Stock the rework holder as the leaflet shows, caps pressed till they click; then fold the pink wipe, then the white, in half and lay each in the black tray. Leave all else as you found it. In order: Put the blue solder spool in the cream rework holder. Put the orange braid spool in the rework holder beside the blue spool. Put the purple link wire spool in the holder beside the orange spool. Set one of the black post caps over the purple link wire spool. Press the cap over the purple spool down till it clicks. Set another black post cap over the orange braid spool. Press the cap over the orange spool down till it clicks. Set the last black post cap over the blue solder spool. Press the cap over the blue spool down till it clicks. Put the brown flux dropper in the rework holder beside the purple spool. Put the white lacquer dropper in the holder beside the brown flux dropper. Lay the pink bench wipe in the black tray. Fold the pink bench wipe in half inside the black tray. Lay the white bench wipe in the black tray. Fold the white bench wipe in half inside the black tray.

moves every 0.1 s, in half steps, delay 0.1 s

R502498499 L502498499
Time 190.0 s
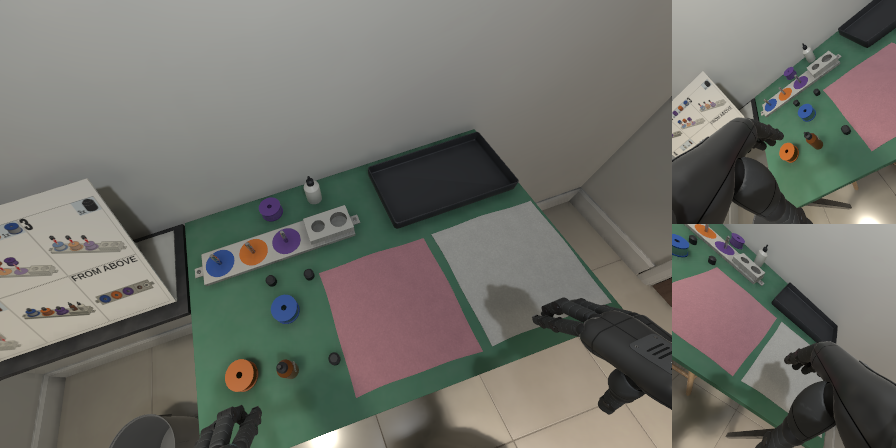C559 R568616262500600500463500593096t515488623i521606624m504606625r487607622l472604602e648596260 L468601230500600500537500407096t515512623i521394624m504394625r487393622l472396602e452608159

B504501497
B513504488
L501498502 B526507476
B539509464
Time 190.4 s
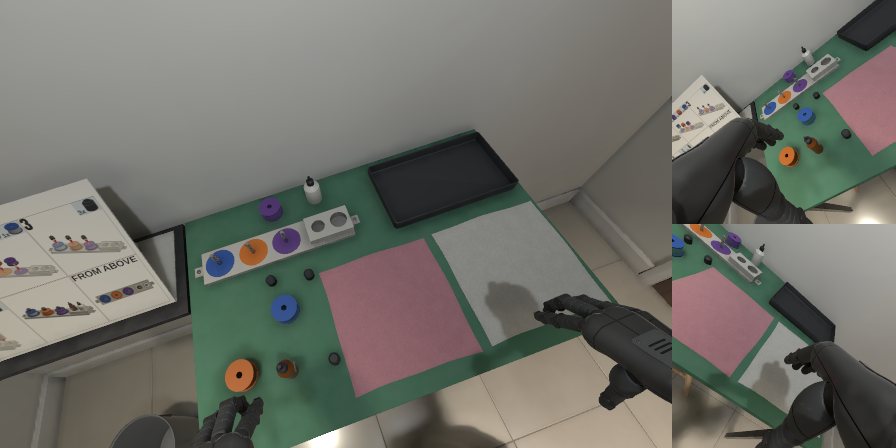C559 R569616266500600500466500594096t515488623i521606624m504606625r487607622l472604602e649596263 L468600238500600500534500406096t515512623i521394624m504394625r487393622l472396602e449608168

B548511457
B553512453
B552512453
B548511456
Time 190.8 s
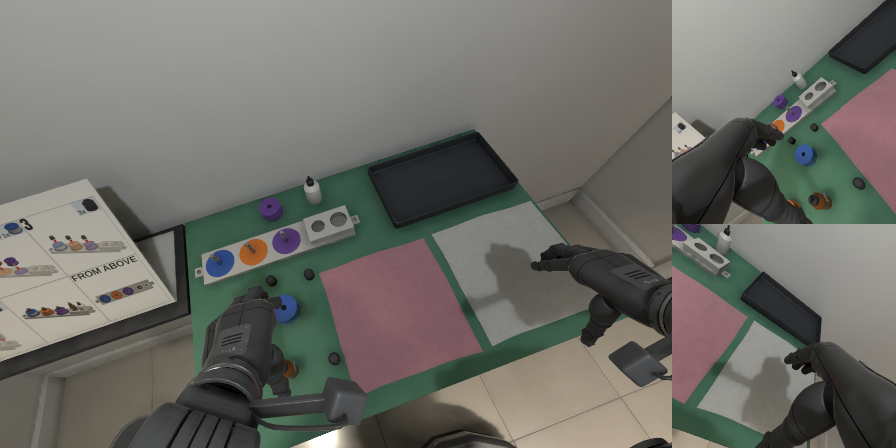C559 R573617288500600499479501598096t515488623i521606624m504606625r487607622l472604602e653596272 L470601274500600500521499402096t515512623i521394624m504394625r487393622l472396602e442608205

B539509464
B528507474
L504494492 B516504485
hold
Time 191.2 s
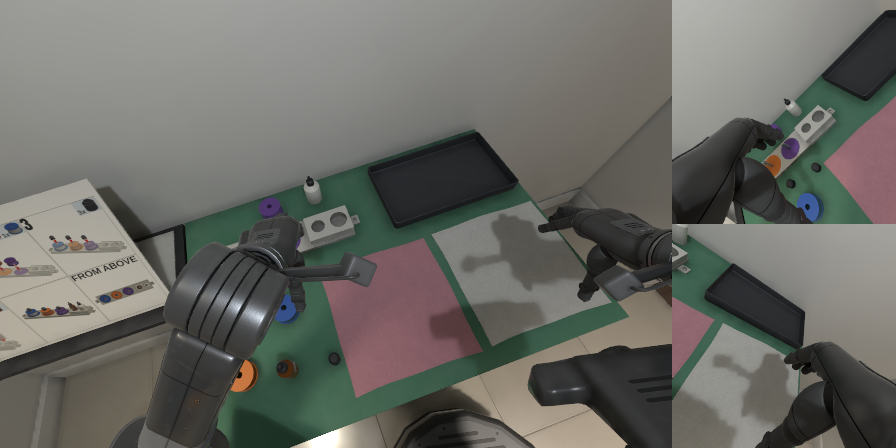C559 R578617300500600499487501599096t515488623i521606624m504606625r487607622l472604602e656596278 L474601294500600499513499401096t515512623i521394624m504394625r487393622l472396602e441608228

hold
hold
hold
hold
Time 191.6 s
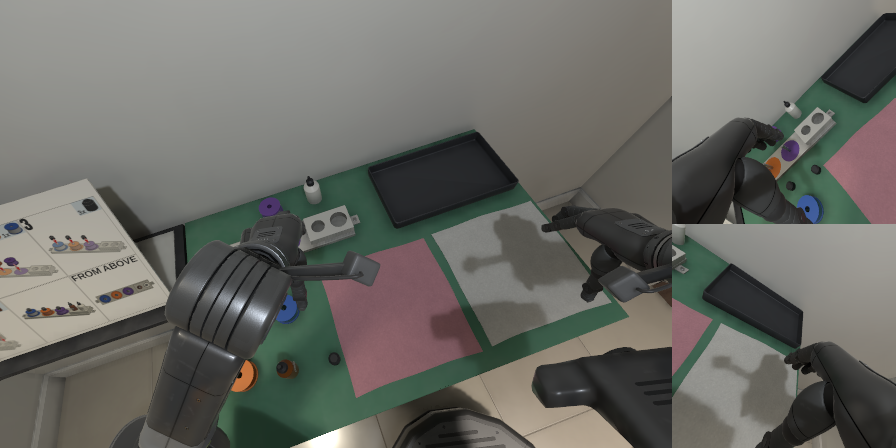C559 R579616299500600500487500599096t515488623i521606624m504606625r487607622l472604602e656596278 L474601293500600500513500401096t515512623i521394624m504394625r487393622l472396602e441608228

hold
hold
hold
hold
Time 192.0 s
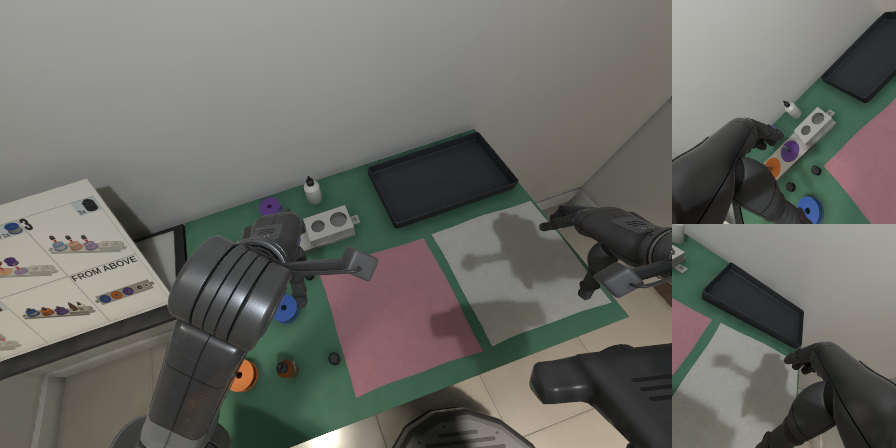C559 R578616299500600500487500599096t515488623i521606624m504606625r487607622l472604602e656596278 L474601293500600500513500401096t515512623i521394624m504394625r487393622l472396602e441608228

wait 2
Lr500502500
Li501500500m501500500r500520501l501508504
Li502500500r501551487l503537506
Li502500500m502500500r502561457l507561486
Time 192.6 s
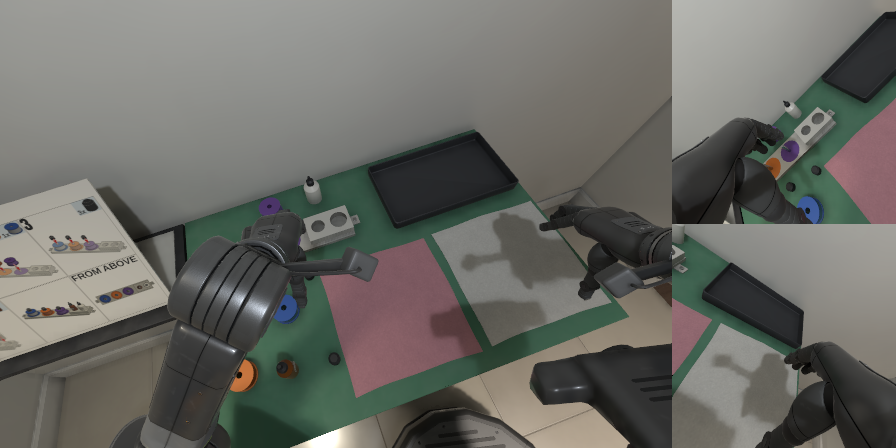C559 R578616299500600500487500599096t515488623i521606624m504606625r487607622l472604602e656596278 L474601293500600500513500401096t515512623i522395624m505394625r488420621l473411608e441608228

Lr502539448l506551460
Lr502513465l504524457
Lr501501488l500503472
Ll500500492
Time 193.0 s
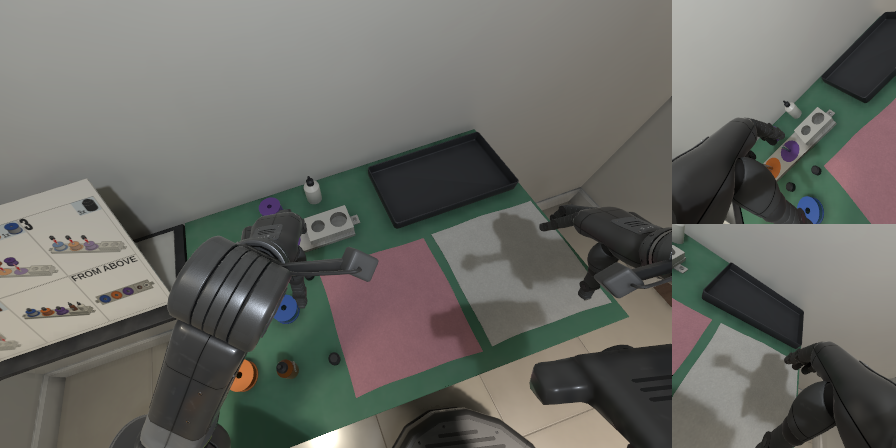C559 R578616299500600500487500599096t515488623i521606624m504606625r487607622l472604602e656596278 L474601293500600500513500401096t515512623i523394624m506394625r490460570l479461564e440608228

L500498497t500498501i500506501m500503500r500500496l500499496
L495510496t500492501i500511501m500508500
L488528494500502500500t500489501i501514500m500512500
L476554490t500487501i501511500m500512500
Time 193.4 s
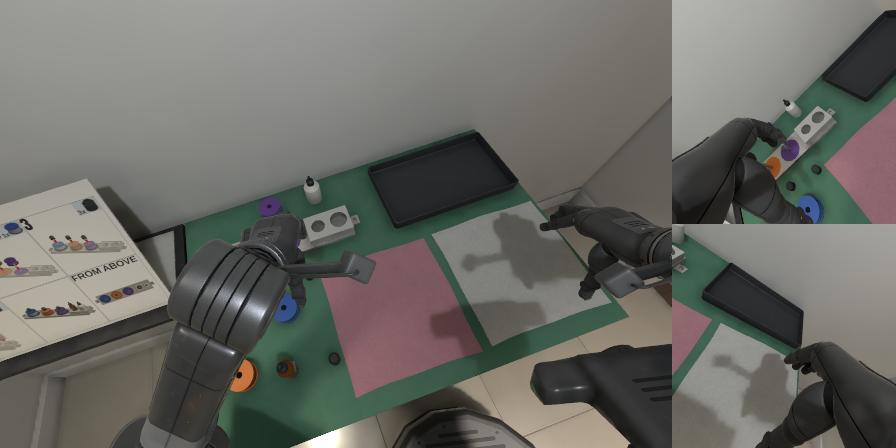C559 R579616299500600500487500599096t515488623i521606624m504606625r487607622l472604602e656596278 L472604293500600500512500401085t515504624i523406625m506402625r490460566l479461560e439610227

L464574487500504500500t500489500i500505500m500511500
L457586484t500495500i500503500m500505500
L457586484500504500500t500499500i500501500m500501500
L457586484500504500500t500495500i500504500m500502500r500499499l500500499
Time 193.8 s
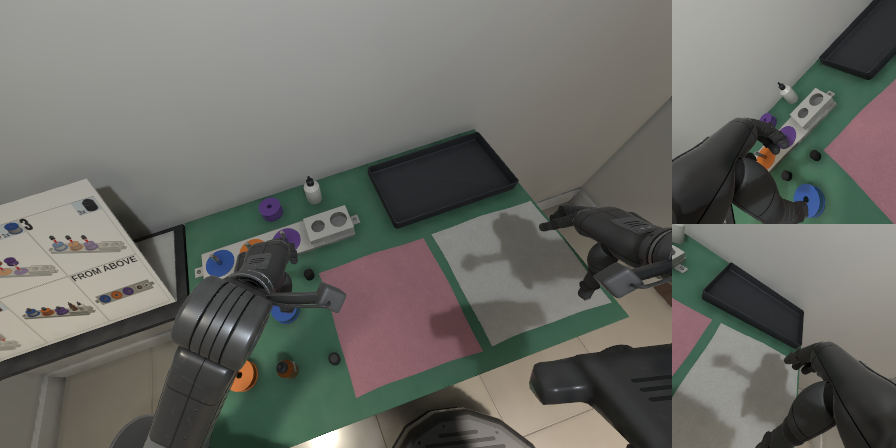C559 R578616299500600500487500599096t515488623i521606624m504606625r487607622l472604602e656596278 L464622290500600500510500401069t515495624i524412625m506411625r490460566l479461560e432624217

L460580485t500498500i500501500m500501500r500499500l500501500
L472560488501502502500t500497500i500501500m500502500
L481538491t500501500i500498500m500501500
L492516496500502500500
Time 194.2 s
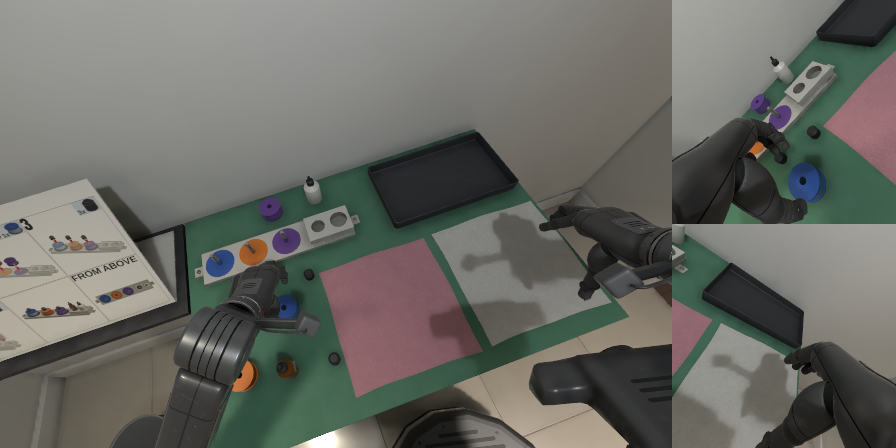C559 R578616299500600500487500599096t515488623i521606624m504606625r487607622l472604602e656596278 L457635288500600500508500400064t515492625i524414625m506413625r490459566l478461560e430632207

Li500499500
hold
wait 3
L503494498
L505494497
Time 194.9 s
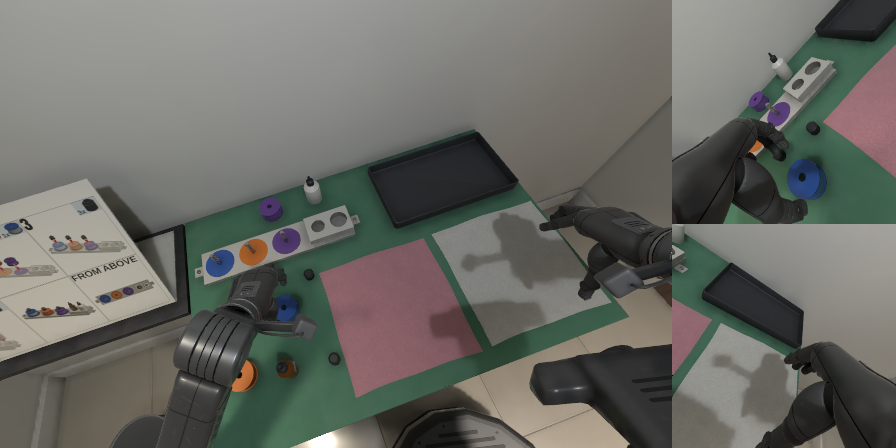C559 R578616299500600500487500599096t515488623i521606624m504606625r487607622l472604602e656596278 L456636288500600500508500400065t515493625i524413625m506413625r490459566l478461560e430633206

hold
hold
hold
L502510499
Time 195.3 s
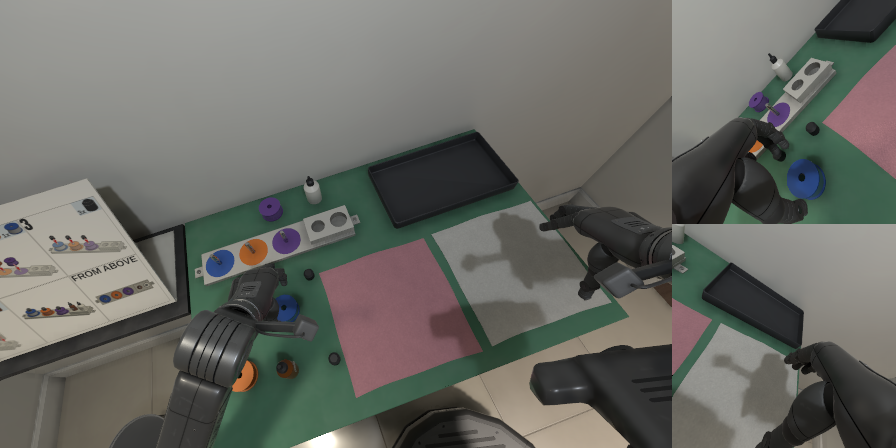C559 R578616299500600500487500599096t515488623i521606624m504606625r487607622l472604602e656596278 L457636288500600500508500400065t515493625i524413625m506413625r490459566l478461560e430633206

L502526499
L502544499
L502552499t500498500i500503500m500503500
L503544498t500495500i500505500m500505500
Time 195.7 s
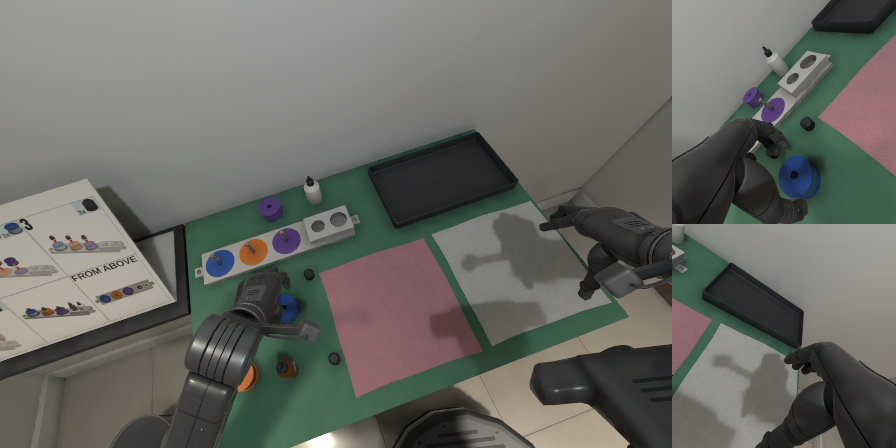C559 R578616299500600500487500599096t515488623i521606624m504606625r487607622l472604602e656596278 L457644288500600500508500400064t515493625i524413625m506414625r490459566l478461560e430636202

L503528498i500505500m500505500
L502512499t500496500i500505500m500505500
Lt500496500i500505500m500505500
Lt500496500i500505500m500505500
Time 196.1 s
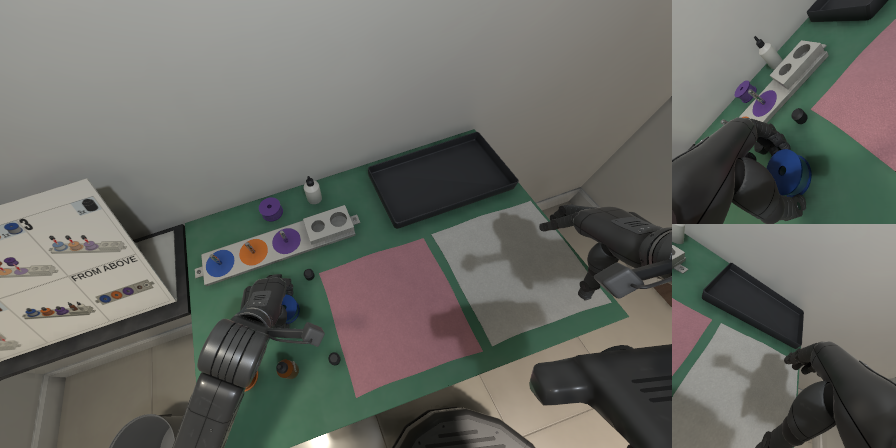C559 R578616299500600500487500599096t515488623i521606624m504606625r487607622l472604602e656596278 L457649288500600500508500400052t516487625i524420625m506420625r490459566l478461560e430637200

Lt499496500i500505500m500501500
Lt499500500i500501500m500501500
Lt501487498i499505499m500506498r500500498l501499498
Lt502474495i499511498m500512497r500500497
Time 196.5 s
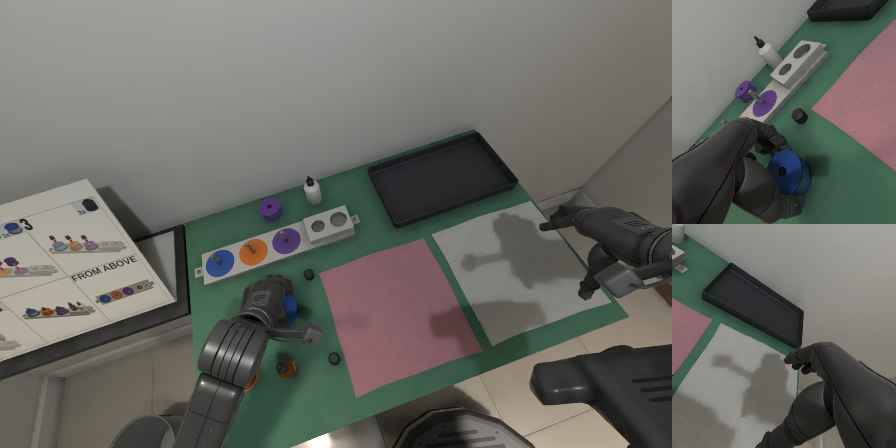C559 R578616299500600500487500599096t515488623i521606624m504606625r487607622l472604602e656596278 L457649288500600500508500400049t515486624i524423625m506422625r490459566l479461559e430637200

Lt503467491i498516497m500516495l501500497
L503494498t503469492r500500497l501500497
L502480499t503467491i498518496m500518495r500500497
L497466502r500500497l500500498
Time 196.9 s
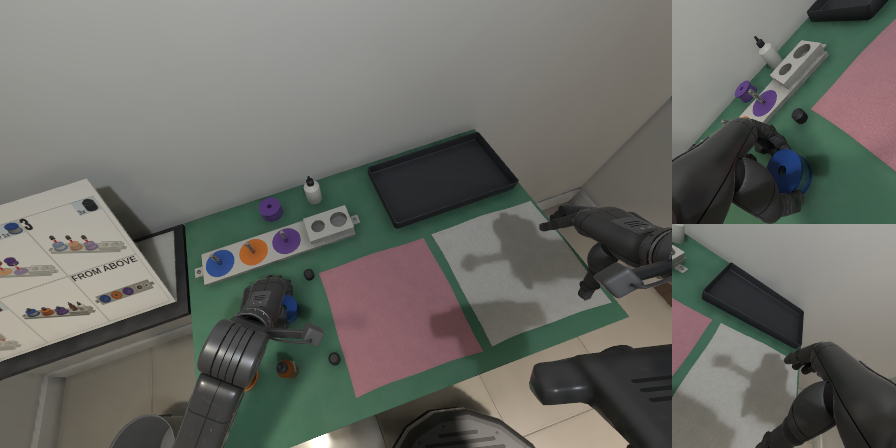C559 R578616299500600500487500599096t515488623i521606624m504606625r487607622l472604602e656596278 L457648288500600500508500400046t515484624i524423625m506423625r490459562l479461556e430637201

L478462513r500500497l500500498
L456462529
L436462541m500517495r500499497l500499498e504480534
L424464549e505476538
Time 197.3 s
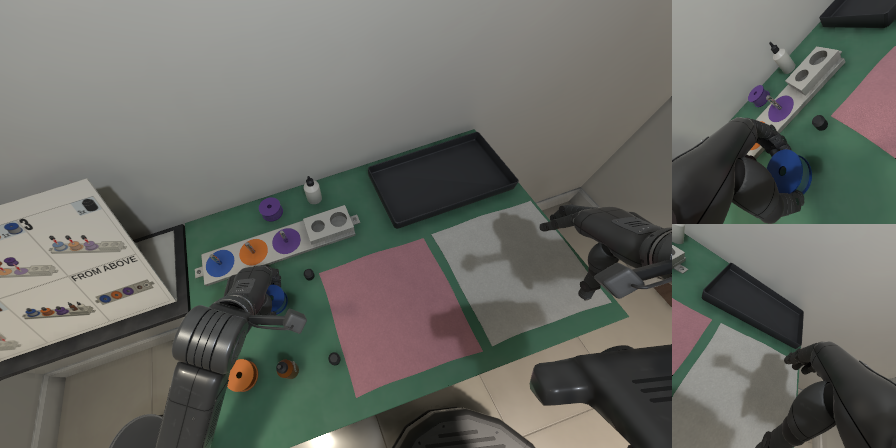C559 R578616299500600500487500599096t515488623i521606624m504606625r487607622l472604602e656596278 L448640294500600499508499400046t515484624i524423625m506423625r491459559l479460553e430634207

L419462552e508474546
L418464554r499499499l500499499e510470552
L418462554
L418460554
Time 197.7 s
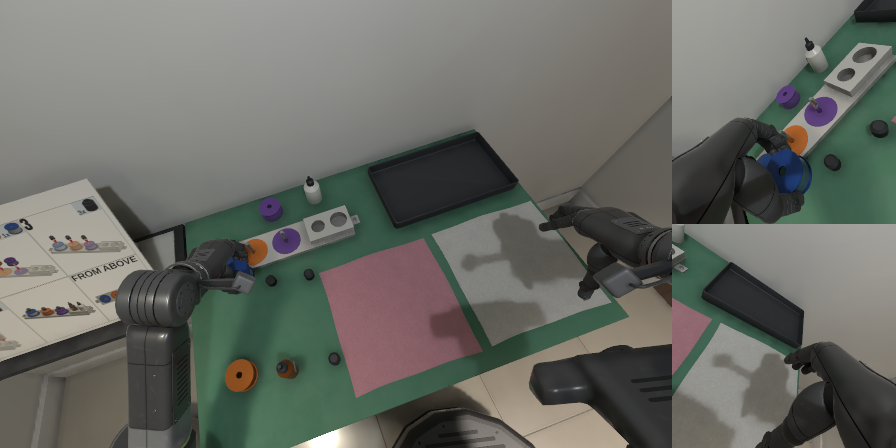C559 R578616299500600500487500599096t515488623i521606624m504606625r487607622l472604602e656596278 L430633305501600499508499400046t515484624i524423625m506423625r490458557l478459552e432627217

L426474548r500499499l500499499
L433488543
L455506530
L478518513
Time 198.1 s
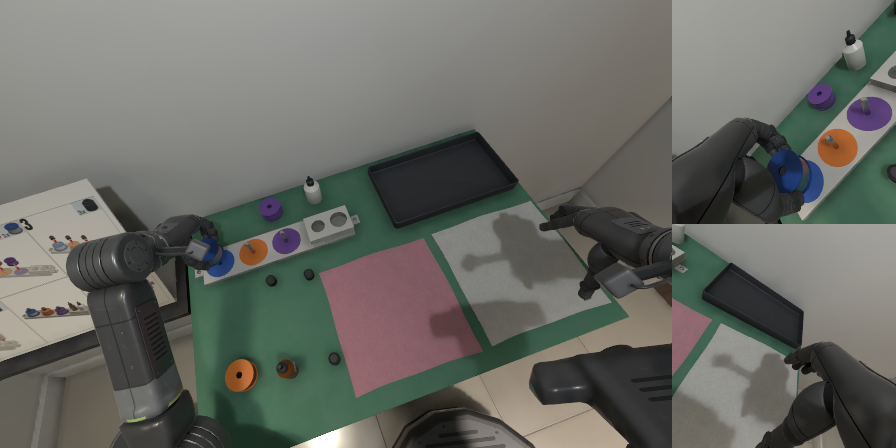C559 R578616299500600500487500599096t515488623i521606624m504606625r487607622l472604602e656596278 L416631315501600499508499400046t516484624i524423625m506423625r490457556l478458551e435623228

L494514502
hold
hold
hold
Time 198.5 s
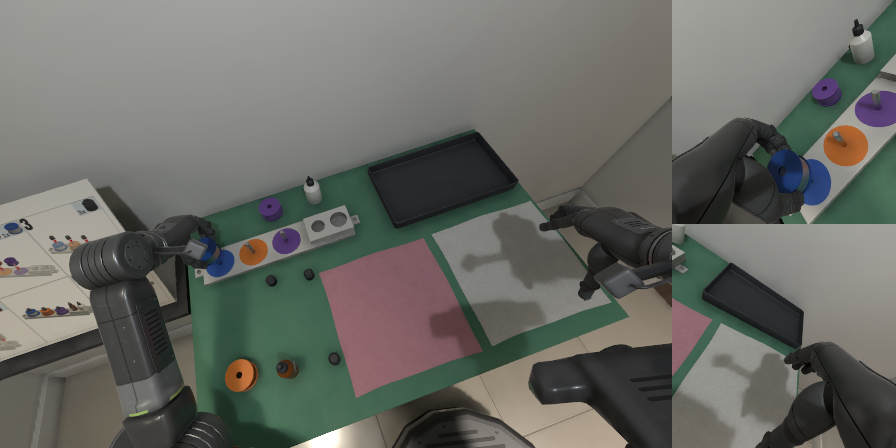C559 R578616299500600500487500599096t515488623i521606624m504606625r487607622l472604602e656596278 L415633315500600500508500400046t516484624i524423625m506423625r490457556l478458551e435624227

L503504500
L504514499
L504522499
L503528498
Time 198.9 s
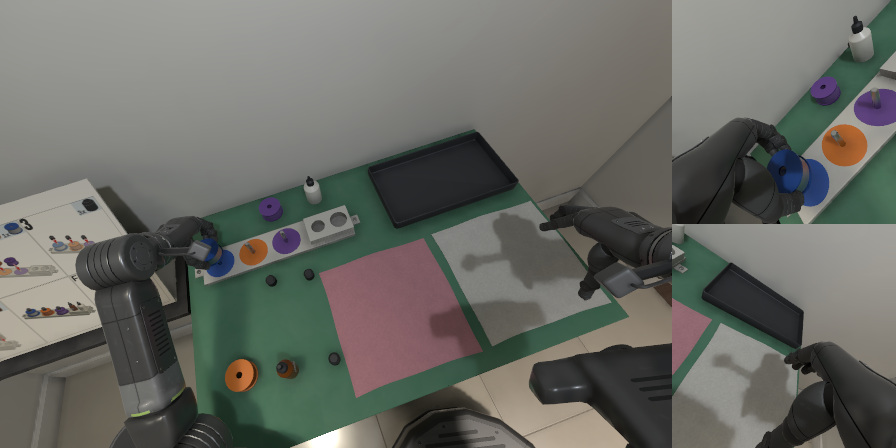C559 R578616299500600500487500599096t515488623i521606624m504606625r487607622l472604602e656596278 L415636315500600500508500400046t516484624i524423625m506423625r490457556l478458551e434625226

L502538499
L502542499t502475494i499513498m500513497
L502532499t501491499i500505500m500504499
L503518498t500501500i500499500m500499500
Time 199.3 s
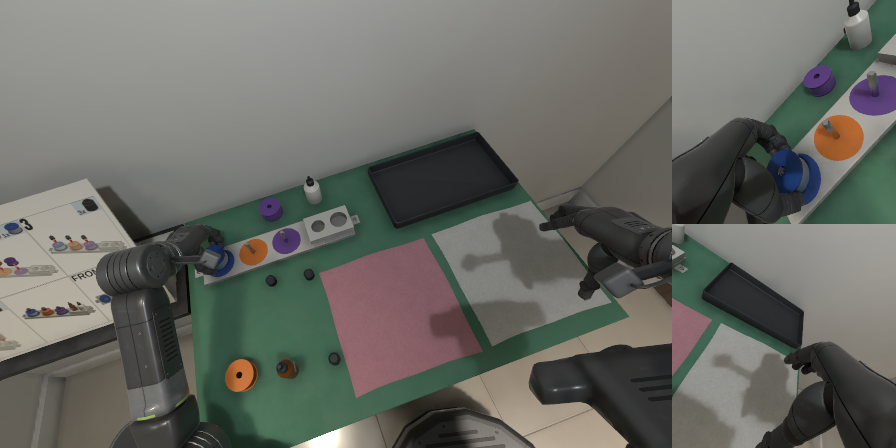C559 R578616299500600500487500599096t515488623i521606624m504606625r487607622l472604602e656596278 L415645315500600499508499400047t516485624i524423625m506423625r490457556l478458551e433629223

L503504498t500501500m500499500
Lt500501500i499498500m500499500
Lt500502500i500498500m500498500
Lt500506500i500494500m500494500r500501501l500501501
Lt500507500i500493500m500492500r500503503l500500503
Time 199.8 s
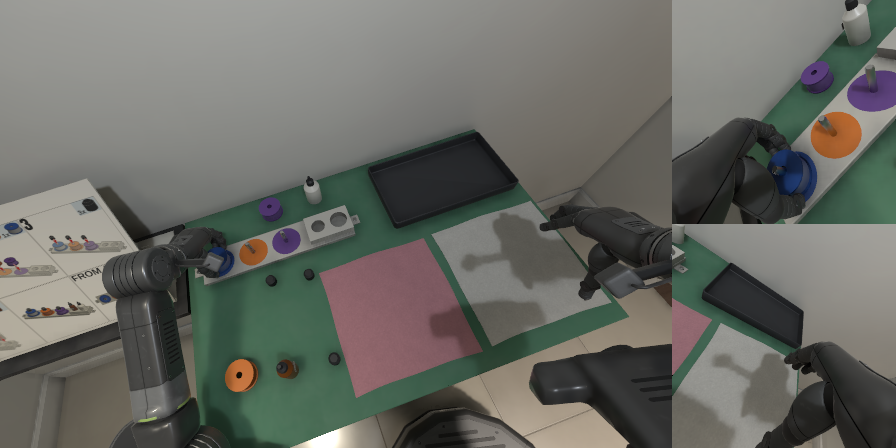C559 R578616299500600500487500599096t515488623i521606624m504606625r487607622l472604602e656596278 L415646315500600500508500400053t516488624i524420625m506420625r490457556l478458551e433630223

Lt500504500i500496500m500496500r500502506l500501504
Lt500501500l501503504
Lr500500503l501502504
Lt500499500r500500502l501501504
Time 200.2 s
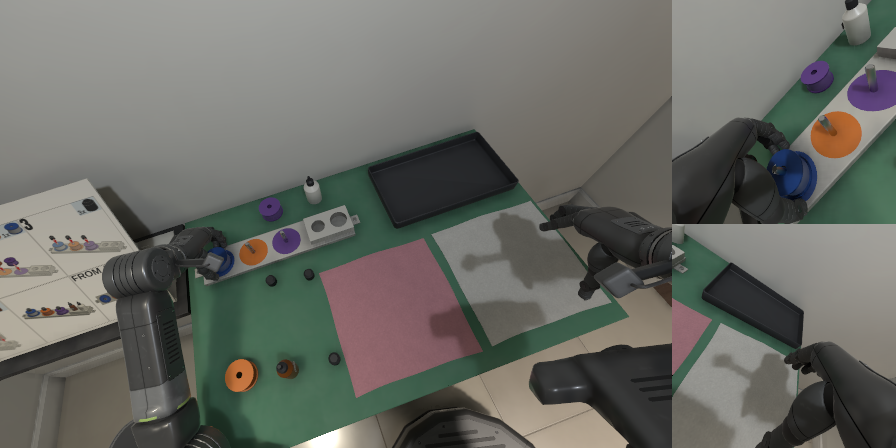C559 R578616299500600500487500599096t515488623i521606624m504606625r487607622l472604602e656596278 L415646315500600500508500400063t515493624i524415625m506415625r490460562l478461556e433630223

Lr500500502l500500502
L502494499r500500502l500500502
L502480499r500500502
L504462495r500500502
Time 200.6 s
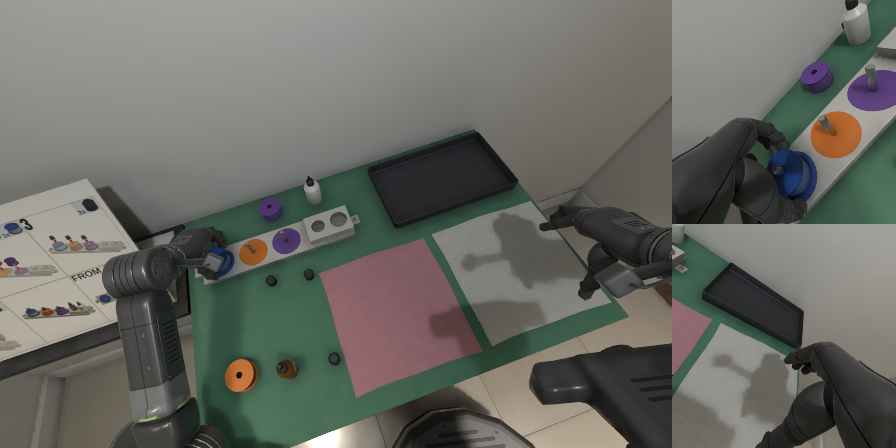C559 R578616299500600500487500599096t515488623i521606624m504606625r487607622l472604602e656596278 L415645315500600500508500400062t515492624i524415625m506415625r490460564l478461559e433629224

L508436484e507476510
L515422470t500502500i500498500m500498500e507470500
L524434444
L532464421
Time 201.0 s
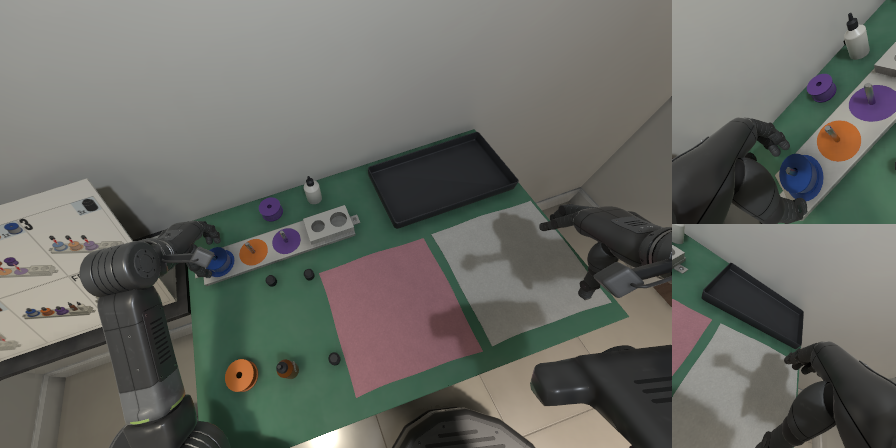C559 R579616299500600500487500599096t515488623i521606624m504606625r487607622l472604602e656596278 L417633311500600500508500400064t515493625i524414625m506414625r490460566l478461560e433625222

L539486406
L542502401
L541510399
L542512401
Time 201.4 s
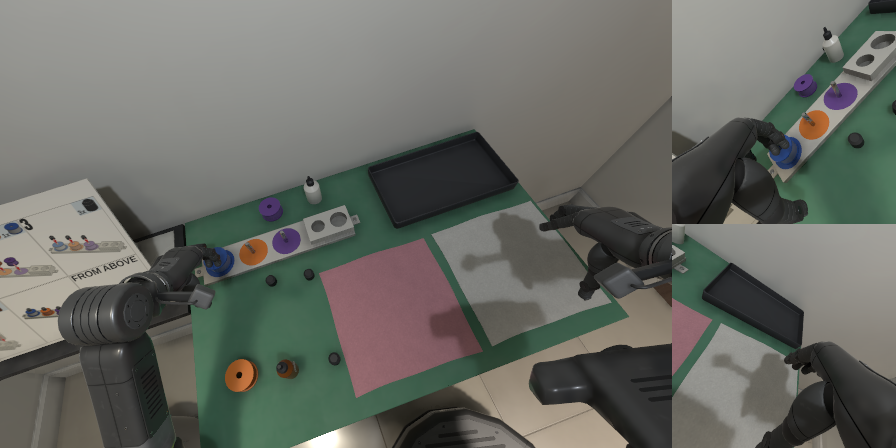C559 R578616299500600500487500599096t515488623i521606624m504606625r487607622l472604602e656596278 L425631292499600500508500400066t515494624i524413625m506413625r490460566l478461560e430633206

L544512400
L544510400
L541510399
L540510405
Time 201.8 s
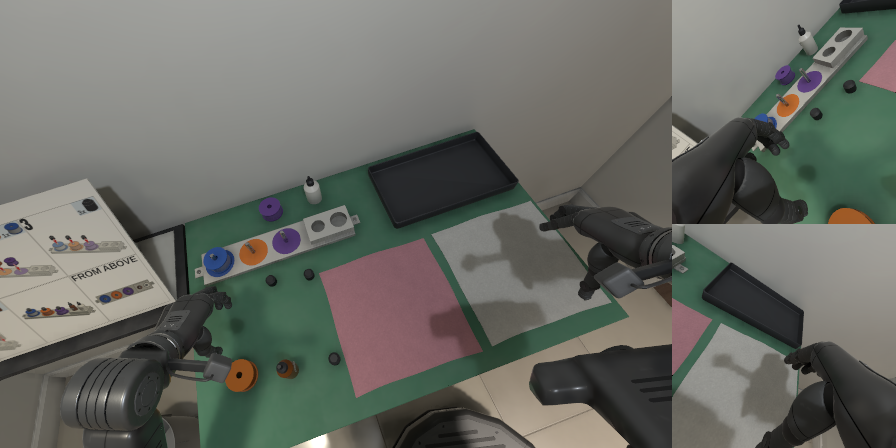C559 R578616299500600500487500599096t515488623i521606624m504606625r487607622l472604602e656596278 L433634271499600500508500400066t515494624i524413625m506413625r490460566l478461560e431641190

L531508426
L521504451
L513500476
hold
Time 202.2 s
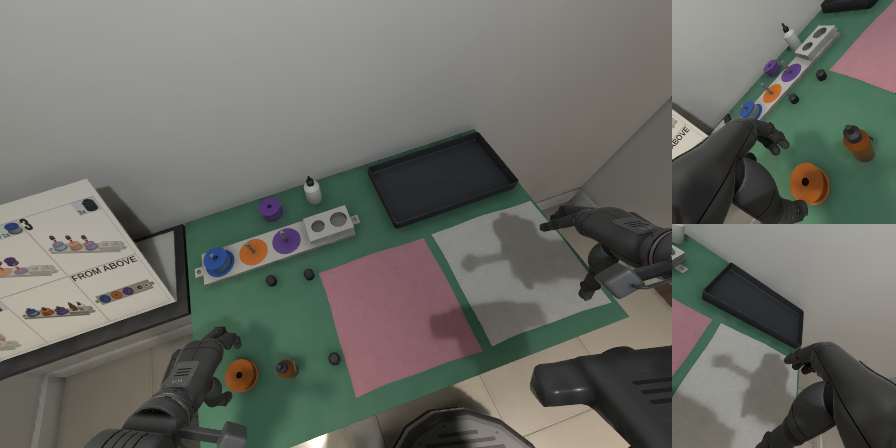C559 R578616299500600500487500599096t515488623i521606624m504606625r487607622l472604602e656596278 L439636257500600500508500400066t515494624i524413625m506413625r490460566l478461560e432645183

hold
hold
L502510499
L500526497
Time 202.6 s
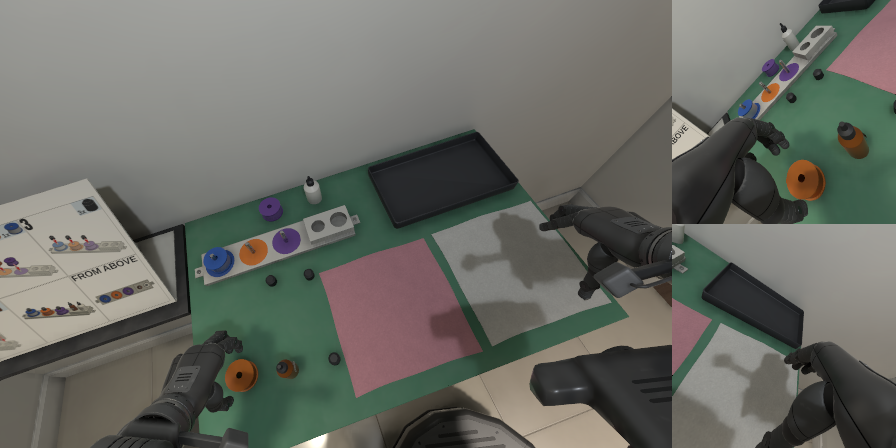C559 R578616299500600500487500599096t515488623i521606624m504606625r487607622l472604602e656596278 L439636257500600500508500400066t515494624i524413625m506413625r490460566l478461560e433646182

L500544497
L500554497t500497500i500503500m500503500
L502546499t500495500i500506500m500505500
L502528499m500505500
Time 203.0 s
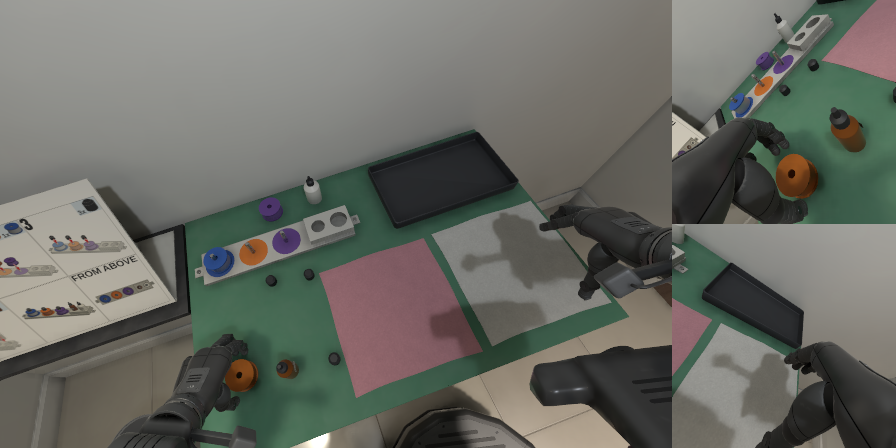C559 R578616299500600500487500599096t515488623i521606624m504606625r487607622l472604602e656596278 L439646257500600499508499400063t515492624i524415625m506415625r490460566l478461560e435649175

L502512499t500496500i500505500m500505500
Lt500496500i500505500m500505500
Lt500496500i500505500m500505500
Lt499496500i500505500m500505500
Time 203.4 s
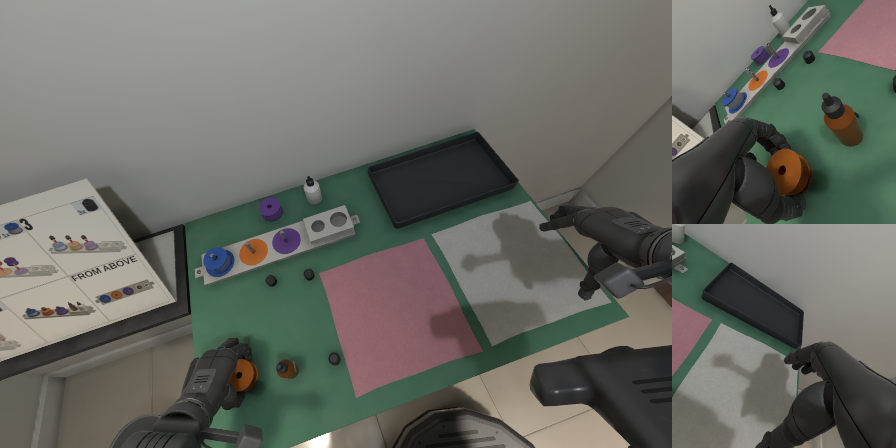C559 R578616299500600500487500599096t515488623i521606624m504606625r487607622l472604602e656596278 L439649257500600500508500400051t516487625i524421625m506421625r490460566l478461560e436650174

Lt500501500i499500500m500502500
Lt501488499i499505500m500505499r500500499l500500499
Lt502475495i499511498m500510497r500500497l501500497
Lt503466491i499516497m500515495
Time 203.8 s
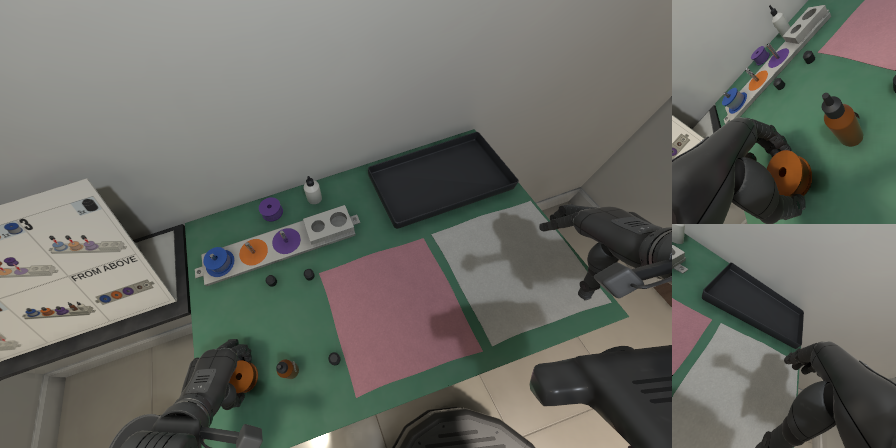C559 R578616299500600500487500599096t515488623i521606624m504606625r487607622l472604602e656596278 L439649257500600500508500400048t515486625i524423626m506423626r490460565l478461559e436650174

L502494499t502468492r500500497l501499497
L502480499t502467491i498519496m500518495r500500497
L502464503500498500500r500500497l500500498
L501452522500494500500r500500497l500500498
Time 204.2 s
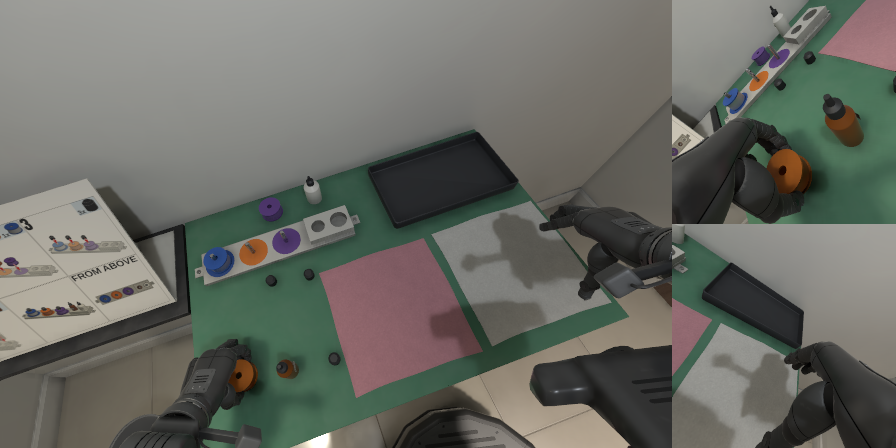C559 R578616299500600500487500599096t515488623i521606624m504606625r487607622l472604602e656596278 L438647257500600500508500400045t515484624i524424625m507424625r490460561l479460555e435648176

L498452546500488500500
L496462574500480500500t503466491r500499497l500499498
L496474594501474502500
L495480600501472502500
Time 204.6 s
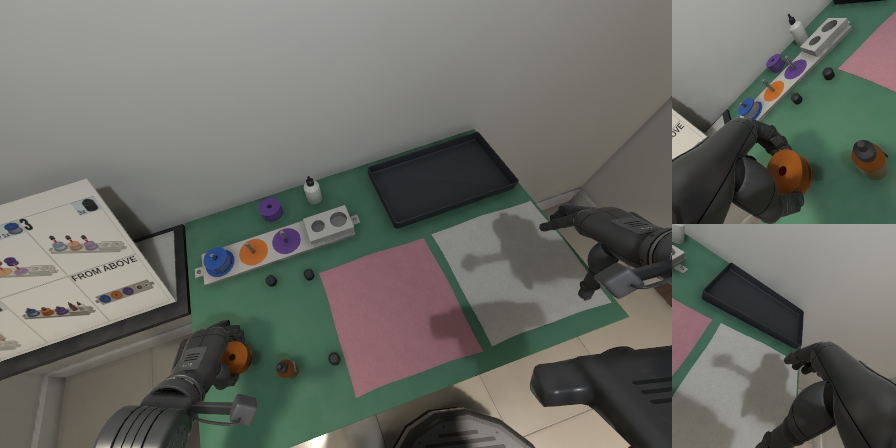C559 R578616299500600500487500599096t515488623i521606624m504606625r487607622l472604602e656596278 L438638269501600499519499402045t515484624i524424625m507424625r490460558l479459553e431640190

L494480602501472502500r499499499l500499498
L496482601501472502500
L495482604501472502500e507464596
L494482602501472502500t504466491r500498499e511464595
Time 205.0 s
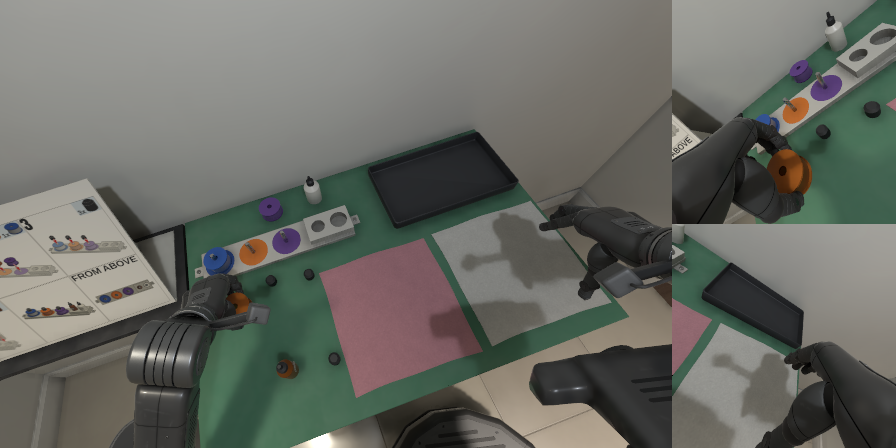C559 R578616299500600500487500599096t515488623i521606624m504606625r487607622l472604602e656596278 L436635291500600499538499408045t515484624i524424625m507424625r490459557l478458551e430633211

L493482601501472502500e518464595
L495486600501472502500e526468595
L496488594501474502500e529470590
L495496570501480502500e525480563
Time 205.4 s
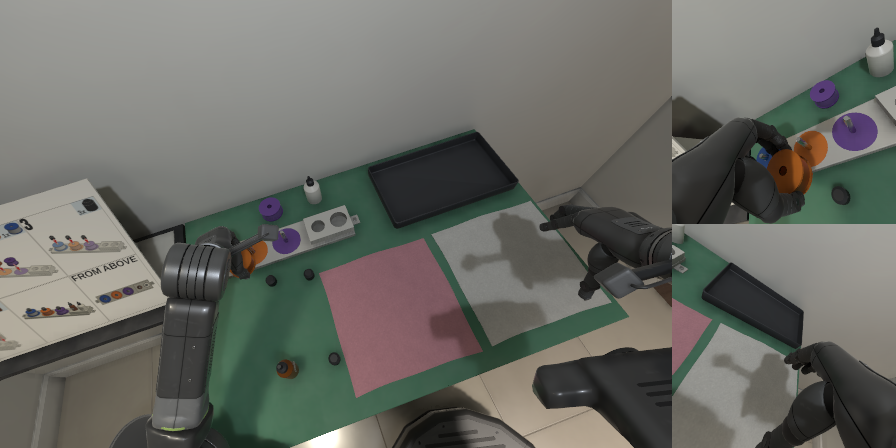C559 R578617299500600500487500599096t515488623i521606624m504606625r487607622l472604602e656596278 L435632313501600499556499417045t516484625i524424625m507424625r490457556l478458551e436625230

L497502544501486502500
L497502517
hold
hold
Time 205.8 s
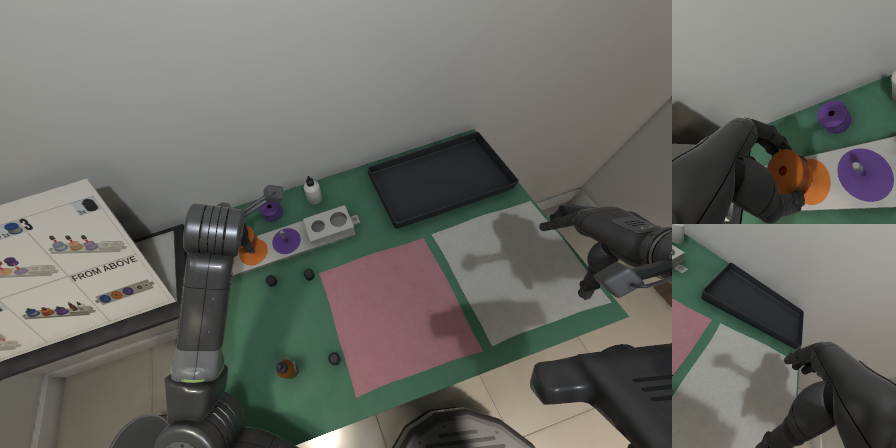C559 R578616299500600500487500599096t515488623i521606624m504606625r487607622l472604602e656595278 L434633321500600499563499422045t516484625i524424625m507424625r490457556l478458551e438624235

L503496498
hold
L502504499
L500512500
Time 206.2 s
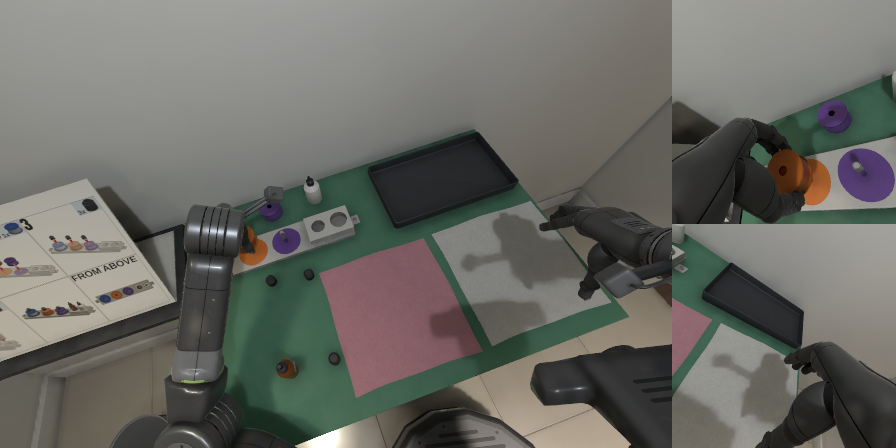C559 R578616299500600500487500599096t515488623i521606624m504606625r487607622l472604602e656596278 L434633321500600500563500422045t516484625i524424625m507424625r490457556l478458551e437624235

L500524500
L502530499
L503538498
L503540498t502474494i498514497m499513496
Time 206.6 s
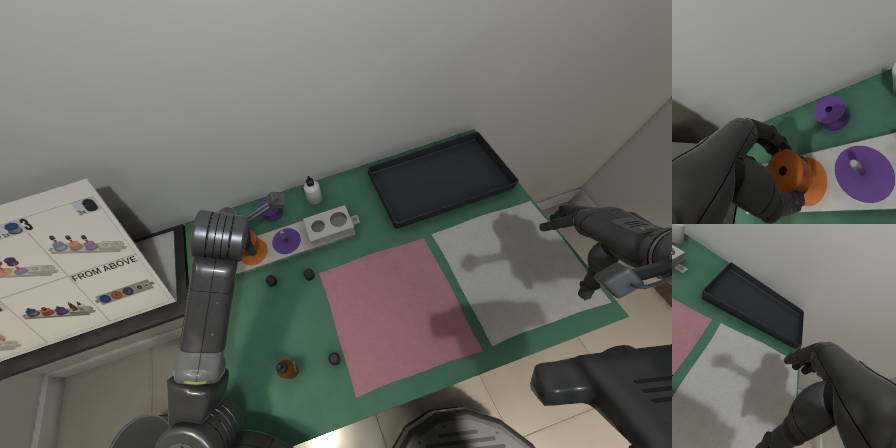C559 R578616299500600500487500599096t515488623i521606624m504606625r487607622l472604602e656596278 L434639322500600500563500422045t516484625i524424625m507424625r490457556l478458551e436627233

L502532499t501491499i499505499m500504499
L500520497t500501500i500499500m500499500
Lt500501500i500499500
Lt500501500i500498500m500498500
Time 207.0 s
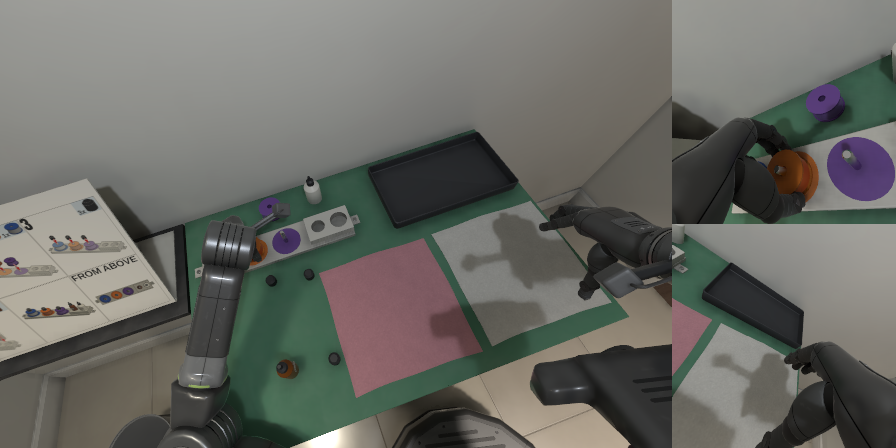C559 R578616299500600500487500599096t515488623i521606624m504606625r487607622l472604602e656596278 L434646322500600500563500422049t516487625i524423625m506423625r490457556l478458551e435630231

Lt500501500i500498500m500498500
L503498500t500505500i500495500m500494500r500501501l500501501
Lt500506500i500493500m500493500r500501502
Lt499504500r500502506l500501504
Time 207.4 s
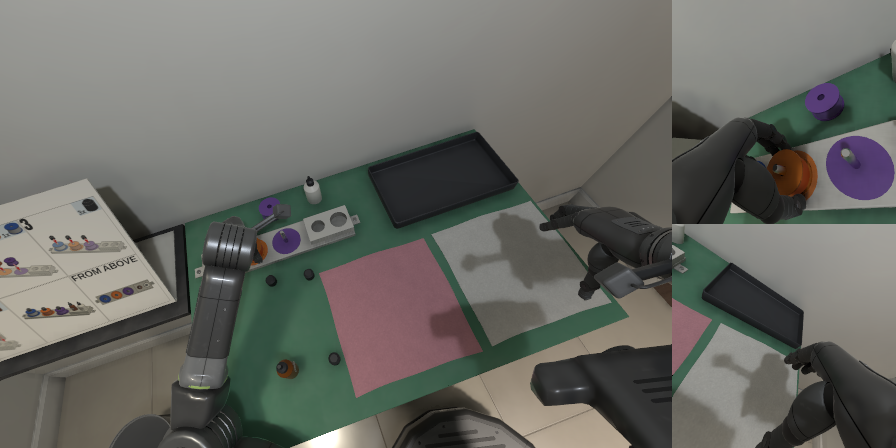C559 R578616299500600500487500599096t515488623i521606624m504606625r487607622l472604602e656596278 L434646322500600500563500422057t516490625i524419625m506418626r490458557l478459551e435630232

Lr500501504
Lt499500500r500503504l501501506e500490497
Lt500499500i499500500r500501505e500478493
Ll501501504e499472491
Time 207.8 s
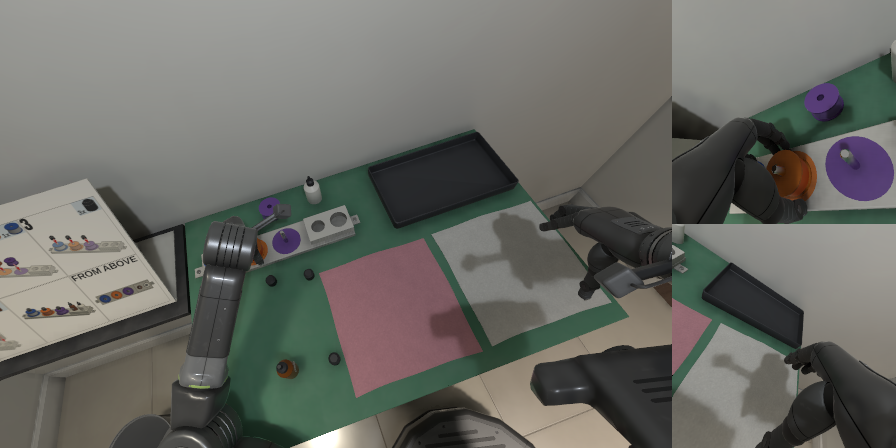C559 R578616299500600500487500599096t515488623i521606624m504606625r487607622l472604602e656596278 L434646322500600500563500422063t515493625i524415625m506415625r490460562l478460557e435628230

Re501502502 Le503472490
Le505468489
Le504472492
Le505474494
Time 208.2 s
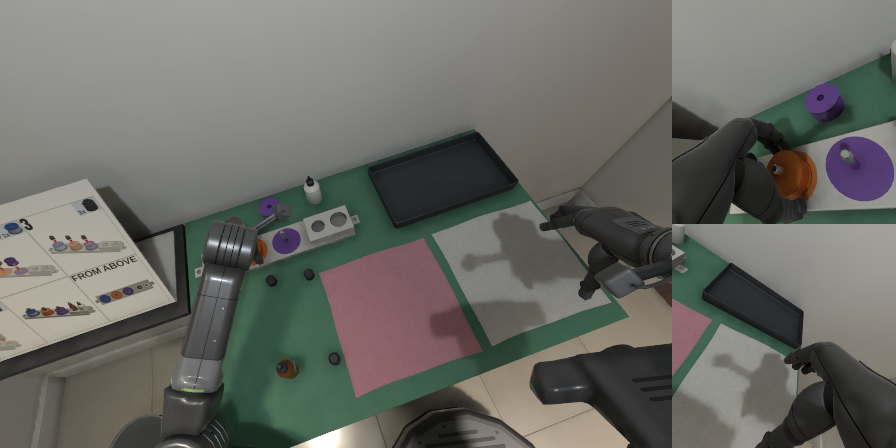C559 R578616299500600500487500599096t515488623i521606624m504606625r487607622l472604602e656596278 L434646322500600500563500422063t515492625i523415625m506415625r490460566l479461560e436622228

Le507468493
Le507470493
Le509466491
Le510466493
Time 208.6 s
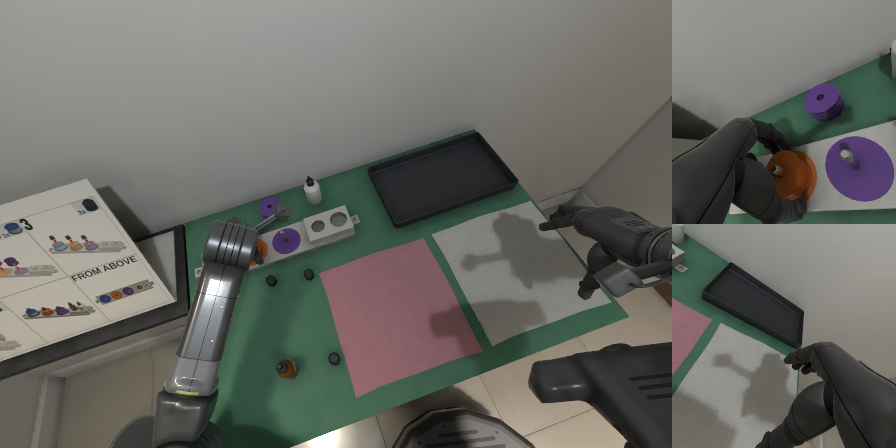C559 R578616299500600500487500599096t515488623i521606624m504606625r487607622l472604602e656596278 L434646322500600500563500422063t515492625i523415625m506415625r490460566l479461560e437615226

Le511468495
L502496499e512470496
Le507484500
hold
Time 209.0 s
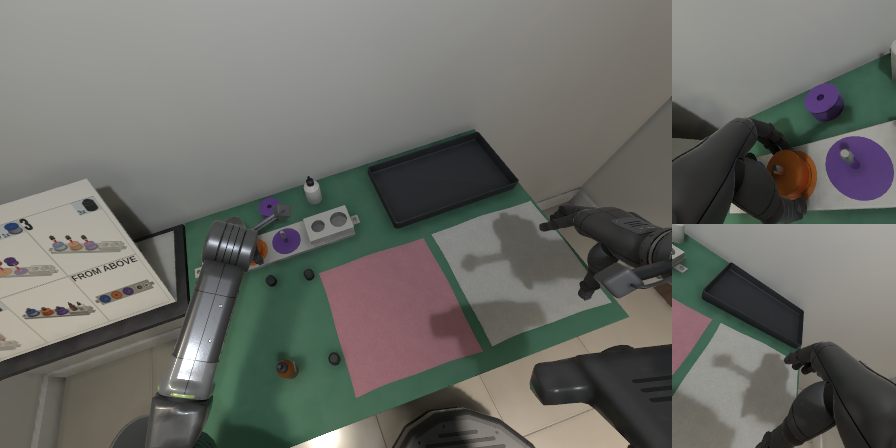C559 R578617299500600500487500599096t515488623i521606624m504606625r487607622l472604602e656596278 L434646322500600499563500422063t515492625i523415625m506415625r490460566l479461560e439609224

hold
hold
hold
hold
L502492499
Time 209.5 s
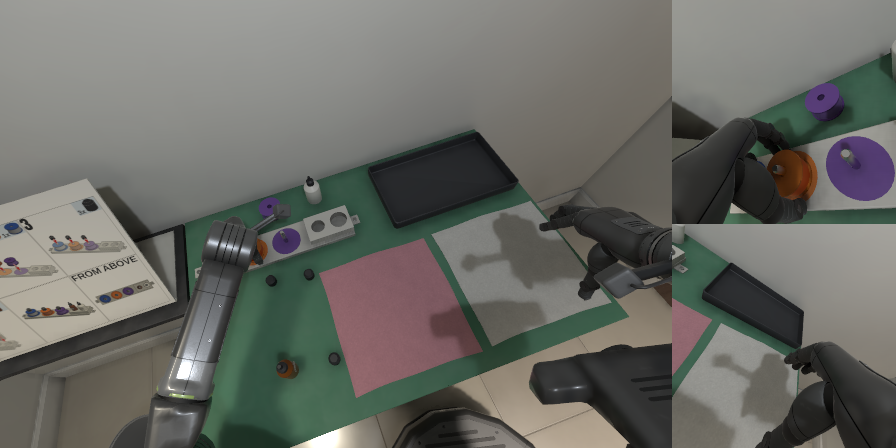C559 R578616299500600500487500599096t515488623i521606624m504606625r487607622l472604602e656596278 L434646322500600500563500422063t515492625i523415625m506415625r490460566l479461560e439609224

L503476498
L503454500e505498514
L505426507502498499500e509498530
L507414520502494499500t500502500i500498500m500498500e519492548
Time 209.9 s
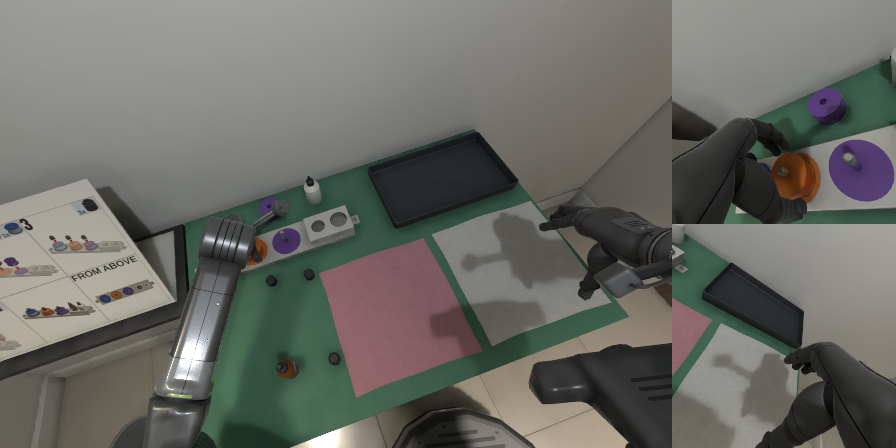C559 R578616299500600500487500599096t515488623i521606624m504606625r487607622l472604602e656596278 L434640322500600500563500422063t515492625i523415625m506415625r490460566l479461560e440609227

L516436550505490497500e530494570
L523474577505484494500e540502587
L526512595507480493500e546510595
L527528594508480494500e550506587
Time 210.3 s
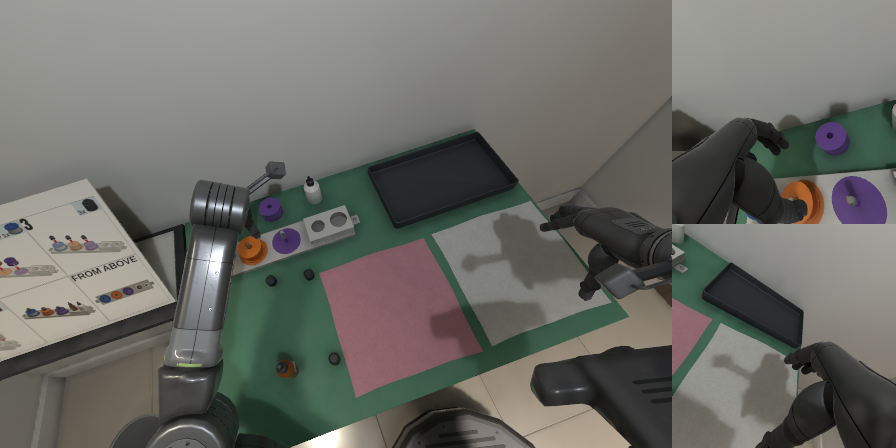C559 R579617299500600500487500599096t515488623i521606624m504606625r487607622l472604602e656596278 L437630335504600503570499428066t515494625i523413625m506413625r490460566l479461560e447609243

L522528575507484495500
L517518552506488498500
L510508525
L505500507503498500500
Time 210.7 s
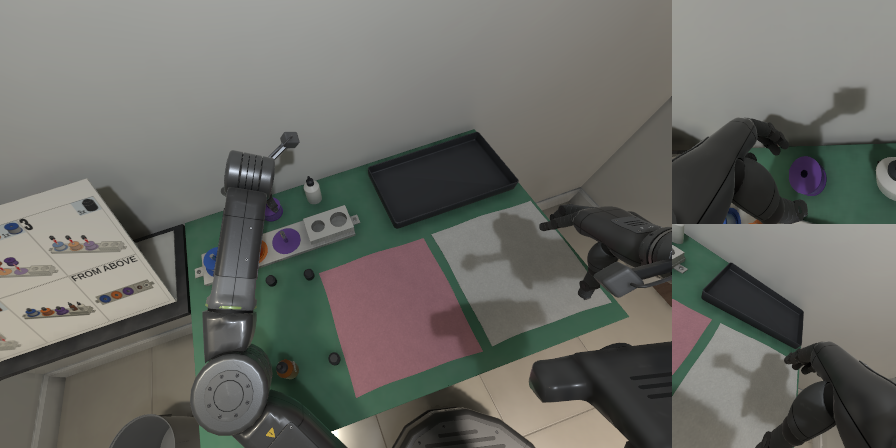C559 R578616299500600500487500599096t515488623i521606624m504606625r487607622l472604602e656596278 L441636350507600507577499436066t515494625i523413625m506413625r490460566l479461560e454610253

hold
hold
hold
hold
L500510497
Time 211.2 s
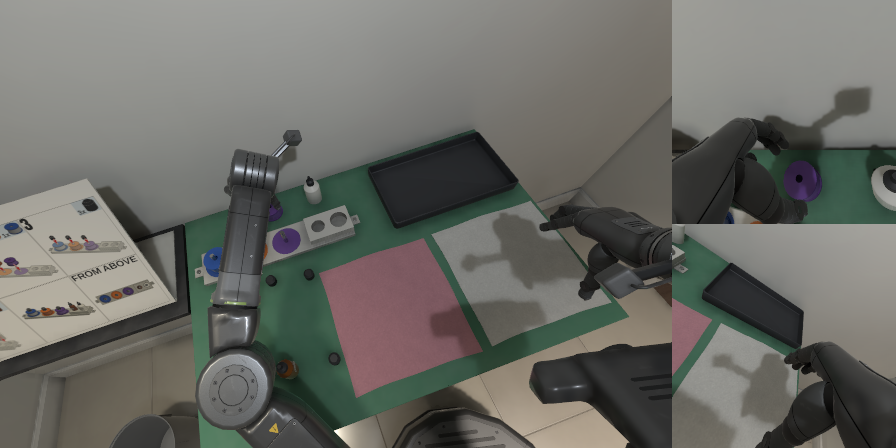C559 R578616299500600500487500599096t515488623i521606624m504606625r487607622l472604602e656596278 L441636350507599508577500436066t515494625i523413625m506413625r490460566l479461560e454610253

L500526497
L500544497
L500552497t500498500i500503500m500503500
L500544497t500496500i500505500m500505500
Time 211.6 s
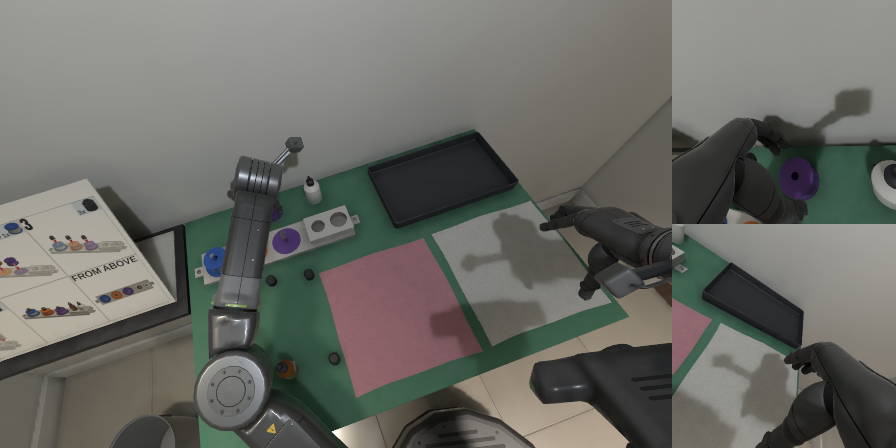C559 R579616299500600500487500599096t515488623i521606624m504606625r487607622l472604602e656596278 L441643350506599508577500436066t515494625i523413625m506413625r490460566l479461560e451614252

L500528497i500505500m500505500
L502510499t500496500i500505500m500505500
L503502498t500496500i500505500m500505500
Li500505500m500505500
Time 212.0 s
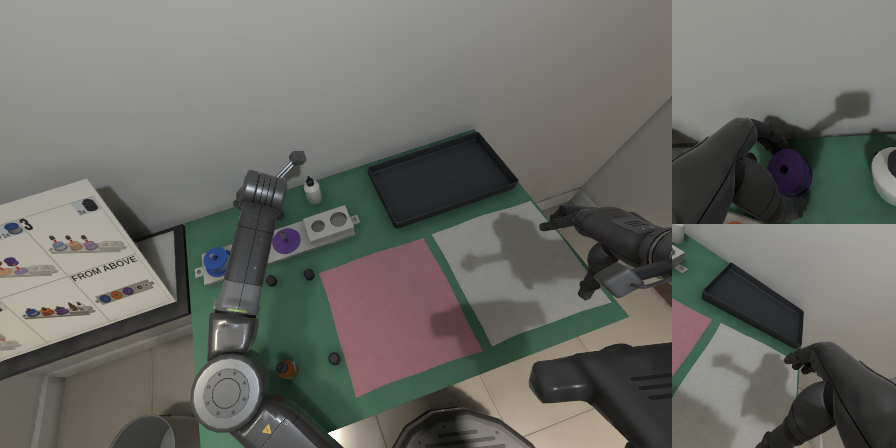C559 R578616299500600500487500599096t515488623i521606624m504606625r487607622l472604602e656596278 L441649350507599508577500436055t515489625i523419625m506419626r490460566l479461560e450615251

Lt500496500i500505500m500505500
Lt500496500i500505500m500505500
Lt500494499i500503499m500503499
Lt501480497i499508499m500508498r500499498l500500498
Lt502468493i499513498m499513496r500500497
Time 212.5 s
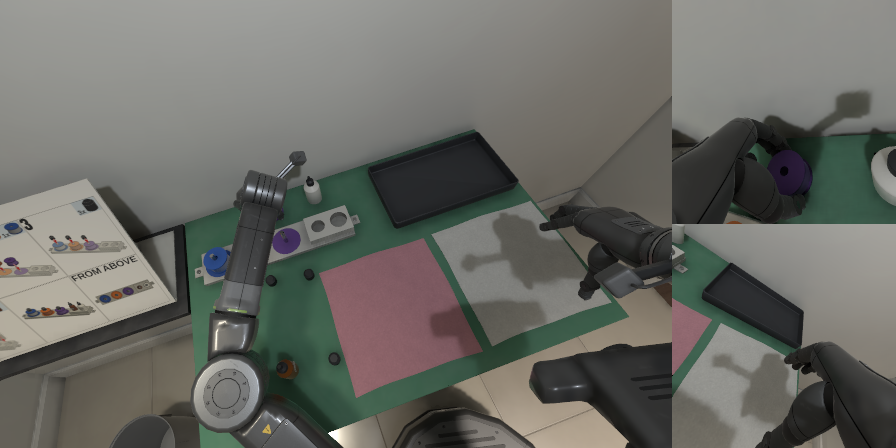C559 R578616299500600500487500599096t515488623i521606624m504606625r487607622l472604602e656596278 L441649350507599508577500436047t515486624i524424625m506424625r490460565l479461559e450616251

Lt503467492i499515497m499515495r500500497l501500497
L502492499t503466491i498519496m499518494r500500497
L502476499r500500497l501499497
L505456494500502500500r500500497e511482502
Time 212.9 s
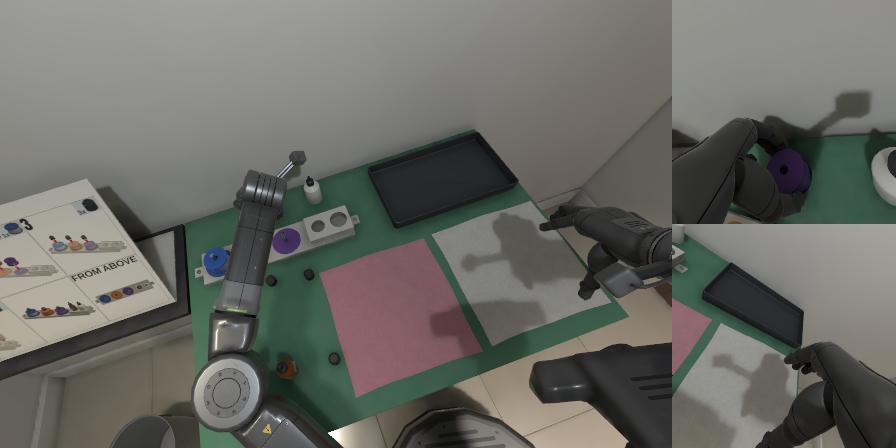C559 R578616299500600500487500599096t515488623i521606624m504606625r487607622l472604602e656596278 L441647350507599508577500436045t515485624i523424625m505425625r490460561l479461556e450615252

L516440474500512500500r500500497l500500498e500474486
L525432453500524500500r500499497l500500498
L534440437500532500500
L539448431500536500500
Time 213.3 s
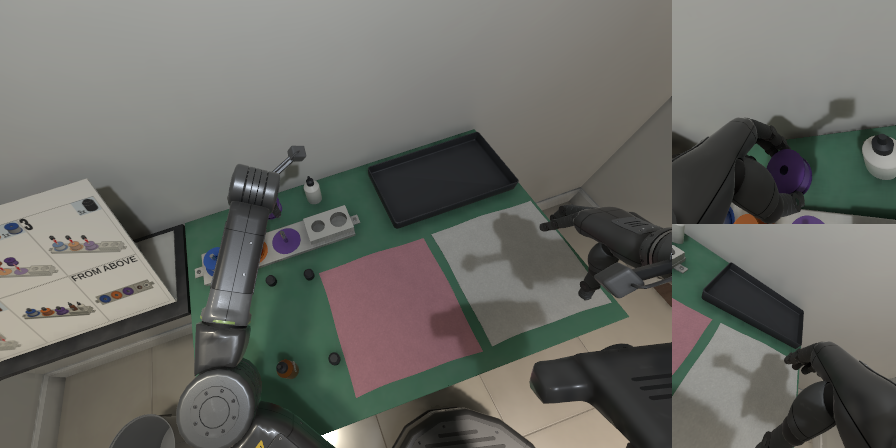C559 R579616299500600500487500599096t515488623i521606624m504606625r487607622l472604602e656596278 L445635342508599507567500425045t515485625i523424625m505425625r490459558l479460553e447611244

L539462431500536500500t502466491r500499498l500499499
L535476436500534500500e470522458
L525500455499524498500
L513518476499512498500m501517495r499498499l500499499
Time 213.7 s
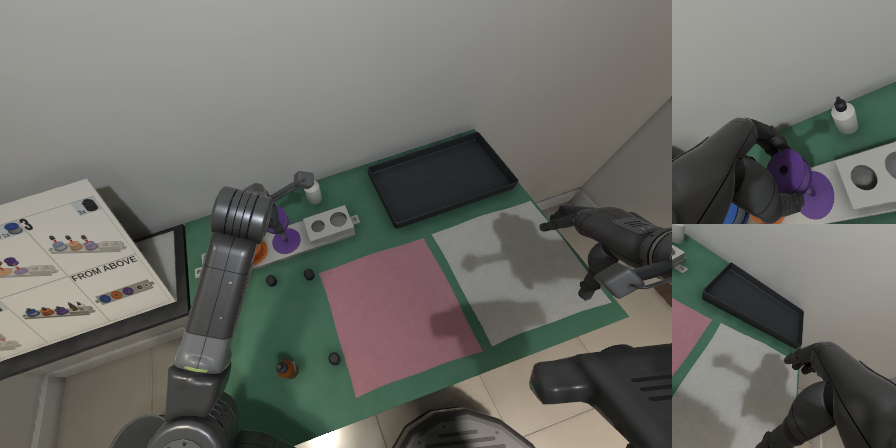C559 R578616299500600500487500599096t515488623i521606624m504606625r487607622l472604602e656596278 L452631329509599505548501412045t515485625i523424625m505425625r490458556l478459552e440614234

L507514490
L504504495500502500500
hold
hold
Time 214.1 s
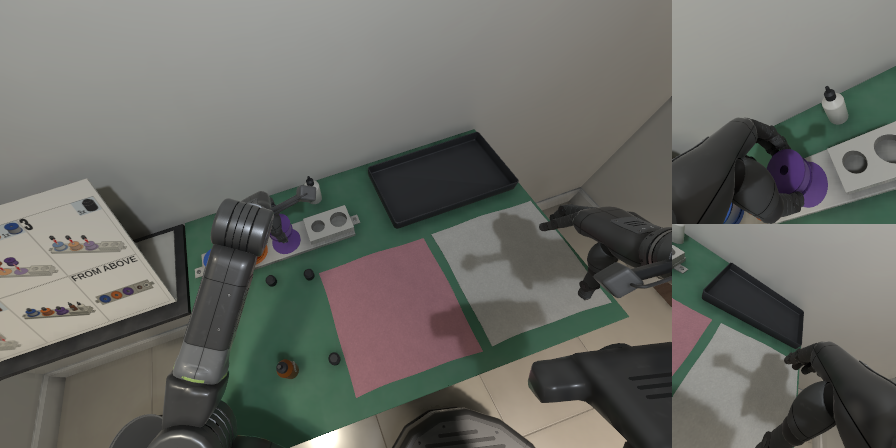C559 R578616299500600500487500599096t515488623i521606624m504606625r487607622l472604602e656596278 L453633328509599505546500411045t515485625i524424625m507424625r490457556l478458551e439616233

L501504502
L501514502
L502524499
L500530497
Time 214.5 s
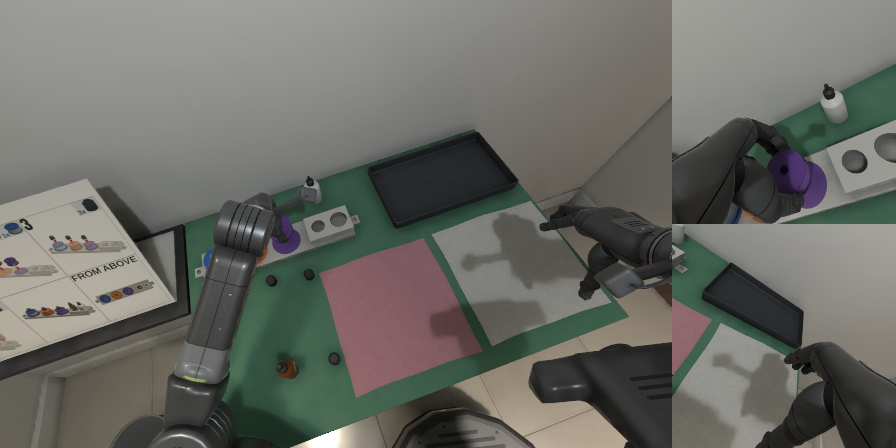C559 R578616299500600500487500599096t515488623i521606624m504606625r487607622l472604602e656596278 L453636328509599505546500411045t515485625i524424625m507424625r490457556l478458551e439617233

L502538499
L502540499t502474494i499514497m499513496
L503532498t500491499i500505499m500505499
L502520499t500501500i500499500m500499500
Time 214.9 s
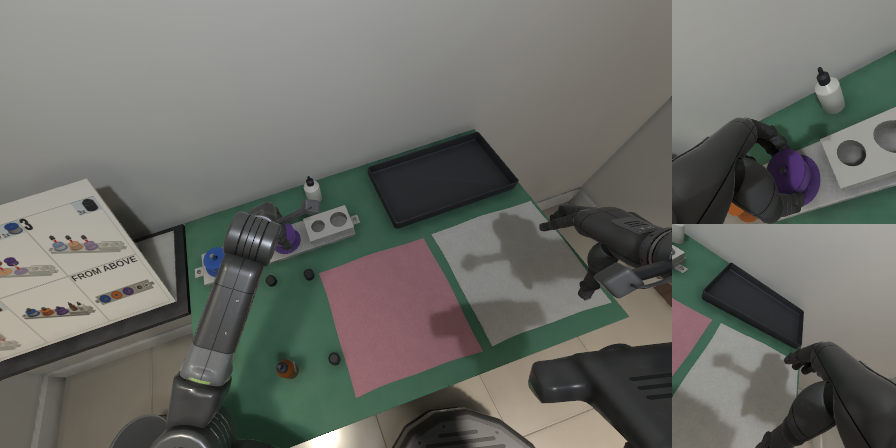C559 R578616299500600500487500599096t515488623i521606624m504606625r487607622l472604602e656596278 L452645328509599505546500411046t515486624i524424625m506424625r490457556l478458551e437621231

L502508499t500501500
Lt500501500i499498500m500498500
Lt500501500i500498500m500498500
Lt500505500i500494500m500494500r500501501l500501501
Lt500506500i500492500m500492500r500501502l500500503
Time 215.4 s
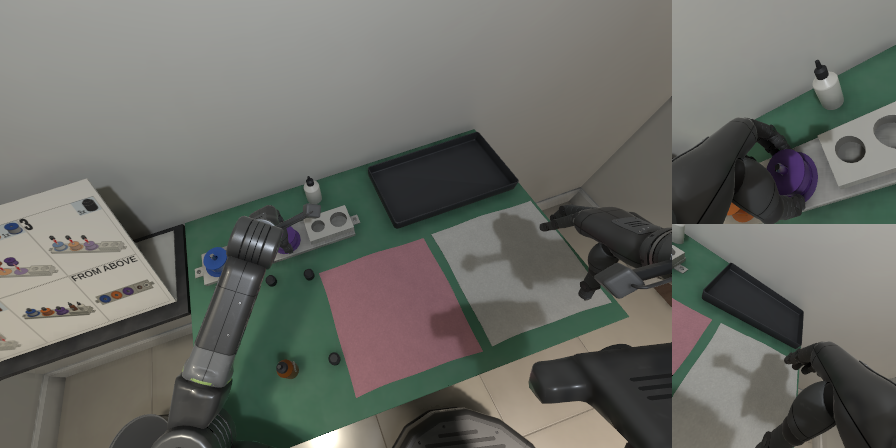C559 R578616299500600500487500599096t515488623i521606624m504606625r487607622l472604602e656596278 L452646328509599505546500411052t515488625i524421625m507421625r490457556l478458551e437622231

Lt500504500i500495500m500494500r500502506l500501503
Lt500501500r500501504l501503504
Lt500499500r500501506l501502505
L503496498r500501505l500500503
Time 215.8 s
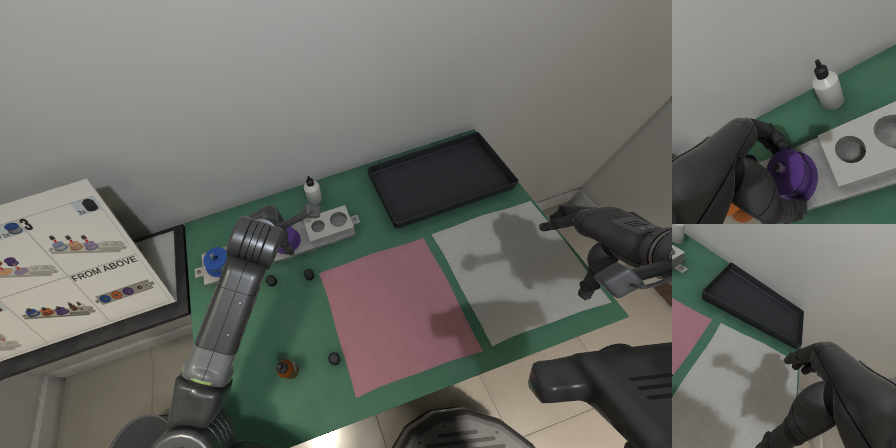C559 R578616299500600500487500599096t515488623i521606624m504606625r487607622l472604602e656596278 L452646328509599505546500411063t515493625i524415625m507414625r490459561l478461556e437622231

Lr500501503l500499503
L502492499r500500502l501500502
L502476499l501500501
L502456496e509480509
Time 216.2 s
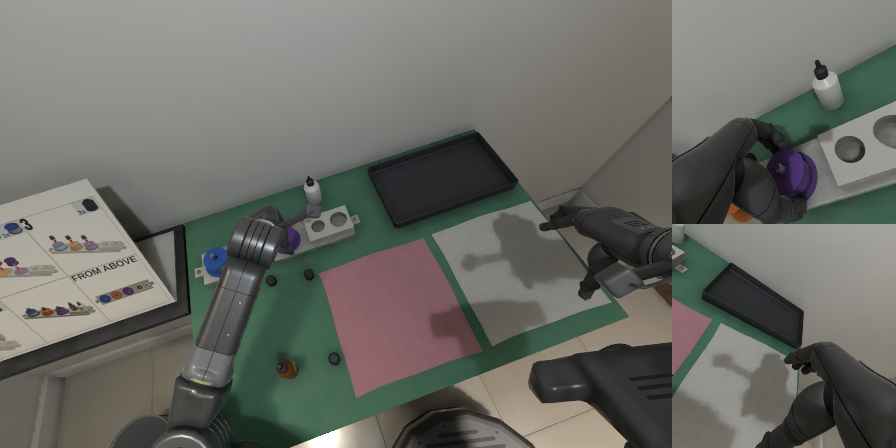C559 R578616299500600500487500599096t515488623i521606624m504606625r487607622l472604602e656596278 L452645328509599505546500411062t515492625i524415625m507414625r490460566l479461559e437621232

L507428490498502501500e513468508
L517414478500506503500t500498500i500503500m500503500e513468508
L536436457497512507500t500492500i500508500m500509500e503492500
L550474435496516508500t500489500i500512500m500512500e491514487
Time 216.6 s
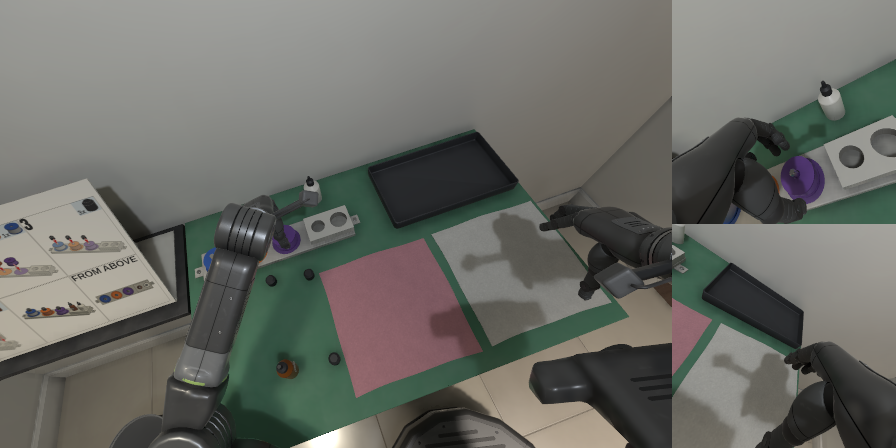C559 R579616299500600500487500599096t515488623i521606624m504606625r487607622l472604602e656596278 L455631325508600504543500410059t515491625i524417625m507416625r490460566l479461559e439616232

L556514423495520511500t500489500i500510500m500511500e482526471
L558536422495522511500t500497500m500505500e479526461
L546542440497516507500t500497500m500502500
L529538462498510504500t500499500i500501500m500502500
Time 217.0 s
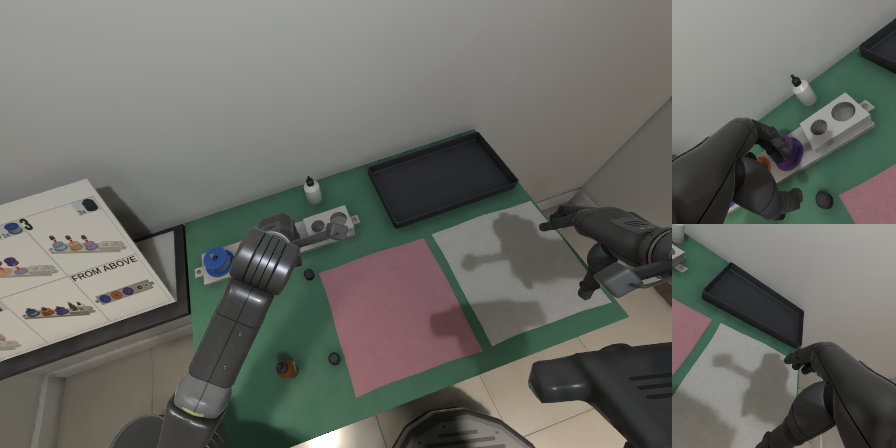C559 R578616299500600500487500599096t515488623i521606624m504606625r487607622l472604602e656595278 L465635310501600501530501405038t515481625i524428625m507428626r490460566l479461559e435621224

L514524485t501494499i499504499m500504499r500500499l500500499
Lt500498500i500501500m500501500r500500501l500501500
Li500499500m500499500r500500501
Ll500500501
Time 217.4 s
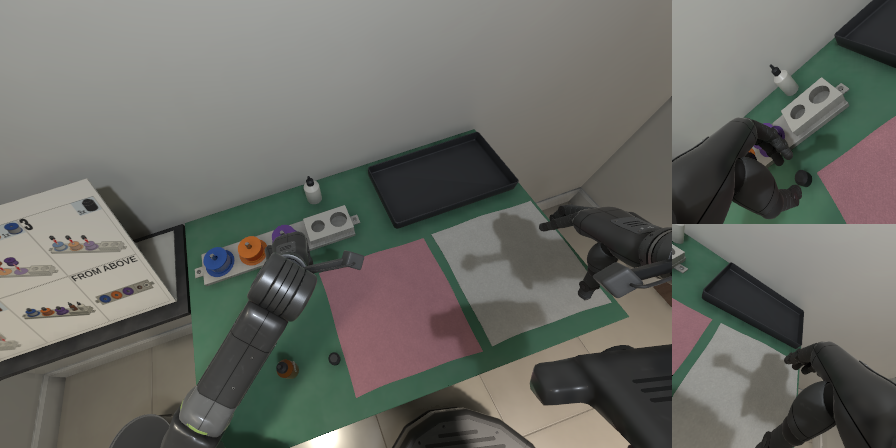C559 R578617299500600500487500599096t515488623i521606624m504606625r487607622l472604602e656596278 L468639307500600500528500404032t515477624i524430625m507430625r490460566l479461559e434623223

L500500497
L500518497
L500538497t500496500i500502500m500503500r500500499
L499544498t500494500i500504500m500505500
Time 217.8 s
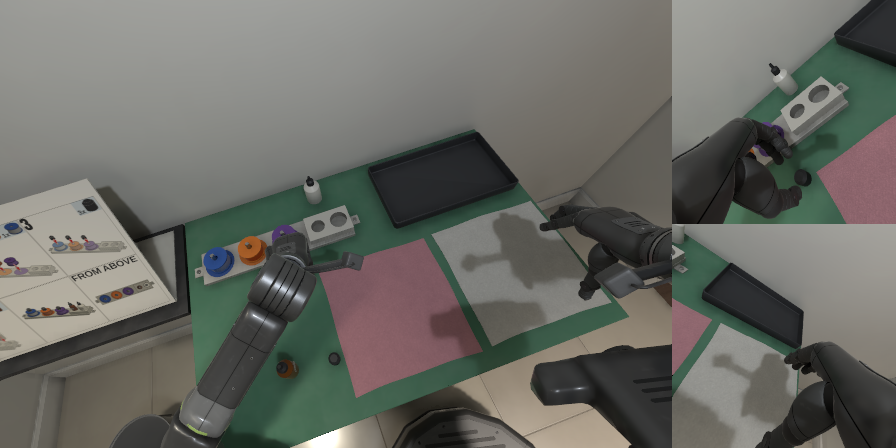C559 R578616299500600500487500599096t515488623i521606624m504606625r487607622l472604602e656596278 L468642307500600500528500404034t515478625i524429625m507429625r490460567l478461560e433624222

L500538500t500494500i500504500m500505500
L502520499t500494500i500504500m500505500
L503506498t500495500i500504500m500505500
Lt500495500i500504500m500505500
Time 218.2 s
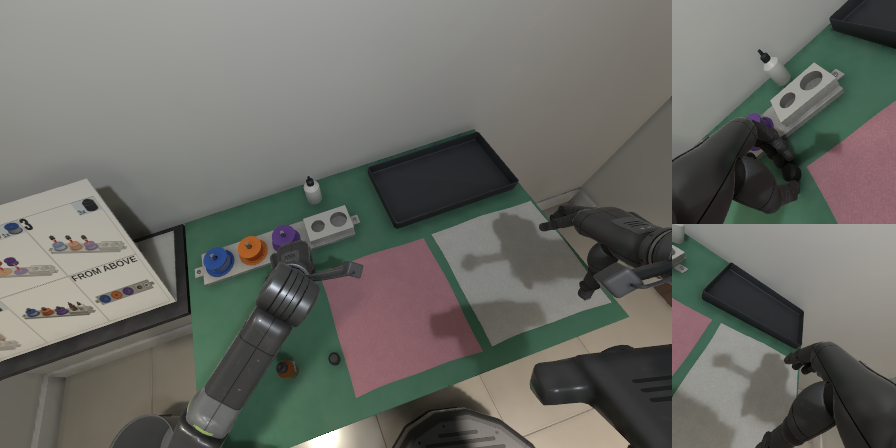C559 R578616299500600500487500599096t515488623i521606624m504606625r487607622l472604602e656596278 L467649307500600500528500404020t515470625i524434625m507436625r490460566l478461560e433627221

Lt500497500i500505500m500503500
Lt500500499i500505500m500500499
Lt500495499i500501500m500503499
L502496499t501489497i499502499m499505498r500500499l501500498
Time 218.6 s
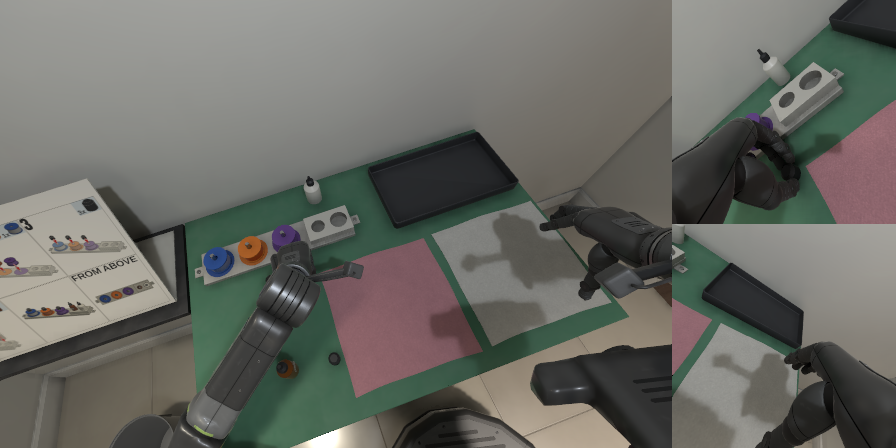C559 R578616299500600500487500599096t515488623i521606624m504606625r487607622l472604602e656596278 L467649307500600500528500404017t515470625i524438626m507437625r490460566l478461560e433627221

L502482499t501486496i499503498m499506498r500500497
L500466500500502500500t501488497l501500497
L493444510500506500500i499505499m500506498r500500497
L485432523500510500500r500500497l501500497e512472523
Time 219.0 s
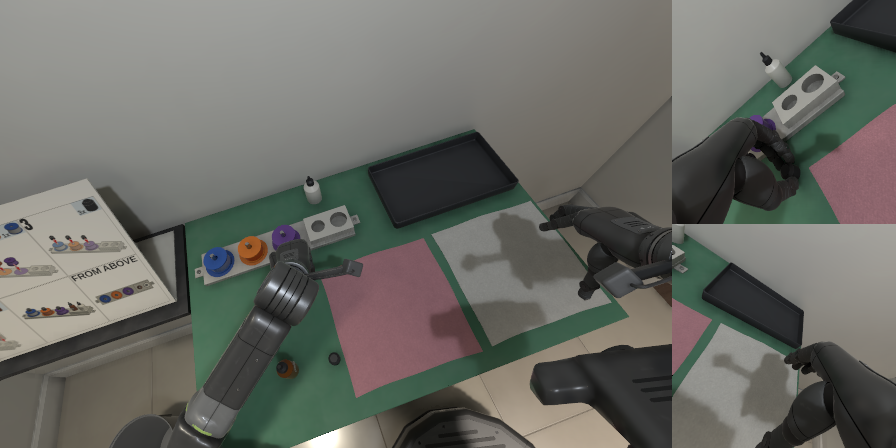C559 R578616299500600500487500599096t515488623i521606624m504606625r487607622l472604602e656596278 L467645307500600500527500404015t515467624i524437625m506438625r490460563l479461557e433625222

L471440545500518500500r500500497e515472531
L458456562500526500500e516480536
L451472572500530500500r500499497l500500498
L451480569501528502500t501487496i499506498m500507497l500500498
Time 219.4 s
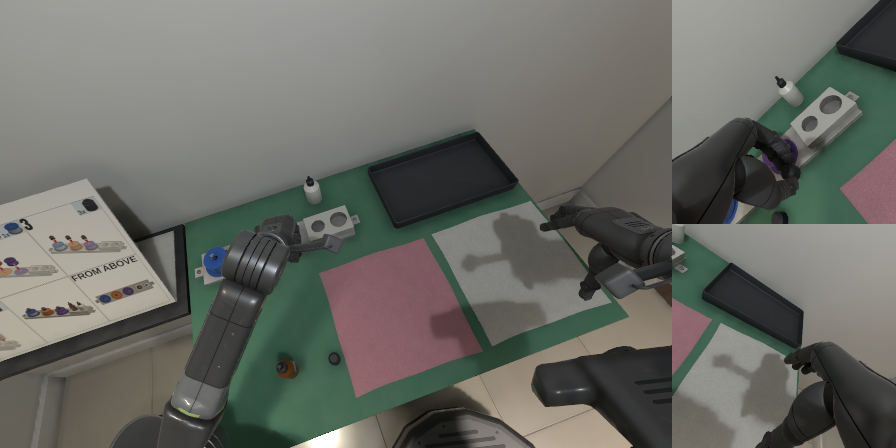C559 R579617299500600500487500599096t515488623i521606624m504606625r487607622l472604602e656596278 L460634318501600499512499401015t515467625i523437626m506438626r490460560l479461554e437620230

L464492550503522500500t501486496i499507498m500508497r500499497l500499498
L480502527503512500500t501485495
L491502511501506502500r499499499l500499499
L500498503501502502500r499499499l500499499
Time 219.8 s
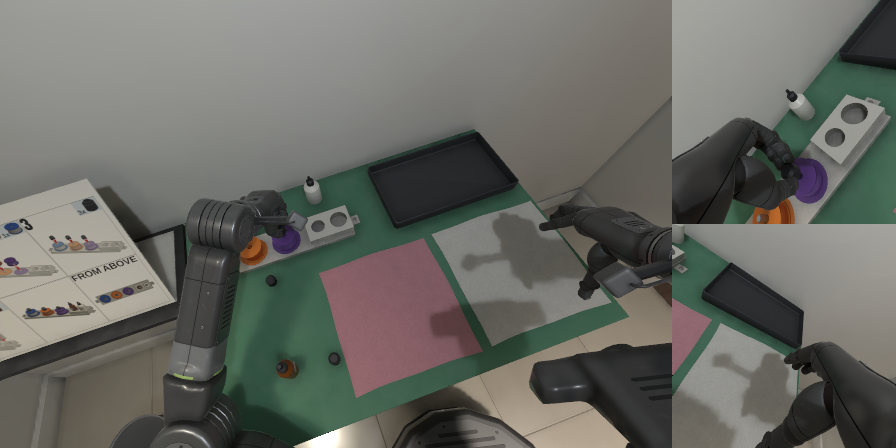C559 R578616299500600500487500599096t515488623i521606624m504606625r487607622l472604602e656596278 L453633328501600500498500400014t515467625i523437626m506438626r490459557l479460552e439620235

Lr500499499
hold
L500498497
L502500496504500502500
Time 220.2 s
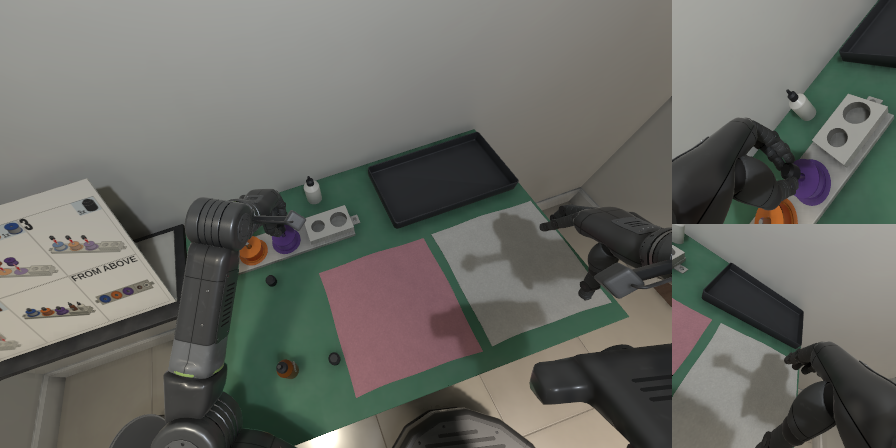C559 R578616299500600500487500599096t515488623i521606624m504606625r487607622l472604602e656596278 L453633328500600500498500400014t515467624i523437626m506438626r490458556l478459551e439620235

L504502495507500503500
L504504495507500503500
L502510496505500504500t500489497i499505498m500506498r500499500l500499500
L502516496504500502500t500496499i500502499m500502499l500499500
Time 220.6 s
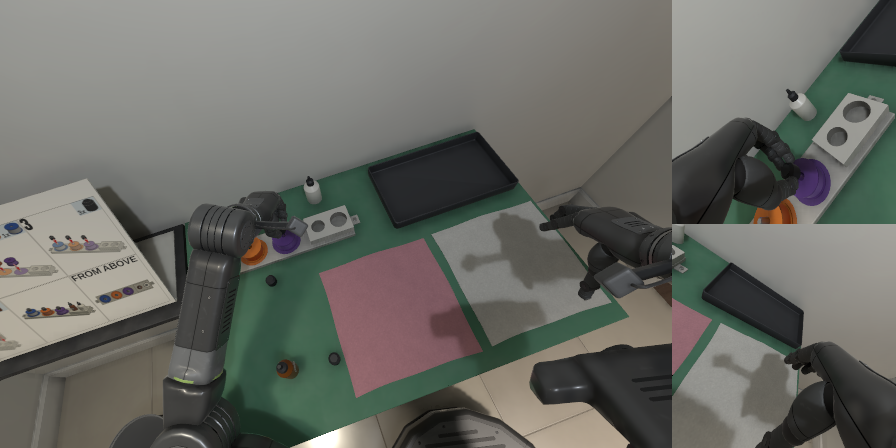C559 R578616299500600500487500599096t515488623i521606624m504606625r487607622l472604602e656596278 L453634328498600504498504400014t515467624i523437626m506438626r490458556l478459551e437622233

L500518497t500501500i500499500m500499500r500501500l500501500
L502510499t500501500m500499500r500501500l500501500
Lt500501500i500498500m500498500
L503498498t500502500i500497500m500498500
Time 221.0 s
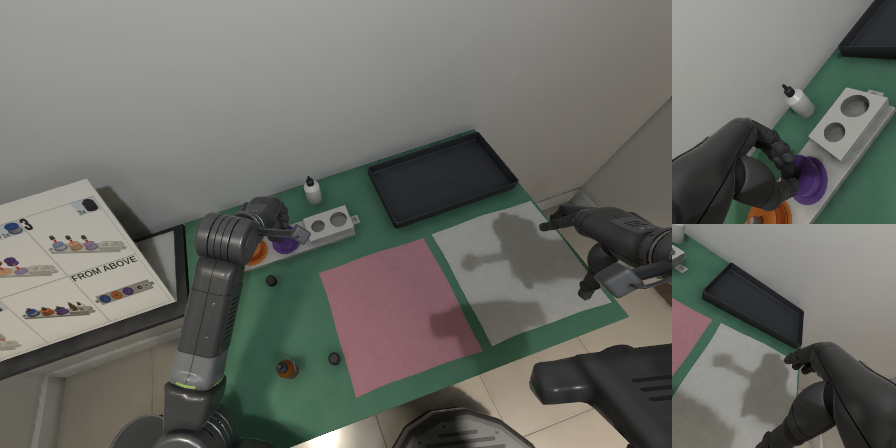C559 R578616299500600500487500599096t515488623i521606624m504606625r487607622l472604602e656596278 L453638328498600505498505400018t515469625i524436626m507436626r490458556l478459551e436623231

Lt500506500i500495500m500495500r500500501l501500501
Li500497500m500497500r500502503l501502503
Lt500503500i500499500r500501505l501501505
hold
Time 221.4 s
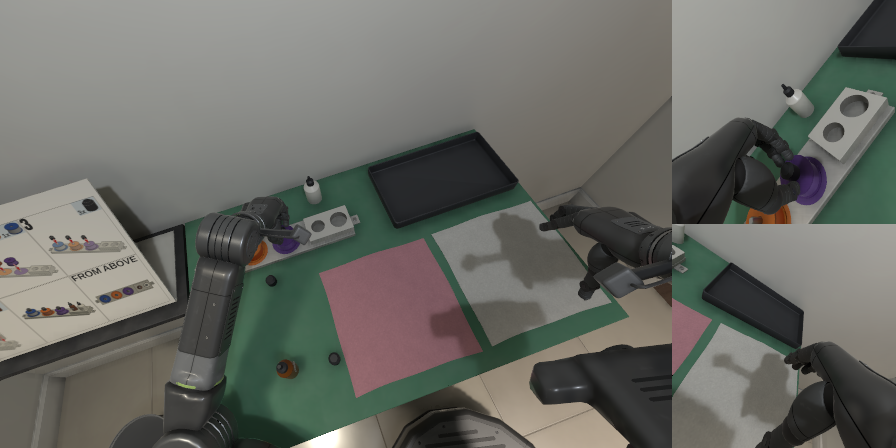C559 R578616299500600500487500599096t515488623i521606624m504606625r487607622l472604602e656596278 L453638327498600505498505400027t515474625i524432625m507432626r491460559l479460553e436623231

Lm500500499r500500503l500500502
Ll500500502
Lr500500502
L502496499r500500502l500500502
L502490499497500500500r500500502l500500502
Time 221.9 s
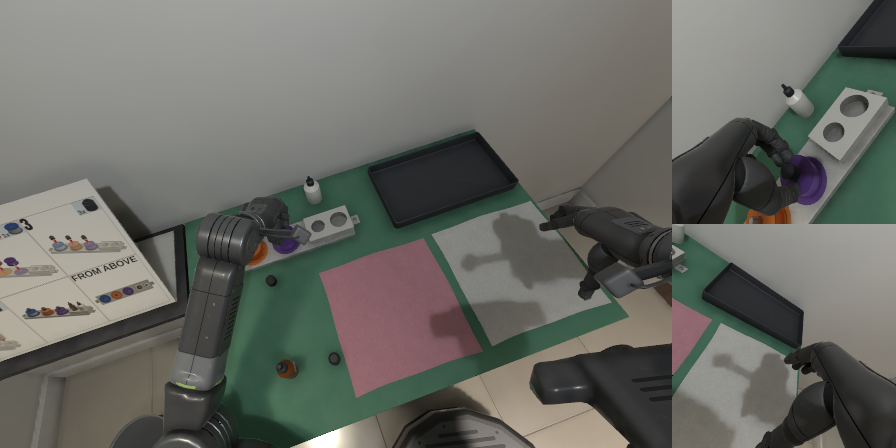C559 R578616299500600500487500599096t515488623i521606624m504606625r487607622l472604602e656596278 L453638327498600505498505400027t515474625i524432625m507432625r491460564l479460558e436623231

L502482499493500497500r500500502
L503476500493500497500
L502478499493500497500
hold
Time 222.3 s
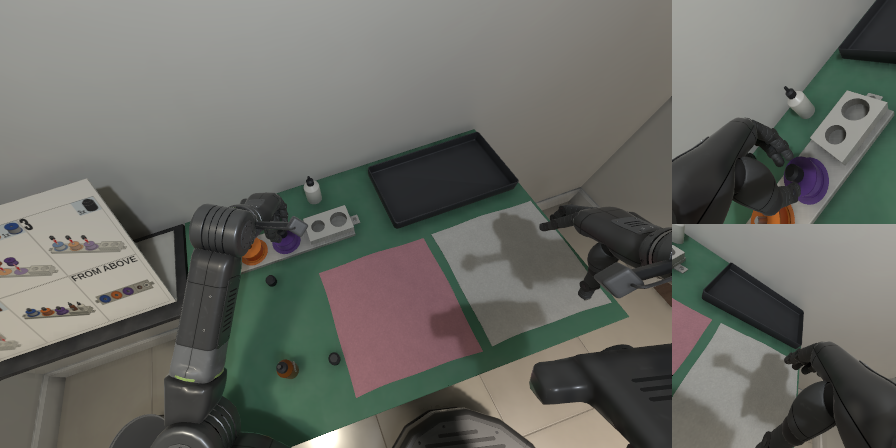C559 R578616299500600500487500599096t515488623i521606624m504606625r487607622l472604602e656596278 L453634327500600500498500400027t515474625i524432625m507432625r491460565l478460559e438621235

L502494499
hold
Lt500494500i500506500m500505500
Li500510500m500510500
Lt500494500i500506500m500505500
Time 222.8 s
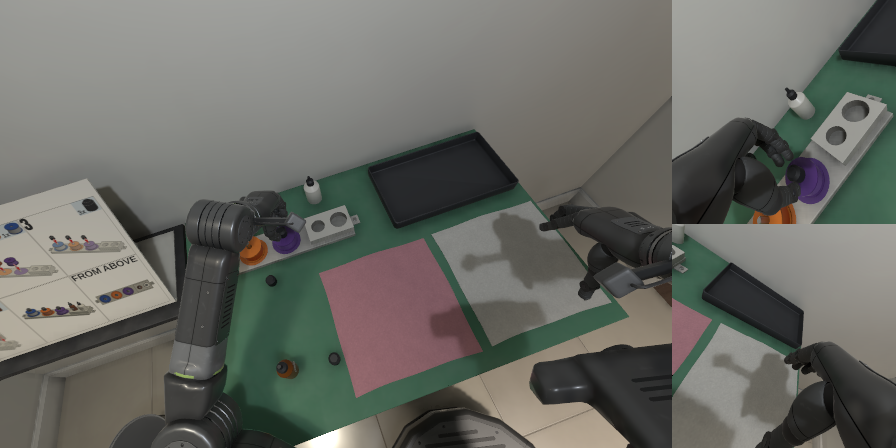C559 R578616299500600500487500599096t515488623i521606624m504606625r487607622l472604602e656596278 L453634328500600500498500400021t515471625i524435626m507435625r491460565l478460559e438621235

Lt500494500i500505500m500505500
Lt501493498i500503499m499502499
Lt500498500i500502500m500502500
L502500496
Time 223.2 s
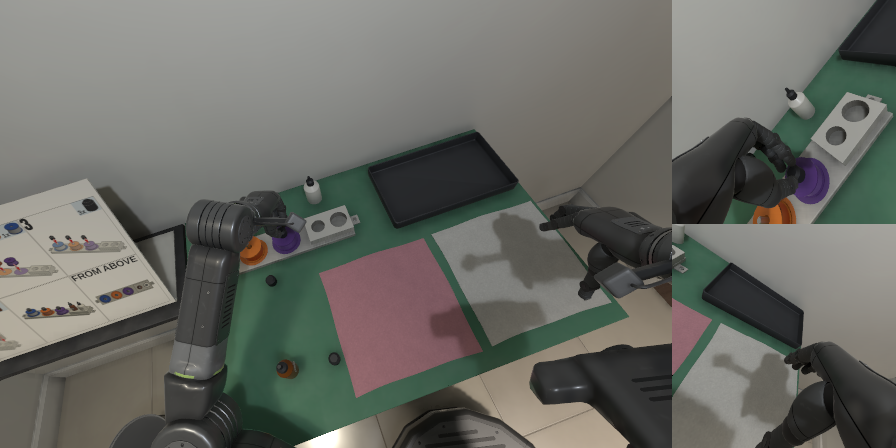C559 R578616299500600500487500599096t515488623i521606624m504606625r487607622l472604602e656596278 L453634328500600500498500400006t516463624i524442625m506441625r491460565l478460559e438621235

L500508497t499501500
L502516499
L503524498m500501500e497508495
L503528498e497506495
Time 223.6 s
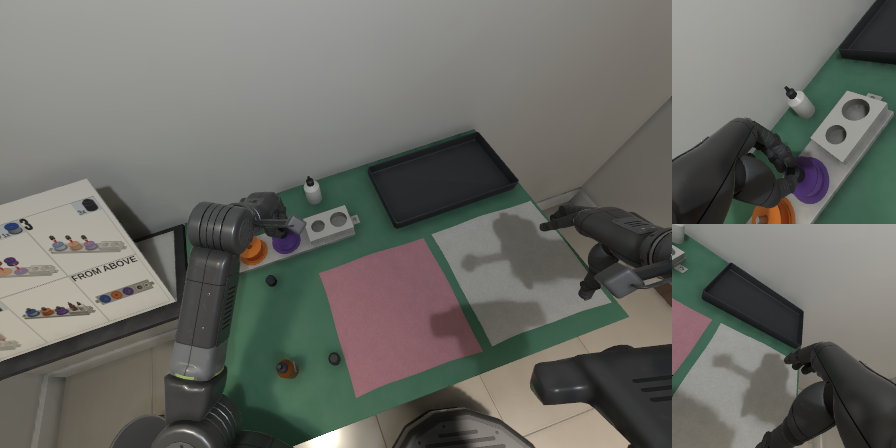C559 R578616299500600500487500599096t515488623i521606624m504606625r487607622l472604602e656596278 L453636328500600501498501400008t515464624i524442626m507440626r491460565l478460559e438621234

L500532497m500503500
L500534497t501498500i500502500m500503499
L500534497t502494499i499504499m500505498r499500498l501500498
Lr500500497
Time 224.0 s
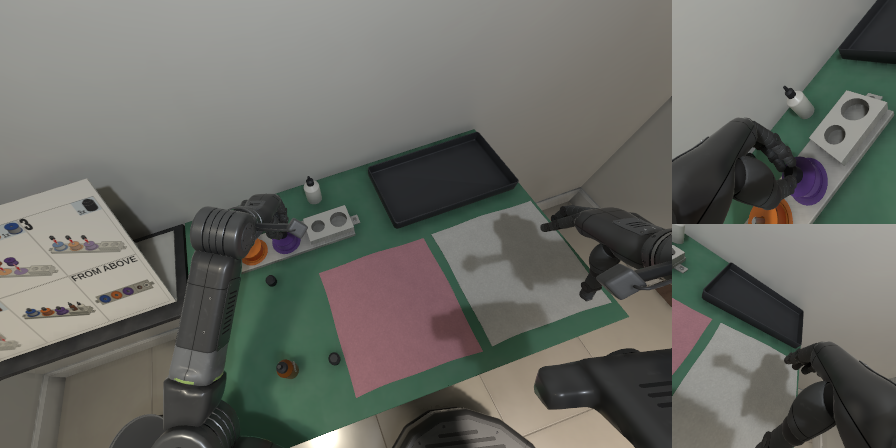C559 R579616299500600500487500599096t515488623i521606624m504606625r487607622l472604602e656596278 L453636328500600503498503400009t514465624i524442626m506440626r491460565l478460559e437622233

Lr500500497l501500497
Lr500500497
L500524497r500500497l500500498
L500508497
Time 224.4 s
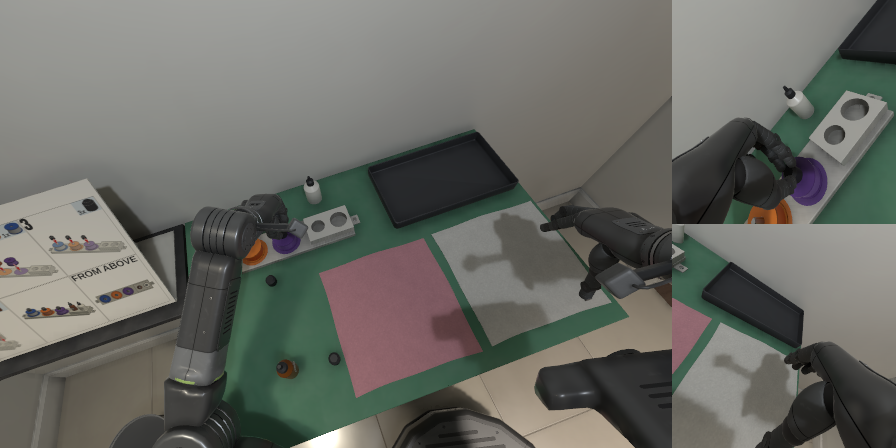C559 R579617299500600500487500599096t515488623i521606624m504606625r487607622l472604602e656596278 L453636328500600502498502400008t513465624i524443625m506440626r490460561l479460556e438622234

L500476497r500499498l500499498
L500434497
L505402489t501494498i500504499l500499498
L513396476501504502500t500504501i501497501m500499501r500501504l500501503e523452511
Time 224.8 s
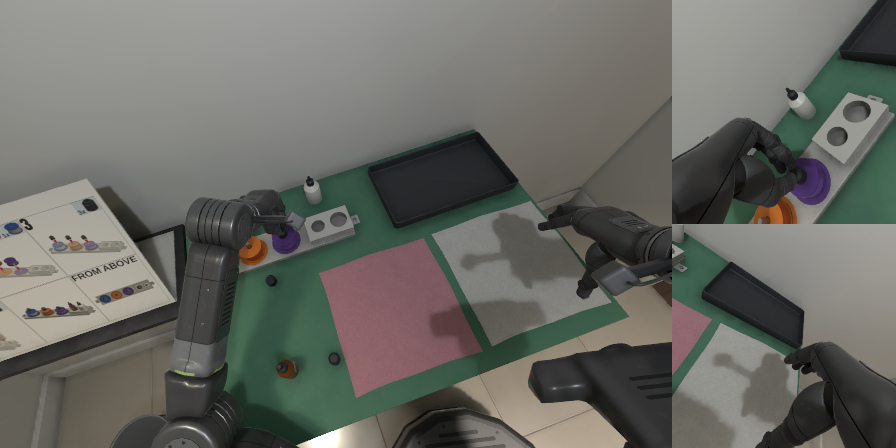C559 R578617300500600500487501599096t515488623i521606624m504606625r487607622l472604602e656596278 L452628328500600500498500400000t516460623i523446625m507444624r491459559l479459554e441617237

L521424458501512502500t499511502i501491501m500492501e509466491
L530462439500518500500t500516502i500485501m500487501
L538502422500520500500t500514500i500486500m500487500r500500502l500500502
L543524413500524500500r500500502
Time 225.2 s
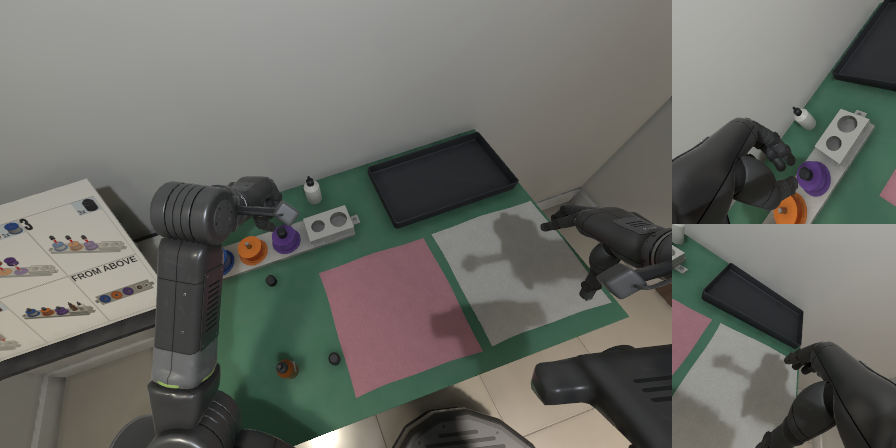C559 R579616299500600500487500599096t515488623i521606624m504606625r487607622l472604602e656596278 L457616318500600500489500401023t515472625i524434626m507434625r491460563l479461557e439615231

L545536409499526498500t500504500l500500502
L545538409499526498500i500499500r499500502
L545540409499524498500
L545540409497524500500r500499501
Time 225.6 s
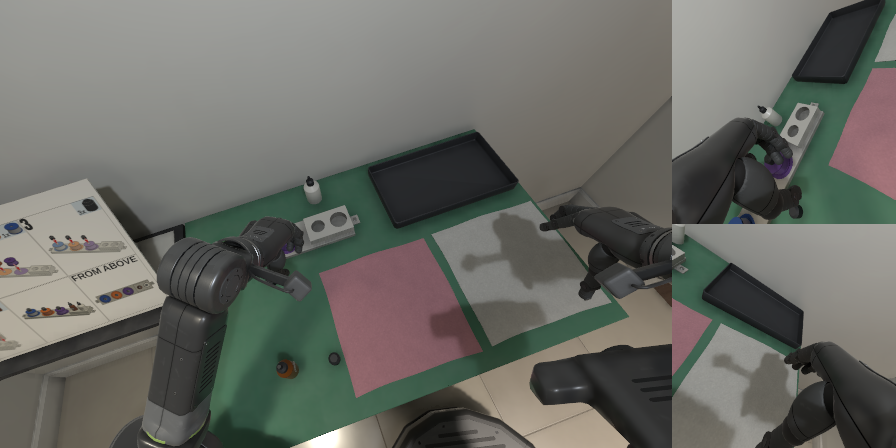C559 R578616299500600500487500599096t515488623i521606624m504606625r487607622l472604602e656596278 L466623299500600501471501404034t515478624i524428625m507429625r490460566l478461559e433624218

L545540409497526500500
L545540409500526500500
L545540411499524498500
L545538411499524498500
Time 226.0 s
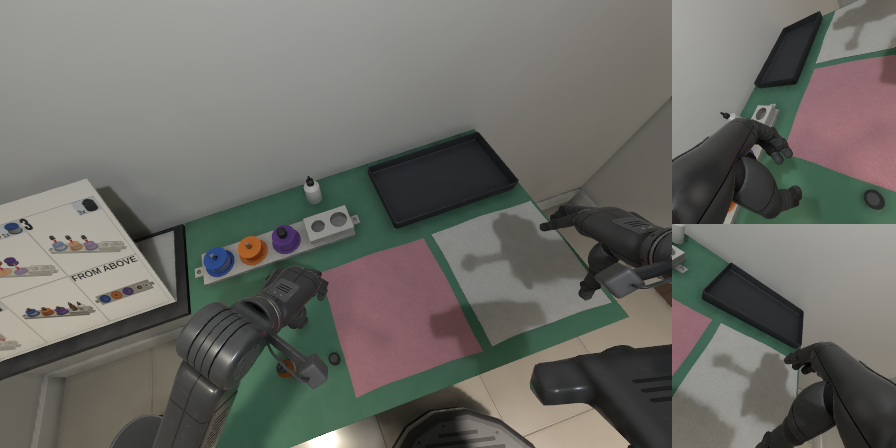C559 R578616299500600500487500599096t515488623i521606624m504606625r487607622l472604602e656596278 L475632280499600501454501411035t515478625i524428625m507429625r490460566l478460559e430632206

L540532422499522498500
L529522445499516498500
L518514467497510500500
hold
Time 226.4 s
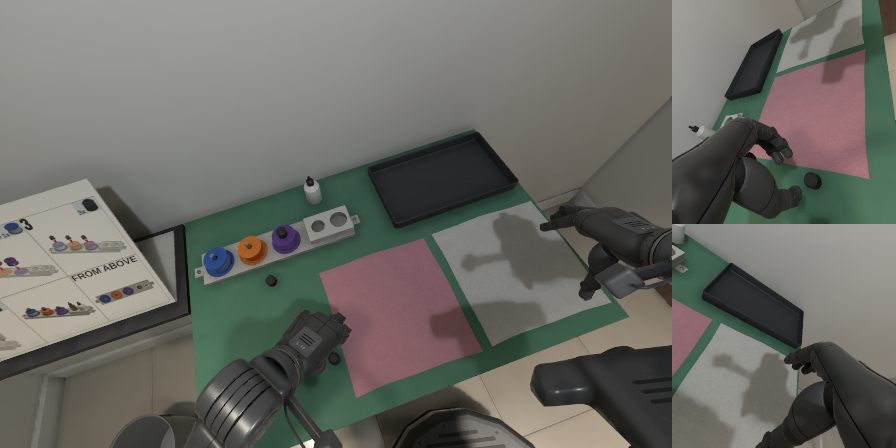C559 R578616299500600500487500599096t515488623i521606624m504606625r487607622l472604602e656596278 L482638265500600501443500418035t515478625i524428625m507429625r490460566l478460559e430637197

L502500496
hold
hold
hold
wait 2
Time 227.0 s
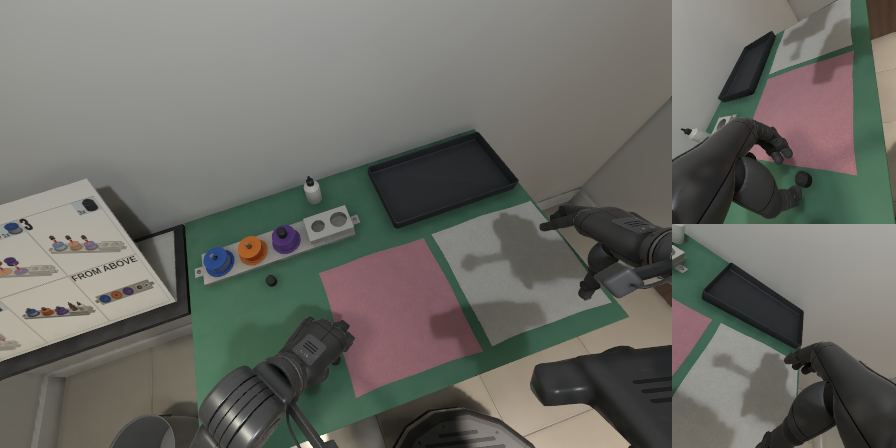C559 R578616299500600500487500599096t515488623i521606624m504606625r487607622l472604602e656596278 L483639265500600500442500419035t515478625i524428625m507429625r490460566l478460559e430637197

hold
L502522499
L502542499t500497500i500503500m500502500
L499546498t500494500i500505500m500505500
L499540498i500505500
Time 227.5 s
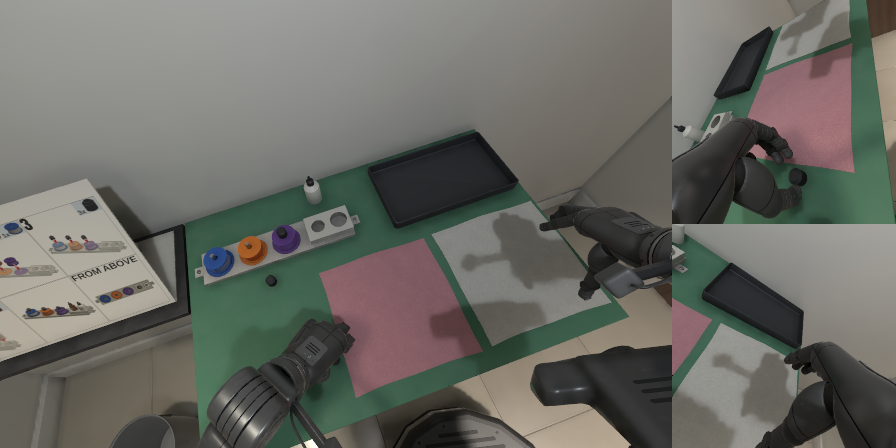C559 R578616299500600500487500599096t515488623i521606624m504606625r487607622l472604602e656596278 L482646265500600499442499419029t515475625i524431625m507431625r490460566l478460559e430639193

L500524497t500495500i500505500m500505500
Lt500495500i500505500m500505500
Lt500496500i500505500m500505500
Lt500496500i500505500m500505500
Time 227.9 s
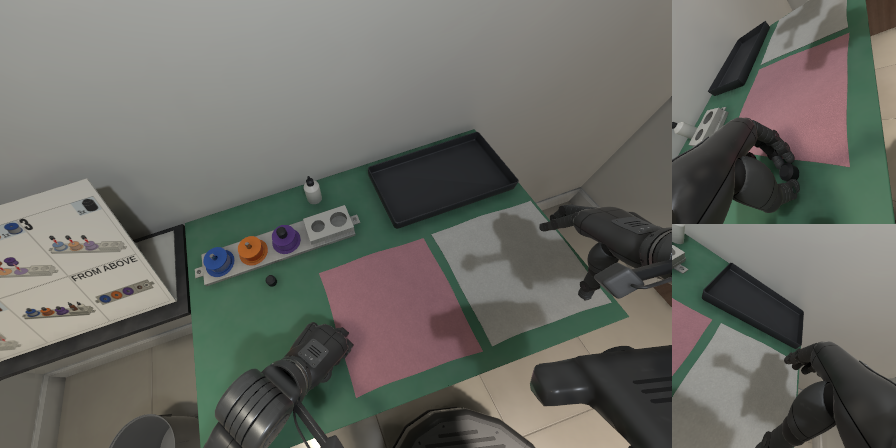C559 R578616299500600500487500599096t515488623i521606624m504606625r487607622l472604602e656596278 L482649264500600500442500419018t515470625i524437626m507437625r490460566l478460559e431641191

Lt500500499i500506500m499500500
Lt500495498i500502499m500501499
L502494499t501489497i499503498m500504498r500500498l501500499
L500482500t501487497i499503498m500505498r500500497l501500497
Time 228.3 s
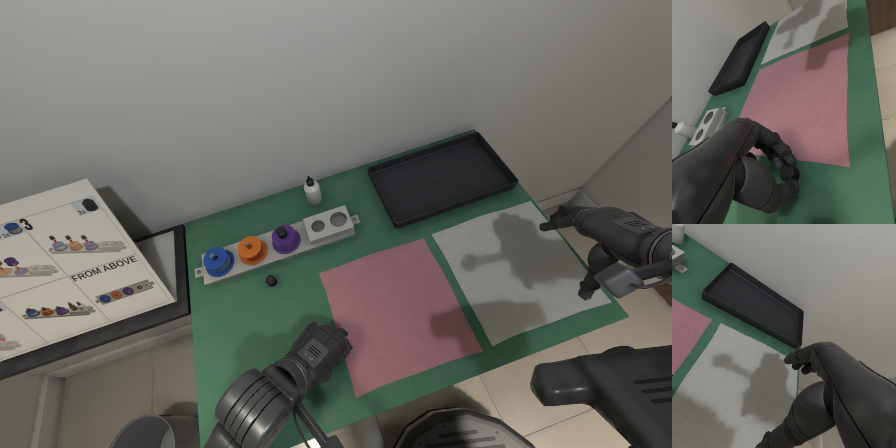C559 R578616299500600500487500599096t515488623i521606624m504606625r487607622l472604602e656596278 L482649265500600500442500419016t515469624i524439625m506438625r490460566l479460559e431641191

L498470504t501489497i499505498
L487468519r500500497l500500498
L471474538500498500500t501491497r500500497l500500498
L452478556500496500500t501491498l500500498
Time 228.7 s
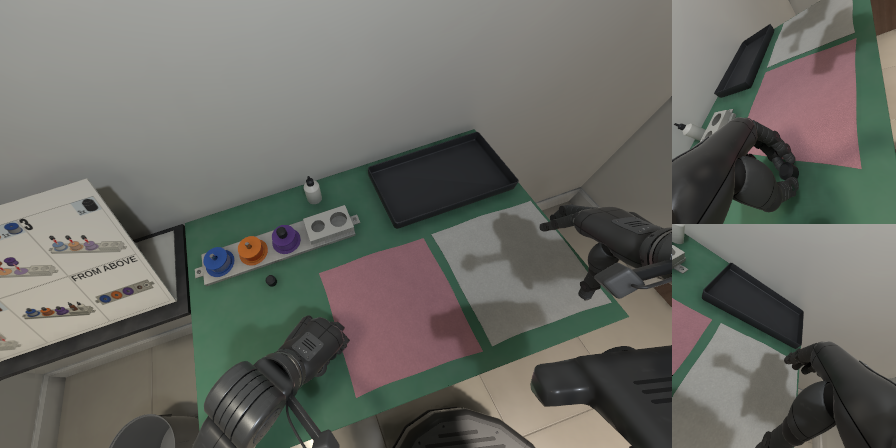C559 R579616299500600500487500599096t515488623i521606624m504606625r487607622l472604602e656596278 L479644269500600500442500418015t515468624i524439625m506438625r490460562l479460556e430638196

L441480569r500500497l501499498
L437480574501496502500
L436480575501496502500t501488497i498506499m500505498r500499497l500499498
L436478575501496502500t502487496i498507498m500506498l500500498e506476553
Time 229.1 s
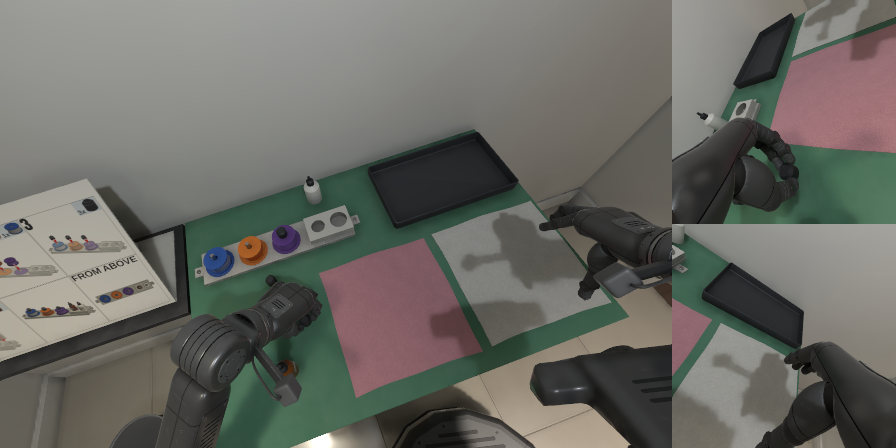C559 R578616299500600500487500599096t515488623i521606624m504606625r487607622l472604602e656596278 L465640284500600499445500417015t515468624i524438625m506438625r491459559l479459553e430635205

L437478577501496502500t502486496r499499498l500500498e507474554
L437478577501496502500l500499499e509472557
Re496508505 L436482575501496502500r499499499e512474562
L436480575501496502500t501487496l500499499e516472564
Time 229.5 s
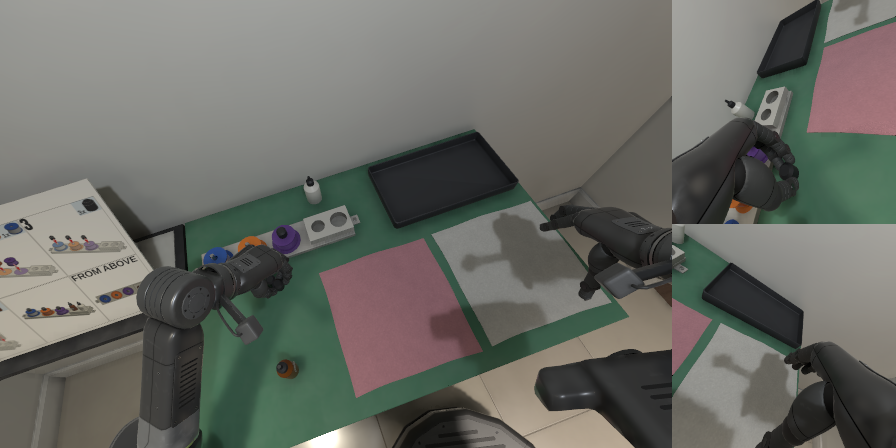C559 R578616299500600500487500599096t515488623i521606624m504606625r487607622l472604602e656595278 L451636301501600499447500415014t516468624i524438625m506438625r490458557l478458551e432629217

L435480578501494502500
L437478577r500499499
L443484568501496502500
L457494550
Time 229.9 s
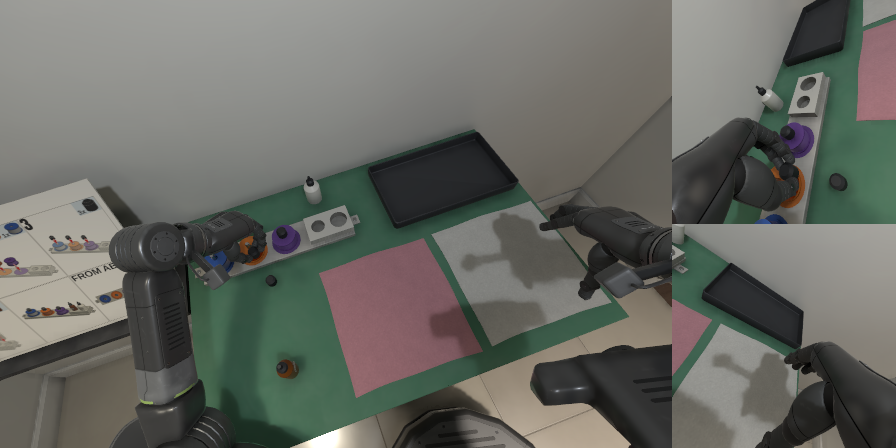C559 R578616299500600500487500599096t515488623i521606624m504606625r487607622l472604602e656596278 L438633317501600499449500414014t516468624i524438625m506438625r490457556l478458551e437623233

L473504531502498503500
L488504514
hold
hold
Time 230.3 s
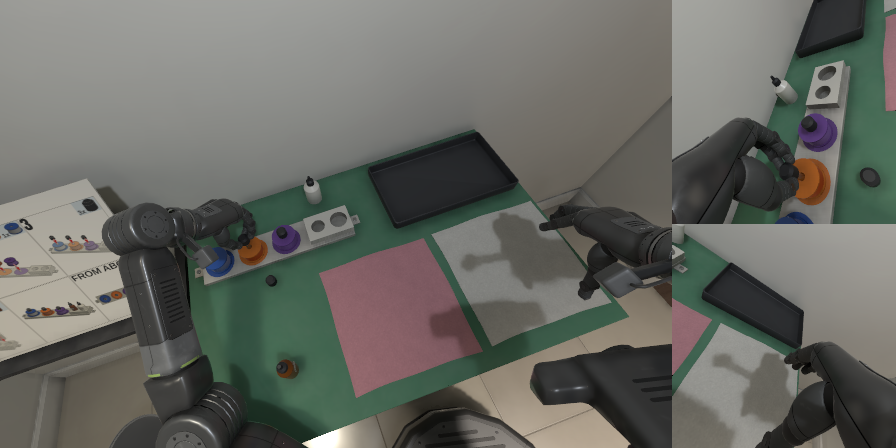C559 R578616299500600500487500599096t515488623i521606624m504606625r487607622l472604602e656596278 L434634322500600500450500413014t516468624i524438625m506438625r490457556l478458551e439622238

hold
L502498496498500497500
L502500496498500494500
L502504496498500494500
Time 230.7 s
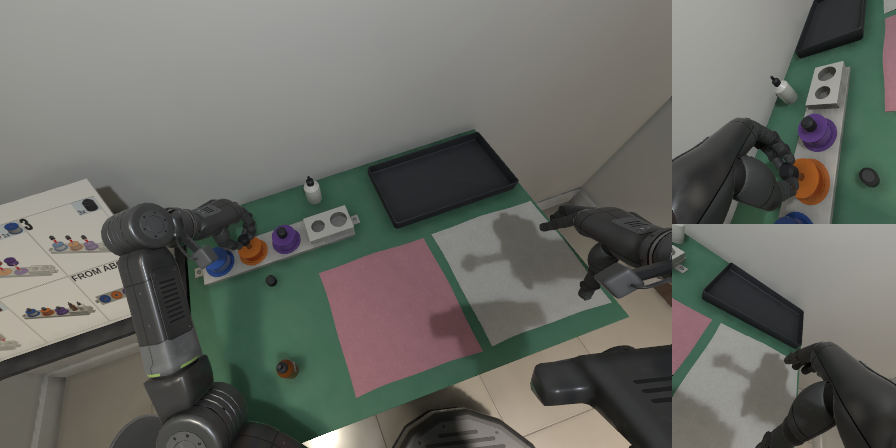C559 R578616299500600500487500599096t515488623i521606624m504606625r487607622l472604602e656596278 L434634321502600499450500413014t516468624i524438625m506438625r490457556l478458551e440622238

L502510496497498495500t501490497i499506498m500505498
L502514496t500497499i500502499m500502499
L503516498t500501500i500499500m500499500
L503510498t500501500i500498500m500498500
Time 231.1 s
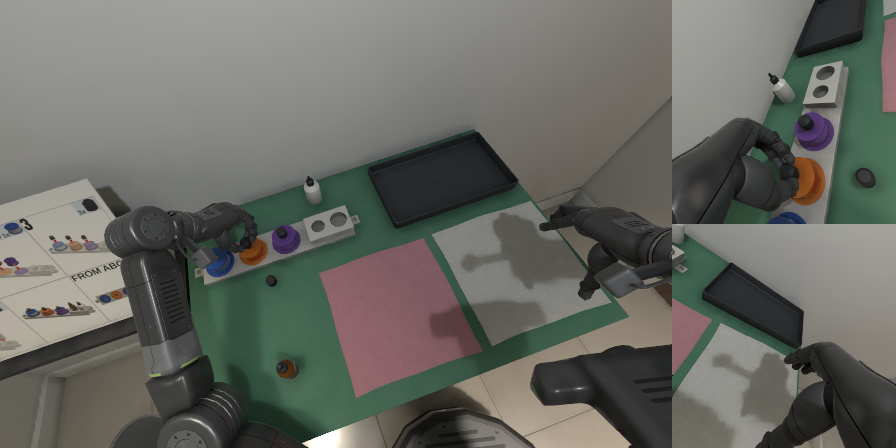C559 R578616299500600500487500599096t515488623i521606624m504606625r487607622l472604602e656596278 L434637321504600497451500413016t515469624i524438625m507438625r490457556l478458551e439623237

Lt500501500i500498500m500498500
Lt500502500i500498500m500498500
Lt500505500i500496500m500495500r500501501l500501501
Lt500504500m500496500r500503503
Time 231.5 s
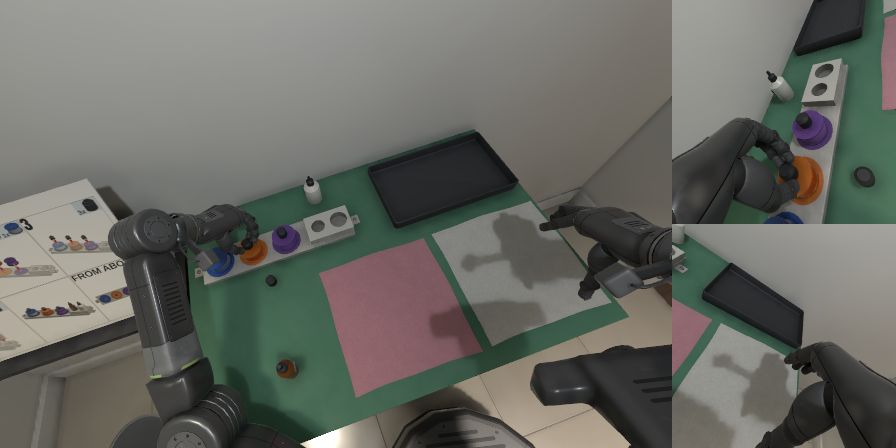C559 R578616299500600500487500599096t515488623i521606624m504606625r487607622l472604602e656596278 L434638321504600497451500413022t515472625i524435625m507434625r490458556l478458551e439624237

L502498499m500498500r500502506l501502505
Ll500501504
Lr500500503l501501506
L503492498501502502500r500500502
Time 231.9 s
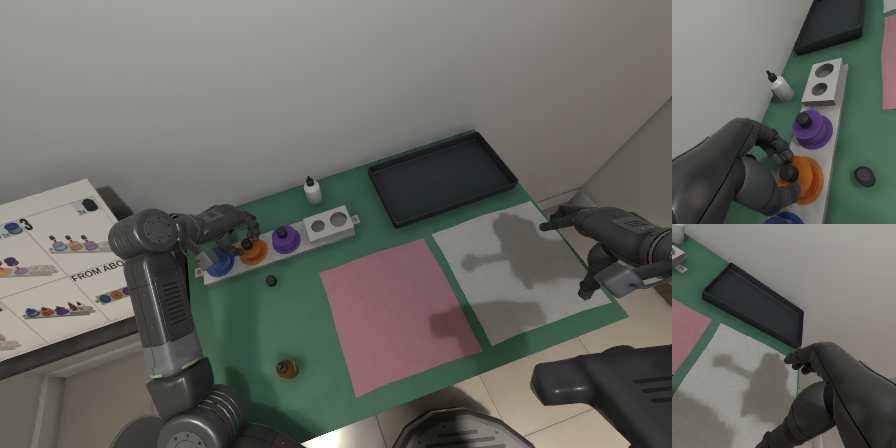C559 R578616299500600500487500599096t515488623i521606624m504606625r487607622l472604602e656596278 L434638321504600497451500413027t515474624i524432625m507432625r490460562l478460556e439624237

L503484498502502503500r500500502l501501503
L502476499503500505500r500500502
L500474497505498507500r500500502l500500501
L500480497r500500502
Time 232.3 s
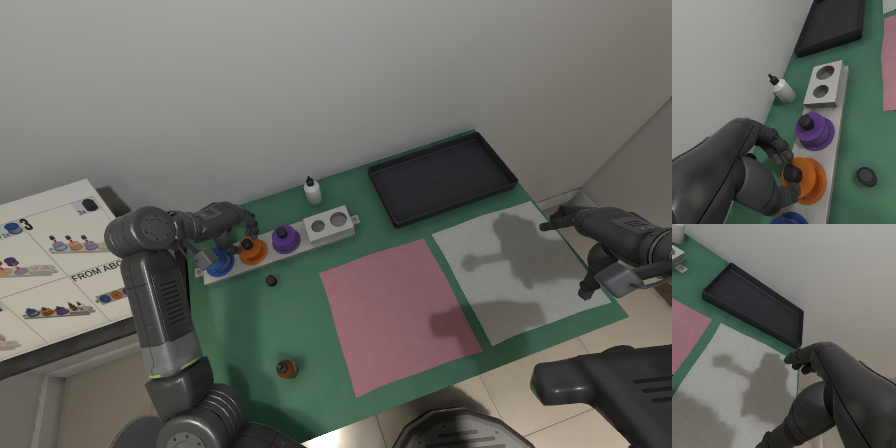C559 R578616299500600500487500599096t515488623i521606624m504606625r487607622l472604602e656596278 L434635321501600500450500413027t515474624i524432625m507432625r490460565l479461559e439622237

L502490499501500502500
hold
L503498498
Lt500495500i500505500m500505500
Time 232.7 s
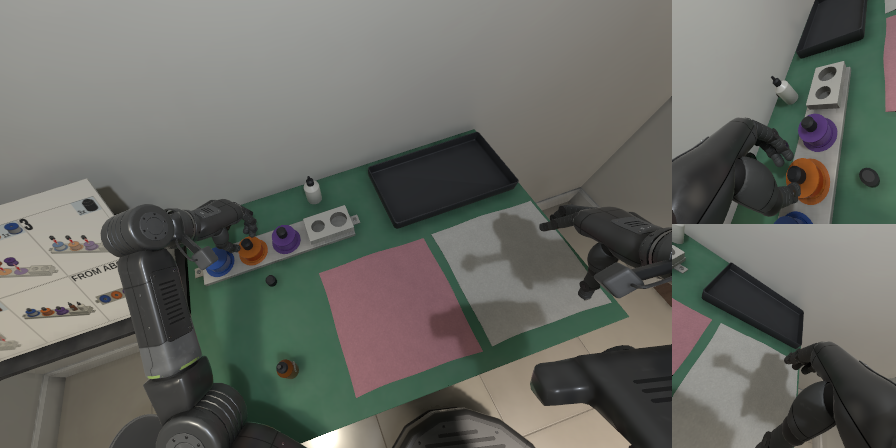C559 R578616299500600500487500599096t515488623i521606624m504606625r487607622l472604602e656596278 L434634321500600500450500413027t515474624i524432625m507432625r490460566l479461560e439622237

Li500510500m500510500
Lt500495500i500505500m500505500
Lt500495500i500505500m500505500
Lt500496500
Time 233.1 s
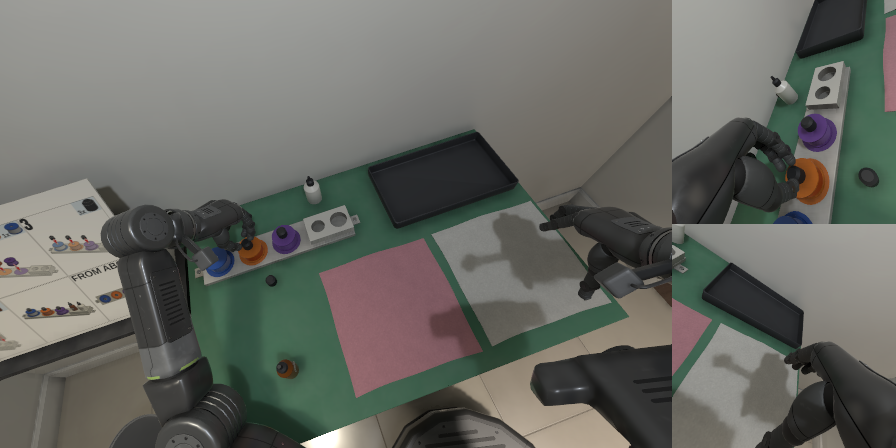C559 R578616299500600500487500599096t515488623i521606624m504606625r487607622l472604602e656596278 L434634321500600500450500413013t515468625i524440625m507440625r490460566l479461560e439622237

Lt500498500i500502500m500501500
Lt500492497i499505498m499504498r500500499l500500499
Lt500498500i500501500m500501500r500500501l501500500
L502500499i500499500l501500500
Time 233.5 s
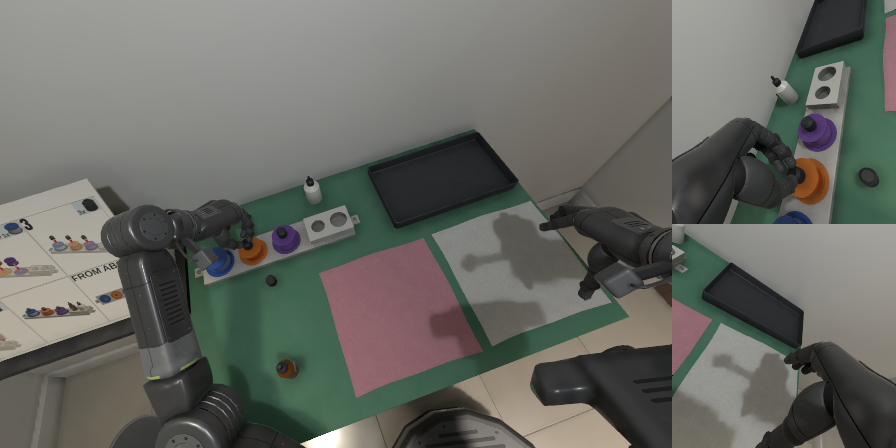C559 R578616299500600500487500599096t515488623i521606624m504606625r487607622l472604602e656596278 L434634321500600500450500413003t515462623i523444625m506444624r490460566l479461559e439622237

L502508499r500500501
L503516498e494506495
L502522496e494506492
L502528496
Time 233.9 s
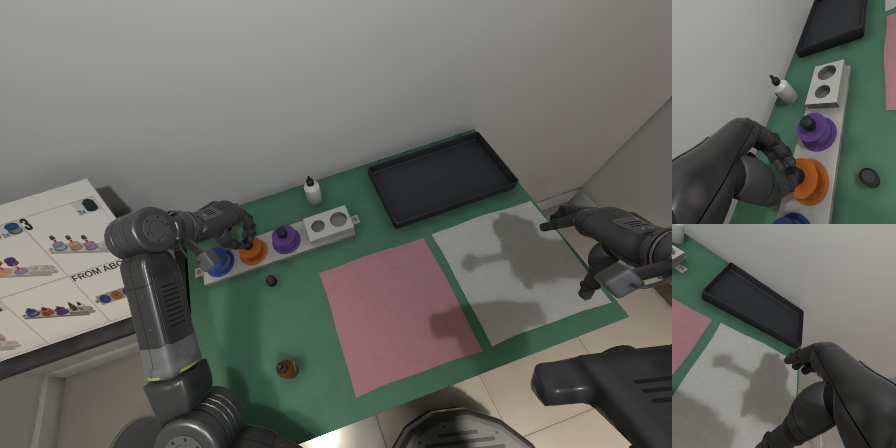C559 R579616299500600500487500599096t515488623i521606624m504606625r487607622l472604602e656596278 L434636321500600501450501413009t515465625i524442625m507440626r490460566l479461559e438623236

L500532497
L499534498
Li500500501m500503499
Lt502498500m500504499
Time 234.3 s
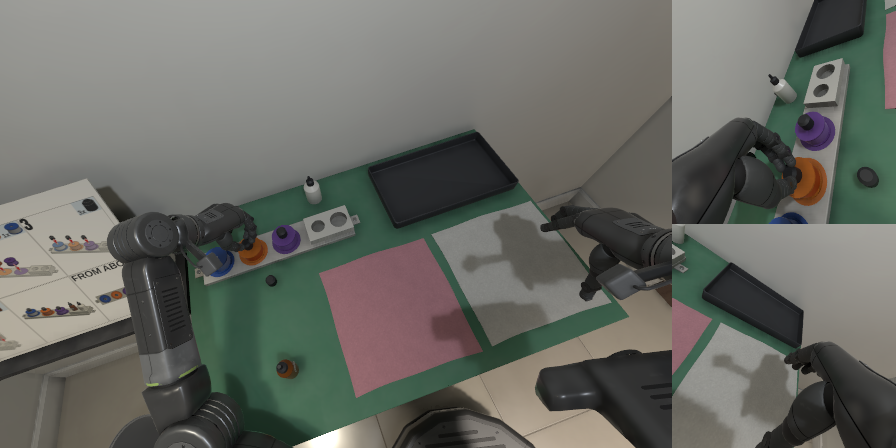C559 R579617299500600500487500599096t515488623i521606624m504606625r487607622l472604602e656596278 L434636321500600502451502413009t513466624i524442625m506440625r490460566l479461559e438623235

hold
Lt503497500
L499522498m500504500
L499506498m500505499
L498474497t504496500i500502499
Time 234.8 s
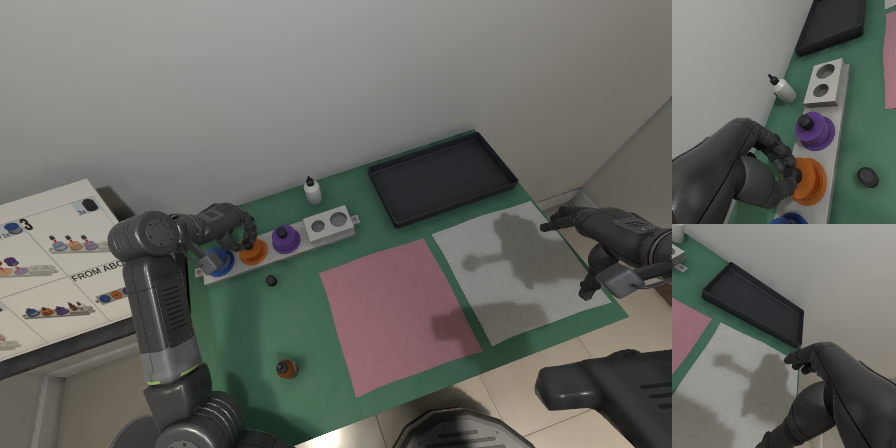C559 R579617299500600499487501599096t515488623i521606624m504606625r487607622l472604602e656596278 L434636321500600501450501413010t514466625i524441626m507441626r490460566l479461559e438623236

L499434496
L508412487501502502500t502502499i500495499m499499498
L520426476501504502500t499512500i500488500m500488500
L527474466500506500500t498514500i500487500m500485501
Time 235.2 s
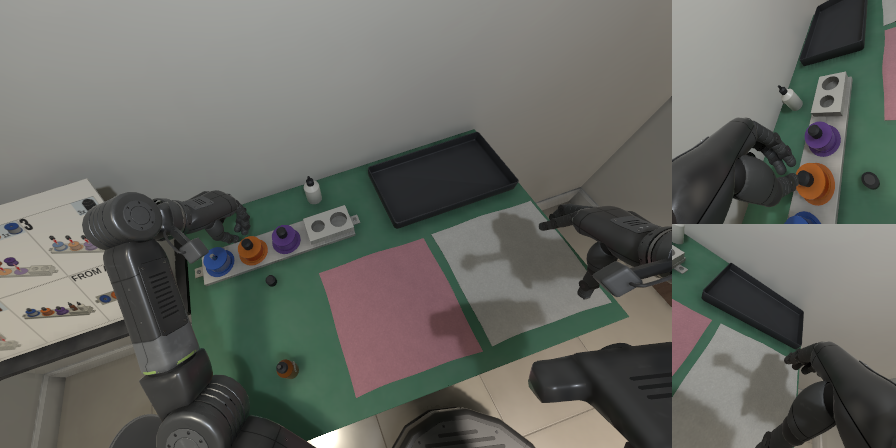C559 R579616299500600500487500599096t515488623i521606624m504606625r487607622l472604602e656595278 L435623319500600500449500414014t517467624i524437625m506439624r490460566l479461559e442616239

L536522454500508500500e468528452
L541556447500508500500e457550430
L544570444499508498500e462554426
L541562451499508498500
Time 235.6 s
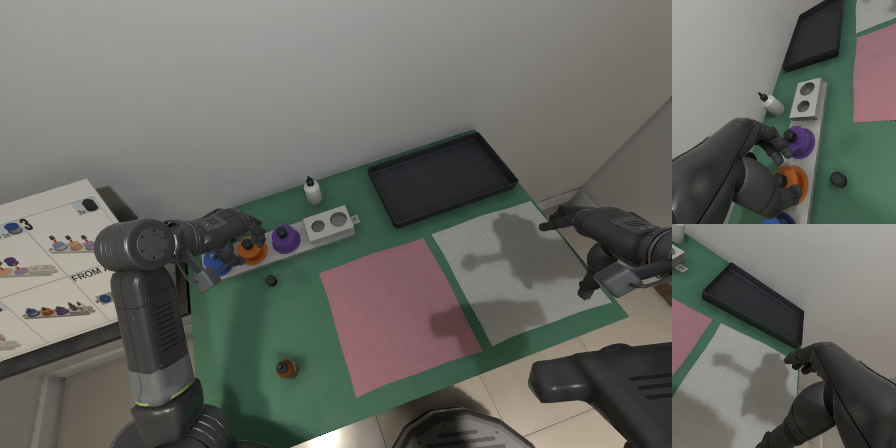C559 R578616299500600500487500599096t515488623i521606624m504606625r487607622l472604602e656595278 L443631309499600501444500417033t515477624i524429625m506429625r490460566l479461559e434624226

L531550464499506498500
L518528480
L509512491500502500500
hold
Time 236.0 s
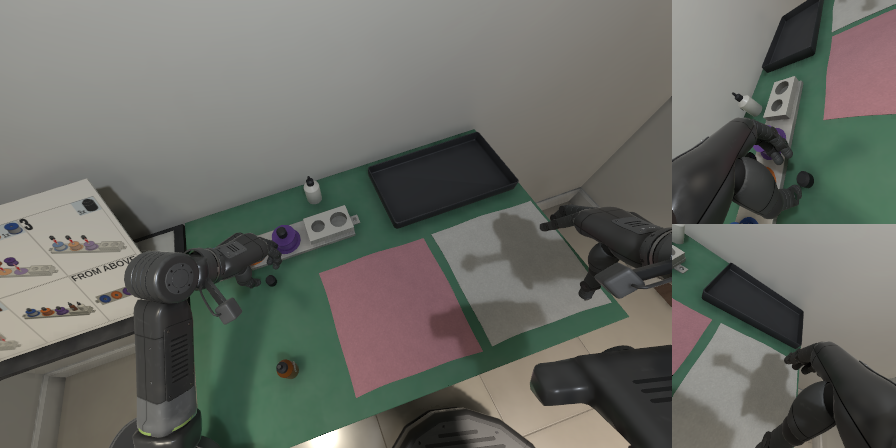C559 R578616299500600500487500599096t515488623i521606624m504606625r487607622l472604602e656596278 L447639304500600500442500418033t515477624i524429625m506429625r490460566l479461559e432629219

hold
hold
L499520498
L499540498t500496500i500502500m500503500
L499546498t500494500i500504500m500505500
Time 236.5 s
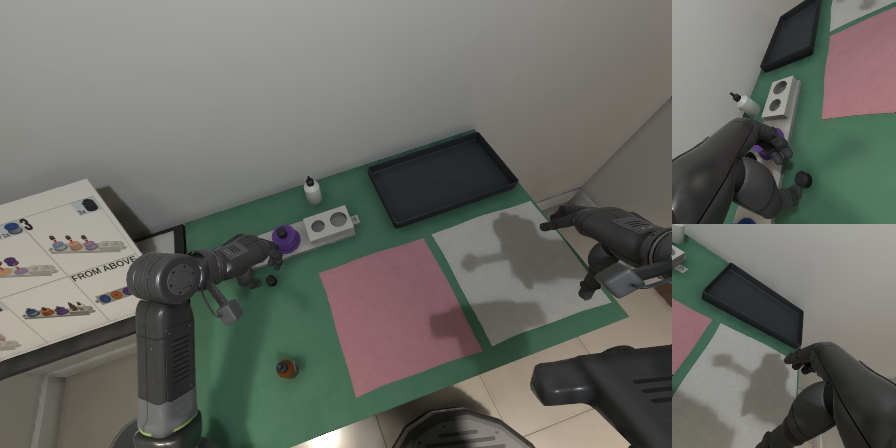C559 R579616299500600500487500599096t515488623i521606624m504606625r487607622l472604602e656596278 L447642304500600500442500419033t515477624i524429625m506429625r490460566l479461559e431631218

L500538497m500505500
L500522497t500495500i500504500m500505500
L502506499t500496500i500504500m500505500
Lt500496500i500504500m500505500
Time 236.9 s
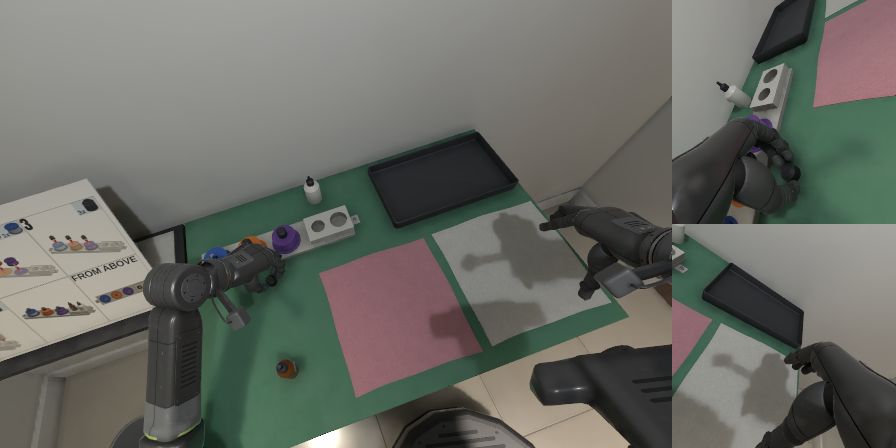C559 R578616299500600500487500599096t515488623i521606624m504606625r487607622l472604602e656596278 L446649304500600500442500419021t515470624i524434625m506436625r490460566l479461559e431633216

Lt500496500i500504500m500505500
Lt500501500i500504501m500500499
Li500505500
L502496499t500493498i499501499m500504498r500500499
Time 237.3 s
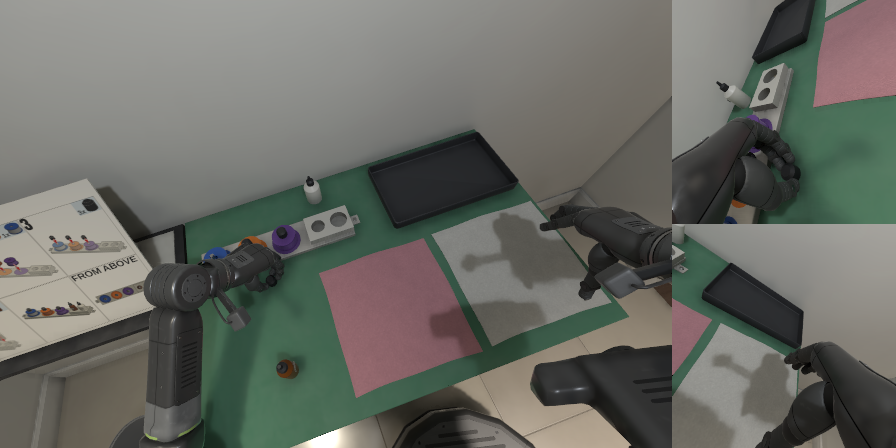C559 R579616299500600500487500599096t515488623i521606624m504606625r487607622l472604602e656596278 L446649304500600500442500419017t515470625i524438626m506438625r490460566l479461559e431633216

L502478499t501486496i499502498m500507498r500500497l500500498
L497456500500498500500t501489497i499501499m500505499
L482432506500492500500t501490498i499504499m500506499r500500497l500500497
L460420513500484500500m499507498r500500497
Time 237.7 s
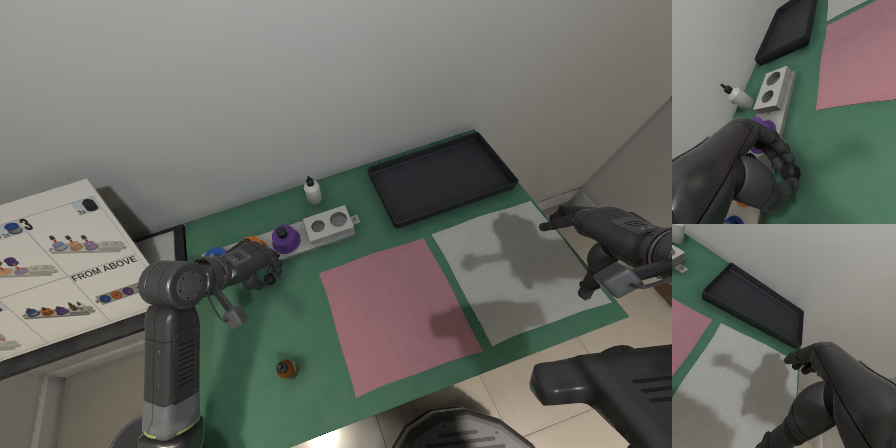C559 R578616299500600500487500599096t515488623i521606624m504606625r487607622l472604602e656596278 L445643304500600500443500418015t515468624i524437625m507438625r490460564l479461558e432630219

L431434524500474500500t500490497r500500497l501500498e518462539
L410460532500466500500t501488496i499505498r500500497l501499498
L398480536501462502500t501487496m500508497r500500497l500499498
L403492532501464502500t501486496i499506498m500508496l500500498
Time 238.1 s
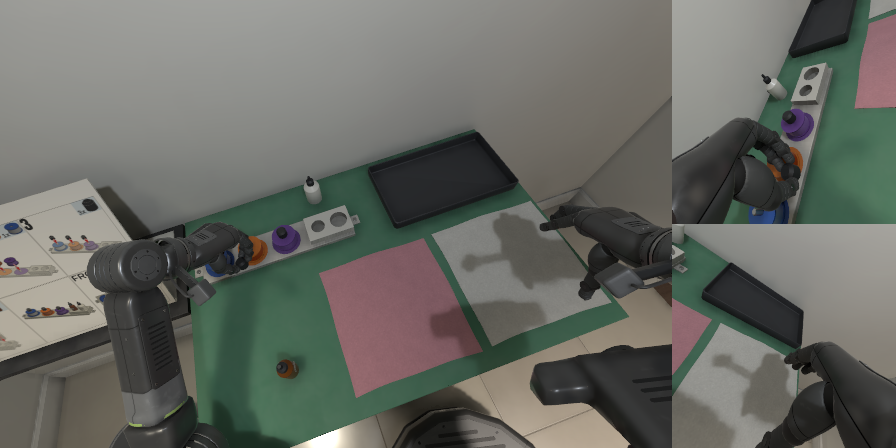C559 R578616299500600500487500599096t515488623i521606624m504606625r487607622l472604602e656596278 L429632310501600500461500408014t516468624i523438625m506439626r490460560l479460555e435624227

L426502523500472503500r500499497l500500498
L453510516500482503500l500499498
L479508508501490502500
L494502502501496502500
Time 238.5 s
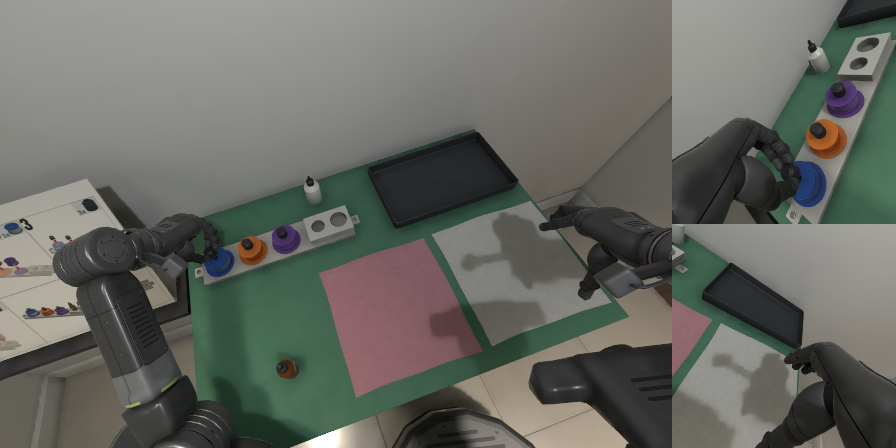C559 R578616299500600500487500599096t515488623i521606624m504606625r487607622l472604602e656596278 L415633315501600499477499403014t516468624i523438625m506439625r490459557l479459552e437622232

Lt500486496r499498499l500499499
hold
L503498498501500502500
L503498498502500503500
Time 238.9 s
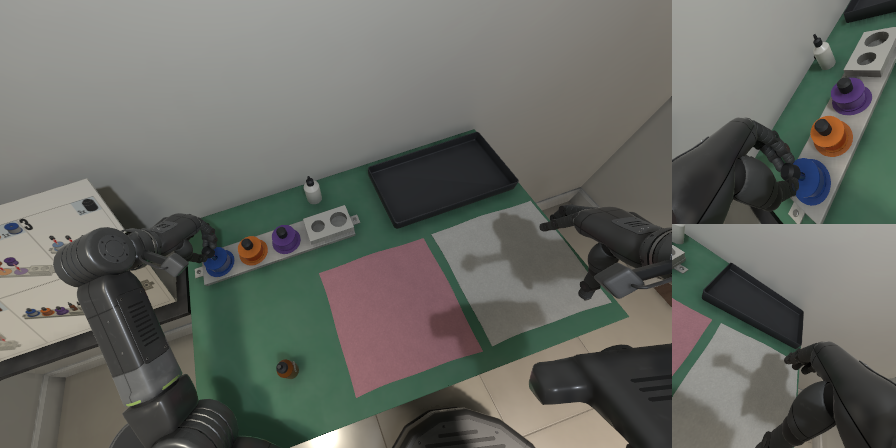C559 R578616299500600500487500599096t515488623i521606624m504606625r487607622l472604602e656596278 L415633315500600500478500402014t515468624i523438625m506439625r490458556l478458551e437622232

L503498498502500506500
L503500498502500506500
L505502497503500508500
L502506496
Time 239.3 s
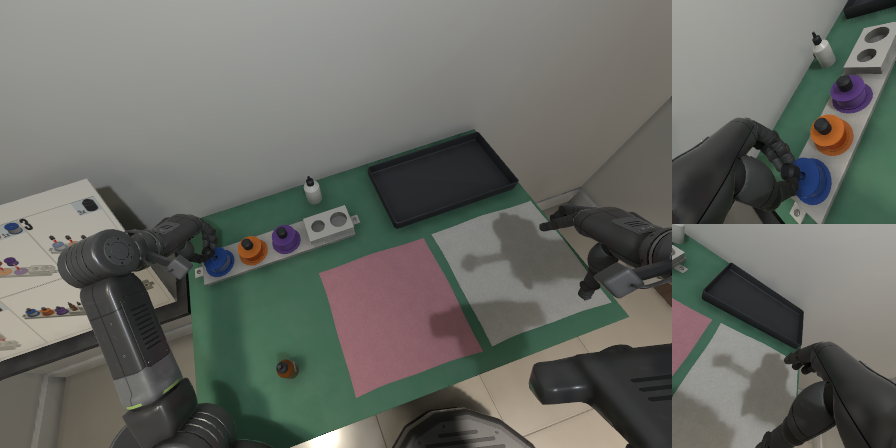C559 R578616299500600500487500599096t515488623i521606624m504606625r487607622l472604602e656596278 L415634315496600501478500402014t515468624i523438625m506439625r490458556l478458551e436623229

L502510496502500503500t500489497i500504499m500506498
L503514498t500496499i500501500m500502499
L502516499t500501500i500499500m500499500
L502508499t500501500m500499500
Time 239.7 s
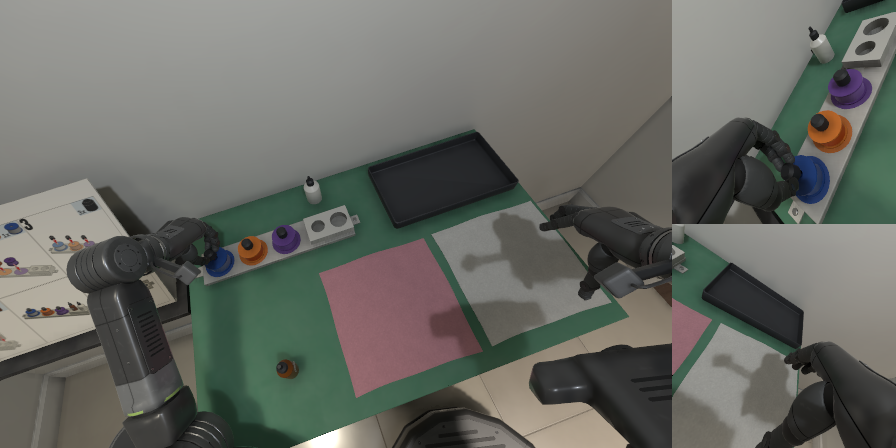C559 R578616299500600500487500599096t515488623i521606624m504606625r487607622l472604602e656596278 L415637315494600503478501402016t515468625i524437625m506438626r490458556l478458551e435626227

Lt500502500i500498500m500498500
Lt500502500i500497500m500498500
Lt500505500i500495500m500495500r500501501l500501501
Lr500503503l500500503
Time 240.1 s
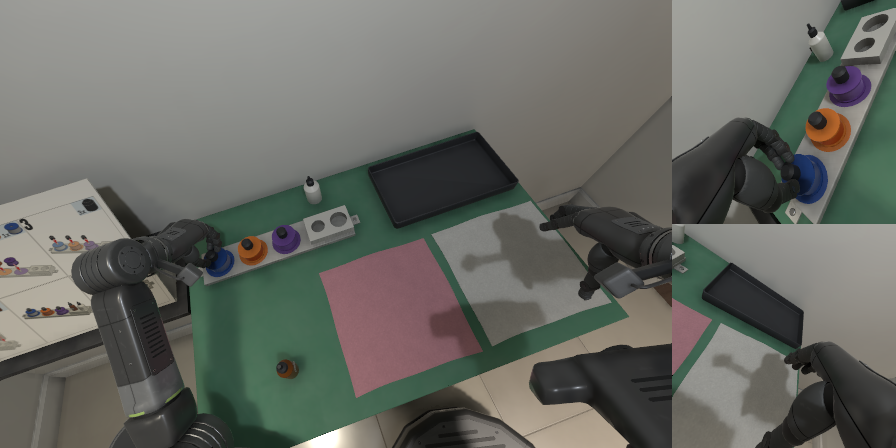C559 R578616299500600500487500599096t515488623i521606624m504606625r487607622l472604602e656596278 L415638315494600503478501402021t515471625i524435625m506436625r490458556l478458551e434626227

Li500499500r500501506l501502505
Lr500500505l500501503
Lr500500503l501502504
Lr500500502
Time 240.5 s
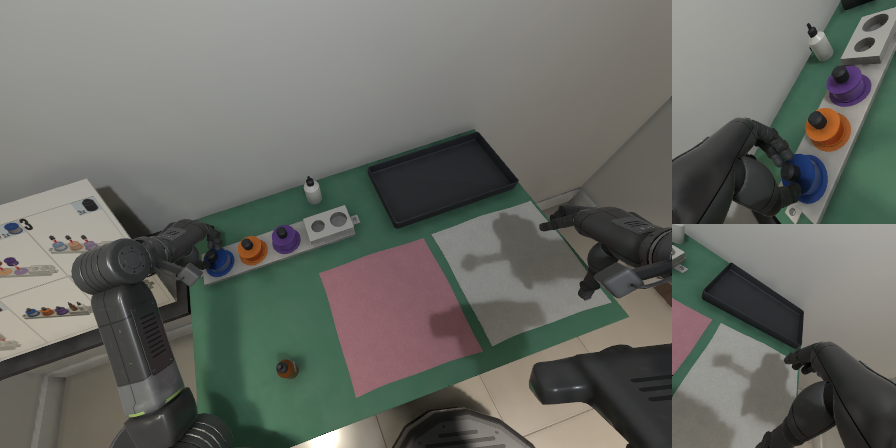C559 R578616299500600500487500599096t515488623i521606624m504606625r487607622l472604602e656596278 L415638315494600503478501402027t515475625i524433625m506432626r490460562l478460556e434626227

Lr500500502l501501503
Lr500500502
L502490499499500498500r500500502
L502482499498500494500r500500502l500500501
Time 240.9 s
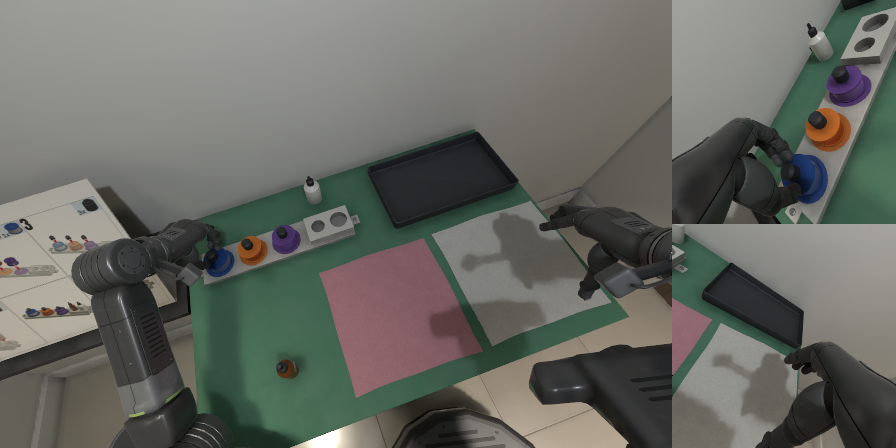C559 R578616299500600500487500599096t515488623i521606624m504606625r487607622l472604602e656596278 L415638315494600502478501402027t515475625i524433625m506432626r490460565l479461559e435626227

L502476499496500491500
L502476499497500492500
L503484498
L502494496499500498500
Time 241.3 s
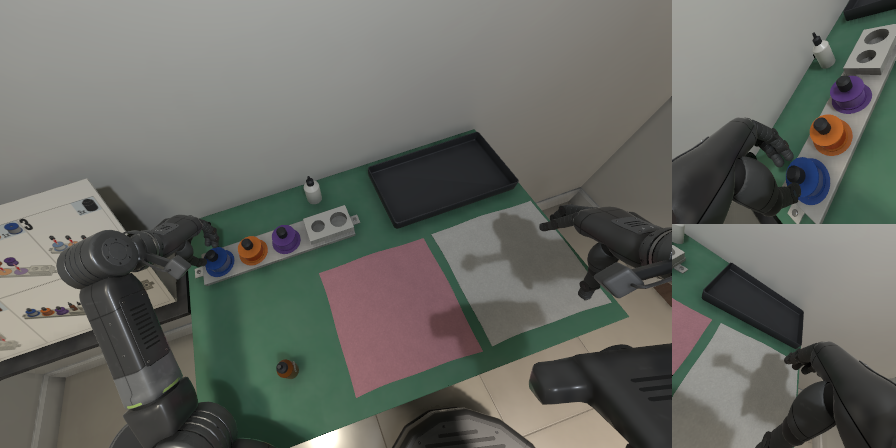C559 R579616299500600500487500599096t515488623i521606624m504606625r487607622l472604602e656596278 L415634315500600500478500402027t515475625i524433625m506432626r490460566l479461560e436623231

hold
Lt500496500i500502501m500503500
Lt500494500i500507501m500506500
Lt500494500i500505500
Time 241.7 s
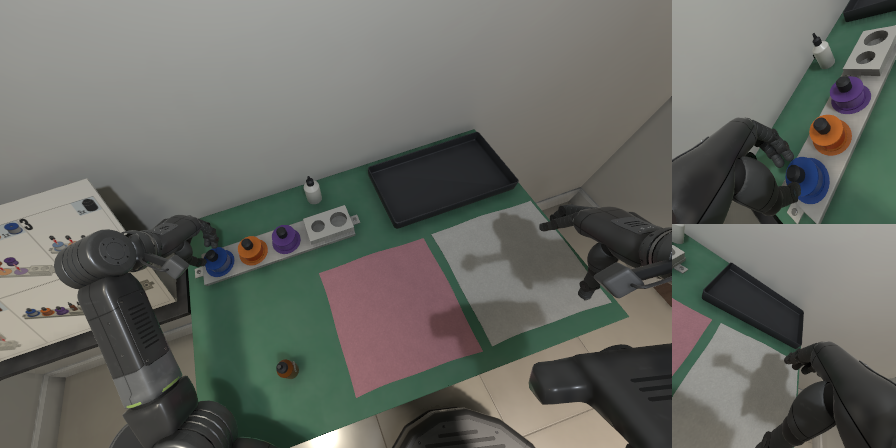C559 R578616299500600500487500599096t515488623i521606624m504606625r487607622l472604602e656596278 L415634315500600500478500402021t515471625i524435626m506435626r490460566l479461560e437623231

Lt500495500i500507500m500506500
Lt500495500m500505500
Lt500496499i500503499m500502499
Lt500490497i499506498m500505498r500500498l500499498
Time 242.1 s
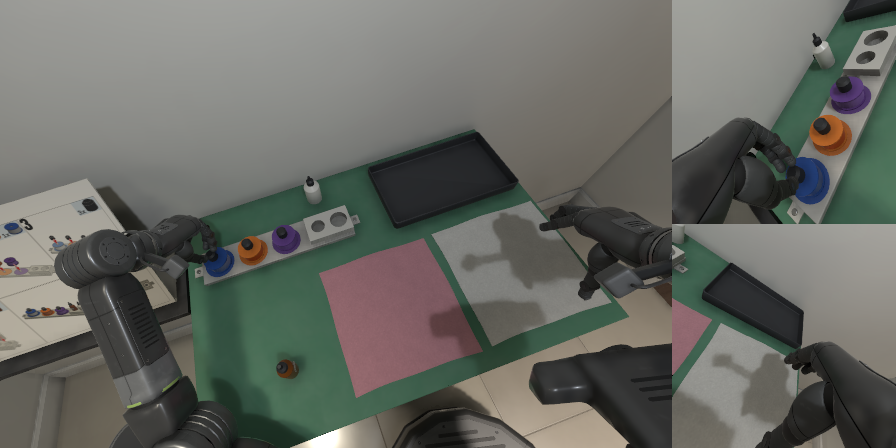C559 R578616299500600500487500599096t515488623i521606624m504606625r487607622l472604602e656596278 L415634315500600500478500402009t515465624i524442626m506441625r490460566l479461560e437623231

L503504498t500499500i500500499m500501500r501500500l501500500e501498494
L503512498r500500501
L500520497i501498501r500500501l500500501
L500528497m501497502
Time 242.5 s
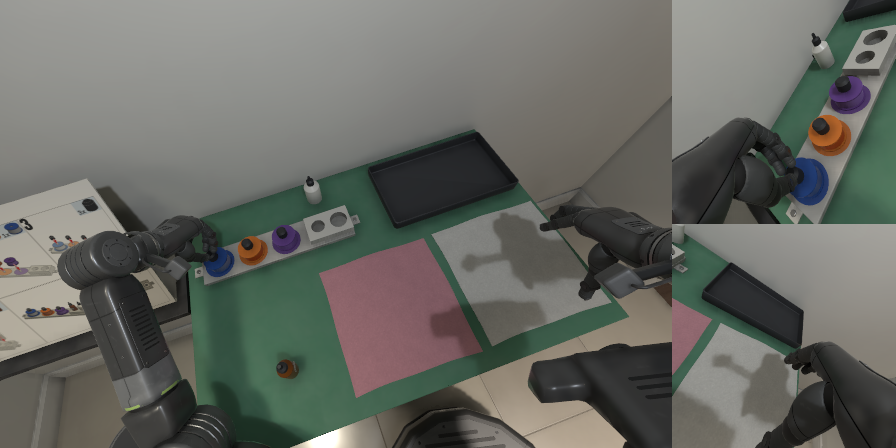C559 R579616299500600500487500599096t515488623i521606624m504606625r487607622l472604602e656596278 L415635315500600501478501402005t515464624i524442625m506446622r490460566l479461560e436623230

L499534496m501495504
L498538497m501494505
L498538497m501493506
Lm501491507
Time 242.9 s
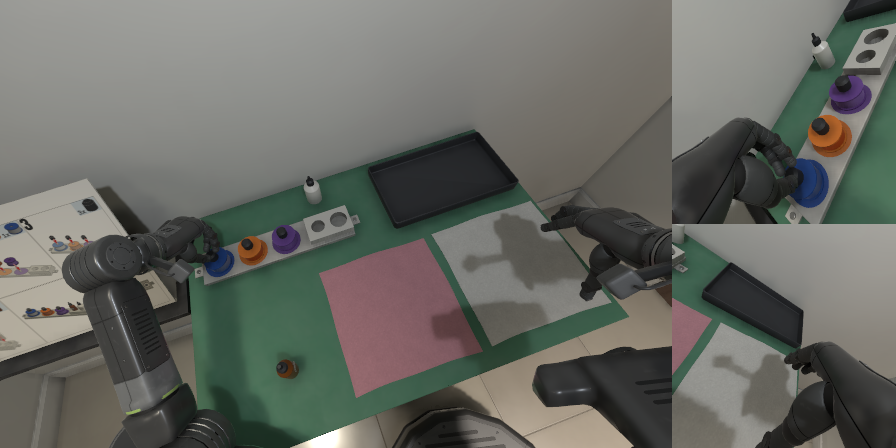C559 R579616299500600500487500599096t515488623i521606624m504606625r487607622l472604602e656596278 L415636315499600503478503402006t515465624i524442626m506447621r490460566l478461560e436624229

Lt500499500m501490508
Lm501489508
L497534495m501488509
L497518495t499498500m502486510
L497496492m502485510
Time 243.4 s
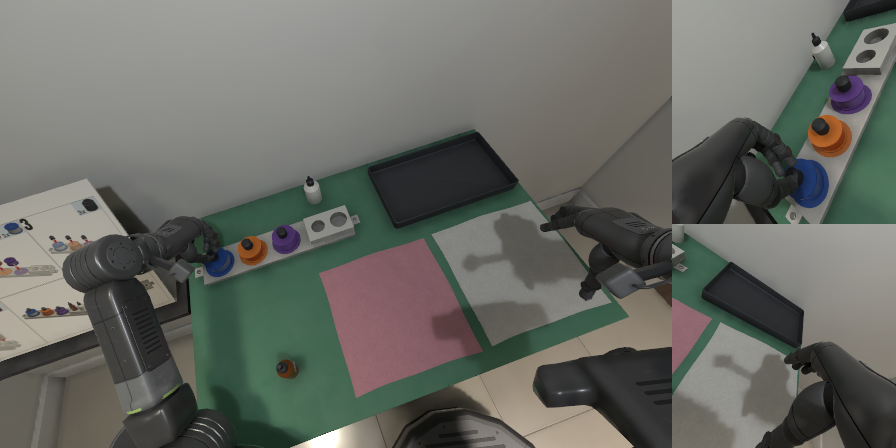C559 R579617299500600500487500599096t515488623i521606624m504606625r487607622l472604602e656597278 L416635315499600502478502402006t515465625i524442626m506447622r490460566l478461560e436623230

L499456491m502484510
L506416488t500501500i500498500m501481508
L526400471500502500500t501508500i500492500m500489500
L546416448500504500500t501514500i500487500m499493497
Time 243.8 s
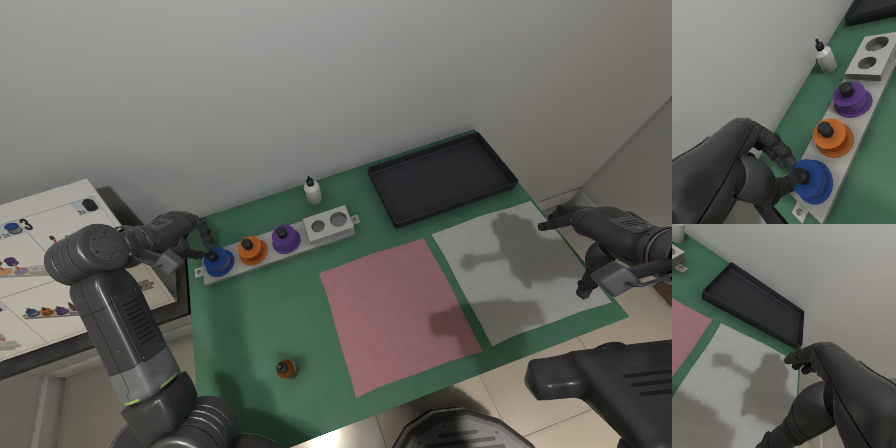C559 R578616300500600500487500599096t515488623i521606624m504606625r487607622l472604602e656596278 L416625314500600500478500402014t514465625i524441625m508430632r490460566l478461560e439616234

L559454428500504500500t500516500i500485500m499496494e477506440
L570488418500504500500t500511500
L577508411499504498500
L578514413499506498500
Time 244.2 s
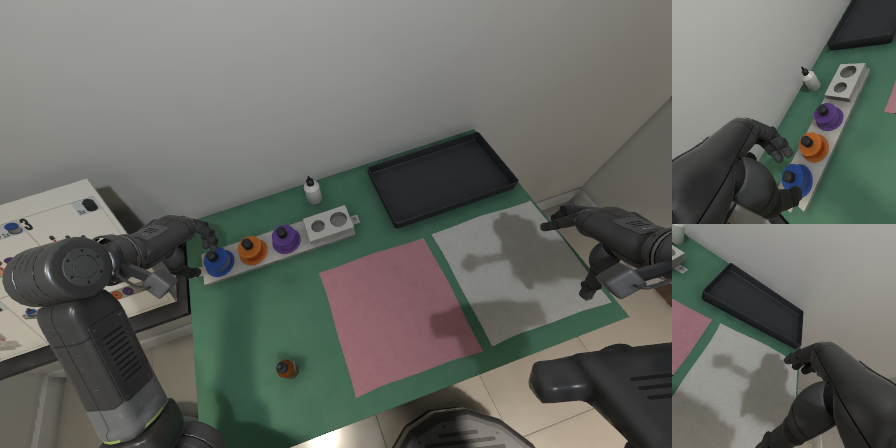C559 R578616299500600500487500599096t515488623i521606624m504606625r487607622l472604602e656596278 L428617298499600500476500403041t515481625i524425626m506425626r490460566l478461560e433621219

L579512412
L579512412499504498500
L578512410499506498500
L575512412499506498500
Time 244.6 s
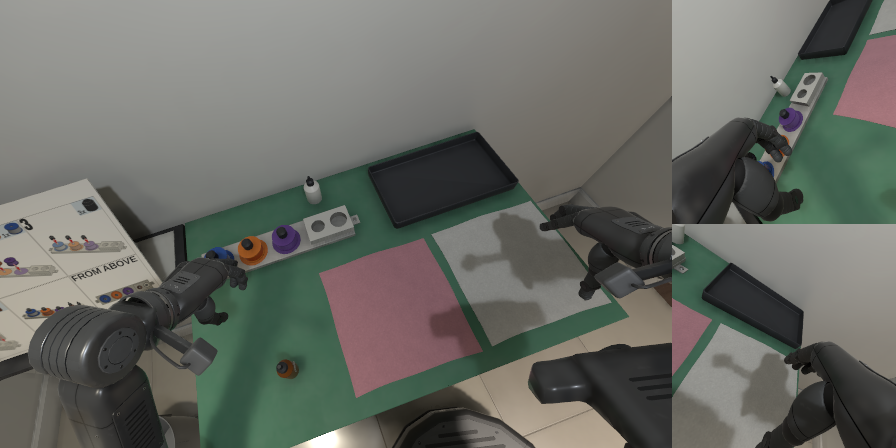C559 R579616299500600500487500599096t515488623i521606624m504606625r487607622l472604602e656596278 L444620280499600501473500404042t515482625i524425625m506425625r490460566l478461560e430630206

L576514414499506498500
L571518420
L555522439499504498500
L534524461
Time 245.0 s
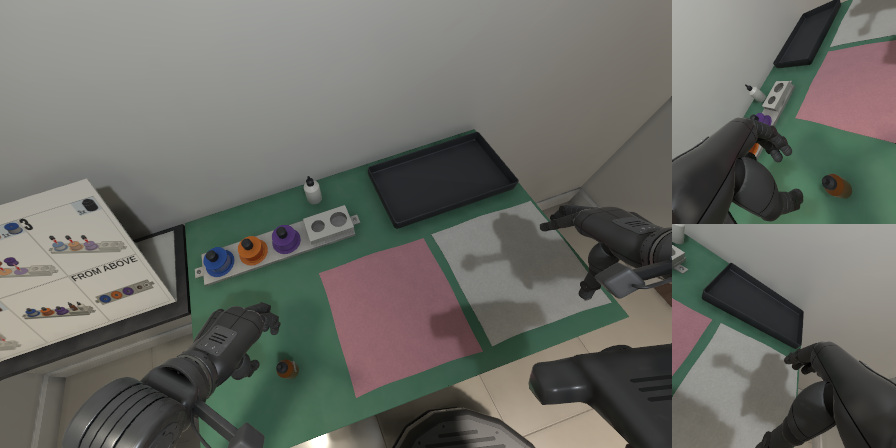C559 R579616299500600500487500599096t515488623i521606624m504606625r487607622l472604602e656596278 L459623263499600501470500405042t515482625i524425625m506425625r490460566l478461560e430636197

L516516484
L507506495
hold
hold
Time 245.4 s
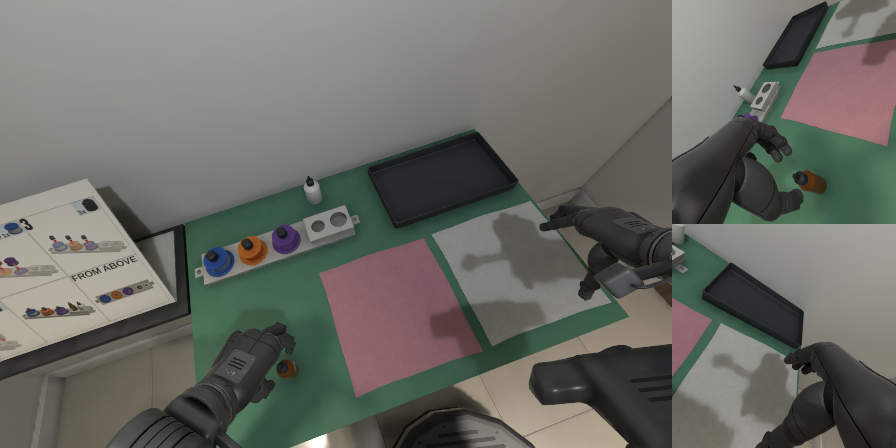C559 R578616299500600500487500599096t515488623i521606624m504606625r487607622l472604602e656596278 L462626260500600500469500405042t515482625i524425625m506425625r490460566l478461560e430638195

L502514499
L502534499
L499554498
L499560498t500495500i500503500m500503500e508526450
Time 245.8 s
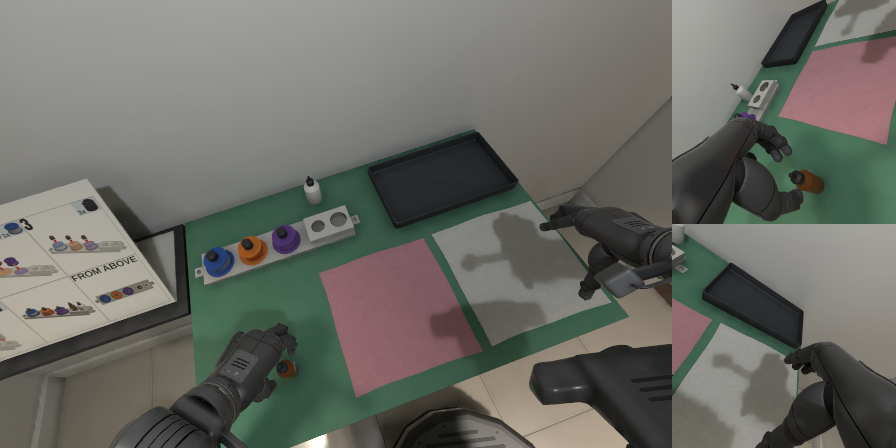C559 R578616299500600500487500599096t515488623i521606624m504606625r487607622l472604602e656596278 L462631260500600500469500405042t515482625i524425625m506425625r490460566l478461560e431642190

L500552497t500493500i500505500m500505500e508518455
L502532496i500506500m500505500e506510471
L502518499t500495500i500506500m500505500e502508489
Lt500495500i500506500m500505500e500502497
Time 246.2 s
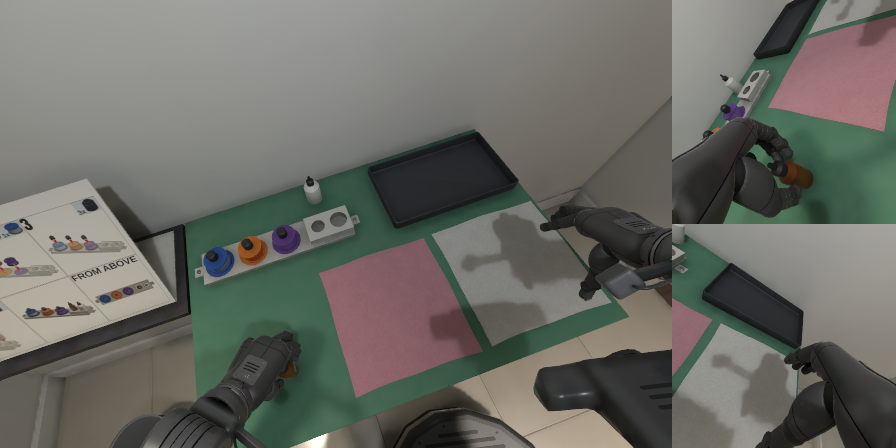C559 R579616299500600500487500599096t515488623i521606624m504606625r487607622l472604602e656596278 L461641259500600500469500405030t515475625i524430626m506430625r490460566l478461560e432645183

Lt500495500i500506500m500505500
Lt500500499i499503500m500505500
Lt500496499i499502499m500502499
Lt501489497i499504498m500503498r500500498l501500498
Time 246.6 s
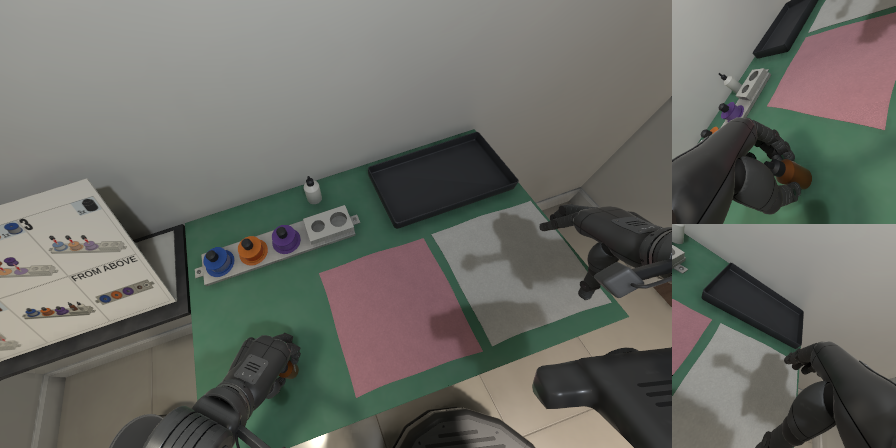C559 R578616299500600500487500599096t515488623i521606624m504606625r487607622l472604602e656595278 L461642260500600500468500405025t515475625i524435626m506434626r490460566l478461560e432645183

Lt501483496i499506498m500505498r500500497
Lm500506498r500500497l501500497
L502488499i499507498r500500497
L503474500m499507497r500500497l500500497
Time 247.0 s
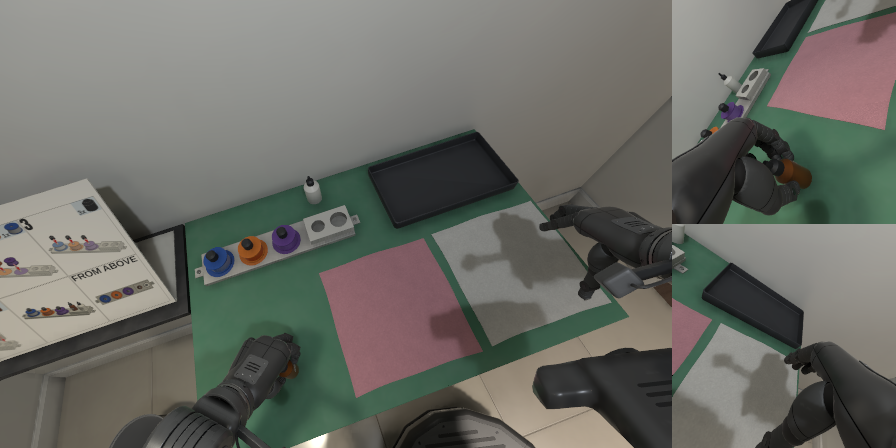C559 R578616299500600500487500599096t515488623i521606624m504606625r487607622l472604602e656595278 L461642260500600500469500405023t515472624i524434625m507433625r490460563l479461557e432644184

L506468515r500500497
L509472540r500500497l500499498
L510478566r500499497l500499498
L514480588e492466582
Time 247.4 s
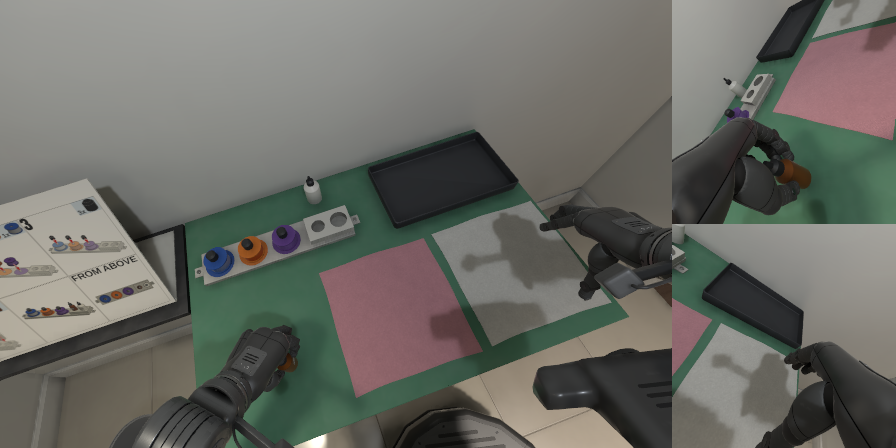C559 R578616299500600500487500599096t515488623i521606624m504606625r487607622l472604602e656595278 L462636265500600500468500405023t515472624i524435625m506434625r490460559l479460554e430639193

L516482602r500499498l500499498
L518484605
L517480603
L518482600r499499499l500499499
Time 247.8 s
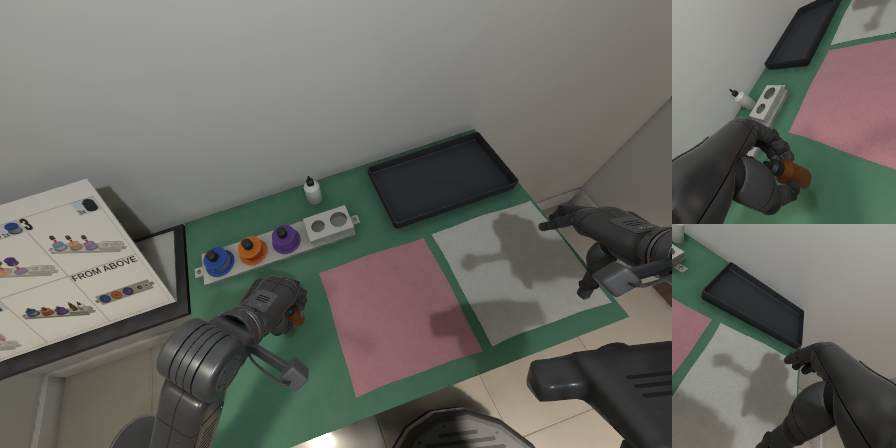C559 R578616300500600500487500599096t515488623i521606624m504606625r487607622l472604602e656596278 L465633287500600499468499405023t515472624i524435625m506434625r490459557l478459552e431631212

L517482603
L517484606
L515484604r500498499
L516482602
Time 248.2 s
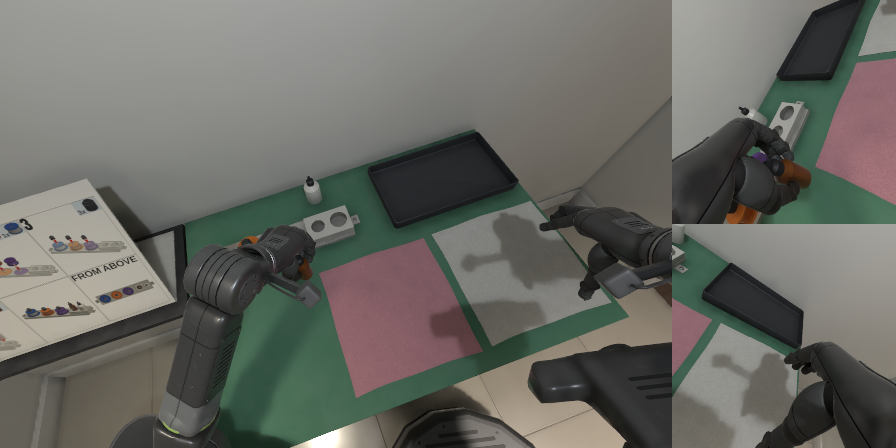C559 R578616299500600500487500599096t515488623i521606624m504606625r487607622l472604602e656596278 L469630310500600499468500405023t515472624i524435625m506434625r490458556l478458551e436625231

L516486599
L516496594
L511510573e533490553
L506524543e516498526
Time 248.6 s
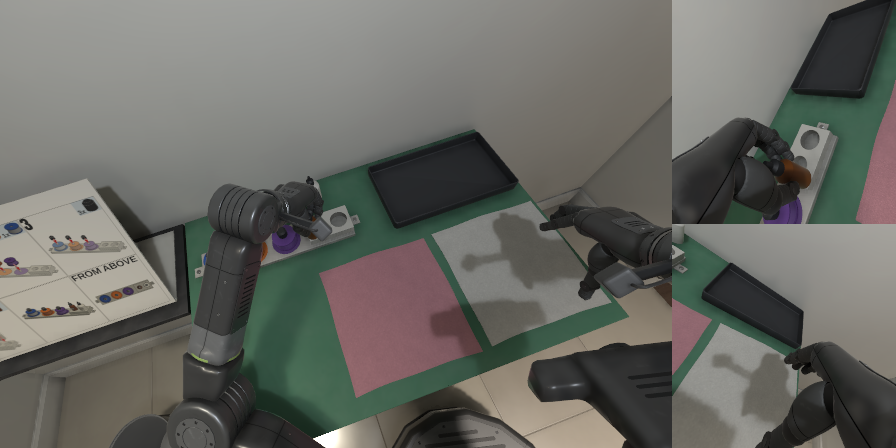C559 R579616299500600500487500599096t515488623i521606624m504606625r487607622l472604602e656596278 L472629331500600499468500405023t515472624i524435625m506434625r490457556l478458551e444621247

L502520513e503508510
L501510502e500508503
hold
hold
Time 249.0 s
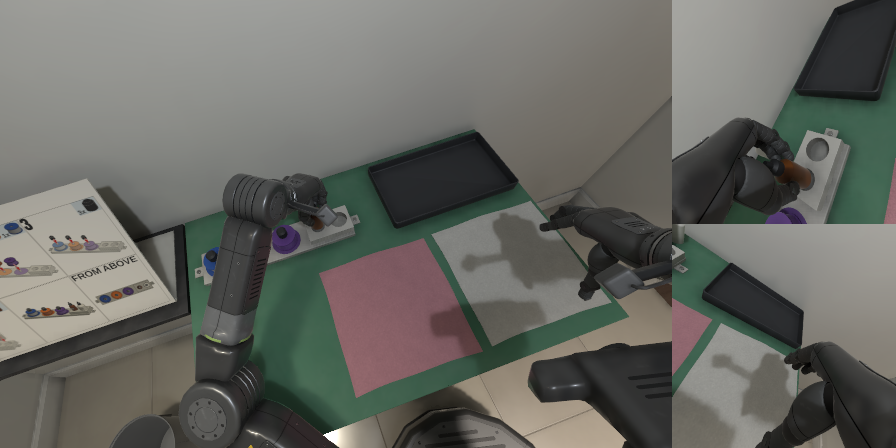C559 R578616299500600500487500599096t515488623i521606624m504606625r487607622l472604602e656595278 L472633335500600500468500405023t515472624i524435625m506434625r490457556l478458551e444622247

hold
hold
L502502496
L503510493
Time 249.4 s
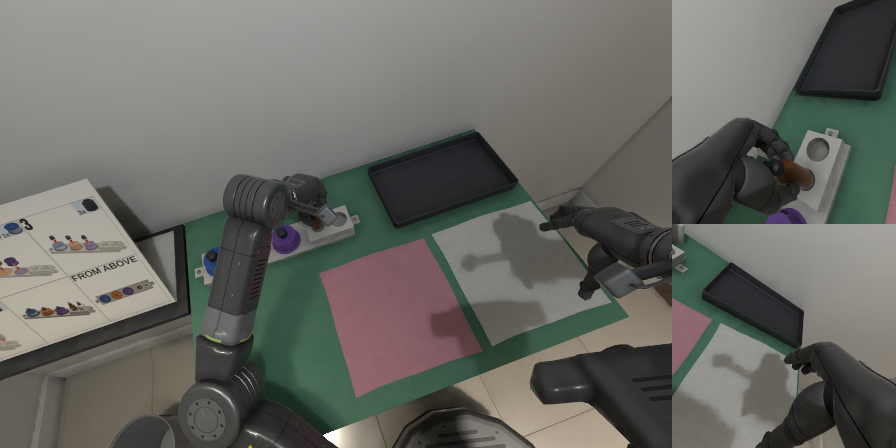C559 R578616299500600500487500599096t515488623i521606624m504606625r487607622l472604602e656596278 L472633335500600500468500405023t515472624i524435625m506434625r490457556l478458551e444622247

L504518495
L503520498t501489497i499505499m500505498
L502520499t500496499i500502499m500502499
L500514497t500501500i500499500m500499500
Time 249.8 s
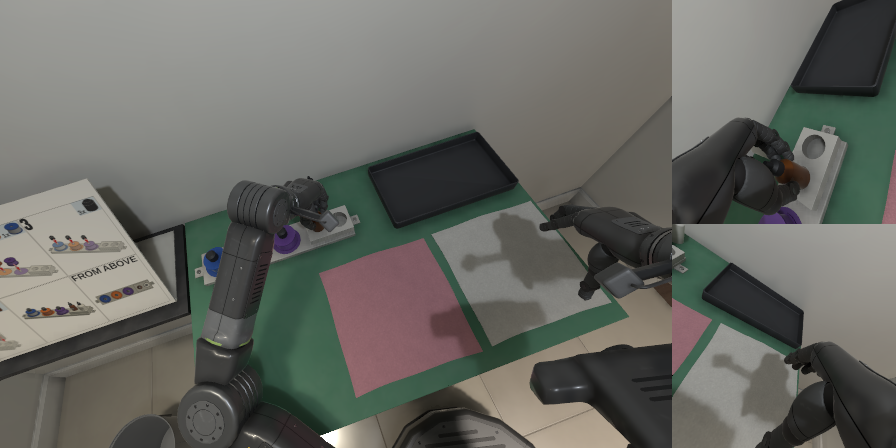C559 R578616299500600500487500599096t515488623i521606624m504606625r487607622l472604602e656596278 L472637334500600500468500405023t515472624i524434625m506434625r490457556l478458551e443625245

L503506498t500501500i500499500m500499500
Lt500502500i500498500m500498500
Lt500502500i500497500m500498500
L502498499t500506500i500494500m500495500r500501501l500501501
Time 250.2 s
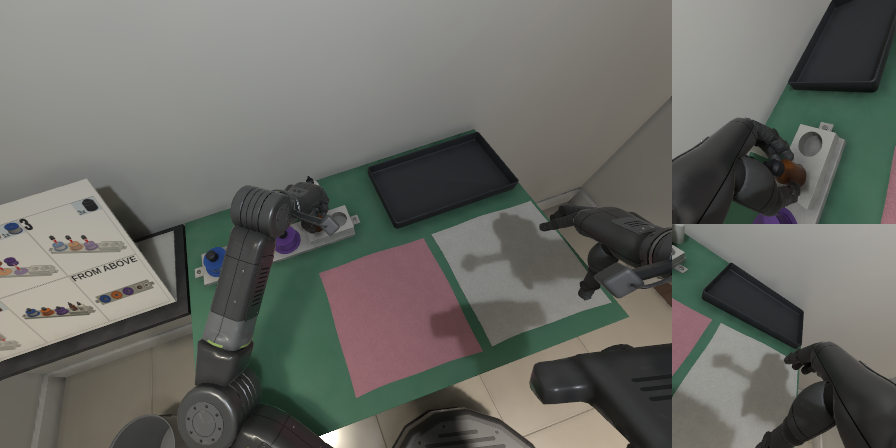C559 R578616299500600500487500599096t515488623i521606624m504606625r487607622l472604602e656596278 L472639334500600500468500405028t515475624i524432625m506432625r490457556l478458551e443625245

Lr500501502l500500503
Lr500502506l500501504
Lr500501504l501503504
Lr500503504l501502505
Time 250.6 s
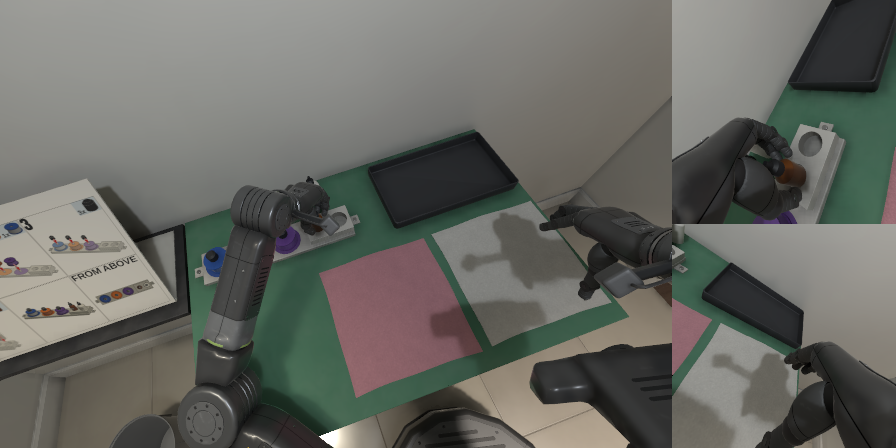C559 R578616299500600500487500599096t515488623i521606624m504606625r487607622l472604602e656596278 L472639334500600500468500405038t515480624i524427625m506427625r490459560l478459554e443625245

Lr500502504
hold
L502494499l500500502
L502482499r500499501
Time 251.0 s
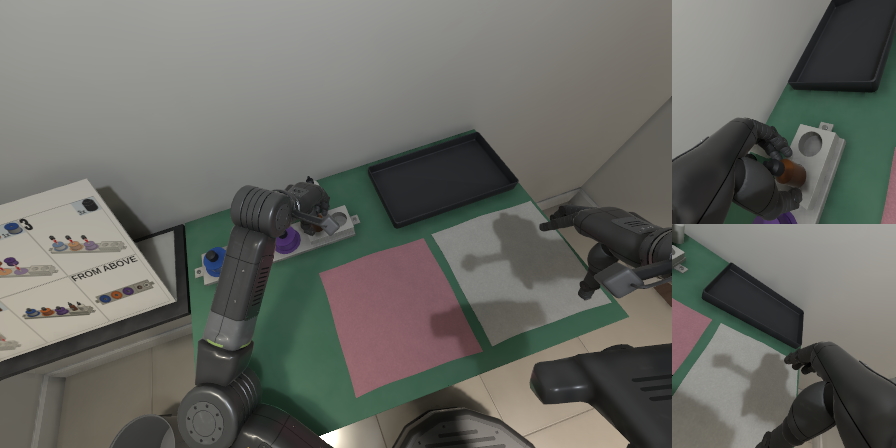C559 R578616299500600500487500599096t515488623i521606624m504606625r487607622l472604602e656596278 L472639334500600500468500405038t515480624i524427625m506427625r490461564l479461559e443625245

L503464498r500499501
L503436498r500499501
L501416502t500502500i500497500m501497500
L500416514500500503500t500506500i500494500m501494500
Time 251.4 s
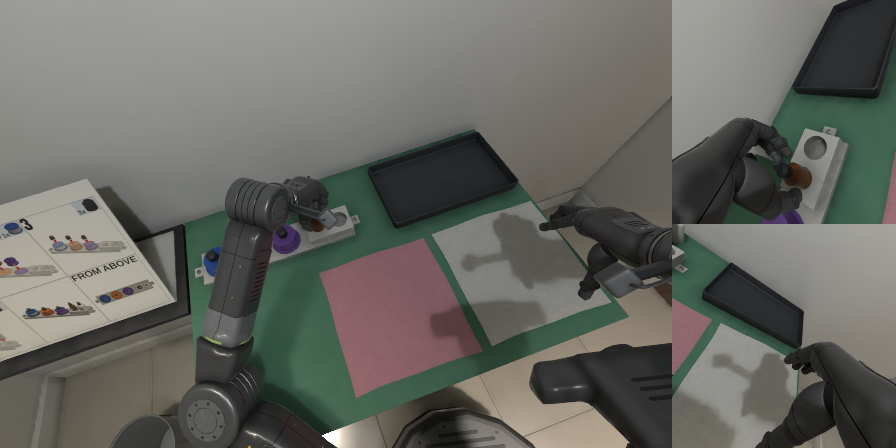C559 R578616299500600500487500599096t515488623i521606624m504606625r487607622l472604602e656596278 L472630334500600500468500405038t515480624i524427625m506427625r490460566l478461560e446620248

L499434530501500504500e548454540
L496466552503500508500e551462544
L491500570504500512500
L489524581504500512500
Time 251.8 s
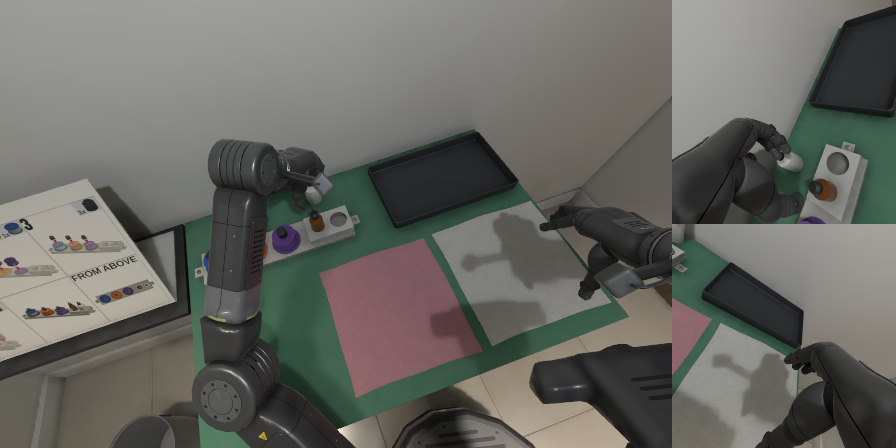C559 R579616299500600500487500599096t515488623i521606624m504606625r487607622l472604602e656596278 L471619343496600501468500405049t514486624i524421625m507421625r490460566l478461560e456612257

L488534577505500511500
L492530557504500509500
L495520538503500508500
L498510518
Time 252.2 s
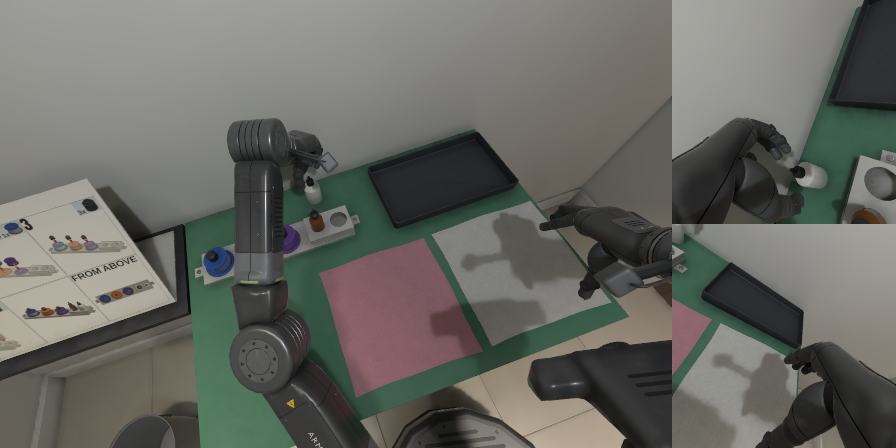C559 R579616299500600500487500599096t515488623i521606624m504606625r487607622l472604602e656596278 L469625358490599503468499405050t514486624i524421625m507421625r490460566l478461560e466613266

hold
hold
hold
hold
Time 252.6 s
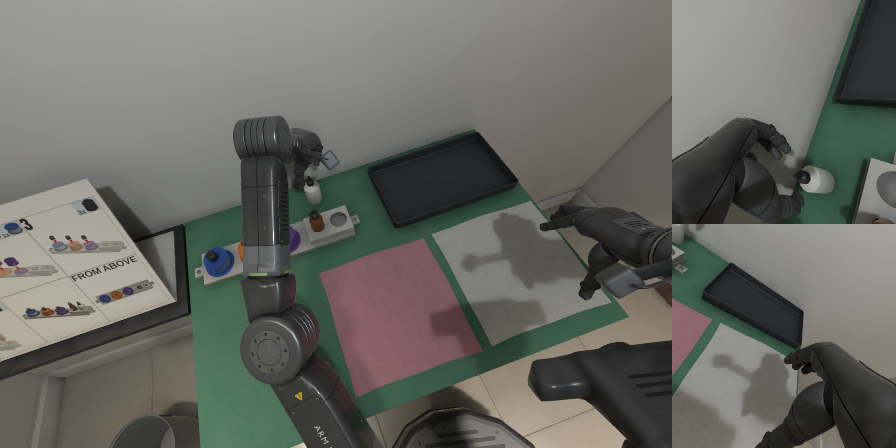C559 R579616299500600500487500599096t515488623i521606624m504606625r487607622l472604602e656596278 L468627359488599503468499405050t514486624i524421625m507421625r490460566l478461560e467613267

L501514494
L498532494
L498552494
L500560497t501495500i500503500m500503500e470536485
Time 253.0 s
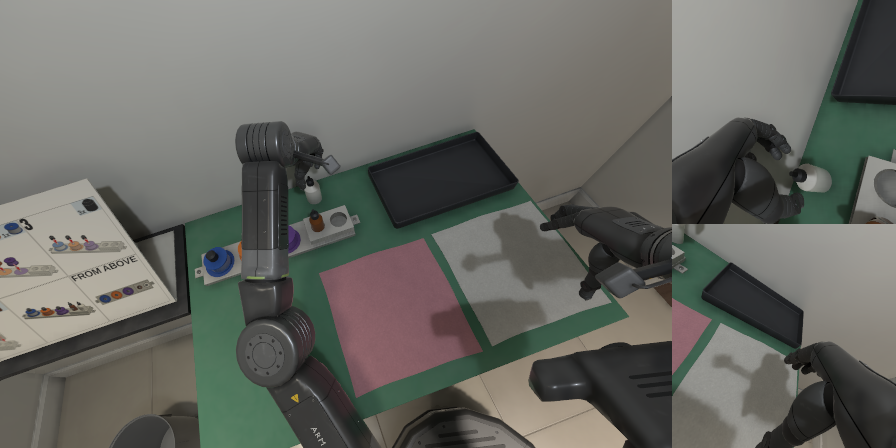C559 R579616299500600500487500599096t515488623i521606624m504606625r487607622l472604602e656596278 L468631359488599503468500405050t514486624i524421625m507421625r490460566l478461560e462617265

L503552498t501493500i500505500m500505500
L503532498i500505500
L503516498t500495500i500505500m500505500
L500502497t500496500i500505500m500505500
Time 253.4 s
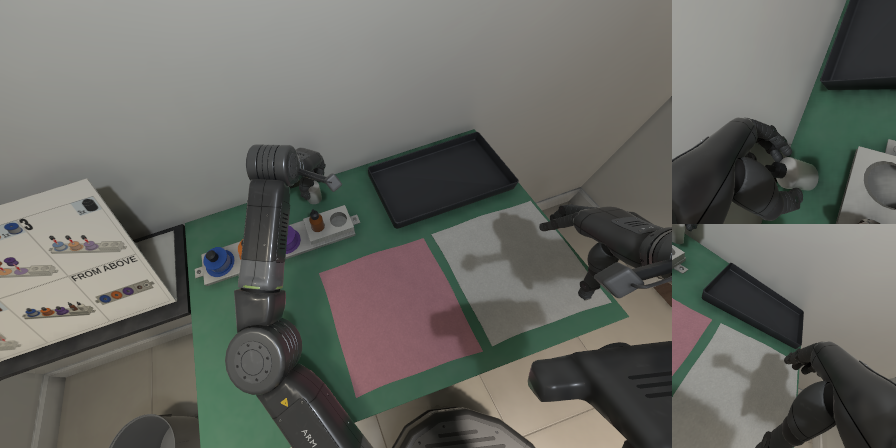C559 R579616299500600500487500599096t515488623i521606624m504606625r487607622l472604602e656596278 L468641359488599503468499405039t515479624i524426625m507426625r490460566l478461560e458622263

Lt500496500i500505500m500505500
Lt500501500i500505500m499500500
Lt500497499i499501499m500501499
Lt500490498i499502499m500504499r500500498l501500498
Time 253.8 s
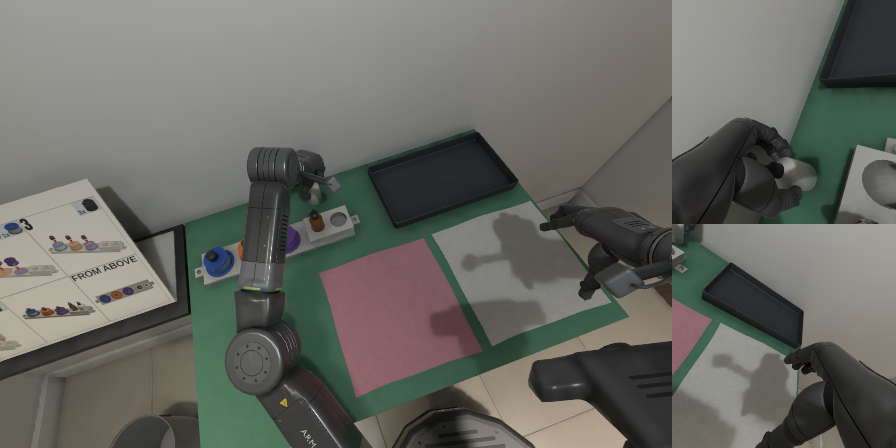C559 R579616299500600500487500599096t515488623i521606624m504606625r487607622l472604602e656596278 L468641359488599503468500405034t515479625i524431625m506429625r490460566l478461560e458622263

L503494498t501488498i499503500m500505499r500500497
L503482498i500504500r500500497l501500497
L504466495i499506499m500506498r500500497
L510448486r500500497l501500497
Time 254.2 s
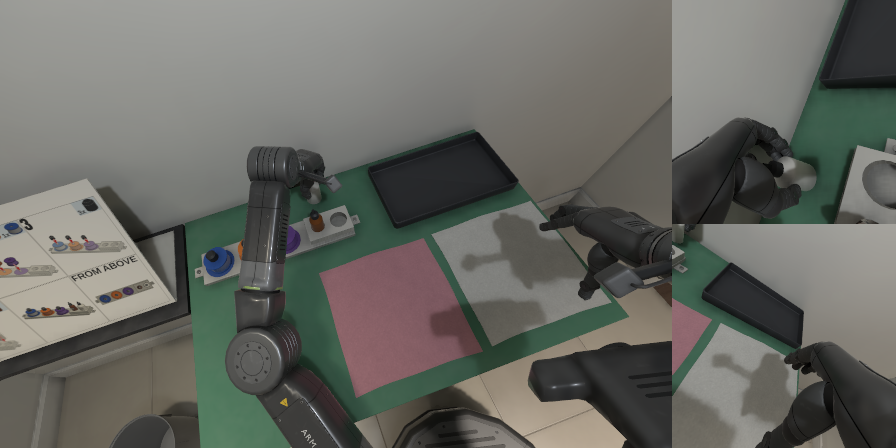C559 R578616299500600500487500599096t515488623i521606624m504606625r487607622l472604602e656596278 L468640359489599503468499405032t515476624i524430626m506429625r490460563l479461557e459620263

L520438473r500500497
L538452453t501488497m500506498r500500497l500500498
L551474437t501486497i500506498m499507498r500499497l500500498
L557494428i500507498l500500498e459504460
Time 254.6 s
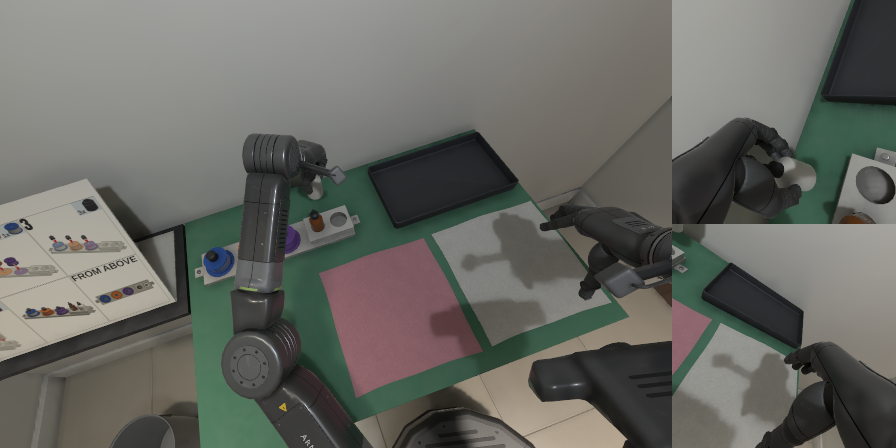C559 R579616299500600500487500599096t515488623i521606624m504606625r487607622l472604602e656596278 L473630352488599504468500405031t515476624i524430625m507430625r490460559l479461554e456617259

L557504428l500499498e463506462
L542510445m500507498r499499498e475510476
L526514467l500499499e486510488
L512510486
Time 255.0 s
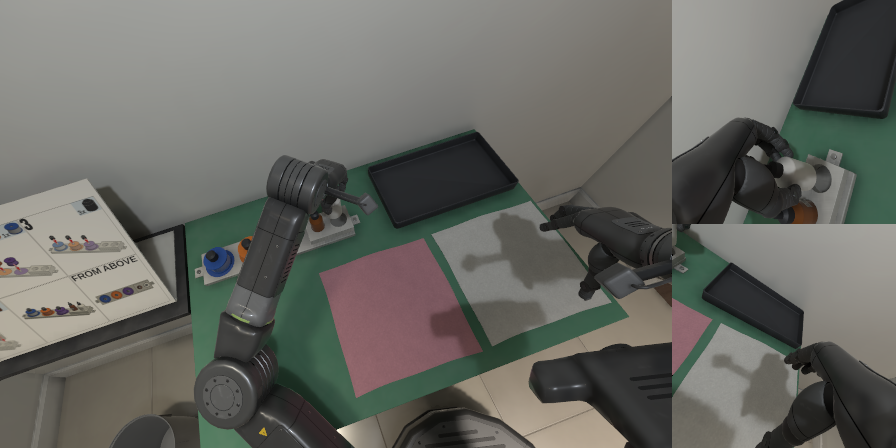C559 R579616299500600500487500599096t515488623i521606624m504606625r487607622l472604602e656596278 L483631339488599504468500405031t515476624i524431625m506430625r490459557l479460552e449619252

Lr500498499l500499499
hold
hold
L503504498
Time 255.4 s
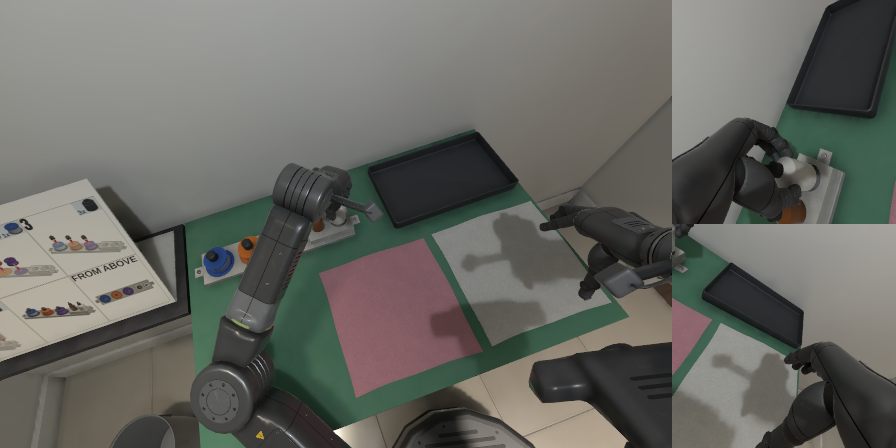C559 R579616299500600500487500599096t515488623i521606624m504606625r487607622l472604602e656596278 L484632338488599504468500405031t515476624i524431625m506430625r490457556l478459551e449619252

L503512498
L502518499
L502520499t500490497i499505499m500505498
L500518497t500496500i500502500m500502500
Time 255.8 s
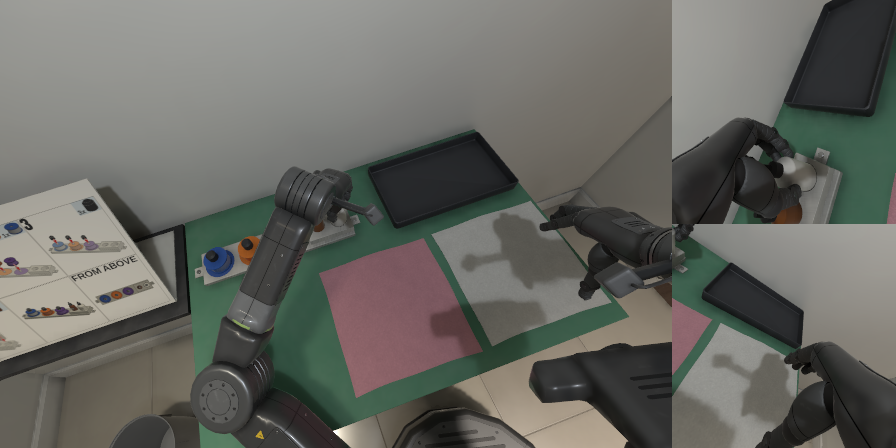C559 R579616299500600500487500599096t515488623i521606624m504606625r487607622l472604602e656596278 L484636338488599503468500405031t515476624i524431625m506430625r490457556l478459551e448621252

L500514497t500501500i500499500m500499500
L502506499t500501500i500499500m500499500
Lt500501500i500498500m500498500
Lt500502500i500497500m500497500
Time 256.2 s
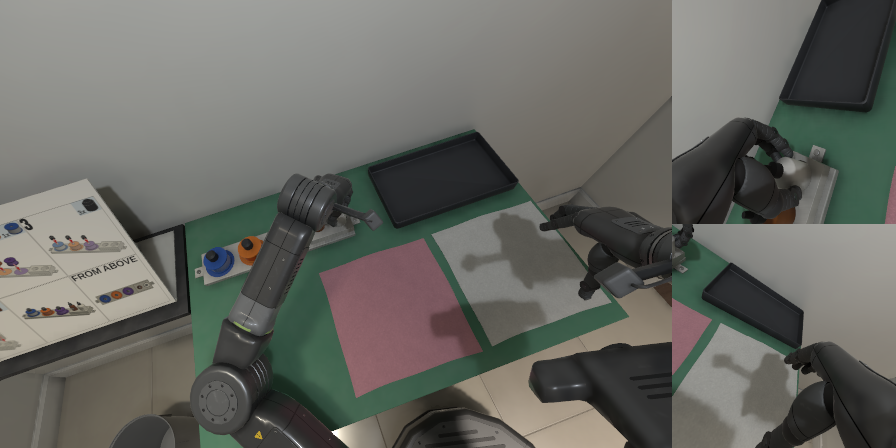C559 R579616299500600500487500599096t515488623i521606624m504606625r487607622l472604602e656596278 L484639338488599504468500405034t515478624i524429625m506428625r490457556l478459551e447622251

Lt500506500i500494500m500494500r500501501l500501501
Lt500505500m500496500r500501502l501502503
Li499497500r500502506l501502505
Lr500501504
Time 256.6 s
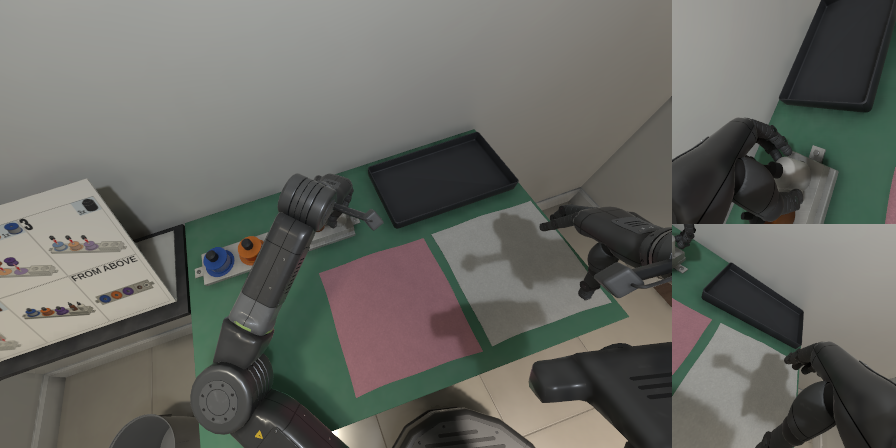C559 R579616299500600500487500599096t515488623i521606624m504606625r487607622l472604602e656596278 L484639338488599503468500405045t515483625i524424625m506423625r490458557l478460553e447622251

Ri499500500m500493500r500499500 Lr500501506
Ri497500500m500467494r500480501l501492504 Lr500501505l500500502
Ri495500500m501445473r501448487l503463506
Rm502451457r502439457l507439486 Lr500500502l500500502
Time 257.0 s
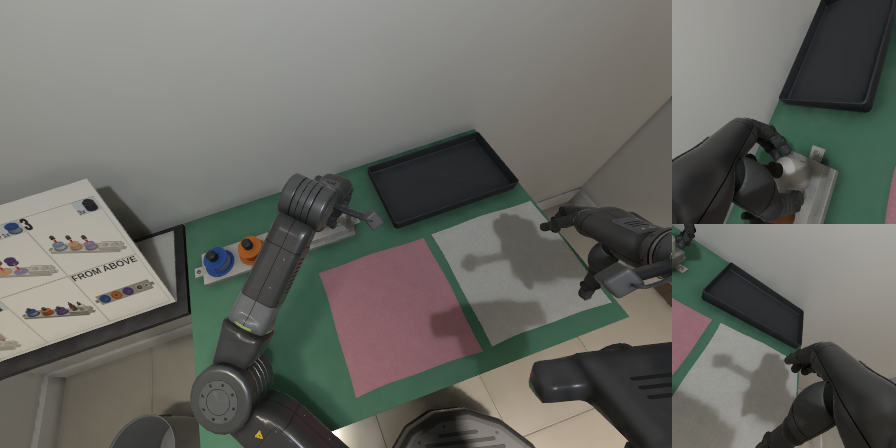C559 R579616299500600500487500599091t515488623i519606624m504582622r487592623l473598605e656596278 L484639338488599503468500405045t515484625i524423625m506423625r490460565l478461557e447622251

Ri497500500m502475462r502461448l506449460
Rm501493480r502488463l504476457 Ll501500502
Rm500498493r501499489l500497473
Rm500499495r500500498
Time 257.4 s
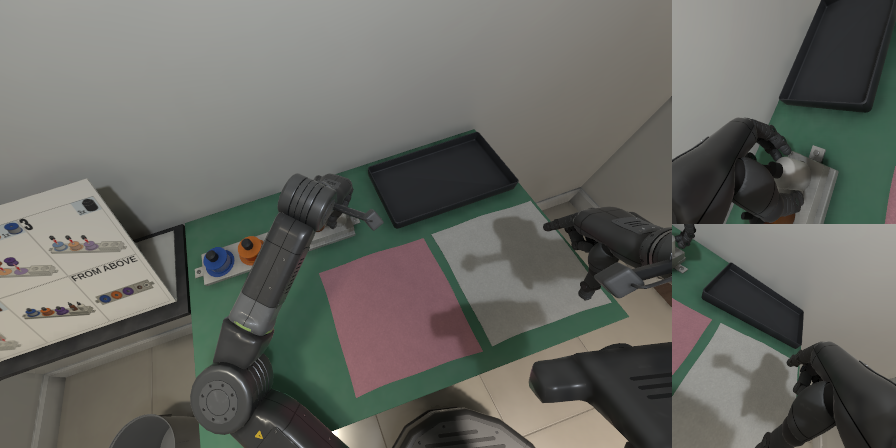C559 R579616299500600500487500599072t515488623i515605624m506544579r490540569l479538567e656596278 L484639338488599503468500405045t515484625i524423625m506423625r490460566l479461559e447622251

Rr500500498l500500496 L500496497
Rr500500496 L500484497
Rr500500498 L500466497
Rr500500499 L503440498
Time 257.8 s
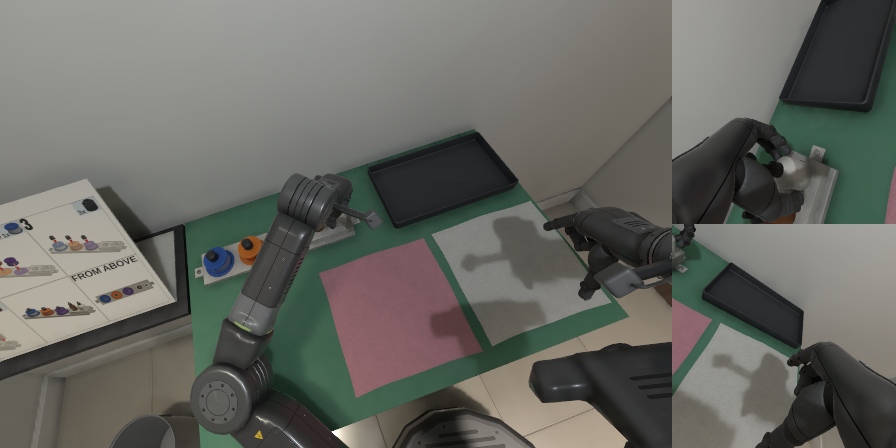C559 R578616299500600500487500599072t515488623i515605624m506543575r490540567l478539560e656596278 L484637338488599503468499405045t515484625i524423625m506423625r490460566l479461560e448621252

L503426498
L503434498e525466511
L502456499e517474507
L502476499
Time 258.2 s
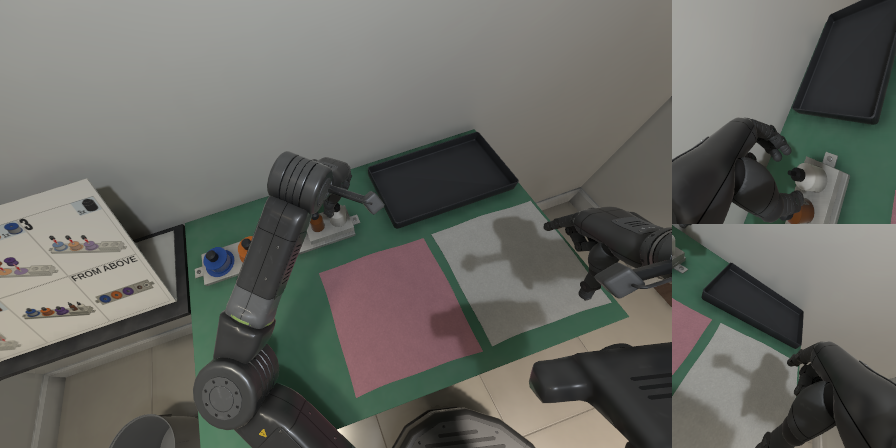C559 R579616299500600500487500599071t515488623i515605624m506543575r490540567l478539560e656596278 L484624338488599504468500405045t515484625i524423625m506423625r490460566l479461560e452614254

hold
hold
hold
hold
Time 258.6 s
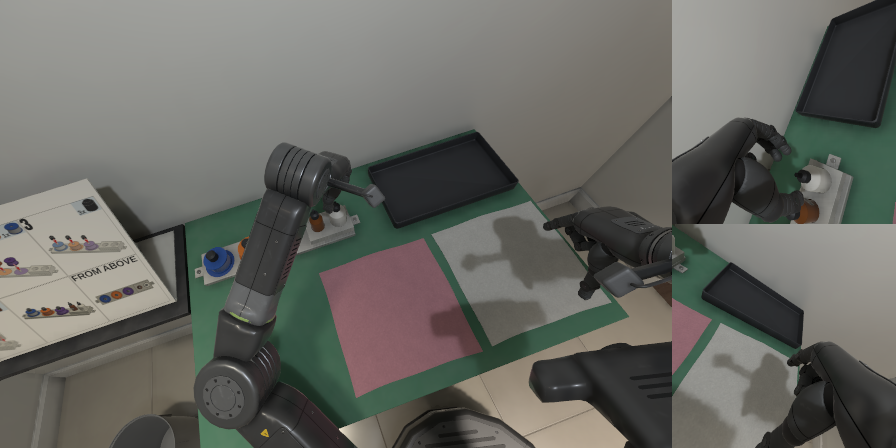C559 R579616299500600500487500599071t515488623i515605624m506543575r490540567l478539560e656596278 L484623338488599503468499405045t515484625i524423625m506423625r490460566l479461560e453614254

hold
Lt500501500i500498501
Lt500507501i498491502m500509497
Lt500517501i495483501m499525480
Lt500523499i493477498m500531460
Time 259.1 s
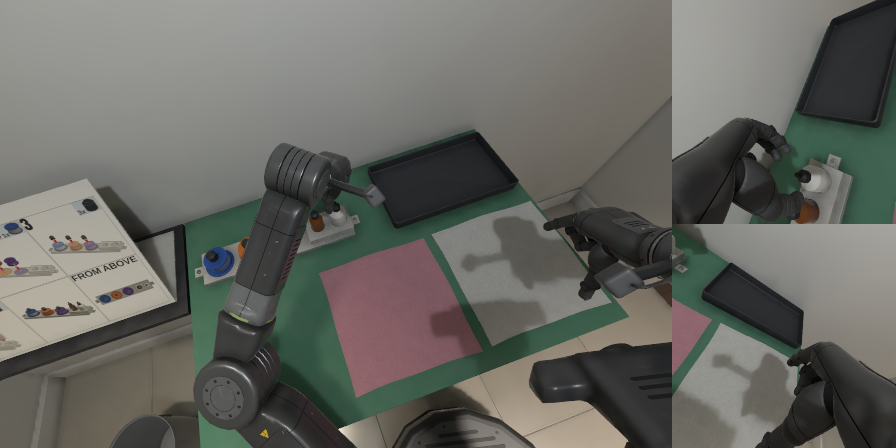C559 R579616299500600500487500599071t515488623i515605624m506543575r490540567l478539560e656596278 L484622338488599503468500405050t515488625i522416627m506430623r490460566l479461560e453614254

Lt500520497i494482497m500519461
Li496490497m501506474
Lt500506499
Lm501501494
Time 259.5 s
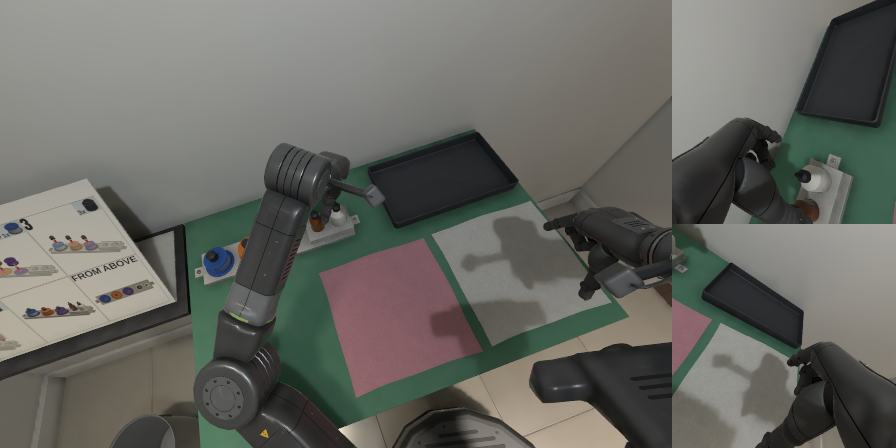C559 R579616299500600500487500599071t515488623i515605624m506543575r490540567l478539560e656596278 L484623338488599503468500405070t515511623i515396624m506455578r490460566l479461560e453614254

hold
hold
hold
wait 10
R498486497t500502501i500494502 L501486492502498499500t500493502i500502501
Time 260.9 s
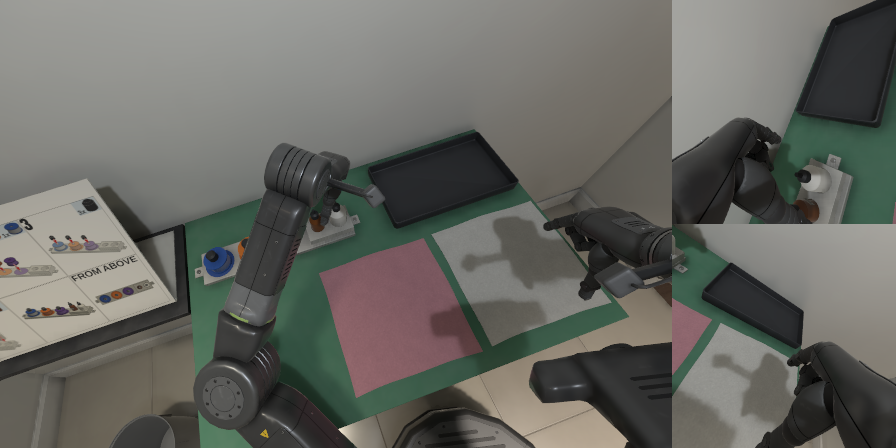C559 R579616299500600500487500599071t515488623i515605624m506543575r490540567l478539560e656596278 L484623338488599503468500405071t515512623i515397624m507456574r490460566l479461560e453614254

R490478497500498500500t500507501i500488501 L501476484500494497500t500487502i500508501
R470490496500496503500t500512501i500486501 L503484459499486496500t500484501i500512501
R452512498501494504500t500513501i500489500 L504504433498480494500t500489500i500512500
R437532498501492504500i500490500 L503522414499472491500t500491499i500510499
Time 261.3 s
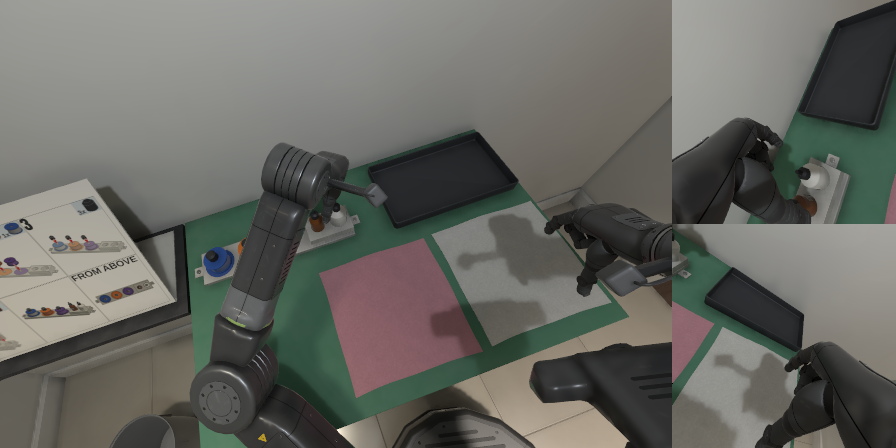C559 R574615299499600499485500599056t515496624i515591625m506543575r490540567l478539560e651595279 L485620333490600503475500403050t515497625i515408626m507456574r490460566l479461560e449614249

R427542498499490506500i500489500 L505530403497468490500t500489500i500510500e453520438
R426546496499490506500t500504499i500489500 L507532399496468488500t500487500i500512500e458520437
R426546496499490506500t500509500i500488500 L509534398498468487500t500488500i500512500e461522435
R426546496499490506500t500510500i500488500 L509534398499468488500t500491500i500512500
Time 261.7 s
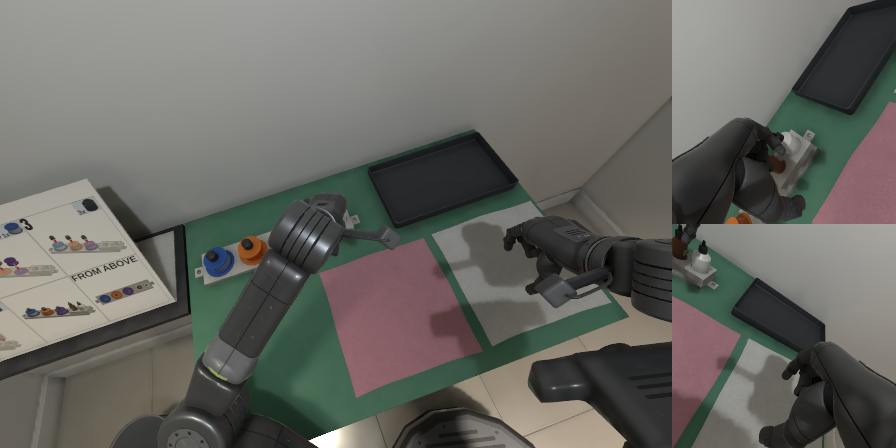C559 R559624299496600499478500598040t515505625i515577626m506543575r490540567l478539560e641597285 L486627313498600500498500400030t515484625i515422626m507456574r490460566l479461560e439619235

R427546498499492506500t500509500i500488500 L509534398499468488500t500492500i500512500
R430544498500492507500t500508500i500494500e450516519 L508532401499468488500t500491500i500505500
R433542499500492507500t500509500i500495500e453518516 L506530405500470490500t500498500i500503500
R449532497499492506500t500511500e463518514 L507524424500476493500t501493498i501510498m500500499r500500499l500500499
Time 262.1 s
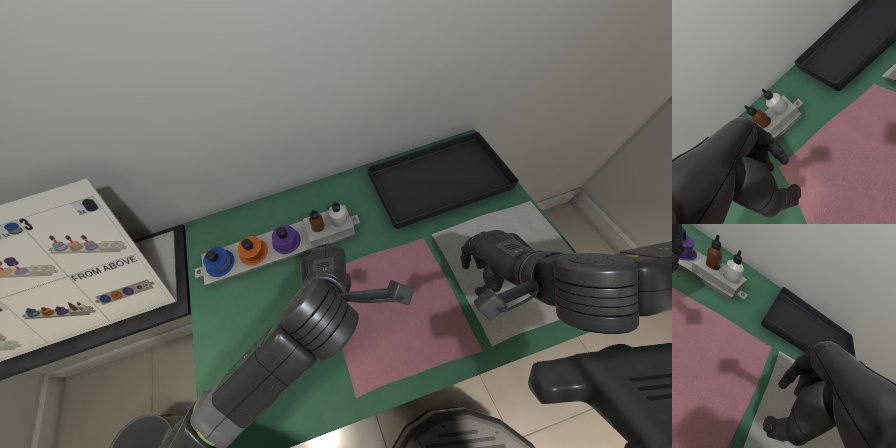C559 R542634299492600498472500596022t515517625i515565626m506543575r490540567l478539560e630600289 L487635292506600502521501402014t515473625i515434626m507456574r490460566l479461560e433624222

R466522497t500506499i500497499e473514510 L506518449498484494500t500498500i500503500m499500500r499500500l499500500
R484506499t500508498i501492498m500500499r500500498l500501499 L504504475499492496500t500495499i500504499r499500500l500499500
Rt500503500i500501500m500501500r500500499 Lt501488497i502510497m500500498r500500498l500500498
Rt500503500 Lt500501500i500499500m500500501r501500500l501500500
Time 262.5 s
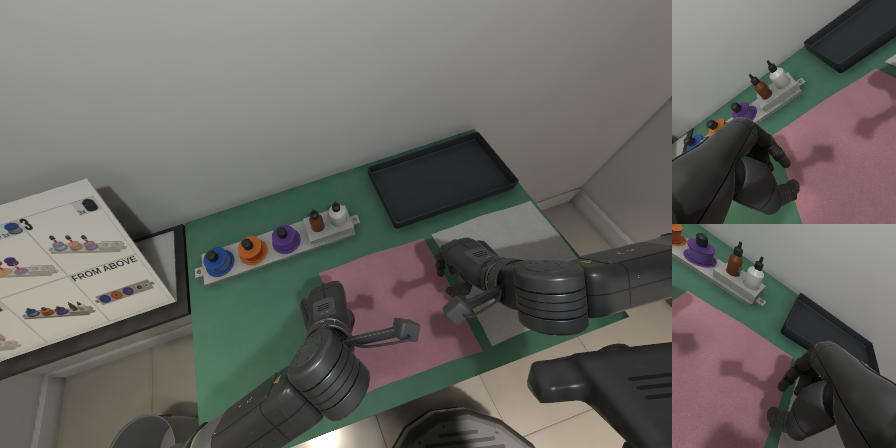C559 R536638298491600497470500595009t515527624i516559625m506543574r490540566l478539560e626602290 L488638282510599504531500405006t515469624i516440625m506456574r489460566l478461559e432626218

Rt500499500i500502500 Lt500503501i499494501m500500501
R502498499500498500500t500507498i501493498m500500498r500500499l501500499
Rt500502500i500501500m500499500r500500501l501500500 Li499497501l500500501
R502506499t500503500i500499500m500499500r500500501 L502506499498500501500
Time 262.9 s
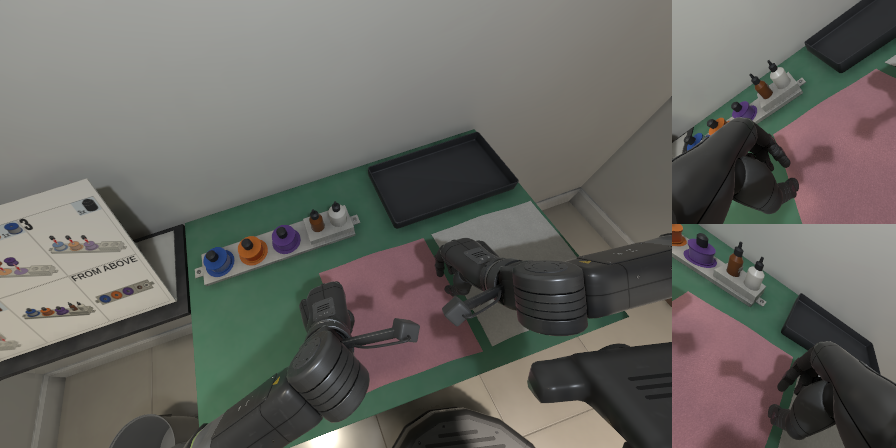C559 R536638299491600497469500595005t515531623i516558624m506544573r490540565l479539559e626602290 L488638283510599503531500405007t515469624i515437625m506456574r491460566l479461559e432626218

R502520499497500500500t500505499i500496499m500500498r500501498l500500499 L502518499496500501500
R503536500493500497500t500499501i499503501m500501500r500501500l500500501 L500534500493500497500
R501546502490500497500m500500501r500500501 L498548501490500497500
R500544503492500499500 L498548501490500497500
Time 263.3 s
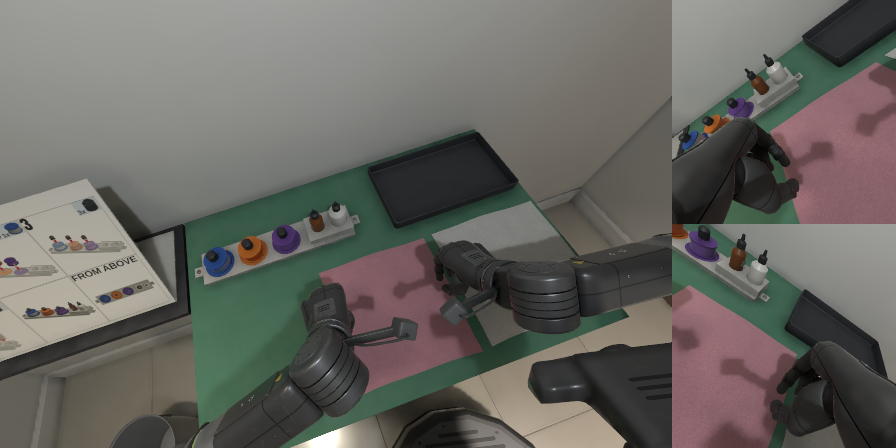C559 R536644299492599493469504595005t515533624i516560625m506544573r490541565l479539559e625606292 L487644283511599499531496405008t515469624i515437625m506456574r491460566l479461560e432628217

R500534500494500499500 L500532500
R503518498 L502516499
R503506498
hold
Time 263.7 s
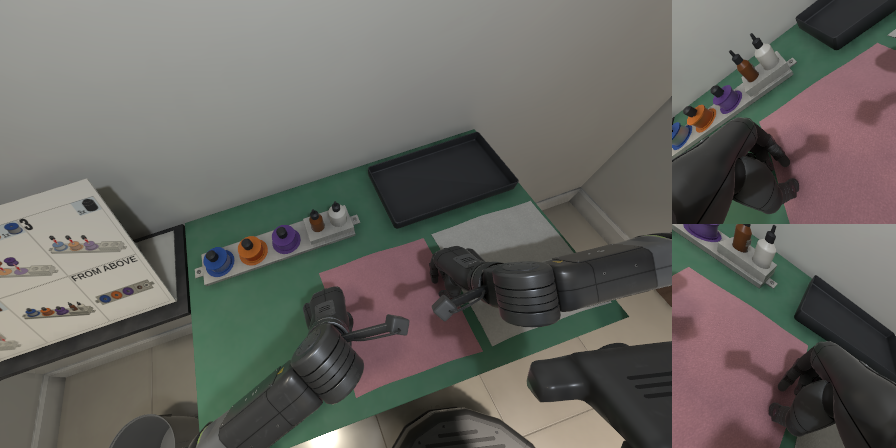C559 R536650299492599490469507595008t515530625i515563626m506544574r490540566l479539560e625608293 L487650283512599497531493405008t515469624i515437625m506456574r491460566l479461560e431630216

L502502499
hold
R503502493 L504502495
R505502487 L505502487i500499500
R508502480 L508500480
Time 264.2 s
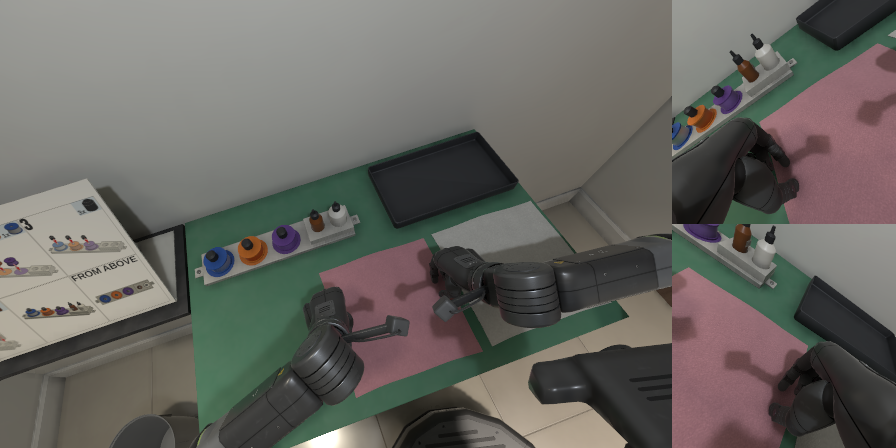C559 R536650299492599490469507595008t515530625i515564626m506544574r490540566l479539560e625608293 L487650283512599497531493405008t515469624i515436625m506456574r491460566l479461560e431630215

R511502475 L510502476
R512504472i500496499e502492496 L510502473i500504499
R510504473i501493498 L510502473i501507499
R508504477i501491498 L508502477i501509499
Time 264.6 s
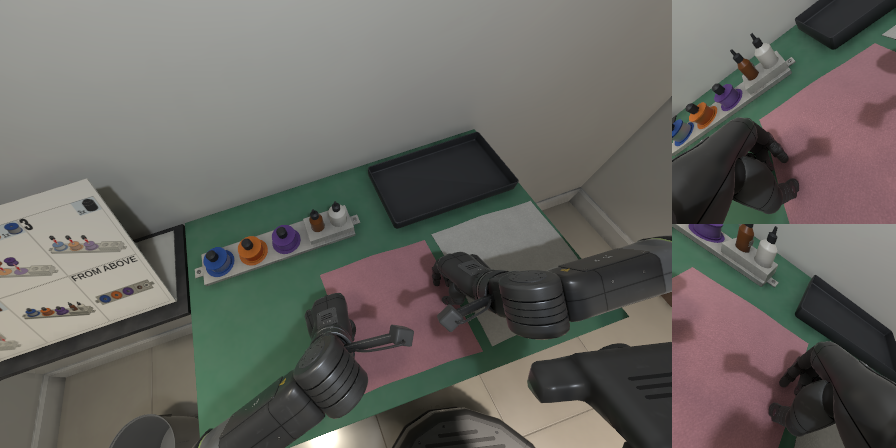C559 R537650295492599491469506595011t515530625i515569626m506544574r490540566l479539560e626607292 L488650279512599497531494405011t515469624i515431626m506456574r491460566l479461560e431630213

Ri501492498 Li501508499
Ri501492498 Li501509498
R503502498503500500500 L502502496501500502500
R503500498506500501500i500495499 L503502498504500502500i500508498
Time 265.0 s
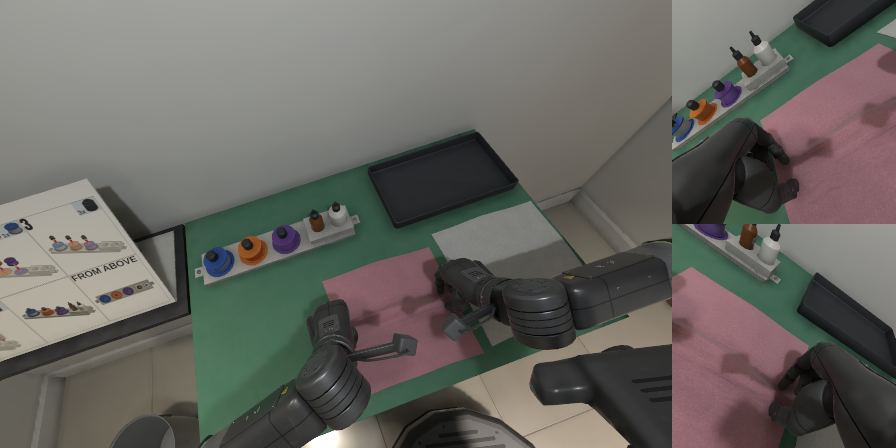C559 R537650293492599491469507595008t515530625i516562625m506543574r490540566l479539560e626607292 L489650277512599497531494405008t515470624i516437625m506456574r491460566l479461560e431630213

R502500496506500501500 L503502498506500501500t500501500i500504499
R502500499504500502500t500506500i500498501 L503500498504500502500t500496499i500504499m500500499r499500499l500500499
R501500502504500502500 L503500500t500491498i501507498m500500497r500500497l500500497
R501502504t500506500i500498501 L501500504501500502500i501508498r500500497l501500497
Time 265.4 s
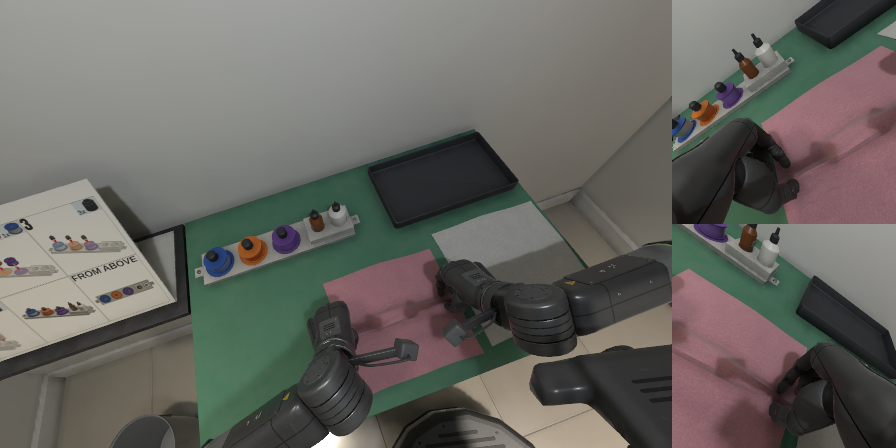C559 R537650293491599494469503595005t515531625i516559625m506543574r490540566l479539560e627606292 L489650277510599501531498405006t515469624i516440625m506456574r490460565l479461559e431630212

R500502507t500503499i500496500 L499502506t501493498m500500497r500500497
R499504508i501496500 L499502506t500494499m500500497r500500497l501499498
R499504508i501495500 L499498506i500503499m500500497l501500498
R500502507i500496500 Lm500500497r500500497l500500498
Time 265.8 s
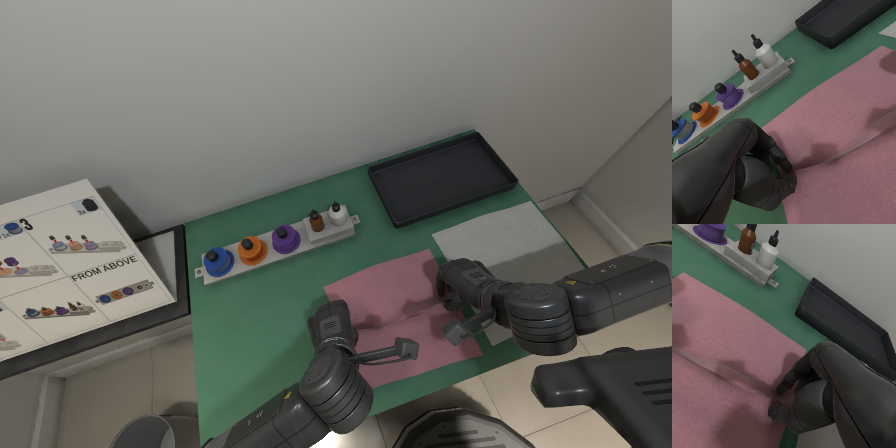C559 R537650294491599495469502595006t515528626i516555625m506543574r490540566l479539560e626607292 L489650278510600501531498405000t516463623i517446623m506456569r490460561l479460556e431631213

Ri500495500 L500498503t500495499m500500497l500500498
R501502504i500495499 Li500503500m500500497r500499497l500500498
Ri501495499 L501500502m500500497l500499498
Rt501511498r500500499l500500499 Lt500495498i500504499m500500497
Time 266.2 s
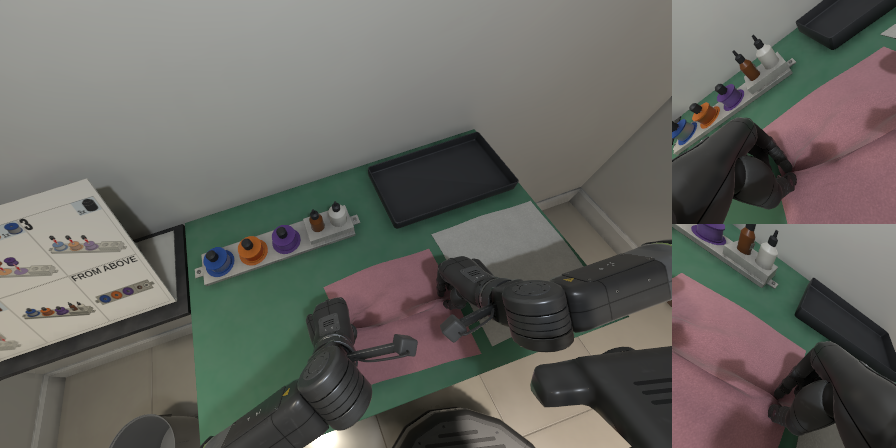C559 R537650295491599495469502595003t515529626i517549625m506543574r490540566l479539560e626607293 L488650279510600501531498405000t516462623i517447623m506456566r491459558l479460553e431631213

Rt501515497i501494498m500500497r500500497l500500497 Lt501493498i501504499m500499498r499499499l500499499
Rt501516496i501492497 Lm500499498r499499499l500499499
Rt501515496m500500497r500500497l501500497 Lt500493498
Rt501516496i502491496m500500497r500500497 Lr500499499l500499499
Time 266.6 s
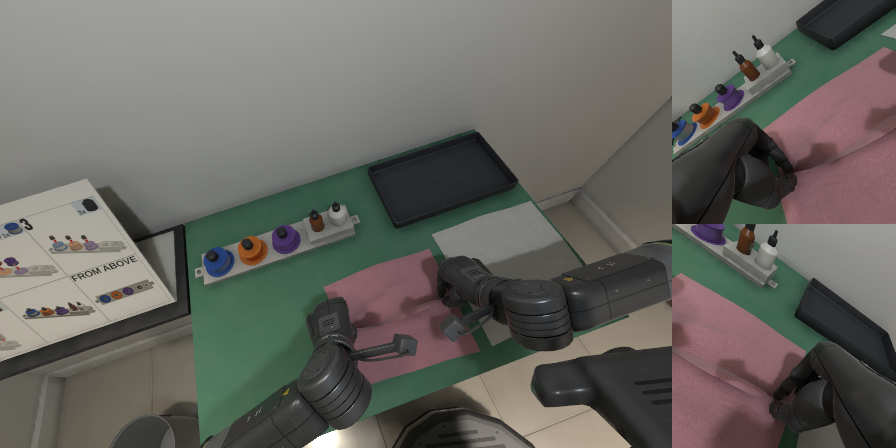C559 R537650295491599495469502595000t515533625i517547624m506544572r490540563l479539557e626607293 L488650279510600501531498405000t516463623i517448624m506455563r490458557l478459552e431631213

R503494500m500500497r500500497l501501498 L502492499i500504499
R503478500503500500500i502490496m500500497r500500497l500500498 L502476499503500500500r500499499
R502462499m500500497r500500497l500500498 L502462499t500493498
R502454496m500500497l500500498 L505454497t501493498i501505498
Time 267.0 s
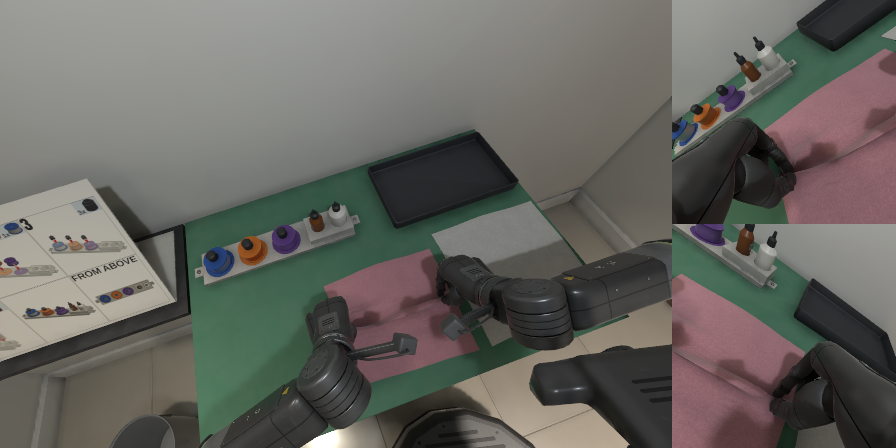C559 R537648295491600496469501595000t516535625i519549625m506544568r491540560l479540554e626605292 L488648279510599502531499405000t515461623i517448624m506455562r490457556l478458551e431629214

R500464497t500515495i500489495m500500497r500501498l500501498 L505464497
R502484499501500502500m500500497l500501498 Li501506498
Rm500501498r499501498
Rm500501498r499501499l500501499 L500498500
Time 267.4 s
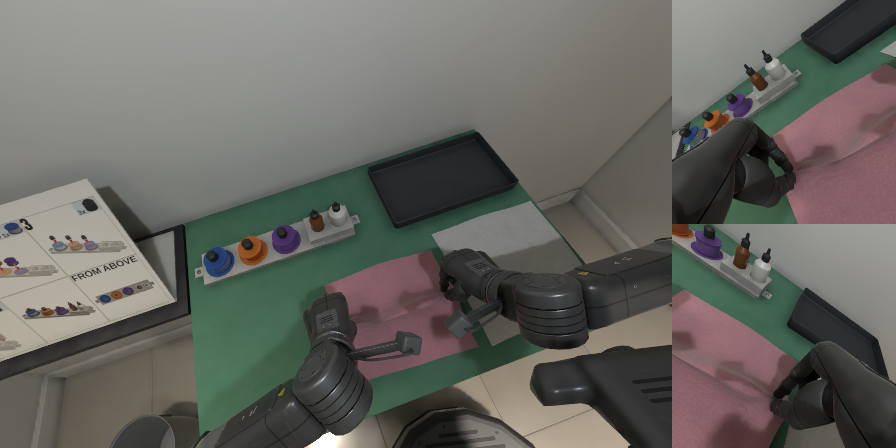C559 R537642295490599496469500595000t515536625i517549625m506544564r491541557l479541552e626603291 L488642279510599502531499405000t515460623i517447624m506455562r490457556l478458551e432628216

Rm500501499
Rr500502499
L503498498
R503496498
hold
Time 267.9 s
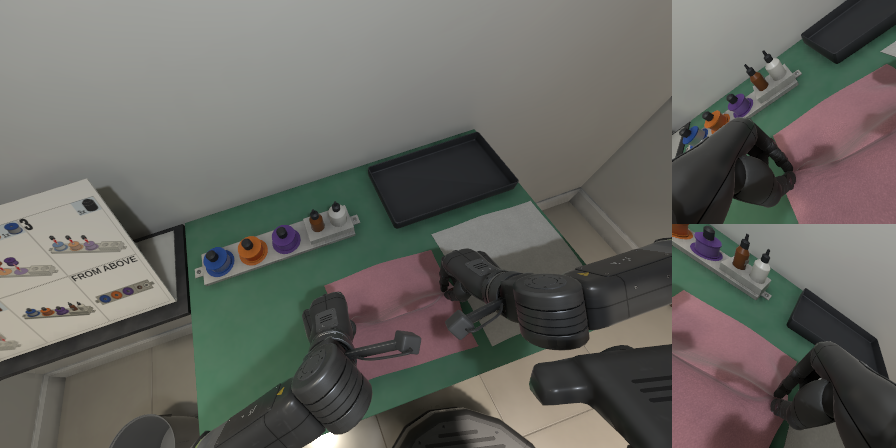C559 R537642295490599497469500595000t515536625i517549625m506545563r490543556l478542551e627603291 L488642279510599502531499405000t515460623i517448624m506455562r490457556l478458551e432628216

hold
R503498498
hold
R502496499 L502494499501500502500
R500480500503498498500 L501478502502502503500
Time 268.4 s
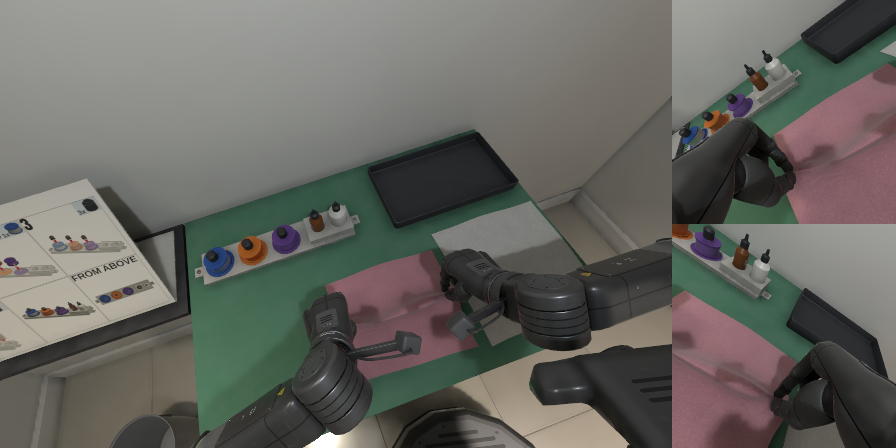C559 R537642295490599496469500595000t515536625i517549625m506545563r490543556l478542551e627603291 L488642279509600503531499405000t515460623i517448624m506455562r490457556l478458551e432628216

R500458503508494497500 L502458503505506507500e507478510
R498430504512490496500e496466481 L501430504507508510500
R498410504514488495500e494458475 L502408506508512511500
R496400505517488496500e493458473 L504398509509512513500
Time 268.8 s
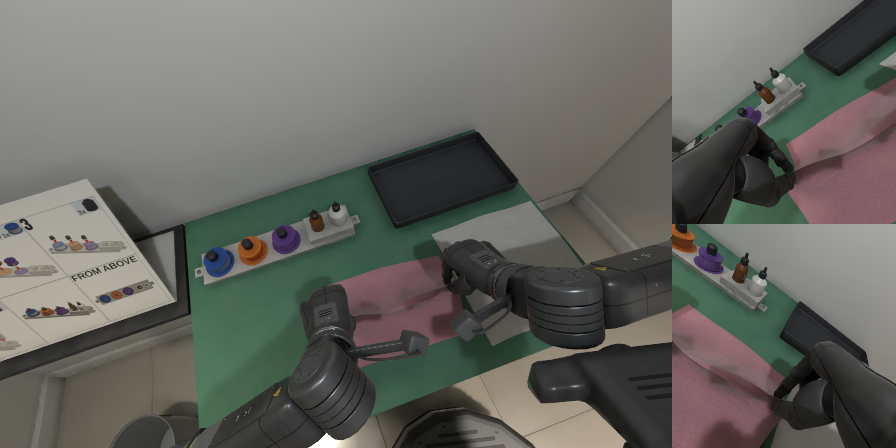C559 R536629296493600504463494593000t515536625i517549625m506545563r490543556l478542551e626596287 L488629281504600507526505403000t515460623i517448624m506455562r490457556l478458551e434621219

R498402514518488497500e493466476 L504402517512512514500t501494498
R507414534519490499500 L510414535515510514500
R516434557520492500500 L518432556516508513500
R525460580520494503500 L528460581517506510500t500503502i500498502m500501512r500502510l501503509
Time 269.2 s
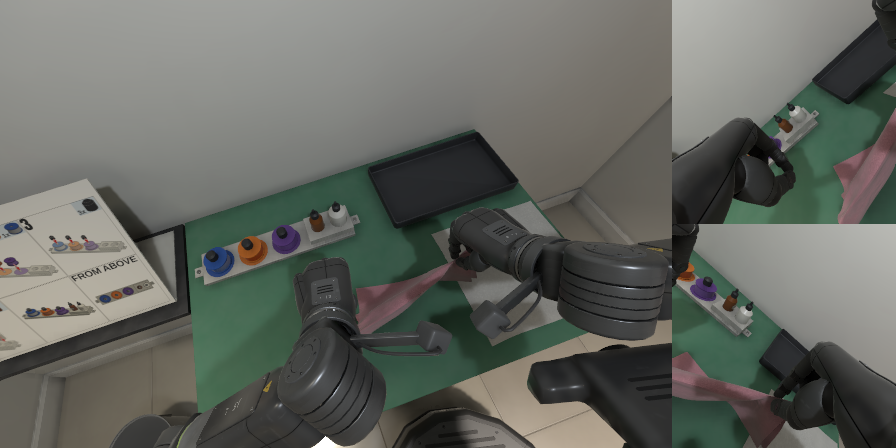C559 R537611304494598517456483588000t515536625i517549625m506545563r490543556l478542551e626591283 L489610289495599516517517403000t515459623i517448624m506455562r490457556l478458551e439612228

R531486596518498504500 L531486596519502509500t500500502i500501501
R533500602519500506500e537530518 L533498602519500506500t500499501r500501508e526490550
R533500602519500506500e538530515 L535500600519500506500t500496500e528490549
R532498593517498507500e532530514 L532500593519500506500t500496498i501505498
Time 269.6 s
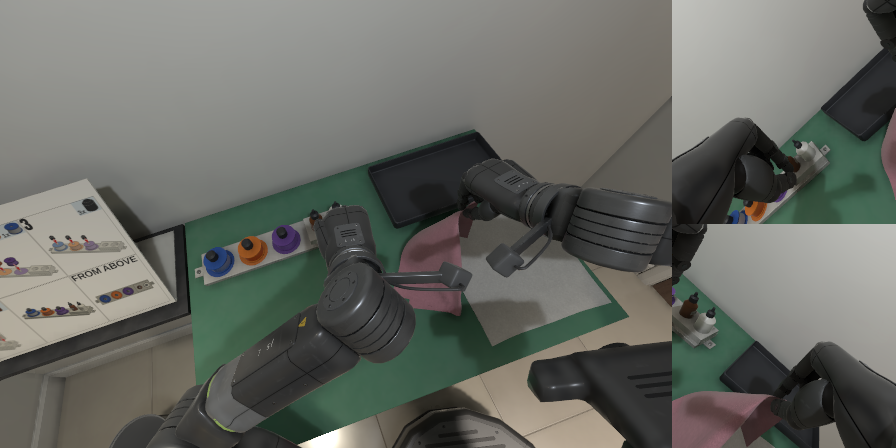C559 R543609326491595529455470584000t515536625i517549625m506545563r490543556l478542551e634597286 L496609310490595528515530406000t515460625i517448626m506456574r490459566l479461560e445609239

R522500558511500505500e518524512 L521502557t500494498i501507498m500500497r500500497l500500498
Lt501496498i501506498
L500496497m500500497r500500497l501500497
Lm500500497r500499497
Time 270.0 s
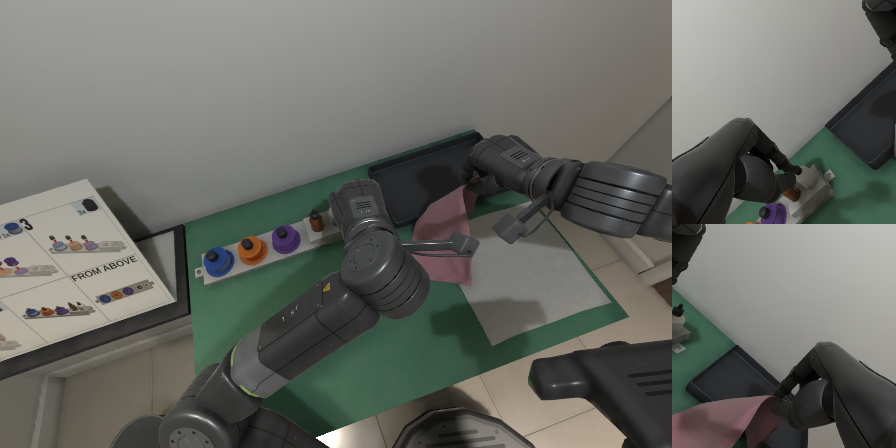C559 R546609334489594534456465583000t515536625i517549625m506545563r490543556l478542551e636599287 L498609318489594533514535407000t515460624i517449625m506456571r490460563l479461557e447608242

Lt500495499l500499498
Lt500496499i500504499m500500498
R502496499 L502496499l500499499
Li501504499
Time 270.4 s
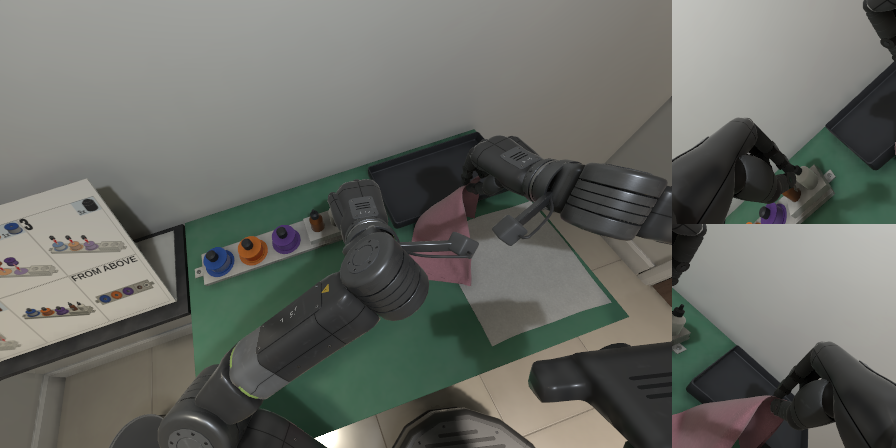C559 R546609334489594534456465583000t515536625i517549625m506545563r490543556l478542551e636599287 L498609318489594533514535407000t515460624i517449626m506456568r490459561l479460555e447609242

R502496496
L503498498
hold
hold
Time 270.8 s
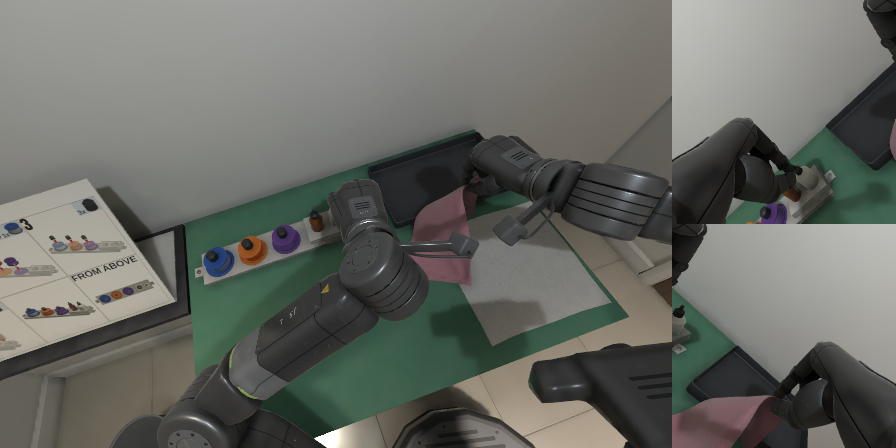C559 R546609334489594534456465583000t515536625i517549625m506545563r490543556l478542551e636599287 L498609318489594533514535407000t515461624i517449625m506456568r490459561l479460555e447608243

hold
hold
hold
hold
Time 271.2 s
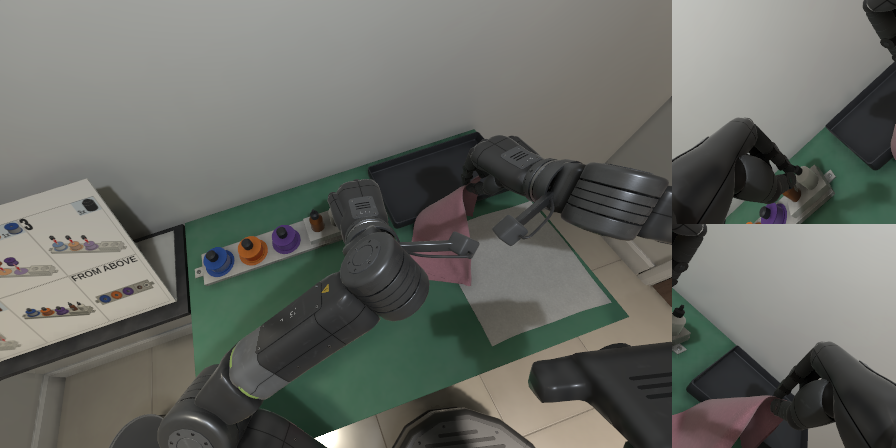C559 R546609334489594534456465583000t515536625i517549625m506545563r490543556l478542551e636599287 L498609318489594533514535407000t515461624i517449625m506456568r490459561l479460555e447608243

hold
L501502487497506500500t500497499i500503499
L500508473493512497500t500501499i499498500m500500502r500501501l500501501
L499516454488522496500t500507500i498488502m500500504r500500502l500501503
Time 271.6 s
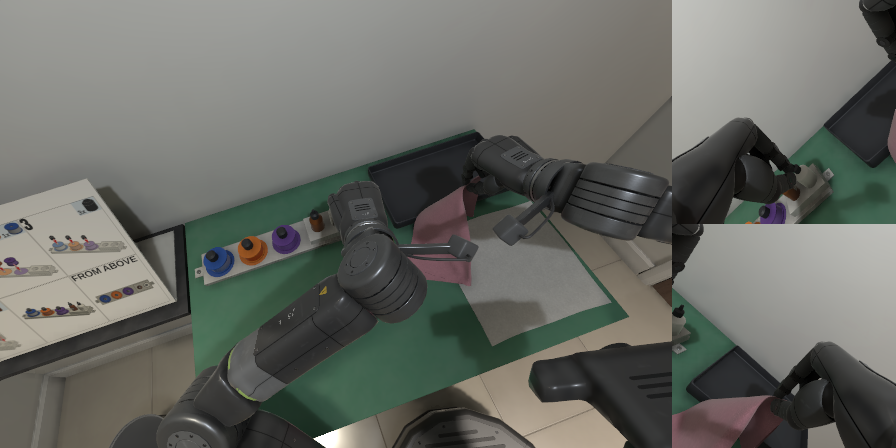C559 R546609334489594534456465583000t515536625i517549625m506545563r490543556l478542551e636599287 L498610315491594531511532406000t515462624i517450625m506456569r490459561l479460555e446610241

L500524438483530497500t500509500i499488500m500500505r500499503l500501504
L501526433480532497500i499487500m500500504r500500503
L500526431479534498500
L500528431479534498500i499496500
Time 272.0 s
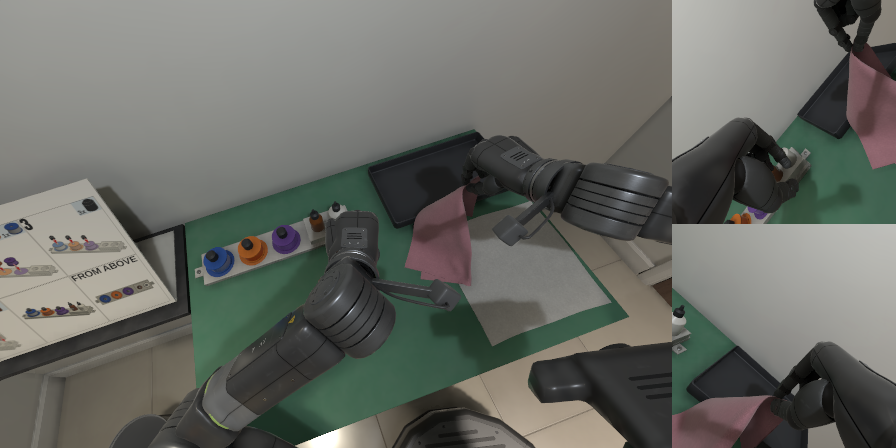C559 R546609333489594534456465583000t515536625i517549625m506545563r490543556l478542551e636599287 L498616302499598520489520403009t515470624i516437626m506456574r490459564l478461559e439616234

L500528431478534501500r500501501e480522465
L501526433480532502500e484516467
L502524437480530502500r500500501
L503520449484524502500r500500501
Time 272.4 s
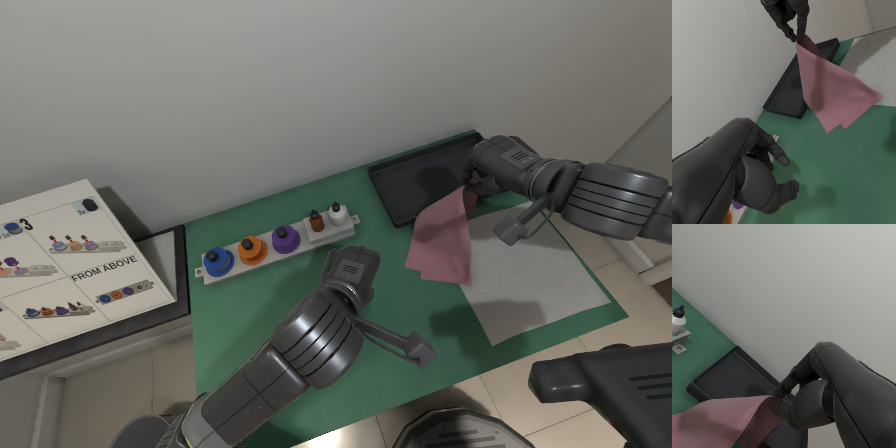C559 R546609333489594534456465583000t515536625i517549625m506545563r490543556l478542551e636599287 L498622287501600505466505406010t515471624i515436626m506456574r490460565l478461559e436620226

L503514466490516503500t500499500
L502506482494508502500
hold
hold
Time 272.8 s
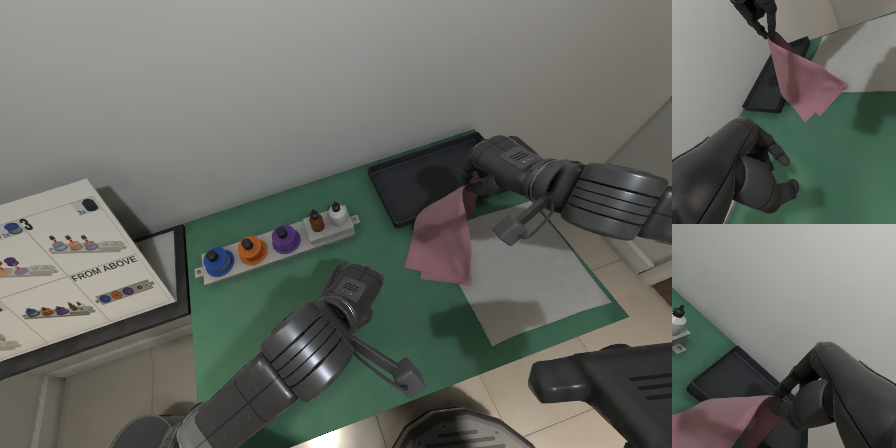C559 R546609334489594534456465583000t515536625i517549625m506545563r490543556l478542551e636599287 L498625282500600500459500409009t515470624i515436626m506456574r490460566l479461559e435621225

hold
R501492494500500497500t502513496i502490496m500500501r500500501 L503496500499496496500t500506500i500495500
R499486491500500493500t501506498i500499499m500499505r500498503l501499503 L504496502497488492500t500511500i500489500
R495480486501500487500t500499499i498509501m500499509r500499505l501498507 L505494504495480486500t500515500i500484500
R496474483501500484500t500497499i498512500m500501507r500499505l500499505 L505494507494476482500t501517500i500483500
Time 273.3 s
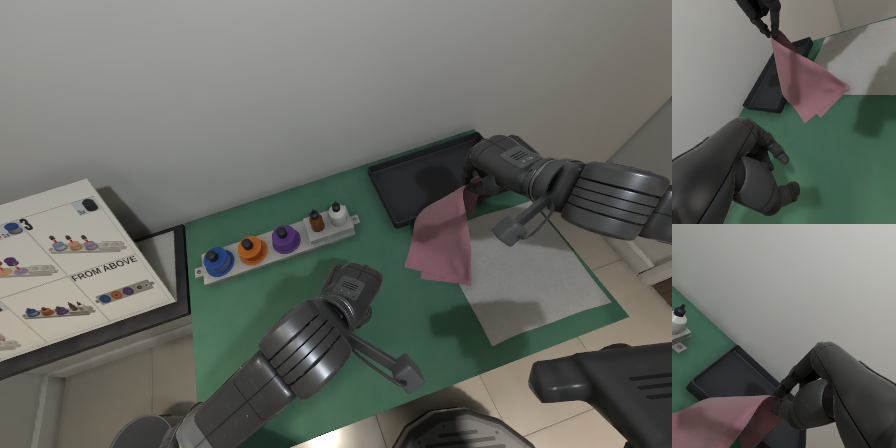C559 R545608333492594533455467583000t514535625i517550625m506544566r490542558l479541553e634597286 L498624283504600498464500407021t515477624i515428626m506456574r490460566l479461559e435622225

R494472482502500482500t501495500i499512500m500500506r500499503l500499502 L505494507493472480500t500512500
R494472482502500482500t500497500i499506500r500500502l500500502 L506494505495472479500
R493472480502498482500t500499500r500500502 L506494505498472480500t500502500
R493472480502498482500r500500502l500500502 L506494505498472480500i500501499
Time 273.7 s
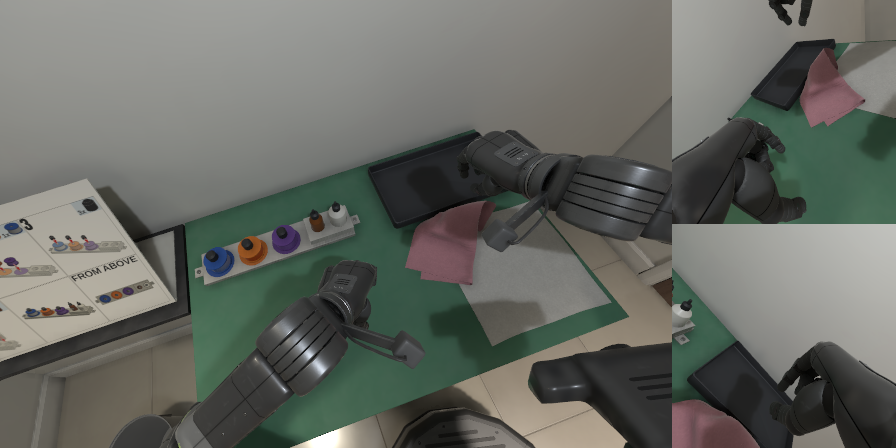C559 R544602329505594534451472582006t515532624i515562625m506544574r490541563l478540558e627592283 L500623284519598497484500401041t515491624i515414626m506456574r490460566l479461559e434622224

R494472482502498482500r500500502 L505494504498472480500
R494472482502498482500r500500502 L505496504499472478500
R494474482502498482500 L506496505502472479500
R493474480503498483500r500499501 L508494504502472479500
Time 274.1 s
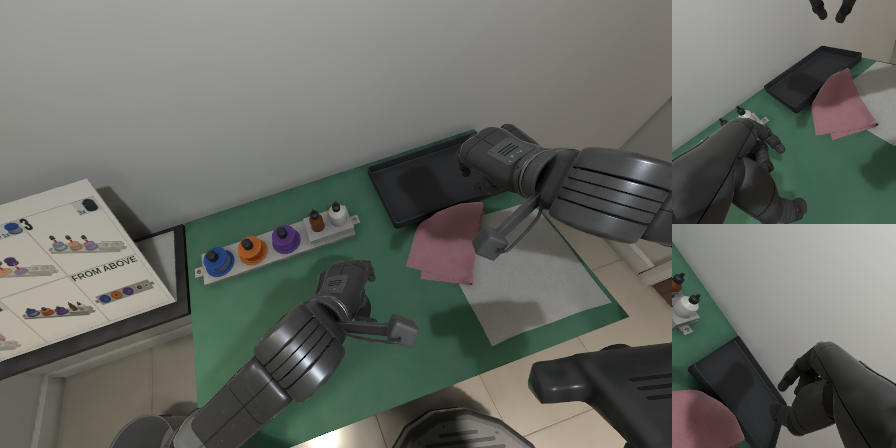C559 R543597326517592535446479581006t515532624i515562625m506544574r490541565l478540559e620587280 L501623286535594502505500400041t515492624i515415625m506456574r490460566l479461559e433624222

R494474482503498483500 L507494503503472480500
R494472482504498482500 L507494503503472480500e494504482
R494474482503498480500 L507496503505474479500
R493474480503496480500 L507496503506474481500
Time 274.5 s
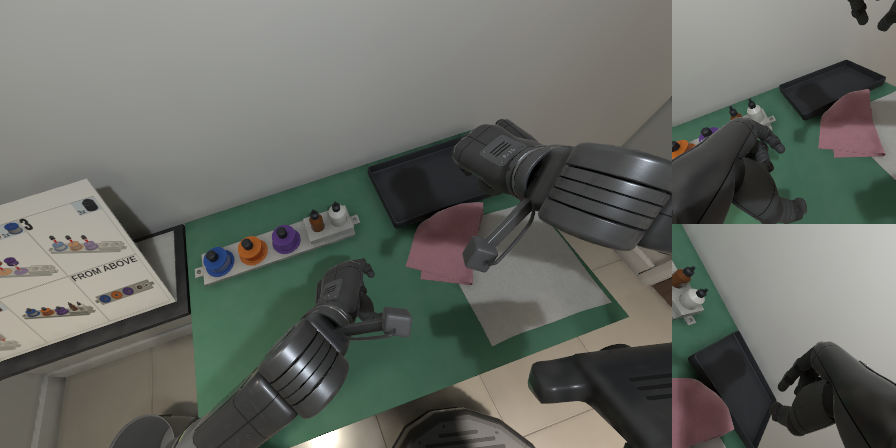C559 R541591322528588538442484580006t515532624i515562625m506544574r490540566l478540559e613583275 L502622288547587512525500403041t515492624i515415625m506456574r490460566l479461559e433625218

R493474480503496483500 L507496503508472480500
R494474482503496483500 L508494501509472481500
R497478485502498486500 L507496500507478485500
R499484488503498490500 L506496501505486489500
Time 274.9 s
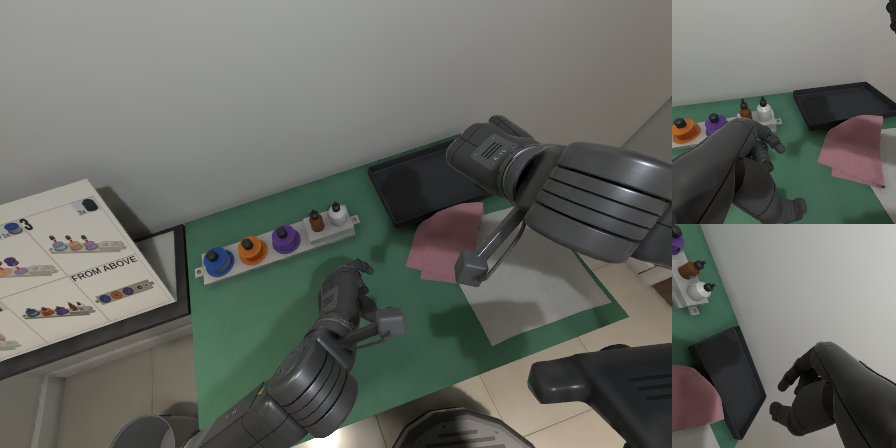C559 R540586319539583540438491578006t515532624i515562625m506544574r490540566l478540559e607580271 L504621289555579527544500410041t515492624i515415625m506456574r490460566l479461559e432626216

Re493494490 L503496500504492495500
R503496498502500499500
L503498498500500500500
hold
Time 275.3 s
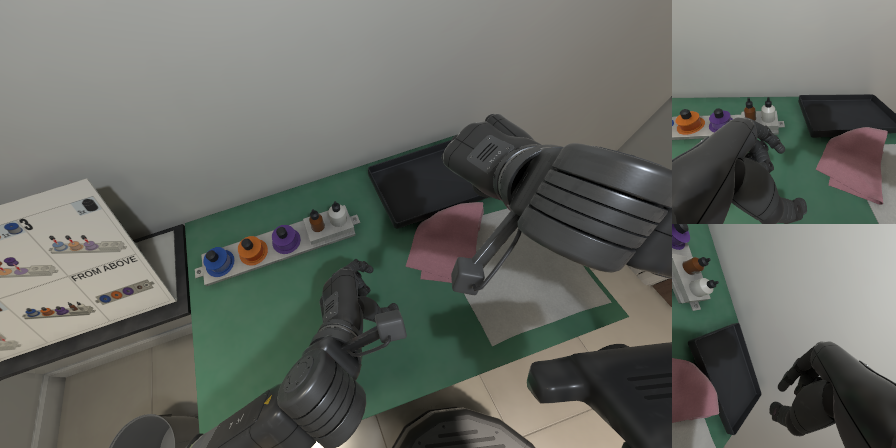C559 R540585318541581541438492578006t515532624i515562625m506544574r490540566l478540559e606579269 L504621289557576531548500412041t515492624i515415625m506456574r490460566l479461559e432626216

R500500497500498500500t500498500i500501500
R500506497498494501500 L500498497
R500516497495488503500t500499500 L498498497
R498532497490480507500 L492496496500502500500
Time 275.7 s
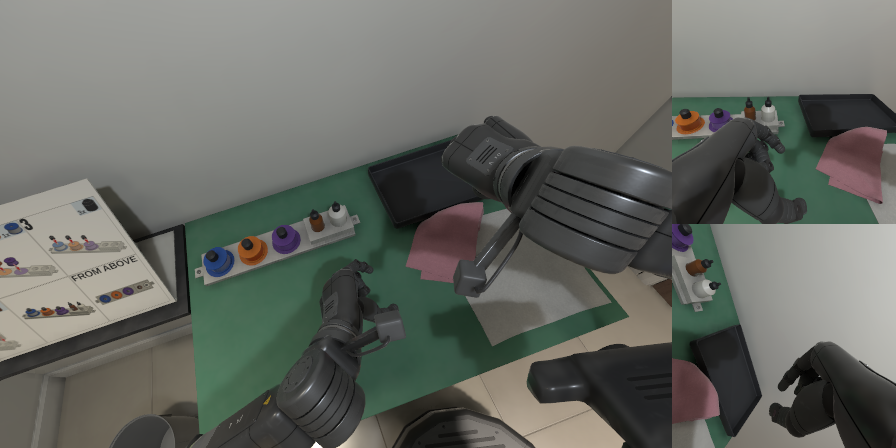C559 R539587318539582542434493575008t515530624i515562625m506544574r490540566l478540559e608580271 L504621289557576531548500412041t515492624i515415625m506456574r490460566l479461559e432626216

R495544496486472508500 L488496494500504500500
R495550496484468509500 L487496492
R494552495484468509500 L487496492500504500500
R494550495483468507500 L487496492
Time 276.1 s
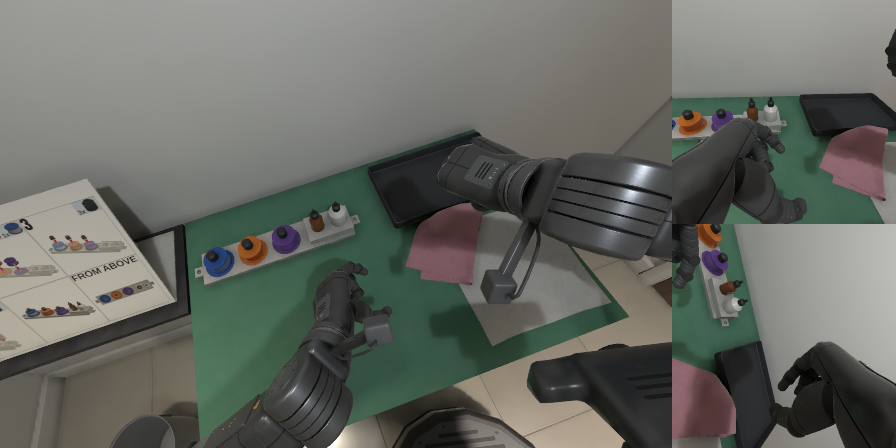C559 R537598317525588540420496560008t515530624i515563625m506544574r490540566l478540559e616587280 L501621288558576529546500411041t515492624i515415625m506456574r490460566l479461559e431628213

R494550495483468507500e527542537 L484496492500504500500
R492550496483468504500e526544533 L484496492
R492552496483468504500 L487496492501504502500
R492554499482468503500 L487496492
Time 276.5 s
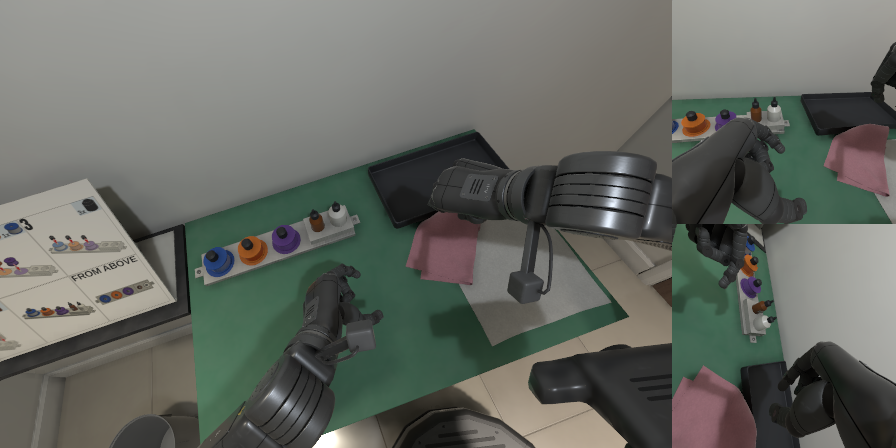C559 R534609316513594533408499539008t515530624i515563625m506544574r490540566l478540559e622596287 L497621286558576528543500410041t515492624i515415625m506456574r490460566l479461559e430630209

R492552499481468501500 L487496492500502500500
R492552496481468501500 L487496492500502500500
R492552496481468501500 L487494492500504500500
R492554499482468498500 L487494492500504500500
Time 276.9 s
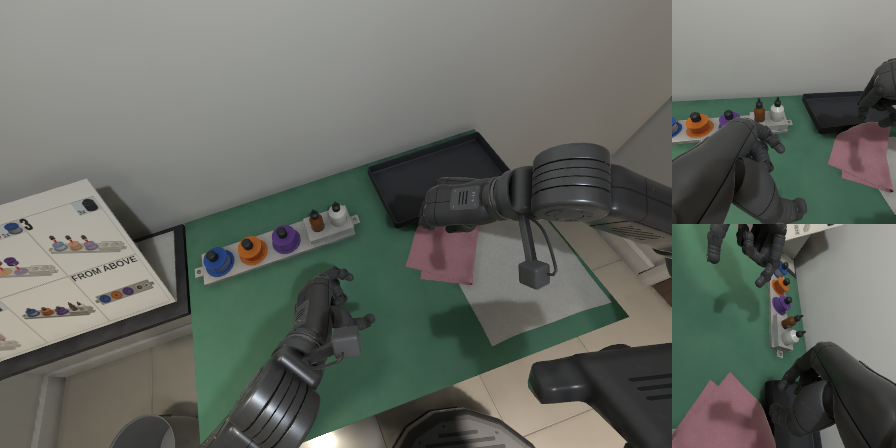C559 R532621315505597522401502516008t515530624i515563625m506544574r490540566l478540559e622608293 L494620285559576527541500409041t515492624i515415625m506456574r490460566l479461559e430632206

R489552498483468497500 L485496493500504500500
R489552495483468497500e479540515 L486498490
R489552495482470496500 L486496490500504500500
R490550497484470494500 L487496492
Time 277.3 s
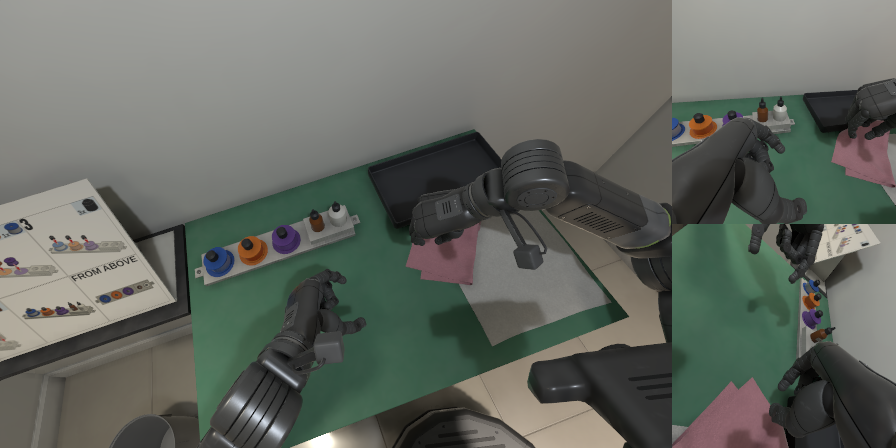C559 R529633315504599510400505493008t515530624i515563625m506544574r490540566l478540559e618617296 L490620283560576525539500408041t515492624i515415625m506456574r490460566l479461559e430634203

R490548497485472493500 L488496494500504500500
R493538497489478495500 L491496494
R496524498493486497500 L495496496
R499510498496492498500
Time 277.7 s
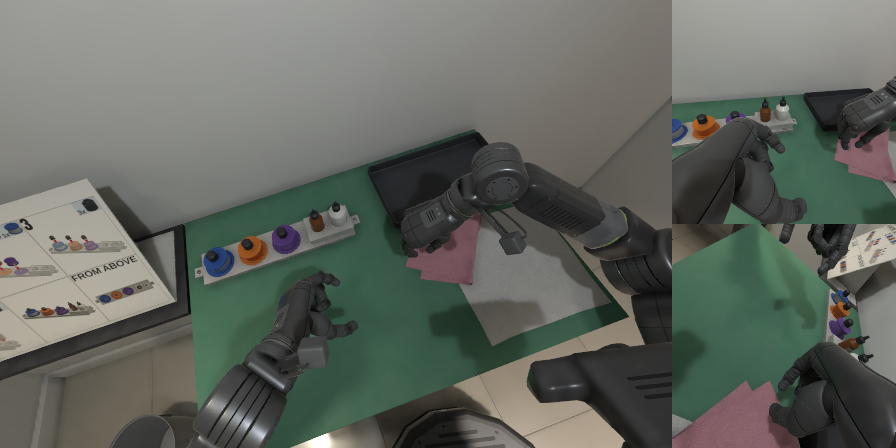C559 R527641314507600503403507476008t515530624i515563625m506544574r490540566l478540559e613623298 L488620283560576524537500407041t515492624i515415625m506456574r490460566l479461559e430635202

hold
hold
hold
R505516497
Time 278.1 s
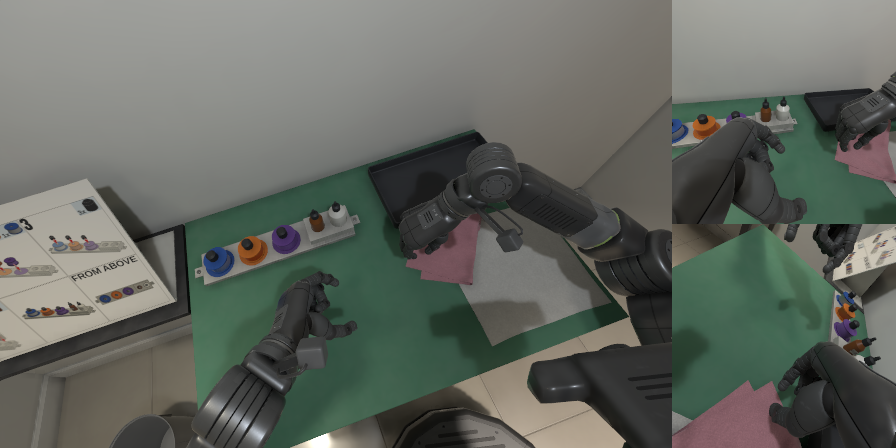C559 R527642314508600502404508474008t515530624i515563625m506544574r490540566l478540559e612623298 L488620283560576524537500407041t515492624i515415625m506456574r490460566l479461559e430635201

R504534495
R502538496 L502498499
R502530496
R502516496
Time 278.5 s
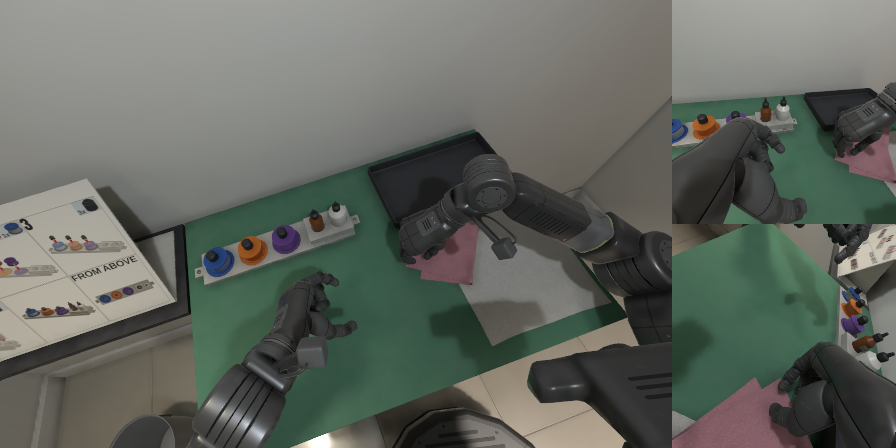C559 R527649314508600502404508474008t515530624i515563625m506544574r490540566l478540559e614628299 L488620283560576524537500407041t515492624i515415625m506456574r490460566l479461559e430635201

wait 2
Ri499502500
R504500499
R513500501i499502501e510498500
R522500504
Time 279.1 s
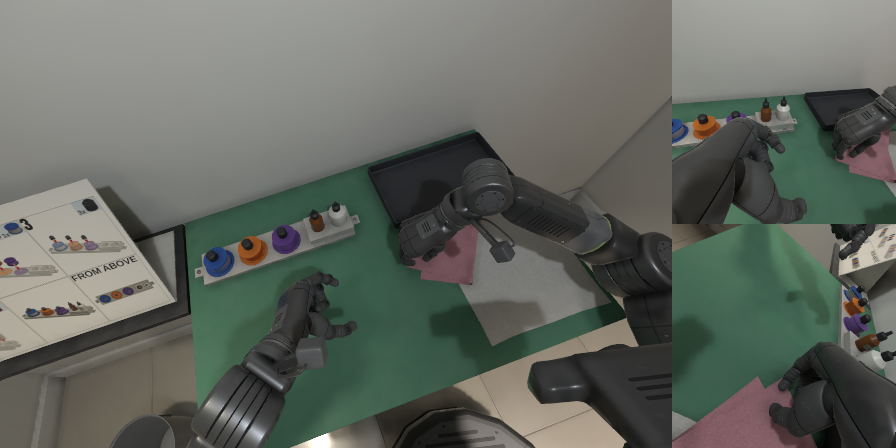C559 R527650314507600502404507474008t515530624i515563625m506544574r490540566l478540559e615628299 L488620283560576524537500407041t515492624i515415625m506456574r490460566l479461559e430635201

R529500506i500499500 L503496498
R530502508
R521502505i501495499
hold
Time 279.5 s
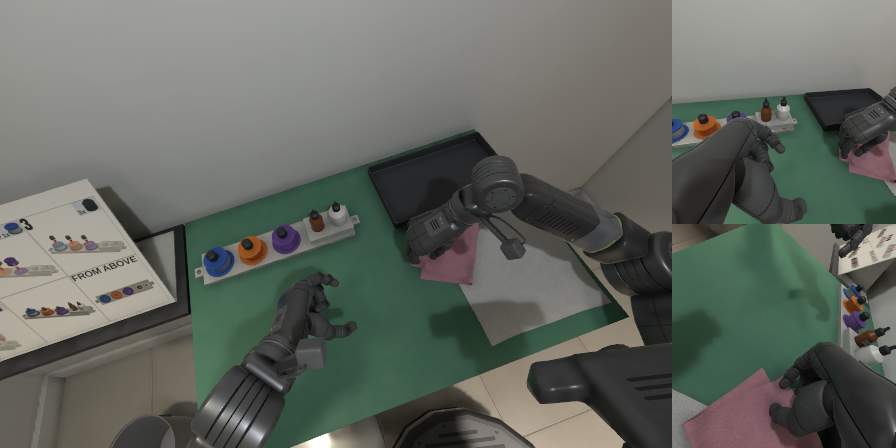C559 R532650315507600502404507474010t515530624i515566626m506544574r490540566l478540559e619629299 L488620283560576524537500407041t515492624i515415625m506456574r490460566l479461559e430635202

Ri501495499
hold
Ri500495499
R504500499500500503500i500496499
hold
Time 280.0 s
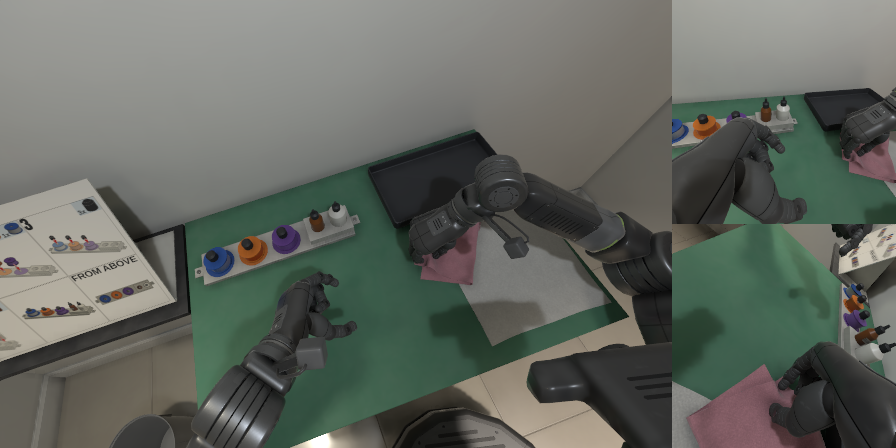C559 R532650315507600502404507474008t515530624i515563625m506544574r490540566l478540559e619629299 L488620283560576524537500407041t515492624i515415625m506456574r490460566l479461559e430635202

R503502498499500506500
R500502497499500506500t500502500i500497500
R500500497498500504500t500504500i500497500
R498502497500500503500t500505500i500497500
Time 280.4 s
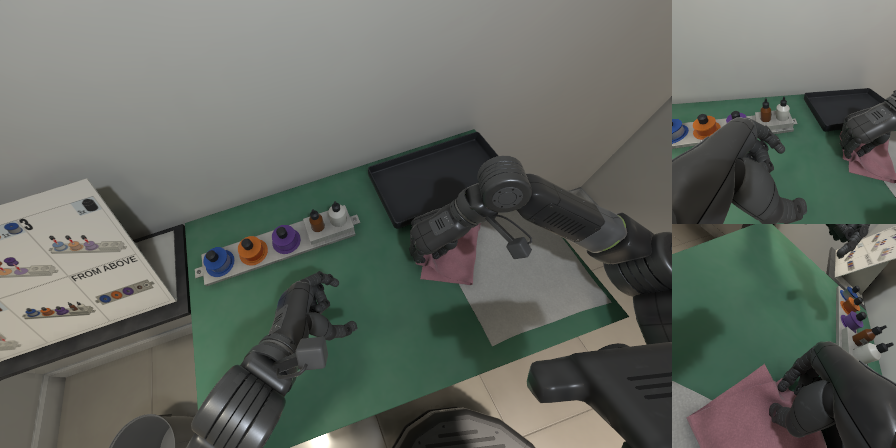C559 R532650315503600501403503474007t515531624i515561625m506544574r490540566l478540559e621631300 L488620283560576524537500407041t515492624i515415625m506456574r490460566l479461559e430635202

R498502497t500505500i500496500
R495502496t500502499i500496500
R493502497i501496500
R493502497i501495500
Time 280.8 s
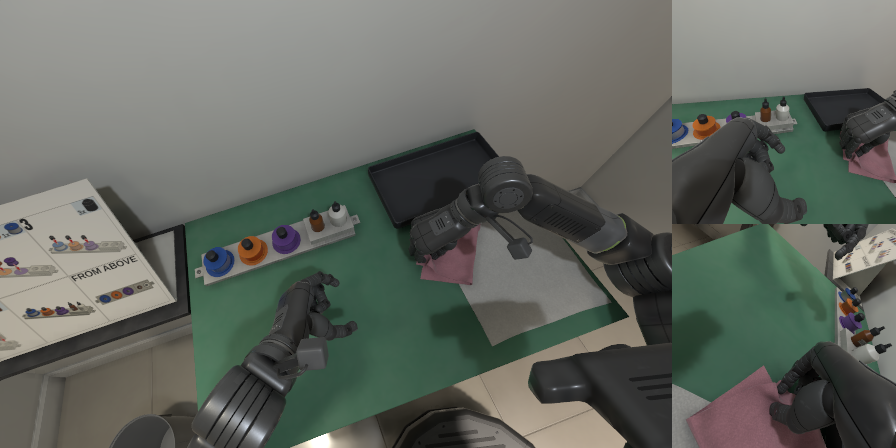C559 R532650315502600501403502475004t514531625i516556625m506544574r490540566l478540559e620631299 L488620283560576524537500407041t515492624i515415625m506456574r490460566l479461559e430635202

R495502496t501502500
Rt500501500i500496500
Ri500496500
Ri501496499
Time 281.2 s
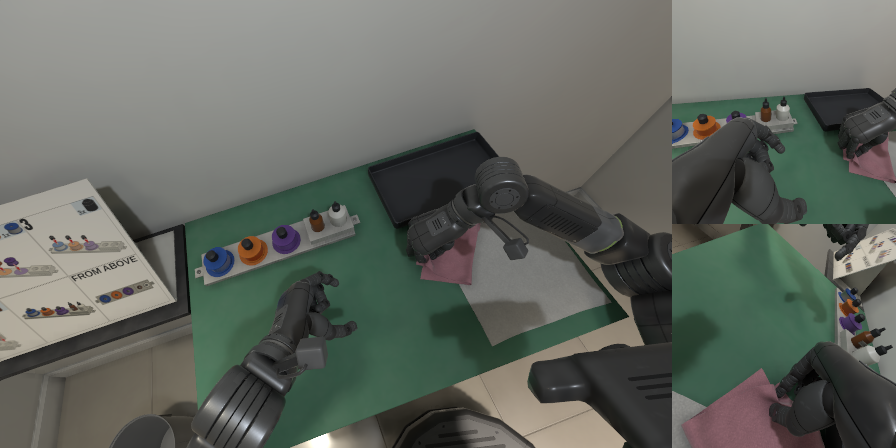C559 R531650315502600501403502474003t514530625i517551626m506544574r490540566l478540559e619631299 L488620283560576524537500407041t515492624i515415625m506456574r490460566l479461559e430635201

R500502497t501505499i500498499
Rt502509498i501495498m500500499r500500499l501500499
Rt502513497i501492497m500500497r500500497l501500497
hold
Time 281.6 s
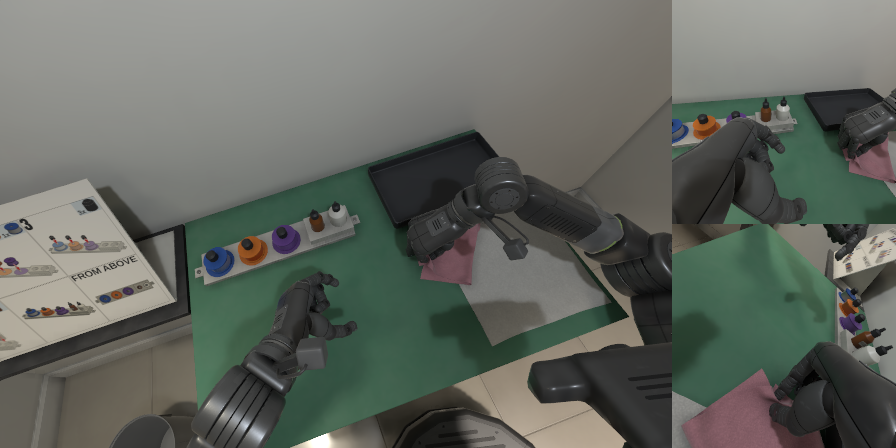C559 R531650315502600501403503474000t515532624i517547624m506544573r490540565l479540559e619631299 L488620283560576524537500407041t515492624i515415625m506456574r490460566l479461559e430635202

Rm500500497r500500497l501500498
Rt501511497m500500497r500500497l500500498
Rm500500497r500500497l500500498
Rm500500497r500500497l500500498
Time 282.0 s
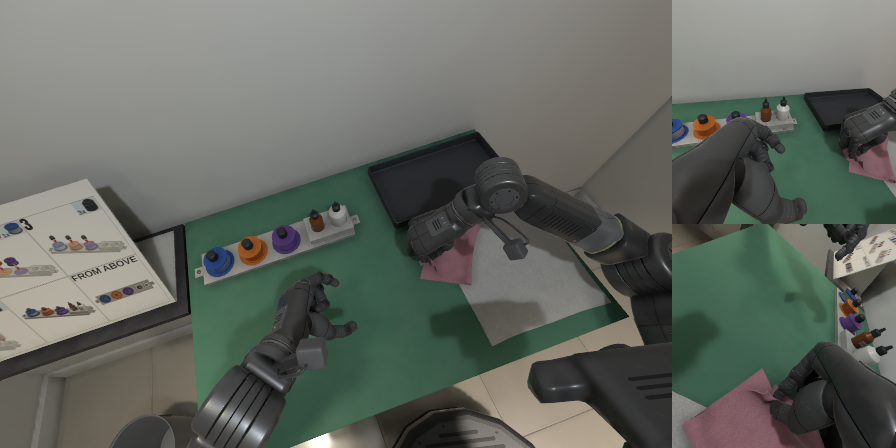C559 R531650314502600501403503474000t515533624i517547624m506544569r490540561l479540555e619631299 L488620283560576524537500407041t515492624i515415625m506456574r490460566l479461559e430635202

Rm500500497r500500497l500501498
Rm500500497l500501498
Rm500500497r500501498l500501498
R500500497
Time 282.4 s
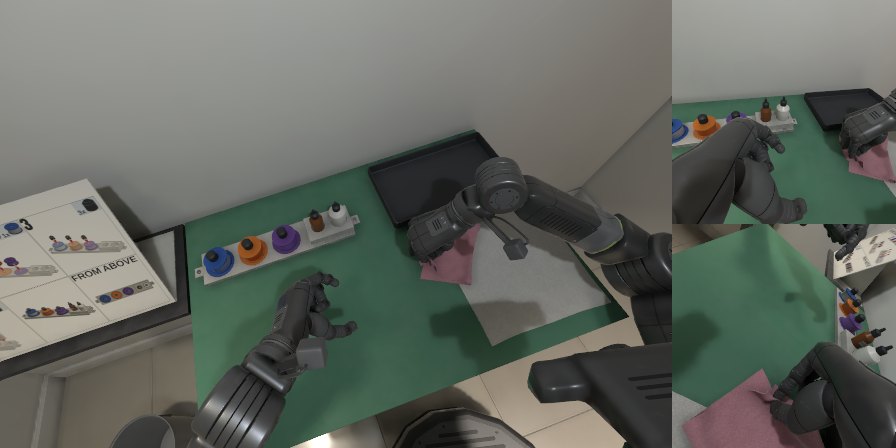C559 R531650314502600501403502474000t515533624i517547624m506544565r491540558l479541553e619631299 L488620283560576524537500407041t515492624i515415625m506456574r490460566l479461559e430635201

R500492497498500501500m500501498l500501499
R500480497i501493497r499501499l500501499
R500464497500500503500
R502456499r499501499
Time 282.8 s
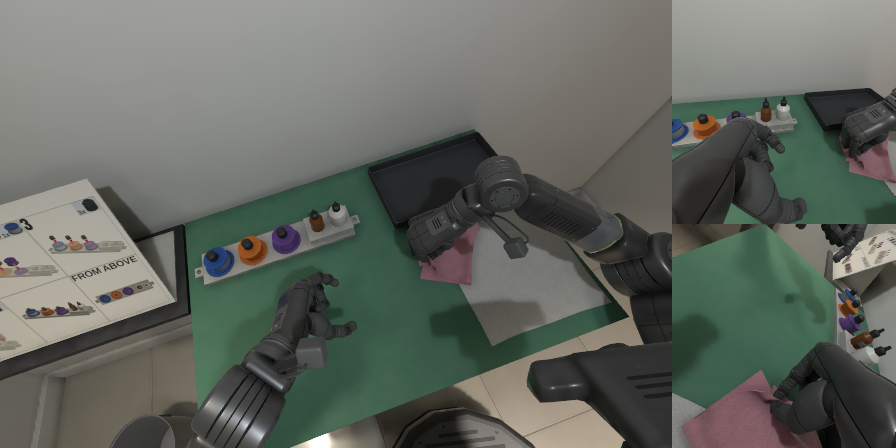C559 R530648314502600500403502474000t515533624i517547624m506545563r490541557l478542551e618629299 L488620283560576524537500407041t515492624i515415625m506456574r490460566l479461559e430635202

R503458498500500503500r500502499
R503468498
R502482499
R502492499
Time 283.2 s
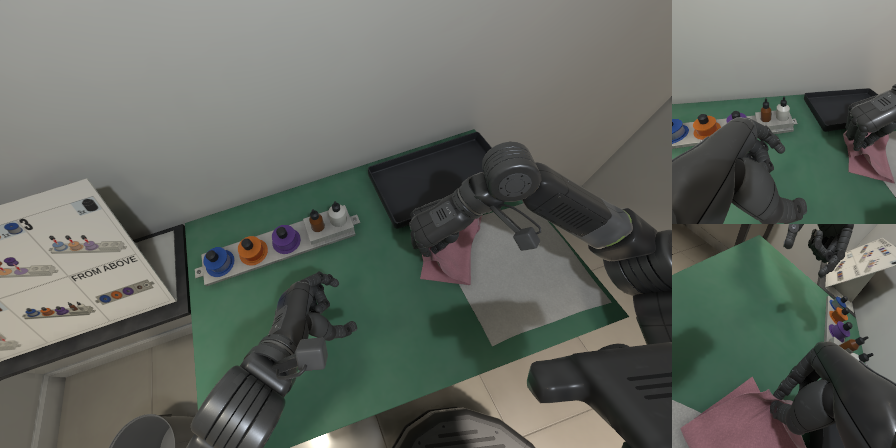C559 R530640314500600500403500474000t515533624i517547624m506545563r490543556l478542551e617626299 L488620283560576524537500407041t515492624i515415625m506456574r490460566l479461559e430635202

hold
hold
hold
R503480498501504502500e500484497
R503456498500510503500e503470493
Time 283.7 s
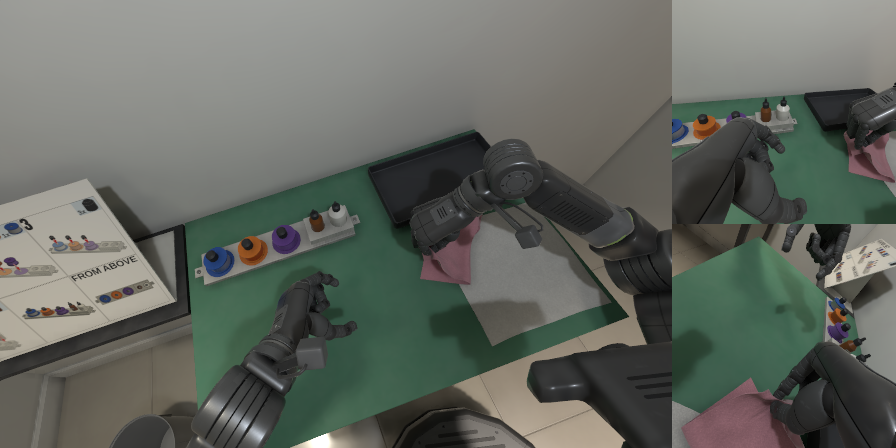C559 R530639314500600500403500475000t515533624i517547624m506545563r490543556l478542551e618625298 L488620283560576524537500407041t515492624i515415625m506456574r490460566l479461559e430635202

R506426498500518503500
R509408499499524506500
R510398497500528507500
R510402497499530506500
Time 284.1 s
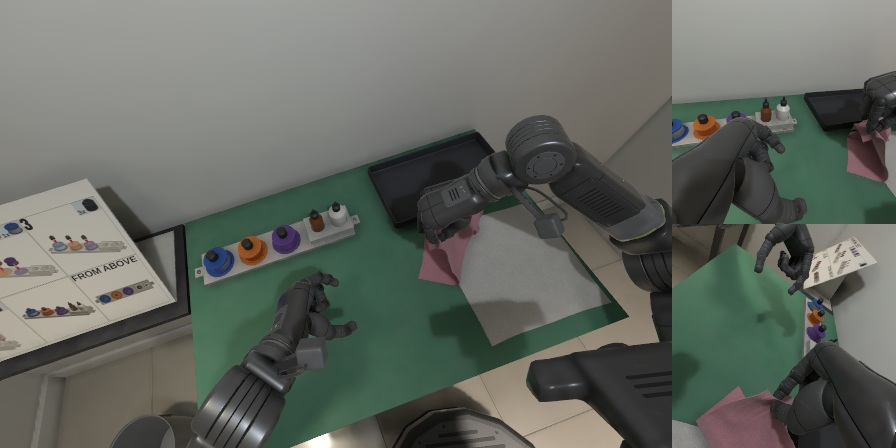C559 R532621314497600500400497491000t515533624i517547624m506545563r490543556l478542551e618614296 L488619283560576524537500407041t515492624i515415625m506456574r490460566l479461559e430635202

R509412496497532507500
R507424495497532507500e507452478
R508440497499532508500
R507448495499534508500
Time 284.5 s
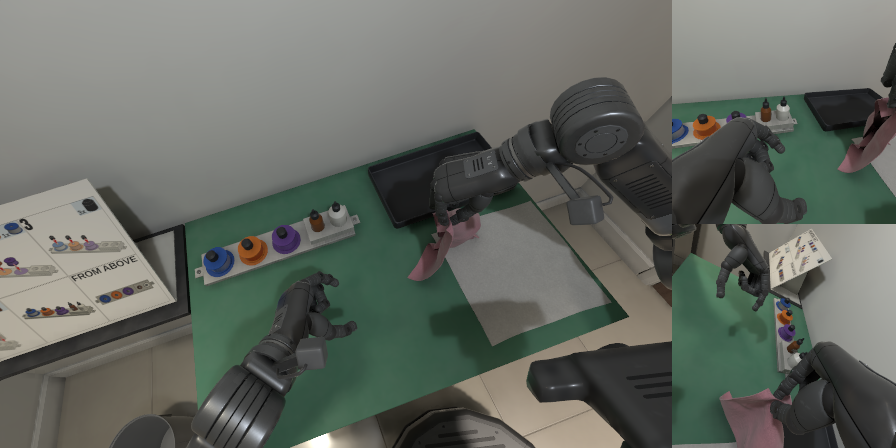C559 R533605314492600499401492515000t514533624i517547624m506545563r490543556l478542551e620604291 L488620283560576524537500407041t515492624i515415625m506456574r490460566l479461559e430635202

R507454495497534510500
R507456495499532508500
R508458494499532508500
R508458494499534508500
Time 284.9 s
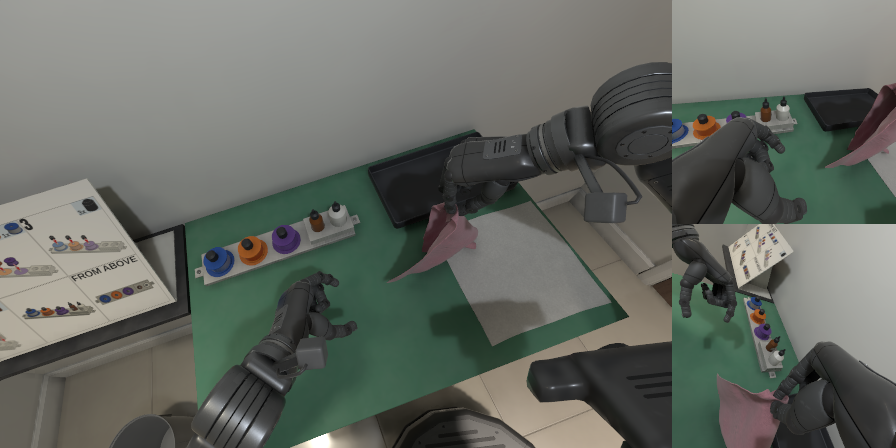C559 R533596313485599500409486538000t514534624i517547624m506545563r490543556l478542551e623598288 L488620283560576524537500407041t515492624i515415625m506456574r490460566l479461559e430635202

R507458495500534507500
R505456494501532509500
R505456494501532509500e505466477
R508458494501532509500
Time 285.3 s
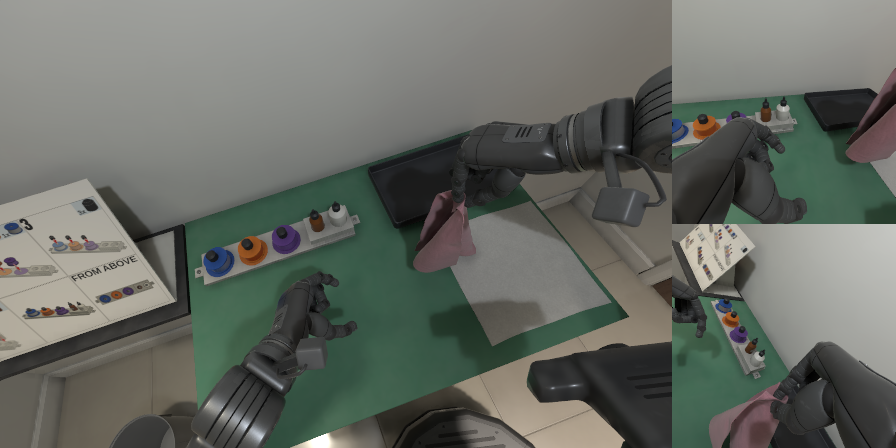C559 R534587313480598505422481560000t514534624i517548624m506545563r490543556l478542551e625592284 L488620283560576524537500407041t515492624i515415625m506456574r490460566l479461559e430635201

R505466494502524506500
R505478497501518504500
R502488499
hold
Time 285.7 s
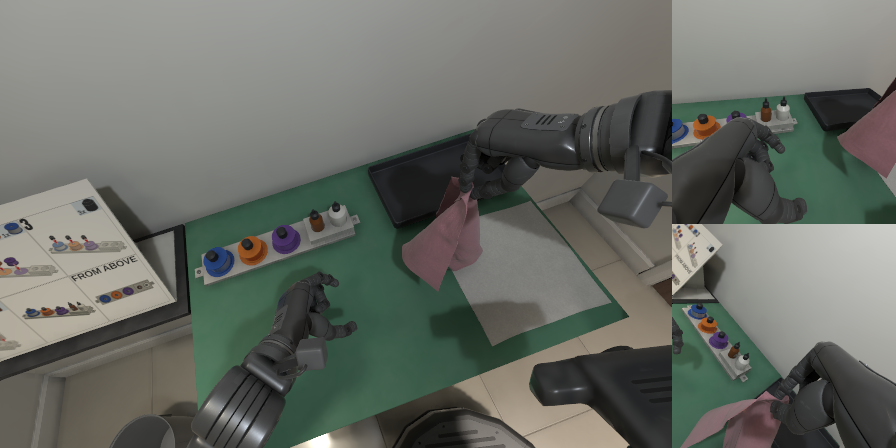C559 R534582312477597508431478570000t514534624i517548624m506545563r490543556l478542551e625588281 L488620283560576524537500407041t515492624i515415625m506456574r490460566l479461559e430634201

hold
hold
hold
hold
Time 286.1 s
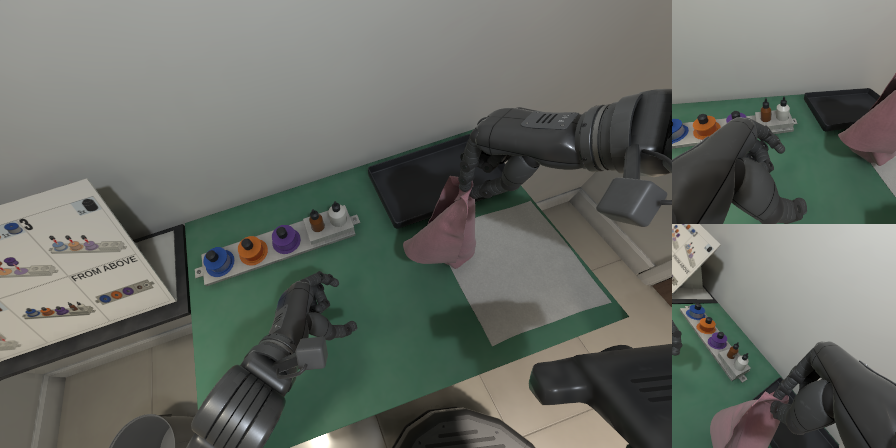C559 R534582312478597508431478569000t514534624i517548624m506545563r490543556l478542551e624588280 L488620283560576524537500407041t515492624i515415625m506456574r490460566l479461559e430634201

hold
hold
hold
hold
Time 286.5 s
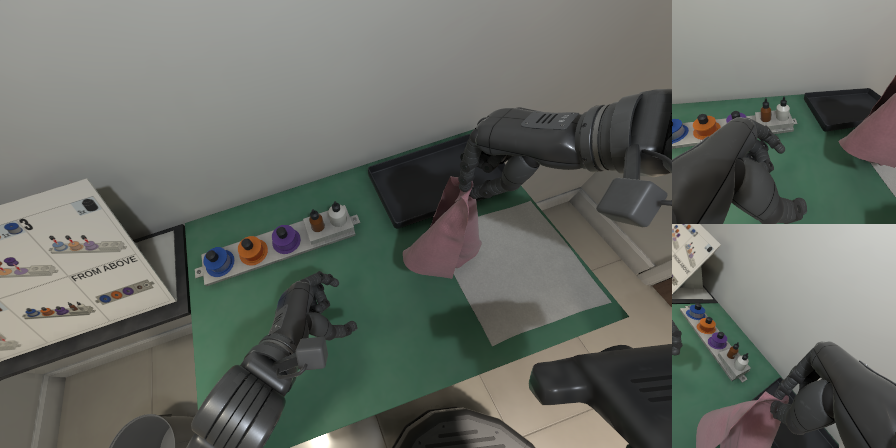C559 R534582312478597508431478569000t514534624i517548624m506545563r490543556l478542551e624588280 L488620283560576524537500407041t515492624i515415625m506456574r490460566l479461559e430634201

hold
hold
hold
hold
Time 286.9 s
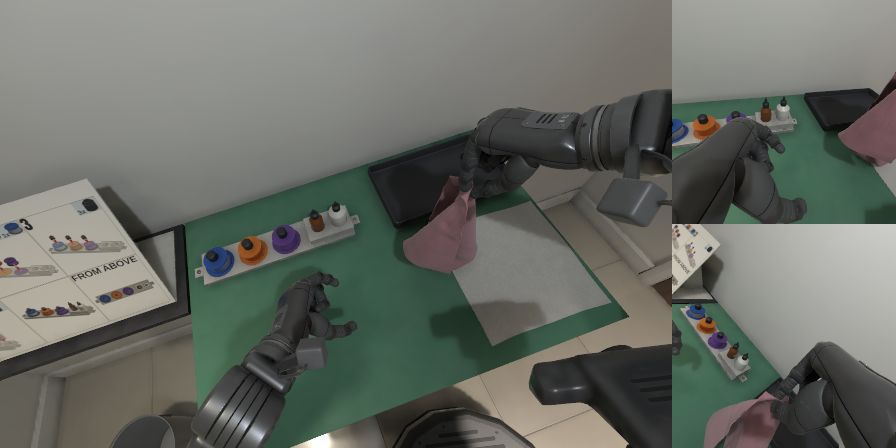C559 R534582312478597508431478569000t514534624i517548624m506545563r490543556l478542551e625588280 L488620283560576524537500407041t515492624i515415625m506456574r490460566l479461559e430634201

hold
hold
hold
R503498498
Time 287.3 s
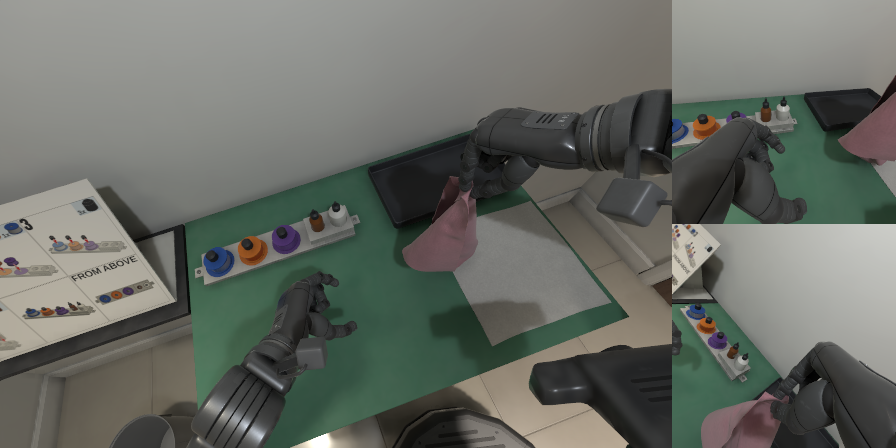C559 R534582312478597508431478569000t514534624i517548624m506545563r490543556l478542551e625588280 L488620283560576524537500407041t515492624i515415625m506456574r490460566l479461559e430634201

hold
hold
hold
hold
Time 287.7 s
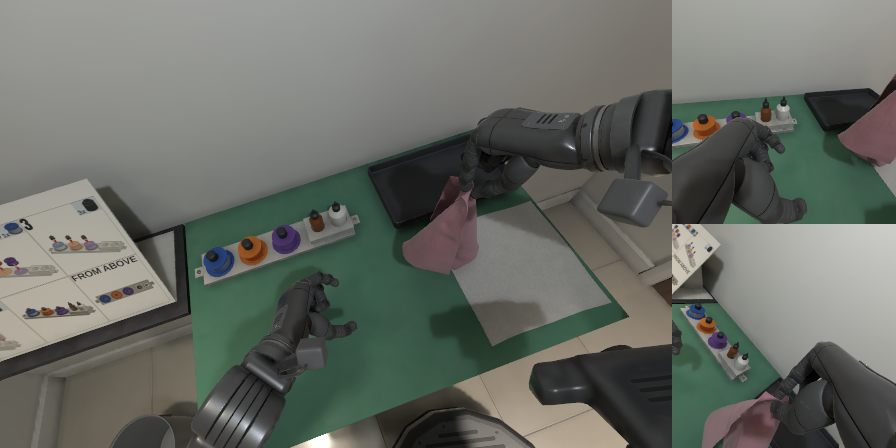C559 R534582312478597508431478569000t514534624i517548624m506545563r490543556l478542551e625588281 L488620283560576524537500407041t515492624i515415625m506456574r490460566l479461559e430634201

hold
hold
hold
hold
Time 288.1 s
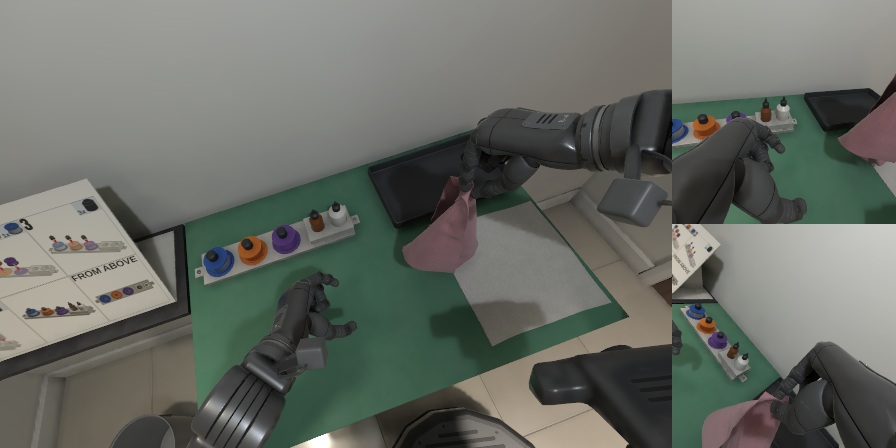C559 R534582312478597508431478569000t514534624i517548624m506545563r490543556l478542551e625588281 L488620283560576524537500407041t515492624i515415625m506456574r490460566l479461559e430634201

hold
hold
hold
hold
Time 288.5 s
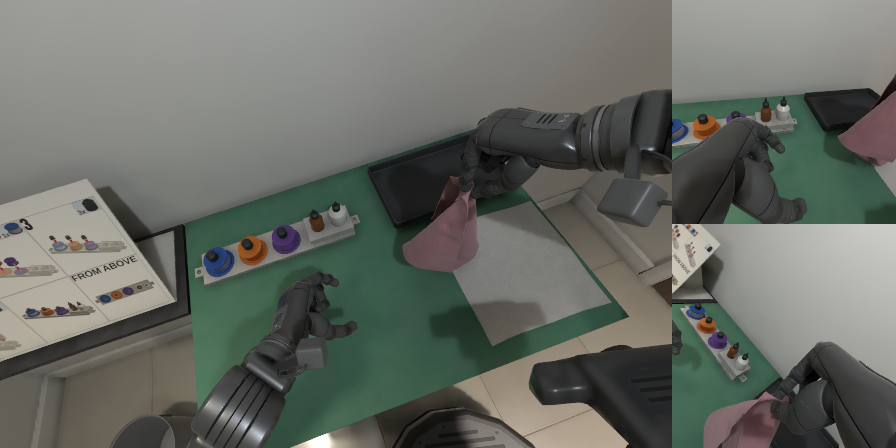C559 R534582312478597508431478569000t514534624i517548624m506545563r490543556l478542551e625588281 L488620283560576524537500407041t515492624i515415625m506456574r490460566l479461559e430634201

hold
hold
hold
hold
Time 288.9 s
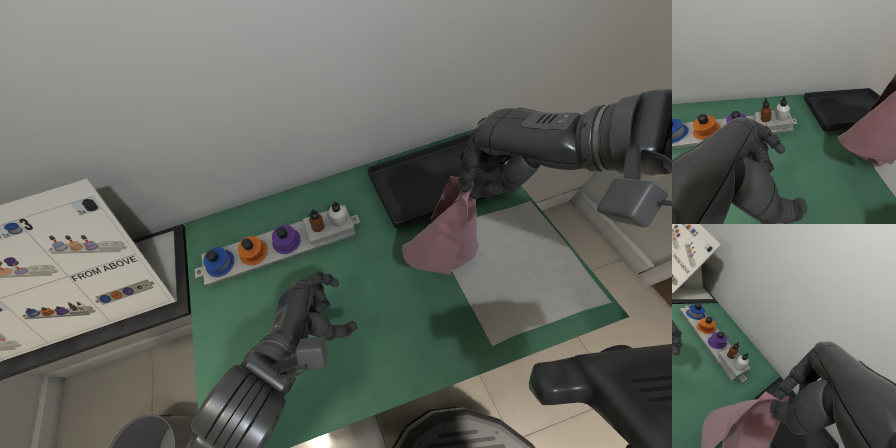C559 R534582312478597508431478569000t514534624i517548624m506545563r490543556l478542551e625588281 L488620283560576524537500407041t515492624i515415625m506456574r490460566l479461559e430634201

hold
hold
hold
hold
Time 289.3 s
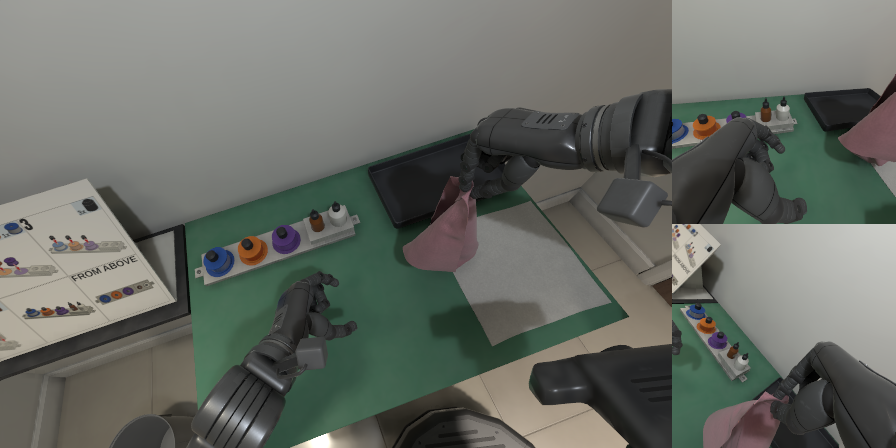C559 R534582312478597508431478569000t514534624i517548624m506545563r490543556l478542551e625588281 L488620283560576524537500407041t515492624i515415625m506456574r490460566l479461559e430634201

hold
hold
hold
hold
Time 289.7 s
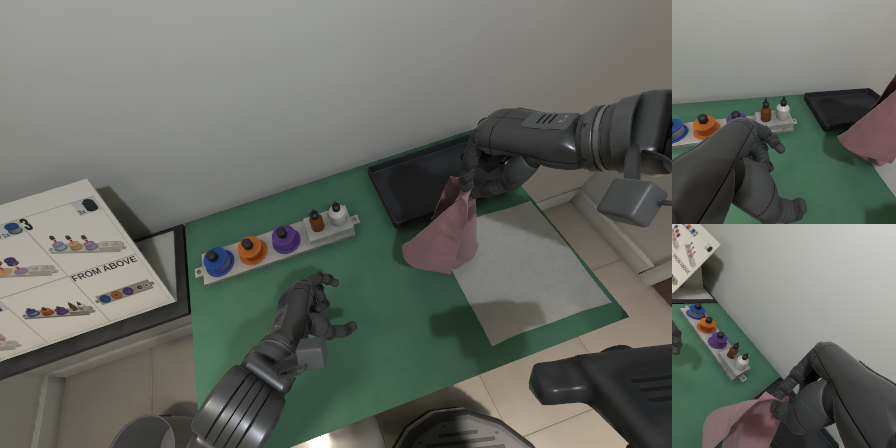C559 R534582312478597508431478569000t514534624i517548624m506545563r490543556l478542551e625588281 L488620283560576524537500407041t515492624i515415625m506456574r490460566l479461559e430634201

hold
hold
hold
hold
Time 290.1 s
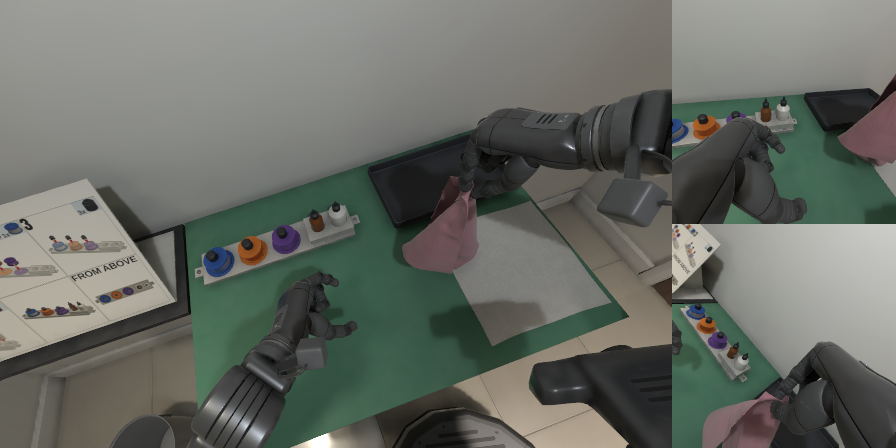C559 R534582312478597508431478569000t514534624i517548624m506545563r490543556l478542551e625588281 L488620283560576524537500407041t515492624i515415625m506456574r490460566l479461559e430634201

hold
hold
hold
hold
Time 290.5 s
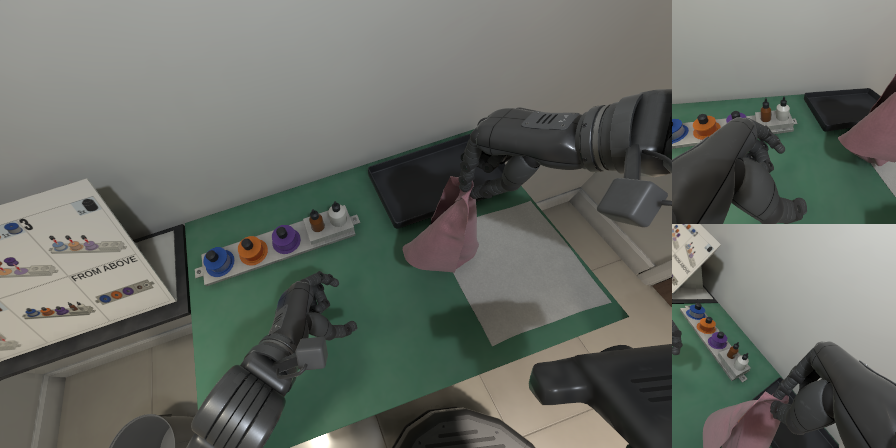C559 R534582312478597508431478569000t514534624i517548624m506545563r490543556l478542551e625588281 L488620283560576524537500407041t515492624i515415625m506456574r490460566l479461559e430634201

hold
hold
hold
hold
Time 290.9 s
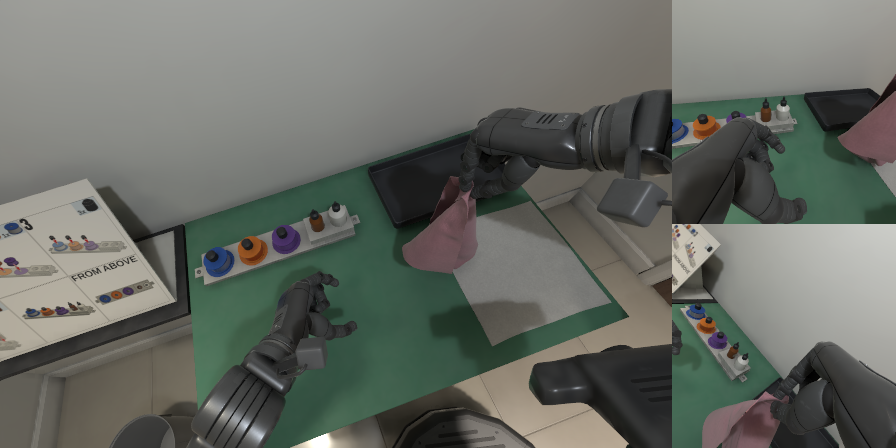C559 R534582312478597508431478569000t514534624i517548624m506545563r490543556l478542551e625588281 L488620283560576524537500407041t515492624i515415625m506456574r490460566l479461559e430634201

hold
R503496498500502500500 Li500501500
R504496499501506502500 L507496500t500499500i500502500
R507496500503512500500 L512496504500498500500t500494500i500507500m500500499r500500499l500500499
R511494502503520500500 L519494506502494499500t500498500i500502500m500501500r499500500l501500500
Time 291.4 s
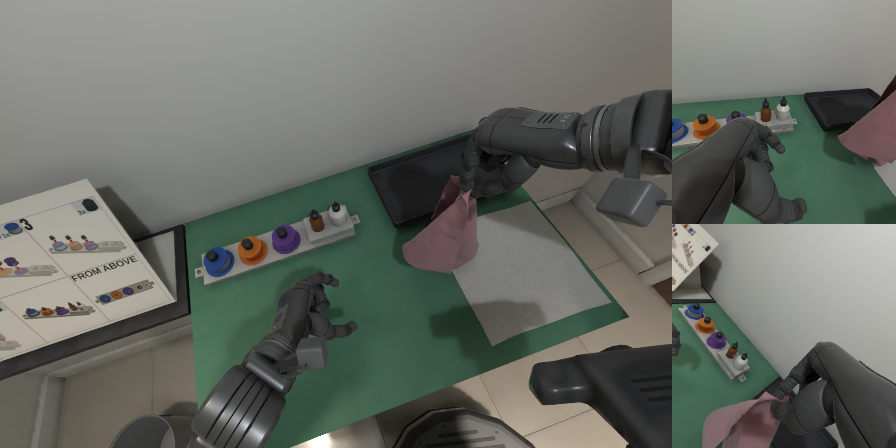C559 R535582313477597509434478571000t514534624i517548624m506545563r490543556l478542551e625587280 L489619283560576524537500407040t515491624i515417625m506456574r490460566l479461559e430634202

R512494504506528501500 L525492507502492496500t500498500i500502500
R512494504506530501500 L529492509502492496500i500498500l500500501
R512492504506530501500e488494494 L527492510500494497500
R512494504504530499500e484494494 L527492510502494499500r501500500
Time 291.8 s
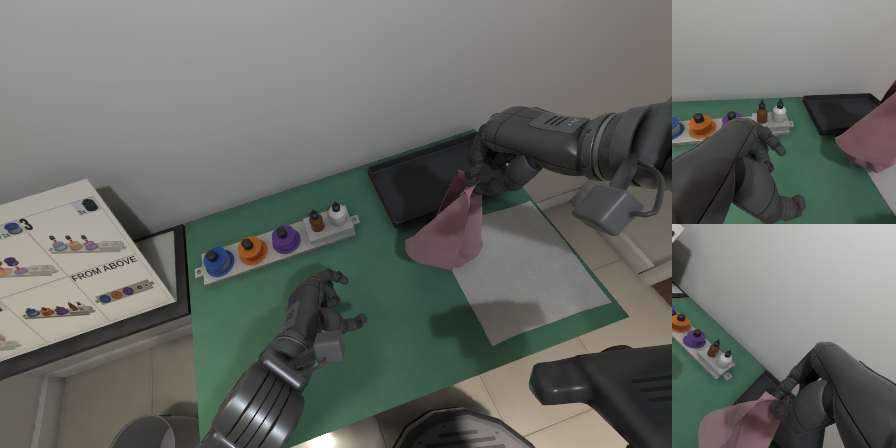C559 R537581314480596517449475582000t514534624i517548624m506545563r490543556l478542551e625584277 L493619285560575528542500409035t515488624i515419625m506457574r489460566l479461560e430632207

R511494505504530499500e482496496 L527492510503492498500t500501500
R511490502507530500500e479494495 L529492509502492496500
R511494502506530498500e478494493 L527492507502492496500
R512494504504530499500 L527492510502492496500
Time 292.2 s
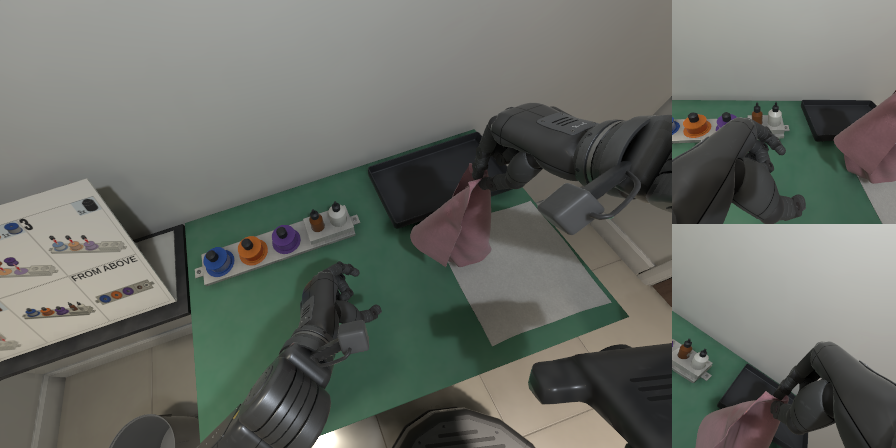C559 R539580315484596525468472590000t514534624i517548624m506545563r490543556l478542551e621583276 L499617288561573532547500412036t515489624i515418625m506457574r490460566l478461560e431629212

R513494505504532499500 L527492510502492496500
R512494504506530498500 L529494509502494499500e505482521
R510494503506530498500 L529492509502494499500
R511492505505530497500 L527492510503492498500
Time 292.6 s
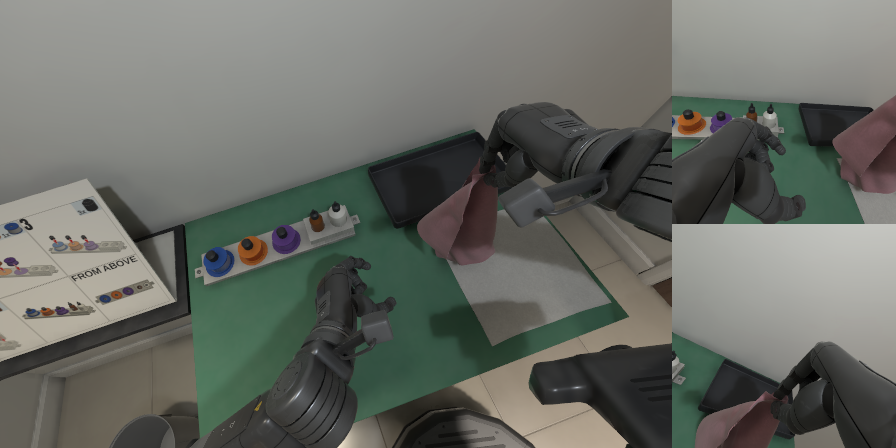C559 R541579317492595531488469594000t514534624i517548624m506545563r490543556l478542551e617580272 L504616290560571536552500414036t515489624i515418625m506457574r490460566l478461560e432625217

R512494504505530497500 L527494510502492496500
R511494505505530497500 L527494510502492496500
R511494505503532498500 L529492509502494496500
R511492505503532498500 L527492507503494498500
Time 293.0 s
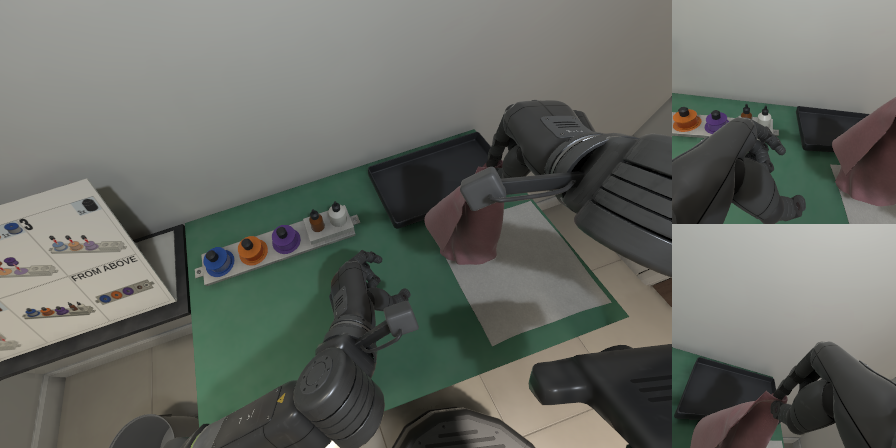C559 R543578319501594534509466593000t514534624i517548624m506545563r490543556l478542551e610578269 L509615293560569541557500418036t515489624i515418625m506457574r490460566l478461560e434621222

R512494504505530497500 L526492509503492498500
R512494504505530497500 L527492510503492498500
R512494506505530497500 L527492510500492497500
R508494504503524498500 L522494507500494497500
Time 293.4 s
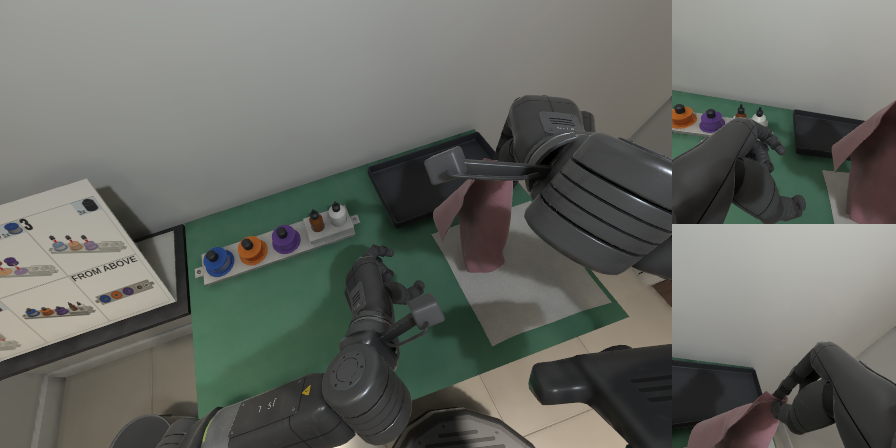C559 R546577320511593536529463588000t514534624i517548624m506545563r490543556l478542551e602577266 L515614296559567545561500421036t515489624i515418625m506457574r490460566l478461560e437617229

R507496503503516498500 L518494504502496499500
R506498498502508499500
hold
R503496498
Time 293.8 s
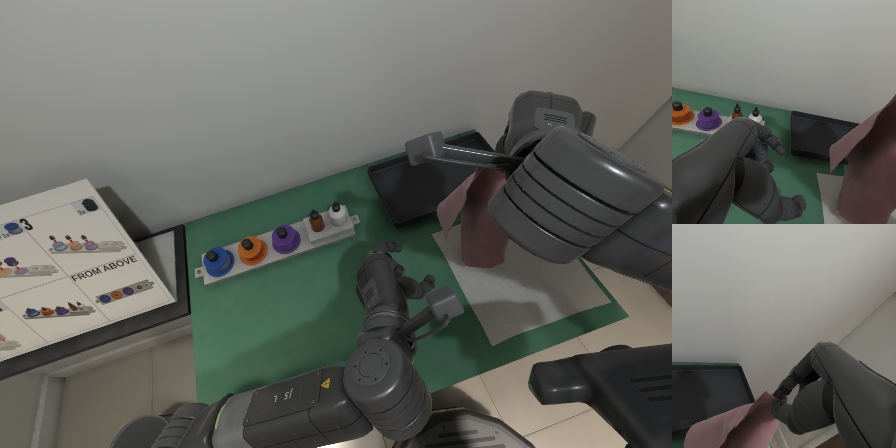C559 R547577321516592536538461584000t514534624i517548624m506545563r490543556l478542551e599577265 L517613297558566547563500422036t515489624i515418625m506457574r490460566l478461560e438616231

hold
hold
hold
hold
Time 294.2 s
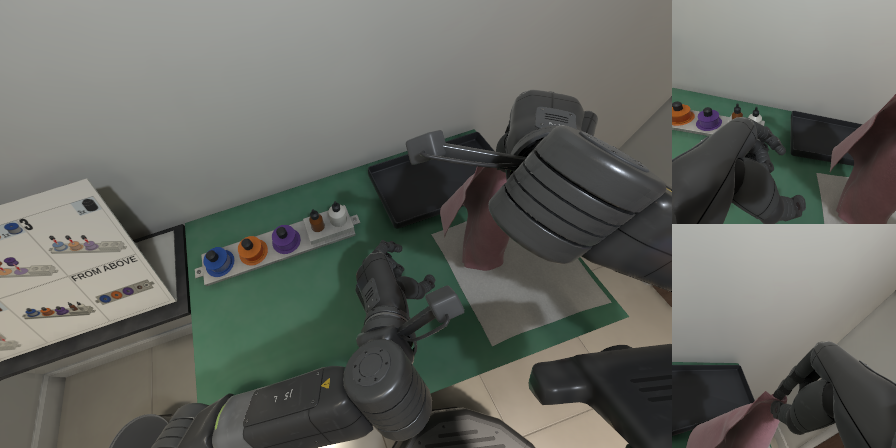C559 R547577321516592536538461584000t514534624i517548624m506545563r490543556l478542551e599577264 L517613297558566547563500422036t515489624i515418625m506457574r490460566l478461560e438616231

hold
hold
hold
hold
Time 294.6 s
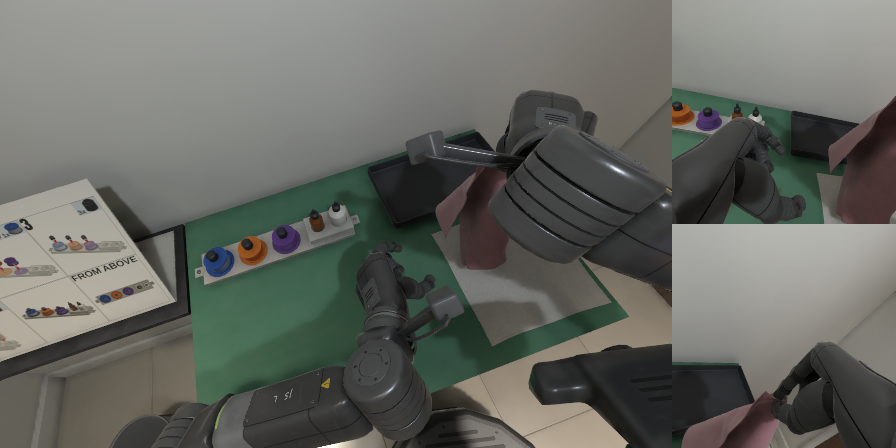C559 R547577321516592536538461584000t514534624i517548624m506545563r490543556l478542551e599577264 L517613297558566547563500422036t515489624i515418625m506457574r490460566l478461560e438616231

hold
hold
hold
hold
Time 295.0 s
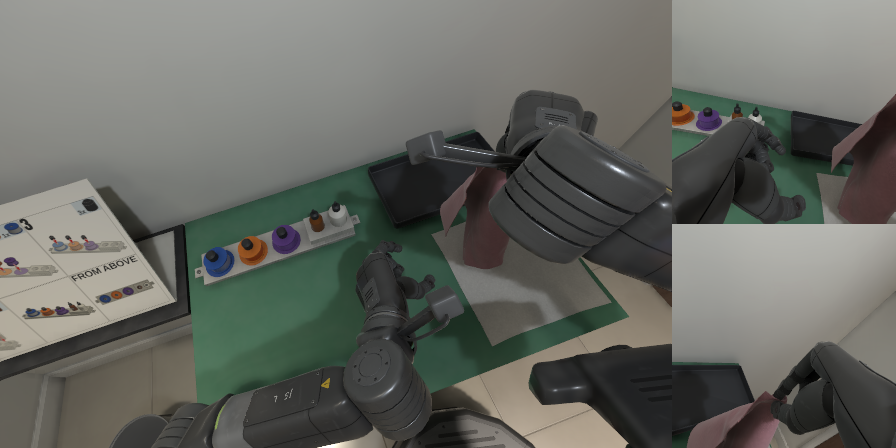C559 R547577321516592536538461584000t514534624i517548624m506545563r490543556l478542551e599577264 L517613297558566547563500422036t515489624i515418625m506457574r490460566l478461560e438616231

hold
hold
hold
hold
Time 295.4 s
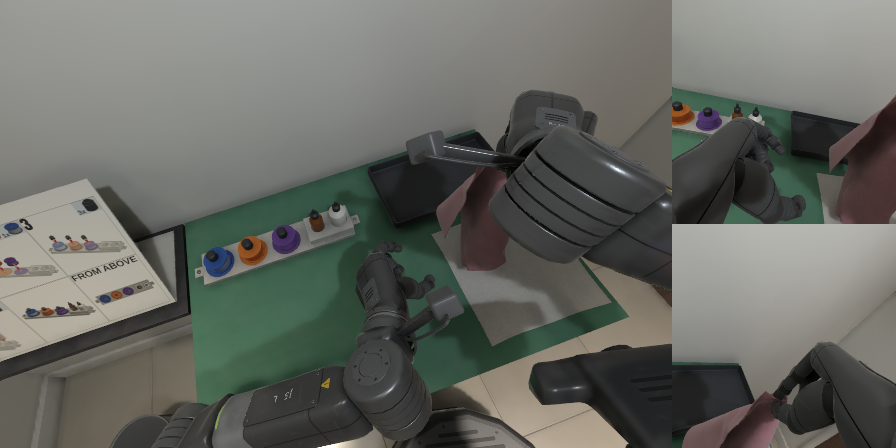C559 R547577321516592536538461584000t514534624i517548624m506545563r490543556l478542551e599577264 L517613297558566547563500422036t515489624i515418625m506457574r490460566l478461560e438616231

hold
hold
hold
hold
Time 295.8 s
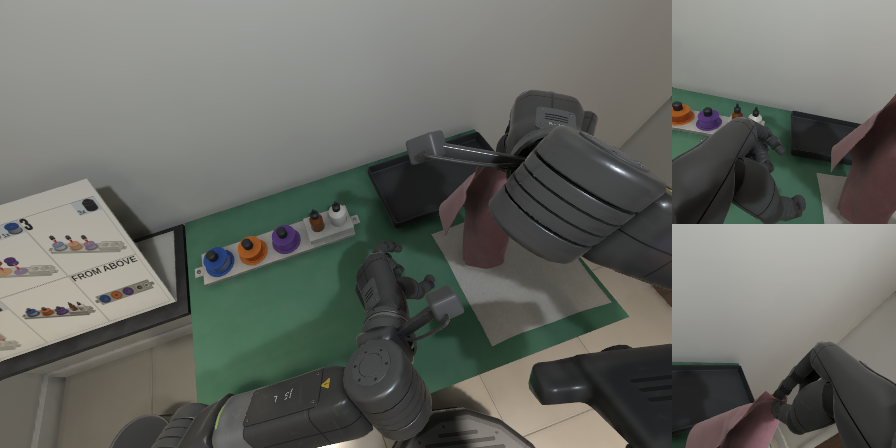C559 R547577321516592536538461584000t514534624i517548624m506545563r490543556l478542551e599577264 L517613297558566547563500422036t515489624i515418625m506457574r490460566l478461560e438616231

hold
hold
hold
hold
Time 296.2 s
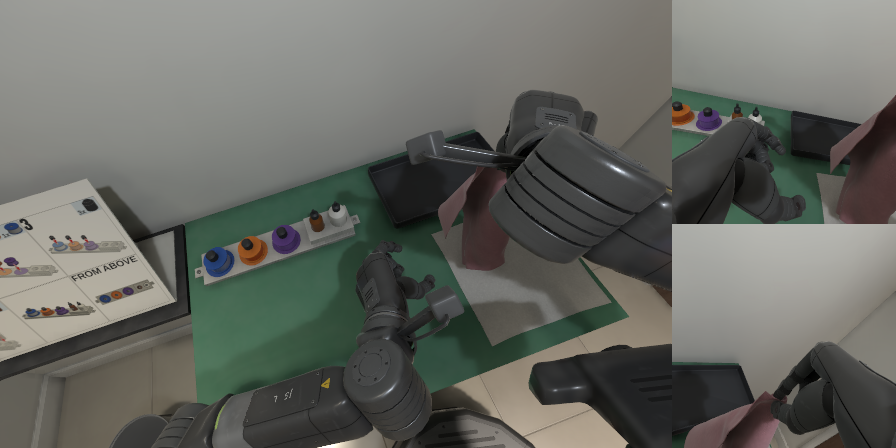C559 R547577321516592536538461584000t514534624i517548624m506545563r490543556l478542551e599577264 L517613297558566547563500422036t515489624i515418625m506457574r490460566l478461560e438616231

hold
hold
hold
hold
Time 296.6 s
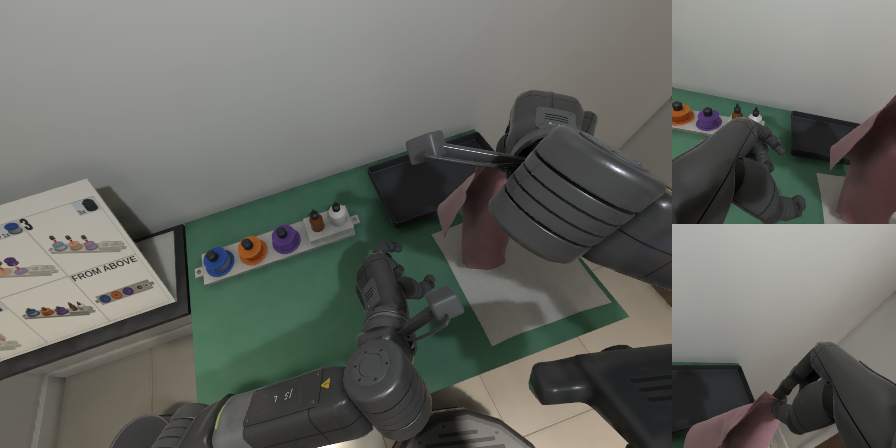C559 R547577321516592536538461584000t514534624i517548624m506545563r490543556l478542551e599577264 L517613297558566547563500422036t515489624i515418625m506457574r490460566l478461560e438616231

hold
hold
hold
hold
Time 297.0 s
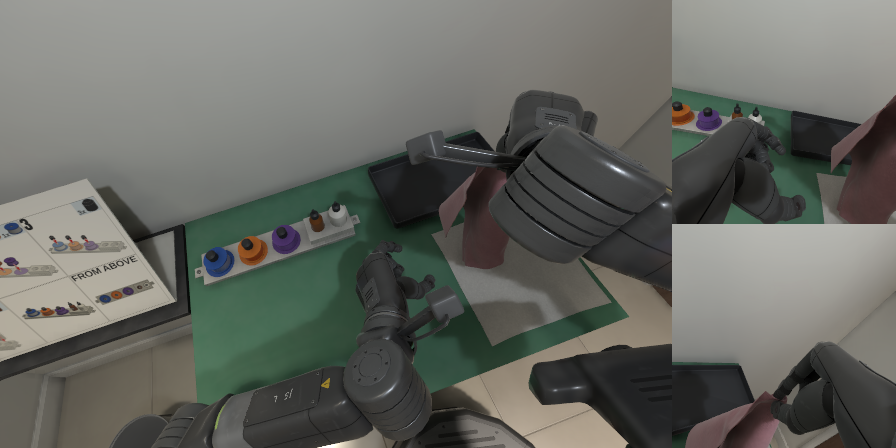C559 R547577321516592536538461584000t514534624i517548624m506545563r490543556l478542551e599577264 L517613297558566547563500422036t515489624i515418625m506457574r490460566l478461560e438616231

hold
hold
hold
hold
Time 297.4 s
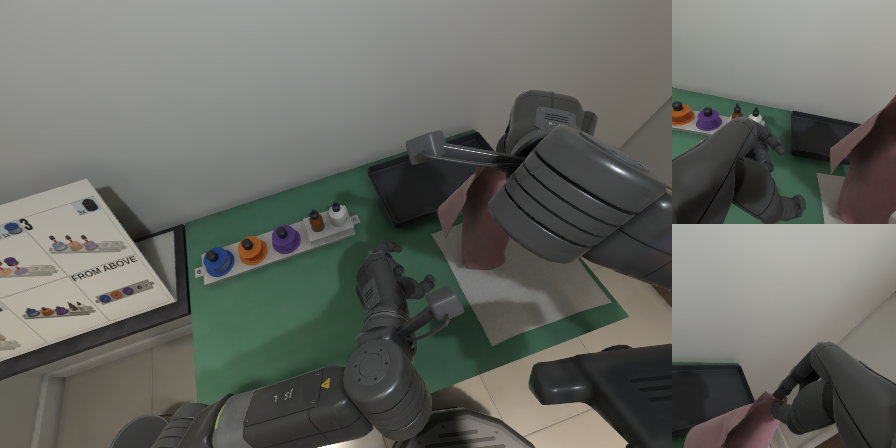C559 R547577321516592536538461584000t514534624i517548624m506545563r490543556l478542551e599577264 L517613297558566547563500422036t515489624i515418625m506457574r490460566l478461560e438616231

hold
hold
hold
hold
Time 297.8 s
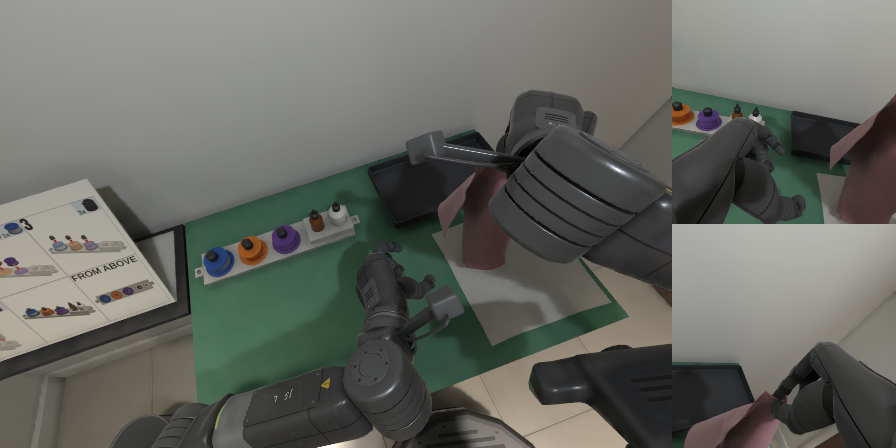C559 R547577321516592536538461584000t514534624i517548624m506545563r490543556l478542551e599577264 L517613297558566547563500422036t515489624i515418625m506457574r490460566l478461560e438616231

hold
hold
hold
hold
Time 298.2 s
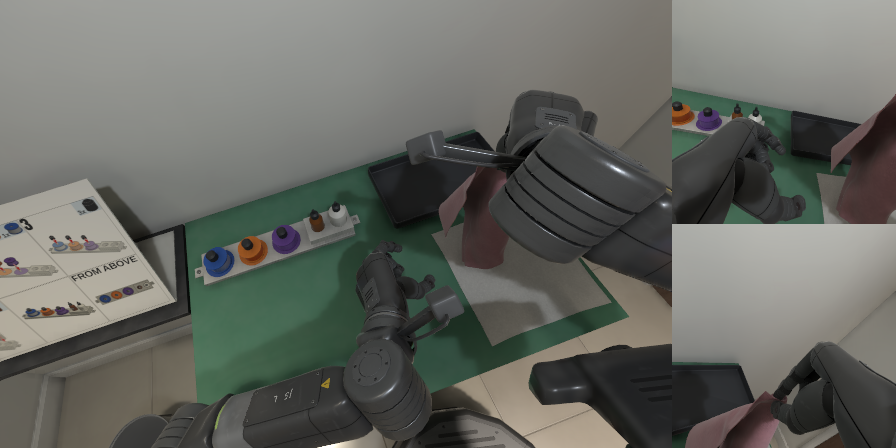C559 R547577321516592536538461584000t514534624i517548624m506545563r490543556l478542551e599577264 L517613297558566547563500422036t515489624i515418625m506457574r490460566l478461560e438616231

hold
hold
hold
hold
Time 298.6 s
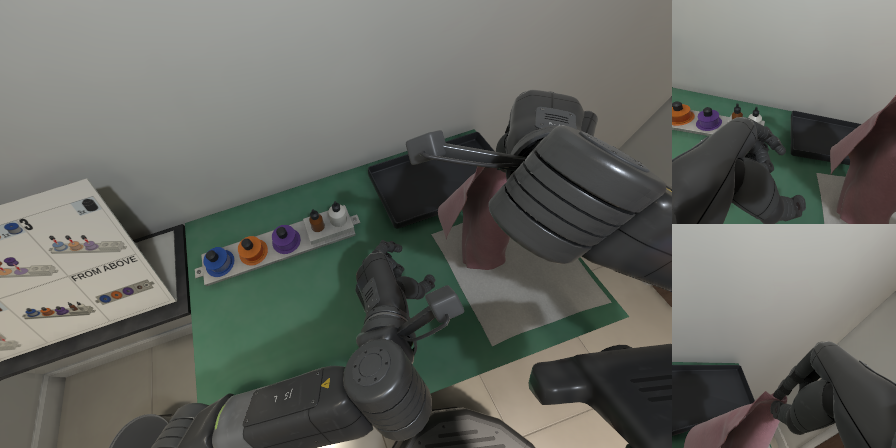C559 R547577321516592536538461584000t514534624i517548624m506545563r490543556l478542551e599577264 L517613297558566547563500422036t515489624i515418625m506457574r490460566l478461560e438616231

hold
hold
hold
hold
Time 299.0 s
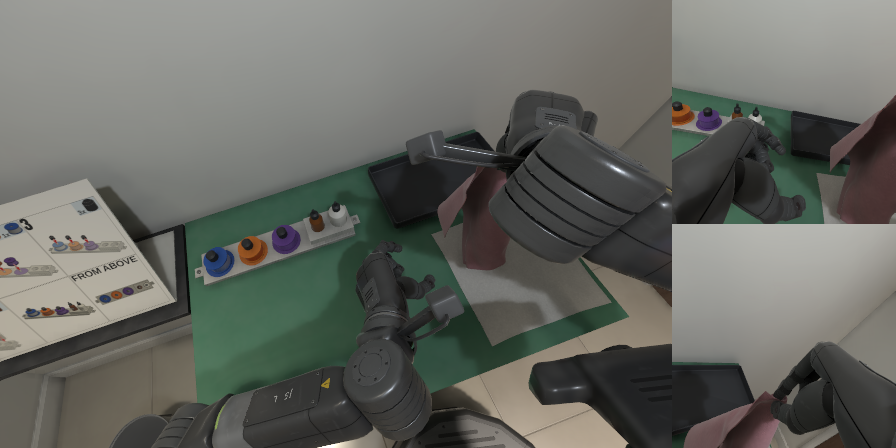C559 R547577321516592536538461584000t514534624i517548624m506545563r490543556l478542551e599577264 L517613297558566547563500422036t515489624i515418625m506457574r490460566l478461560e438616231

hold
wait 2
L504498499i500501500e501494494
L515502507502494499500t500495500i500505500e506490508
L526508516504488495500
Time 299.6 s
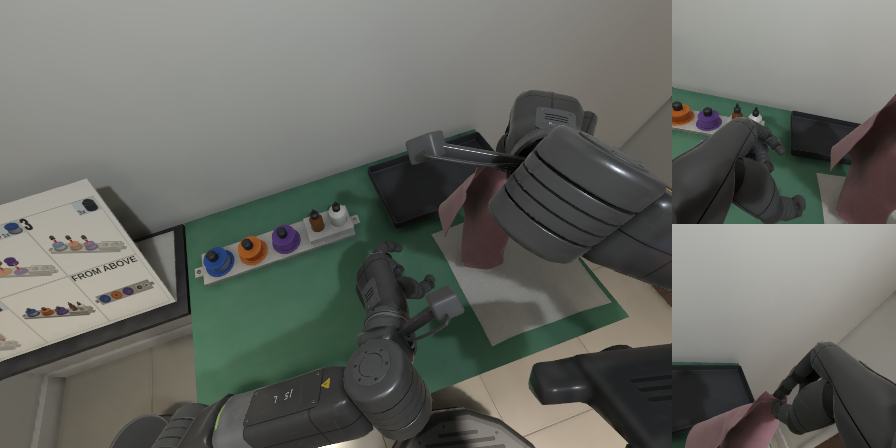C559 R547577321516592536538461584000t514534624i517548624m506545563r490543556l478542551e599578264 L517614297558566548563500423036t515489624i515419625m506457574r490460566l478461560e439614231

L540518525505482494500i500505500
L549522531508478494500t500501500i500500501
L556524534508476494500t500496500i500504500m500500499r500500499l500500499
L554524535507476493500t500499500i500501500m500499500r499500500l501500500
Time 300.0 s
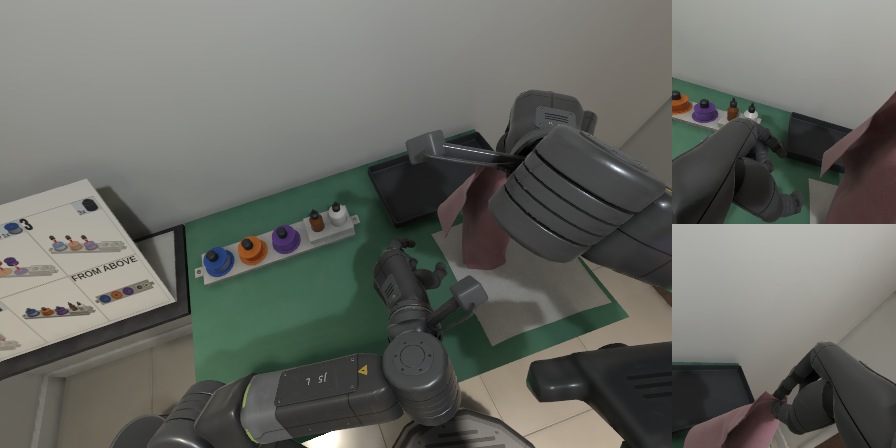C559 R547577321516592536538461584000t514534624i517548624m506545563r490543556l478542551e599578264 L526618303554561558573500432030t515485625i515423626m506457574r490460566l478461560e447609243

L548522537508478494500t500496499i500504499
L538516539507482495500t500499500i500499500e552484552
L525508539503490498500i500499500
L512500538502496499500
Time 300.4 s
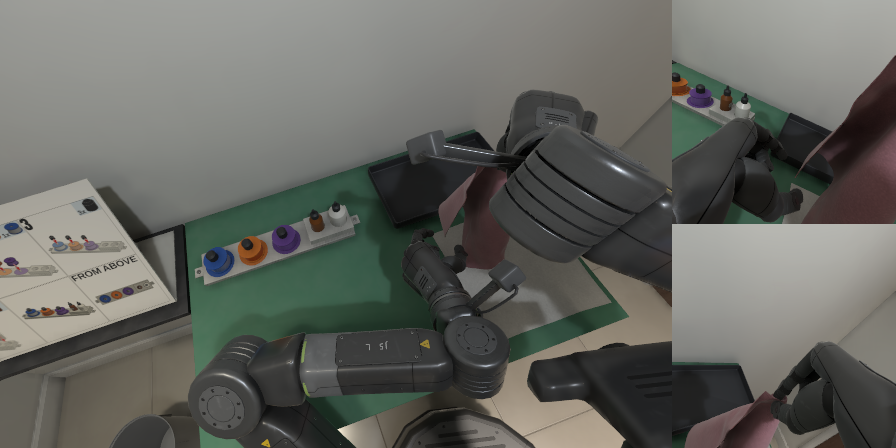C559 R547577321516592536538461584000t514534624i517548624m506545563r490543556l478542551e599578264 L535622312547556568582500443026t515482624i515425625m506456574r490460566l479461560e458605255

L504500534
L504498529
L503496515
hold
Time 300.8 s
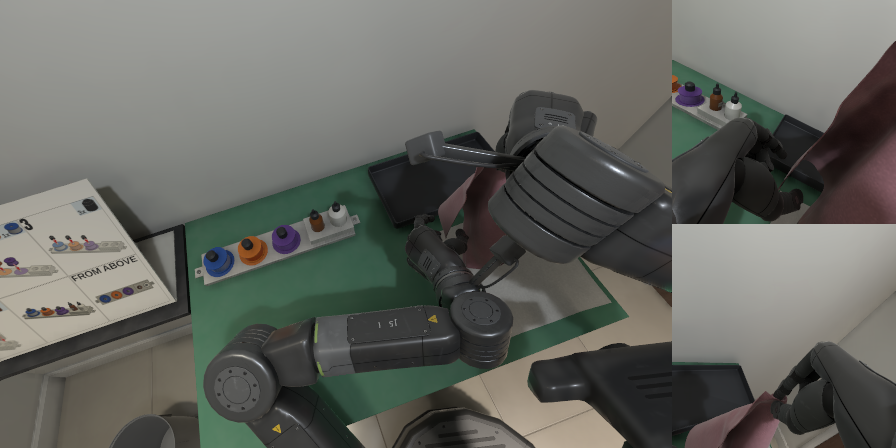C559 R547577321516592536538461584000t514534624i517548624m506545563r490543556l478542551e599578264 L535622319547556568583500444026t515482624i515425625m506456574r490460566l479461560e459607257

hold
L502498499t500494500i500505500
Lt500489500i500510500
L502498499t500488500i500511500
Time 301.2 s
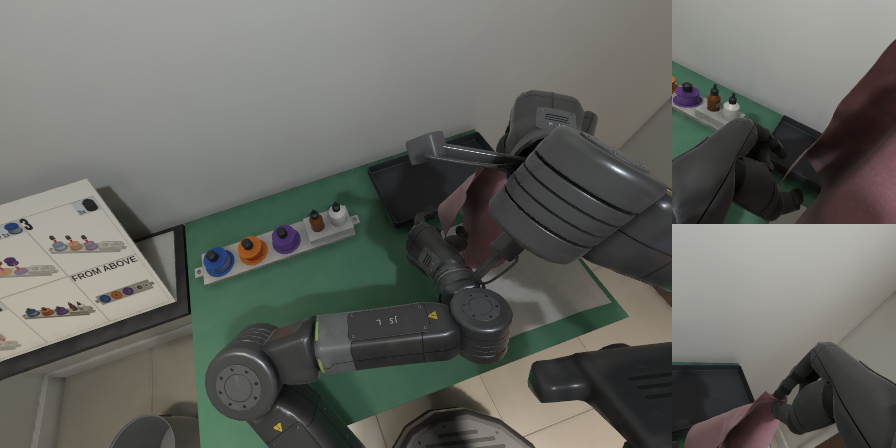C559 R547577321516592536538461584000t514534624i517548624m506545563r490543556l478542551e599578264 L535622320547556569583500444022t515479625i515427625m506456574r490460566l479461560e459607257

Lt500499500i500501500
Lt500493498i500506498m500500499r500500499l500500499
Lt500497500i500504500m500501500r501500500l500500499
Lt500496499i500505499m500501499
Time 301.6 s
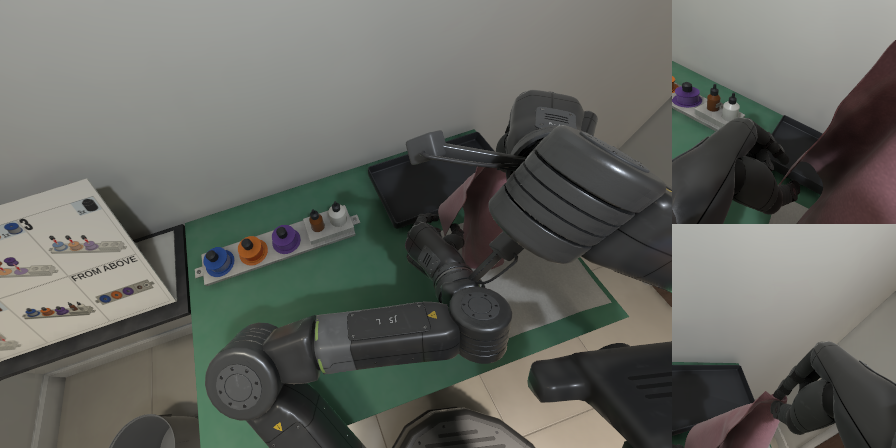C559 R547577321516592536538461584000t514534624i517548624m506545563r490543556l478542551e599578264 L535622320547556569583500444008t515469624i515436624m507456574r490460566l479461559e459607257

Lt501492498i502509498m500500497r500500497l500500498
Lt500500501i500501501m500500501r499500500l500500501
Lt500498500i500501500m500500501l500500501
Lt499504501i499496501r500500502
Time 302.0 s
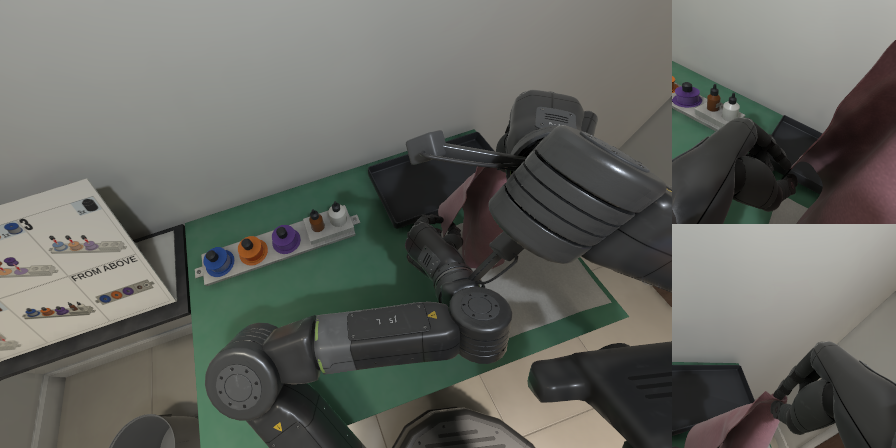C559 R547577321516592536538461584000t514534624i517548624m506545563r490543556l478542551e599578264 L535622320547556569583500444001t516465624i516441625m507457573r490460565l479461559e459607257

Lm500500501
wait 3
L503496498t500495500i500503500
L503494498
L502492499i500503500
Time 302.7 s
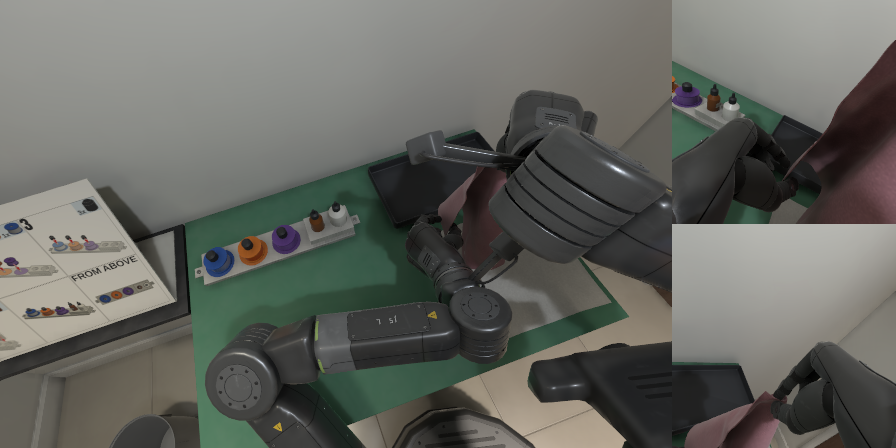C559 R547577321516592536538461584000t514534624i517548624m506545563r490543556l478542551e599578264 L536622320547556569583500444002t515466624i516440625m507457575r490460566l478461559e460607257

L502492499t500496500i500503500
Li500503500
Lt500496500i501504500
Lt500496500
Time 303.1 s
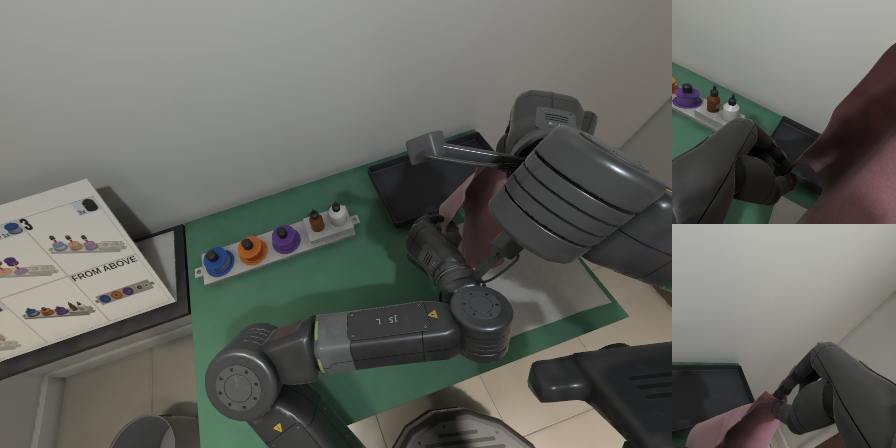C559 R547577321516592536538461584000t514534624i517548624m506545563r490543556l478542551e599578264 L535621320547556569583500444000t515461624i516444625m507457575r490460566l478461559e460606257

Lt500496500i501504500
Lt500495500i500505500
Lt499494499i500506499
Lt500493499i501507498
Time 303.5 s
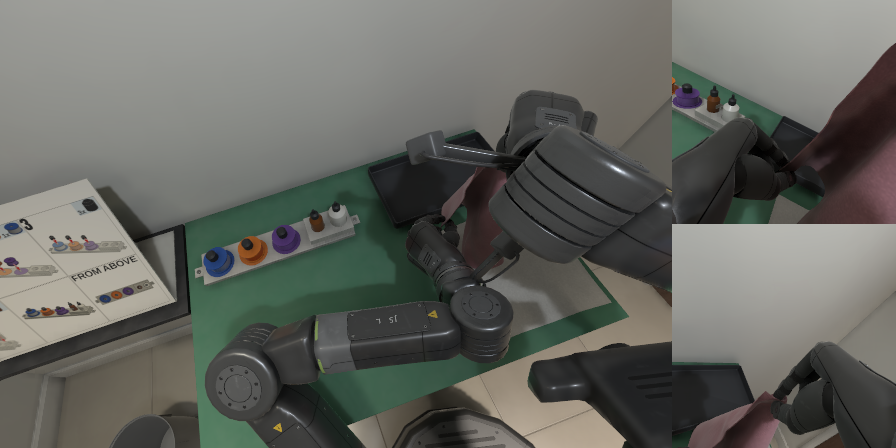C559 R547577321516592536538461584000t514534624i517548624m506545563r490543556l478542551e599578264 L535621320547556569583500444000t515460625i516445626m507457575r490460566l478461559e460606257

Lt500495499i501505499
Lt501492497i502510497m500500498r500500499l500500499
Lt501487495i502515495m500500497r500500497l501500497
Lm500500497
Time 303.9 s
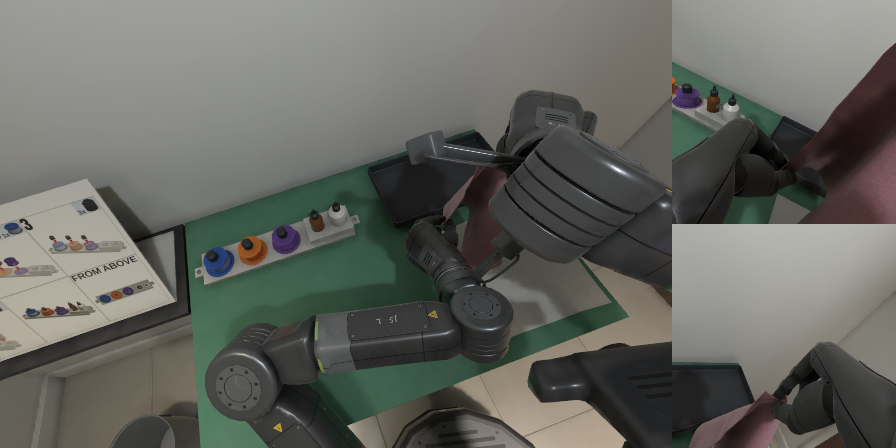C559 R547577321516592536538461584000t514534624i517548624m506545563r490543556l478542551e599578264 L535621320547556569583500444000t515460625i516447626m507457573r490460565l479461558e460606257

Lm500500497r500500497l501499497
Lm500500497r500500497
Lm500500497r500500497l500500498
Lm500500497r500500497l500500498
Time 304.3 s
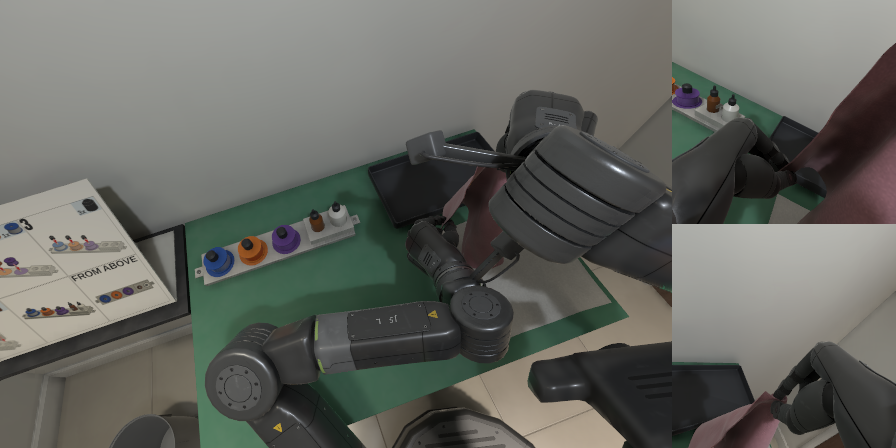C559 R547577321516592536538461584000t514534624i517548624m506545563r490543556l478542551e599578264 L535621320547556569583500444000t515460625i516447626m507457569r490460561l479460555e460606257

Lm500500497l500499498
Lm500500497r500499497l500499498
Lm500500497l500499498
hold
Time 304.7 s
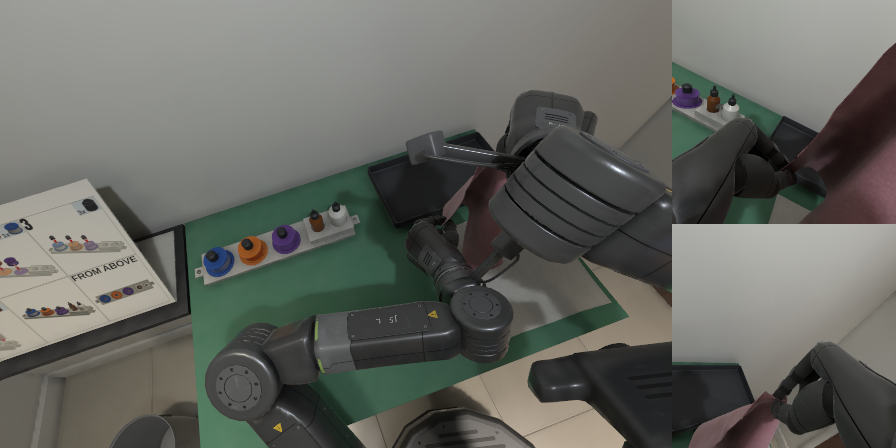C559 R547577321516592536538461584000t514534624i517548624m506545563r490543556l478542551e599578264 L535621320547556569583500444000t515460625i516447626m507457565r490459557l478459552e460606257

Lm500499498r500499499l500499499
Ll500499499
R506498501500498500500 L502492499500500503500m500499499r499499499
R517498507501492502500 L500484500499504506500r499499499
R532498514502484506500 L498472501496510512500r500499499
R547498521503476508500 L497462502496516518500r500499499e492486481
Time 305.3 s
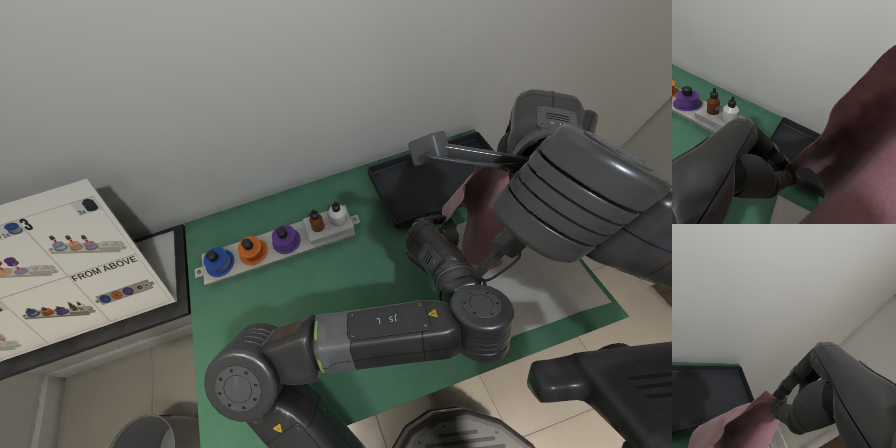C559 R549577322514592537534461585000t514534624i517548624m506545563r490543556l478542551e605578267 L535619320546558567582502442000t515460625i516447626m507455563r490458556l478458551e459605256

R555500525503472508500 L495454503495518521500e492482479
R557500525504470509500 L492450503495518521500
R556500527504468509500 L493450505496518522500
R554500528501470509500 L493452505497518524500e504498502
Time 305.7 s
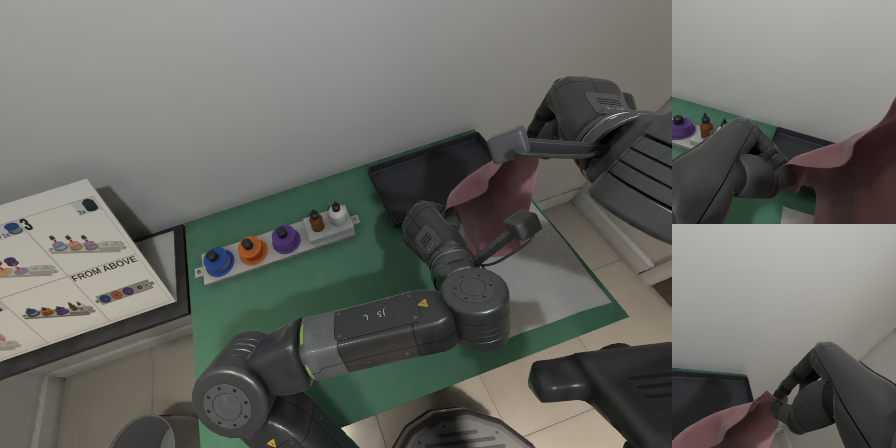C559 R559577328500591541519460590000t514534624i517548624m506545563r490543556l478542551e626581274 L534611320545567559572511432000t515460625i516447626m507455563r490457556l478458551e458602252

R549500527501472509500 L495454506497516524500e507502510
R542500524504472509500e565544530 L496458508499514523500
R536500523506476508500e552550532 L500458510501514522500
R530500525505478507500 L501458512502512523500
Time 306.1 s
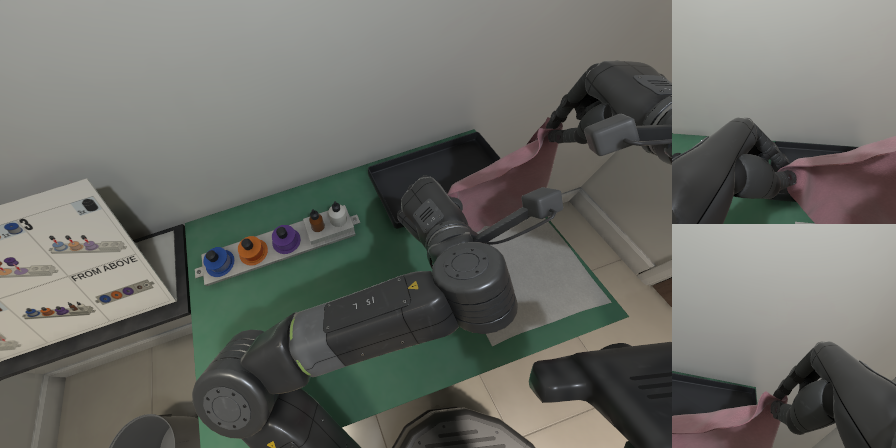C559 R568578334486590541502459591000t514534624i517548624m506545563r490543556l478542551e641590279 L532602322539575553561521424000t515460625i516447626m507455563r490457556l478458551e460600253

R522502521505480507500 L502462513502512523500e520496518
R517502520505480507500 L503464515503510522500e521502522
R515502521505482507500 L504466517505510521500
R515504521505482507500 L504466517506508523500
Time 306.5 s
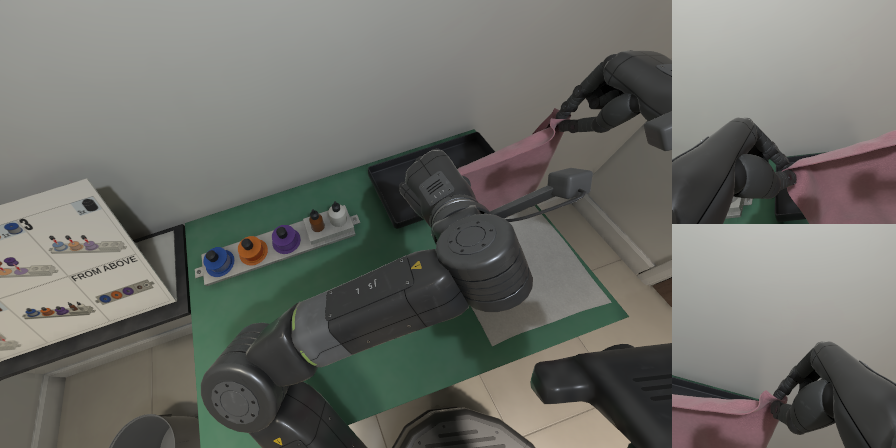C559 R572579339475588541490455589000t514534624i517548624m506545563r490543556l478542551e648596282 L532594326531581551550531419000t515460625i516447626m507455563r490457556l478458551e464599255

R514502520506482508500 L503462515508508521500
R516502518506482508500 L504462512508508521500e520496515
R515502521505482507500 L502466513507508520500e521502519
R515502524505482507500 L503468518507508520500
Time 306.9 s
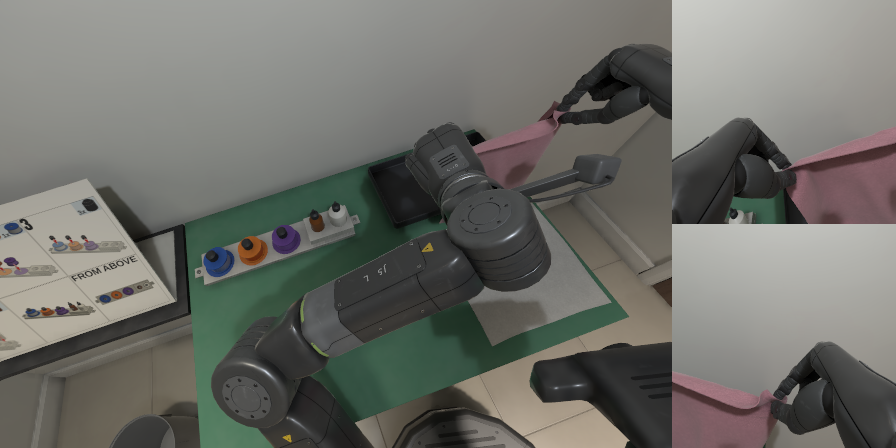C559 R575579343466585541481451585000t514534624i517548624m506545563r490543556l478542551e654603283 L533587329521582553539542418000t515459625i516447626m507455563r490457556l478458551e468597257

R510506532505482507500 L500470524508506519500
R503504539506484508500 L494474533512504516500
R496506547507488507500 L489484543512504514500
R488508553508494504500 L482494550511502509500
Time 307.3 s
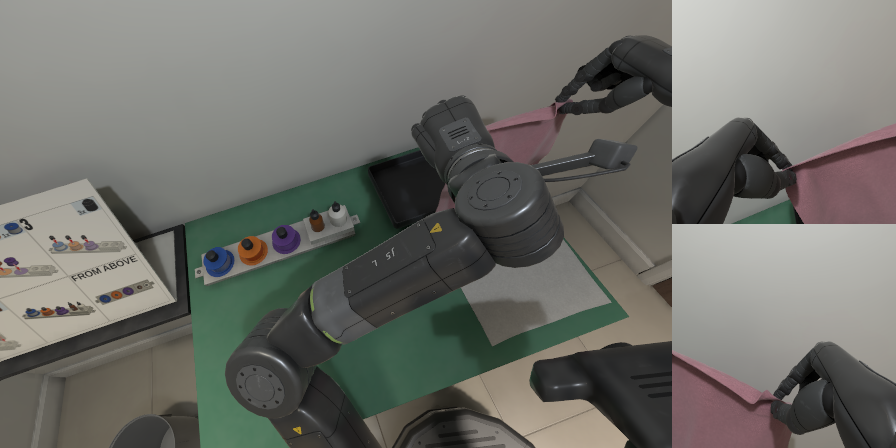C559 R576581351456581539474447581000t514534624i517547624m506545563r490543556l478542551e655609286 L532582336512581557529552420000t515459625i516447626m507455563r490457556l478458551e471596259

R483508552507498503500 L480502551508500504500
R480506551507500503500 L480504551508500501500
R482504550508500504500e473508514 L479506549508500501500
R482506550510500503500e472506515 L479506549508500501500
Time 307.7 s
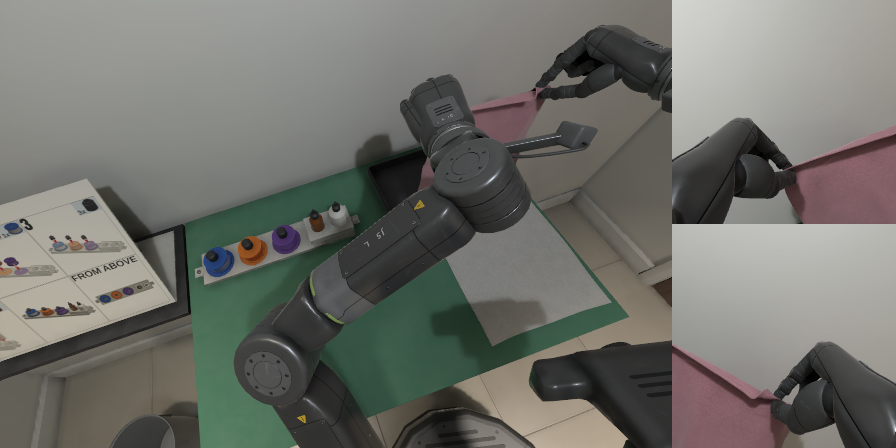C559 R572583363454578542473443578000t514534624i517547624m506545563r490543556l478542551e649611290 L528582348510578562527558423000t515459625i516447626m507455563r490457556l478458551e472599262

R483506552508502501500e466506514 L479506549508500501500
R483508552507502503500 L480510551507500503500e506518515
R481504553507500503500 L481506553507500503500e509512513
R483504549508500501500 L482502550508500501500
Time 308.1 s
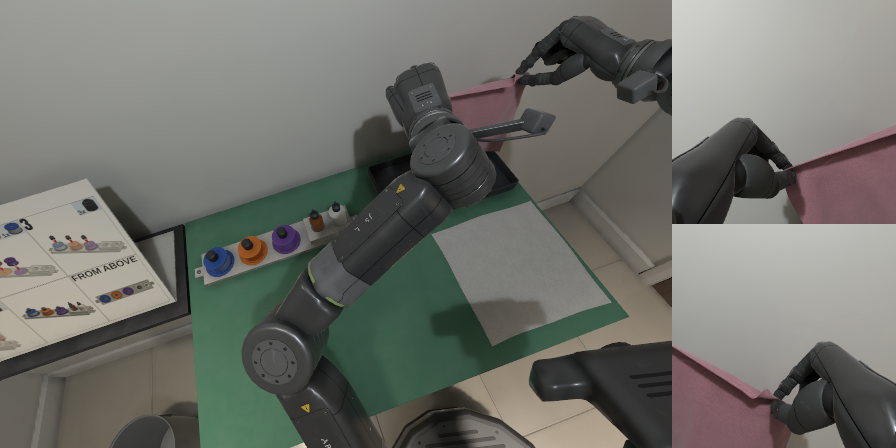C559 R568585375453575546474439575000t514534624i517547624m506545563r490543556l478542551e642612292 L524584359508575565525562426000t515459625i516447626m507455563r490457556l478458551e473602265

R484506546507500503500 L482504547508500501500
R485506540507500503500 L485506540507500503500
R489502530 L488502528
R495498511504502502500 L495500511503500500500
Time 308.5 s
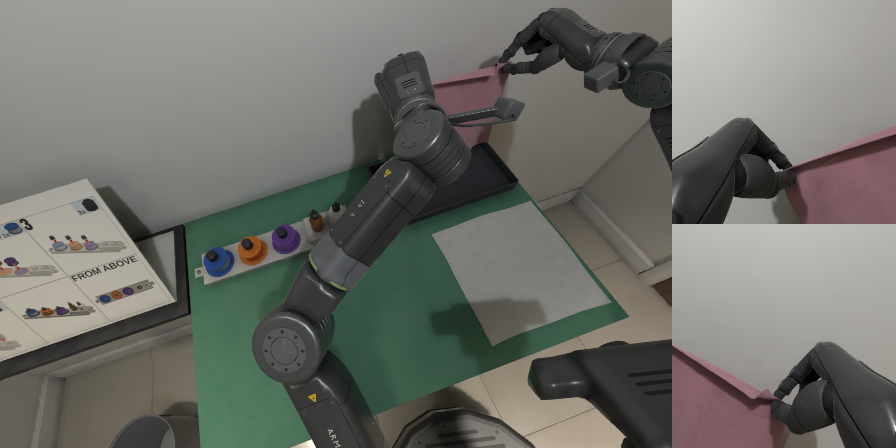C559 R565586385452573549475435572000t514534624i517547624m506545563r490543556l478542551e634613294 L520586370507572569524565428000t515459625i516447626m507455563r490457556l478458551e475605268

L499496498
hold
hold
R502500499
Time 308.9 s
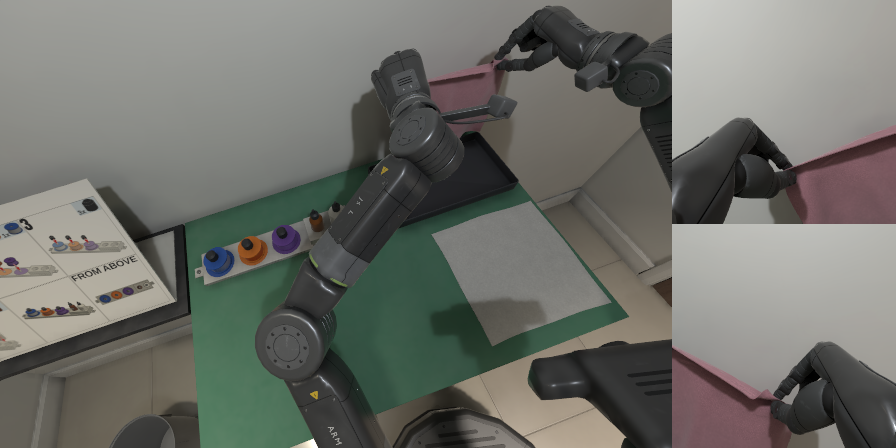C559 R564586386451572550476434571000t514534624i517547624m506545563r490543556l478542551e634613294 L520586370507572569524566429000t515459625i516447626m507455563r490457556l478458551e475605268

hold
hold
hold
hold
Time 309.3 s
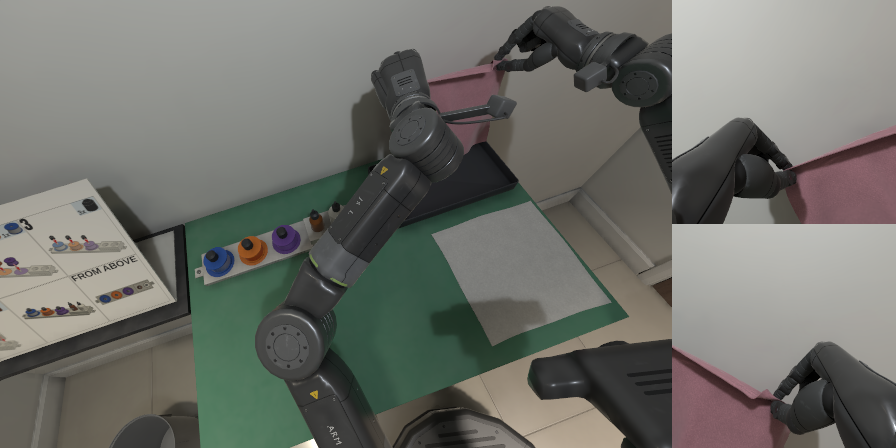C559 R564586386451572550476434571000t514534624i517547624m506545563r490543556l478542551e634613294 L520586370507572569524566429000t515459625i516447626m507455563r490457556l478458551e475605268

hold
hold
hold
hold
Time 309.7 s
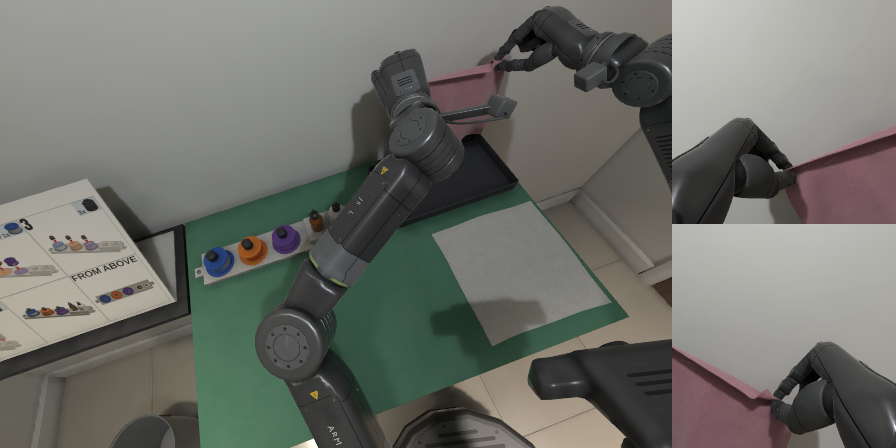C559 R564586386451572550476434571000t514534624i517547624m506545563r490543556l478542551e634613294 L520586370507572569524566429000t515459625i516447626m507455563r490457556l478458551e475605268

hold
hold
hold
hold
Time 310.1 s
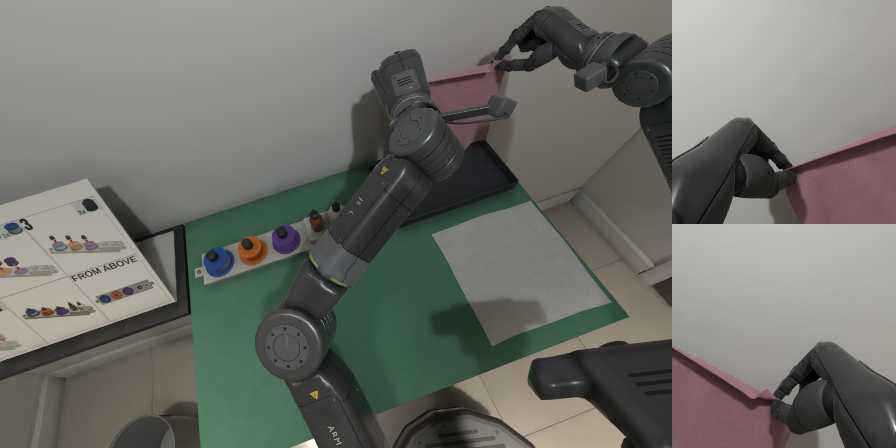C559 R564586386451572550476434571000t514534624i517547624m506545563r490543556l478542551e634613294 L520586370507572569524566429000t515459625i516447626m507455563r490457556l478458551e475605268

hold
hold
hold
hold
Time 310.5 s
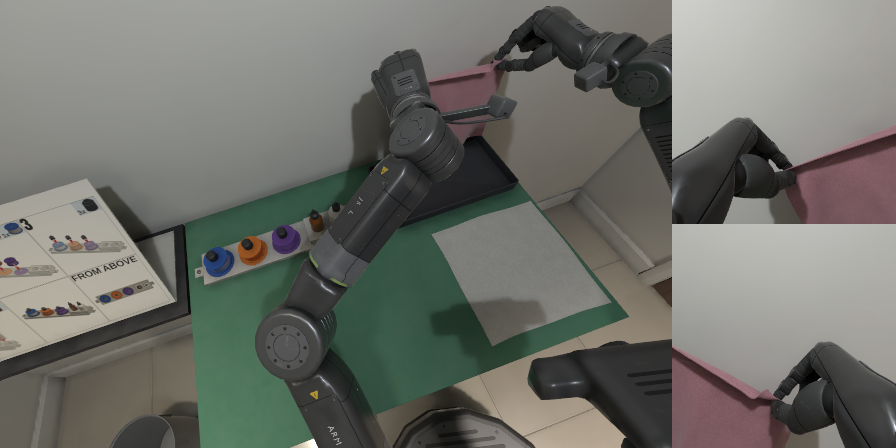C559 R564586386451572550476434571000t514534624i517547624m506545563r490543556l478542551e634613294 L520586370507572569524566429000t515459625i516447626m507455563r490457556l478458551e475605268

hold
hold
hold
hold
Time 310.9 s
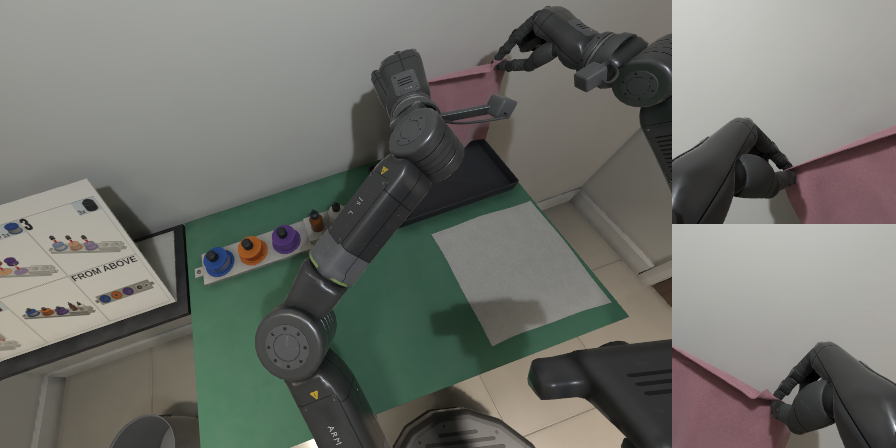C559 R564586386451572550476434571000t514534624i517547624m506545563r490543556l478542551e634613294 L520586370507572569524566429000t515459625i516447626m507455563r490457556l478458551e475605268

hold
hold
hold
hold
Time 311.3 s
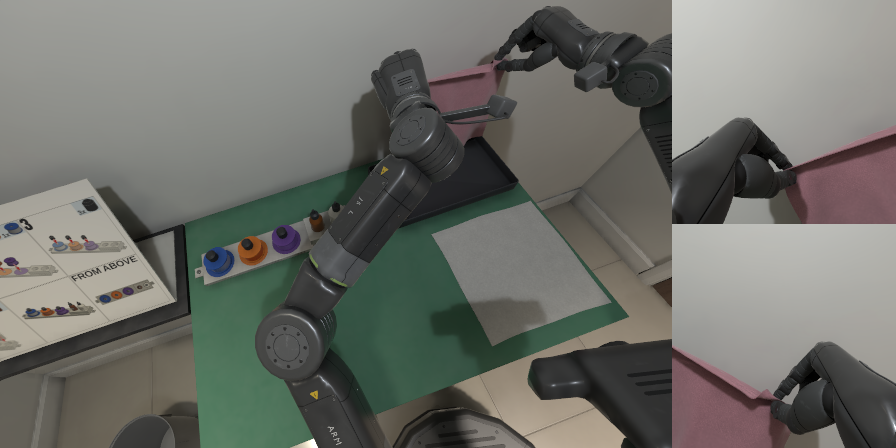C559 R564586386451572550476434571000t514534624i517547624m506545563r490543556l478542551e634613294 L520586370507572569524566429000t515459625i516447626m507455563r490457556l478458551e475605268

hold
hold
hold
hold
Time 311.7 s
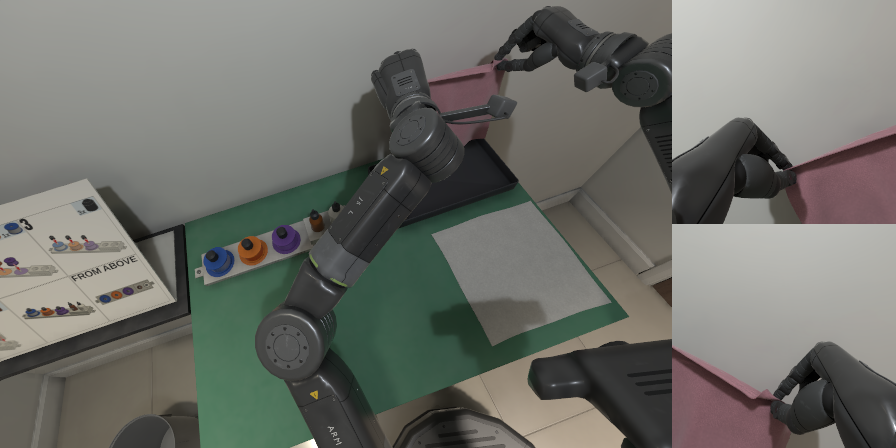C559 R564586386451572550476434571000t514534624i517547624m506545563r490543556l478542551e634613294 L520586370507572569524566429000t515459625i516447626m507455563r490457556l478458551e475605268

hold
hold
hold
hold
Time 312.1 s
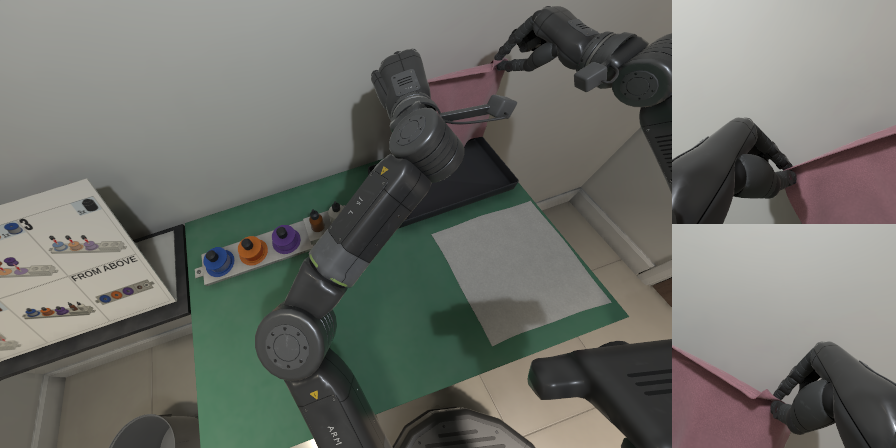C559 R564586386451572550476434571000t514534624i517547624m506545563r490543556l478542551e634613294 L520586370507572569524566429000t515459625i516447626m507455563r490457556l478458551e475605268

hold
hold
hold
hold
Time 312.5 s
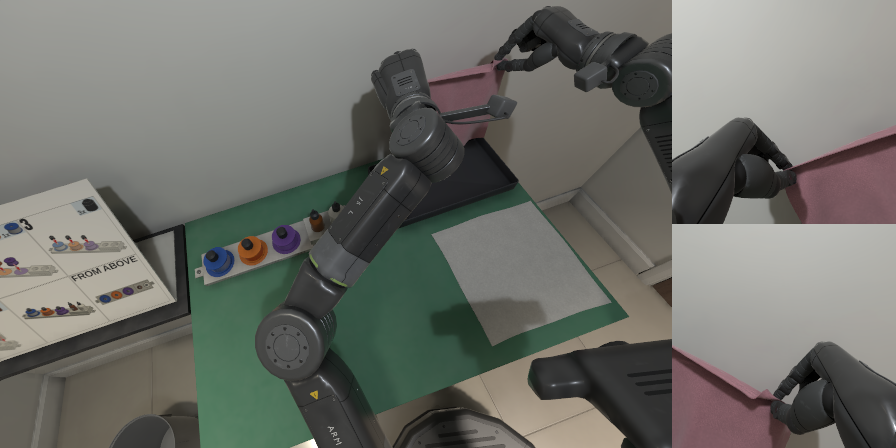C559 R564586386451572550476434571000t514534624i517547624m506545563r490543556l478542551e634613294 L520586370507572569524566429000t515459625i516447626m507455563r490457556l478458551e475605268

hold
hold
R495508503 L493508505
R487518509 L488518511
R483530514 L482530513
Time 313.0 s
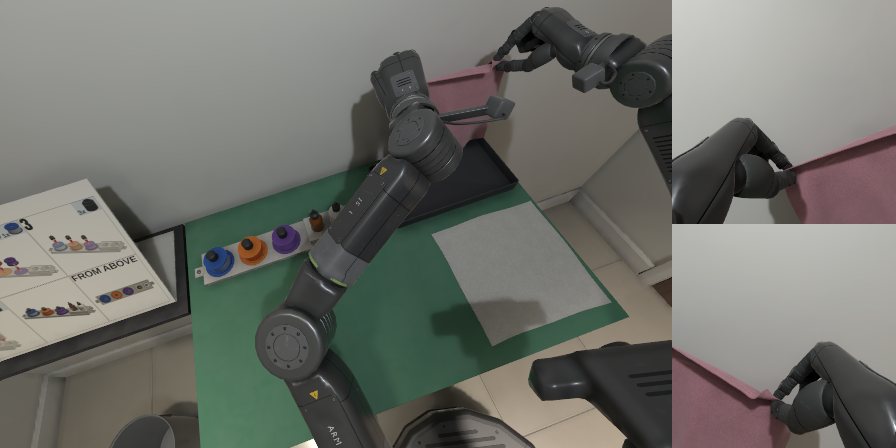C559 R563588387451572550476434571000t514534624i517547624m506545563r490543556l478542551e633614295 L519588372507572569524566429000t515459625i516447626m507455563r490457556l478458551e474607268

R485536510 L484534509
R494536499 L493536500e486516500
R504534488500500500500 L500534490
R510528476497500500500 L508528477499500498500
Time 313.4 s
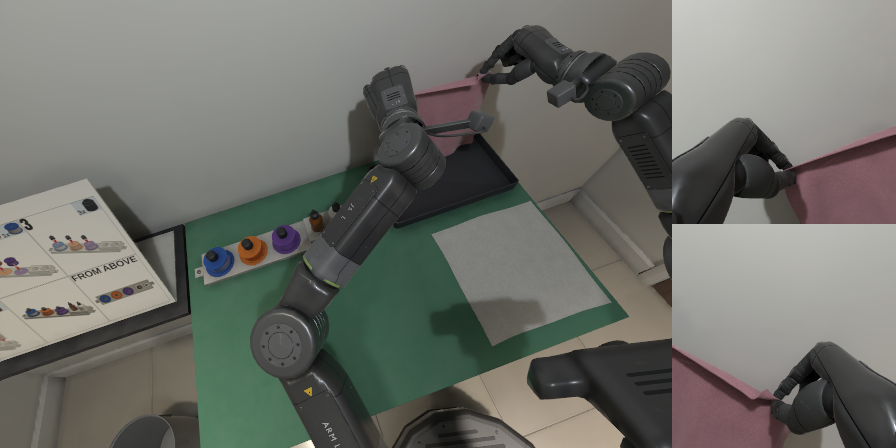C559 R561596388451572550476434571000t514534624i517547624m506545563r490543556l478542551e635619296 L517596373507572569524566429000t515459625i516447626m507455563r490457556l478458551e470610267

R511528470496500498500 L511528470496500498500
R513524466496500498500 L511524467494500499500
R512524465493498497500 L512522465493500497500
R513526464490498497500e533508494 L512526462490500497500
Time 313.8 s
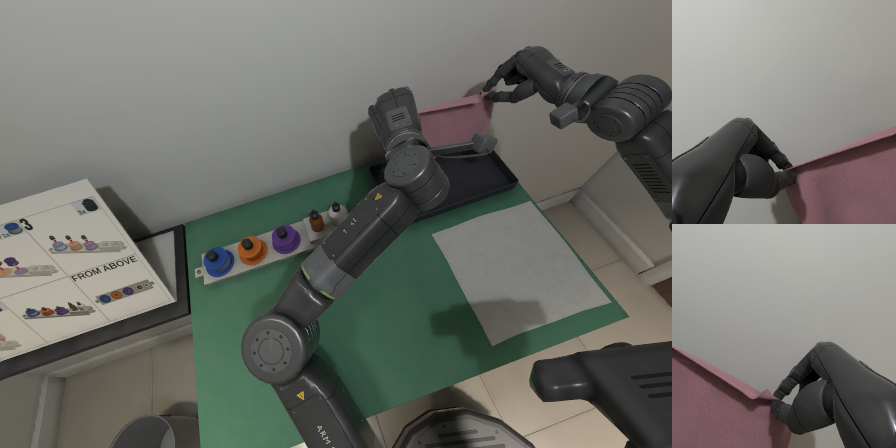C559 R564602382452574547475437573000t514534624i517547624m506545563r490543556l478542551e643623295 L519602366508574567525563427000t515459625i516447626m507455563r490457556l478458551e467612266

R512530462488500496500 L512530462488500496500e488506494
R514536461487500495500 L512536462487500495500e492502496
R514532461487500495500 L512532462487500495500
R513538464484500494500 L511540463485500496500
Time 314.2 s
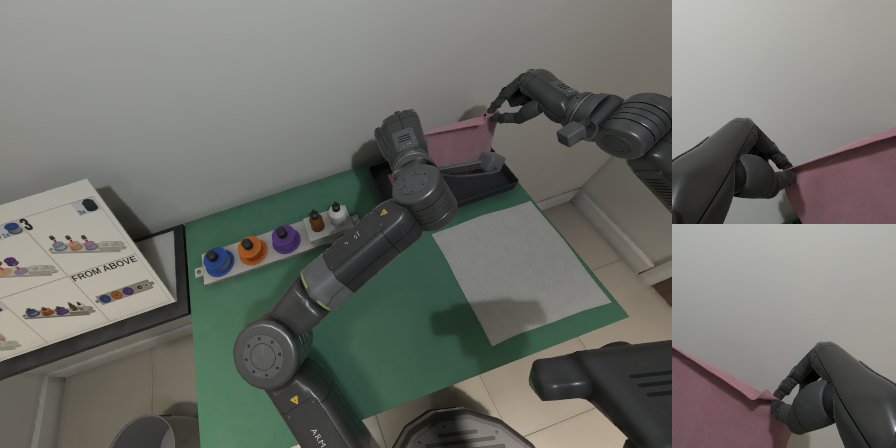C559 R567610374455579541473444579000t514534624i517547624m506545563r490543556l478542551e650624293 L522609358511579560528556422000t515459625i516446626m507455563r490457556l478458551e464613264

R513540466484500494500 L512538465485500496500
R513540464484498494500 L513538464484500494500
R513536464487498495500 L513536464485500493500
R511528467489500495500 L510530469487500495500
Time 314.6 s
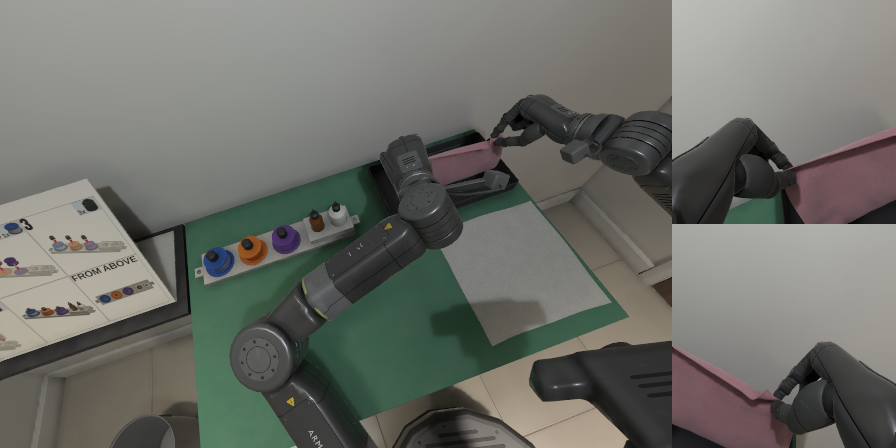C559 R569619366457585531471454584000t514534624i517547624m506545563r490543556l478542551e655626292 L525618351514585551530546416000t515459625i516446626m507455563r490457556l478458551e462615264

R507524473489500495500 L506526474489500498500
R504514485 L504514485
hold
hold
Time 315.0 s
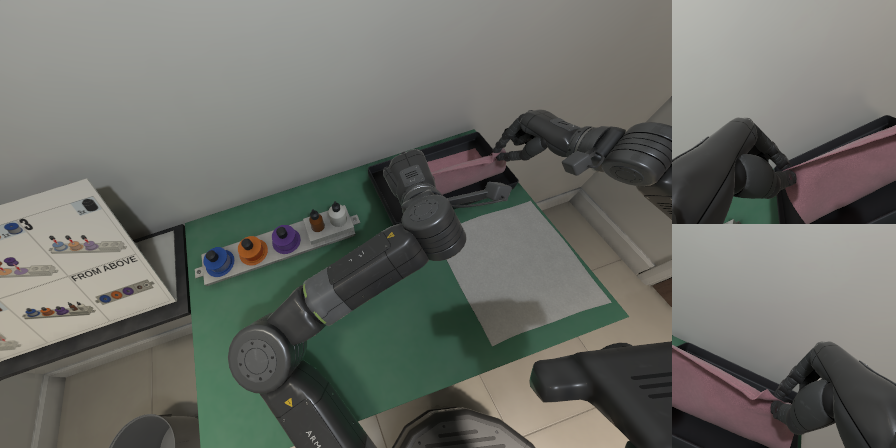C559 R570622363459587527470459586000t514534624i517547624m506545563r490543556l478542551e657627291 L526622347514587547530541414000t515459625i516446626m507455563r490457556l478458551e462616264

L500496497
hold
hold
hold
R498496497 L498496497
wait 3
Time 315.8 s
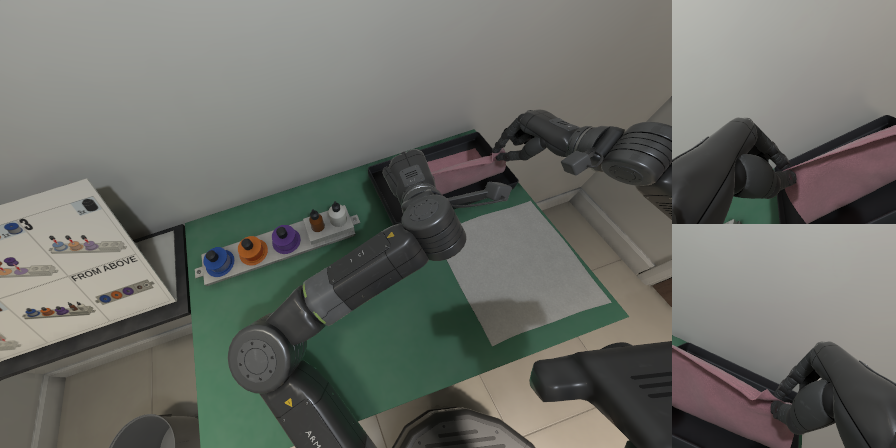C559 R570622363459587527470459586000t514534624i517547624m506545563r490543556l478542551e657627291 L526622347514587547530541414000t515459625i516446626m507455563r490457556l478458551e461616264

L500498497499500498500
R500500500 L499500498
R497508510497500500500 L495508511499500498500
R492518523494500499500 L490516524496500498500e505506507
R488528535493500497500 L487528534493500497500
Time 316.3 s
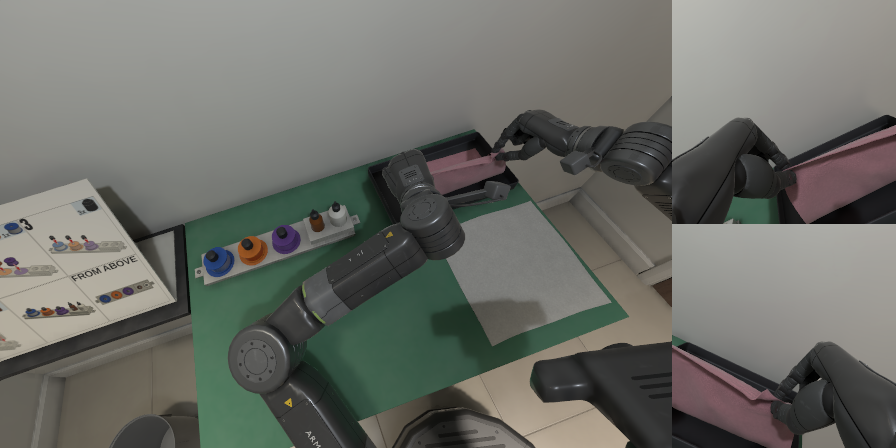C559 R570623364459588526470460587000t514534624i517547624m506545563r490543556l478542551e655628292 L525623349515587546530540414000t515459625i516446626m507455563r490457556l478458551e462617264

R485534540493500497500 L485534538493500497500
R487534536495500496500 L485536538494500499500
R489536533495500496500 L487536534494500499500
R489536530494500499500 L488536528495500496500
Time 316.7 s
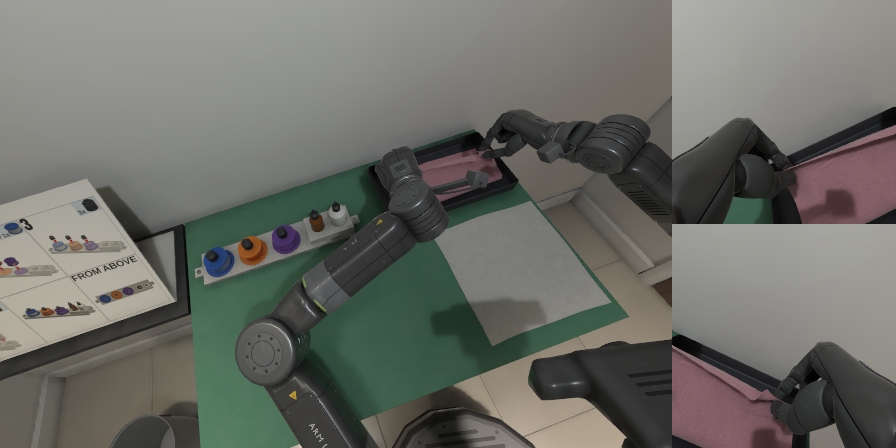C559 R567631372461590521469465589000t514534624i517547624m506545563r490543556l478542551e648630295 L522631357516590541531535412000t515459625i516446626m507455563r490457556l478458551e463621267

R490538527494500499500 L489538525495500496500
R490538524496500498500e474510509 L490538524496500498500
R492540523496500498500 L492538523494500499500
R496534518496502498500 L494534519
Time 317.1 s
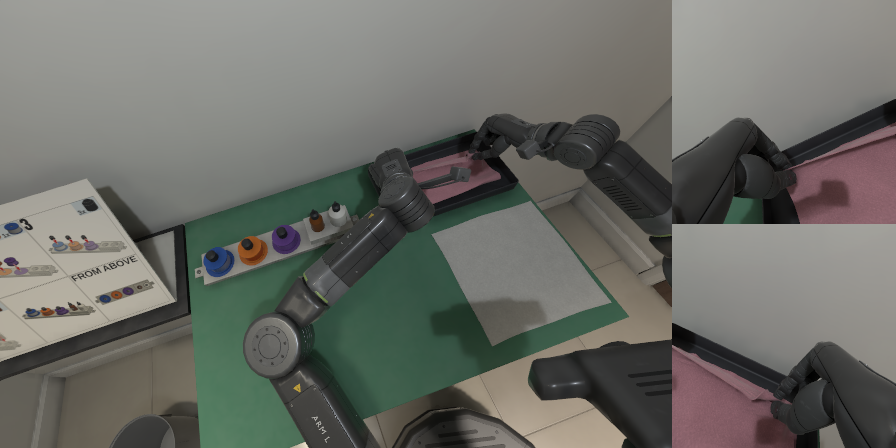C559 R564640379462591517468470590000t514534624i517547624m506545563r490543556l478542551e643632297 L520640363518591538531531410000t515459625i516446626m507455563r490457556l478458551e464625269

R495530513 L495530513497500500500
R497524510499500498500t501506498i500499499m500499502r500499502l500499501 L495526511497500500500t500493497i501507497m500500502r500501502l500501501
R497522507t501499499i499510501m500500506r500499503l501499503 L496520508t500505499i500496499m500501507r500501504l501502505e502510503
R500512503t501494500i498518501m500499510r500498508l501497506 L500512503499500498500t500513499i499489499r500502508l501503506e501504502
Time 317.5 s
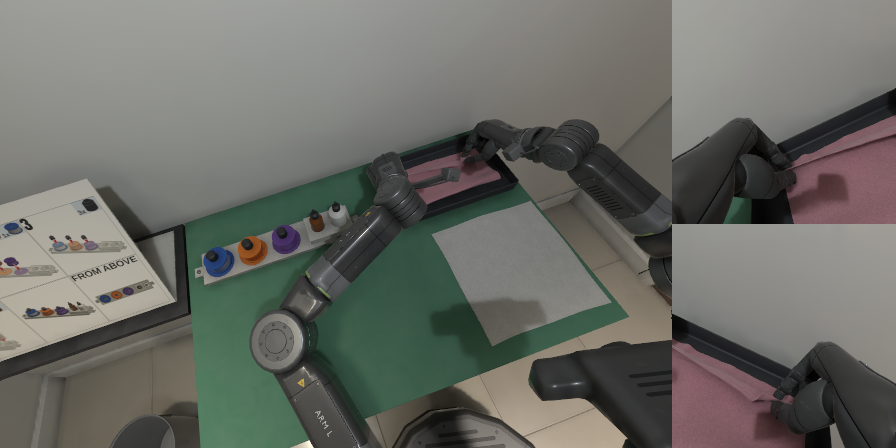C559 R564647382463592516468472591000t514534624i517549624m506544564r490542557l478541551e641635298 L519647366519592535531528409000t515459625i516445626m507455564r490458557l478459551e464628270

R500502500498500501500t501492501i498517501m500499508r500499505l501498507 L499502498t500514500i499488500r500501505l501502506
R500496497i499510500 Lt500511500i499491500m500500502
R499498496500500500500t500495501m500500502r500500502l500500502 Lt499508500m500500502r500500502
Rt500496500l500500501 Lt499506500m499500502r500500502l500500502
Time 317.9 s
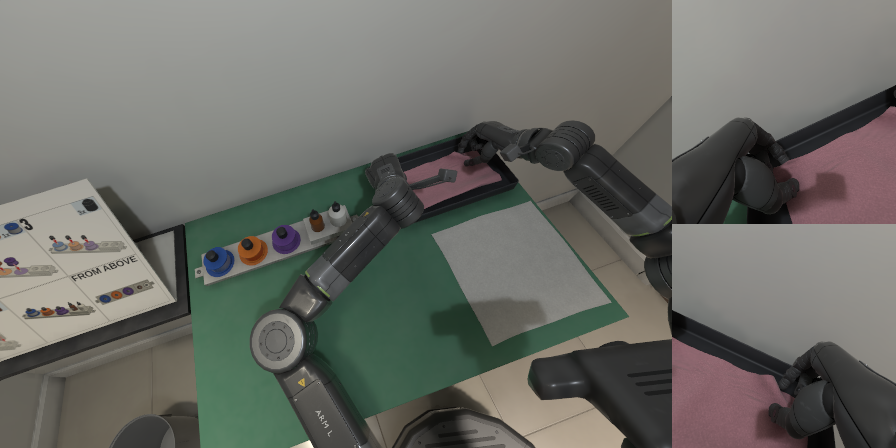C559 R563648382463592515469472591011t515529624i515566625m507543573r490541563l479539559e641635298 L519648366519592535532528409011t516471624i515434625m507456571r490459563l479461558e464628269

Rr500500502 Lm499500502r500500502
Rt499496501r500500502 Lt499504501m500500502r500500502
R500498500 L502498499t499500500i500503499r500500501
R498490501t499496501 L501490502t500494499i501507498m500500499r500500498l501499498
R500482503 L500480503t500491499i501509498m500500497r500500497
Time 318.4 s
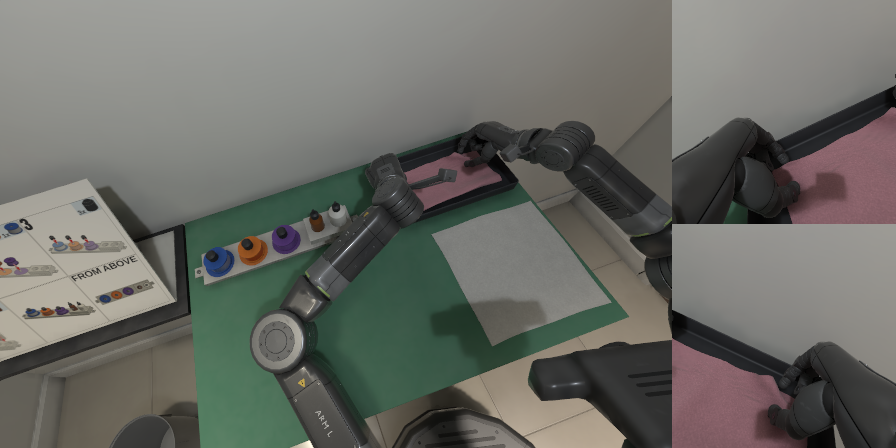C559 R563648382463592515469472591013t516527624i515567625m507544574r490541566l479539559e640635298 L519648366519592534532527409012t515472623i515435625m506456573r490460566l479461560e464627270

R498472504 L498470504m500500497r500500497l501500497
R498464501t500501500 L500466503m500500497r500500497l501500497
R500460497t500502500 L502462499t500508502i499492502m500500502r500500502l500500502
R503458493t500503500 L503460493501500502500m500500502r500501503l500500502
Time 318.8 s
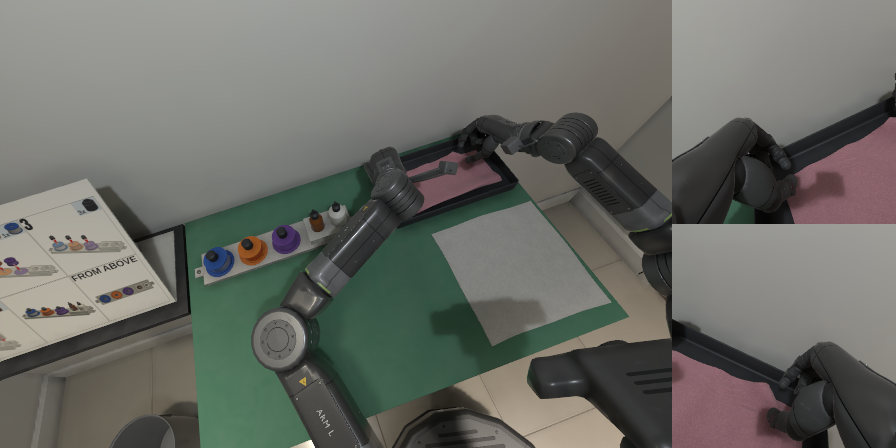C559 R563642383463592515469473591015t515525625i515567625m507544574r490541566l479539559e638632298 L518642368519592534532527409000t516465623i516442623m506456570r490460562l479461556e466625270

R504454488503500500500e498476497 L504452488m500500502r500500502
R504450482 L506450484503500500500m500500502r500500502l500500501
R507452483503500500500 L506454484503500500500
R505464487 L504464488m500500502
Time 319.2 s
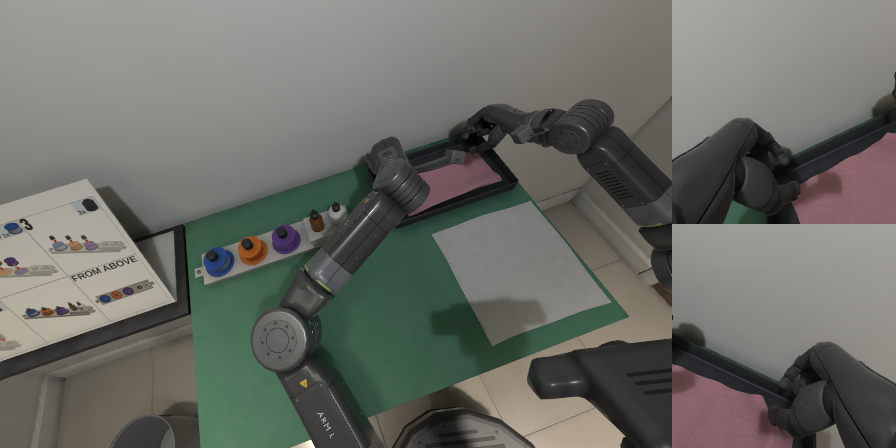C559 R564633381463591516469471590013t515527625i515567625m507544574r490541566l479539559e639627297 L519633365519591536531529410013t515473625i515434625m507457573r490460565l479461559e467621269

R501480492 L503478493e503490498
Le502496499
hold
hold
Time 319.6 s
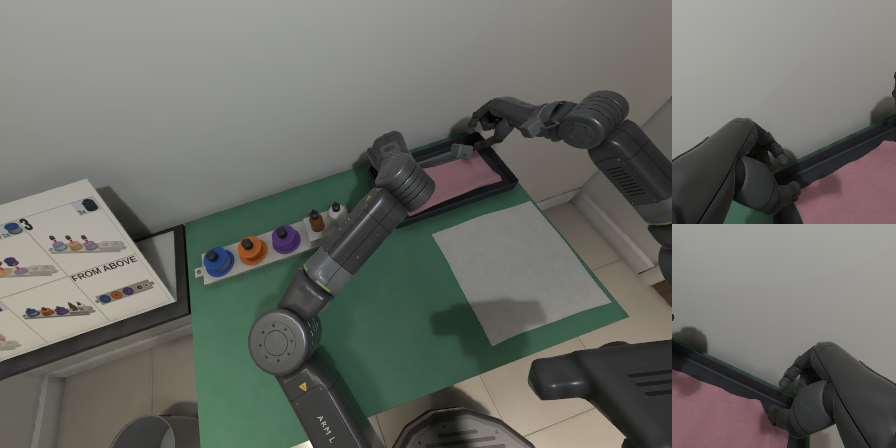C559 R564630380463591517469471590012t515528625i515567625m507544574r490541566l479539559e639626297 L520629364519591536531529410013t515473625i515434625m507457574r490460566l479461559e467619269

hold
R502496496
R502498499500504500500t500499500 L505498489t500498500
R500502500497508500500 L514498475497500502500t500493498i500504499m500500499r500500499l500500499
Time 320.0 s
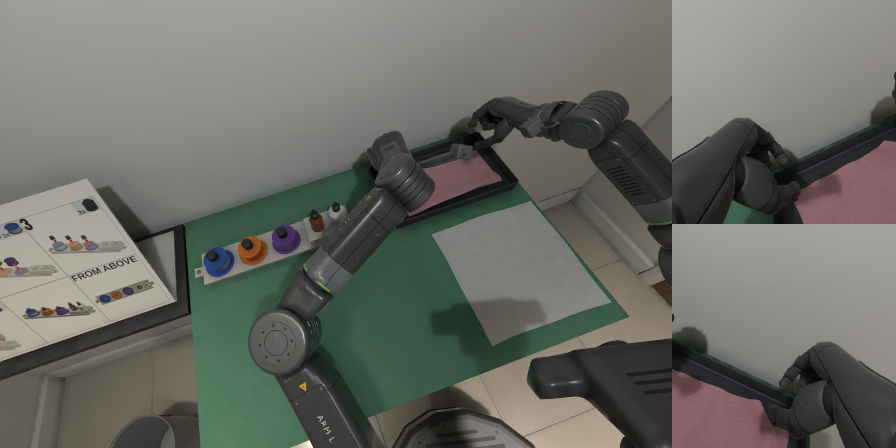C559 R564629380463591517469471590012t515528625i515567625m507544574r490541566l479539559e639625297 L520629364519591536531529410013t515473625i515434625m507457574r490460566l479461559e467619269

R499506498493514497500 L523498457492498503500t500497500i500501500m499500500r499500500l500500501
R499510498489522498500 L535498438488498504500t500498500i500501500r499500500l500500501
R497512500488528496500 L541498427485500503500t500496499i500504499m500500499r500500499l500500499e508478497
R497514502486528498500 L544498424485500503500t500501500i500499500m500500501r501500500l501500500
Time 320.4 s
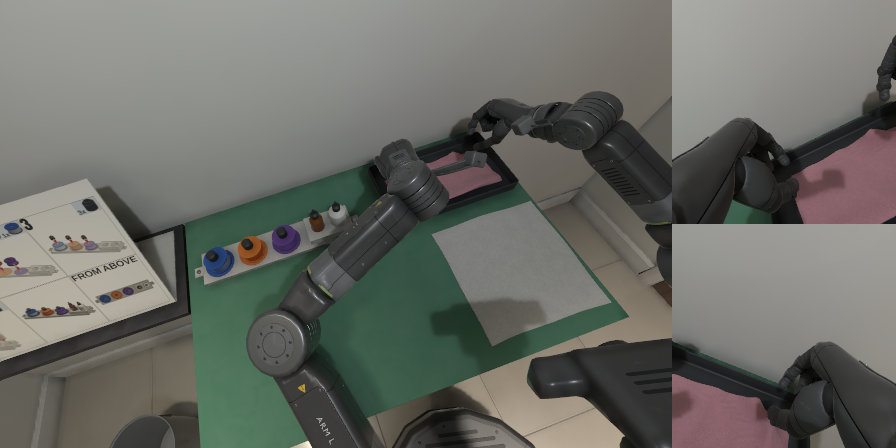C559 R564631380466593516480477595013t515527625i515567625m507544574r490541566l479539559e636623297 L525629354516594530532524408008t515469624i516436625m506457574r489460566l478461560e467616268

R497512502486528498500 L544498424485498503500t500497499i500503499m500500499r500500499l501500499
R498516501486528498500 L543500425483498504500t499503501i499499501m500500501r500500501l500500501
R498514501487528499500 L543500425483500504500t500499500i500501500
R498514501487528502500 L544498424483500504500t500495499i500504499m500500498r500499498l500500499e521478502
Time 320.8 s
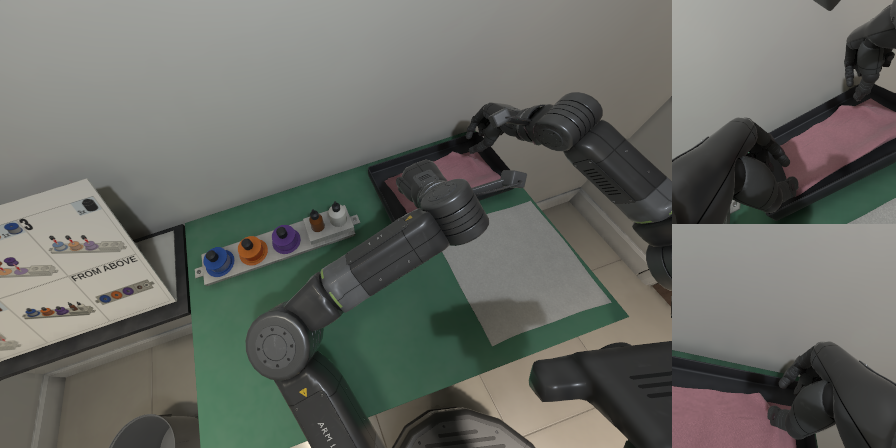C559 R563635381471595512500487599013t515527625i515567625m507544574r490541566l479539559e629621297 L534630338514597520532515406006t515468624i515437625m506457574r490460566l479461559e470612268

R498514501487528502500 L546498423483500504500t500501500i500500501m500499500r500499500l501500500e525476504
R498514501486526500500 L544498424483500504500i500499501m500500501r500500501e525478504
R498516501488526501500 L539502428485500503500l500500501e523484505
R498516501490522503500 L537504434487502502500e523486505
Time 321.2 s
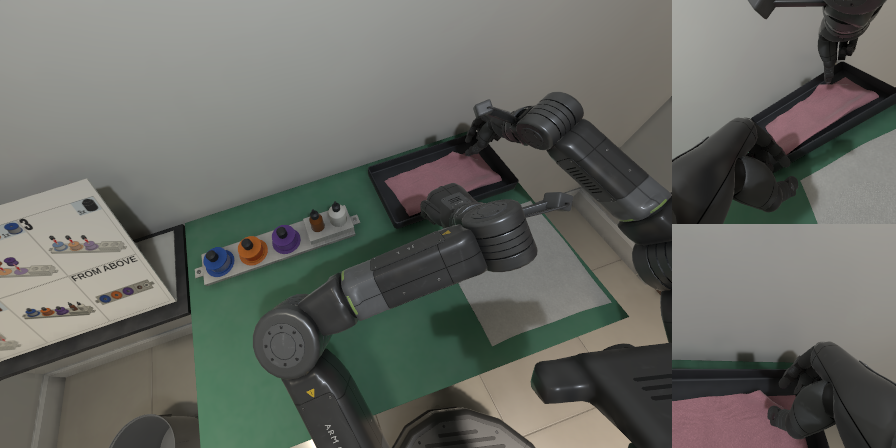C559 R563639382471595508520497598013t515527625i515567625m507544574r490541566l479539559e622620297 L543630322511599509532505405006t515468624i516437626m506457574r490460566l479461560e475606268

R500512500492516503500 L531504444490502503500
R500518497496510501500 L522512455
R500524497 L516520464e504488495
R500524497 L512522469e499486491
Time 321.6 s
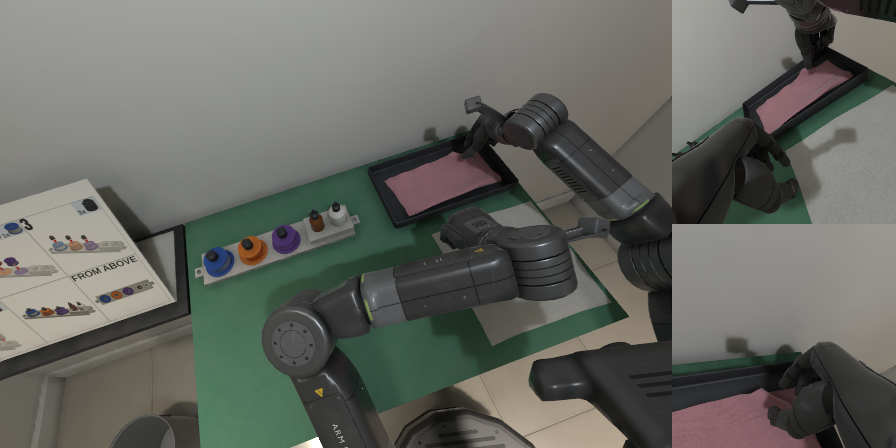C559 R563643382471595507530502595013t515527625i515567625m507544574r490541566l479539559e620621298 L549633311509600504531501405007t515469624i516437626m506457574r490460566l479461560e477604268

R502522496 L511520470e498492494
R500520497 L510518473
R502514499 L508514480
L505504489
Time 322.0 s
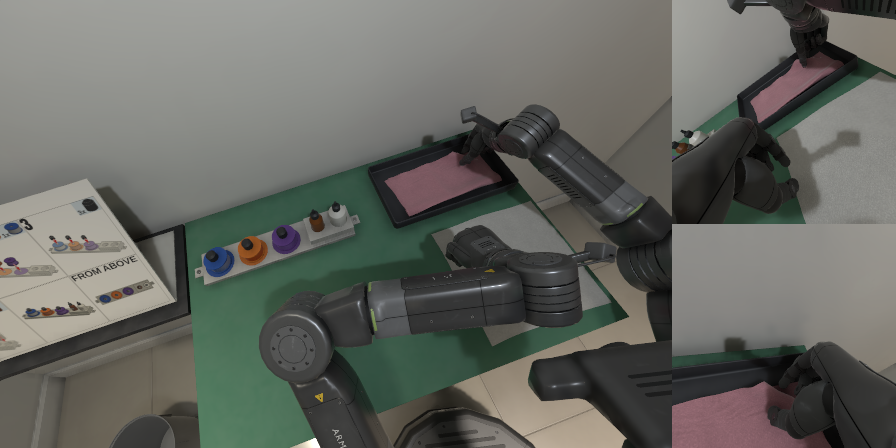C559 R563648382471596507530502595013t515527625i515567625m507544574r490541566l479539559e621624298 L551637305509600504531501405007t515469624i516437626m506457574r490460566l479461560e477602267

R500498497
hold
hold
hold
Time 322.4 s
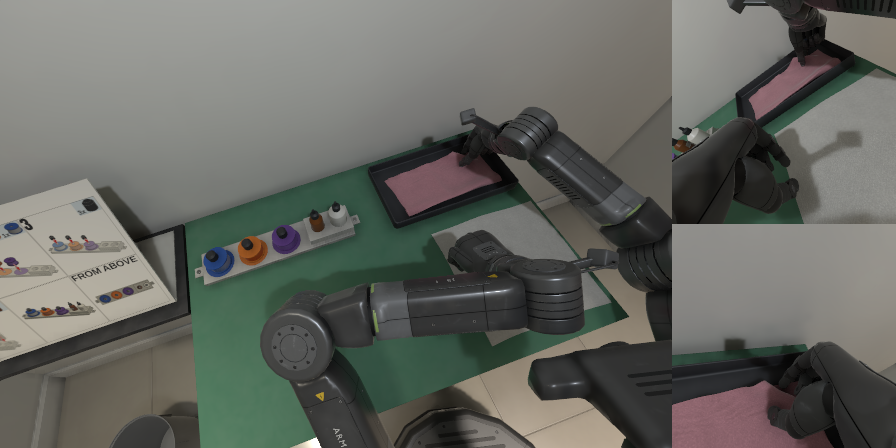C559 R563648382471596507530502595013t515527625i515567625m507544574r490541566l479539559e621624298 L551638304509600503531500405007t515469624i516437626m506457574r490460566l479461560e477602267

hold
hold
L500500500
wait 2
L500496497
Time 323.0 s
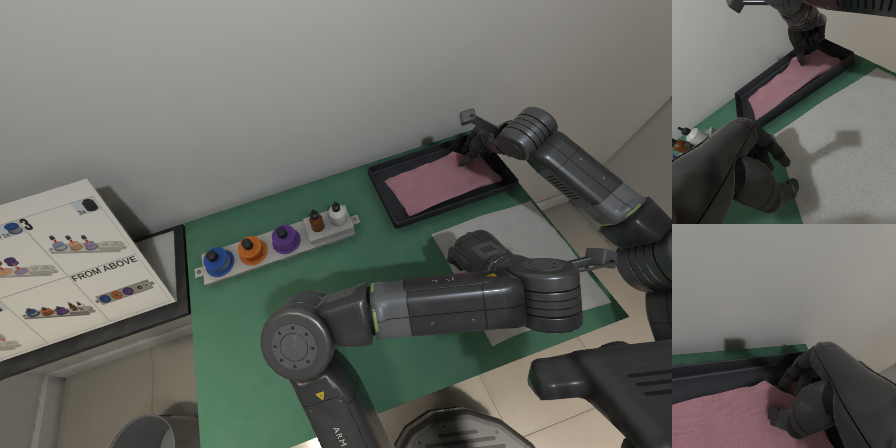C559 R563648382471596507530502595013t515527625i515567625m507544574r490541566l479539559e621624298 L551638305509600503531500405007t515469624i516437626m506457574r490460566l479461560e477603268

Rt500504500i500499501
R502498496t500506500i500497501
Rt500506500i500495500
R500500497t500506500i500493500
Rt500505500i501493500
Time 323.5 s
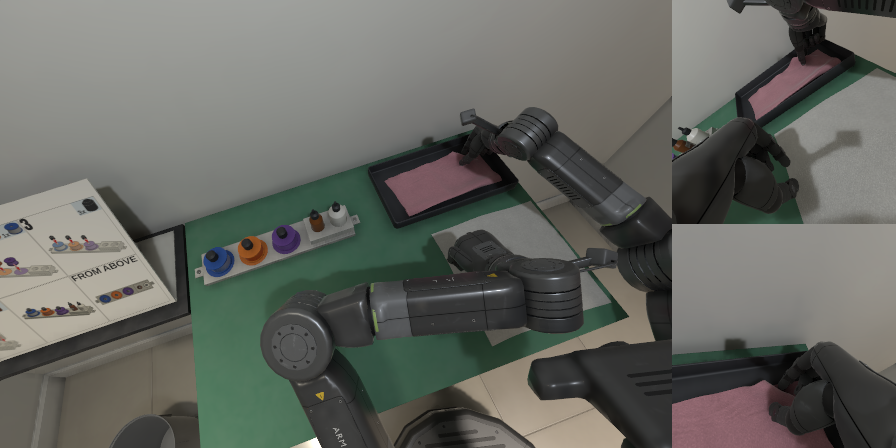C559 R563648382471595507530502595006t515533625i515563626m507544574r490541566l479539559e622624299 L551638305509600503531500405007t515469624i516437626m506457574r490460566l479461560e477603268

Rt500505500i501494500
Rt500505500i501493500
Rt500505500i501494500
Rt500506500i501493499
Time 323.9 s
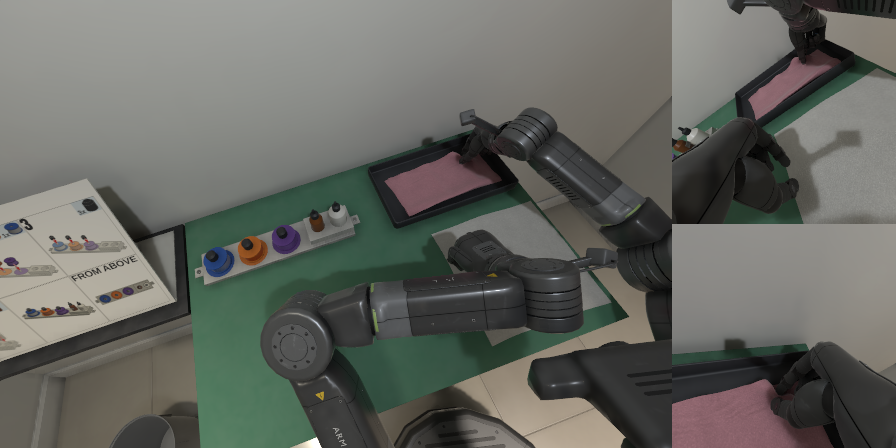C559 R563648382471596507530502595000t515539625i516555626m507544574r490541566l479539559e622624298 L551638305509600503531500405007t515469624i516437626m506457574r490460566l479461560e477603268

Rt500507499i501492498
Rt500508499
Rt500507498
Rt501512496i502487496m500500497r500500498l500501498
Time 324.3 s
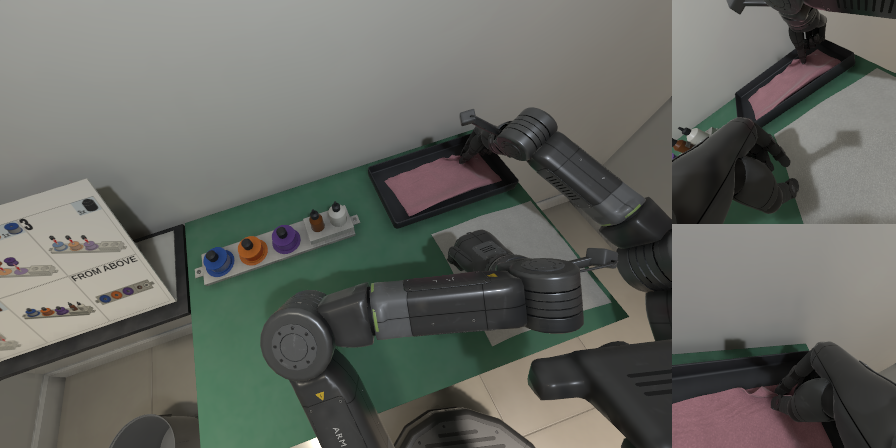C559 R563648382471595507530502595000t515540626i516554626m507544574r490541566l479539559e622624298 L551638305509600503531500405007t515469624i516437626m506457574r490460566l479461560e477603268

Rt501514495i502485495r500500497l501500497
Rm500500497l501501497
Rm500500497r500500497l501501498
Rm500500497r500500497l500500498
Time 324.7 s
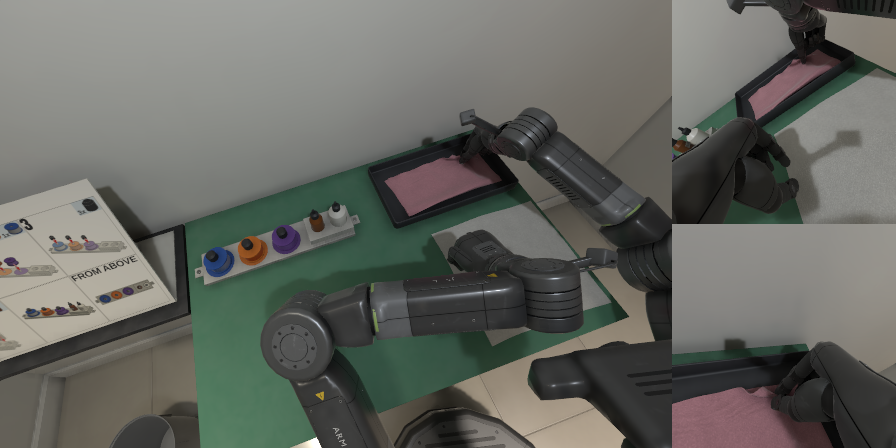C559 R563648382471595507530502595000t515539626i516553626m507544571r490541563l479540556e622624299 L551638305509600503531500405007t515469624i516437626m506457574r490460566l479461560e477603268

Rm500500497r500500497l500500498
Rm500500497r500500497l500500498
Rm500500497l500501498
Rm500500497r500501497l500501498
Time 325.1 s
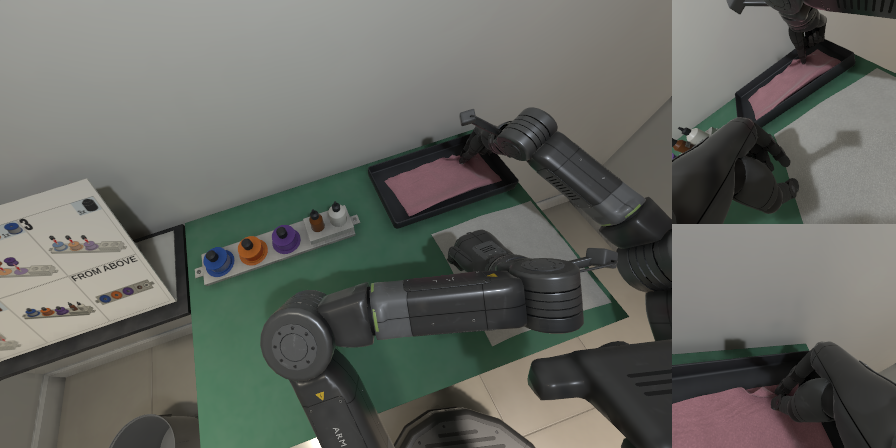C559 R563648382471595507530502595000t515539626i516553626m507544567r490541559l479540554e622624299 L551638305509600503531500405007t515469624i516437626m506457574r490460566l479461560e477603268

Rm500500497l500501498
Rm500501498
Rm500501498r499501499l500501499
hold
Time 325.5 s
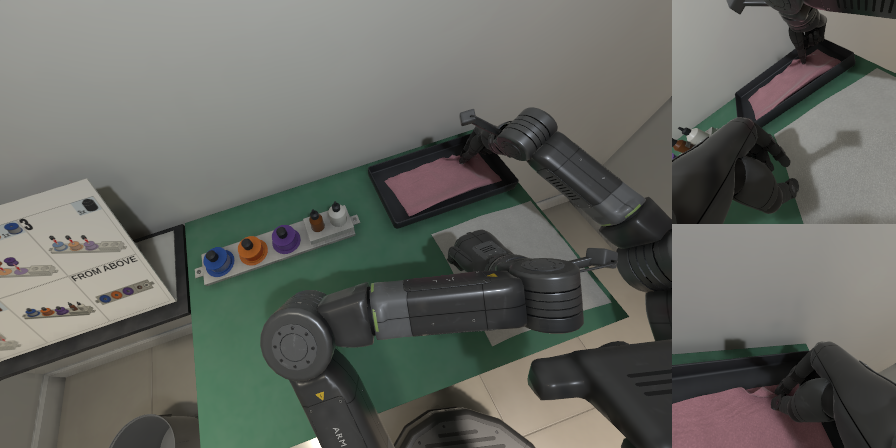C559 R563648382471595507530502595000t515539626i516553626m507545563r490543556l478542551e622624299 L551638305509600503531500405007t515469624i516437626m506457574r490460566l479461560e477603268

Rr499501499
Rr500501499
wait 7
R499490496504500499500
R500482493510500497500e506490498
R500474493514500495500
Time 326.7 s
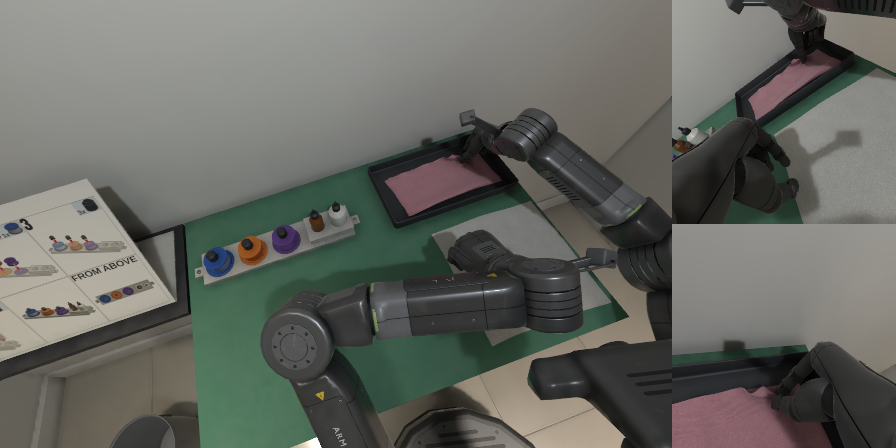C559 R563647382472595510530499595000t515539626i516553626m507545563r490543556l478542551e623623298 L551638305509600503531500405007t515469624i516437626m506457574r490460566l479461560e477602267

R499470491515500494500
R499480491518500494500
R500482493521500495500
R499484491524500493500
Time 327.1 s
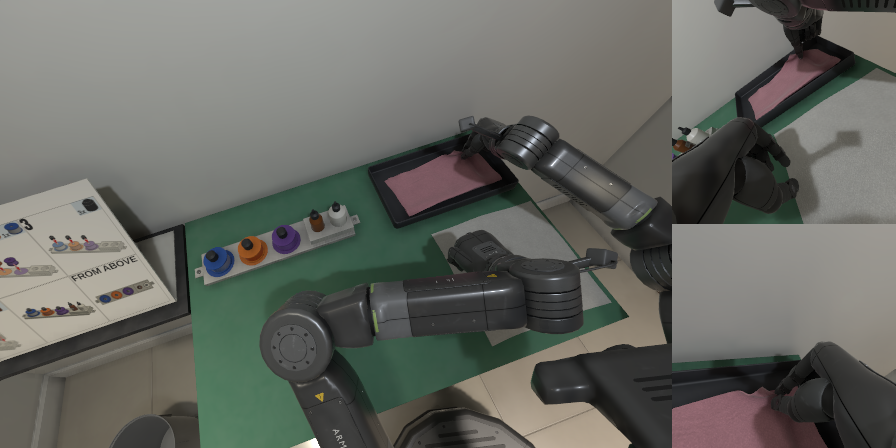C559 R563643381476594523530485594000t515539626i516553626m507545563r490543556l478542551e627622298 L551638305509600503531500405007t515469624i516437626m506457574r490460566l479461560e477602267

R497484490526500491500
R497486490527500490500
R497488490529500492500
R497488490529500492500e518500497
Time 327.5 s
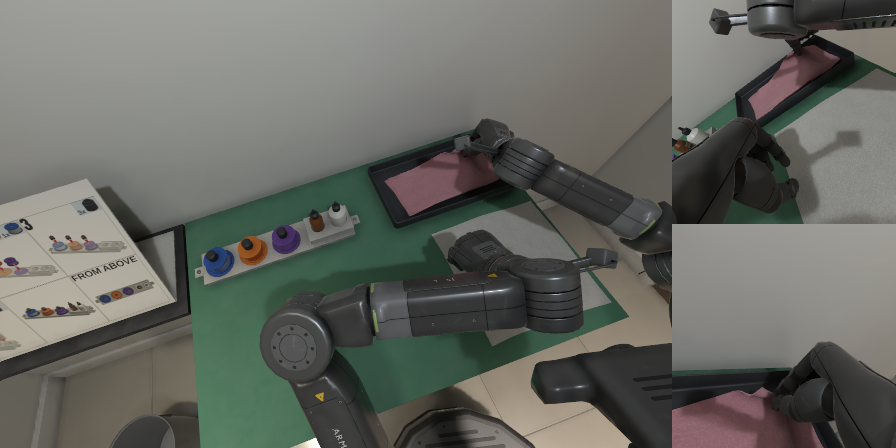C559 R562640380482589542528464589000t515539626i516553626m507545563r490543556l478542551e631622297 L551638305509600503531500405007t515469624i516437626m506457574r490460566l479461560e477602267

R497490490526500491500e513500498
R500490493521500492500e509502499
R498492494517500496500e503502500
R499494496509500499500
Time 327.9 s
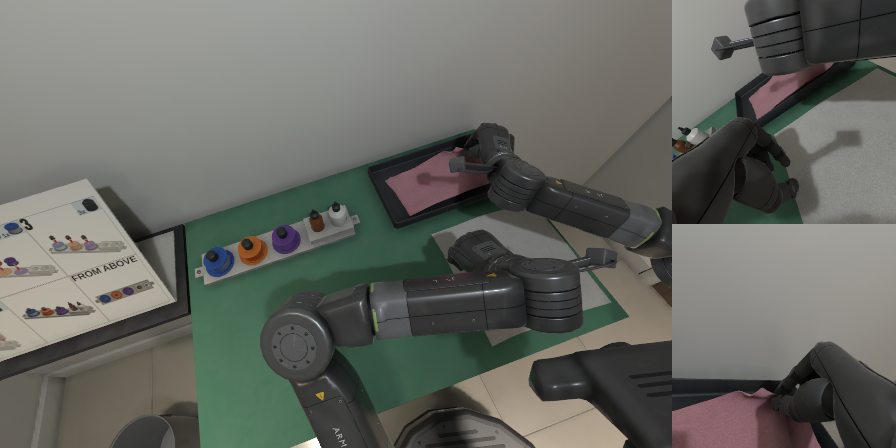C559 R562638379486582556526449582000t515539626i516553626m507545563r490543556l478542551e633621297 L551638305509600503531500405007t515469624i516437626m506457574r490460566l479461560e477602267

R500498497
hold
hold
R500498500503500498500
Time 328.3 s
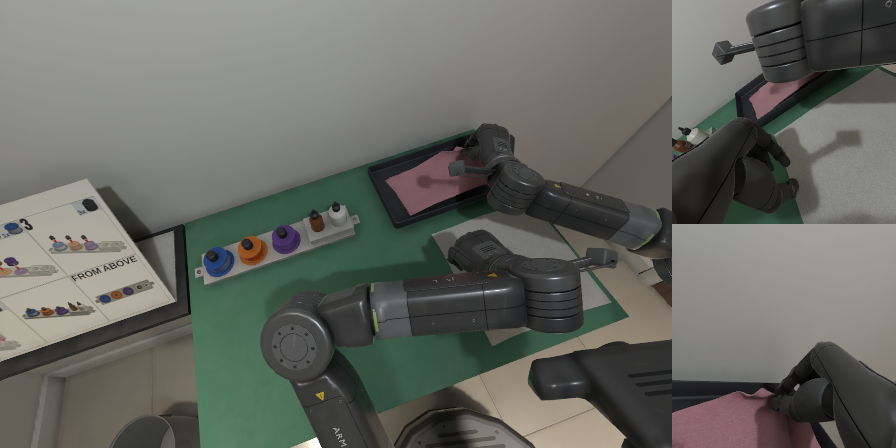C559 R562638379486581556526448581000t515539626i516553626m507545563r490543556l478542551e634621297 L551638305509600503531500405007t515469624i516437626m506457574r490460566l479461560e477603268

R501500502508500497500
R501502502510500497500
R502502503510500497500
R502502503510500497500
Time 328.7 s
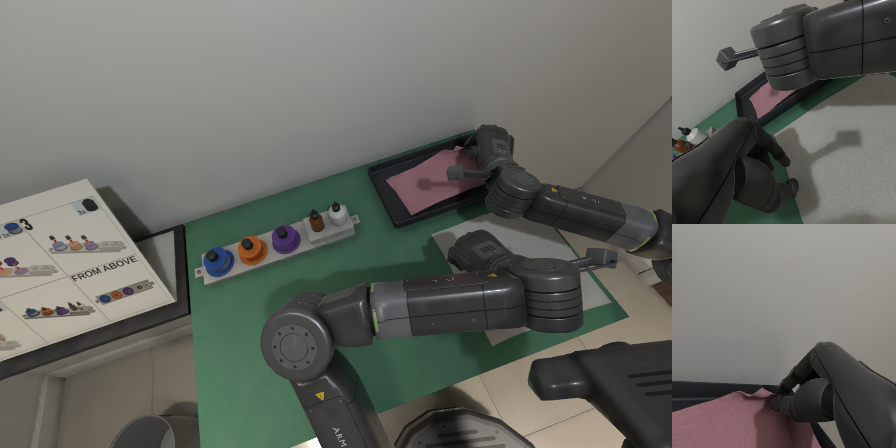C559 R562638380488578561525442578000t515539626i516553626m507545563r490543556l478542551e634622297 L551638305509600503531500405007t515469624i516437626m506457574r490460566l479461560e477603268

R502500503510500497500
R502500503512500496500
R502502503512500496500
R502502503509500496500
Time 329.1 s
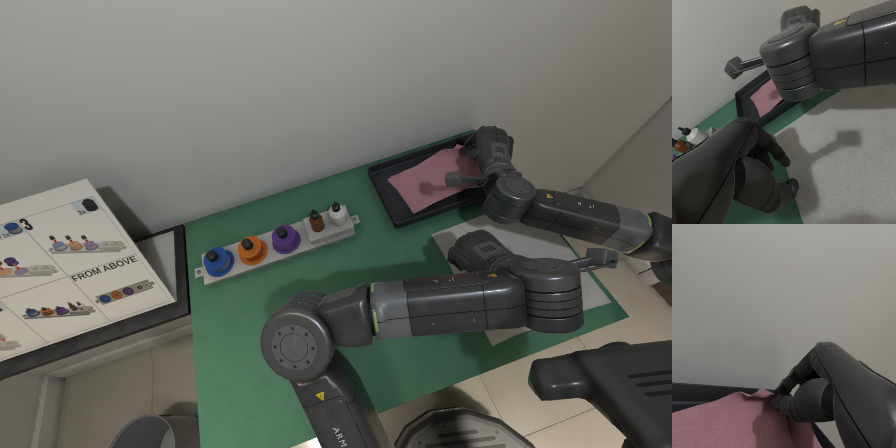C559 R563639382490573568523436573000t515539626i516552626m507545563r490543556l478542551e634624297 L551638305509600503531500405007t515469624i516437626m506457574r490460566l479461560e477603268

R502502503509500496500
R501500502512500496500
R501502502512500496500
R502500503510500497500
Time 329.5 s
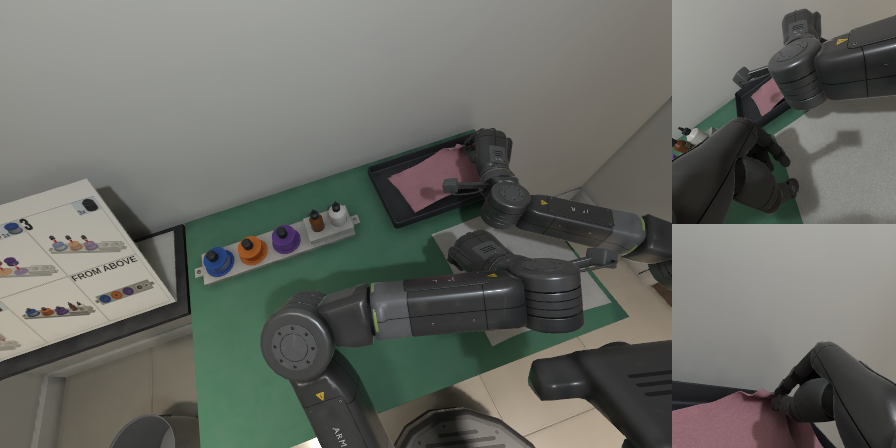C559 R563639383492568573521429568000t515538626i516552626m507545563r490543556l478542551e635625298 L551638305509600503531500405007t515469624i516437626m506457574r490460566l479461560e477603268

R502502503510500497500
R501506502509500499500
R500512500506500498500
R500514497502500499500e496506501
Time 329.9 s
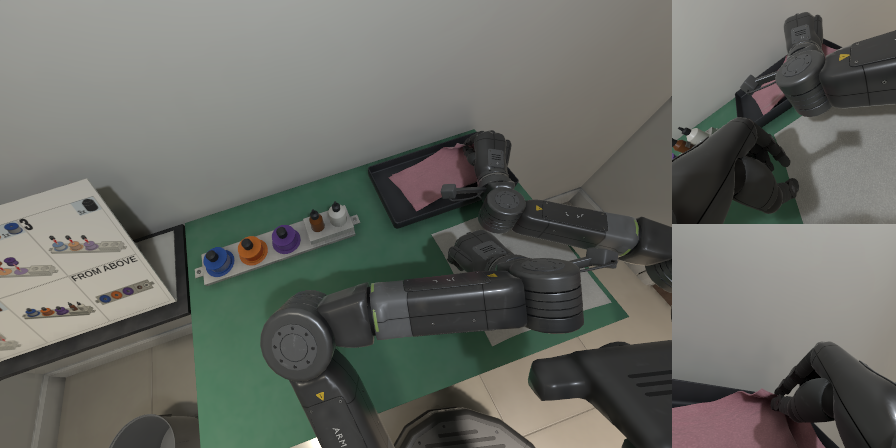C559 R563641384493563577520425563000t515538626i516552626m507545563r490543556l478542551e635627298 L551638305509600503531500405007t515469624i516437626m506457574r490460566l479461560e477603268

R499512496498500501500
R498508494494500502500 L500498497
R498508494492500503500
R498502494494500502500
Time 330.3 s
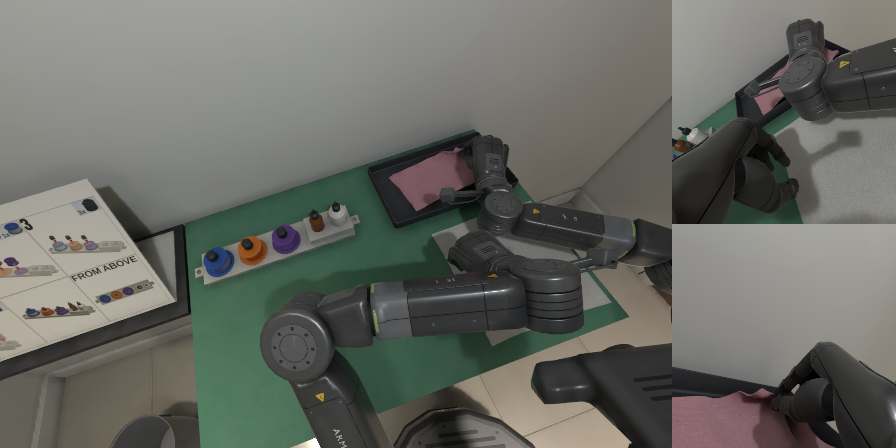C559 R563644383492566575521428566000t515538626i516552626m507545563r490543556l478542551e635628298 L551638305509600503531500405007t515469624i516437626m506457574r490460566l479461560e477602267

R500502493494500502500
R500500493494500502500
R500500493494500502500
R498502494492500503500
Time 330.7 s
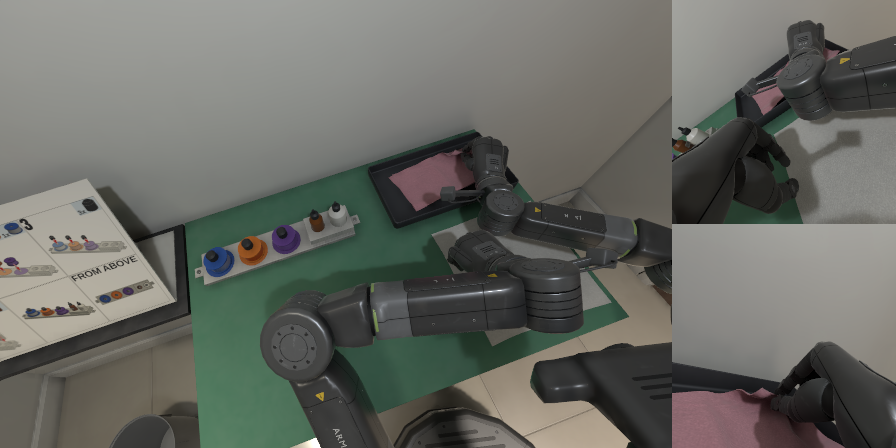C559 R563645382491569572522431569000t515538626i516552626m507545563r490543556l478542551e635627298 L551638305509600503531500405007t515469624i516437626m506457574r490460566l479461560e477602267

R498502494492500503500
R498502494494500502500
R498502494494500502500
R498502494494500502500
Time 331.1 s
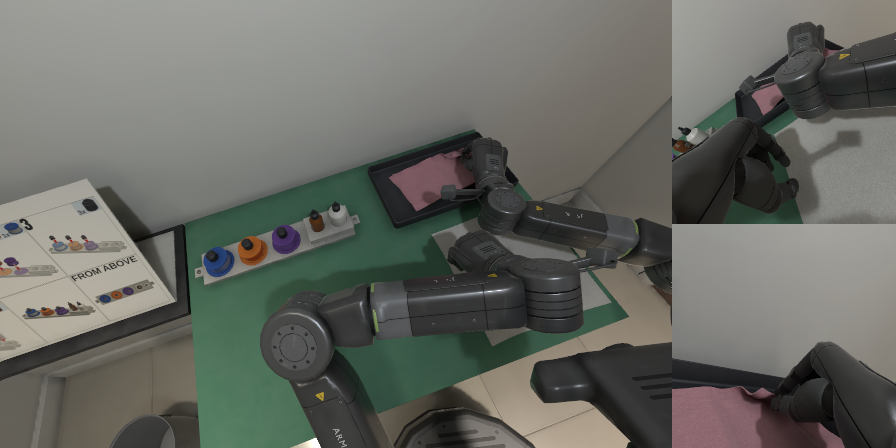C559 R562646381490572568523435572000t515538626i516552626m507545563r490543556l478542551e635628298 L551638305509600503531500405007t515469624i516437626m506457574r490460566l479461560e477602267

R500500493494500502500
hold
R500498497
hold
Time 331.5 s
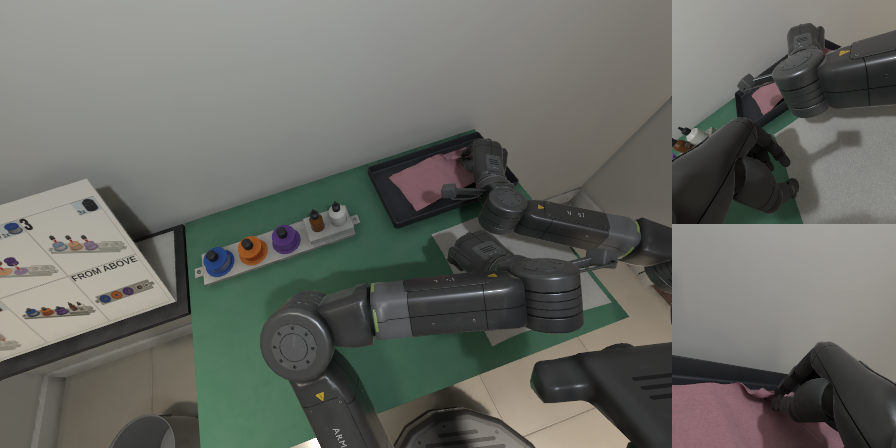C559 R562646380490574566524437574000t515538626i516552626m507545563r490543556l478542551e635627298 L551638305509600503531500405007t515469624i516437626m506457574r490460566l479461560e477602267

hold
R501496502502500499500
R502496503
R502498503504500499500
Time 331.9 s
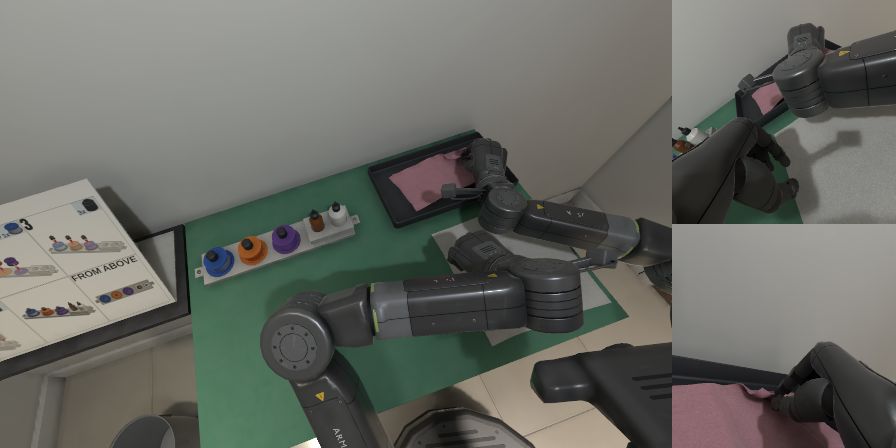C559 R563646381490574567523437574000t515538626i516552626m507545563r490543556l478542551e635628298 L551638305509600503531500405007t515469624i516437626m506457574r490460566l479461560e477602267

R502498503506500498500
R503498505
R502496506504500499500
R502496506506500498500
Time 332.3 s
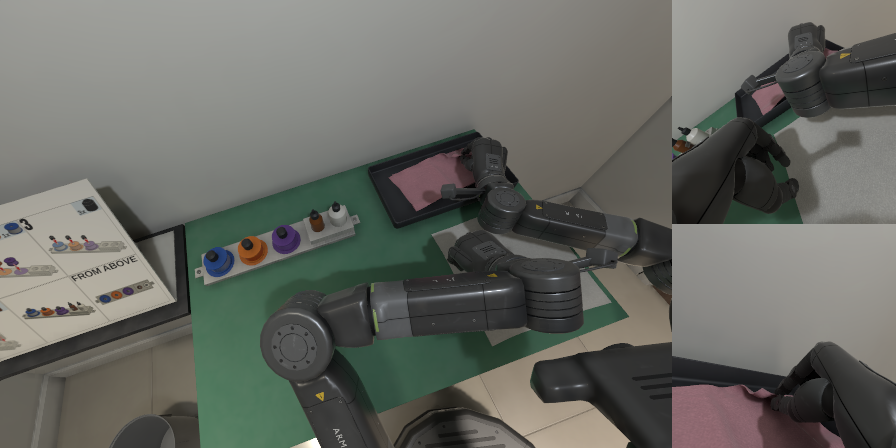C559 R563646382491572569523434572000t515538626i516552626m507545563r490543556l478542551e635628298 L551638305509600503531500405007t515469624i516437626m506457574r490460566l479461560e477602267

R503498505506500498500
R502498503504500499500
R502498503
R501496502502500499500e496496501
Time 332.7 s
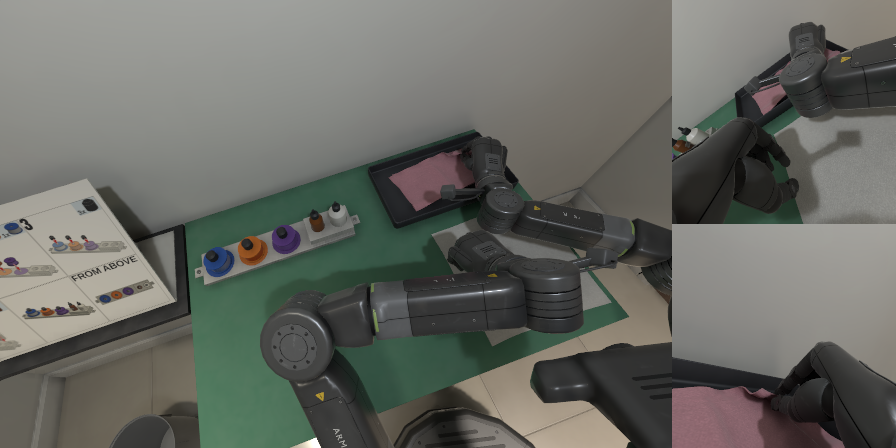C559 R563646384491570571522432570000t515538626i516552626m507545563r490543556l478542551e635629298 L551638305509600503531500405007t515469624i516437626m506457574r490460566l479461560e477602267

hold
hold
hold
R500496497t501515495
R500496497498500501500t501510496i501492497m500500503r500499502l500499501
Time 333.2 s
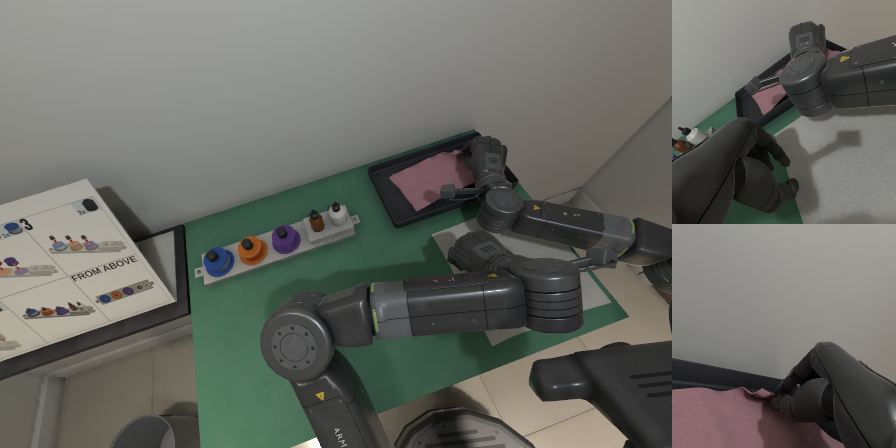C559 R563646384491569571522431569000t515538626i516552626m507545563r490543556l478542551e635628298 L551638305509600503531500405007t515469624i516437626m506457574r490460566l479461560e477602268

Rt501501498i500503500m500499506r500499503l501499503
R502496499498500501500t500495498i499510500m500499510r500498508l501498507
Rt500495499i498515501m500499508r500499505l501498506
R500494497498500501500i499511500m500500505
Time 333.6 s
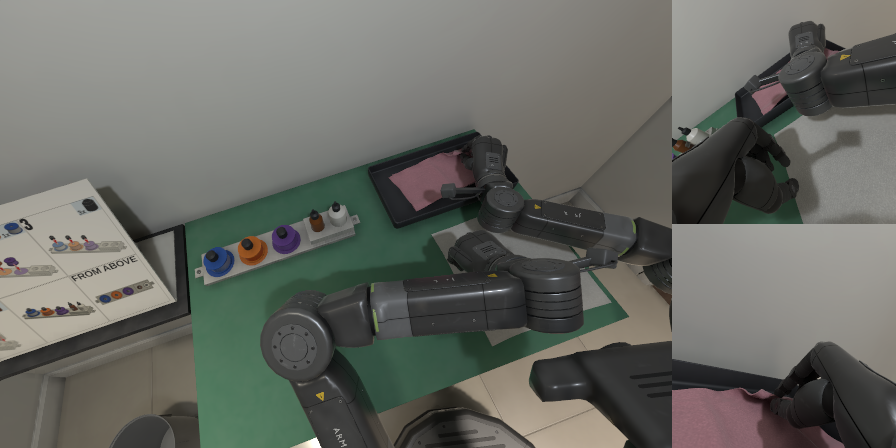C559 R564646384491570571522432570000t515536624i516556626m507543571r490541562l479540556e635628298 L551638305509600503531500405007t515469624i516437626m506457574r490460566l479461560e477602268

R499486498496500501500i500503499r500500502l500500502
R500476497492500503500t500499500i500499499l500500502
R498470494490500503500t500499500i500500499r500500502
R500468490490498503500r500500502
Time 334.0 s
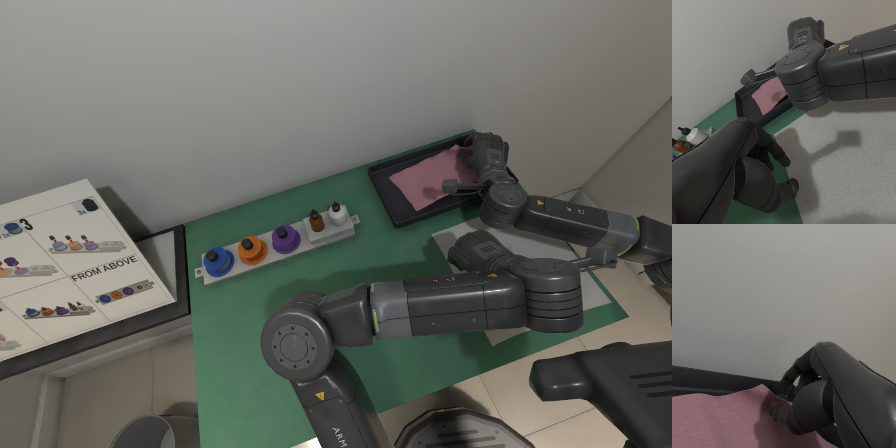C559 R563643384490573567523436573006t515531625i516562625m507544574r490541565l479539559e634626298 L551638305509600503531500405007t515469624i516437626m506457574r490460566l479461560e477602268

R498470480488494501500
R498474467484490499500
R495472459483488497500e516476491
R497474458483486497500e517474490
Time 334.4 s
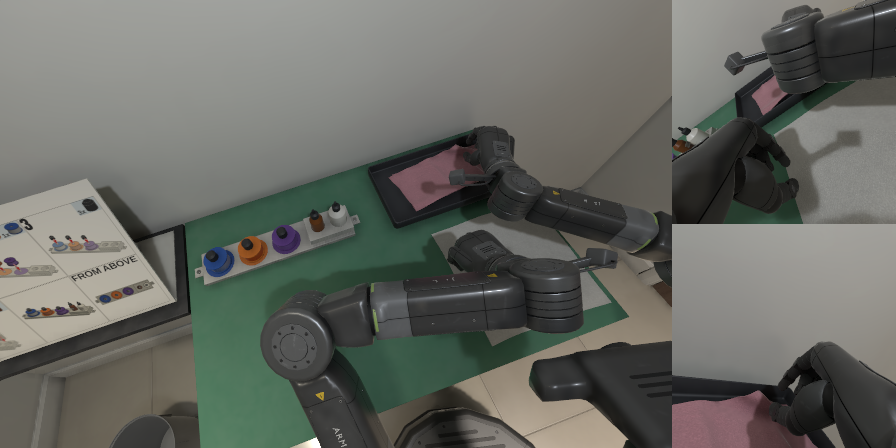C559 R563638378487580559519444580008t515531625i516563625m507544574r490541566l479539560e637621296 L551638305509600503531500405007t515469624i516437626m506457574r490460566l479461560e477603268

R497474458483486497500
R497474458483486497500
R496478463485488496500
R497482472489490495500
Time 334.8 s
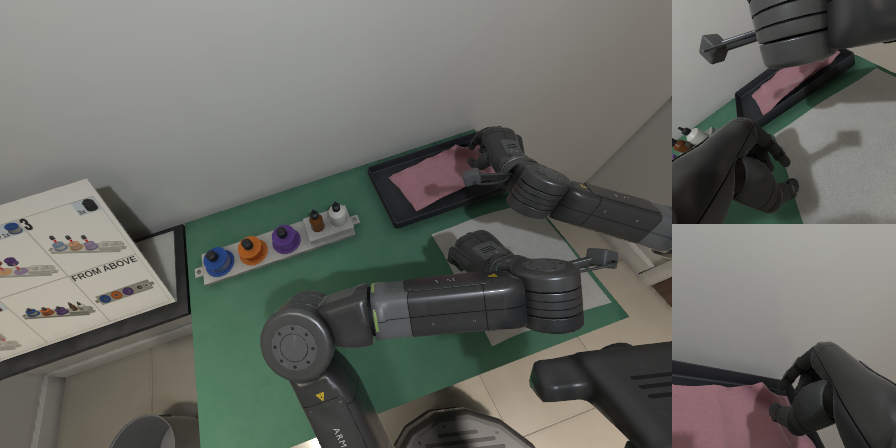C559 R562633370483586548510453588008t515531625i516563625m507544574r490541566l479539560e641617294 L551638305509600503531500405007t515469624i516437626m506457574r490460566l479461560e477603268

R498490484
hold
hold
hold
R507500510494504502500
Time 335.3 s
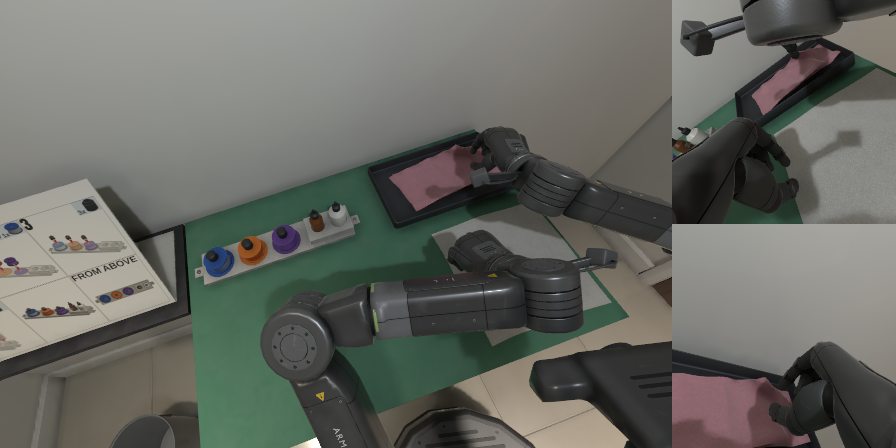C559 R562632367483588544506456590008t515531625i516563625m507544574r490541566l479539560e641616294 L551638305509600503531500405007t515469624i516437626m506457574r490460566l479461560e477603268

R515504521489506505500
R522510534483510507500
R526512540481512508500
R527510542480514510500
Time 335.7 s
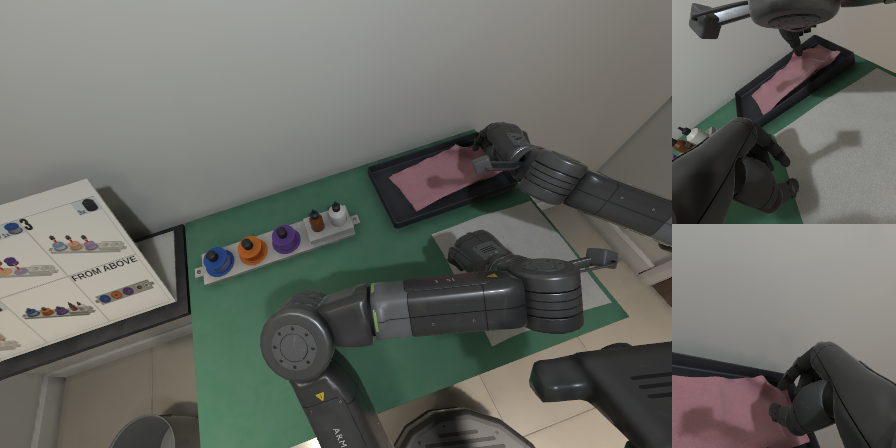C559 R565634372482591536513465593008t515531625i516563625m507544574r490541566l479539560e639617295 L551638305509600503531500405007t515469624i516437626m506457574r490460566l479461560e477603268

R529510544480514510500e473504507
R529512544478514511500e467502506
R529512544481514511500
R524506534485512510500
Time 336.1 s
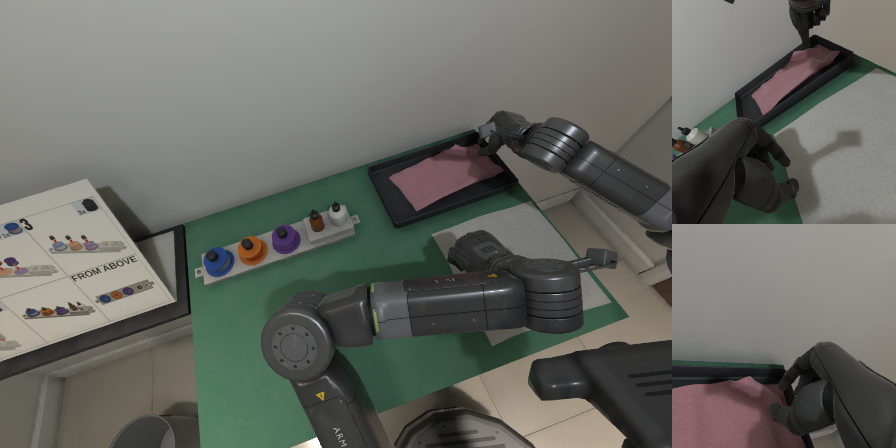C559 R571637382478595523524482595008t515531625i516563625m507544574r490541566l479539560e633618296 L551638305509600503531500405007t515469624i516437626m506457574r490460566l479461560e477602267

R520510525487510506500
R509504513
R502498503498502501500
R500496497
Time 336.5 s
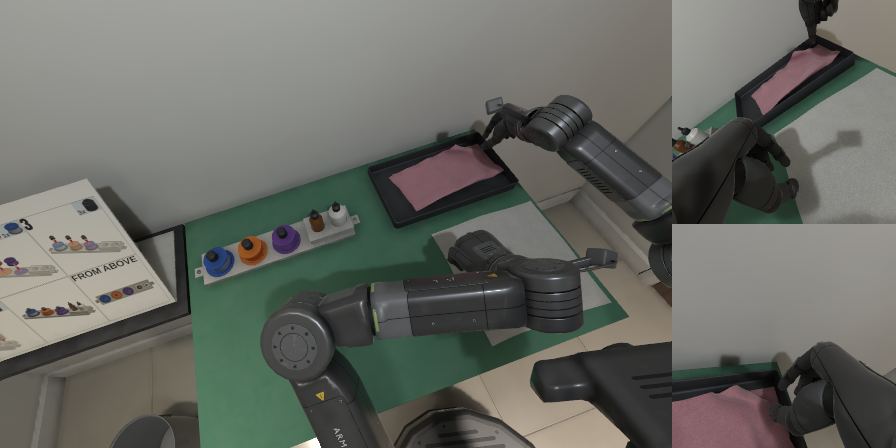C559 R574639386475595518530490595008t515531625i516563625m507544574r490541566l479539560e630619297 L551638305509600503531500405007t515469624i516437626m506457574r490460566l479461560e477602267

hold
R499500498t500496500i499503501
R490504500498498501500t500494500i499505501
R481512501494496502500
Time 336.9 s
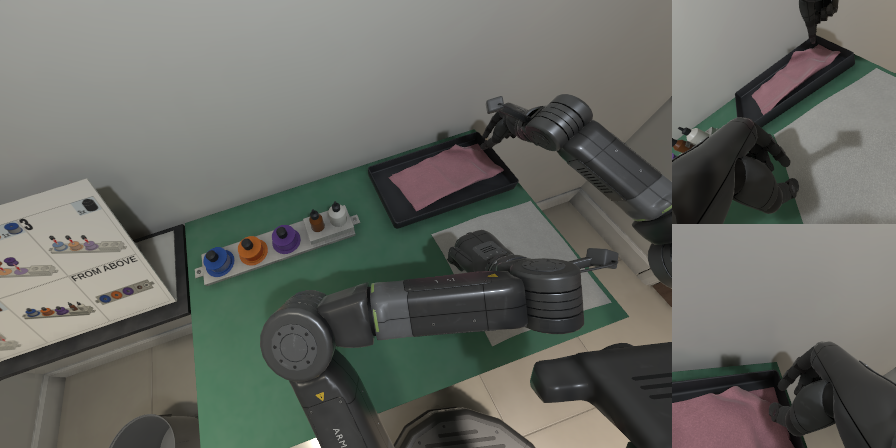C559 R574639386474595518530491595010t515529625i515565625m507544574r490541566l479539560e629619297 L551638305509600503531500405007t515469624i516437626m506457574r490460566l479461560e477602267

R475518503491496501500t500498500
R472522503490496503500
R478522501492496503500
R490522500495498503500
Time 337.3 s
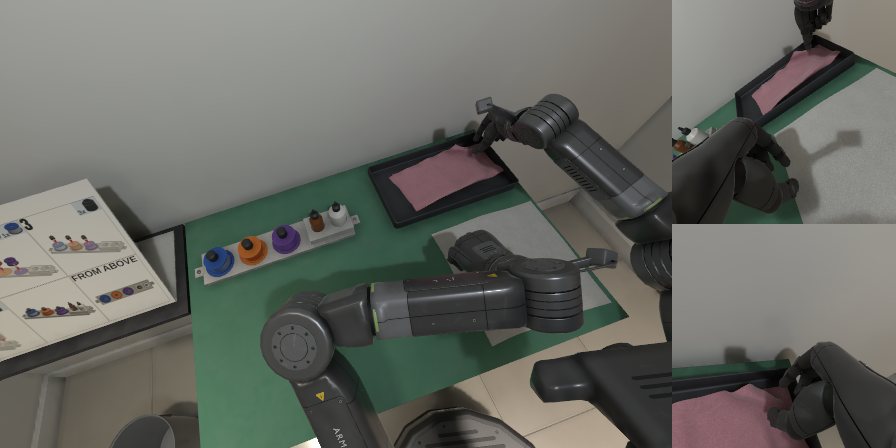C559 R568644387472596510527498596015t515525625i515568626m507544574r490541566l479539560e622621298 L551638305509600503531500405007t515469624i516437626m506457574r490460566l479461560e477602267

R499520498
R500518497497500500500
R500510497
hold
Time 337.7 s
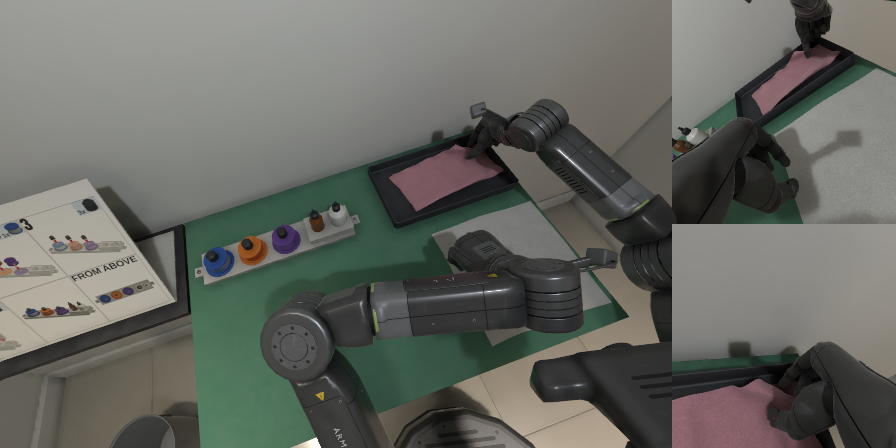C559 R568648387472596508527500596015t515525625i515568626m507544574r490541566l479539560e622623298 L551638305509600503531500405007t515469624i516437626m506457574r490460566l479461560e477602267

hold
Rt500504500i500495500
Rt500507500i501493500
Ri501493500
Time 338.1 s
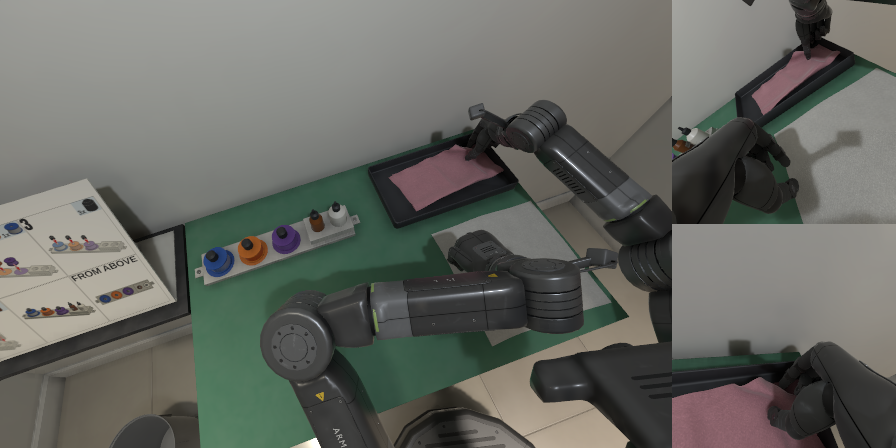C559 R567648387472596508527500596010t515529625i515564626m507544574r490541566l479539560e622623298 L551638305509600503531500405007t515469624i516437626m506457574r490460566l479461560e477602267

Rt500506500i501493500
Rt500505500i501493500
Rt500505500i501493500
Rt500505500i501493499
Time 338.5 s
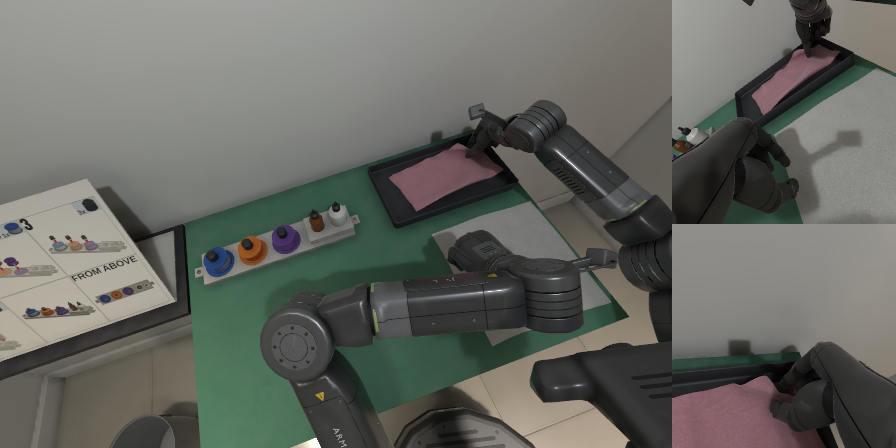C559 R567648387472596508527500596000t515536625i516556626m507544574r490541566l479539560e622623298 L551638305509600503531500405007t515469624i516437626m506457574r490460566l479461560e477602267

Rt500506499i501492498
Rt500506499
Rt500506499i501494498
Rt500504499i500496499
Rt500508497i501491497m500500499r500500498l500500498
Rt501512495i502486495m500500497r500500497l501500497
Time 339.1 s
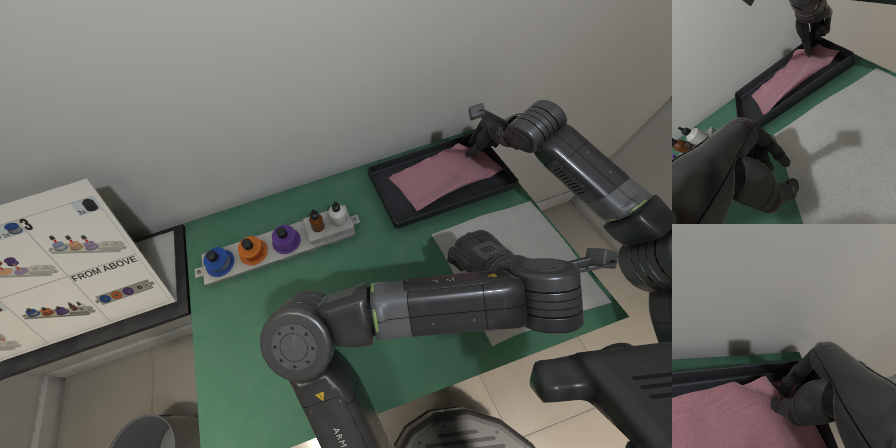C559 R568648387472596508527500596000t515538625i516553626m507544574r490541566l479539560e622623298 L551638305509600503531500405007t515469624i516437626m506457574r490460566l479461560e477602267

Rt501513496r500500497
Rm500500497r500500497l501501497
Rm500500497r500500497
Rm500500497r500500497l500500498
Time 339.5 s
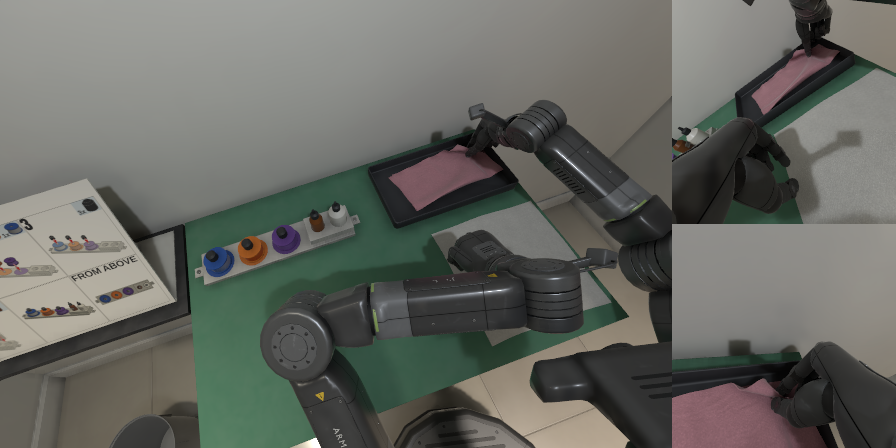C559 R568648387472596508527500596000t515538625i516552626m507544570r490541562l479540556e622623298 L551638305509600503531500405007t515469624i516437626m506457574r490460566l479461560e477602267

Rm500500497r500500497l500500498
Rm500500497l500500498
Rm500500497r500501497l500501498
Rm500500497l500501498
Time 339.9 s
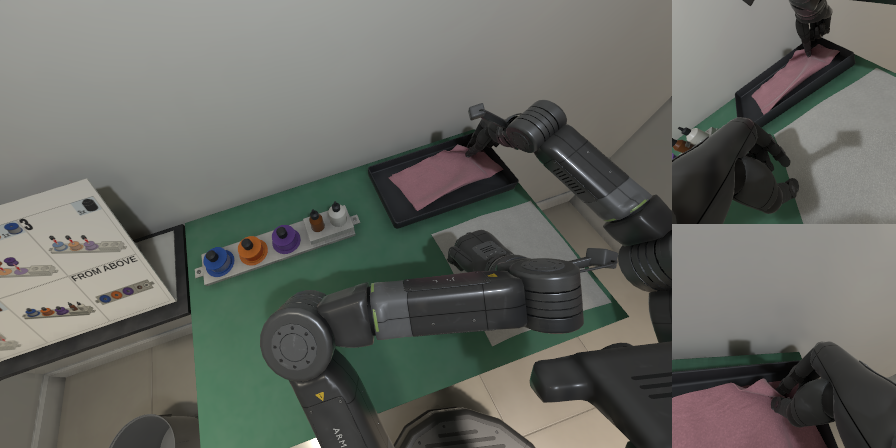C559 R568648387472596508527500596000t515538625i516552626m507544566r490541559l479540553e622623298 L551638305509600503531500405007t515469624i516437626m506457574r490460566l479461560e477602267

hold
Rm500501498r499501499l500501499
Rl500501499
Rr500501499
Rr500501499
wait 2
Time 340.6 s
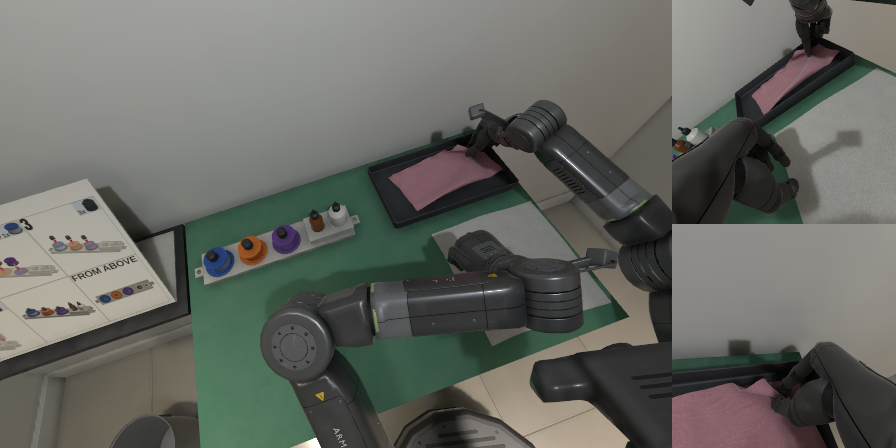C559 R567648387472596508527500596000t515538625i516552626m507545563r490543556l478542551e622623298 L551638305509600503531500405007t515469624i516437626m506457574r490460566l479461560e477602267

R502494496504500499500
R501492494509500499500
R500490493510500497500
R499490491512500496500
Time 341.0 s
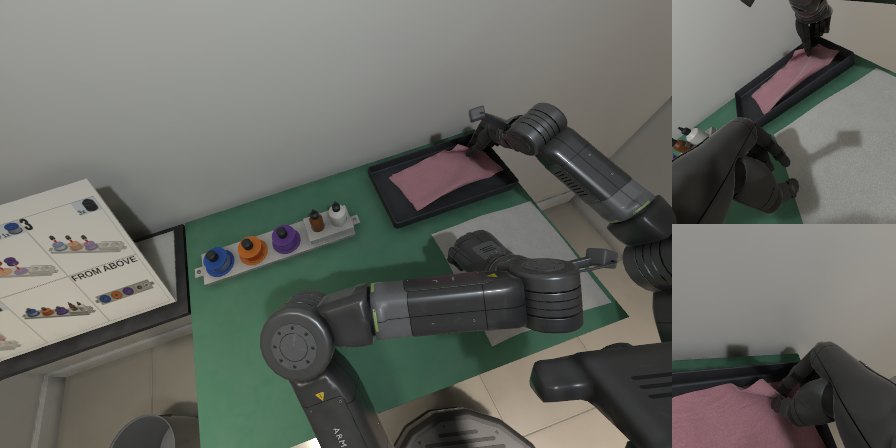C559 R568647387473595512527495596000t515538625i516552626m507545563r490543556l478542551e625623298 L551638305509600503531500405007t515469624i516437626m506457574r490460566l479461560e477602267

R499488491512500496500
R499488491513500498500
R500490493513500498500e514498500
R500490493512500496500e510492497
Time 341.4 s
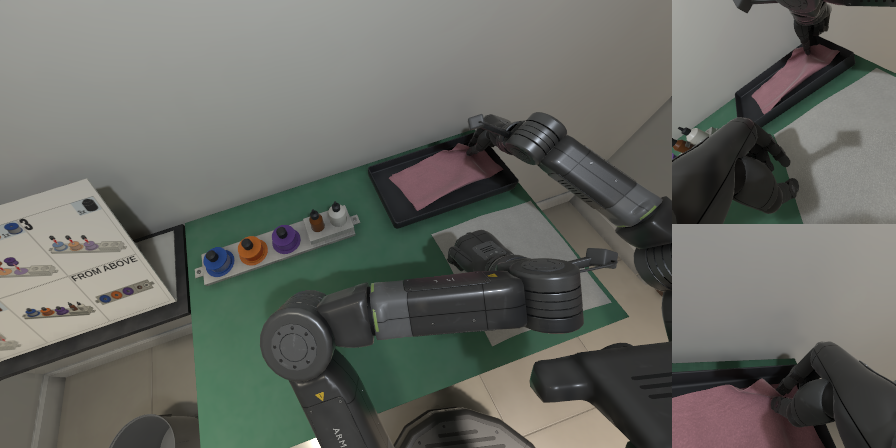C559 R567646386475594521526485595000t515538625i516552626m507545563r490543556l478542551e629623298 L551638305509600503531500405007t515469624i516437626m506457574r490460566l479461560e477602267

R500488493512500496500e509496499
R499488491512498496500
R497492492512498496500
R498490494510500497500
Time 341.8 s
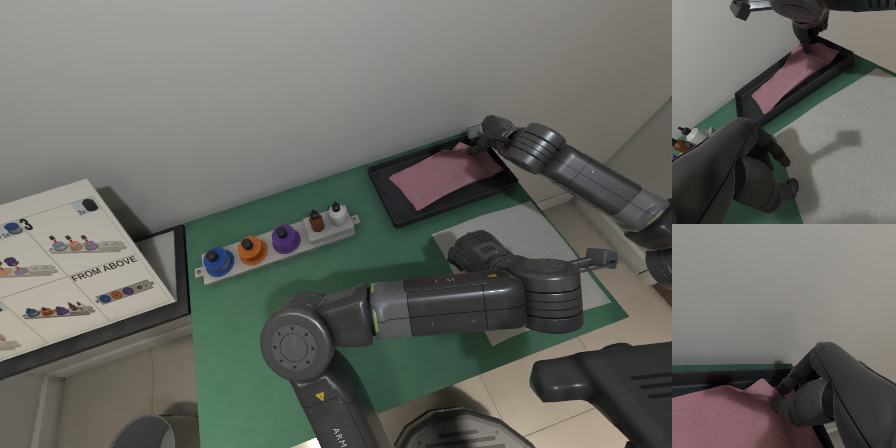C559 R567644385477593529525476594000t515538625i516552626m507545563r490543556l478542551e632622297 L551638305509600503531500405007t515469624i516437626m506457574r490460566l479461560e477602268

R500488493513500498500
R500488493513500498500
R498490494512500496500
R498494494510500497500
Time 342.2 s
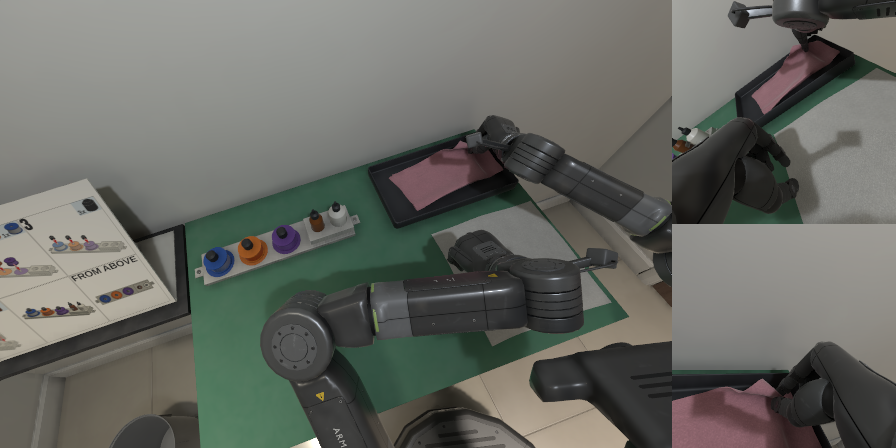C559 R567642385479590538525467591000t515538625i516552626m507545563r490543556l478542551e634621297 L551638305509600503531500405007t515469624i516437626m506457574r490460566l479461560e477602267

R499496496510500497500
R500498497510500497500
R500500497509500496500
R499500496508500497500
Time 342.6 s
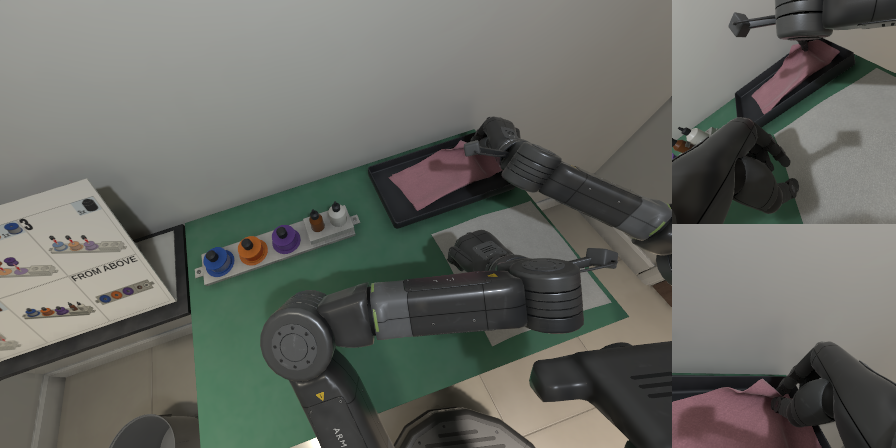C559 R567642385481588544524460589000t515538625i516552626m507545563r490543556l478542551e636622297 L551638305509600503531500405007t515469624i516437626m506457574r490460566l479461560e477602267

R499500496509500499500
R500500497509500499500
R502500499509500499500
R500498497510500497500
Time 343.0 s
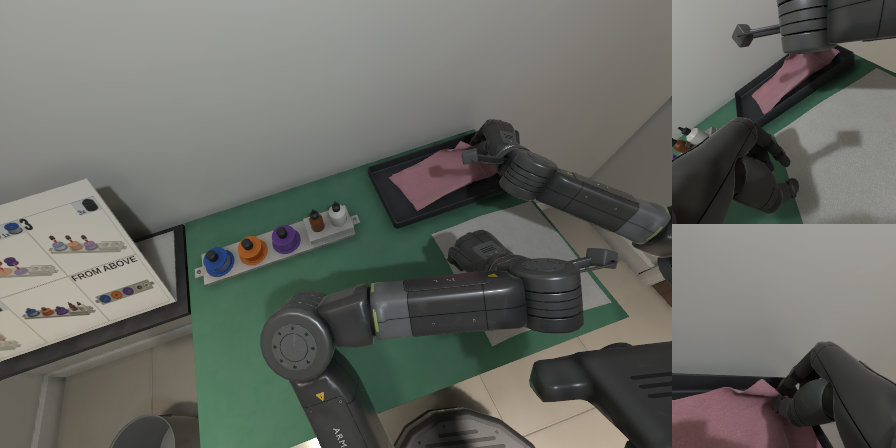C559 R567642385482585550523454586000t515538625i516552626m507545563r490543556l478542551e637623297 L551638305509600503531500405007t515469624i516437626m506457574r490460566l479461560e477602267

R499500496509500496500
R498500497508500497500e496498501
R499500498509500499500
R500496497510500497500
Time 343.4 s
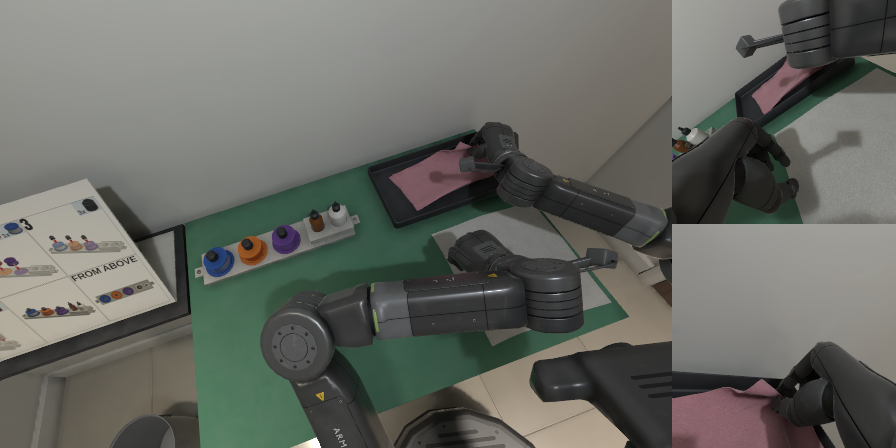C559 R567642385484582556522448583000t515538625i516552626m507545563r490543556l478542551e638623297 L551638305509600503531500405007t515469624i516437626m506457574r490460566l479461560e477602267

R500500497510500497500
R500500497509500499500
R500500497508500497500
R500498497510500497500
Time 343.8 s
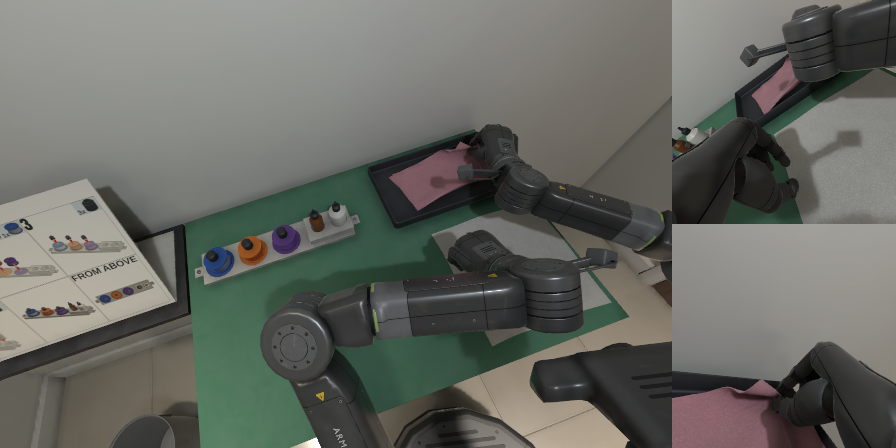C559 R567643385486578561521442579000t515538625i516552626m507545563r490543556l478542551e639624297 L551638305509600503531500405007t515469624i516437626m506457574r490460566l479461560e477602267

R498500497510500497500
R500500497509500499500
R500498497509500499500
R500500497509500496500
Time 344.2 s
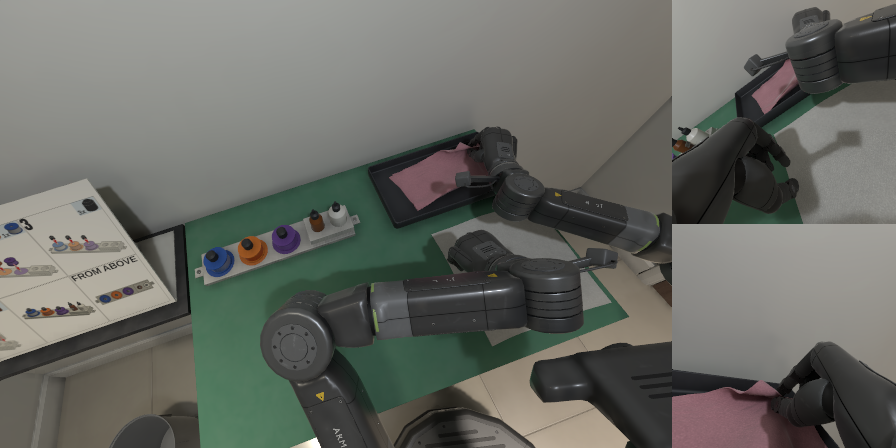C559 R567643385487574566520437575000t515538625i516552626m507545563r490543556l478542551e639625297 L551638305509600503531500405007t515469624i516437626m506457574r490460566l479461560e477602267

R500500497509502496500
R499500498510500497500
R499500498509500499500
R500500497509500499500
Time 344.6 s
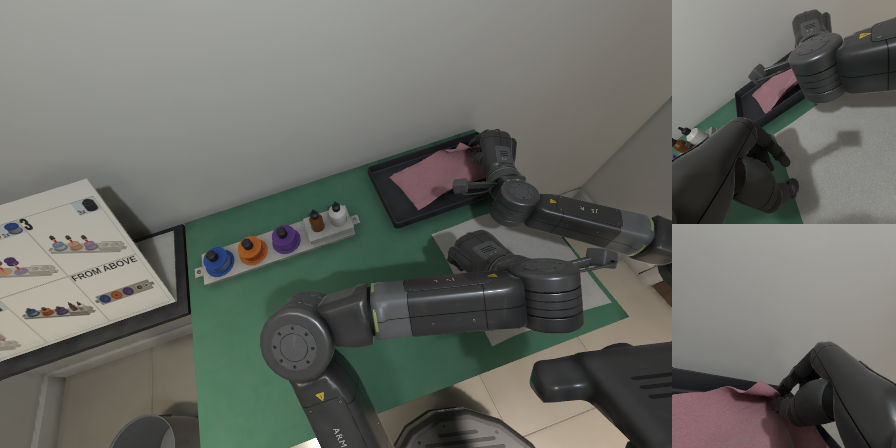C559 R567643385488569571519431570000t515538625i516552626m507545563r490543556l478542551e639627297 L551638305509600503531500405007t515469624i516437626m506457574r490460566l479461560e477602267

R500502497508500497500
R502508499506500498500
R501512502
R501512502498500501500
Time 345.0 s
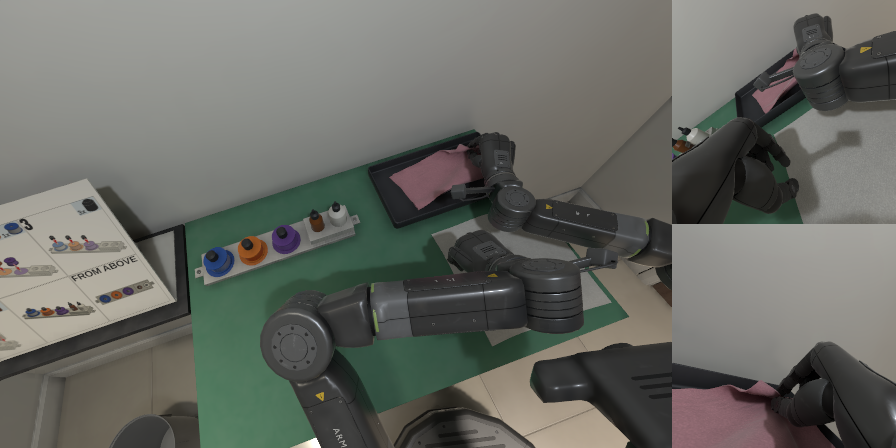C559 R567645385489566574518428567000t515538625i516552626m507545563r490543556l478542551e639628297 L551638305509600503531500405007t515469624i516437626m506457574r490460566l479461560e477602267

R500506500496500501500e494498502
R500498497496500501500
R499496496496500501500
R499496496494500502500
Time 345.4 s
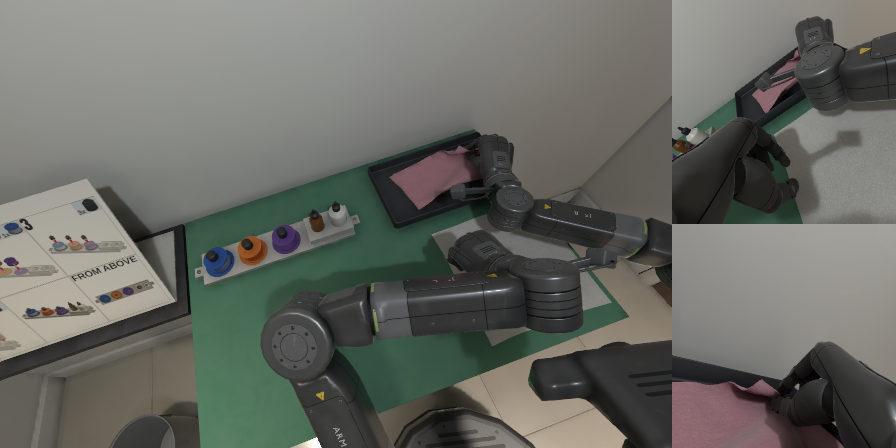C559 R567646385489569572519431570000t515538625i516552626m507545563r490543556l478542551e639628297 L551638305509600503531500405007t515469624i516437626m506457574r490460566l479461560e477603268

R499496498494500502500
R499496498496500501500
R500498497496500501500
R500498497494500502500
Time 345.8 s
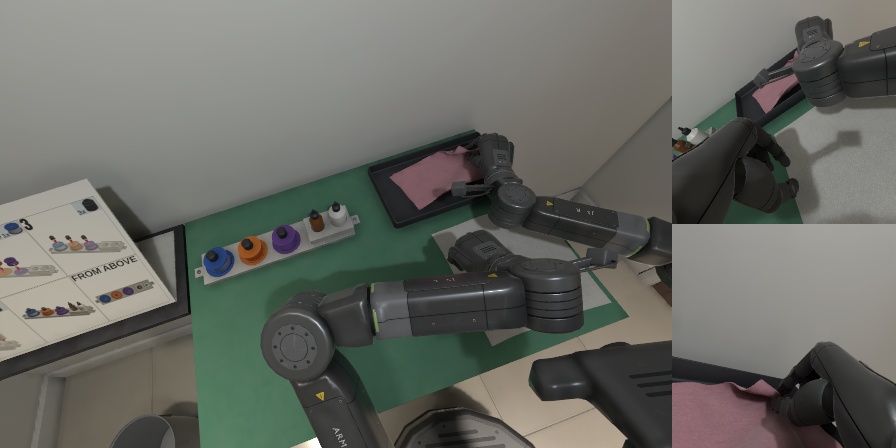C559 R567647385488572569520434572000t515538625i516552626m507545563r490543556l478542551e639627297 L551638305509600503531500405007t515469624i516437626m506457574r490460566l479461560e477603268

R500498497494500502500
R500496497496500501500
R500498497496500501500
R500498497495500503500
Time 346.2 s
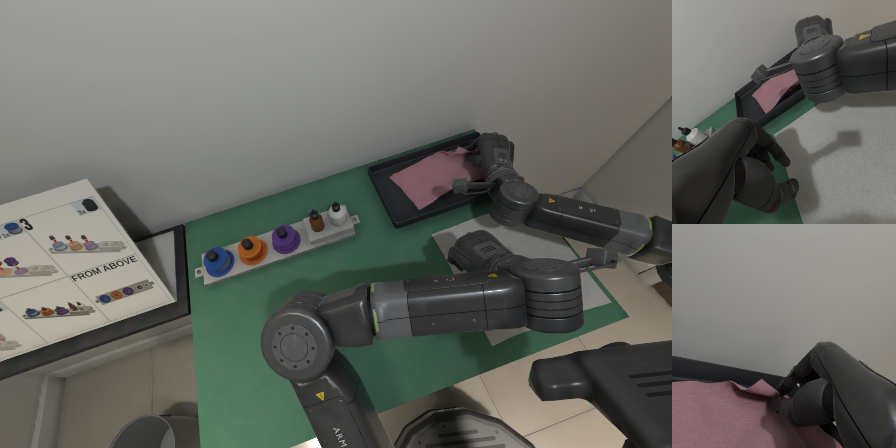C559 R567647385487574566520437575000t515538625i516552626m507545563r490543556l478542551e639627297 L551638305509600503531500405007t515469624i516437626m506457574r490460566l479461560e477603268

R500498497495500503500
R500498497496500501500
R500496497496500501500
R499496498494500502500
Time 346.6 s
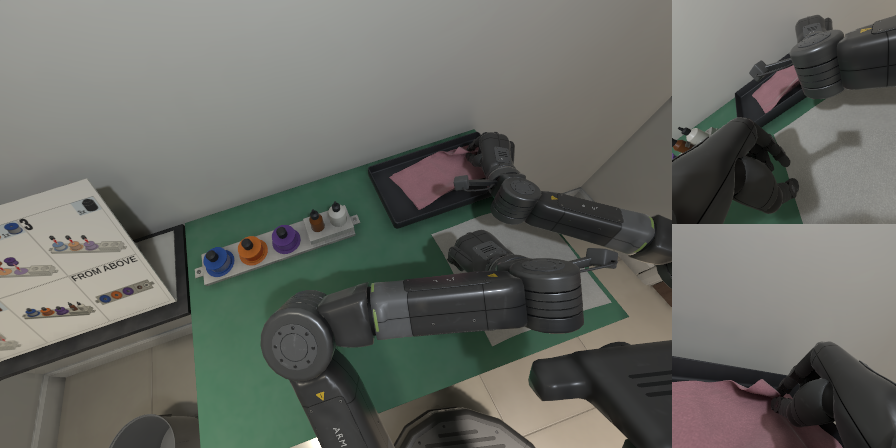C559 R567647385486576563521440577000t515538625i516552626m507545563r490543556l478542551e639627297 L551638305509600503531500405007t515469624i516437626m506457574r490460566l479461560e477603268

R499498498494500502500
R500498497496500501500
R500498497496500501500
R500498497494500502500
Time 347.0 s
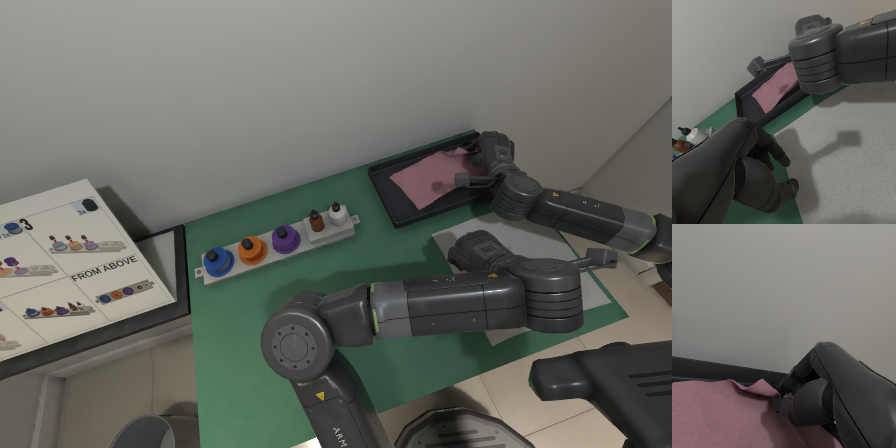C559 R567647385486579560522443579000t515538625i516552626m507545563r490543556l478542551e639626297 L551638305509600503531500405007t515469624i516437626m506457574r490460566l479461560e477603268

R500498497494500502500
R500496497496500501500
R499498498496500501500
R499498498494500502500
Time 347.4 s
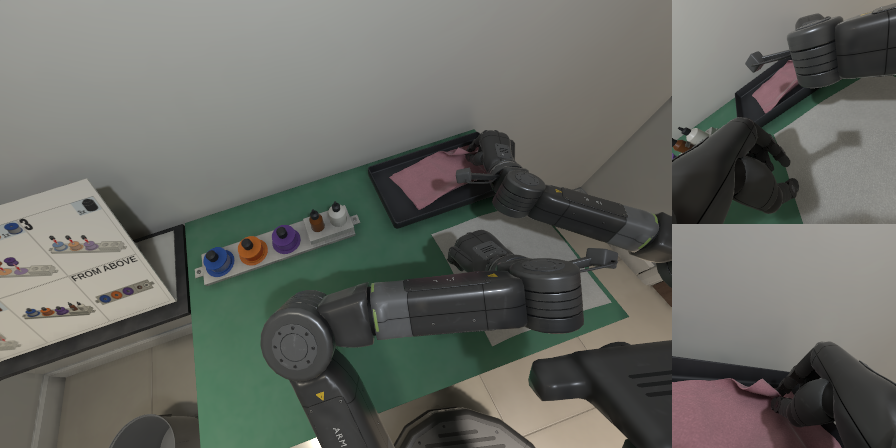C559 R567647384485581557522447582000t515538625i516552626m507545563r490543556l478542551e638626297 L551638305509600503531500405007t515469624i516437626m506457574r490460566l479461560e477603268

R500498497494500502500
R499498496496500501500
R500498497496500501500
R500498497494500502500
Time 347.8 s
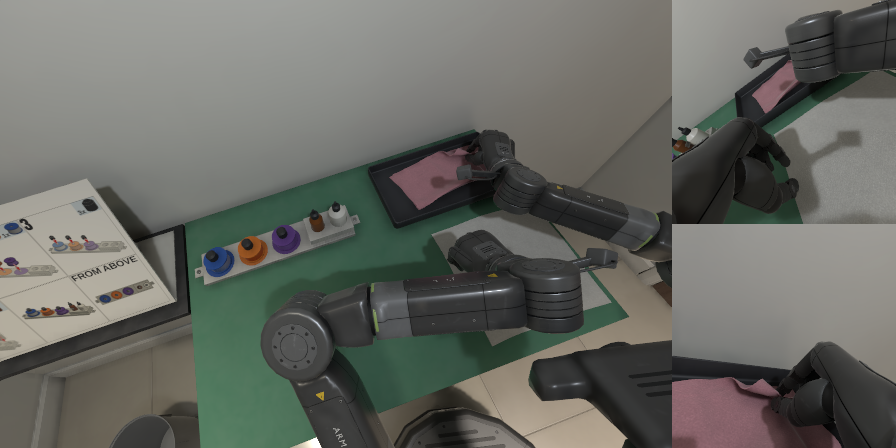C559 R567648384484583553523450584000t515538625i516552626m507545563r490543556l478542551e638626297 L551638305509600503531500405007t515469624i516437626m506457574r490460566l479461560e477603268

hold
hold
R499496498498500501500
R499498498496500501500
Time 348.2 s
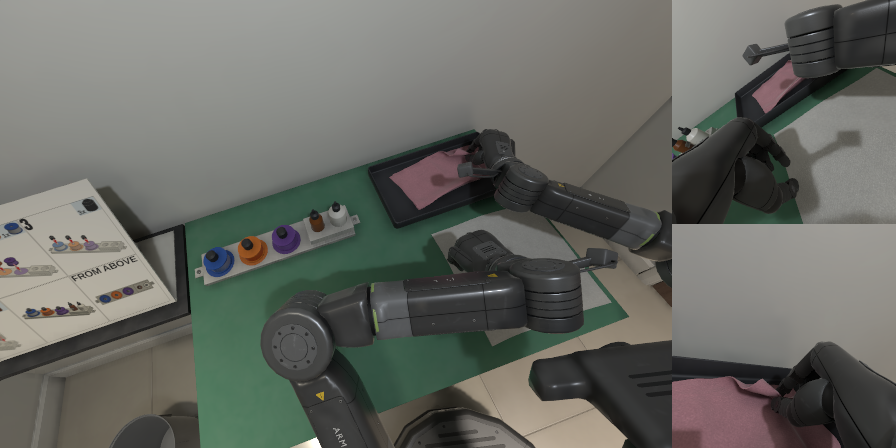C559 R567648384483584552523453585000t515538625i516552626m507545563r490543556l478542551e638625297 L551638305509600503531500405007t515469624i516437626m506457574r490460566l479461560e477603268

R500498497496500501500
R500498497496500501500
R500498497496500501500e494494499
R499496498494500502500
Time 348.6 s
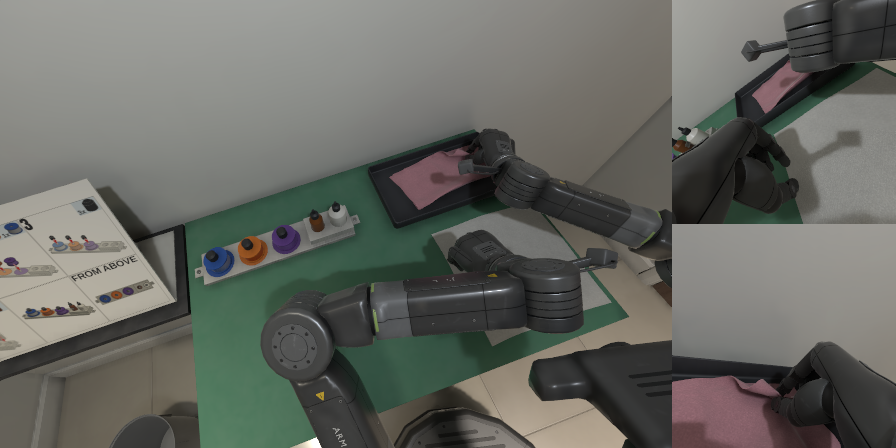C559 R567648384483586548523456587000t515538625i516552626m507545563r490543556l478542551e637625297 L551638305509600503531500405007t515469624i516437626m506457574r490460566l479461560e477602268

R500496497
R500498497496500501500
R500498497494500502500
R499496498494500502500
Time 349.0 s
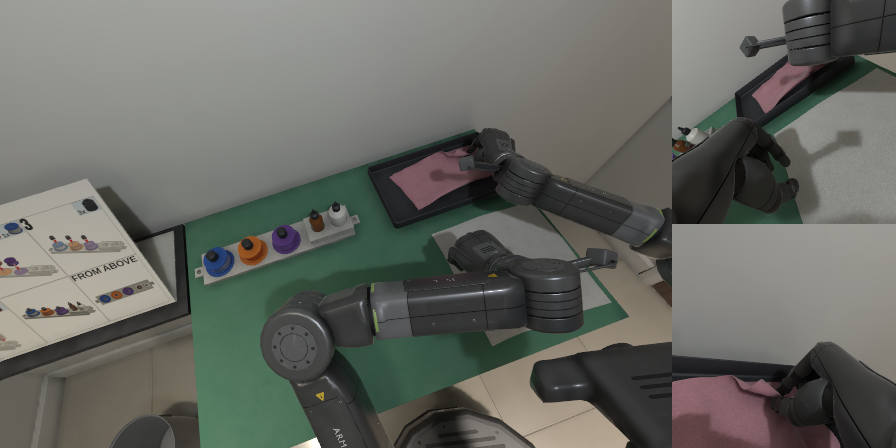C559 R567648384481587545524460588000t515538625i516552626m507545563r490543556l478542551e637624297 L551638305509600503531500405007t515469624i516437626m506457574r490460566l479461560e477602268

R500496497494500502500
hold
R500496497497500502500
R502498499494500502500
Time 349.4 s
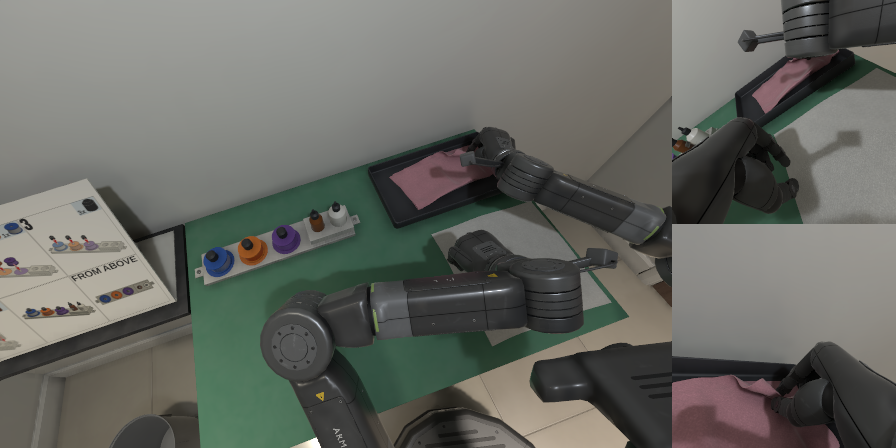C559 R566648383480589542524463590000t515538625i516552626m507545563r490543556l478542551e637624297 L551638305509600503531500405007t515469624i516437626m506457574r490460566l479461560e477602267

R502498499494500502500
R499498498496500501500
R499498498496500501500
R500496497494500502500
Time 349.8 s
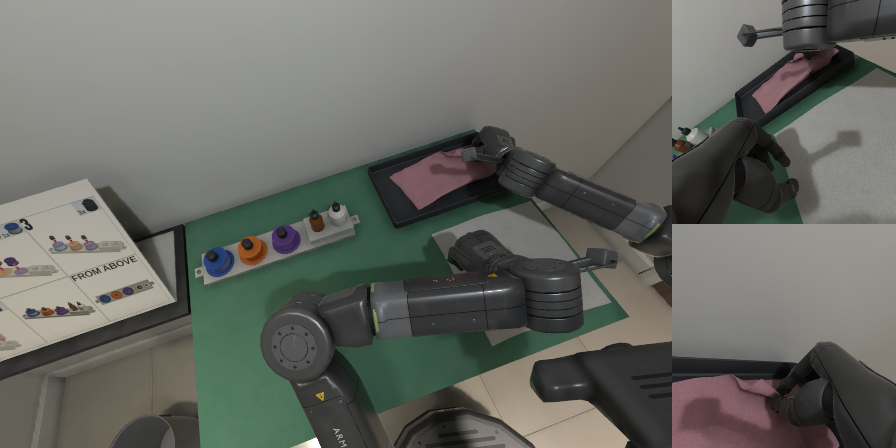C559 R566648383479590538525467591000t515538625i516552626m507545563r490543556l478542551e636624297 L551638305509600503531500405007t515469624i516437626m506457574r490460566l479461560e477602267

R500496497494500502500
R500496497496500501500
R499498498496500501500
R499498498494500502500
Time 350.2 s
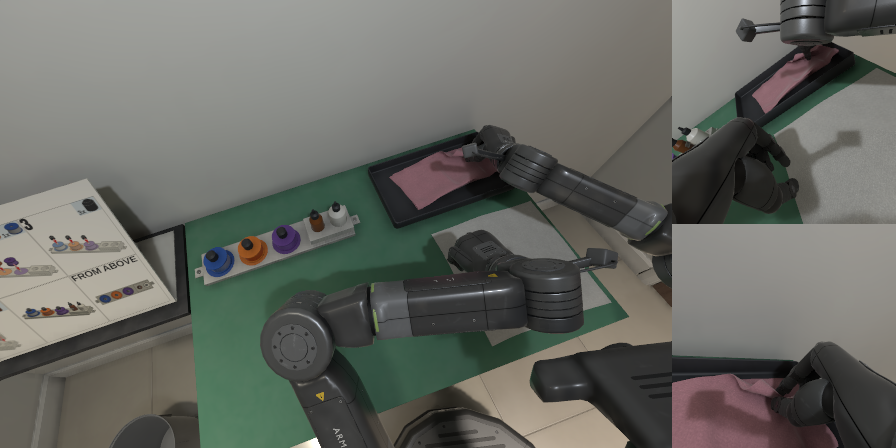C559 R567648383479591534525471592000t515538625i516552626m507545563r490543556l478542551e635623297 L551638305509600503531500405007t515469624i516437626m506457574r490460566l479461560e477602267

R500498497494500502500
R500496497
R500496497496500501500
R500496497494500502500
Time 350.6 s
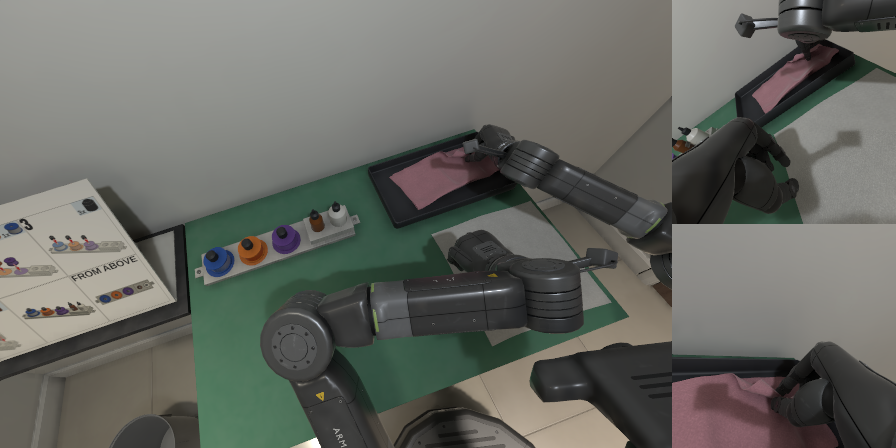C559 R566648383478592531525475593000t515538625i516552626m507545563r490543556l478542551e634623297 L551638305509600503531500405007t515469624i516437626m506457574r490460566l479461560e477602267

R500498497494500502500
R500498497496500501500
R500498497496500501500
R500496497494500502500
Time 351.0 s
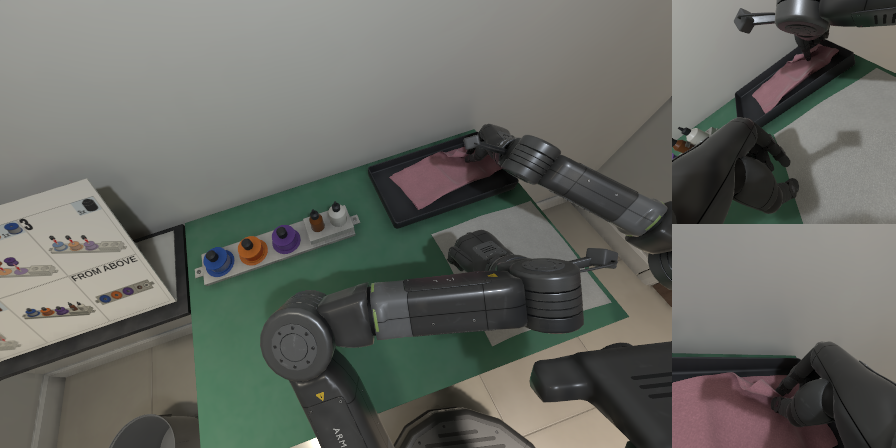C559 R566648383477593527525479594000t515538625i516552626m507545563r490543556l478542551e633623297 L551638305509600503531500405007t515469624i516437626m506457574r490460566l479461560e477602267

R500496497494500502500
R499498498496500501500
R499498498497500502500
R500498497495500503500
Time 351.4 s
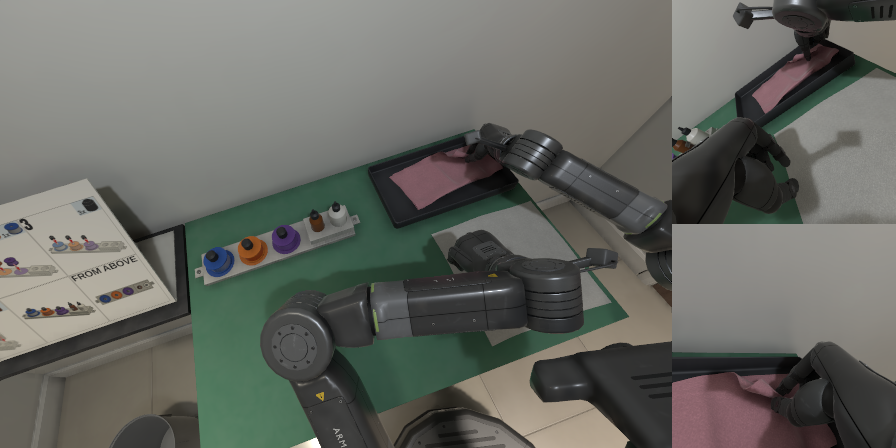C559 R566648383476594523526483595000t515538625i516552626m507545563r490543556l478542551e632623297 L551638305509600503531500405007t515469624i516437626m506457574r490460566l479461560e477602267

R502498499494500502500
R500498497496500501500
R500496497496500501500
R500496497494500502500
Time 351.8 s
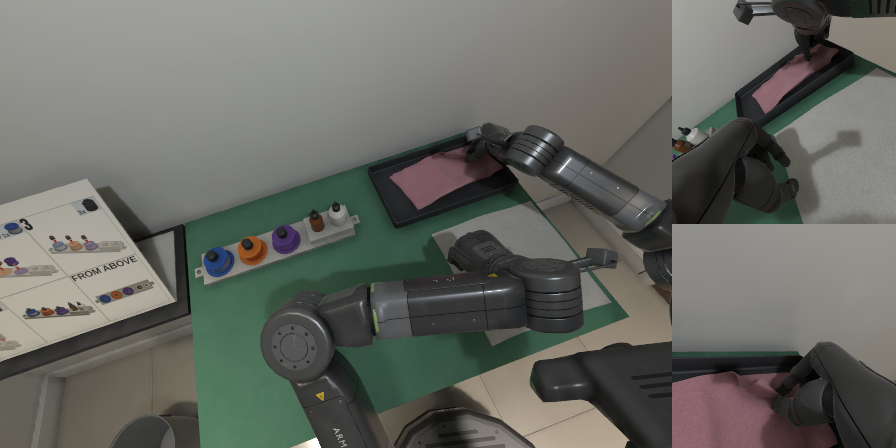C559 R566648382474595520526487596000t515538625i516552626m507545563r490543556l478542551e632623298 L551638305509600503531500405007t515469624i516437626m506457574r490460566l479461560e477602267

hold
R500498497496500501500
hold
hold
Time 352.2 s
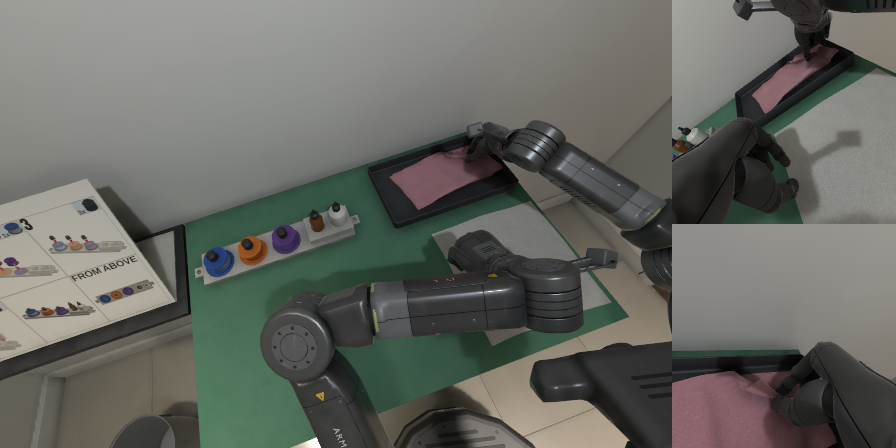C559 R566648382474595516526491596000t515538625i516552626m507545563r490543556l478542551e630623298 L551638305509600503531500405007t515469624i516437626m506457574r490460566l479461560e477602267

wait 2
R499498498498500501500
R500498500496500501500
R502498499496500501500
R500498497496500501500
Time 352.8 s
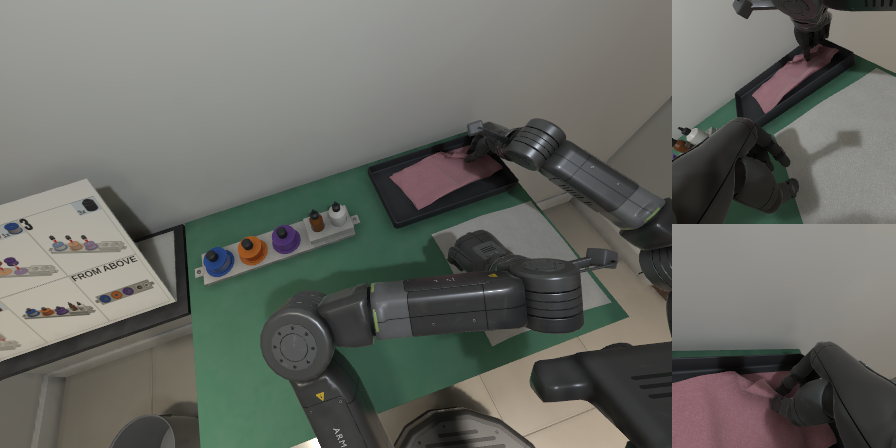C559 R566648383473595515526493596000t515538625i516552626m507545563r490543556l478542551e629623298 L551638305509600503531500405007t515469624i516437626m506457574r490460566l479461560e477602267

hold
R500498497497500502500
R502498499497500502500
R502500499496500501500
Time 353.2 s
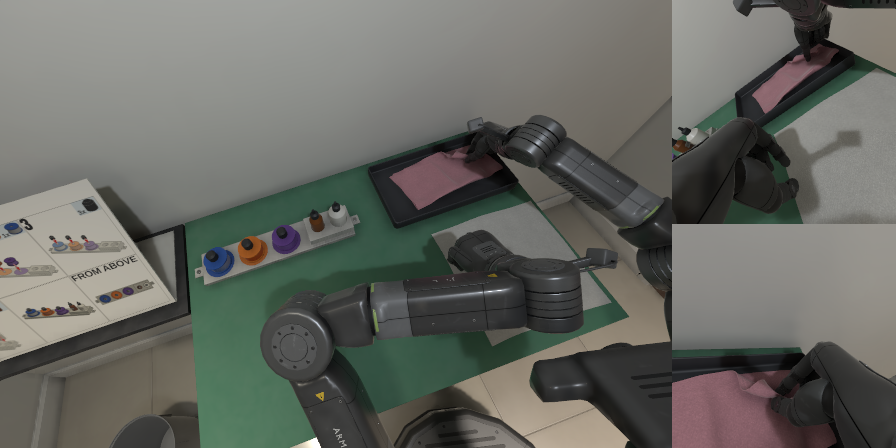C559 R566648382472595512526495596000t515538625i516552626m507545563r490543556l478542551e629623298 L551638305509600503531500405007t515469624i516437626m506457574r490460566l479461560e477602267

R500500497496500501500
R500498500496502501500
R501498502496500501500
R502498506
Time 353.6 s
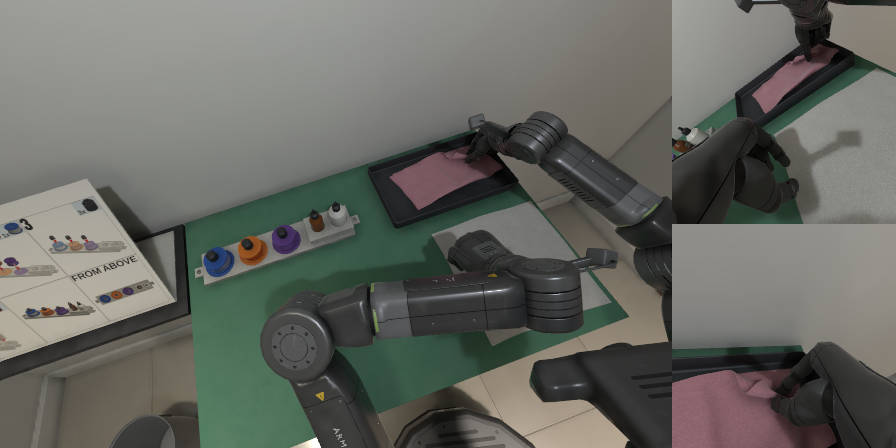C559 R566649383472595509527499596000t515538625i516552626m507545563r490543556l478542551e627623298 L551638305509600503531500405007t515469624i516437626m506457574r490460566l479461560e477602267

R504498509
R504498509
R504498509
R503500508
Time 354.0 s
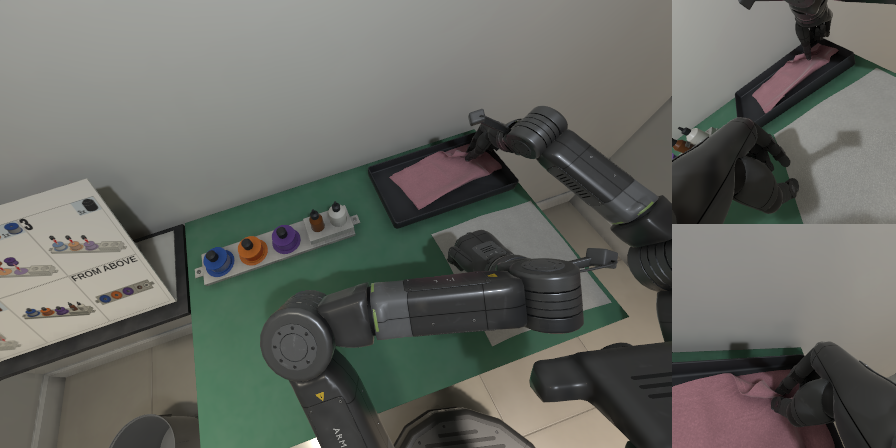C559 R567649385471596508526500597000t515538625i516552626m507545563r490543556l478542551e625623298 L551638305509600503531500405007t515469624i516437626m506457574r490460566l479461560e477602267

R502500506
R501500502498502501500
hold
R500500497500500500500
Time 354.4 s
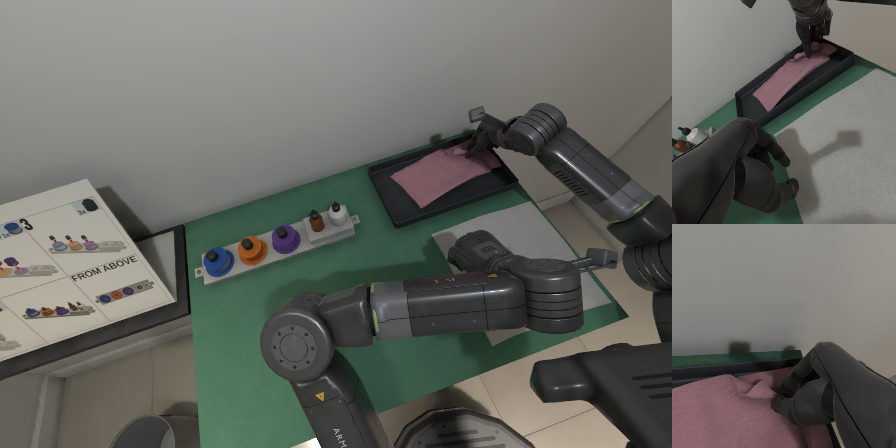C559 R567649386471595507527501596000t515538625i516552626m507545563r490543556l478542551e623623298 L551638305509600503531500405007t515469624i516437626m506457574r490460566l479461560e477602267

hold
hold
R500498497504500499500
R499496496508500497500
R501492494510500497500
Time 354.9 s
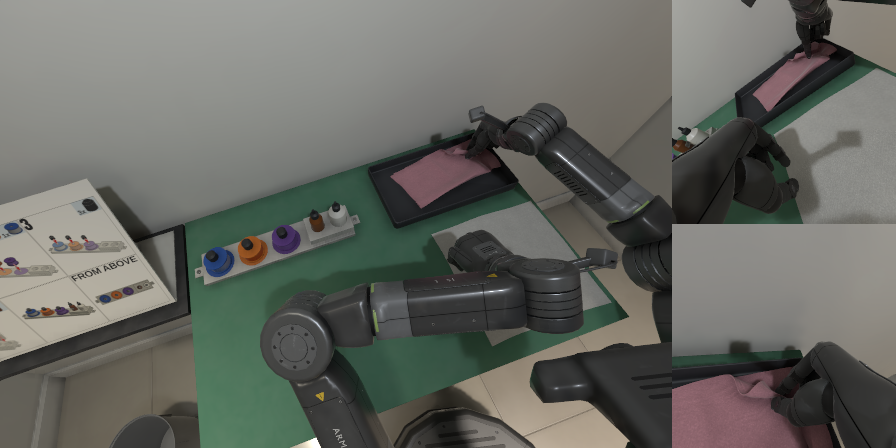C559 R567649386472595509526499596000t515538625i516552626m507545563r490543556l478542551e625623298 L551638305509600503531500405007t515469624i516437626m506457574r490460566l479461560e477602268

R499490496510500497500
R499490496510500497500e510496497
R501490494510500497500e510494497
R501490494512500496500
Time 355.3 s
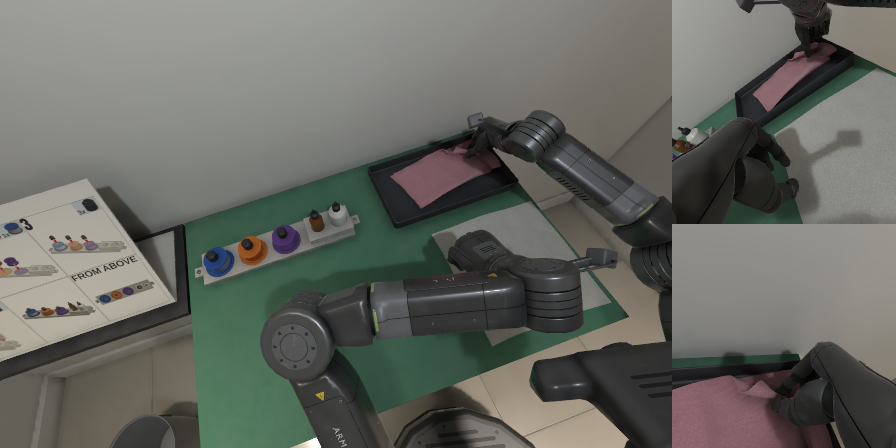C559 R567648386474595516526491596000t515538625i516552626m507545563r490543556l478542551e628622298 L551638305509600503531500405007t515469624i516437626m506457574r490460566l479461560e477602267

R498490494512500496500
R499494496510500497500
R500492497510500497500
R499492496510500497500
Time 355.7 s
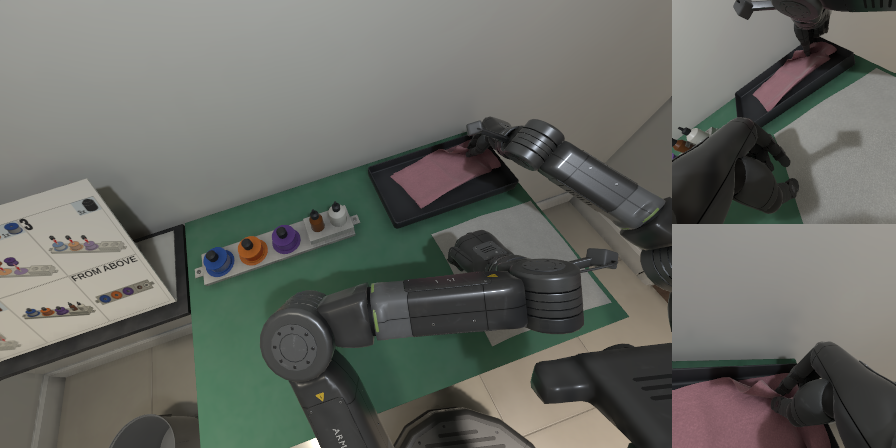C559 R567646386476594524526482595000t515538625i516552626m507545563r490543556l478542551e631622297 L551638305509600503531500405007t515469624i516437626m506457574r490460566l479461560e477602267

R499494496509502499500
R502494496509502499500
R502496496510502497500
R500496497509502496500
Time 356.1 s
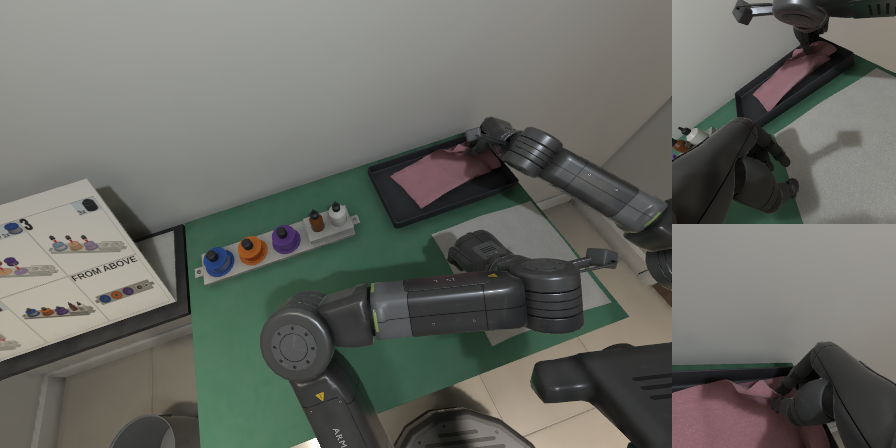C559 R567645386478592531527475593000t515538625i516552626m507545563r490543556l478542551e633622297 L551638305509600503531500405007t515469624i516437626m506457574r490460566l479461560e477602267

R499496496508502497500
R499496496509502499500
R499496496509502499500
R500496497509502496500
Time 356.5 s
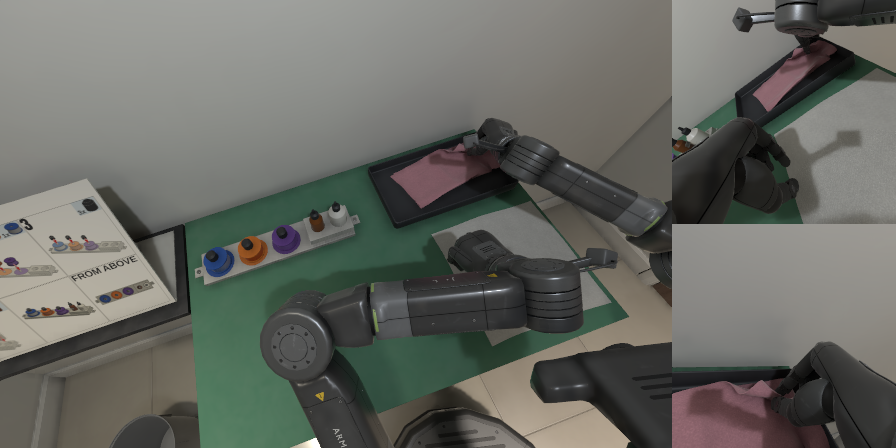C559 R567645386480590537528469591000t515538625i516552626m507545563r490543556l478542551e634622297 L551638305509600503531500405007t515469624i516437626m506457574r490460566l479461560e477602267

R500496497509504496500
R500496497509504499500
R499496496509502499500
R502496496509502496500
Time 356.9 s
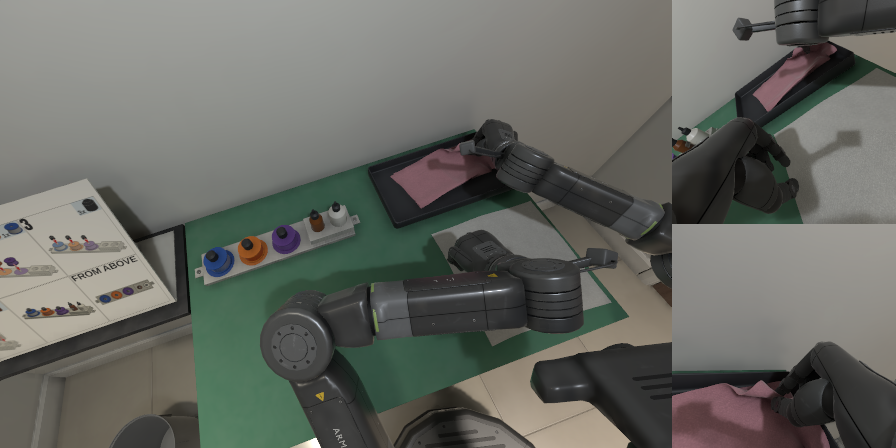C559 R567644386482588544529462588000t515538625i516552626m507545563r490543556l478542551e634622297 L551638305509600503531500405007t515469624i516437626m506457574r490460566l479461560e477602267

R502496496509502496500
R500496497508502497500
R500496497508502497500e497496500
R499496496508502497500
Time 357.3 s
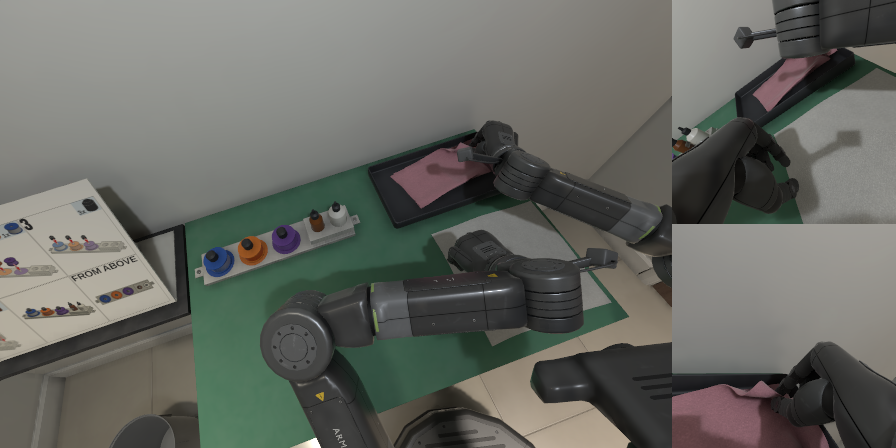C559 R568644386485586549529456585000t515538625i516552626m507545563r490543556l478542551e634622297 L551638305509600503531500405007t515469624i516437626m506457574r490460566l479461560e477602267

R500494497510502497500
R500494497510502497500
R499496496508502497500
R499496496508504497500
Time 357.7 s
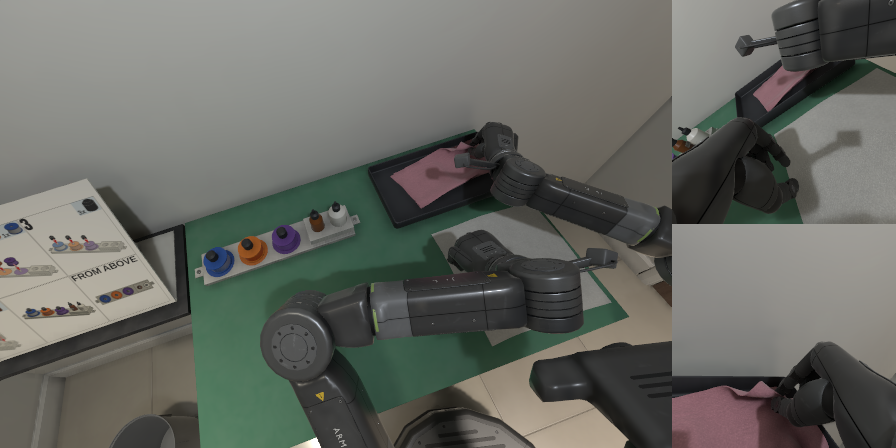C559 R568644386488583555529450581000t515538625i516552626m507545563r490543556l478542551e635622297 L551638305509600503531500405007t515469624i516437626m506457574r490460566l479461560e477602267

R500496497509504496500
R500498497509502496500
R500498497508502497500
R502498499508502497500
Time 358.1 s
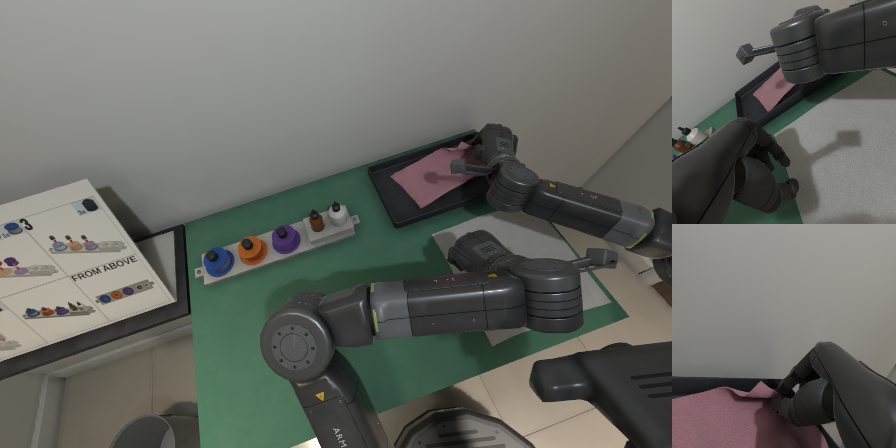C559 R568643386491579560530444578000t515538625i516552626m507545563r490543556l478542551e634622297 L551638305509600503531500405007t515469624i516437626m506457574r490460566l479461560e477602268

R503498500506502498500
R503500500506502498500
R503500500506504498500
R503500500506504498500
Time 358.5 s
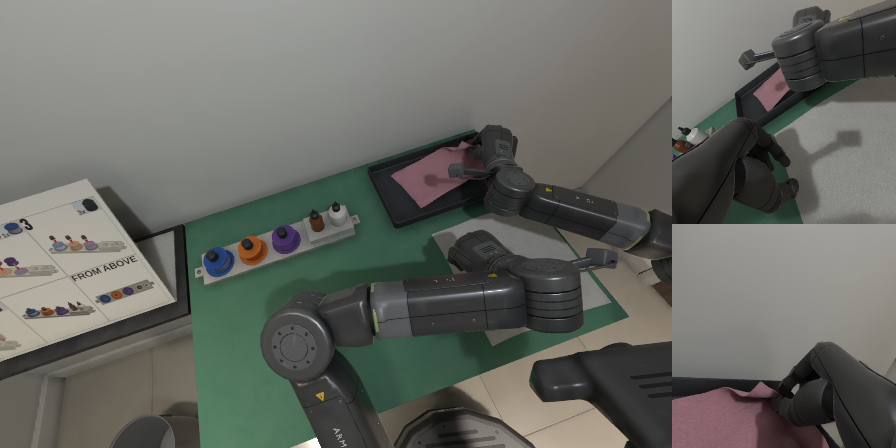C559 R569643386494576564530440574000t515538625i516552626m507545563r490543556l478542551e634623297 L551638305509600503531500405007t515469624i516437626m506457574r490460566l479461560e477602268

R503498500508502497500
R503498500508502497500
R503500500506502498500
R500500500506502498500
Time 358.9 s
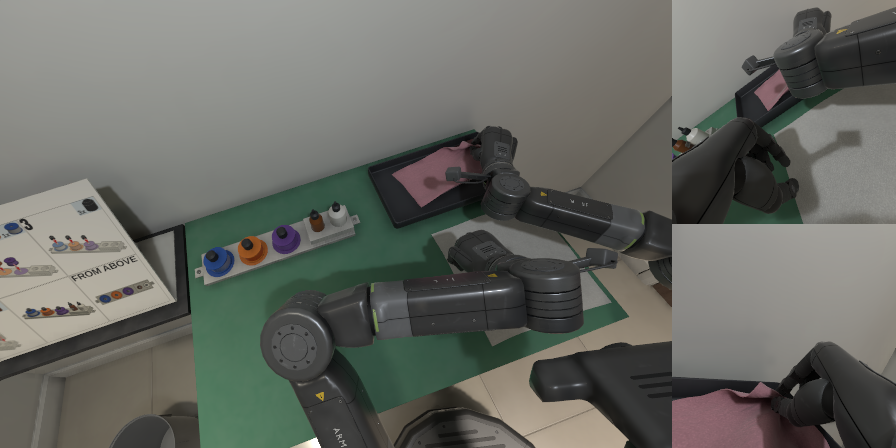C559 R569644387496573568530436571000t515538625i516552626m507545563r490543556l478542551e633624298 L551638305509600503531500405007t515469624i516437626m506457574r490460566l479461560e477602268

R500498500507504495500
R501498502507504495500
R503498500506502498500
R503500500506502498500
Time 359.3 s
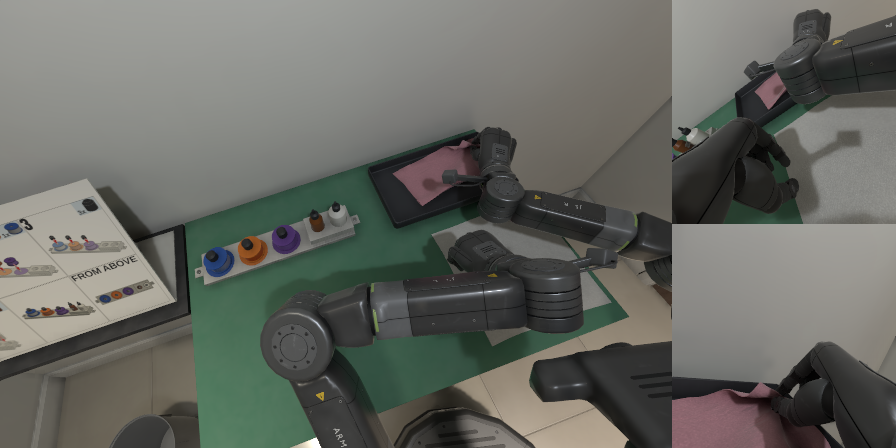C559 R569644388500570571530432567000t515538625i516552626m507545563r490543556l478542551e632625298 L551638305509600503531500405007t515469624i516437626m506457574r490460566l479461560e477602267

R503498500506502498500
R500498500506502498500
R502498499506502498500
R502498499503502498500
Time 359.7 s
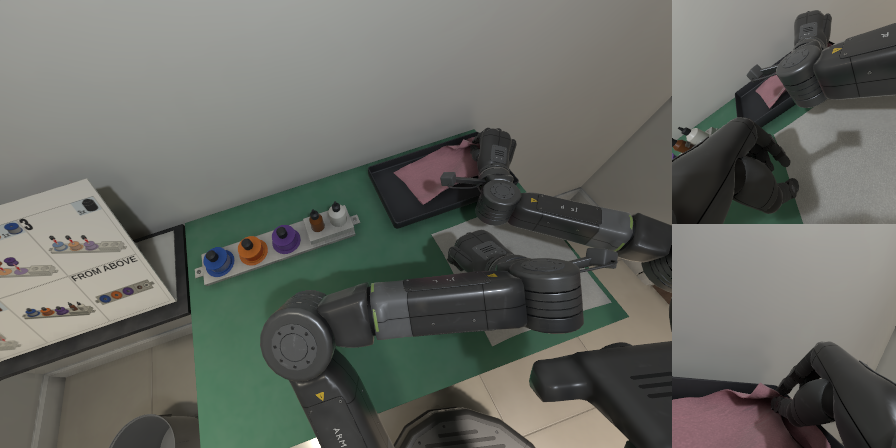C559 R570644388502567574530429564000t515538625i516552626m507545563r490543556l478542551e632625298 L551638305509600503531500405007t515469624i516437626m506457574r490460566l479461560e477602267

hold
R502498499
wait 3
R500496497500502500500
R500496497500504500500e488496501
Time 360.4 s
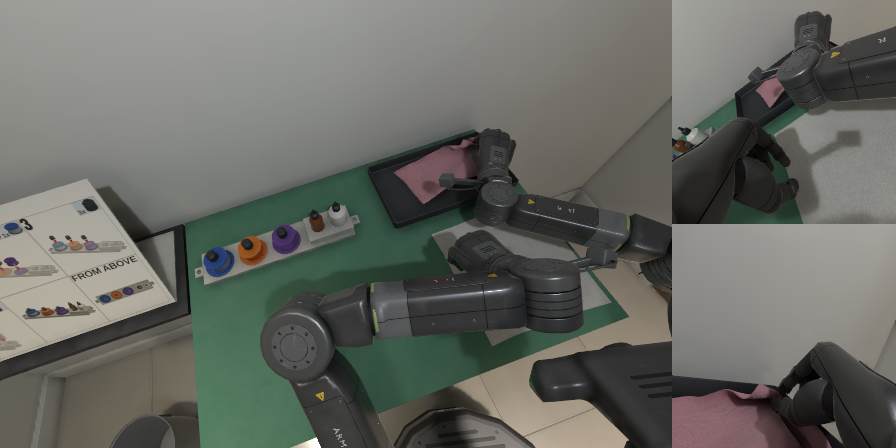C559 R570644388503567575530428563000t515538625i516552626m507545563r490543556l478542551e631625298 L551638305509600503531500405007t515469624i516437626m506457574r490460566l479461560e477602267

R500496497501506502500
R500498497501506502500
R498496497500506500500
R498496497500506500500
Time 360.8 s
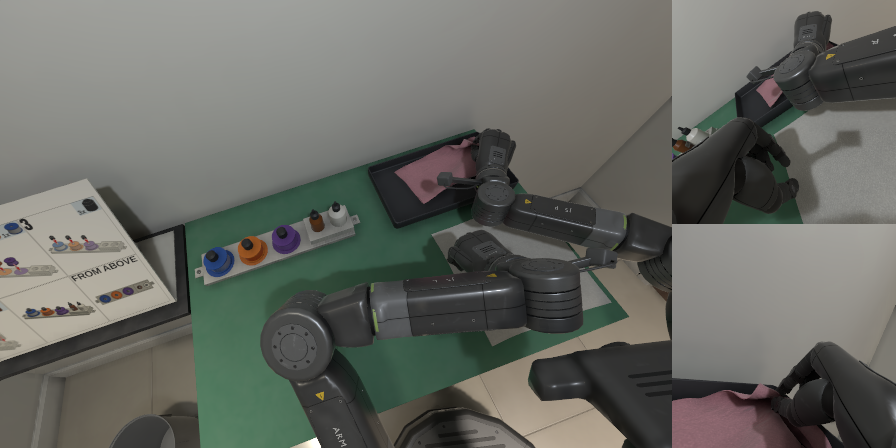C559 R570644388505566575533428561000t515538625i516552626m507545563r490543556l478542551e629625298 L551638305509600503531500405007t515469624i516437626m506457574r490460566l479461560e477603268

R500496497500506500500
R502498499500508500500
R500498497501508502500
R498498497501506502500
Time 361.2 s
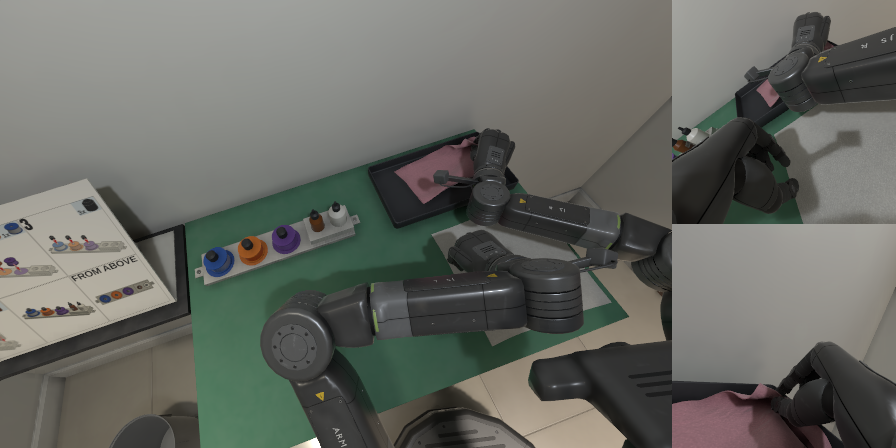C559 R570644388509567574536429560000t515538625i516552626m507545563r490543556l478542551e626625299 L551638305509600503531500405007t515469624i516437626m506457574r490460566l479461560e477603268

R500496497500506500500
R500496497500506500500
R500496497500506500500
R500498497500506500500
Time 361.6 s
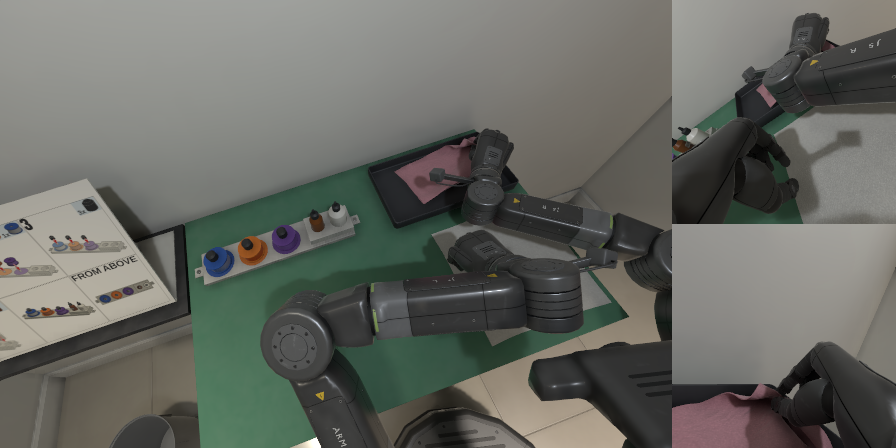C559 R570644388512566574539429558000t515538625i516552626m507545563r490543556l478542551e624625299 L551638305509600503531500405007t515469624i516437626m506457574r490460566l479461560e477603268

R500498497501506502500
R500498497503508500500
R500496497502508499500
R500498497500506500500
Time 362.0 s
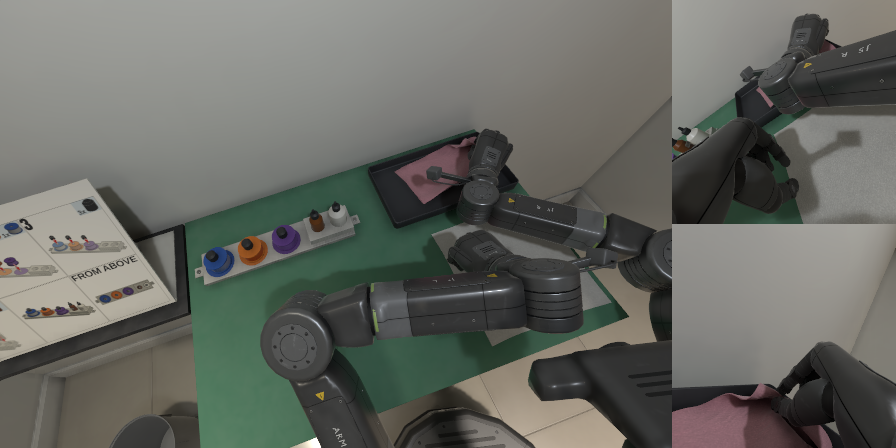C559 R570644388516566574542428555000t515538625i516552626m507545563r490543556l478542551e621626299 L551638305509600503531500405007t515469624i516437626m506457574r490460566l479461560e477603268

R502496499500506500500
R500498497500506500500
R500498497501506502500
R500498497501506502500
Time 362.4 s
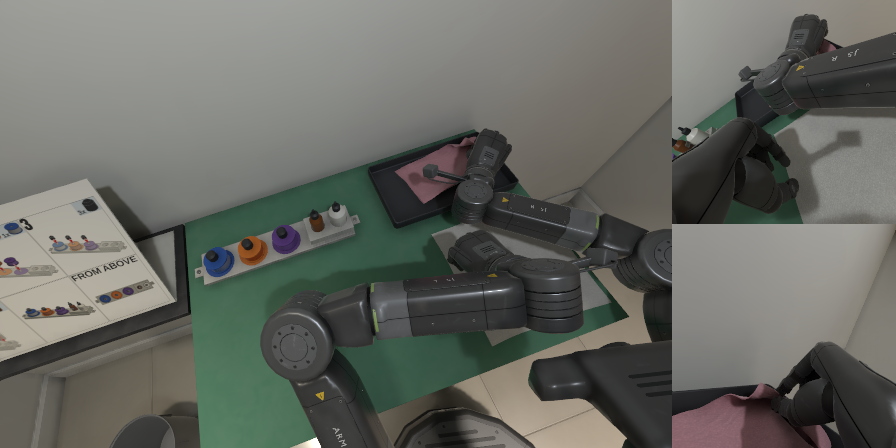C559 R570644388519566573545428553000t515538625i516552626m507545563r490543556l478542551e619626299 L551638305509600503531500405007t515469624i516437626m506457574r490460566l479461560e477603268

R500496497500508500500
R500496497500508500500
R500496497500506500500
R500498497501506502500
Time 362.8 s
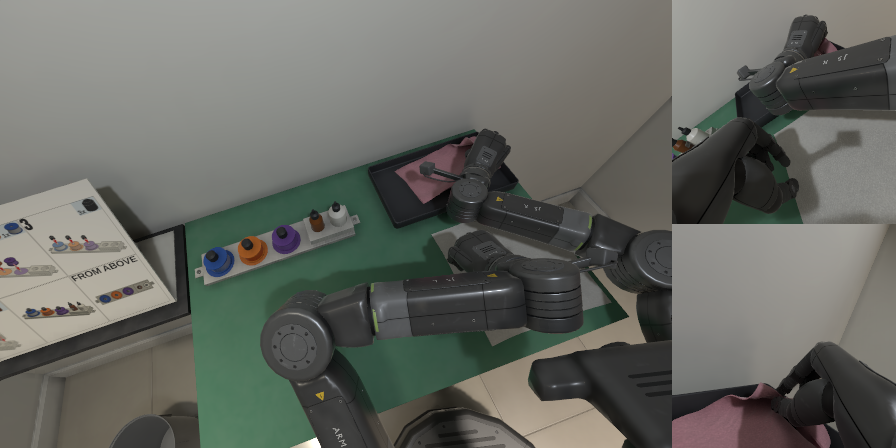C559 R570644388522566572548428551000t515538625i516552626m507545563r490543556l478542551e616627299 L551638305509600503531500405007t515469624i516437626m506457574r490460566l479461560e477603268

R502496499501506502500
R500498497500506500500
R500496497502506499500
R500496497502506499500
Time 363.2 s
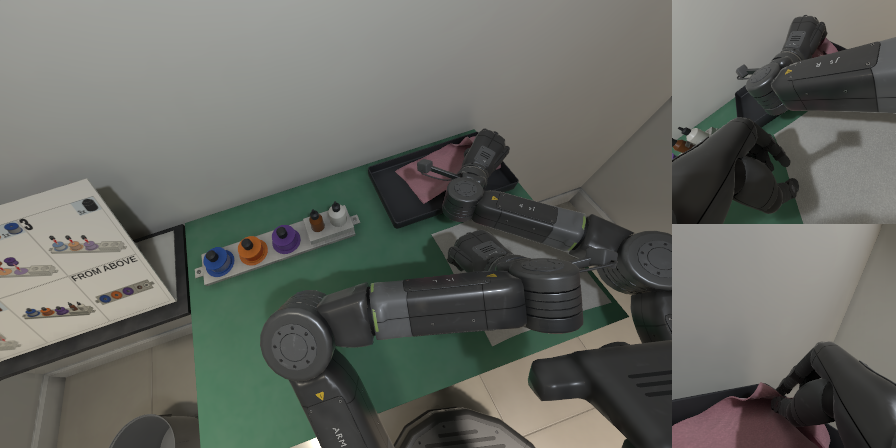C559 R571644387525566571550429549000t515538625i516552626m507545563r490543556l478542551e613627298 L551638305509600503531500405007t515469624i516437626m506457574r490460566l479461560e477603268

R500496497501508502500
R500498497501508502500
R500498497500506500500
R503498498500506500500
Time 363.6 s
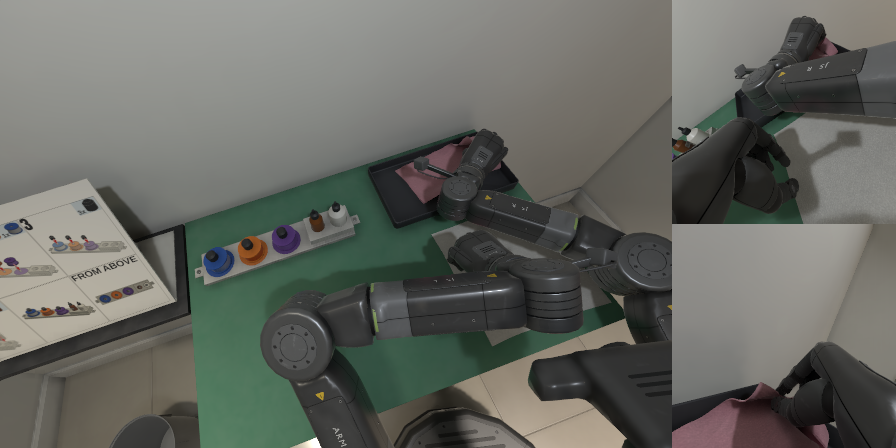C559 R571644387529565570553428545000t515538625i516552626m507545563r490543556l478542551e610628298 L551638305509600503531500405007t515469624i516437626m506457574r490460566l479461560e477603268

R500498497500506500500
R500498497500506500500
R500496497501506502500
R503496498501506502500
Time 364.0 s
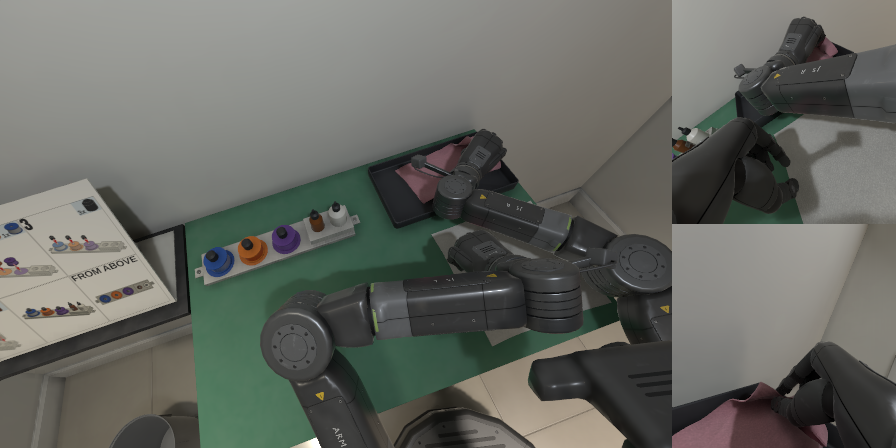C559 R571644387532565569555428543000t515538625i516552626m507545563r490543556l478542551e607628298 L551638305509600503531500405007t515469624i516437626m506457574r490460566l479461560e477603268

R500498497500506500500
R500498497500508500500
R500496497503508500500
R500496497503506500500
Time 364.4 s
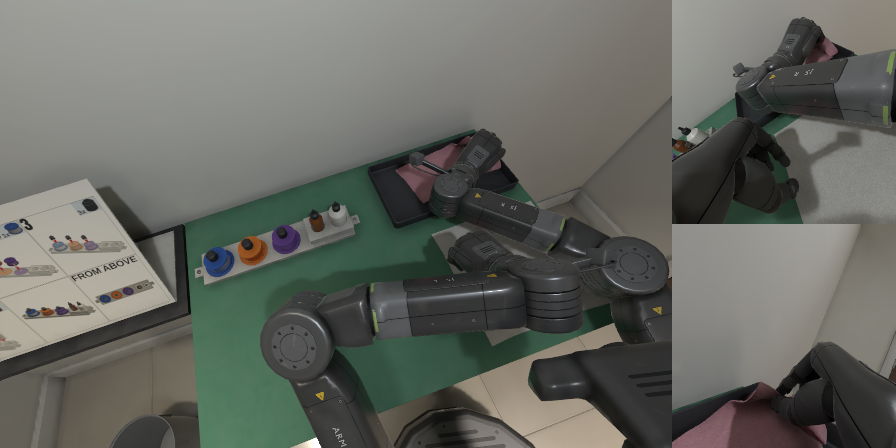C559 R571644387535565567558429540000t515538625i516552626m507545563r490543556l478542551e603629297 L551638305509600503531500405007t515469624i516437626m506457574r490460566l479461560e477603268

R502496496500506500500e480518497
R502496496500506500500e480520497
R503498498500506500500e478518496
R502500499500506500500e478516496
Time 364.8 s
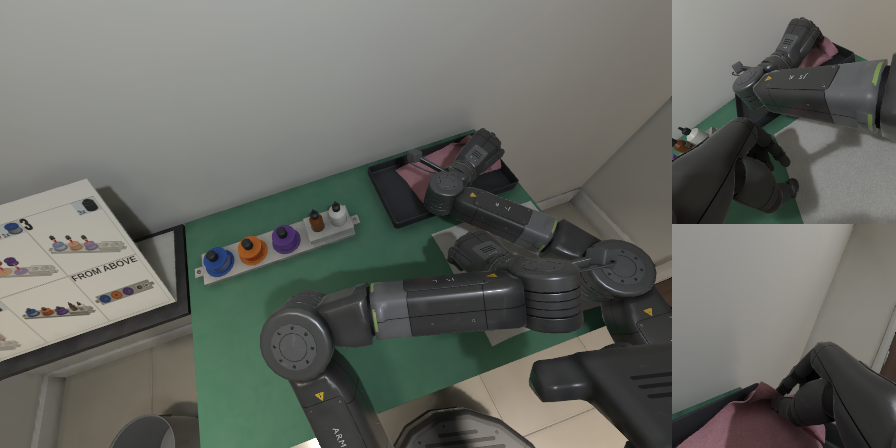C559 R571643387538565566559428537000t515538625i516552626m507545563r490543556l478542551e600632297 L551638304509600503531500405007t515469624i516437626m506457574r490460566l479461560e477602267

R502498499501506502500
R500498497503506500500
R502494496502508499500
R502496496500508500500
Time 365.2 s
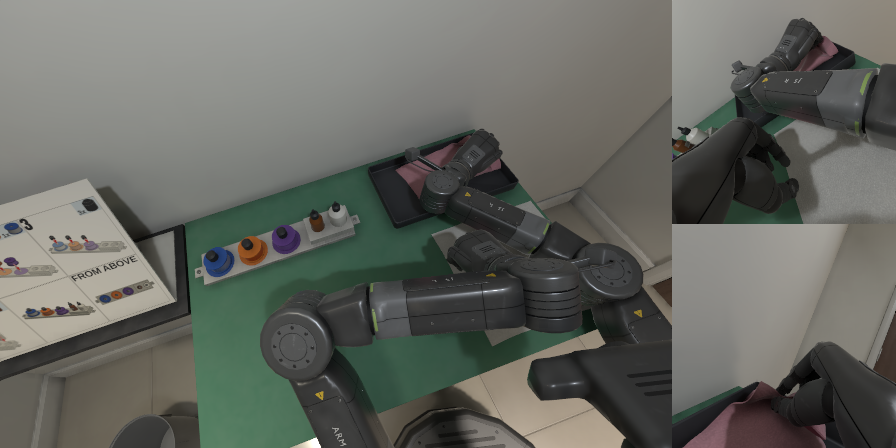C559 R571644387541565565561428533000t515538625i516552626m507545563r490543556l478542551e596633296 L551638305509600503531500405007t515469624i516437626m506457574r490460566l479461560e477602268

R502498496500506500500
R502498496
R502498496500502500500
hold
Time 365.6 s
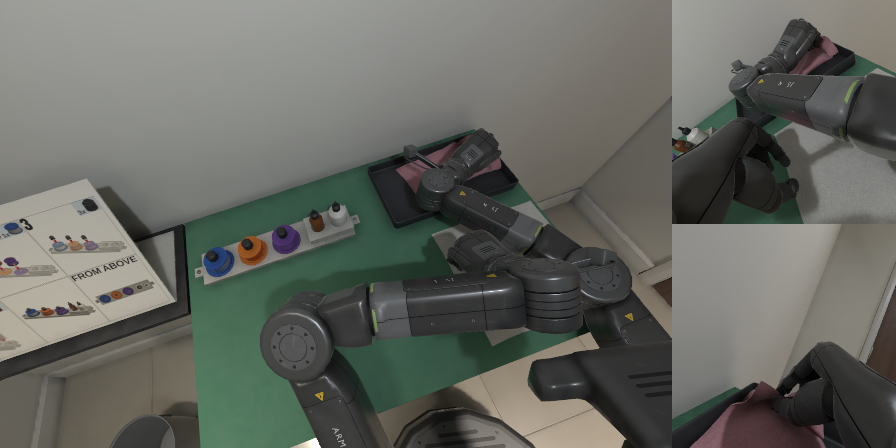C559 R571644387543565563562428531000t515538625i516552626m507545563r490543556l478542551e593633294 L551638305509600503531500405007t515469624i516437626m506457574r490460566l479461560e477603268

hold
hold
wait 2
R505498497
hold
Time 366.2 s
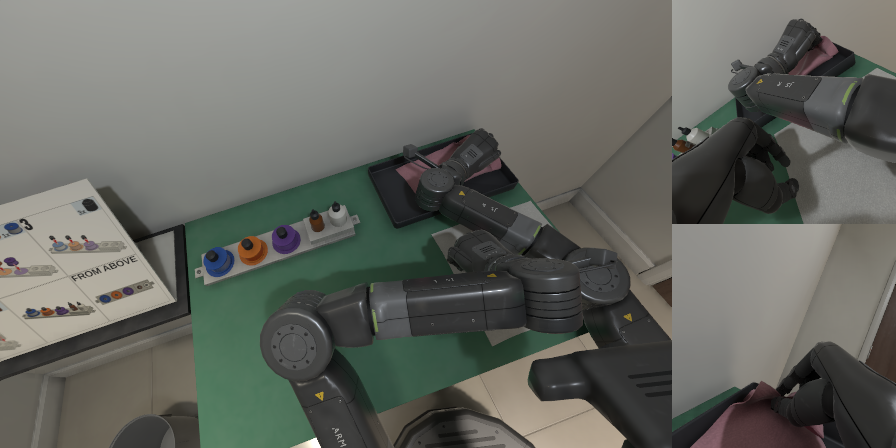C559 R571644387543565563562428531000t515538625i516552626m507545563r490543556l478542551e593633295 L551638305509600503531500405007t515469624i516437626m506457574r490460566l479461560e477603268

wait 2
R503496498i502488496
Rt500508497i501493498m500500502r500499502l500499501
Rt500499499i500503500m500499507r500498507l501498505
R503498498t500493499i498513501m500499507r500498505l501497506
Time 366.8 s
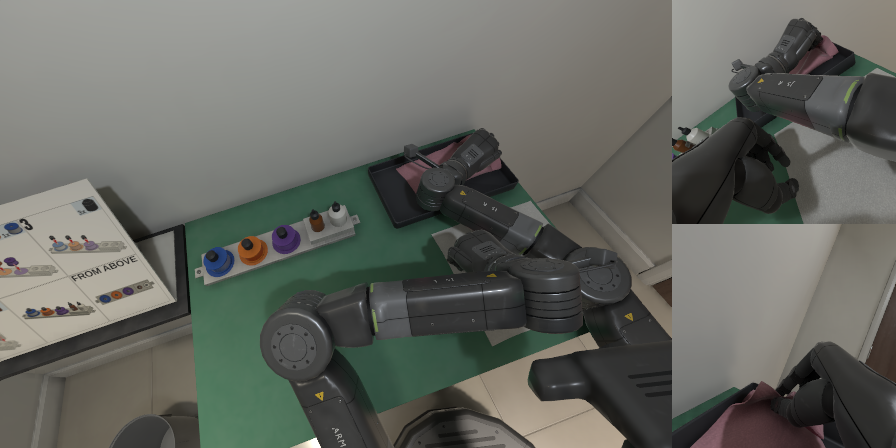C559 R571643387543565563562428531000t515537625i517552626m507544566r490541559l478541553e594633295 L551638305509600503531500405007t515469624i516437626m506457574r490460566l479461560e477603268

Rt500493499i498513499m500500506r500499503l501498506
R502498496m499500505r500500502
R501494494500496503500i500504498r500500502
R503488493500494503500m500500502r500500502l500500501
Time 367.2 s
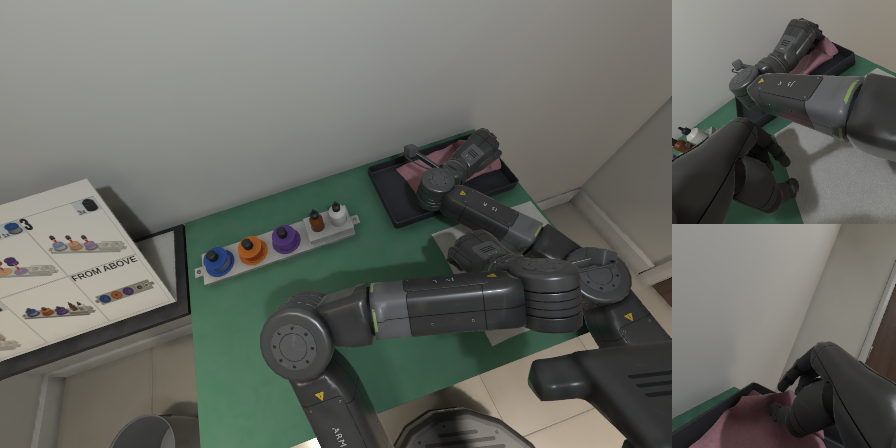C559 R571643387542565563563429532008t515530624i515563625m506544574r490540563l479539559e595633295 L551638305509600503531500405007t515469624i516437626m506457574r490460566l479461560e477603268

R503484493498492504500r500500502l500500501
R501484494496490505500r500500502
R500482493496490505500r500500502
R500482493496490505500
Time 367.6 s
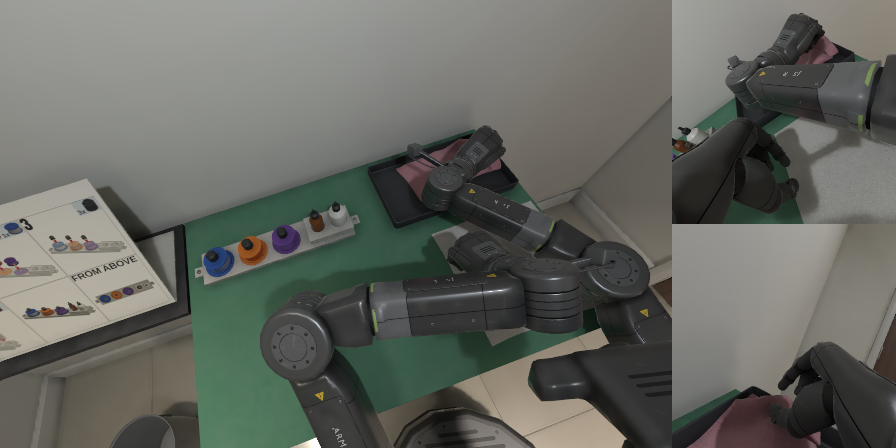C559 R571641386536568564562431537009t515530624i515564625m506544574r490540565l479539559e601630297 L551638305509600503531500405007t515469624i516437626m506457574r490460566l479461560e477603268

R500484493496490505500t500501500
R501484494498488504500
R499484496498490504500
R498484494495490503500
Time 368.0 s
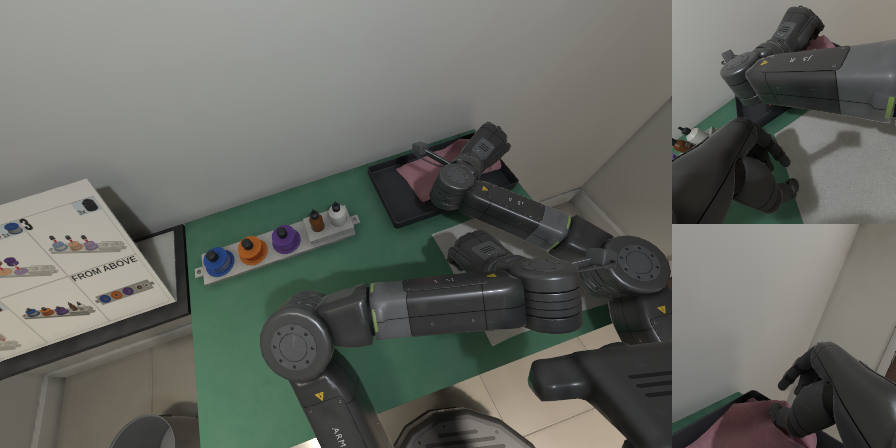C559 R570638385529570565561434544008t515531624i515564625m506544574r490540566l479539560e606628298 L551638305509600503531500405007t515469624i516437626m506457574r490460566l479461560e477603268

R497488490493486505500
R496490488492484506500
R496492488492482506500
R494494487490480507500
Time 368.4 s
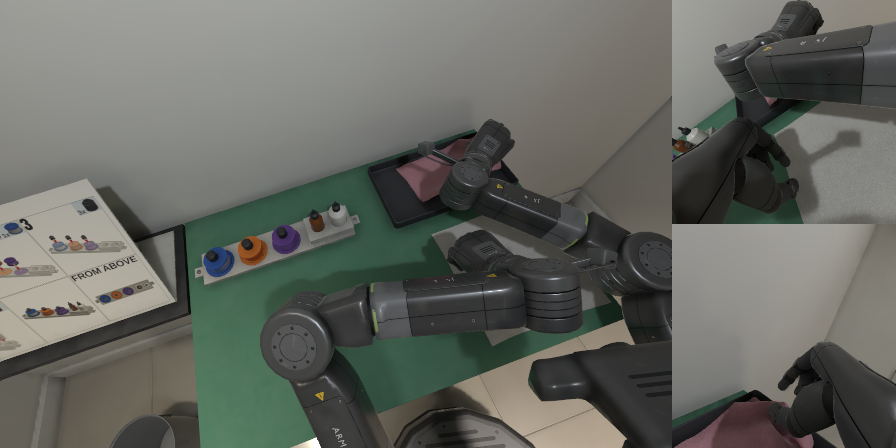C559 R569636384519575564558439554008t515531624i515564625m506544574r490540566l479539560e613627298 L551638305509600503531500405007t515469624i516437626m506457574r490460566l479461560e477603268

R492496486489480505500e528494502
R492496486489480505500
R492494486489480505500
R494496487488480504500
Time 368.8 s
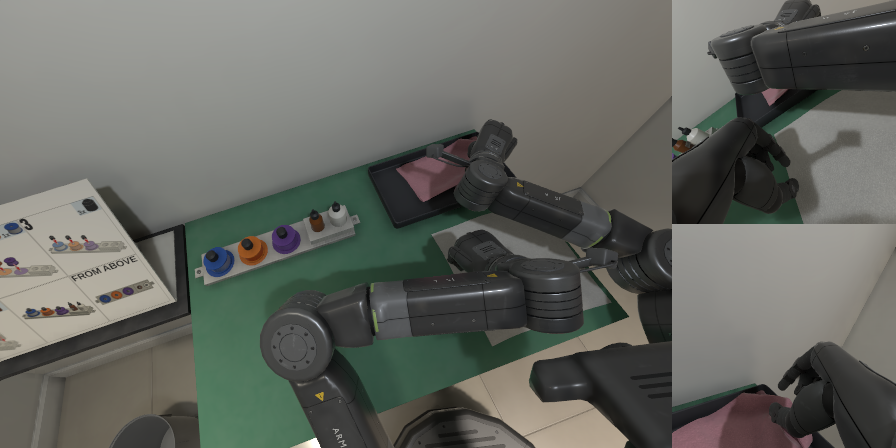C559 R566636381507580559552446567008t515531624i515564625m506544574r490540566l479539560e620626299 L551638304509600503531500405007t515469624i516437626m506457574r490460566l479461560e477602267

R494494487488478504500
R492494486488478504500
R492494486487480502500
R492496489488480501500
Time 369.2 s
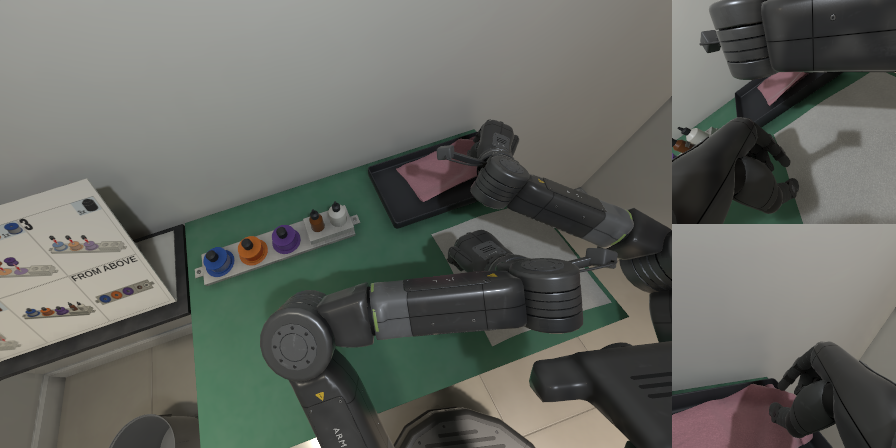C559 R564636378497585552541454579008t515531624i515564625m506544574r490540566l479539560e625625299 L551638305509600503531500405007t515469624i516437626m506457574r490460566l479461560e477602267

R491494487488478501500
R491496487488478501500
R492494489488478501500e512492499
R491496487487478499500e509492499
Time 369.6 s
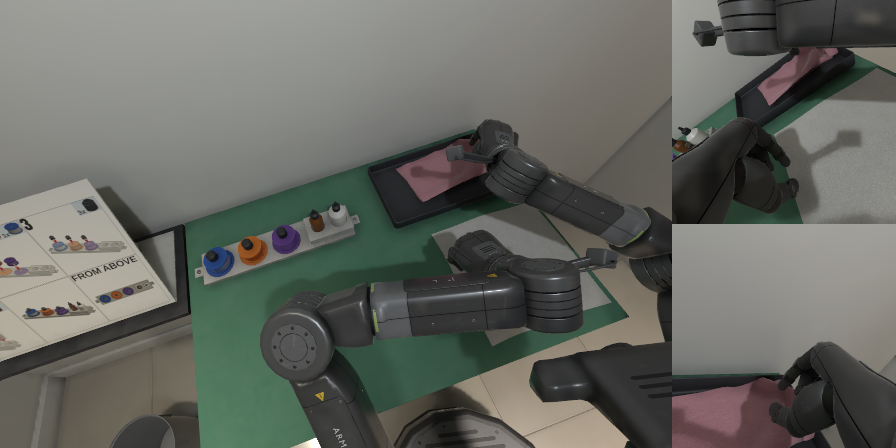C559 R562635376489590543528461588008t515531624i515564625m506544574r490540566l479539560e629625298 L551638305509600503531500405007t515469624i516437626m506457574r490460566l479461560e477602267

R491492487487478499500
R491494487489480498500
R493496490490484500500
R494496492493486500500
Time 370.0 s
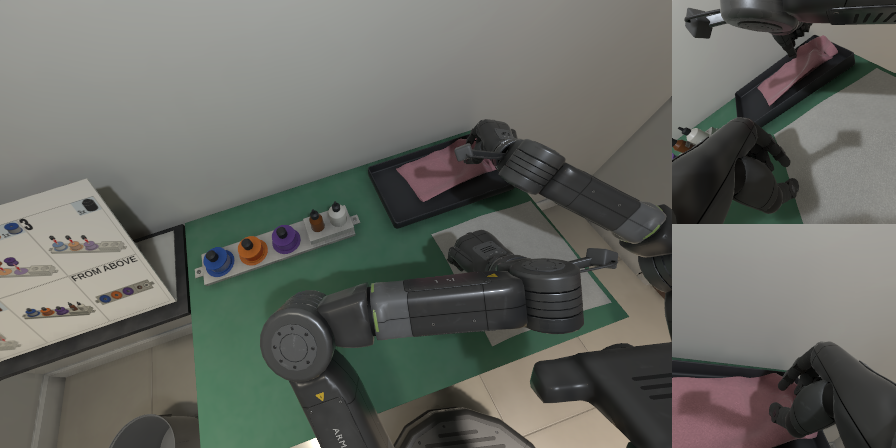C559 R560635373484593533515469594008t515531624i515564625m506544574r490540566l479539560e630624298 L551638305509600503531500405007t515469624i516437626m506457574r490460566l479461560e477602267

hold
R499496496499498498500
hold
R500498497500500500500
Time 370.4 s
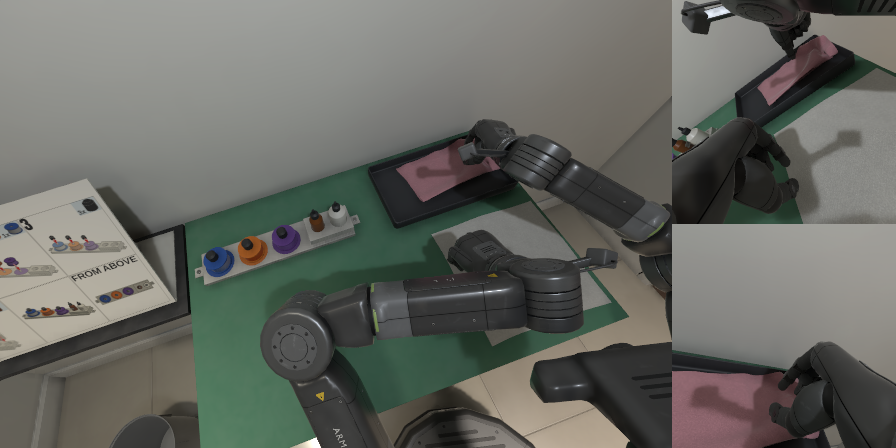C559 R559635372483594531511471595008t515531624i515564625m506544574r490540566l479539560e631624298 L551638305509600503531500405007t515469624i516437626m506457574r490460566l479461560e477602267

R499500498
R489502495496496498500
R476508490490490497500
R461514483485484496500
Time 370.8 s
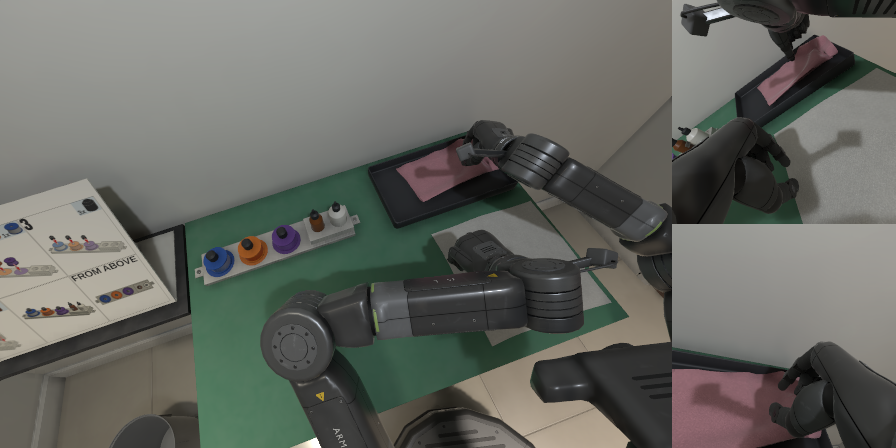C559 R557636372483595527507474596008t515531624i515564625m506544574r490540566l479539560e629624298 L551638305509600503531500405007t515469624i516437626m506457574r490460566l479461560e477602267

R452518480482480496500
R443520479481478494500
R443520479481478491500
R445522478481478491500
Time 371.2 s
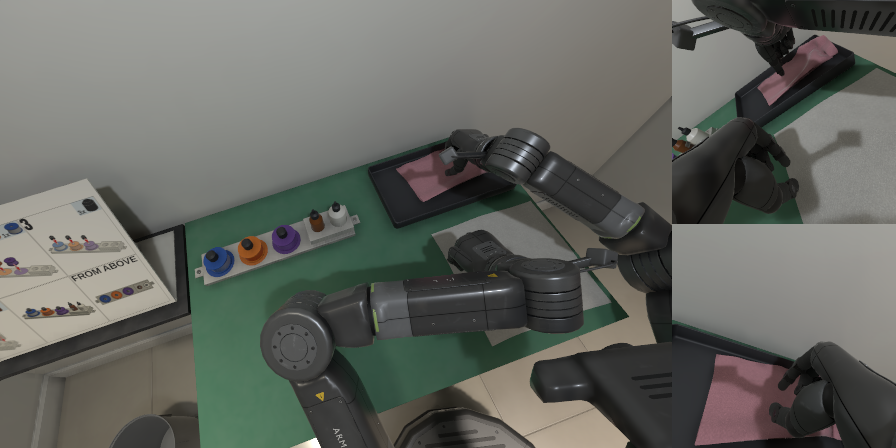C559 R546641367485598511491488599008t515531624i515564625m506544574r490540566l479539560e619624298 L551638305509600503531500405007t515469624i516437626m506457574r490460566l479461560e477602267

R449520480481478491500
R462524485485484493500
R479524491492490496500
R491524494496496498500
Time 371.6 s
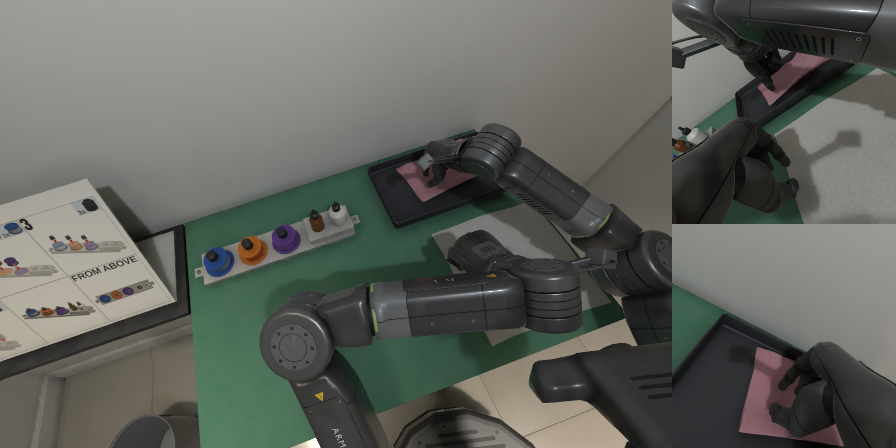C559 R537646364490599499479499598008t515531624i515564625m506544574r490540566l479539560e609625298 L551638305509600503531500405007t515469624i516437626m506457574r490460566l479461560e477602267

R495520493497500500500
R492512489
R486504483500504500500e493498497
R481502477500504500500
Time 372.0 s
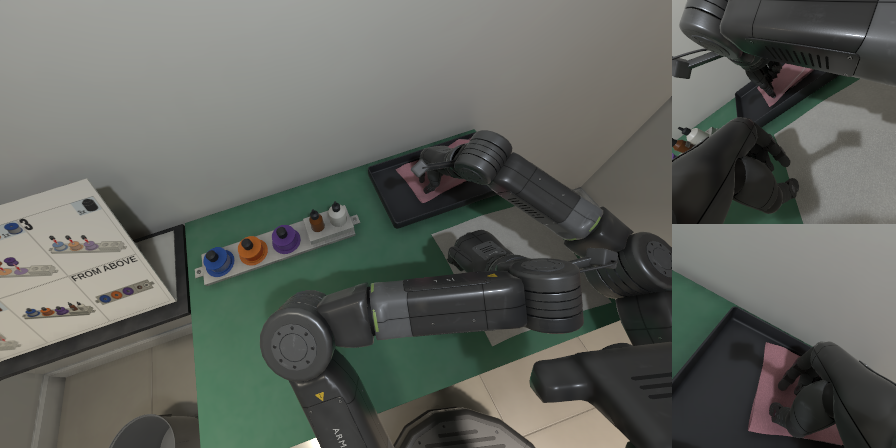C559 R535649362490599498480500598008t515531624i515563625m506544574r490540566l479539560e608626298 L551638304509600503531500405007t515469624i516437626m506457574r490460566l479461560e477602267

R479502478500504500500t500499501
R479502478500504500500
R478502476500504500500
R479502478500504500500
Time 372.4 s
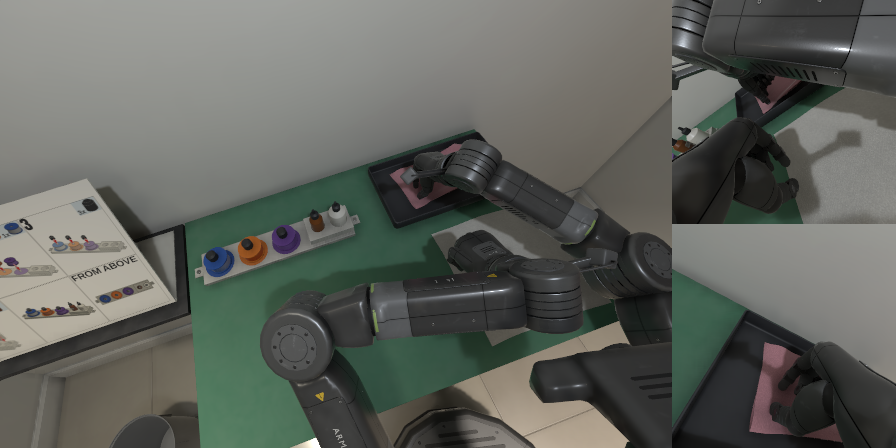C559 R531649358490599498483500598007t514532624i515563625m506544574r490540566l479539560e606625297 L551638305509600503531500405007t515469624i516437626m506457574r490460566l479461560e477602268

R483502480500504500500t501497500e488492496
R491502487
Rt501496501
hold
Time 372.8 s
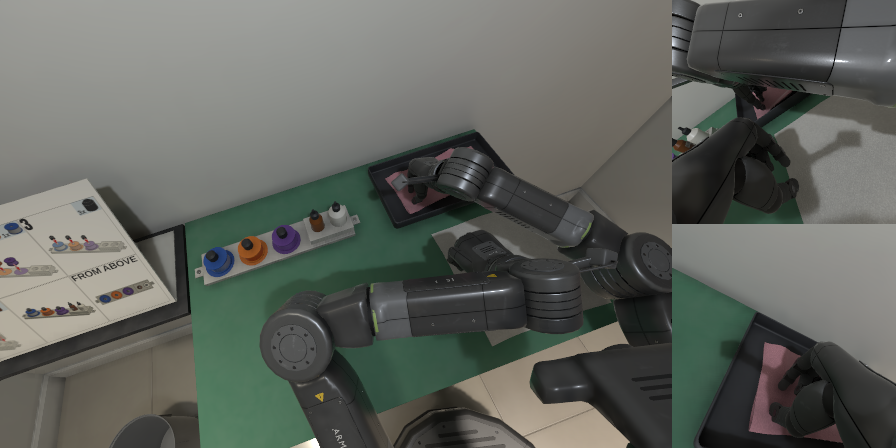C559 R529649356490599499484500599008t515531624i515563625m506544574r490540566l479539560e605624296 L551638305509600503531500405007t515469624i516437626m506457574r490460566l479461560e477602267

Ri499499500
R500500497
R500486497503500500500
R503472498506500501500
R513458501507502503500t500499500
R523458505507506503500t500501500i500501500
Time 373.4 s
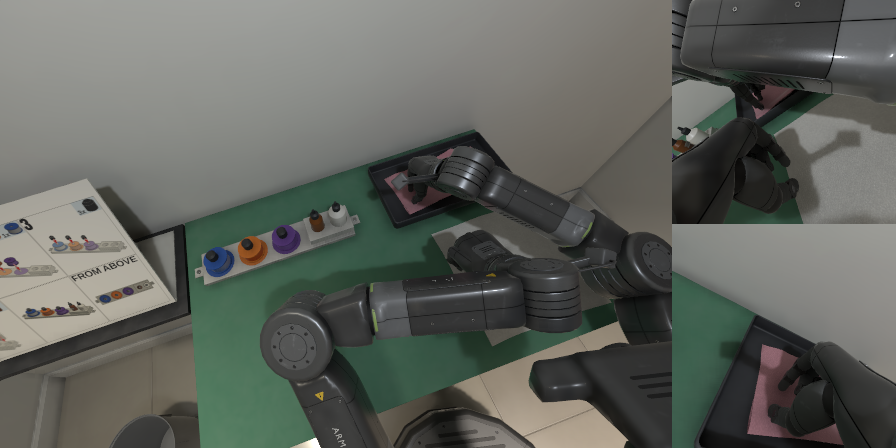C559 R529646356490599501484498599010t515529625i515563625m506544574r490540566l479539560e606622296 L551638305509600503531500405007t515469624i516437626m506457574r490460566l479461560e477602267

R547470518504514502500
R569486532501520502500t500502499
R583492541501522502500
R588492541502524503500e548498505
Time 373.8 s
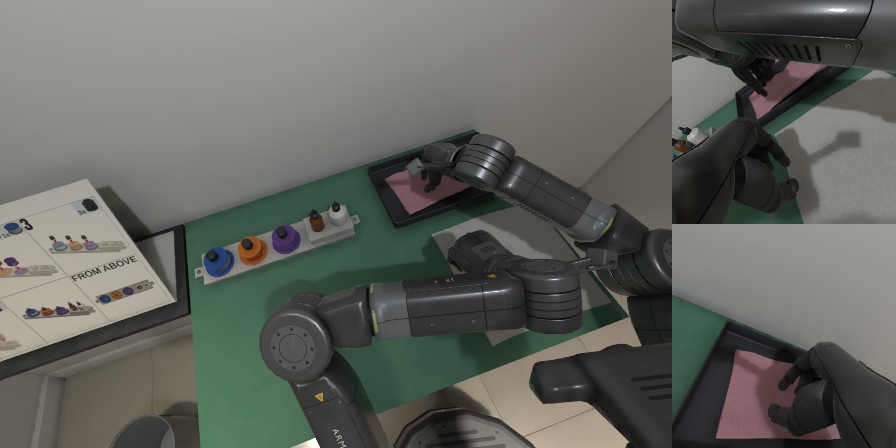C559 R540641361488599504495495600008t515530624i515563625m506544574r490540566l479539560e613621297 L551638305509600503531500405007t515469624i516437626m506457574r490460566l479461560e477602267

R589492539502526503500
R588492541501526502500
R586492542501526502500
R588492541503526500500
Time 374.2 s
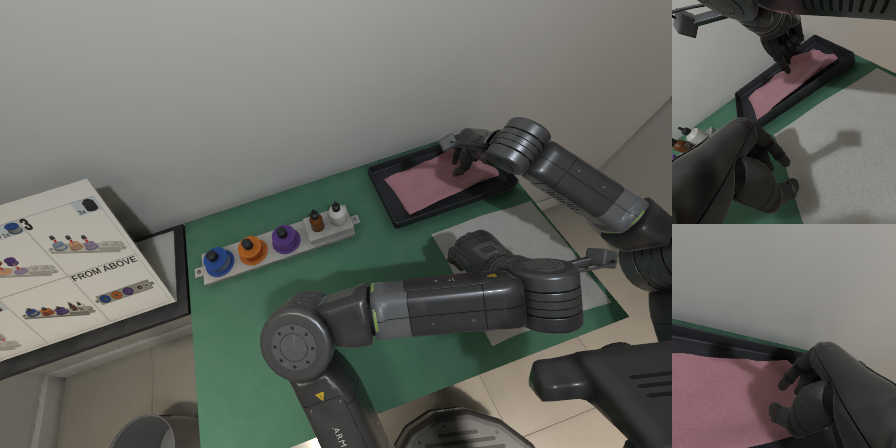C559 R558639370488599508514494599008t515531624i515563625m506544574r490540566l479539560e622620298 L551638305509600503531500405007t515469624i516437626m506457574r490460566l479461560e477602267

R588492541503524500500
R584492538501524502500e520498498
R565494530501520502500e513498498
R543494519503514500500e506496498
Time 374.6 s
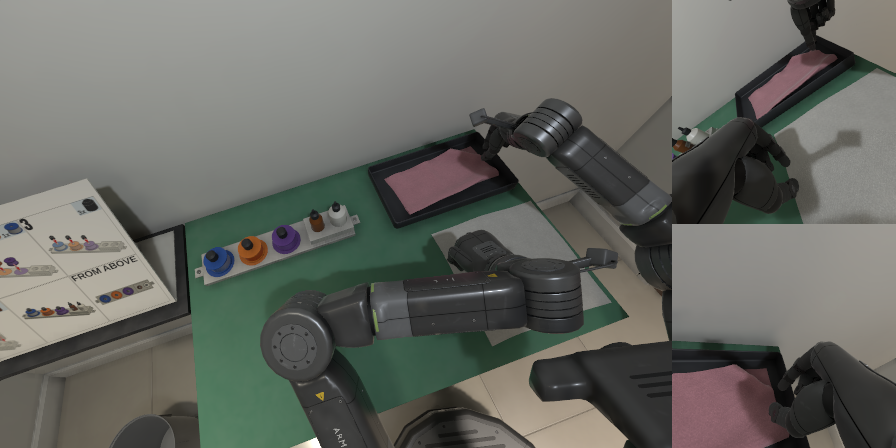C559 R576638379488599511532493595008t515531624i515564625m506544574r490540566l479539560e628620297 L551638305509600503531500405007t515469624i516437626m506457574r490460566l479461560e477603268

R520496508
hold
hold
hold
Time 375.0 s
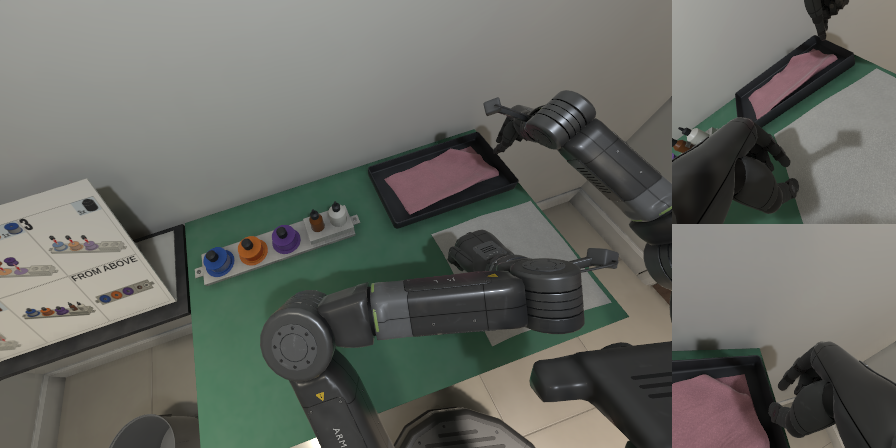C559 R580638381488599513536492593008t515531624i515564625m506544574r490540566l479539560e629619297 L551638304509600503531500405007t515469624i516437626m506457574r490460566l479461560e477602268

hold
hold
R498496497
hold
hold
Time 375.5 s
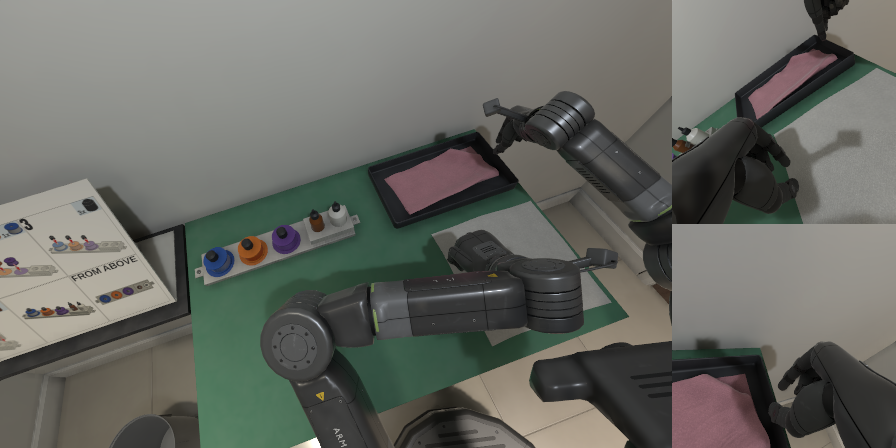C559 R580638381489599513535492593008t515531624i515564625m506544574r490540566l479539560e628619297 L551638305509600503531500405007t515469624i516437626m506457574r490460566l479461560e477602267

hold
R498498494500494500500t500493500i500506500
R496500491500488500500t500490500i500510500
R495502489500482500500
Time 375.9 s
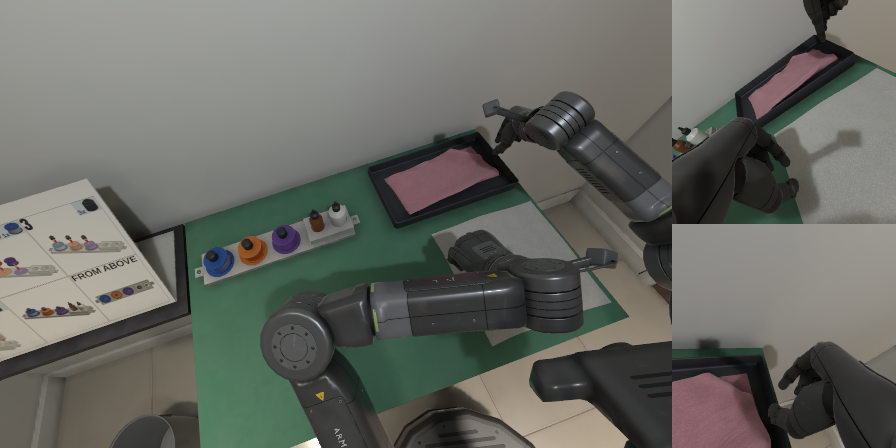C559 R579638381488599512532492595016t515525624i515569625m506544574r490540566l479539560e630620297 L551638305509600503531500405007t515469624i516437626m506457574r490460566l479461560e477602267

R494504487499476498500
R492504486499474498500
R492504486499474498500
R492504486499474498500
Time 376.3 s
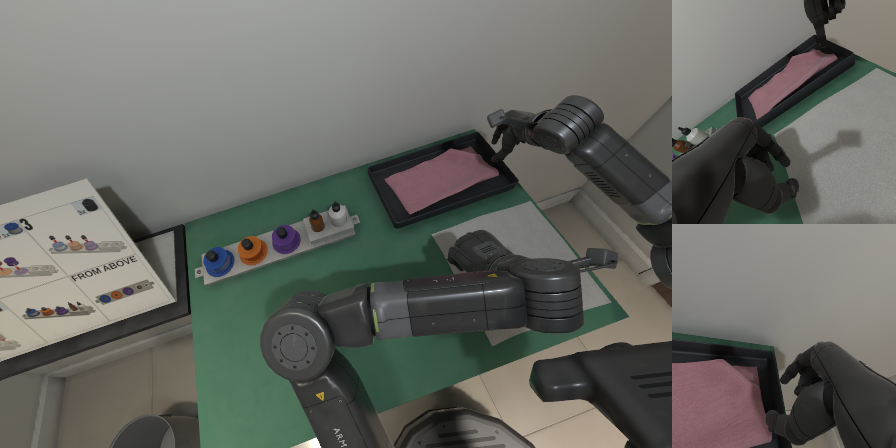C559 R578639378488599509514493599023t515521624i515573625m506544574r490540566l479539560e634622297 L551638305509600503531500405007t515469624i516437626m506457574r490460566l479461560e477602267

R492502486499474498500
R494502485499474498500
R492502486500474500500
R492504486500474500500
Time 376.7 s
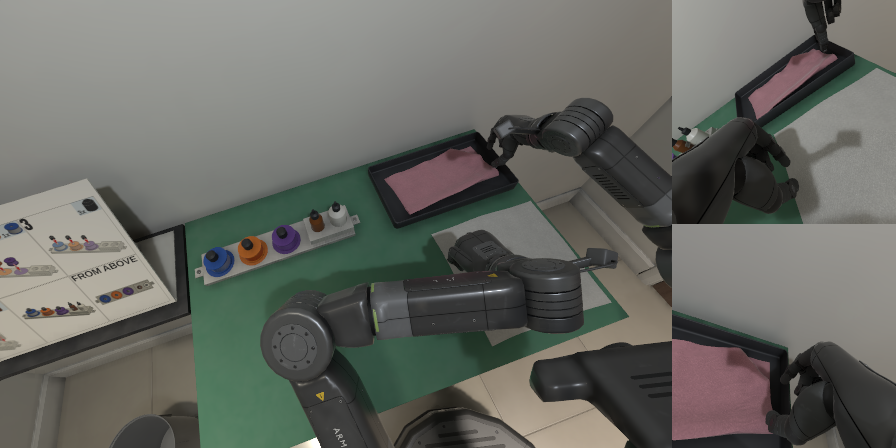C559 R576640375487599506495493600023t515521624i515573625m506544574r490540566l479539560e637624297 L551638305509600503531500405007t515469624i516437626m506457574r490460566l479461560e477602267

R492504486499474498500
R491502484499474498500
R491504484499476498500
R492504486500476497500
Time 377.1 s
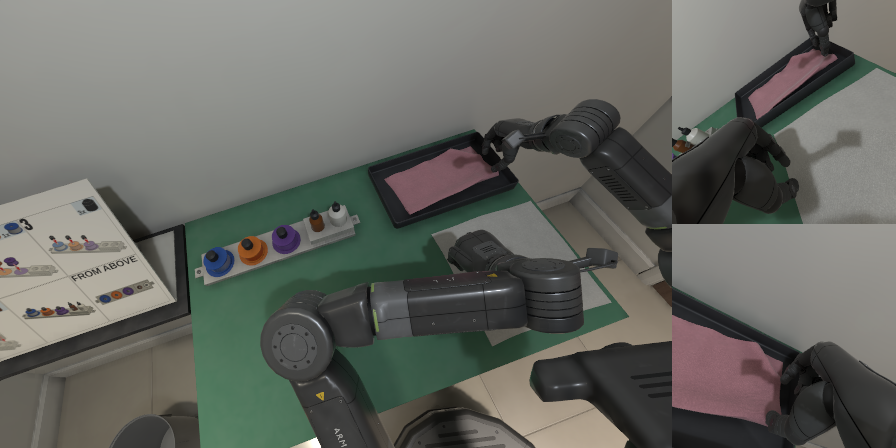C559 R574642372488599503476494597023t515521624i515573625m506544574r490540566l479539560e639627297 L551638305509600503531500405007t515469624i516437626m506457574r490460566l479461560e477602267

R492502486502476499500
R494502487500478500500
R496502491500484500500e501502502
R497500495500492500500
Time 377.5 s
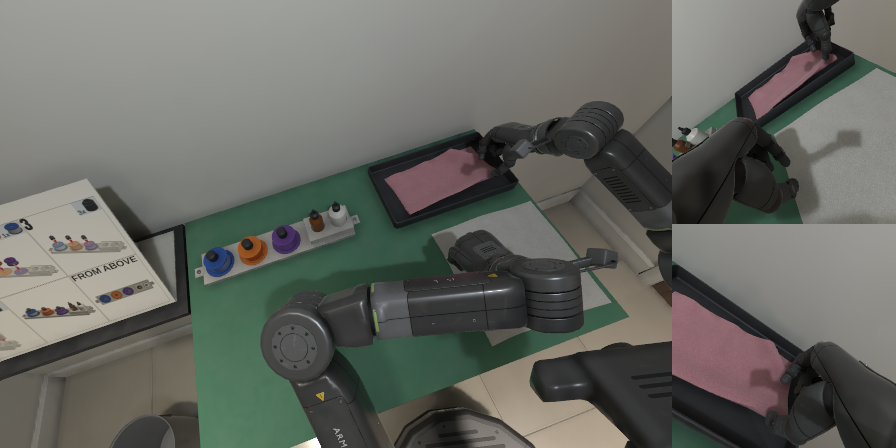C559 R573643370488599501461494592023t515521624i515573625m506544574r490540566l479539560e641628297 L551638305509600503531500405007t515469624i516437626m506457574r490460566l479461560e477603268

hold
hold
hold
hold
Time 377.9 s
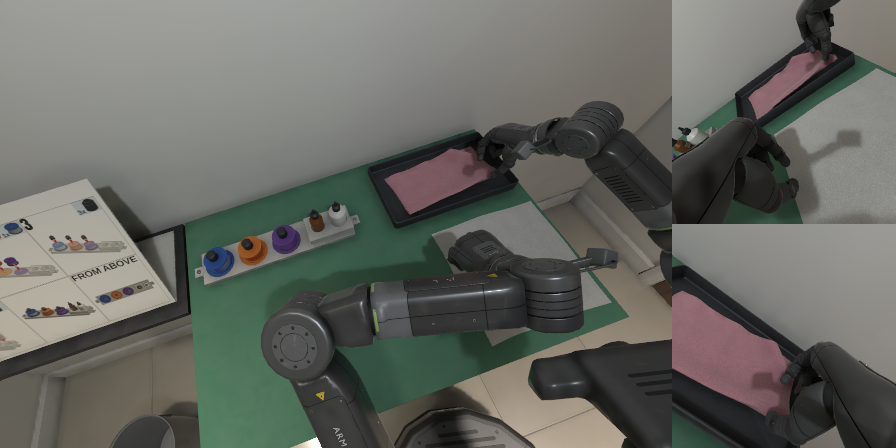C559 R573643370488599501460494592023t515521624i515573625m506544574r490540566l479539560e641628297 L551638305509600503531500405007t515469624i516437626m506457574r490460566l479461560e477603268

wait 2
R502514499
R504530499503500500500
R504534499
R502524499
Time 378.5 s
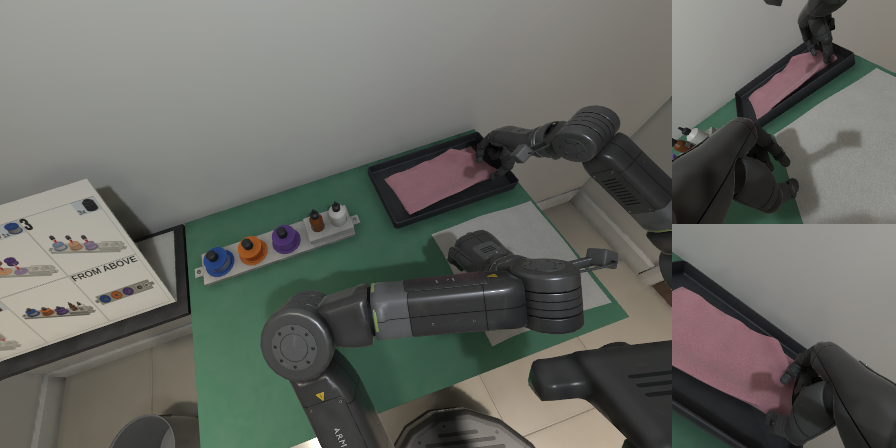C559 R574647371488599502460493591023t515521624i515573625m506544574r490540566l479539560e643631297 L551638305509600503531500405007t515469624i516437626m506457574r490460566l479461560e477603268

R499510498
hold
Rt500499501
hold
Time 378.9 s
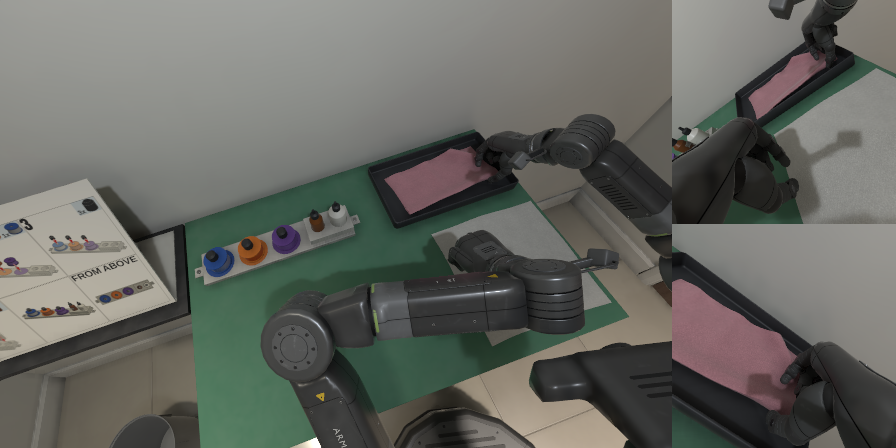C559 R574649371488599503460493591023t515521624i515573625m506544574r490540566l479539560e643632297 L551638304509600503531500405007t515469624i516437626m506457574r490460566l479461560e477603268

Rt500501501i500497500
R499504498t500504500i500495500
R499502498t500505500i500495500
Rt500505500i500495500
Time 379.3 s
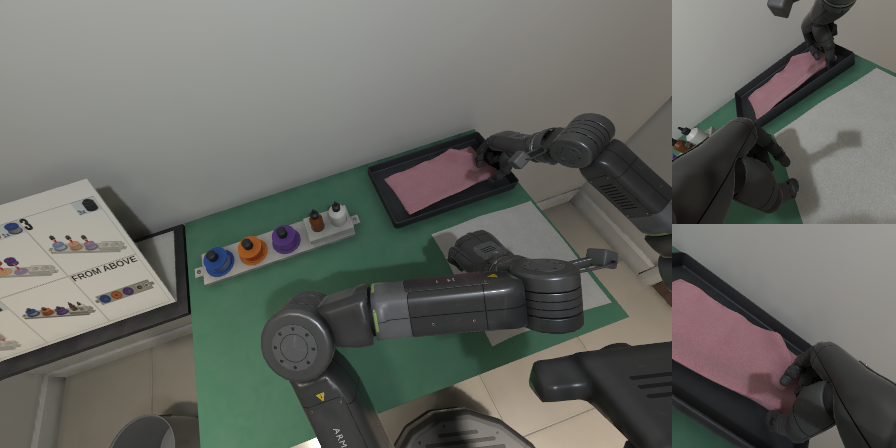C559 R574649371488599502460493591019t515522625i515569626m506544574r490540566l479539560e643632297 L551638305509600503531500405007t515469624i516437626m506457574r490460566l479461560e477603268

Rt500505500i500495500
Rt500505500i500495500
Rt500506500i500495500
Rt500506500i500494500
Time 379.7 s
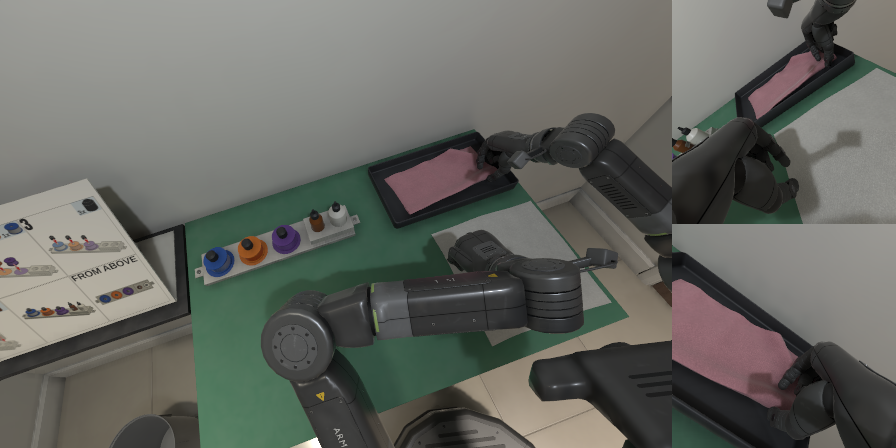C559 R574649371488599502460493591011t515527625i516563626m506544574r490540566l479539560e643632297 L551638305509600503531500405007t515469624i516437626m506457574r490460566l479461560e477603268

Rt500506500i500494500
R500502497t500506500i501494500
Rt500506500i501494500
Rt500507500i501494500
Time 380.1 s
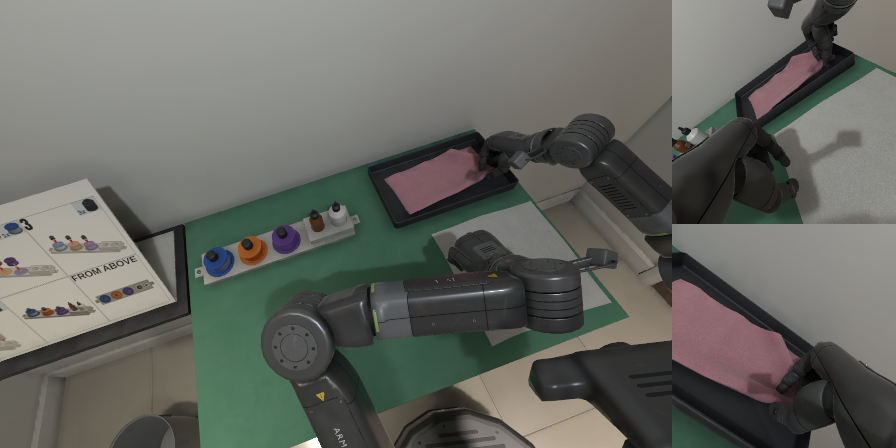C559 R574649371488599502460493591002t515533625i516556626m506544574r490540566l479539560e643632297 L551638305509600503531500405007t515469624i516437626m506457574r490460566l479461560e477603268

Rt500507499i501493499
Rt500509499i501492498
Rt500508499i501493498
Ri500497499
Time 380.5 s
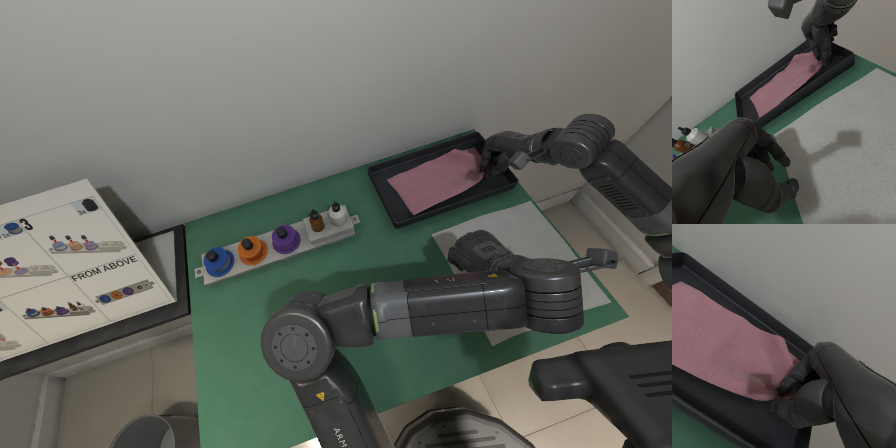C559 R574649371488599503460493591000t515537626i517553626m506544574r490540566l479539560e643632297 L551638305509600503531500405007t515469624i516437626m506457574r490460566l479461560e477603268

Rt501508497i501492497r500500499
Rt501513496i502487496m500500497r500500497l501501498
Rt501515495i502486495
Rm500500497r500500497l501500497
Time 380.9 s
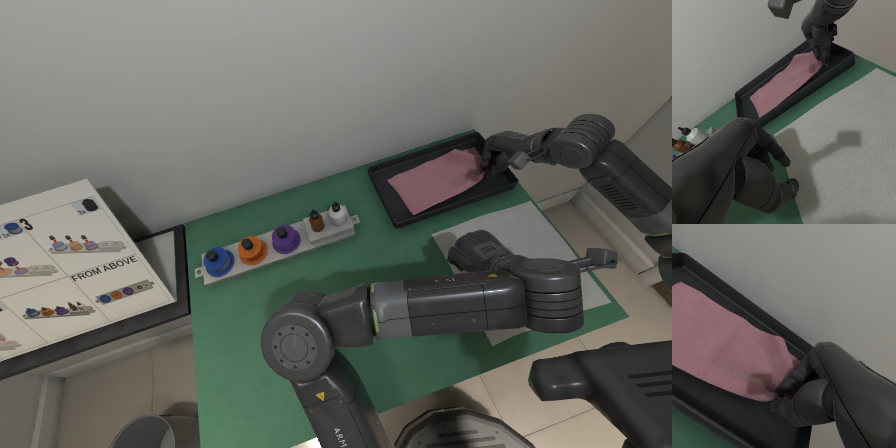C559 R573649371487599503460493591000t515537626i516553626m506544572r490540564l479539558e643632297 L551638305509600503531500405007t515469624i516437626m506457574r490460566l479461560e477603268

Rm500500497r500500497l500500497
Rm500500497r500500497
Rm500500497r500500497l500500498
Rm500500497r500501497l500501498
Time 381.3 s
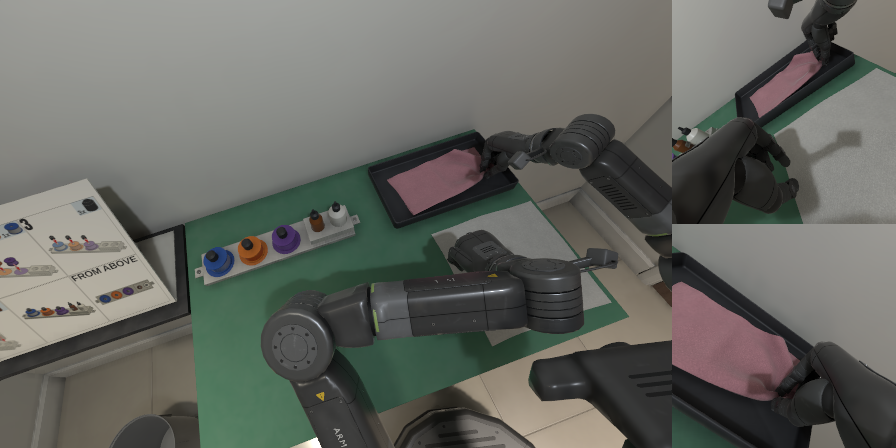C559 R574649371487599503460493591000t515538625i516553626m506544568r490540560l479539555e643632297 L551638305509600503531500405007t515469624i516437626m506457574r490460566l479461560e477603268

Rm500500497l500501498
Rm500500497r500501498l500501498
Rm500500497r500501498l500501498
Rm500501498
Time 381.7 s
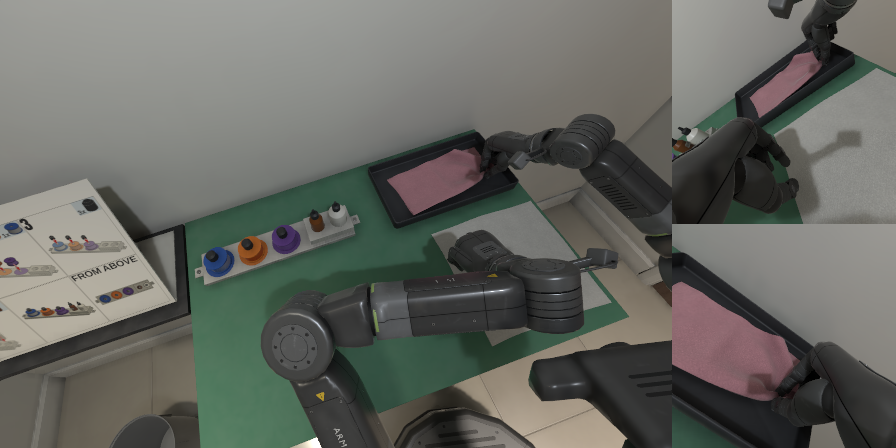C559 R574649371487599503460493591000t515538625i516553626m507544564r490542557l478541552e643632297 L551638305509600503531500405007t515469624i516437626m506457574r490460566l479461560e477603268

Rr499501499l500501499
Rm500501499r499501499
R500500497
hold
Rr500501500
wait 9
R499488498
R498474501503500500500
R495460503505498504500
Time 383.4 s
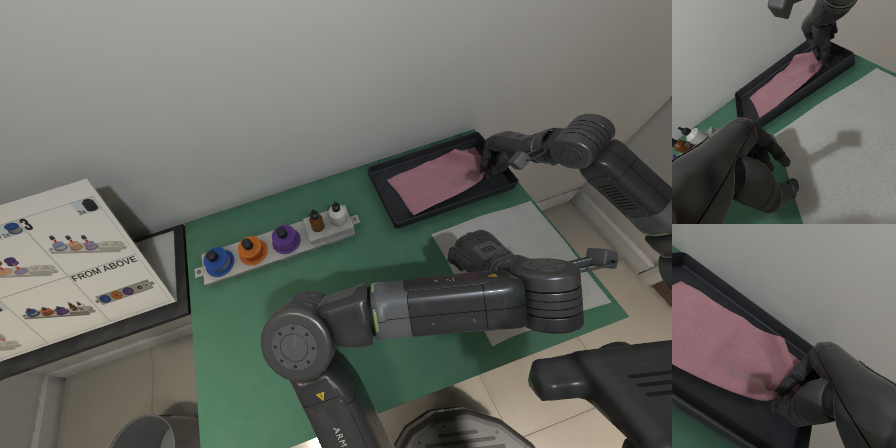C559 R574648371488599503460493592000t515538625i516553626m507545563r490543556l478542551e643631297 L551638305509600503531500405007t515469624i516437626m506457574r490460566l479461560e477603268

R492456503508500504500
R491454504511500505500t501513496i502488496
R489452505513502505500t501509497i502491497m500499501
R487452506516502506500i502492497m500499503r500499502l501499502
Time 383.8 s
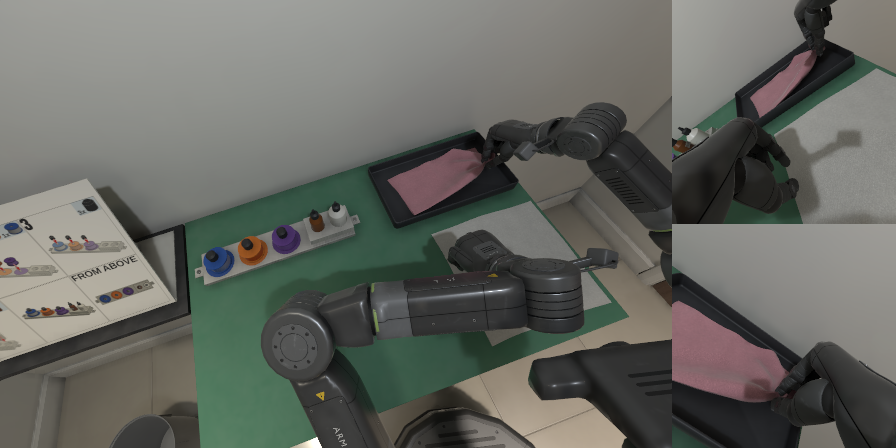C559 R572639372485598509460486591000t515537625i516553626m507545563r490543556l478542551e641628297 L551638305509600503531500405007t515469624i516437626m506457574r490460566l479461560e477603268

R485452506517502507500t501509497m500499503r500499503e498486497
R483452504519502509500t501511497m500500503l501499502
R485452506519502509500m500500502r500499502
R485452506520502508500i500493498l500499501
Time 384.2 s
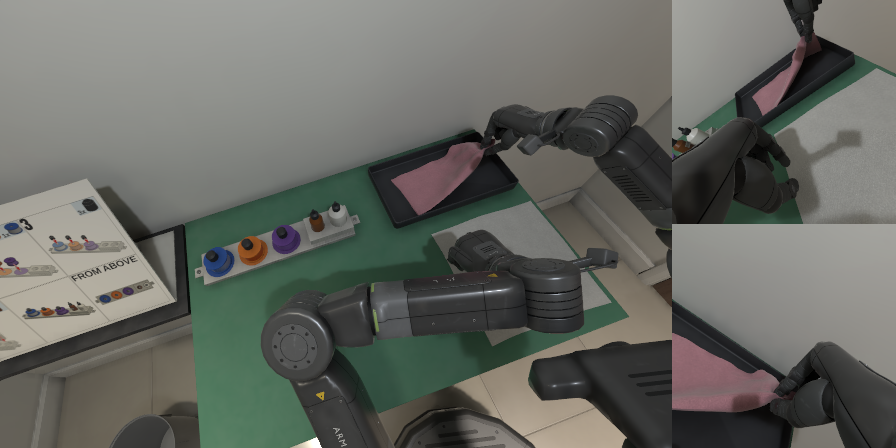C559 R569629374480596521463472589000t515536626i518551626m506544566r490542559l479541553e641625296 L551638305509600503531500405007t515469624i516437626m506457574r490460566l479461560e477603268

R485454506520502508500
R486460505517500507500m500500501
R488468504513500505500
R493480500508500504500
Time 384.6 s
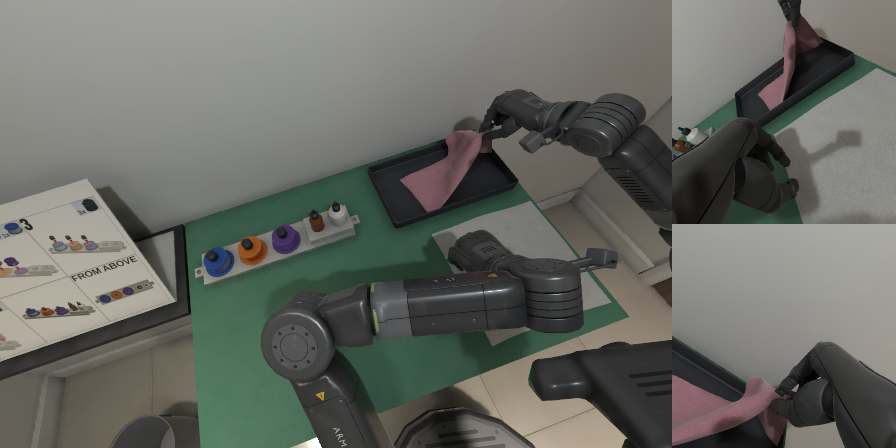C559 R566620377475591534465459584000t514537625i516552626m506544567r490541560l478540554e640624296 L551638305509600503531500405007t515469624i516437626m506457574r490460566l479461560e477603268

hold
hold
hold
hold
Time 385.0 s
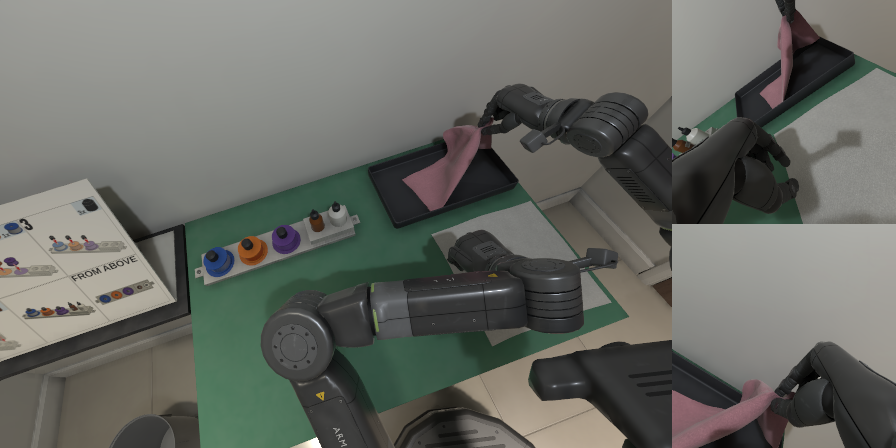C559 R565618377474590536466457583000t514537625i516552626m506544568r490541560l478540554e641624296 L551638305509600503531500405007t515469624i516437626m506457574r490460566l479461560e477603268

hold
R499500498
hold
hold
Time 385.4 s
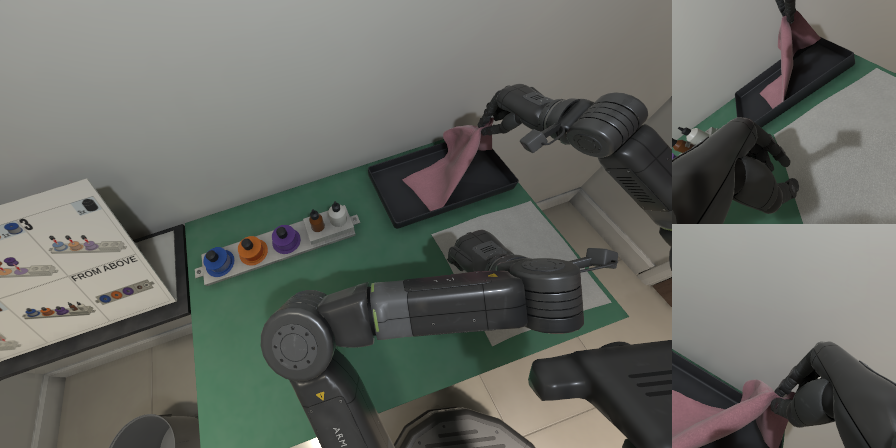C559 R565619377474590536466457583000t514537625i516552626m506544568r490541560l478540554e641624296 L551638305509600503531500405007t515469624i516437626m506457574r490460566l479461560e477603268

hold
hold
R504500499502498499500 L494496509t500503500i499497500
R508502504502496499500 L488494521t500509500i499491500
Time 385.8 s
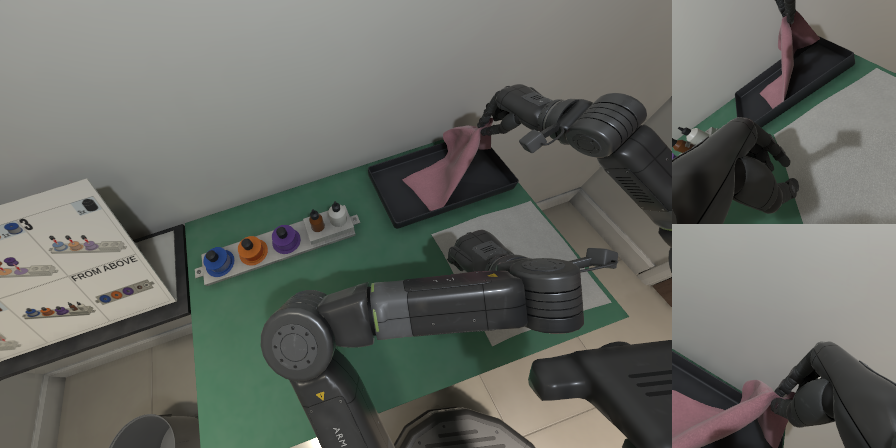C559 R565619377474590536466457583000t514537625i516552626m506544568r490541560l478540554e641624296 L551638305509600503531500405007t515469624i516437626m506457574r490460566l479461560e477603268

R510504507501494502500 L482494530502500499500t500510500i500490500
R512504506501492502500 L479494532503502500500i500493500
R512504506503492500500 L479492532503502500500
R512506506503492500500 L482492533
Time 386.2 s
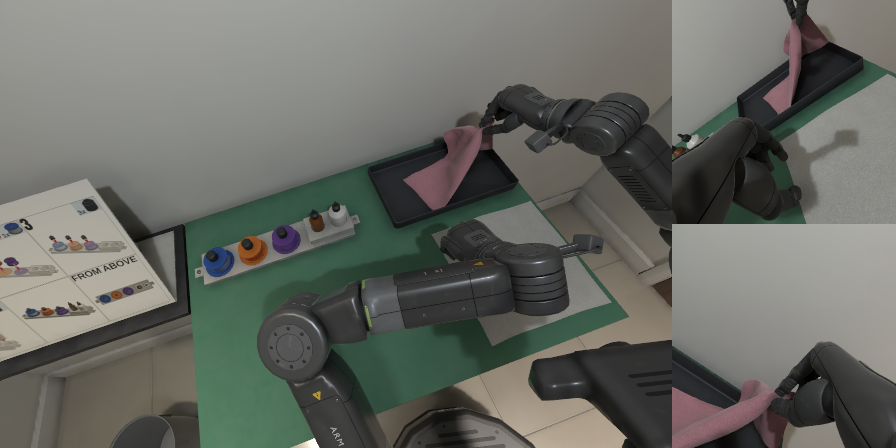C559 R567620379472589535462456581000t514537625i516552626m506544568r490541560l478540554e642626296 L547637311509599504530501405022t515479624i515427626m506457574r490460566l479461560e475605267

R512506506501492502500 L480492534504500499500
R512506506501492502500 L479494532504502499500
R511504505503492500500 L479492532
R511506505503492500500 L482492533
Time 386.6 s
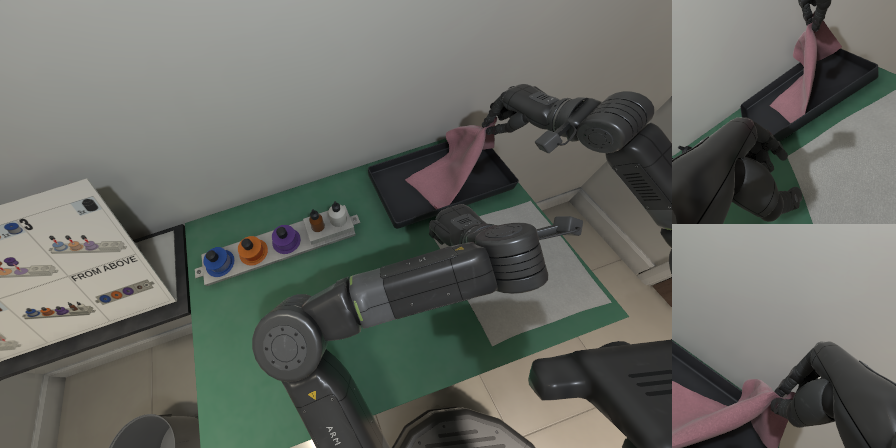C559 R569622381469588535458454578000t514537625i516552626m506544568r490541560l478540554e644629296 L543636319510599506529503404023t515480624i515427626m506457574r490460566l479461560e472607267

R512506506501492502500 L482492533503500500500e496506501
R513506508501492502500 L482494533e496506501
R511504505504492502500 L484494533504500499500e500506503
R511506505504492502500 L488496535e506508508
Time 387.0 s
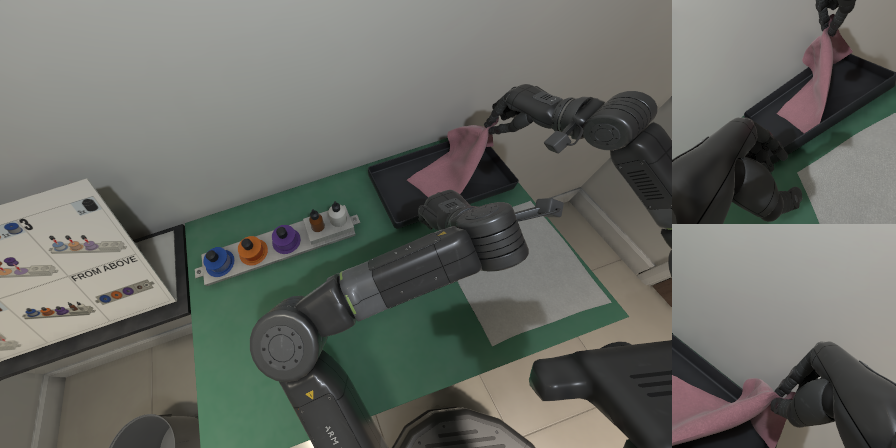C559 R572623382466588534453453575000t514537625i516552626m506544568r490541560l478540554e645631296 L539635327510599507529504404023t515480624i515427626m506457574r490460566l479461560e472608267

R509508506501490502500 L492498537502494499500e513506511
R510502503502490503500 L497500537502492499500
R510508503501492502500 L502506538502490499500
R510506503503492500500 L505504538502490499500
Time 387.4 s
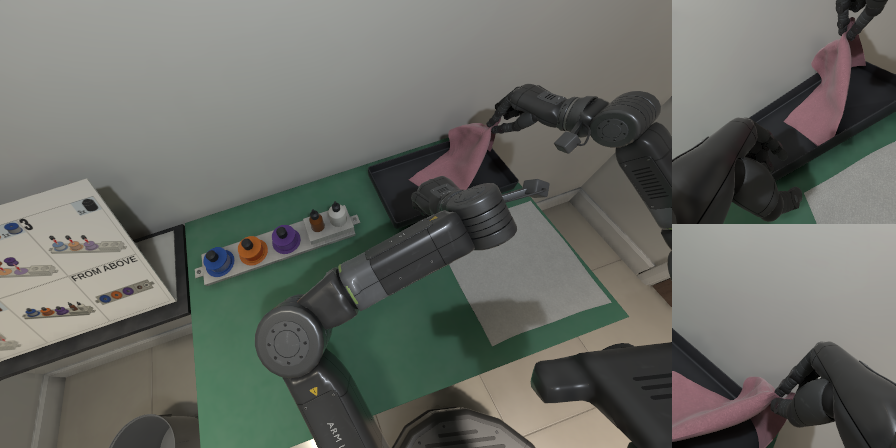C559 R574626384462587533449451571000t515537625i516552626m506544568r490541560l478540554e646633296 L538635335510599508533505406023t515480624i515427626m506457574r490460566l479461560e475609270

R508504501504490502500 L507502537502488499500
R511506502504490502500 L504502537502488499500
R510506503501492502500 L504502537503488500500
R508504501501492502500 L504504537503490500500
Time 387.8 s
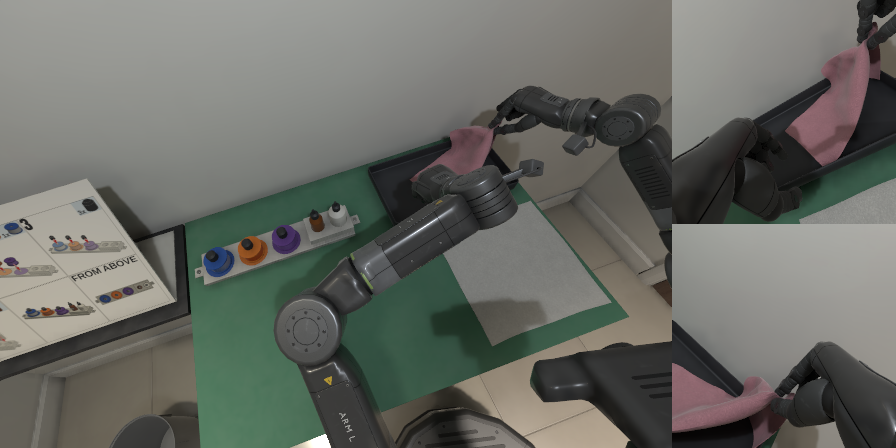C559 R576627385459585533445449566000t515537625i516552626m506544568r490541560l478540554e647635296 L539636344510599510541505409023t515480624i515427626m506457574r490460566l479461560e481609273

R508504501502490503500 L504504537503490498500
R508506501504490502500 L504504537503488498500
R507506503503492500500 L504504534502488499500e533500511
R506504501501494502500 L503502528502492499500
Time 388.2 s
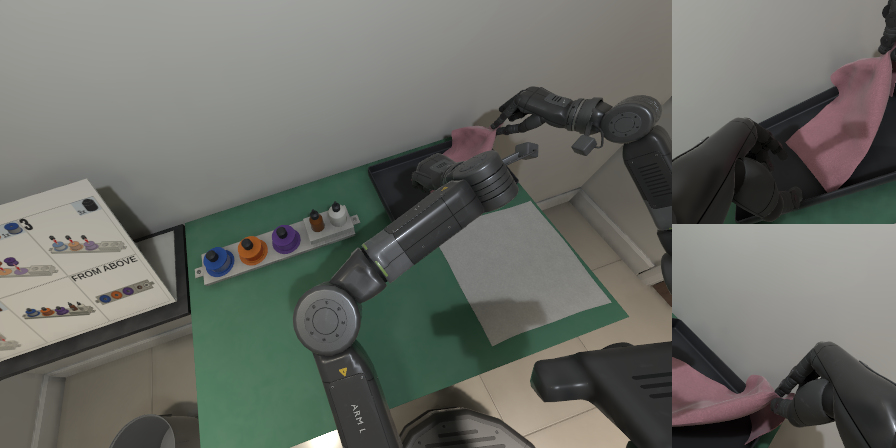C559 R578629386456584531442447561000t515537625i516552626m506544568r490541560l478540554e646637296 L540638352510599512548506413023t515480624i515427626m506457574r490460566l479461560e488610276

R502500499501496502500 L500498514502496499500
L500496503
hold
hold
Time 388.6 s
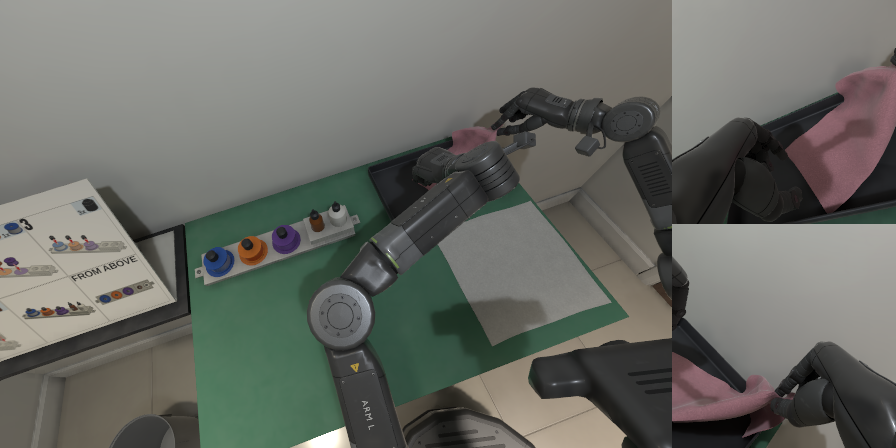C559 R578629386455584531441446560000t515537625i516552626m506544568r490541560l478540554e646638297 L541638355510599513551506414023t515480624i515427626m506457574r490460566l479461560e489610276

hold
hold
L498498497
R499496496
L496498498
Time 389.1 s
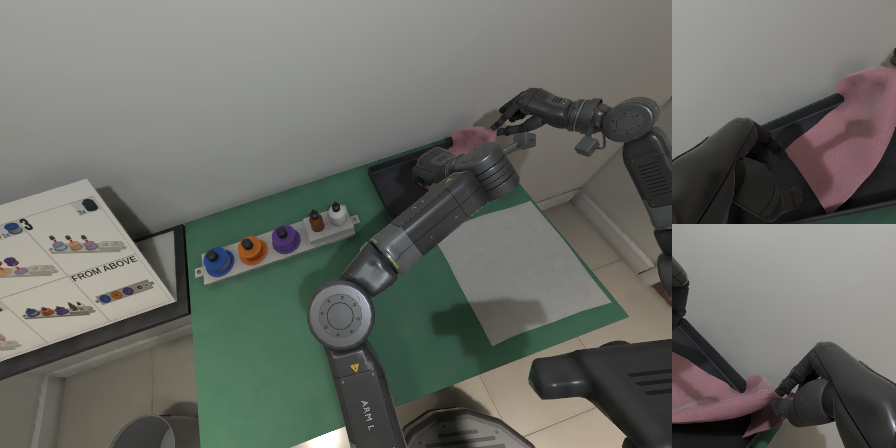C559 R578630386455584531441446560000t515537625i516552626m506544568r490541560l478540554e646638297 L541638355510599513551506414023t515480624i515427626m506457574r490460566l479461560e489610276

hold
hold
hold
L507504503497496500500t500495501i500505500
L515512507496490498500
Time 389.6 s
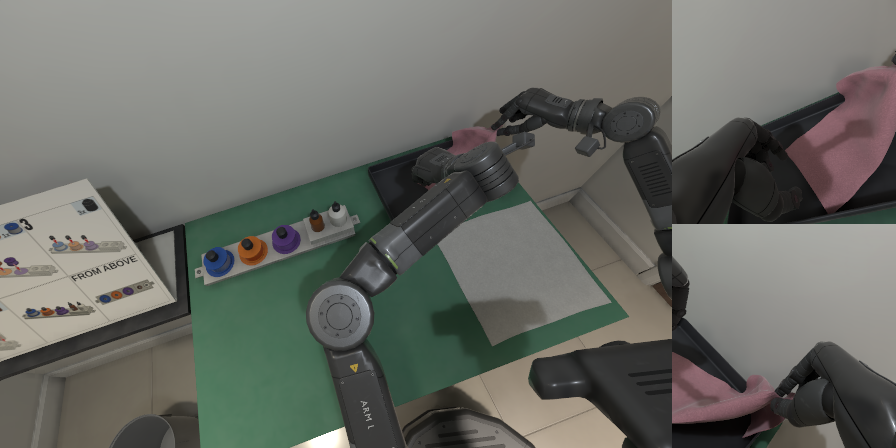C559 R578630386455584531441446560000t515537625i516552626m506544568r490541560l478540554e646638297 L541638355510599513551506414023t515479624i515427626m506457574r490460566l479461560e490610277

L523520511496488498500t500495500i500506500
L524522513496486498500t500494500i500506500
L521518512495488496500t500497499i500502499
L516514508498490497500t500493498i500506498m500500498r500500498l500500498
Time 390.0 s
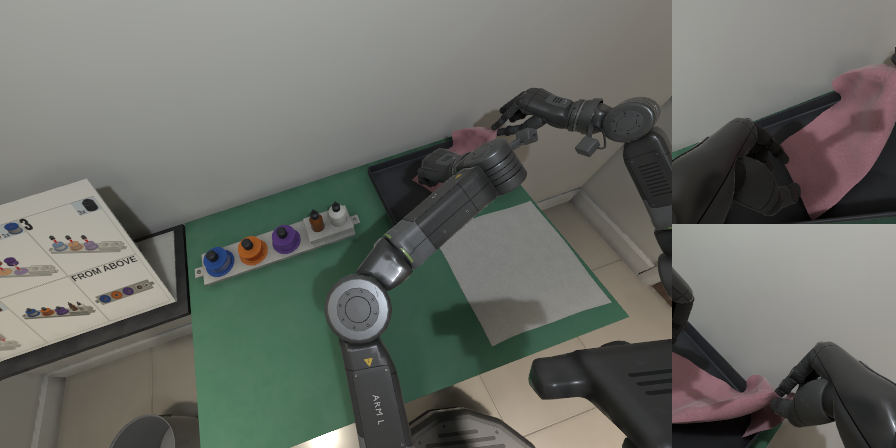C559 R578630386455584531441446560000t515537625i516552626m506544568r490541560l478540554e646638297 L545643358511599510559502419012t515472625i515434626m506457574r490460566l479461560e499612279

L510508503499494498500t500500499i500501500m500499500r500500499l501500500
L504504499t500497500i500504500m500500499l501500499
L499508498t501494499i501507499m500500497r500500497l500500498
L499516498t501492498i501508497l500500497
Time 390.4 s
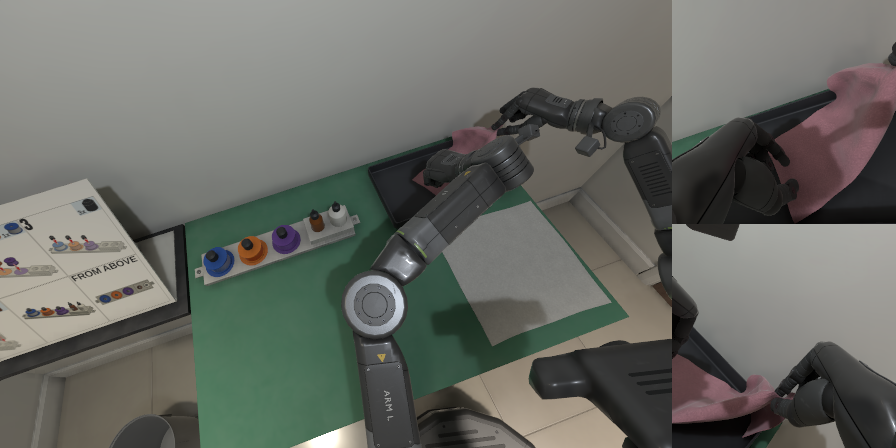C559 R578629386455584531441446560000t515537625i516552626m506544568r490541560l478540554e646638297 L547645359511599509561500421006t515469624i516438625m506457573r490460565l479461559e501613280

R497498495 L494520499t500502501i500498501m500500502r500500502l500500501
R495498493499502498500e499494498 L490516497502502499500i499494502m500500502r500500502l500500502
R489498488498506497500 L482508496502506499500i499494502m500500502r500500502
R486498483498508497500 L475500496500510500500m500500501r500500501l500500501
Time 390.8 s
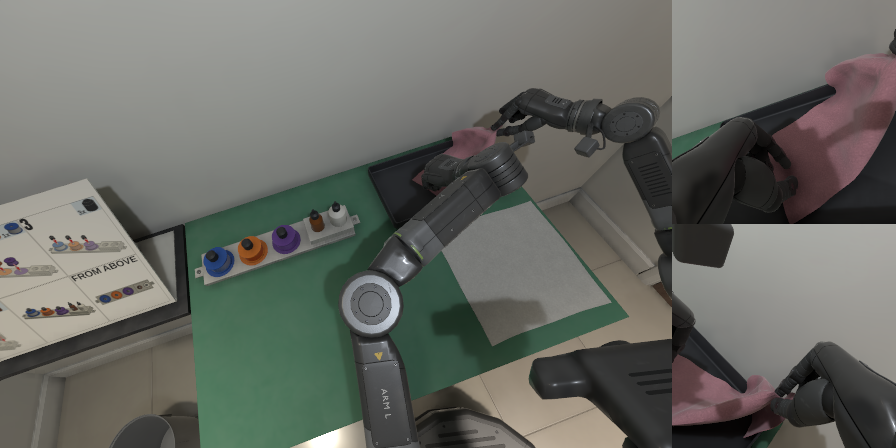C559 R578630386456584530441447561000t515537625i516552626m506544568r490541560l478540554e647637296 L546649359512599509561500420005t516468624i516439625m506457573r490460565l479461559e497615280

R484504482496508498500 L472500498500512500500t499502500
R484502484496508498500 L472500498500510500500
R483500483498508497500 L472500498500510500500
R483498483498508497500 L472500498500510500500
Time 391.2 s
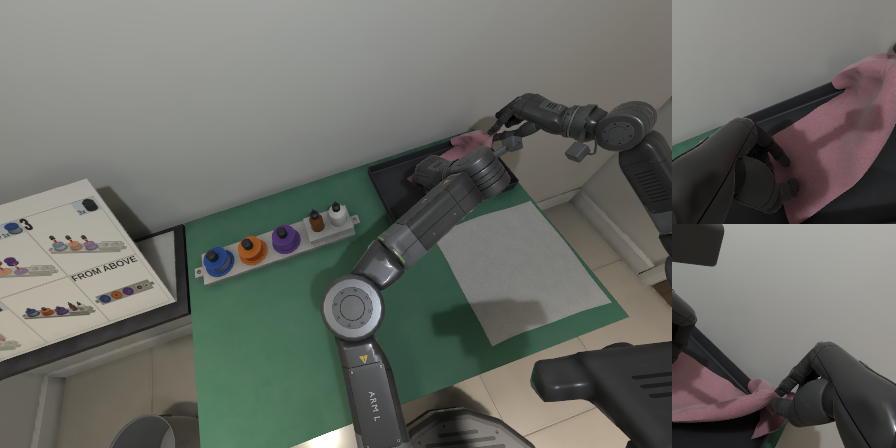C559 R575630383459586531444449565000t515537625i516552626m506544568r490541560l478540554e649637296 L541649359512599508554500416007t516469624i516437625m507457574r490460566l478461560e491616279

R486500483495506496500 L472500495500512500500t498501501
R486500483495508496500 L470500496500512500500i499499500
R483500483498508497500 L472500498500510500500
R483500483498508497500 L472500498500510500500t498501500e478502493
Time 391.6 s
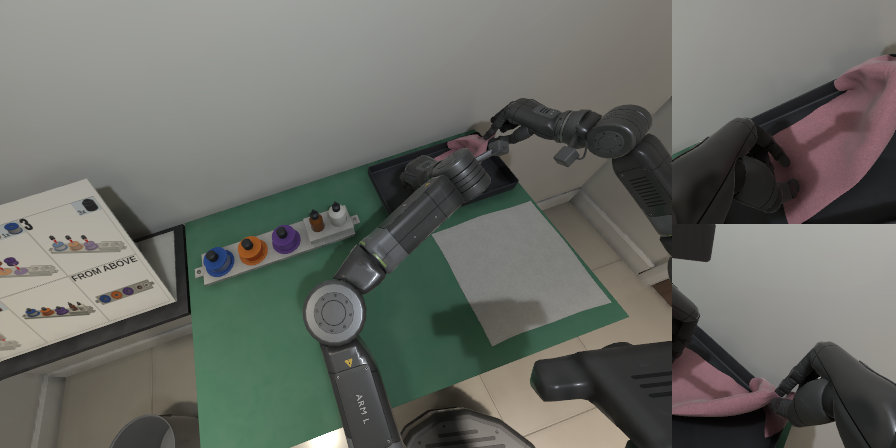C559 R572631380463588531447453570000t515537625i516552626m506544568r490541560l478540554e649636295 L535649359513599507547500412008t515470625i515437625m507457574r490460566l478461560e484617277

R486500483496508498500 L473500497500512500500
R486500483496508498500 L472500495500510500500
R488500486498506497500 L478496496500508500500
R490498490498504497500 L484488494503506500500
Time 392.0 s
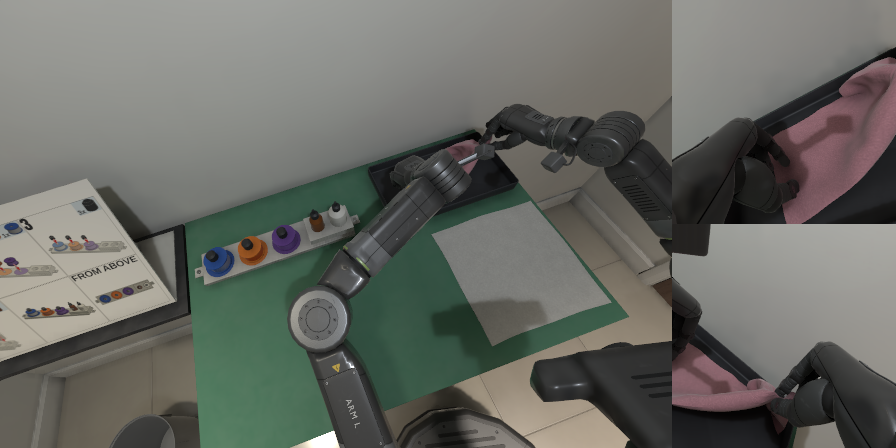C559 R569632377466589531450455574000t515537625i516552626m506544568r490541560l478540554e649634295 L530649359514599506541500409009t515470625i515437625m507457574r490460566l478461560e479617275

R494498492 L496474491507504503500
L502462486511502505500t501502500i500497500
L507470483511500505500t501507500i500492500
L507486483t501509500i500491500
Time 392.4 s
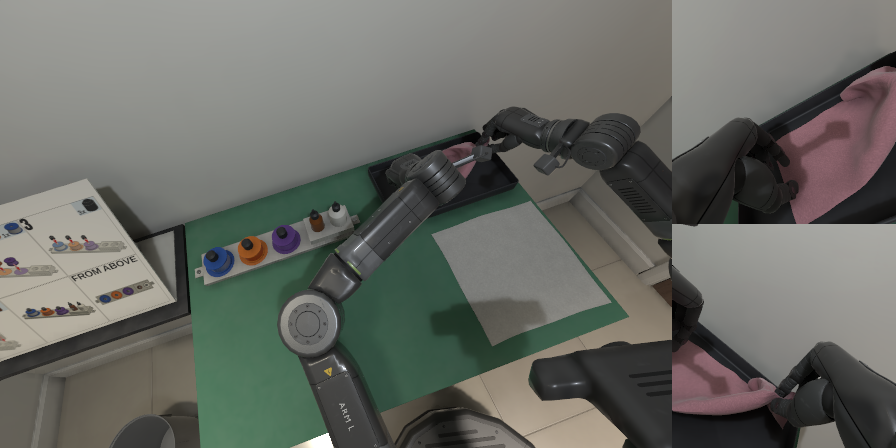C559 R568632376468590530450457575000t515537625i516552626m506544568r490541560l478540554e648634296 L529644357512599511538506408011t514472625i515435625m507457574r490460566l478461560e477615274

L506498488503500500500i500493500
hold
hold
hold
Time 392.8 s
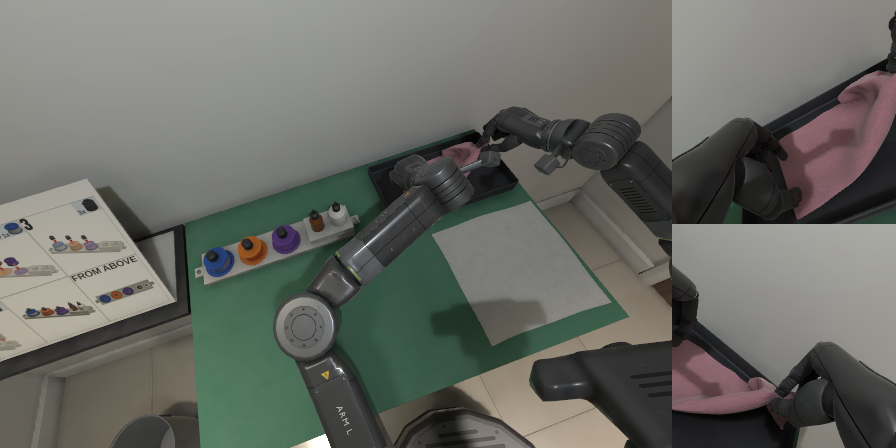C559 R568632376468590530450457575000t515537625i516552626m506544568r490541560l478540554e648634296 L530643356511599513538508408023t515480625i515427625m507457574r490460566l478461560e476615273

hold
L502498496497498500500t500495500i500503500
L504500495493496497500t500493500i500505500
L507500495490496497500i500505500
L505502494490496497500t500499500i500502500
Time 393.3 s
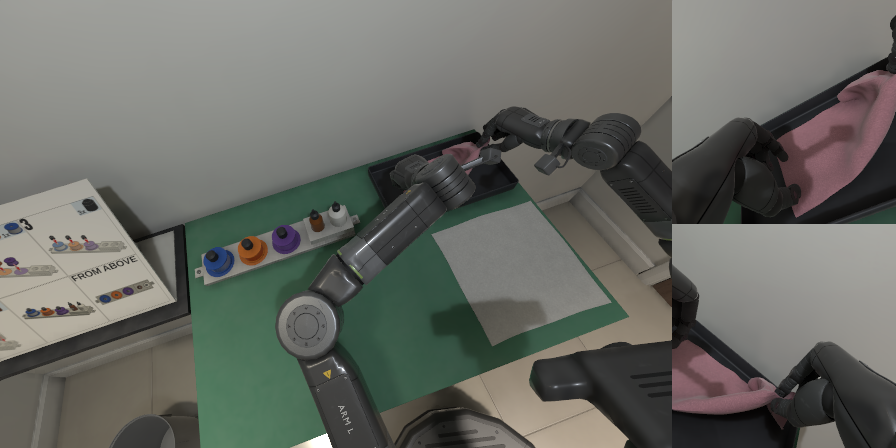C559 R568632376468590530450457575000t515537625i516552626m506544568r490541560l478540554e648634296 L531644355512599509540504408015t515474625i515431625m507457574r490460566l478461560e478615274

L504502495491496494500t500495499i500505499m500500499r500500499l501500499
L505502494491496494500t500499500i500502500m499500500r500499500l501500500
L505502494490496497500t500497499i500503499r500499500
L505502494490496497500t500501500i499500500m500500501r500500501
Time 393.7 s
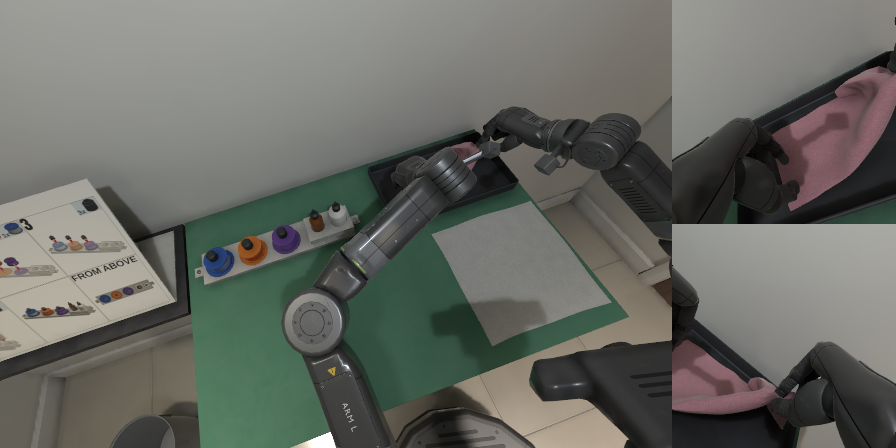C559 R568632376468590530450457575000t515537625i516552626m506544568r490541560l478540554e648634296 L532644354515599503543496410011t515471624i516434625m506457574r490459566l479461559e480615275

L504502495492496496500
L504500495492496496500
hold
L500498497t500501500
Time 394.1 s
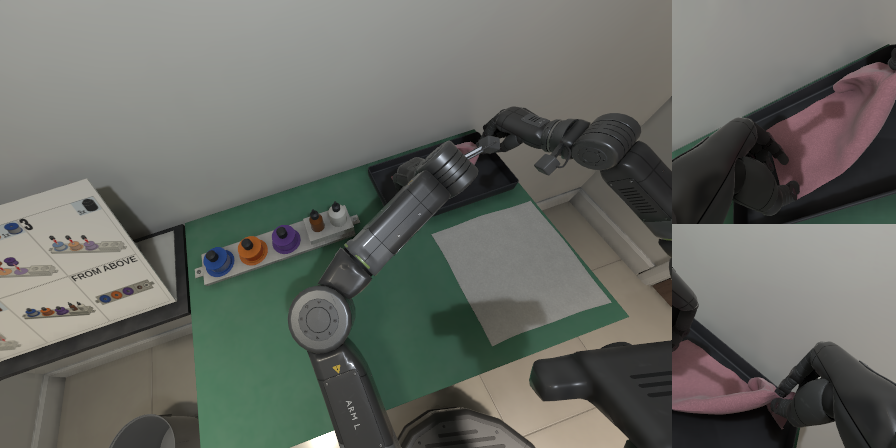C559 R568632376468590530450457575000t515537625i516552626m506544568r490541560l478540554e648634296 L533645353518598498545490411012t515472624i515433625m506457574r490460566l479461560e482615276

L498506497
L498514497
L498514501e501504502
L496510505
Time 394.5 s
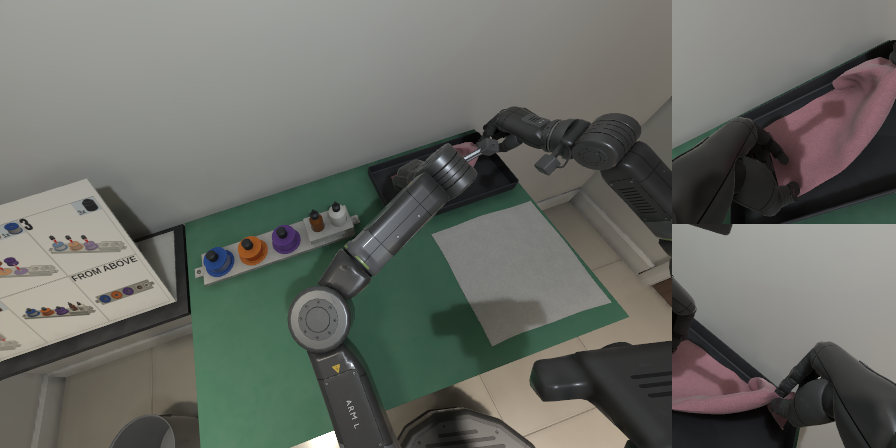C559 R568632376468590530450457575000t515537625i516552626m506544568r490541560l478540554e648634296 L533648353517598498545490411013t515473624i515433625m506457574r490460566l479461560e481616276

R500496497 L494504509
L491502511t500504500i500497500
L492498513t500507500i500493500
L494498509i500492500
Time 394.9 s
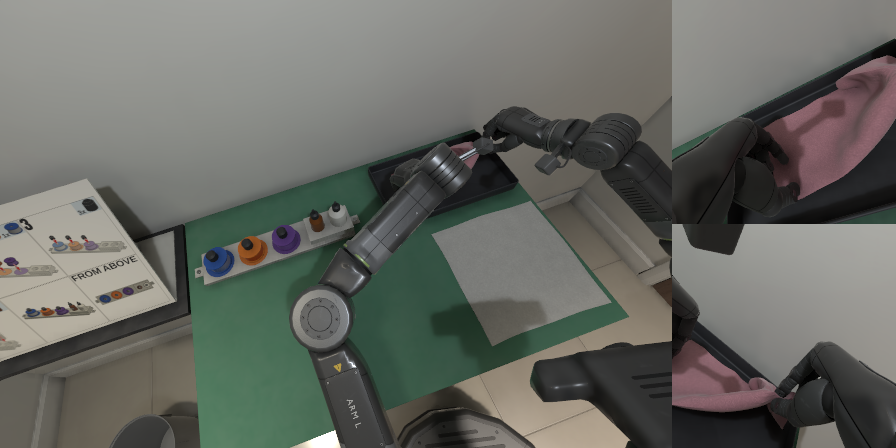C559 R568632376468590530450457575000t515537625i516552626m506544568r490541560l478540554e648634295 L531648356517598498545490411018t515476624i515431625m506457574r490460566l479461560e482616276

Li500493500
L500498497
L501498494i500497501
L501498492
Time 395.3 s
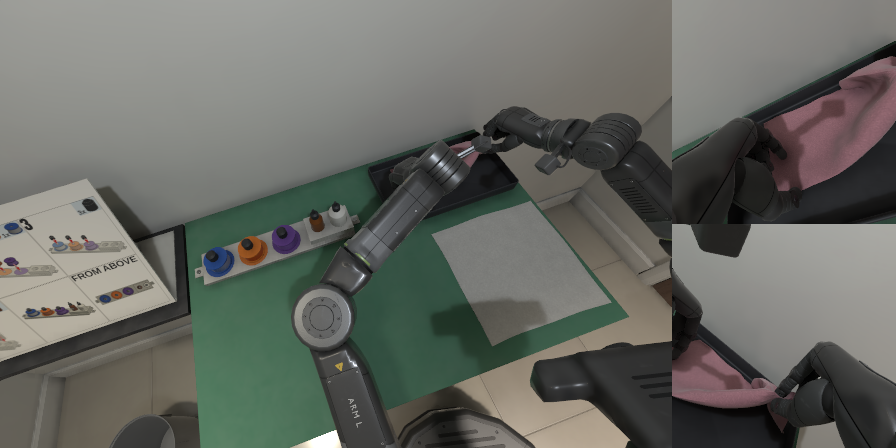C559 R568632376468590530450457575000t515537625i516552626m506544568r490541560l478540554e648634295 L531648356517598498545490411024t515480624i515425625m506457574r490460566l479461560e482616276

hold
L501498494i500501500
Li500502500
hold
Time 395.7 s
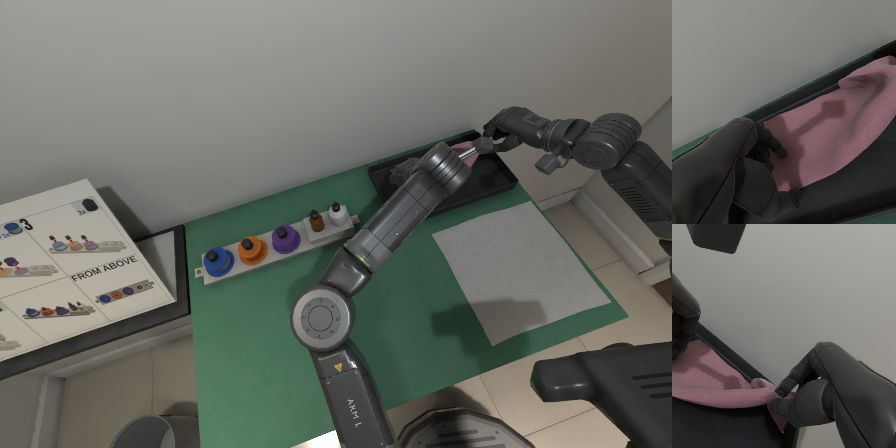C559 R568632376468590530450457575000t515537625i516552626m506544568r490541560l478540554e648634295 L532648356517598498545490411024t515480624i515424626m506457574r490460566l479461560e482616276

Li500502500
Li500502499
L500500497503500500500i500502499
Li499502500
L500498497503500500500
L500498497503500500500
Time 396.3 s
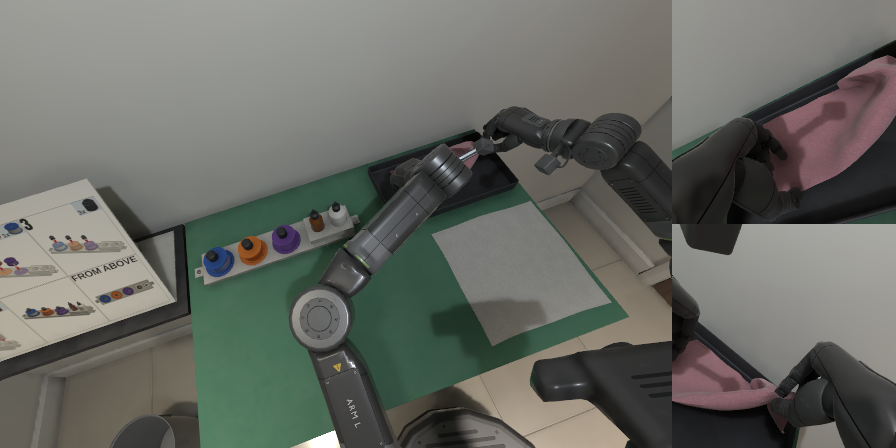C559 R568632376468590530450457575000t515537625i516552626m506544568r490541560l478540554e648634295 L532648356517599499545492411023t515480624i515427625m506457574r490460566l479461560e482617276

hold
L499498496502500503500
Li501500500
L500498497503500500500
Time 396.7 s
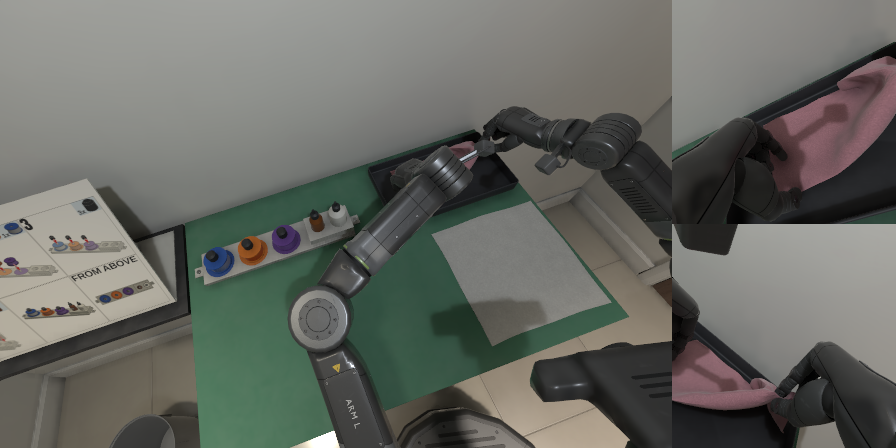C559 R568632376468590530450457575000t515537625i516552626m506544568r490541560l478540554e648634295 L532648355515599501545494411023t515480624i515427625m506457574r490460566l479461560e481616276

L499500498503500500500
L499500498504500502500
hold
L500498497503500500500i499499500
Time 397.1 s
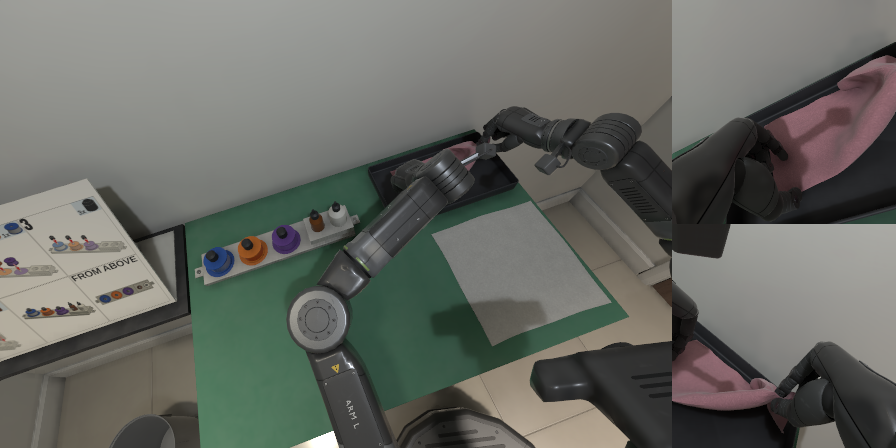C559 R568632376468590530450457575000t515537625i516552626m506544568r490541560l478540554e648634295 L532649356515599503545496411023t515480624i516428625m506457574r490460566l479461560e481617276

L500498497503500500500
L499498498503500500500
L498498497503500500500
L499500496504500502500
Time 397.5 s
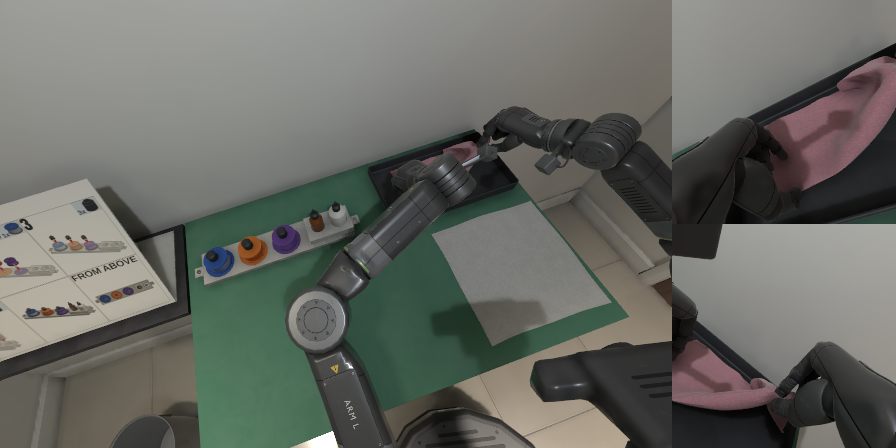C559 R568632376468590530450457575000t515537625i516552626m506544568r490541560l478540554e648634295 L532649356514599505545498411023t515480624i515427625m506457574r490460566l479461560e480617275

hold
L500498497501500502500
L499498498503500500500
L500500497504500502500
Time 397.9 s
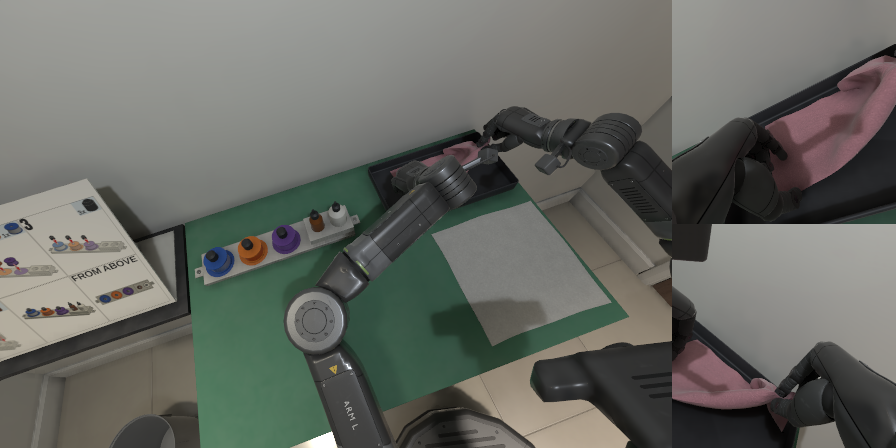C559 R568632376468590530450457575000t515537625i516552626m506544568r490541560l478540554e648634295 L532649355513599507545500411023t515480624i515427625m506457574r490460566l479461560e480617275

hold
L500498497503500500500
hold
L499498498501500502500
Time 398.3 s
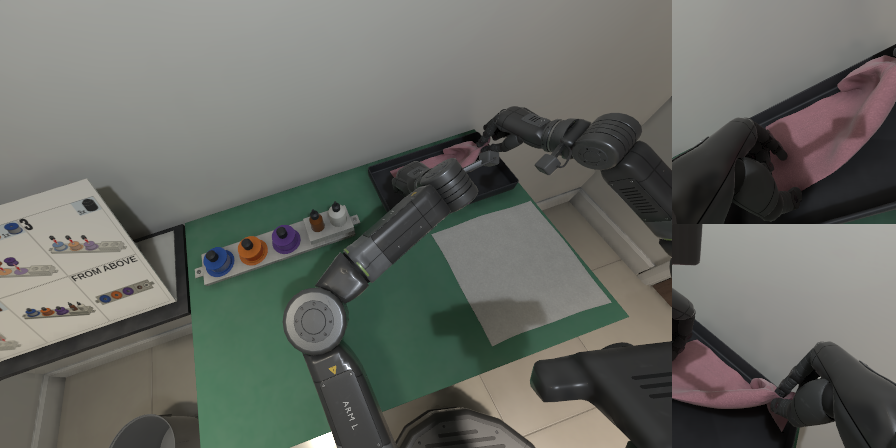C559 R568632376468590530450457575000t515537625i516552626m506544568r490541560l478540554e648634295 L532649355512599509545503411023t515480624i515427625m506457574r490460566l479461560e479617275

hold
hold
Lt500495500i500505500
hold
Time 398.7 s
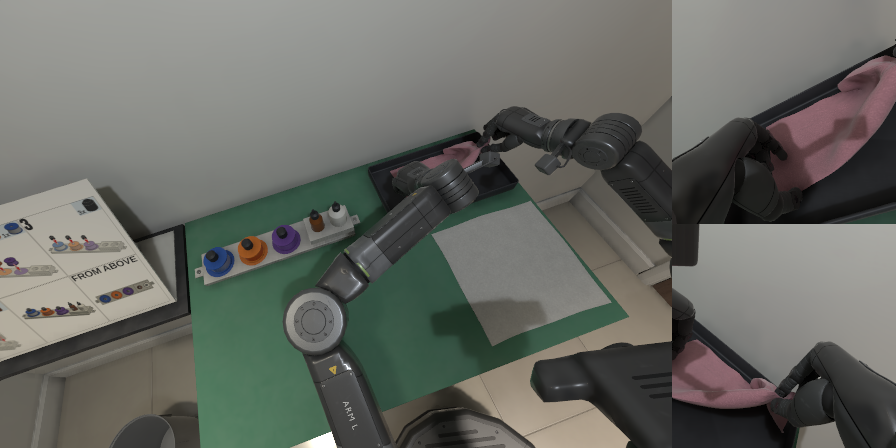C559 R568632376468590530450457575000t515537625i516552626m506544568r490541560l478540554e648634295 L532649355511599509545503411023t515480624i515427625m506457574r490460566l479461560e479617275

Li500505500
Lt500496500i500506500
Lt500496500
Lt500496500i500506500
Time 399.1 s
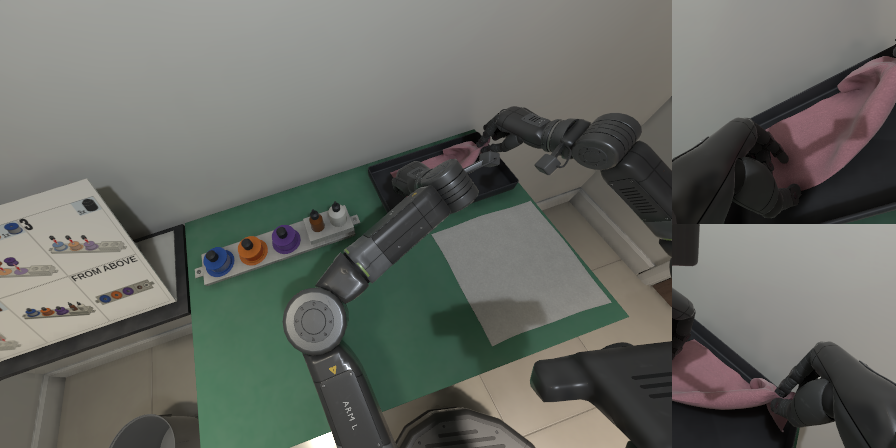C559 R568632376468590530450457575000t515537625i516552626m506544568r490541560l478540554e648634295 L532649356511599509545503411015t515475624i515433626m506457574r490460566l479461560e479617275

L500500497t500496500i501506500
Lt500496500i501506500
Lt500496500i501506500
Lt500496500i501506500
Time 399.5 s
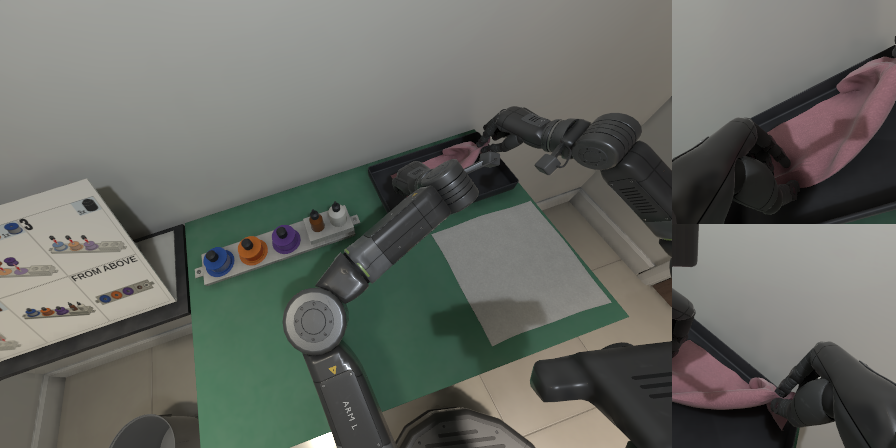C559 R568632376468590530450457575000t515537625i516552626m506544568r490541560l478540554e648634295 L532649355511599510545503411007t515470624i516440626m506457574r490460566l479461560e479617275

Lt500496500i501507500
Lt500496500i501507499
Lt500495500i501508498
Lt500495500i501507498
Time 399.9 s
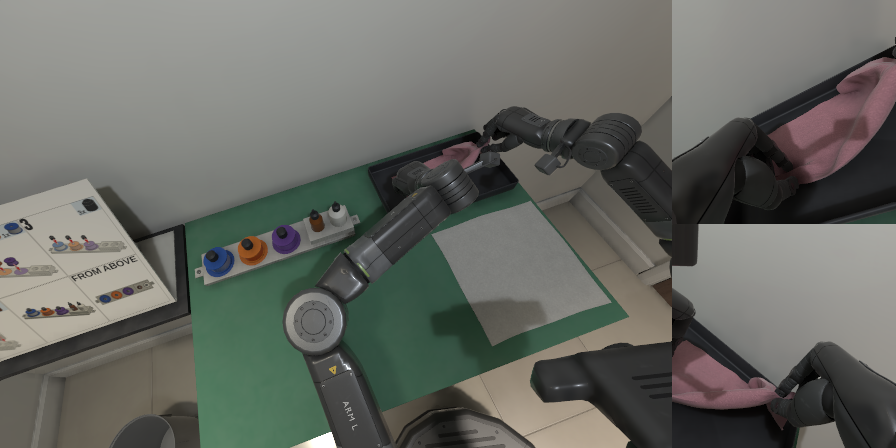C559 R568632376468590530450457575000t515537625i516552626m506544568r490541560l478540554e648634295 L532649355511599510545504411000t515466625i517447626m506457574r490460566l479461560e479617275

Lt499494500
Lt500496499i500503499
Lt500492498i500506498m500500499r500500499l500500499
Lt501488496i502511496m500500497r500500497l500500497
L499500498t501486496i502513496
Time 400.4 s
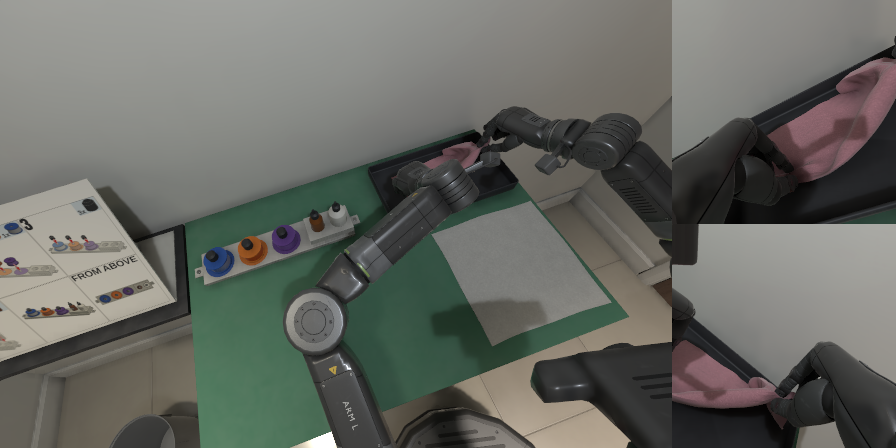C559 R568632376468590530450457575000t515537625i516552626m506544568r490541560l478540554e648634295 L532649355511599509545503411000t515464625i516448626m506457574r490460566l479461559e479617275

Lm500500497r500500497l501500497
Lm500500497r500500497
Lt501485495i502513495m500500497r500500497l500500498
Lm500500497r500500497l500500498
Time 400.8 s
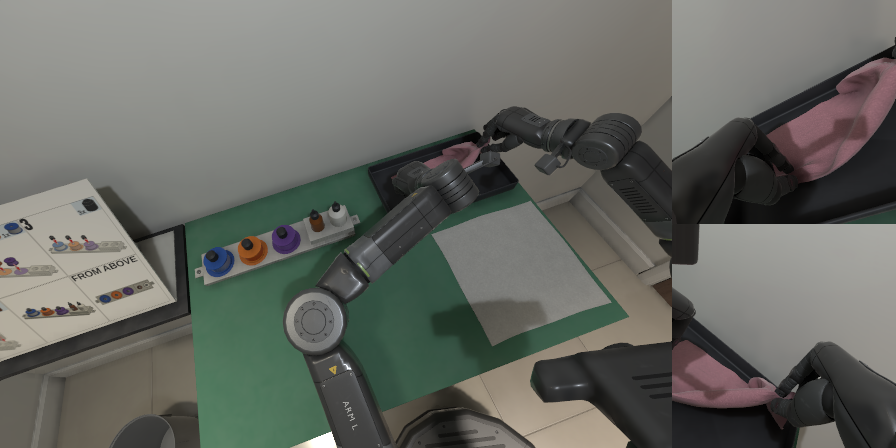C559 R568632376468590530450457575000t515537625i516552626m506544568r490541560l478540554e648634295 L532649355511599509545503411000t515464625i517449625m506457569r491460562l479461556e479617275

Lm500500497r500500497l500500498
Lm500500497l500499498
Lm500500497r499499498l500499498
hold
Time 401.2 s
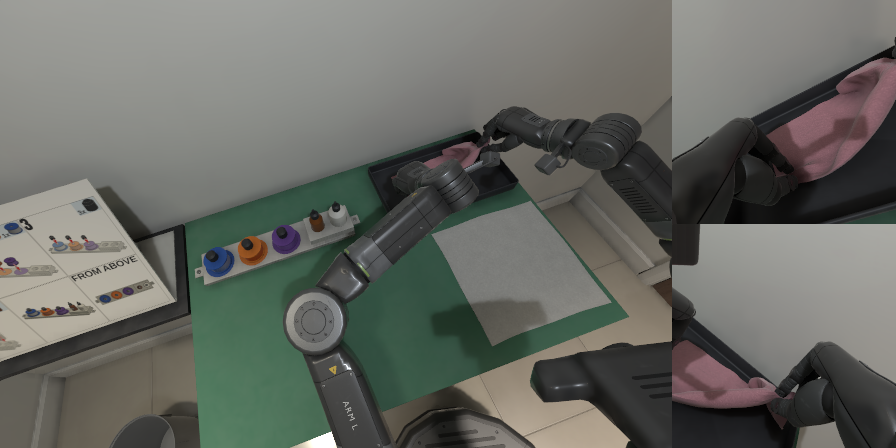C559 R568632376468590530450457575000t515537625i516552626m506544568r490541560l478540554e648634296 L532649355511599509545503411000t515465625i517450625m506457566r491460559l479460553e479617275

Lm500499498r500499498l500499499
Lr500499499l500499499
Lm500499499
L499500496m500499499r500499499l500499499
Lr500499499
Lr500498499
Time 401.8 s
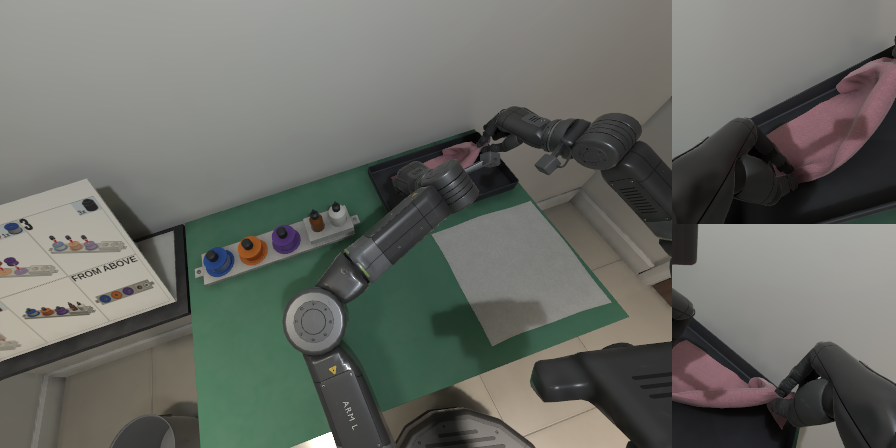C559 R568632376468590530450457575000t515537625i516552626m506544568r490541560l478540554e648634295 L532649355511599510545503411000t515465625i517450625m506455563r490457556l478458551e479617275

hold
hold
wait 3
L500500497502500499500
hold
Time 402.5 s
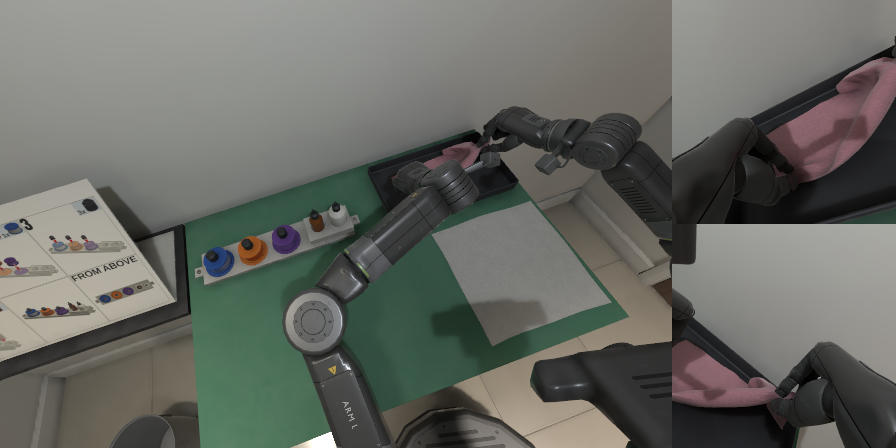C559 R568632376468590530450457575000t515537625i516552626m506544568r490541560l478540554e648634295 L532649355512599510545504411000t515465625i517450625m506455563r490457556l478458551e479617275

hold
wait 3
L500500497501500502500
hold
hold
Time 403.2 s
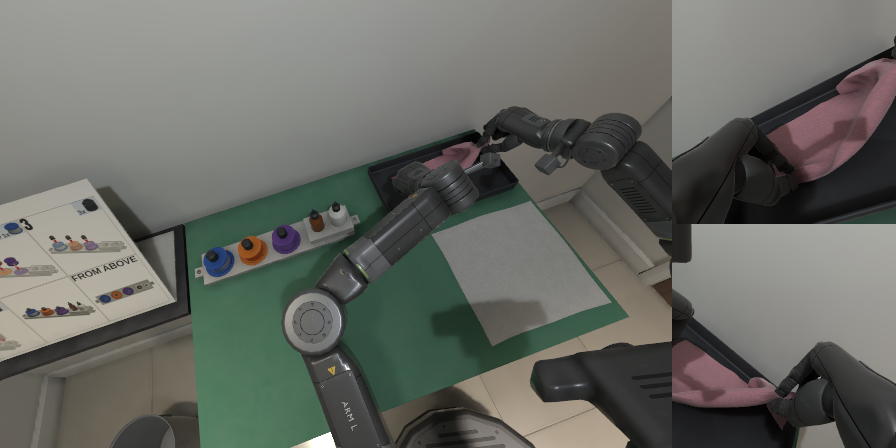C559 R568632376468590530450457575000t515537625i516552626m506544568r490541560l478540554e648634295 L532649355511599510545504411000t515465625i517449625m506455563r490457556l478458551e479617275

R500494497 L496486498502504503500
R500490497497502500500 L492474499506506505500
R503486498 L489460498509510506500
R502484496499504498500 L486454498510512507500
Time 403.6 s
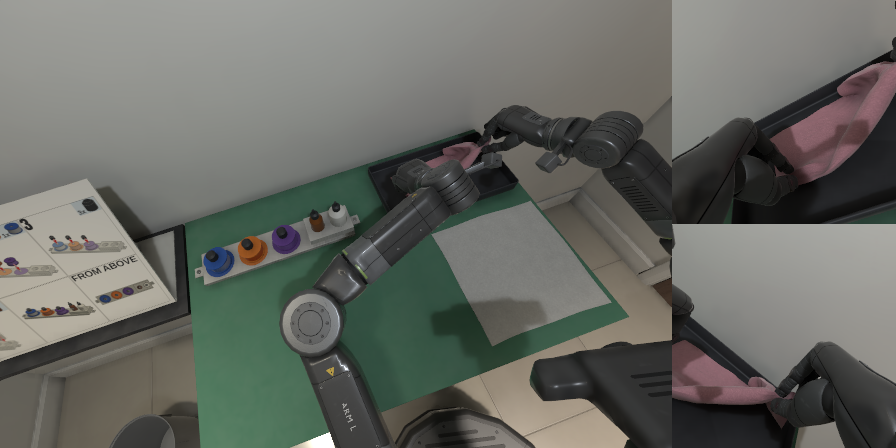C559 R568631376468590529451458576000t515537625i516552626m506544568r490541560l478540554e648633296 L530645355509599513541509409000t515465625i517450625m506455563r490457556l478458551e478615274

R503484498498504497500 L486452500511512509500e492480489
R500480497499504498500e490482503 L487452502513510508500
R500472500500504500500 L486448505515512507500
R497460500501504502500 L485440506517512507500
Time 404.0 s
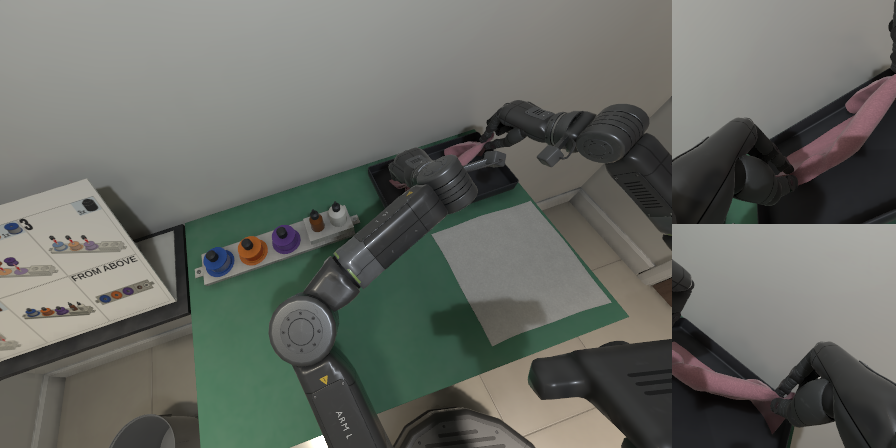C559 R569626376470591530453459578000t515537625i516552626m506544568r490541560l478540554e647629295 L527634357504597522532519407000t515465625i517450625m506455563r490457556l478458551e475611271

R494460499501504502500 L486440508520512508500
R496462501503506500500 L485438510522512507500
R497460500503506500500 L484440509519512506500
R498462501 L486442508519512506500
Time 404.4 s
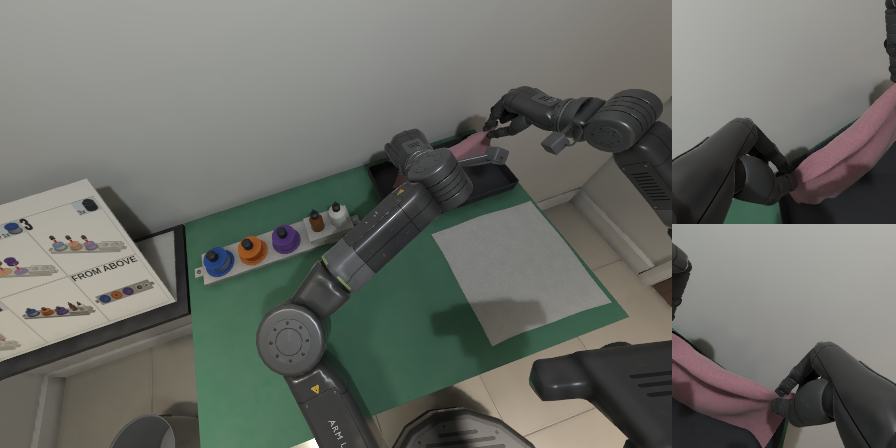C559 R568619376470590532456458579000t515537625i516552626m506544568r490541560l478540554e644625296 L524622359502594535523534409000t515465625i517450625m506455563r490457556l478458551e472608268

R497466500501504502500 L487448506518510504500
R497472500503504500500 L489460505514508502500e491494491
R499484498 L494476502508504501500
hold
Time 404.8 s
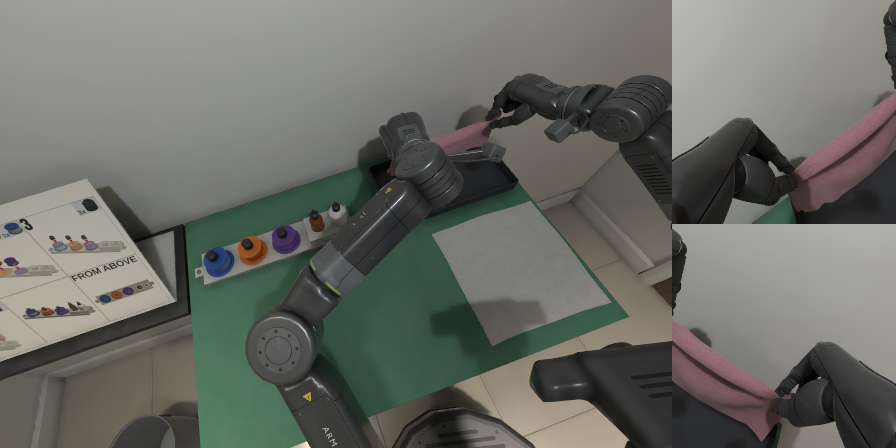C559 R568613377471590534458456580000t515537625i516552626m506544568r490541560l478540554e642621295 L522613361502590544517544411000t515465625i517450625m506455563r490457556l478458551e470607266

hold
L500500500
hold
R500494497
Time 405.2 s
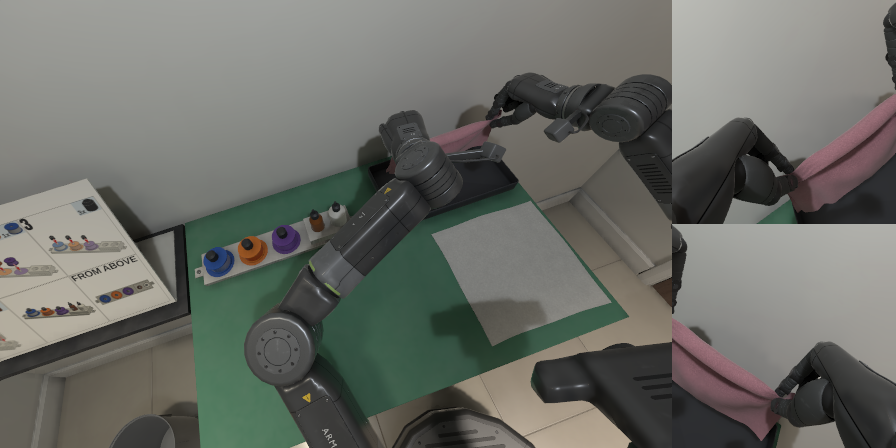C559 R568614377471590533458457580000t515537625i516552626m506544568r490541560l478540554e642621295 L522613361502590544517544411000t515465625i517450625m506455563r490457556l478458551e470607266

hold
hold
hold
hold
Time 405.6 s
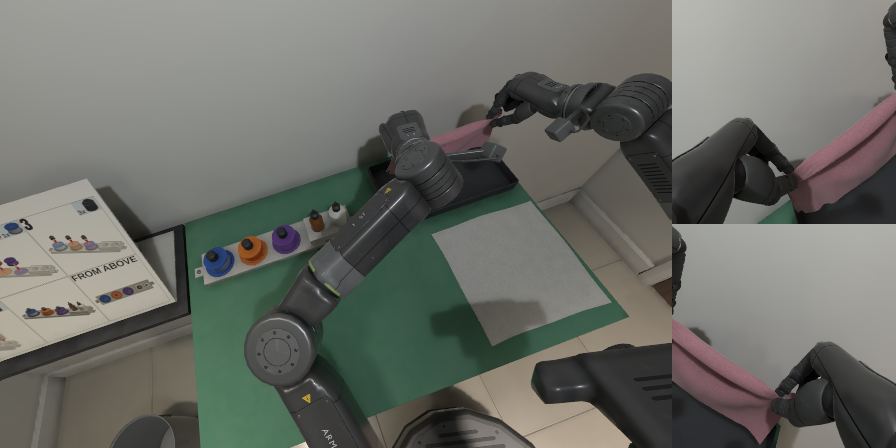C559 R568613377471590534458456580000t515537625i516552626m506544568r490541560l478540554e641621295 L522613361502590544517544412000t515465625i517450625m506455563r490457556l478458551e470607266

hold
hold
hold
hold
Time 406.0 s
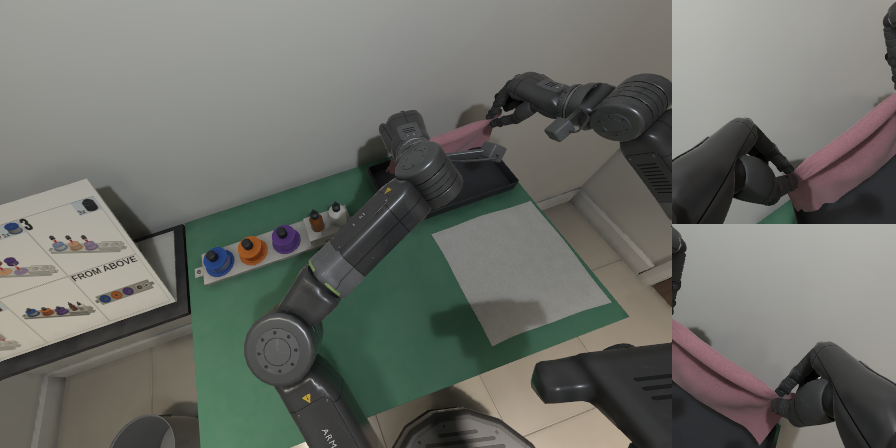C559 R568613377471590534458456580000t515537625i516552626m506544568r490541560l478540554e641621295 L522613361502590544517544412000t515465625i517450625m506455563r490457556l478458551e470607266

hold
hold
R496496508505500504500 L496496508507500503500
R492494520512500506500 L492494520512500504500
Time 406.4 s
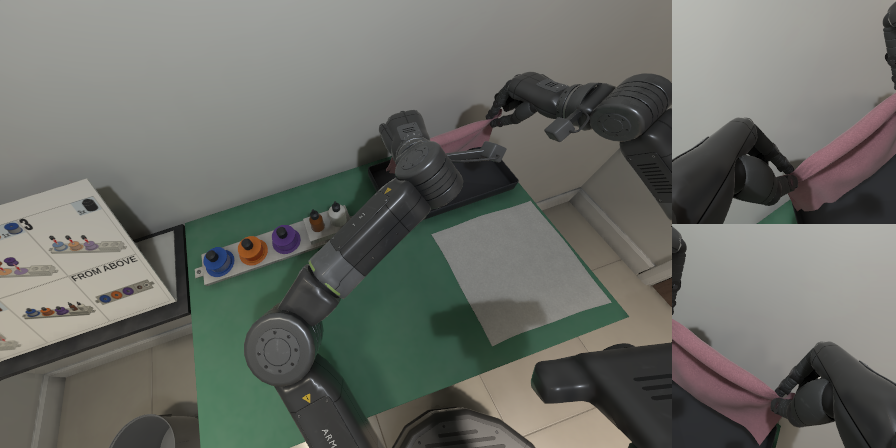C559 R567613378470589535458455579000t515537625i516552626m506544568r490541560l478540554e641622295 L522613362501589546516545412000t515465625i517450625m506455562r490457556l478458551e470607266

R490494531516500508500 L489494533520500503500
R488492538520500510500 L486492539524500503500
R485492540524500513500 L485492540525500504500
R485492540524500513500i502491497 L483492539525500504500
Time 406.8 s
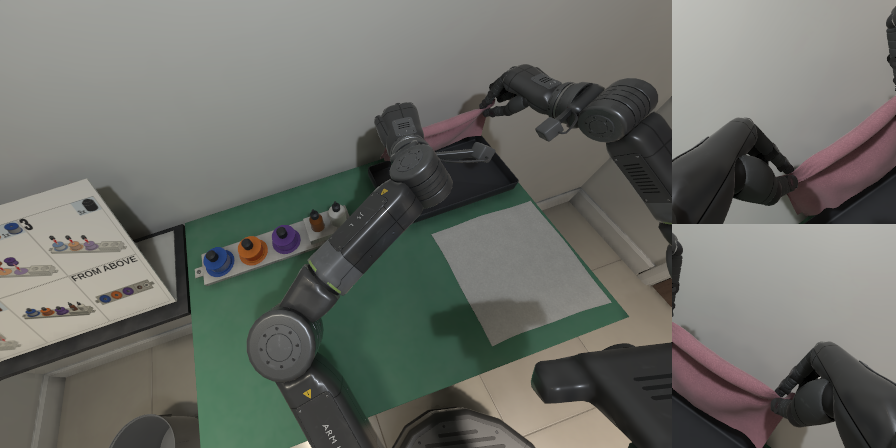C559 R564611386464581546462442572000t514537625i516552626m506544568r490541560l478540554e639625297 L519612371499581559515558420000t515465625i517450625m506455562r490457556l478458551e470610267

R488492535520500510500t501512497i502490497m500500499 L487490534522500504500
R491492526516500508500t501511497i501491497r500501499l501501500 L489492525517500503500
R496496512t501510497i501492497 L495494513510500503500
Rr500500501
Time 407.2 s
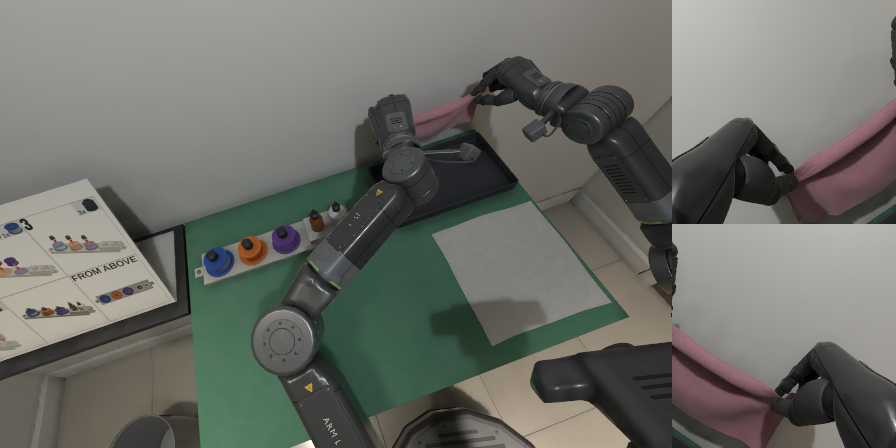C559 R562611393459573555465432565000t514538625i516553626m506544567r490542559l479541554e636628298 L516610377497573568513568428000t515465625i517450625m506455562r490457556l478458551e470613269

Rm500500501r500500501
L500498497502500499500
R500498497 L500498497e504496502
hold
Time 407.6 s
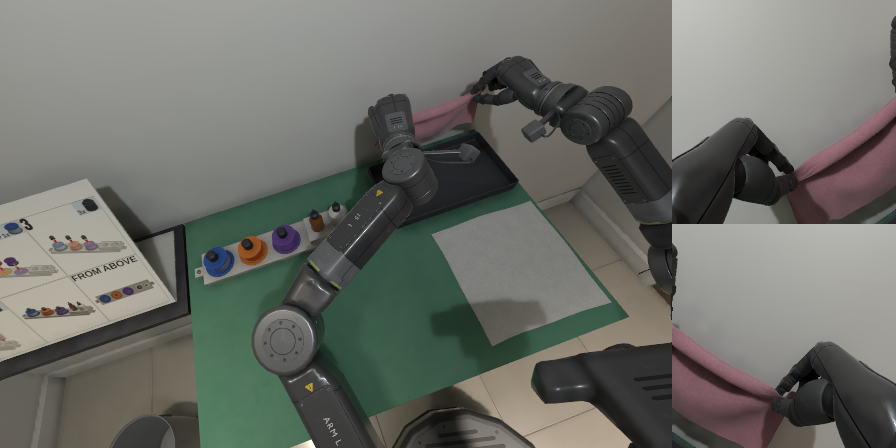C559 R562610393459573555466432565000t515538625i517554626m506544568r490542560l479541554e636628298 L516611377497573569514568428000t515465625i517450625m506455562r490457556l478458551e470613268

hold
hold
hold
Re497498500 L500496497
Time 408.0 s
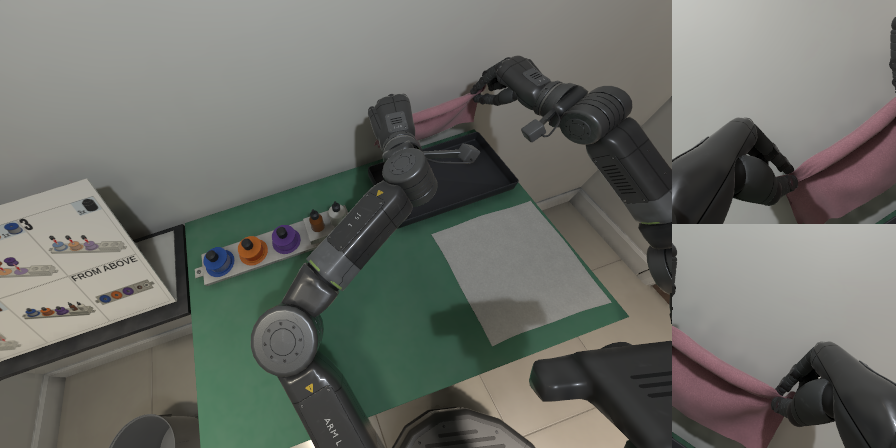C559 R562610393459573555466432565000t515538625i517554626m506544568r490542560l479541554e636628298 L516610377497573569513568428000t515465625i517450625m506455562r490457556l478458551e470613268

R500498497
L502496496
hold
hold
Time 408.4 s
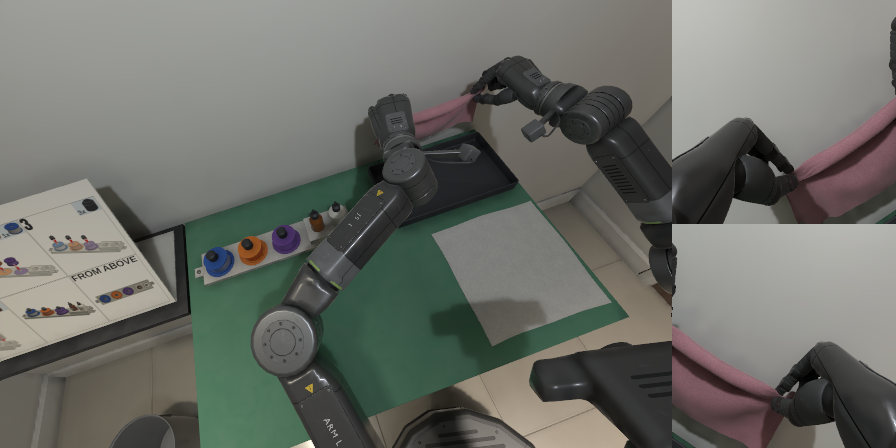C559 R562610393459573555466432565000t515538625i517554626m506544568r490542560l479541554e636628298 L517610377497573569513568428000t515465625i517450625m506455562r490457556l478458551e470612268

hold
hold
hold
hold
R499496496
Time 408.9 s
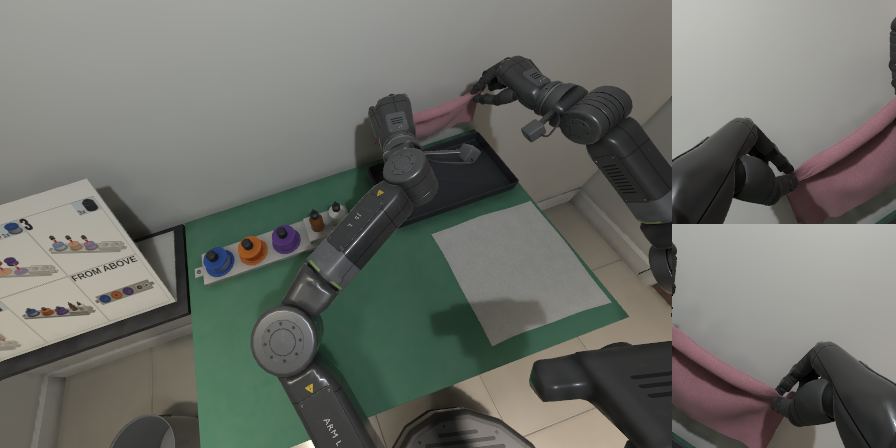C559 R562610393459573555466432565000t515538625i517554626m506544568r490542560l479541554e636628298 L517610377497573569513568428000t515465625i517450625m506455562r490457556l478458551e470612268

hold
hold
hold
R500498497
hold
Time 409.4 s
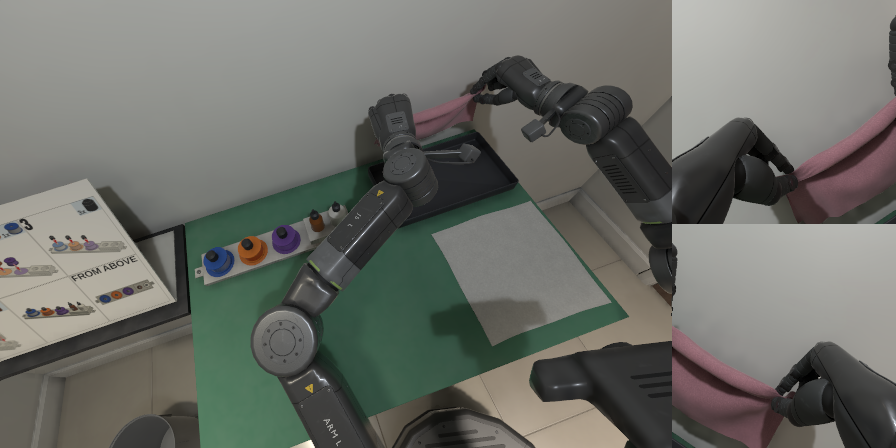C559 R562610393459573555466432565000t515538625i517554626m506544568r490542560l479541554e636627298 L517610377497573569513568428000t515465625i517450625m506455562r490457556l478458551e470612268

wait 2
R501514494 L500512497498500501500
R503532493499500498500 L501530494497500500500
R504548495497500500500 L501548494496500498500
R503552493496500498500 L503556493496500498500
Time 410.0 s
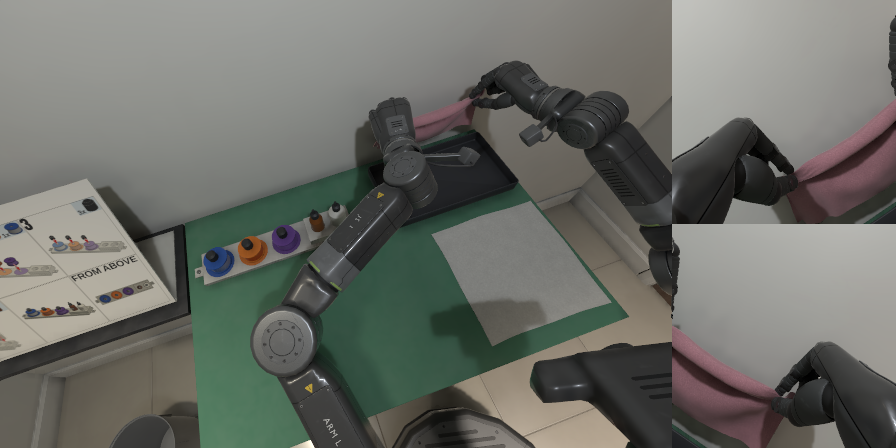C559 R562615392460574554465433566000t515538625i517554626m506544568r490542560l479541554e638631298 L517615377498574568514567427000t515465625i517450625m506455562r490457556l478458551e468615269

R502558489496500498500 L503560490494500499500
R504556485495500496500e520526498 L504556485494500499500e491520501
R508550477492500496500 L507548478493500500500
R511540470490500497500 L509540471490500500500
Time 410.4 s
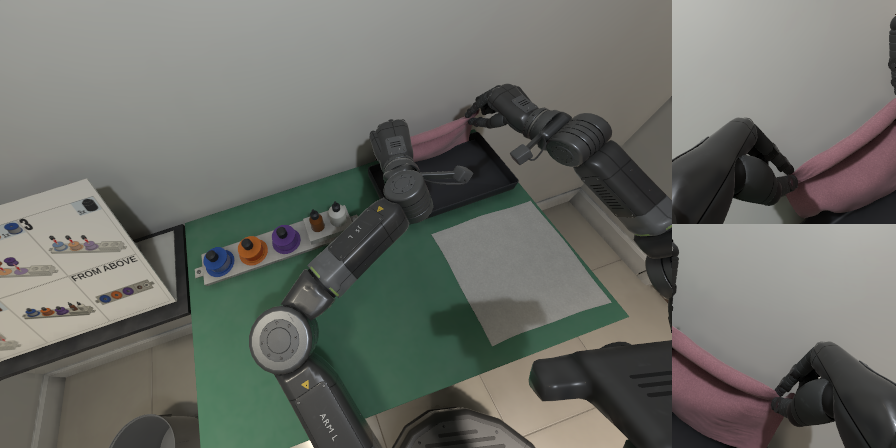C559 R563628390461576551464436568000t515538625i517554626m506544568r490542560l479541554e643637297 L518628374498576565514564425000t515465625i517450625m506455562r490457556l478458551e466620268

R511536463489500495500 L512536465489500498500
R512534462488500494500 L513534464488500496500
R512532462490500493500 L512532462488500496500
R514530461489500495500t501509498i501490497 L514530461487500499500
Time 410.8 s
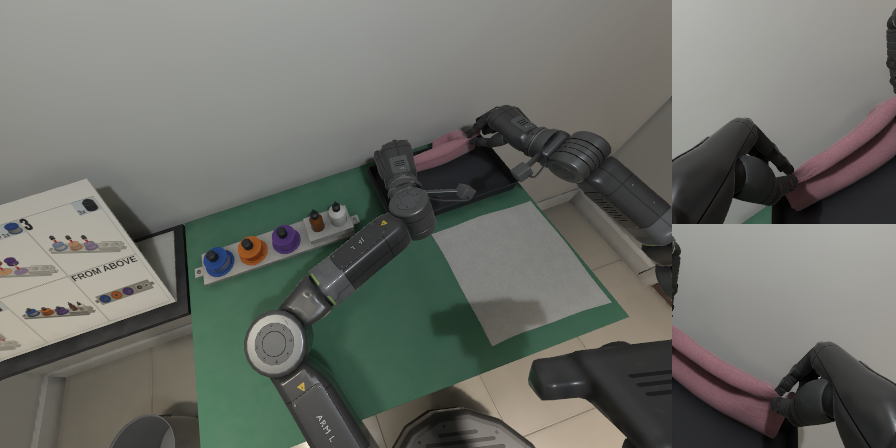C559 R566636383464582546462443573000t515538625i517554626m506544568r490542560l479541554e649640296 L520636367500581558515558420000t515465625i517450625m506455562r490457556l478458551e463622267

R512528462488500494500 L514528461487500499500e499498498
R512526462488498494500t501510497 L515526462486500498500
R510520466488500494500t501509497 L510520466486500498500
R510516469487500492500 L511516470486500498500
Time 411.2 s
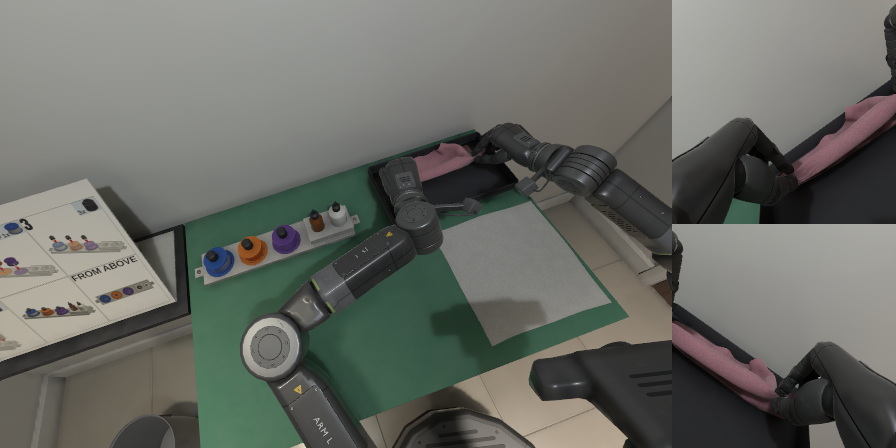C559 R568642375468586539460450577000t514538626i516553626m506544568r490542560l479541554e654641294 L523642359501586551516550415000t515465625i517450625m506455562r490457556l478458551e462621266

R509510471487500492500 L510510473486500498500
R509508471488500494500 L510508473486500498500
R507508475489500495500 L509508474488500496500
R505506479489498495500e503492498 L507506478489500498500
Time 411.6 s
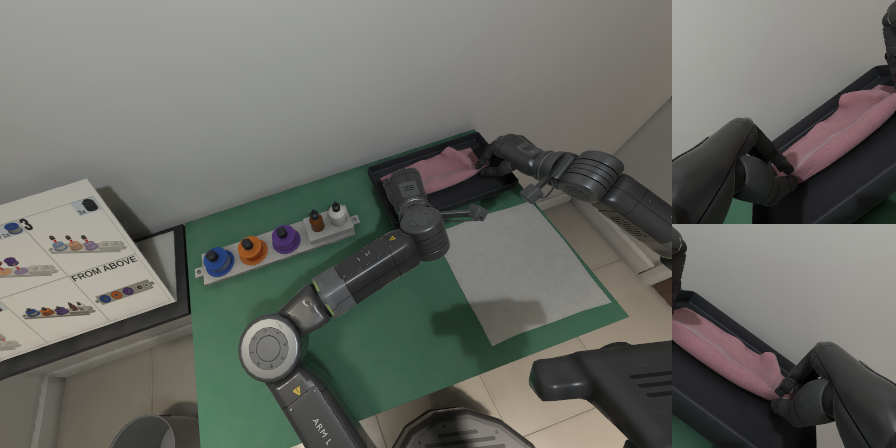C559 R570646369472591531458459581000t514537625i516552626m506544568r490542560l479541554e656640293 L525646353502591542517541410000t515465625i517450625m506455562r490457556l478458551e462621266

R504502488 L504502488
L501498494
hold
hold
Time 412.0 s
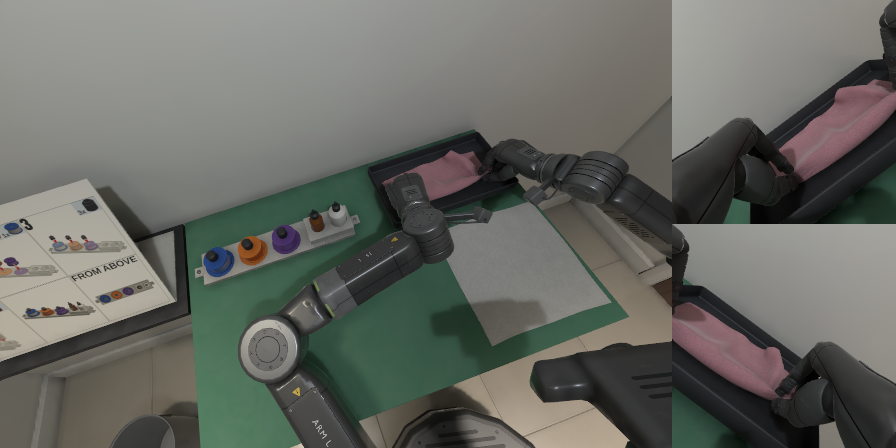C559 R571646367473592527456463582000t514537625i516552626m506544568r490542560l479541554e656639293 L526646351503592538517537409000t515465625i517450625m506455562r490457556l478458551e462620266

R500498497
hold
L500498500
hold
hold
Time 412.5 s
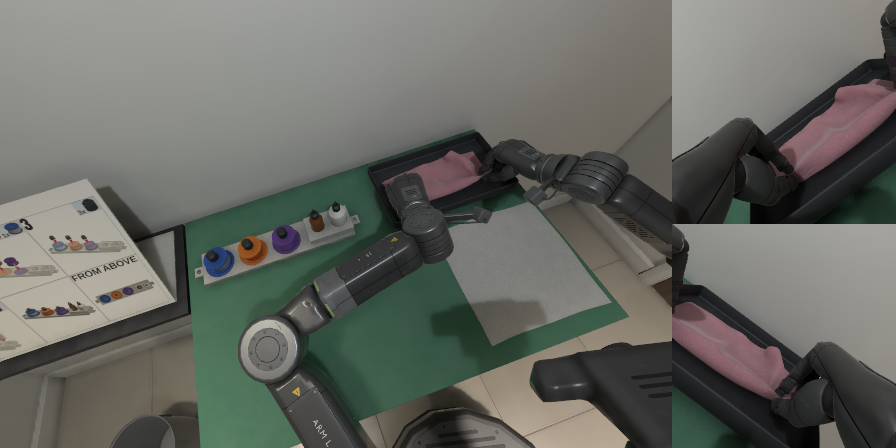C559 R571647367473592527456463582000t514537625i516552626m506544568r490542560l479541554e657639293 L526647351503592538517537409000t515465625i517450625m506455562r490457556l478458551e462621266

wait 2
L499498498t501489497i501507498m500501503r499501502l500501501
Lt500497498i499494500m500502507r500501504l501502505
Lt500503499i498486501m500501506r500502508l500501506
L500496500t500505499i499489499m500501508r500501504l501502507
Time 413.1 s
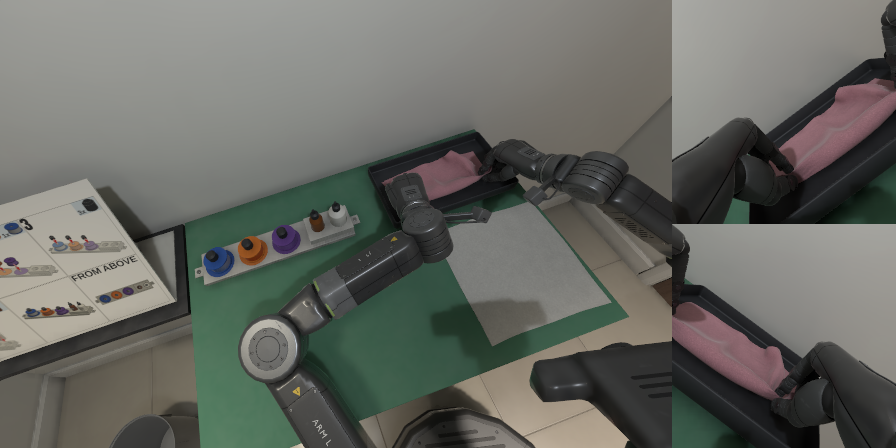C559 R571647367473592527456463582000t514537625i516552626m506544568r490542560l479541554e657639293 L526647351503592538517537409000t515464624i516446626m506457568r490458559l478460554e462621266

Lm500500506r500500502
Li500498500m500500503r500500502
Lm500500501
Lr500500502
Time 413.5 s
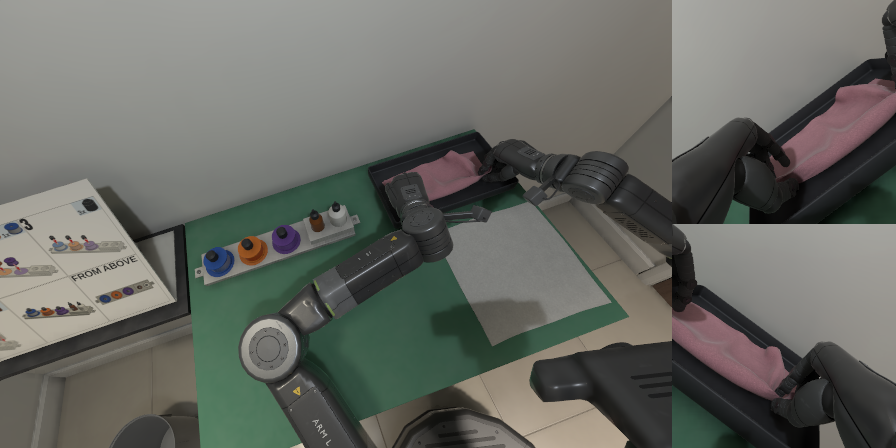C559 R571647367473592527456463582000t514537625i516552626m506544568r490542560l479541554e657639293 L526647352503592538517537409007t515469624i516437626m506457574r490459564l479461559e462621266

Li500501500r500500502
L499496498t500504501i499497500r500501501
L502482499500502500500t500507501i499494500r500501501
L505468504498506501500t500503500i500497500
L514458510500510503500t500506500i500494500
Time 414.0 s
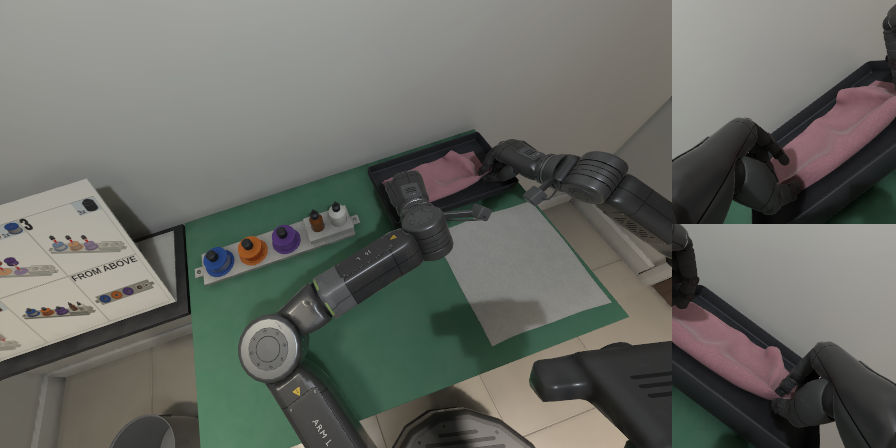C559 R571647367473592527456463582000t514537625i516552626m506544568r490542560l479541554e657639293 L526644352503593538515537408014t515474625i515433626m506457574r490460566l479461559e463619266

L523460518498514504500t500509500i500491500e525478511
L542470534496520505500
L556480548495528506500
L567486556495532506500
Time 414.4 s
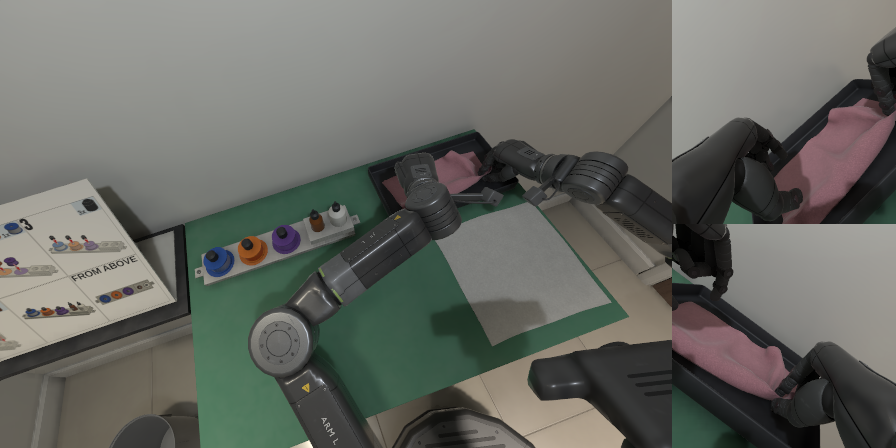C559 R571647367473592527456463582000t514537625i516552626m506544568r490542560l479541554e657640293 L534638359505594534500534406026t515482625i515424626m506457574r490460566l479461559e471616270

L565488557495532506500
L564492555495532506500
L560494550495532506500
L550500543493530505500
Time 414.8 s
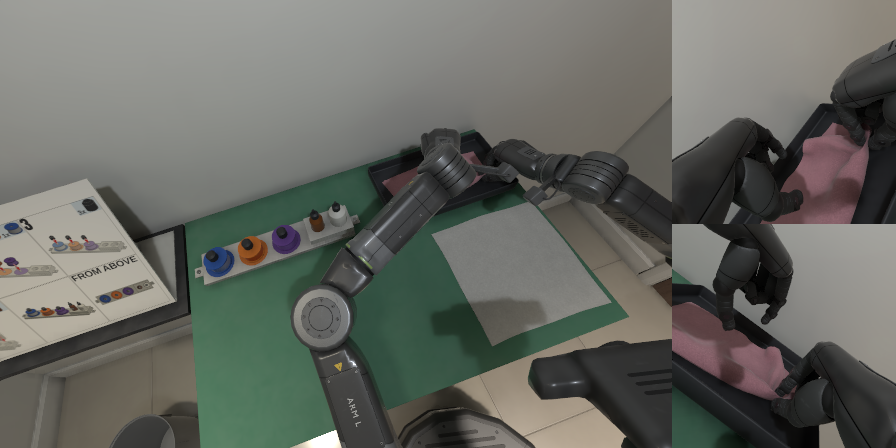C559 R571647367473592527456463582000t514537625i516552626m506544568r490542560l479541554e657640293 L548636371507596528476529407027t515482625i515424626m506457574r490460566l479461559e487617278

L542504534492526503500
L535508532492524503500
L531508527495524503500
L525506521495520503500
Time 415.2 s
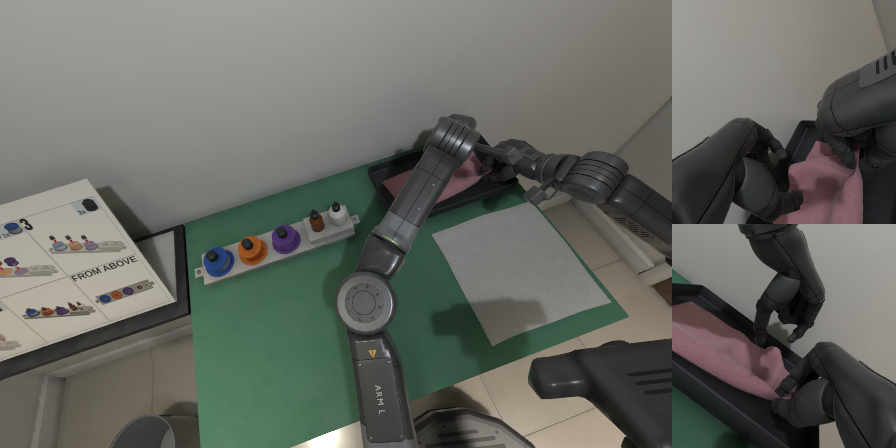C559 R571647367473592527456463582000t514537625i516552626m506544568r490542560l479541554e657640293 L557638378510598520458522412027t515482625i515424626m506457574r490460566l479461559e503620283

L518504514497516502500
L511502505
hold
hold
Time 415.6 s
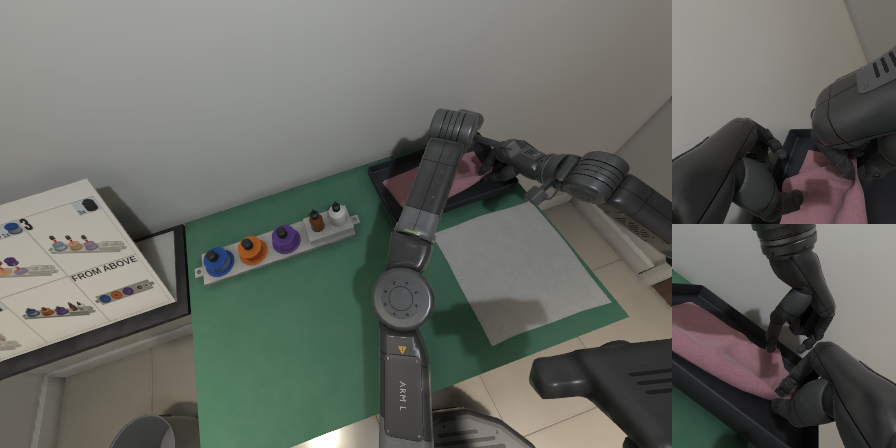C559 R571647367473592527456463582000t514537625i516552626m506544568r490542560l479541554e657640293 L560639381510598517452520415027t515482625i515424626m506457574r490460566l479461559e514620283

L497498495500500500500
hold
hold
hold
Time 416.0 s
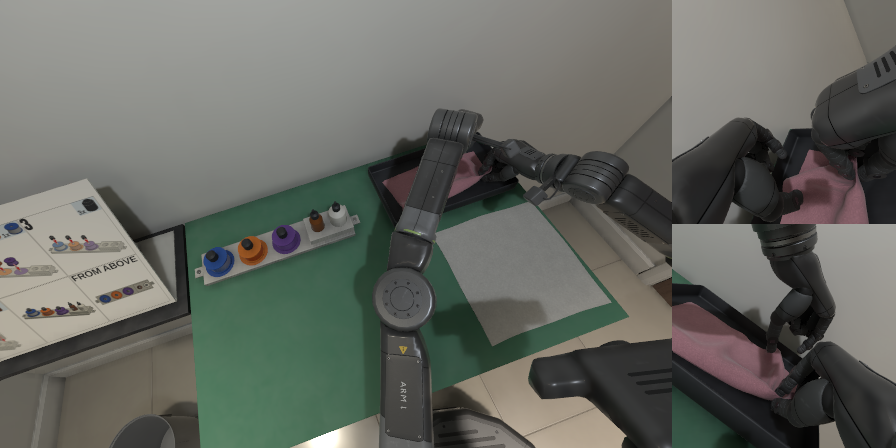C559 R571647367473592527456463582000t514537625i516552626m506544568r490542560l479541554e657640293 L560639381510598517451520415027t515482625i515424626m506457574r490460566l479461559e514620283

hold
L497498492
L496498491
hold
hold
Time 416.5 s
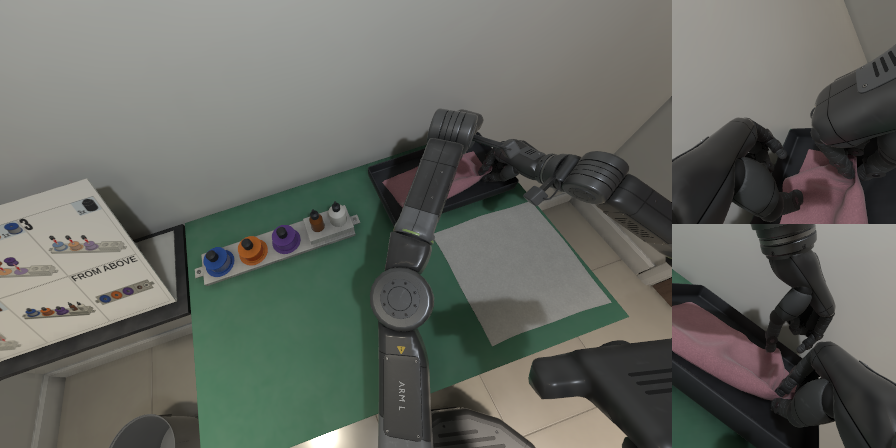C559 R571647367473592527456463582000t514537625i516552626m506544568r490542560l479541554e657640293 L559639380510598517452520415027t515482625i515424626m506457574r490460566l479461559e513620283

hold
L498508494497498502500
L499518496495496503500
L499524496493496505500
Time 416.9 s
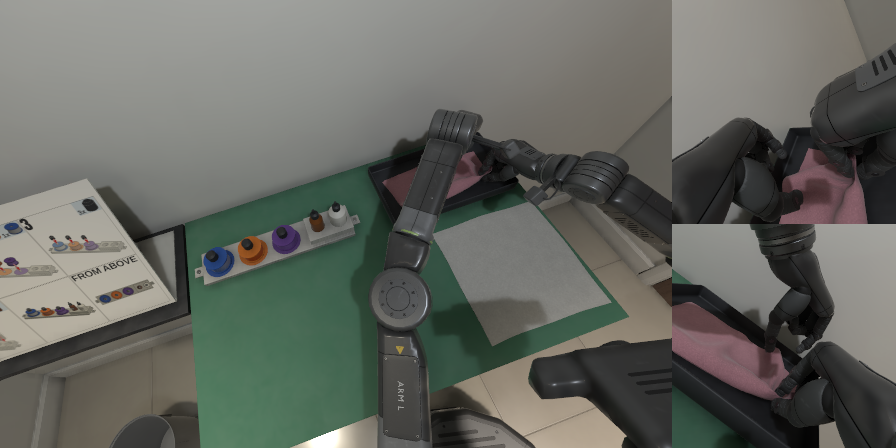C559 R571647367473592527456463582000t514537625i516552626m506544568r490542560l479541554e657640293 L559640380509598516452518414027t515482625i515424626m506457574r490460566l479461559e514620283

L499524496491496504500
L498522497492496503500e570498495
L501518494495496503500e572498488
L499508491e546500492
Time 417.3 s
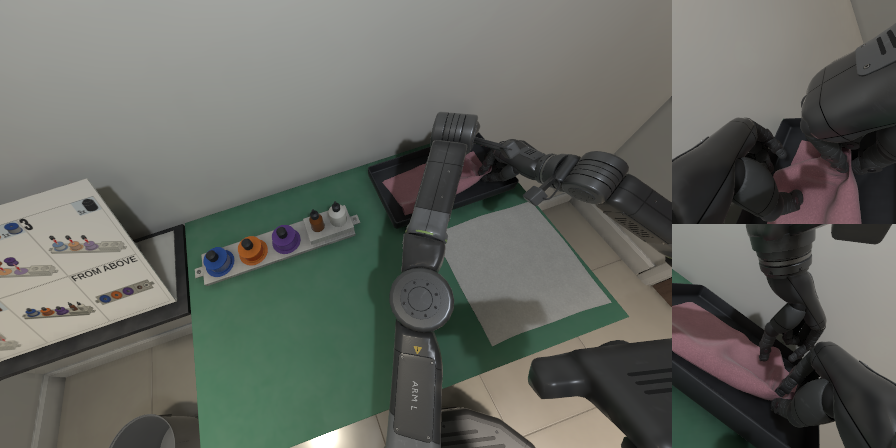C559 R571647367473592527456463582000t514537625i516552626m506544568r490542560l479541554e657639293 L559646381506599510454512412027t515482625i515424626m506457574r490460566l479461559e526620282

hold
hold
Lt500495500i500503500
Lt500493500i500506500
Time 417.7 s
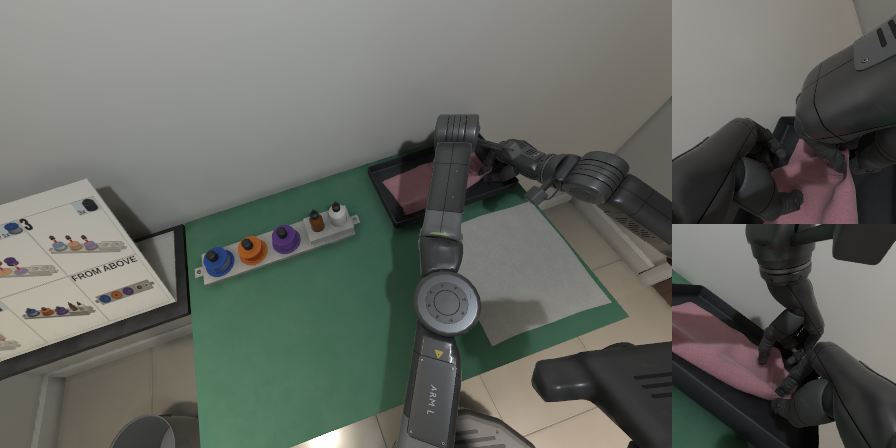C559 R571647367473592527456463582000t514537625i516552626m506544568r490542560l479541554e657639293 L559646381505599510455511411027t515482625i515424626m506457574r490460566l479461559e529619281

Lt500493500
Lt500495500i500506500
Lt500495500i500506500
Lt500495500i500506500
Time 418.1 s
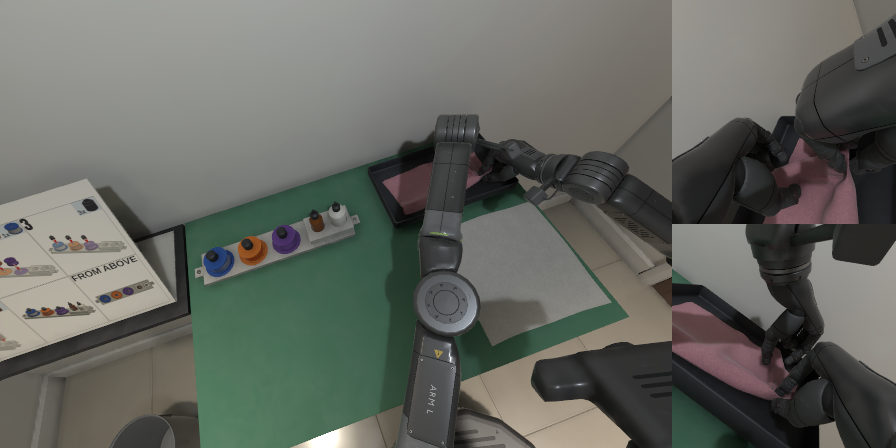C559 R571647367473592527456463582000t514537625i516552626m506544568r490542560l479541554e657639293 L559647381505599510455511411015t515474625i515431626m506457574r490460566l479461559e529619281

Lt500495500i500506500
Lt500495500i500506500
Lt500495500i501506500
Lt500495500i501506500
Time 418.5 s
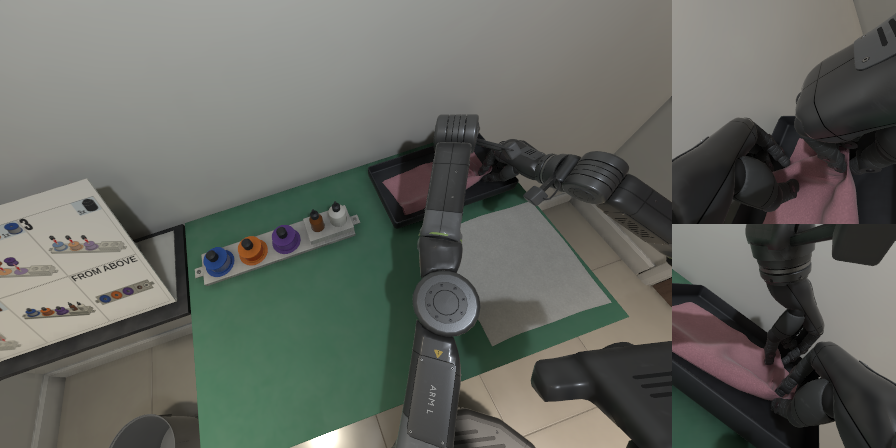C559 R571647367473592527456463582000t514537625i516552626m506544568r490542560l479541554e657639293 L559647381505599510455511411005t515468625i515439626m506457574r490460566l479461559e529619281

Lt500495500i501506500
Lt500494500i501506500
Lt500494499i501506499
Lt500494499i501507498
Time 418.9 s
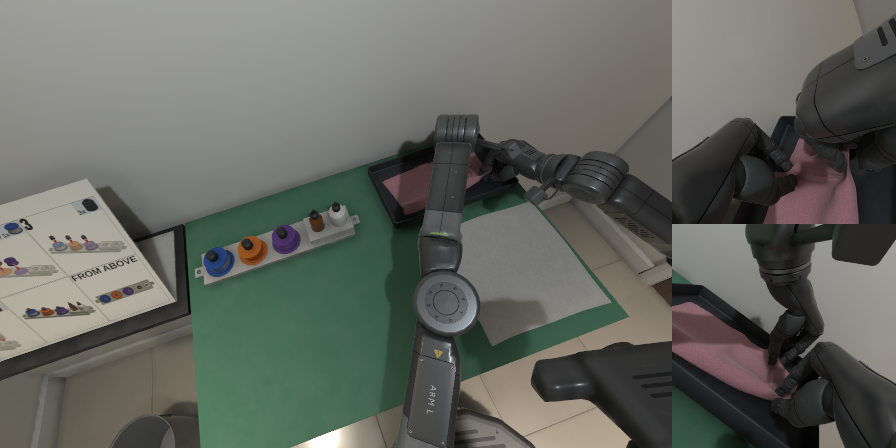C559 R571647367473592527456463582000t514537625i516552626m506544568r490542560l479541554e657639293 L559647381505599510455511411000t515462625i517446626m506457574r490460566l479461559e529619281

Lt500493499
Lt500495500i500503499
Lt500493498i501507498m500500499
Lt501489496i502512496m500500497r500500497l500500498
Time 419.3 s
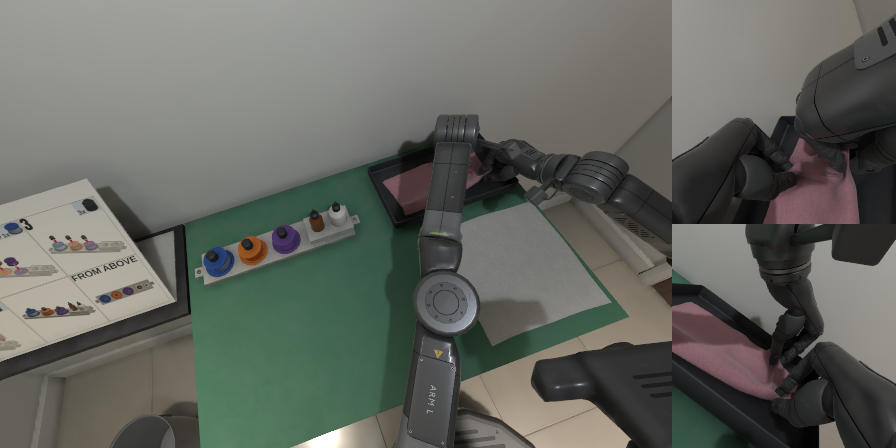C559 R571647367473592527456463582000t514537625i516552626m506544568r490542560l479541554e657639293 L559647381505599510455511411000t515460626i516445626m506457574r490460566l479461559e529619281

Lt501488495i502514495l501500497
Lm500500497r500500497
Lm500500497r500500497l501499497
Lm500500497r500500497
Lm500500497r500500497l500500498
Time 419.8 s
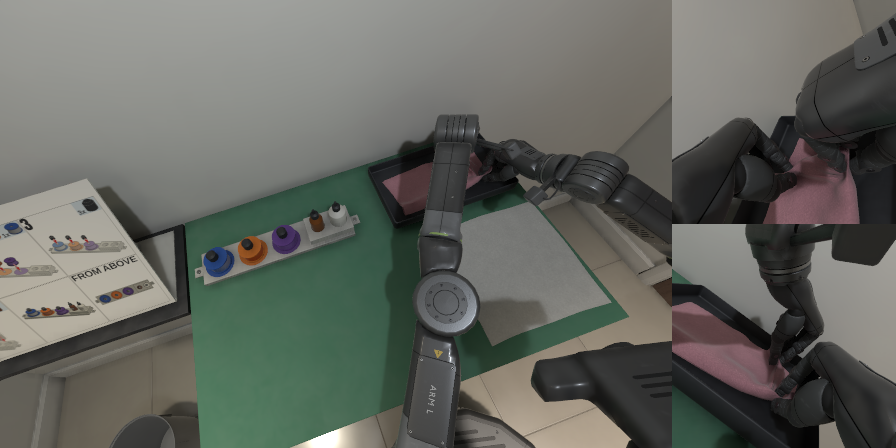C559 R571647367473592527456463582000t514537625i516552626m506544568r490542560l479541554e657639293 L559647381505599510455511411000t515462625i516447626m506457569r490460561l479461555e529619281

Lm500500497r500500497l500500498
Lm500500497l500500498
Lm500500497r500499498l500499498
hold
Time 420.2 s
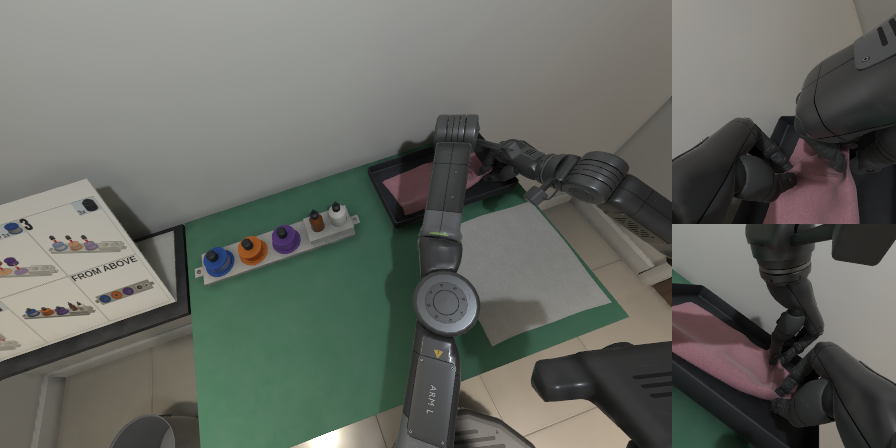C559 R571647367473592527456463582000t514537625i516552626m506544568r490542560l479541554e657639293 L559647381505599510455511411000t515462625i516447626m507457565r491460558l479460553e529619281

Lm500499498r499499499l500499499
Lr499499499l500499499
Lm500499499
Lr500499499l500499499
L497496492502500499500r500499499e474510509
L497494492505500497500r500498499e427514518
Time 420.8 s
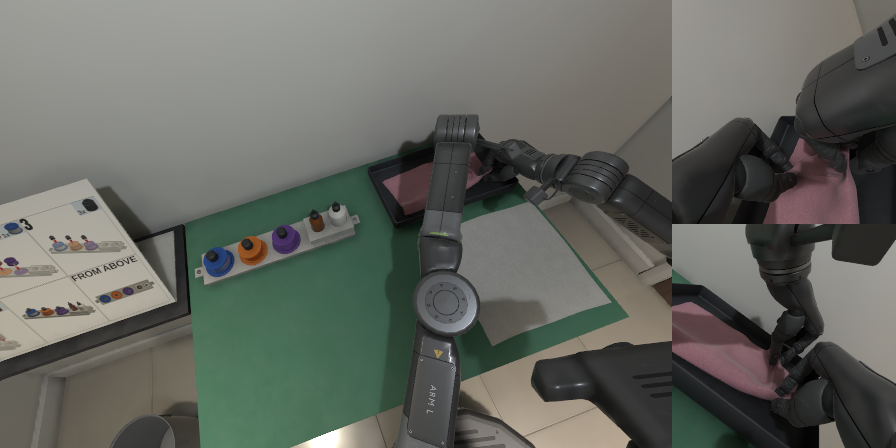C559 R571647367473592527456463582000t514537625i516552626m506544568r490542560l479541554e657639293 L560646381505599510455511412000t515462625i516447626m507455563r490458556l478458551e527620281

L493494490507500495500e408516516
L495496486508502497500e430512505
L500496490509502496500
L501488492509502496500
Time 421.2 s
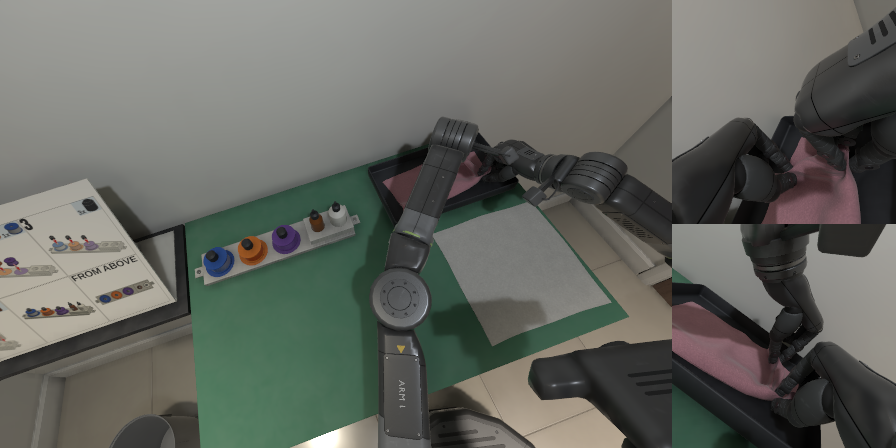C559 R571647367473592527456463582000t514537625i516552626m506544568r490542560l479541554e657639293 L559645380507598516455517413000t515462625i516447626m507455563r490457556l478458551e510622284

L499492491508502494500
L500492493508502494500
L497492492508502494500
L498490494508502494500
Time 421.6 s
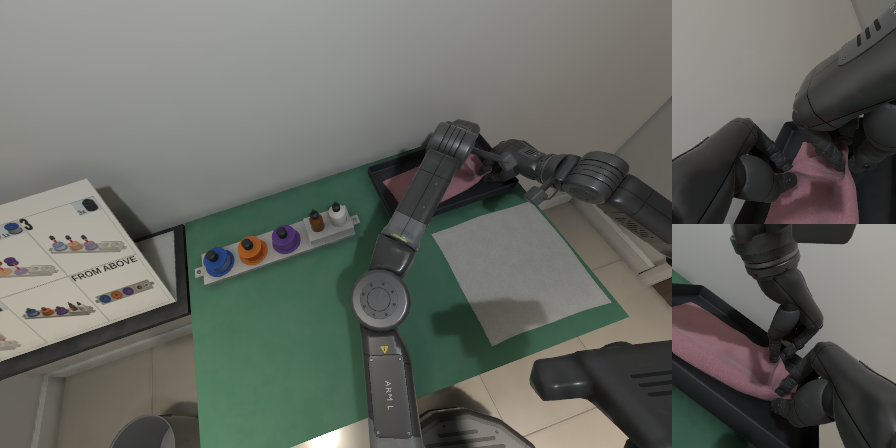C559 R571647367473592527456463582000t514537625i516552626m506544568r490542560l479541554e657639293 L559644380511597521454524414000t515462625i516447626m507455563r490457556l478458551e503623283

L498492494508502494500
L498492494509500496500
L498492494509500496500
L498492494508502494500
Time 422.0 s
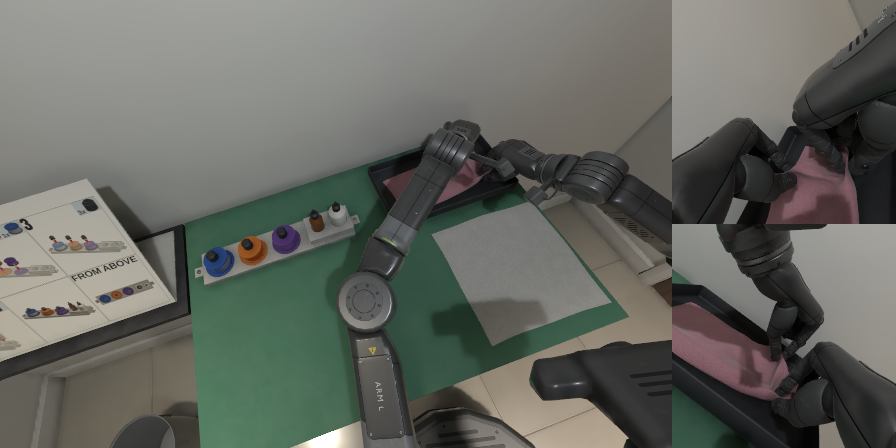C559 R571647367473592527456463582000t514537625i516552626m506544568r490542560l479541554e657639293 L559643379514595528455531416000t515462625i516447626m507455563r490457556l478458551e498624283

L498492494508502494500
L498492494509502496500
L498492494509502496500
L498492494508502494500
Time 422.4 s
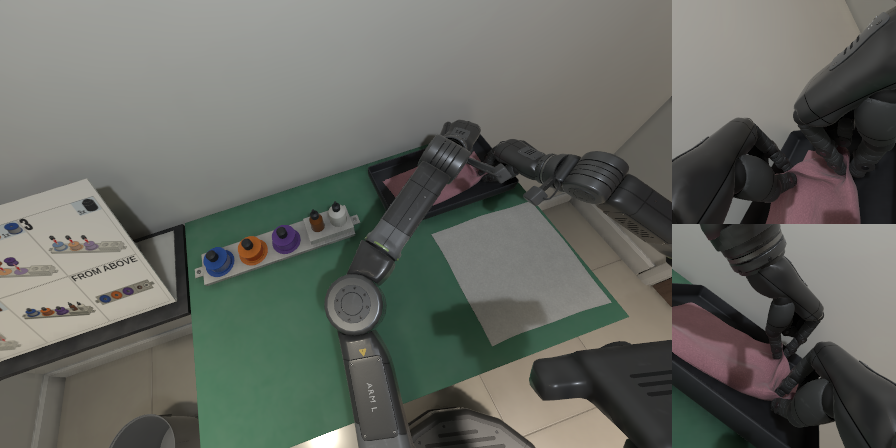C559 R571647367473592527456463582000t514537625i516552626m506544568r490542560l479541554e657639293 L559641379518593533455538419000t515462625i516447626m507455563r490457556l478458551e493625282

L498492494508502494500
L498492494508500494500
L498492494509500496500
L498492494509502496500
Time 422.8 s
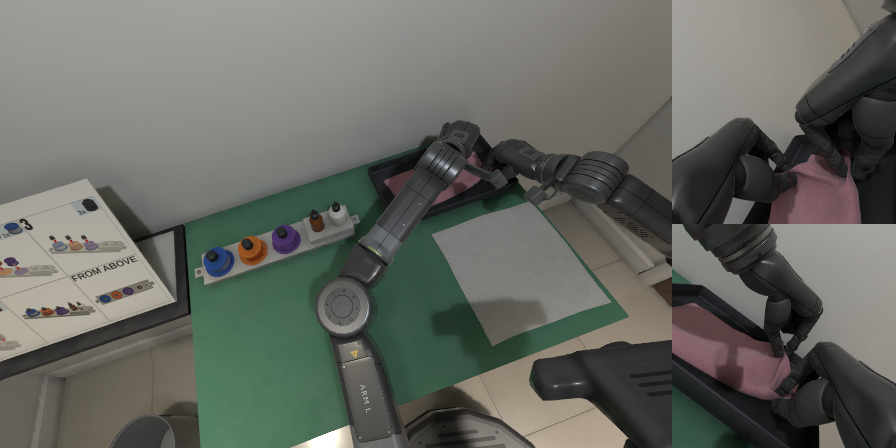C559 R571647367473592527456463582000t514537625i516552626m506544568r490542560l479541554e657639293 L559640378522590539456545422000t515462625i516447626m507455563r490457556l478458551e489626281

L497492495507502495500
L499492496508502494500
L499492496509500496500
L498492494509500496500
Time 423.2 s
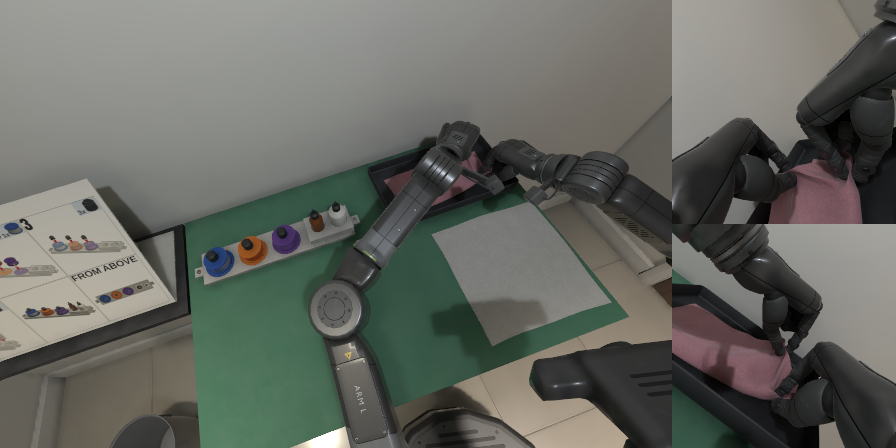C559 R571647367473592527456463582000t514537625i516552626m506544568r490542560l479541554e657639293 L559639378525586544457551425000t515462625i516447626m507455563r490457556l478458551e486628281

hold
hold
L500496497
hold
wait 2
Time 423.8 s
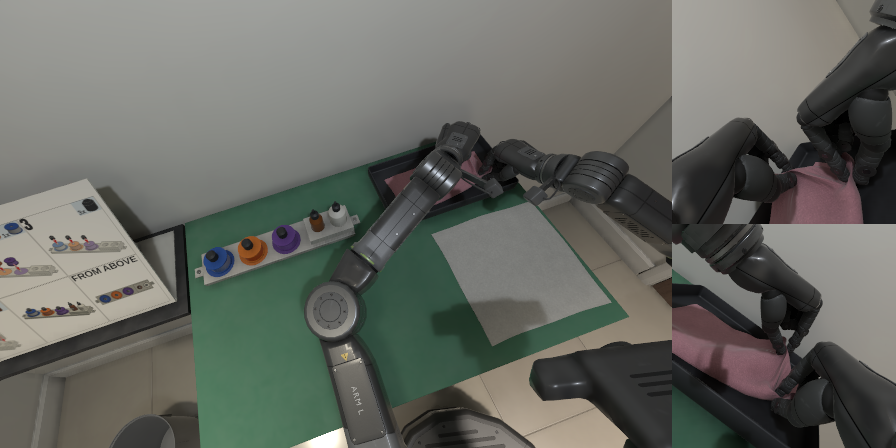C559 R571647367473592527456463582000t514537625i516552626m506544568r490542560l479541554e657639293 L559638378526585546457553427000t515462625i516447626m507455563r490457556l478458551e485628281

hold
L500496500
hold
hold
L500498497
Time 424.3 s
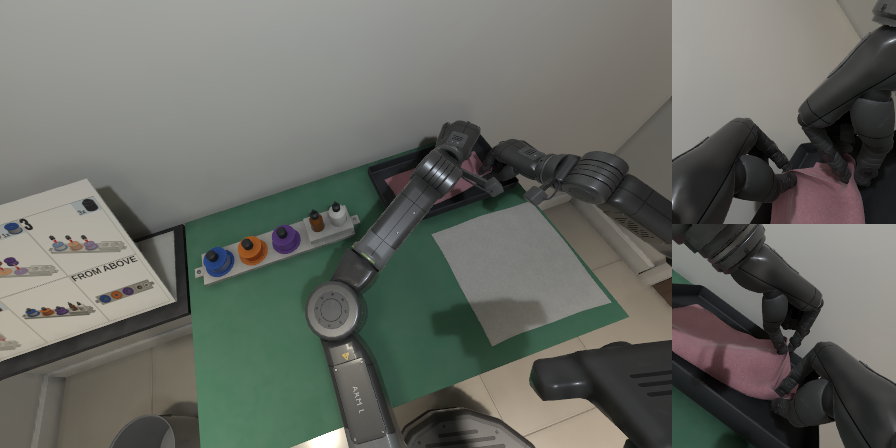C559 R571647367473592527456463582000t514537625i516552626m506544568r490542560l479541554e657639293 L560638378526585546457553427000t515462625i516447626m507455563r490457556l478458551e486628281

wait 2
L497504495
L494510495
L491514491
L490514485
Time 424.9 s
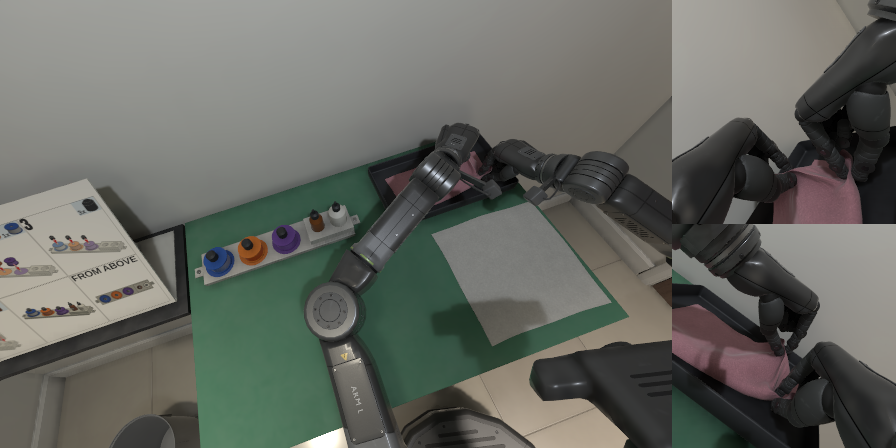C559 R571647367473592527456463582000t514537625i516552626m506544568r490542560l479541554e657639293 L559640378526585546457553427000t515462625i516447626m507455563r490457556l478458551e485630280

L489512481498500501500e484502494
L489510478
L489508478497500502500
L489510478494500502500
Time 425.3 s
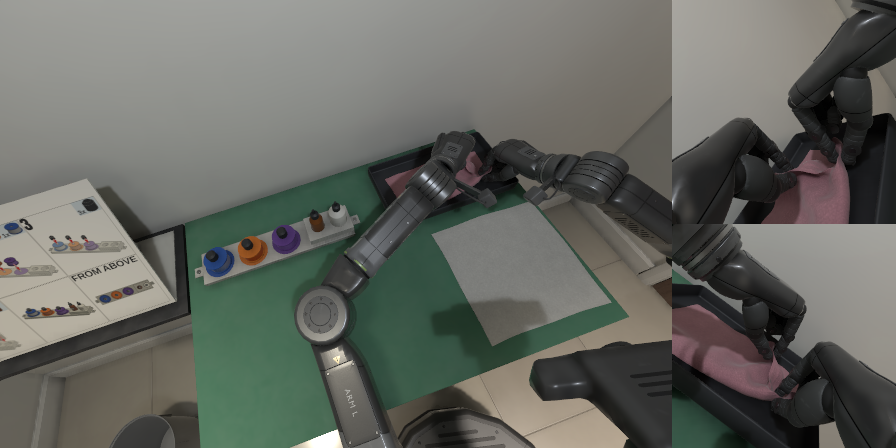C559 R571647367473592527456463582000t514537625i516552626m506544568r490542560l479541554e657639293 L556643374525586545457551426000t515462625i516447626m507455563r490457556l478458551e480630279

L492508481
L493506483497502502500
L495504489
hold
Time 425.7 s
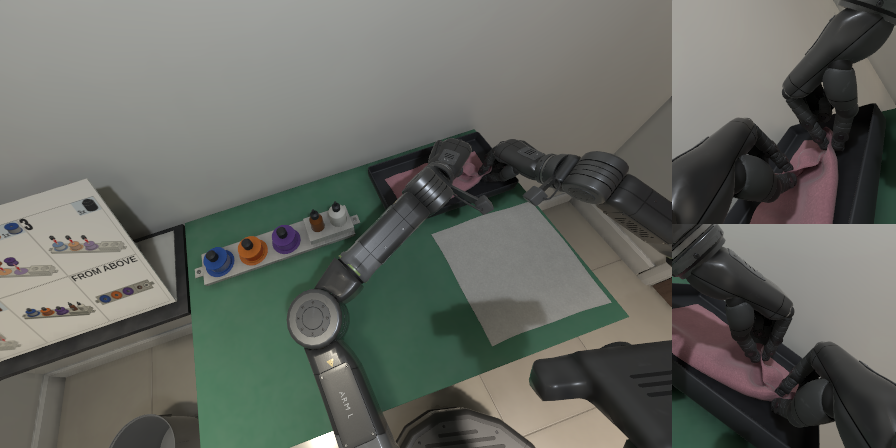C559 R571647367473592527456463582000t514537625i516552626m506544568r490542560l479541554e657639293 L555645371524587542455549425000t515462625i516447626m507455563r490457556l478458551e478630278

hold
hold
R499492498 L502488503502500499500
R497488500 L505478511503500498500
R497484500 L509470516505500497500
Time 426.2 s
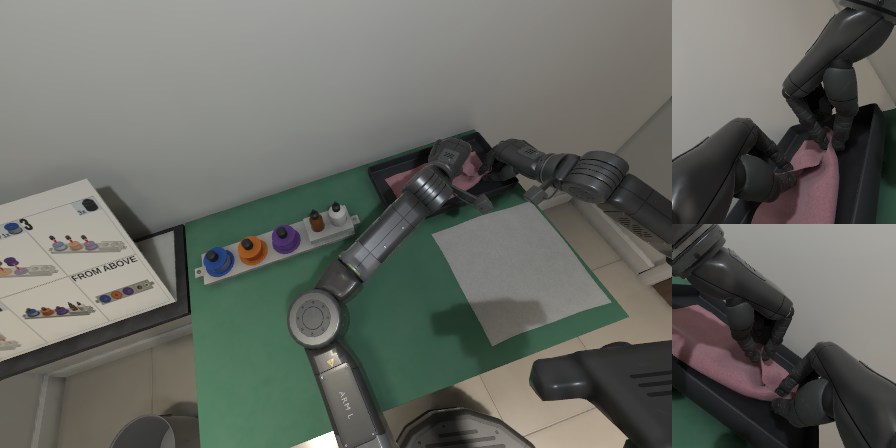C559 R571646367473592527456463582000t514537625i516552626m506544568r490542560l479541554e656639293 L555643373525587543456550425000t515462625i516447626m507455563r490457556l478458551e479630278

R497484500 L508468519505498497500
R497480500503502500500 L506468518506498498500
R494474502 L503466518508500497500
R489464505507500503500 L494464516511500495500
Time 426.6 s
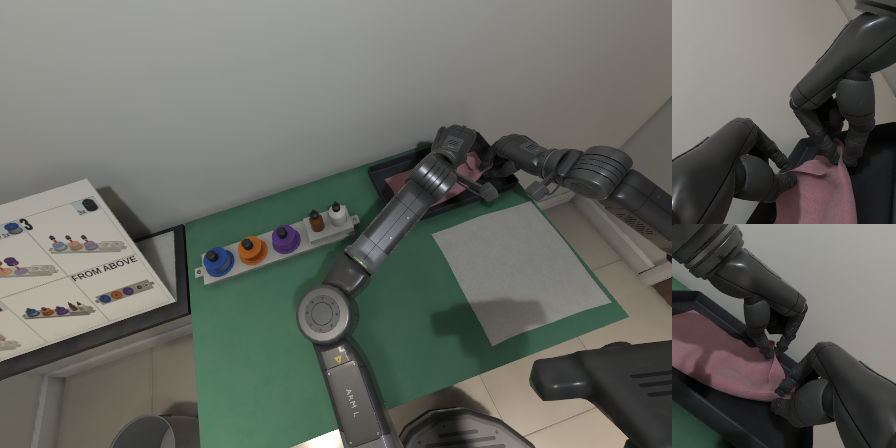C559 R571642368473592529457462582000t514537625i516552626m506544568r490542560l479541554e655637293 L557637377526585546457553427000t515462625i516447626m507455563r490457556l478458551e483628280

R487458509508500504500 L489464513511500492500
R486456512509500506500 L486466512511500492500
R485456510511500505500 L488466511513500494500e500498500
R487462509510500503500e485486503 L487470509511500495500
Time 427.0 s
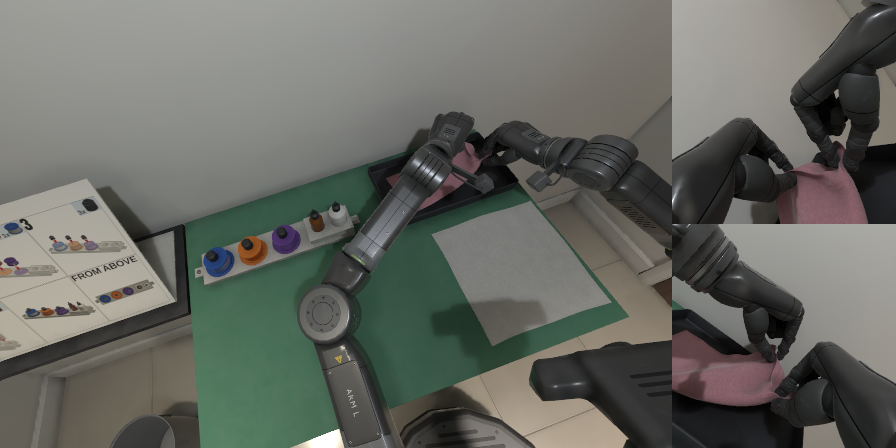C559 R568633370470589534458455579000t514537625i516552626m506544568r490542560l479541554e652635294 L555630381531579553460562432000t515462625i516447626m507455563r490457556l478458551e483628279

R490466507508500504500 L490474507508500494500
R495476503 L494484502505500497500
L499496498
R499500498
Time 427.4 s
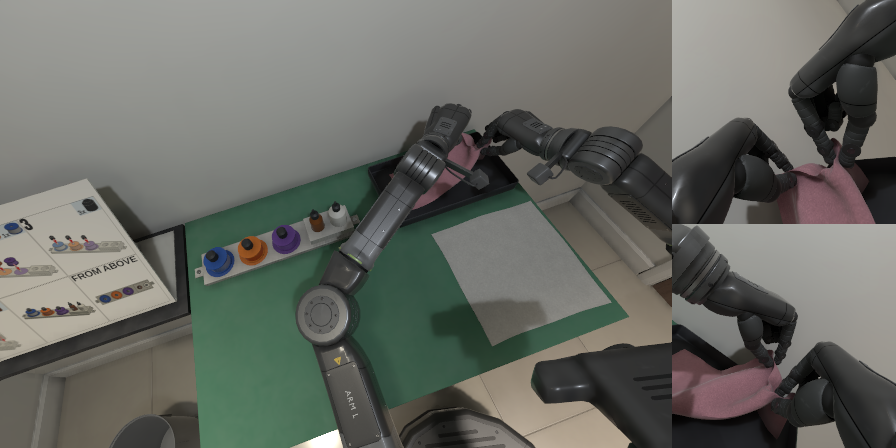C559 R566629372469587537459452578000t514537625i516552626m506544568r490542560l479541554e650633295 L554627382533576556461565434000t515462625i516447626m507455563r490457556l478458551e482627279

hold
hold
hold
hold
hold
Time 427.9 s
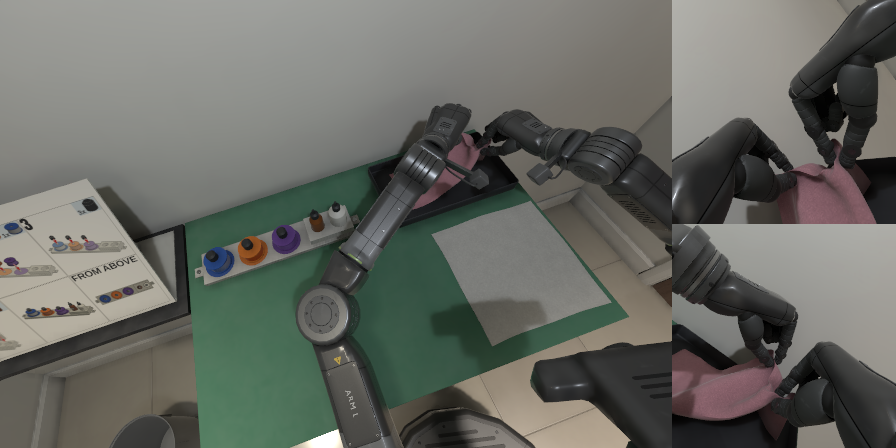C559 R566629372469587537459452578000t514537625i516552626m506544568r490542560l479541554e650633295 L554626382533576556462565434000t515462625i516447626m507455563r490457556l478458551e482627279

hold
R503502500 L506508498498500501500
R507506503499500498500 L511518502497500502500
R511512505 L515528507495500503500
R512512506 L516530508493500505500
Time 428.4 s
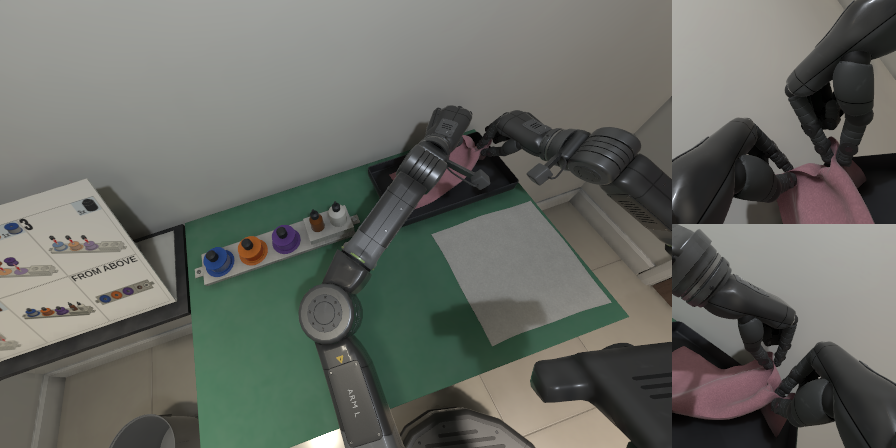C559 R567631373469588537459453578000t514537625i516552626m506544568r490542560l479541554e651634294 L555630383532578554461563433000t515462625i516447626m507455563r490457556l478458551e485628280

R511514505497500500500 L516530508493500505500
R511514502 L515530504493500505500
R508518497496500498500 L509528499493500505500
R504522492 L506526491494500502500
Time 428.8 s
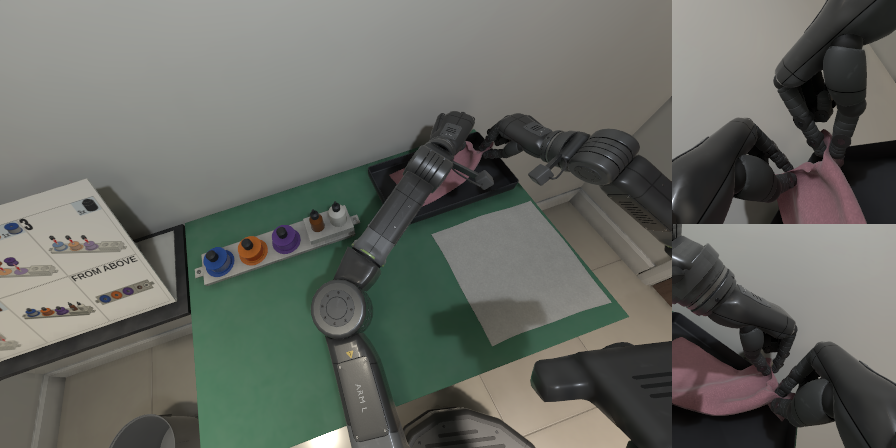C559 R570635374470589535459455579000t514537625i516552626m506544568r490542560l479541554e652635294 L558637385529582550458558430000t515462625i516447626m507455563r490457556l478458551e489630282

R501524487496500498500 L502522486494500502500
R501524484496500498500 L500520483495500503500
R503520483495500496500 L499514481493500505500
R505520479495500496500 L498512480493500505500
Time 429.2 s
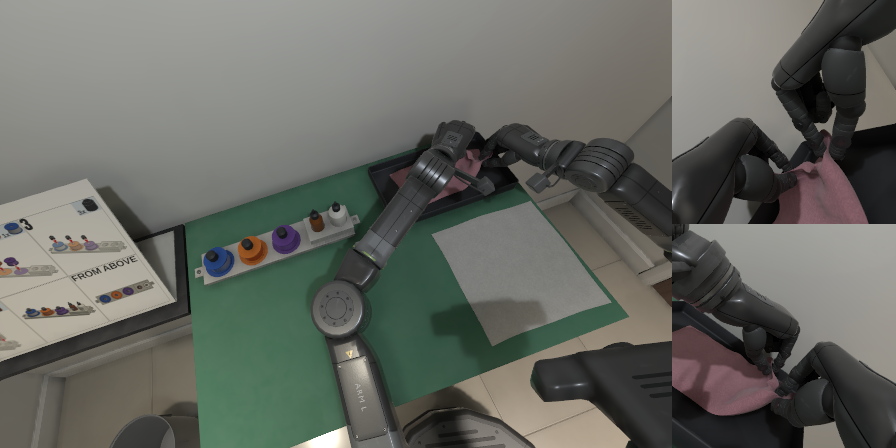C559 R571640371471590532458458580000t514537625i516552626m506544568r490542560l479541554e654638293 L559642382527584546457554427000t515462625i516447626m507455563r490457556l478458551e487631281

R505520479495500496500 L499508478492500503500
R503522480495500496500 L498510480492500503500
R502518482496500498500 L499508481493500505500
R501516484496500498500 L499508481493500505500
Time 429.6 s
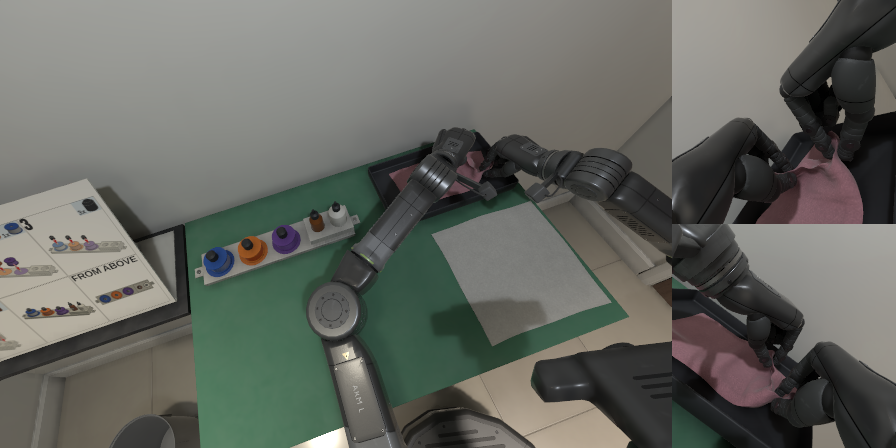C559 R571645367473592529457462582000t514537625i516552626m506544568r490542560l479541554e657640293 L558645378524587542456549425000t515462625i516447626m507455563r490457556l478458551e486630281

R502508489
hold
hold
hold
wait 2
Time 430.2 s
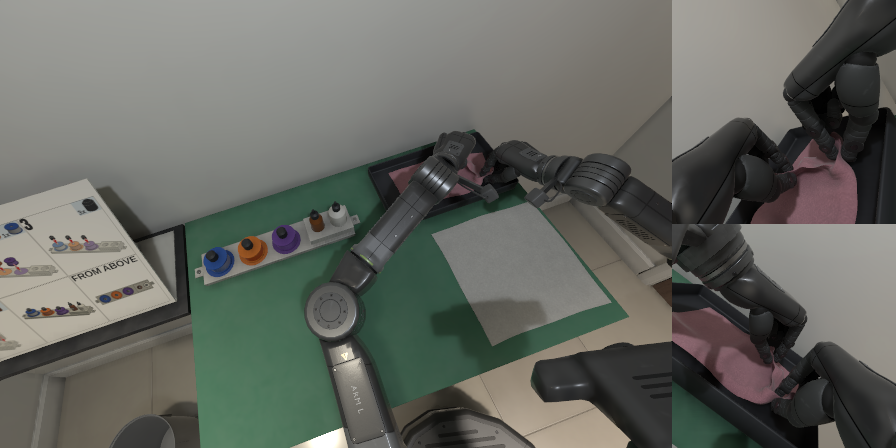C559 R572647366474592528457463582000t514537625i516552626m506544568r490542560l479541554e657640292 L558645377524588540455547424000t515462625i516447626m507455563r490457556l478458551e485630281

R497496500
hold
hold
R499498498
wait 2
Lt501491497i501507498m500500502r500501502l500501501
Lt500500498i500497499m500501507r500502505l501502505
Lt500506499i499490500m500501508r500504507l500501506
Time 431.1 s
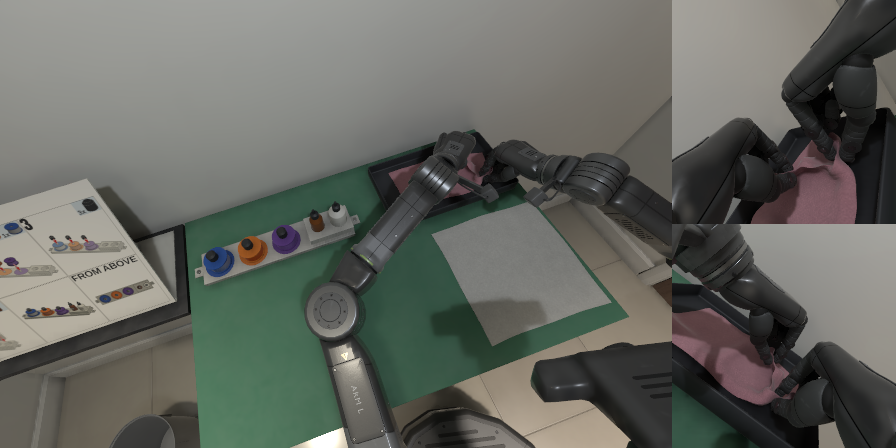C559 R572647366474592528457463582000t514537625i516552626m506544568r490542560l479541554e657640292 L558645377524588541455547424000t515462625i516447626m507456564r490457557l478459551e485630281

Lt500507499i499490499m500500506r500502507l501501507
hold
Lm500500502r500500502
Lt500501501m500500502r500500502
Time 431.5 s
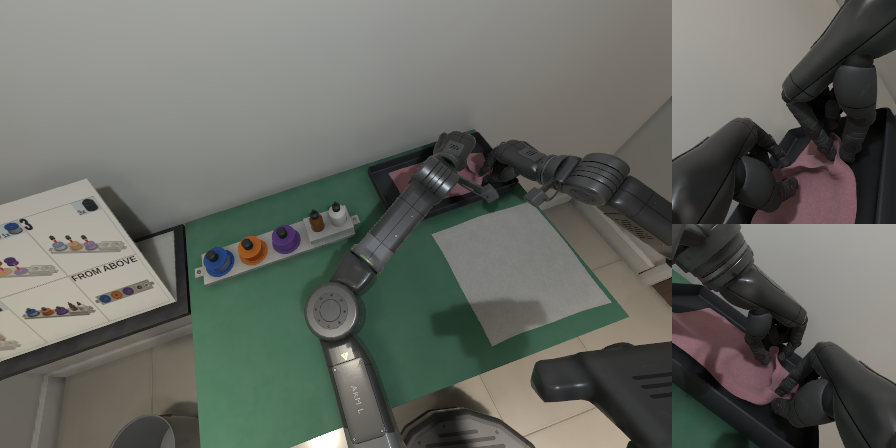C559 R572647366474592528457463582000t514537625i516552626m506544568r490542560l479541554e657640292 L558645377524588541455547424007t515469624i516438625m507456572r490460565l479460559e485630281

L498496497i500500501r500500501
L495484493498496501500m500500501
L493470490495494503500e506474498
Re498496501 L490460485493490505500
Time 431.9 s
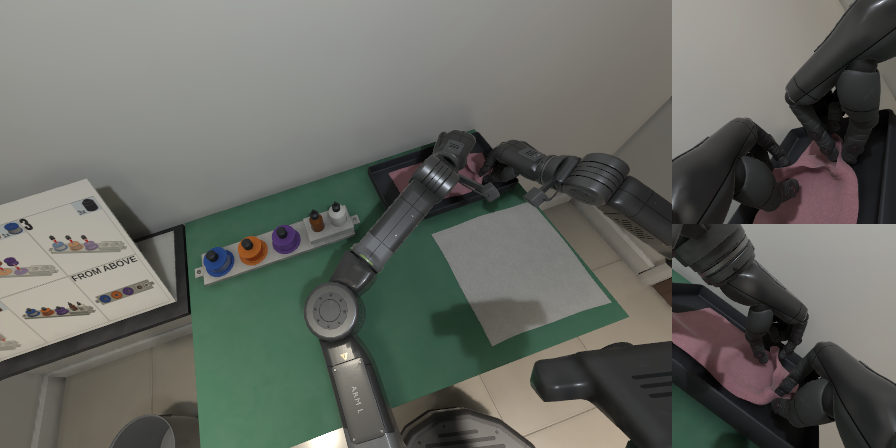C559 R572647366474592528457463582000t514537625i516552626m506544568r490542560l479541554e657640293 L558643376522589540456545422008t515469625i516437626m507456574r490460566l479460559e485627280

L481460484492486503500
L463470482492480503500
L444486483491472504500
L431494485491468504500
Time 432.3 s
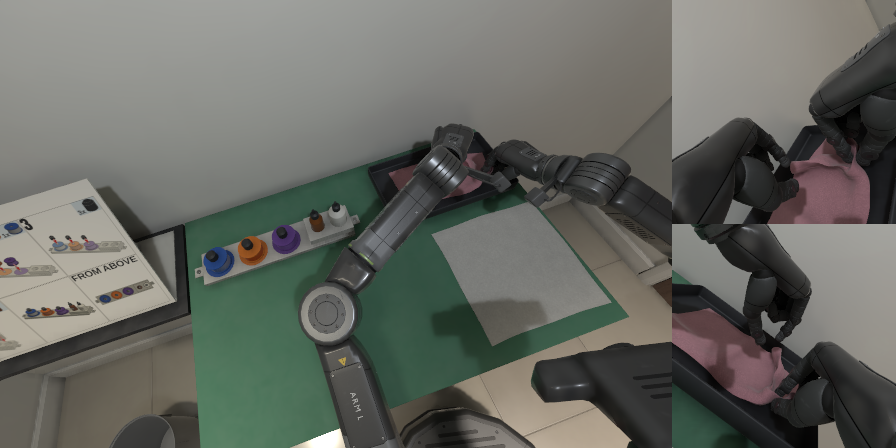C559 R572647366474592528457463582000t514537625i516552626m506544568r490542560l479541554e657639292 L550637373514592537467539414007t515469625i516438626m507456574r490460566l479460559e483621278

L427494483490464503500
L426496482491464501500
L426500482491464501500e480482485
L428510482490468503500
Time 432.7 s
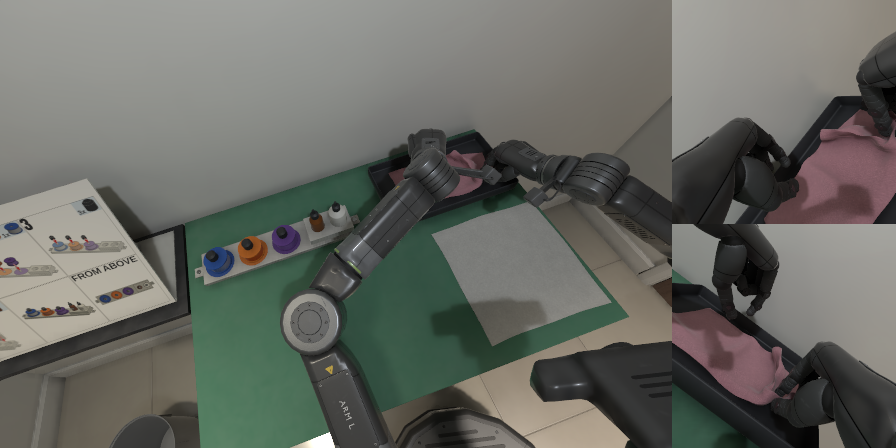C559 R572647366474592528457463582000t514537625i516552626m506544568r490542560l479541554e657639292 L534637370504594533491533406007t515469625i516438626m507456574r490460566l479460559e477617274

L437518484488472501500
L452526488490478500500
L466524490493484500500
L483514493496492501500
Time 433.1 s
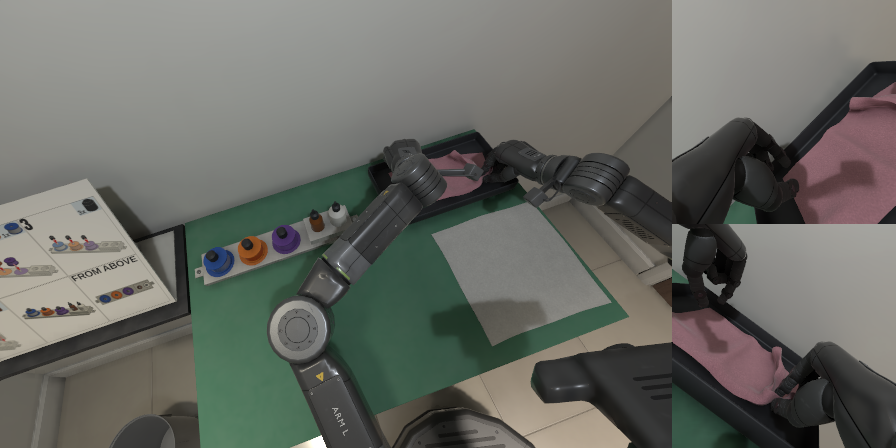C559 R571647366474592528457463582000t514537625i516552626m506544568r490542560l479541554e657639292 L523642367498596526507526404007t515469625i516438626m507456574r490460566l479460559e473618272

hold
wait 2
L499498498
hold
hold
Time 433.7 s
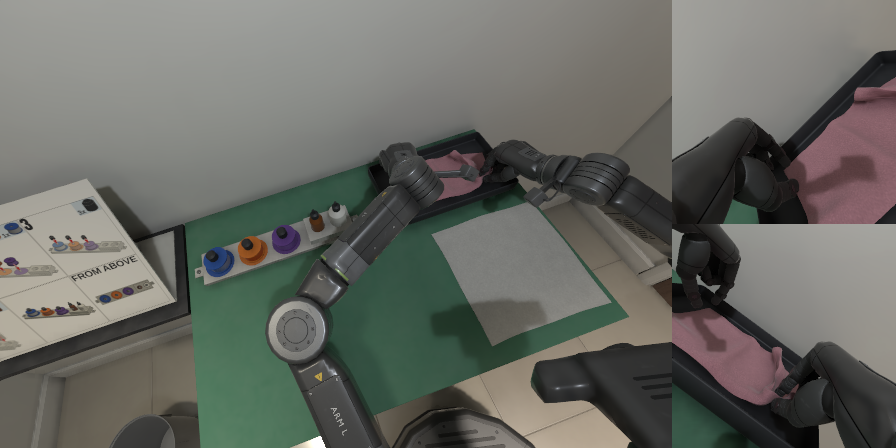C559 R572647366474592528457463582000t514537625i516552626m506544568r490542560l479541554e657639292 L522643367498597525508525404007t515469625i516438626m507456574r490460566l479460559e473618272

L499498498
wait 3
Rt501509498i501493498r500499500l501499501
Rt501503498i500500499m500499503r500500502l500500502
Rt501497499i499510501m500499505r500500502l500500503
Rt501495499i499512501m500500506r500500502l500500503
Rt501495499i498515500r500500502
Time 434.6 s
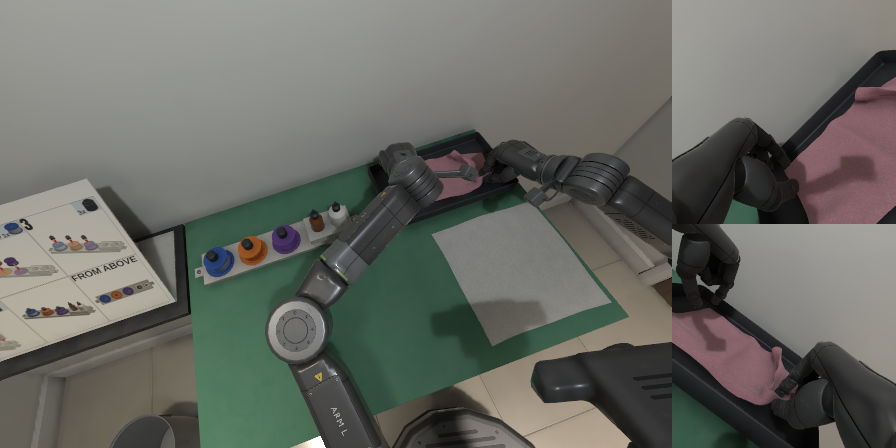C559 R572647366474592528457463582000t515535625i516554626m506543572r490542562l479540557e657639292 L522643367498597525508525404007t515469625i516438626m507456574r490460566l479460559e473618272

Ri499509500r500500502
Rt500499500i500503498r500500502l500499501
Ri500498499
R500490497i500498499r500499501l500499501
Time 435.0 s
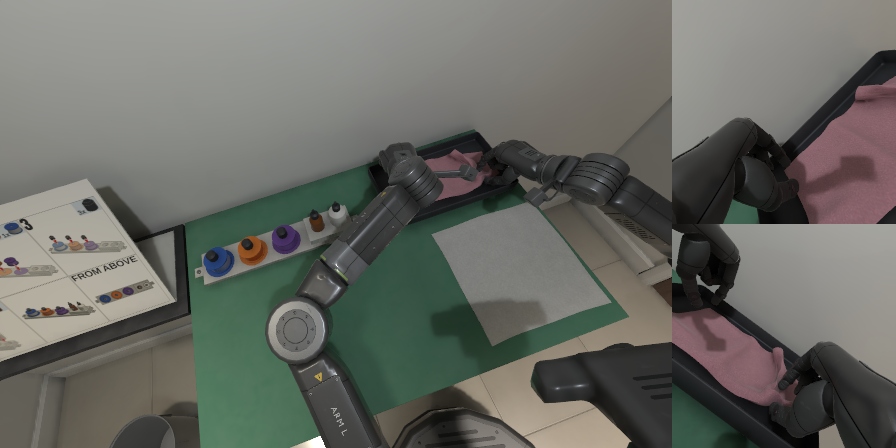C559 R572647366474592528457463582008t515531624i515564626m506544575r490541565l479540559e657639292 L522643367498597525508525404007t515469625i516438626m507456574r490460566l479460559e473618272

R503476498r500499501
R506462501500498500500
R507454503500496500500
R506462505503492500500
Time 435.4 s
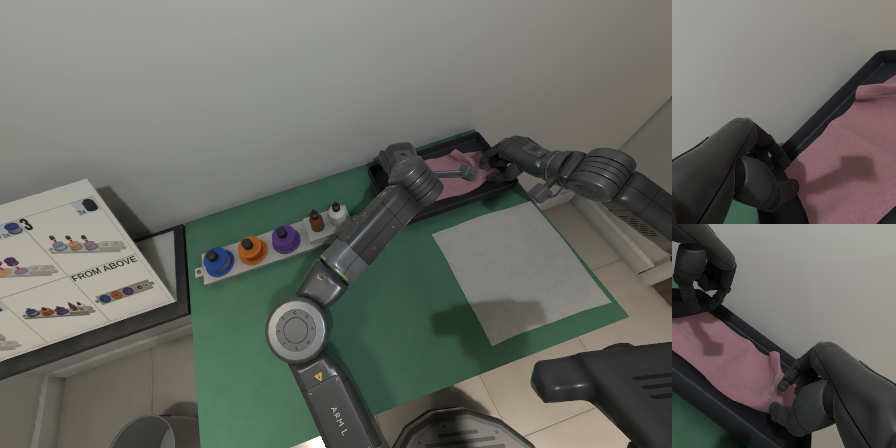C559 R572641367473592528456463582007t515531624i515562625m507544575r490540566l478539559e656636292 L522643367498597525508525404007t515469625i516438626m507456574r490460566l479460559e473618272

R506478508506484501500 L500498500
R503494510507480503500
R503500510507478503500
R501500512508478501500
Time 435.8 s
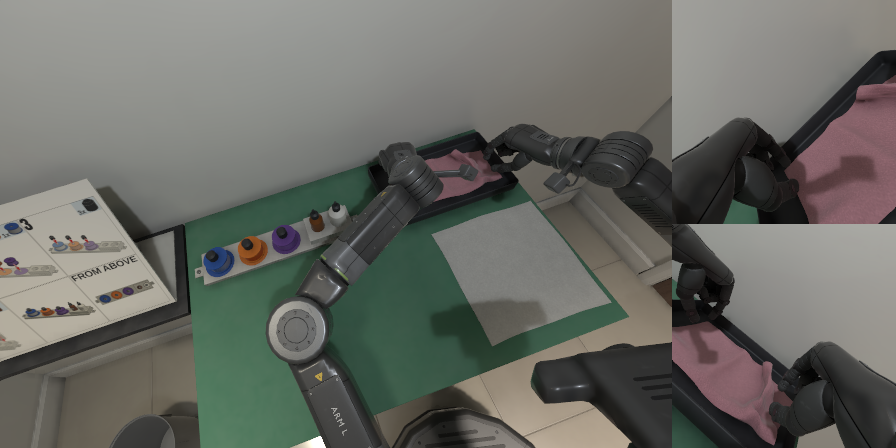C559 R573638369469591528447460575007t515531624i515562625m507544575r490540566l478539559e656638293 L522643367498597525508525404007t515469625i516438626m507456574r490460566l479460559e473618272

R501500512508478501500
R500500510507478503500
R500500510505478504500
R500500510505478504500
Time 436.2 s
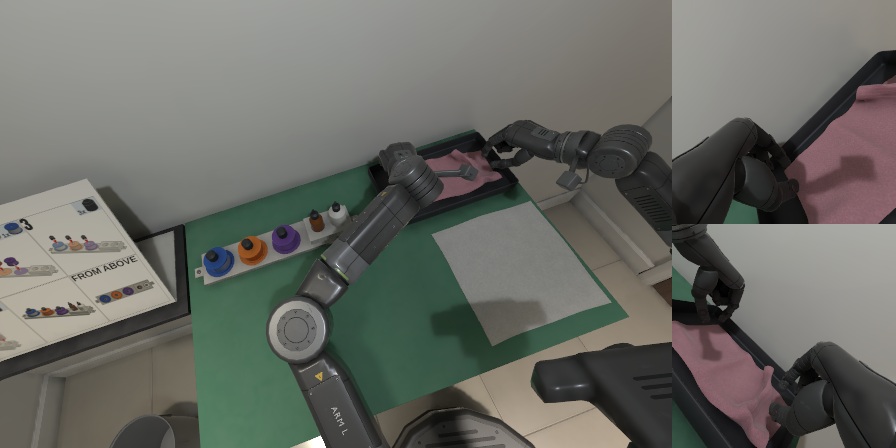C559 R573638372464589527437455563007t515531624i515562625m507544575r490540566l478539559e655641293 L522643367498597525508525404007t515469625i516438626m507456574r490460566l479460559e473618272

R500500510508478504500
R501500509508478504500
R500500510505478504500
R500500510505478504500
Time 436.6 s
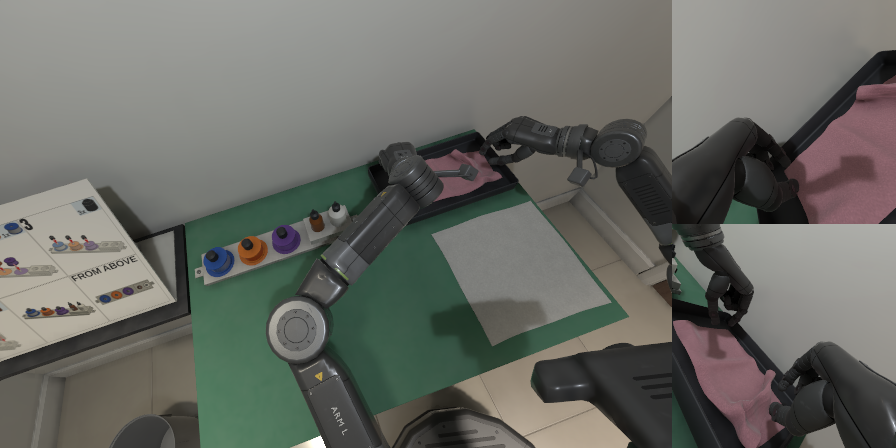C559 R573639374457587524429451550007t515531624i515562625m507544575r490540566l478539559e651643295 L522643367498597525508525404007t515469625i516438626m507456574r490460566l479460559e473618272

R500502510506478505500
R503502510505478504500
R501500512505478504500
R501498512506478505500
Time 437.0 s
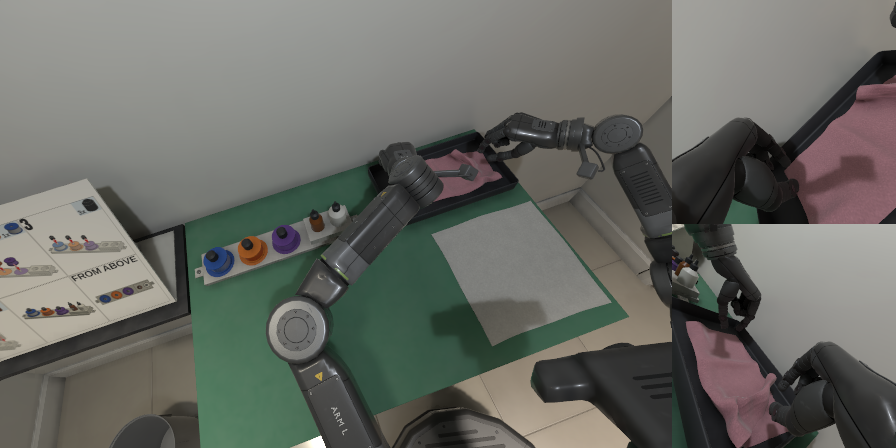C559 R573640377450585519423447536007t515531624i515562625m507544575r490540566l478539559e644643297 L522643367498597525508525404007t515469625i516438626m507456574r490460566l479460559e473618272

R501500512506478505500
R500500510505482504500
R500498507502484503500
R501498502501490502500
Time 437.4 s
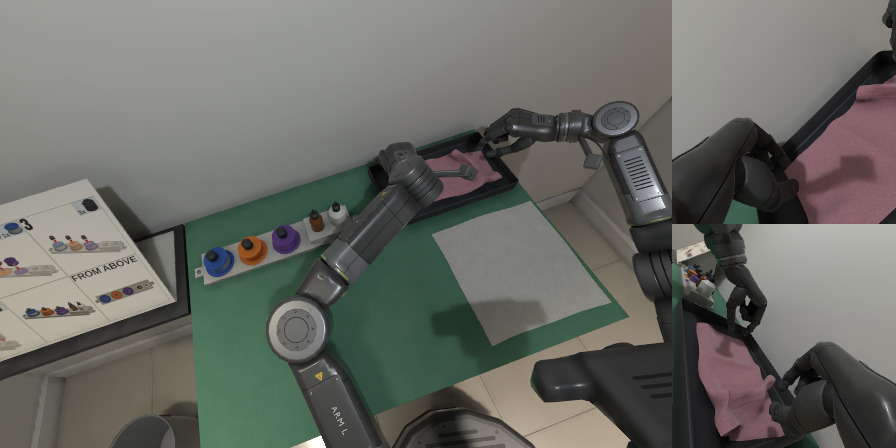C559 R573640380445582515421443522007t515531624i515562625m507544575r490540566l478539559e634638299 L522643367498597525508525404007t515469625i516438626m507456574r490460566l479460559e473618272

R499496496501496502500
R501498494
hold
hold
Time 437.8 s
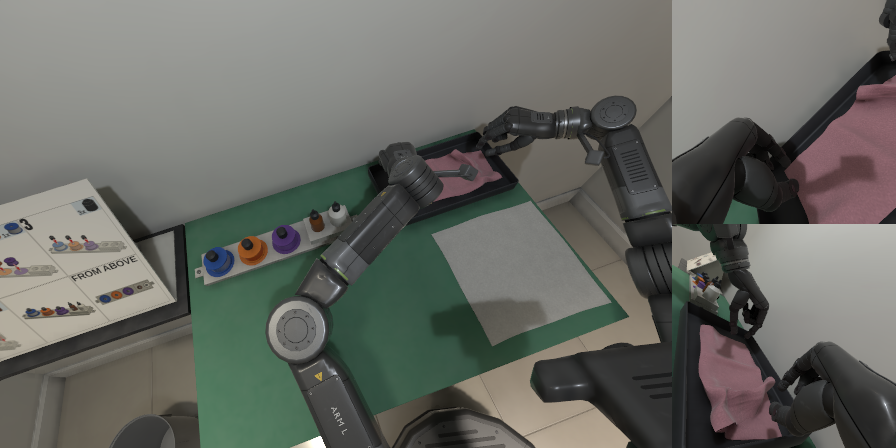C559 R573640380443581513421442519007t515531624i515562625m507544575r490540566l478539559e632637299 L522643367498597525508525404007t515469625i516438626m507456574r490460566l479460559e473618272

hold
hold
R501498492
hold
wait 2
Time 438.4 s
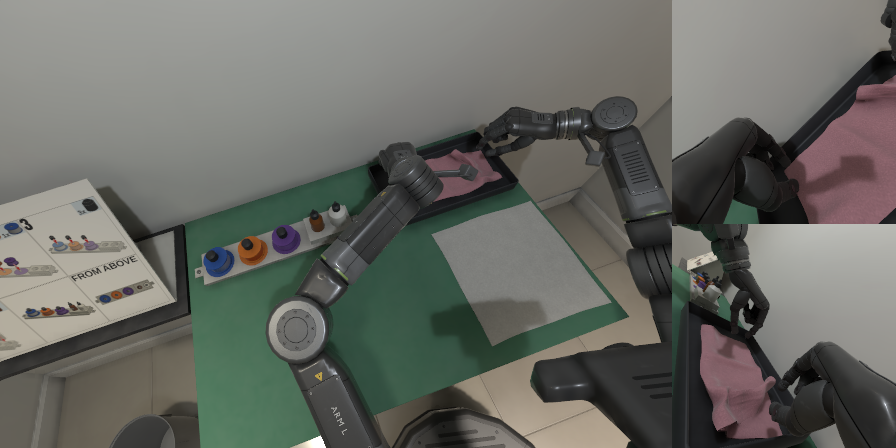C559 R573640380443581513421442519007t515531624i515562625m507544575r490540566l478539559e633637299 L522643367498597525508525404007t515469625i516438626m507456574r490460566l479460559e473618272

R499498496499506496500t500497500i500503500 L499498498500502500500
R498498494500512493500t500494500i500506500
R497496492497520490500t500495500 L499498498497506500500
R496494491496524488500e538508495 L502498499496508501500
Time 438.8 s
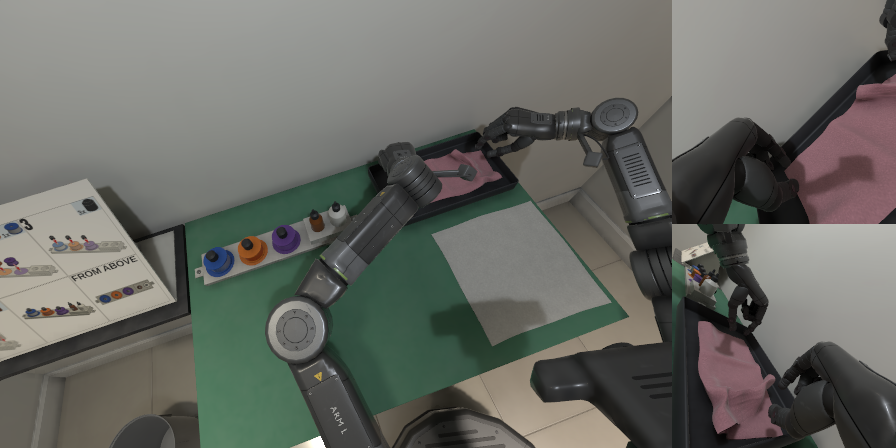C559 R573640380449584517420446527014t515527624i515567625m507544575r490540566l478539559e637640299 L522644367498597524506525403007t515469625i516438626m507456574r490460566l479460559e473618272

R494492492495528486500 L500498500496508501500
R495496493494528487500 L503498500497508500500
R493492493495528489500 L500496500497508500500
R495494493494528487500 L500500500497508500500
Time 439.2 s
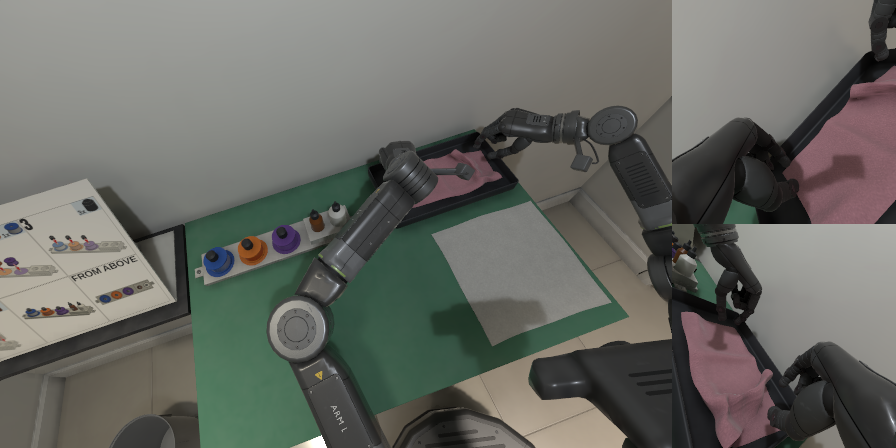C559 R572639379461589522423455545015t515526624i515568625m507544575r490540566l478539559e645639297 L522644368500598522500522402007t515469625i516438626m507456574r490460566l479460559e473619273

R495494493492528489500 L500500500497508500500
R495494496492528489500 L500498500496508501500
R494496495490528490500 L500498500496508501500e509500506
R494494495489528488500 L500498500496508501500
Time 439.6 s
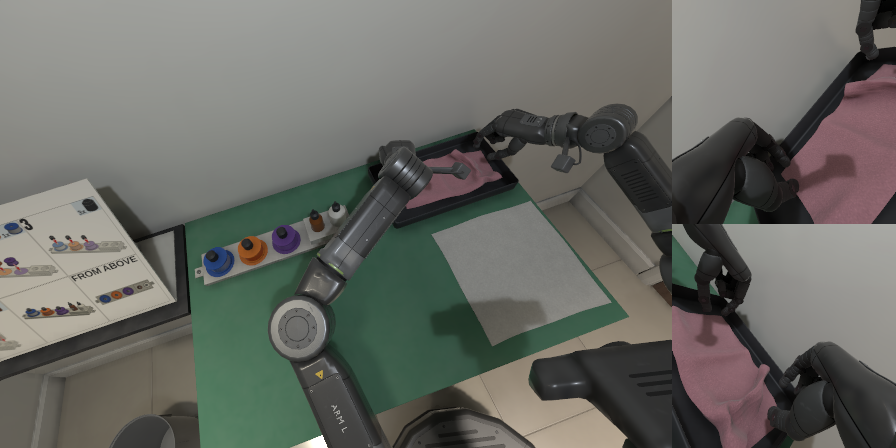C559 R572639378473593523431465563015t515526624i515568625m507544575r490540566l478539559e646634297 L522644368501598519494519402007t515469625i516438626m507456574r490460566l479460559e474619273

R495496496489528488500 L500498500497508500500
R495492496490528490500 L500498500497508500500
R497498495489528491500e476472500 L500500500496506501500
R495500496490528493500 L503500500496506501500
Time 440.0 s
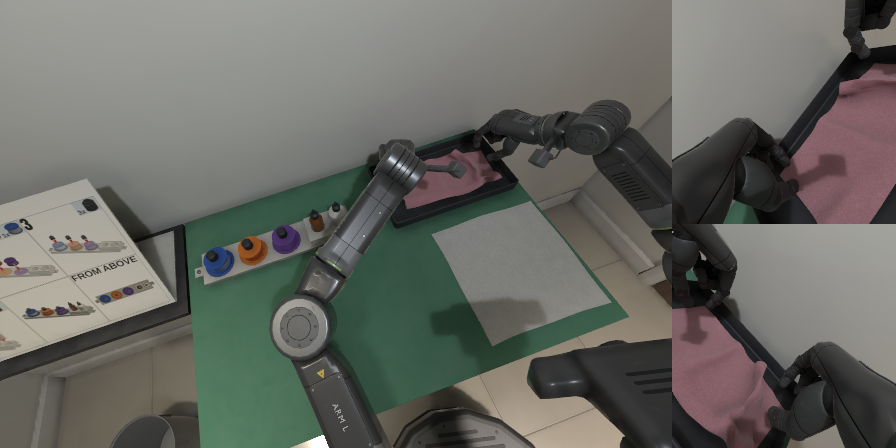C559 R571639378485597519443476578015t515526624i515568625m507544575r490540566l478539559e642628297 L522644369501599516488516402007t515469625i516438626m507456574r490460566l479460559e474619274

R495502496490528493500 L503500500496506501500
R495506496488528494500 L500504500496504501500
R493506497488528494500 L501502502496504501500
R496504498488528494500 L500500500496504501500
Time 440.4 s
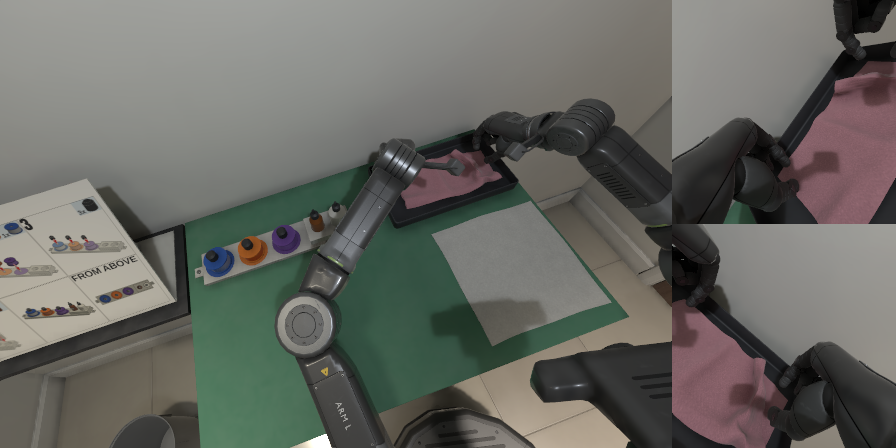C559 R570640378493599513460485590015t515526624i515568625m507544575r490540566l478539559e637624297 L523645369502599512485512402007t515469625i516438626m507456574r490460566l479460559e476619275

R498504497487528495500 L502500499496504501500
R498504497487530495500 L502500499496504501500
R495504496488530496500 L503500500496506501500
R496504498488528496500 L501500502496506501500
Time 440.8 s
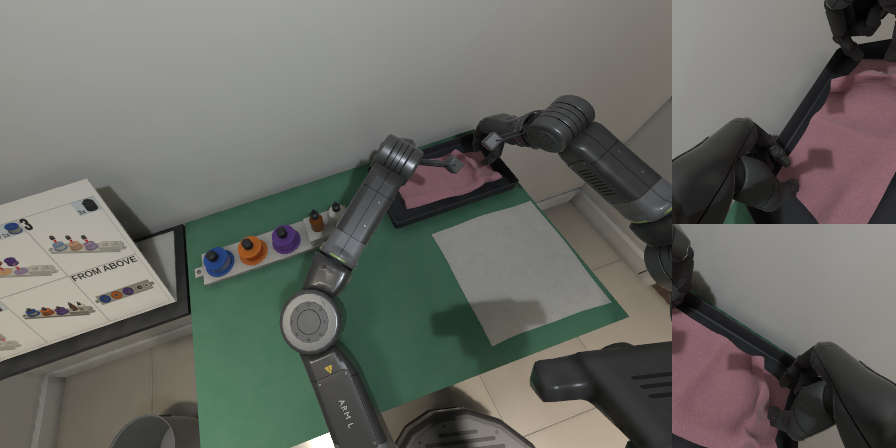C559 R570642377498600505480495598015t515526624i515568625m507544575r490540566l478539559e628621297 L523646369501600509481509402007t515469625i516438626m507456574r490460566l479460559e478620276

R498506497489526498500 L501500502496504501500
R498506497489522498500 L502502499496504501500
R500512497492516499500 L502506499
R500518497494508499500 L500508497498500501500
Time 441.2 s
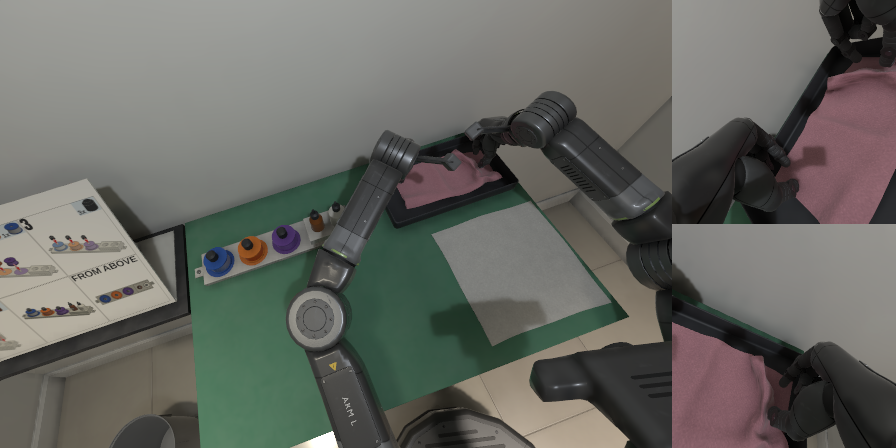C559 R569644377500600497496503600015t515526624i515568625m507544575r490540566l478539559e621619297 L523647370501600505478506403007t515469625i516438626m507456574r490460566l479460559e480620277

R502524499 L499510498498500501500
R500520497 L502510499497500500500
R500512497498498501500 L502506499
L500502497498500501500
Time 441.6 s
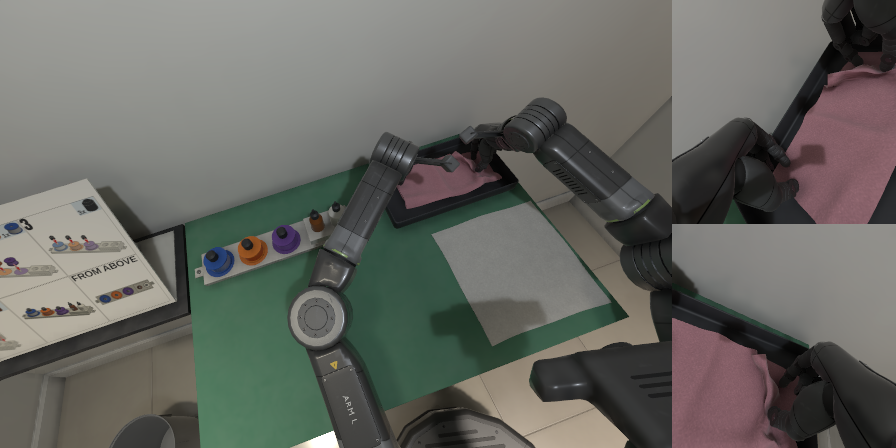C559 R569648377500600495497505600015t515526624i515568625m507544575r490540566l478539559e621622298 L523649370501600504478504402007t514469625i516438626m507456574r490460566l479460559e481621277

R500498497500500500500
hold
Lt501500499
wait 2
R502496499
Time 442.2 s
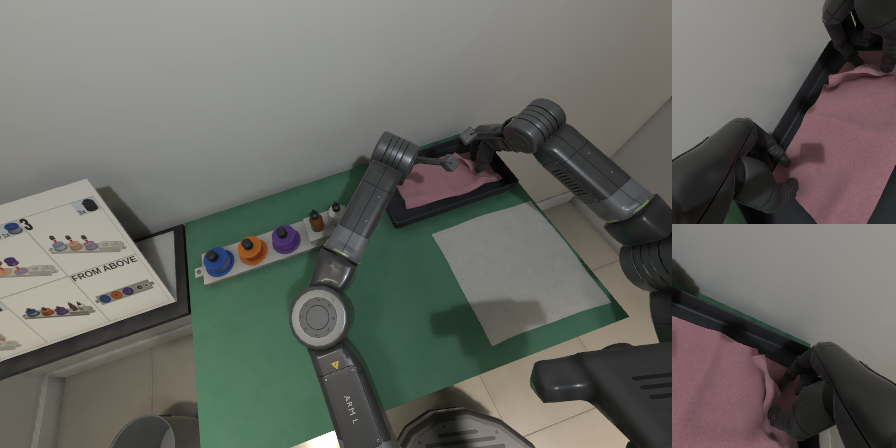C559 R569649377500600495497505600015t515526624i515568625m507544575r490540566l478539559e621622298 L523649370501600503478504402007t515469624i516438626m507456574r490460566l479460559e481621277

R503496500 Li499500499
hold
Lt501500501
Lt500499500i500503499
Lt501494499i501507499m500500498r500499498l500500498
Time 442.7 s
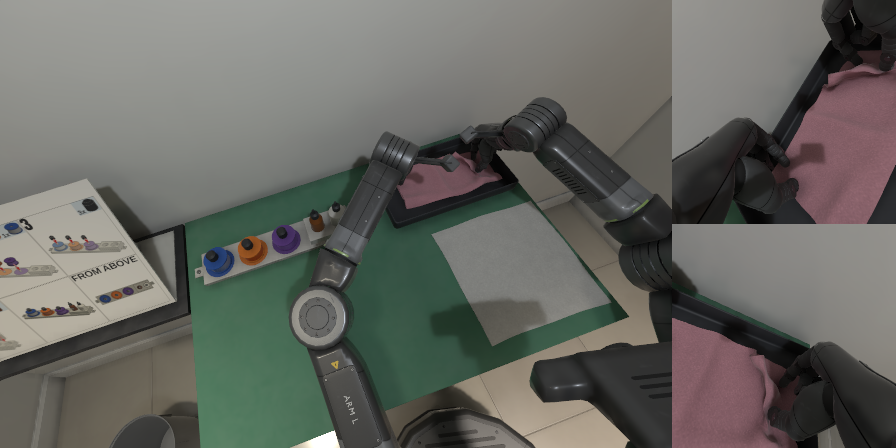C559 R569648377500600495497505600015t515526624i515568625m507544575r490540566l478539559e621622298 L523649370501600503478504402006t515468624i515438625m507456574r490460566l479460559e481621277

Lt501492498i502509498m500500497r500500497
Li501507498m500500497r500500497l501500497
Lt500497499i500503499m500500497r500500497
Lt499501501i499498501m500500497r500500497l501500498
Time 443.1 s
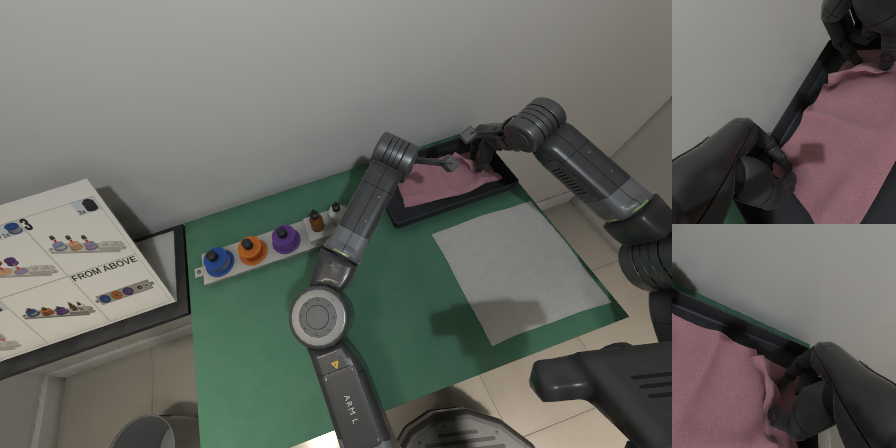C559 R569648377500600495497505600015t515526624i515568625m507544575r490540566l478539559e621622298 L523649370501600503478503402000t516461622i517447623m507456570r490460562l479460556e481621277

Lt499503501i499496502m500500497r500500497l500500498
Lr500499498l500499498
Lt500503501m499500500r500499500l500499500
Lt500503501m500500502r500499502l500500501
Rt500505500i500496500 Li500498501l500501502
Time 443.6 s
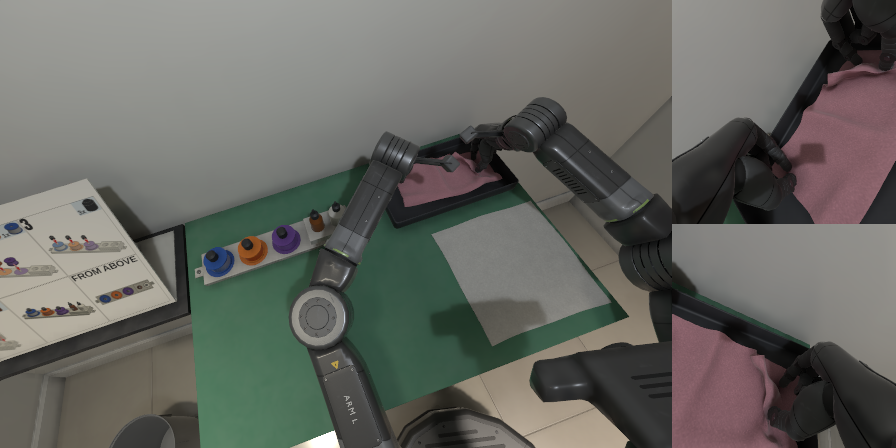C559 R569648377500600495497505600015t515526624i515568625m507544575r490540566l478539559e621622298 L523649370501600504478504402000t515463623i516444624m506456568r490459560l479459555e481621277

R498498494i500495500 Lt500503501m500501503r500500502l500501502
R495498493t500505500i500495500 Lr500500502l500501502
Rt500504500i500495500e493498500
Rt500504500i500495500 Lm500500501r500500502
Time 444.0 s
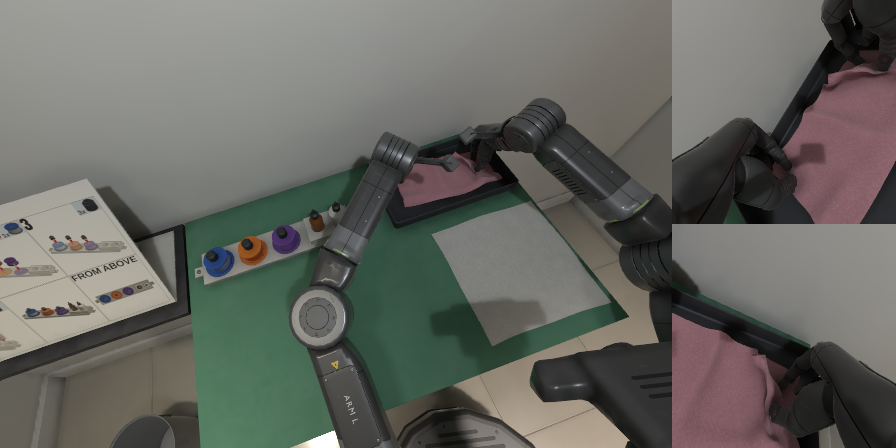C559 R569648377500600495496505600007t515531624i516563626m507544575r490540566l478539559e621621298 L523649370501600504478504402000t515464623i516443625m506457571r491459563l479461557e481621277

Rt500504500i501495500 Ll500500501
Rt500504500i501495500 Lm500500501
Rt500504500i501495500
Rt500504500i500495500
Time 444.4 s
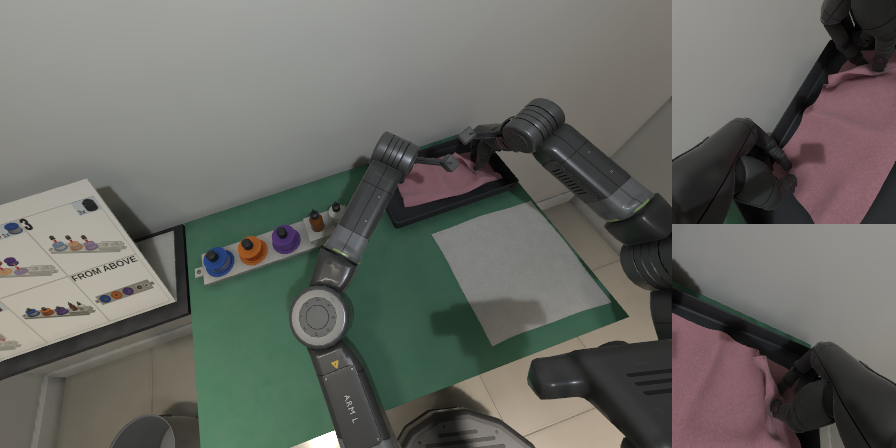C559 R569648377500600495497505600000t515536624i516557626m506544575r490540566l478539559e621621298 L523649370501600503478504402000t515464623i516443625m506457572r491459565l478461558e481621277

Rt500505500i500494500
Rt500505500i501494499
Rt500506500i501493498 Lm500500501
R502496496i500497499
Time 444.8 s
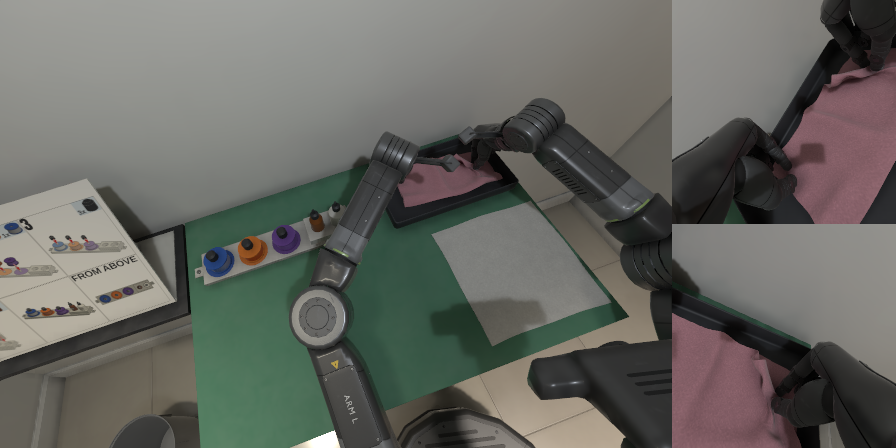C559 R569648377500600495497505600000t515538625i517553626m506544575r490540566l478539559e621621298 L523649370501600503478504402000t515464623i516443625m506457572r491459565l478461558e481621277

R502492496503500500500t501508497i501492497m500500499
R503488498506500501500t501512495i502487495m500500497r500500497l501501498
R503488498507500500500t501513495i502485495
R502490496507500500500m500500497r500500497l501500497
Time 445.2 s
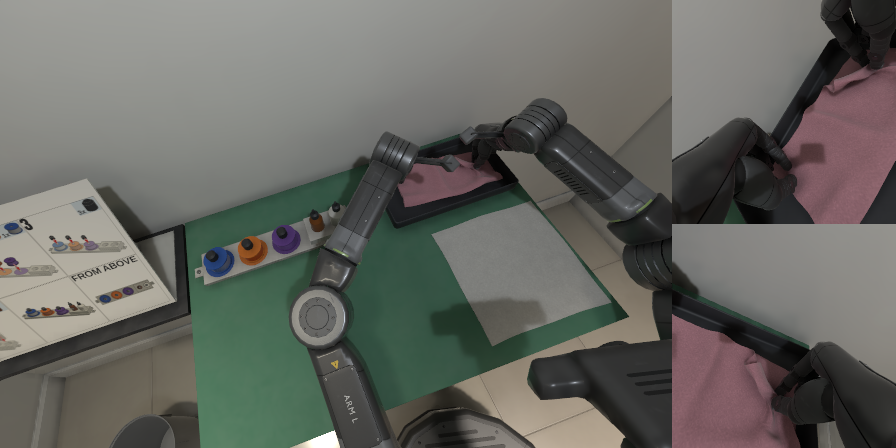C559 R569647377499600497497503600000t515539625i516553626m507544573r490540564l479539558e623621298 L523649370501600503478504402000t515464623i516443625m506457573r491459565l478461558e481621277

R500492497m500500497r500500497l500500498
Rm500500497l500500498
Rm500500497r500500497l500500498
Rm500500497l501501498
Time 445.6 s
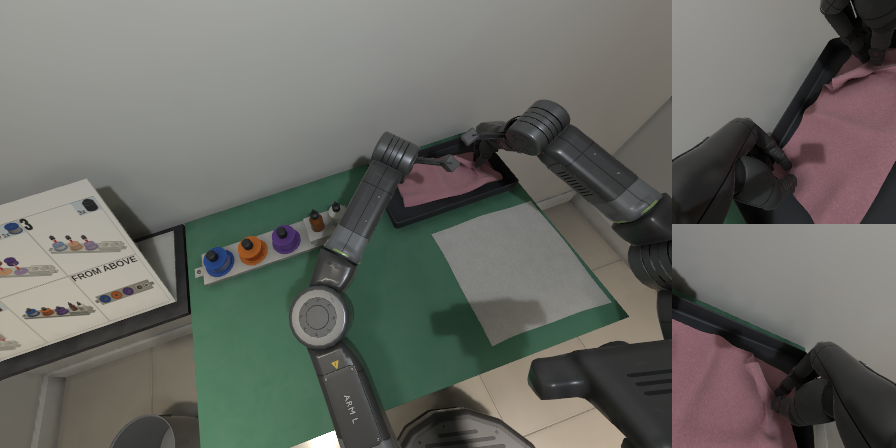C559 R569646377500600500497500600000t515538625i516552626m507544569r490540561l479540555e624620298 L523649370501600503478504402000t515464623i516443625m506457573r491459565l478461558e481621277

R503498498m500500497r500501497l500501498
R507498500m500500497l500501498
R512500504503498500500m500500497r499501498l500500498
R515500507503496500500l500501498
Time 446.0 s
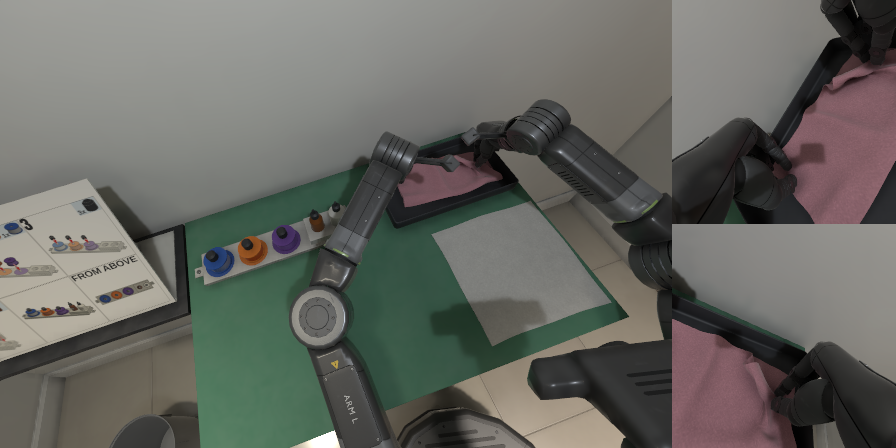C559 R570646377500600500496500600000t515538625i516552626m507544565r490541558l479541553e625621298 L523649370501600503478504402000t515464623i516443625m506457573r491459565l478461558e481621277

R516498506503496500500m500501498r499501499
R513498505503498500500
R513500505504498499500r500501499
R516500506503496500500r500501499
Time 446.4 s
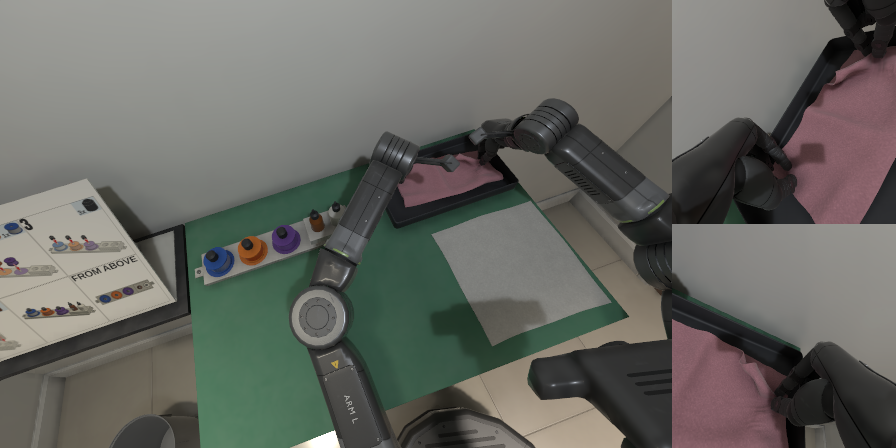C559 R573646379499600502494498600000t515538625i516552626m507545563r490542556l478542551e627622298 L523649370501600503478504402000t515464623i516443625m506457573r491459565l478461558e481621277

R516498506503496500500
R513498505503498500500
R510500503503498500500
hold
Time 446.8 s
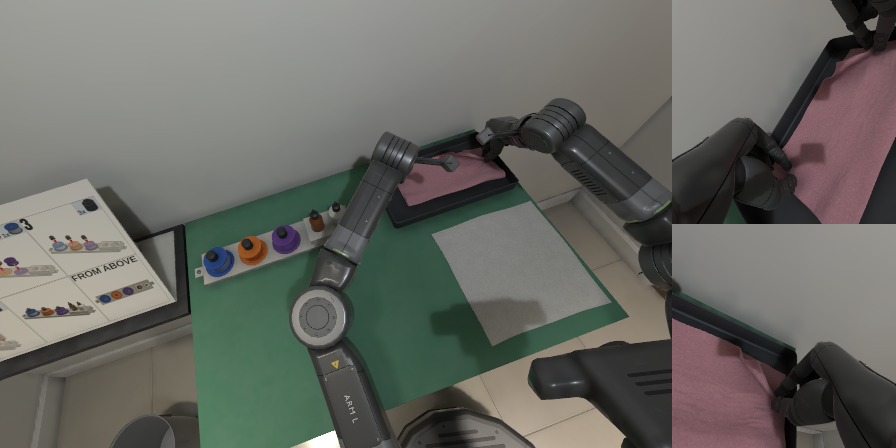C559 R576646381499600504492496600000t515538625i516552626m507545563r490543556l478542551e630622298 L523649370501600503478504402000t515464623i516443625m506457573r491459565l478461558e481621277

hold
R500496497
hold
R500496497502500499500
R499496496504500499500
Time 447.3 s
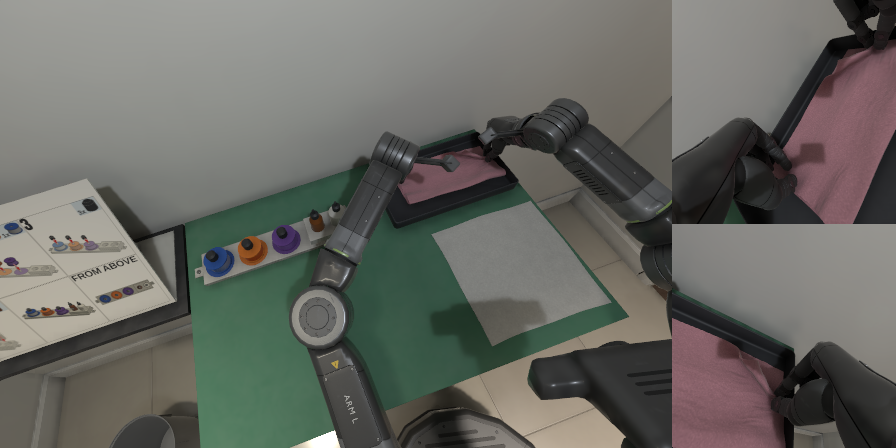C559 R576646381499600505491495600000t515538625i516552626m507545563r490543556l478542551e630622298 L523649370501600503478504402000t515464623i516443625m506457573r491459565l478461558e481621277

R499494496508498501500
R502494496511498502500
R502492496511498502500e516500498
R499492496510498500500
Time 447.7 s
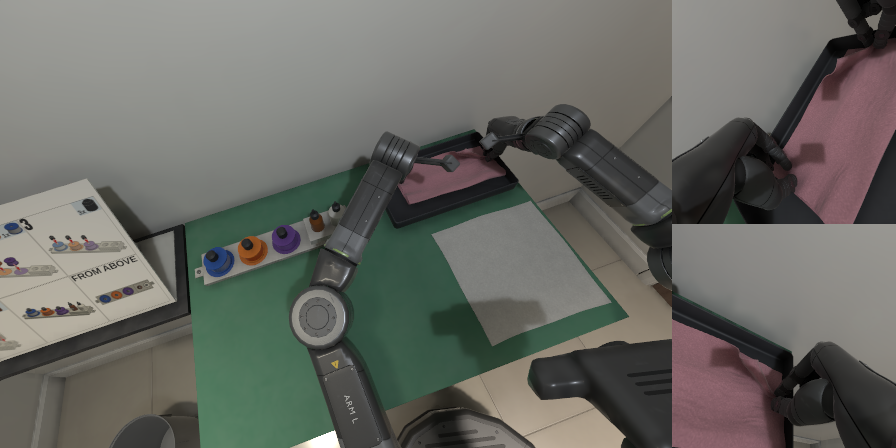C559 R576646381498599512490488599000t515538625i516552626m507545563r490543556l478542551e634623297 L523649370501600503478503402000t515464623i516443625m506457573r491459565l478461558e481621277

R499490496510498500500
R499494496511498502500 L500500497
R499494496511498502500
R499494496511498502500
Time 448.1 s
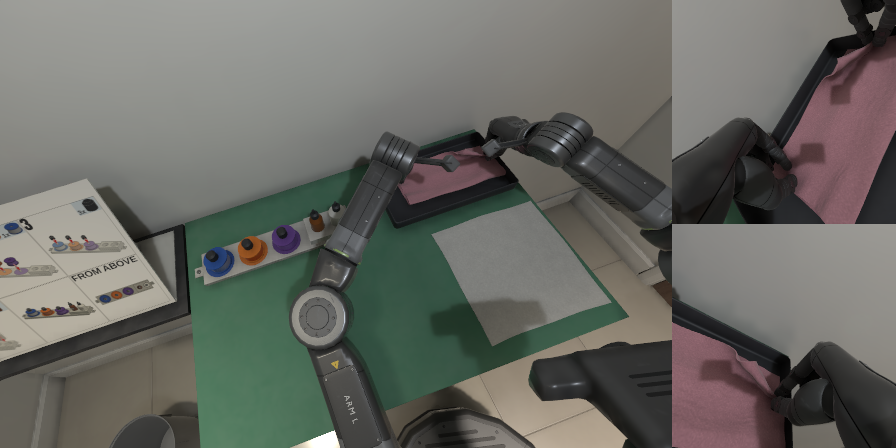C559 R576644381497598520489480597000t515538625i516552626m507545563r490543556l478542551e638623297 L523649370501600503478504402000t515464624i516443625m506457573r491459565l478461558e481621277

R499492496511498502500
R502492496511498502500
R499492496511498502500
R499494496510498500500
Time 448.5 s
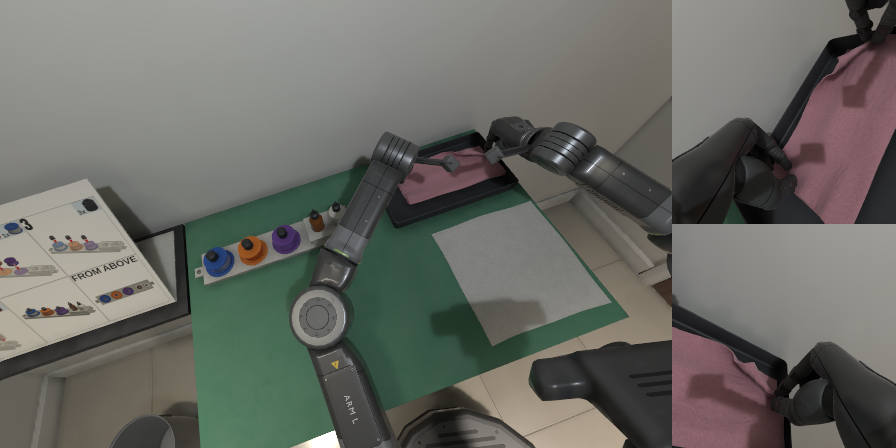C559 R576643381496596528488472595000t515538625i516552626m507545563r490543556l478542551e642624296 L523649370501600503478504402000t515464623i516443625m506457573r491459565l478461558e481621277

R499494496510498500500
R499492496511498502500
R499492496511498502500
R500494497511498502500
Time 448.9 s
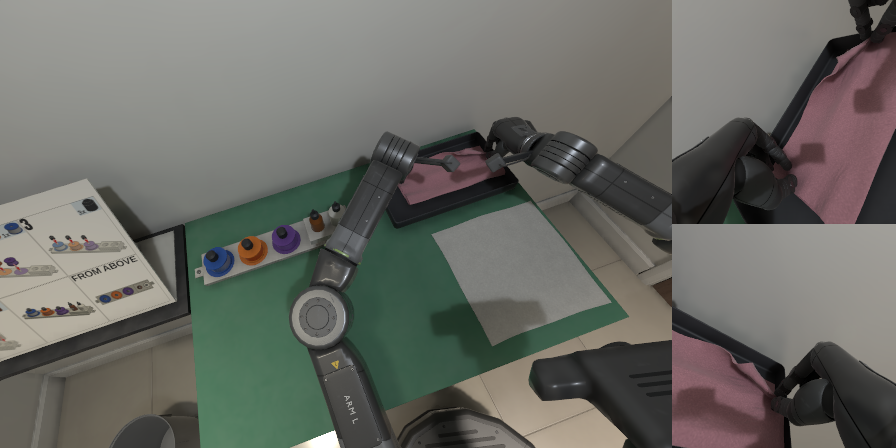C559 R576642380495594535487465593000t515538625i516552626m507545563r490543556l478542551e645625295 L523649370501600503478504402000t515464623i516443625m506457573r491459565l478461558e481621277

R500494497511498502500
R499494496511498502500
R499492496511498502500
R499492496511498502500
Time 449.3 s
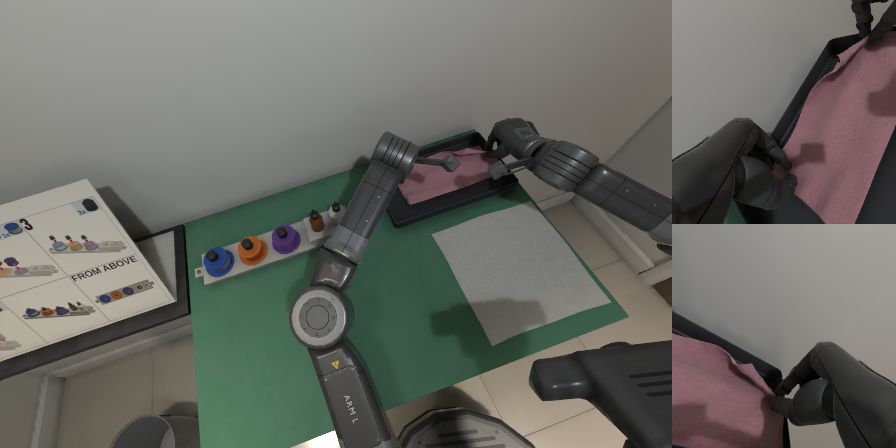C559 R576641380493590543486457589000t515538625i517552626m507545563r490543556l478542551e647627295 L523649370501600503478504402000t515464623i516443625m506457573r491459565l478461558e481621277

R499492496510498500500
R499492496511498502500
R499494496510498503500e508502497
R500494497510498503500
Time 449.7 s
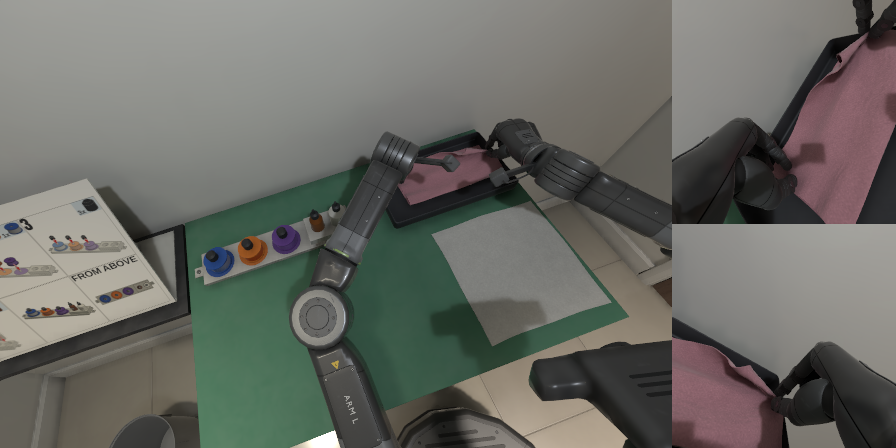C559 R575640380491587549486450585000t515538625i517552626m507545563r490543556l478542551e650628294 L523649370501600503478504402000t515464624i516443625m506457573r491459565l478461558e481621277

R500492497511498502500
R499496498510498500500
R499496498508498501500
hold
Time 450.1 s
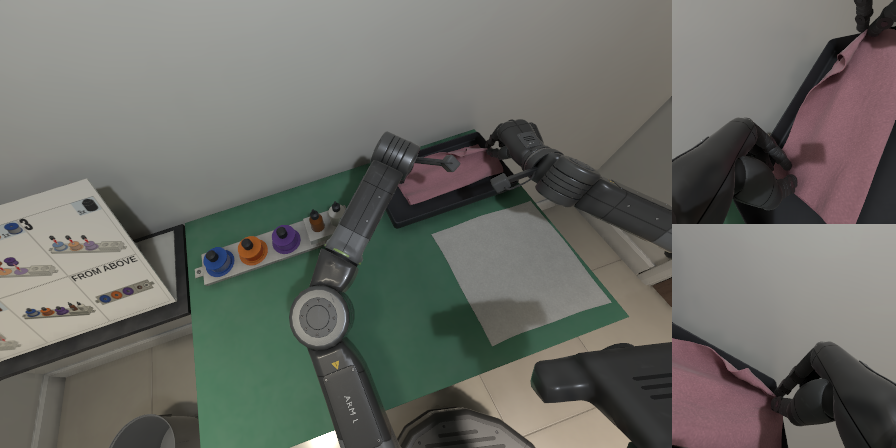C559 R575639380489583555485444581000t515538625i517551626m507545563r490543556l478542551e652629294 L523649370501600503478504402000t515464624i516443625m506457573r491459565l478461558e481621277

R500496497
hold
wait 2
R503498500500502500500
R506496501500504500500
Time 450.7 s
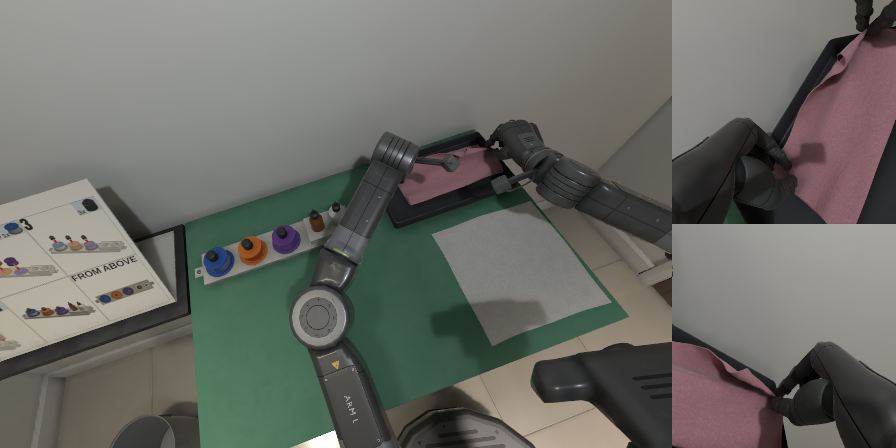C559 R575639380489583555485444581000t515538625i517552626m507545563r490543556l478542551e652629294 L523649370501600503478504402000t515464624i516443625m506457573r491459565l478461558e481621277

R507496503500506500500
R510496503
R510496503500504500500
R508496501500504500500
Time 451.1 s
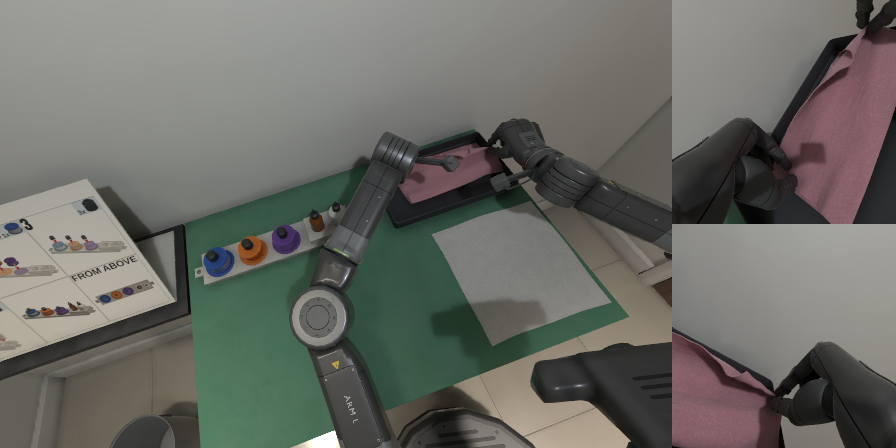C559 R577639381490583556487444582000t515538625i517551626m507545563r490543556l478542551e652629294 L523649370501600503478504402000t516464624i516443625m506457573r491459565l478461558e481621277

hold
R503496500502502499500
hold
hold
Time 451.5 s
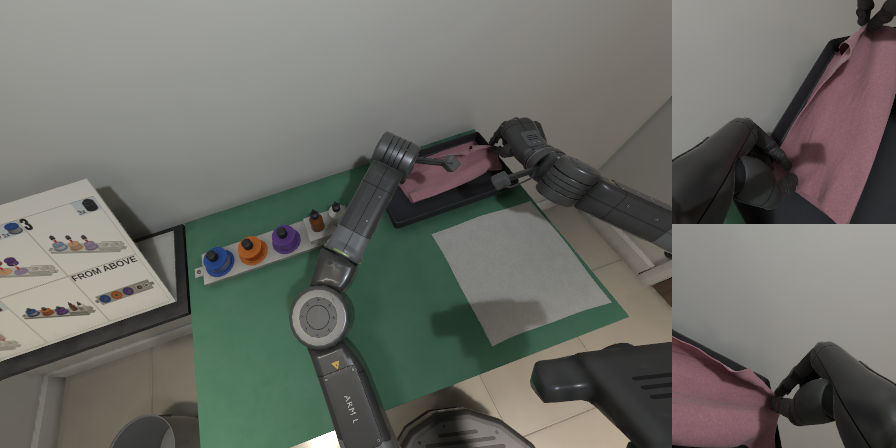C559 R578638382492582556489443582000t515538625i517551626m507545563r490543556l478542551e651629294 L523649370501600504478504402000t517464623i516443625m506457573r491459565l478461558e481621277

hold
hold
R500498497
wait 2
R500500500497504500500
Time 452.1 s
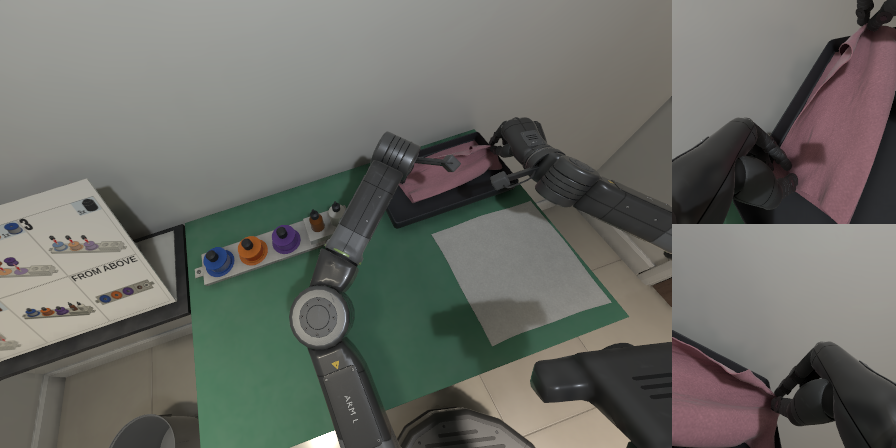C559 R577638382492582556489443582000t515538625i517551626m507545563r490543556l478542551e651629294 L523649370501600504478504402000t517464623i516443625m506457573r491459565l478461558e481621277

R498502501497506500500
R496502501497508500500
R496502501499510498500
R494502502499512498500
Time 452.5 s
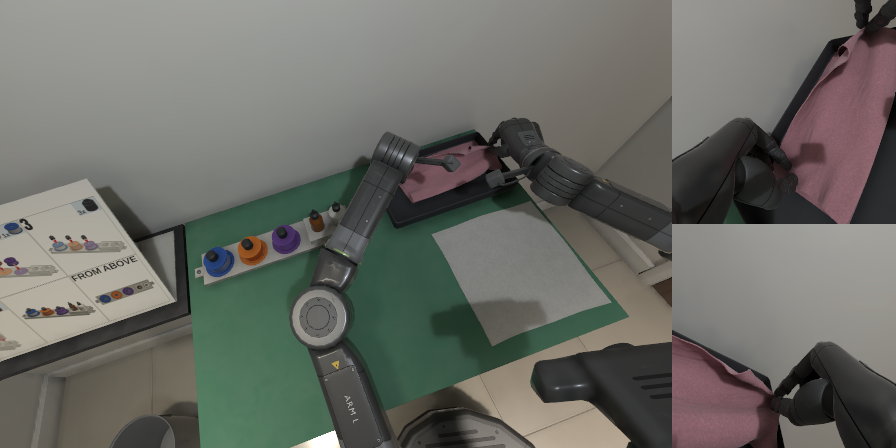C559 R577639382495584555494445583000t515538625i517551626m507545563r490543556l478542551e648628295 L523649370501600504478504402000t517464623i516443625m506457573r491459565l478461558e481621277

R494502502497510500500
R494504502497510500500
R497504502498510501500
R496504501498510501500
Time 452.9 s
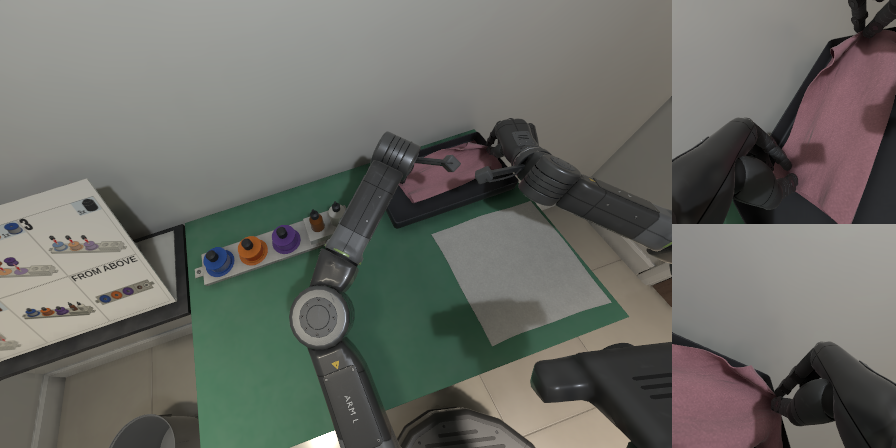C559 R576641383499584553500447584000t515538625i517551626m507545563r490543556l478542551e644628296 L523649370501600504478504402000t517464623i516443625m506457573r491459565l478461558e481621277

R496504501497510500500
R494504499497508500500
R496506498494506499500
R499506496493504500500
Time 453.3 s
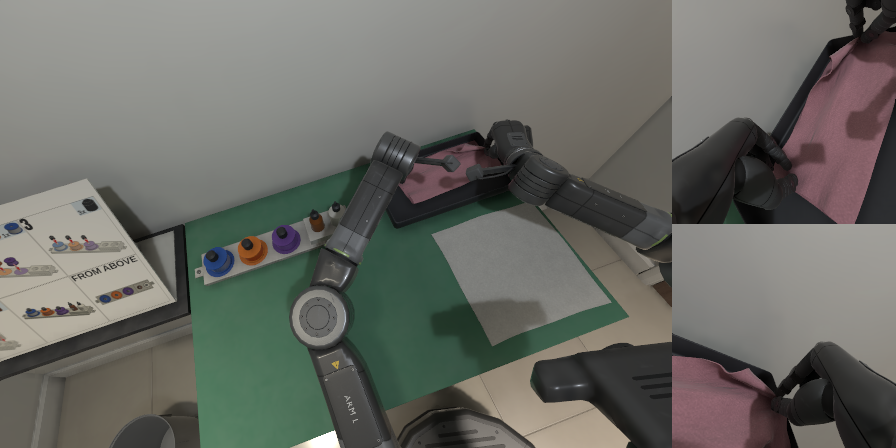C559 R575642383503586551505449586000t515538625i517552626m507545563r490543556l478542551e641628297 L523649370501600503478504402000t516464623i516443625m506457573r491459565l478461558e481621277

R500508493493502500500
R500508493493500500500
R500508493493498500500e498498501
R501506492493500500500
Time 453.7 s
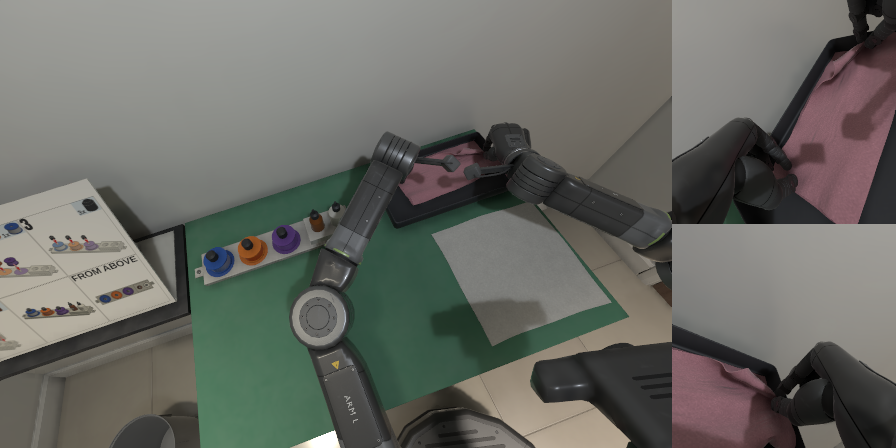C559 R575645382503589546506454589000t515538625i517552626m507545563r490543556l478542551e640628297 L523649370501600504478504402000t516464624i516443625m506457573r491459565l478461558e481621277

R502504489493500500500
R504504488493500500500
R505504489493500500500
R505504489493500500500
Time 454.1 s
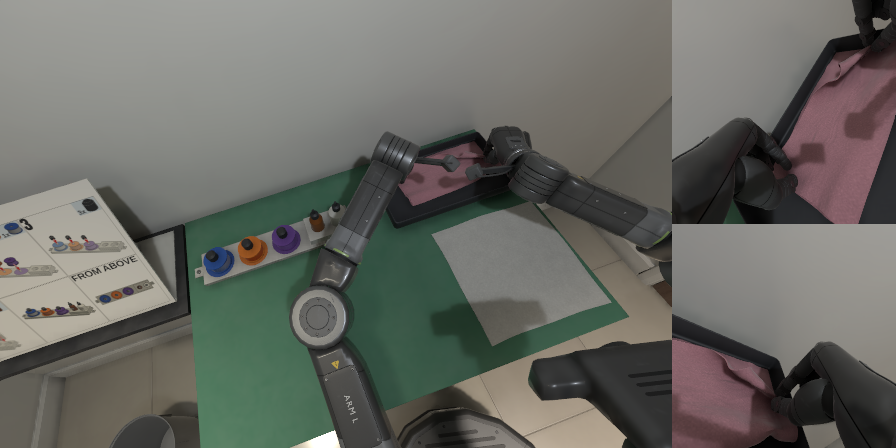C559 R576646380503591541506459591000t515538625i517552626m507545563r490543556l478542551e641627297 L523649370501600503478504402000t516464624i516443625m506457573r491459565l478461558e481621277

R503502490494500502500
R503502493
hold
R500498497
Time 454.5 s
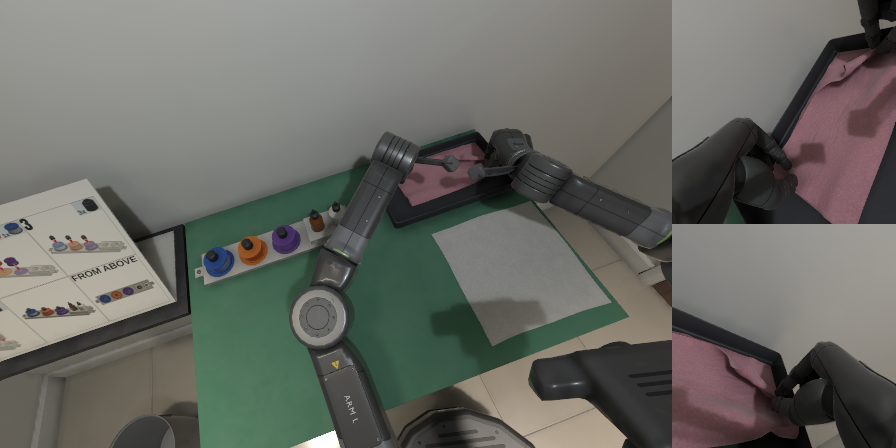C559 R577647379502592539506461592000t515538625i516552626m507545563r490543556l478542551e642628297 L523649370501600503478504402000t516464624i516443625m506457573r491459565l478461558e481621277

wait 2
Rt501510496i501493497m500499503r500499502l500499501
Rt501502498i500502499m500498507r500498506l501499503
Rt500496499i499509500m500499507l501498507
Rt500495500i499508500m500500505l500499504
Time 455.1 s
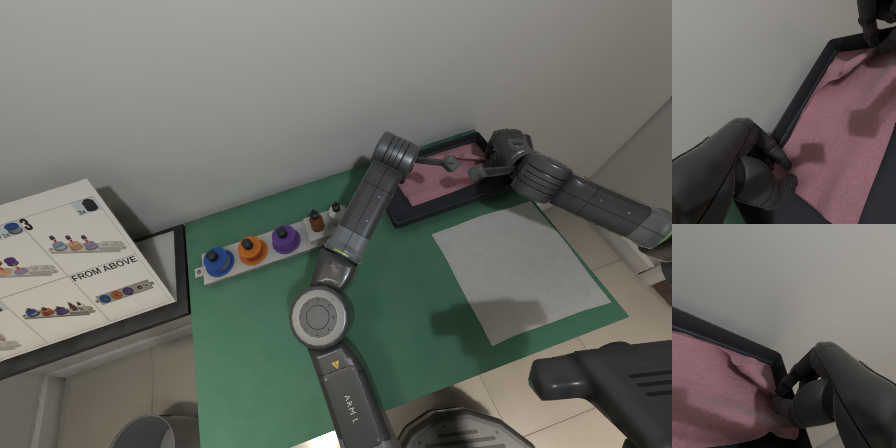C559 R577647379502592539506461592000t515538624i516555625m507543569r490541561l479540555e642628297 L523649370501600503478504402000t516464624i516443625m506457573r491459565l478461558e481621277

Rt500495500r500500502
Ri500502500m500500502r500500502l500500502
Rm500500502r500500502
Rm500500502r500500502
R500492500497496500500m500500502r500500502l501500501
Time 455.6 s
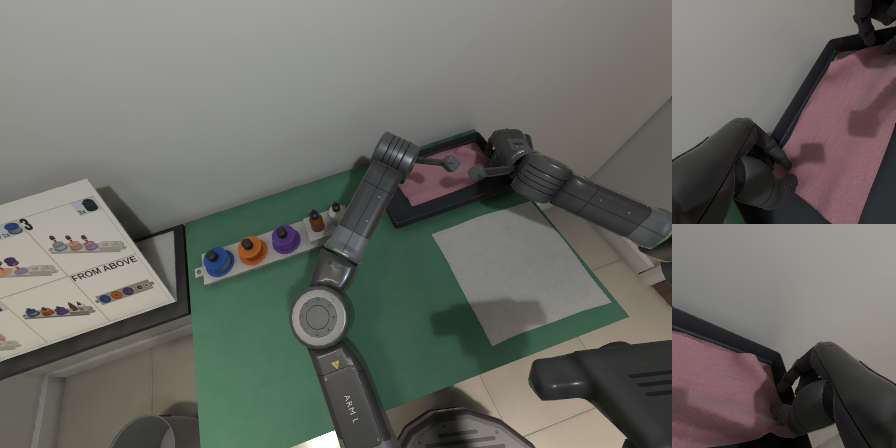C559 R577647379502592539506461592004t515533624i516560625m507544572r490541564l478540558e642628297 L523649370501600503478504402000t516464624i516443625m506457573r491459565l478461558e481621277

R498486501494492499500
R498482501493490500500l500500501
R497482502491488501500
R497480502490488500500
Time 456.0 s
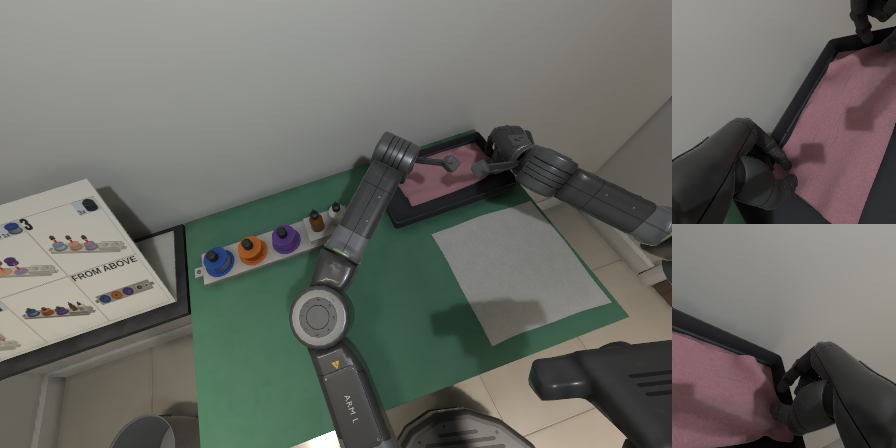C559 R576645379500594535501465594004t515533624i516561625m507544574r490541565l478539559e641626297 L523649370501600503478504402000t516464624i516443625m506457573r491459565l478461558e481621277

R496480501490488500500
R498480501492488499500
R498480501492486499500
R495482503490486500500
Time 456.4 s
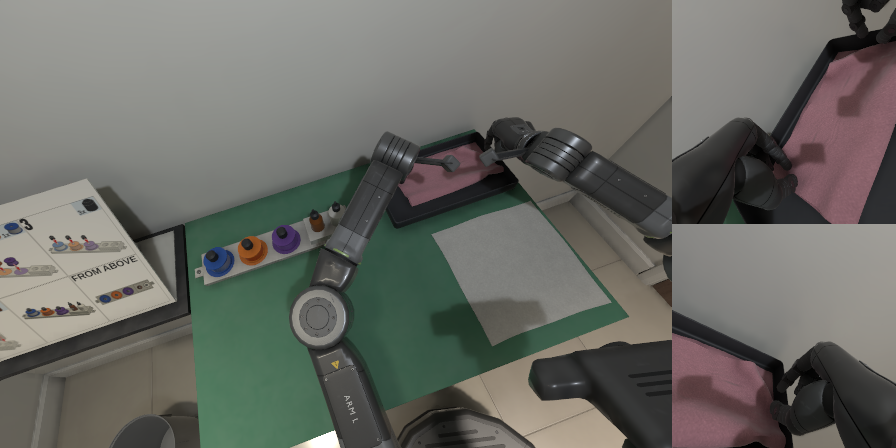C559 R576641380498596528492472596004t515533624i516561625m507544574r490541565l478539559e640624296 L523649370501600503478504402000t516464624i516443625m506457573r491459565l478461558e481621277

R493486505490488500500
R493490507489488498500
R491494509489488498500
R490496510488486496500
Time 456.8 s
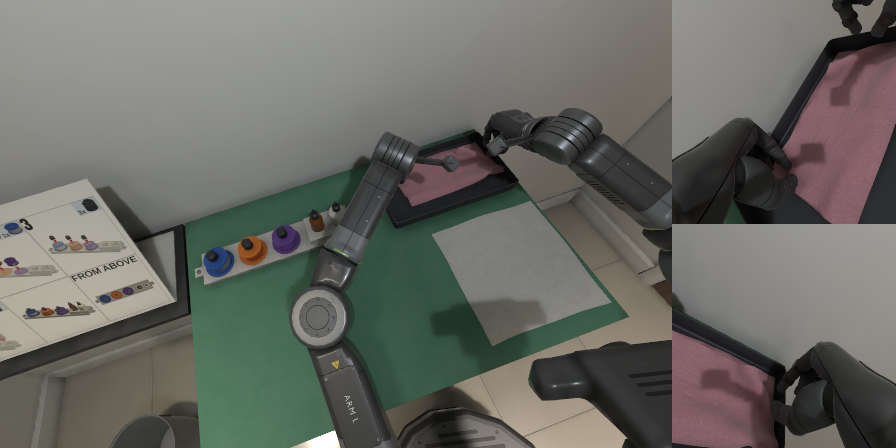C559 R574639381496598519482480596004t515533624i516561625m507544574r490541565l478539559e635623297 L523649370501600503478504402000t516464624i516443625m506457573r491459565l478461558e481621277

R487496509488486496500
R488496511488488496500
R490496510488488496500
R492496506490488497500
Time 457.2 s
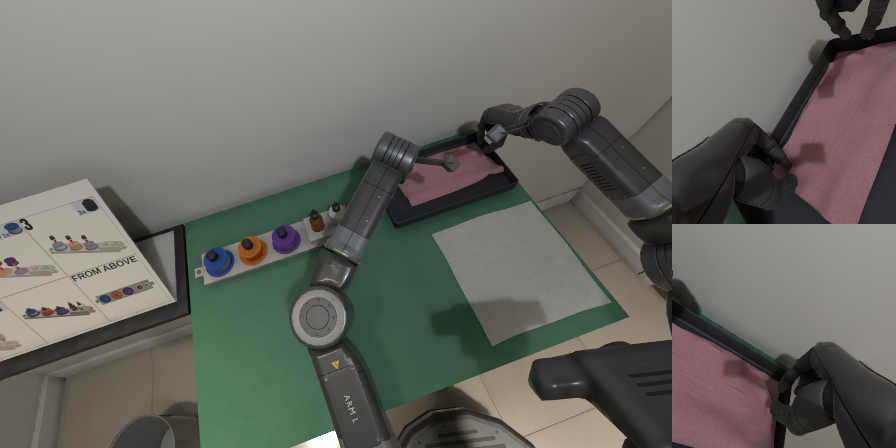C559 R572639383497599510473490596004t515533624i516561625m507544574r490541565l478539559e625620298 L523649370501600503478504402000t516464624i516443625m506457573r491459565l478461558e481621277

R492498503492490499500
R496498501
hold
hold
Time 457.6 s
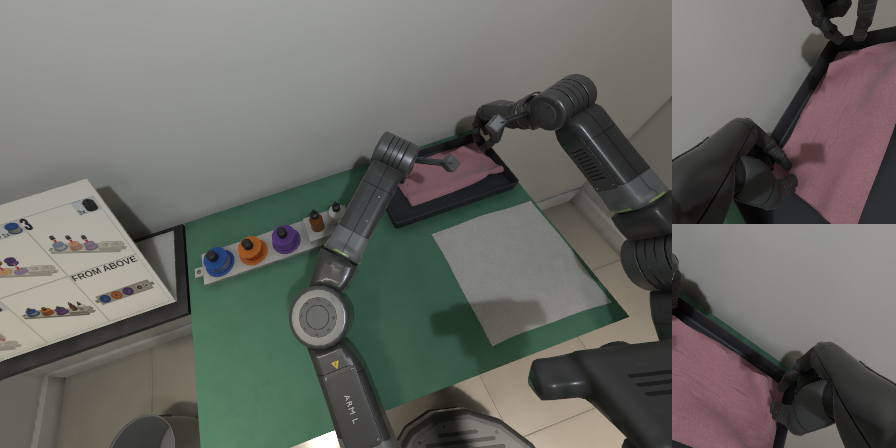C559 R570639384498600504467495594004t515533624i516561625m507544574r490541565l478539559e619619297 L523649370501600503478504402000t516464624i516443625m506457573r491459565l478461558e481621277

hold
R502498499500504500500t500494500i499506500 L499496498l501500501
R500498500500508500500 L500490497t499503501i499498500r500501501
R497498500500510500500 L500486497t499503501i499496500m500500501
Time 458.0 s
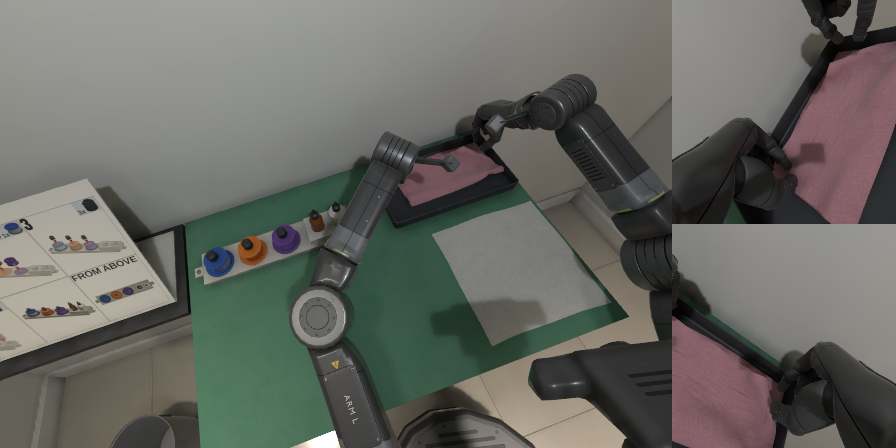C559 R570639385498600504469495595009t515530624i515564625m507544574r490541565l478539559e619619297 L523649370501600503478503402000t516465624i516443625m506457573r491459565l479461559e481621277

R496498498502512499500 L500484497
R496498498502516499500 L500484493503502500500t500501500
R496502498500518500500 L497484490504506499500t500501500
R498506497500524500500 L493482483506510498500
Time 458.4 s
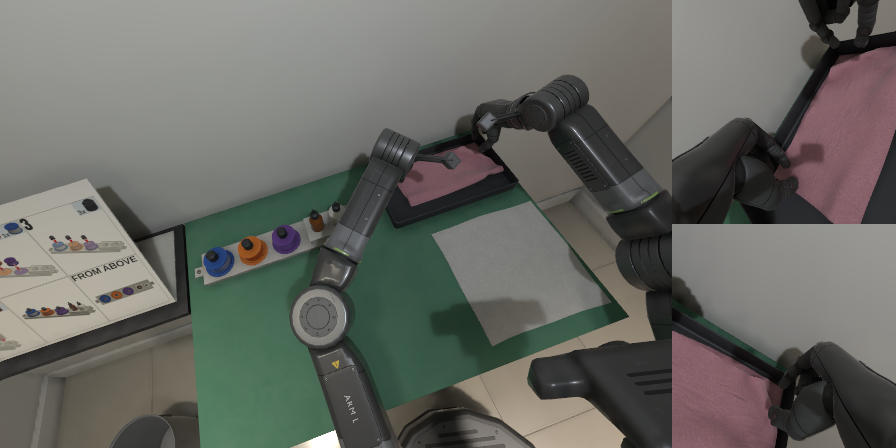C559 R569639385498600505479495598013t515527624i515566625m507544574r490541565l478539559e616618297 L523646369500600504477504403004t515467624i515439625m506457574r491460566l479461559e480620277

R498508497503528500500 L490482480506514498500
R495506496503530500500 L490482480506516498500
R496506498503532500500 L490482480508516497500
R496506498502532499500 L489482478508516497500e472504485
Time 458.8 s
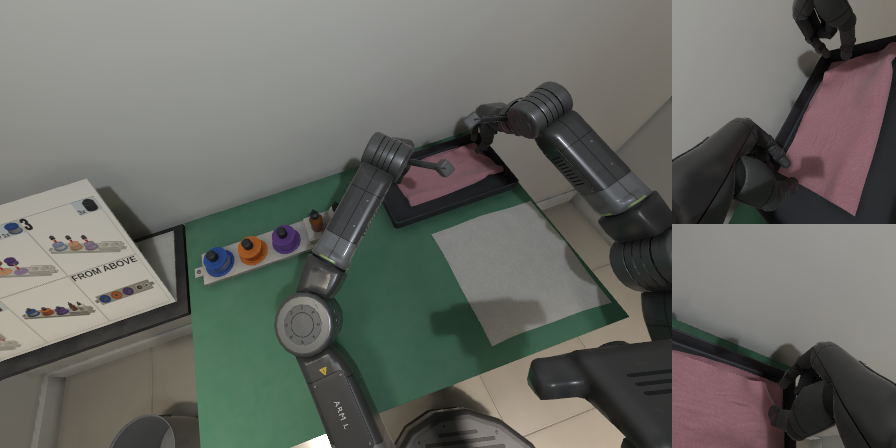C559 R568640386499600506499494600013t515527624i515566625m507544574r490541565l478539559e613618296 L521643366503600509467509406005t515468624i515439625m506457574r491460566l479461559e473621274

R496508498502530499500 L489482478506514498500
R495506496502528499500 L492482479505514497500
R498510497500524500500 L493488483505512497500
R500516497500516500500 L496492488503508498500
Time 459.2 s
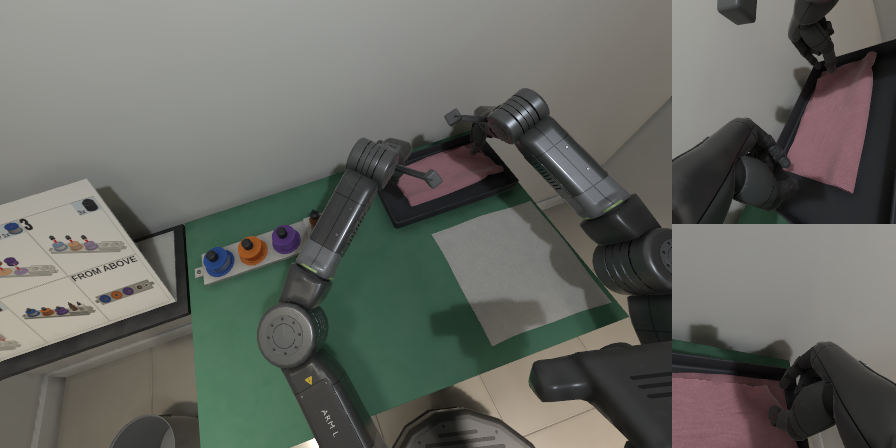C559 R567642386501600507521493597013t515527624i515566625m507544574r490541565l478539559e604618295 L519639362506599513458515410005t515468624i515439625m506457574r491460566l479461559e468622270

R502522496500508500500 L498494494502504499500
R505526497498502501500
R504522495
R504512495498500501500
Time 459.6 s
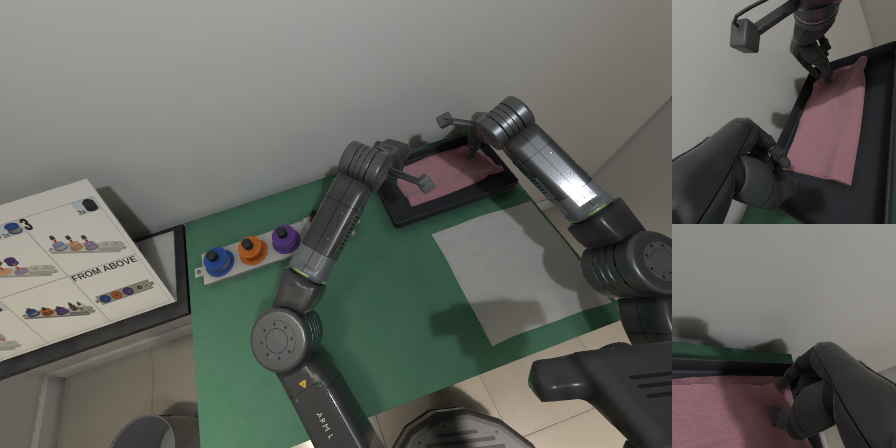C559 R567647386501600506526494596013t515527624i515566625m507544574r490541565l478539559e605621296 L518639361507599514456516412005t515468624i515439625m506457574r491460566l479461559e467622270

hold
hold
Rt500502500i500497500
Rt500504500i500495500
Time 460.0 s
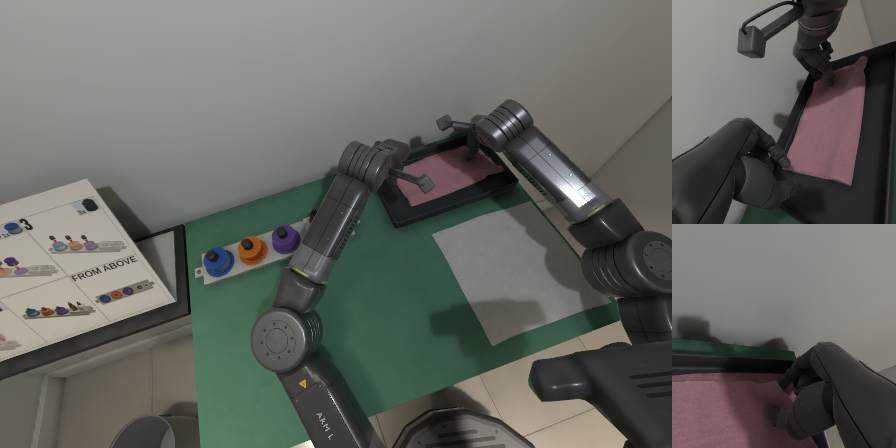C559 R567648386501600506526494596012t515527624i515566626m507544574r490541565l478539559e605621296 L518639361507599514456516412005t515468624i515439625m506457574r491460566l479461559e467622270

Rt500504500i500495500
Rt500504500i501494500
Rt500503500i501494500
Rt500503500i501494500
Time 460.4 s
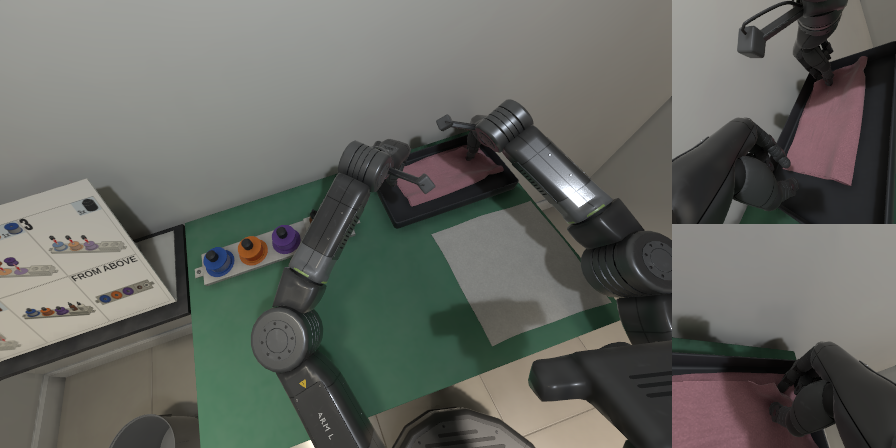C559 R567648386501600506526494596004t515532624i516559626m507544574r490541565l478539559e605621296 L518639361507599514456516412005t515468624i515439625m506457574r491460566l479461559e467622270

Rt500503500i501494500
Rt500503501i501494500
Rt500504500i501494499
Rt500505500i501494499
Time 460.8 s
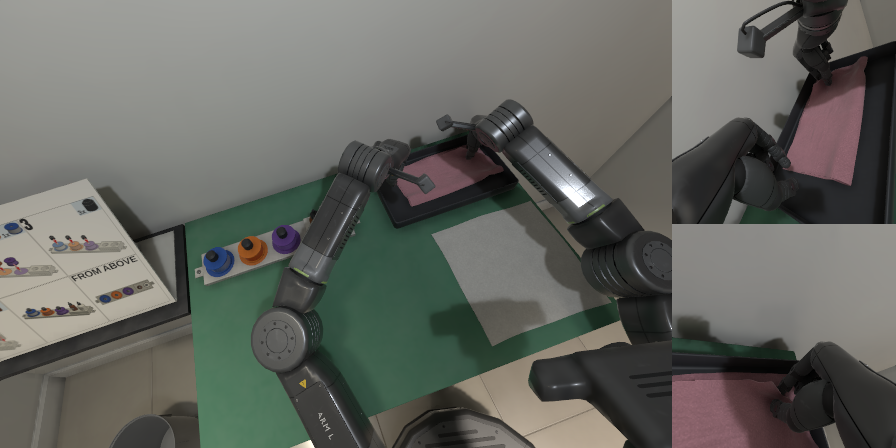C559 R567648386501600506526494596000t515536625i517552626m507544574r490541565l478539559e605621296 L518639361507599514456516412005t515468624i515439625m506457574r491460566l479461559e467622270

Rt500506500
Rt500507500
Rt500507498i500495498
Rt501512496i501490496m500500498r500500499l501500498
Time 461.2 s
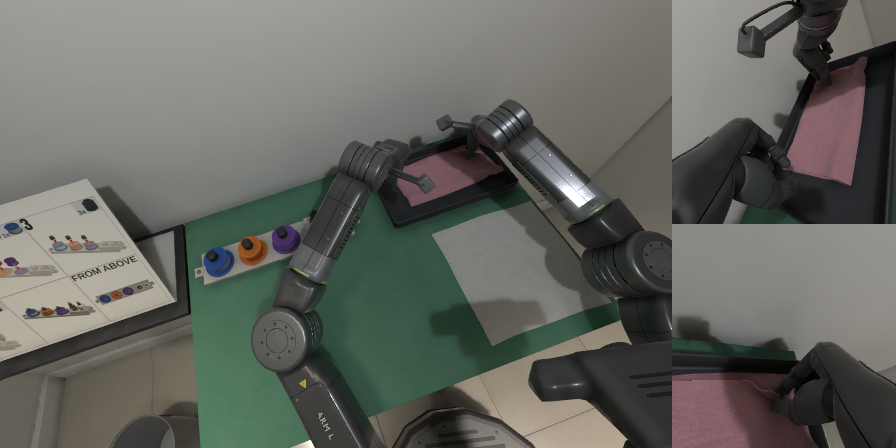C559 R567648386501600506526494596000t515536626i517552626m507544574r490541565l478539559e605621296 L518639361507599514456516412005t515468624i515439625m506457574r491460566l479461559e467622270

Rt501515495i502486495m500500497r500500497
Rt501517495i502487495m500500497l501500497
Rm500500497r500500497
Rm500500497r500500497l501500498
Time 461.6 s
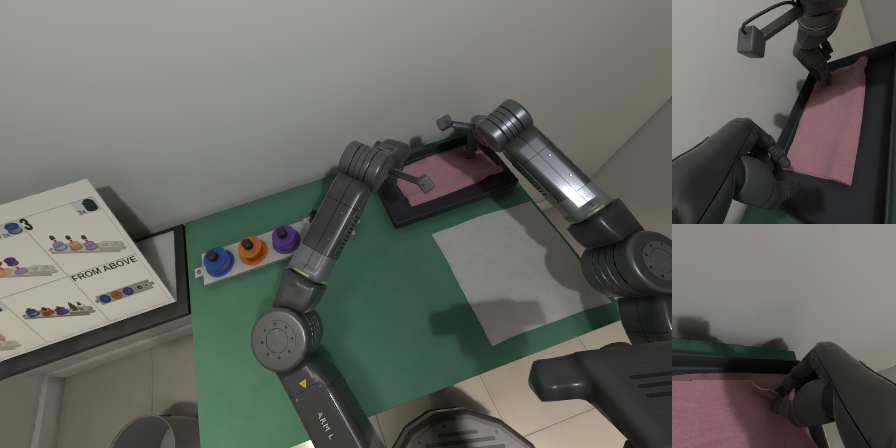C559 R567648386501600506526494596000t515536626i517551626m507544570r490541562l479540556e605621296 L518639361507599514456516412005t515468624i515439625m506457574r491460566l479461559e467622270

Rm500500497l500500498
Rm500500497r500500497l500500498
Rm500500497l500500498
Rm500500497r500501497l500501498
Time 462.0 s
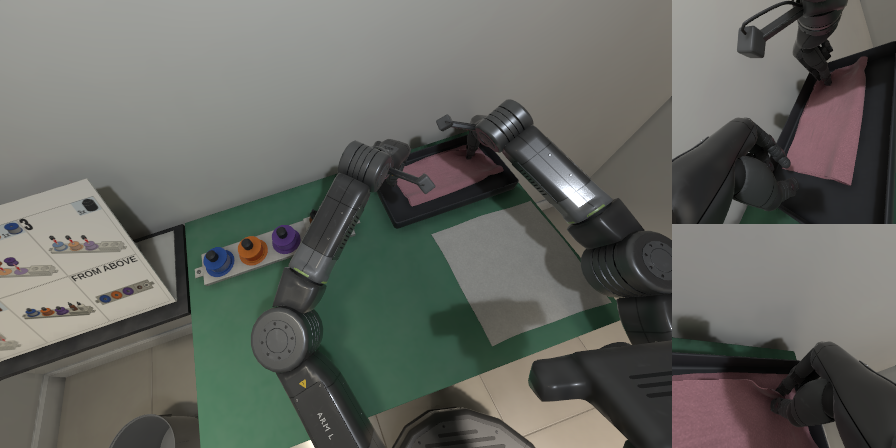C559 R567648386501600506526494596000t515537626i517551626m507544566r490540559l479540554e605621296 L518639361507599514456516412005t515468624i515439625m506457574r491460566l479461559e467622270

Rm500500497l500501498
Rr500501498
Rm500501498r500501499l500501499
Rr500501499l500501499
Rr500501499
L505496497
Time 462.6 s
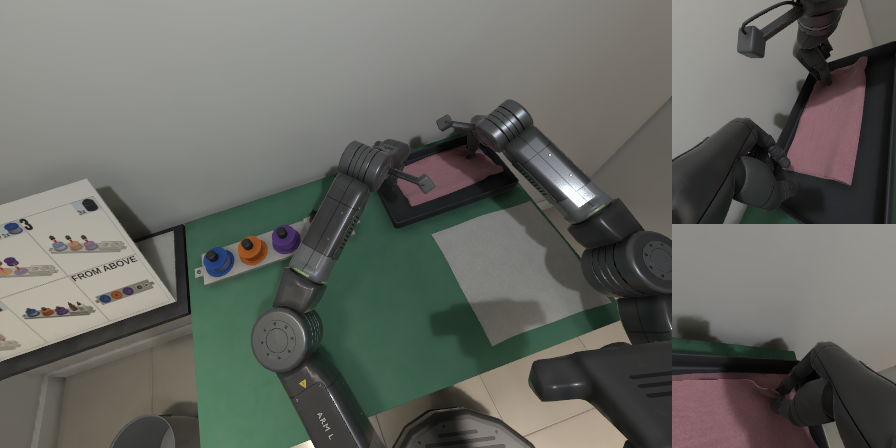C559 R567648386501600506526494596000t515537626i517551626m507545563r490542556l478542551e605621296 L518639361507599514456516412005t515468624i515439625m506457574r491460566l479461559e467622270

R503500493r499501499
hold
R505498494
hold
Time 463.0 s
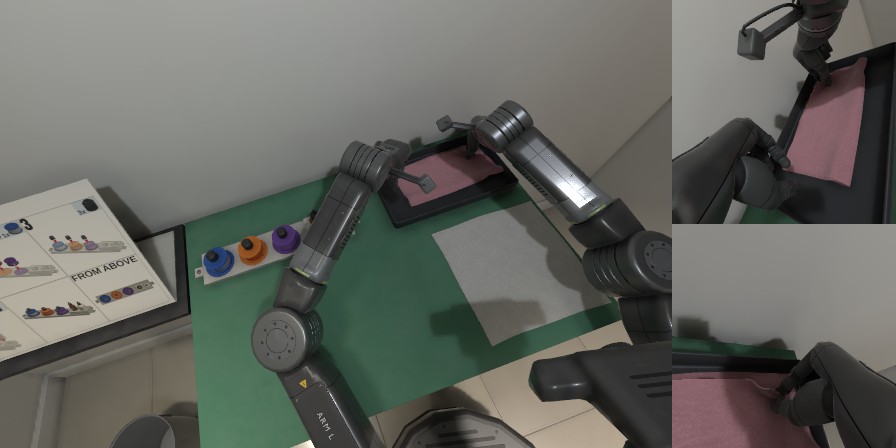C559 R567648386501600506526494596000t515537626i517551626m507545563r490543556l478542551e606621296 L519639361507599514456516412005t515468624i515439625m506457574r491460566l479461559e467622270

hold
hold
R502492496504500499500e500496500
R503484493508500497500e507492500
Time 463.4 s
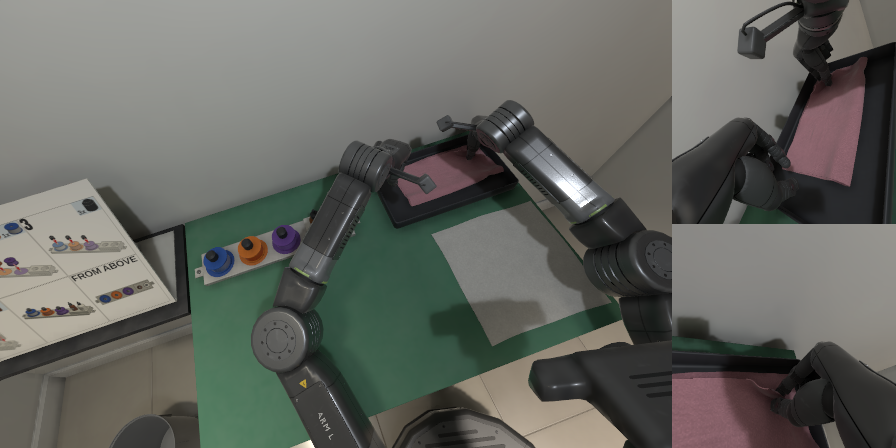C559 R567648386501600507526493596000t515537626i517551626m507545563r489543556l478542551e606620296 L519639361507599514456516412005t515468624i515439625m506457574r491460566l479461559e467622270

R501478492510500497500e513492501
R500474490510500497500
R500478490510500497500
R500480490510500497500
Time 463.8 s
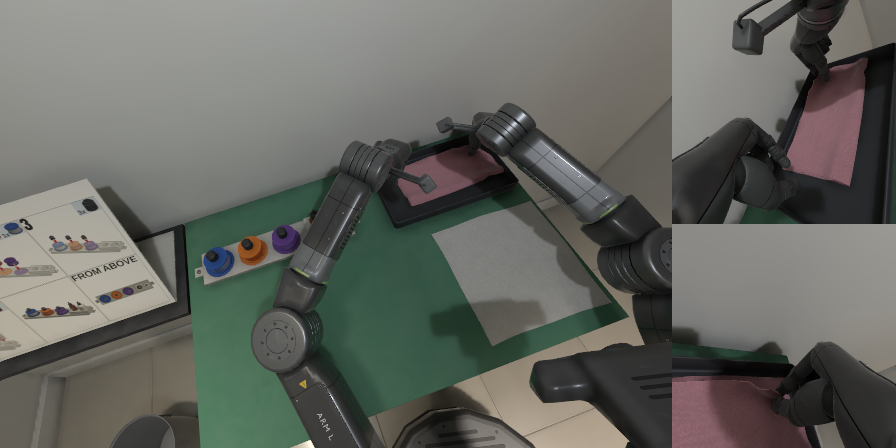C559 R567643385504599514526485595000t515537626i517551626m507545563r489543556l478542551e611618296 L519639361507599514456516412005t515468624i515439625m506457574r491460566l479461559e467622270

R501478492510500497500
R501476492510500497500
R500478493509500499500
R500482493509500499500
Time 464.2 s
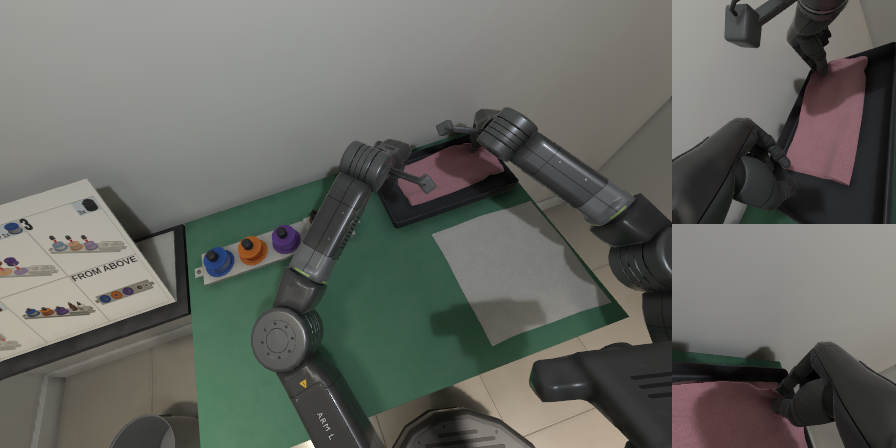C559 R567639384505598521526478594000t515537626i517551626m507545563r489543556l478542551e614617296 L519639361507599514456516412005t515468624i515439625m506457574r491460566l479461559e467622270

R501488494
hold
hold
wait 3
R502498499
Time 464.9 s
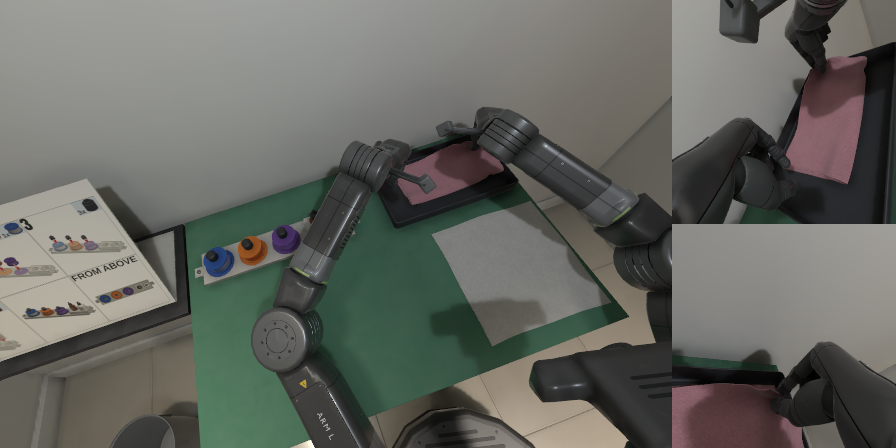C559 R567638384506597524526476594000t515537626i517551626m507545563r489543556l478542551e615616296 L519639361507599514456516412005t515468624i515439625m506457574r491460566l479461559e467622270

hold
hold
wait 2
R502498499504500499500
R502500499508500497500
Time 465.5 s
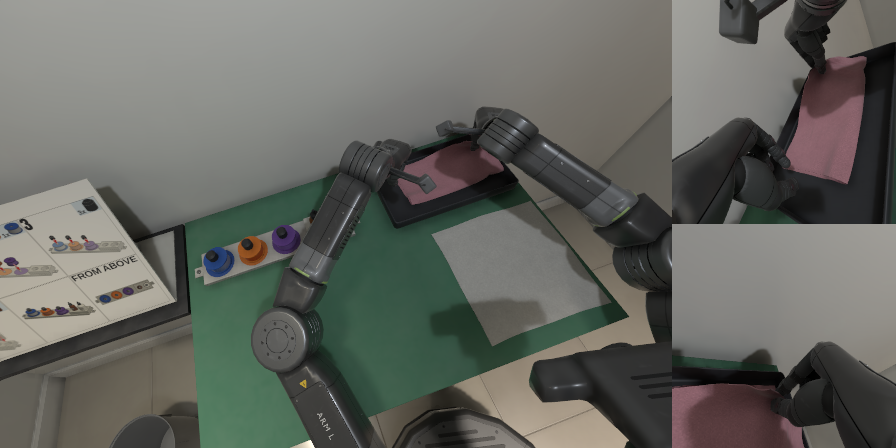C559 R567638384506597525526475593000t515537626i517551626m507545563r489543556l478542551e615616296 L519639361507599514456516412005t515468624i515439625m506457574r491460566l479461559e467622270

R503502498510500497500
R502502496510500497500
R503502498510500497500
R502502499510500497500
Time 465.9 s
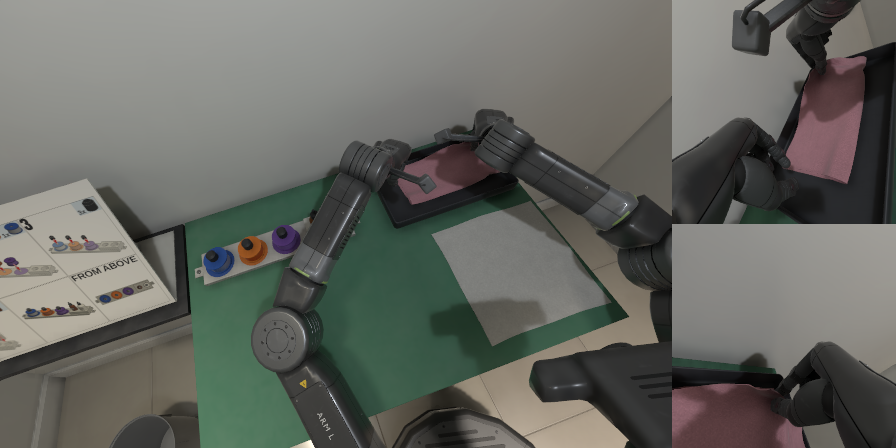C559 R567639384508595532525467591000t515537626i517551626m507545563r489543556l478542551e618617296 L519639361507599514456516412005t515468624i515439625m506457574r491460566l479461559e467622270

R502502499510500497500
R502502499510500497500
R503502498510500497500
R503502498510500497500
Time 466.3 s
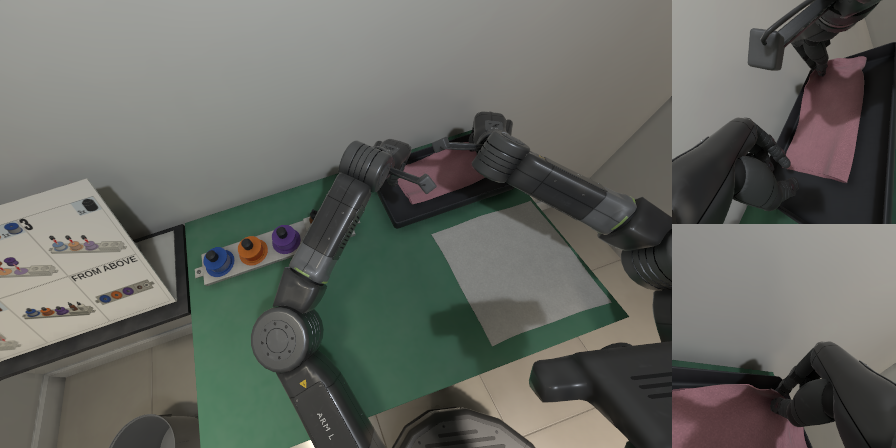C559 R567640385510592539524460588000t515537626i517552626m507545563r489543556l478542551e620618297 L519639361507599514456516412005t515468624i515439625m506457574r491460566l479461559e467622270

R502502499510500497500
R502502499512500496500e503502500
R502502499512500496500
R500500497510500497500
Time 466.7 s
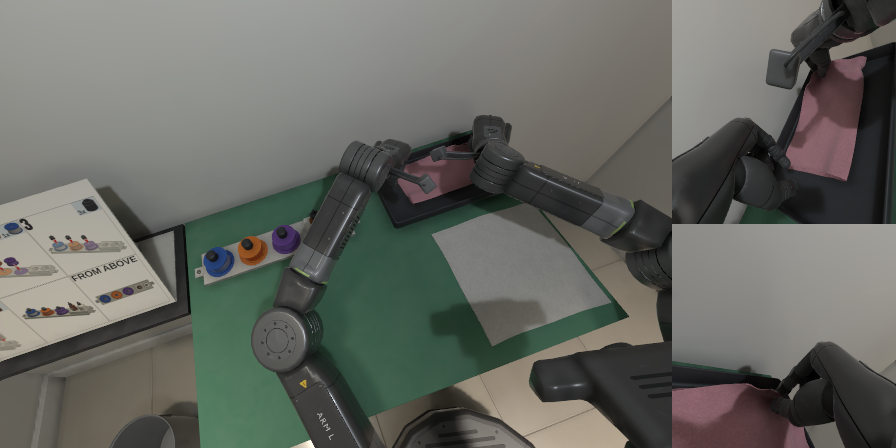C559 R567640385512588546523452585000t515537626i517552626m507545563r489543556l478542551e622618297 L519639361507599514456516412005t515468624i515439625m506457574r491460566l479461559e467622270

R501506494509500499500
R501512492
R500516490
R499514488498500501500
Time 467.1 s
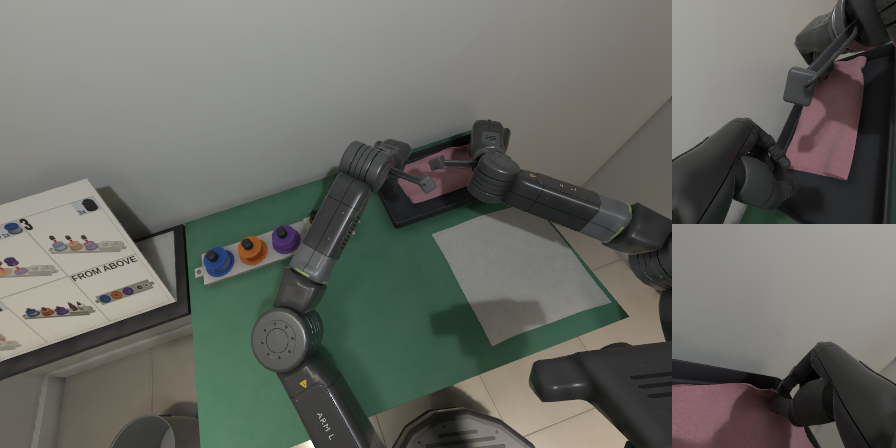C559 R567643384513586550523448583000t515537626i517552626m507545563r489543556l478542551e623620297 L519639361507599514456516412005t515468624i515439625m506457574r491460566l479461559e467622270

R499510488496500501500
R499504488494500502500
R497502490492500503500
R499502491491500501500
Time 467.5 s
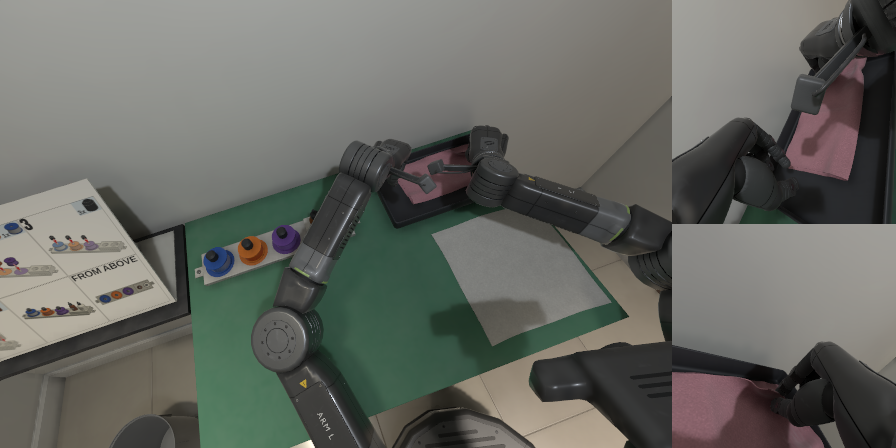C559 R566645382512588546523452585000t515537626i517552626m507545563r489543556l478542551e624620297 L519639361507599514456516412005t515468624i515439625m506457574r491460566l479461559e467622270

R499502491491500501500
R499502491492500503500
R499502491492500503500
R499500491494500502500
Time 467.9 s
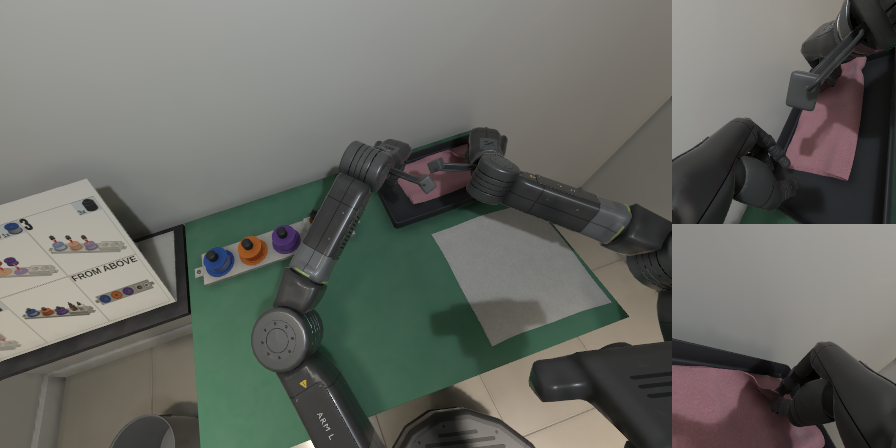C559 R565646381511591541524458587000t515537626i517552626m507545563r489543556l478542551e623620297 L519639361507599514456516412005t515468624i515439625m506457574r491460566l479461559e467622270

R499498491494500502500
R500498493492500503500
R501498494492500503500
R501500494491500501500
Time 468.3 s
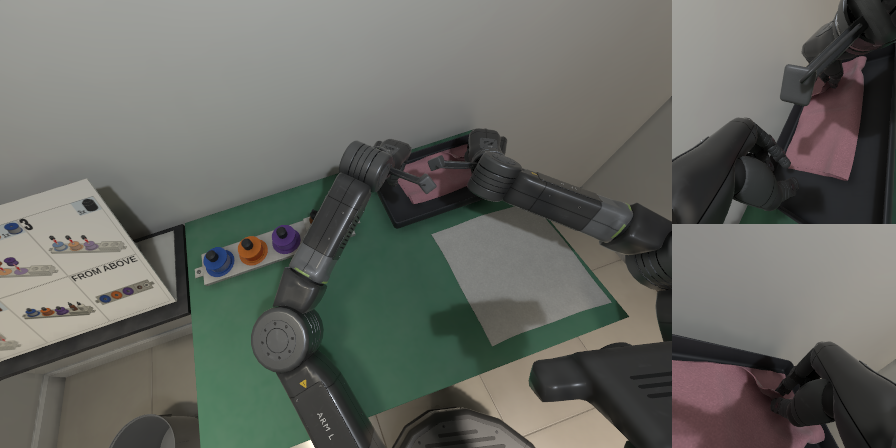C559 R565646379509593536525463590000t515537626i517552626m507545563r489543556l478542551e623620297 L519639361507599514456516412005t515468624i515439625m506457574r491460566l479461559e467622270

R500500493491500501500
R500498493494500502500
R501498494494500502500
R501498494492500503500
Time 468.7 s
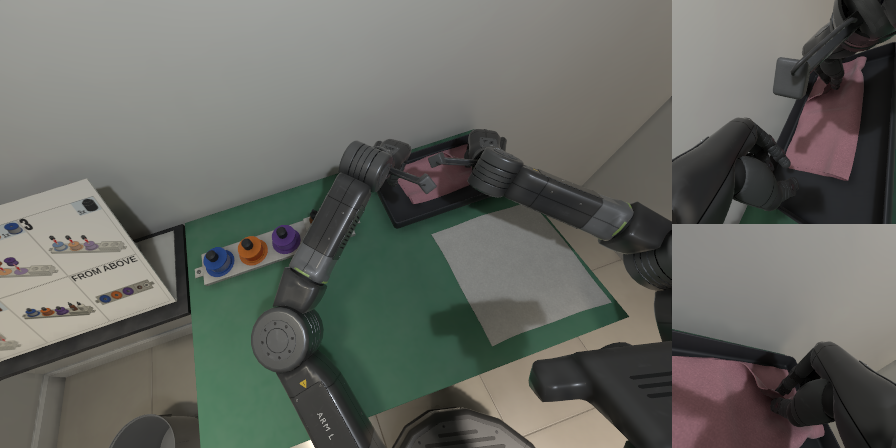C559 R565647378508595531525468591000t515537626i517552626m507545563r489543556l478542551e622620297 L519639361507599514456516412005t515468624i515439625m506457574r491460566l479461559e467622270

R500498493492500503500
R500500493492500503500
R501498494494500502500
R502498496494500502500
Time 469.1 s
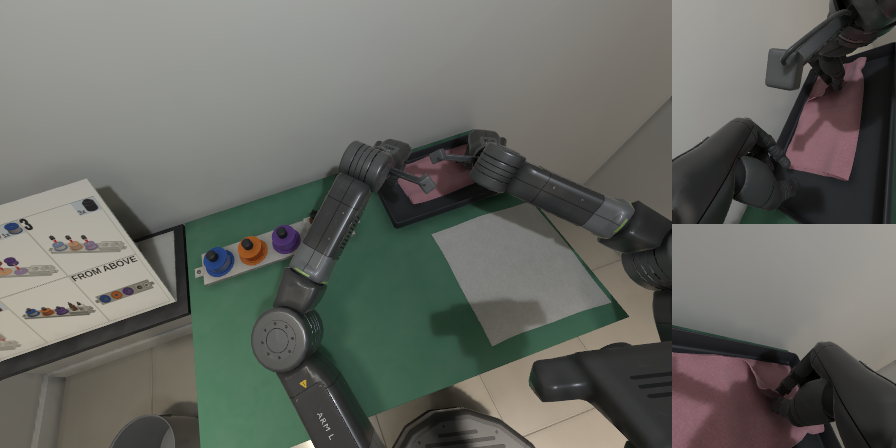C559 R564647377506597525525474593000t515537626i517552626m507545563r489543556l478542551e621620297 L519639361507599514456516412005t515468624i515439625m506457574r491460566l479461559e467622270

R502498496
hold
hold
hold
R501494492502496499500
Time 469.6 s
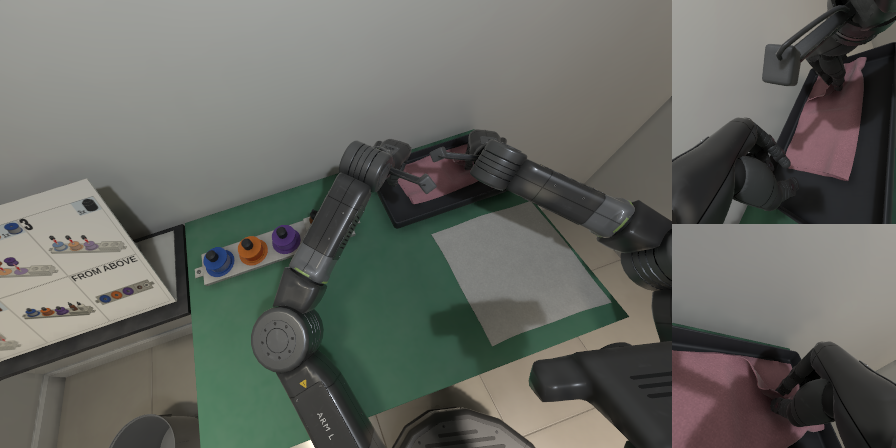C559 R564647377506597524525475594000t515537626i517552626m507545563r489543556l478542551e621620297 L519639361507599514456516412005t515468624i515439625m506457574r491460566l479461559e467622270

R501490484506494498500e514496500
R502488482509492499500e519490499
R502488482507490500500e523496498
R503486480507490500500
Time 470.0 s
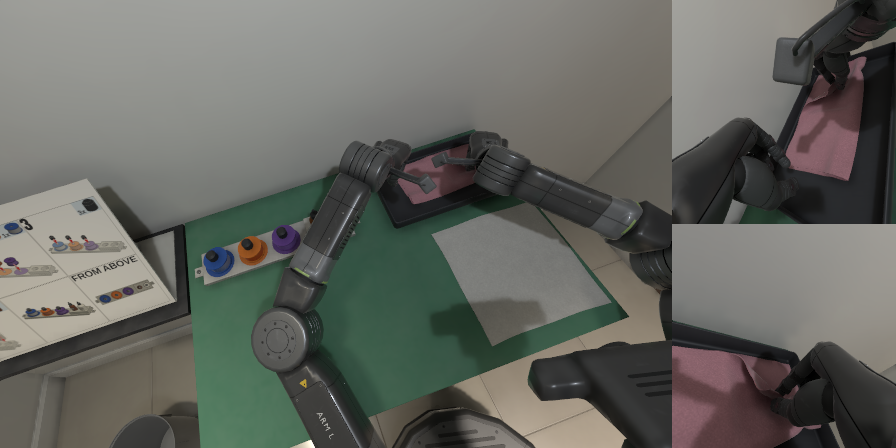C559 R564646374506596528521471593000t515537626i517552626m507545563r489543556l478542551e626618297 L519639361507599514456516412005t515468624i515439625m506457574r491460566l479461559e467622270

R502488479508490497500
R500492480508490497500
R499496478507490500500
R503498476507490500500
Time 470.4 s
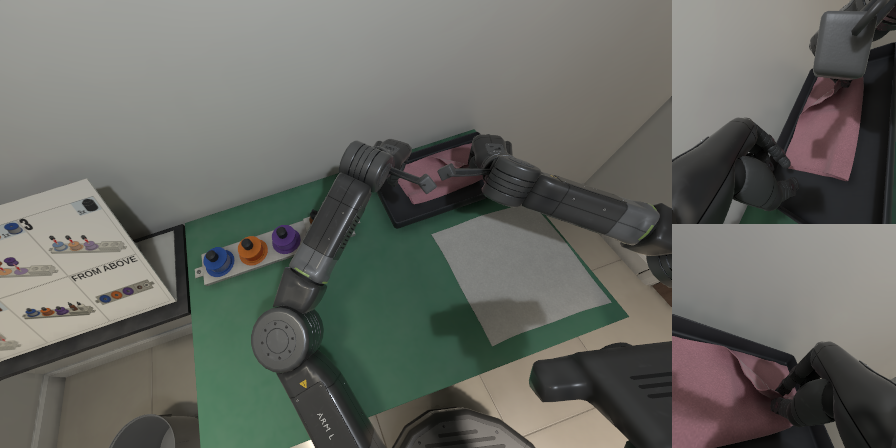C559 R564644371505594534513466593000t515537626i517552626m507545563r489543556l478542551e631618296 L519639361507599514456516412005t515468624i515439625m506457574r491460566l479461559e467622270

R501500474507488500500
R501500474509488499500
R501500474507490500500
R500502476507492500500
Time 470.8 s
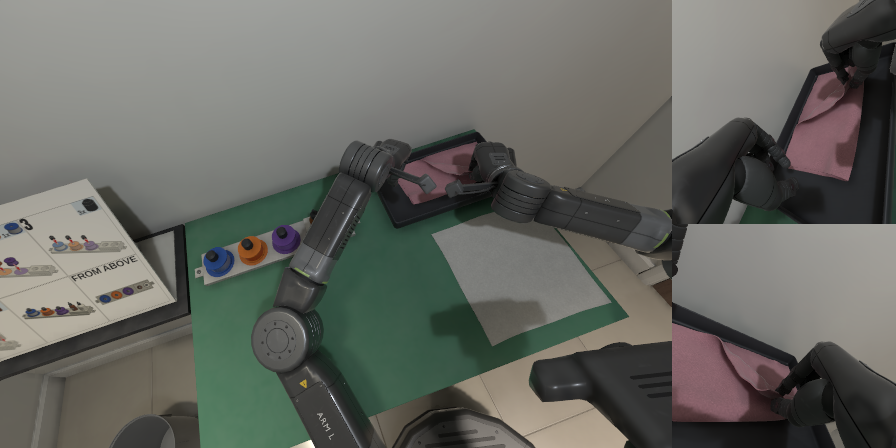C559 R564644366502592540505460591000t515537626i517552626m507545563r489543556l478542551e637619296 L519639361507599514456516412005t515468624i515439625m506457574r491460566l479461559e467622270

R499500478506492501500
R500500486
hold
R500498497500500500500
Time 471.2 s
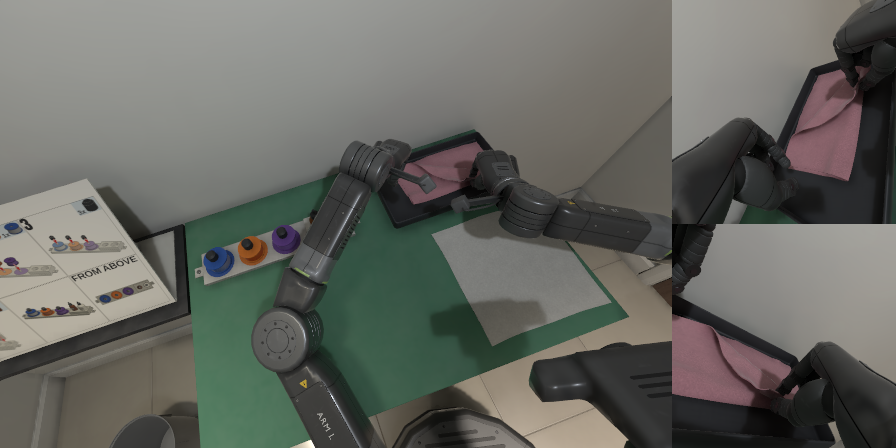C559 R564645363500590543502457590000t515537626i517552626m507545563r489543556l478542551e640620295 L519639361507599514456516412005t515468624i515439625m506457574r491460566l479461559e467622270

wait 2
R502496503
R501496509t501509497i501493497m500499503r500499502l500500501
R500496510t500498498i499507500m500499506r501498506l500499503e493496500
R501496509t500490499i498517501m500498508r500499506l501497506
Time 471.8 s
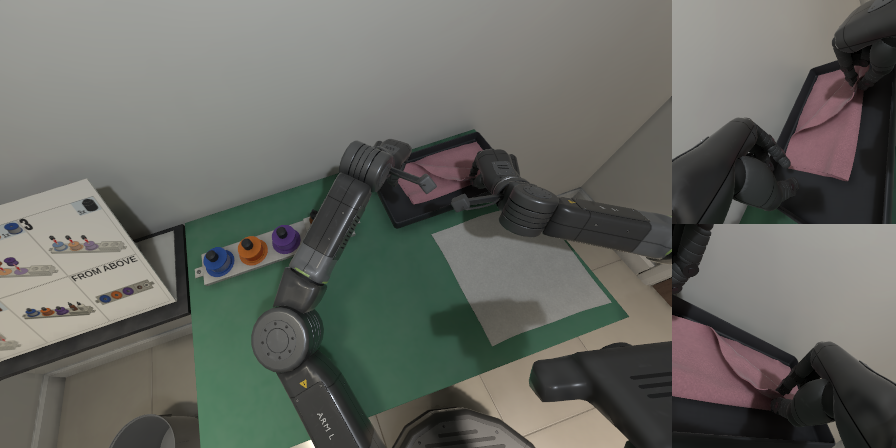C559 R564645364500590543502457590000t515537625i516552626m507544564r490542557l478542552e639619295 L519639361507599514456516412005t515468624i515439625m506457574r491460566l479461559e467622270

R502494503t500488499i498517500m500499506r500498505l501498506
Rt500491500i499509499m500500502r500498504
Rt500497500i500502499m500500502r500499503
Rm499500502l500500502
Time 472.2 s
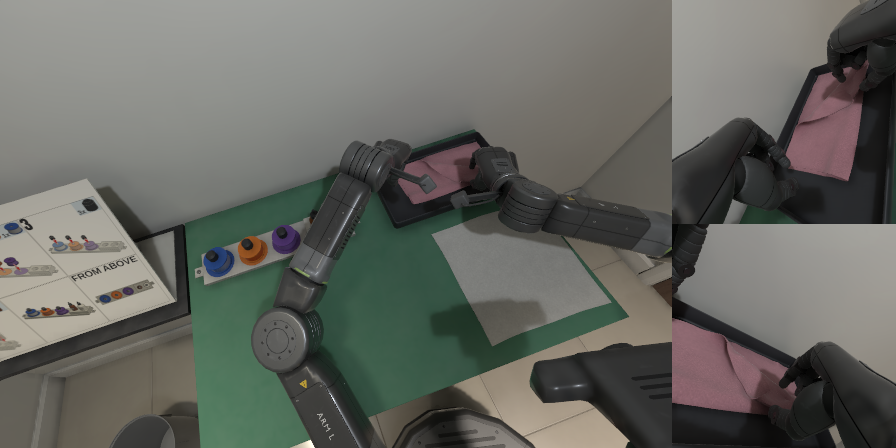C559 R564645365500590543501457590014t515526624i515567625m507543571r490539564l478539558e639619295 L519639361507599514456516412005t515468624i515439625m506457574r491460566l479461559e467622270

Rr500501501
Rm500501502r500501501
hold
Rl501500500
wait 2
R500494500497498500500t500505500i500496500
R501492502492494499500
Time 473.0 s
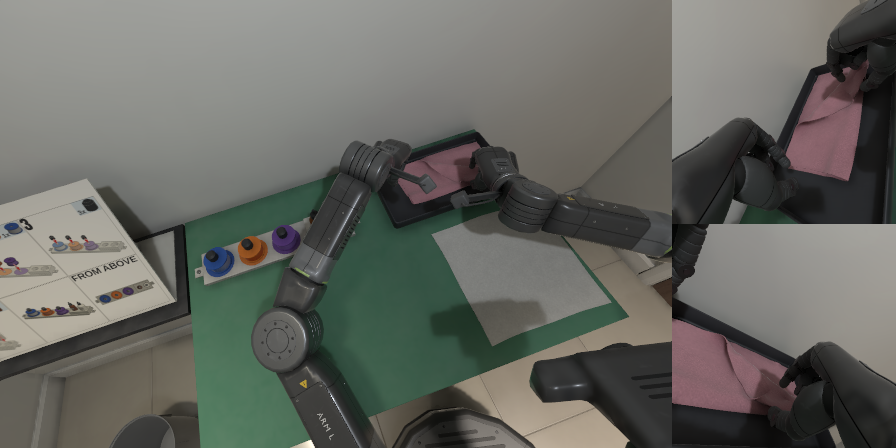C559 R564644365500590543501457590014t515526624i515568625m507544574r490540566l479539560e639619295 L519639361507599514456516412005t515468624i515439625m506457574r491460566l479461559e467622270

R500488503487492499500i500496500
R501488502484490502500t500504500i500496500
R501488502483490500500t500502499i500497499
R502490503484490499500t501507498i501493498m500500497r500500498l500500498
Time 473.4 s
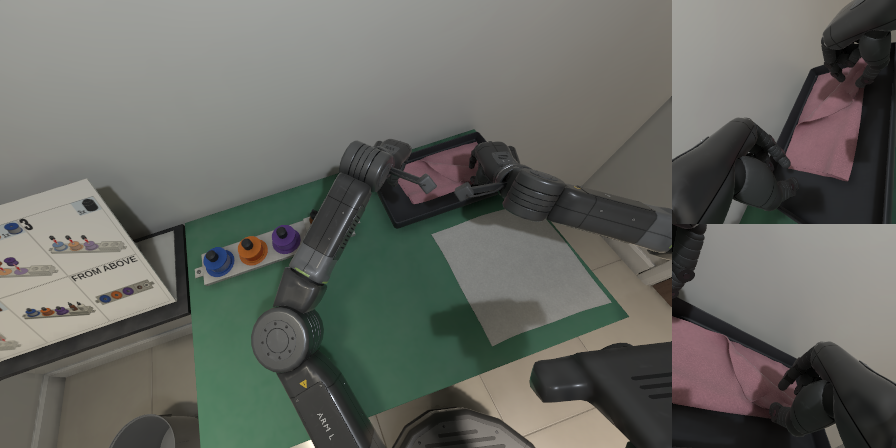C559 R564643366498594533496467594006t515532624i515562625m507544574r490540566l479539560e639618295 L519639361507599514456516412005t515468624i515439625m506457574r491460566l479461559e467622270

R500492503487488499500t500499500i500499500m499500500r500499500l500500499
R500496503492486499500t500502500i500497500m500500499r500500499
R501500504494486499500t501505499i501495499m500500497r500500497l500500498
R501500504494486499500t500499501i500501501m500500501r500500501l500500501
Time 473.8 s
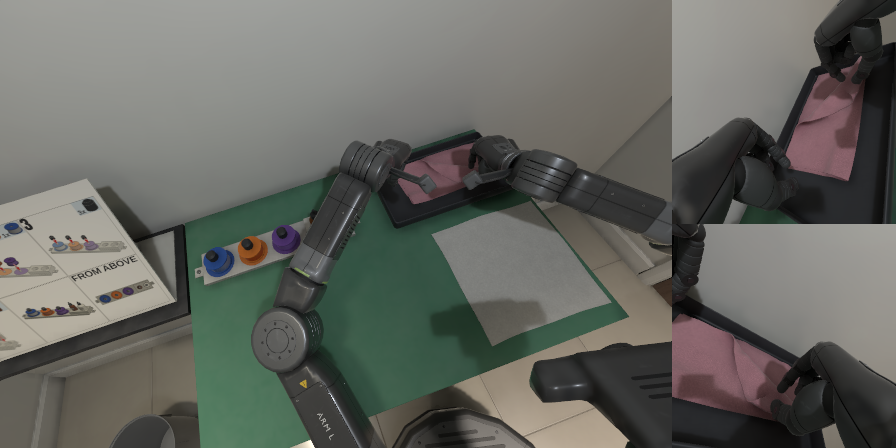C559 R564642366497597525486475596001t515535623i516558625m506544573r490540565l479539559e639618295 L519639361507599514456516412005t515468624i515439625m506457574r491460566l479461559e467622270

R500500503493486500500t500499500i500501500
R500498503493486500500t499496501i499504501m500500502r500500502
R501500504494486499500m500500501
R501500504494484499500
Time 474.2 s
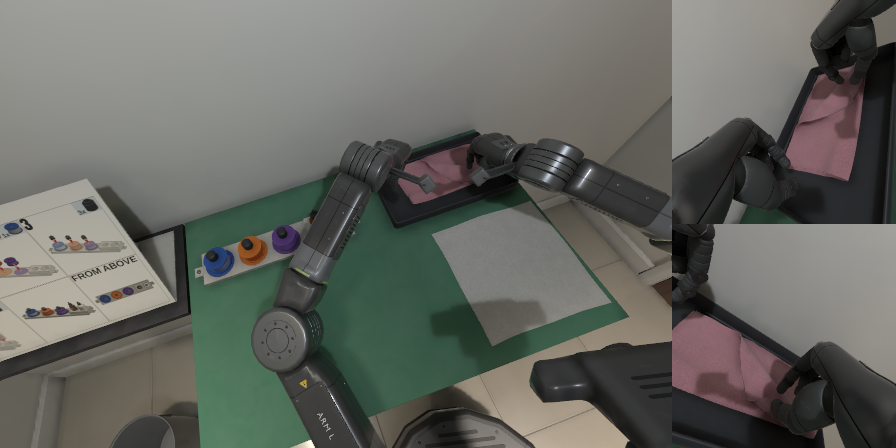C559 R563642367494598519477480595002t515534624i516559625m506544574r490540566l479539560e639620295 L519639361507599514456516412005t515468624i515439625m506457574r491460566l479461559e467622270

R500500503494484499500
R500500503494486499500
R500500503496486498500
R500500503495486496500
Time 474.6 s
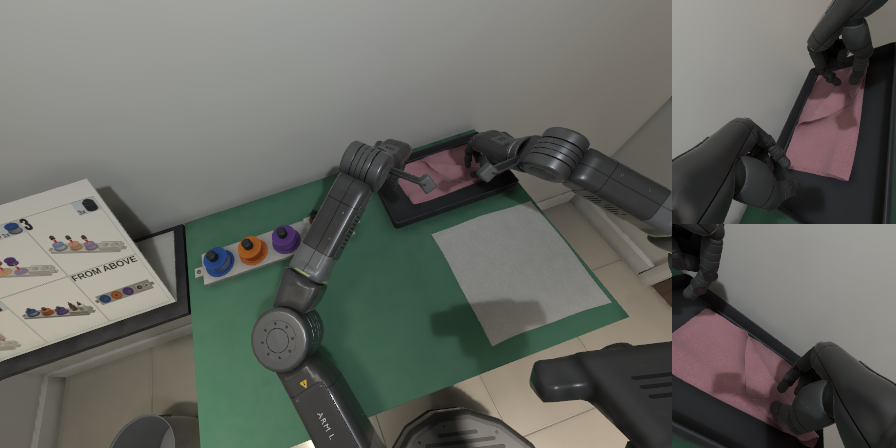C559 R563643368494599515466484593003t515533624i516560625m506544574r490540566l479539560e638621296 L519639361507599514456516412005t515468624i515439625m506457574r491460566l479461559e467622270

R500500503493486497500
R500500503493486497500
R500500503495486496500
R500500503496486498500
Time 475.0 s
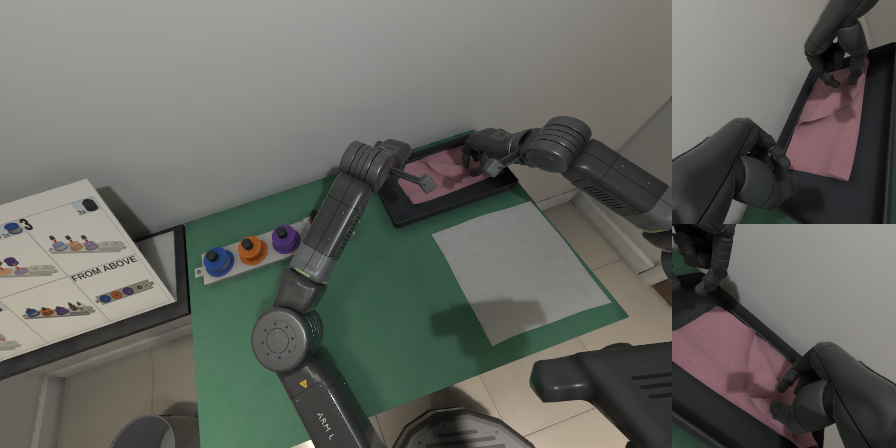C559 R563644369495599510456489589003t515533624i516560625m506544574r490540566l479539560e636622297 L519639361507599514456516412005t515468624i515439625m506457574r491460566l479461559e467622270

R500500503494484499500
R500500503493484497500
R500500503495486496500
R500500503495486496500
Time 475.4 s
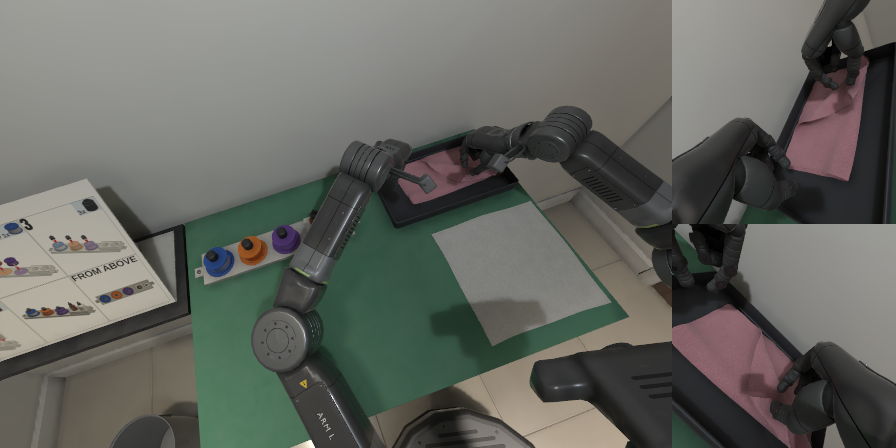C559 R563644370496600505446494584003t515533624i516560625m506544574r490540566l479539560e633622297 L519639361507599514456516412005t515468624i515439625m506457574r491460566l479461559e467622270

R500500503495486496500
R500500503495486496500
R500500503497488495500
R498500501498490497500
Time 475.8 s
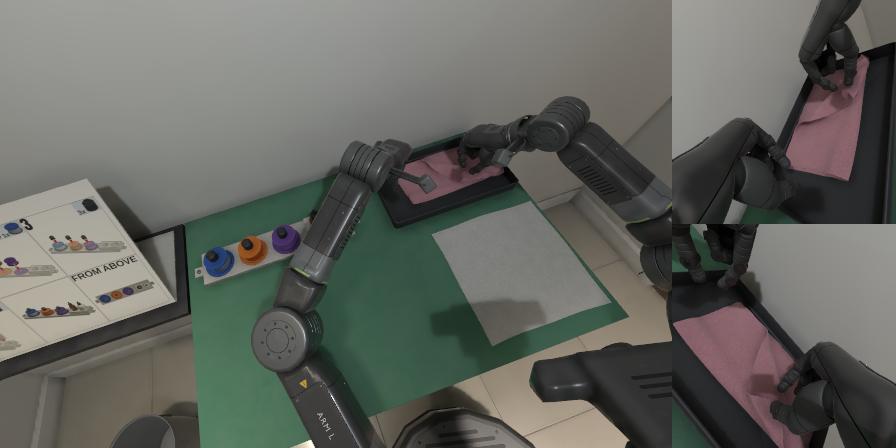C559 R562645371498600500437499578003t515533624i516560625m506544574r490540566l479539560e628622298 L519639361507599514456516412005t515468624i515439625m506457574r491460566l479461559e467622270

R499498498499494498500
hold
hold
hold
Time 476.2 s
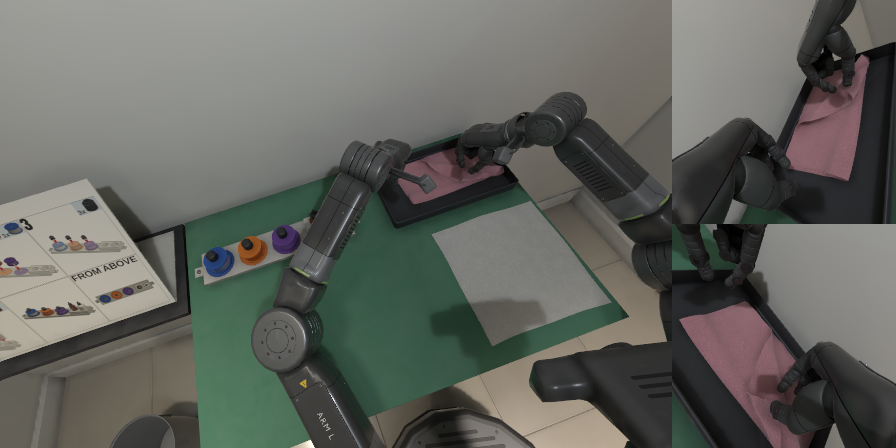C559 R562645371500600499435500576003t515533624i516560625m506544574r490540566l479539560e627622298 L519639361507599514456516412005t515468624i515439625m506457574r491460566l479461559e467622270

R503498498500496500500
R502498499500492500500
R500498497500490500500
R499498496500488500500
R499498496500486500500
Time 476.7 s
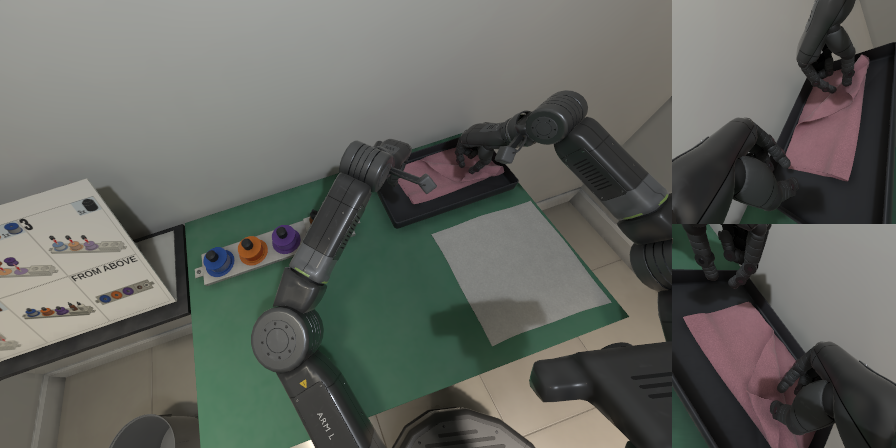C559 R562645372500600499430500572003t515533624i516560625m506544574r490540566l479539560e626622298 L519639361507599514456516412005t515468624i515439625m506457574r491460566l479461559e467622270

R499500496500488500500
R499500496500488500500
R500498497500488500500
R500498497501488502500
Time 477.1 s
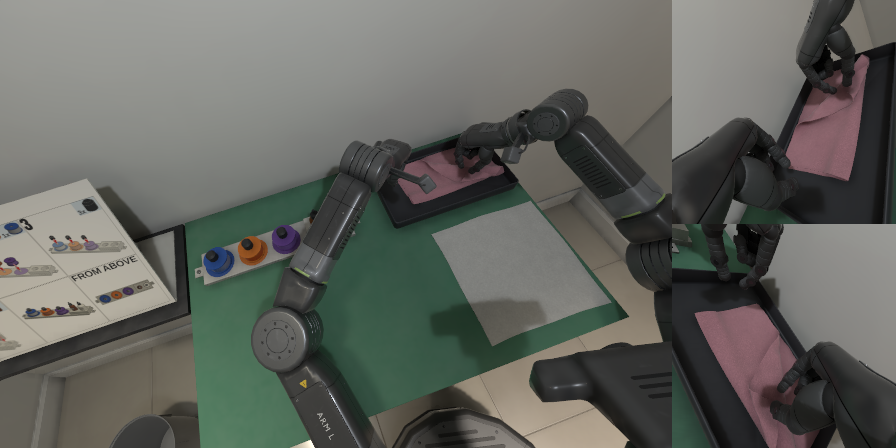C559 R562645371500600499424501565003t515533624i516560625m506544574r490540566l479539560e624623298 L519639361507599514456516412005t515468624i515439625m506457574r491460566l479461559e467622270

R501498494501488502500
R501498494500488500500
R500498497500488500500
R499502496500490500500
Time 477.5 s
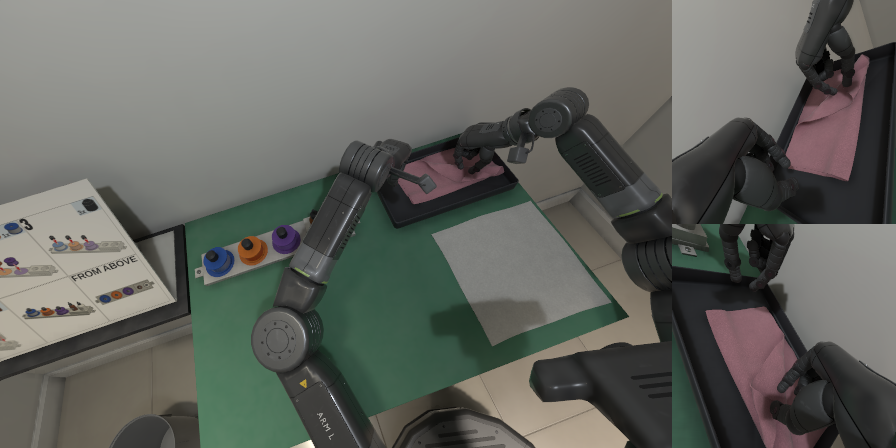C559 R561645371500600499418500558003t515533624i516560625m506544574r490540566l479539560e622623298 L519639361507599514456516412005t515468624i515439625m506457574r491460566l479461559e467622270

R499508496500494500500
R502512496
R502512496e501504502
R503508498
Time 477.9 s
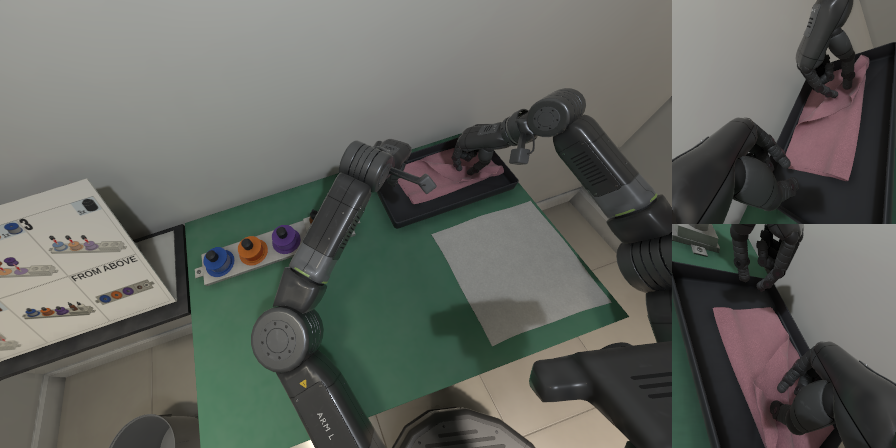C559 R561648371500600499416500554003t515533624i516560625m506544574r490540566l479539560e623624298 L519639361507599514456516412005t515468624i515439625m506457574r491460566l479461559e467622270

hold
hold
hold
hold
R501498494500514500500t501497500i500502500
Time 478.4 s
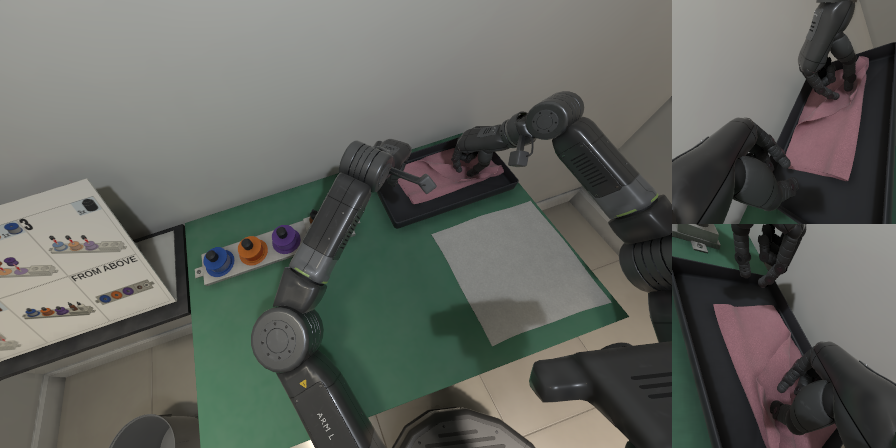C559 R561648371500600499416500554003t515533624i516560625m506544574r490540566l479539560e623624298 L519639361507599514456516412005t515468624i515439625m506457574r491460566l479461559e467622270

R501500492499528498500t501496501i500504500
R504498488500532500500t501495501
R502498489502530503500t500494500i499503500
R503498490502526503500t500494500i499503500
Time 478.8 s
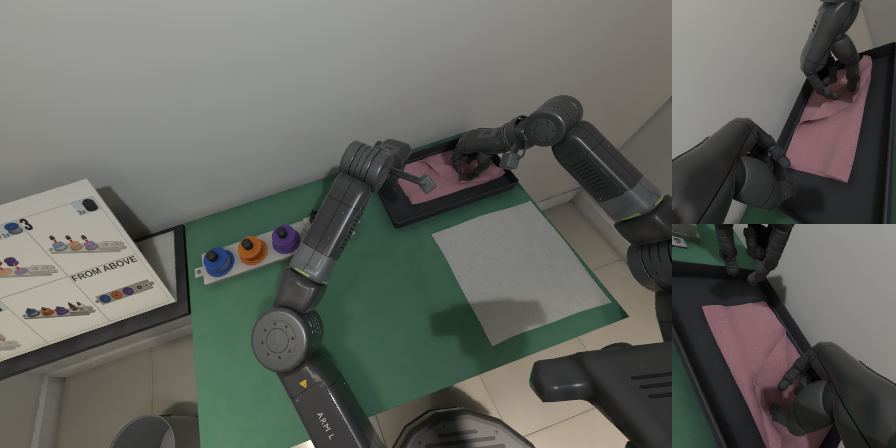C559 R561648370500600499427500569008t515530625i516563625m506544574r490540566l479539560e629624298 L519639361507599514456516412005t515468624i515439625m506457574r491460566l479461559e467622270

R503500493504522502500t500494500
R501498492504520502500t501493500i500504500
R503498490501516502500t501494500i500504500
R503500490501514502500t501494500i500505500
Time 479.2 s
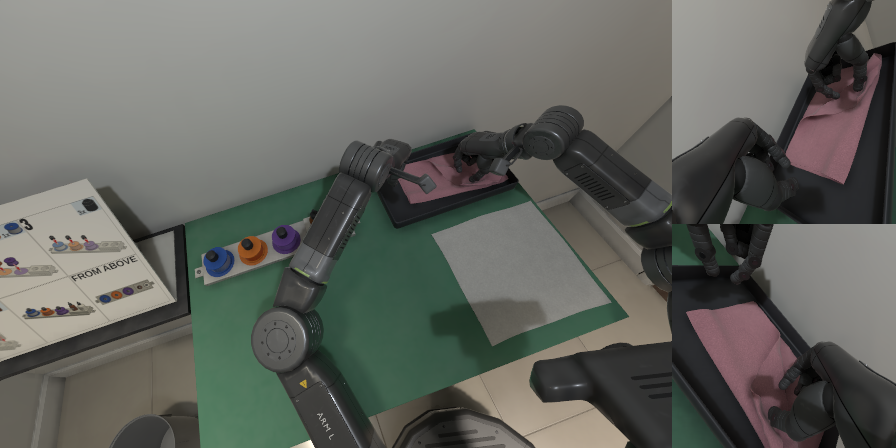C559 R561648369498600502440497580016t515524624i515566625m506544574r490540566l479539560e633624298 L519639361507599514456516412005t515468624i515439625m506457574r491460566l479461559e467622270

R501500492501512502500e506494498
R501500494501508502500t500497501
Rt500502500i500497500
Rt501508499i501493499m500500497r500501498l500500498
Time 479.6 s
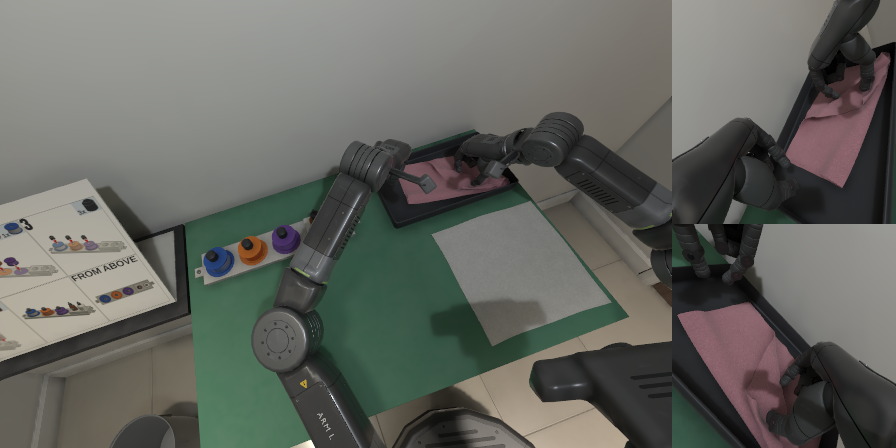C559 R562648368497600503446496584021t515521624i515570625m506544574r490540566l479539560e634623297 L519639361507599514456516412005t515468624i515439625m506457574r491460566l479461559e467622270

Rt501511498i501491498r500500497l501500497
Rm500500497r500500497
Rt500504500i500497500m500500497r500500497l501501497
Rt499499501i499501501m500500497r500500497
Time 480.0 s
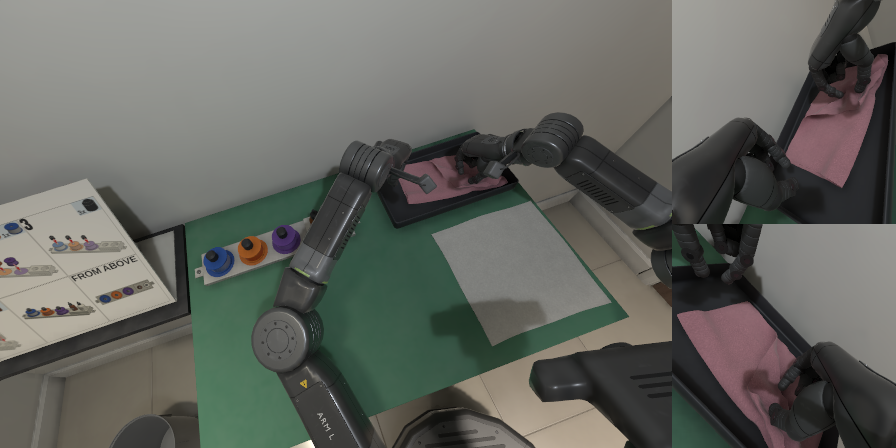C559 R562649368497600502446497584007t516531622i516561623m506544571r490540563l479539557e634623297 L519639361507599514456516412005t515468624i515439625m506457574r491460566l479461559e467622270

Rm500500497l500500498
Rr500501499l500500499
Rm500500501r500501500l500500501
Rt500498501i500501501r500501502
Rm500500503l500500502
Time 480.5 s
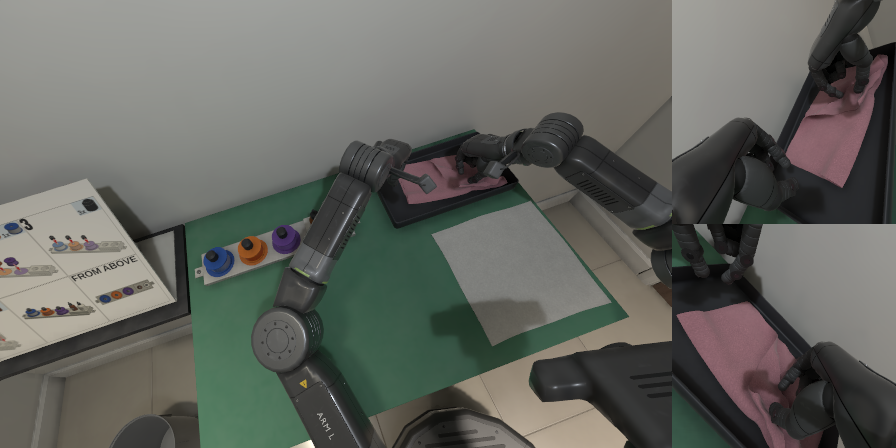C559 R562649368497600502446496584008t515530623i515563625m507544569r490541561l479540555e634623297 L519639361507599514456516412005t515468624i515439625m506457574r491460566l479461559e467622270

R500498497503500500500r500500502
R502498496m500500502r500499502l500499502
R503498498504502502500m500500502
R502498496505502504500
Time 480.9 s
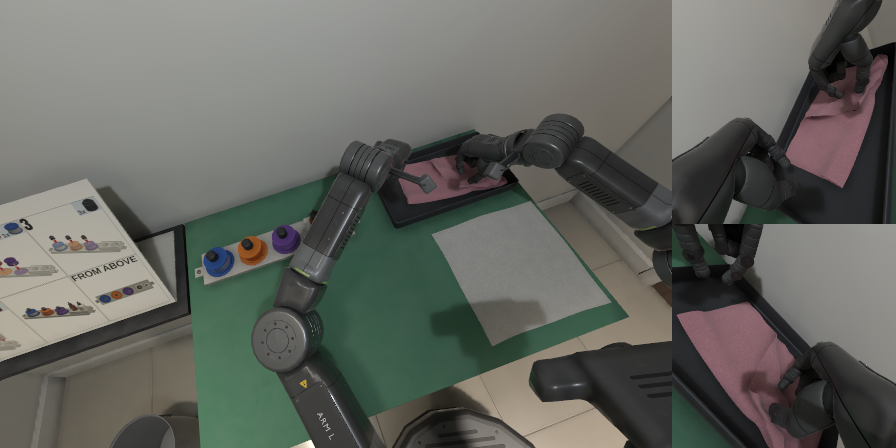C559 R562648368497600504446495584009t516530624i516564625m507543571r490540564l478539558e635623297 L519639361507599514456516412005t515468624i515439625m506457574r491460566l479461559e467622270

R502498496505500504500r500500501
R502498496505500504500
R502498496507500503500m500500501l501500501
R502498496507500503500
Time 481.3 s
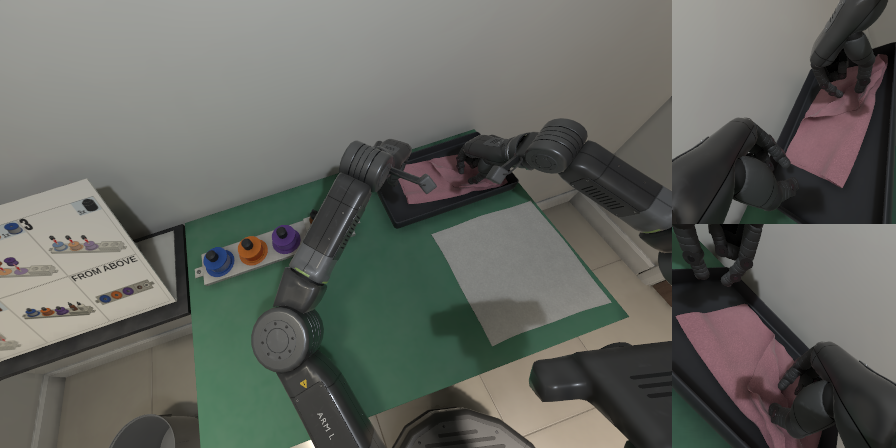C559 R562648368494599508447490584009t516530624i516564625m507543572r491540564l479539558e638624297 L519639361507599514456516412005t515468624i515439625m506457574r491460566l479461559e467622270

R500498497505500504500
R502498499505500504500
R503498498506500505500
R502498496506502505500
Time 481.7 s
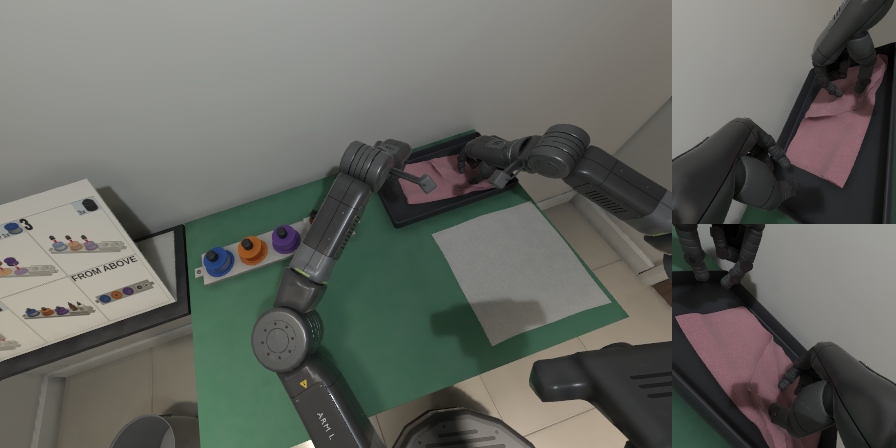C559 R562648368491599512447485583009t516529624i516564625m507543573r491540565l479539559e641625296 L519639361507599514456516412005t515468624i515439625m506457574r491460566l479461559e467622270

R502498496505502504500t499498500i499503500m500500501r500500502l500500501
R500498497505500504500t499493500i499506500
R500498497505500504500t499492501
R502496496505500504500t499492501
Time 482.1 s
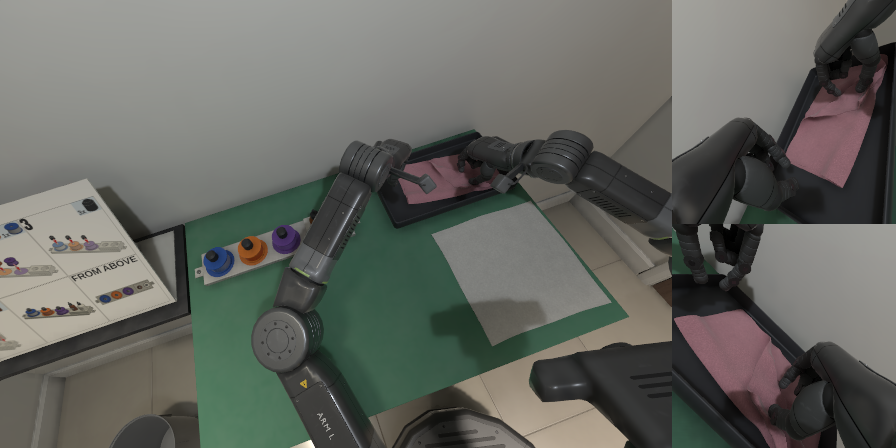C559 R562648368489598516448480583015t515526624i515569625m507543574r491540566l479539560e643626296 L519639361507599514456516412005t515468624i515439625m506457574r491460566l479461559e467622270

R501498502504500502500t499493501
R501500509504500502500
R499500516503498500500
R500502520
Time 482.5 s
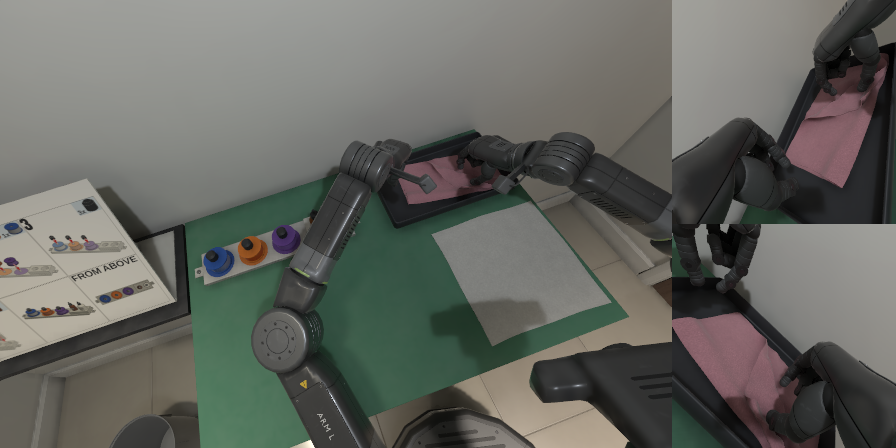C559 R562647369487597519448478582020t515521625i515569625m507543574r491540566l479539560e643626296 L519639361507599514456516412005t515468624i515439625m506457574r491460566l479461559e467622270

R498502521t500498500
R498502521500498500500t500499500
R497498517499498498500t500501500
R496494512496498498500
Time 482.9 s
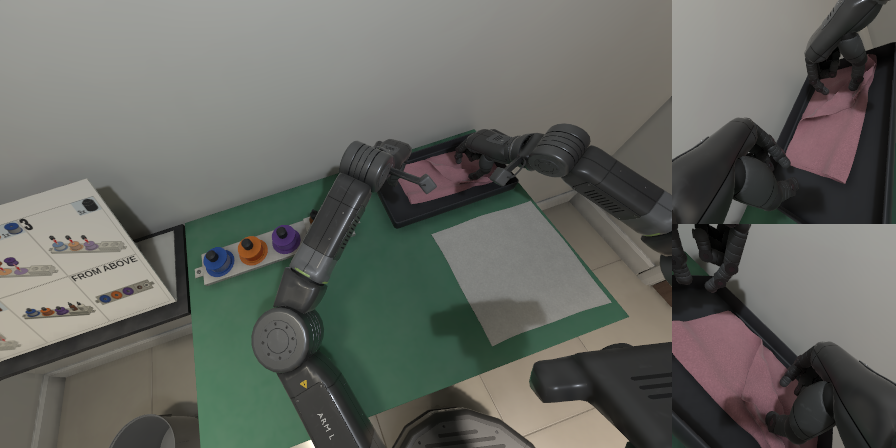C559 R561647374488598517447479582021t515520624i515569625m507543574r491540566l479539560e639626297 L519639361507599514456516412005t515468624i515439625m506457574r491460566l479461559e467622270

R497488507495500496500t499502500
R500482500494500495500
R500478497494500495500t500502500
R500480497495500496500
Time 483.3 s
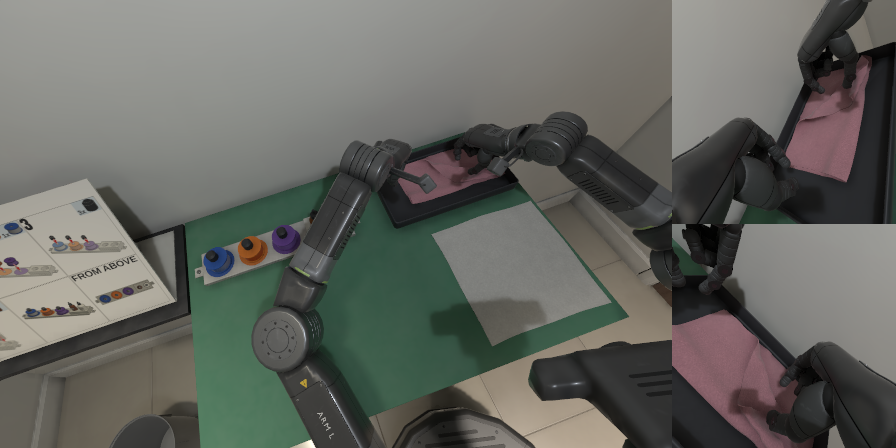C559 R561644375491599513446485583019t515522624i515569625m507543574r491540566l479539560e634624297 L519639361507599514456516412005t515468624i515439625m506457574r491460566l479461559e467622270

R499488498496500498500
hold
hold
hold
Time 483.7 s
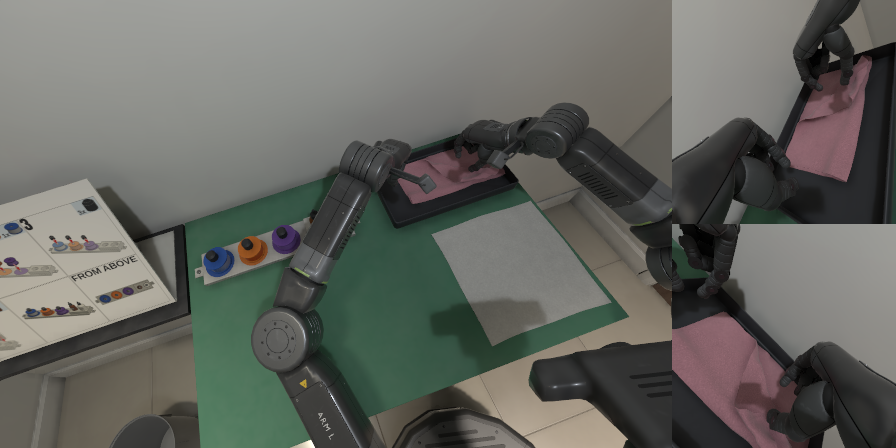C559 R561643375492599511446487583018t515523625i515569625m507543574r491540566l479539560e632623297 L519639361507599514456516412005t515468624i515439625m506457574r491460566l479461559e467622270

R502498496499500498500t500503500i500498500
R503498493495500496500t500508500i500492500
R501498492491498494500
R501498492491498494500t501506499i501494499m500500499r499500499l500500499
R501500492491500494500t500501500i500498500m499500500r499500500l500501500
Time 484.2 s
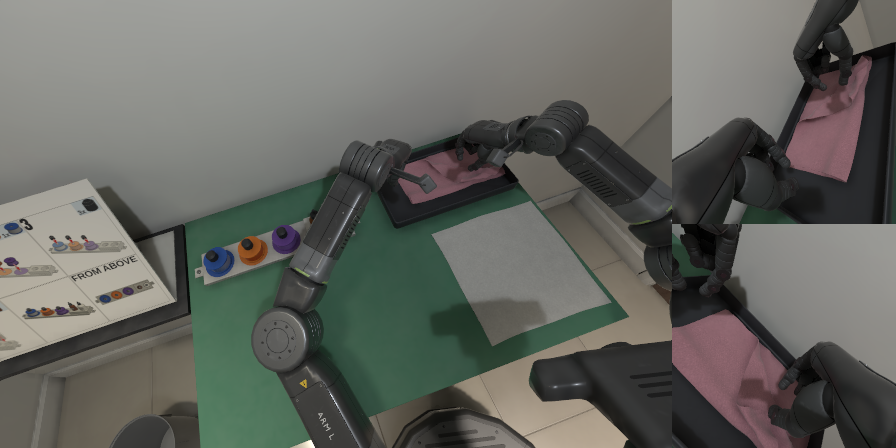C559 R561643374495600506445492583008t515530625i515563626m507543574r491540566l479539560e630621297 L519639361507599514456516412005t515468624i515439625m506457574r491460566l479461559e467622270

R503500490491500494500t500504500i500497500l500500501
R504498492491498494500m500500501l500500501
R503498493491498494500t500501500
R501500492491498494500t500505498i501494498m500500499r500500498l500500499
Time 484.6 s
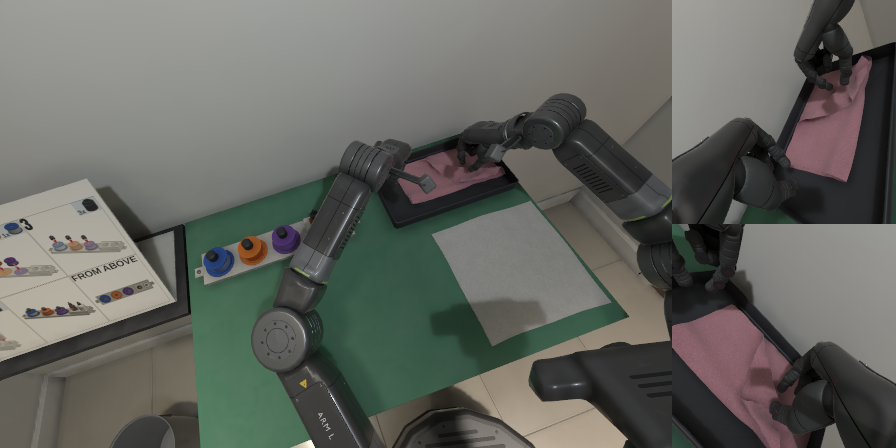C559 R562644372499600500444500583002t515534624i516559625m506543574r490540566l479539560e625620297 L519639361507599514456516412005t515468624i515439625m506457574r491460566l479461559e467622270

R501500492493500493500t500501500i500499500m500501500r501500500
R503498490494500495500t500505499i500496499m500500499r500500499
R503498493494500495500t501508498i501494498m500500497r500500497l501500497
Rt500499501i500502501m500500501r500500501l501500500
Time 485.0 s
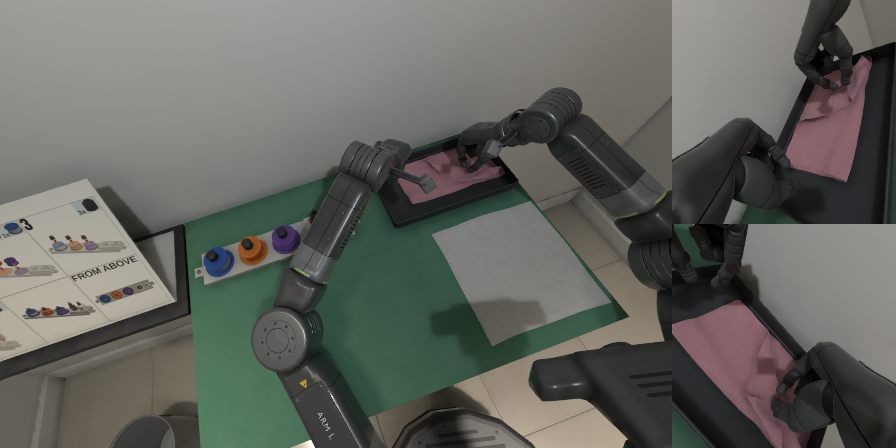C559 R562644371504600494444507582000t515538623i516555624m506544573r490540565l478539559e622619297 L519639361507599514456516412005t515468624i515439625m506457574r491460566l479461559e467622270

hold
Rm500500502r500500502l500500502
R504498495
Rt500499500
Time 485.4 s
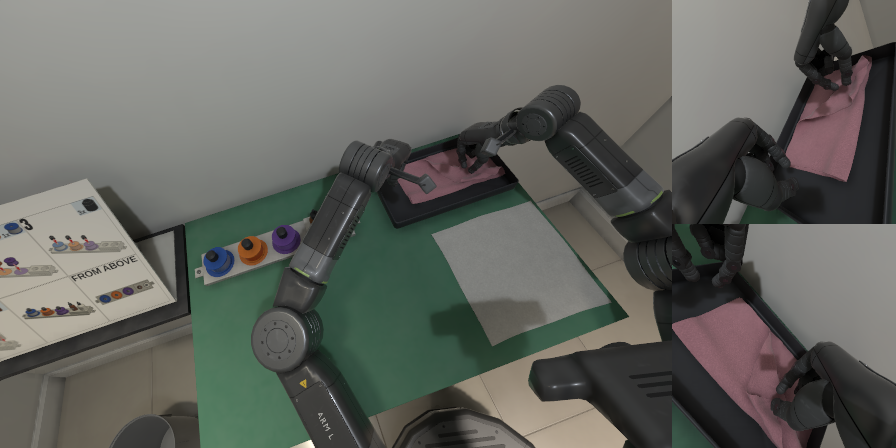C559 R562644371505600493444509582000t515536625i516558626m506544574r490540566l479539559e621619297 L519639361507599514456516412005t515468624i515439625m506457574r491460566l479461559e467622270

hold
hold
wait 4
R502502499497500500500
R500506500496502498500
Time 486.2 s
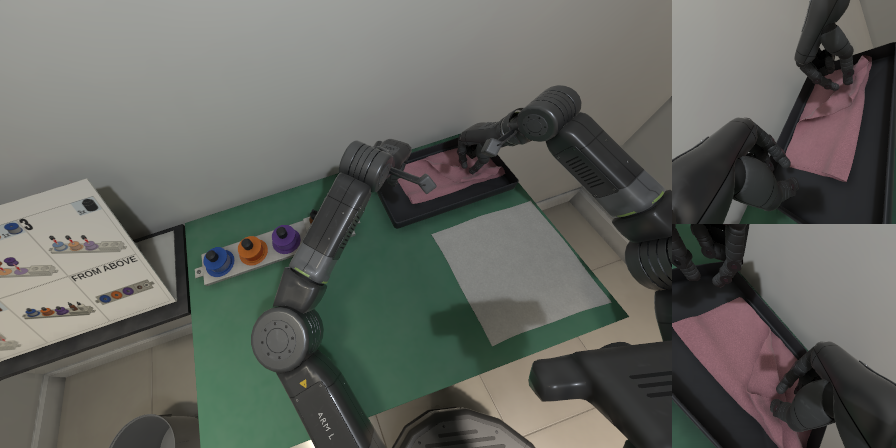C559 R562644371505600493444509582001t515535625i516558626m506544574r490540566l479539560e621619297 L519639361507599514456516412005t515468624i515439625m506457574r491460566l479461559e467622270

R499510498495502496500
R499510498495504496500
R502510499495504496500
R500510497495502496500
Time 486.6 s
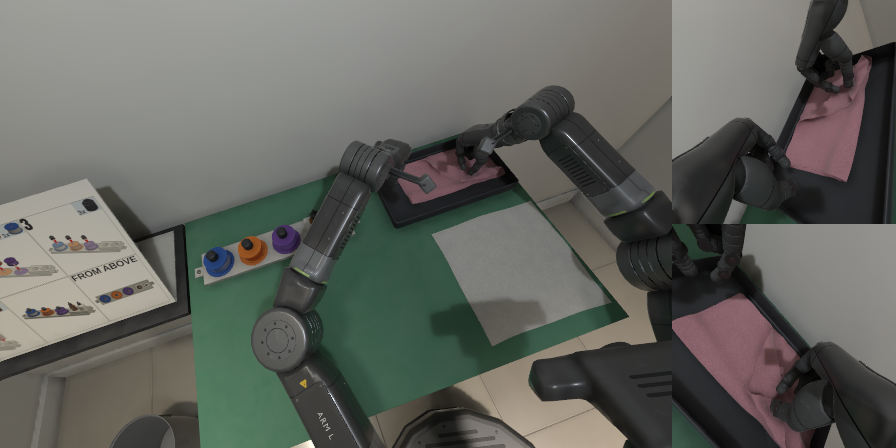C559 R562646371507599488446514583001t515535625i516558626m506544574r490540566l479539560e616619297 L519639361507599514456516412005t515468624i515439625m506457574r491460566l479461559e467622270

R500510497496502498500
R500508497496504498500
R502504496
R502502496
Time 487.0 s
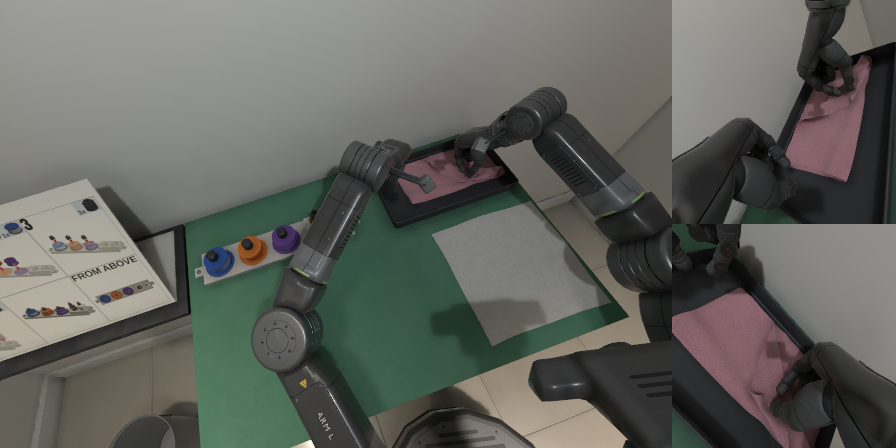C559 R562648371508598485448517584000t515535625i516558625m506544574r490540566l479539560e613619297 L519639361507599514456516412005t515468624i515439625m506457574r491460566l479461559e467622270

hold
Ri499501500
Ri499502500
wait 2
R503502498504500502500i499503501
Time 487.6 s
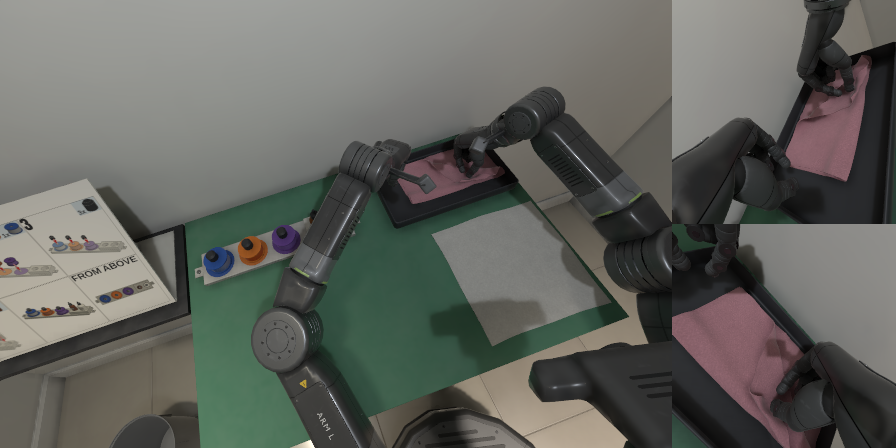C559 R562649371509598485448517584000t515535625i516557625m506544574r490540566l479539560e613619297 L519639361507599514456516412005t515468624i515439625m506457574r491460566l479461559e467622270

R505504497508500504500
hold
R504504495t500498500i499506501
R503504493501500502500i499507501
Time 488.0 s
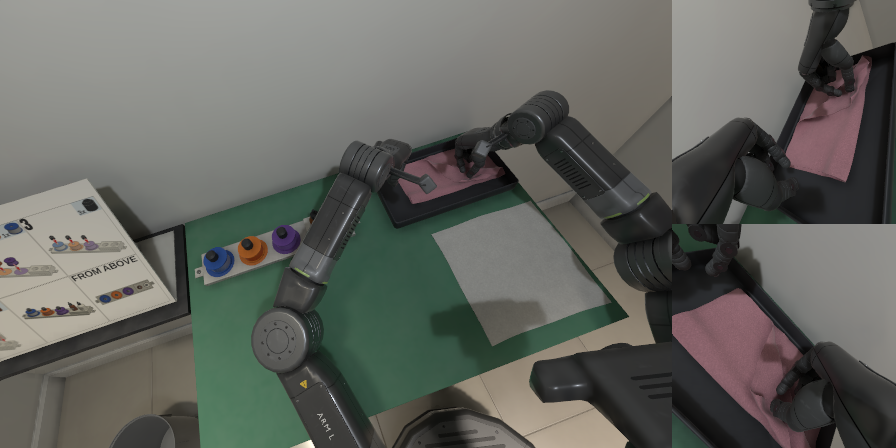C559 R562649371507599488448513584001t515535624i516557625m506544574r490540566l479539560e618620297 L519639361507599514456516412005t515468624i515439625m506457574r491460566l479461559e467622270

R504504492504500502500t500498500i499508501
R504504492504500502500t500496500i498509501e520502500
R504504492504500502500t500495500i498509501
R505504494t500493500i498510501
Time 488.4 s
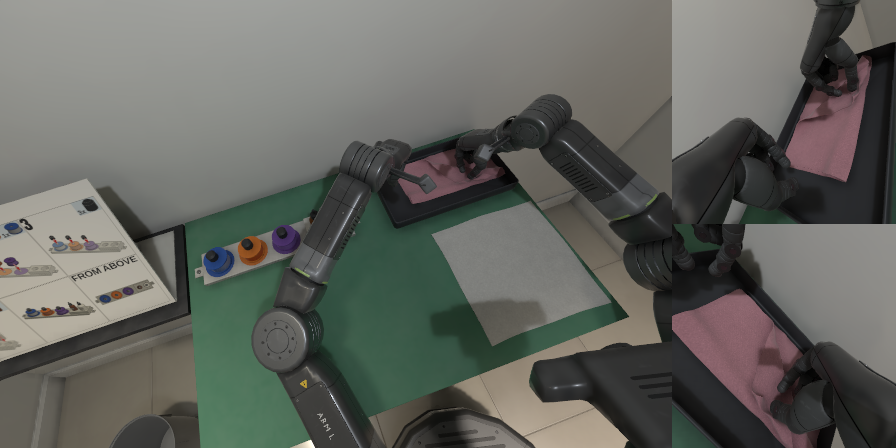C559 R563649370505600491448510585006t515532624i515562625m506544574r490540566l479539560e623620297 L519639361507599514456516412005t515468624i515439625m506457574r491460566l479461559e467622270

R505504494501500502500i498510501
R505504494501502502500i498511501
R505504494t500497500i498512500
R505504494501500502500i499511500
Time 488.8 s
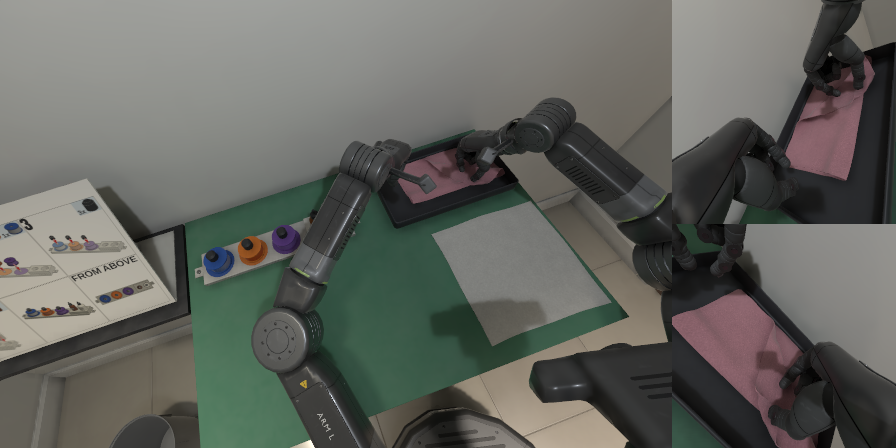C559 R563649369504600493448508585014t515527624i515569625m506544574r490540566l479539560e626620297 L519639361507599514456516412005t515468624i515439625m506457574r491460566l479461559e467622270

R505504494
Rt500501500i500505501
Rt501506499i501495500m500500499r500500499l500500499
Rt501510498i502489499m500500497r500500497l501500497
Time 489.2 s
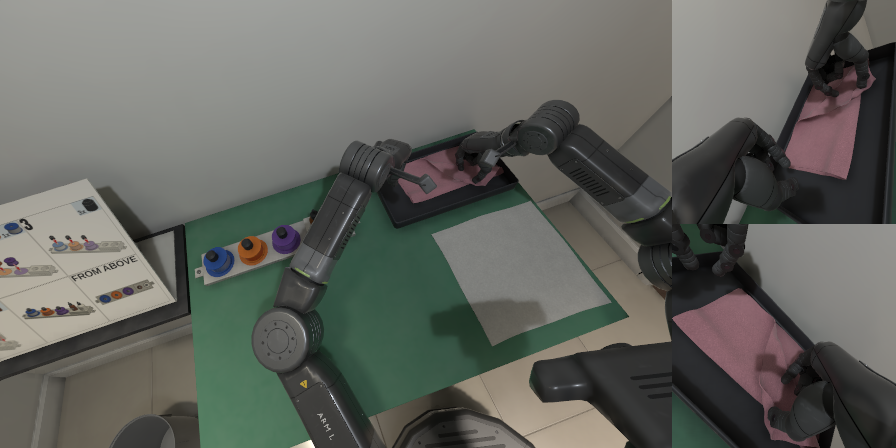C559 R563649369503600494448507585016t515528624i515573625m506544574r490540566l479539559e628621297 L519639361507599514456516412005t515468624i515439625m506457574r491460566l479461559e467622270

Rt501509498m500500497
Ri501493499m500500497r500500497l501501497
Rm500500497r500500497
Rt500499501i499500500m500500497r500500497l500500498
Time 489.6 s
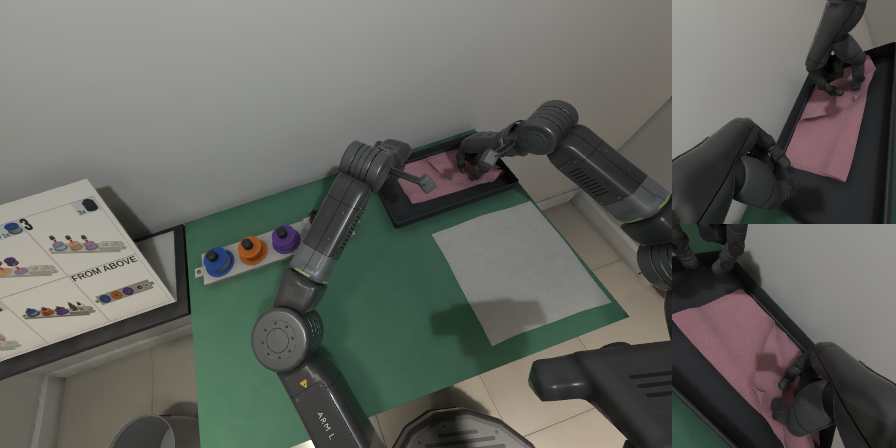C559 R563649369503600493448507585002t516536622i516563624m507544570r490540562l479540556e628621297 L519639361507599514456516412005t515468624i515439625m506457574r491460566l479461559e467622270

Rt499498501i499502500m500500497r500500497l500500498
Rt499498501i499502501r500501498l500501499
Rt500498501i500503501m499500500r500502500
Rt500497501m500500502r500501502l500500502
R502502499503500500500m500500503
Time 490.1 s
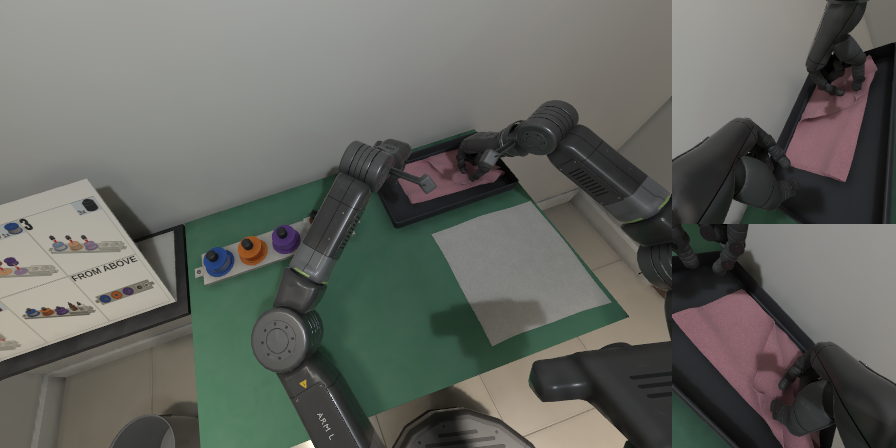C559 R563649369503600493448507585005t515534623i516564624m506544567r490541560l479541554e628621297 L519639361507599514456516412005t515468624i515439625m506457574r491460566l479461559e467622270

R500504497504502502500i499503501r500500502l501499502
R502504496t500498500m500500502r500500502l500500501
R504504495503504500500t500496501m500500502l500500502
R503504493503504500500t500490501i500507501m500499503r499500502
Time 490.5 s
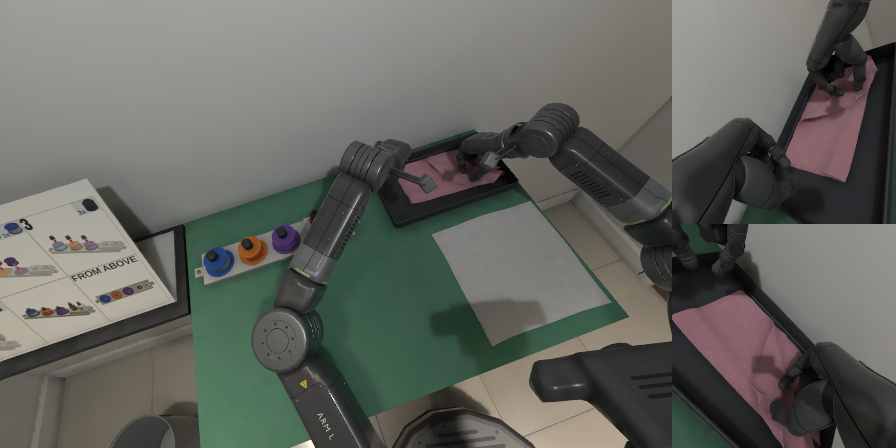C559 R563649369502600495449505586006t515532624i516564624m506543570r491541563l479540556e630621297 L519639361507599514456516412005t515468624i515439625m506457574r491460566l479461559e467622270

R504504492501504502500t500494501i500503501m500500502l500500502
R504504492501504502500t500488501i499509501m500500502r500500502
R504504492503506500500t500494500i499505501m500501502
R504504492504506502500t500489500i499510501r500499501l500499501
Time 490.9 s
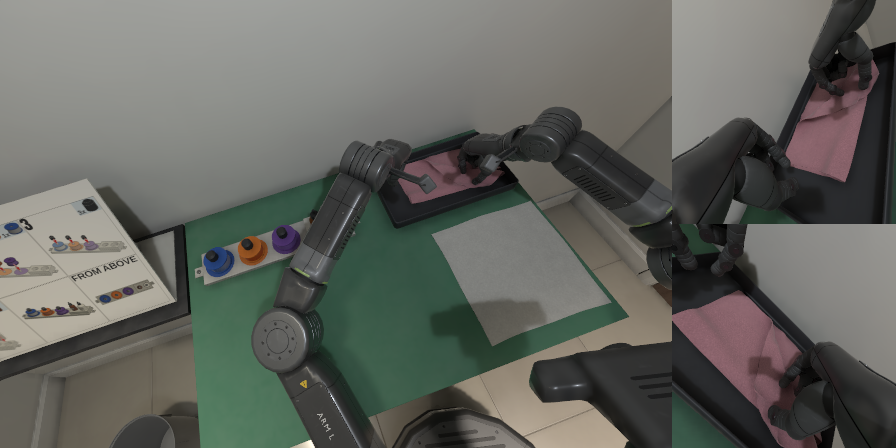C559 R564649368501600497451503587017t515524624i515568625m507543573r490541565l478540559e633621297 L519639361507599514456516412005t515468624i515439625m506457574r491460566l479461559e467622270

R503506493504506502500t500489499i499512500r500499501
Rt500490500i499512500l501499501
Rt500492500i500511500
Ri500509500
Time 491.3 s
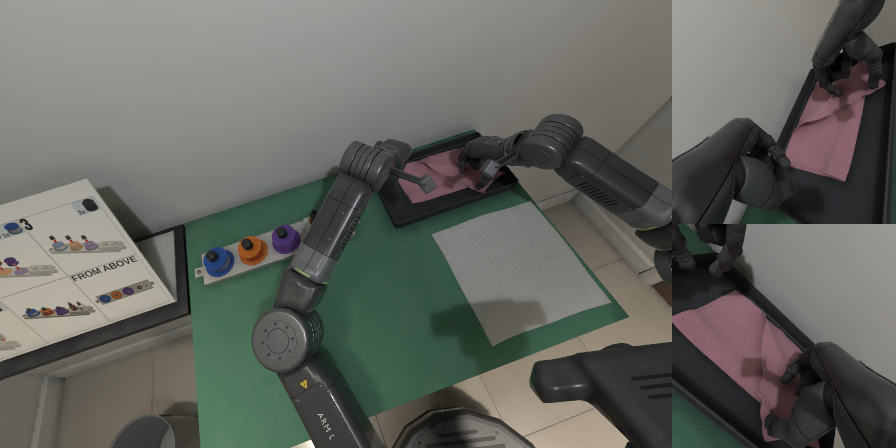C559 R564649367500600500454500589030t515515624i515576625m506544574r490540566l479539560e634622297 L519639361507599514456516412005t515468624i515439625m506457574r491460566l479461559e467622270

Rt500496500
Rt500505500i500497500m500500499r500500499l500500499
Rt500511500i500491500m500500497r500500497l500500498
Rt501512499i501489499l501500497
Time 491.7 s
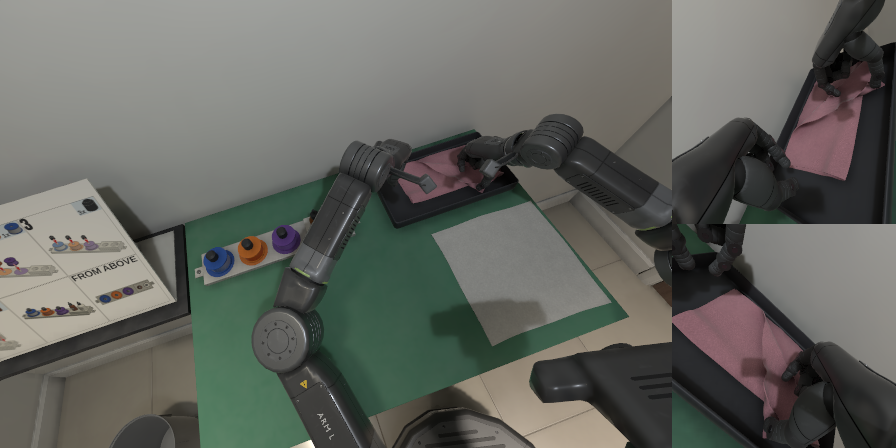C559 R564649367500600500454500589029t515516624i515577625m507544574r490540566l479539559e634622297 L519639361507599514456516412005t515468624i515439625m506457574r491460566l479461559e467622270

Rm500500497r500500497
Rt500505500m500500497r500500497l501501497
Rt500502500i500499500m500500497r500500497
Rt500500501i500500501m500500497r500500497l500500498
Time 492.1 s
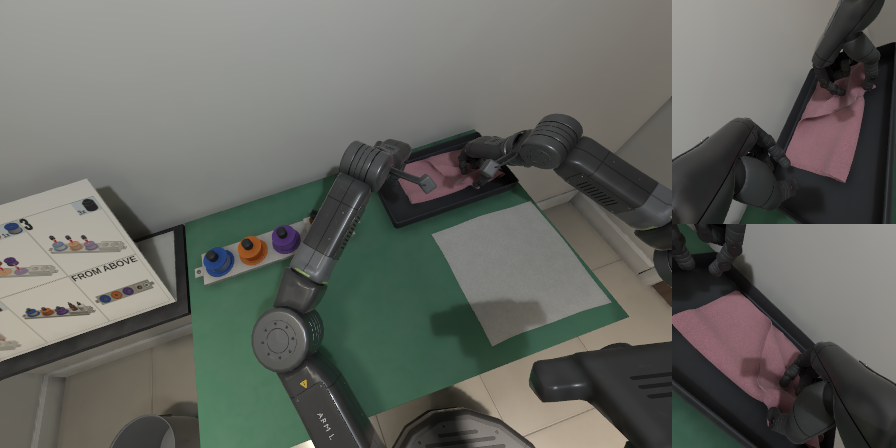C559 R564649367500600499454500589015t515525623i516567624m507544569r490540562l479539556e634622297 L519639361507599514456516412005t515468624i515439625m506457574r491460566l479461559e467622270

Rr500501499l500501499
Ri500501501m499500500
R503500498m500500502r500501501l500500501
R503492498i499501500m500500503r500500502l500499502
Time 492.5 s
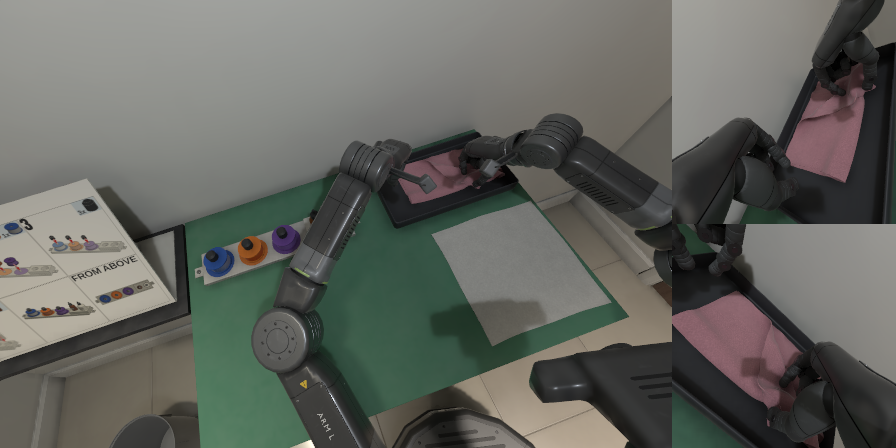C559 R564649367500600499454500589015t516526624i516568625m506544568r490541560l479540554e634621297 L519639361507599514456516412005t515468624i515439625m506457574r491460566l479461559e467622270

R505480497500502500500t500503500i500497500m500500503r500500502l500499502
R506466498500506500500t500507499i500492499m500500499r499500500l500501500
R506462498501510502500t500509498i501491498m500500497r499501497l500501498 L502496496
R507474500501514502500t499499501i499502501m500500503r500500502l500500502
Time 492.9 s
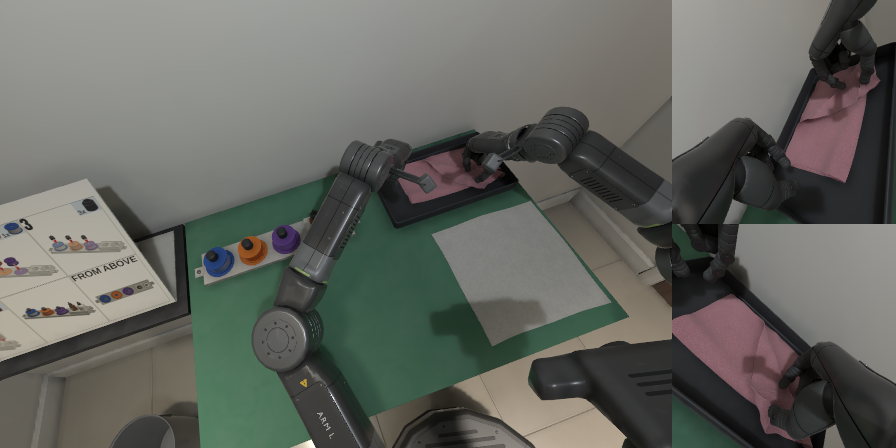C559 R565644367500600499458500591006t516531623i516562624m506544568r490541561l478540555e633619296 L519638361507599514456516412005t515468624i515439625m506457574r491460566l479461559e467622270

R508490501500518500500t499500501i499500501m500500506r500499505l501499504
R507496503500520500500t500500501
R507498500500520500500t500503499i500497499r500500502
R509498499502518499500t500501500i500500501r500500501l500500501
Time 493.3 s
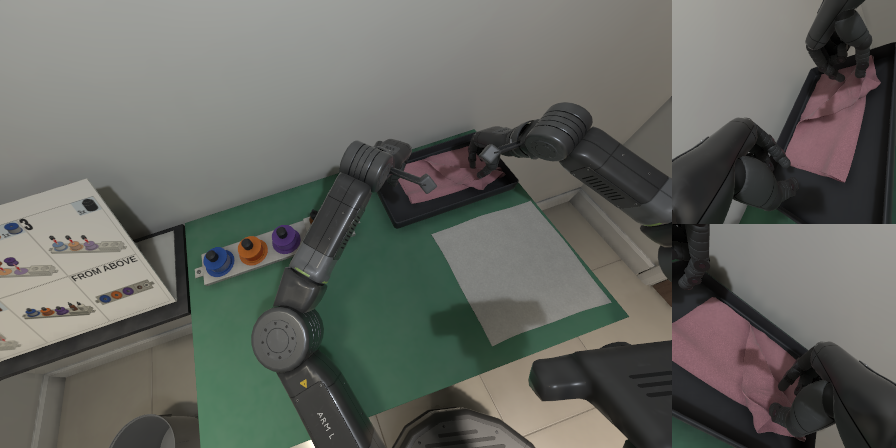C559 R566643368499600499471500596006t515532624i515562625m506544574r490540566l479539559e633617296 L519639361507599514456516412005t515468624i515439625m506457574r491460566l479461559e467622270

R510498500502518499500t500502500i500499500
R508498501500518500500t501506499i501494499m500500498r500500498l500500499e490494500
R508498501500520500500t500500501i500499500m500500501r500501500l500499500
R508496501500520500500t500498501m500500501r500500501l500500501
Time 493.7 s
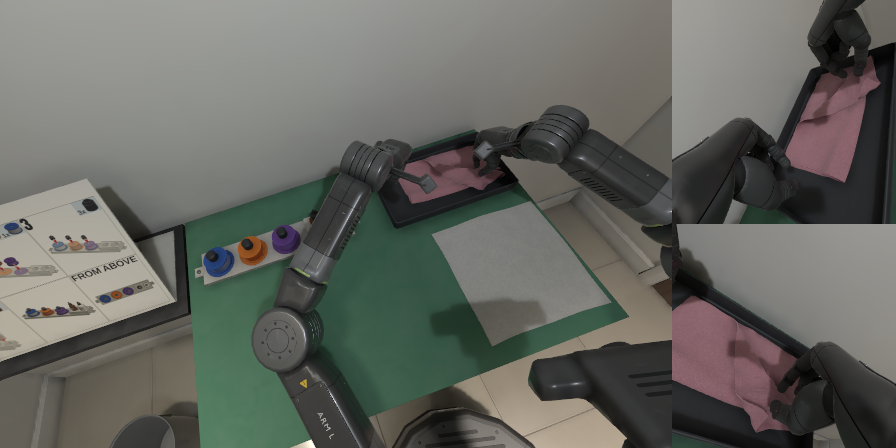C559 R568643368500600500485500599001t516535624i516559625m506544573r490540565l479539559e632616296 L519639361507599514456516412005t515468624i515439625m506457574r491460566l479461559e467623270

R507496500500518500500r500500501l500500501
R509498499500516500500
R507498500500512500500
hold
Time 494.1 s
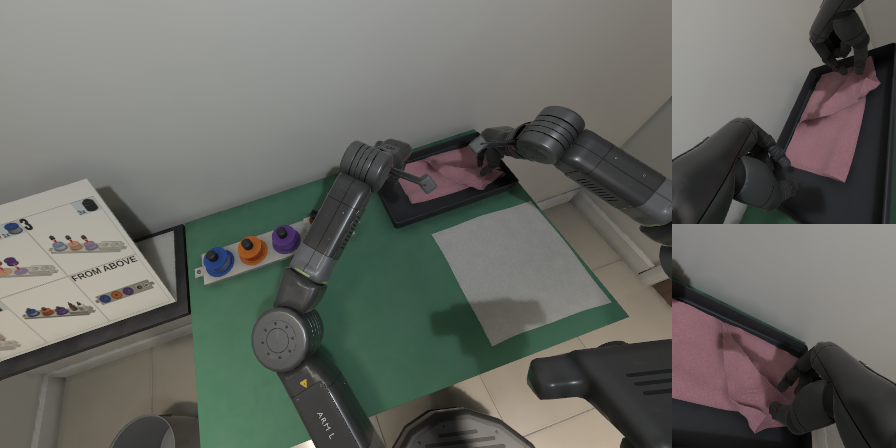C559 R570642369499600500496500600005t515532625i515561626m506544574r490540566l478539560e631615295 L519639361507599514456516412005t515468624i515439625m506457574r491460566l479461559e467622270

hold
hold
R499498496500504500500t500501500i500499500
R500498493500510500500
R499498491500516500500
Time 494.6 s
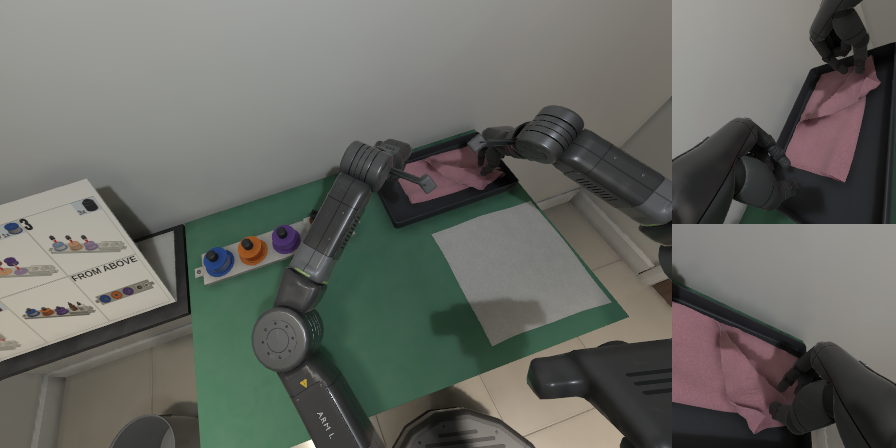C559 R569642368500600500499500600005t515533625i516561626m506544574r490540566l478539560e630614295 L519639361507599514456516412005t515468624i515439625m506457574r491460566l479461559e467622270

R499498491500518500500
R499498491502518499500
R499498491502518499500
R499498491500520500500
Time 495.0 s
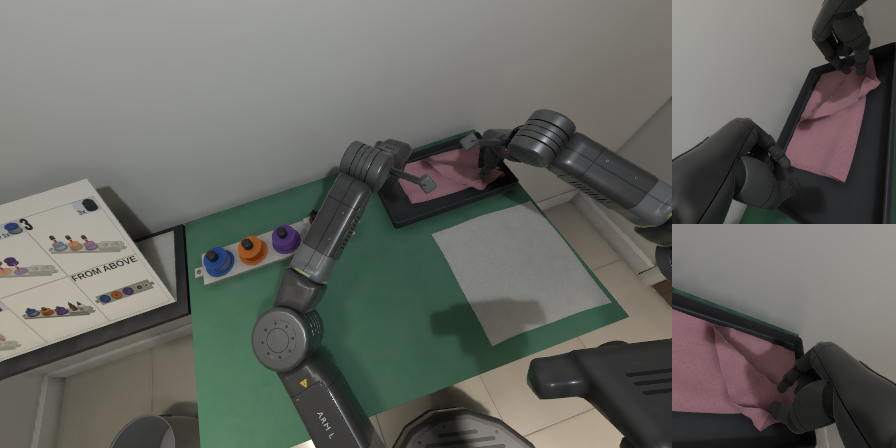C559 R569642367500600500512500599004t515533625i516560626m506544574r490540566l478539560e628613295 L519639361507599514456516412005t515468624i515439625m506457574r491460566l479461559e467622270

R499498491500520500500e479492498
R499498491500518500500
R499496491500518500500
R499500491500518500500
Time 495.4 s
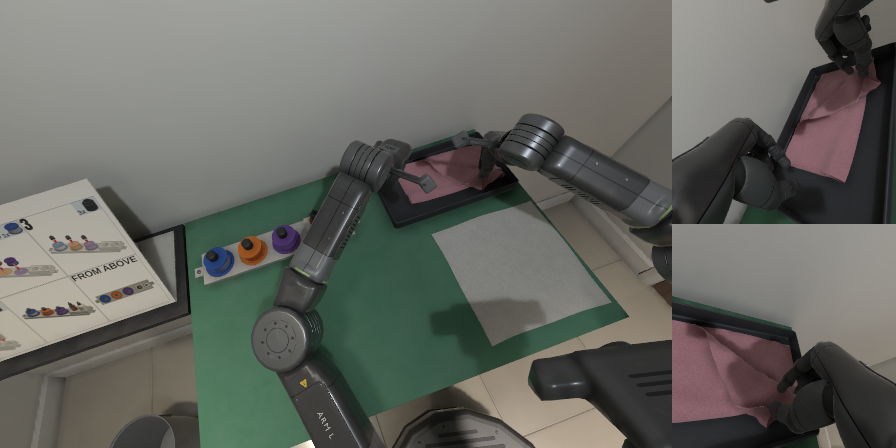C559 R568642366500600500526500597004t515533625i516560626m506544574r490540566l478539560e625611295 L519638361507599514456516412005t515468624i515439625m506457574r491460566l479461559e467622270

R500500493500518500500
R500498493500518500500
R499496491500520500500
R499500491502518499500
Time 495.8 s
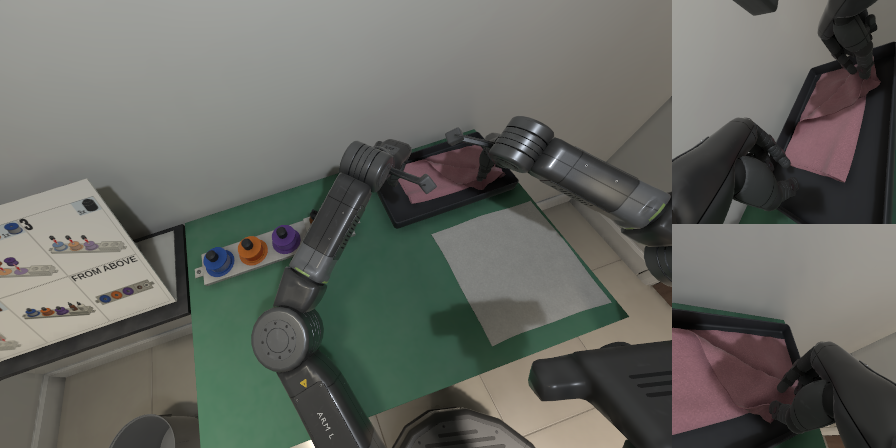C559 R568642364500600500539500592004t515533625i516560626m506544574r490540566l478539560e621611294 L519639361507599514456516412005t515468624i515439625m506457574r491460566l479461559e467622270

R500504493502514499500
R500514493500508500500
R501518494
R501520494
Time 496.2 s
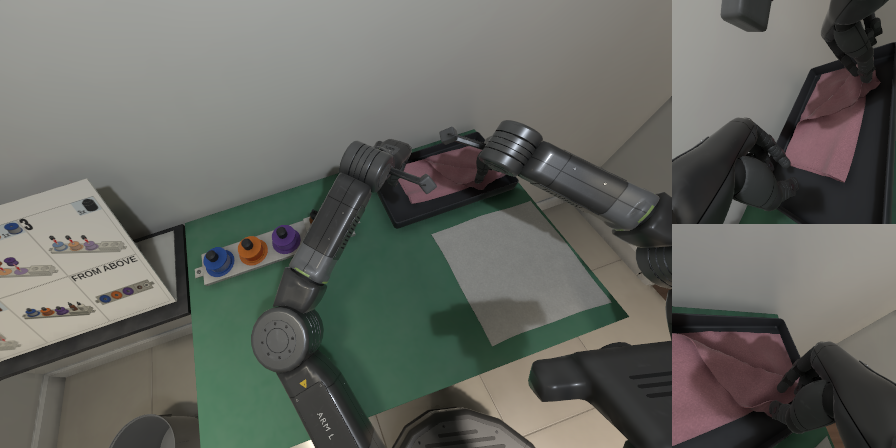C559 R567644363500600501547499588004t515533625i516560626m506544574r490540566l478539560e620612295 L519639361507599514456516412005t515468624i515439625m506457574r491460566l479461559e467622270

R500514493
R496506488
R495500486
R494498485
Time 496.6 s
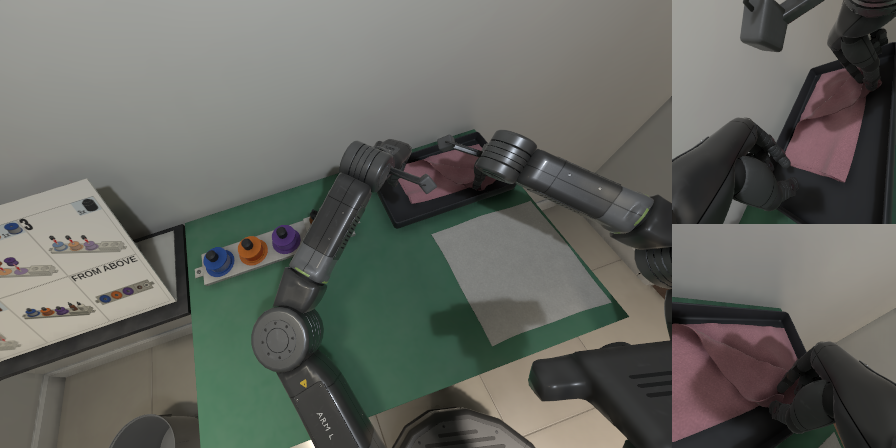C559 R567647362500600501547499588004t515533625i516560626m506544574r490540566l478539560e621613295 L519639361507599514456516412005t515468624i515439625m506457574r491460566l479461559e467622270

R495498486
hold
hold
hold
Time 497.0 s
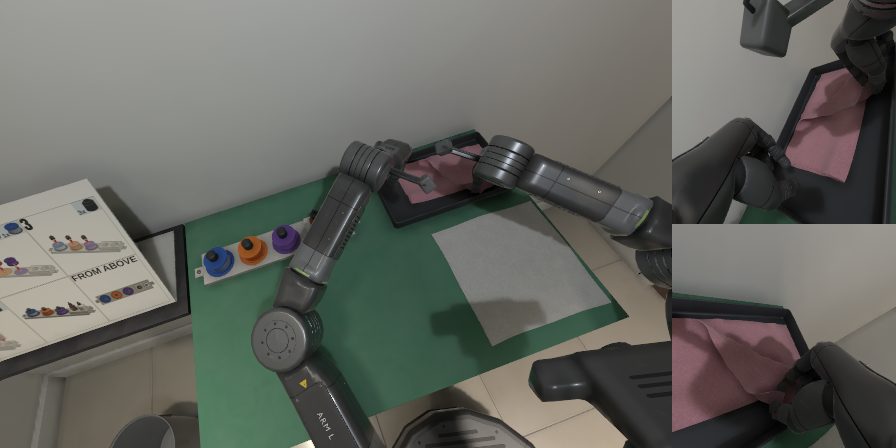C559 R566647360500600501547499588004t515533625i516560626m506544574r490540566l478539560e621613295 L519639361507599514456516412005t515468624i515439625m506457574r491460566l479461559e467622270

hold
Rt500506500i501495500
hold
R500498497502500499500t500506500i501494500
Rt499506500i500494500
R500498497503500500500t499507499i500494499
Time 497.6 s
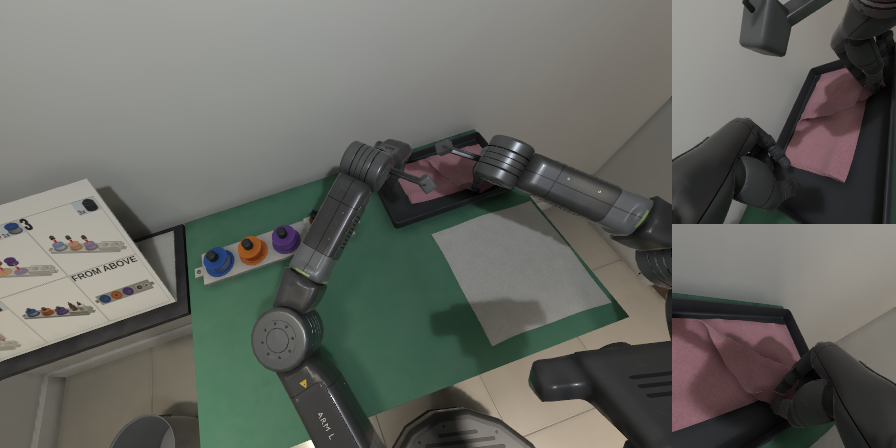C559 R566647360501600501547499588000t515539625i516555626m506544574r490540566l478539560e621613295 L519639361507599514456516412005t515468624i515439625m506457574r491460566l479461559e467622270

R503498498503500500500t500507499i501493498
R503500498502500499500t500507499
R502500499502500499500t500506498
R502498499t501510496i502490497m500500497r500500498l501500498
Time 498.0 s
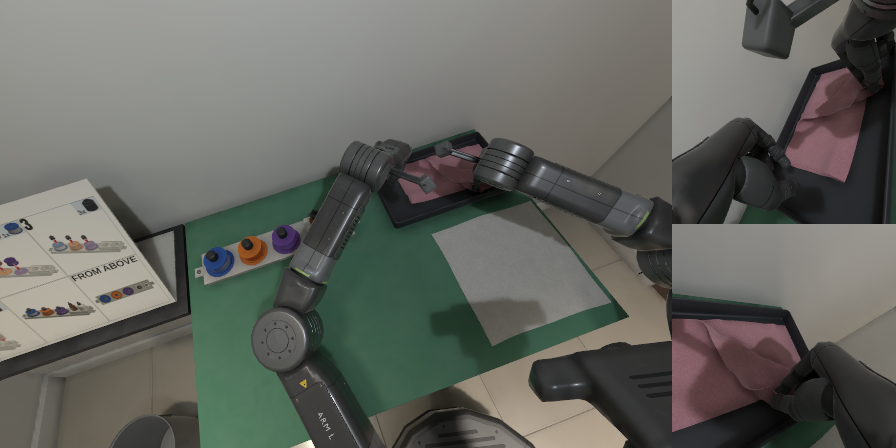C559 R566648360501600503547497588000t515541626i516554626m506544574r490540566l478539560e621613295 L519639361507599514456516412005t515468624i515439625m506457574r491460566l479461559e467622270

Rt501513495i502487496r500500497
Rt501513495m500500497r500500497l501500497
Ri502488496m500500497r500500497
Rm500500497r500500497l501500497
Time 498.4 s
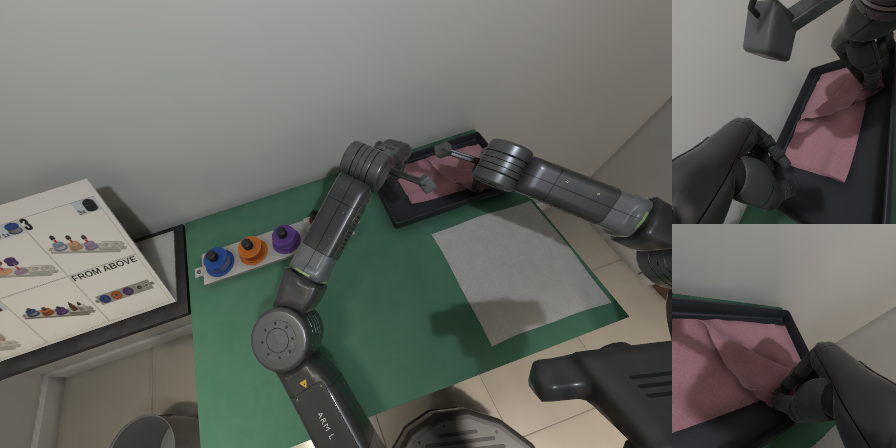C559 R566648360501600503547497588000t516541625i517552626m506544571r490540563l479539557e621613295 L519639361507599514456516412005t515468624i515439625m506457574r491460566l479461559e467622270

Rm500500497r500500497
Rm500500497r500500497l500500498
Rm500500497r500501497l500500498
Rm500500497l500500498
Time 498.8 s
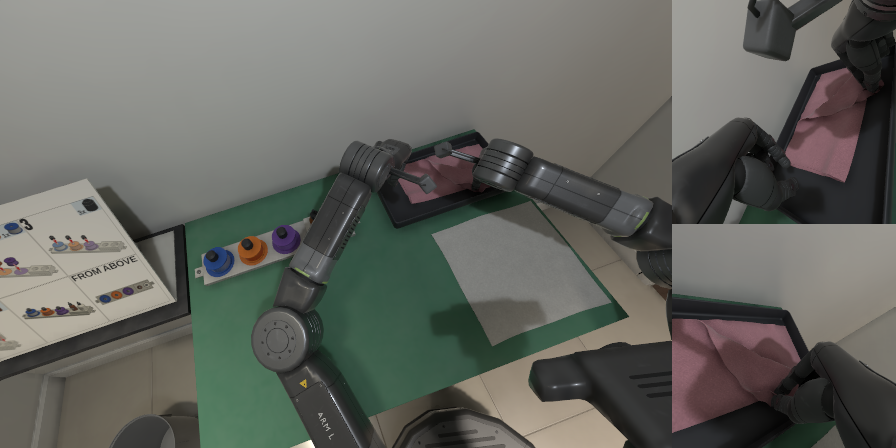C559 R566648360501600503547497588000t516540625i517551626m506544567r490540559l479539554e621613295 L519639361507599514456516412005t515468624i515439625m506457574r491460566l479461559e467622270

Rm500500497r500501498l500501498
Rm500501498
Rm500501498r499501499l500501499
Rr499501499l500501499
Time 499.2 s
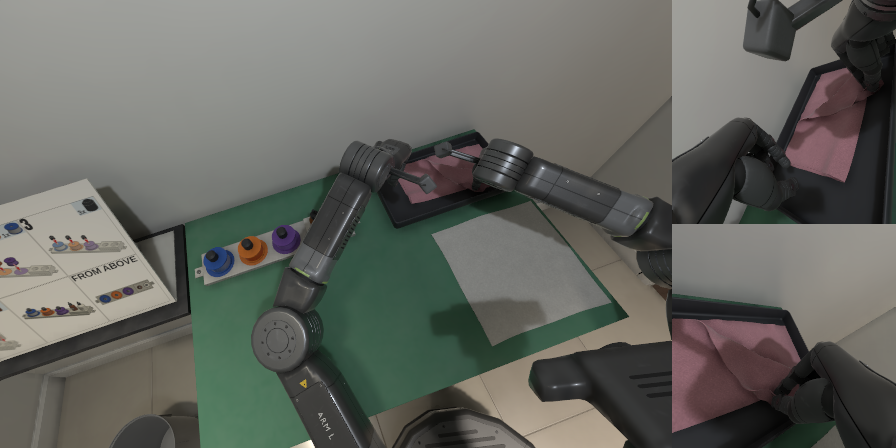C559 R566648360501600503547497588000t515541625i517551626m507545563r490542556l478541551e621613295 L519639361507599514456516412005t515468624i515439625m506457574r491460566l479461559e467622270

Rl500501499
Rr500501499l500501499
hold
hold
Rr500501500
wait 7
R502488499
R501480502500498500500
R501474504500494500500e489486495
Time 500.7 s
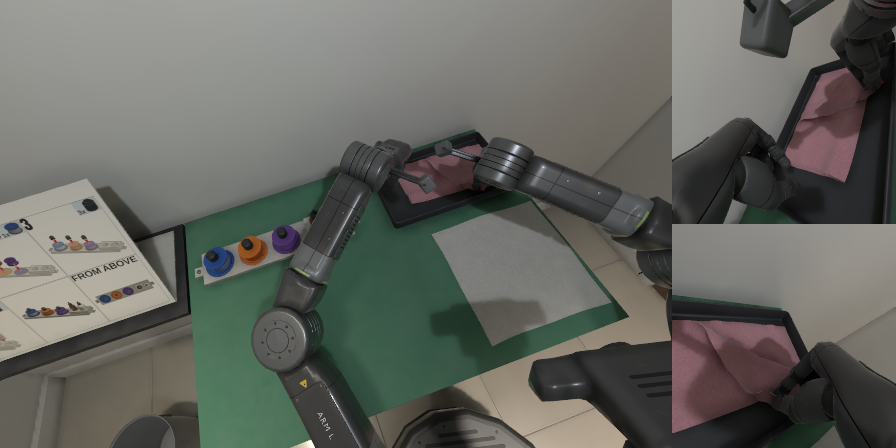C559 R566646361501600503546497589000t515541625i517551626m507545563r490543556l478542551e621612295 L519639361507599514456516412005t515468624i515439625m506457574r491460566l479461559e467622270

R503472508500494500500
R504470517500492500500
R506472523502488499500
R509474526503486500500
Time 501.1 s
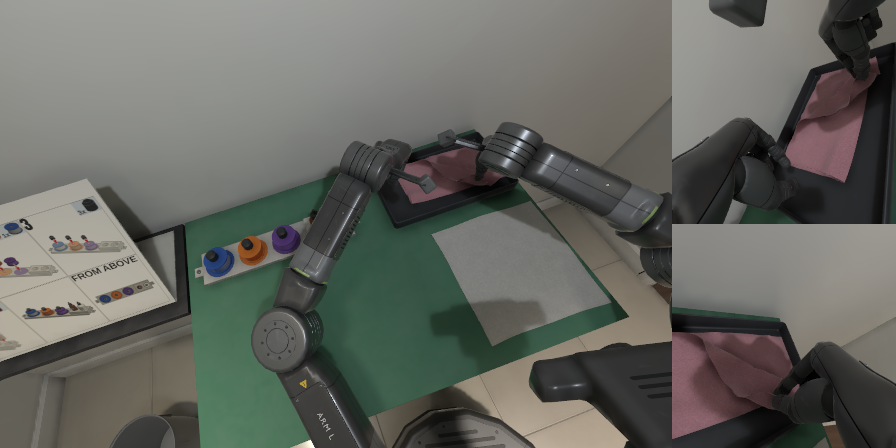C559 R566640364501600503540497591000t515541625i517551626m507545563r490543556l478542551e619610294 L519639361507599514456516412005t515468624i515439625m506457574r491460566l479461559e467622270

R509476526503486500500
R509476523503488500500
R506480518502490499500
R505486511
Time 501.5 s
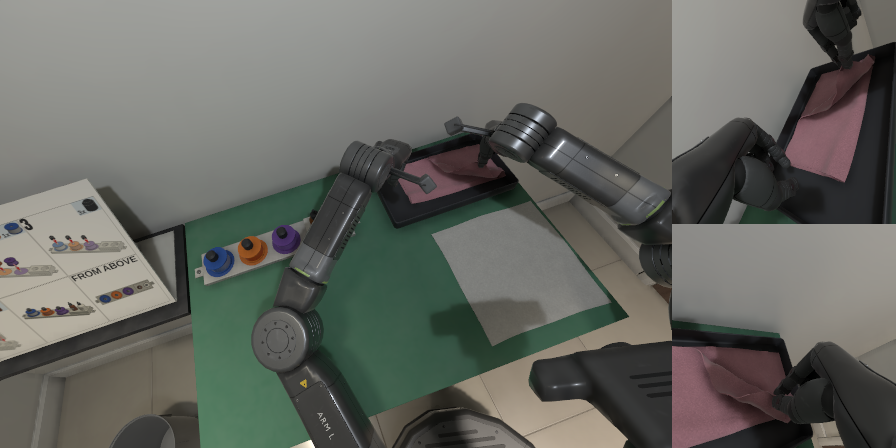C559 R568636370501600504532495595000t515541625i517551626m507545563r490543556l478542551e618609294 L519639361507599514456516412005t515468624i515439625m506457574r491460566l479461559e467622270

hold
hold
hold
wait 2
R503496508503494500500
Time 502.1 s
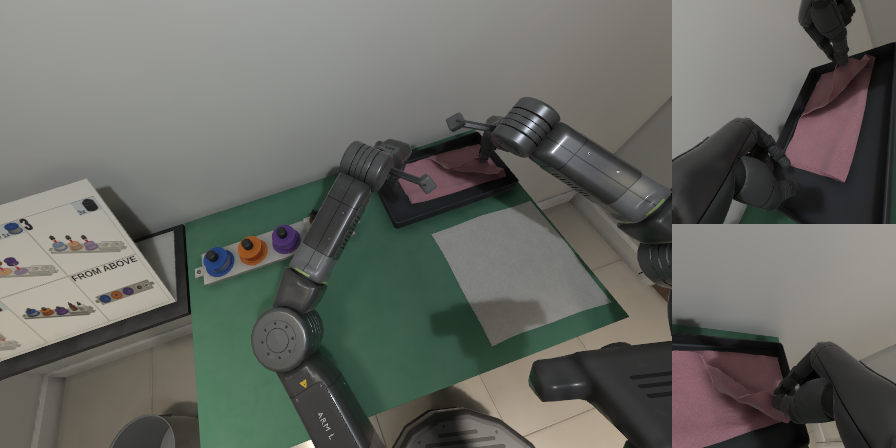C559 R568635370501600505531495595000t515541625i517551626m507545563r490543556l478542551e618609293 L519639361507599514456516412005t515468624i515439625m506457574r491460566l479461559e467622270

R507492520503490500500
R510490527503488500500
R509490530503486500500
R510492532502486499500
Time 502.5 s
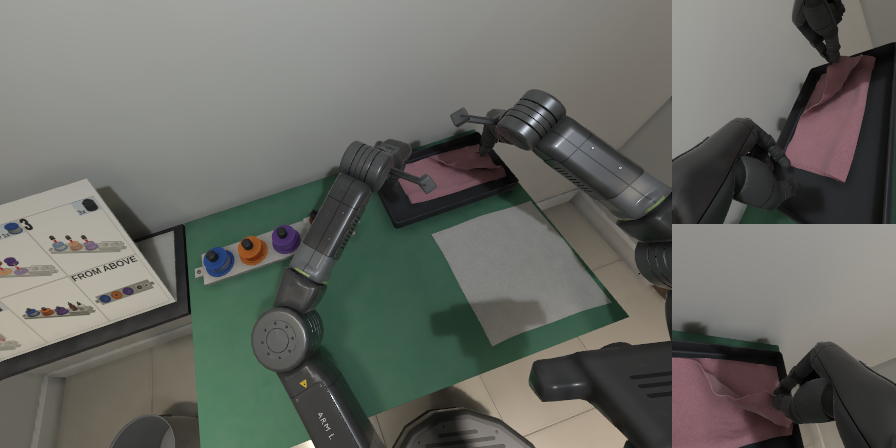C559 R569634376501600506523494597000t515541625i517551626m507545563r490543556l478542551e617610294 L519639361507599514456516412005t515468624i515439625m506457574r491460566l479461559e467622270

R510492532502486499500
R508498529504488499500
R507506524504488499500
R508514521503488500500
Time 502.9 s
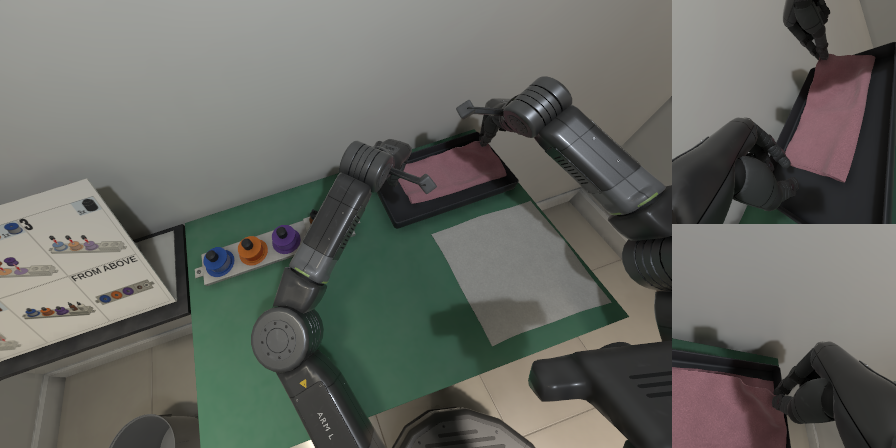C559 R571634383501600508514492599000t515541625i517551626m507545563r490543556l478542551e614611294 L519639361507599514456516412005t515468624i515439625m506457574r491460566l479461559e467622270

R507518520503488500500
R508518519503488500500
R508518519503488500500
R506520515501488502500
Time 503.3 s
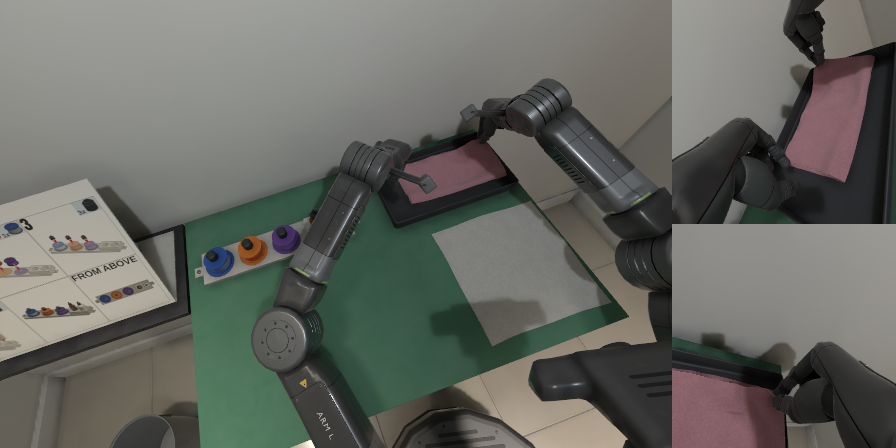C559 R572638388500600509505491599000t514541625i517551626m507545563r490543556l478542551e614615295 L519639361507599514456516412005t515468624i515439625m506457574r491460566l479461559e467622270

R504522512501490502500
R504522509503494500500
R503522508502494499500
R503520505500494500500
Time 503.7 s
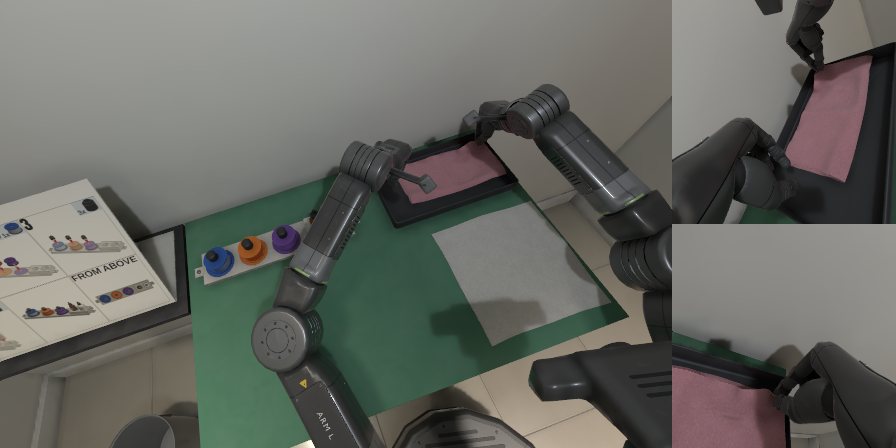C559 R572643391500599510499490599000t514541625i517551626m507545563r490543556l478542551e614618296 L519639361507599514456516412005t515468624i515439625m506457574r491460566l479461559e467622270

R501516502
R503510500500498500500
hold
hold
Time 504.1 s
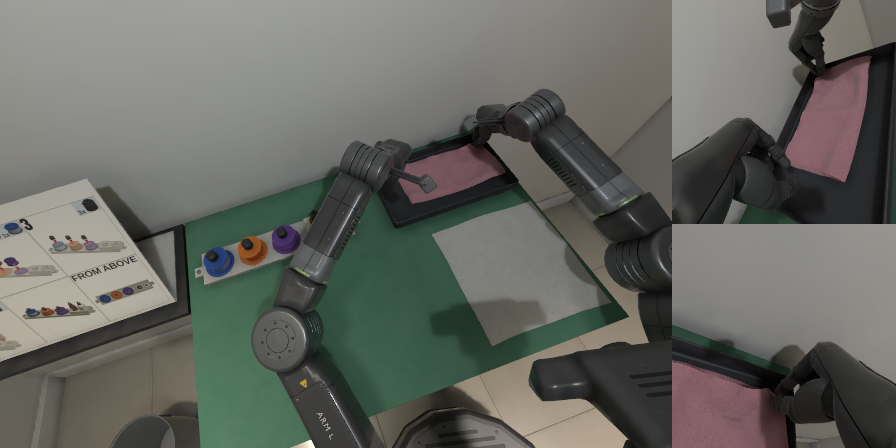C559 R572646392500600510496490599000t514541625i517551626m507545563r490543556l478542551e613620297 L519639361507599514456516412005t515468624i515439625m506457574r491460566l479461559e467622270

hold
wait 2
R503498493
hold
hold
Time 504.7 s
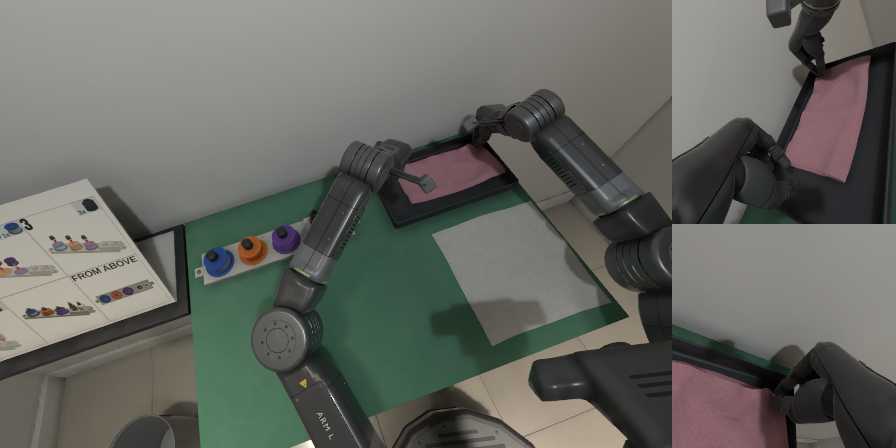C559 R572646392500600510497490599000t514541625i517551626m507545563r490543556l478542551e614620297 L519639361507599514456516412005t515468624i515439625m506457574r491460566l479461559e467622270

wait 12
R502500496
R502504496
Rt501507497i500494498m500500503r500499502l500499501
Rt501498499i498507501m500499506r500497504l501498505
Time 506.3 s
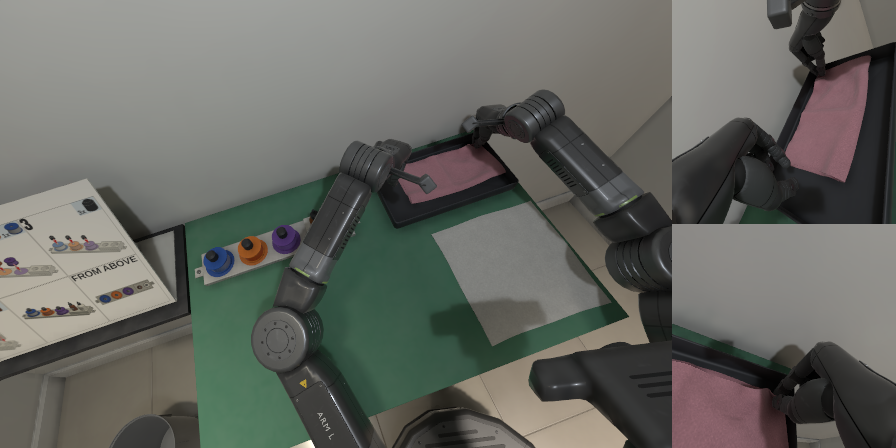C559 R572647392500600510496490599000t514541625i517551626m507545563r490543556l478541551e614620297 L519639361507599514456516412005t515468624i515439625m506457574r491460566l479461559e467622270

Rt501491500i498511500m500499510r500498508l501497506
Rt502491500i499512500m500499508r500499505l501499506
Rm500500505
Rt500497500i500504500r500500502l500500503
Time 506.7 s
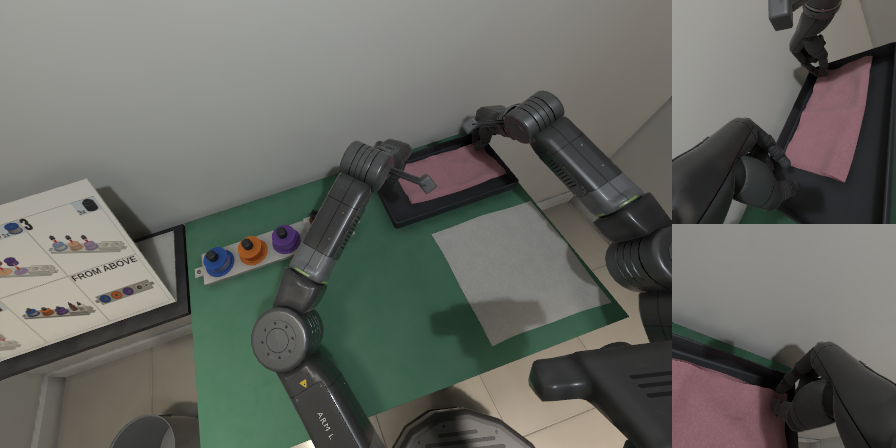C559 R572647392500600510496490599005t515532625i516561626m507543573r490541563l479539558e614620297 L519639361507599514456516412005t515468624i515439625m506457574r491460566l479461559e467622270

Ri500501500
Rr500500502l500500501
hold
Rt500501500
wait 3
R501496494
R503486493501498502500
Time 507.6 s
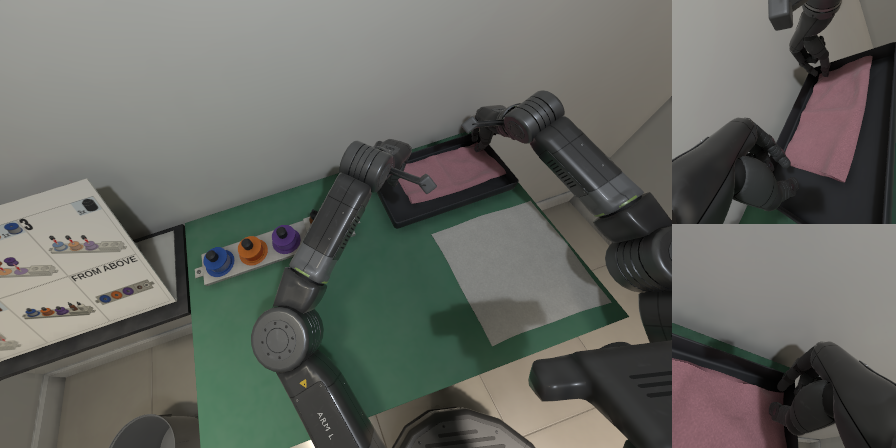C559 R572647392500600510497490599006t515532625i516563626m507544574r490541566l478539560e614620297 L519639361507599514456516412005t515468624i515439625m506457574r491460566l479461559e467622270

R500472490503496500500
R501464484506492501500
R501462474507486500500e539486499
R503462466508482501500e557484497
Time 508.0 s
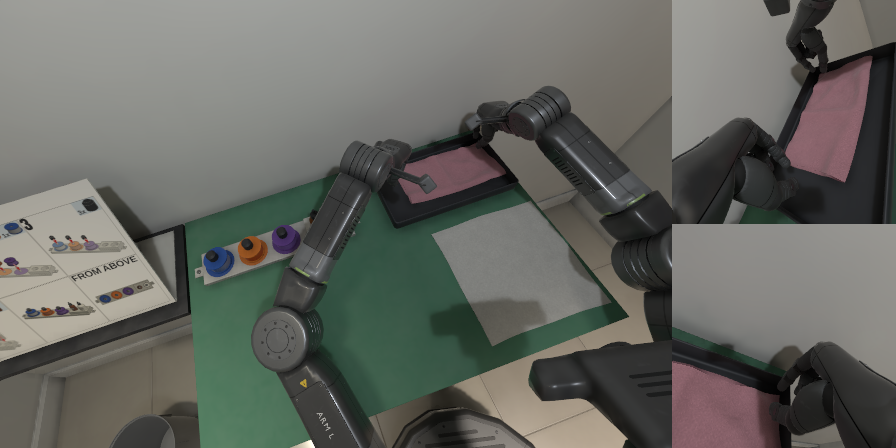C559 R572641390499599513492487599006t515532625i516563626m507544574r490541566l478539560e620617297 L519639361507599514456516412005t515468624i515439625m506457574r491460566l479461559e467622270

R501464460510480503500
R501468463508482501500
R502476469506486501500
R500486483
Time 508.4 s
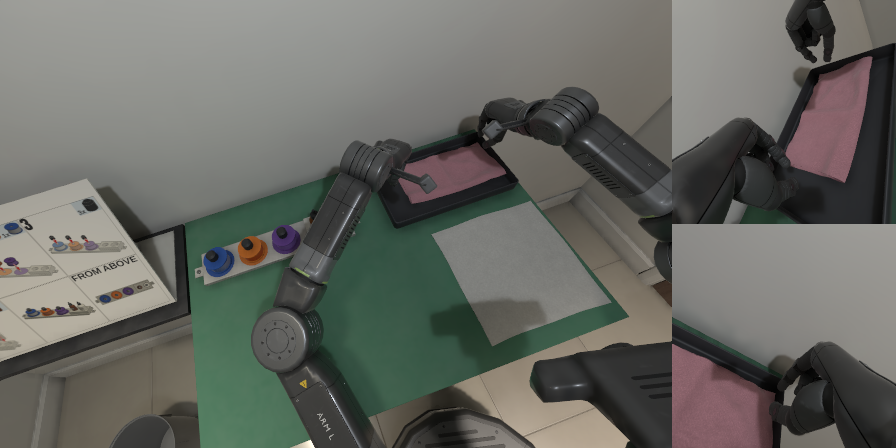C559 R572634383496598519479481596006t515532625i516563626m507544574r490541566l478539560e632615295 L519639361507599514456516412005t515468624i515439625m506457574r491460566l479461559e467622270

hold
hold
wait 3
R502498499
R500498500
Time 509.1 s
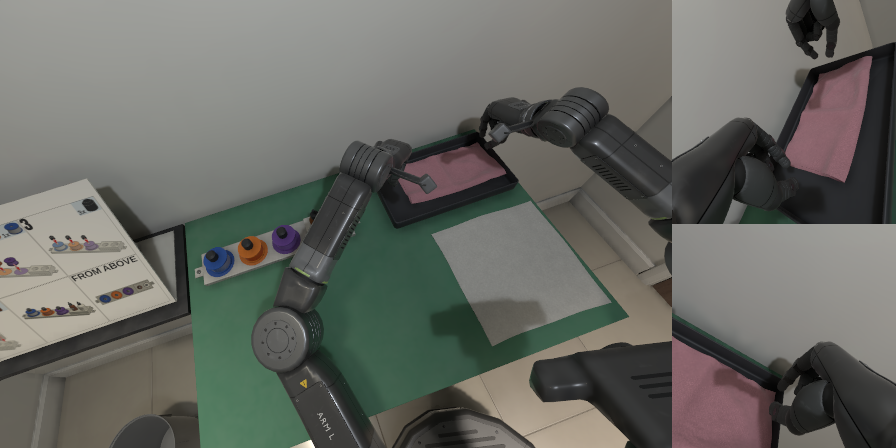C559 R572633382495598519478480595006t515532625i516563626m507544574r490541566l478539560e633615295 L519639361507599514456516412005t515468624i515439625m506457574r491460566l479461559e467622270

hold
hold
hold
L507500500498496501500t500502500i500498500
L511502502497490502500
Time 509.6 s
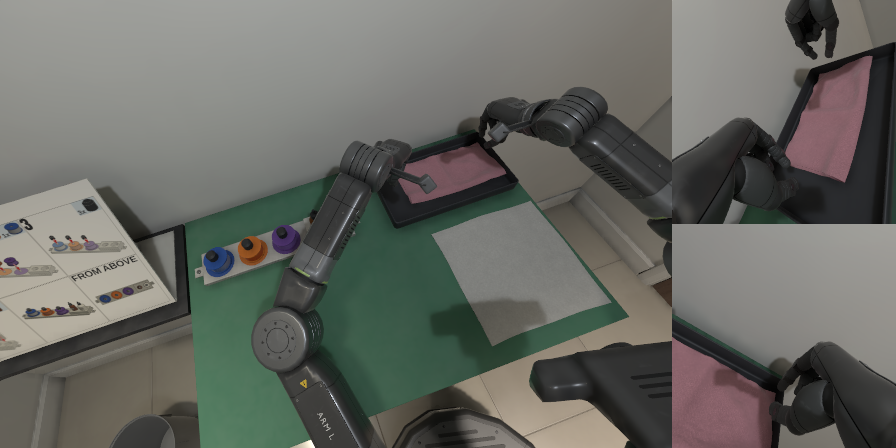C559 R571633382495598519478481595006t515532625i516563626m507544574r490541566l478539560e632615295 L519639361507599514456516412005t515468624i515439625m506457574r491460566l479461559e467622270

L518506504497486502500
L519506506497484502500
L522508507494482502500
L522506507494482502500
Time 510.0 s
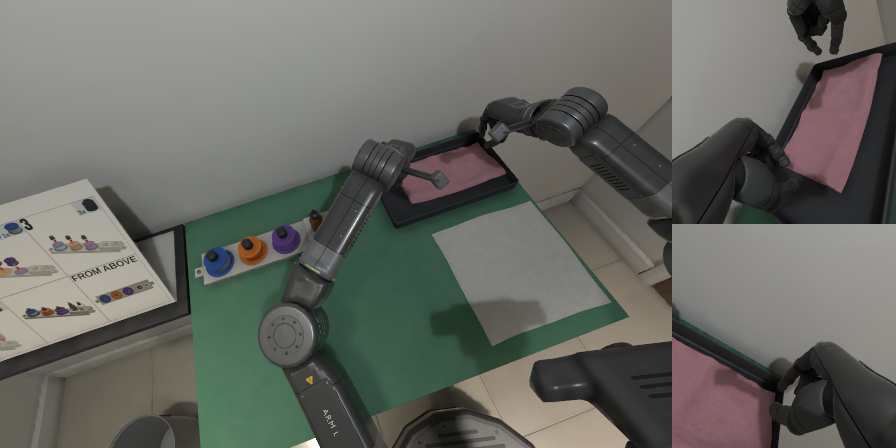C559 R571633382495598519478481595006t515532625i516563626m507544574r490541566l478539560e632615295 L522641363504599512465512407007t515469624i516438625m506457574r491460566l479461559e472620272

L521508505494482502500
L519508506495482503500
L519510506496484501500
L515512504496486501500
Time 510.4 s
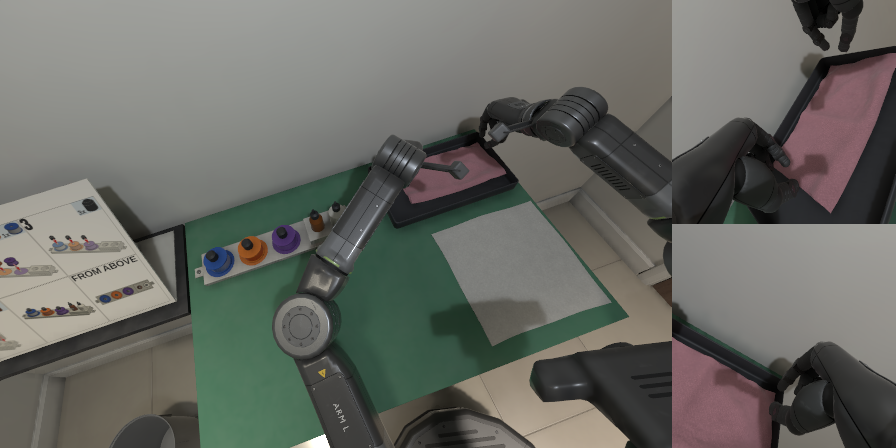C559 R572633382495598519478481595006t515532625i516563626m507544574r490541566l478539560e632615295 L527643364501600508478508403007t515470624i516438625m506457574r491460566l479461559e478619275

L510516500496490501500
L504518499
L502520499
L500518497e498506501
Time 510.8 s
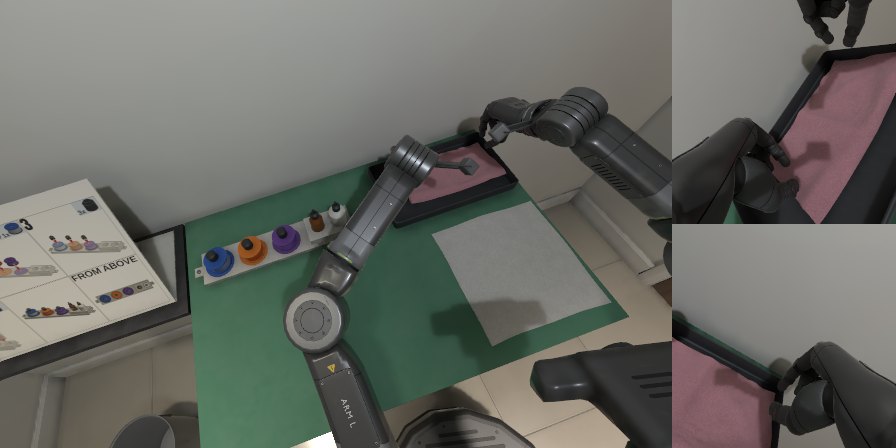C559 R572633382495598519478481595006t515532625i516563626m507544574r490541566l478539560e632615295 L528647365501600505483505402007t515470624i516438625m506457574r491460566l479461559e479620276

L500508497
L498500497
L492500496
L486500490t500501500
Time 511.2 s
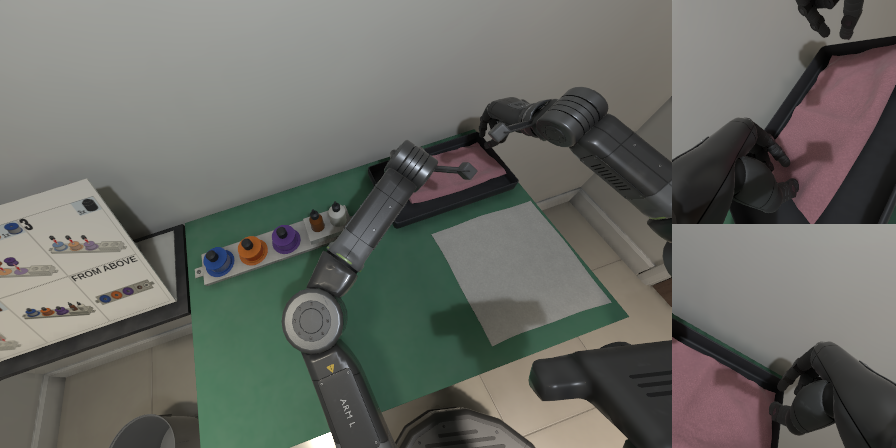C559 R572633382495598519478480595006t515532625i516563626m507544574r490541566l478539560e632615295 L528649365501600505483505402007t515469624i516438625m506457574r491460566l479461559e478620275

L479500488
L479498488
L482494488
L486486490t500502500
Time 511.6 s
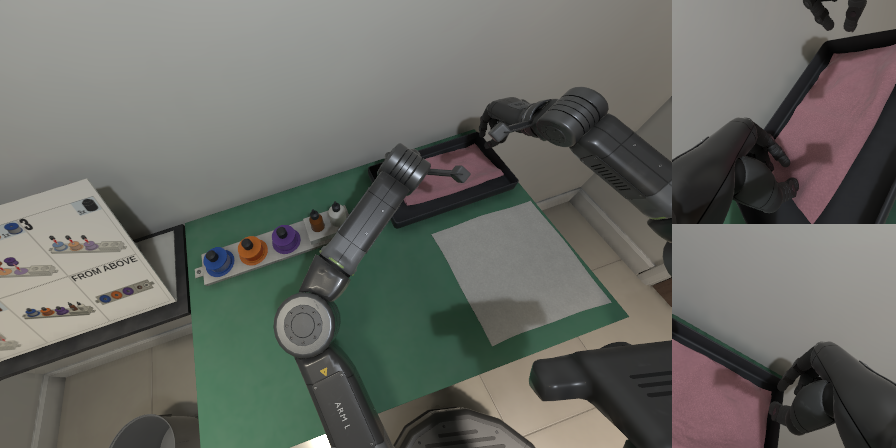C559 R572633382495598519478481595006t515532625i516563626m507544574r490541566l478539560e632615295 L524649363501600505483505402006t515469624i516438625m506457574r491460566l479461559e474620274

L493472493504500499500
L498458494507500500500
L501458494509500499500
L499464496t500499500
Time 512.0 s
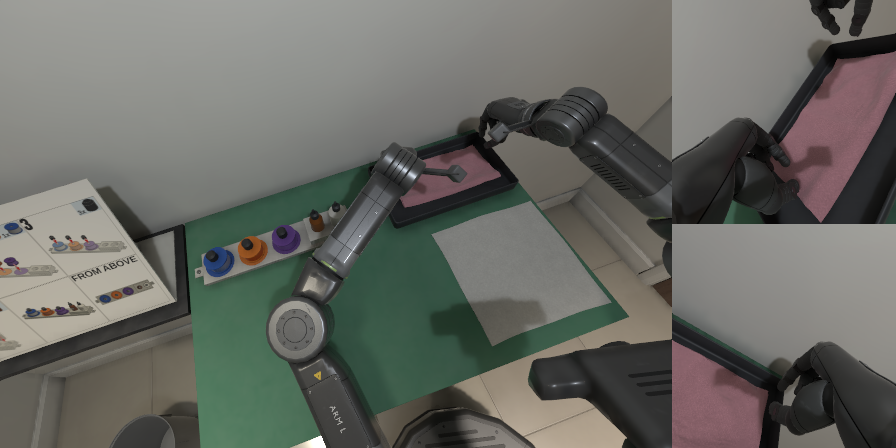C559 R571633382495598519478481595006t515532625i516563626m507544574r490541566l478539560e632615295 L523643362501600508483508402008t515470624i516438625m506457574r491460566l479461559e473618272

L500480497503500500500
hold
hold
hold
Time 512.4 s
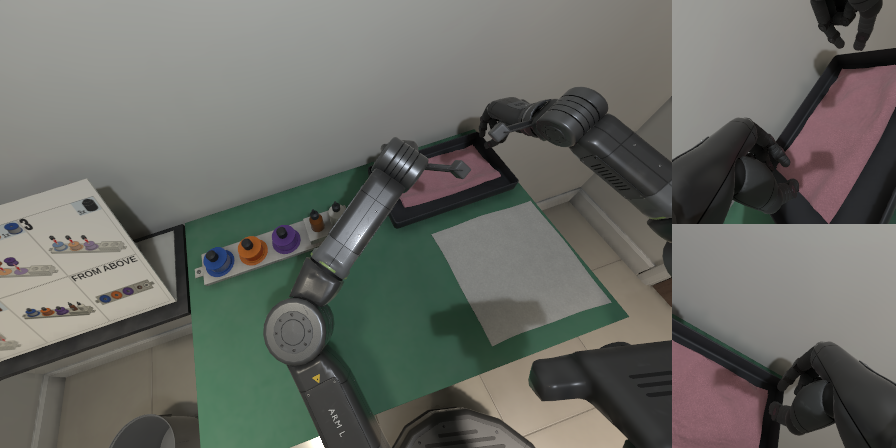C559 R572633382495598519478481595006t515532625i516563626m507544574r490541566l478539560e632615295 L523640362501599510483510402007t515469624i516438625m506457574r491460566l479461559e473617272

R503484493t500499500 L503484493
R506474484498498501500 L507472485499498498500
R518476460497498502500 L516472464499492498500
R529490438494496502500 L529484440498486497500e491478487
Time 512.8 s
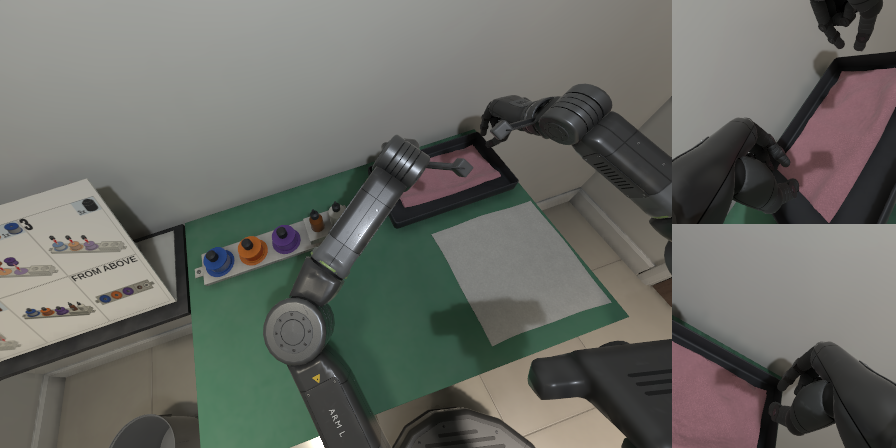C559 R572630380495598518477481595007t515531625i516563626m507544574r490541566l478539560e636614294 L524636360502599510485510402007t515469624i516438625m506457574r491460566l479461559e473615271

R538502419491496501500i499501500 L537494424498482497500
R541508409491496501500e583502475 L541498417495480496500
R543516405490496503500 L542504414495480496500
R543516405490496503500 L544502410494480495500
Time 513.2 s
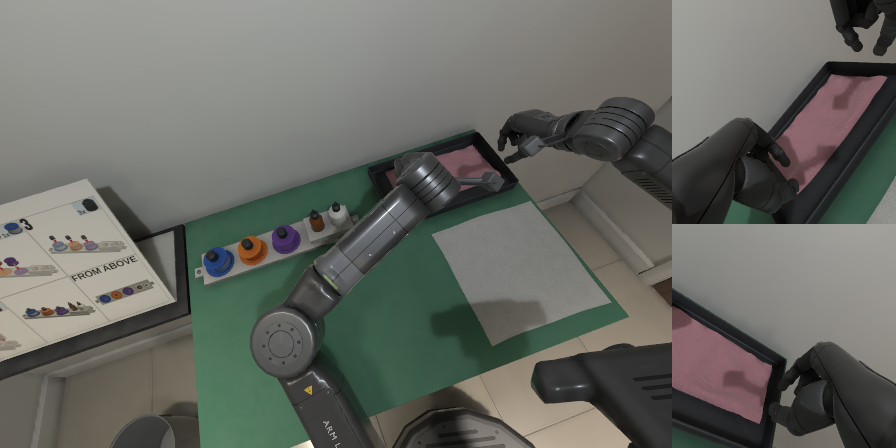C559 R580632363493599513475486596008t515531625i515563626m507544574r490541566l478539560e653614289 L532636344503600508498508400007t515469624i516438625m506457574r491460566l479461559e469611267

R543514405488496501500 L542500411494480495500e505474489
R542512404488496501500 L542500411495478496500e513472494
R540512405488496501500 L542502411495478496500e516478498
R540512405490494503500 L543502413494480495500e520478500
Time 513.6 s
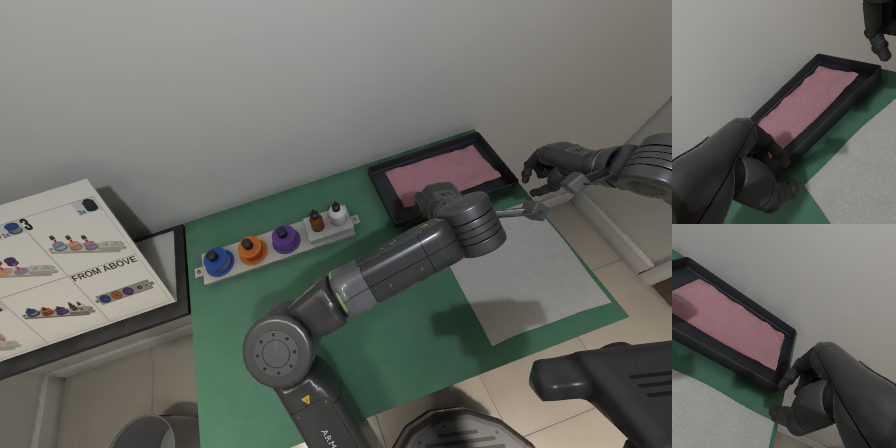C559 R589635343491599506472492596008t515531625i515563626m507544574r490541566l478539560e668617282 L541636326505600506514506401007t515469624i516438625m506457574r491460566l479461559e471605265

R542516407488494501500 L543504413494480495500
R539512411488496501500 L540502418497480495500
R529510430491498501500e537510466 L530502435498484497500
R518506456494498502500 L518500460498490497500
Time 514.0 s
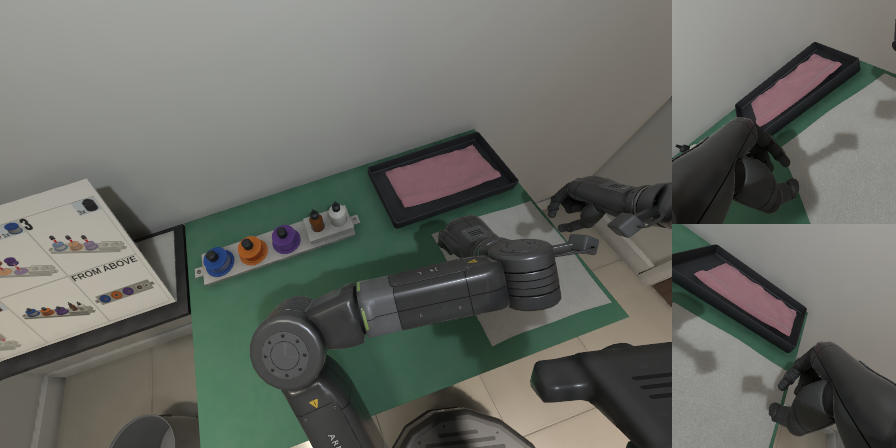C559 R598638324490600499469498595008t515531625i515563626m507544574r490541566l478539560e679620273 L549638308508600505528502404007t515469624i516438625m506457574r491460566l479461559e476600265

R507502478 L509498479
R501500492
R499498498499500498500
hold
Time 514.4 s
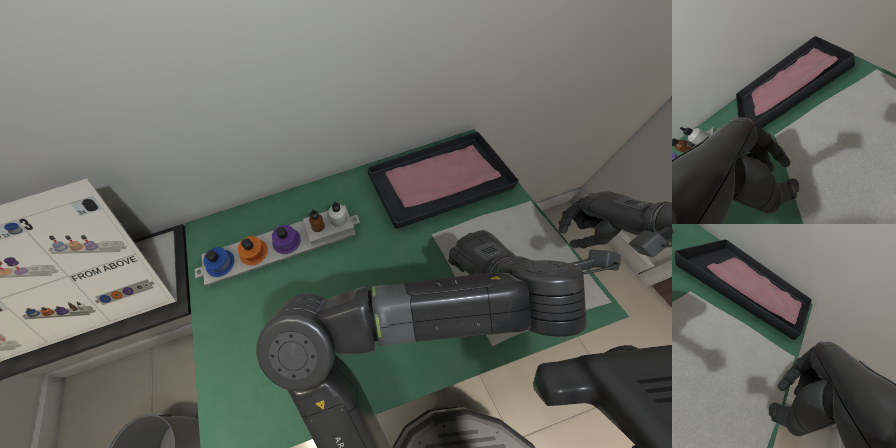C559 R599639320490599497469500595008t515531625i515563626m507544574r490541566l478539560e681620272 L551638304509600504531501405007t515469624i516438625m506457574r491460566l479461559e477599265

hold
hold
R496496498 L496498498
hold
R496496498
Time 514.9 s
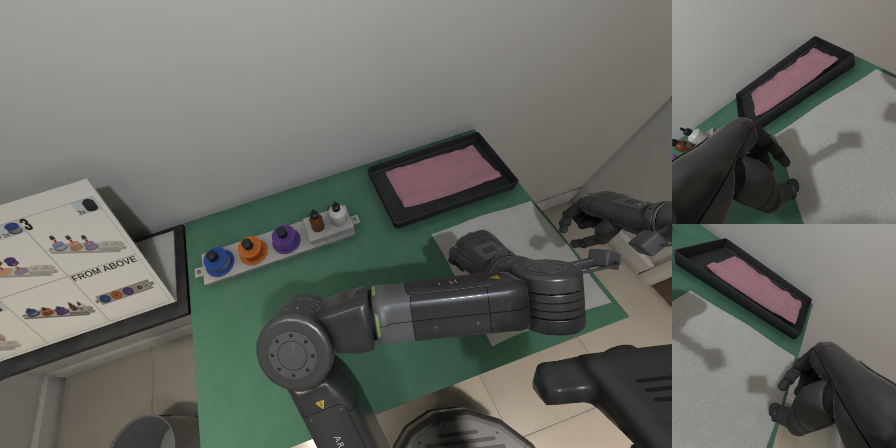C559 R599639320490599497469500595008t515531625i515563626m507544574r490541566l478539560e681620272 L551638304509600504531501405007t515469624i516438625m506457574r491460566l479461559e477599265

hold
hold
R499510498497500500500 L497514500497500500500
R498526501494500499500 L497530500493500497500
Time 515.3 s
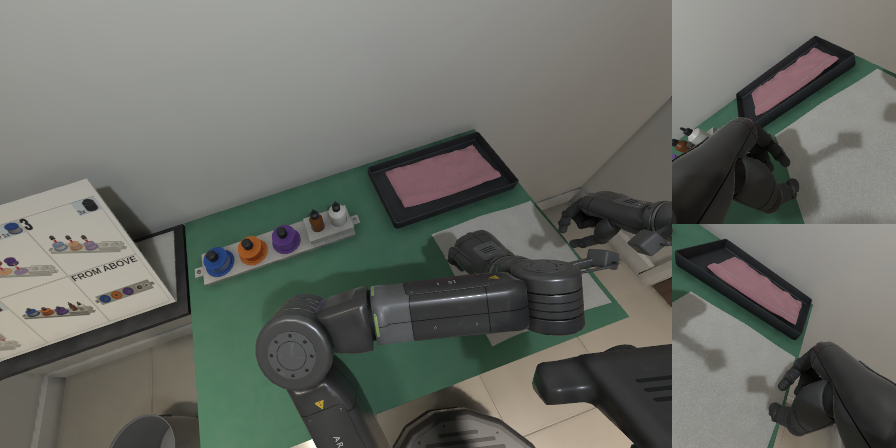C559 R599640320490599496469501595008t515531625i515563626m507544574r490541566l478539560e681620272 L551639304509600503531500405007t515469624i516438625m506457574r491460566l479461559e477600266

R500540503490500497500 L497544502492500496500
R501544504490500497500 L497550502492500496500
R500536503493500497500 L497542500493500497500
R499524498 L499528498
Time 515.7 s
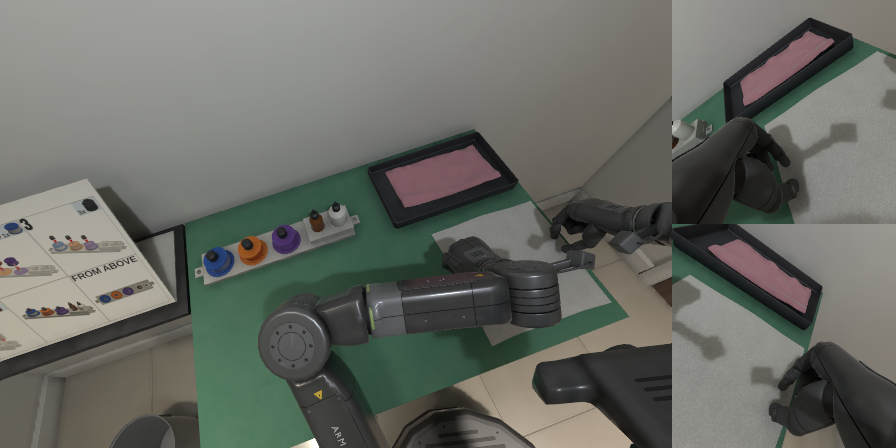C559 R599649321492599490469507595008t515531625i515563626m507544574r490541566l478539560e681624273 L551649305511599497531494405007t515469624i516438625m506457574r491460566l479461559e475606268

R498510497 L500510497
R499502496 L499502496
R501502492 L501502492i500499500
R503502483 L504502485e502496499
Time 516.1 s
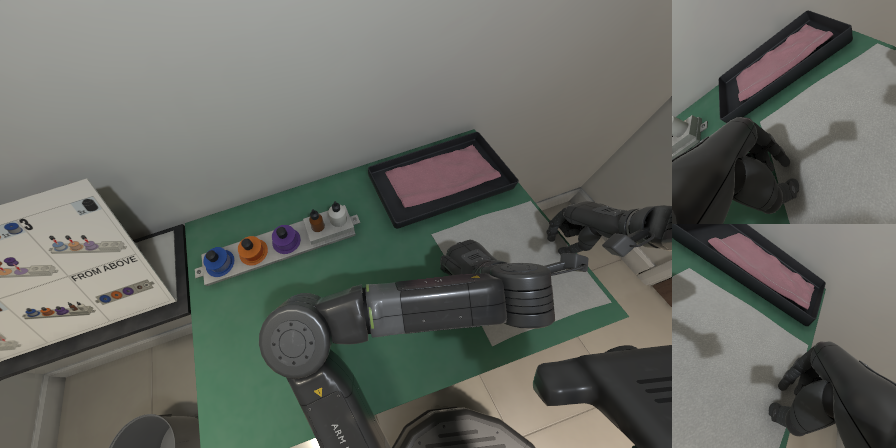C559 R599650320492599490469507595008t515531625i515565626m507544574r490541566l478539560e681624273 L551650305512599498531494405008t515469624i516436625m506457574r491460566l479461559e475606268

R505502477e509496489 L505502477e508490497
R507502473i501496499e511496487 L507502473i500503500e504494499
R507504473i501492499 L507502473i500506499
R507502478i501492499 L507502475i500508499
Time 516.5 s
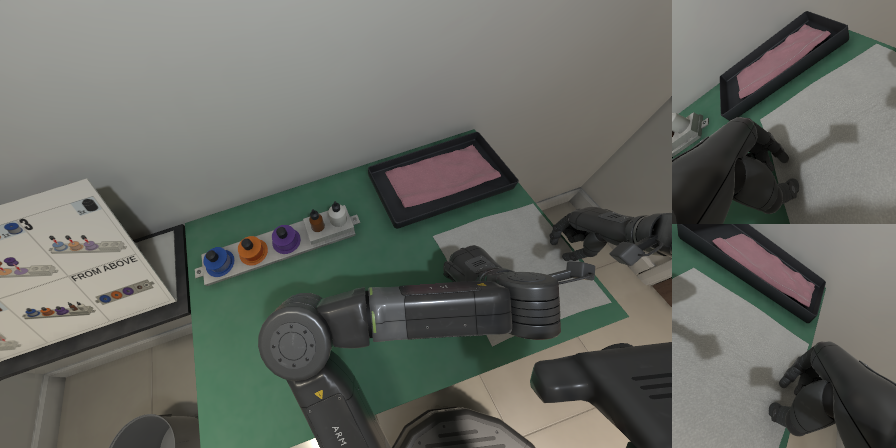C559 R601650316492599491469506595010t515531625i515568626m507544574r490541566l478539560e683624270 L552650301512599498531495405011t515469624i515430626m506457574r491460566l479461559e476604268

R504502485i501492498 L504502482i500510498
Ri501492498 Li501510498
Ri501493498
Li501506499
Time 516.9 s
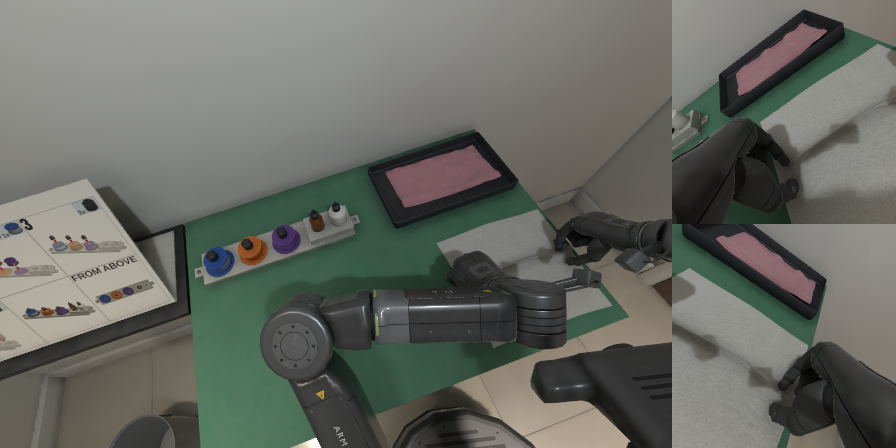C559 R601650315492599490469507595007t515531625i516562625m507544574r490541566l478539560e684624270 L553650299512599498531494405007t515469624i515438625m506457574r491460566l479461559e476604268

hold
Ri500499500 Li500503500
Li500501500
Ri499500500 Lt500503500i499497500
Ri499501500 Lt500504500i499494500
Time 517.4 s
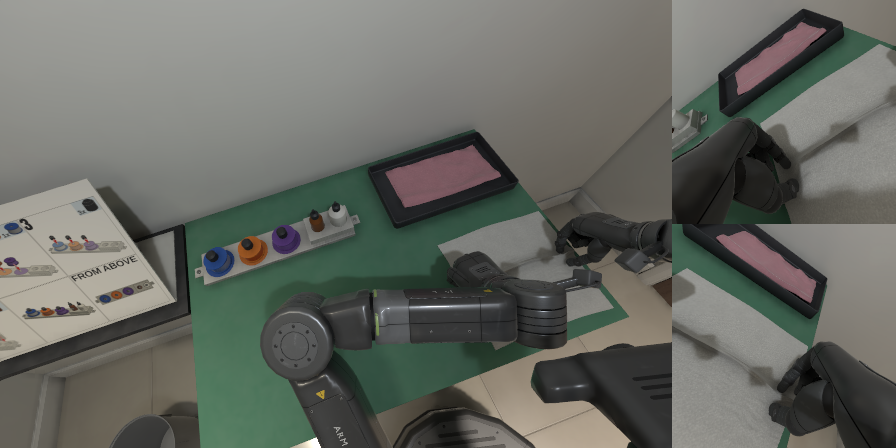C559 R601650315492599490469507595006t515531625i516560625m507544574r490541566l478539560e684624270 L553650299512599497531494405006t515469624i516440625m506457574r491460566l479461559e476604268

Ri499502501 L499500498497500500500i499493500
L499498498496500498500i499493500
Ri499502501 L497498500496500498500i499493501
Ri499503501 L497498500496500498500i499494501
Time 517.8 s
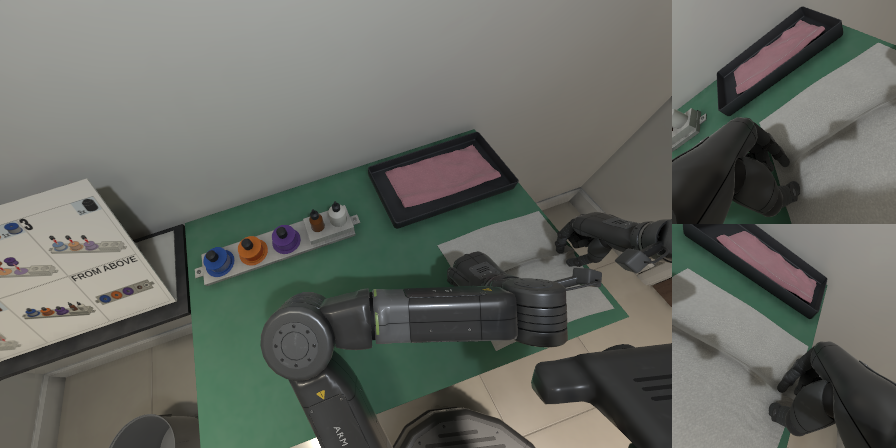C559 R601650315492599490469507595006t515531625i516560625m507544574r490541566l478539560e684624270 L553650298512599495531492405012t515473624i515435624m506457574r491460566l479461559e476605268

Ri499504500 L499498498494500499500i499494501
hold
Ri499505501 L499500498497500500500
Ri499505501 L497500500496500498500i499495501
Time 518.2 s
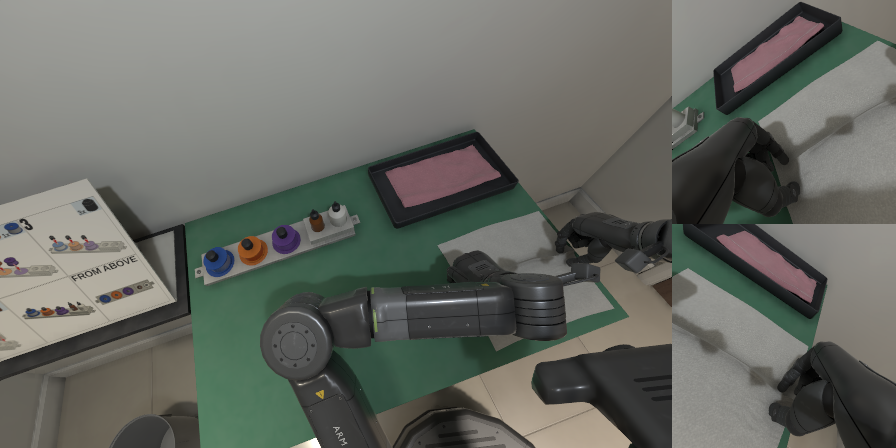C559 R601650315492599490469507595007t515531625i516561625m507544574r490541566l478539560e684624270 L553650298513599492531489405013t515473624i515434625m506457574r491460566l479461559e476605268

L498500501494500499500
Ri499505501 L498500501494500499500t500497500i500500501
Ri499506501 L499500498t501493499i501504499m500500497r499499498l500500498
L499500498496500498500t500494499i501504499r500500497
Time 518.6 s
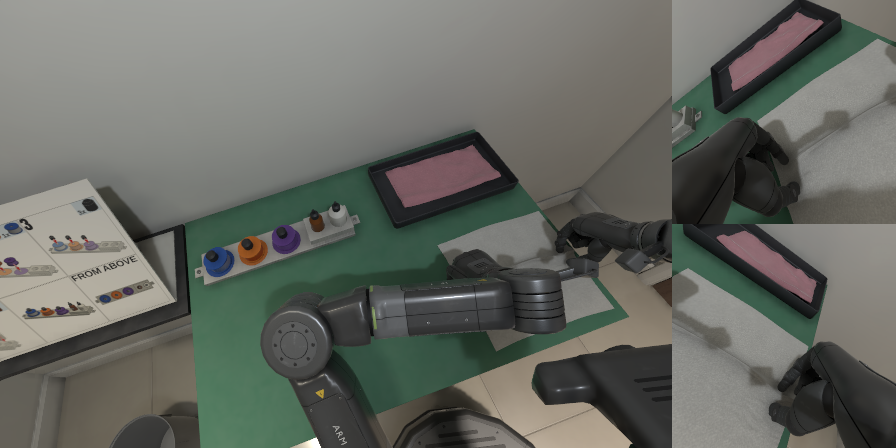C559 R601650315492599490469507595007t515531625i515561625m507544574r490541566l478539560e684624270 L553649298514598489531485406011t515472624i515434625m506457574r491460566l479461559e476605268

L500500497496500498500m500500497r500500497l500500497
Ri499507502 L500498497496500498500t499506501i499496501m500500502r500500502l500500502
L499498496496500498500r500500502l500500502
L498498497496500498500i499494502r500500502
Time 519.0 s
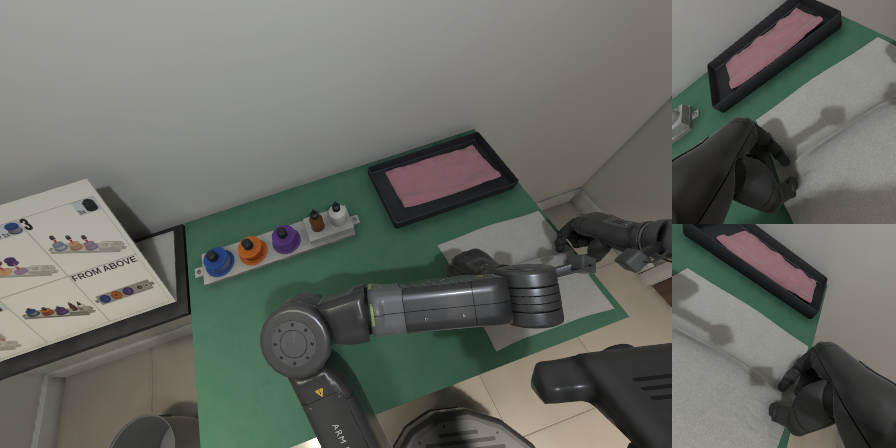C559 R601650315492599490469507595007t515531625i515562625m507544574r490541566l478539560e684624270 L553649298515598486530482406009t515470624i515436624m507457573r490460564l479461558e475606269

R499500498i499507501 L497498500494500499500r500500501l500500501
L497500500494500499500i499495501
hold
L497500500496498498500i499495501
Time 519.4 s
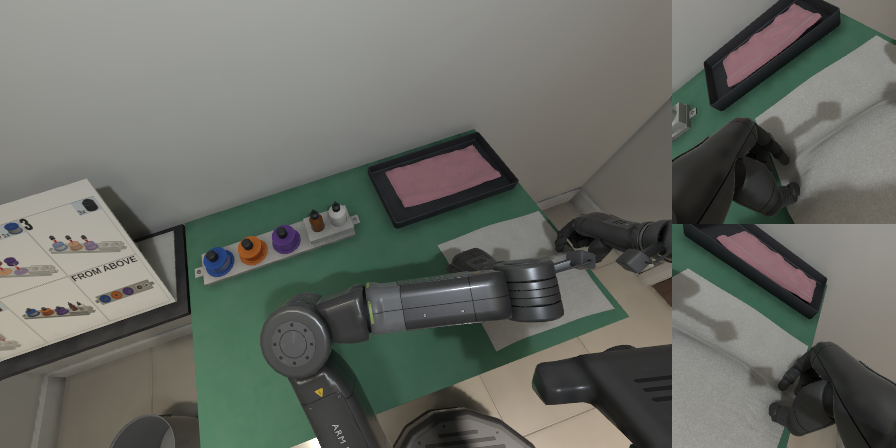C559 R601650314492599490469507595008t515531625i515563625m507544574r490541566l478539560e684624270 L553649298516597483530479407013t515474624i515434625m507457574r490460566l479461560e475607269

Ri498506501 Li499494501
L497500500497500500500
hold
hold
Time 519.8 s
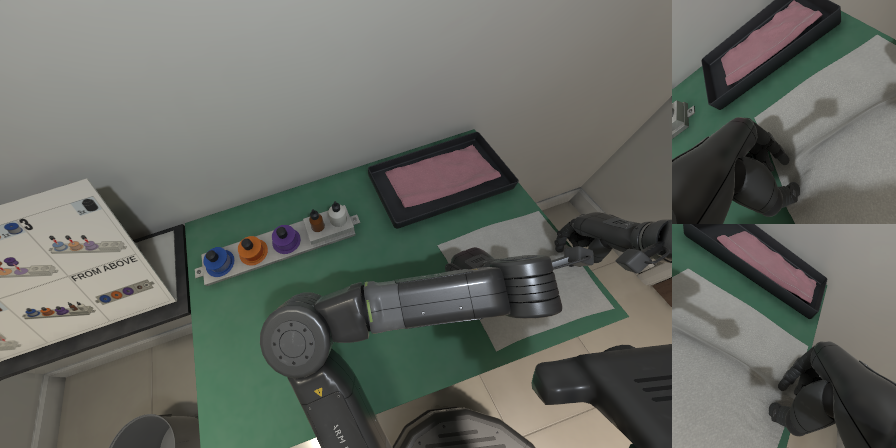C559 R601650314492599490469507595008t515531625i515563625m507544574r490541566l478539560e684624270 L553649298517597481530477408013t515474624i515434625m507457574r490460566l479461560e475607269

hold
L499500496t500502500i498492500
Li498491500
L498502494504500502500i498491500
L498502494510500503500i499492501
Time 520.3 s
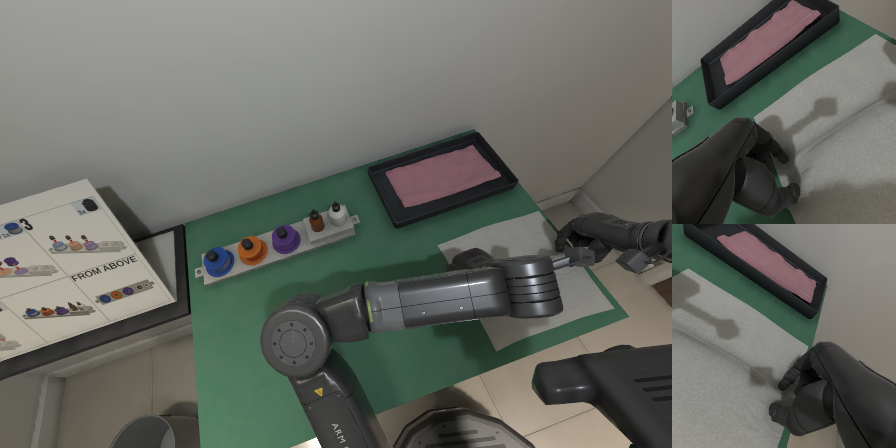C559 R601650314492599490469507595008t515531625i515563625m507544574r490541566l478539560e684624270 L553649297517597481530477407016t514475624i515431625m507457574r490460566l479461560e475607269

L498504494516500506500
L499504496519498506500i499493501
L499506496520498508500
L499506496520500508500
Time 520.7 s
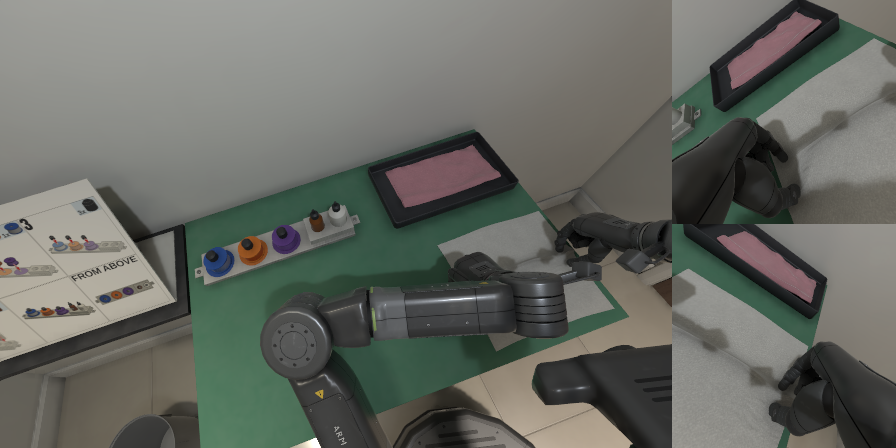C559 R601650314492599490469507595008t515531625i515564625m507544574r490541566l478539560e684624270 L554649297513599493531489406017t514475624i515430625m507457574r490460566l479461560e477604268

L498506497519500506500
L498506497516500506500
L499506498
L499506498504500502500t500498500i500502500
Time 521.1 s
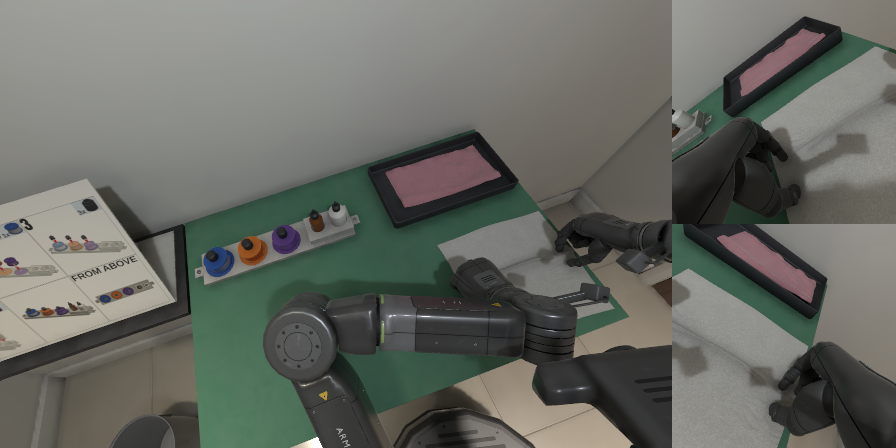C559 R601650314492599490469507595008t515531625i515564625m507544574r490541566l478539560e684624270 L554650297509599505531502405021t515476624i514424626m507457574r490460566l479461560e478603268

L497506502i501505499
L496506505t501493499i502510499m500500498r500500498l500500498
Lt501489498i502511498m500500497r500500497l501500497
L496508505m500500497r500500497
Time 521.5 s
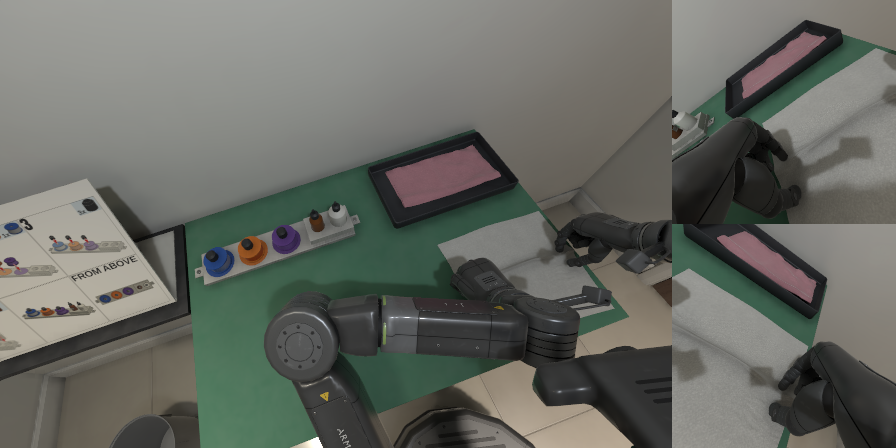C559 R601650314492599490469507595008t515531625i515564625m507544574r490541566l478539560e684624270 L553650297509599505531502405018t514478625i516432625m507457573r490460565l478461558e478603268

L496506508t501487498i500505499m500500497r500500497l501499497
Ri499505501 Lm500500497r500500497
L496506505t501488498i500503500m500500497r500500497l500500498e499498498
Lt501488498m500500497r500500497l500500498
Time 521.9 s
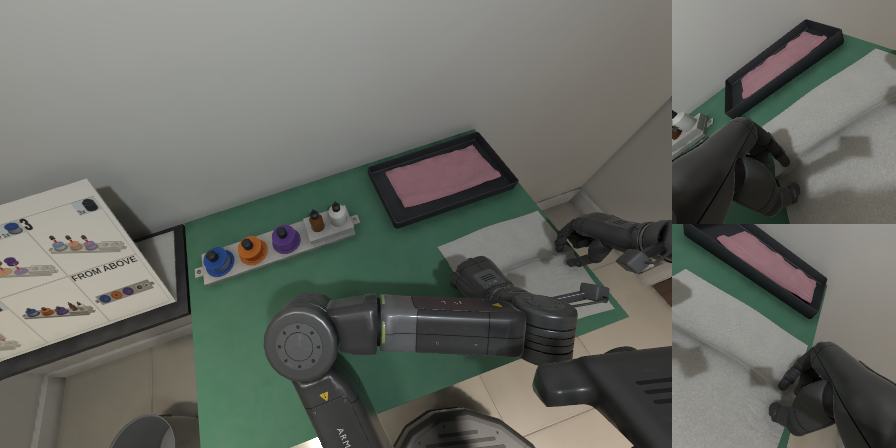C559 R601650314492599490469507595008t515531625i515564625m507544574r490541566l478539560e684624270 L553650298509599505531502405011t515474624i516438624m507457569r490460561l479460555e478603268

Li500503499m500500497l500500498
Lt501488497i500503499m500500497r500499498l500499498
Ri499505501 Lt501488497l500499498
Lm500499498r499499498
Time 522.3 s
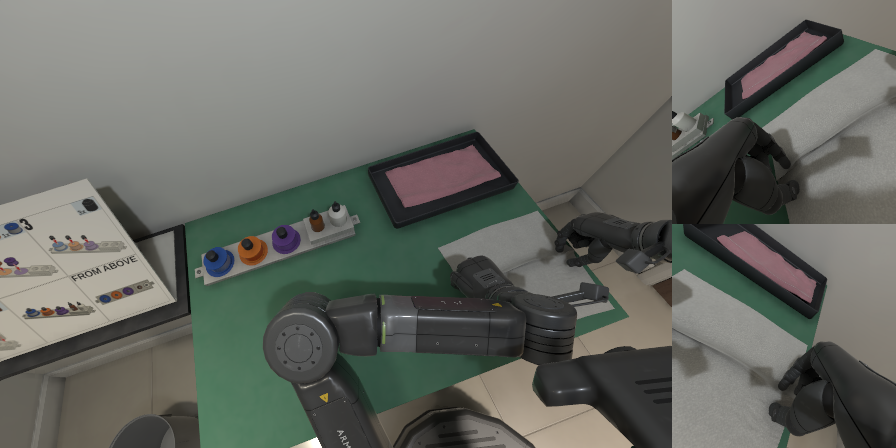C559 R601650314492599490469507595008t515531625i515563625m507544574r490541566l478539560e684624270 L553650298509599505531502405004t515469624i516442623m507457565r491460558l479460552e477603268

Li500501500r499499499l500499499
Lm500499499
Li500501500r500498499
hold
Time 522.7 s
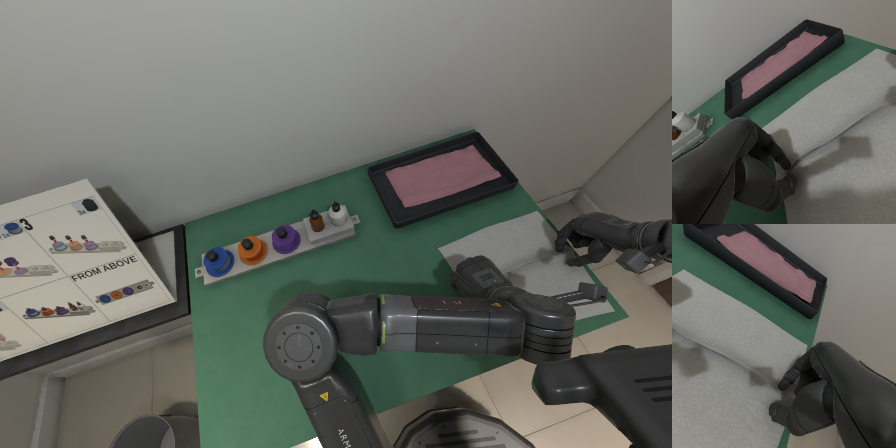C559 R601650315492599490469507595008t515531625i515563625m507544574r490541566l478539560e684624270 L553650298509599506531503405000t515463622i516443623m507455563r490458556l478458551e477603268

R498502501503500500500 L497502502498500501500t501497500i500500501
R498502501506500501500 L497502502497500500500t500498500i499498501
R498502501506500501500 L497500502496500498500t500500501m500500501r500500501l500500501
R498502501506500501500t500505500i500497501 L495500503496500498500t500495499i500503499m500500502
R498502501506500501500i501496500 L496500505t501494499i501504499m500500501
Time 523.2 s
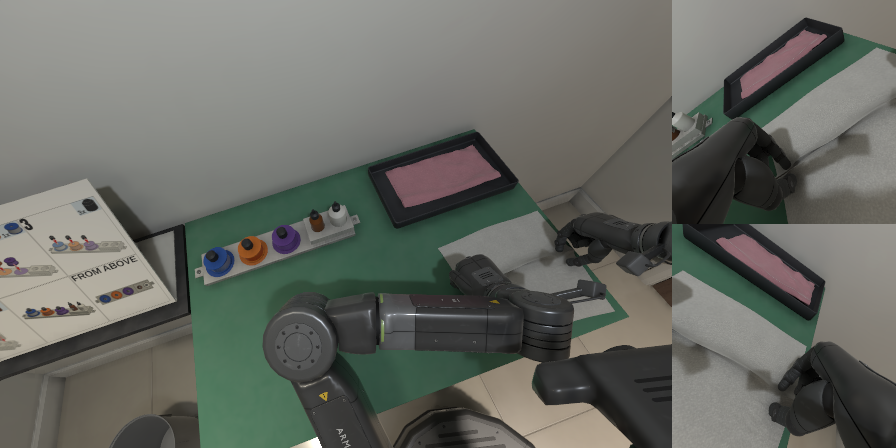C559 R601650315491599493469504595007t515531625i515562625m507544574r490541566l478539560e685625269 L553650299509600503531500405000t516464623i516442624m507456563r490457557l478458552e477603268

R497502502t500505500i501495500 L496500505t500493498m500500499r500500499l501500500
R497502502t500505500i501494500 L496500505500500500500i500503499
R495502503t500506500 L496500505i500503499l500500499
R496502505t500507499i501494499 L496500505
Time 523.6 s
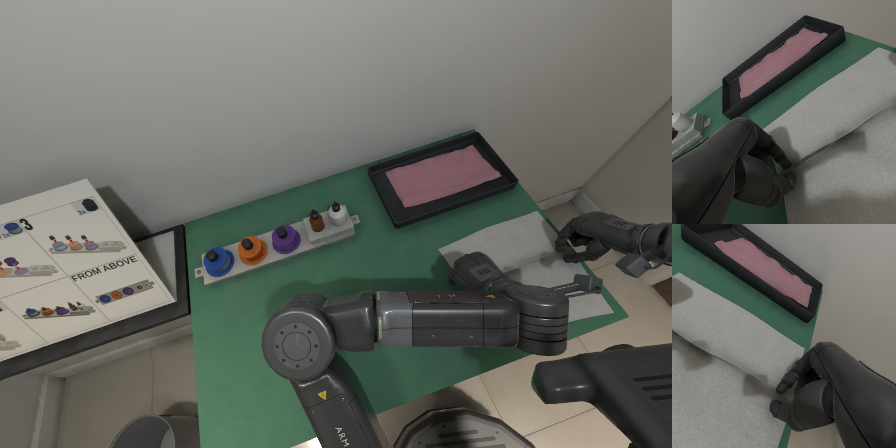C559 R601650316491599495469502595000t515536625i516557626m507544574r490541566l478539560e684625269 L552650300510600502531499405000t516461623i516444623m507456563r490457556l478458552e476604268

R495502503t500507500i501494499 L496500505t500495499
R497502502t500504499i501494499
L497500502i500503499
R498504501t500507498i500499500
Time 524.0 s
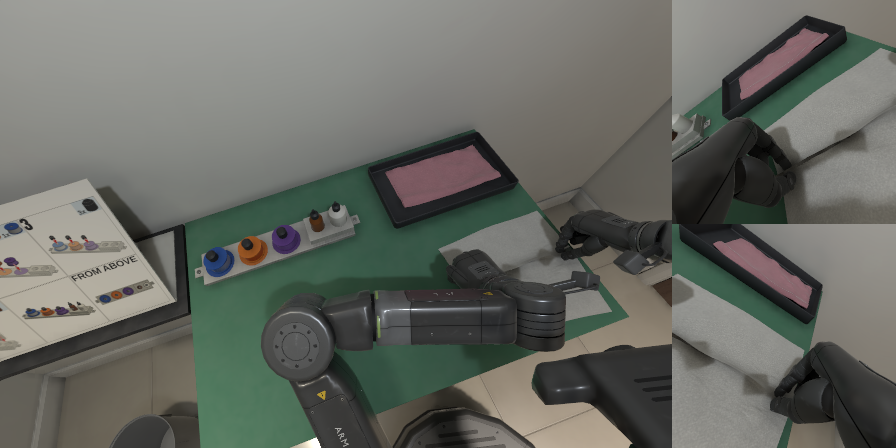C559 R601650317491599495469502595000t515537626i517550625m507544574r490541566l478539560e684625270 L552650301510600502531499405000t516460623i516444623m507456563r490457556l478458551e476604268

Rt500512497i500496499m500500499l501500499 Lt500495498i500504499
Rt500516495i501491497m500500497r500500497l501500497 Lm499499500
Rt501517495i502490497
Rm500500497r500500497l501500497
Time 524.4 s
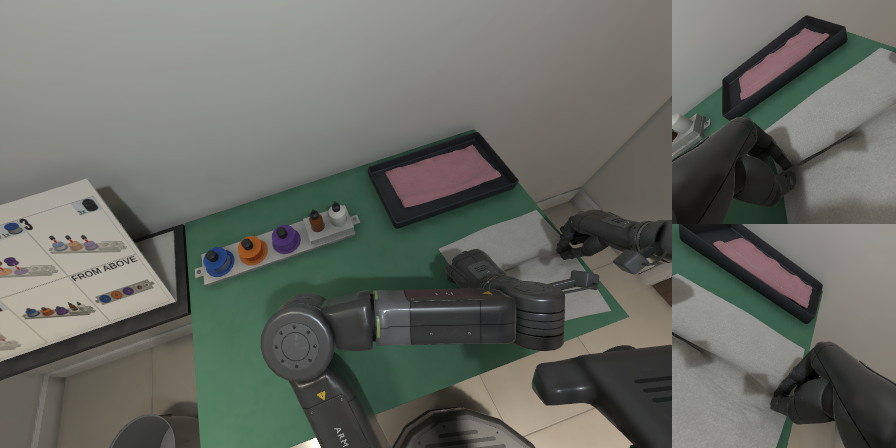C559 R601650317491599495469502595000t515539626i517549625m507544572r490541564l479539558e684625270 L552650301510600502531499405000t516460623i516444624m506455563r490457556l478458551e476604268

Rt501517495i502490496m500500497r500500497l501500497
Rm500500497
Rt501518495m500500497r500500497l500500498
R497496500m500500497l500500498 L499492498
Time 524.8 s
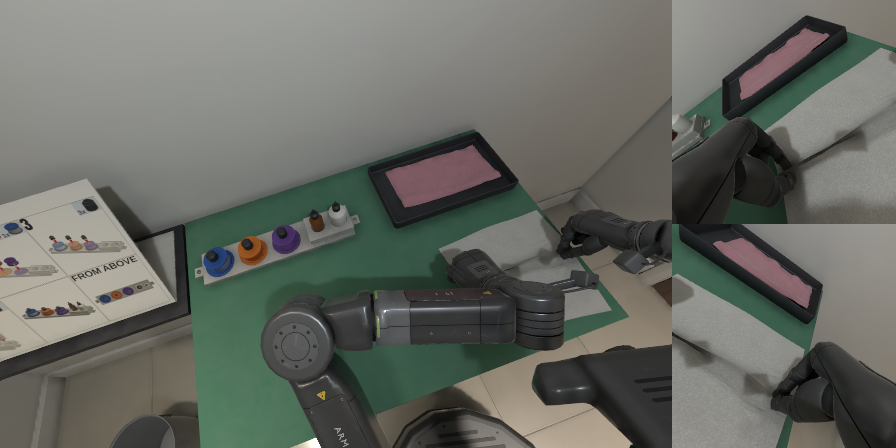C559 R601650317491599495469502595000t515538626i519547624m507544568r490540560l479539555e684625270 L552650301510600502531499405000t516461623i516444624m506455563r490457556l478458551e476604268

R497480500i500491496m500500497r500501497l500501498 L499478498
R497464500503500500500m500500497 L499462498503500500500i501504499
R499454496t502519494i501489495m500500497l500501499 L499456496
R498464494503500500500i502488495m500501498r499501499l500501499 L501464494503500500500
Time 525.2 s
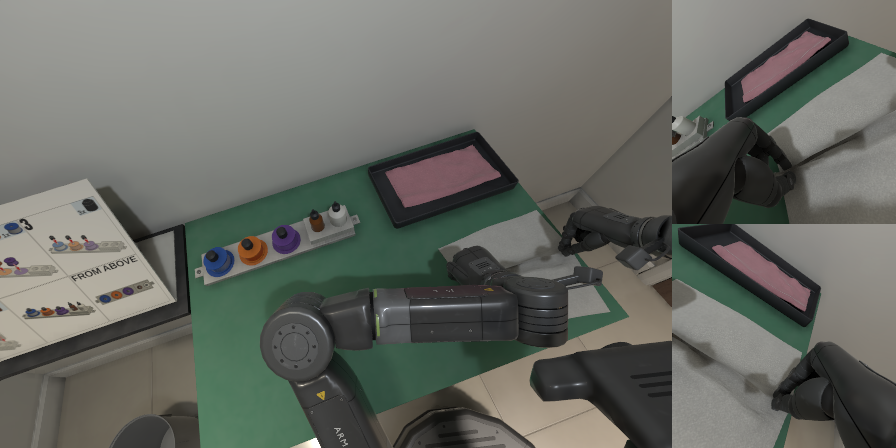C559 R600645317491599495469501595000t514540626i517550625m507544564r490541557l479540552e683623270 L552645301509600503531500405000t515460623i517444624m506455563r490457556l478458551e477602267

R498482497r499501499 L500482497
Rt501504499i500501500m500501501l500501500 Lt500494499
Rt501502499i500499500m500499505r500500504l500500503
R499498498i500499500m500499507r500499506l501499505
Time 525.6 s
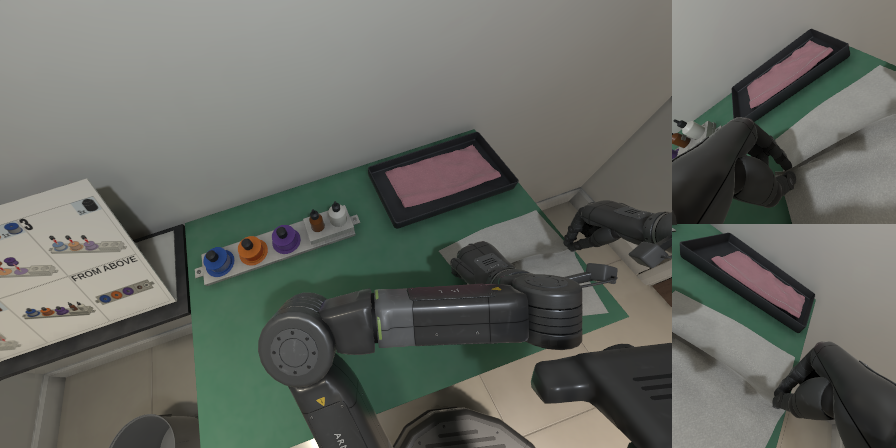C559 R600642317490599496469501595000t514541626i516553626m507545564r490542557l478541552e683622270 L552642301509600504531501405000t516460623i517444624m506455563r490457556l478458551e477601266

Rt501507497i501493498m500499506 Lt500494498i500506498
Rt501505498i501495499
Rm500500502r500500501l500500501
Lt501494498
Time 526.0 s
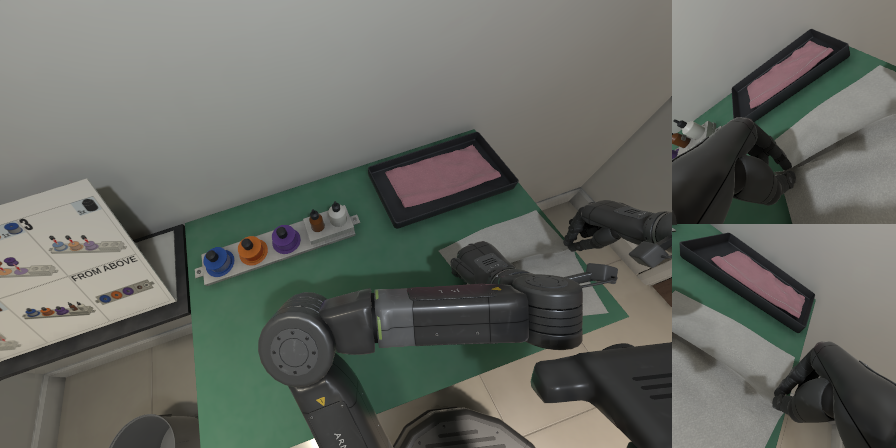C559 R601642317490599496469501595000t514540625i517551625m507543571r490541563l479540557e683622270 L552642301509600504531501405000t515459623i516444624m506455563r490457556l478458551e477601266

Ri500498499r500500501
Rt501505499i500499500m500500501l500499501
Rt501503499i500501500r500499502
Rt501503499m500500502l500500502
hold
Rr500500501
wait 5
Rt501503499
hold
Ri500502501
hold
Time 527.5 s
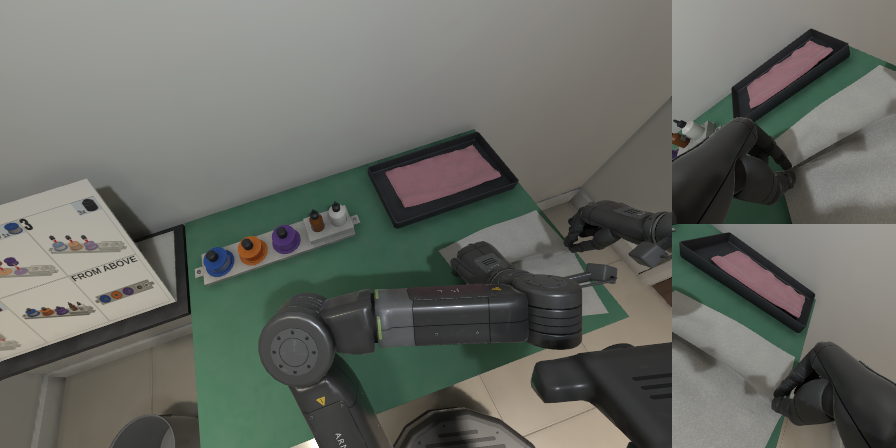C559 R601642317490599496469501595000t514538625i517550625m507543574r490540566l478540559e683622270 L552642301509600504531501405000t515459623i516444624m506455563r490457556l478458551e477601266

Rt501504499i500501500
Rt501507498i501497499m500500499r500500499l501500499
Ri500498499m500500498r500500498l501500498
Rt501503499i500502500m500500499r500500499l501500499
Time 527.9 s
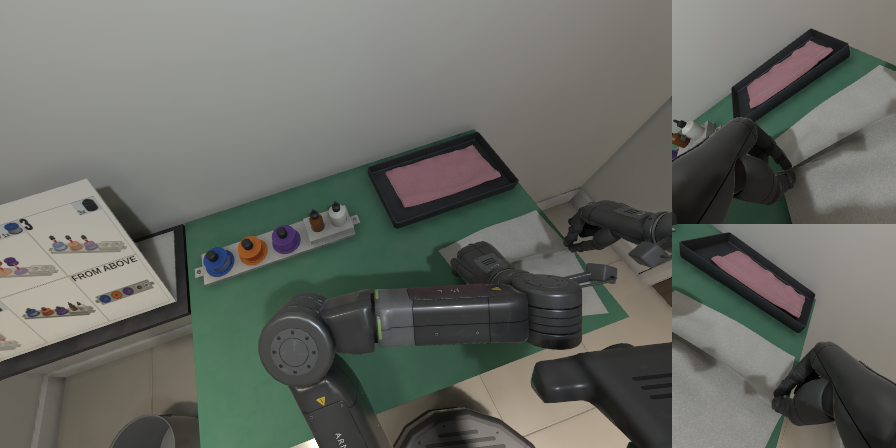C559 R601642317490599496469501595000t514539625i518550625m507544572r490540564l479540558e683622270 L552642301509600504531501405000t515459623i516444624m506455563r490457556l478458551e477601266

hold
Rm500500501r500500501l500500501
Rt500503499m500500502
Rr500500501l500500501
Rr500500501
Rt501504499
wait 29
Rt501503499
hold
hold
hold
hold
Rt501504499m500500499
hold
hold
Rt500504499
hold
hold
hold
Rt501503499
hold
hold
hold
Rt501504499
Rr500500499
hold
hold
hold
hold
hold
hold
hold
Rt500504499
hold
hold
Rt501503499
hold
hold
Rt501504499
Ri500501500
Rl500500499
Ri500502500
hold
hold
hold
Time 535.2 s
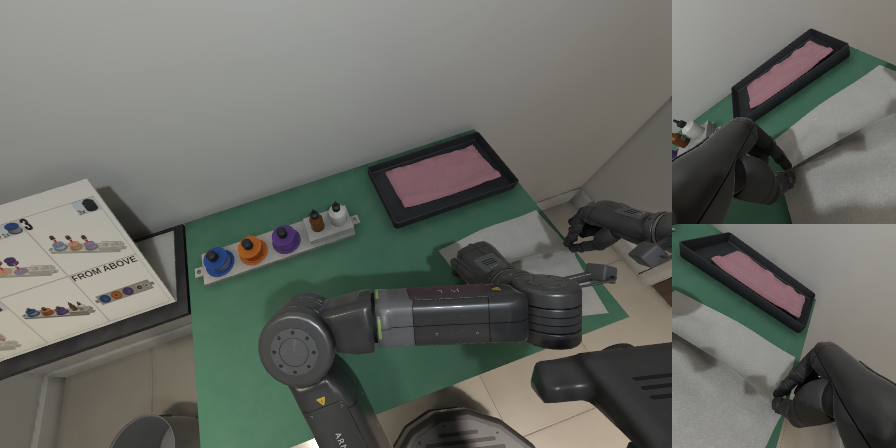C559 R601642317490599496469501595000t514539625i518550625m507543573r490540565l478539558e683622270 L552642301509600504531501405000t515459623i516444624m506455563r490457556l478458551e477601266

hold
hold
hold
hold
hold
Rt500503499
hold
hold
hold
Rt501504499
Ri500502500
hold
hold
hold
hold
hold
hold
hold
hold
hold
hold
hold
hold
hold
hold
hold
Ri500503500
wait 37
R498504494503500500500t500503498
R497510492504500502500t500500499i500505501
R498508494t500491500i499514502r500500501l500500501 L499498498
Rt500484500i498521502m500500501
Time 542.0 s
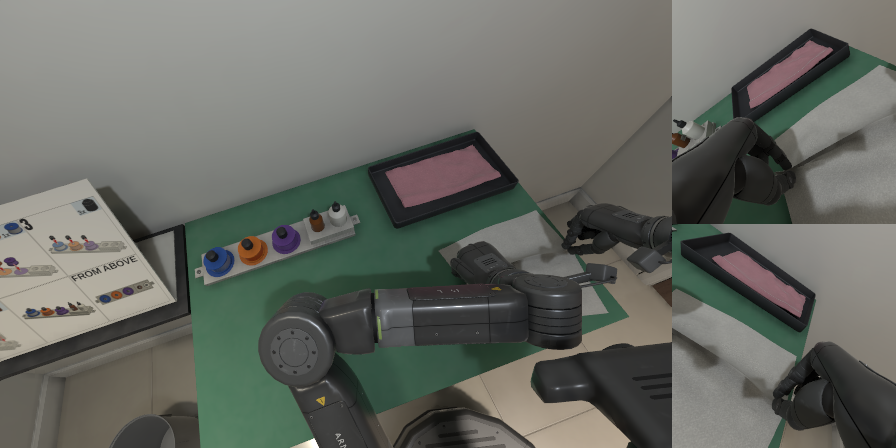C559 R600644316489599498469499595000t514536624i518553626m507543573r490540565l478539558e684623269 L552642301509600504531501405000t515459623i516444624m506455563r490457556l478458551e477601266

Rt500485500i497520501
R499498498t501491500i498514499
Rt501497500i499504498
hold
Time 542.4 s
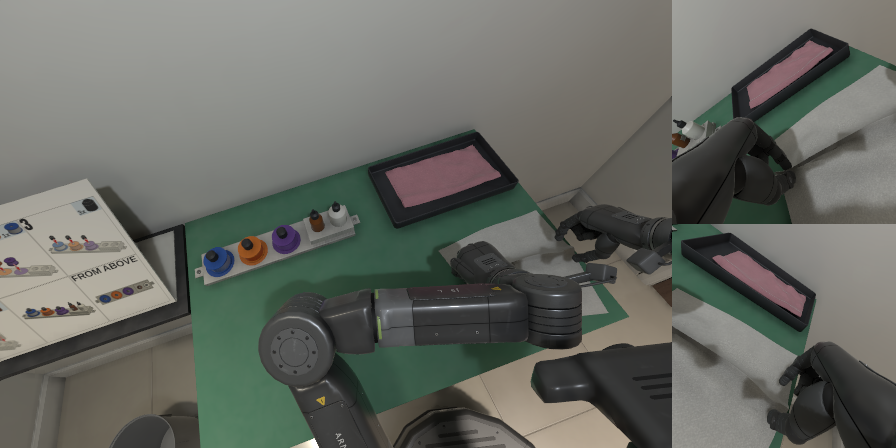C559 R600644316489599498469499595021t515522624i515573627m507543574r490540566l478539559e684623269 L552642301509600504531501405000t515459623i516444624m506455563r490457556l478458551e477601266

Rt500501500
R499500498i500499500
R499514498
R499528498
R499528498
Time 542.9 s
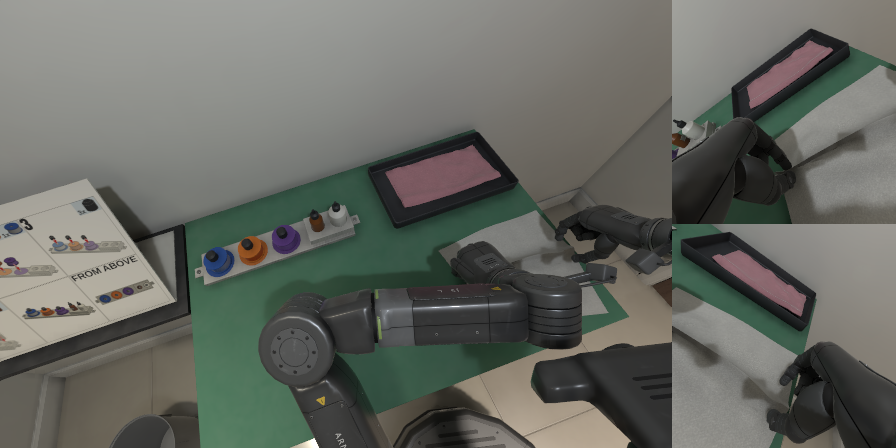C559 R600646316489599498469499595019t515523624i515571626m507543574r490540566l478539559e684625269 L552642301509600504531501405000t515459623i516444624m506455563r490457556l478458551e477601266

R498522497t500501500i499499499e505506497
hold
Ri500499500
hold
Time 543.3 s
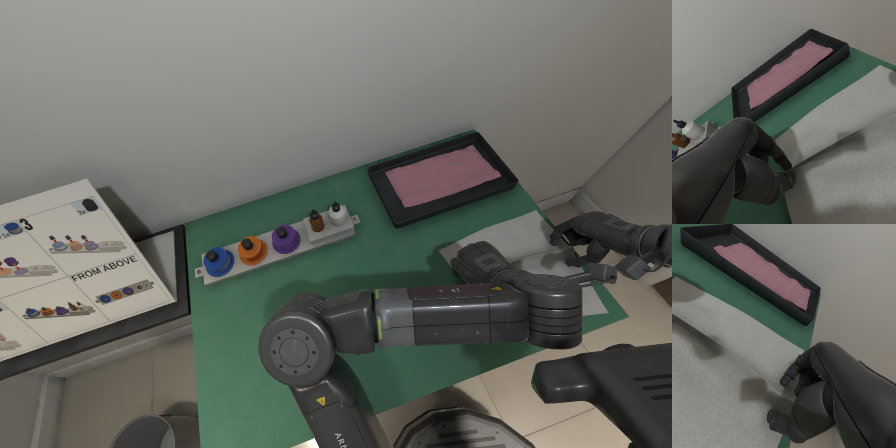C559 R600650316489599498469499595018t514524624i515570625m507543574r490540566l478539559e685625268 L552642301509600504531501405000t515459623i516444624m506455563r490457556l478458551e477601266

R497502500t501504499i501496499m500500499
Rt501509499i501491498m500500497r500500497l501500498
Rt501510498i501491498
Rm500500497r500500497l501501497
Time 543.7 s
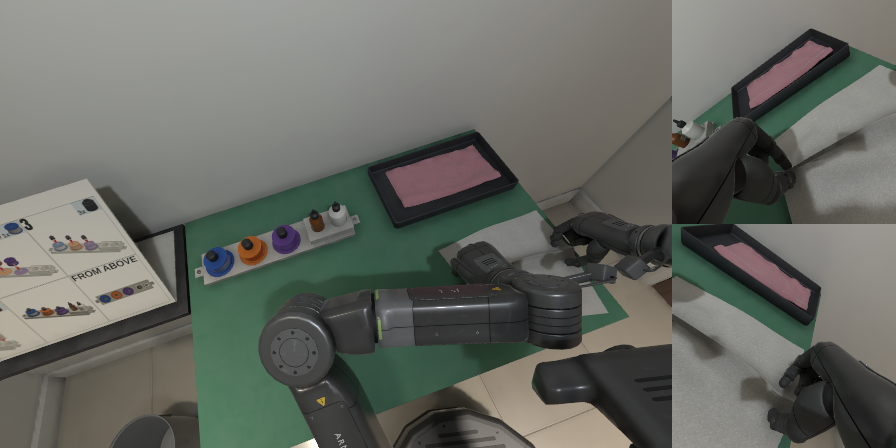C559 R600650316489599498469499595012t515526624i516564624m507543572r490540564l479539558e685625269 L552642301509600504531501405000t515459623i516444624m506455563r490457556l478458551e477601266

Rt501508498i500496499m500500497r500500497
R498500501t501506499m500500497r500500497l500500498
Ri500498500m500500497r500500497l500500498
Rt500504500i500498500m500500497r500500497l500500498
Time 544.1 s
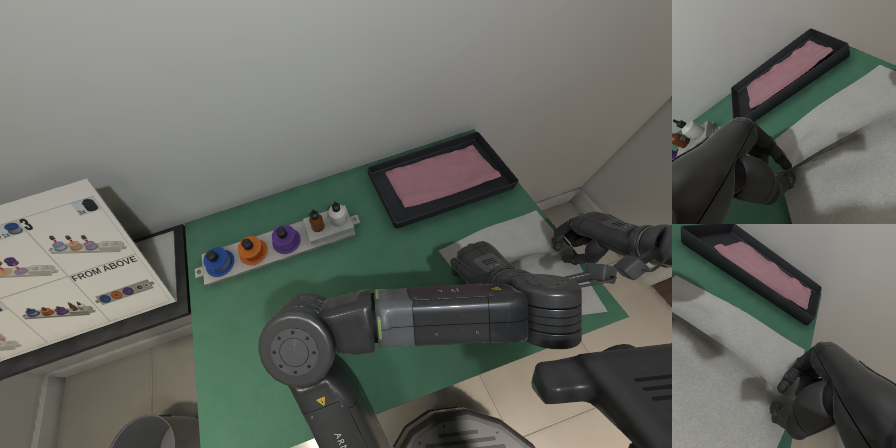C559 R600651317489599498469499595003t516533622i516559623m507544568r490540561l479540555e685625269 L552642301509600504531501405000t515459623i516444624m506455563r490457556l478458551e477601266

Rt500505499i500498500m500500497r500501497l500501498
Ri500498500m500500497l500501498
Rt500506499i500498500l500501498
Ri500498500m500501498r500501499l500501498
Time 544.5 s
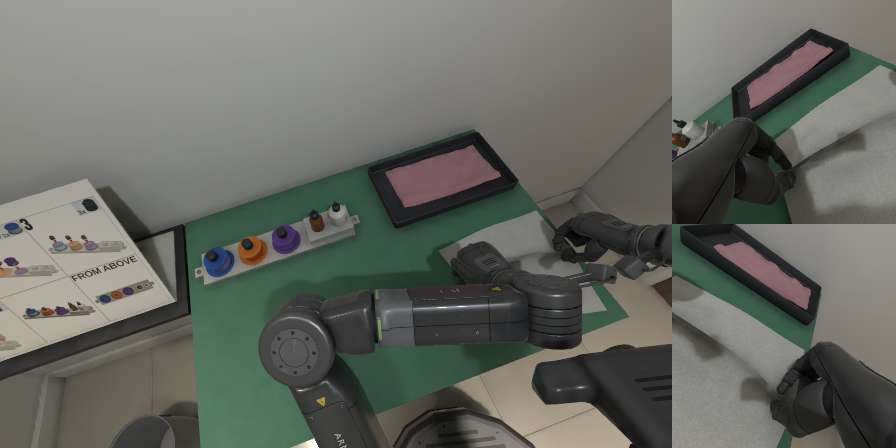C559 R600651317489599498469499595000t516535622i516556623m507544565r490541557l478541552e685625269 L552642301509600504531501405000t515459623i516444624m506455563r490457556l478458551e477601266

hold
Rt500504499i500498499r499501499
Rt500504499i500497499r499501499
R497498500499500498500i500498500r500502499
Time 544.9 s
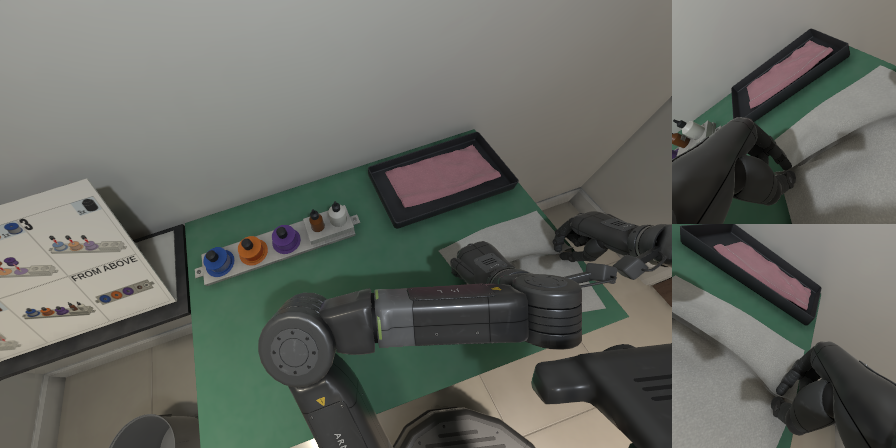C559 R600651317489599498469499595000t516538622i517554623m507545563r490542556l478542551e685626269 L552642301509600504531501405000t515459623i516444624m506455563r490457556l478458551e477601266

R499498498489500495500
R499496498477500492500r500501500
R499496498470500489500t500501500i500501500m500500502r500499502l500499501
R498494497471500491500t499495501i499506501m499500504r500497504l501498505
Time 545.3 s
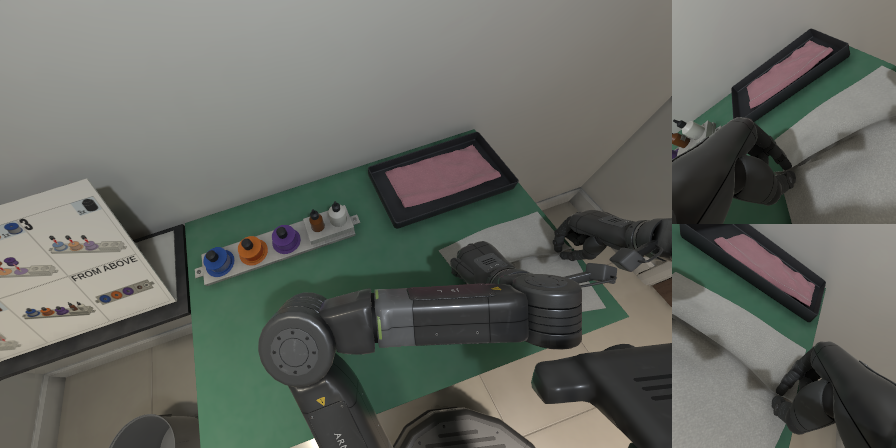C559 R600650317493599486469511594000t516539622i517555623m507545563r490543556l478542551e681623273 L552642301509600504531501405000t515459623i516444624m506455563r490457556l478458551e477601266

R500494493481500494500t499490502i498509502m499499509r500497509l501497506
R501496492i499508502l501498506
R501496492502500499500t500494501i499508501m500500505r500500505
R501498494506500501500i499508501m500500502
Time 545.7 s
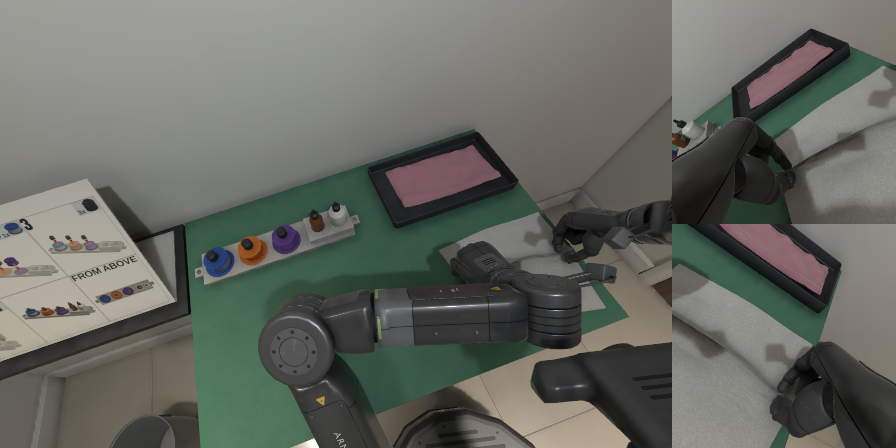C559 R601650315497597475469522593007t515530624i516561625m506543572r490540565l479539558e679622274 L552642301509600504531501405000t515459623i516444624m506455563r490457556l478458551e477601266

Ri499507501m500500502l500500501
R499500498504500502500
R500502497512500504500i499506501
R501504494525500507500
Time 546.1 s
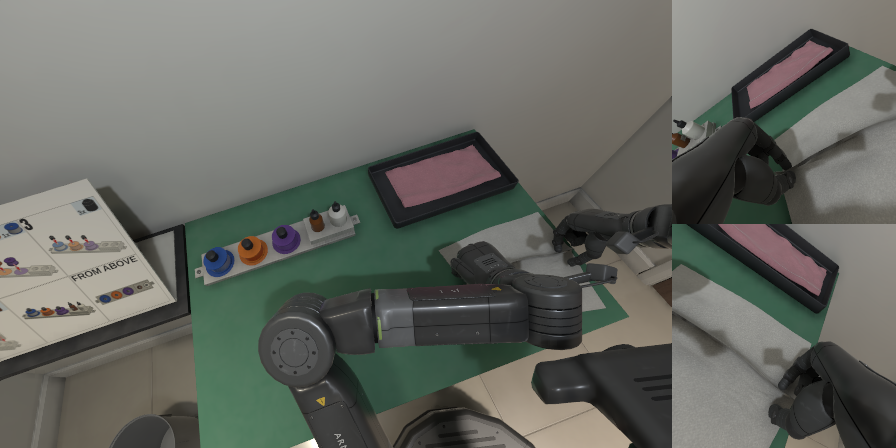C559 R601650315496598479469519593010t515529624i516564625m506543574r490540566l479539559e681623273 L552642301509600504531501405000t515459623i516444624m506455563r490457556l478458551e477601266

R501504492529500509500i498507501
R500504493526500509500i498507502
R500504497516500506500i498507502e518504480
Rt500502500i499502501
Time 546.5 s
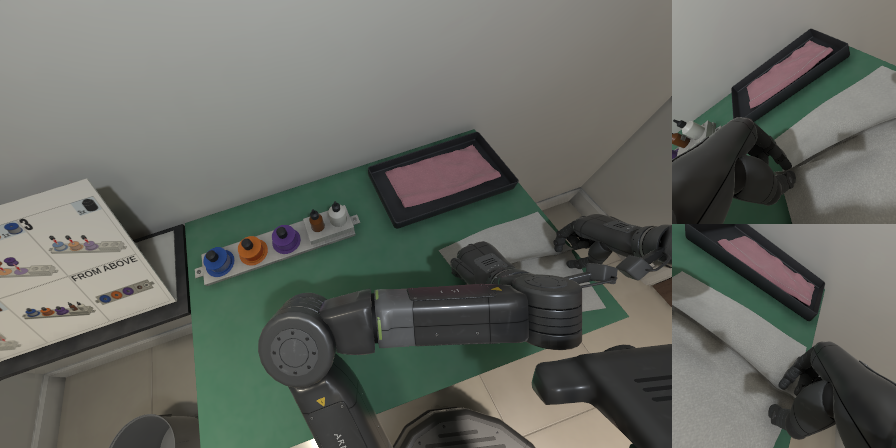C559 R601650314490599497468499595012t515528624i515566626m506543574r490540566l479539559e686625267 L552642301509600504531501405000t515459623i516444624m506455563r490457556l478458551e477601266

R498504501t500503500i500496499
R495504503t500508499i501490498m500500498r500500498l500501499
R496504505t501512498i502488497m500500497r500500497l501500497
R496504505t501513497m500500497l501501497
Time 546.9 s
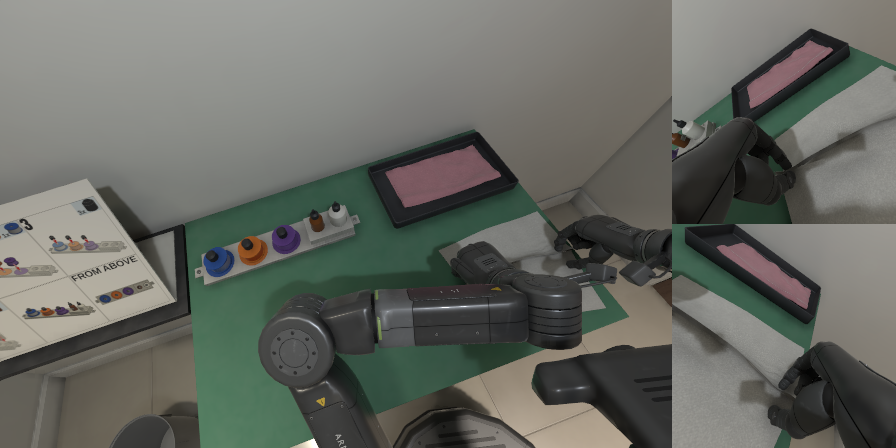C559 R601650315490599498468499595009t515527625i516560625m506543573r490540565l479539558e686625268 L552642301509600504531501405000t515459623i516444624m506455563r490457556l478458551e477601266

R496504508t501512497i501495498m500500497r500500497
R496502508m500500497r500500497l500500498
R496502505500500500500m500500497r500500497l500500498
R497500502m500500497r500500497l500500498
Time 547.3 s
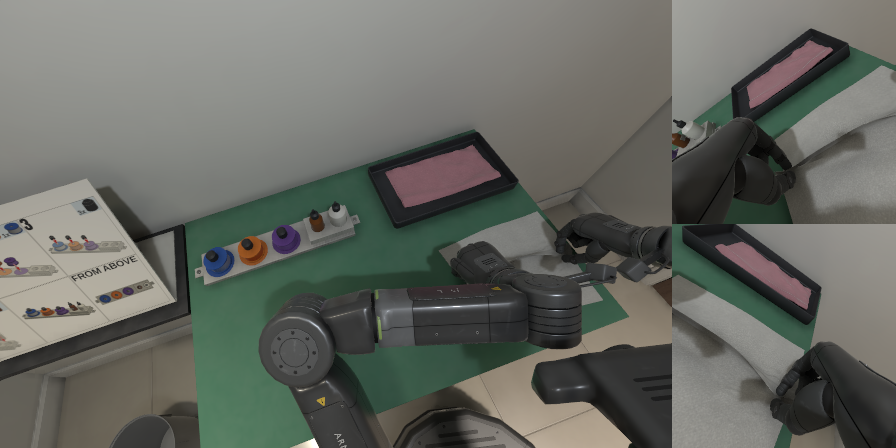C559 R601650316490599498468499595000t516537623i517553622m506544569r490540561l479540555e685625268 L552642301509600504531501405000t515459623i516444624m506455563r490457556l478458551e477601266

R497500502m500500497r500501497l500501498
R497500502500500500500t500504499i500499500m500500497l500501498
Rm500500497r499501498l500501498
Rm500501498
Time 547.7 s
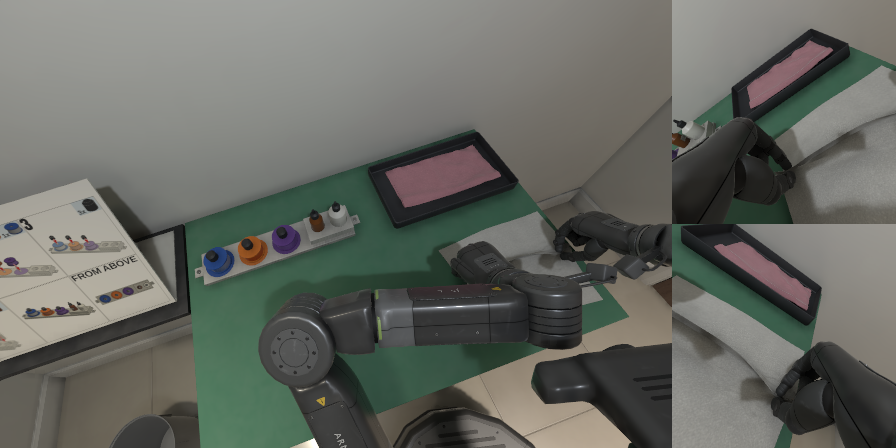C559 R600650317490599497468499595000t516537623i517553622m506544565r491541558l479541552e685625269 L552642301509600504531501405000t515459623i516444624m506455563r490457556l478458551e477601266

Rt500505499i500499500m500501498r500501499l500501499
hold
Rr500502499
Ri500498500
hold
Rt500506499
R497498500i500498499
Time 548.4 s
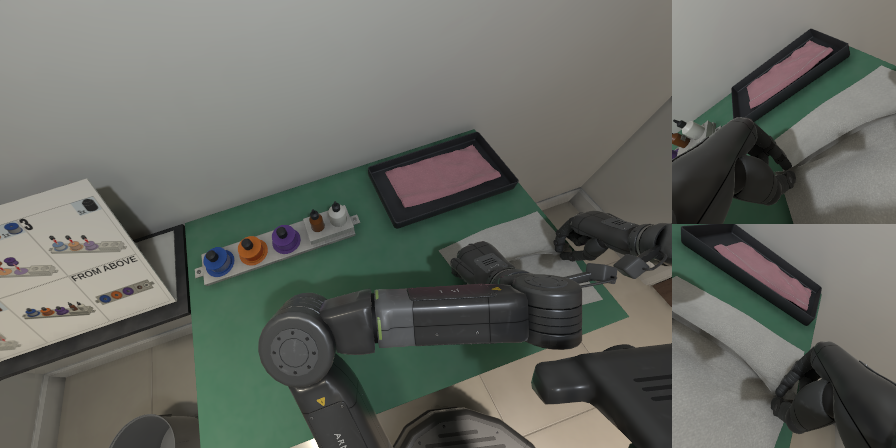C559 R600650317489599497468499595000t516537623i517553623m507545563r490543556l478542551e685625269 L552642301509600504531501405000t515459623i516444624m506455563r490457556l478458551e477601266

R499484498t500507498
R500468500499500498500i500497499
R500458500
R499458498
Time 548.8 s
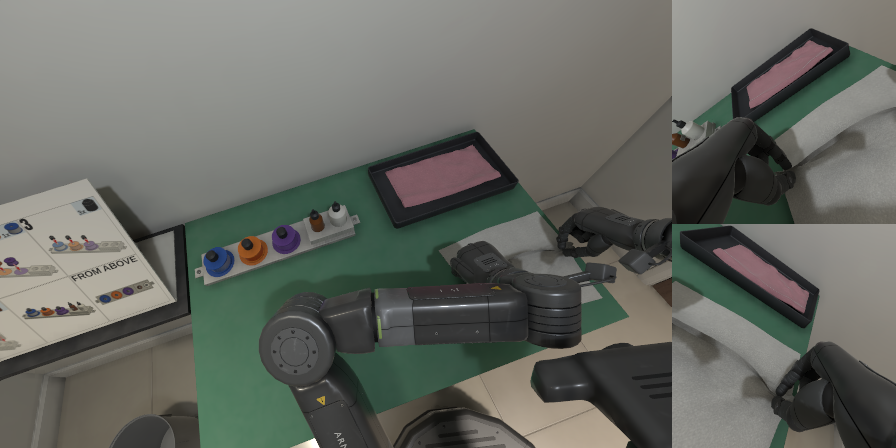C559 R600645317490599497468500595000t516539623i517554623m507545563r490543556l478542551e684623270 L552642301509600504531501405000t515459623i516444624m506455563r490457556l478458551e477601266

R500472497
Ri501495499
hold
hold
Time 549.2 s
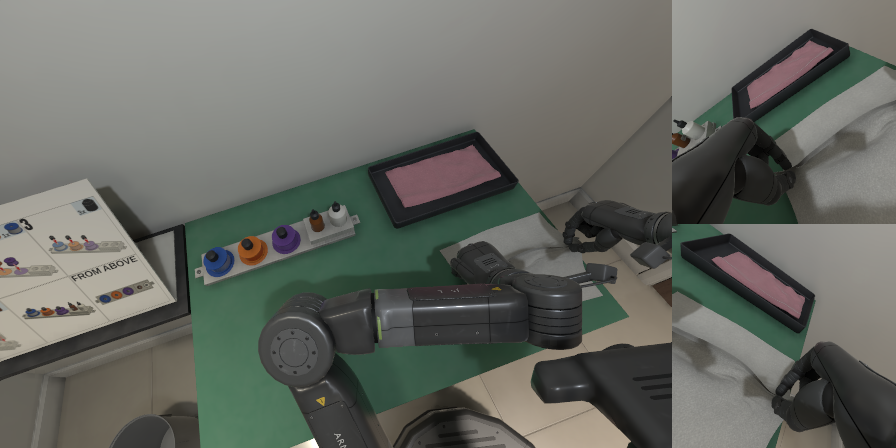C559 R601642317490599497468500595000t516539623i517554624m507545563r490543556l478542551e683622270 L552642301509600504531501405000t515459623i516444624m506455563r490457556l478458551e477601266

R498498497t500506498
hold
hold
Ri500494498
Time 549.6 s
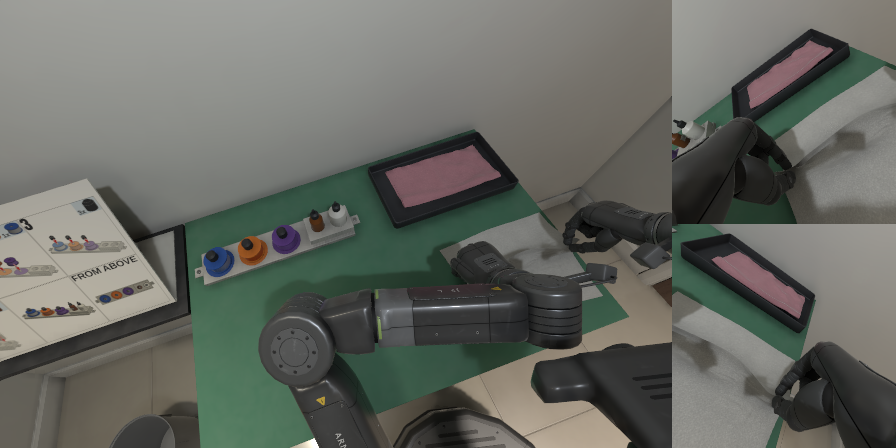C559 R601642317490599497468500595000t516540623i517554624m507545563r490543556l478542551e683622270 L552642301509600504531501405000t515459623i516444624m506455563r490457556l478458551e477601266

R499494498 L499494498
R497478500502498499500i501494498 L498478501502502503500
R496454501506494498500 L497454502505506507500
R495424503512490496500 L498424504507510510500e512466482
R492402506515488494500 L499402506509512513500e514456475
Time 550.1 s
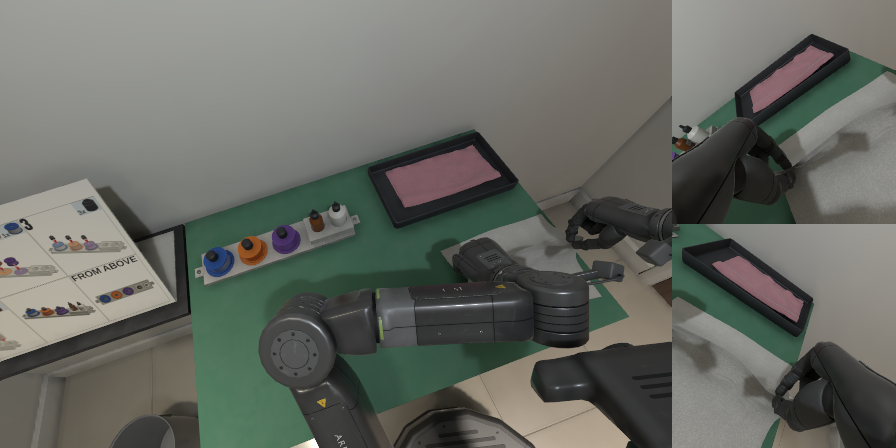C559 R600636317491600499466498594000t515539623i517553624m507545563r490543556l478542551e681619271 L552636302506600505528503404000t515459623i516444624m506455563r490457556l478458551e478596264

R492392506518488494500 L499392508512512514500e519456474
R492396506518488494500 L497396510512512514500e518462477
R495416503514490495500 L497418507508510511500
R495440503510494497500 L498438504506508508500
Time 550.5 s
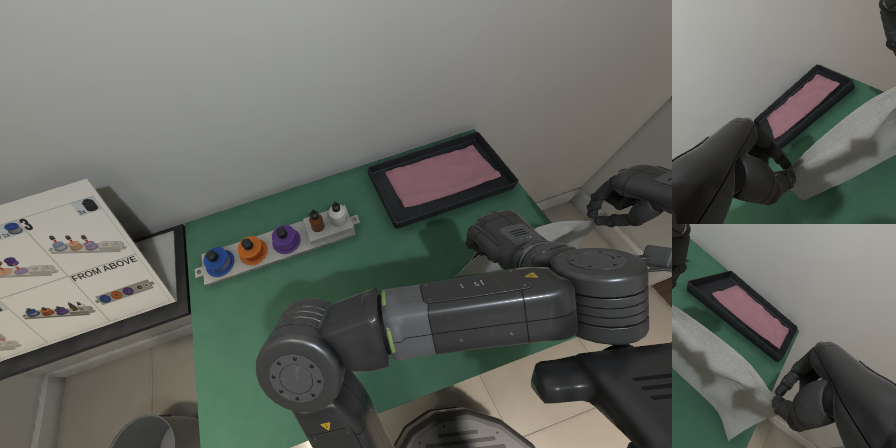C559 R599614320495599511457488590000t515539623i517553624m507545563r490543556l478542551e676610272 L552614304497599513519513403000t515459623i516444624m506455563r490457556l478458551e482588259

R497468502 L498468501
L499488498
hold
hold
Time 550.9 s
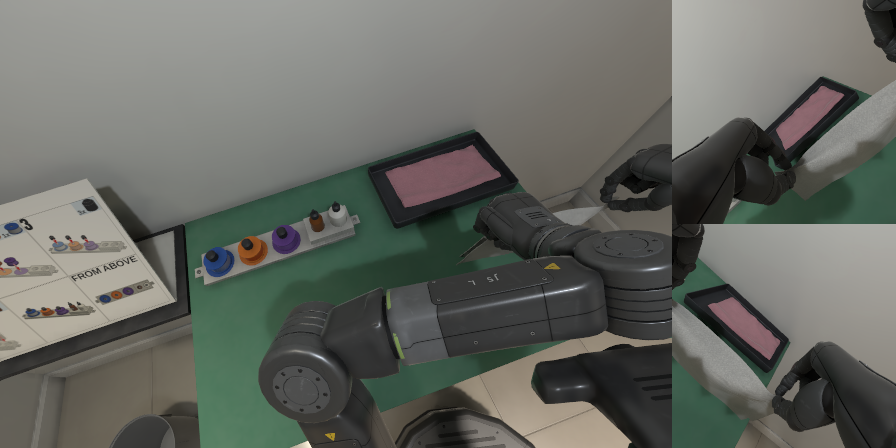C559 R599609320495599514456485588000t515539623i517553624m507545563r490543556l478542551e675608272 L551609305495599514516515402000t515459623i516444624m506455563r490457556l478458551e483587258

hold
R498498497500498500500
hold
R499498498500500500500
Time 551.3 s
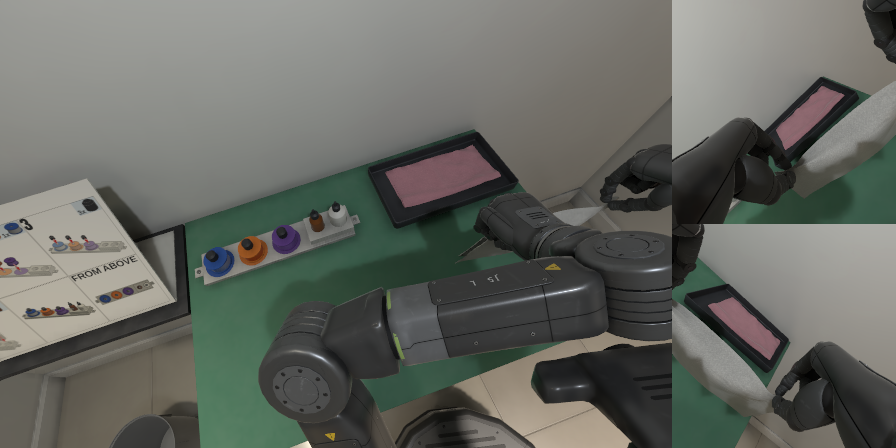C559 R599609320495599514455485588000t515539623i517553624m507545563r490543556l478542551e675609272 L551609305495599515516515402000t515459623i516444624m506455563r490457556l478458551e483587258

hold
hold
hold
hold
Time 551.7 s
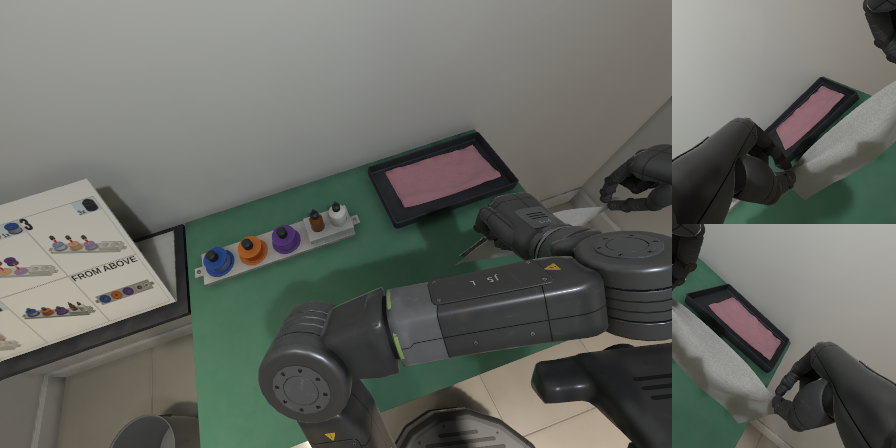C559 R599609320495599514455485588000t515539623i517553624m507545563r490543556l478542551e675609272 L551609305495599515516515402000t515459623i516444624m506455563r490457556l478458551e483587258

hold
hold
hold
hold
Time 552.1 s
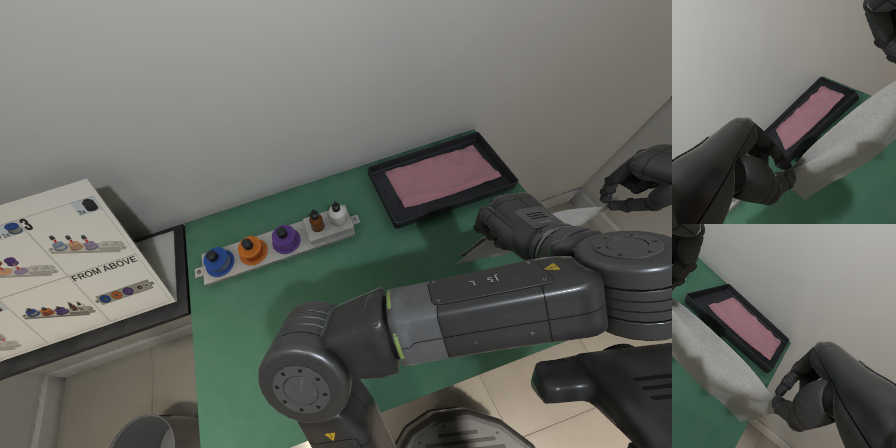C559 R599609320495599514455485588000t515539623i517553624m507545563r490543556l478542551e675609272 L551609305495599515516515402000t515459623i516444624m506455563r490457556l478458551e483587258

hold
hold
hold
hold
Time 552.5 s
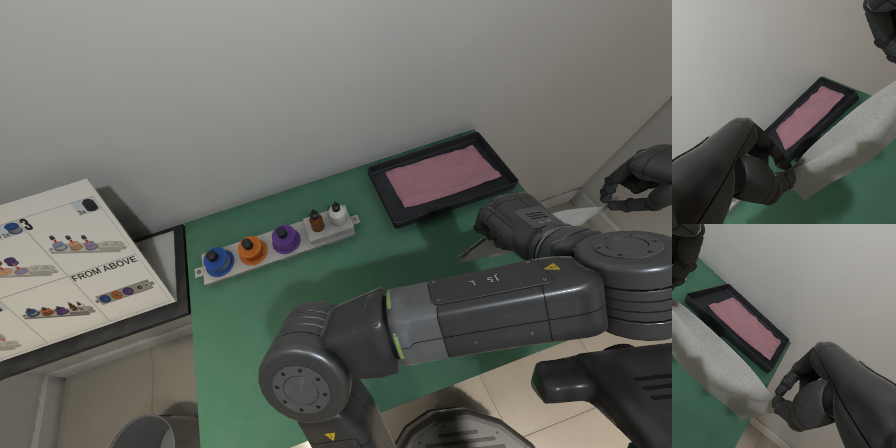C559 R599609320495599514455485588000t515539623i517553624m507545563r490543556l478542551e675609272 L551609305495599515516515402000t515459623i516444624m506455563r490457556l478458551e483587258

R489498513503500500500 L490498514506500501500
R480498531508500501500 L482498533510500503500
R469500559515498504500e480502519 L467500558513500505500
R458498579519498506500e471502525 L457500577516500506500
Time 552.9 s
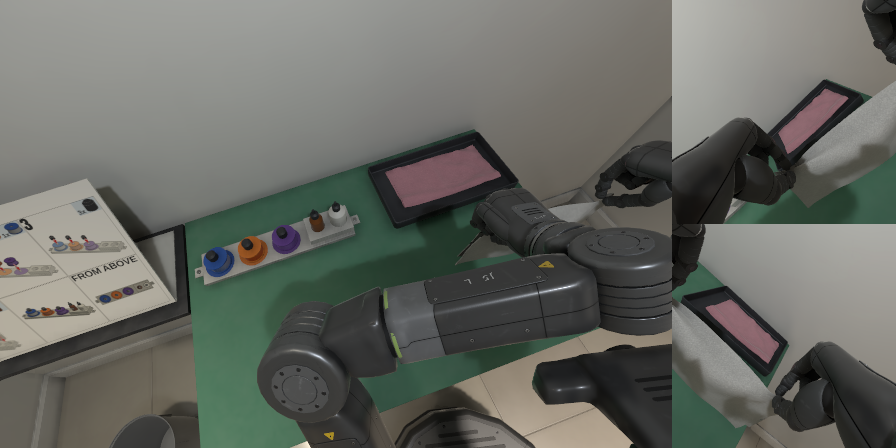C559 R596609325494598518455482587000t515539623i517553624m507545563r490543556l478542551e672609275 L549609310493598519516520403000t515459623i516444624m506455563r490457556l478458551e481588259

R452500588522500507500e463506534 L452500588519500506500
R450500592522500507500e459510536 L452502591522500507500i501506498
R452498591522498507500e457510536 L452498588523500508500
R451500594522498507500e455516537 L452502591523500508500e484546526
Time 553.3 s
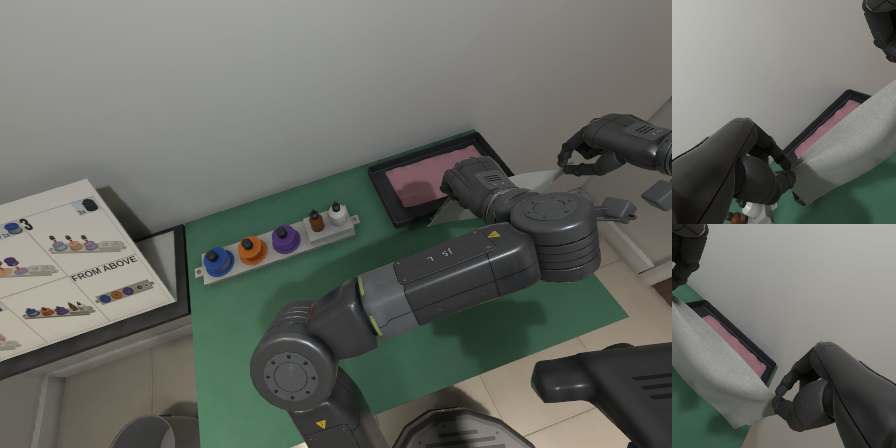C559 R587609345489594531456468584000t515540623i517553624m507545563r490543556l478542551e664610281 L539609330489594532514533407000t515459623i516444624m506455563r490457556l478458551e477594261

R451500594523500508500e454518535 L452498591523500505500
R451502594523500508500e451518535 L452504591522500507500
R452500591523500508500 L452498588522500507500
R452498591523500508500 L452498588523498505500
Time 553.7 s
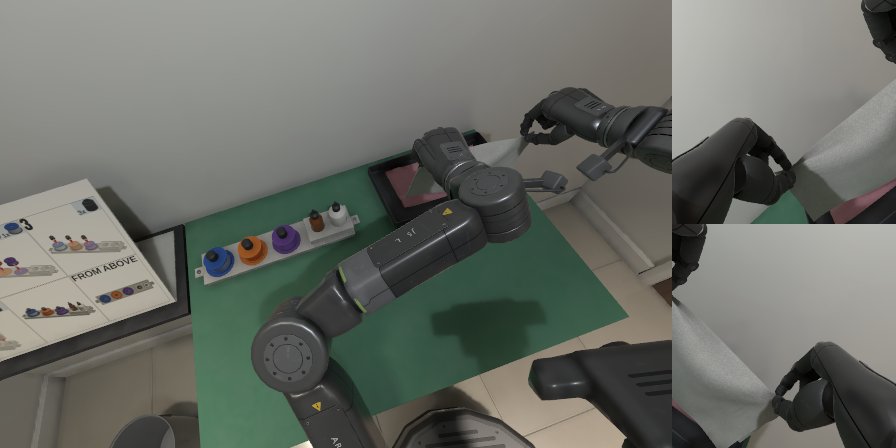C559 R576610366485588545457453577000t515540623i517553624m507545563r490543556l478542551e654613288 L529610350484587546512548413000t515459623i516444624m506455563r490457556l478458551e475601265

R453502592523500508500 L452502591523498505500
R453502592521500509500 L455504591522500507500e504532519
R458510579519500509500 L461512577519500506500e504528517
R467522558515500507500 L471522555515500504500
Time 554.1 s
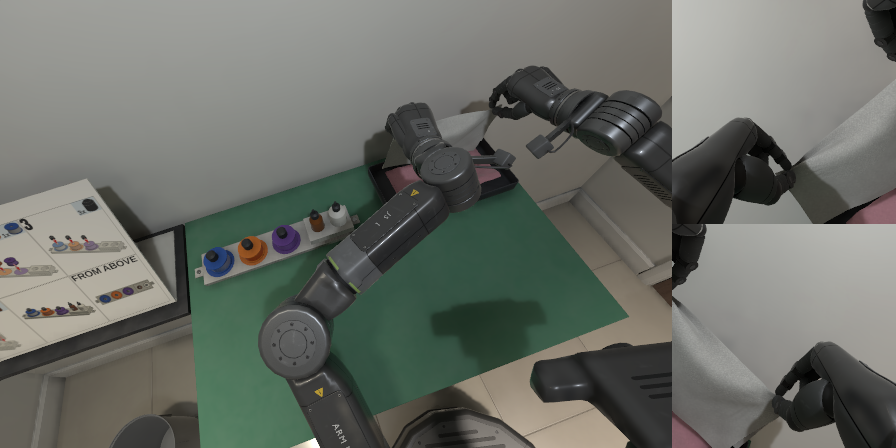C559 R566611386480580557460440570000t515540623i517553624m507545563r490543556l478542551e640617295 L519611370480579558510561421000t515459623i516444624m506455563r490457556l478458551e475607269

R484538529e481524511 L485538528
R496554505 L495554503502500499500
R505560489499500498500 L506560488499500498500
R507562483496500498500 L507560483496498498500
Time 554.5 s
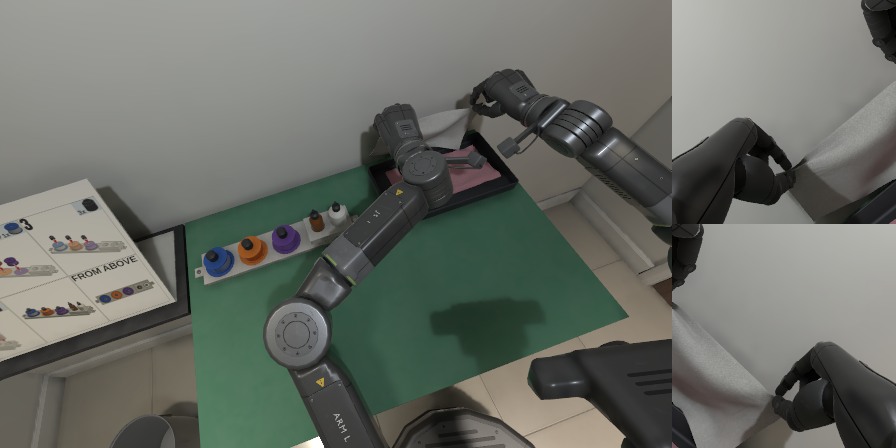C559 R563620392478577560461437567000t515540623i517553624m507545563r490543556l478542551e641623296 L516620375479576561510564424000t515459623i516444624m506455563r490457556l478458551e473613270

R509554474493500497500 L509552474493498497500e491516501
R512544465490500497500 L512544465490500497500
R513534456490500497500 L513534456490500497500
R516532454490500497500 L515534455489500495500
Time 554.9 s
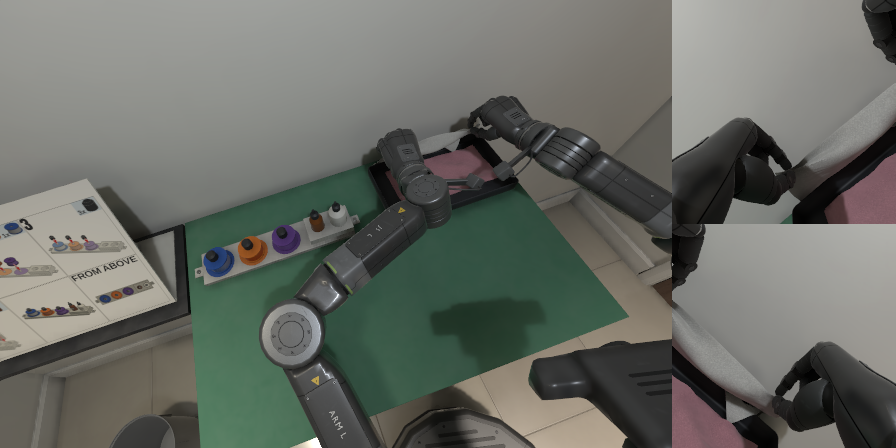C559 R565631386480580556460441570000t515540623i517553624m507545563r490543556l478542551e647627295 L518631369480579557512560421000t515459623i516444624m506455563r490457556l478458551e470616270

R516532454488500496500 L516532454489500495500
R515530455488500496500e526502491 L515530455488500496500
R513526456489500495500 L515528455488500496500e495498496
R514524458489500495500 L514524458488500496500
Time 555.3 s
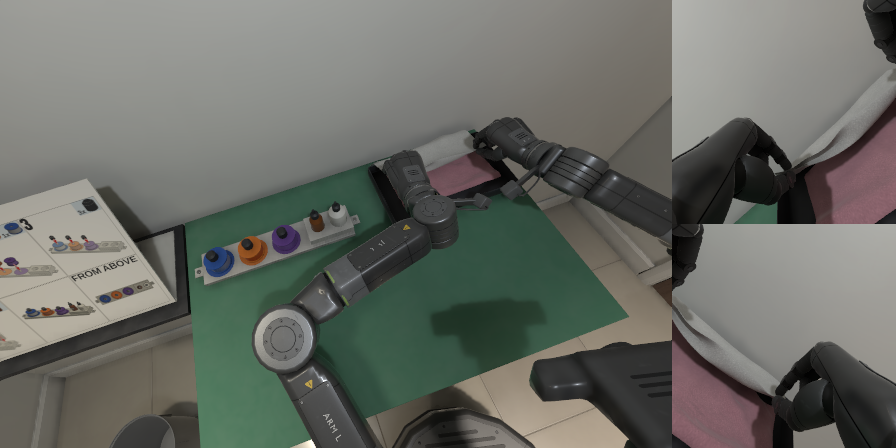C559 R569639376482585550458447574000t515540623i517553624m507545563r490543556l478542551e654628293 L521639360483584551513553416000t515459623i516444624m506455563r490457556l478458551e467617268

R514520461487500495500 L514518461488500496500
R510516466485500496500 L511514467487500495500
R509514471485500496500 L509514471485500496500
R507512473487500495500 L507514473485500496500
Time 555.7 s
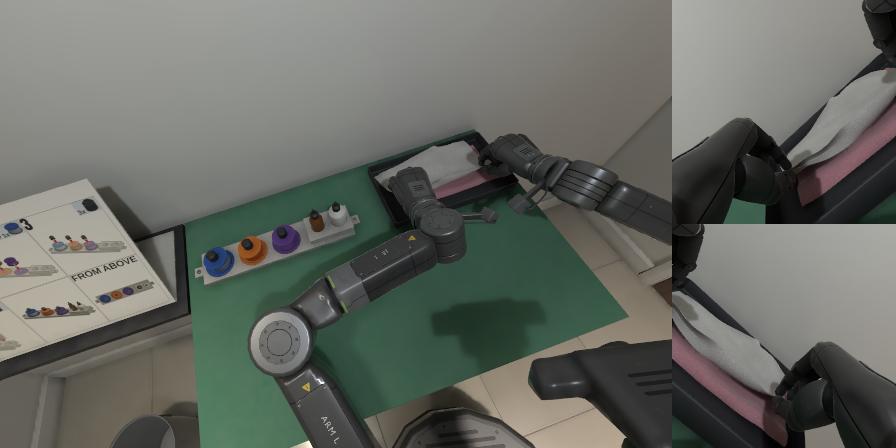C559 R571644368485590542457456579000t515540623i517553624m507545563r490543556l478542551e657628291 L524643352485589543515545412000t515459623i516444624m506455563r490457556l478458551e467617268

R507508478489500495500t500503499i500498499m500500502r500499502l500499501 L507510478489500495500t500498499i500503499m500500502r500500502l501500501
R504506485492500496500t500497501i500504501m500499507r500499504l501498505 L504506485493500497500t500504500i500498500m500503505r500501503l500501503
Rt500493501i499508501r500498508 Lt500508501i499495501m500501507r500502508l501503506
Rt500492501i499508501m500499508r500499504l501499506 L500500497497500500500t500508501i499494501m500501509r500501505l501502507
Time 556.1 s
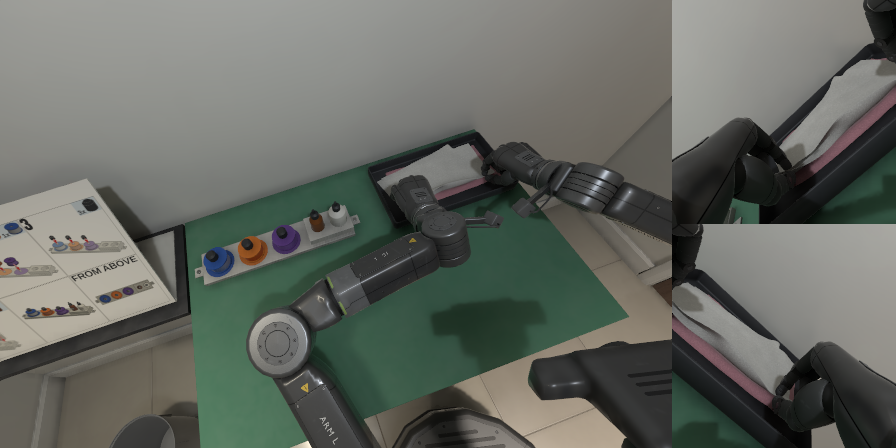C559 R573646364488593535456463582000t515538623i517555625m507544567r490542559l479540554e658628291 L525646348487592536516538409000t515461623i516443624m506457566r490458559l478459553e466617268

Rr500500502 Li499497501
Rr500500502l500499502 Lr500500502l500500502
Rm500500502l500500502 L500496497l500500501
Rr500500502l500500501 Lr500500502
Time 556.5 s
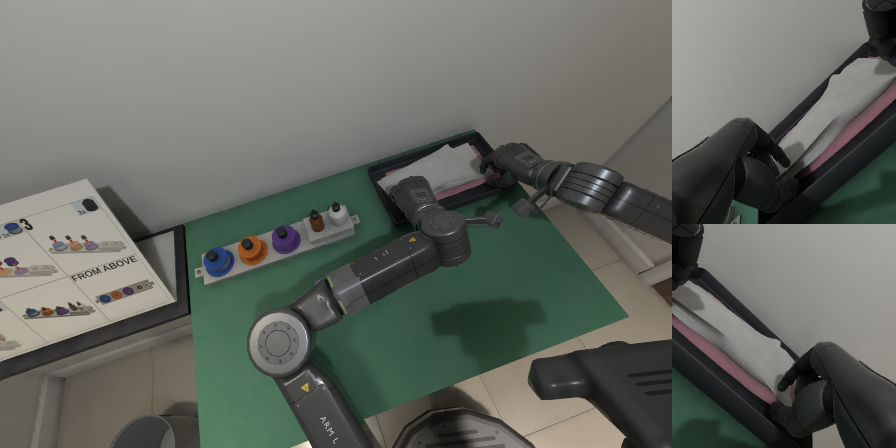C559 R573646365488593535456463582006t515532624i516562625m507543574r490541564l479539559e658628291 L525646348487593535516537409006t515468624i515438625m506457574r490459565l479461559e466617268

Rr500500502 Lr500500502
Rr500499501
Rr500499501
hold
R497496500494498499500i500501500 L500498500499502498500
R493494500486496498500 L499498498497502495500
R487494502479496498500t500498500 L497498500493504490500
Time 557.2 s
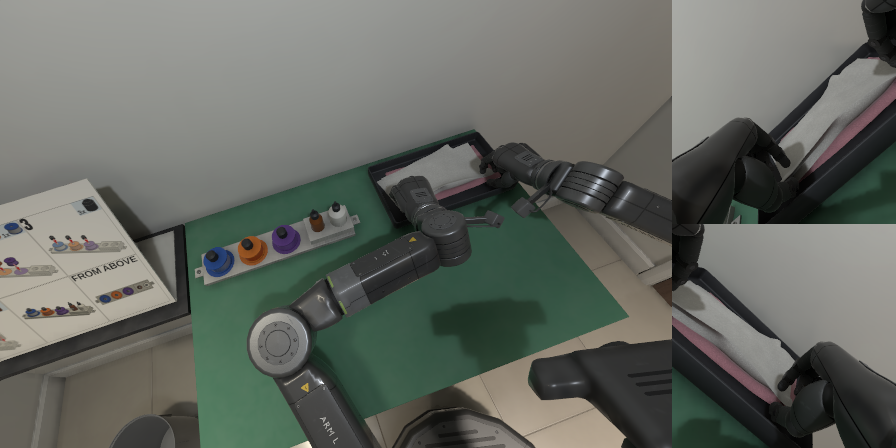C559 R572646365488594532455466582006t515531624i516563625m507543575r490540566l479539560e656627292 L526646348488593535515536408006t515468624i515438625m506457574r490459566l479461559e466617268

R484494502478496496500 L497498500493504490500
R481494501477496492500t499498500i499502500e452482515 L496498501487504492500
R475496503477494489500t500499500e442478515 L497500502478506493500
R477500502480496490500i500501500 L500498503479506495500t500499500i500502500
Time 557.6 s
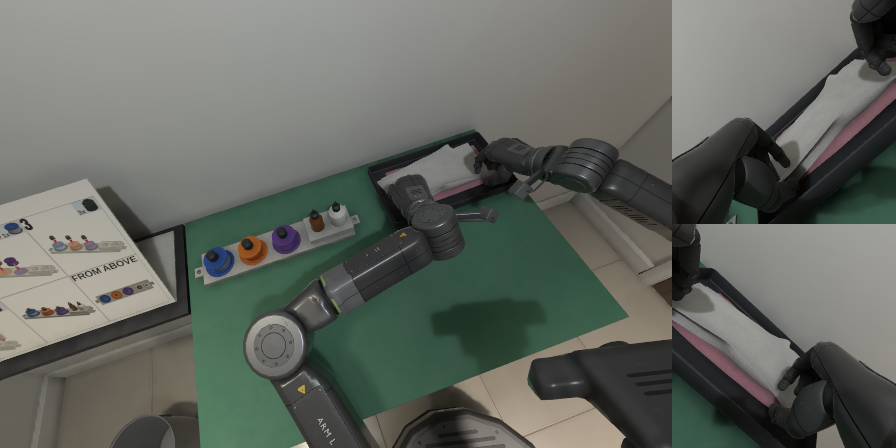C559 R569646365491598515451482585009t515529624i515564625m507543575r490540566l479539560e647623294 L525646348495596527515527405006t515468624i515438625m506457574r490459566l479461559e465617267

R484506502483498490500 L500500500t500494499i501506499m500500499r500500499l500500499
R496504501489500495500i500499500 L500500497500502500500t500496500i501504500m500499500r500501500l501500500
R499498498t500504499i500495499m500500499r500500499l500500499 L499498496506500501500t500499500i500501500
R502496496503500500500t500501500i500498500r499500500l501500500 L502496496506500501500t500496499i500505499m500500499r500500499l500500499
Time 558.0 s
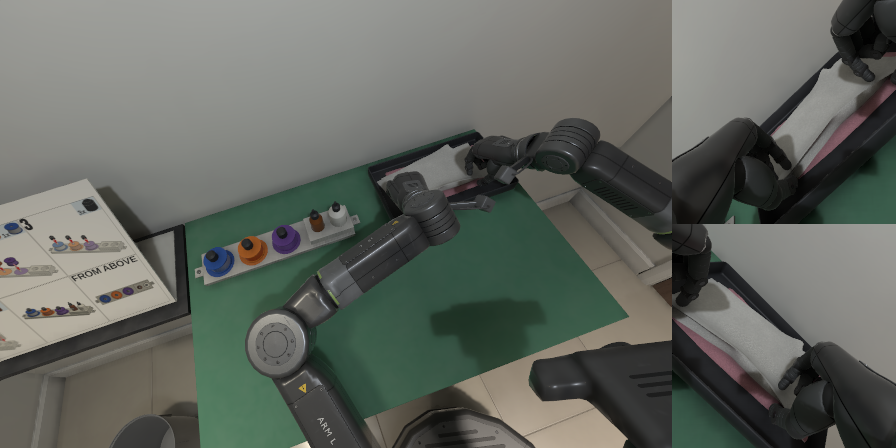C559 R566647365496600505449494586009t515529624i515564625m507543575r490540566l479539560e641622296 L525647348497598521513521403000t515464624i516443625m506456574r490460566l479461559e465618267

Rt500503501i500497501 L502496496506500501500t500491497i501510497m500500497r500500497l500500497
R502498499504500502500i500497501 L502498496t501492498
R502498499504500502500t500503500i501496500 Lm500500497r500500497l501499497
R500496497504500502500i501496499 Lt500494498m500500497r500500497
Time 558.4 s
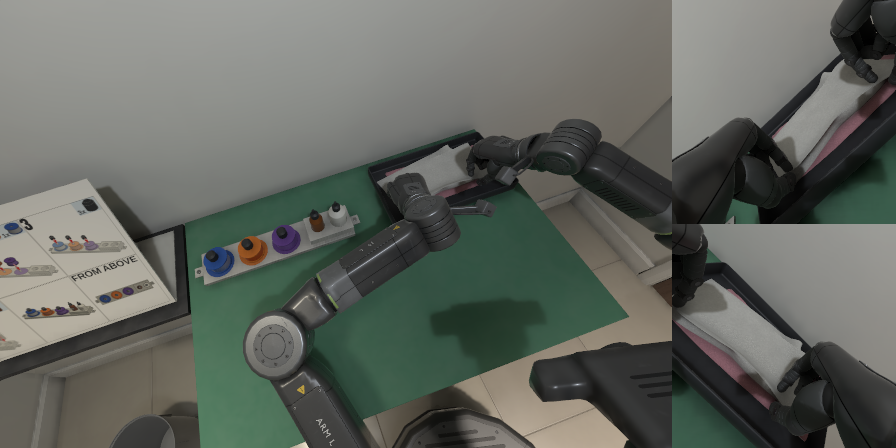C559 R566647365495600507449492586004t515533625i516559626m507543574r490540566l479539560e642622295 L525647348497597524513524404000t516461623i517447624m506456571r490460563l479461557e465618267

Rt500506498i501493498m500500499r500500499l500500499 Lt500493498i501507498m500500497r500500497l500499498
Rt500509497i501490496m500500497r501500497l500500497 Lm500500497r500500497l500500498
Rt500509498m500500497 Lm500500497r500500497l500500498
Ri501494498m500500497r500500497l501500497 Li501507497m500500497l500499498
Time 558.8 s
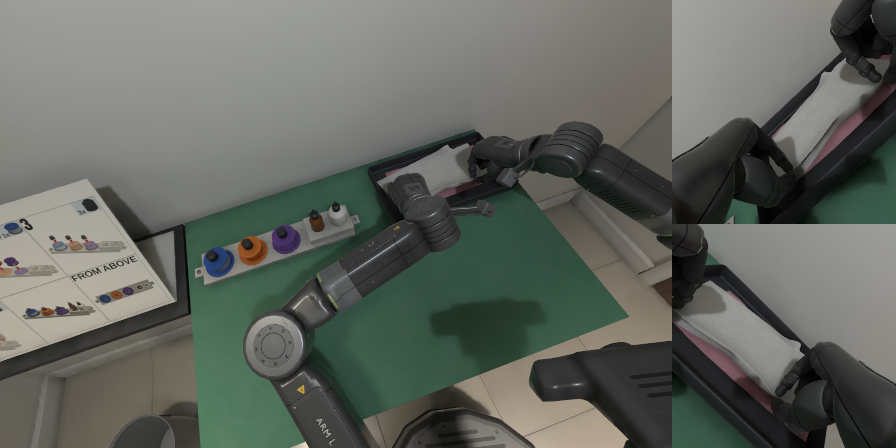C559 R566646365495600508449490586000t515538623i517553624m507543572r490540564l479539558e643622295 L525647348497597524513524404000t515461623i516447625m506456567r491460559l479460554e465618267

Rm500500497r500500497 Lt500492498m500500497r499499498l500499498
Rt501505498m500500497r500500497l501501498
R502498499m500500497r500500497l500500498 Lm500499498l500499499
Rt501503499i501495499m500500497r500500497l500500498 Lr500499499
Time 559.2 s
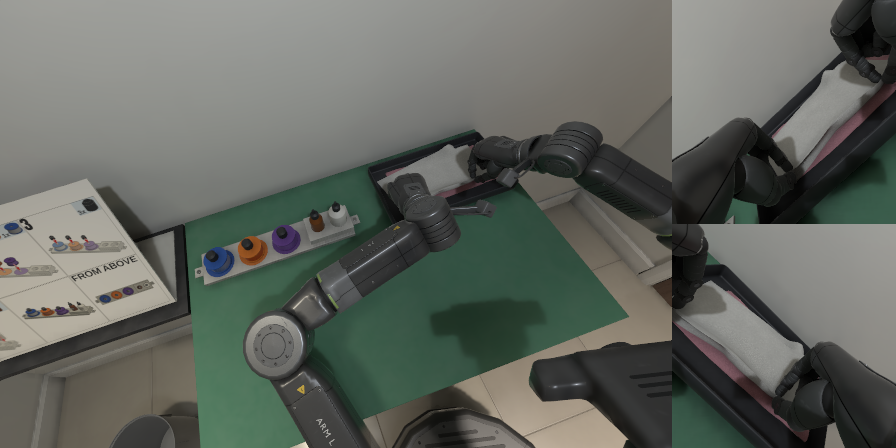C559 R566647365495600508449490586000t515538623i517553624m507544567r491540560l479540554e643622295 L525647348497597524513524404000t515460624i516446625m506455563r490459557l478458551e465618267

Rt500503499m500500497r500501498l500501498
R500498497i500497499m500501498 Li502509497r500498499
Rt500503499i500498499m500501500r499502500l500501500
Rt500502500i500499500
R504496495502500503500t500501500i500501500m500500502r500500501l500500502 Lt500492497i501509497
R505494494505500504500t500498501i499504501m499499505r500500504l501499504
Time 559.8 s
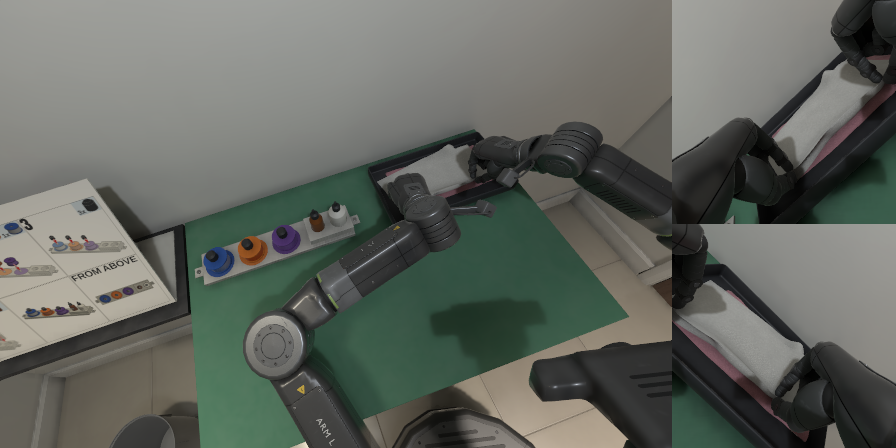C559 R566647365494599509449489586000t515537624i517553625m507544566r490541559l478541553e644623295 L525647348497597524513524404000t516461624i517446625m506455563r490457556l478458551e465618267

R507494495503500500500t500493501i499510501m499501505r500499503l500499503
R507494500499500498500t500497501i499506501m500500506
R507496503496500498500t500493500i499508500m500499504r500500502l500500502
R508498504493500497500t500499500i500502500m500499503r500500502
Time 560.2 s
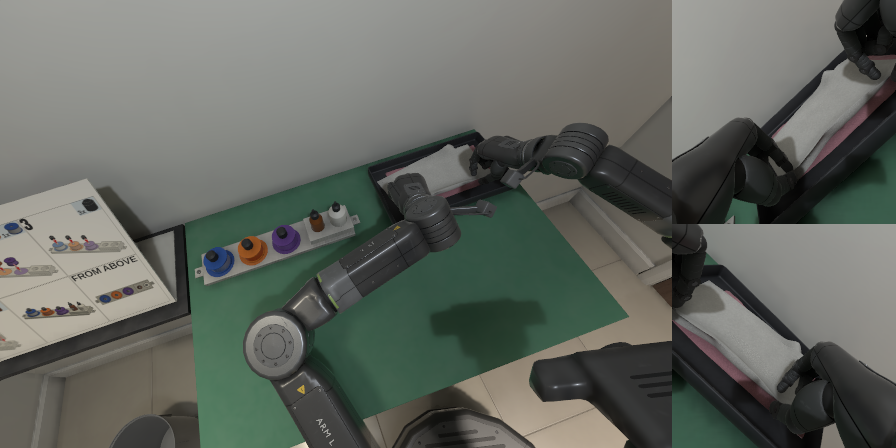C559 R568646365494599509449490585005t515532625i515561626m506544573r490541562l478540557e644622295 L525647348497597524513524404000t516461624i517447625m506455563r490457556l478458551e465618267

R508500504491500494500t500495500i500506500r500500502
R508502504491500494500t500496500r500500502l500500501
R504504502r500500502
R503504500499500498500t500499500i499500500
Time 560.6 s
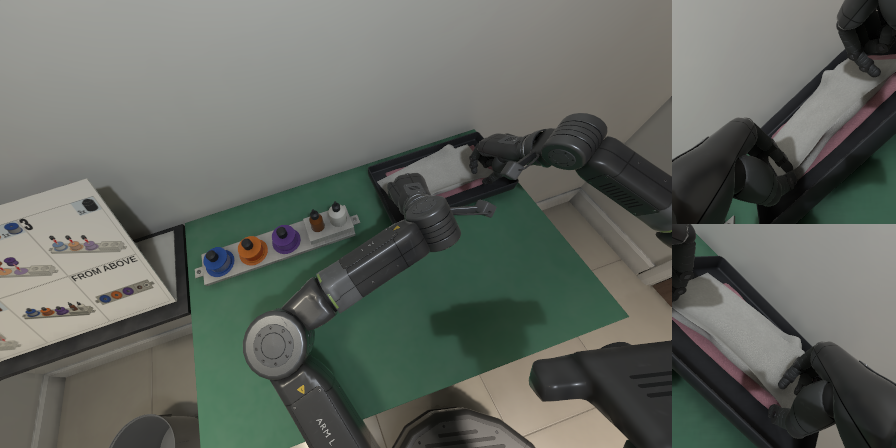C559 R569647366497600503449496586013t515527625i516567626m506544574r490541565l478540558e642622296 L525647348497597524513524404000t516461624i517447625m506455563r490457556l478458551e465618267

R502504499499500498500l501499501
R500502500
hold
hold
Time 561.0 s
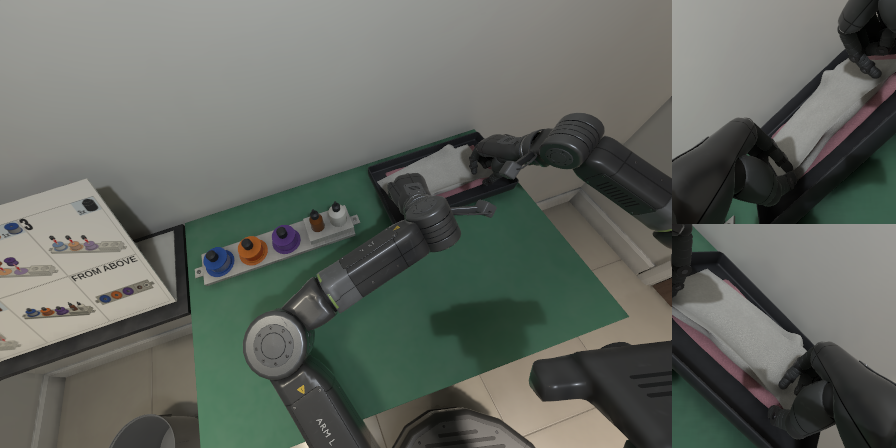C559 R569648366498600502449497586012t515527625i515566626m506544574r490541566l479539559e641622296 L525647348497597524513524404000t516461624i517447625m506455563r490457556l478458551e465618267

R500498497
hold
Rt500501500i500498500
R501498494t501506499i501494499m500500499r500500499l500500499
R503498493t500503500i500496500m500499500r500499500l500500501
R503496493t500502499i500497499m500499500l500500501
R503496493501500502500t500506498i501494498m500500498r500500499l500500499
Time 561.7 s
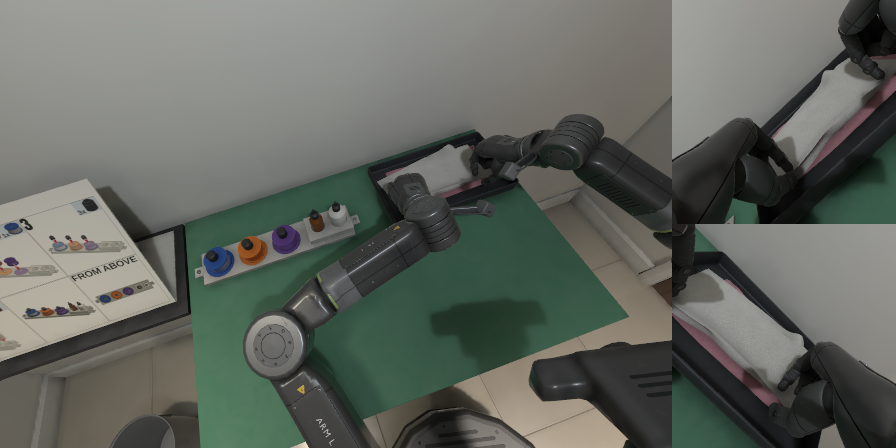C559 R569648366498600502449497586006t515531624i515562626m506543574r490540566l479539560e642622296 L525647348497597524513524404000t516461624i517447625m506455563r490457556l478458551e465618267

R503496493504500502500t500501500i500499500m500501500r500501500l500500499
R503496493504500502500t500502500i500498500m500501500
R501496494504500502500t500504499i501495499m500500498r500501498l500501498
Rt500499501i500501501m500500501r500500501l500500501
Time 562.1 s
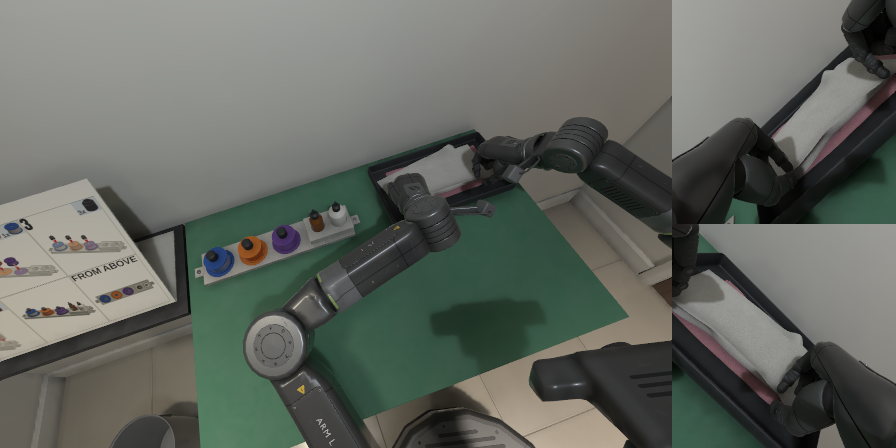C559 R570648365497600505449494586002t515534624i516558625m506544573r490541566l479539559e644623295 L525647348497597524513524404000t516461624i517447625m506455563r490457556l478458551e465618267

Rt500499500i500501500m500500501r500499501
Rt500504499i500497499m500500499r500500499l501500500
R502498499501500502500t500500501i500502500m500500501r499500500l501500500
R502500499512500506500i499503501m500500501r500500501
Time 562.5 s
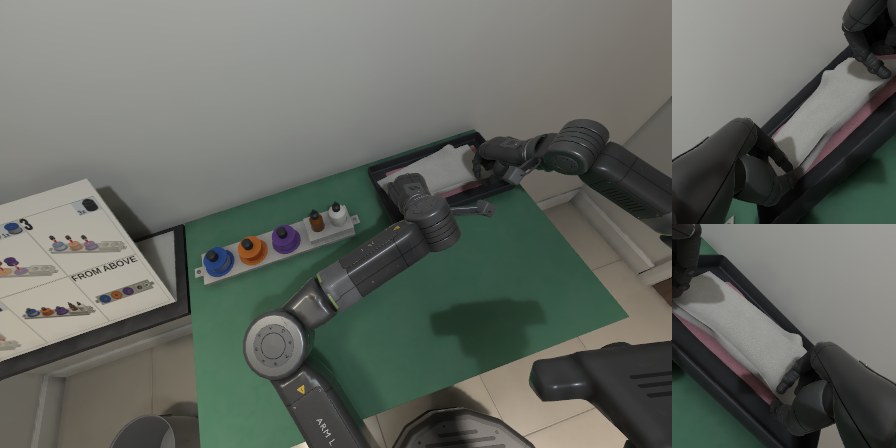C559 R570648365496600505449494586000t515536623i516556624m506544573r490540565l479539559e644623295 L525647348497597524513524404000t516461624i517447625m506455563r490457556l478458551e465618267

R502500496521500512500t499496501i499505501l500500501e537514491
R502498496520500510500t500498500
R502492499512500506500t500497500i500503500
R498496501501500502500t500496500i499504500
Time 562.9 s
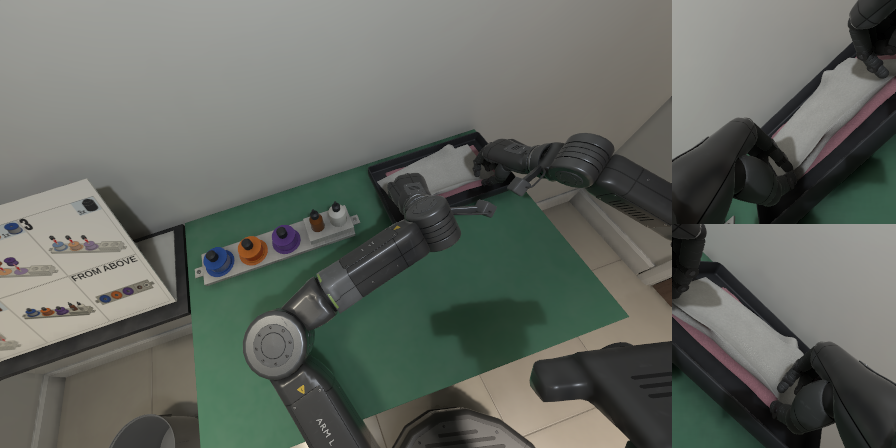C559 R570648365490598517450480584004t515533624i516560625m506544574r490540566l479539560e651625293 L526647348497597524513524404000t516461624i517447625m506455563r490457556l478458551e465618267

R497498507493500497500t500497500
R496498505488500494500t500498500
R497496502487500492500t500501500i500499500
R497496502490500493500i500499500
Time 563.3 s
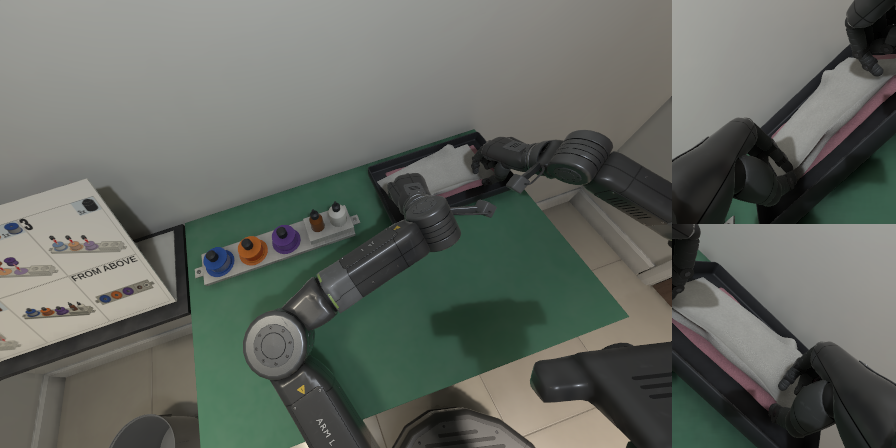C559 R570648366492599512450486585009t515530624i515564625m506544574r490540566l479539560e646624295 L525647348497597524513524404000t516461624i517447625m506455563r490457556l478458551e465618267

R498498504492500496500t500503500i500498500
R498500504495500496500t500504499i500497499r500500499
R500498503496500498500t501508498i501493498m500500497r500500497l500500498
Rt500501500i500499500m499500500r499500500l501500500
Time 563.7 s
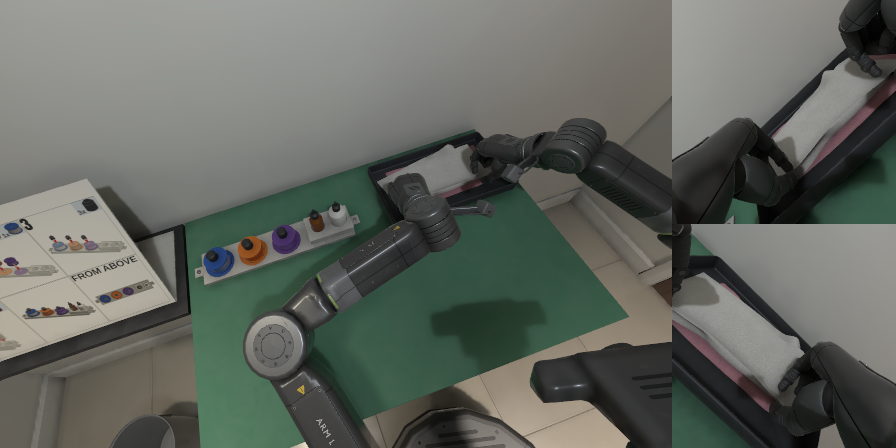C559 R569648367496600506449493586004t515533624i516561625m506544574r490540566l479539560e642623295 L525647348497597524513524404000t516461624i517447625m506455563r490457556l478458551e465618267

Rt500503499i500497499m500500499r500500499l500500499
Rt501506498i501495498m500500497r500500497l500500497
Rt500497501i500503501m500500501r500500501l500500501
Ri499505502l500500502
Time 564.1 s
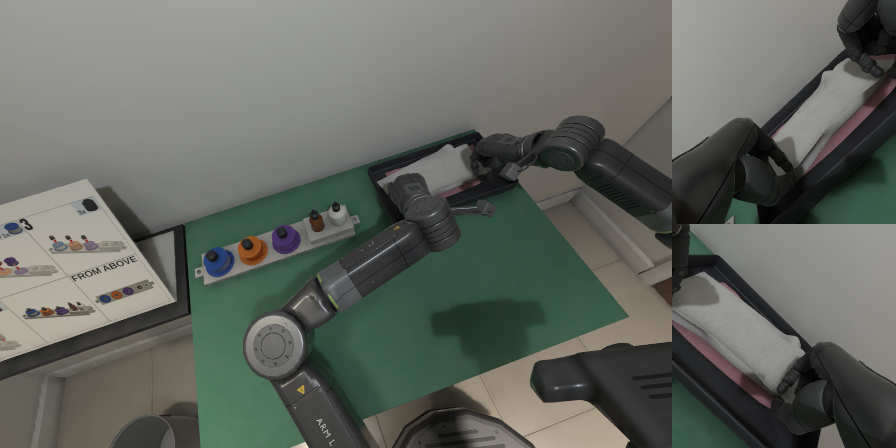C559 R569648367496600506449493586000t516539622i517555623m506544571r490540563l479539557e642623295 L525647348497597524513524404000t516461624i517447625m506455563r490457556l478458551e465618267

hold
hold
hold
R500498500499500498500 L500496500492500499500
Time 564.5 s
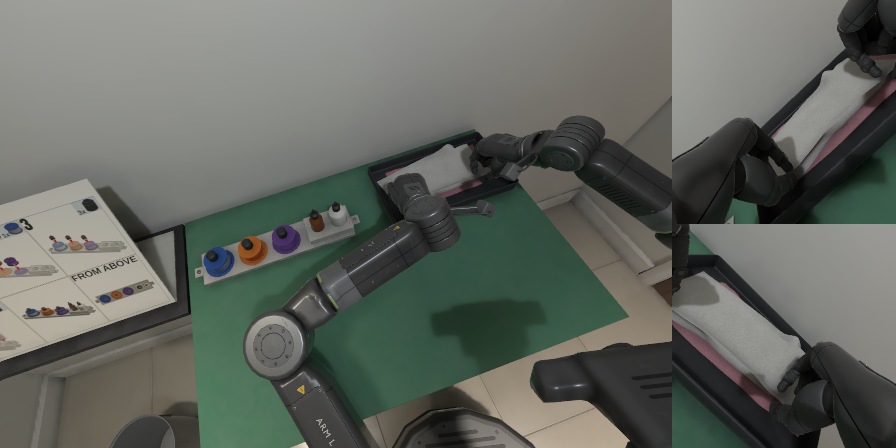C559 R569648368496600506449493586005t515533624i516561625m506544574r490540566l478539560e642623295 L525647348497597524513524404000t516461624i517447625m506455563r490457556l478458551e465618267

R500498503t500502500i500498500 L501498502482500498500t500495498i501505498m500500502r500501502l500501501
Rt500505499i500496499r500500499l501500499 L502498503482500498500t500501500i500498500m500501504r500501504l500501502
R500498500t500503500i500499500r500500501l501500500 L501500502487500499500t500505500i499494500m500503508r500502508l501502507
R500498500t500502500i500499500r500501500 L500500500492500499500i499494501m500501508
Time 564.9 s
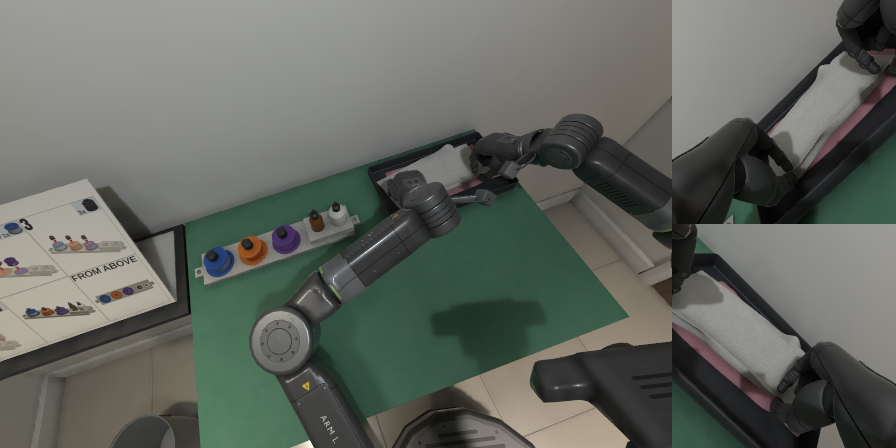C559 R569648368497600505449494586000t515536624i516558625m506544574r490540566l479539559e641623296 L526647349498599513513513402000t516463624i517445625m506457568r490459561l478460554e468617269

R498498501503500500500t500505499i501495499m500500498r500500499l500500499 L499500498t499501501i499498501
R500498500505500504500t500504500i501497500m500500501r500499500l500499500 L499500498m500499503r500500502l500500502
R500498497505500504500i500497500m500500501r500500501l500500501 L499500498503500500500t500497500i500504499
R502496496505500504500t500503501i500498501r500500501l500500501 L500498497507500503500t501492498i502510497m500500499r500500499l500500499
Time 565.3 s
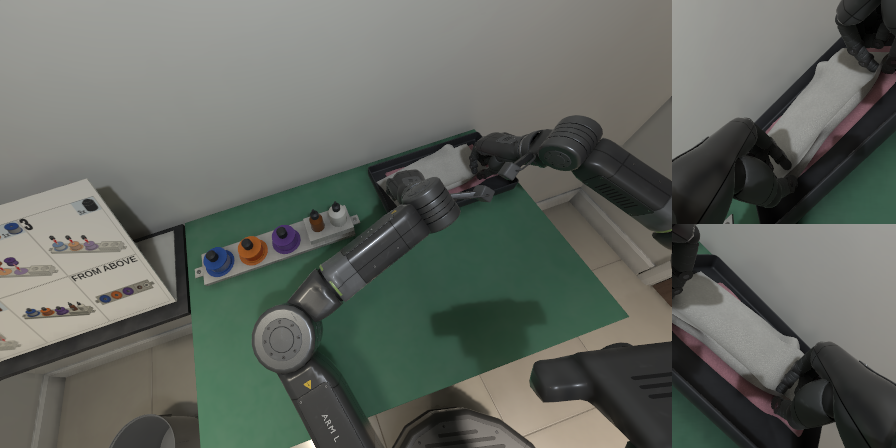C559 R569648369495600507449491586000t515539624i516556625m506544574r490540566l479539560e642623296 L525648349499599511513511401000t515464624i516443626m506456573r490460565l479460559e468617269

R500496497507500503500t500504500i500496500 L500498497508500501500t501489496i502511496m500500497r500500497l500500497
R500496497505500504500t500506500i501495500 L500498497507500500500t501491497m500500497l501500497
R500498497t500507499i501493499 Lm500500497r500500497l501499498
R500498497500500500500t500508499i501492498 Lm500500497r500500497l501499498
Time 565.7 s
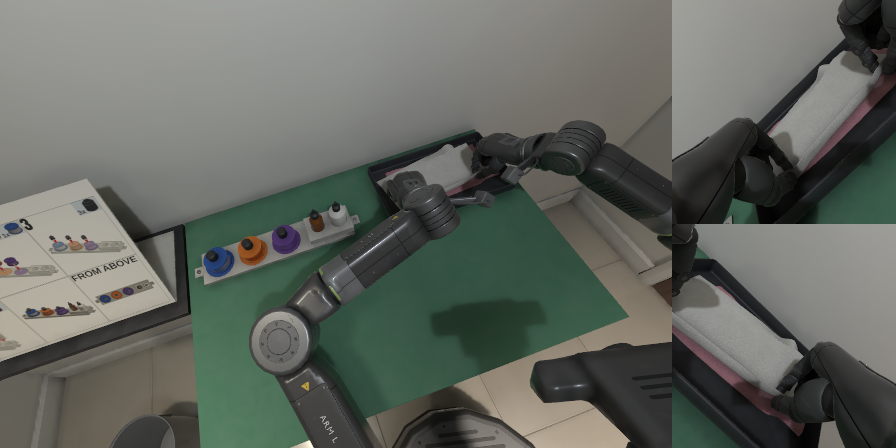C559 R569648369493599511449487585000t515540626i516555627m506544574r490540566l479539560e644624295 L525648349498599516513516402000t515461624i517446625m507456570r490460562l479460556e467618269

Rt500506498i501493498 Lm500500497l500500498
Rt500511496i502487496m500500498r500500498l500500498 Lm500500497r500500497l500500498
Rt501516494i503483494m500500497r500500497l501500497 Lm500500497l500500498
Rt501517495m500500497r500500497 Lm500500497r500499497l500499498
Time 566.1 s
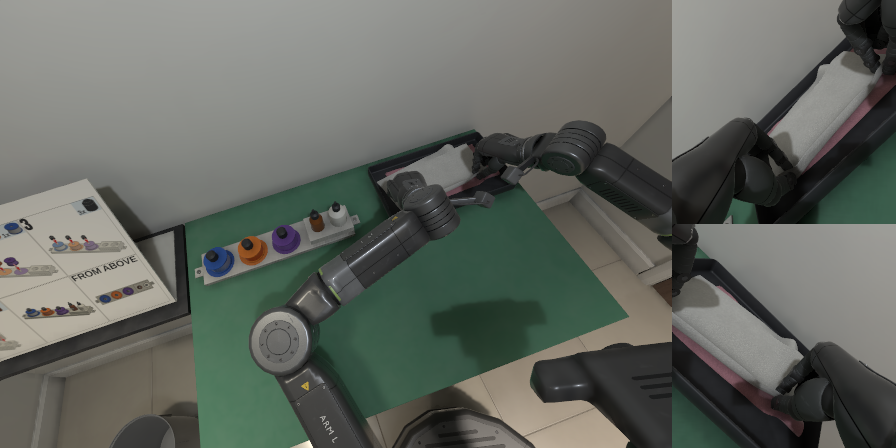C559 R569648369493599510449488585000t515539626i516554626m506544573r490540565l479539558e644624295 L525648349498599516513516402000t515461624i517446625m507456566r490460559l479460553e467618269

Rm500500497r500500497l501501497 Lm500500497l500499498
Rm500500497r500500497 L500496497m500499498
R502494499504500502500m500500497r500500497l501500498 L500492500503500500500m500499498r499499499l500499499
R502488499508500504500m500500497r500500497l500500498 L500486503506500501500
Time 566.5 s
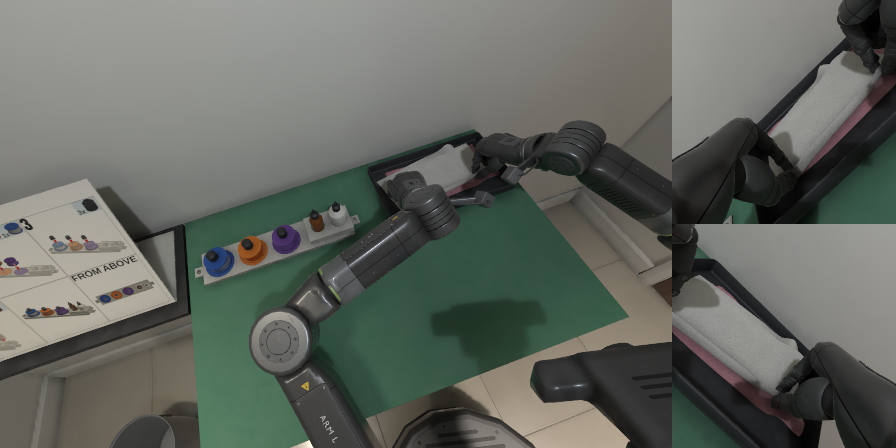C559 R569647369493599511449486585000t515541626i516555627m506544569r490540561l479540555e645624295 L525647349498599516513516402000t515461624i517446625m507455563r490459556l478458551e467618269

R500484497509500506500m500500497l500500498 L500482503508500501500r500498499e502492499
R499482496509500506500m500500497r500501497l500500498e510500497 L500480503508500501500
R500482497509500506500m500500497l500501498e509496496 L498482504508500501500
R502480499508500504500m500500497 L498480504508500501500
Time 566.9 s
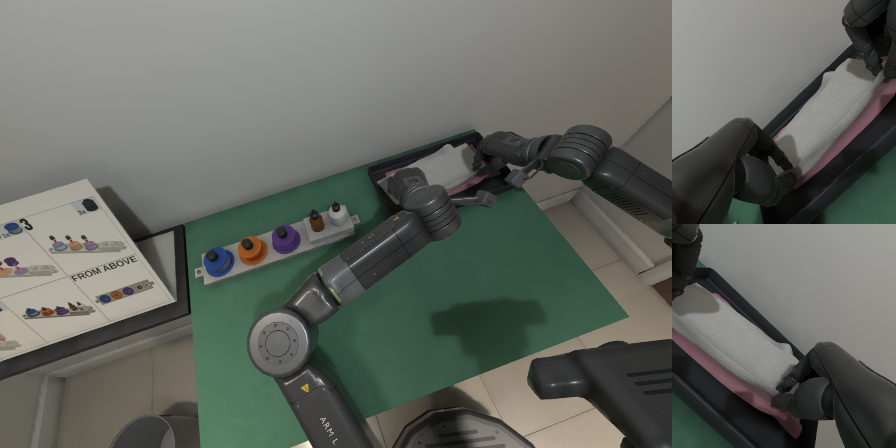C559 R569644369489598518450479584000t515541626i516555627m506544565r490541558l479540552e648623294 L525644350497598522513522403000t515461624i517446625m507455563r490457556l478458551e467616268

R500490497505500504500m500501498r499501499l500501499 L500488500506500501500
Rl500501499
R499500498500500500500r500501499
Rr500501499
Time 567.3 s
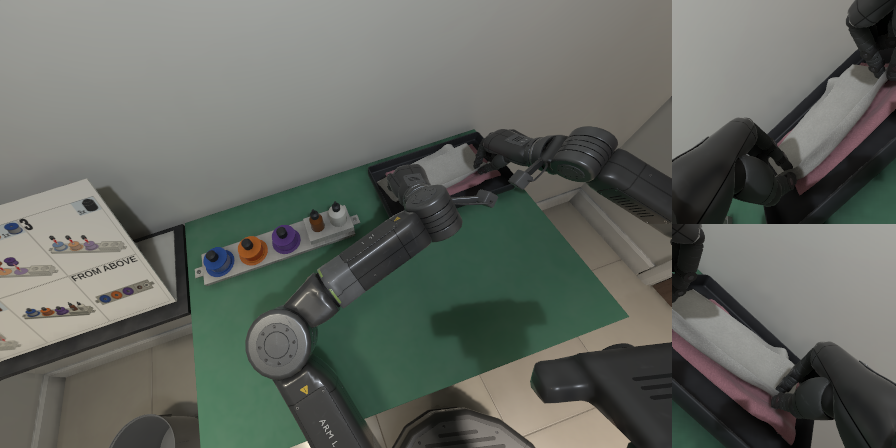C559 R569644369487597520450476584000t515541626i516555627m506545563r490541557l478541551e648624294 L525643351496597524513524404000t515461624i517446625m507455563r490457556l478458551e467615268

Rr500502499 L500496497
R500496497
hold
R500494503503500500500 L500494503503500500500
R497486507508502504500 L495486511508498501500
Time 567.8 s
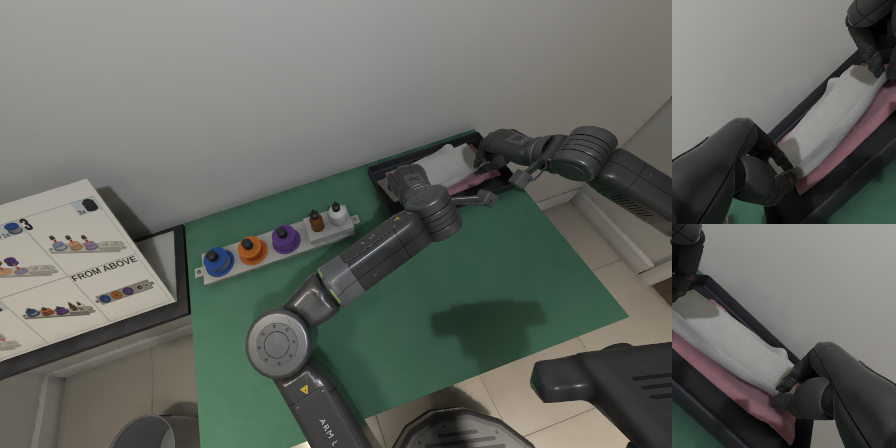C559 R569643369487597520450476584000t515541626i516555627m506545563r490543556l478542551e648623294 L525643351496597524513525404000t515461624i517446625m507455563r490457556l478458551e467615268

R496476512513502508500 L493478517514498502500
R494470516516502508500 L492472523518498502500
R494466519517504510500 L490468527521496502500
R493464522517504510500 L488464528520496503500
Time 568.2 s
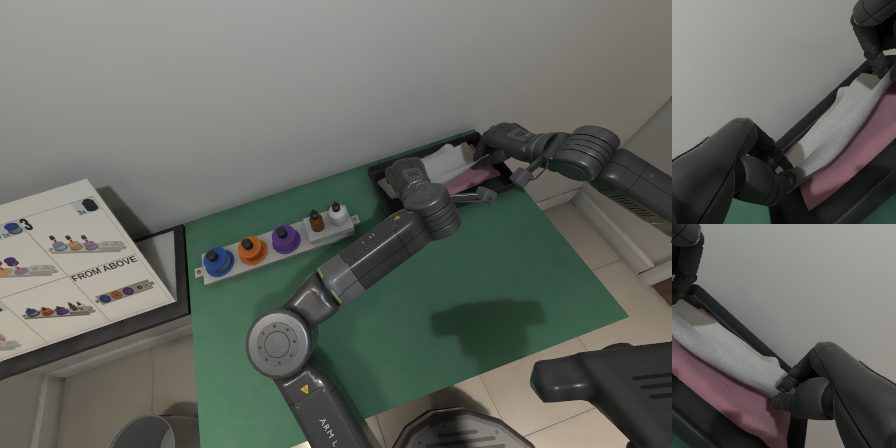C559 R567638373483594529453466582000t515541626i516556627m506545563r490543556l478542551e649624294 L524638356495594534514535407000t515461624i517446625m507455563r490457556l478458551e467615268

R491458526520502510500 L488460531521498505500
R490452527520500510500 L489454533522500504500
R488448528520500510500 L487448534524500503500
R489444530520500510500 L489444533522500504500
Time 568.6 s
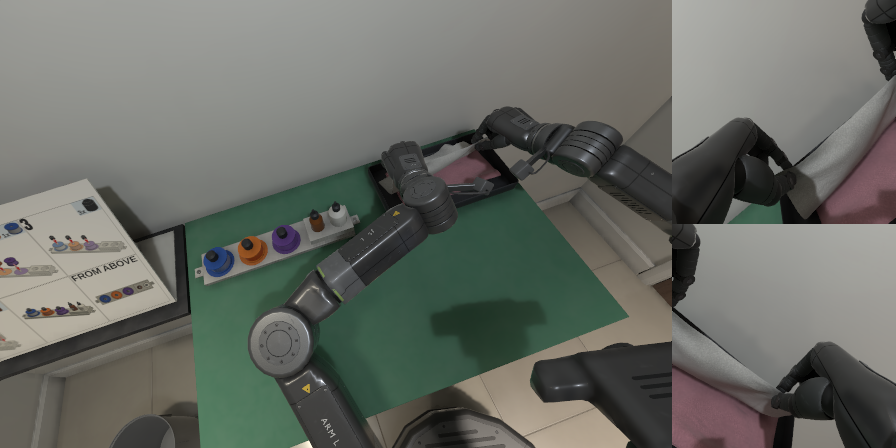C559 R565629379476588542457452577000t515541626i516556627m506545563r490543556l478542551e646623294 L521630363492587548514549414000t515461624i517446625m507455563r490457556l478458551e468614268

R491444526517500510500e479490505 L488444528520500503500e511490505
R493444522513500508500e477482502 L490444524514500502500e512486504
R494450519509502506500 L491448519511500502500e513486505
R495452513508500504500 L495452513510500500500
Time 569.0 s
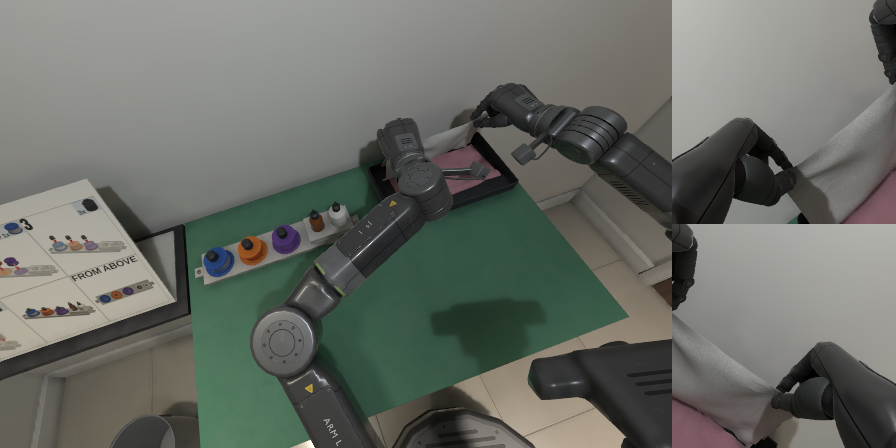C559 R563618386471581551461442571000t515541626i516556627m506545563r490543556l478542551e642620295 L518618370490581558513559420000t515461624i517446625m507455563r490457556l478458551e470611268

R496472508504500502500 L497472510
R498482504504500502500 L499484506503500500500
R499494498
hold
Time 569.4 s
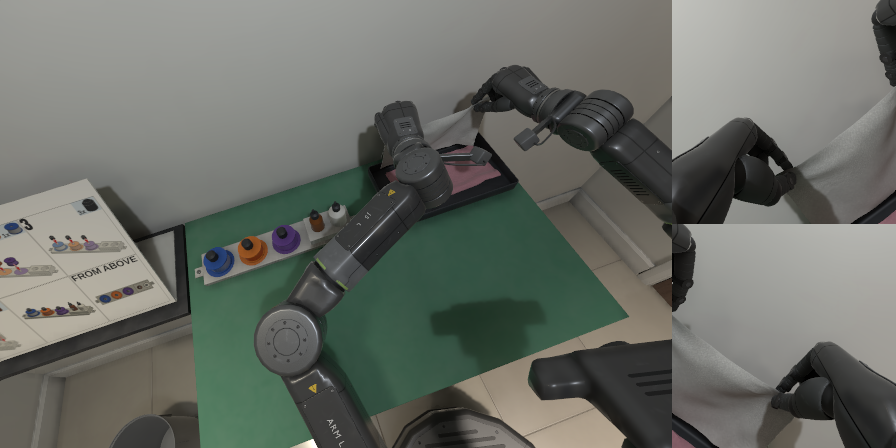C559 R562613388470579553462439569000t515541626i516556627m506545563r490543556l478542551e640619295 L518613372490579561512562422000t515461624i517446625m507455563r490457556l478458551e471610268

hold
hold
hold
hold
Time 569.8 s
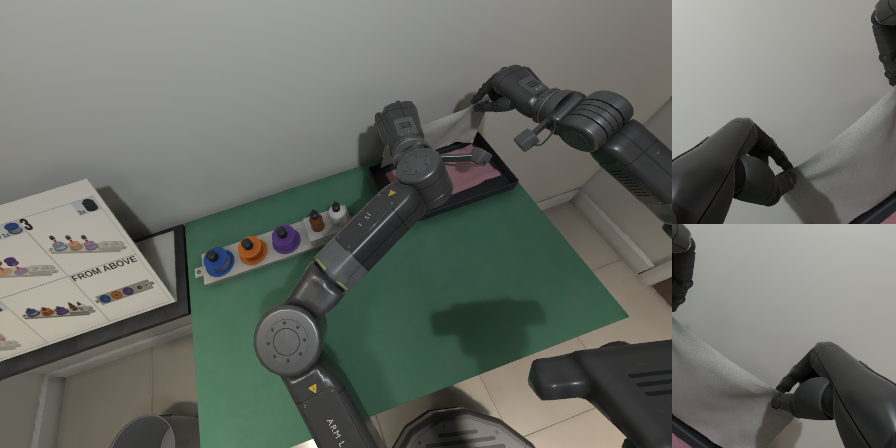C559 R562613388470579553462439569000t515541626i516556627m506545563r490543556l478542551e640619295 L518613372490578561512562423000t515461624i517446625m507455563r490457556l478458551e471611268

hold
hold
hold
hold
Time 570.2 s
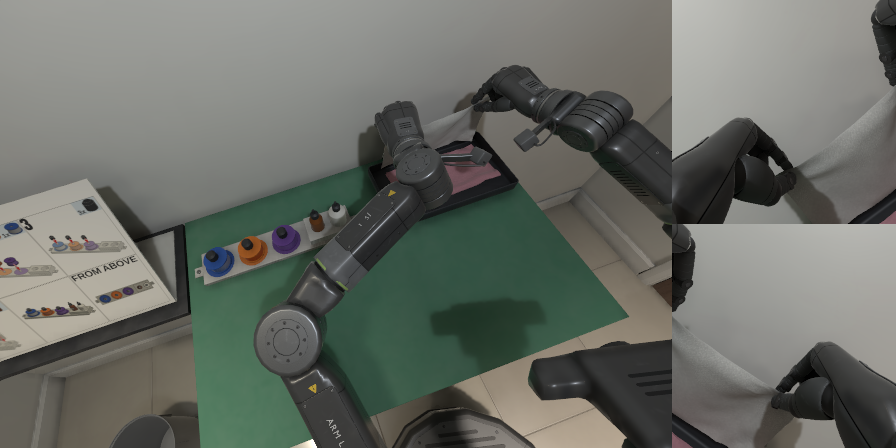C559 R562613388470579553462439569000t515541626i516556627m506545563r490543556l478542551e640619295 L518613372490578561512562423000t515461624i517446625m507455563r490457556l478458551e471611268

hold
hold
hold
hold
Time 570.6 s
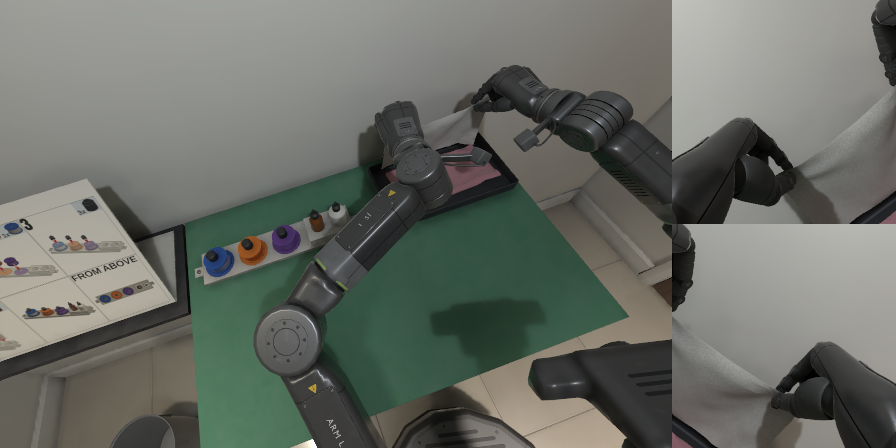C559 R562613388470579553462439569000t515541626i516556627m506545563r490543556l478542551e640619295 L518613372490578561512562423000t515461624i517446625m507455563r490457556l478458551e471611268

hold
hold
hold
hold
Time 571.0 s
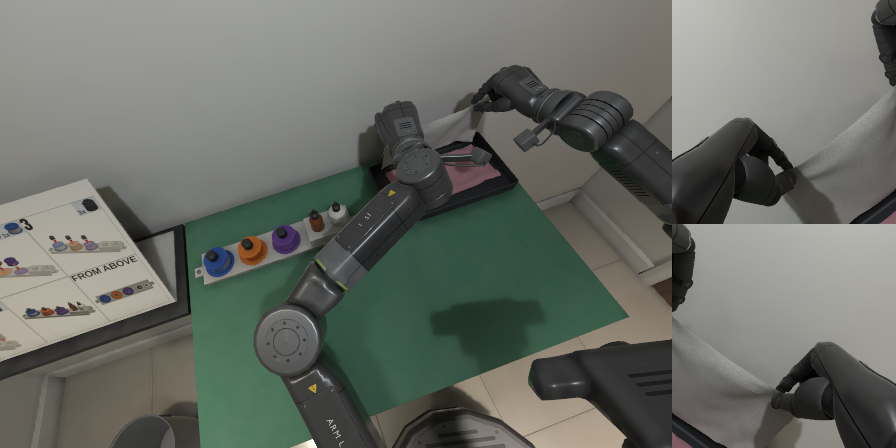C559 R562613388470579553462439569000t515541626i516556627m506545563r490543556l478542551e640619295 L518613372490578561512562423000t515461624i517446625m507455563r490457556l478458551e471611268

hold
hold
hold
hold
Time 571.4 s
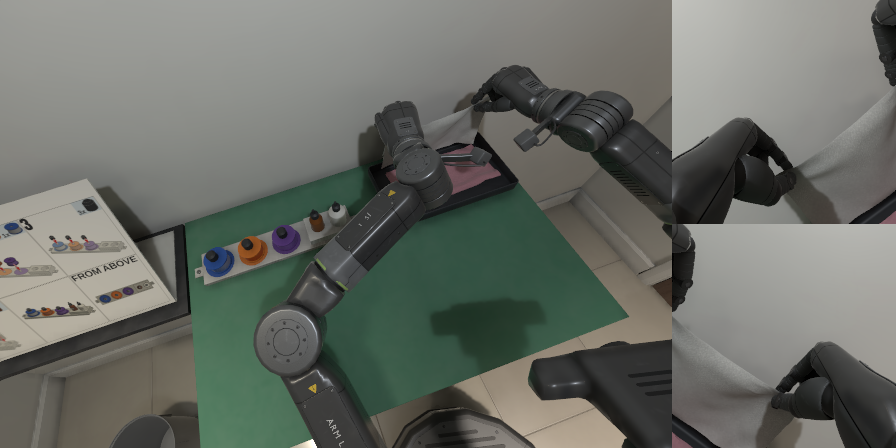C559 R562613388470579553462439569000t515541626i516556627m506545563r490543556l478542551e640619295 L518613372490578561512562423000t515461624i517446625m507455563r490457556l478458551e471611268

hold
hold
R500500500500496500500 L500500497
R500504503503494500500 L500504497503498500500
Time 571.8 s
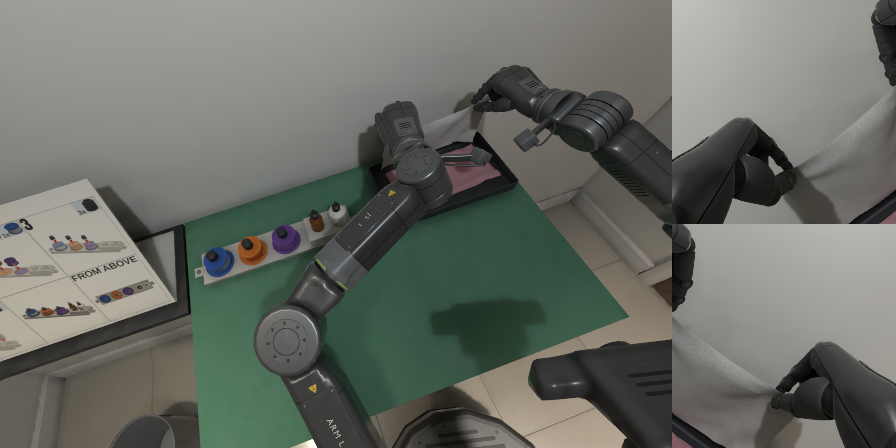C559 R562613388469579553462439569000t515541626i516556627m506545563r490543556l478542551e640619295 L518613372490578561512562423000t515461624i517446625m507455563r490457556l478458551e471611268

R499506506503492500500 L500506497503496500500
R499506506503490500500 L502508499503496500500
R499504506502488503500 L502506499503496500500
R499506506502488503500 L502508499503496500500
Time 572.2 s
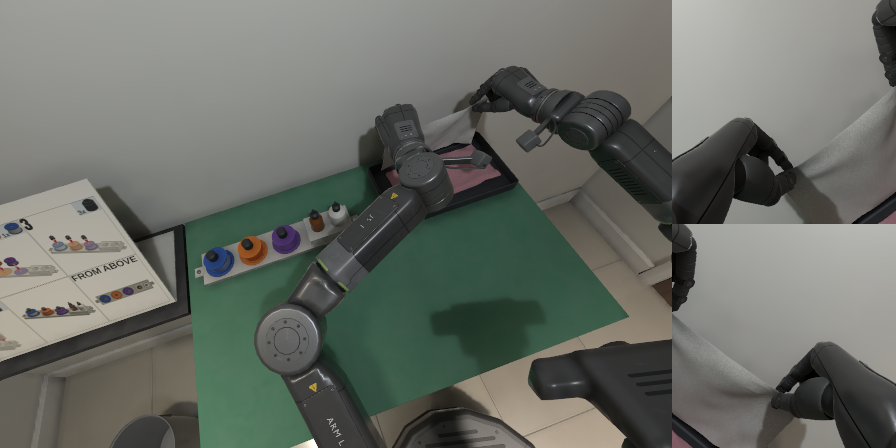C559 R562614389466578552457437565000t515541626i516556627m506545563r490543556l478542551e640622296 L518615372488577562514563424000t515461624i517446625m507455563r490457556l478458551e471612269

R499516506503490500500 L500514497503496500500
R500522503503494500500 L502520496503498500500
R503526493 L503520493
R506524484500500500500 L504518488497502500500
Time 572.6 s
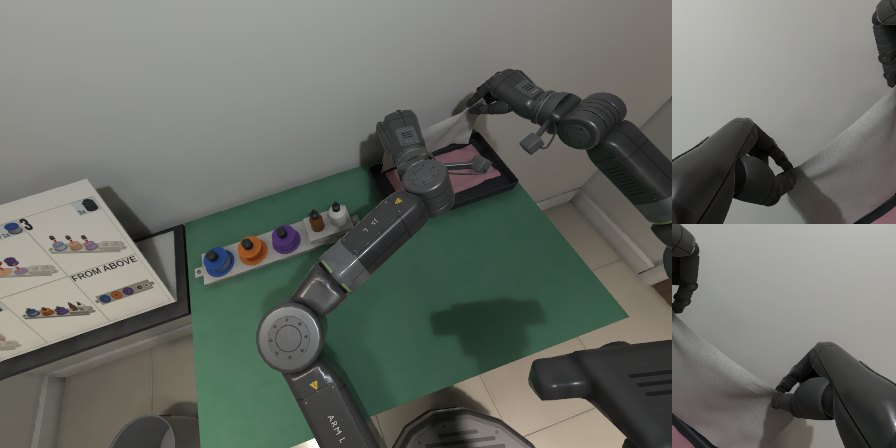C559 R562619391462577551454436562000t515541626i516556627m506545563r490543556l478542551e641626297 L518619372486576563515565426000t515461624i517446625m507455563r490457556l478458551e471614270

R509516471496504498500 L504514482494504499500
R511512463495508496500e527494490 L504512482494508499500
R509508461495512496500 L504512488494512499500
R509508464495514496500 L499516496494512499500
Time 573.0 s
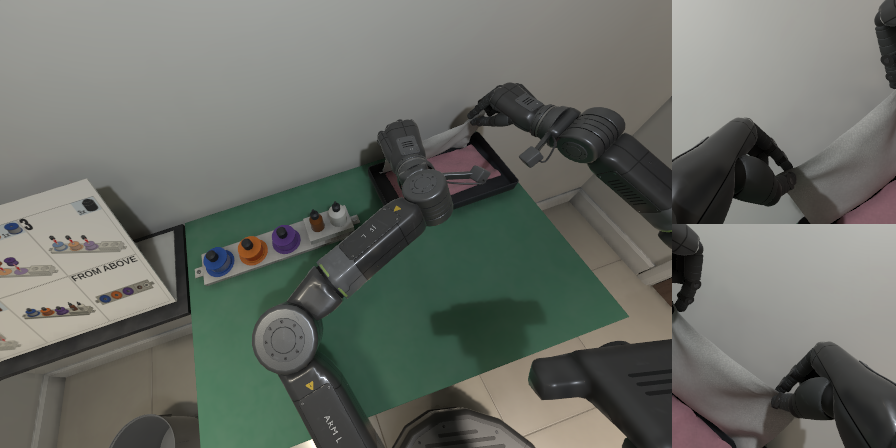C559 R564622385465579551456438565000t515541626i516556627m506545563r490543556l478542551e648625294 L519622369489578562513562423000t515461624i517446625m507455563r490457556l478458551e468615268

R508512470496514498500 L498522501494514499500
R506512471496512498500 L500520503496514498500
R508512467493510497500 L501514494494512499500
R508512463493510497500 L507512485494510499500
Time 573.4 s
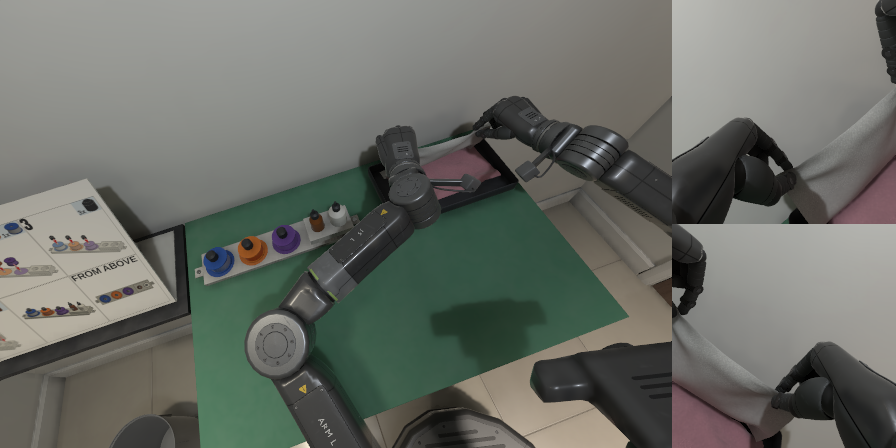C559 R565626379471581552461441571000t515541626i516556627m506545563r490543556l478542551e651626293 L519627370496581559506559420000t515461624i517446625m507455563r490457556l478458551e465618267

R509512464493508497500 L507508483494508499500
R508512470495506496500 L506510484493506500500
R504506482 Le499498498
Re502496499 L501500494
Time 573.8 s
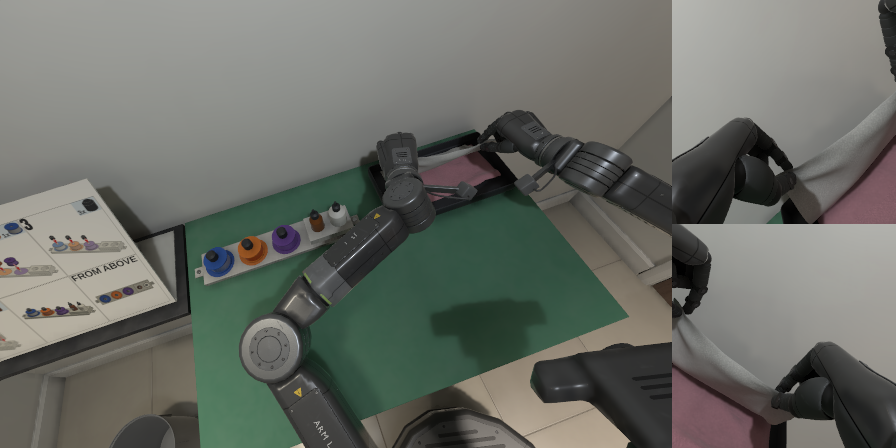C559 R567629372476583550464445575000t515541626i516556627m506545563r490543556l478542551e654626292 L521629367499583555501555417000t515461624i517446625m507455563r490457556l478458551e463618266

R500498497499500498500
hold
hold
hold
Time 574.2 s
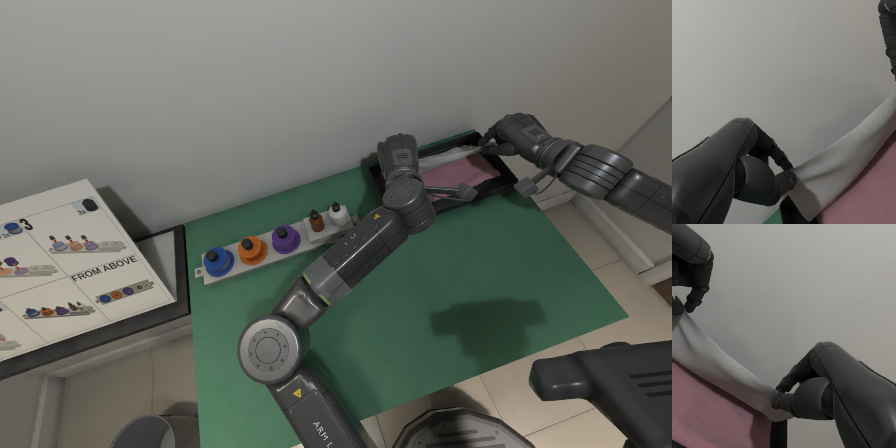C559 R567629372476584549464445576000t515541626i516556627m506545563r490543556l478542551e654625292 L520629366499583555501555417000t515461624i517446625m507455563r490457556l478458551e463617266

hold
hold
R500492503501500502500 L498486501503500500500
R497488510504498502500 L497474507506500501500
R495486513507500503500 L496470512507500500500
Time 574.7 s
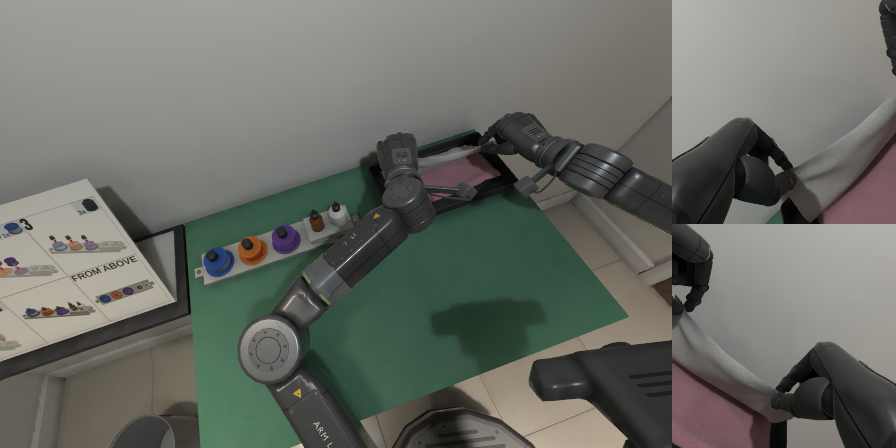C559 R567628373475583550464444575000t515541626i516556627m506545563r490543556l478542551e654625292 L520627367499582557501557418000t515461624i517446625m507455563r490457556l478458551e464617266

R493488515508502504500 L496476518510502500500
R492490513508504504500 L492488523510504500500
R494494509507504503500 L491502521507504500500
R497500502504504502500 L494514512503504500500
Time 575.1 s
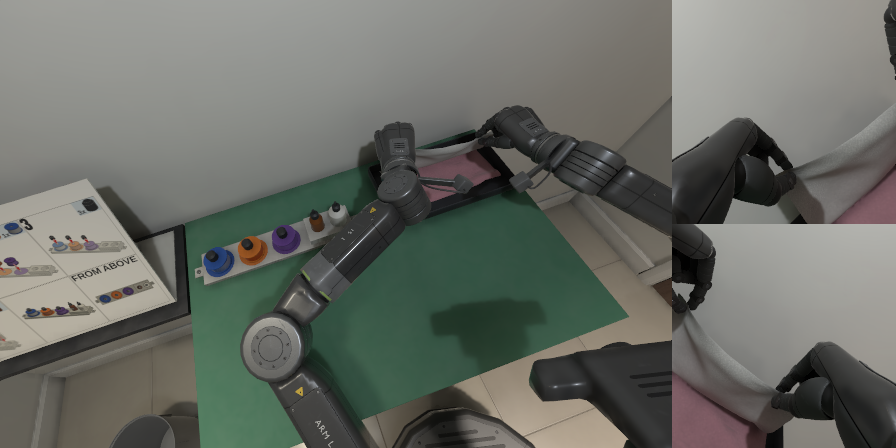C559 R566626376475580555467440572000t515541626i516556627m506545563r490543556l478542551e652626293 L519625372500579561499561421000t515461624i517446625m507455563r490457556l478458551e464618267

R501506494500502500500 L499522498500502500500e498506501
R505510487493500497500 L504522485494500499500
R509512481489498495500 L509516474490498500500
R509518479488496494500 L511518467486496500500
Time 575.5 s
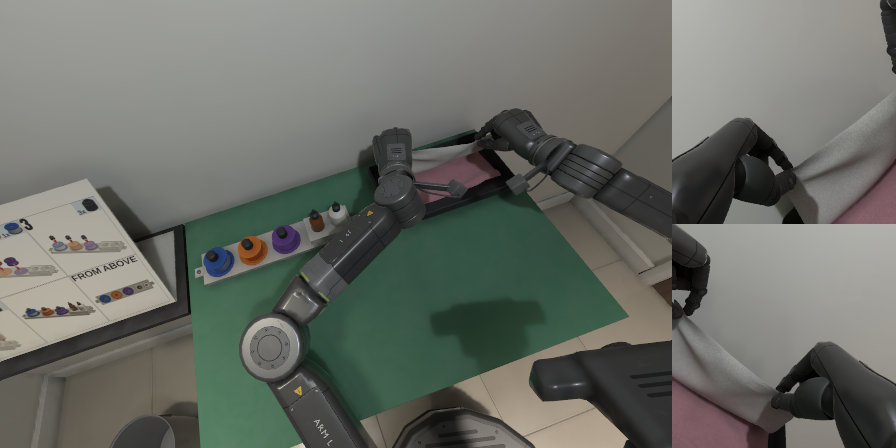C559 R566629374476582552466443575000t515541626i516556627m506545563r490543556l478542551e652626293 L519630370500581558499558419000t515461624i517446625m507455563r490457556l478458551e463619266

R508524477488494494500 L512522465486494500500
R508528477488494494500 L512526465487494499500
R509528479489494495500 L513526464487494499500
R509528481489494495500 L511526467488494501500
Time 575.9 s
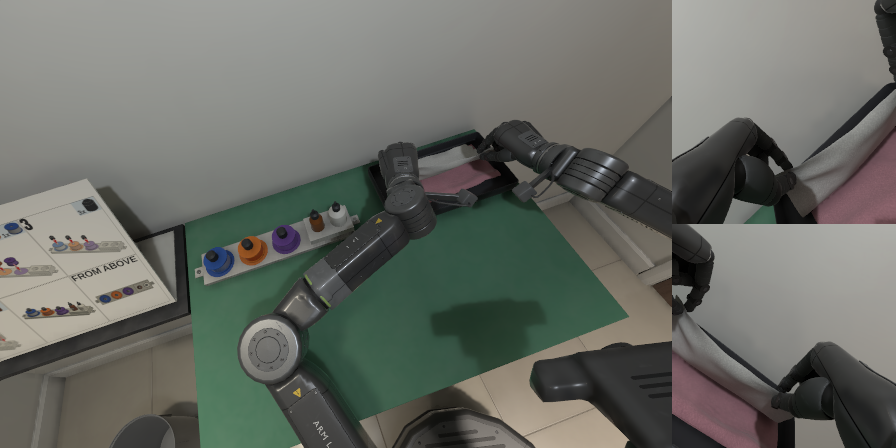C559 R568635370478587544461451578000t515541626i516556627m506545563r490543556l478542551e655627292 L522636363498586550503550414000t515461624i517446625m507455563r490457556l478458551e463618266

R508528480489494495500 L512526469490494500500
R507528483489496495500e508502497 L511528470489494498500
R507528485491496494500 L509526471487494499500
R504522488491498494500 L507520478488494501500
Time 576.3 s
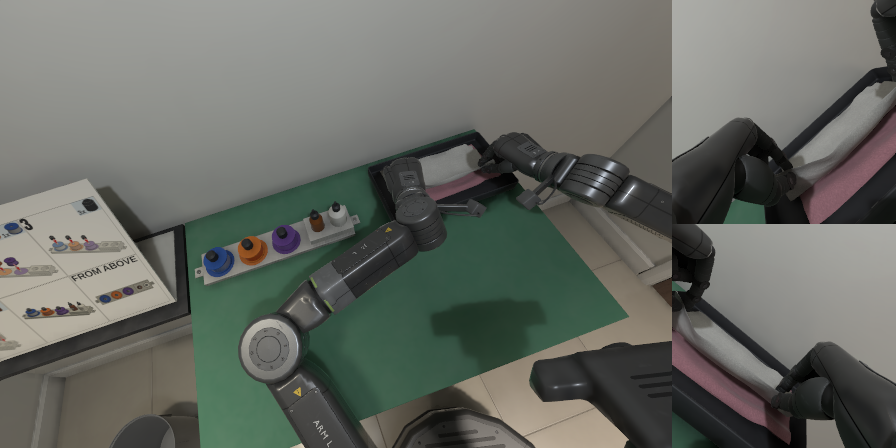C559 R570642366479591537456458580000t515541626i516556627m506545563r490543556l478542551e658628291 L524642357496590543507543410000t515461624i517446625m507455563r490457556l478458551e463619266

R502520489491500494500 L506516481490494500500
R501518492492500496500 L506516484492494499500e509498506
R501514494493500497500 L505514487492494499500e509498506
R501506494496500498500 Le509498506
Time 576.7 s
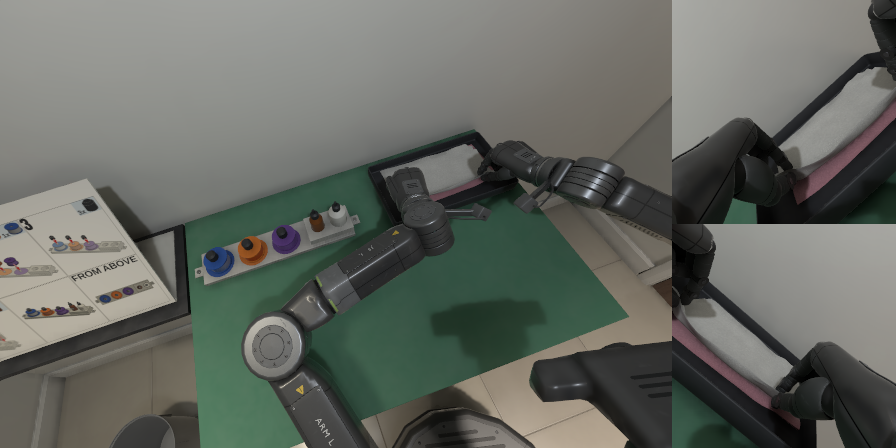C559 R570646365482593531455464582000t515541626i516556627m506545563r490543556l478542551e657628291 L525646353495593537511537408000t515461624i517446625m507455563r490457556l478458551e464618267

R500502497
hold
L499498498
R499494498 L499496498
R498484504504498502500 L497488502503502500500
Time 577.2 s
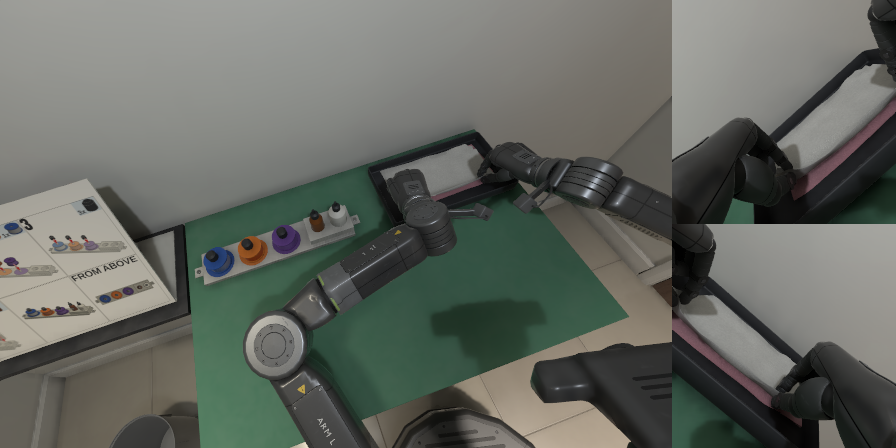C559 R571646365483594530455465582000t515541626i516556627m506545563r490543556l478542551e657628291 L525646353495593536512536407000t515461624i517446625m507455563r490457556l478458551e465618267

R497474510508496504500 L496476508508502501500
R496462515512494506500 L493464515514502502500
R494456519513494508500 L493458517516502501500
R492450523514496510500 L491454521517500500500
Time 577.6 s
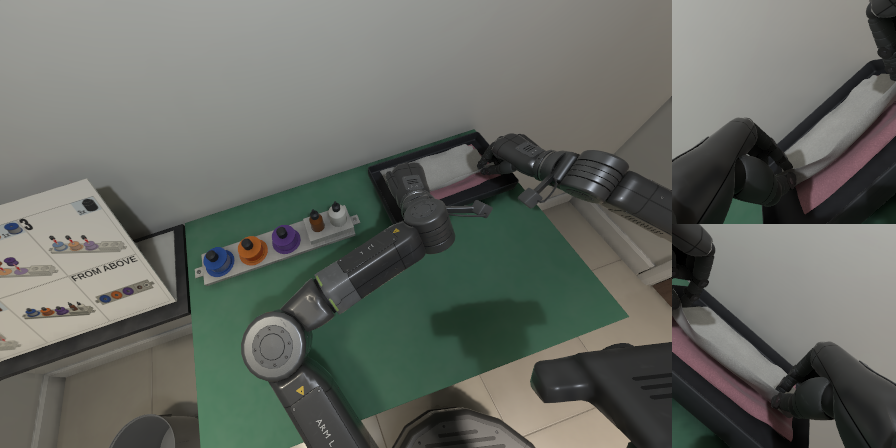C559 R569639368478590536454457578000t515541626i516556627m506545563r490543556l478542551e656627291 L524640356495590543510544411000t515461624i517446625m507455563r490457556l478458551e464618267

R490450527516498508500 L490452524518500502500
R491452529516498508500 L490454524517500503500e510488503
R488454528513498508500 L490458524514498502500
R489456530510498507500 L491462526513498501500
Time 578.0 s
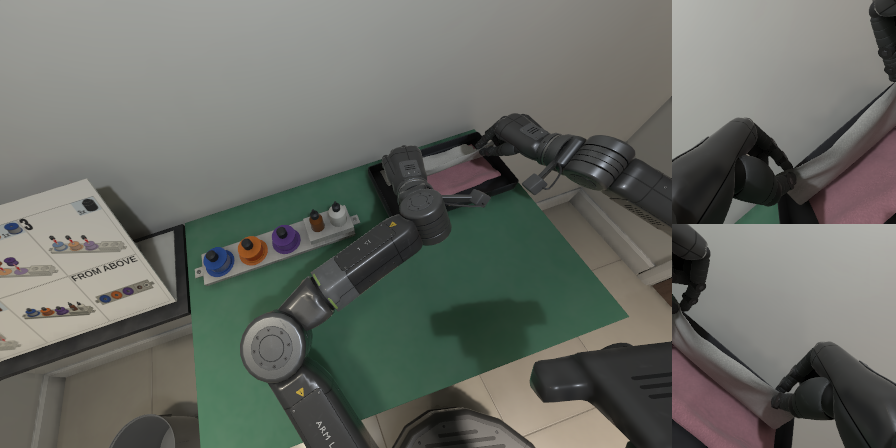C559 R567630375472585545455447572000t515541626i516556627m506545563r490543556l478542551e653627293 L522631362493584553510554416000t515461624i517446625m507455563r490457556l478458551e465615266

R489460530510498507500e474488509 L490464527513498501500
R489468530509500506500 L490472527511498502500
R489478530511500505500 L490480527511498502500
R489488530511500505500 L490488527511498502500
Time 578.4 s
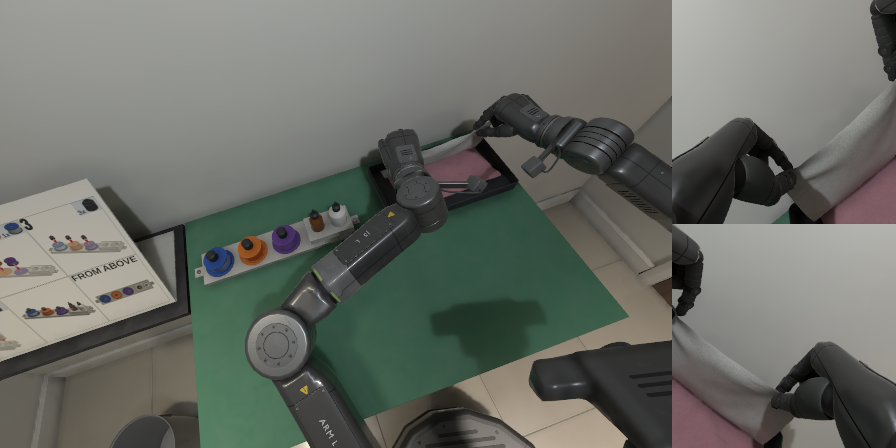C559 R564623382468580550457440568000t515541626i516556627m506545563r490543556l478542551e648625294 L519625369492580560510560421000t515461624i517446625m507455563r490457556l478458551e467615268

R491498529509500506500 L490494527511500502500
R492506520506500505500 L494504519508500501500
R496514512505500504500 L495514511
R498518504 L498520504
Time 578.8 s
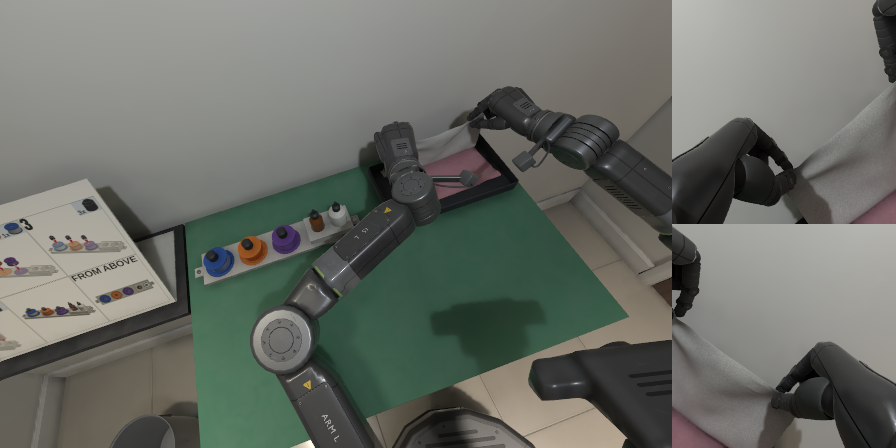C559 R563624387465577554459436565000t515541626i516556627m506545563r490543556l478542551e646627296 L518626374491576564510565424000t515461624i517446625m507455563r490457556l478458551e468618269

R498518501 L498518501502500499500e498508501
R499508498 Le501504502
L500500497
hold
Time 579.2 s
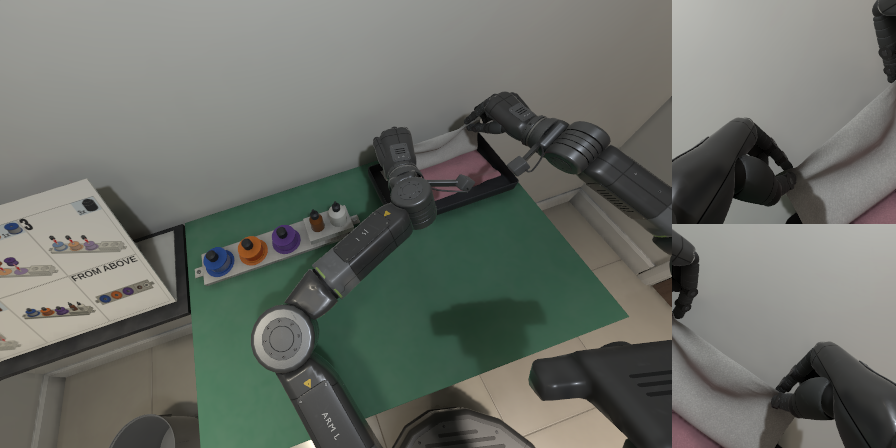C559 R562627388465576554459435564000t515541626i516556627m506545563r490543556l478542551e646629296 L517629374491576564510565425000t515461624i517446625m507455563r490457556l478458551e467619269

hold
hold
hold
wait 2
R503504490496500498500 L503504490496500501500
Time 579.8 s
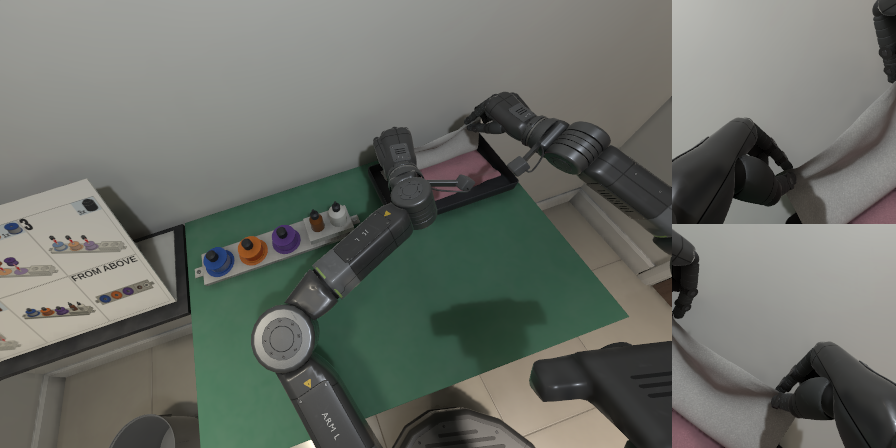C559 R562627388465576554459436565000t515541626i516556627m506545563r490543556l478542551e646629296 L517629374491576564510565425000t515461624i517446625m507455563r490457556l478458551e467619269

R504512482491500494500 L504512482492500499500
R509520474490500493500 L509520474489500498500
R510524469490500493500 L511526470486500498500
R511530467487500492500 L511530470484500499500
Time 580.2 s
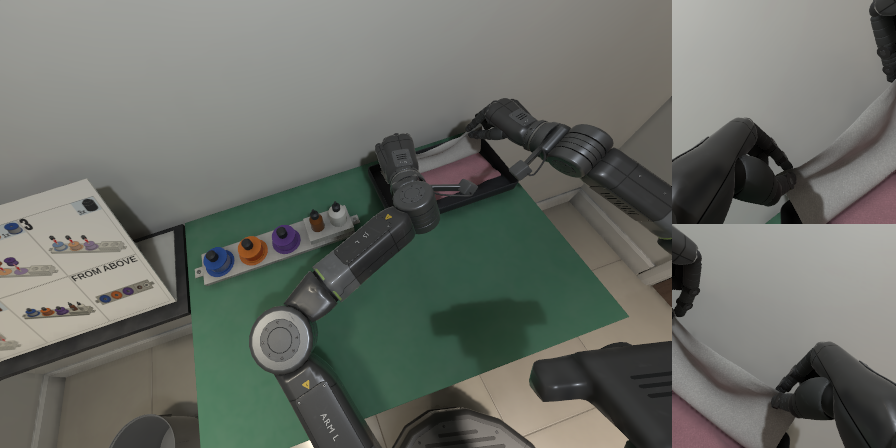C559 R564631383469581549456442569000t515541626i516556627m506545563r490543556l478542551e649629295 L519633369492581558511559420000t515461624i517446625m507455563r490457556l478458551e466619269

R510532466488500494500 L509530471486502498500
R511532467491502494500 L509528471489502498500
R510532469491502494500 L509526471489502498500e496502498
R510528469491502494500 L508520477490502500500e496502498
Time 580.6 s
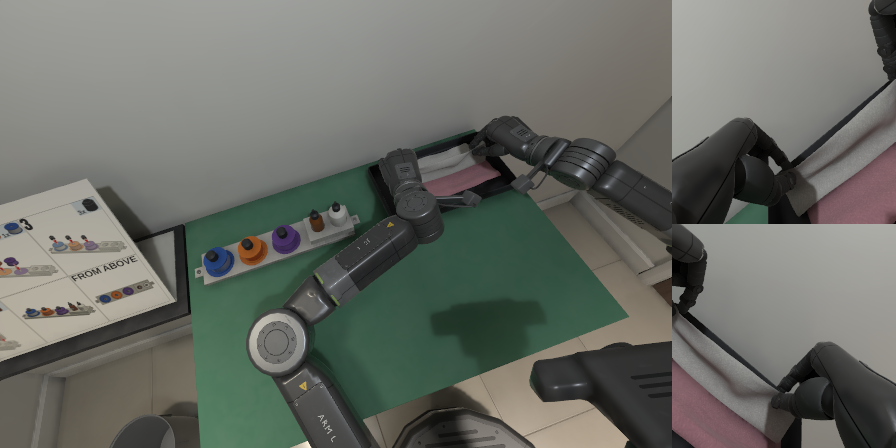C559 R567639377473586543455449573000t515541626i516556627m506545563r490543556l478542551e653631293 L521640364494586551511551415000t515461624i517446625m507455563r490457556l478458551e465620268

R508526470492504496500e512500496 L507520478492504499500e499502498
R507522475492506496500 L506520481492502499500
R505518477495506496500 L506514484493500500500
R503516480495506496500 L505512487494500499500
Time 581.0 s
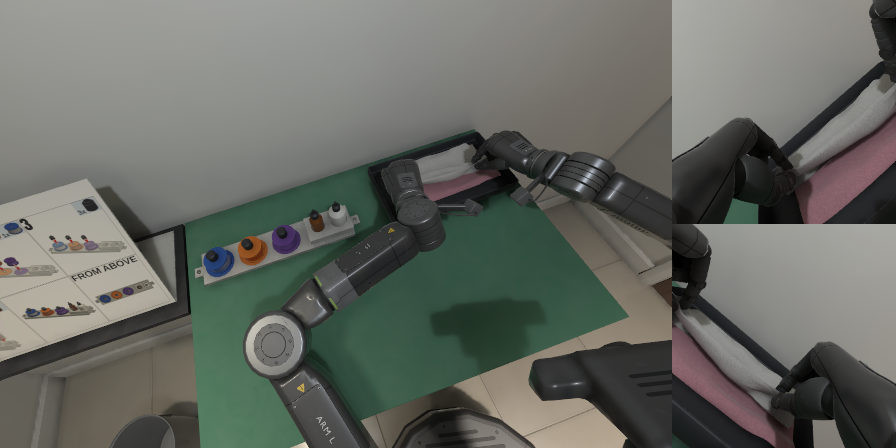C559 R568644371477589539456454577000t515541626i516556627m506545563r490543556l478542551e656630292 L522645360494589546510546412000t515461624i517446625m507455563r490457556l478458551e464620267

R504512488496506498500 L503512490494500499500
R503504493 L501506494
R501500494499502498500
R500498497
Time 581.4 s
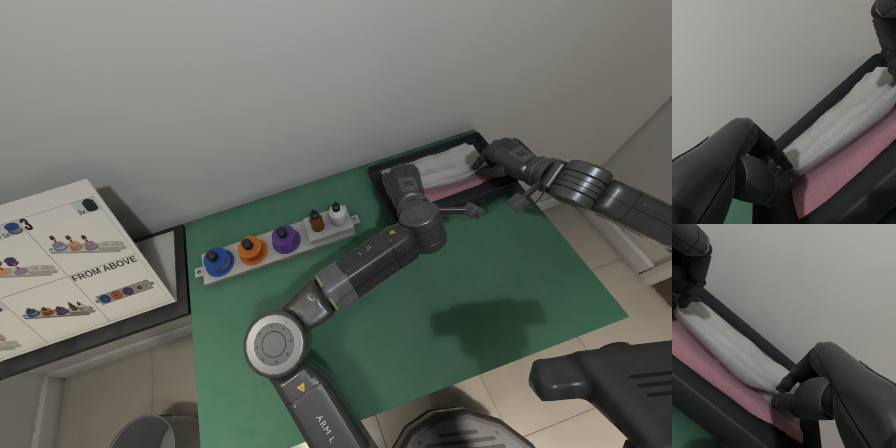C559 R569646369479590538458457580000t515541626i516556627m506545563r490543556l478542551e656631292 L523647359495590543510544411000t515461624i517446625m507455563r490457556l478458551e464620267

hold
hold
R503496493 L503494490
R504494488500498500500 L506490484500498500500
R506494484 L506492481
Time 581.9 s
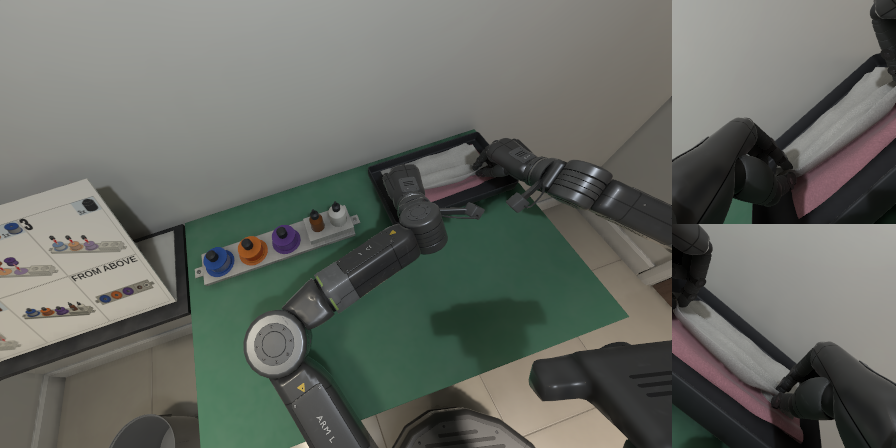C559 R569646369480590538458457580000t515541626i516556627m506545563r490543556l478542551e657631292 L523646358495590543510544411000t515461624i517446625m507455563r490457556l478458551e464620267

R504498482497498500500 L508498480497498500500
R504502485496498498500 L506504481
R504502488496498498500 L504504485497498500500
L502504489497498500500
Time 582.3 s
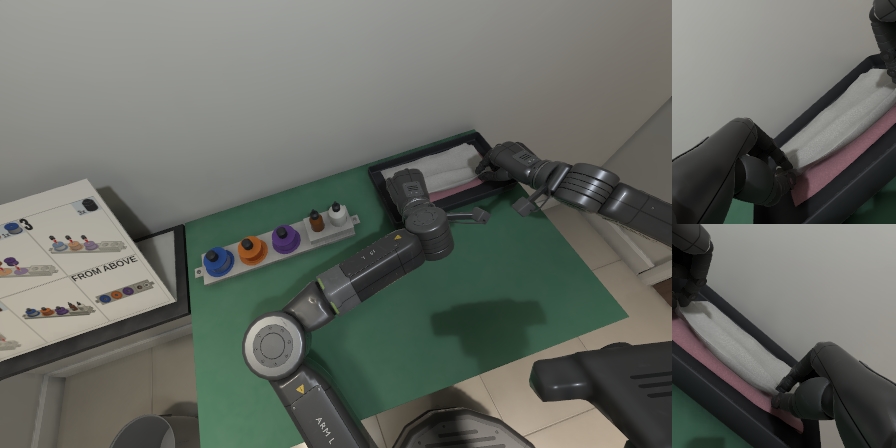C559 R570646366480591536456459580000t515541626i516556627m506545563r490543556l478542551e658631291 L525646354494590542512543410000t515461624i517446625m507455563r490457556l478458551e464620267

R501498494 L501500494
hold
hold
R500498500 L500498500
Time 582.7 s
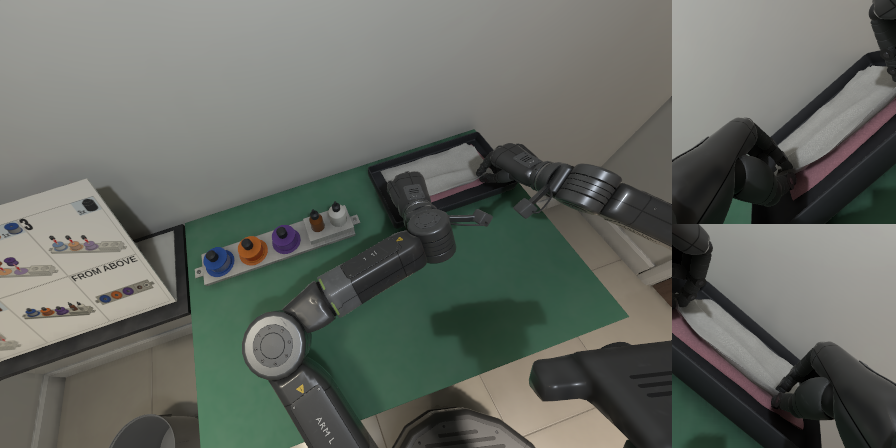C559 R570647365480591535456459580000t515541626i516556627m506545563r490543556l478542551e659631291 L525647353494591541512542410000t515461624i517446625m507455563r490457556l478458551e464620267

R498498501t500510497i501488496m500500502r500499502l500499501 Lt500496499i500504499m500500502r500501502l500501501
Rt500499498i500498498m500499507r500499504l500499503 L500498500t500502500i500497500m500501507r500502506l501502505
R499494498t500492498i499506499m500499507r500497507l501497506 L499496498t500507501i499493501m500500507r500501506l501503506
R502484496t500491499i499507499r500498507l501498507 L499484496t500507501i499492501m500501508r500502505l501502506
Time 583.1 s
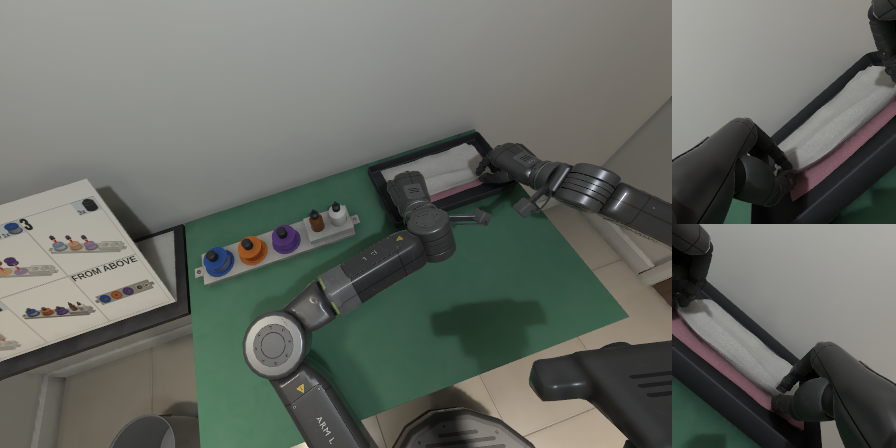C559 R570647366480591535456459580000t515539625i516556626m506544569r490541560l478540554e658631291 L525647353494591541512541410000t515463624i516443625m507456568r490459561l479460555e464620267

R504472492499500498500t500492499m500500502r500499505 L501470492498500501500r500502504
R504460488496500498500t500497500i500503500m500500502 L504460488497500500500t500502500m499501504r500501503
R504456485496500498500t500498500i500502500m500500502r500500502 L506456481496500498500t500501500l500500501e509472496
R509454479495500496500t500493500i500507500m500500502r500500501 L506454471492496499500t500507500i500494500m500500501r500499501l500500501e508470494
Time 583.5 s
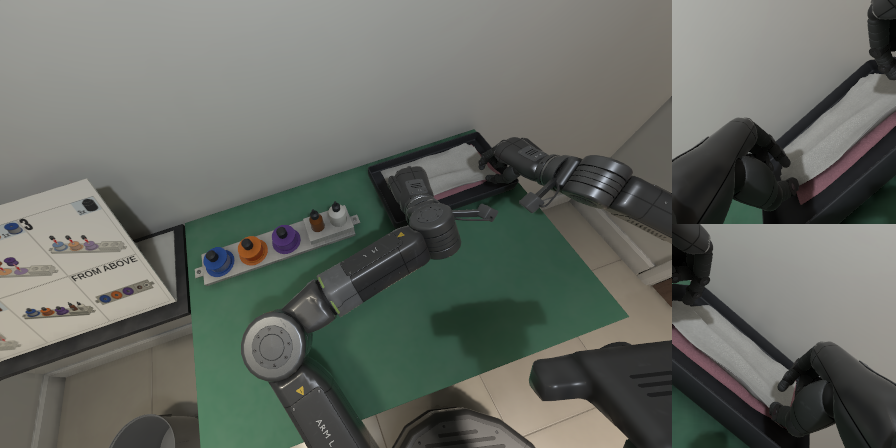C559 R571640364481592533455462581007t515531624i516562625m506544572r490540565l479539559e658627291 L525640351495592539513539409006t515468625i515438626m506457574r490460565l479461559e465616266

R515452470491502494500t500497500i500503500m500500502 L509450457490494500500t500502500i500499500e511468495
R521454463488504494500t500494500i499506500e498480497 L512454447487494499500t500506500i499494500r500500501e510470493
R523452457488504494500t500490500i499510500e505466489 L513450439486496498500t500509500i499490500e510466490
R529458440489502491500t500485500i500515500 L518456428484496499500t500515500i500485500e509468489
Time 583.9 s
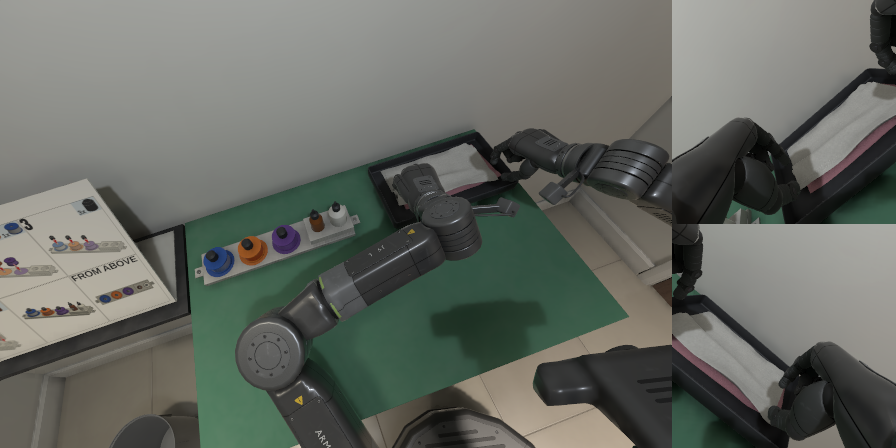C559 R575631356485595526455470584019t515523624i515570625m506544574r490540566l479539559e659620288 L528631340494595531517531406017t515476625i515431626m506457575r491460566l479461559e466609264

R534450427491502491500t500486500i500514500 L522448418488498501500t500515500i500485500e508462484
R535452418491500491500 L523446412488500501500e511462485
R534456424491500491500 L522452418488500501500e512466486
R525470443493500493500 L518466438490500500500
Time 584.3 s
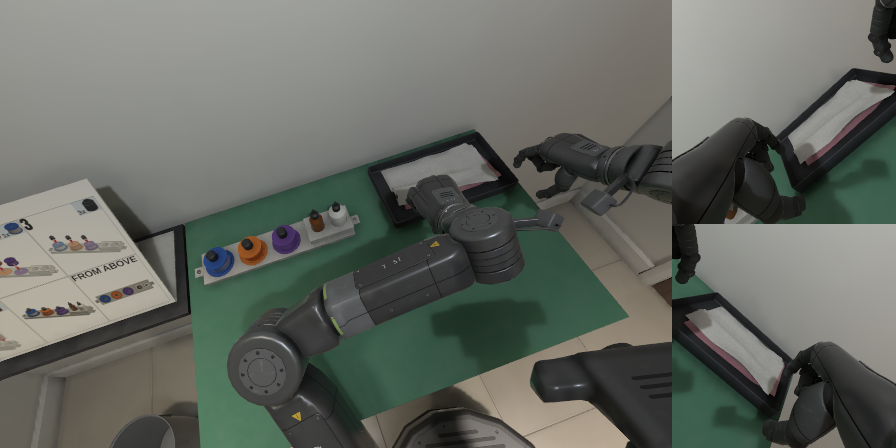C559 R583621340491597521454477586039t515510624i515584625m506544574r490540566l479539559e665613282 L532620323494597523517523404039t515490625i515416626m506457575r491460566l479461559e468600260

R518480463495500496500 L509478461493500500500
R509488481496500498500 L503488480
R501494492 L501494492
hold
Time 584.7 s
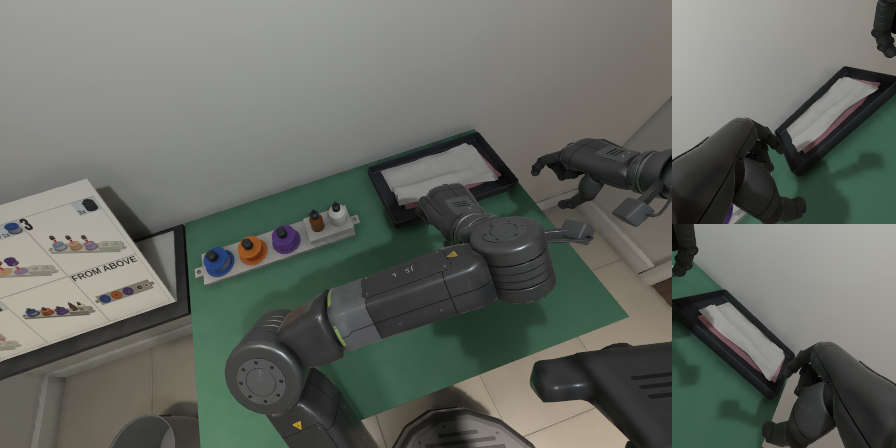C559 R585619335493598518454481587040t515509624i515584625m506544574r490540566l479539559e666612281 L534618317494598520517520404039t515490625i515416626m506457575r491460566l479461559e469598259

hold
hold
hold
hold
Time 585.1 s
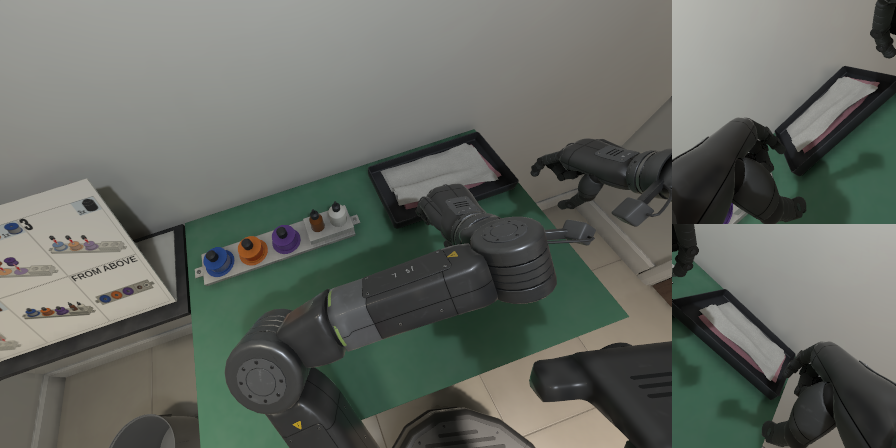C559 R585619335493598518454481587040t515509624i515584625m506544574r490540566l479539559e666612281 L534618317494598520517520404039t515490625i515416626m506457575r491460566l479461559e469598259

hold
hold
hold
hold
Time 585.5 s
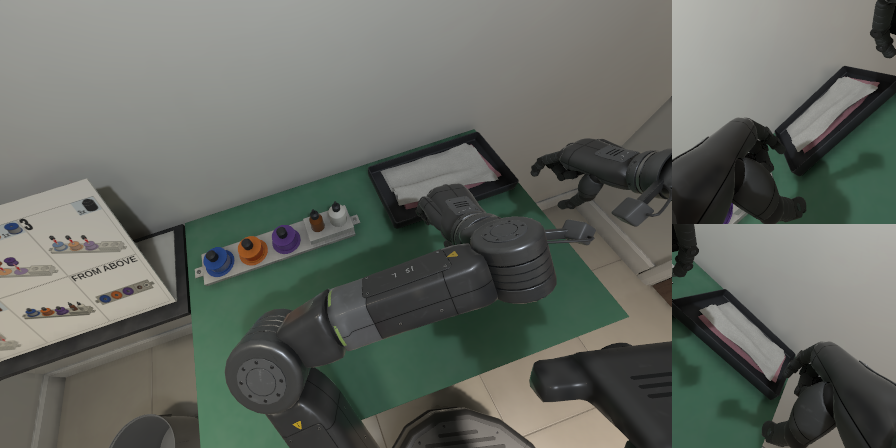C559 R585619335493598518454481587040t515509624i515584625m506544574r490540566l479539559e666612281 L534618317494598519517520404039t515490625i515416626m506457575r491460566l479461559e469598259

done
